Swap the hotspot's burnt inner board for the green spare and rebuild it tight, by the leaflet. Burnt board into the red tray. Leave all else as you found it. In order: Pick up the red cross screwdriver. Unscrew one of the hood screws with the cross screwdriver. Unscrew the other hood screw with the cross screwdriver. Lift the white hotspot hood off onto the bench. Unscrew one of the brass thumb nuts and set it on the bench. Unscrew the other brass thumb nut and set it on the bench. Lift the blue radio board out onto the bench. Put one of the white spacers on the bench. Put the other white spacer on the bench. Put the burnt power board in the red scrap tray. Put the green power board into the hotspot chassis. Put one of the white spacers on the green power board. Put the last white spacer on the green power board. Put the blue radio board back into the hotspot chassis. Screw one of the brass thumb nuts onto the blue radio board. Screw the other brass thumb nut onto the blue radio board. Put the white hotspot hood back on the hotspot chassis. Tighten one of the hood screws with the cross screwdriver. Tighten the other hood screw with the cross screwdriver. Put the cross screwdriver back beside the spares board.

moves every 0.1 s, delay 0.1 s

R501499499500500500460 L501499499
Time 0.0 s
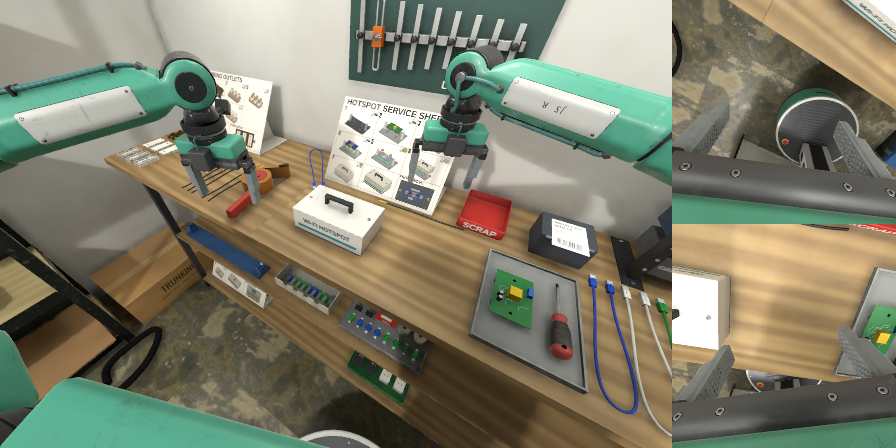C543 R560584368500600499598499480110e621540298 L447582355500600501598500479110e368541307

R506502494500501500460
R514505485500502500460
R525510475500504500470
R535514467500506500500
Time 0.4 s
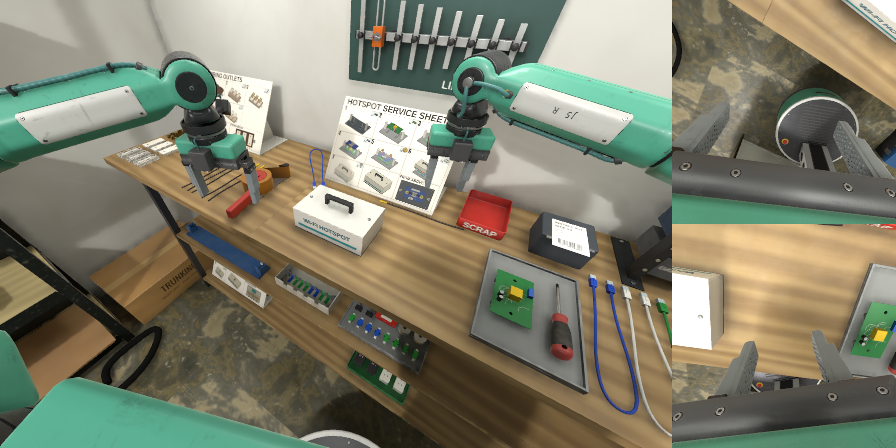C543 R566586362501600499597499477046e628541293 L448582355500600500598500479110e368541307

R539516463500507501500
R540517462500507501500
R540517461500506500500
R540517461500506500500e532509459
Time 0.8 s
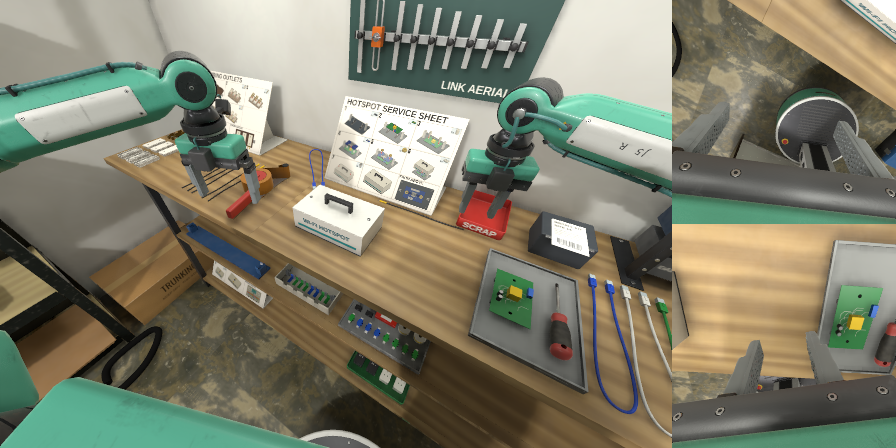C543 R582594347500600500594500467046e644547277 L447582355500600500598500479110e368542307

R540517461500507500500
R540517462500507500500
R540517462499507500500
R540517462499507500500
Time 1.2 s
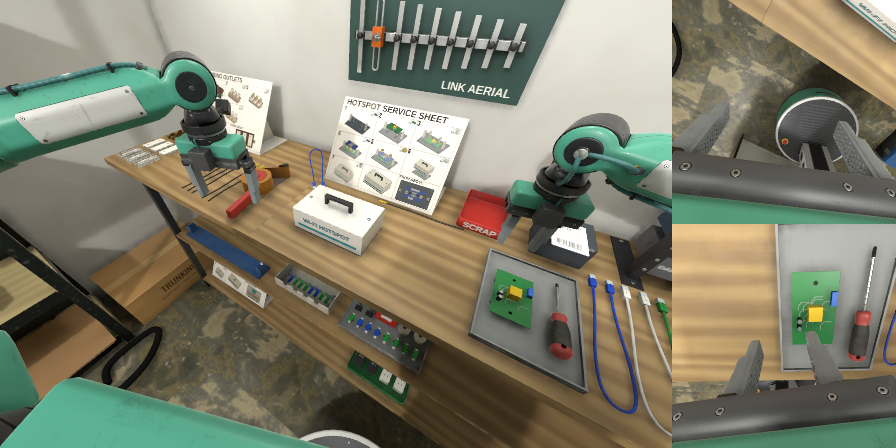C543 R599601331500600500591500458046e656552257 L447582355500600500598500479110e368541308

R538517463500506500500
R535515465500506500500
R531513469500505500500
R527512473500505500500
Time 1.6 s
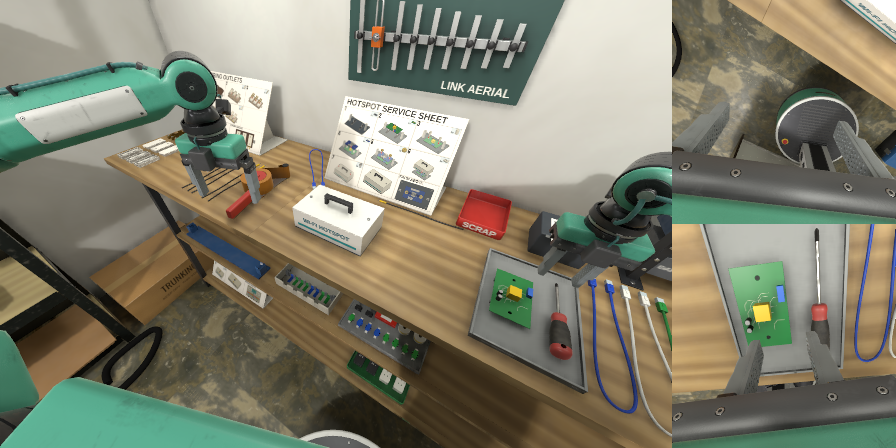C543 R614608317499600500587501450046e663557237 L447582355500600501598500479110e368542308

R523511478500504499500
R517509482499503499500
R512507487499502500500
R508505492
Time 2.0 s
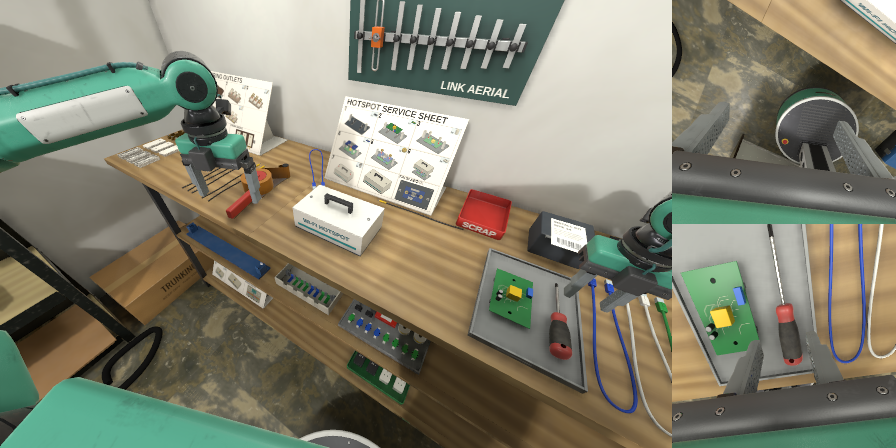C543 R622612309500600500584500446046e664559226 L447582355500600501598500479110e368542308

R504503496
hold
hold
hold
hold
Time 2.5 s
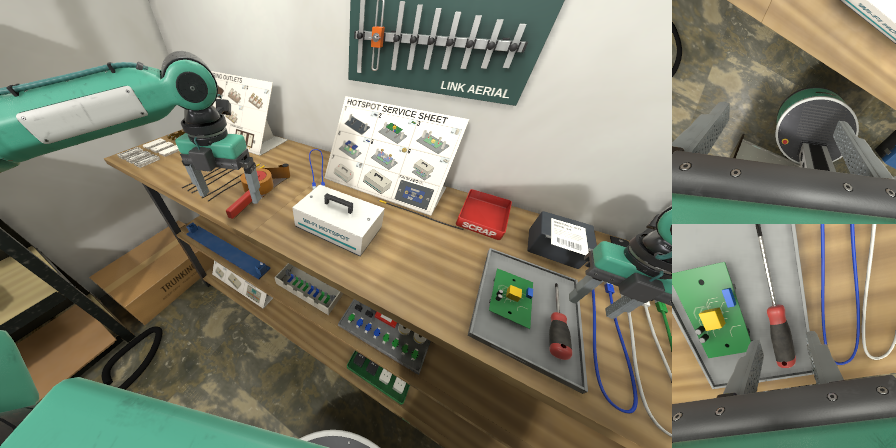C543 R623613309500600500584500446046e665560225 L447582355500600501598500479110e368542308

hold
R499498498
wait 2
R499501499
R497509500e500498502
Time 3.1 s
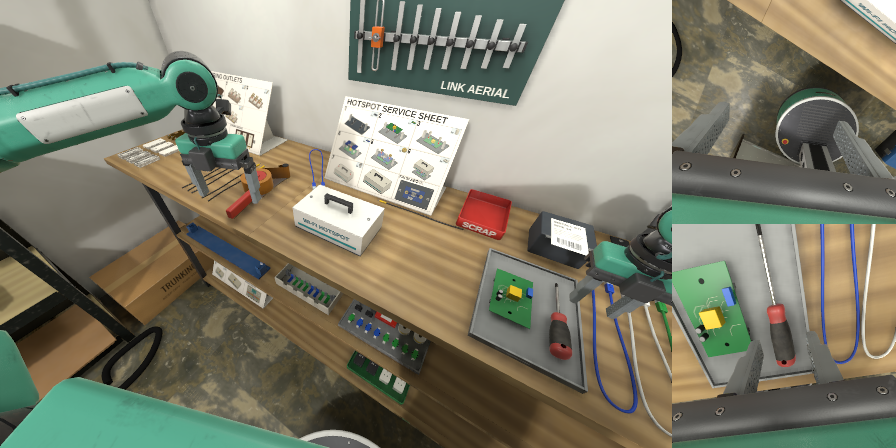C543 R623613308500600500584500446046e665560225 L447582355500600501598500479110e368541308

R495518501
R494524501
R495528500501499500500
R497529500
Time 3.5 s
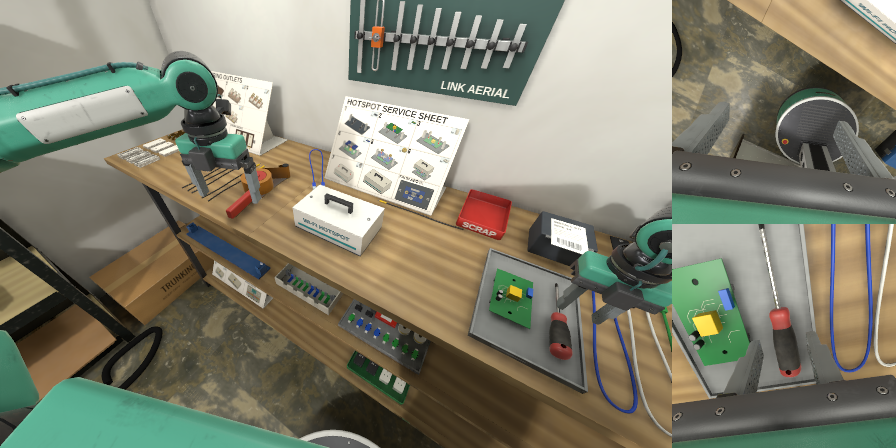C543 R621623309500600500584500446046e664561226 L447582355500600500598500479110e368541308

R499527500
R499523499
R499519499
R500512499
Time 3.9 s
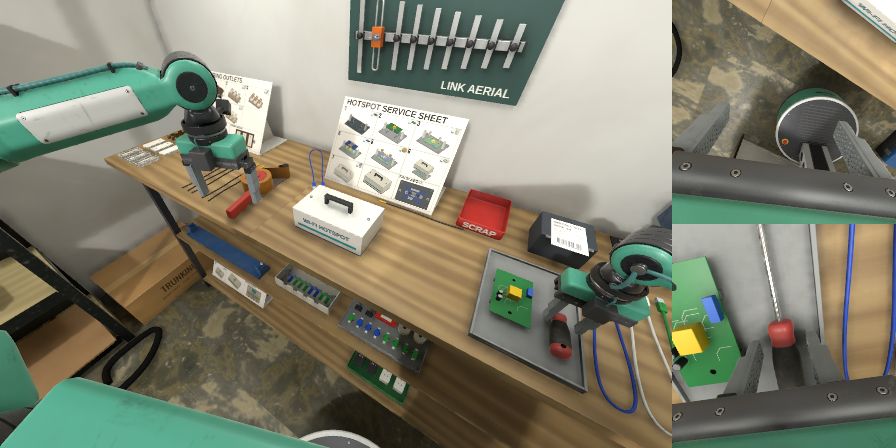C543 R620633309500600500585501447046e664563227 L447582355500600501598500479110e368541308

R500507499
R500503500
hold
hold
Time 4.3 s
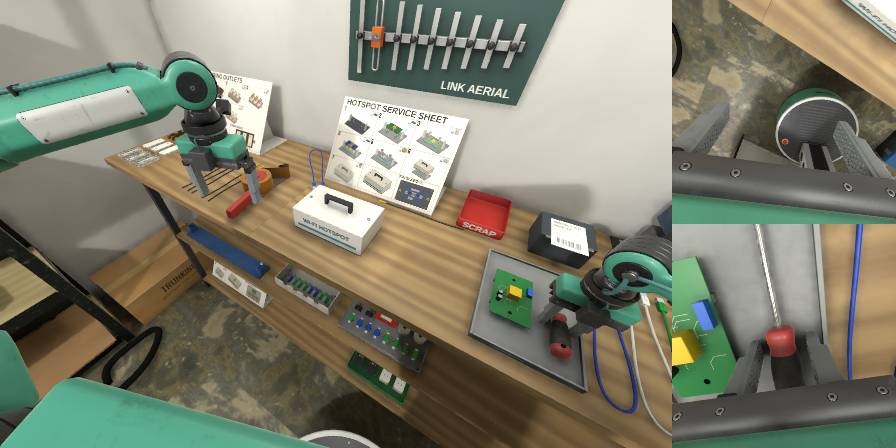C543 R620636309500600501585501447046e664564228 L447582355500600501598500479110e368541308

R499499499500500500460
R499499499500500500460
R500499499500500500460
hold
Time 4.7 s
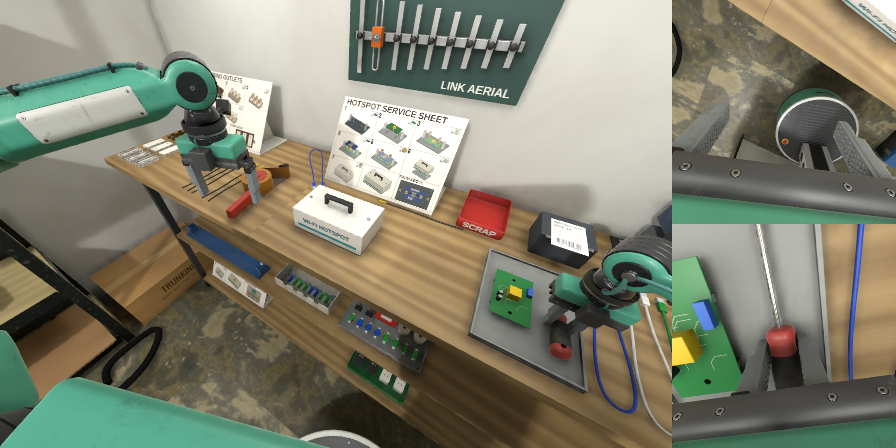C543 R620636309500600500585501447028e664564228 L447582355500600501598500479110e368541308

hold
hold
R499486499 L508498497503504499470
R498472499500501500500 L517497496505509499500
R491462501498503501500 L528495494508515498500
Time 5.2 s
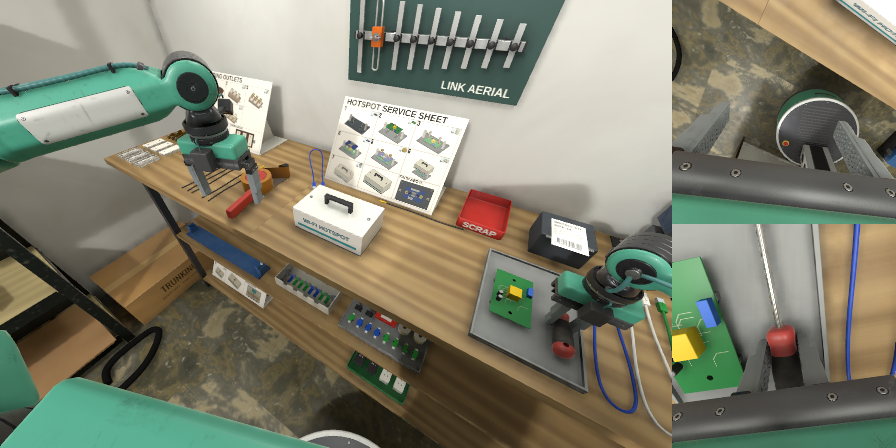C543 R620630309500600501584501446028e664563227 L451582355501600504596500473110e369541309

R482461504496505502500e497489519 L536494492509519496500
R468466509493510505500e495488533 L542494492510521495500
R456472513491514508500e491489544 L544494492511522493500
R448478516489516510500e489491548 L545493491511523492500
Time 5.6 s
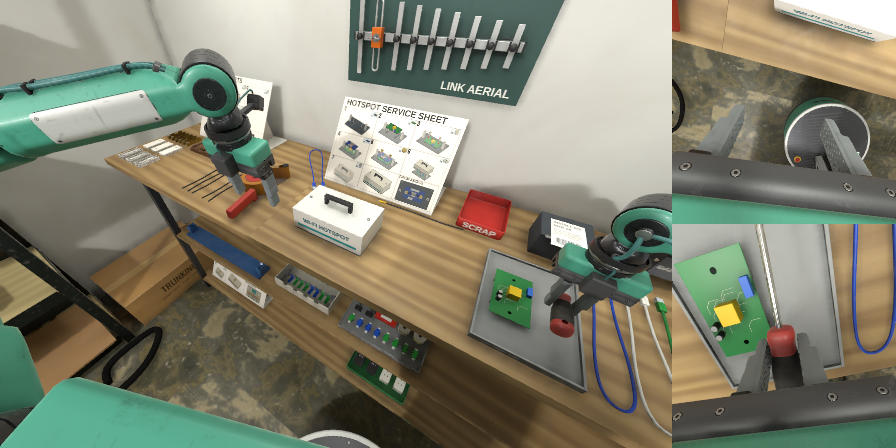C543 R608617313492599492576500435028e662558239 L468579352511598517584500446080e374539314

R445479516490517511500 L545493490510523492500
R444479516491518511500 L547492489509523491500
R445480517491518512500 L546492488508523490500e514500512
R444479518492518513500 L546492488507523489500e514501512
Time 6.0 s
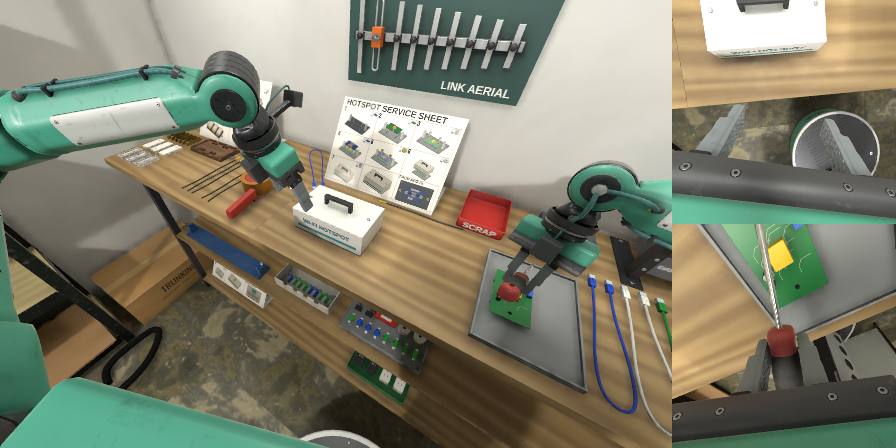C543 R585608320474595482557500418028e657556256 L487577347529593523561500421080e380538319

R444479518493518514500 L545492488507522489500e515504513
R444478519495518514500 L543493488506521489500e515508514
R445479519495517514500 L540493489504520489500e515509513
R447479519496517514500e487499522 L536493490503518490500
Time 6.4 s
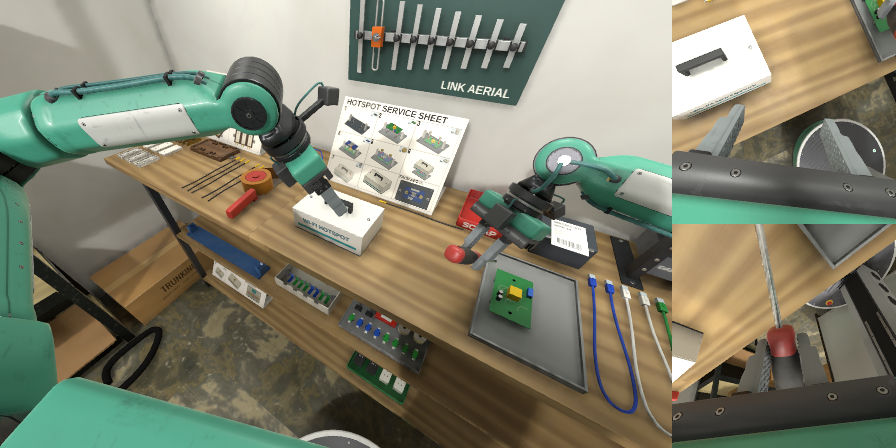C543 R561599328452586482534500406028e651555268 L506574343549585518534500406080e387540324

R451481518497516513500 L531494490502516491500
R458482516499514512500 L527494491502513492500
R464485513499512510500 L523495492501511493500
R472488510500510508500 L518496493501509494500
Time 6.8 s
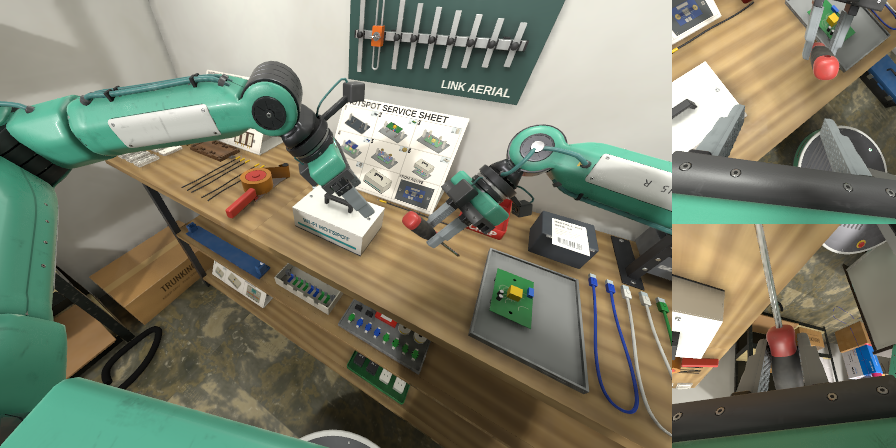C543 R543592335436576491514499401028e646555276 L518571339561579509514500401080e393543329

R478491509500508507500 L513497495501507496500
R484493506500505505500 L510498496500505497500
R490495504501503503500 L507498497500504498500
R496497501501502502500 L504499498
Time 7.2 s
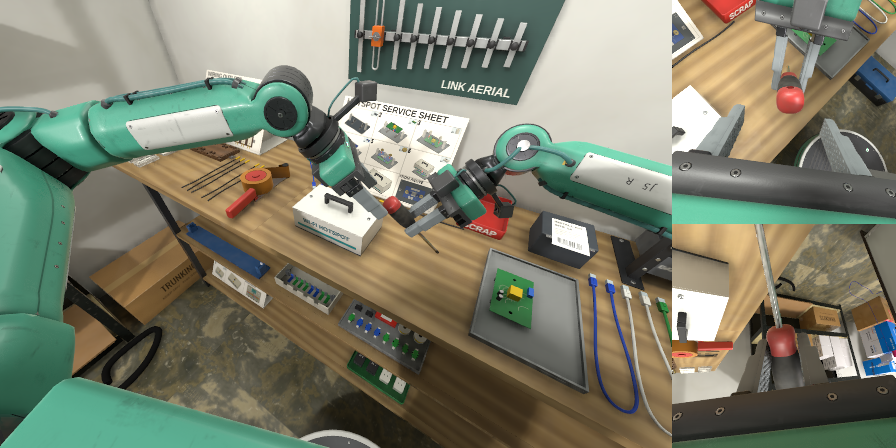C543 R536589338430571496505500400028e644556278 L523571338565576504505500400080e395546330

L501499498
R500499499
hold
hold
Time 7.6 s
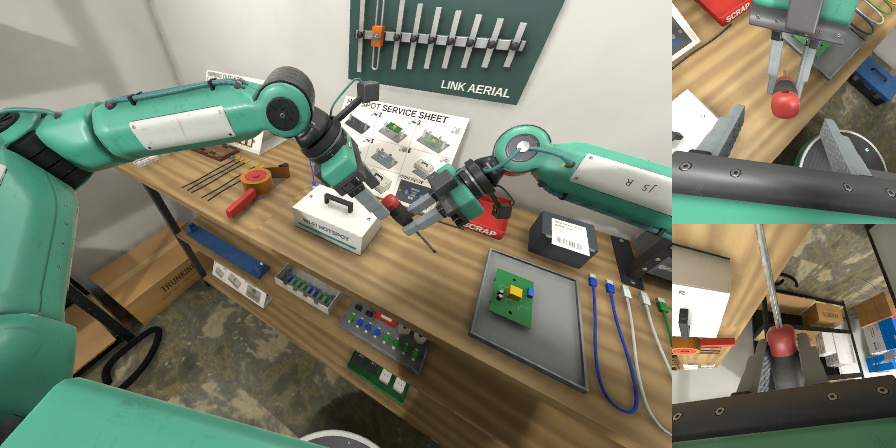C543 R535589338429570497505500400028e644556278 L523571337565576503505500400080e395546331

hold
L499498498
hold
hold
hold
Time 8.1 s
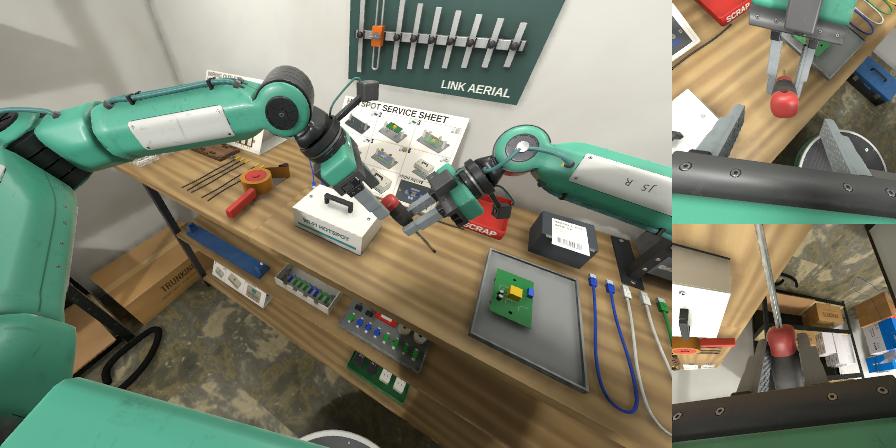C543 R535589338429570497505500400028e644556278 L523570337565576503505500400080e395546331

L508504499500500500480
L516509499500499500500e515499508
L519513500e517501509
L518515500e515502508
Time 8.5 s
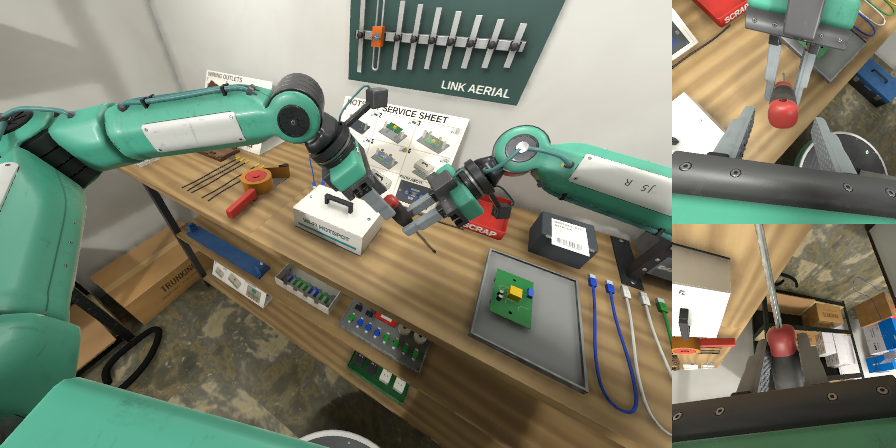C543 R535590338429570497505500400028e644556278 L528574337565576504506500400060e400546333

L515515500e514507508
L511512499e511506506
L507509499
L505505499
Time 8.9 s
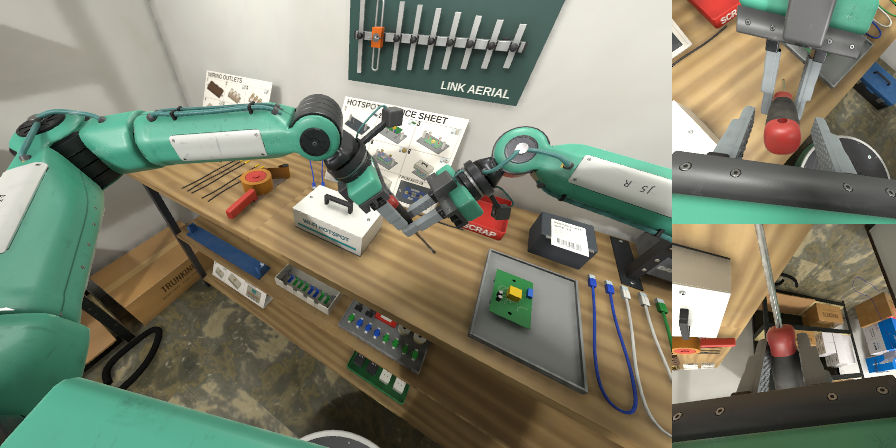C543 R535590338429570497505500400028e644556278 L533580338565576504506500400060e405547335

L502502499
hold
hold
L500499499500500500460
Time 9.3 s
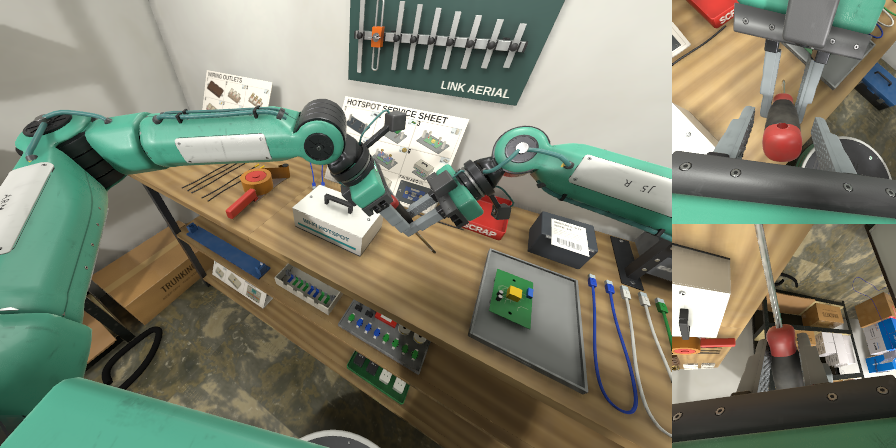C543 R535590338429570497505500400028e644556278 L534581338565576504506500400060e405548336

L500499499500500500460
L500499499500500500460
L499499499500500500464
hold
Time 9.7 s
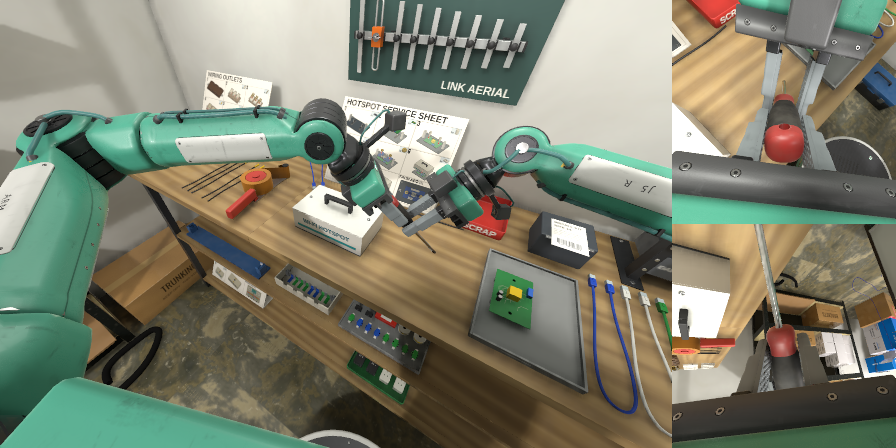C543 R535590338429570497505500400028e644556278 L534581338565576504506500400033e405548336

hold
R500499499500500500532
hold
hold
hold
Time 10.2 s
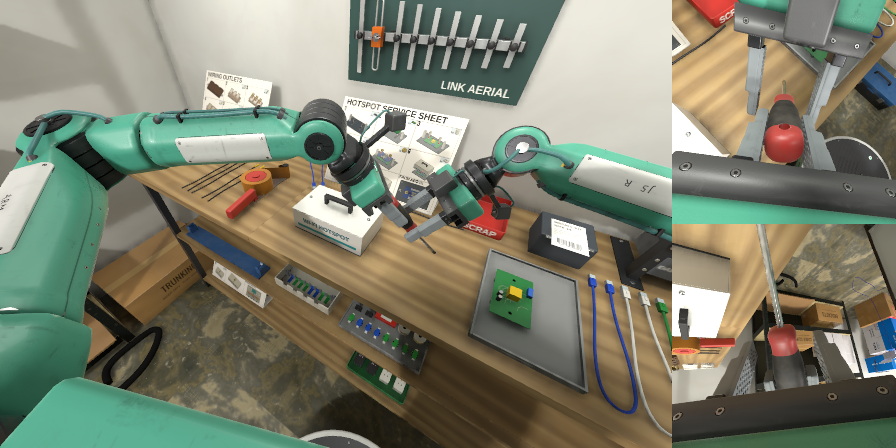C543 R536589338429570497505500400060e644556278 L534581338565576504506500400033e405548336

R504494499
R514485500
R524477499500499498500
R530474498500497496500e506488490
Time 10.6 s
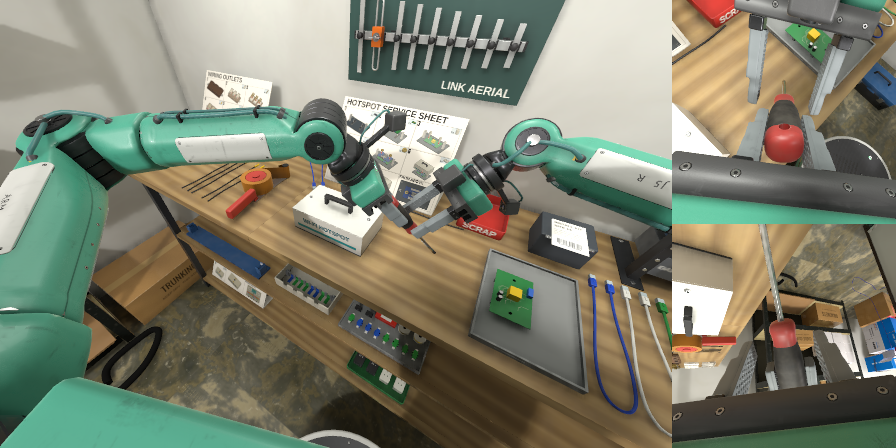C543 R541584338430571496505500400060e646555275 L534581338565576504506500400033e405548336

R533480494502489490520e502482494 L498496501500503504500
R535494489504479481500 L495491504500510512500
R536507485508469472500 L493486507502520519500
R539516483513461466500 L491482509504532523500
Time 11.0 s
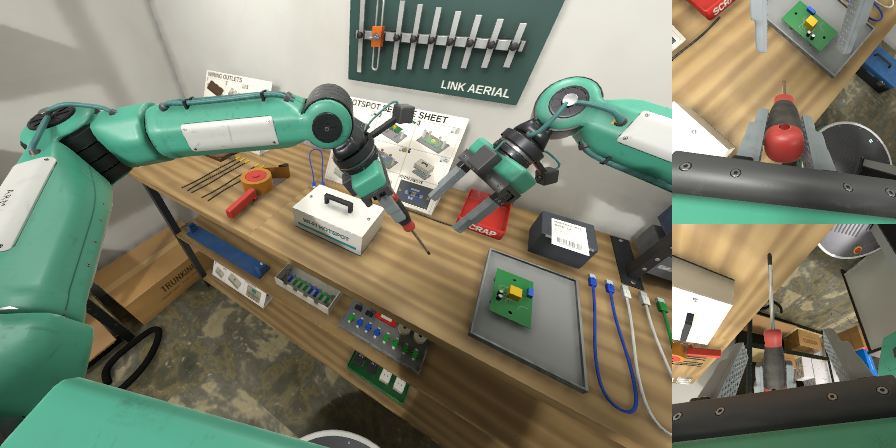C543 R556581335452586485533502406080e645547275 L532577340552585496491501400033e411544337

R539520484519458466500 L490481508506540521500e541483508
R538519486523458468500 L491483506507544517500e540485506
R534516489526461474500 L492485506509546513500e536488504
R529513492525466480500 L493486507510547510500e532492503
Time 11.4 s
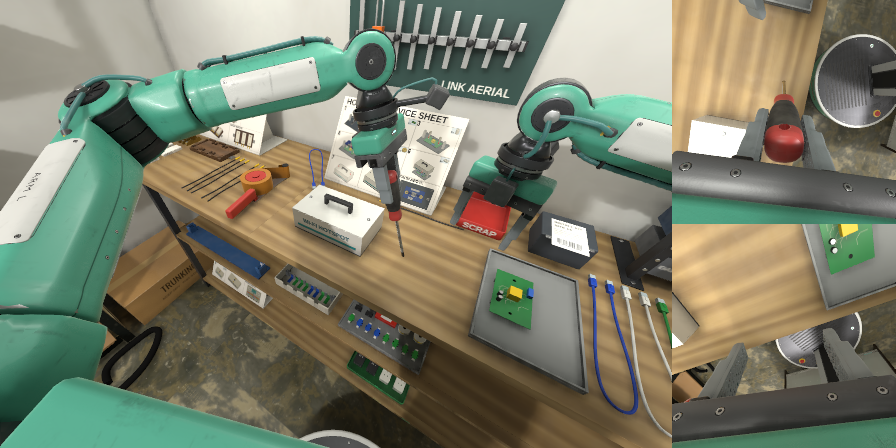C543 R572589329499600502581502441080e646542272 L529571343521596483434501424033e427537339

R522509495522472486500 L494488507510546508500e527494502
R516507496519477490500 L494489508510545506500e521493500
R511505497515483494500 L494490508510540503500e513493499
R506503497510489496500 L495490507509534501500e508493499
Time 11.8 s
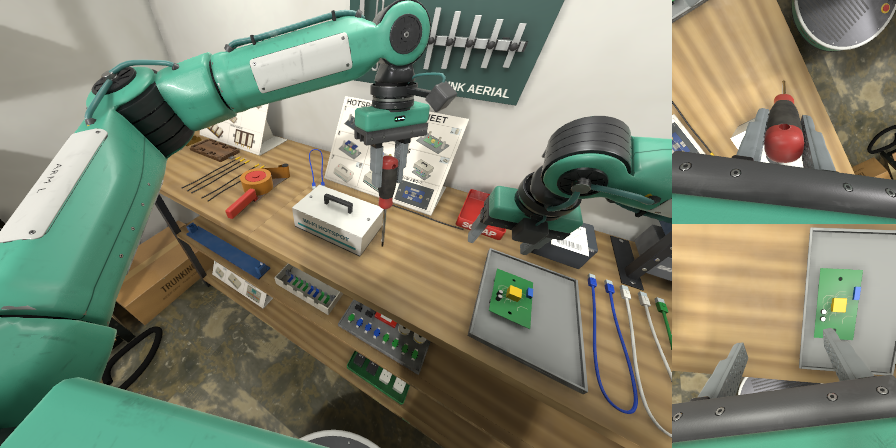C543 R580592328508594532596501473080e653545260 L526566347502599490402500479033e435534340

R502501498505494498500 L497492506508529501500e503486496
L498494505506523500500e502487496
L498495503504517499500e499492497
L498496502503511499500e499498499
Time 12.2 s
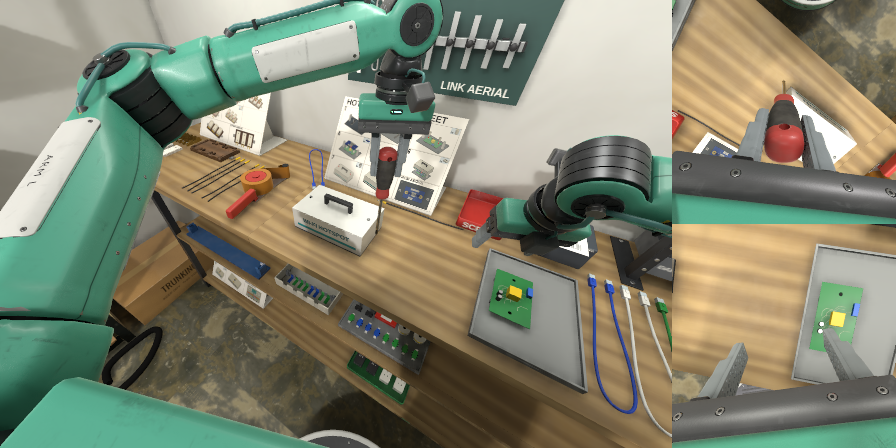C543 R581593328508593536598500478080e655546258 L526564349500600498401500514033e435530338

L498497501502506500500
L498498499501503500500
hold
hold
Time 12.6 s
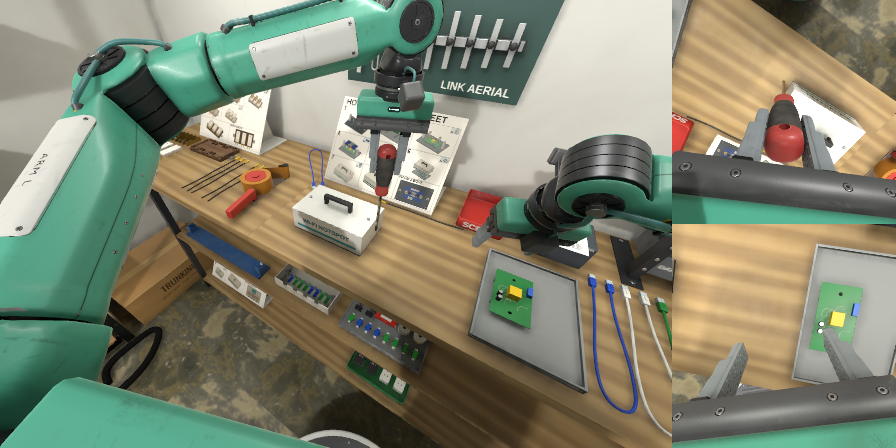C543 R581593328508593536598500478080e655546258 L526563350500600500402500520033e435529338

hold
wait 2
B502506495
L499499499 B507517486
B513529476
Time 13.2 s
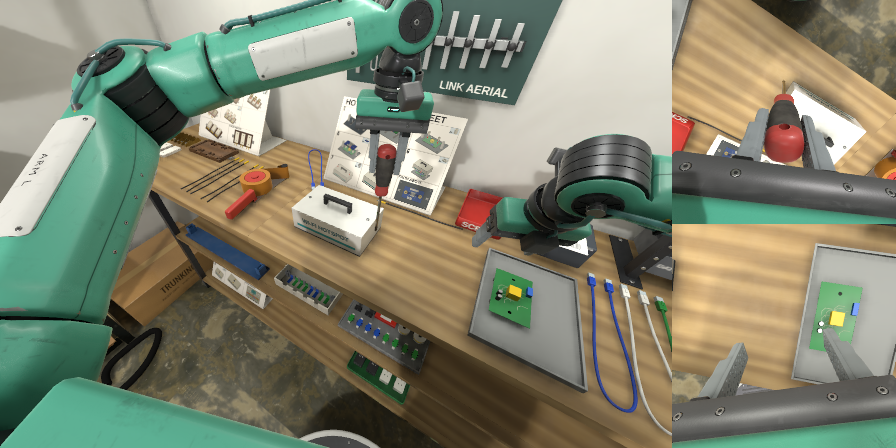C542 R580593328508593537598501478080e653546259 L525563350500600501402499520033e434529339

B517539468
B521548461
B524554455
B527558452
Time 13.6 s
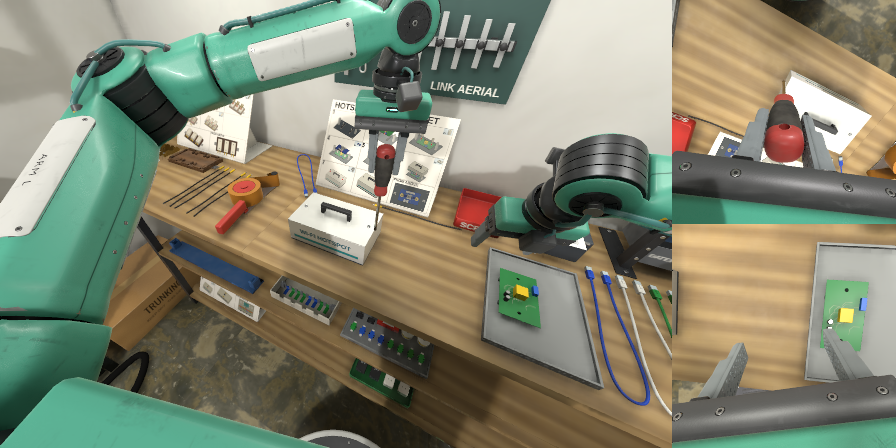C543 R580593328508593536598500478080e654546259 L525563350500600500402500520033e435529338

B527559451
B527558451
B525554454
B521548460
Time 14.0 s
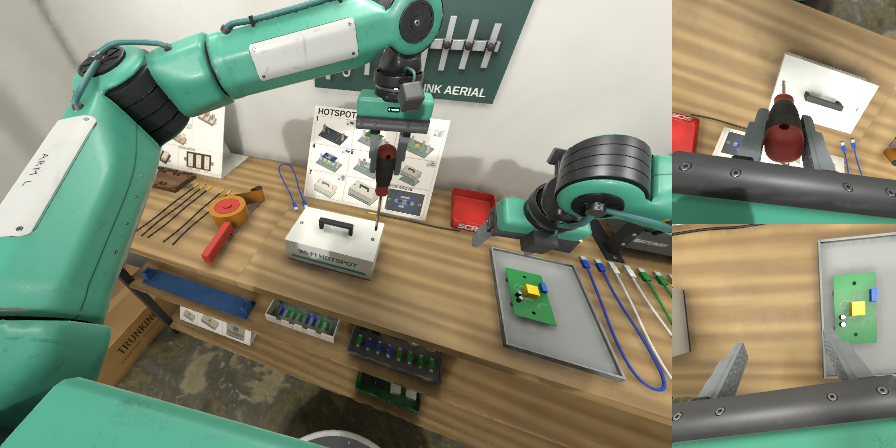C543 R581593328508593536598500478080e655546258 L526564350500600500402500520033e436529338

B517540467
B513530475
B508519484
hold
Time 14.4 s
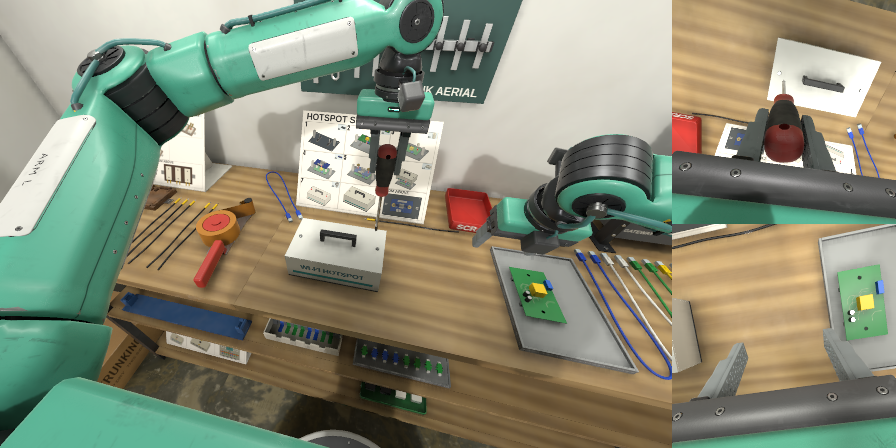C543 R581593328508593536598500478080e656546257 L526563349500600500402500520033e436529337

hold
hold
hold
hold
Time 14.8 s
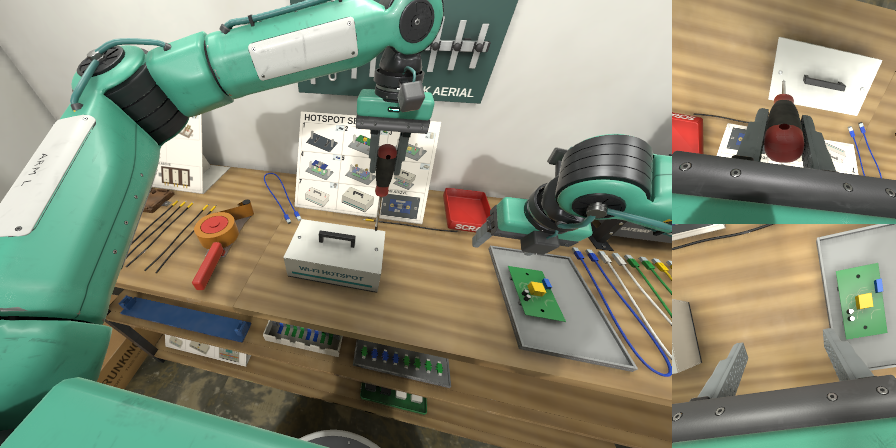C543 R581593328508593536598500478080e654546258 L526563350500600500402500520033e435529338

hold
hold
hold
L502506498
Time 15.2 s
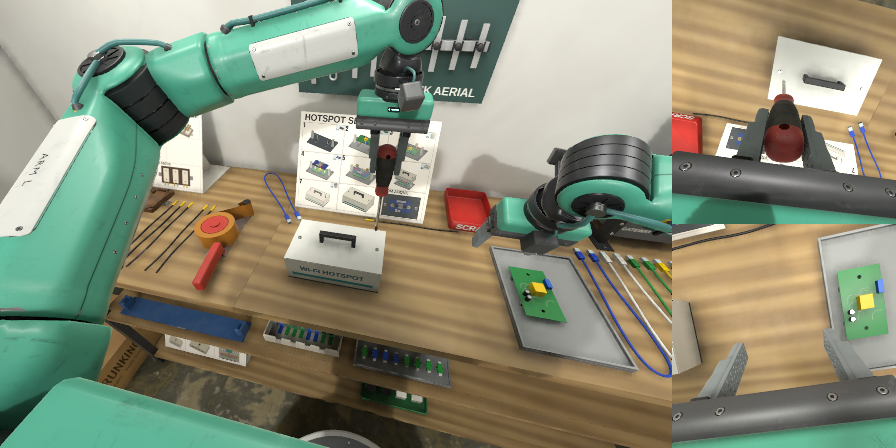C543 R581593328508593536598500478080e655546258 L526563350500600500402500520033e435529338

L505512497500501500500
L505512497
L503507498500501500500
L500503498
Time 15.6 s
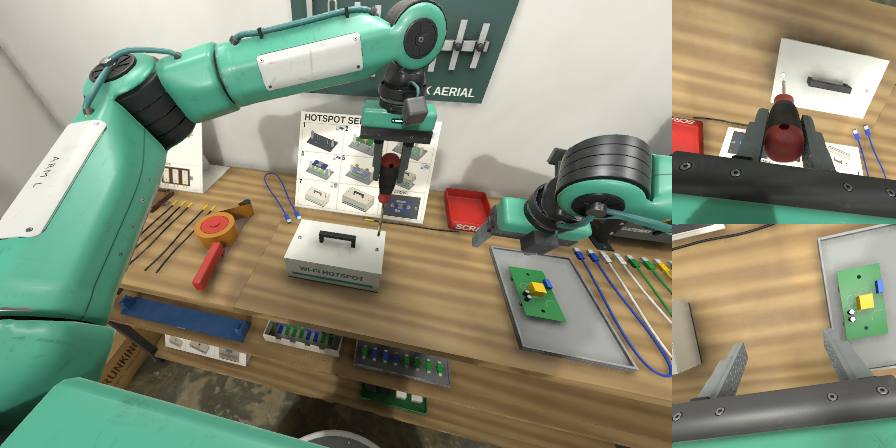C543 R581593328508593536598500478080e655546258 L528568349500600500402500521033e437531339

hold
hold
hold
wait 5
L497507499500509499500
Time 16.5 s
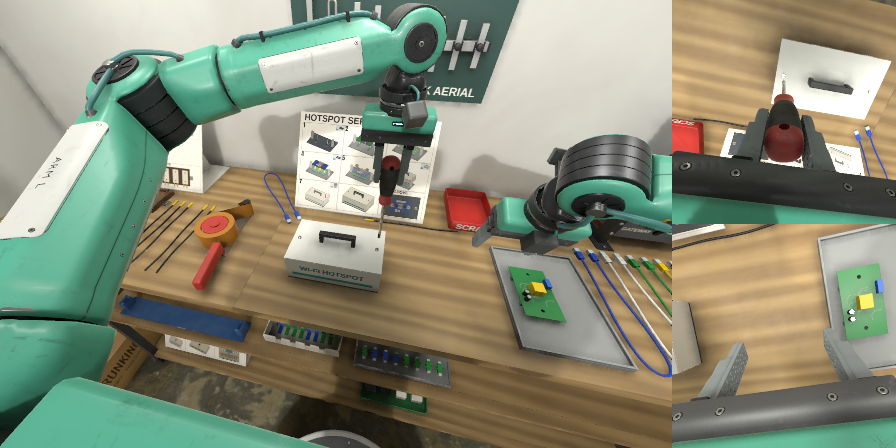C543 R581593328508593536598500478080e655546258 L528568349500600500402500521033e437532339

L497515499500517499500
L498517499500517500500
L499513499500512500500
L500510499500506500500e500504501
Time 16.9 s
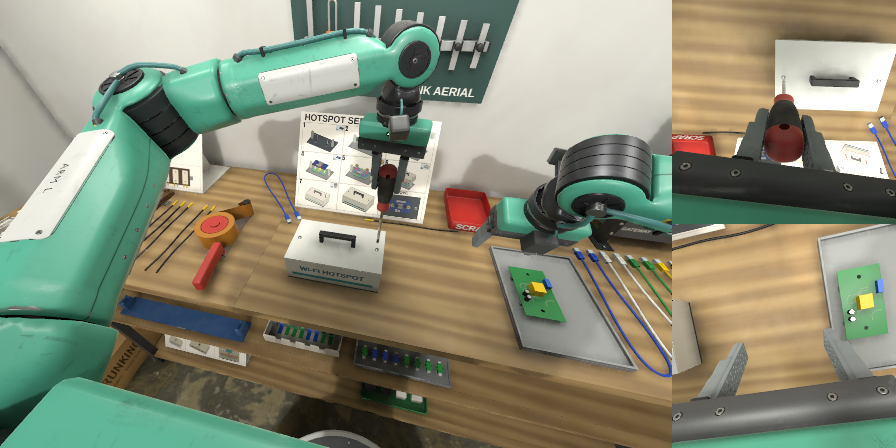C543 R581593328508593536598500478080e655546258 L528574349500600500408500540033e436537340

L499509499
L499507499
L498505499
L499503499
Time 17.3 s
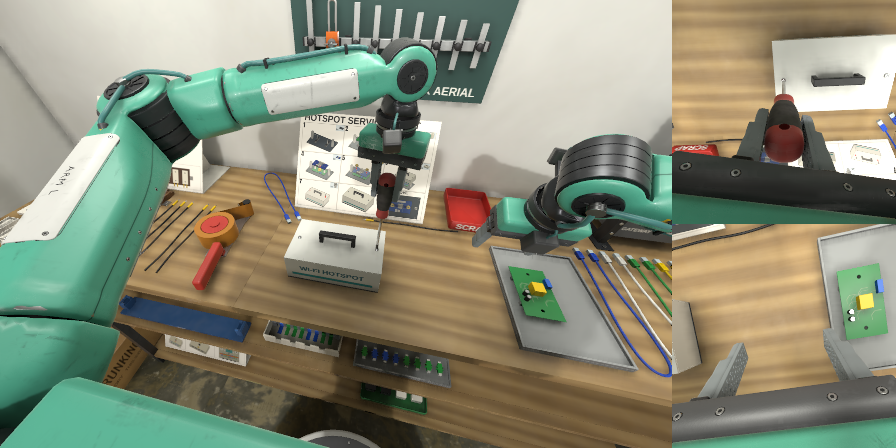C543 R581593328508593536598500478080e655546258 L528578349500600500410500543033e436538341

hold
hold
L498501499500478500500
L498501498500455500500e499493498
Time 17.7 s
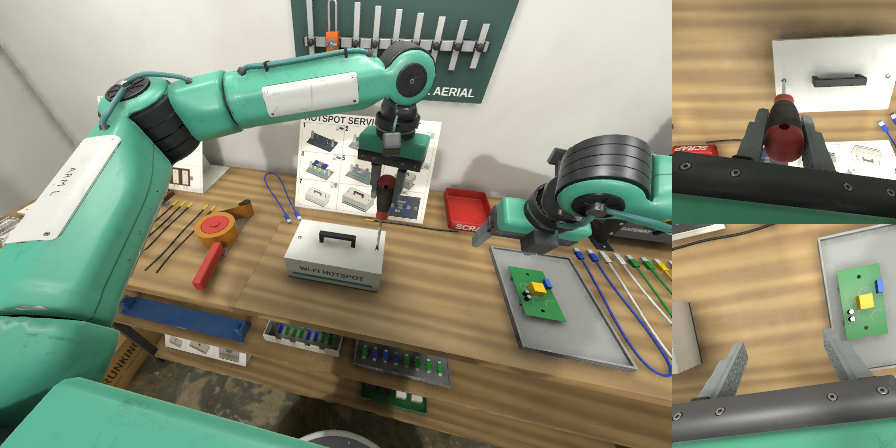C543 R581593328508593536598500478080e655546258 L528578349500600500409500540033e435538341

L500501499500444501500
L500501498500444501500
L500501499500444501500e501490497
L499501499500444500500
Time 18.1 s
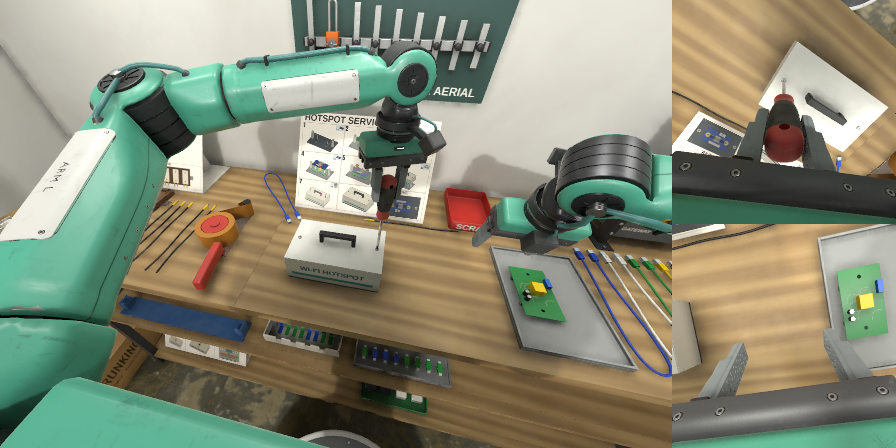C543 R581593328508593536598500478080e655546258 L528578349500600501407500463033e435533339

L500501499500443500500e501490497
L500501499500444500500e500488496
L500501499500444500500
L500501500500444500500e501489496
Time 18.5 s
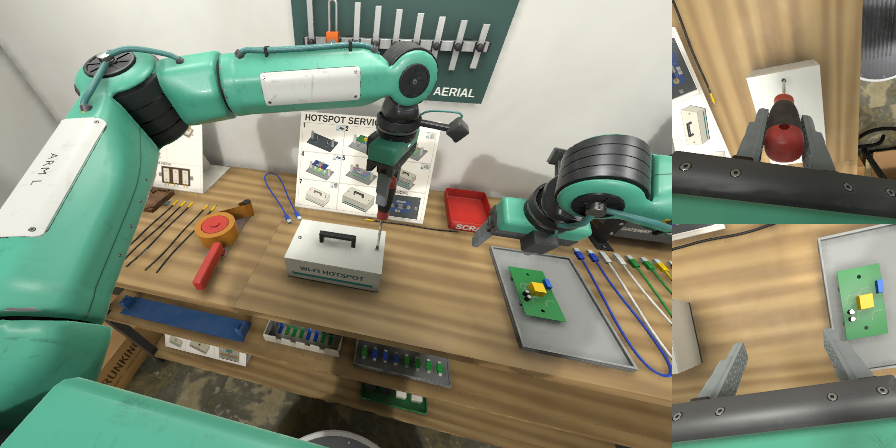C543 R581593328508593536598500478080e655546258 L528578349500600501463501407033e436528338

L500501500500443500500
L500501501500443500500e501488495
L499501501500444500500
L499501501500444500500e500487494
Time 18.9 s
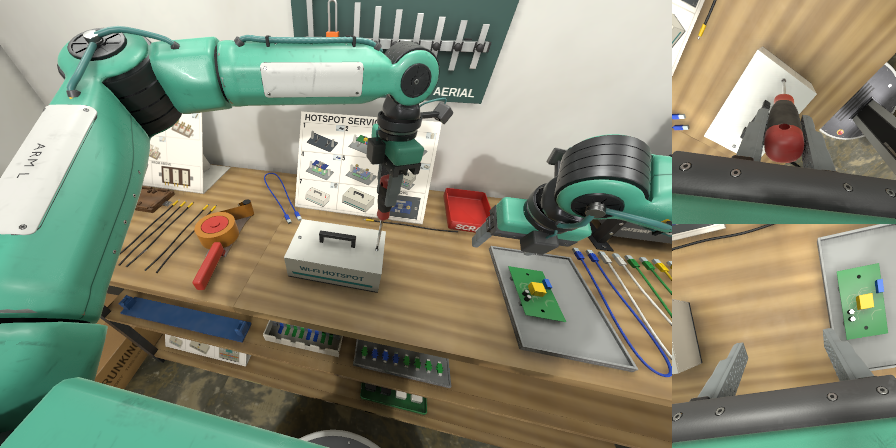C543 R581593328508593536598500478080e655546258 L528578349499600500543500410033e436522336

L499501500501444500500
L498501500501443500500e501485493
L498501500501444500500
L498501500501444500500e503484492
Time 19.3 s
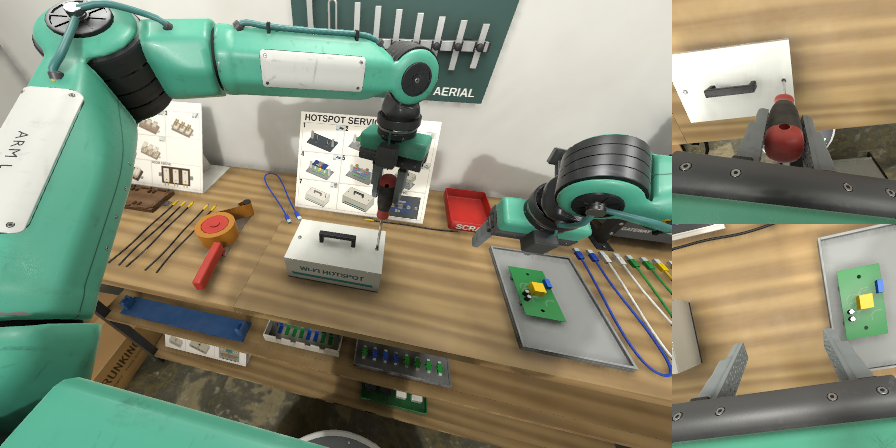C543 R581593328508593536598500478080e655546258 L528578350500600500595500470033e436516333

L498501499501444500500
L498501499501444500500e505482490
L499500500500444501500
L499499500500448501500e508483489
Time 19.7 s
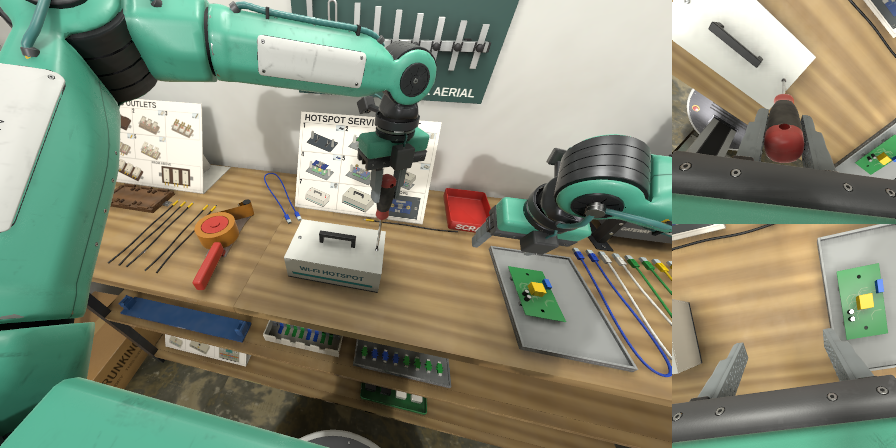C543 R581593328508593536598500478080e655546258 L528578350500600500587500549033e438509329

L498495499501466500500
L498490499501491500500
L498490499501523500500
L500495500500547500500e497515510
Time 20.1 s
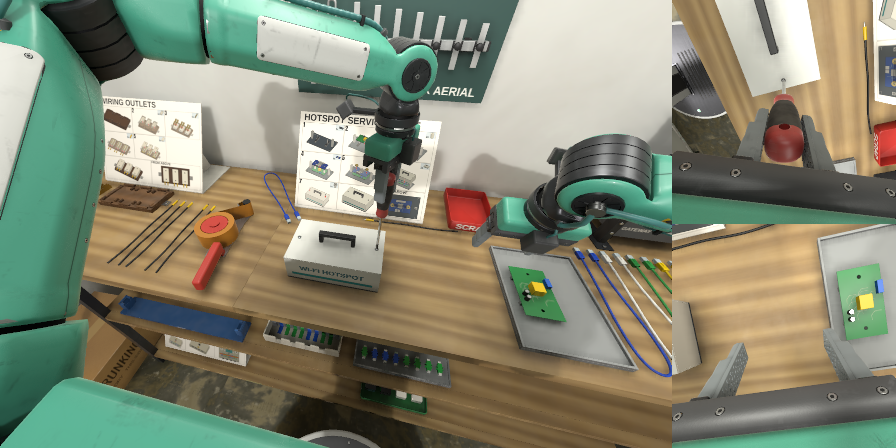C543 R581593328508593536598500478080e655546258 L527576350500600500566500576033e438506327

L500499500500558500500e497519512
L500499500500560500500
L500499499500561500500e497521512
L498499499500560499500
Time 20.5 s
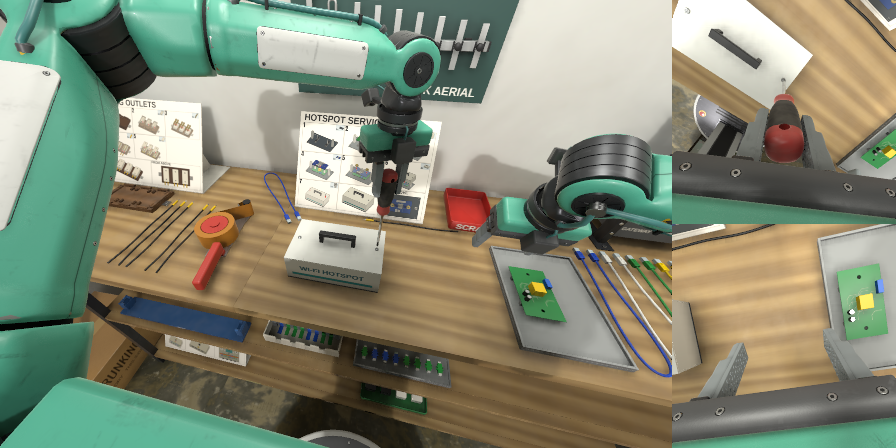C543 R581593328508593536598500478080e655546258 L528576350500600500600500502033e437514331

L498499499500560499500e498518509
L499499499500561500500
L500499499500560500500e501516508
L500500498500560500500
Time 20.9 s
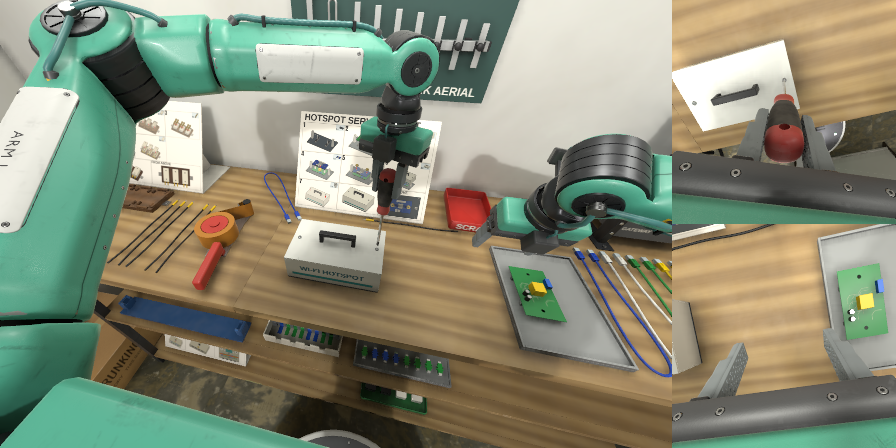C543 R581593328508593536598500478080e655546258 L528575349500600500564500423033e436521335

L499499498500560500500e500516507
L499499498500560500500
L498499499500560499500e500514505
L498500498500560499500
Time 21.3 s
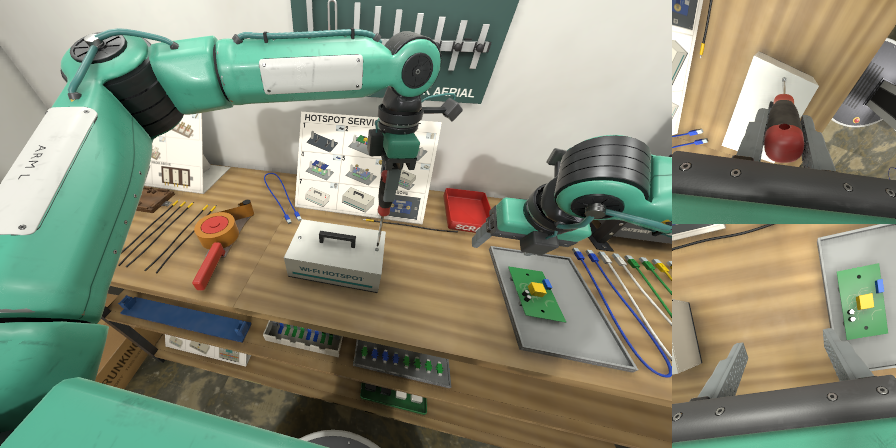C543 R581593328508593536598500478080e655546258 L528576349500600500482500402033e436528338

L497499497501561499500
L499499498500560500500e501515505
L499499499500560500500e503512504
L498499499500560499500
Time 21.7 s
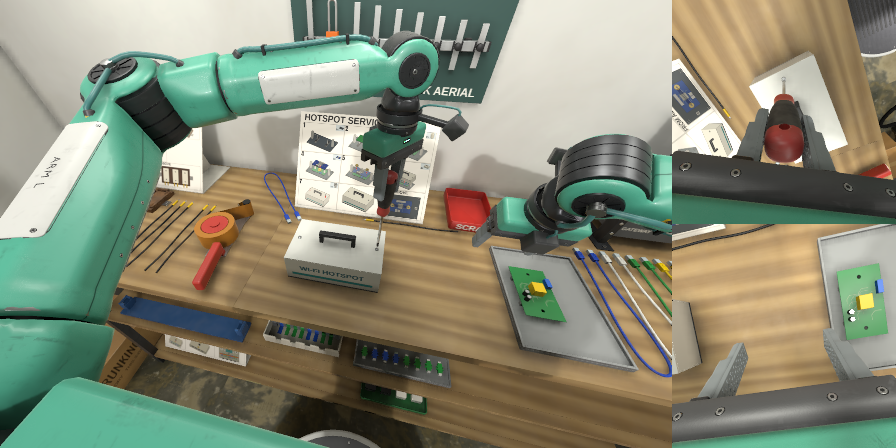C543 R581593328508593536598500478080e655546258 L528576349500600500413500451033e436533339

L497499500500561499500e499511503
L497499500500560499500
L499499498501561500500
L499501498501557500500e502511503
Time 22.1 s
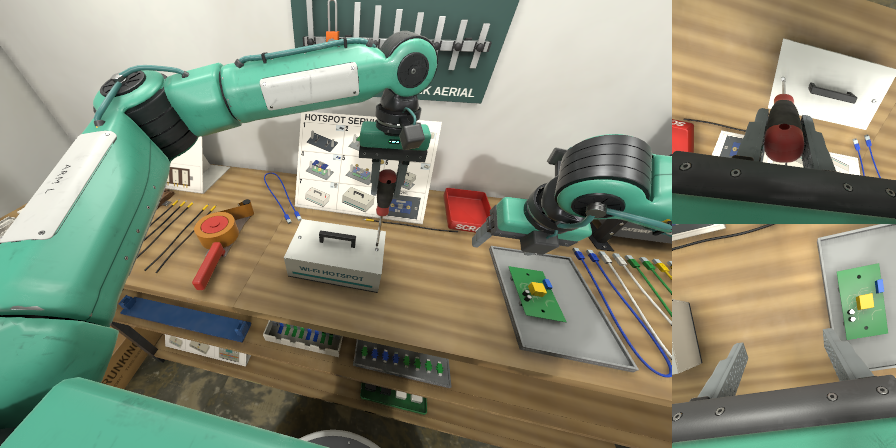C543 R581593328508593536598500478080e655546258 L527575349500600500407500537033e436538341

L499505499500536500500
L499509499
L499508499
L499502499500500500500
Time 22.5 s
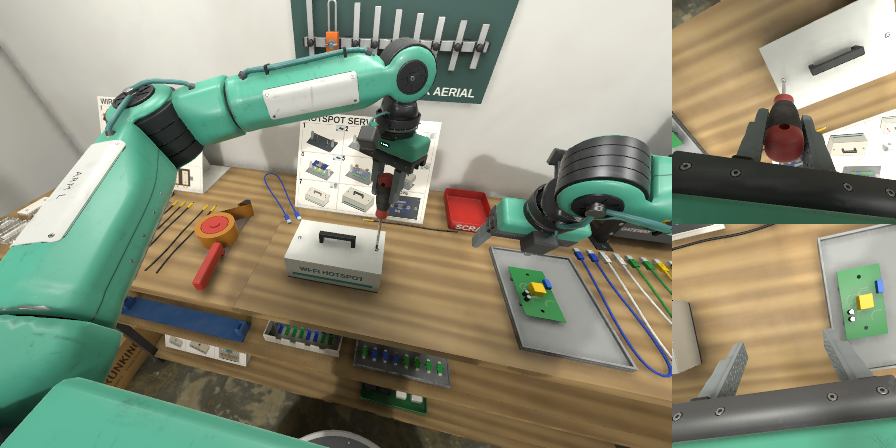C543 R581593328508593536598500478080e655546258 L528578349500600501431500573033e436541342

hold
hold
L498501499500475500500
L498501499500451500500e498493498
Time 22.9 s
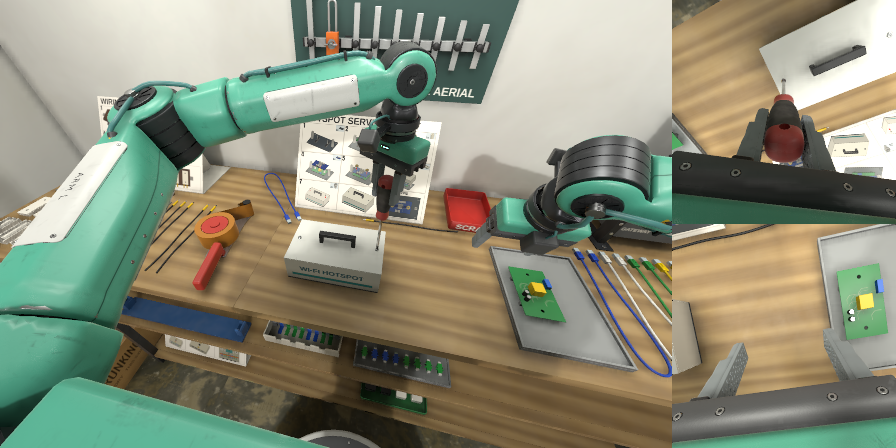C543 R581593328508593536598500478080e655546258 L528578349500600501423500564033e436541342

L499501499500440500500
L499501498500439500500e502491498
L501501499500438501500e500489497
L499501500499439500500
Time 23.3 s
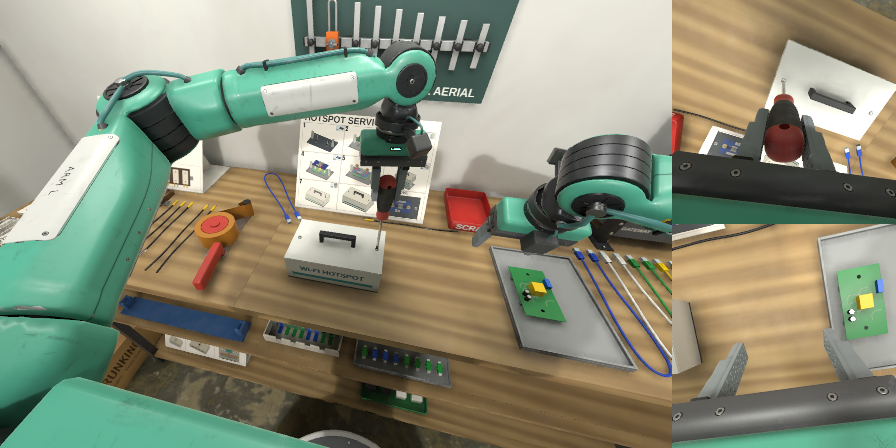C543 R581593328508593536598500478080e655546258 L528578349500600501402500481033e436536340

L500501499500439500500e501490497
L499501500500438500500
L501501500500438501500e502487496
L499501500500439500500
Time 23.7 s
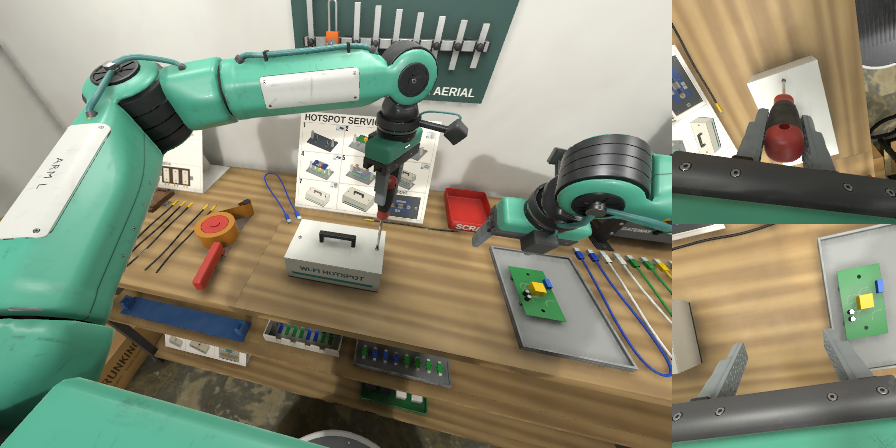C543 R581593328508593536598500478080e655546258 L528578349500600500452500412033e436531339

L499501500500439500500e501487496
L499501501500438500500
L500501501500438501500e503486495
L500501501500439501500
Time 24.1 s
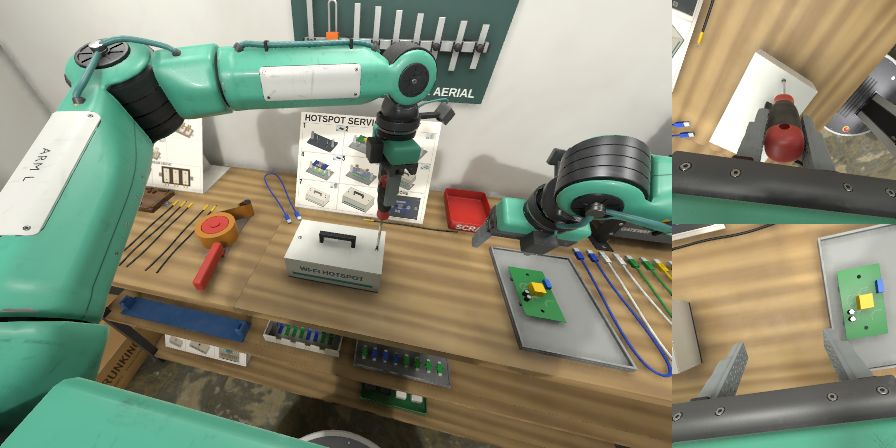C543 R581593328508593536598500478080e655546258 L528578349500600500538500407033e436525337

L498501499501439500500e501485493
L498501500501438500500
L497501501500438500500e502484493
L498501501500438500500
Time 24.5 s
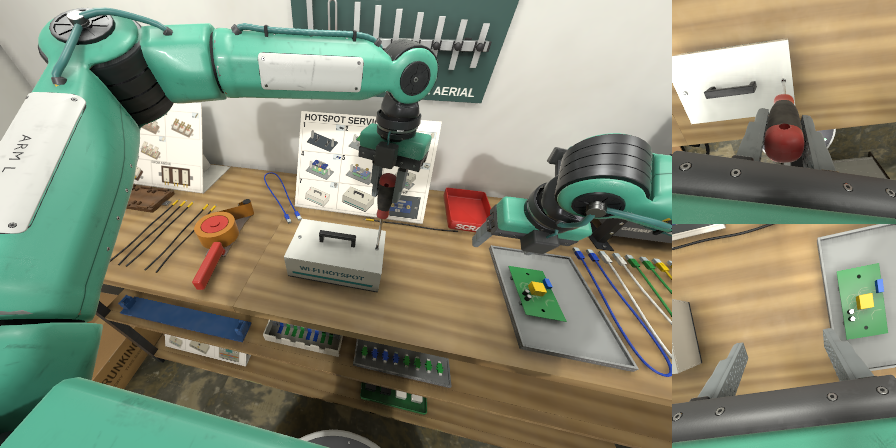C543 R581593328508593536598500478080e655546258 L528578350500600500596500471033e436519334

L499501499501439501500e504482491
L498501499501439501500
L499501499501439501500e505482490
L497500500500443500500
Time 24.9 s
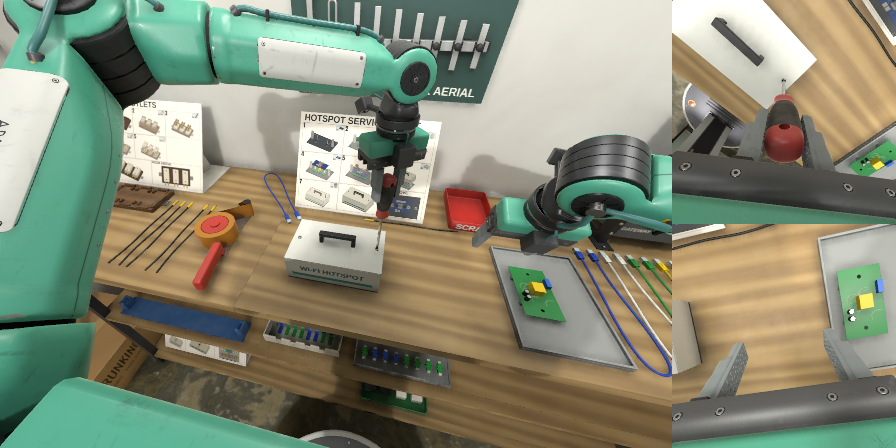C543 R581593328508593536598500478080e655546258 L528578350500600500583500556033e437511330

L498495500500464500500e504486492
L498491500500490500500
L499491499501522500500
L500495498501546500500
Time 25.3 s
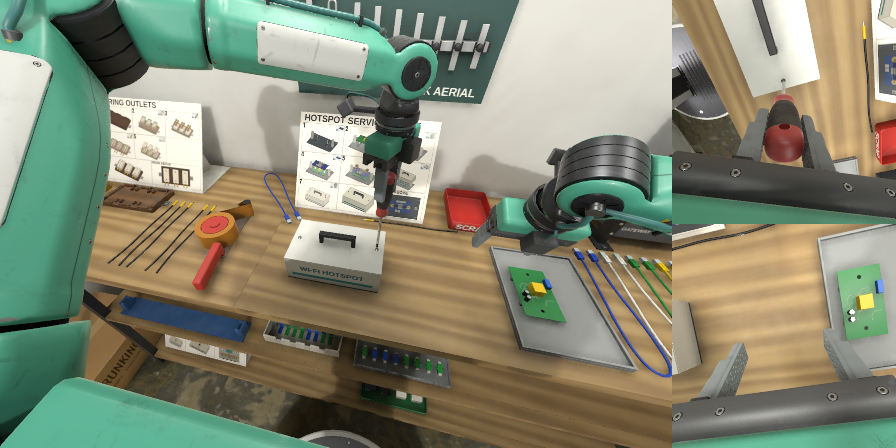C543 R581593328508593536598500478080e655546258 L527576350500600500572500569033e437508328

L499498500500558500500e498519511
L500499500500560500500
L499499499500561499500e499519510
L500500498500560500500
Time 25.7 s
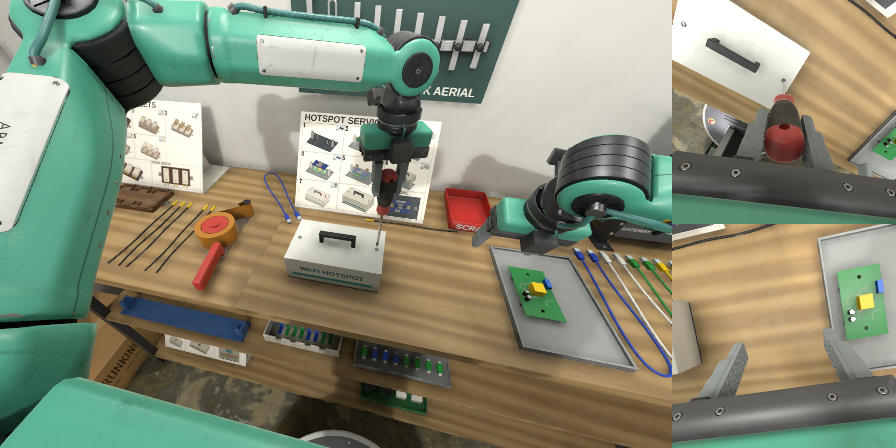C543 R581593328508593536598500478080e655546258 L528576350500600500600500490033e436516332

L500499498500560500500e500518509
L500499498500560500500
L498499499500560499500e499516507
L498500499500560499500
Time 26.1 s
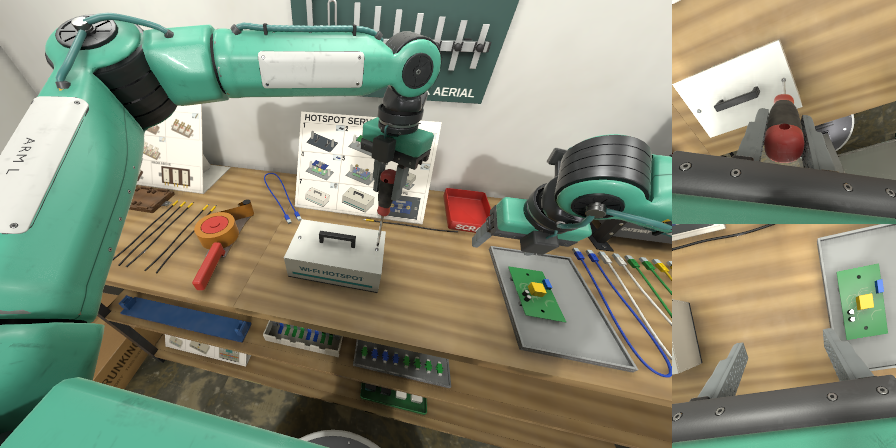C543 R581593328508593536598500478080e655546258 L528576349500600500556500417033e436523336

L499499499500561500500e501515506
L499499498500561500500
L500499498500560500500e501514505
L498500499500560499500
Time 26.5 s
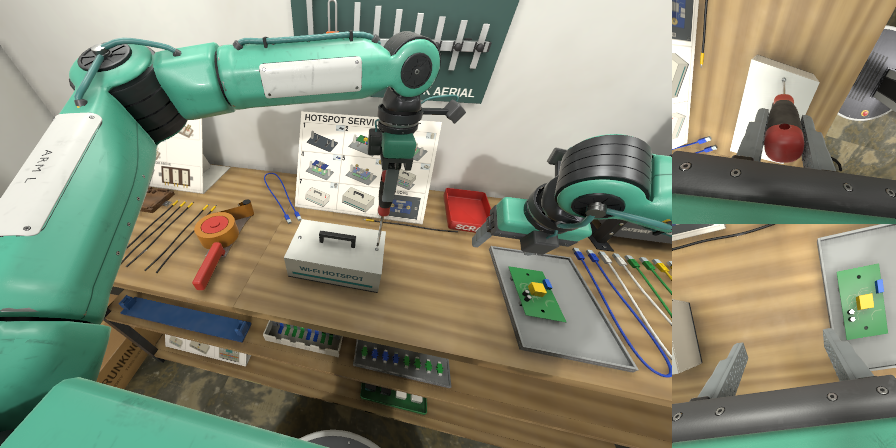C543 R581593328508593536598500478080e655546258 L528576349500600500471500404033e436529338

L498499499500560499500e501512504
L497499498501561499500
L499499497501560500500
L498499499500560500500e502513504
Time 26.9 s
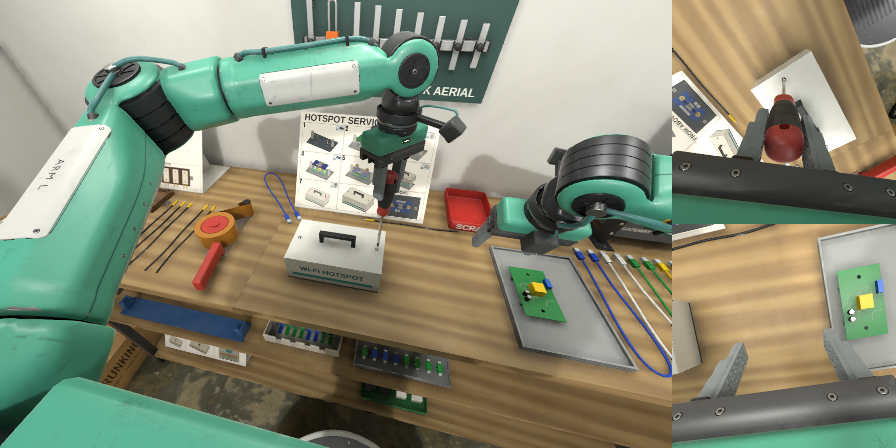C543 R581593328508593536598500478080e655546258 L528576349500600501408500462033e436535340

L499499499500561500500
L497499500500560499500e500512503
L497500499500560499500
L497500500500557499500e501509502
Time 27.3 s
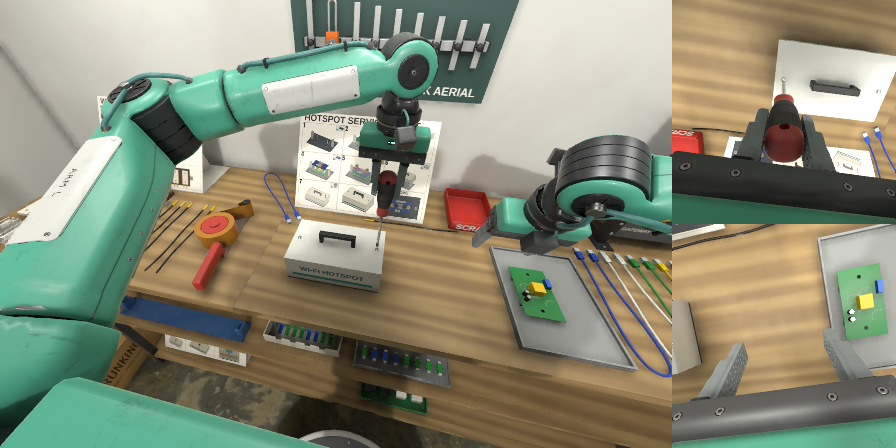C543 R581593328508593536598500478080e655546258 L527576349500600500412500547033e436540341

L499505499500537500500
L500508499
L500506498
L499502499
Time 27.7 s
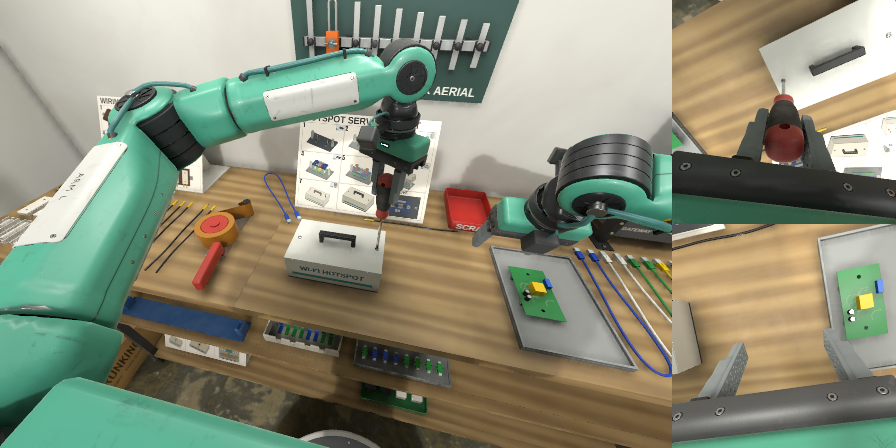C543 R581593328508593536598500478080e655546258 L528578349500600500431500573033e436542342

L499501499500500500500
hold
L499501499500496500500
L499501499500475500500
L499501499500453500500e498495499
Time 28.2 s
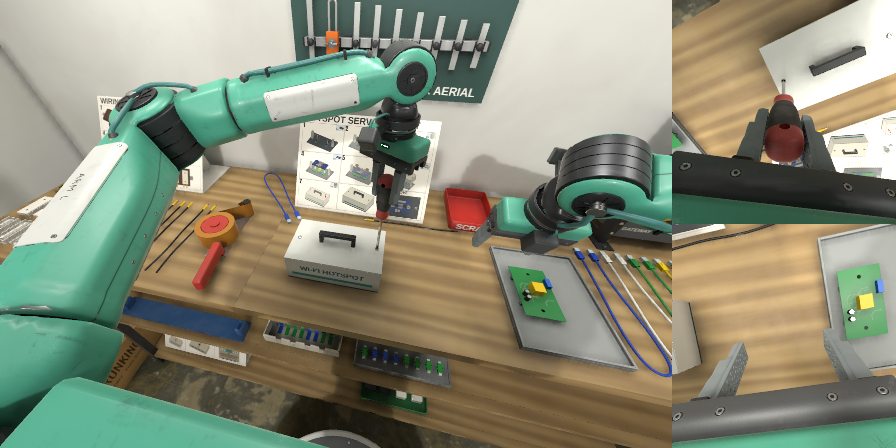C543 R581593328508593536598500478080e655546258 L528578349500600500427500569033e436541342

L499501499500441500500
L499501499500439500500e499491498
L499501499500439500500
L499501499500439500500e500489497
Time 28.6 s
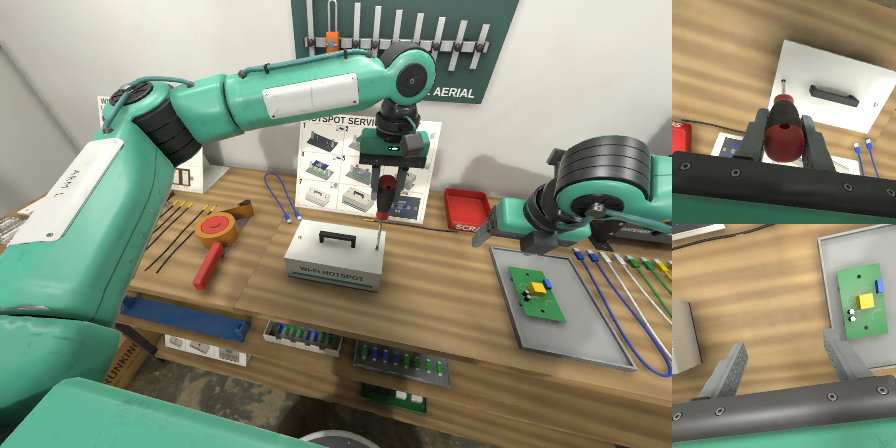C543 R581593328508593536598500478080e655546258 L528578349500600500400500493033e436538341

L500501500500438501500
L501501500500439501500e502489497
L500501501500439501500
L499501499501439500500e500488496
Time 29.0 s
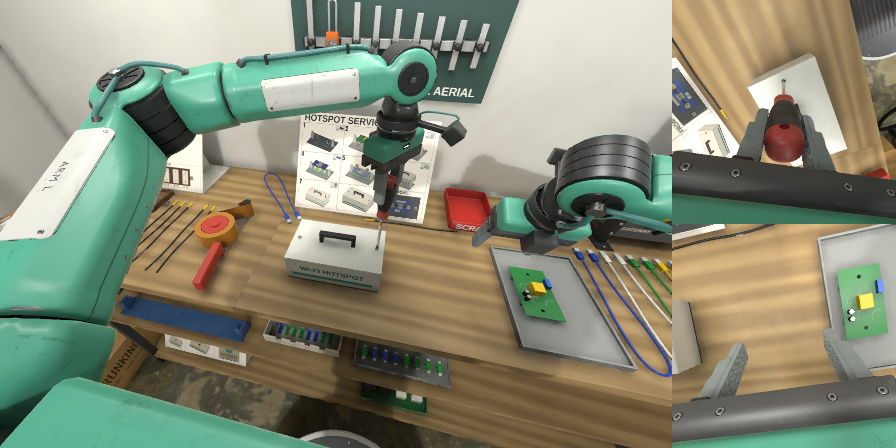C543 R581593328508593536598500478080e655546258 L528578349500600500443500418033e436533339

L499501499501439500500
L498501501500439500500e501488496
L498500501500438500500
L499500501500438501500e503486495
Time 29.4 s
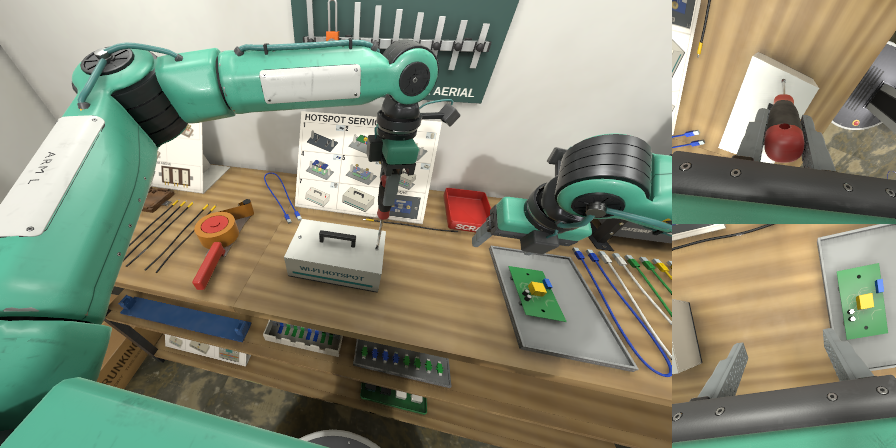C543 R581593328508593536598500478080e655546258 L528578349501600500527500404033e435527338

L499500501500439501500
L499500501500439501500e503484493
L499500499501440501500
L498500499501440501500e503484493
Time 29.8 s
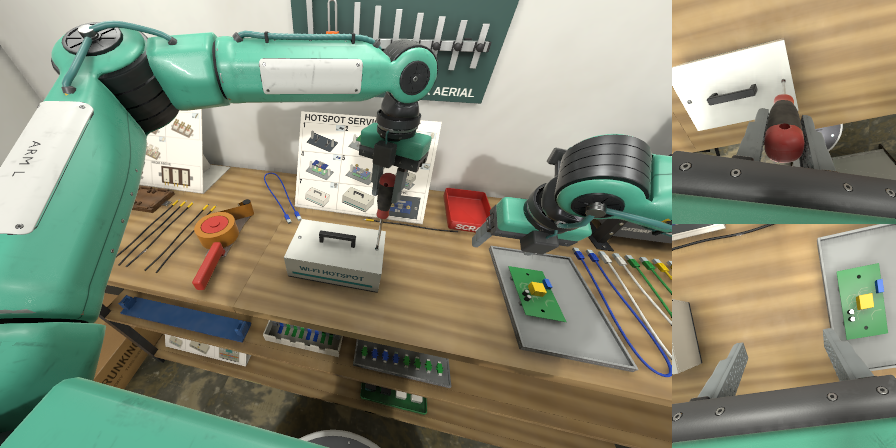C543 R581593328508593536598500478080e655546258 L528578350500600499592500461033e436520335

L497500499501439500500
L497500500500439500500e502483492
L497500499500440500500
L499499499500444501500e505482490
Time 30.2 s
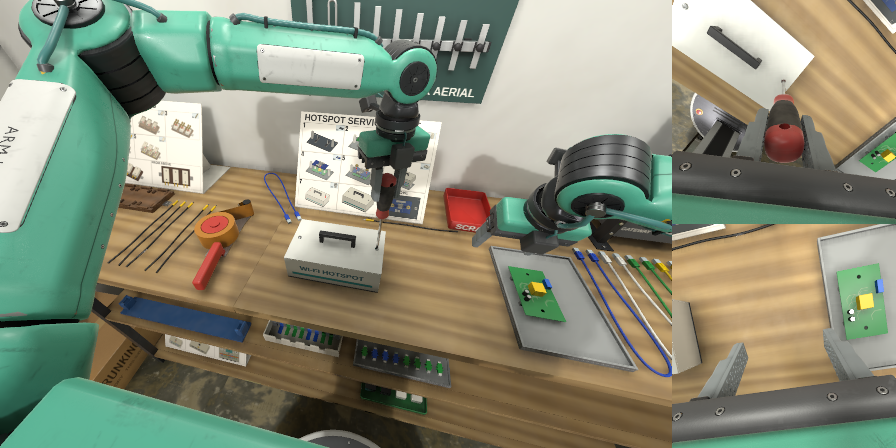C543 R581593328508593536598500478080e655546258 L528578350500600500589500546033e436513331

L499495498501464501500
L498490498501490500500
L499490500500522500500
L499495500500547500500e499516509
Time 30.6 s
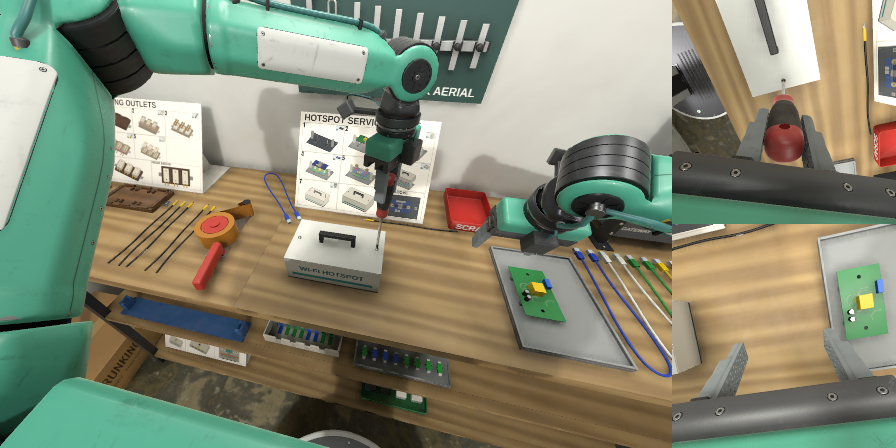C543 R581593328508593536598500478080e654546258 L527576349500600501565499576033e437510329

L500499500500559500500e499519511
L499499499500560499500
L498499499500561499500e499519510
L500500499500560500500
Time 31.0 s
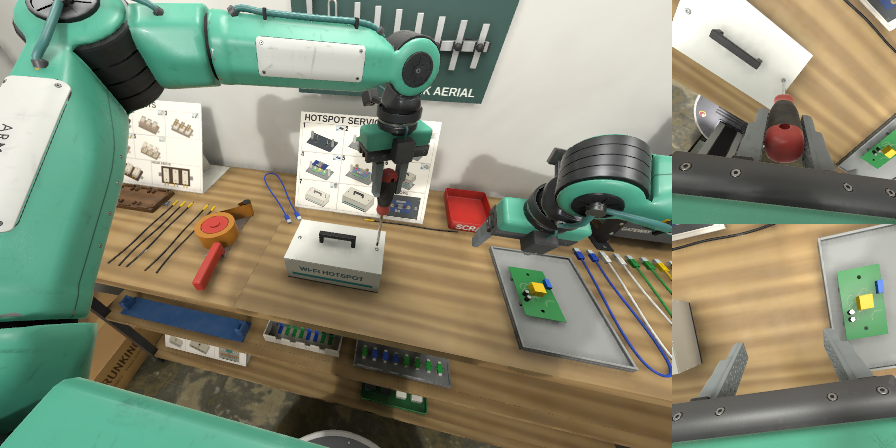C543 R581593328508593536598500478080e655546258 L528576349500600500600500502033e435518333

L500499499500560500500e502517508
L500499498500560500500
L500499499500560500500e501516507
L500499498500560500500
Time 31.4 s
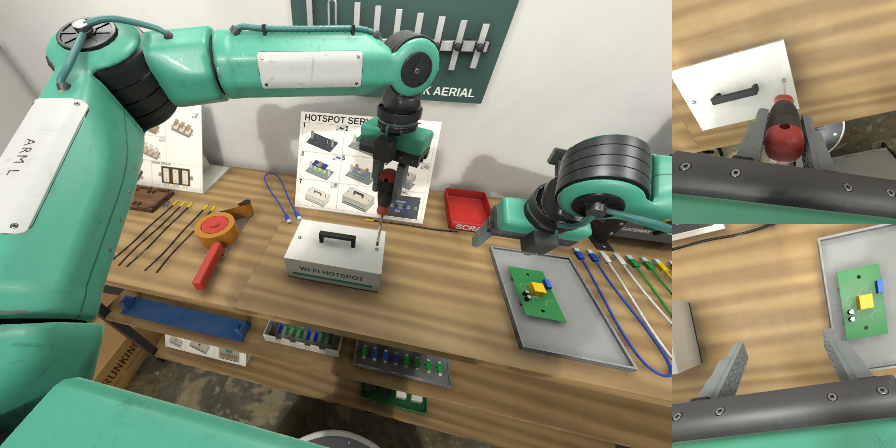C543 R581593328508593536598500478080e655546258 L528575349500600500565500424033e436525336

L499499498500561500500e500514505
L498500498500561499500
L497499499500560499500e500514505
L499499499500560500500
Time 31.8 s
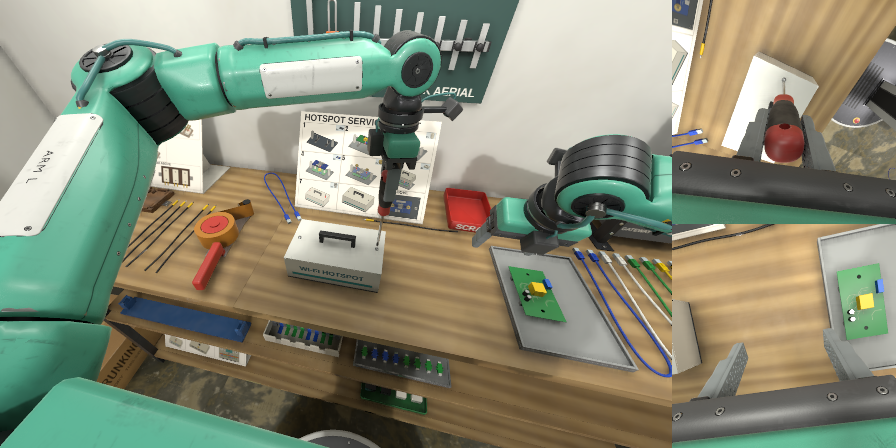C543 R581593328508593536598500478080e655546258 L528576349500600500481500402033e436531339

L499499497501560500500e502512504
L498500498500560499500
L497499499500560499500e500512503
L498499499500561500500
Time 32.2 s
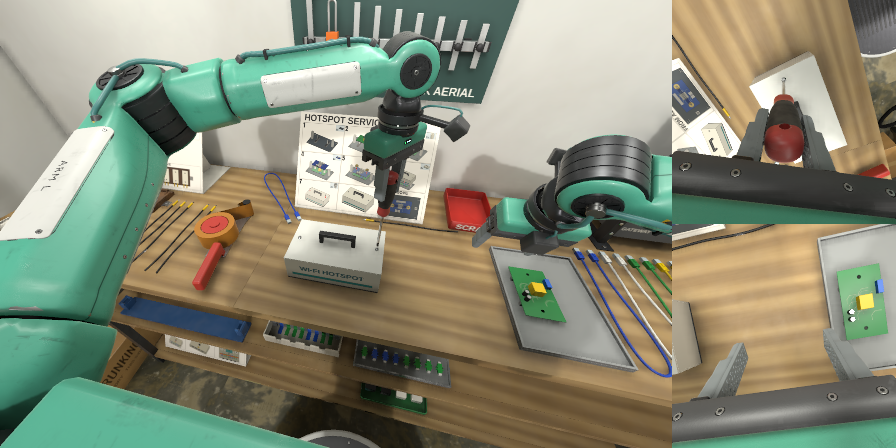C543 R581593328508593536598500478080e655546258 L528576349500600500413500452033e436536340

L499499498501561500500e502511503
L498499499500560499500
L497499499500560499500e502511503
L498500500500556500500
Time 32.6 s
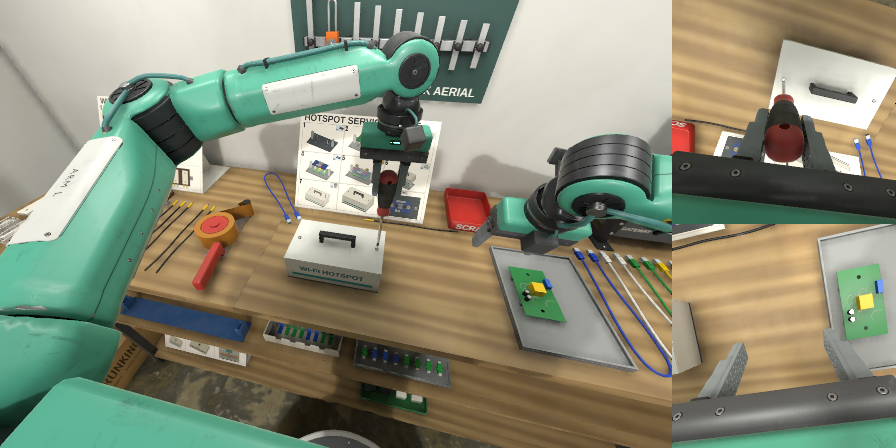C543 R581593328508593536598500478080e655546258 L527576349500600500407500537033e436541341

L499504499500536500500
L499509499500514500500
L499507499
hold
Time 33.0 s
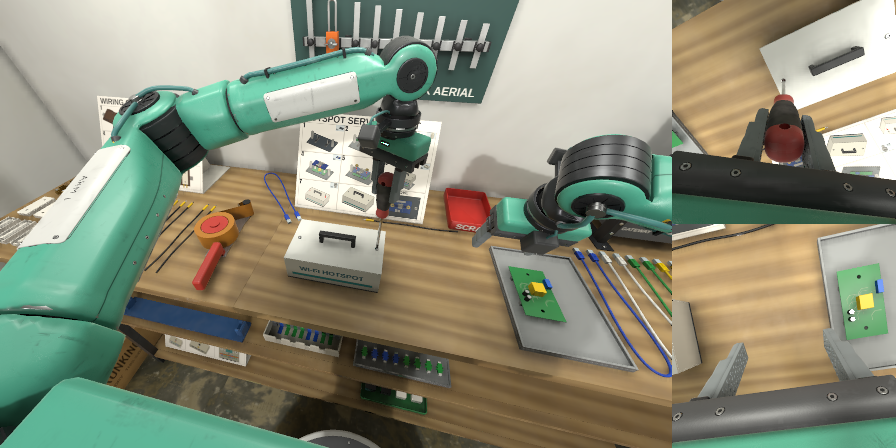C543 R581593328508593536598500478080e655546258 L528578349500600500432500573033e437544342

hold
L499501499500475500500e499495499
L499500499500450500500
L499500499500440500500e499491498
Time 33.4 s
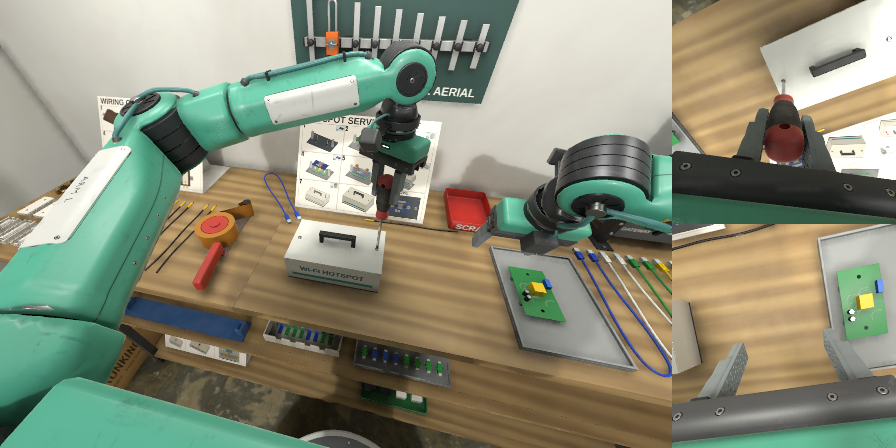C543 R581593328508593536598500478080e655546258 L528578349500600500416500555033e436542342

L499500499500439500500
L499500499500439500500e501491498
L501500500500440501500
L501500500500440501500e502489497
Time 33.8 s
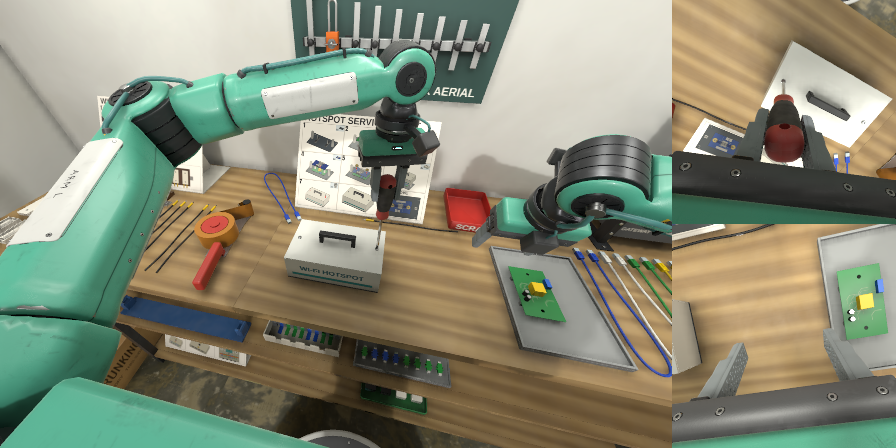C543 R581593328508593536598500478080e655546258 L528578349500600500405500470033e436538341

L499500500500439500500
L499500499501439500500e500489497
L500500500501440501500
L500500501500440501500e501487496
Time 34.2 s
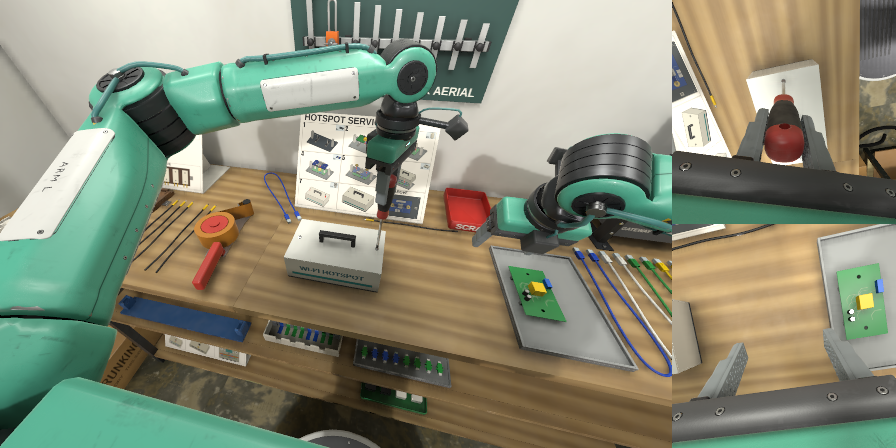C543 R581593328508593536598500478080e655546258 L528578349500600500463500407033e436533339

L498500501500440500500
L498500500501439500500e499486495
L499500500501439501500
L499500501500440501500e502486495
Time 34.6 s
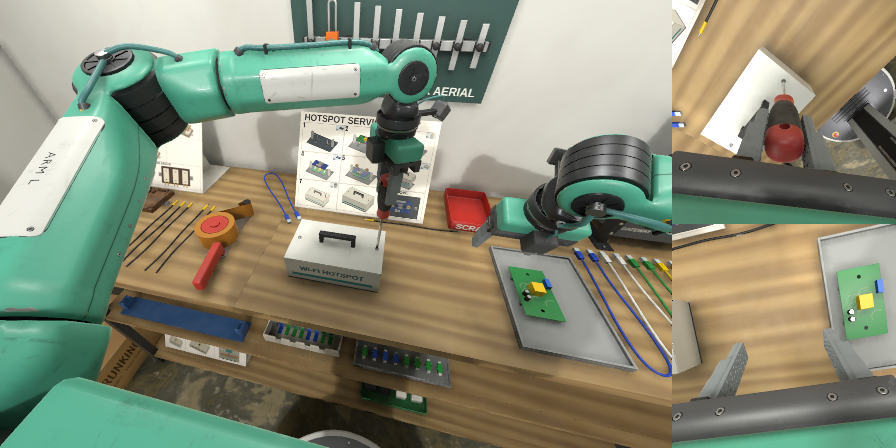C543 R581593328508593536598500478080e655546258 L528578349500600500548500412033e436527337

L499500501500440501500
L497500499501439500500e501486494
L497500499501440500500
L497500500500440500500e502484493
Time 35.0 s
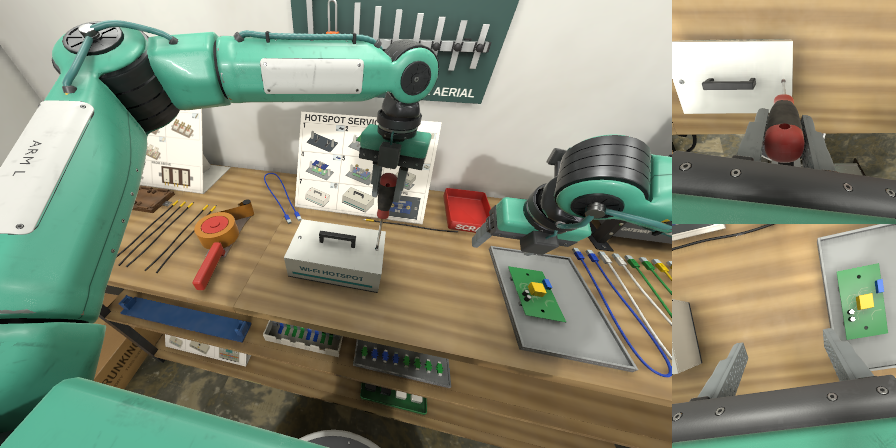C543 R581593328508593536598500478080e655546258 L528578350500600500598500482033e435521335

L499500500500440501500
L498500499500439501500e504482491
L497499497501443500500
L498494498501464500500
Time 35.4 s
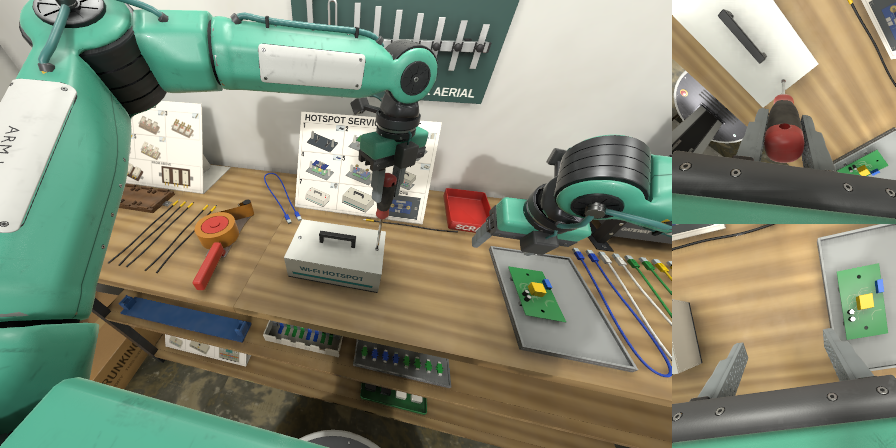C543 R581593328508593536598500478080e655546258 L527578350500600500577500564033e436513331

L498490499500490500500
L499491500500523500500
L500495500500547500500e501514508
L500498500500559500500e501517509
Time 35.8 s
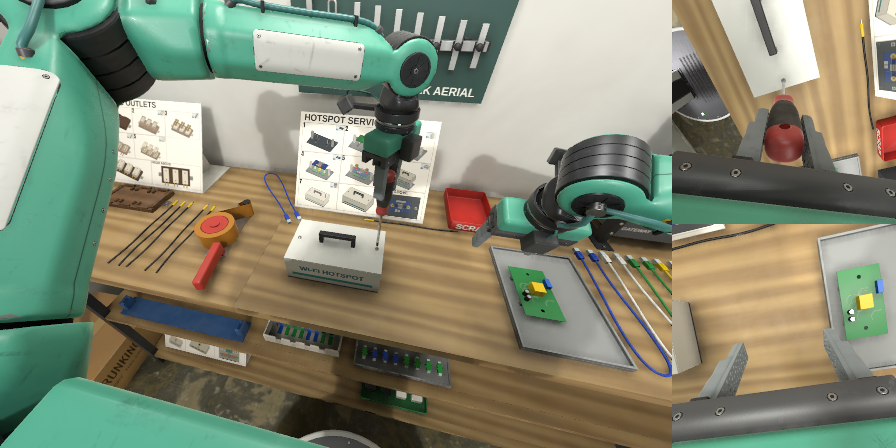C543 R581593328508593536598500478080e655546258 L527575349500600501578499563033e436514332

L500499499500561500500
L500499499500560500500e500518509
L500499499500560500500
L498499499500560499500e500516507
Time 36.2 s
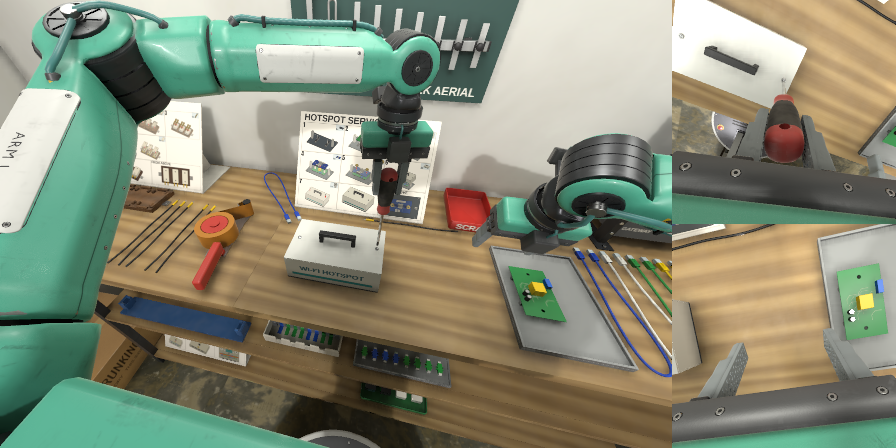C543 R581593328508593536598500478080e655546258 L528575349500600500598500480033e436521335

L498500499500560499500
L500499498500560500500e502515506
L500499499500561500500
L500499498500561500500e502513505
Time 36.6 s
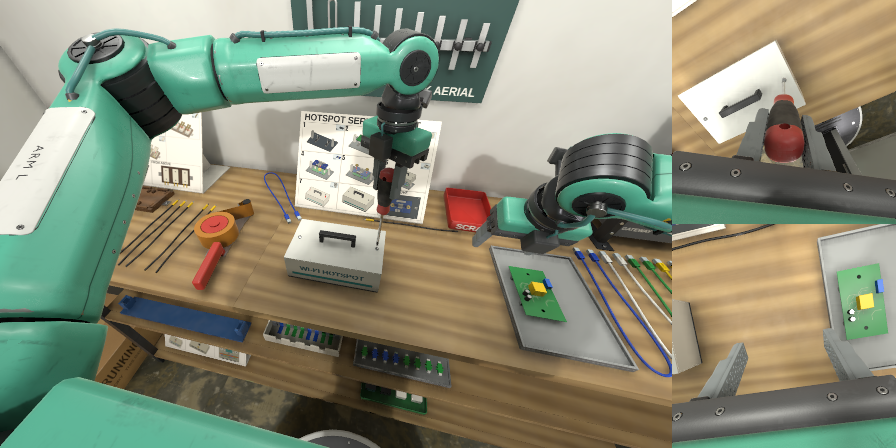C543 R581593328508593536598500478080e655546258 L528575349500600500546500411033e436528338

L498500499500560499500
L498499498500560499500
L498499497501560500500e502513504
L499499497501561500500
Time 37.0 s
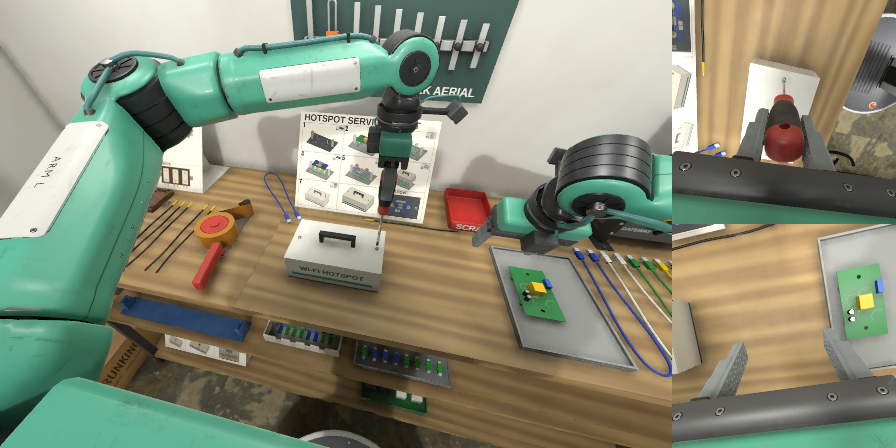C543 R581593328508593536598500478080e655546258 L528575349500600500461500408033e436533339

L500499499500561500500e502510503
L497499499500561499500
L497499499500560499500
L497499499500560499500e502511503
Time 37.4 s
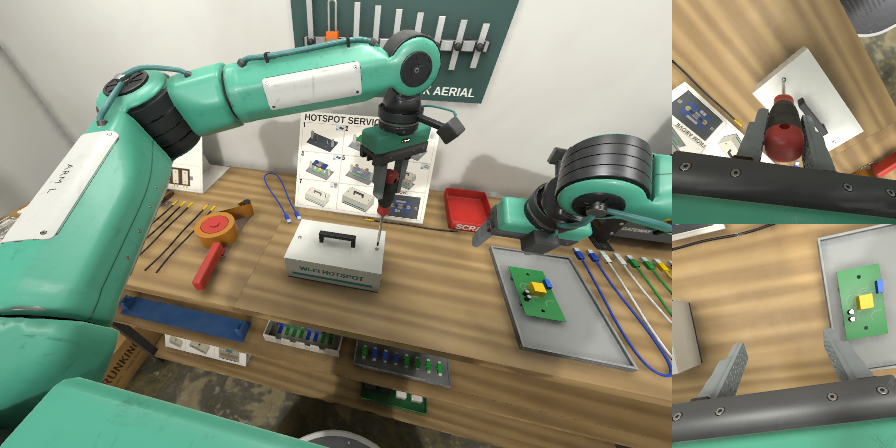C543 R581593328508593536598500478080e655546258 L528575349500600500404500472033e436538341

L499499499500560500500
L499499498501560500500e502509502
L498501500500556499500
L497504500500536499500
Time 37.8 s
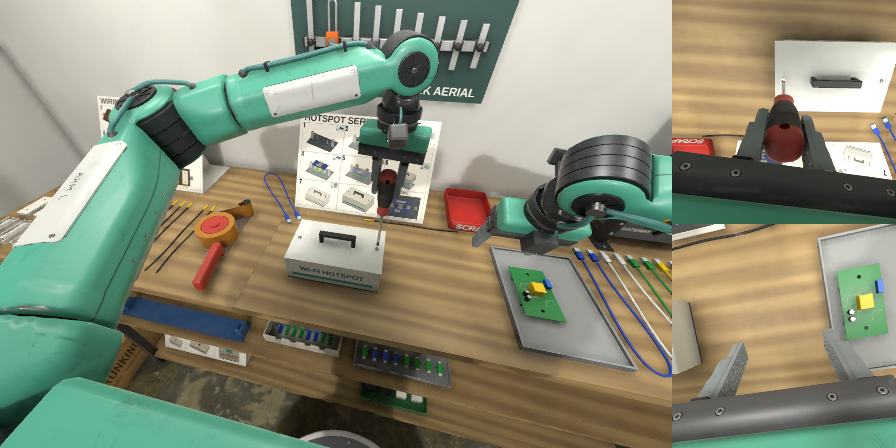C543 R581593328508593536598500478080e655546258 L528575349500600501417499556033e437542342

L499508499500514500500
L500507498
L499502499500500500500
hold
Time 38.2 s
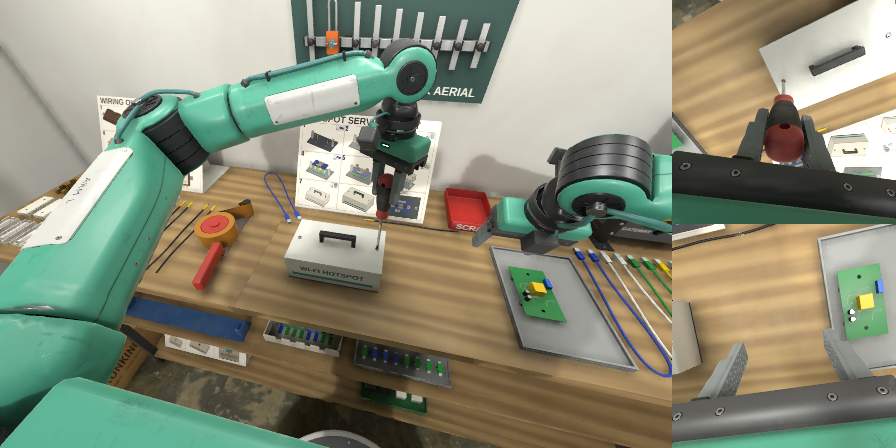C543 R581593328508593536598500478080e655546258 L528578349500600501431499573033e437544342

hold
L499500499500475500500e500495499
L499500499500451500500
L500500499500440501500e500491498
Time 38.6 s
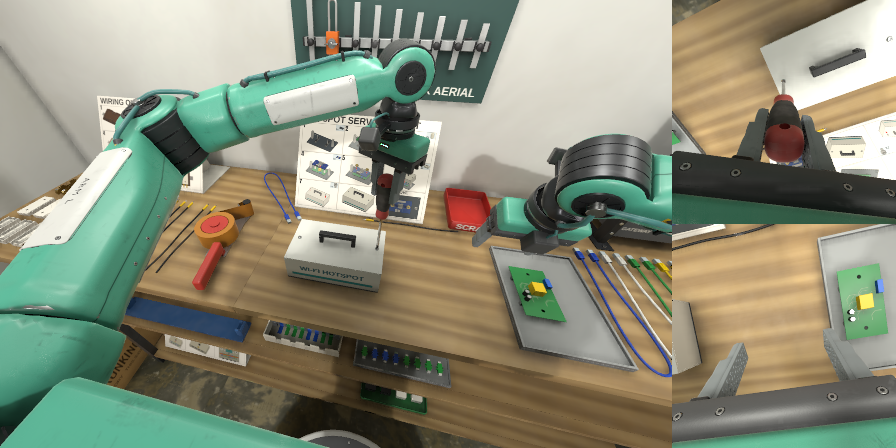C543 R581593328508593536598500478080e655546258 L528578349500600500416500554033e436543342

L500500499500440501500
L500500500500440501500e501491498
L499500498501440500500
L499500499501440500500e500490498
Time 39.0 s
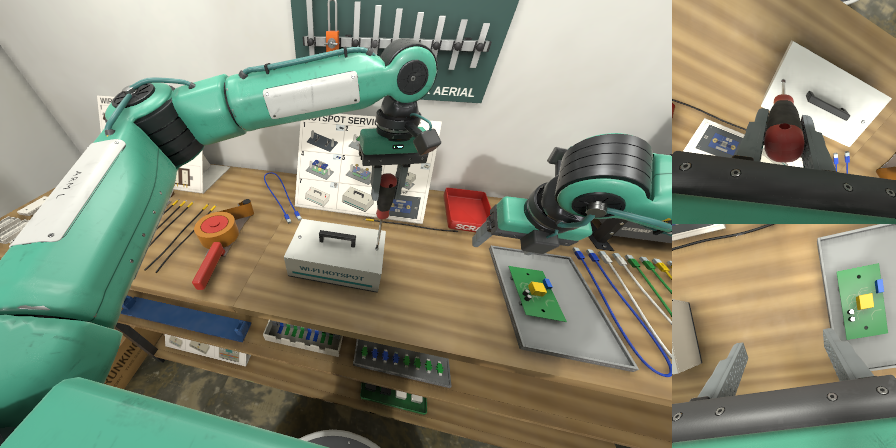C543 R581593328508593536598500478080e655546258 L528578349500600500405500470033e436538341

L500500501500440501500
L501500501500439501500e501489497
L500500500501439501500
L498500500501439500500e499488496
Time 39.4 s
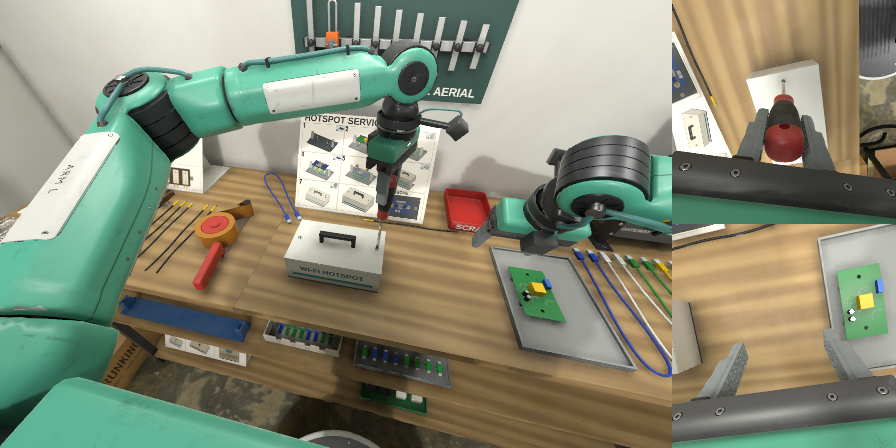C543 R581593328508593536598500478080e655546258 L528578349500600500463500407033e436534340

L498500500501440500500
L497499501500440500500e500487496
L499499501500440501500
L498499501500440501500e502486495
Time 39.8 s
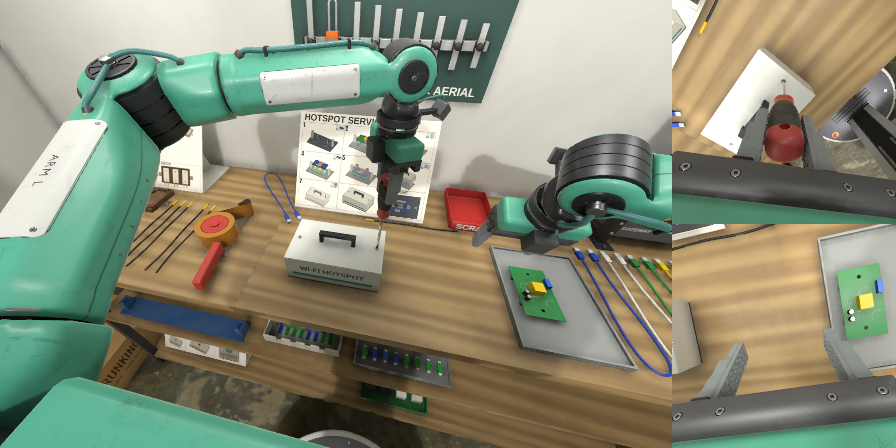C543 R581593328508593536598500478080e655546258 L528578349501600499548499412033e435529338

L498499499501440501500
L498499499501439501500e501485494
L498499500500439501500
L498499500500440501500e503485494
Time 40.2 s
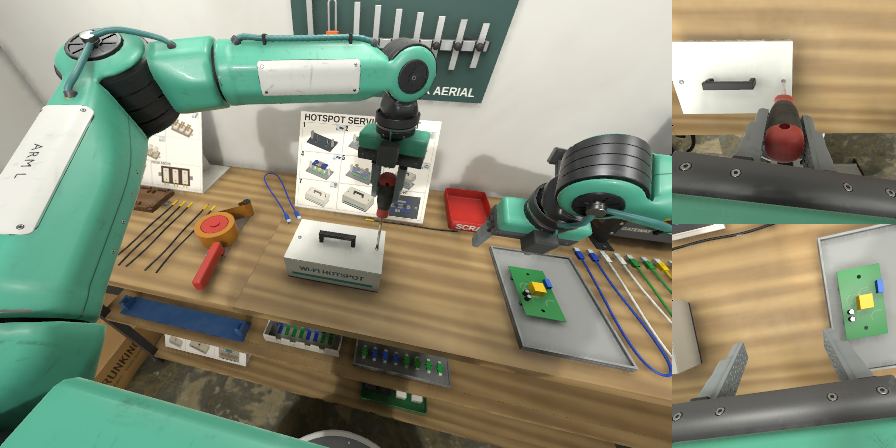C543 R581593328508593536598500478080e655546258 L528578350500600500598500482033e435522336

L498499500500440501500
L498499498501440501500e503483492
L498498498501444501500
L497494498501464500500
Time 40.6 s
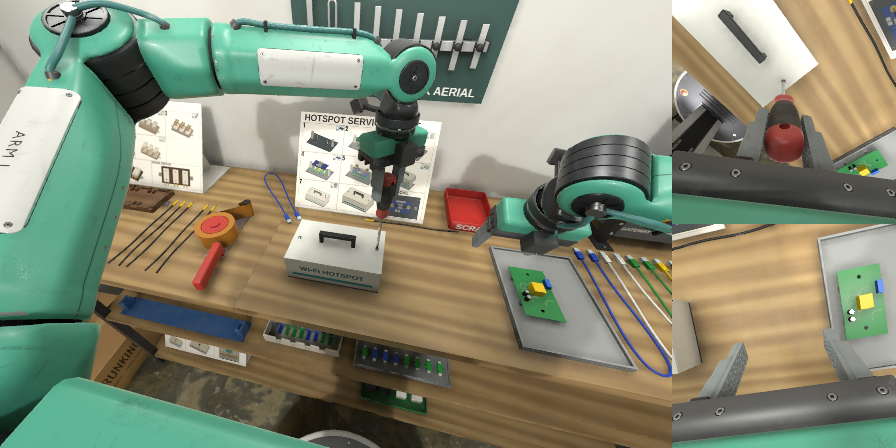C543 R581593328508593536598500478080e655546258 L528578350500600500577500564033e436515332

L498489500500490500500
L499490500500523500500e501502501
L500496499500547500500e501512506
L500499499500558500500e500518509
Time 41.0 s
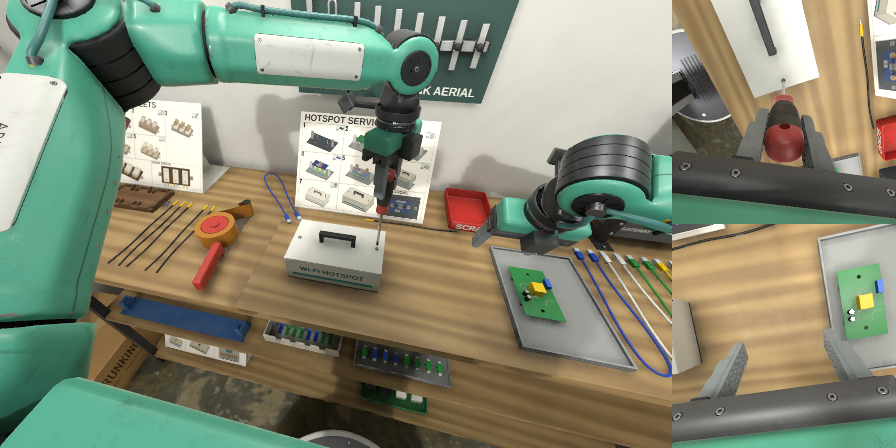C543 R581593328508593536598500478080e655546258 L528575350500600500579500562033e436516332

L500499500500560500500
L499499500500560499500e500518509
L498500499500560499500
L499499498500560500500e500515506
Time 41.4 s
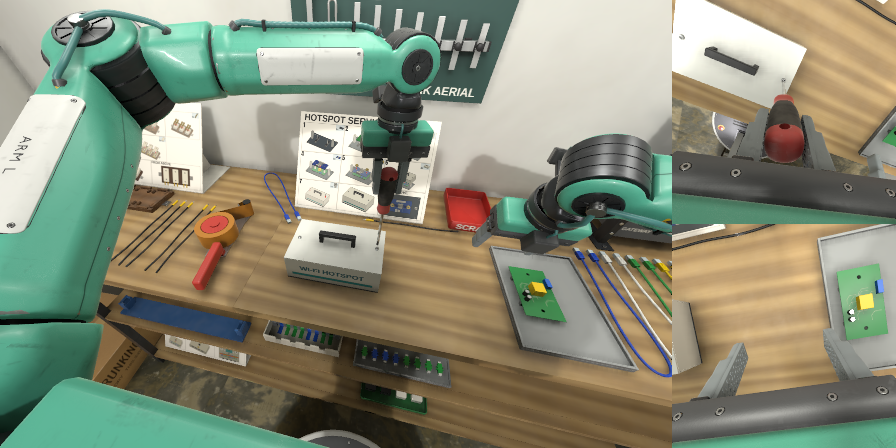C543 R581593328508593536598500478080e655546258 L528575350500600500598500480033e435523336

L500499498500561500500
L500499498500561500500e504515506
L500499498500560500500
L500499498500560500500e503514505
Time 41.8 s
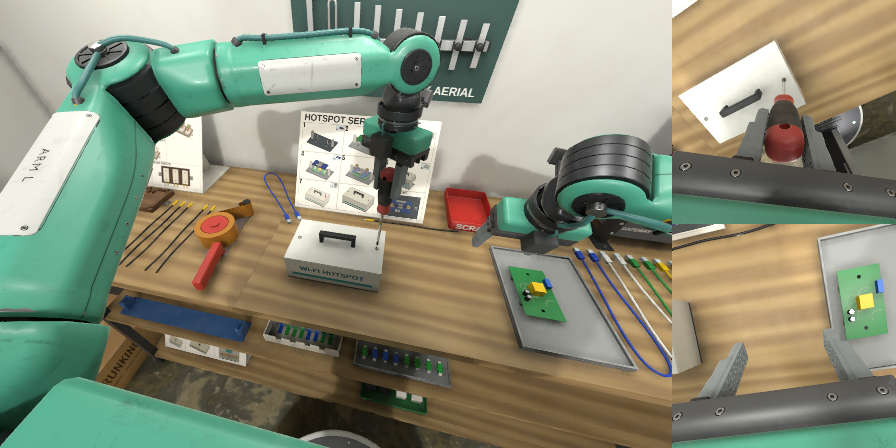C543 R581593328508593536598500478080e655546258 L528575349500600500546500411033e436529338

L499500498500560500500
L498499499500560499500e500512504
L497499499500560499500
L498499499500560499500e501511503
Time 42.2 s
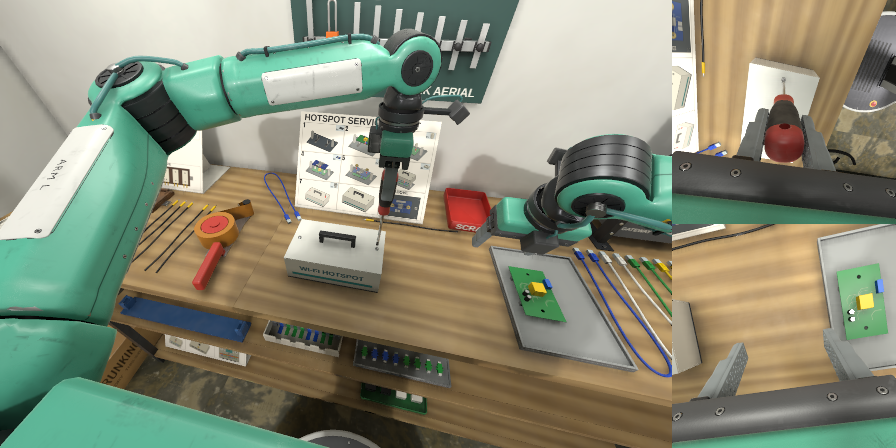C543 R581593328508593536598500478080e655546258 L528575349500600500461500408033e436535340

L499500498500561500500
L499498497501560500500
L498499499500560499500e501511503
L497499499500560499500
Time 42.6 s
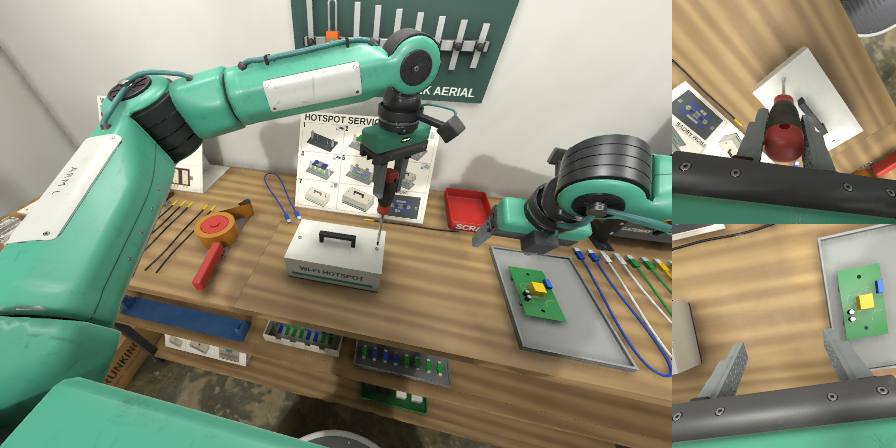C543 R581593328508593536598500478080e655546258 L528575348500600500404500472033e437539341

L497499500500561499500e500505501
L499499499500561500500e500497499
L499499500500556500500e499496499
L498504499500536499500
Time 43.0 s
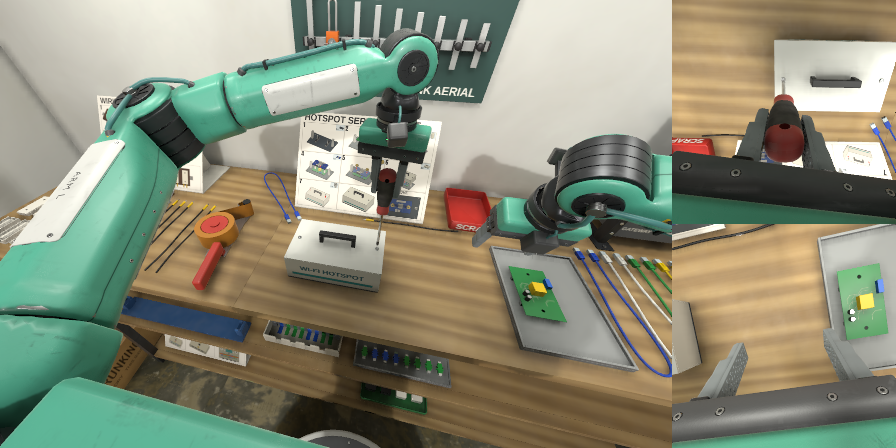C543 R581593328508593536598500478080e655546258 L528575349500600500417500556033e437539341

L497509499500514499500
L498507499
hold
hold
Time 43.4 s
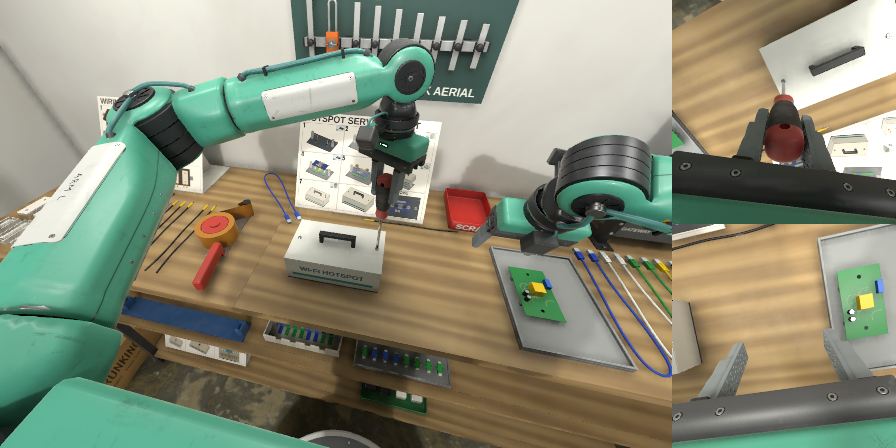C543 R581593328508593536598500478080e655546258 L527578349500600500431500573033e436541342

L501500498501478501500
L501499499500455501500e501492498
L500499499500445500500
L498500500500444499500
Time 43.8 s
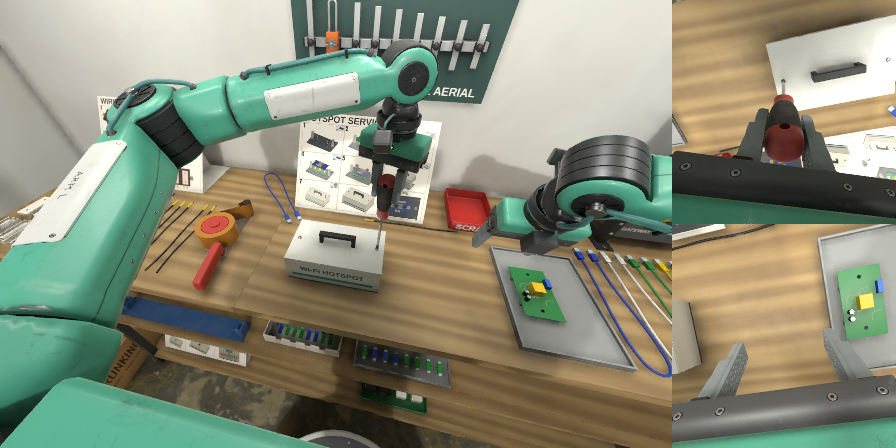C543 R581593328508593536598500478080e655546258 L528578349499600500408500538033e436539341

L500499499501444500500e500492498
L499500499501444500500e501488497
L501500499501445501500
L499500499501445500500e501490497
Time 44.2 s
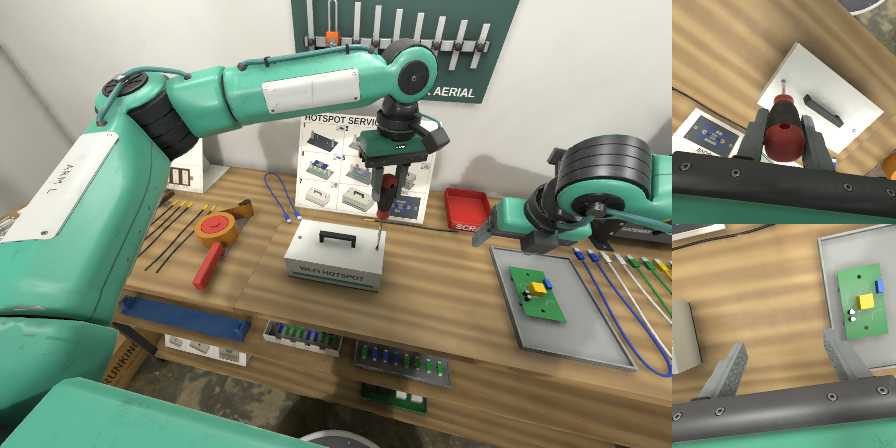C543 R581593328508593536598500478080e655546258 L528578349500600500409500459033e436535340

L499500501500444500500
L499500501500444500500e501489497
L500500501500444501500
L500500500501445501500e502488496
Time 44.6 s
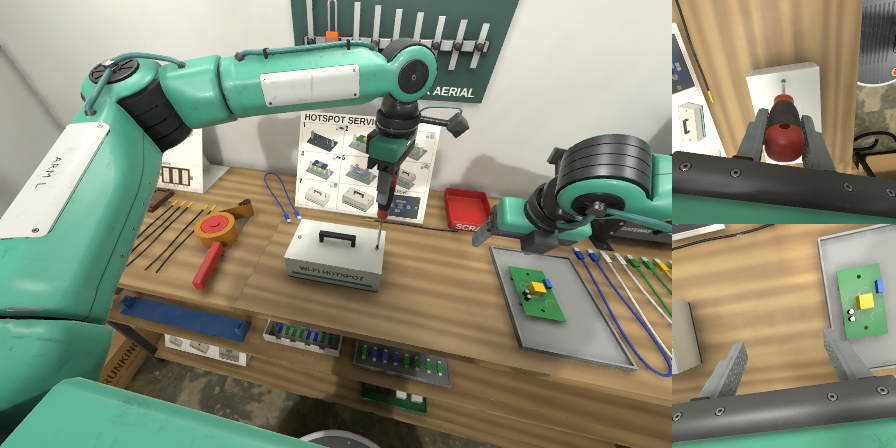C543 R581593328508593536598500478080e655546258 L528578349500600499468499405033e436530338

L500500500501445501500
L498500499501444500500e501487495
L498500500501444500500
L497500501500444500500e501486494
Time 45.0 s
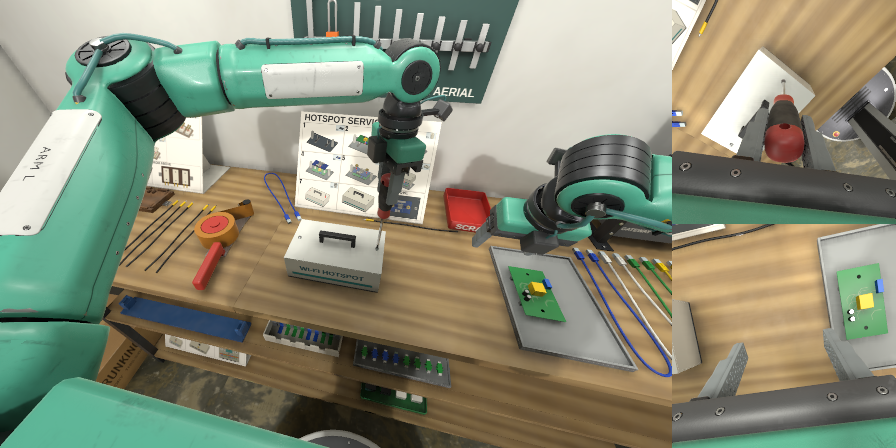C543 R581593328508593536598500478080e655546258 L528578349500600500547500412033e436524336

L498499500500444500500
L497499500500444500500e502486494
L497499500500444500500
L498499499500449500500e504486493
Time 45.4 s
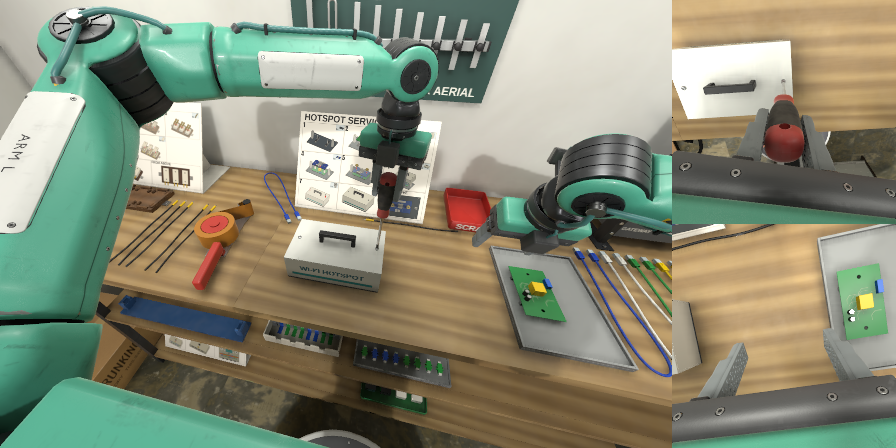C543 R581593328508593536598500478080e655546258 L528578350500600500596500474033e436518333

L500499500500467501500
L500499500
L499499500500498500500
hold
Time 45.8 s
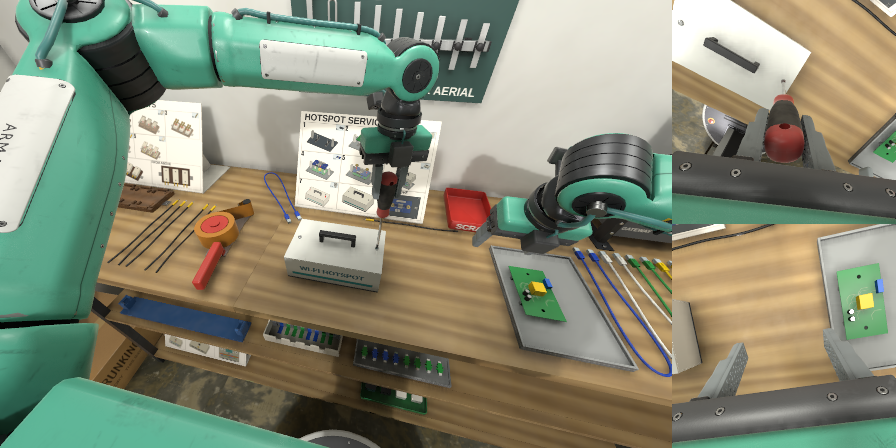C543 R581593328508593536598500478080e655546258 L528577350499600500599501513033e437515332

hold
L499495499
L499489498501502500500
L499482498501513500500
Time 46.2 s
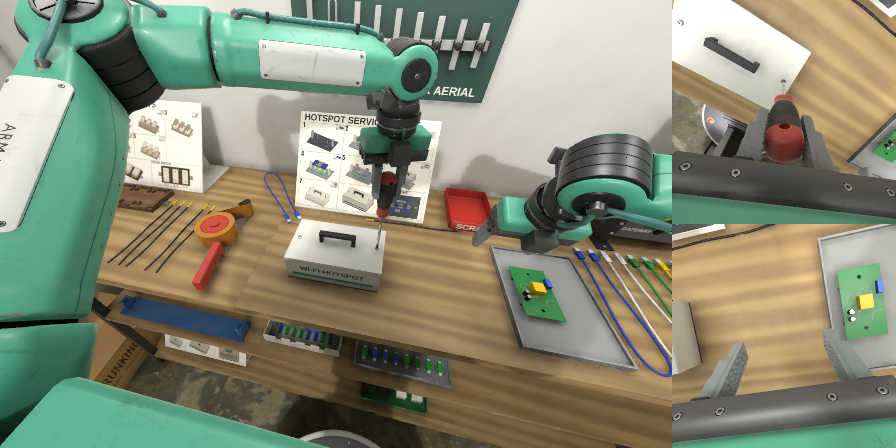C543 R581593328508593536598500478080e655546258 L528576350500600500599500513033e437514332

L498478499500527500500
L493475500500541500500e495504502
L486475502500551499500e489506503
L476481504500556499500e481510504
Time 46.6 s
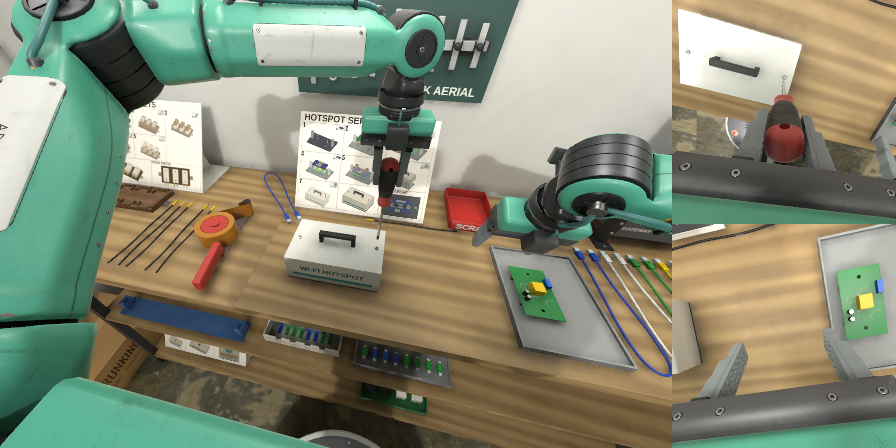C543 R581593328508593536598500478080e654546258 L526567350500600501595500468033e434515332

L469490505500557500500e475516505
L463496506500558500500e470519504
L461498507500558500500e468519502
L460500507500557500500e468520501
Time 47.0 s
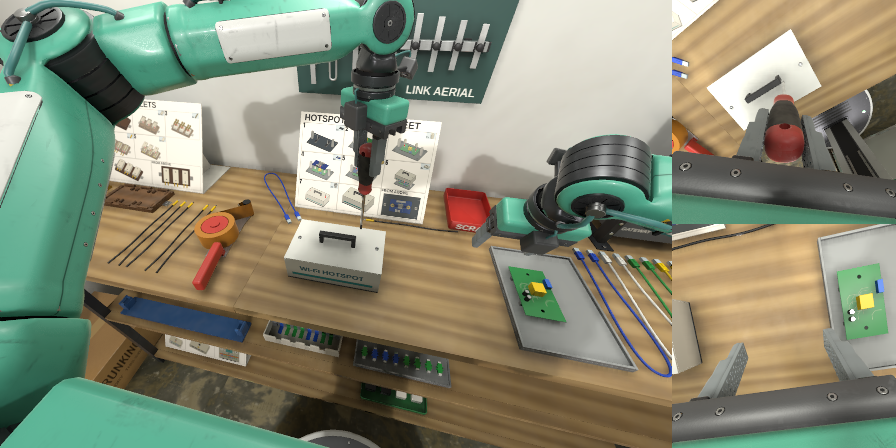C543 R581593328508593536598500478080e655546258 L514564352500600500539500408033e421522333

L459499507500558500500e469520500
L459499507500558500500e469520498
L461499507500557500500e470519496
L462500506501556500500e473518495
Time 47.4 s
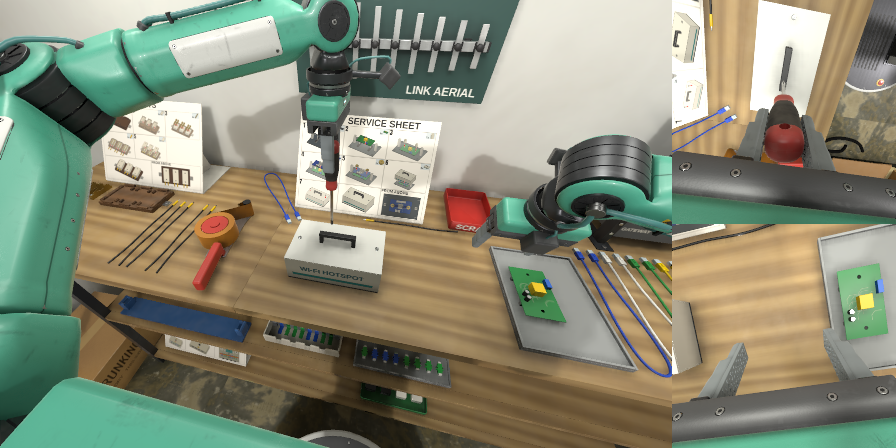C543 R581593328508593536598500478080e655546258 L497564356500600500457500410033e407531332

L465501506500553500500e475514494
L471502505500547500500e479503491
L478504504500540500500e484500492
L485506501501532500500
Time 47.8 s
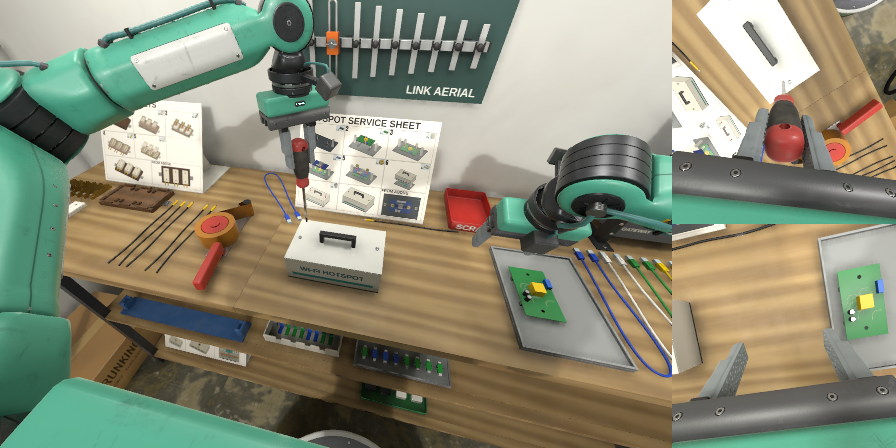C543 R581593328508593536598500478080e655546258 L484565359500600500408500461033e398533328

L491507501500525500500
L495506500500518500500
L498505499500511500500
L499502499500505500500
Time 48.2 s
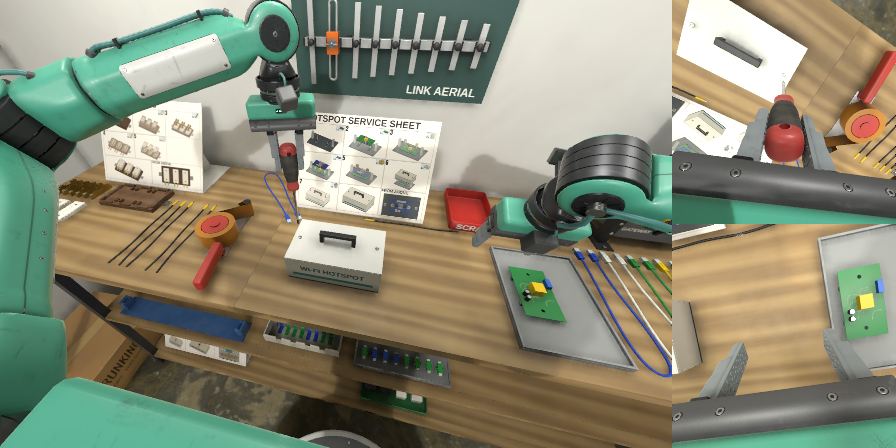C543 R581593328508593536598500478080e655546258 L480568360500600500400500494033e395537328

L499500499500502500500
hold
L500499499
hold
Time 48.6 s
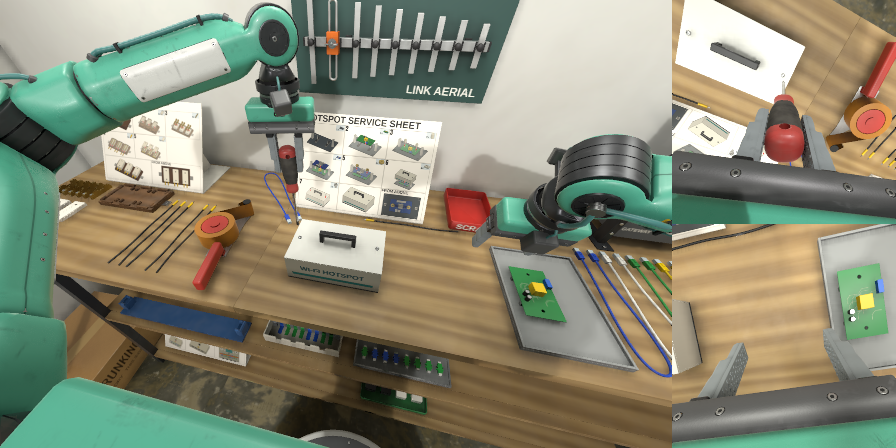C543 R581593328508593536598500478080e655546258 L480568360500600500400500497033e395537328

hold
hold
L501499498
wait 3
L499504499500511500500
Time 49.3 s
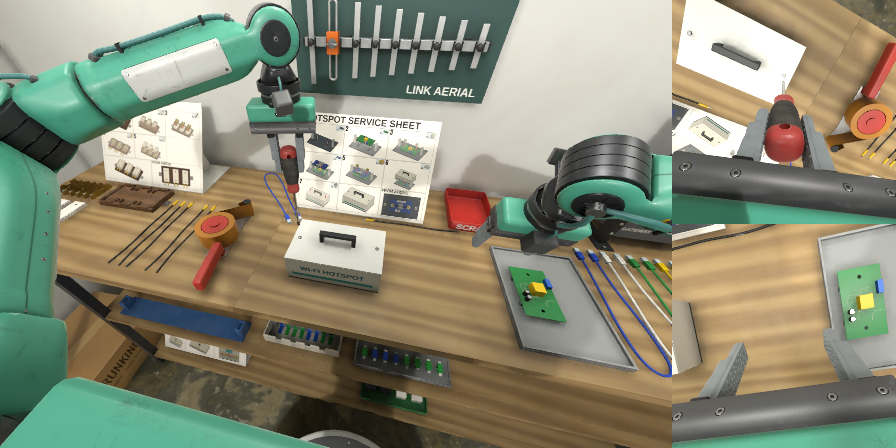C543 R581593328508593536598500478080e655546258 L480568359500600500400500497033e395537329

L499509499500522500500
L499512498500526500500e497509501
L498512498500525499500e497507500
L498510498500520499500
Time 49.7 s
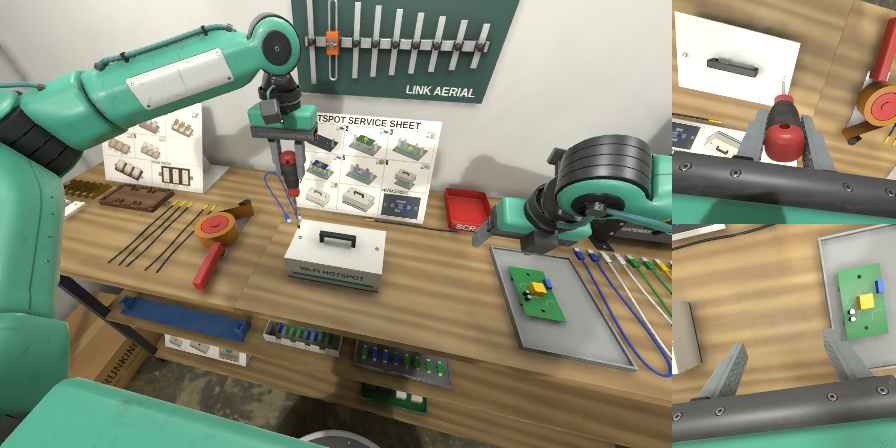C543 R581593328508593536598500478080e655546258 L480572359500600500403500526033e394540329

L500509498500514500500
L500508497501508500500
L499508498
L499507498
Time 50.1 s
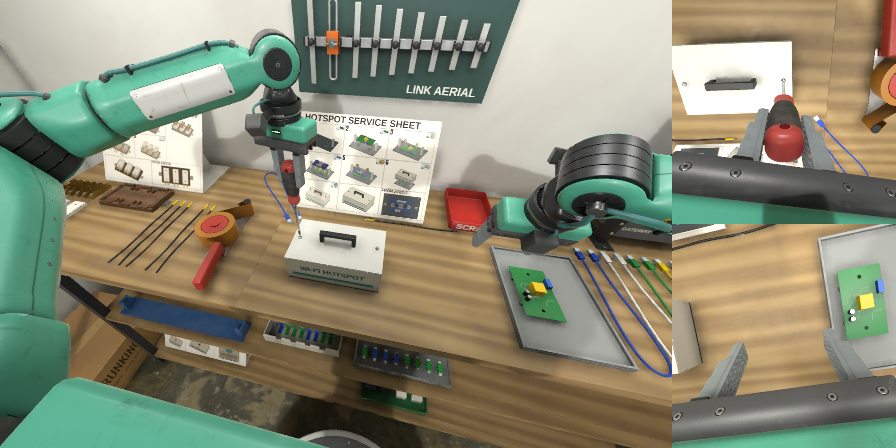C543 R581593328508593536598500478080e655546258 L480577359500600501410500543033e393542329

L499506499
hold
hold
L500502499
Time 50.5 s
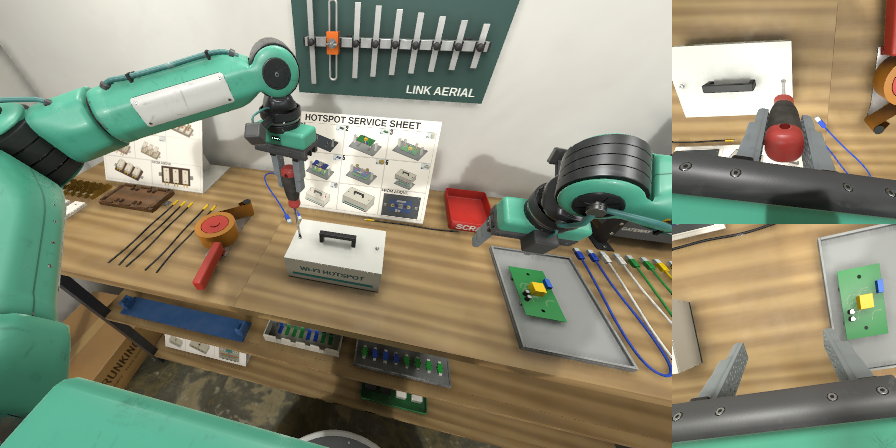C543 R581593328508593536598500478080e655546258 L480578359500600501410500543033e393543329

hold
L499502499499496500500
L500502499499476500500
L500502499499454500500e502495500
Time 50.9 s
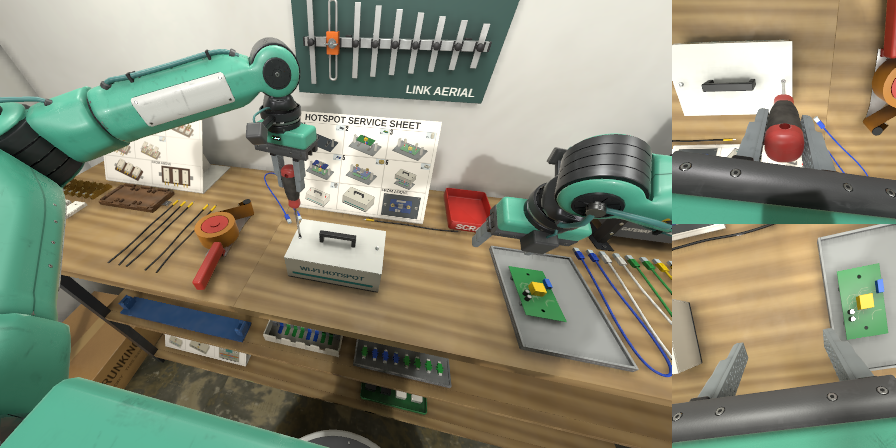C543 R581593328508593536598500478080e655546258 L480578359500600501405500530033e393543329

L502502499499443501500
L503502500499440501500e503492500
L501502498500440500500
L501502499500441500500e501494499
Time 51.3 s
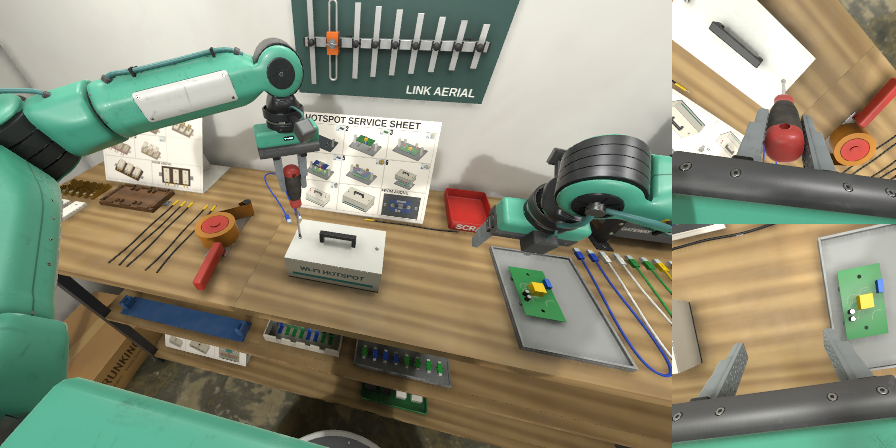C543 R581593328508593536598500478080e655546258 L481578359500600500414500449033e394539329

L502502500500441500500
L502502501499441500500e502492499
L502502501500440500500
L499502501500440499500
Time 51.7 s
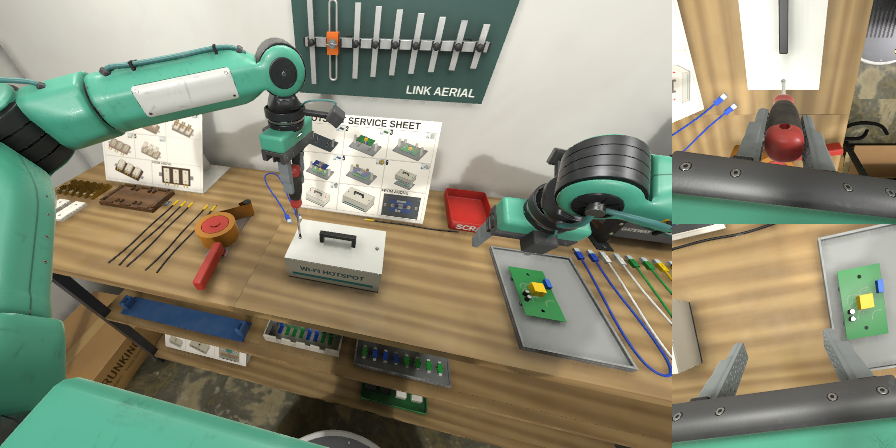C543 R581593328508593536598500478080e655546258 L481578360499600500482500402033e395536328

L499501500501440499500e500492497
L501501500501440500500
L500501501500441500500e502490498
L500501502500441500500
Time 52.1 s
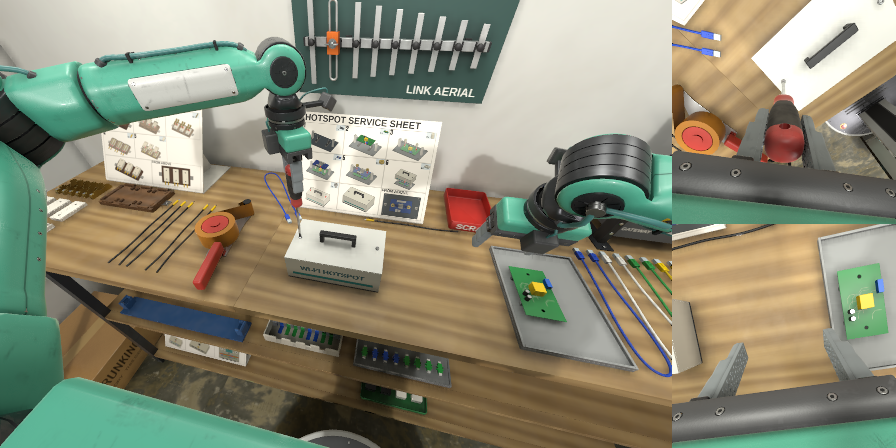C543 R581593328508593536598500478080e655546258 L481578360499600500563500422033e395532327

L498501500501440499500
L499501500501441500500e500491496
L499501500501441500500
L498501501500440500500e500490496
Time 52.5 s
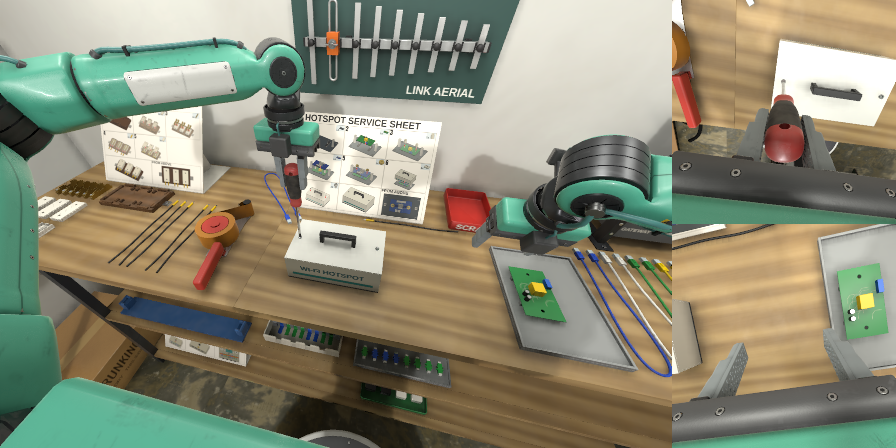C543 R581593328508593536598500478080e655546258 L481578361499600500600501497033e395528325

L498501499501440500500
L498501499501441500500e499490495
L498501498501441500500
L498500499500444500500e501489495
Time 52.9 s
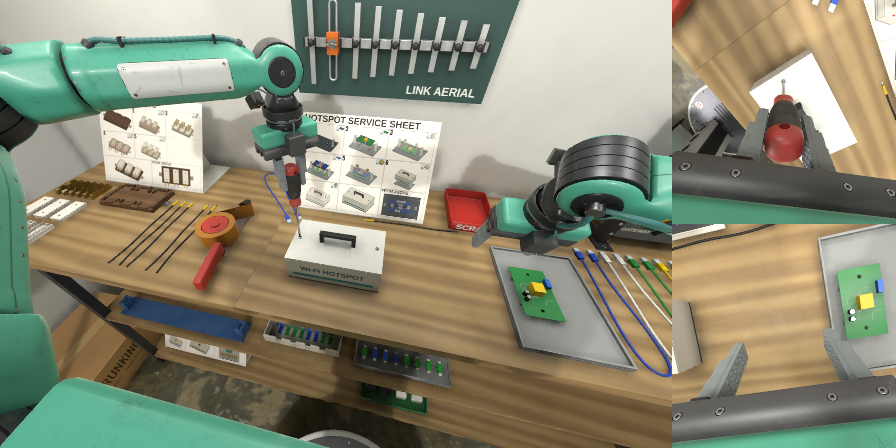C543 R581593328508593536598500478080e655546258 L480578360500600500567500574033e395524323

L498495499500464500500
L499490500500490500500
L500491499501522500500
L501495499501547500500
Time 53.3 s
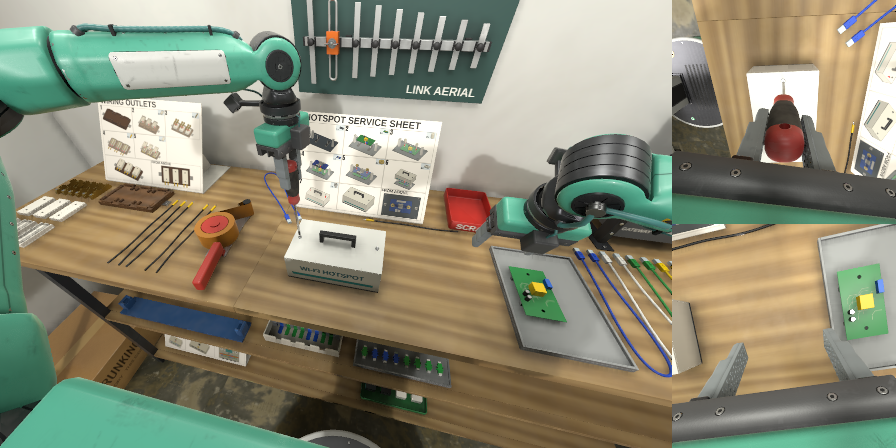C543 R581593328508593536598500478080e655546258 L480576360500600500553500585033e395522322

L501499500500558500500e502511507
L501499499500559500500
L502499499500560500500
L502499499500560500500e502511506
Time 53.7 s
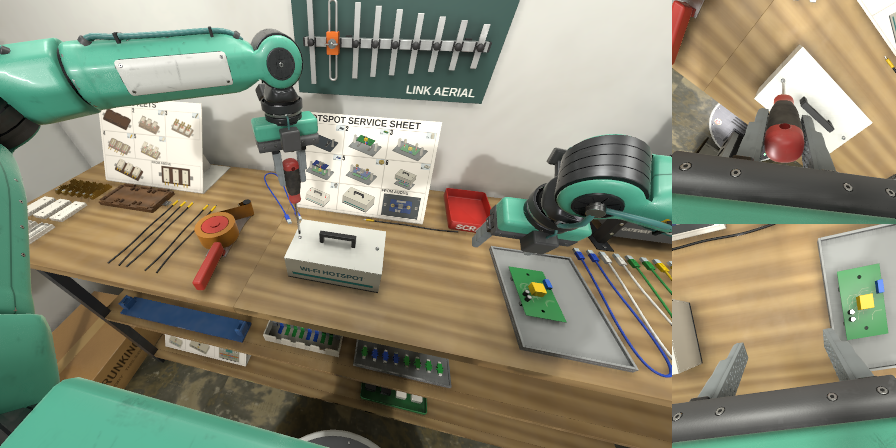C543 R581593328508593536598500478080e655546258 L481576360500600500599500514033e395527324

L501499498500560500500
L501499498500561500500e501510505
L501499498500560500500
L500499497500560500500e501510504
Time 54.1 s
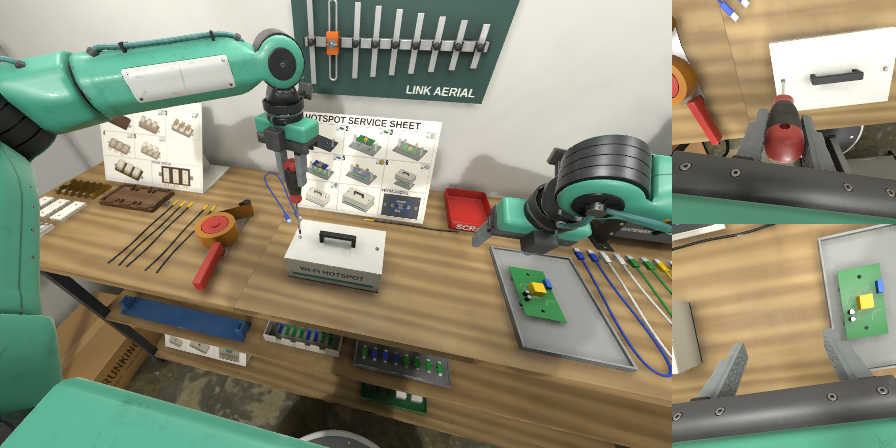C543 R581593328508593536598500478080e655546258 L481576360500600500574500433033e395531326

L500499497500561500500
L500499497500560500500e501509504
L500499497500560500500
L498500498500560499500e500509503
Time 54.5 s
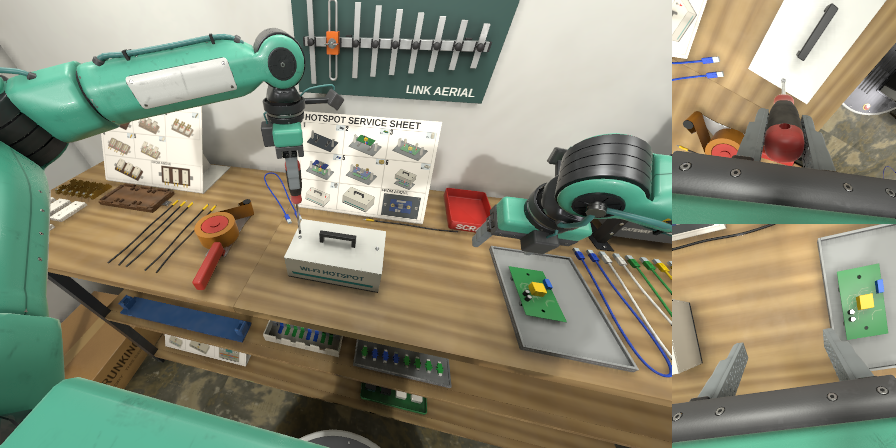C543 R581593328508593536598500478080e655546258 L481576359500600500495500400033e395535328

L497500498500561499500
L498499498500560500500
L499499498500560500500e502508503
L499499498500560500500
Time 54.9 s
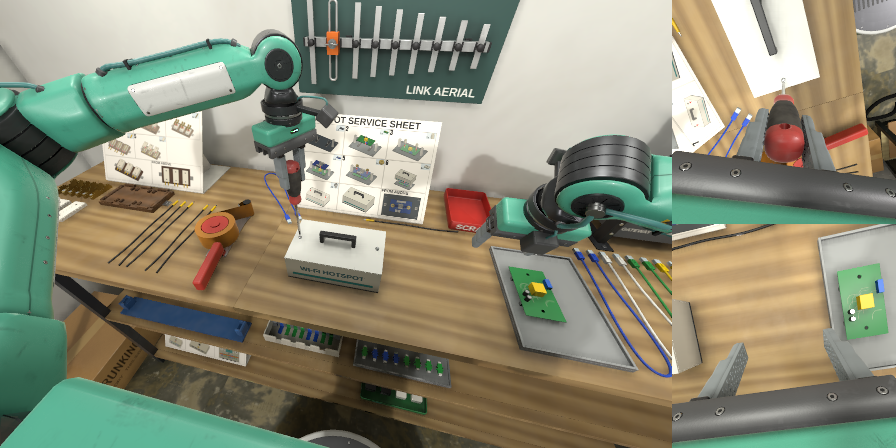C543 R581593328508593536598500478080e655546258 L481576359500600500420500440033e394539329

L499499499500561500500e499508502
L497499499500561499500
L497499499500560499500e500508502
L499500499500556500500
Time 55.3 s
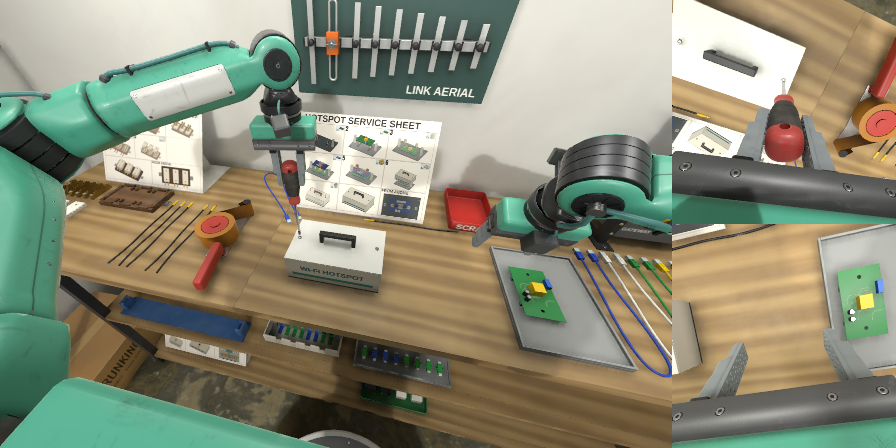C543 R581593328508593536598500478080e655546258 L480576359500600500403500525033e394542329

L500505500500536500500
L500509500
L499507499
L499502497501500500500
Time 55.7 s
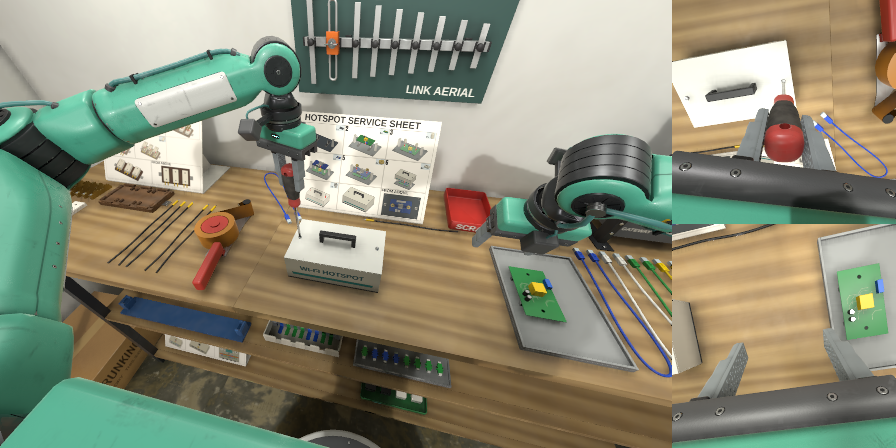C543 R581593328508593536598500478080e655546258 L480578359500600500416500554033e394545330

hold
hold
L500501500499476500500e501497500
L500501499499451500500
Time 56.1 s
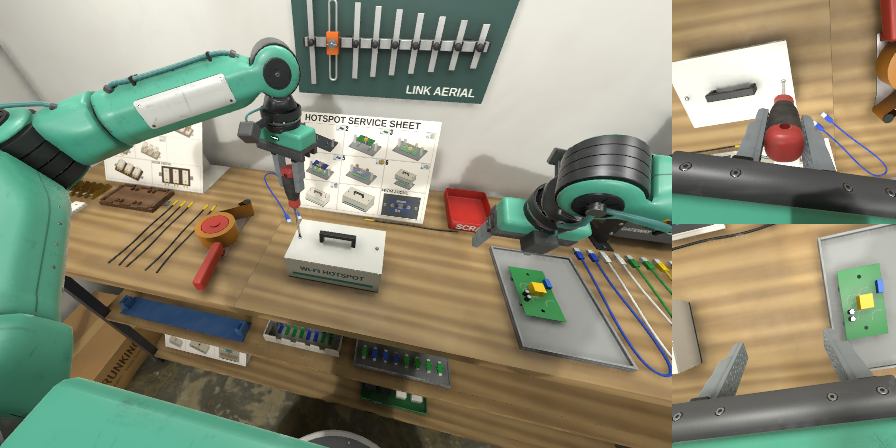C543 R581593328508593536598500478080e655546258 L480578359500600501410500544033e394544330

L501501498500440500500e501493499
L501501498500439500500
L501501500499438500500e504492500
L501501500499438500500
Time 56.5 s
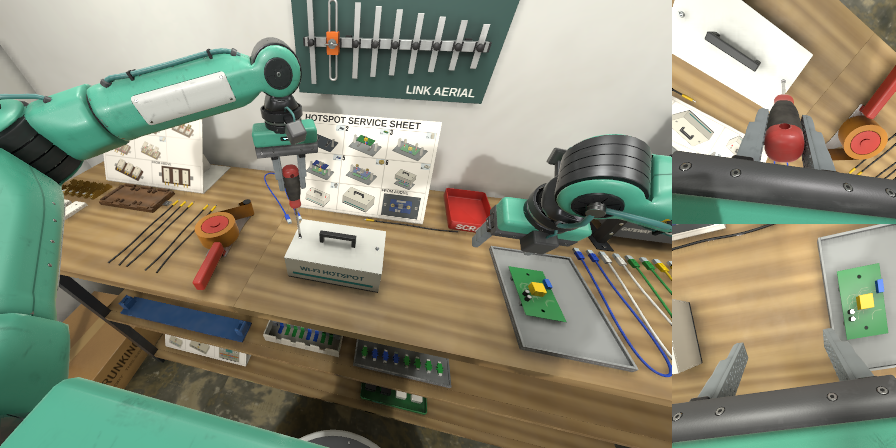C543 R581593328508593536598500478080e655546258 L481578359500600500409500459033e394541329

L502501499500438500500e503491499
L501501500500439500500
L501501500500439500500
L501501501500438500500e502492499
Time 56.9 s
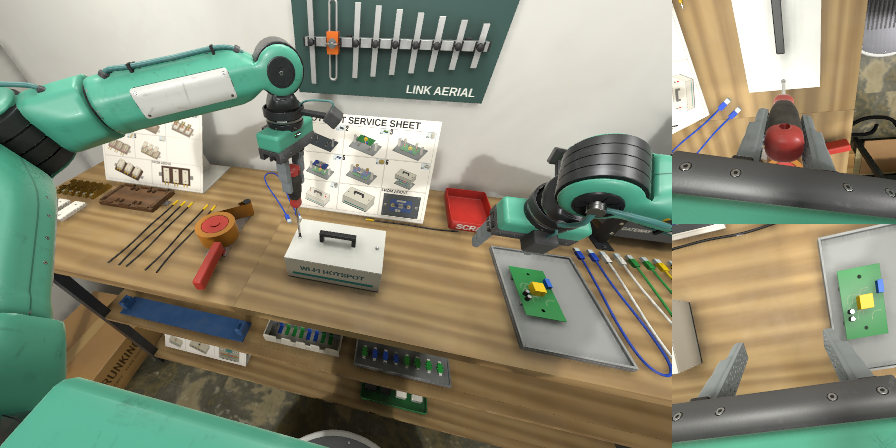C543 R581593328508593536598500478080e655546258 L481578359500600500474500403033e394538328

L501501501500439500500
L501501501500439500500e501491498
L500501502500439500500
L499501500501438499500e500491497
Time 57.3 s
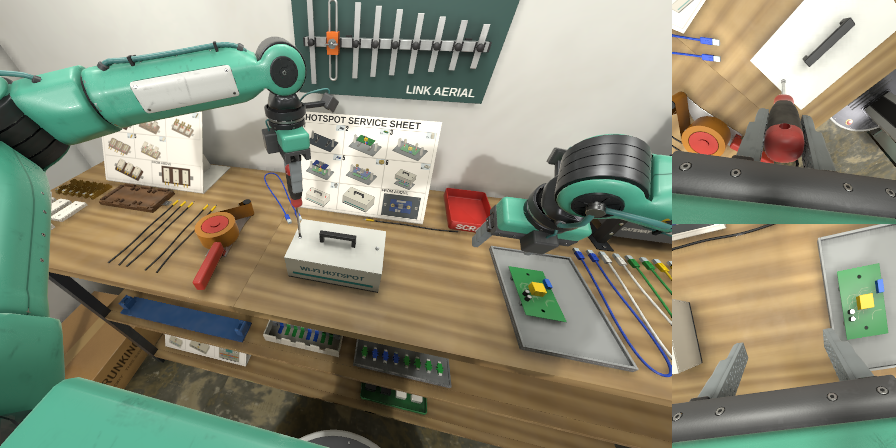C543 R581593328508593536598500478080e655546258 L481578360499600500558500419033e395534328

L498501500501438499500
L499501500501439500500e500492497
L499501501500439500500
L498501501500439500500e501489496
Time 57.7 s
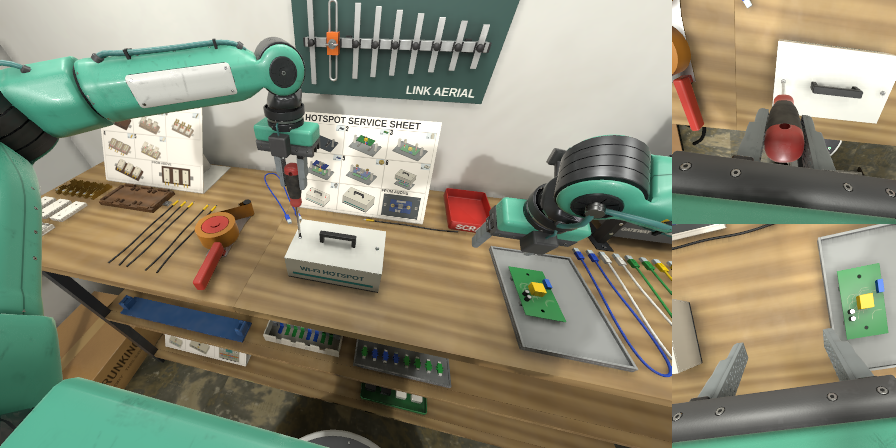C543 R581593328508593536598500478080e655546258 L481578361499600500600501494033e395530326

L498501499501439500500
L498501499501439500500
L498500499501439500500e499490495
L498500498501443500500
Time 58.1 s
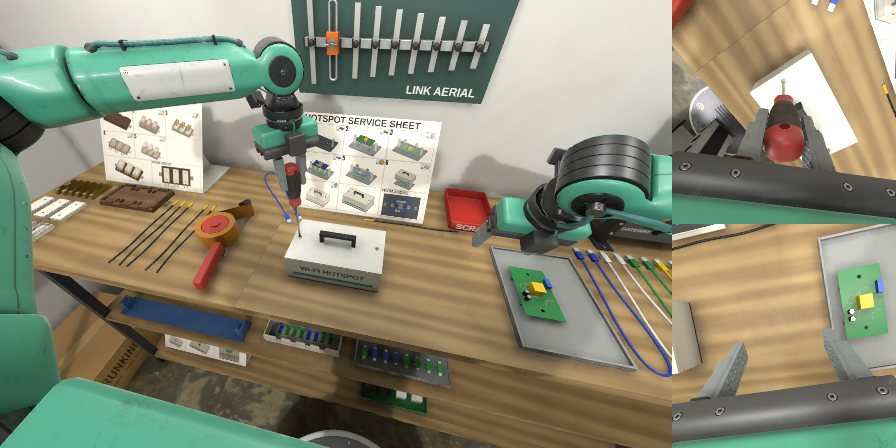C543 R581593328508593536598500478080e655546258 L480578361500600500567500574033e395525324

L499495498501464500500
L499491500500490500500
L500491500500522500500e502500501
L501495500500547500500e502506504
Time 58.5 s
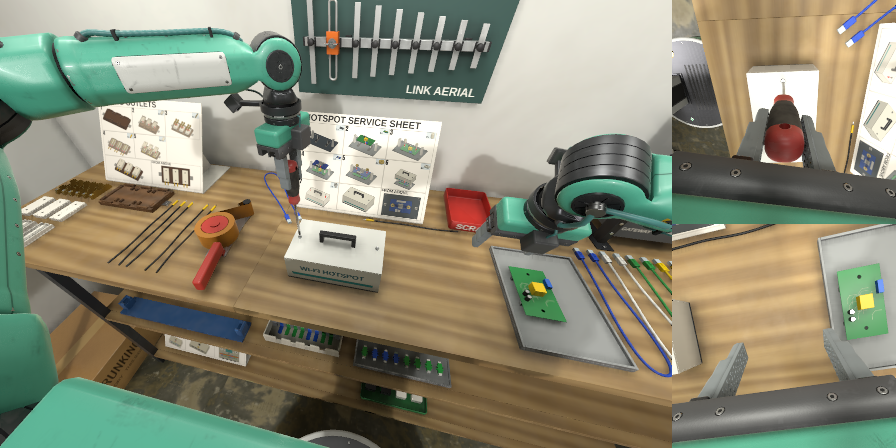C543 R581593328508593536598500478080e655546258 L480576360500600500553500585033e395523323

L502498500500558500500e501510506
L500499500500560499500
L500500499500561499500e500511505
L501500498500561500500
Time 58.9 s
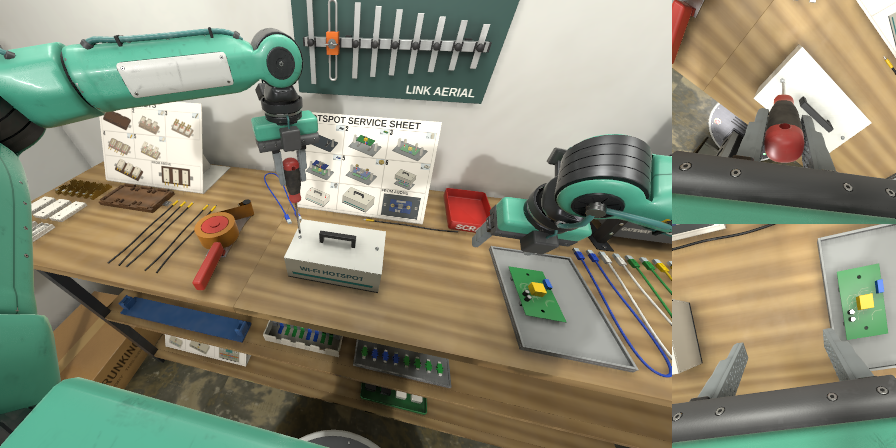C543 R581593328508593536598500478080e655546258 L481576361501600500599499515033e394528325

L501499498500560500500
L502499498500560500500e502510505
L501499498500561500500
L501499498500560500500
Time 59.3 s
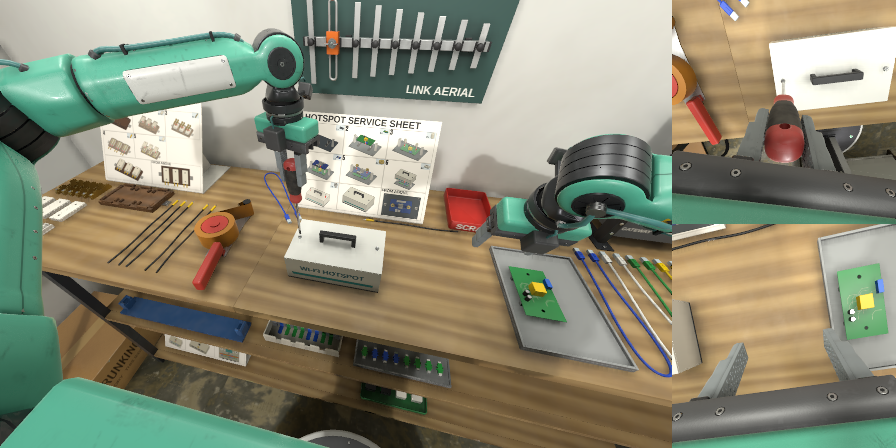C543 R581593328508593536598500478080e655546258 L481575360500600500574500432033e395532327

L499499498500560499500e501510504
L499499497500560499500
L500499497500560500500e500508503
L499499496501561500500
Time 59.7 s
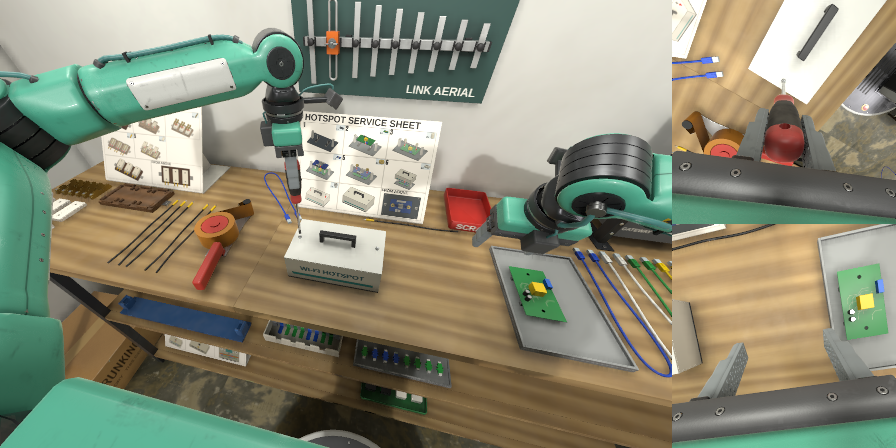C543 R581593328508593536598500478080e655546258 L481576360500600500495500400033e395536328

L499499498500561500500e500509503
L498499498500561499500
L499499497500560500500e501508503
L498499498500560500500
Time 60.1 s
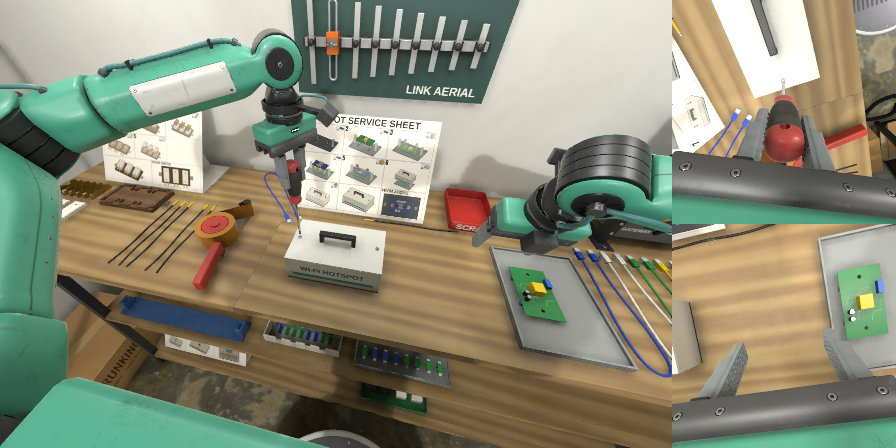C543 R581593328508593536598500478080e655546258 L481576359500600500420500441033e394540329

L499499499500561500500e500507502
L497500499500561499500
L497499499500560499500
L497500500500556499500e501508502
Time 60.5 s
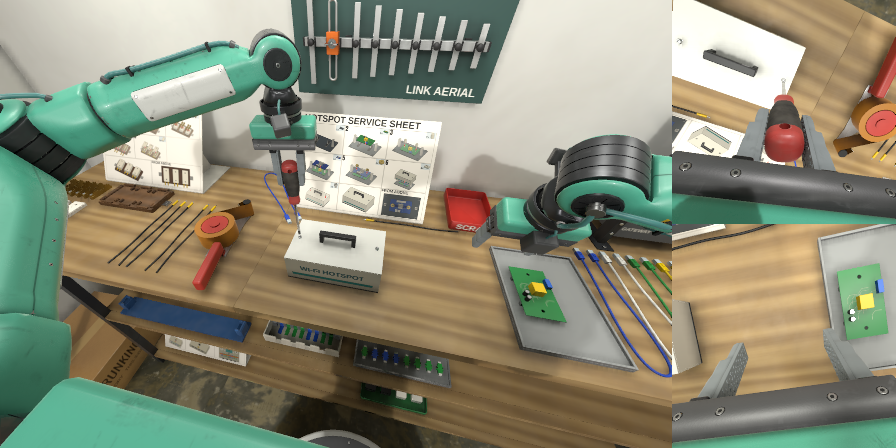C543 R581593328508593536598500478080e655546258 L480576359500600500403500525033e394544330

L500504500500536500500
L500508499500514500500
L500507499
hold
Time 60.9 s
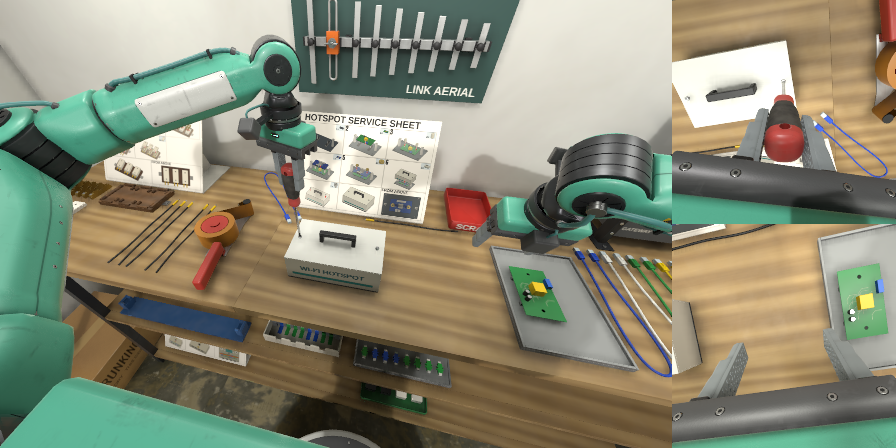C543 R581593328508593536598500478080e655546258 L480578359500600500416500554033e394545330

hold
hold
L500501498500475500500
L501501498500451501500e501495500
L502501498500439501500
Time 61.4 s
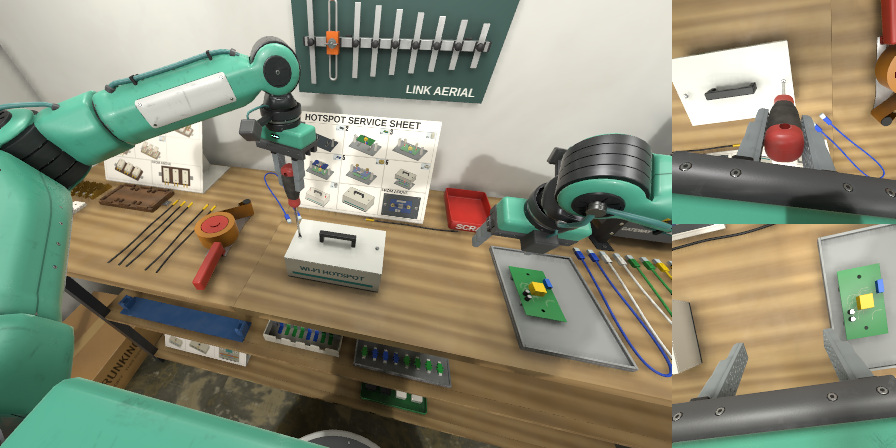C543 R581593328508593536598500478080e655546258 L480578359500600500406500534033e394544330

L501501498500439500500e502492499
L501501499500438500500
L501501499500439500500
L501501500500439500500e503493500
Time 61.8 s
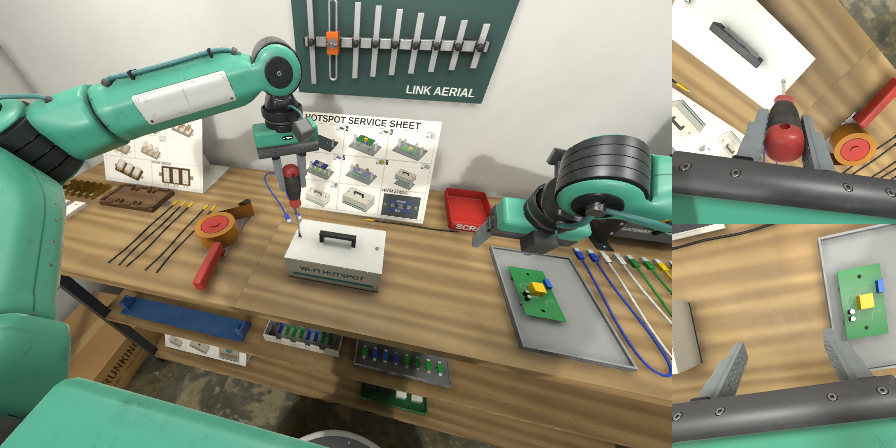C543 R581593328508593536598500478080e655546258 L481578359500600500414500449033e394542329

L501500500500439500500
L501500500500439500500e502491499
L501500501500439500500
L501500501500438500500e501491498
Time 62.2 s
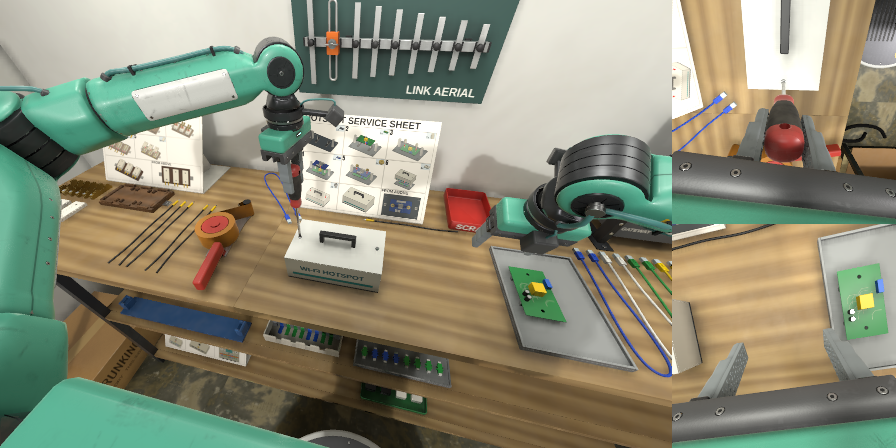C543 R581593328508593536598500478080e655546258 L481578359500600500485500401033e395538328

L500500501500439500500
L500500502500440500500e501492498
L499500502500440500500
L499500500501440500500e498491496
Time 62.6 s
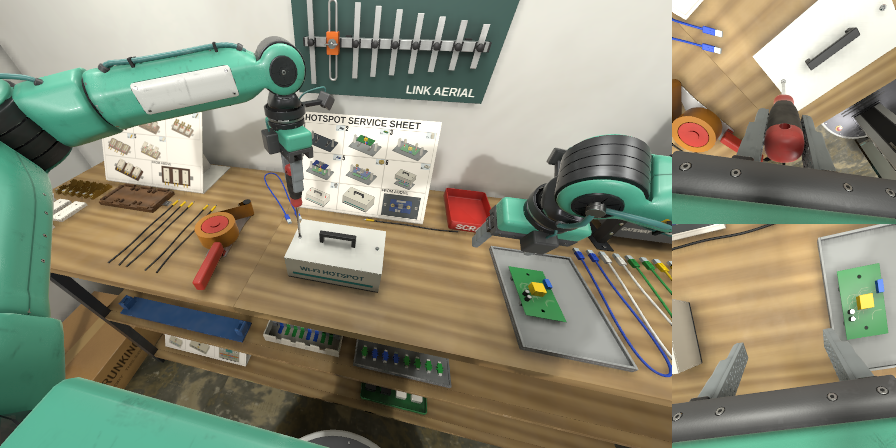C543 R581593328508593536598500478080e655546258 L481578360499600499568500426033e395534328

L498500500501439500500
L498500500501439500500e499490496
L498500500501440500500
L498500499501439500500e500490496
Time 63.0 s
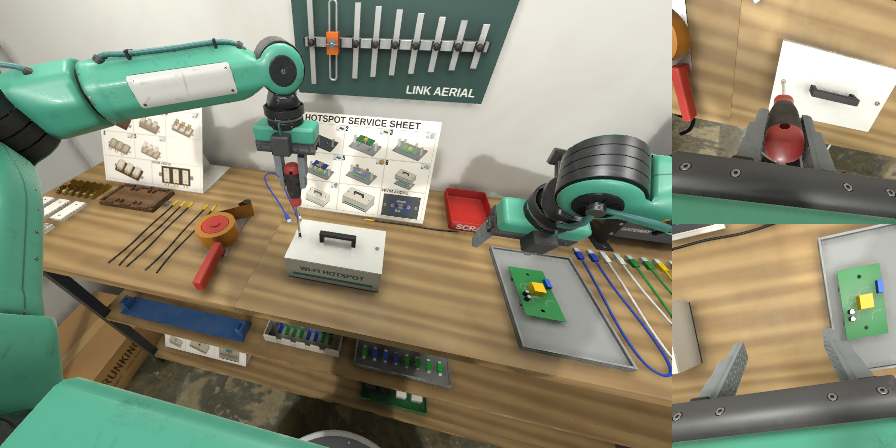C543 R581593328508593536598500478080e655546258 L481578361500600500600500506033e394530326

L498500499501439500500
L498500498501440500500e500489495
L498499498501444500500
L499495498501464500500
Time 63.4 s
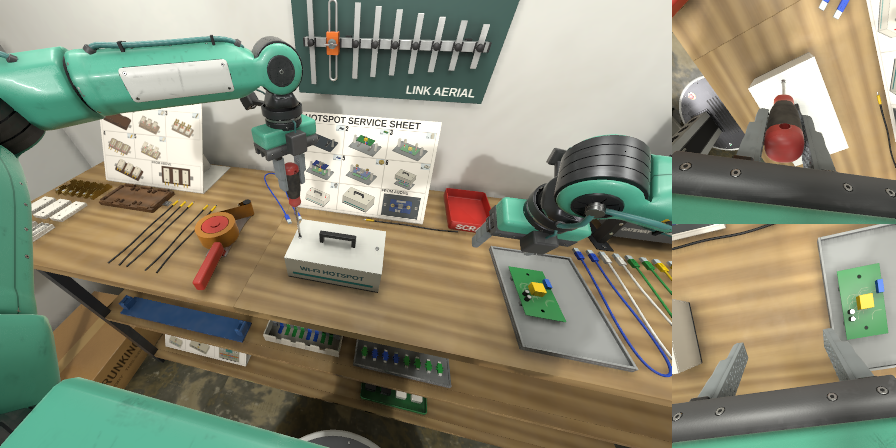C543 R581593328508593536598500478080e655546258 L480578360500600500559500581033e394525324

L499490500500490500500
L500491500500522500500
L501495500500547500500e502507505
L501499500500559500500e502509505
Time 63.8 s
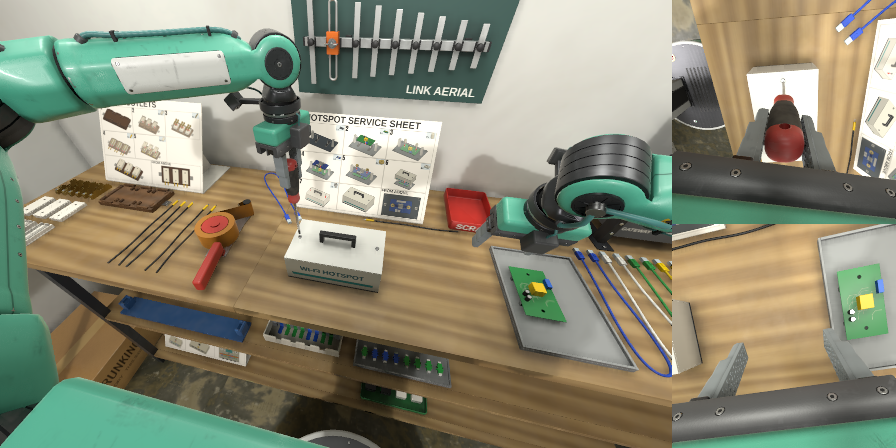C543 R581593328508593536598500478080e655546258 L480575360500600500561500579033e394526324

L502499499500560500500
L502499499500560500500
L500499499500560499500e501510505
L499499499500561499500
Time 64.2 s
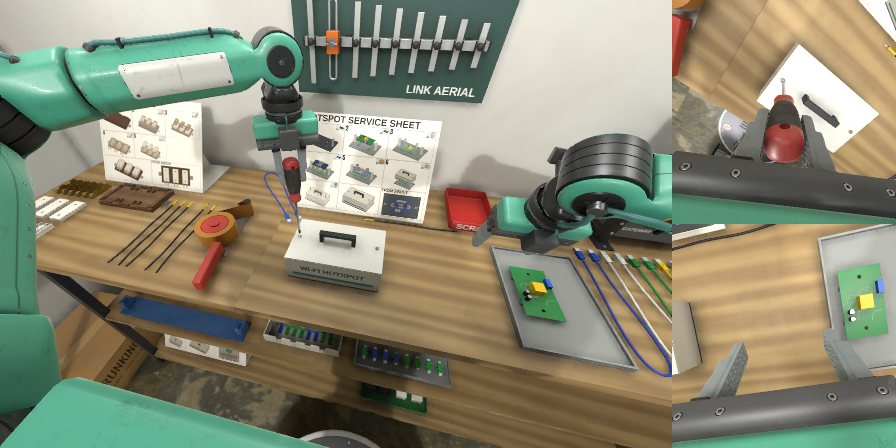C543 R581593328508593536598500478080e655546258 L481575361500600500600500504033e394530326

L501499498500560500500
L501499498500560500500e503509505
L501499498500560500500
L501499497500561500500
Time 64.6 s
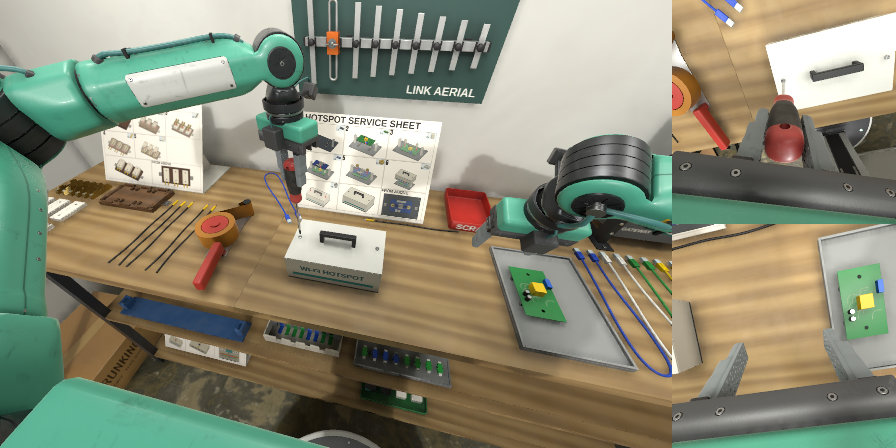C543 R581593328508593536598500478080e655546258 L481575360500600500566500425033e395534327

L501500497500561500500e502509504
L500499497500560500500
L498498498500560499500
L498499498500561499500e499509502
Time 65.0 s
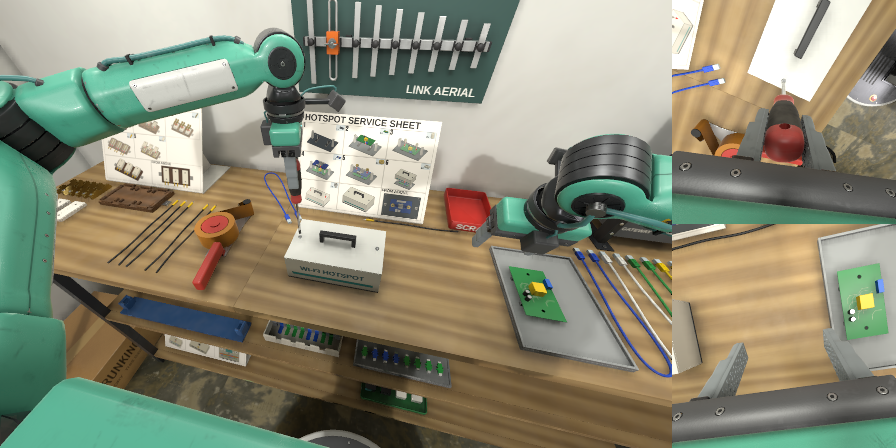C543 R581593328508593536598500478080e655546258 L481575359500600500484500401033e395538329

L497500498500560499500
L499499496501560500500
L499499497501561500500e501509503
L499499499500561500500
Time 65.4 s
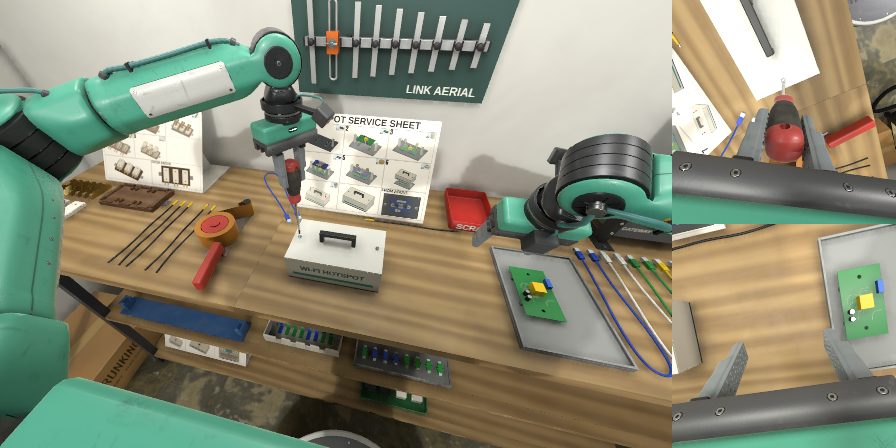C543 R581593328508593536598500478080e655546258 L481575359500600501413500450033e395542329

L498499498500560500500e501507502
L497499499500560499500
L497499500500556499500e500505501
L499505500500536500500
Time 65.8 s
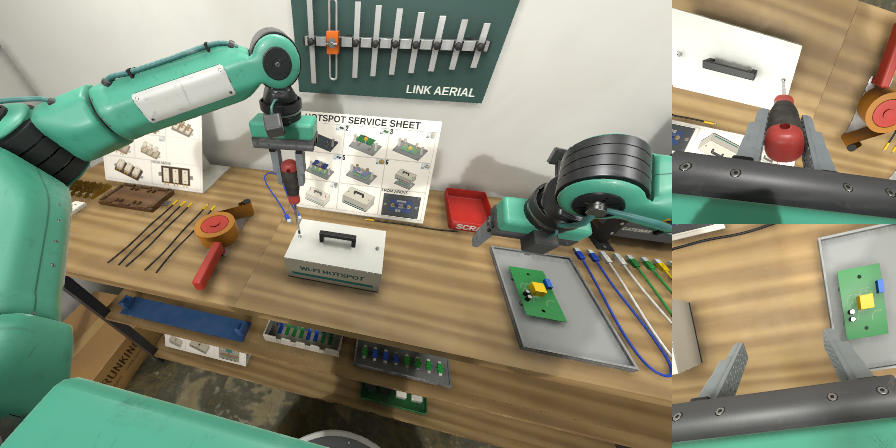C543 R581593328508593536598500478080e655546258 L480575359500600500406500535033e394545330

L500509499500514500500
L500507499
hold
hold
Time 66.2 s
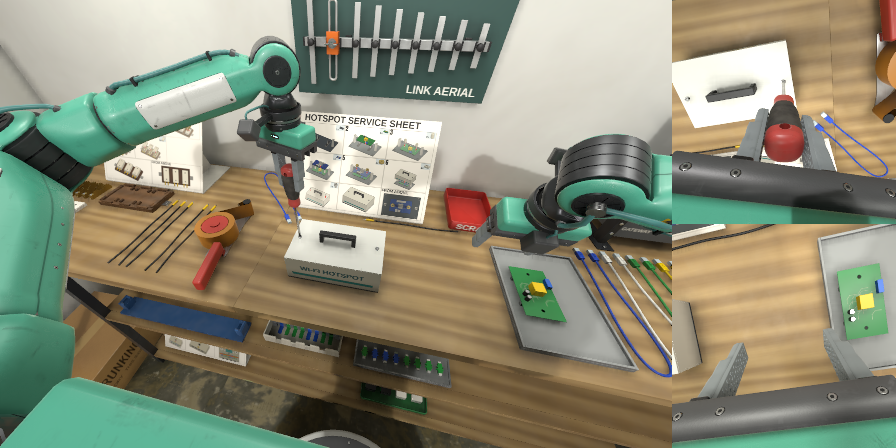C543 R581593328508593536598500478080e655546258 L480578359500600500416500555033e394546330

L500500499500475500500
L500500498500450500500
L502500499500440501500e502493500
L502500499500439501500
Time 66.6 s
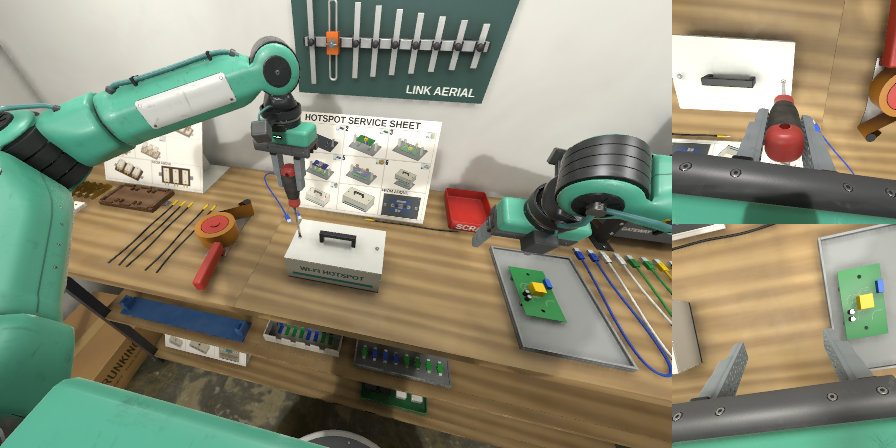C543 R581593328508593536598500478080e655546258 L480578359500600500401500512033e394545330

L502500499500439501500e501492499
L501500500500439500500
L501500500500439500500e502492499
L501500500500440500500
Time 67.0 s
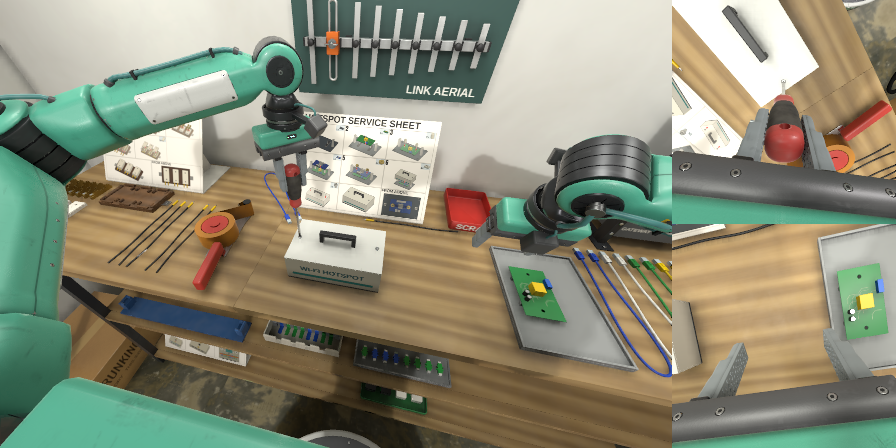C543 R581593328508593536598500478080e655546258 L481578359500600500428500430033e394541329

L501500499501440500500
L501500499501440500500e500492498
L500500501500440500500
L500500501500439500500e501491498
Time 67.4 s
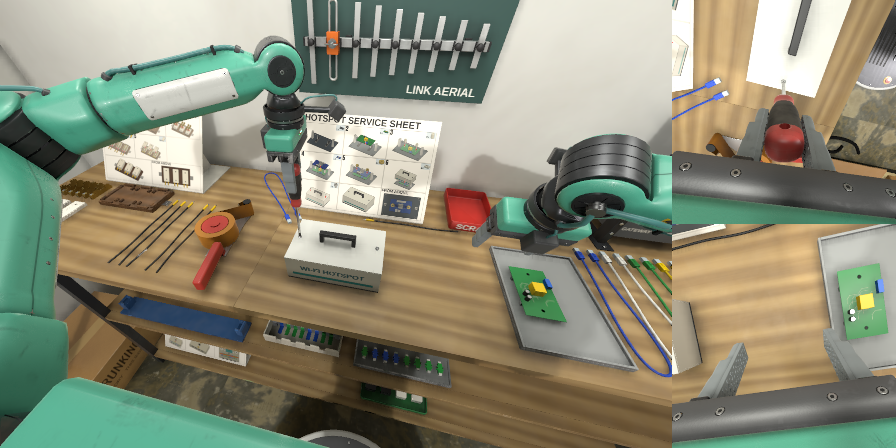C543 R581593328508593536598500478080e655546258 L481578359500600501508501400033e395538329

L500500501500439500500
L499500502500440500500e500493498
L499500502500440500500
L499500500501439500500e498491496
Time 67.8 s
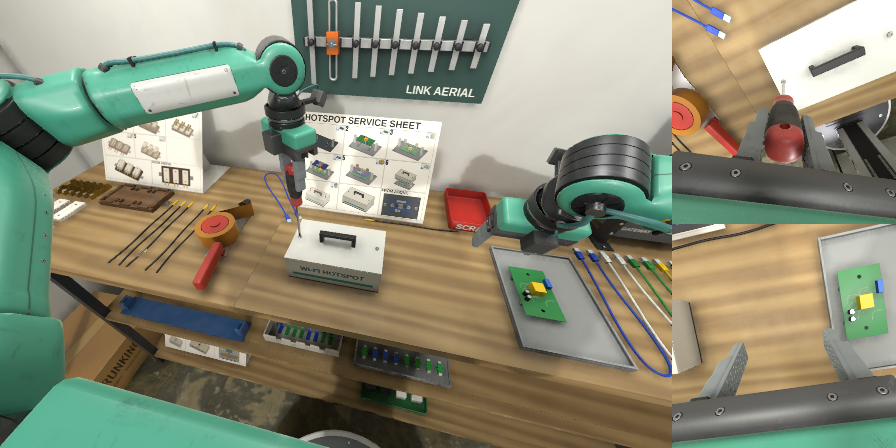C543 R581593328508593536598500478080e655546258 L481578361500600499582500443033e395534328

L498500500501439500500
L498500499501439500500e498492496
L498500499501440500500
L498500499501440500500e499491496
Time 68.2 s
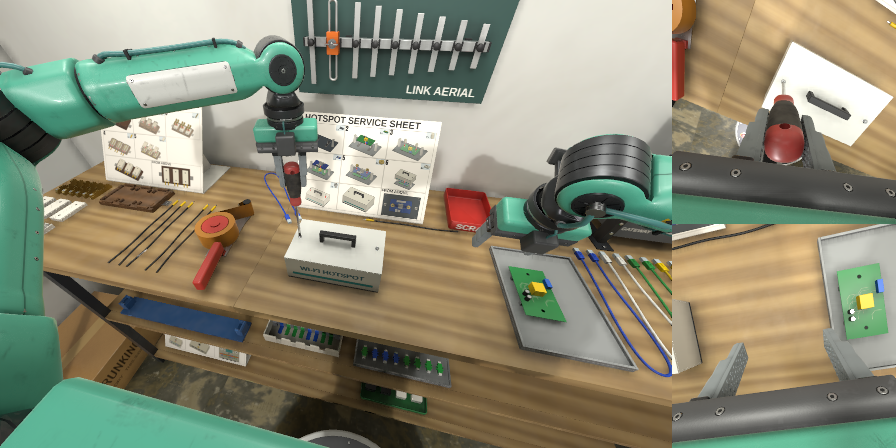C543 R581593328508593536598500478080e655546258 L481578361499600500596501528033e394530326

L498500500500440500500
L498499499500444500500e500488495
L499494498501464500500
L500490498501490500500
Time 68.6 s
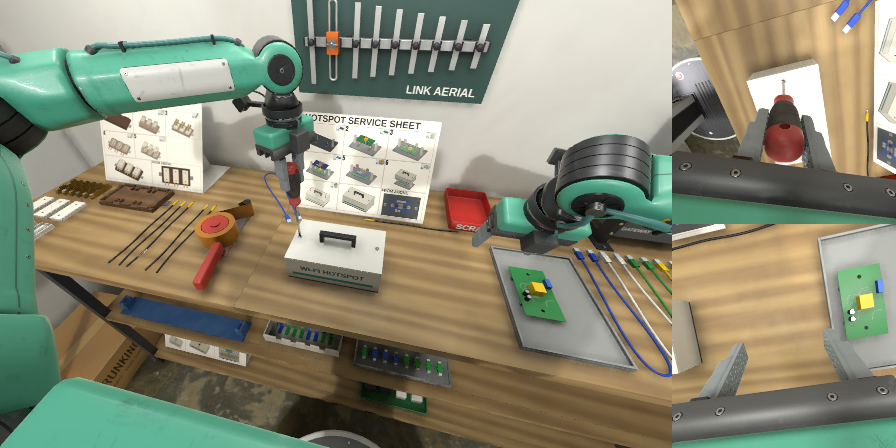C543 R581593328508593536598500478080e655546258 L480578360500600499545501589033e394526324

L500491499501522500500
L501495500500547500500
L500499500500558499500e501510505
L500499500500560499500
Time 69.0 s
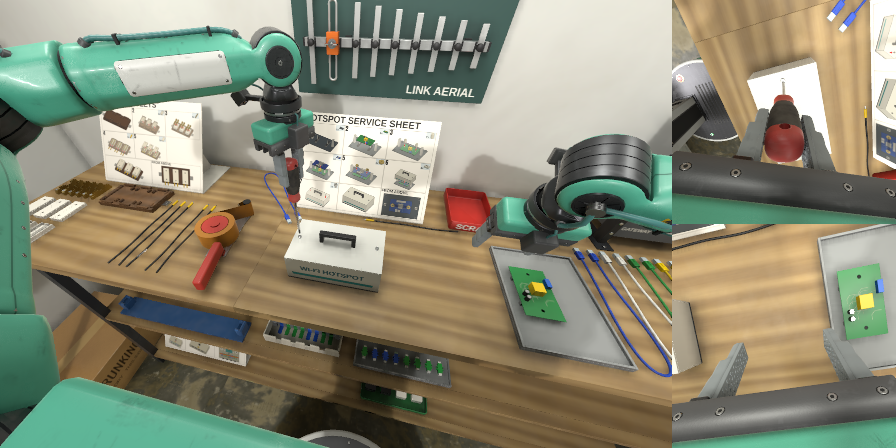C543 R581593328508593536598500478080e655546258 L480575360500600500577500564033e394528325

L501499499500561500500
L501499499500560500500
L502499498500560500500e503509505
L502499498500560500500
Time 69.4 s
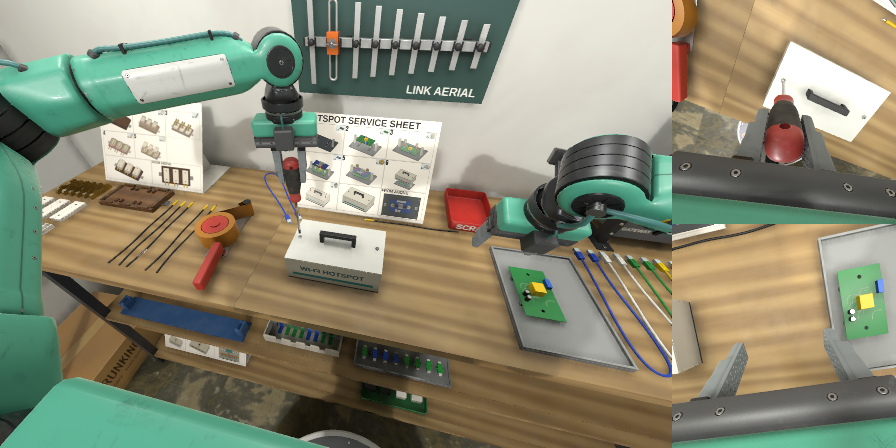C543 R581593328508593536598500478080e655546258 L481575361500600500598500482033e395533327

L501499498500560500500e502508504
L501499497500560500500
L500499497500560500500
L500499497500560500500e500509503
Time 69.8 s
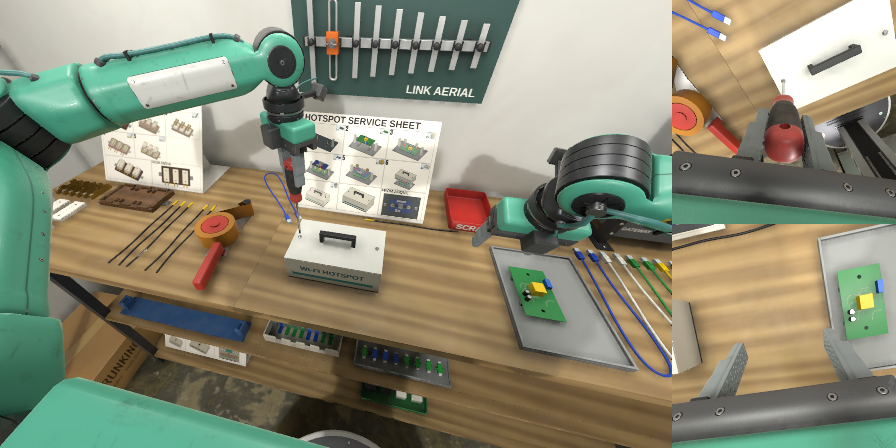C543 R581593328508593536598500478080e655546258 L482575360500600500548500412033e395537328

L498499498500561499500
L498499498500561499500e500508502
L499499497500561500500
L499499498500560500500
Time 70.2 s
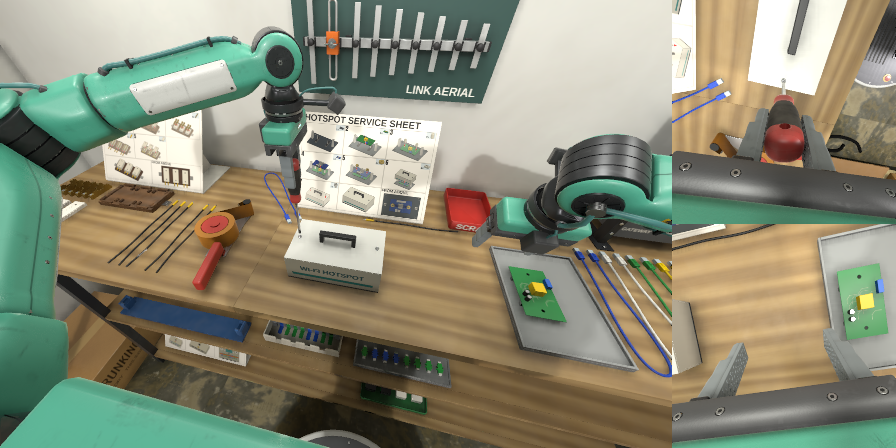C543 R581593328508593536598500478080e655546258 L481575359500600500463500407033e395540329

L499499498500560500500e501508503
L497499499500561499500
L497499498500561499500e501507502
L497500499500560499500
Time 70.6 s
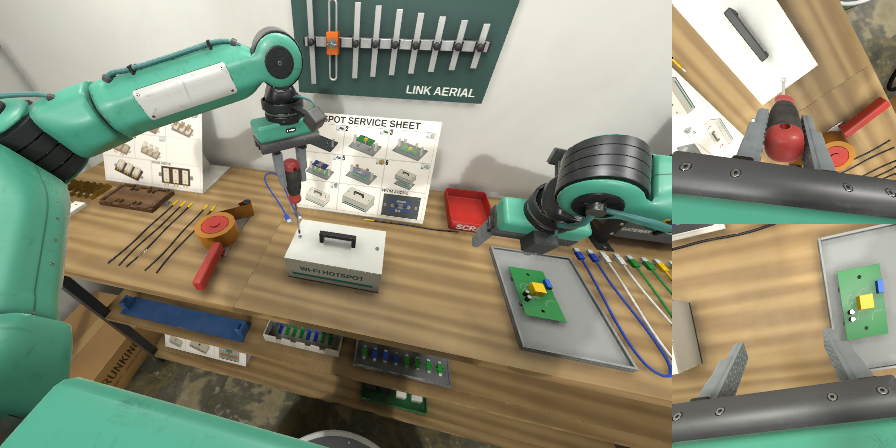C543 R581593328508593536598500478080e655546258 L480575359500600500405500470033e395544330

L499499498501561500500e501498500
L499500498501557500500e499494498
L500503499500536500500
L500508500
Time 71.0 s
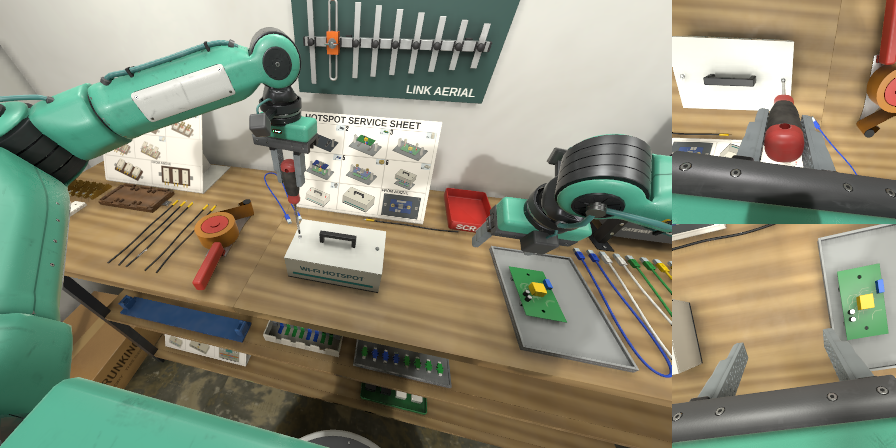C543 R581593328508593536598500478080e655546258 L480575359500600501413499550033e394543330

L499507500500502499500
hold
hold
hold
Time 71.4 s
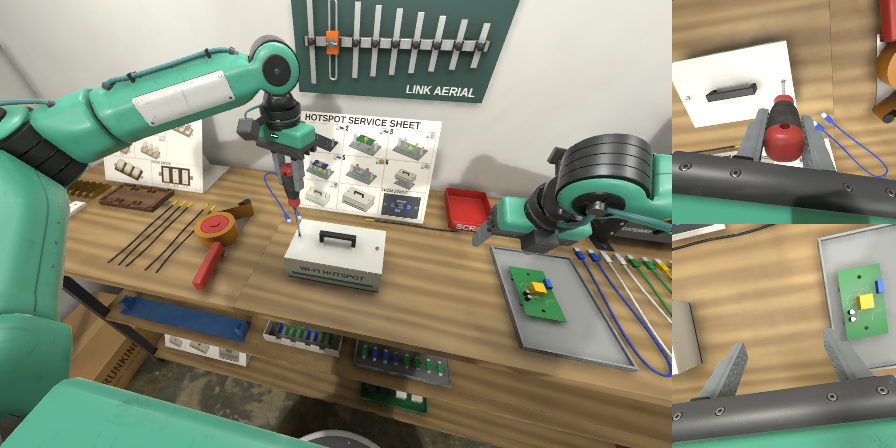C543 R581593328508593536598500478080e655546258 L480578359501600500416500554033e394544329

L501500499500476501500e503496501
L502500498500451501500
L501500498500440500500e501493499
L501500499500440500500
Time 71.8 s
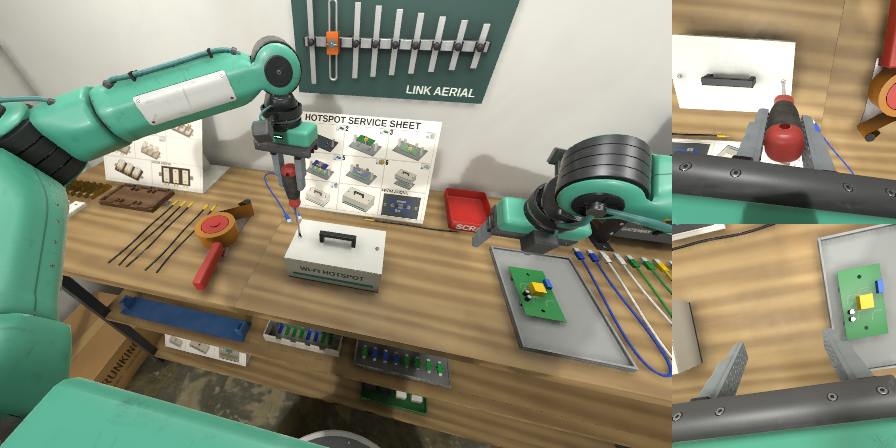C543 R581593328508593536598500478080e655546258 L480578359500600500401500512033e394542329

L501500499500439500500e500491498
L501500499500440500500
L501500500500439500500
L501500500500440500500e503492499
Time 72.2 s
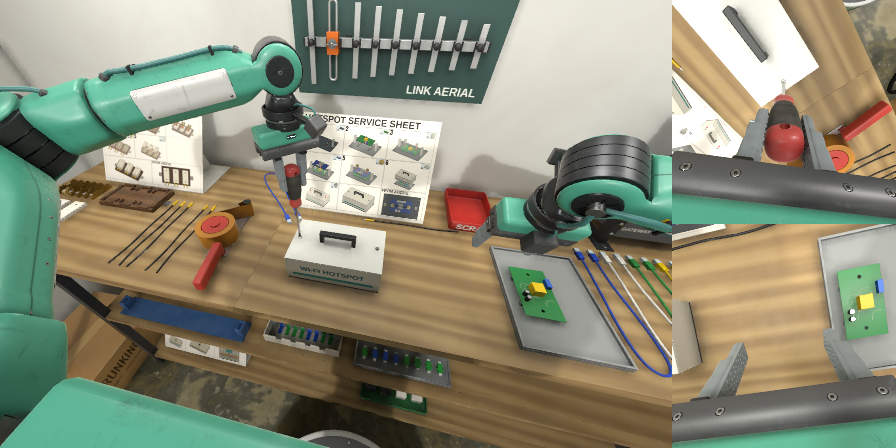C543 R581593328508593536598500478080e655546258 L481578359500600501428500431033e394539329

L501500500500440500500
L501500501500440500500e503491499
L501500501500439500500
L500500501500439500500e502491498
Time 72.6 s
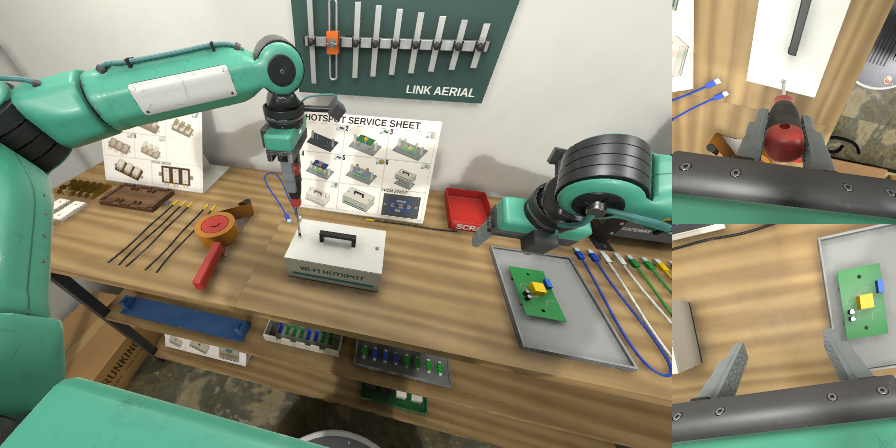C543 R581593328508593536598500478080e655546258 L481578360500600500508500400033e395535328

L500500502500440500500
L499499502500440500500e500491497
L499499500501440500500
L498499500501440500500e499490496
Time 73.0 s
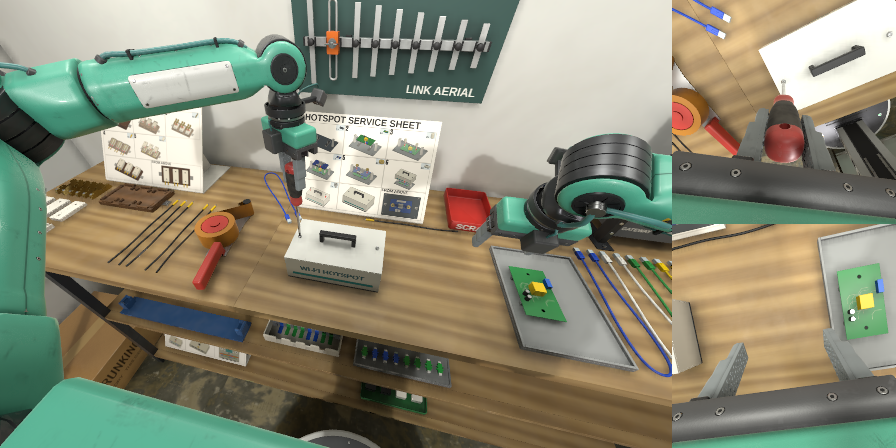C543 R581593328508593536598500478080e655546258 L481578361499600499582500443033e395531326

L498499500501439500500
L498499499501439500500e500490496
L498499499501439500500
L498499499501440500500e501489495
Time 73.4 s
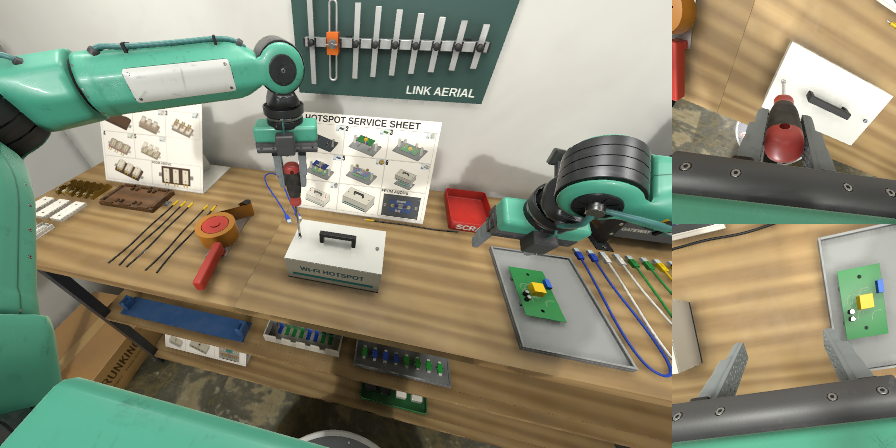C543 R581593328508593536598500478080e655546258 L480578361500600500596500528033e395527324

L498499498501440500500
L498498498501444500500e502488495
L499494498501465500500
L500489499501490500500
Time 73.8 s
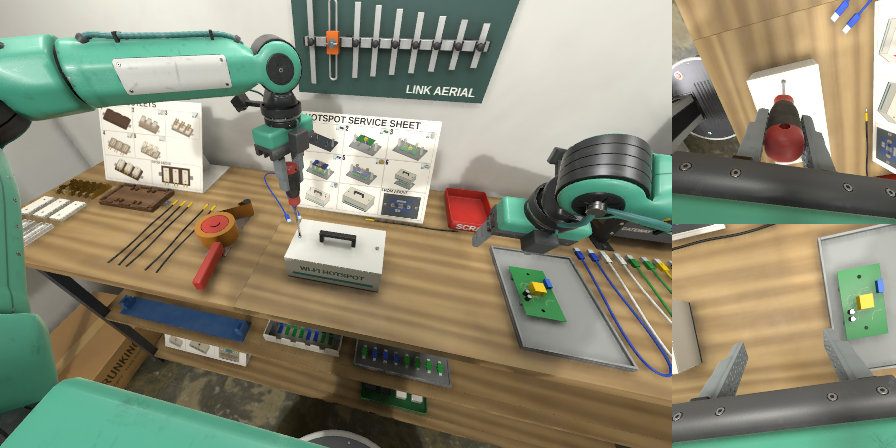C543 R581593328508593536598500478080e655546258 L480577360500600500545500589033e394522322

L500491499501522500500
L501496500500547500500
L500500500500558500500e502512507
L501499500500560500500
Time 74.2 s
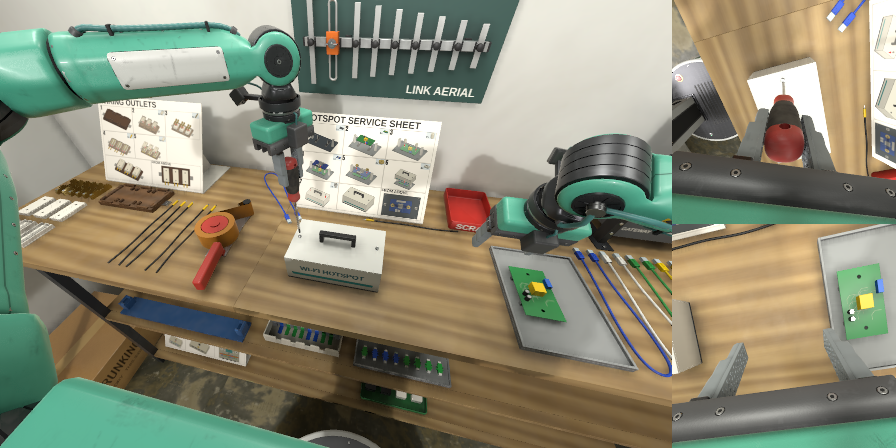C543 R581593328508593536598500478080e655546258 L480575360500600501577499564033e394524323

L501498499500560500500e502510506
L501499499500561500500
L501499499500561500500e503510506
L501500498500560500500
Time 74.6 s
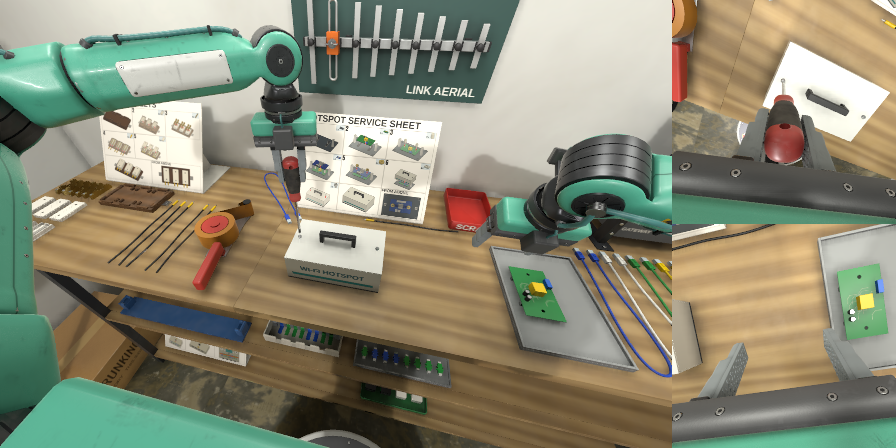C543 R581593328508593536598500478080e655546258 L481575360500600500598500481033e395529325

L501499498500560500500
L501499497500560500500e502510505
L501499497500561500500
L500499497500560500500e502508504
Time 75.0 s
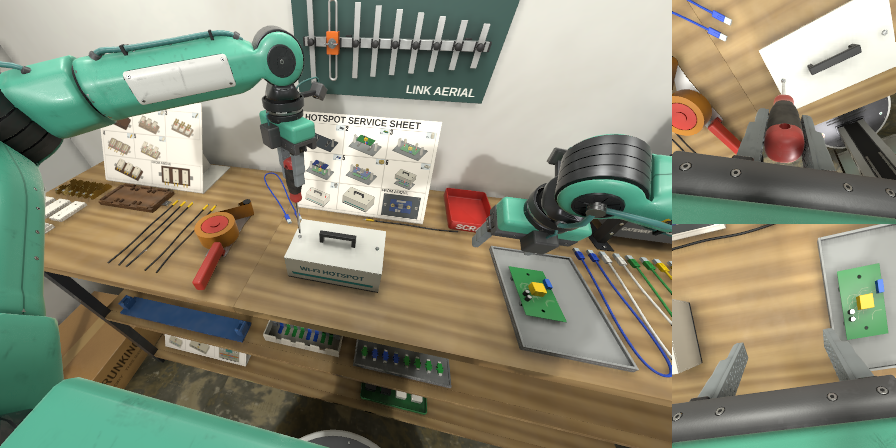C543 R581593328508593536598500478080e655546258 L481575360500600500548500412033e395533327

L500499497500560500500
L498499498500560499500e500509503
L497499498500561499500
L499499498500561500500
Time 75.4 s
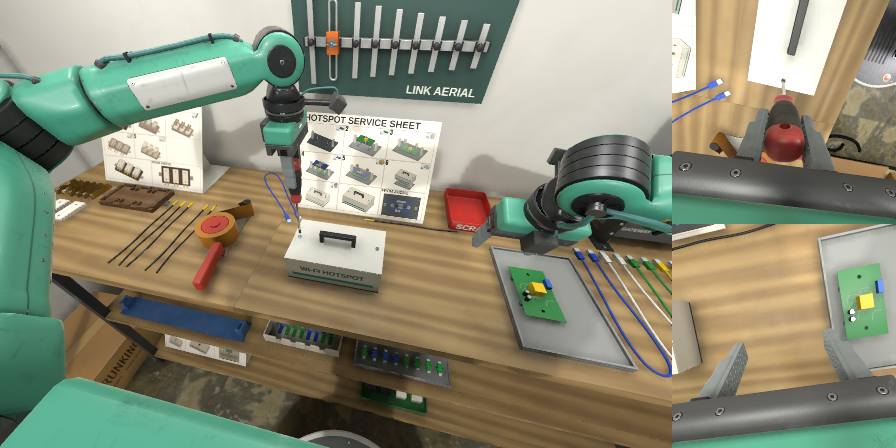C543 R581593328508593536598500478080e655546258 L481575359500600500463500407033e394537328

L499499498500560500500e502508503
L499499498500560500500
L498499499500560499500e500508502
L497499499500561499500
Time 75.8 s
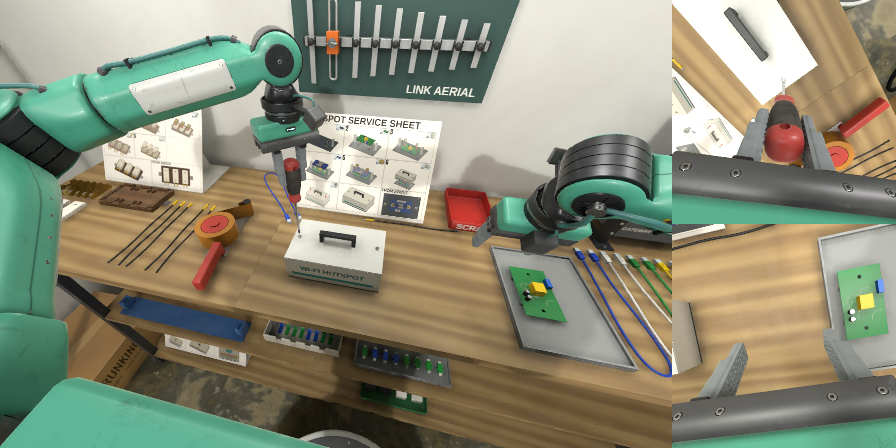C543 R581593328508593536598500478080e655546258 L481574359500600500405500470033e395540329

L497499500500560499500e500508502
L497500498501556499500
L500505497501536500500
L500509499500514500500
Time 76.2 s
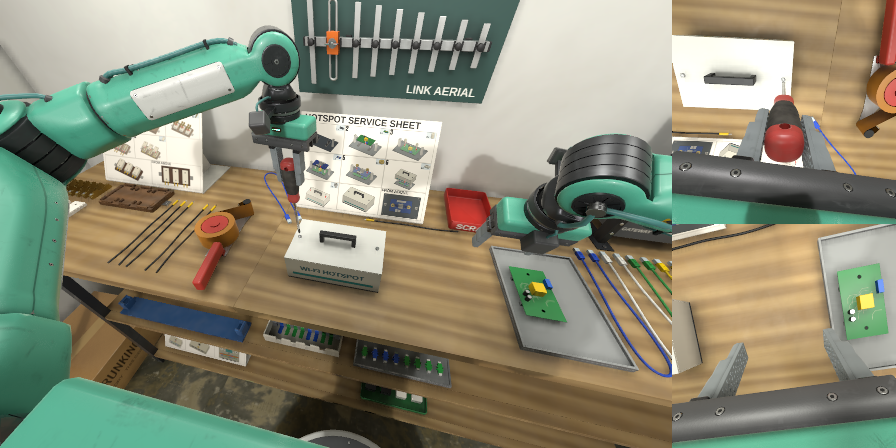C543 R581593328508593536598500478080e655546258 L480575359500600501413500550033e394544330

L500507500
L499502499500500500500
hold
hold
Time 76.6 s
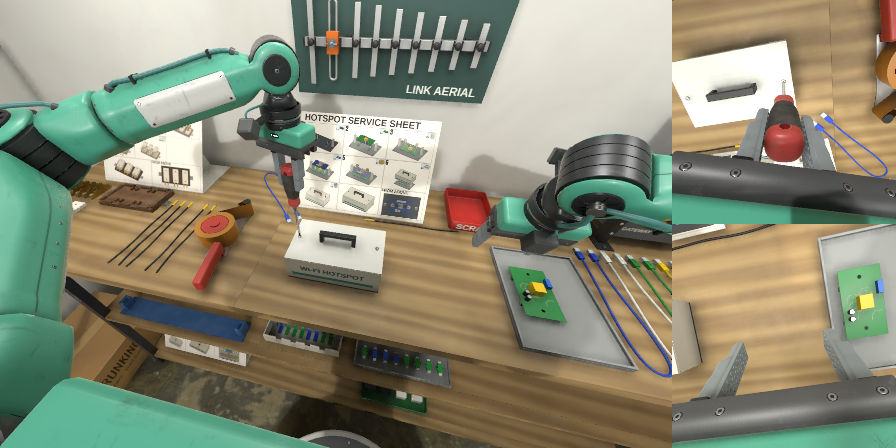C543 R581593328508593536598500478080e655546258 L480577359500600500416500554033e394545330

hold
hold
L500499499500476500500e502495500
L500499498500453500500
L501499498500442500500
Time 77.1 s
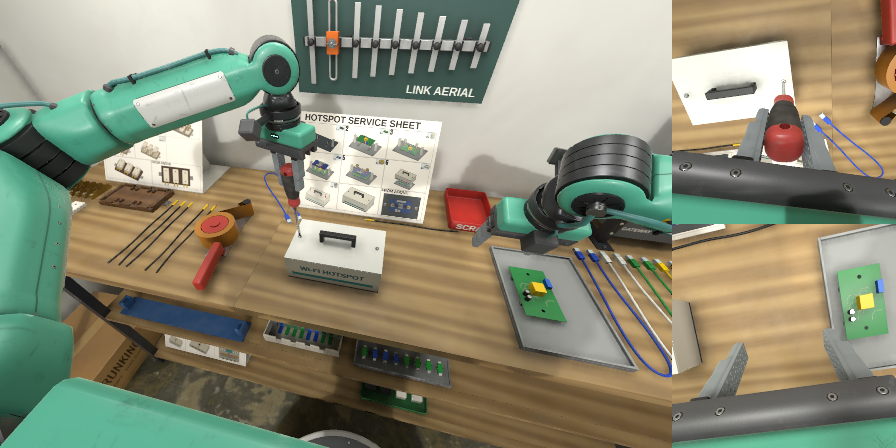C543 R581593328508593536598500478080e655546258 L480578359500600500406500534033e394544329

L502499499500442501500e503492500
L502499500499442501500
L501500499500441500500e502491499
L501500500500442500500
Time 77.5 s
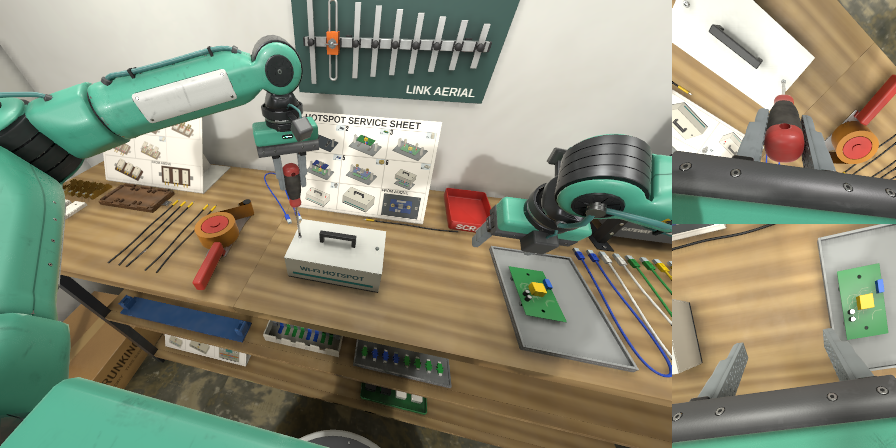C543 R581593328508593536598500478080e655546258 L481578359500600500412500452033e394540329

L501500500500442500500
L501500500500442500500e503492499
L500500500500441500500
L500500501500441500500
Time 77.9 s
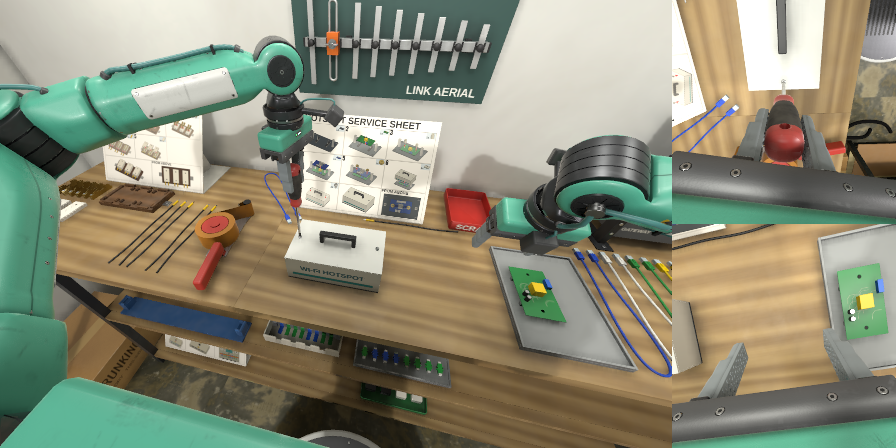C543 R581593328508593536598500478080e655546258 L481577359500600500478500402033e394537328

L499500501500441500500e502490498
L499500501500442500500
L500500501500442501500
L500500501500442501500e501492498
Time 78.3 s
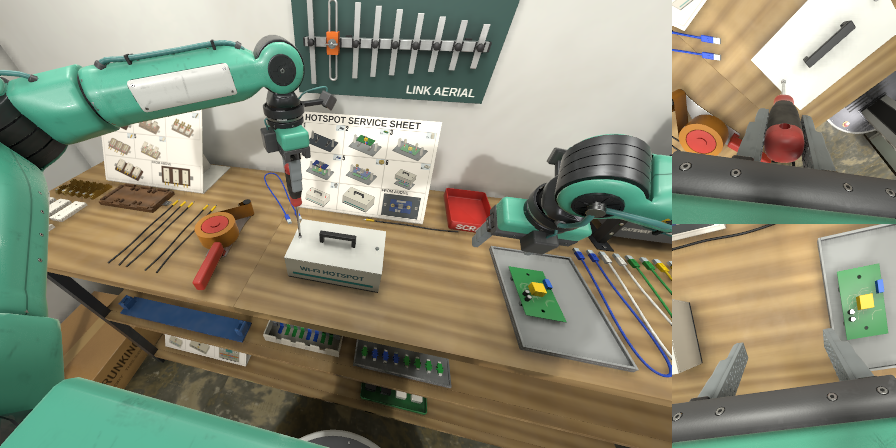C543 R581593328508593536598500478080e655546258 L481578360500600500560500420033e395534327

L498500499501442500500
L498500500501441500500
L498500501500445500500e500492497
L499500500500465500500
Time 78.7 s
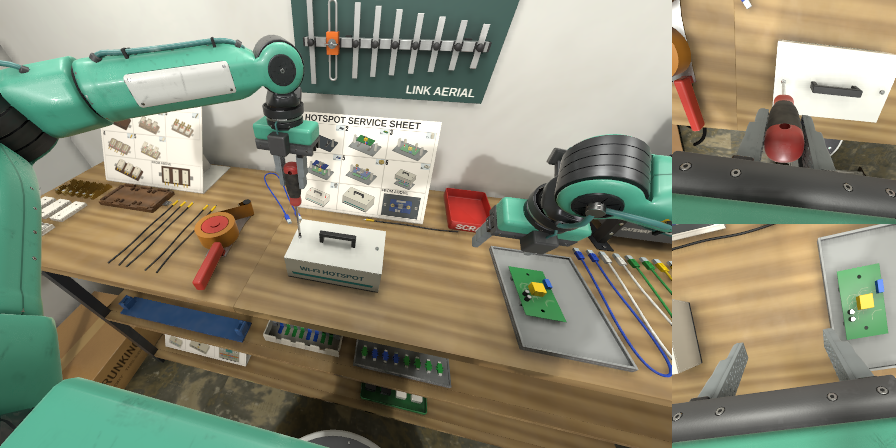C543 R581593328508593536598500478080e655546258 L481578361500600500600500492033e395530326

hold
hold
hold
L499495500
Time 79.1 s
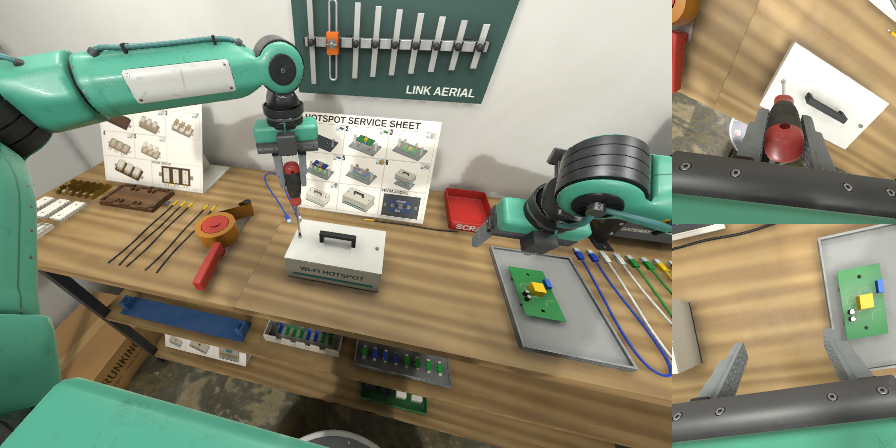C543 R581593328508593536598500478080e655546258 L481578361500600500599500513033e395529325

L499488499
L499478498501508500500
R498499499500501500500 L497470498501516500500
R488500503499507500500 L489468497500522500500
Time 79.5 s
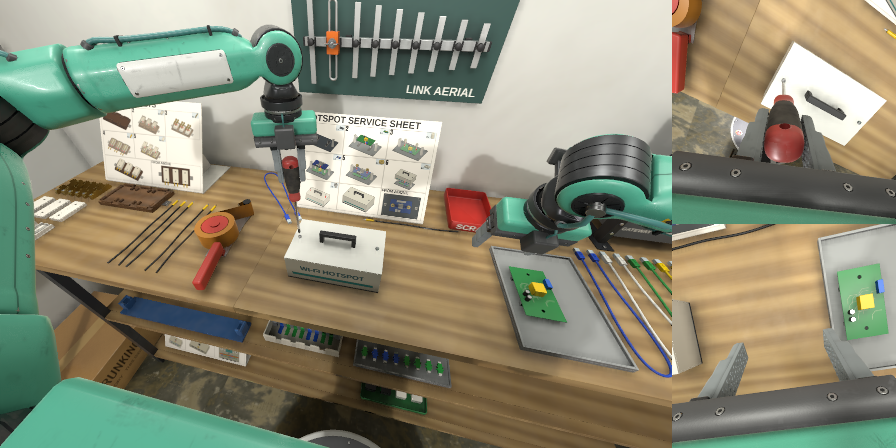C543 R581593328508593536598500478080e655546258 L480572360500600501600500506033e395527324

R474502508497514501500 L477472496500526500500e487498491
R459504513494522502500 L459482496500529499500e473505484
R449505516493528503500 L449492494499531500500e464513480
R443505518494531504500 L443498491500531500500e462518477
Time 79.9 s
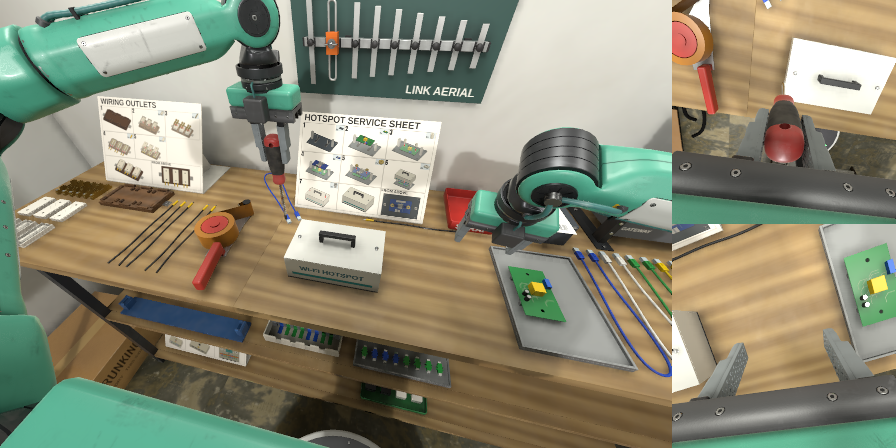C543 R568594332514595528589500455080e641542279 L468562359500600500594500467033e383529318

R443505517495531505500 L445499491500530500500e464518476
R444505517495531506500 L451498491500527500500e469517477
R444504517495531507500 L460498492500523501500e476515481
R444505518496531507500 L468499494500518501500e483511485
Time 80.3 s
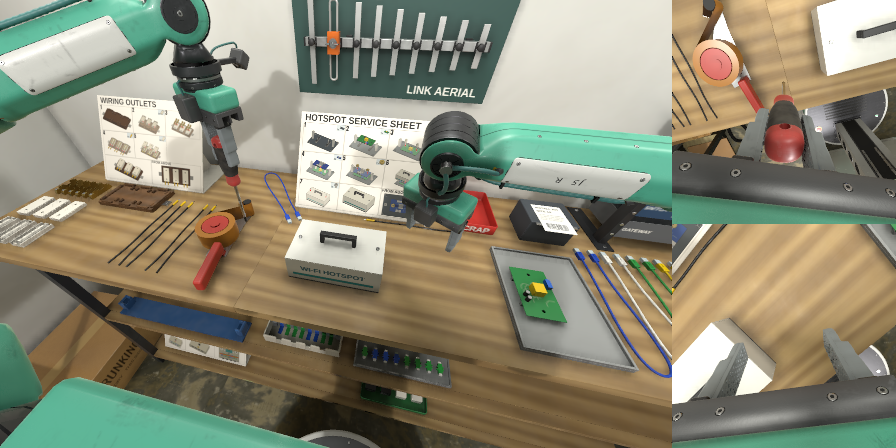C543 R545597340517598512560500420080e619541299 L447562356501600500573500432033e370536307

R444505518497531507500 L476499496500514501500
R446505517498530507500 L483499496500510500500
R450505517499528508500 L490499497500506500500
R456506515500526507500 L496498498
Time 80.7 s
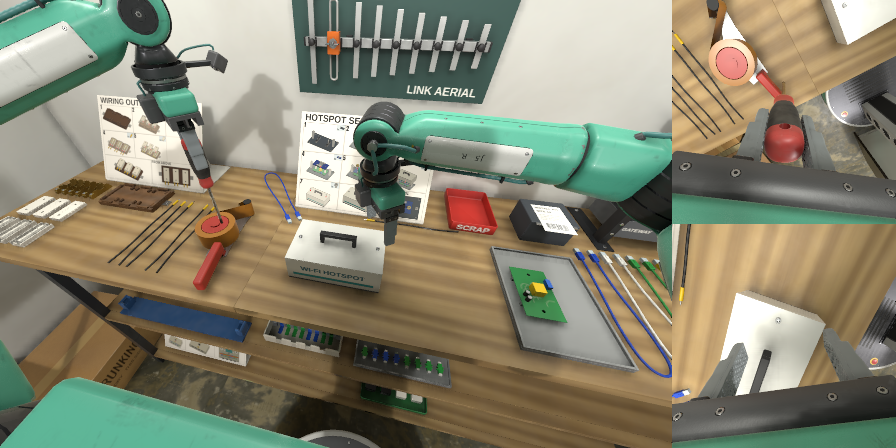C543 R521599348511599501519499402080e599544310 L437562355500600500559500419033e366539303

R463508513501523506460
R472509510501520506500 L501498498
R479510507501516505500
R488509504501511503500
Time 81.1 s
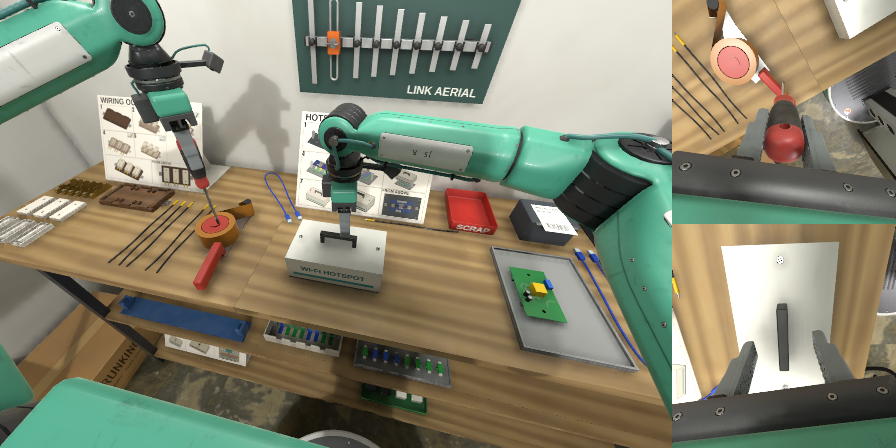C543 R506603353502600499487499401040e589548314 L436562355500600500558500419033e366539303

R495507501502507502500
R500503500
R501501499500501501500
hold
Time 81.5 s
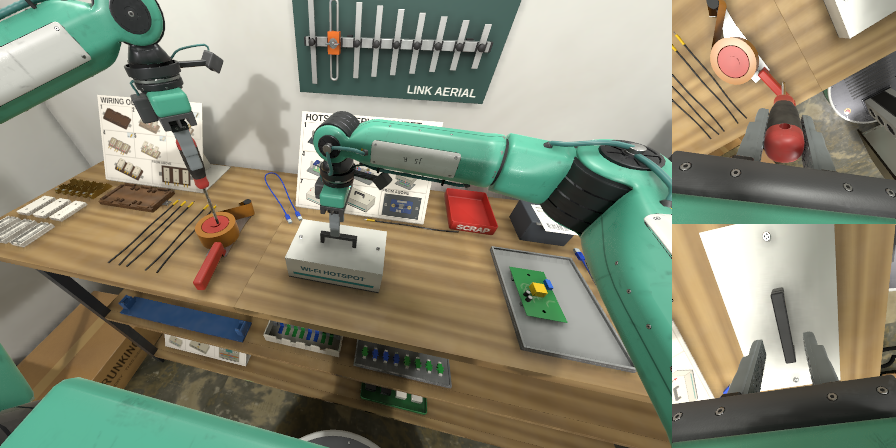C543 R504606354500600500478500402040e588549314 L436562355500600500558500419033e366539303

R501499499500500500500 L501499499
hold
hold
R502499498
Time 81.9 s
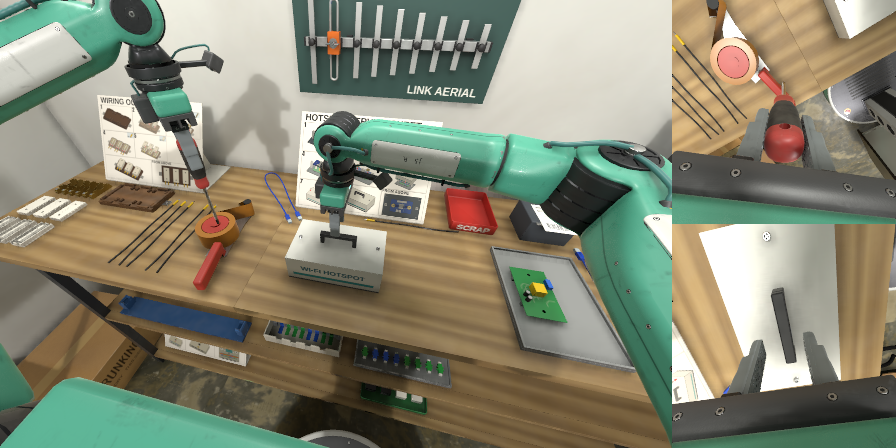C543 R504606354500600500478500402040e588549314 L436562355500600500558500419033e366539303

L502498498
R502499499
hold
L501499499
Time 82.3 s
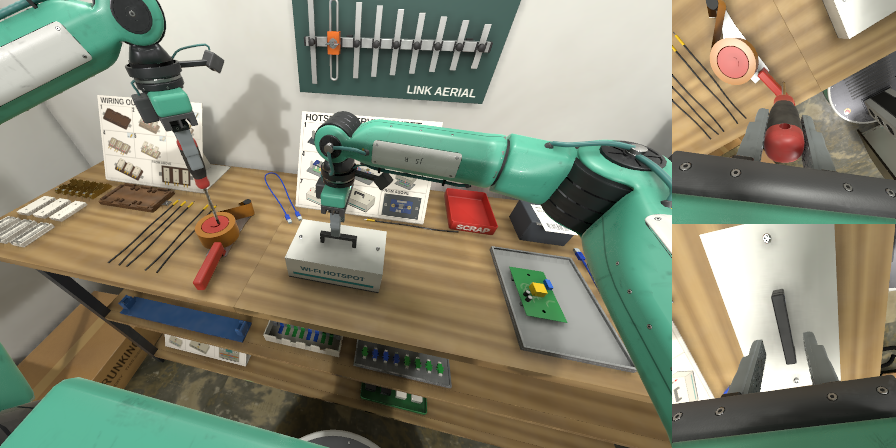C543 R504606354500600500478500402040e589549314 L437562355500600500558500419033e366539303

hold
R501504498
R501513497
R501519497
R501519498
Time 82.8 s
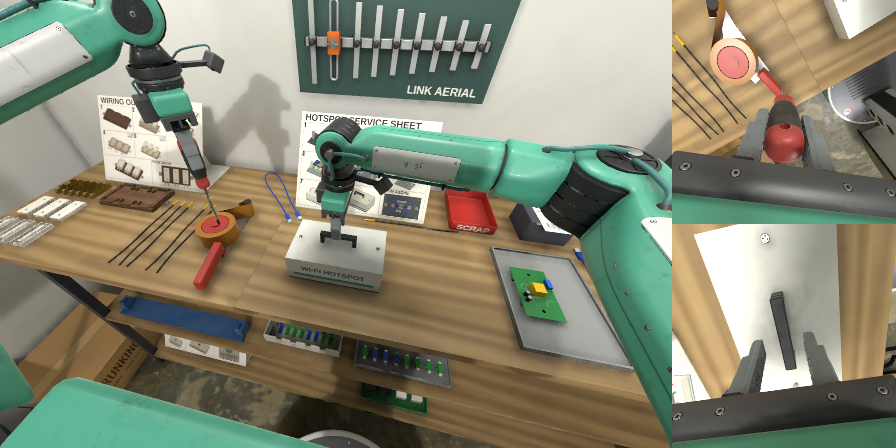C543 R504611354500600499478499402040e589552314 L437562355500600500558500419033e366539303

R501514498501499500500
R501509498
R501505499
hold
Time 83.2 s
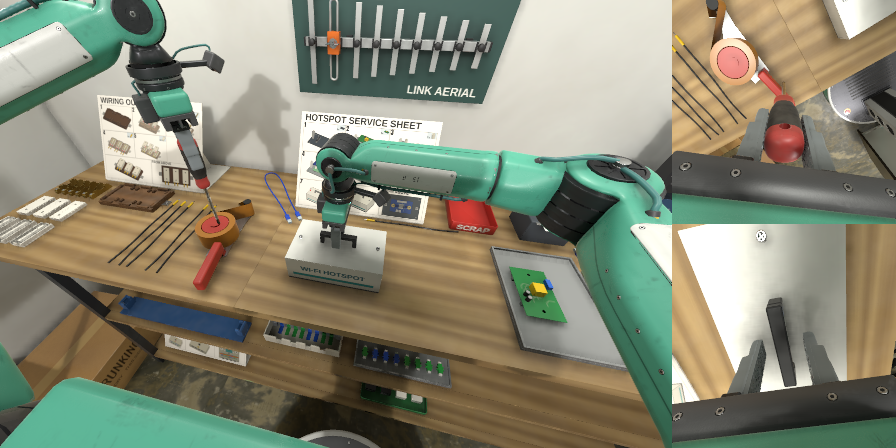C543 R504615353500600500479500402040e589554314 L437562355500600500558500419033e366539303

hold
R501499499500500500460
hold
hold
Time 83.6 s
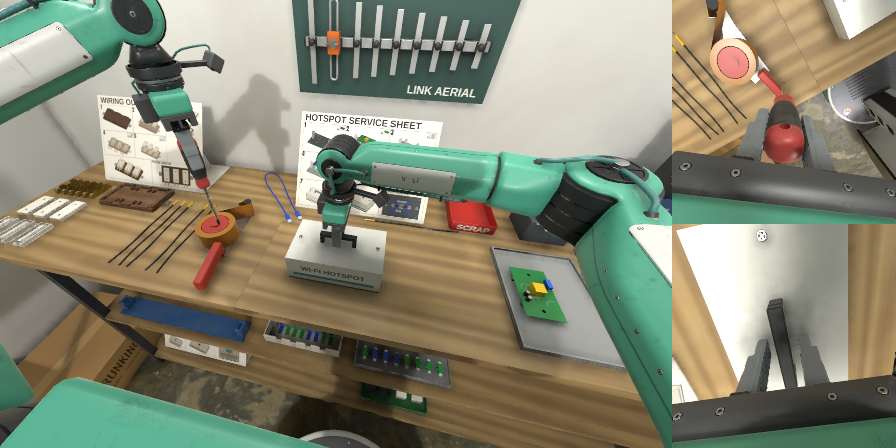C543 R504616353500600500479500402014e589554315 L437562355500600500558500419033e366539303

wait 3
R501496498
R501494498
R500492499
R500493499
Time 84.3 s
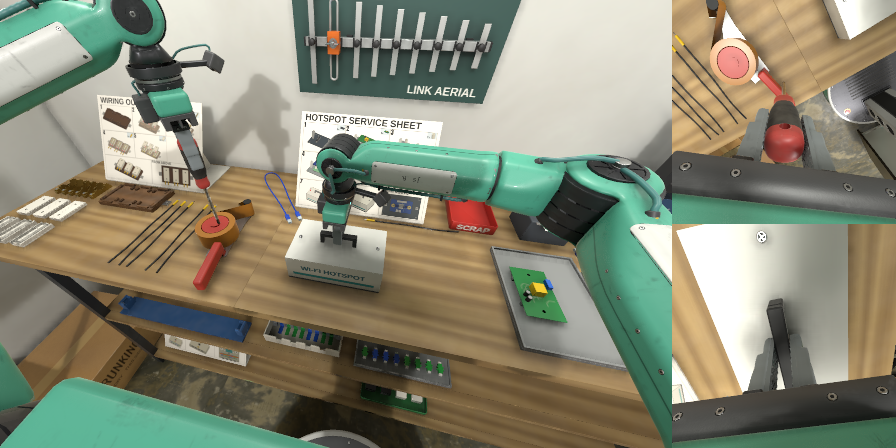C543 R504615353500600500479500402013e589554314 L437562355500600500558500419033e366539303

hold
R501496499
hold
hold
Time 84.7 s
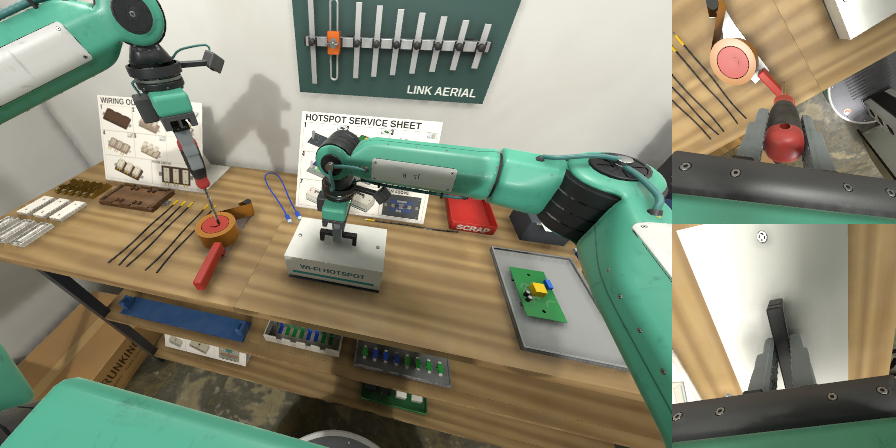C543 R504613353500600500479500402013e589553314 L437562355500600500558500419033e366539303

R501488498
R500476498e498487499
R500467498e498482498
R501465498e498483498
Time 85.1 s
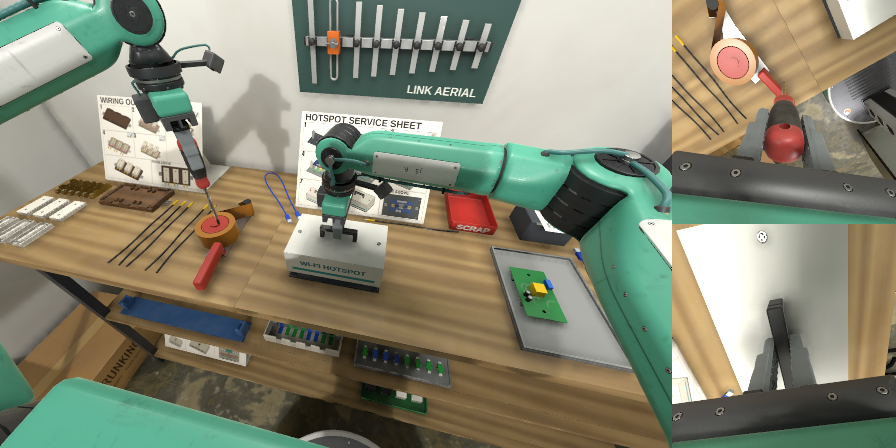C543 R504607353500600500479500402013e589548314 L437562355500600500558500419033e366539303

R501467499e498485498
R503471499e499487498
R511477498e507490496
R524483497e519493493
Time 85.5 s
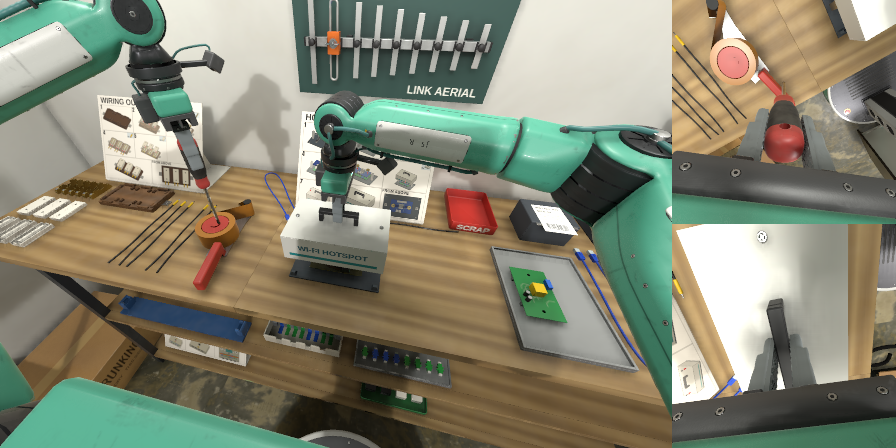C543 R505595353500600500479500402013e590543312 L437562355500600500558500419033e366539303

R541490496e534498489
R554495495e545501484
R561498495
R562498495
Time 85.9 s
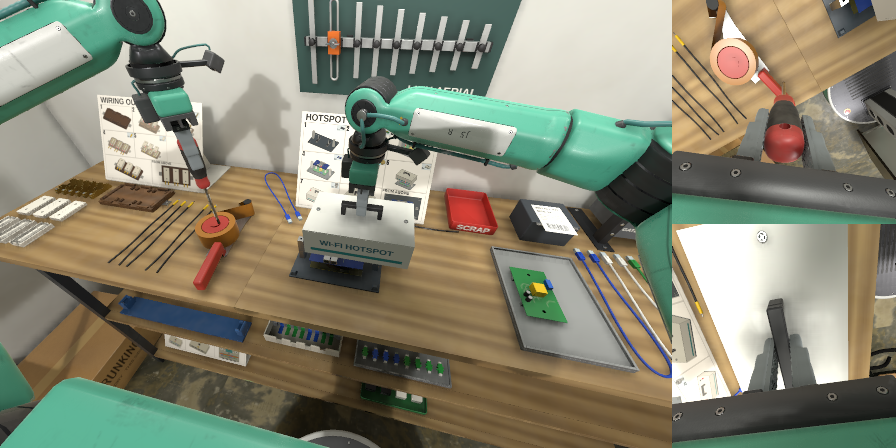C543 R523592352500600500479500402013e608542306 L437562355500600500558500419033e366539303

R561498495
R562498494
R560498494
R557499495
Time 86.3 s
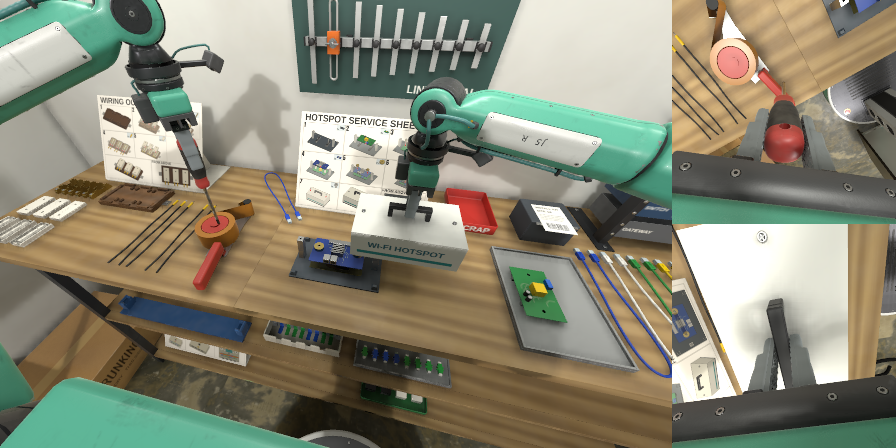C543 R549592350500600500479500402013e627544294 L436562355500600500558500419033e365539303

R550504496e530506475
R542511496e524508479
R529524497e516511486
R516534498
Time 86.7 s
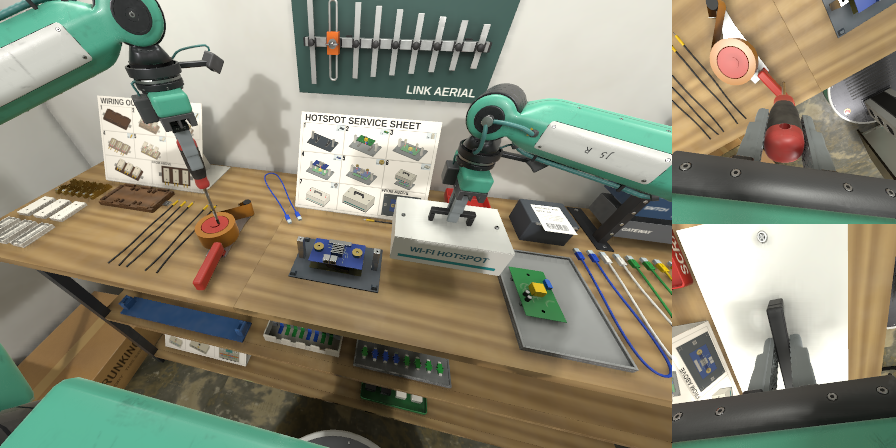C543 R568596349500600500479500402013e637548285 L436562355500600500558500419033e365539303

R507537499
R502535499
R500530498
R500523498
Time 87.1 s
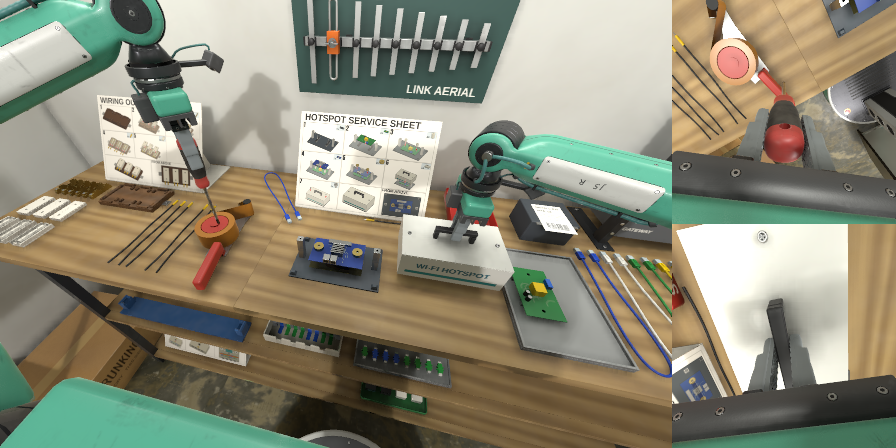C543 R571611349500600500479500402013e639555285 L436562355500600500558500419033e365539303

R500514499
R501507499
hold
hold
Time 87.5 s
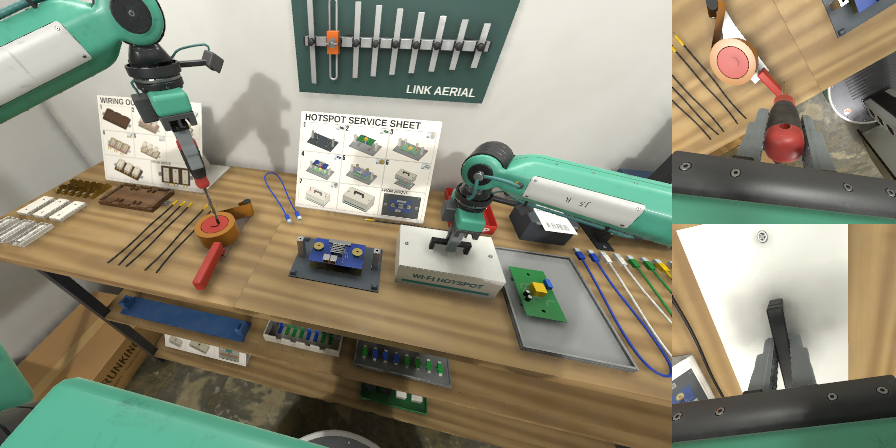C543 R571617349500600500479500402013e639557285 L436562355500600500558500419033e365539303

R500501499500500500521
hold
hold
hold
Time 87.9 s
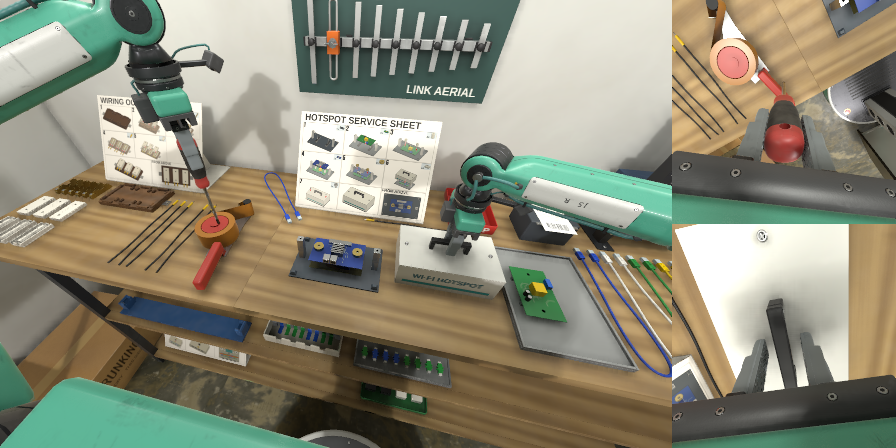C543 R571617349500600500479500402034e639557285 L436562355500600500558500419033e365539303

R501493498
R501481498
R496474499500506500500
R489476499500517500500
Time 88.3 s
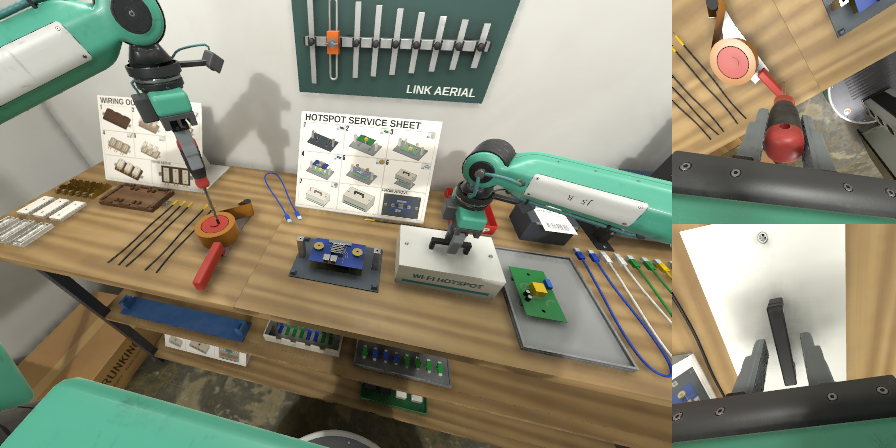C543 R571613349500600500478500402034e639555285 L436562355500600500558500419033e365539303

R476482500500527500500
R461489501500536500500e476489522
R449494501500540501500
R444497501500542501500
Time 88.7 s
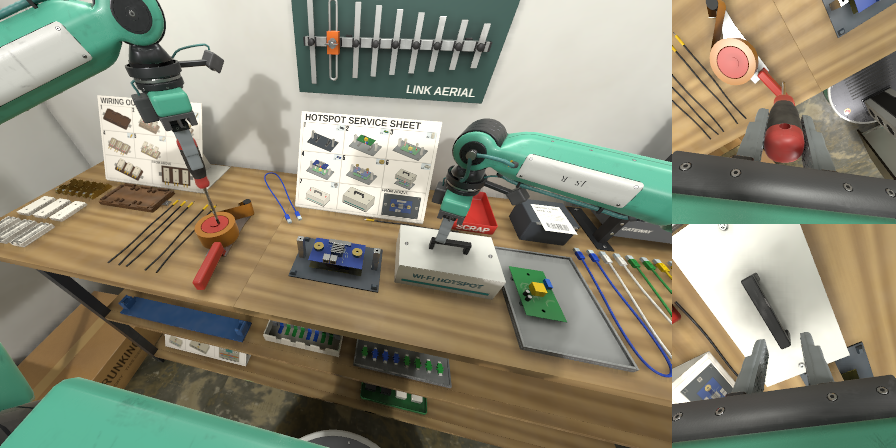C543 R558606350500600500439500421034e630550293 L436562355500600500558500419033e365539303

R444498500500542500500
R444499500500541500500
R446500500500541501500
R450502500500540501500
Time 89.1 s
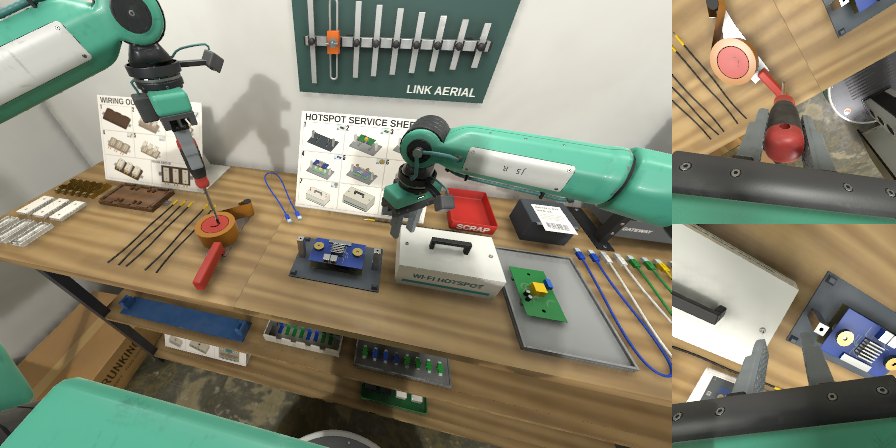C543 R535606350500600500405500469034e613548304 L436562355500600500558500419033e366539303

R459508500500538500500
R468515500500536500500
R480520500501531500500
R489521499501524501500
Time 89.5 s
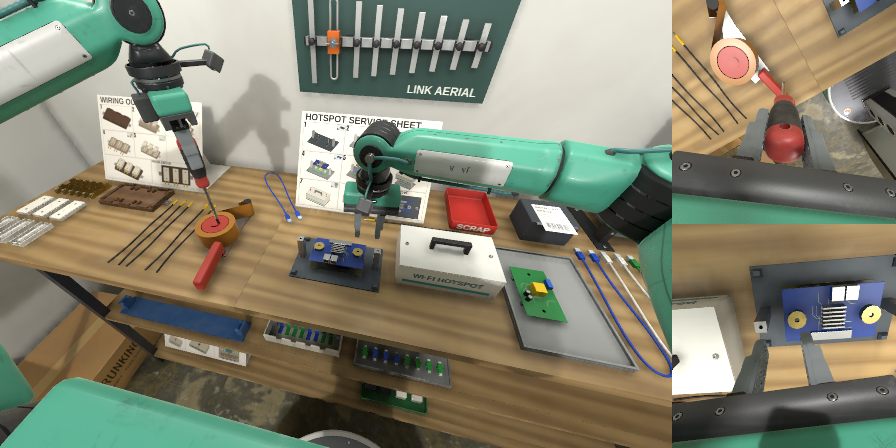C543 R518611351500600499403501523034e602550310 L437562355500600500558500419033e366539303

R496517498500517501500e495507503
R500512499500511500500e496503502
R501505499500505500500
R500502499
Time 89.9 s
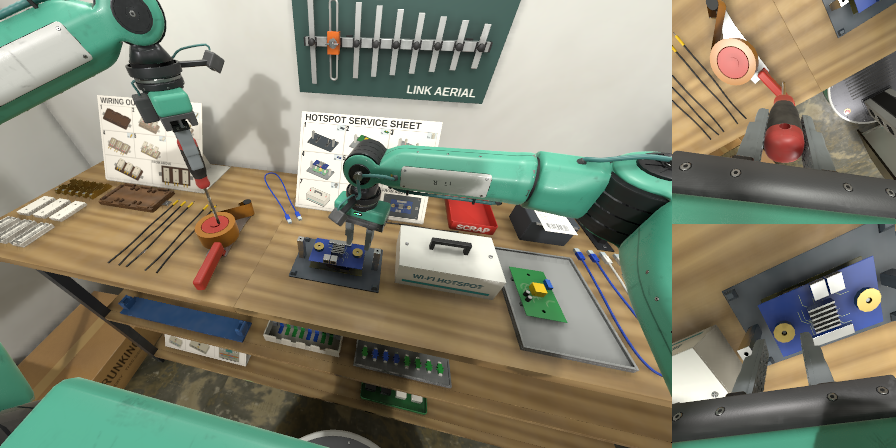C543 R516618351500600500410501544034e600552311 L437562355500600500558500419033e366539303

hold
R501499499501500500500
hold
hold
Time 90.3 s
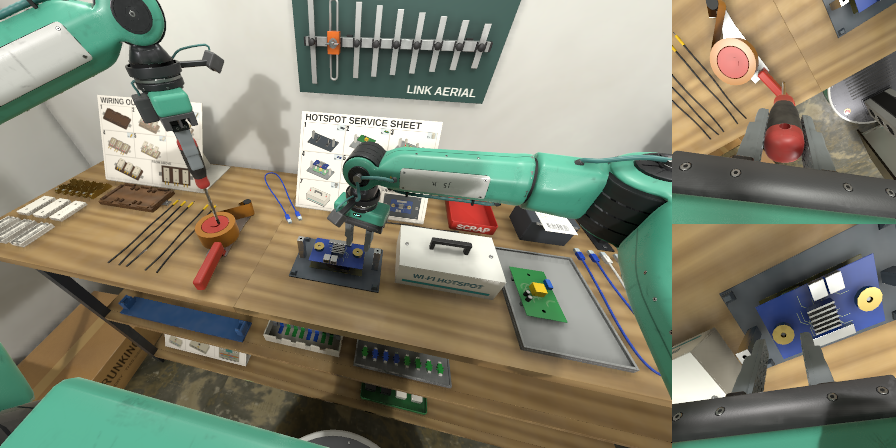C543 R516618351500600500410500544034e600551311 L437562355500600500558500419033e366539303

R501510498
R501520498
R501521499
R500513500500500500466
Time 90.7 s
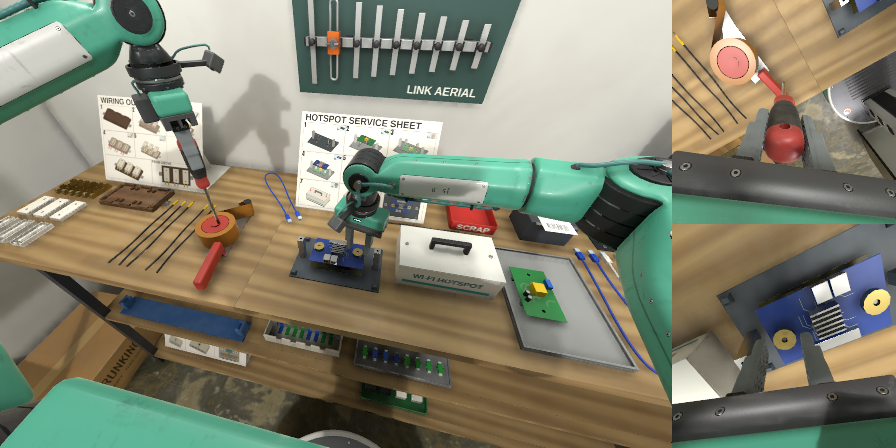C543 R516623350500600500410500544034e600555311 L437562355500600500558500419033e366539303

R500506499
hold
hold
hold
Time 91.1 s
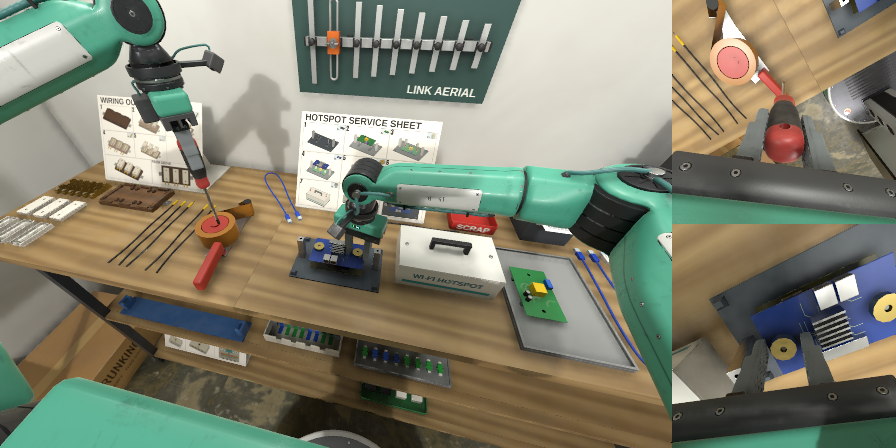C543 R516626351500600500410500544034e600556311 L437562355500600500558500419033e366539303

hold
hold
hold
R501499499500496500500
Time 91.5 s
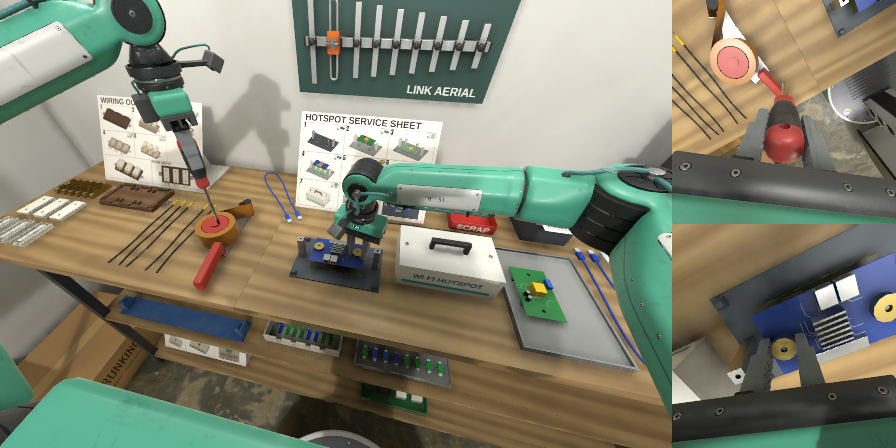C543 R516626351500600500410500544024e600556311 L437562355500600500558500419033e366539303

R501499499500476500500
R501499499500454500500
R501499499500443500500
R501499499500441500500
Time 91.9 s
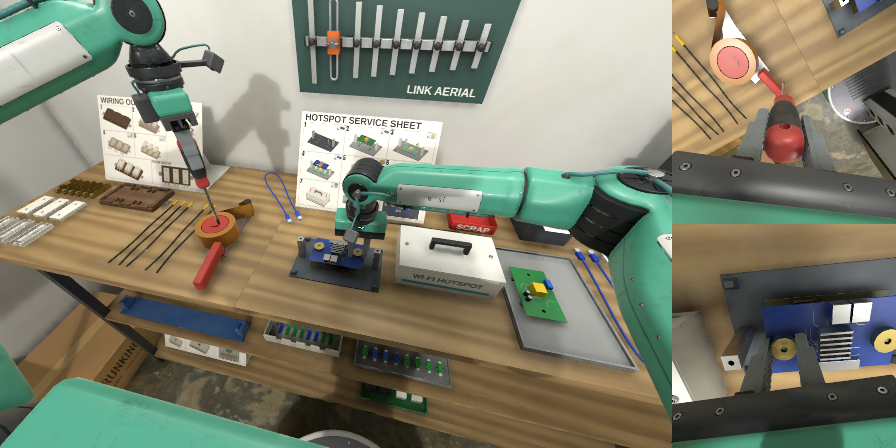C543 R516626351500600500400500491024e600557311 L437562355500600500558500419033e366539303

R501499499501440500500
R500499499501440500500
R500499499501441500500
R500499498500441500500
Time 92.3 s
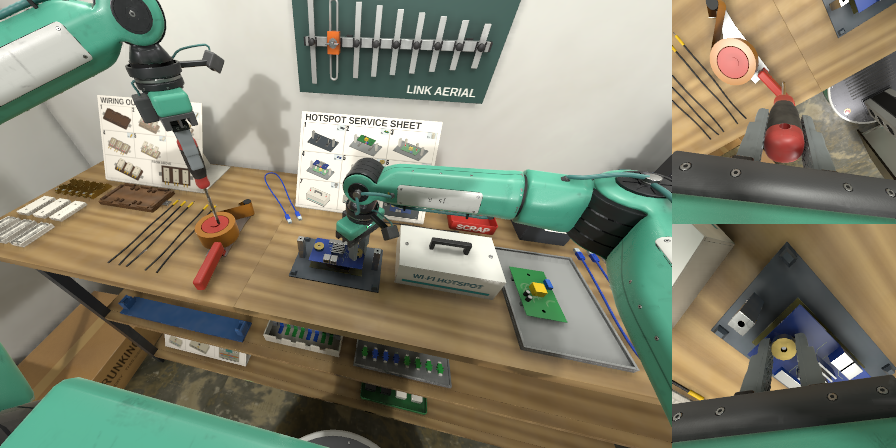C543 R516626351500600500443500418023e600558311 L437562355500600500558500419033e366539303

R501499498500441500500e500501500
R501499498500440500500
R501499498501440500500
R501499498501440500500
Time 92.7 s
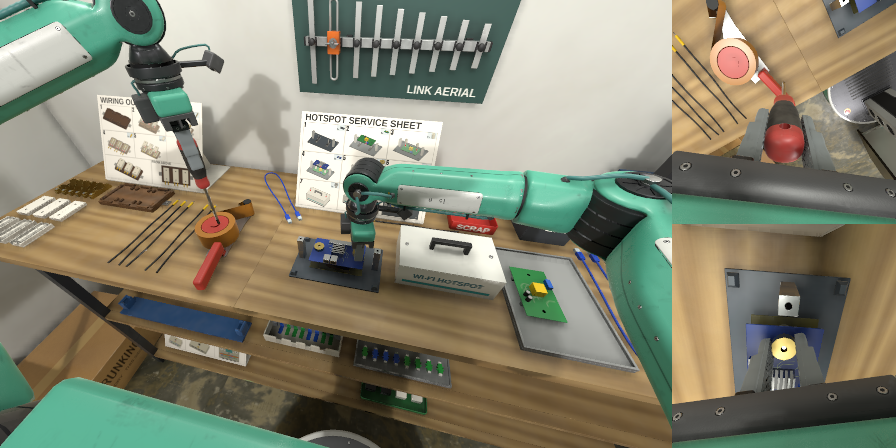C543 R516626351500600500526500403023e601559311 L437562355500600500558500419033e366539303

R501499498500440499500
R501499498500440499500
R501499498500440500500
R501499498500440500500
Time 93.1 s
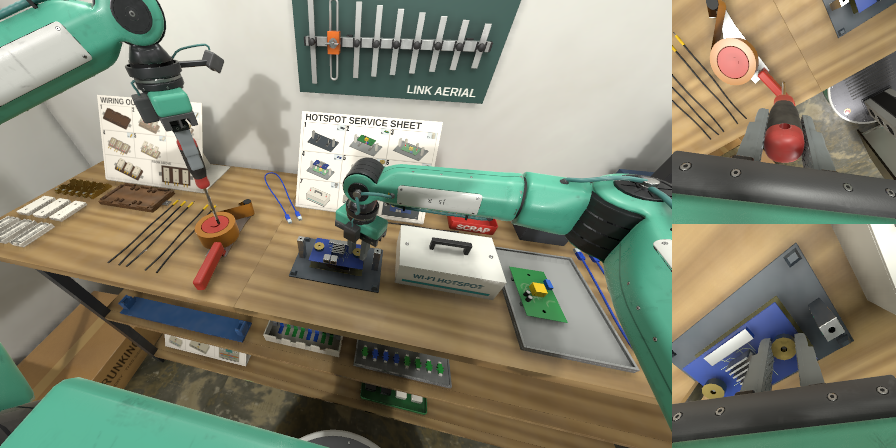C543 R516626351500600500591500458023e601560311 L437562355500600500558500419033e366539303

R501499498500440500500e497498501
R501499498501444500500
R501499498501465500500
R501499498500487500500
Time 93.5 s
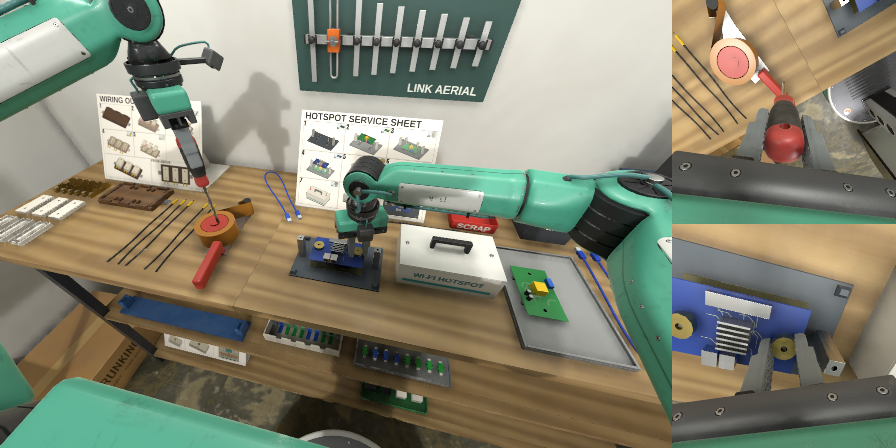C543 R516625351499600500595500530023e601558311 L437561355500600500558500419033e366539303

hold
hold
R501499498500500500510
hold
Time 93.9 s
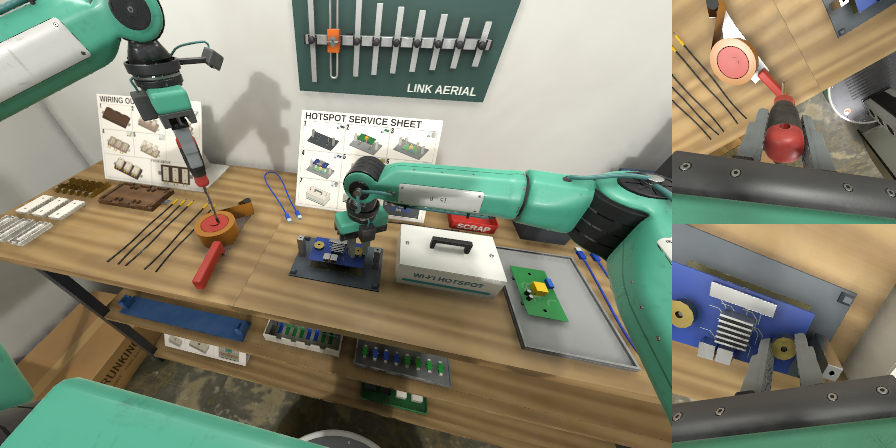C543 R516625351499600500595500532023e601558311 L437561355500600500558500419033e366539303

hold
hold
R500499499500505500500
R500499499500524500500
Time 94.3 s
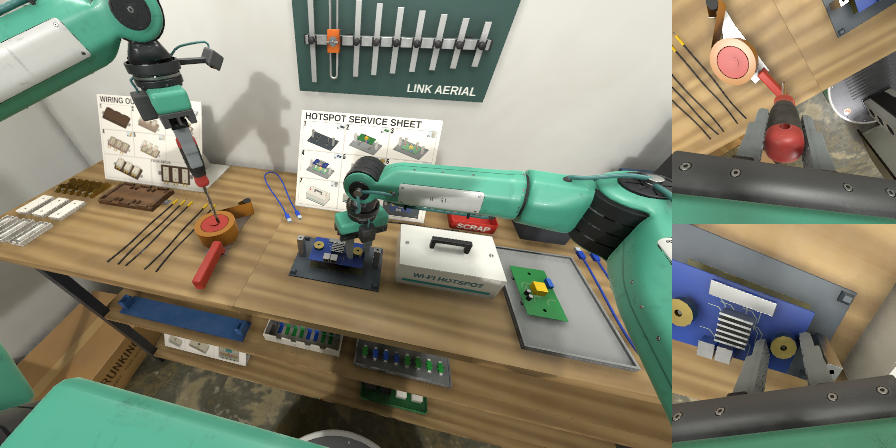C543 R516625351500600500595500530033e601558311 L437561355500600500558500419033e366539303

R501499499500545500500
R501499499500556500500
R501499499500558500500
R501499499500559501500
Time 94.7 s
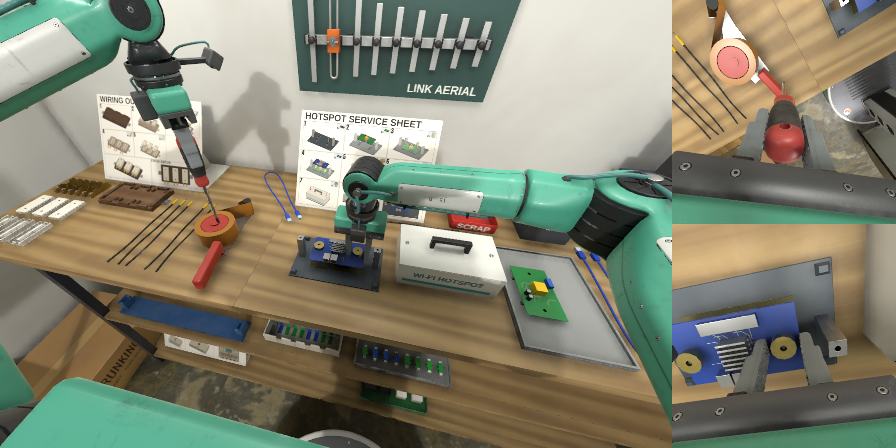C543 R516625351500600500591500458033e600558311 L437561355500600500558500419033e366539303

R501499499500559501500
R501499499500558501500
R500499499500558501500
R500499499500559500500
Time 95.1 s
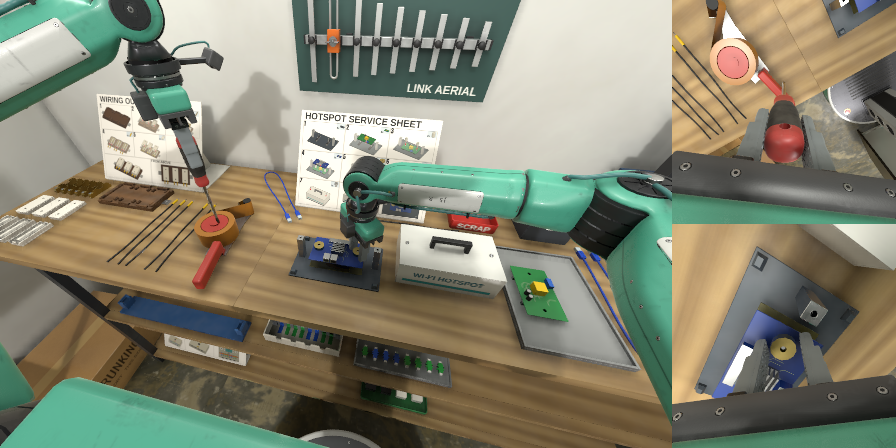C543 R516625351500600500527500404033e601558311 L437561355500600500558500419033e366539303

R501499499499559500500e497495501
R501499499500559501500
R501499499500558501500
R501499498500558500500
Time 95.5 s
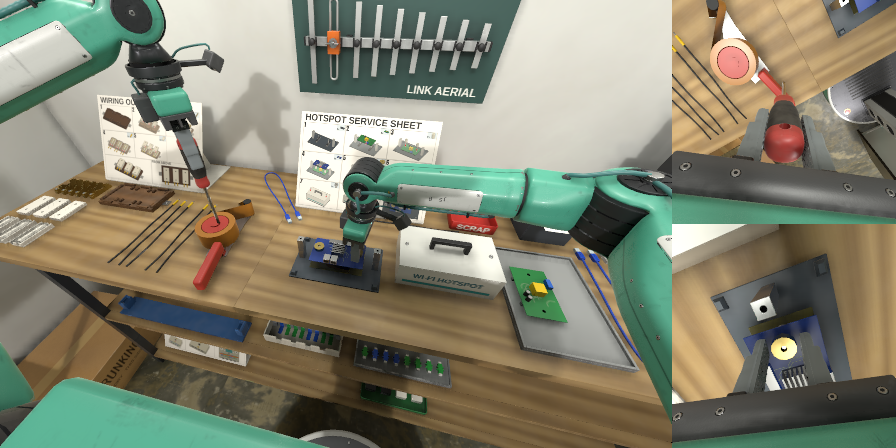C543 R516626351500600500445500416033e601557311 L437562355500600500558500419033e366539303

R500498499500558500500
R500499499500559500500
R500499499500559501500
R501499499500558501500
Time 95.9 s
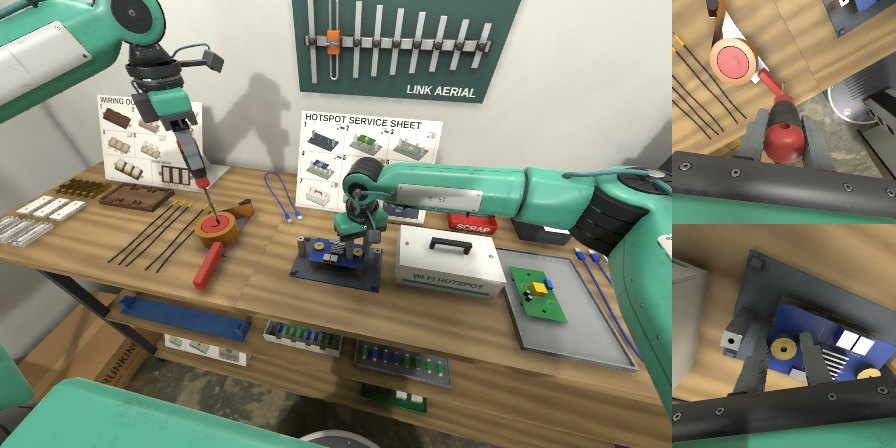C543 R516626351500600500401500487033e600557311 L437562355500600500558500419033e366539303

R501499499500558500500
R501499498500559500500
R500499498500558500500e497497501
R501499499500559501500
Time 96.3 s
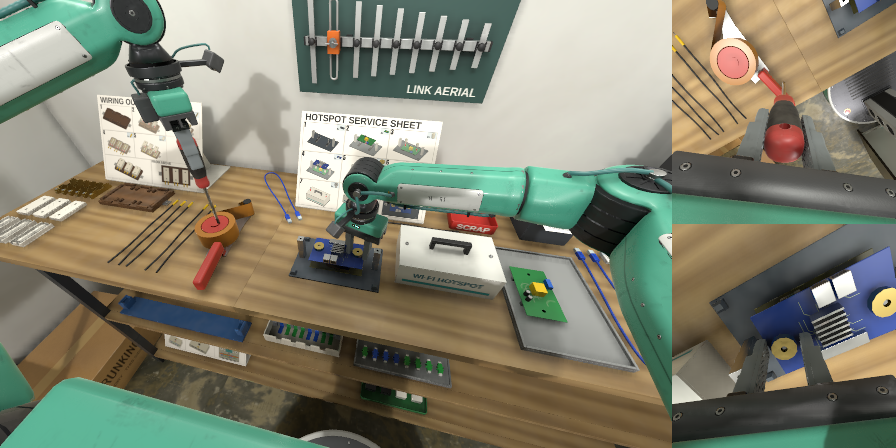C543 R516626350500600500425500566033e600556311 L437562355500600500558500419033e366539303

R501499499499555501467
R501499499499535500500
hold
R501499498500502500500
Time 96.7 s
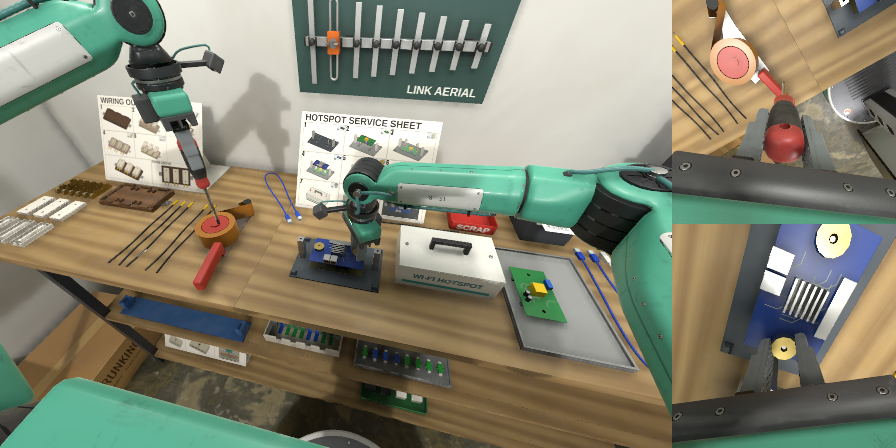C543 R516626351500600500468500595023e600555311 L437562355500600500558500419033e366539303

R501499498500496500500
R501499498500476500500
R501499498501454500500
R501499499501444500500
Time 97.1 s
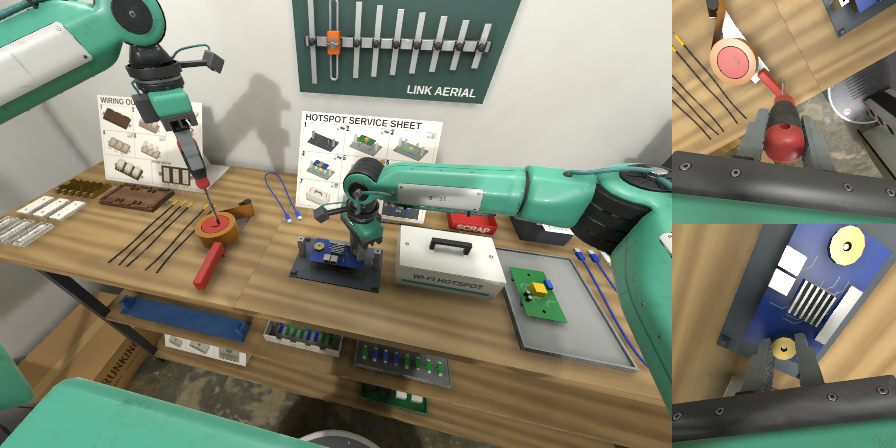C543 R516626351500600500439500579023e600556311 L437562355500600500558500419033e366539303

R501499499501442500500e498502501
R501499499501441500500
R501499499501441500500
R501499499501441500500
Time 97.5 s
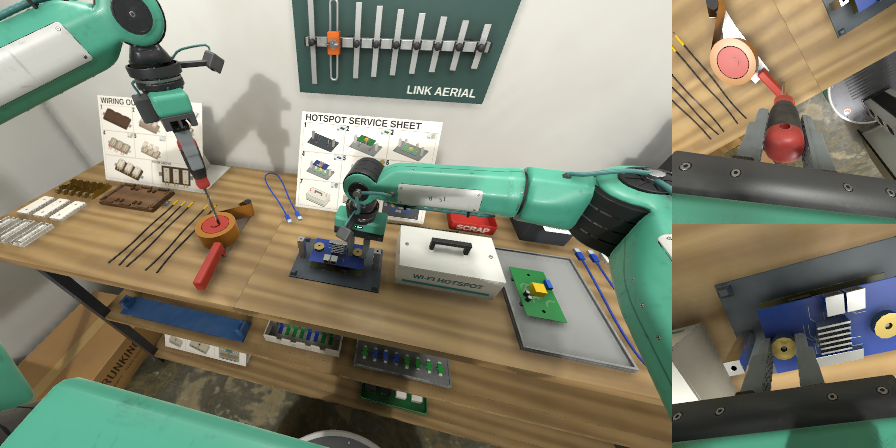C543 R516626351500600500400500506023e600557311 L437562355500600500558500419033e366539303

R501499499501441500500
R500499499501442500500
R500499499501441500500
R500499499501441500500
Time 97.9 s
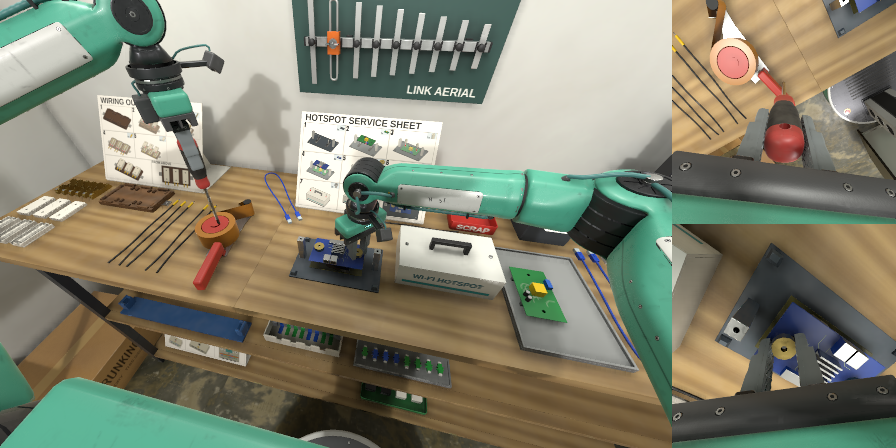C543 R516626351500600500430500429023e600558311 L437562355500600500558500419033e366539303

R500499499501441500500
R501499498501442500500e498500501
R501499498501442500500
R500499498501441499500
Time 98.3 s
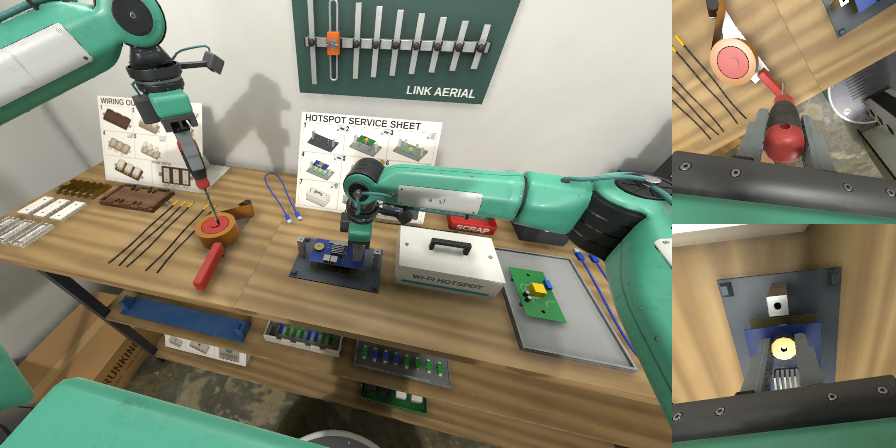C543 R516627351499600500508500400023e601559311 L437563355500600500558500419033e366539303

R500499498501441499500
R500499498501442500500
R500499498500441500500
R500499498500441500500
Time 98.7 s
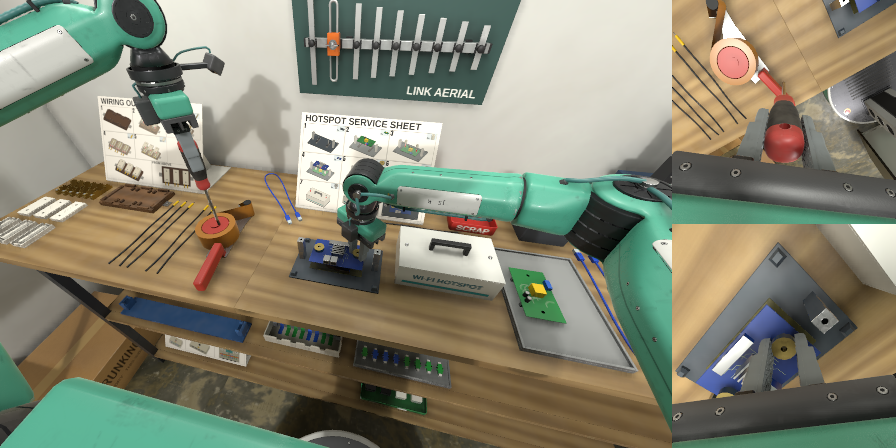C543 R516626351500600500581500441023e601560311 L437563355500600500558500419033e365539303

R500499498500441500500
R500499498501441500500
R501499498501445500500
R501499498500465500500
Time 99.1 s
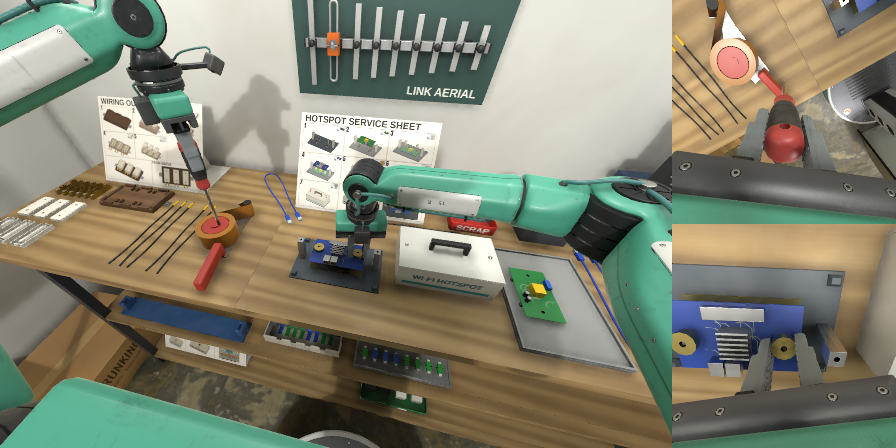C543 R516626351500600500598500521023e601561311 L437563355500600500558500419033e365539303

R501499498500487500500
hold
hold
R501499498500500500510
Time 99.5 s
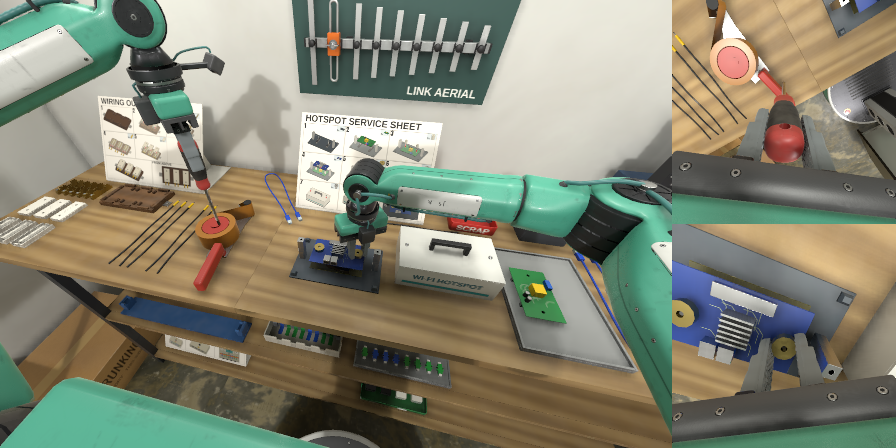C543 R516626351500600500595500532023e601561311 L437563355500600500558500419033e366539303

hold
hold
hold
R500499499500505500500
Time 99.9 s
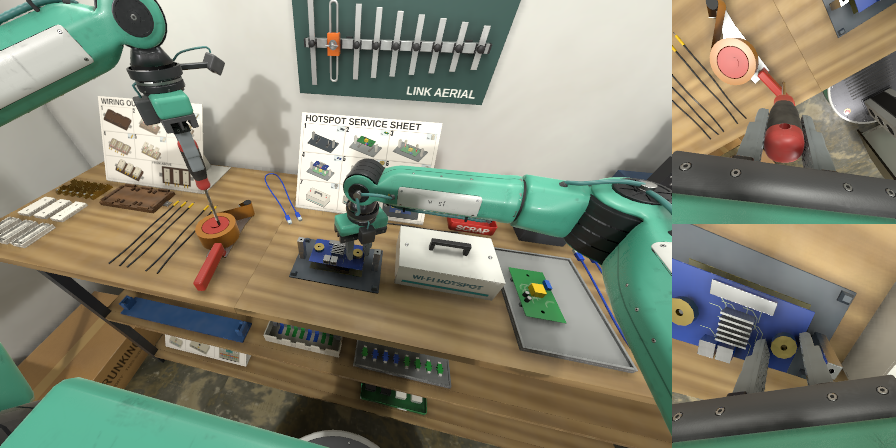C543 R516626351500600500595500532033e601561311 L437563355500600500558500419033e366539303

R500499499500524500500
R501499499500545500500e498497501 Le501500501
R501499499500556500500
R501499499500559501500
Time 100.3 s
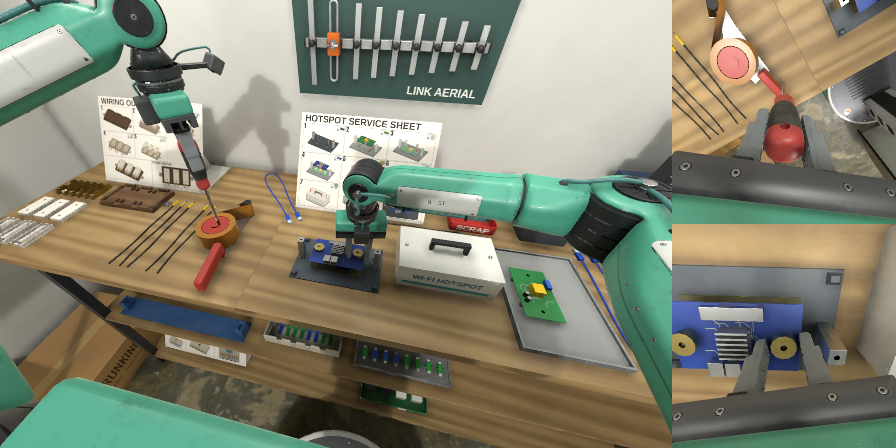C543 R516626351500600500598500478033e601560311 L437563355500600500558500419033e366539303

R500499499500559501500
R501499499500558500500
R501499499500558500500
R500499499500559501500e499496500
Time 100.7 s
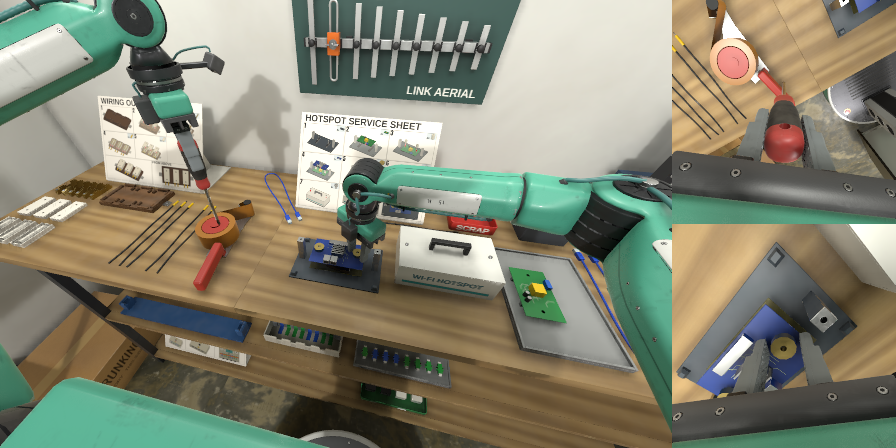C543 R516626351500600500547500412033e601560311 L437563355500600500558500419033e366539303

R500499499500559501500
R501499498500559500500
R501499499500559500500
R501499499500558501500
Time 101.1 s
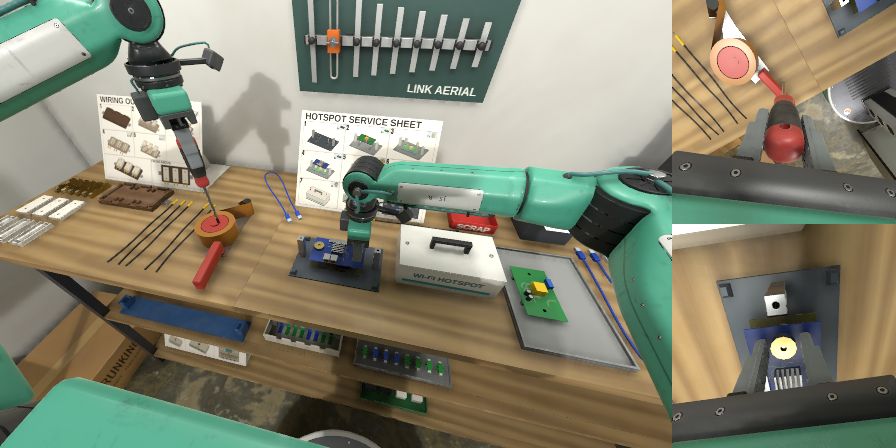C543 R516625351500600500464500407033e600557311 L437561355500600500558500419033e366538303

R501499499500558501500
R501499499500559500500
R500499499500559500500
R500499499500558501500
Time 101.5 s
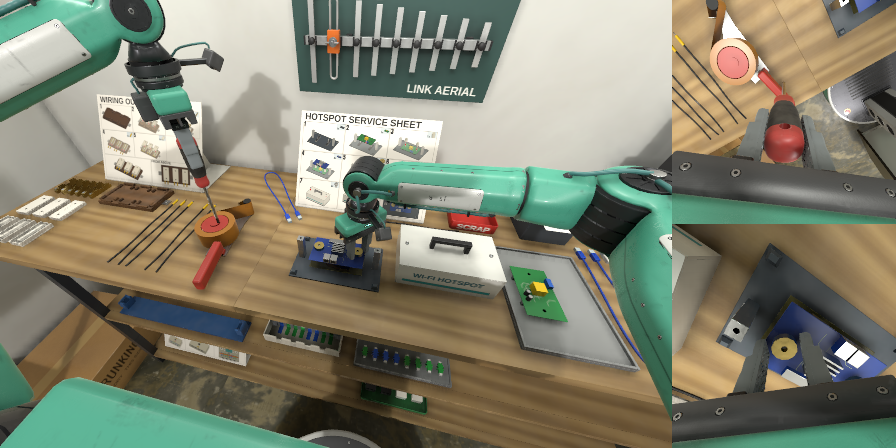C543 R516625351500600500406500466033e600556311 L437561355500600500558500419033e366539303

R501499498500559501500
R501499498499558500500
R501499499499558500500
R500499499500558500500e497495501
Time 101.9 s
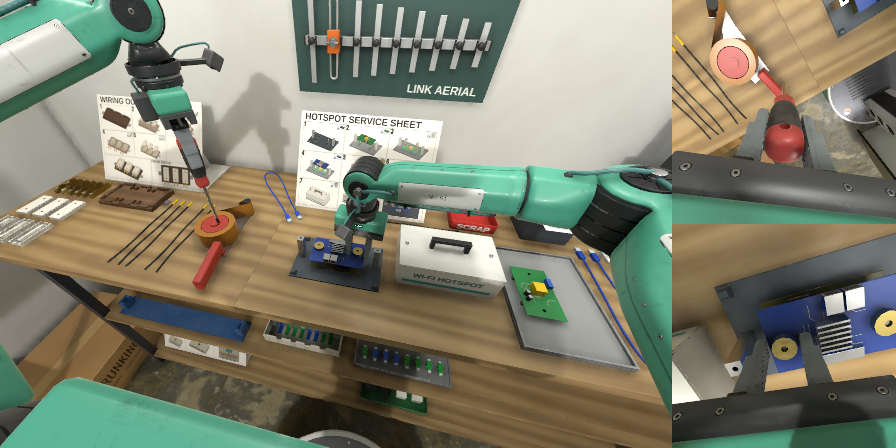C543 R516625351500600500413500549033e600556311 L437561355500600500558500419033e366539303

R500499499500559500500
R501499498500555500467
R501500499500534500500
R501499499500513500500
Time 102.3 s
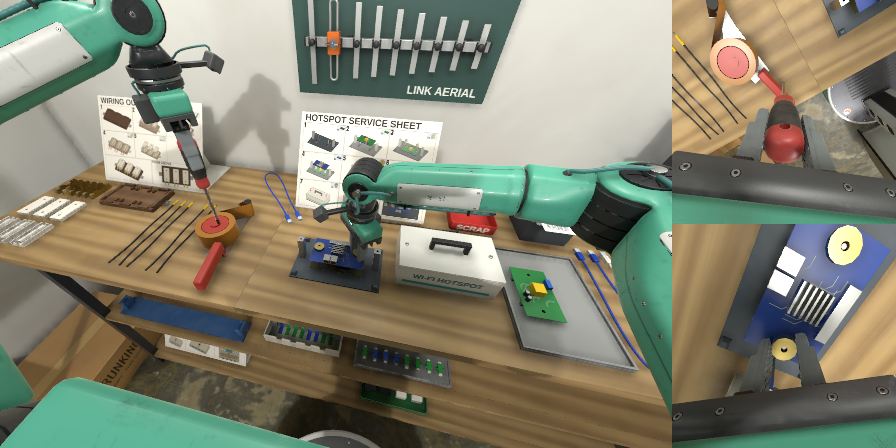C543 R516626351500600500466500594023e600555311 L437562355500600500558500419033e366539303

hold
R501499499500496500500
R501499499500476500500
R501499499500455500500
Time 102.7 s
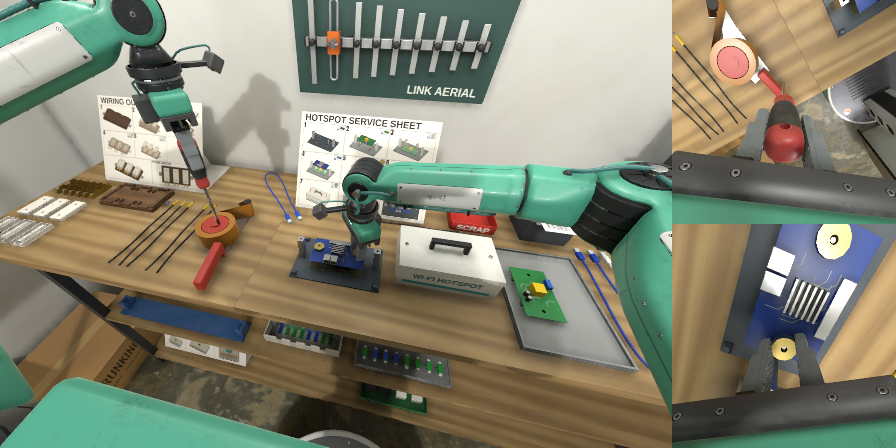C543 R516626351500600500456500590023e600555311 L437562355500600500558500419033e366539303

R501499499500444500500
R501499499500442500500
R501499499501441500500
R501499499501441500500
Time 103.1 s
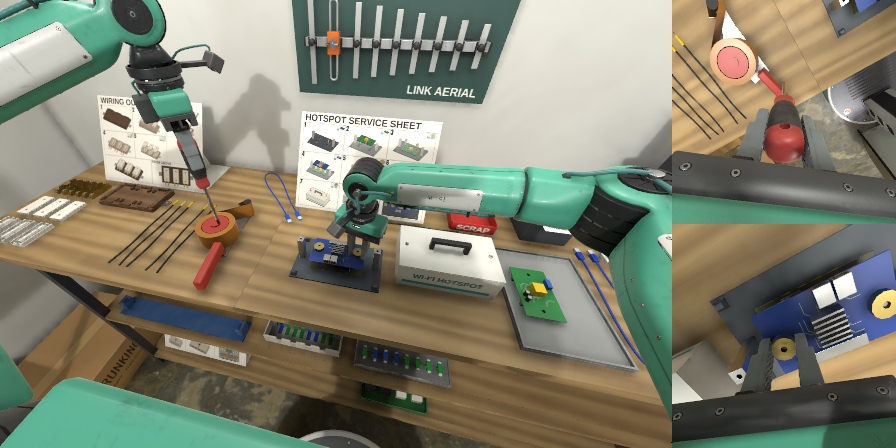C543 R516626351500600500404500527023e600557311 L437562355500600500558500419033e366539303

R501499499501441500500
R501499499501442500500e500500500
R500499499501441500500
R500499499501442500500
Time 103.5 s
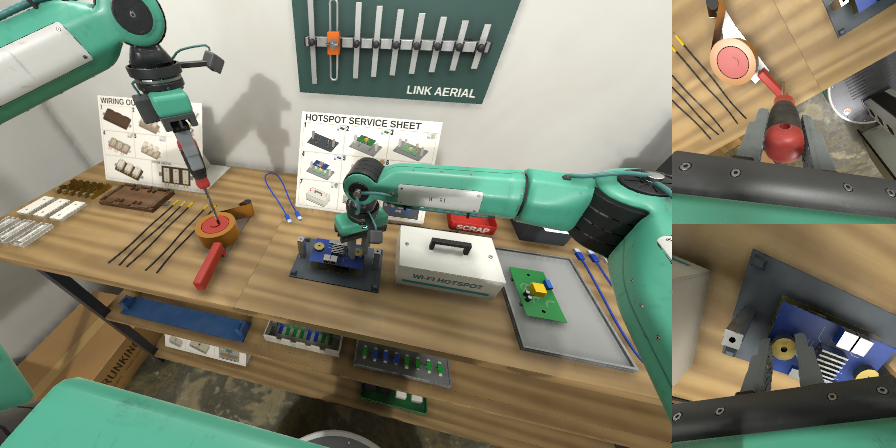C543 R516626351500600500416500445023e601557311 L437562355500600500558500419033e366539303

R500499499501441500500
R500499499501441500500
R500499499501441500500
R500499499501441499500
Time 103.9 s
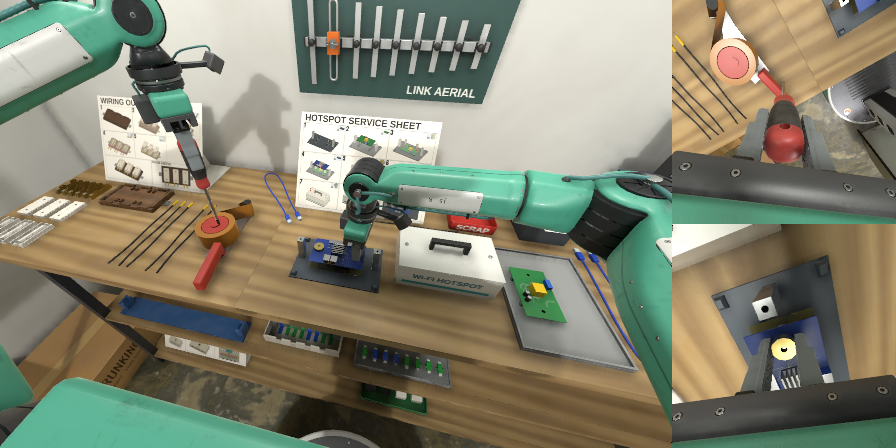C543 R516626351500600500487500401023e601559311 L437562355500600500558500419033e365539303

R500499499501441499500
R500499498501442500500
R500499498500442500500
R500499498500441500500
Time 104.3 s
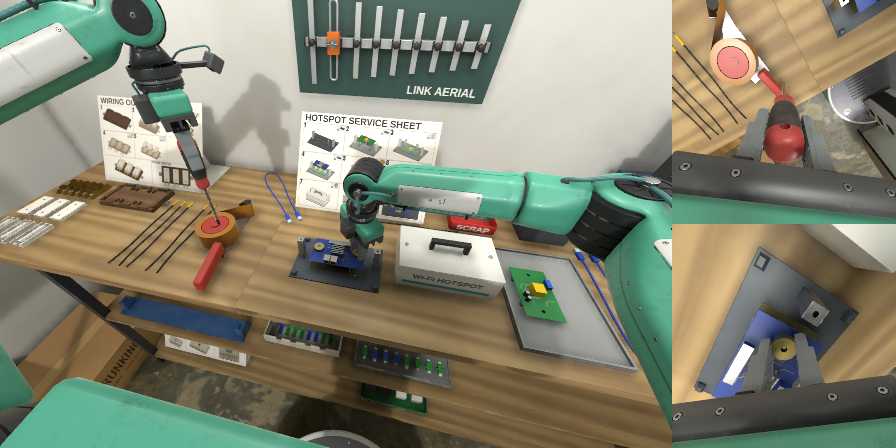C543 R516626351500600500566500425023e601559311 L437562355500600500558500419033e366539303

R500498498500441500500
R500498498500442500500
R500498498501442500500e500500500
R500498498501445500500
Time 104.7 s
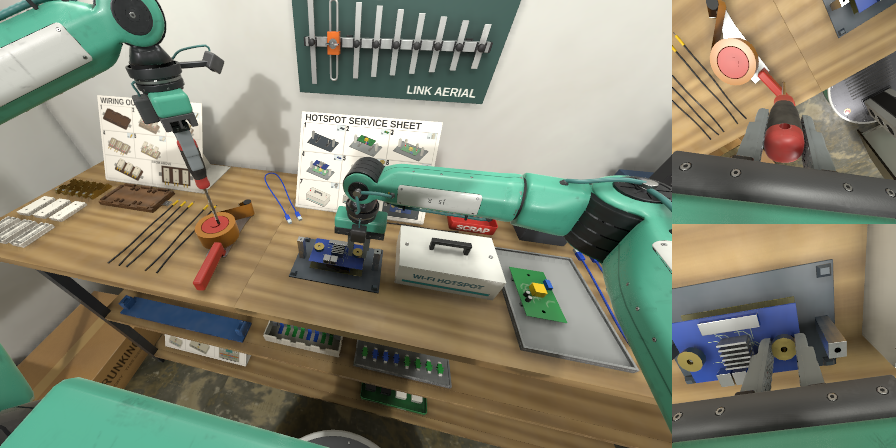C543 R516626351500600500600500501023e601560311 L437562354500600500558500419033e366539303

R500499498500465500500
R501499498500487500500
hold
hold
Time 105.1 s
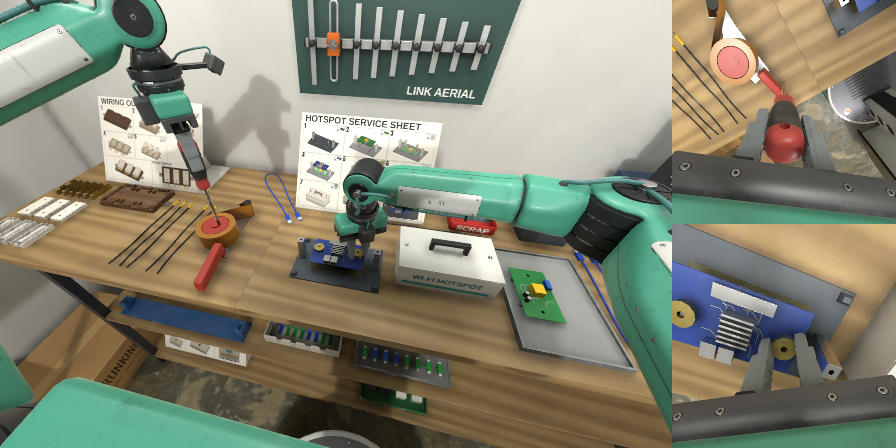C543 R516626351500600500595500532023e601561311 L437563355500600500558500419033e366539303

R501499498500500500510
hold
hold
hold
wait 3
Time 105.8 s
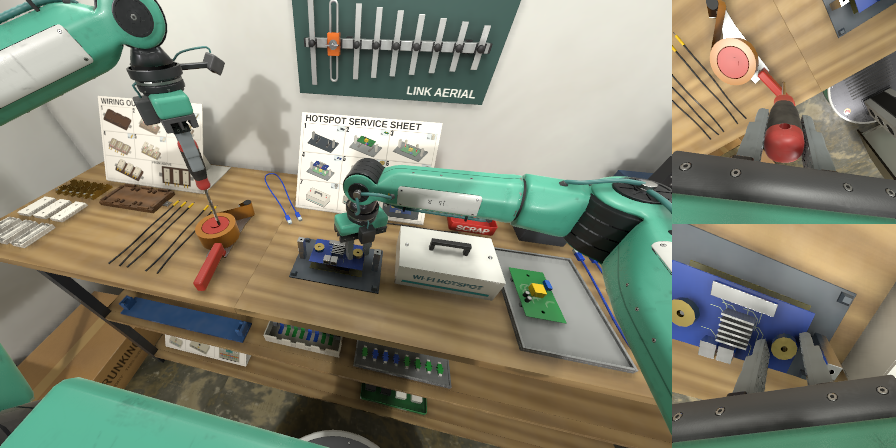C543 R516626351500600500595500532033e601561311 L437563355500600500558500419033e366539303

hold
R501499499500513500500
R500499499500536500500
R500499499500553500500
R501499499500558500500e499496500
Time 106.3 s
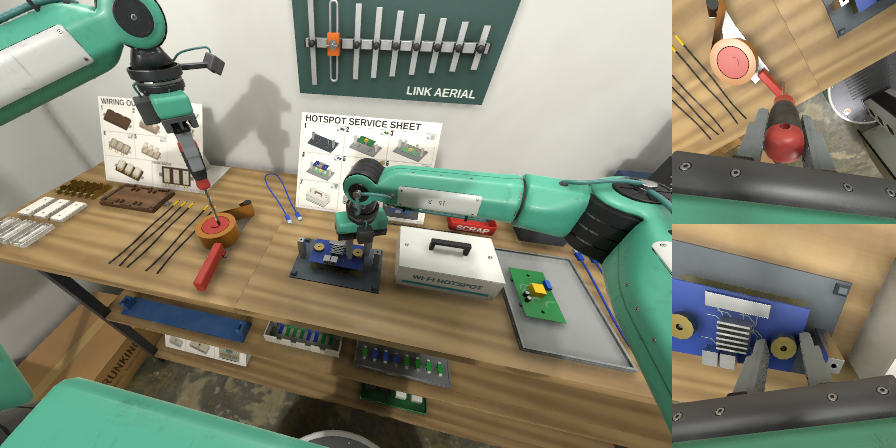C543 R516626351500600500600500499033e601561311 L437563355500600500558500419033e366539303

R501499498500559501500
R500498498500559501500
R501498499500558501500
R501499499500558500500
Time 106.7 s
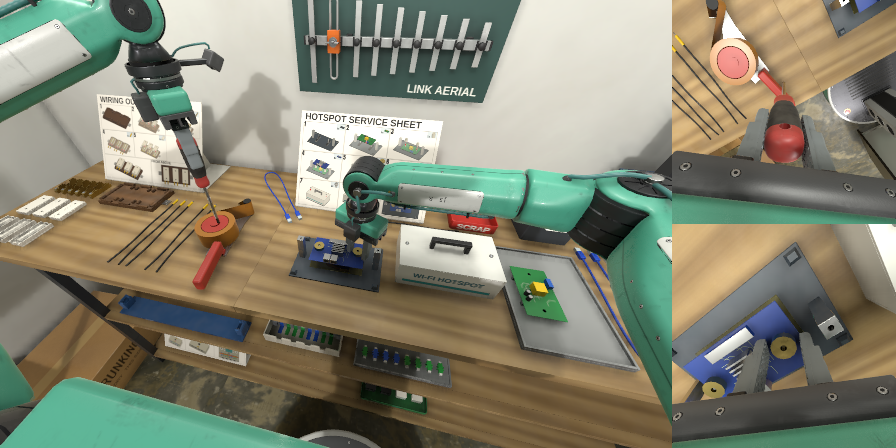C543 R516625350500600500565500424033e601558311 L437561355500600500558500419033e366539303

R501499499500559500500
R500499499500559501500
R501499499500559501500
R501499498500559500500
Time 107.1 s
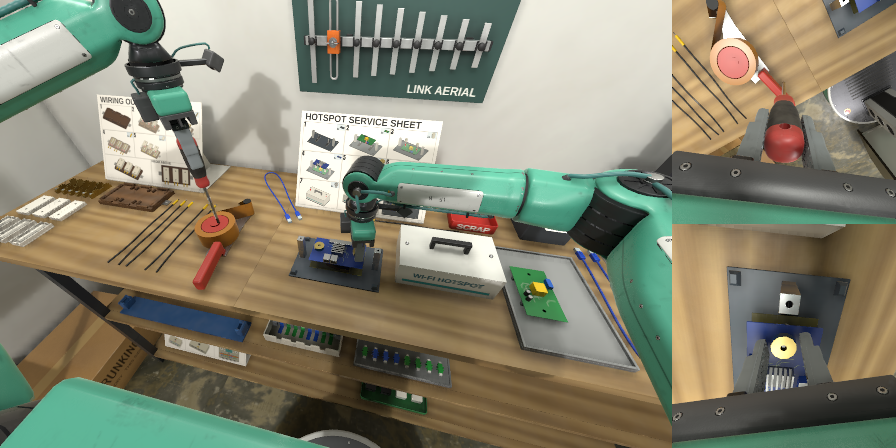C543 R516625351500600500485500401033e601558311 L437562355500600500558500419033e366539303

R501499499500558500500e497496501
R500499499500558501500
R501499499500559501500
R501500498500559501500
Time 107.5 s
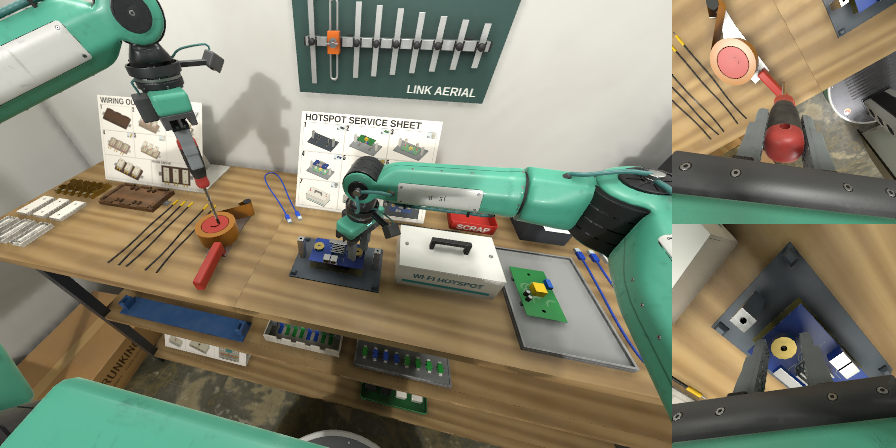C543 R516625351500600500416500446033e601557311 L437562355500600500558500419033e366539303

R501499499500559500500
R500499499499558500500
R500499499499558501500
R501499499500558501500e497496501
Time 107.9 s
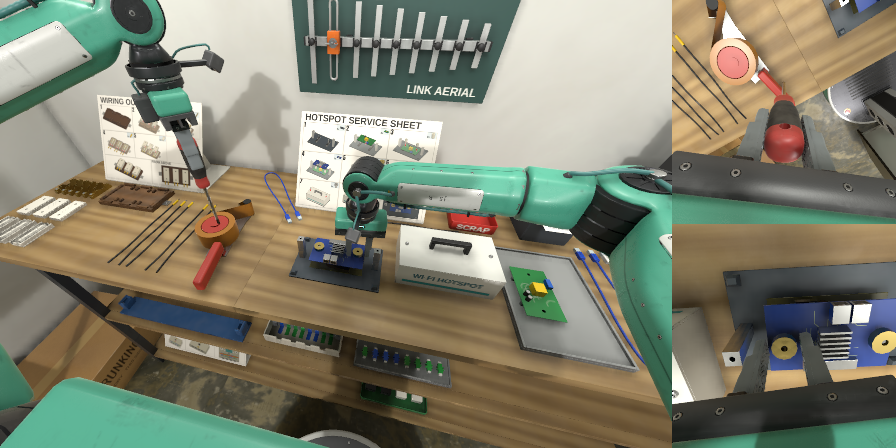C543 R516625351500600500404500529033e600557311 L437562355500600500558500419033e366539303

R501499499500559500500
R501499498500559500500
R501499498500546500467
R501499499500523500500
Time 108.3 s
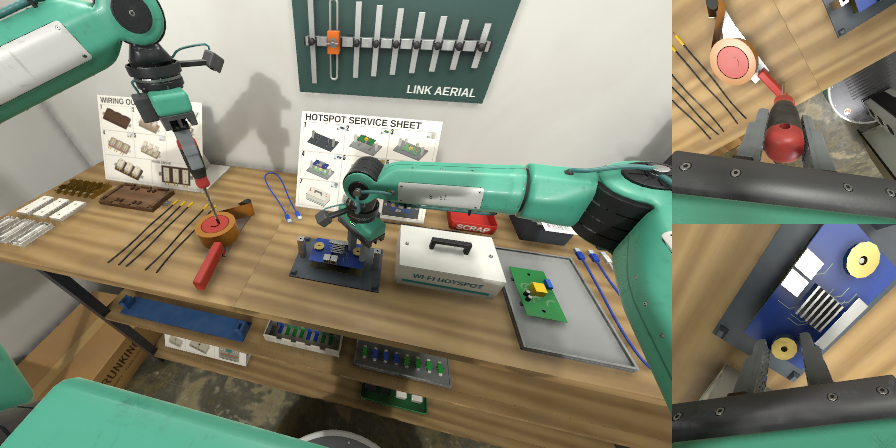C543 R516625350500600500458500591033e600554311 L437562355500600500558500419033e366539303

hold
hold
R500499499500487500500
R500499499500464500500
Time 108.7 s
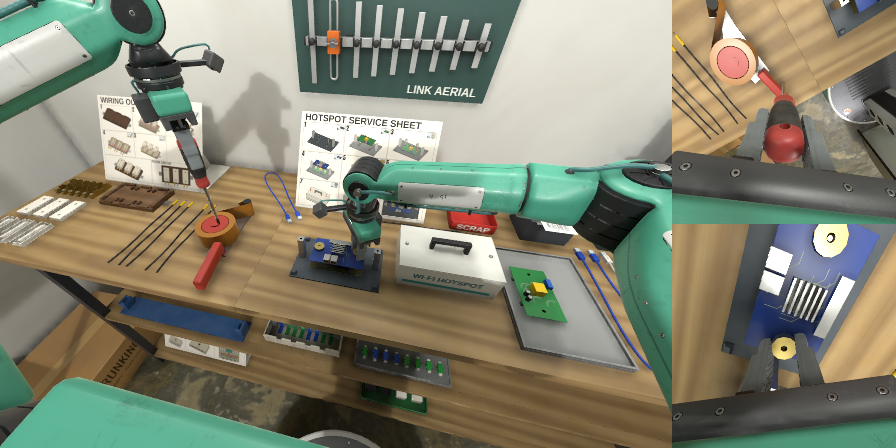C543 R516625351500600500467500594023e600555311 L437562355500600500558500419033e366539303

R500499499500447500500
R501499499500442500500
R501499499500442500500
R501499499501442500500
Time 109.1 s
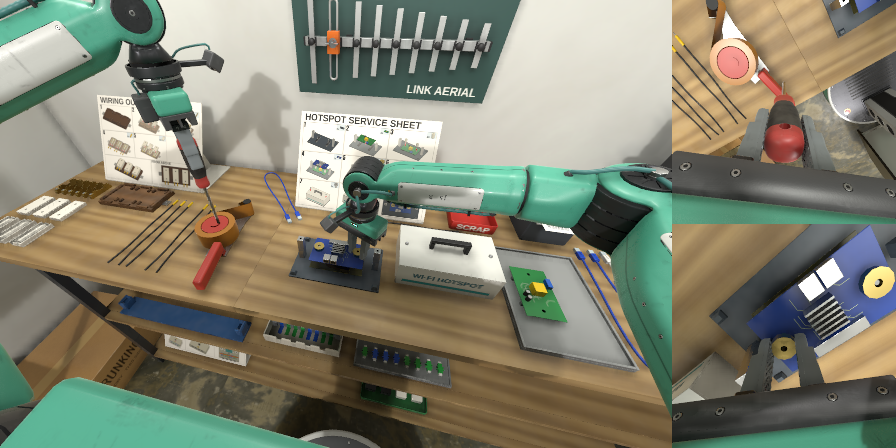C543 R516625351500600500412500547023e600556311 L437562355500600500558500419033e366539303

R500499499501442500500
R500499499501441500500e498501501
R500499499501441500500
R500499499501441500500
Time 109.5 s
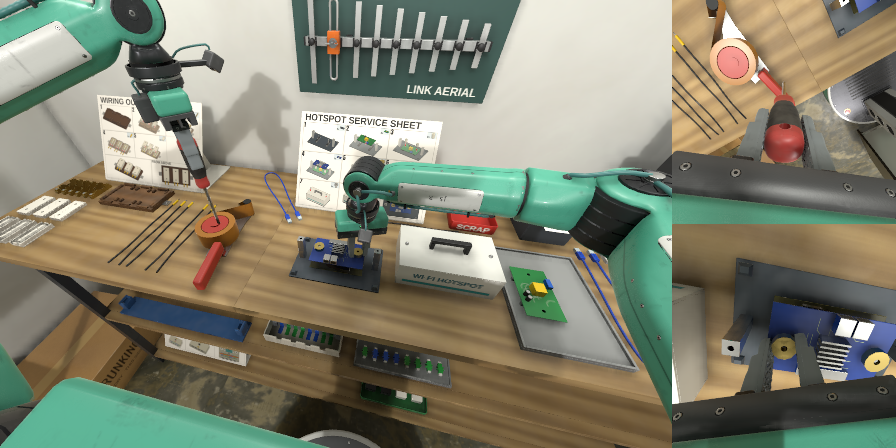C543 R516626350500600499407499464023e600558311 L437562355500600500558500419033e365539303

R500499499501442500500
R500499499501441500500
R500499499501441500500
R500499499501441500500
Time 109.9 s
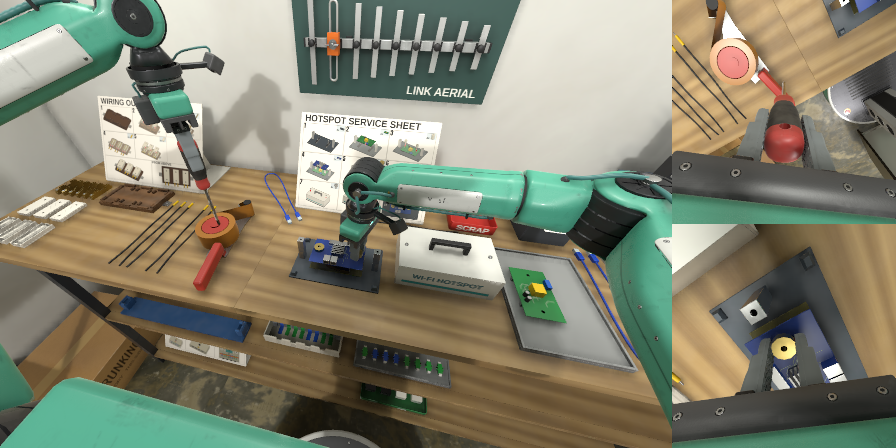C543 R516626351500600499466499406023e600559311 L437563355500600500558500419033e365539303

R500499499501441500500
R500499499501442500500
R500499499501441500500
R500499499501441500500
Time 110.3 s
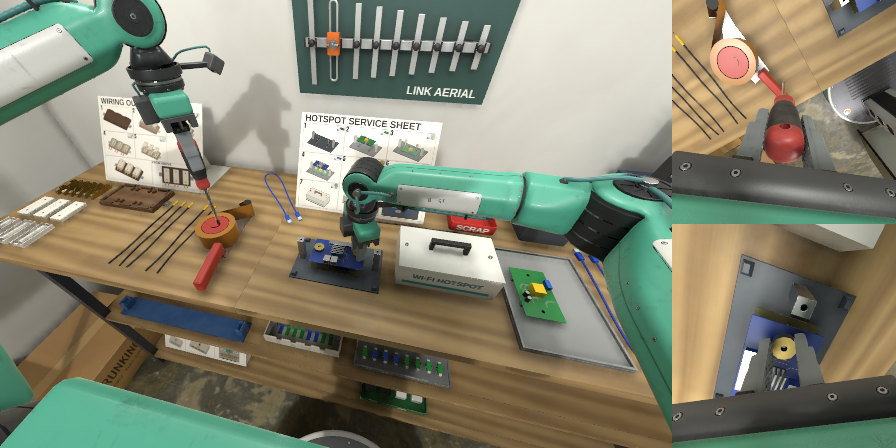C543 R516626351500600499549499413023e600560311 L437563355500600500558500419033e365539303

R500499499501442501500
R500499499501442501500e500500500
R500499499501441500500
R500499499501441500500
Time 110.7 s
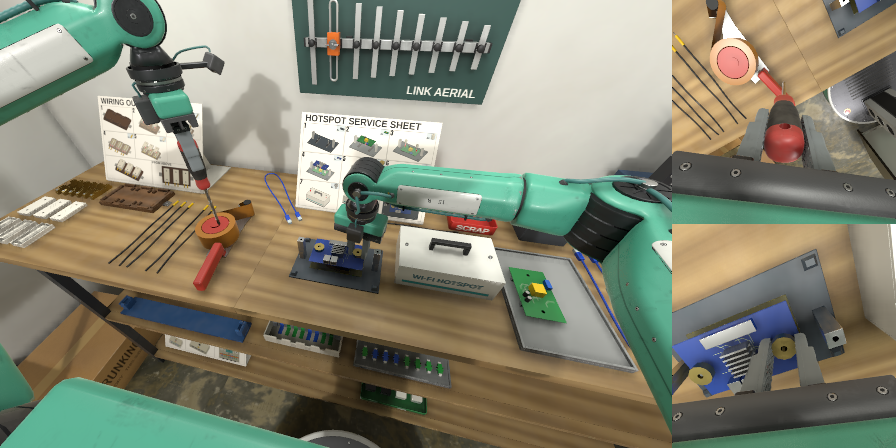C543 R516626351500600500598500479023e600559311 L437562355500600500558500419033e365539303

R500499499500454500500
R500499499500477500500
hold
hold
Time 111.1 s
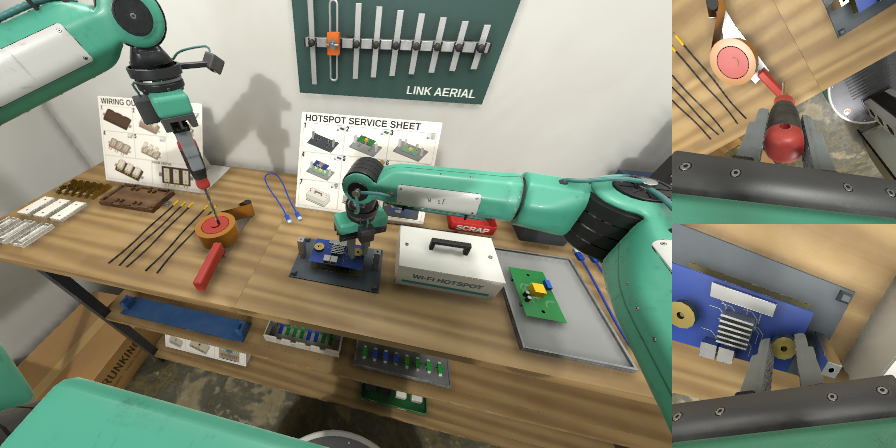C543 R516626351500600500595500532023e600560311 L437562355500600500558500419033e365539303

hold
R500499499501501501510
hold
R501499499
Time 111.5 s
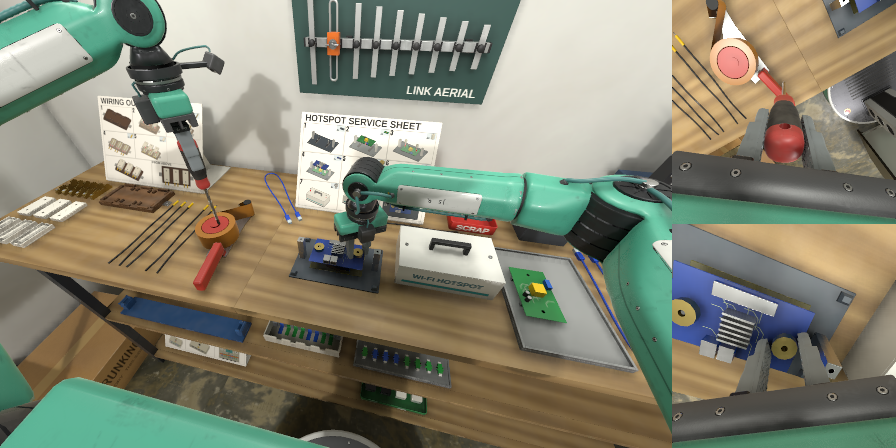C543 R516626351500600500595500532033e601560311 L437562355500600500558500419033e366539303

R502499499500500500500
R501499499500513500500
R501499499500536500500
R501499498500552500500
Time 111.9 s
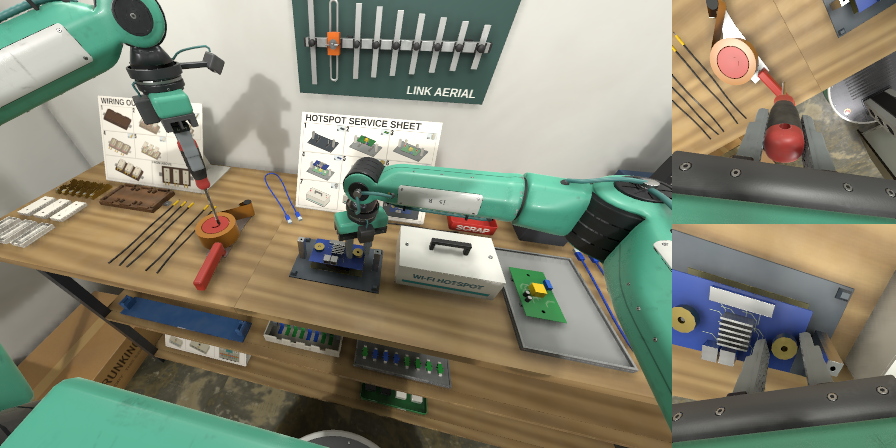C543 R516626351500600500600500509033e601560311 L437562355500600500558500419033e366539303

R501499498499557500500
R501499499500559501500e497498501
R500499499500559501500
R500499499500559501500
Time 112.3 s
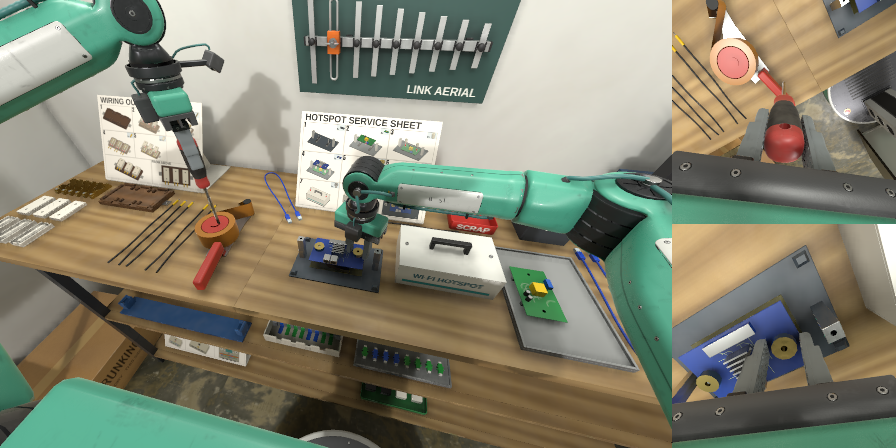C543 R516624351500600500572500431033e601558311 L437561355500600500558500419033e366538303

R501498499500558500500
R501499499500558500500
R501499499500559501500
R501500499500559501500
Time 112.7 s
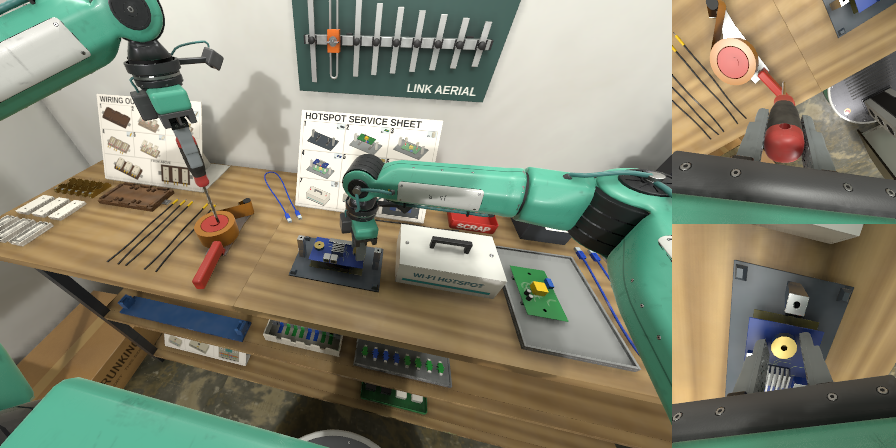C543 R516624351500600500496500400033e601557311 L437561355500600500558500419033e366538303

R501500498500559500500
R500499498500559500500e497495501
R500498499500559501500
R501499499500558501500
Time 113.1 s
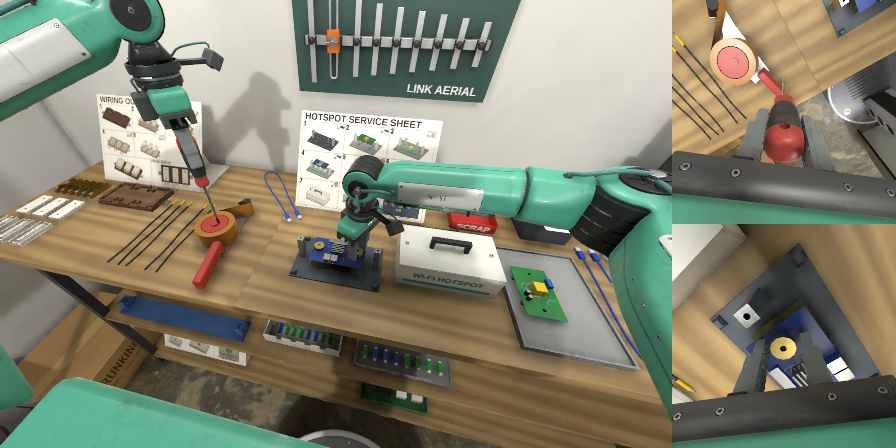C543 R516625351500600500421500438033e601556311 L437562355500600500558500419033e366539303

R501500499499558500500
R501499499500559500500
R500499499500559500500
R501499498500558501500
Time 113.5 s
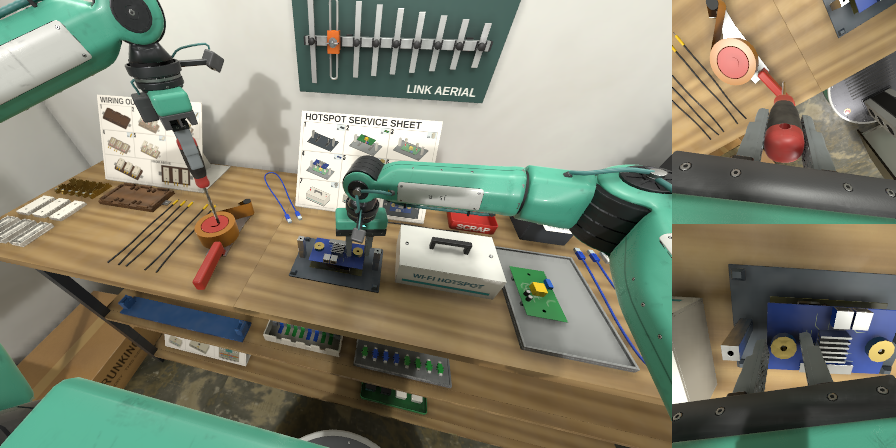C543 R516625351500600500402500519033e600556311 L437562355500600500558500419033e366539303

R501499499500558501500
R501499499500558500500
R500499499499559500500e496494501
R500499499500546500467
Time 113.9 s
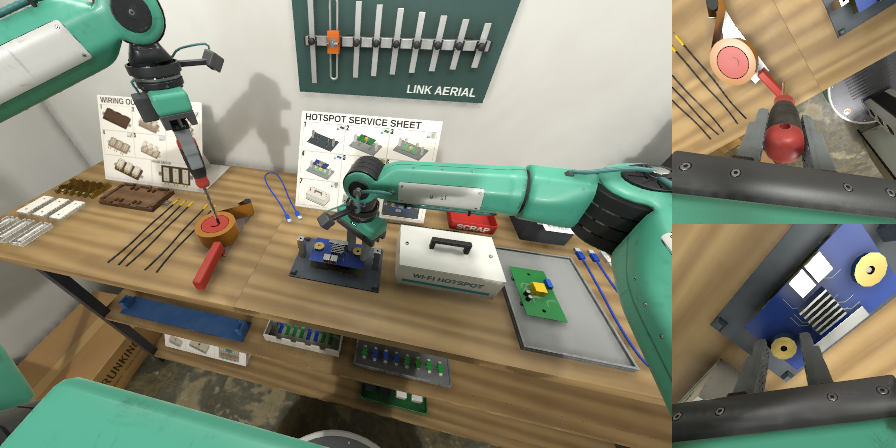C543 R516625351500600500450500586033e600555311 L437562355500600500558500419033e366539303

R501499499500523500500
hold
hold
R501499499500487500500
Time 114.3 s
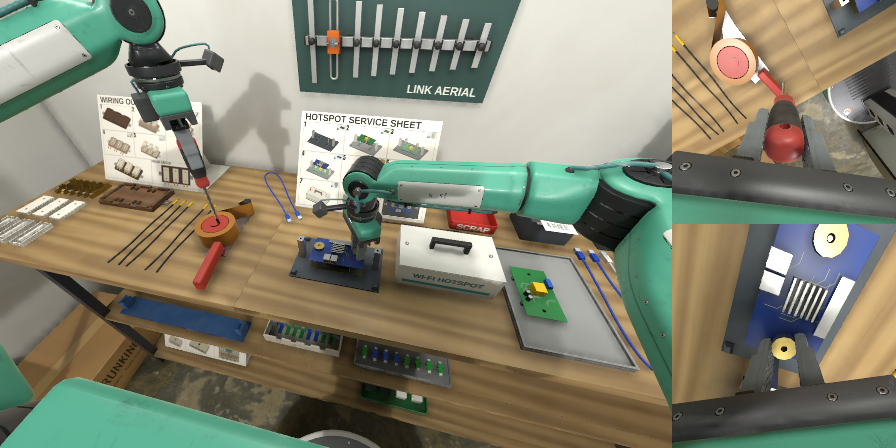C543 R516625351500600500468500595023e600554311 L437562355500600500558500419033e366539303

R501499499500465500500
R501499499501448500500
R501499499501442500500
R501499499501441500500
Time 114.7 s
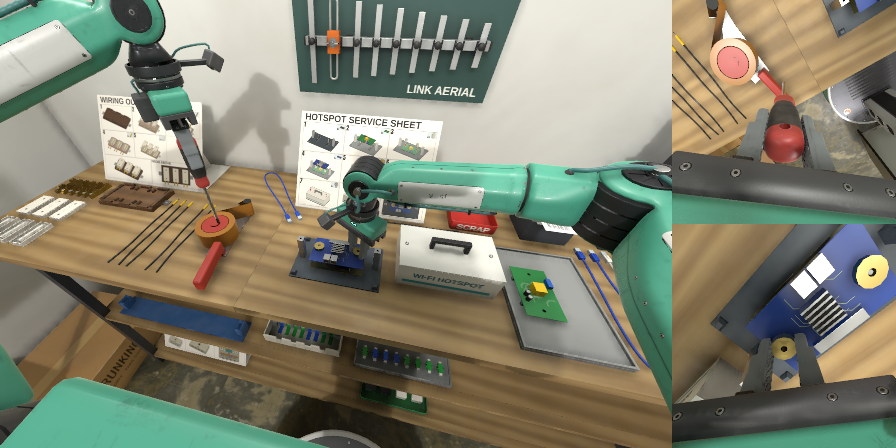C543 R516625351500600500417500556023e600555311 L437562355500600500558500419033e366539303

R500499499501442500500
R500499499501442500500
R500499499501441500500
R500499499501441500500
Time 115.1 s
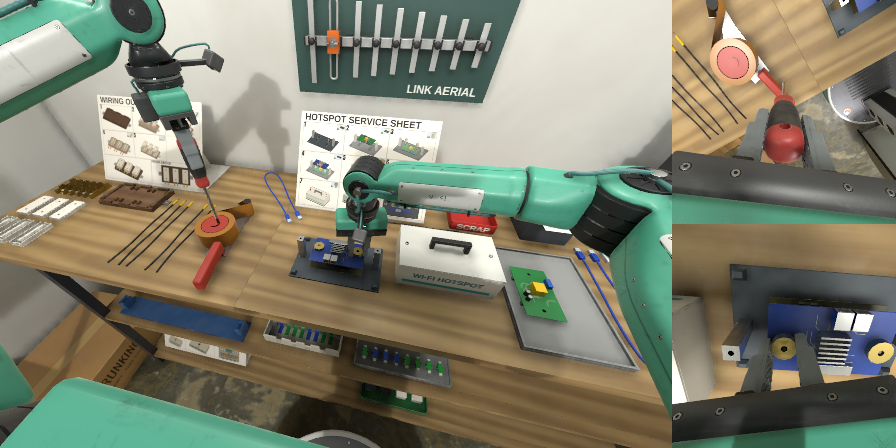C543 R516625351500600500403500474023e600557311 L437562355500600500558500419033e366539303

R500499499501441500500
R500499499501441500500
R500499499501442500500e498500501
R500499499501442500500
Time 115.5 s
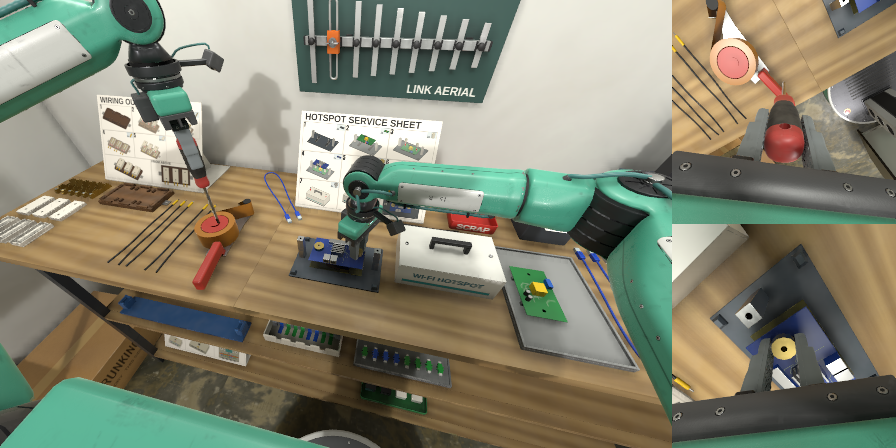C543 R516625351500600499456499410023e601558311 L437562355500600500558500419033e366539303

R500499499501441500500
R500499499501441500500
R500498499501441500500
R500498499501441500500
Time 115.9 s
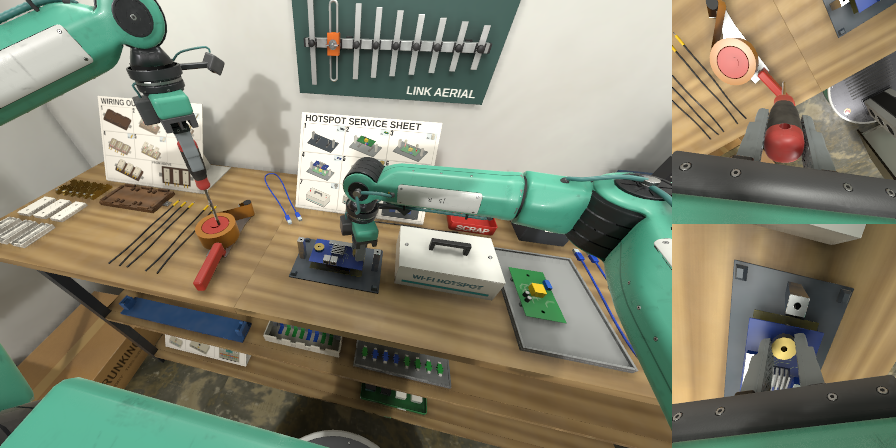C543 R516626351500600499540499408023e601559311 L437563355500600500558500419033e365539303

R500498499501442500500
R500498499501442500500
R500498499501441500500
R500498498501441500500
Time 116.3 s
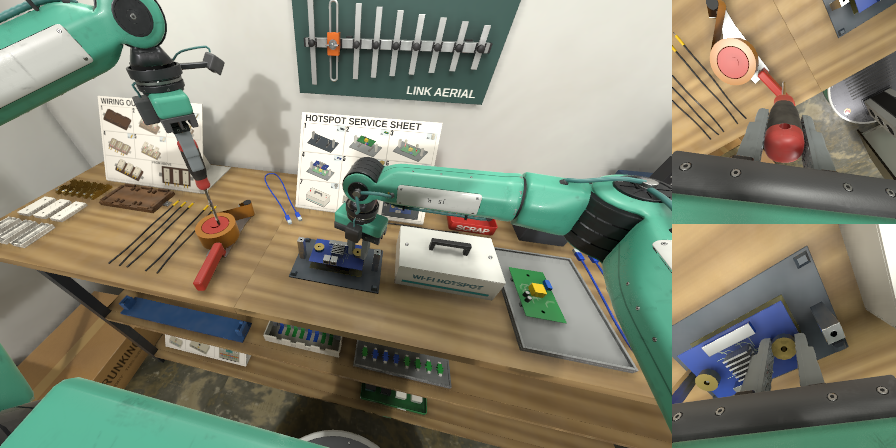C543 R516626351500600500595500469023e601560311 L437563355500600500558500419033e365539303

R500498498501441500500
R500498498500454500500
R500498498500477500500
hold
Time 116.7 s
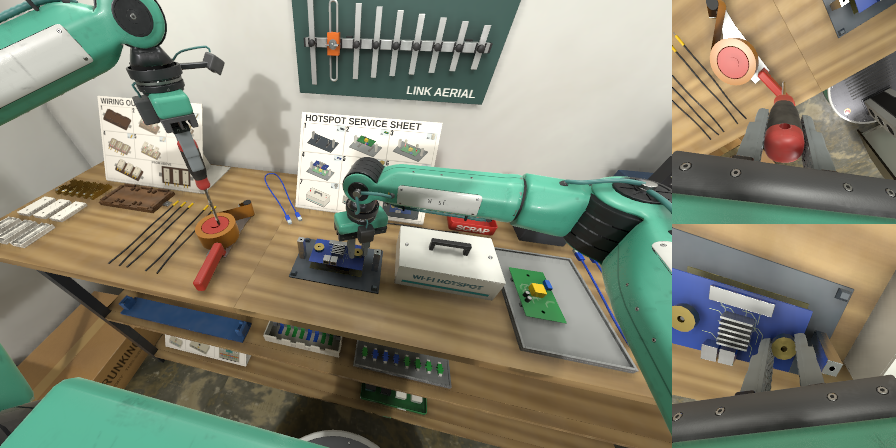C543 R516626351500600500595500531023e601561311 L437563355500600500558500419033e365539303

hold
R501499498500500500510
hold
R501499499
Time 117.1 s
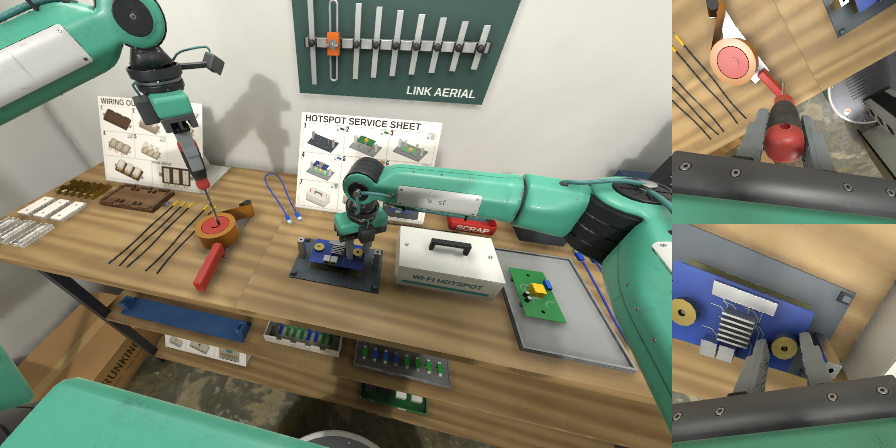C543 R516626350500600500595500532033e601561311 L437563355500600500558500419033e366539303

hold
R501499499500504500500
R501499499500524500500
R501499499500546500500e499496500
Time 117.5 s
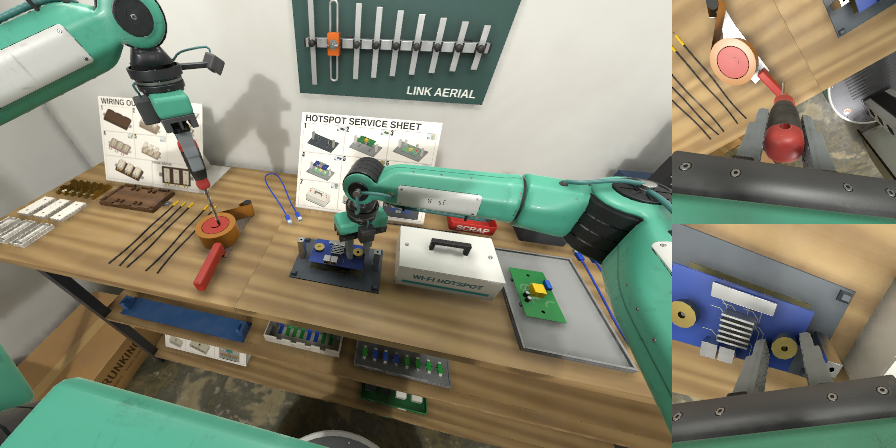C543 R516626351500600500598500519033e601561311 L437563355500600500558500419033e366539303

R501499499500557500500
R500499499500558501500
R500498499500558501500
R501499498500559501500
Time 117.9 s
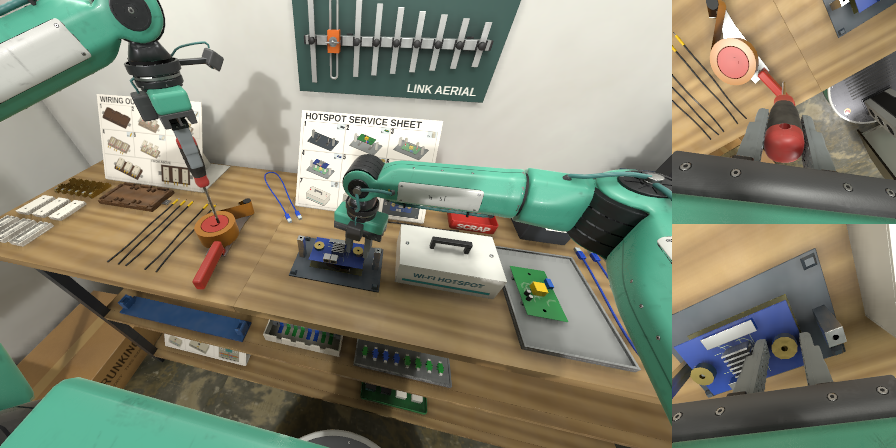C543 R516624351500600500580500439033e601558311 L437561355500600500558500419033e366538303

R501499499500559500500
R501499499500559500500
R500499499500559500500
R501499499500558501500
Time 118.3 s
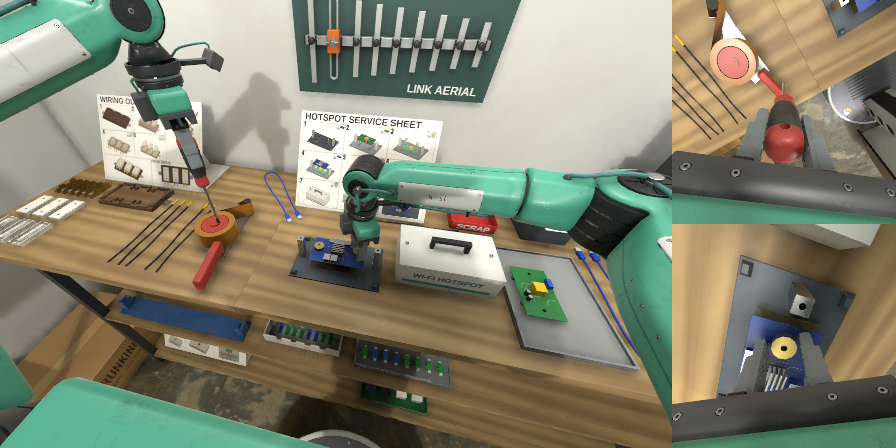C543 R516624351500600500506500400033e601558311 L437561355500600500558500419033e366539303

R501499499500558501500
R501499499500559500500e497496501
R500499498500559500500
R500499499500558500500
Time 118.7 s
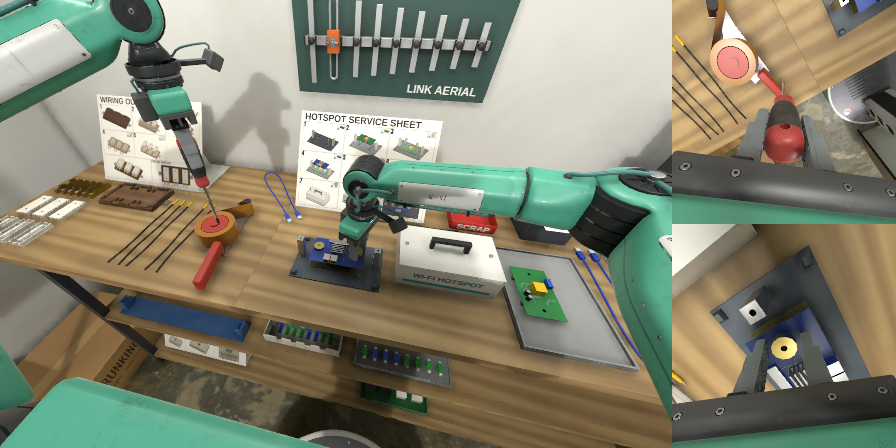C543 R516624351500600500428500430033e600557311 L437562355500600500558500419033e366539303

R501500499500558501500
R501499499500559501500
R501499498500558500500
R501499498500558500500
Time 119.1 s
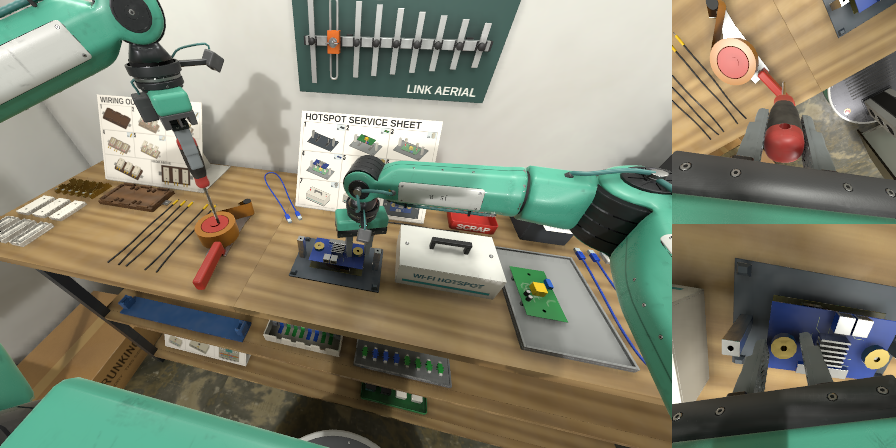C543 R516625351500600500400500508033e600556311 L437562355500600500558500419033e366539303

R500499499500558500500
R500499499500558501500e497496501
R501499499500559501500
R501499499499555501467
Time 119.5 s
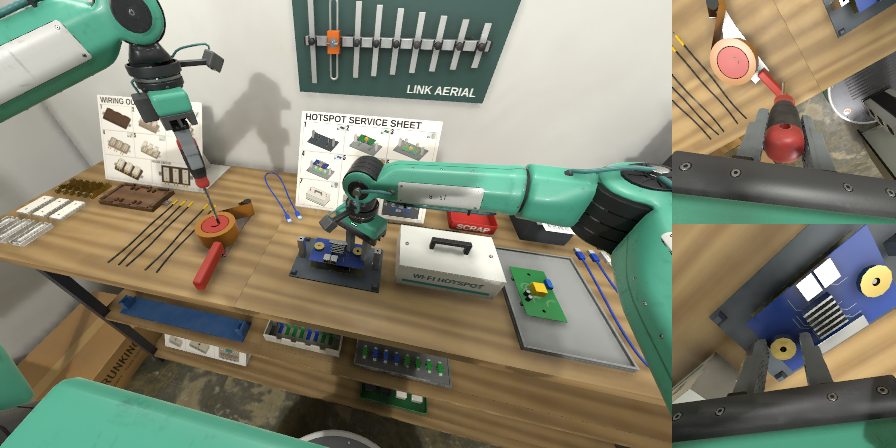C543 R516625351500600500441500580033e600555311 L437562355500600500558500419033e366539303

R501499499499535500500
R501499499500513500500
hold
R501499499500496500500
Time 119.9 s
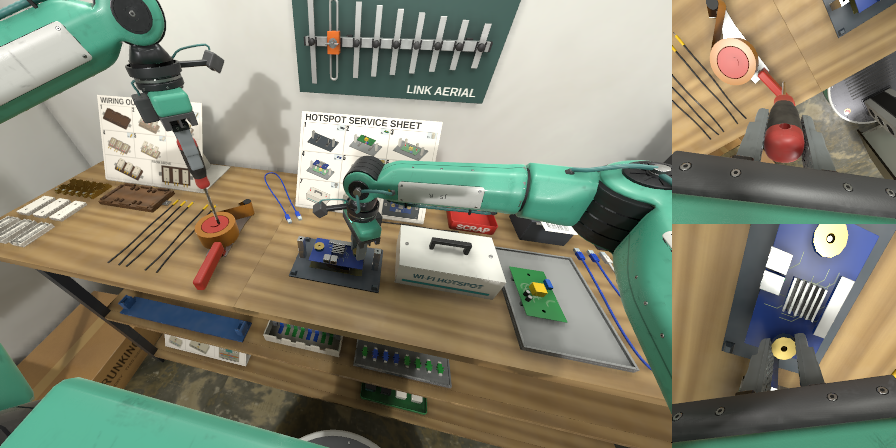C543 R516625351500600500468500595023e600555311 L437562355500600500558500419033e366539303

R501499499500476500500
R501498499501455500500
R501498499501444500500
R501498499501441500500
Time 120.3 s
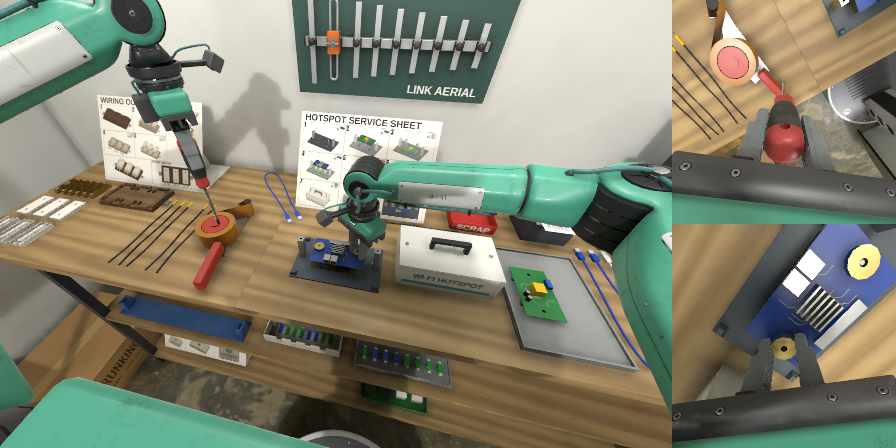C543 R516625350500600499424500565023e600556311 L437562355500600500558500419033e366539303

R501498499501441500500
R500498499501441500500
R500498499501441500500e497499501
R500498499501441500500
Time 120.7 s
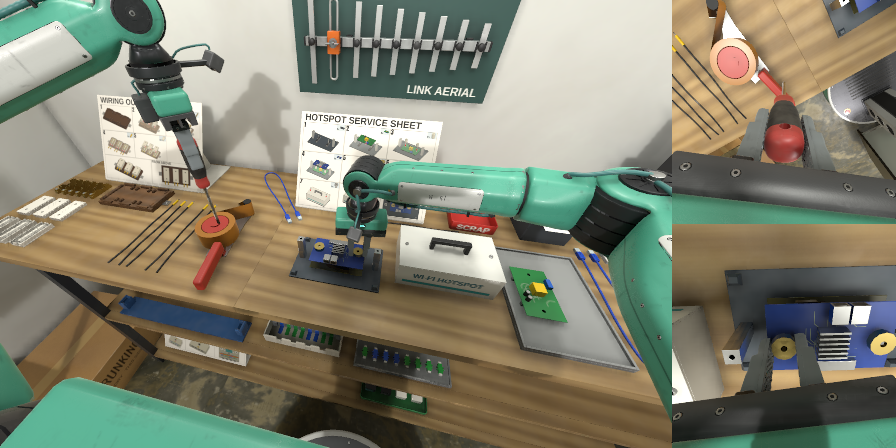C543 R516625350500600499401500485023e600556311 L437562355500600500558500419033e366539303

R500498499501441500500
R500498499501442500500
R500498499501442500500
R500498499501441500500
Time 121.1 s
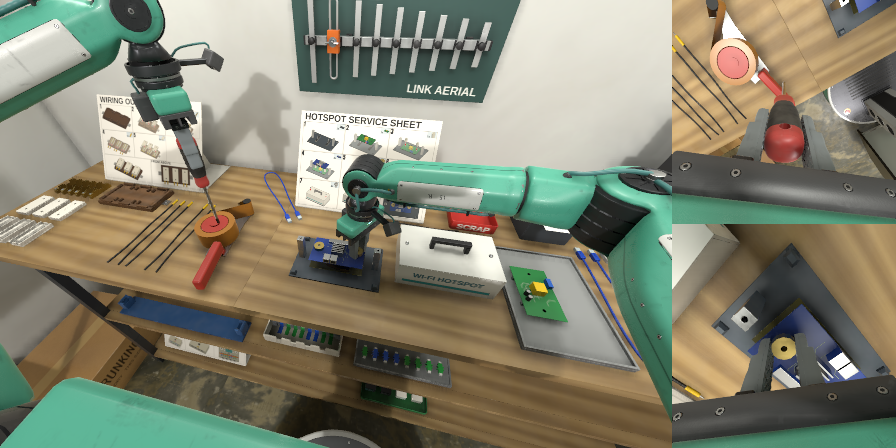C543 R516624350500600499447500415023e600557311 L437561355500600500558500419033e366539303

R500498499501441501500
R501499499501441500500
R501499499500442500500
R500499499500441500500e500500500
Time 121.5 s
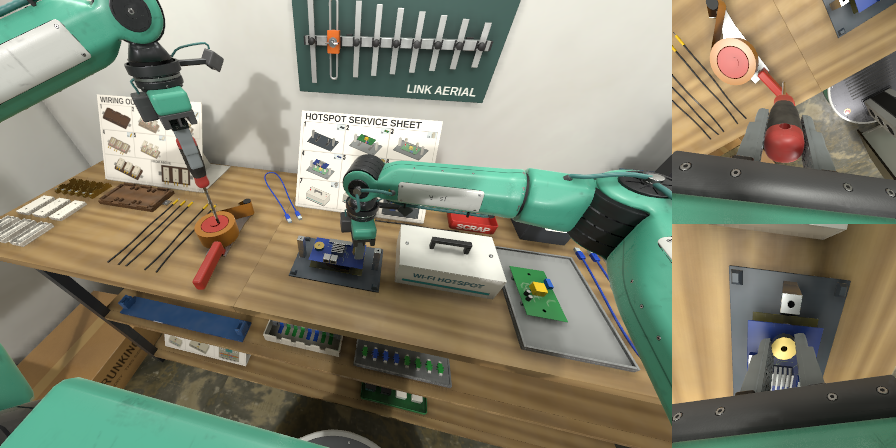C543 R516624351500600500529500404023e601558311 L437561355500600500558500419033e366539303

R500499499500442500500
R500499498500442500500
R500500498500441500500
R501499499500441500500
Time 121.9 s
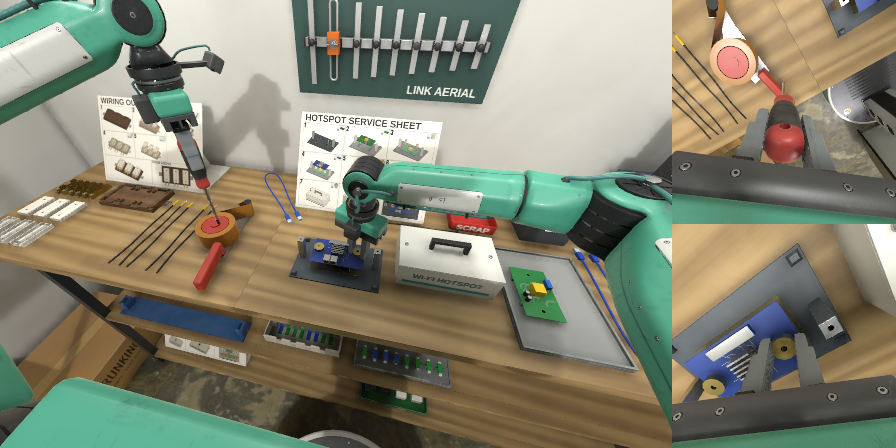C543 R516625351500600500591500459023e601559311 L437562355500600500558500419033e366539303

R501496499500441500500
R501494498501446500500
R501496498501466500500
R501498499500487500500
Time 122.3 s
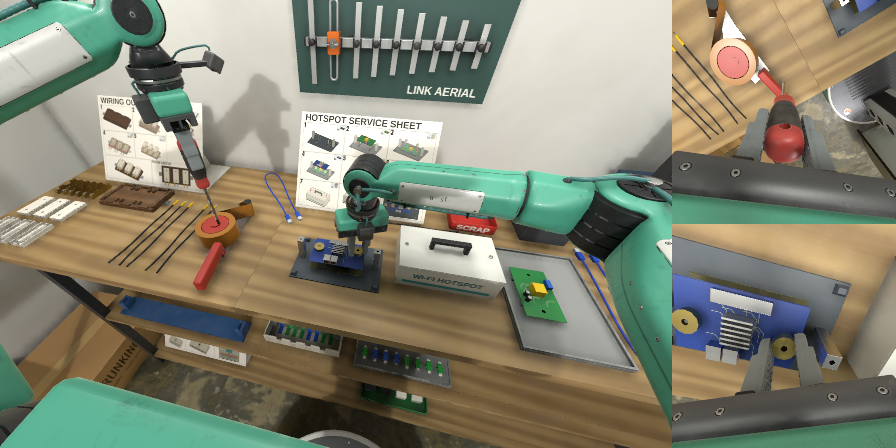C543 R516624350500600500595500530023e601559311 L437562355500600500558500419033e366539303

hold
hold
R501492498
R500485498500503500500
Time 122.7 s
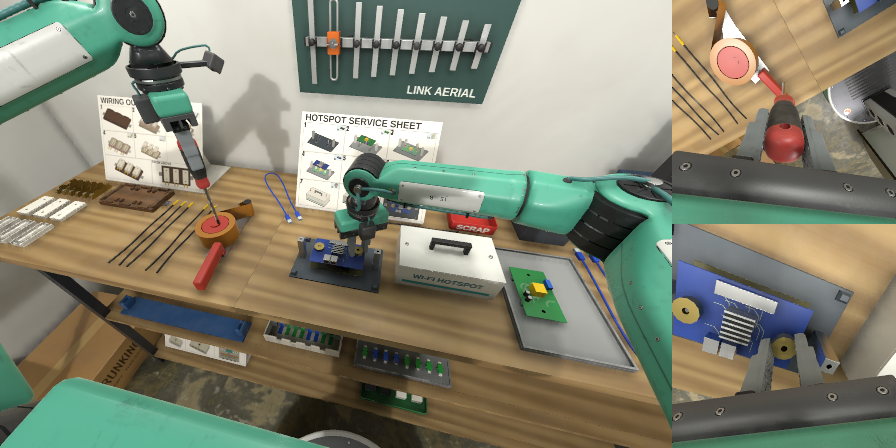C543 R516623350500600500595500532023e601559311 L437562355500600500558500419033e366539303

R498483494500515500500
R496486488500529500500
R492490478500541500500e498490500
R489494471500549500500e498491500
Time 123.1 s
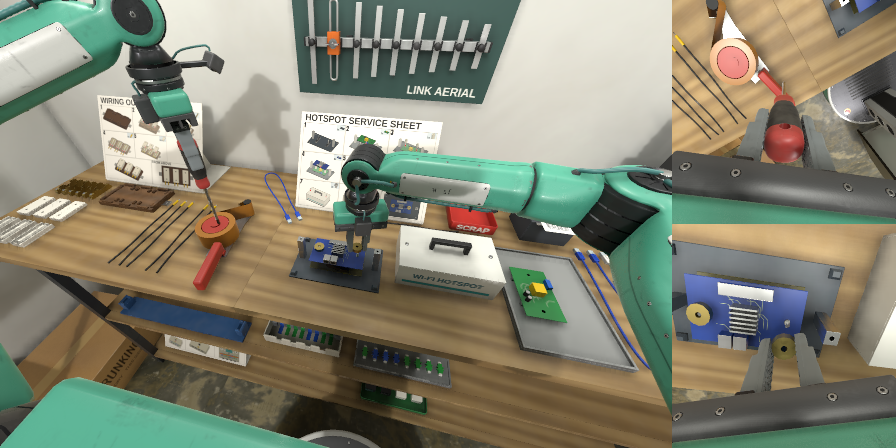C543 R514617346500600500600500494023e601555311 L437562355500600500558500419033e366539303

R487497466500553500500e496494501
R487499465500553501500e496495501
R488503467499554501500
R489506470499554501500
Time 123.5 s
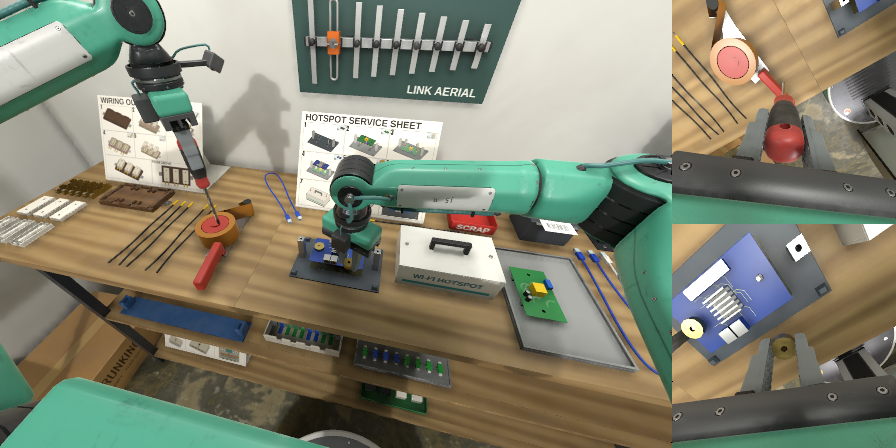C543 R509617332500600500567500426023e600552311 L437562355500600500558500419033e366539303

R491511475499553501500
R493515480500551500500
R496518487500547500500
R497520492500542500500
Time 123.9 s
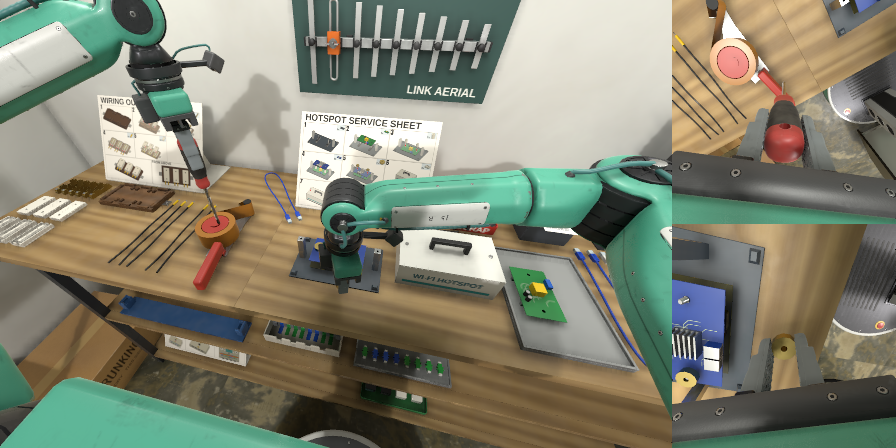C543 R506623324500600500500500400023e597554312 L437562355500600500558500419033e366539303

R499520495500536501500
R500519497500529501500e498508501
R501520498500517500500e499509501
R501520499
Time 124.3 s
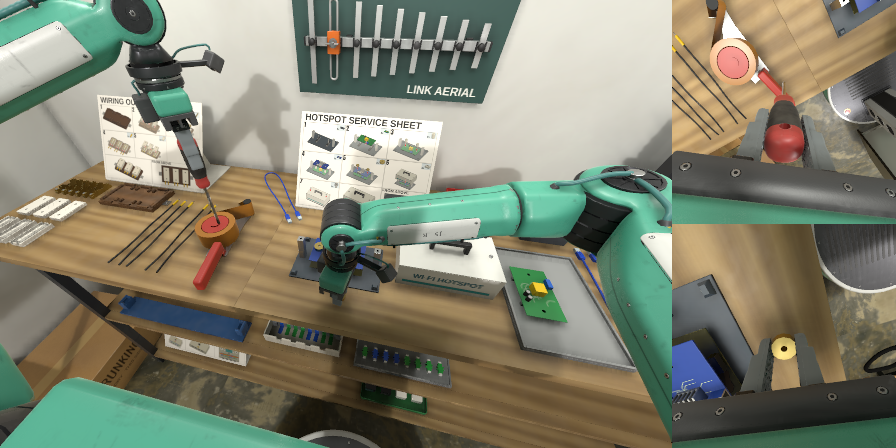C543 R505632323500600500459500409023e596558313 L437562355500600500558500419033e366539303

R501516499
R500509499
hold
hold
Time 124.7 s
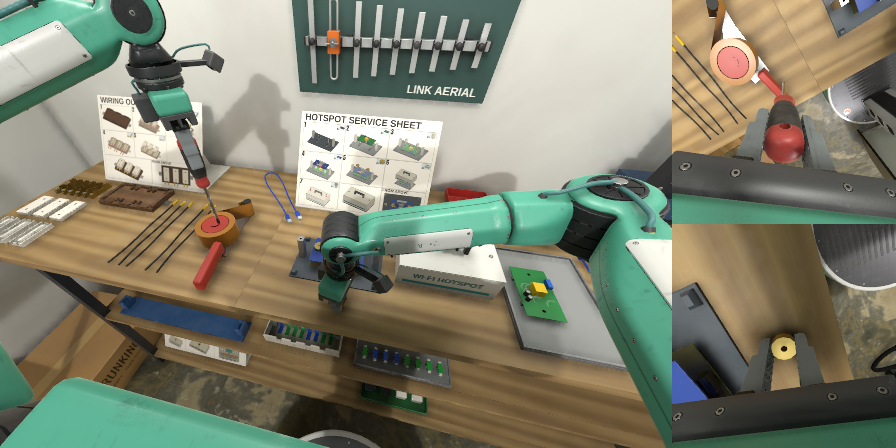C543 R505636323500600500459500409023e596561313 L437562355500600500558500419033e366539303

hold
R501500500500501500511
hold
hold
hold
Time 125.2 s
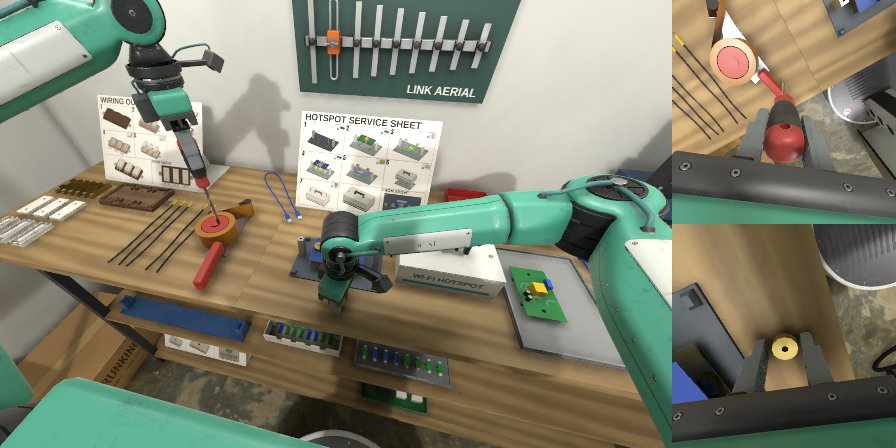C543 R505637323500600500458500409034e596561313 L437562355500600500558500419033e366539303

R501497498
R501489498
R500479500500503500500
R498467503500520501500
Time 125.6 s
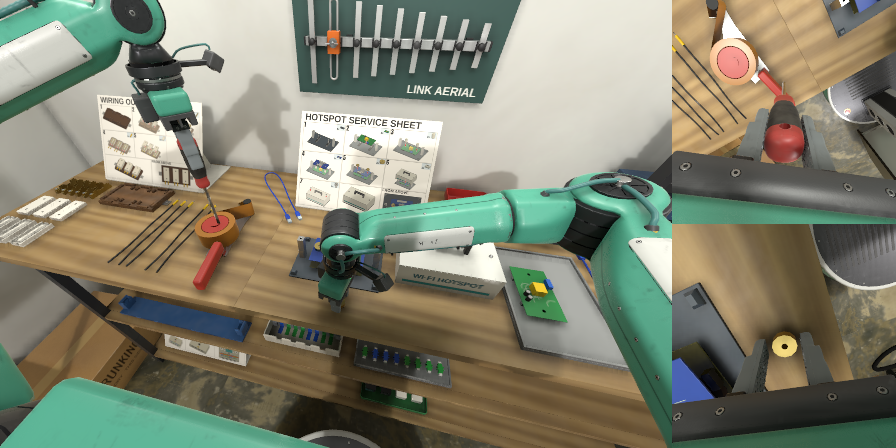C543 R505633323500600500457500410034e596559313 L437562355500600500558500419033e366539303

R497459508500538501500
R493463519500548500500
R488472530500552500500
R484484539500551500500e475491506
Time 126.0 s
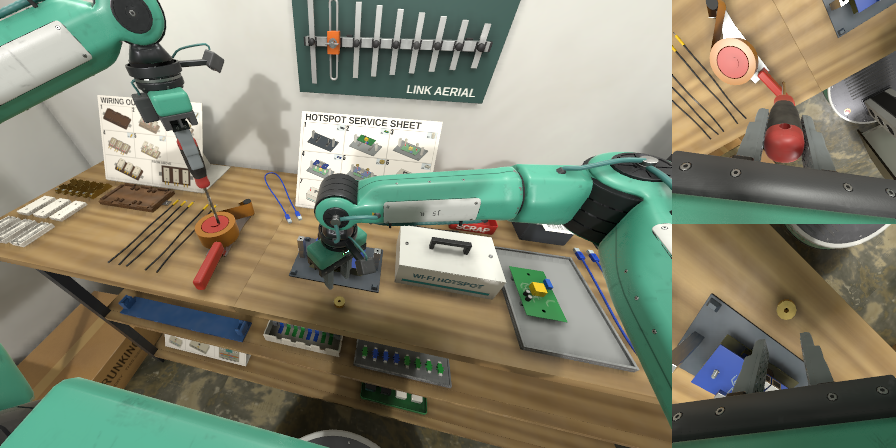C543 R502618331500600500411500454034e593551313 L437562355500600500558500419033e366539303

R483492543500546500500e473494506
R485498541500540500500
R487499536500535500500
R490500528501528500500
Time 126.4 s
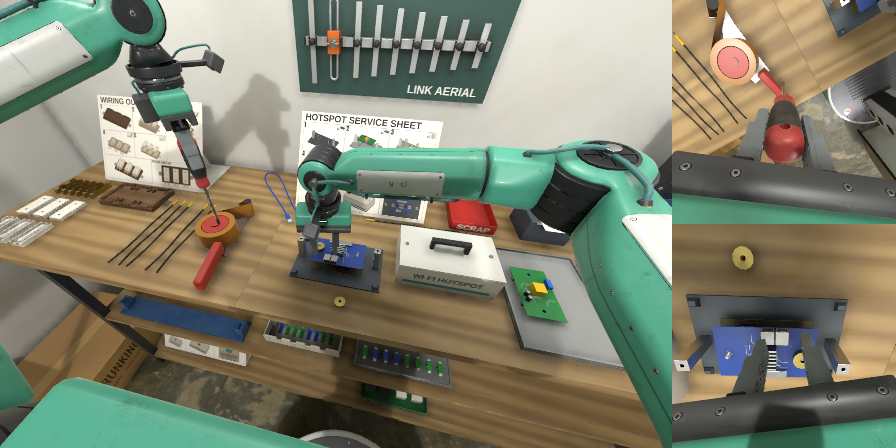C543 R495616348500600499401500513034e582550316 L437562355500600500558500419033e366539303

R492501522501522501500
R495501514501516501500
R497501508500510500500
R499500503500504500500
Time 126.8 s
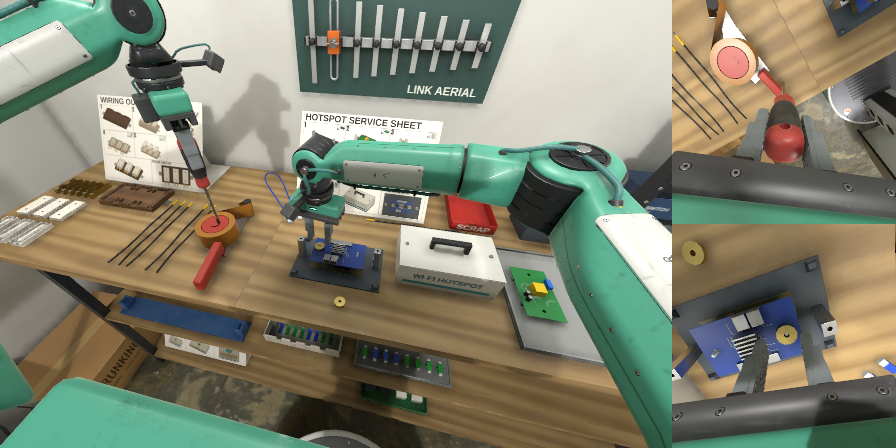C543 R492617356500600499407500537034e577551316 L437562355500600500558500419033e366539303

R500500500501501500500
R501499499
hold
R501500499
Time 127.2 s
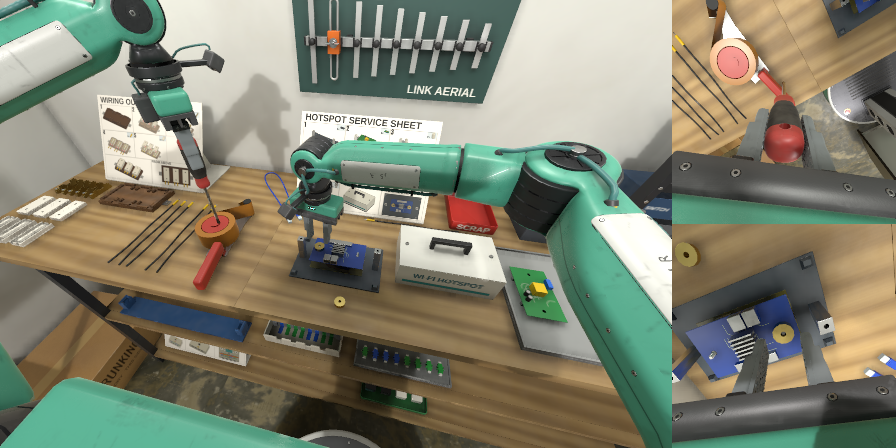C543 R492617356500600500408500538034e576551316 L437562355500600500558500419033e366539303

R501507499
R501514498
R501517498
R501515499
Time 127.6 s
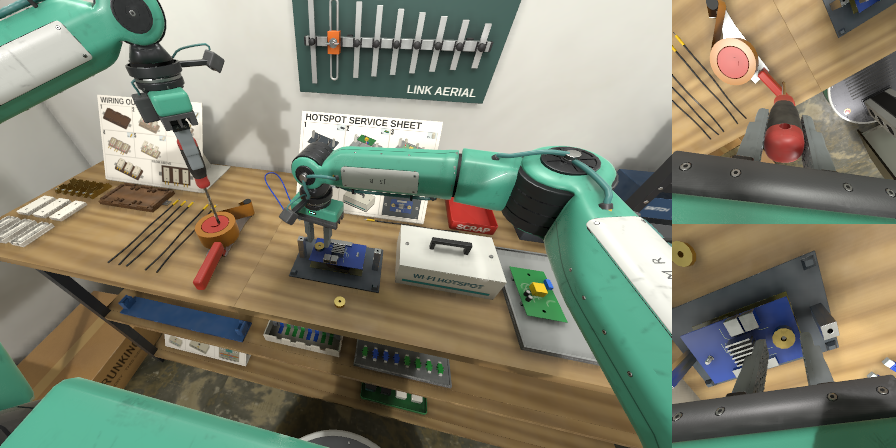C543 R492622356500600500408500538034e576553317 L437562355500600500558500419033e366539303

R501511499
R501506499500500500466
hold
hold
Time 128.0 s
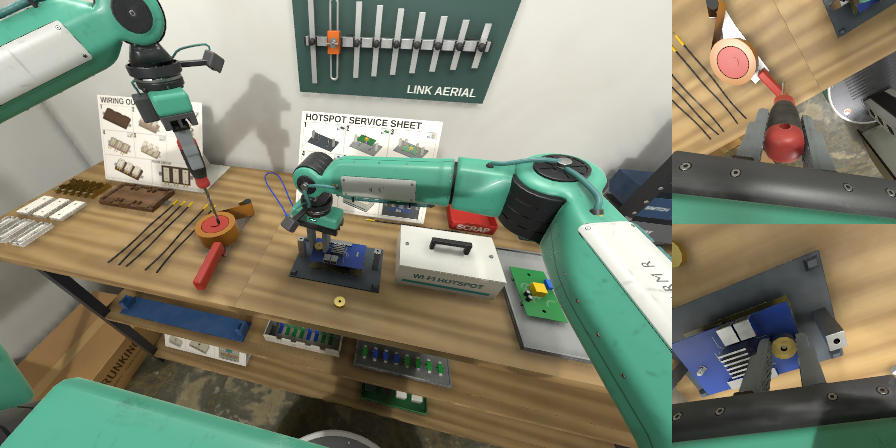C543 R492626356500600500408500538024e576555317 L437562355500600500558500419033e366539303

hold
R501500499500496500500
R501500499500476500500
R501500499500454500500
R501500499501442500500
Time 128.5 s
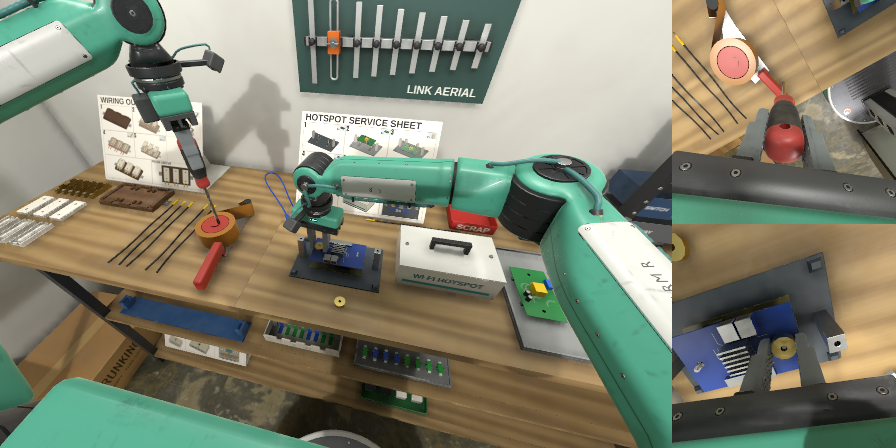C543 R492626356500600500401500516024e576556317 L437562355500600500558500419033e366539303

R501500499501440500500
R501500499501440500500
R501500499500440499500
R501500499501440499500
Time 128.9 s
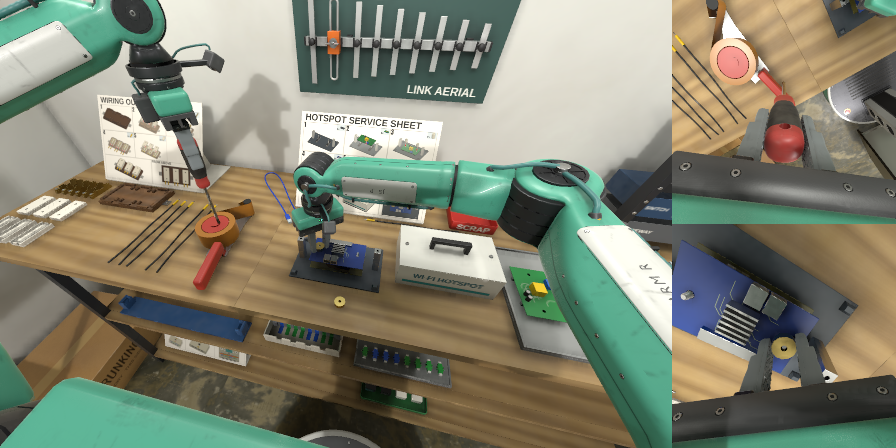C543 R492626356499600500424499435024e577558317 L437562355500600500558500419033e366539303

R501500499501440500500
R501500499501440500500
R501500499501440500500
R501500499501440500500
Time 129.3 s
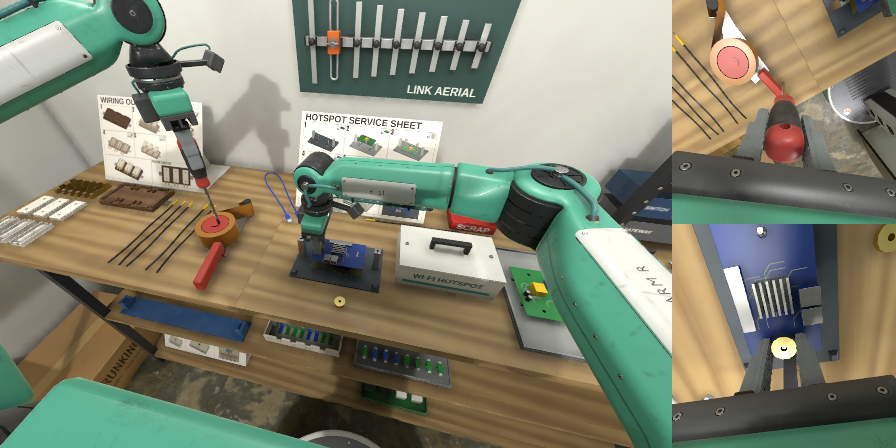C543 R492626356500600500501500400024e577559317 L437562355500600500558500419033e366539303

R501500499501440500500
R501500499501440500500
R501500498501440500500
R501500498501440500500
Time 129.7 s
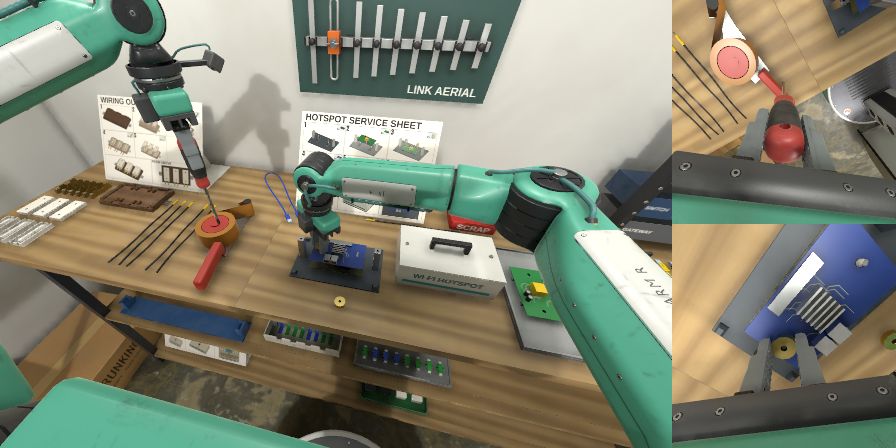C543 R492625356500600500577500437024e577560317 L437562355500600500558500419033e366539303

R501500498500440500500
R501500498500440500500
R501500498500445500500
R501500498500464499500
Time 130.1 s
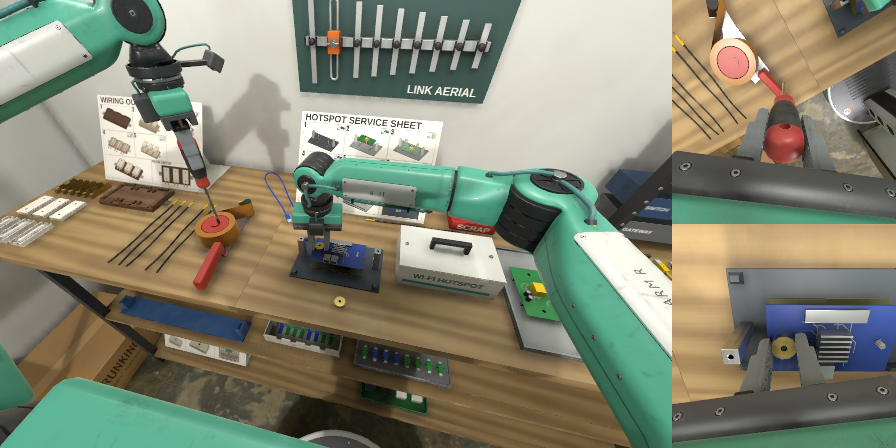C543 R492625356499600500598501517024e577561317 L437562355500600500558500419033e366539303

hold
hold
R501500498500500500500
R501500498500500500510
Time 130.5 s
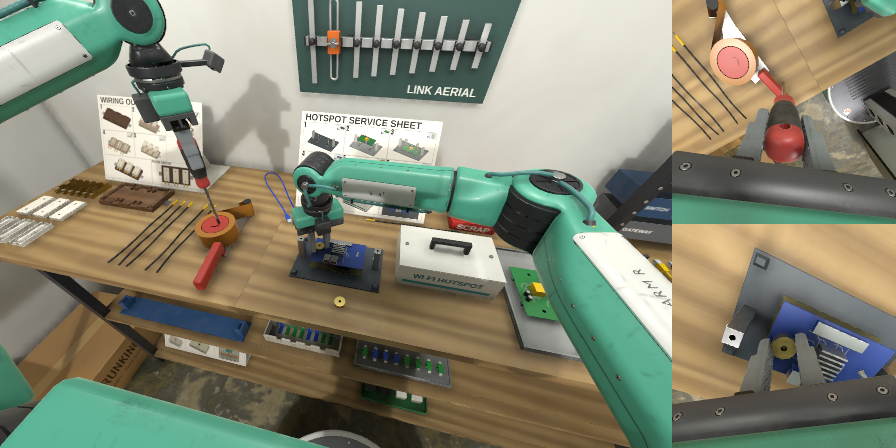C543 R492625356500600500592500538024e577561317 L437562355500600500558500419033e366539303

R501500498500500500509
R501499499
hold
R501499499500504500500
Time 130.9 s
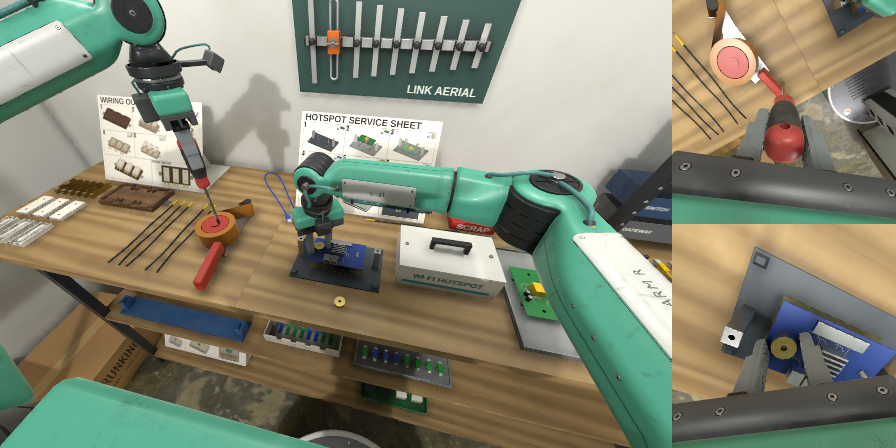C543 R492626356500600500592500538033e577561317 L437562355500600500558500419033e366539303

R500499498500524500500
R500499499500545500500
R501499499500556500500
R501499499500558500500e498496500
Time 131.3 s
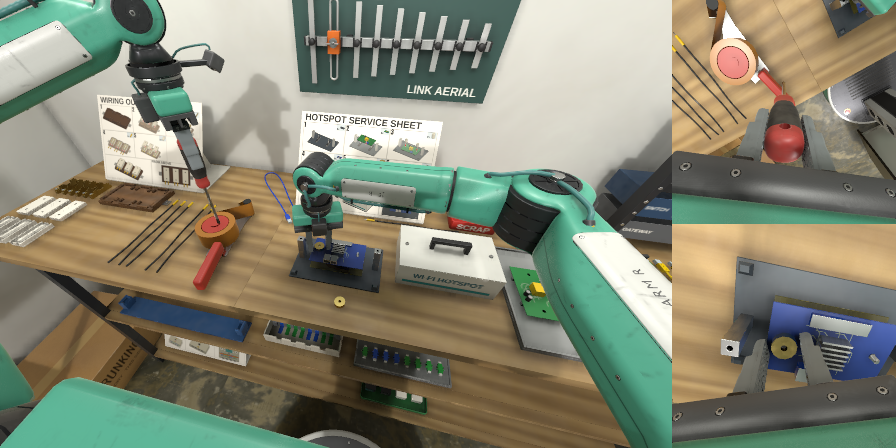C543 R492626356500600500600500495033e577561317 L437562355500600500558500419033e366539303

R501499499500558501500
R501499499500559501500
R501500498500558500500
R500499499500559500500
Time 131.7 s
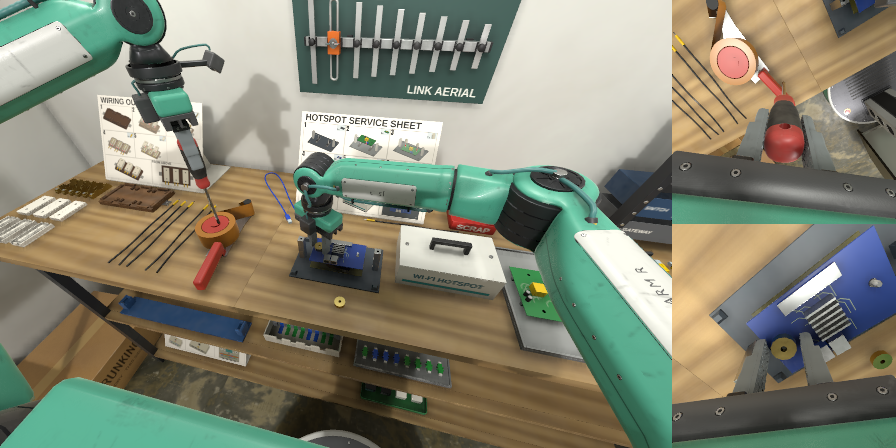C543 R492626356500600500562500421033e577559317 L437562355500600500558500419033e366539303

R500499499500559500500
R501499499500559501500
R501499498500558501500
R501499499500559500500
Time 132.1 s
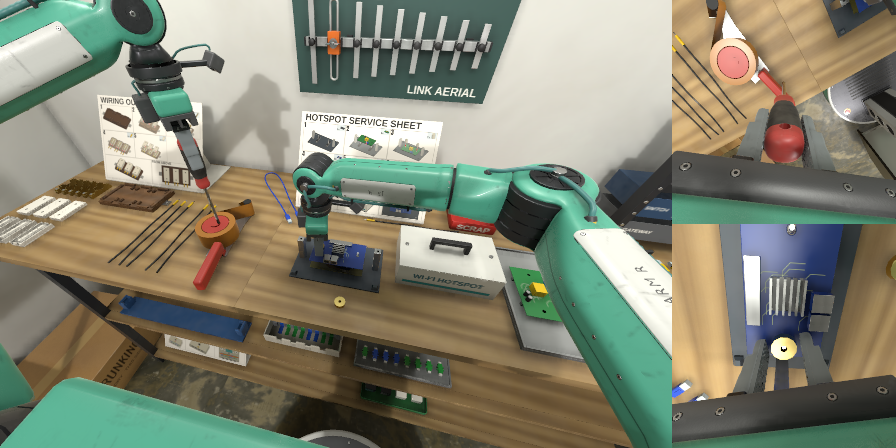C543 R492626356500600500481500402033e577559317 L437562355500600500558500419033e366539303

R501499499500558500500
R501499499500558500500
R501498499500559501500
R500498499500559501500e498496500
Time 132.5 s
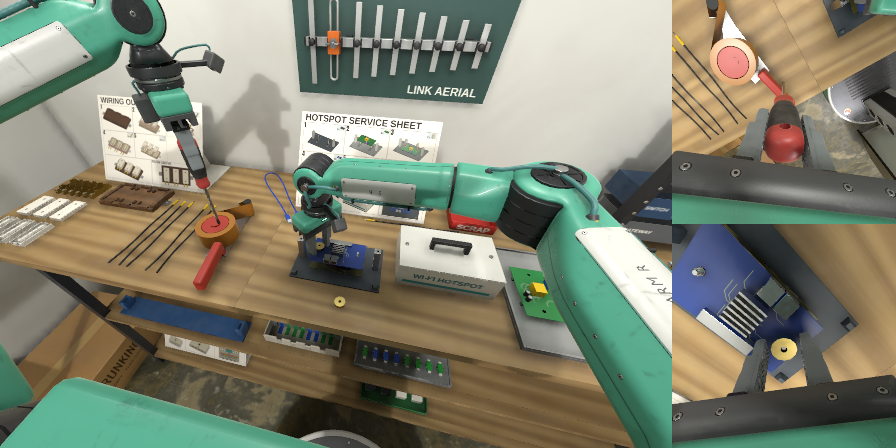C543 R492626356500600500413500450033e577558317 L437562355500600500558500419033e366539303

R501499499500558500500
R500499499500558500500
R501499498499559500500
R501499498499559501500
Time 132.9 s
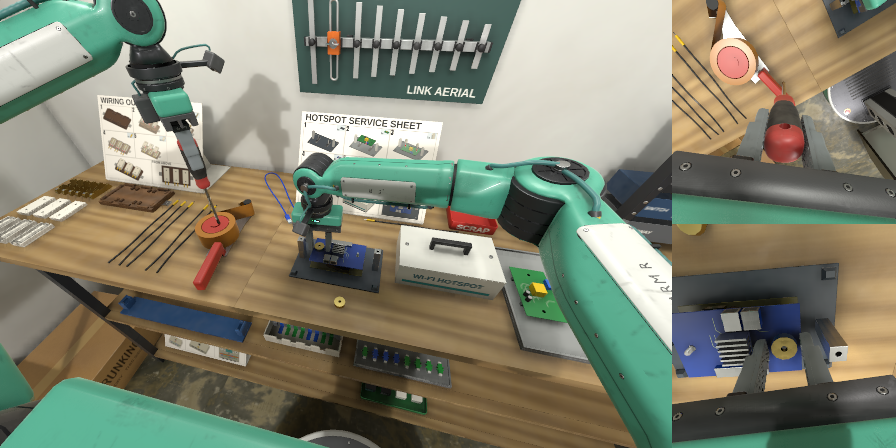C543 R492626356500600500405500532033e576556317 L437562355500600500558500419033e366539303

R501499499500559500500
R501499499500555500467
R500499499500535500500
hold
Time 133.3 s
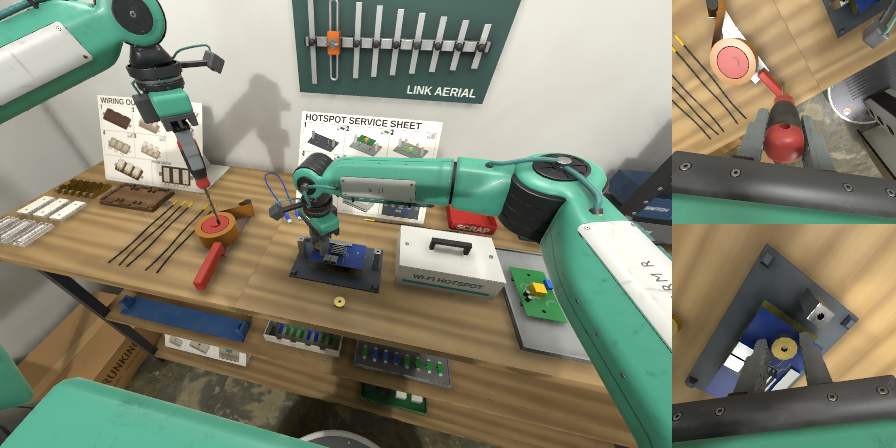C543 R492626356500600500458500591025e576555317 L437562355500600500558500419033e366539303

hold
R501499499500496500500
R501499499500476500500
R501499499500454500500
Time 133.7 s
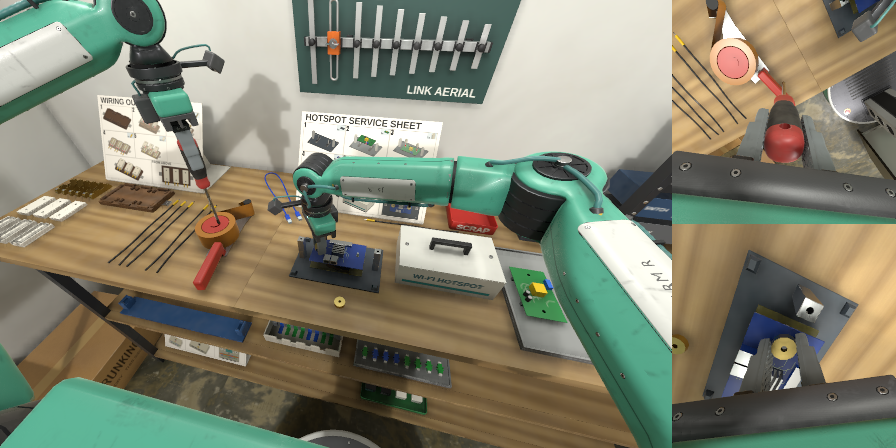C543 R492626356500600500457500590025e576555317 L437562355500600500558500419033e366539303

R501499499500444500500
R501499499501442500500
R501499499501441500500
R501499499501441500500
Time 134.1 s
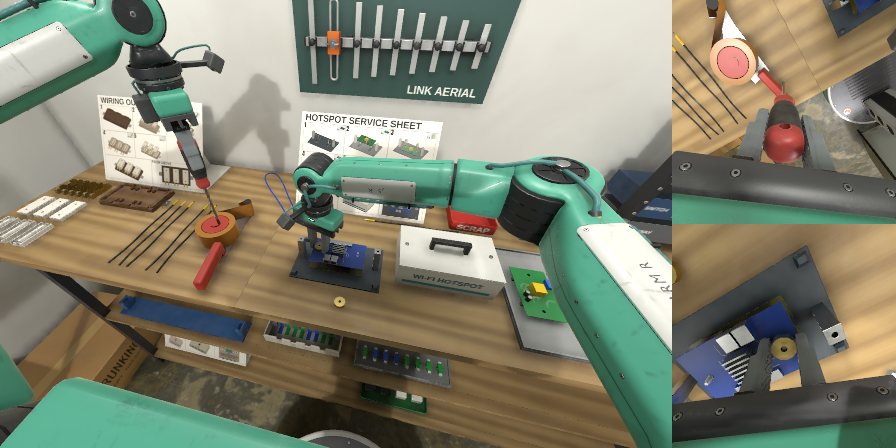C543 R492626356500600500405500531025e577557317 L437562355500600500558500419033e366539303

R501499499501442500500
R501499499501442500500
R501499499501441500500
R501499499501441500500
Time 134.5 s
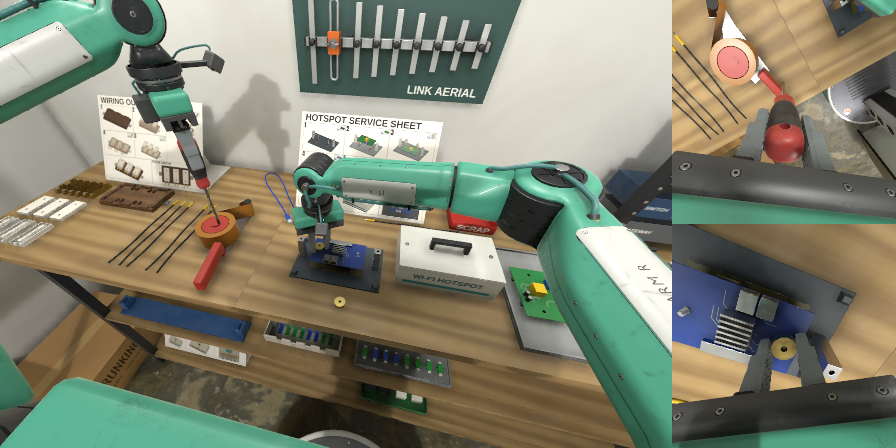C543 R492626356500600500414500448025e577558317 L437562355500600500558500419033e366539303

R501499499501441500500
R501499499501441499500
R501499499501441499500
R501499499501441500500
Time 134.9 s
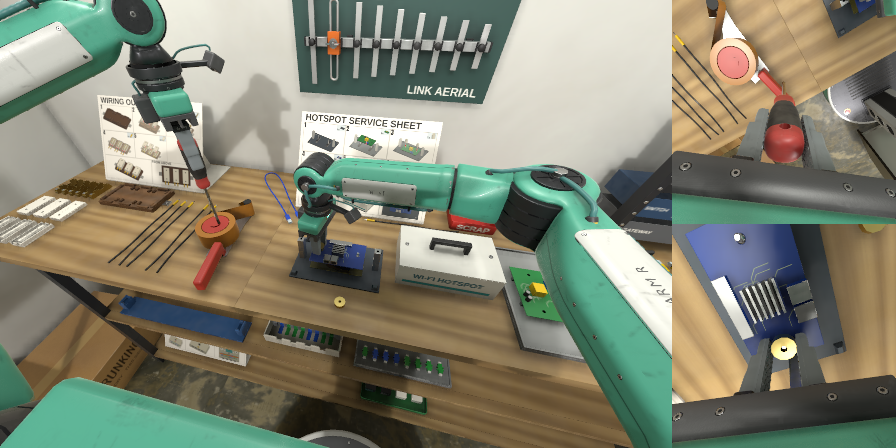C543 R492626356500600500483500401025e577559317 L437562355500600500558500419033e366539303

R501499499501442500500
R501499499501442500500
R501499499501441500500
R501499499501441500500
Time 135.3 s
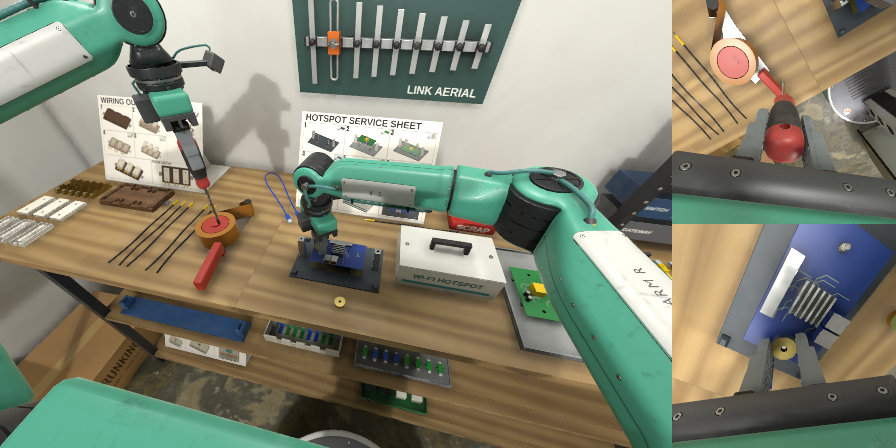C543 R492626356500600499563499423025e577560317 L437562355500600500558500419033e366539303

R501499499501442500500
R501499499501441500500
R501499499501441500500
R501499499501445500500
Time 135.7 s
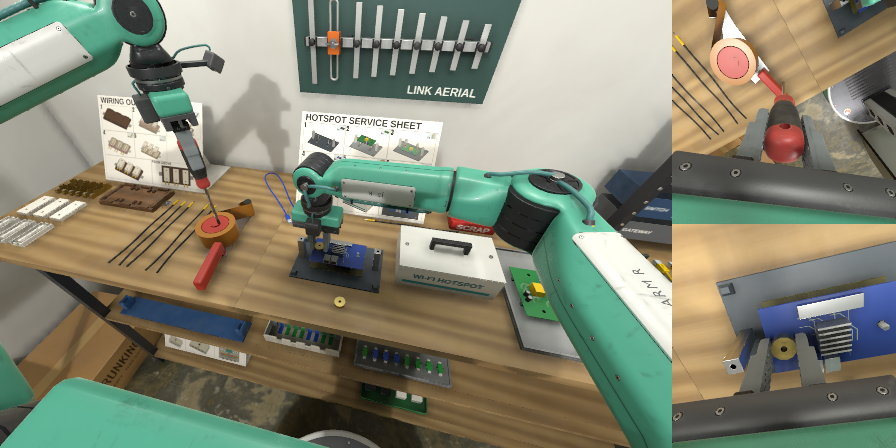C543 R492626356500600500600500498025e577561317 L437562355500600500558500419033e366539303

R501499499500465500500
hold
R501499499500498500500
hold
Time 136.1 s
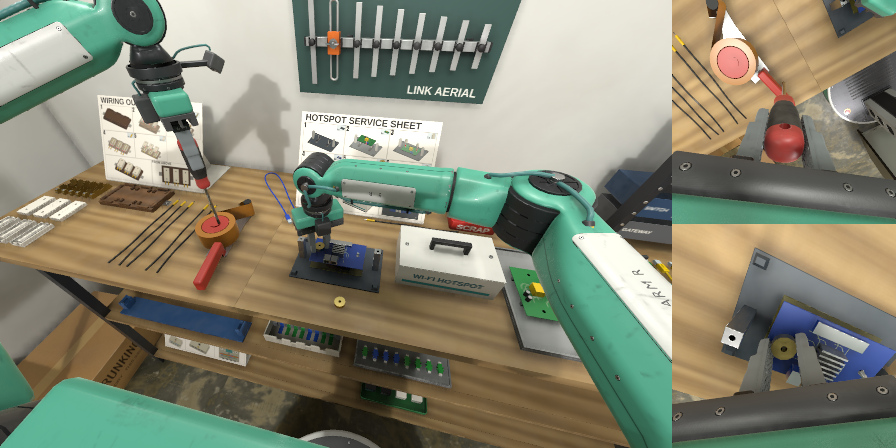C543 R492626356500600500592500538025e577561317 L437562355500600500558500419033e366539303

R501499499500500500510
R501499499500500500508
hold
hold
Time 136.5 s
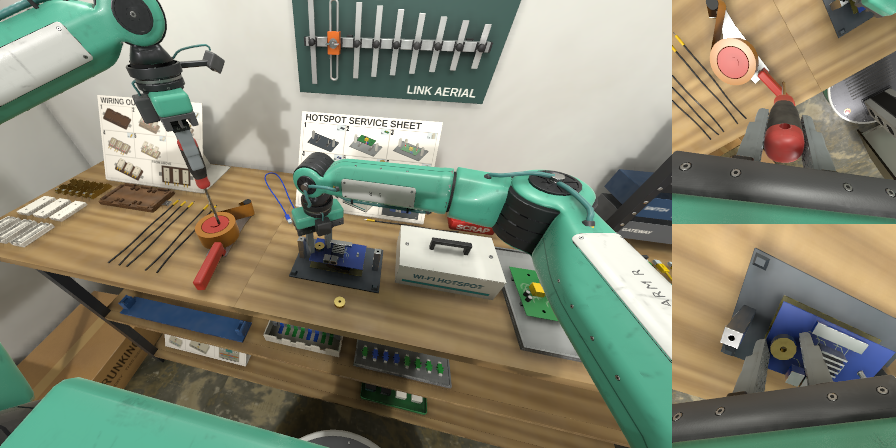C543 R492626356500600500592500539033e577561317 L437562355500600500558500419033e366539303

R500499498500504500500
R500499498500524500500
R501499498500546500500
R501498499500556501500
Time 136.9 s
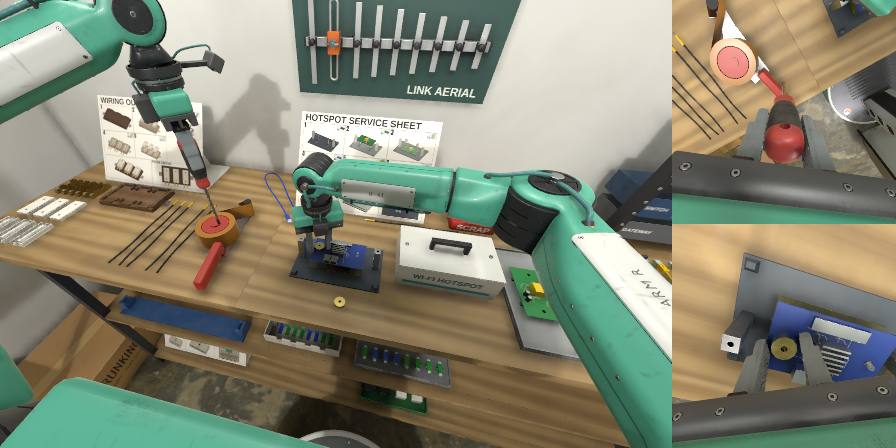C543 R492626356500600500600500506033e577561317 L437562355500600500558500419033e366539303

R501498499500558501500e499495500
R501499499500558500500
R500499499500559500500
R500499499500559501500
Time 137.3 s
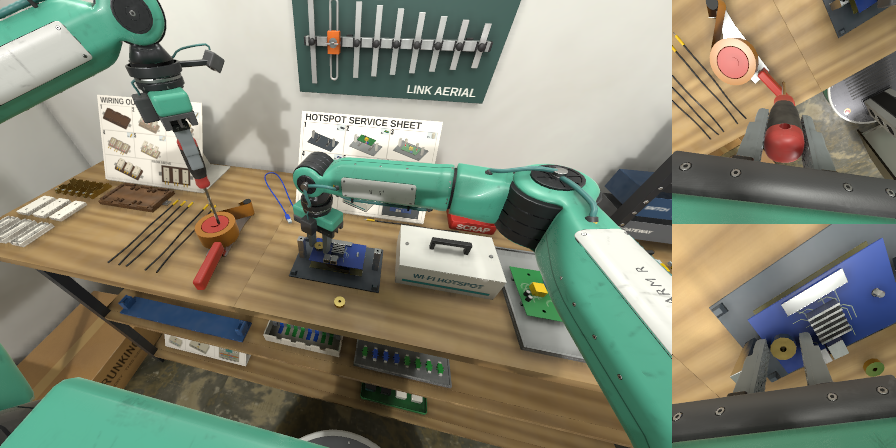C543 R492626356500600500570500428033e577559317 L437562355500600500558500419033e366539303

R501499499500558501500
R501499499500558500500
R501499498500558500500
R501499498500559500500
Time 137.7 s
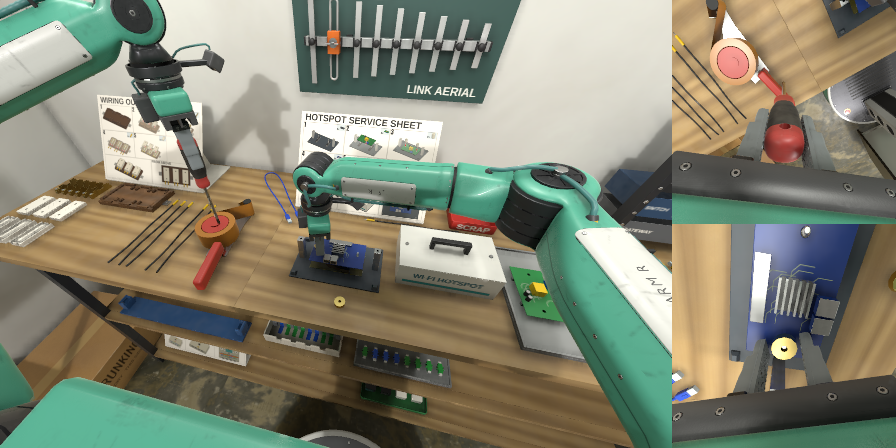C543 R492626356500600500492500400033e577558317 L437562355500600500558500419033e366539303

R501499499500558501500
R501499499500559501500
R501499499500558500500
R500498499500558500500
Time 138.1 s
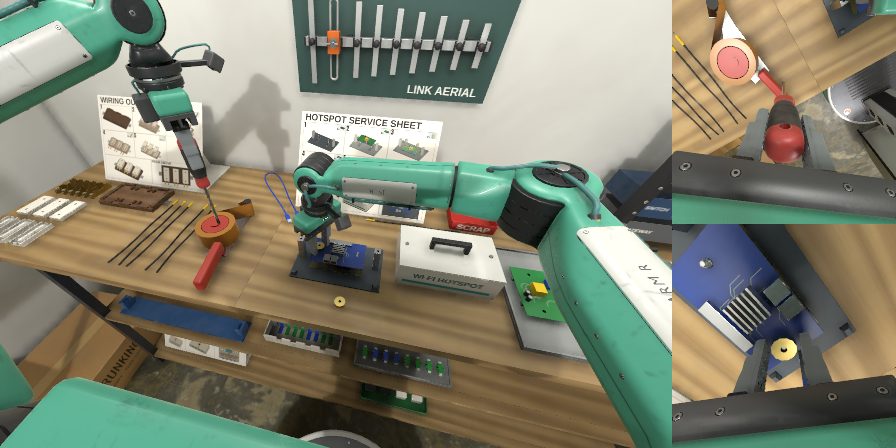C543 R492626356500600500419500441033e577557317 L437562355500600500558500419033e366539303

R500498499500559500500
R501499499500559501500
R501499499500558501500
R501499499500558500500
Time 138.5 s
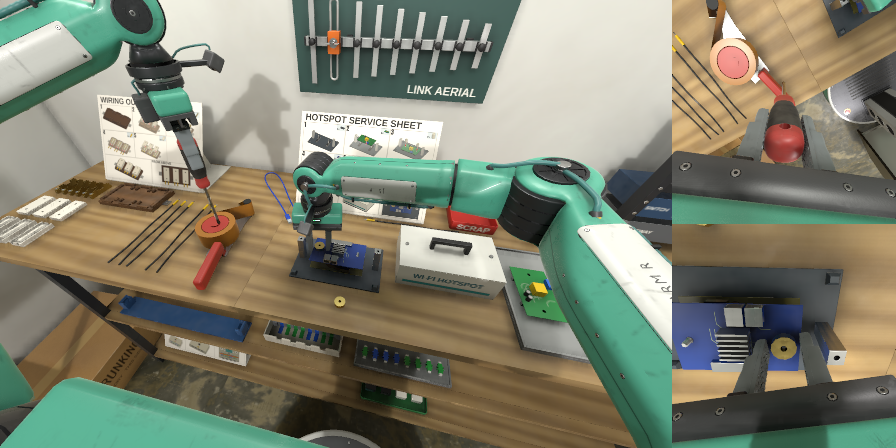C543 R492625356500600500403500523033e577556317 L437562355500600500558500419033e366539303

R501499498499558500500
R500499498499559500500
R501499499500555500467
R501499499500535500500
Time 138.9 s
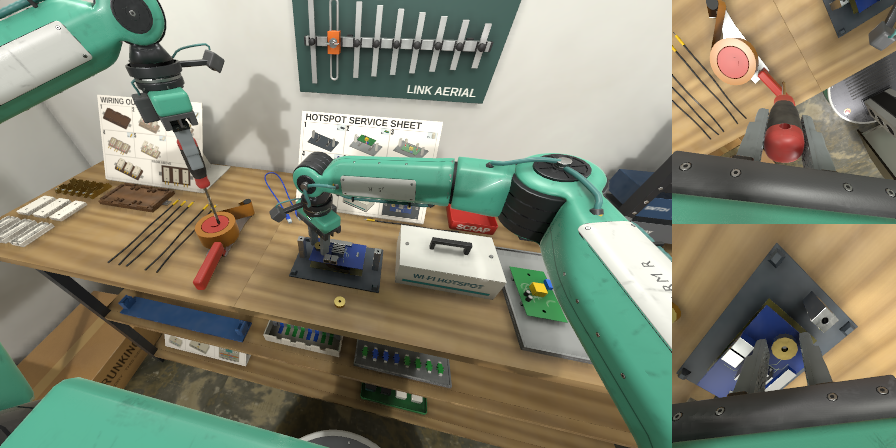C543 R492626356500600500451500587025e576555317 L437562355500600500558500419033e366539303

R501499499500513500500
hold
R501499499500496500500
R501499499500476500500
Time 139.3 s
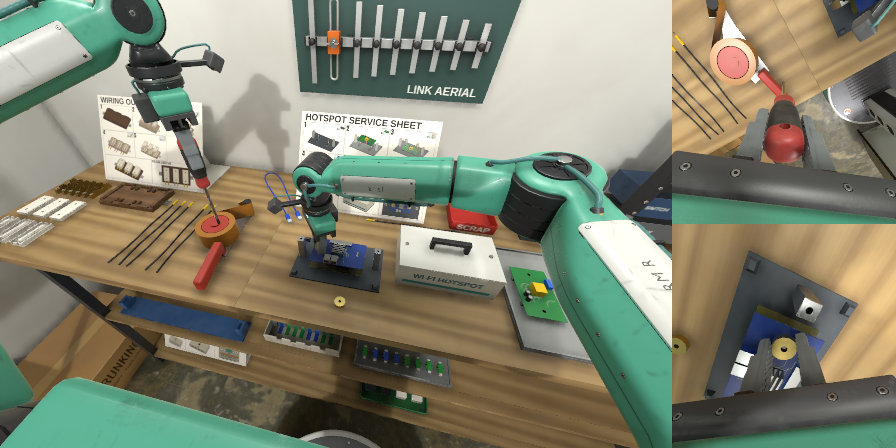C543 R492626356500600500460500592025e576555317 L437562355500600500558500419033e366539303

R501499499501454500500
R501499499501444500500
R501499499501442500500
R501499499501441500500
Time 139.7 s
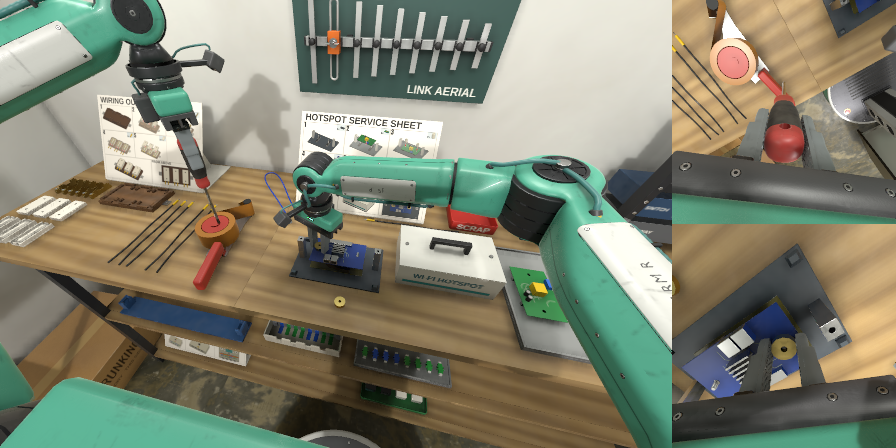C543 R492625356500600500409500541025e576556317 L437562355500600500558500419033e366539303

R501499499501442500500
R501499499501442500500
R501499499501441500500
R501499499500441500500
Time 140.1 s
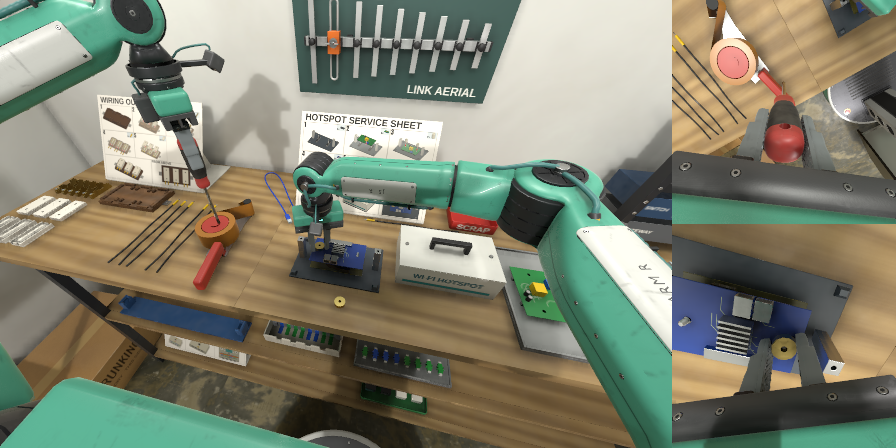C543 R492625356500600500409500458025e577558317 L437562355500600500558500419033e366539303

R501499499500442500500
R501499499501441500500
R501499499501441500500
R500499499501441500500
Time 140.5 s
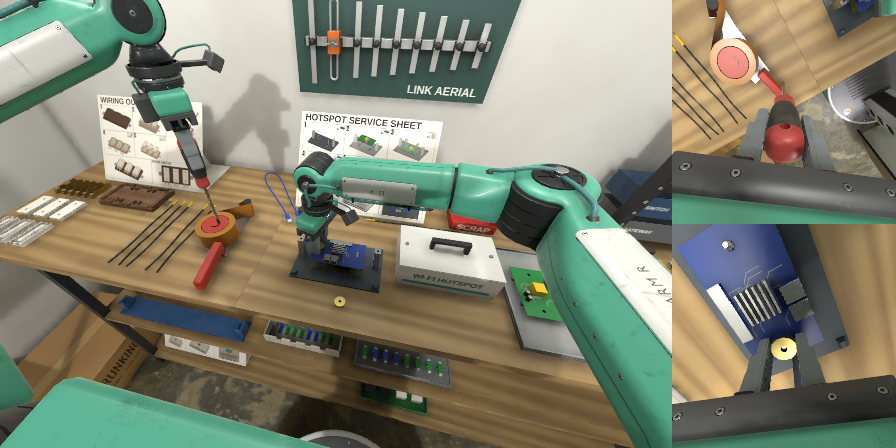C543 R492625356500600500473500404025e577559317 L437562355500600500558500419033e366539303

R500499499501441500500
R500499499501441500500
R500499499501441500500
R501499499501441500500
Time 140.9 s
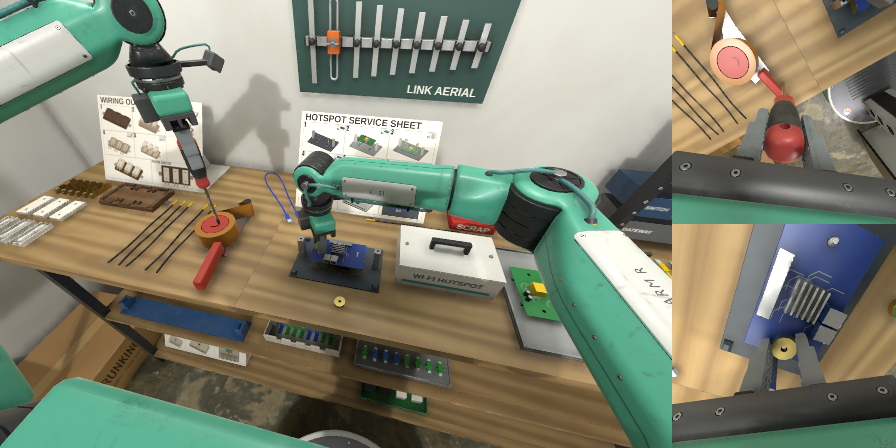C543 R492625356500600499555499417025e577560317 L437562355500600500558500419033e366539303

R501499498501442500500
R501499498501442500500
R501499498501441500500
R501499498501441500500
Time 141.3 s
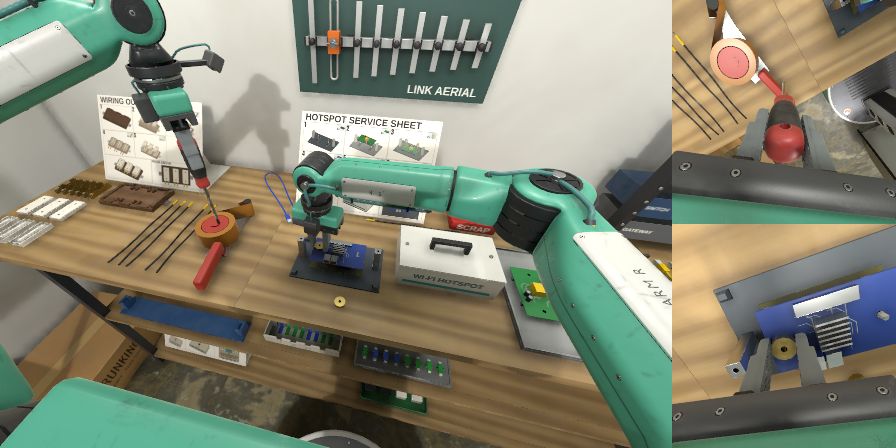C543 R492625356500600500599500487025e577561317 L437562355500600500558500419033e366539303

R501499498501445500500
R501499498500466500500
R501499498500487500500
hold
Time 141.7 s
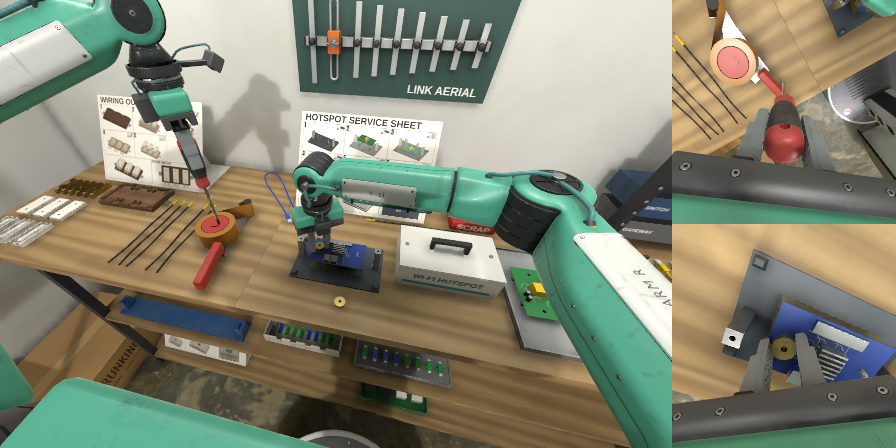C543 R492625356500600500592500538025e577561317 L437562355500600500558500419033e366539303

hold
R501499498500501500510
R501499498500501500508
hold
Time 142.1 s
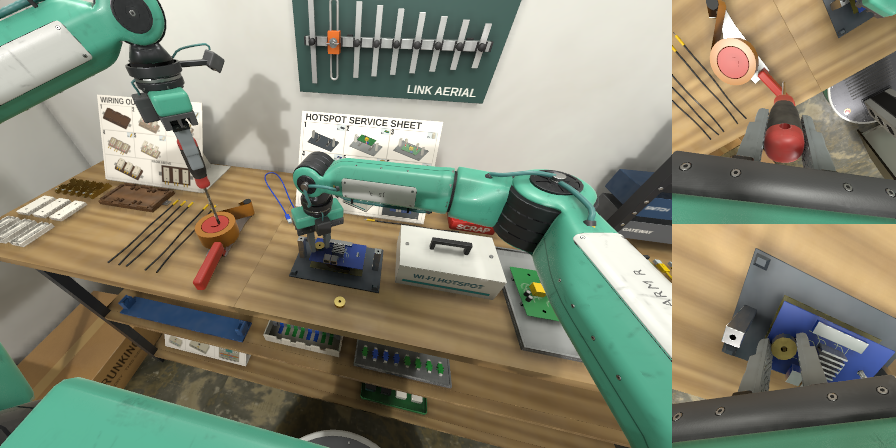C543 R492625356500600500592500538033e577561317 L437562355500600500558500419033e366539303

R501499499500500500500
R501499499500504500500
R501499499500524500500e498497500
R501499499500545500500
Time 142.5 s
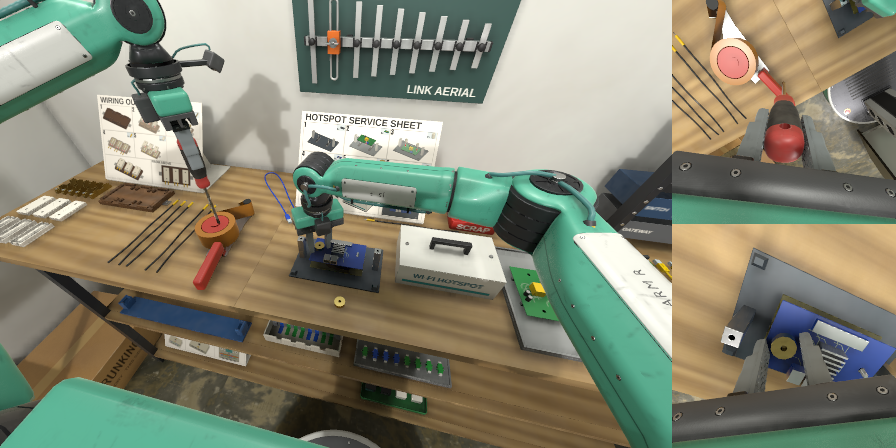C543 R492625356500600500597500525033e577561317 L437562355500600500558500419033e366539303

R500498499500556501500
R500499499500558501500
R501499499500559501500
R501499499500559501500
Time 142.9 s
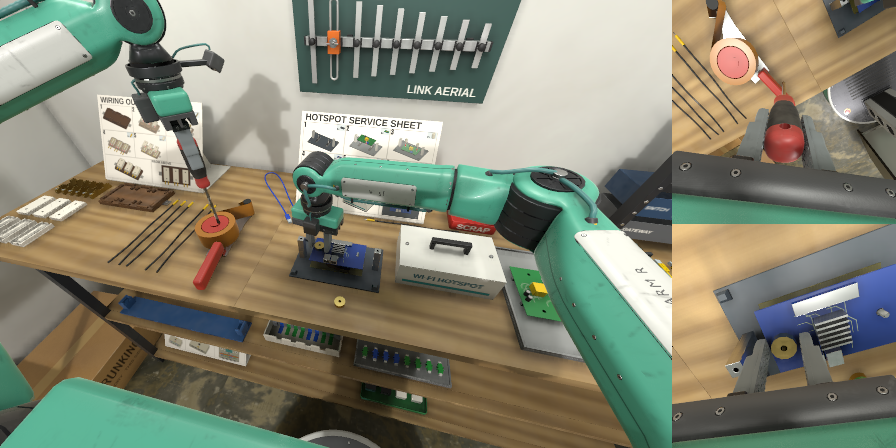C543 R492625356500600500584500445033e577560317 L437562355500600500558500419033e366539303

R501499499500559501500
R501499499499558500500
R501499499499558500500
R500499499500559500500
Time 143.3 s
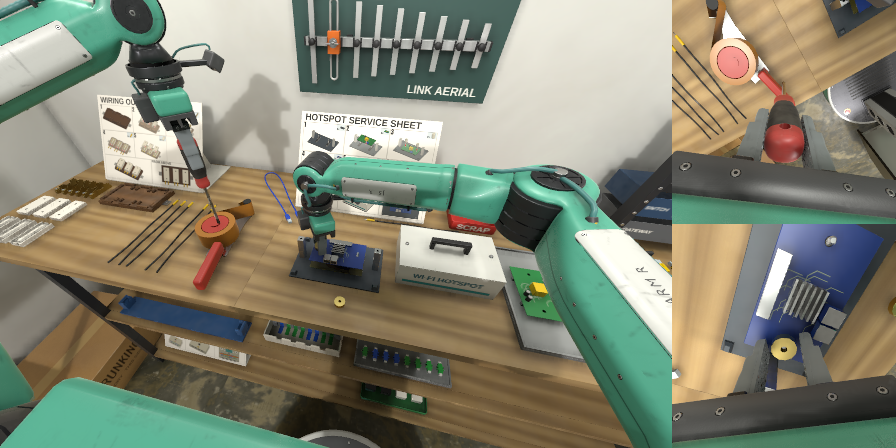C543 R492625356500600500514500401033e577559317 L437562355500600500558500419033e366539303

R500499498500559501500
R501498498500558501500
R501498499500558500500e497494500
R501499499500559500500
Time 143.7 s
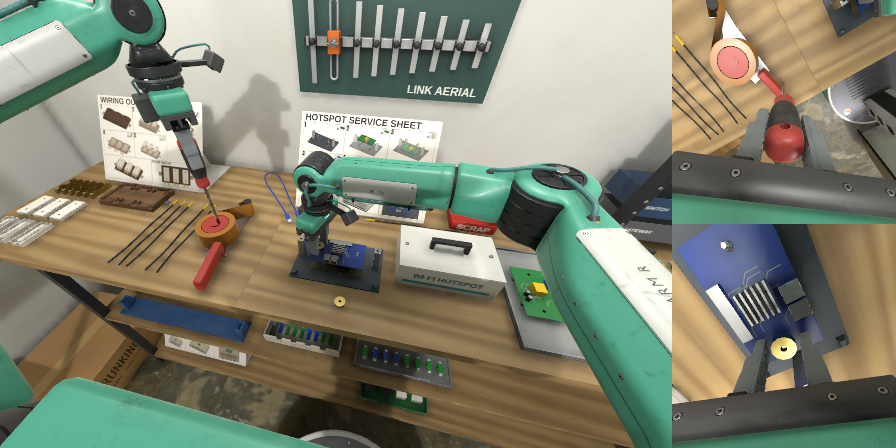C543 R492625356500600500434500425033e577558317 L437562355500600500558500419033e366539303

R500499499500559500500
R501499499500559500500
R501499499500559500500
R501499498500559501500
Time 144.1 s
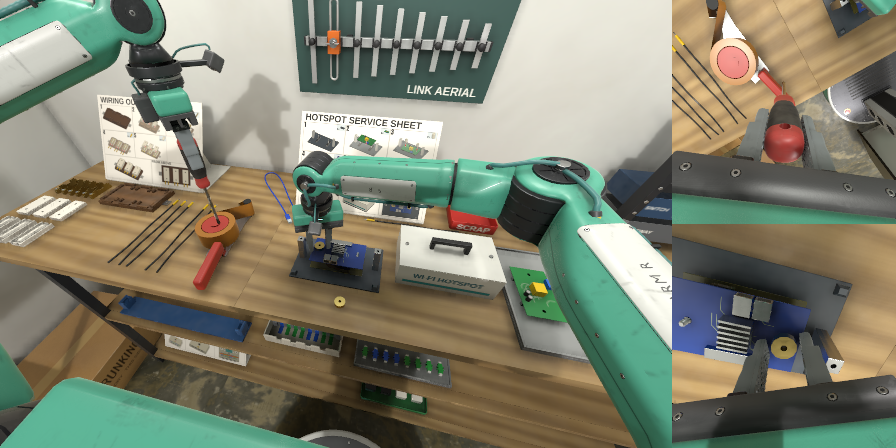C543 R492625356500600500400500501033e576556317 L437562355500600500558500419033e366539303

R500499498500558501500
R501499499500558500500
R501499499499559500500
R501499499500555500467
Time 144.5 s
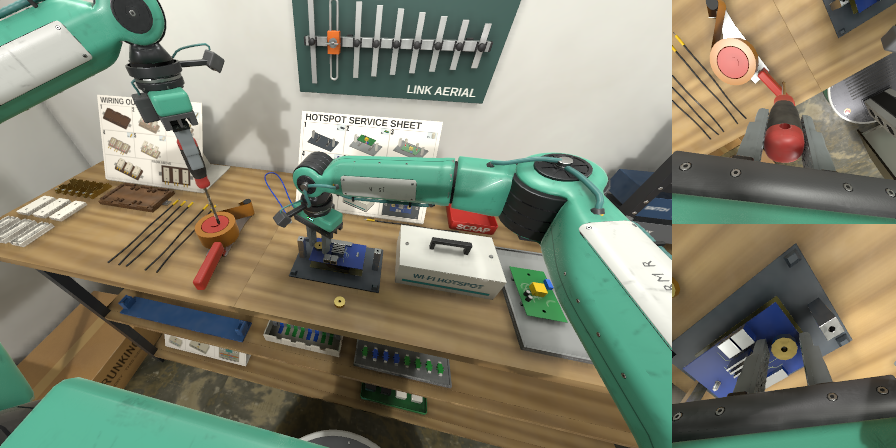C543 R492625356500600500436500576033e576555317 L437562355500600500558500419033e366539303

R501499499500535500500
hold
hold
R500498499500496500500
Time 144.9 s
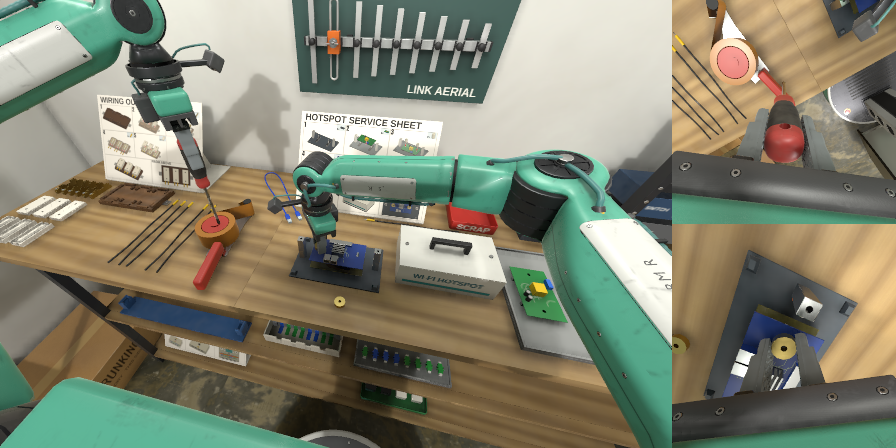C543 R492625356500600500462500592024e576554317 L437562355500600500558500419033e366539303

R500498499500476500500
R501498499500455500500
R501498499501444500500
R501498499501441500500
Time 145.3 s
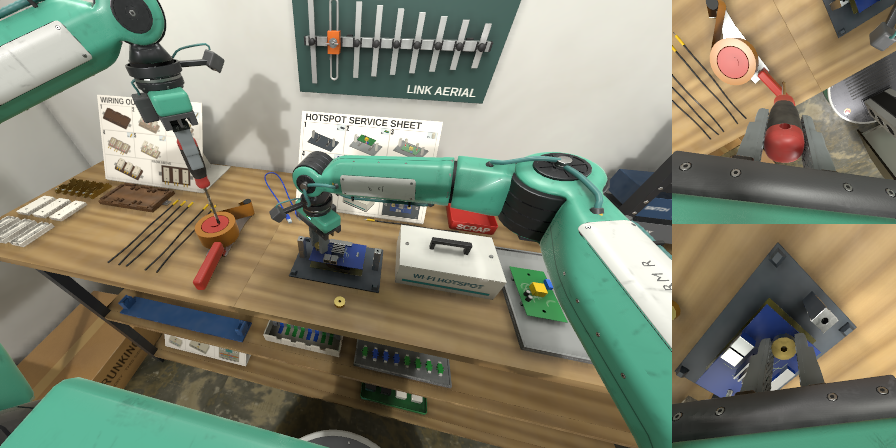C543 R492625356500600500420500560023e576555317 L437562355500600500558500419033e366539303

R501498499501441500500
R501498499500441500500
R501498499500441500500
R501498499501441500500
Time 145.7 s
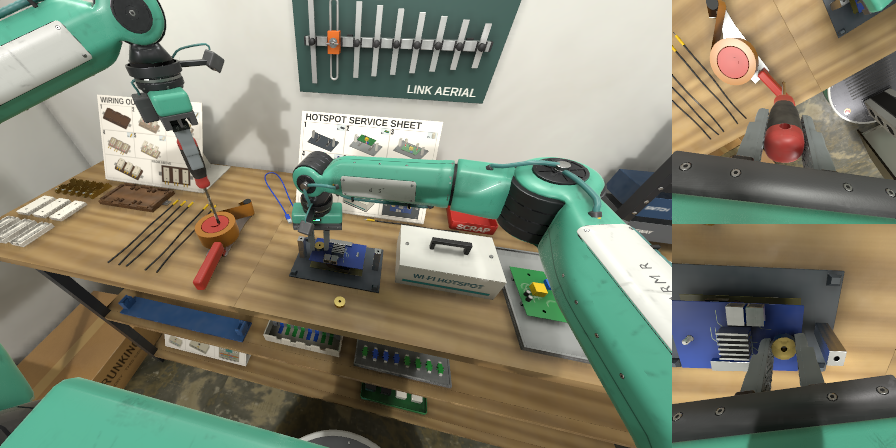C543 R492625356500600500403500478023e577557317 L437562355500600500558500419033e366539303

R501498499501442500500
R501498499501441500500
R501498499500441500500
R501498499500442500500
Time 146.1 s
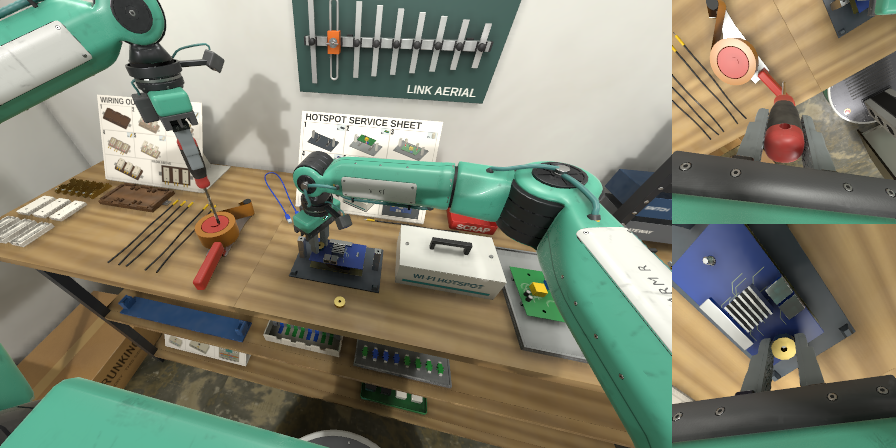C543 R492625356500600500453500412023e577558317 L437562355500600500558500419033e366539303

R501498499501442500500
R501498499501441500500
R501498499501441500500
R501498499501441500500
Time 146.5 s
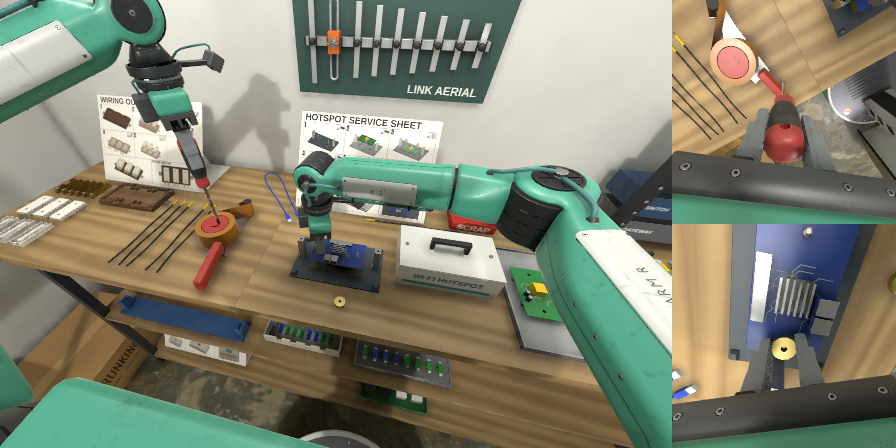C543 R492625356500600500536500407023e577560317 L437562355500600500558500419033e366539303

R501498499501441500500
R501498499501442500500
R501498499501441500500
R501498499501441500500
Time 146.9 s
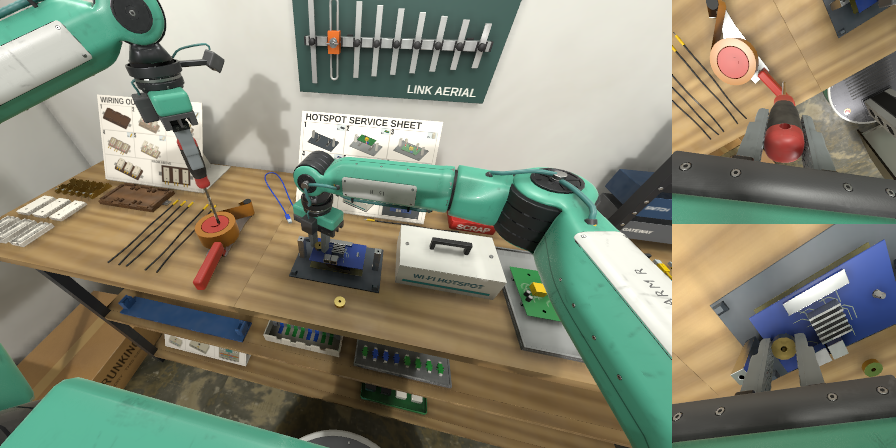C543 R492625356500600499594500466023e577561317 L437562355500600500558500419033e366539303

R501498499501442500500
R501498499501446500500
R501498499501465500500
hold
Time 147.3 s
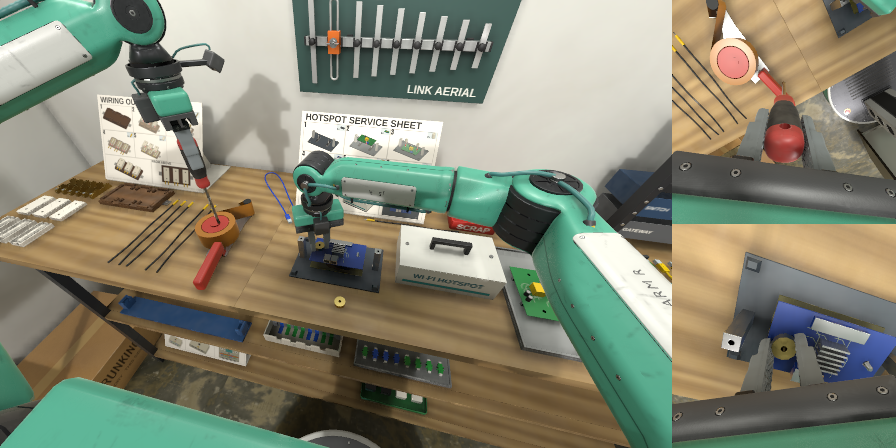C543 R492625356500600499593500536023e577561317 L437562355500600500558500419033e366539303

hold
hold
R501498498501500500510
hold
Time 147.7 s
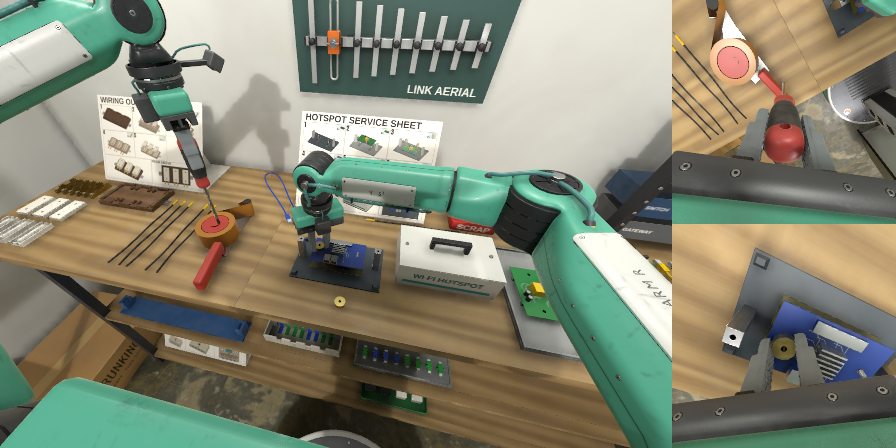C543 R492625356500600500592500538033e577561317 L437562355500600500558500419033e366539303

hold
hold
R500500499500513500500
R500499499500535500500
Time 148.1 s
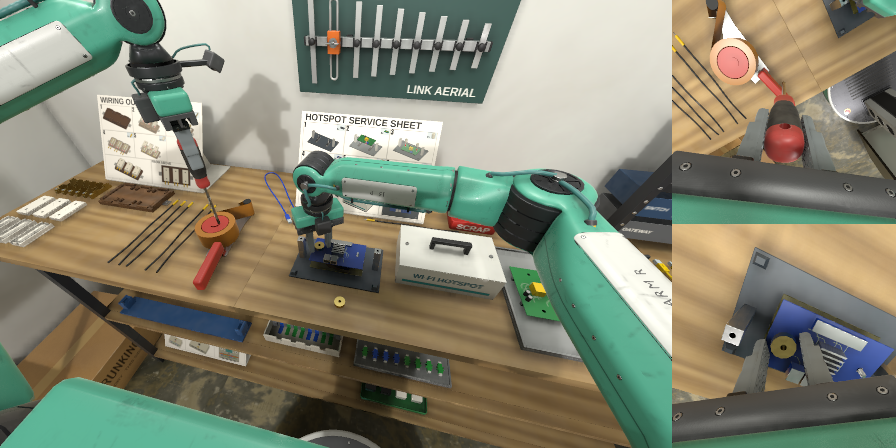C543 R492625356500600500595500532033e577561317 L437562355500600500558500419033e366539303

R501499499500552501500e499497500
R501499499500558501500
R501499499500559501500
R501499499499558500500
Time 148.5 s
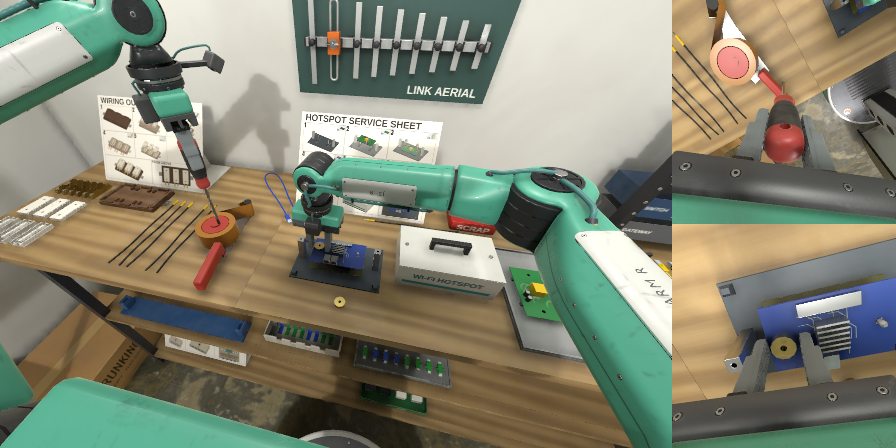C543 R492625356500600500589500454033e577560317 L437562355500600500558500419033e366539303

R501499499499558500500
R500499499500559500500
R500499498500559501500
R501499498500558501500
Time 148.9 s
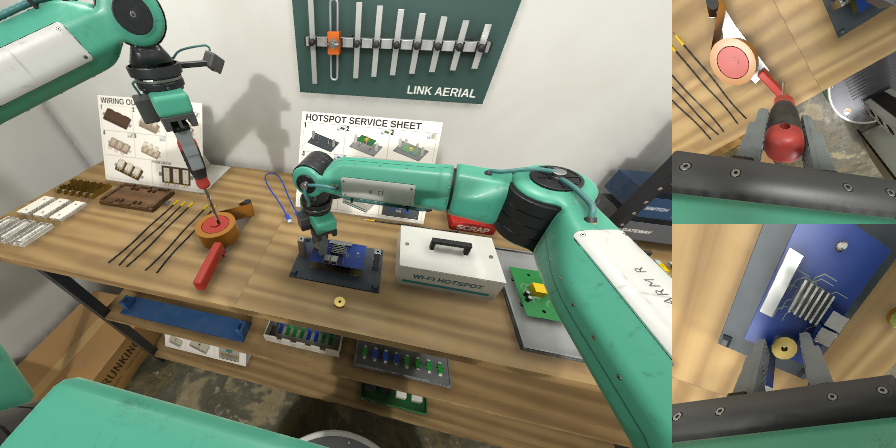C543 R492625356500600500523500403033e577559317 L437562355500600500558500419033e366539303

R501499499500558500500
R501499499500559500500
R500499499500559500500
R501499499500558500500
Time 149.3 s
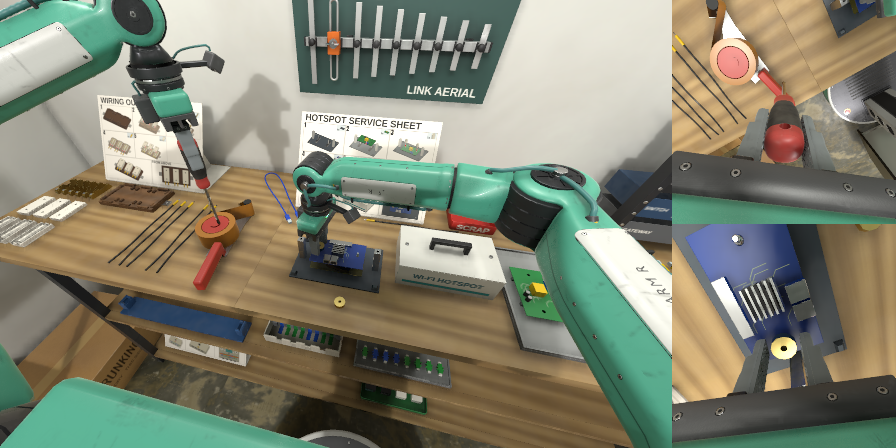C543 R492625356500600500442500419033e577559317 L437562355500600500558500419033e366539303

R501499499500558500500e497495500
R501499498500558501500
R501498499500558500500
R501498499500559500500
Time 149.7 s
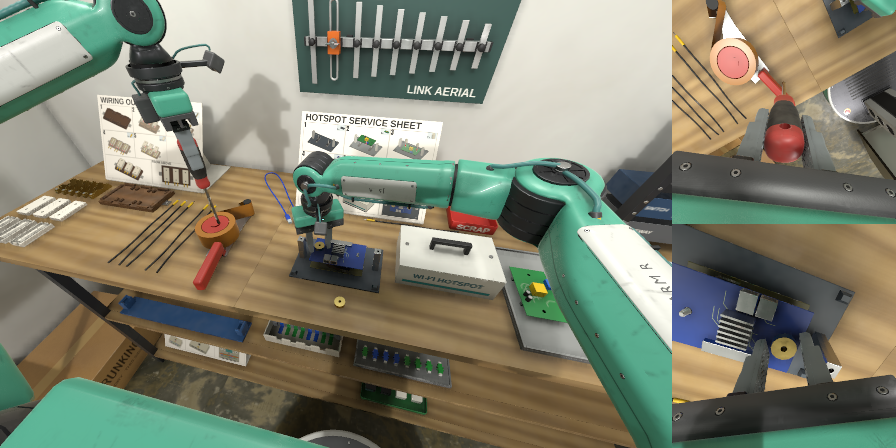C543 R492625356500600500400500490033e577556317 L437562355500600500558500419033e366539303

R500499499500559500500
R500499498500559501500
R501499499500559501500
R502499499500558500500
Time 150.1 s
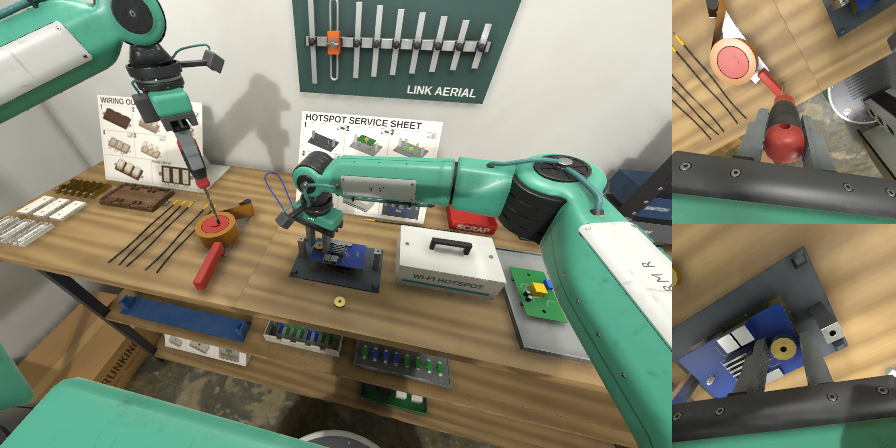C543 R492625356500600500428500569033e577555317 L437562355500600500558500419033e366539303

R501499499500545500467
R500498499500523500500
hold
hold
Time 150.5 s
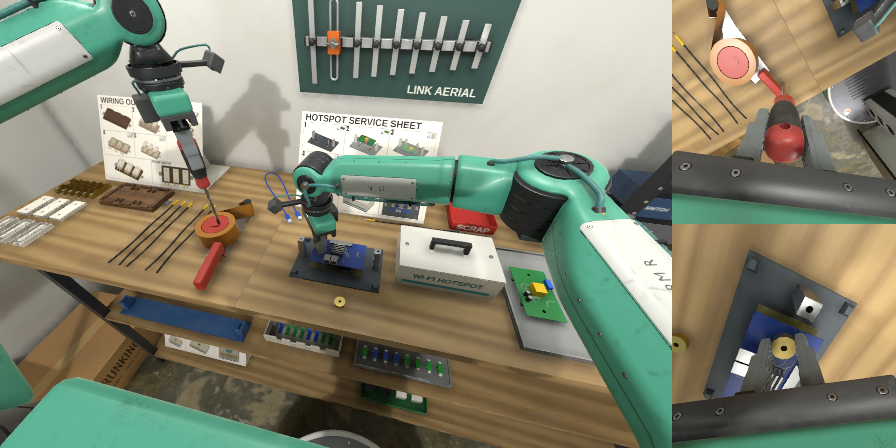C543 R492625356500600500462500592023e576554317 L437562355500600500558500419033e366539303

R501499499500487500500
R501499499500465500500
R501499499500448500500
R501499499500442500500
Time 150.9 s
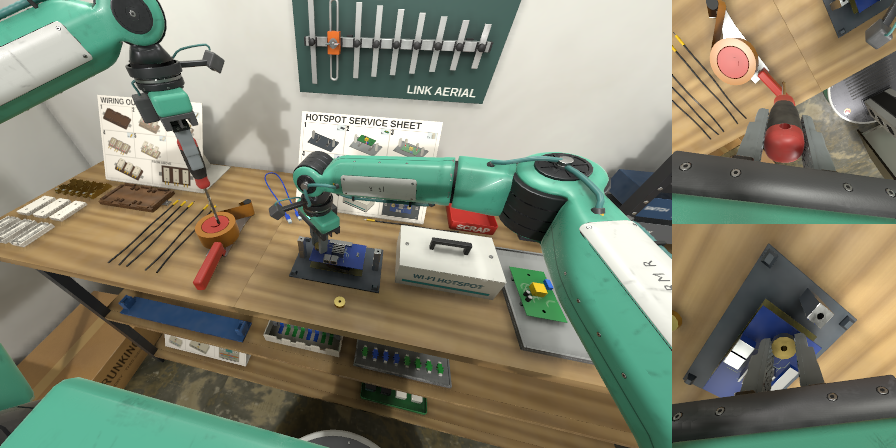C543 R492625356500600500426500568023e576555317 L437562355500600500558500419033e366539303

R501499499500441500500
R501499499501442500500
R501499499501442500500
R501499499501441499500
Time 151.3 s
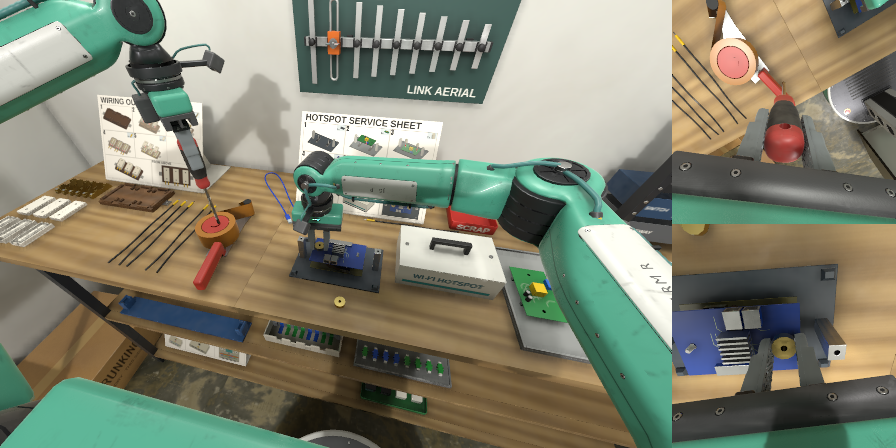C543 R492625356500600500401500488023e577557317 L437562355500600500558500419033e366539303

R501499499501442500500
R501499499501441500500
R501499499501441499500
R501499499501442500500
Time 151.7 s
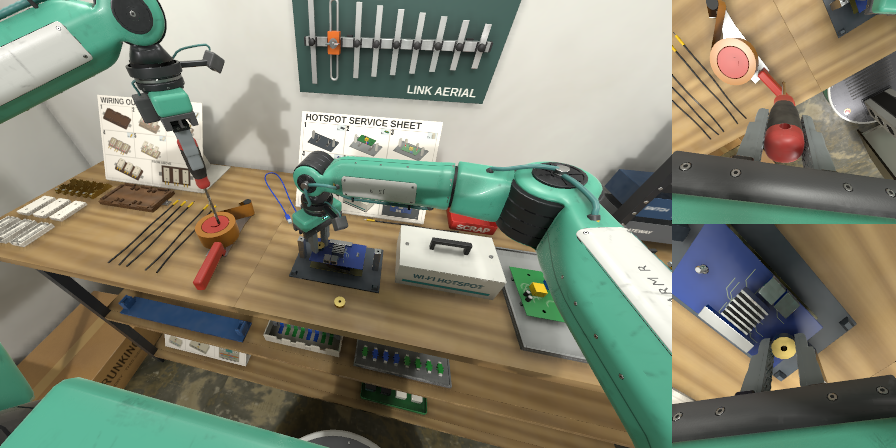C543 R492625356500600500444500417023e577558317 L437562355500600500558500419033e366539303

R501499499501441500500
R501499499501441500500
R501499499501441500500
R501499499501441500500
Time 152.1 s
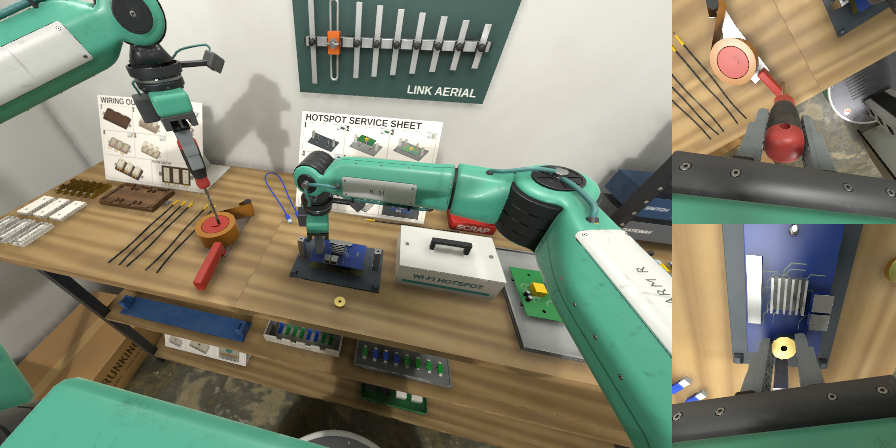C543 R492625356500600499526499403023e577560317 L437562355500600500558500419033e366539303

R501499499501442500500
R501499499501442500500
R501499499501441500500
R501498499501441500500
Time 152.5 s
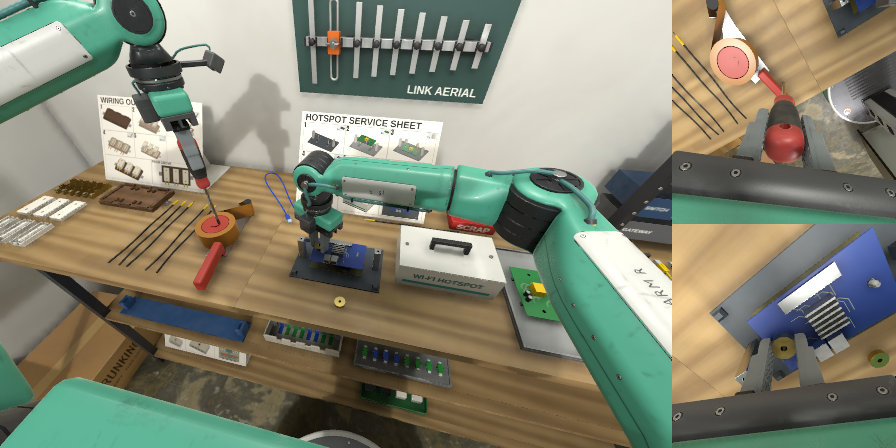C543 R492625356500600499590500456023e577561317 L437562355500600500558500419033e366539303

R501498499501441500500
R501498499501441500500
R501498499501454500500
R501499499501477501500
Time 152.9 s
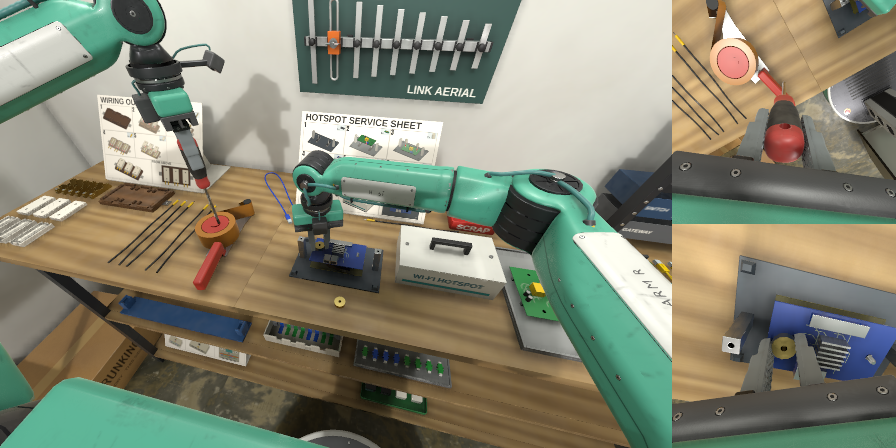C543 R492625356500600499594500533023e577561317 L437562355500600500558500419033e366539303

hold
hold
R501499499500500500510
hold
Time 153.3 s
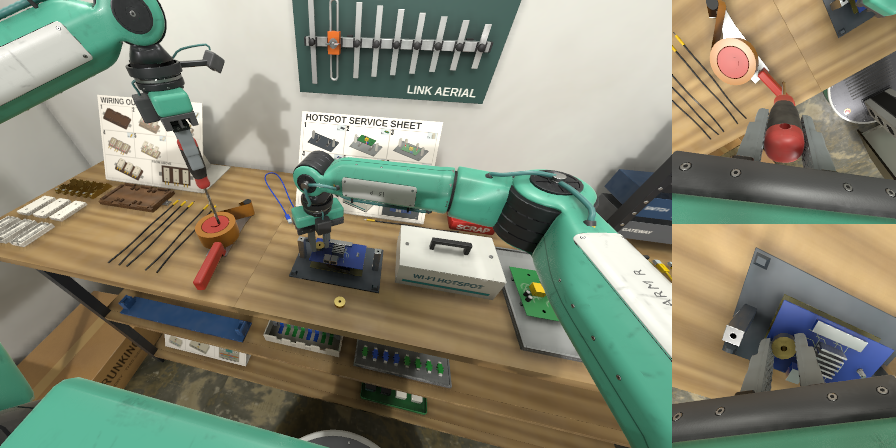C543 R492625356500600500592500539031e577561317 L437562355500600500558500419033e366539303

hold
hold
R500498498500504500500
R500499498500524500500
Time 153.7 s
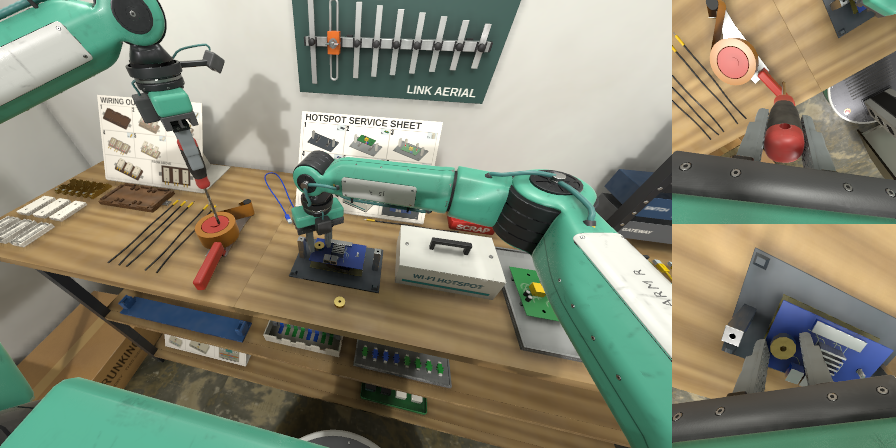C543 R492625356500600500593500537033e577561317 L437562355500600500558500419033e366539303

R500499499500546500500
R501499499500556500500e498496500
R501499499500558501500
R501499499500559501500
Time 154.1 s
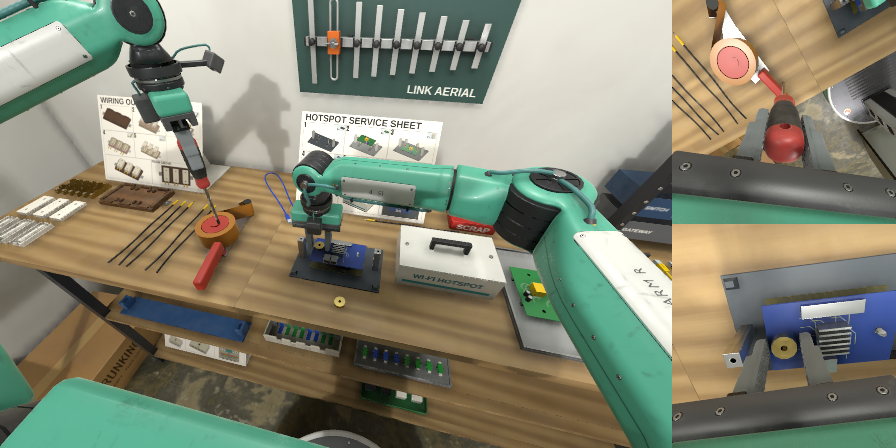C543 R492625356500600500593500464033e577560317 L437562355500600500558500419033e366539303

R501499499500559500500
R501499499500559500500
R500499498500559500500
R501499499500558501500
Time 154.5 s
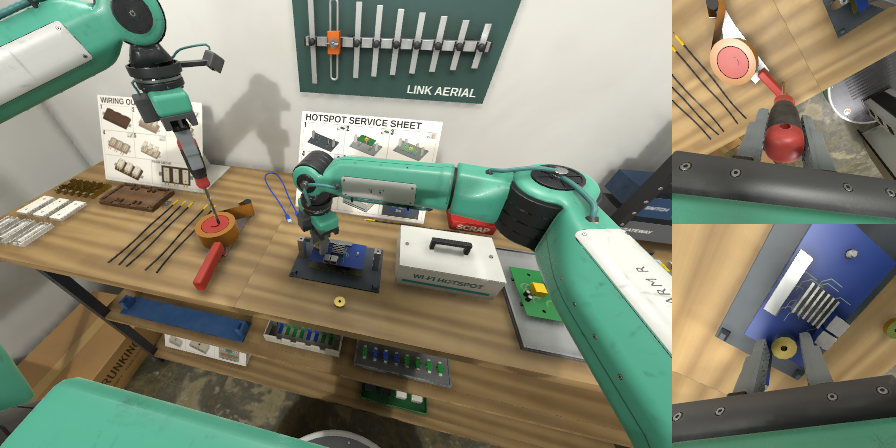C543 R492625356500600500533500406033e577559317 L437562355500600500558500419033e366539303

R501499499500558501500
R501499499500558500500
R500499498500558500500
R500499499500559500500
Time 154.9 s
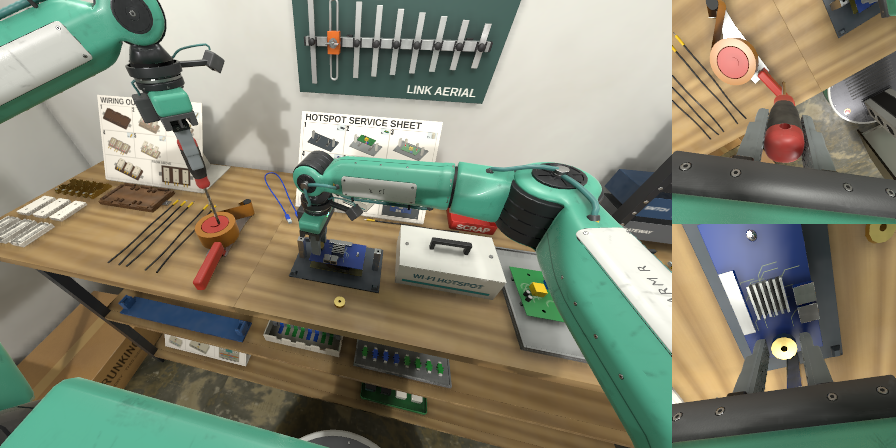C543 R492625356500600500451500413033e577558317 L437562355500600500558500419033e366539303

R501499499500559500500
R501498499500559501500
R501498499500558501500
R502499499500558500500
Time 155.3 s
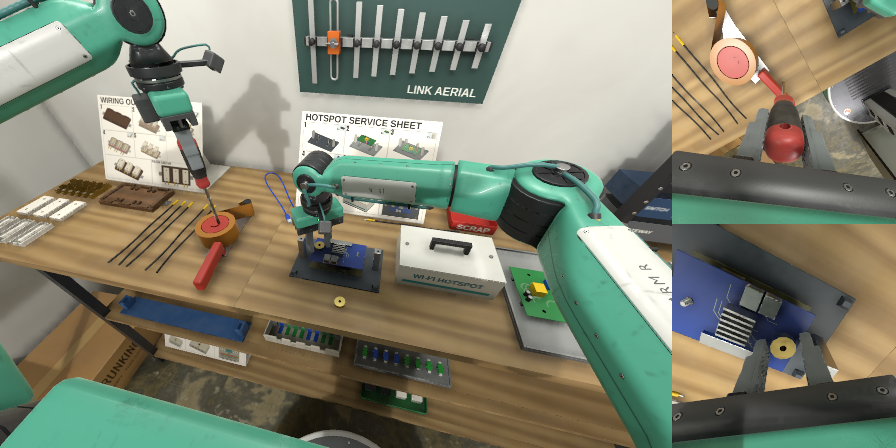C543 R492625356500600500402500480033e577557317 L437562355500600500558500419033e366539303

R501499499500558500500e497495500
R500499499500559500500
R500499498500559501500
R501499498499559501500
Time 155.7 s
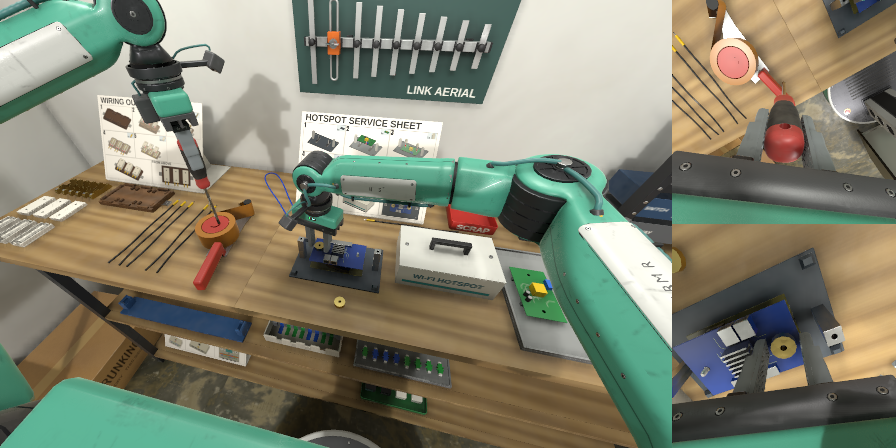C543 R492625356500600500421500561033e576555317 L437562355500600500558500419033e366539303

R501499499499554500467
R501499500500534500500
R500499499500513500500
hold
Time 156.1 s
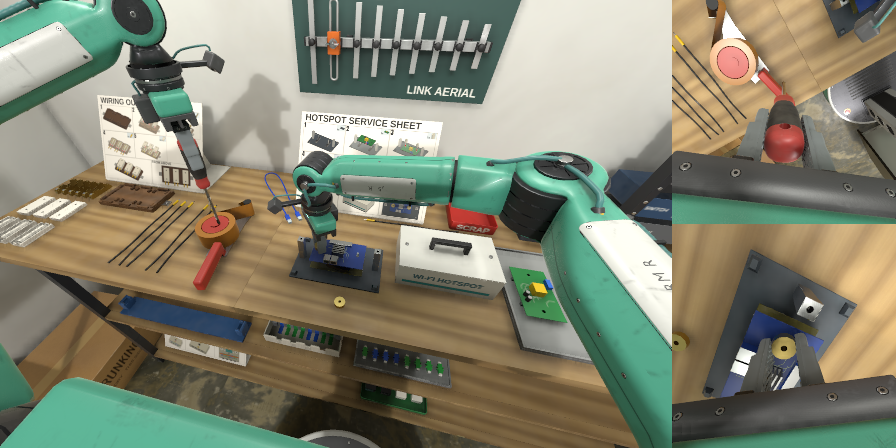C543 R492625356500600500462500592023e576554317 L437562355500600500558500419033e366539303

R501499499500496500500
R501498499501476500500
R501498499501454500500
R501498499501444500500
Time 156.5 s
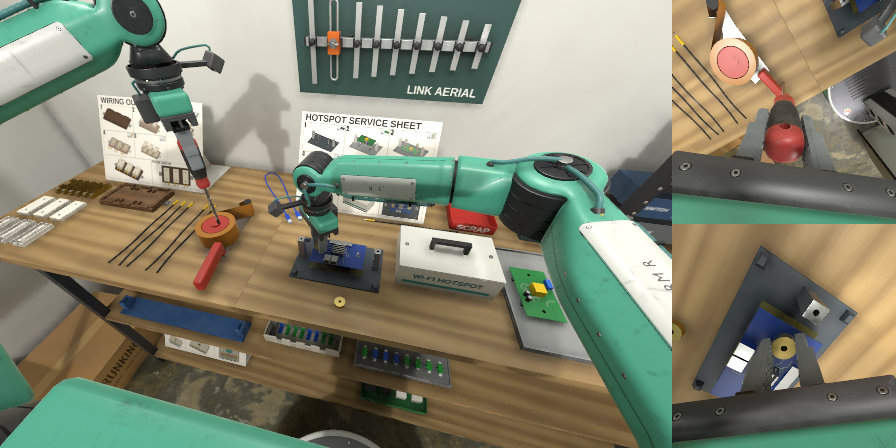C543 R492625356500600500434500575023e576555317 L437562355500600500558500419033e366539303

R501498499501442500500
R501498499501442500500
R501498499501442500500
R501498499501441500500
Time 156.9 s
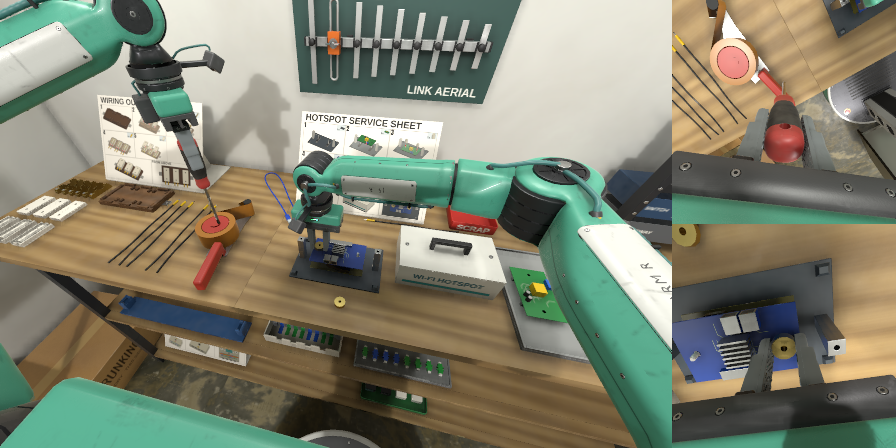C543 R492625356500600500400500499023e577557317 L437562355500600500558500419033e366539303

R501498499501441500500
R501498499501441500500
R501498499501442500500
R501498499501441500500
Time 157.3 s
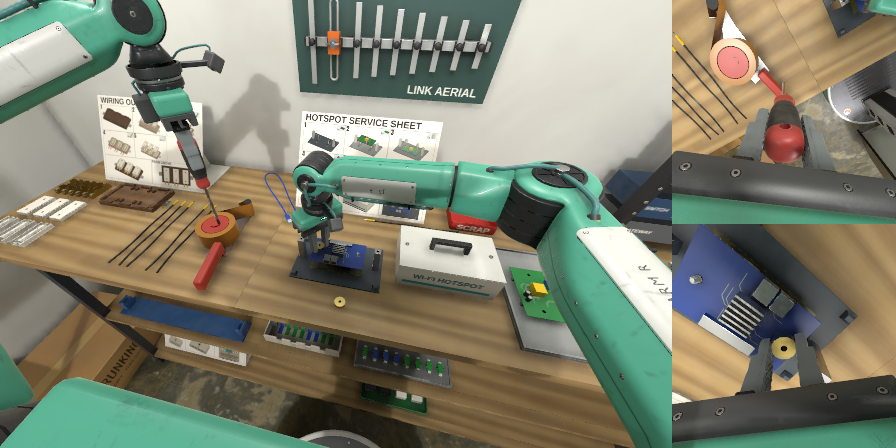C543 R492625356500600500435500424023e577558317 L437562355500600500558500419033e366539303

R501498499501441500500
R501498499501442500500
R501498499501442500500
R501498499501441500500
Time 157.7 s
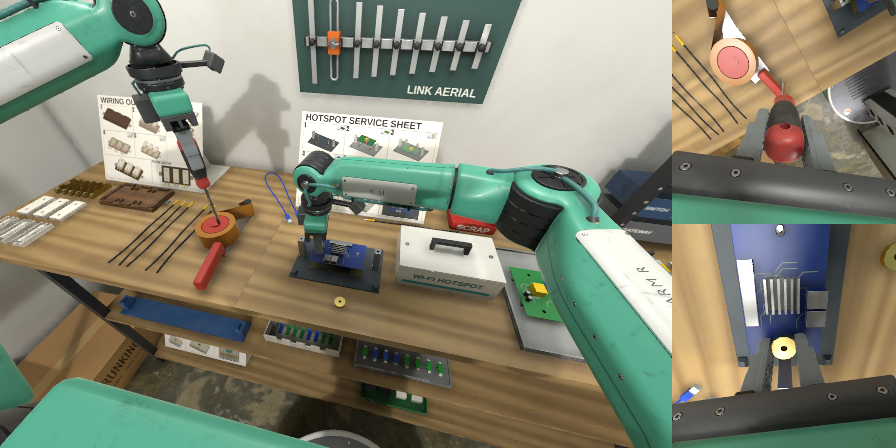C543 R492625356500600500515500401023e577559317 L437562355500600500558500419033e366539303

R501498499501441500500
R501499498501442500500
R501500498500442499500
R501499499500441499500
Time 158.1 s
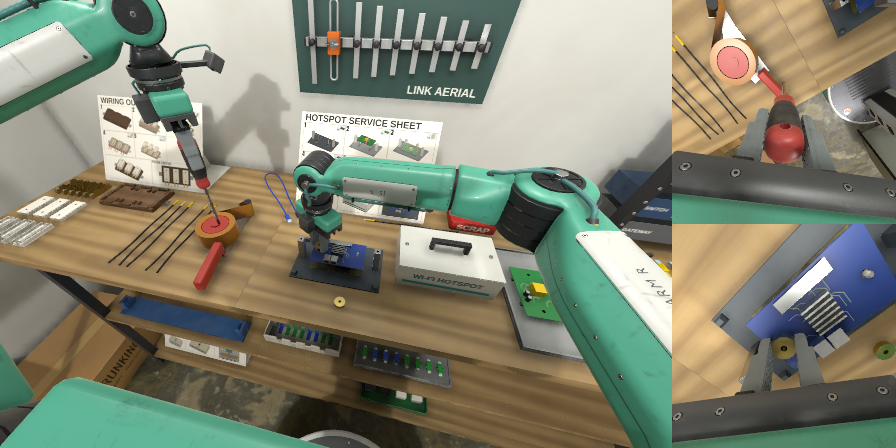C543 R492625356500600500585500447023e577560317 L437562355500600500558500419033e366539303

R500498499500441500500
R500496499500441500500
R501495498501446500500
R501495498501465500500
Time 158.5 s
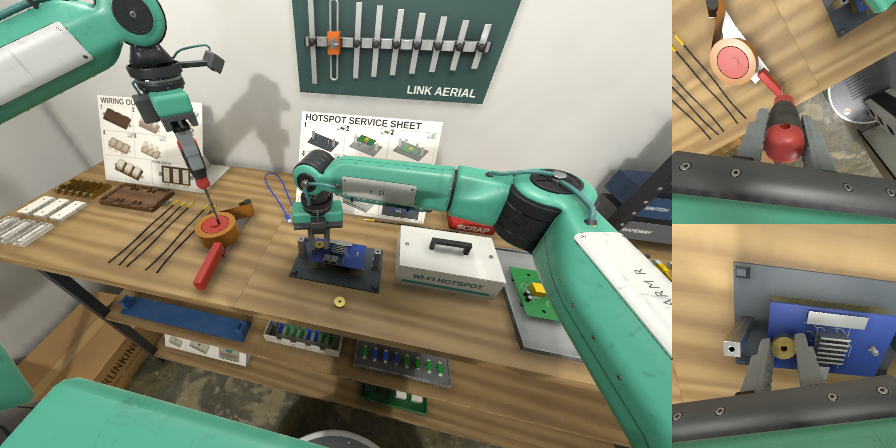C543 R492624356500600500596500527023e577561317 L437562355500600500558500419033e366539303

R501497499
hold
R500499499500500500500
hold
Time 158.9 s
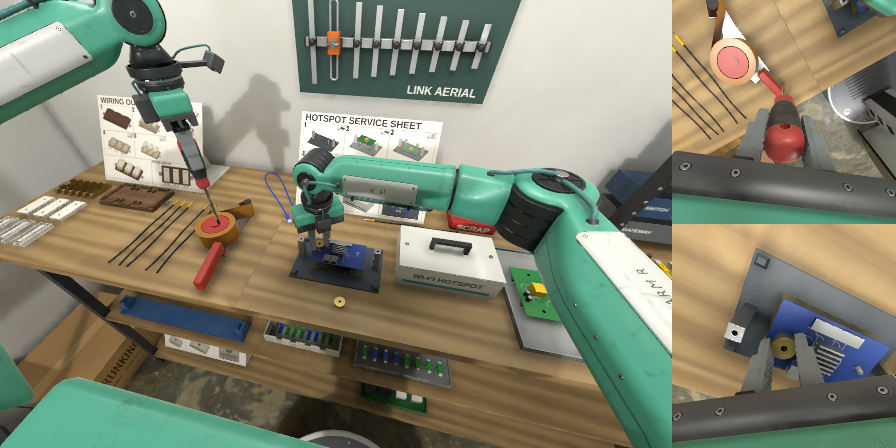C543 R492624356500600500592500538023e577560317 L437562355500600500558500419033e366539303

R501498499
R501492499
R501485498500503500500
R500483492500516500500
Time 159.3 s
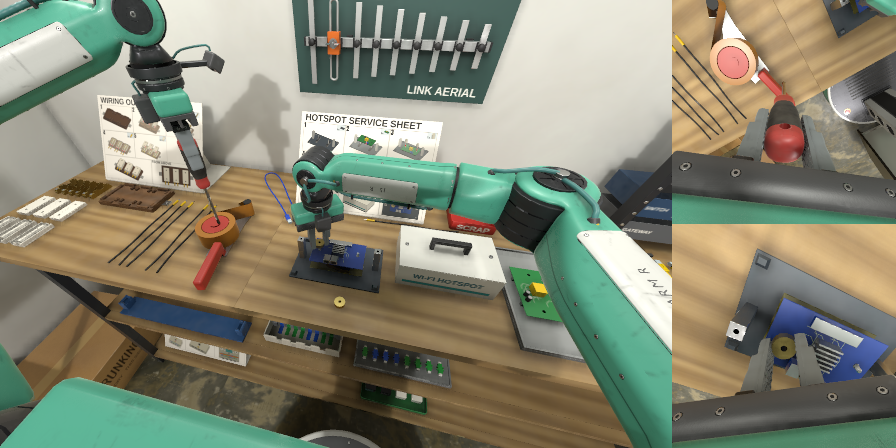C543 R492621356500600500593500537023e577559317 L437562355500600500558500419033e366539303

R500486486500530500500
R500491477500543500500e504490499
R499494469500551501500
R499497463499554501500
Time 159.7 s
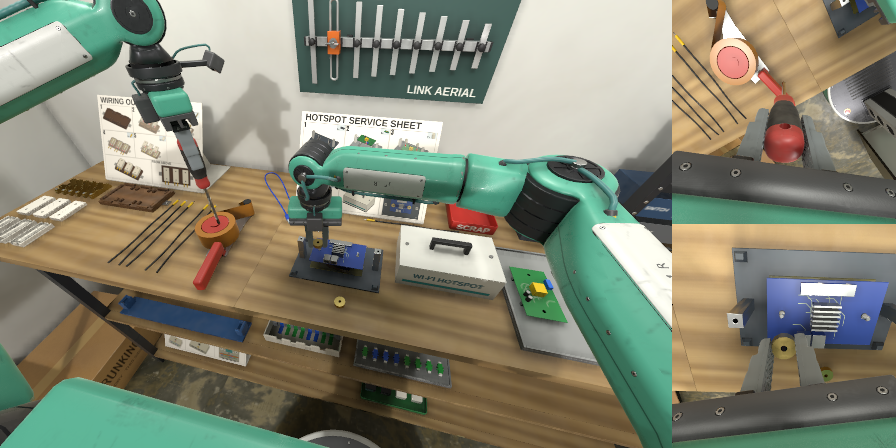C543 R492616347500600501598500480023e580554316 L437562355500600500558500419033e366539303

R499499463499555501500
R499502465499555500500
R498506468499555500500
R499511474499554500500
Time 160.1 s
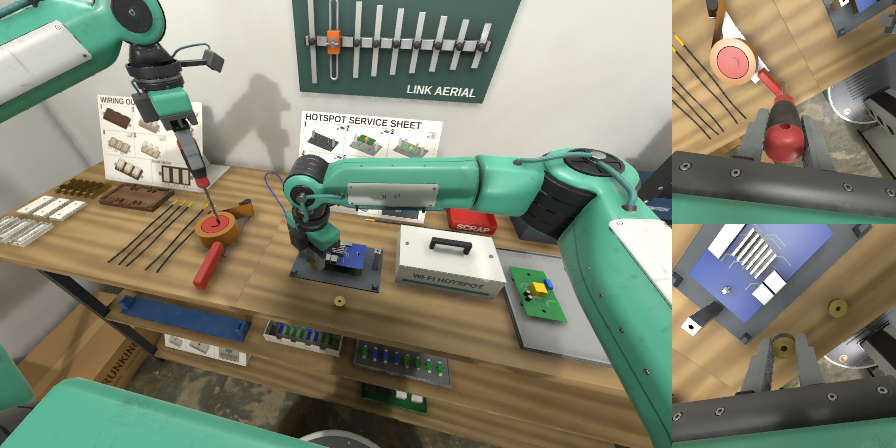C543 R491618333500600500554500416023e582552316 L437562355500600500558500419033e366539303

R500516479500553501500
R500519486500549501500
R500520491500544500500
R500520495500537500500
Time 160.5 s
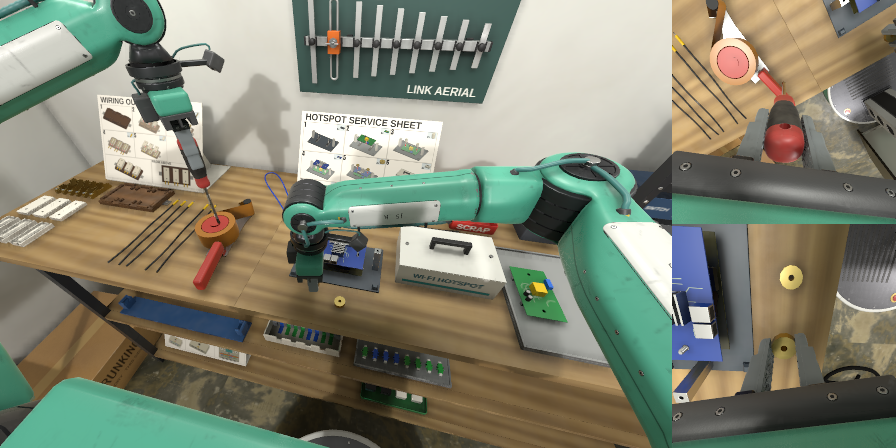C543 R491626327500600500486500401023e582555316 L437562355500600500558500419033e366539303

R501519497500530500500
R501520498500517500500
R501520499500506500500
R501514499
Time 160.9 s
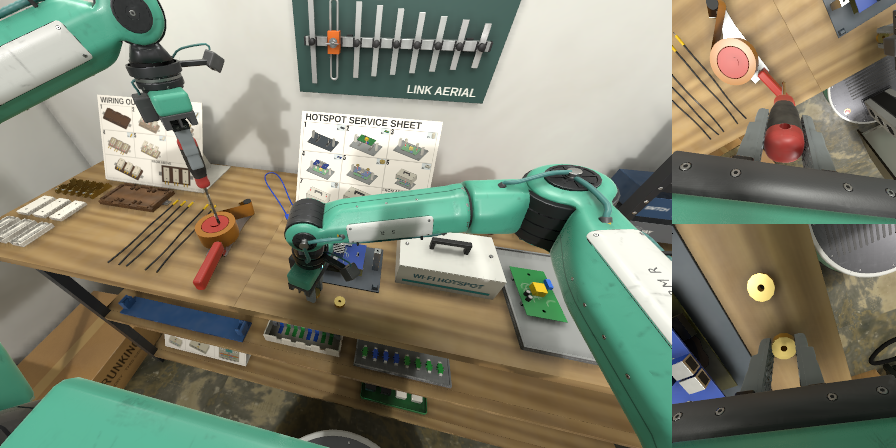C543 R491634326500600500459500409023e582560316 L437562355500600500558500419033e366539303

R501508499
R500502499
R500500499
hold
hold
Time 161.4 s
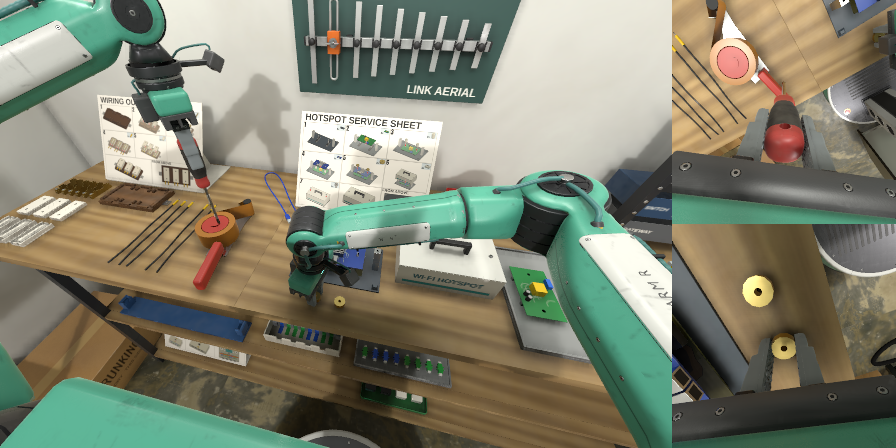C543 R491636326500600500459500409023e581561317 L437562355500600500558500419033e366539303

R500500499500500501511
hold
hold
hold
R501491499
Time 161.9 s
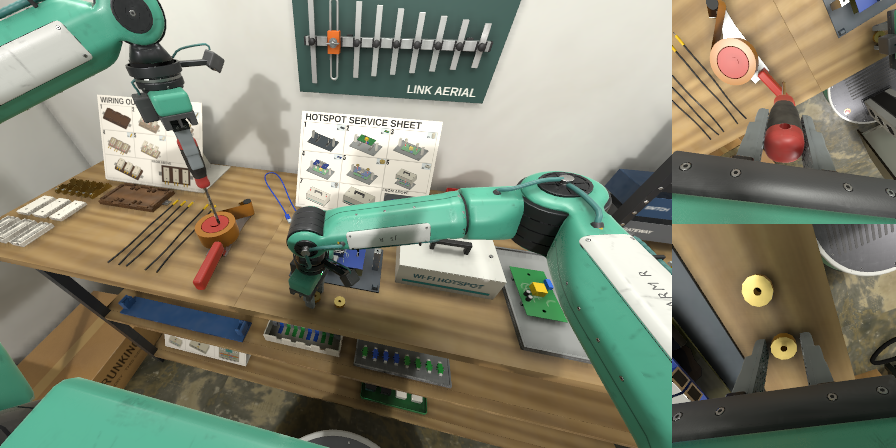C543 R491637326500600500459499409034e582562316 L437562355500600500558500419033e366539303

R501477499e499486500
R502466501500510500500e501478499 Le501499501
R504462504500527500500
R508466511500540500516
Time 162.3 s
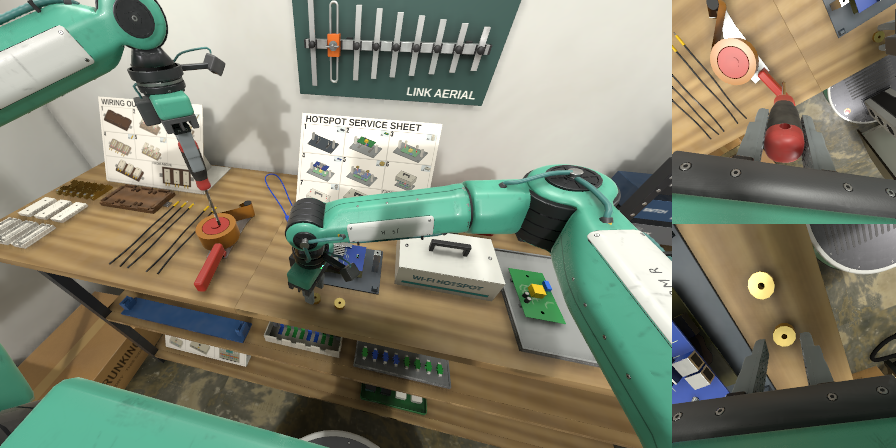C543 R491628327500600500449500414034e583554316 L437562355500600500558500419033e366539303

R512471521500545500500
R516482529500545500500
R518492534500542500500
R519497535500538500500
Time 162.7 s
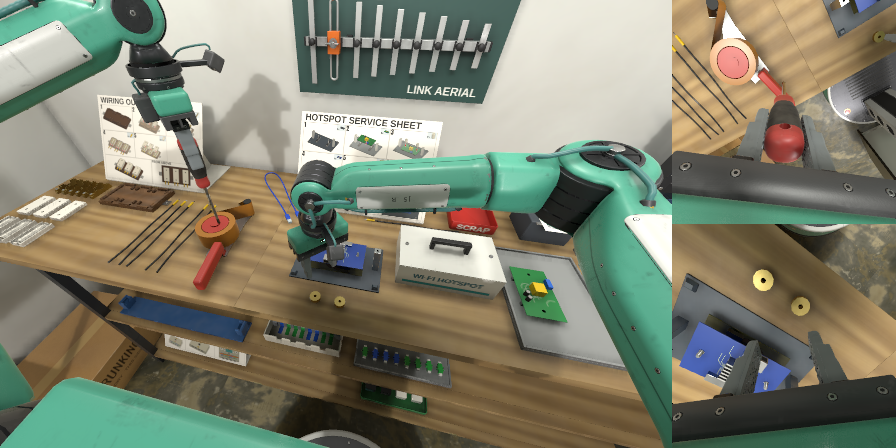C543 R496617337500600500408500461050e587549315 L437562355500600500558500419033e366538303

R518499531500533500500
R515500526500528500500
R512500520500523500500
R508501514501517500500
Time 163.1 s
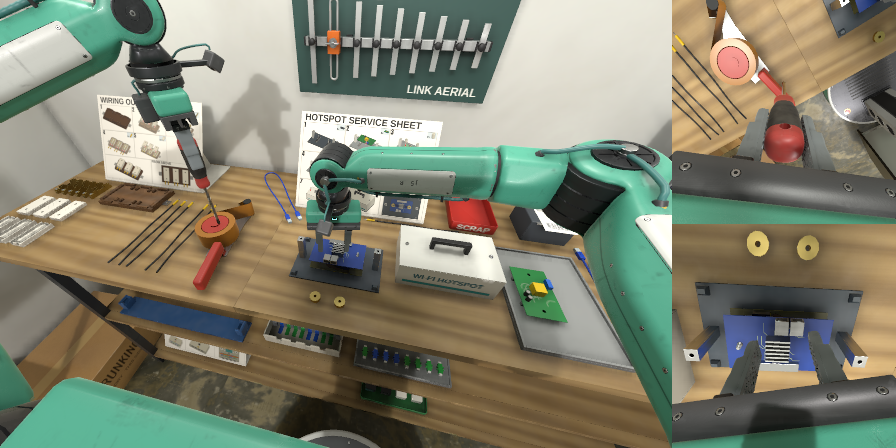C543 R503617350500600499400500507050e588549314 L437562355500600500558500419033e366539303

R505501509501511500500
R503501504500506500500
hold
hold
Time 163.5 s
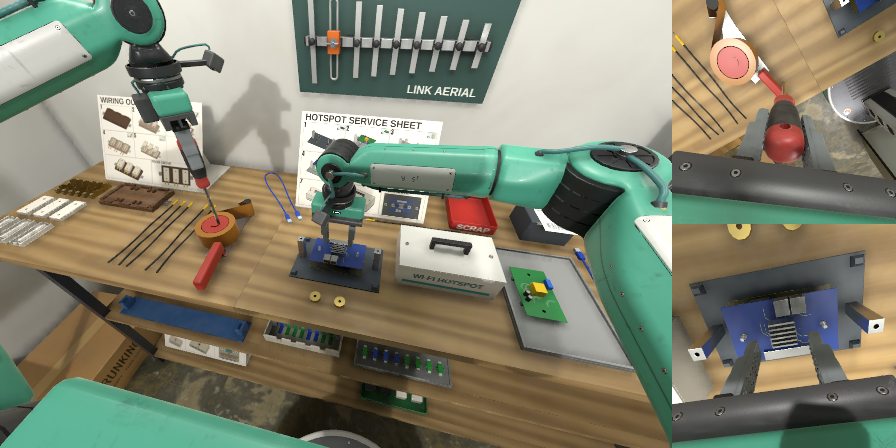C543 R504618353500600500402500522050e588550314 L437562355500600500558500419033e366539303

hold
R501507498
R502515498
R502518498
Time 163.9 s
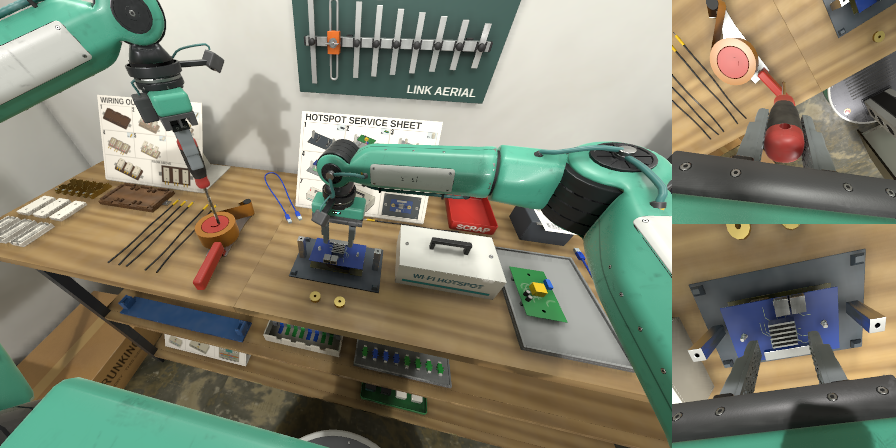C543 R504620353500600500402500522050e589552314 L437562355500600500558500419033e366539303

R501514499
R500509499
R500506499
R501503499
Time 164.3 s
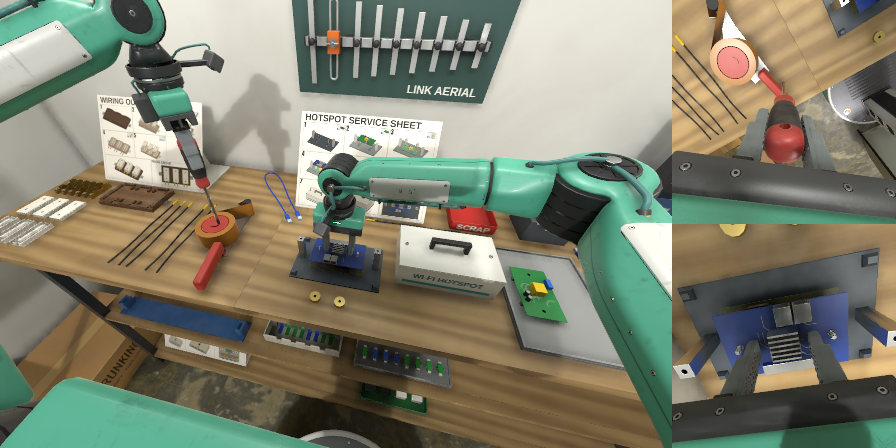C543 R504626353500600500402500521050e588554315 L437562355500600500558500419033e366538303

hold
hold
R500499499501500500460
R500499499501500500460
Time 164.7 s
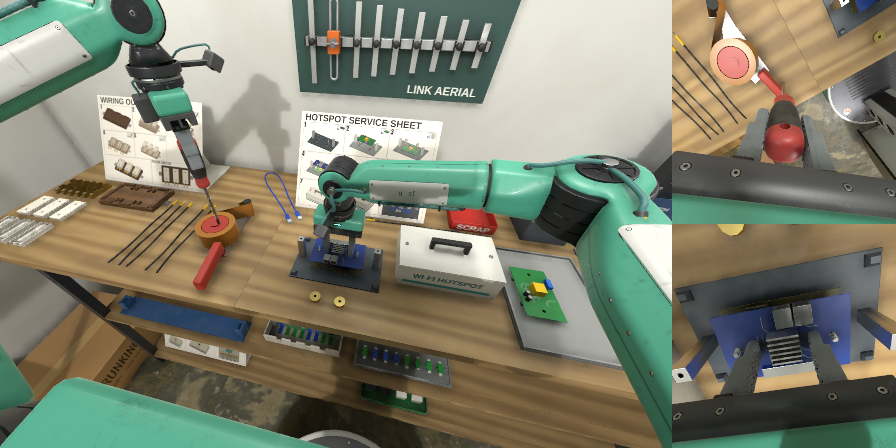C543 R505626353500600500402500521050e588554315 L437562355500600500558500419033e366539303

R501499498500500500460
R501499498500500500470
hold
hold
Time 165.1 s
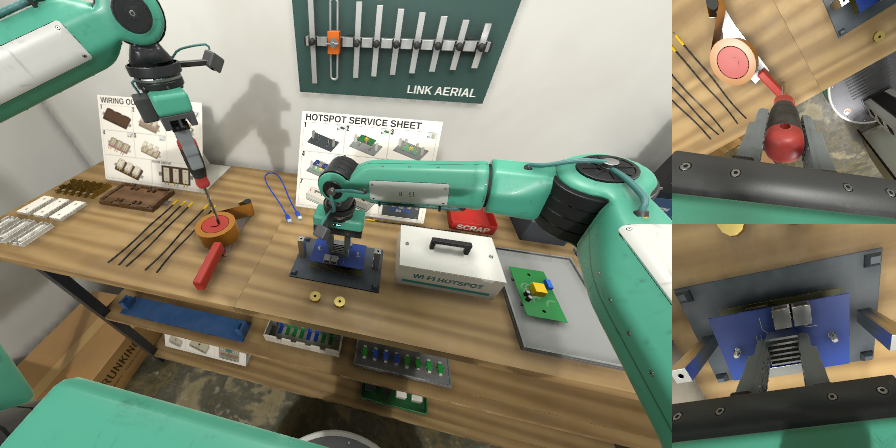C543 R504627353500600500402500521029e588554315 L437562355500600500558500419033e366539303

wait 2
R501491499
R501483499
R501478499
R502477498
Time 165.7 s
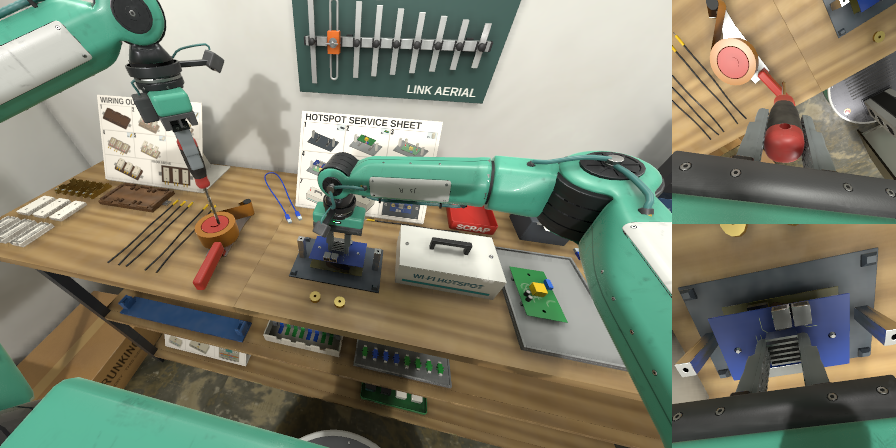C543 R505622353500600500402500521029e589551314 L437562355500600500558500419033e366539303

R507477494
R515481488
R529488479
R542494472
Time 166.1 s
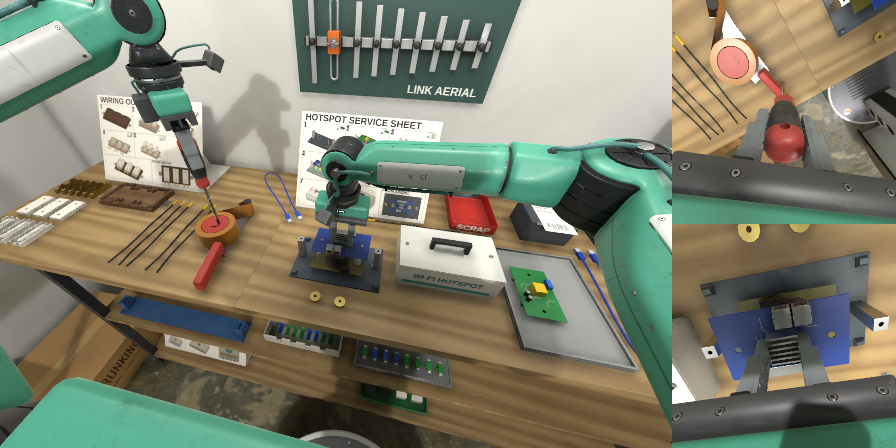C543 R509614350500600501402500521029e597547311 L437562355500600500558500419033e366538303

R549498467e550495479
R551499465e551496475
R550499464e549496472
R550500464
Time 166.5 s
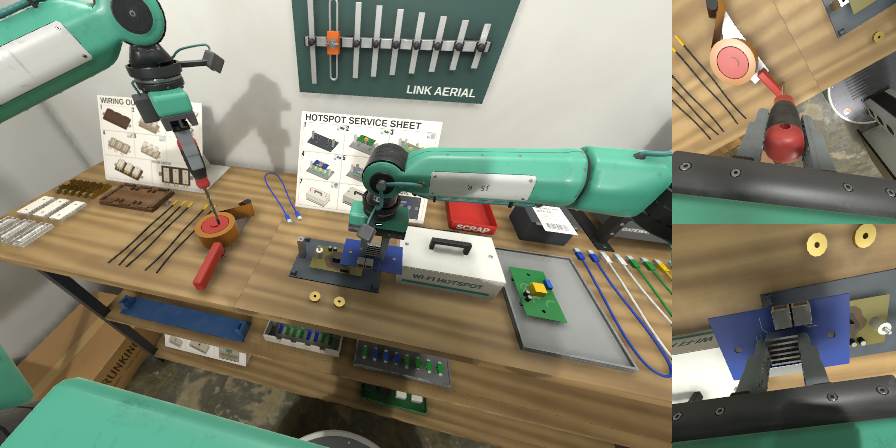C543 R529614337500600501402499522029e618545301 L437562355500600500558500419033e365539303

R550500465
R549500466
R544502469
R538506473
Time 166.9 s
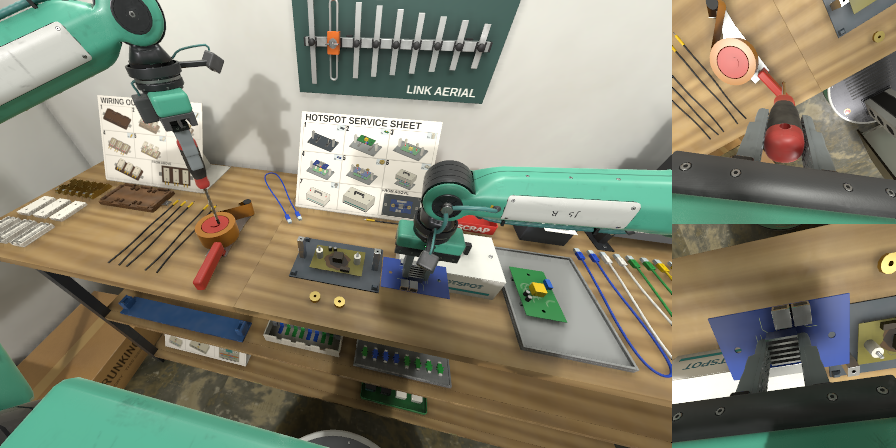C543 R549614323500600501402500521029e637546286 L436562355500600500558500419033e365539303

R529516480
R519527487e514513486
R509534493e505516497
R504535497e499517503
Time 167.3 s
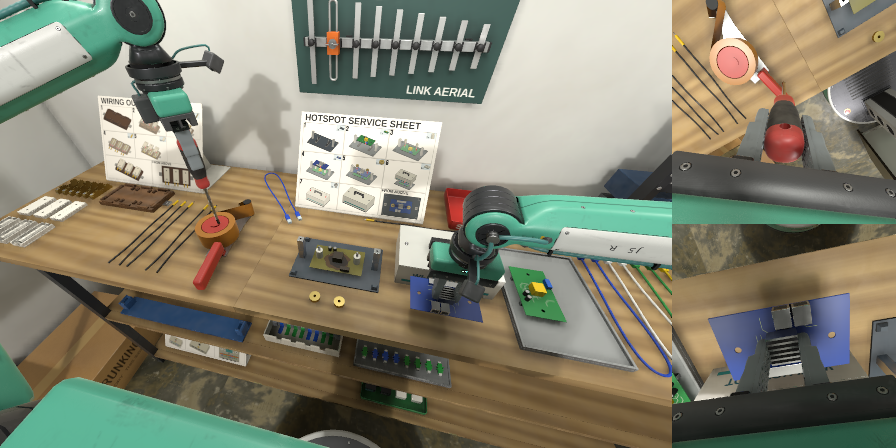C543 R559622316500600500402500521029e644551279 L436562355500600500558500419033e365539303

R501530499
R500521499
R500515499
R500511499
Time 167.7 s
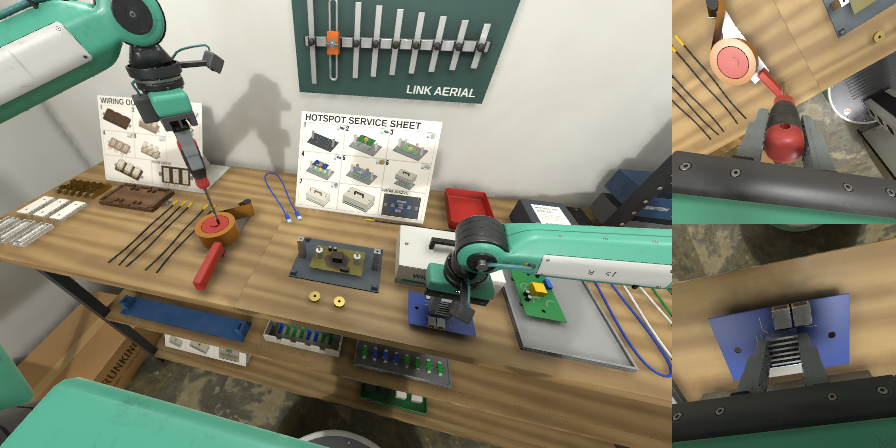C543 R560634315500600500402500521029e643557280 L436562355500600500558500419033e365539303

R500508499
R501505499
R501502499
hold
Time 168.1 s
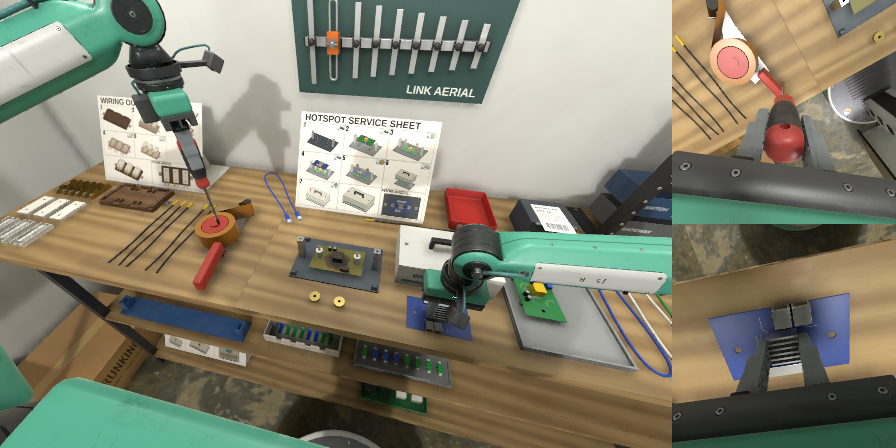C543 R560637315500600500402500521029e643558280 L436562355500600500558500419033e365539303

hold
R501502499500500500515
hold
hold
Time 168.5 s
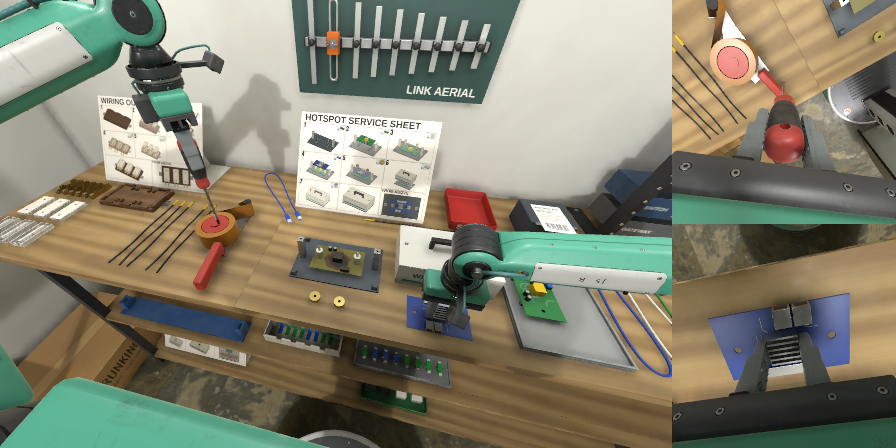C543 R560637315500600500402500522044e643558280 L436562355500600500558500419033e365539303

hold
R500498499
R500485499
R500470499
R498459500e500478497
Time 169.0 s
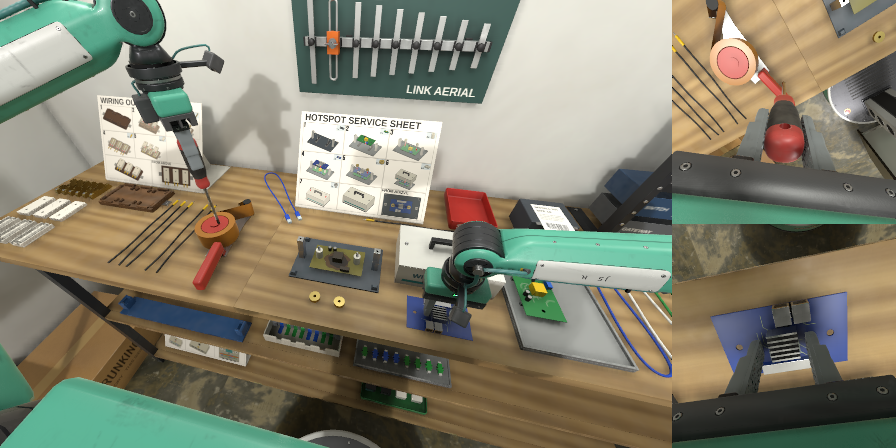C543 R560631315500600500402500522044e643555279 L436562355500600500558500419033e365539303

R495457502500500500486e496476501
R486462508e489480510
R476472513e481485520
R464484520e469492532
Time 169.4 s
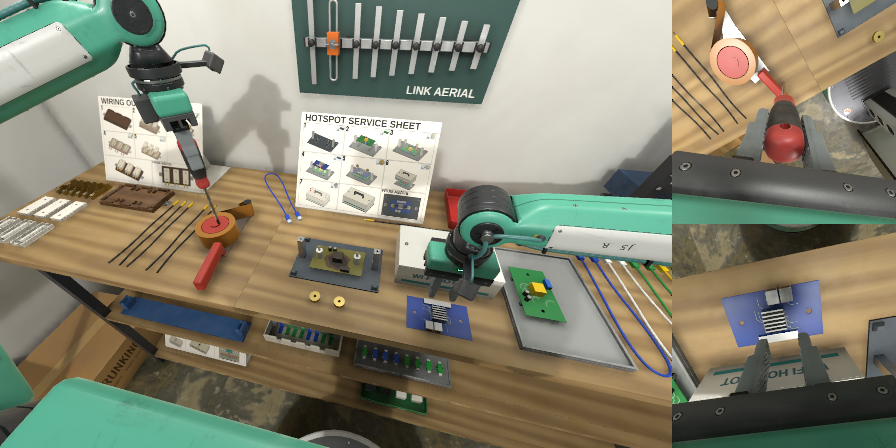C543 R554616319500600500402500522030e639547283 L436562355500600500558500419033e365539303

R456492526e460495538
R451498528e455498539
R450499529e454500536
R451499529e452502533
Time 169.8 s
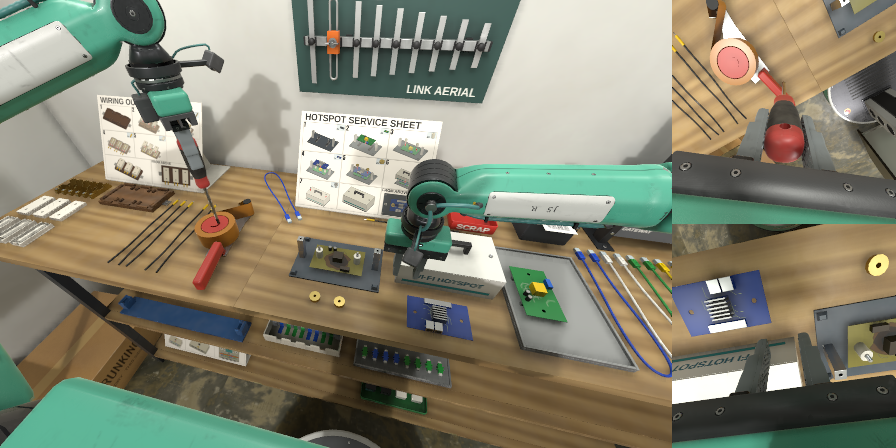C543 R534614331500600500402501522030e621545299 L436562355500600500558500419033e366539303

R451499528e452503529
R451499528e450504526
R452499528
R455499528
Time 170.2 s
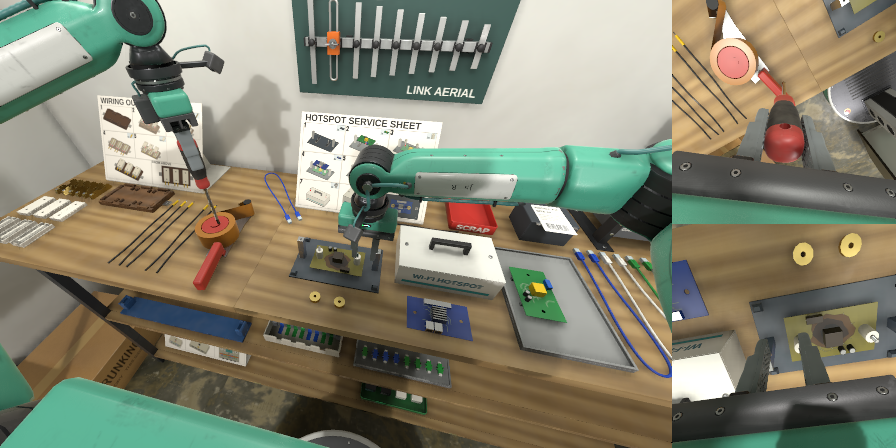C543 R514615343501600499402501522030e600546310 L437562355500600500558500419033e366539303

R458500526
R463501522
R469502518
R477506514
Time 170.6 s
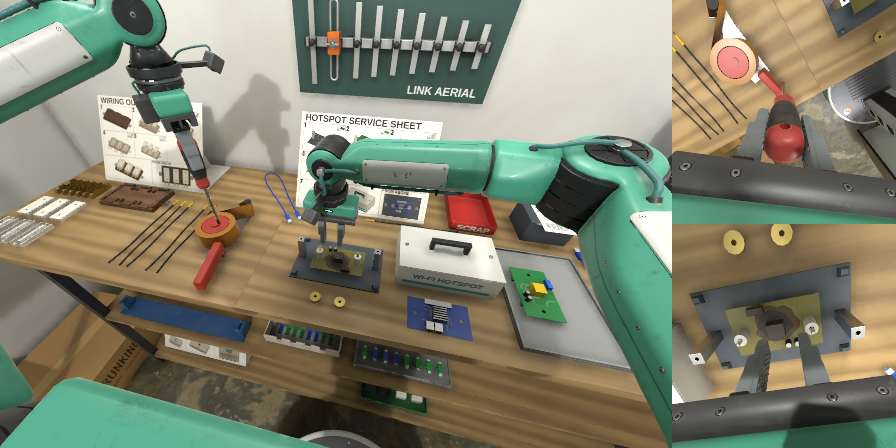C543 R497615353501600499402501521030e582549315 L437562355500600500558500419033e366539303

R485510509
R492510505
R497507501
R501504500
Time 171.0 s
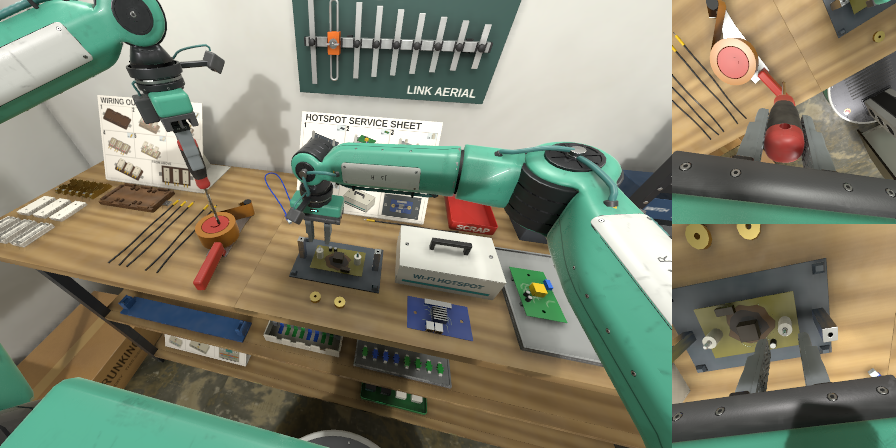C543 R492619356500600500402500522030e577551316 L437562355500600500558500419033e366539303

R501501499
hold
hold
R501509499
R501520499
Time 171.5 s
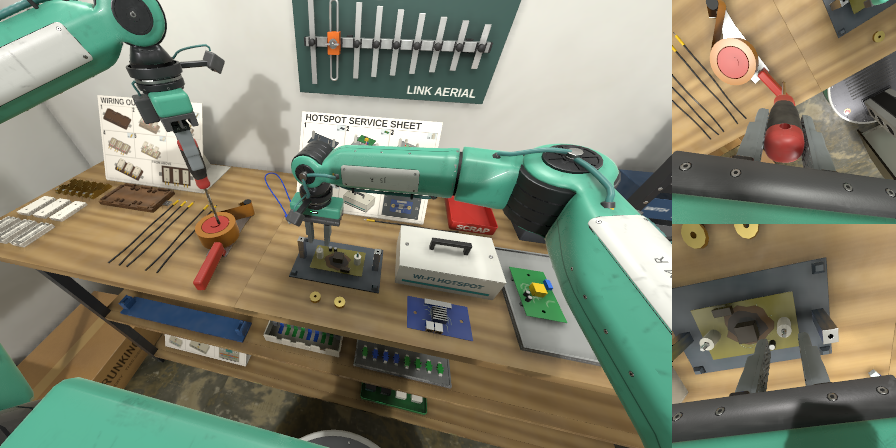C543 R492620356500600500402500522030e577552317 L437562355500600500558500419033e366539303

R500524499
R500520499
R500514499
R501509498
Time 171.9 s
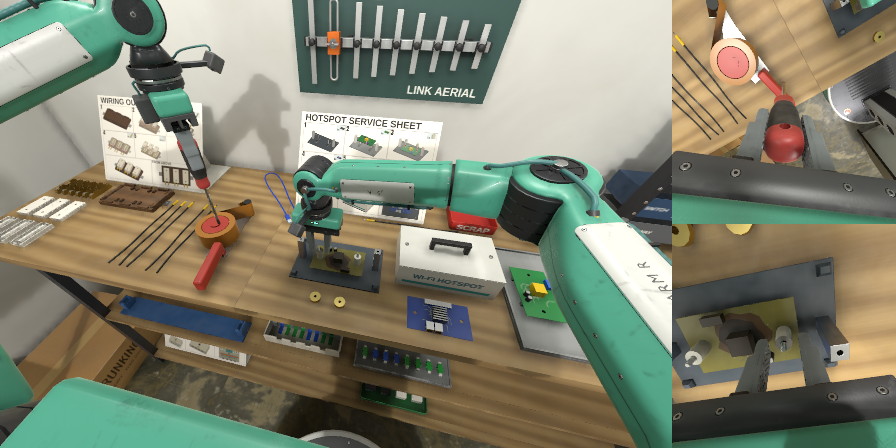C543 R492629356500600500402500522030e576557317 L437562355500600500558500419033e366539303

R501504498
hold
hold
R501498499500500501483
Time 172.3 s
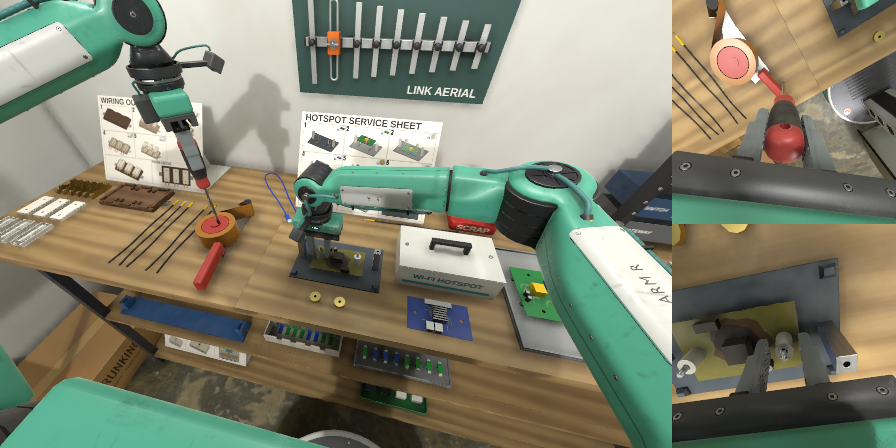C543 R492631356500600500402500522030e576558317 L437562355500600500558500419033e366539303

hold
R501499499500500500500
hold
hold
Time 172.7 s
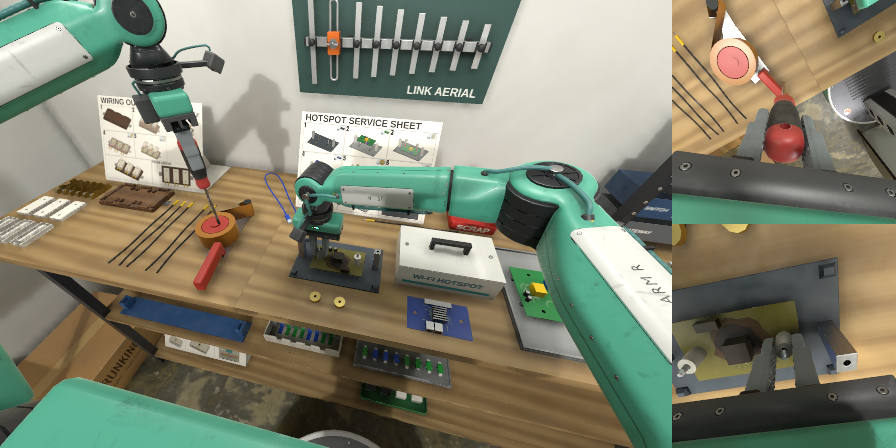C543 R492631356500600500402500522017e576558317 L437562355500600500558500419033e366539303

R501499499500500500493
R501499499500500500504
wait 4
R500486498
R500473498
R501467499
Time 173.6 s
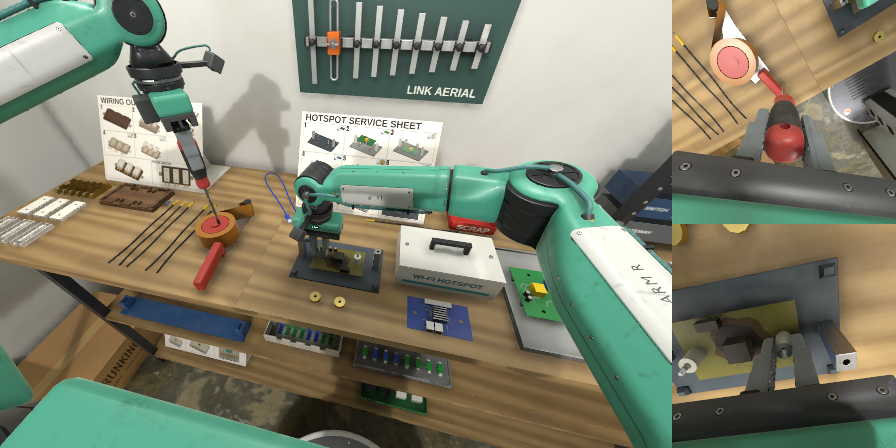C543 R492627356500600500402500522017e576555317 L437562355500600500558500419033e366539303

R500469498
R497474491
R491481482
R482489469
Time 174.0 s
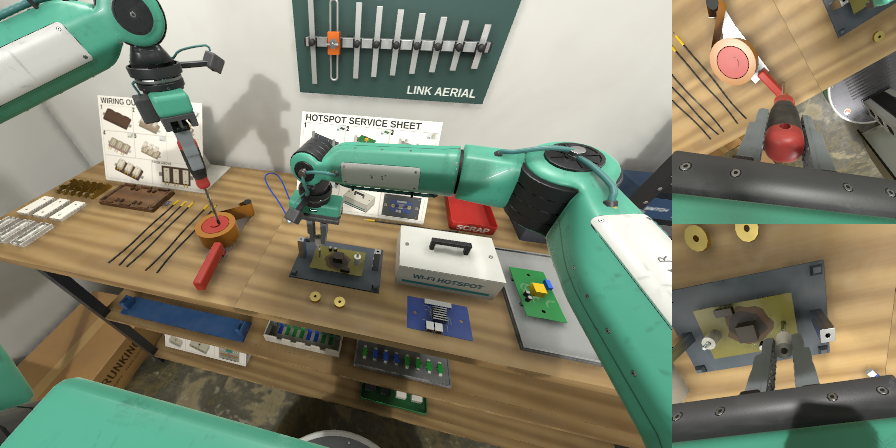C543 R491616354500600500402500522017e576549316 L437562355500600500558500419033e366539303

R475496458
R473500454
R476504458
R482515468
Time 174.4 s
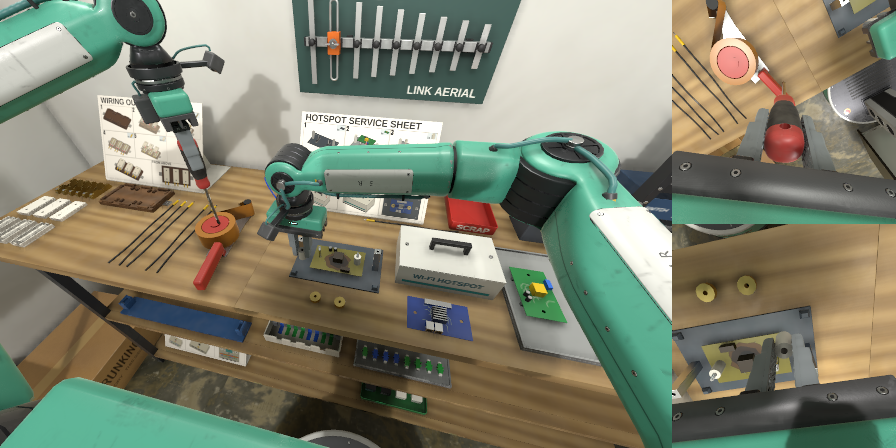C543 R481615337500600500402500522017e571547317 L437562355500600500558500419033e366539303

R488525477
R494531488
R498532495
R500530499
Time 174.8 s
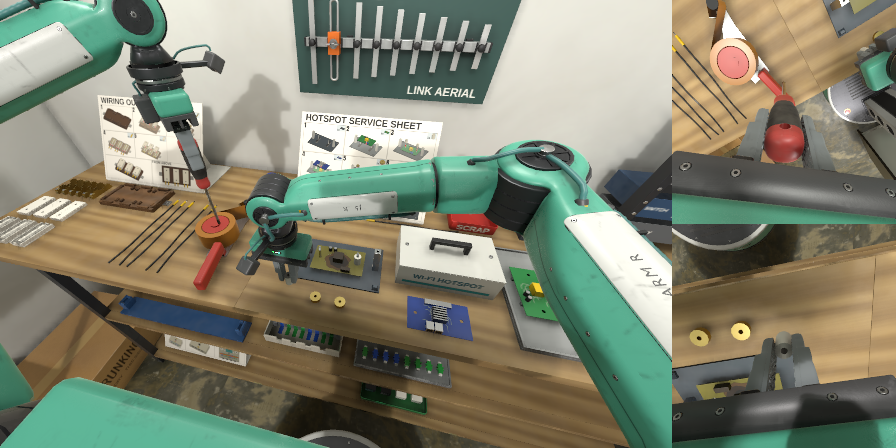C543 R476626329500600500402500522017e567554317 L437562355500600500558500419033e366539303

R501524499
R501515499
R501508499
R501503499
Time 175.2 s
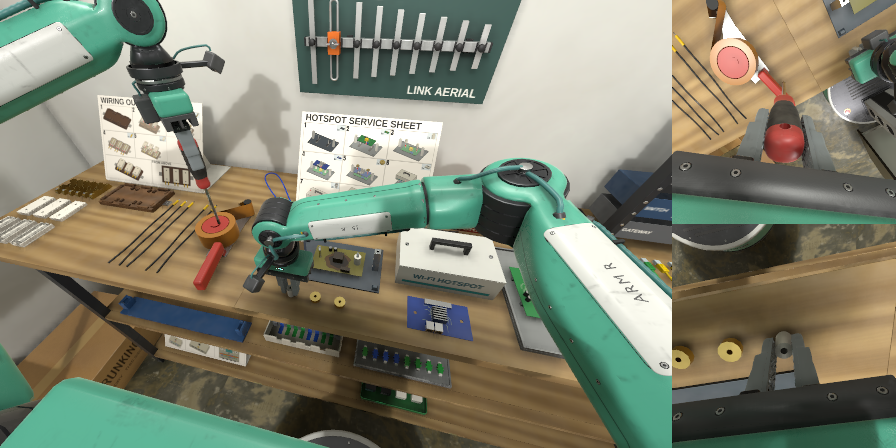C543 R476635329500600500402500522017e566558318 L437562355500600500558500419033e366539303

hold
hold
R501501499500500500511
hold
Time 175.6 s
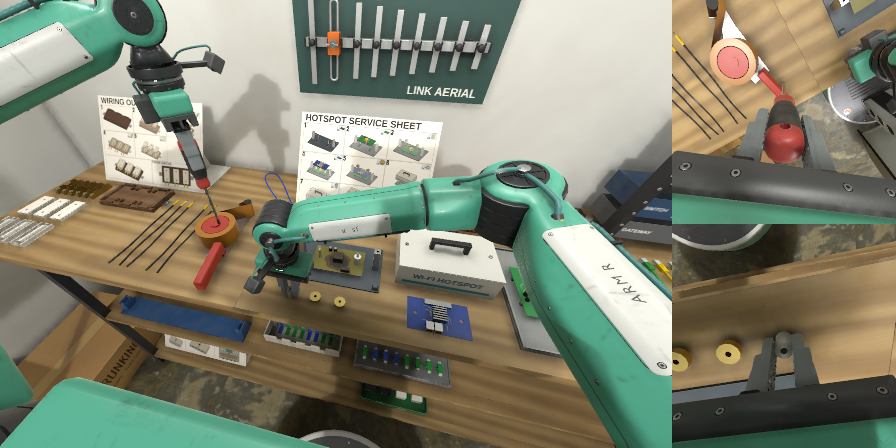C543 R476635329500600500402500522027e567558318 L437562355500600500558500419033e366539303

hold
hold
R501496499
R501484499
R502471499
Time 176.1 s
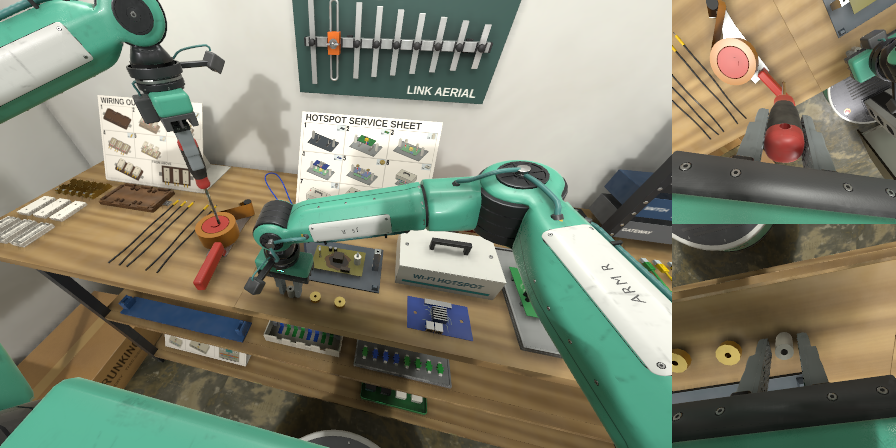C543 R476635329500600500402500522028e567557318 L437562355500600500558500419033e366539303

R507465502
R516466507500500500503
R531475515
R545486522e538491495
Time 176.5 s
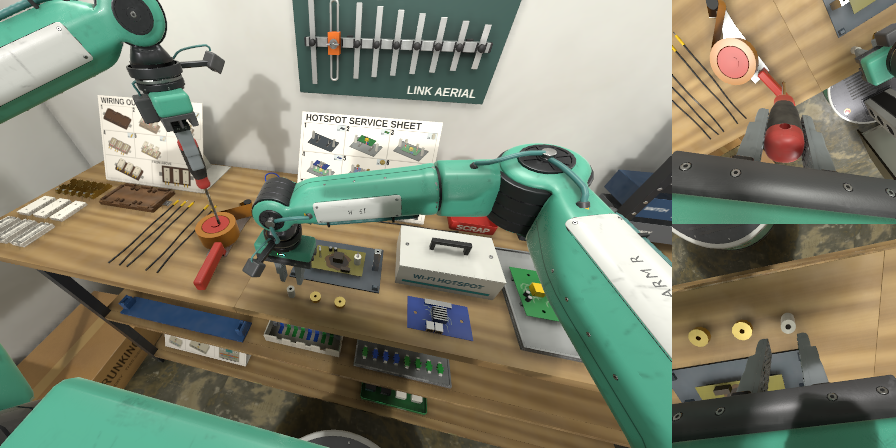C543 R481621332500600500402500522031e574550317 L437562355500600500558500419033e366539303

R553494525
R553498526
R548499523
R541499520
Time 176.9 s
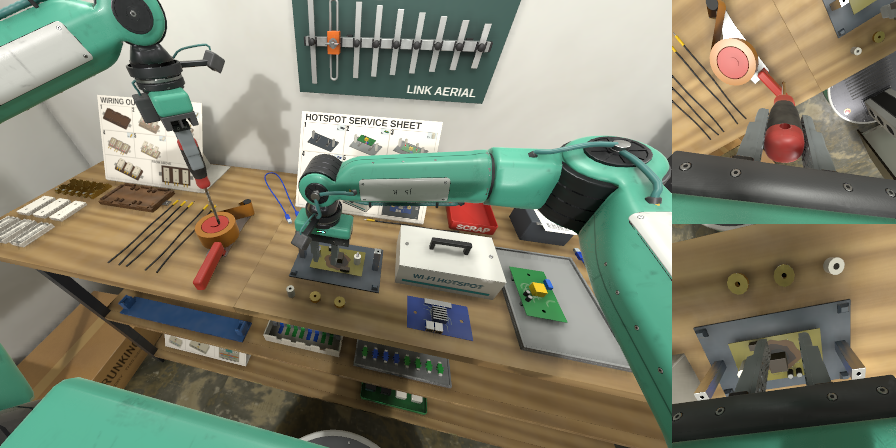C543 R502619343499600500402500522031e591549313 L437562355500600500558500419033e366539303

R533499516
R526500512
R518501508
R512501505
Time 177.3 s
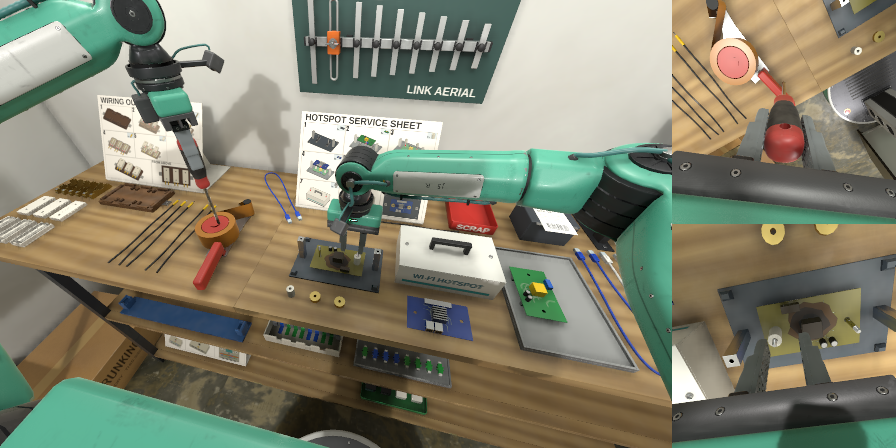C543 R515619349500600500402500522031e599549311 L437562355500600500558500419033e366539303

R506500501
hold
hold
hold
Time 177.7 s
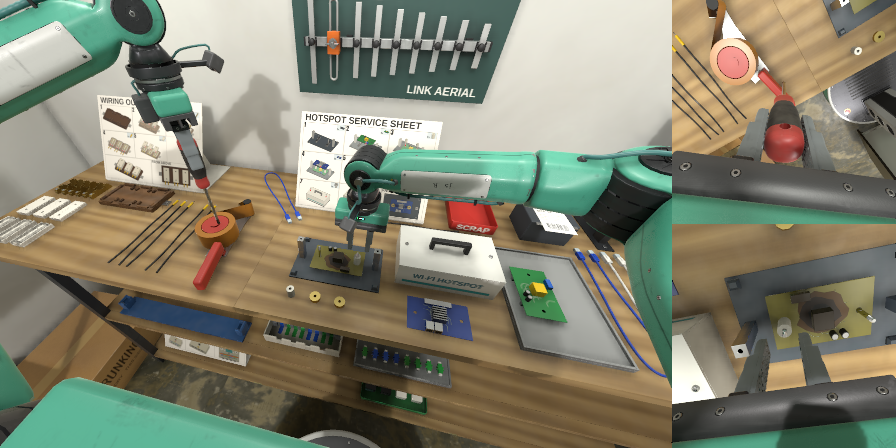C543 R517619350500600500402500522031e600549311 L437562355500600500558500419033e366539303

hold
R500510499
R500520499
R500524499
R501520499
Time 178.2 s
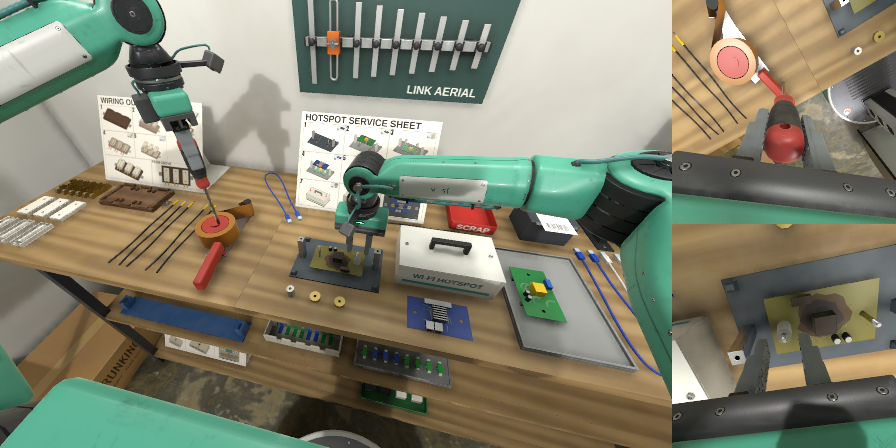C543 R517625351500600500402500522031e600553311 L437562355500600500558500419033e366539303

R501514499
R500509499
R500504499
hold
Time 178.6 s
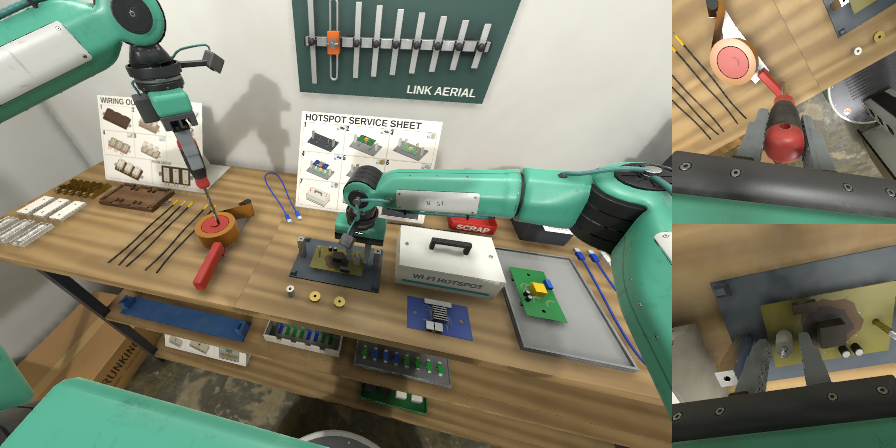C543 R516631351500600500402500522031e599556312 L437562355500600500558500419033e366539303

hold
R501499499500500500482
hold
hold
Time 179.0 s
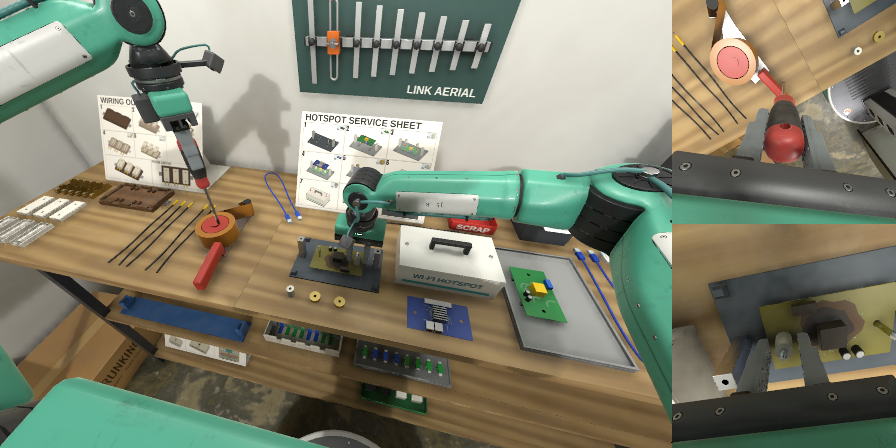C543 R516631351500600500402500522017e599556312 L437562355500600500558500419033e366539303

hold
R501499499501500500493
R501499499501500500504
hold
hold
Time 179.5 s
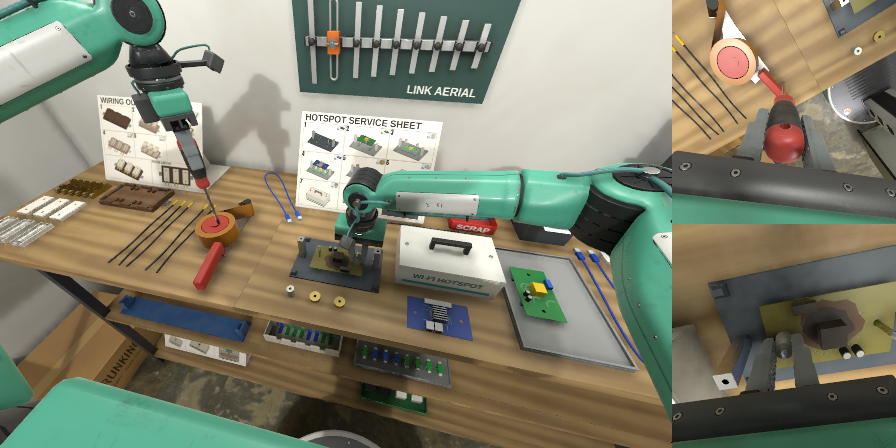C543 R517631351500600500402500522017e600556311 L437562355500600500558500419033e366539303

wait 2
R500486498
R500473498
R500467499
R501469497
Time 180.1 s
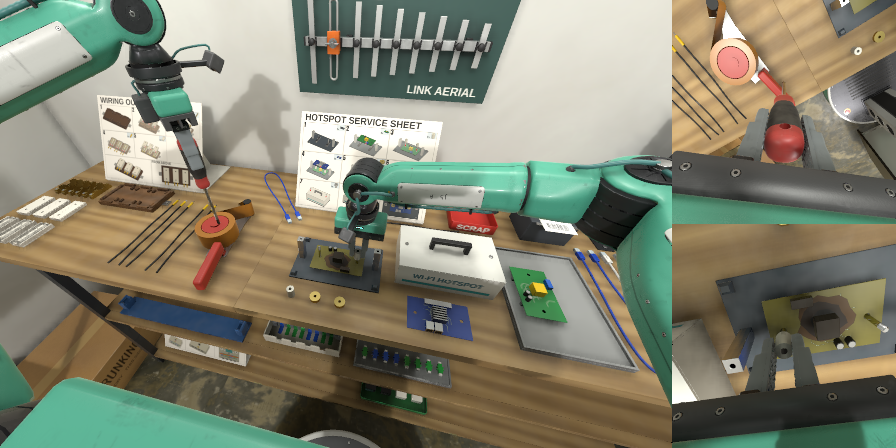C543 R516623350500600501402500522017e600551311 L437562355500600500558500419033e366539303

R502474490
R503481480
R505489464e513490493
R506496451e517491491
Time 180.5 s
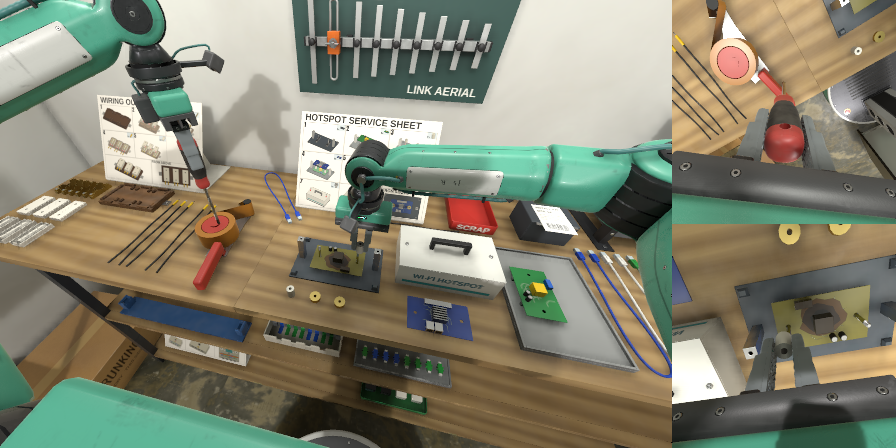C543 R517614342500600501402500522017e604546308 L437562355500600500558500419033e366539303

R506501447e518494491
R506505451
R504515463
R503525474
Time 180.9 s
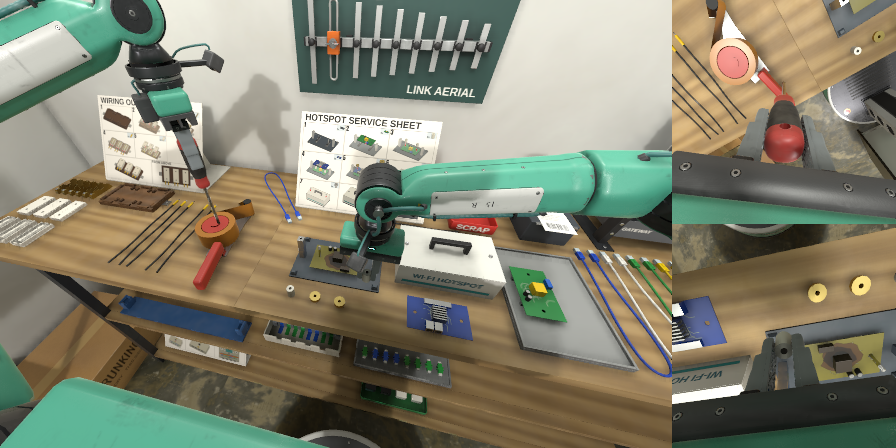C543 R519617323500600501402500522017e610545306 L437562355500600500558500419033e366539303

R502532486
R501533494
R501530498
R501525499
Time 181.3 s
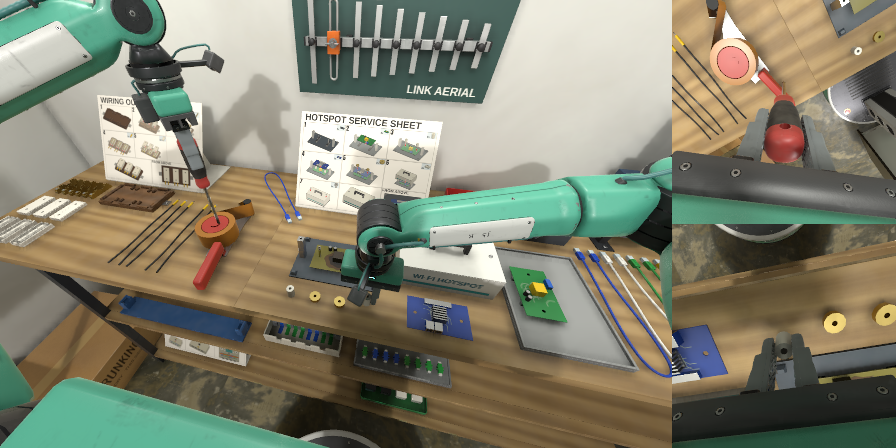C543 R520630320500600500402500522017e609552307 L437562355500600500558500419033e366539303

R501516499
R501508499
R500502499
R500501499
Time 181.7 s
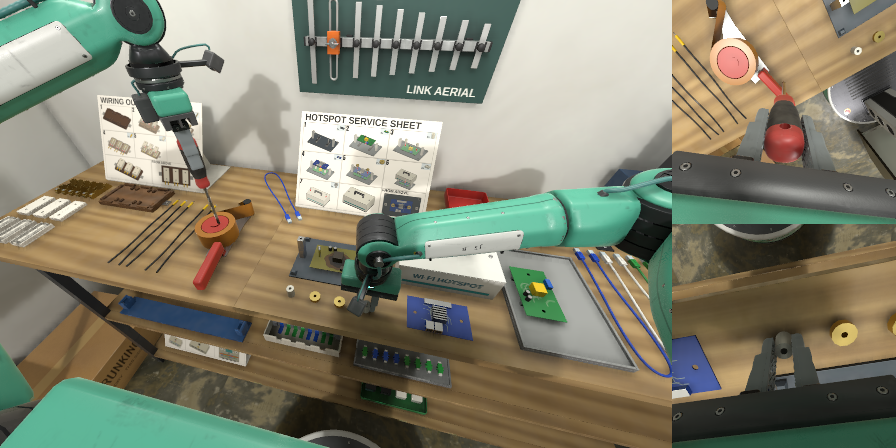C543 R520635320500600500402500522017e609555308 L437562355500600500558500419033e366539303

hold
hold
R501501499500500500517
hold
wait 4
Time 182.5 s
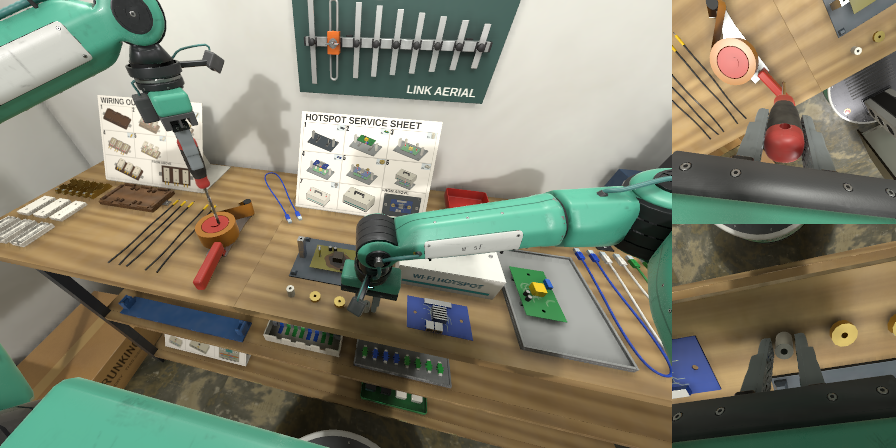C543 R520635320500600500402500522034e609555307 L437562355500600500558500419033e366539303

R500491499
R500477499e502485498
R499466502e502478497
R497462506
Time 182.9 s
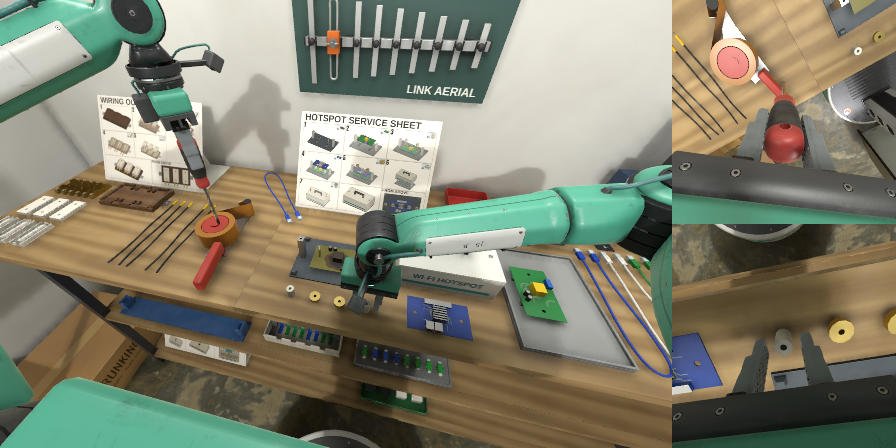C543 R520629320500600501402500522034e609550307 L437562355500600500558500419033e366539303

R493467516500500500510
R487477529
R482487539
R480494543
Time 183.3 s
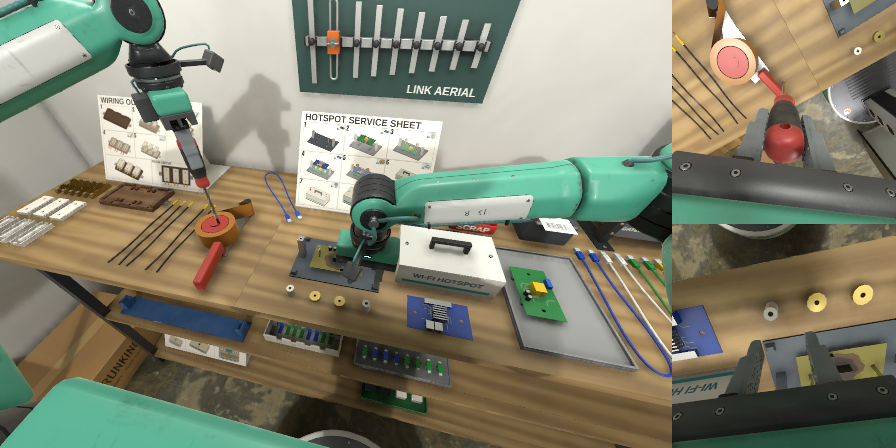C543 R515618329500600500402500522044e603546309 L437562355500600500558500419033e366538303

R481498541500500501500
R484499536
R487500530
R489501524
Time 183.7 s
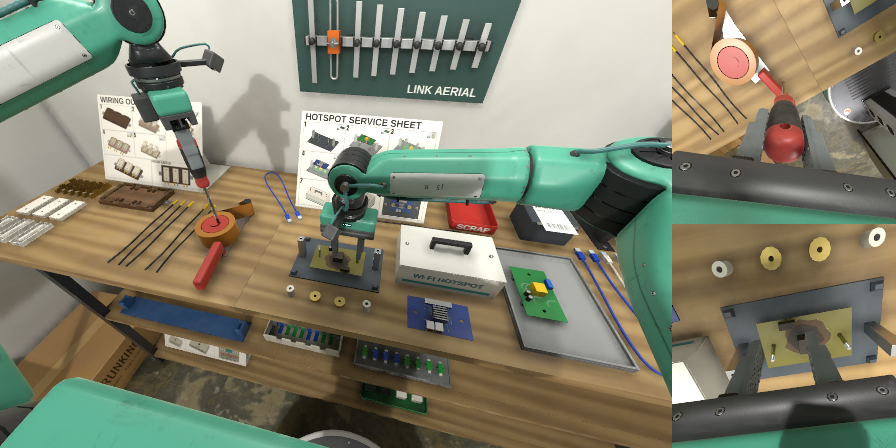C543 R508617346500600499402500522044e593548313 L437562355500600500558500419033e366538303

R492501517
R496501511
R498501505
R500501501
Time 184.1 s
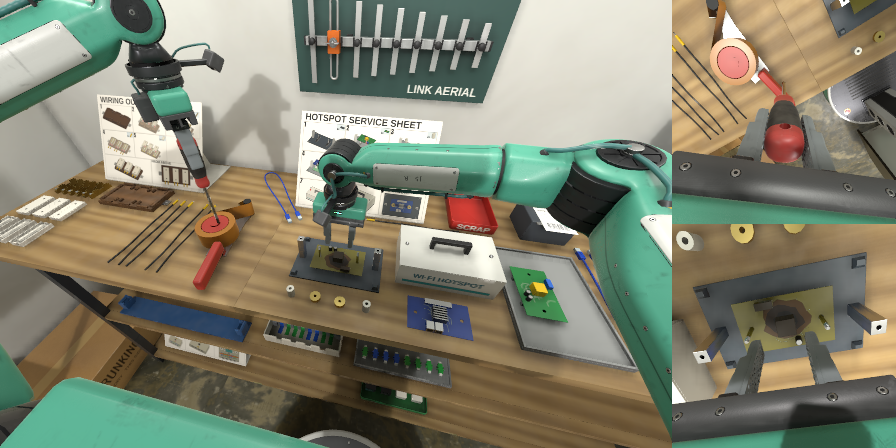C543 R505618353500600500402500522044e589549314 L437562355500600500558500419033e366538303

hold
hold
hold
R501512499
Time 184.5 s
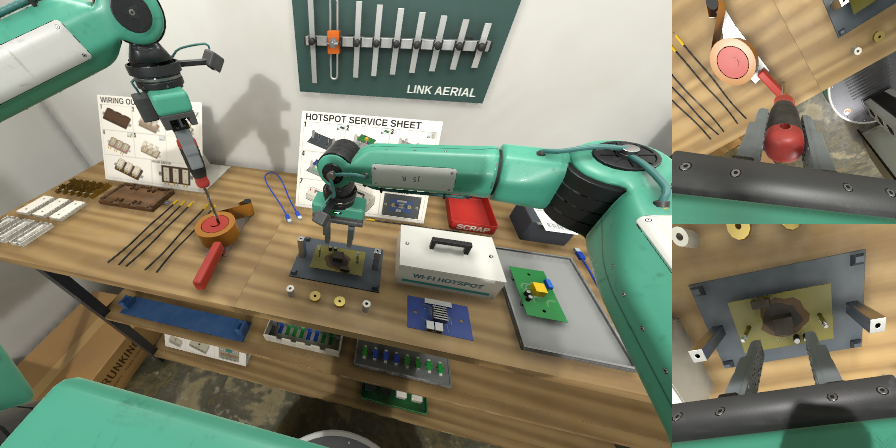C543 R504618353499600500402499522044e589549314 L437562355500600500558500419033e366538303

R501526499
R501532499
R500527499
R501521498
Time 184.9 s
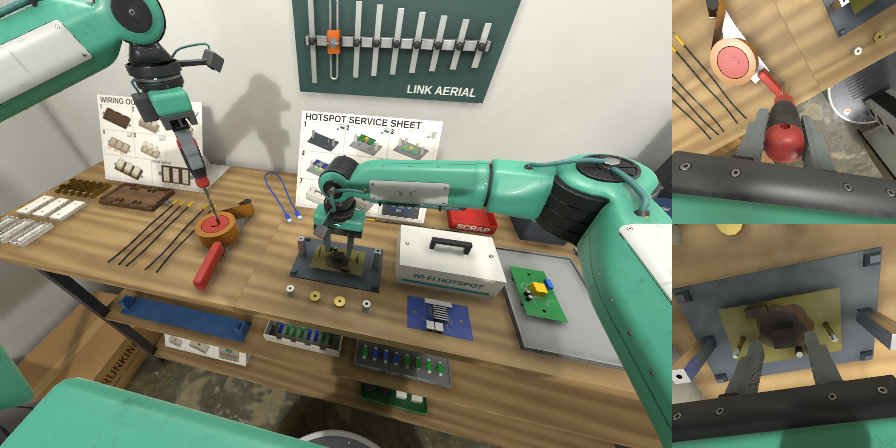C543 R504630353500600500402500522044e588556315 L437562355500600500558500419033e366538303

R501512499
R501505499
hold
hold
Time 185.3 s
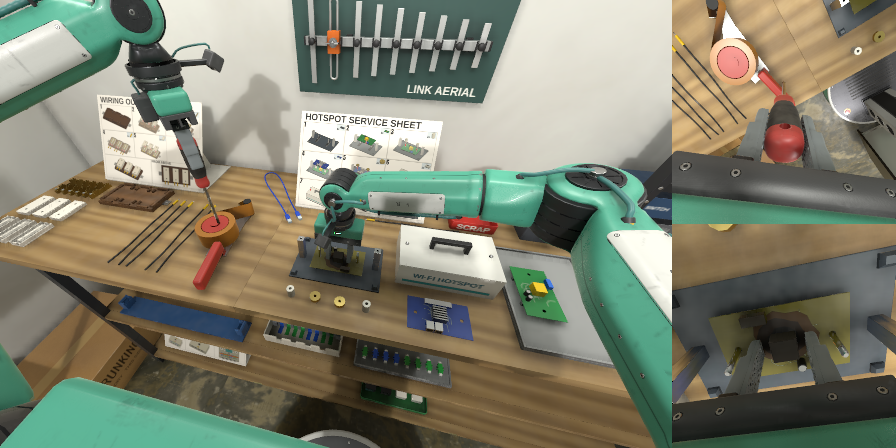C543 R505633353499600500402499522044e588558315 L437562355500600500558500419033e366538303

R500499499500500500460
R500499499500500500460
R501499499500500500465
hold
hold
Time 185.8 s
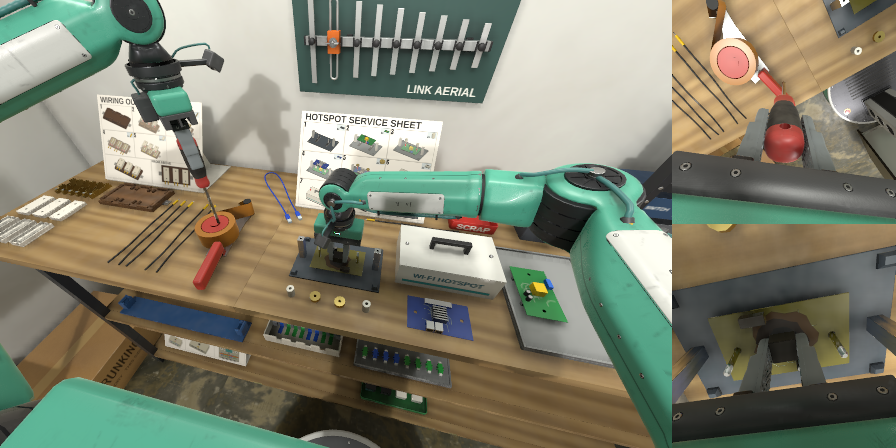C543 R504633353499600500402499522025e588558315 L437562355500600500558500419033e366538303

hold
R500487498
R500475498
R501466499
R502463499
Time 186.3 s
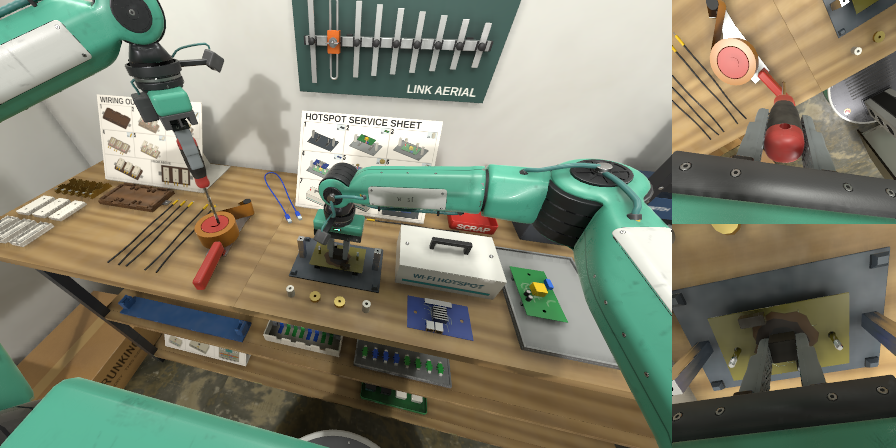C543 R504627353500600500402500522025e589553314 L437562355500600500558500419033e366538303

R506458499500503500500
R512455499500506500500e509474494
R525461500500512500500
R539471500500518500500
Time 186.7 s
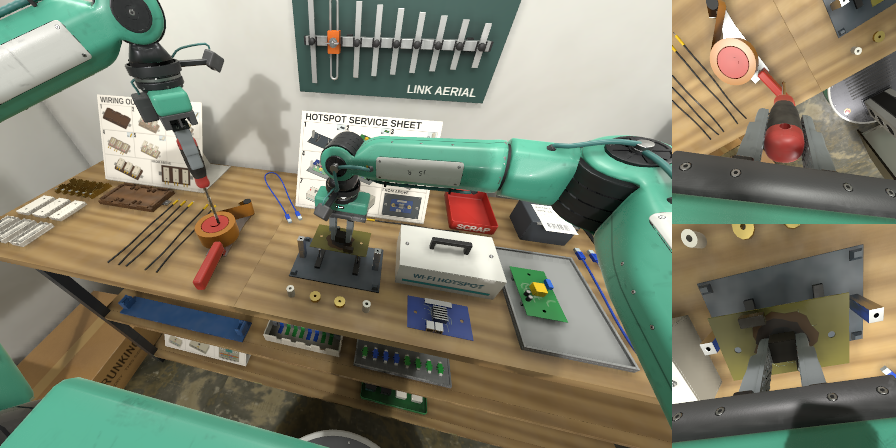C543 R508610353500600500404500528025e594543312 L437562355500600500558500419033e366538303

R552485501500524500500
R559494502500527500500
R562498502499529500500
R561499502499529500500
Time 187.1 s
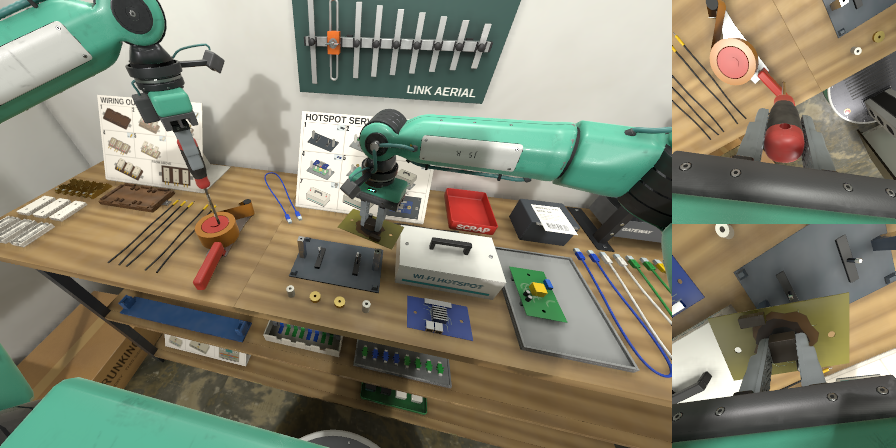C543 R530605355500600501420499560025e612541304 L437562355500600500558500419032e366539303

R562499502500530500500
R562499502500529500500
R562499503500529500500e533499475
R562499504500529500500e529500476
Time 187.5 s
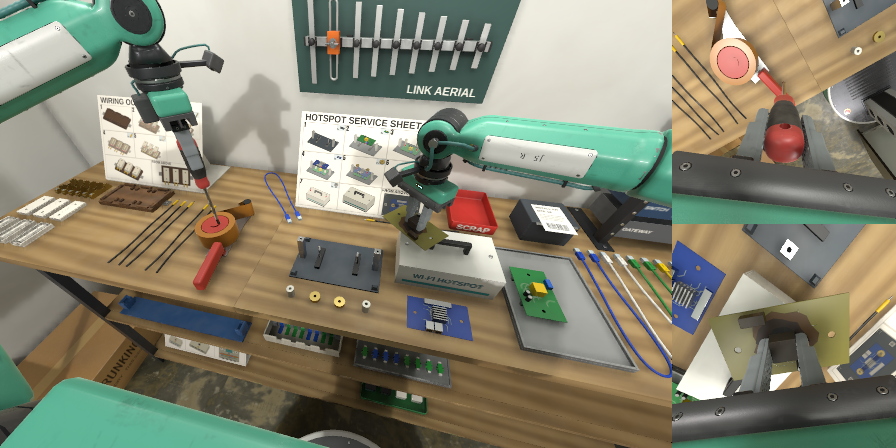C543 R555605356499600500452499588025e628541293 L436562355500600500558500419032e365539303

R561499506500529500500e525502478
R561500510500528500500e520505482
R559501517500526500500e513504488
R555502524500523500500
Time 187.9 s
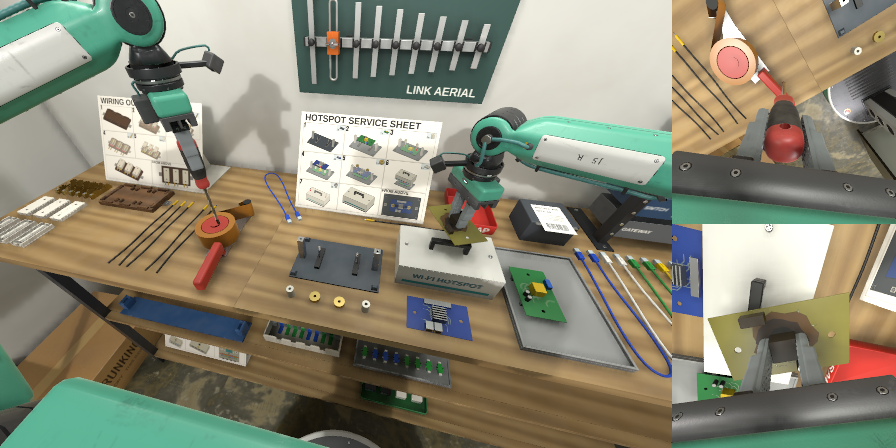C543 R581605360499600500492500600025e637542284 L436562355500600500558500419032e365539303

R549503533500519500500
R542504541500514499500
R532505550500508499500
R522505554501504499500
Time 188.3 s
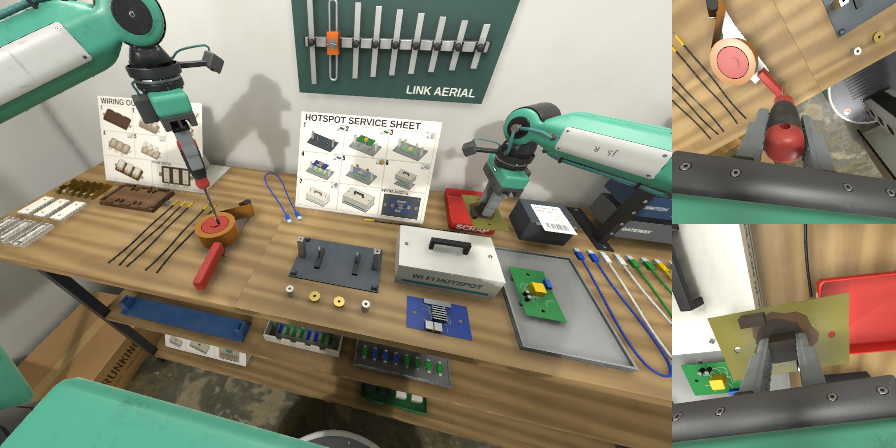C543 R601607376499600499518501598025e632545290 L436562355500600500558500419032e365539303

R515508552
R513511548
R510518538
R506526528
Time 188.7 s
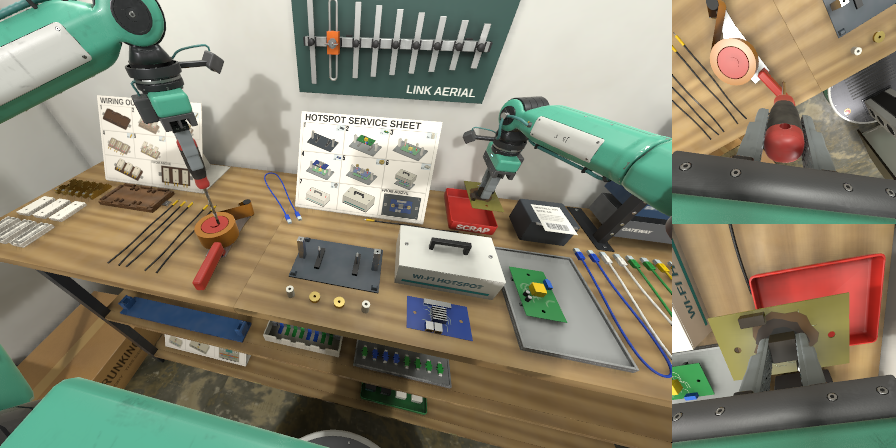C543 R608611397499600499520501598025e613553305 L436562355500600500558500419032e365539302

R503528516
R501526508
R500519502
R499512499500499500500
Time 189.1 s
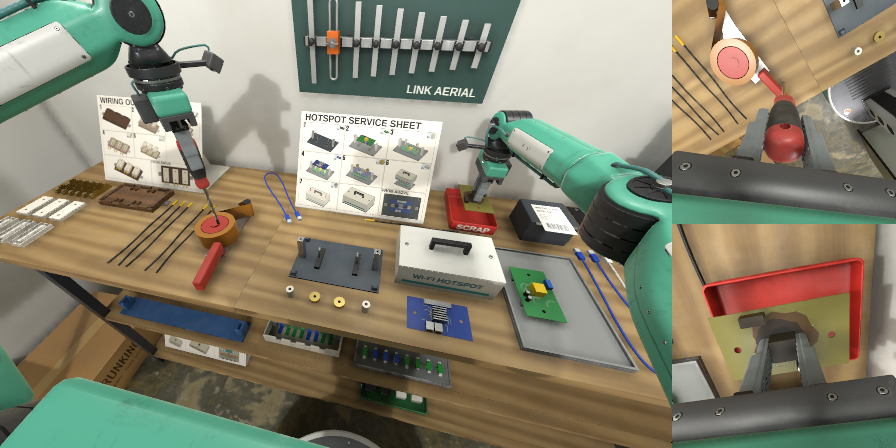C543 R610622404500600500520500598025e603561310 L436562354500600500558500419032e365539302

R499505498
hold
hold
R500499497
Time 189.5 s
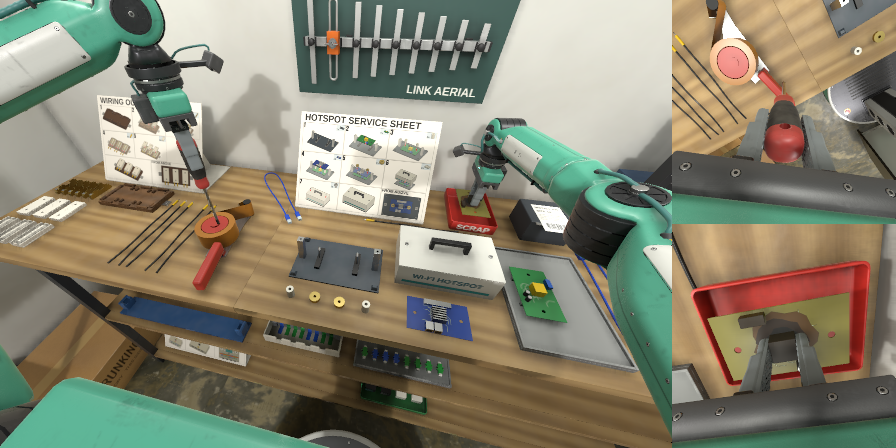C543 R609625404500600500519500598025e602562311 L436562354500600500558500419032e365539302

hold
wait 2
R499499495
hold
hold
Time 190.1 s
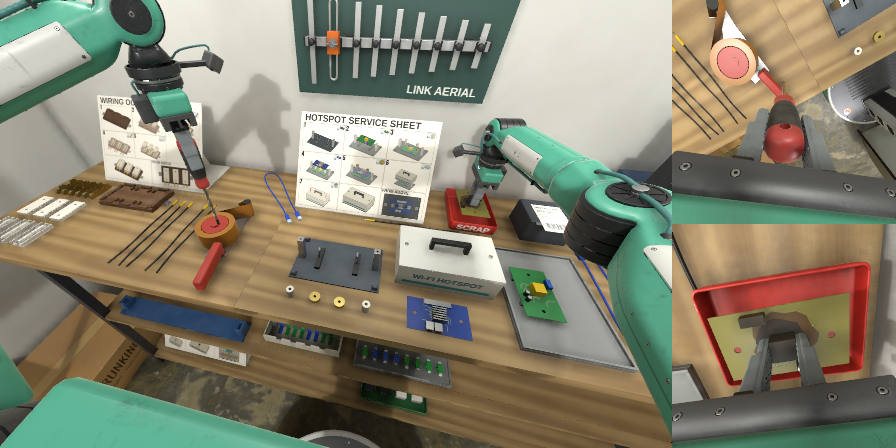C543 R609625404500600500519500598025e603562310 L436562354500600500558500419032e365539302

hold
hold
R501507499500502500500
R503514500500503500500
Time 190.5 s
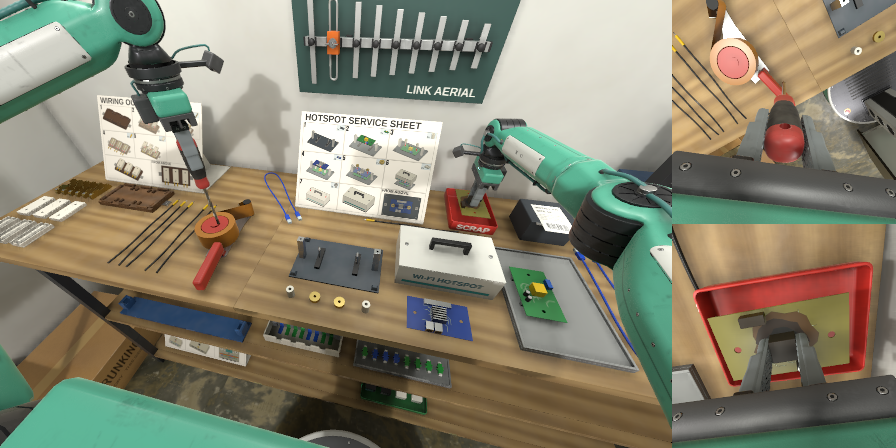C543 R609626404500600500520500598025e602563311 L436562355500600500558500419032e365539303

R502519500500503500500
R501518498
R500515497
R501511496
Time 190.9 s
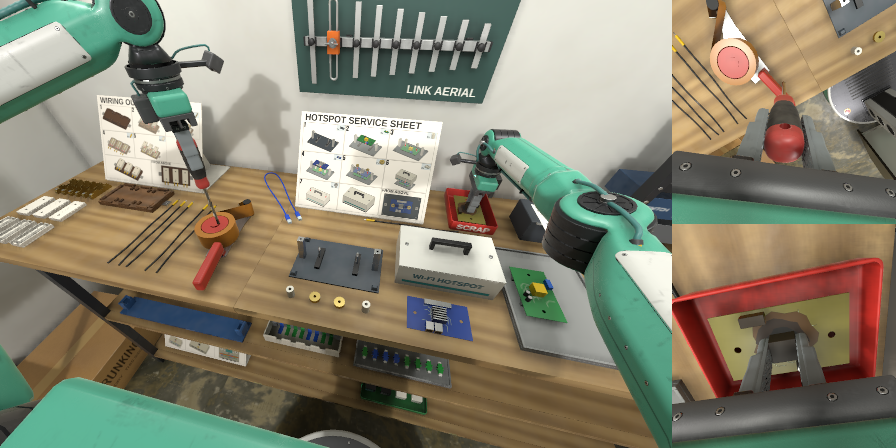C543 R610634405500600500523500597025e596568312 L436562354500600500558500419032e365539302

R499507496
R500505496
R500503496
hold
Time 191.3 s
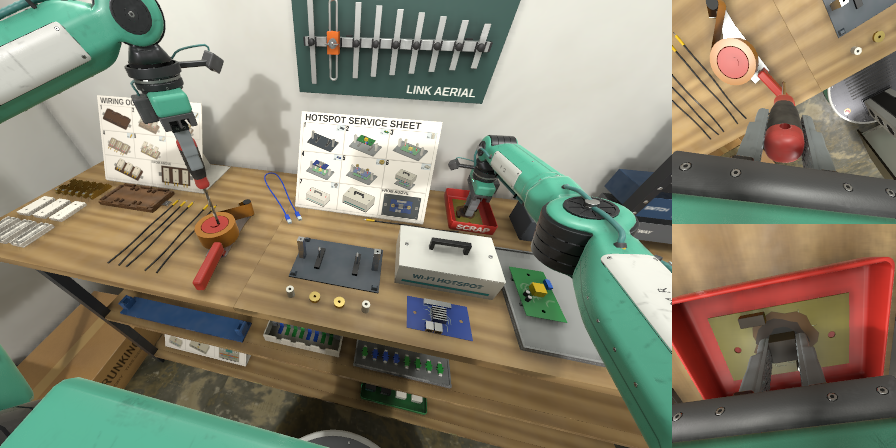C543 R610636405500600500523500597025e593570313 L436562354500600500558500419032e365539303

hold
hold
R499501495500500501519
hold
hold
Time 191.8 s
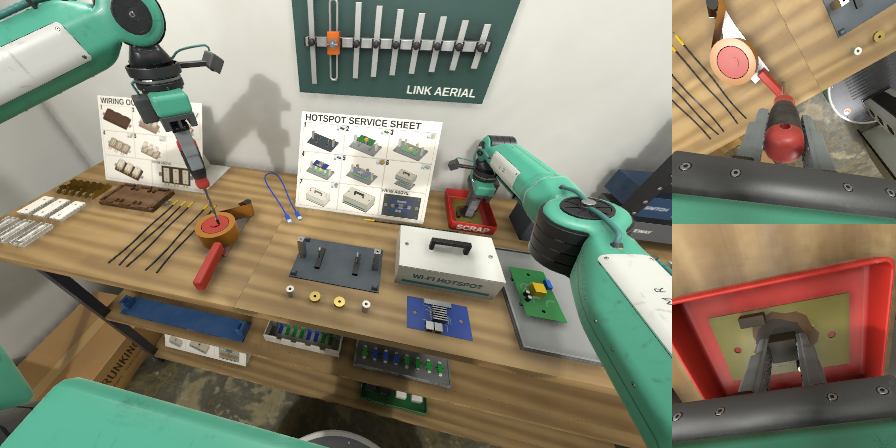C543 R610637405500600500523500597043e595570313 L436562355500600500558500419032e365539303

R500499496
R500495496
R500488496
R500479496
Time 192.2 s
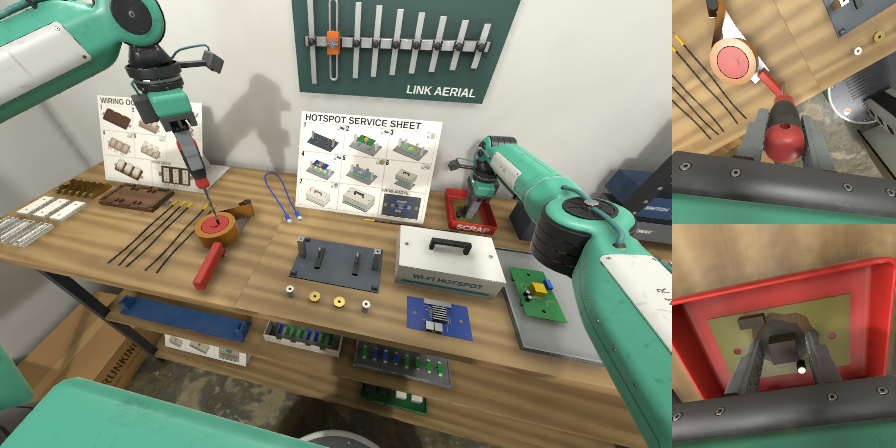C543 R610636405500600500523500597044e596569312 L436562354500600500558500419032e365539302

R500473496 L501498498
R500469493500489500500
R501468486500470500500
R504471477501456500500
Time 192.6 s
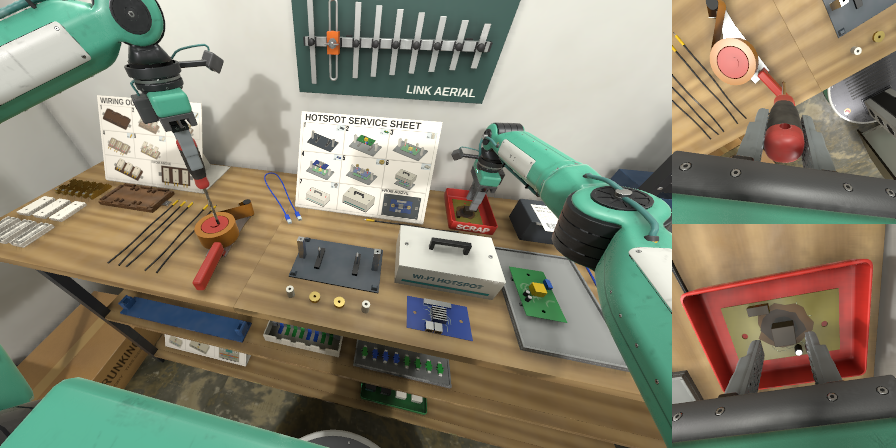C543 R610625404500600500512500599044e606560309 L436562354500600500558500419032e365539302

R505480468501453500500
R506488462500453500500
R506494453499449500500e547489464
R507497444500443500500e550491458
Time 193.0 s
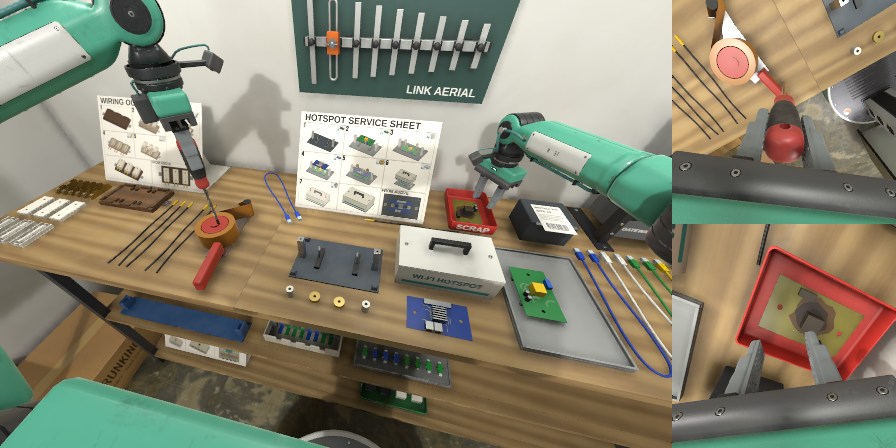C543 R611617390500600501446500584044e628553295 L436562354500600500558500419032e365539303

R508500438500440500500e548496454
R509500437500439500500e543500452
R508500437499438500500e537501452
R508500438499438500500e532503453
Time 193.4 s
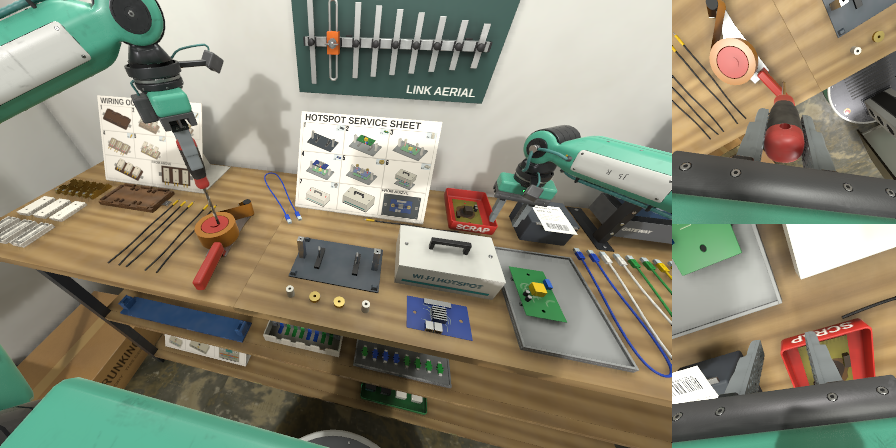C543 R615617365500600501401500513044e647551274 L436562355500600500558500419032e365539303

R508501439499440500500e528504453
R508500441499441500500
R507502448499447500500
R505505457500453500500
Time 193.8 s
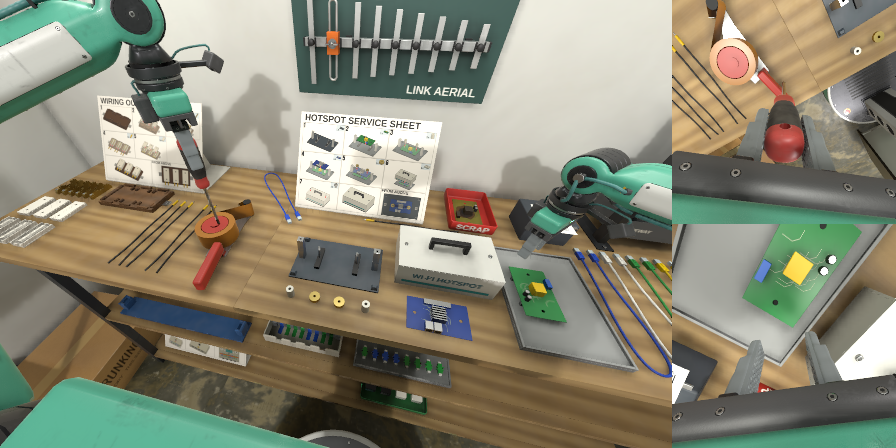C543 R618617340500600501426500433044e658554253 L436562355500600500558500419032e365539303

R504509469500462500500
R503510480499470500500
R502510489499479500500
R500509494500486500500e500499499
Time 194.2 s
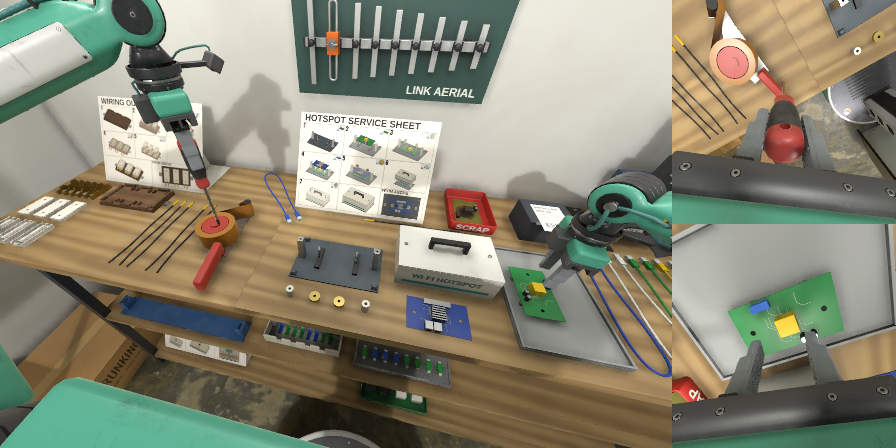C543 R619621329500600500470500405044e661556245 L436562355500600500558500419032e365539303

R499505497500493500500e499497502
Re499499503
hold
R501499500500500500500
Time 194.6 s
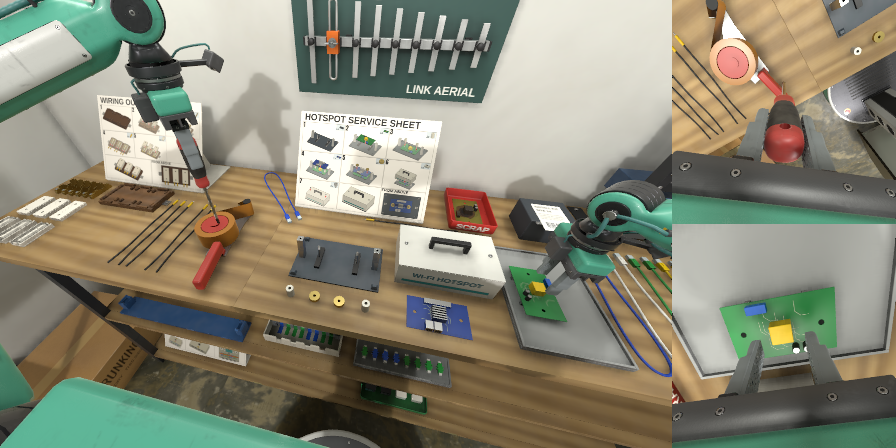C543 R619623328499600500479500402044e661555245 L436562355500600500558500419032e365539303

hold
R500499499
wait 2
R499499500
R499499501
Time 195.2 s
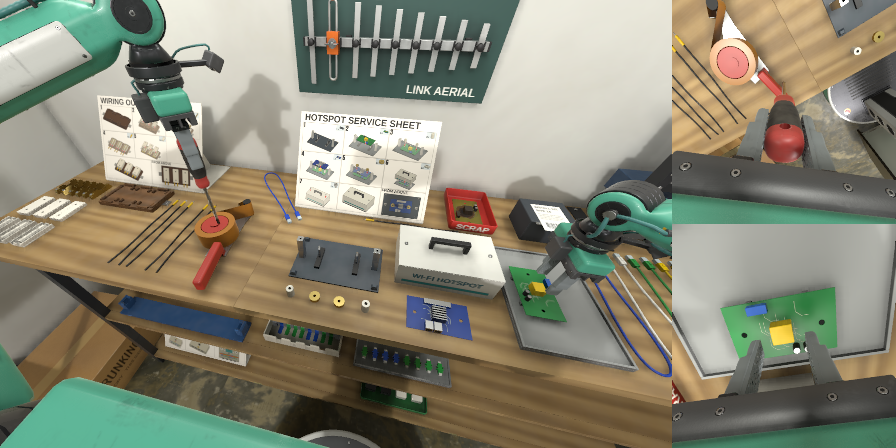C543 R619623328499600500479500402044e661555245 L436562355500600500558500419032e365539303

hold
hold
hold
R500508499
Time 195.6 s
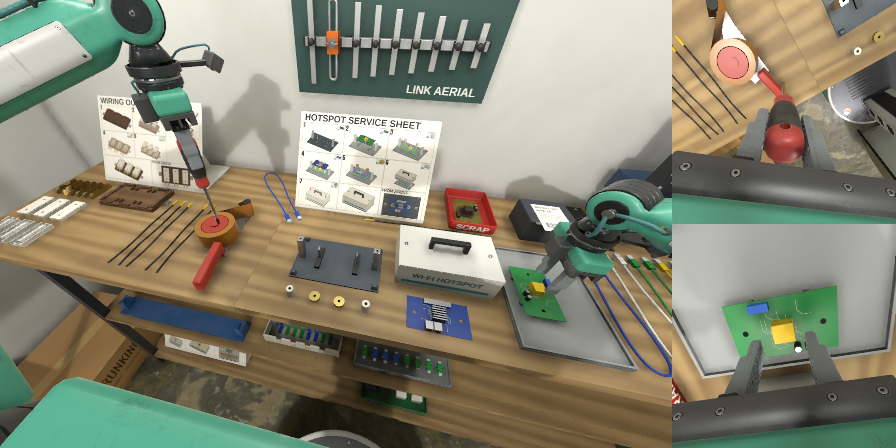C543 R619623329499600500479500402044e661555245 L436562355500600500558500419032e365539303

R500517499
R500520499
R500516499
R500511499
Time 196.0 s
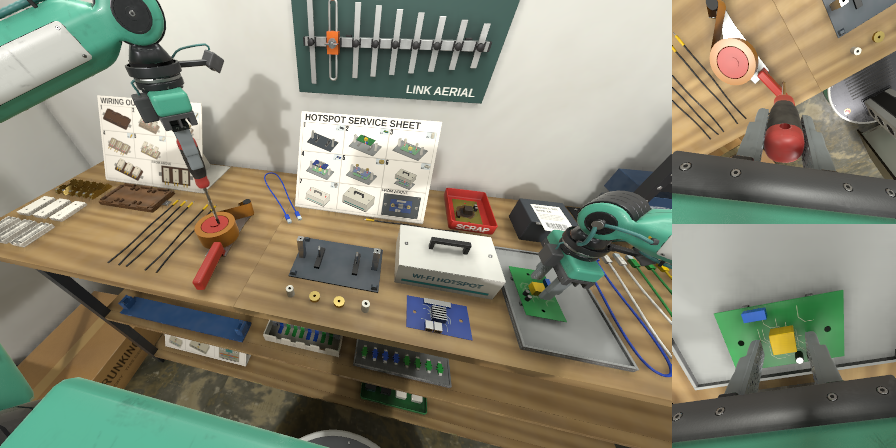C543 R619630329499600500479500402044e661558246 L436562355500600500558500419032e365539303

R500507499
R500503499
hold
hold
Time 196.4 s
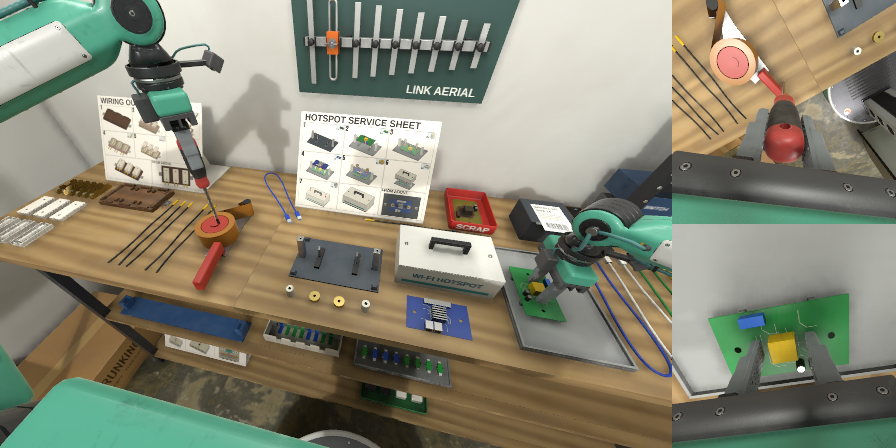C543 R619632329499600500479500402044e661559246 L436562355500600500558500419032e365539303

R500499499500500499460
R500499499500500499460
R500499499500500500467
hold
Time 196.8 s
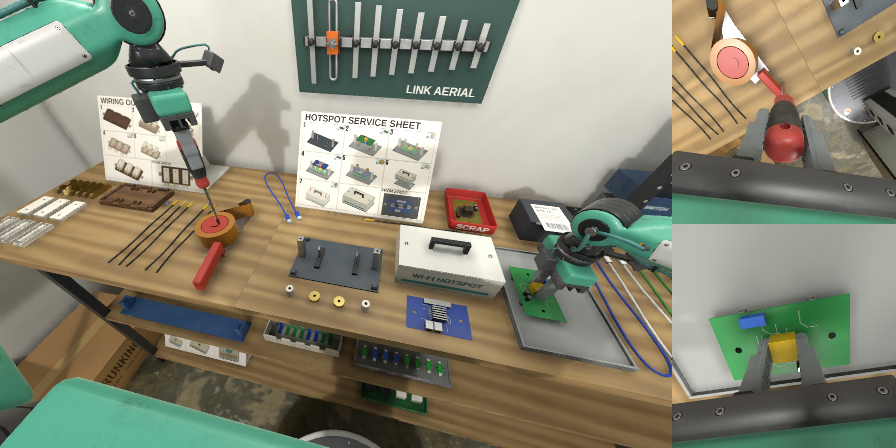C543 R619632328500600500479500402025e661559246 L436562355500600500558500419032e365539303

hold
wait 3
R500485499
R499469499500501500500
R498456499501506500500
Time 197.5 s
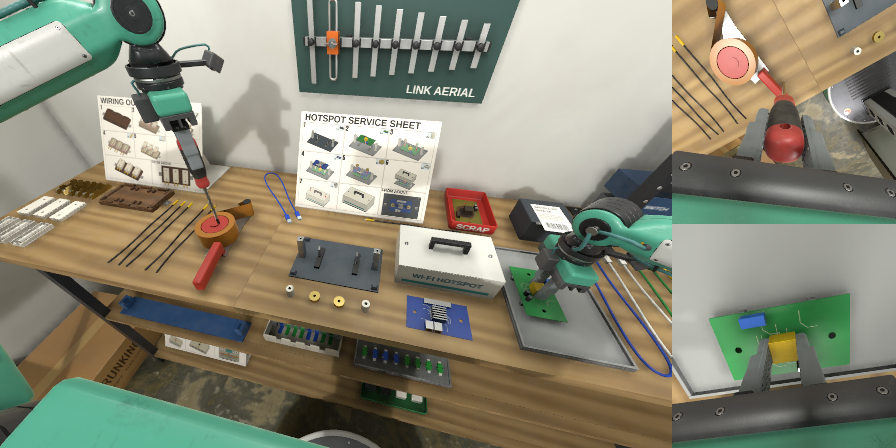C543 R620629328500600500478500402025e661557245 L436562355500600500558500419032e365539303

R495451499500512500500
R487454502500517500500e496484509
R477462505500518500500e493482517
R462474508500518500500e489484527
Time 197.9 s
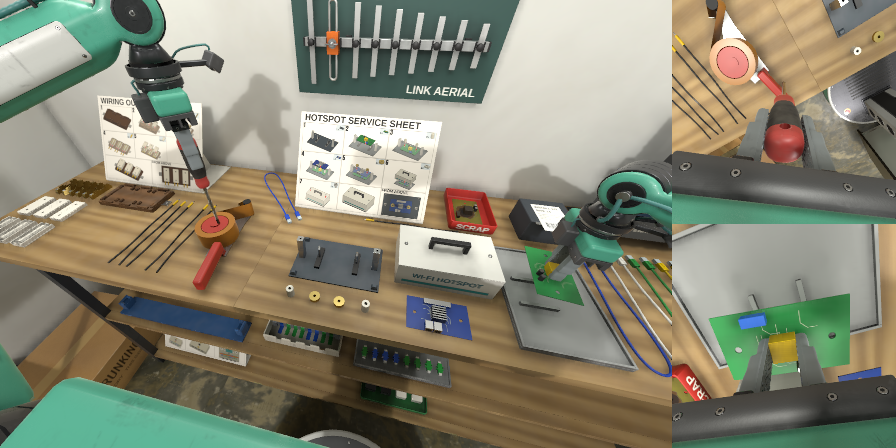C543 R616610329500600501460501408025e660551248 L436562355500600500558500419032e365539303

R451486509500518501500e485489535
R444494511500518501500e482491540
R443497512500518501500e479491542
R443499512500517500500e475491544
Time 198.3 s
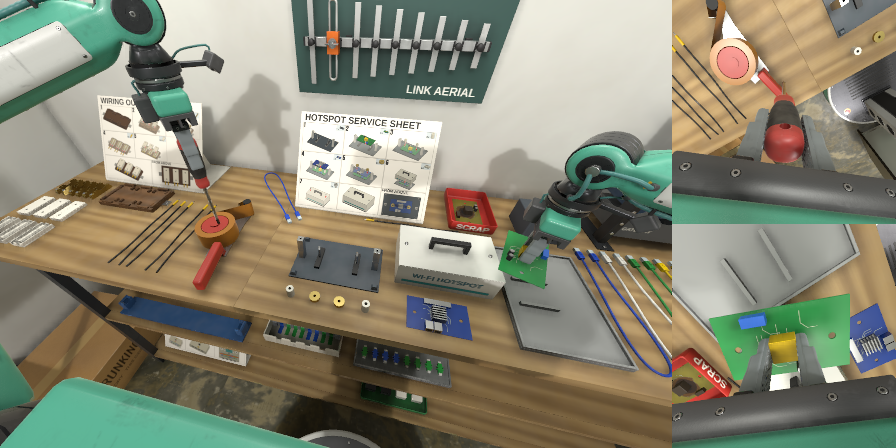C543 R595605334500600500438500422025e653546263 L436562355500600500558500419032e365539303

R442499511500517500500e473492543
R442498511500517501500e469493543
R442499511500518501500e467492541
R442499512501518501500
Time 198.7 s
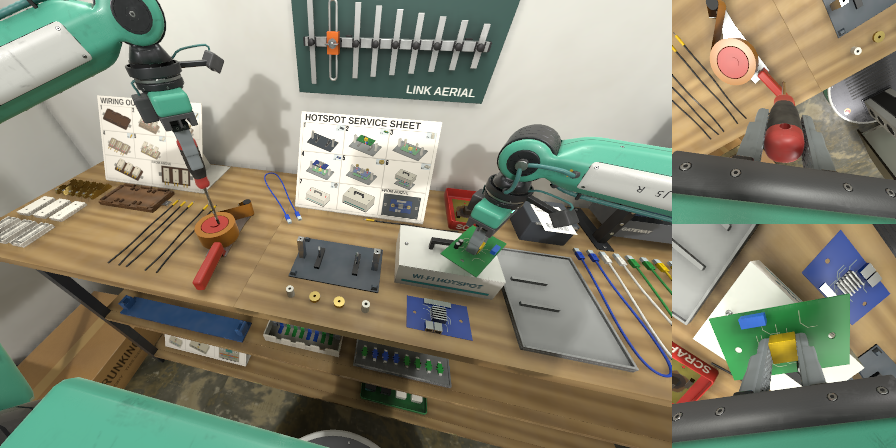C543 R571604339500600500420500440025e640542281 L436562355500600500558500419032e365539303

R442499512501517500500
R443499511500517500500
R443499511500517501500
R444498511500517501500
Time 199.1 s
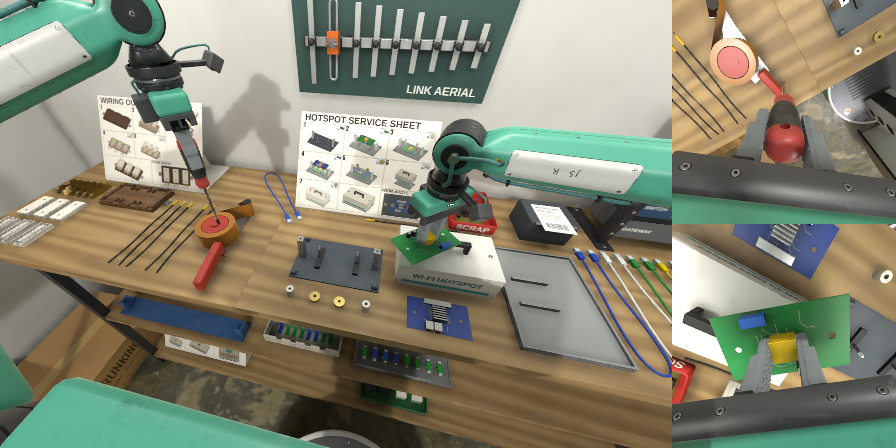C543 R547605344501600500407500462025e623540296 L436562355500600500558500419032e365539303

R444498511501517501500e452495529
R443499511501517500500e450495526
R445500511501517500500e449497523
R450504510500517501500
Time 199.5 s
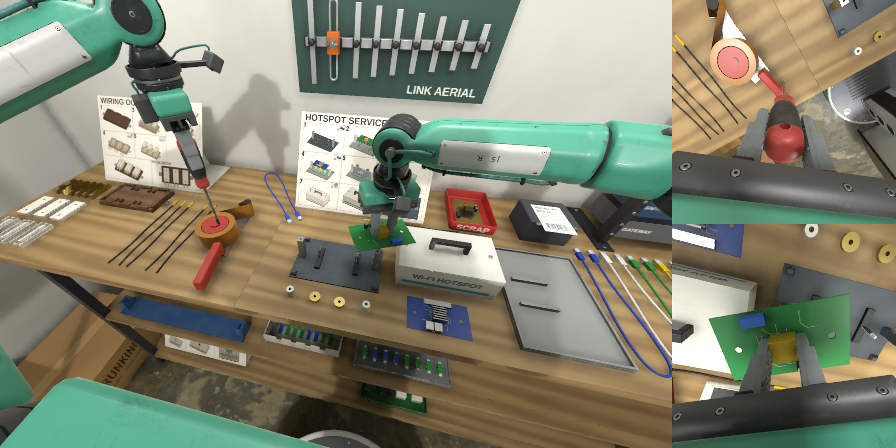C543 R522605349501600500401501487025e602538308 L436562355500600500558500419032e366539303

R457509509500516501500
R469519506500515501500
R480525503501514500500
R491526501501512500500
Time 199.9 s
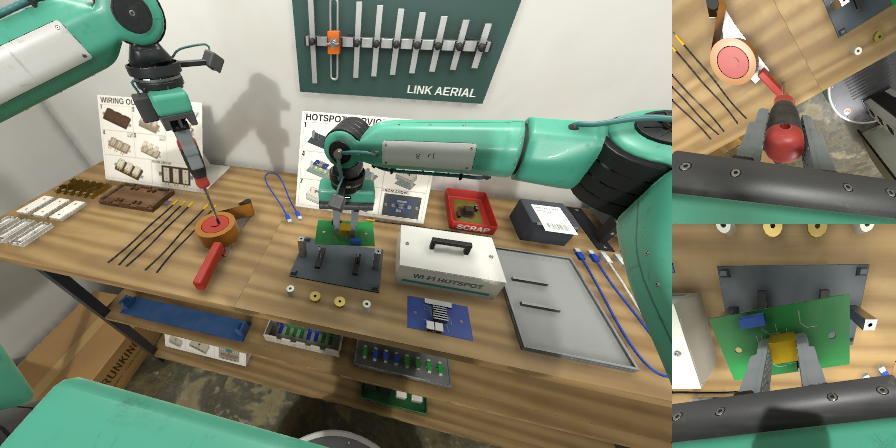C543 R506610353500600499400500510025e589542313 L437562355500600500558500419032e366538303

R498523500501508500500
R500516499500505501500
R501509499500503501500
R501504499
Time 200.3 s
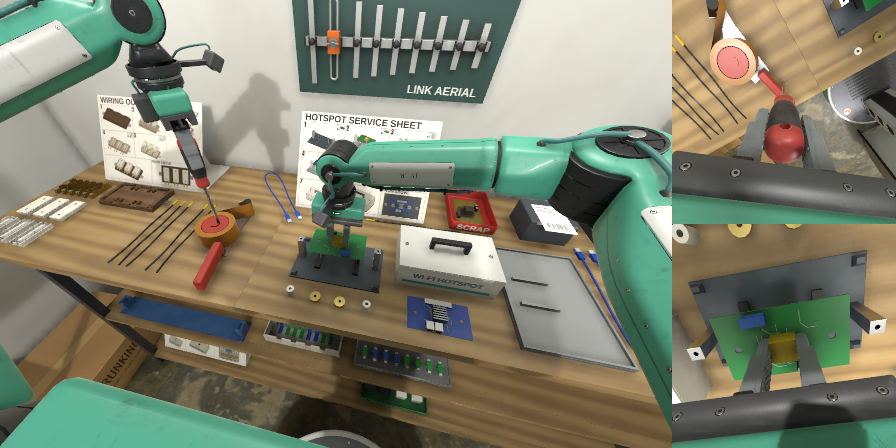C543 R504619353500600500402500521025e587546314 L437562355500600500558500419032e366538303

hold
hold
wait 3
R502498499
hold
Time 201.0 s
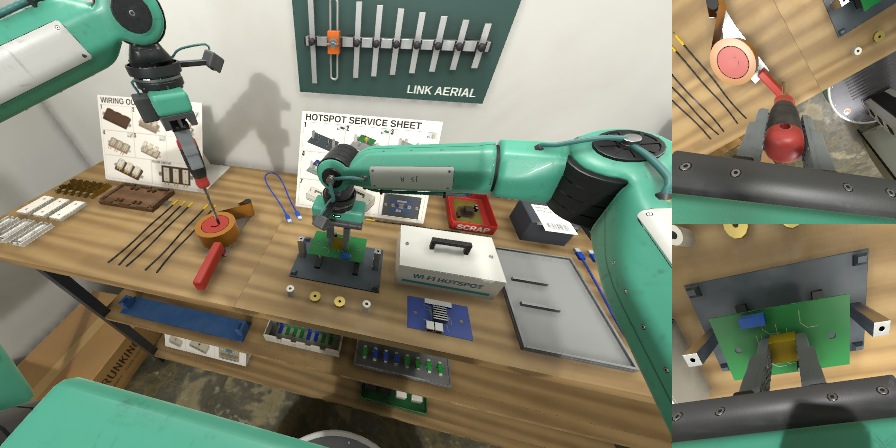C543 R504620353500600500402500522025e588546314 L437562355500600500558500419032e366539303

hold
hold
R501504498500501500500
R501508497
R501509498
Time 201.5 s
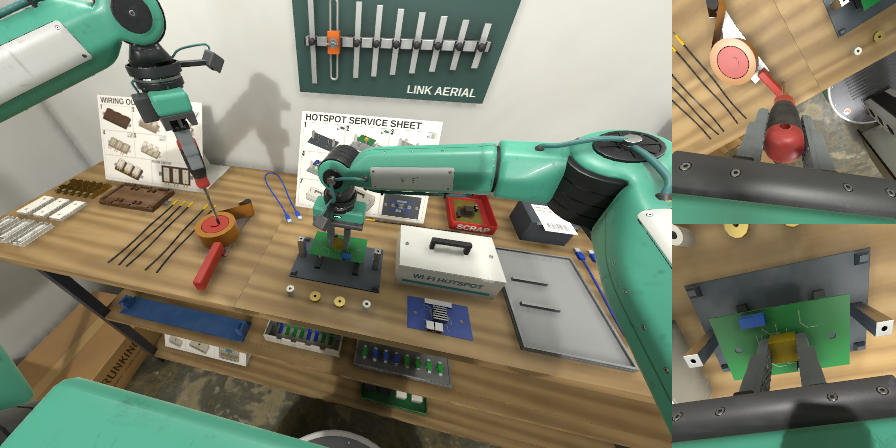C543 R505622353500600500403500522025e588547314 L437562355500600500558500419032e366539303

R500508499
R500508499
R501508498
R501506499
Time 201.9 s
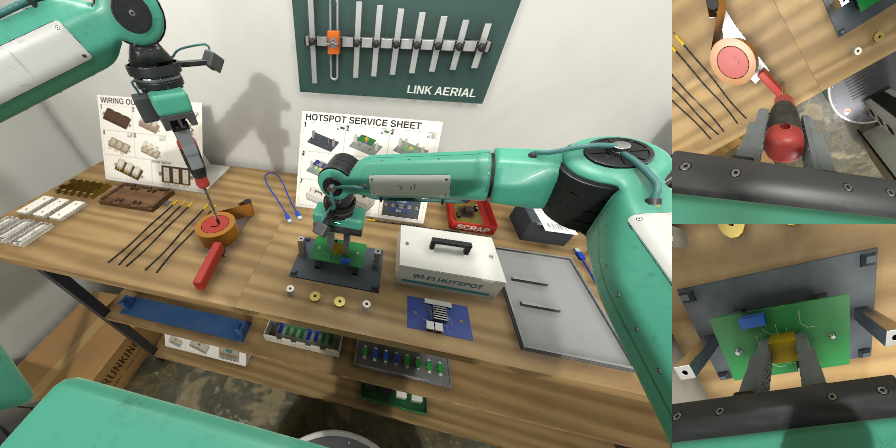C543 R505626353500600500403500522025e588549314 L437562355500600500558500419032e366538303

R501504499
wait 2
R501499499
hold
R501500499
R501505499
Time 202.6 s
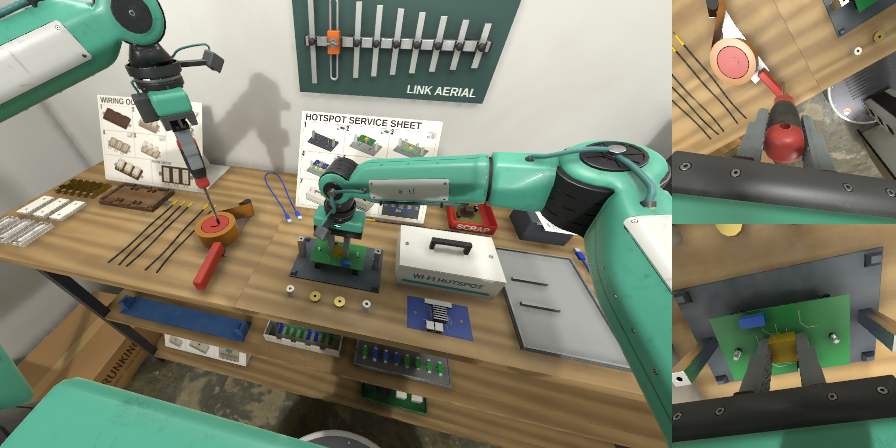C543 R505627353500600500403500522025e587550314 L437562355500600500558500419032e366538303

R501511499
R501513499
R501510499
R501506499
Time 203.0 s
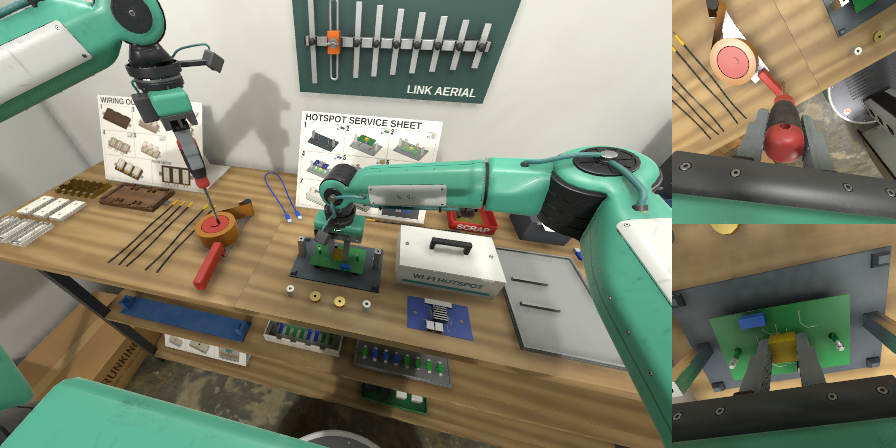C543 R505632353499600500403500522025e587553315 L437562355500600500558500419032e366538303

R501504499
hold
hold
R501501499501500500519
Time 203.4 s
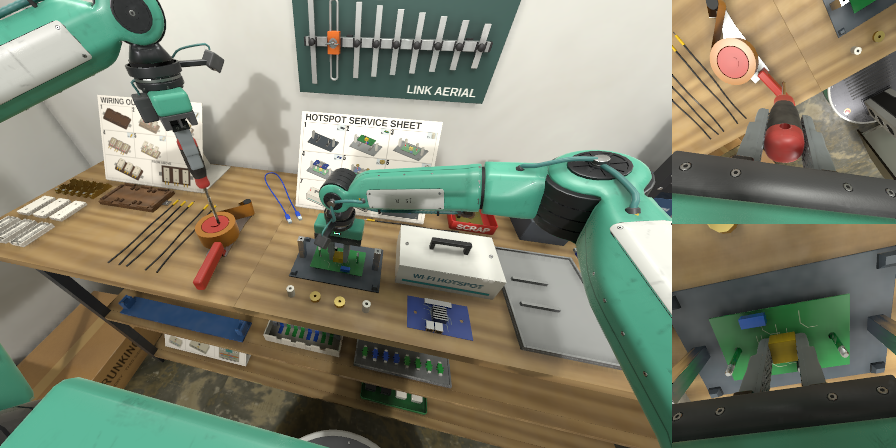C543 R505633353500600500402500522025e587553315 L437562355500600500558500419032e366539303

hold
hold
hold
R500497498
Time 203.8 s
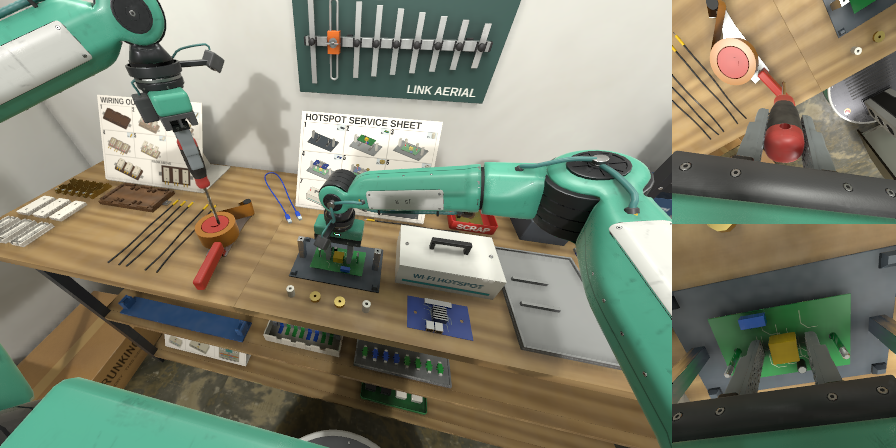C543 R505634353500600500402500522044e587553315 L437562355500600500558500419032e366538303

R500486498
R501475499
R501469499
R499470497
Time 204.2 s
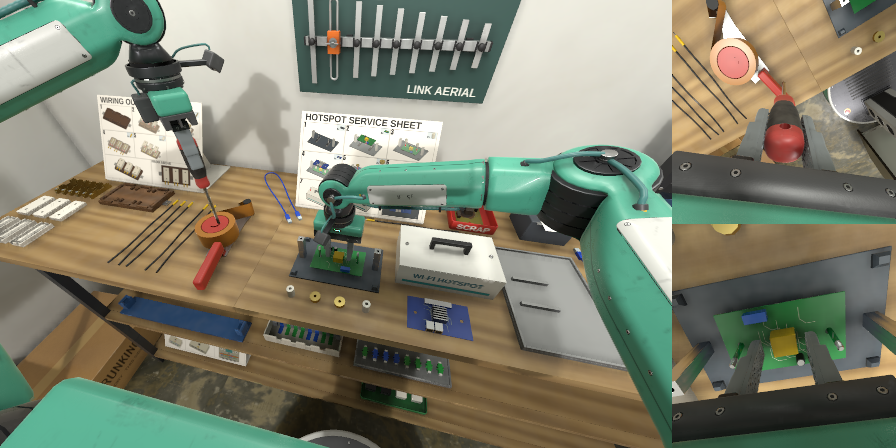C543 R505627353500600501403500522044e588549314 L437562355500600500558500419032e366538303

R493475492
R485482486499500500486
R473490476
R463495468500500500500e472494504
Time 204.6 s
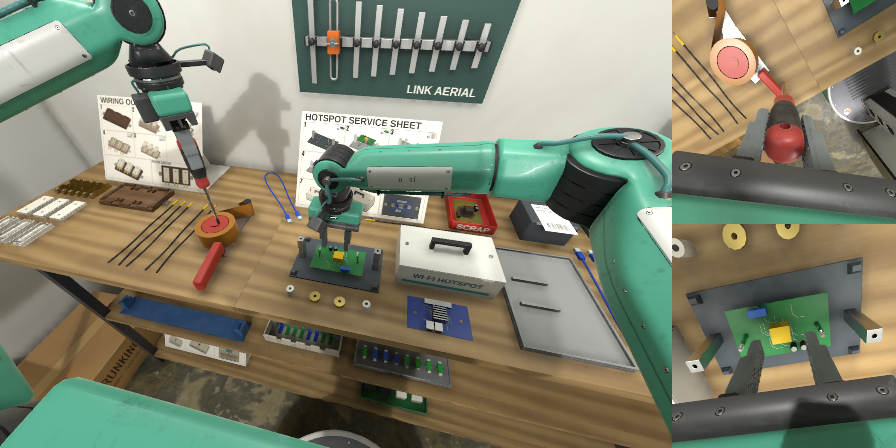C543 R500618349500600500403500522030e584544314 L437562355500600500558500419032e366539303

R459498465e468495504
R461500466e469497503
R467504471
R473509476
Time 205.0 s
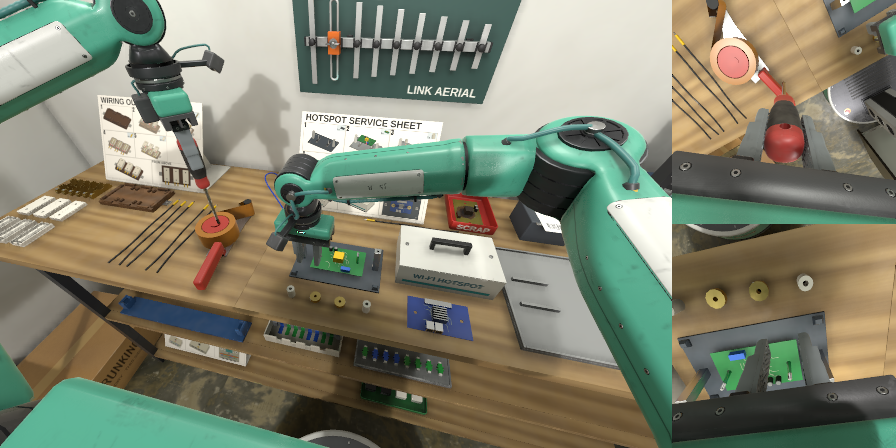C543 R484618336500600500403500522030e571542316 L437562355500600500558500419032e366539303

R482514483
R489516489
R495514494
R499510498
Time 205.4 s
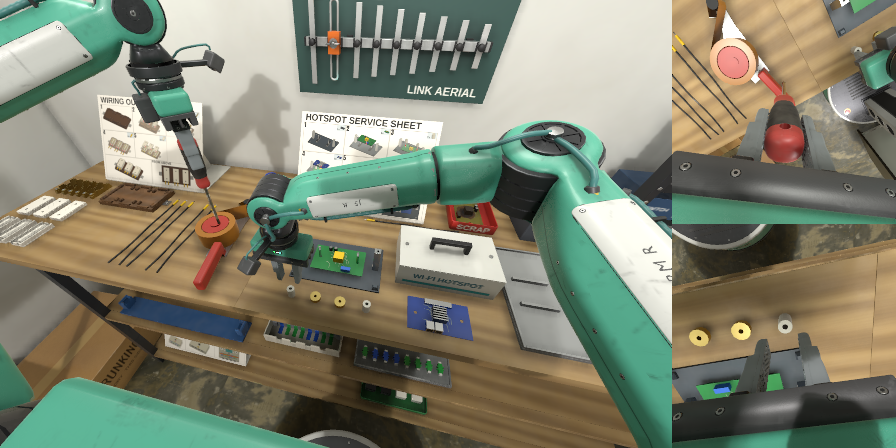C543 R476624329500600500403500522030e566546316 L437562355500600500558500419032e366538303

R501504499
hold
hold
hold
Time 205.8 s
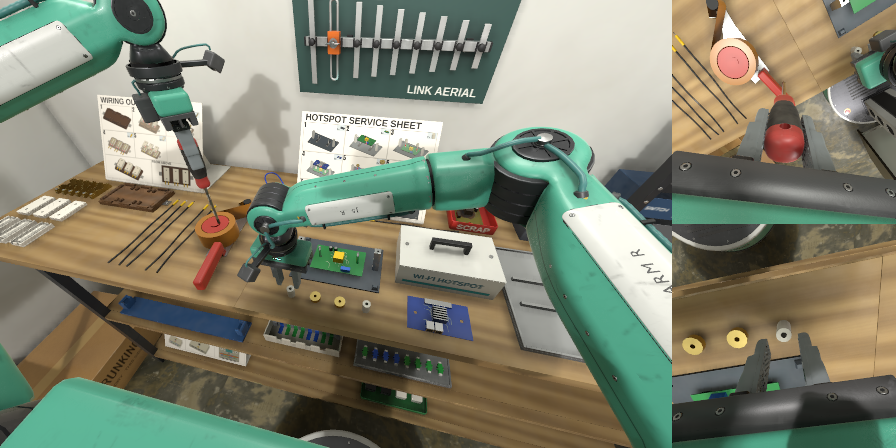C543 R476626329500600500403500522030e566546317 L437562355500600500558500419032e366538303

R500507499
R501516499
R501518499
R501515499
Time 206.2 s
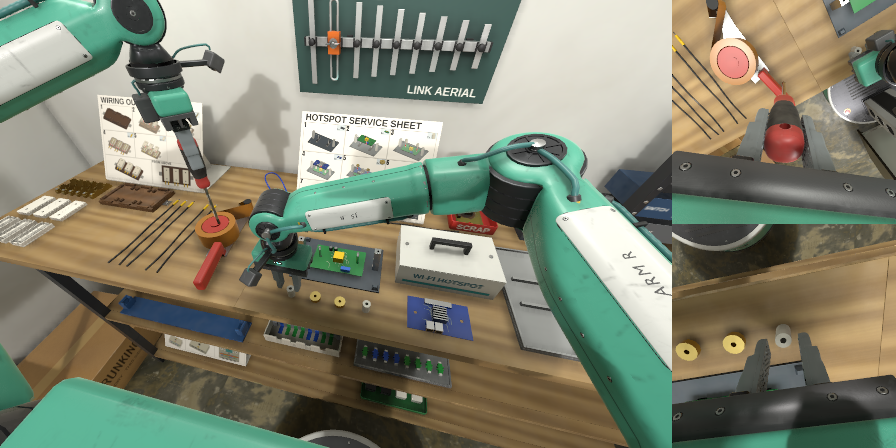C543 R476631329500600500403500522030e565549317 L437562355500600500558500419032e366538303

R500511499
R501507498
hold
R501500499
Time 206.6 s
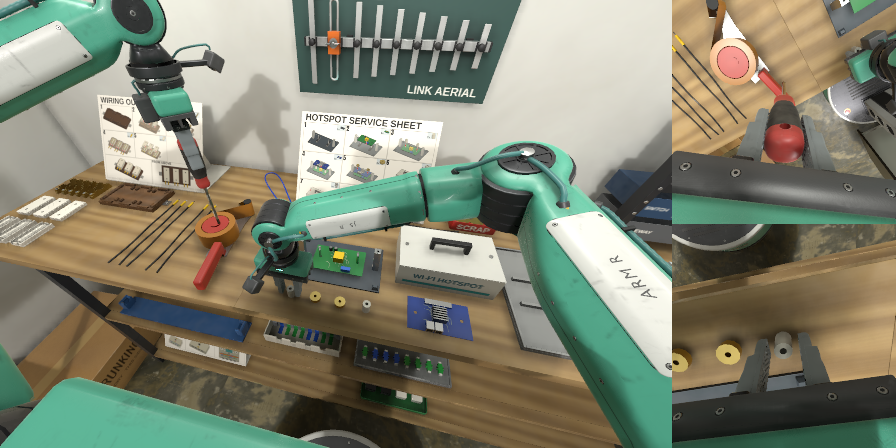C543 R476635329500600500403500522030e565551317 L437562355500600500558500419032e366538303

hold
R501499499500499500483
R501499499
hold
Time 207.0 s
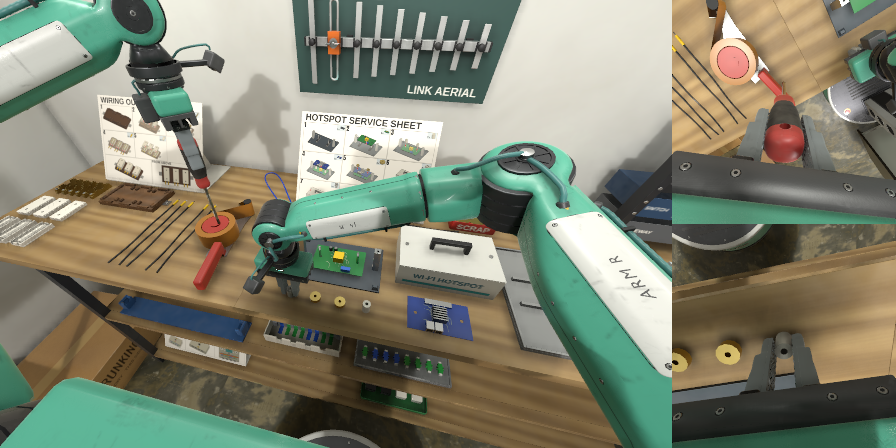C543 R476635329500600500402500521017e565551317 L437562355500600500558500419032e366538303

hold
R501499499500500500493
R501499499500500500504
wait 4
R500487499
R500474499
R502462500
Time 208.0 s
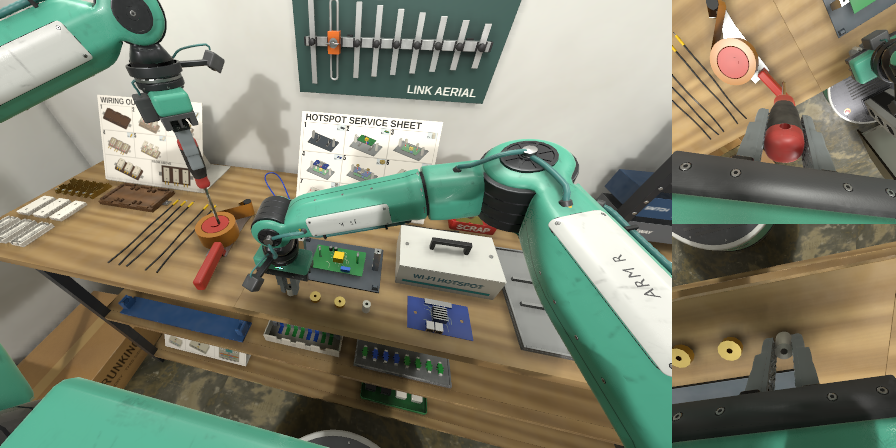C543 R476630329500600500402500522017e565549317 L437562355500600500558500419032e366538303

R504457503
R509461511
R514470521
R520482531
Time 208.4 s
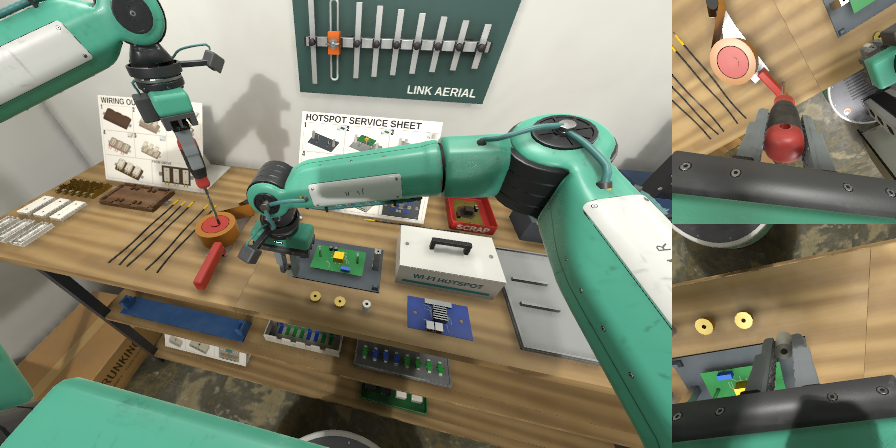C543 R480615335500600500402500521017e569541316 L437562355500600500558500419032e366538303

R523491536
R524497535
R521499531
R516499525
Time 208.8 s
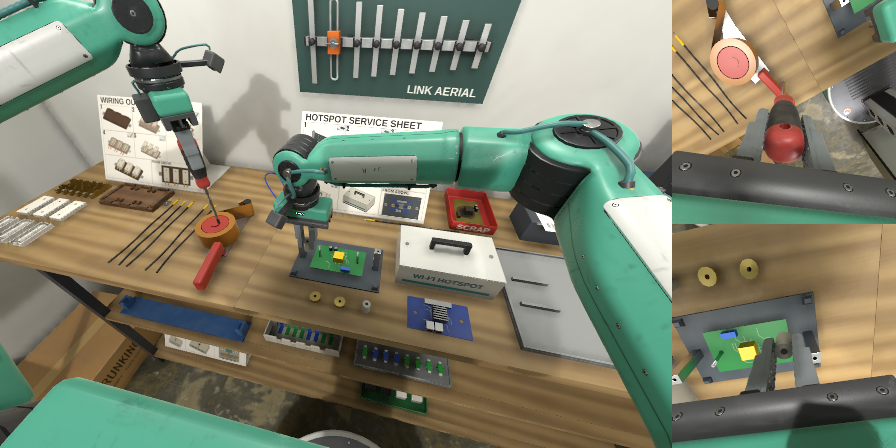C543 R488613349500600499402500521017e574543315 L437562355500600500558500419032e366538303

R513500519
R509501512
R506502506
R503501502
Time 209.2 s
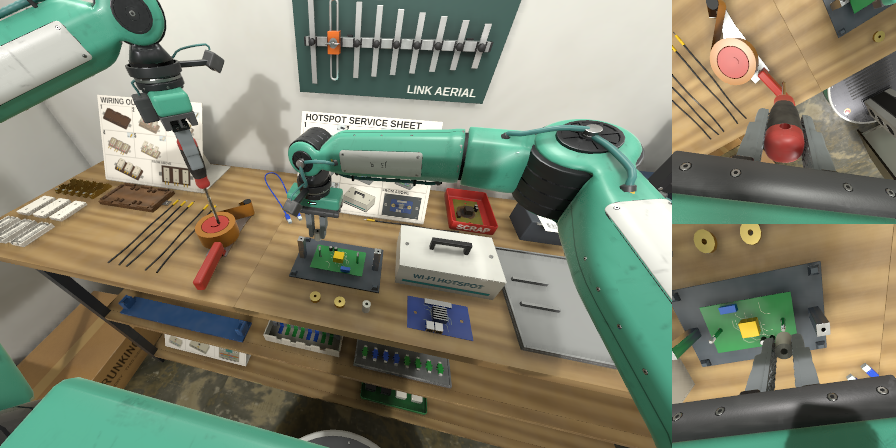C543 R492613356500600500402500521017e576544315 L437562355500600500558500419032e366539303

hold
hold
hold
R501506499
R501513499
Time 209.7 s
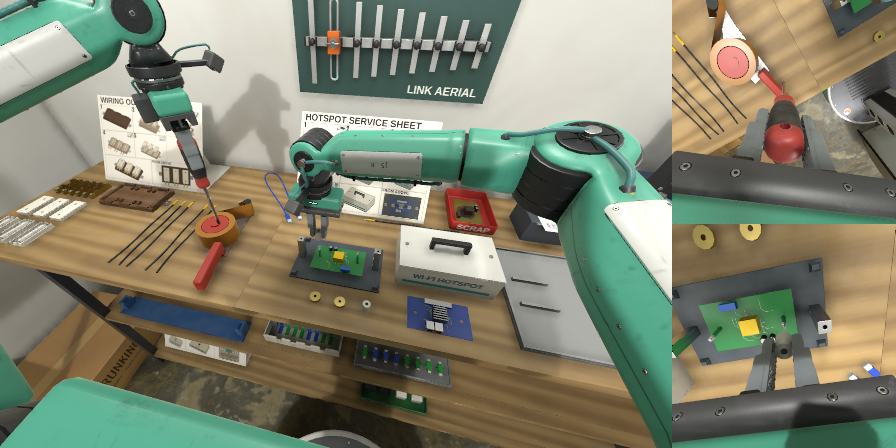C543 R492614356500600500402500521017e576544316 L437562355500600500558500419032e366539303

R501516499
R500514499
R500512499
R501509498
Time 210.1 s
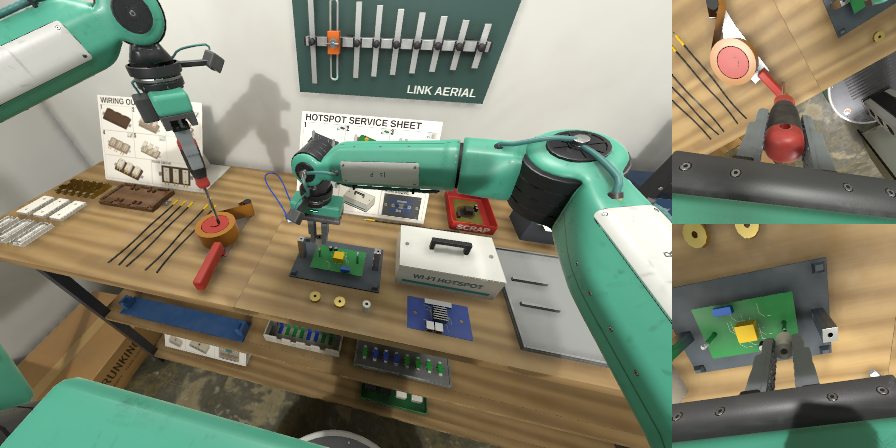C543 R492620356500600500402500521017e575548316 L437562355500600500558500419032e366538303

R501508499
R501507499
R500506499
R500505499
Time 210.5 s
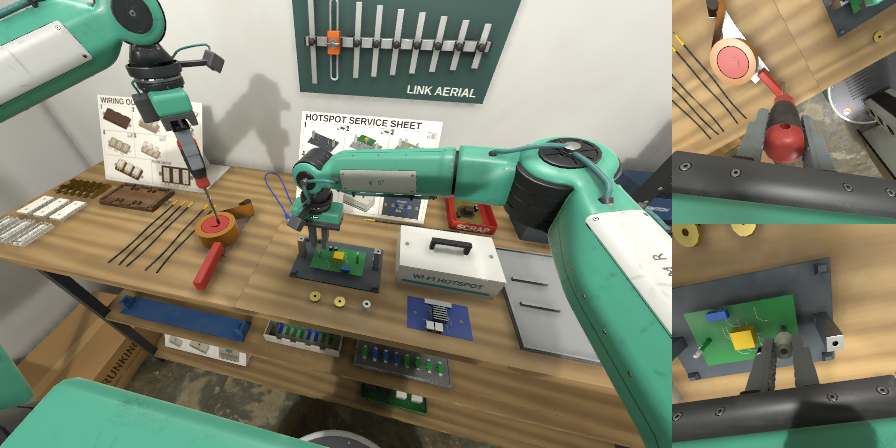C543 R492624356500600500402500521017e575550316 L437562355500600500558500419032e366538303

hold
hold
hold
R500500498
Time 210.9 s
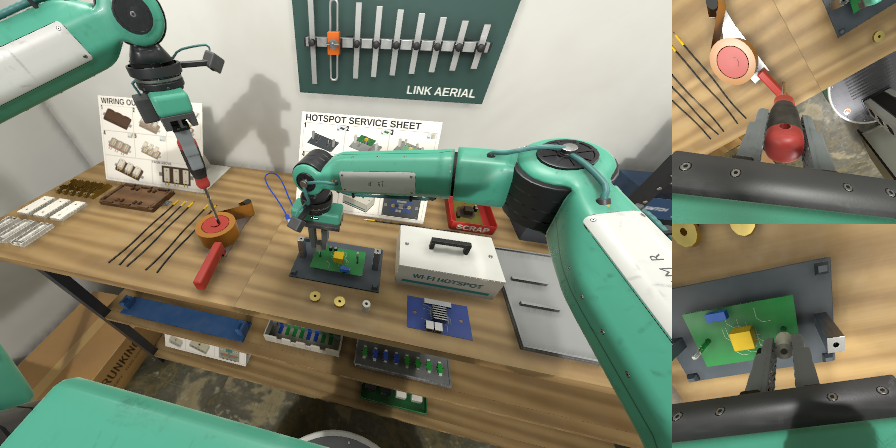C543 R492624356500600500402500521017e575550317 L437562355500600500558500419032e366539303

R500497498
R500496498
hold
R501500498
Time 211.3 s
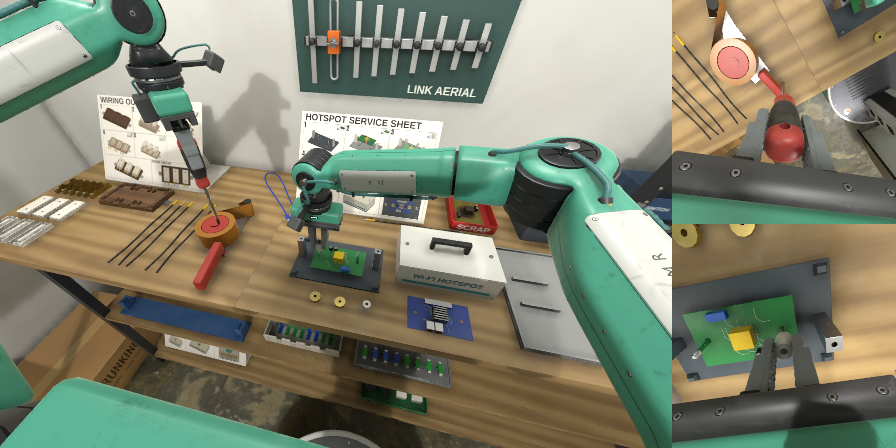C543 R492623356500600500402500521017e575549316 L437562355500600500558500419032e366538303

R501503499
R501504499
R501503499
hold
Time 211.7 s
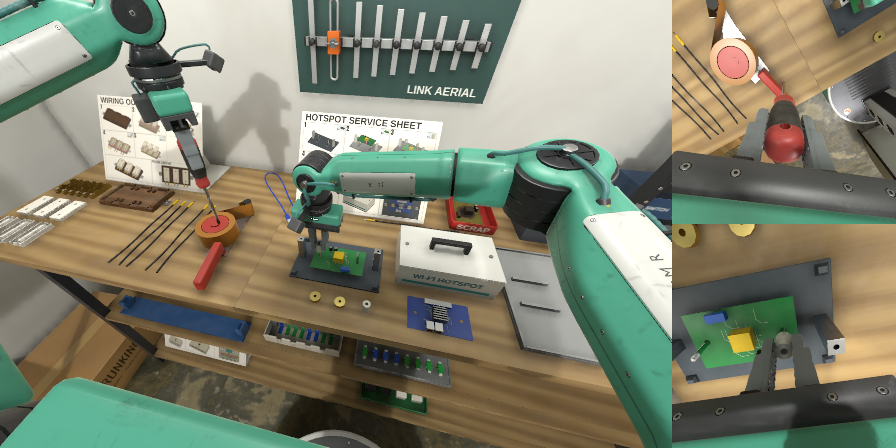C543 R492625356500600500402500521017e575550316 L437562355500600500558500419032e366538303

R501500499
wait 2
R500505499
R500511499
R501512498
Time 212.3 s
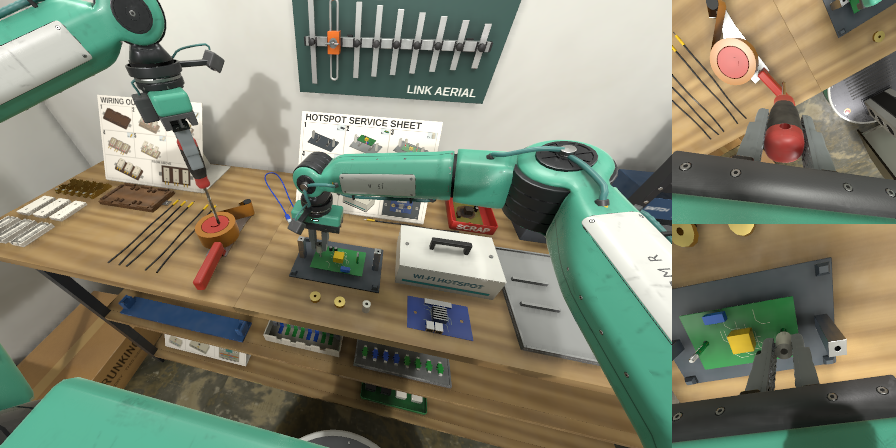C543 R492627356500600500402500521017e575552317 L437562355500600500558500419032e366539303

R501508499
R501506499
R501504499
R501502499
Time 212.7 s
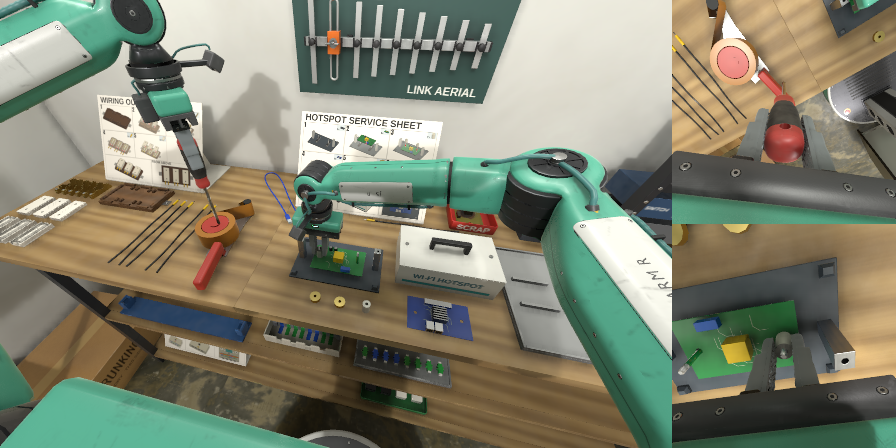C543 R492631356500600500402500521017e575554317 L437562355500600500558500419032e366539303

hold
hold
R501500499500500500511
hold
hold
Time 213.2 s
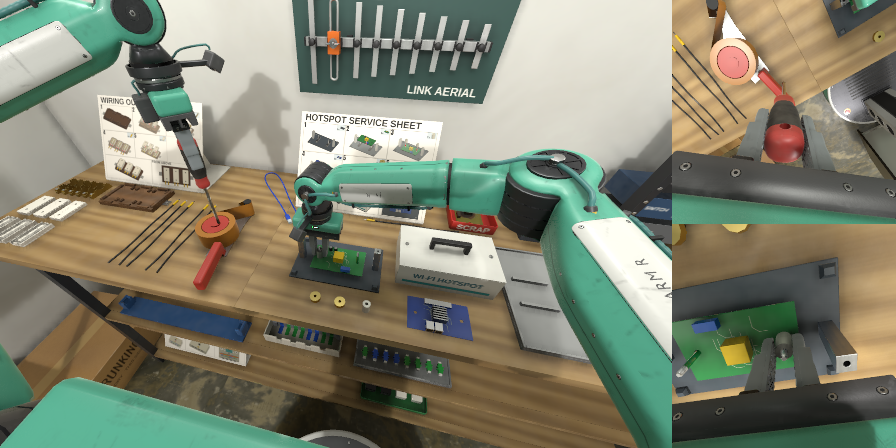C543 R492631356500600500402500521028e575554317 L437562355500600500558500419032e366539303

R500499498
R500494498
R501484498
R501477499
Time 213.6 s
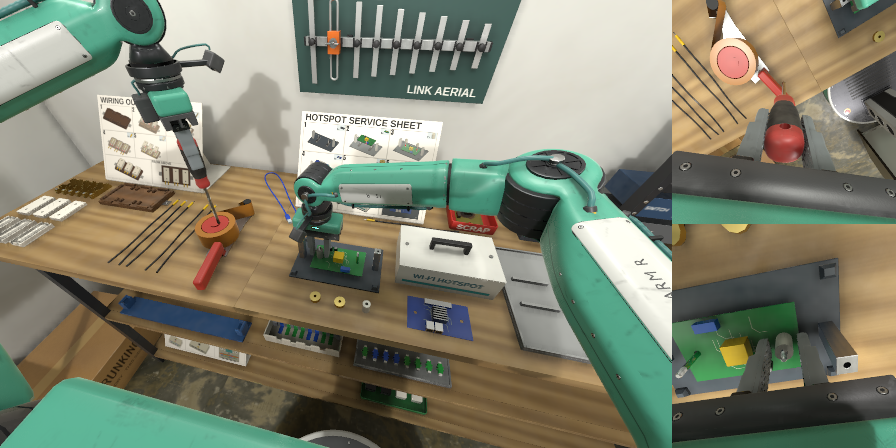C543 R492630356500600500402500521028e575552317 L437562355500600500558500419032e366538303

R501475499
R503476495
R508480489
R517486479500500500503
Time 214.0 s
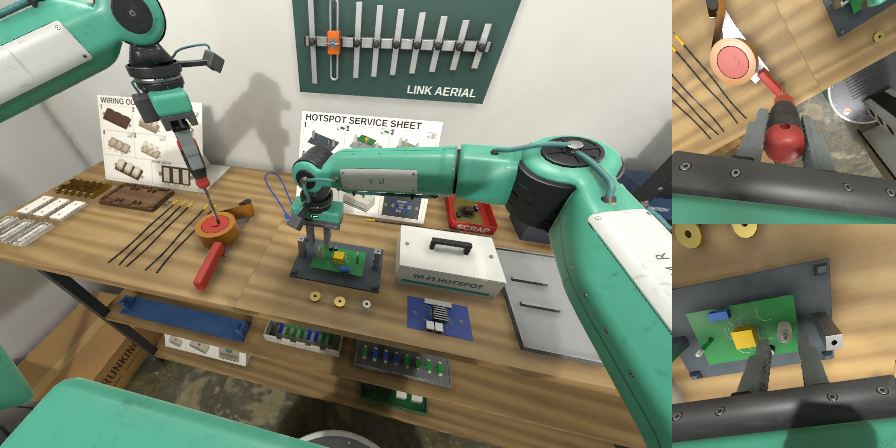C543 R493620355500600500402500521028e578547316 L437562355500600500558500419032e366538303

R526492467e531488493
R531497459e538488490
R534499455
R533500456
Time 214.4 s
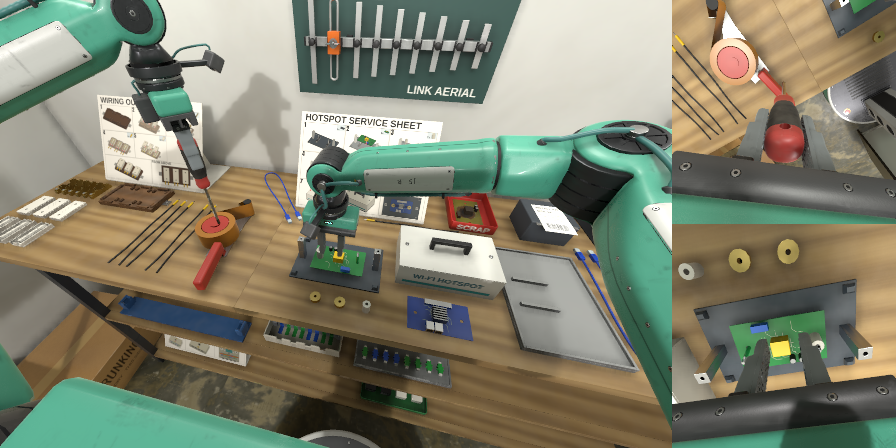C543 R504618341500600500402500521031e593542312 L437562355500600500558500419032e366539303

R531500459
R527504464
R524508469
R518513477
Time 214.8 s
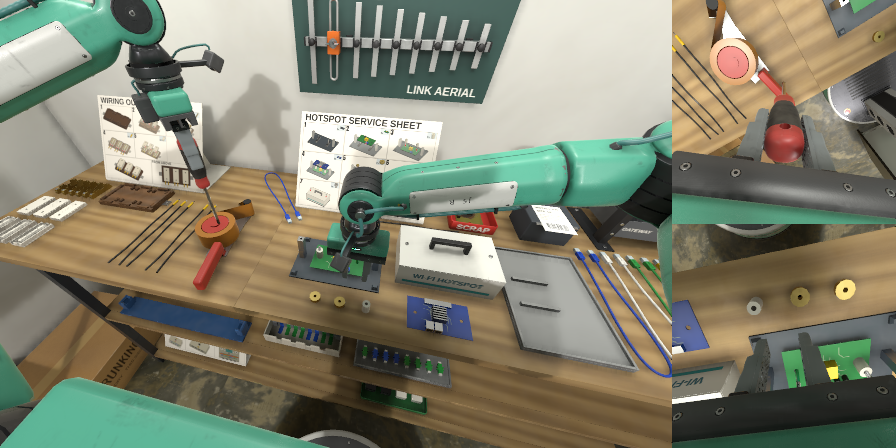C543 R516619325500600500402500521031e606540307 L437562355500600500558500419032e366539303

R511516485500500500500
R506515492
R503511496
R501507498
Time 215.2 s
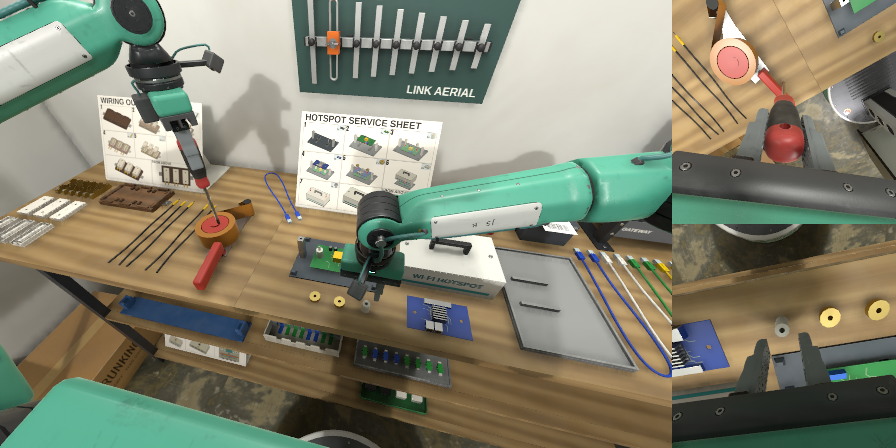C543 R520625320500600500402500522031e608543306 L437562355500600500558500419032e366539303

hold
hold
hold
R501507498
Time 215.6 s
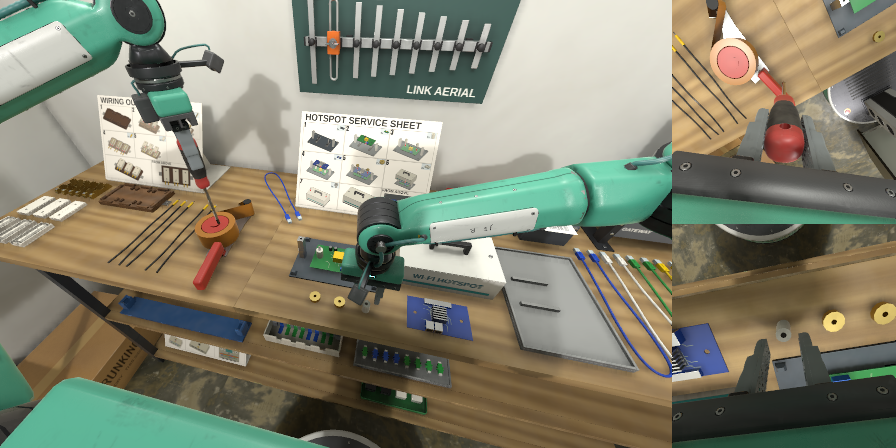C543 R520626320500600500402500521031e608544306 L437562355500600500558500419032e366539303

R501515498
R500518498
R500515499e497507503
R501511499
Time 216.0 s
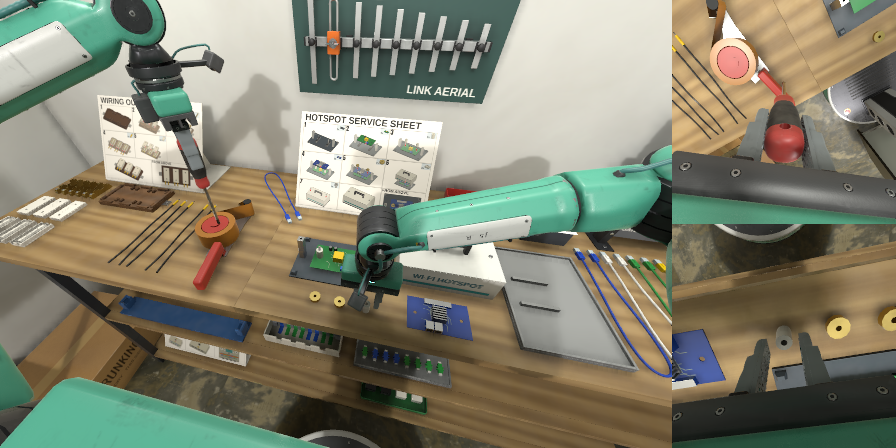C543 R520632319500600500402500521031e607547307 L437562355500600500558500419032e366539303

R501506499
R501503499
hold
hold
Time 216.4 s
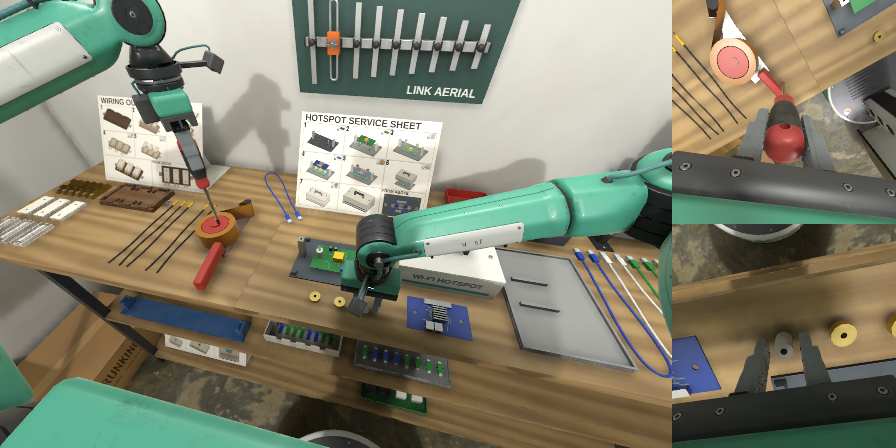C543 R520635320500600500402500521031e607548308 L437562355500600500558500419032e366539303

R501499499500500500482
hold
hold
hold
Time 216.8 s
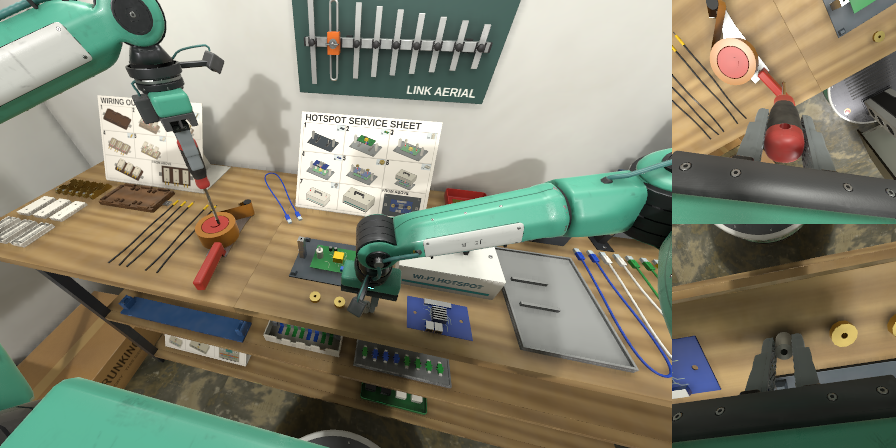C543 R520635320500600500402500521017e607548308 L437562355500600500558500419032e366539303

R500499499500500500493
R500499499500500500504
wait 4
R501487498
R501474499
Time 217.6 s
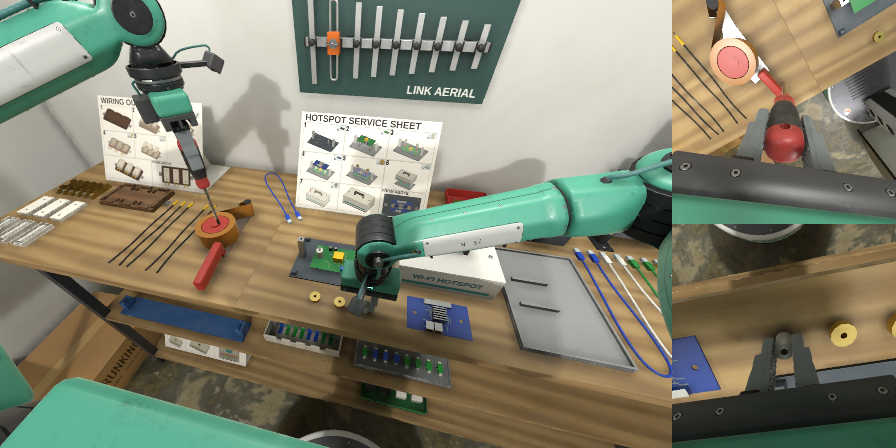C543 R520635319500600500402500521017e607547307 L437562355500600500558500419032e366539303

R500462501
R500458504
R499461514
R498470524
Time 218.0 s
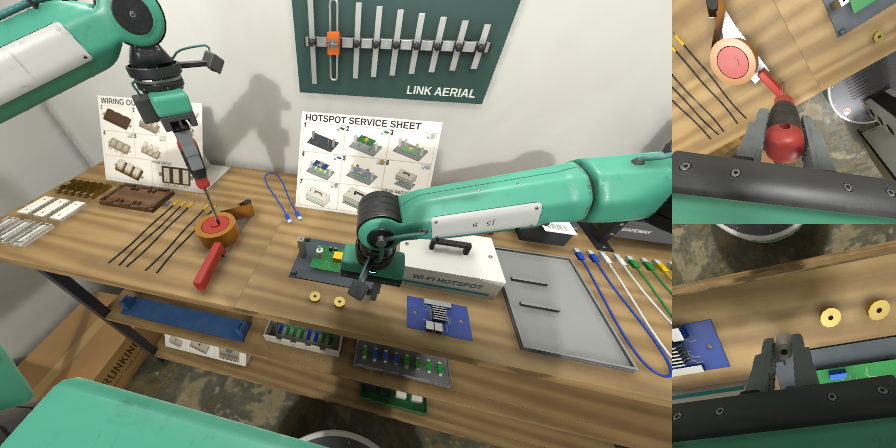C543 R520619321500600500402500521017e608539305 L437562355500600500558500419032e366539303

R497482536
R496492543e487501506
R496497542
R497498536
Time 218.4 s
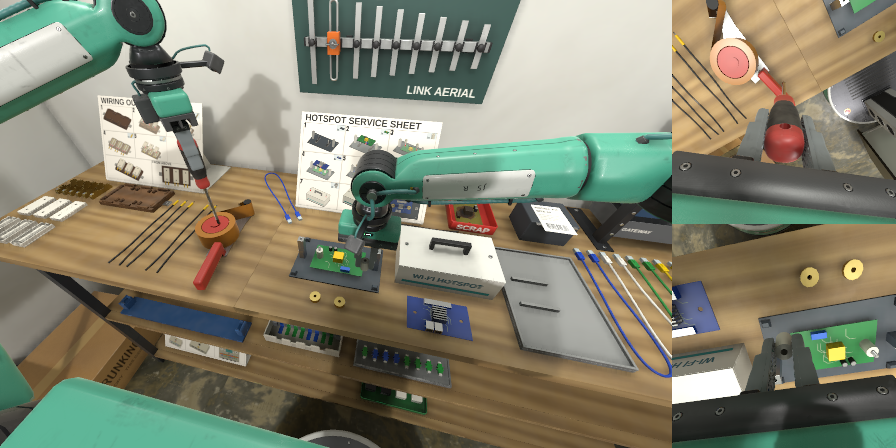C543 R518613337500600499402500521017e603539307 L437562355500600500558500419032e366539303

R498499528
R499501522
R499502515
R500502508
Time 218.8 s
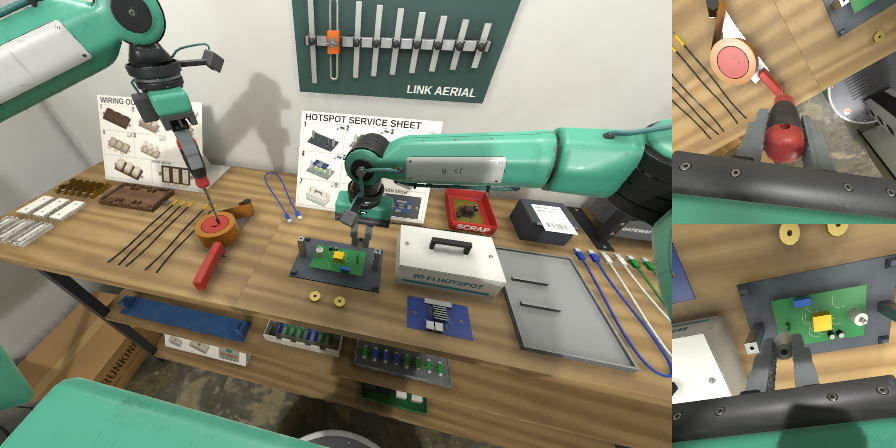C543 R517613349500600500402500521017e599541309 L437562355500600500558500419032e366538303

hold
R501500500
hold
hold
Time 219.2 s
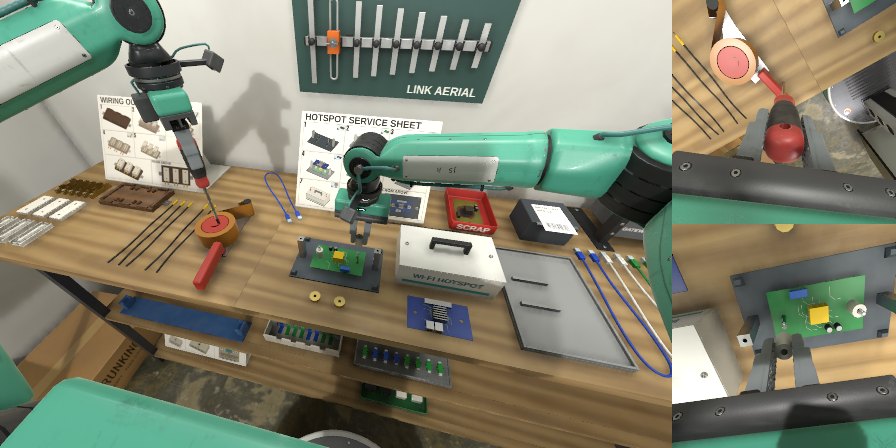C543 R517613351500600500402500521017e599541309 L437562355500600500558500419032e366538303

R500507498
R500514498
R500517498
R500515499
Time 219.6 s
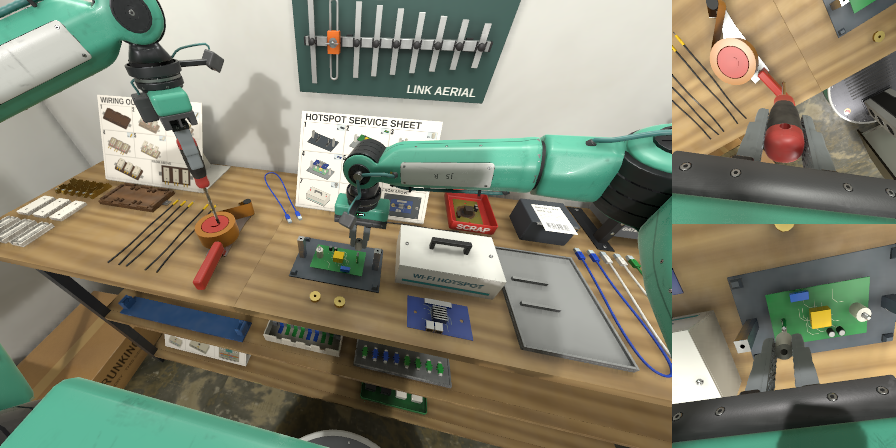C543 R517618350500600500402500521017e599544310 L437562355500600500558500419032e366538303

R501512499
R501509499
R501507499
R501507499
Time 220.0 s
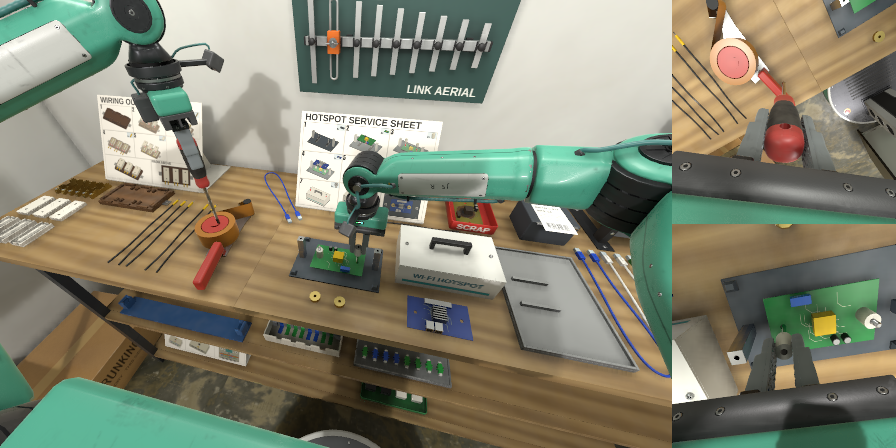C543 R516623350500600500402500521017e599546311 L437562355500600500558500419032e366538303

R501506499
R500505499
hold
R501500498
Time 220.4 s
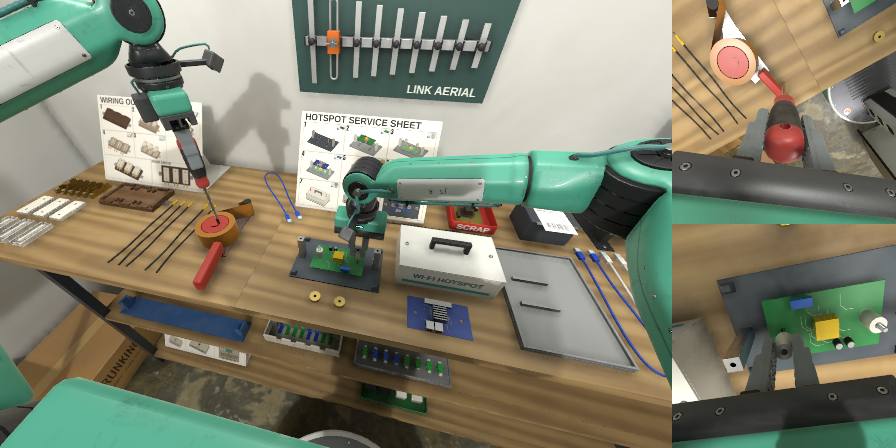C543 R516626350500600500402500521017e598548311 L437562355500600500558500419032e366538303

hold
R501499499
R501500499
R500505499
R500511499
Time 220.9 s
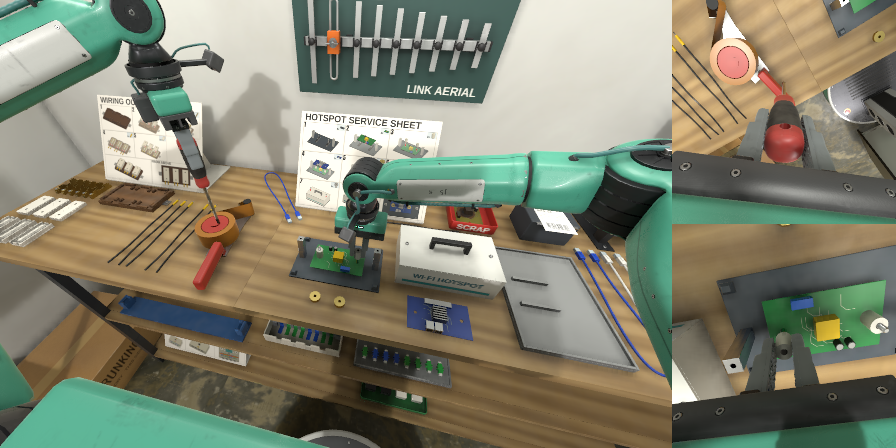C543 R517626350500600500402500521017e598548311 L437562355500600500558500419032e366538303

R501512499
R501509499
R501506499
R501504499
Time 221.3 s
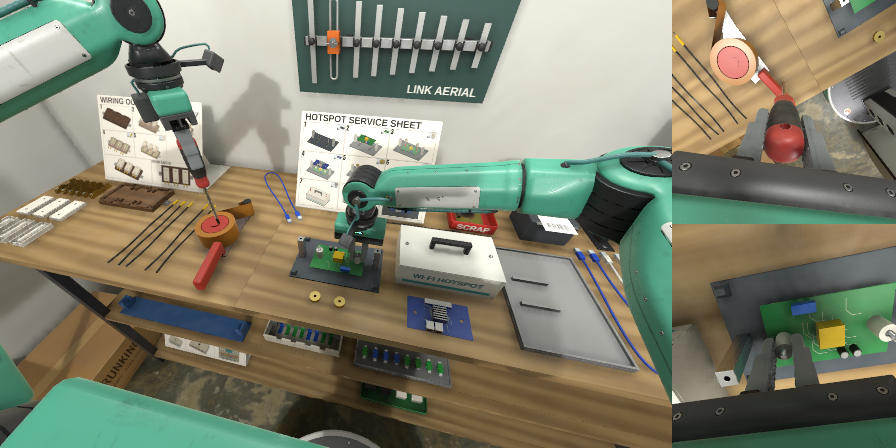C543 R516631350500600500402500521017e598551311 L437562355500600500558500419032e366538303

R501502499
hold
hold
R501501499500500500511
hold
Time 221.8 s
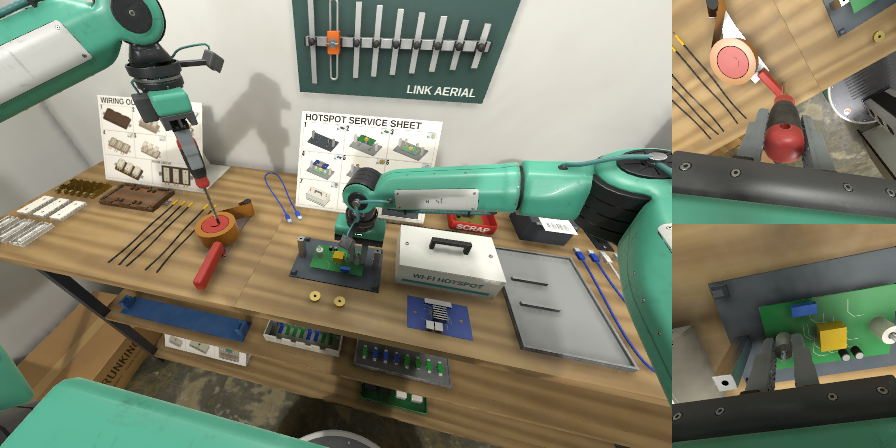C543 R517631351500600500402500521017e598551312 L437562355500600500558500419032e366539303

hold
hold
R500497498
R500487498
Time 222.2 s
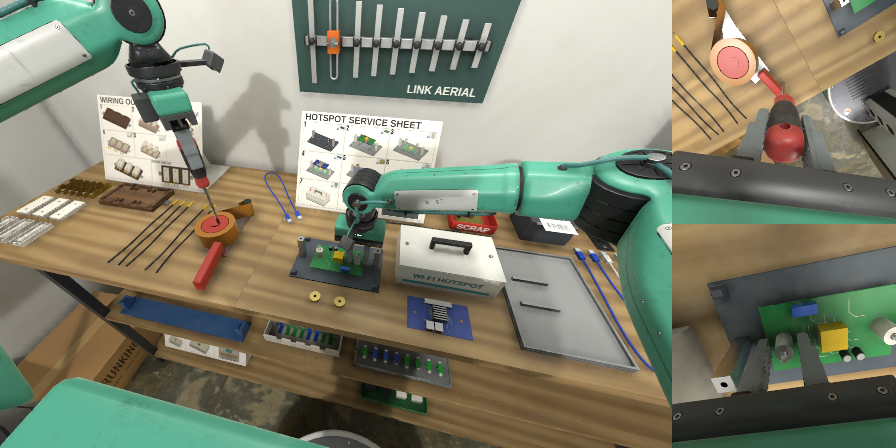C543 R517632350500600500402500521028e598551312 L437562355500600500558500419032e366538303

R501475499
R501469499
R502469498
R506475494e507486495
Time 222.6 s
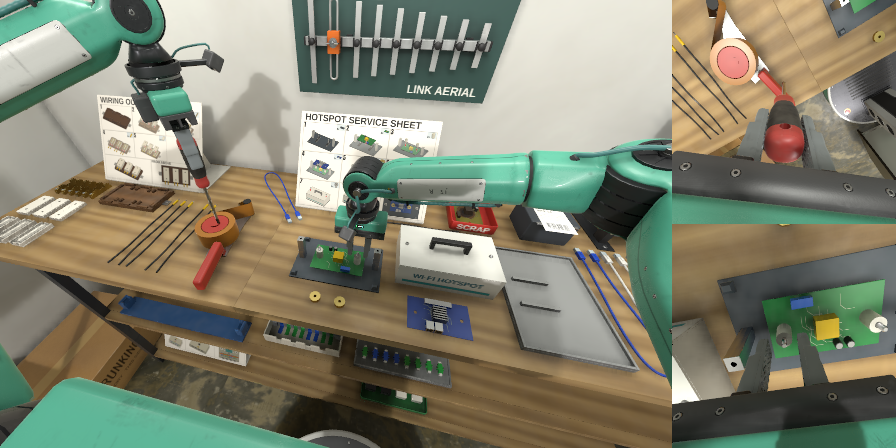C543 R517622350500600500402500521028e599545310 L437562355500600500558500419032e366538303

R514481488500500500522e514487492
R526489478e527492487
R536495470e538494481
R543499465e544496476
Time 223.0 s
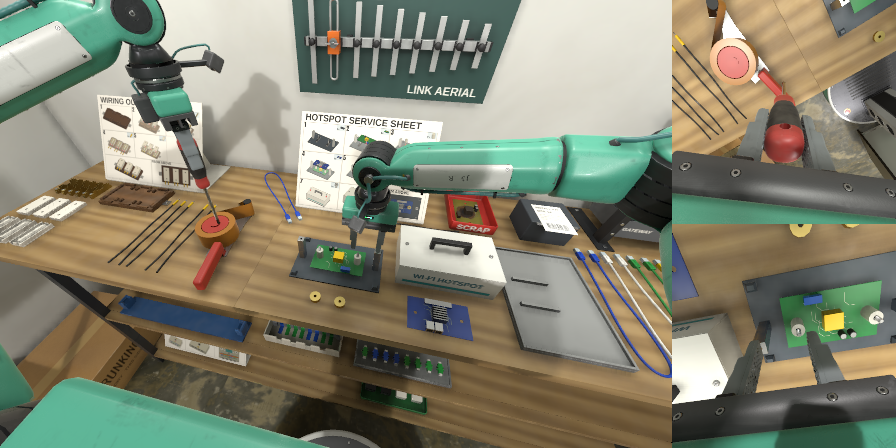C543 R524615344500600500402500521050e610541304 L437562355500600500558500419032e366539303

R545500464e544497473
R545500463
R544500463
R542502465
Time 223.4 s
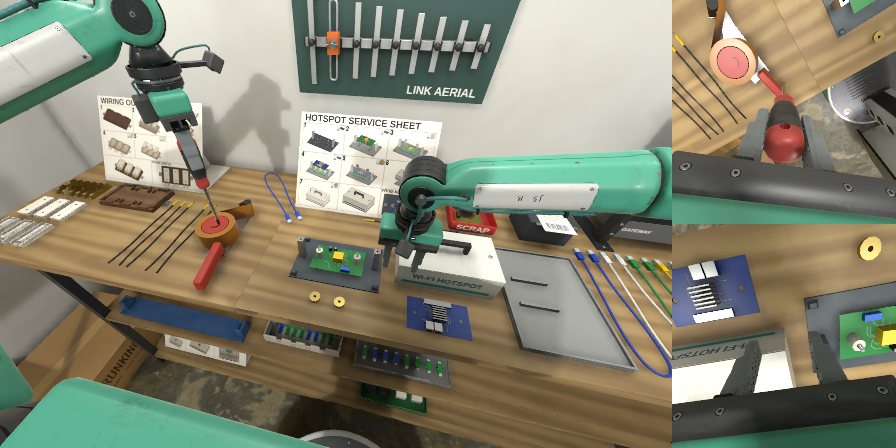C543 R542616329500600501402500521050e629540292 L436562355500600500558500419032e365539303

R539504469
R531511475
R523518481
R514521488e510510491
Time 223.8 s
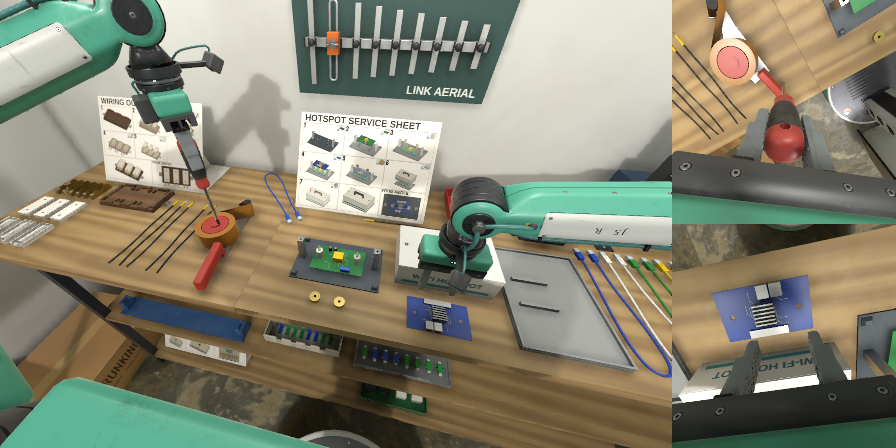C543 R557619318500600500402500521050e641543280 L436562355500600500558500419032e365539303

R508520493e504508497
R503515497
R501509498
R500503499
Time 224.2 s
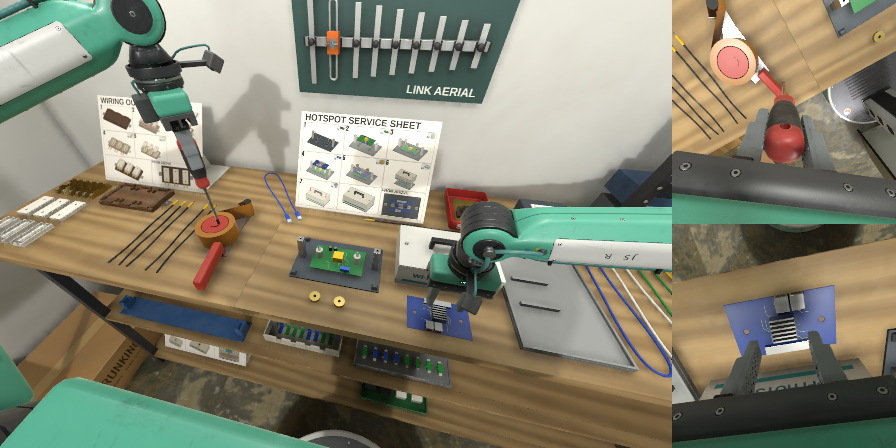C543 R560626315500600500402500521050e642546279 L436562355500600500558500419032e365539303

hold
hold
R501509499
R501518499
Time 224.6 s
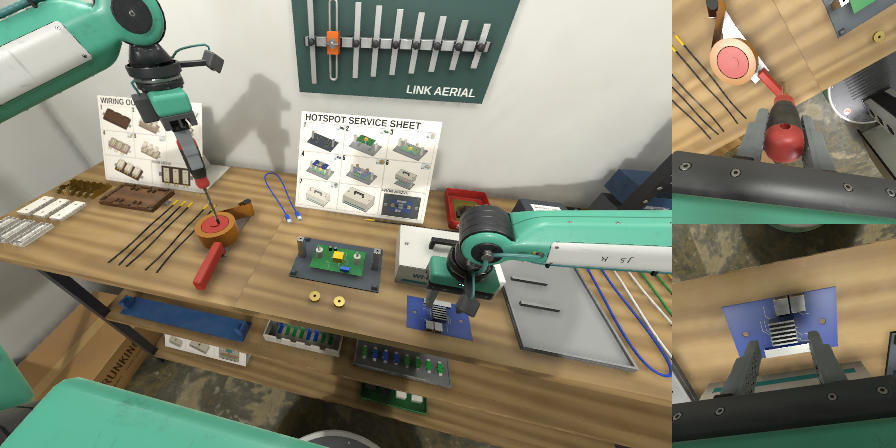C543 R560627315500600500402500521050e642547280 L436562355500600500558500419032e365539303

R501520498
R501517499
R500513499
R500508499
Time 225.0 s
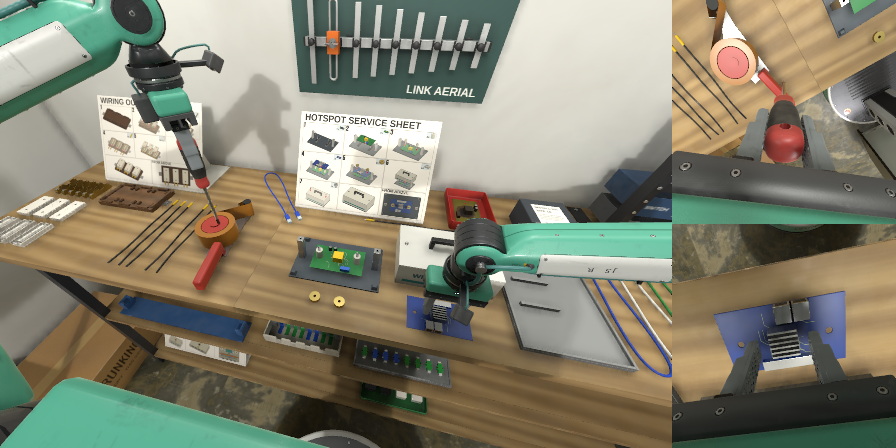C543 R560635315500600500402500521050e642551281 L436562355500600500558500419032e365539303

hold
hold
R501499499500500500460
R501500499500500500460
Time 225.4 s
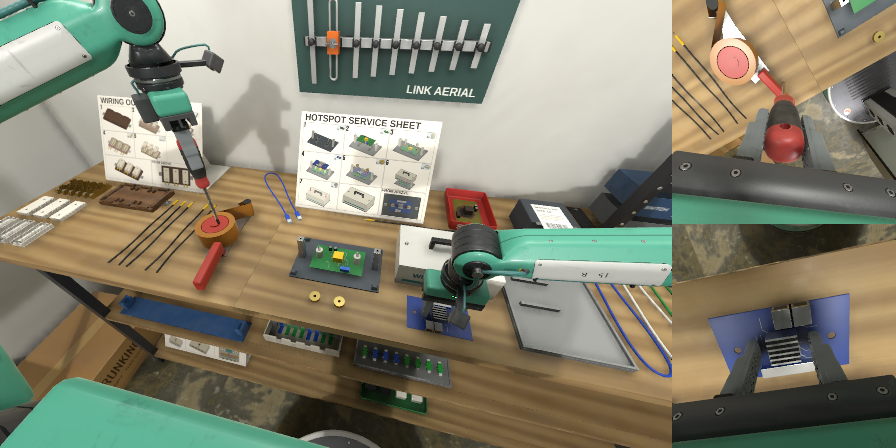C543 R560637315500600500402500521049e642552281 L436562355500600500558500419032e365539303

R501500499500500500461
hold
hold
hold
R500485499e501490498
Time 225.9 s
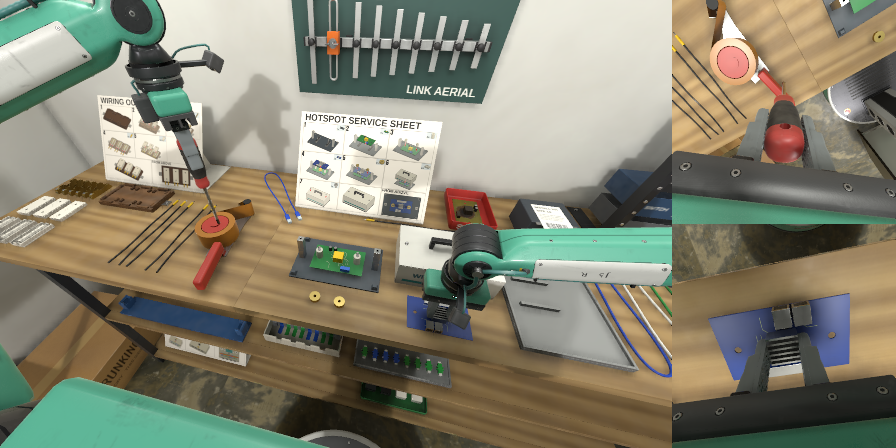C543 R560637315500600500402500521029e642552281 L436562355500600500558500419032e365539303

R500470499e502483495
R497458501e501479495
R492456503e497478499
R483461510500500500500e486478510
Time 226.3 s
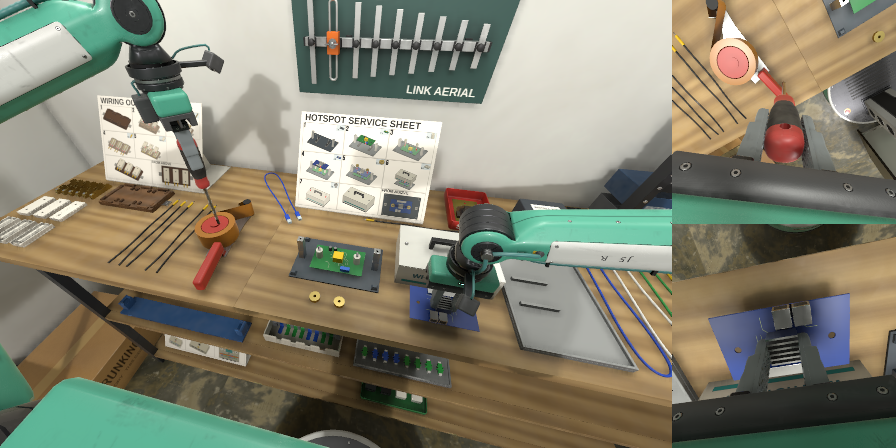C543 R558622316500600500402500521029e641543280 L436562355500600500558500419032e365539303

R473470517
R463482525
R456492529
R453497531
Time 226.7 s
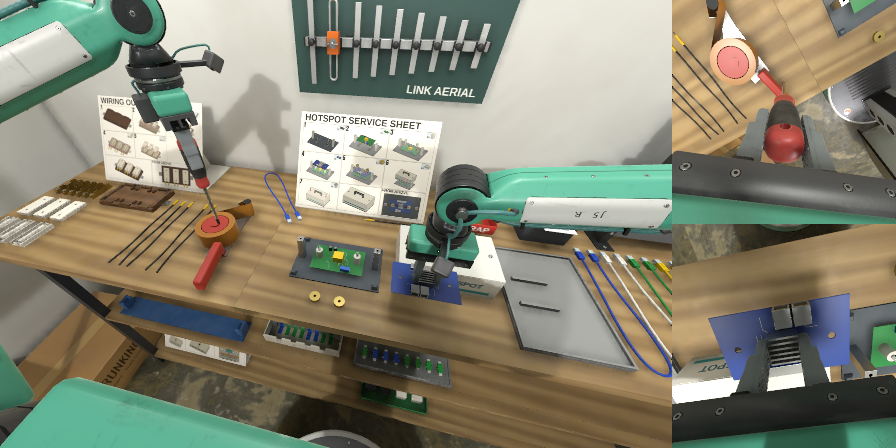C543 R544613326500600499402501521029e628538292 L436562355500600500558500419032e365539303

R452498532
R452499532e453502531
R453499531e451502528
R456499530e455504523
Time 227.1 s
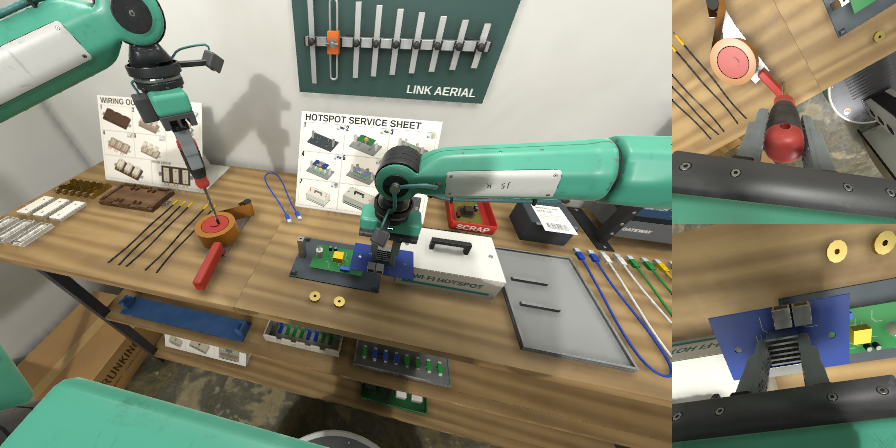C543 R524613340501600499402501521029e608539305 L436562355500600500558500419032e366539303

R459500528501500501500
R465503524
R471506520
R480511514
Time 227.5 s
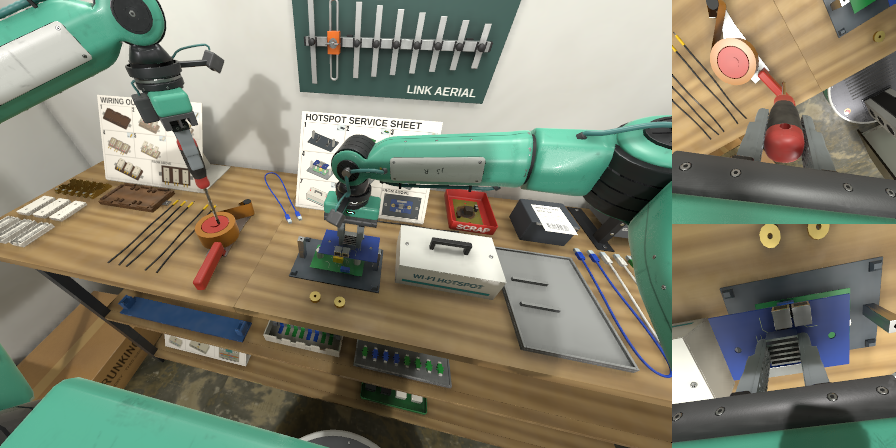C543 R508615350500600499402500521029e592542312 L437562355500600500558500419032e366539303

R487514509
R495512504
R499508501
R500504499
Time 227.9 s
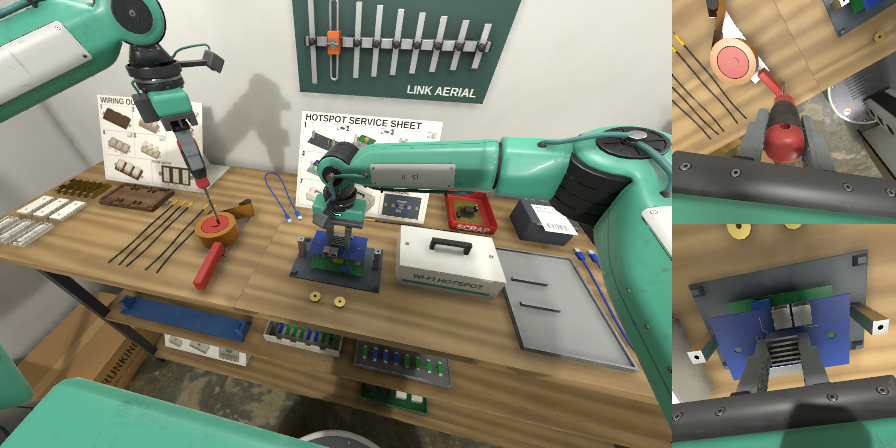C543 R505620353500600500402500521029e588545314 L437562355500600500558500419032e366538303

hold
hold
hold
R501503499
R502507499
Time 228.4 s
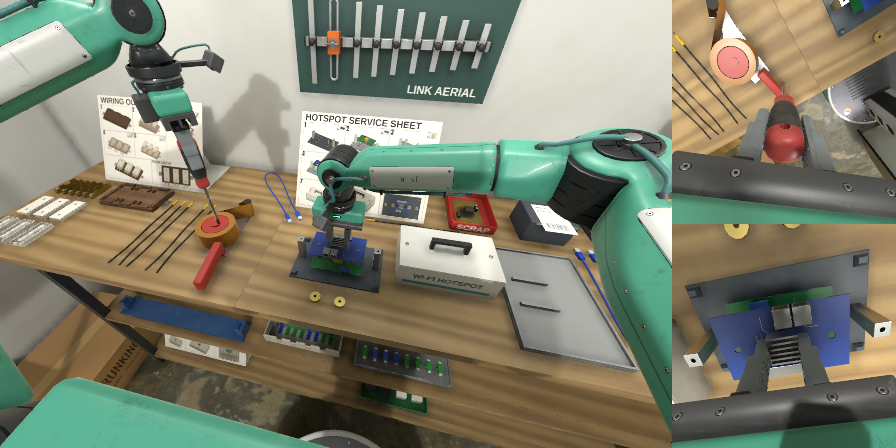C543 R504621353500600500402500521029e587546314 L437562355500600500558500419032e366539303

R501510499
R501511499
R501511499
R501508499
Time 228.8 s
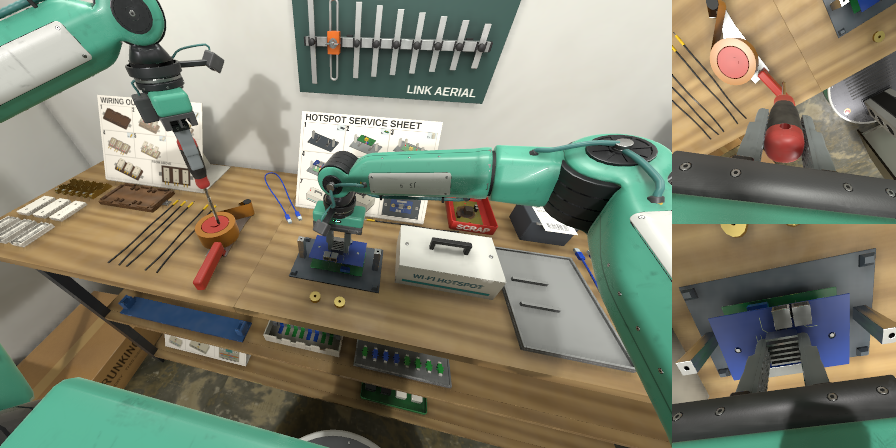C543 R505625353500600500402500521029e587549314 L437562355500600500558500419032e366539303

R501504499
hold
hold
hold
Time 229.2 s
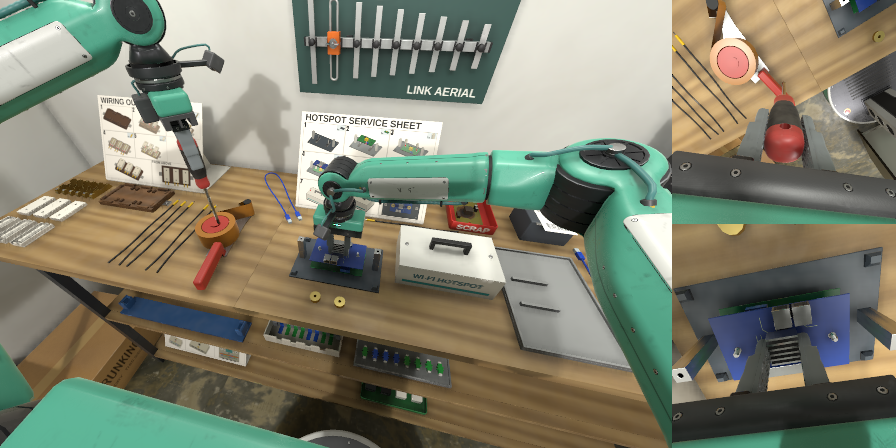C543 R505627353500600500402500521029e587549315 L437562355500600500558500419032e366539303

R501501499500500500521
hold
hold
hold
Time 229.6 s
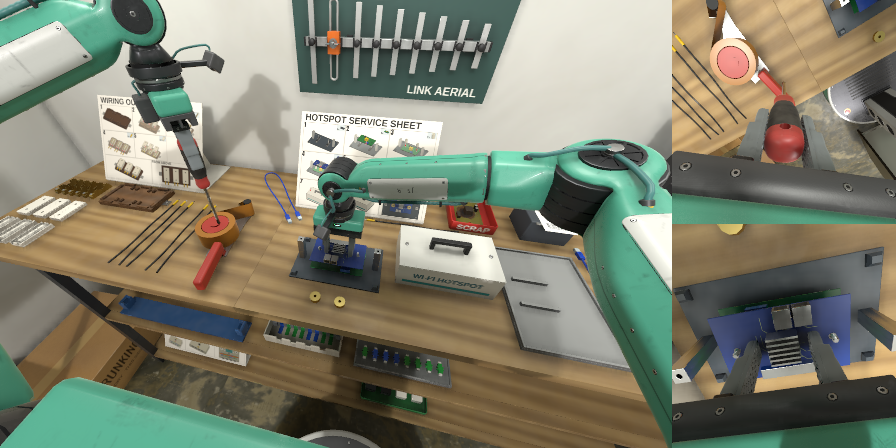C543 R505627353500600500402500521050e587549315 L437562355500600500558500419032e366539303

R500493498
R500482498
R499476495500494501500
R496479488500482501500
R489486476501469500486
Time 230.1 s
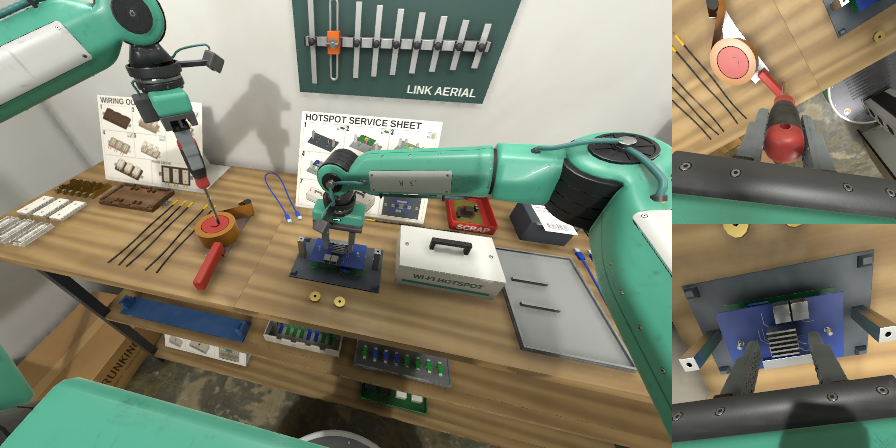C543 R504620352500600500401500515050e588546314 L437562355500600500558500419032e366539303

R481492463501458499500
R477498456500454499500
R478502456500454500500
R483507463500458500500e490506503
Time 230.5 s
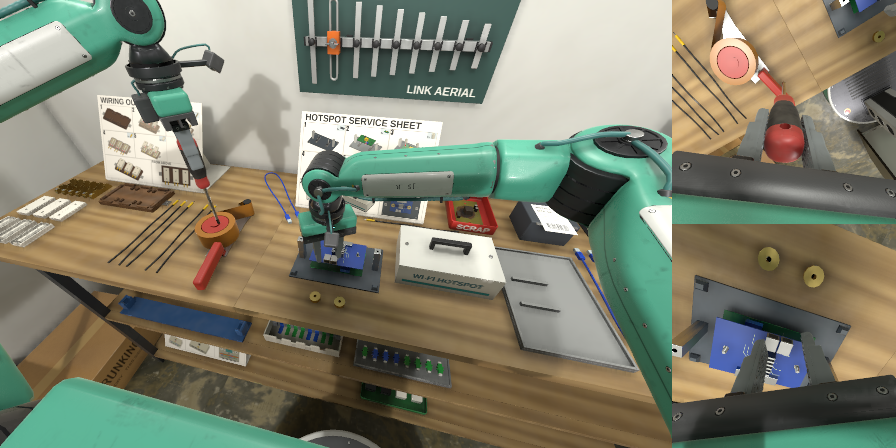C543 R496618337500600500410500456036e585545314 L437562355500600500558500419032e366539303

R488512472500462500500e490508503
R492516482500468500500e492511503
R495518490500474500500e494513503
R498516495500481500500
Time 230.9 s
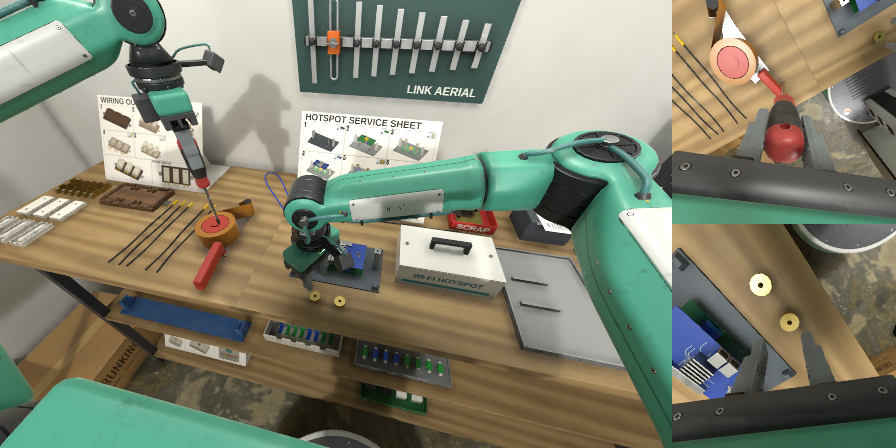C543 R491623327500600501444500417036e582549316 L437562355500600500558500419032e366538303

R500511497500488500500
R501506498500494500500
hold
hold
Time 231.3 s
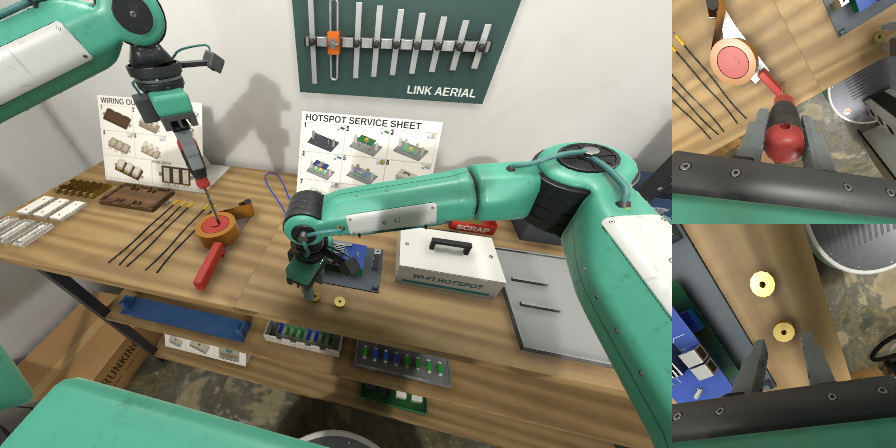C543 R491628326500600500458500409036e581551316 L437562355500600500558500419032e366539303

hold
R501507499
R501515499
R501518498
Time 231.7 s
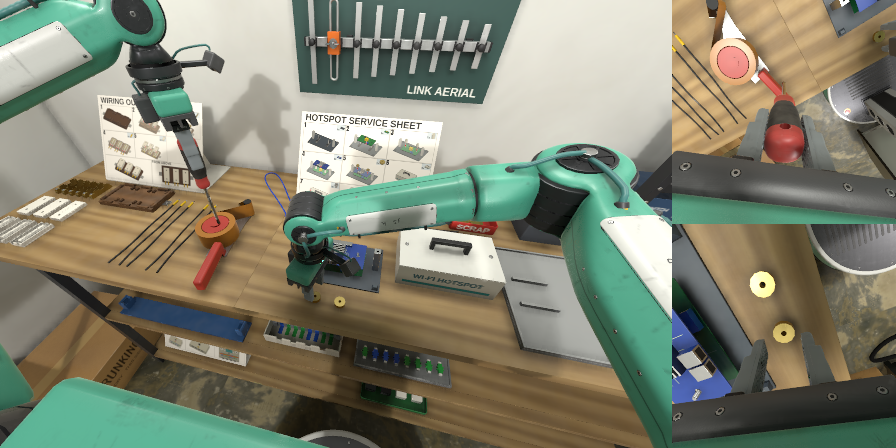C543 R491630326500600500458500409036e581553316 L437562355500600500558500419032e366539303

R501515499
R501511499
R501506499
hold
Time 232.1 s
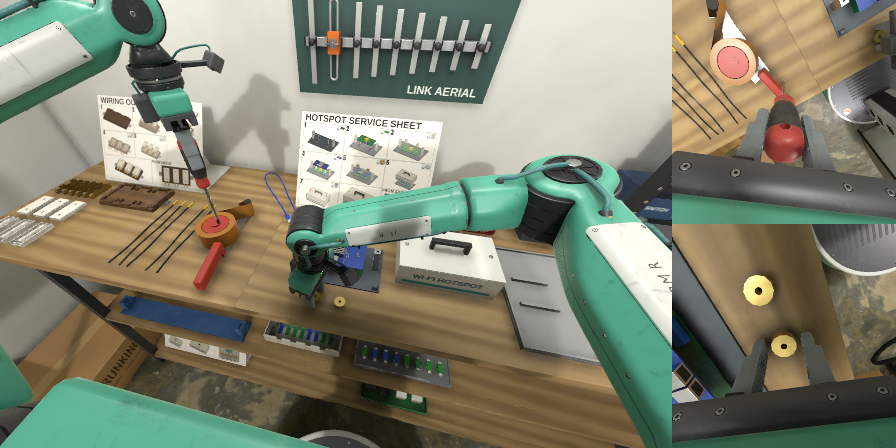C543 R491636326500600500458500409036e580556316 L437562355500600500558500419032e366539303

hold
R501499499500499501464
hold
R501500499500500500500
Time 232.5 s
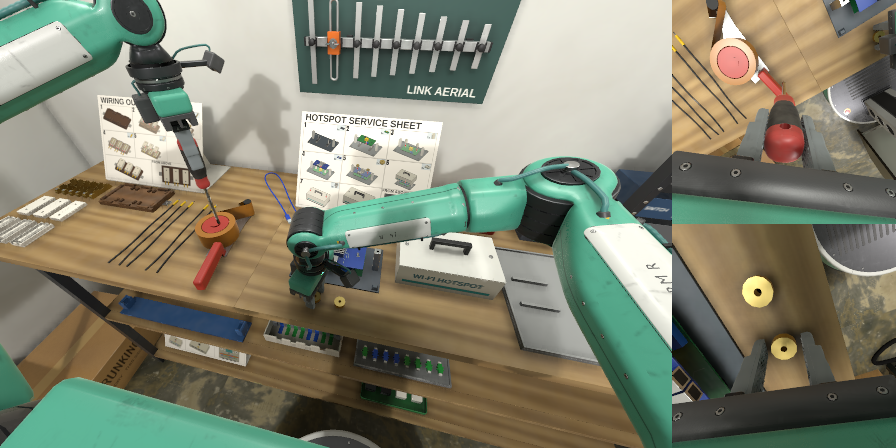C543 R491637326499600500459500409023e581556316 L437562355500600500558500419032e366539303

hold
hold
hold
R500487498
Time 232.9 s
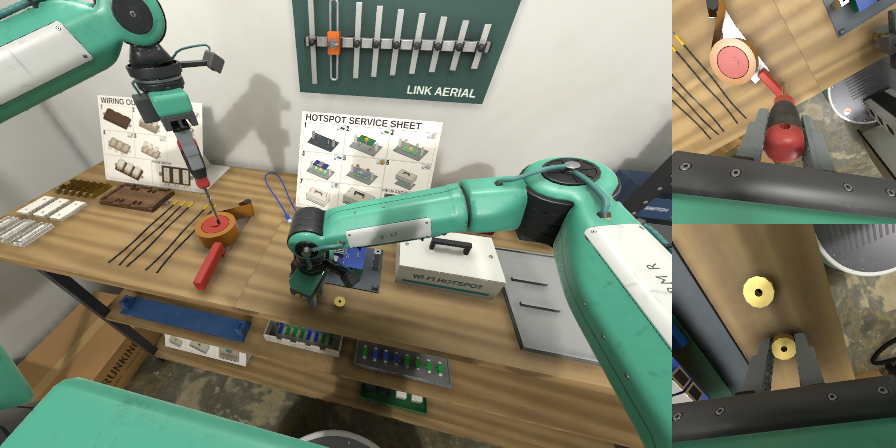C543 R491637326500600500459500409023e581556316 L437562355500600500558500419032e366539303

R500474499500498500500
R501462501500490500500
R501457503500481500500
R501460512500475500500
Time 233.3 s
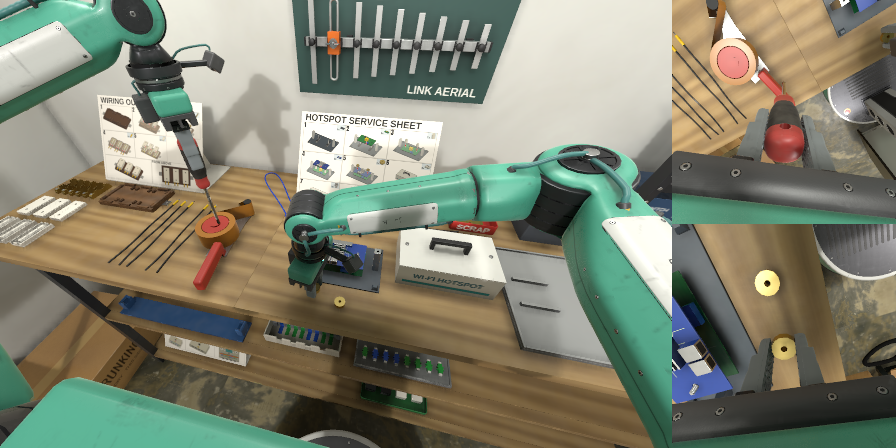C543 R491623327500600500472500404023e582549316 L437562355500600500558500419032e366539303

R502469523500473500500
R503481534500473500500
R503491541501475500500
R503497540501478500500
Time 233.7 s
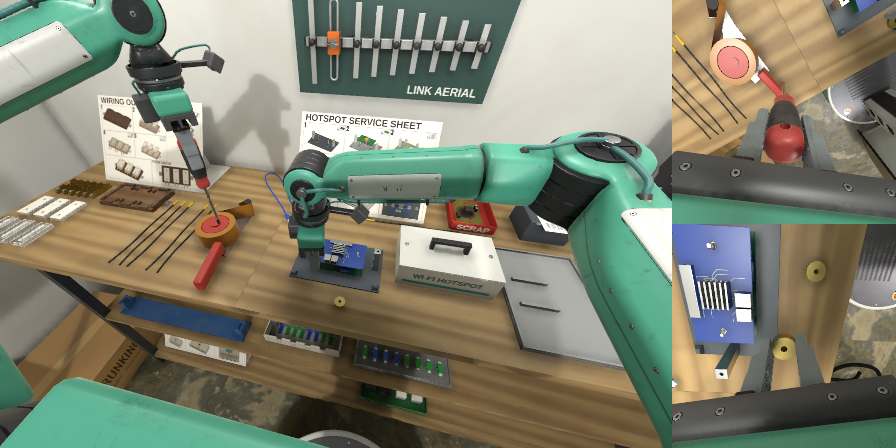C543 R492614341500600500510500401023e581548315 L437562355500600500558500419032e366539303

R503498535501481500500
R502499528501485500500
R502500522501488500500
R502501514501491500500
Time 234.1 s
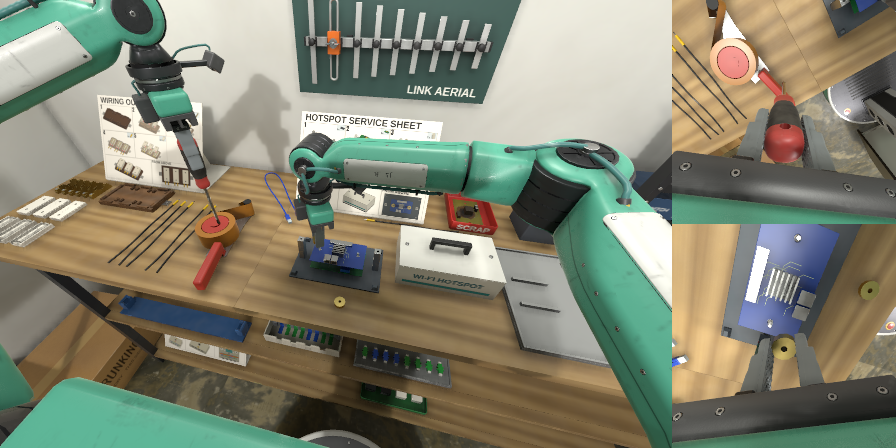C543 R492614354500600500533500406023e578550316 L437562355500600500558500419032e366539303

R501502507501494500500
R501501502
R501499500500499500500
hold
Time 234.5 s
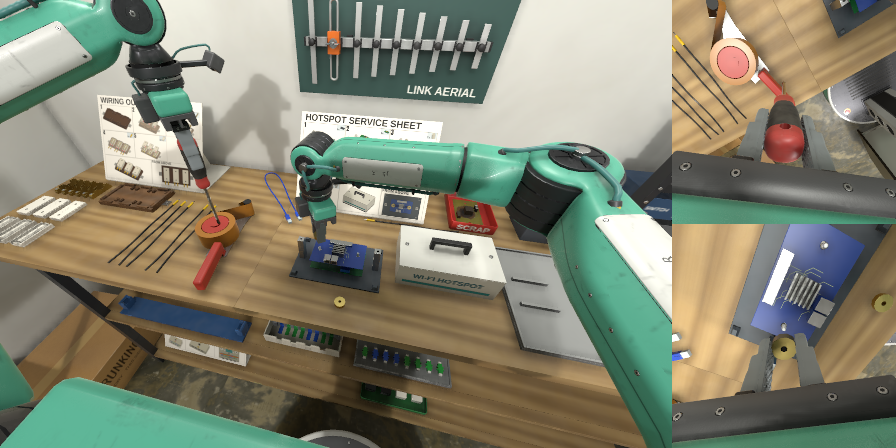C543 R492615356500600500538500408023e577551316 L437562355500600500558500419032e366539303

hold
R501507499
R501515499
R501518499
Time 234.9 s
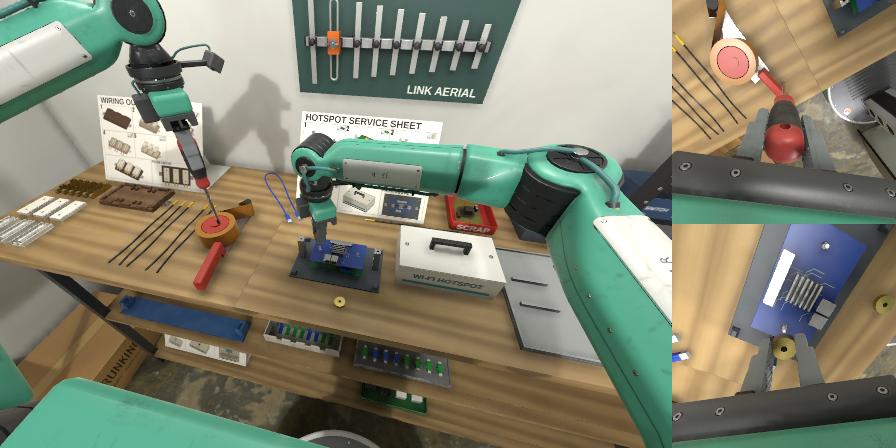C543 R492618356500600500539500408023e577553317 L437562355500600500558500419032e366539303

R501515499
R501512499
R501509499
R500507499
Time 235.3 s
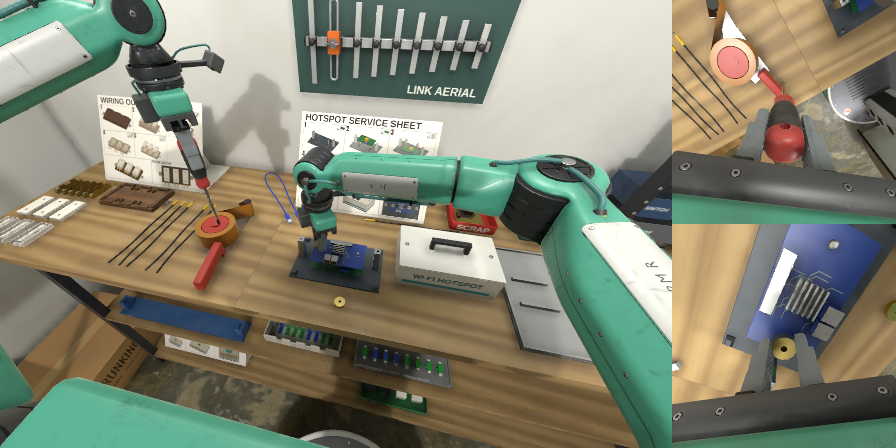C543 R492624356500600500539500408023e577556317 L437562355500600500558500419032e366539303

R501506499500504500500
R501503499500522500500
R500502498500542500500
R500502498500551500500e497497500
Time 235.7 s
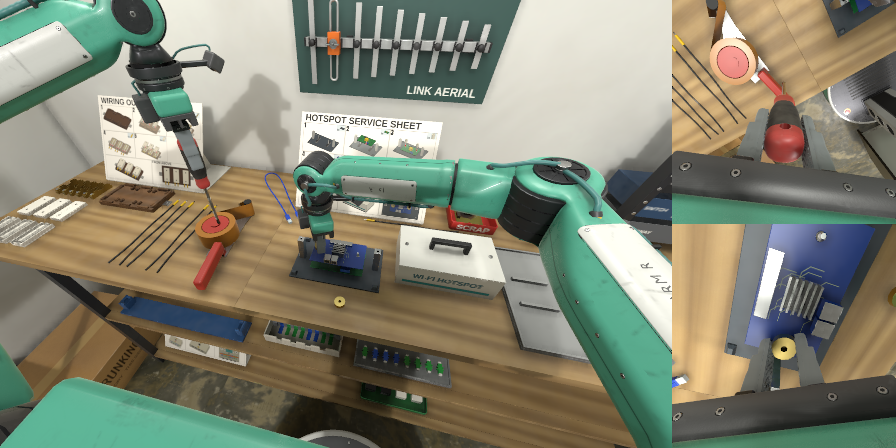C543 R492625356500600500509500400023e576556317 L437562355500600500558500419032e366539303

R500502498500553501500
R500502499500554501500
R500502499500554501500
R500502499500554501500
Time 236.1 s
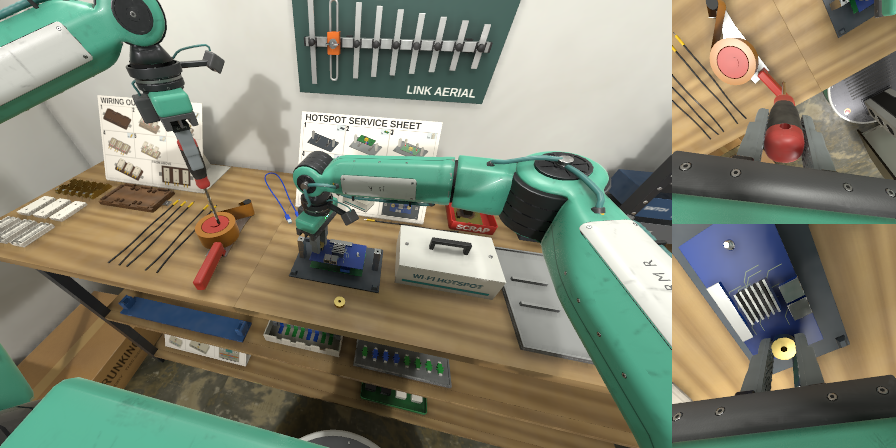C543 R492625356500600500437500423023e576554317 L437562355500600500558500419032e366539303

R500502499499555501500e497497500
R500502499499555501500
R500502499500554501500
R500502499500554501500
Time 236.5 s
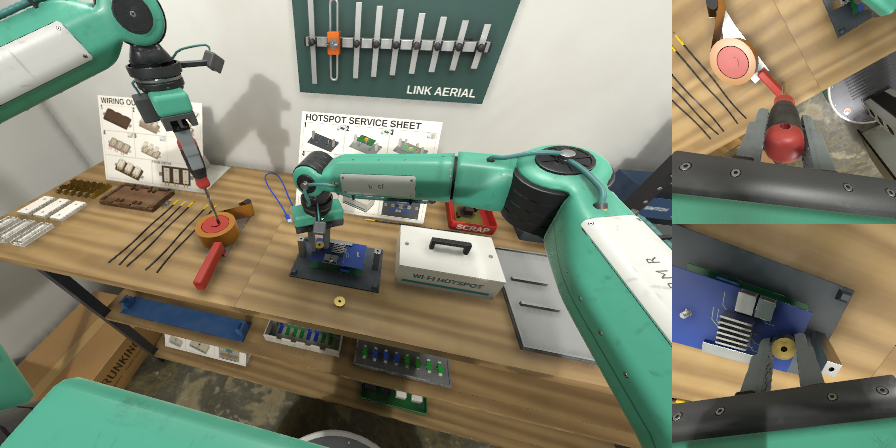C543 R492625356500600500401500490023e575552317 L437562355500600500558500419032e366539303

R501502499500555501500
R501502499500555501500
R501502499499555501500
R500502499499554501500e497494499
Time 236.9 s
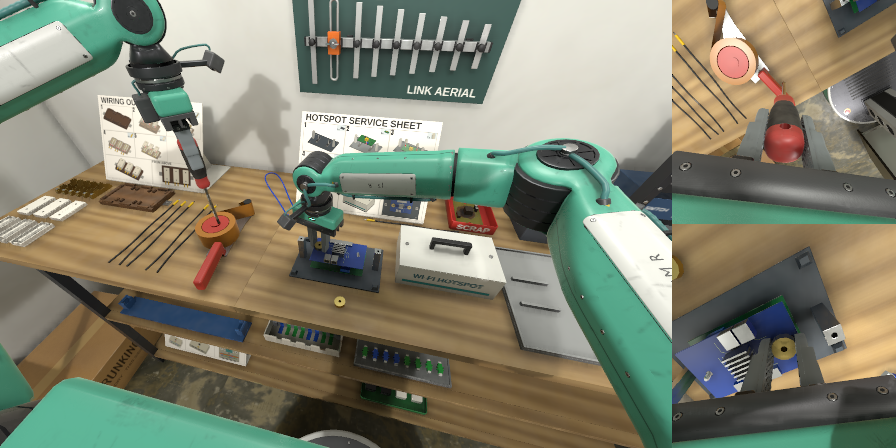C543 R492625356500600500423500564023e575550317 L437562355500600500558500419032e366539303

R501502499500550501500
R501502499500532500500
R501502499500513500500
hold
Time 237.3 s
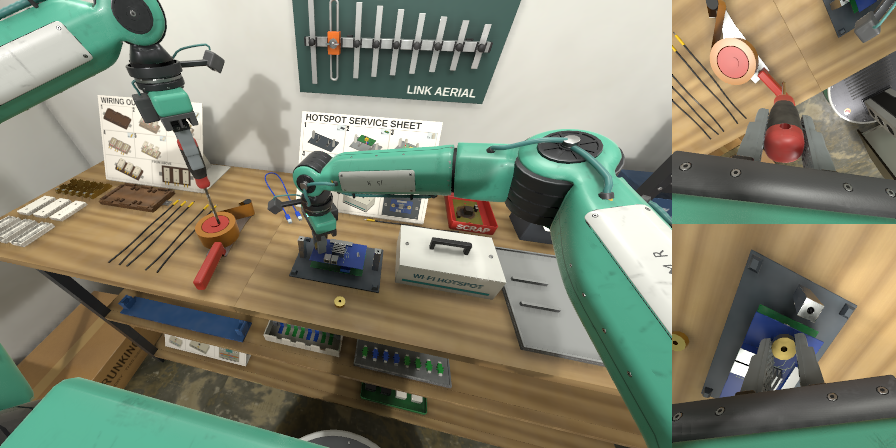C543 R492625356500600500461500592023e574547316 L437562355500600500558500419032e366539303

hold
R501502499500500500510
hold
hold
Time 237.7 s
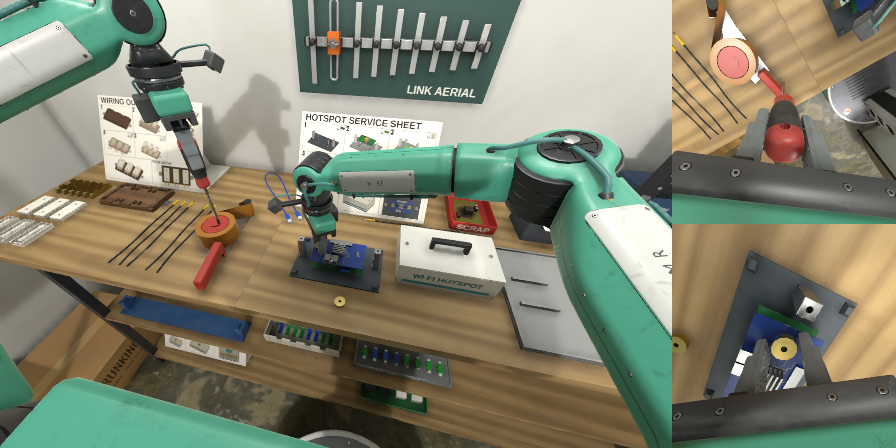C543 R492626356500600500461500592033e574547316 L437562355500600500558500419032e366538303

hold
R501498498500496500500
R501497498500476500500
R501497499501455500500
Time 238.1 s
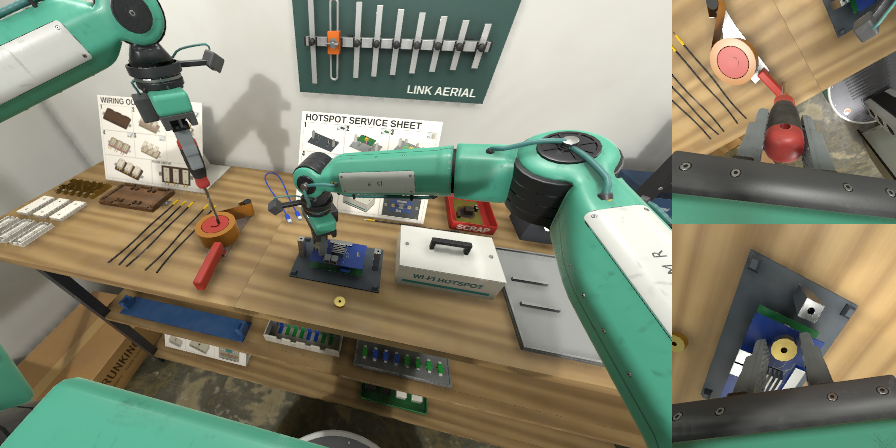C543 R492626356500600500449500586033e574548316 L437562355500600500558500419032e366538303

R500498499501444500500
R500498499501442500500
R501499499500441500500
R501499498500441500500
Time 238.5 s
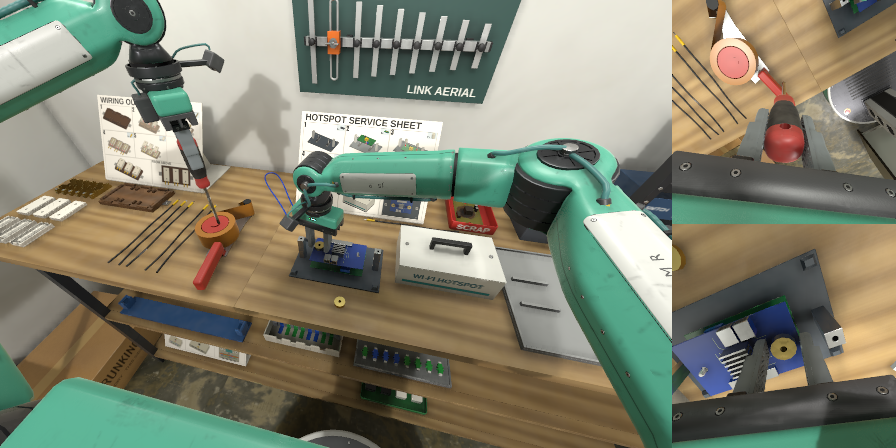C543 R492625356500600500402500520033e576551317 L437562355500600500558500419032e366538303

R501499499501441500500
R501499499501442500500
R501499499501442499500
R501499499501441499500
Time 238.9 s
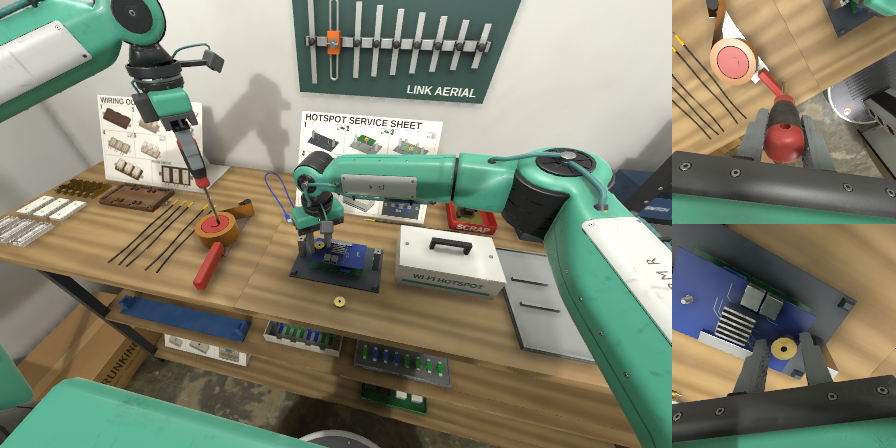C543 R492625356500600500421500439033e576553317 L437562355500600500558500419032e366538303

R500499498500442500500
R501499498500442500500
R501499499501441500500
R501499499501441500500
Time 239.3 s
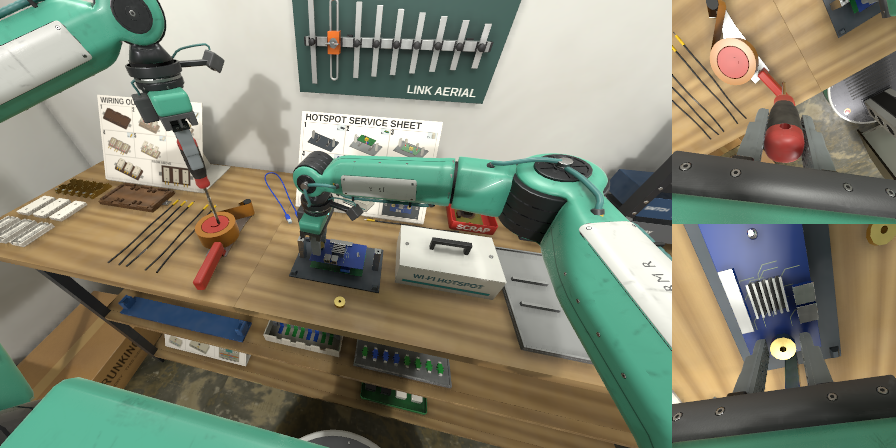C543 R492625356500600500495500400033e577556317 L437562355500600500558500419032e366538303

R501499499500442500500
R501499499500442500500
R500499499501442500500
R500499499501442500500
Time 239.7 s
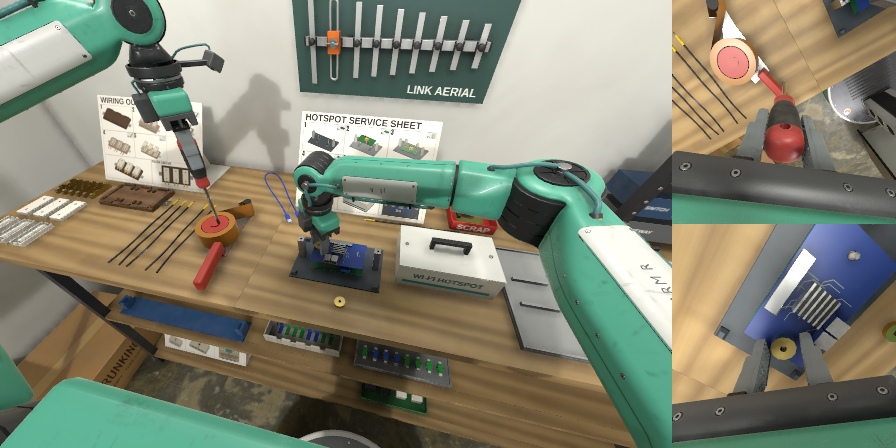C543 R492625356499600500571501430033e577558317 L437562355500600500558500419032e366539303

R501499499501441499500e498500500
R501499499500441499500
R501499499500441499500
R501499499500446500467
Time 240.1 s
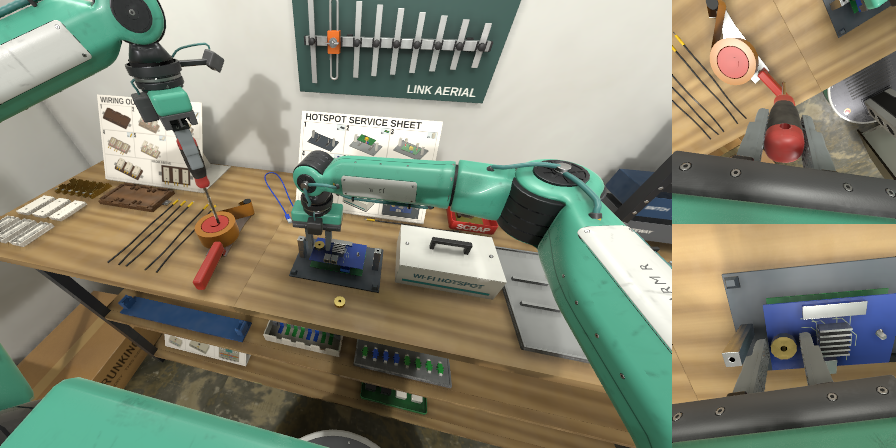C543 R492625356500600500600500508033e577558317 L437562355500600500558500419032e366538303

R501499499501465500500
hold
R501499498500498500500
R501499498500504500500
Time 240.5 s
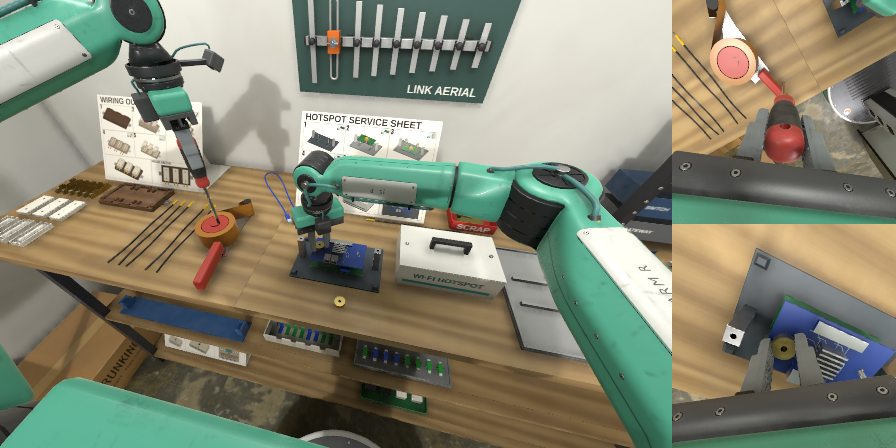C543 R492625356500600500592500539023e577558317 L437562355500600500558500419032e366538303

R501499498500524500500
R501499498500545500500
R501499498500556500500
R501499498499559501500
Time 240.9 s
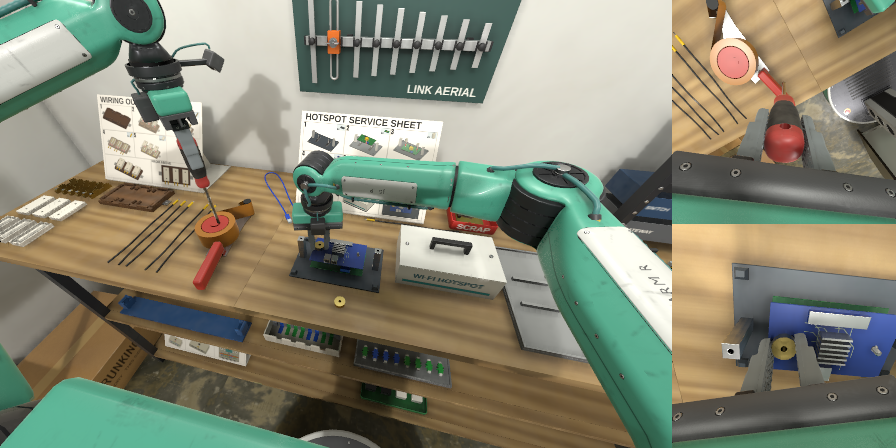C543 R492625356500600501599500486023e577558317 L437562355500600500558500419032e366538303

R501499498499559501500
R501499498500559501500
R501499498500559501500
R501499498499559501500e498496500
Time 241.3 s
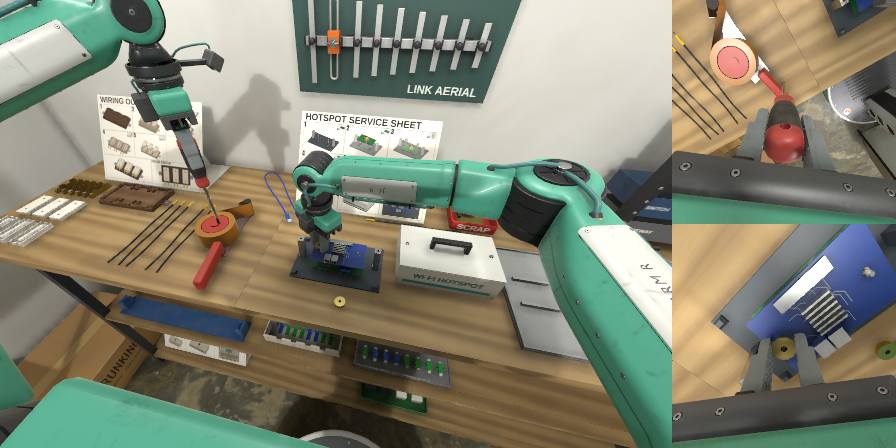C543 R492625356500600500554500416023e577557317 L437562354500600500558500419032e366538303

R500499498500559501500
R500499498500559501500
R500499498500558501500
R501499498500558501500
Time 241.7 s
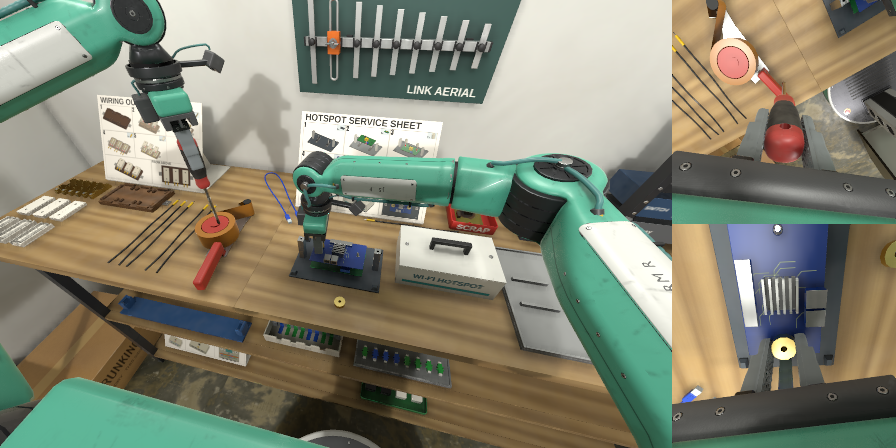C543 R492625356500600500471500404023e576555317 L437562355500600500558500419032e366539303

R501499499500558501500
R501499499499559501500
R500499499499559501500
R500499499500559501500e496494500
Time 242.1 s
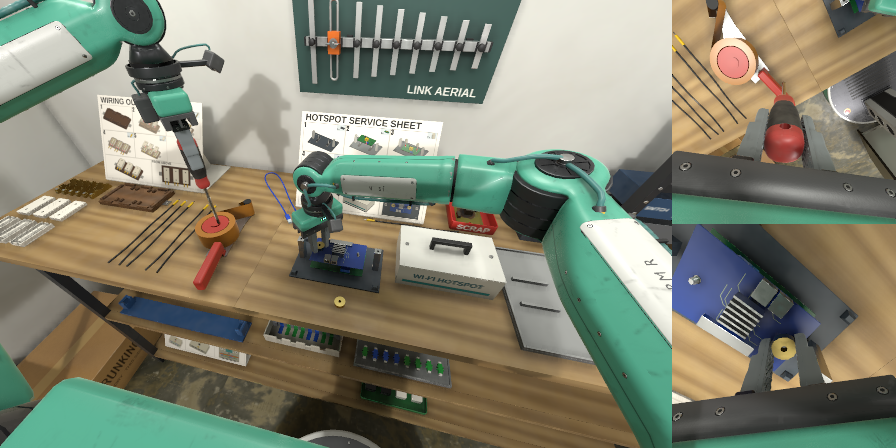C543 R492625356500600500409500459023e576553317 L437562355500600500558500419032e366539303

R500499499500559501500
R500499499500559501500
R501499499500559501500
R501499499500558501500
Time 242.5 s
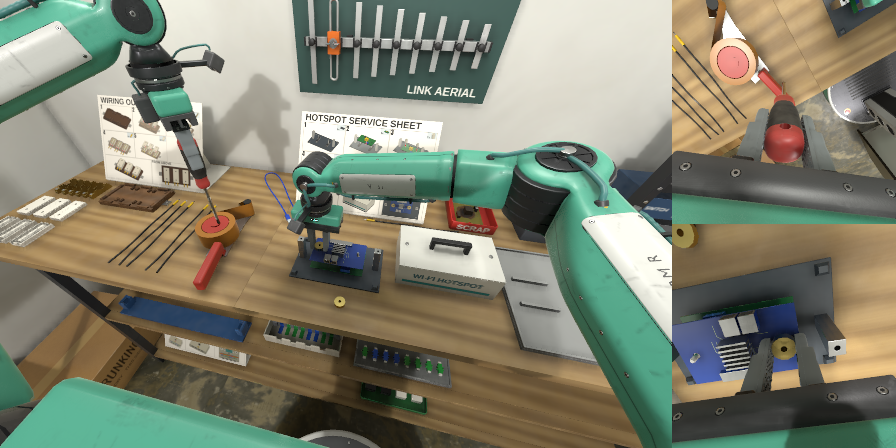C543 R492625356500600500409500542023e575550317 L437562355500600500558500419032e366539303

R500499499500558501500
R500499499500555501500
R500499499500535501500
R501499499500513501500
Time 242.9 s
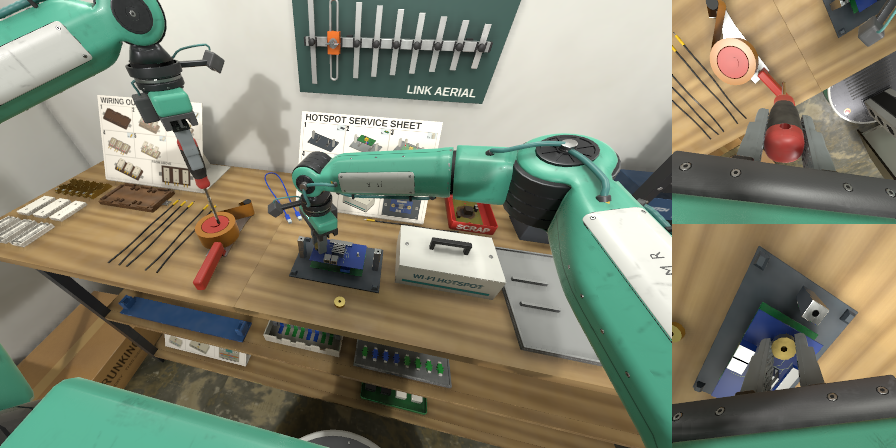C543 R492625356501600500460500592023e574548316 L437562355500600500558500419032e366539303

hold
hold
R501499499500500501510
hold
hold
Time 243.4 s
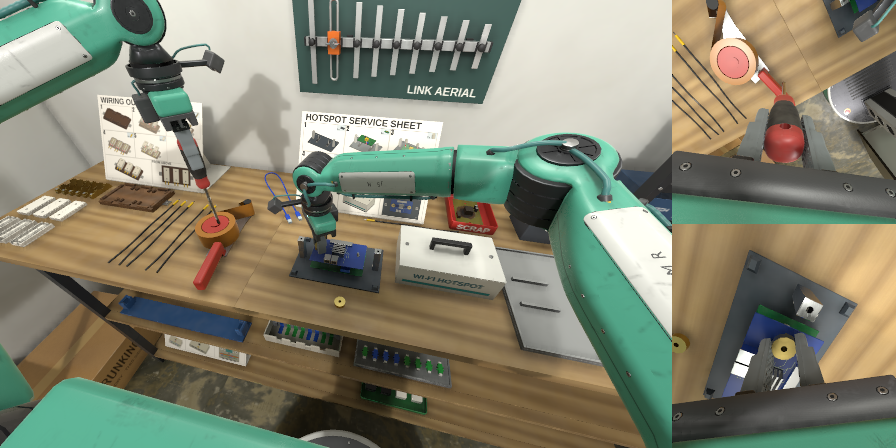C543 R492625356500600500462500592033e575548316 L437562355500600500558500419032e366539303

R500499498
R500499498501496500500
R500499498501476500500
R501499499500455500500
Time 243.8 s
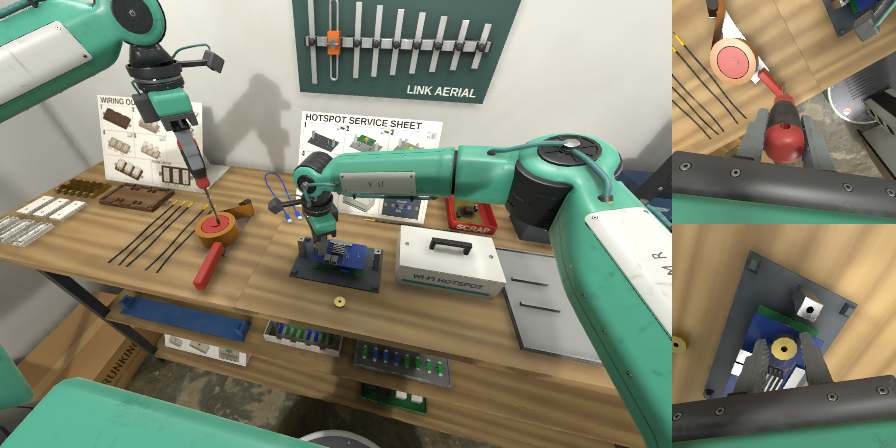C543 R492625356500600500456500590033e575549316 L437562355500600500558500419032e366539303

R501499499500444499500
R501499499501442500500
R501499499501442500500
R501500499501442500500
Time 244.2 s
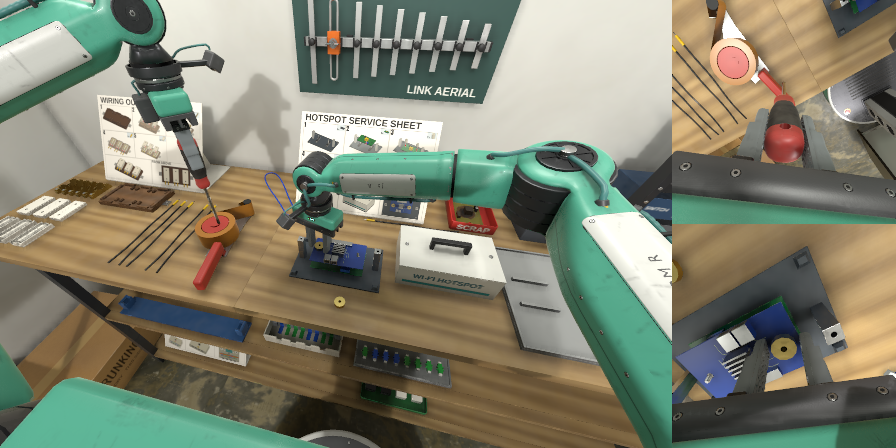C543 R492625356499600500405499530033e576552317 L437562355500600500558500419032e366539303

R501499499501441500500
R501499499501441499500e499502500
R501499499501442499500
R500499499500442500500
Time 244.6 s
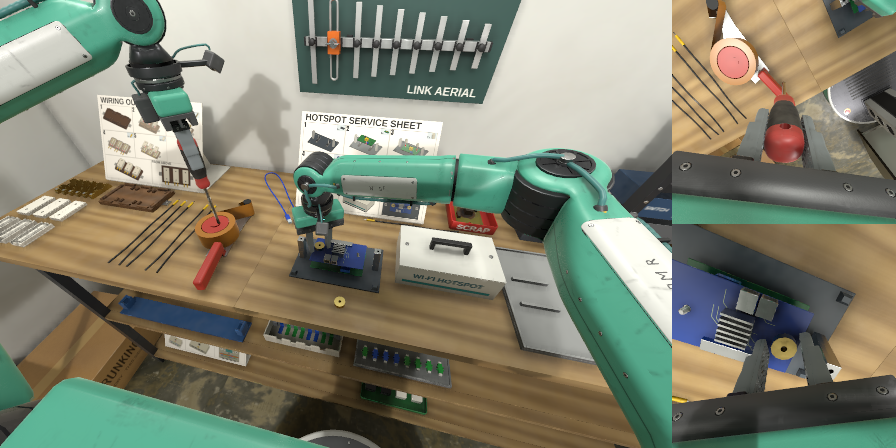C543 R492625356500600500415500448033e576553317 L437562355500600500558500419032e366539303

R501499499500442500500
R501499499500441500500
R501499498501441500500
R501499499501441500500
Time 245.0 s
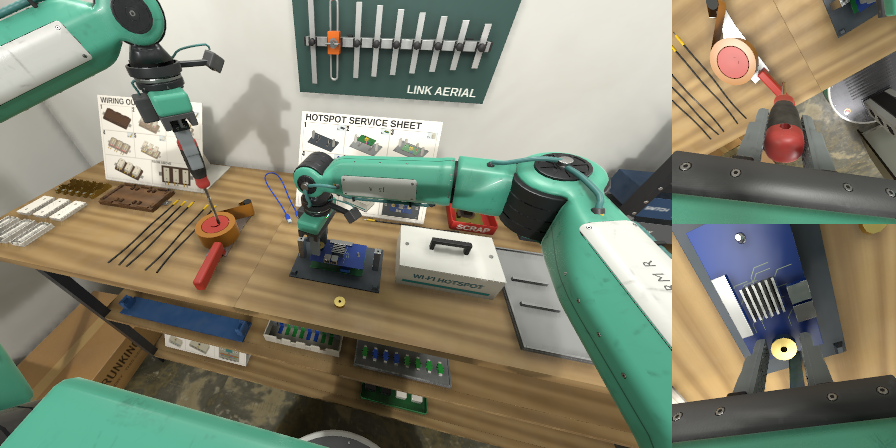C543 R492625356500600500483500401033e577556317 L437562355500600500558500419032e366539303

R501499499501441499500
R501499499500442499500
R500499498500442500500
R500499499500441500500
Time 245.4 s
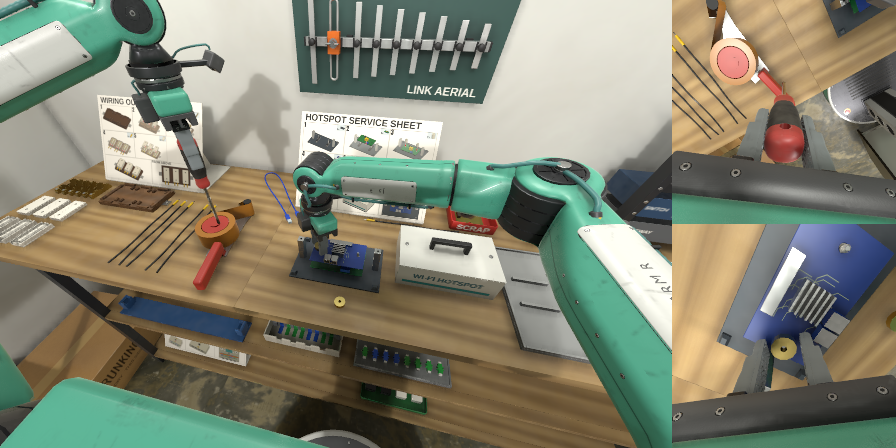C543 R492625356500600500564500423033e577557317 L437562355500600500558500419032e366539303

R501499499501441500500
R501499499501442500500
R501499499501442500500
R501499499500446499467
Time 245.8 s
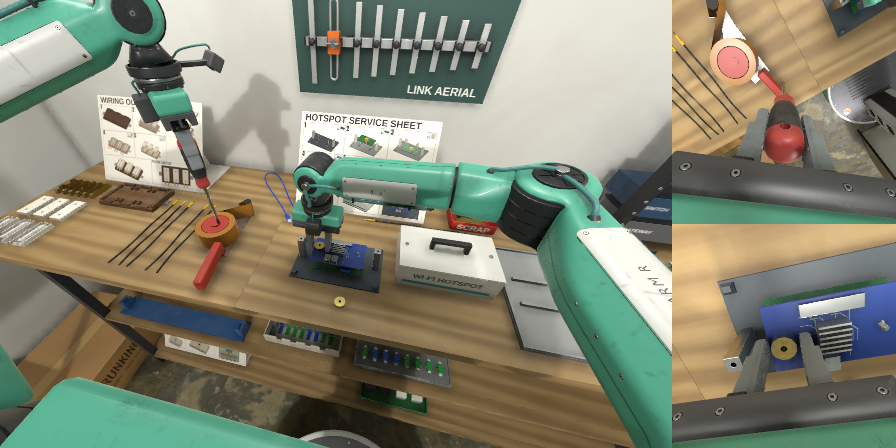C543 R492625356499600500600501497033e577559317 L437562355500600500558500419032e366539303

R501499498500465499500
R501499498500486500500
hold
R501499498500504500500
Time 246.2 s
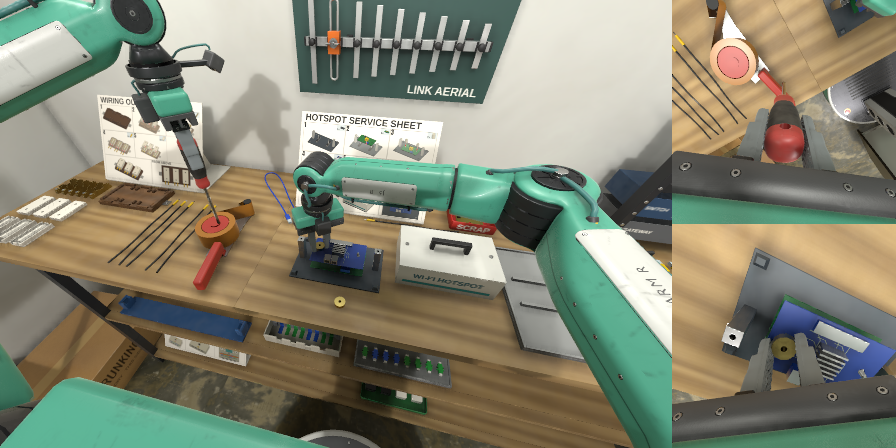C543 R492625356500600500592500539023e577559317 L437562355500600500558500419032e366539303

R501499498500524500500
R501499498500546500500
R501499498500557501500e496496501
R501499498500559501500
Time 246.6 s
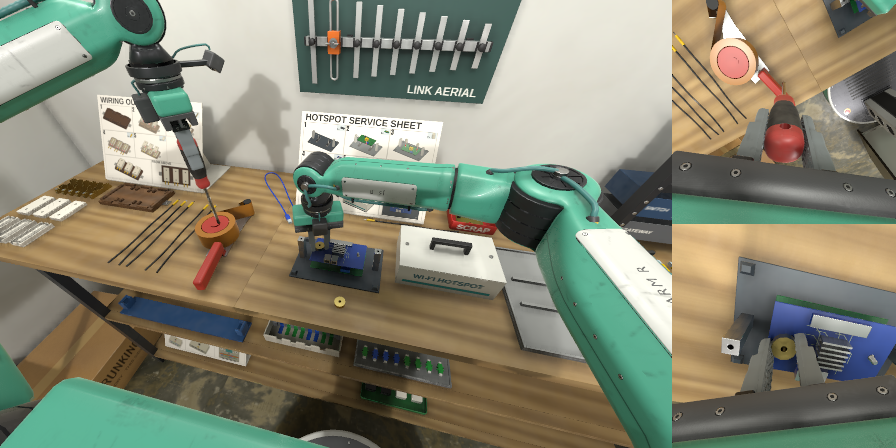C543 R492625356500600500600500496023e577558317 L437562355500600500558500419032e366539303

R501499498500559501500
R501499498499559501500
R501499498499560501500
R501499498500559501500
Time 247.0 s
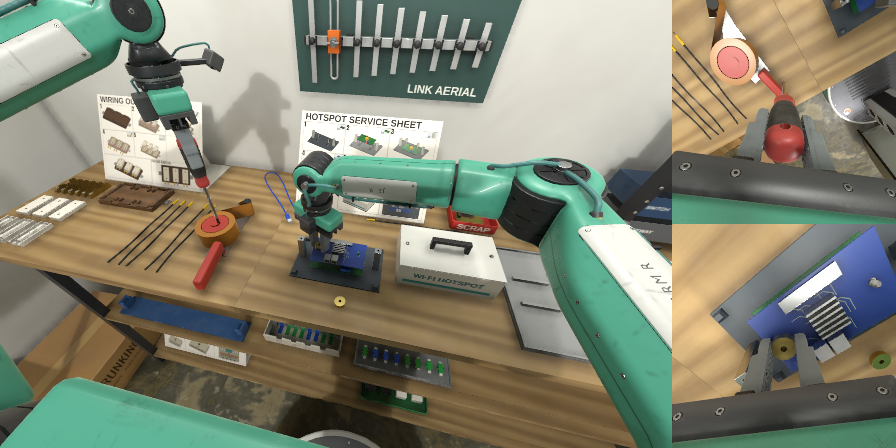C543 R492625356500600500563500422023e577556317 L437561355500600500558500419032e366538303

R501499498500559501500
R501499498500559501500
R501499498500559501500
R501499498500559501500
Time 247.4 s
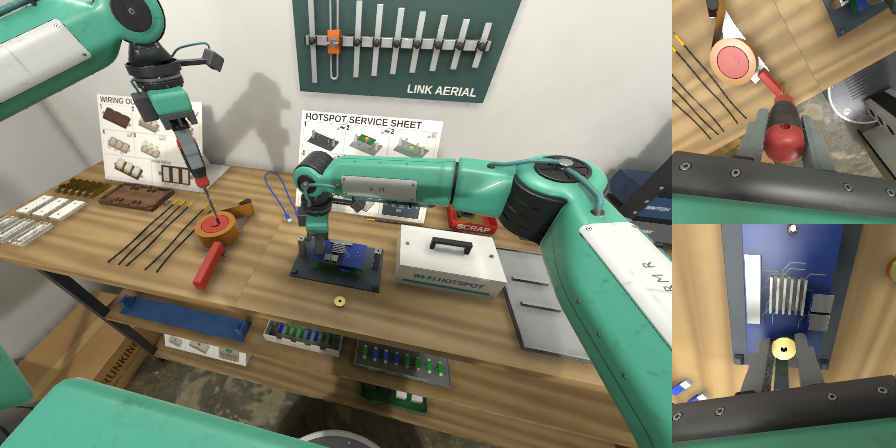C543 R492625356500600500482500402023e577555317 L437561354500600500558500419032e366538303

R501499498499559501500e495495501
R501499498499560501500
R500499498499559501500
R501499498499558500500
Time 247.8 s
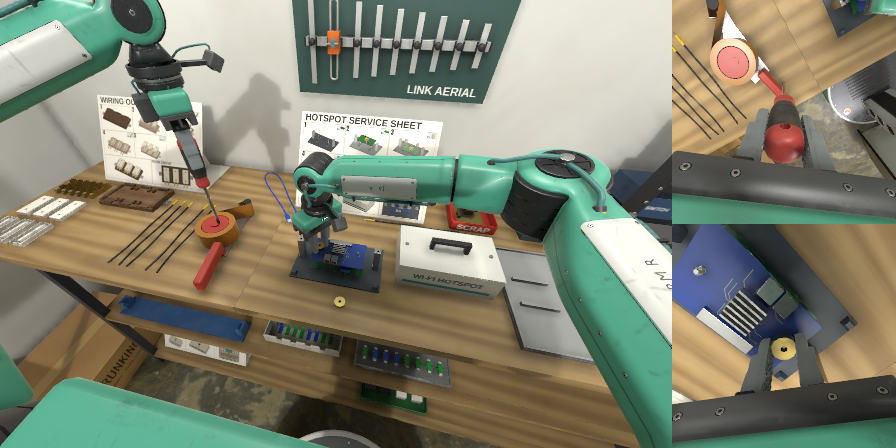C543 R492626356500600500414500450023e576553317 L437562355500600500558500419032e366539303

R500499498499558501500
R500499498499559501500
R500499498499559501500
R500499498500559501500
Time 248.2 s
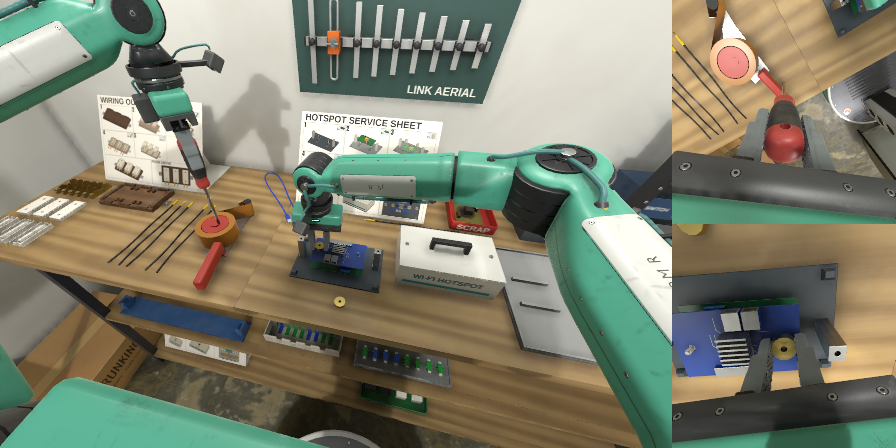C543 R492626356500600500405500533023e575551316 L437562355500600500558500419032e366539303

R500499498500558501500
R500499498500555501500
R500499498500535501500
R500499498500513501500
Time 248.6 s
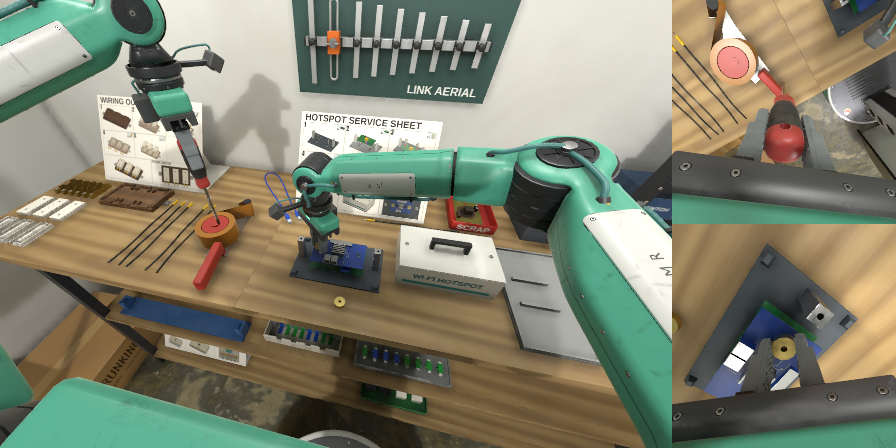C543 R492626356500600500457500591023e574548316 L437562355500600500558500419032e366539303

hold
hold
R500499499500500501510
hold
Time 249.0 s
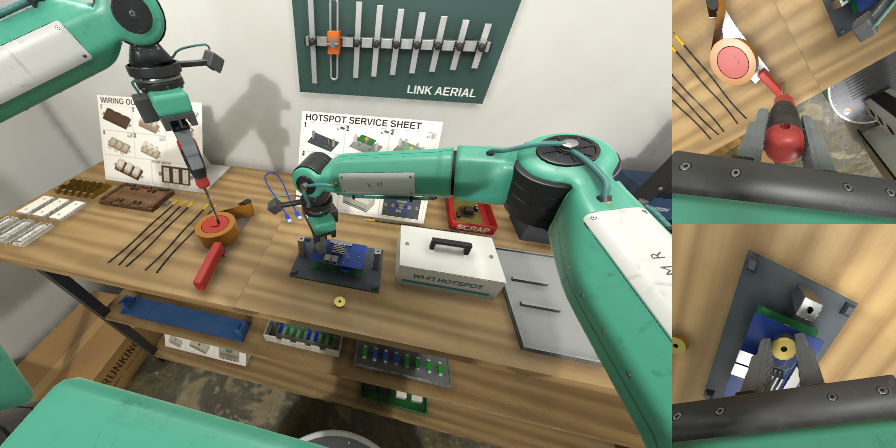C543 R492626356500600500462500592024e574548316 L437562355500600500558500419032e366538303

R501499499
hold
R501499499500495500500
R501499499500476500500
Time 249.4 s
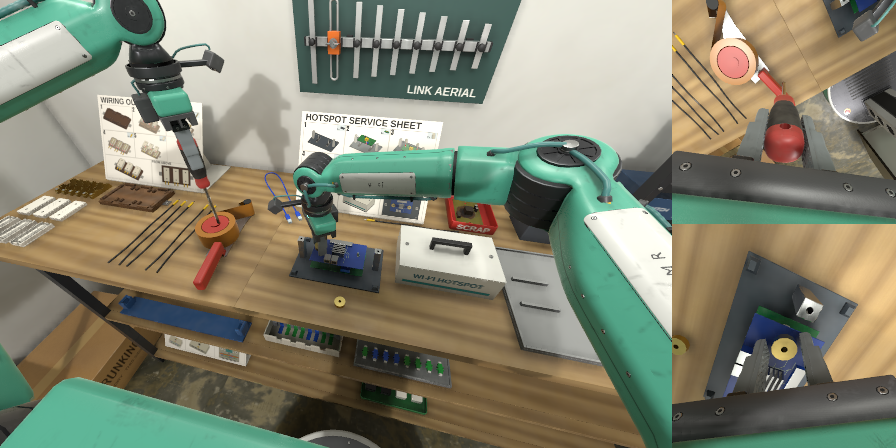C543 R492626356500600500461500592033e575549316 L437562355500600500558500419032e366539303

R500499499501455500500
R501499499501444500500
R501499498501441500500
R501499499501441499500
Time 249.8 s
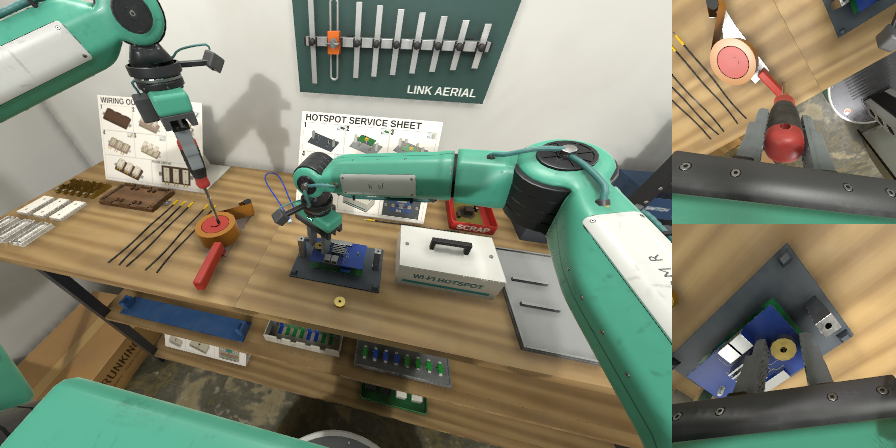C543 R492626356499600500413499550033e576551317 L437562355500600500558500419032e366539303

R501499499500442499500
R500499499500442500500
R501499499501441500500e501504500
R501500498501441500500
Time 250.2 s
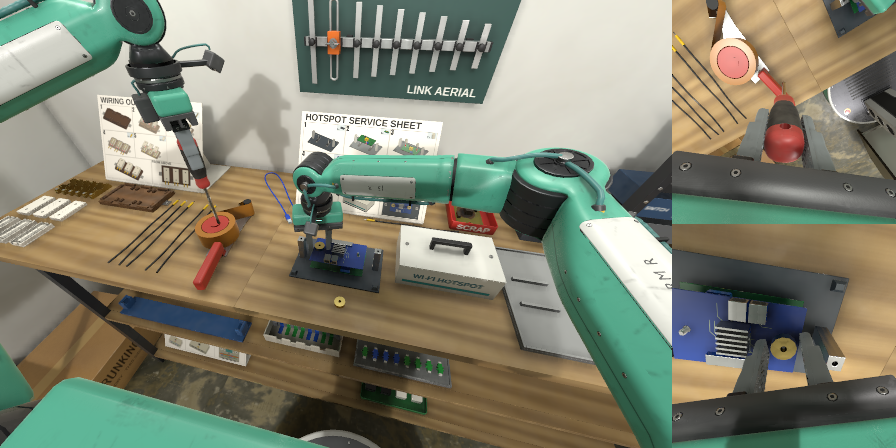C543 R492626356500600500405500468033e576554317 L437562355500600500558500419032e366539303

R501499499501441500500
R501499499500442500500
R501499499500442499500
R501499499501441500500
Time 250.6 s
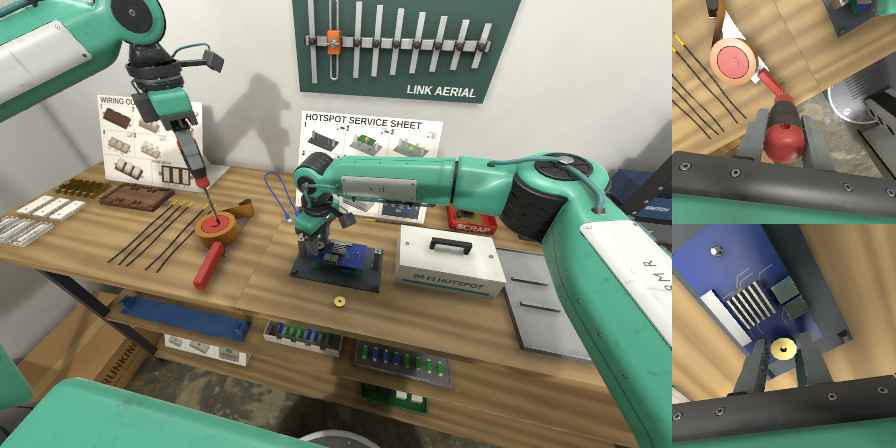C543 R492626356500600500462500407033e576555317 L437562355500600500558500419032e366538303

R501499499501441500500
R501499499500441500500
R500499498500441499500
R500499499501442500500
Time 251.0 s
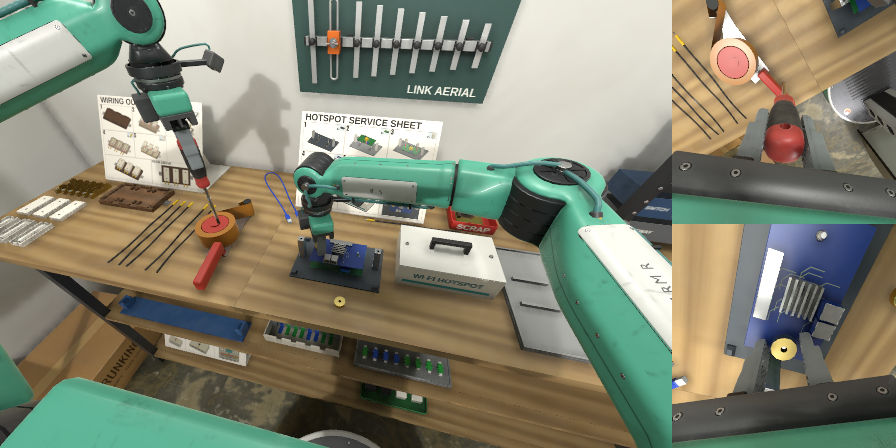C543 R492626356500600500546500411033e577557317 L437562355500600500558500419032e366538303

R501499499501441500500
R502499499500441500500
R501499498500442499500
R500499499501442500500
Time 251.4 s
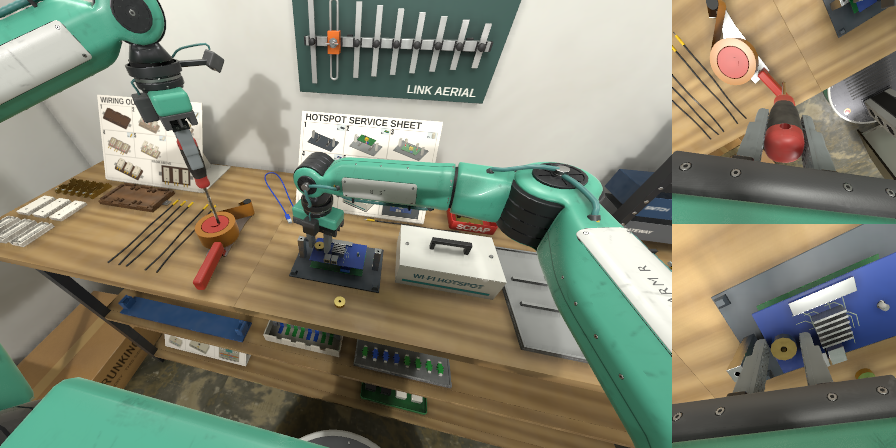C543 R492626356500600500597500477033e577559317 L437562355500600500558500419032e366538303

R500499499501445500467
R501499499500465500500
R501499498500487500500
R501499499500498500500
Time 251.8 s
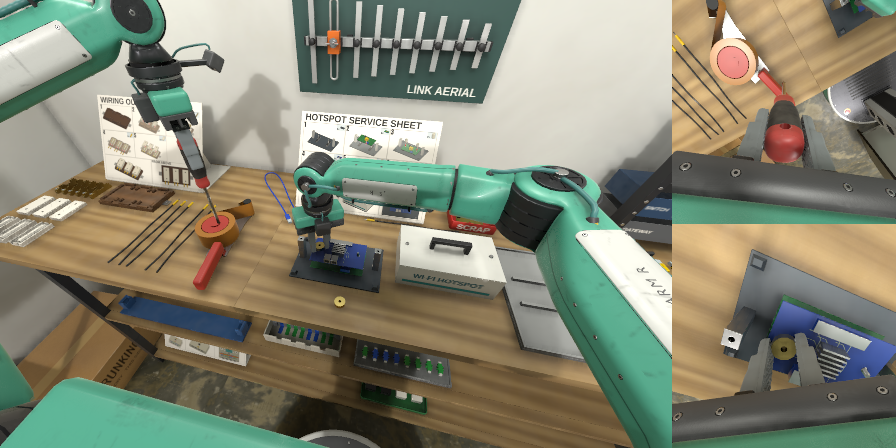C543 R492626356499600500592501538023e577560317 L437562355500600500558500419032e366538303

R501499499500504500500
R501499499500524500500e498497500
R501499499500545500500
R501499499500556500500
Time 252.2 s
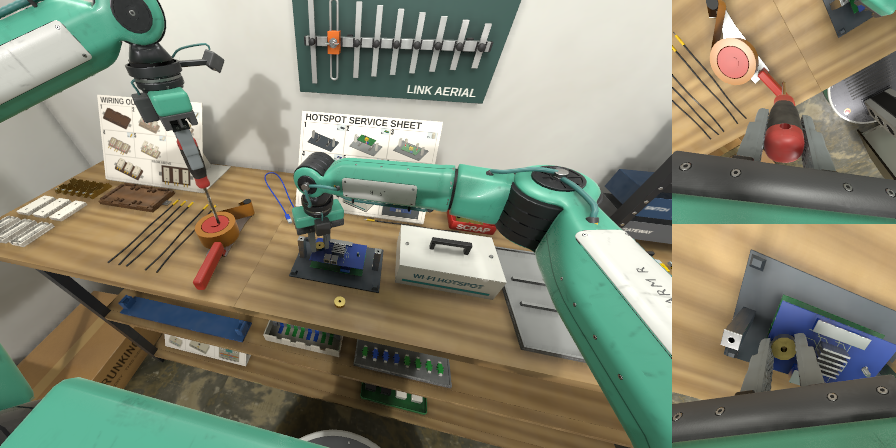C543 R492626356500600500599500517023e577559317 L437562355500600500558500419032e366539303

R501499499499559500500
R501499499499559501500
R501499499500559501500
R501499499500558501500
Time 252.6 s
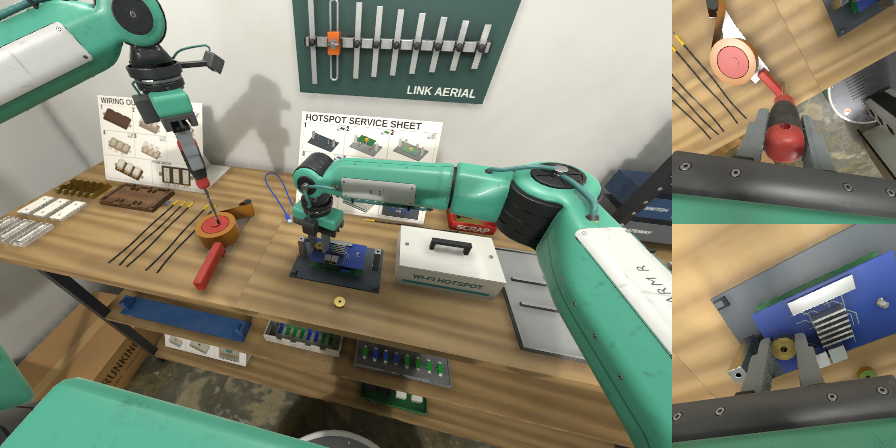C543 R492626356500600500577500436023e577558317 L437562355500600500558500419032e366539303

R501499499500558501500
R501499499500559501500e498495500
R501499499500559501500
R501499498500559500500
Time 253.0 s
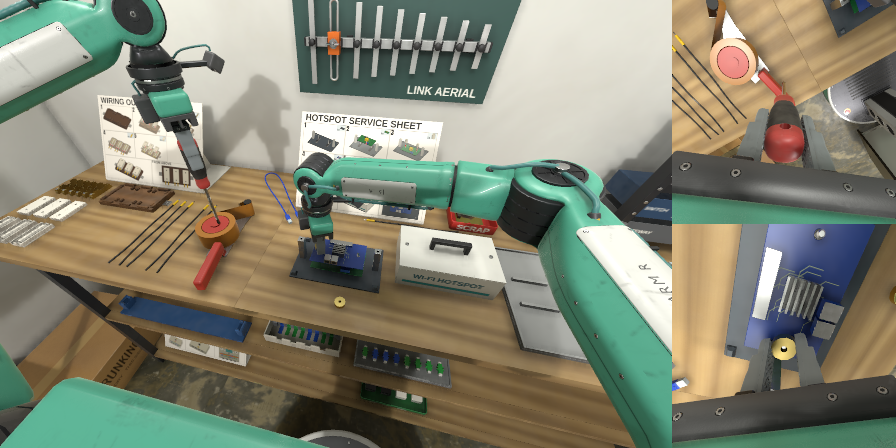C543 R492626356500600500503500400023e577556317 L437562355500600500558500419032e366539303

R501499498500558500500
R501499498500559501500
R501499498500559501500
R501499498499559501500
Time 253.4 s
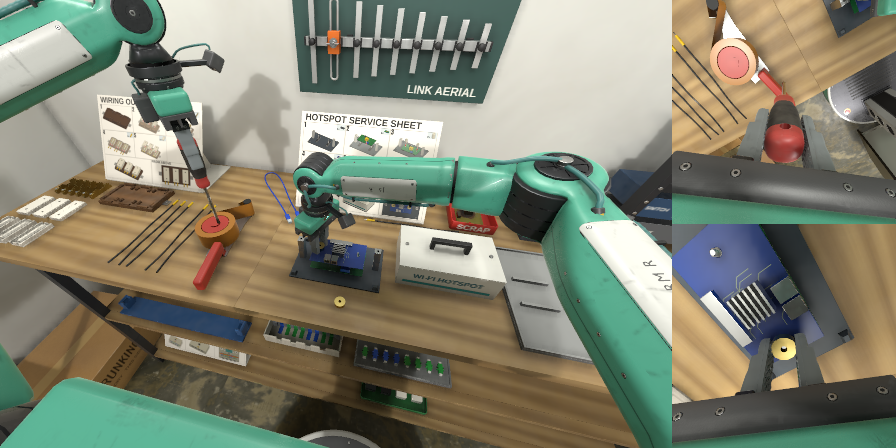C543 R492626356500600501426500433023e577554317 L437562355500600500558500419032e366538303

R501499498499558501500
R500499498499559501500
R500499498499559501500
R500499498499559501500e496495500
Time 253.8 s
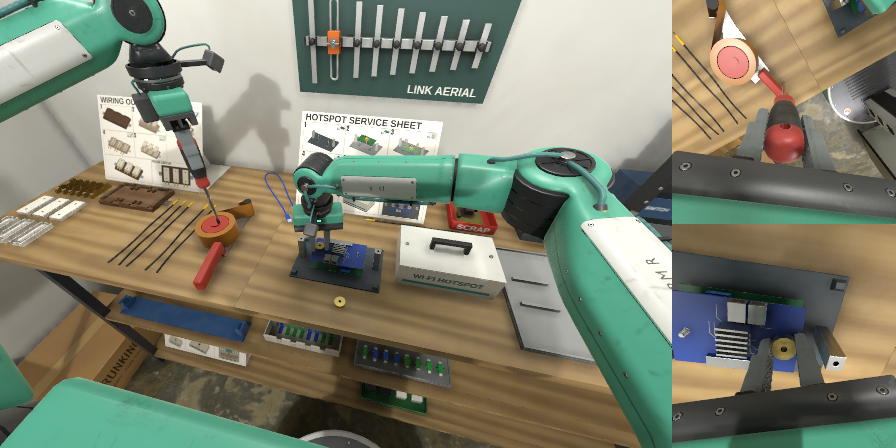C543 R492626356500600501401500512023e576552317 L437562355500600500558500419032e366538303

R500499498499558501500
R500499498499558501500
R500499498500555501500
R500499498500535501500
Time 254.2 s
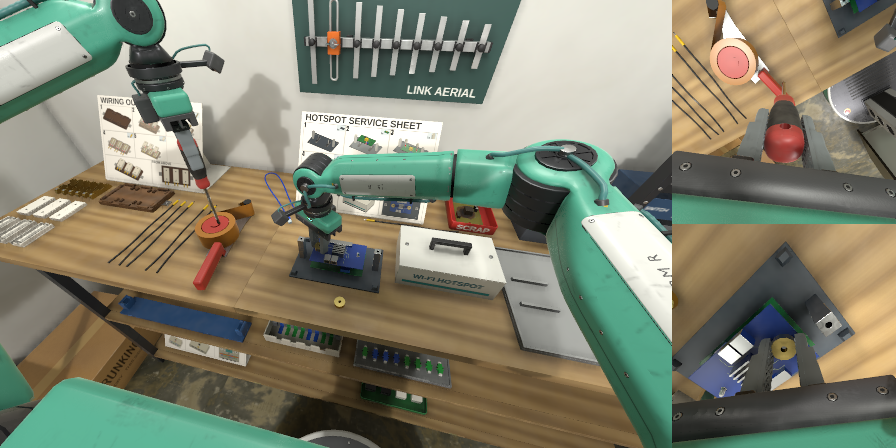C543 R492626356500600500443500582023e575549316 L437562355500600500558500419032e366539303

hold
hold
hold
R500499498500500501510
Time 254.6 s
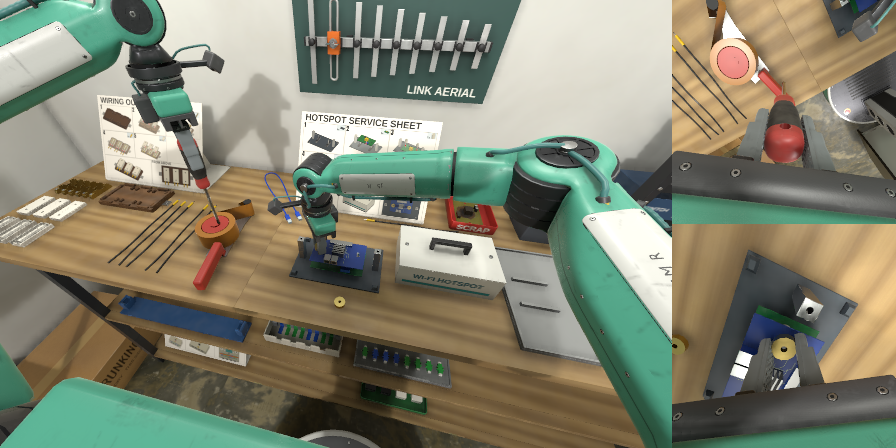C543 R492626356500600500462500592023e575549316 L437562355500600500558500419032e366539303

hold
R501499499
hold
R501499500500487500500
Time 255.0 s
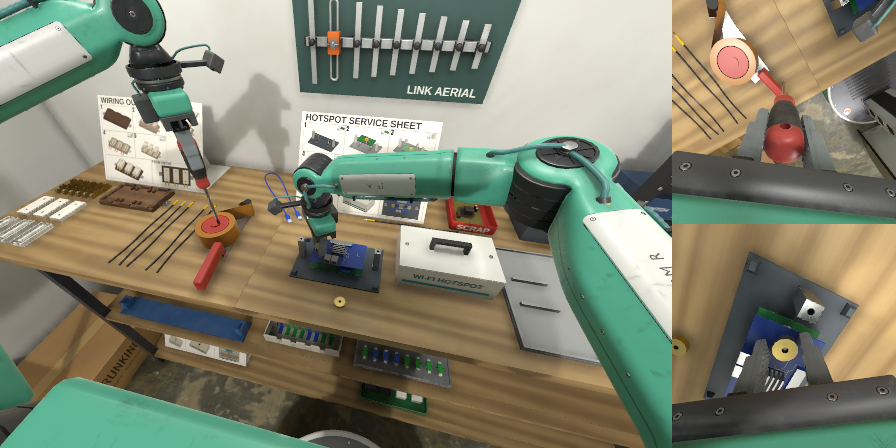C543 R492626356500600500462500592033e575549316 L437562355500600500558500419032e366539303

R501498499500464500500
R501499499501448500500
R501499499501442500500
R501499499501441499500
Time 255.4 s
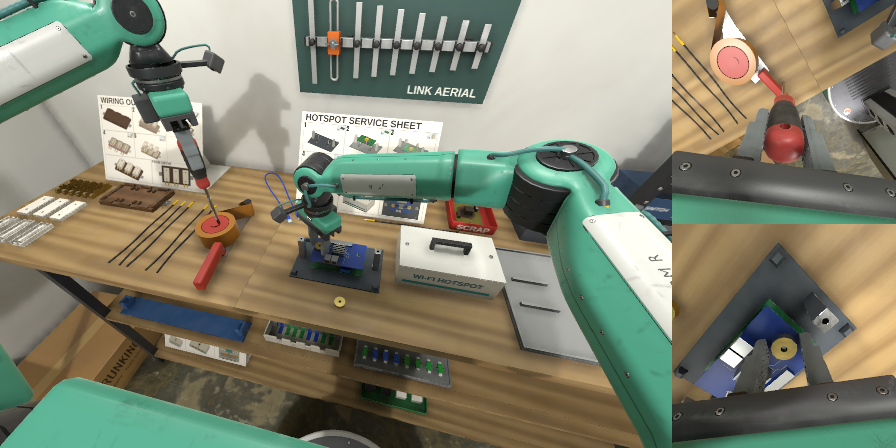C543 R492626356499600500419499559033e576552317 L437562355500600500558500419032e366539303

R501499499501441499500
R500499498501442500500
R501499498500442500500
R501499499500441500500
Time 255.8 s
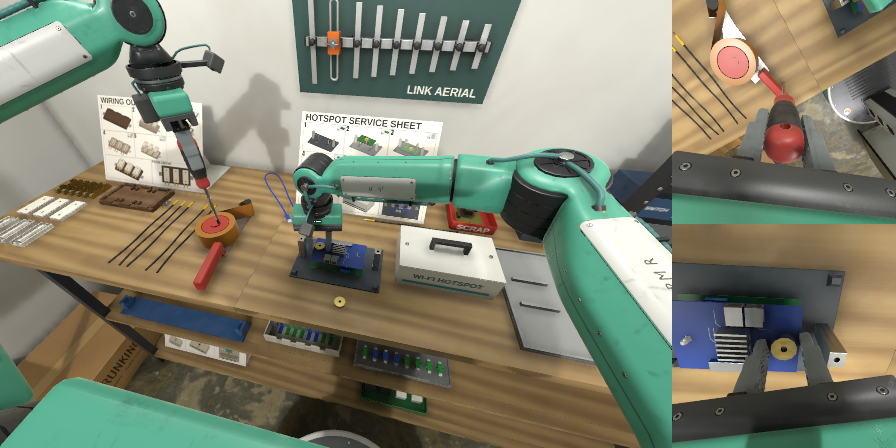C543 R492626356500600500403500478033e576554317 L437562355500600500558500419032e366539303

R501499499501442500500
R501499499501442500500
R501499499501441500500
R501499499500441500500e499502500
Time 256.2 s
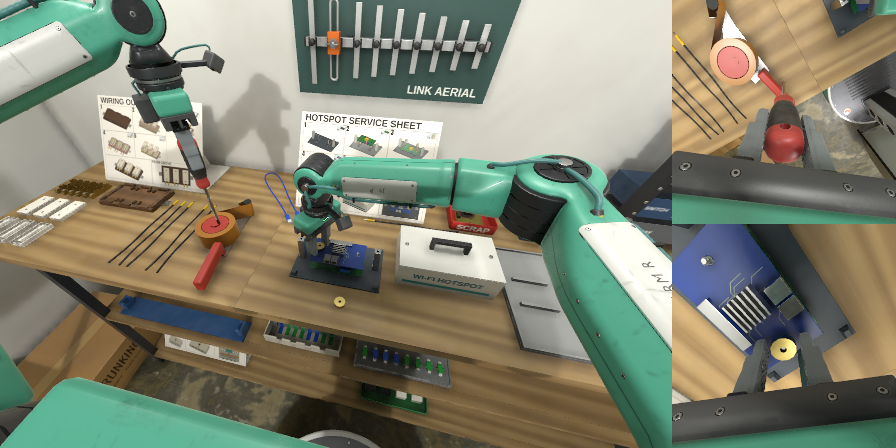C543 R492626356500600500453500412033e577556317 L437562355500600500558500419032e366539303

R501499499500442499500
R500499499501442499500
R500499498501441500500
R501499498500442500500
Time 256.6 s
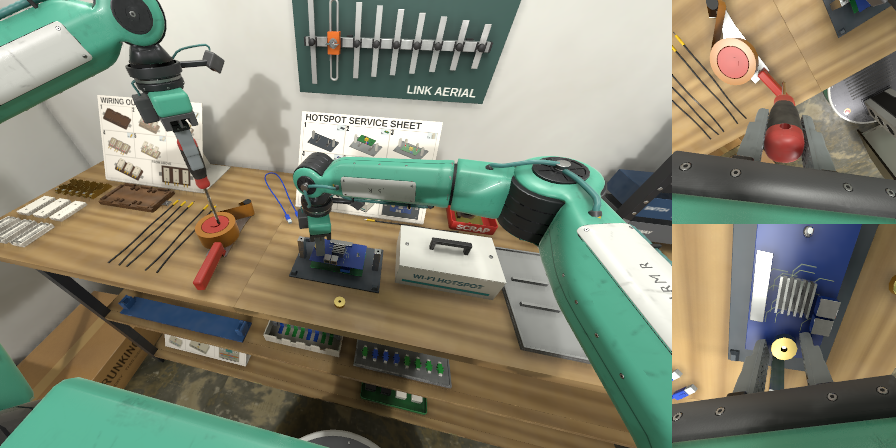C543 R492626356500600500536500407033e577557317 L437562355500600500558500419032e366539303

R501499499500442500500
R501499500501441500500
R501499499501441500500
R501499499500442499500
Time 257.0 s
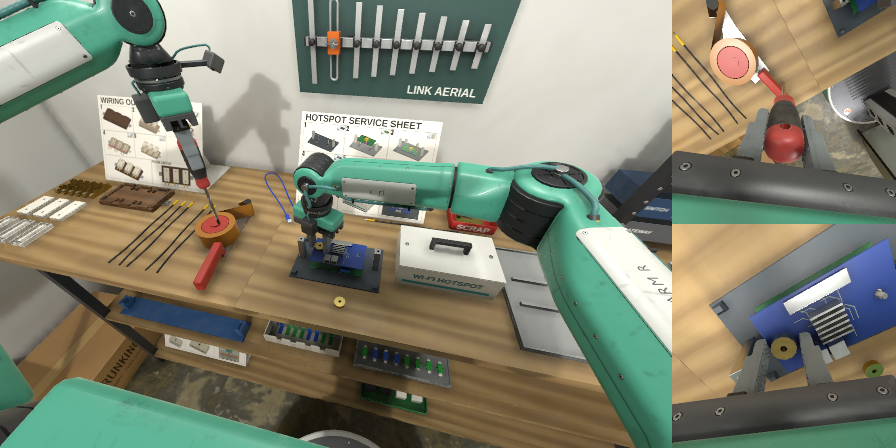C543 R492626356499600500594501467033e577559317 L437562355500600500558500419032e366539303

R500499499500442499500
R500499499500454500467
R501499498500476500500
hold
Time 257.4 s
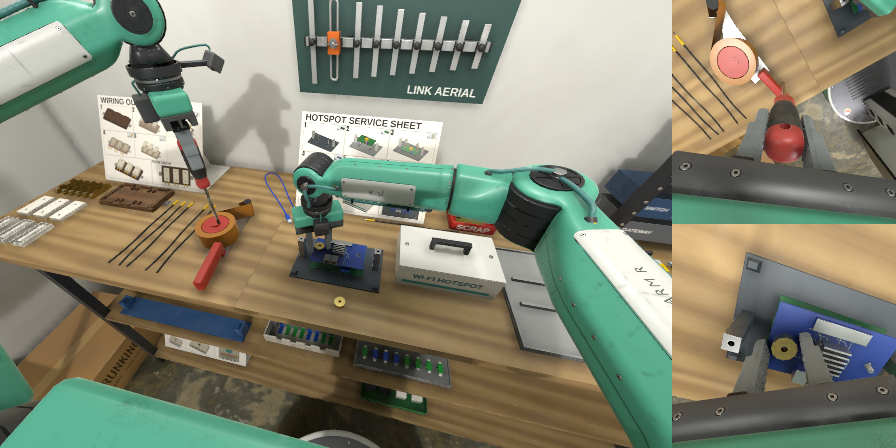C543 R492626356500600500593500537023e577560317 L437562355500600500558500419032e366539303

hold
R501499498501513500500
R501499498500536500500
R501499498500553501500
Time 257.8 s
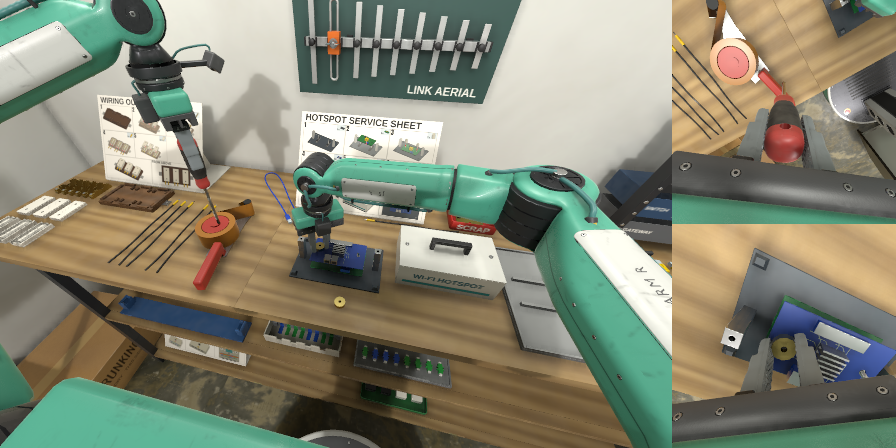C543 R492626356500600500596500526023e577559317 L437562355500600500558500419032e366539303

R501499498500558501500
R501499498499559501500e498495500
R501499498499559501500
R501499498500559501500
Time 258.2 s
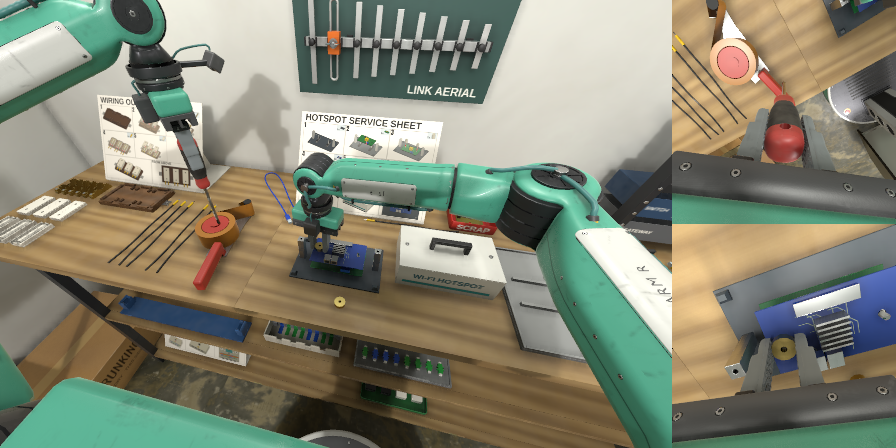C543 R492626356500600500584500446023e577557317 L437562354500600500558500419032e366539303

R501499498500559501500
R500499498500559501500
R500499498500559501500
R500499498500559501500
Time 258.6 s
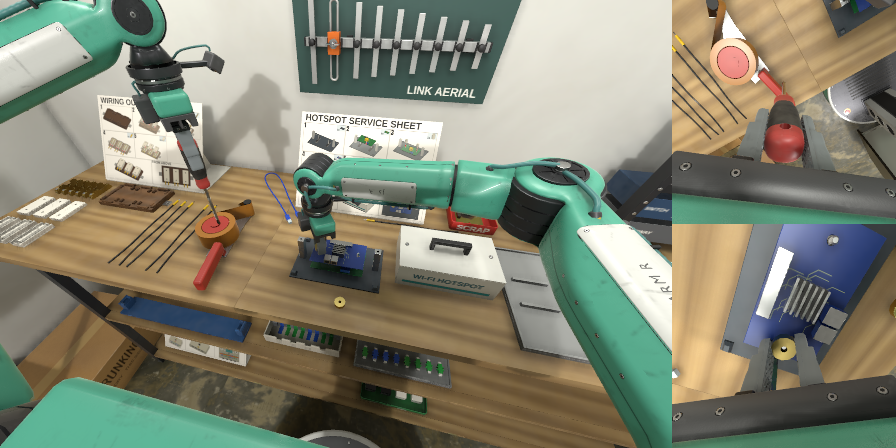C543 R492626356500600500514500401023e576556317 L437562355500600500558500419032e366539303

R500499498499559501500
R500499499499559501500
R500499499500559501500
R500499499500558501500
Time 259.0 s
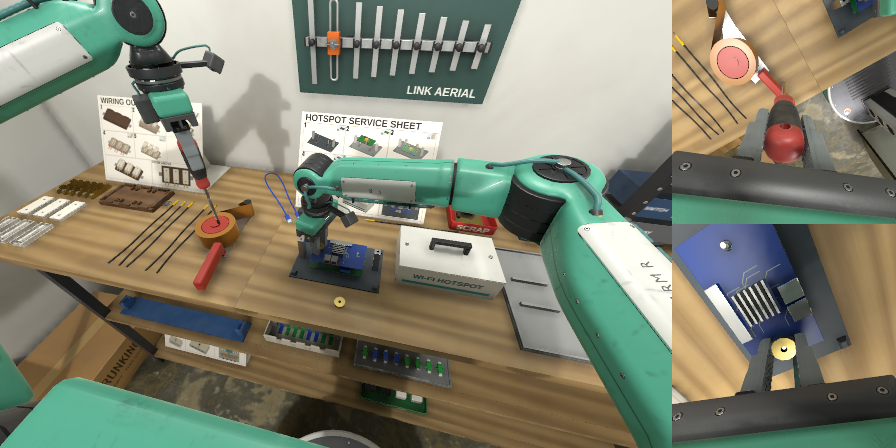C543 R492626356500600500434500425023e576555317 L437562355500600500558500419032e366539303

R500499499500558501500
R501499499500558501500
R501499499500559501500e497495500
R500499499500559501500
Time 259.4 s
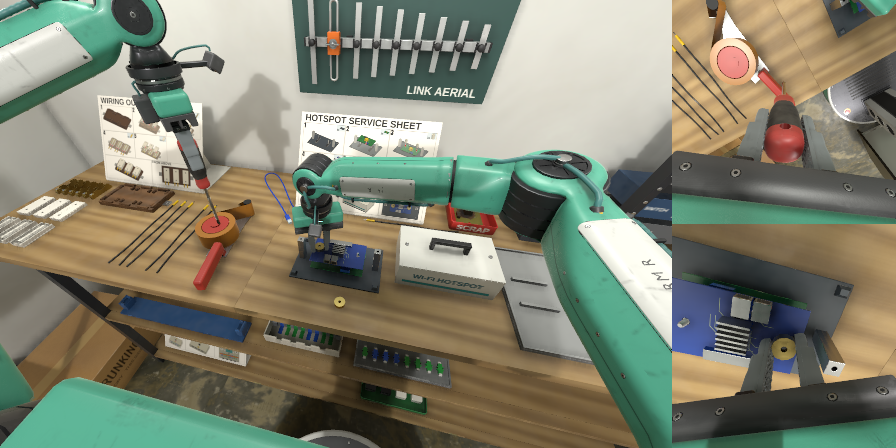C543 R492626356500600500400500500023e575553317 L437562355500600500558500419032e366539303

R500499499500559501500
R500499499500558502500
R500499499500558502500
R501499499500546501500
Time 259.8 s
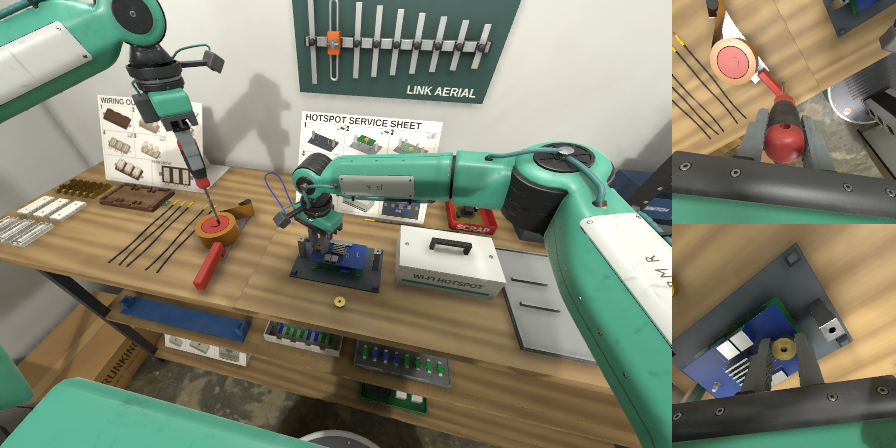C543 R492626356500600500435500576023e575550317 L437562355500600500558500419032e366539303

R501499499500523500500
hold
R501499499500501500500
hold
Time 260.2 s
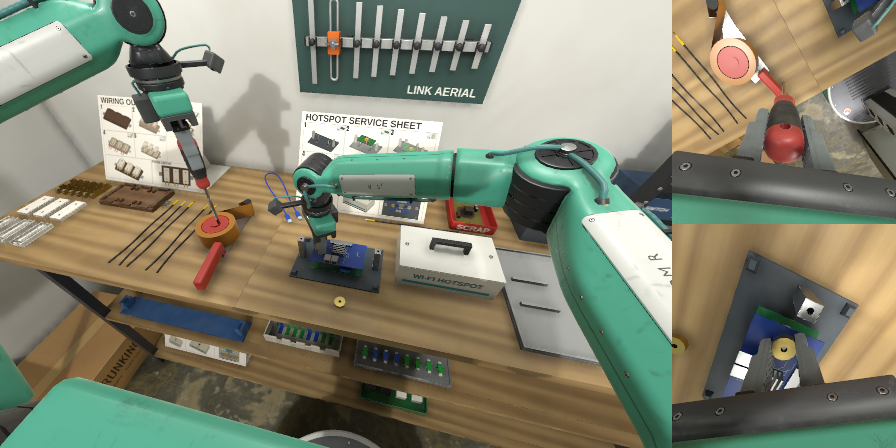C543 R492626356500600500462500592023e575550317 L437562355500600500558500419032e366539303

hold
R501499499500500500510
hold
hold
hold
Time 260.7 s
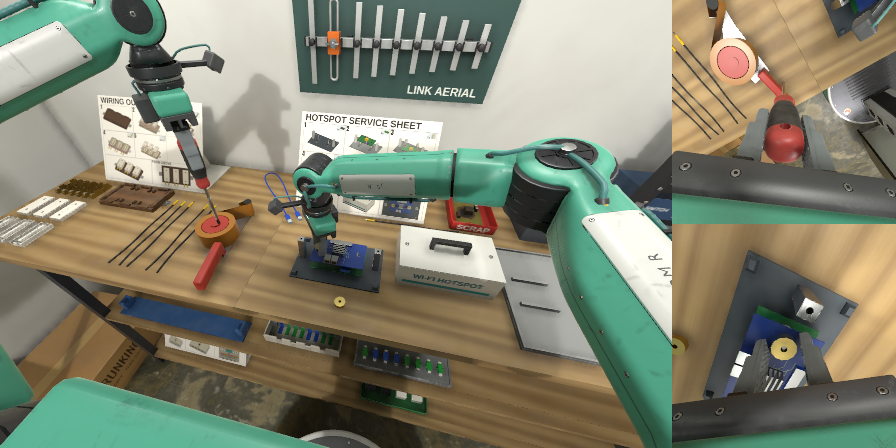C543 R492626356500600500462500592033e575550316 L437562355500600500558500419032e366539303

R500499498500487500500
R500499498500464500500
R501499499501448500500
R501499499501443500500
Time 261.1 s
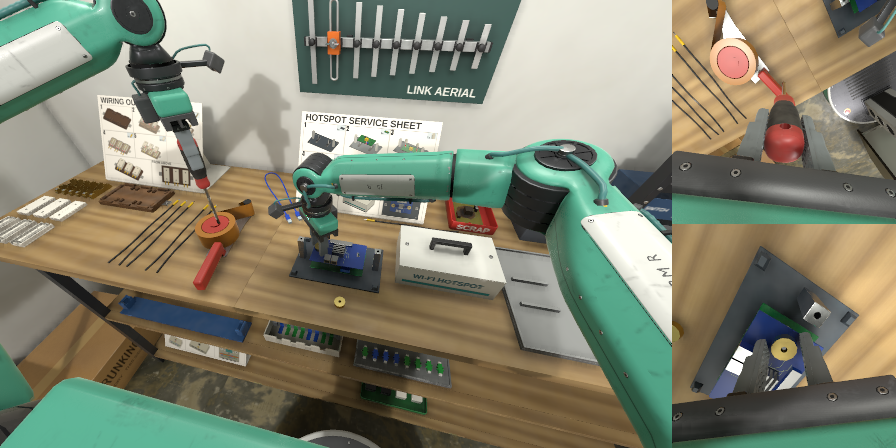C543 R492626356500600500433500574033e575551317 L437562355500600500558500419032e366539303

R501499499501442500500
R501499499500441500500
R501499499500441500500
R501499499501442500500
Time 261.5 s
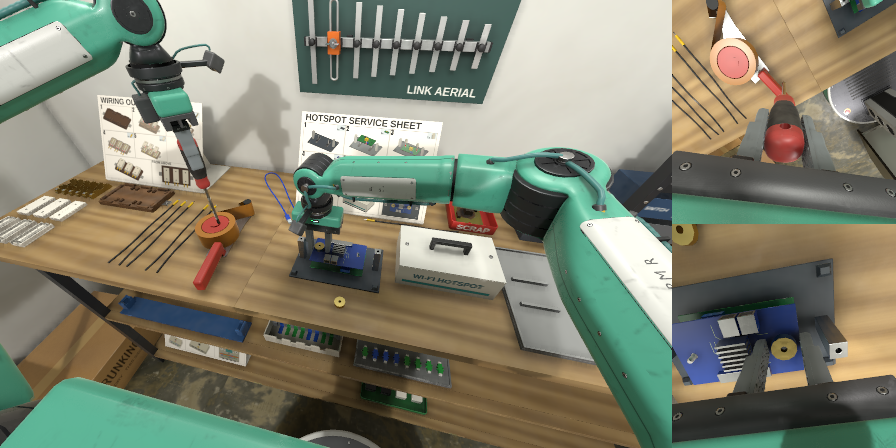C543 R492626356500600500400500498033e576554317 L437562355500600500558500419032e366539303

R501499498501442500500e500502500
R501499498501441500500
R500499499501441500500
R501499499500441499500
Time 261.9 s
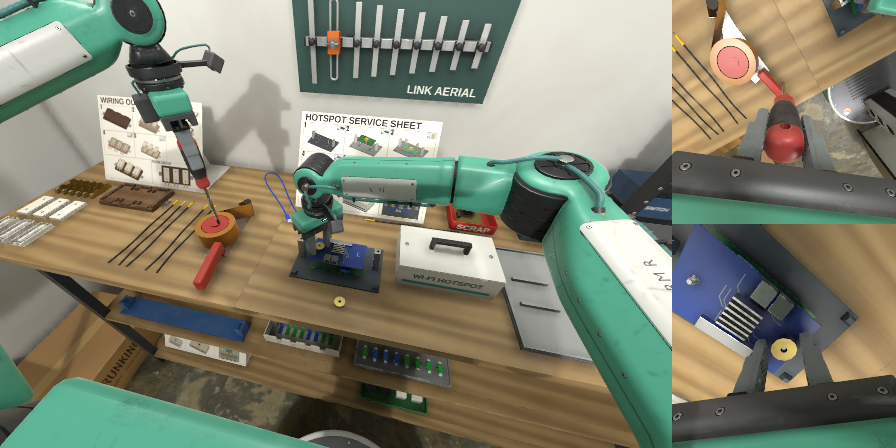C543 R492626356499600500436500423033e577555317 L437562355500600500558500419032e366539303

R501499500501442499500
R501499499501442500500
R501499498500442500500
R501499499500442500500
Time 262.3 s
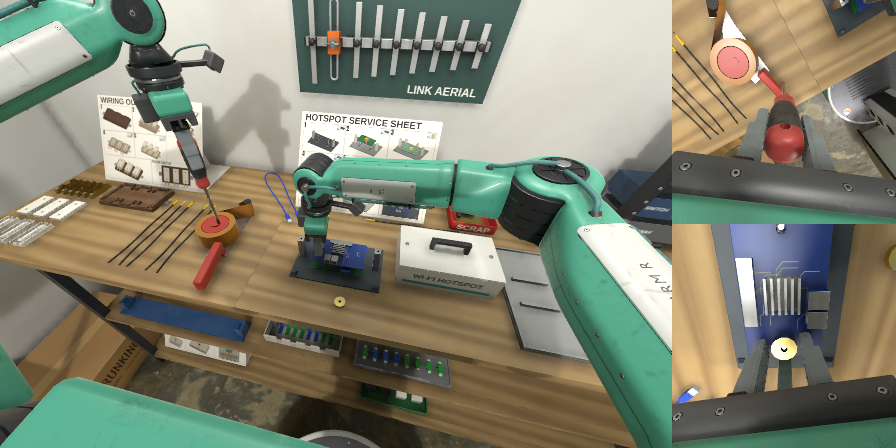C543 R492626356500600500516500401033e577557317 L437562355500600500558500419032e366539303

R500499499500441500500
R501499499501442500500
R501499499501442500500
R501499499501442499500
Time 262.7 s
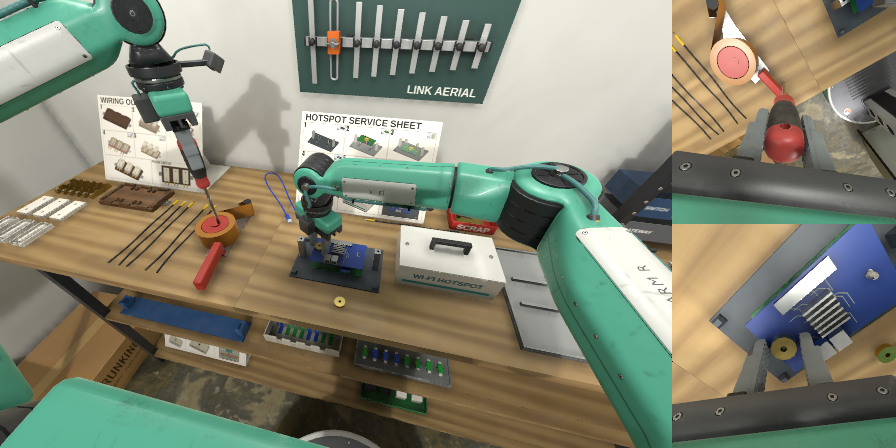C543 R492626356499600500585501447033e577559317 L437562355500600500558500419032e366539303

R500499498500441499500
R500499498500441499500
R501499499500454500467
R501499499500477500500
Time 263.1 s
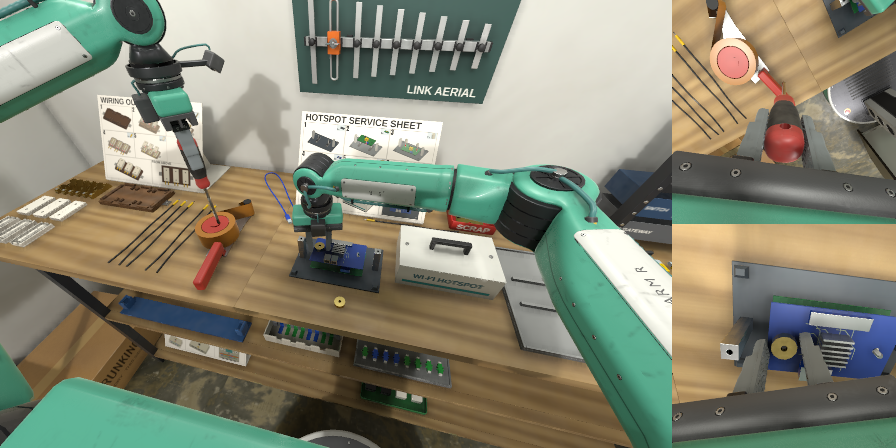C543 R492626356500600500596500528033e577560317 L437562355500600500558500419032e366539303

hold
hold
R501499499500513500500
R501499499500535500500
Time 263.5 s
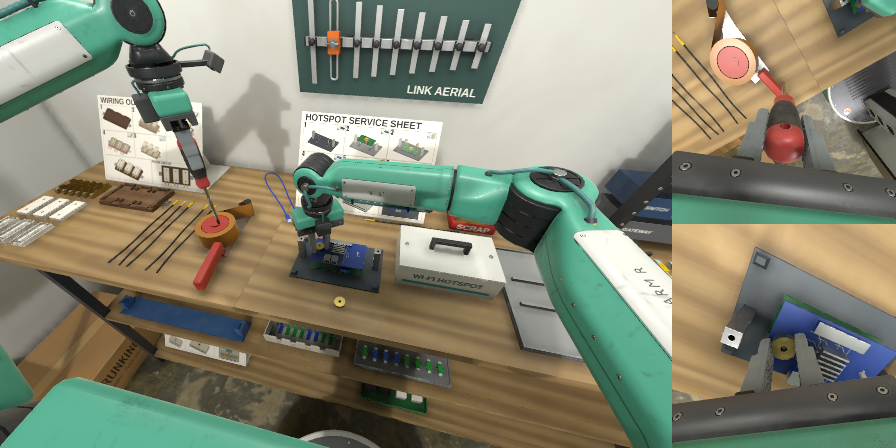C543 R492626356500600500593500537023e577560317 L437562355500600500558500419032e366539303

R501499499500552500500
R501499499500558501500e499496500
R501499499500559501500
R501499499500559501500
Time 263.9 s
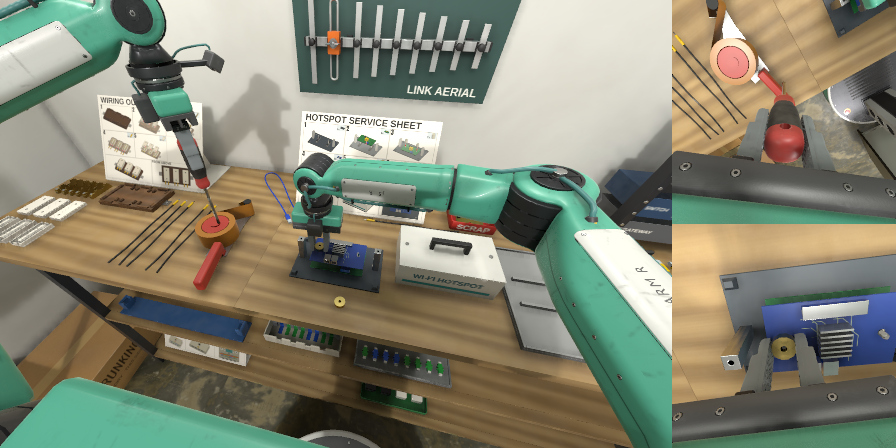C543 R492626356500600500593500464023e577558317 L437562355500600500558500419032e366539303

R501499499500559501500
R501499499500559501500
R501499499500558500500
R501499499500558500500
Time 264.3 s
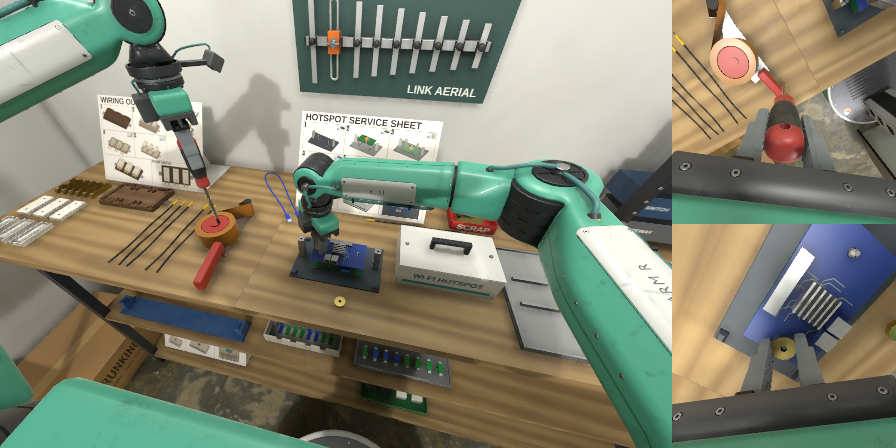C543 R492626356500600500534500406023e577557317 L437562355500600500558500419032e366538303

R501499499500559501500
R501499498500559501500
R501499498499558501500
R501499498499559501500e497494500
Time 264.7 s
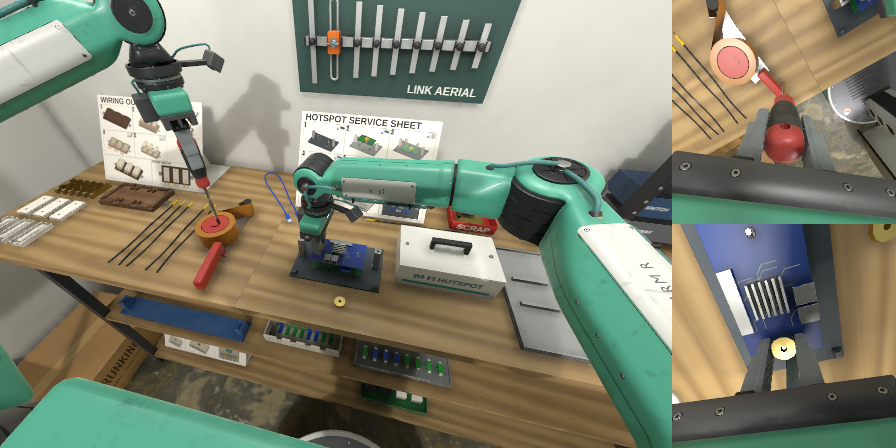C543 R492626356500600501451500413023e577556317 L437562355500600500558500419032e366538303

R501499498499559501500
R501499498499558500500
R501499498499559501500
R501499498499558501500
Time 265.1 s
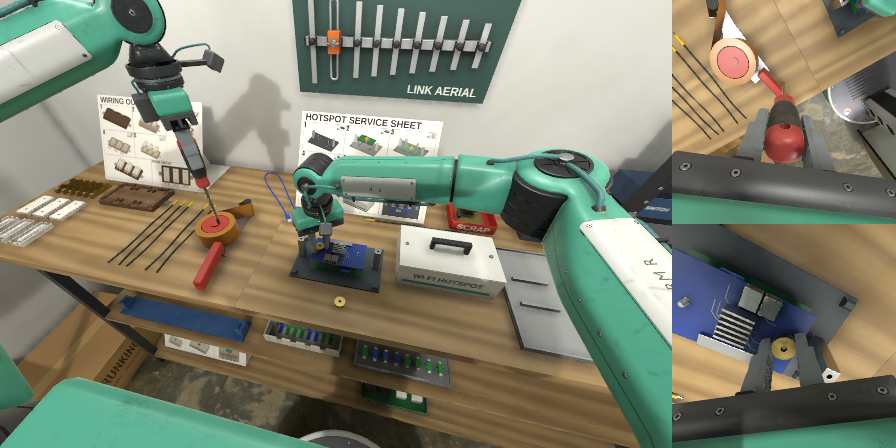C543 R492626356500600500402500479023e576553317 L437562355500600500558500419032e366538303

R501499498499559501500
R500499498500559501500
R500499498500560500500
R500499499499561500500
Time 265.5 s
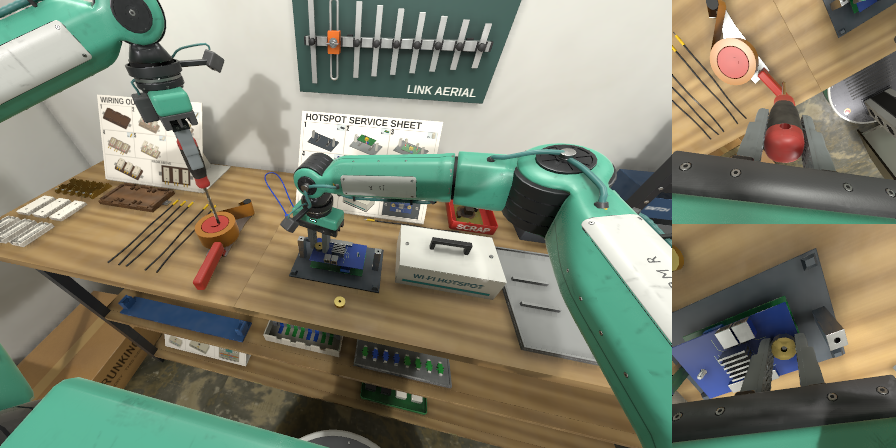C543 R492626356500600500419499559024e575551317 L437562355500600500558500419032e366538303

R501499499499548501500
R501499499500525501500
hold
hold
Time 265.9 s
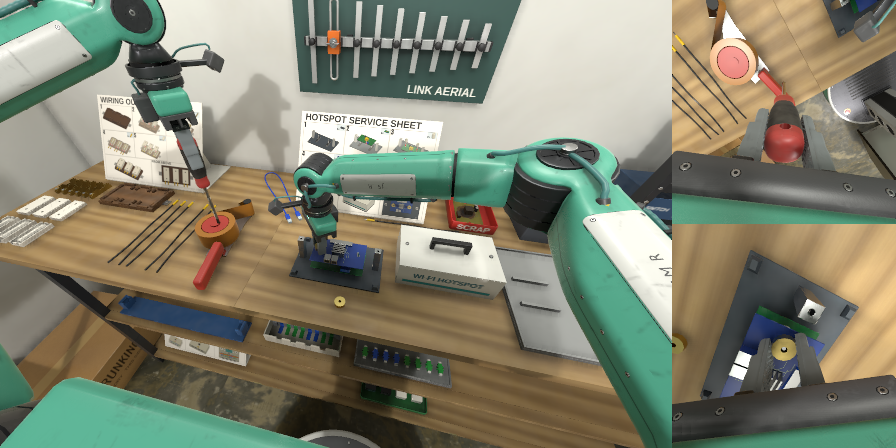C543 R492626356499600500462500592023e575550316 L437562355500600500558500419032e366538303

R501499499500499500510
hold
hold
hold
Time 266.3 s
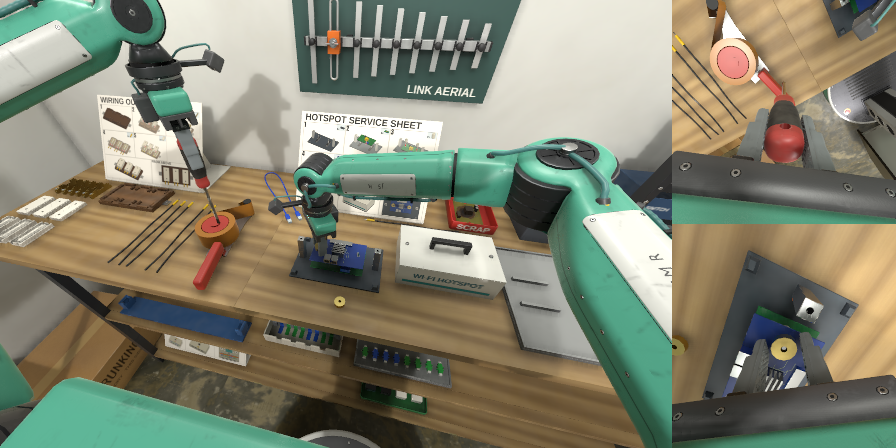C543 R492626356499600500462500592033e575550316 L437562355500600500558500419032e366538303

R500498498
R500490498
R501481498500498500500
R504480493501485500500
R506484486501469500503
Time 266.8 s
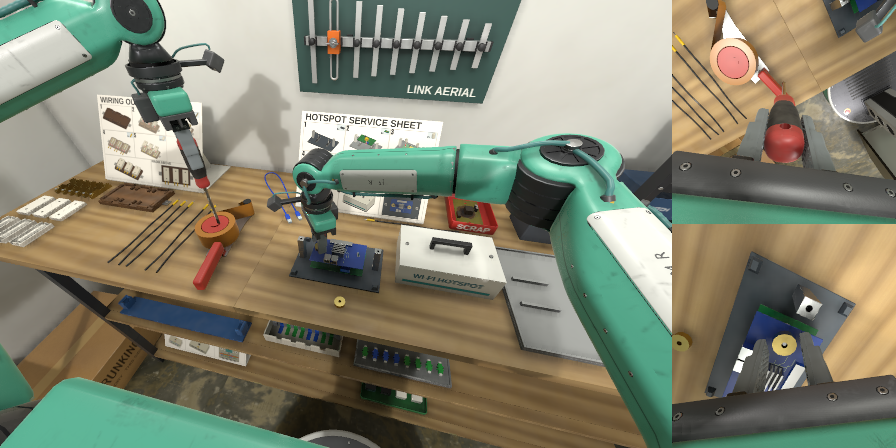C543 R492621356499600500458500591033e576547316 L437562355500600500558500419032e366538303

R510490476500455499500
R513494469500448499500
R514497464500446500500
R515499462500446500500
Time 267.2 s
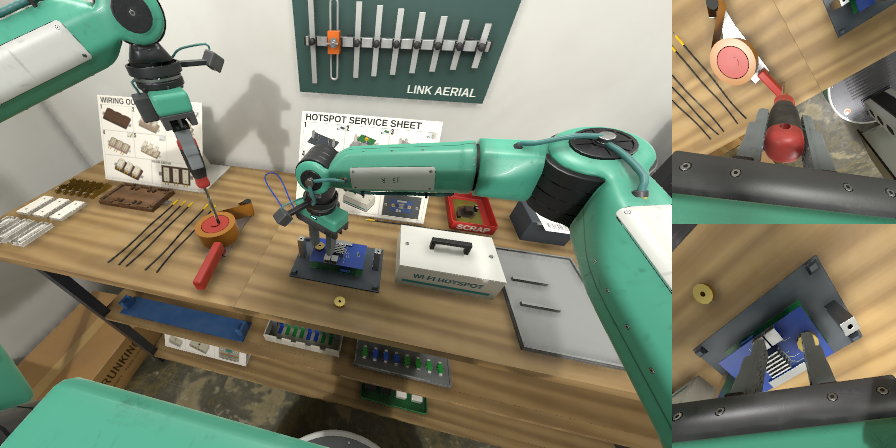C543 R496618345500600500411500546036e585546314 L437562355500600500558500419032e366538303

R515501461500445500500
R514502463500445500500e520501495
R512506469500447500500
R510510475500451499500
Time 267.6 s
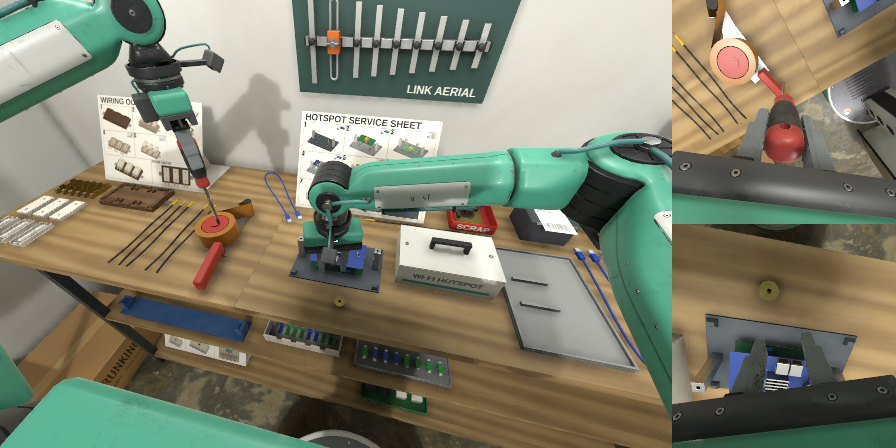C543 R502619330499600500405500468036e594546312 L437562355500600500558500419032e366538303

R507513483500457499500
R505514489500464500500
R503514492500471500500
R502513495500477500500
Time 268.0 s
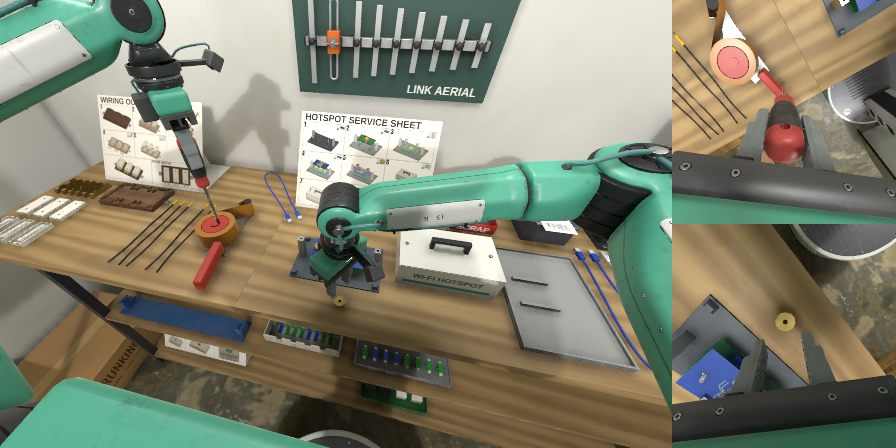C543 R505624324500600500440500420036e596551312 L437562355500600500558500419032e366538303

R501510497500484500500
R501506499500490500500
R501502499500495500500
hold
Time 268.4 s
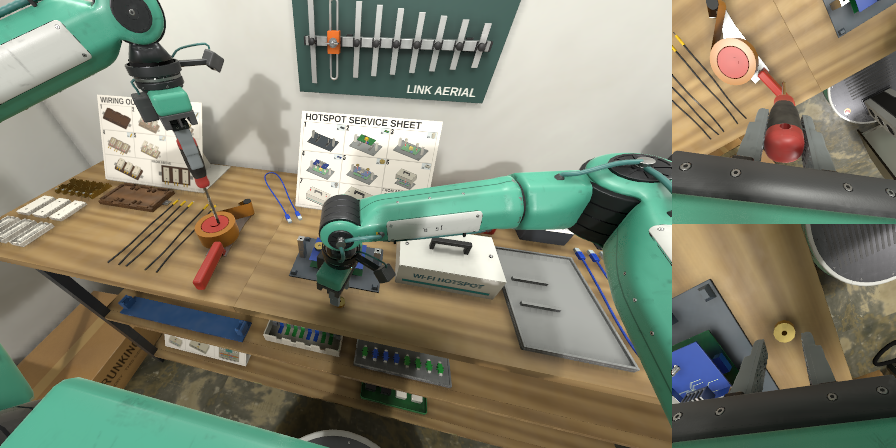C543 R505628323500600500458500409036e596553313 L437562355500600500558500419032e366538303

hold
R500507498
R500515498
R501518498
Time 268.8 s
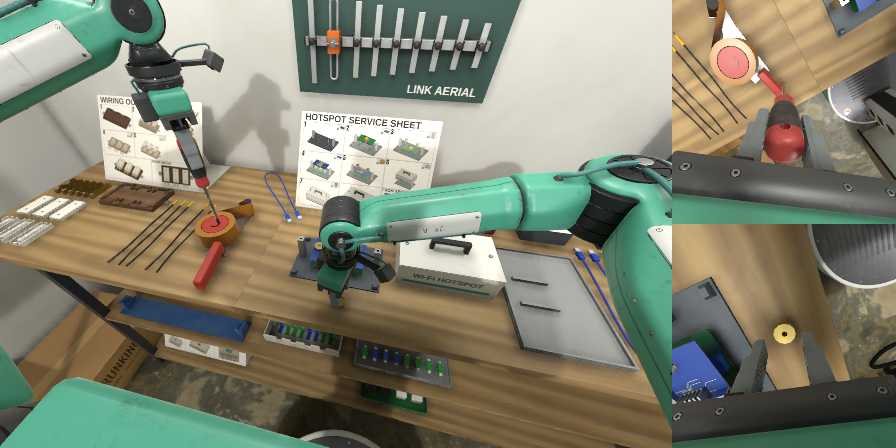C543 R505630323500600500459500409036e595555313 L437562355500600500558500419032e366538303

R501514499
R501510499
R501506499
R501503499
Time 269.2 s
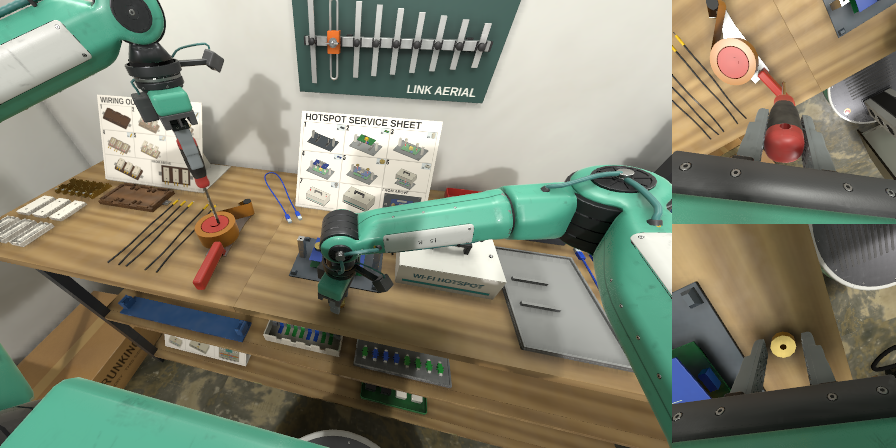C543 R505636323500600500459500409036e595558313 L437562355500600500558500419032e366538303

hold
hold
R500499499501500500464
hold
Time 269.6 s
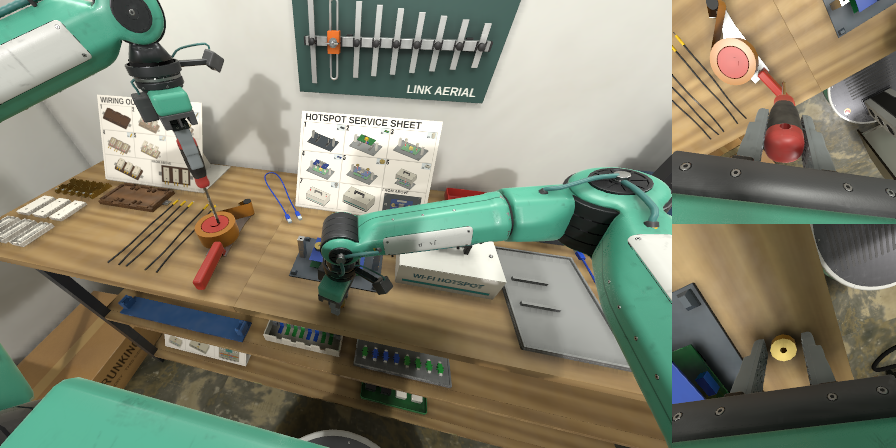C543 R505637323500600500459500409036e595558313 L437562355500600500558500419032e366538303

hold
hold
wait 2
R501486499
R501473499500498500500
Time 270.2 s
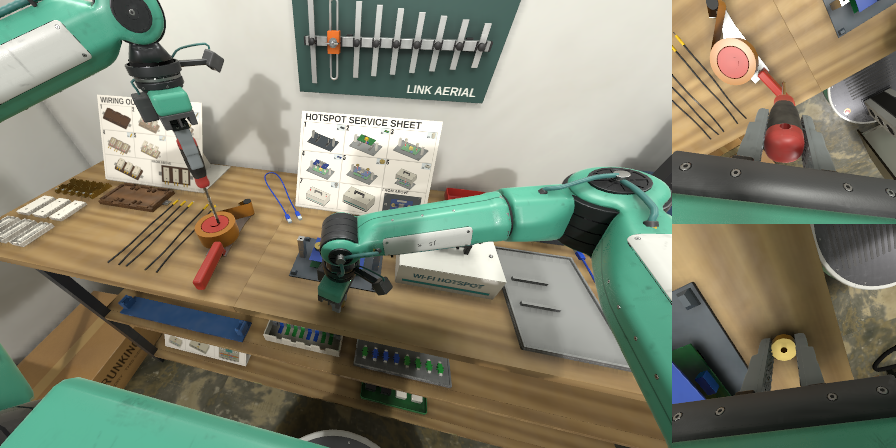C543 R505637323500600500459500409023e595557313 L437562355500600500558500419032e366538303

R502462500500491500500e504477497
R503457502500482500500
R506460511500477500500
R510470521500476500500
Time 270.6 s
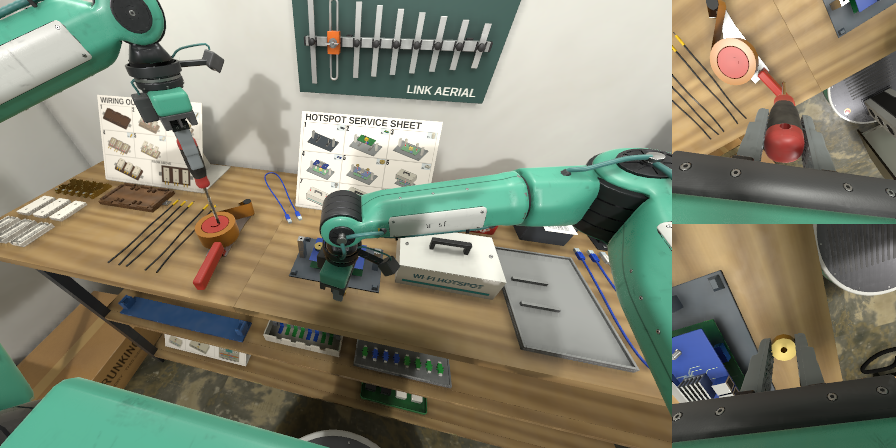C543 R506621324500600501476501403023e597548312 L437562355500600500558500419032e366539303

R514481532500476500500
R517490539500477500500
R517497537500480500500
R515499533501483500500
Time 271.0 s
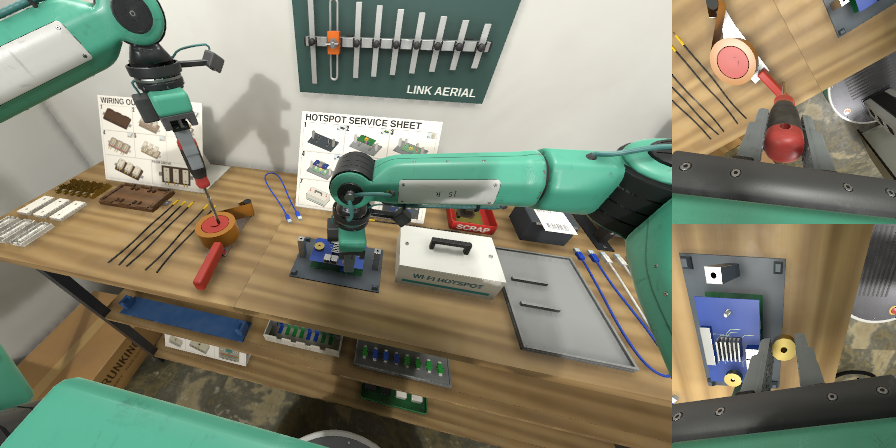C543 R511614338499600500509500400023e601548310 L437562355500600500558500419032e366539303

R512499526501486500500
R510500520501489500500
R507501513501492500500
R504502507500494500500
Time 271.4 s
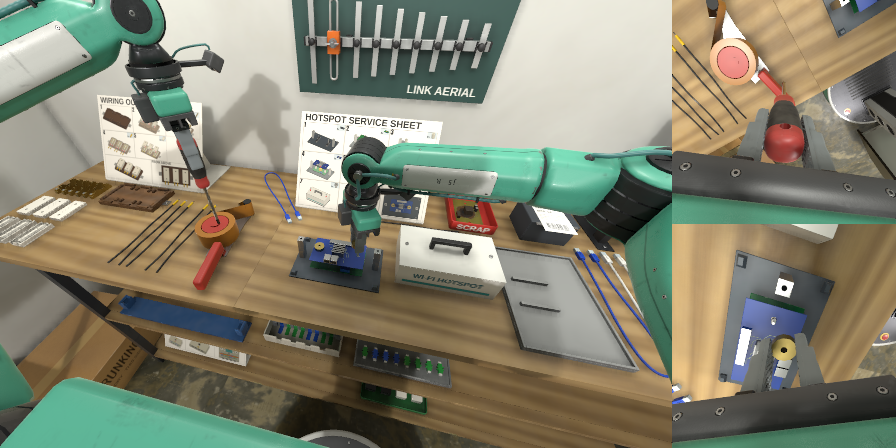C543 R516614349499600500528500404023e601550310 L437562355500600500558500419032e366539303

R502501502
R501500500
hold
hold
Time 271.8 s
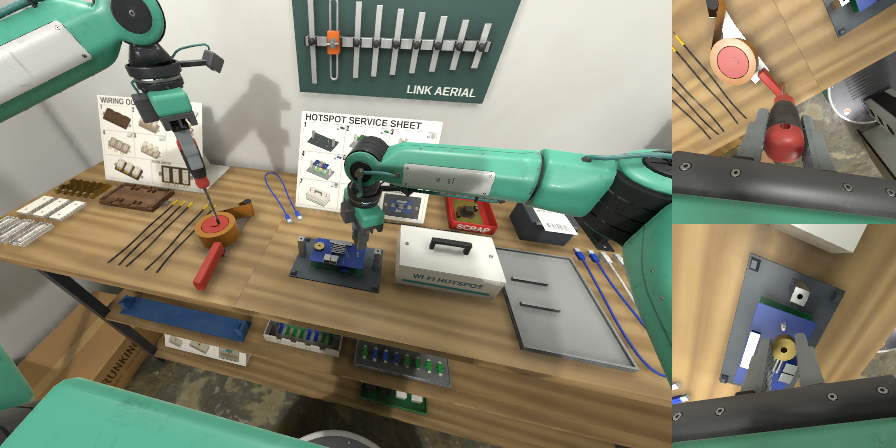C543 R517615350499600500532500405023e601551310 L437562355500600500558500419032e366539303

R501507499
R501515499
R501518499
R501516499
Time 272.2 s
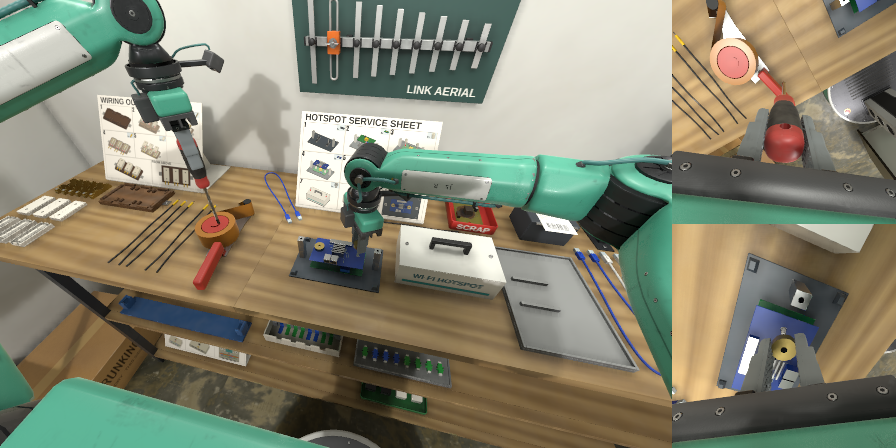C543 R517620351499600500532500405023e601553311 L437562355500600500558500419032e366539303

R501513499
R501509499501500500500
R501507499
R501506499500504500500
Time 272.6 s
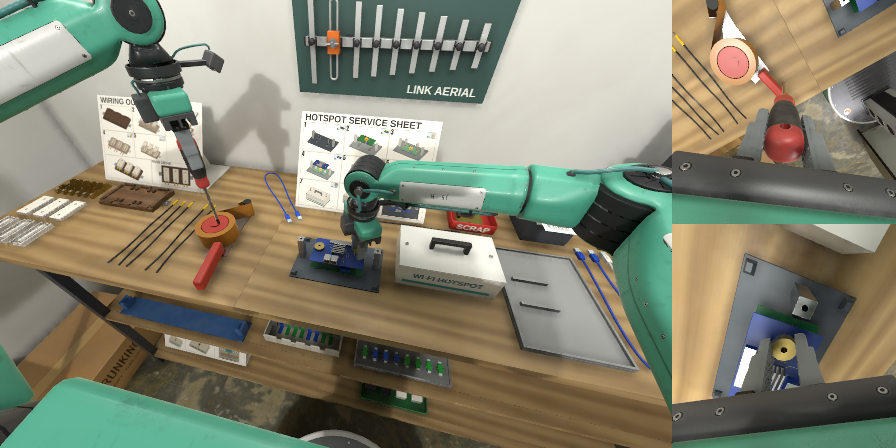C543 R517625351499600500532501405023e601556311 L437562355500600500558500419032e366539303

R501503499500522500500e497498501
R501503499500541500500
R501503499499551500500
R501503499500554500500
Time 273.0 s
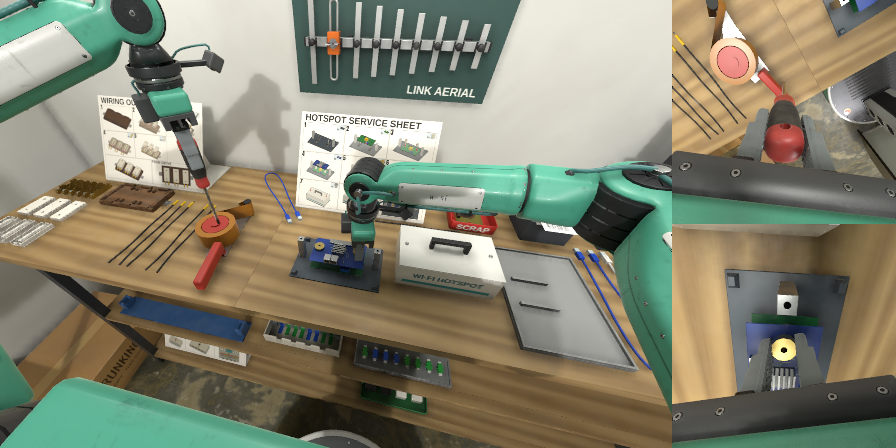C543 R517625351500600500483500401023e600555311 L437562355500600500558500419032e366539303

R501503499500554500500
R501503499500554501500
R501503499500554501500
R501503499499554501500e497498501
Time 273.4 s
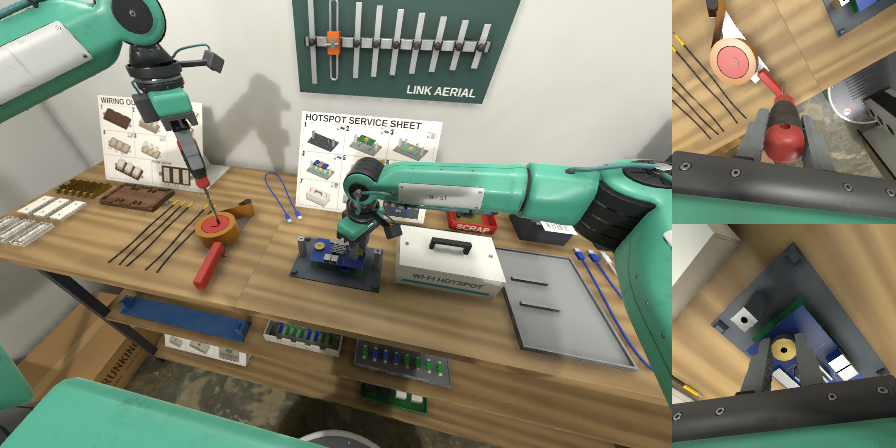C543 R517625351500600501418500442023e600554311 L437562355500600500558500419032e366539303

R501503499499555501500
R501503499500555501500
R501503499499554500500
R501503499499554501500
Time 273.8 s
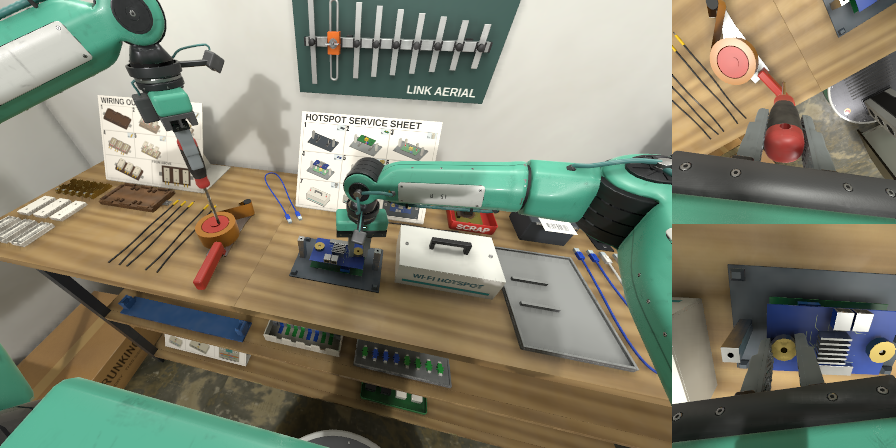C543 R517626351500600500401500517023e600552311 L437562355500600500558500419032e366539303

R501503499500555501500
R501503499500554501500
R501503499500554501500e496495501
R501503499500551501500
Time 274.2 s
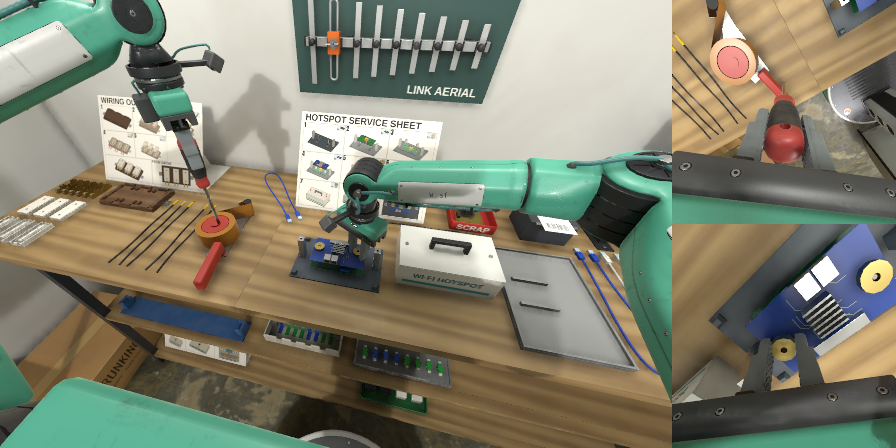C543 R517626351500600501442500582023e599550311 L437562355500600500558500419032e366539303

R501502499500533501500
hold
hold
hold
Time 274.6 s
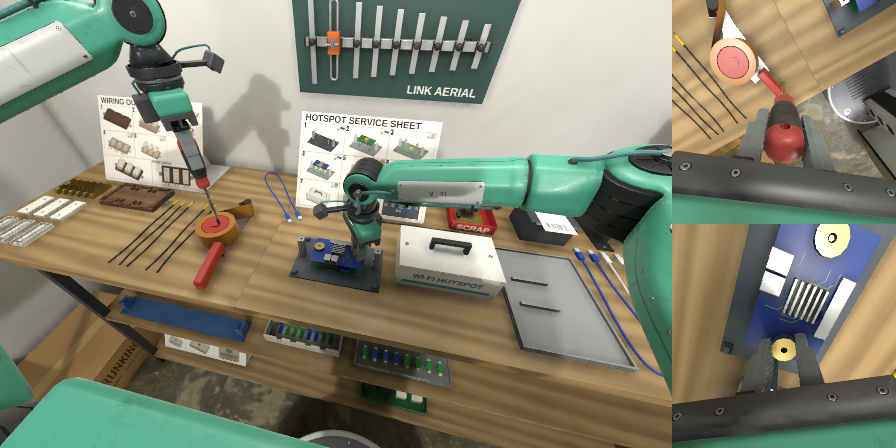C543 R517626351500600501468499595023e599549311 L437562355500600500558500419032e366539303

R501503499500500500510
hold
hold
hold
R500496498500488500500
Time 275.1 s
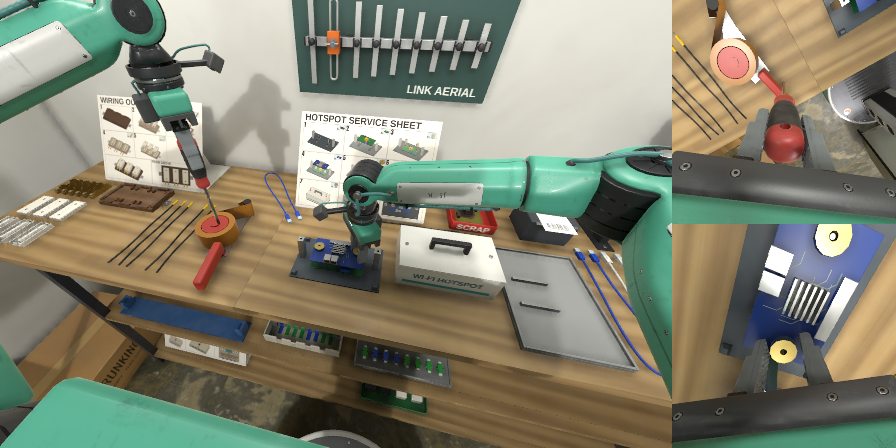C543 R517627351500600500468500595033e599550311 L437562355500600500558500419032e366539303

R500494498500465500500
R501495499500448500500
R501497499501442500500
R501499499501441500500
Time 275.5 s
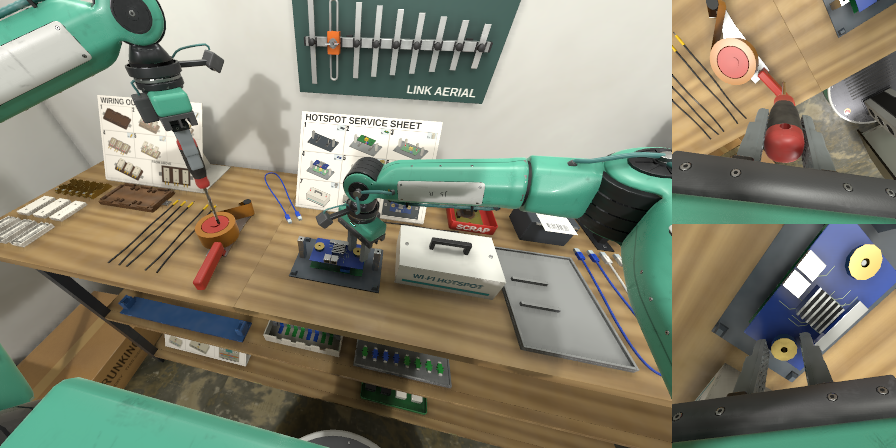C543 R517625351500600500424500565033e600551311 L437562355500600500558500419032e366539303

R501499498501441499500
R501499499500442499500
R500499499500442500500
R500499499500441500500
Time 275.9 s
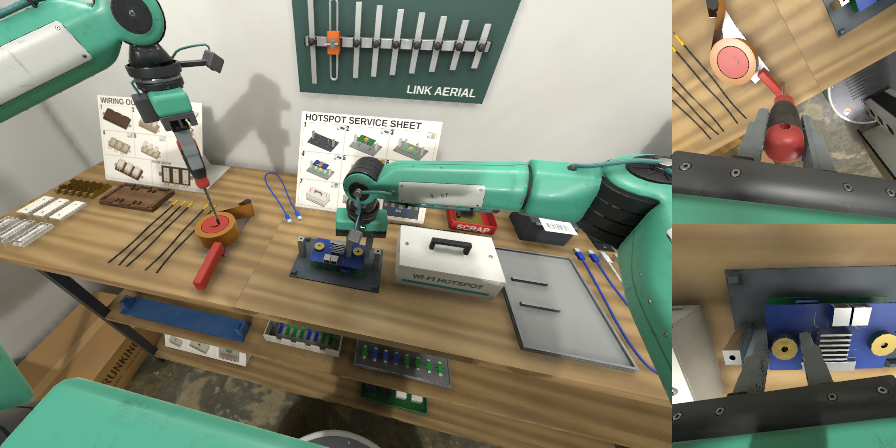C543 R517625351500600500401500485033e600553311 L437562355500600500558500419032e366539303

R501499499501441500500e498502501
R501499499501442500500
R501499499501442500500
R501500498500441499500
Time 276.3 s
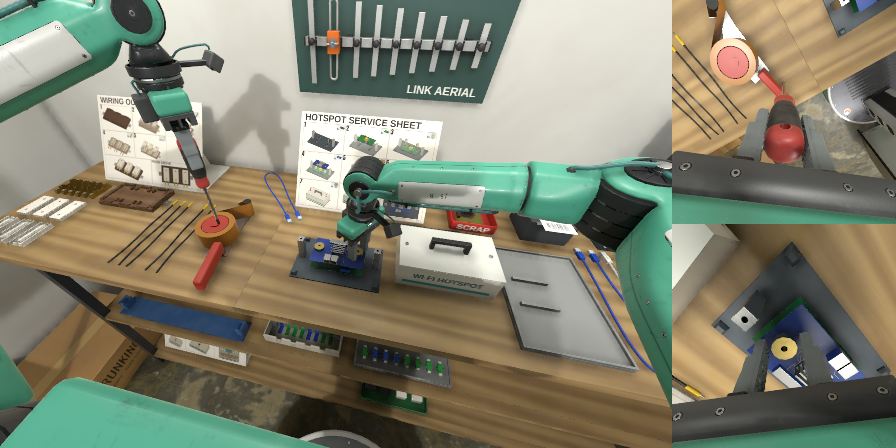C543 R517625351500600500447500415033e601554311 L437562355500600500558500419032e366539303

R501499499500441499500
R500499499500441500500
R501499499500442500500
R501500499501442500500
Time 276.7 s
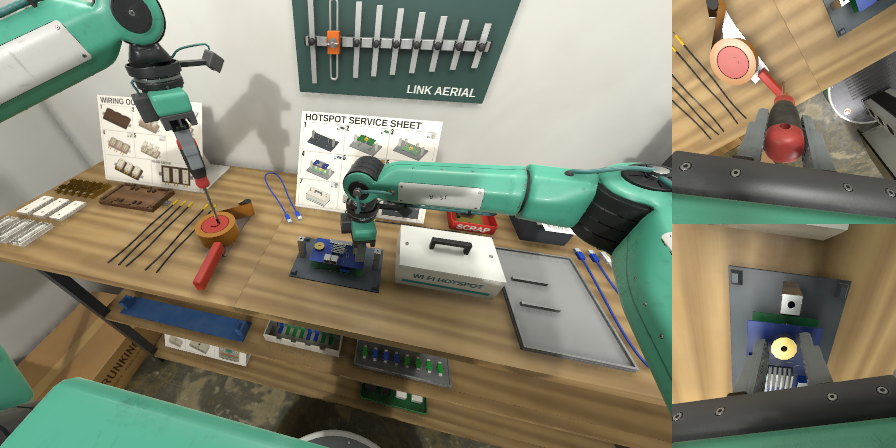C543 R517625351500600500530500404033e601556311 L437562355500600500558500419032e366539303

R501499499501441500500e498501501
R501499498500441500500
R500499499500441499500
R501500499501442499500
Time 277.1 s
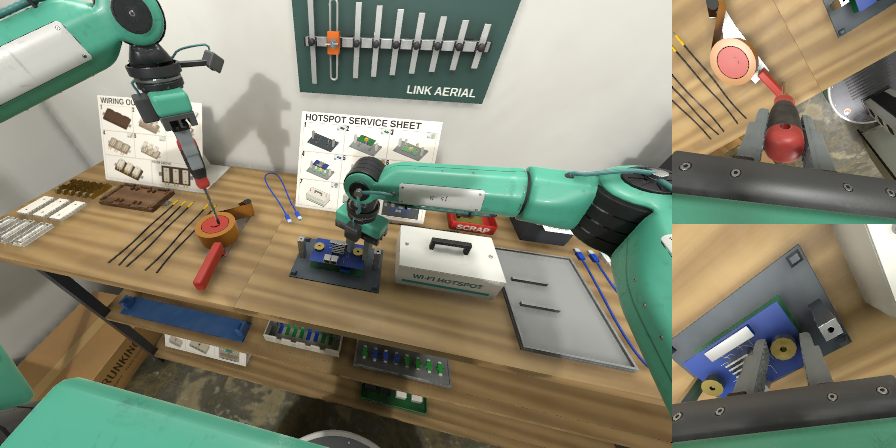C543 R517625350500600500591500460033e601557311 L437562355500600500558500419032e366539303

R501499499501441500500
R501499499500454500467
R501499499500477500500
hold
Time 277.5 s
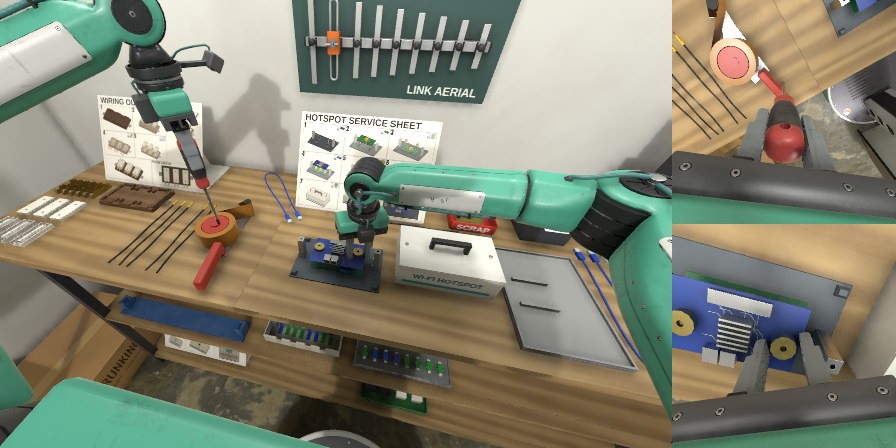C543 R516625351499600500595501531024e601558311 L437562355500600500558500419032e366539303

hold
R501499499500513500500
R501499499500536500500
R501499499500553500500e497496501
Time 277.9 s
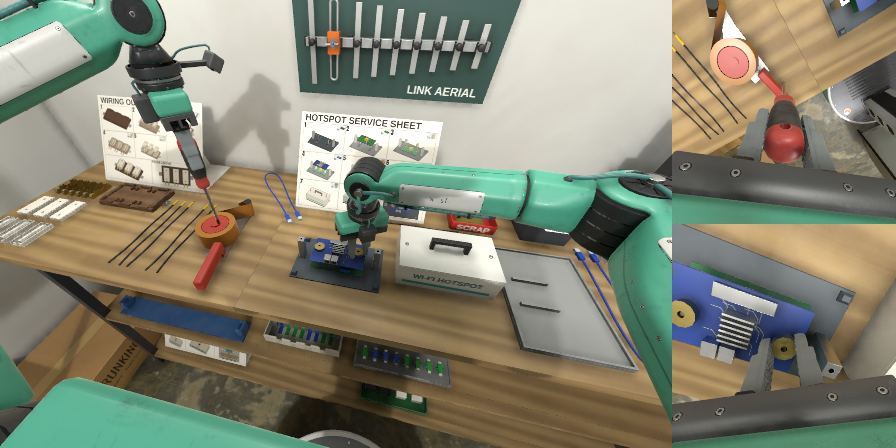C543 R517625351500600500598500519023e601558311 L437562355500600500558500419032e366539303

R501499499500558500500
R501499498500558501500
R501499498500558501500
R501499499499558501500
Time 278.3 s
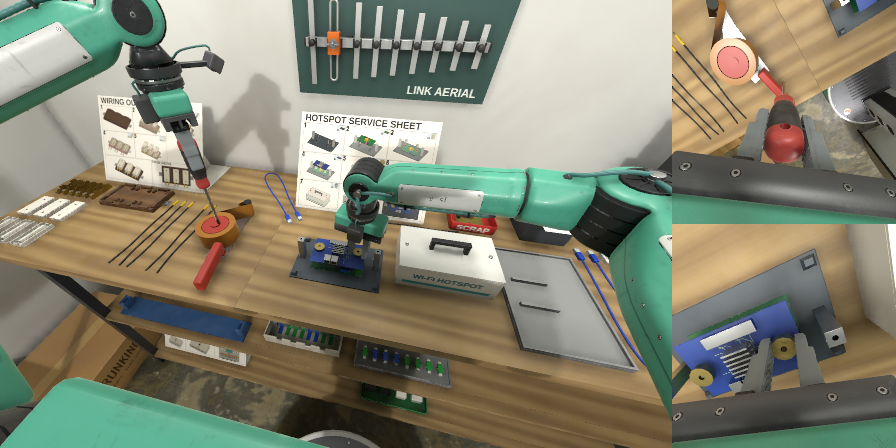C543 R517626350500600501580500440023e601557311 L437562355500600500558500419032e366539303

R501499499500559501500e499496500
R501499499500559501500
R501499499500558501500
R501499499500559501500
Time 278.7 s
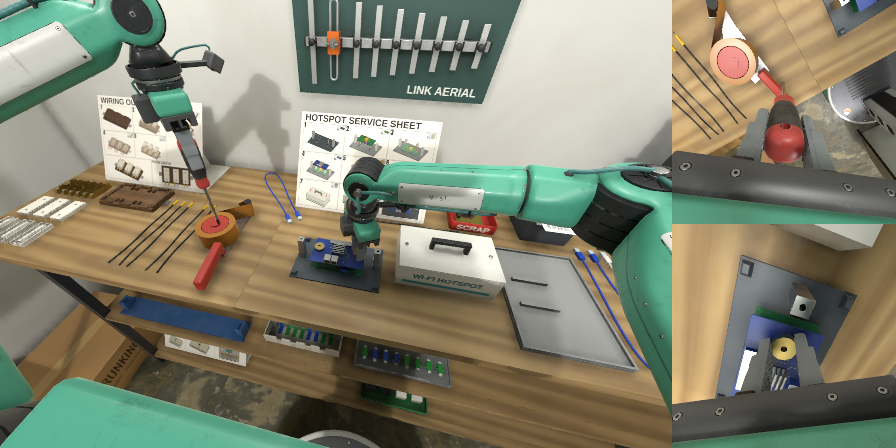C543 R517625351500600500506500400023e600555311 L437562355500600500558500419032e366539303

R501499499500559501500
R501499499500558501500
R501499499500558501500
R501499499500558501500e499496500
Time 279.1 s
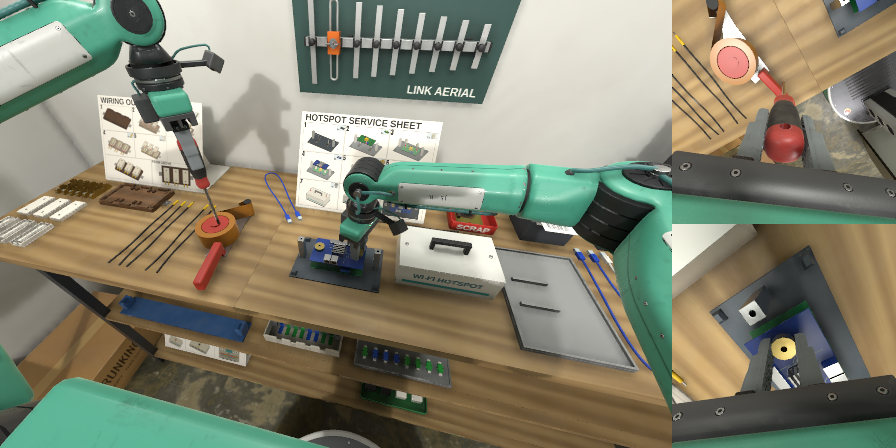C543 R517625351500600500429500430023e600555311 L437562355500600500558500419032e366539303

R501499499500559501500
R501499499500559501500
R501499499499559501500
R501499499500559501500e499497500
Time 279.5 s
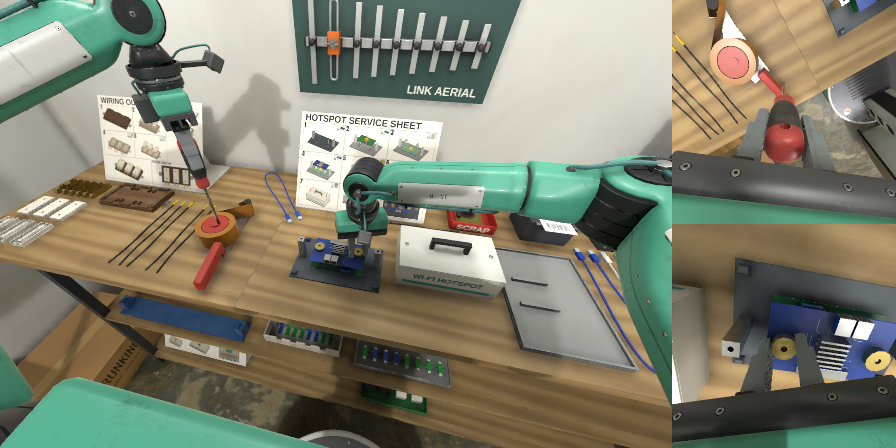C543 R517625351500600501400500508023e600553311 L437562355500600500558500419032e366539303

R501499499500559501500
R501499499500559501500
R501499499500558501500e498494500
R501499499500545501500
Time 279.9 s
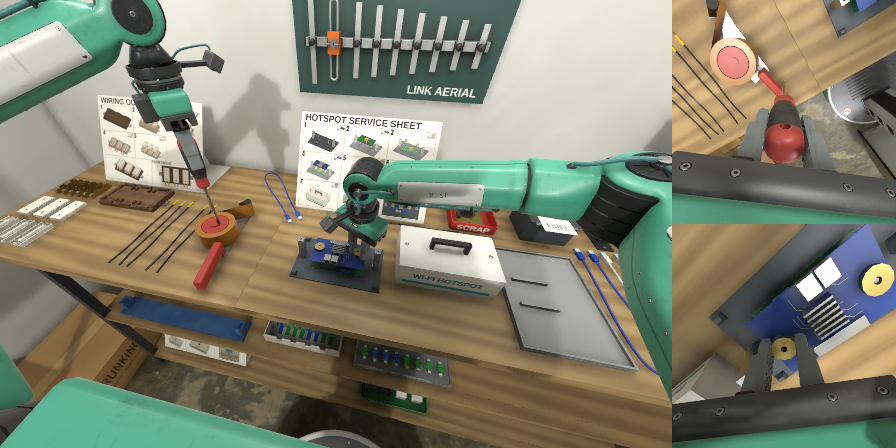C543 R517626351500600500441500581023e599550311 L437562355500600500558500419032e366539303

R501499499500523501500
hold
hold
R501499499500500500510
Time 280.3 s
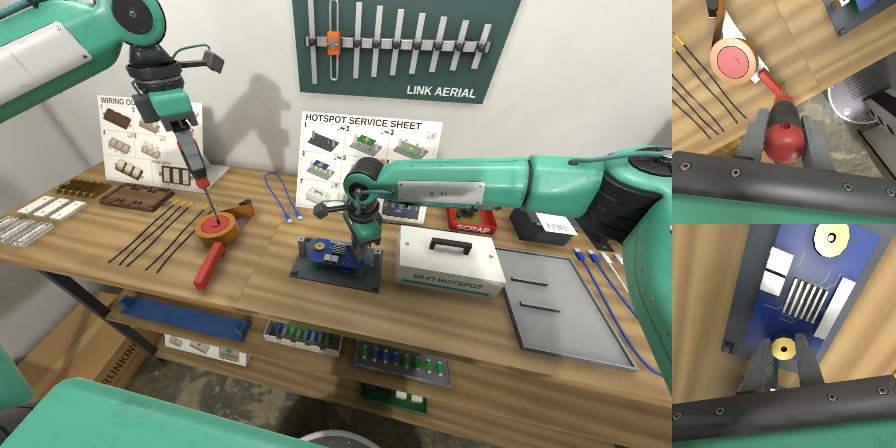C543 R517626351500600500468500595023e599550311 L437562355500600500558500419032e366539303

hold
R500499498
hold
R500499498501496500500
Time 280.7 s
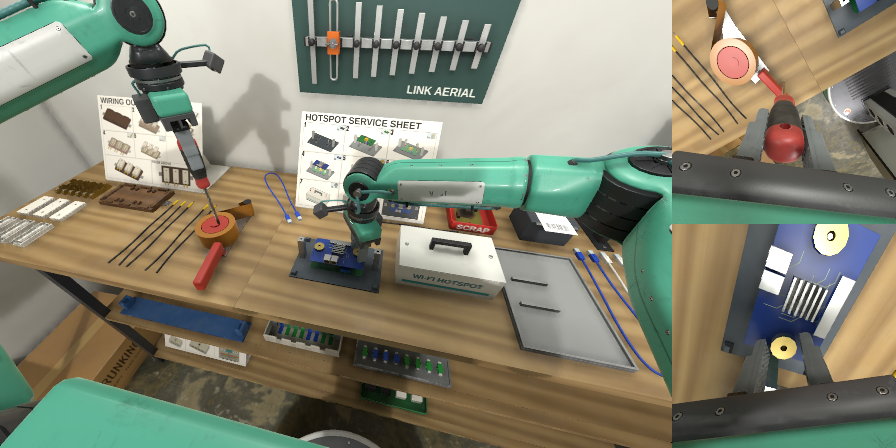C543 R517626350500600500468500595033e599550311 L437562355500600500558500419032e366539303

R500499499501476500500
R501499499500454500500
R501499499500444500500
R501500499501442500500
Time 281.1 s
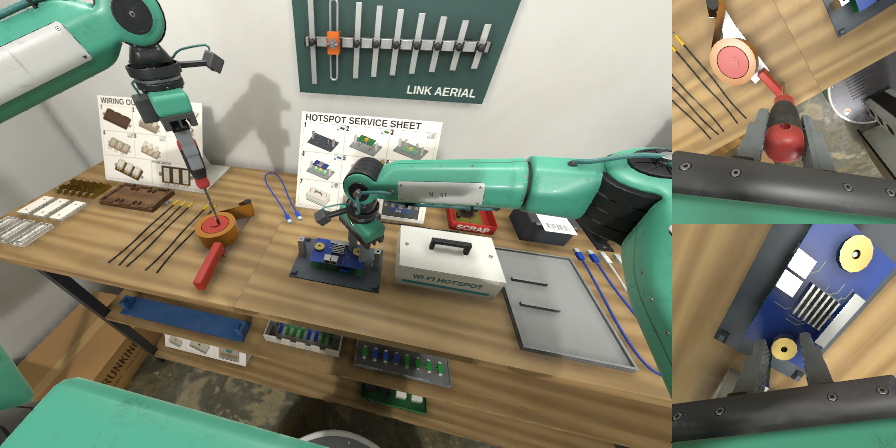C543 R517625350500600500431500572033e600551311 L437562355500600500558500419032e366539303

R501499499501441500500
R501499499501441499500
R501499499500441499500
R500500498500442499500e498503501
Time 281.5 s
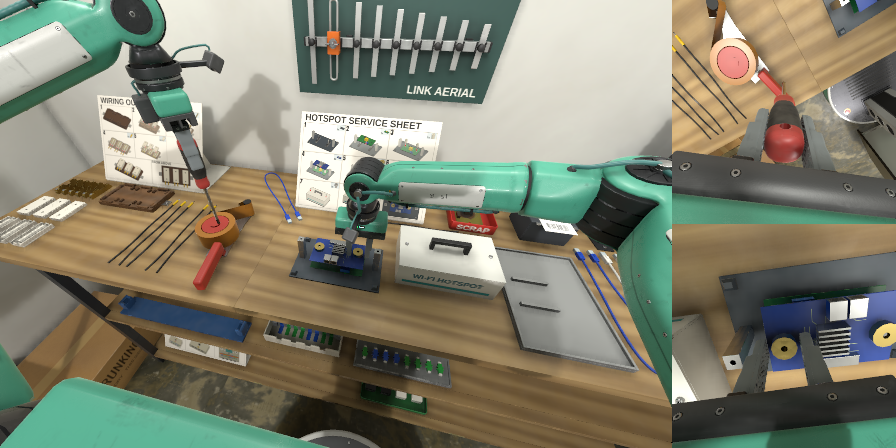C543 R517626351500600500400500495033e600554311 L437562355500600500558500419032e366539303

R500499499500442500500
R501499499501441500500
R501499499501441500500
R501499499500442500500
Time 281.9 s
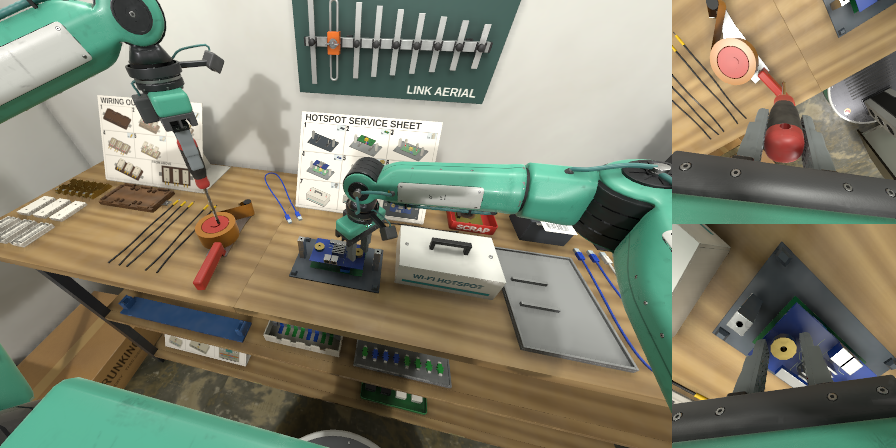C543 R517626350500600500438500421033e600555311 L437562355500600500558500419032e366539303

R501499499500442500500
R501499499500441500500
R501499498501441499500e500501500
R501499499501441499500
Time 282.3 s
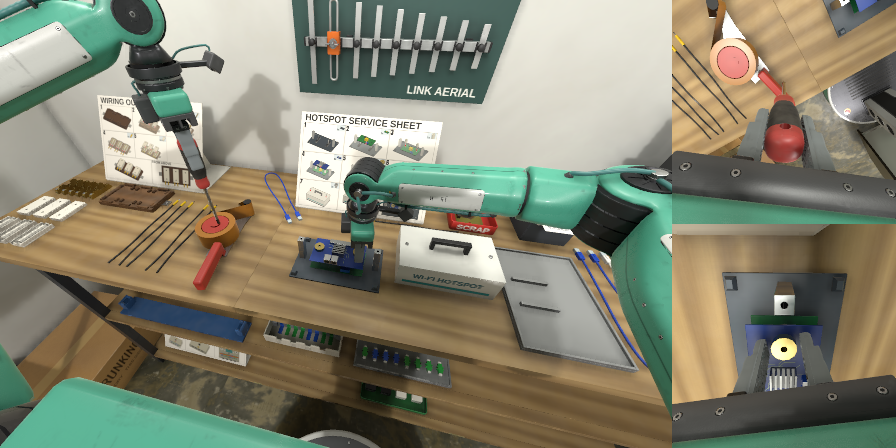C543 R517626351500600500519500402033e601556311 L437562355500600500558500419032e366539303

R500499499500441500500
R500500499500441500500
R501499499501441500500
R501499499501442499500
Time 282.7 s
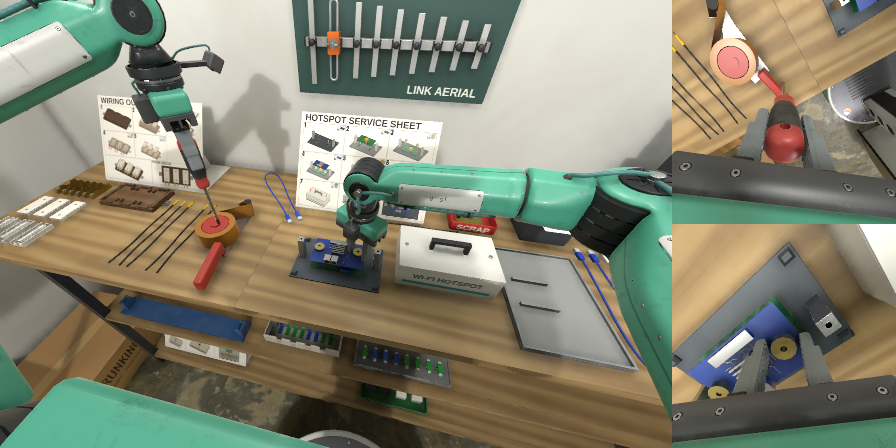C543 R517626350500600500587500450033e601558311 L437562355500600500558500419032e366539303

R501499499500442499500
R500499499500446499467e497500501
R501499499500465500500
hold
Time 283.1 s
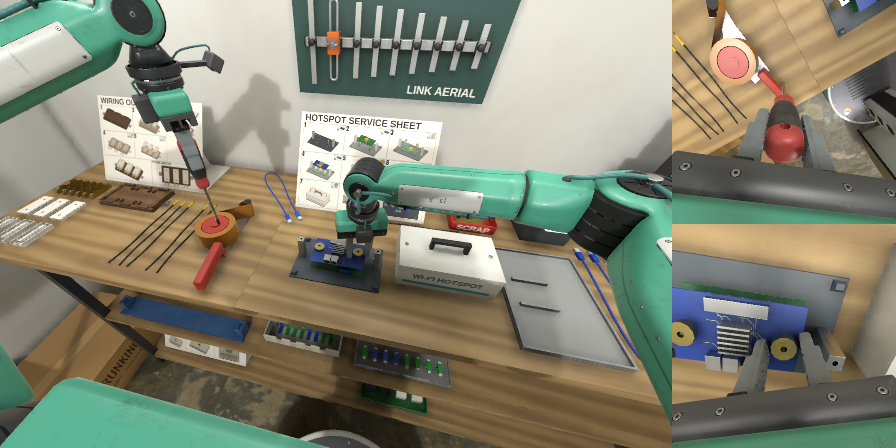C543 R517625351500600500596500527024e601557311 L437562355500600500558500419032e366539303

R501499498500498500500
R501499498500504500500
R501499498500524500500
R501499498500546500500
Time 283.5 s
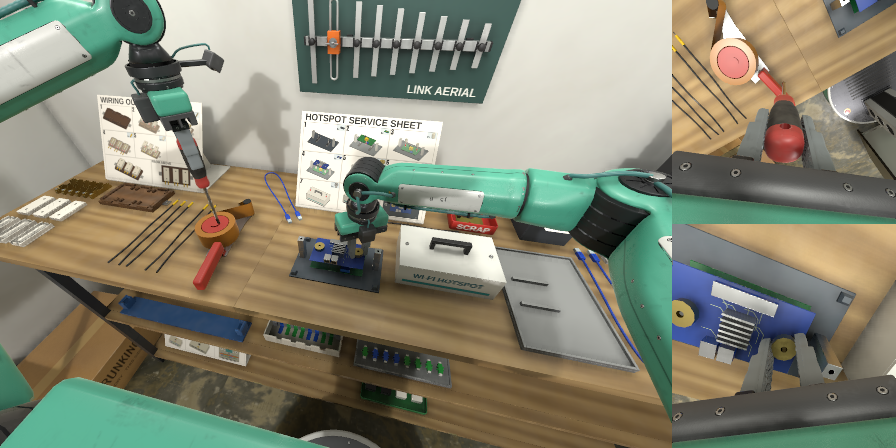C543 R517625351500600500596500527023e601557311 L437562355500600500558500419032e366538303

R501499498500557501500
R501499498500559501500
R501499498500559501500e497496501
R501499498500559501500
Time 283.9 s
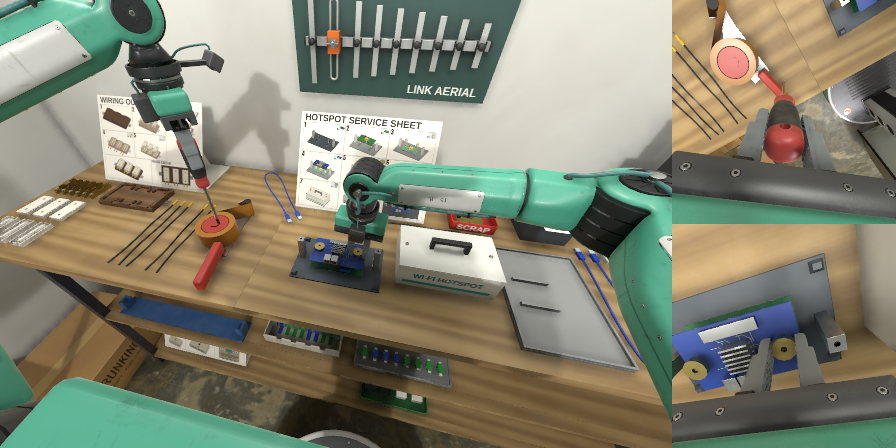C543 R517625350500600501586500449023e601556311 L437562355500600500558500419032e366538303

R501499498500559501500
R501499498500559501500
R501499499500559501500
R501499499500559501500
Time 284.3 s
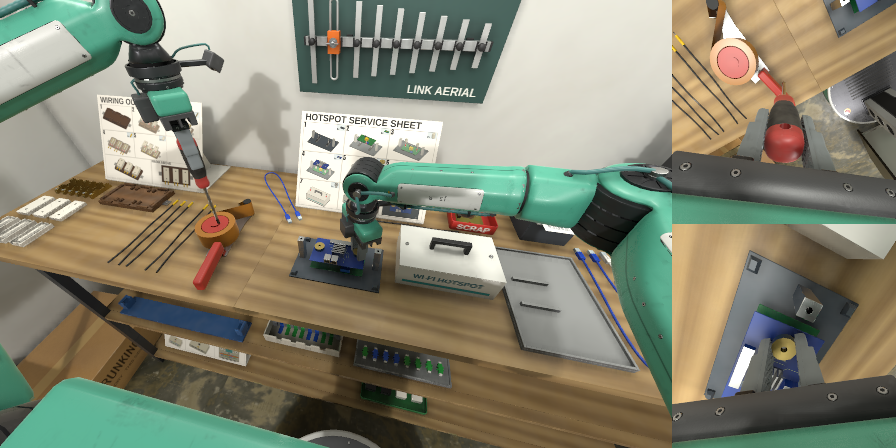C543 R517625350501600500517500402023e600555311 L437562355500600500558500419032e366538303

R501499499500559501500
R501499499500559501500e499495500
R501499499500559501500
R501499499500558501500
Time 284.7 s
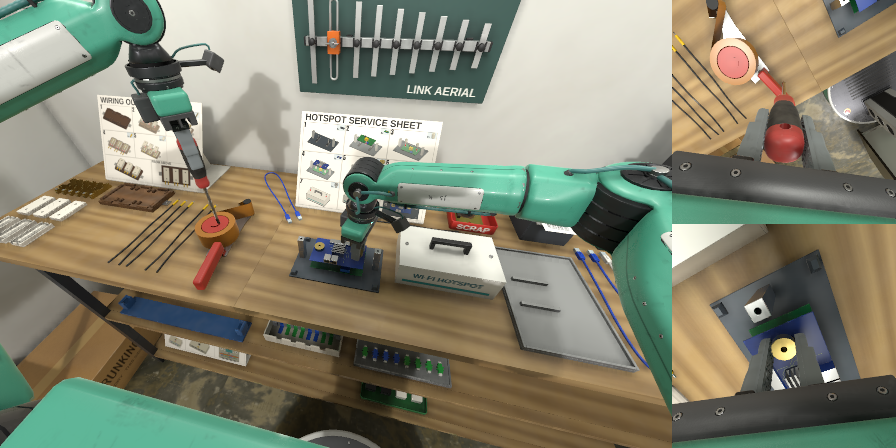C543 R517626351500600500436500423023e600554311 L437562355500600500558500419032e366539303

R501499499500558501500
R501499499500559501500
R501499499500559501500
R501499499500559501500
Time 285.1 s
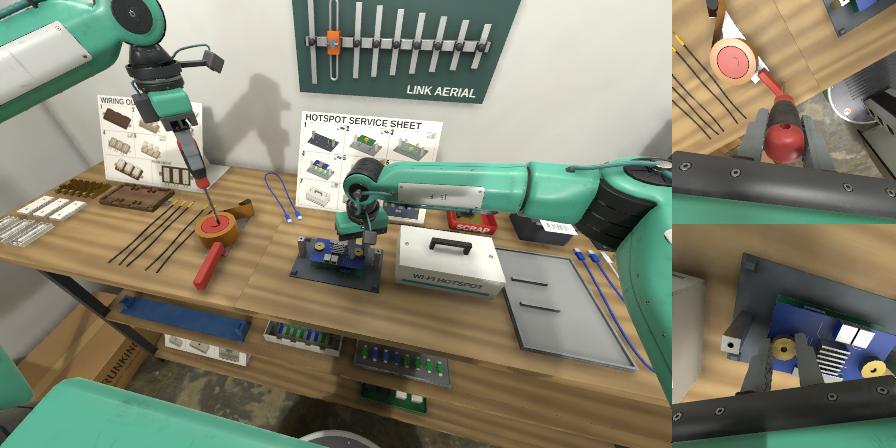C543 R517626351500600500400500497023e600553311 L437562355500600500558500419032e366539303

R501499499500559501500
R501499499500559501500e498494500
R501499499500558501500
R501499499500555501500
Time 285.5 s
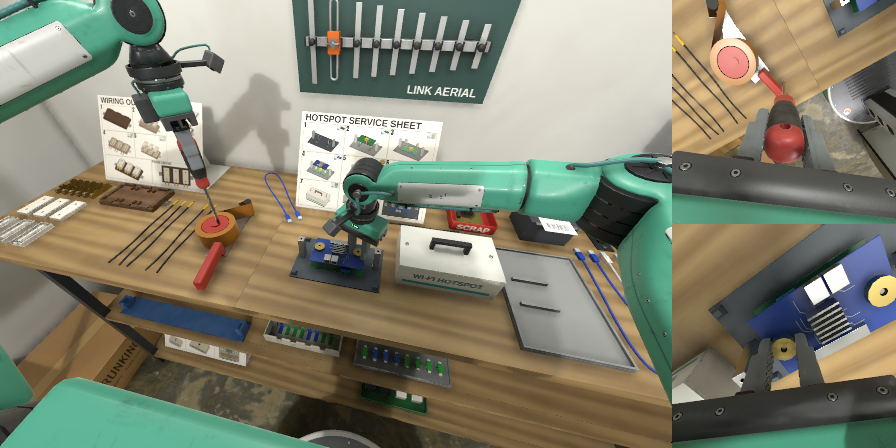C543 R517626351501600500432500574023e599550311 L437562355500600500558500419032e366539303

R501499499500535501500
R501499499500513501500
hold
hold
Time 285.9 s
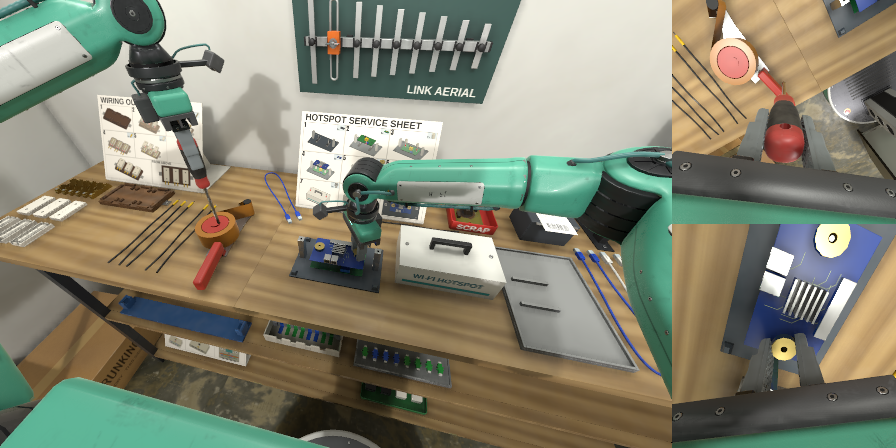C543 R517626351500600500468500595023e599550311 L437562355500600500558500419032e366539303

R501499499500500500510
hold
hold
hold
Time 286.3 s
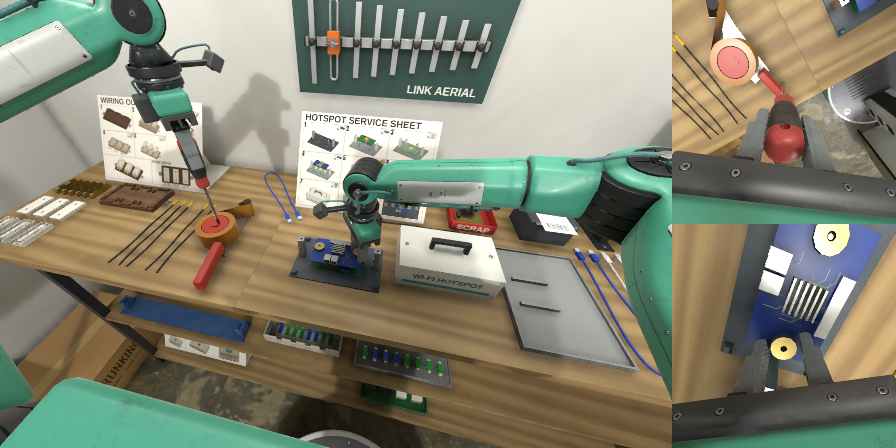C543 R517626351500600500469500595033e599550311 L437562355500600500558500419032e366539303

R500499498500496501500
R500499498501476500500
R501499499501454500500
R501499499500444500500
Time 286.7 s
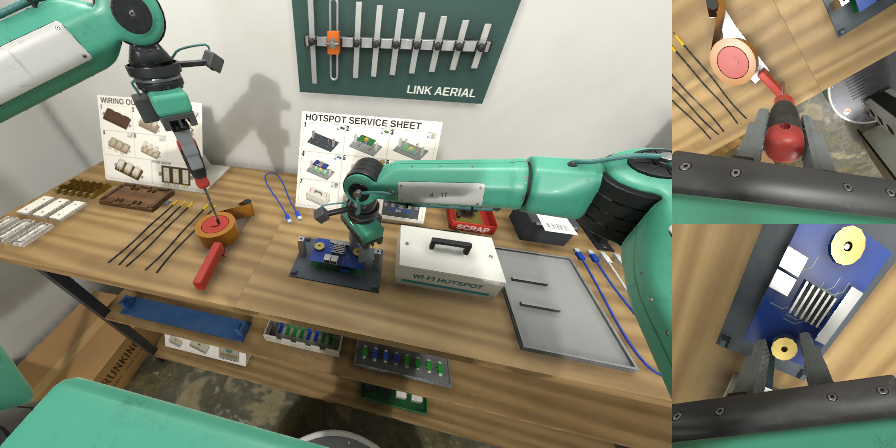C543 R517626350500600500439500579033e600551311 L437562355500600500558500419032e366539303

R501499499500442500500
R500499499501441500500
R500499499501441499500
R501499499501441499500e498502501
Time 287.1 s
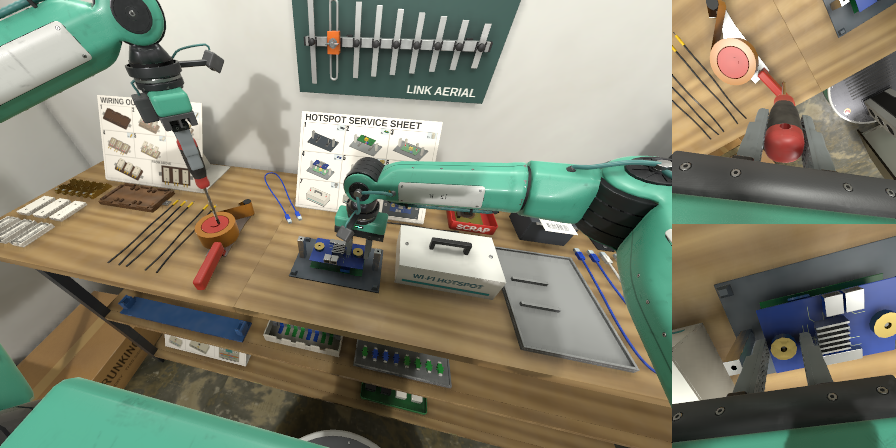C543 R516626351500600500400500506033e600553311 L437562355500600500558500419032e366539303

R501499499500442500500
R501499498500442500500
R501500498501441500500
R501499499501441500500
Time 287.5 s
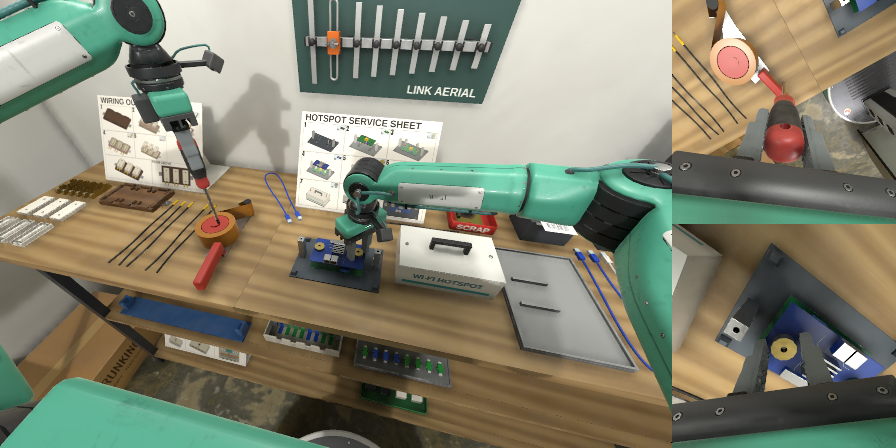C543 R517626350500600500430500428033e600555311 L437562355500600500558500419032e366539303

R501498499500442499500
R501499499500441499500
R500500499500441500500
R501499499500442500500e500501500
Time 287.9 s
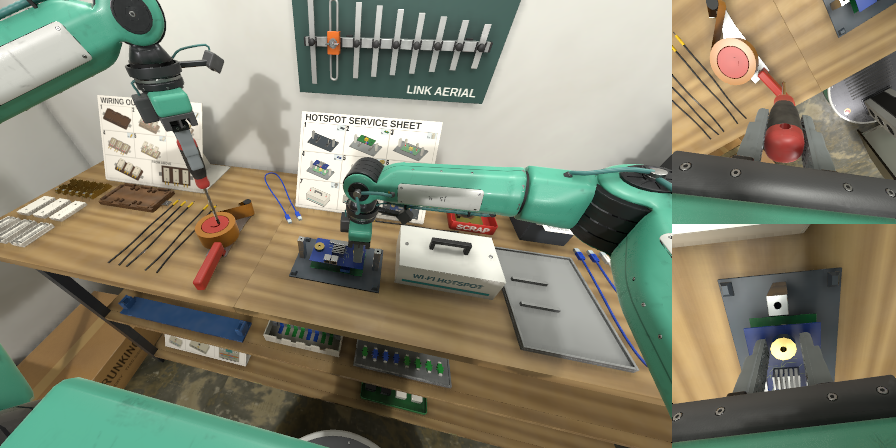C543 R517626350500600500509500400033e601557311 L437562355500600500558500419032e366539303

R501499499501442500500
R501499499501442500500
R501499499500441499500
R501499499500441499500
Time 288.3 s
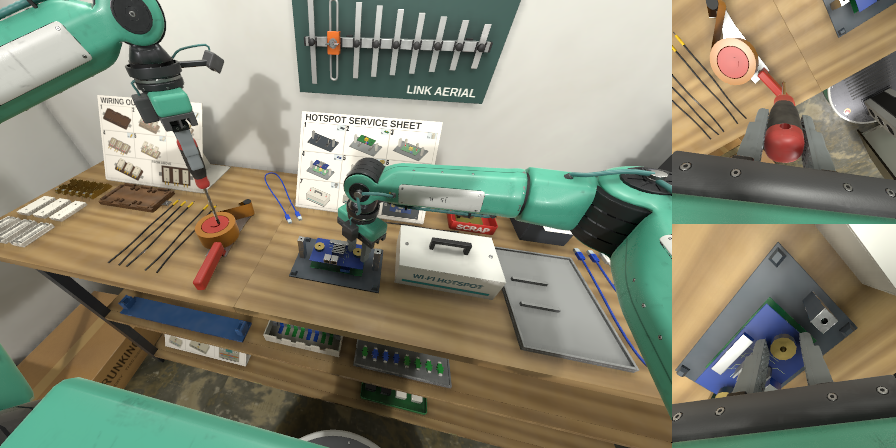C543 R517626351500600500581500441033e601557311 L437562355500600500558500419032e366539303

R500499499500441500500
R500499499500442500500
R501499499501446500467
R501499498501465500500
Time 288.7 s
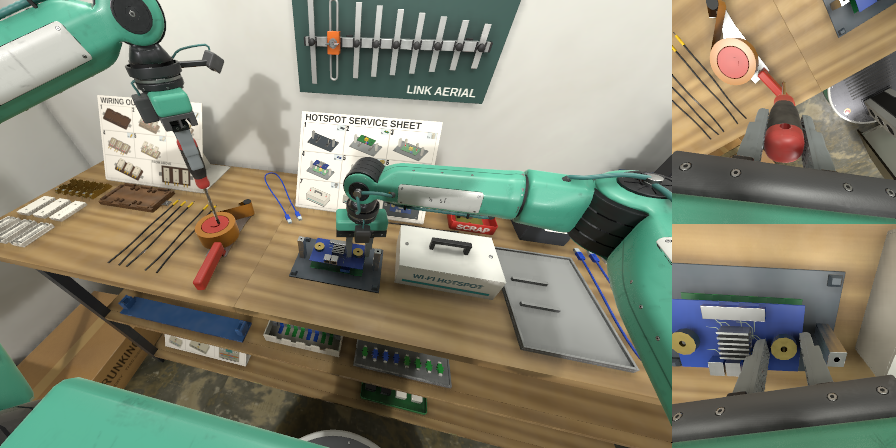C543 R517626351500600500598500520029e601558311 L437562355500600500558500419032e366539303

hold
R501499498500498499500
R501499498500504500500e497496501
R501499499500524500500e497496501
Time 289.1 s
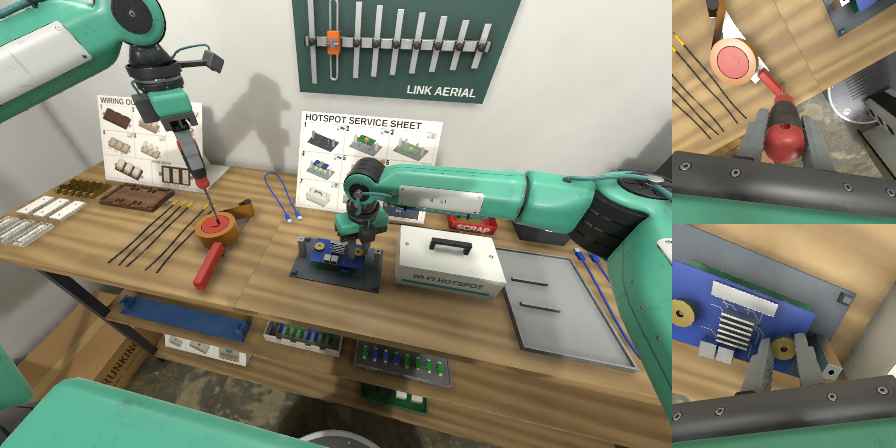C543 R517626350500600500595500530023e601558311 L437562355500600500558500419032e366539303

R501499499500545500500
R501499499500556500500
R501499499499559501500
R501499498499559501500
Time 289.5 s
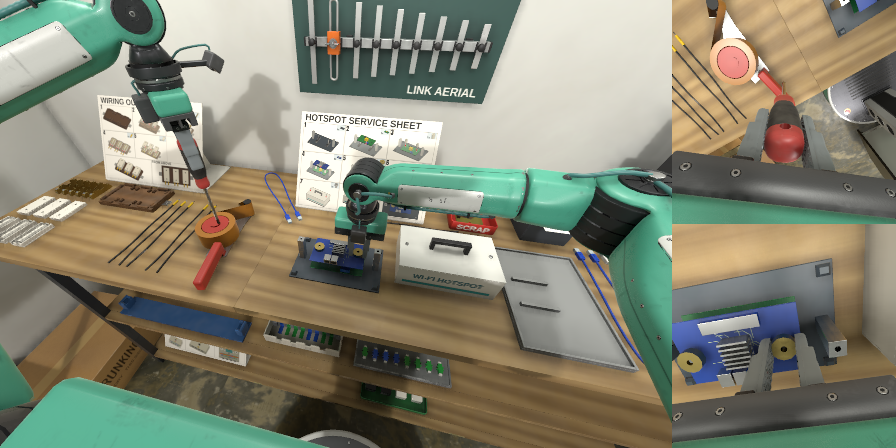C543 R517626351500600500591500458023e601557311 L437562355500600500558500419032e366539303

R501499498500559501500
R501499499500558501500
R501499499500559501500e499495500
R501499499500558501500
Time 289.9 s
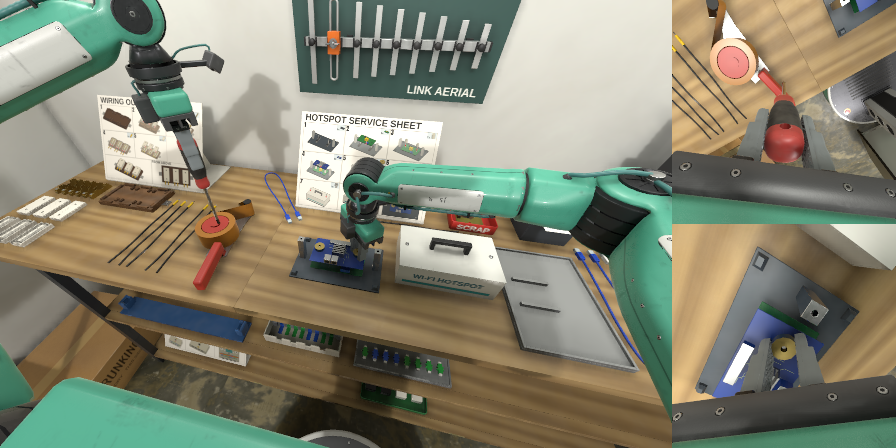C543 R517626351500600500527500404023e600556311 L437562355500600500558500419032e366539303

R501499499500558501500
R501499499500559501500
R501499499500559501500
R501499499500559501500
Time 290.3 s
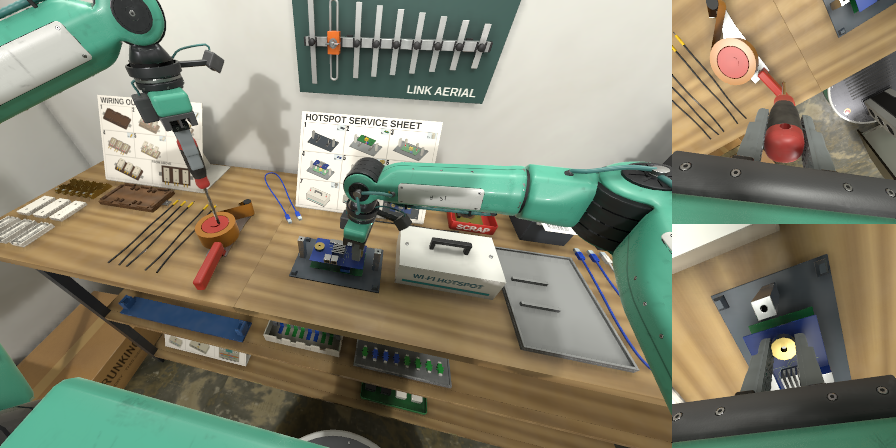C543 R517626351500600500445500416023e600555311 L437562355500600500558500419032e366539303

R501499499500559501500
R501499499500558501500
R501499499500559501500e499496500
R501499499500558501500
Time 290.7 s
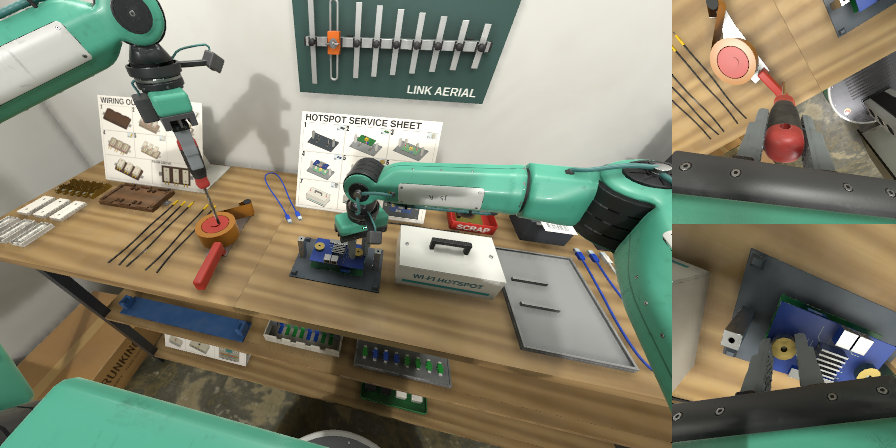C543 R517626351500600501401500487023e600554311 L437562355500600500558500419032e366539303

R501499499500559501500
R501499499500559501500
R501499499500558501500
R501499499500559501500e498494500
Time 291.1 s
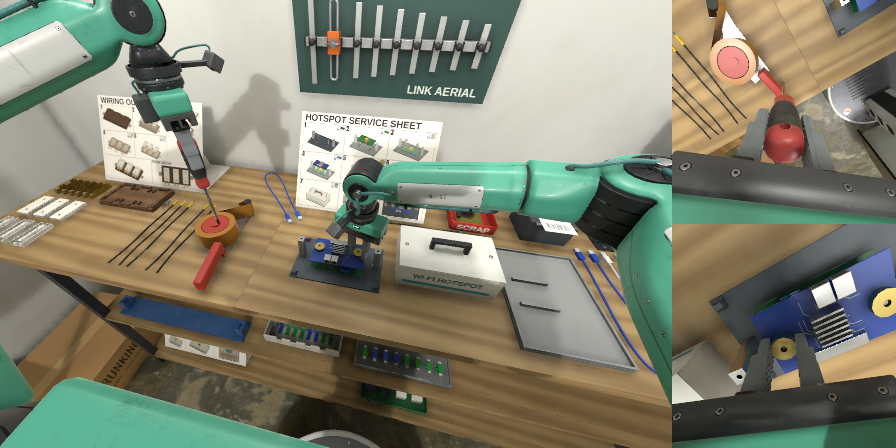C543 R517626351501600500425500566023e600552311 L437562355500600500558500419032e366539303

R501499499500555502500
R501499499500535501500
R501499499500513501500
hold
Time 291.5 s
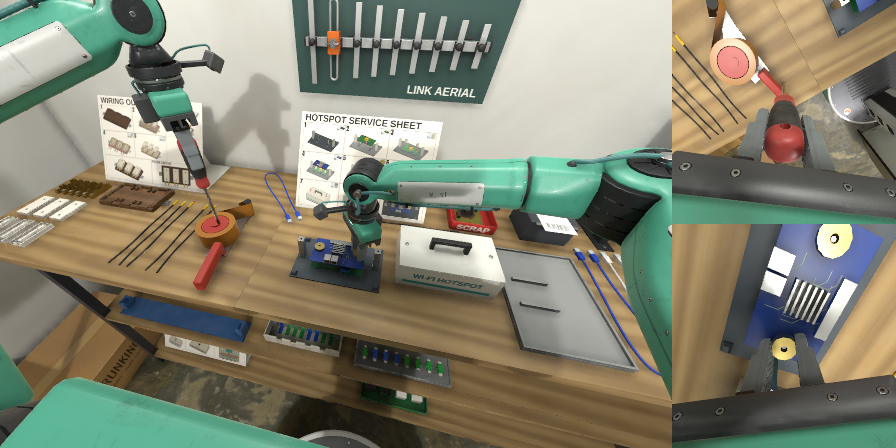C543 R517626351500600500468500595023e599550311 L437562355500600500558500419032e366539303

R501499499500500500500
R501499499500500500510
hold
hold
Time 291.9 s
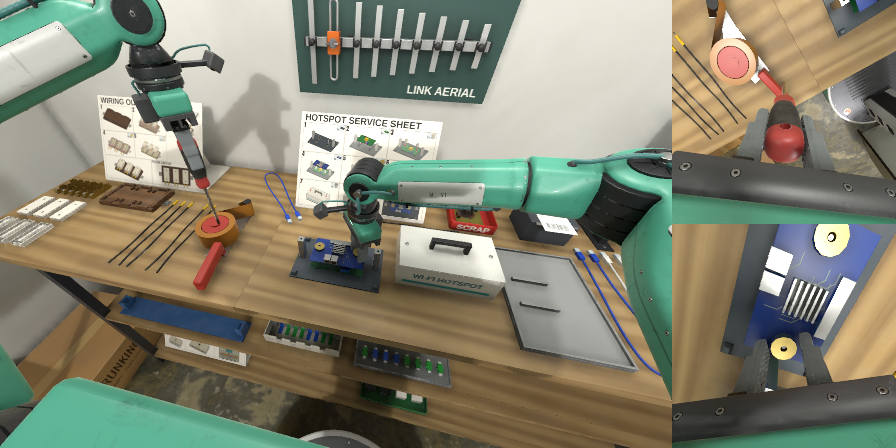C543 R517626351500600500468500595033e599550311 L437562355500600500558500419032e366539303

R500499498
R500499498500496500500
R500499498501476500500
R501499499501455500500
R501500499500444499500
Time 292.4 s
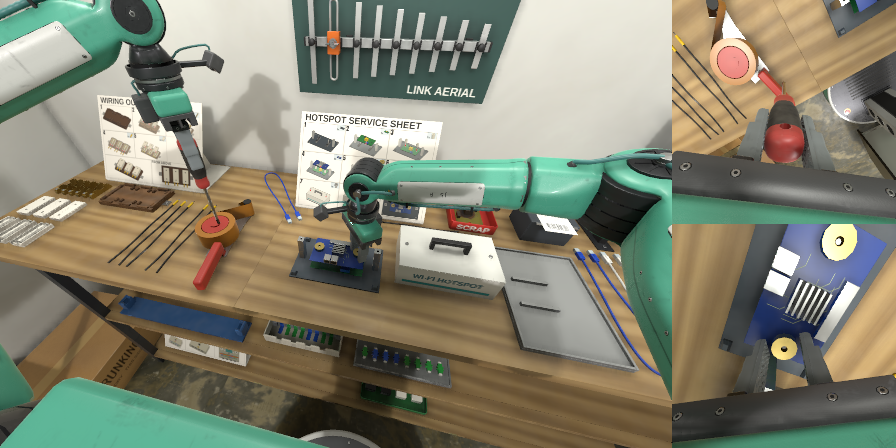C543 R517626350500600500447499585033e600551311 L437562355500600500558500419032e366539303

R501500499500442499500
R500499499501441500500
R501498499501441500500
R501499499500442500500
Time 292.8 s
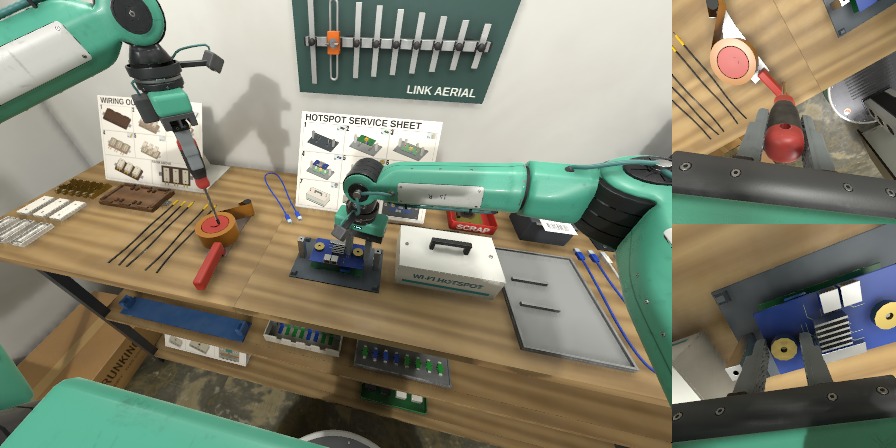C543 R517626350500600500401500516033e600554311 L437562355500600500558500419032e366539303

R501500499500442499500e500502500
R501499499501442500500
R500498499501441500500
R501499498500441500500
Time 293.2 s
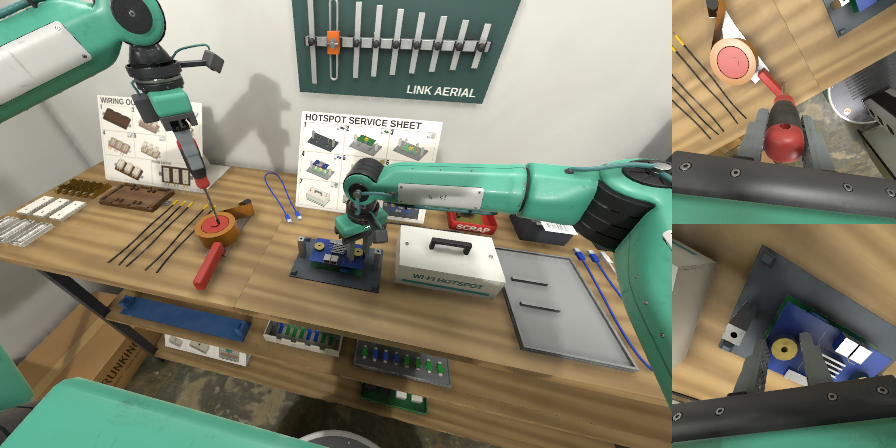C543 R517626351500600500423500436033e600555311 L437562355500600500558500419032e366539303

R501499499500442499500
R501499499501442499500
R500499499501441500500
R501500499500441500500
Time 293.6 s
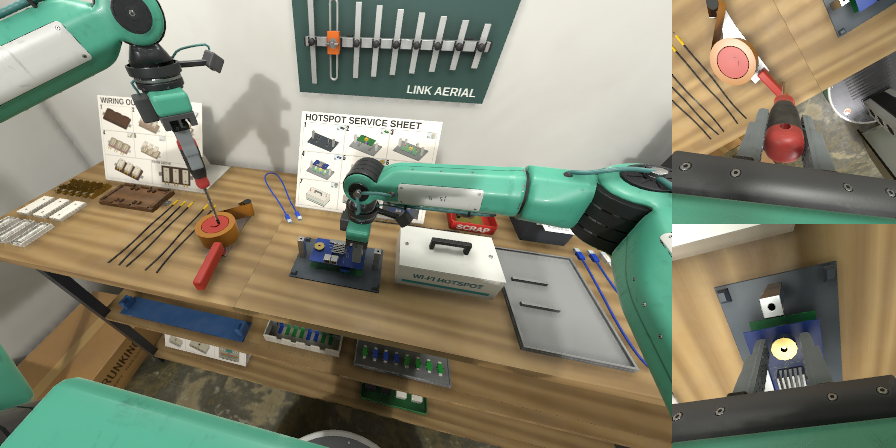C543 R517626350500600501498501400033e601556311 L437562355500600500558500419032e366539303

R501500499500442499500e500501500
R501499499500442499500
R500498499500441500500
R500499498500442500500
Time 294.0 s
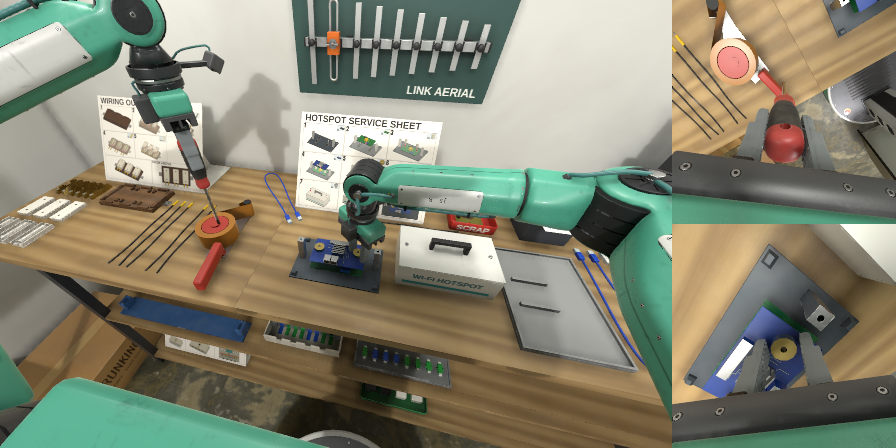C543 R517626351500600500574500433033e601557311 L437562355500600500558500419032e366539303

R501499499501442500500
R501499499501441500500
R501499499500445499467
R501499499500465499500
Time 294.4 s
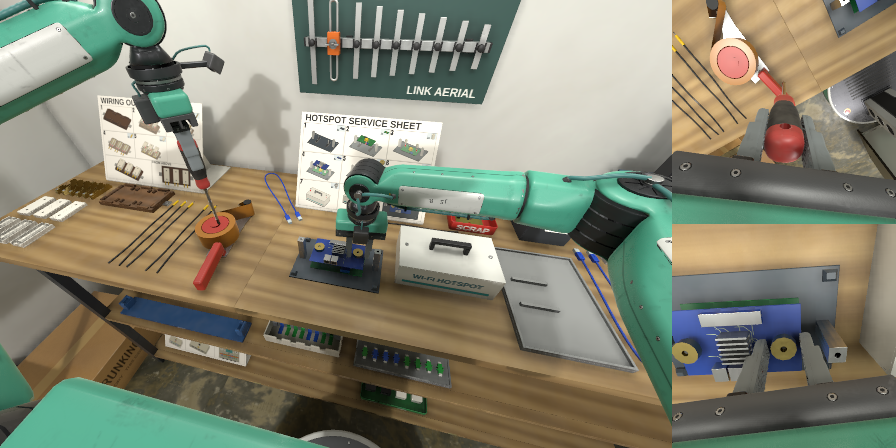C543 R517626351499600500599500512033e601559311 L437562355500600500558500419032e366539303

R500500499500487500500
hold
R501500499500504500500
R501500499500524500500
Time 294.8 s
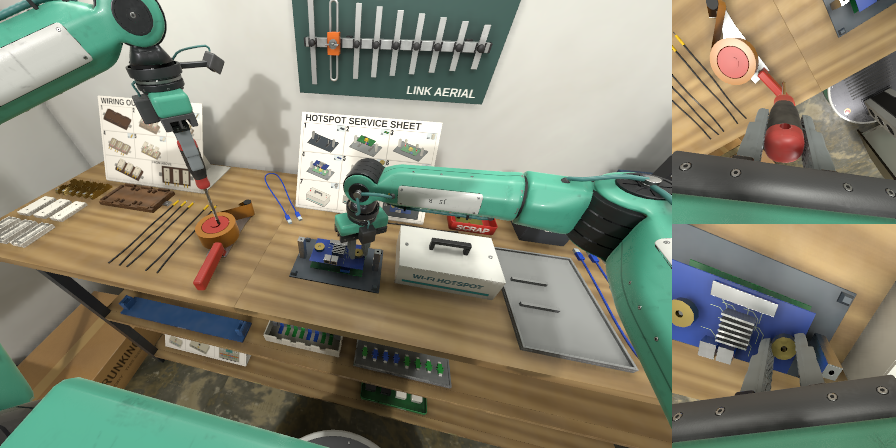C543 R517626351500600500595500532023e601559311 L437562355500600500558500419032e366539303

R501500499500545501500e499496500
R501500499500557501500
R501500499500559501500
R501500499500559501500
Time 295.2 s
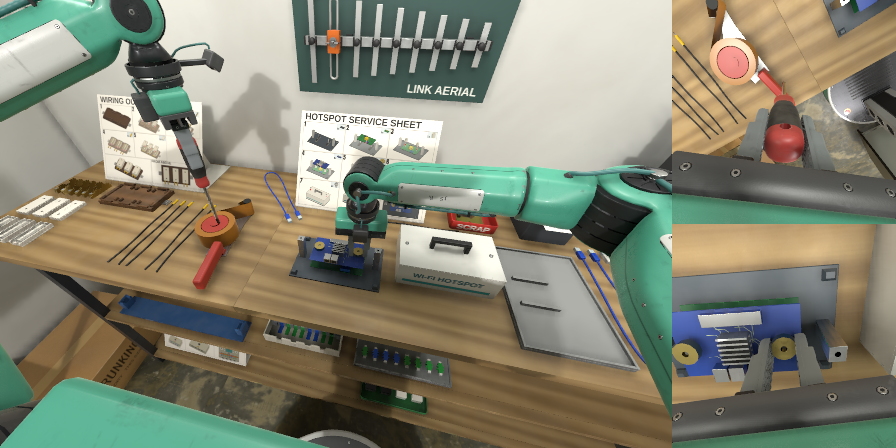C543 R517625351500600500595500468023e601556311 L437561355500600500558500419032e366538303

R501500499500559501500
R501500499500558501500
R501500499500558501500
R501500499500559501500
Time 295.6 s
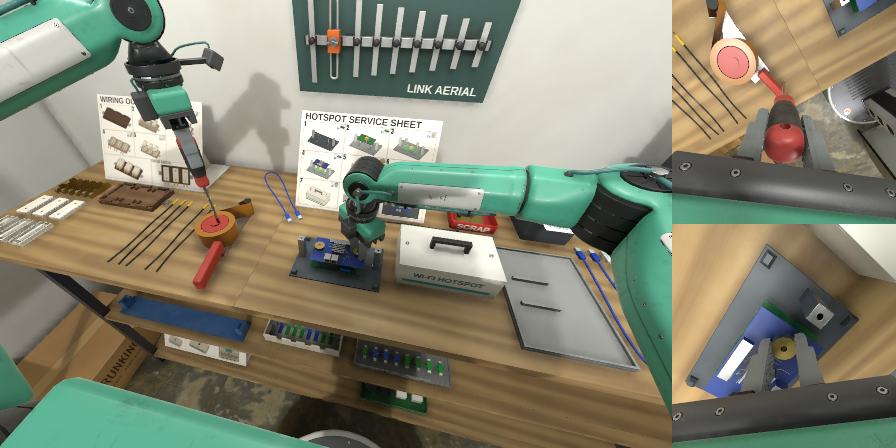C543 R517625351500600500538500407023e600556311 L437561355500600500558500419032e366538303

R501500499500559501500
R501500499500559501500
R501500499500558501500e500497500
R501500499500559501500
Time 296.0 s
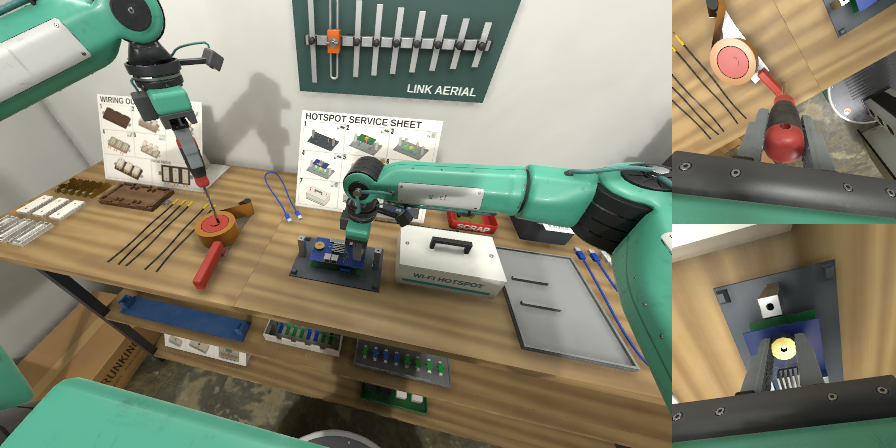C543 R517625351500600500455500411023e600555311 L437561355500600500558500419032e366538303

R501500499500559501500
R501500499500558501500
R501500499500558501500
R501500499500559501500e498494500
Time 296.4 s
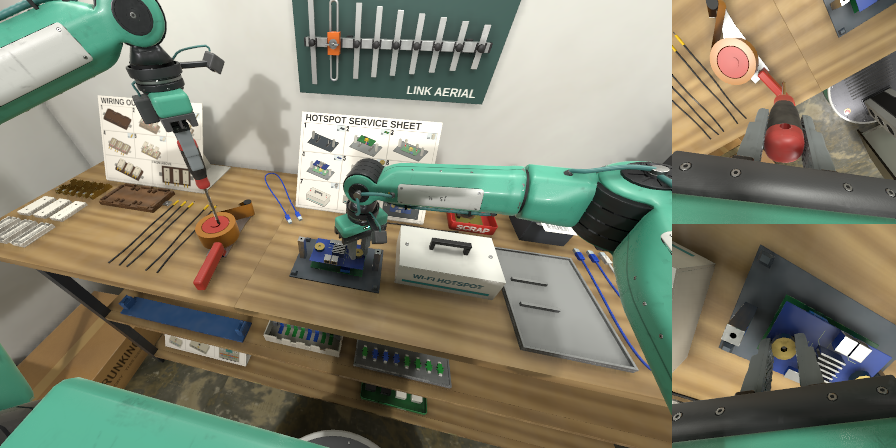C543 R517626351500600500403500475023e600555311 L437562355500600500558500419032e366539303

R501500499500559501500
R501500499500559501500
R501500499500558501500
R500500499500559501500
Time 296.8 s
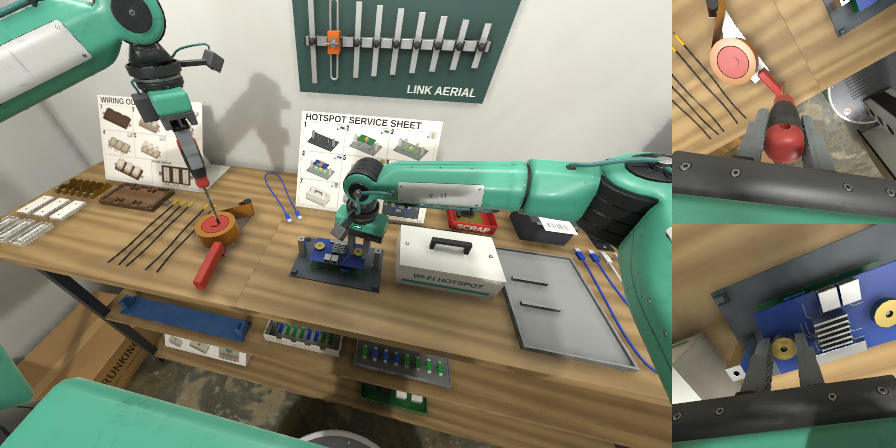C543 R517626351500600500418500558023e600551311 L437562355500600500558500419032e366538303

R500500499500555501500
R500500499500535501500
hold
R501500499500502501500
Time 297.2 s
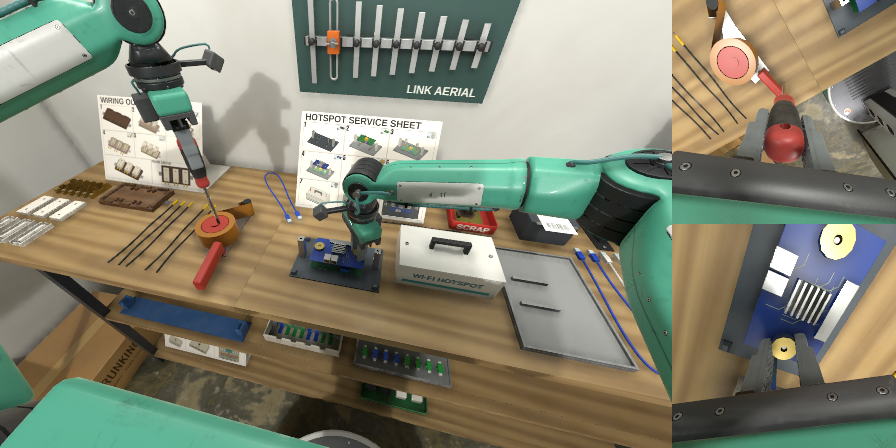C543 R517626351501600500468500595023e599551311 L437562355500600500558500419032e366538303

hold
R501500499500500501510
hold
hold
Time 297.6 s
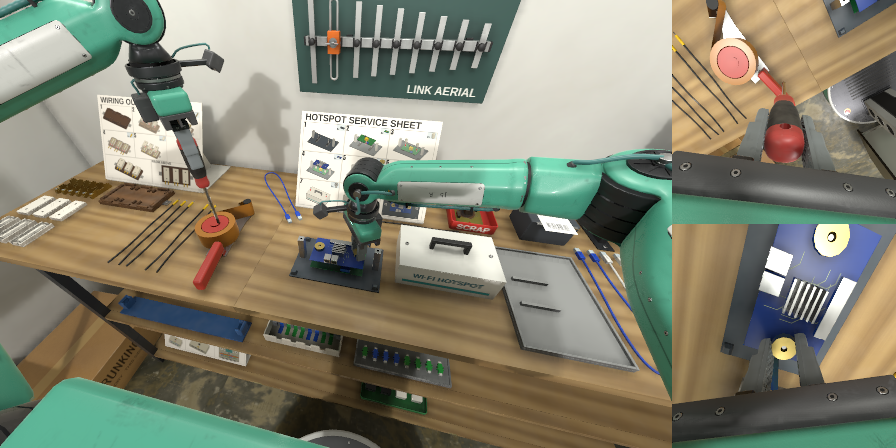C543 R517626351500600500469500595033e600551311 L437562355500600500558500419032e366538303

hold
R500498498501495500500
R500498498501476500500
R500499499500455499500
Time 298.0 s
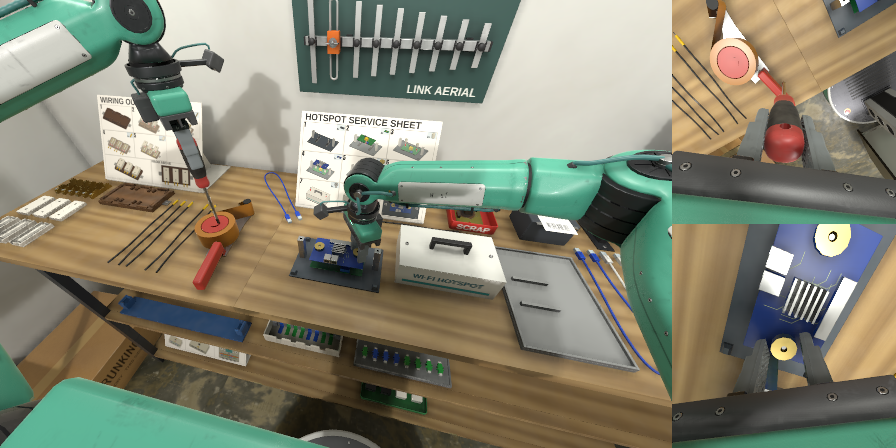C543 R517626350500600501462499593033e600551311 L437562355500600500558500419032e366538303

R501500499500444499500
R501499499500442500500
R501499499501441500500e501503500
R501499499501441500500
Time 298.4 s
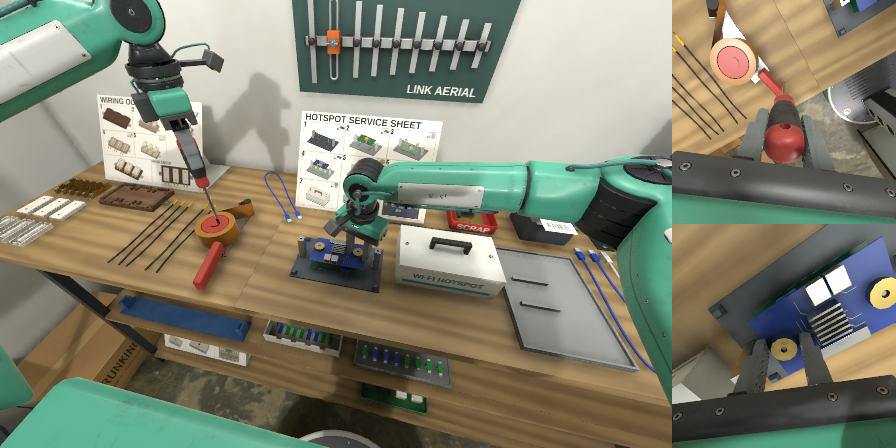C543 R517626351500600500407500538033e600553311 L437562355500600500558500419032e366538303

R501499498501441499500
R501499499500442499500
R500499499500441500500
R500499499500441500500
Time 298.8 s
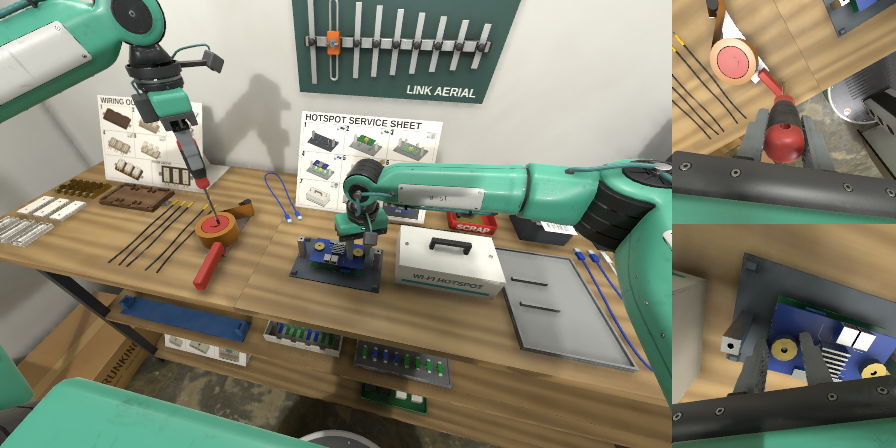C543 R517626351500600500411500454033e600555311 L437562355500600500558500419032e366539303

R501499499501441500500
R501499499501442500500
R501499498500442500500e500501500
R501500499500442499500
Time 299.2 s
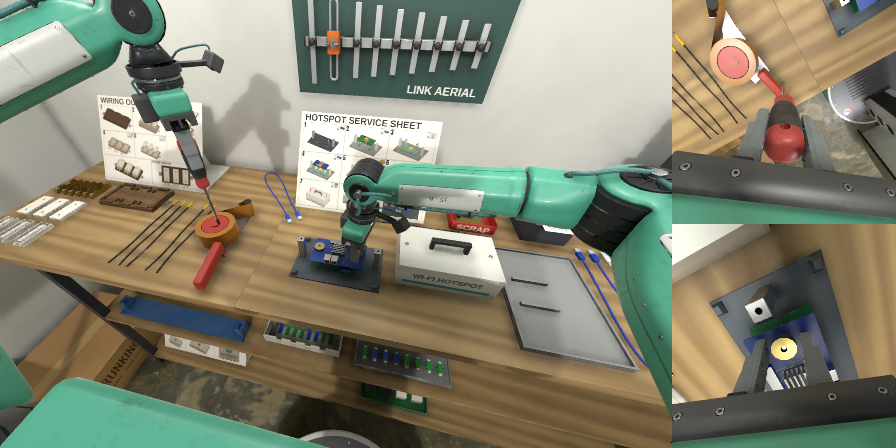C543 R517626351500600500477500403033e601556311 L437562355500600500558500419032e366539303

R501499499501441499500
R500499499500441500500
R501499499500441500500
R501500499500442500500
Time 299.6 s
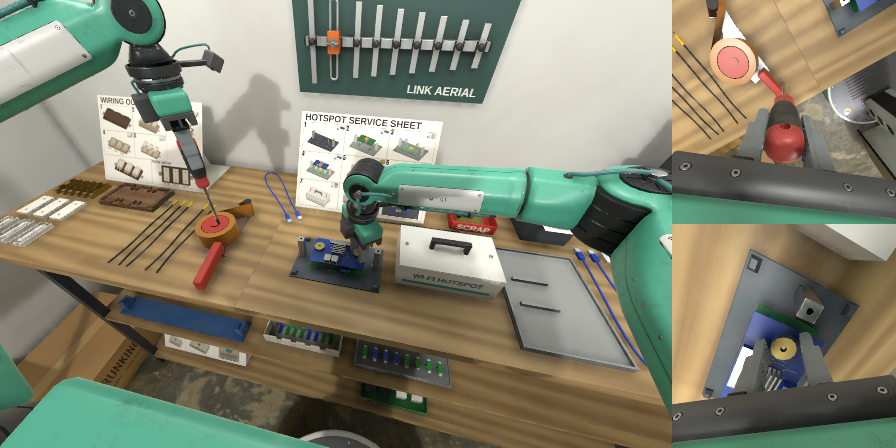C543 R517626351500600500558500419033e601557311 L437562355500600500558500419032e366539303

R501499499501442500500
R500499499501442500500
R500499498501442499500e497498501
R501499498500445499467
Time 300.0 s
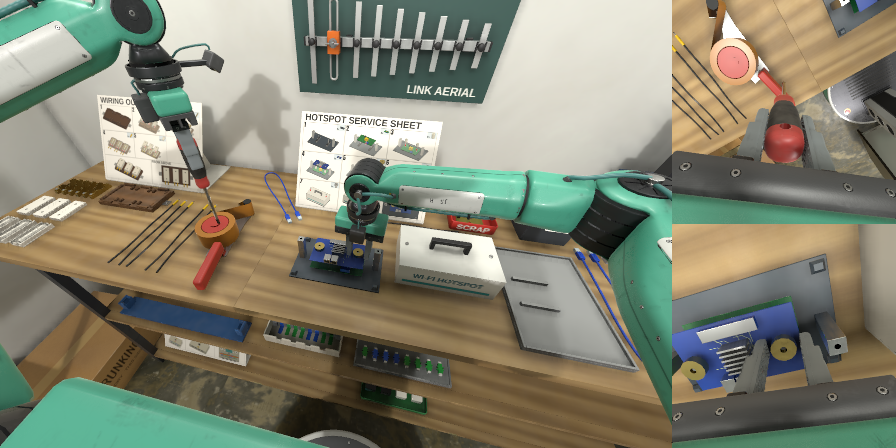C543 R517626351499600500600501491033e601558311 L437562355500600500558500419032e366539303

R501498499500465500500
R501499500500486500500
hold
R501499499500504500500
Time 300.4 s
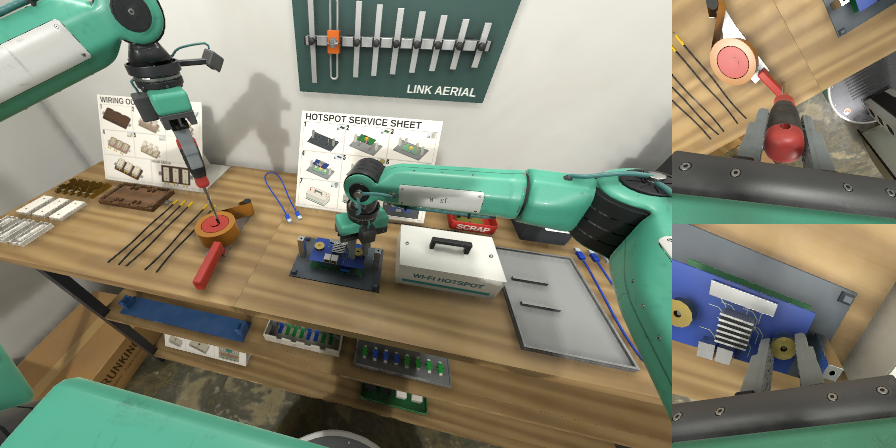C543 R517626350500600500595500533023e601557311 L437561355500600500558500419032e366538303

R501499499500525500500
R501499499500546500500
R501499499500556501500
R501499500500558501500
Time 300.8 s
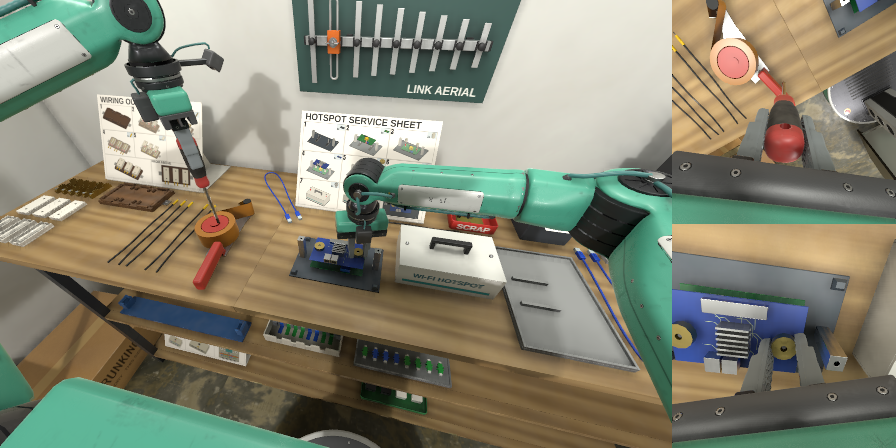C543 R517626350500600500599500489023e601557311 L437562355500600500558500419032e366538303

R501499499500559501500
R501499499500559501500
R501499499500559501500
R501499499500558501500e497496501
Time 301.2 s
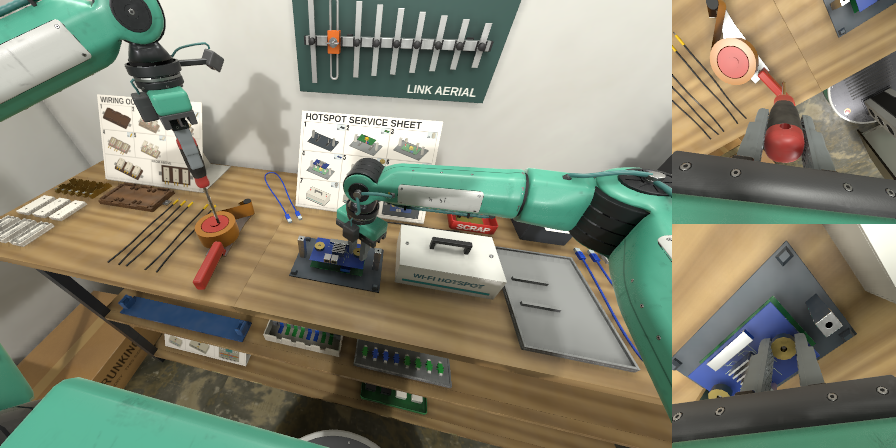C543 R517626350500600500557500418023e601557311 L437562355500600500558500419032e366538303

R501499499500559500500
R502499499500559500500
R502499499500559501500
R502499498500559501500
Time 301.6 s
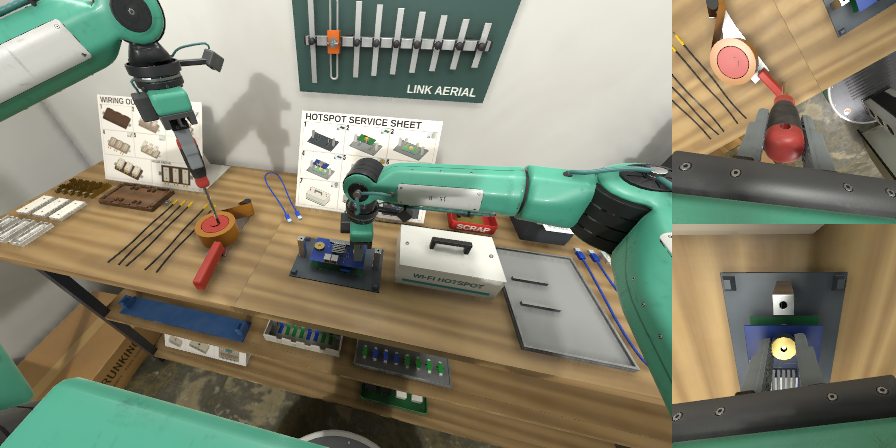C543 R517626351500600500475500403023e601555311 L437561355500600500558500419032e366538303

R502499498500558500500
R501499498499558500500
R501499498499559500500
R501499498499559501500e497496501
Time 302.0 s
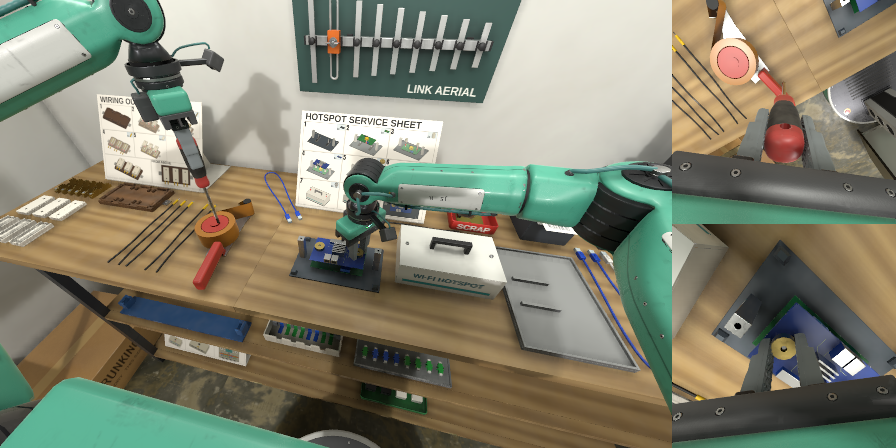C543 R517626351500600500410500455023e600555311 L437561355500600500558500419032e366538303

R501499498500559501500
R501499498500559501500
R501499498499559501500
R501499498499560501500
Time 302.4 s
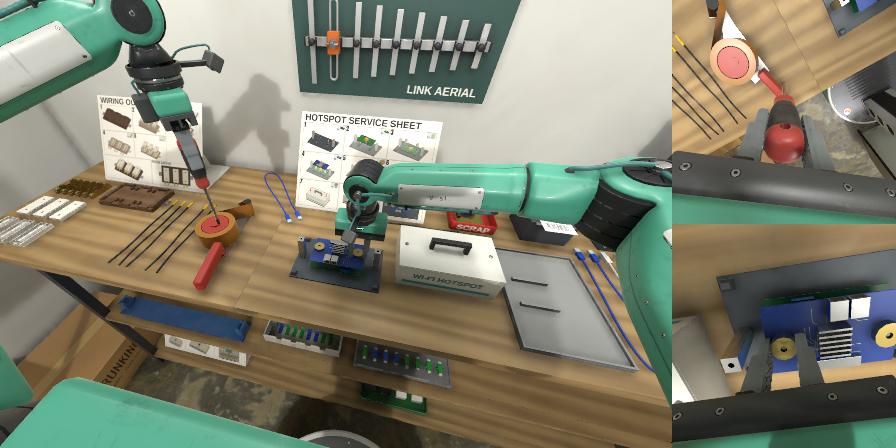C543 R517626351500600501408500538023e600553311 L437562355500600500558500419032e366539303

R500499498499560501500
R501499498500557500500e496495501
R501499499500537500500
hold
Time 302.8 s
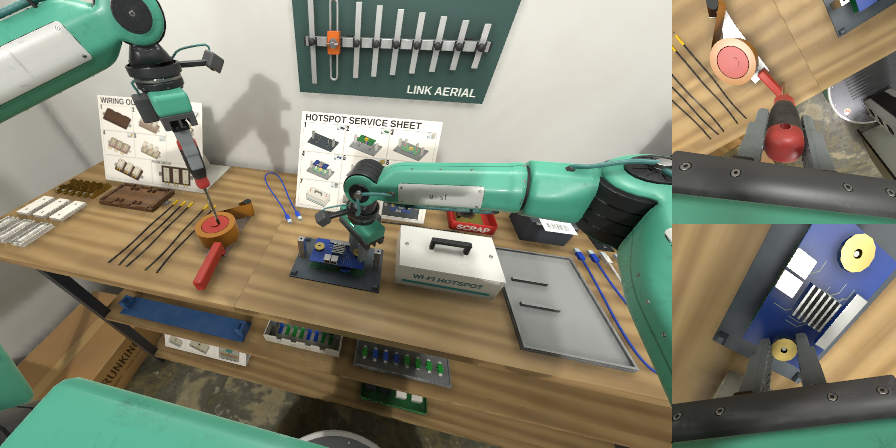C543 R517626350500600500463500593024e600551311 L437562355500600500558500419032e366539303

R501499499500503500500
hold
hold
R501499499500499500510
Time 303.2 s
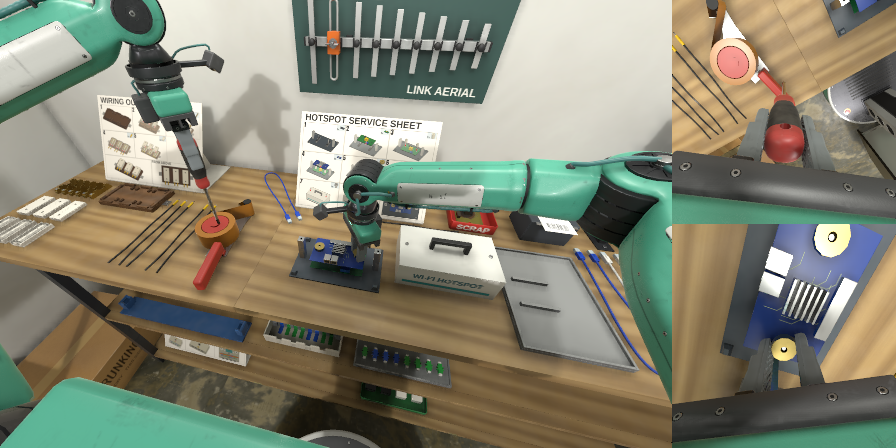C543 R517626351500600500469500595023e599551311 L437562355500600500558500419032e366539303

hold
hold
hold
R500498498
R500491498
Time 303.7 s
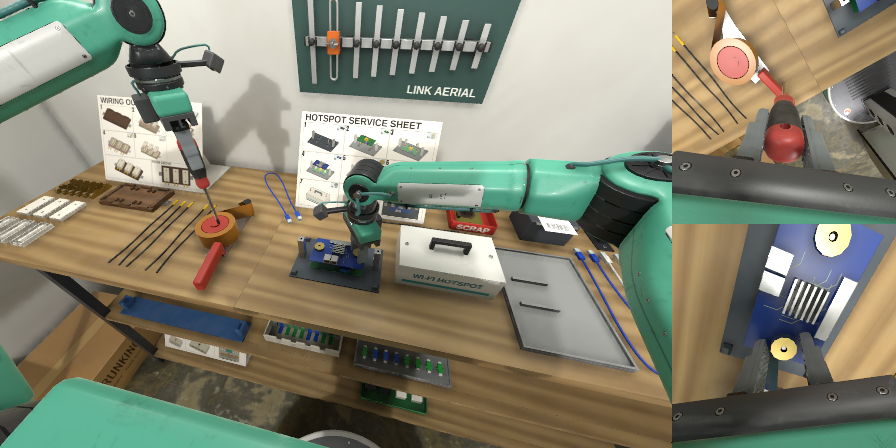C543 R517626350500600500468500595033e599551311 L437562355500600500558500419032e366539303

R501483499
R501478499
R501477498500497500500
R504474498500483500500
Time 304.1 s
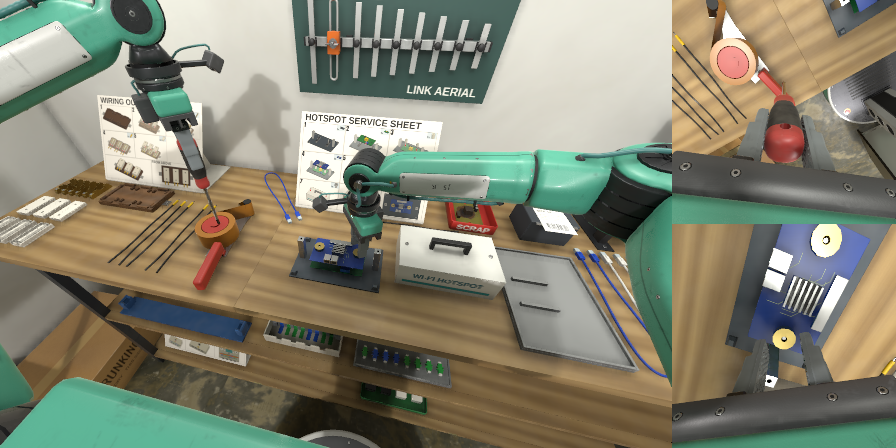C543 R517618350500600500466500594033e600547310 L437562355500600500558500419032e366539303

R509472499500466500506
R520474499500451500500
R530479498501443500500
R541487498501440500500
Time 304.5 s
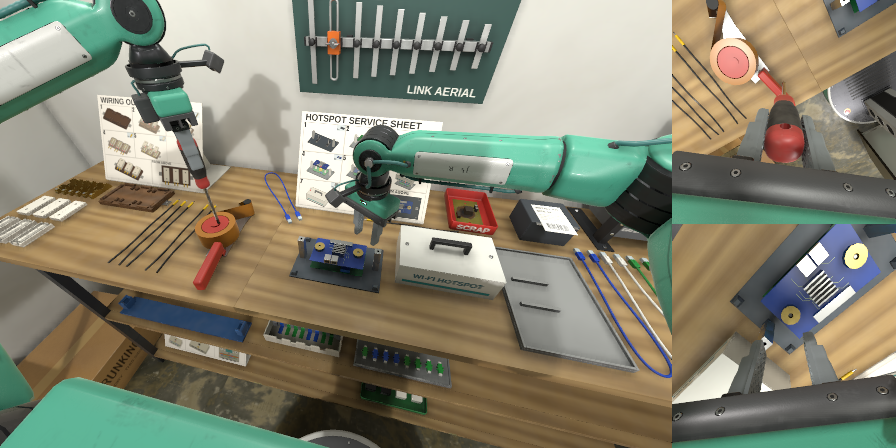C543 R524608350500600500417500555039e607545307 L437562355500600500558500419032e366539303

R548493497500440499500
R551497497500440499500e536506480
R552499498501440499500e537507477
R552500498501442499500e535507476
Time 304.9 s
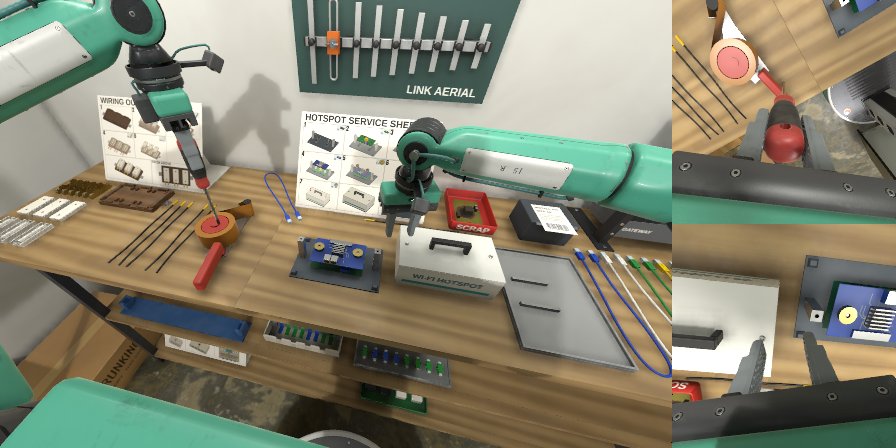C543 R544607350500600501404500471039e623547298 L436562355500600500558500419032e365539303

R551500497500444499500e532508476
R544499497500449499500e526507479
R538500498500456500500e520505482
R530500499500465500500e515504486
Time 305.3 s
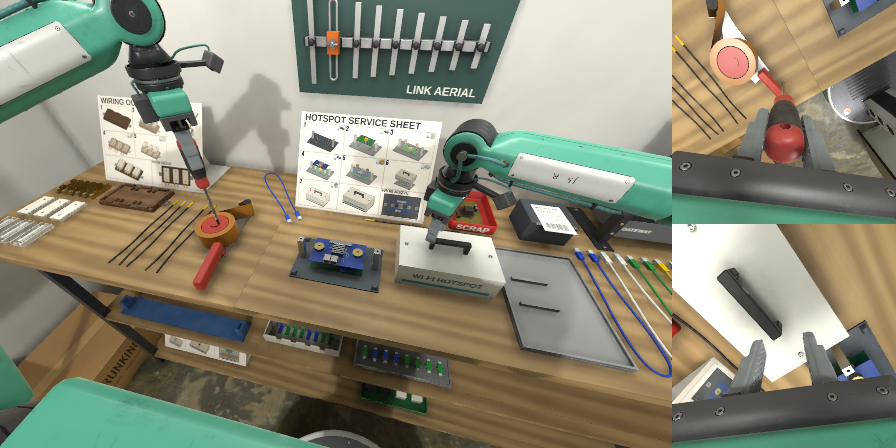C543 R563607349500600501449500414039e635550288 L436562355500600500558500419032e365539303

R524500498500472499500
R516500498500481499500
R510500499500488500500
R504500499500494500500
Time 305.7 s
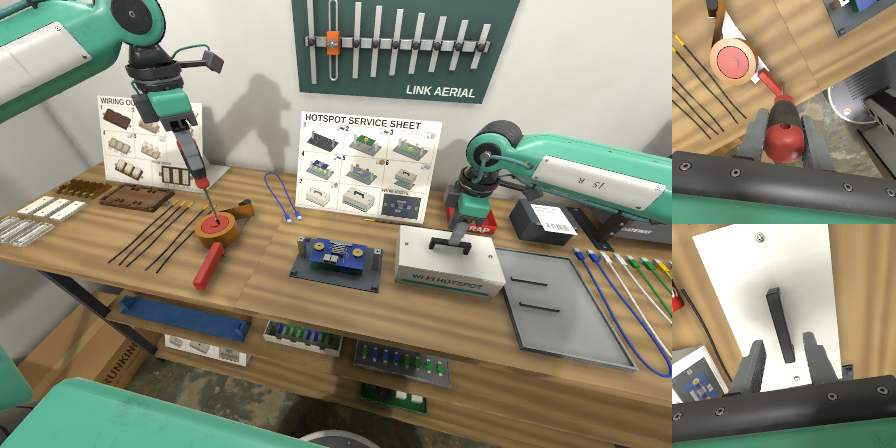C543 R570607349500600500477500403039e639551285 L436562355500600500558500419032e365539303

hold
hold
hold
R501508499
R501516499
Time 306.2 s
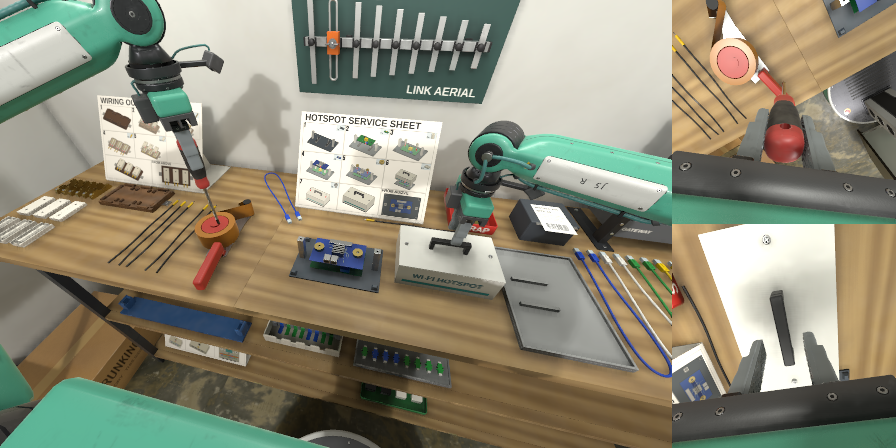C543 R571608349500600500479500402039e639552284 L436562355500600500558500419032e365539303

R501519499
R501517499
R500512499
R500507498
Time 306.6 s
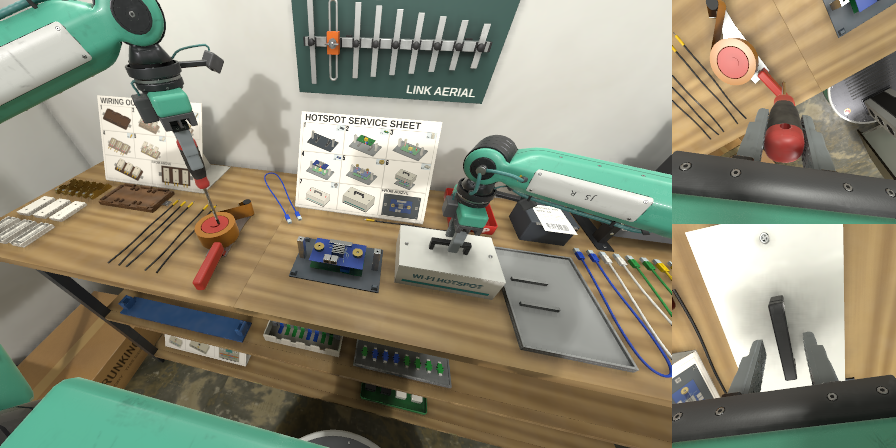C543 R571615349500600500479500402039e639555285 L436562355500600500558500419032e365539303

R500503499
R501501499
hold
R501499499500500500460
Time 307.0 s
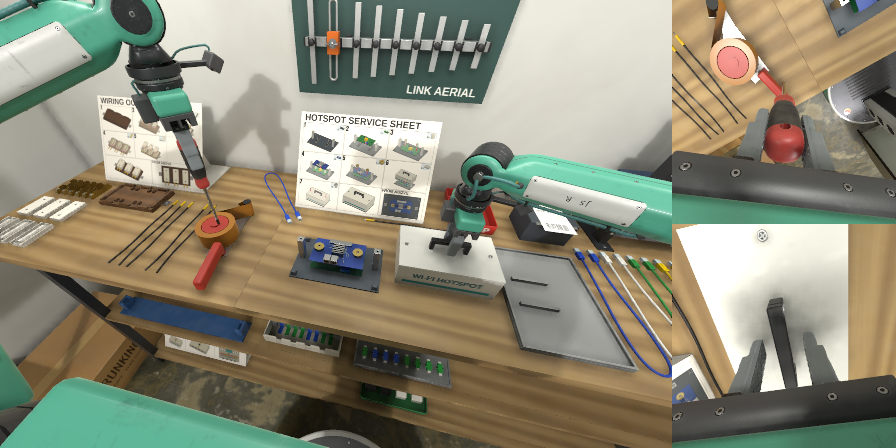C543 R571617349500600500479500402039e639556285 L436562355500600500558500419032e365539303

hold
hold
hold
hold
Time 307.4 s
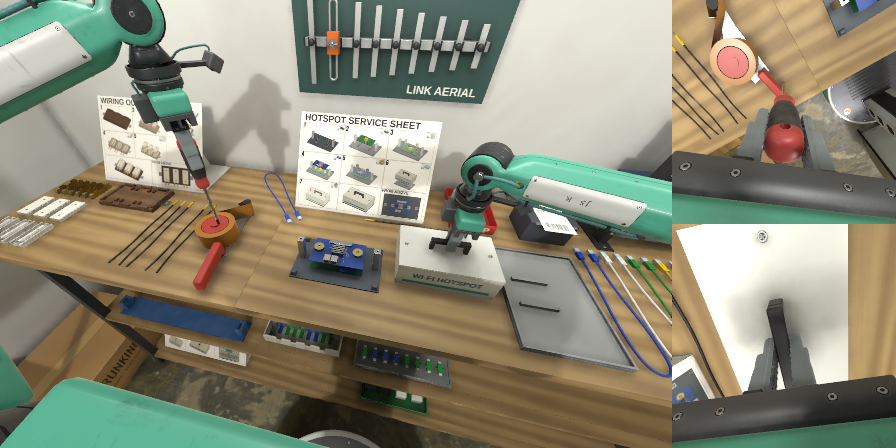C543 R571617349500600500479500402013e639556285 L436562355500600500558500419032e365539303

hold
R500484498
R500468498
R500456499
R499453499
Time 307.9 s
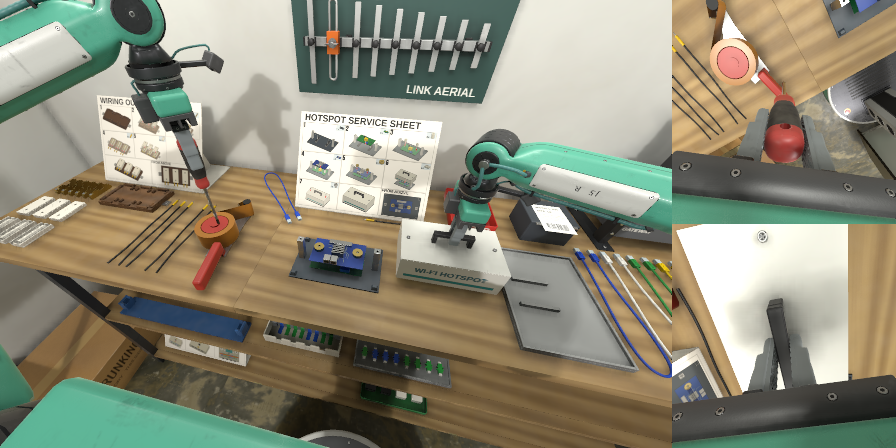C543 R571606349500600500479500402013e639551284 L436562355500600500558500419032e365539303

R494457499
R485466500e489483508
R470478501e481486516
R455488502e472490524
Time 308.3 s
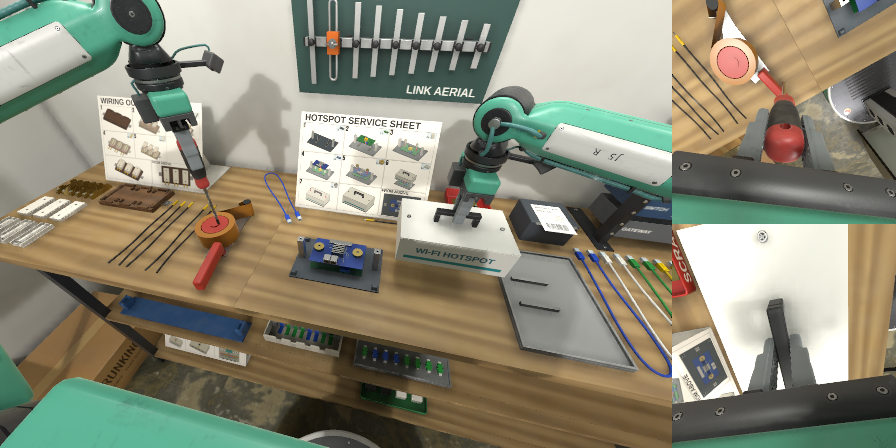C543 R564592350500600500479500402013e634544288 L436562355500600500558500419032e365539303

R444495502e465493529
R440497503
R439498503
R440499503
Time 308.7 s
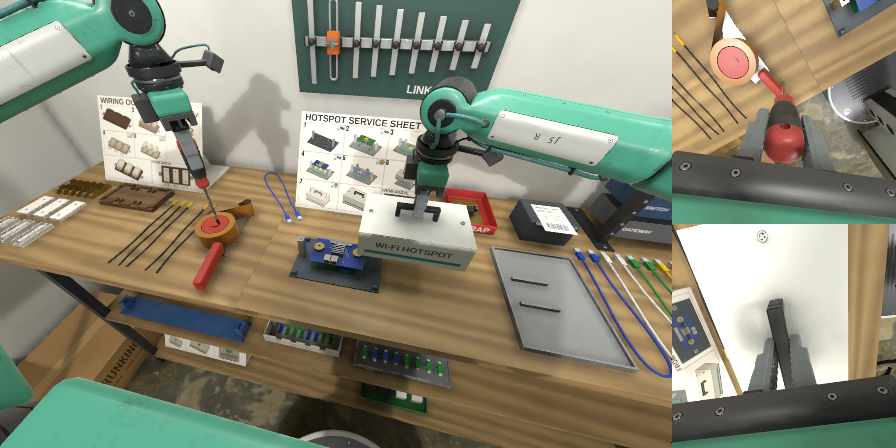C543 R540591351500600500479500402013e618541300 L436562355500600500558500419032e365539303

R442499502
R444498502
R451498501
R458498501
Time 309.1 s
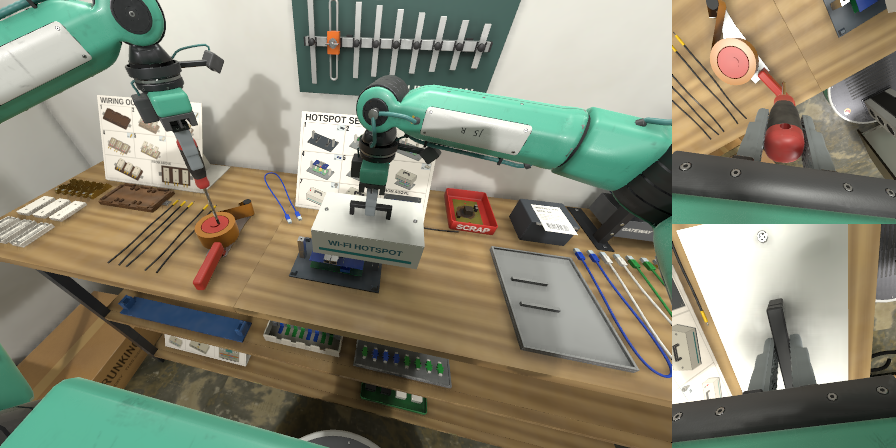C543 R516591353501600500479500402013e599540309 L437562355500600500558500419032e366539303

R468500501
R476502500
R485504500
R493504499
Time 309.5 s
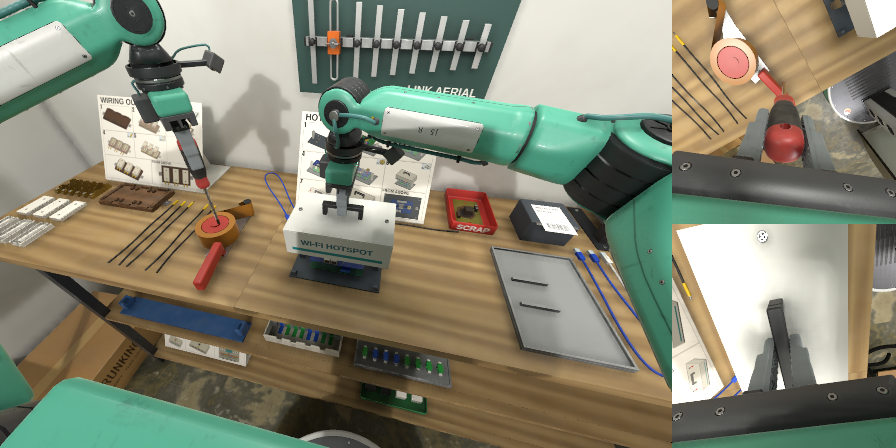C543 R505593353500600500479500402013e589541312 L437562355500600500558500419032e366539303

R499502499
hold
hold
hold
R500512498
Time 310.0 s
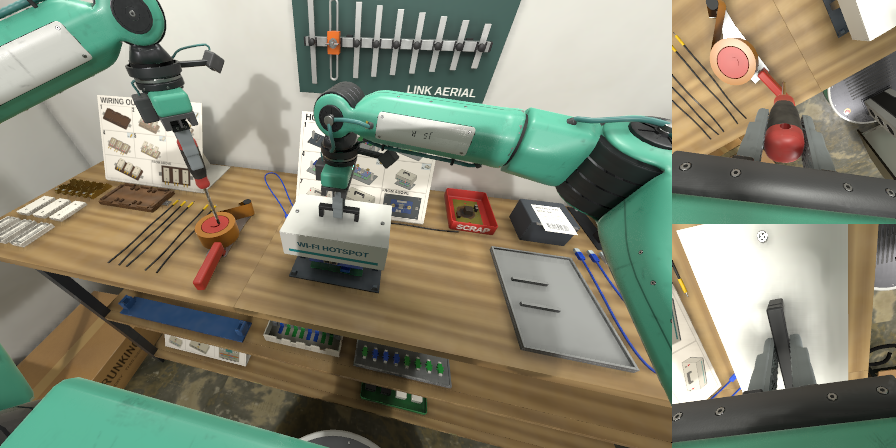C543 R504594353500600500479500402013e589542313 L437562355500600500558500419032e366539303

R500525498e500511502
R501533499
R501531499
R501527498
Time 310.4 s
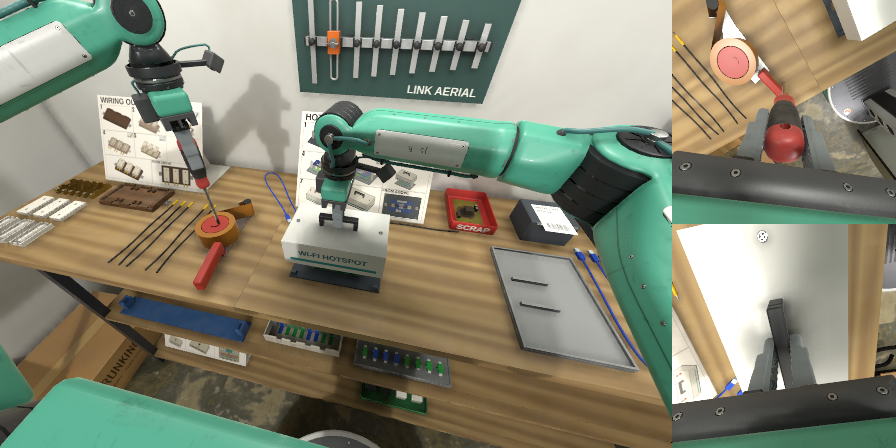C543 R504605353500600500479500402013e589547314 L437562355500600500558500419032e366539303

R501520498
R501513499
R500508499
R500506499
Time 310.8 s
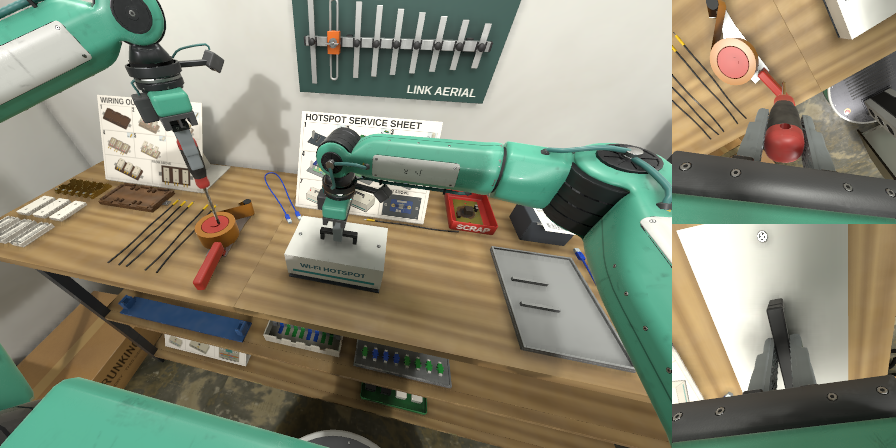C543 R504614353500600500479500402013e589551314 L437562355500600500558500419032e366539303

R501505499
hold
hold
hold
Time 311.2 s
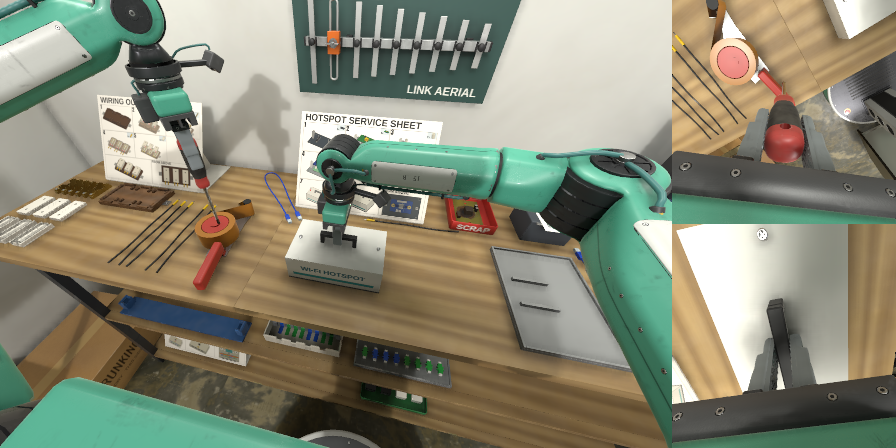C543 R504616353500600500479500402013e589552314 L437562355500600500558500419032e366539303

R501500499500500500527
hold
hold
hold
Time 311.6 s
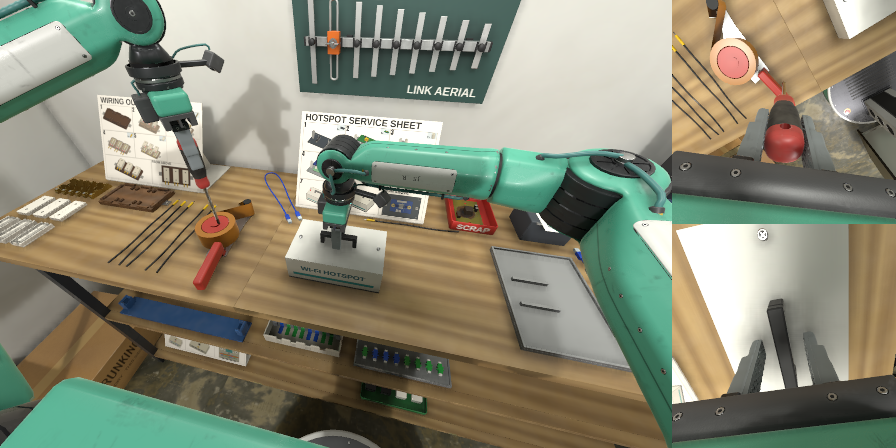C543 R504616353500600500479500402040e589552314 L437562355500600500558500419032e366539303

R500497498
R500485498
R502470498500498500500
R506459497500489498500
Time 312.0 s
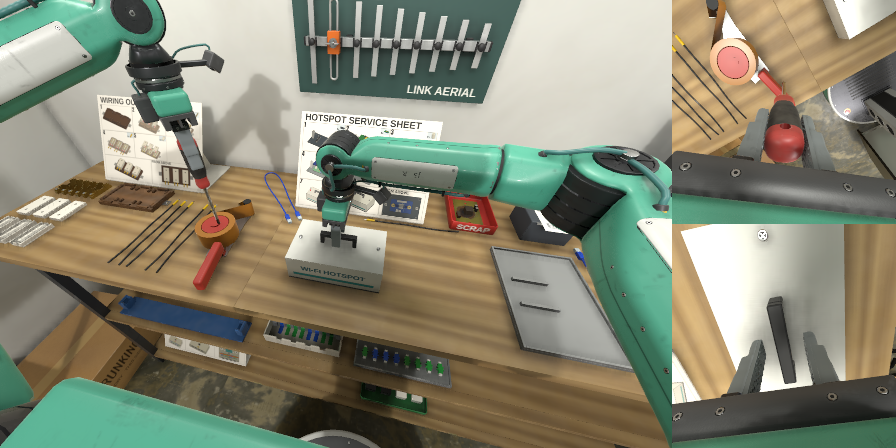C543 R505610353500600500480500402040e589549314 L437562355500600500558500419032e366539303

R513455494500479495539 L503498499500498500500
R524462490500474493500 L515498501500487500500
R535473486500473493500 L530499503500473500500
R546485483501472493500 L548499505500459501500
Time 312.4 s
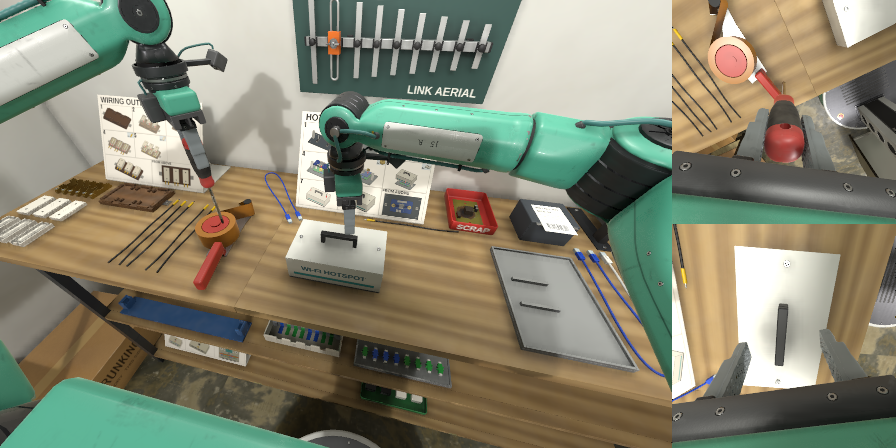C543 R514595350508600502514500401079e595540311 L443562356500600500573500431032e370537306

R553494481502473493500 L559498506500449501500e536477528
R556498480502473493500 L561498507500445500500e540475527
R556499479503474494500 L558498505501446500500e541477524
R554499479503474494500 L550500504501451500500e538481520
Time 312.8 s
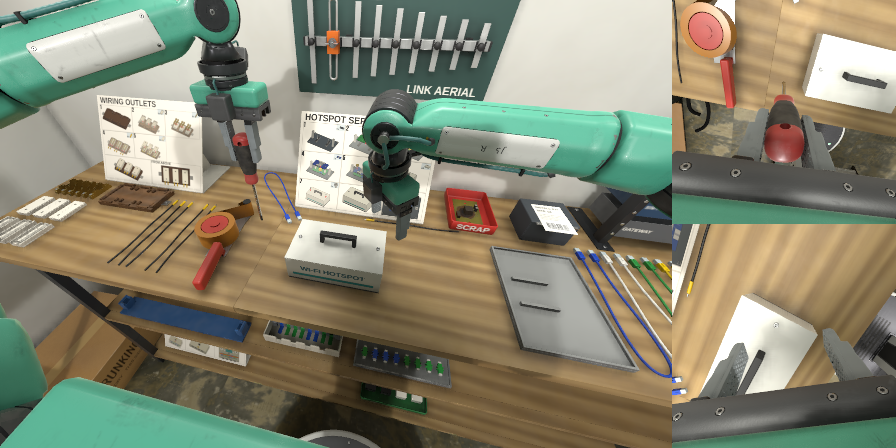C543 R536593342515598510552501414079e614538301 L466562358499600500600501501032e385526317

R553499479504474494500 L541502503501457499500e533485516
R553499480504474494500 L529506502501465499500e523491511
R553499481505475495500 L518510502500472499500e515496508
R550499482505476496500 L510510501500480500500
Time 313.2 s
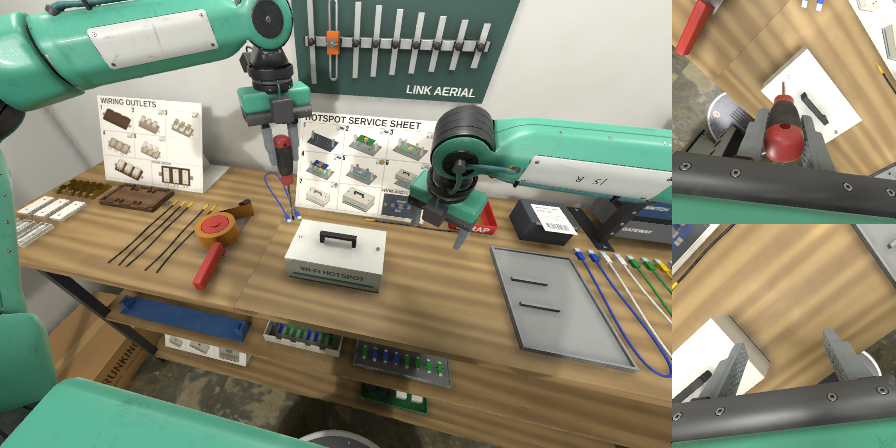C543 R558593334516596523580501440079e635540285 L479565360500600500586500551032e395522322

R546499483505478497500 L504508500500487500500
R539499485504481497500e535508454
R534499487503483497500 L498501499
R526498490503486498500
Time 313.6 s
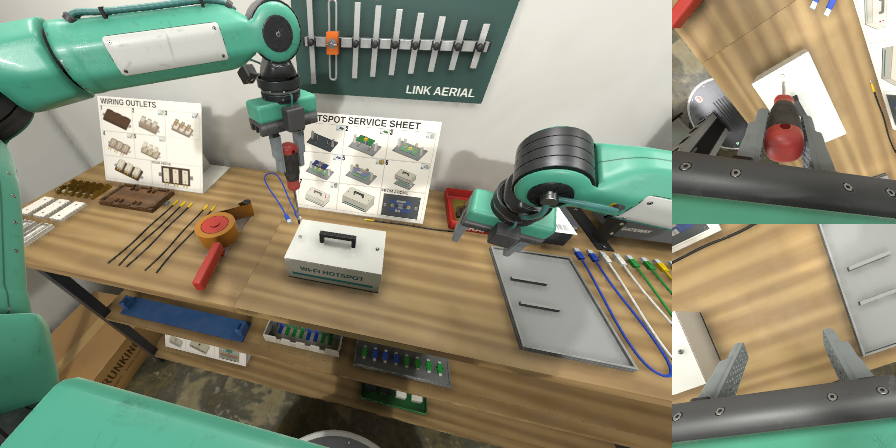C543 R575593328511594533594500466079e651543265 L480567360500600500579500561032e395522323

R521499492502490499500 L499499499
R514500494501493499500
R509499496501496500500
R504499497501498500500
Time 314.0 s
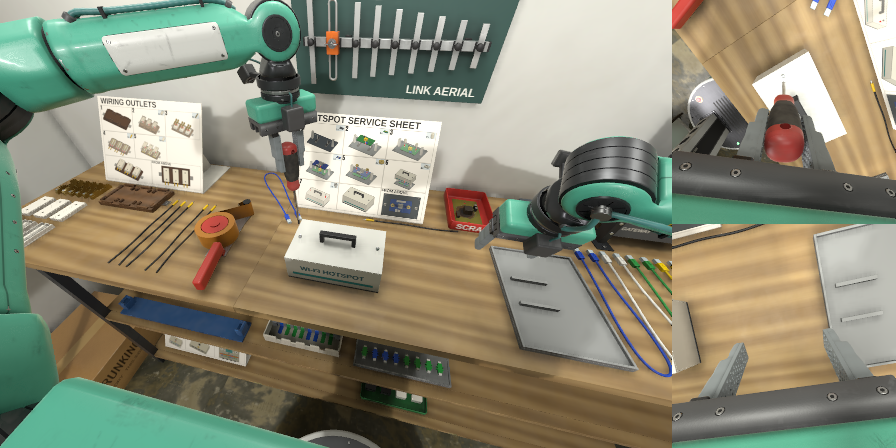C543 R582593326508593536597500478079e656546256 L480567361500600500579500561032e395522323

hold
hold
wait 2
R499499499
R498499499 L498499499
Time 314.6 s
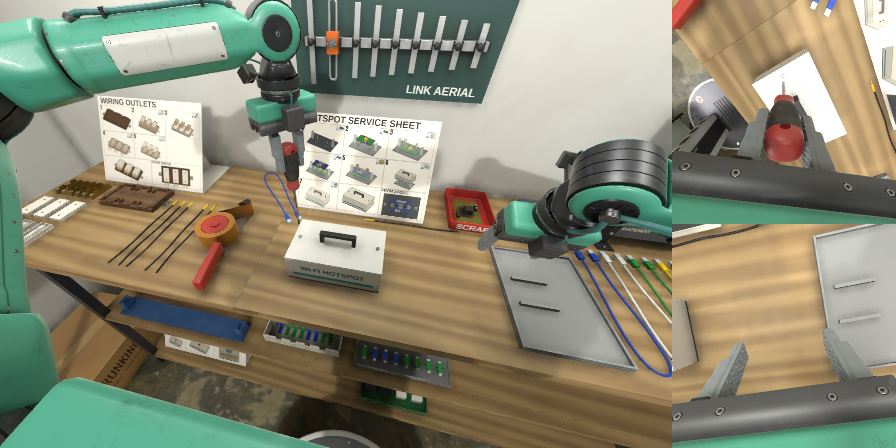C543 R582593326508593537598500478079e656546255 L480567360500600500579500561032e395522323

hold
hold
hold
L500508499500507500500
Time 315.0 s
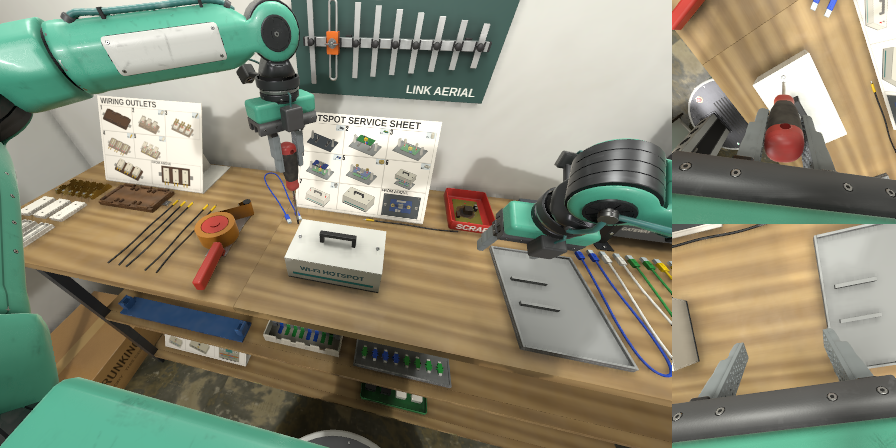C543 R582593326508593537598500478079e656546255 L480567361500600500579500561032e395522323

L500517498500514500500
L500518498500514500500
R499499500 L500513499500510500500
L500511499
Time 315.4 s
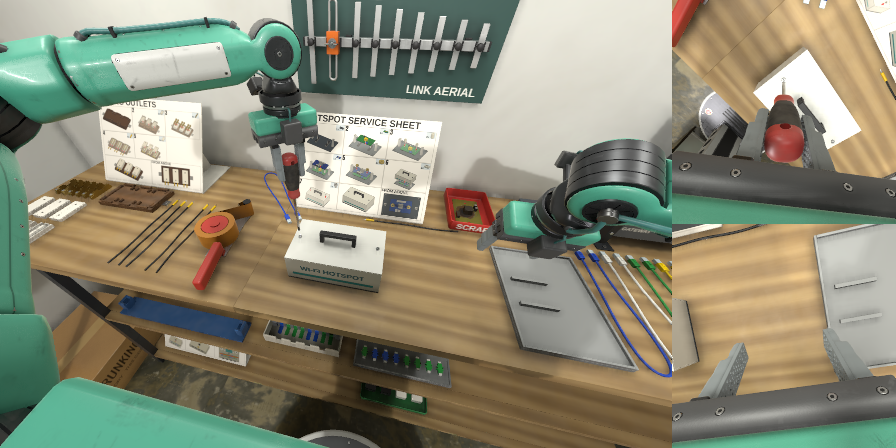C543 R582593326508593537598500478079e656546255 L480574360500600500589500546032e395526324

L500509499500502500500
L500507499
L499506499
hold
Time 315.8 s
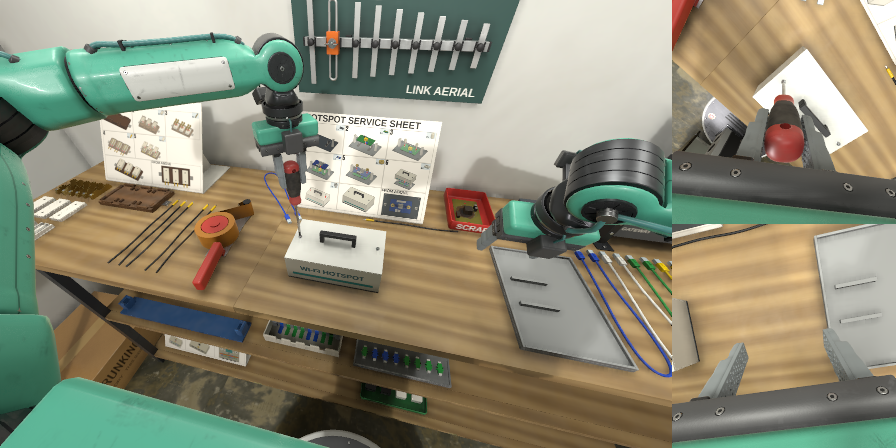C543 R582593326508593537598500478079e656546256 L480577360500600500590500544032e394528325

L499503498501500500500
L499503499
hold
L499503500500503500500
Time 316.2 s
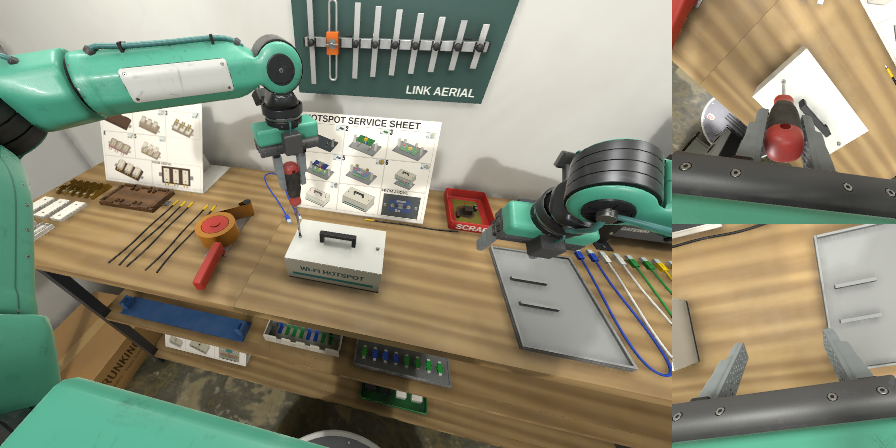C543 R582593326508593537598500478079e656546256 L480577360500600500590500544032e394528325

L500503500500522500500e502502502
L501503501500543500500
L501502500500554500500
L500502499501556499500e501509504
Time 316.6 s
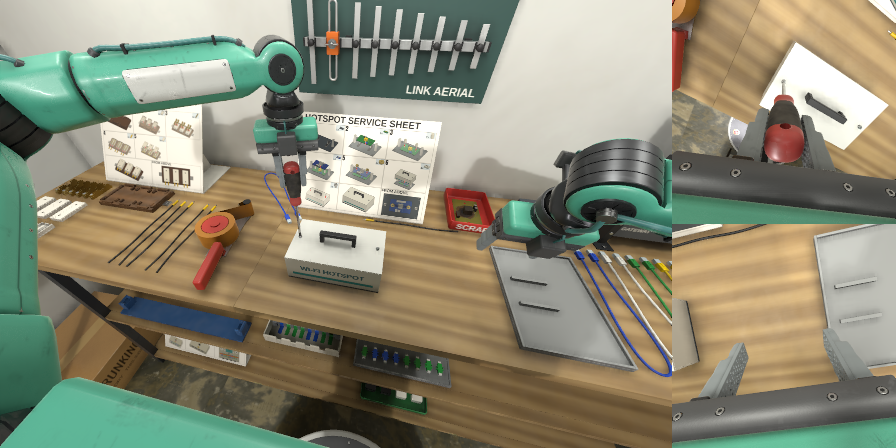C543 R582593326508593537598500478079e656546256 L481578361500600500600500494032e395530326

L500502498501557499500
L500502498501557499500
L502502499500556500500e502511505
L502502498500556500500
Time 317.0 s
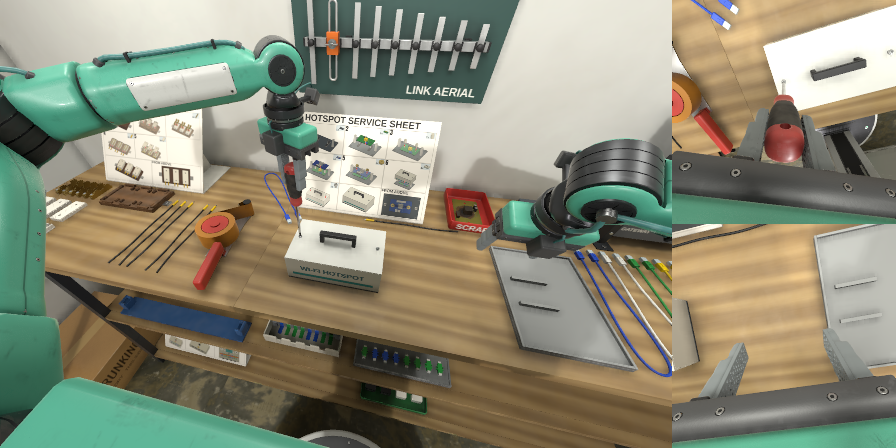C543 R582593326508593537598500478079e656546256 L481578360500600500564500423032e395534327

L502502498500556500500e501509504
L500502497500557499500
L499502497500557499500e498510502
L499502497500557499500
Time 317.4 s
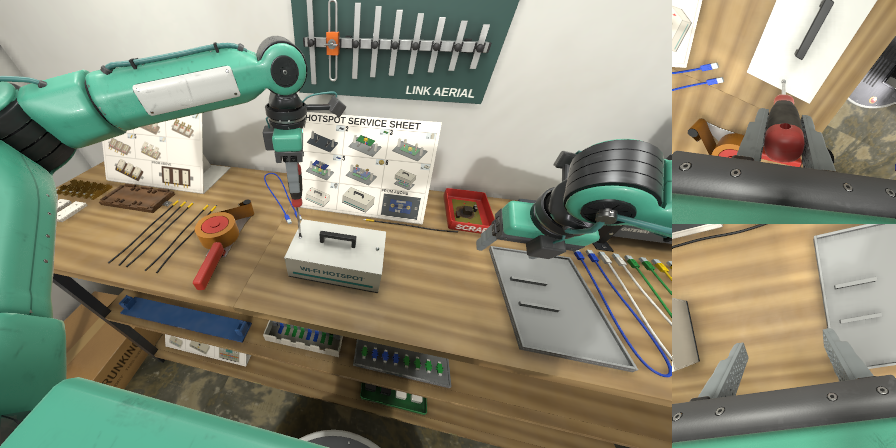C543 R582593326508593537598500478079e656546256 L482578360499600501487500401032e395537329

L498502497500556499500e499510502
L498502498499556499500
L498502498499557499500e500508502
L499503497500557500500
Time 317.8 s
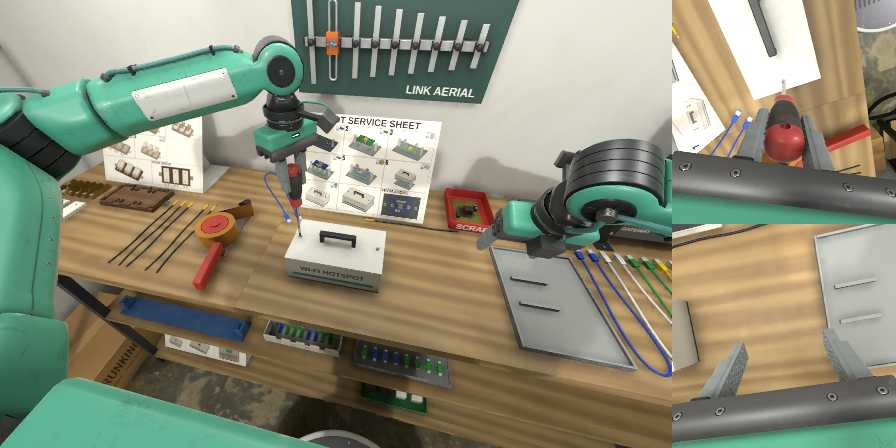C543 R582593326508593537598500478079e656546256 L481578359500600500419500441032e394541329

L499503497500557500500
L498503499499557500500e499510502
L497503499499557500500
L496502500499552499500
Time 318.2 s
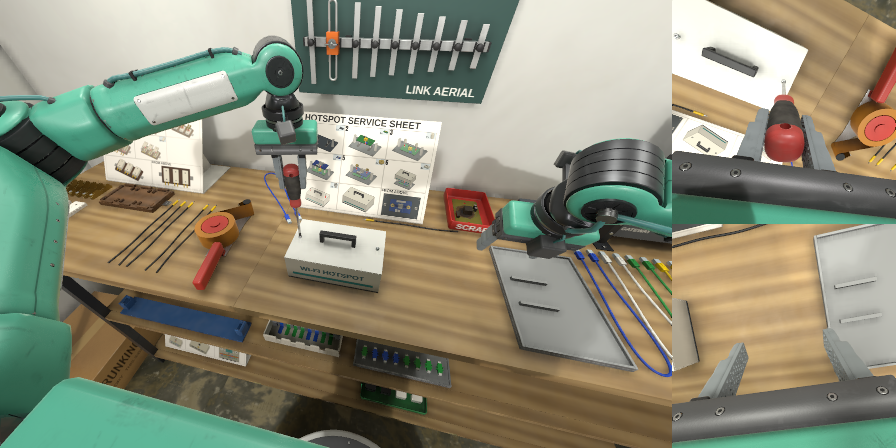C543 R582593326508593537598500478079e656546256 L481578359500600501402500519032e394544330

L498497500499534500500
L499492500499509500500
L501491498500478501500e503491500
L502494496501454501500e500489498
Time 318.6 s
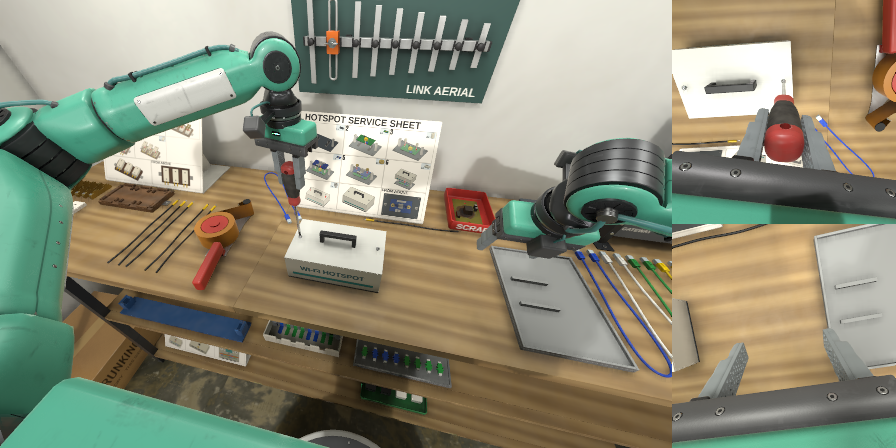C543 R582593326508593537598500478079e656546255 L480576359500600500406500534032e394544330

L502498497501442501500e500490498
L501499500500440500500
L501499500500440500500e502492499
L501499500500440500500
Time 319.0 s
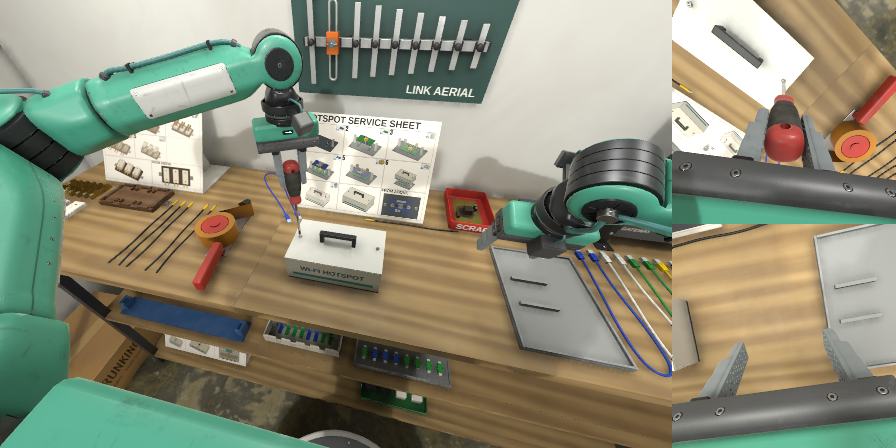C543 R582593326508593537598500478079e656546255 L481575359500600500413500451032e395540329

L501499500500439500500e502492499
L500499501500439500500
L499499501500440500500e502490498
L500499501500440500500
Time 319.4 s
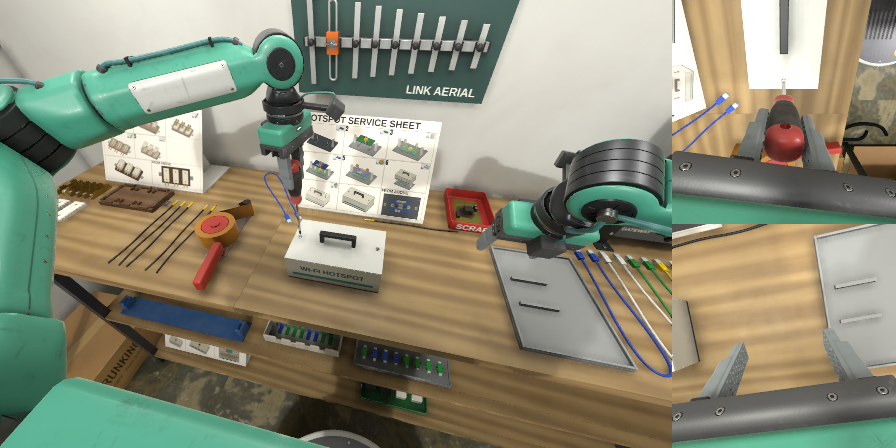C543 R582593326508593537598500478079e656546255 L481576359500600500482500402032e395536328

L501498501500440501500
L500499501500440501500e502491498
L498499501500439500500
L498498501500439500500e499490496
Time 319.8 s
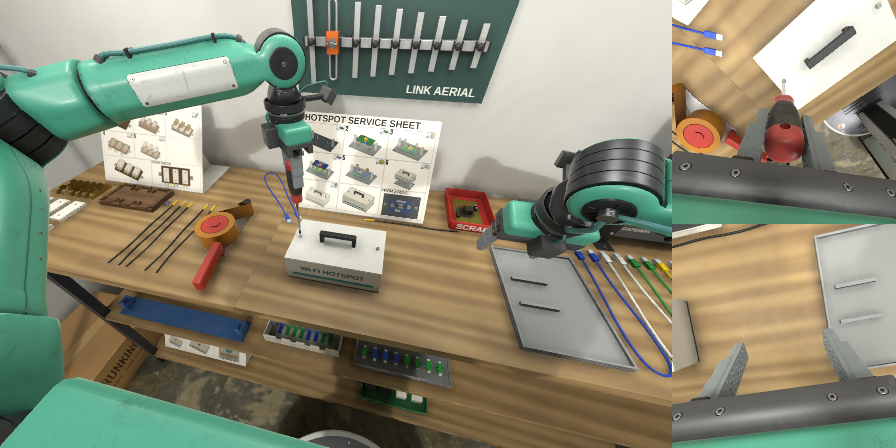C543 R582593326508593537598500478079e656546255 L481575360500600500565500424032e395532327

L497498500500440500500
L497499500500440500500e500490496
L497499499500440500500
L497499499500439500500
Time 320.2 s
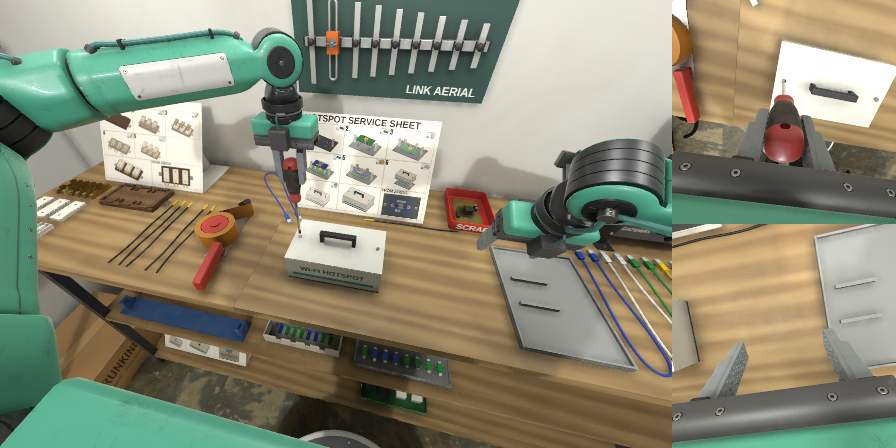C543 R582593326508593537598500478079e656546255 L480575361500600500600500502032e394528325

L499499498500439501500e501488496
L499499498500440501500
L498498496501440500500
L498500496501444500500e501490495
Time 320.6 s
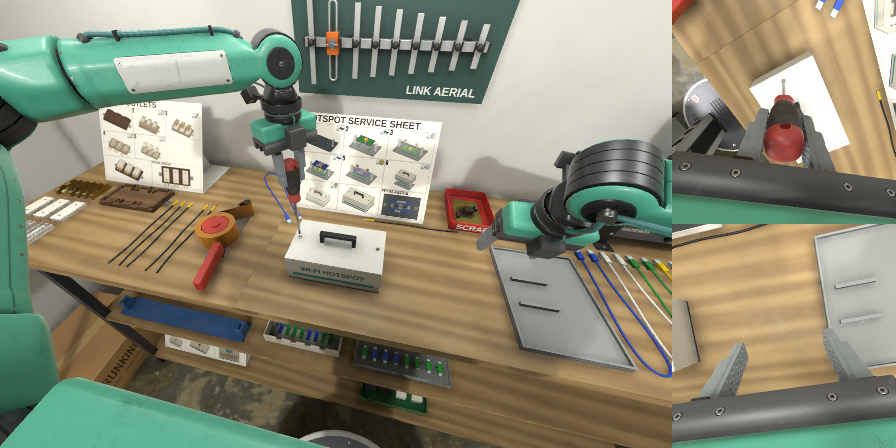C543 R582593326508593537598500478079e656546255 L480576360500600500562500578032e394524323

L499505498500463500500e502493497
L500509499
L500507499500498500500
hold
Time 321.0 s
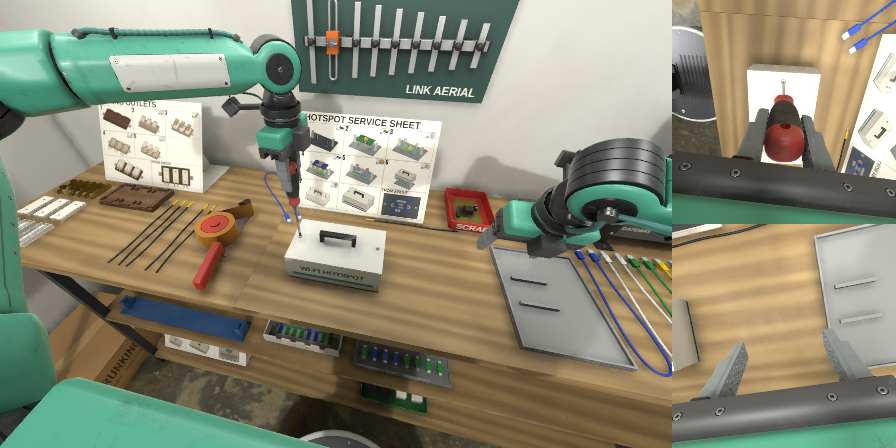C543 R582593326508593537598500478079e656546256 L480578360500600500533500594032e394522322

hold
L499503500500525500500
L500503500500549500500
L500503500500560500500e501512507
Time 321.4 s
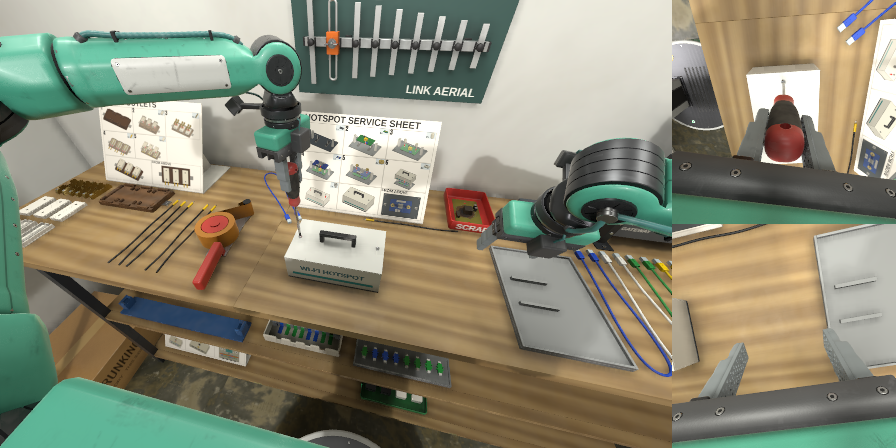C543 R582593326508593537598500478079e656546256 L480578360500600501563499578032e394524323

L500503500500561500500
L501503500500561500500
L501503500500562500500e503512506
L501503501499562500500
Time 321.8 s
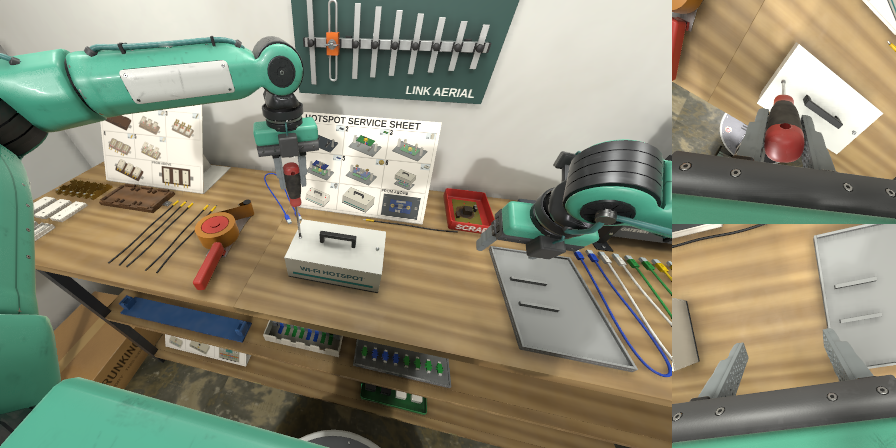C543 R582593326508593537598500478079e656547256 L481578361500600500600500501032e394529325

L501503499500561500500
L500503499500561499500e501511505
L500503498500561499500
L500503498500562499500
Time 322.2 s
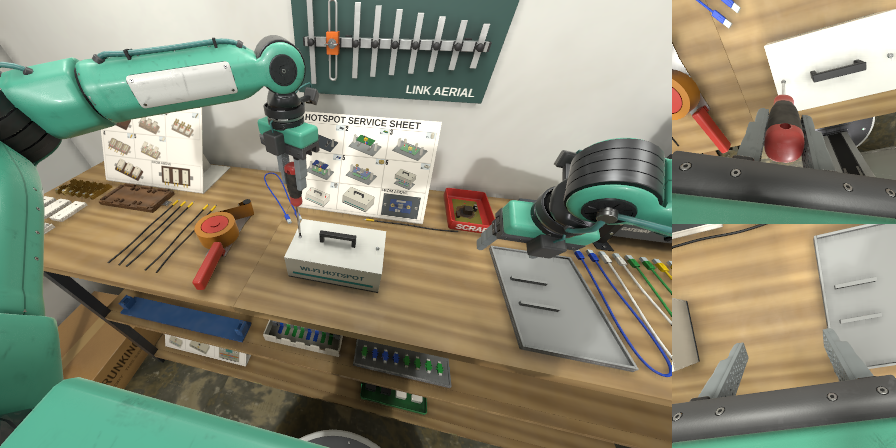C543 R582593326508593537598500478079e656546256 L481578360500600500564500423032e395533327

L501503498500562500500e500511504
L501503497500562500500
L499503497500561499500e500510503
L498503497500562499500
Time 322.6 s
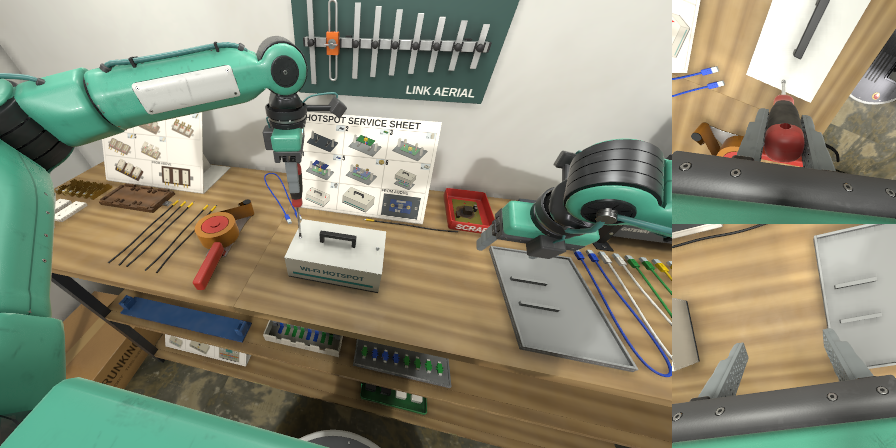C543 R582593326508593537598500478079e656546256 L482578360499600500481500402032e395536328

L498503497500562499500
L498503497500561499500e499510502
L497503499499561499500
L497503499499561499500
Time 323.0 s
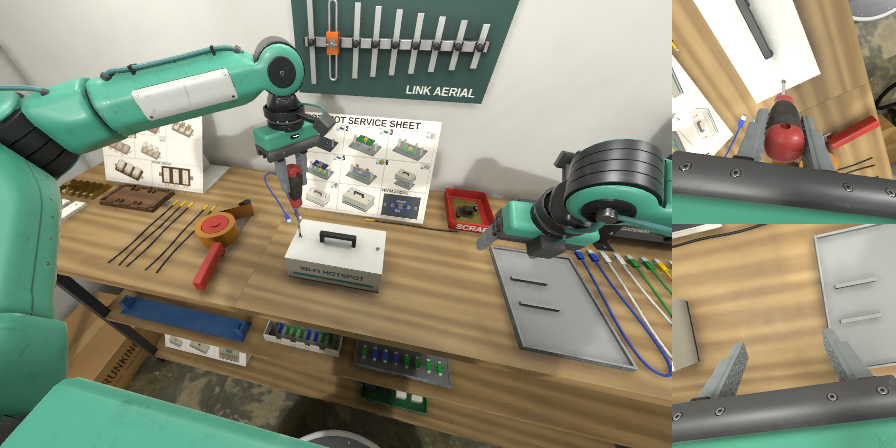C543 R582593326508593537598500478079e656546256 L481578359500600501412500452032e394540329

L498503498500561500500e501510503
L498503498500562500500
L498502498500558500500e500508502
L498498500499538500500
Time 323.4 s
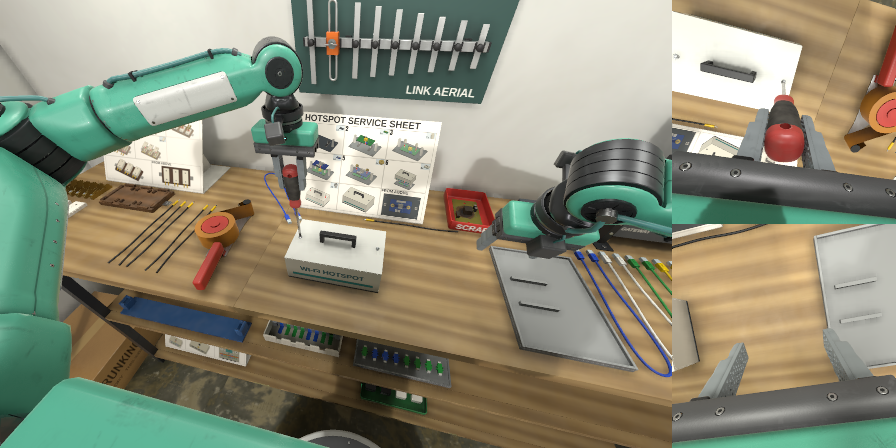C543 R582593326508593537598500478079e656546256 L480578359500600501407499536032e394544330

L499493500499510500500
L500492500499478500500
L501495498500454500500e500491498
L501498497501443500500e501490498
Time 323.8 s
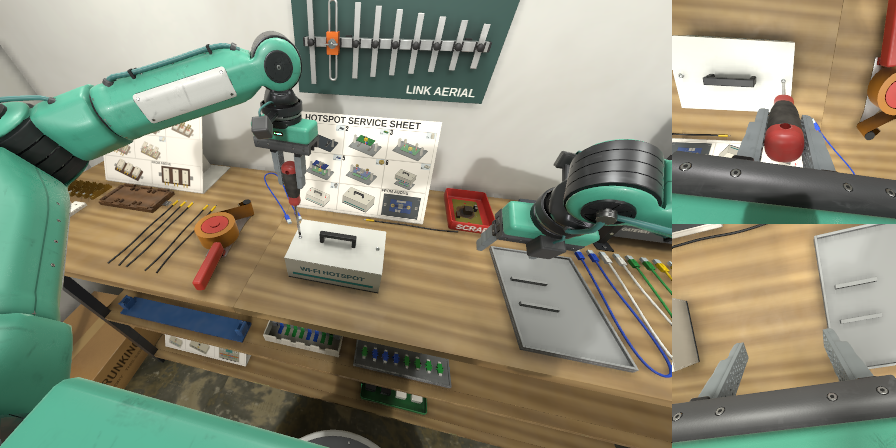C543 R582593326508593537598500478079e656546255 L481576359500600500401500515032e394542329

L500499498501440500500
L501499500500440500500e502492499
L501499500500439500500
L502499501500440501500
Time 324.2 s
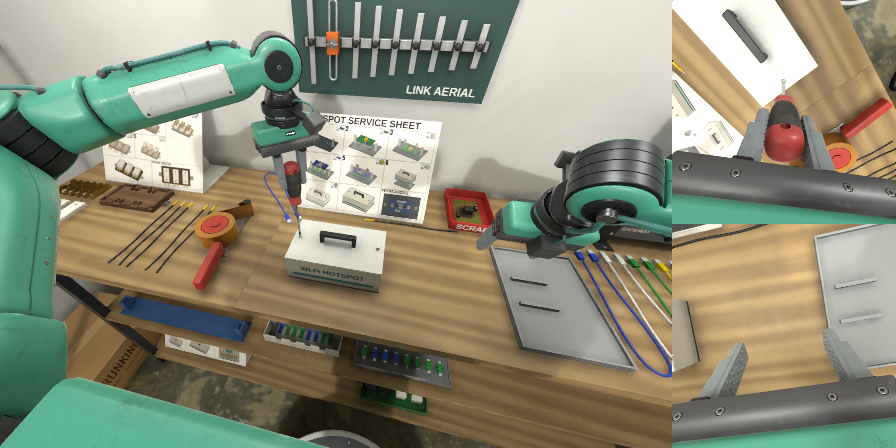C543 R582593326508593537598500478079e656546255 L481576359500600500426500433032e394538328

L502499500500440501500e503491499
L500499500500440500500
L499498501500439500500e501489497
L499499501500439500500
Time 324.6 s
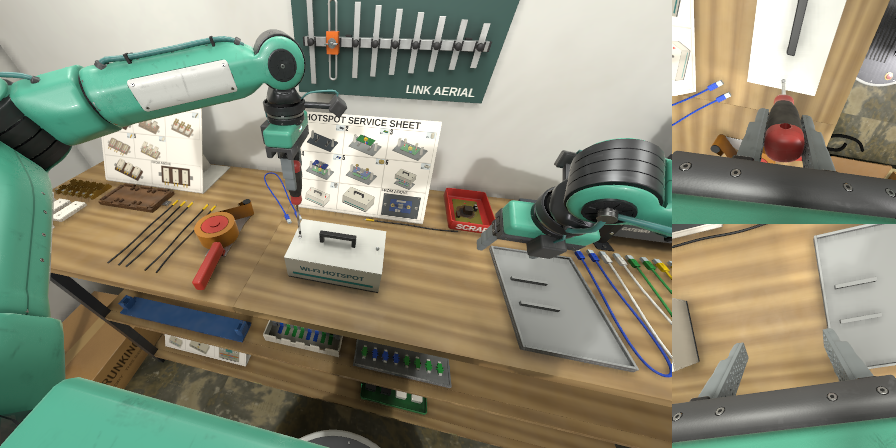C543 R582593326508593537598500478079e656546255 L481576359500600500504500400032e395534327

L499499502500439500500
L498499501500440500500e502492498
L498499500500440500500
L498498500500440500500e501489496
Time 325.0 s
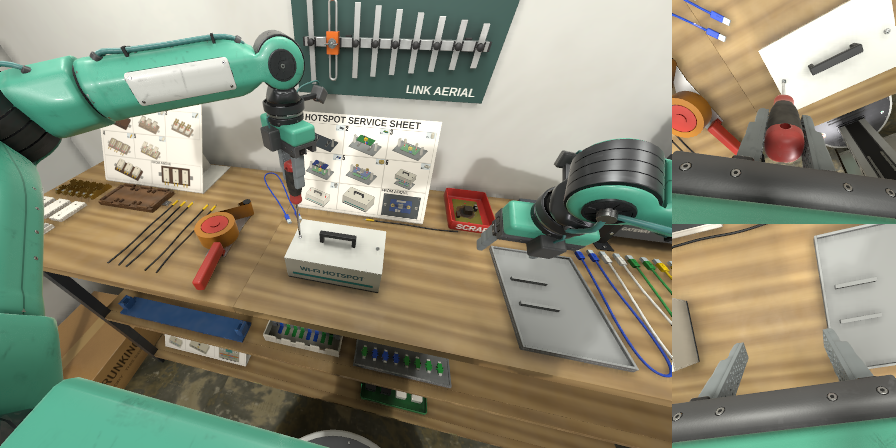C543 R582593326508593537598500478079e656546255 L481576360500600500580500440032e395531326

L497499500500439500500
L497499499500439500500e501489496
L499499499500440501500
L498498498500440500500
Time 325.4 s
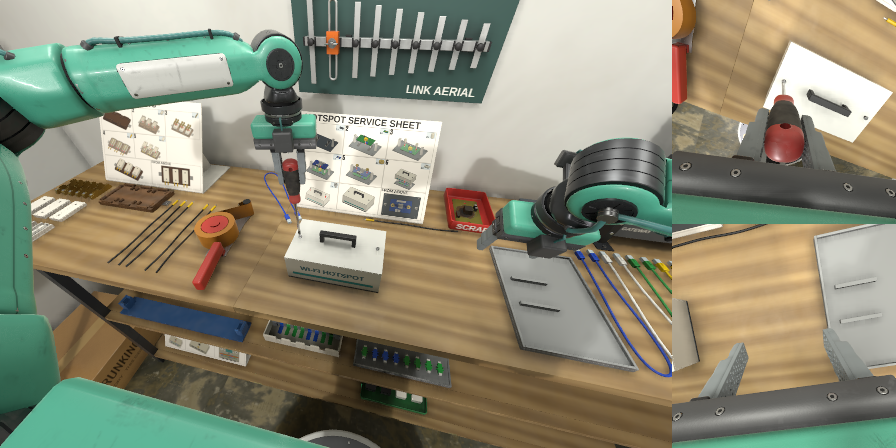C543 R582593326508593537598500478079e656546255 L480576361500600500597500524032e395526324

L498499498500440500500e501489495
L497499498500439500500
L498499496501443500500
L499504498500465500500e502495499
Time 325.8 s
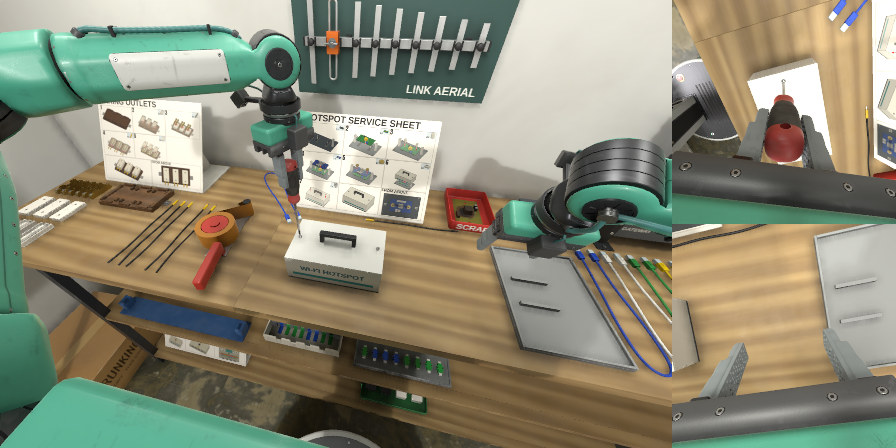C543 R582593326508593537598500478079e656546255 L480576360500600500544500590032e394521322

L499509499500487500500e503498501
L500507499e503501502
L499503498
hold
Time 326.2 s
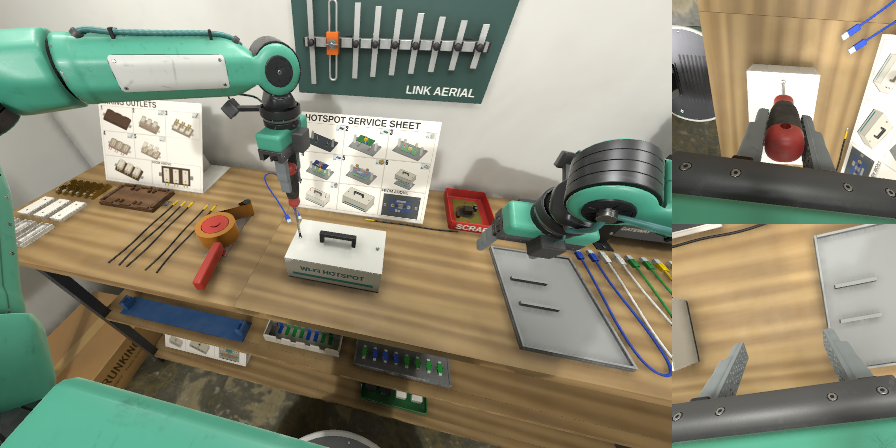C543 R582593326508593537598500478079e656546256 L480578360500600501533499594032e394521322

L499503499499500500500
L501503500499504501500
L501503499500525501500
L500503500500547500500
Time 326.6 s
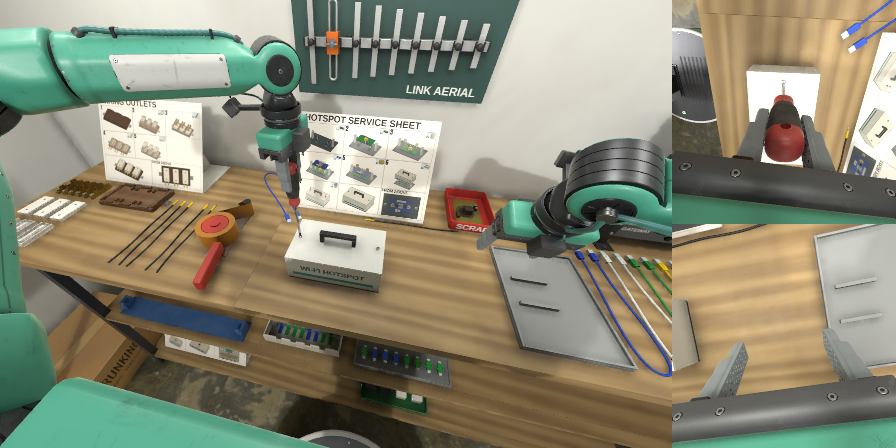C543 R582593326508593537598500478079e656546256 L480578360500600501546500589032e395522322

L499503501499559499500e499514507
L501503501499561500500
L501503499500562500500
L501503499500562500500e501513506
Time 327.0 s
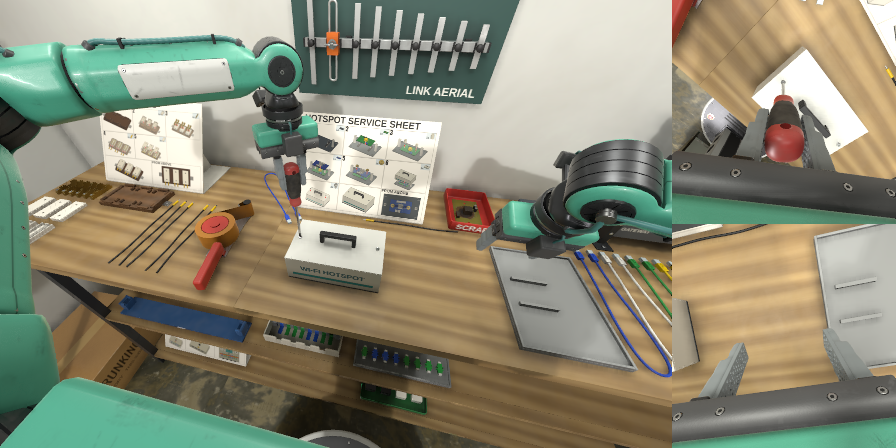C543 R582593326508593537598500478079e656547256 L481578361500600500597500523032e395527325

L501503498500561500500
L501503498500561500500e502510505
L501503498500561500500
L501503499499562500500
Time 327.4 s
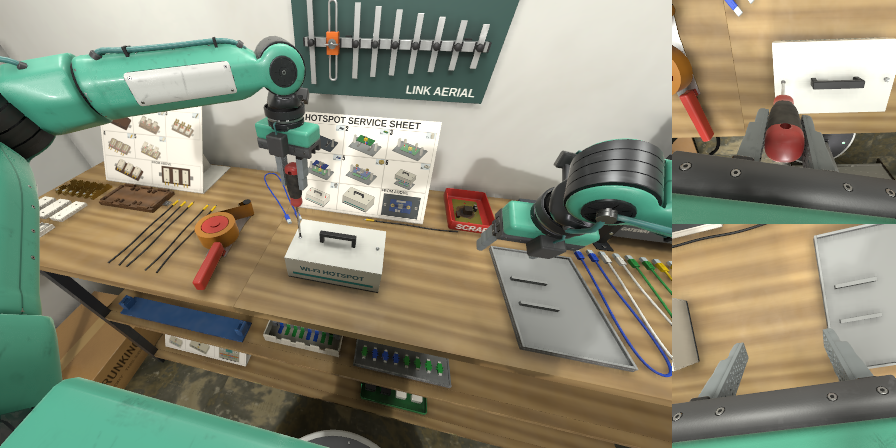C543 R582593326508593537598500478079e656546256 L481578360500600501579501439032e395531326

L500503497500561500500e499512504
L499503497500562499500
L498503497500562499500e499511503
L499503499499562500500
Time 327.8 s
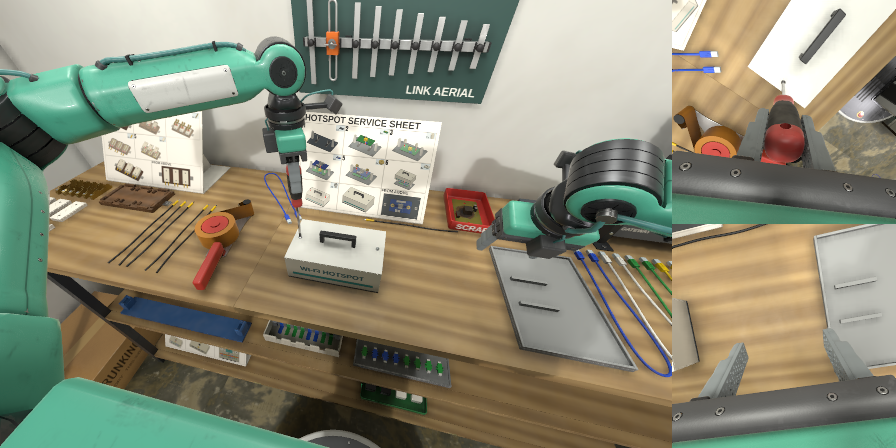C543 R582593326508593537598500478079e656546256 L482578360500600500503500400032e394535328

L499503498500561500500e502510504
L499504498500561500500
L498504498500561499500e498511502
L497504498500562499500e499510502
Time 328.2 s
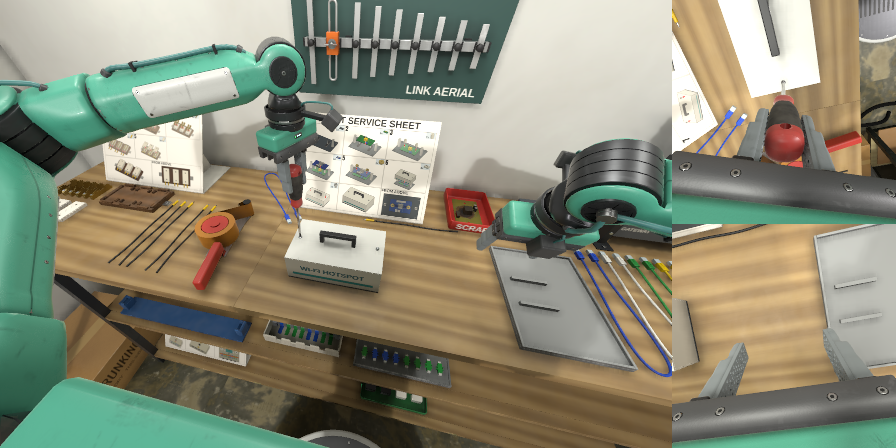C543 R582593326508593537598500478079e656546256 L481578359499600500425500434032e395539329

L497504498500562499500e498511502
L497504499500561499500e499511502
L496504499500561499500e499512502
L497503499500558499500e500510502
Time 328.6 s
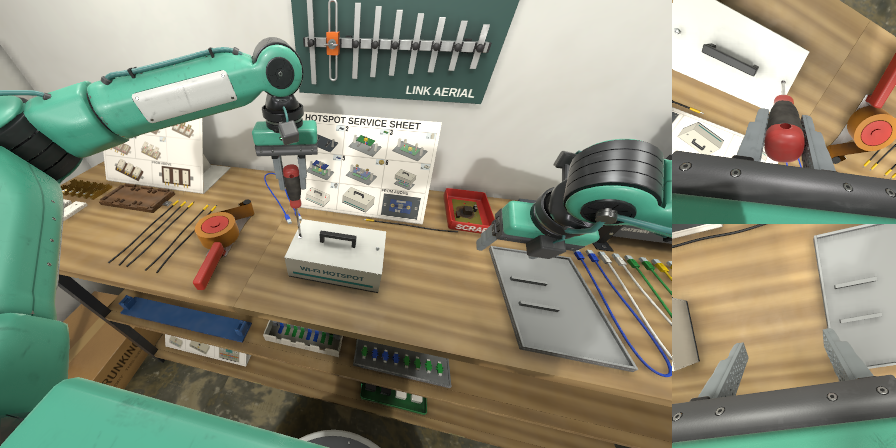C543 R582593326508593537598500478079e656546256 L480578359500600500401500516032e394542329

L499498499500537500500
L499494499500511500500
L500493498500479500500
L501495498500454500500e503493500
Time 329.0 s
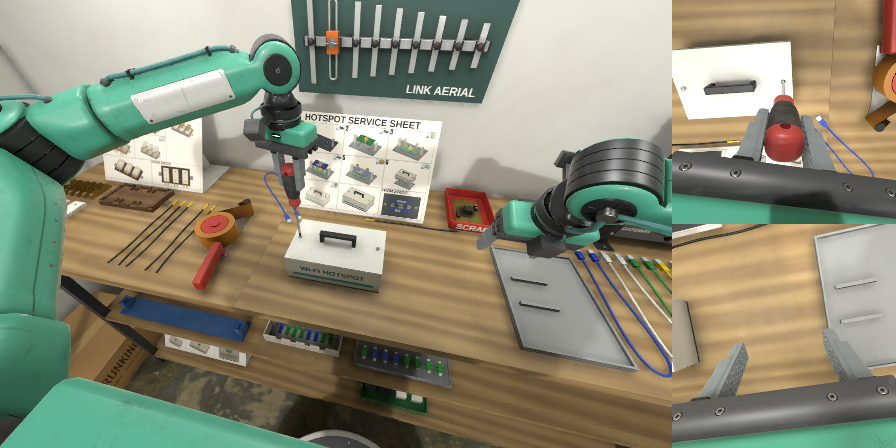C543 R582593326508593537598500478079e656546255 L480576358500600500406500535032e394542329

L501498498500442500500e502491499
L501498500500440500500
L501499500500439500500e502492499
L503499500500440501500
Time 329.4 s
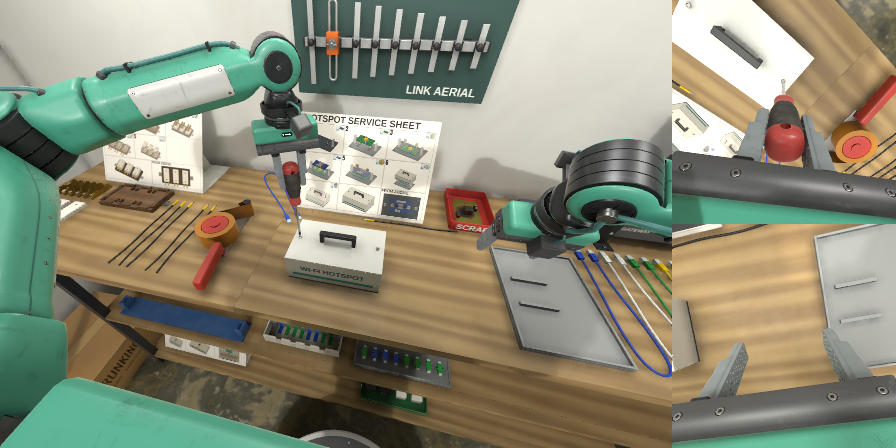C543 R582593326508593537598500478079e656546255 L481576359500600500413500451032e394539328

L502499501500440501500e504489499
L501499501500439500500
L500498501500439500500
L499499501500439500500e501492498
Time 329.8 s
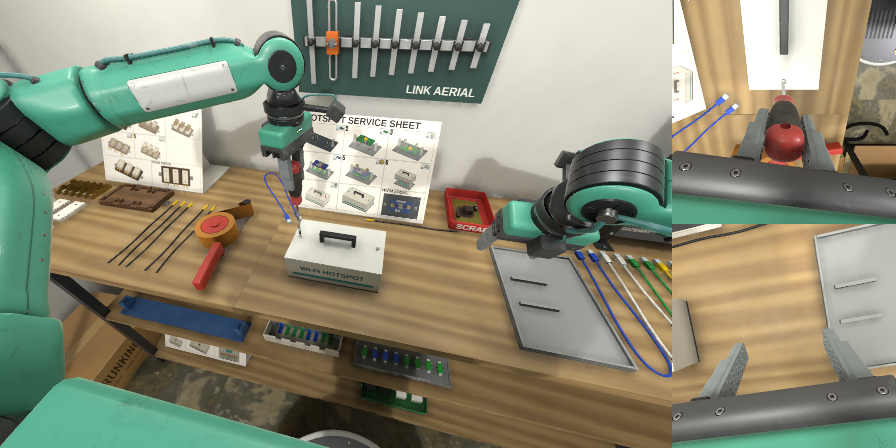C543 R582593326508593537598500478079e656546255 L482576359500600500483500401032e395535328

L499499501500440500500
L498499500500440500500e501490497
L499499501500440501500
L499498501500440501500e502489497
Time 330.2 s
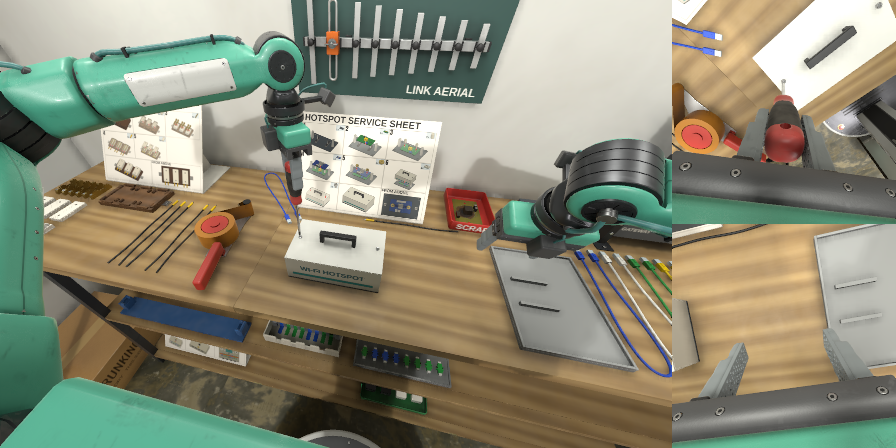C543 R582593326508593537598500478079e656546255 L481576360500600500565500424032e395531326

L498499500500439500500
L498499498501439500500e500490496
L497499499500440500500
L497498499500440500500e502489496
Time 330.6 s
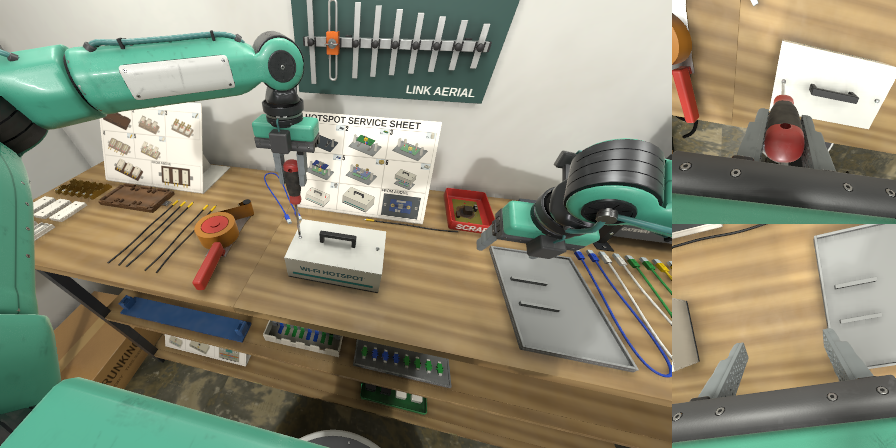C543 R582593326508593537598500478079e656546255 L481576360500600500600500502032e395527324

L497499499500439500500
L497499498500439500500e502487495
L498499498500440500500
L499499497500444500500
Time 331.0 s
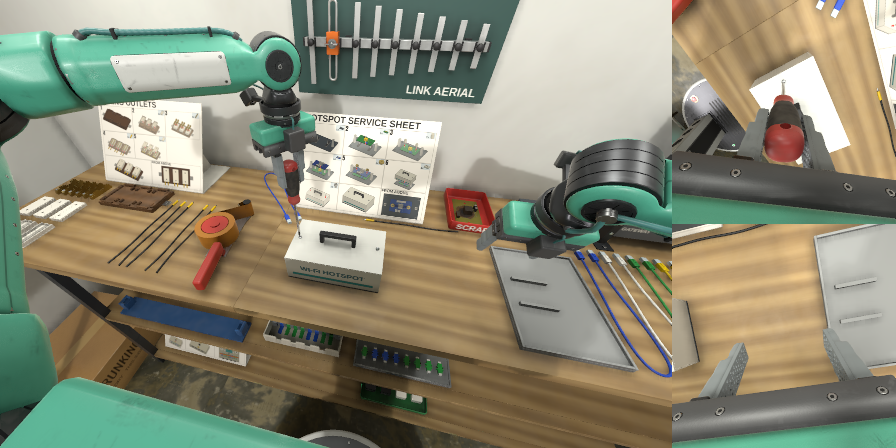C543 R582593326508593537598500478079e656546255 L480577360500600500562500579032e394521322

L499504496501464500500
L499509499500486500500
L500507499500498500500
hold
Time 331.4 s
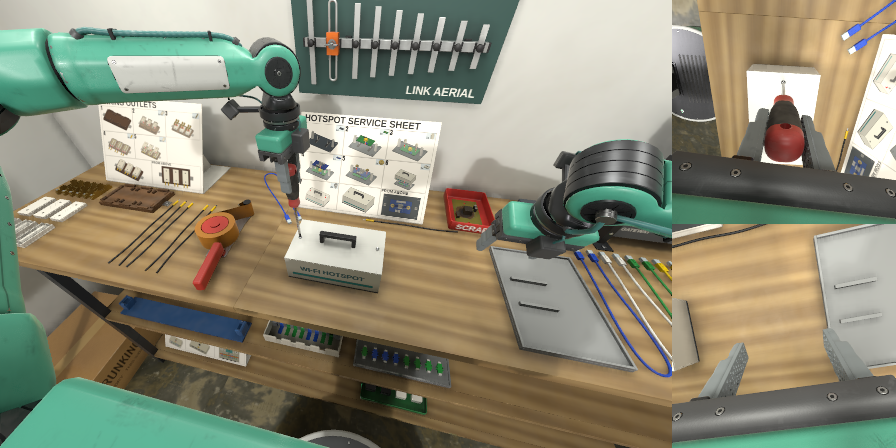C543 R582593326508593537598500478079e656547256 L480578360501600500533499594032e394521322

hold
hold
L500503501499525500500e503504503
L500504500500549500500
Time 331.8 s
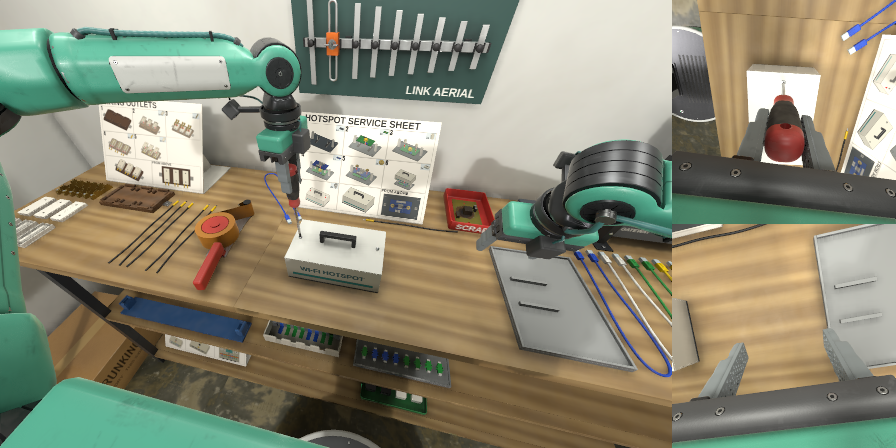C543 R582593326508593537598500478079e656547256 L480578360500600500545499589032e395521322

L501504500500560500500
L501504500500561500500e501514508
L501504501499562500500e502512507
L501504499500562500500e501512506
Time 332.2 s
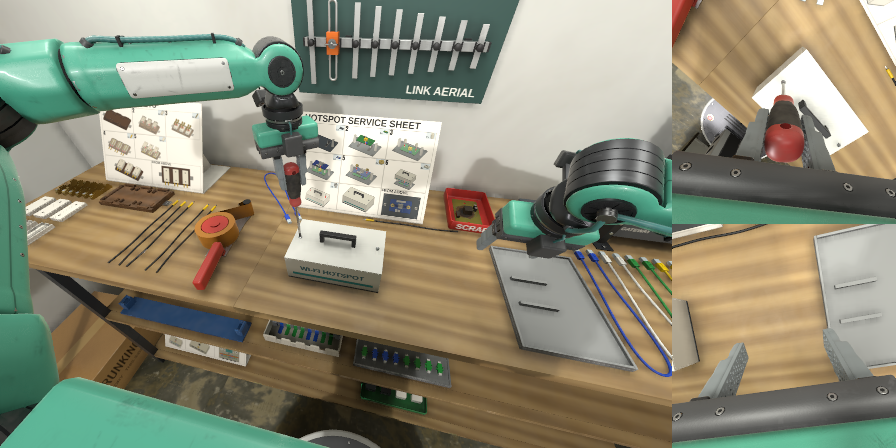C543 R582593326508593537598500478079e656546256 L481578361500600500597500523032e395526324

L501504499500562500500e501515507
L501504498500561500500e501513506
L500504500499561499500e501512505
L499504498500562499500e501512505
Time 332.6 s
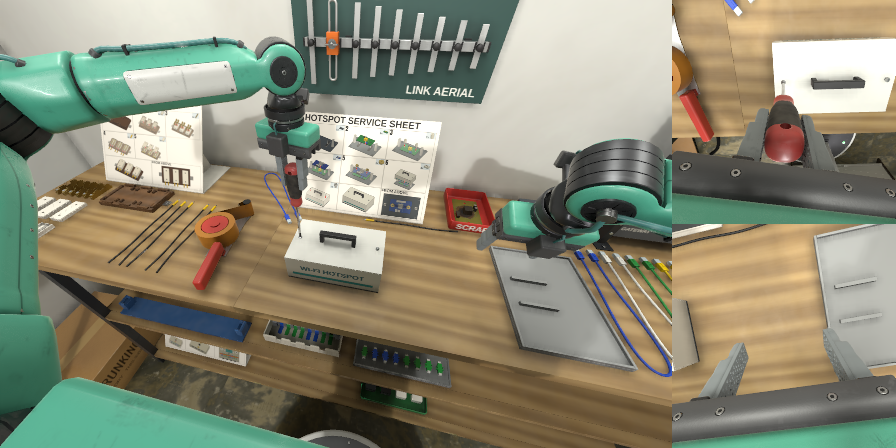C543 R582593326508593537598500478079e656546256 L481578361500600500579500439032e395530326

L501504498500562500500e500512505
L501504498500562500500e502513506
L500504498500561500500e501513505
L498504498500561499500e498512503
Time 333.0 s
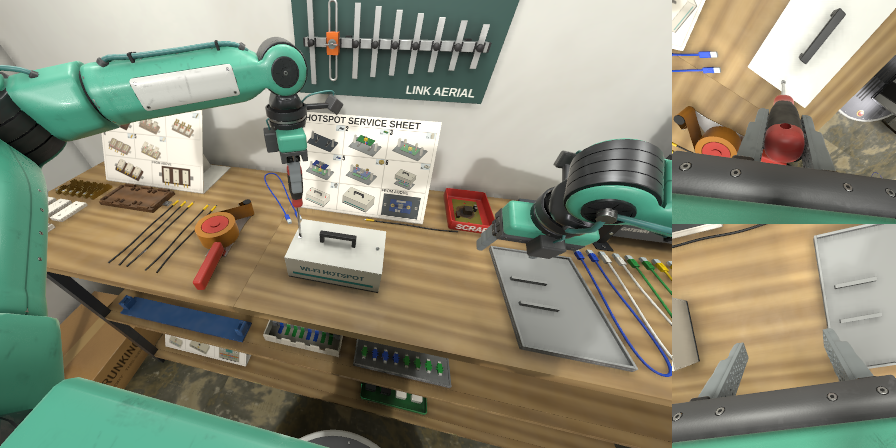C543 R582593326508593537598500478079e656546256 L482578360499600500503500400032e395534328

L498504497500561499500e498512503
L498504498500562499500e499512503
L497504498500562499500e500512503
L497504498500562499500e498512502
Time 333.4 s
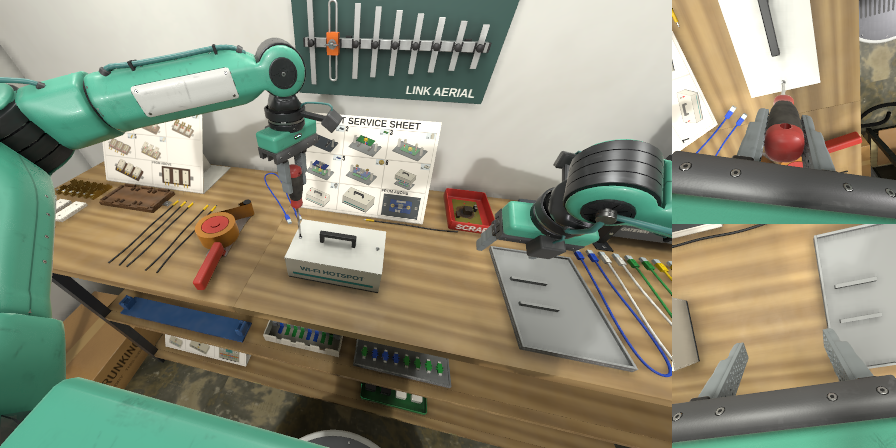C543 R582593326508593537598500478079e656546256 L481578359500600500425500434032e394538329

L497504499500562499500e498511502
L498504499500562500500e500511503
L498504499500561500500e500512503
L497503500500557499500e499511502
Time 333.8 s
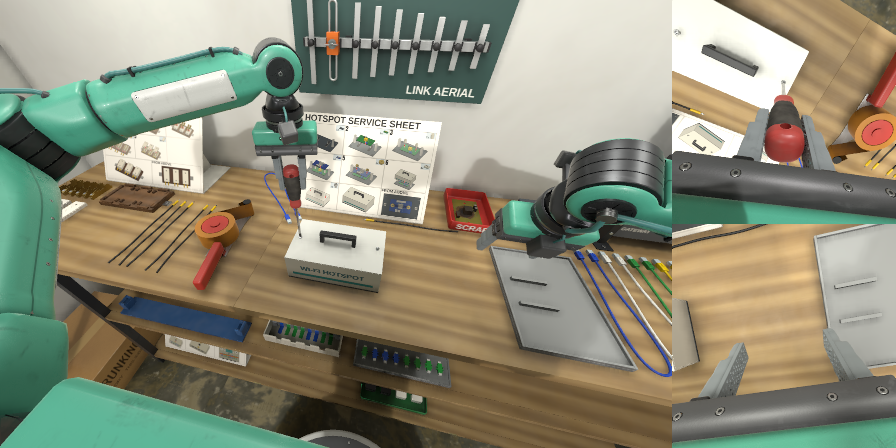C543 R582593326508593537598500478079e656546256 L481578359499600500401499517032e394541329

L497499499500537499500
L500494499500511500500
L500493499500479500500
L501495498500454500500e502492499
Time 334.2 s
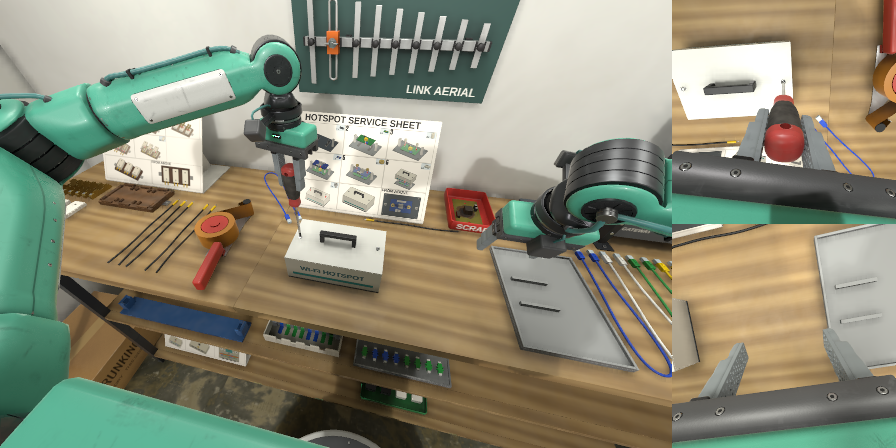C543 R582593326508593537598500478079e656546255 L480577359500600500406500535032e394542329

L501498498500442500500e501490498
L502499500500440501500
L502499500500440501500
L501499500500440500500e503491499
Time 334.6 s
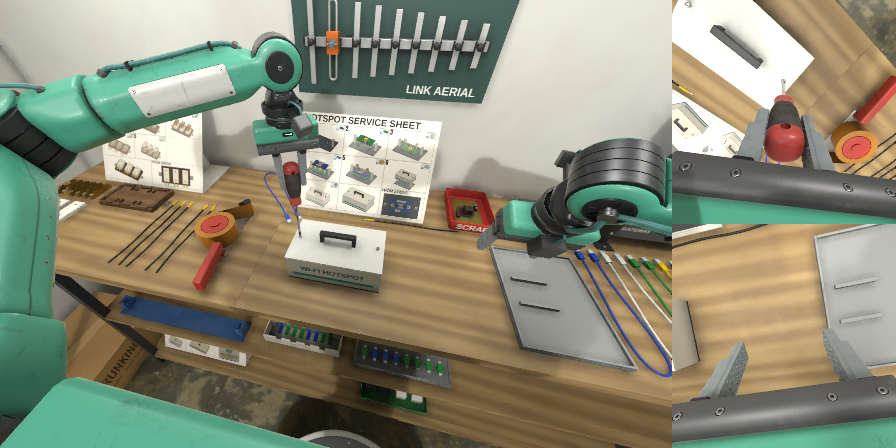C543 R582593326508593537598500478079e656546255 L481577359500600500413500452032e395538328

L500499500500439500500
L500499500500439500500e502490498
L501499501500440501500
L501498502500440501500e502490498
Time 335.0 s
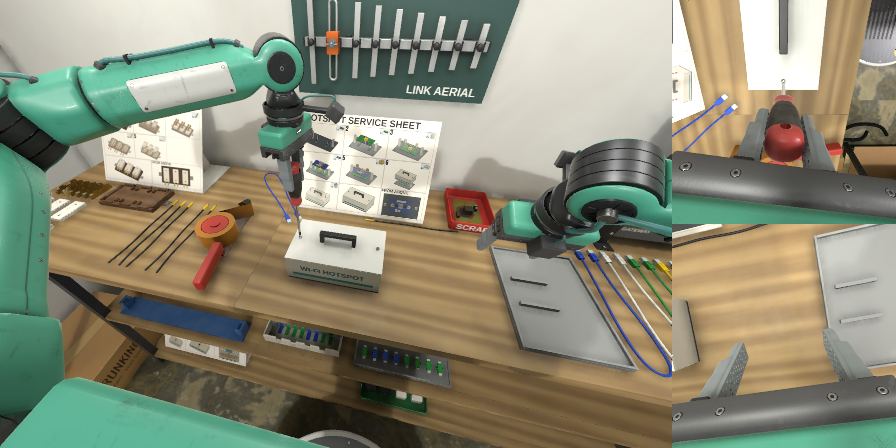C543 R582593326508593537598500478079e656546255 L482577360500600500482500402032e395534327

L499499501500440500500
L498499499501439500500e501490497
L497499500500439500500
L498499500500439500500e502489497
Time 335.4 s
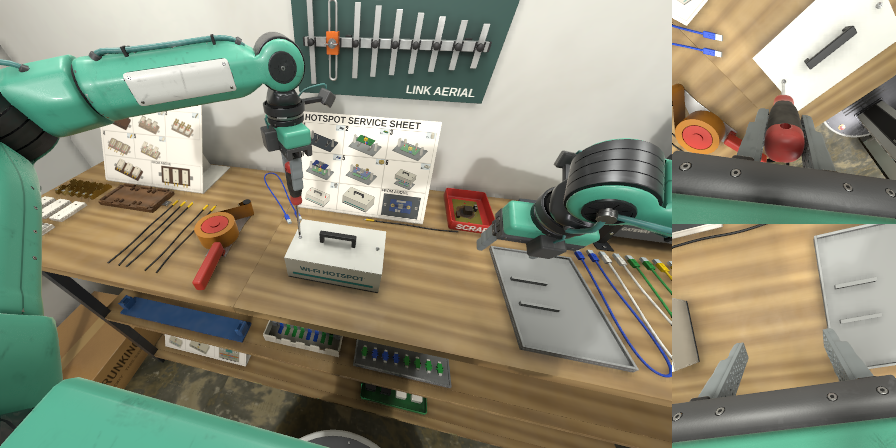C543 R582593326508593537598500478079e656546255 L481577360500600500565500424032e395530326

L498499500500440500500
L498498500500440500500e502489496
L498499499500440500500
L498499499500439500500e503489496
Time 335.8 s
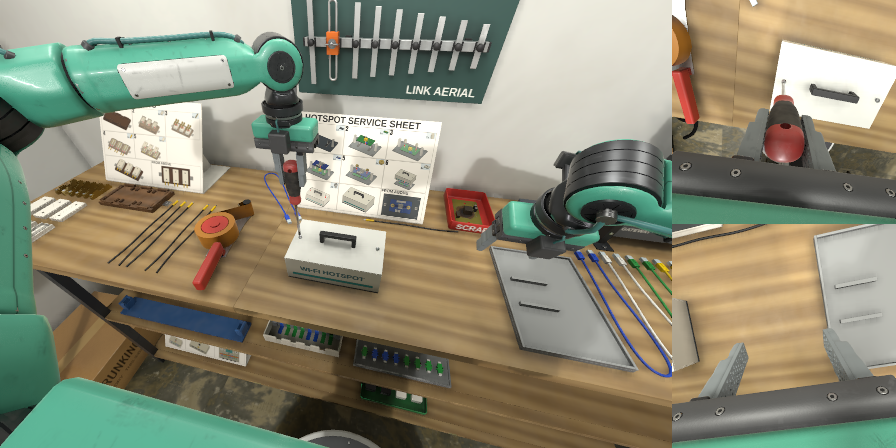C543 R582593326508593537598500478079e656546255 L480577361500600500600500502032e395525324

L497499498500439500500
L498498498500440500500e503488496
L498499497500440500500
L498500498500444500500e504488496
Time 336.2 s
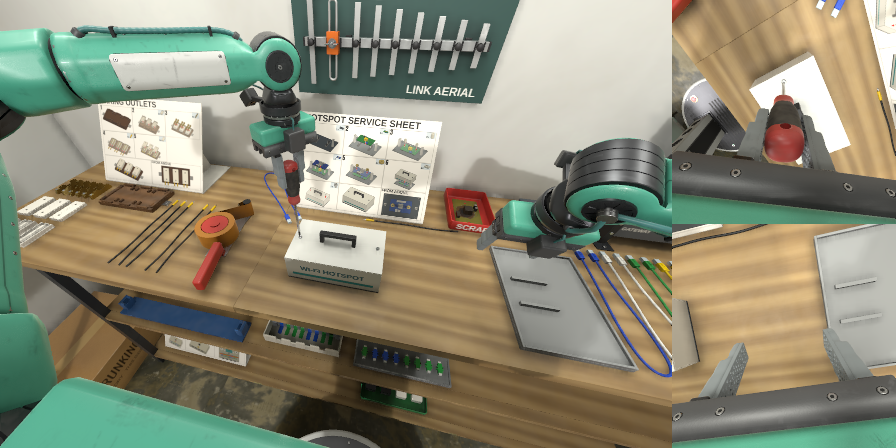C543 R582593326508593537598500478079e656546255 L480577360500600500562500579032e395521321

L498505498500464500500
L500508498500486500500
L500506499
hold
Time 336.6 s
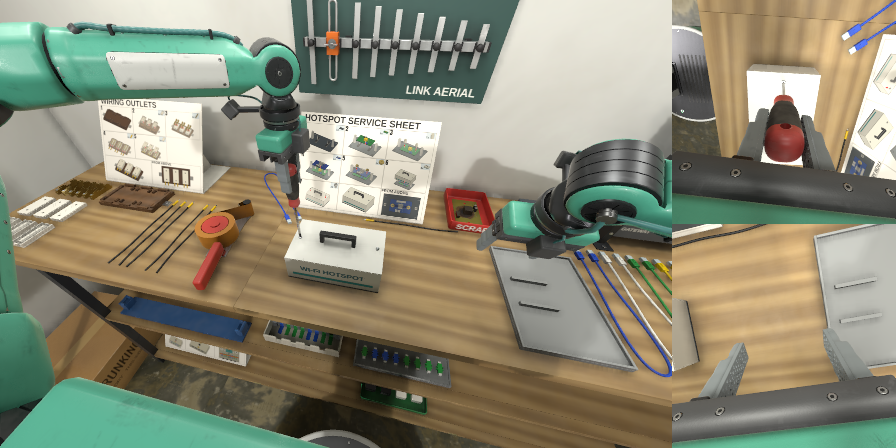C543 R582593326508593537598500478079e656547256 L480578360500600501533499594032e395519321

hold
L500504500500525500500
L500504500500550500500e501513507
L501504500500561500500e500514507
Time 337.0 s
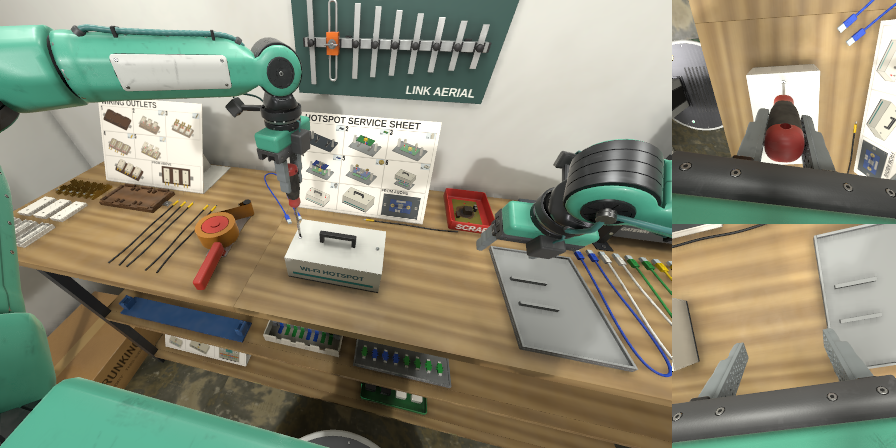C543 R582593326508593537598500478079e656547256 L480578360500600501562500578032e395521322

L501504500500562500500e501514508
L501504500500561500500e500516508
L501504501499561500500e500515507
L501504499500561500500e501513506
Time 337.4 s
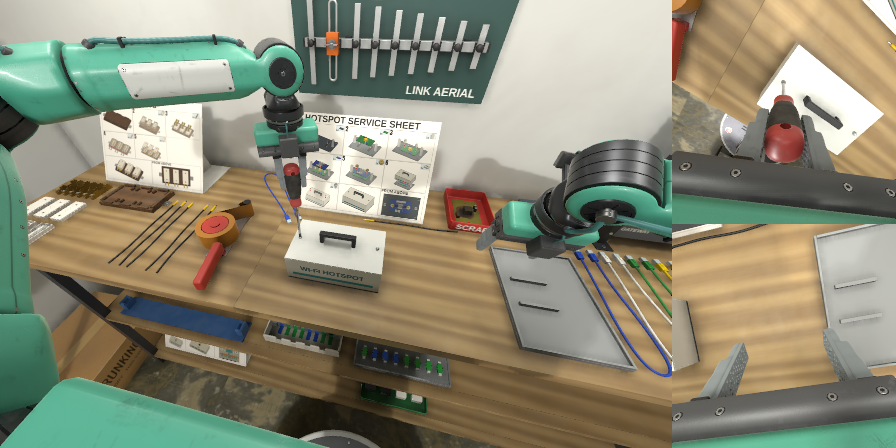C543 R582593326508593537598500478079e656547256 L481578361500600500600500501032e395526325

L500504499500562499500e501513506
L500504498500562499500e500512505
L501504498500561500500e501513506
L501504498500562500500e501514506
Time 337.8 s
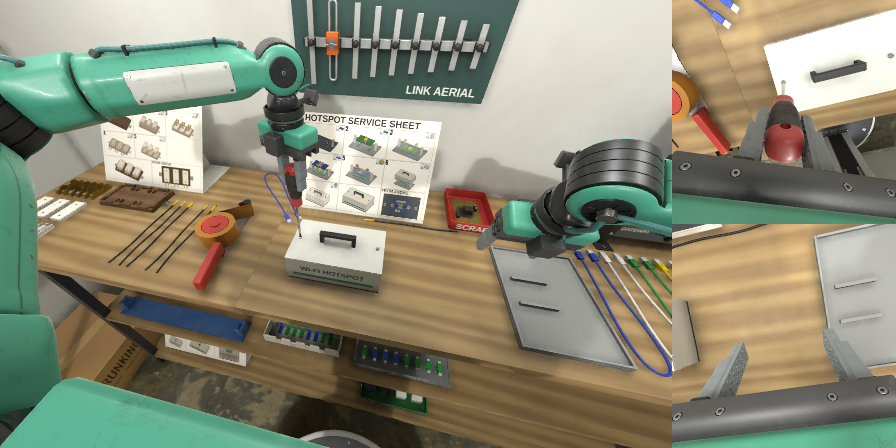C543 R582593326508593537598500478079e656546256 L482578360500600501564500423032e395530326

L500504498500561500500e500513505
L498504497500561499500e498512503
L498504497500561499500e499512503
L498504498500562499500e500513504
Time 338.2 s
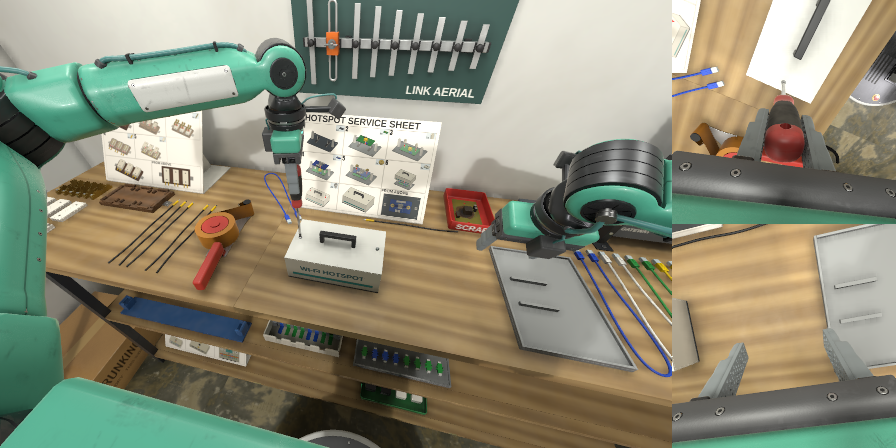C543 R582593326508593537598500478079e656546256 L481578359500600501482501402032e394534327

L499504498500562500500e500512504
L499504498500562500500e500512504
L498504498500562500500e499512503
L497504498500561499500e498512502
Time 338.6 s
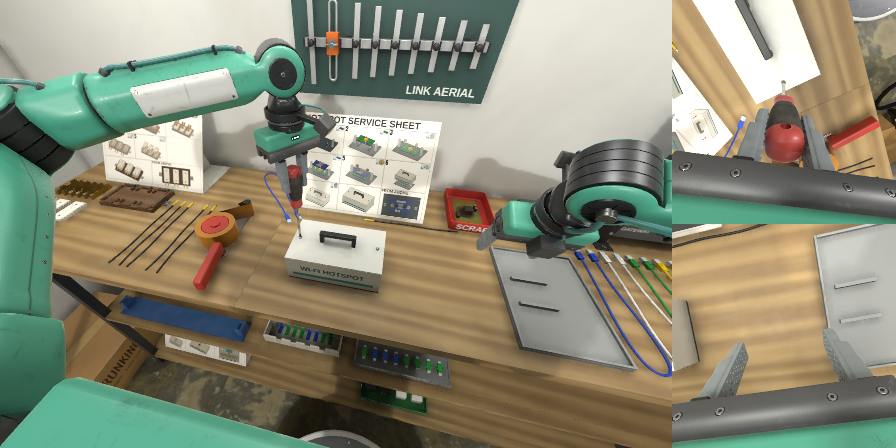C543 R582593326508593537598500478079e656547256 L481578359499600500412500452032e394538329

L496505498500561499500e498512502
L496505499500562499500e499511502
L498504501499558500500e501510503
L498499501499537500500
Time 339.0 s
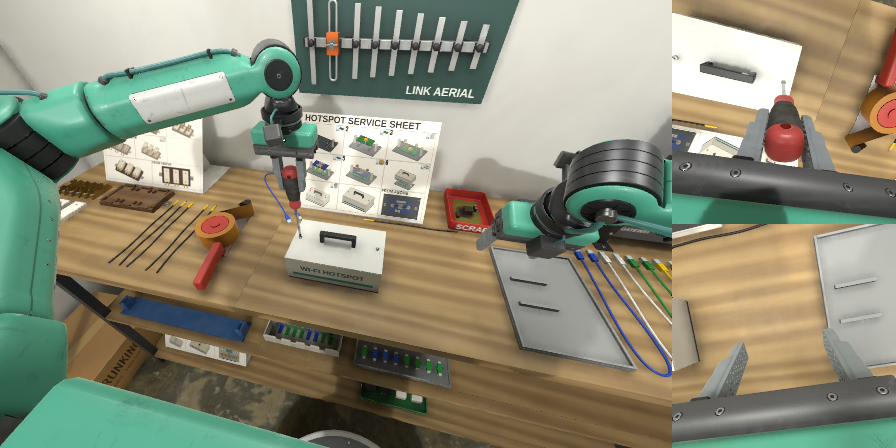C543 R582593326508593537598500478079e656547256 L480578359500600501407500536032e394541329

L499495499500511500500
L500494499500479500500
L500495499500454500500e502492499
L501497499500442500500e503490499
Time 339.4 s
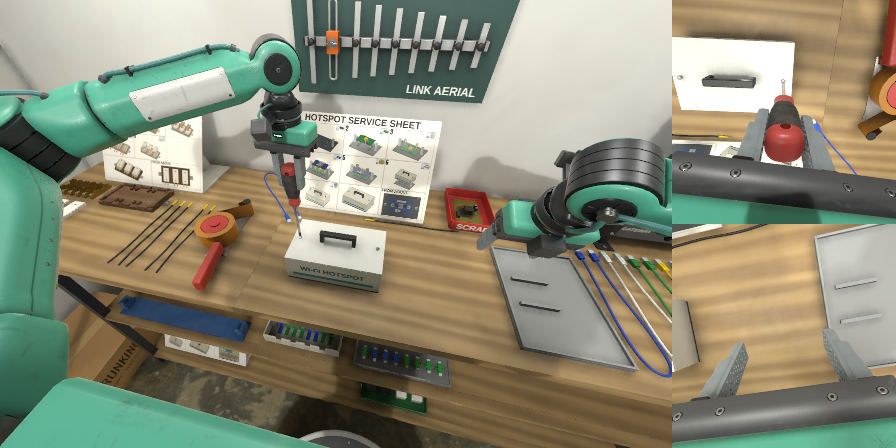C543 R582593326508593537598500478079e656546255 L480577359500600500401500516032e394540328

L503498498501439501500
L503499500500439501500e504491500
R500500499 L501500500500440500500
L500499500500440500500e501491498
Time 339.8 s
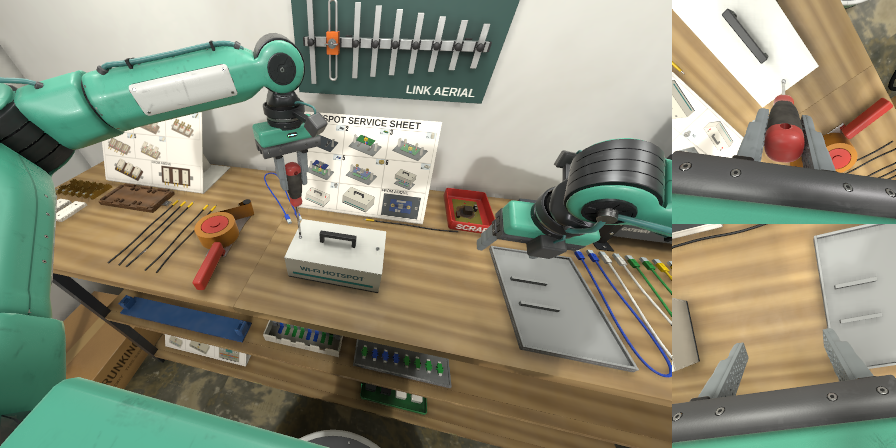C543 R582593326508593537598500478079e656546255 L481577359500600500426500433032e394536328

L499499500500440500500
L500498501500440500500e503490498
L501499501500440501500
L501499501500440501500
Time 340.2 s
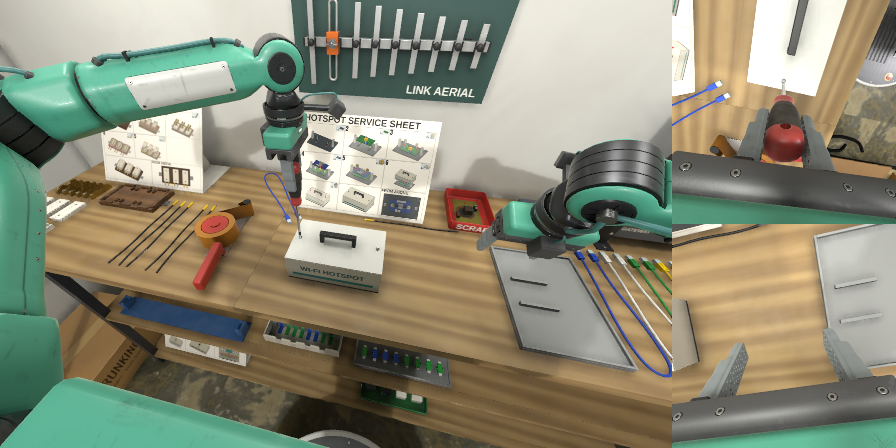C543 R582593326508593537598500478079e656546255 L482577360500600500504500400032e395532327

L498499501500439500500e501490497
L497499501500439500500
L497498500500439500500
L498499500500440500500e502490497
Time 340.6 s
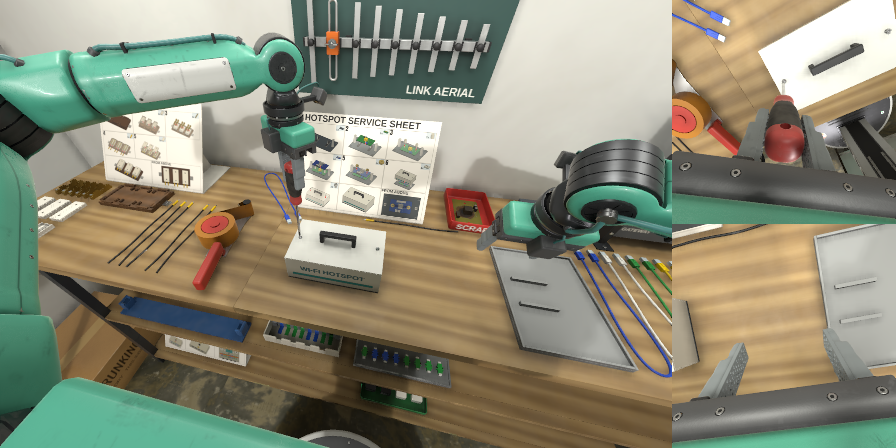C543 R582593326508593537598500478079e656546255 L481577360500600500580500440032e395529325

L497499500500440500500
L498499499500440500500e502488495
L499499498500439501500
L499498499500439501500
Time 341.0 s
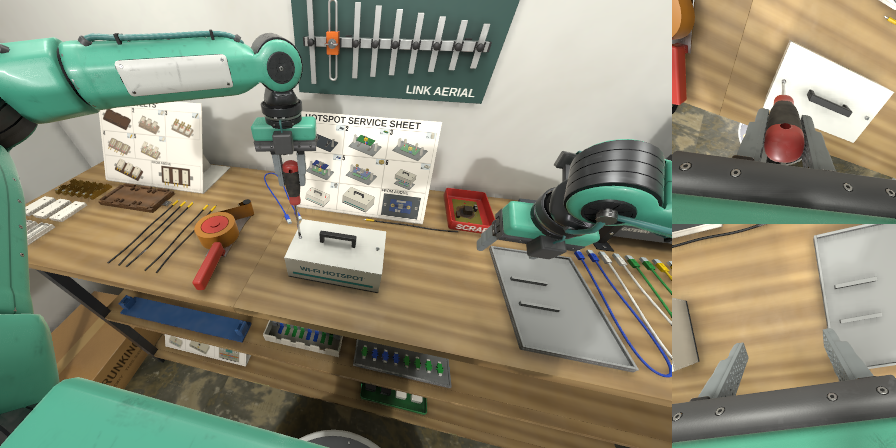C543 R582593326508593537598500478079e656546255 L480577361500600500597500524032e395523323

L498498498500440500500e502487495
L498499497501440500500
L498500496501444500500
L499505497500464500500
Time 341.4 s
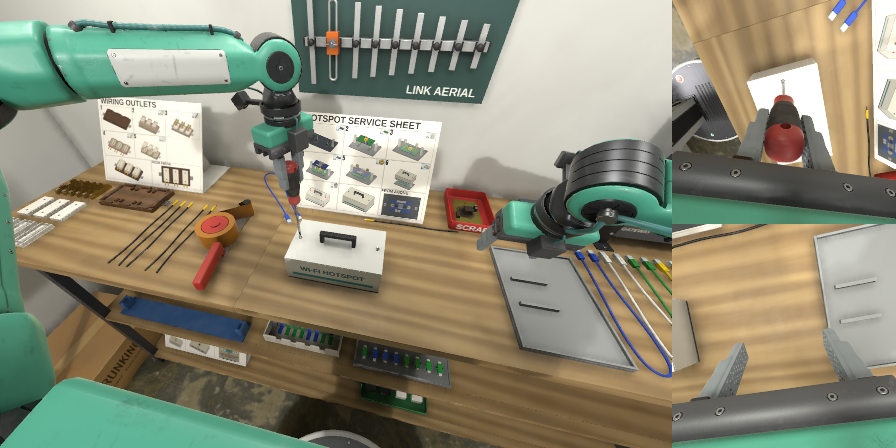C543 R582593326508593537598500478079e656546255 L480577360500600501545500589032e395518321

L499508499
L499507499500498500500e503500502
hold
hold
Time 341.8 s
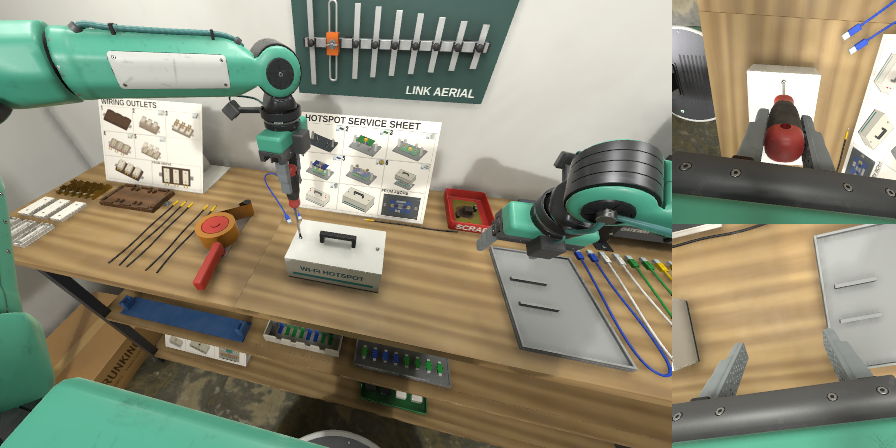C542 R582593326508593537598500478079e656547256 L480579360500600501533499594032e395518321

hold
L499504501499523500500
L500504500500546500500
L500504501500556500500e500514507
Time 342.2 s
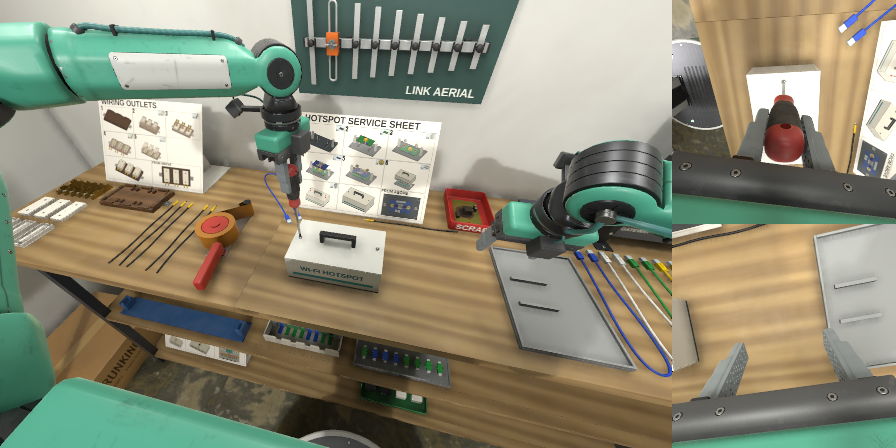C543 R582593326508593537598500478079e656547256 L480579360500600500561500580032e395520322

L501504500500557500500e501512506
L501504500500557500500e501513507
L501504500500557500500e501513507
L501504499500557500500e501513507
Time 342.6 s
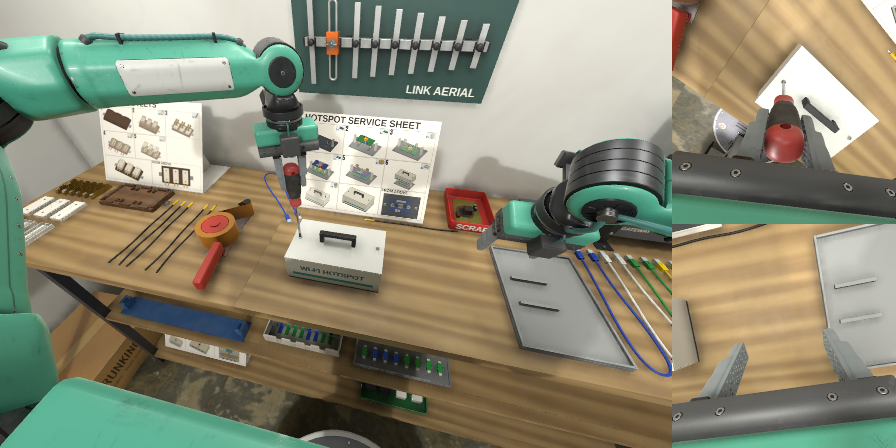C543 R582593326508593537598500478079e656546256 L481578361500600500599500510032e395524324

L500504499500557499500e500513506
L500504499500557499500e500513506
L501504498500557500500e501513506
L501504498500557500500e501512505
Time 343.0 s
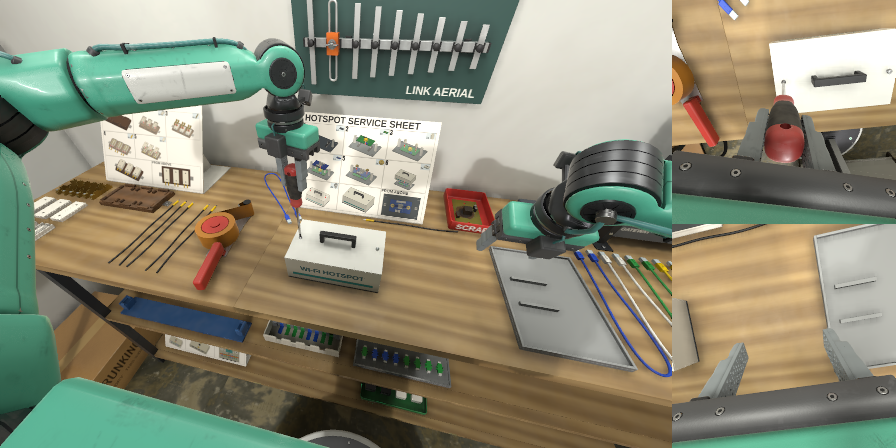C543 R582593326508593537598500478079e656547256 L481579360500600500576500435032e395529326

L501504498500557500500e501512505
L499504498500557499500e500511504
L499504497500557499500e499512504
L499504497500557499500e499513504
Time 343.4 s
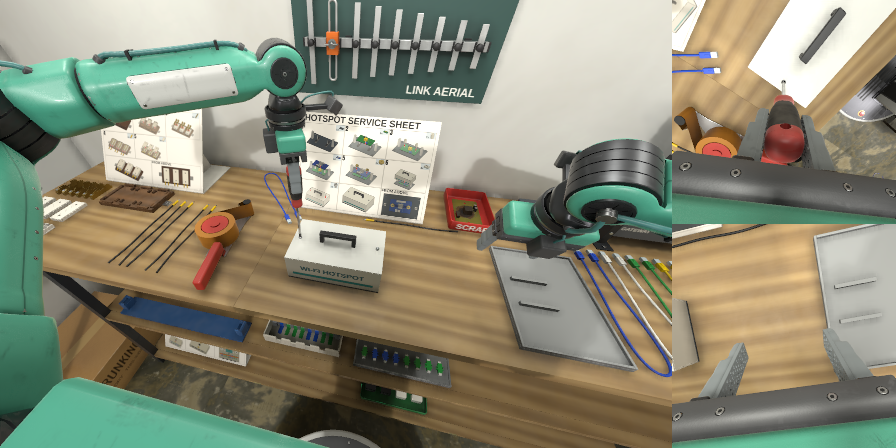C543 R582593326508593537598500478079e656547256 L481578360500600500504500400032e394532327

L500504497500557500500e500512504
L499504497500557500500e499511503
L498504499499557499500e499512503
L497504499499558499500e498513503
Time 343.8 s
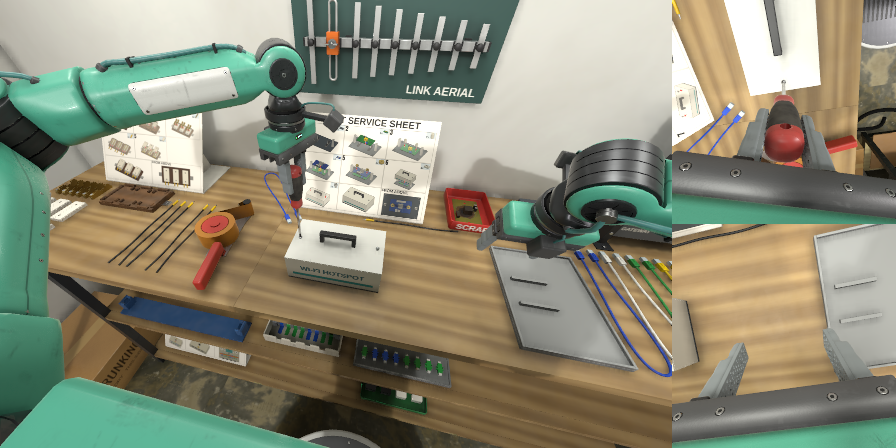C543 R582593326508593537598500478079e656546256 L481578359500600501431500427032e394536328

L497504499499559499500e499512503
L498504498500559500500e499511503
L498504498500555500500e500511503
L499504499500536500500e500508502
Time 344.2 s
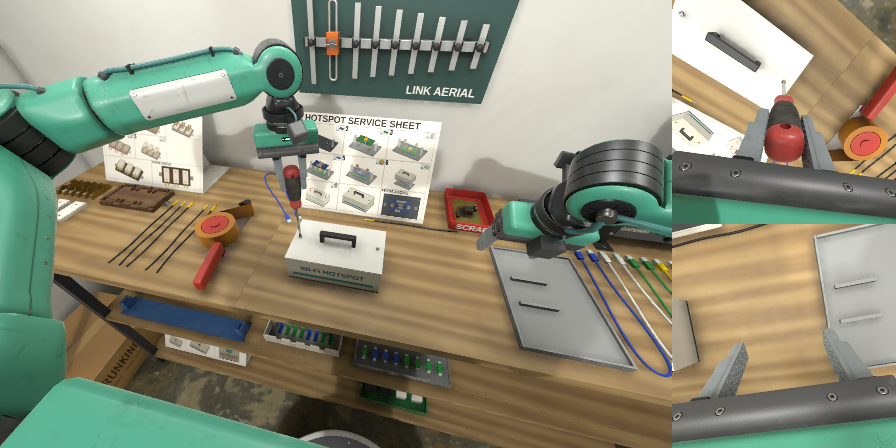C543 R582593326508593537598500478079e656547256 L481579359500600501400500498032e394539329

L499504498500516500500
L499504498500506500500
L499504499
hold
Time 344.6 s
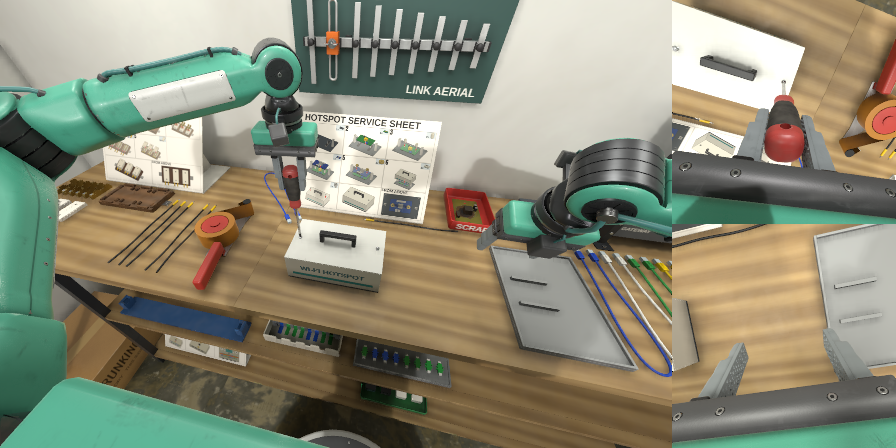C543 R582593326508593537598500478079e656546256 L481578359500600501400500509032e393540329

hold
L499504500499497500500
L500503500499491500500
L500499498500492500500
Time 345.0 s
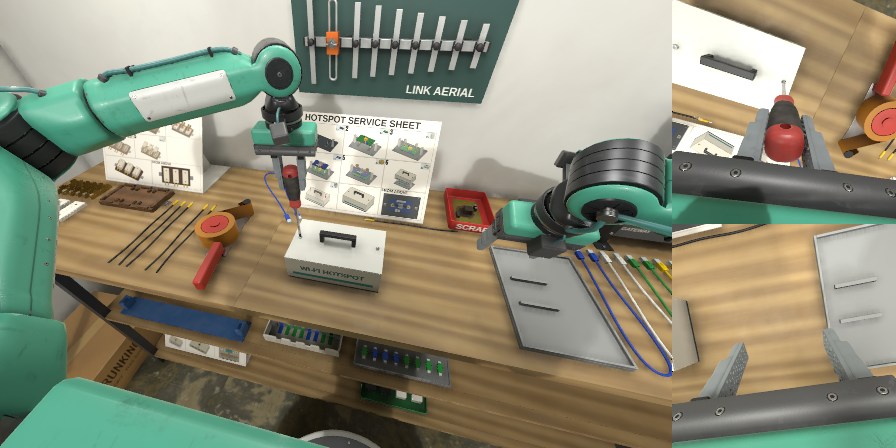C543 R582593326508593537598500478079e656546256 L481578359500600500400500503032e394540329

L500494499500494500500
L499486499500487500500
L500480499500475500500e503486498
L502475498500460500500e506481498
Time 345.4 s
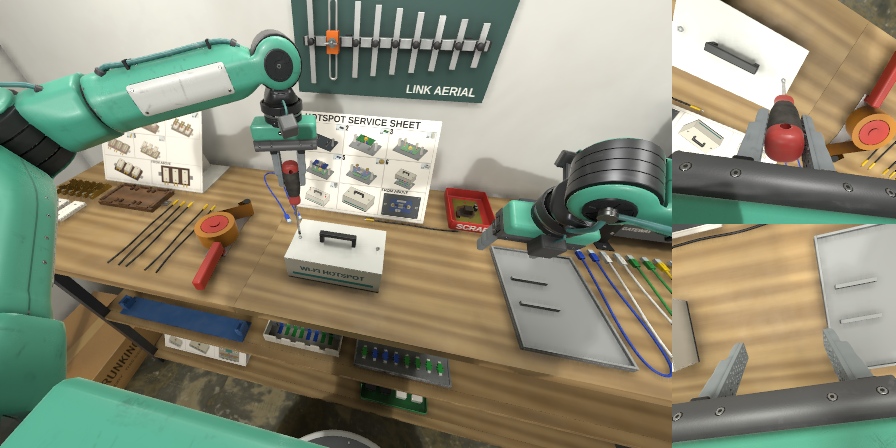C543 R582593326508593537598500478079e656546255 L481574359500600500402500481032e394537328

L505474497500450500500e510480499
L514479496500445501500e515480501
L522486496500444501500e520480503
L527492494500444500500e524481504
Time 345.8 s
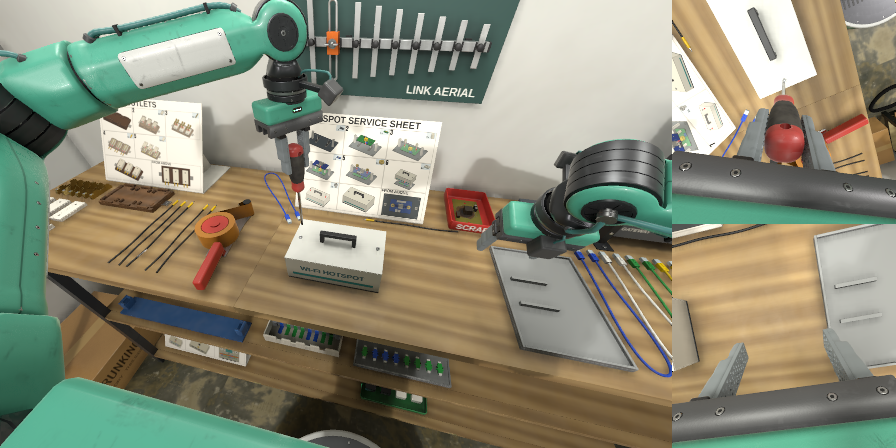C543 R582593326508593537598500478079e656546255 L486566358500600500442500418032e400528328

L532496493500444500500e526483505
L534499493500444500500e530483505
L534499493500444500500e531482504
L534499491501444500500e531482502
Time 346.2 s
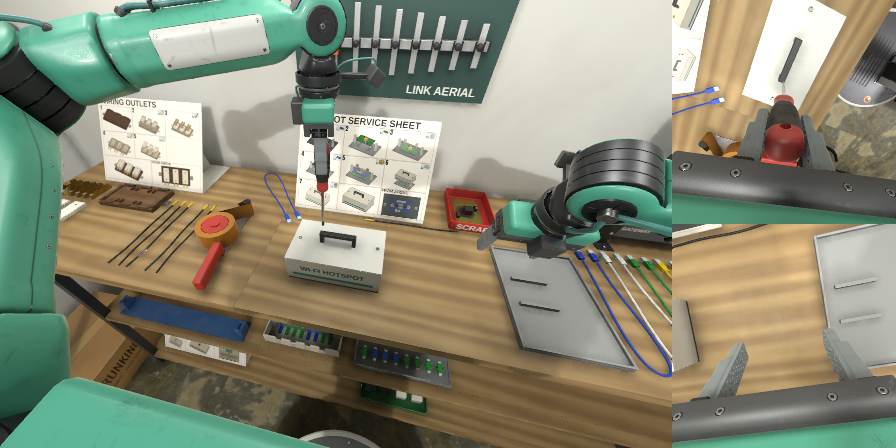C543 R582593326508593537598500478079e656546255 L500565355500600500520500402032e411520329

L534499493500444500500e532481501
L534499493500444500500e533481499
L534499493500444500500e534482498
L532499492501446500500e533483496
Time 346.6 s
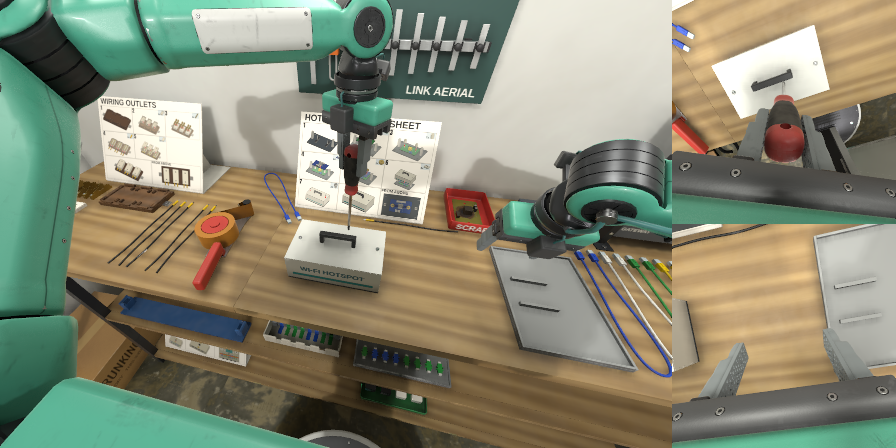C543 R582593326508593537598500478079e656546255 L515565352499600500586501448032e425512328

L530499493501449500500e530484495
L523501495500455499500e526487495
L517503496500461499500
L512505497500469500500
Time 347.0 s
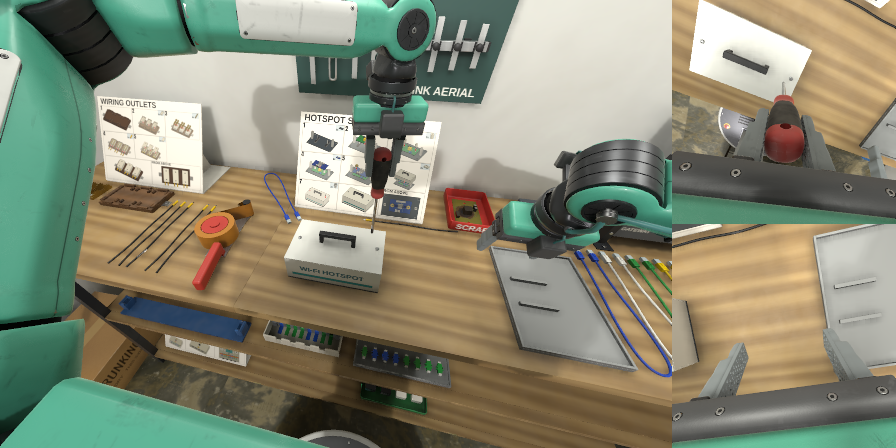C543 R582593326508593537598500478079e656546255 L525566350500600500599500513032e435505326

L507505498500476500500
L503505498500483500500
L501504499500490500500
L500501499500495500500
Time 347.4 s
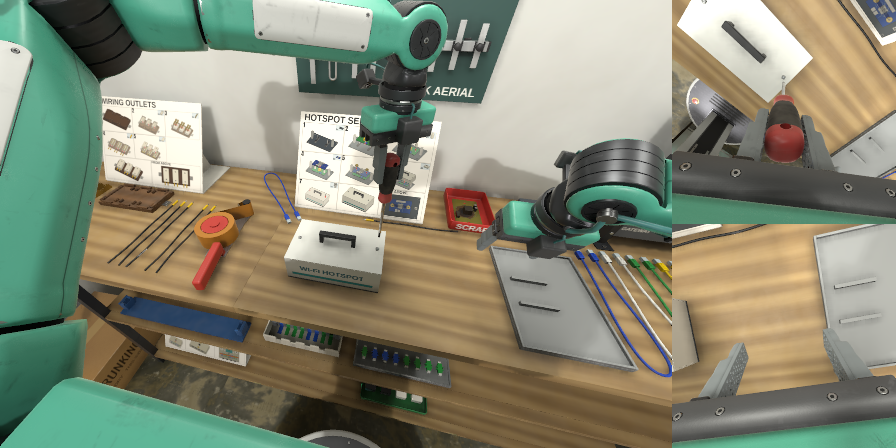C543 R582593326508593537598500478079e656546255 L528568350500600500592500539032e439504325

hold
L498499499
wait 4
L498499499
hold
hold
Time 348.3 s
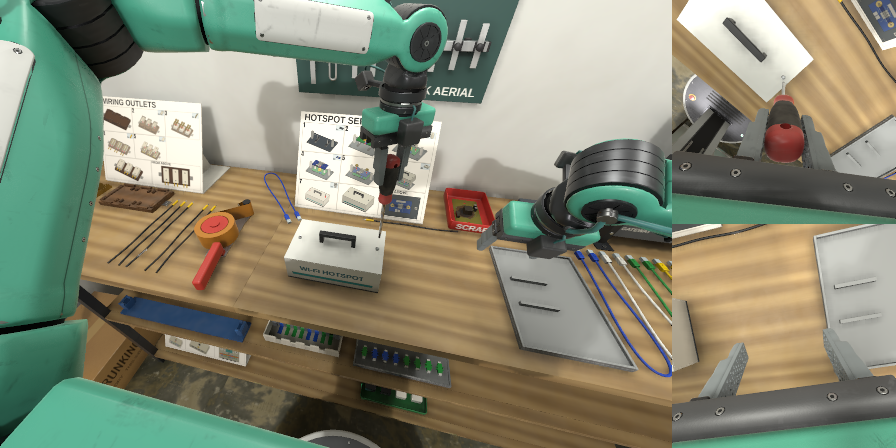C543 R582593326508593537598500478079e656546255 L528569350500600500592501540032e438504325

hold
L497507498501498499500e500500500
L497514498501497499500
L498515499500497500500
L499512499
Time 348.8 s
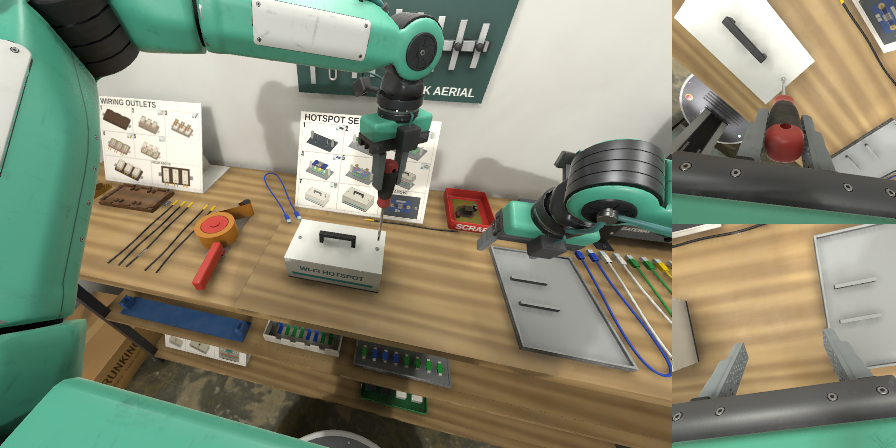C543 R582593326508593537598500478079e656546255 L527572350500600501590500543032e438505326

L499510499
L498509499
L498507499
L499505499
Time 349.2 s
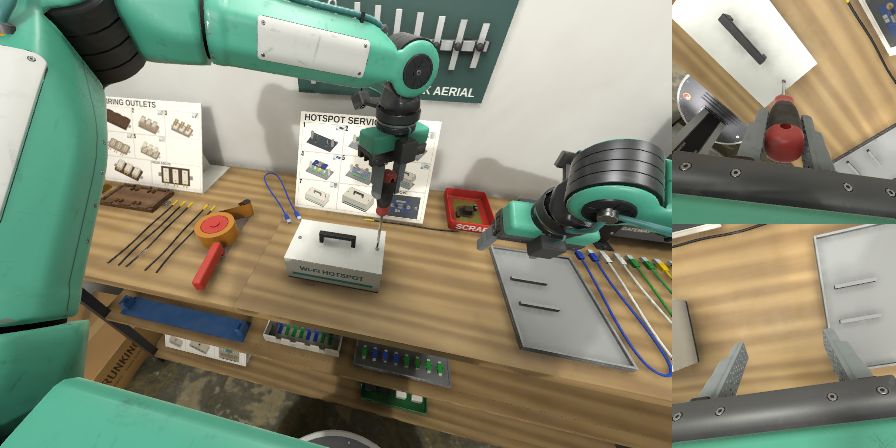C543 R582593326508593537598500478079e656546255 L527577350500600500590500543032e438507327

L498503500
hold
hold
hold
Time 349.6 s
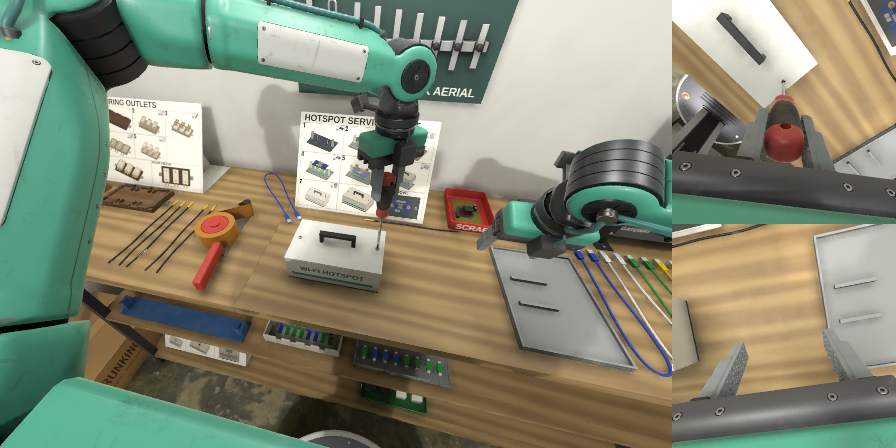C543 R582593326508593537598500478079e656546256 L527578350500600500590500543032e438507328

L499503499501523500500e501507505
L500503499501546500500
L500502499501557500500e499520512
L501502500500558500500
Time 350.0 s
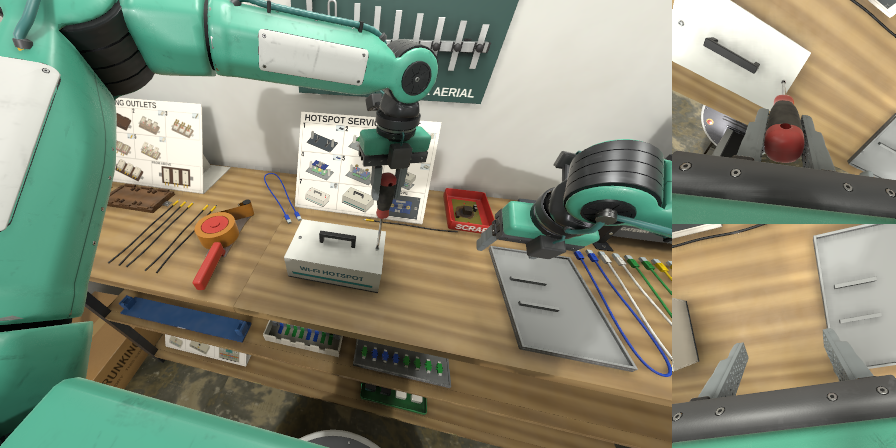C543 R582593326508593537598500478079e656547256 L528578350500600501600500492032e437511330

L501502499500559500500e499520511
L499502499500559499500
L499502498500558499500e499518509
L501502498500558500500
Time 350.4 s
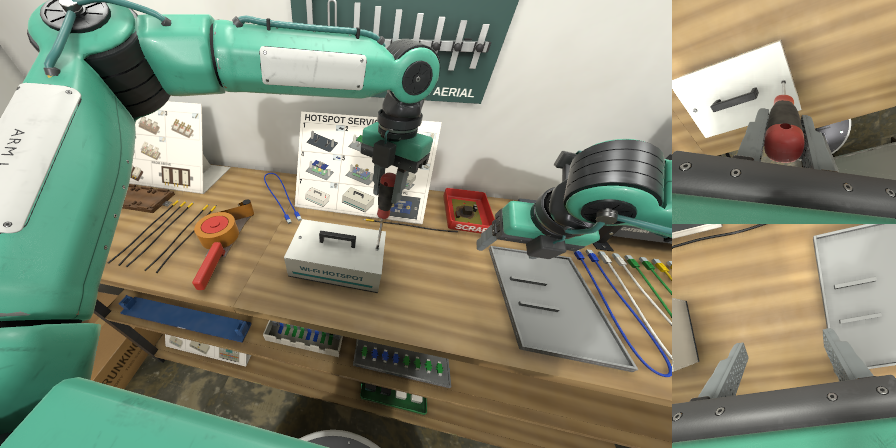C543 R582593326508593537598500478079e656547255 L529578350500600500560500420032e436519334

L500502498500559500500e502515507
L498502497500558499500
L498503497500558499500
L499503497500559500500e500518507
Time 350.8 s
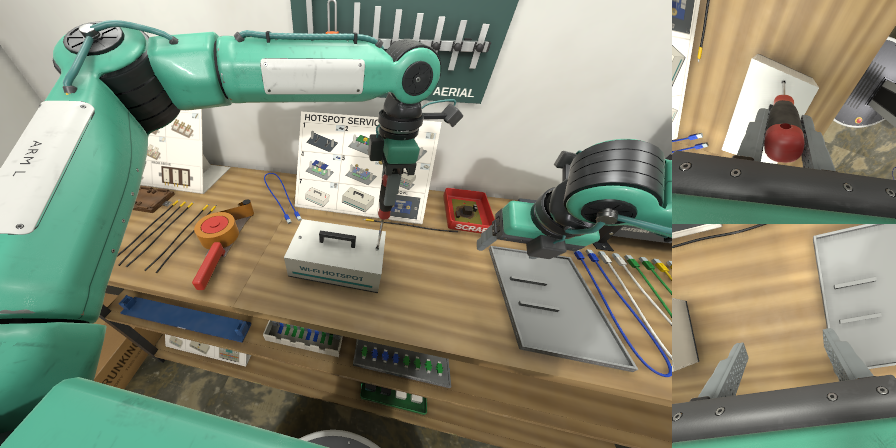C543 R582593326508593537598500478079e656547256 L529578349500600501480501402032e436525337

L498503497500558500500
L498503496500558500500e498515505
L496503498499559499500e498515505
L496503498499559500500e498515505
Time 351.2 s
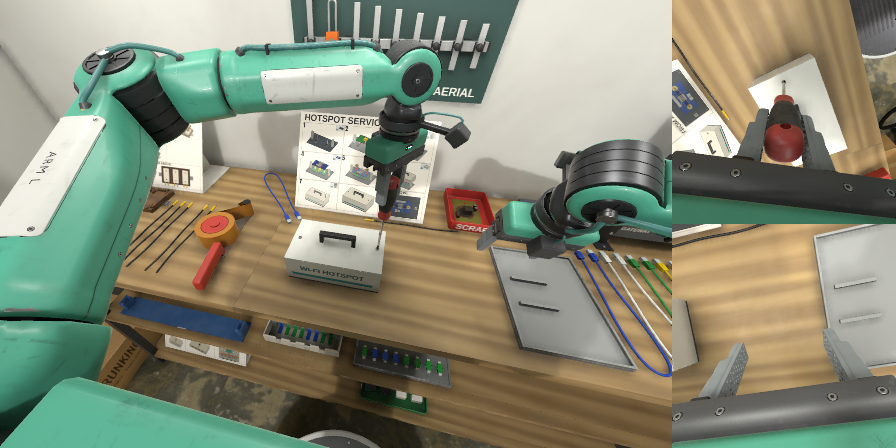C543 R582593326508593537598501478079e656546256 L529578348500600501413501451032e436530339

L496503499499558500500e498516505
L495503498500558500500e499514504
L495503500499558500500e499515504
L497502500499555501500e501514504
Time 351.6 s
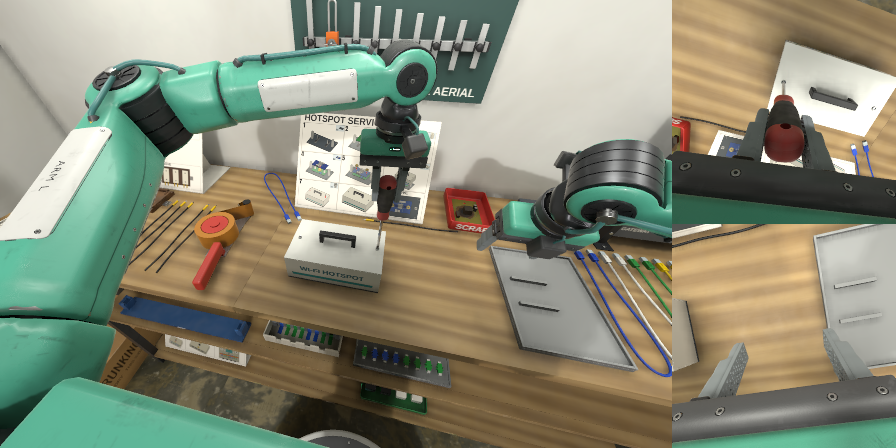C543 R582593326508593537598501478079e656546256 L527578348501600501405501532032e434535340

L497497500499535501500
L498492498500510501500
L498491497500478500500
L499494498500453500500e502489497
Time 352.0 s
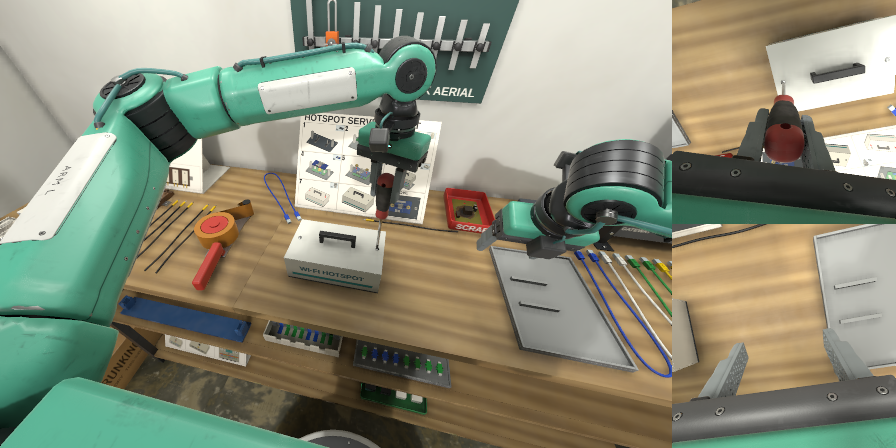C543 R582593326508593537598500478079e656546255 L527576347500600500412500547032e435536340

L500498499500442500500e502487496
L503499499500441501500
L503499500500440501500e504487496
L502499500500439500500
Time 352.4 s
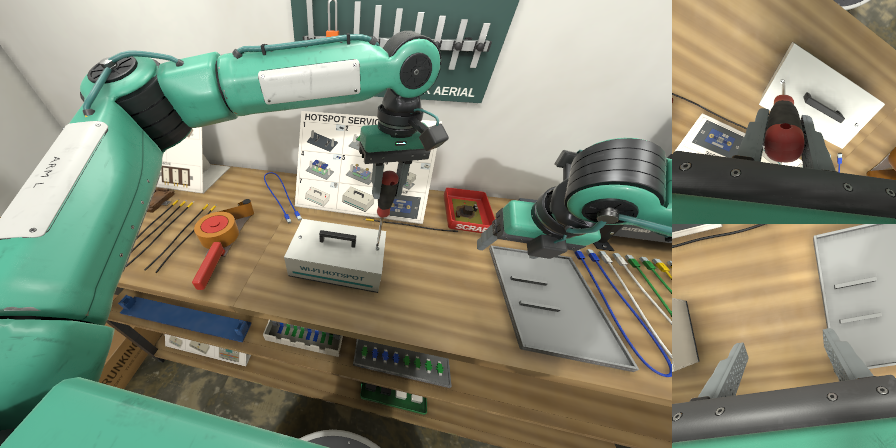C543 R582593326508593537598500478079e656546255 L528576348500600500407500464032e436530338

L500498501500440500500e501487496
L500499500500440500500
L499499501500440500500e502487495
L499500501500440500500
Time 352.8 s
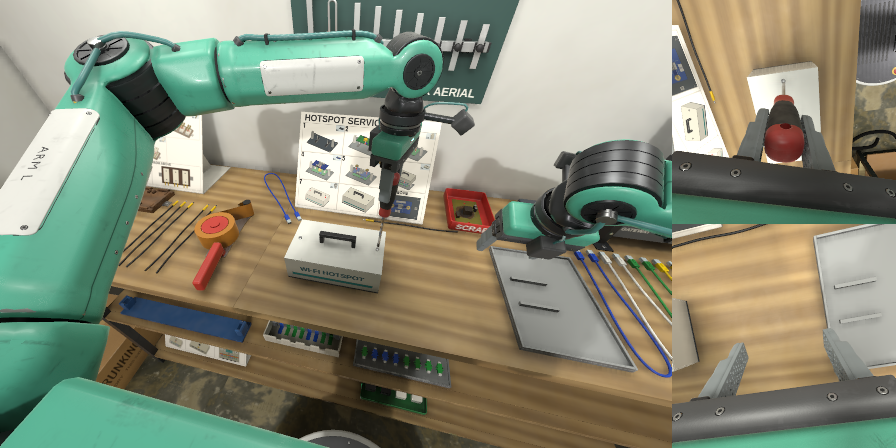C543 R582593326508593537598500478079e656547255 L529576348500600500468500405032e436525336

L498498502500439500500e502484493
L498498501500439500500
L498498501500440500500e503484493
L498499501500440500500
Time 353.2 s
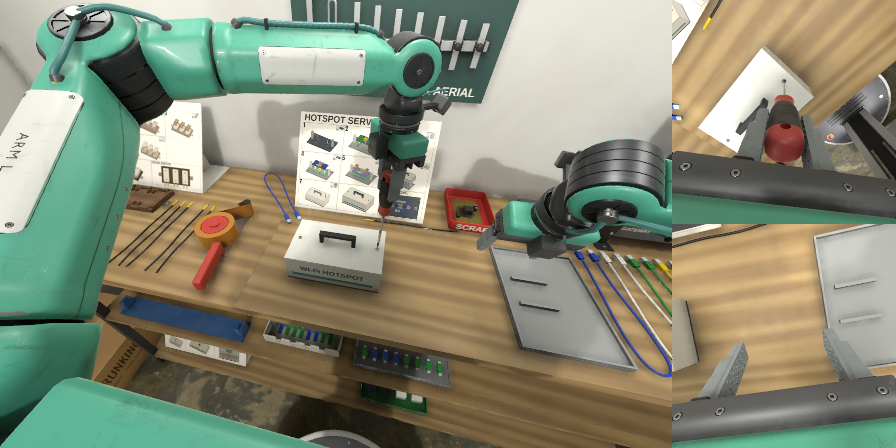C543 R582593326508593537598500478079e656546255 L529576349500600500553500415032e437518333

L497499501500439500500e504483491
L497499500500439500500
L497498499500440500500e504483490
L497498499500440500500
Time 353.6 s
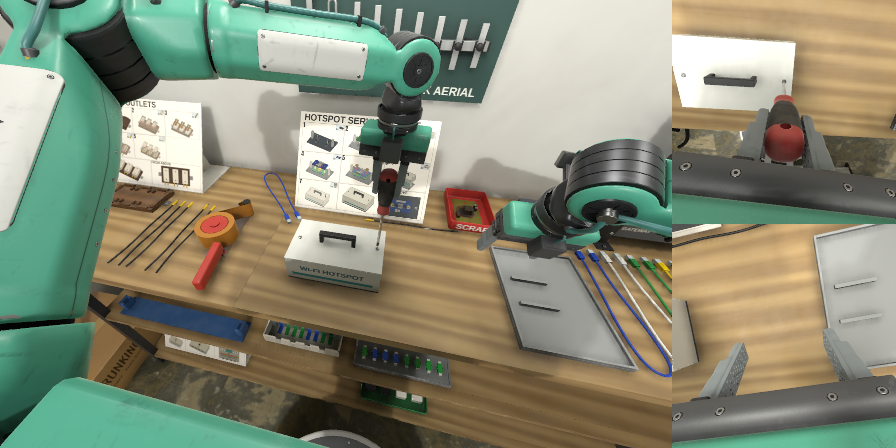C543 R582593326508593537598500478079e656546255 L528576350500600500599500488032e437510329

L496499499500440500500e505481488
L496499499500440500500e506480487
L497498498500440500500e508480486
L497499497500444500500
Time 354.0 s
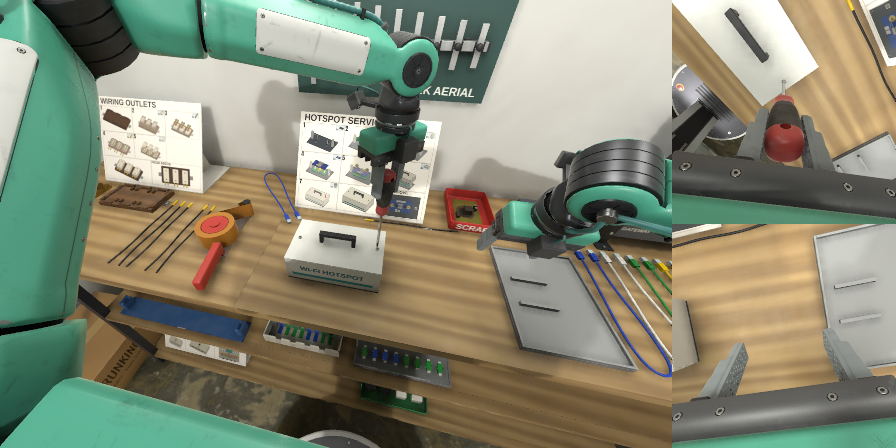C543 R582593326508593537598500478079e656546255 L527576350500600500572500569032e440501323

L498505498500464500500
L498510499500486500500
hold
hold
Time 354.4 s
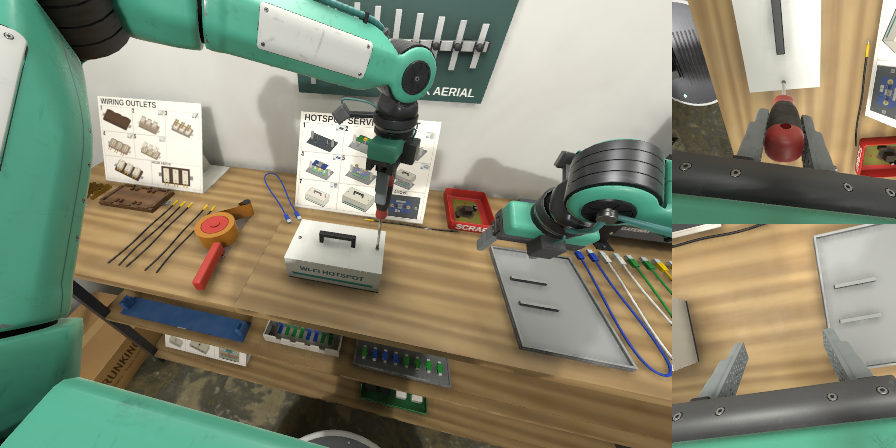C543 R582593326508593537598500478079e656546256 L527578349501600500546500589032e440500322

L498502499
hold
L499502500500504501500
L500503500500525501500e500509507
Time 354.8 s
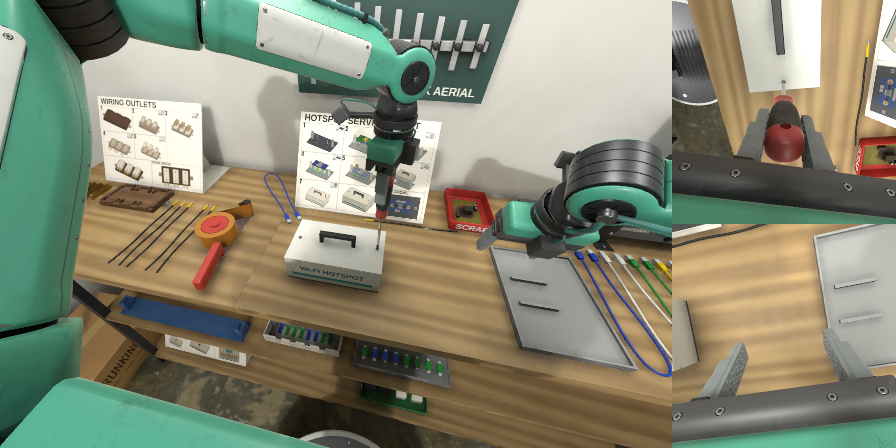C543 R582593326508593537598500478079e656547256 L527578350501600500548500588032e441500322

L499503501500547500500
L500503501500559500500e494523516
L500503501500561500500
L501503501500561500500e496522514
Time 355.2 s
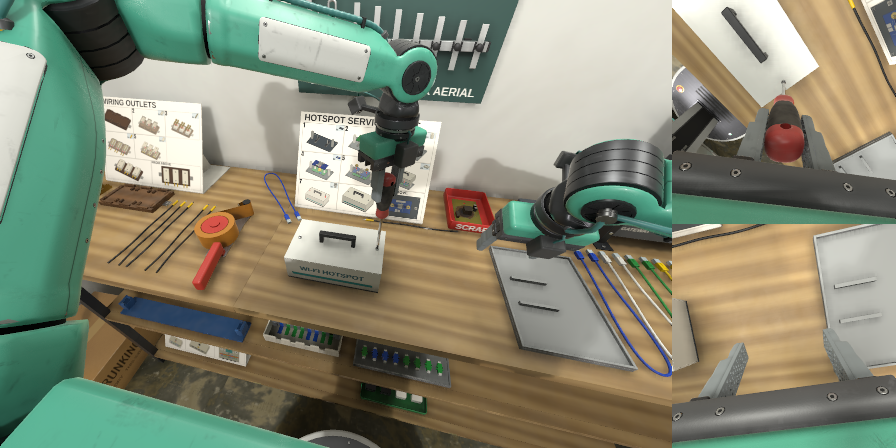C543 R582593326508593537598500478079e656546256 L528578350500600500595500531032e439507328

L500503501500562499500
L500503500500562499500e497522513
L500503498501562499500
L500503498501562499500e499519510
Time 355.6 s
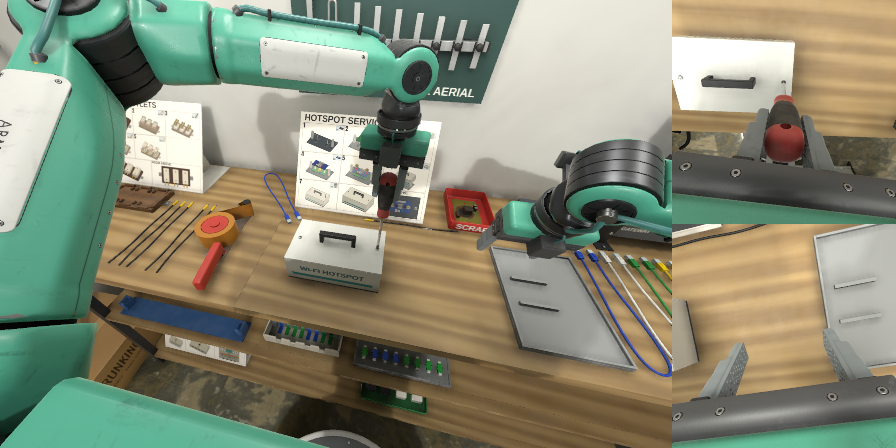C543 R582593326508593537598500478079e656546256 L528578350500600500584500446032e437515332

L501503498500562500500
L500503498500562500500e500519509
L499503498500561499500
L498504497500561499500e498519508
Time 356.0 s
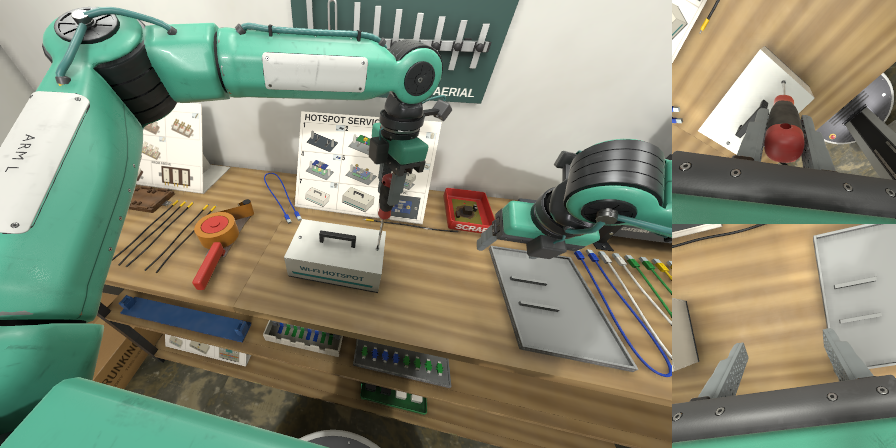C543 R582593326508593537598501478079e656546256 L529578349500600500511500401032e437522336

L498504497500562499500e499517507
L498504496500562500500e499518507
L498504497500561500500e498519507
L497504498499561500500e498519507
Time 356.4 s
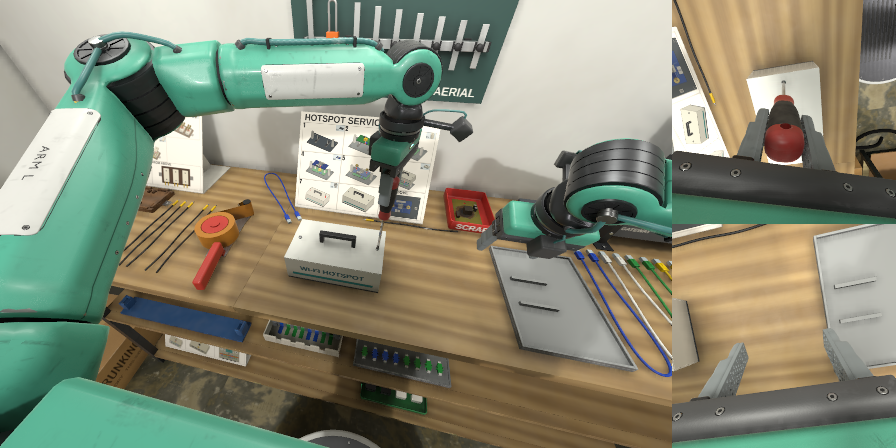C543 R582593326508593537598501478079e656546256 L529578348500600502430501429032e436528338

L495504498499562499500e497518506
L494504499499562499500e497519506
L496504499499561500500e499517505
L497504500499561501500e501516505
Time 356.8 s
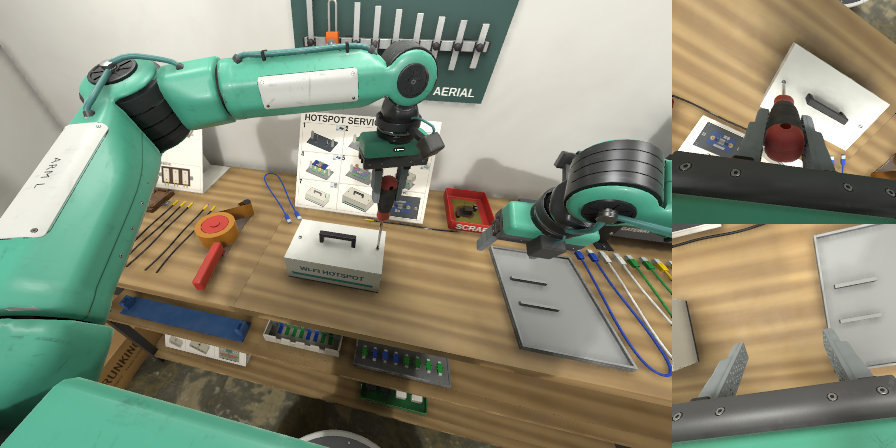C543 R582593326508593537598500478079e656546256 L528578348501600501400501509032e435533340

L497503499500557501500e500514504
L496498500499538500500
L497494500499512500500
L498493499499479500500
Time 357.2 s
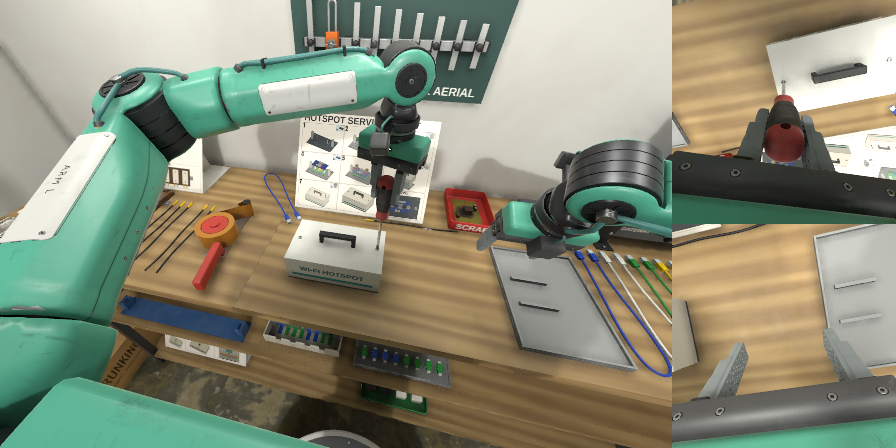C543 R582593326508593537598500478079e656546255 L527577348500600500419500558032e435536340

L500495498500453500500e502489497
L500498498500442500500e502486496
L502499499500440501500
L503499500500440501500e504488496
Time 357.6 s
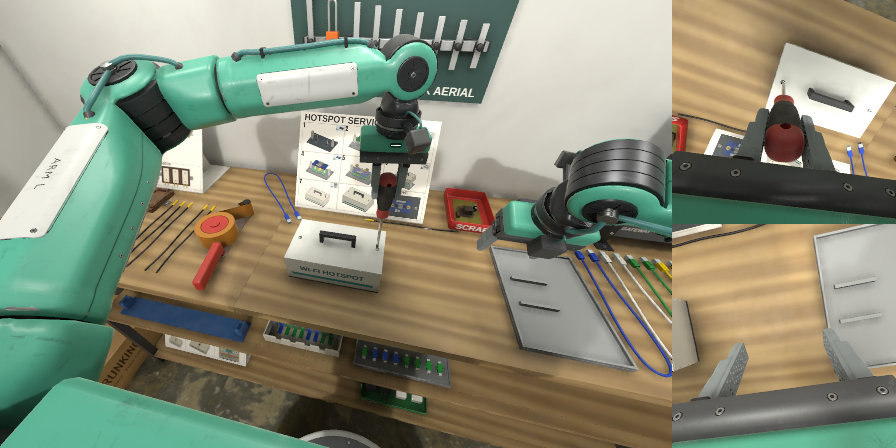C543 R582593326508593537598500478079e656546255 L528576348500600500401500486032e435531339

L501499500500439500500
L500498499501439500500e502486495
L499499500500439500500
L500498501500440500500e504486495
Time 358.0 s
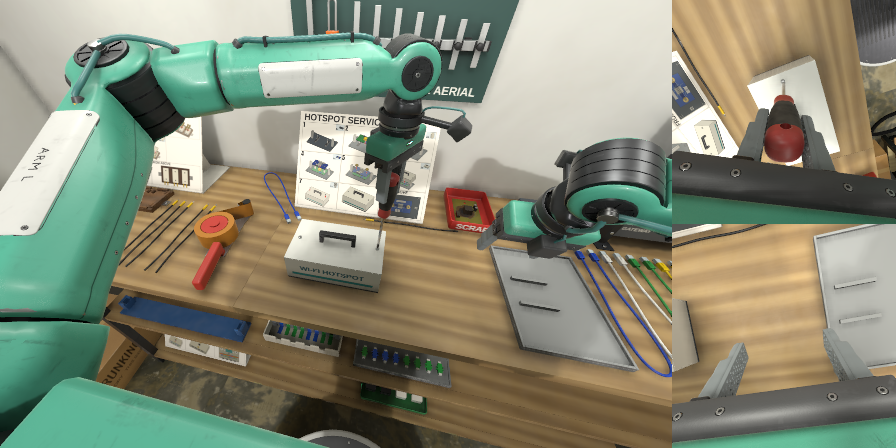C543 R582593326508593537598500478079e656546255 L529576348500600501449501414032e436525337

L500499502500440500500
L499498502500440500500e504485494
L498499501500440500500
L498498502500439500500e503483492
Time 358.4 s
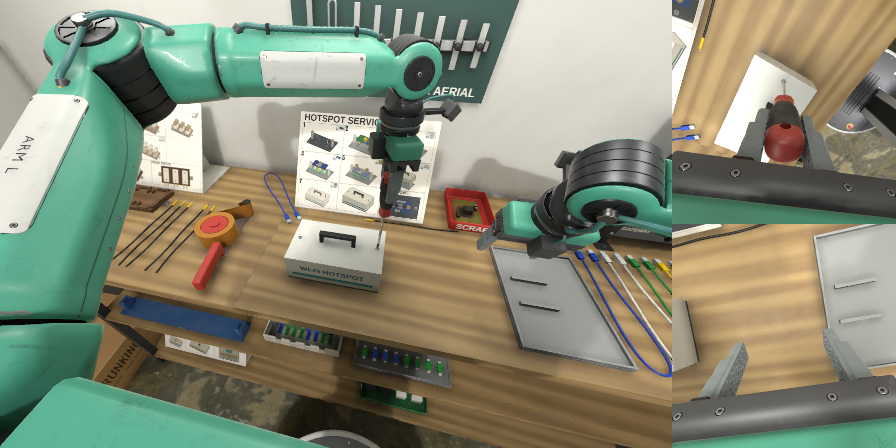C543 R582593326508593537598500478079e656546255 L529576349500600501534501406032e437519334

L498499501500440500500
L498499501500440500500e503483491
L497499500500440500500
L496498500500440500500e503483490
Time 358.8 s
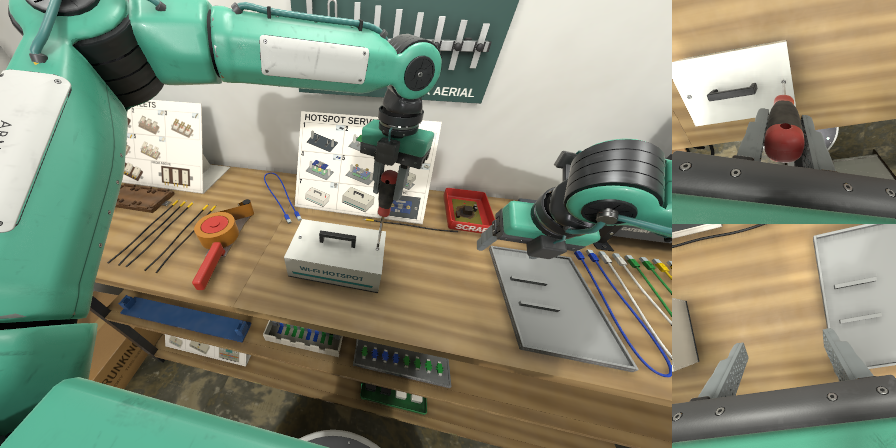C543 R582593326508593537598500478079e656546255 L528576350500600500594500467032e438512330

L496499499500440500500e504482489
L496499499500439500500e505481488
L496498498500439500500e506481487
L497498498500439500500e507481486
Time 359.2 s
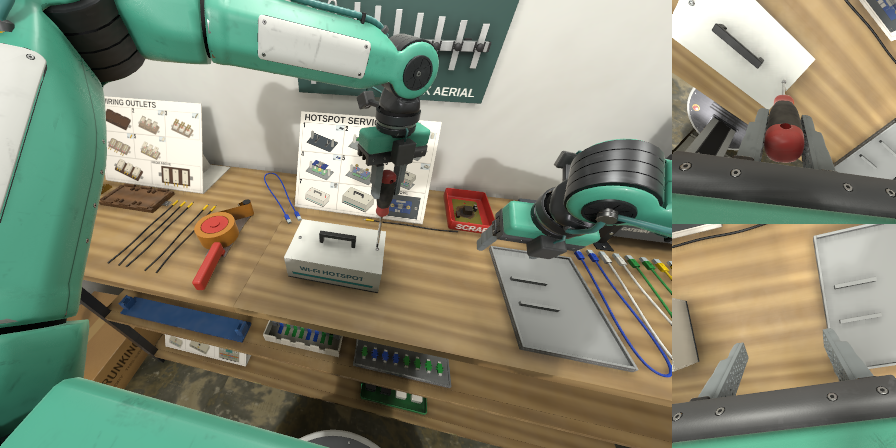C543 R582593326508593537598500478079e656546255 L527576350500600500586500552032e439503325

L497499498500444500500
L498504498500465500500
L498509499500486500500
L498508499
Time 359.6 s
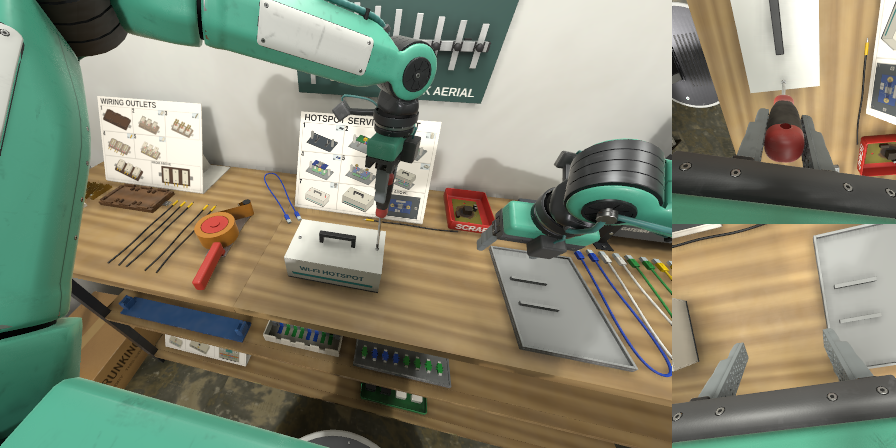C543 R582593326508593537598500478079e656546256 L527578350500600500546500589032e441499322

hold
hold
hold
L499503500500525500500e500509507
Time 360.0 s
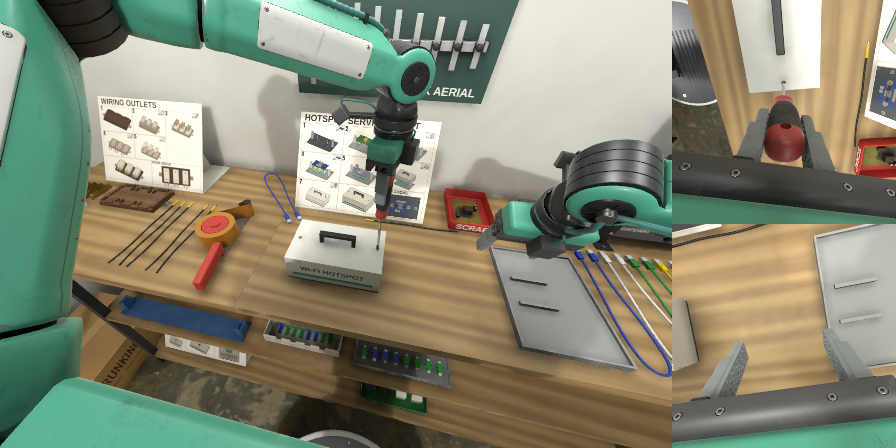C543 R582593326508593537598500478079e656547256 L527578350500600500546500589032e441499322

L500503501500550500500
L500504501500560500500e495524518
L501504500500562500500e495524517
L501504500500562500500e496523515
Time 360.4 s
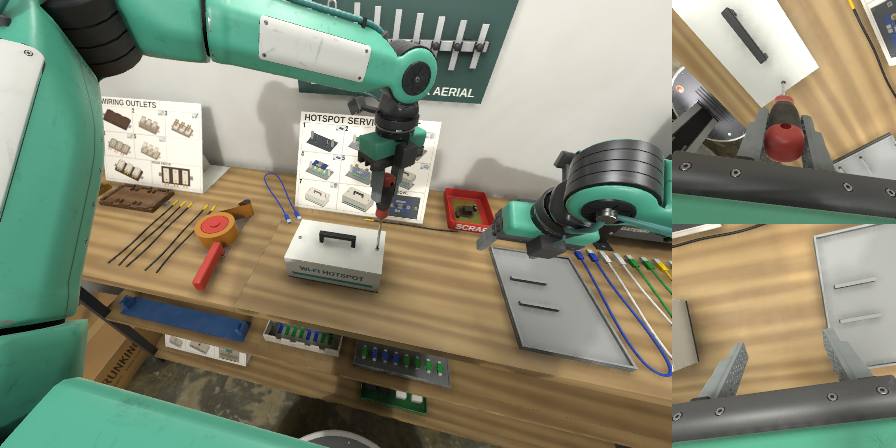C543 R582593326508593537598500478079e656547256 L528578350500600501595500530032e439506327

L501504499500561500500e497523514
L501504499500561500500e497524514
L501504498500561500500e497523513
L499504499499562499500e498522512
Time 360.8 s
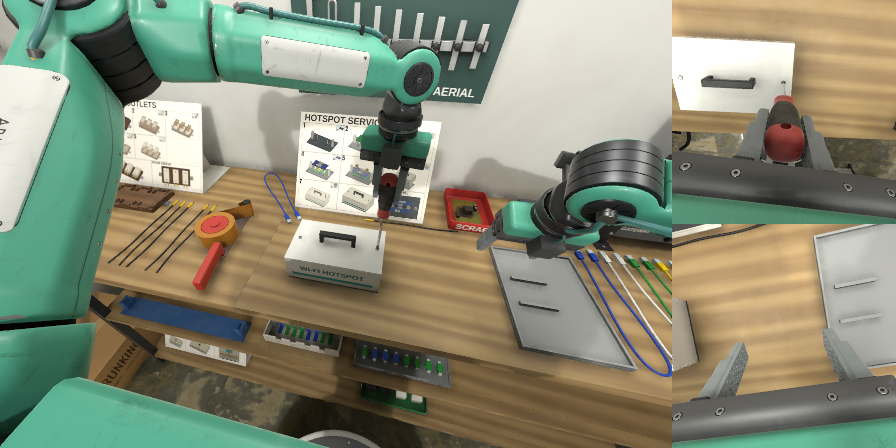C543 R582593326508593537598500478079e656547256 L529578350500600501584501446032e438514332

L499504499499562499500e498521511
L499504497500562500500e499521510
L499504497500561500500e500520509
L498504497500561500500e499519508
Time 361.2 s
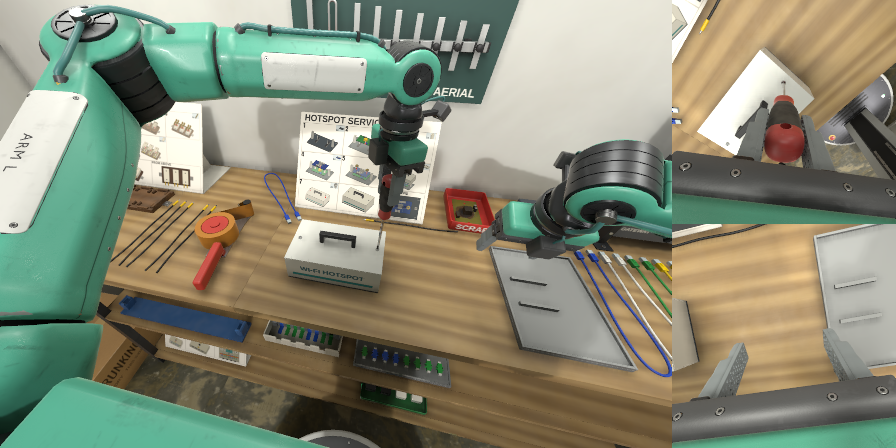C543 R582593326508593537598500478079e656547256 L529578349500600501511501401032e437521335

L498504497500561500500e499519508
L497504497500562500500e499520508
L497504497500562500500e499519507
L496504499499562500500e498518506
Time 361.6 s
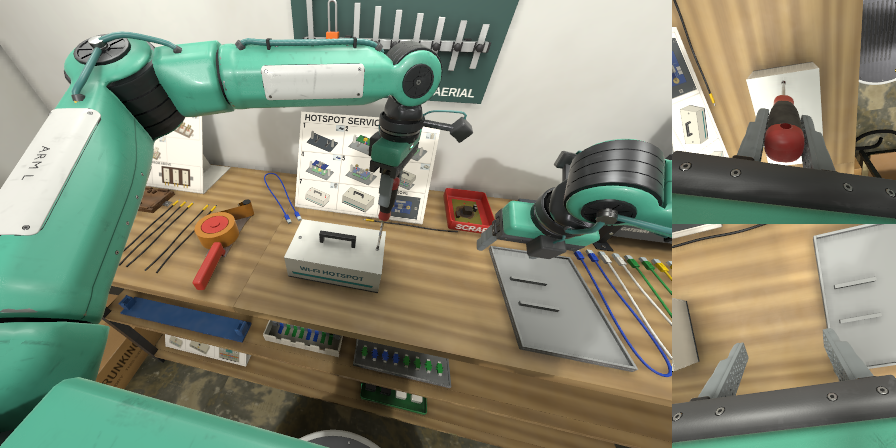C543 R582593326508593537598501478079e656547256 L529578348500600501430501429032e436527338

L496504499499562500500e498517506
L495504498500562500500e498517506
L496504499500562500500e498517505
L495504500500561500500e499518505
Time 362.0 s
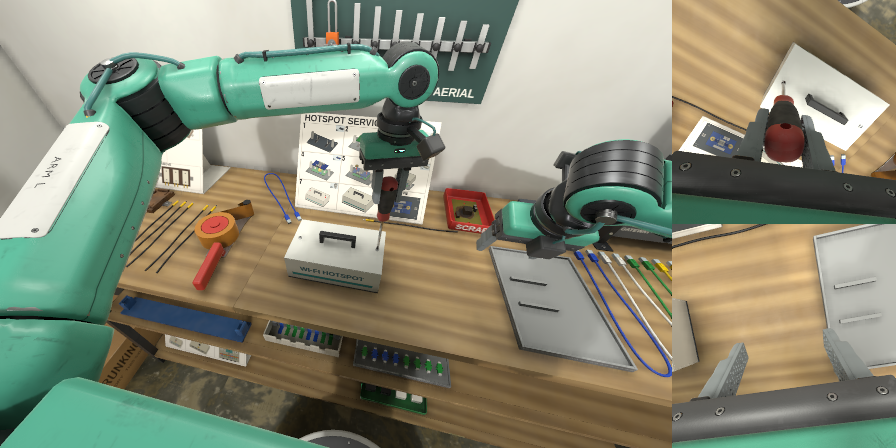C543 R582593326508593537598500478079e656547256 L528578348500600501400500510032e435533340

L496503502499557500500e499515504
L496499501499536500500
L497494499500510500500
L498493499500479500500
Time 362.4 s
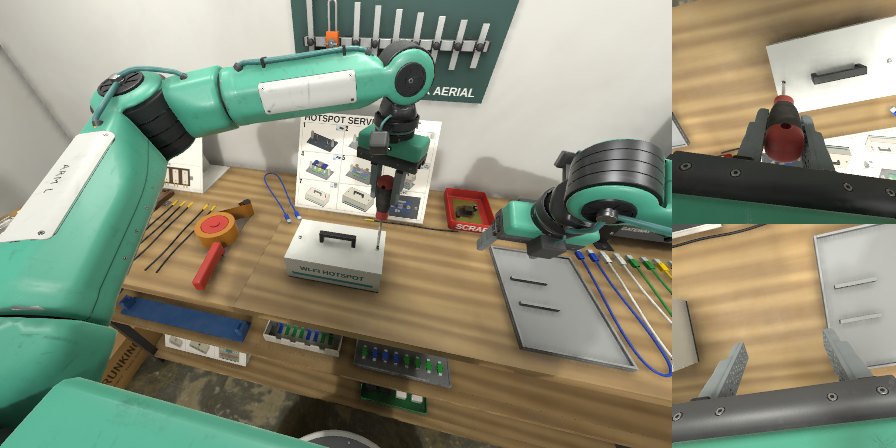C543 R582593326508593537598500478079e656546255 L527577348501600500418500557032e434536340

L501495498500454501500e503489497
L502498498500442501500e503486496
L502498499500440501500
L501499500500440500500e502490497
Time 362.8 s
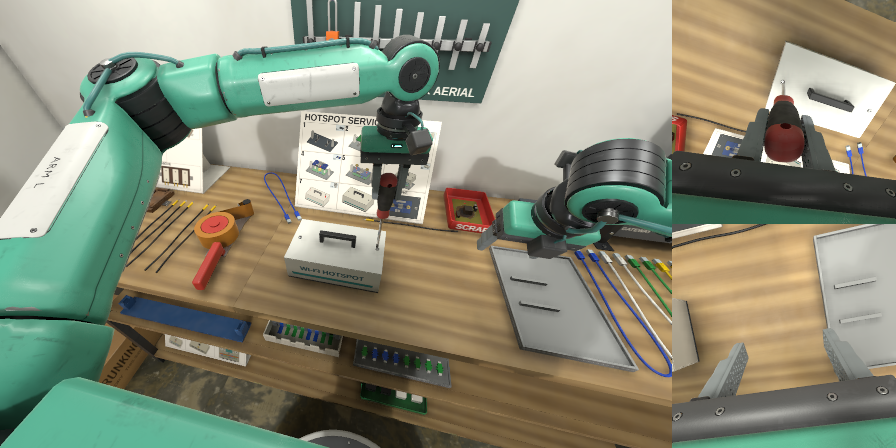C543 R582593326508593537598501478079e656546255 L528576348500600500401500486032e435531339

L501500500500439500500
L501498499501439500500e503485495
L500499500500440500500
L500498502500440500500e503485494
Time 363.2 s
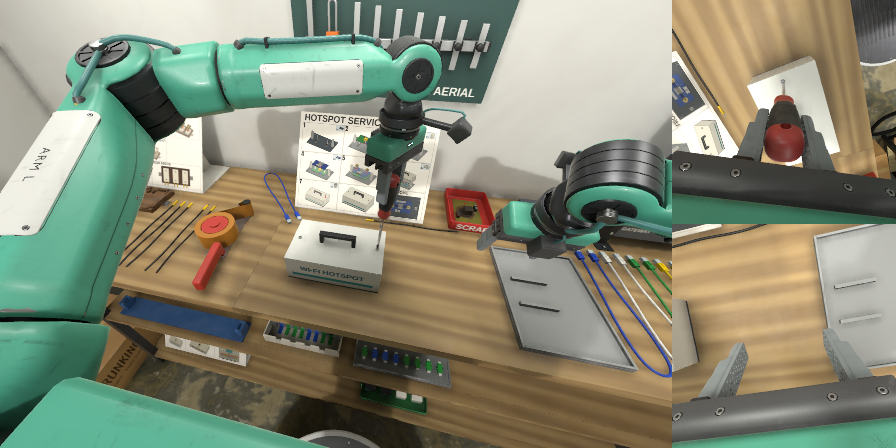C543 R582593326508593537598500478079e656546255 L529577348500600501449501414032e436525337

L499499502500440500500
L499498502500440500500e503485493
L499499501500440500500
L498499501500440500500e503484493
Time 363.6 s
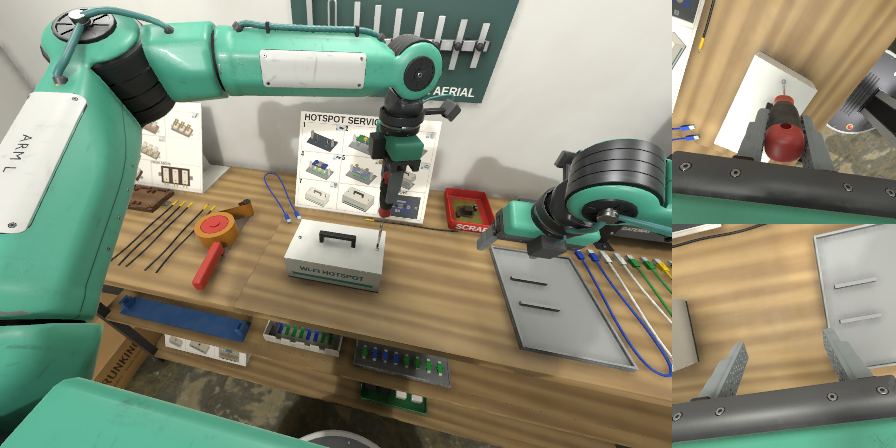C543 R582593326508593537598500478079e656546255 L529576349500600500533500406032e437518334

L498499501500439500500
L497498501500439500500e503483491
L496499500500439500500
L496498500500440500500e504482489
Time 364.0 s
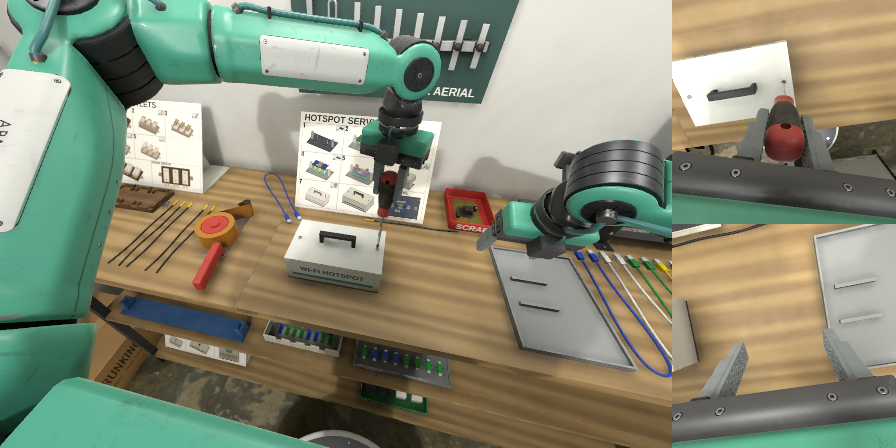C543 R582593326508593537598500478079e656546255 L528577350500600501594500467032e438511330

L496499499500440500500e505481488
L496499499500440500500e506481488
L497499498500440500500e507481487
L497498498500440500500
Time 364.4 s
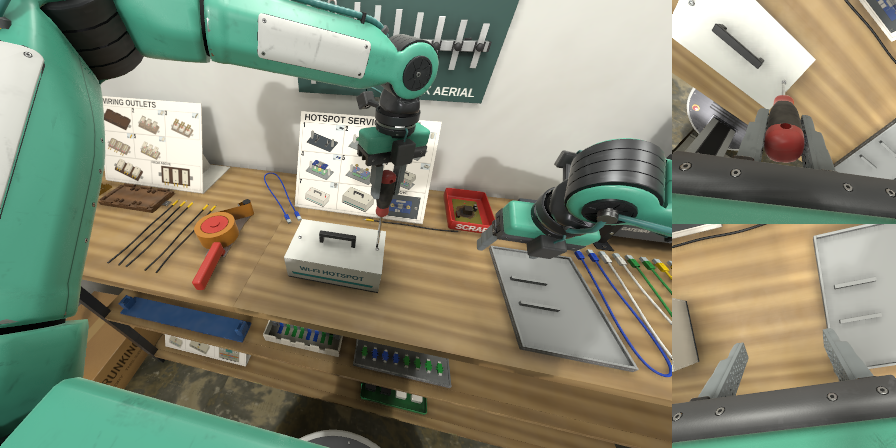C543 R582593326508593537598500478079e656546255 L527577350500600500586500551032e440503324

L497499497500443500500e509482486
L498504498500464500500
L499508498
L499507499500498500500
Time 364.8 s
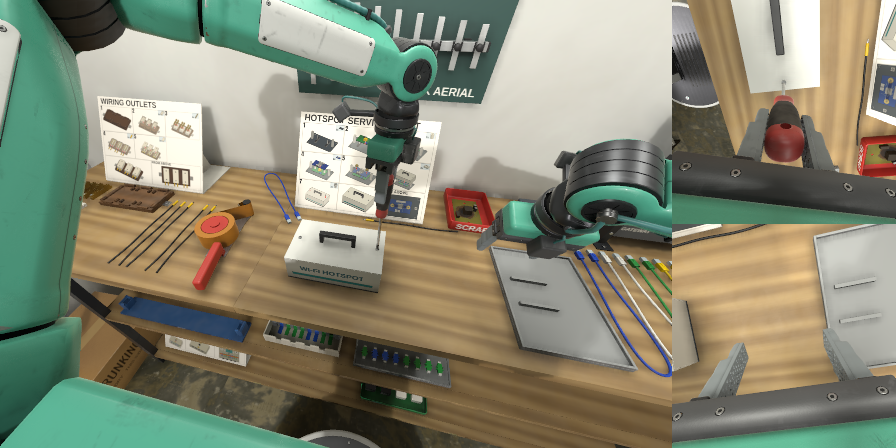C543 R582593326508593537598501478079e656547256 L527578350500600500547500588032e442498321

hold
hold
L499504500500525500500
L499504501500550500500e493521516
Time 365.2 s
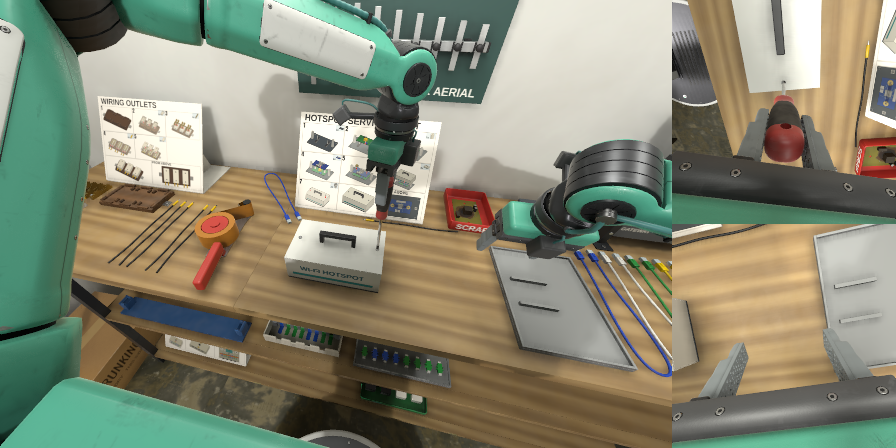C543 R582593326508593537598501478079e656547256 L527578350500600501557499582032e442499322

L499504502499560499500e492524518
L499504502499561499500e494524517
L501504500500562500500e496524516
L501504498501561500500e497524515
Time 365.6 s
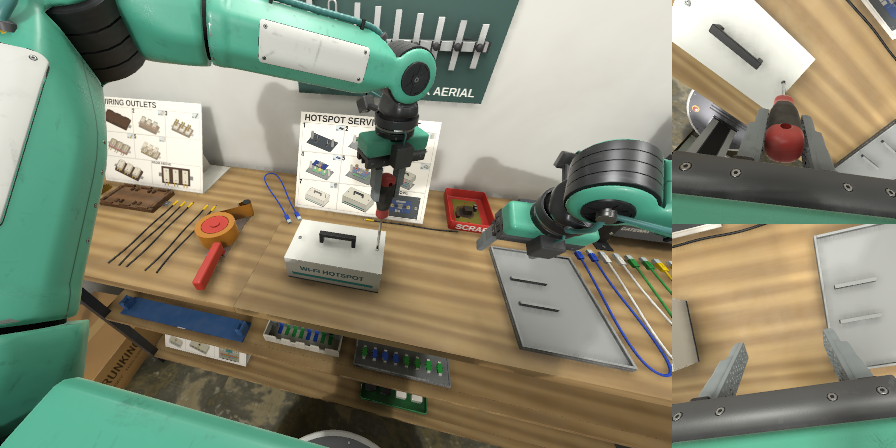C543 R582593326508593537598500478079e656546256 L528578350500600500600500509032e439507328

L501504499500561500500e498523514
L501504498500562500500e498523513
L501504499499562500500e499524513
L499504499499561499500e498522511
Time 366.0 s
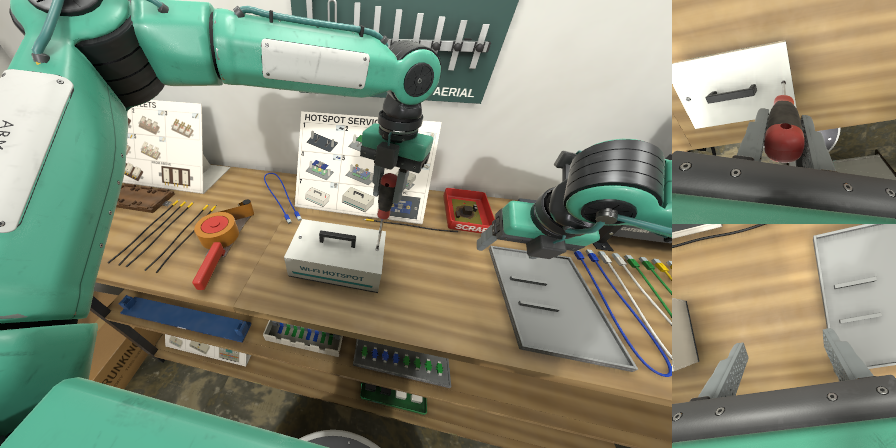C543 R582593326508593537598500478079e656546256 L529578350499600501570501428032e438515333

L499504498499561499500e497521510
L498504497500562499500e498521510
L499504497500562500500e499520509
L498505497500562500500e499519508
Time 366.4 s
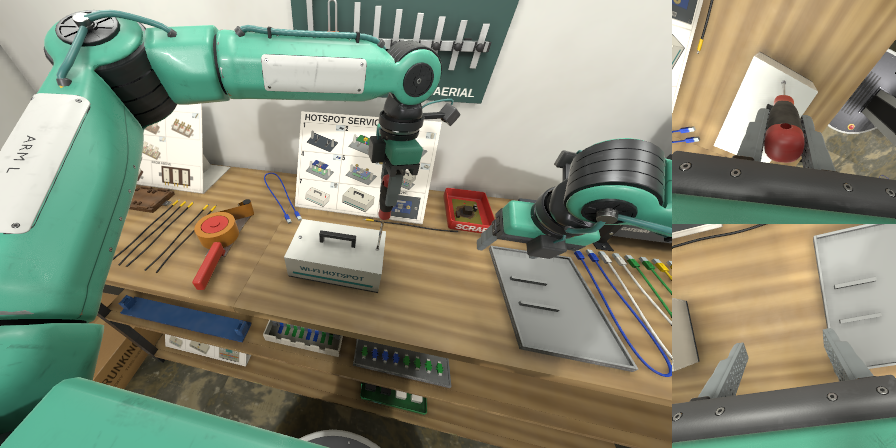C543 R582593326508593537598500478079e656546256 L529578349500600500489500401032e437522336

L498505496500562500500e497518507
L496505497500561499500e497519507
L497505498499562500500e497519507
L496505499499561500500e498519507
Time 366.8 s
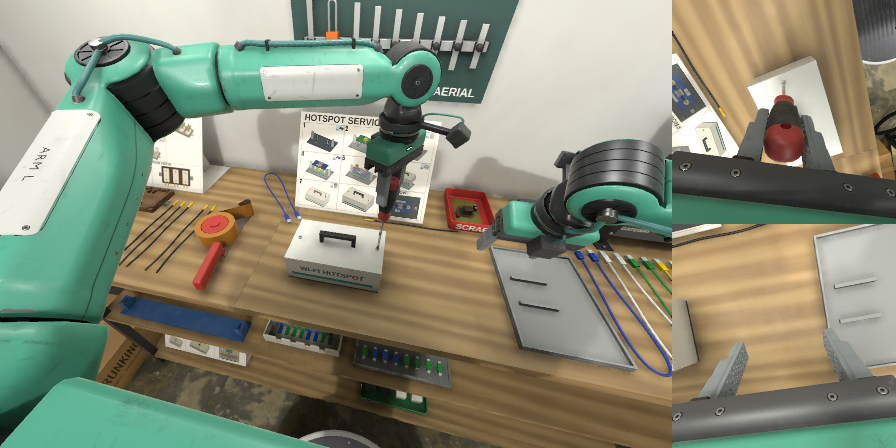C543 R582593326508593537598500478079e656546256 L529578348500600501416501446032e436528338

L495505498500561500500e498518506
L496505500499561500500e498518505
L495505501499562500500e499517505
L495504500500558500500e500516505
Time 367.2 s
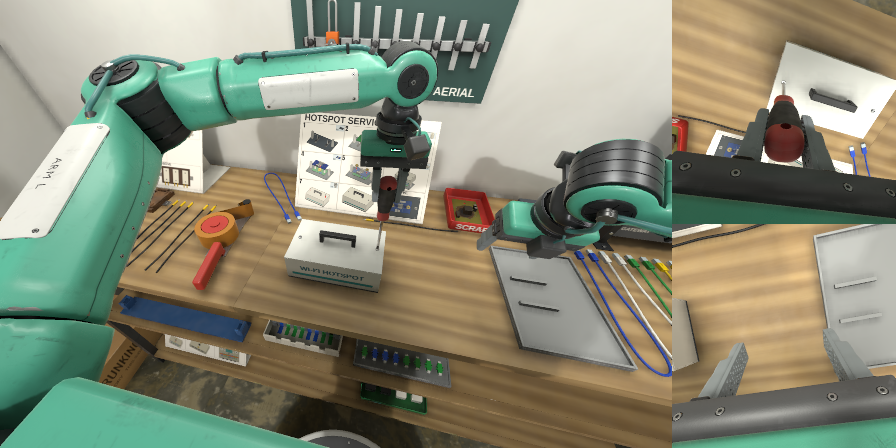C543 R582593326508593537598501478079e656546256 L528578348500600500405500531032e435534340

L496499500500537500500e500510503
L498495499500511501500e502501500
L500494498500479501500e502493498
L501495498500454501500e502489497
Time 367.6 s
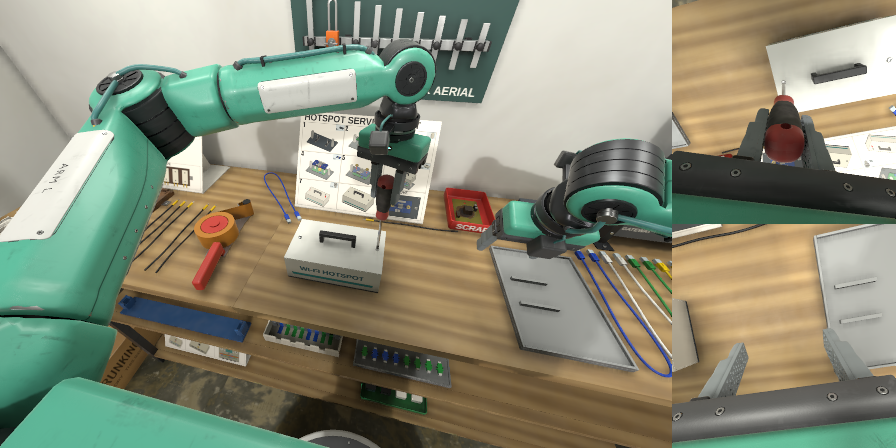C543 R582593326508593537598500478079e656546255 L527577347500600501412500548032e435534339

L501497498500442500500e502489497
L501499500500440500500
L501499500500439500500e502488496
L500499500500440500500
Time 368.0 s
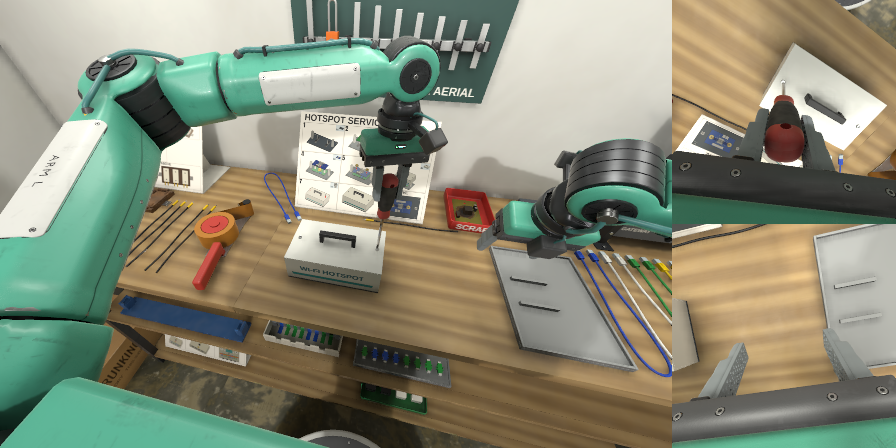C543 R582593326508593537598500478079e656546255 L528577348500600500407500464032e436529338

L500498501500440500500e502485495
L500499501500439500500
L500499501500439500500e504485494
L500499501500440500500
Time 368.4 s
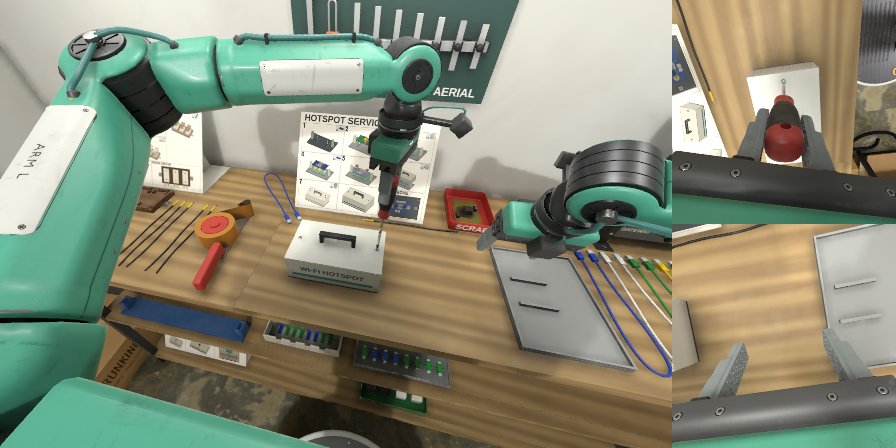C543 R582593326508593537598500478079e656546255 L529577348500600500468500405032e436523336

L499498502500440500500e504485493
L498498501500440500500
L497499501500439500500e503484493
L497499501500440500500
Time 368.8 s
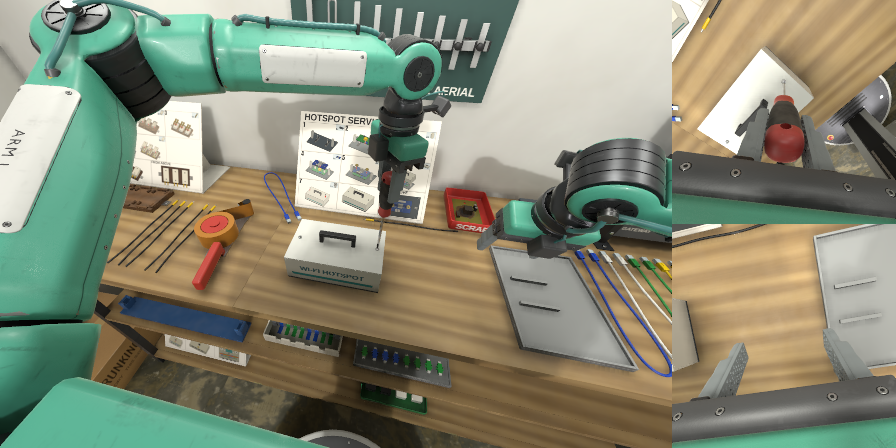C543 R582593326508593537598500478079e656546255 L529577349500600500554500416032e437516333

L498499501500440500500e505483491
L497499500500440500500
L497498500500440500500e505482489
L497498499500440500500
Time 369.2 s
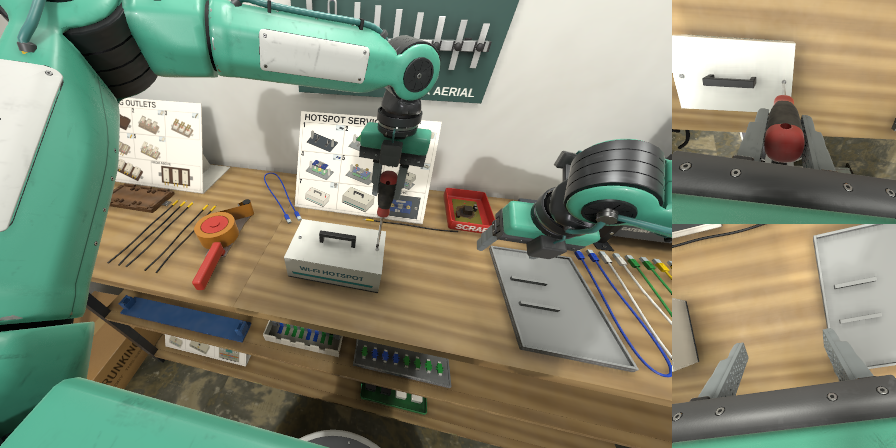C543 R582593326508593537598500478079e656546255 L528577350500600500599500488032e438508328

L496498499500440500500e506481488
L496499498500440500500e507480486
L497499498500440500500e509480485
L497500497500443500500
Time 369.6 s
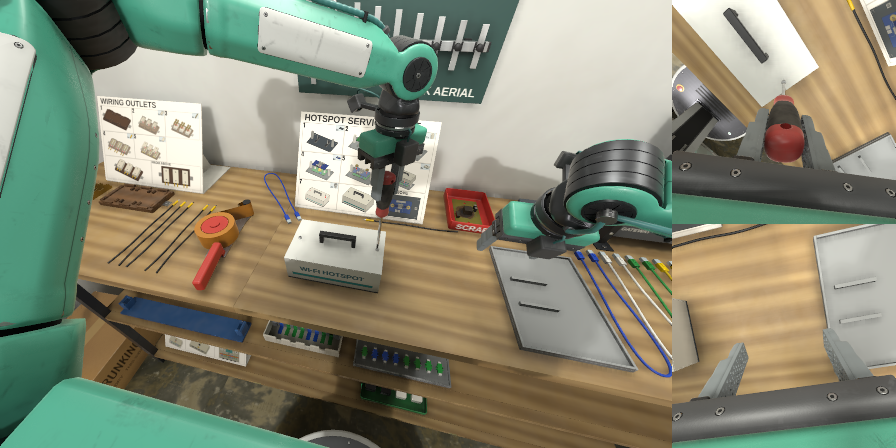C543 R582593326508593537598500478079e656546255 L527577350500600500572500569032e441500322

L498504498500464500500
L498508499
L498507500500498500500
L498504499
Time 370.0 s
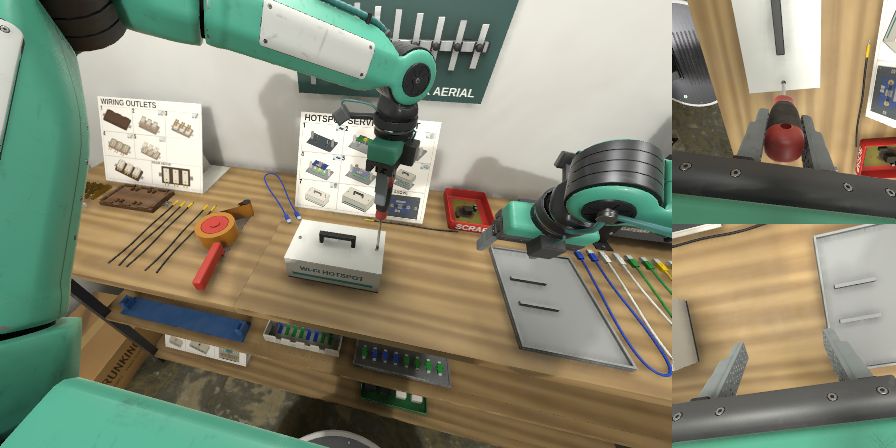C543 R582593326508593537598500478079e656547256 L527579350500600500546500589032e442498321

hold
hold
L499504500500525500500e499510508
L500504501500550500500e495519515
L500505501500560500500e493524518
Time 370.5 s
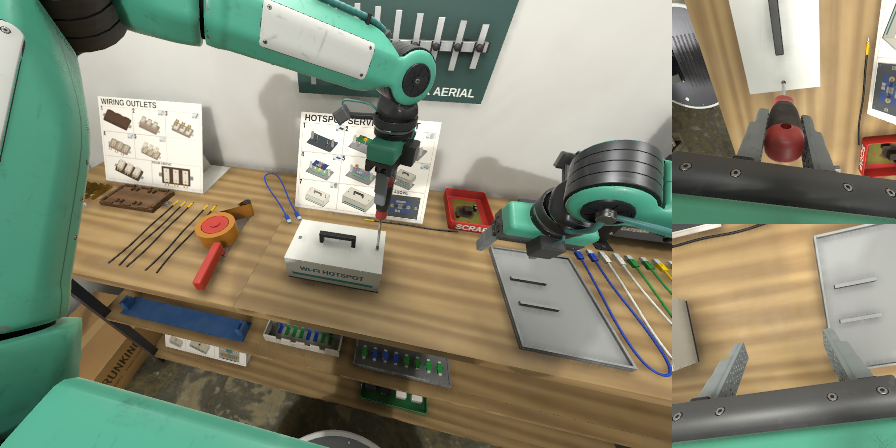C543 R582593326508593537598501478079e656547256 L527578350500600501565499576032e441500323

L501505500500562500500e493526518
L500505500500562499500e495525517
L500505501499561499500e496524516
L501505499500562500500e497524515
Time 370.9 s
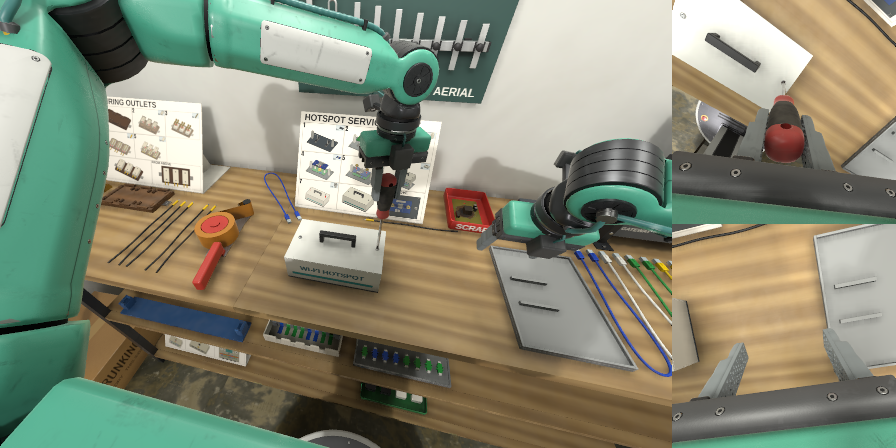C543 R582593326508593537598501478079e656546256 L528578350500600501600500498032e438509329

L501505499500561500500e498524514
L501505498500562500500e498523512
L499505497500562499500e498522511
L499505497500562499500e498521510
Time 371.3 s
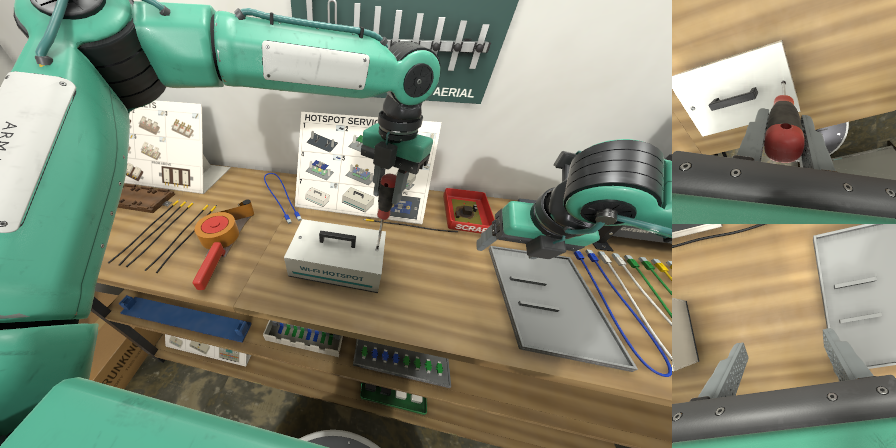C543 R582593326508593537598501478079e656547256 L529578350500600501562501421032e437516333

L499505498499562500500e498521510
L498505497500561500500e499521510
L498505497500561500500e498520509
L497505497500562500500e498520508
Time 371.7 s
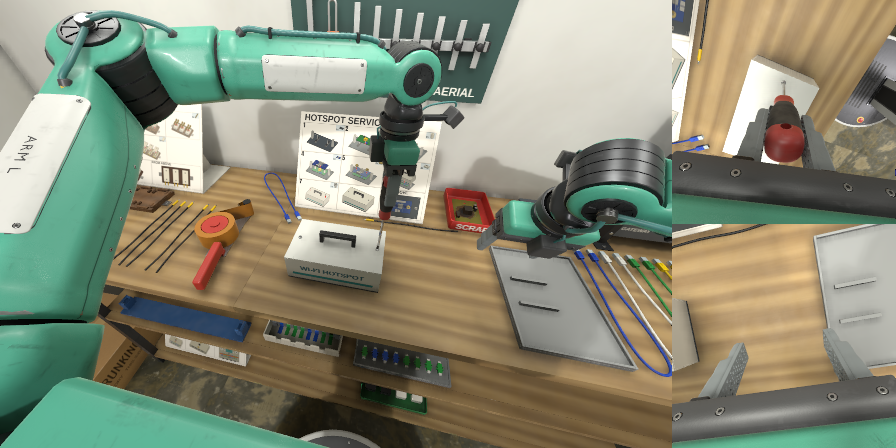C543 R582593326508593537598501478079e656546256 L529578349500600501478501402032e436523336

L497505498499562500500e498519507
L497505499499562500500e498519507
L496505498500561500500e498517506
L496505498500561500500e497518506
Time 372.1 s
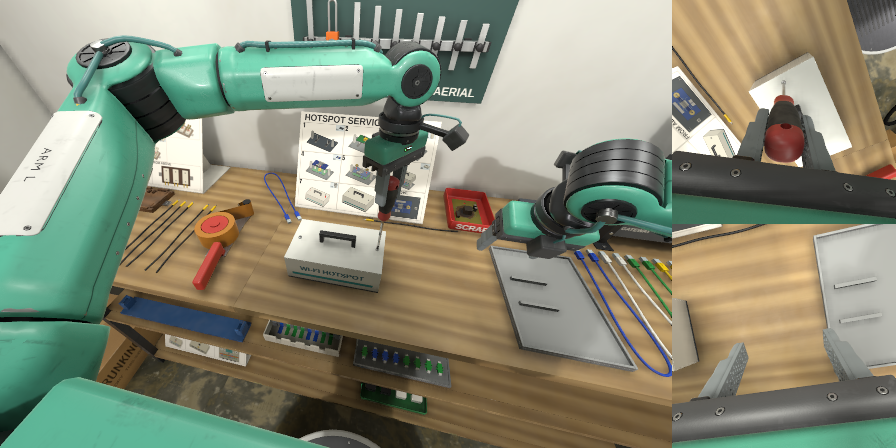C543 R582593326508593537598500478079e656547256 L529578348500600501410500456032e436529338

L495505499500561500500e498519506
L495505501499561500500e498517505
L495504501499558500500e499515504
L496500500500538500500
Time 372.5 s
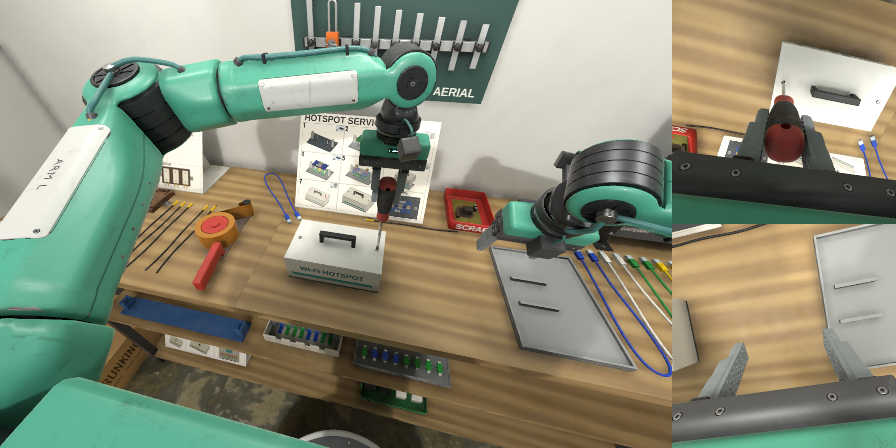C543 R582593326508593537598500478079e656547256 L527578348501600500408500540032e435535340

L497495499500511500500
L500494498500478501500
L501495498500454501500e504488497
L501498498500443500500e503488497
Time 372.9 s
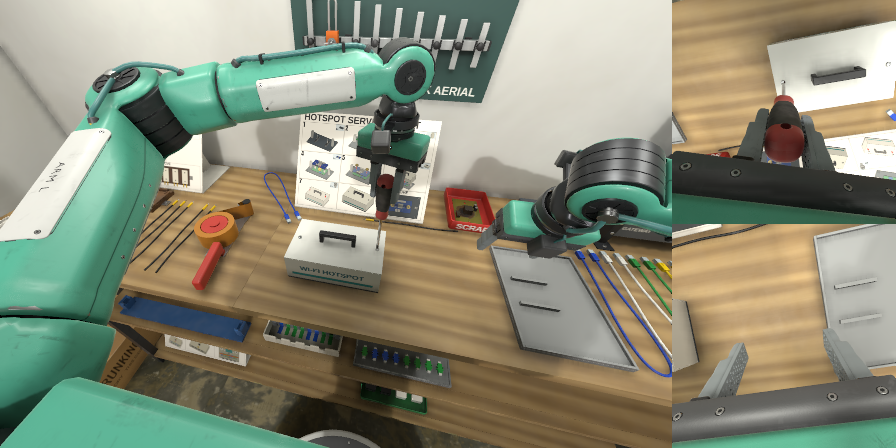C543 R582593326508593537598500478079e656546255 L528577347500600500408500539032e435533339

L501499500500440500500e501487496
L500500499500439500500
L501498500500439500500e504488496
L501498500500440500500e504486495
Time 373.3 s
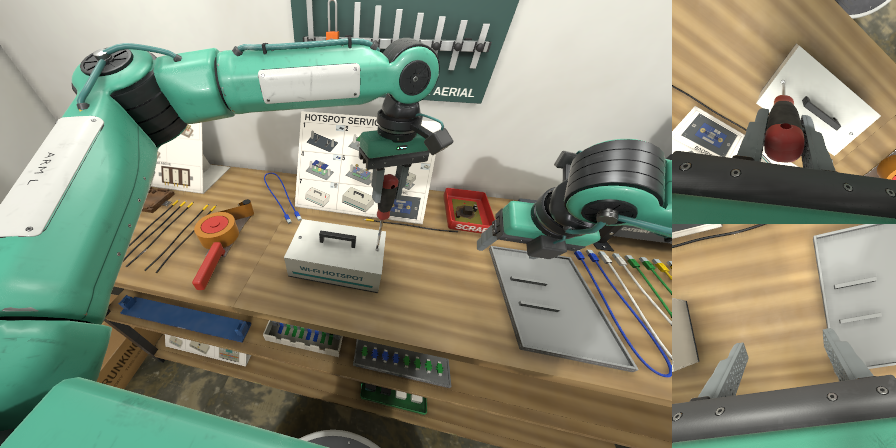C543 R582593326508593537598500478079e656546255 L528577348500600501411500454032e435527337

L501498501500440500500
L500499501500440500500e504487495
L499499502500439500500
L499499502500439500500e504485493
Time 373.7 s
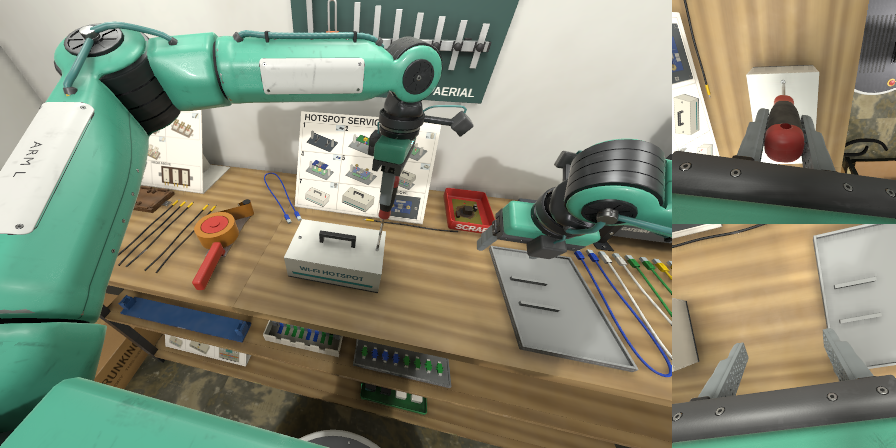C543 R582593326508593537598500478079e656546255 L529577348500600501479501402032e436521335

L499499501500439500500
L498498501500440500500e504483492
L497499501500440500500
L497499501500440500500e504483491
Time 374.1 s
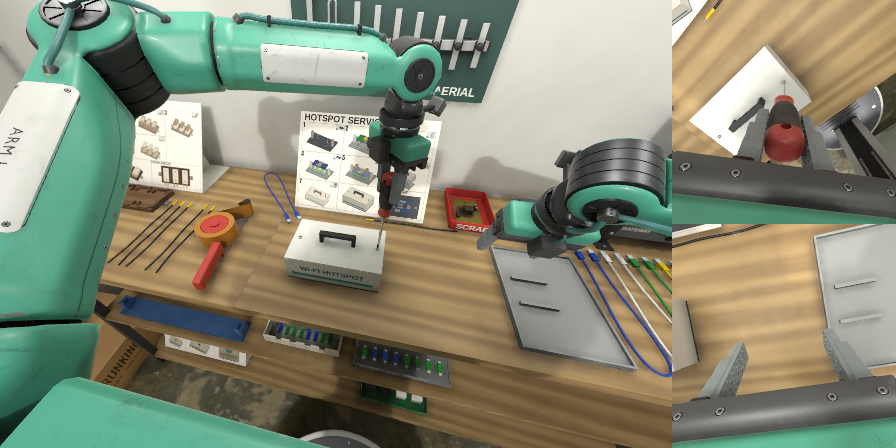C543 R582593326508593537598500478079e656546255 L529577349500600501562501422032e437514331

L497499500500439500500
L497498500500440500500e504482489
L496499500500439500500
L496498499500439500500e506480487
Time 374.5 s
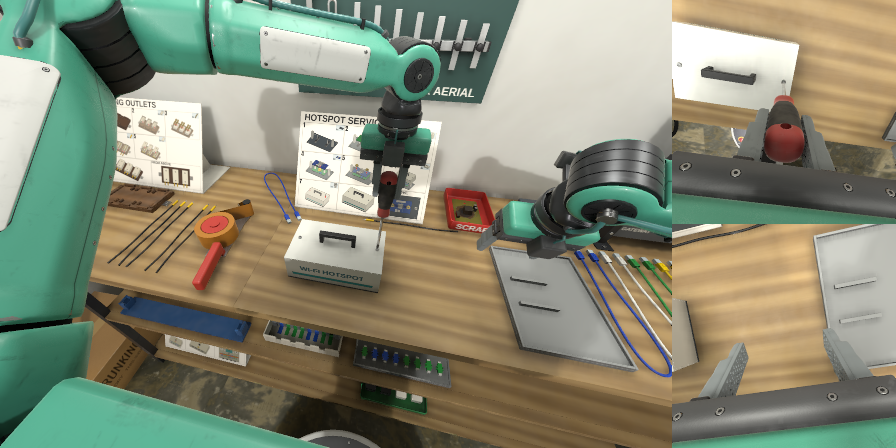C543 R582593326508593537598500478079e656546255 L528577350500600500600500499032e439506327

L496499498500440500500e508479485
L497498498500440500500e509479484
L497500498500444500500
L497504498500465500500
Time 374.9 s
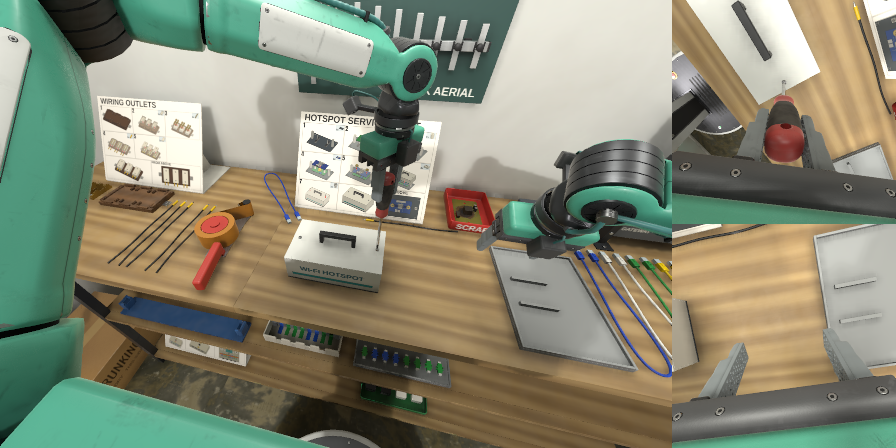C543 R582593326508593537598500478079e656546255 L527577350500600500565500576032e442497320

L498509499500486500500e502504503
Le500507506
hold
hold
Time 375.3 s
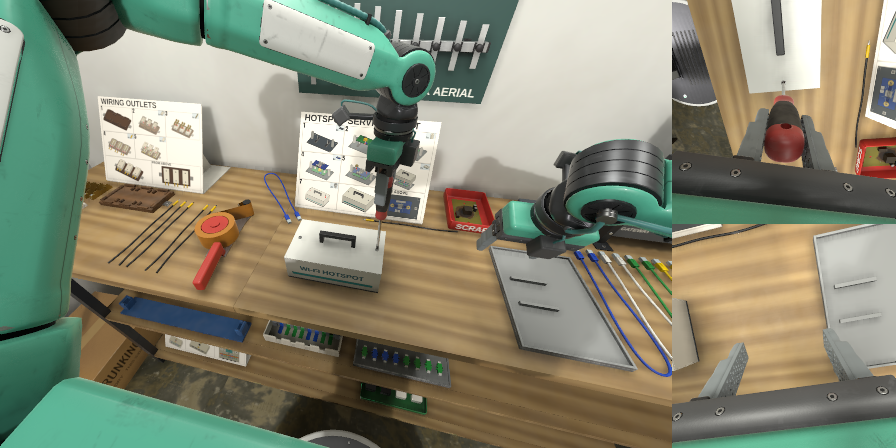C543 R582593326508593537598500478079e656547256 L527579350500600500546500589032e442498321

L499505499
L498505499500504500500
L499505500500525500500
L500505501500547500500e494520515
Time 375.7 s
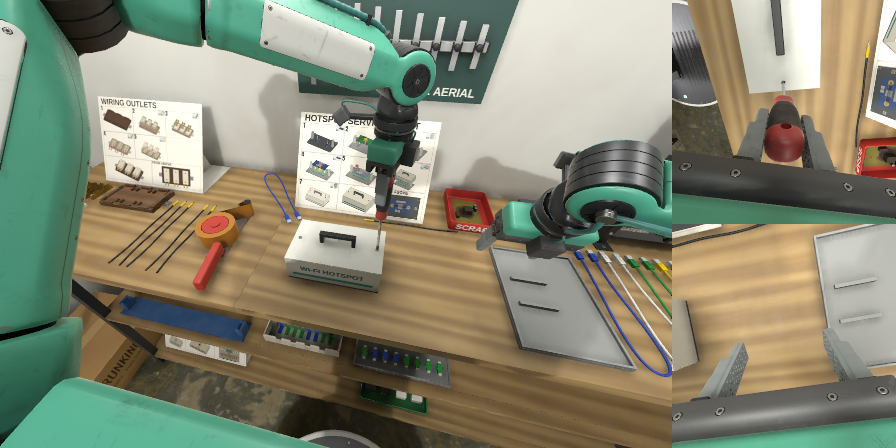C542 R582593326508593537598501478079e656547256 L527579350500600501551499586032e441499322

L500505501500558500500e494523517
L499505500500560499500e494524517
L500505500500561499500e495524516
L501505499500560500500e497525515
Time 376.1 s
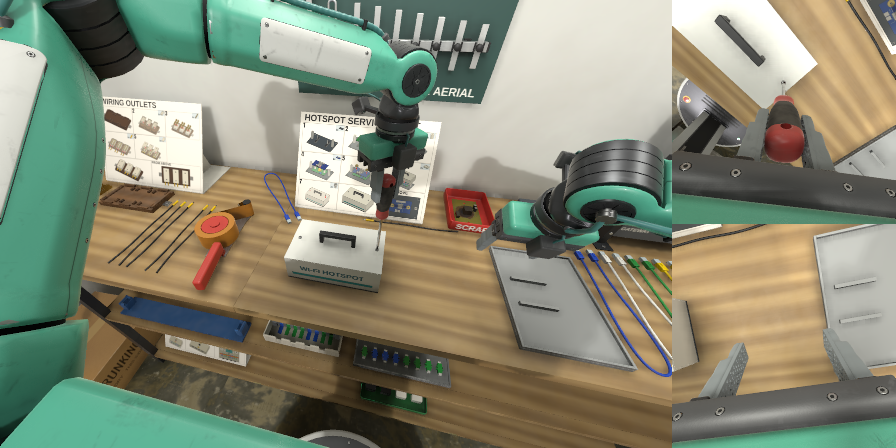C543 R582593326508593537598501478079e656547256 L527579350500600501598499521032e438507328

L501505499500560500500e499524514
L501505498500561500500e498523513
L500505498500561500500e498522513
L500505497500561500500e499522512
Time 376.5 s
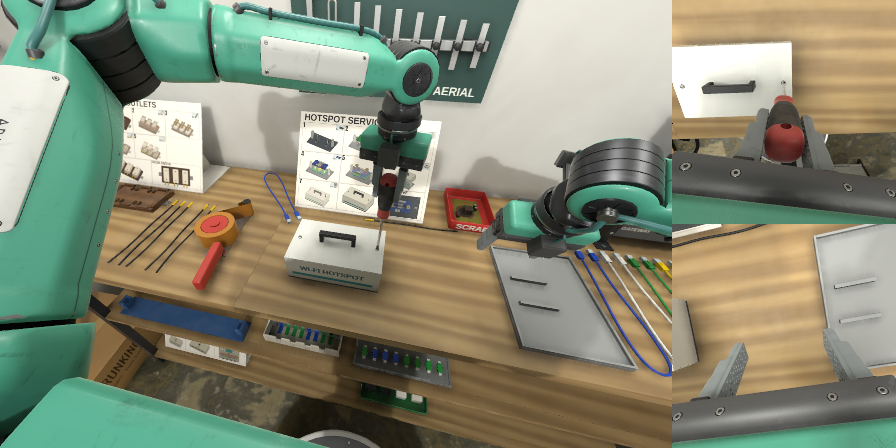C543 R582593326508593537598501478079e656546256 L529578350500600501579501439032e437515332

L500505498499560500500e500522511
L499505498499561500500e499520509
L499505498499561500500e498520509
L498505497500561500500e498520508
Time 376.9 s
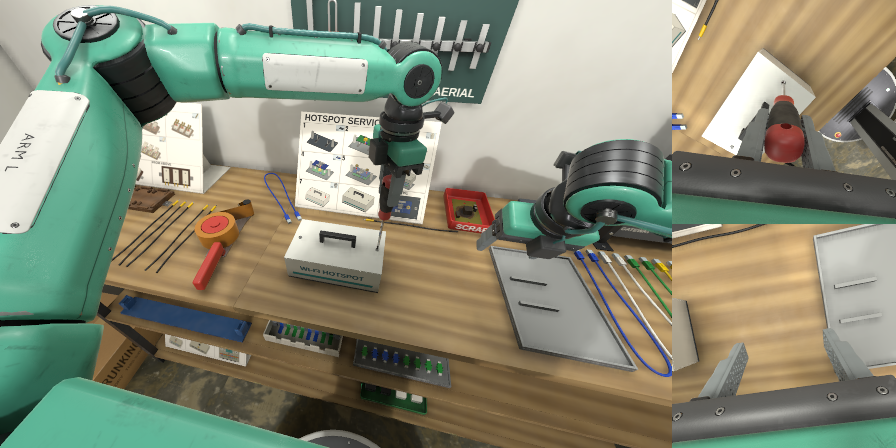C543 R582593326508593537598501478079e656546256 L529579349500600500504500400032e437522336

L498505497500561500500e498518507
L495505497500561499500e497519507
L495505497500562499500e497519507
L496505498500562500500e498519507
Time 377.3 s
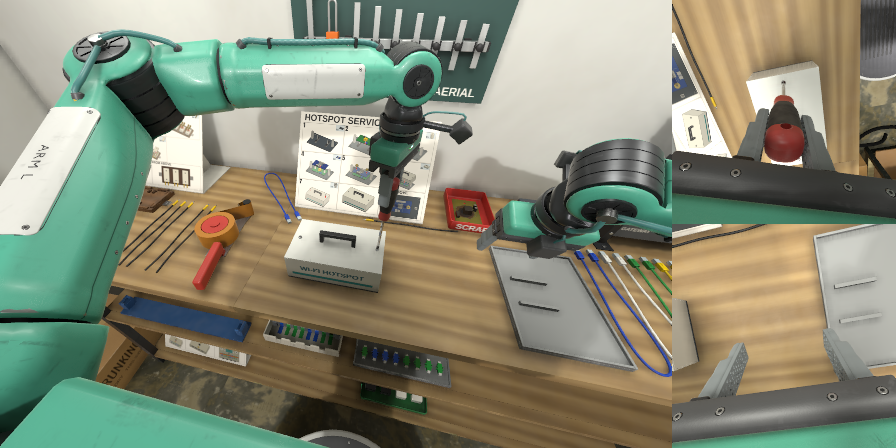C543 R582593326508593537598501478079e656546256 L529578348501600501427501431032e435528338

L497505498500562501500e500518506
L495505499500558500500e500518506
L496505501499539500500e499513504
hold
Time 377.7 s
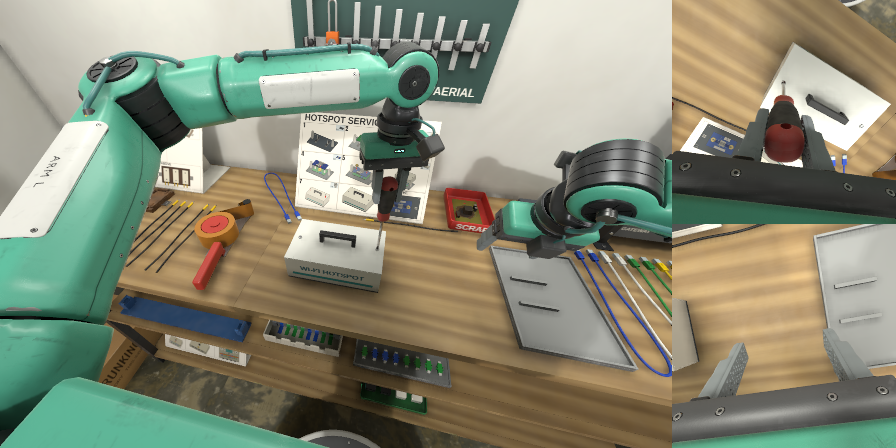C543 R582593326508593537598501478079e656546256 L528579348501600501400501504032e434533340

hold
hold
R492497501492508502480 L499505499500497501500
R484494503484518505500 L500504499500491501500
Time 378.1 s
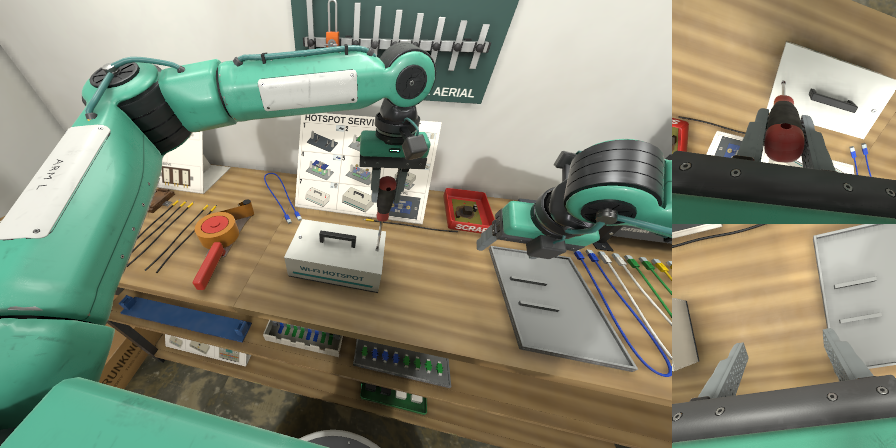C542 R582593326508593536597501477079e655546258 L528579348501600500400501509032e435533340

R474490507477528511500 L498500499500492500500
R468488508473534516500e474489540 L498495499500495500500
R464486509472537521500 L498489499500488500500
R462483509474538524500 L498484499499476500500e502487496
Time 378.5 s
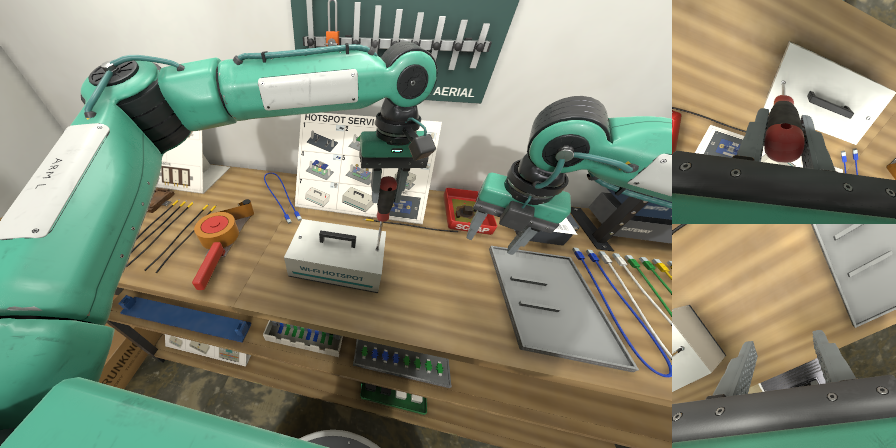C543 R571589329498600500578501438059e645542273 L528578347500600500400500497032e435531338

R463484510479536526500 L500485495496463499500e498489496
R465484512484533527500 L500489493491454496500e494495498
R469486512489529525500 L504498489486451491500e481506500
R474488512493525522500 L505505487483452485500e469515501
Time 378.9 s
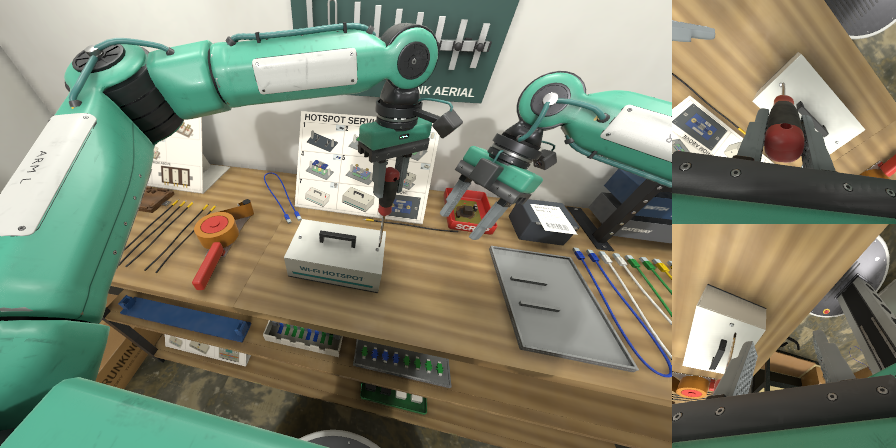C543 R556582334456588482537500407059e644547276 L528573346506600493417501444032e431529337

R478490510496521519500 L505510486484456480500
R483491508498516515500 L505511489486460478500
R488493505500511510500 L505510491490465478500e458521495
R493496503501507507500 L504509492494470480500
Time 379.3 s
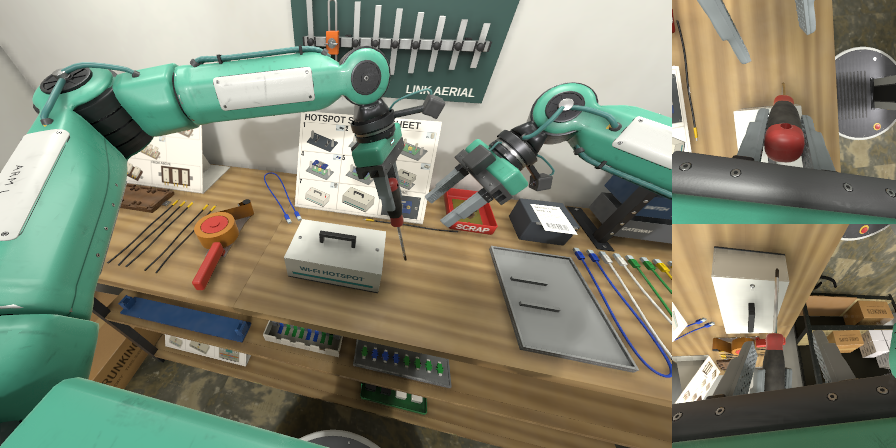C543 R548579338433574493510499400059e647552273 L531577341542590486467501406032e414537336

R497498501501504504500 L504506494497476484500
R499499500 L503505495499481487500
R500499500500500500500 L502503497500487491500
L500501498500492494500
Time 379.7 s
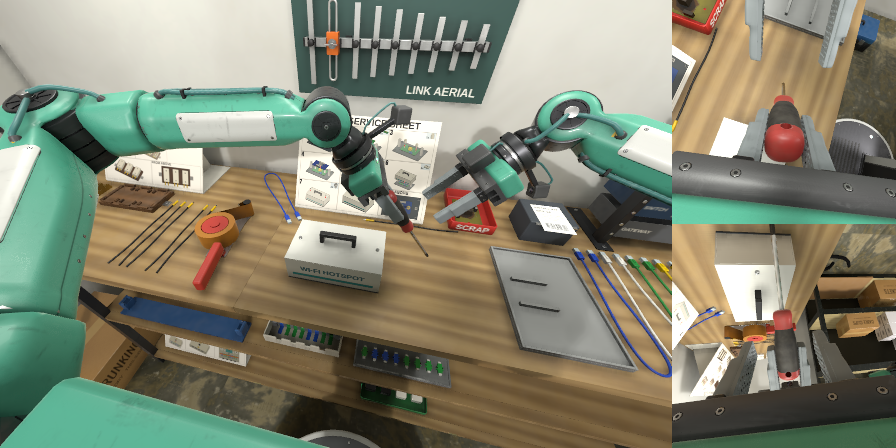C543 R547578339429570497505500400059e648553273 L533581339563578500500500400032e405540334

R499500499 L500500498500496497500
hold
hold
L499499500
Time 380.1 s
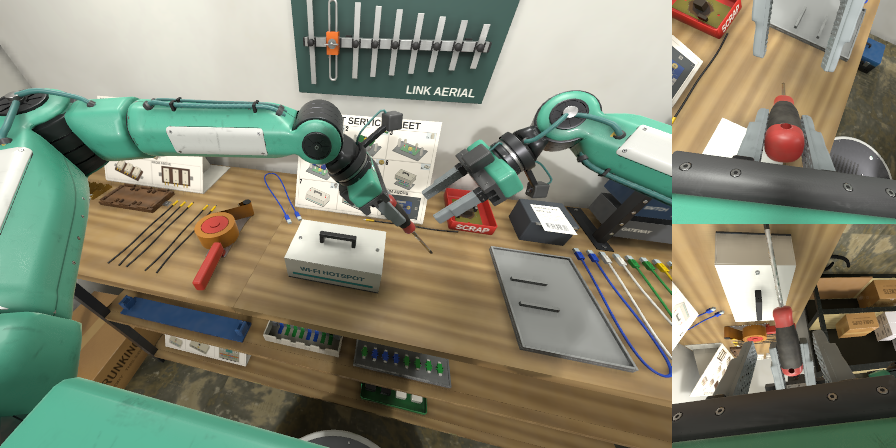C543 R547578339429570497505500400059e648553273 L533581339566575504505500400032e404540333

R498500498
R492507498
R485514498
R481517498
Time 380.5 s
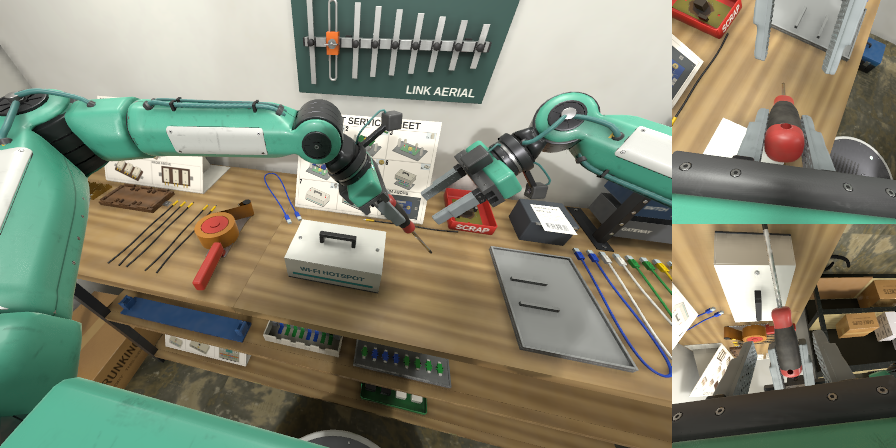C543 R544580339429571497505500400059e647554274 L533581339566575504505500400032e404540334

R481517498
R483516498
R485514498
R489510498
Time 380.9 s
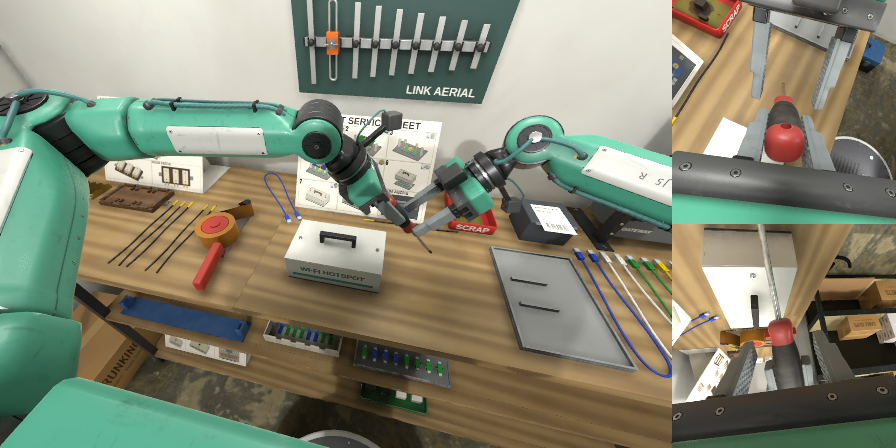C543 R537588338429571496505500400059e644556278 L533581339566575504505500400032e404540333

R493506499
R496502499
hold
hold
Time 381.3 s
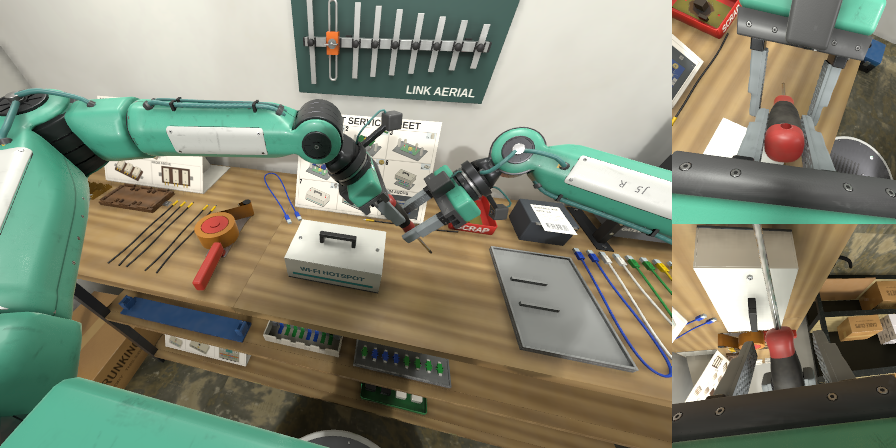C543 R535590338429571497505500400059e644557279 L533581339566575504505500400032e404540333

R500499499500500500460
R500499499500500500460
R500499499500500500460
R499499498500500500472
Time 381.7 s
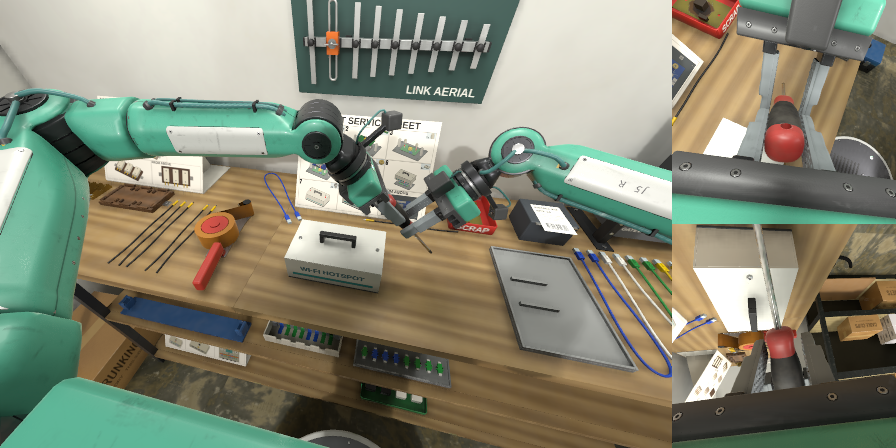C543 R535590339429570497505500400027e644557279 L533581339566575503505500400032e404540333

hold
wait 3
L500499500500499500540
L500499500500499500540
L500499500501500500540
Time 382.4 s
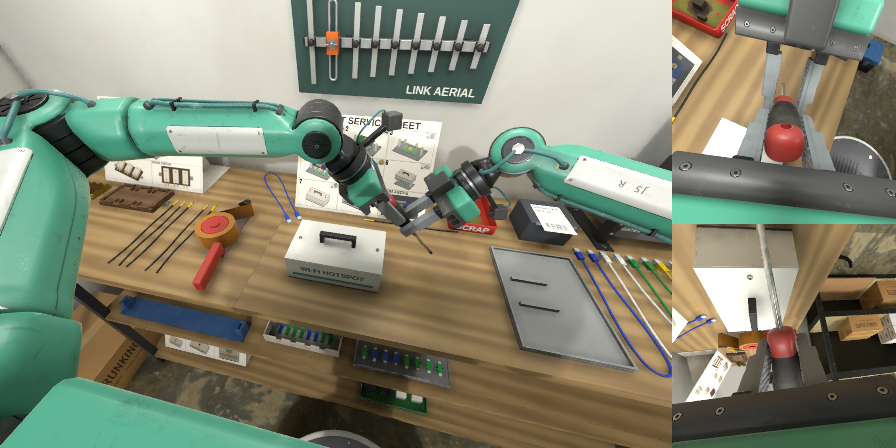C543 R534590338429570496505500400027e644557279 L533581339566575503505500400053e404540333

L499499499501500500522
hold
hold
L496495498e497497498
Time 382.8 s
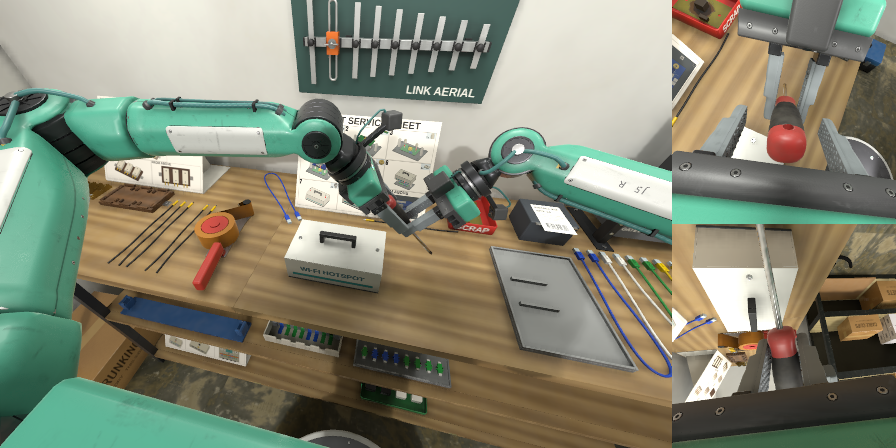C543 R534590338429570497505500400027e644557279 L533581339566575504505501400075e404540333

L488486498e490495494
L480477498e482494490
L473471497
R506500497500498498500 L466474495499497503535
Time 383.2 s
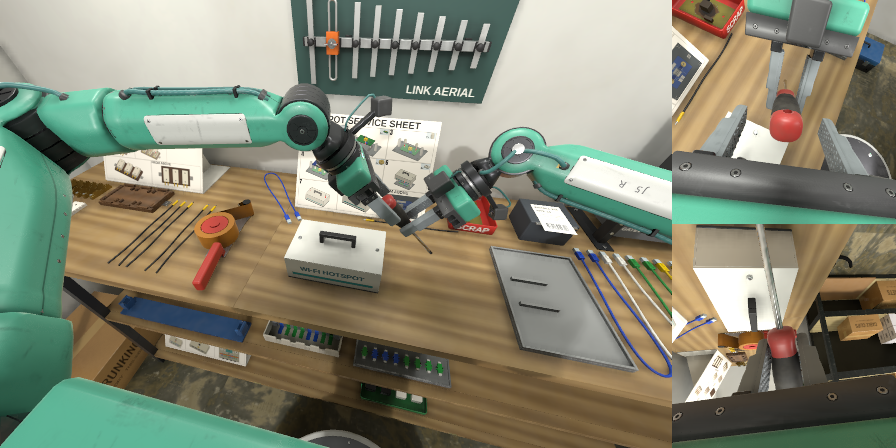C543 R534590338429570497505500400027e644557279 L526573338566575504505501400075e397537329

R519502494501494496500e504497494 L460482493499492508500
R535504490501490494500e509498488 L453491491498488514500e478482479
R549506486501486492500e512499484 L447499488497484518500e479480478
R557507485502483490500 L445504486495482519500e481482479
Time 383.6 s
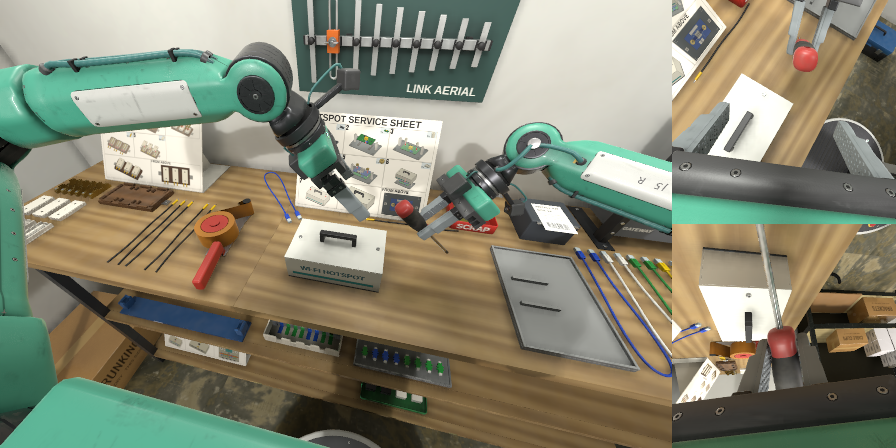C543 R548592335436576489518501402027e648556274 L506568335551586511522500402110e386530320

R560507485503483489500 L447506486494482518500e485488482
R560507485503482489500 L452505488494484516500e488492485
R561508485503482489500 L458504489494486514500e490495488
R561508486504482489500 L466503491494489512500e492495490
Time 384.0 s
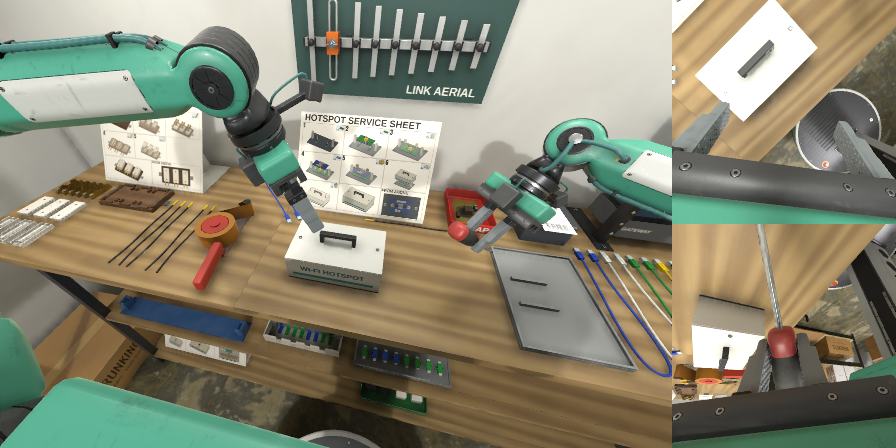C543 R573595329452585478543501410027e653555265 L486570331527595513544500410110e379527313

R562507486505482490500 L472502492495491510500
R561507486506482490500 L480502494497493507500
R561507486507482490500 L486501495498496505500
R561506487507482491500e510499474 L492500497498498503500
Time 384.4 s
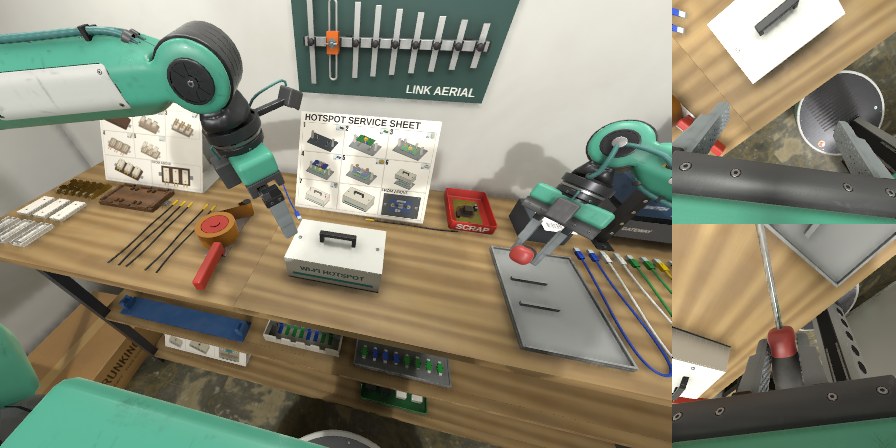C543 R599599324470592476565501424027e658556254 L477571328516598510553500415110e376526310

R561506487507483492500e509499474 L496500498
R560508488508482492500e509503472
R559512488509481491500e509505469
R554518490510480492500e507505471
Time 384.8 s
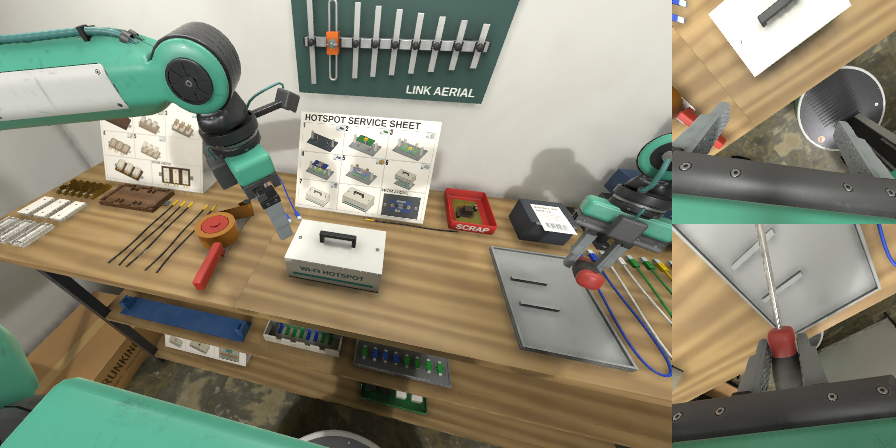C543 R624603319486597481582501443027e662557241 L476572328515598509553500415110e376526310

R545527492511480493500
R533534495511481494500
R521535497509484495500
R511532499507487496500
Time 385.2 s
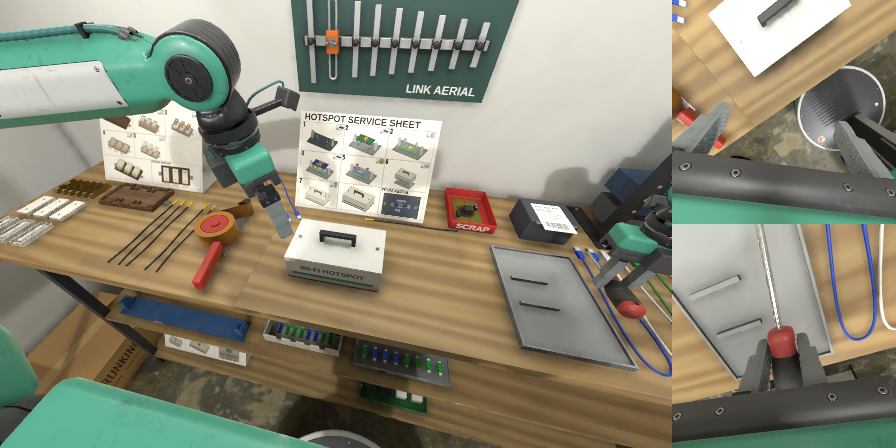C543 R639616317497600493594501467027e664560230 L476571328515598509553500415110e376526310

R504526500506491497500
R501519500505494499500
R500512500503496500500
R499506500
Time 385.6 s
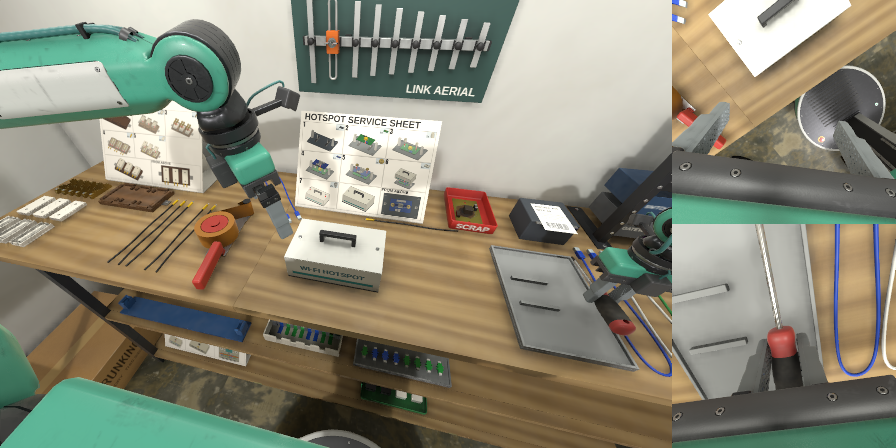C543 R640625318499600500597501477027e664562227 L476571328515598509553500415110e376526310

R499502500501499499500
hold
hold
hold
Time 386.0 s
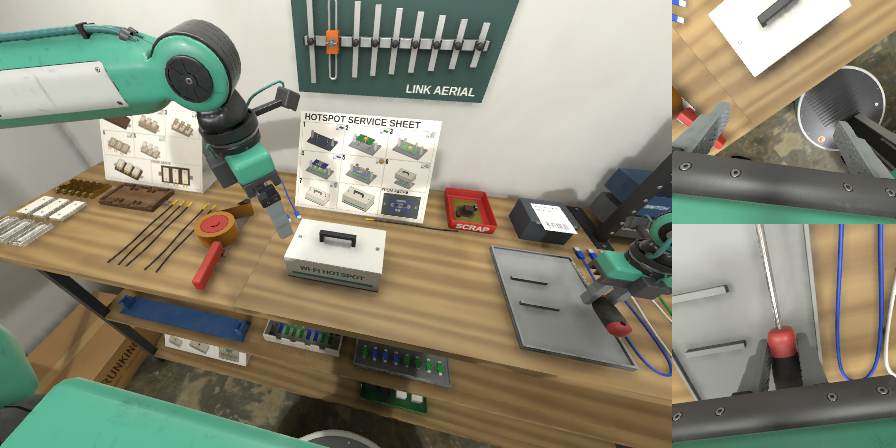C543 R640626318500600501598500478027e664563227 L476571328515598509553500415110e376526310

hold
R499509499
R499519499
R499521499
R499516500500500500500
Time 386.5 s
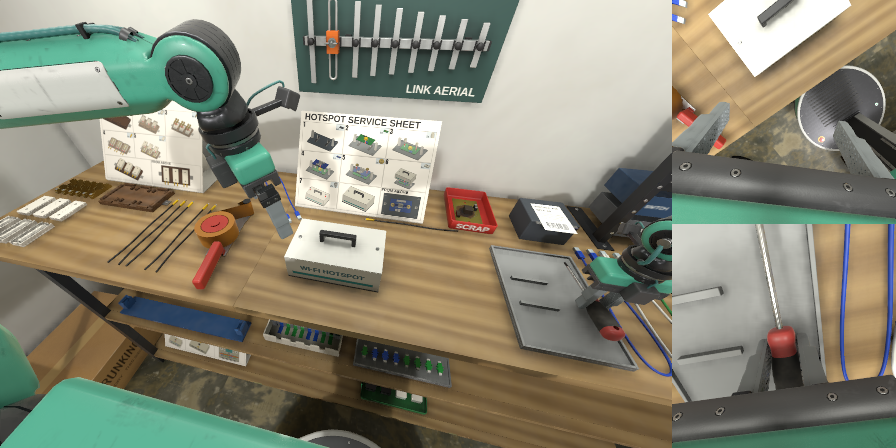C543 R640632318500600500598500478027e664564228 L476571328515598509553500415110e376526310

R499511499
R499506499
R499502499
hold
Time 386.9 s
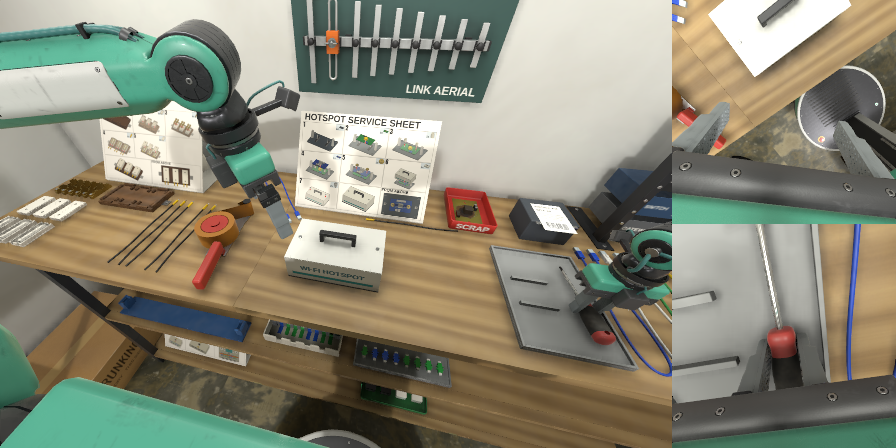C543 R640635318500600501598500478027e664565228 L476571328515598510553500415110e376526310

hold
R500501499500500500519
hold
hold
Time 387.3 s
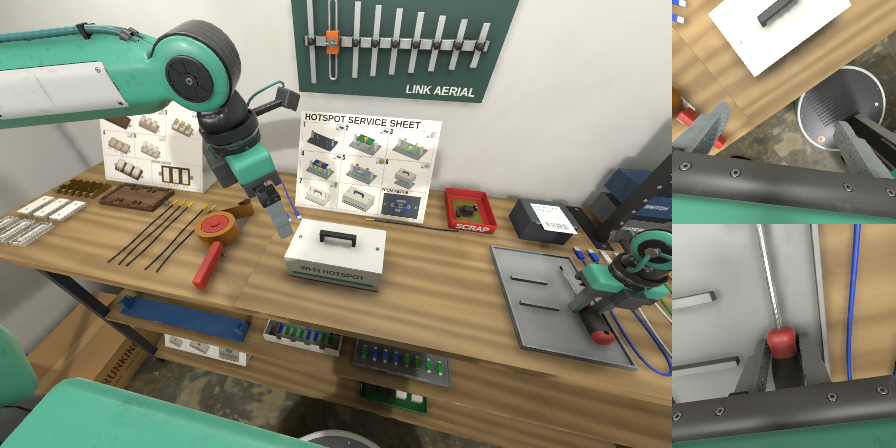C543 R640635318500600501598500478046e664565228 L476571328515598509553500415110e376526310

L500499499
R499498499
R499488498
R499476499
R499466499e501490501
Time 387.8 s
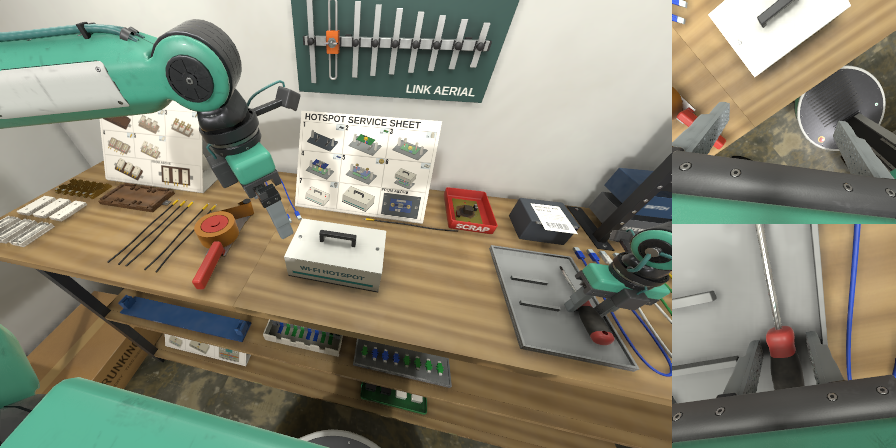C543 R640633317500600500598500478046e664564227 L476571328515598509553500415110e376526310

R499460499500500500540
R499456499500500500540
R499455499499500500540
R499458499499500500530
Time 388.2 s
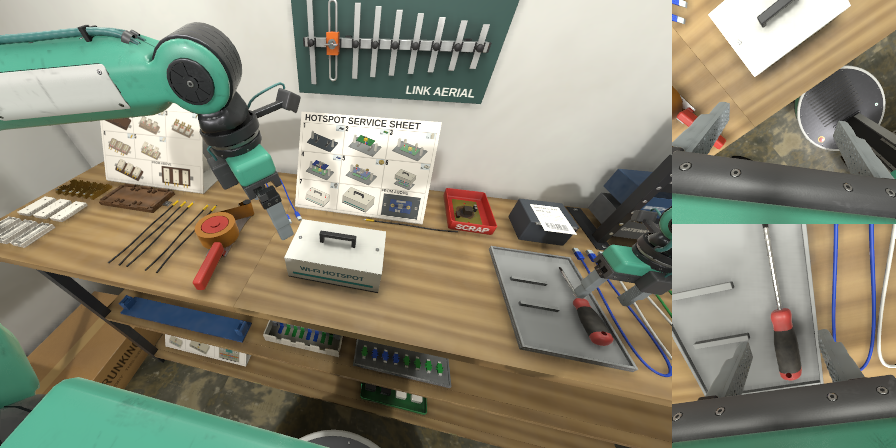C543 R640616318500600501598500478090e664561227 L476571328515598509553500415110e376526310

R499464499
R499471499
R500476499
R500484500
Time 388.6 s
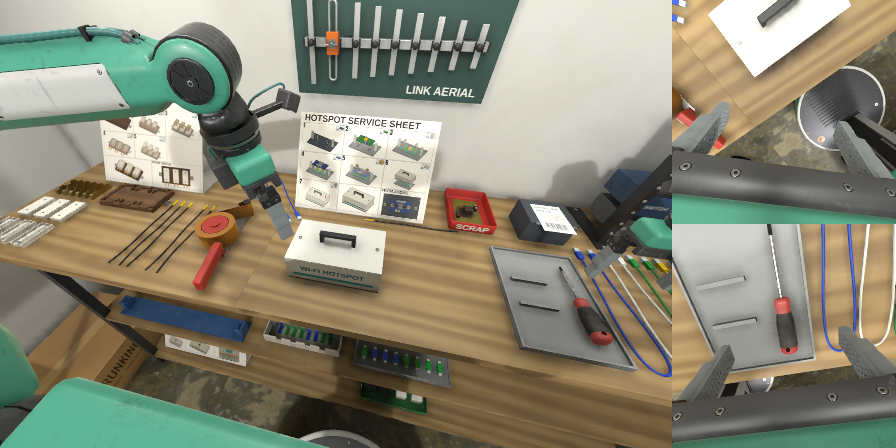C543 R640602318500600500598500478110e664558228 L476571328515598509553500415110e376526310

R499490499
R499495499
R499497499
hold
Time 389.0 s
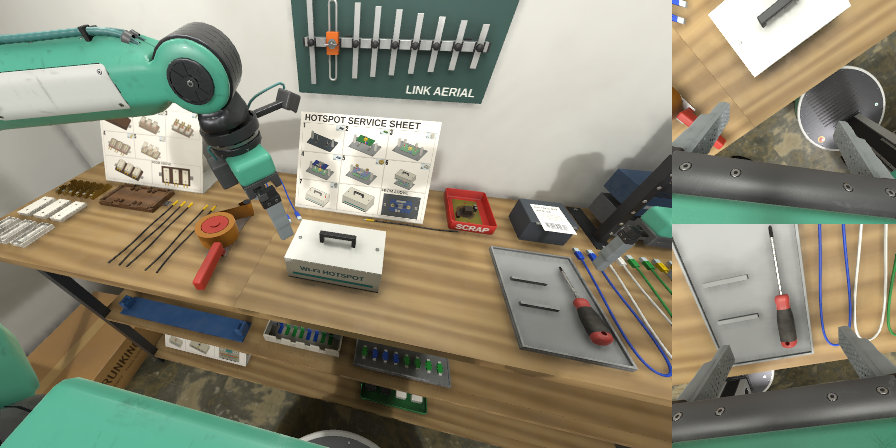C543 R640599318500600500598500478110e664558228 L476571328515598509553500415110e376526310

hold
hold
hold
hold
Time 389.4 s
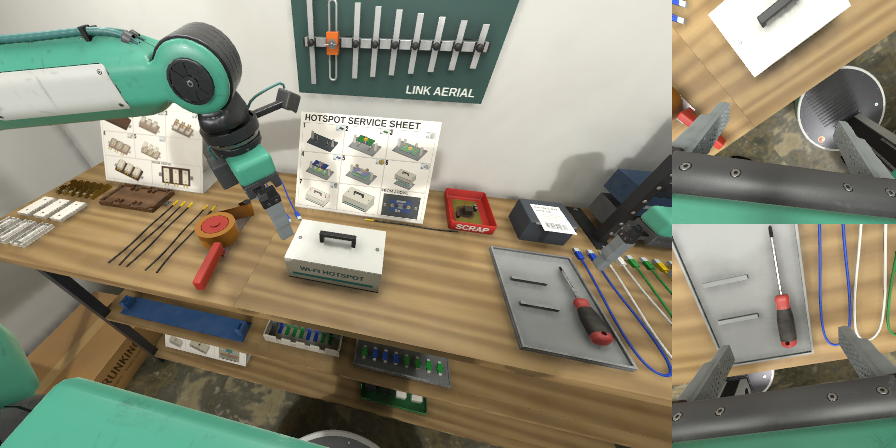C543 R640599318500600500598500478110e664558228 L476571328515598509553500415110e376526310

hold
hold
hold
hold
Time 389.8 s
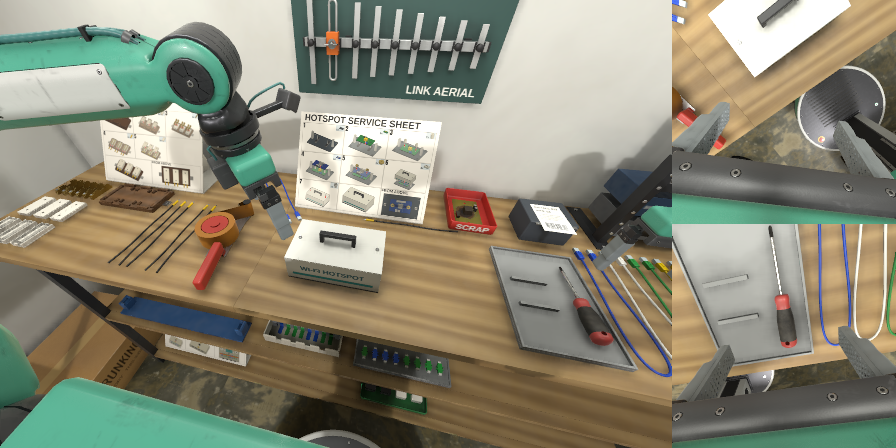C543 R640599318500600500598500478110e664558228 L476571328515598509553500415110e376526310

done
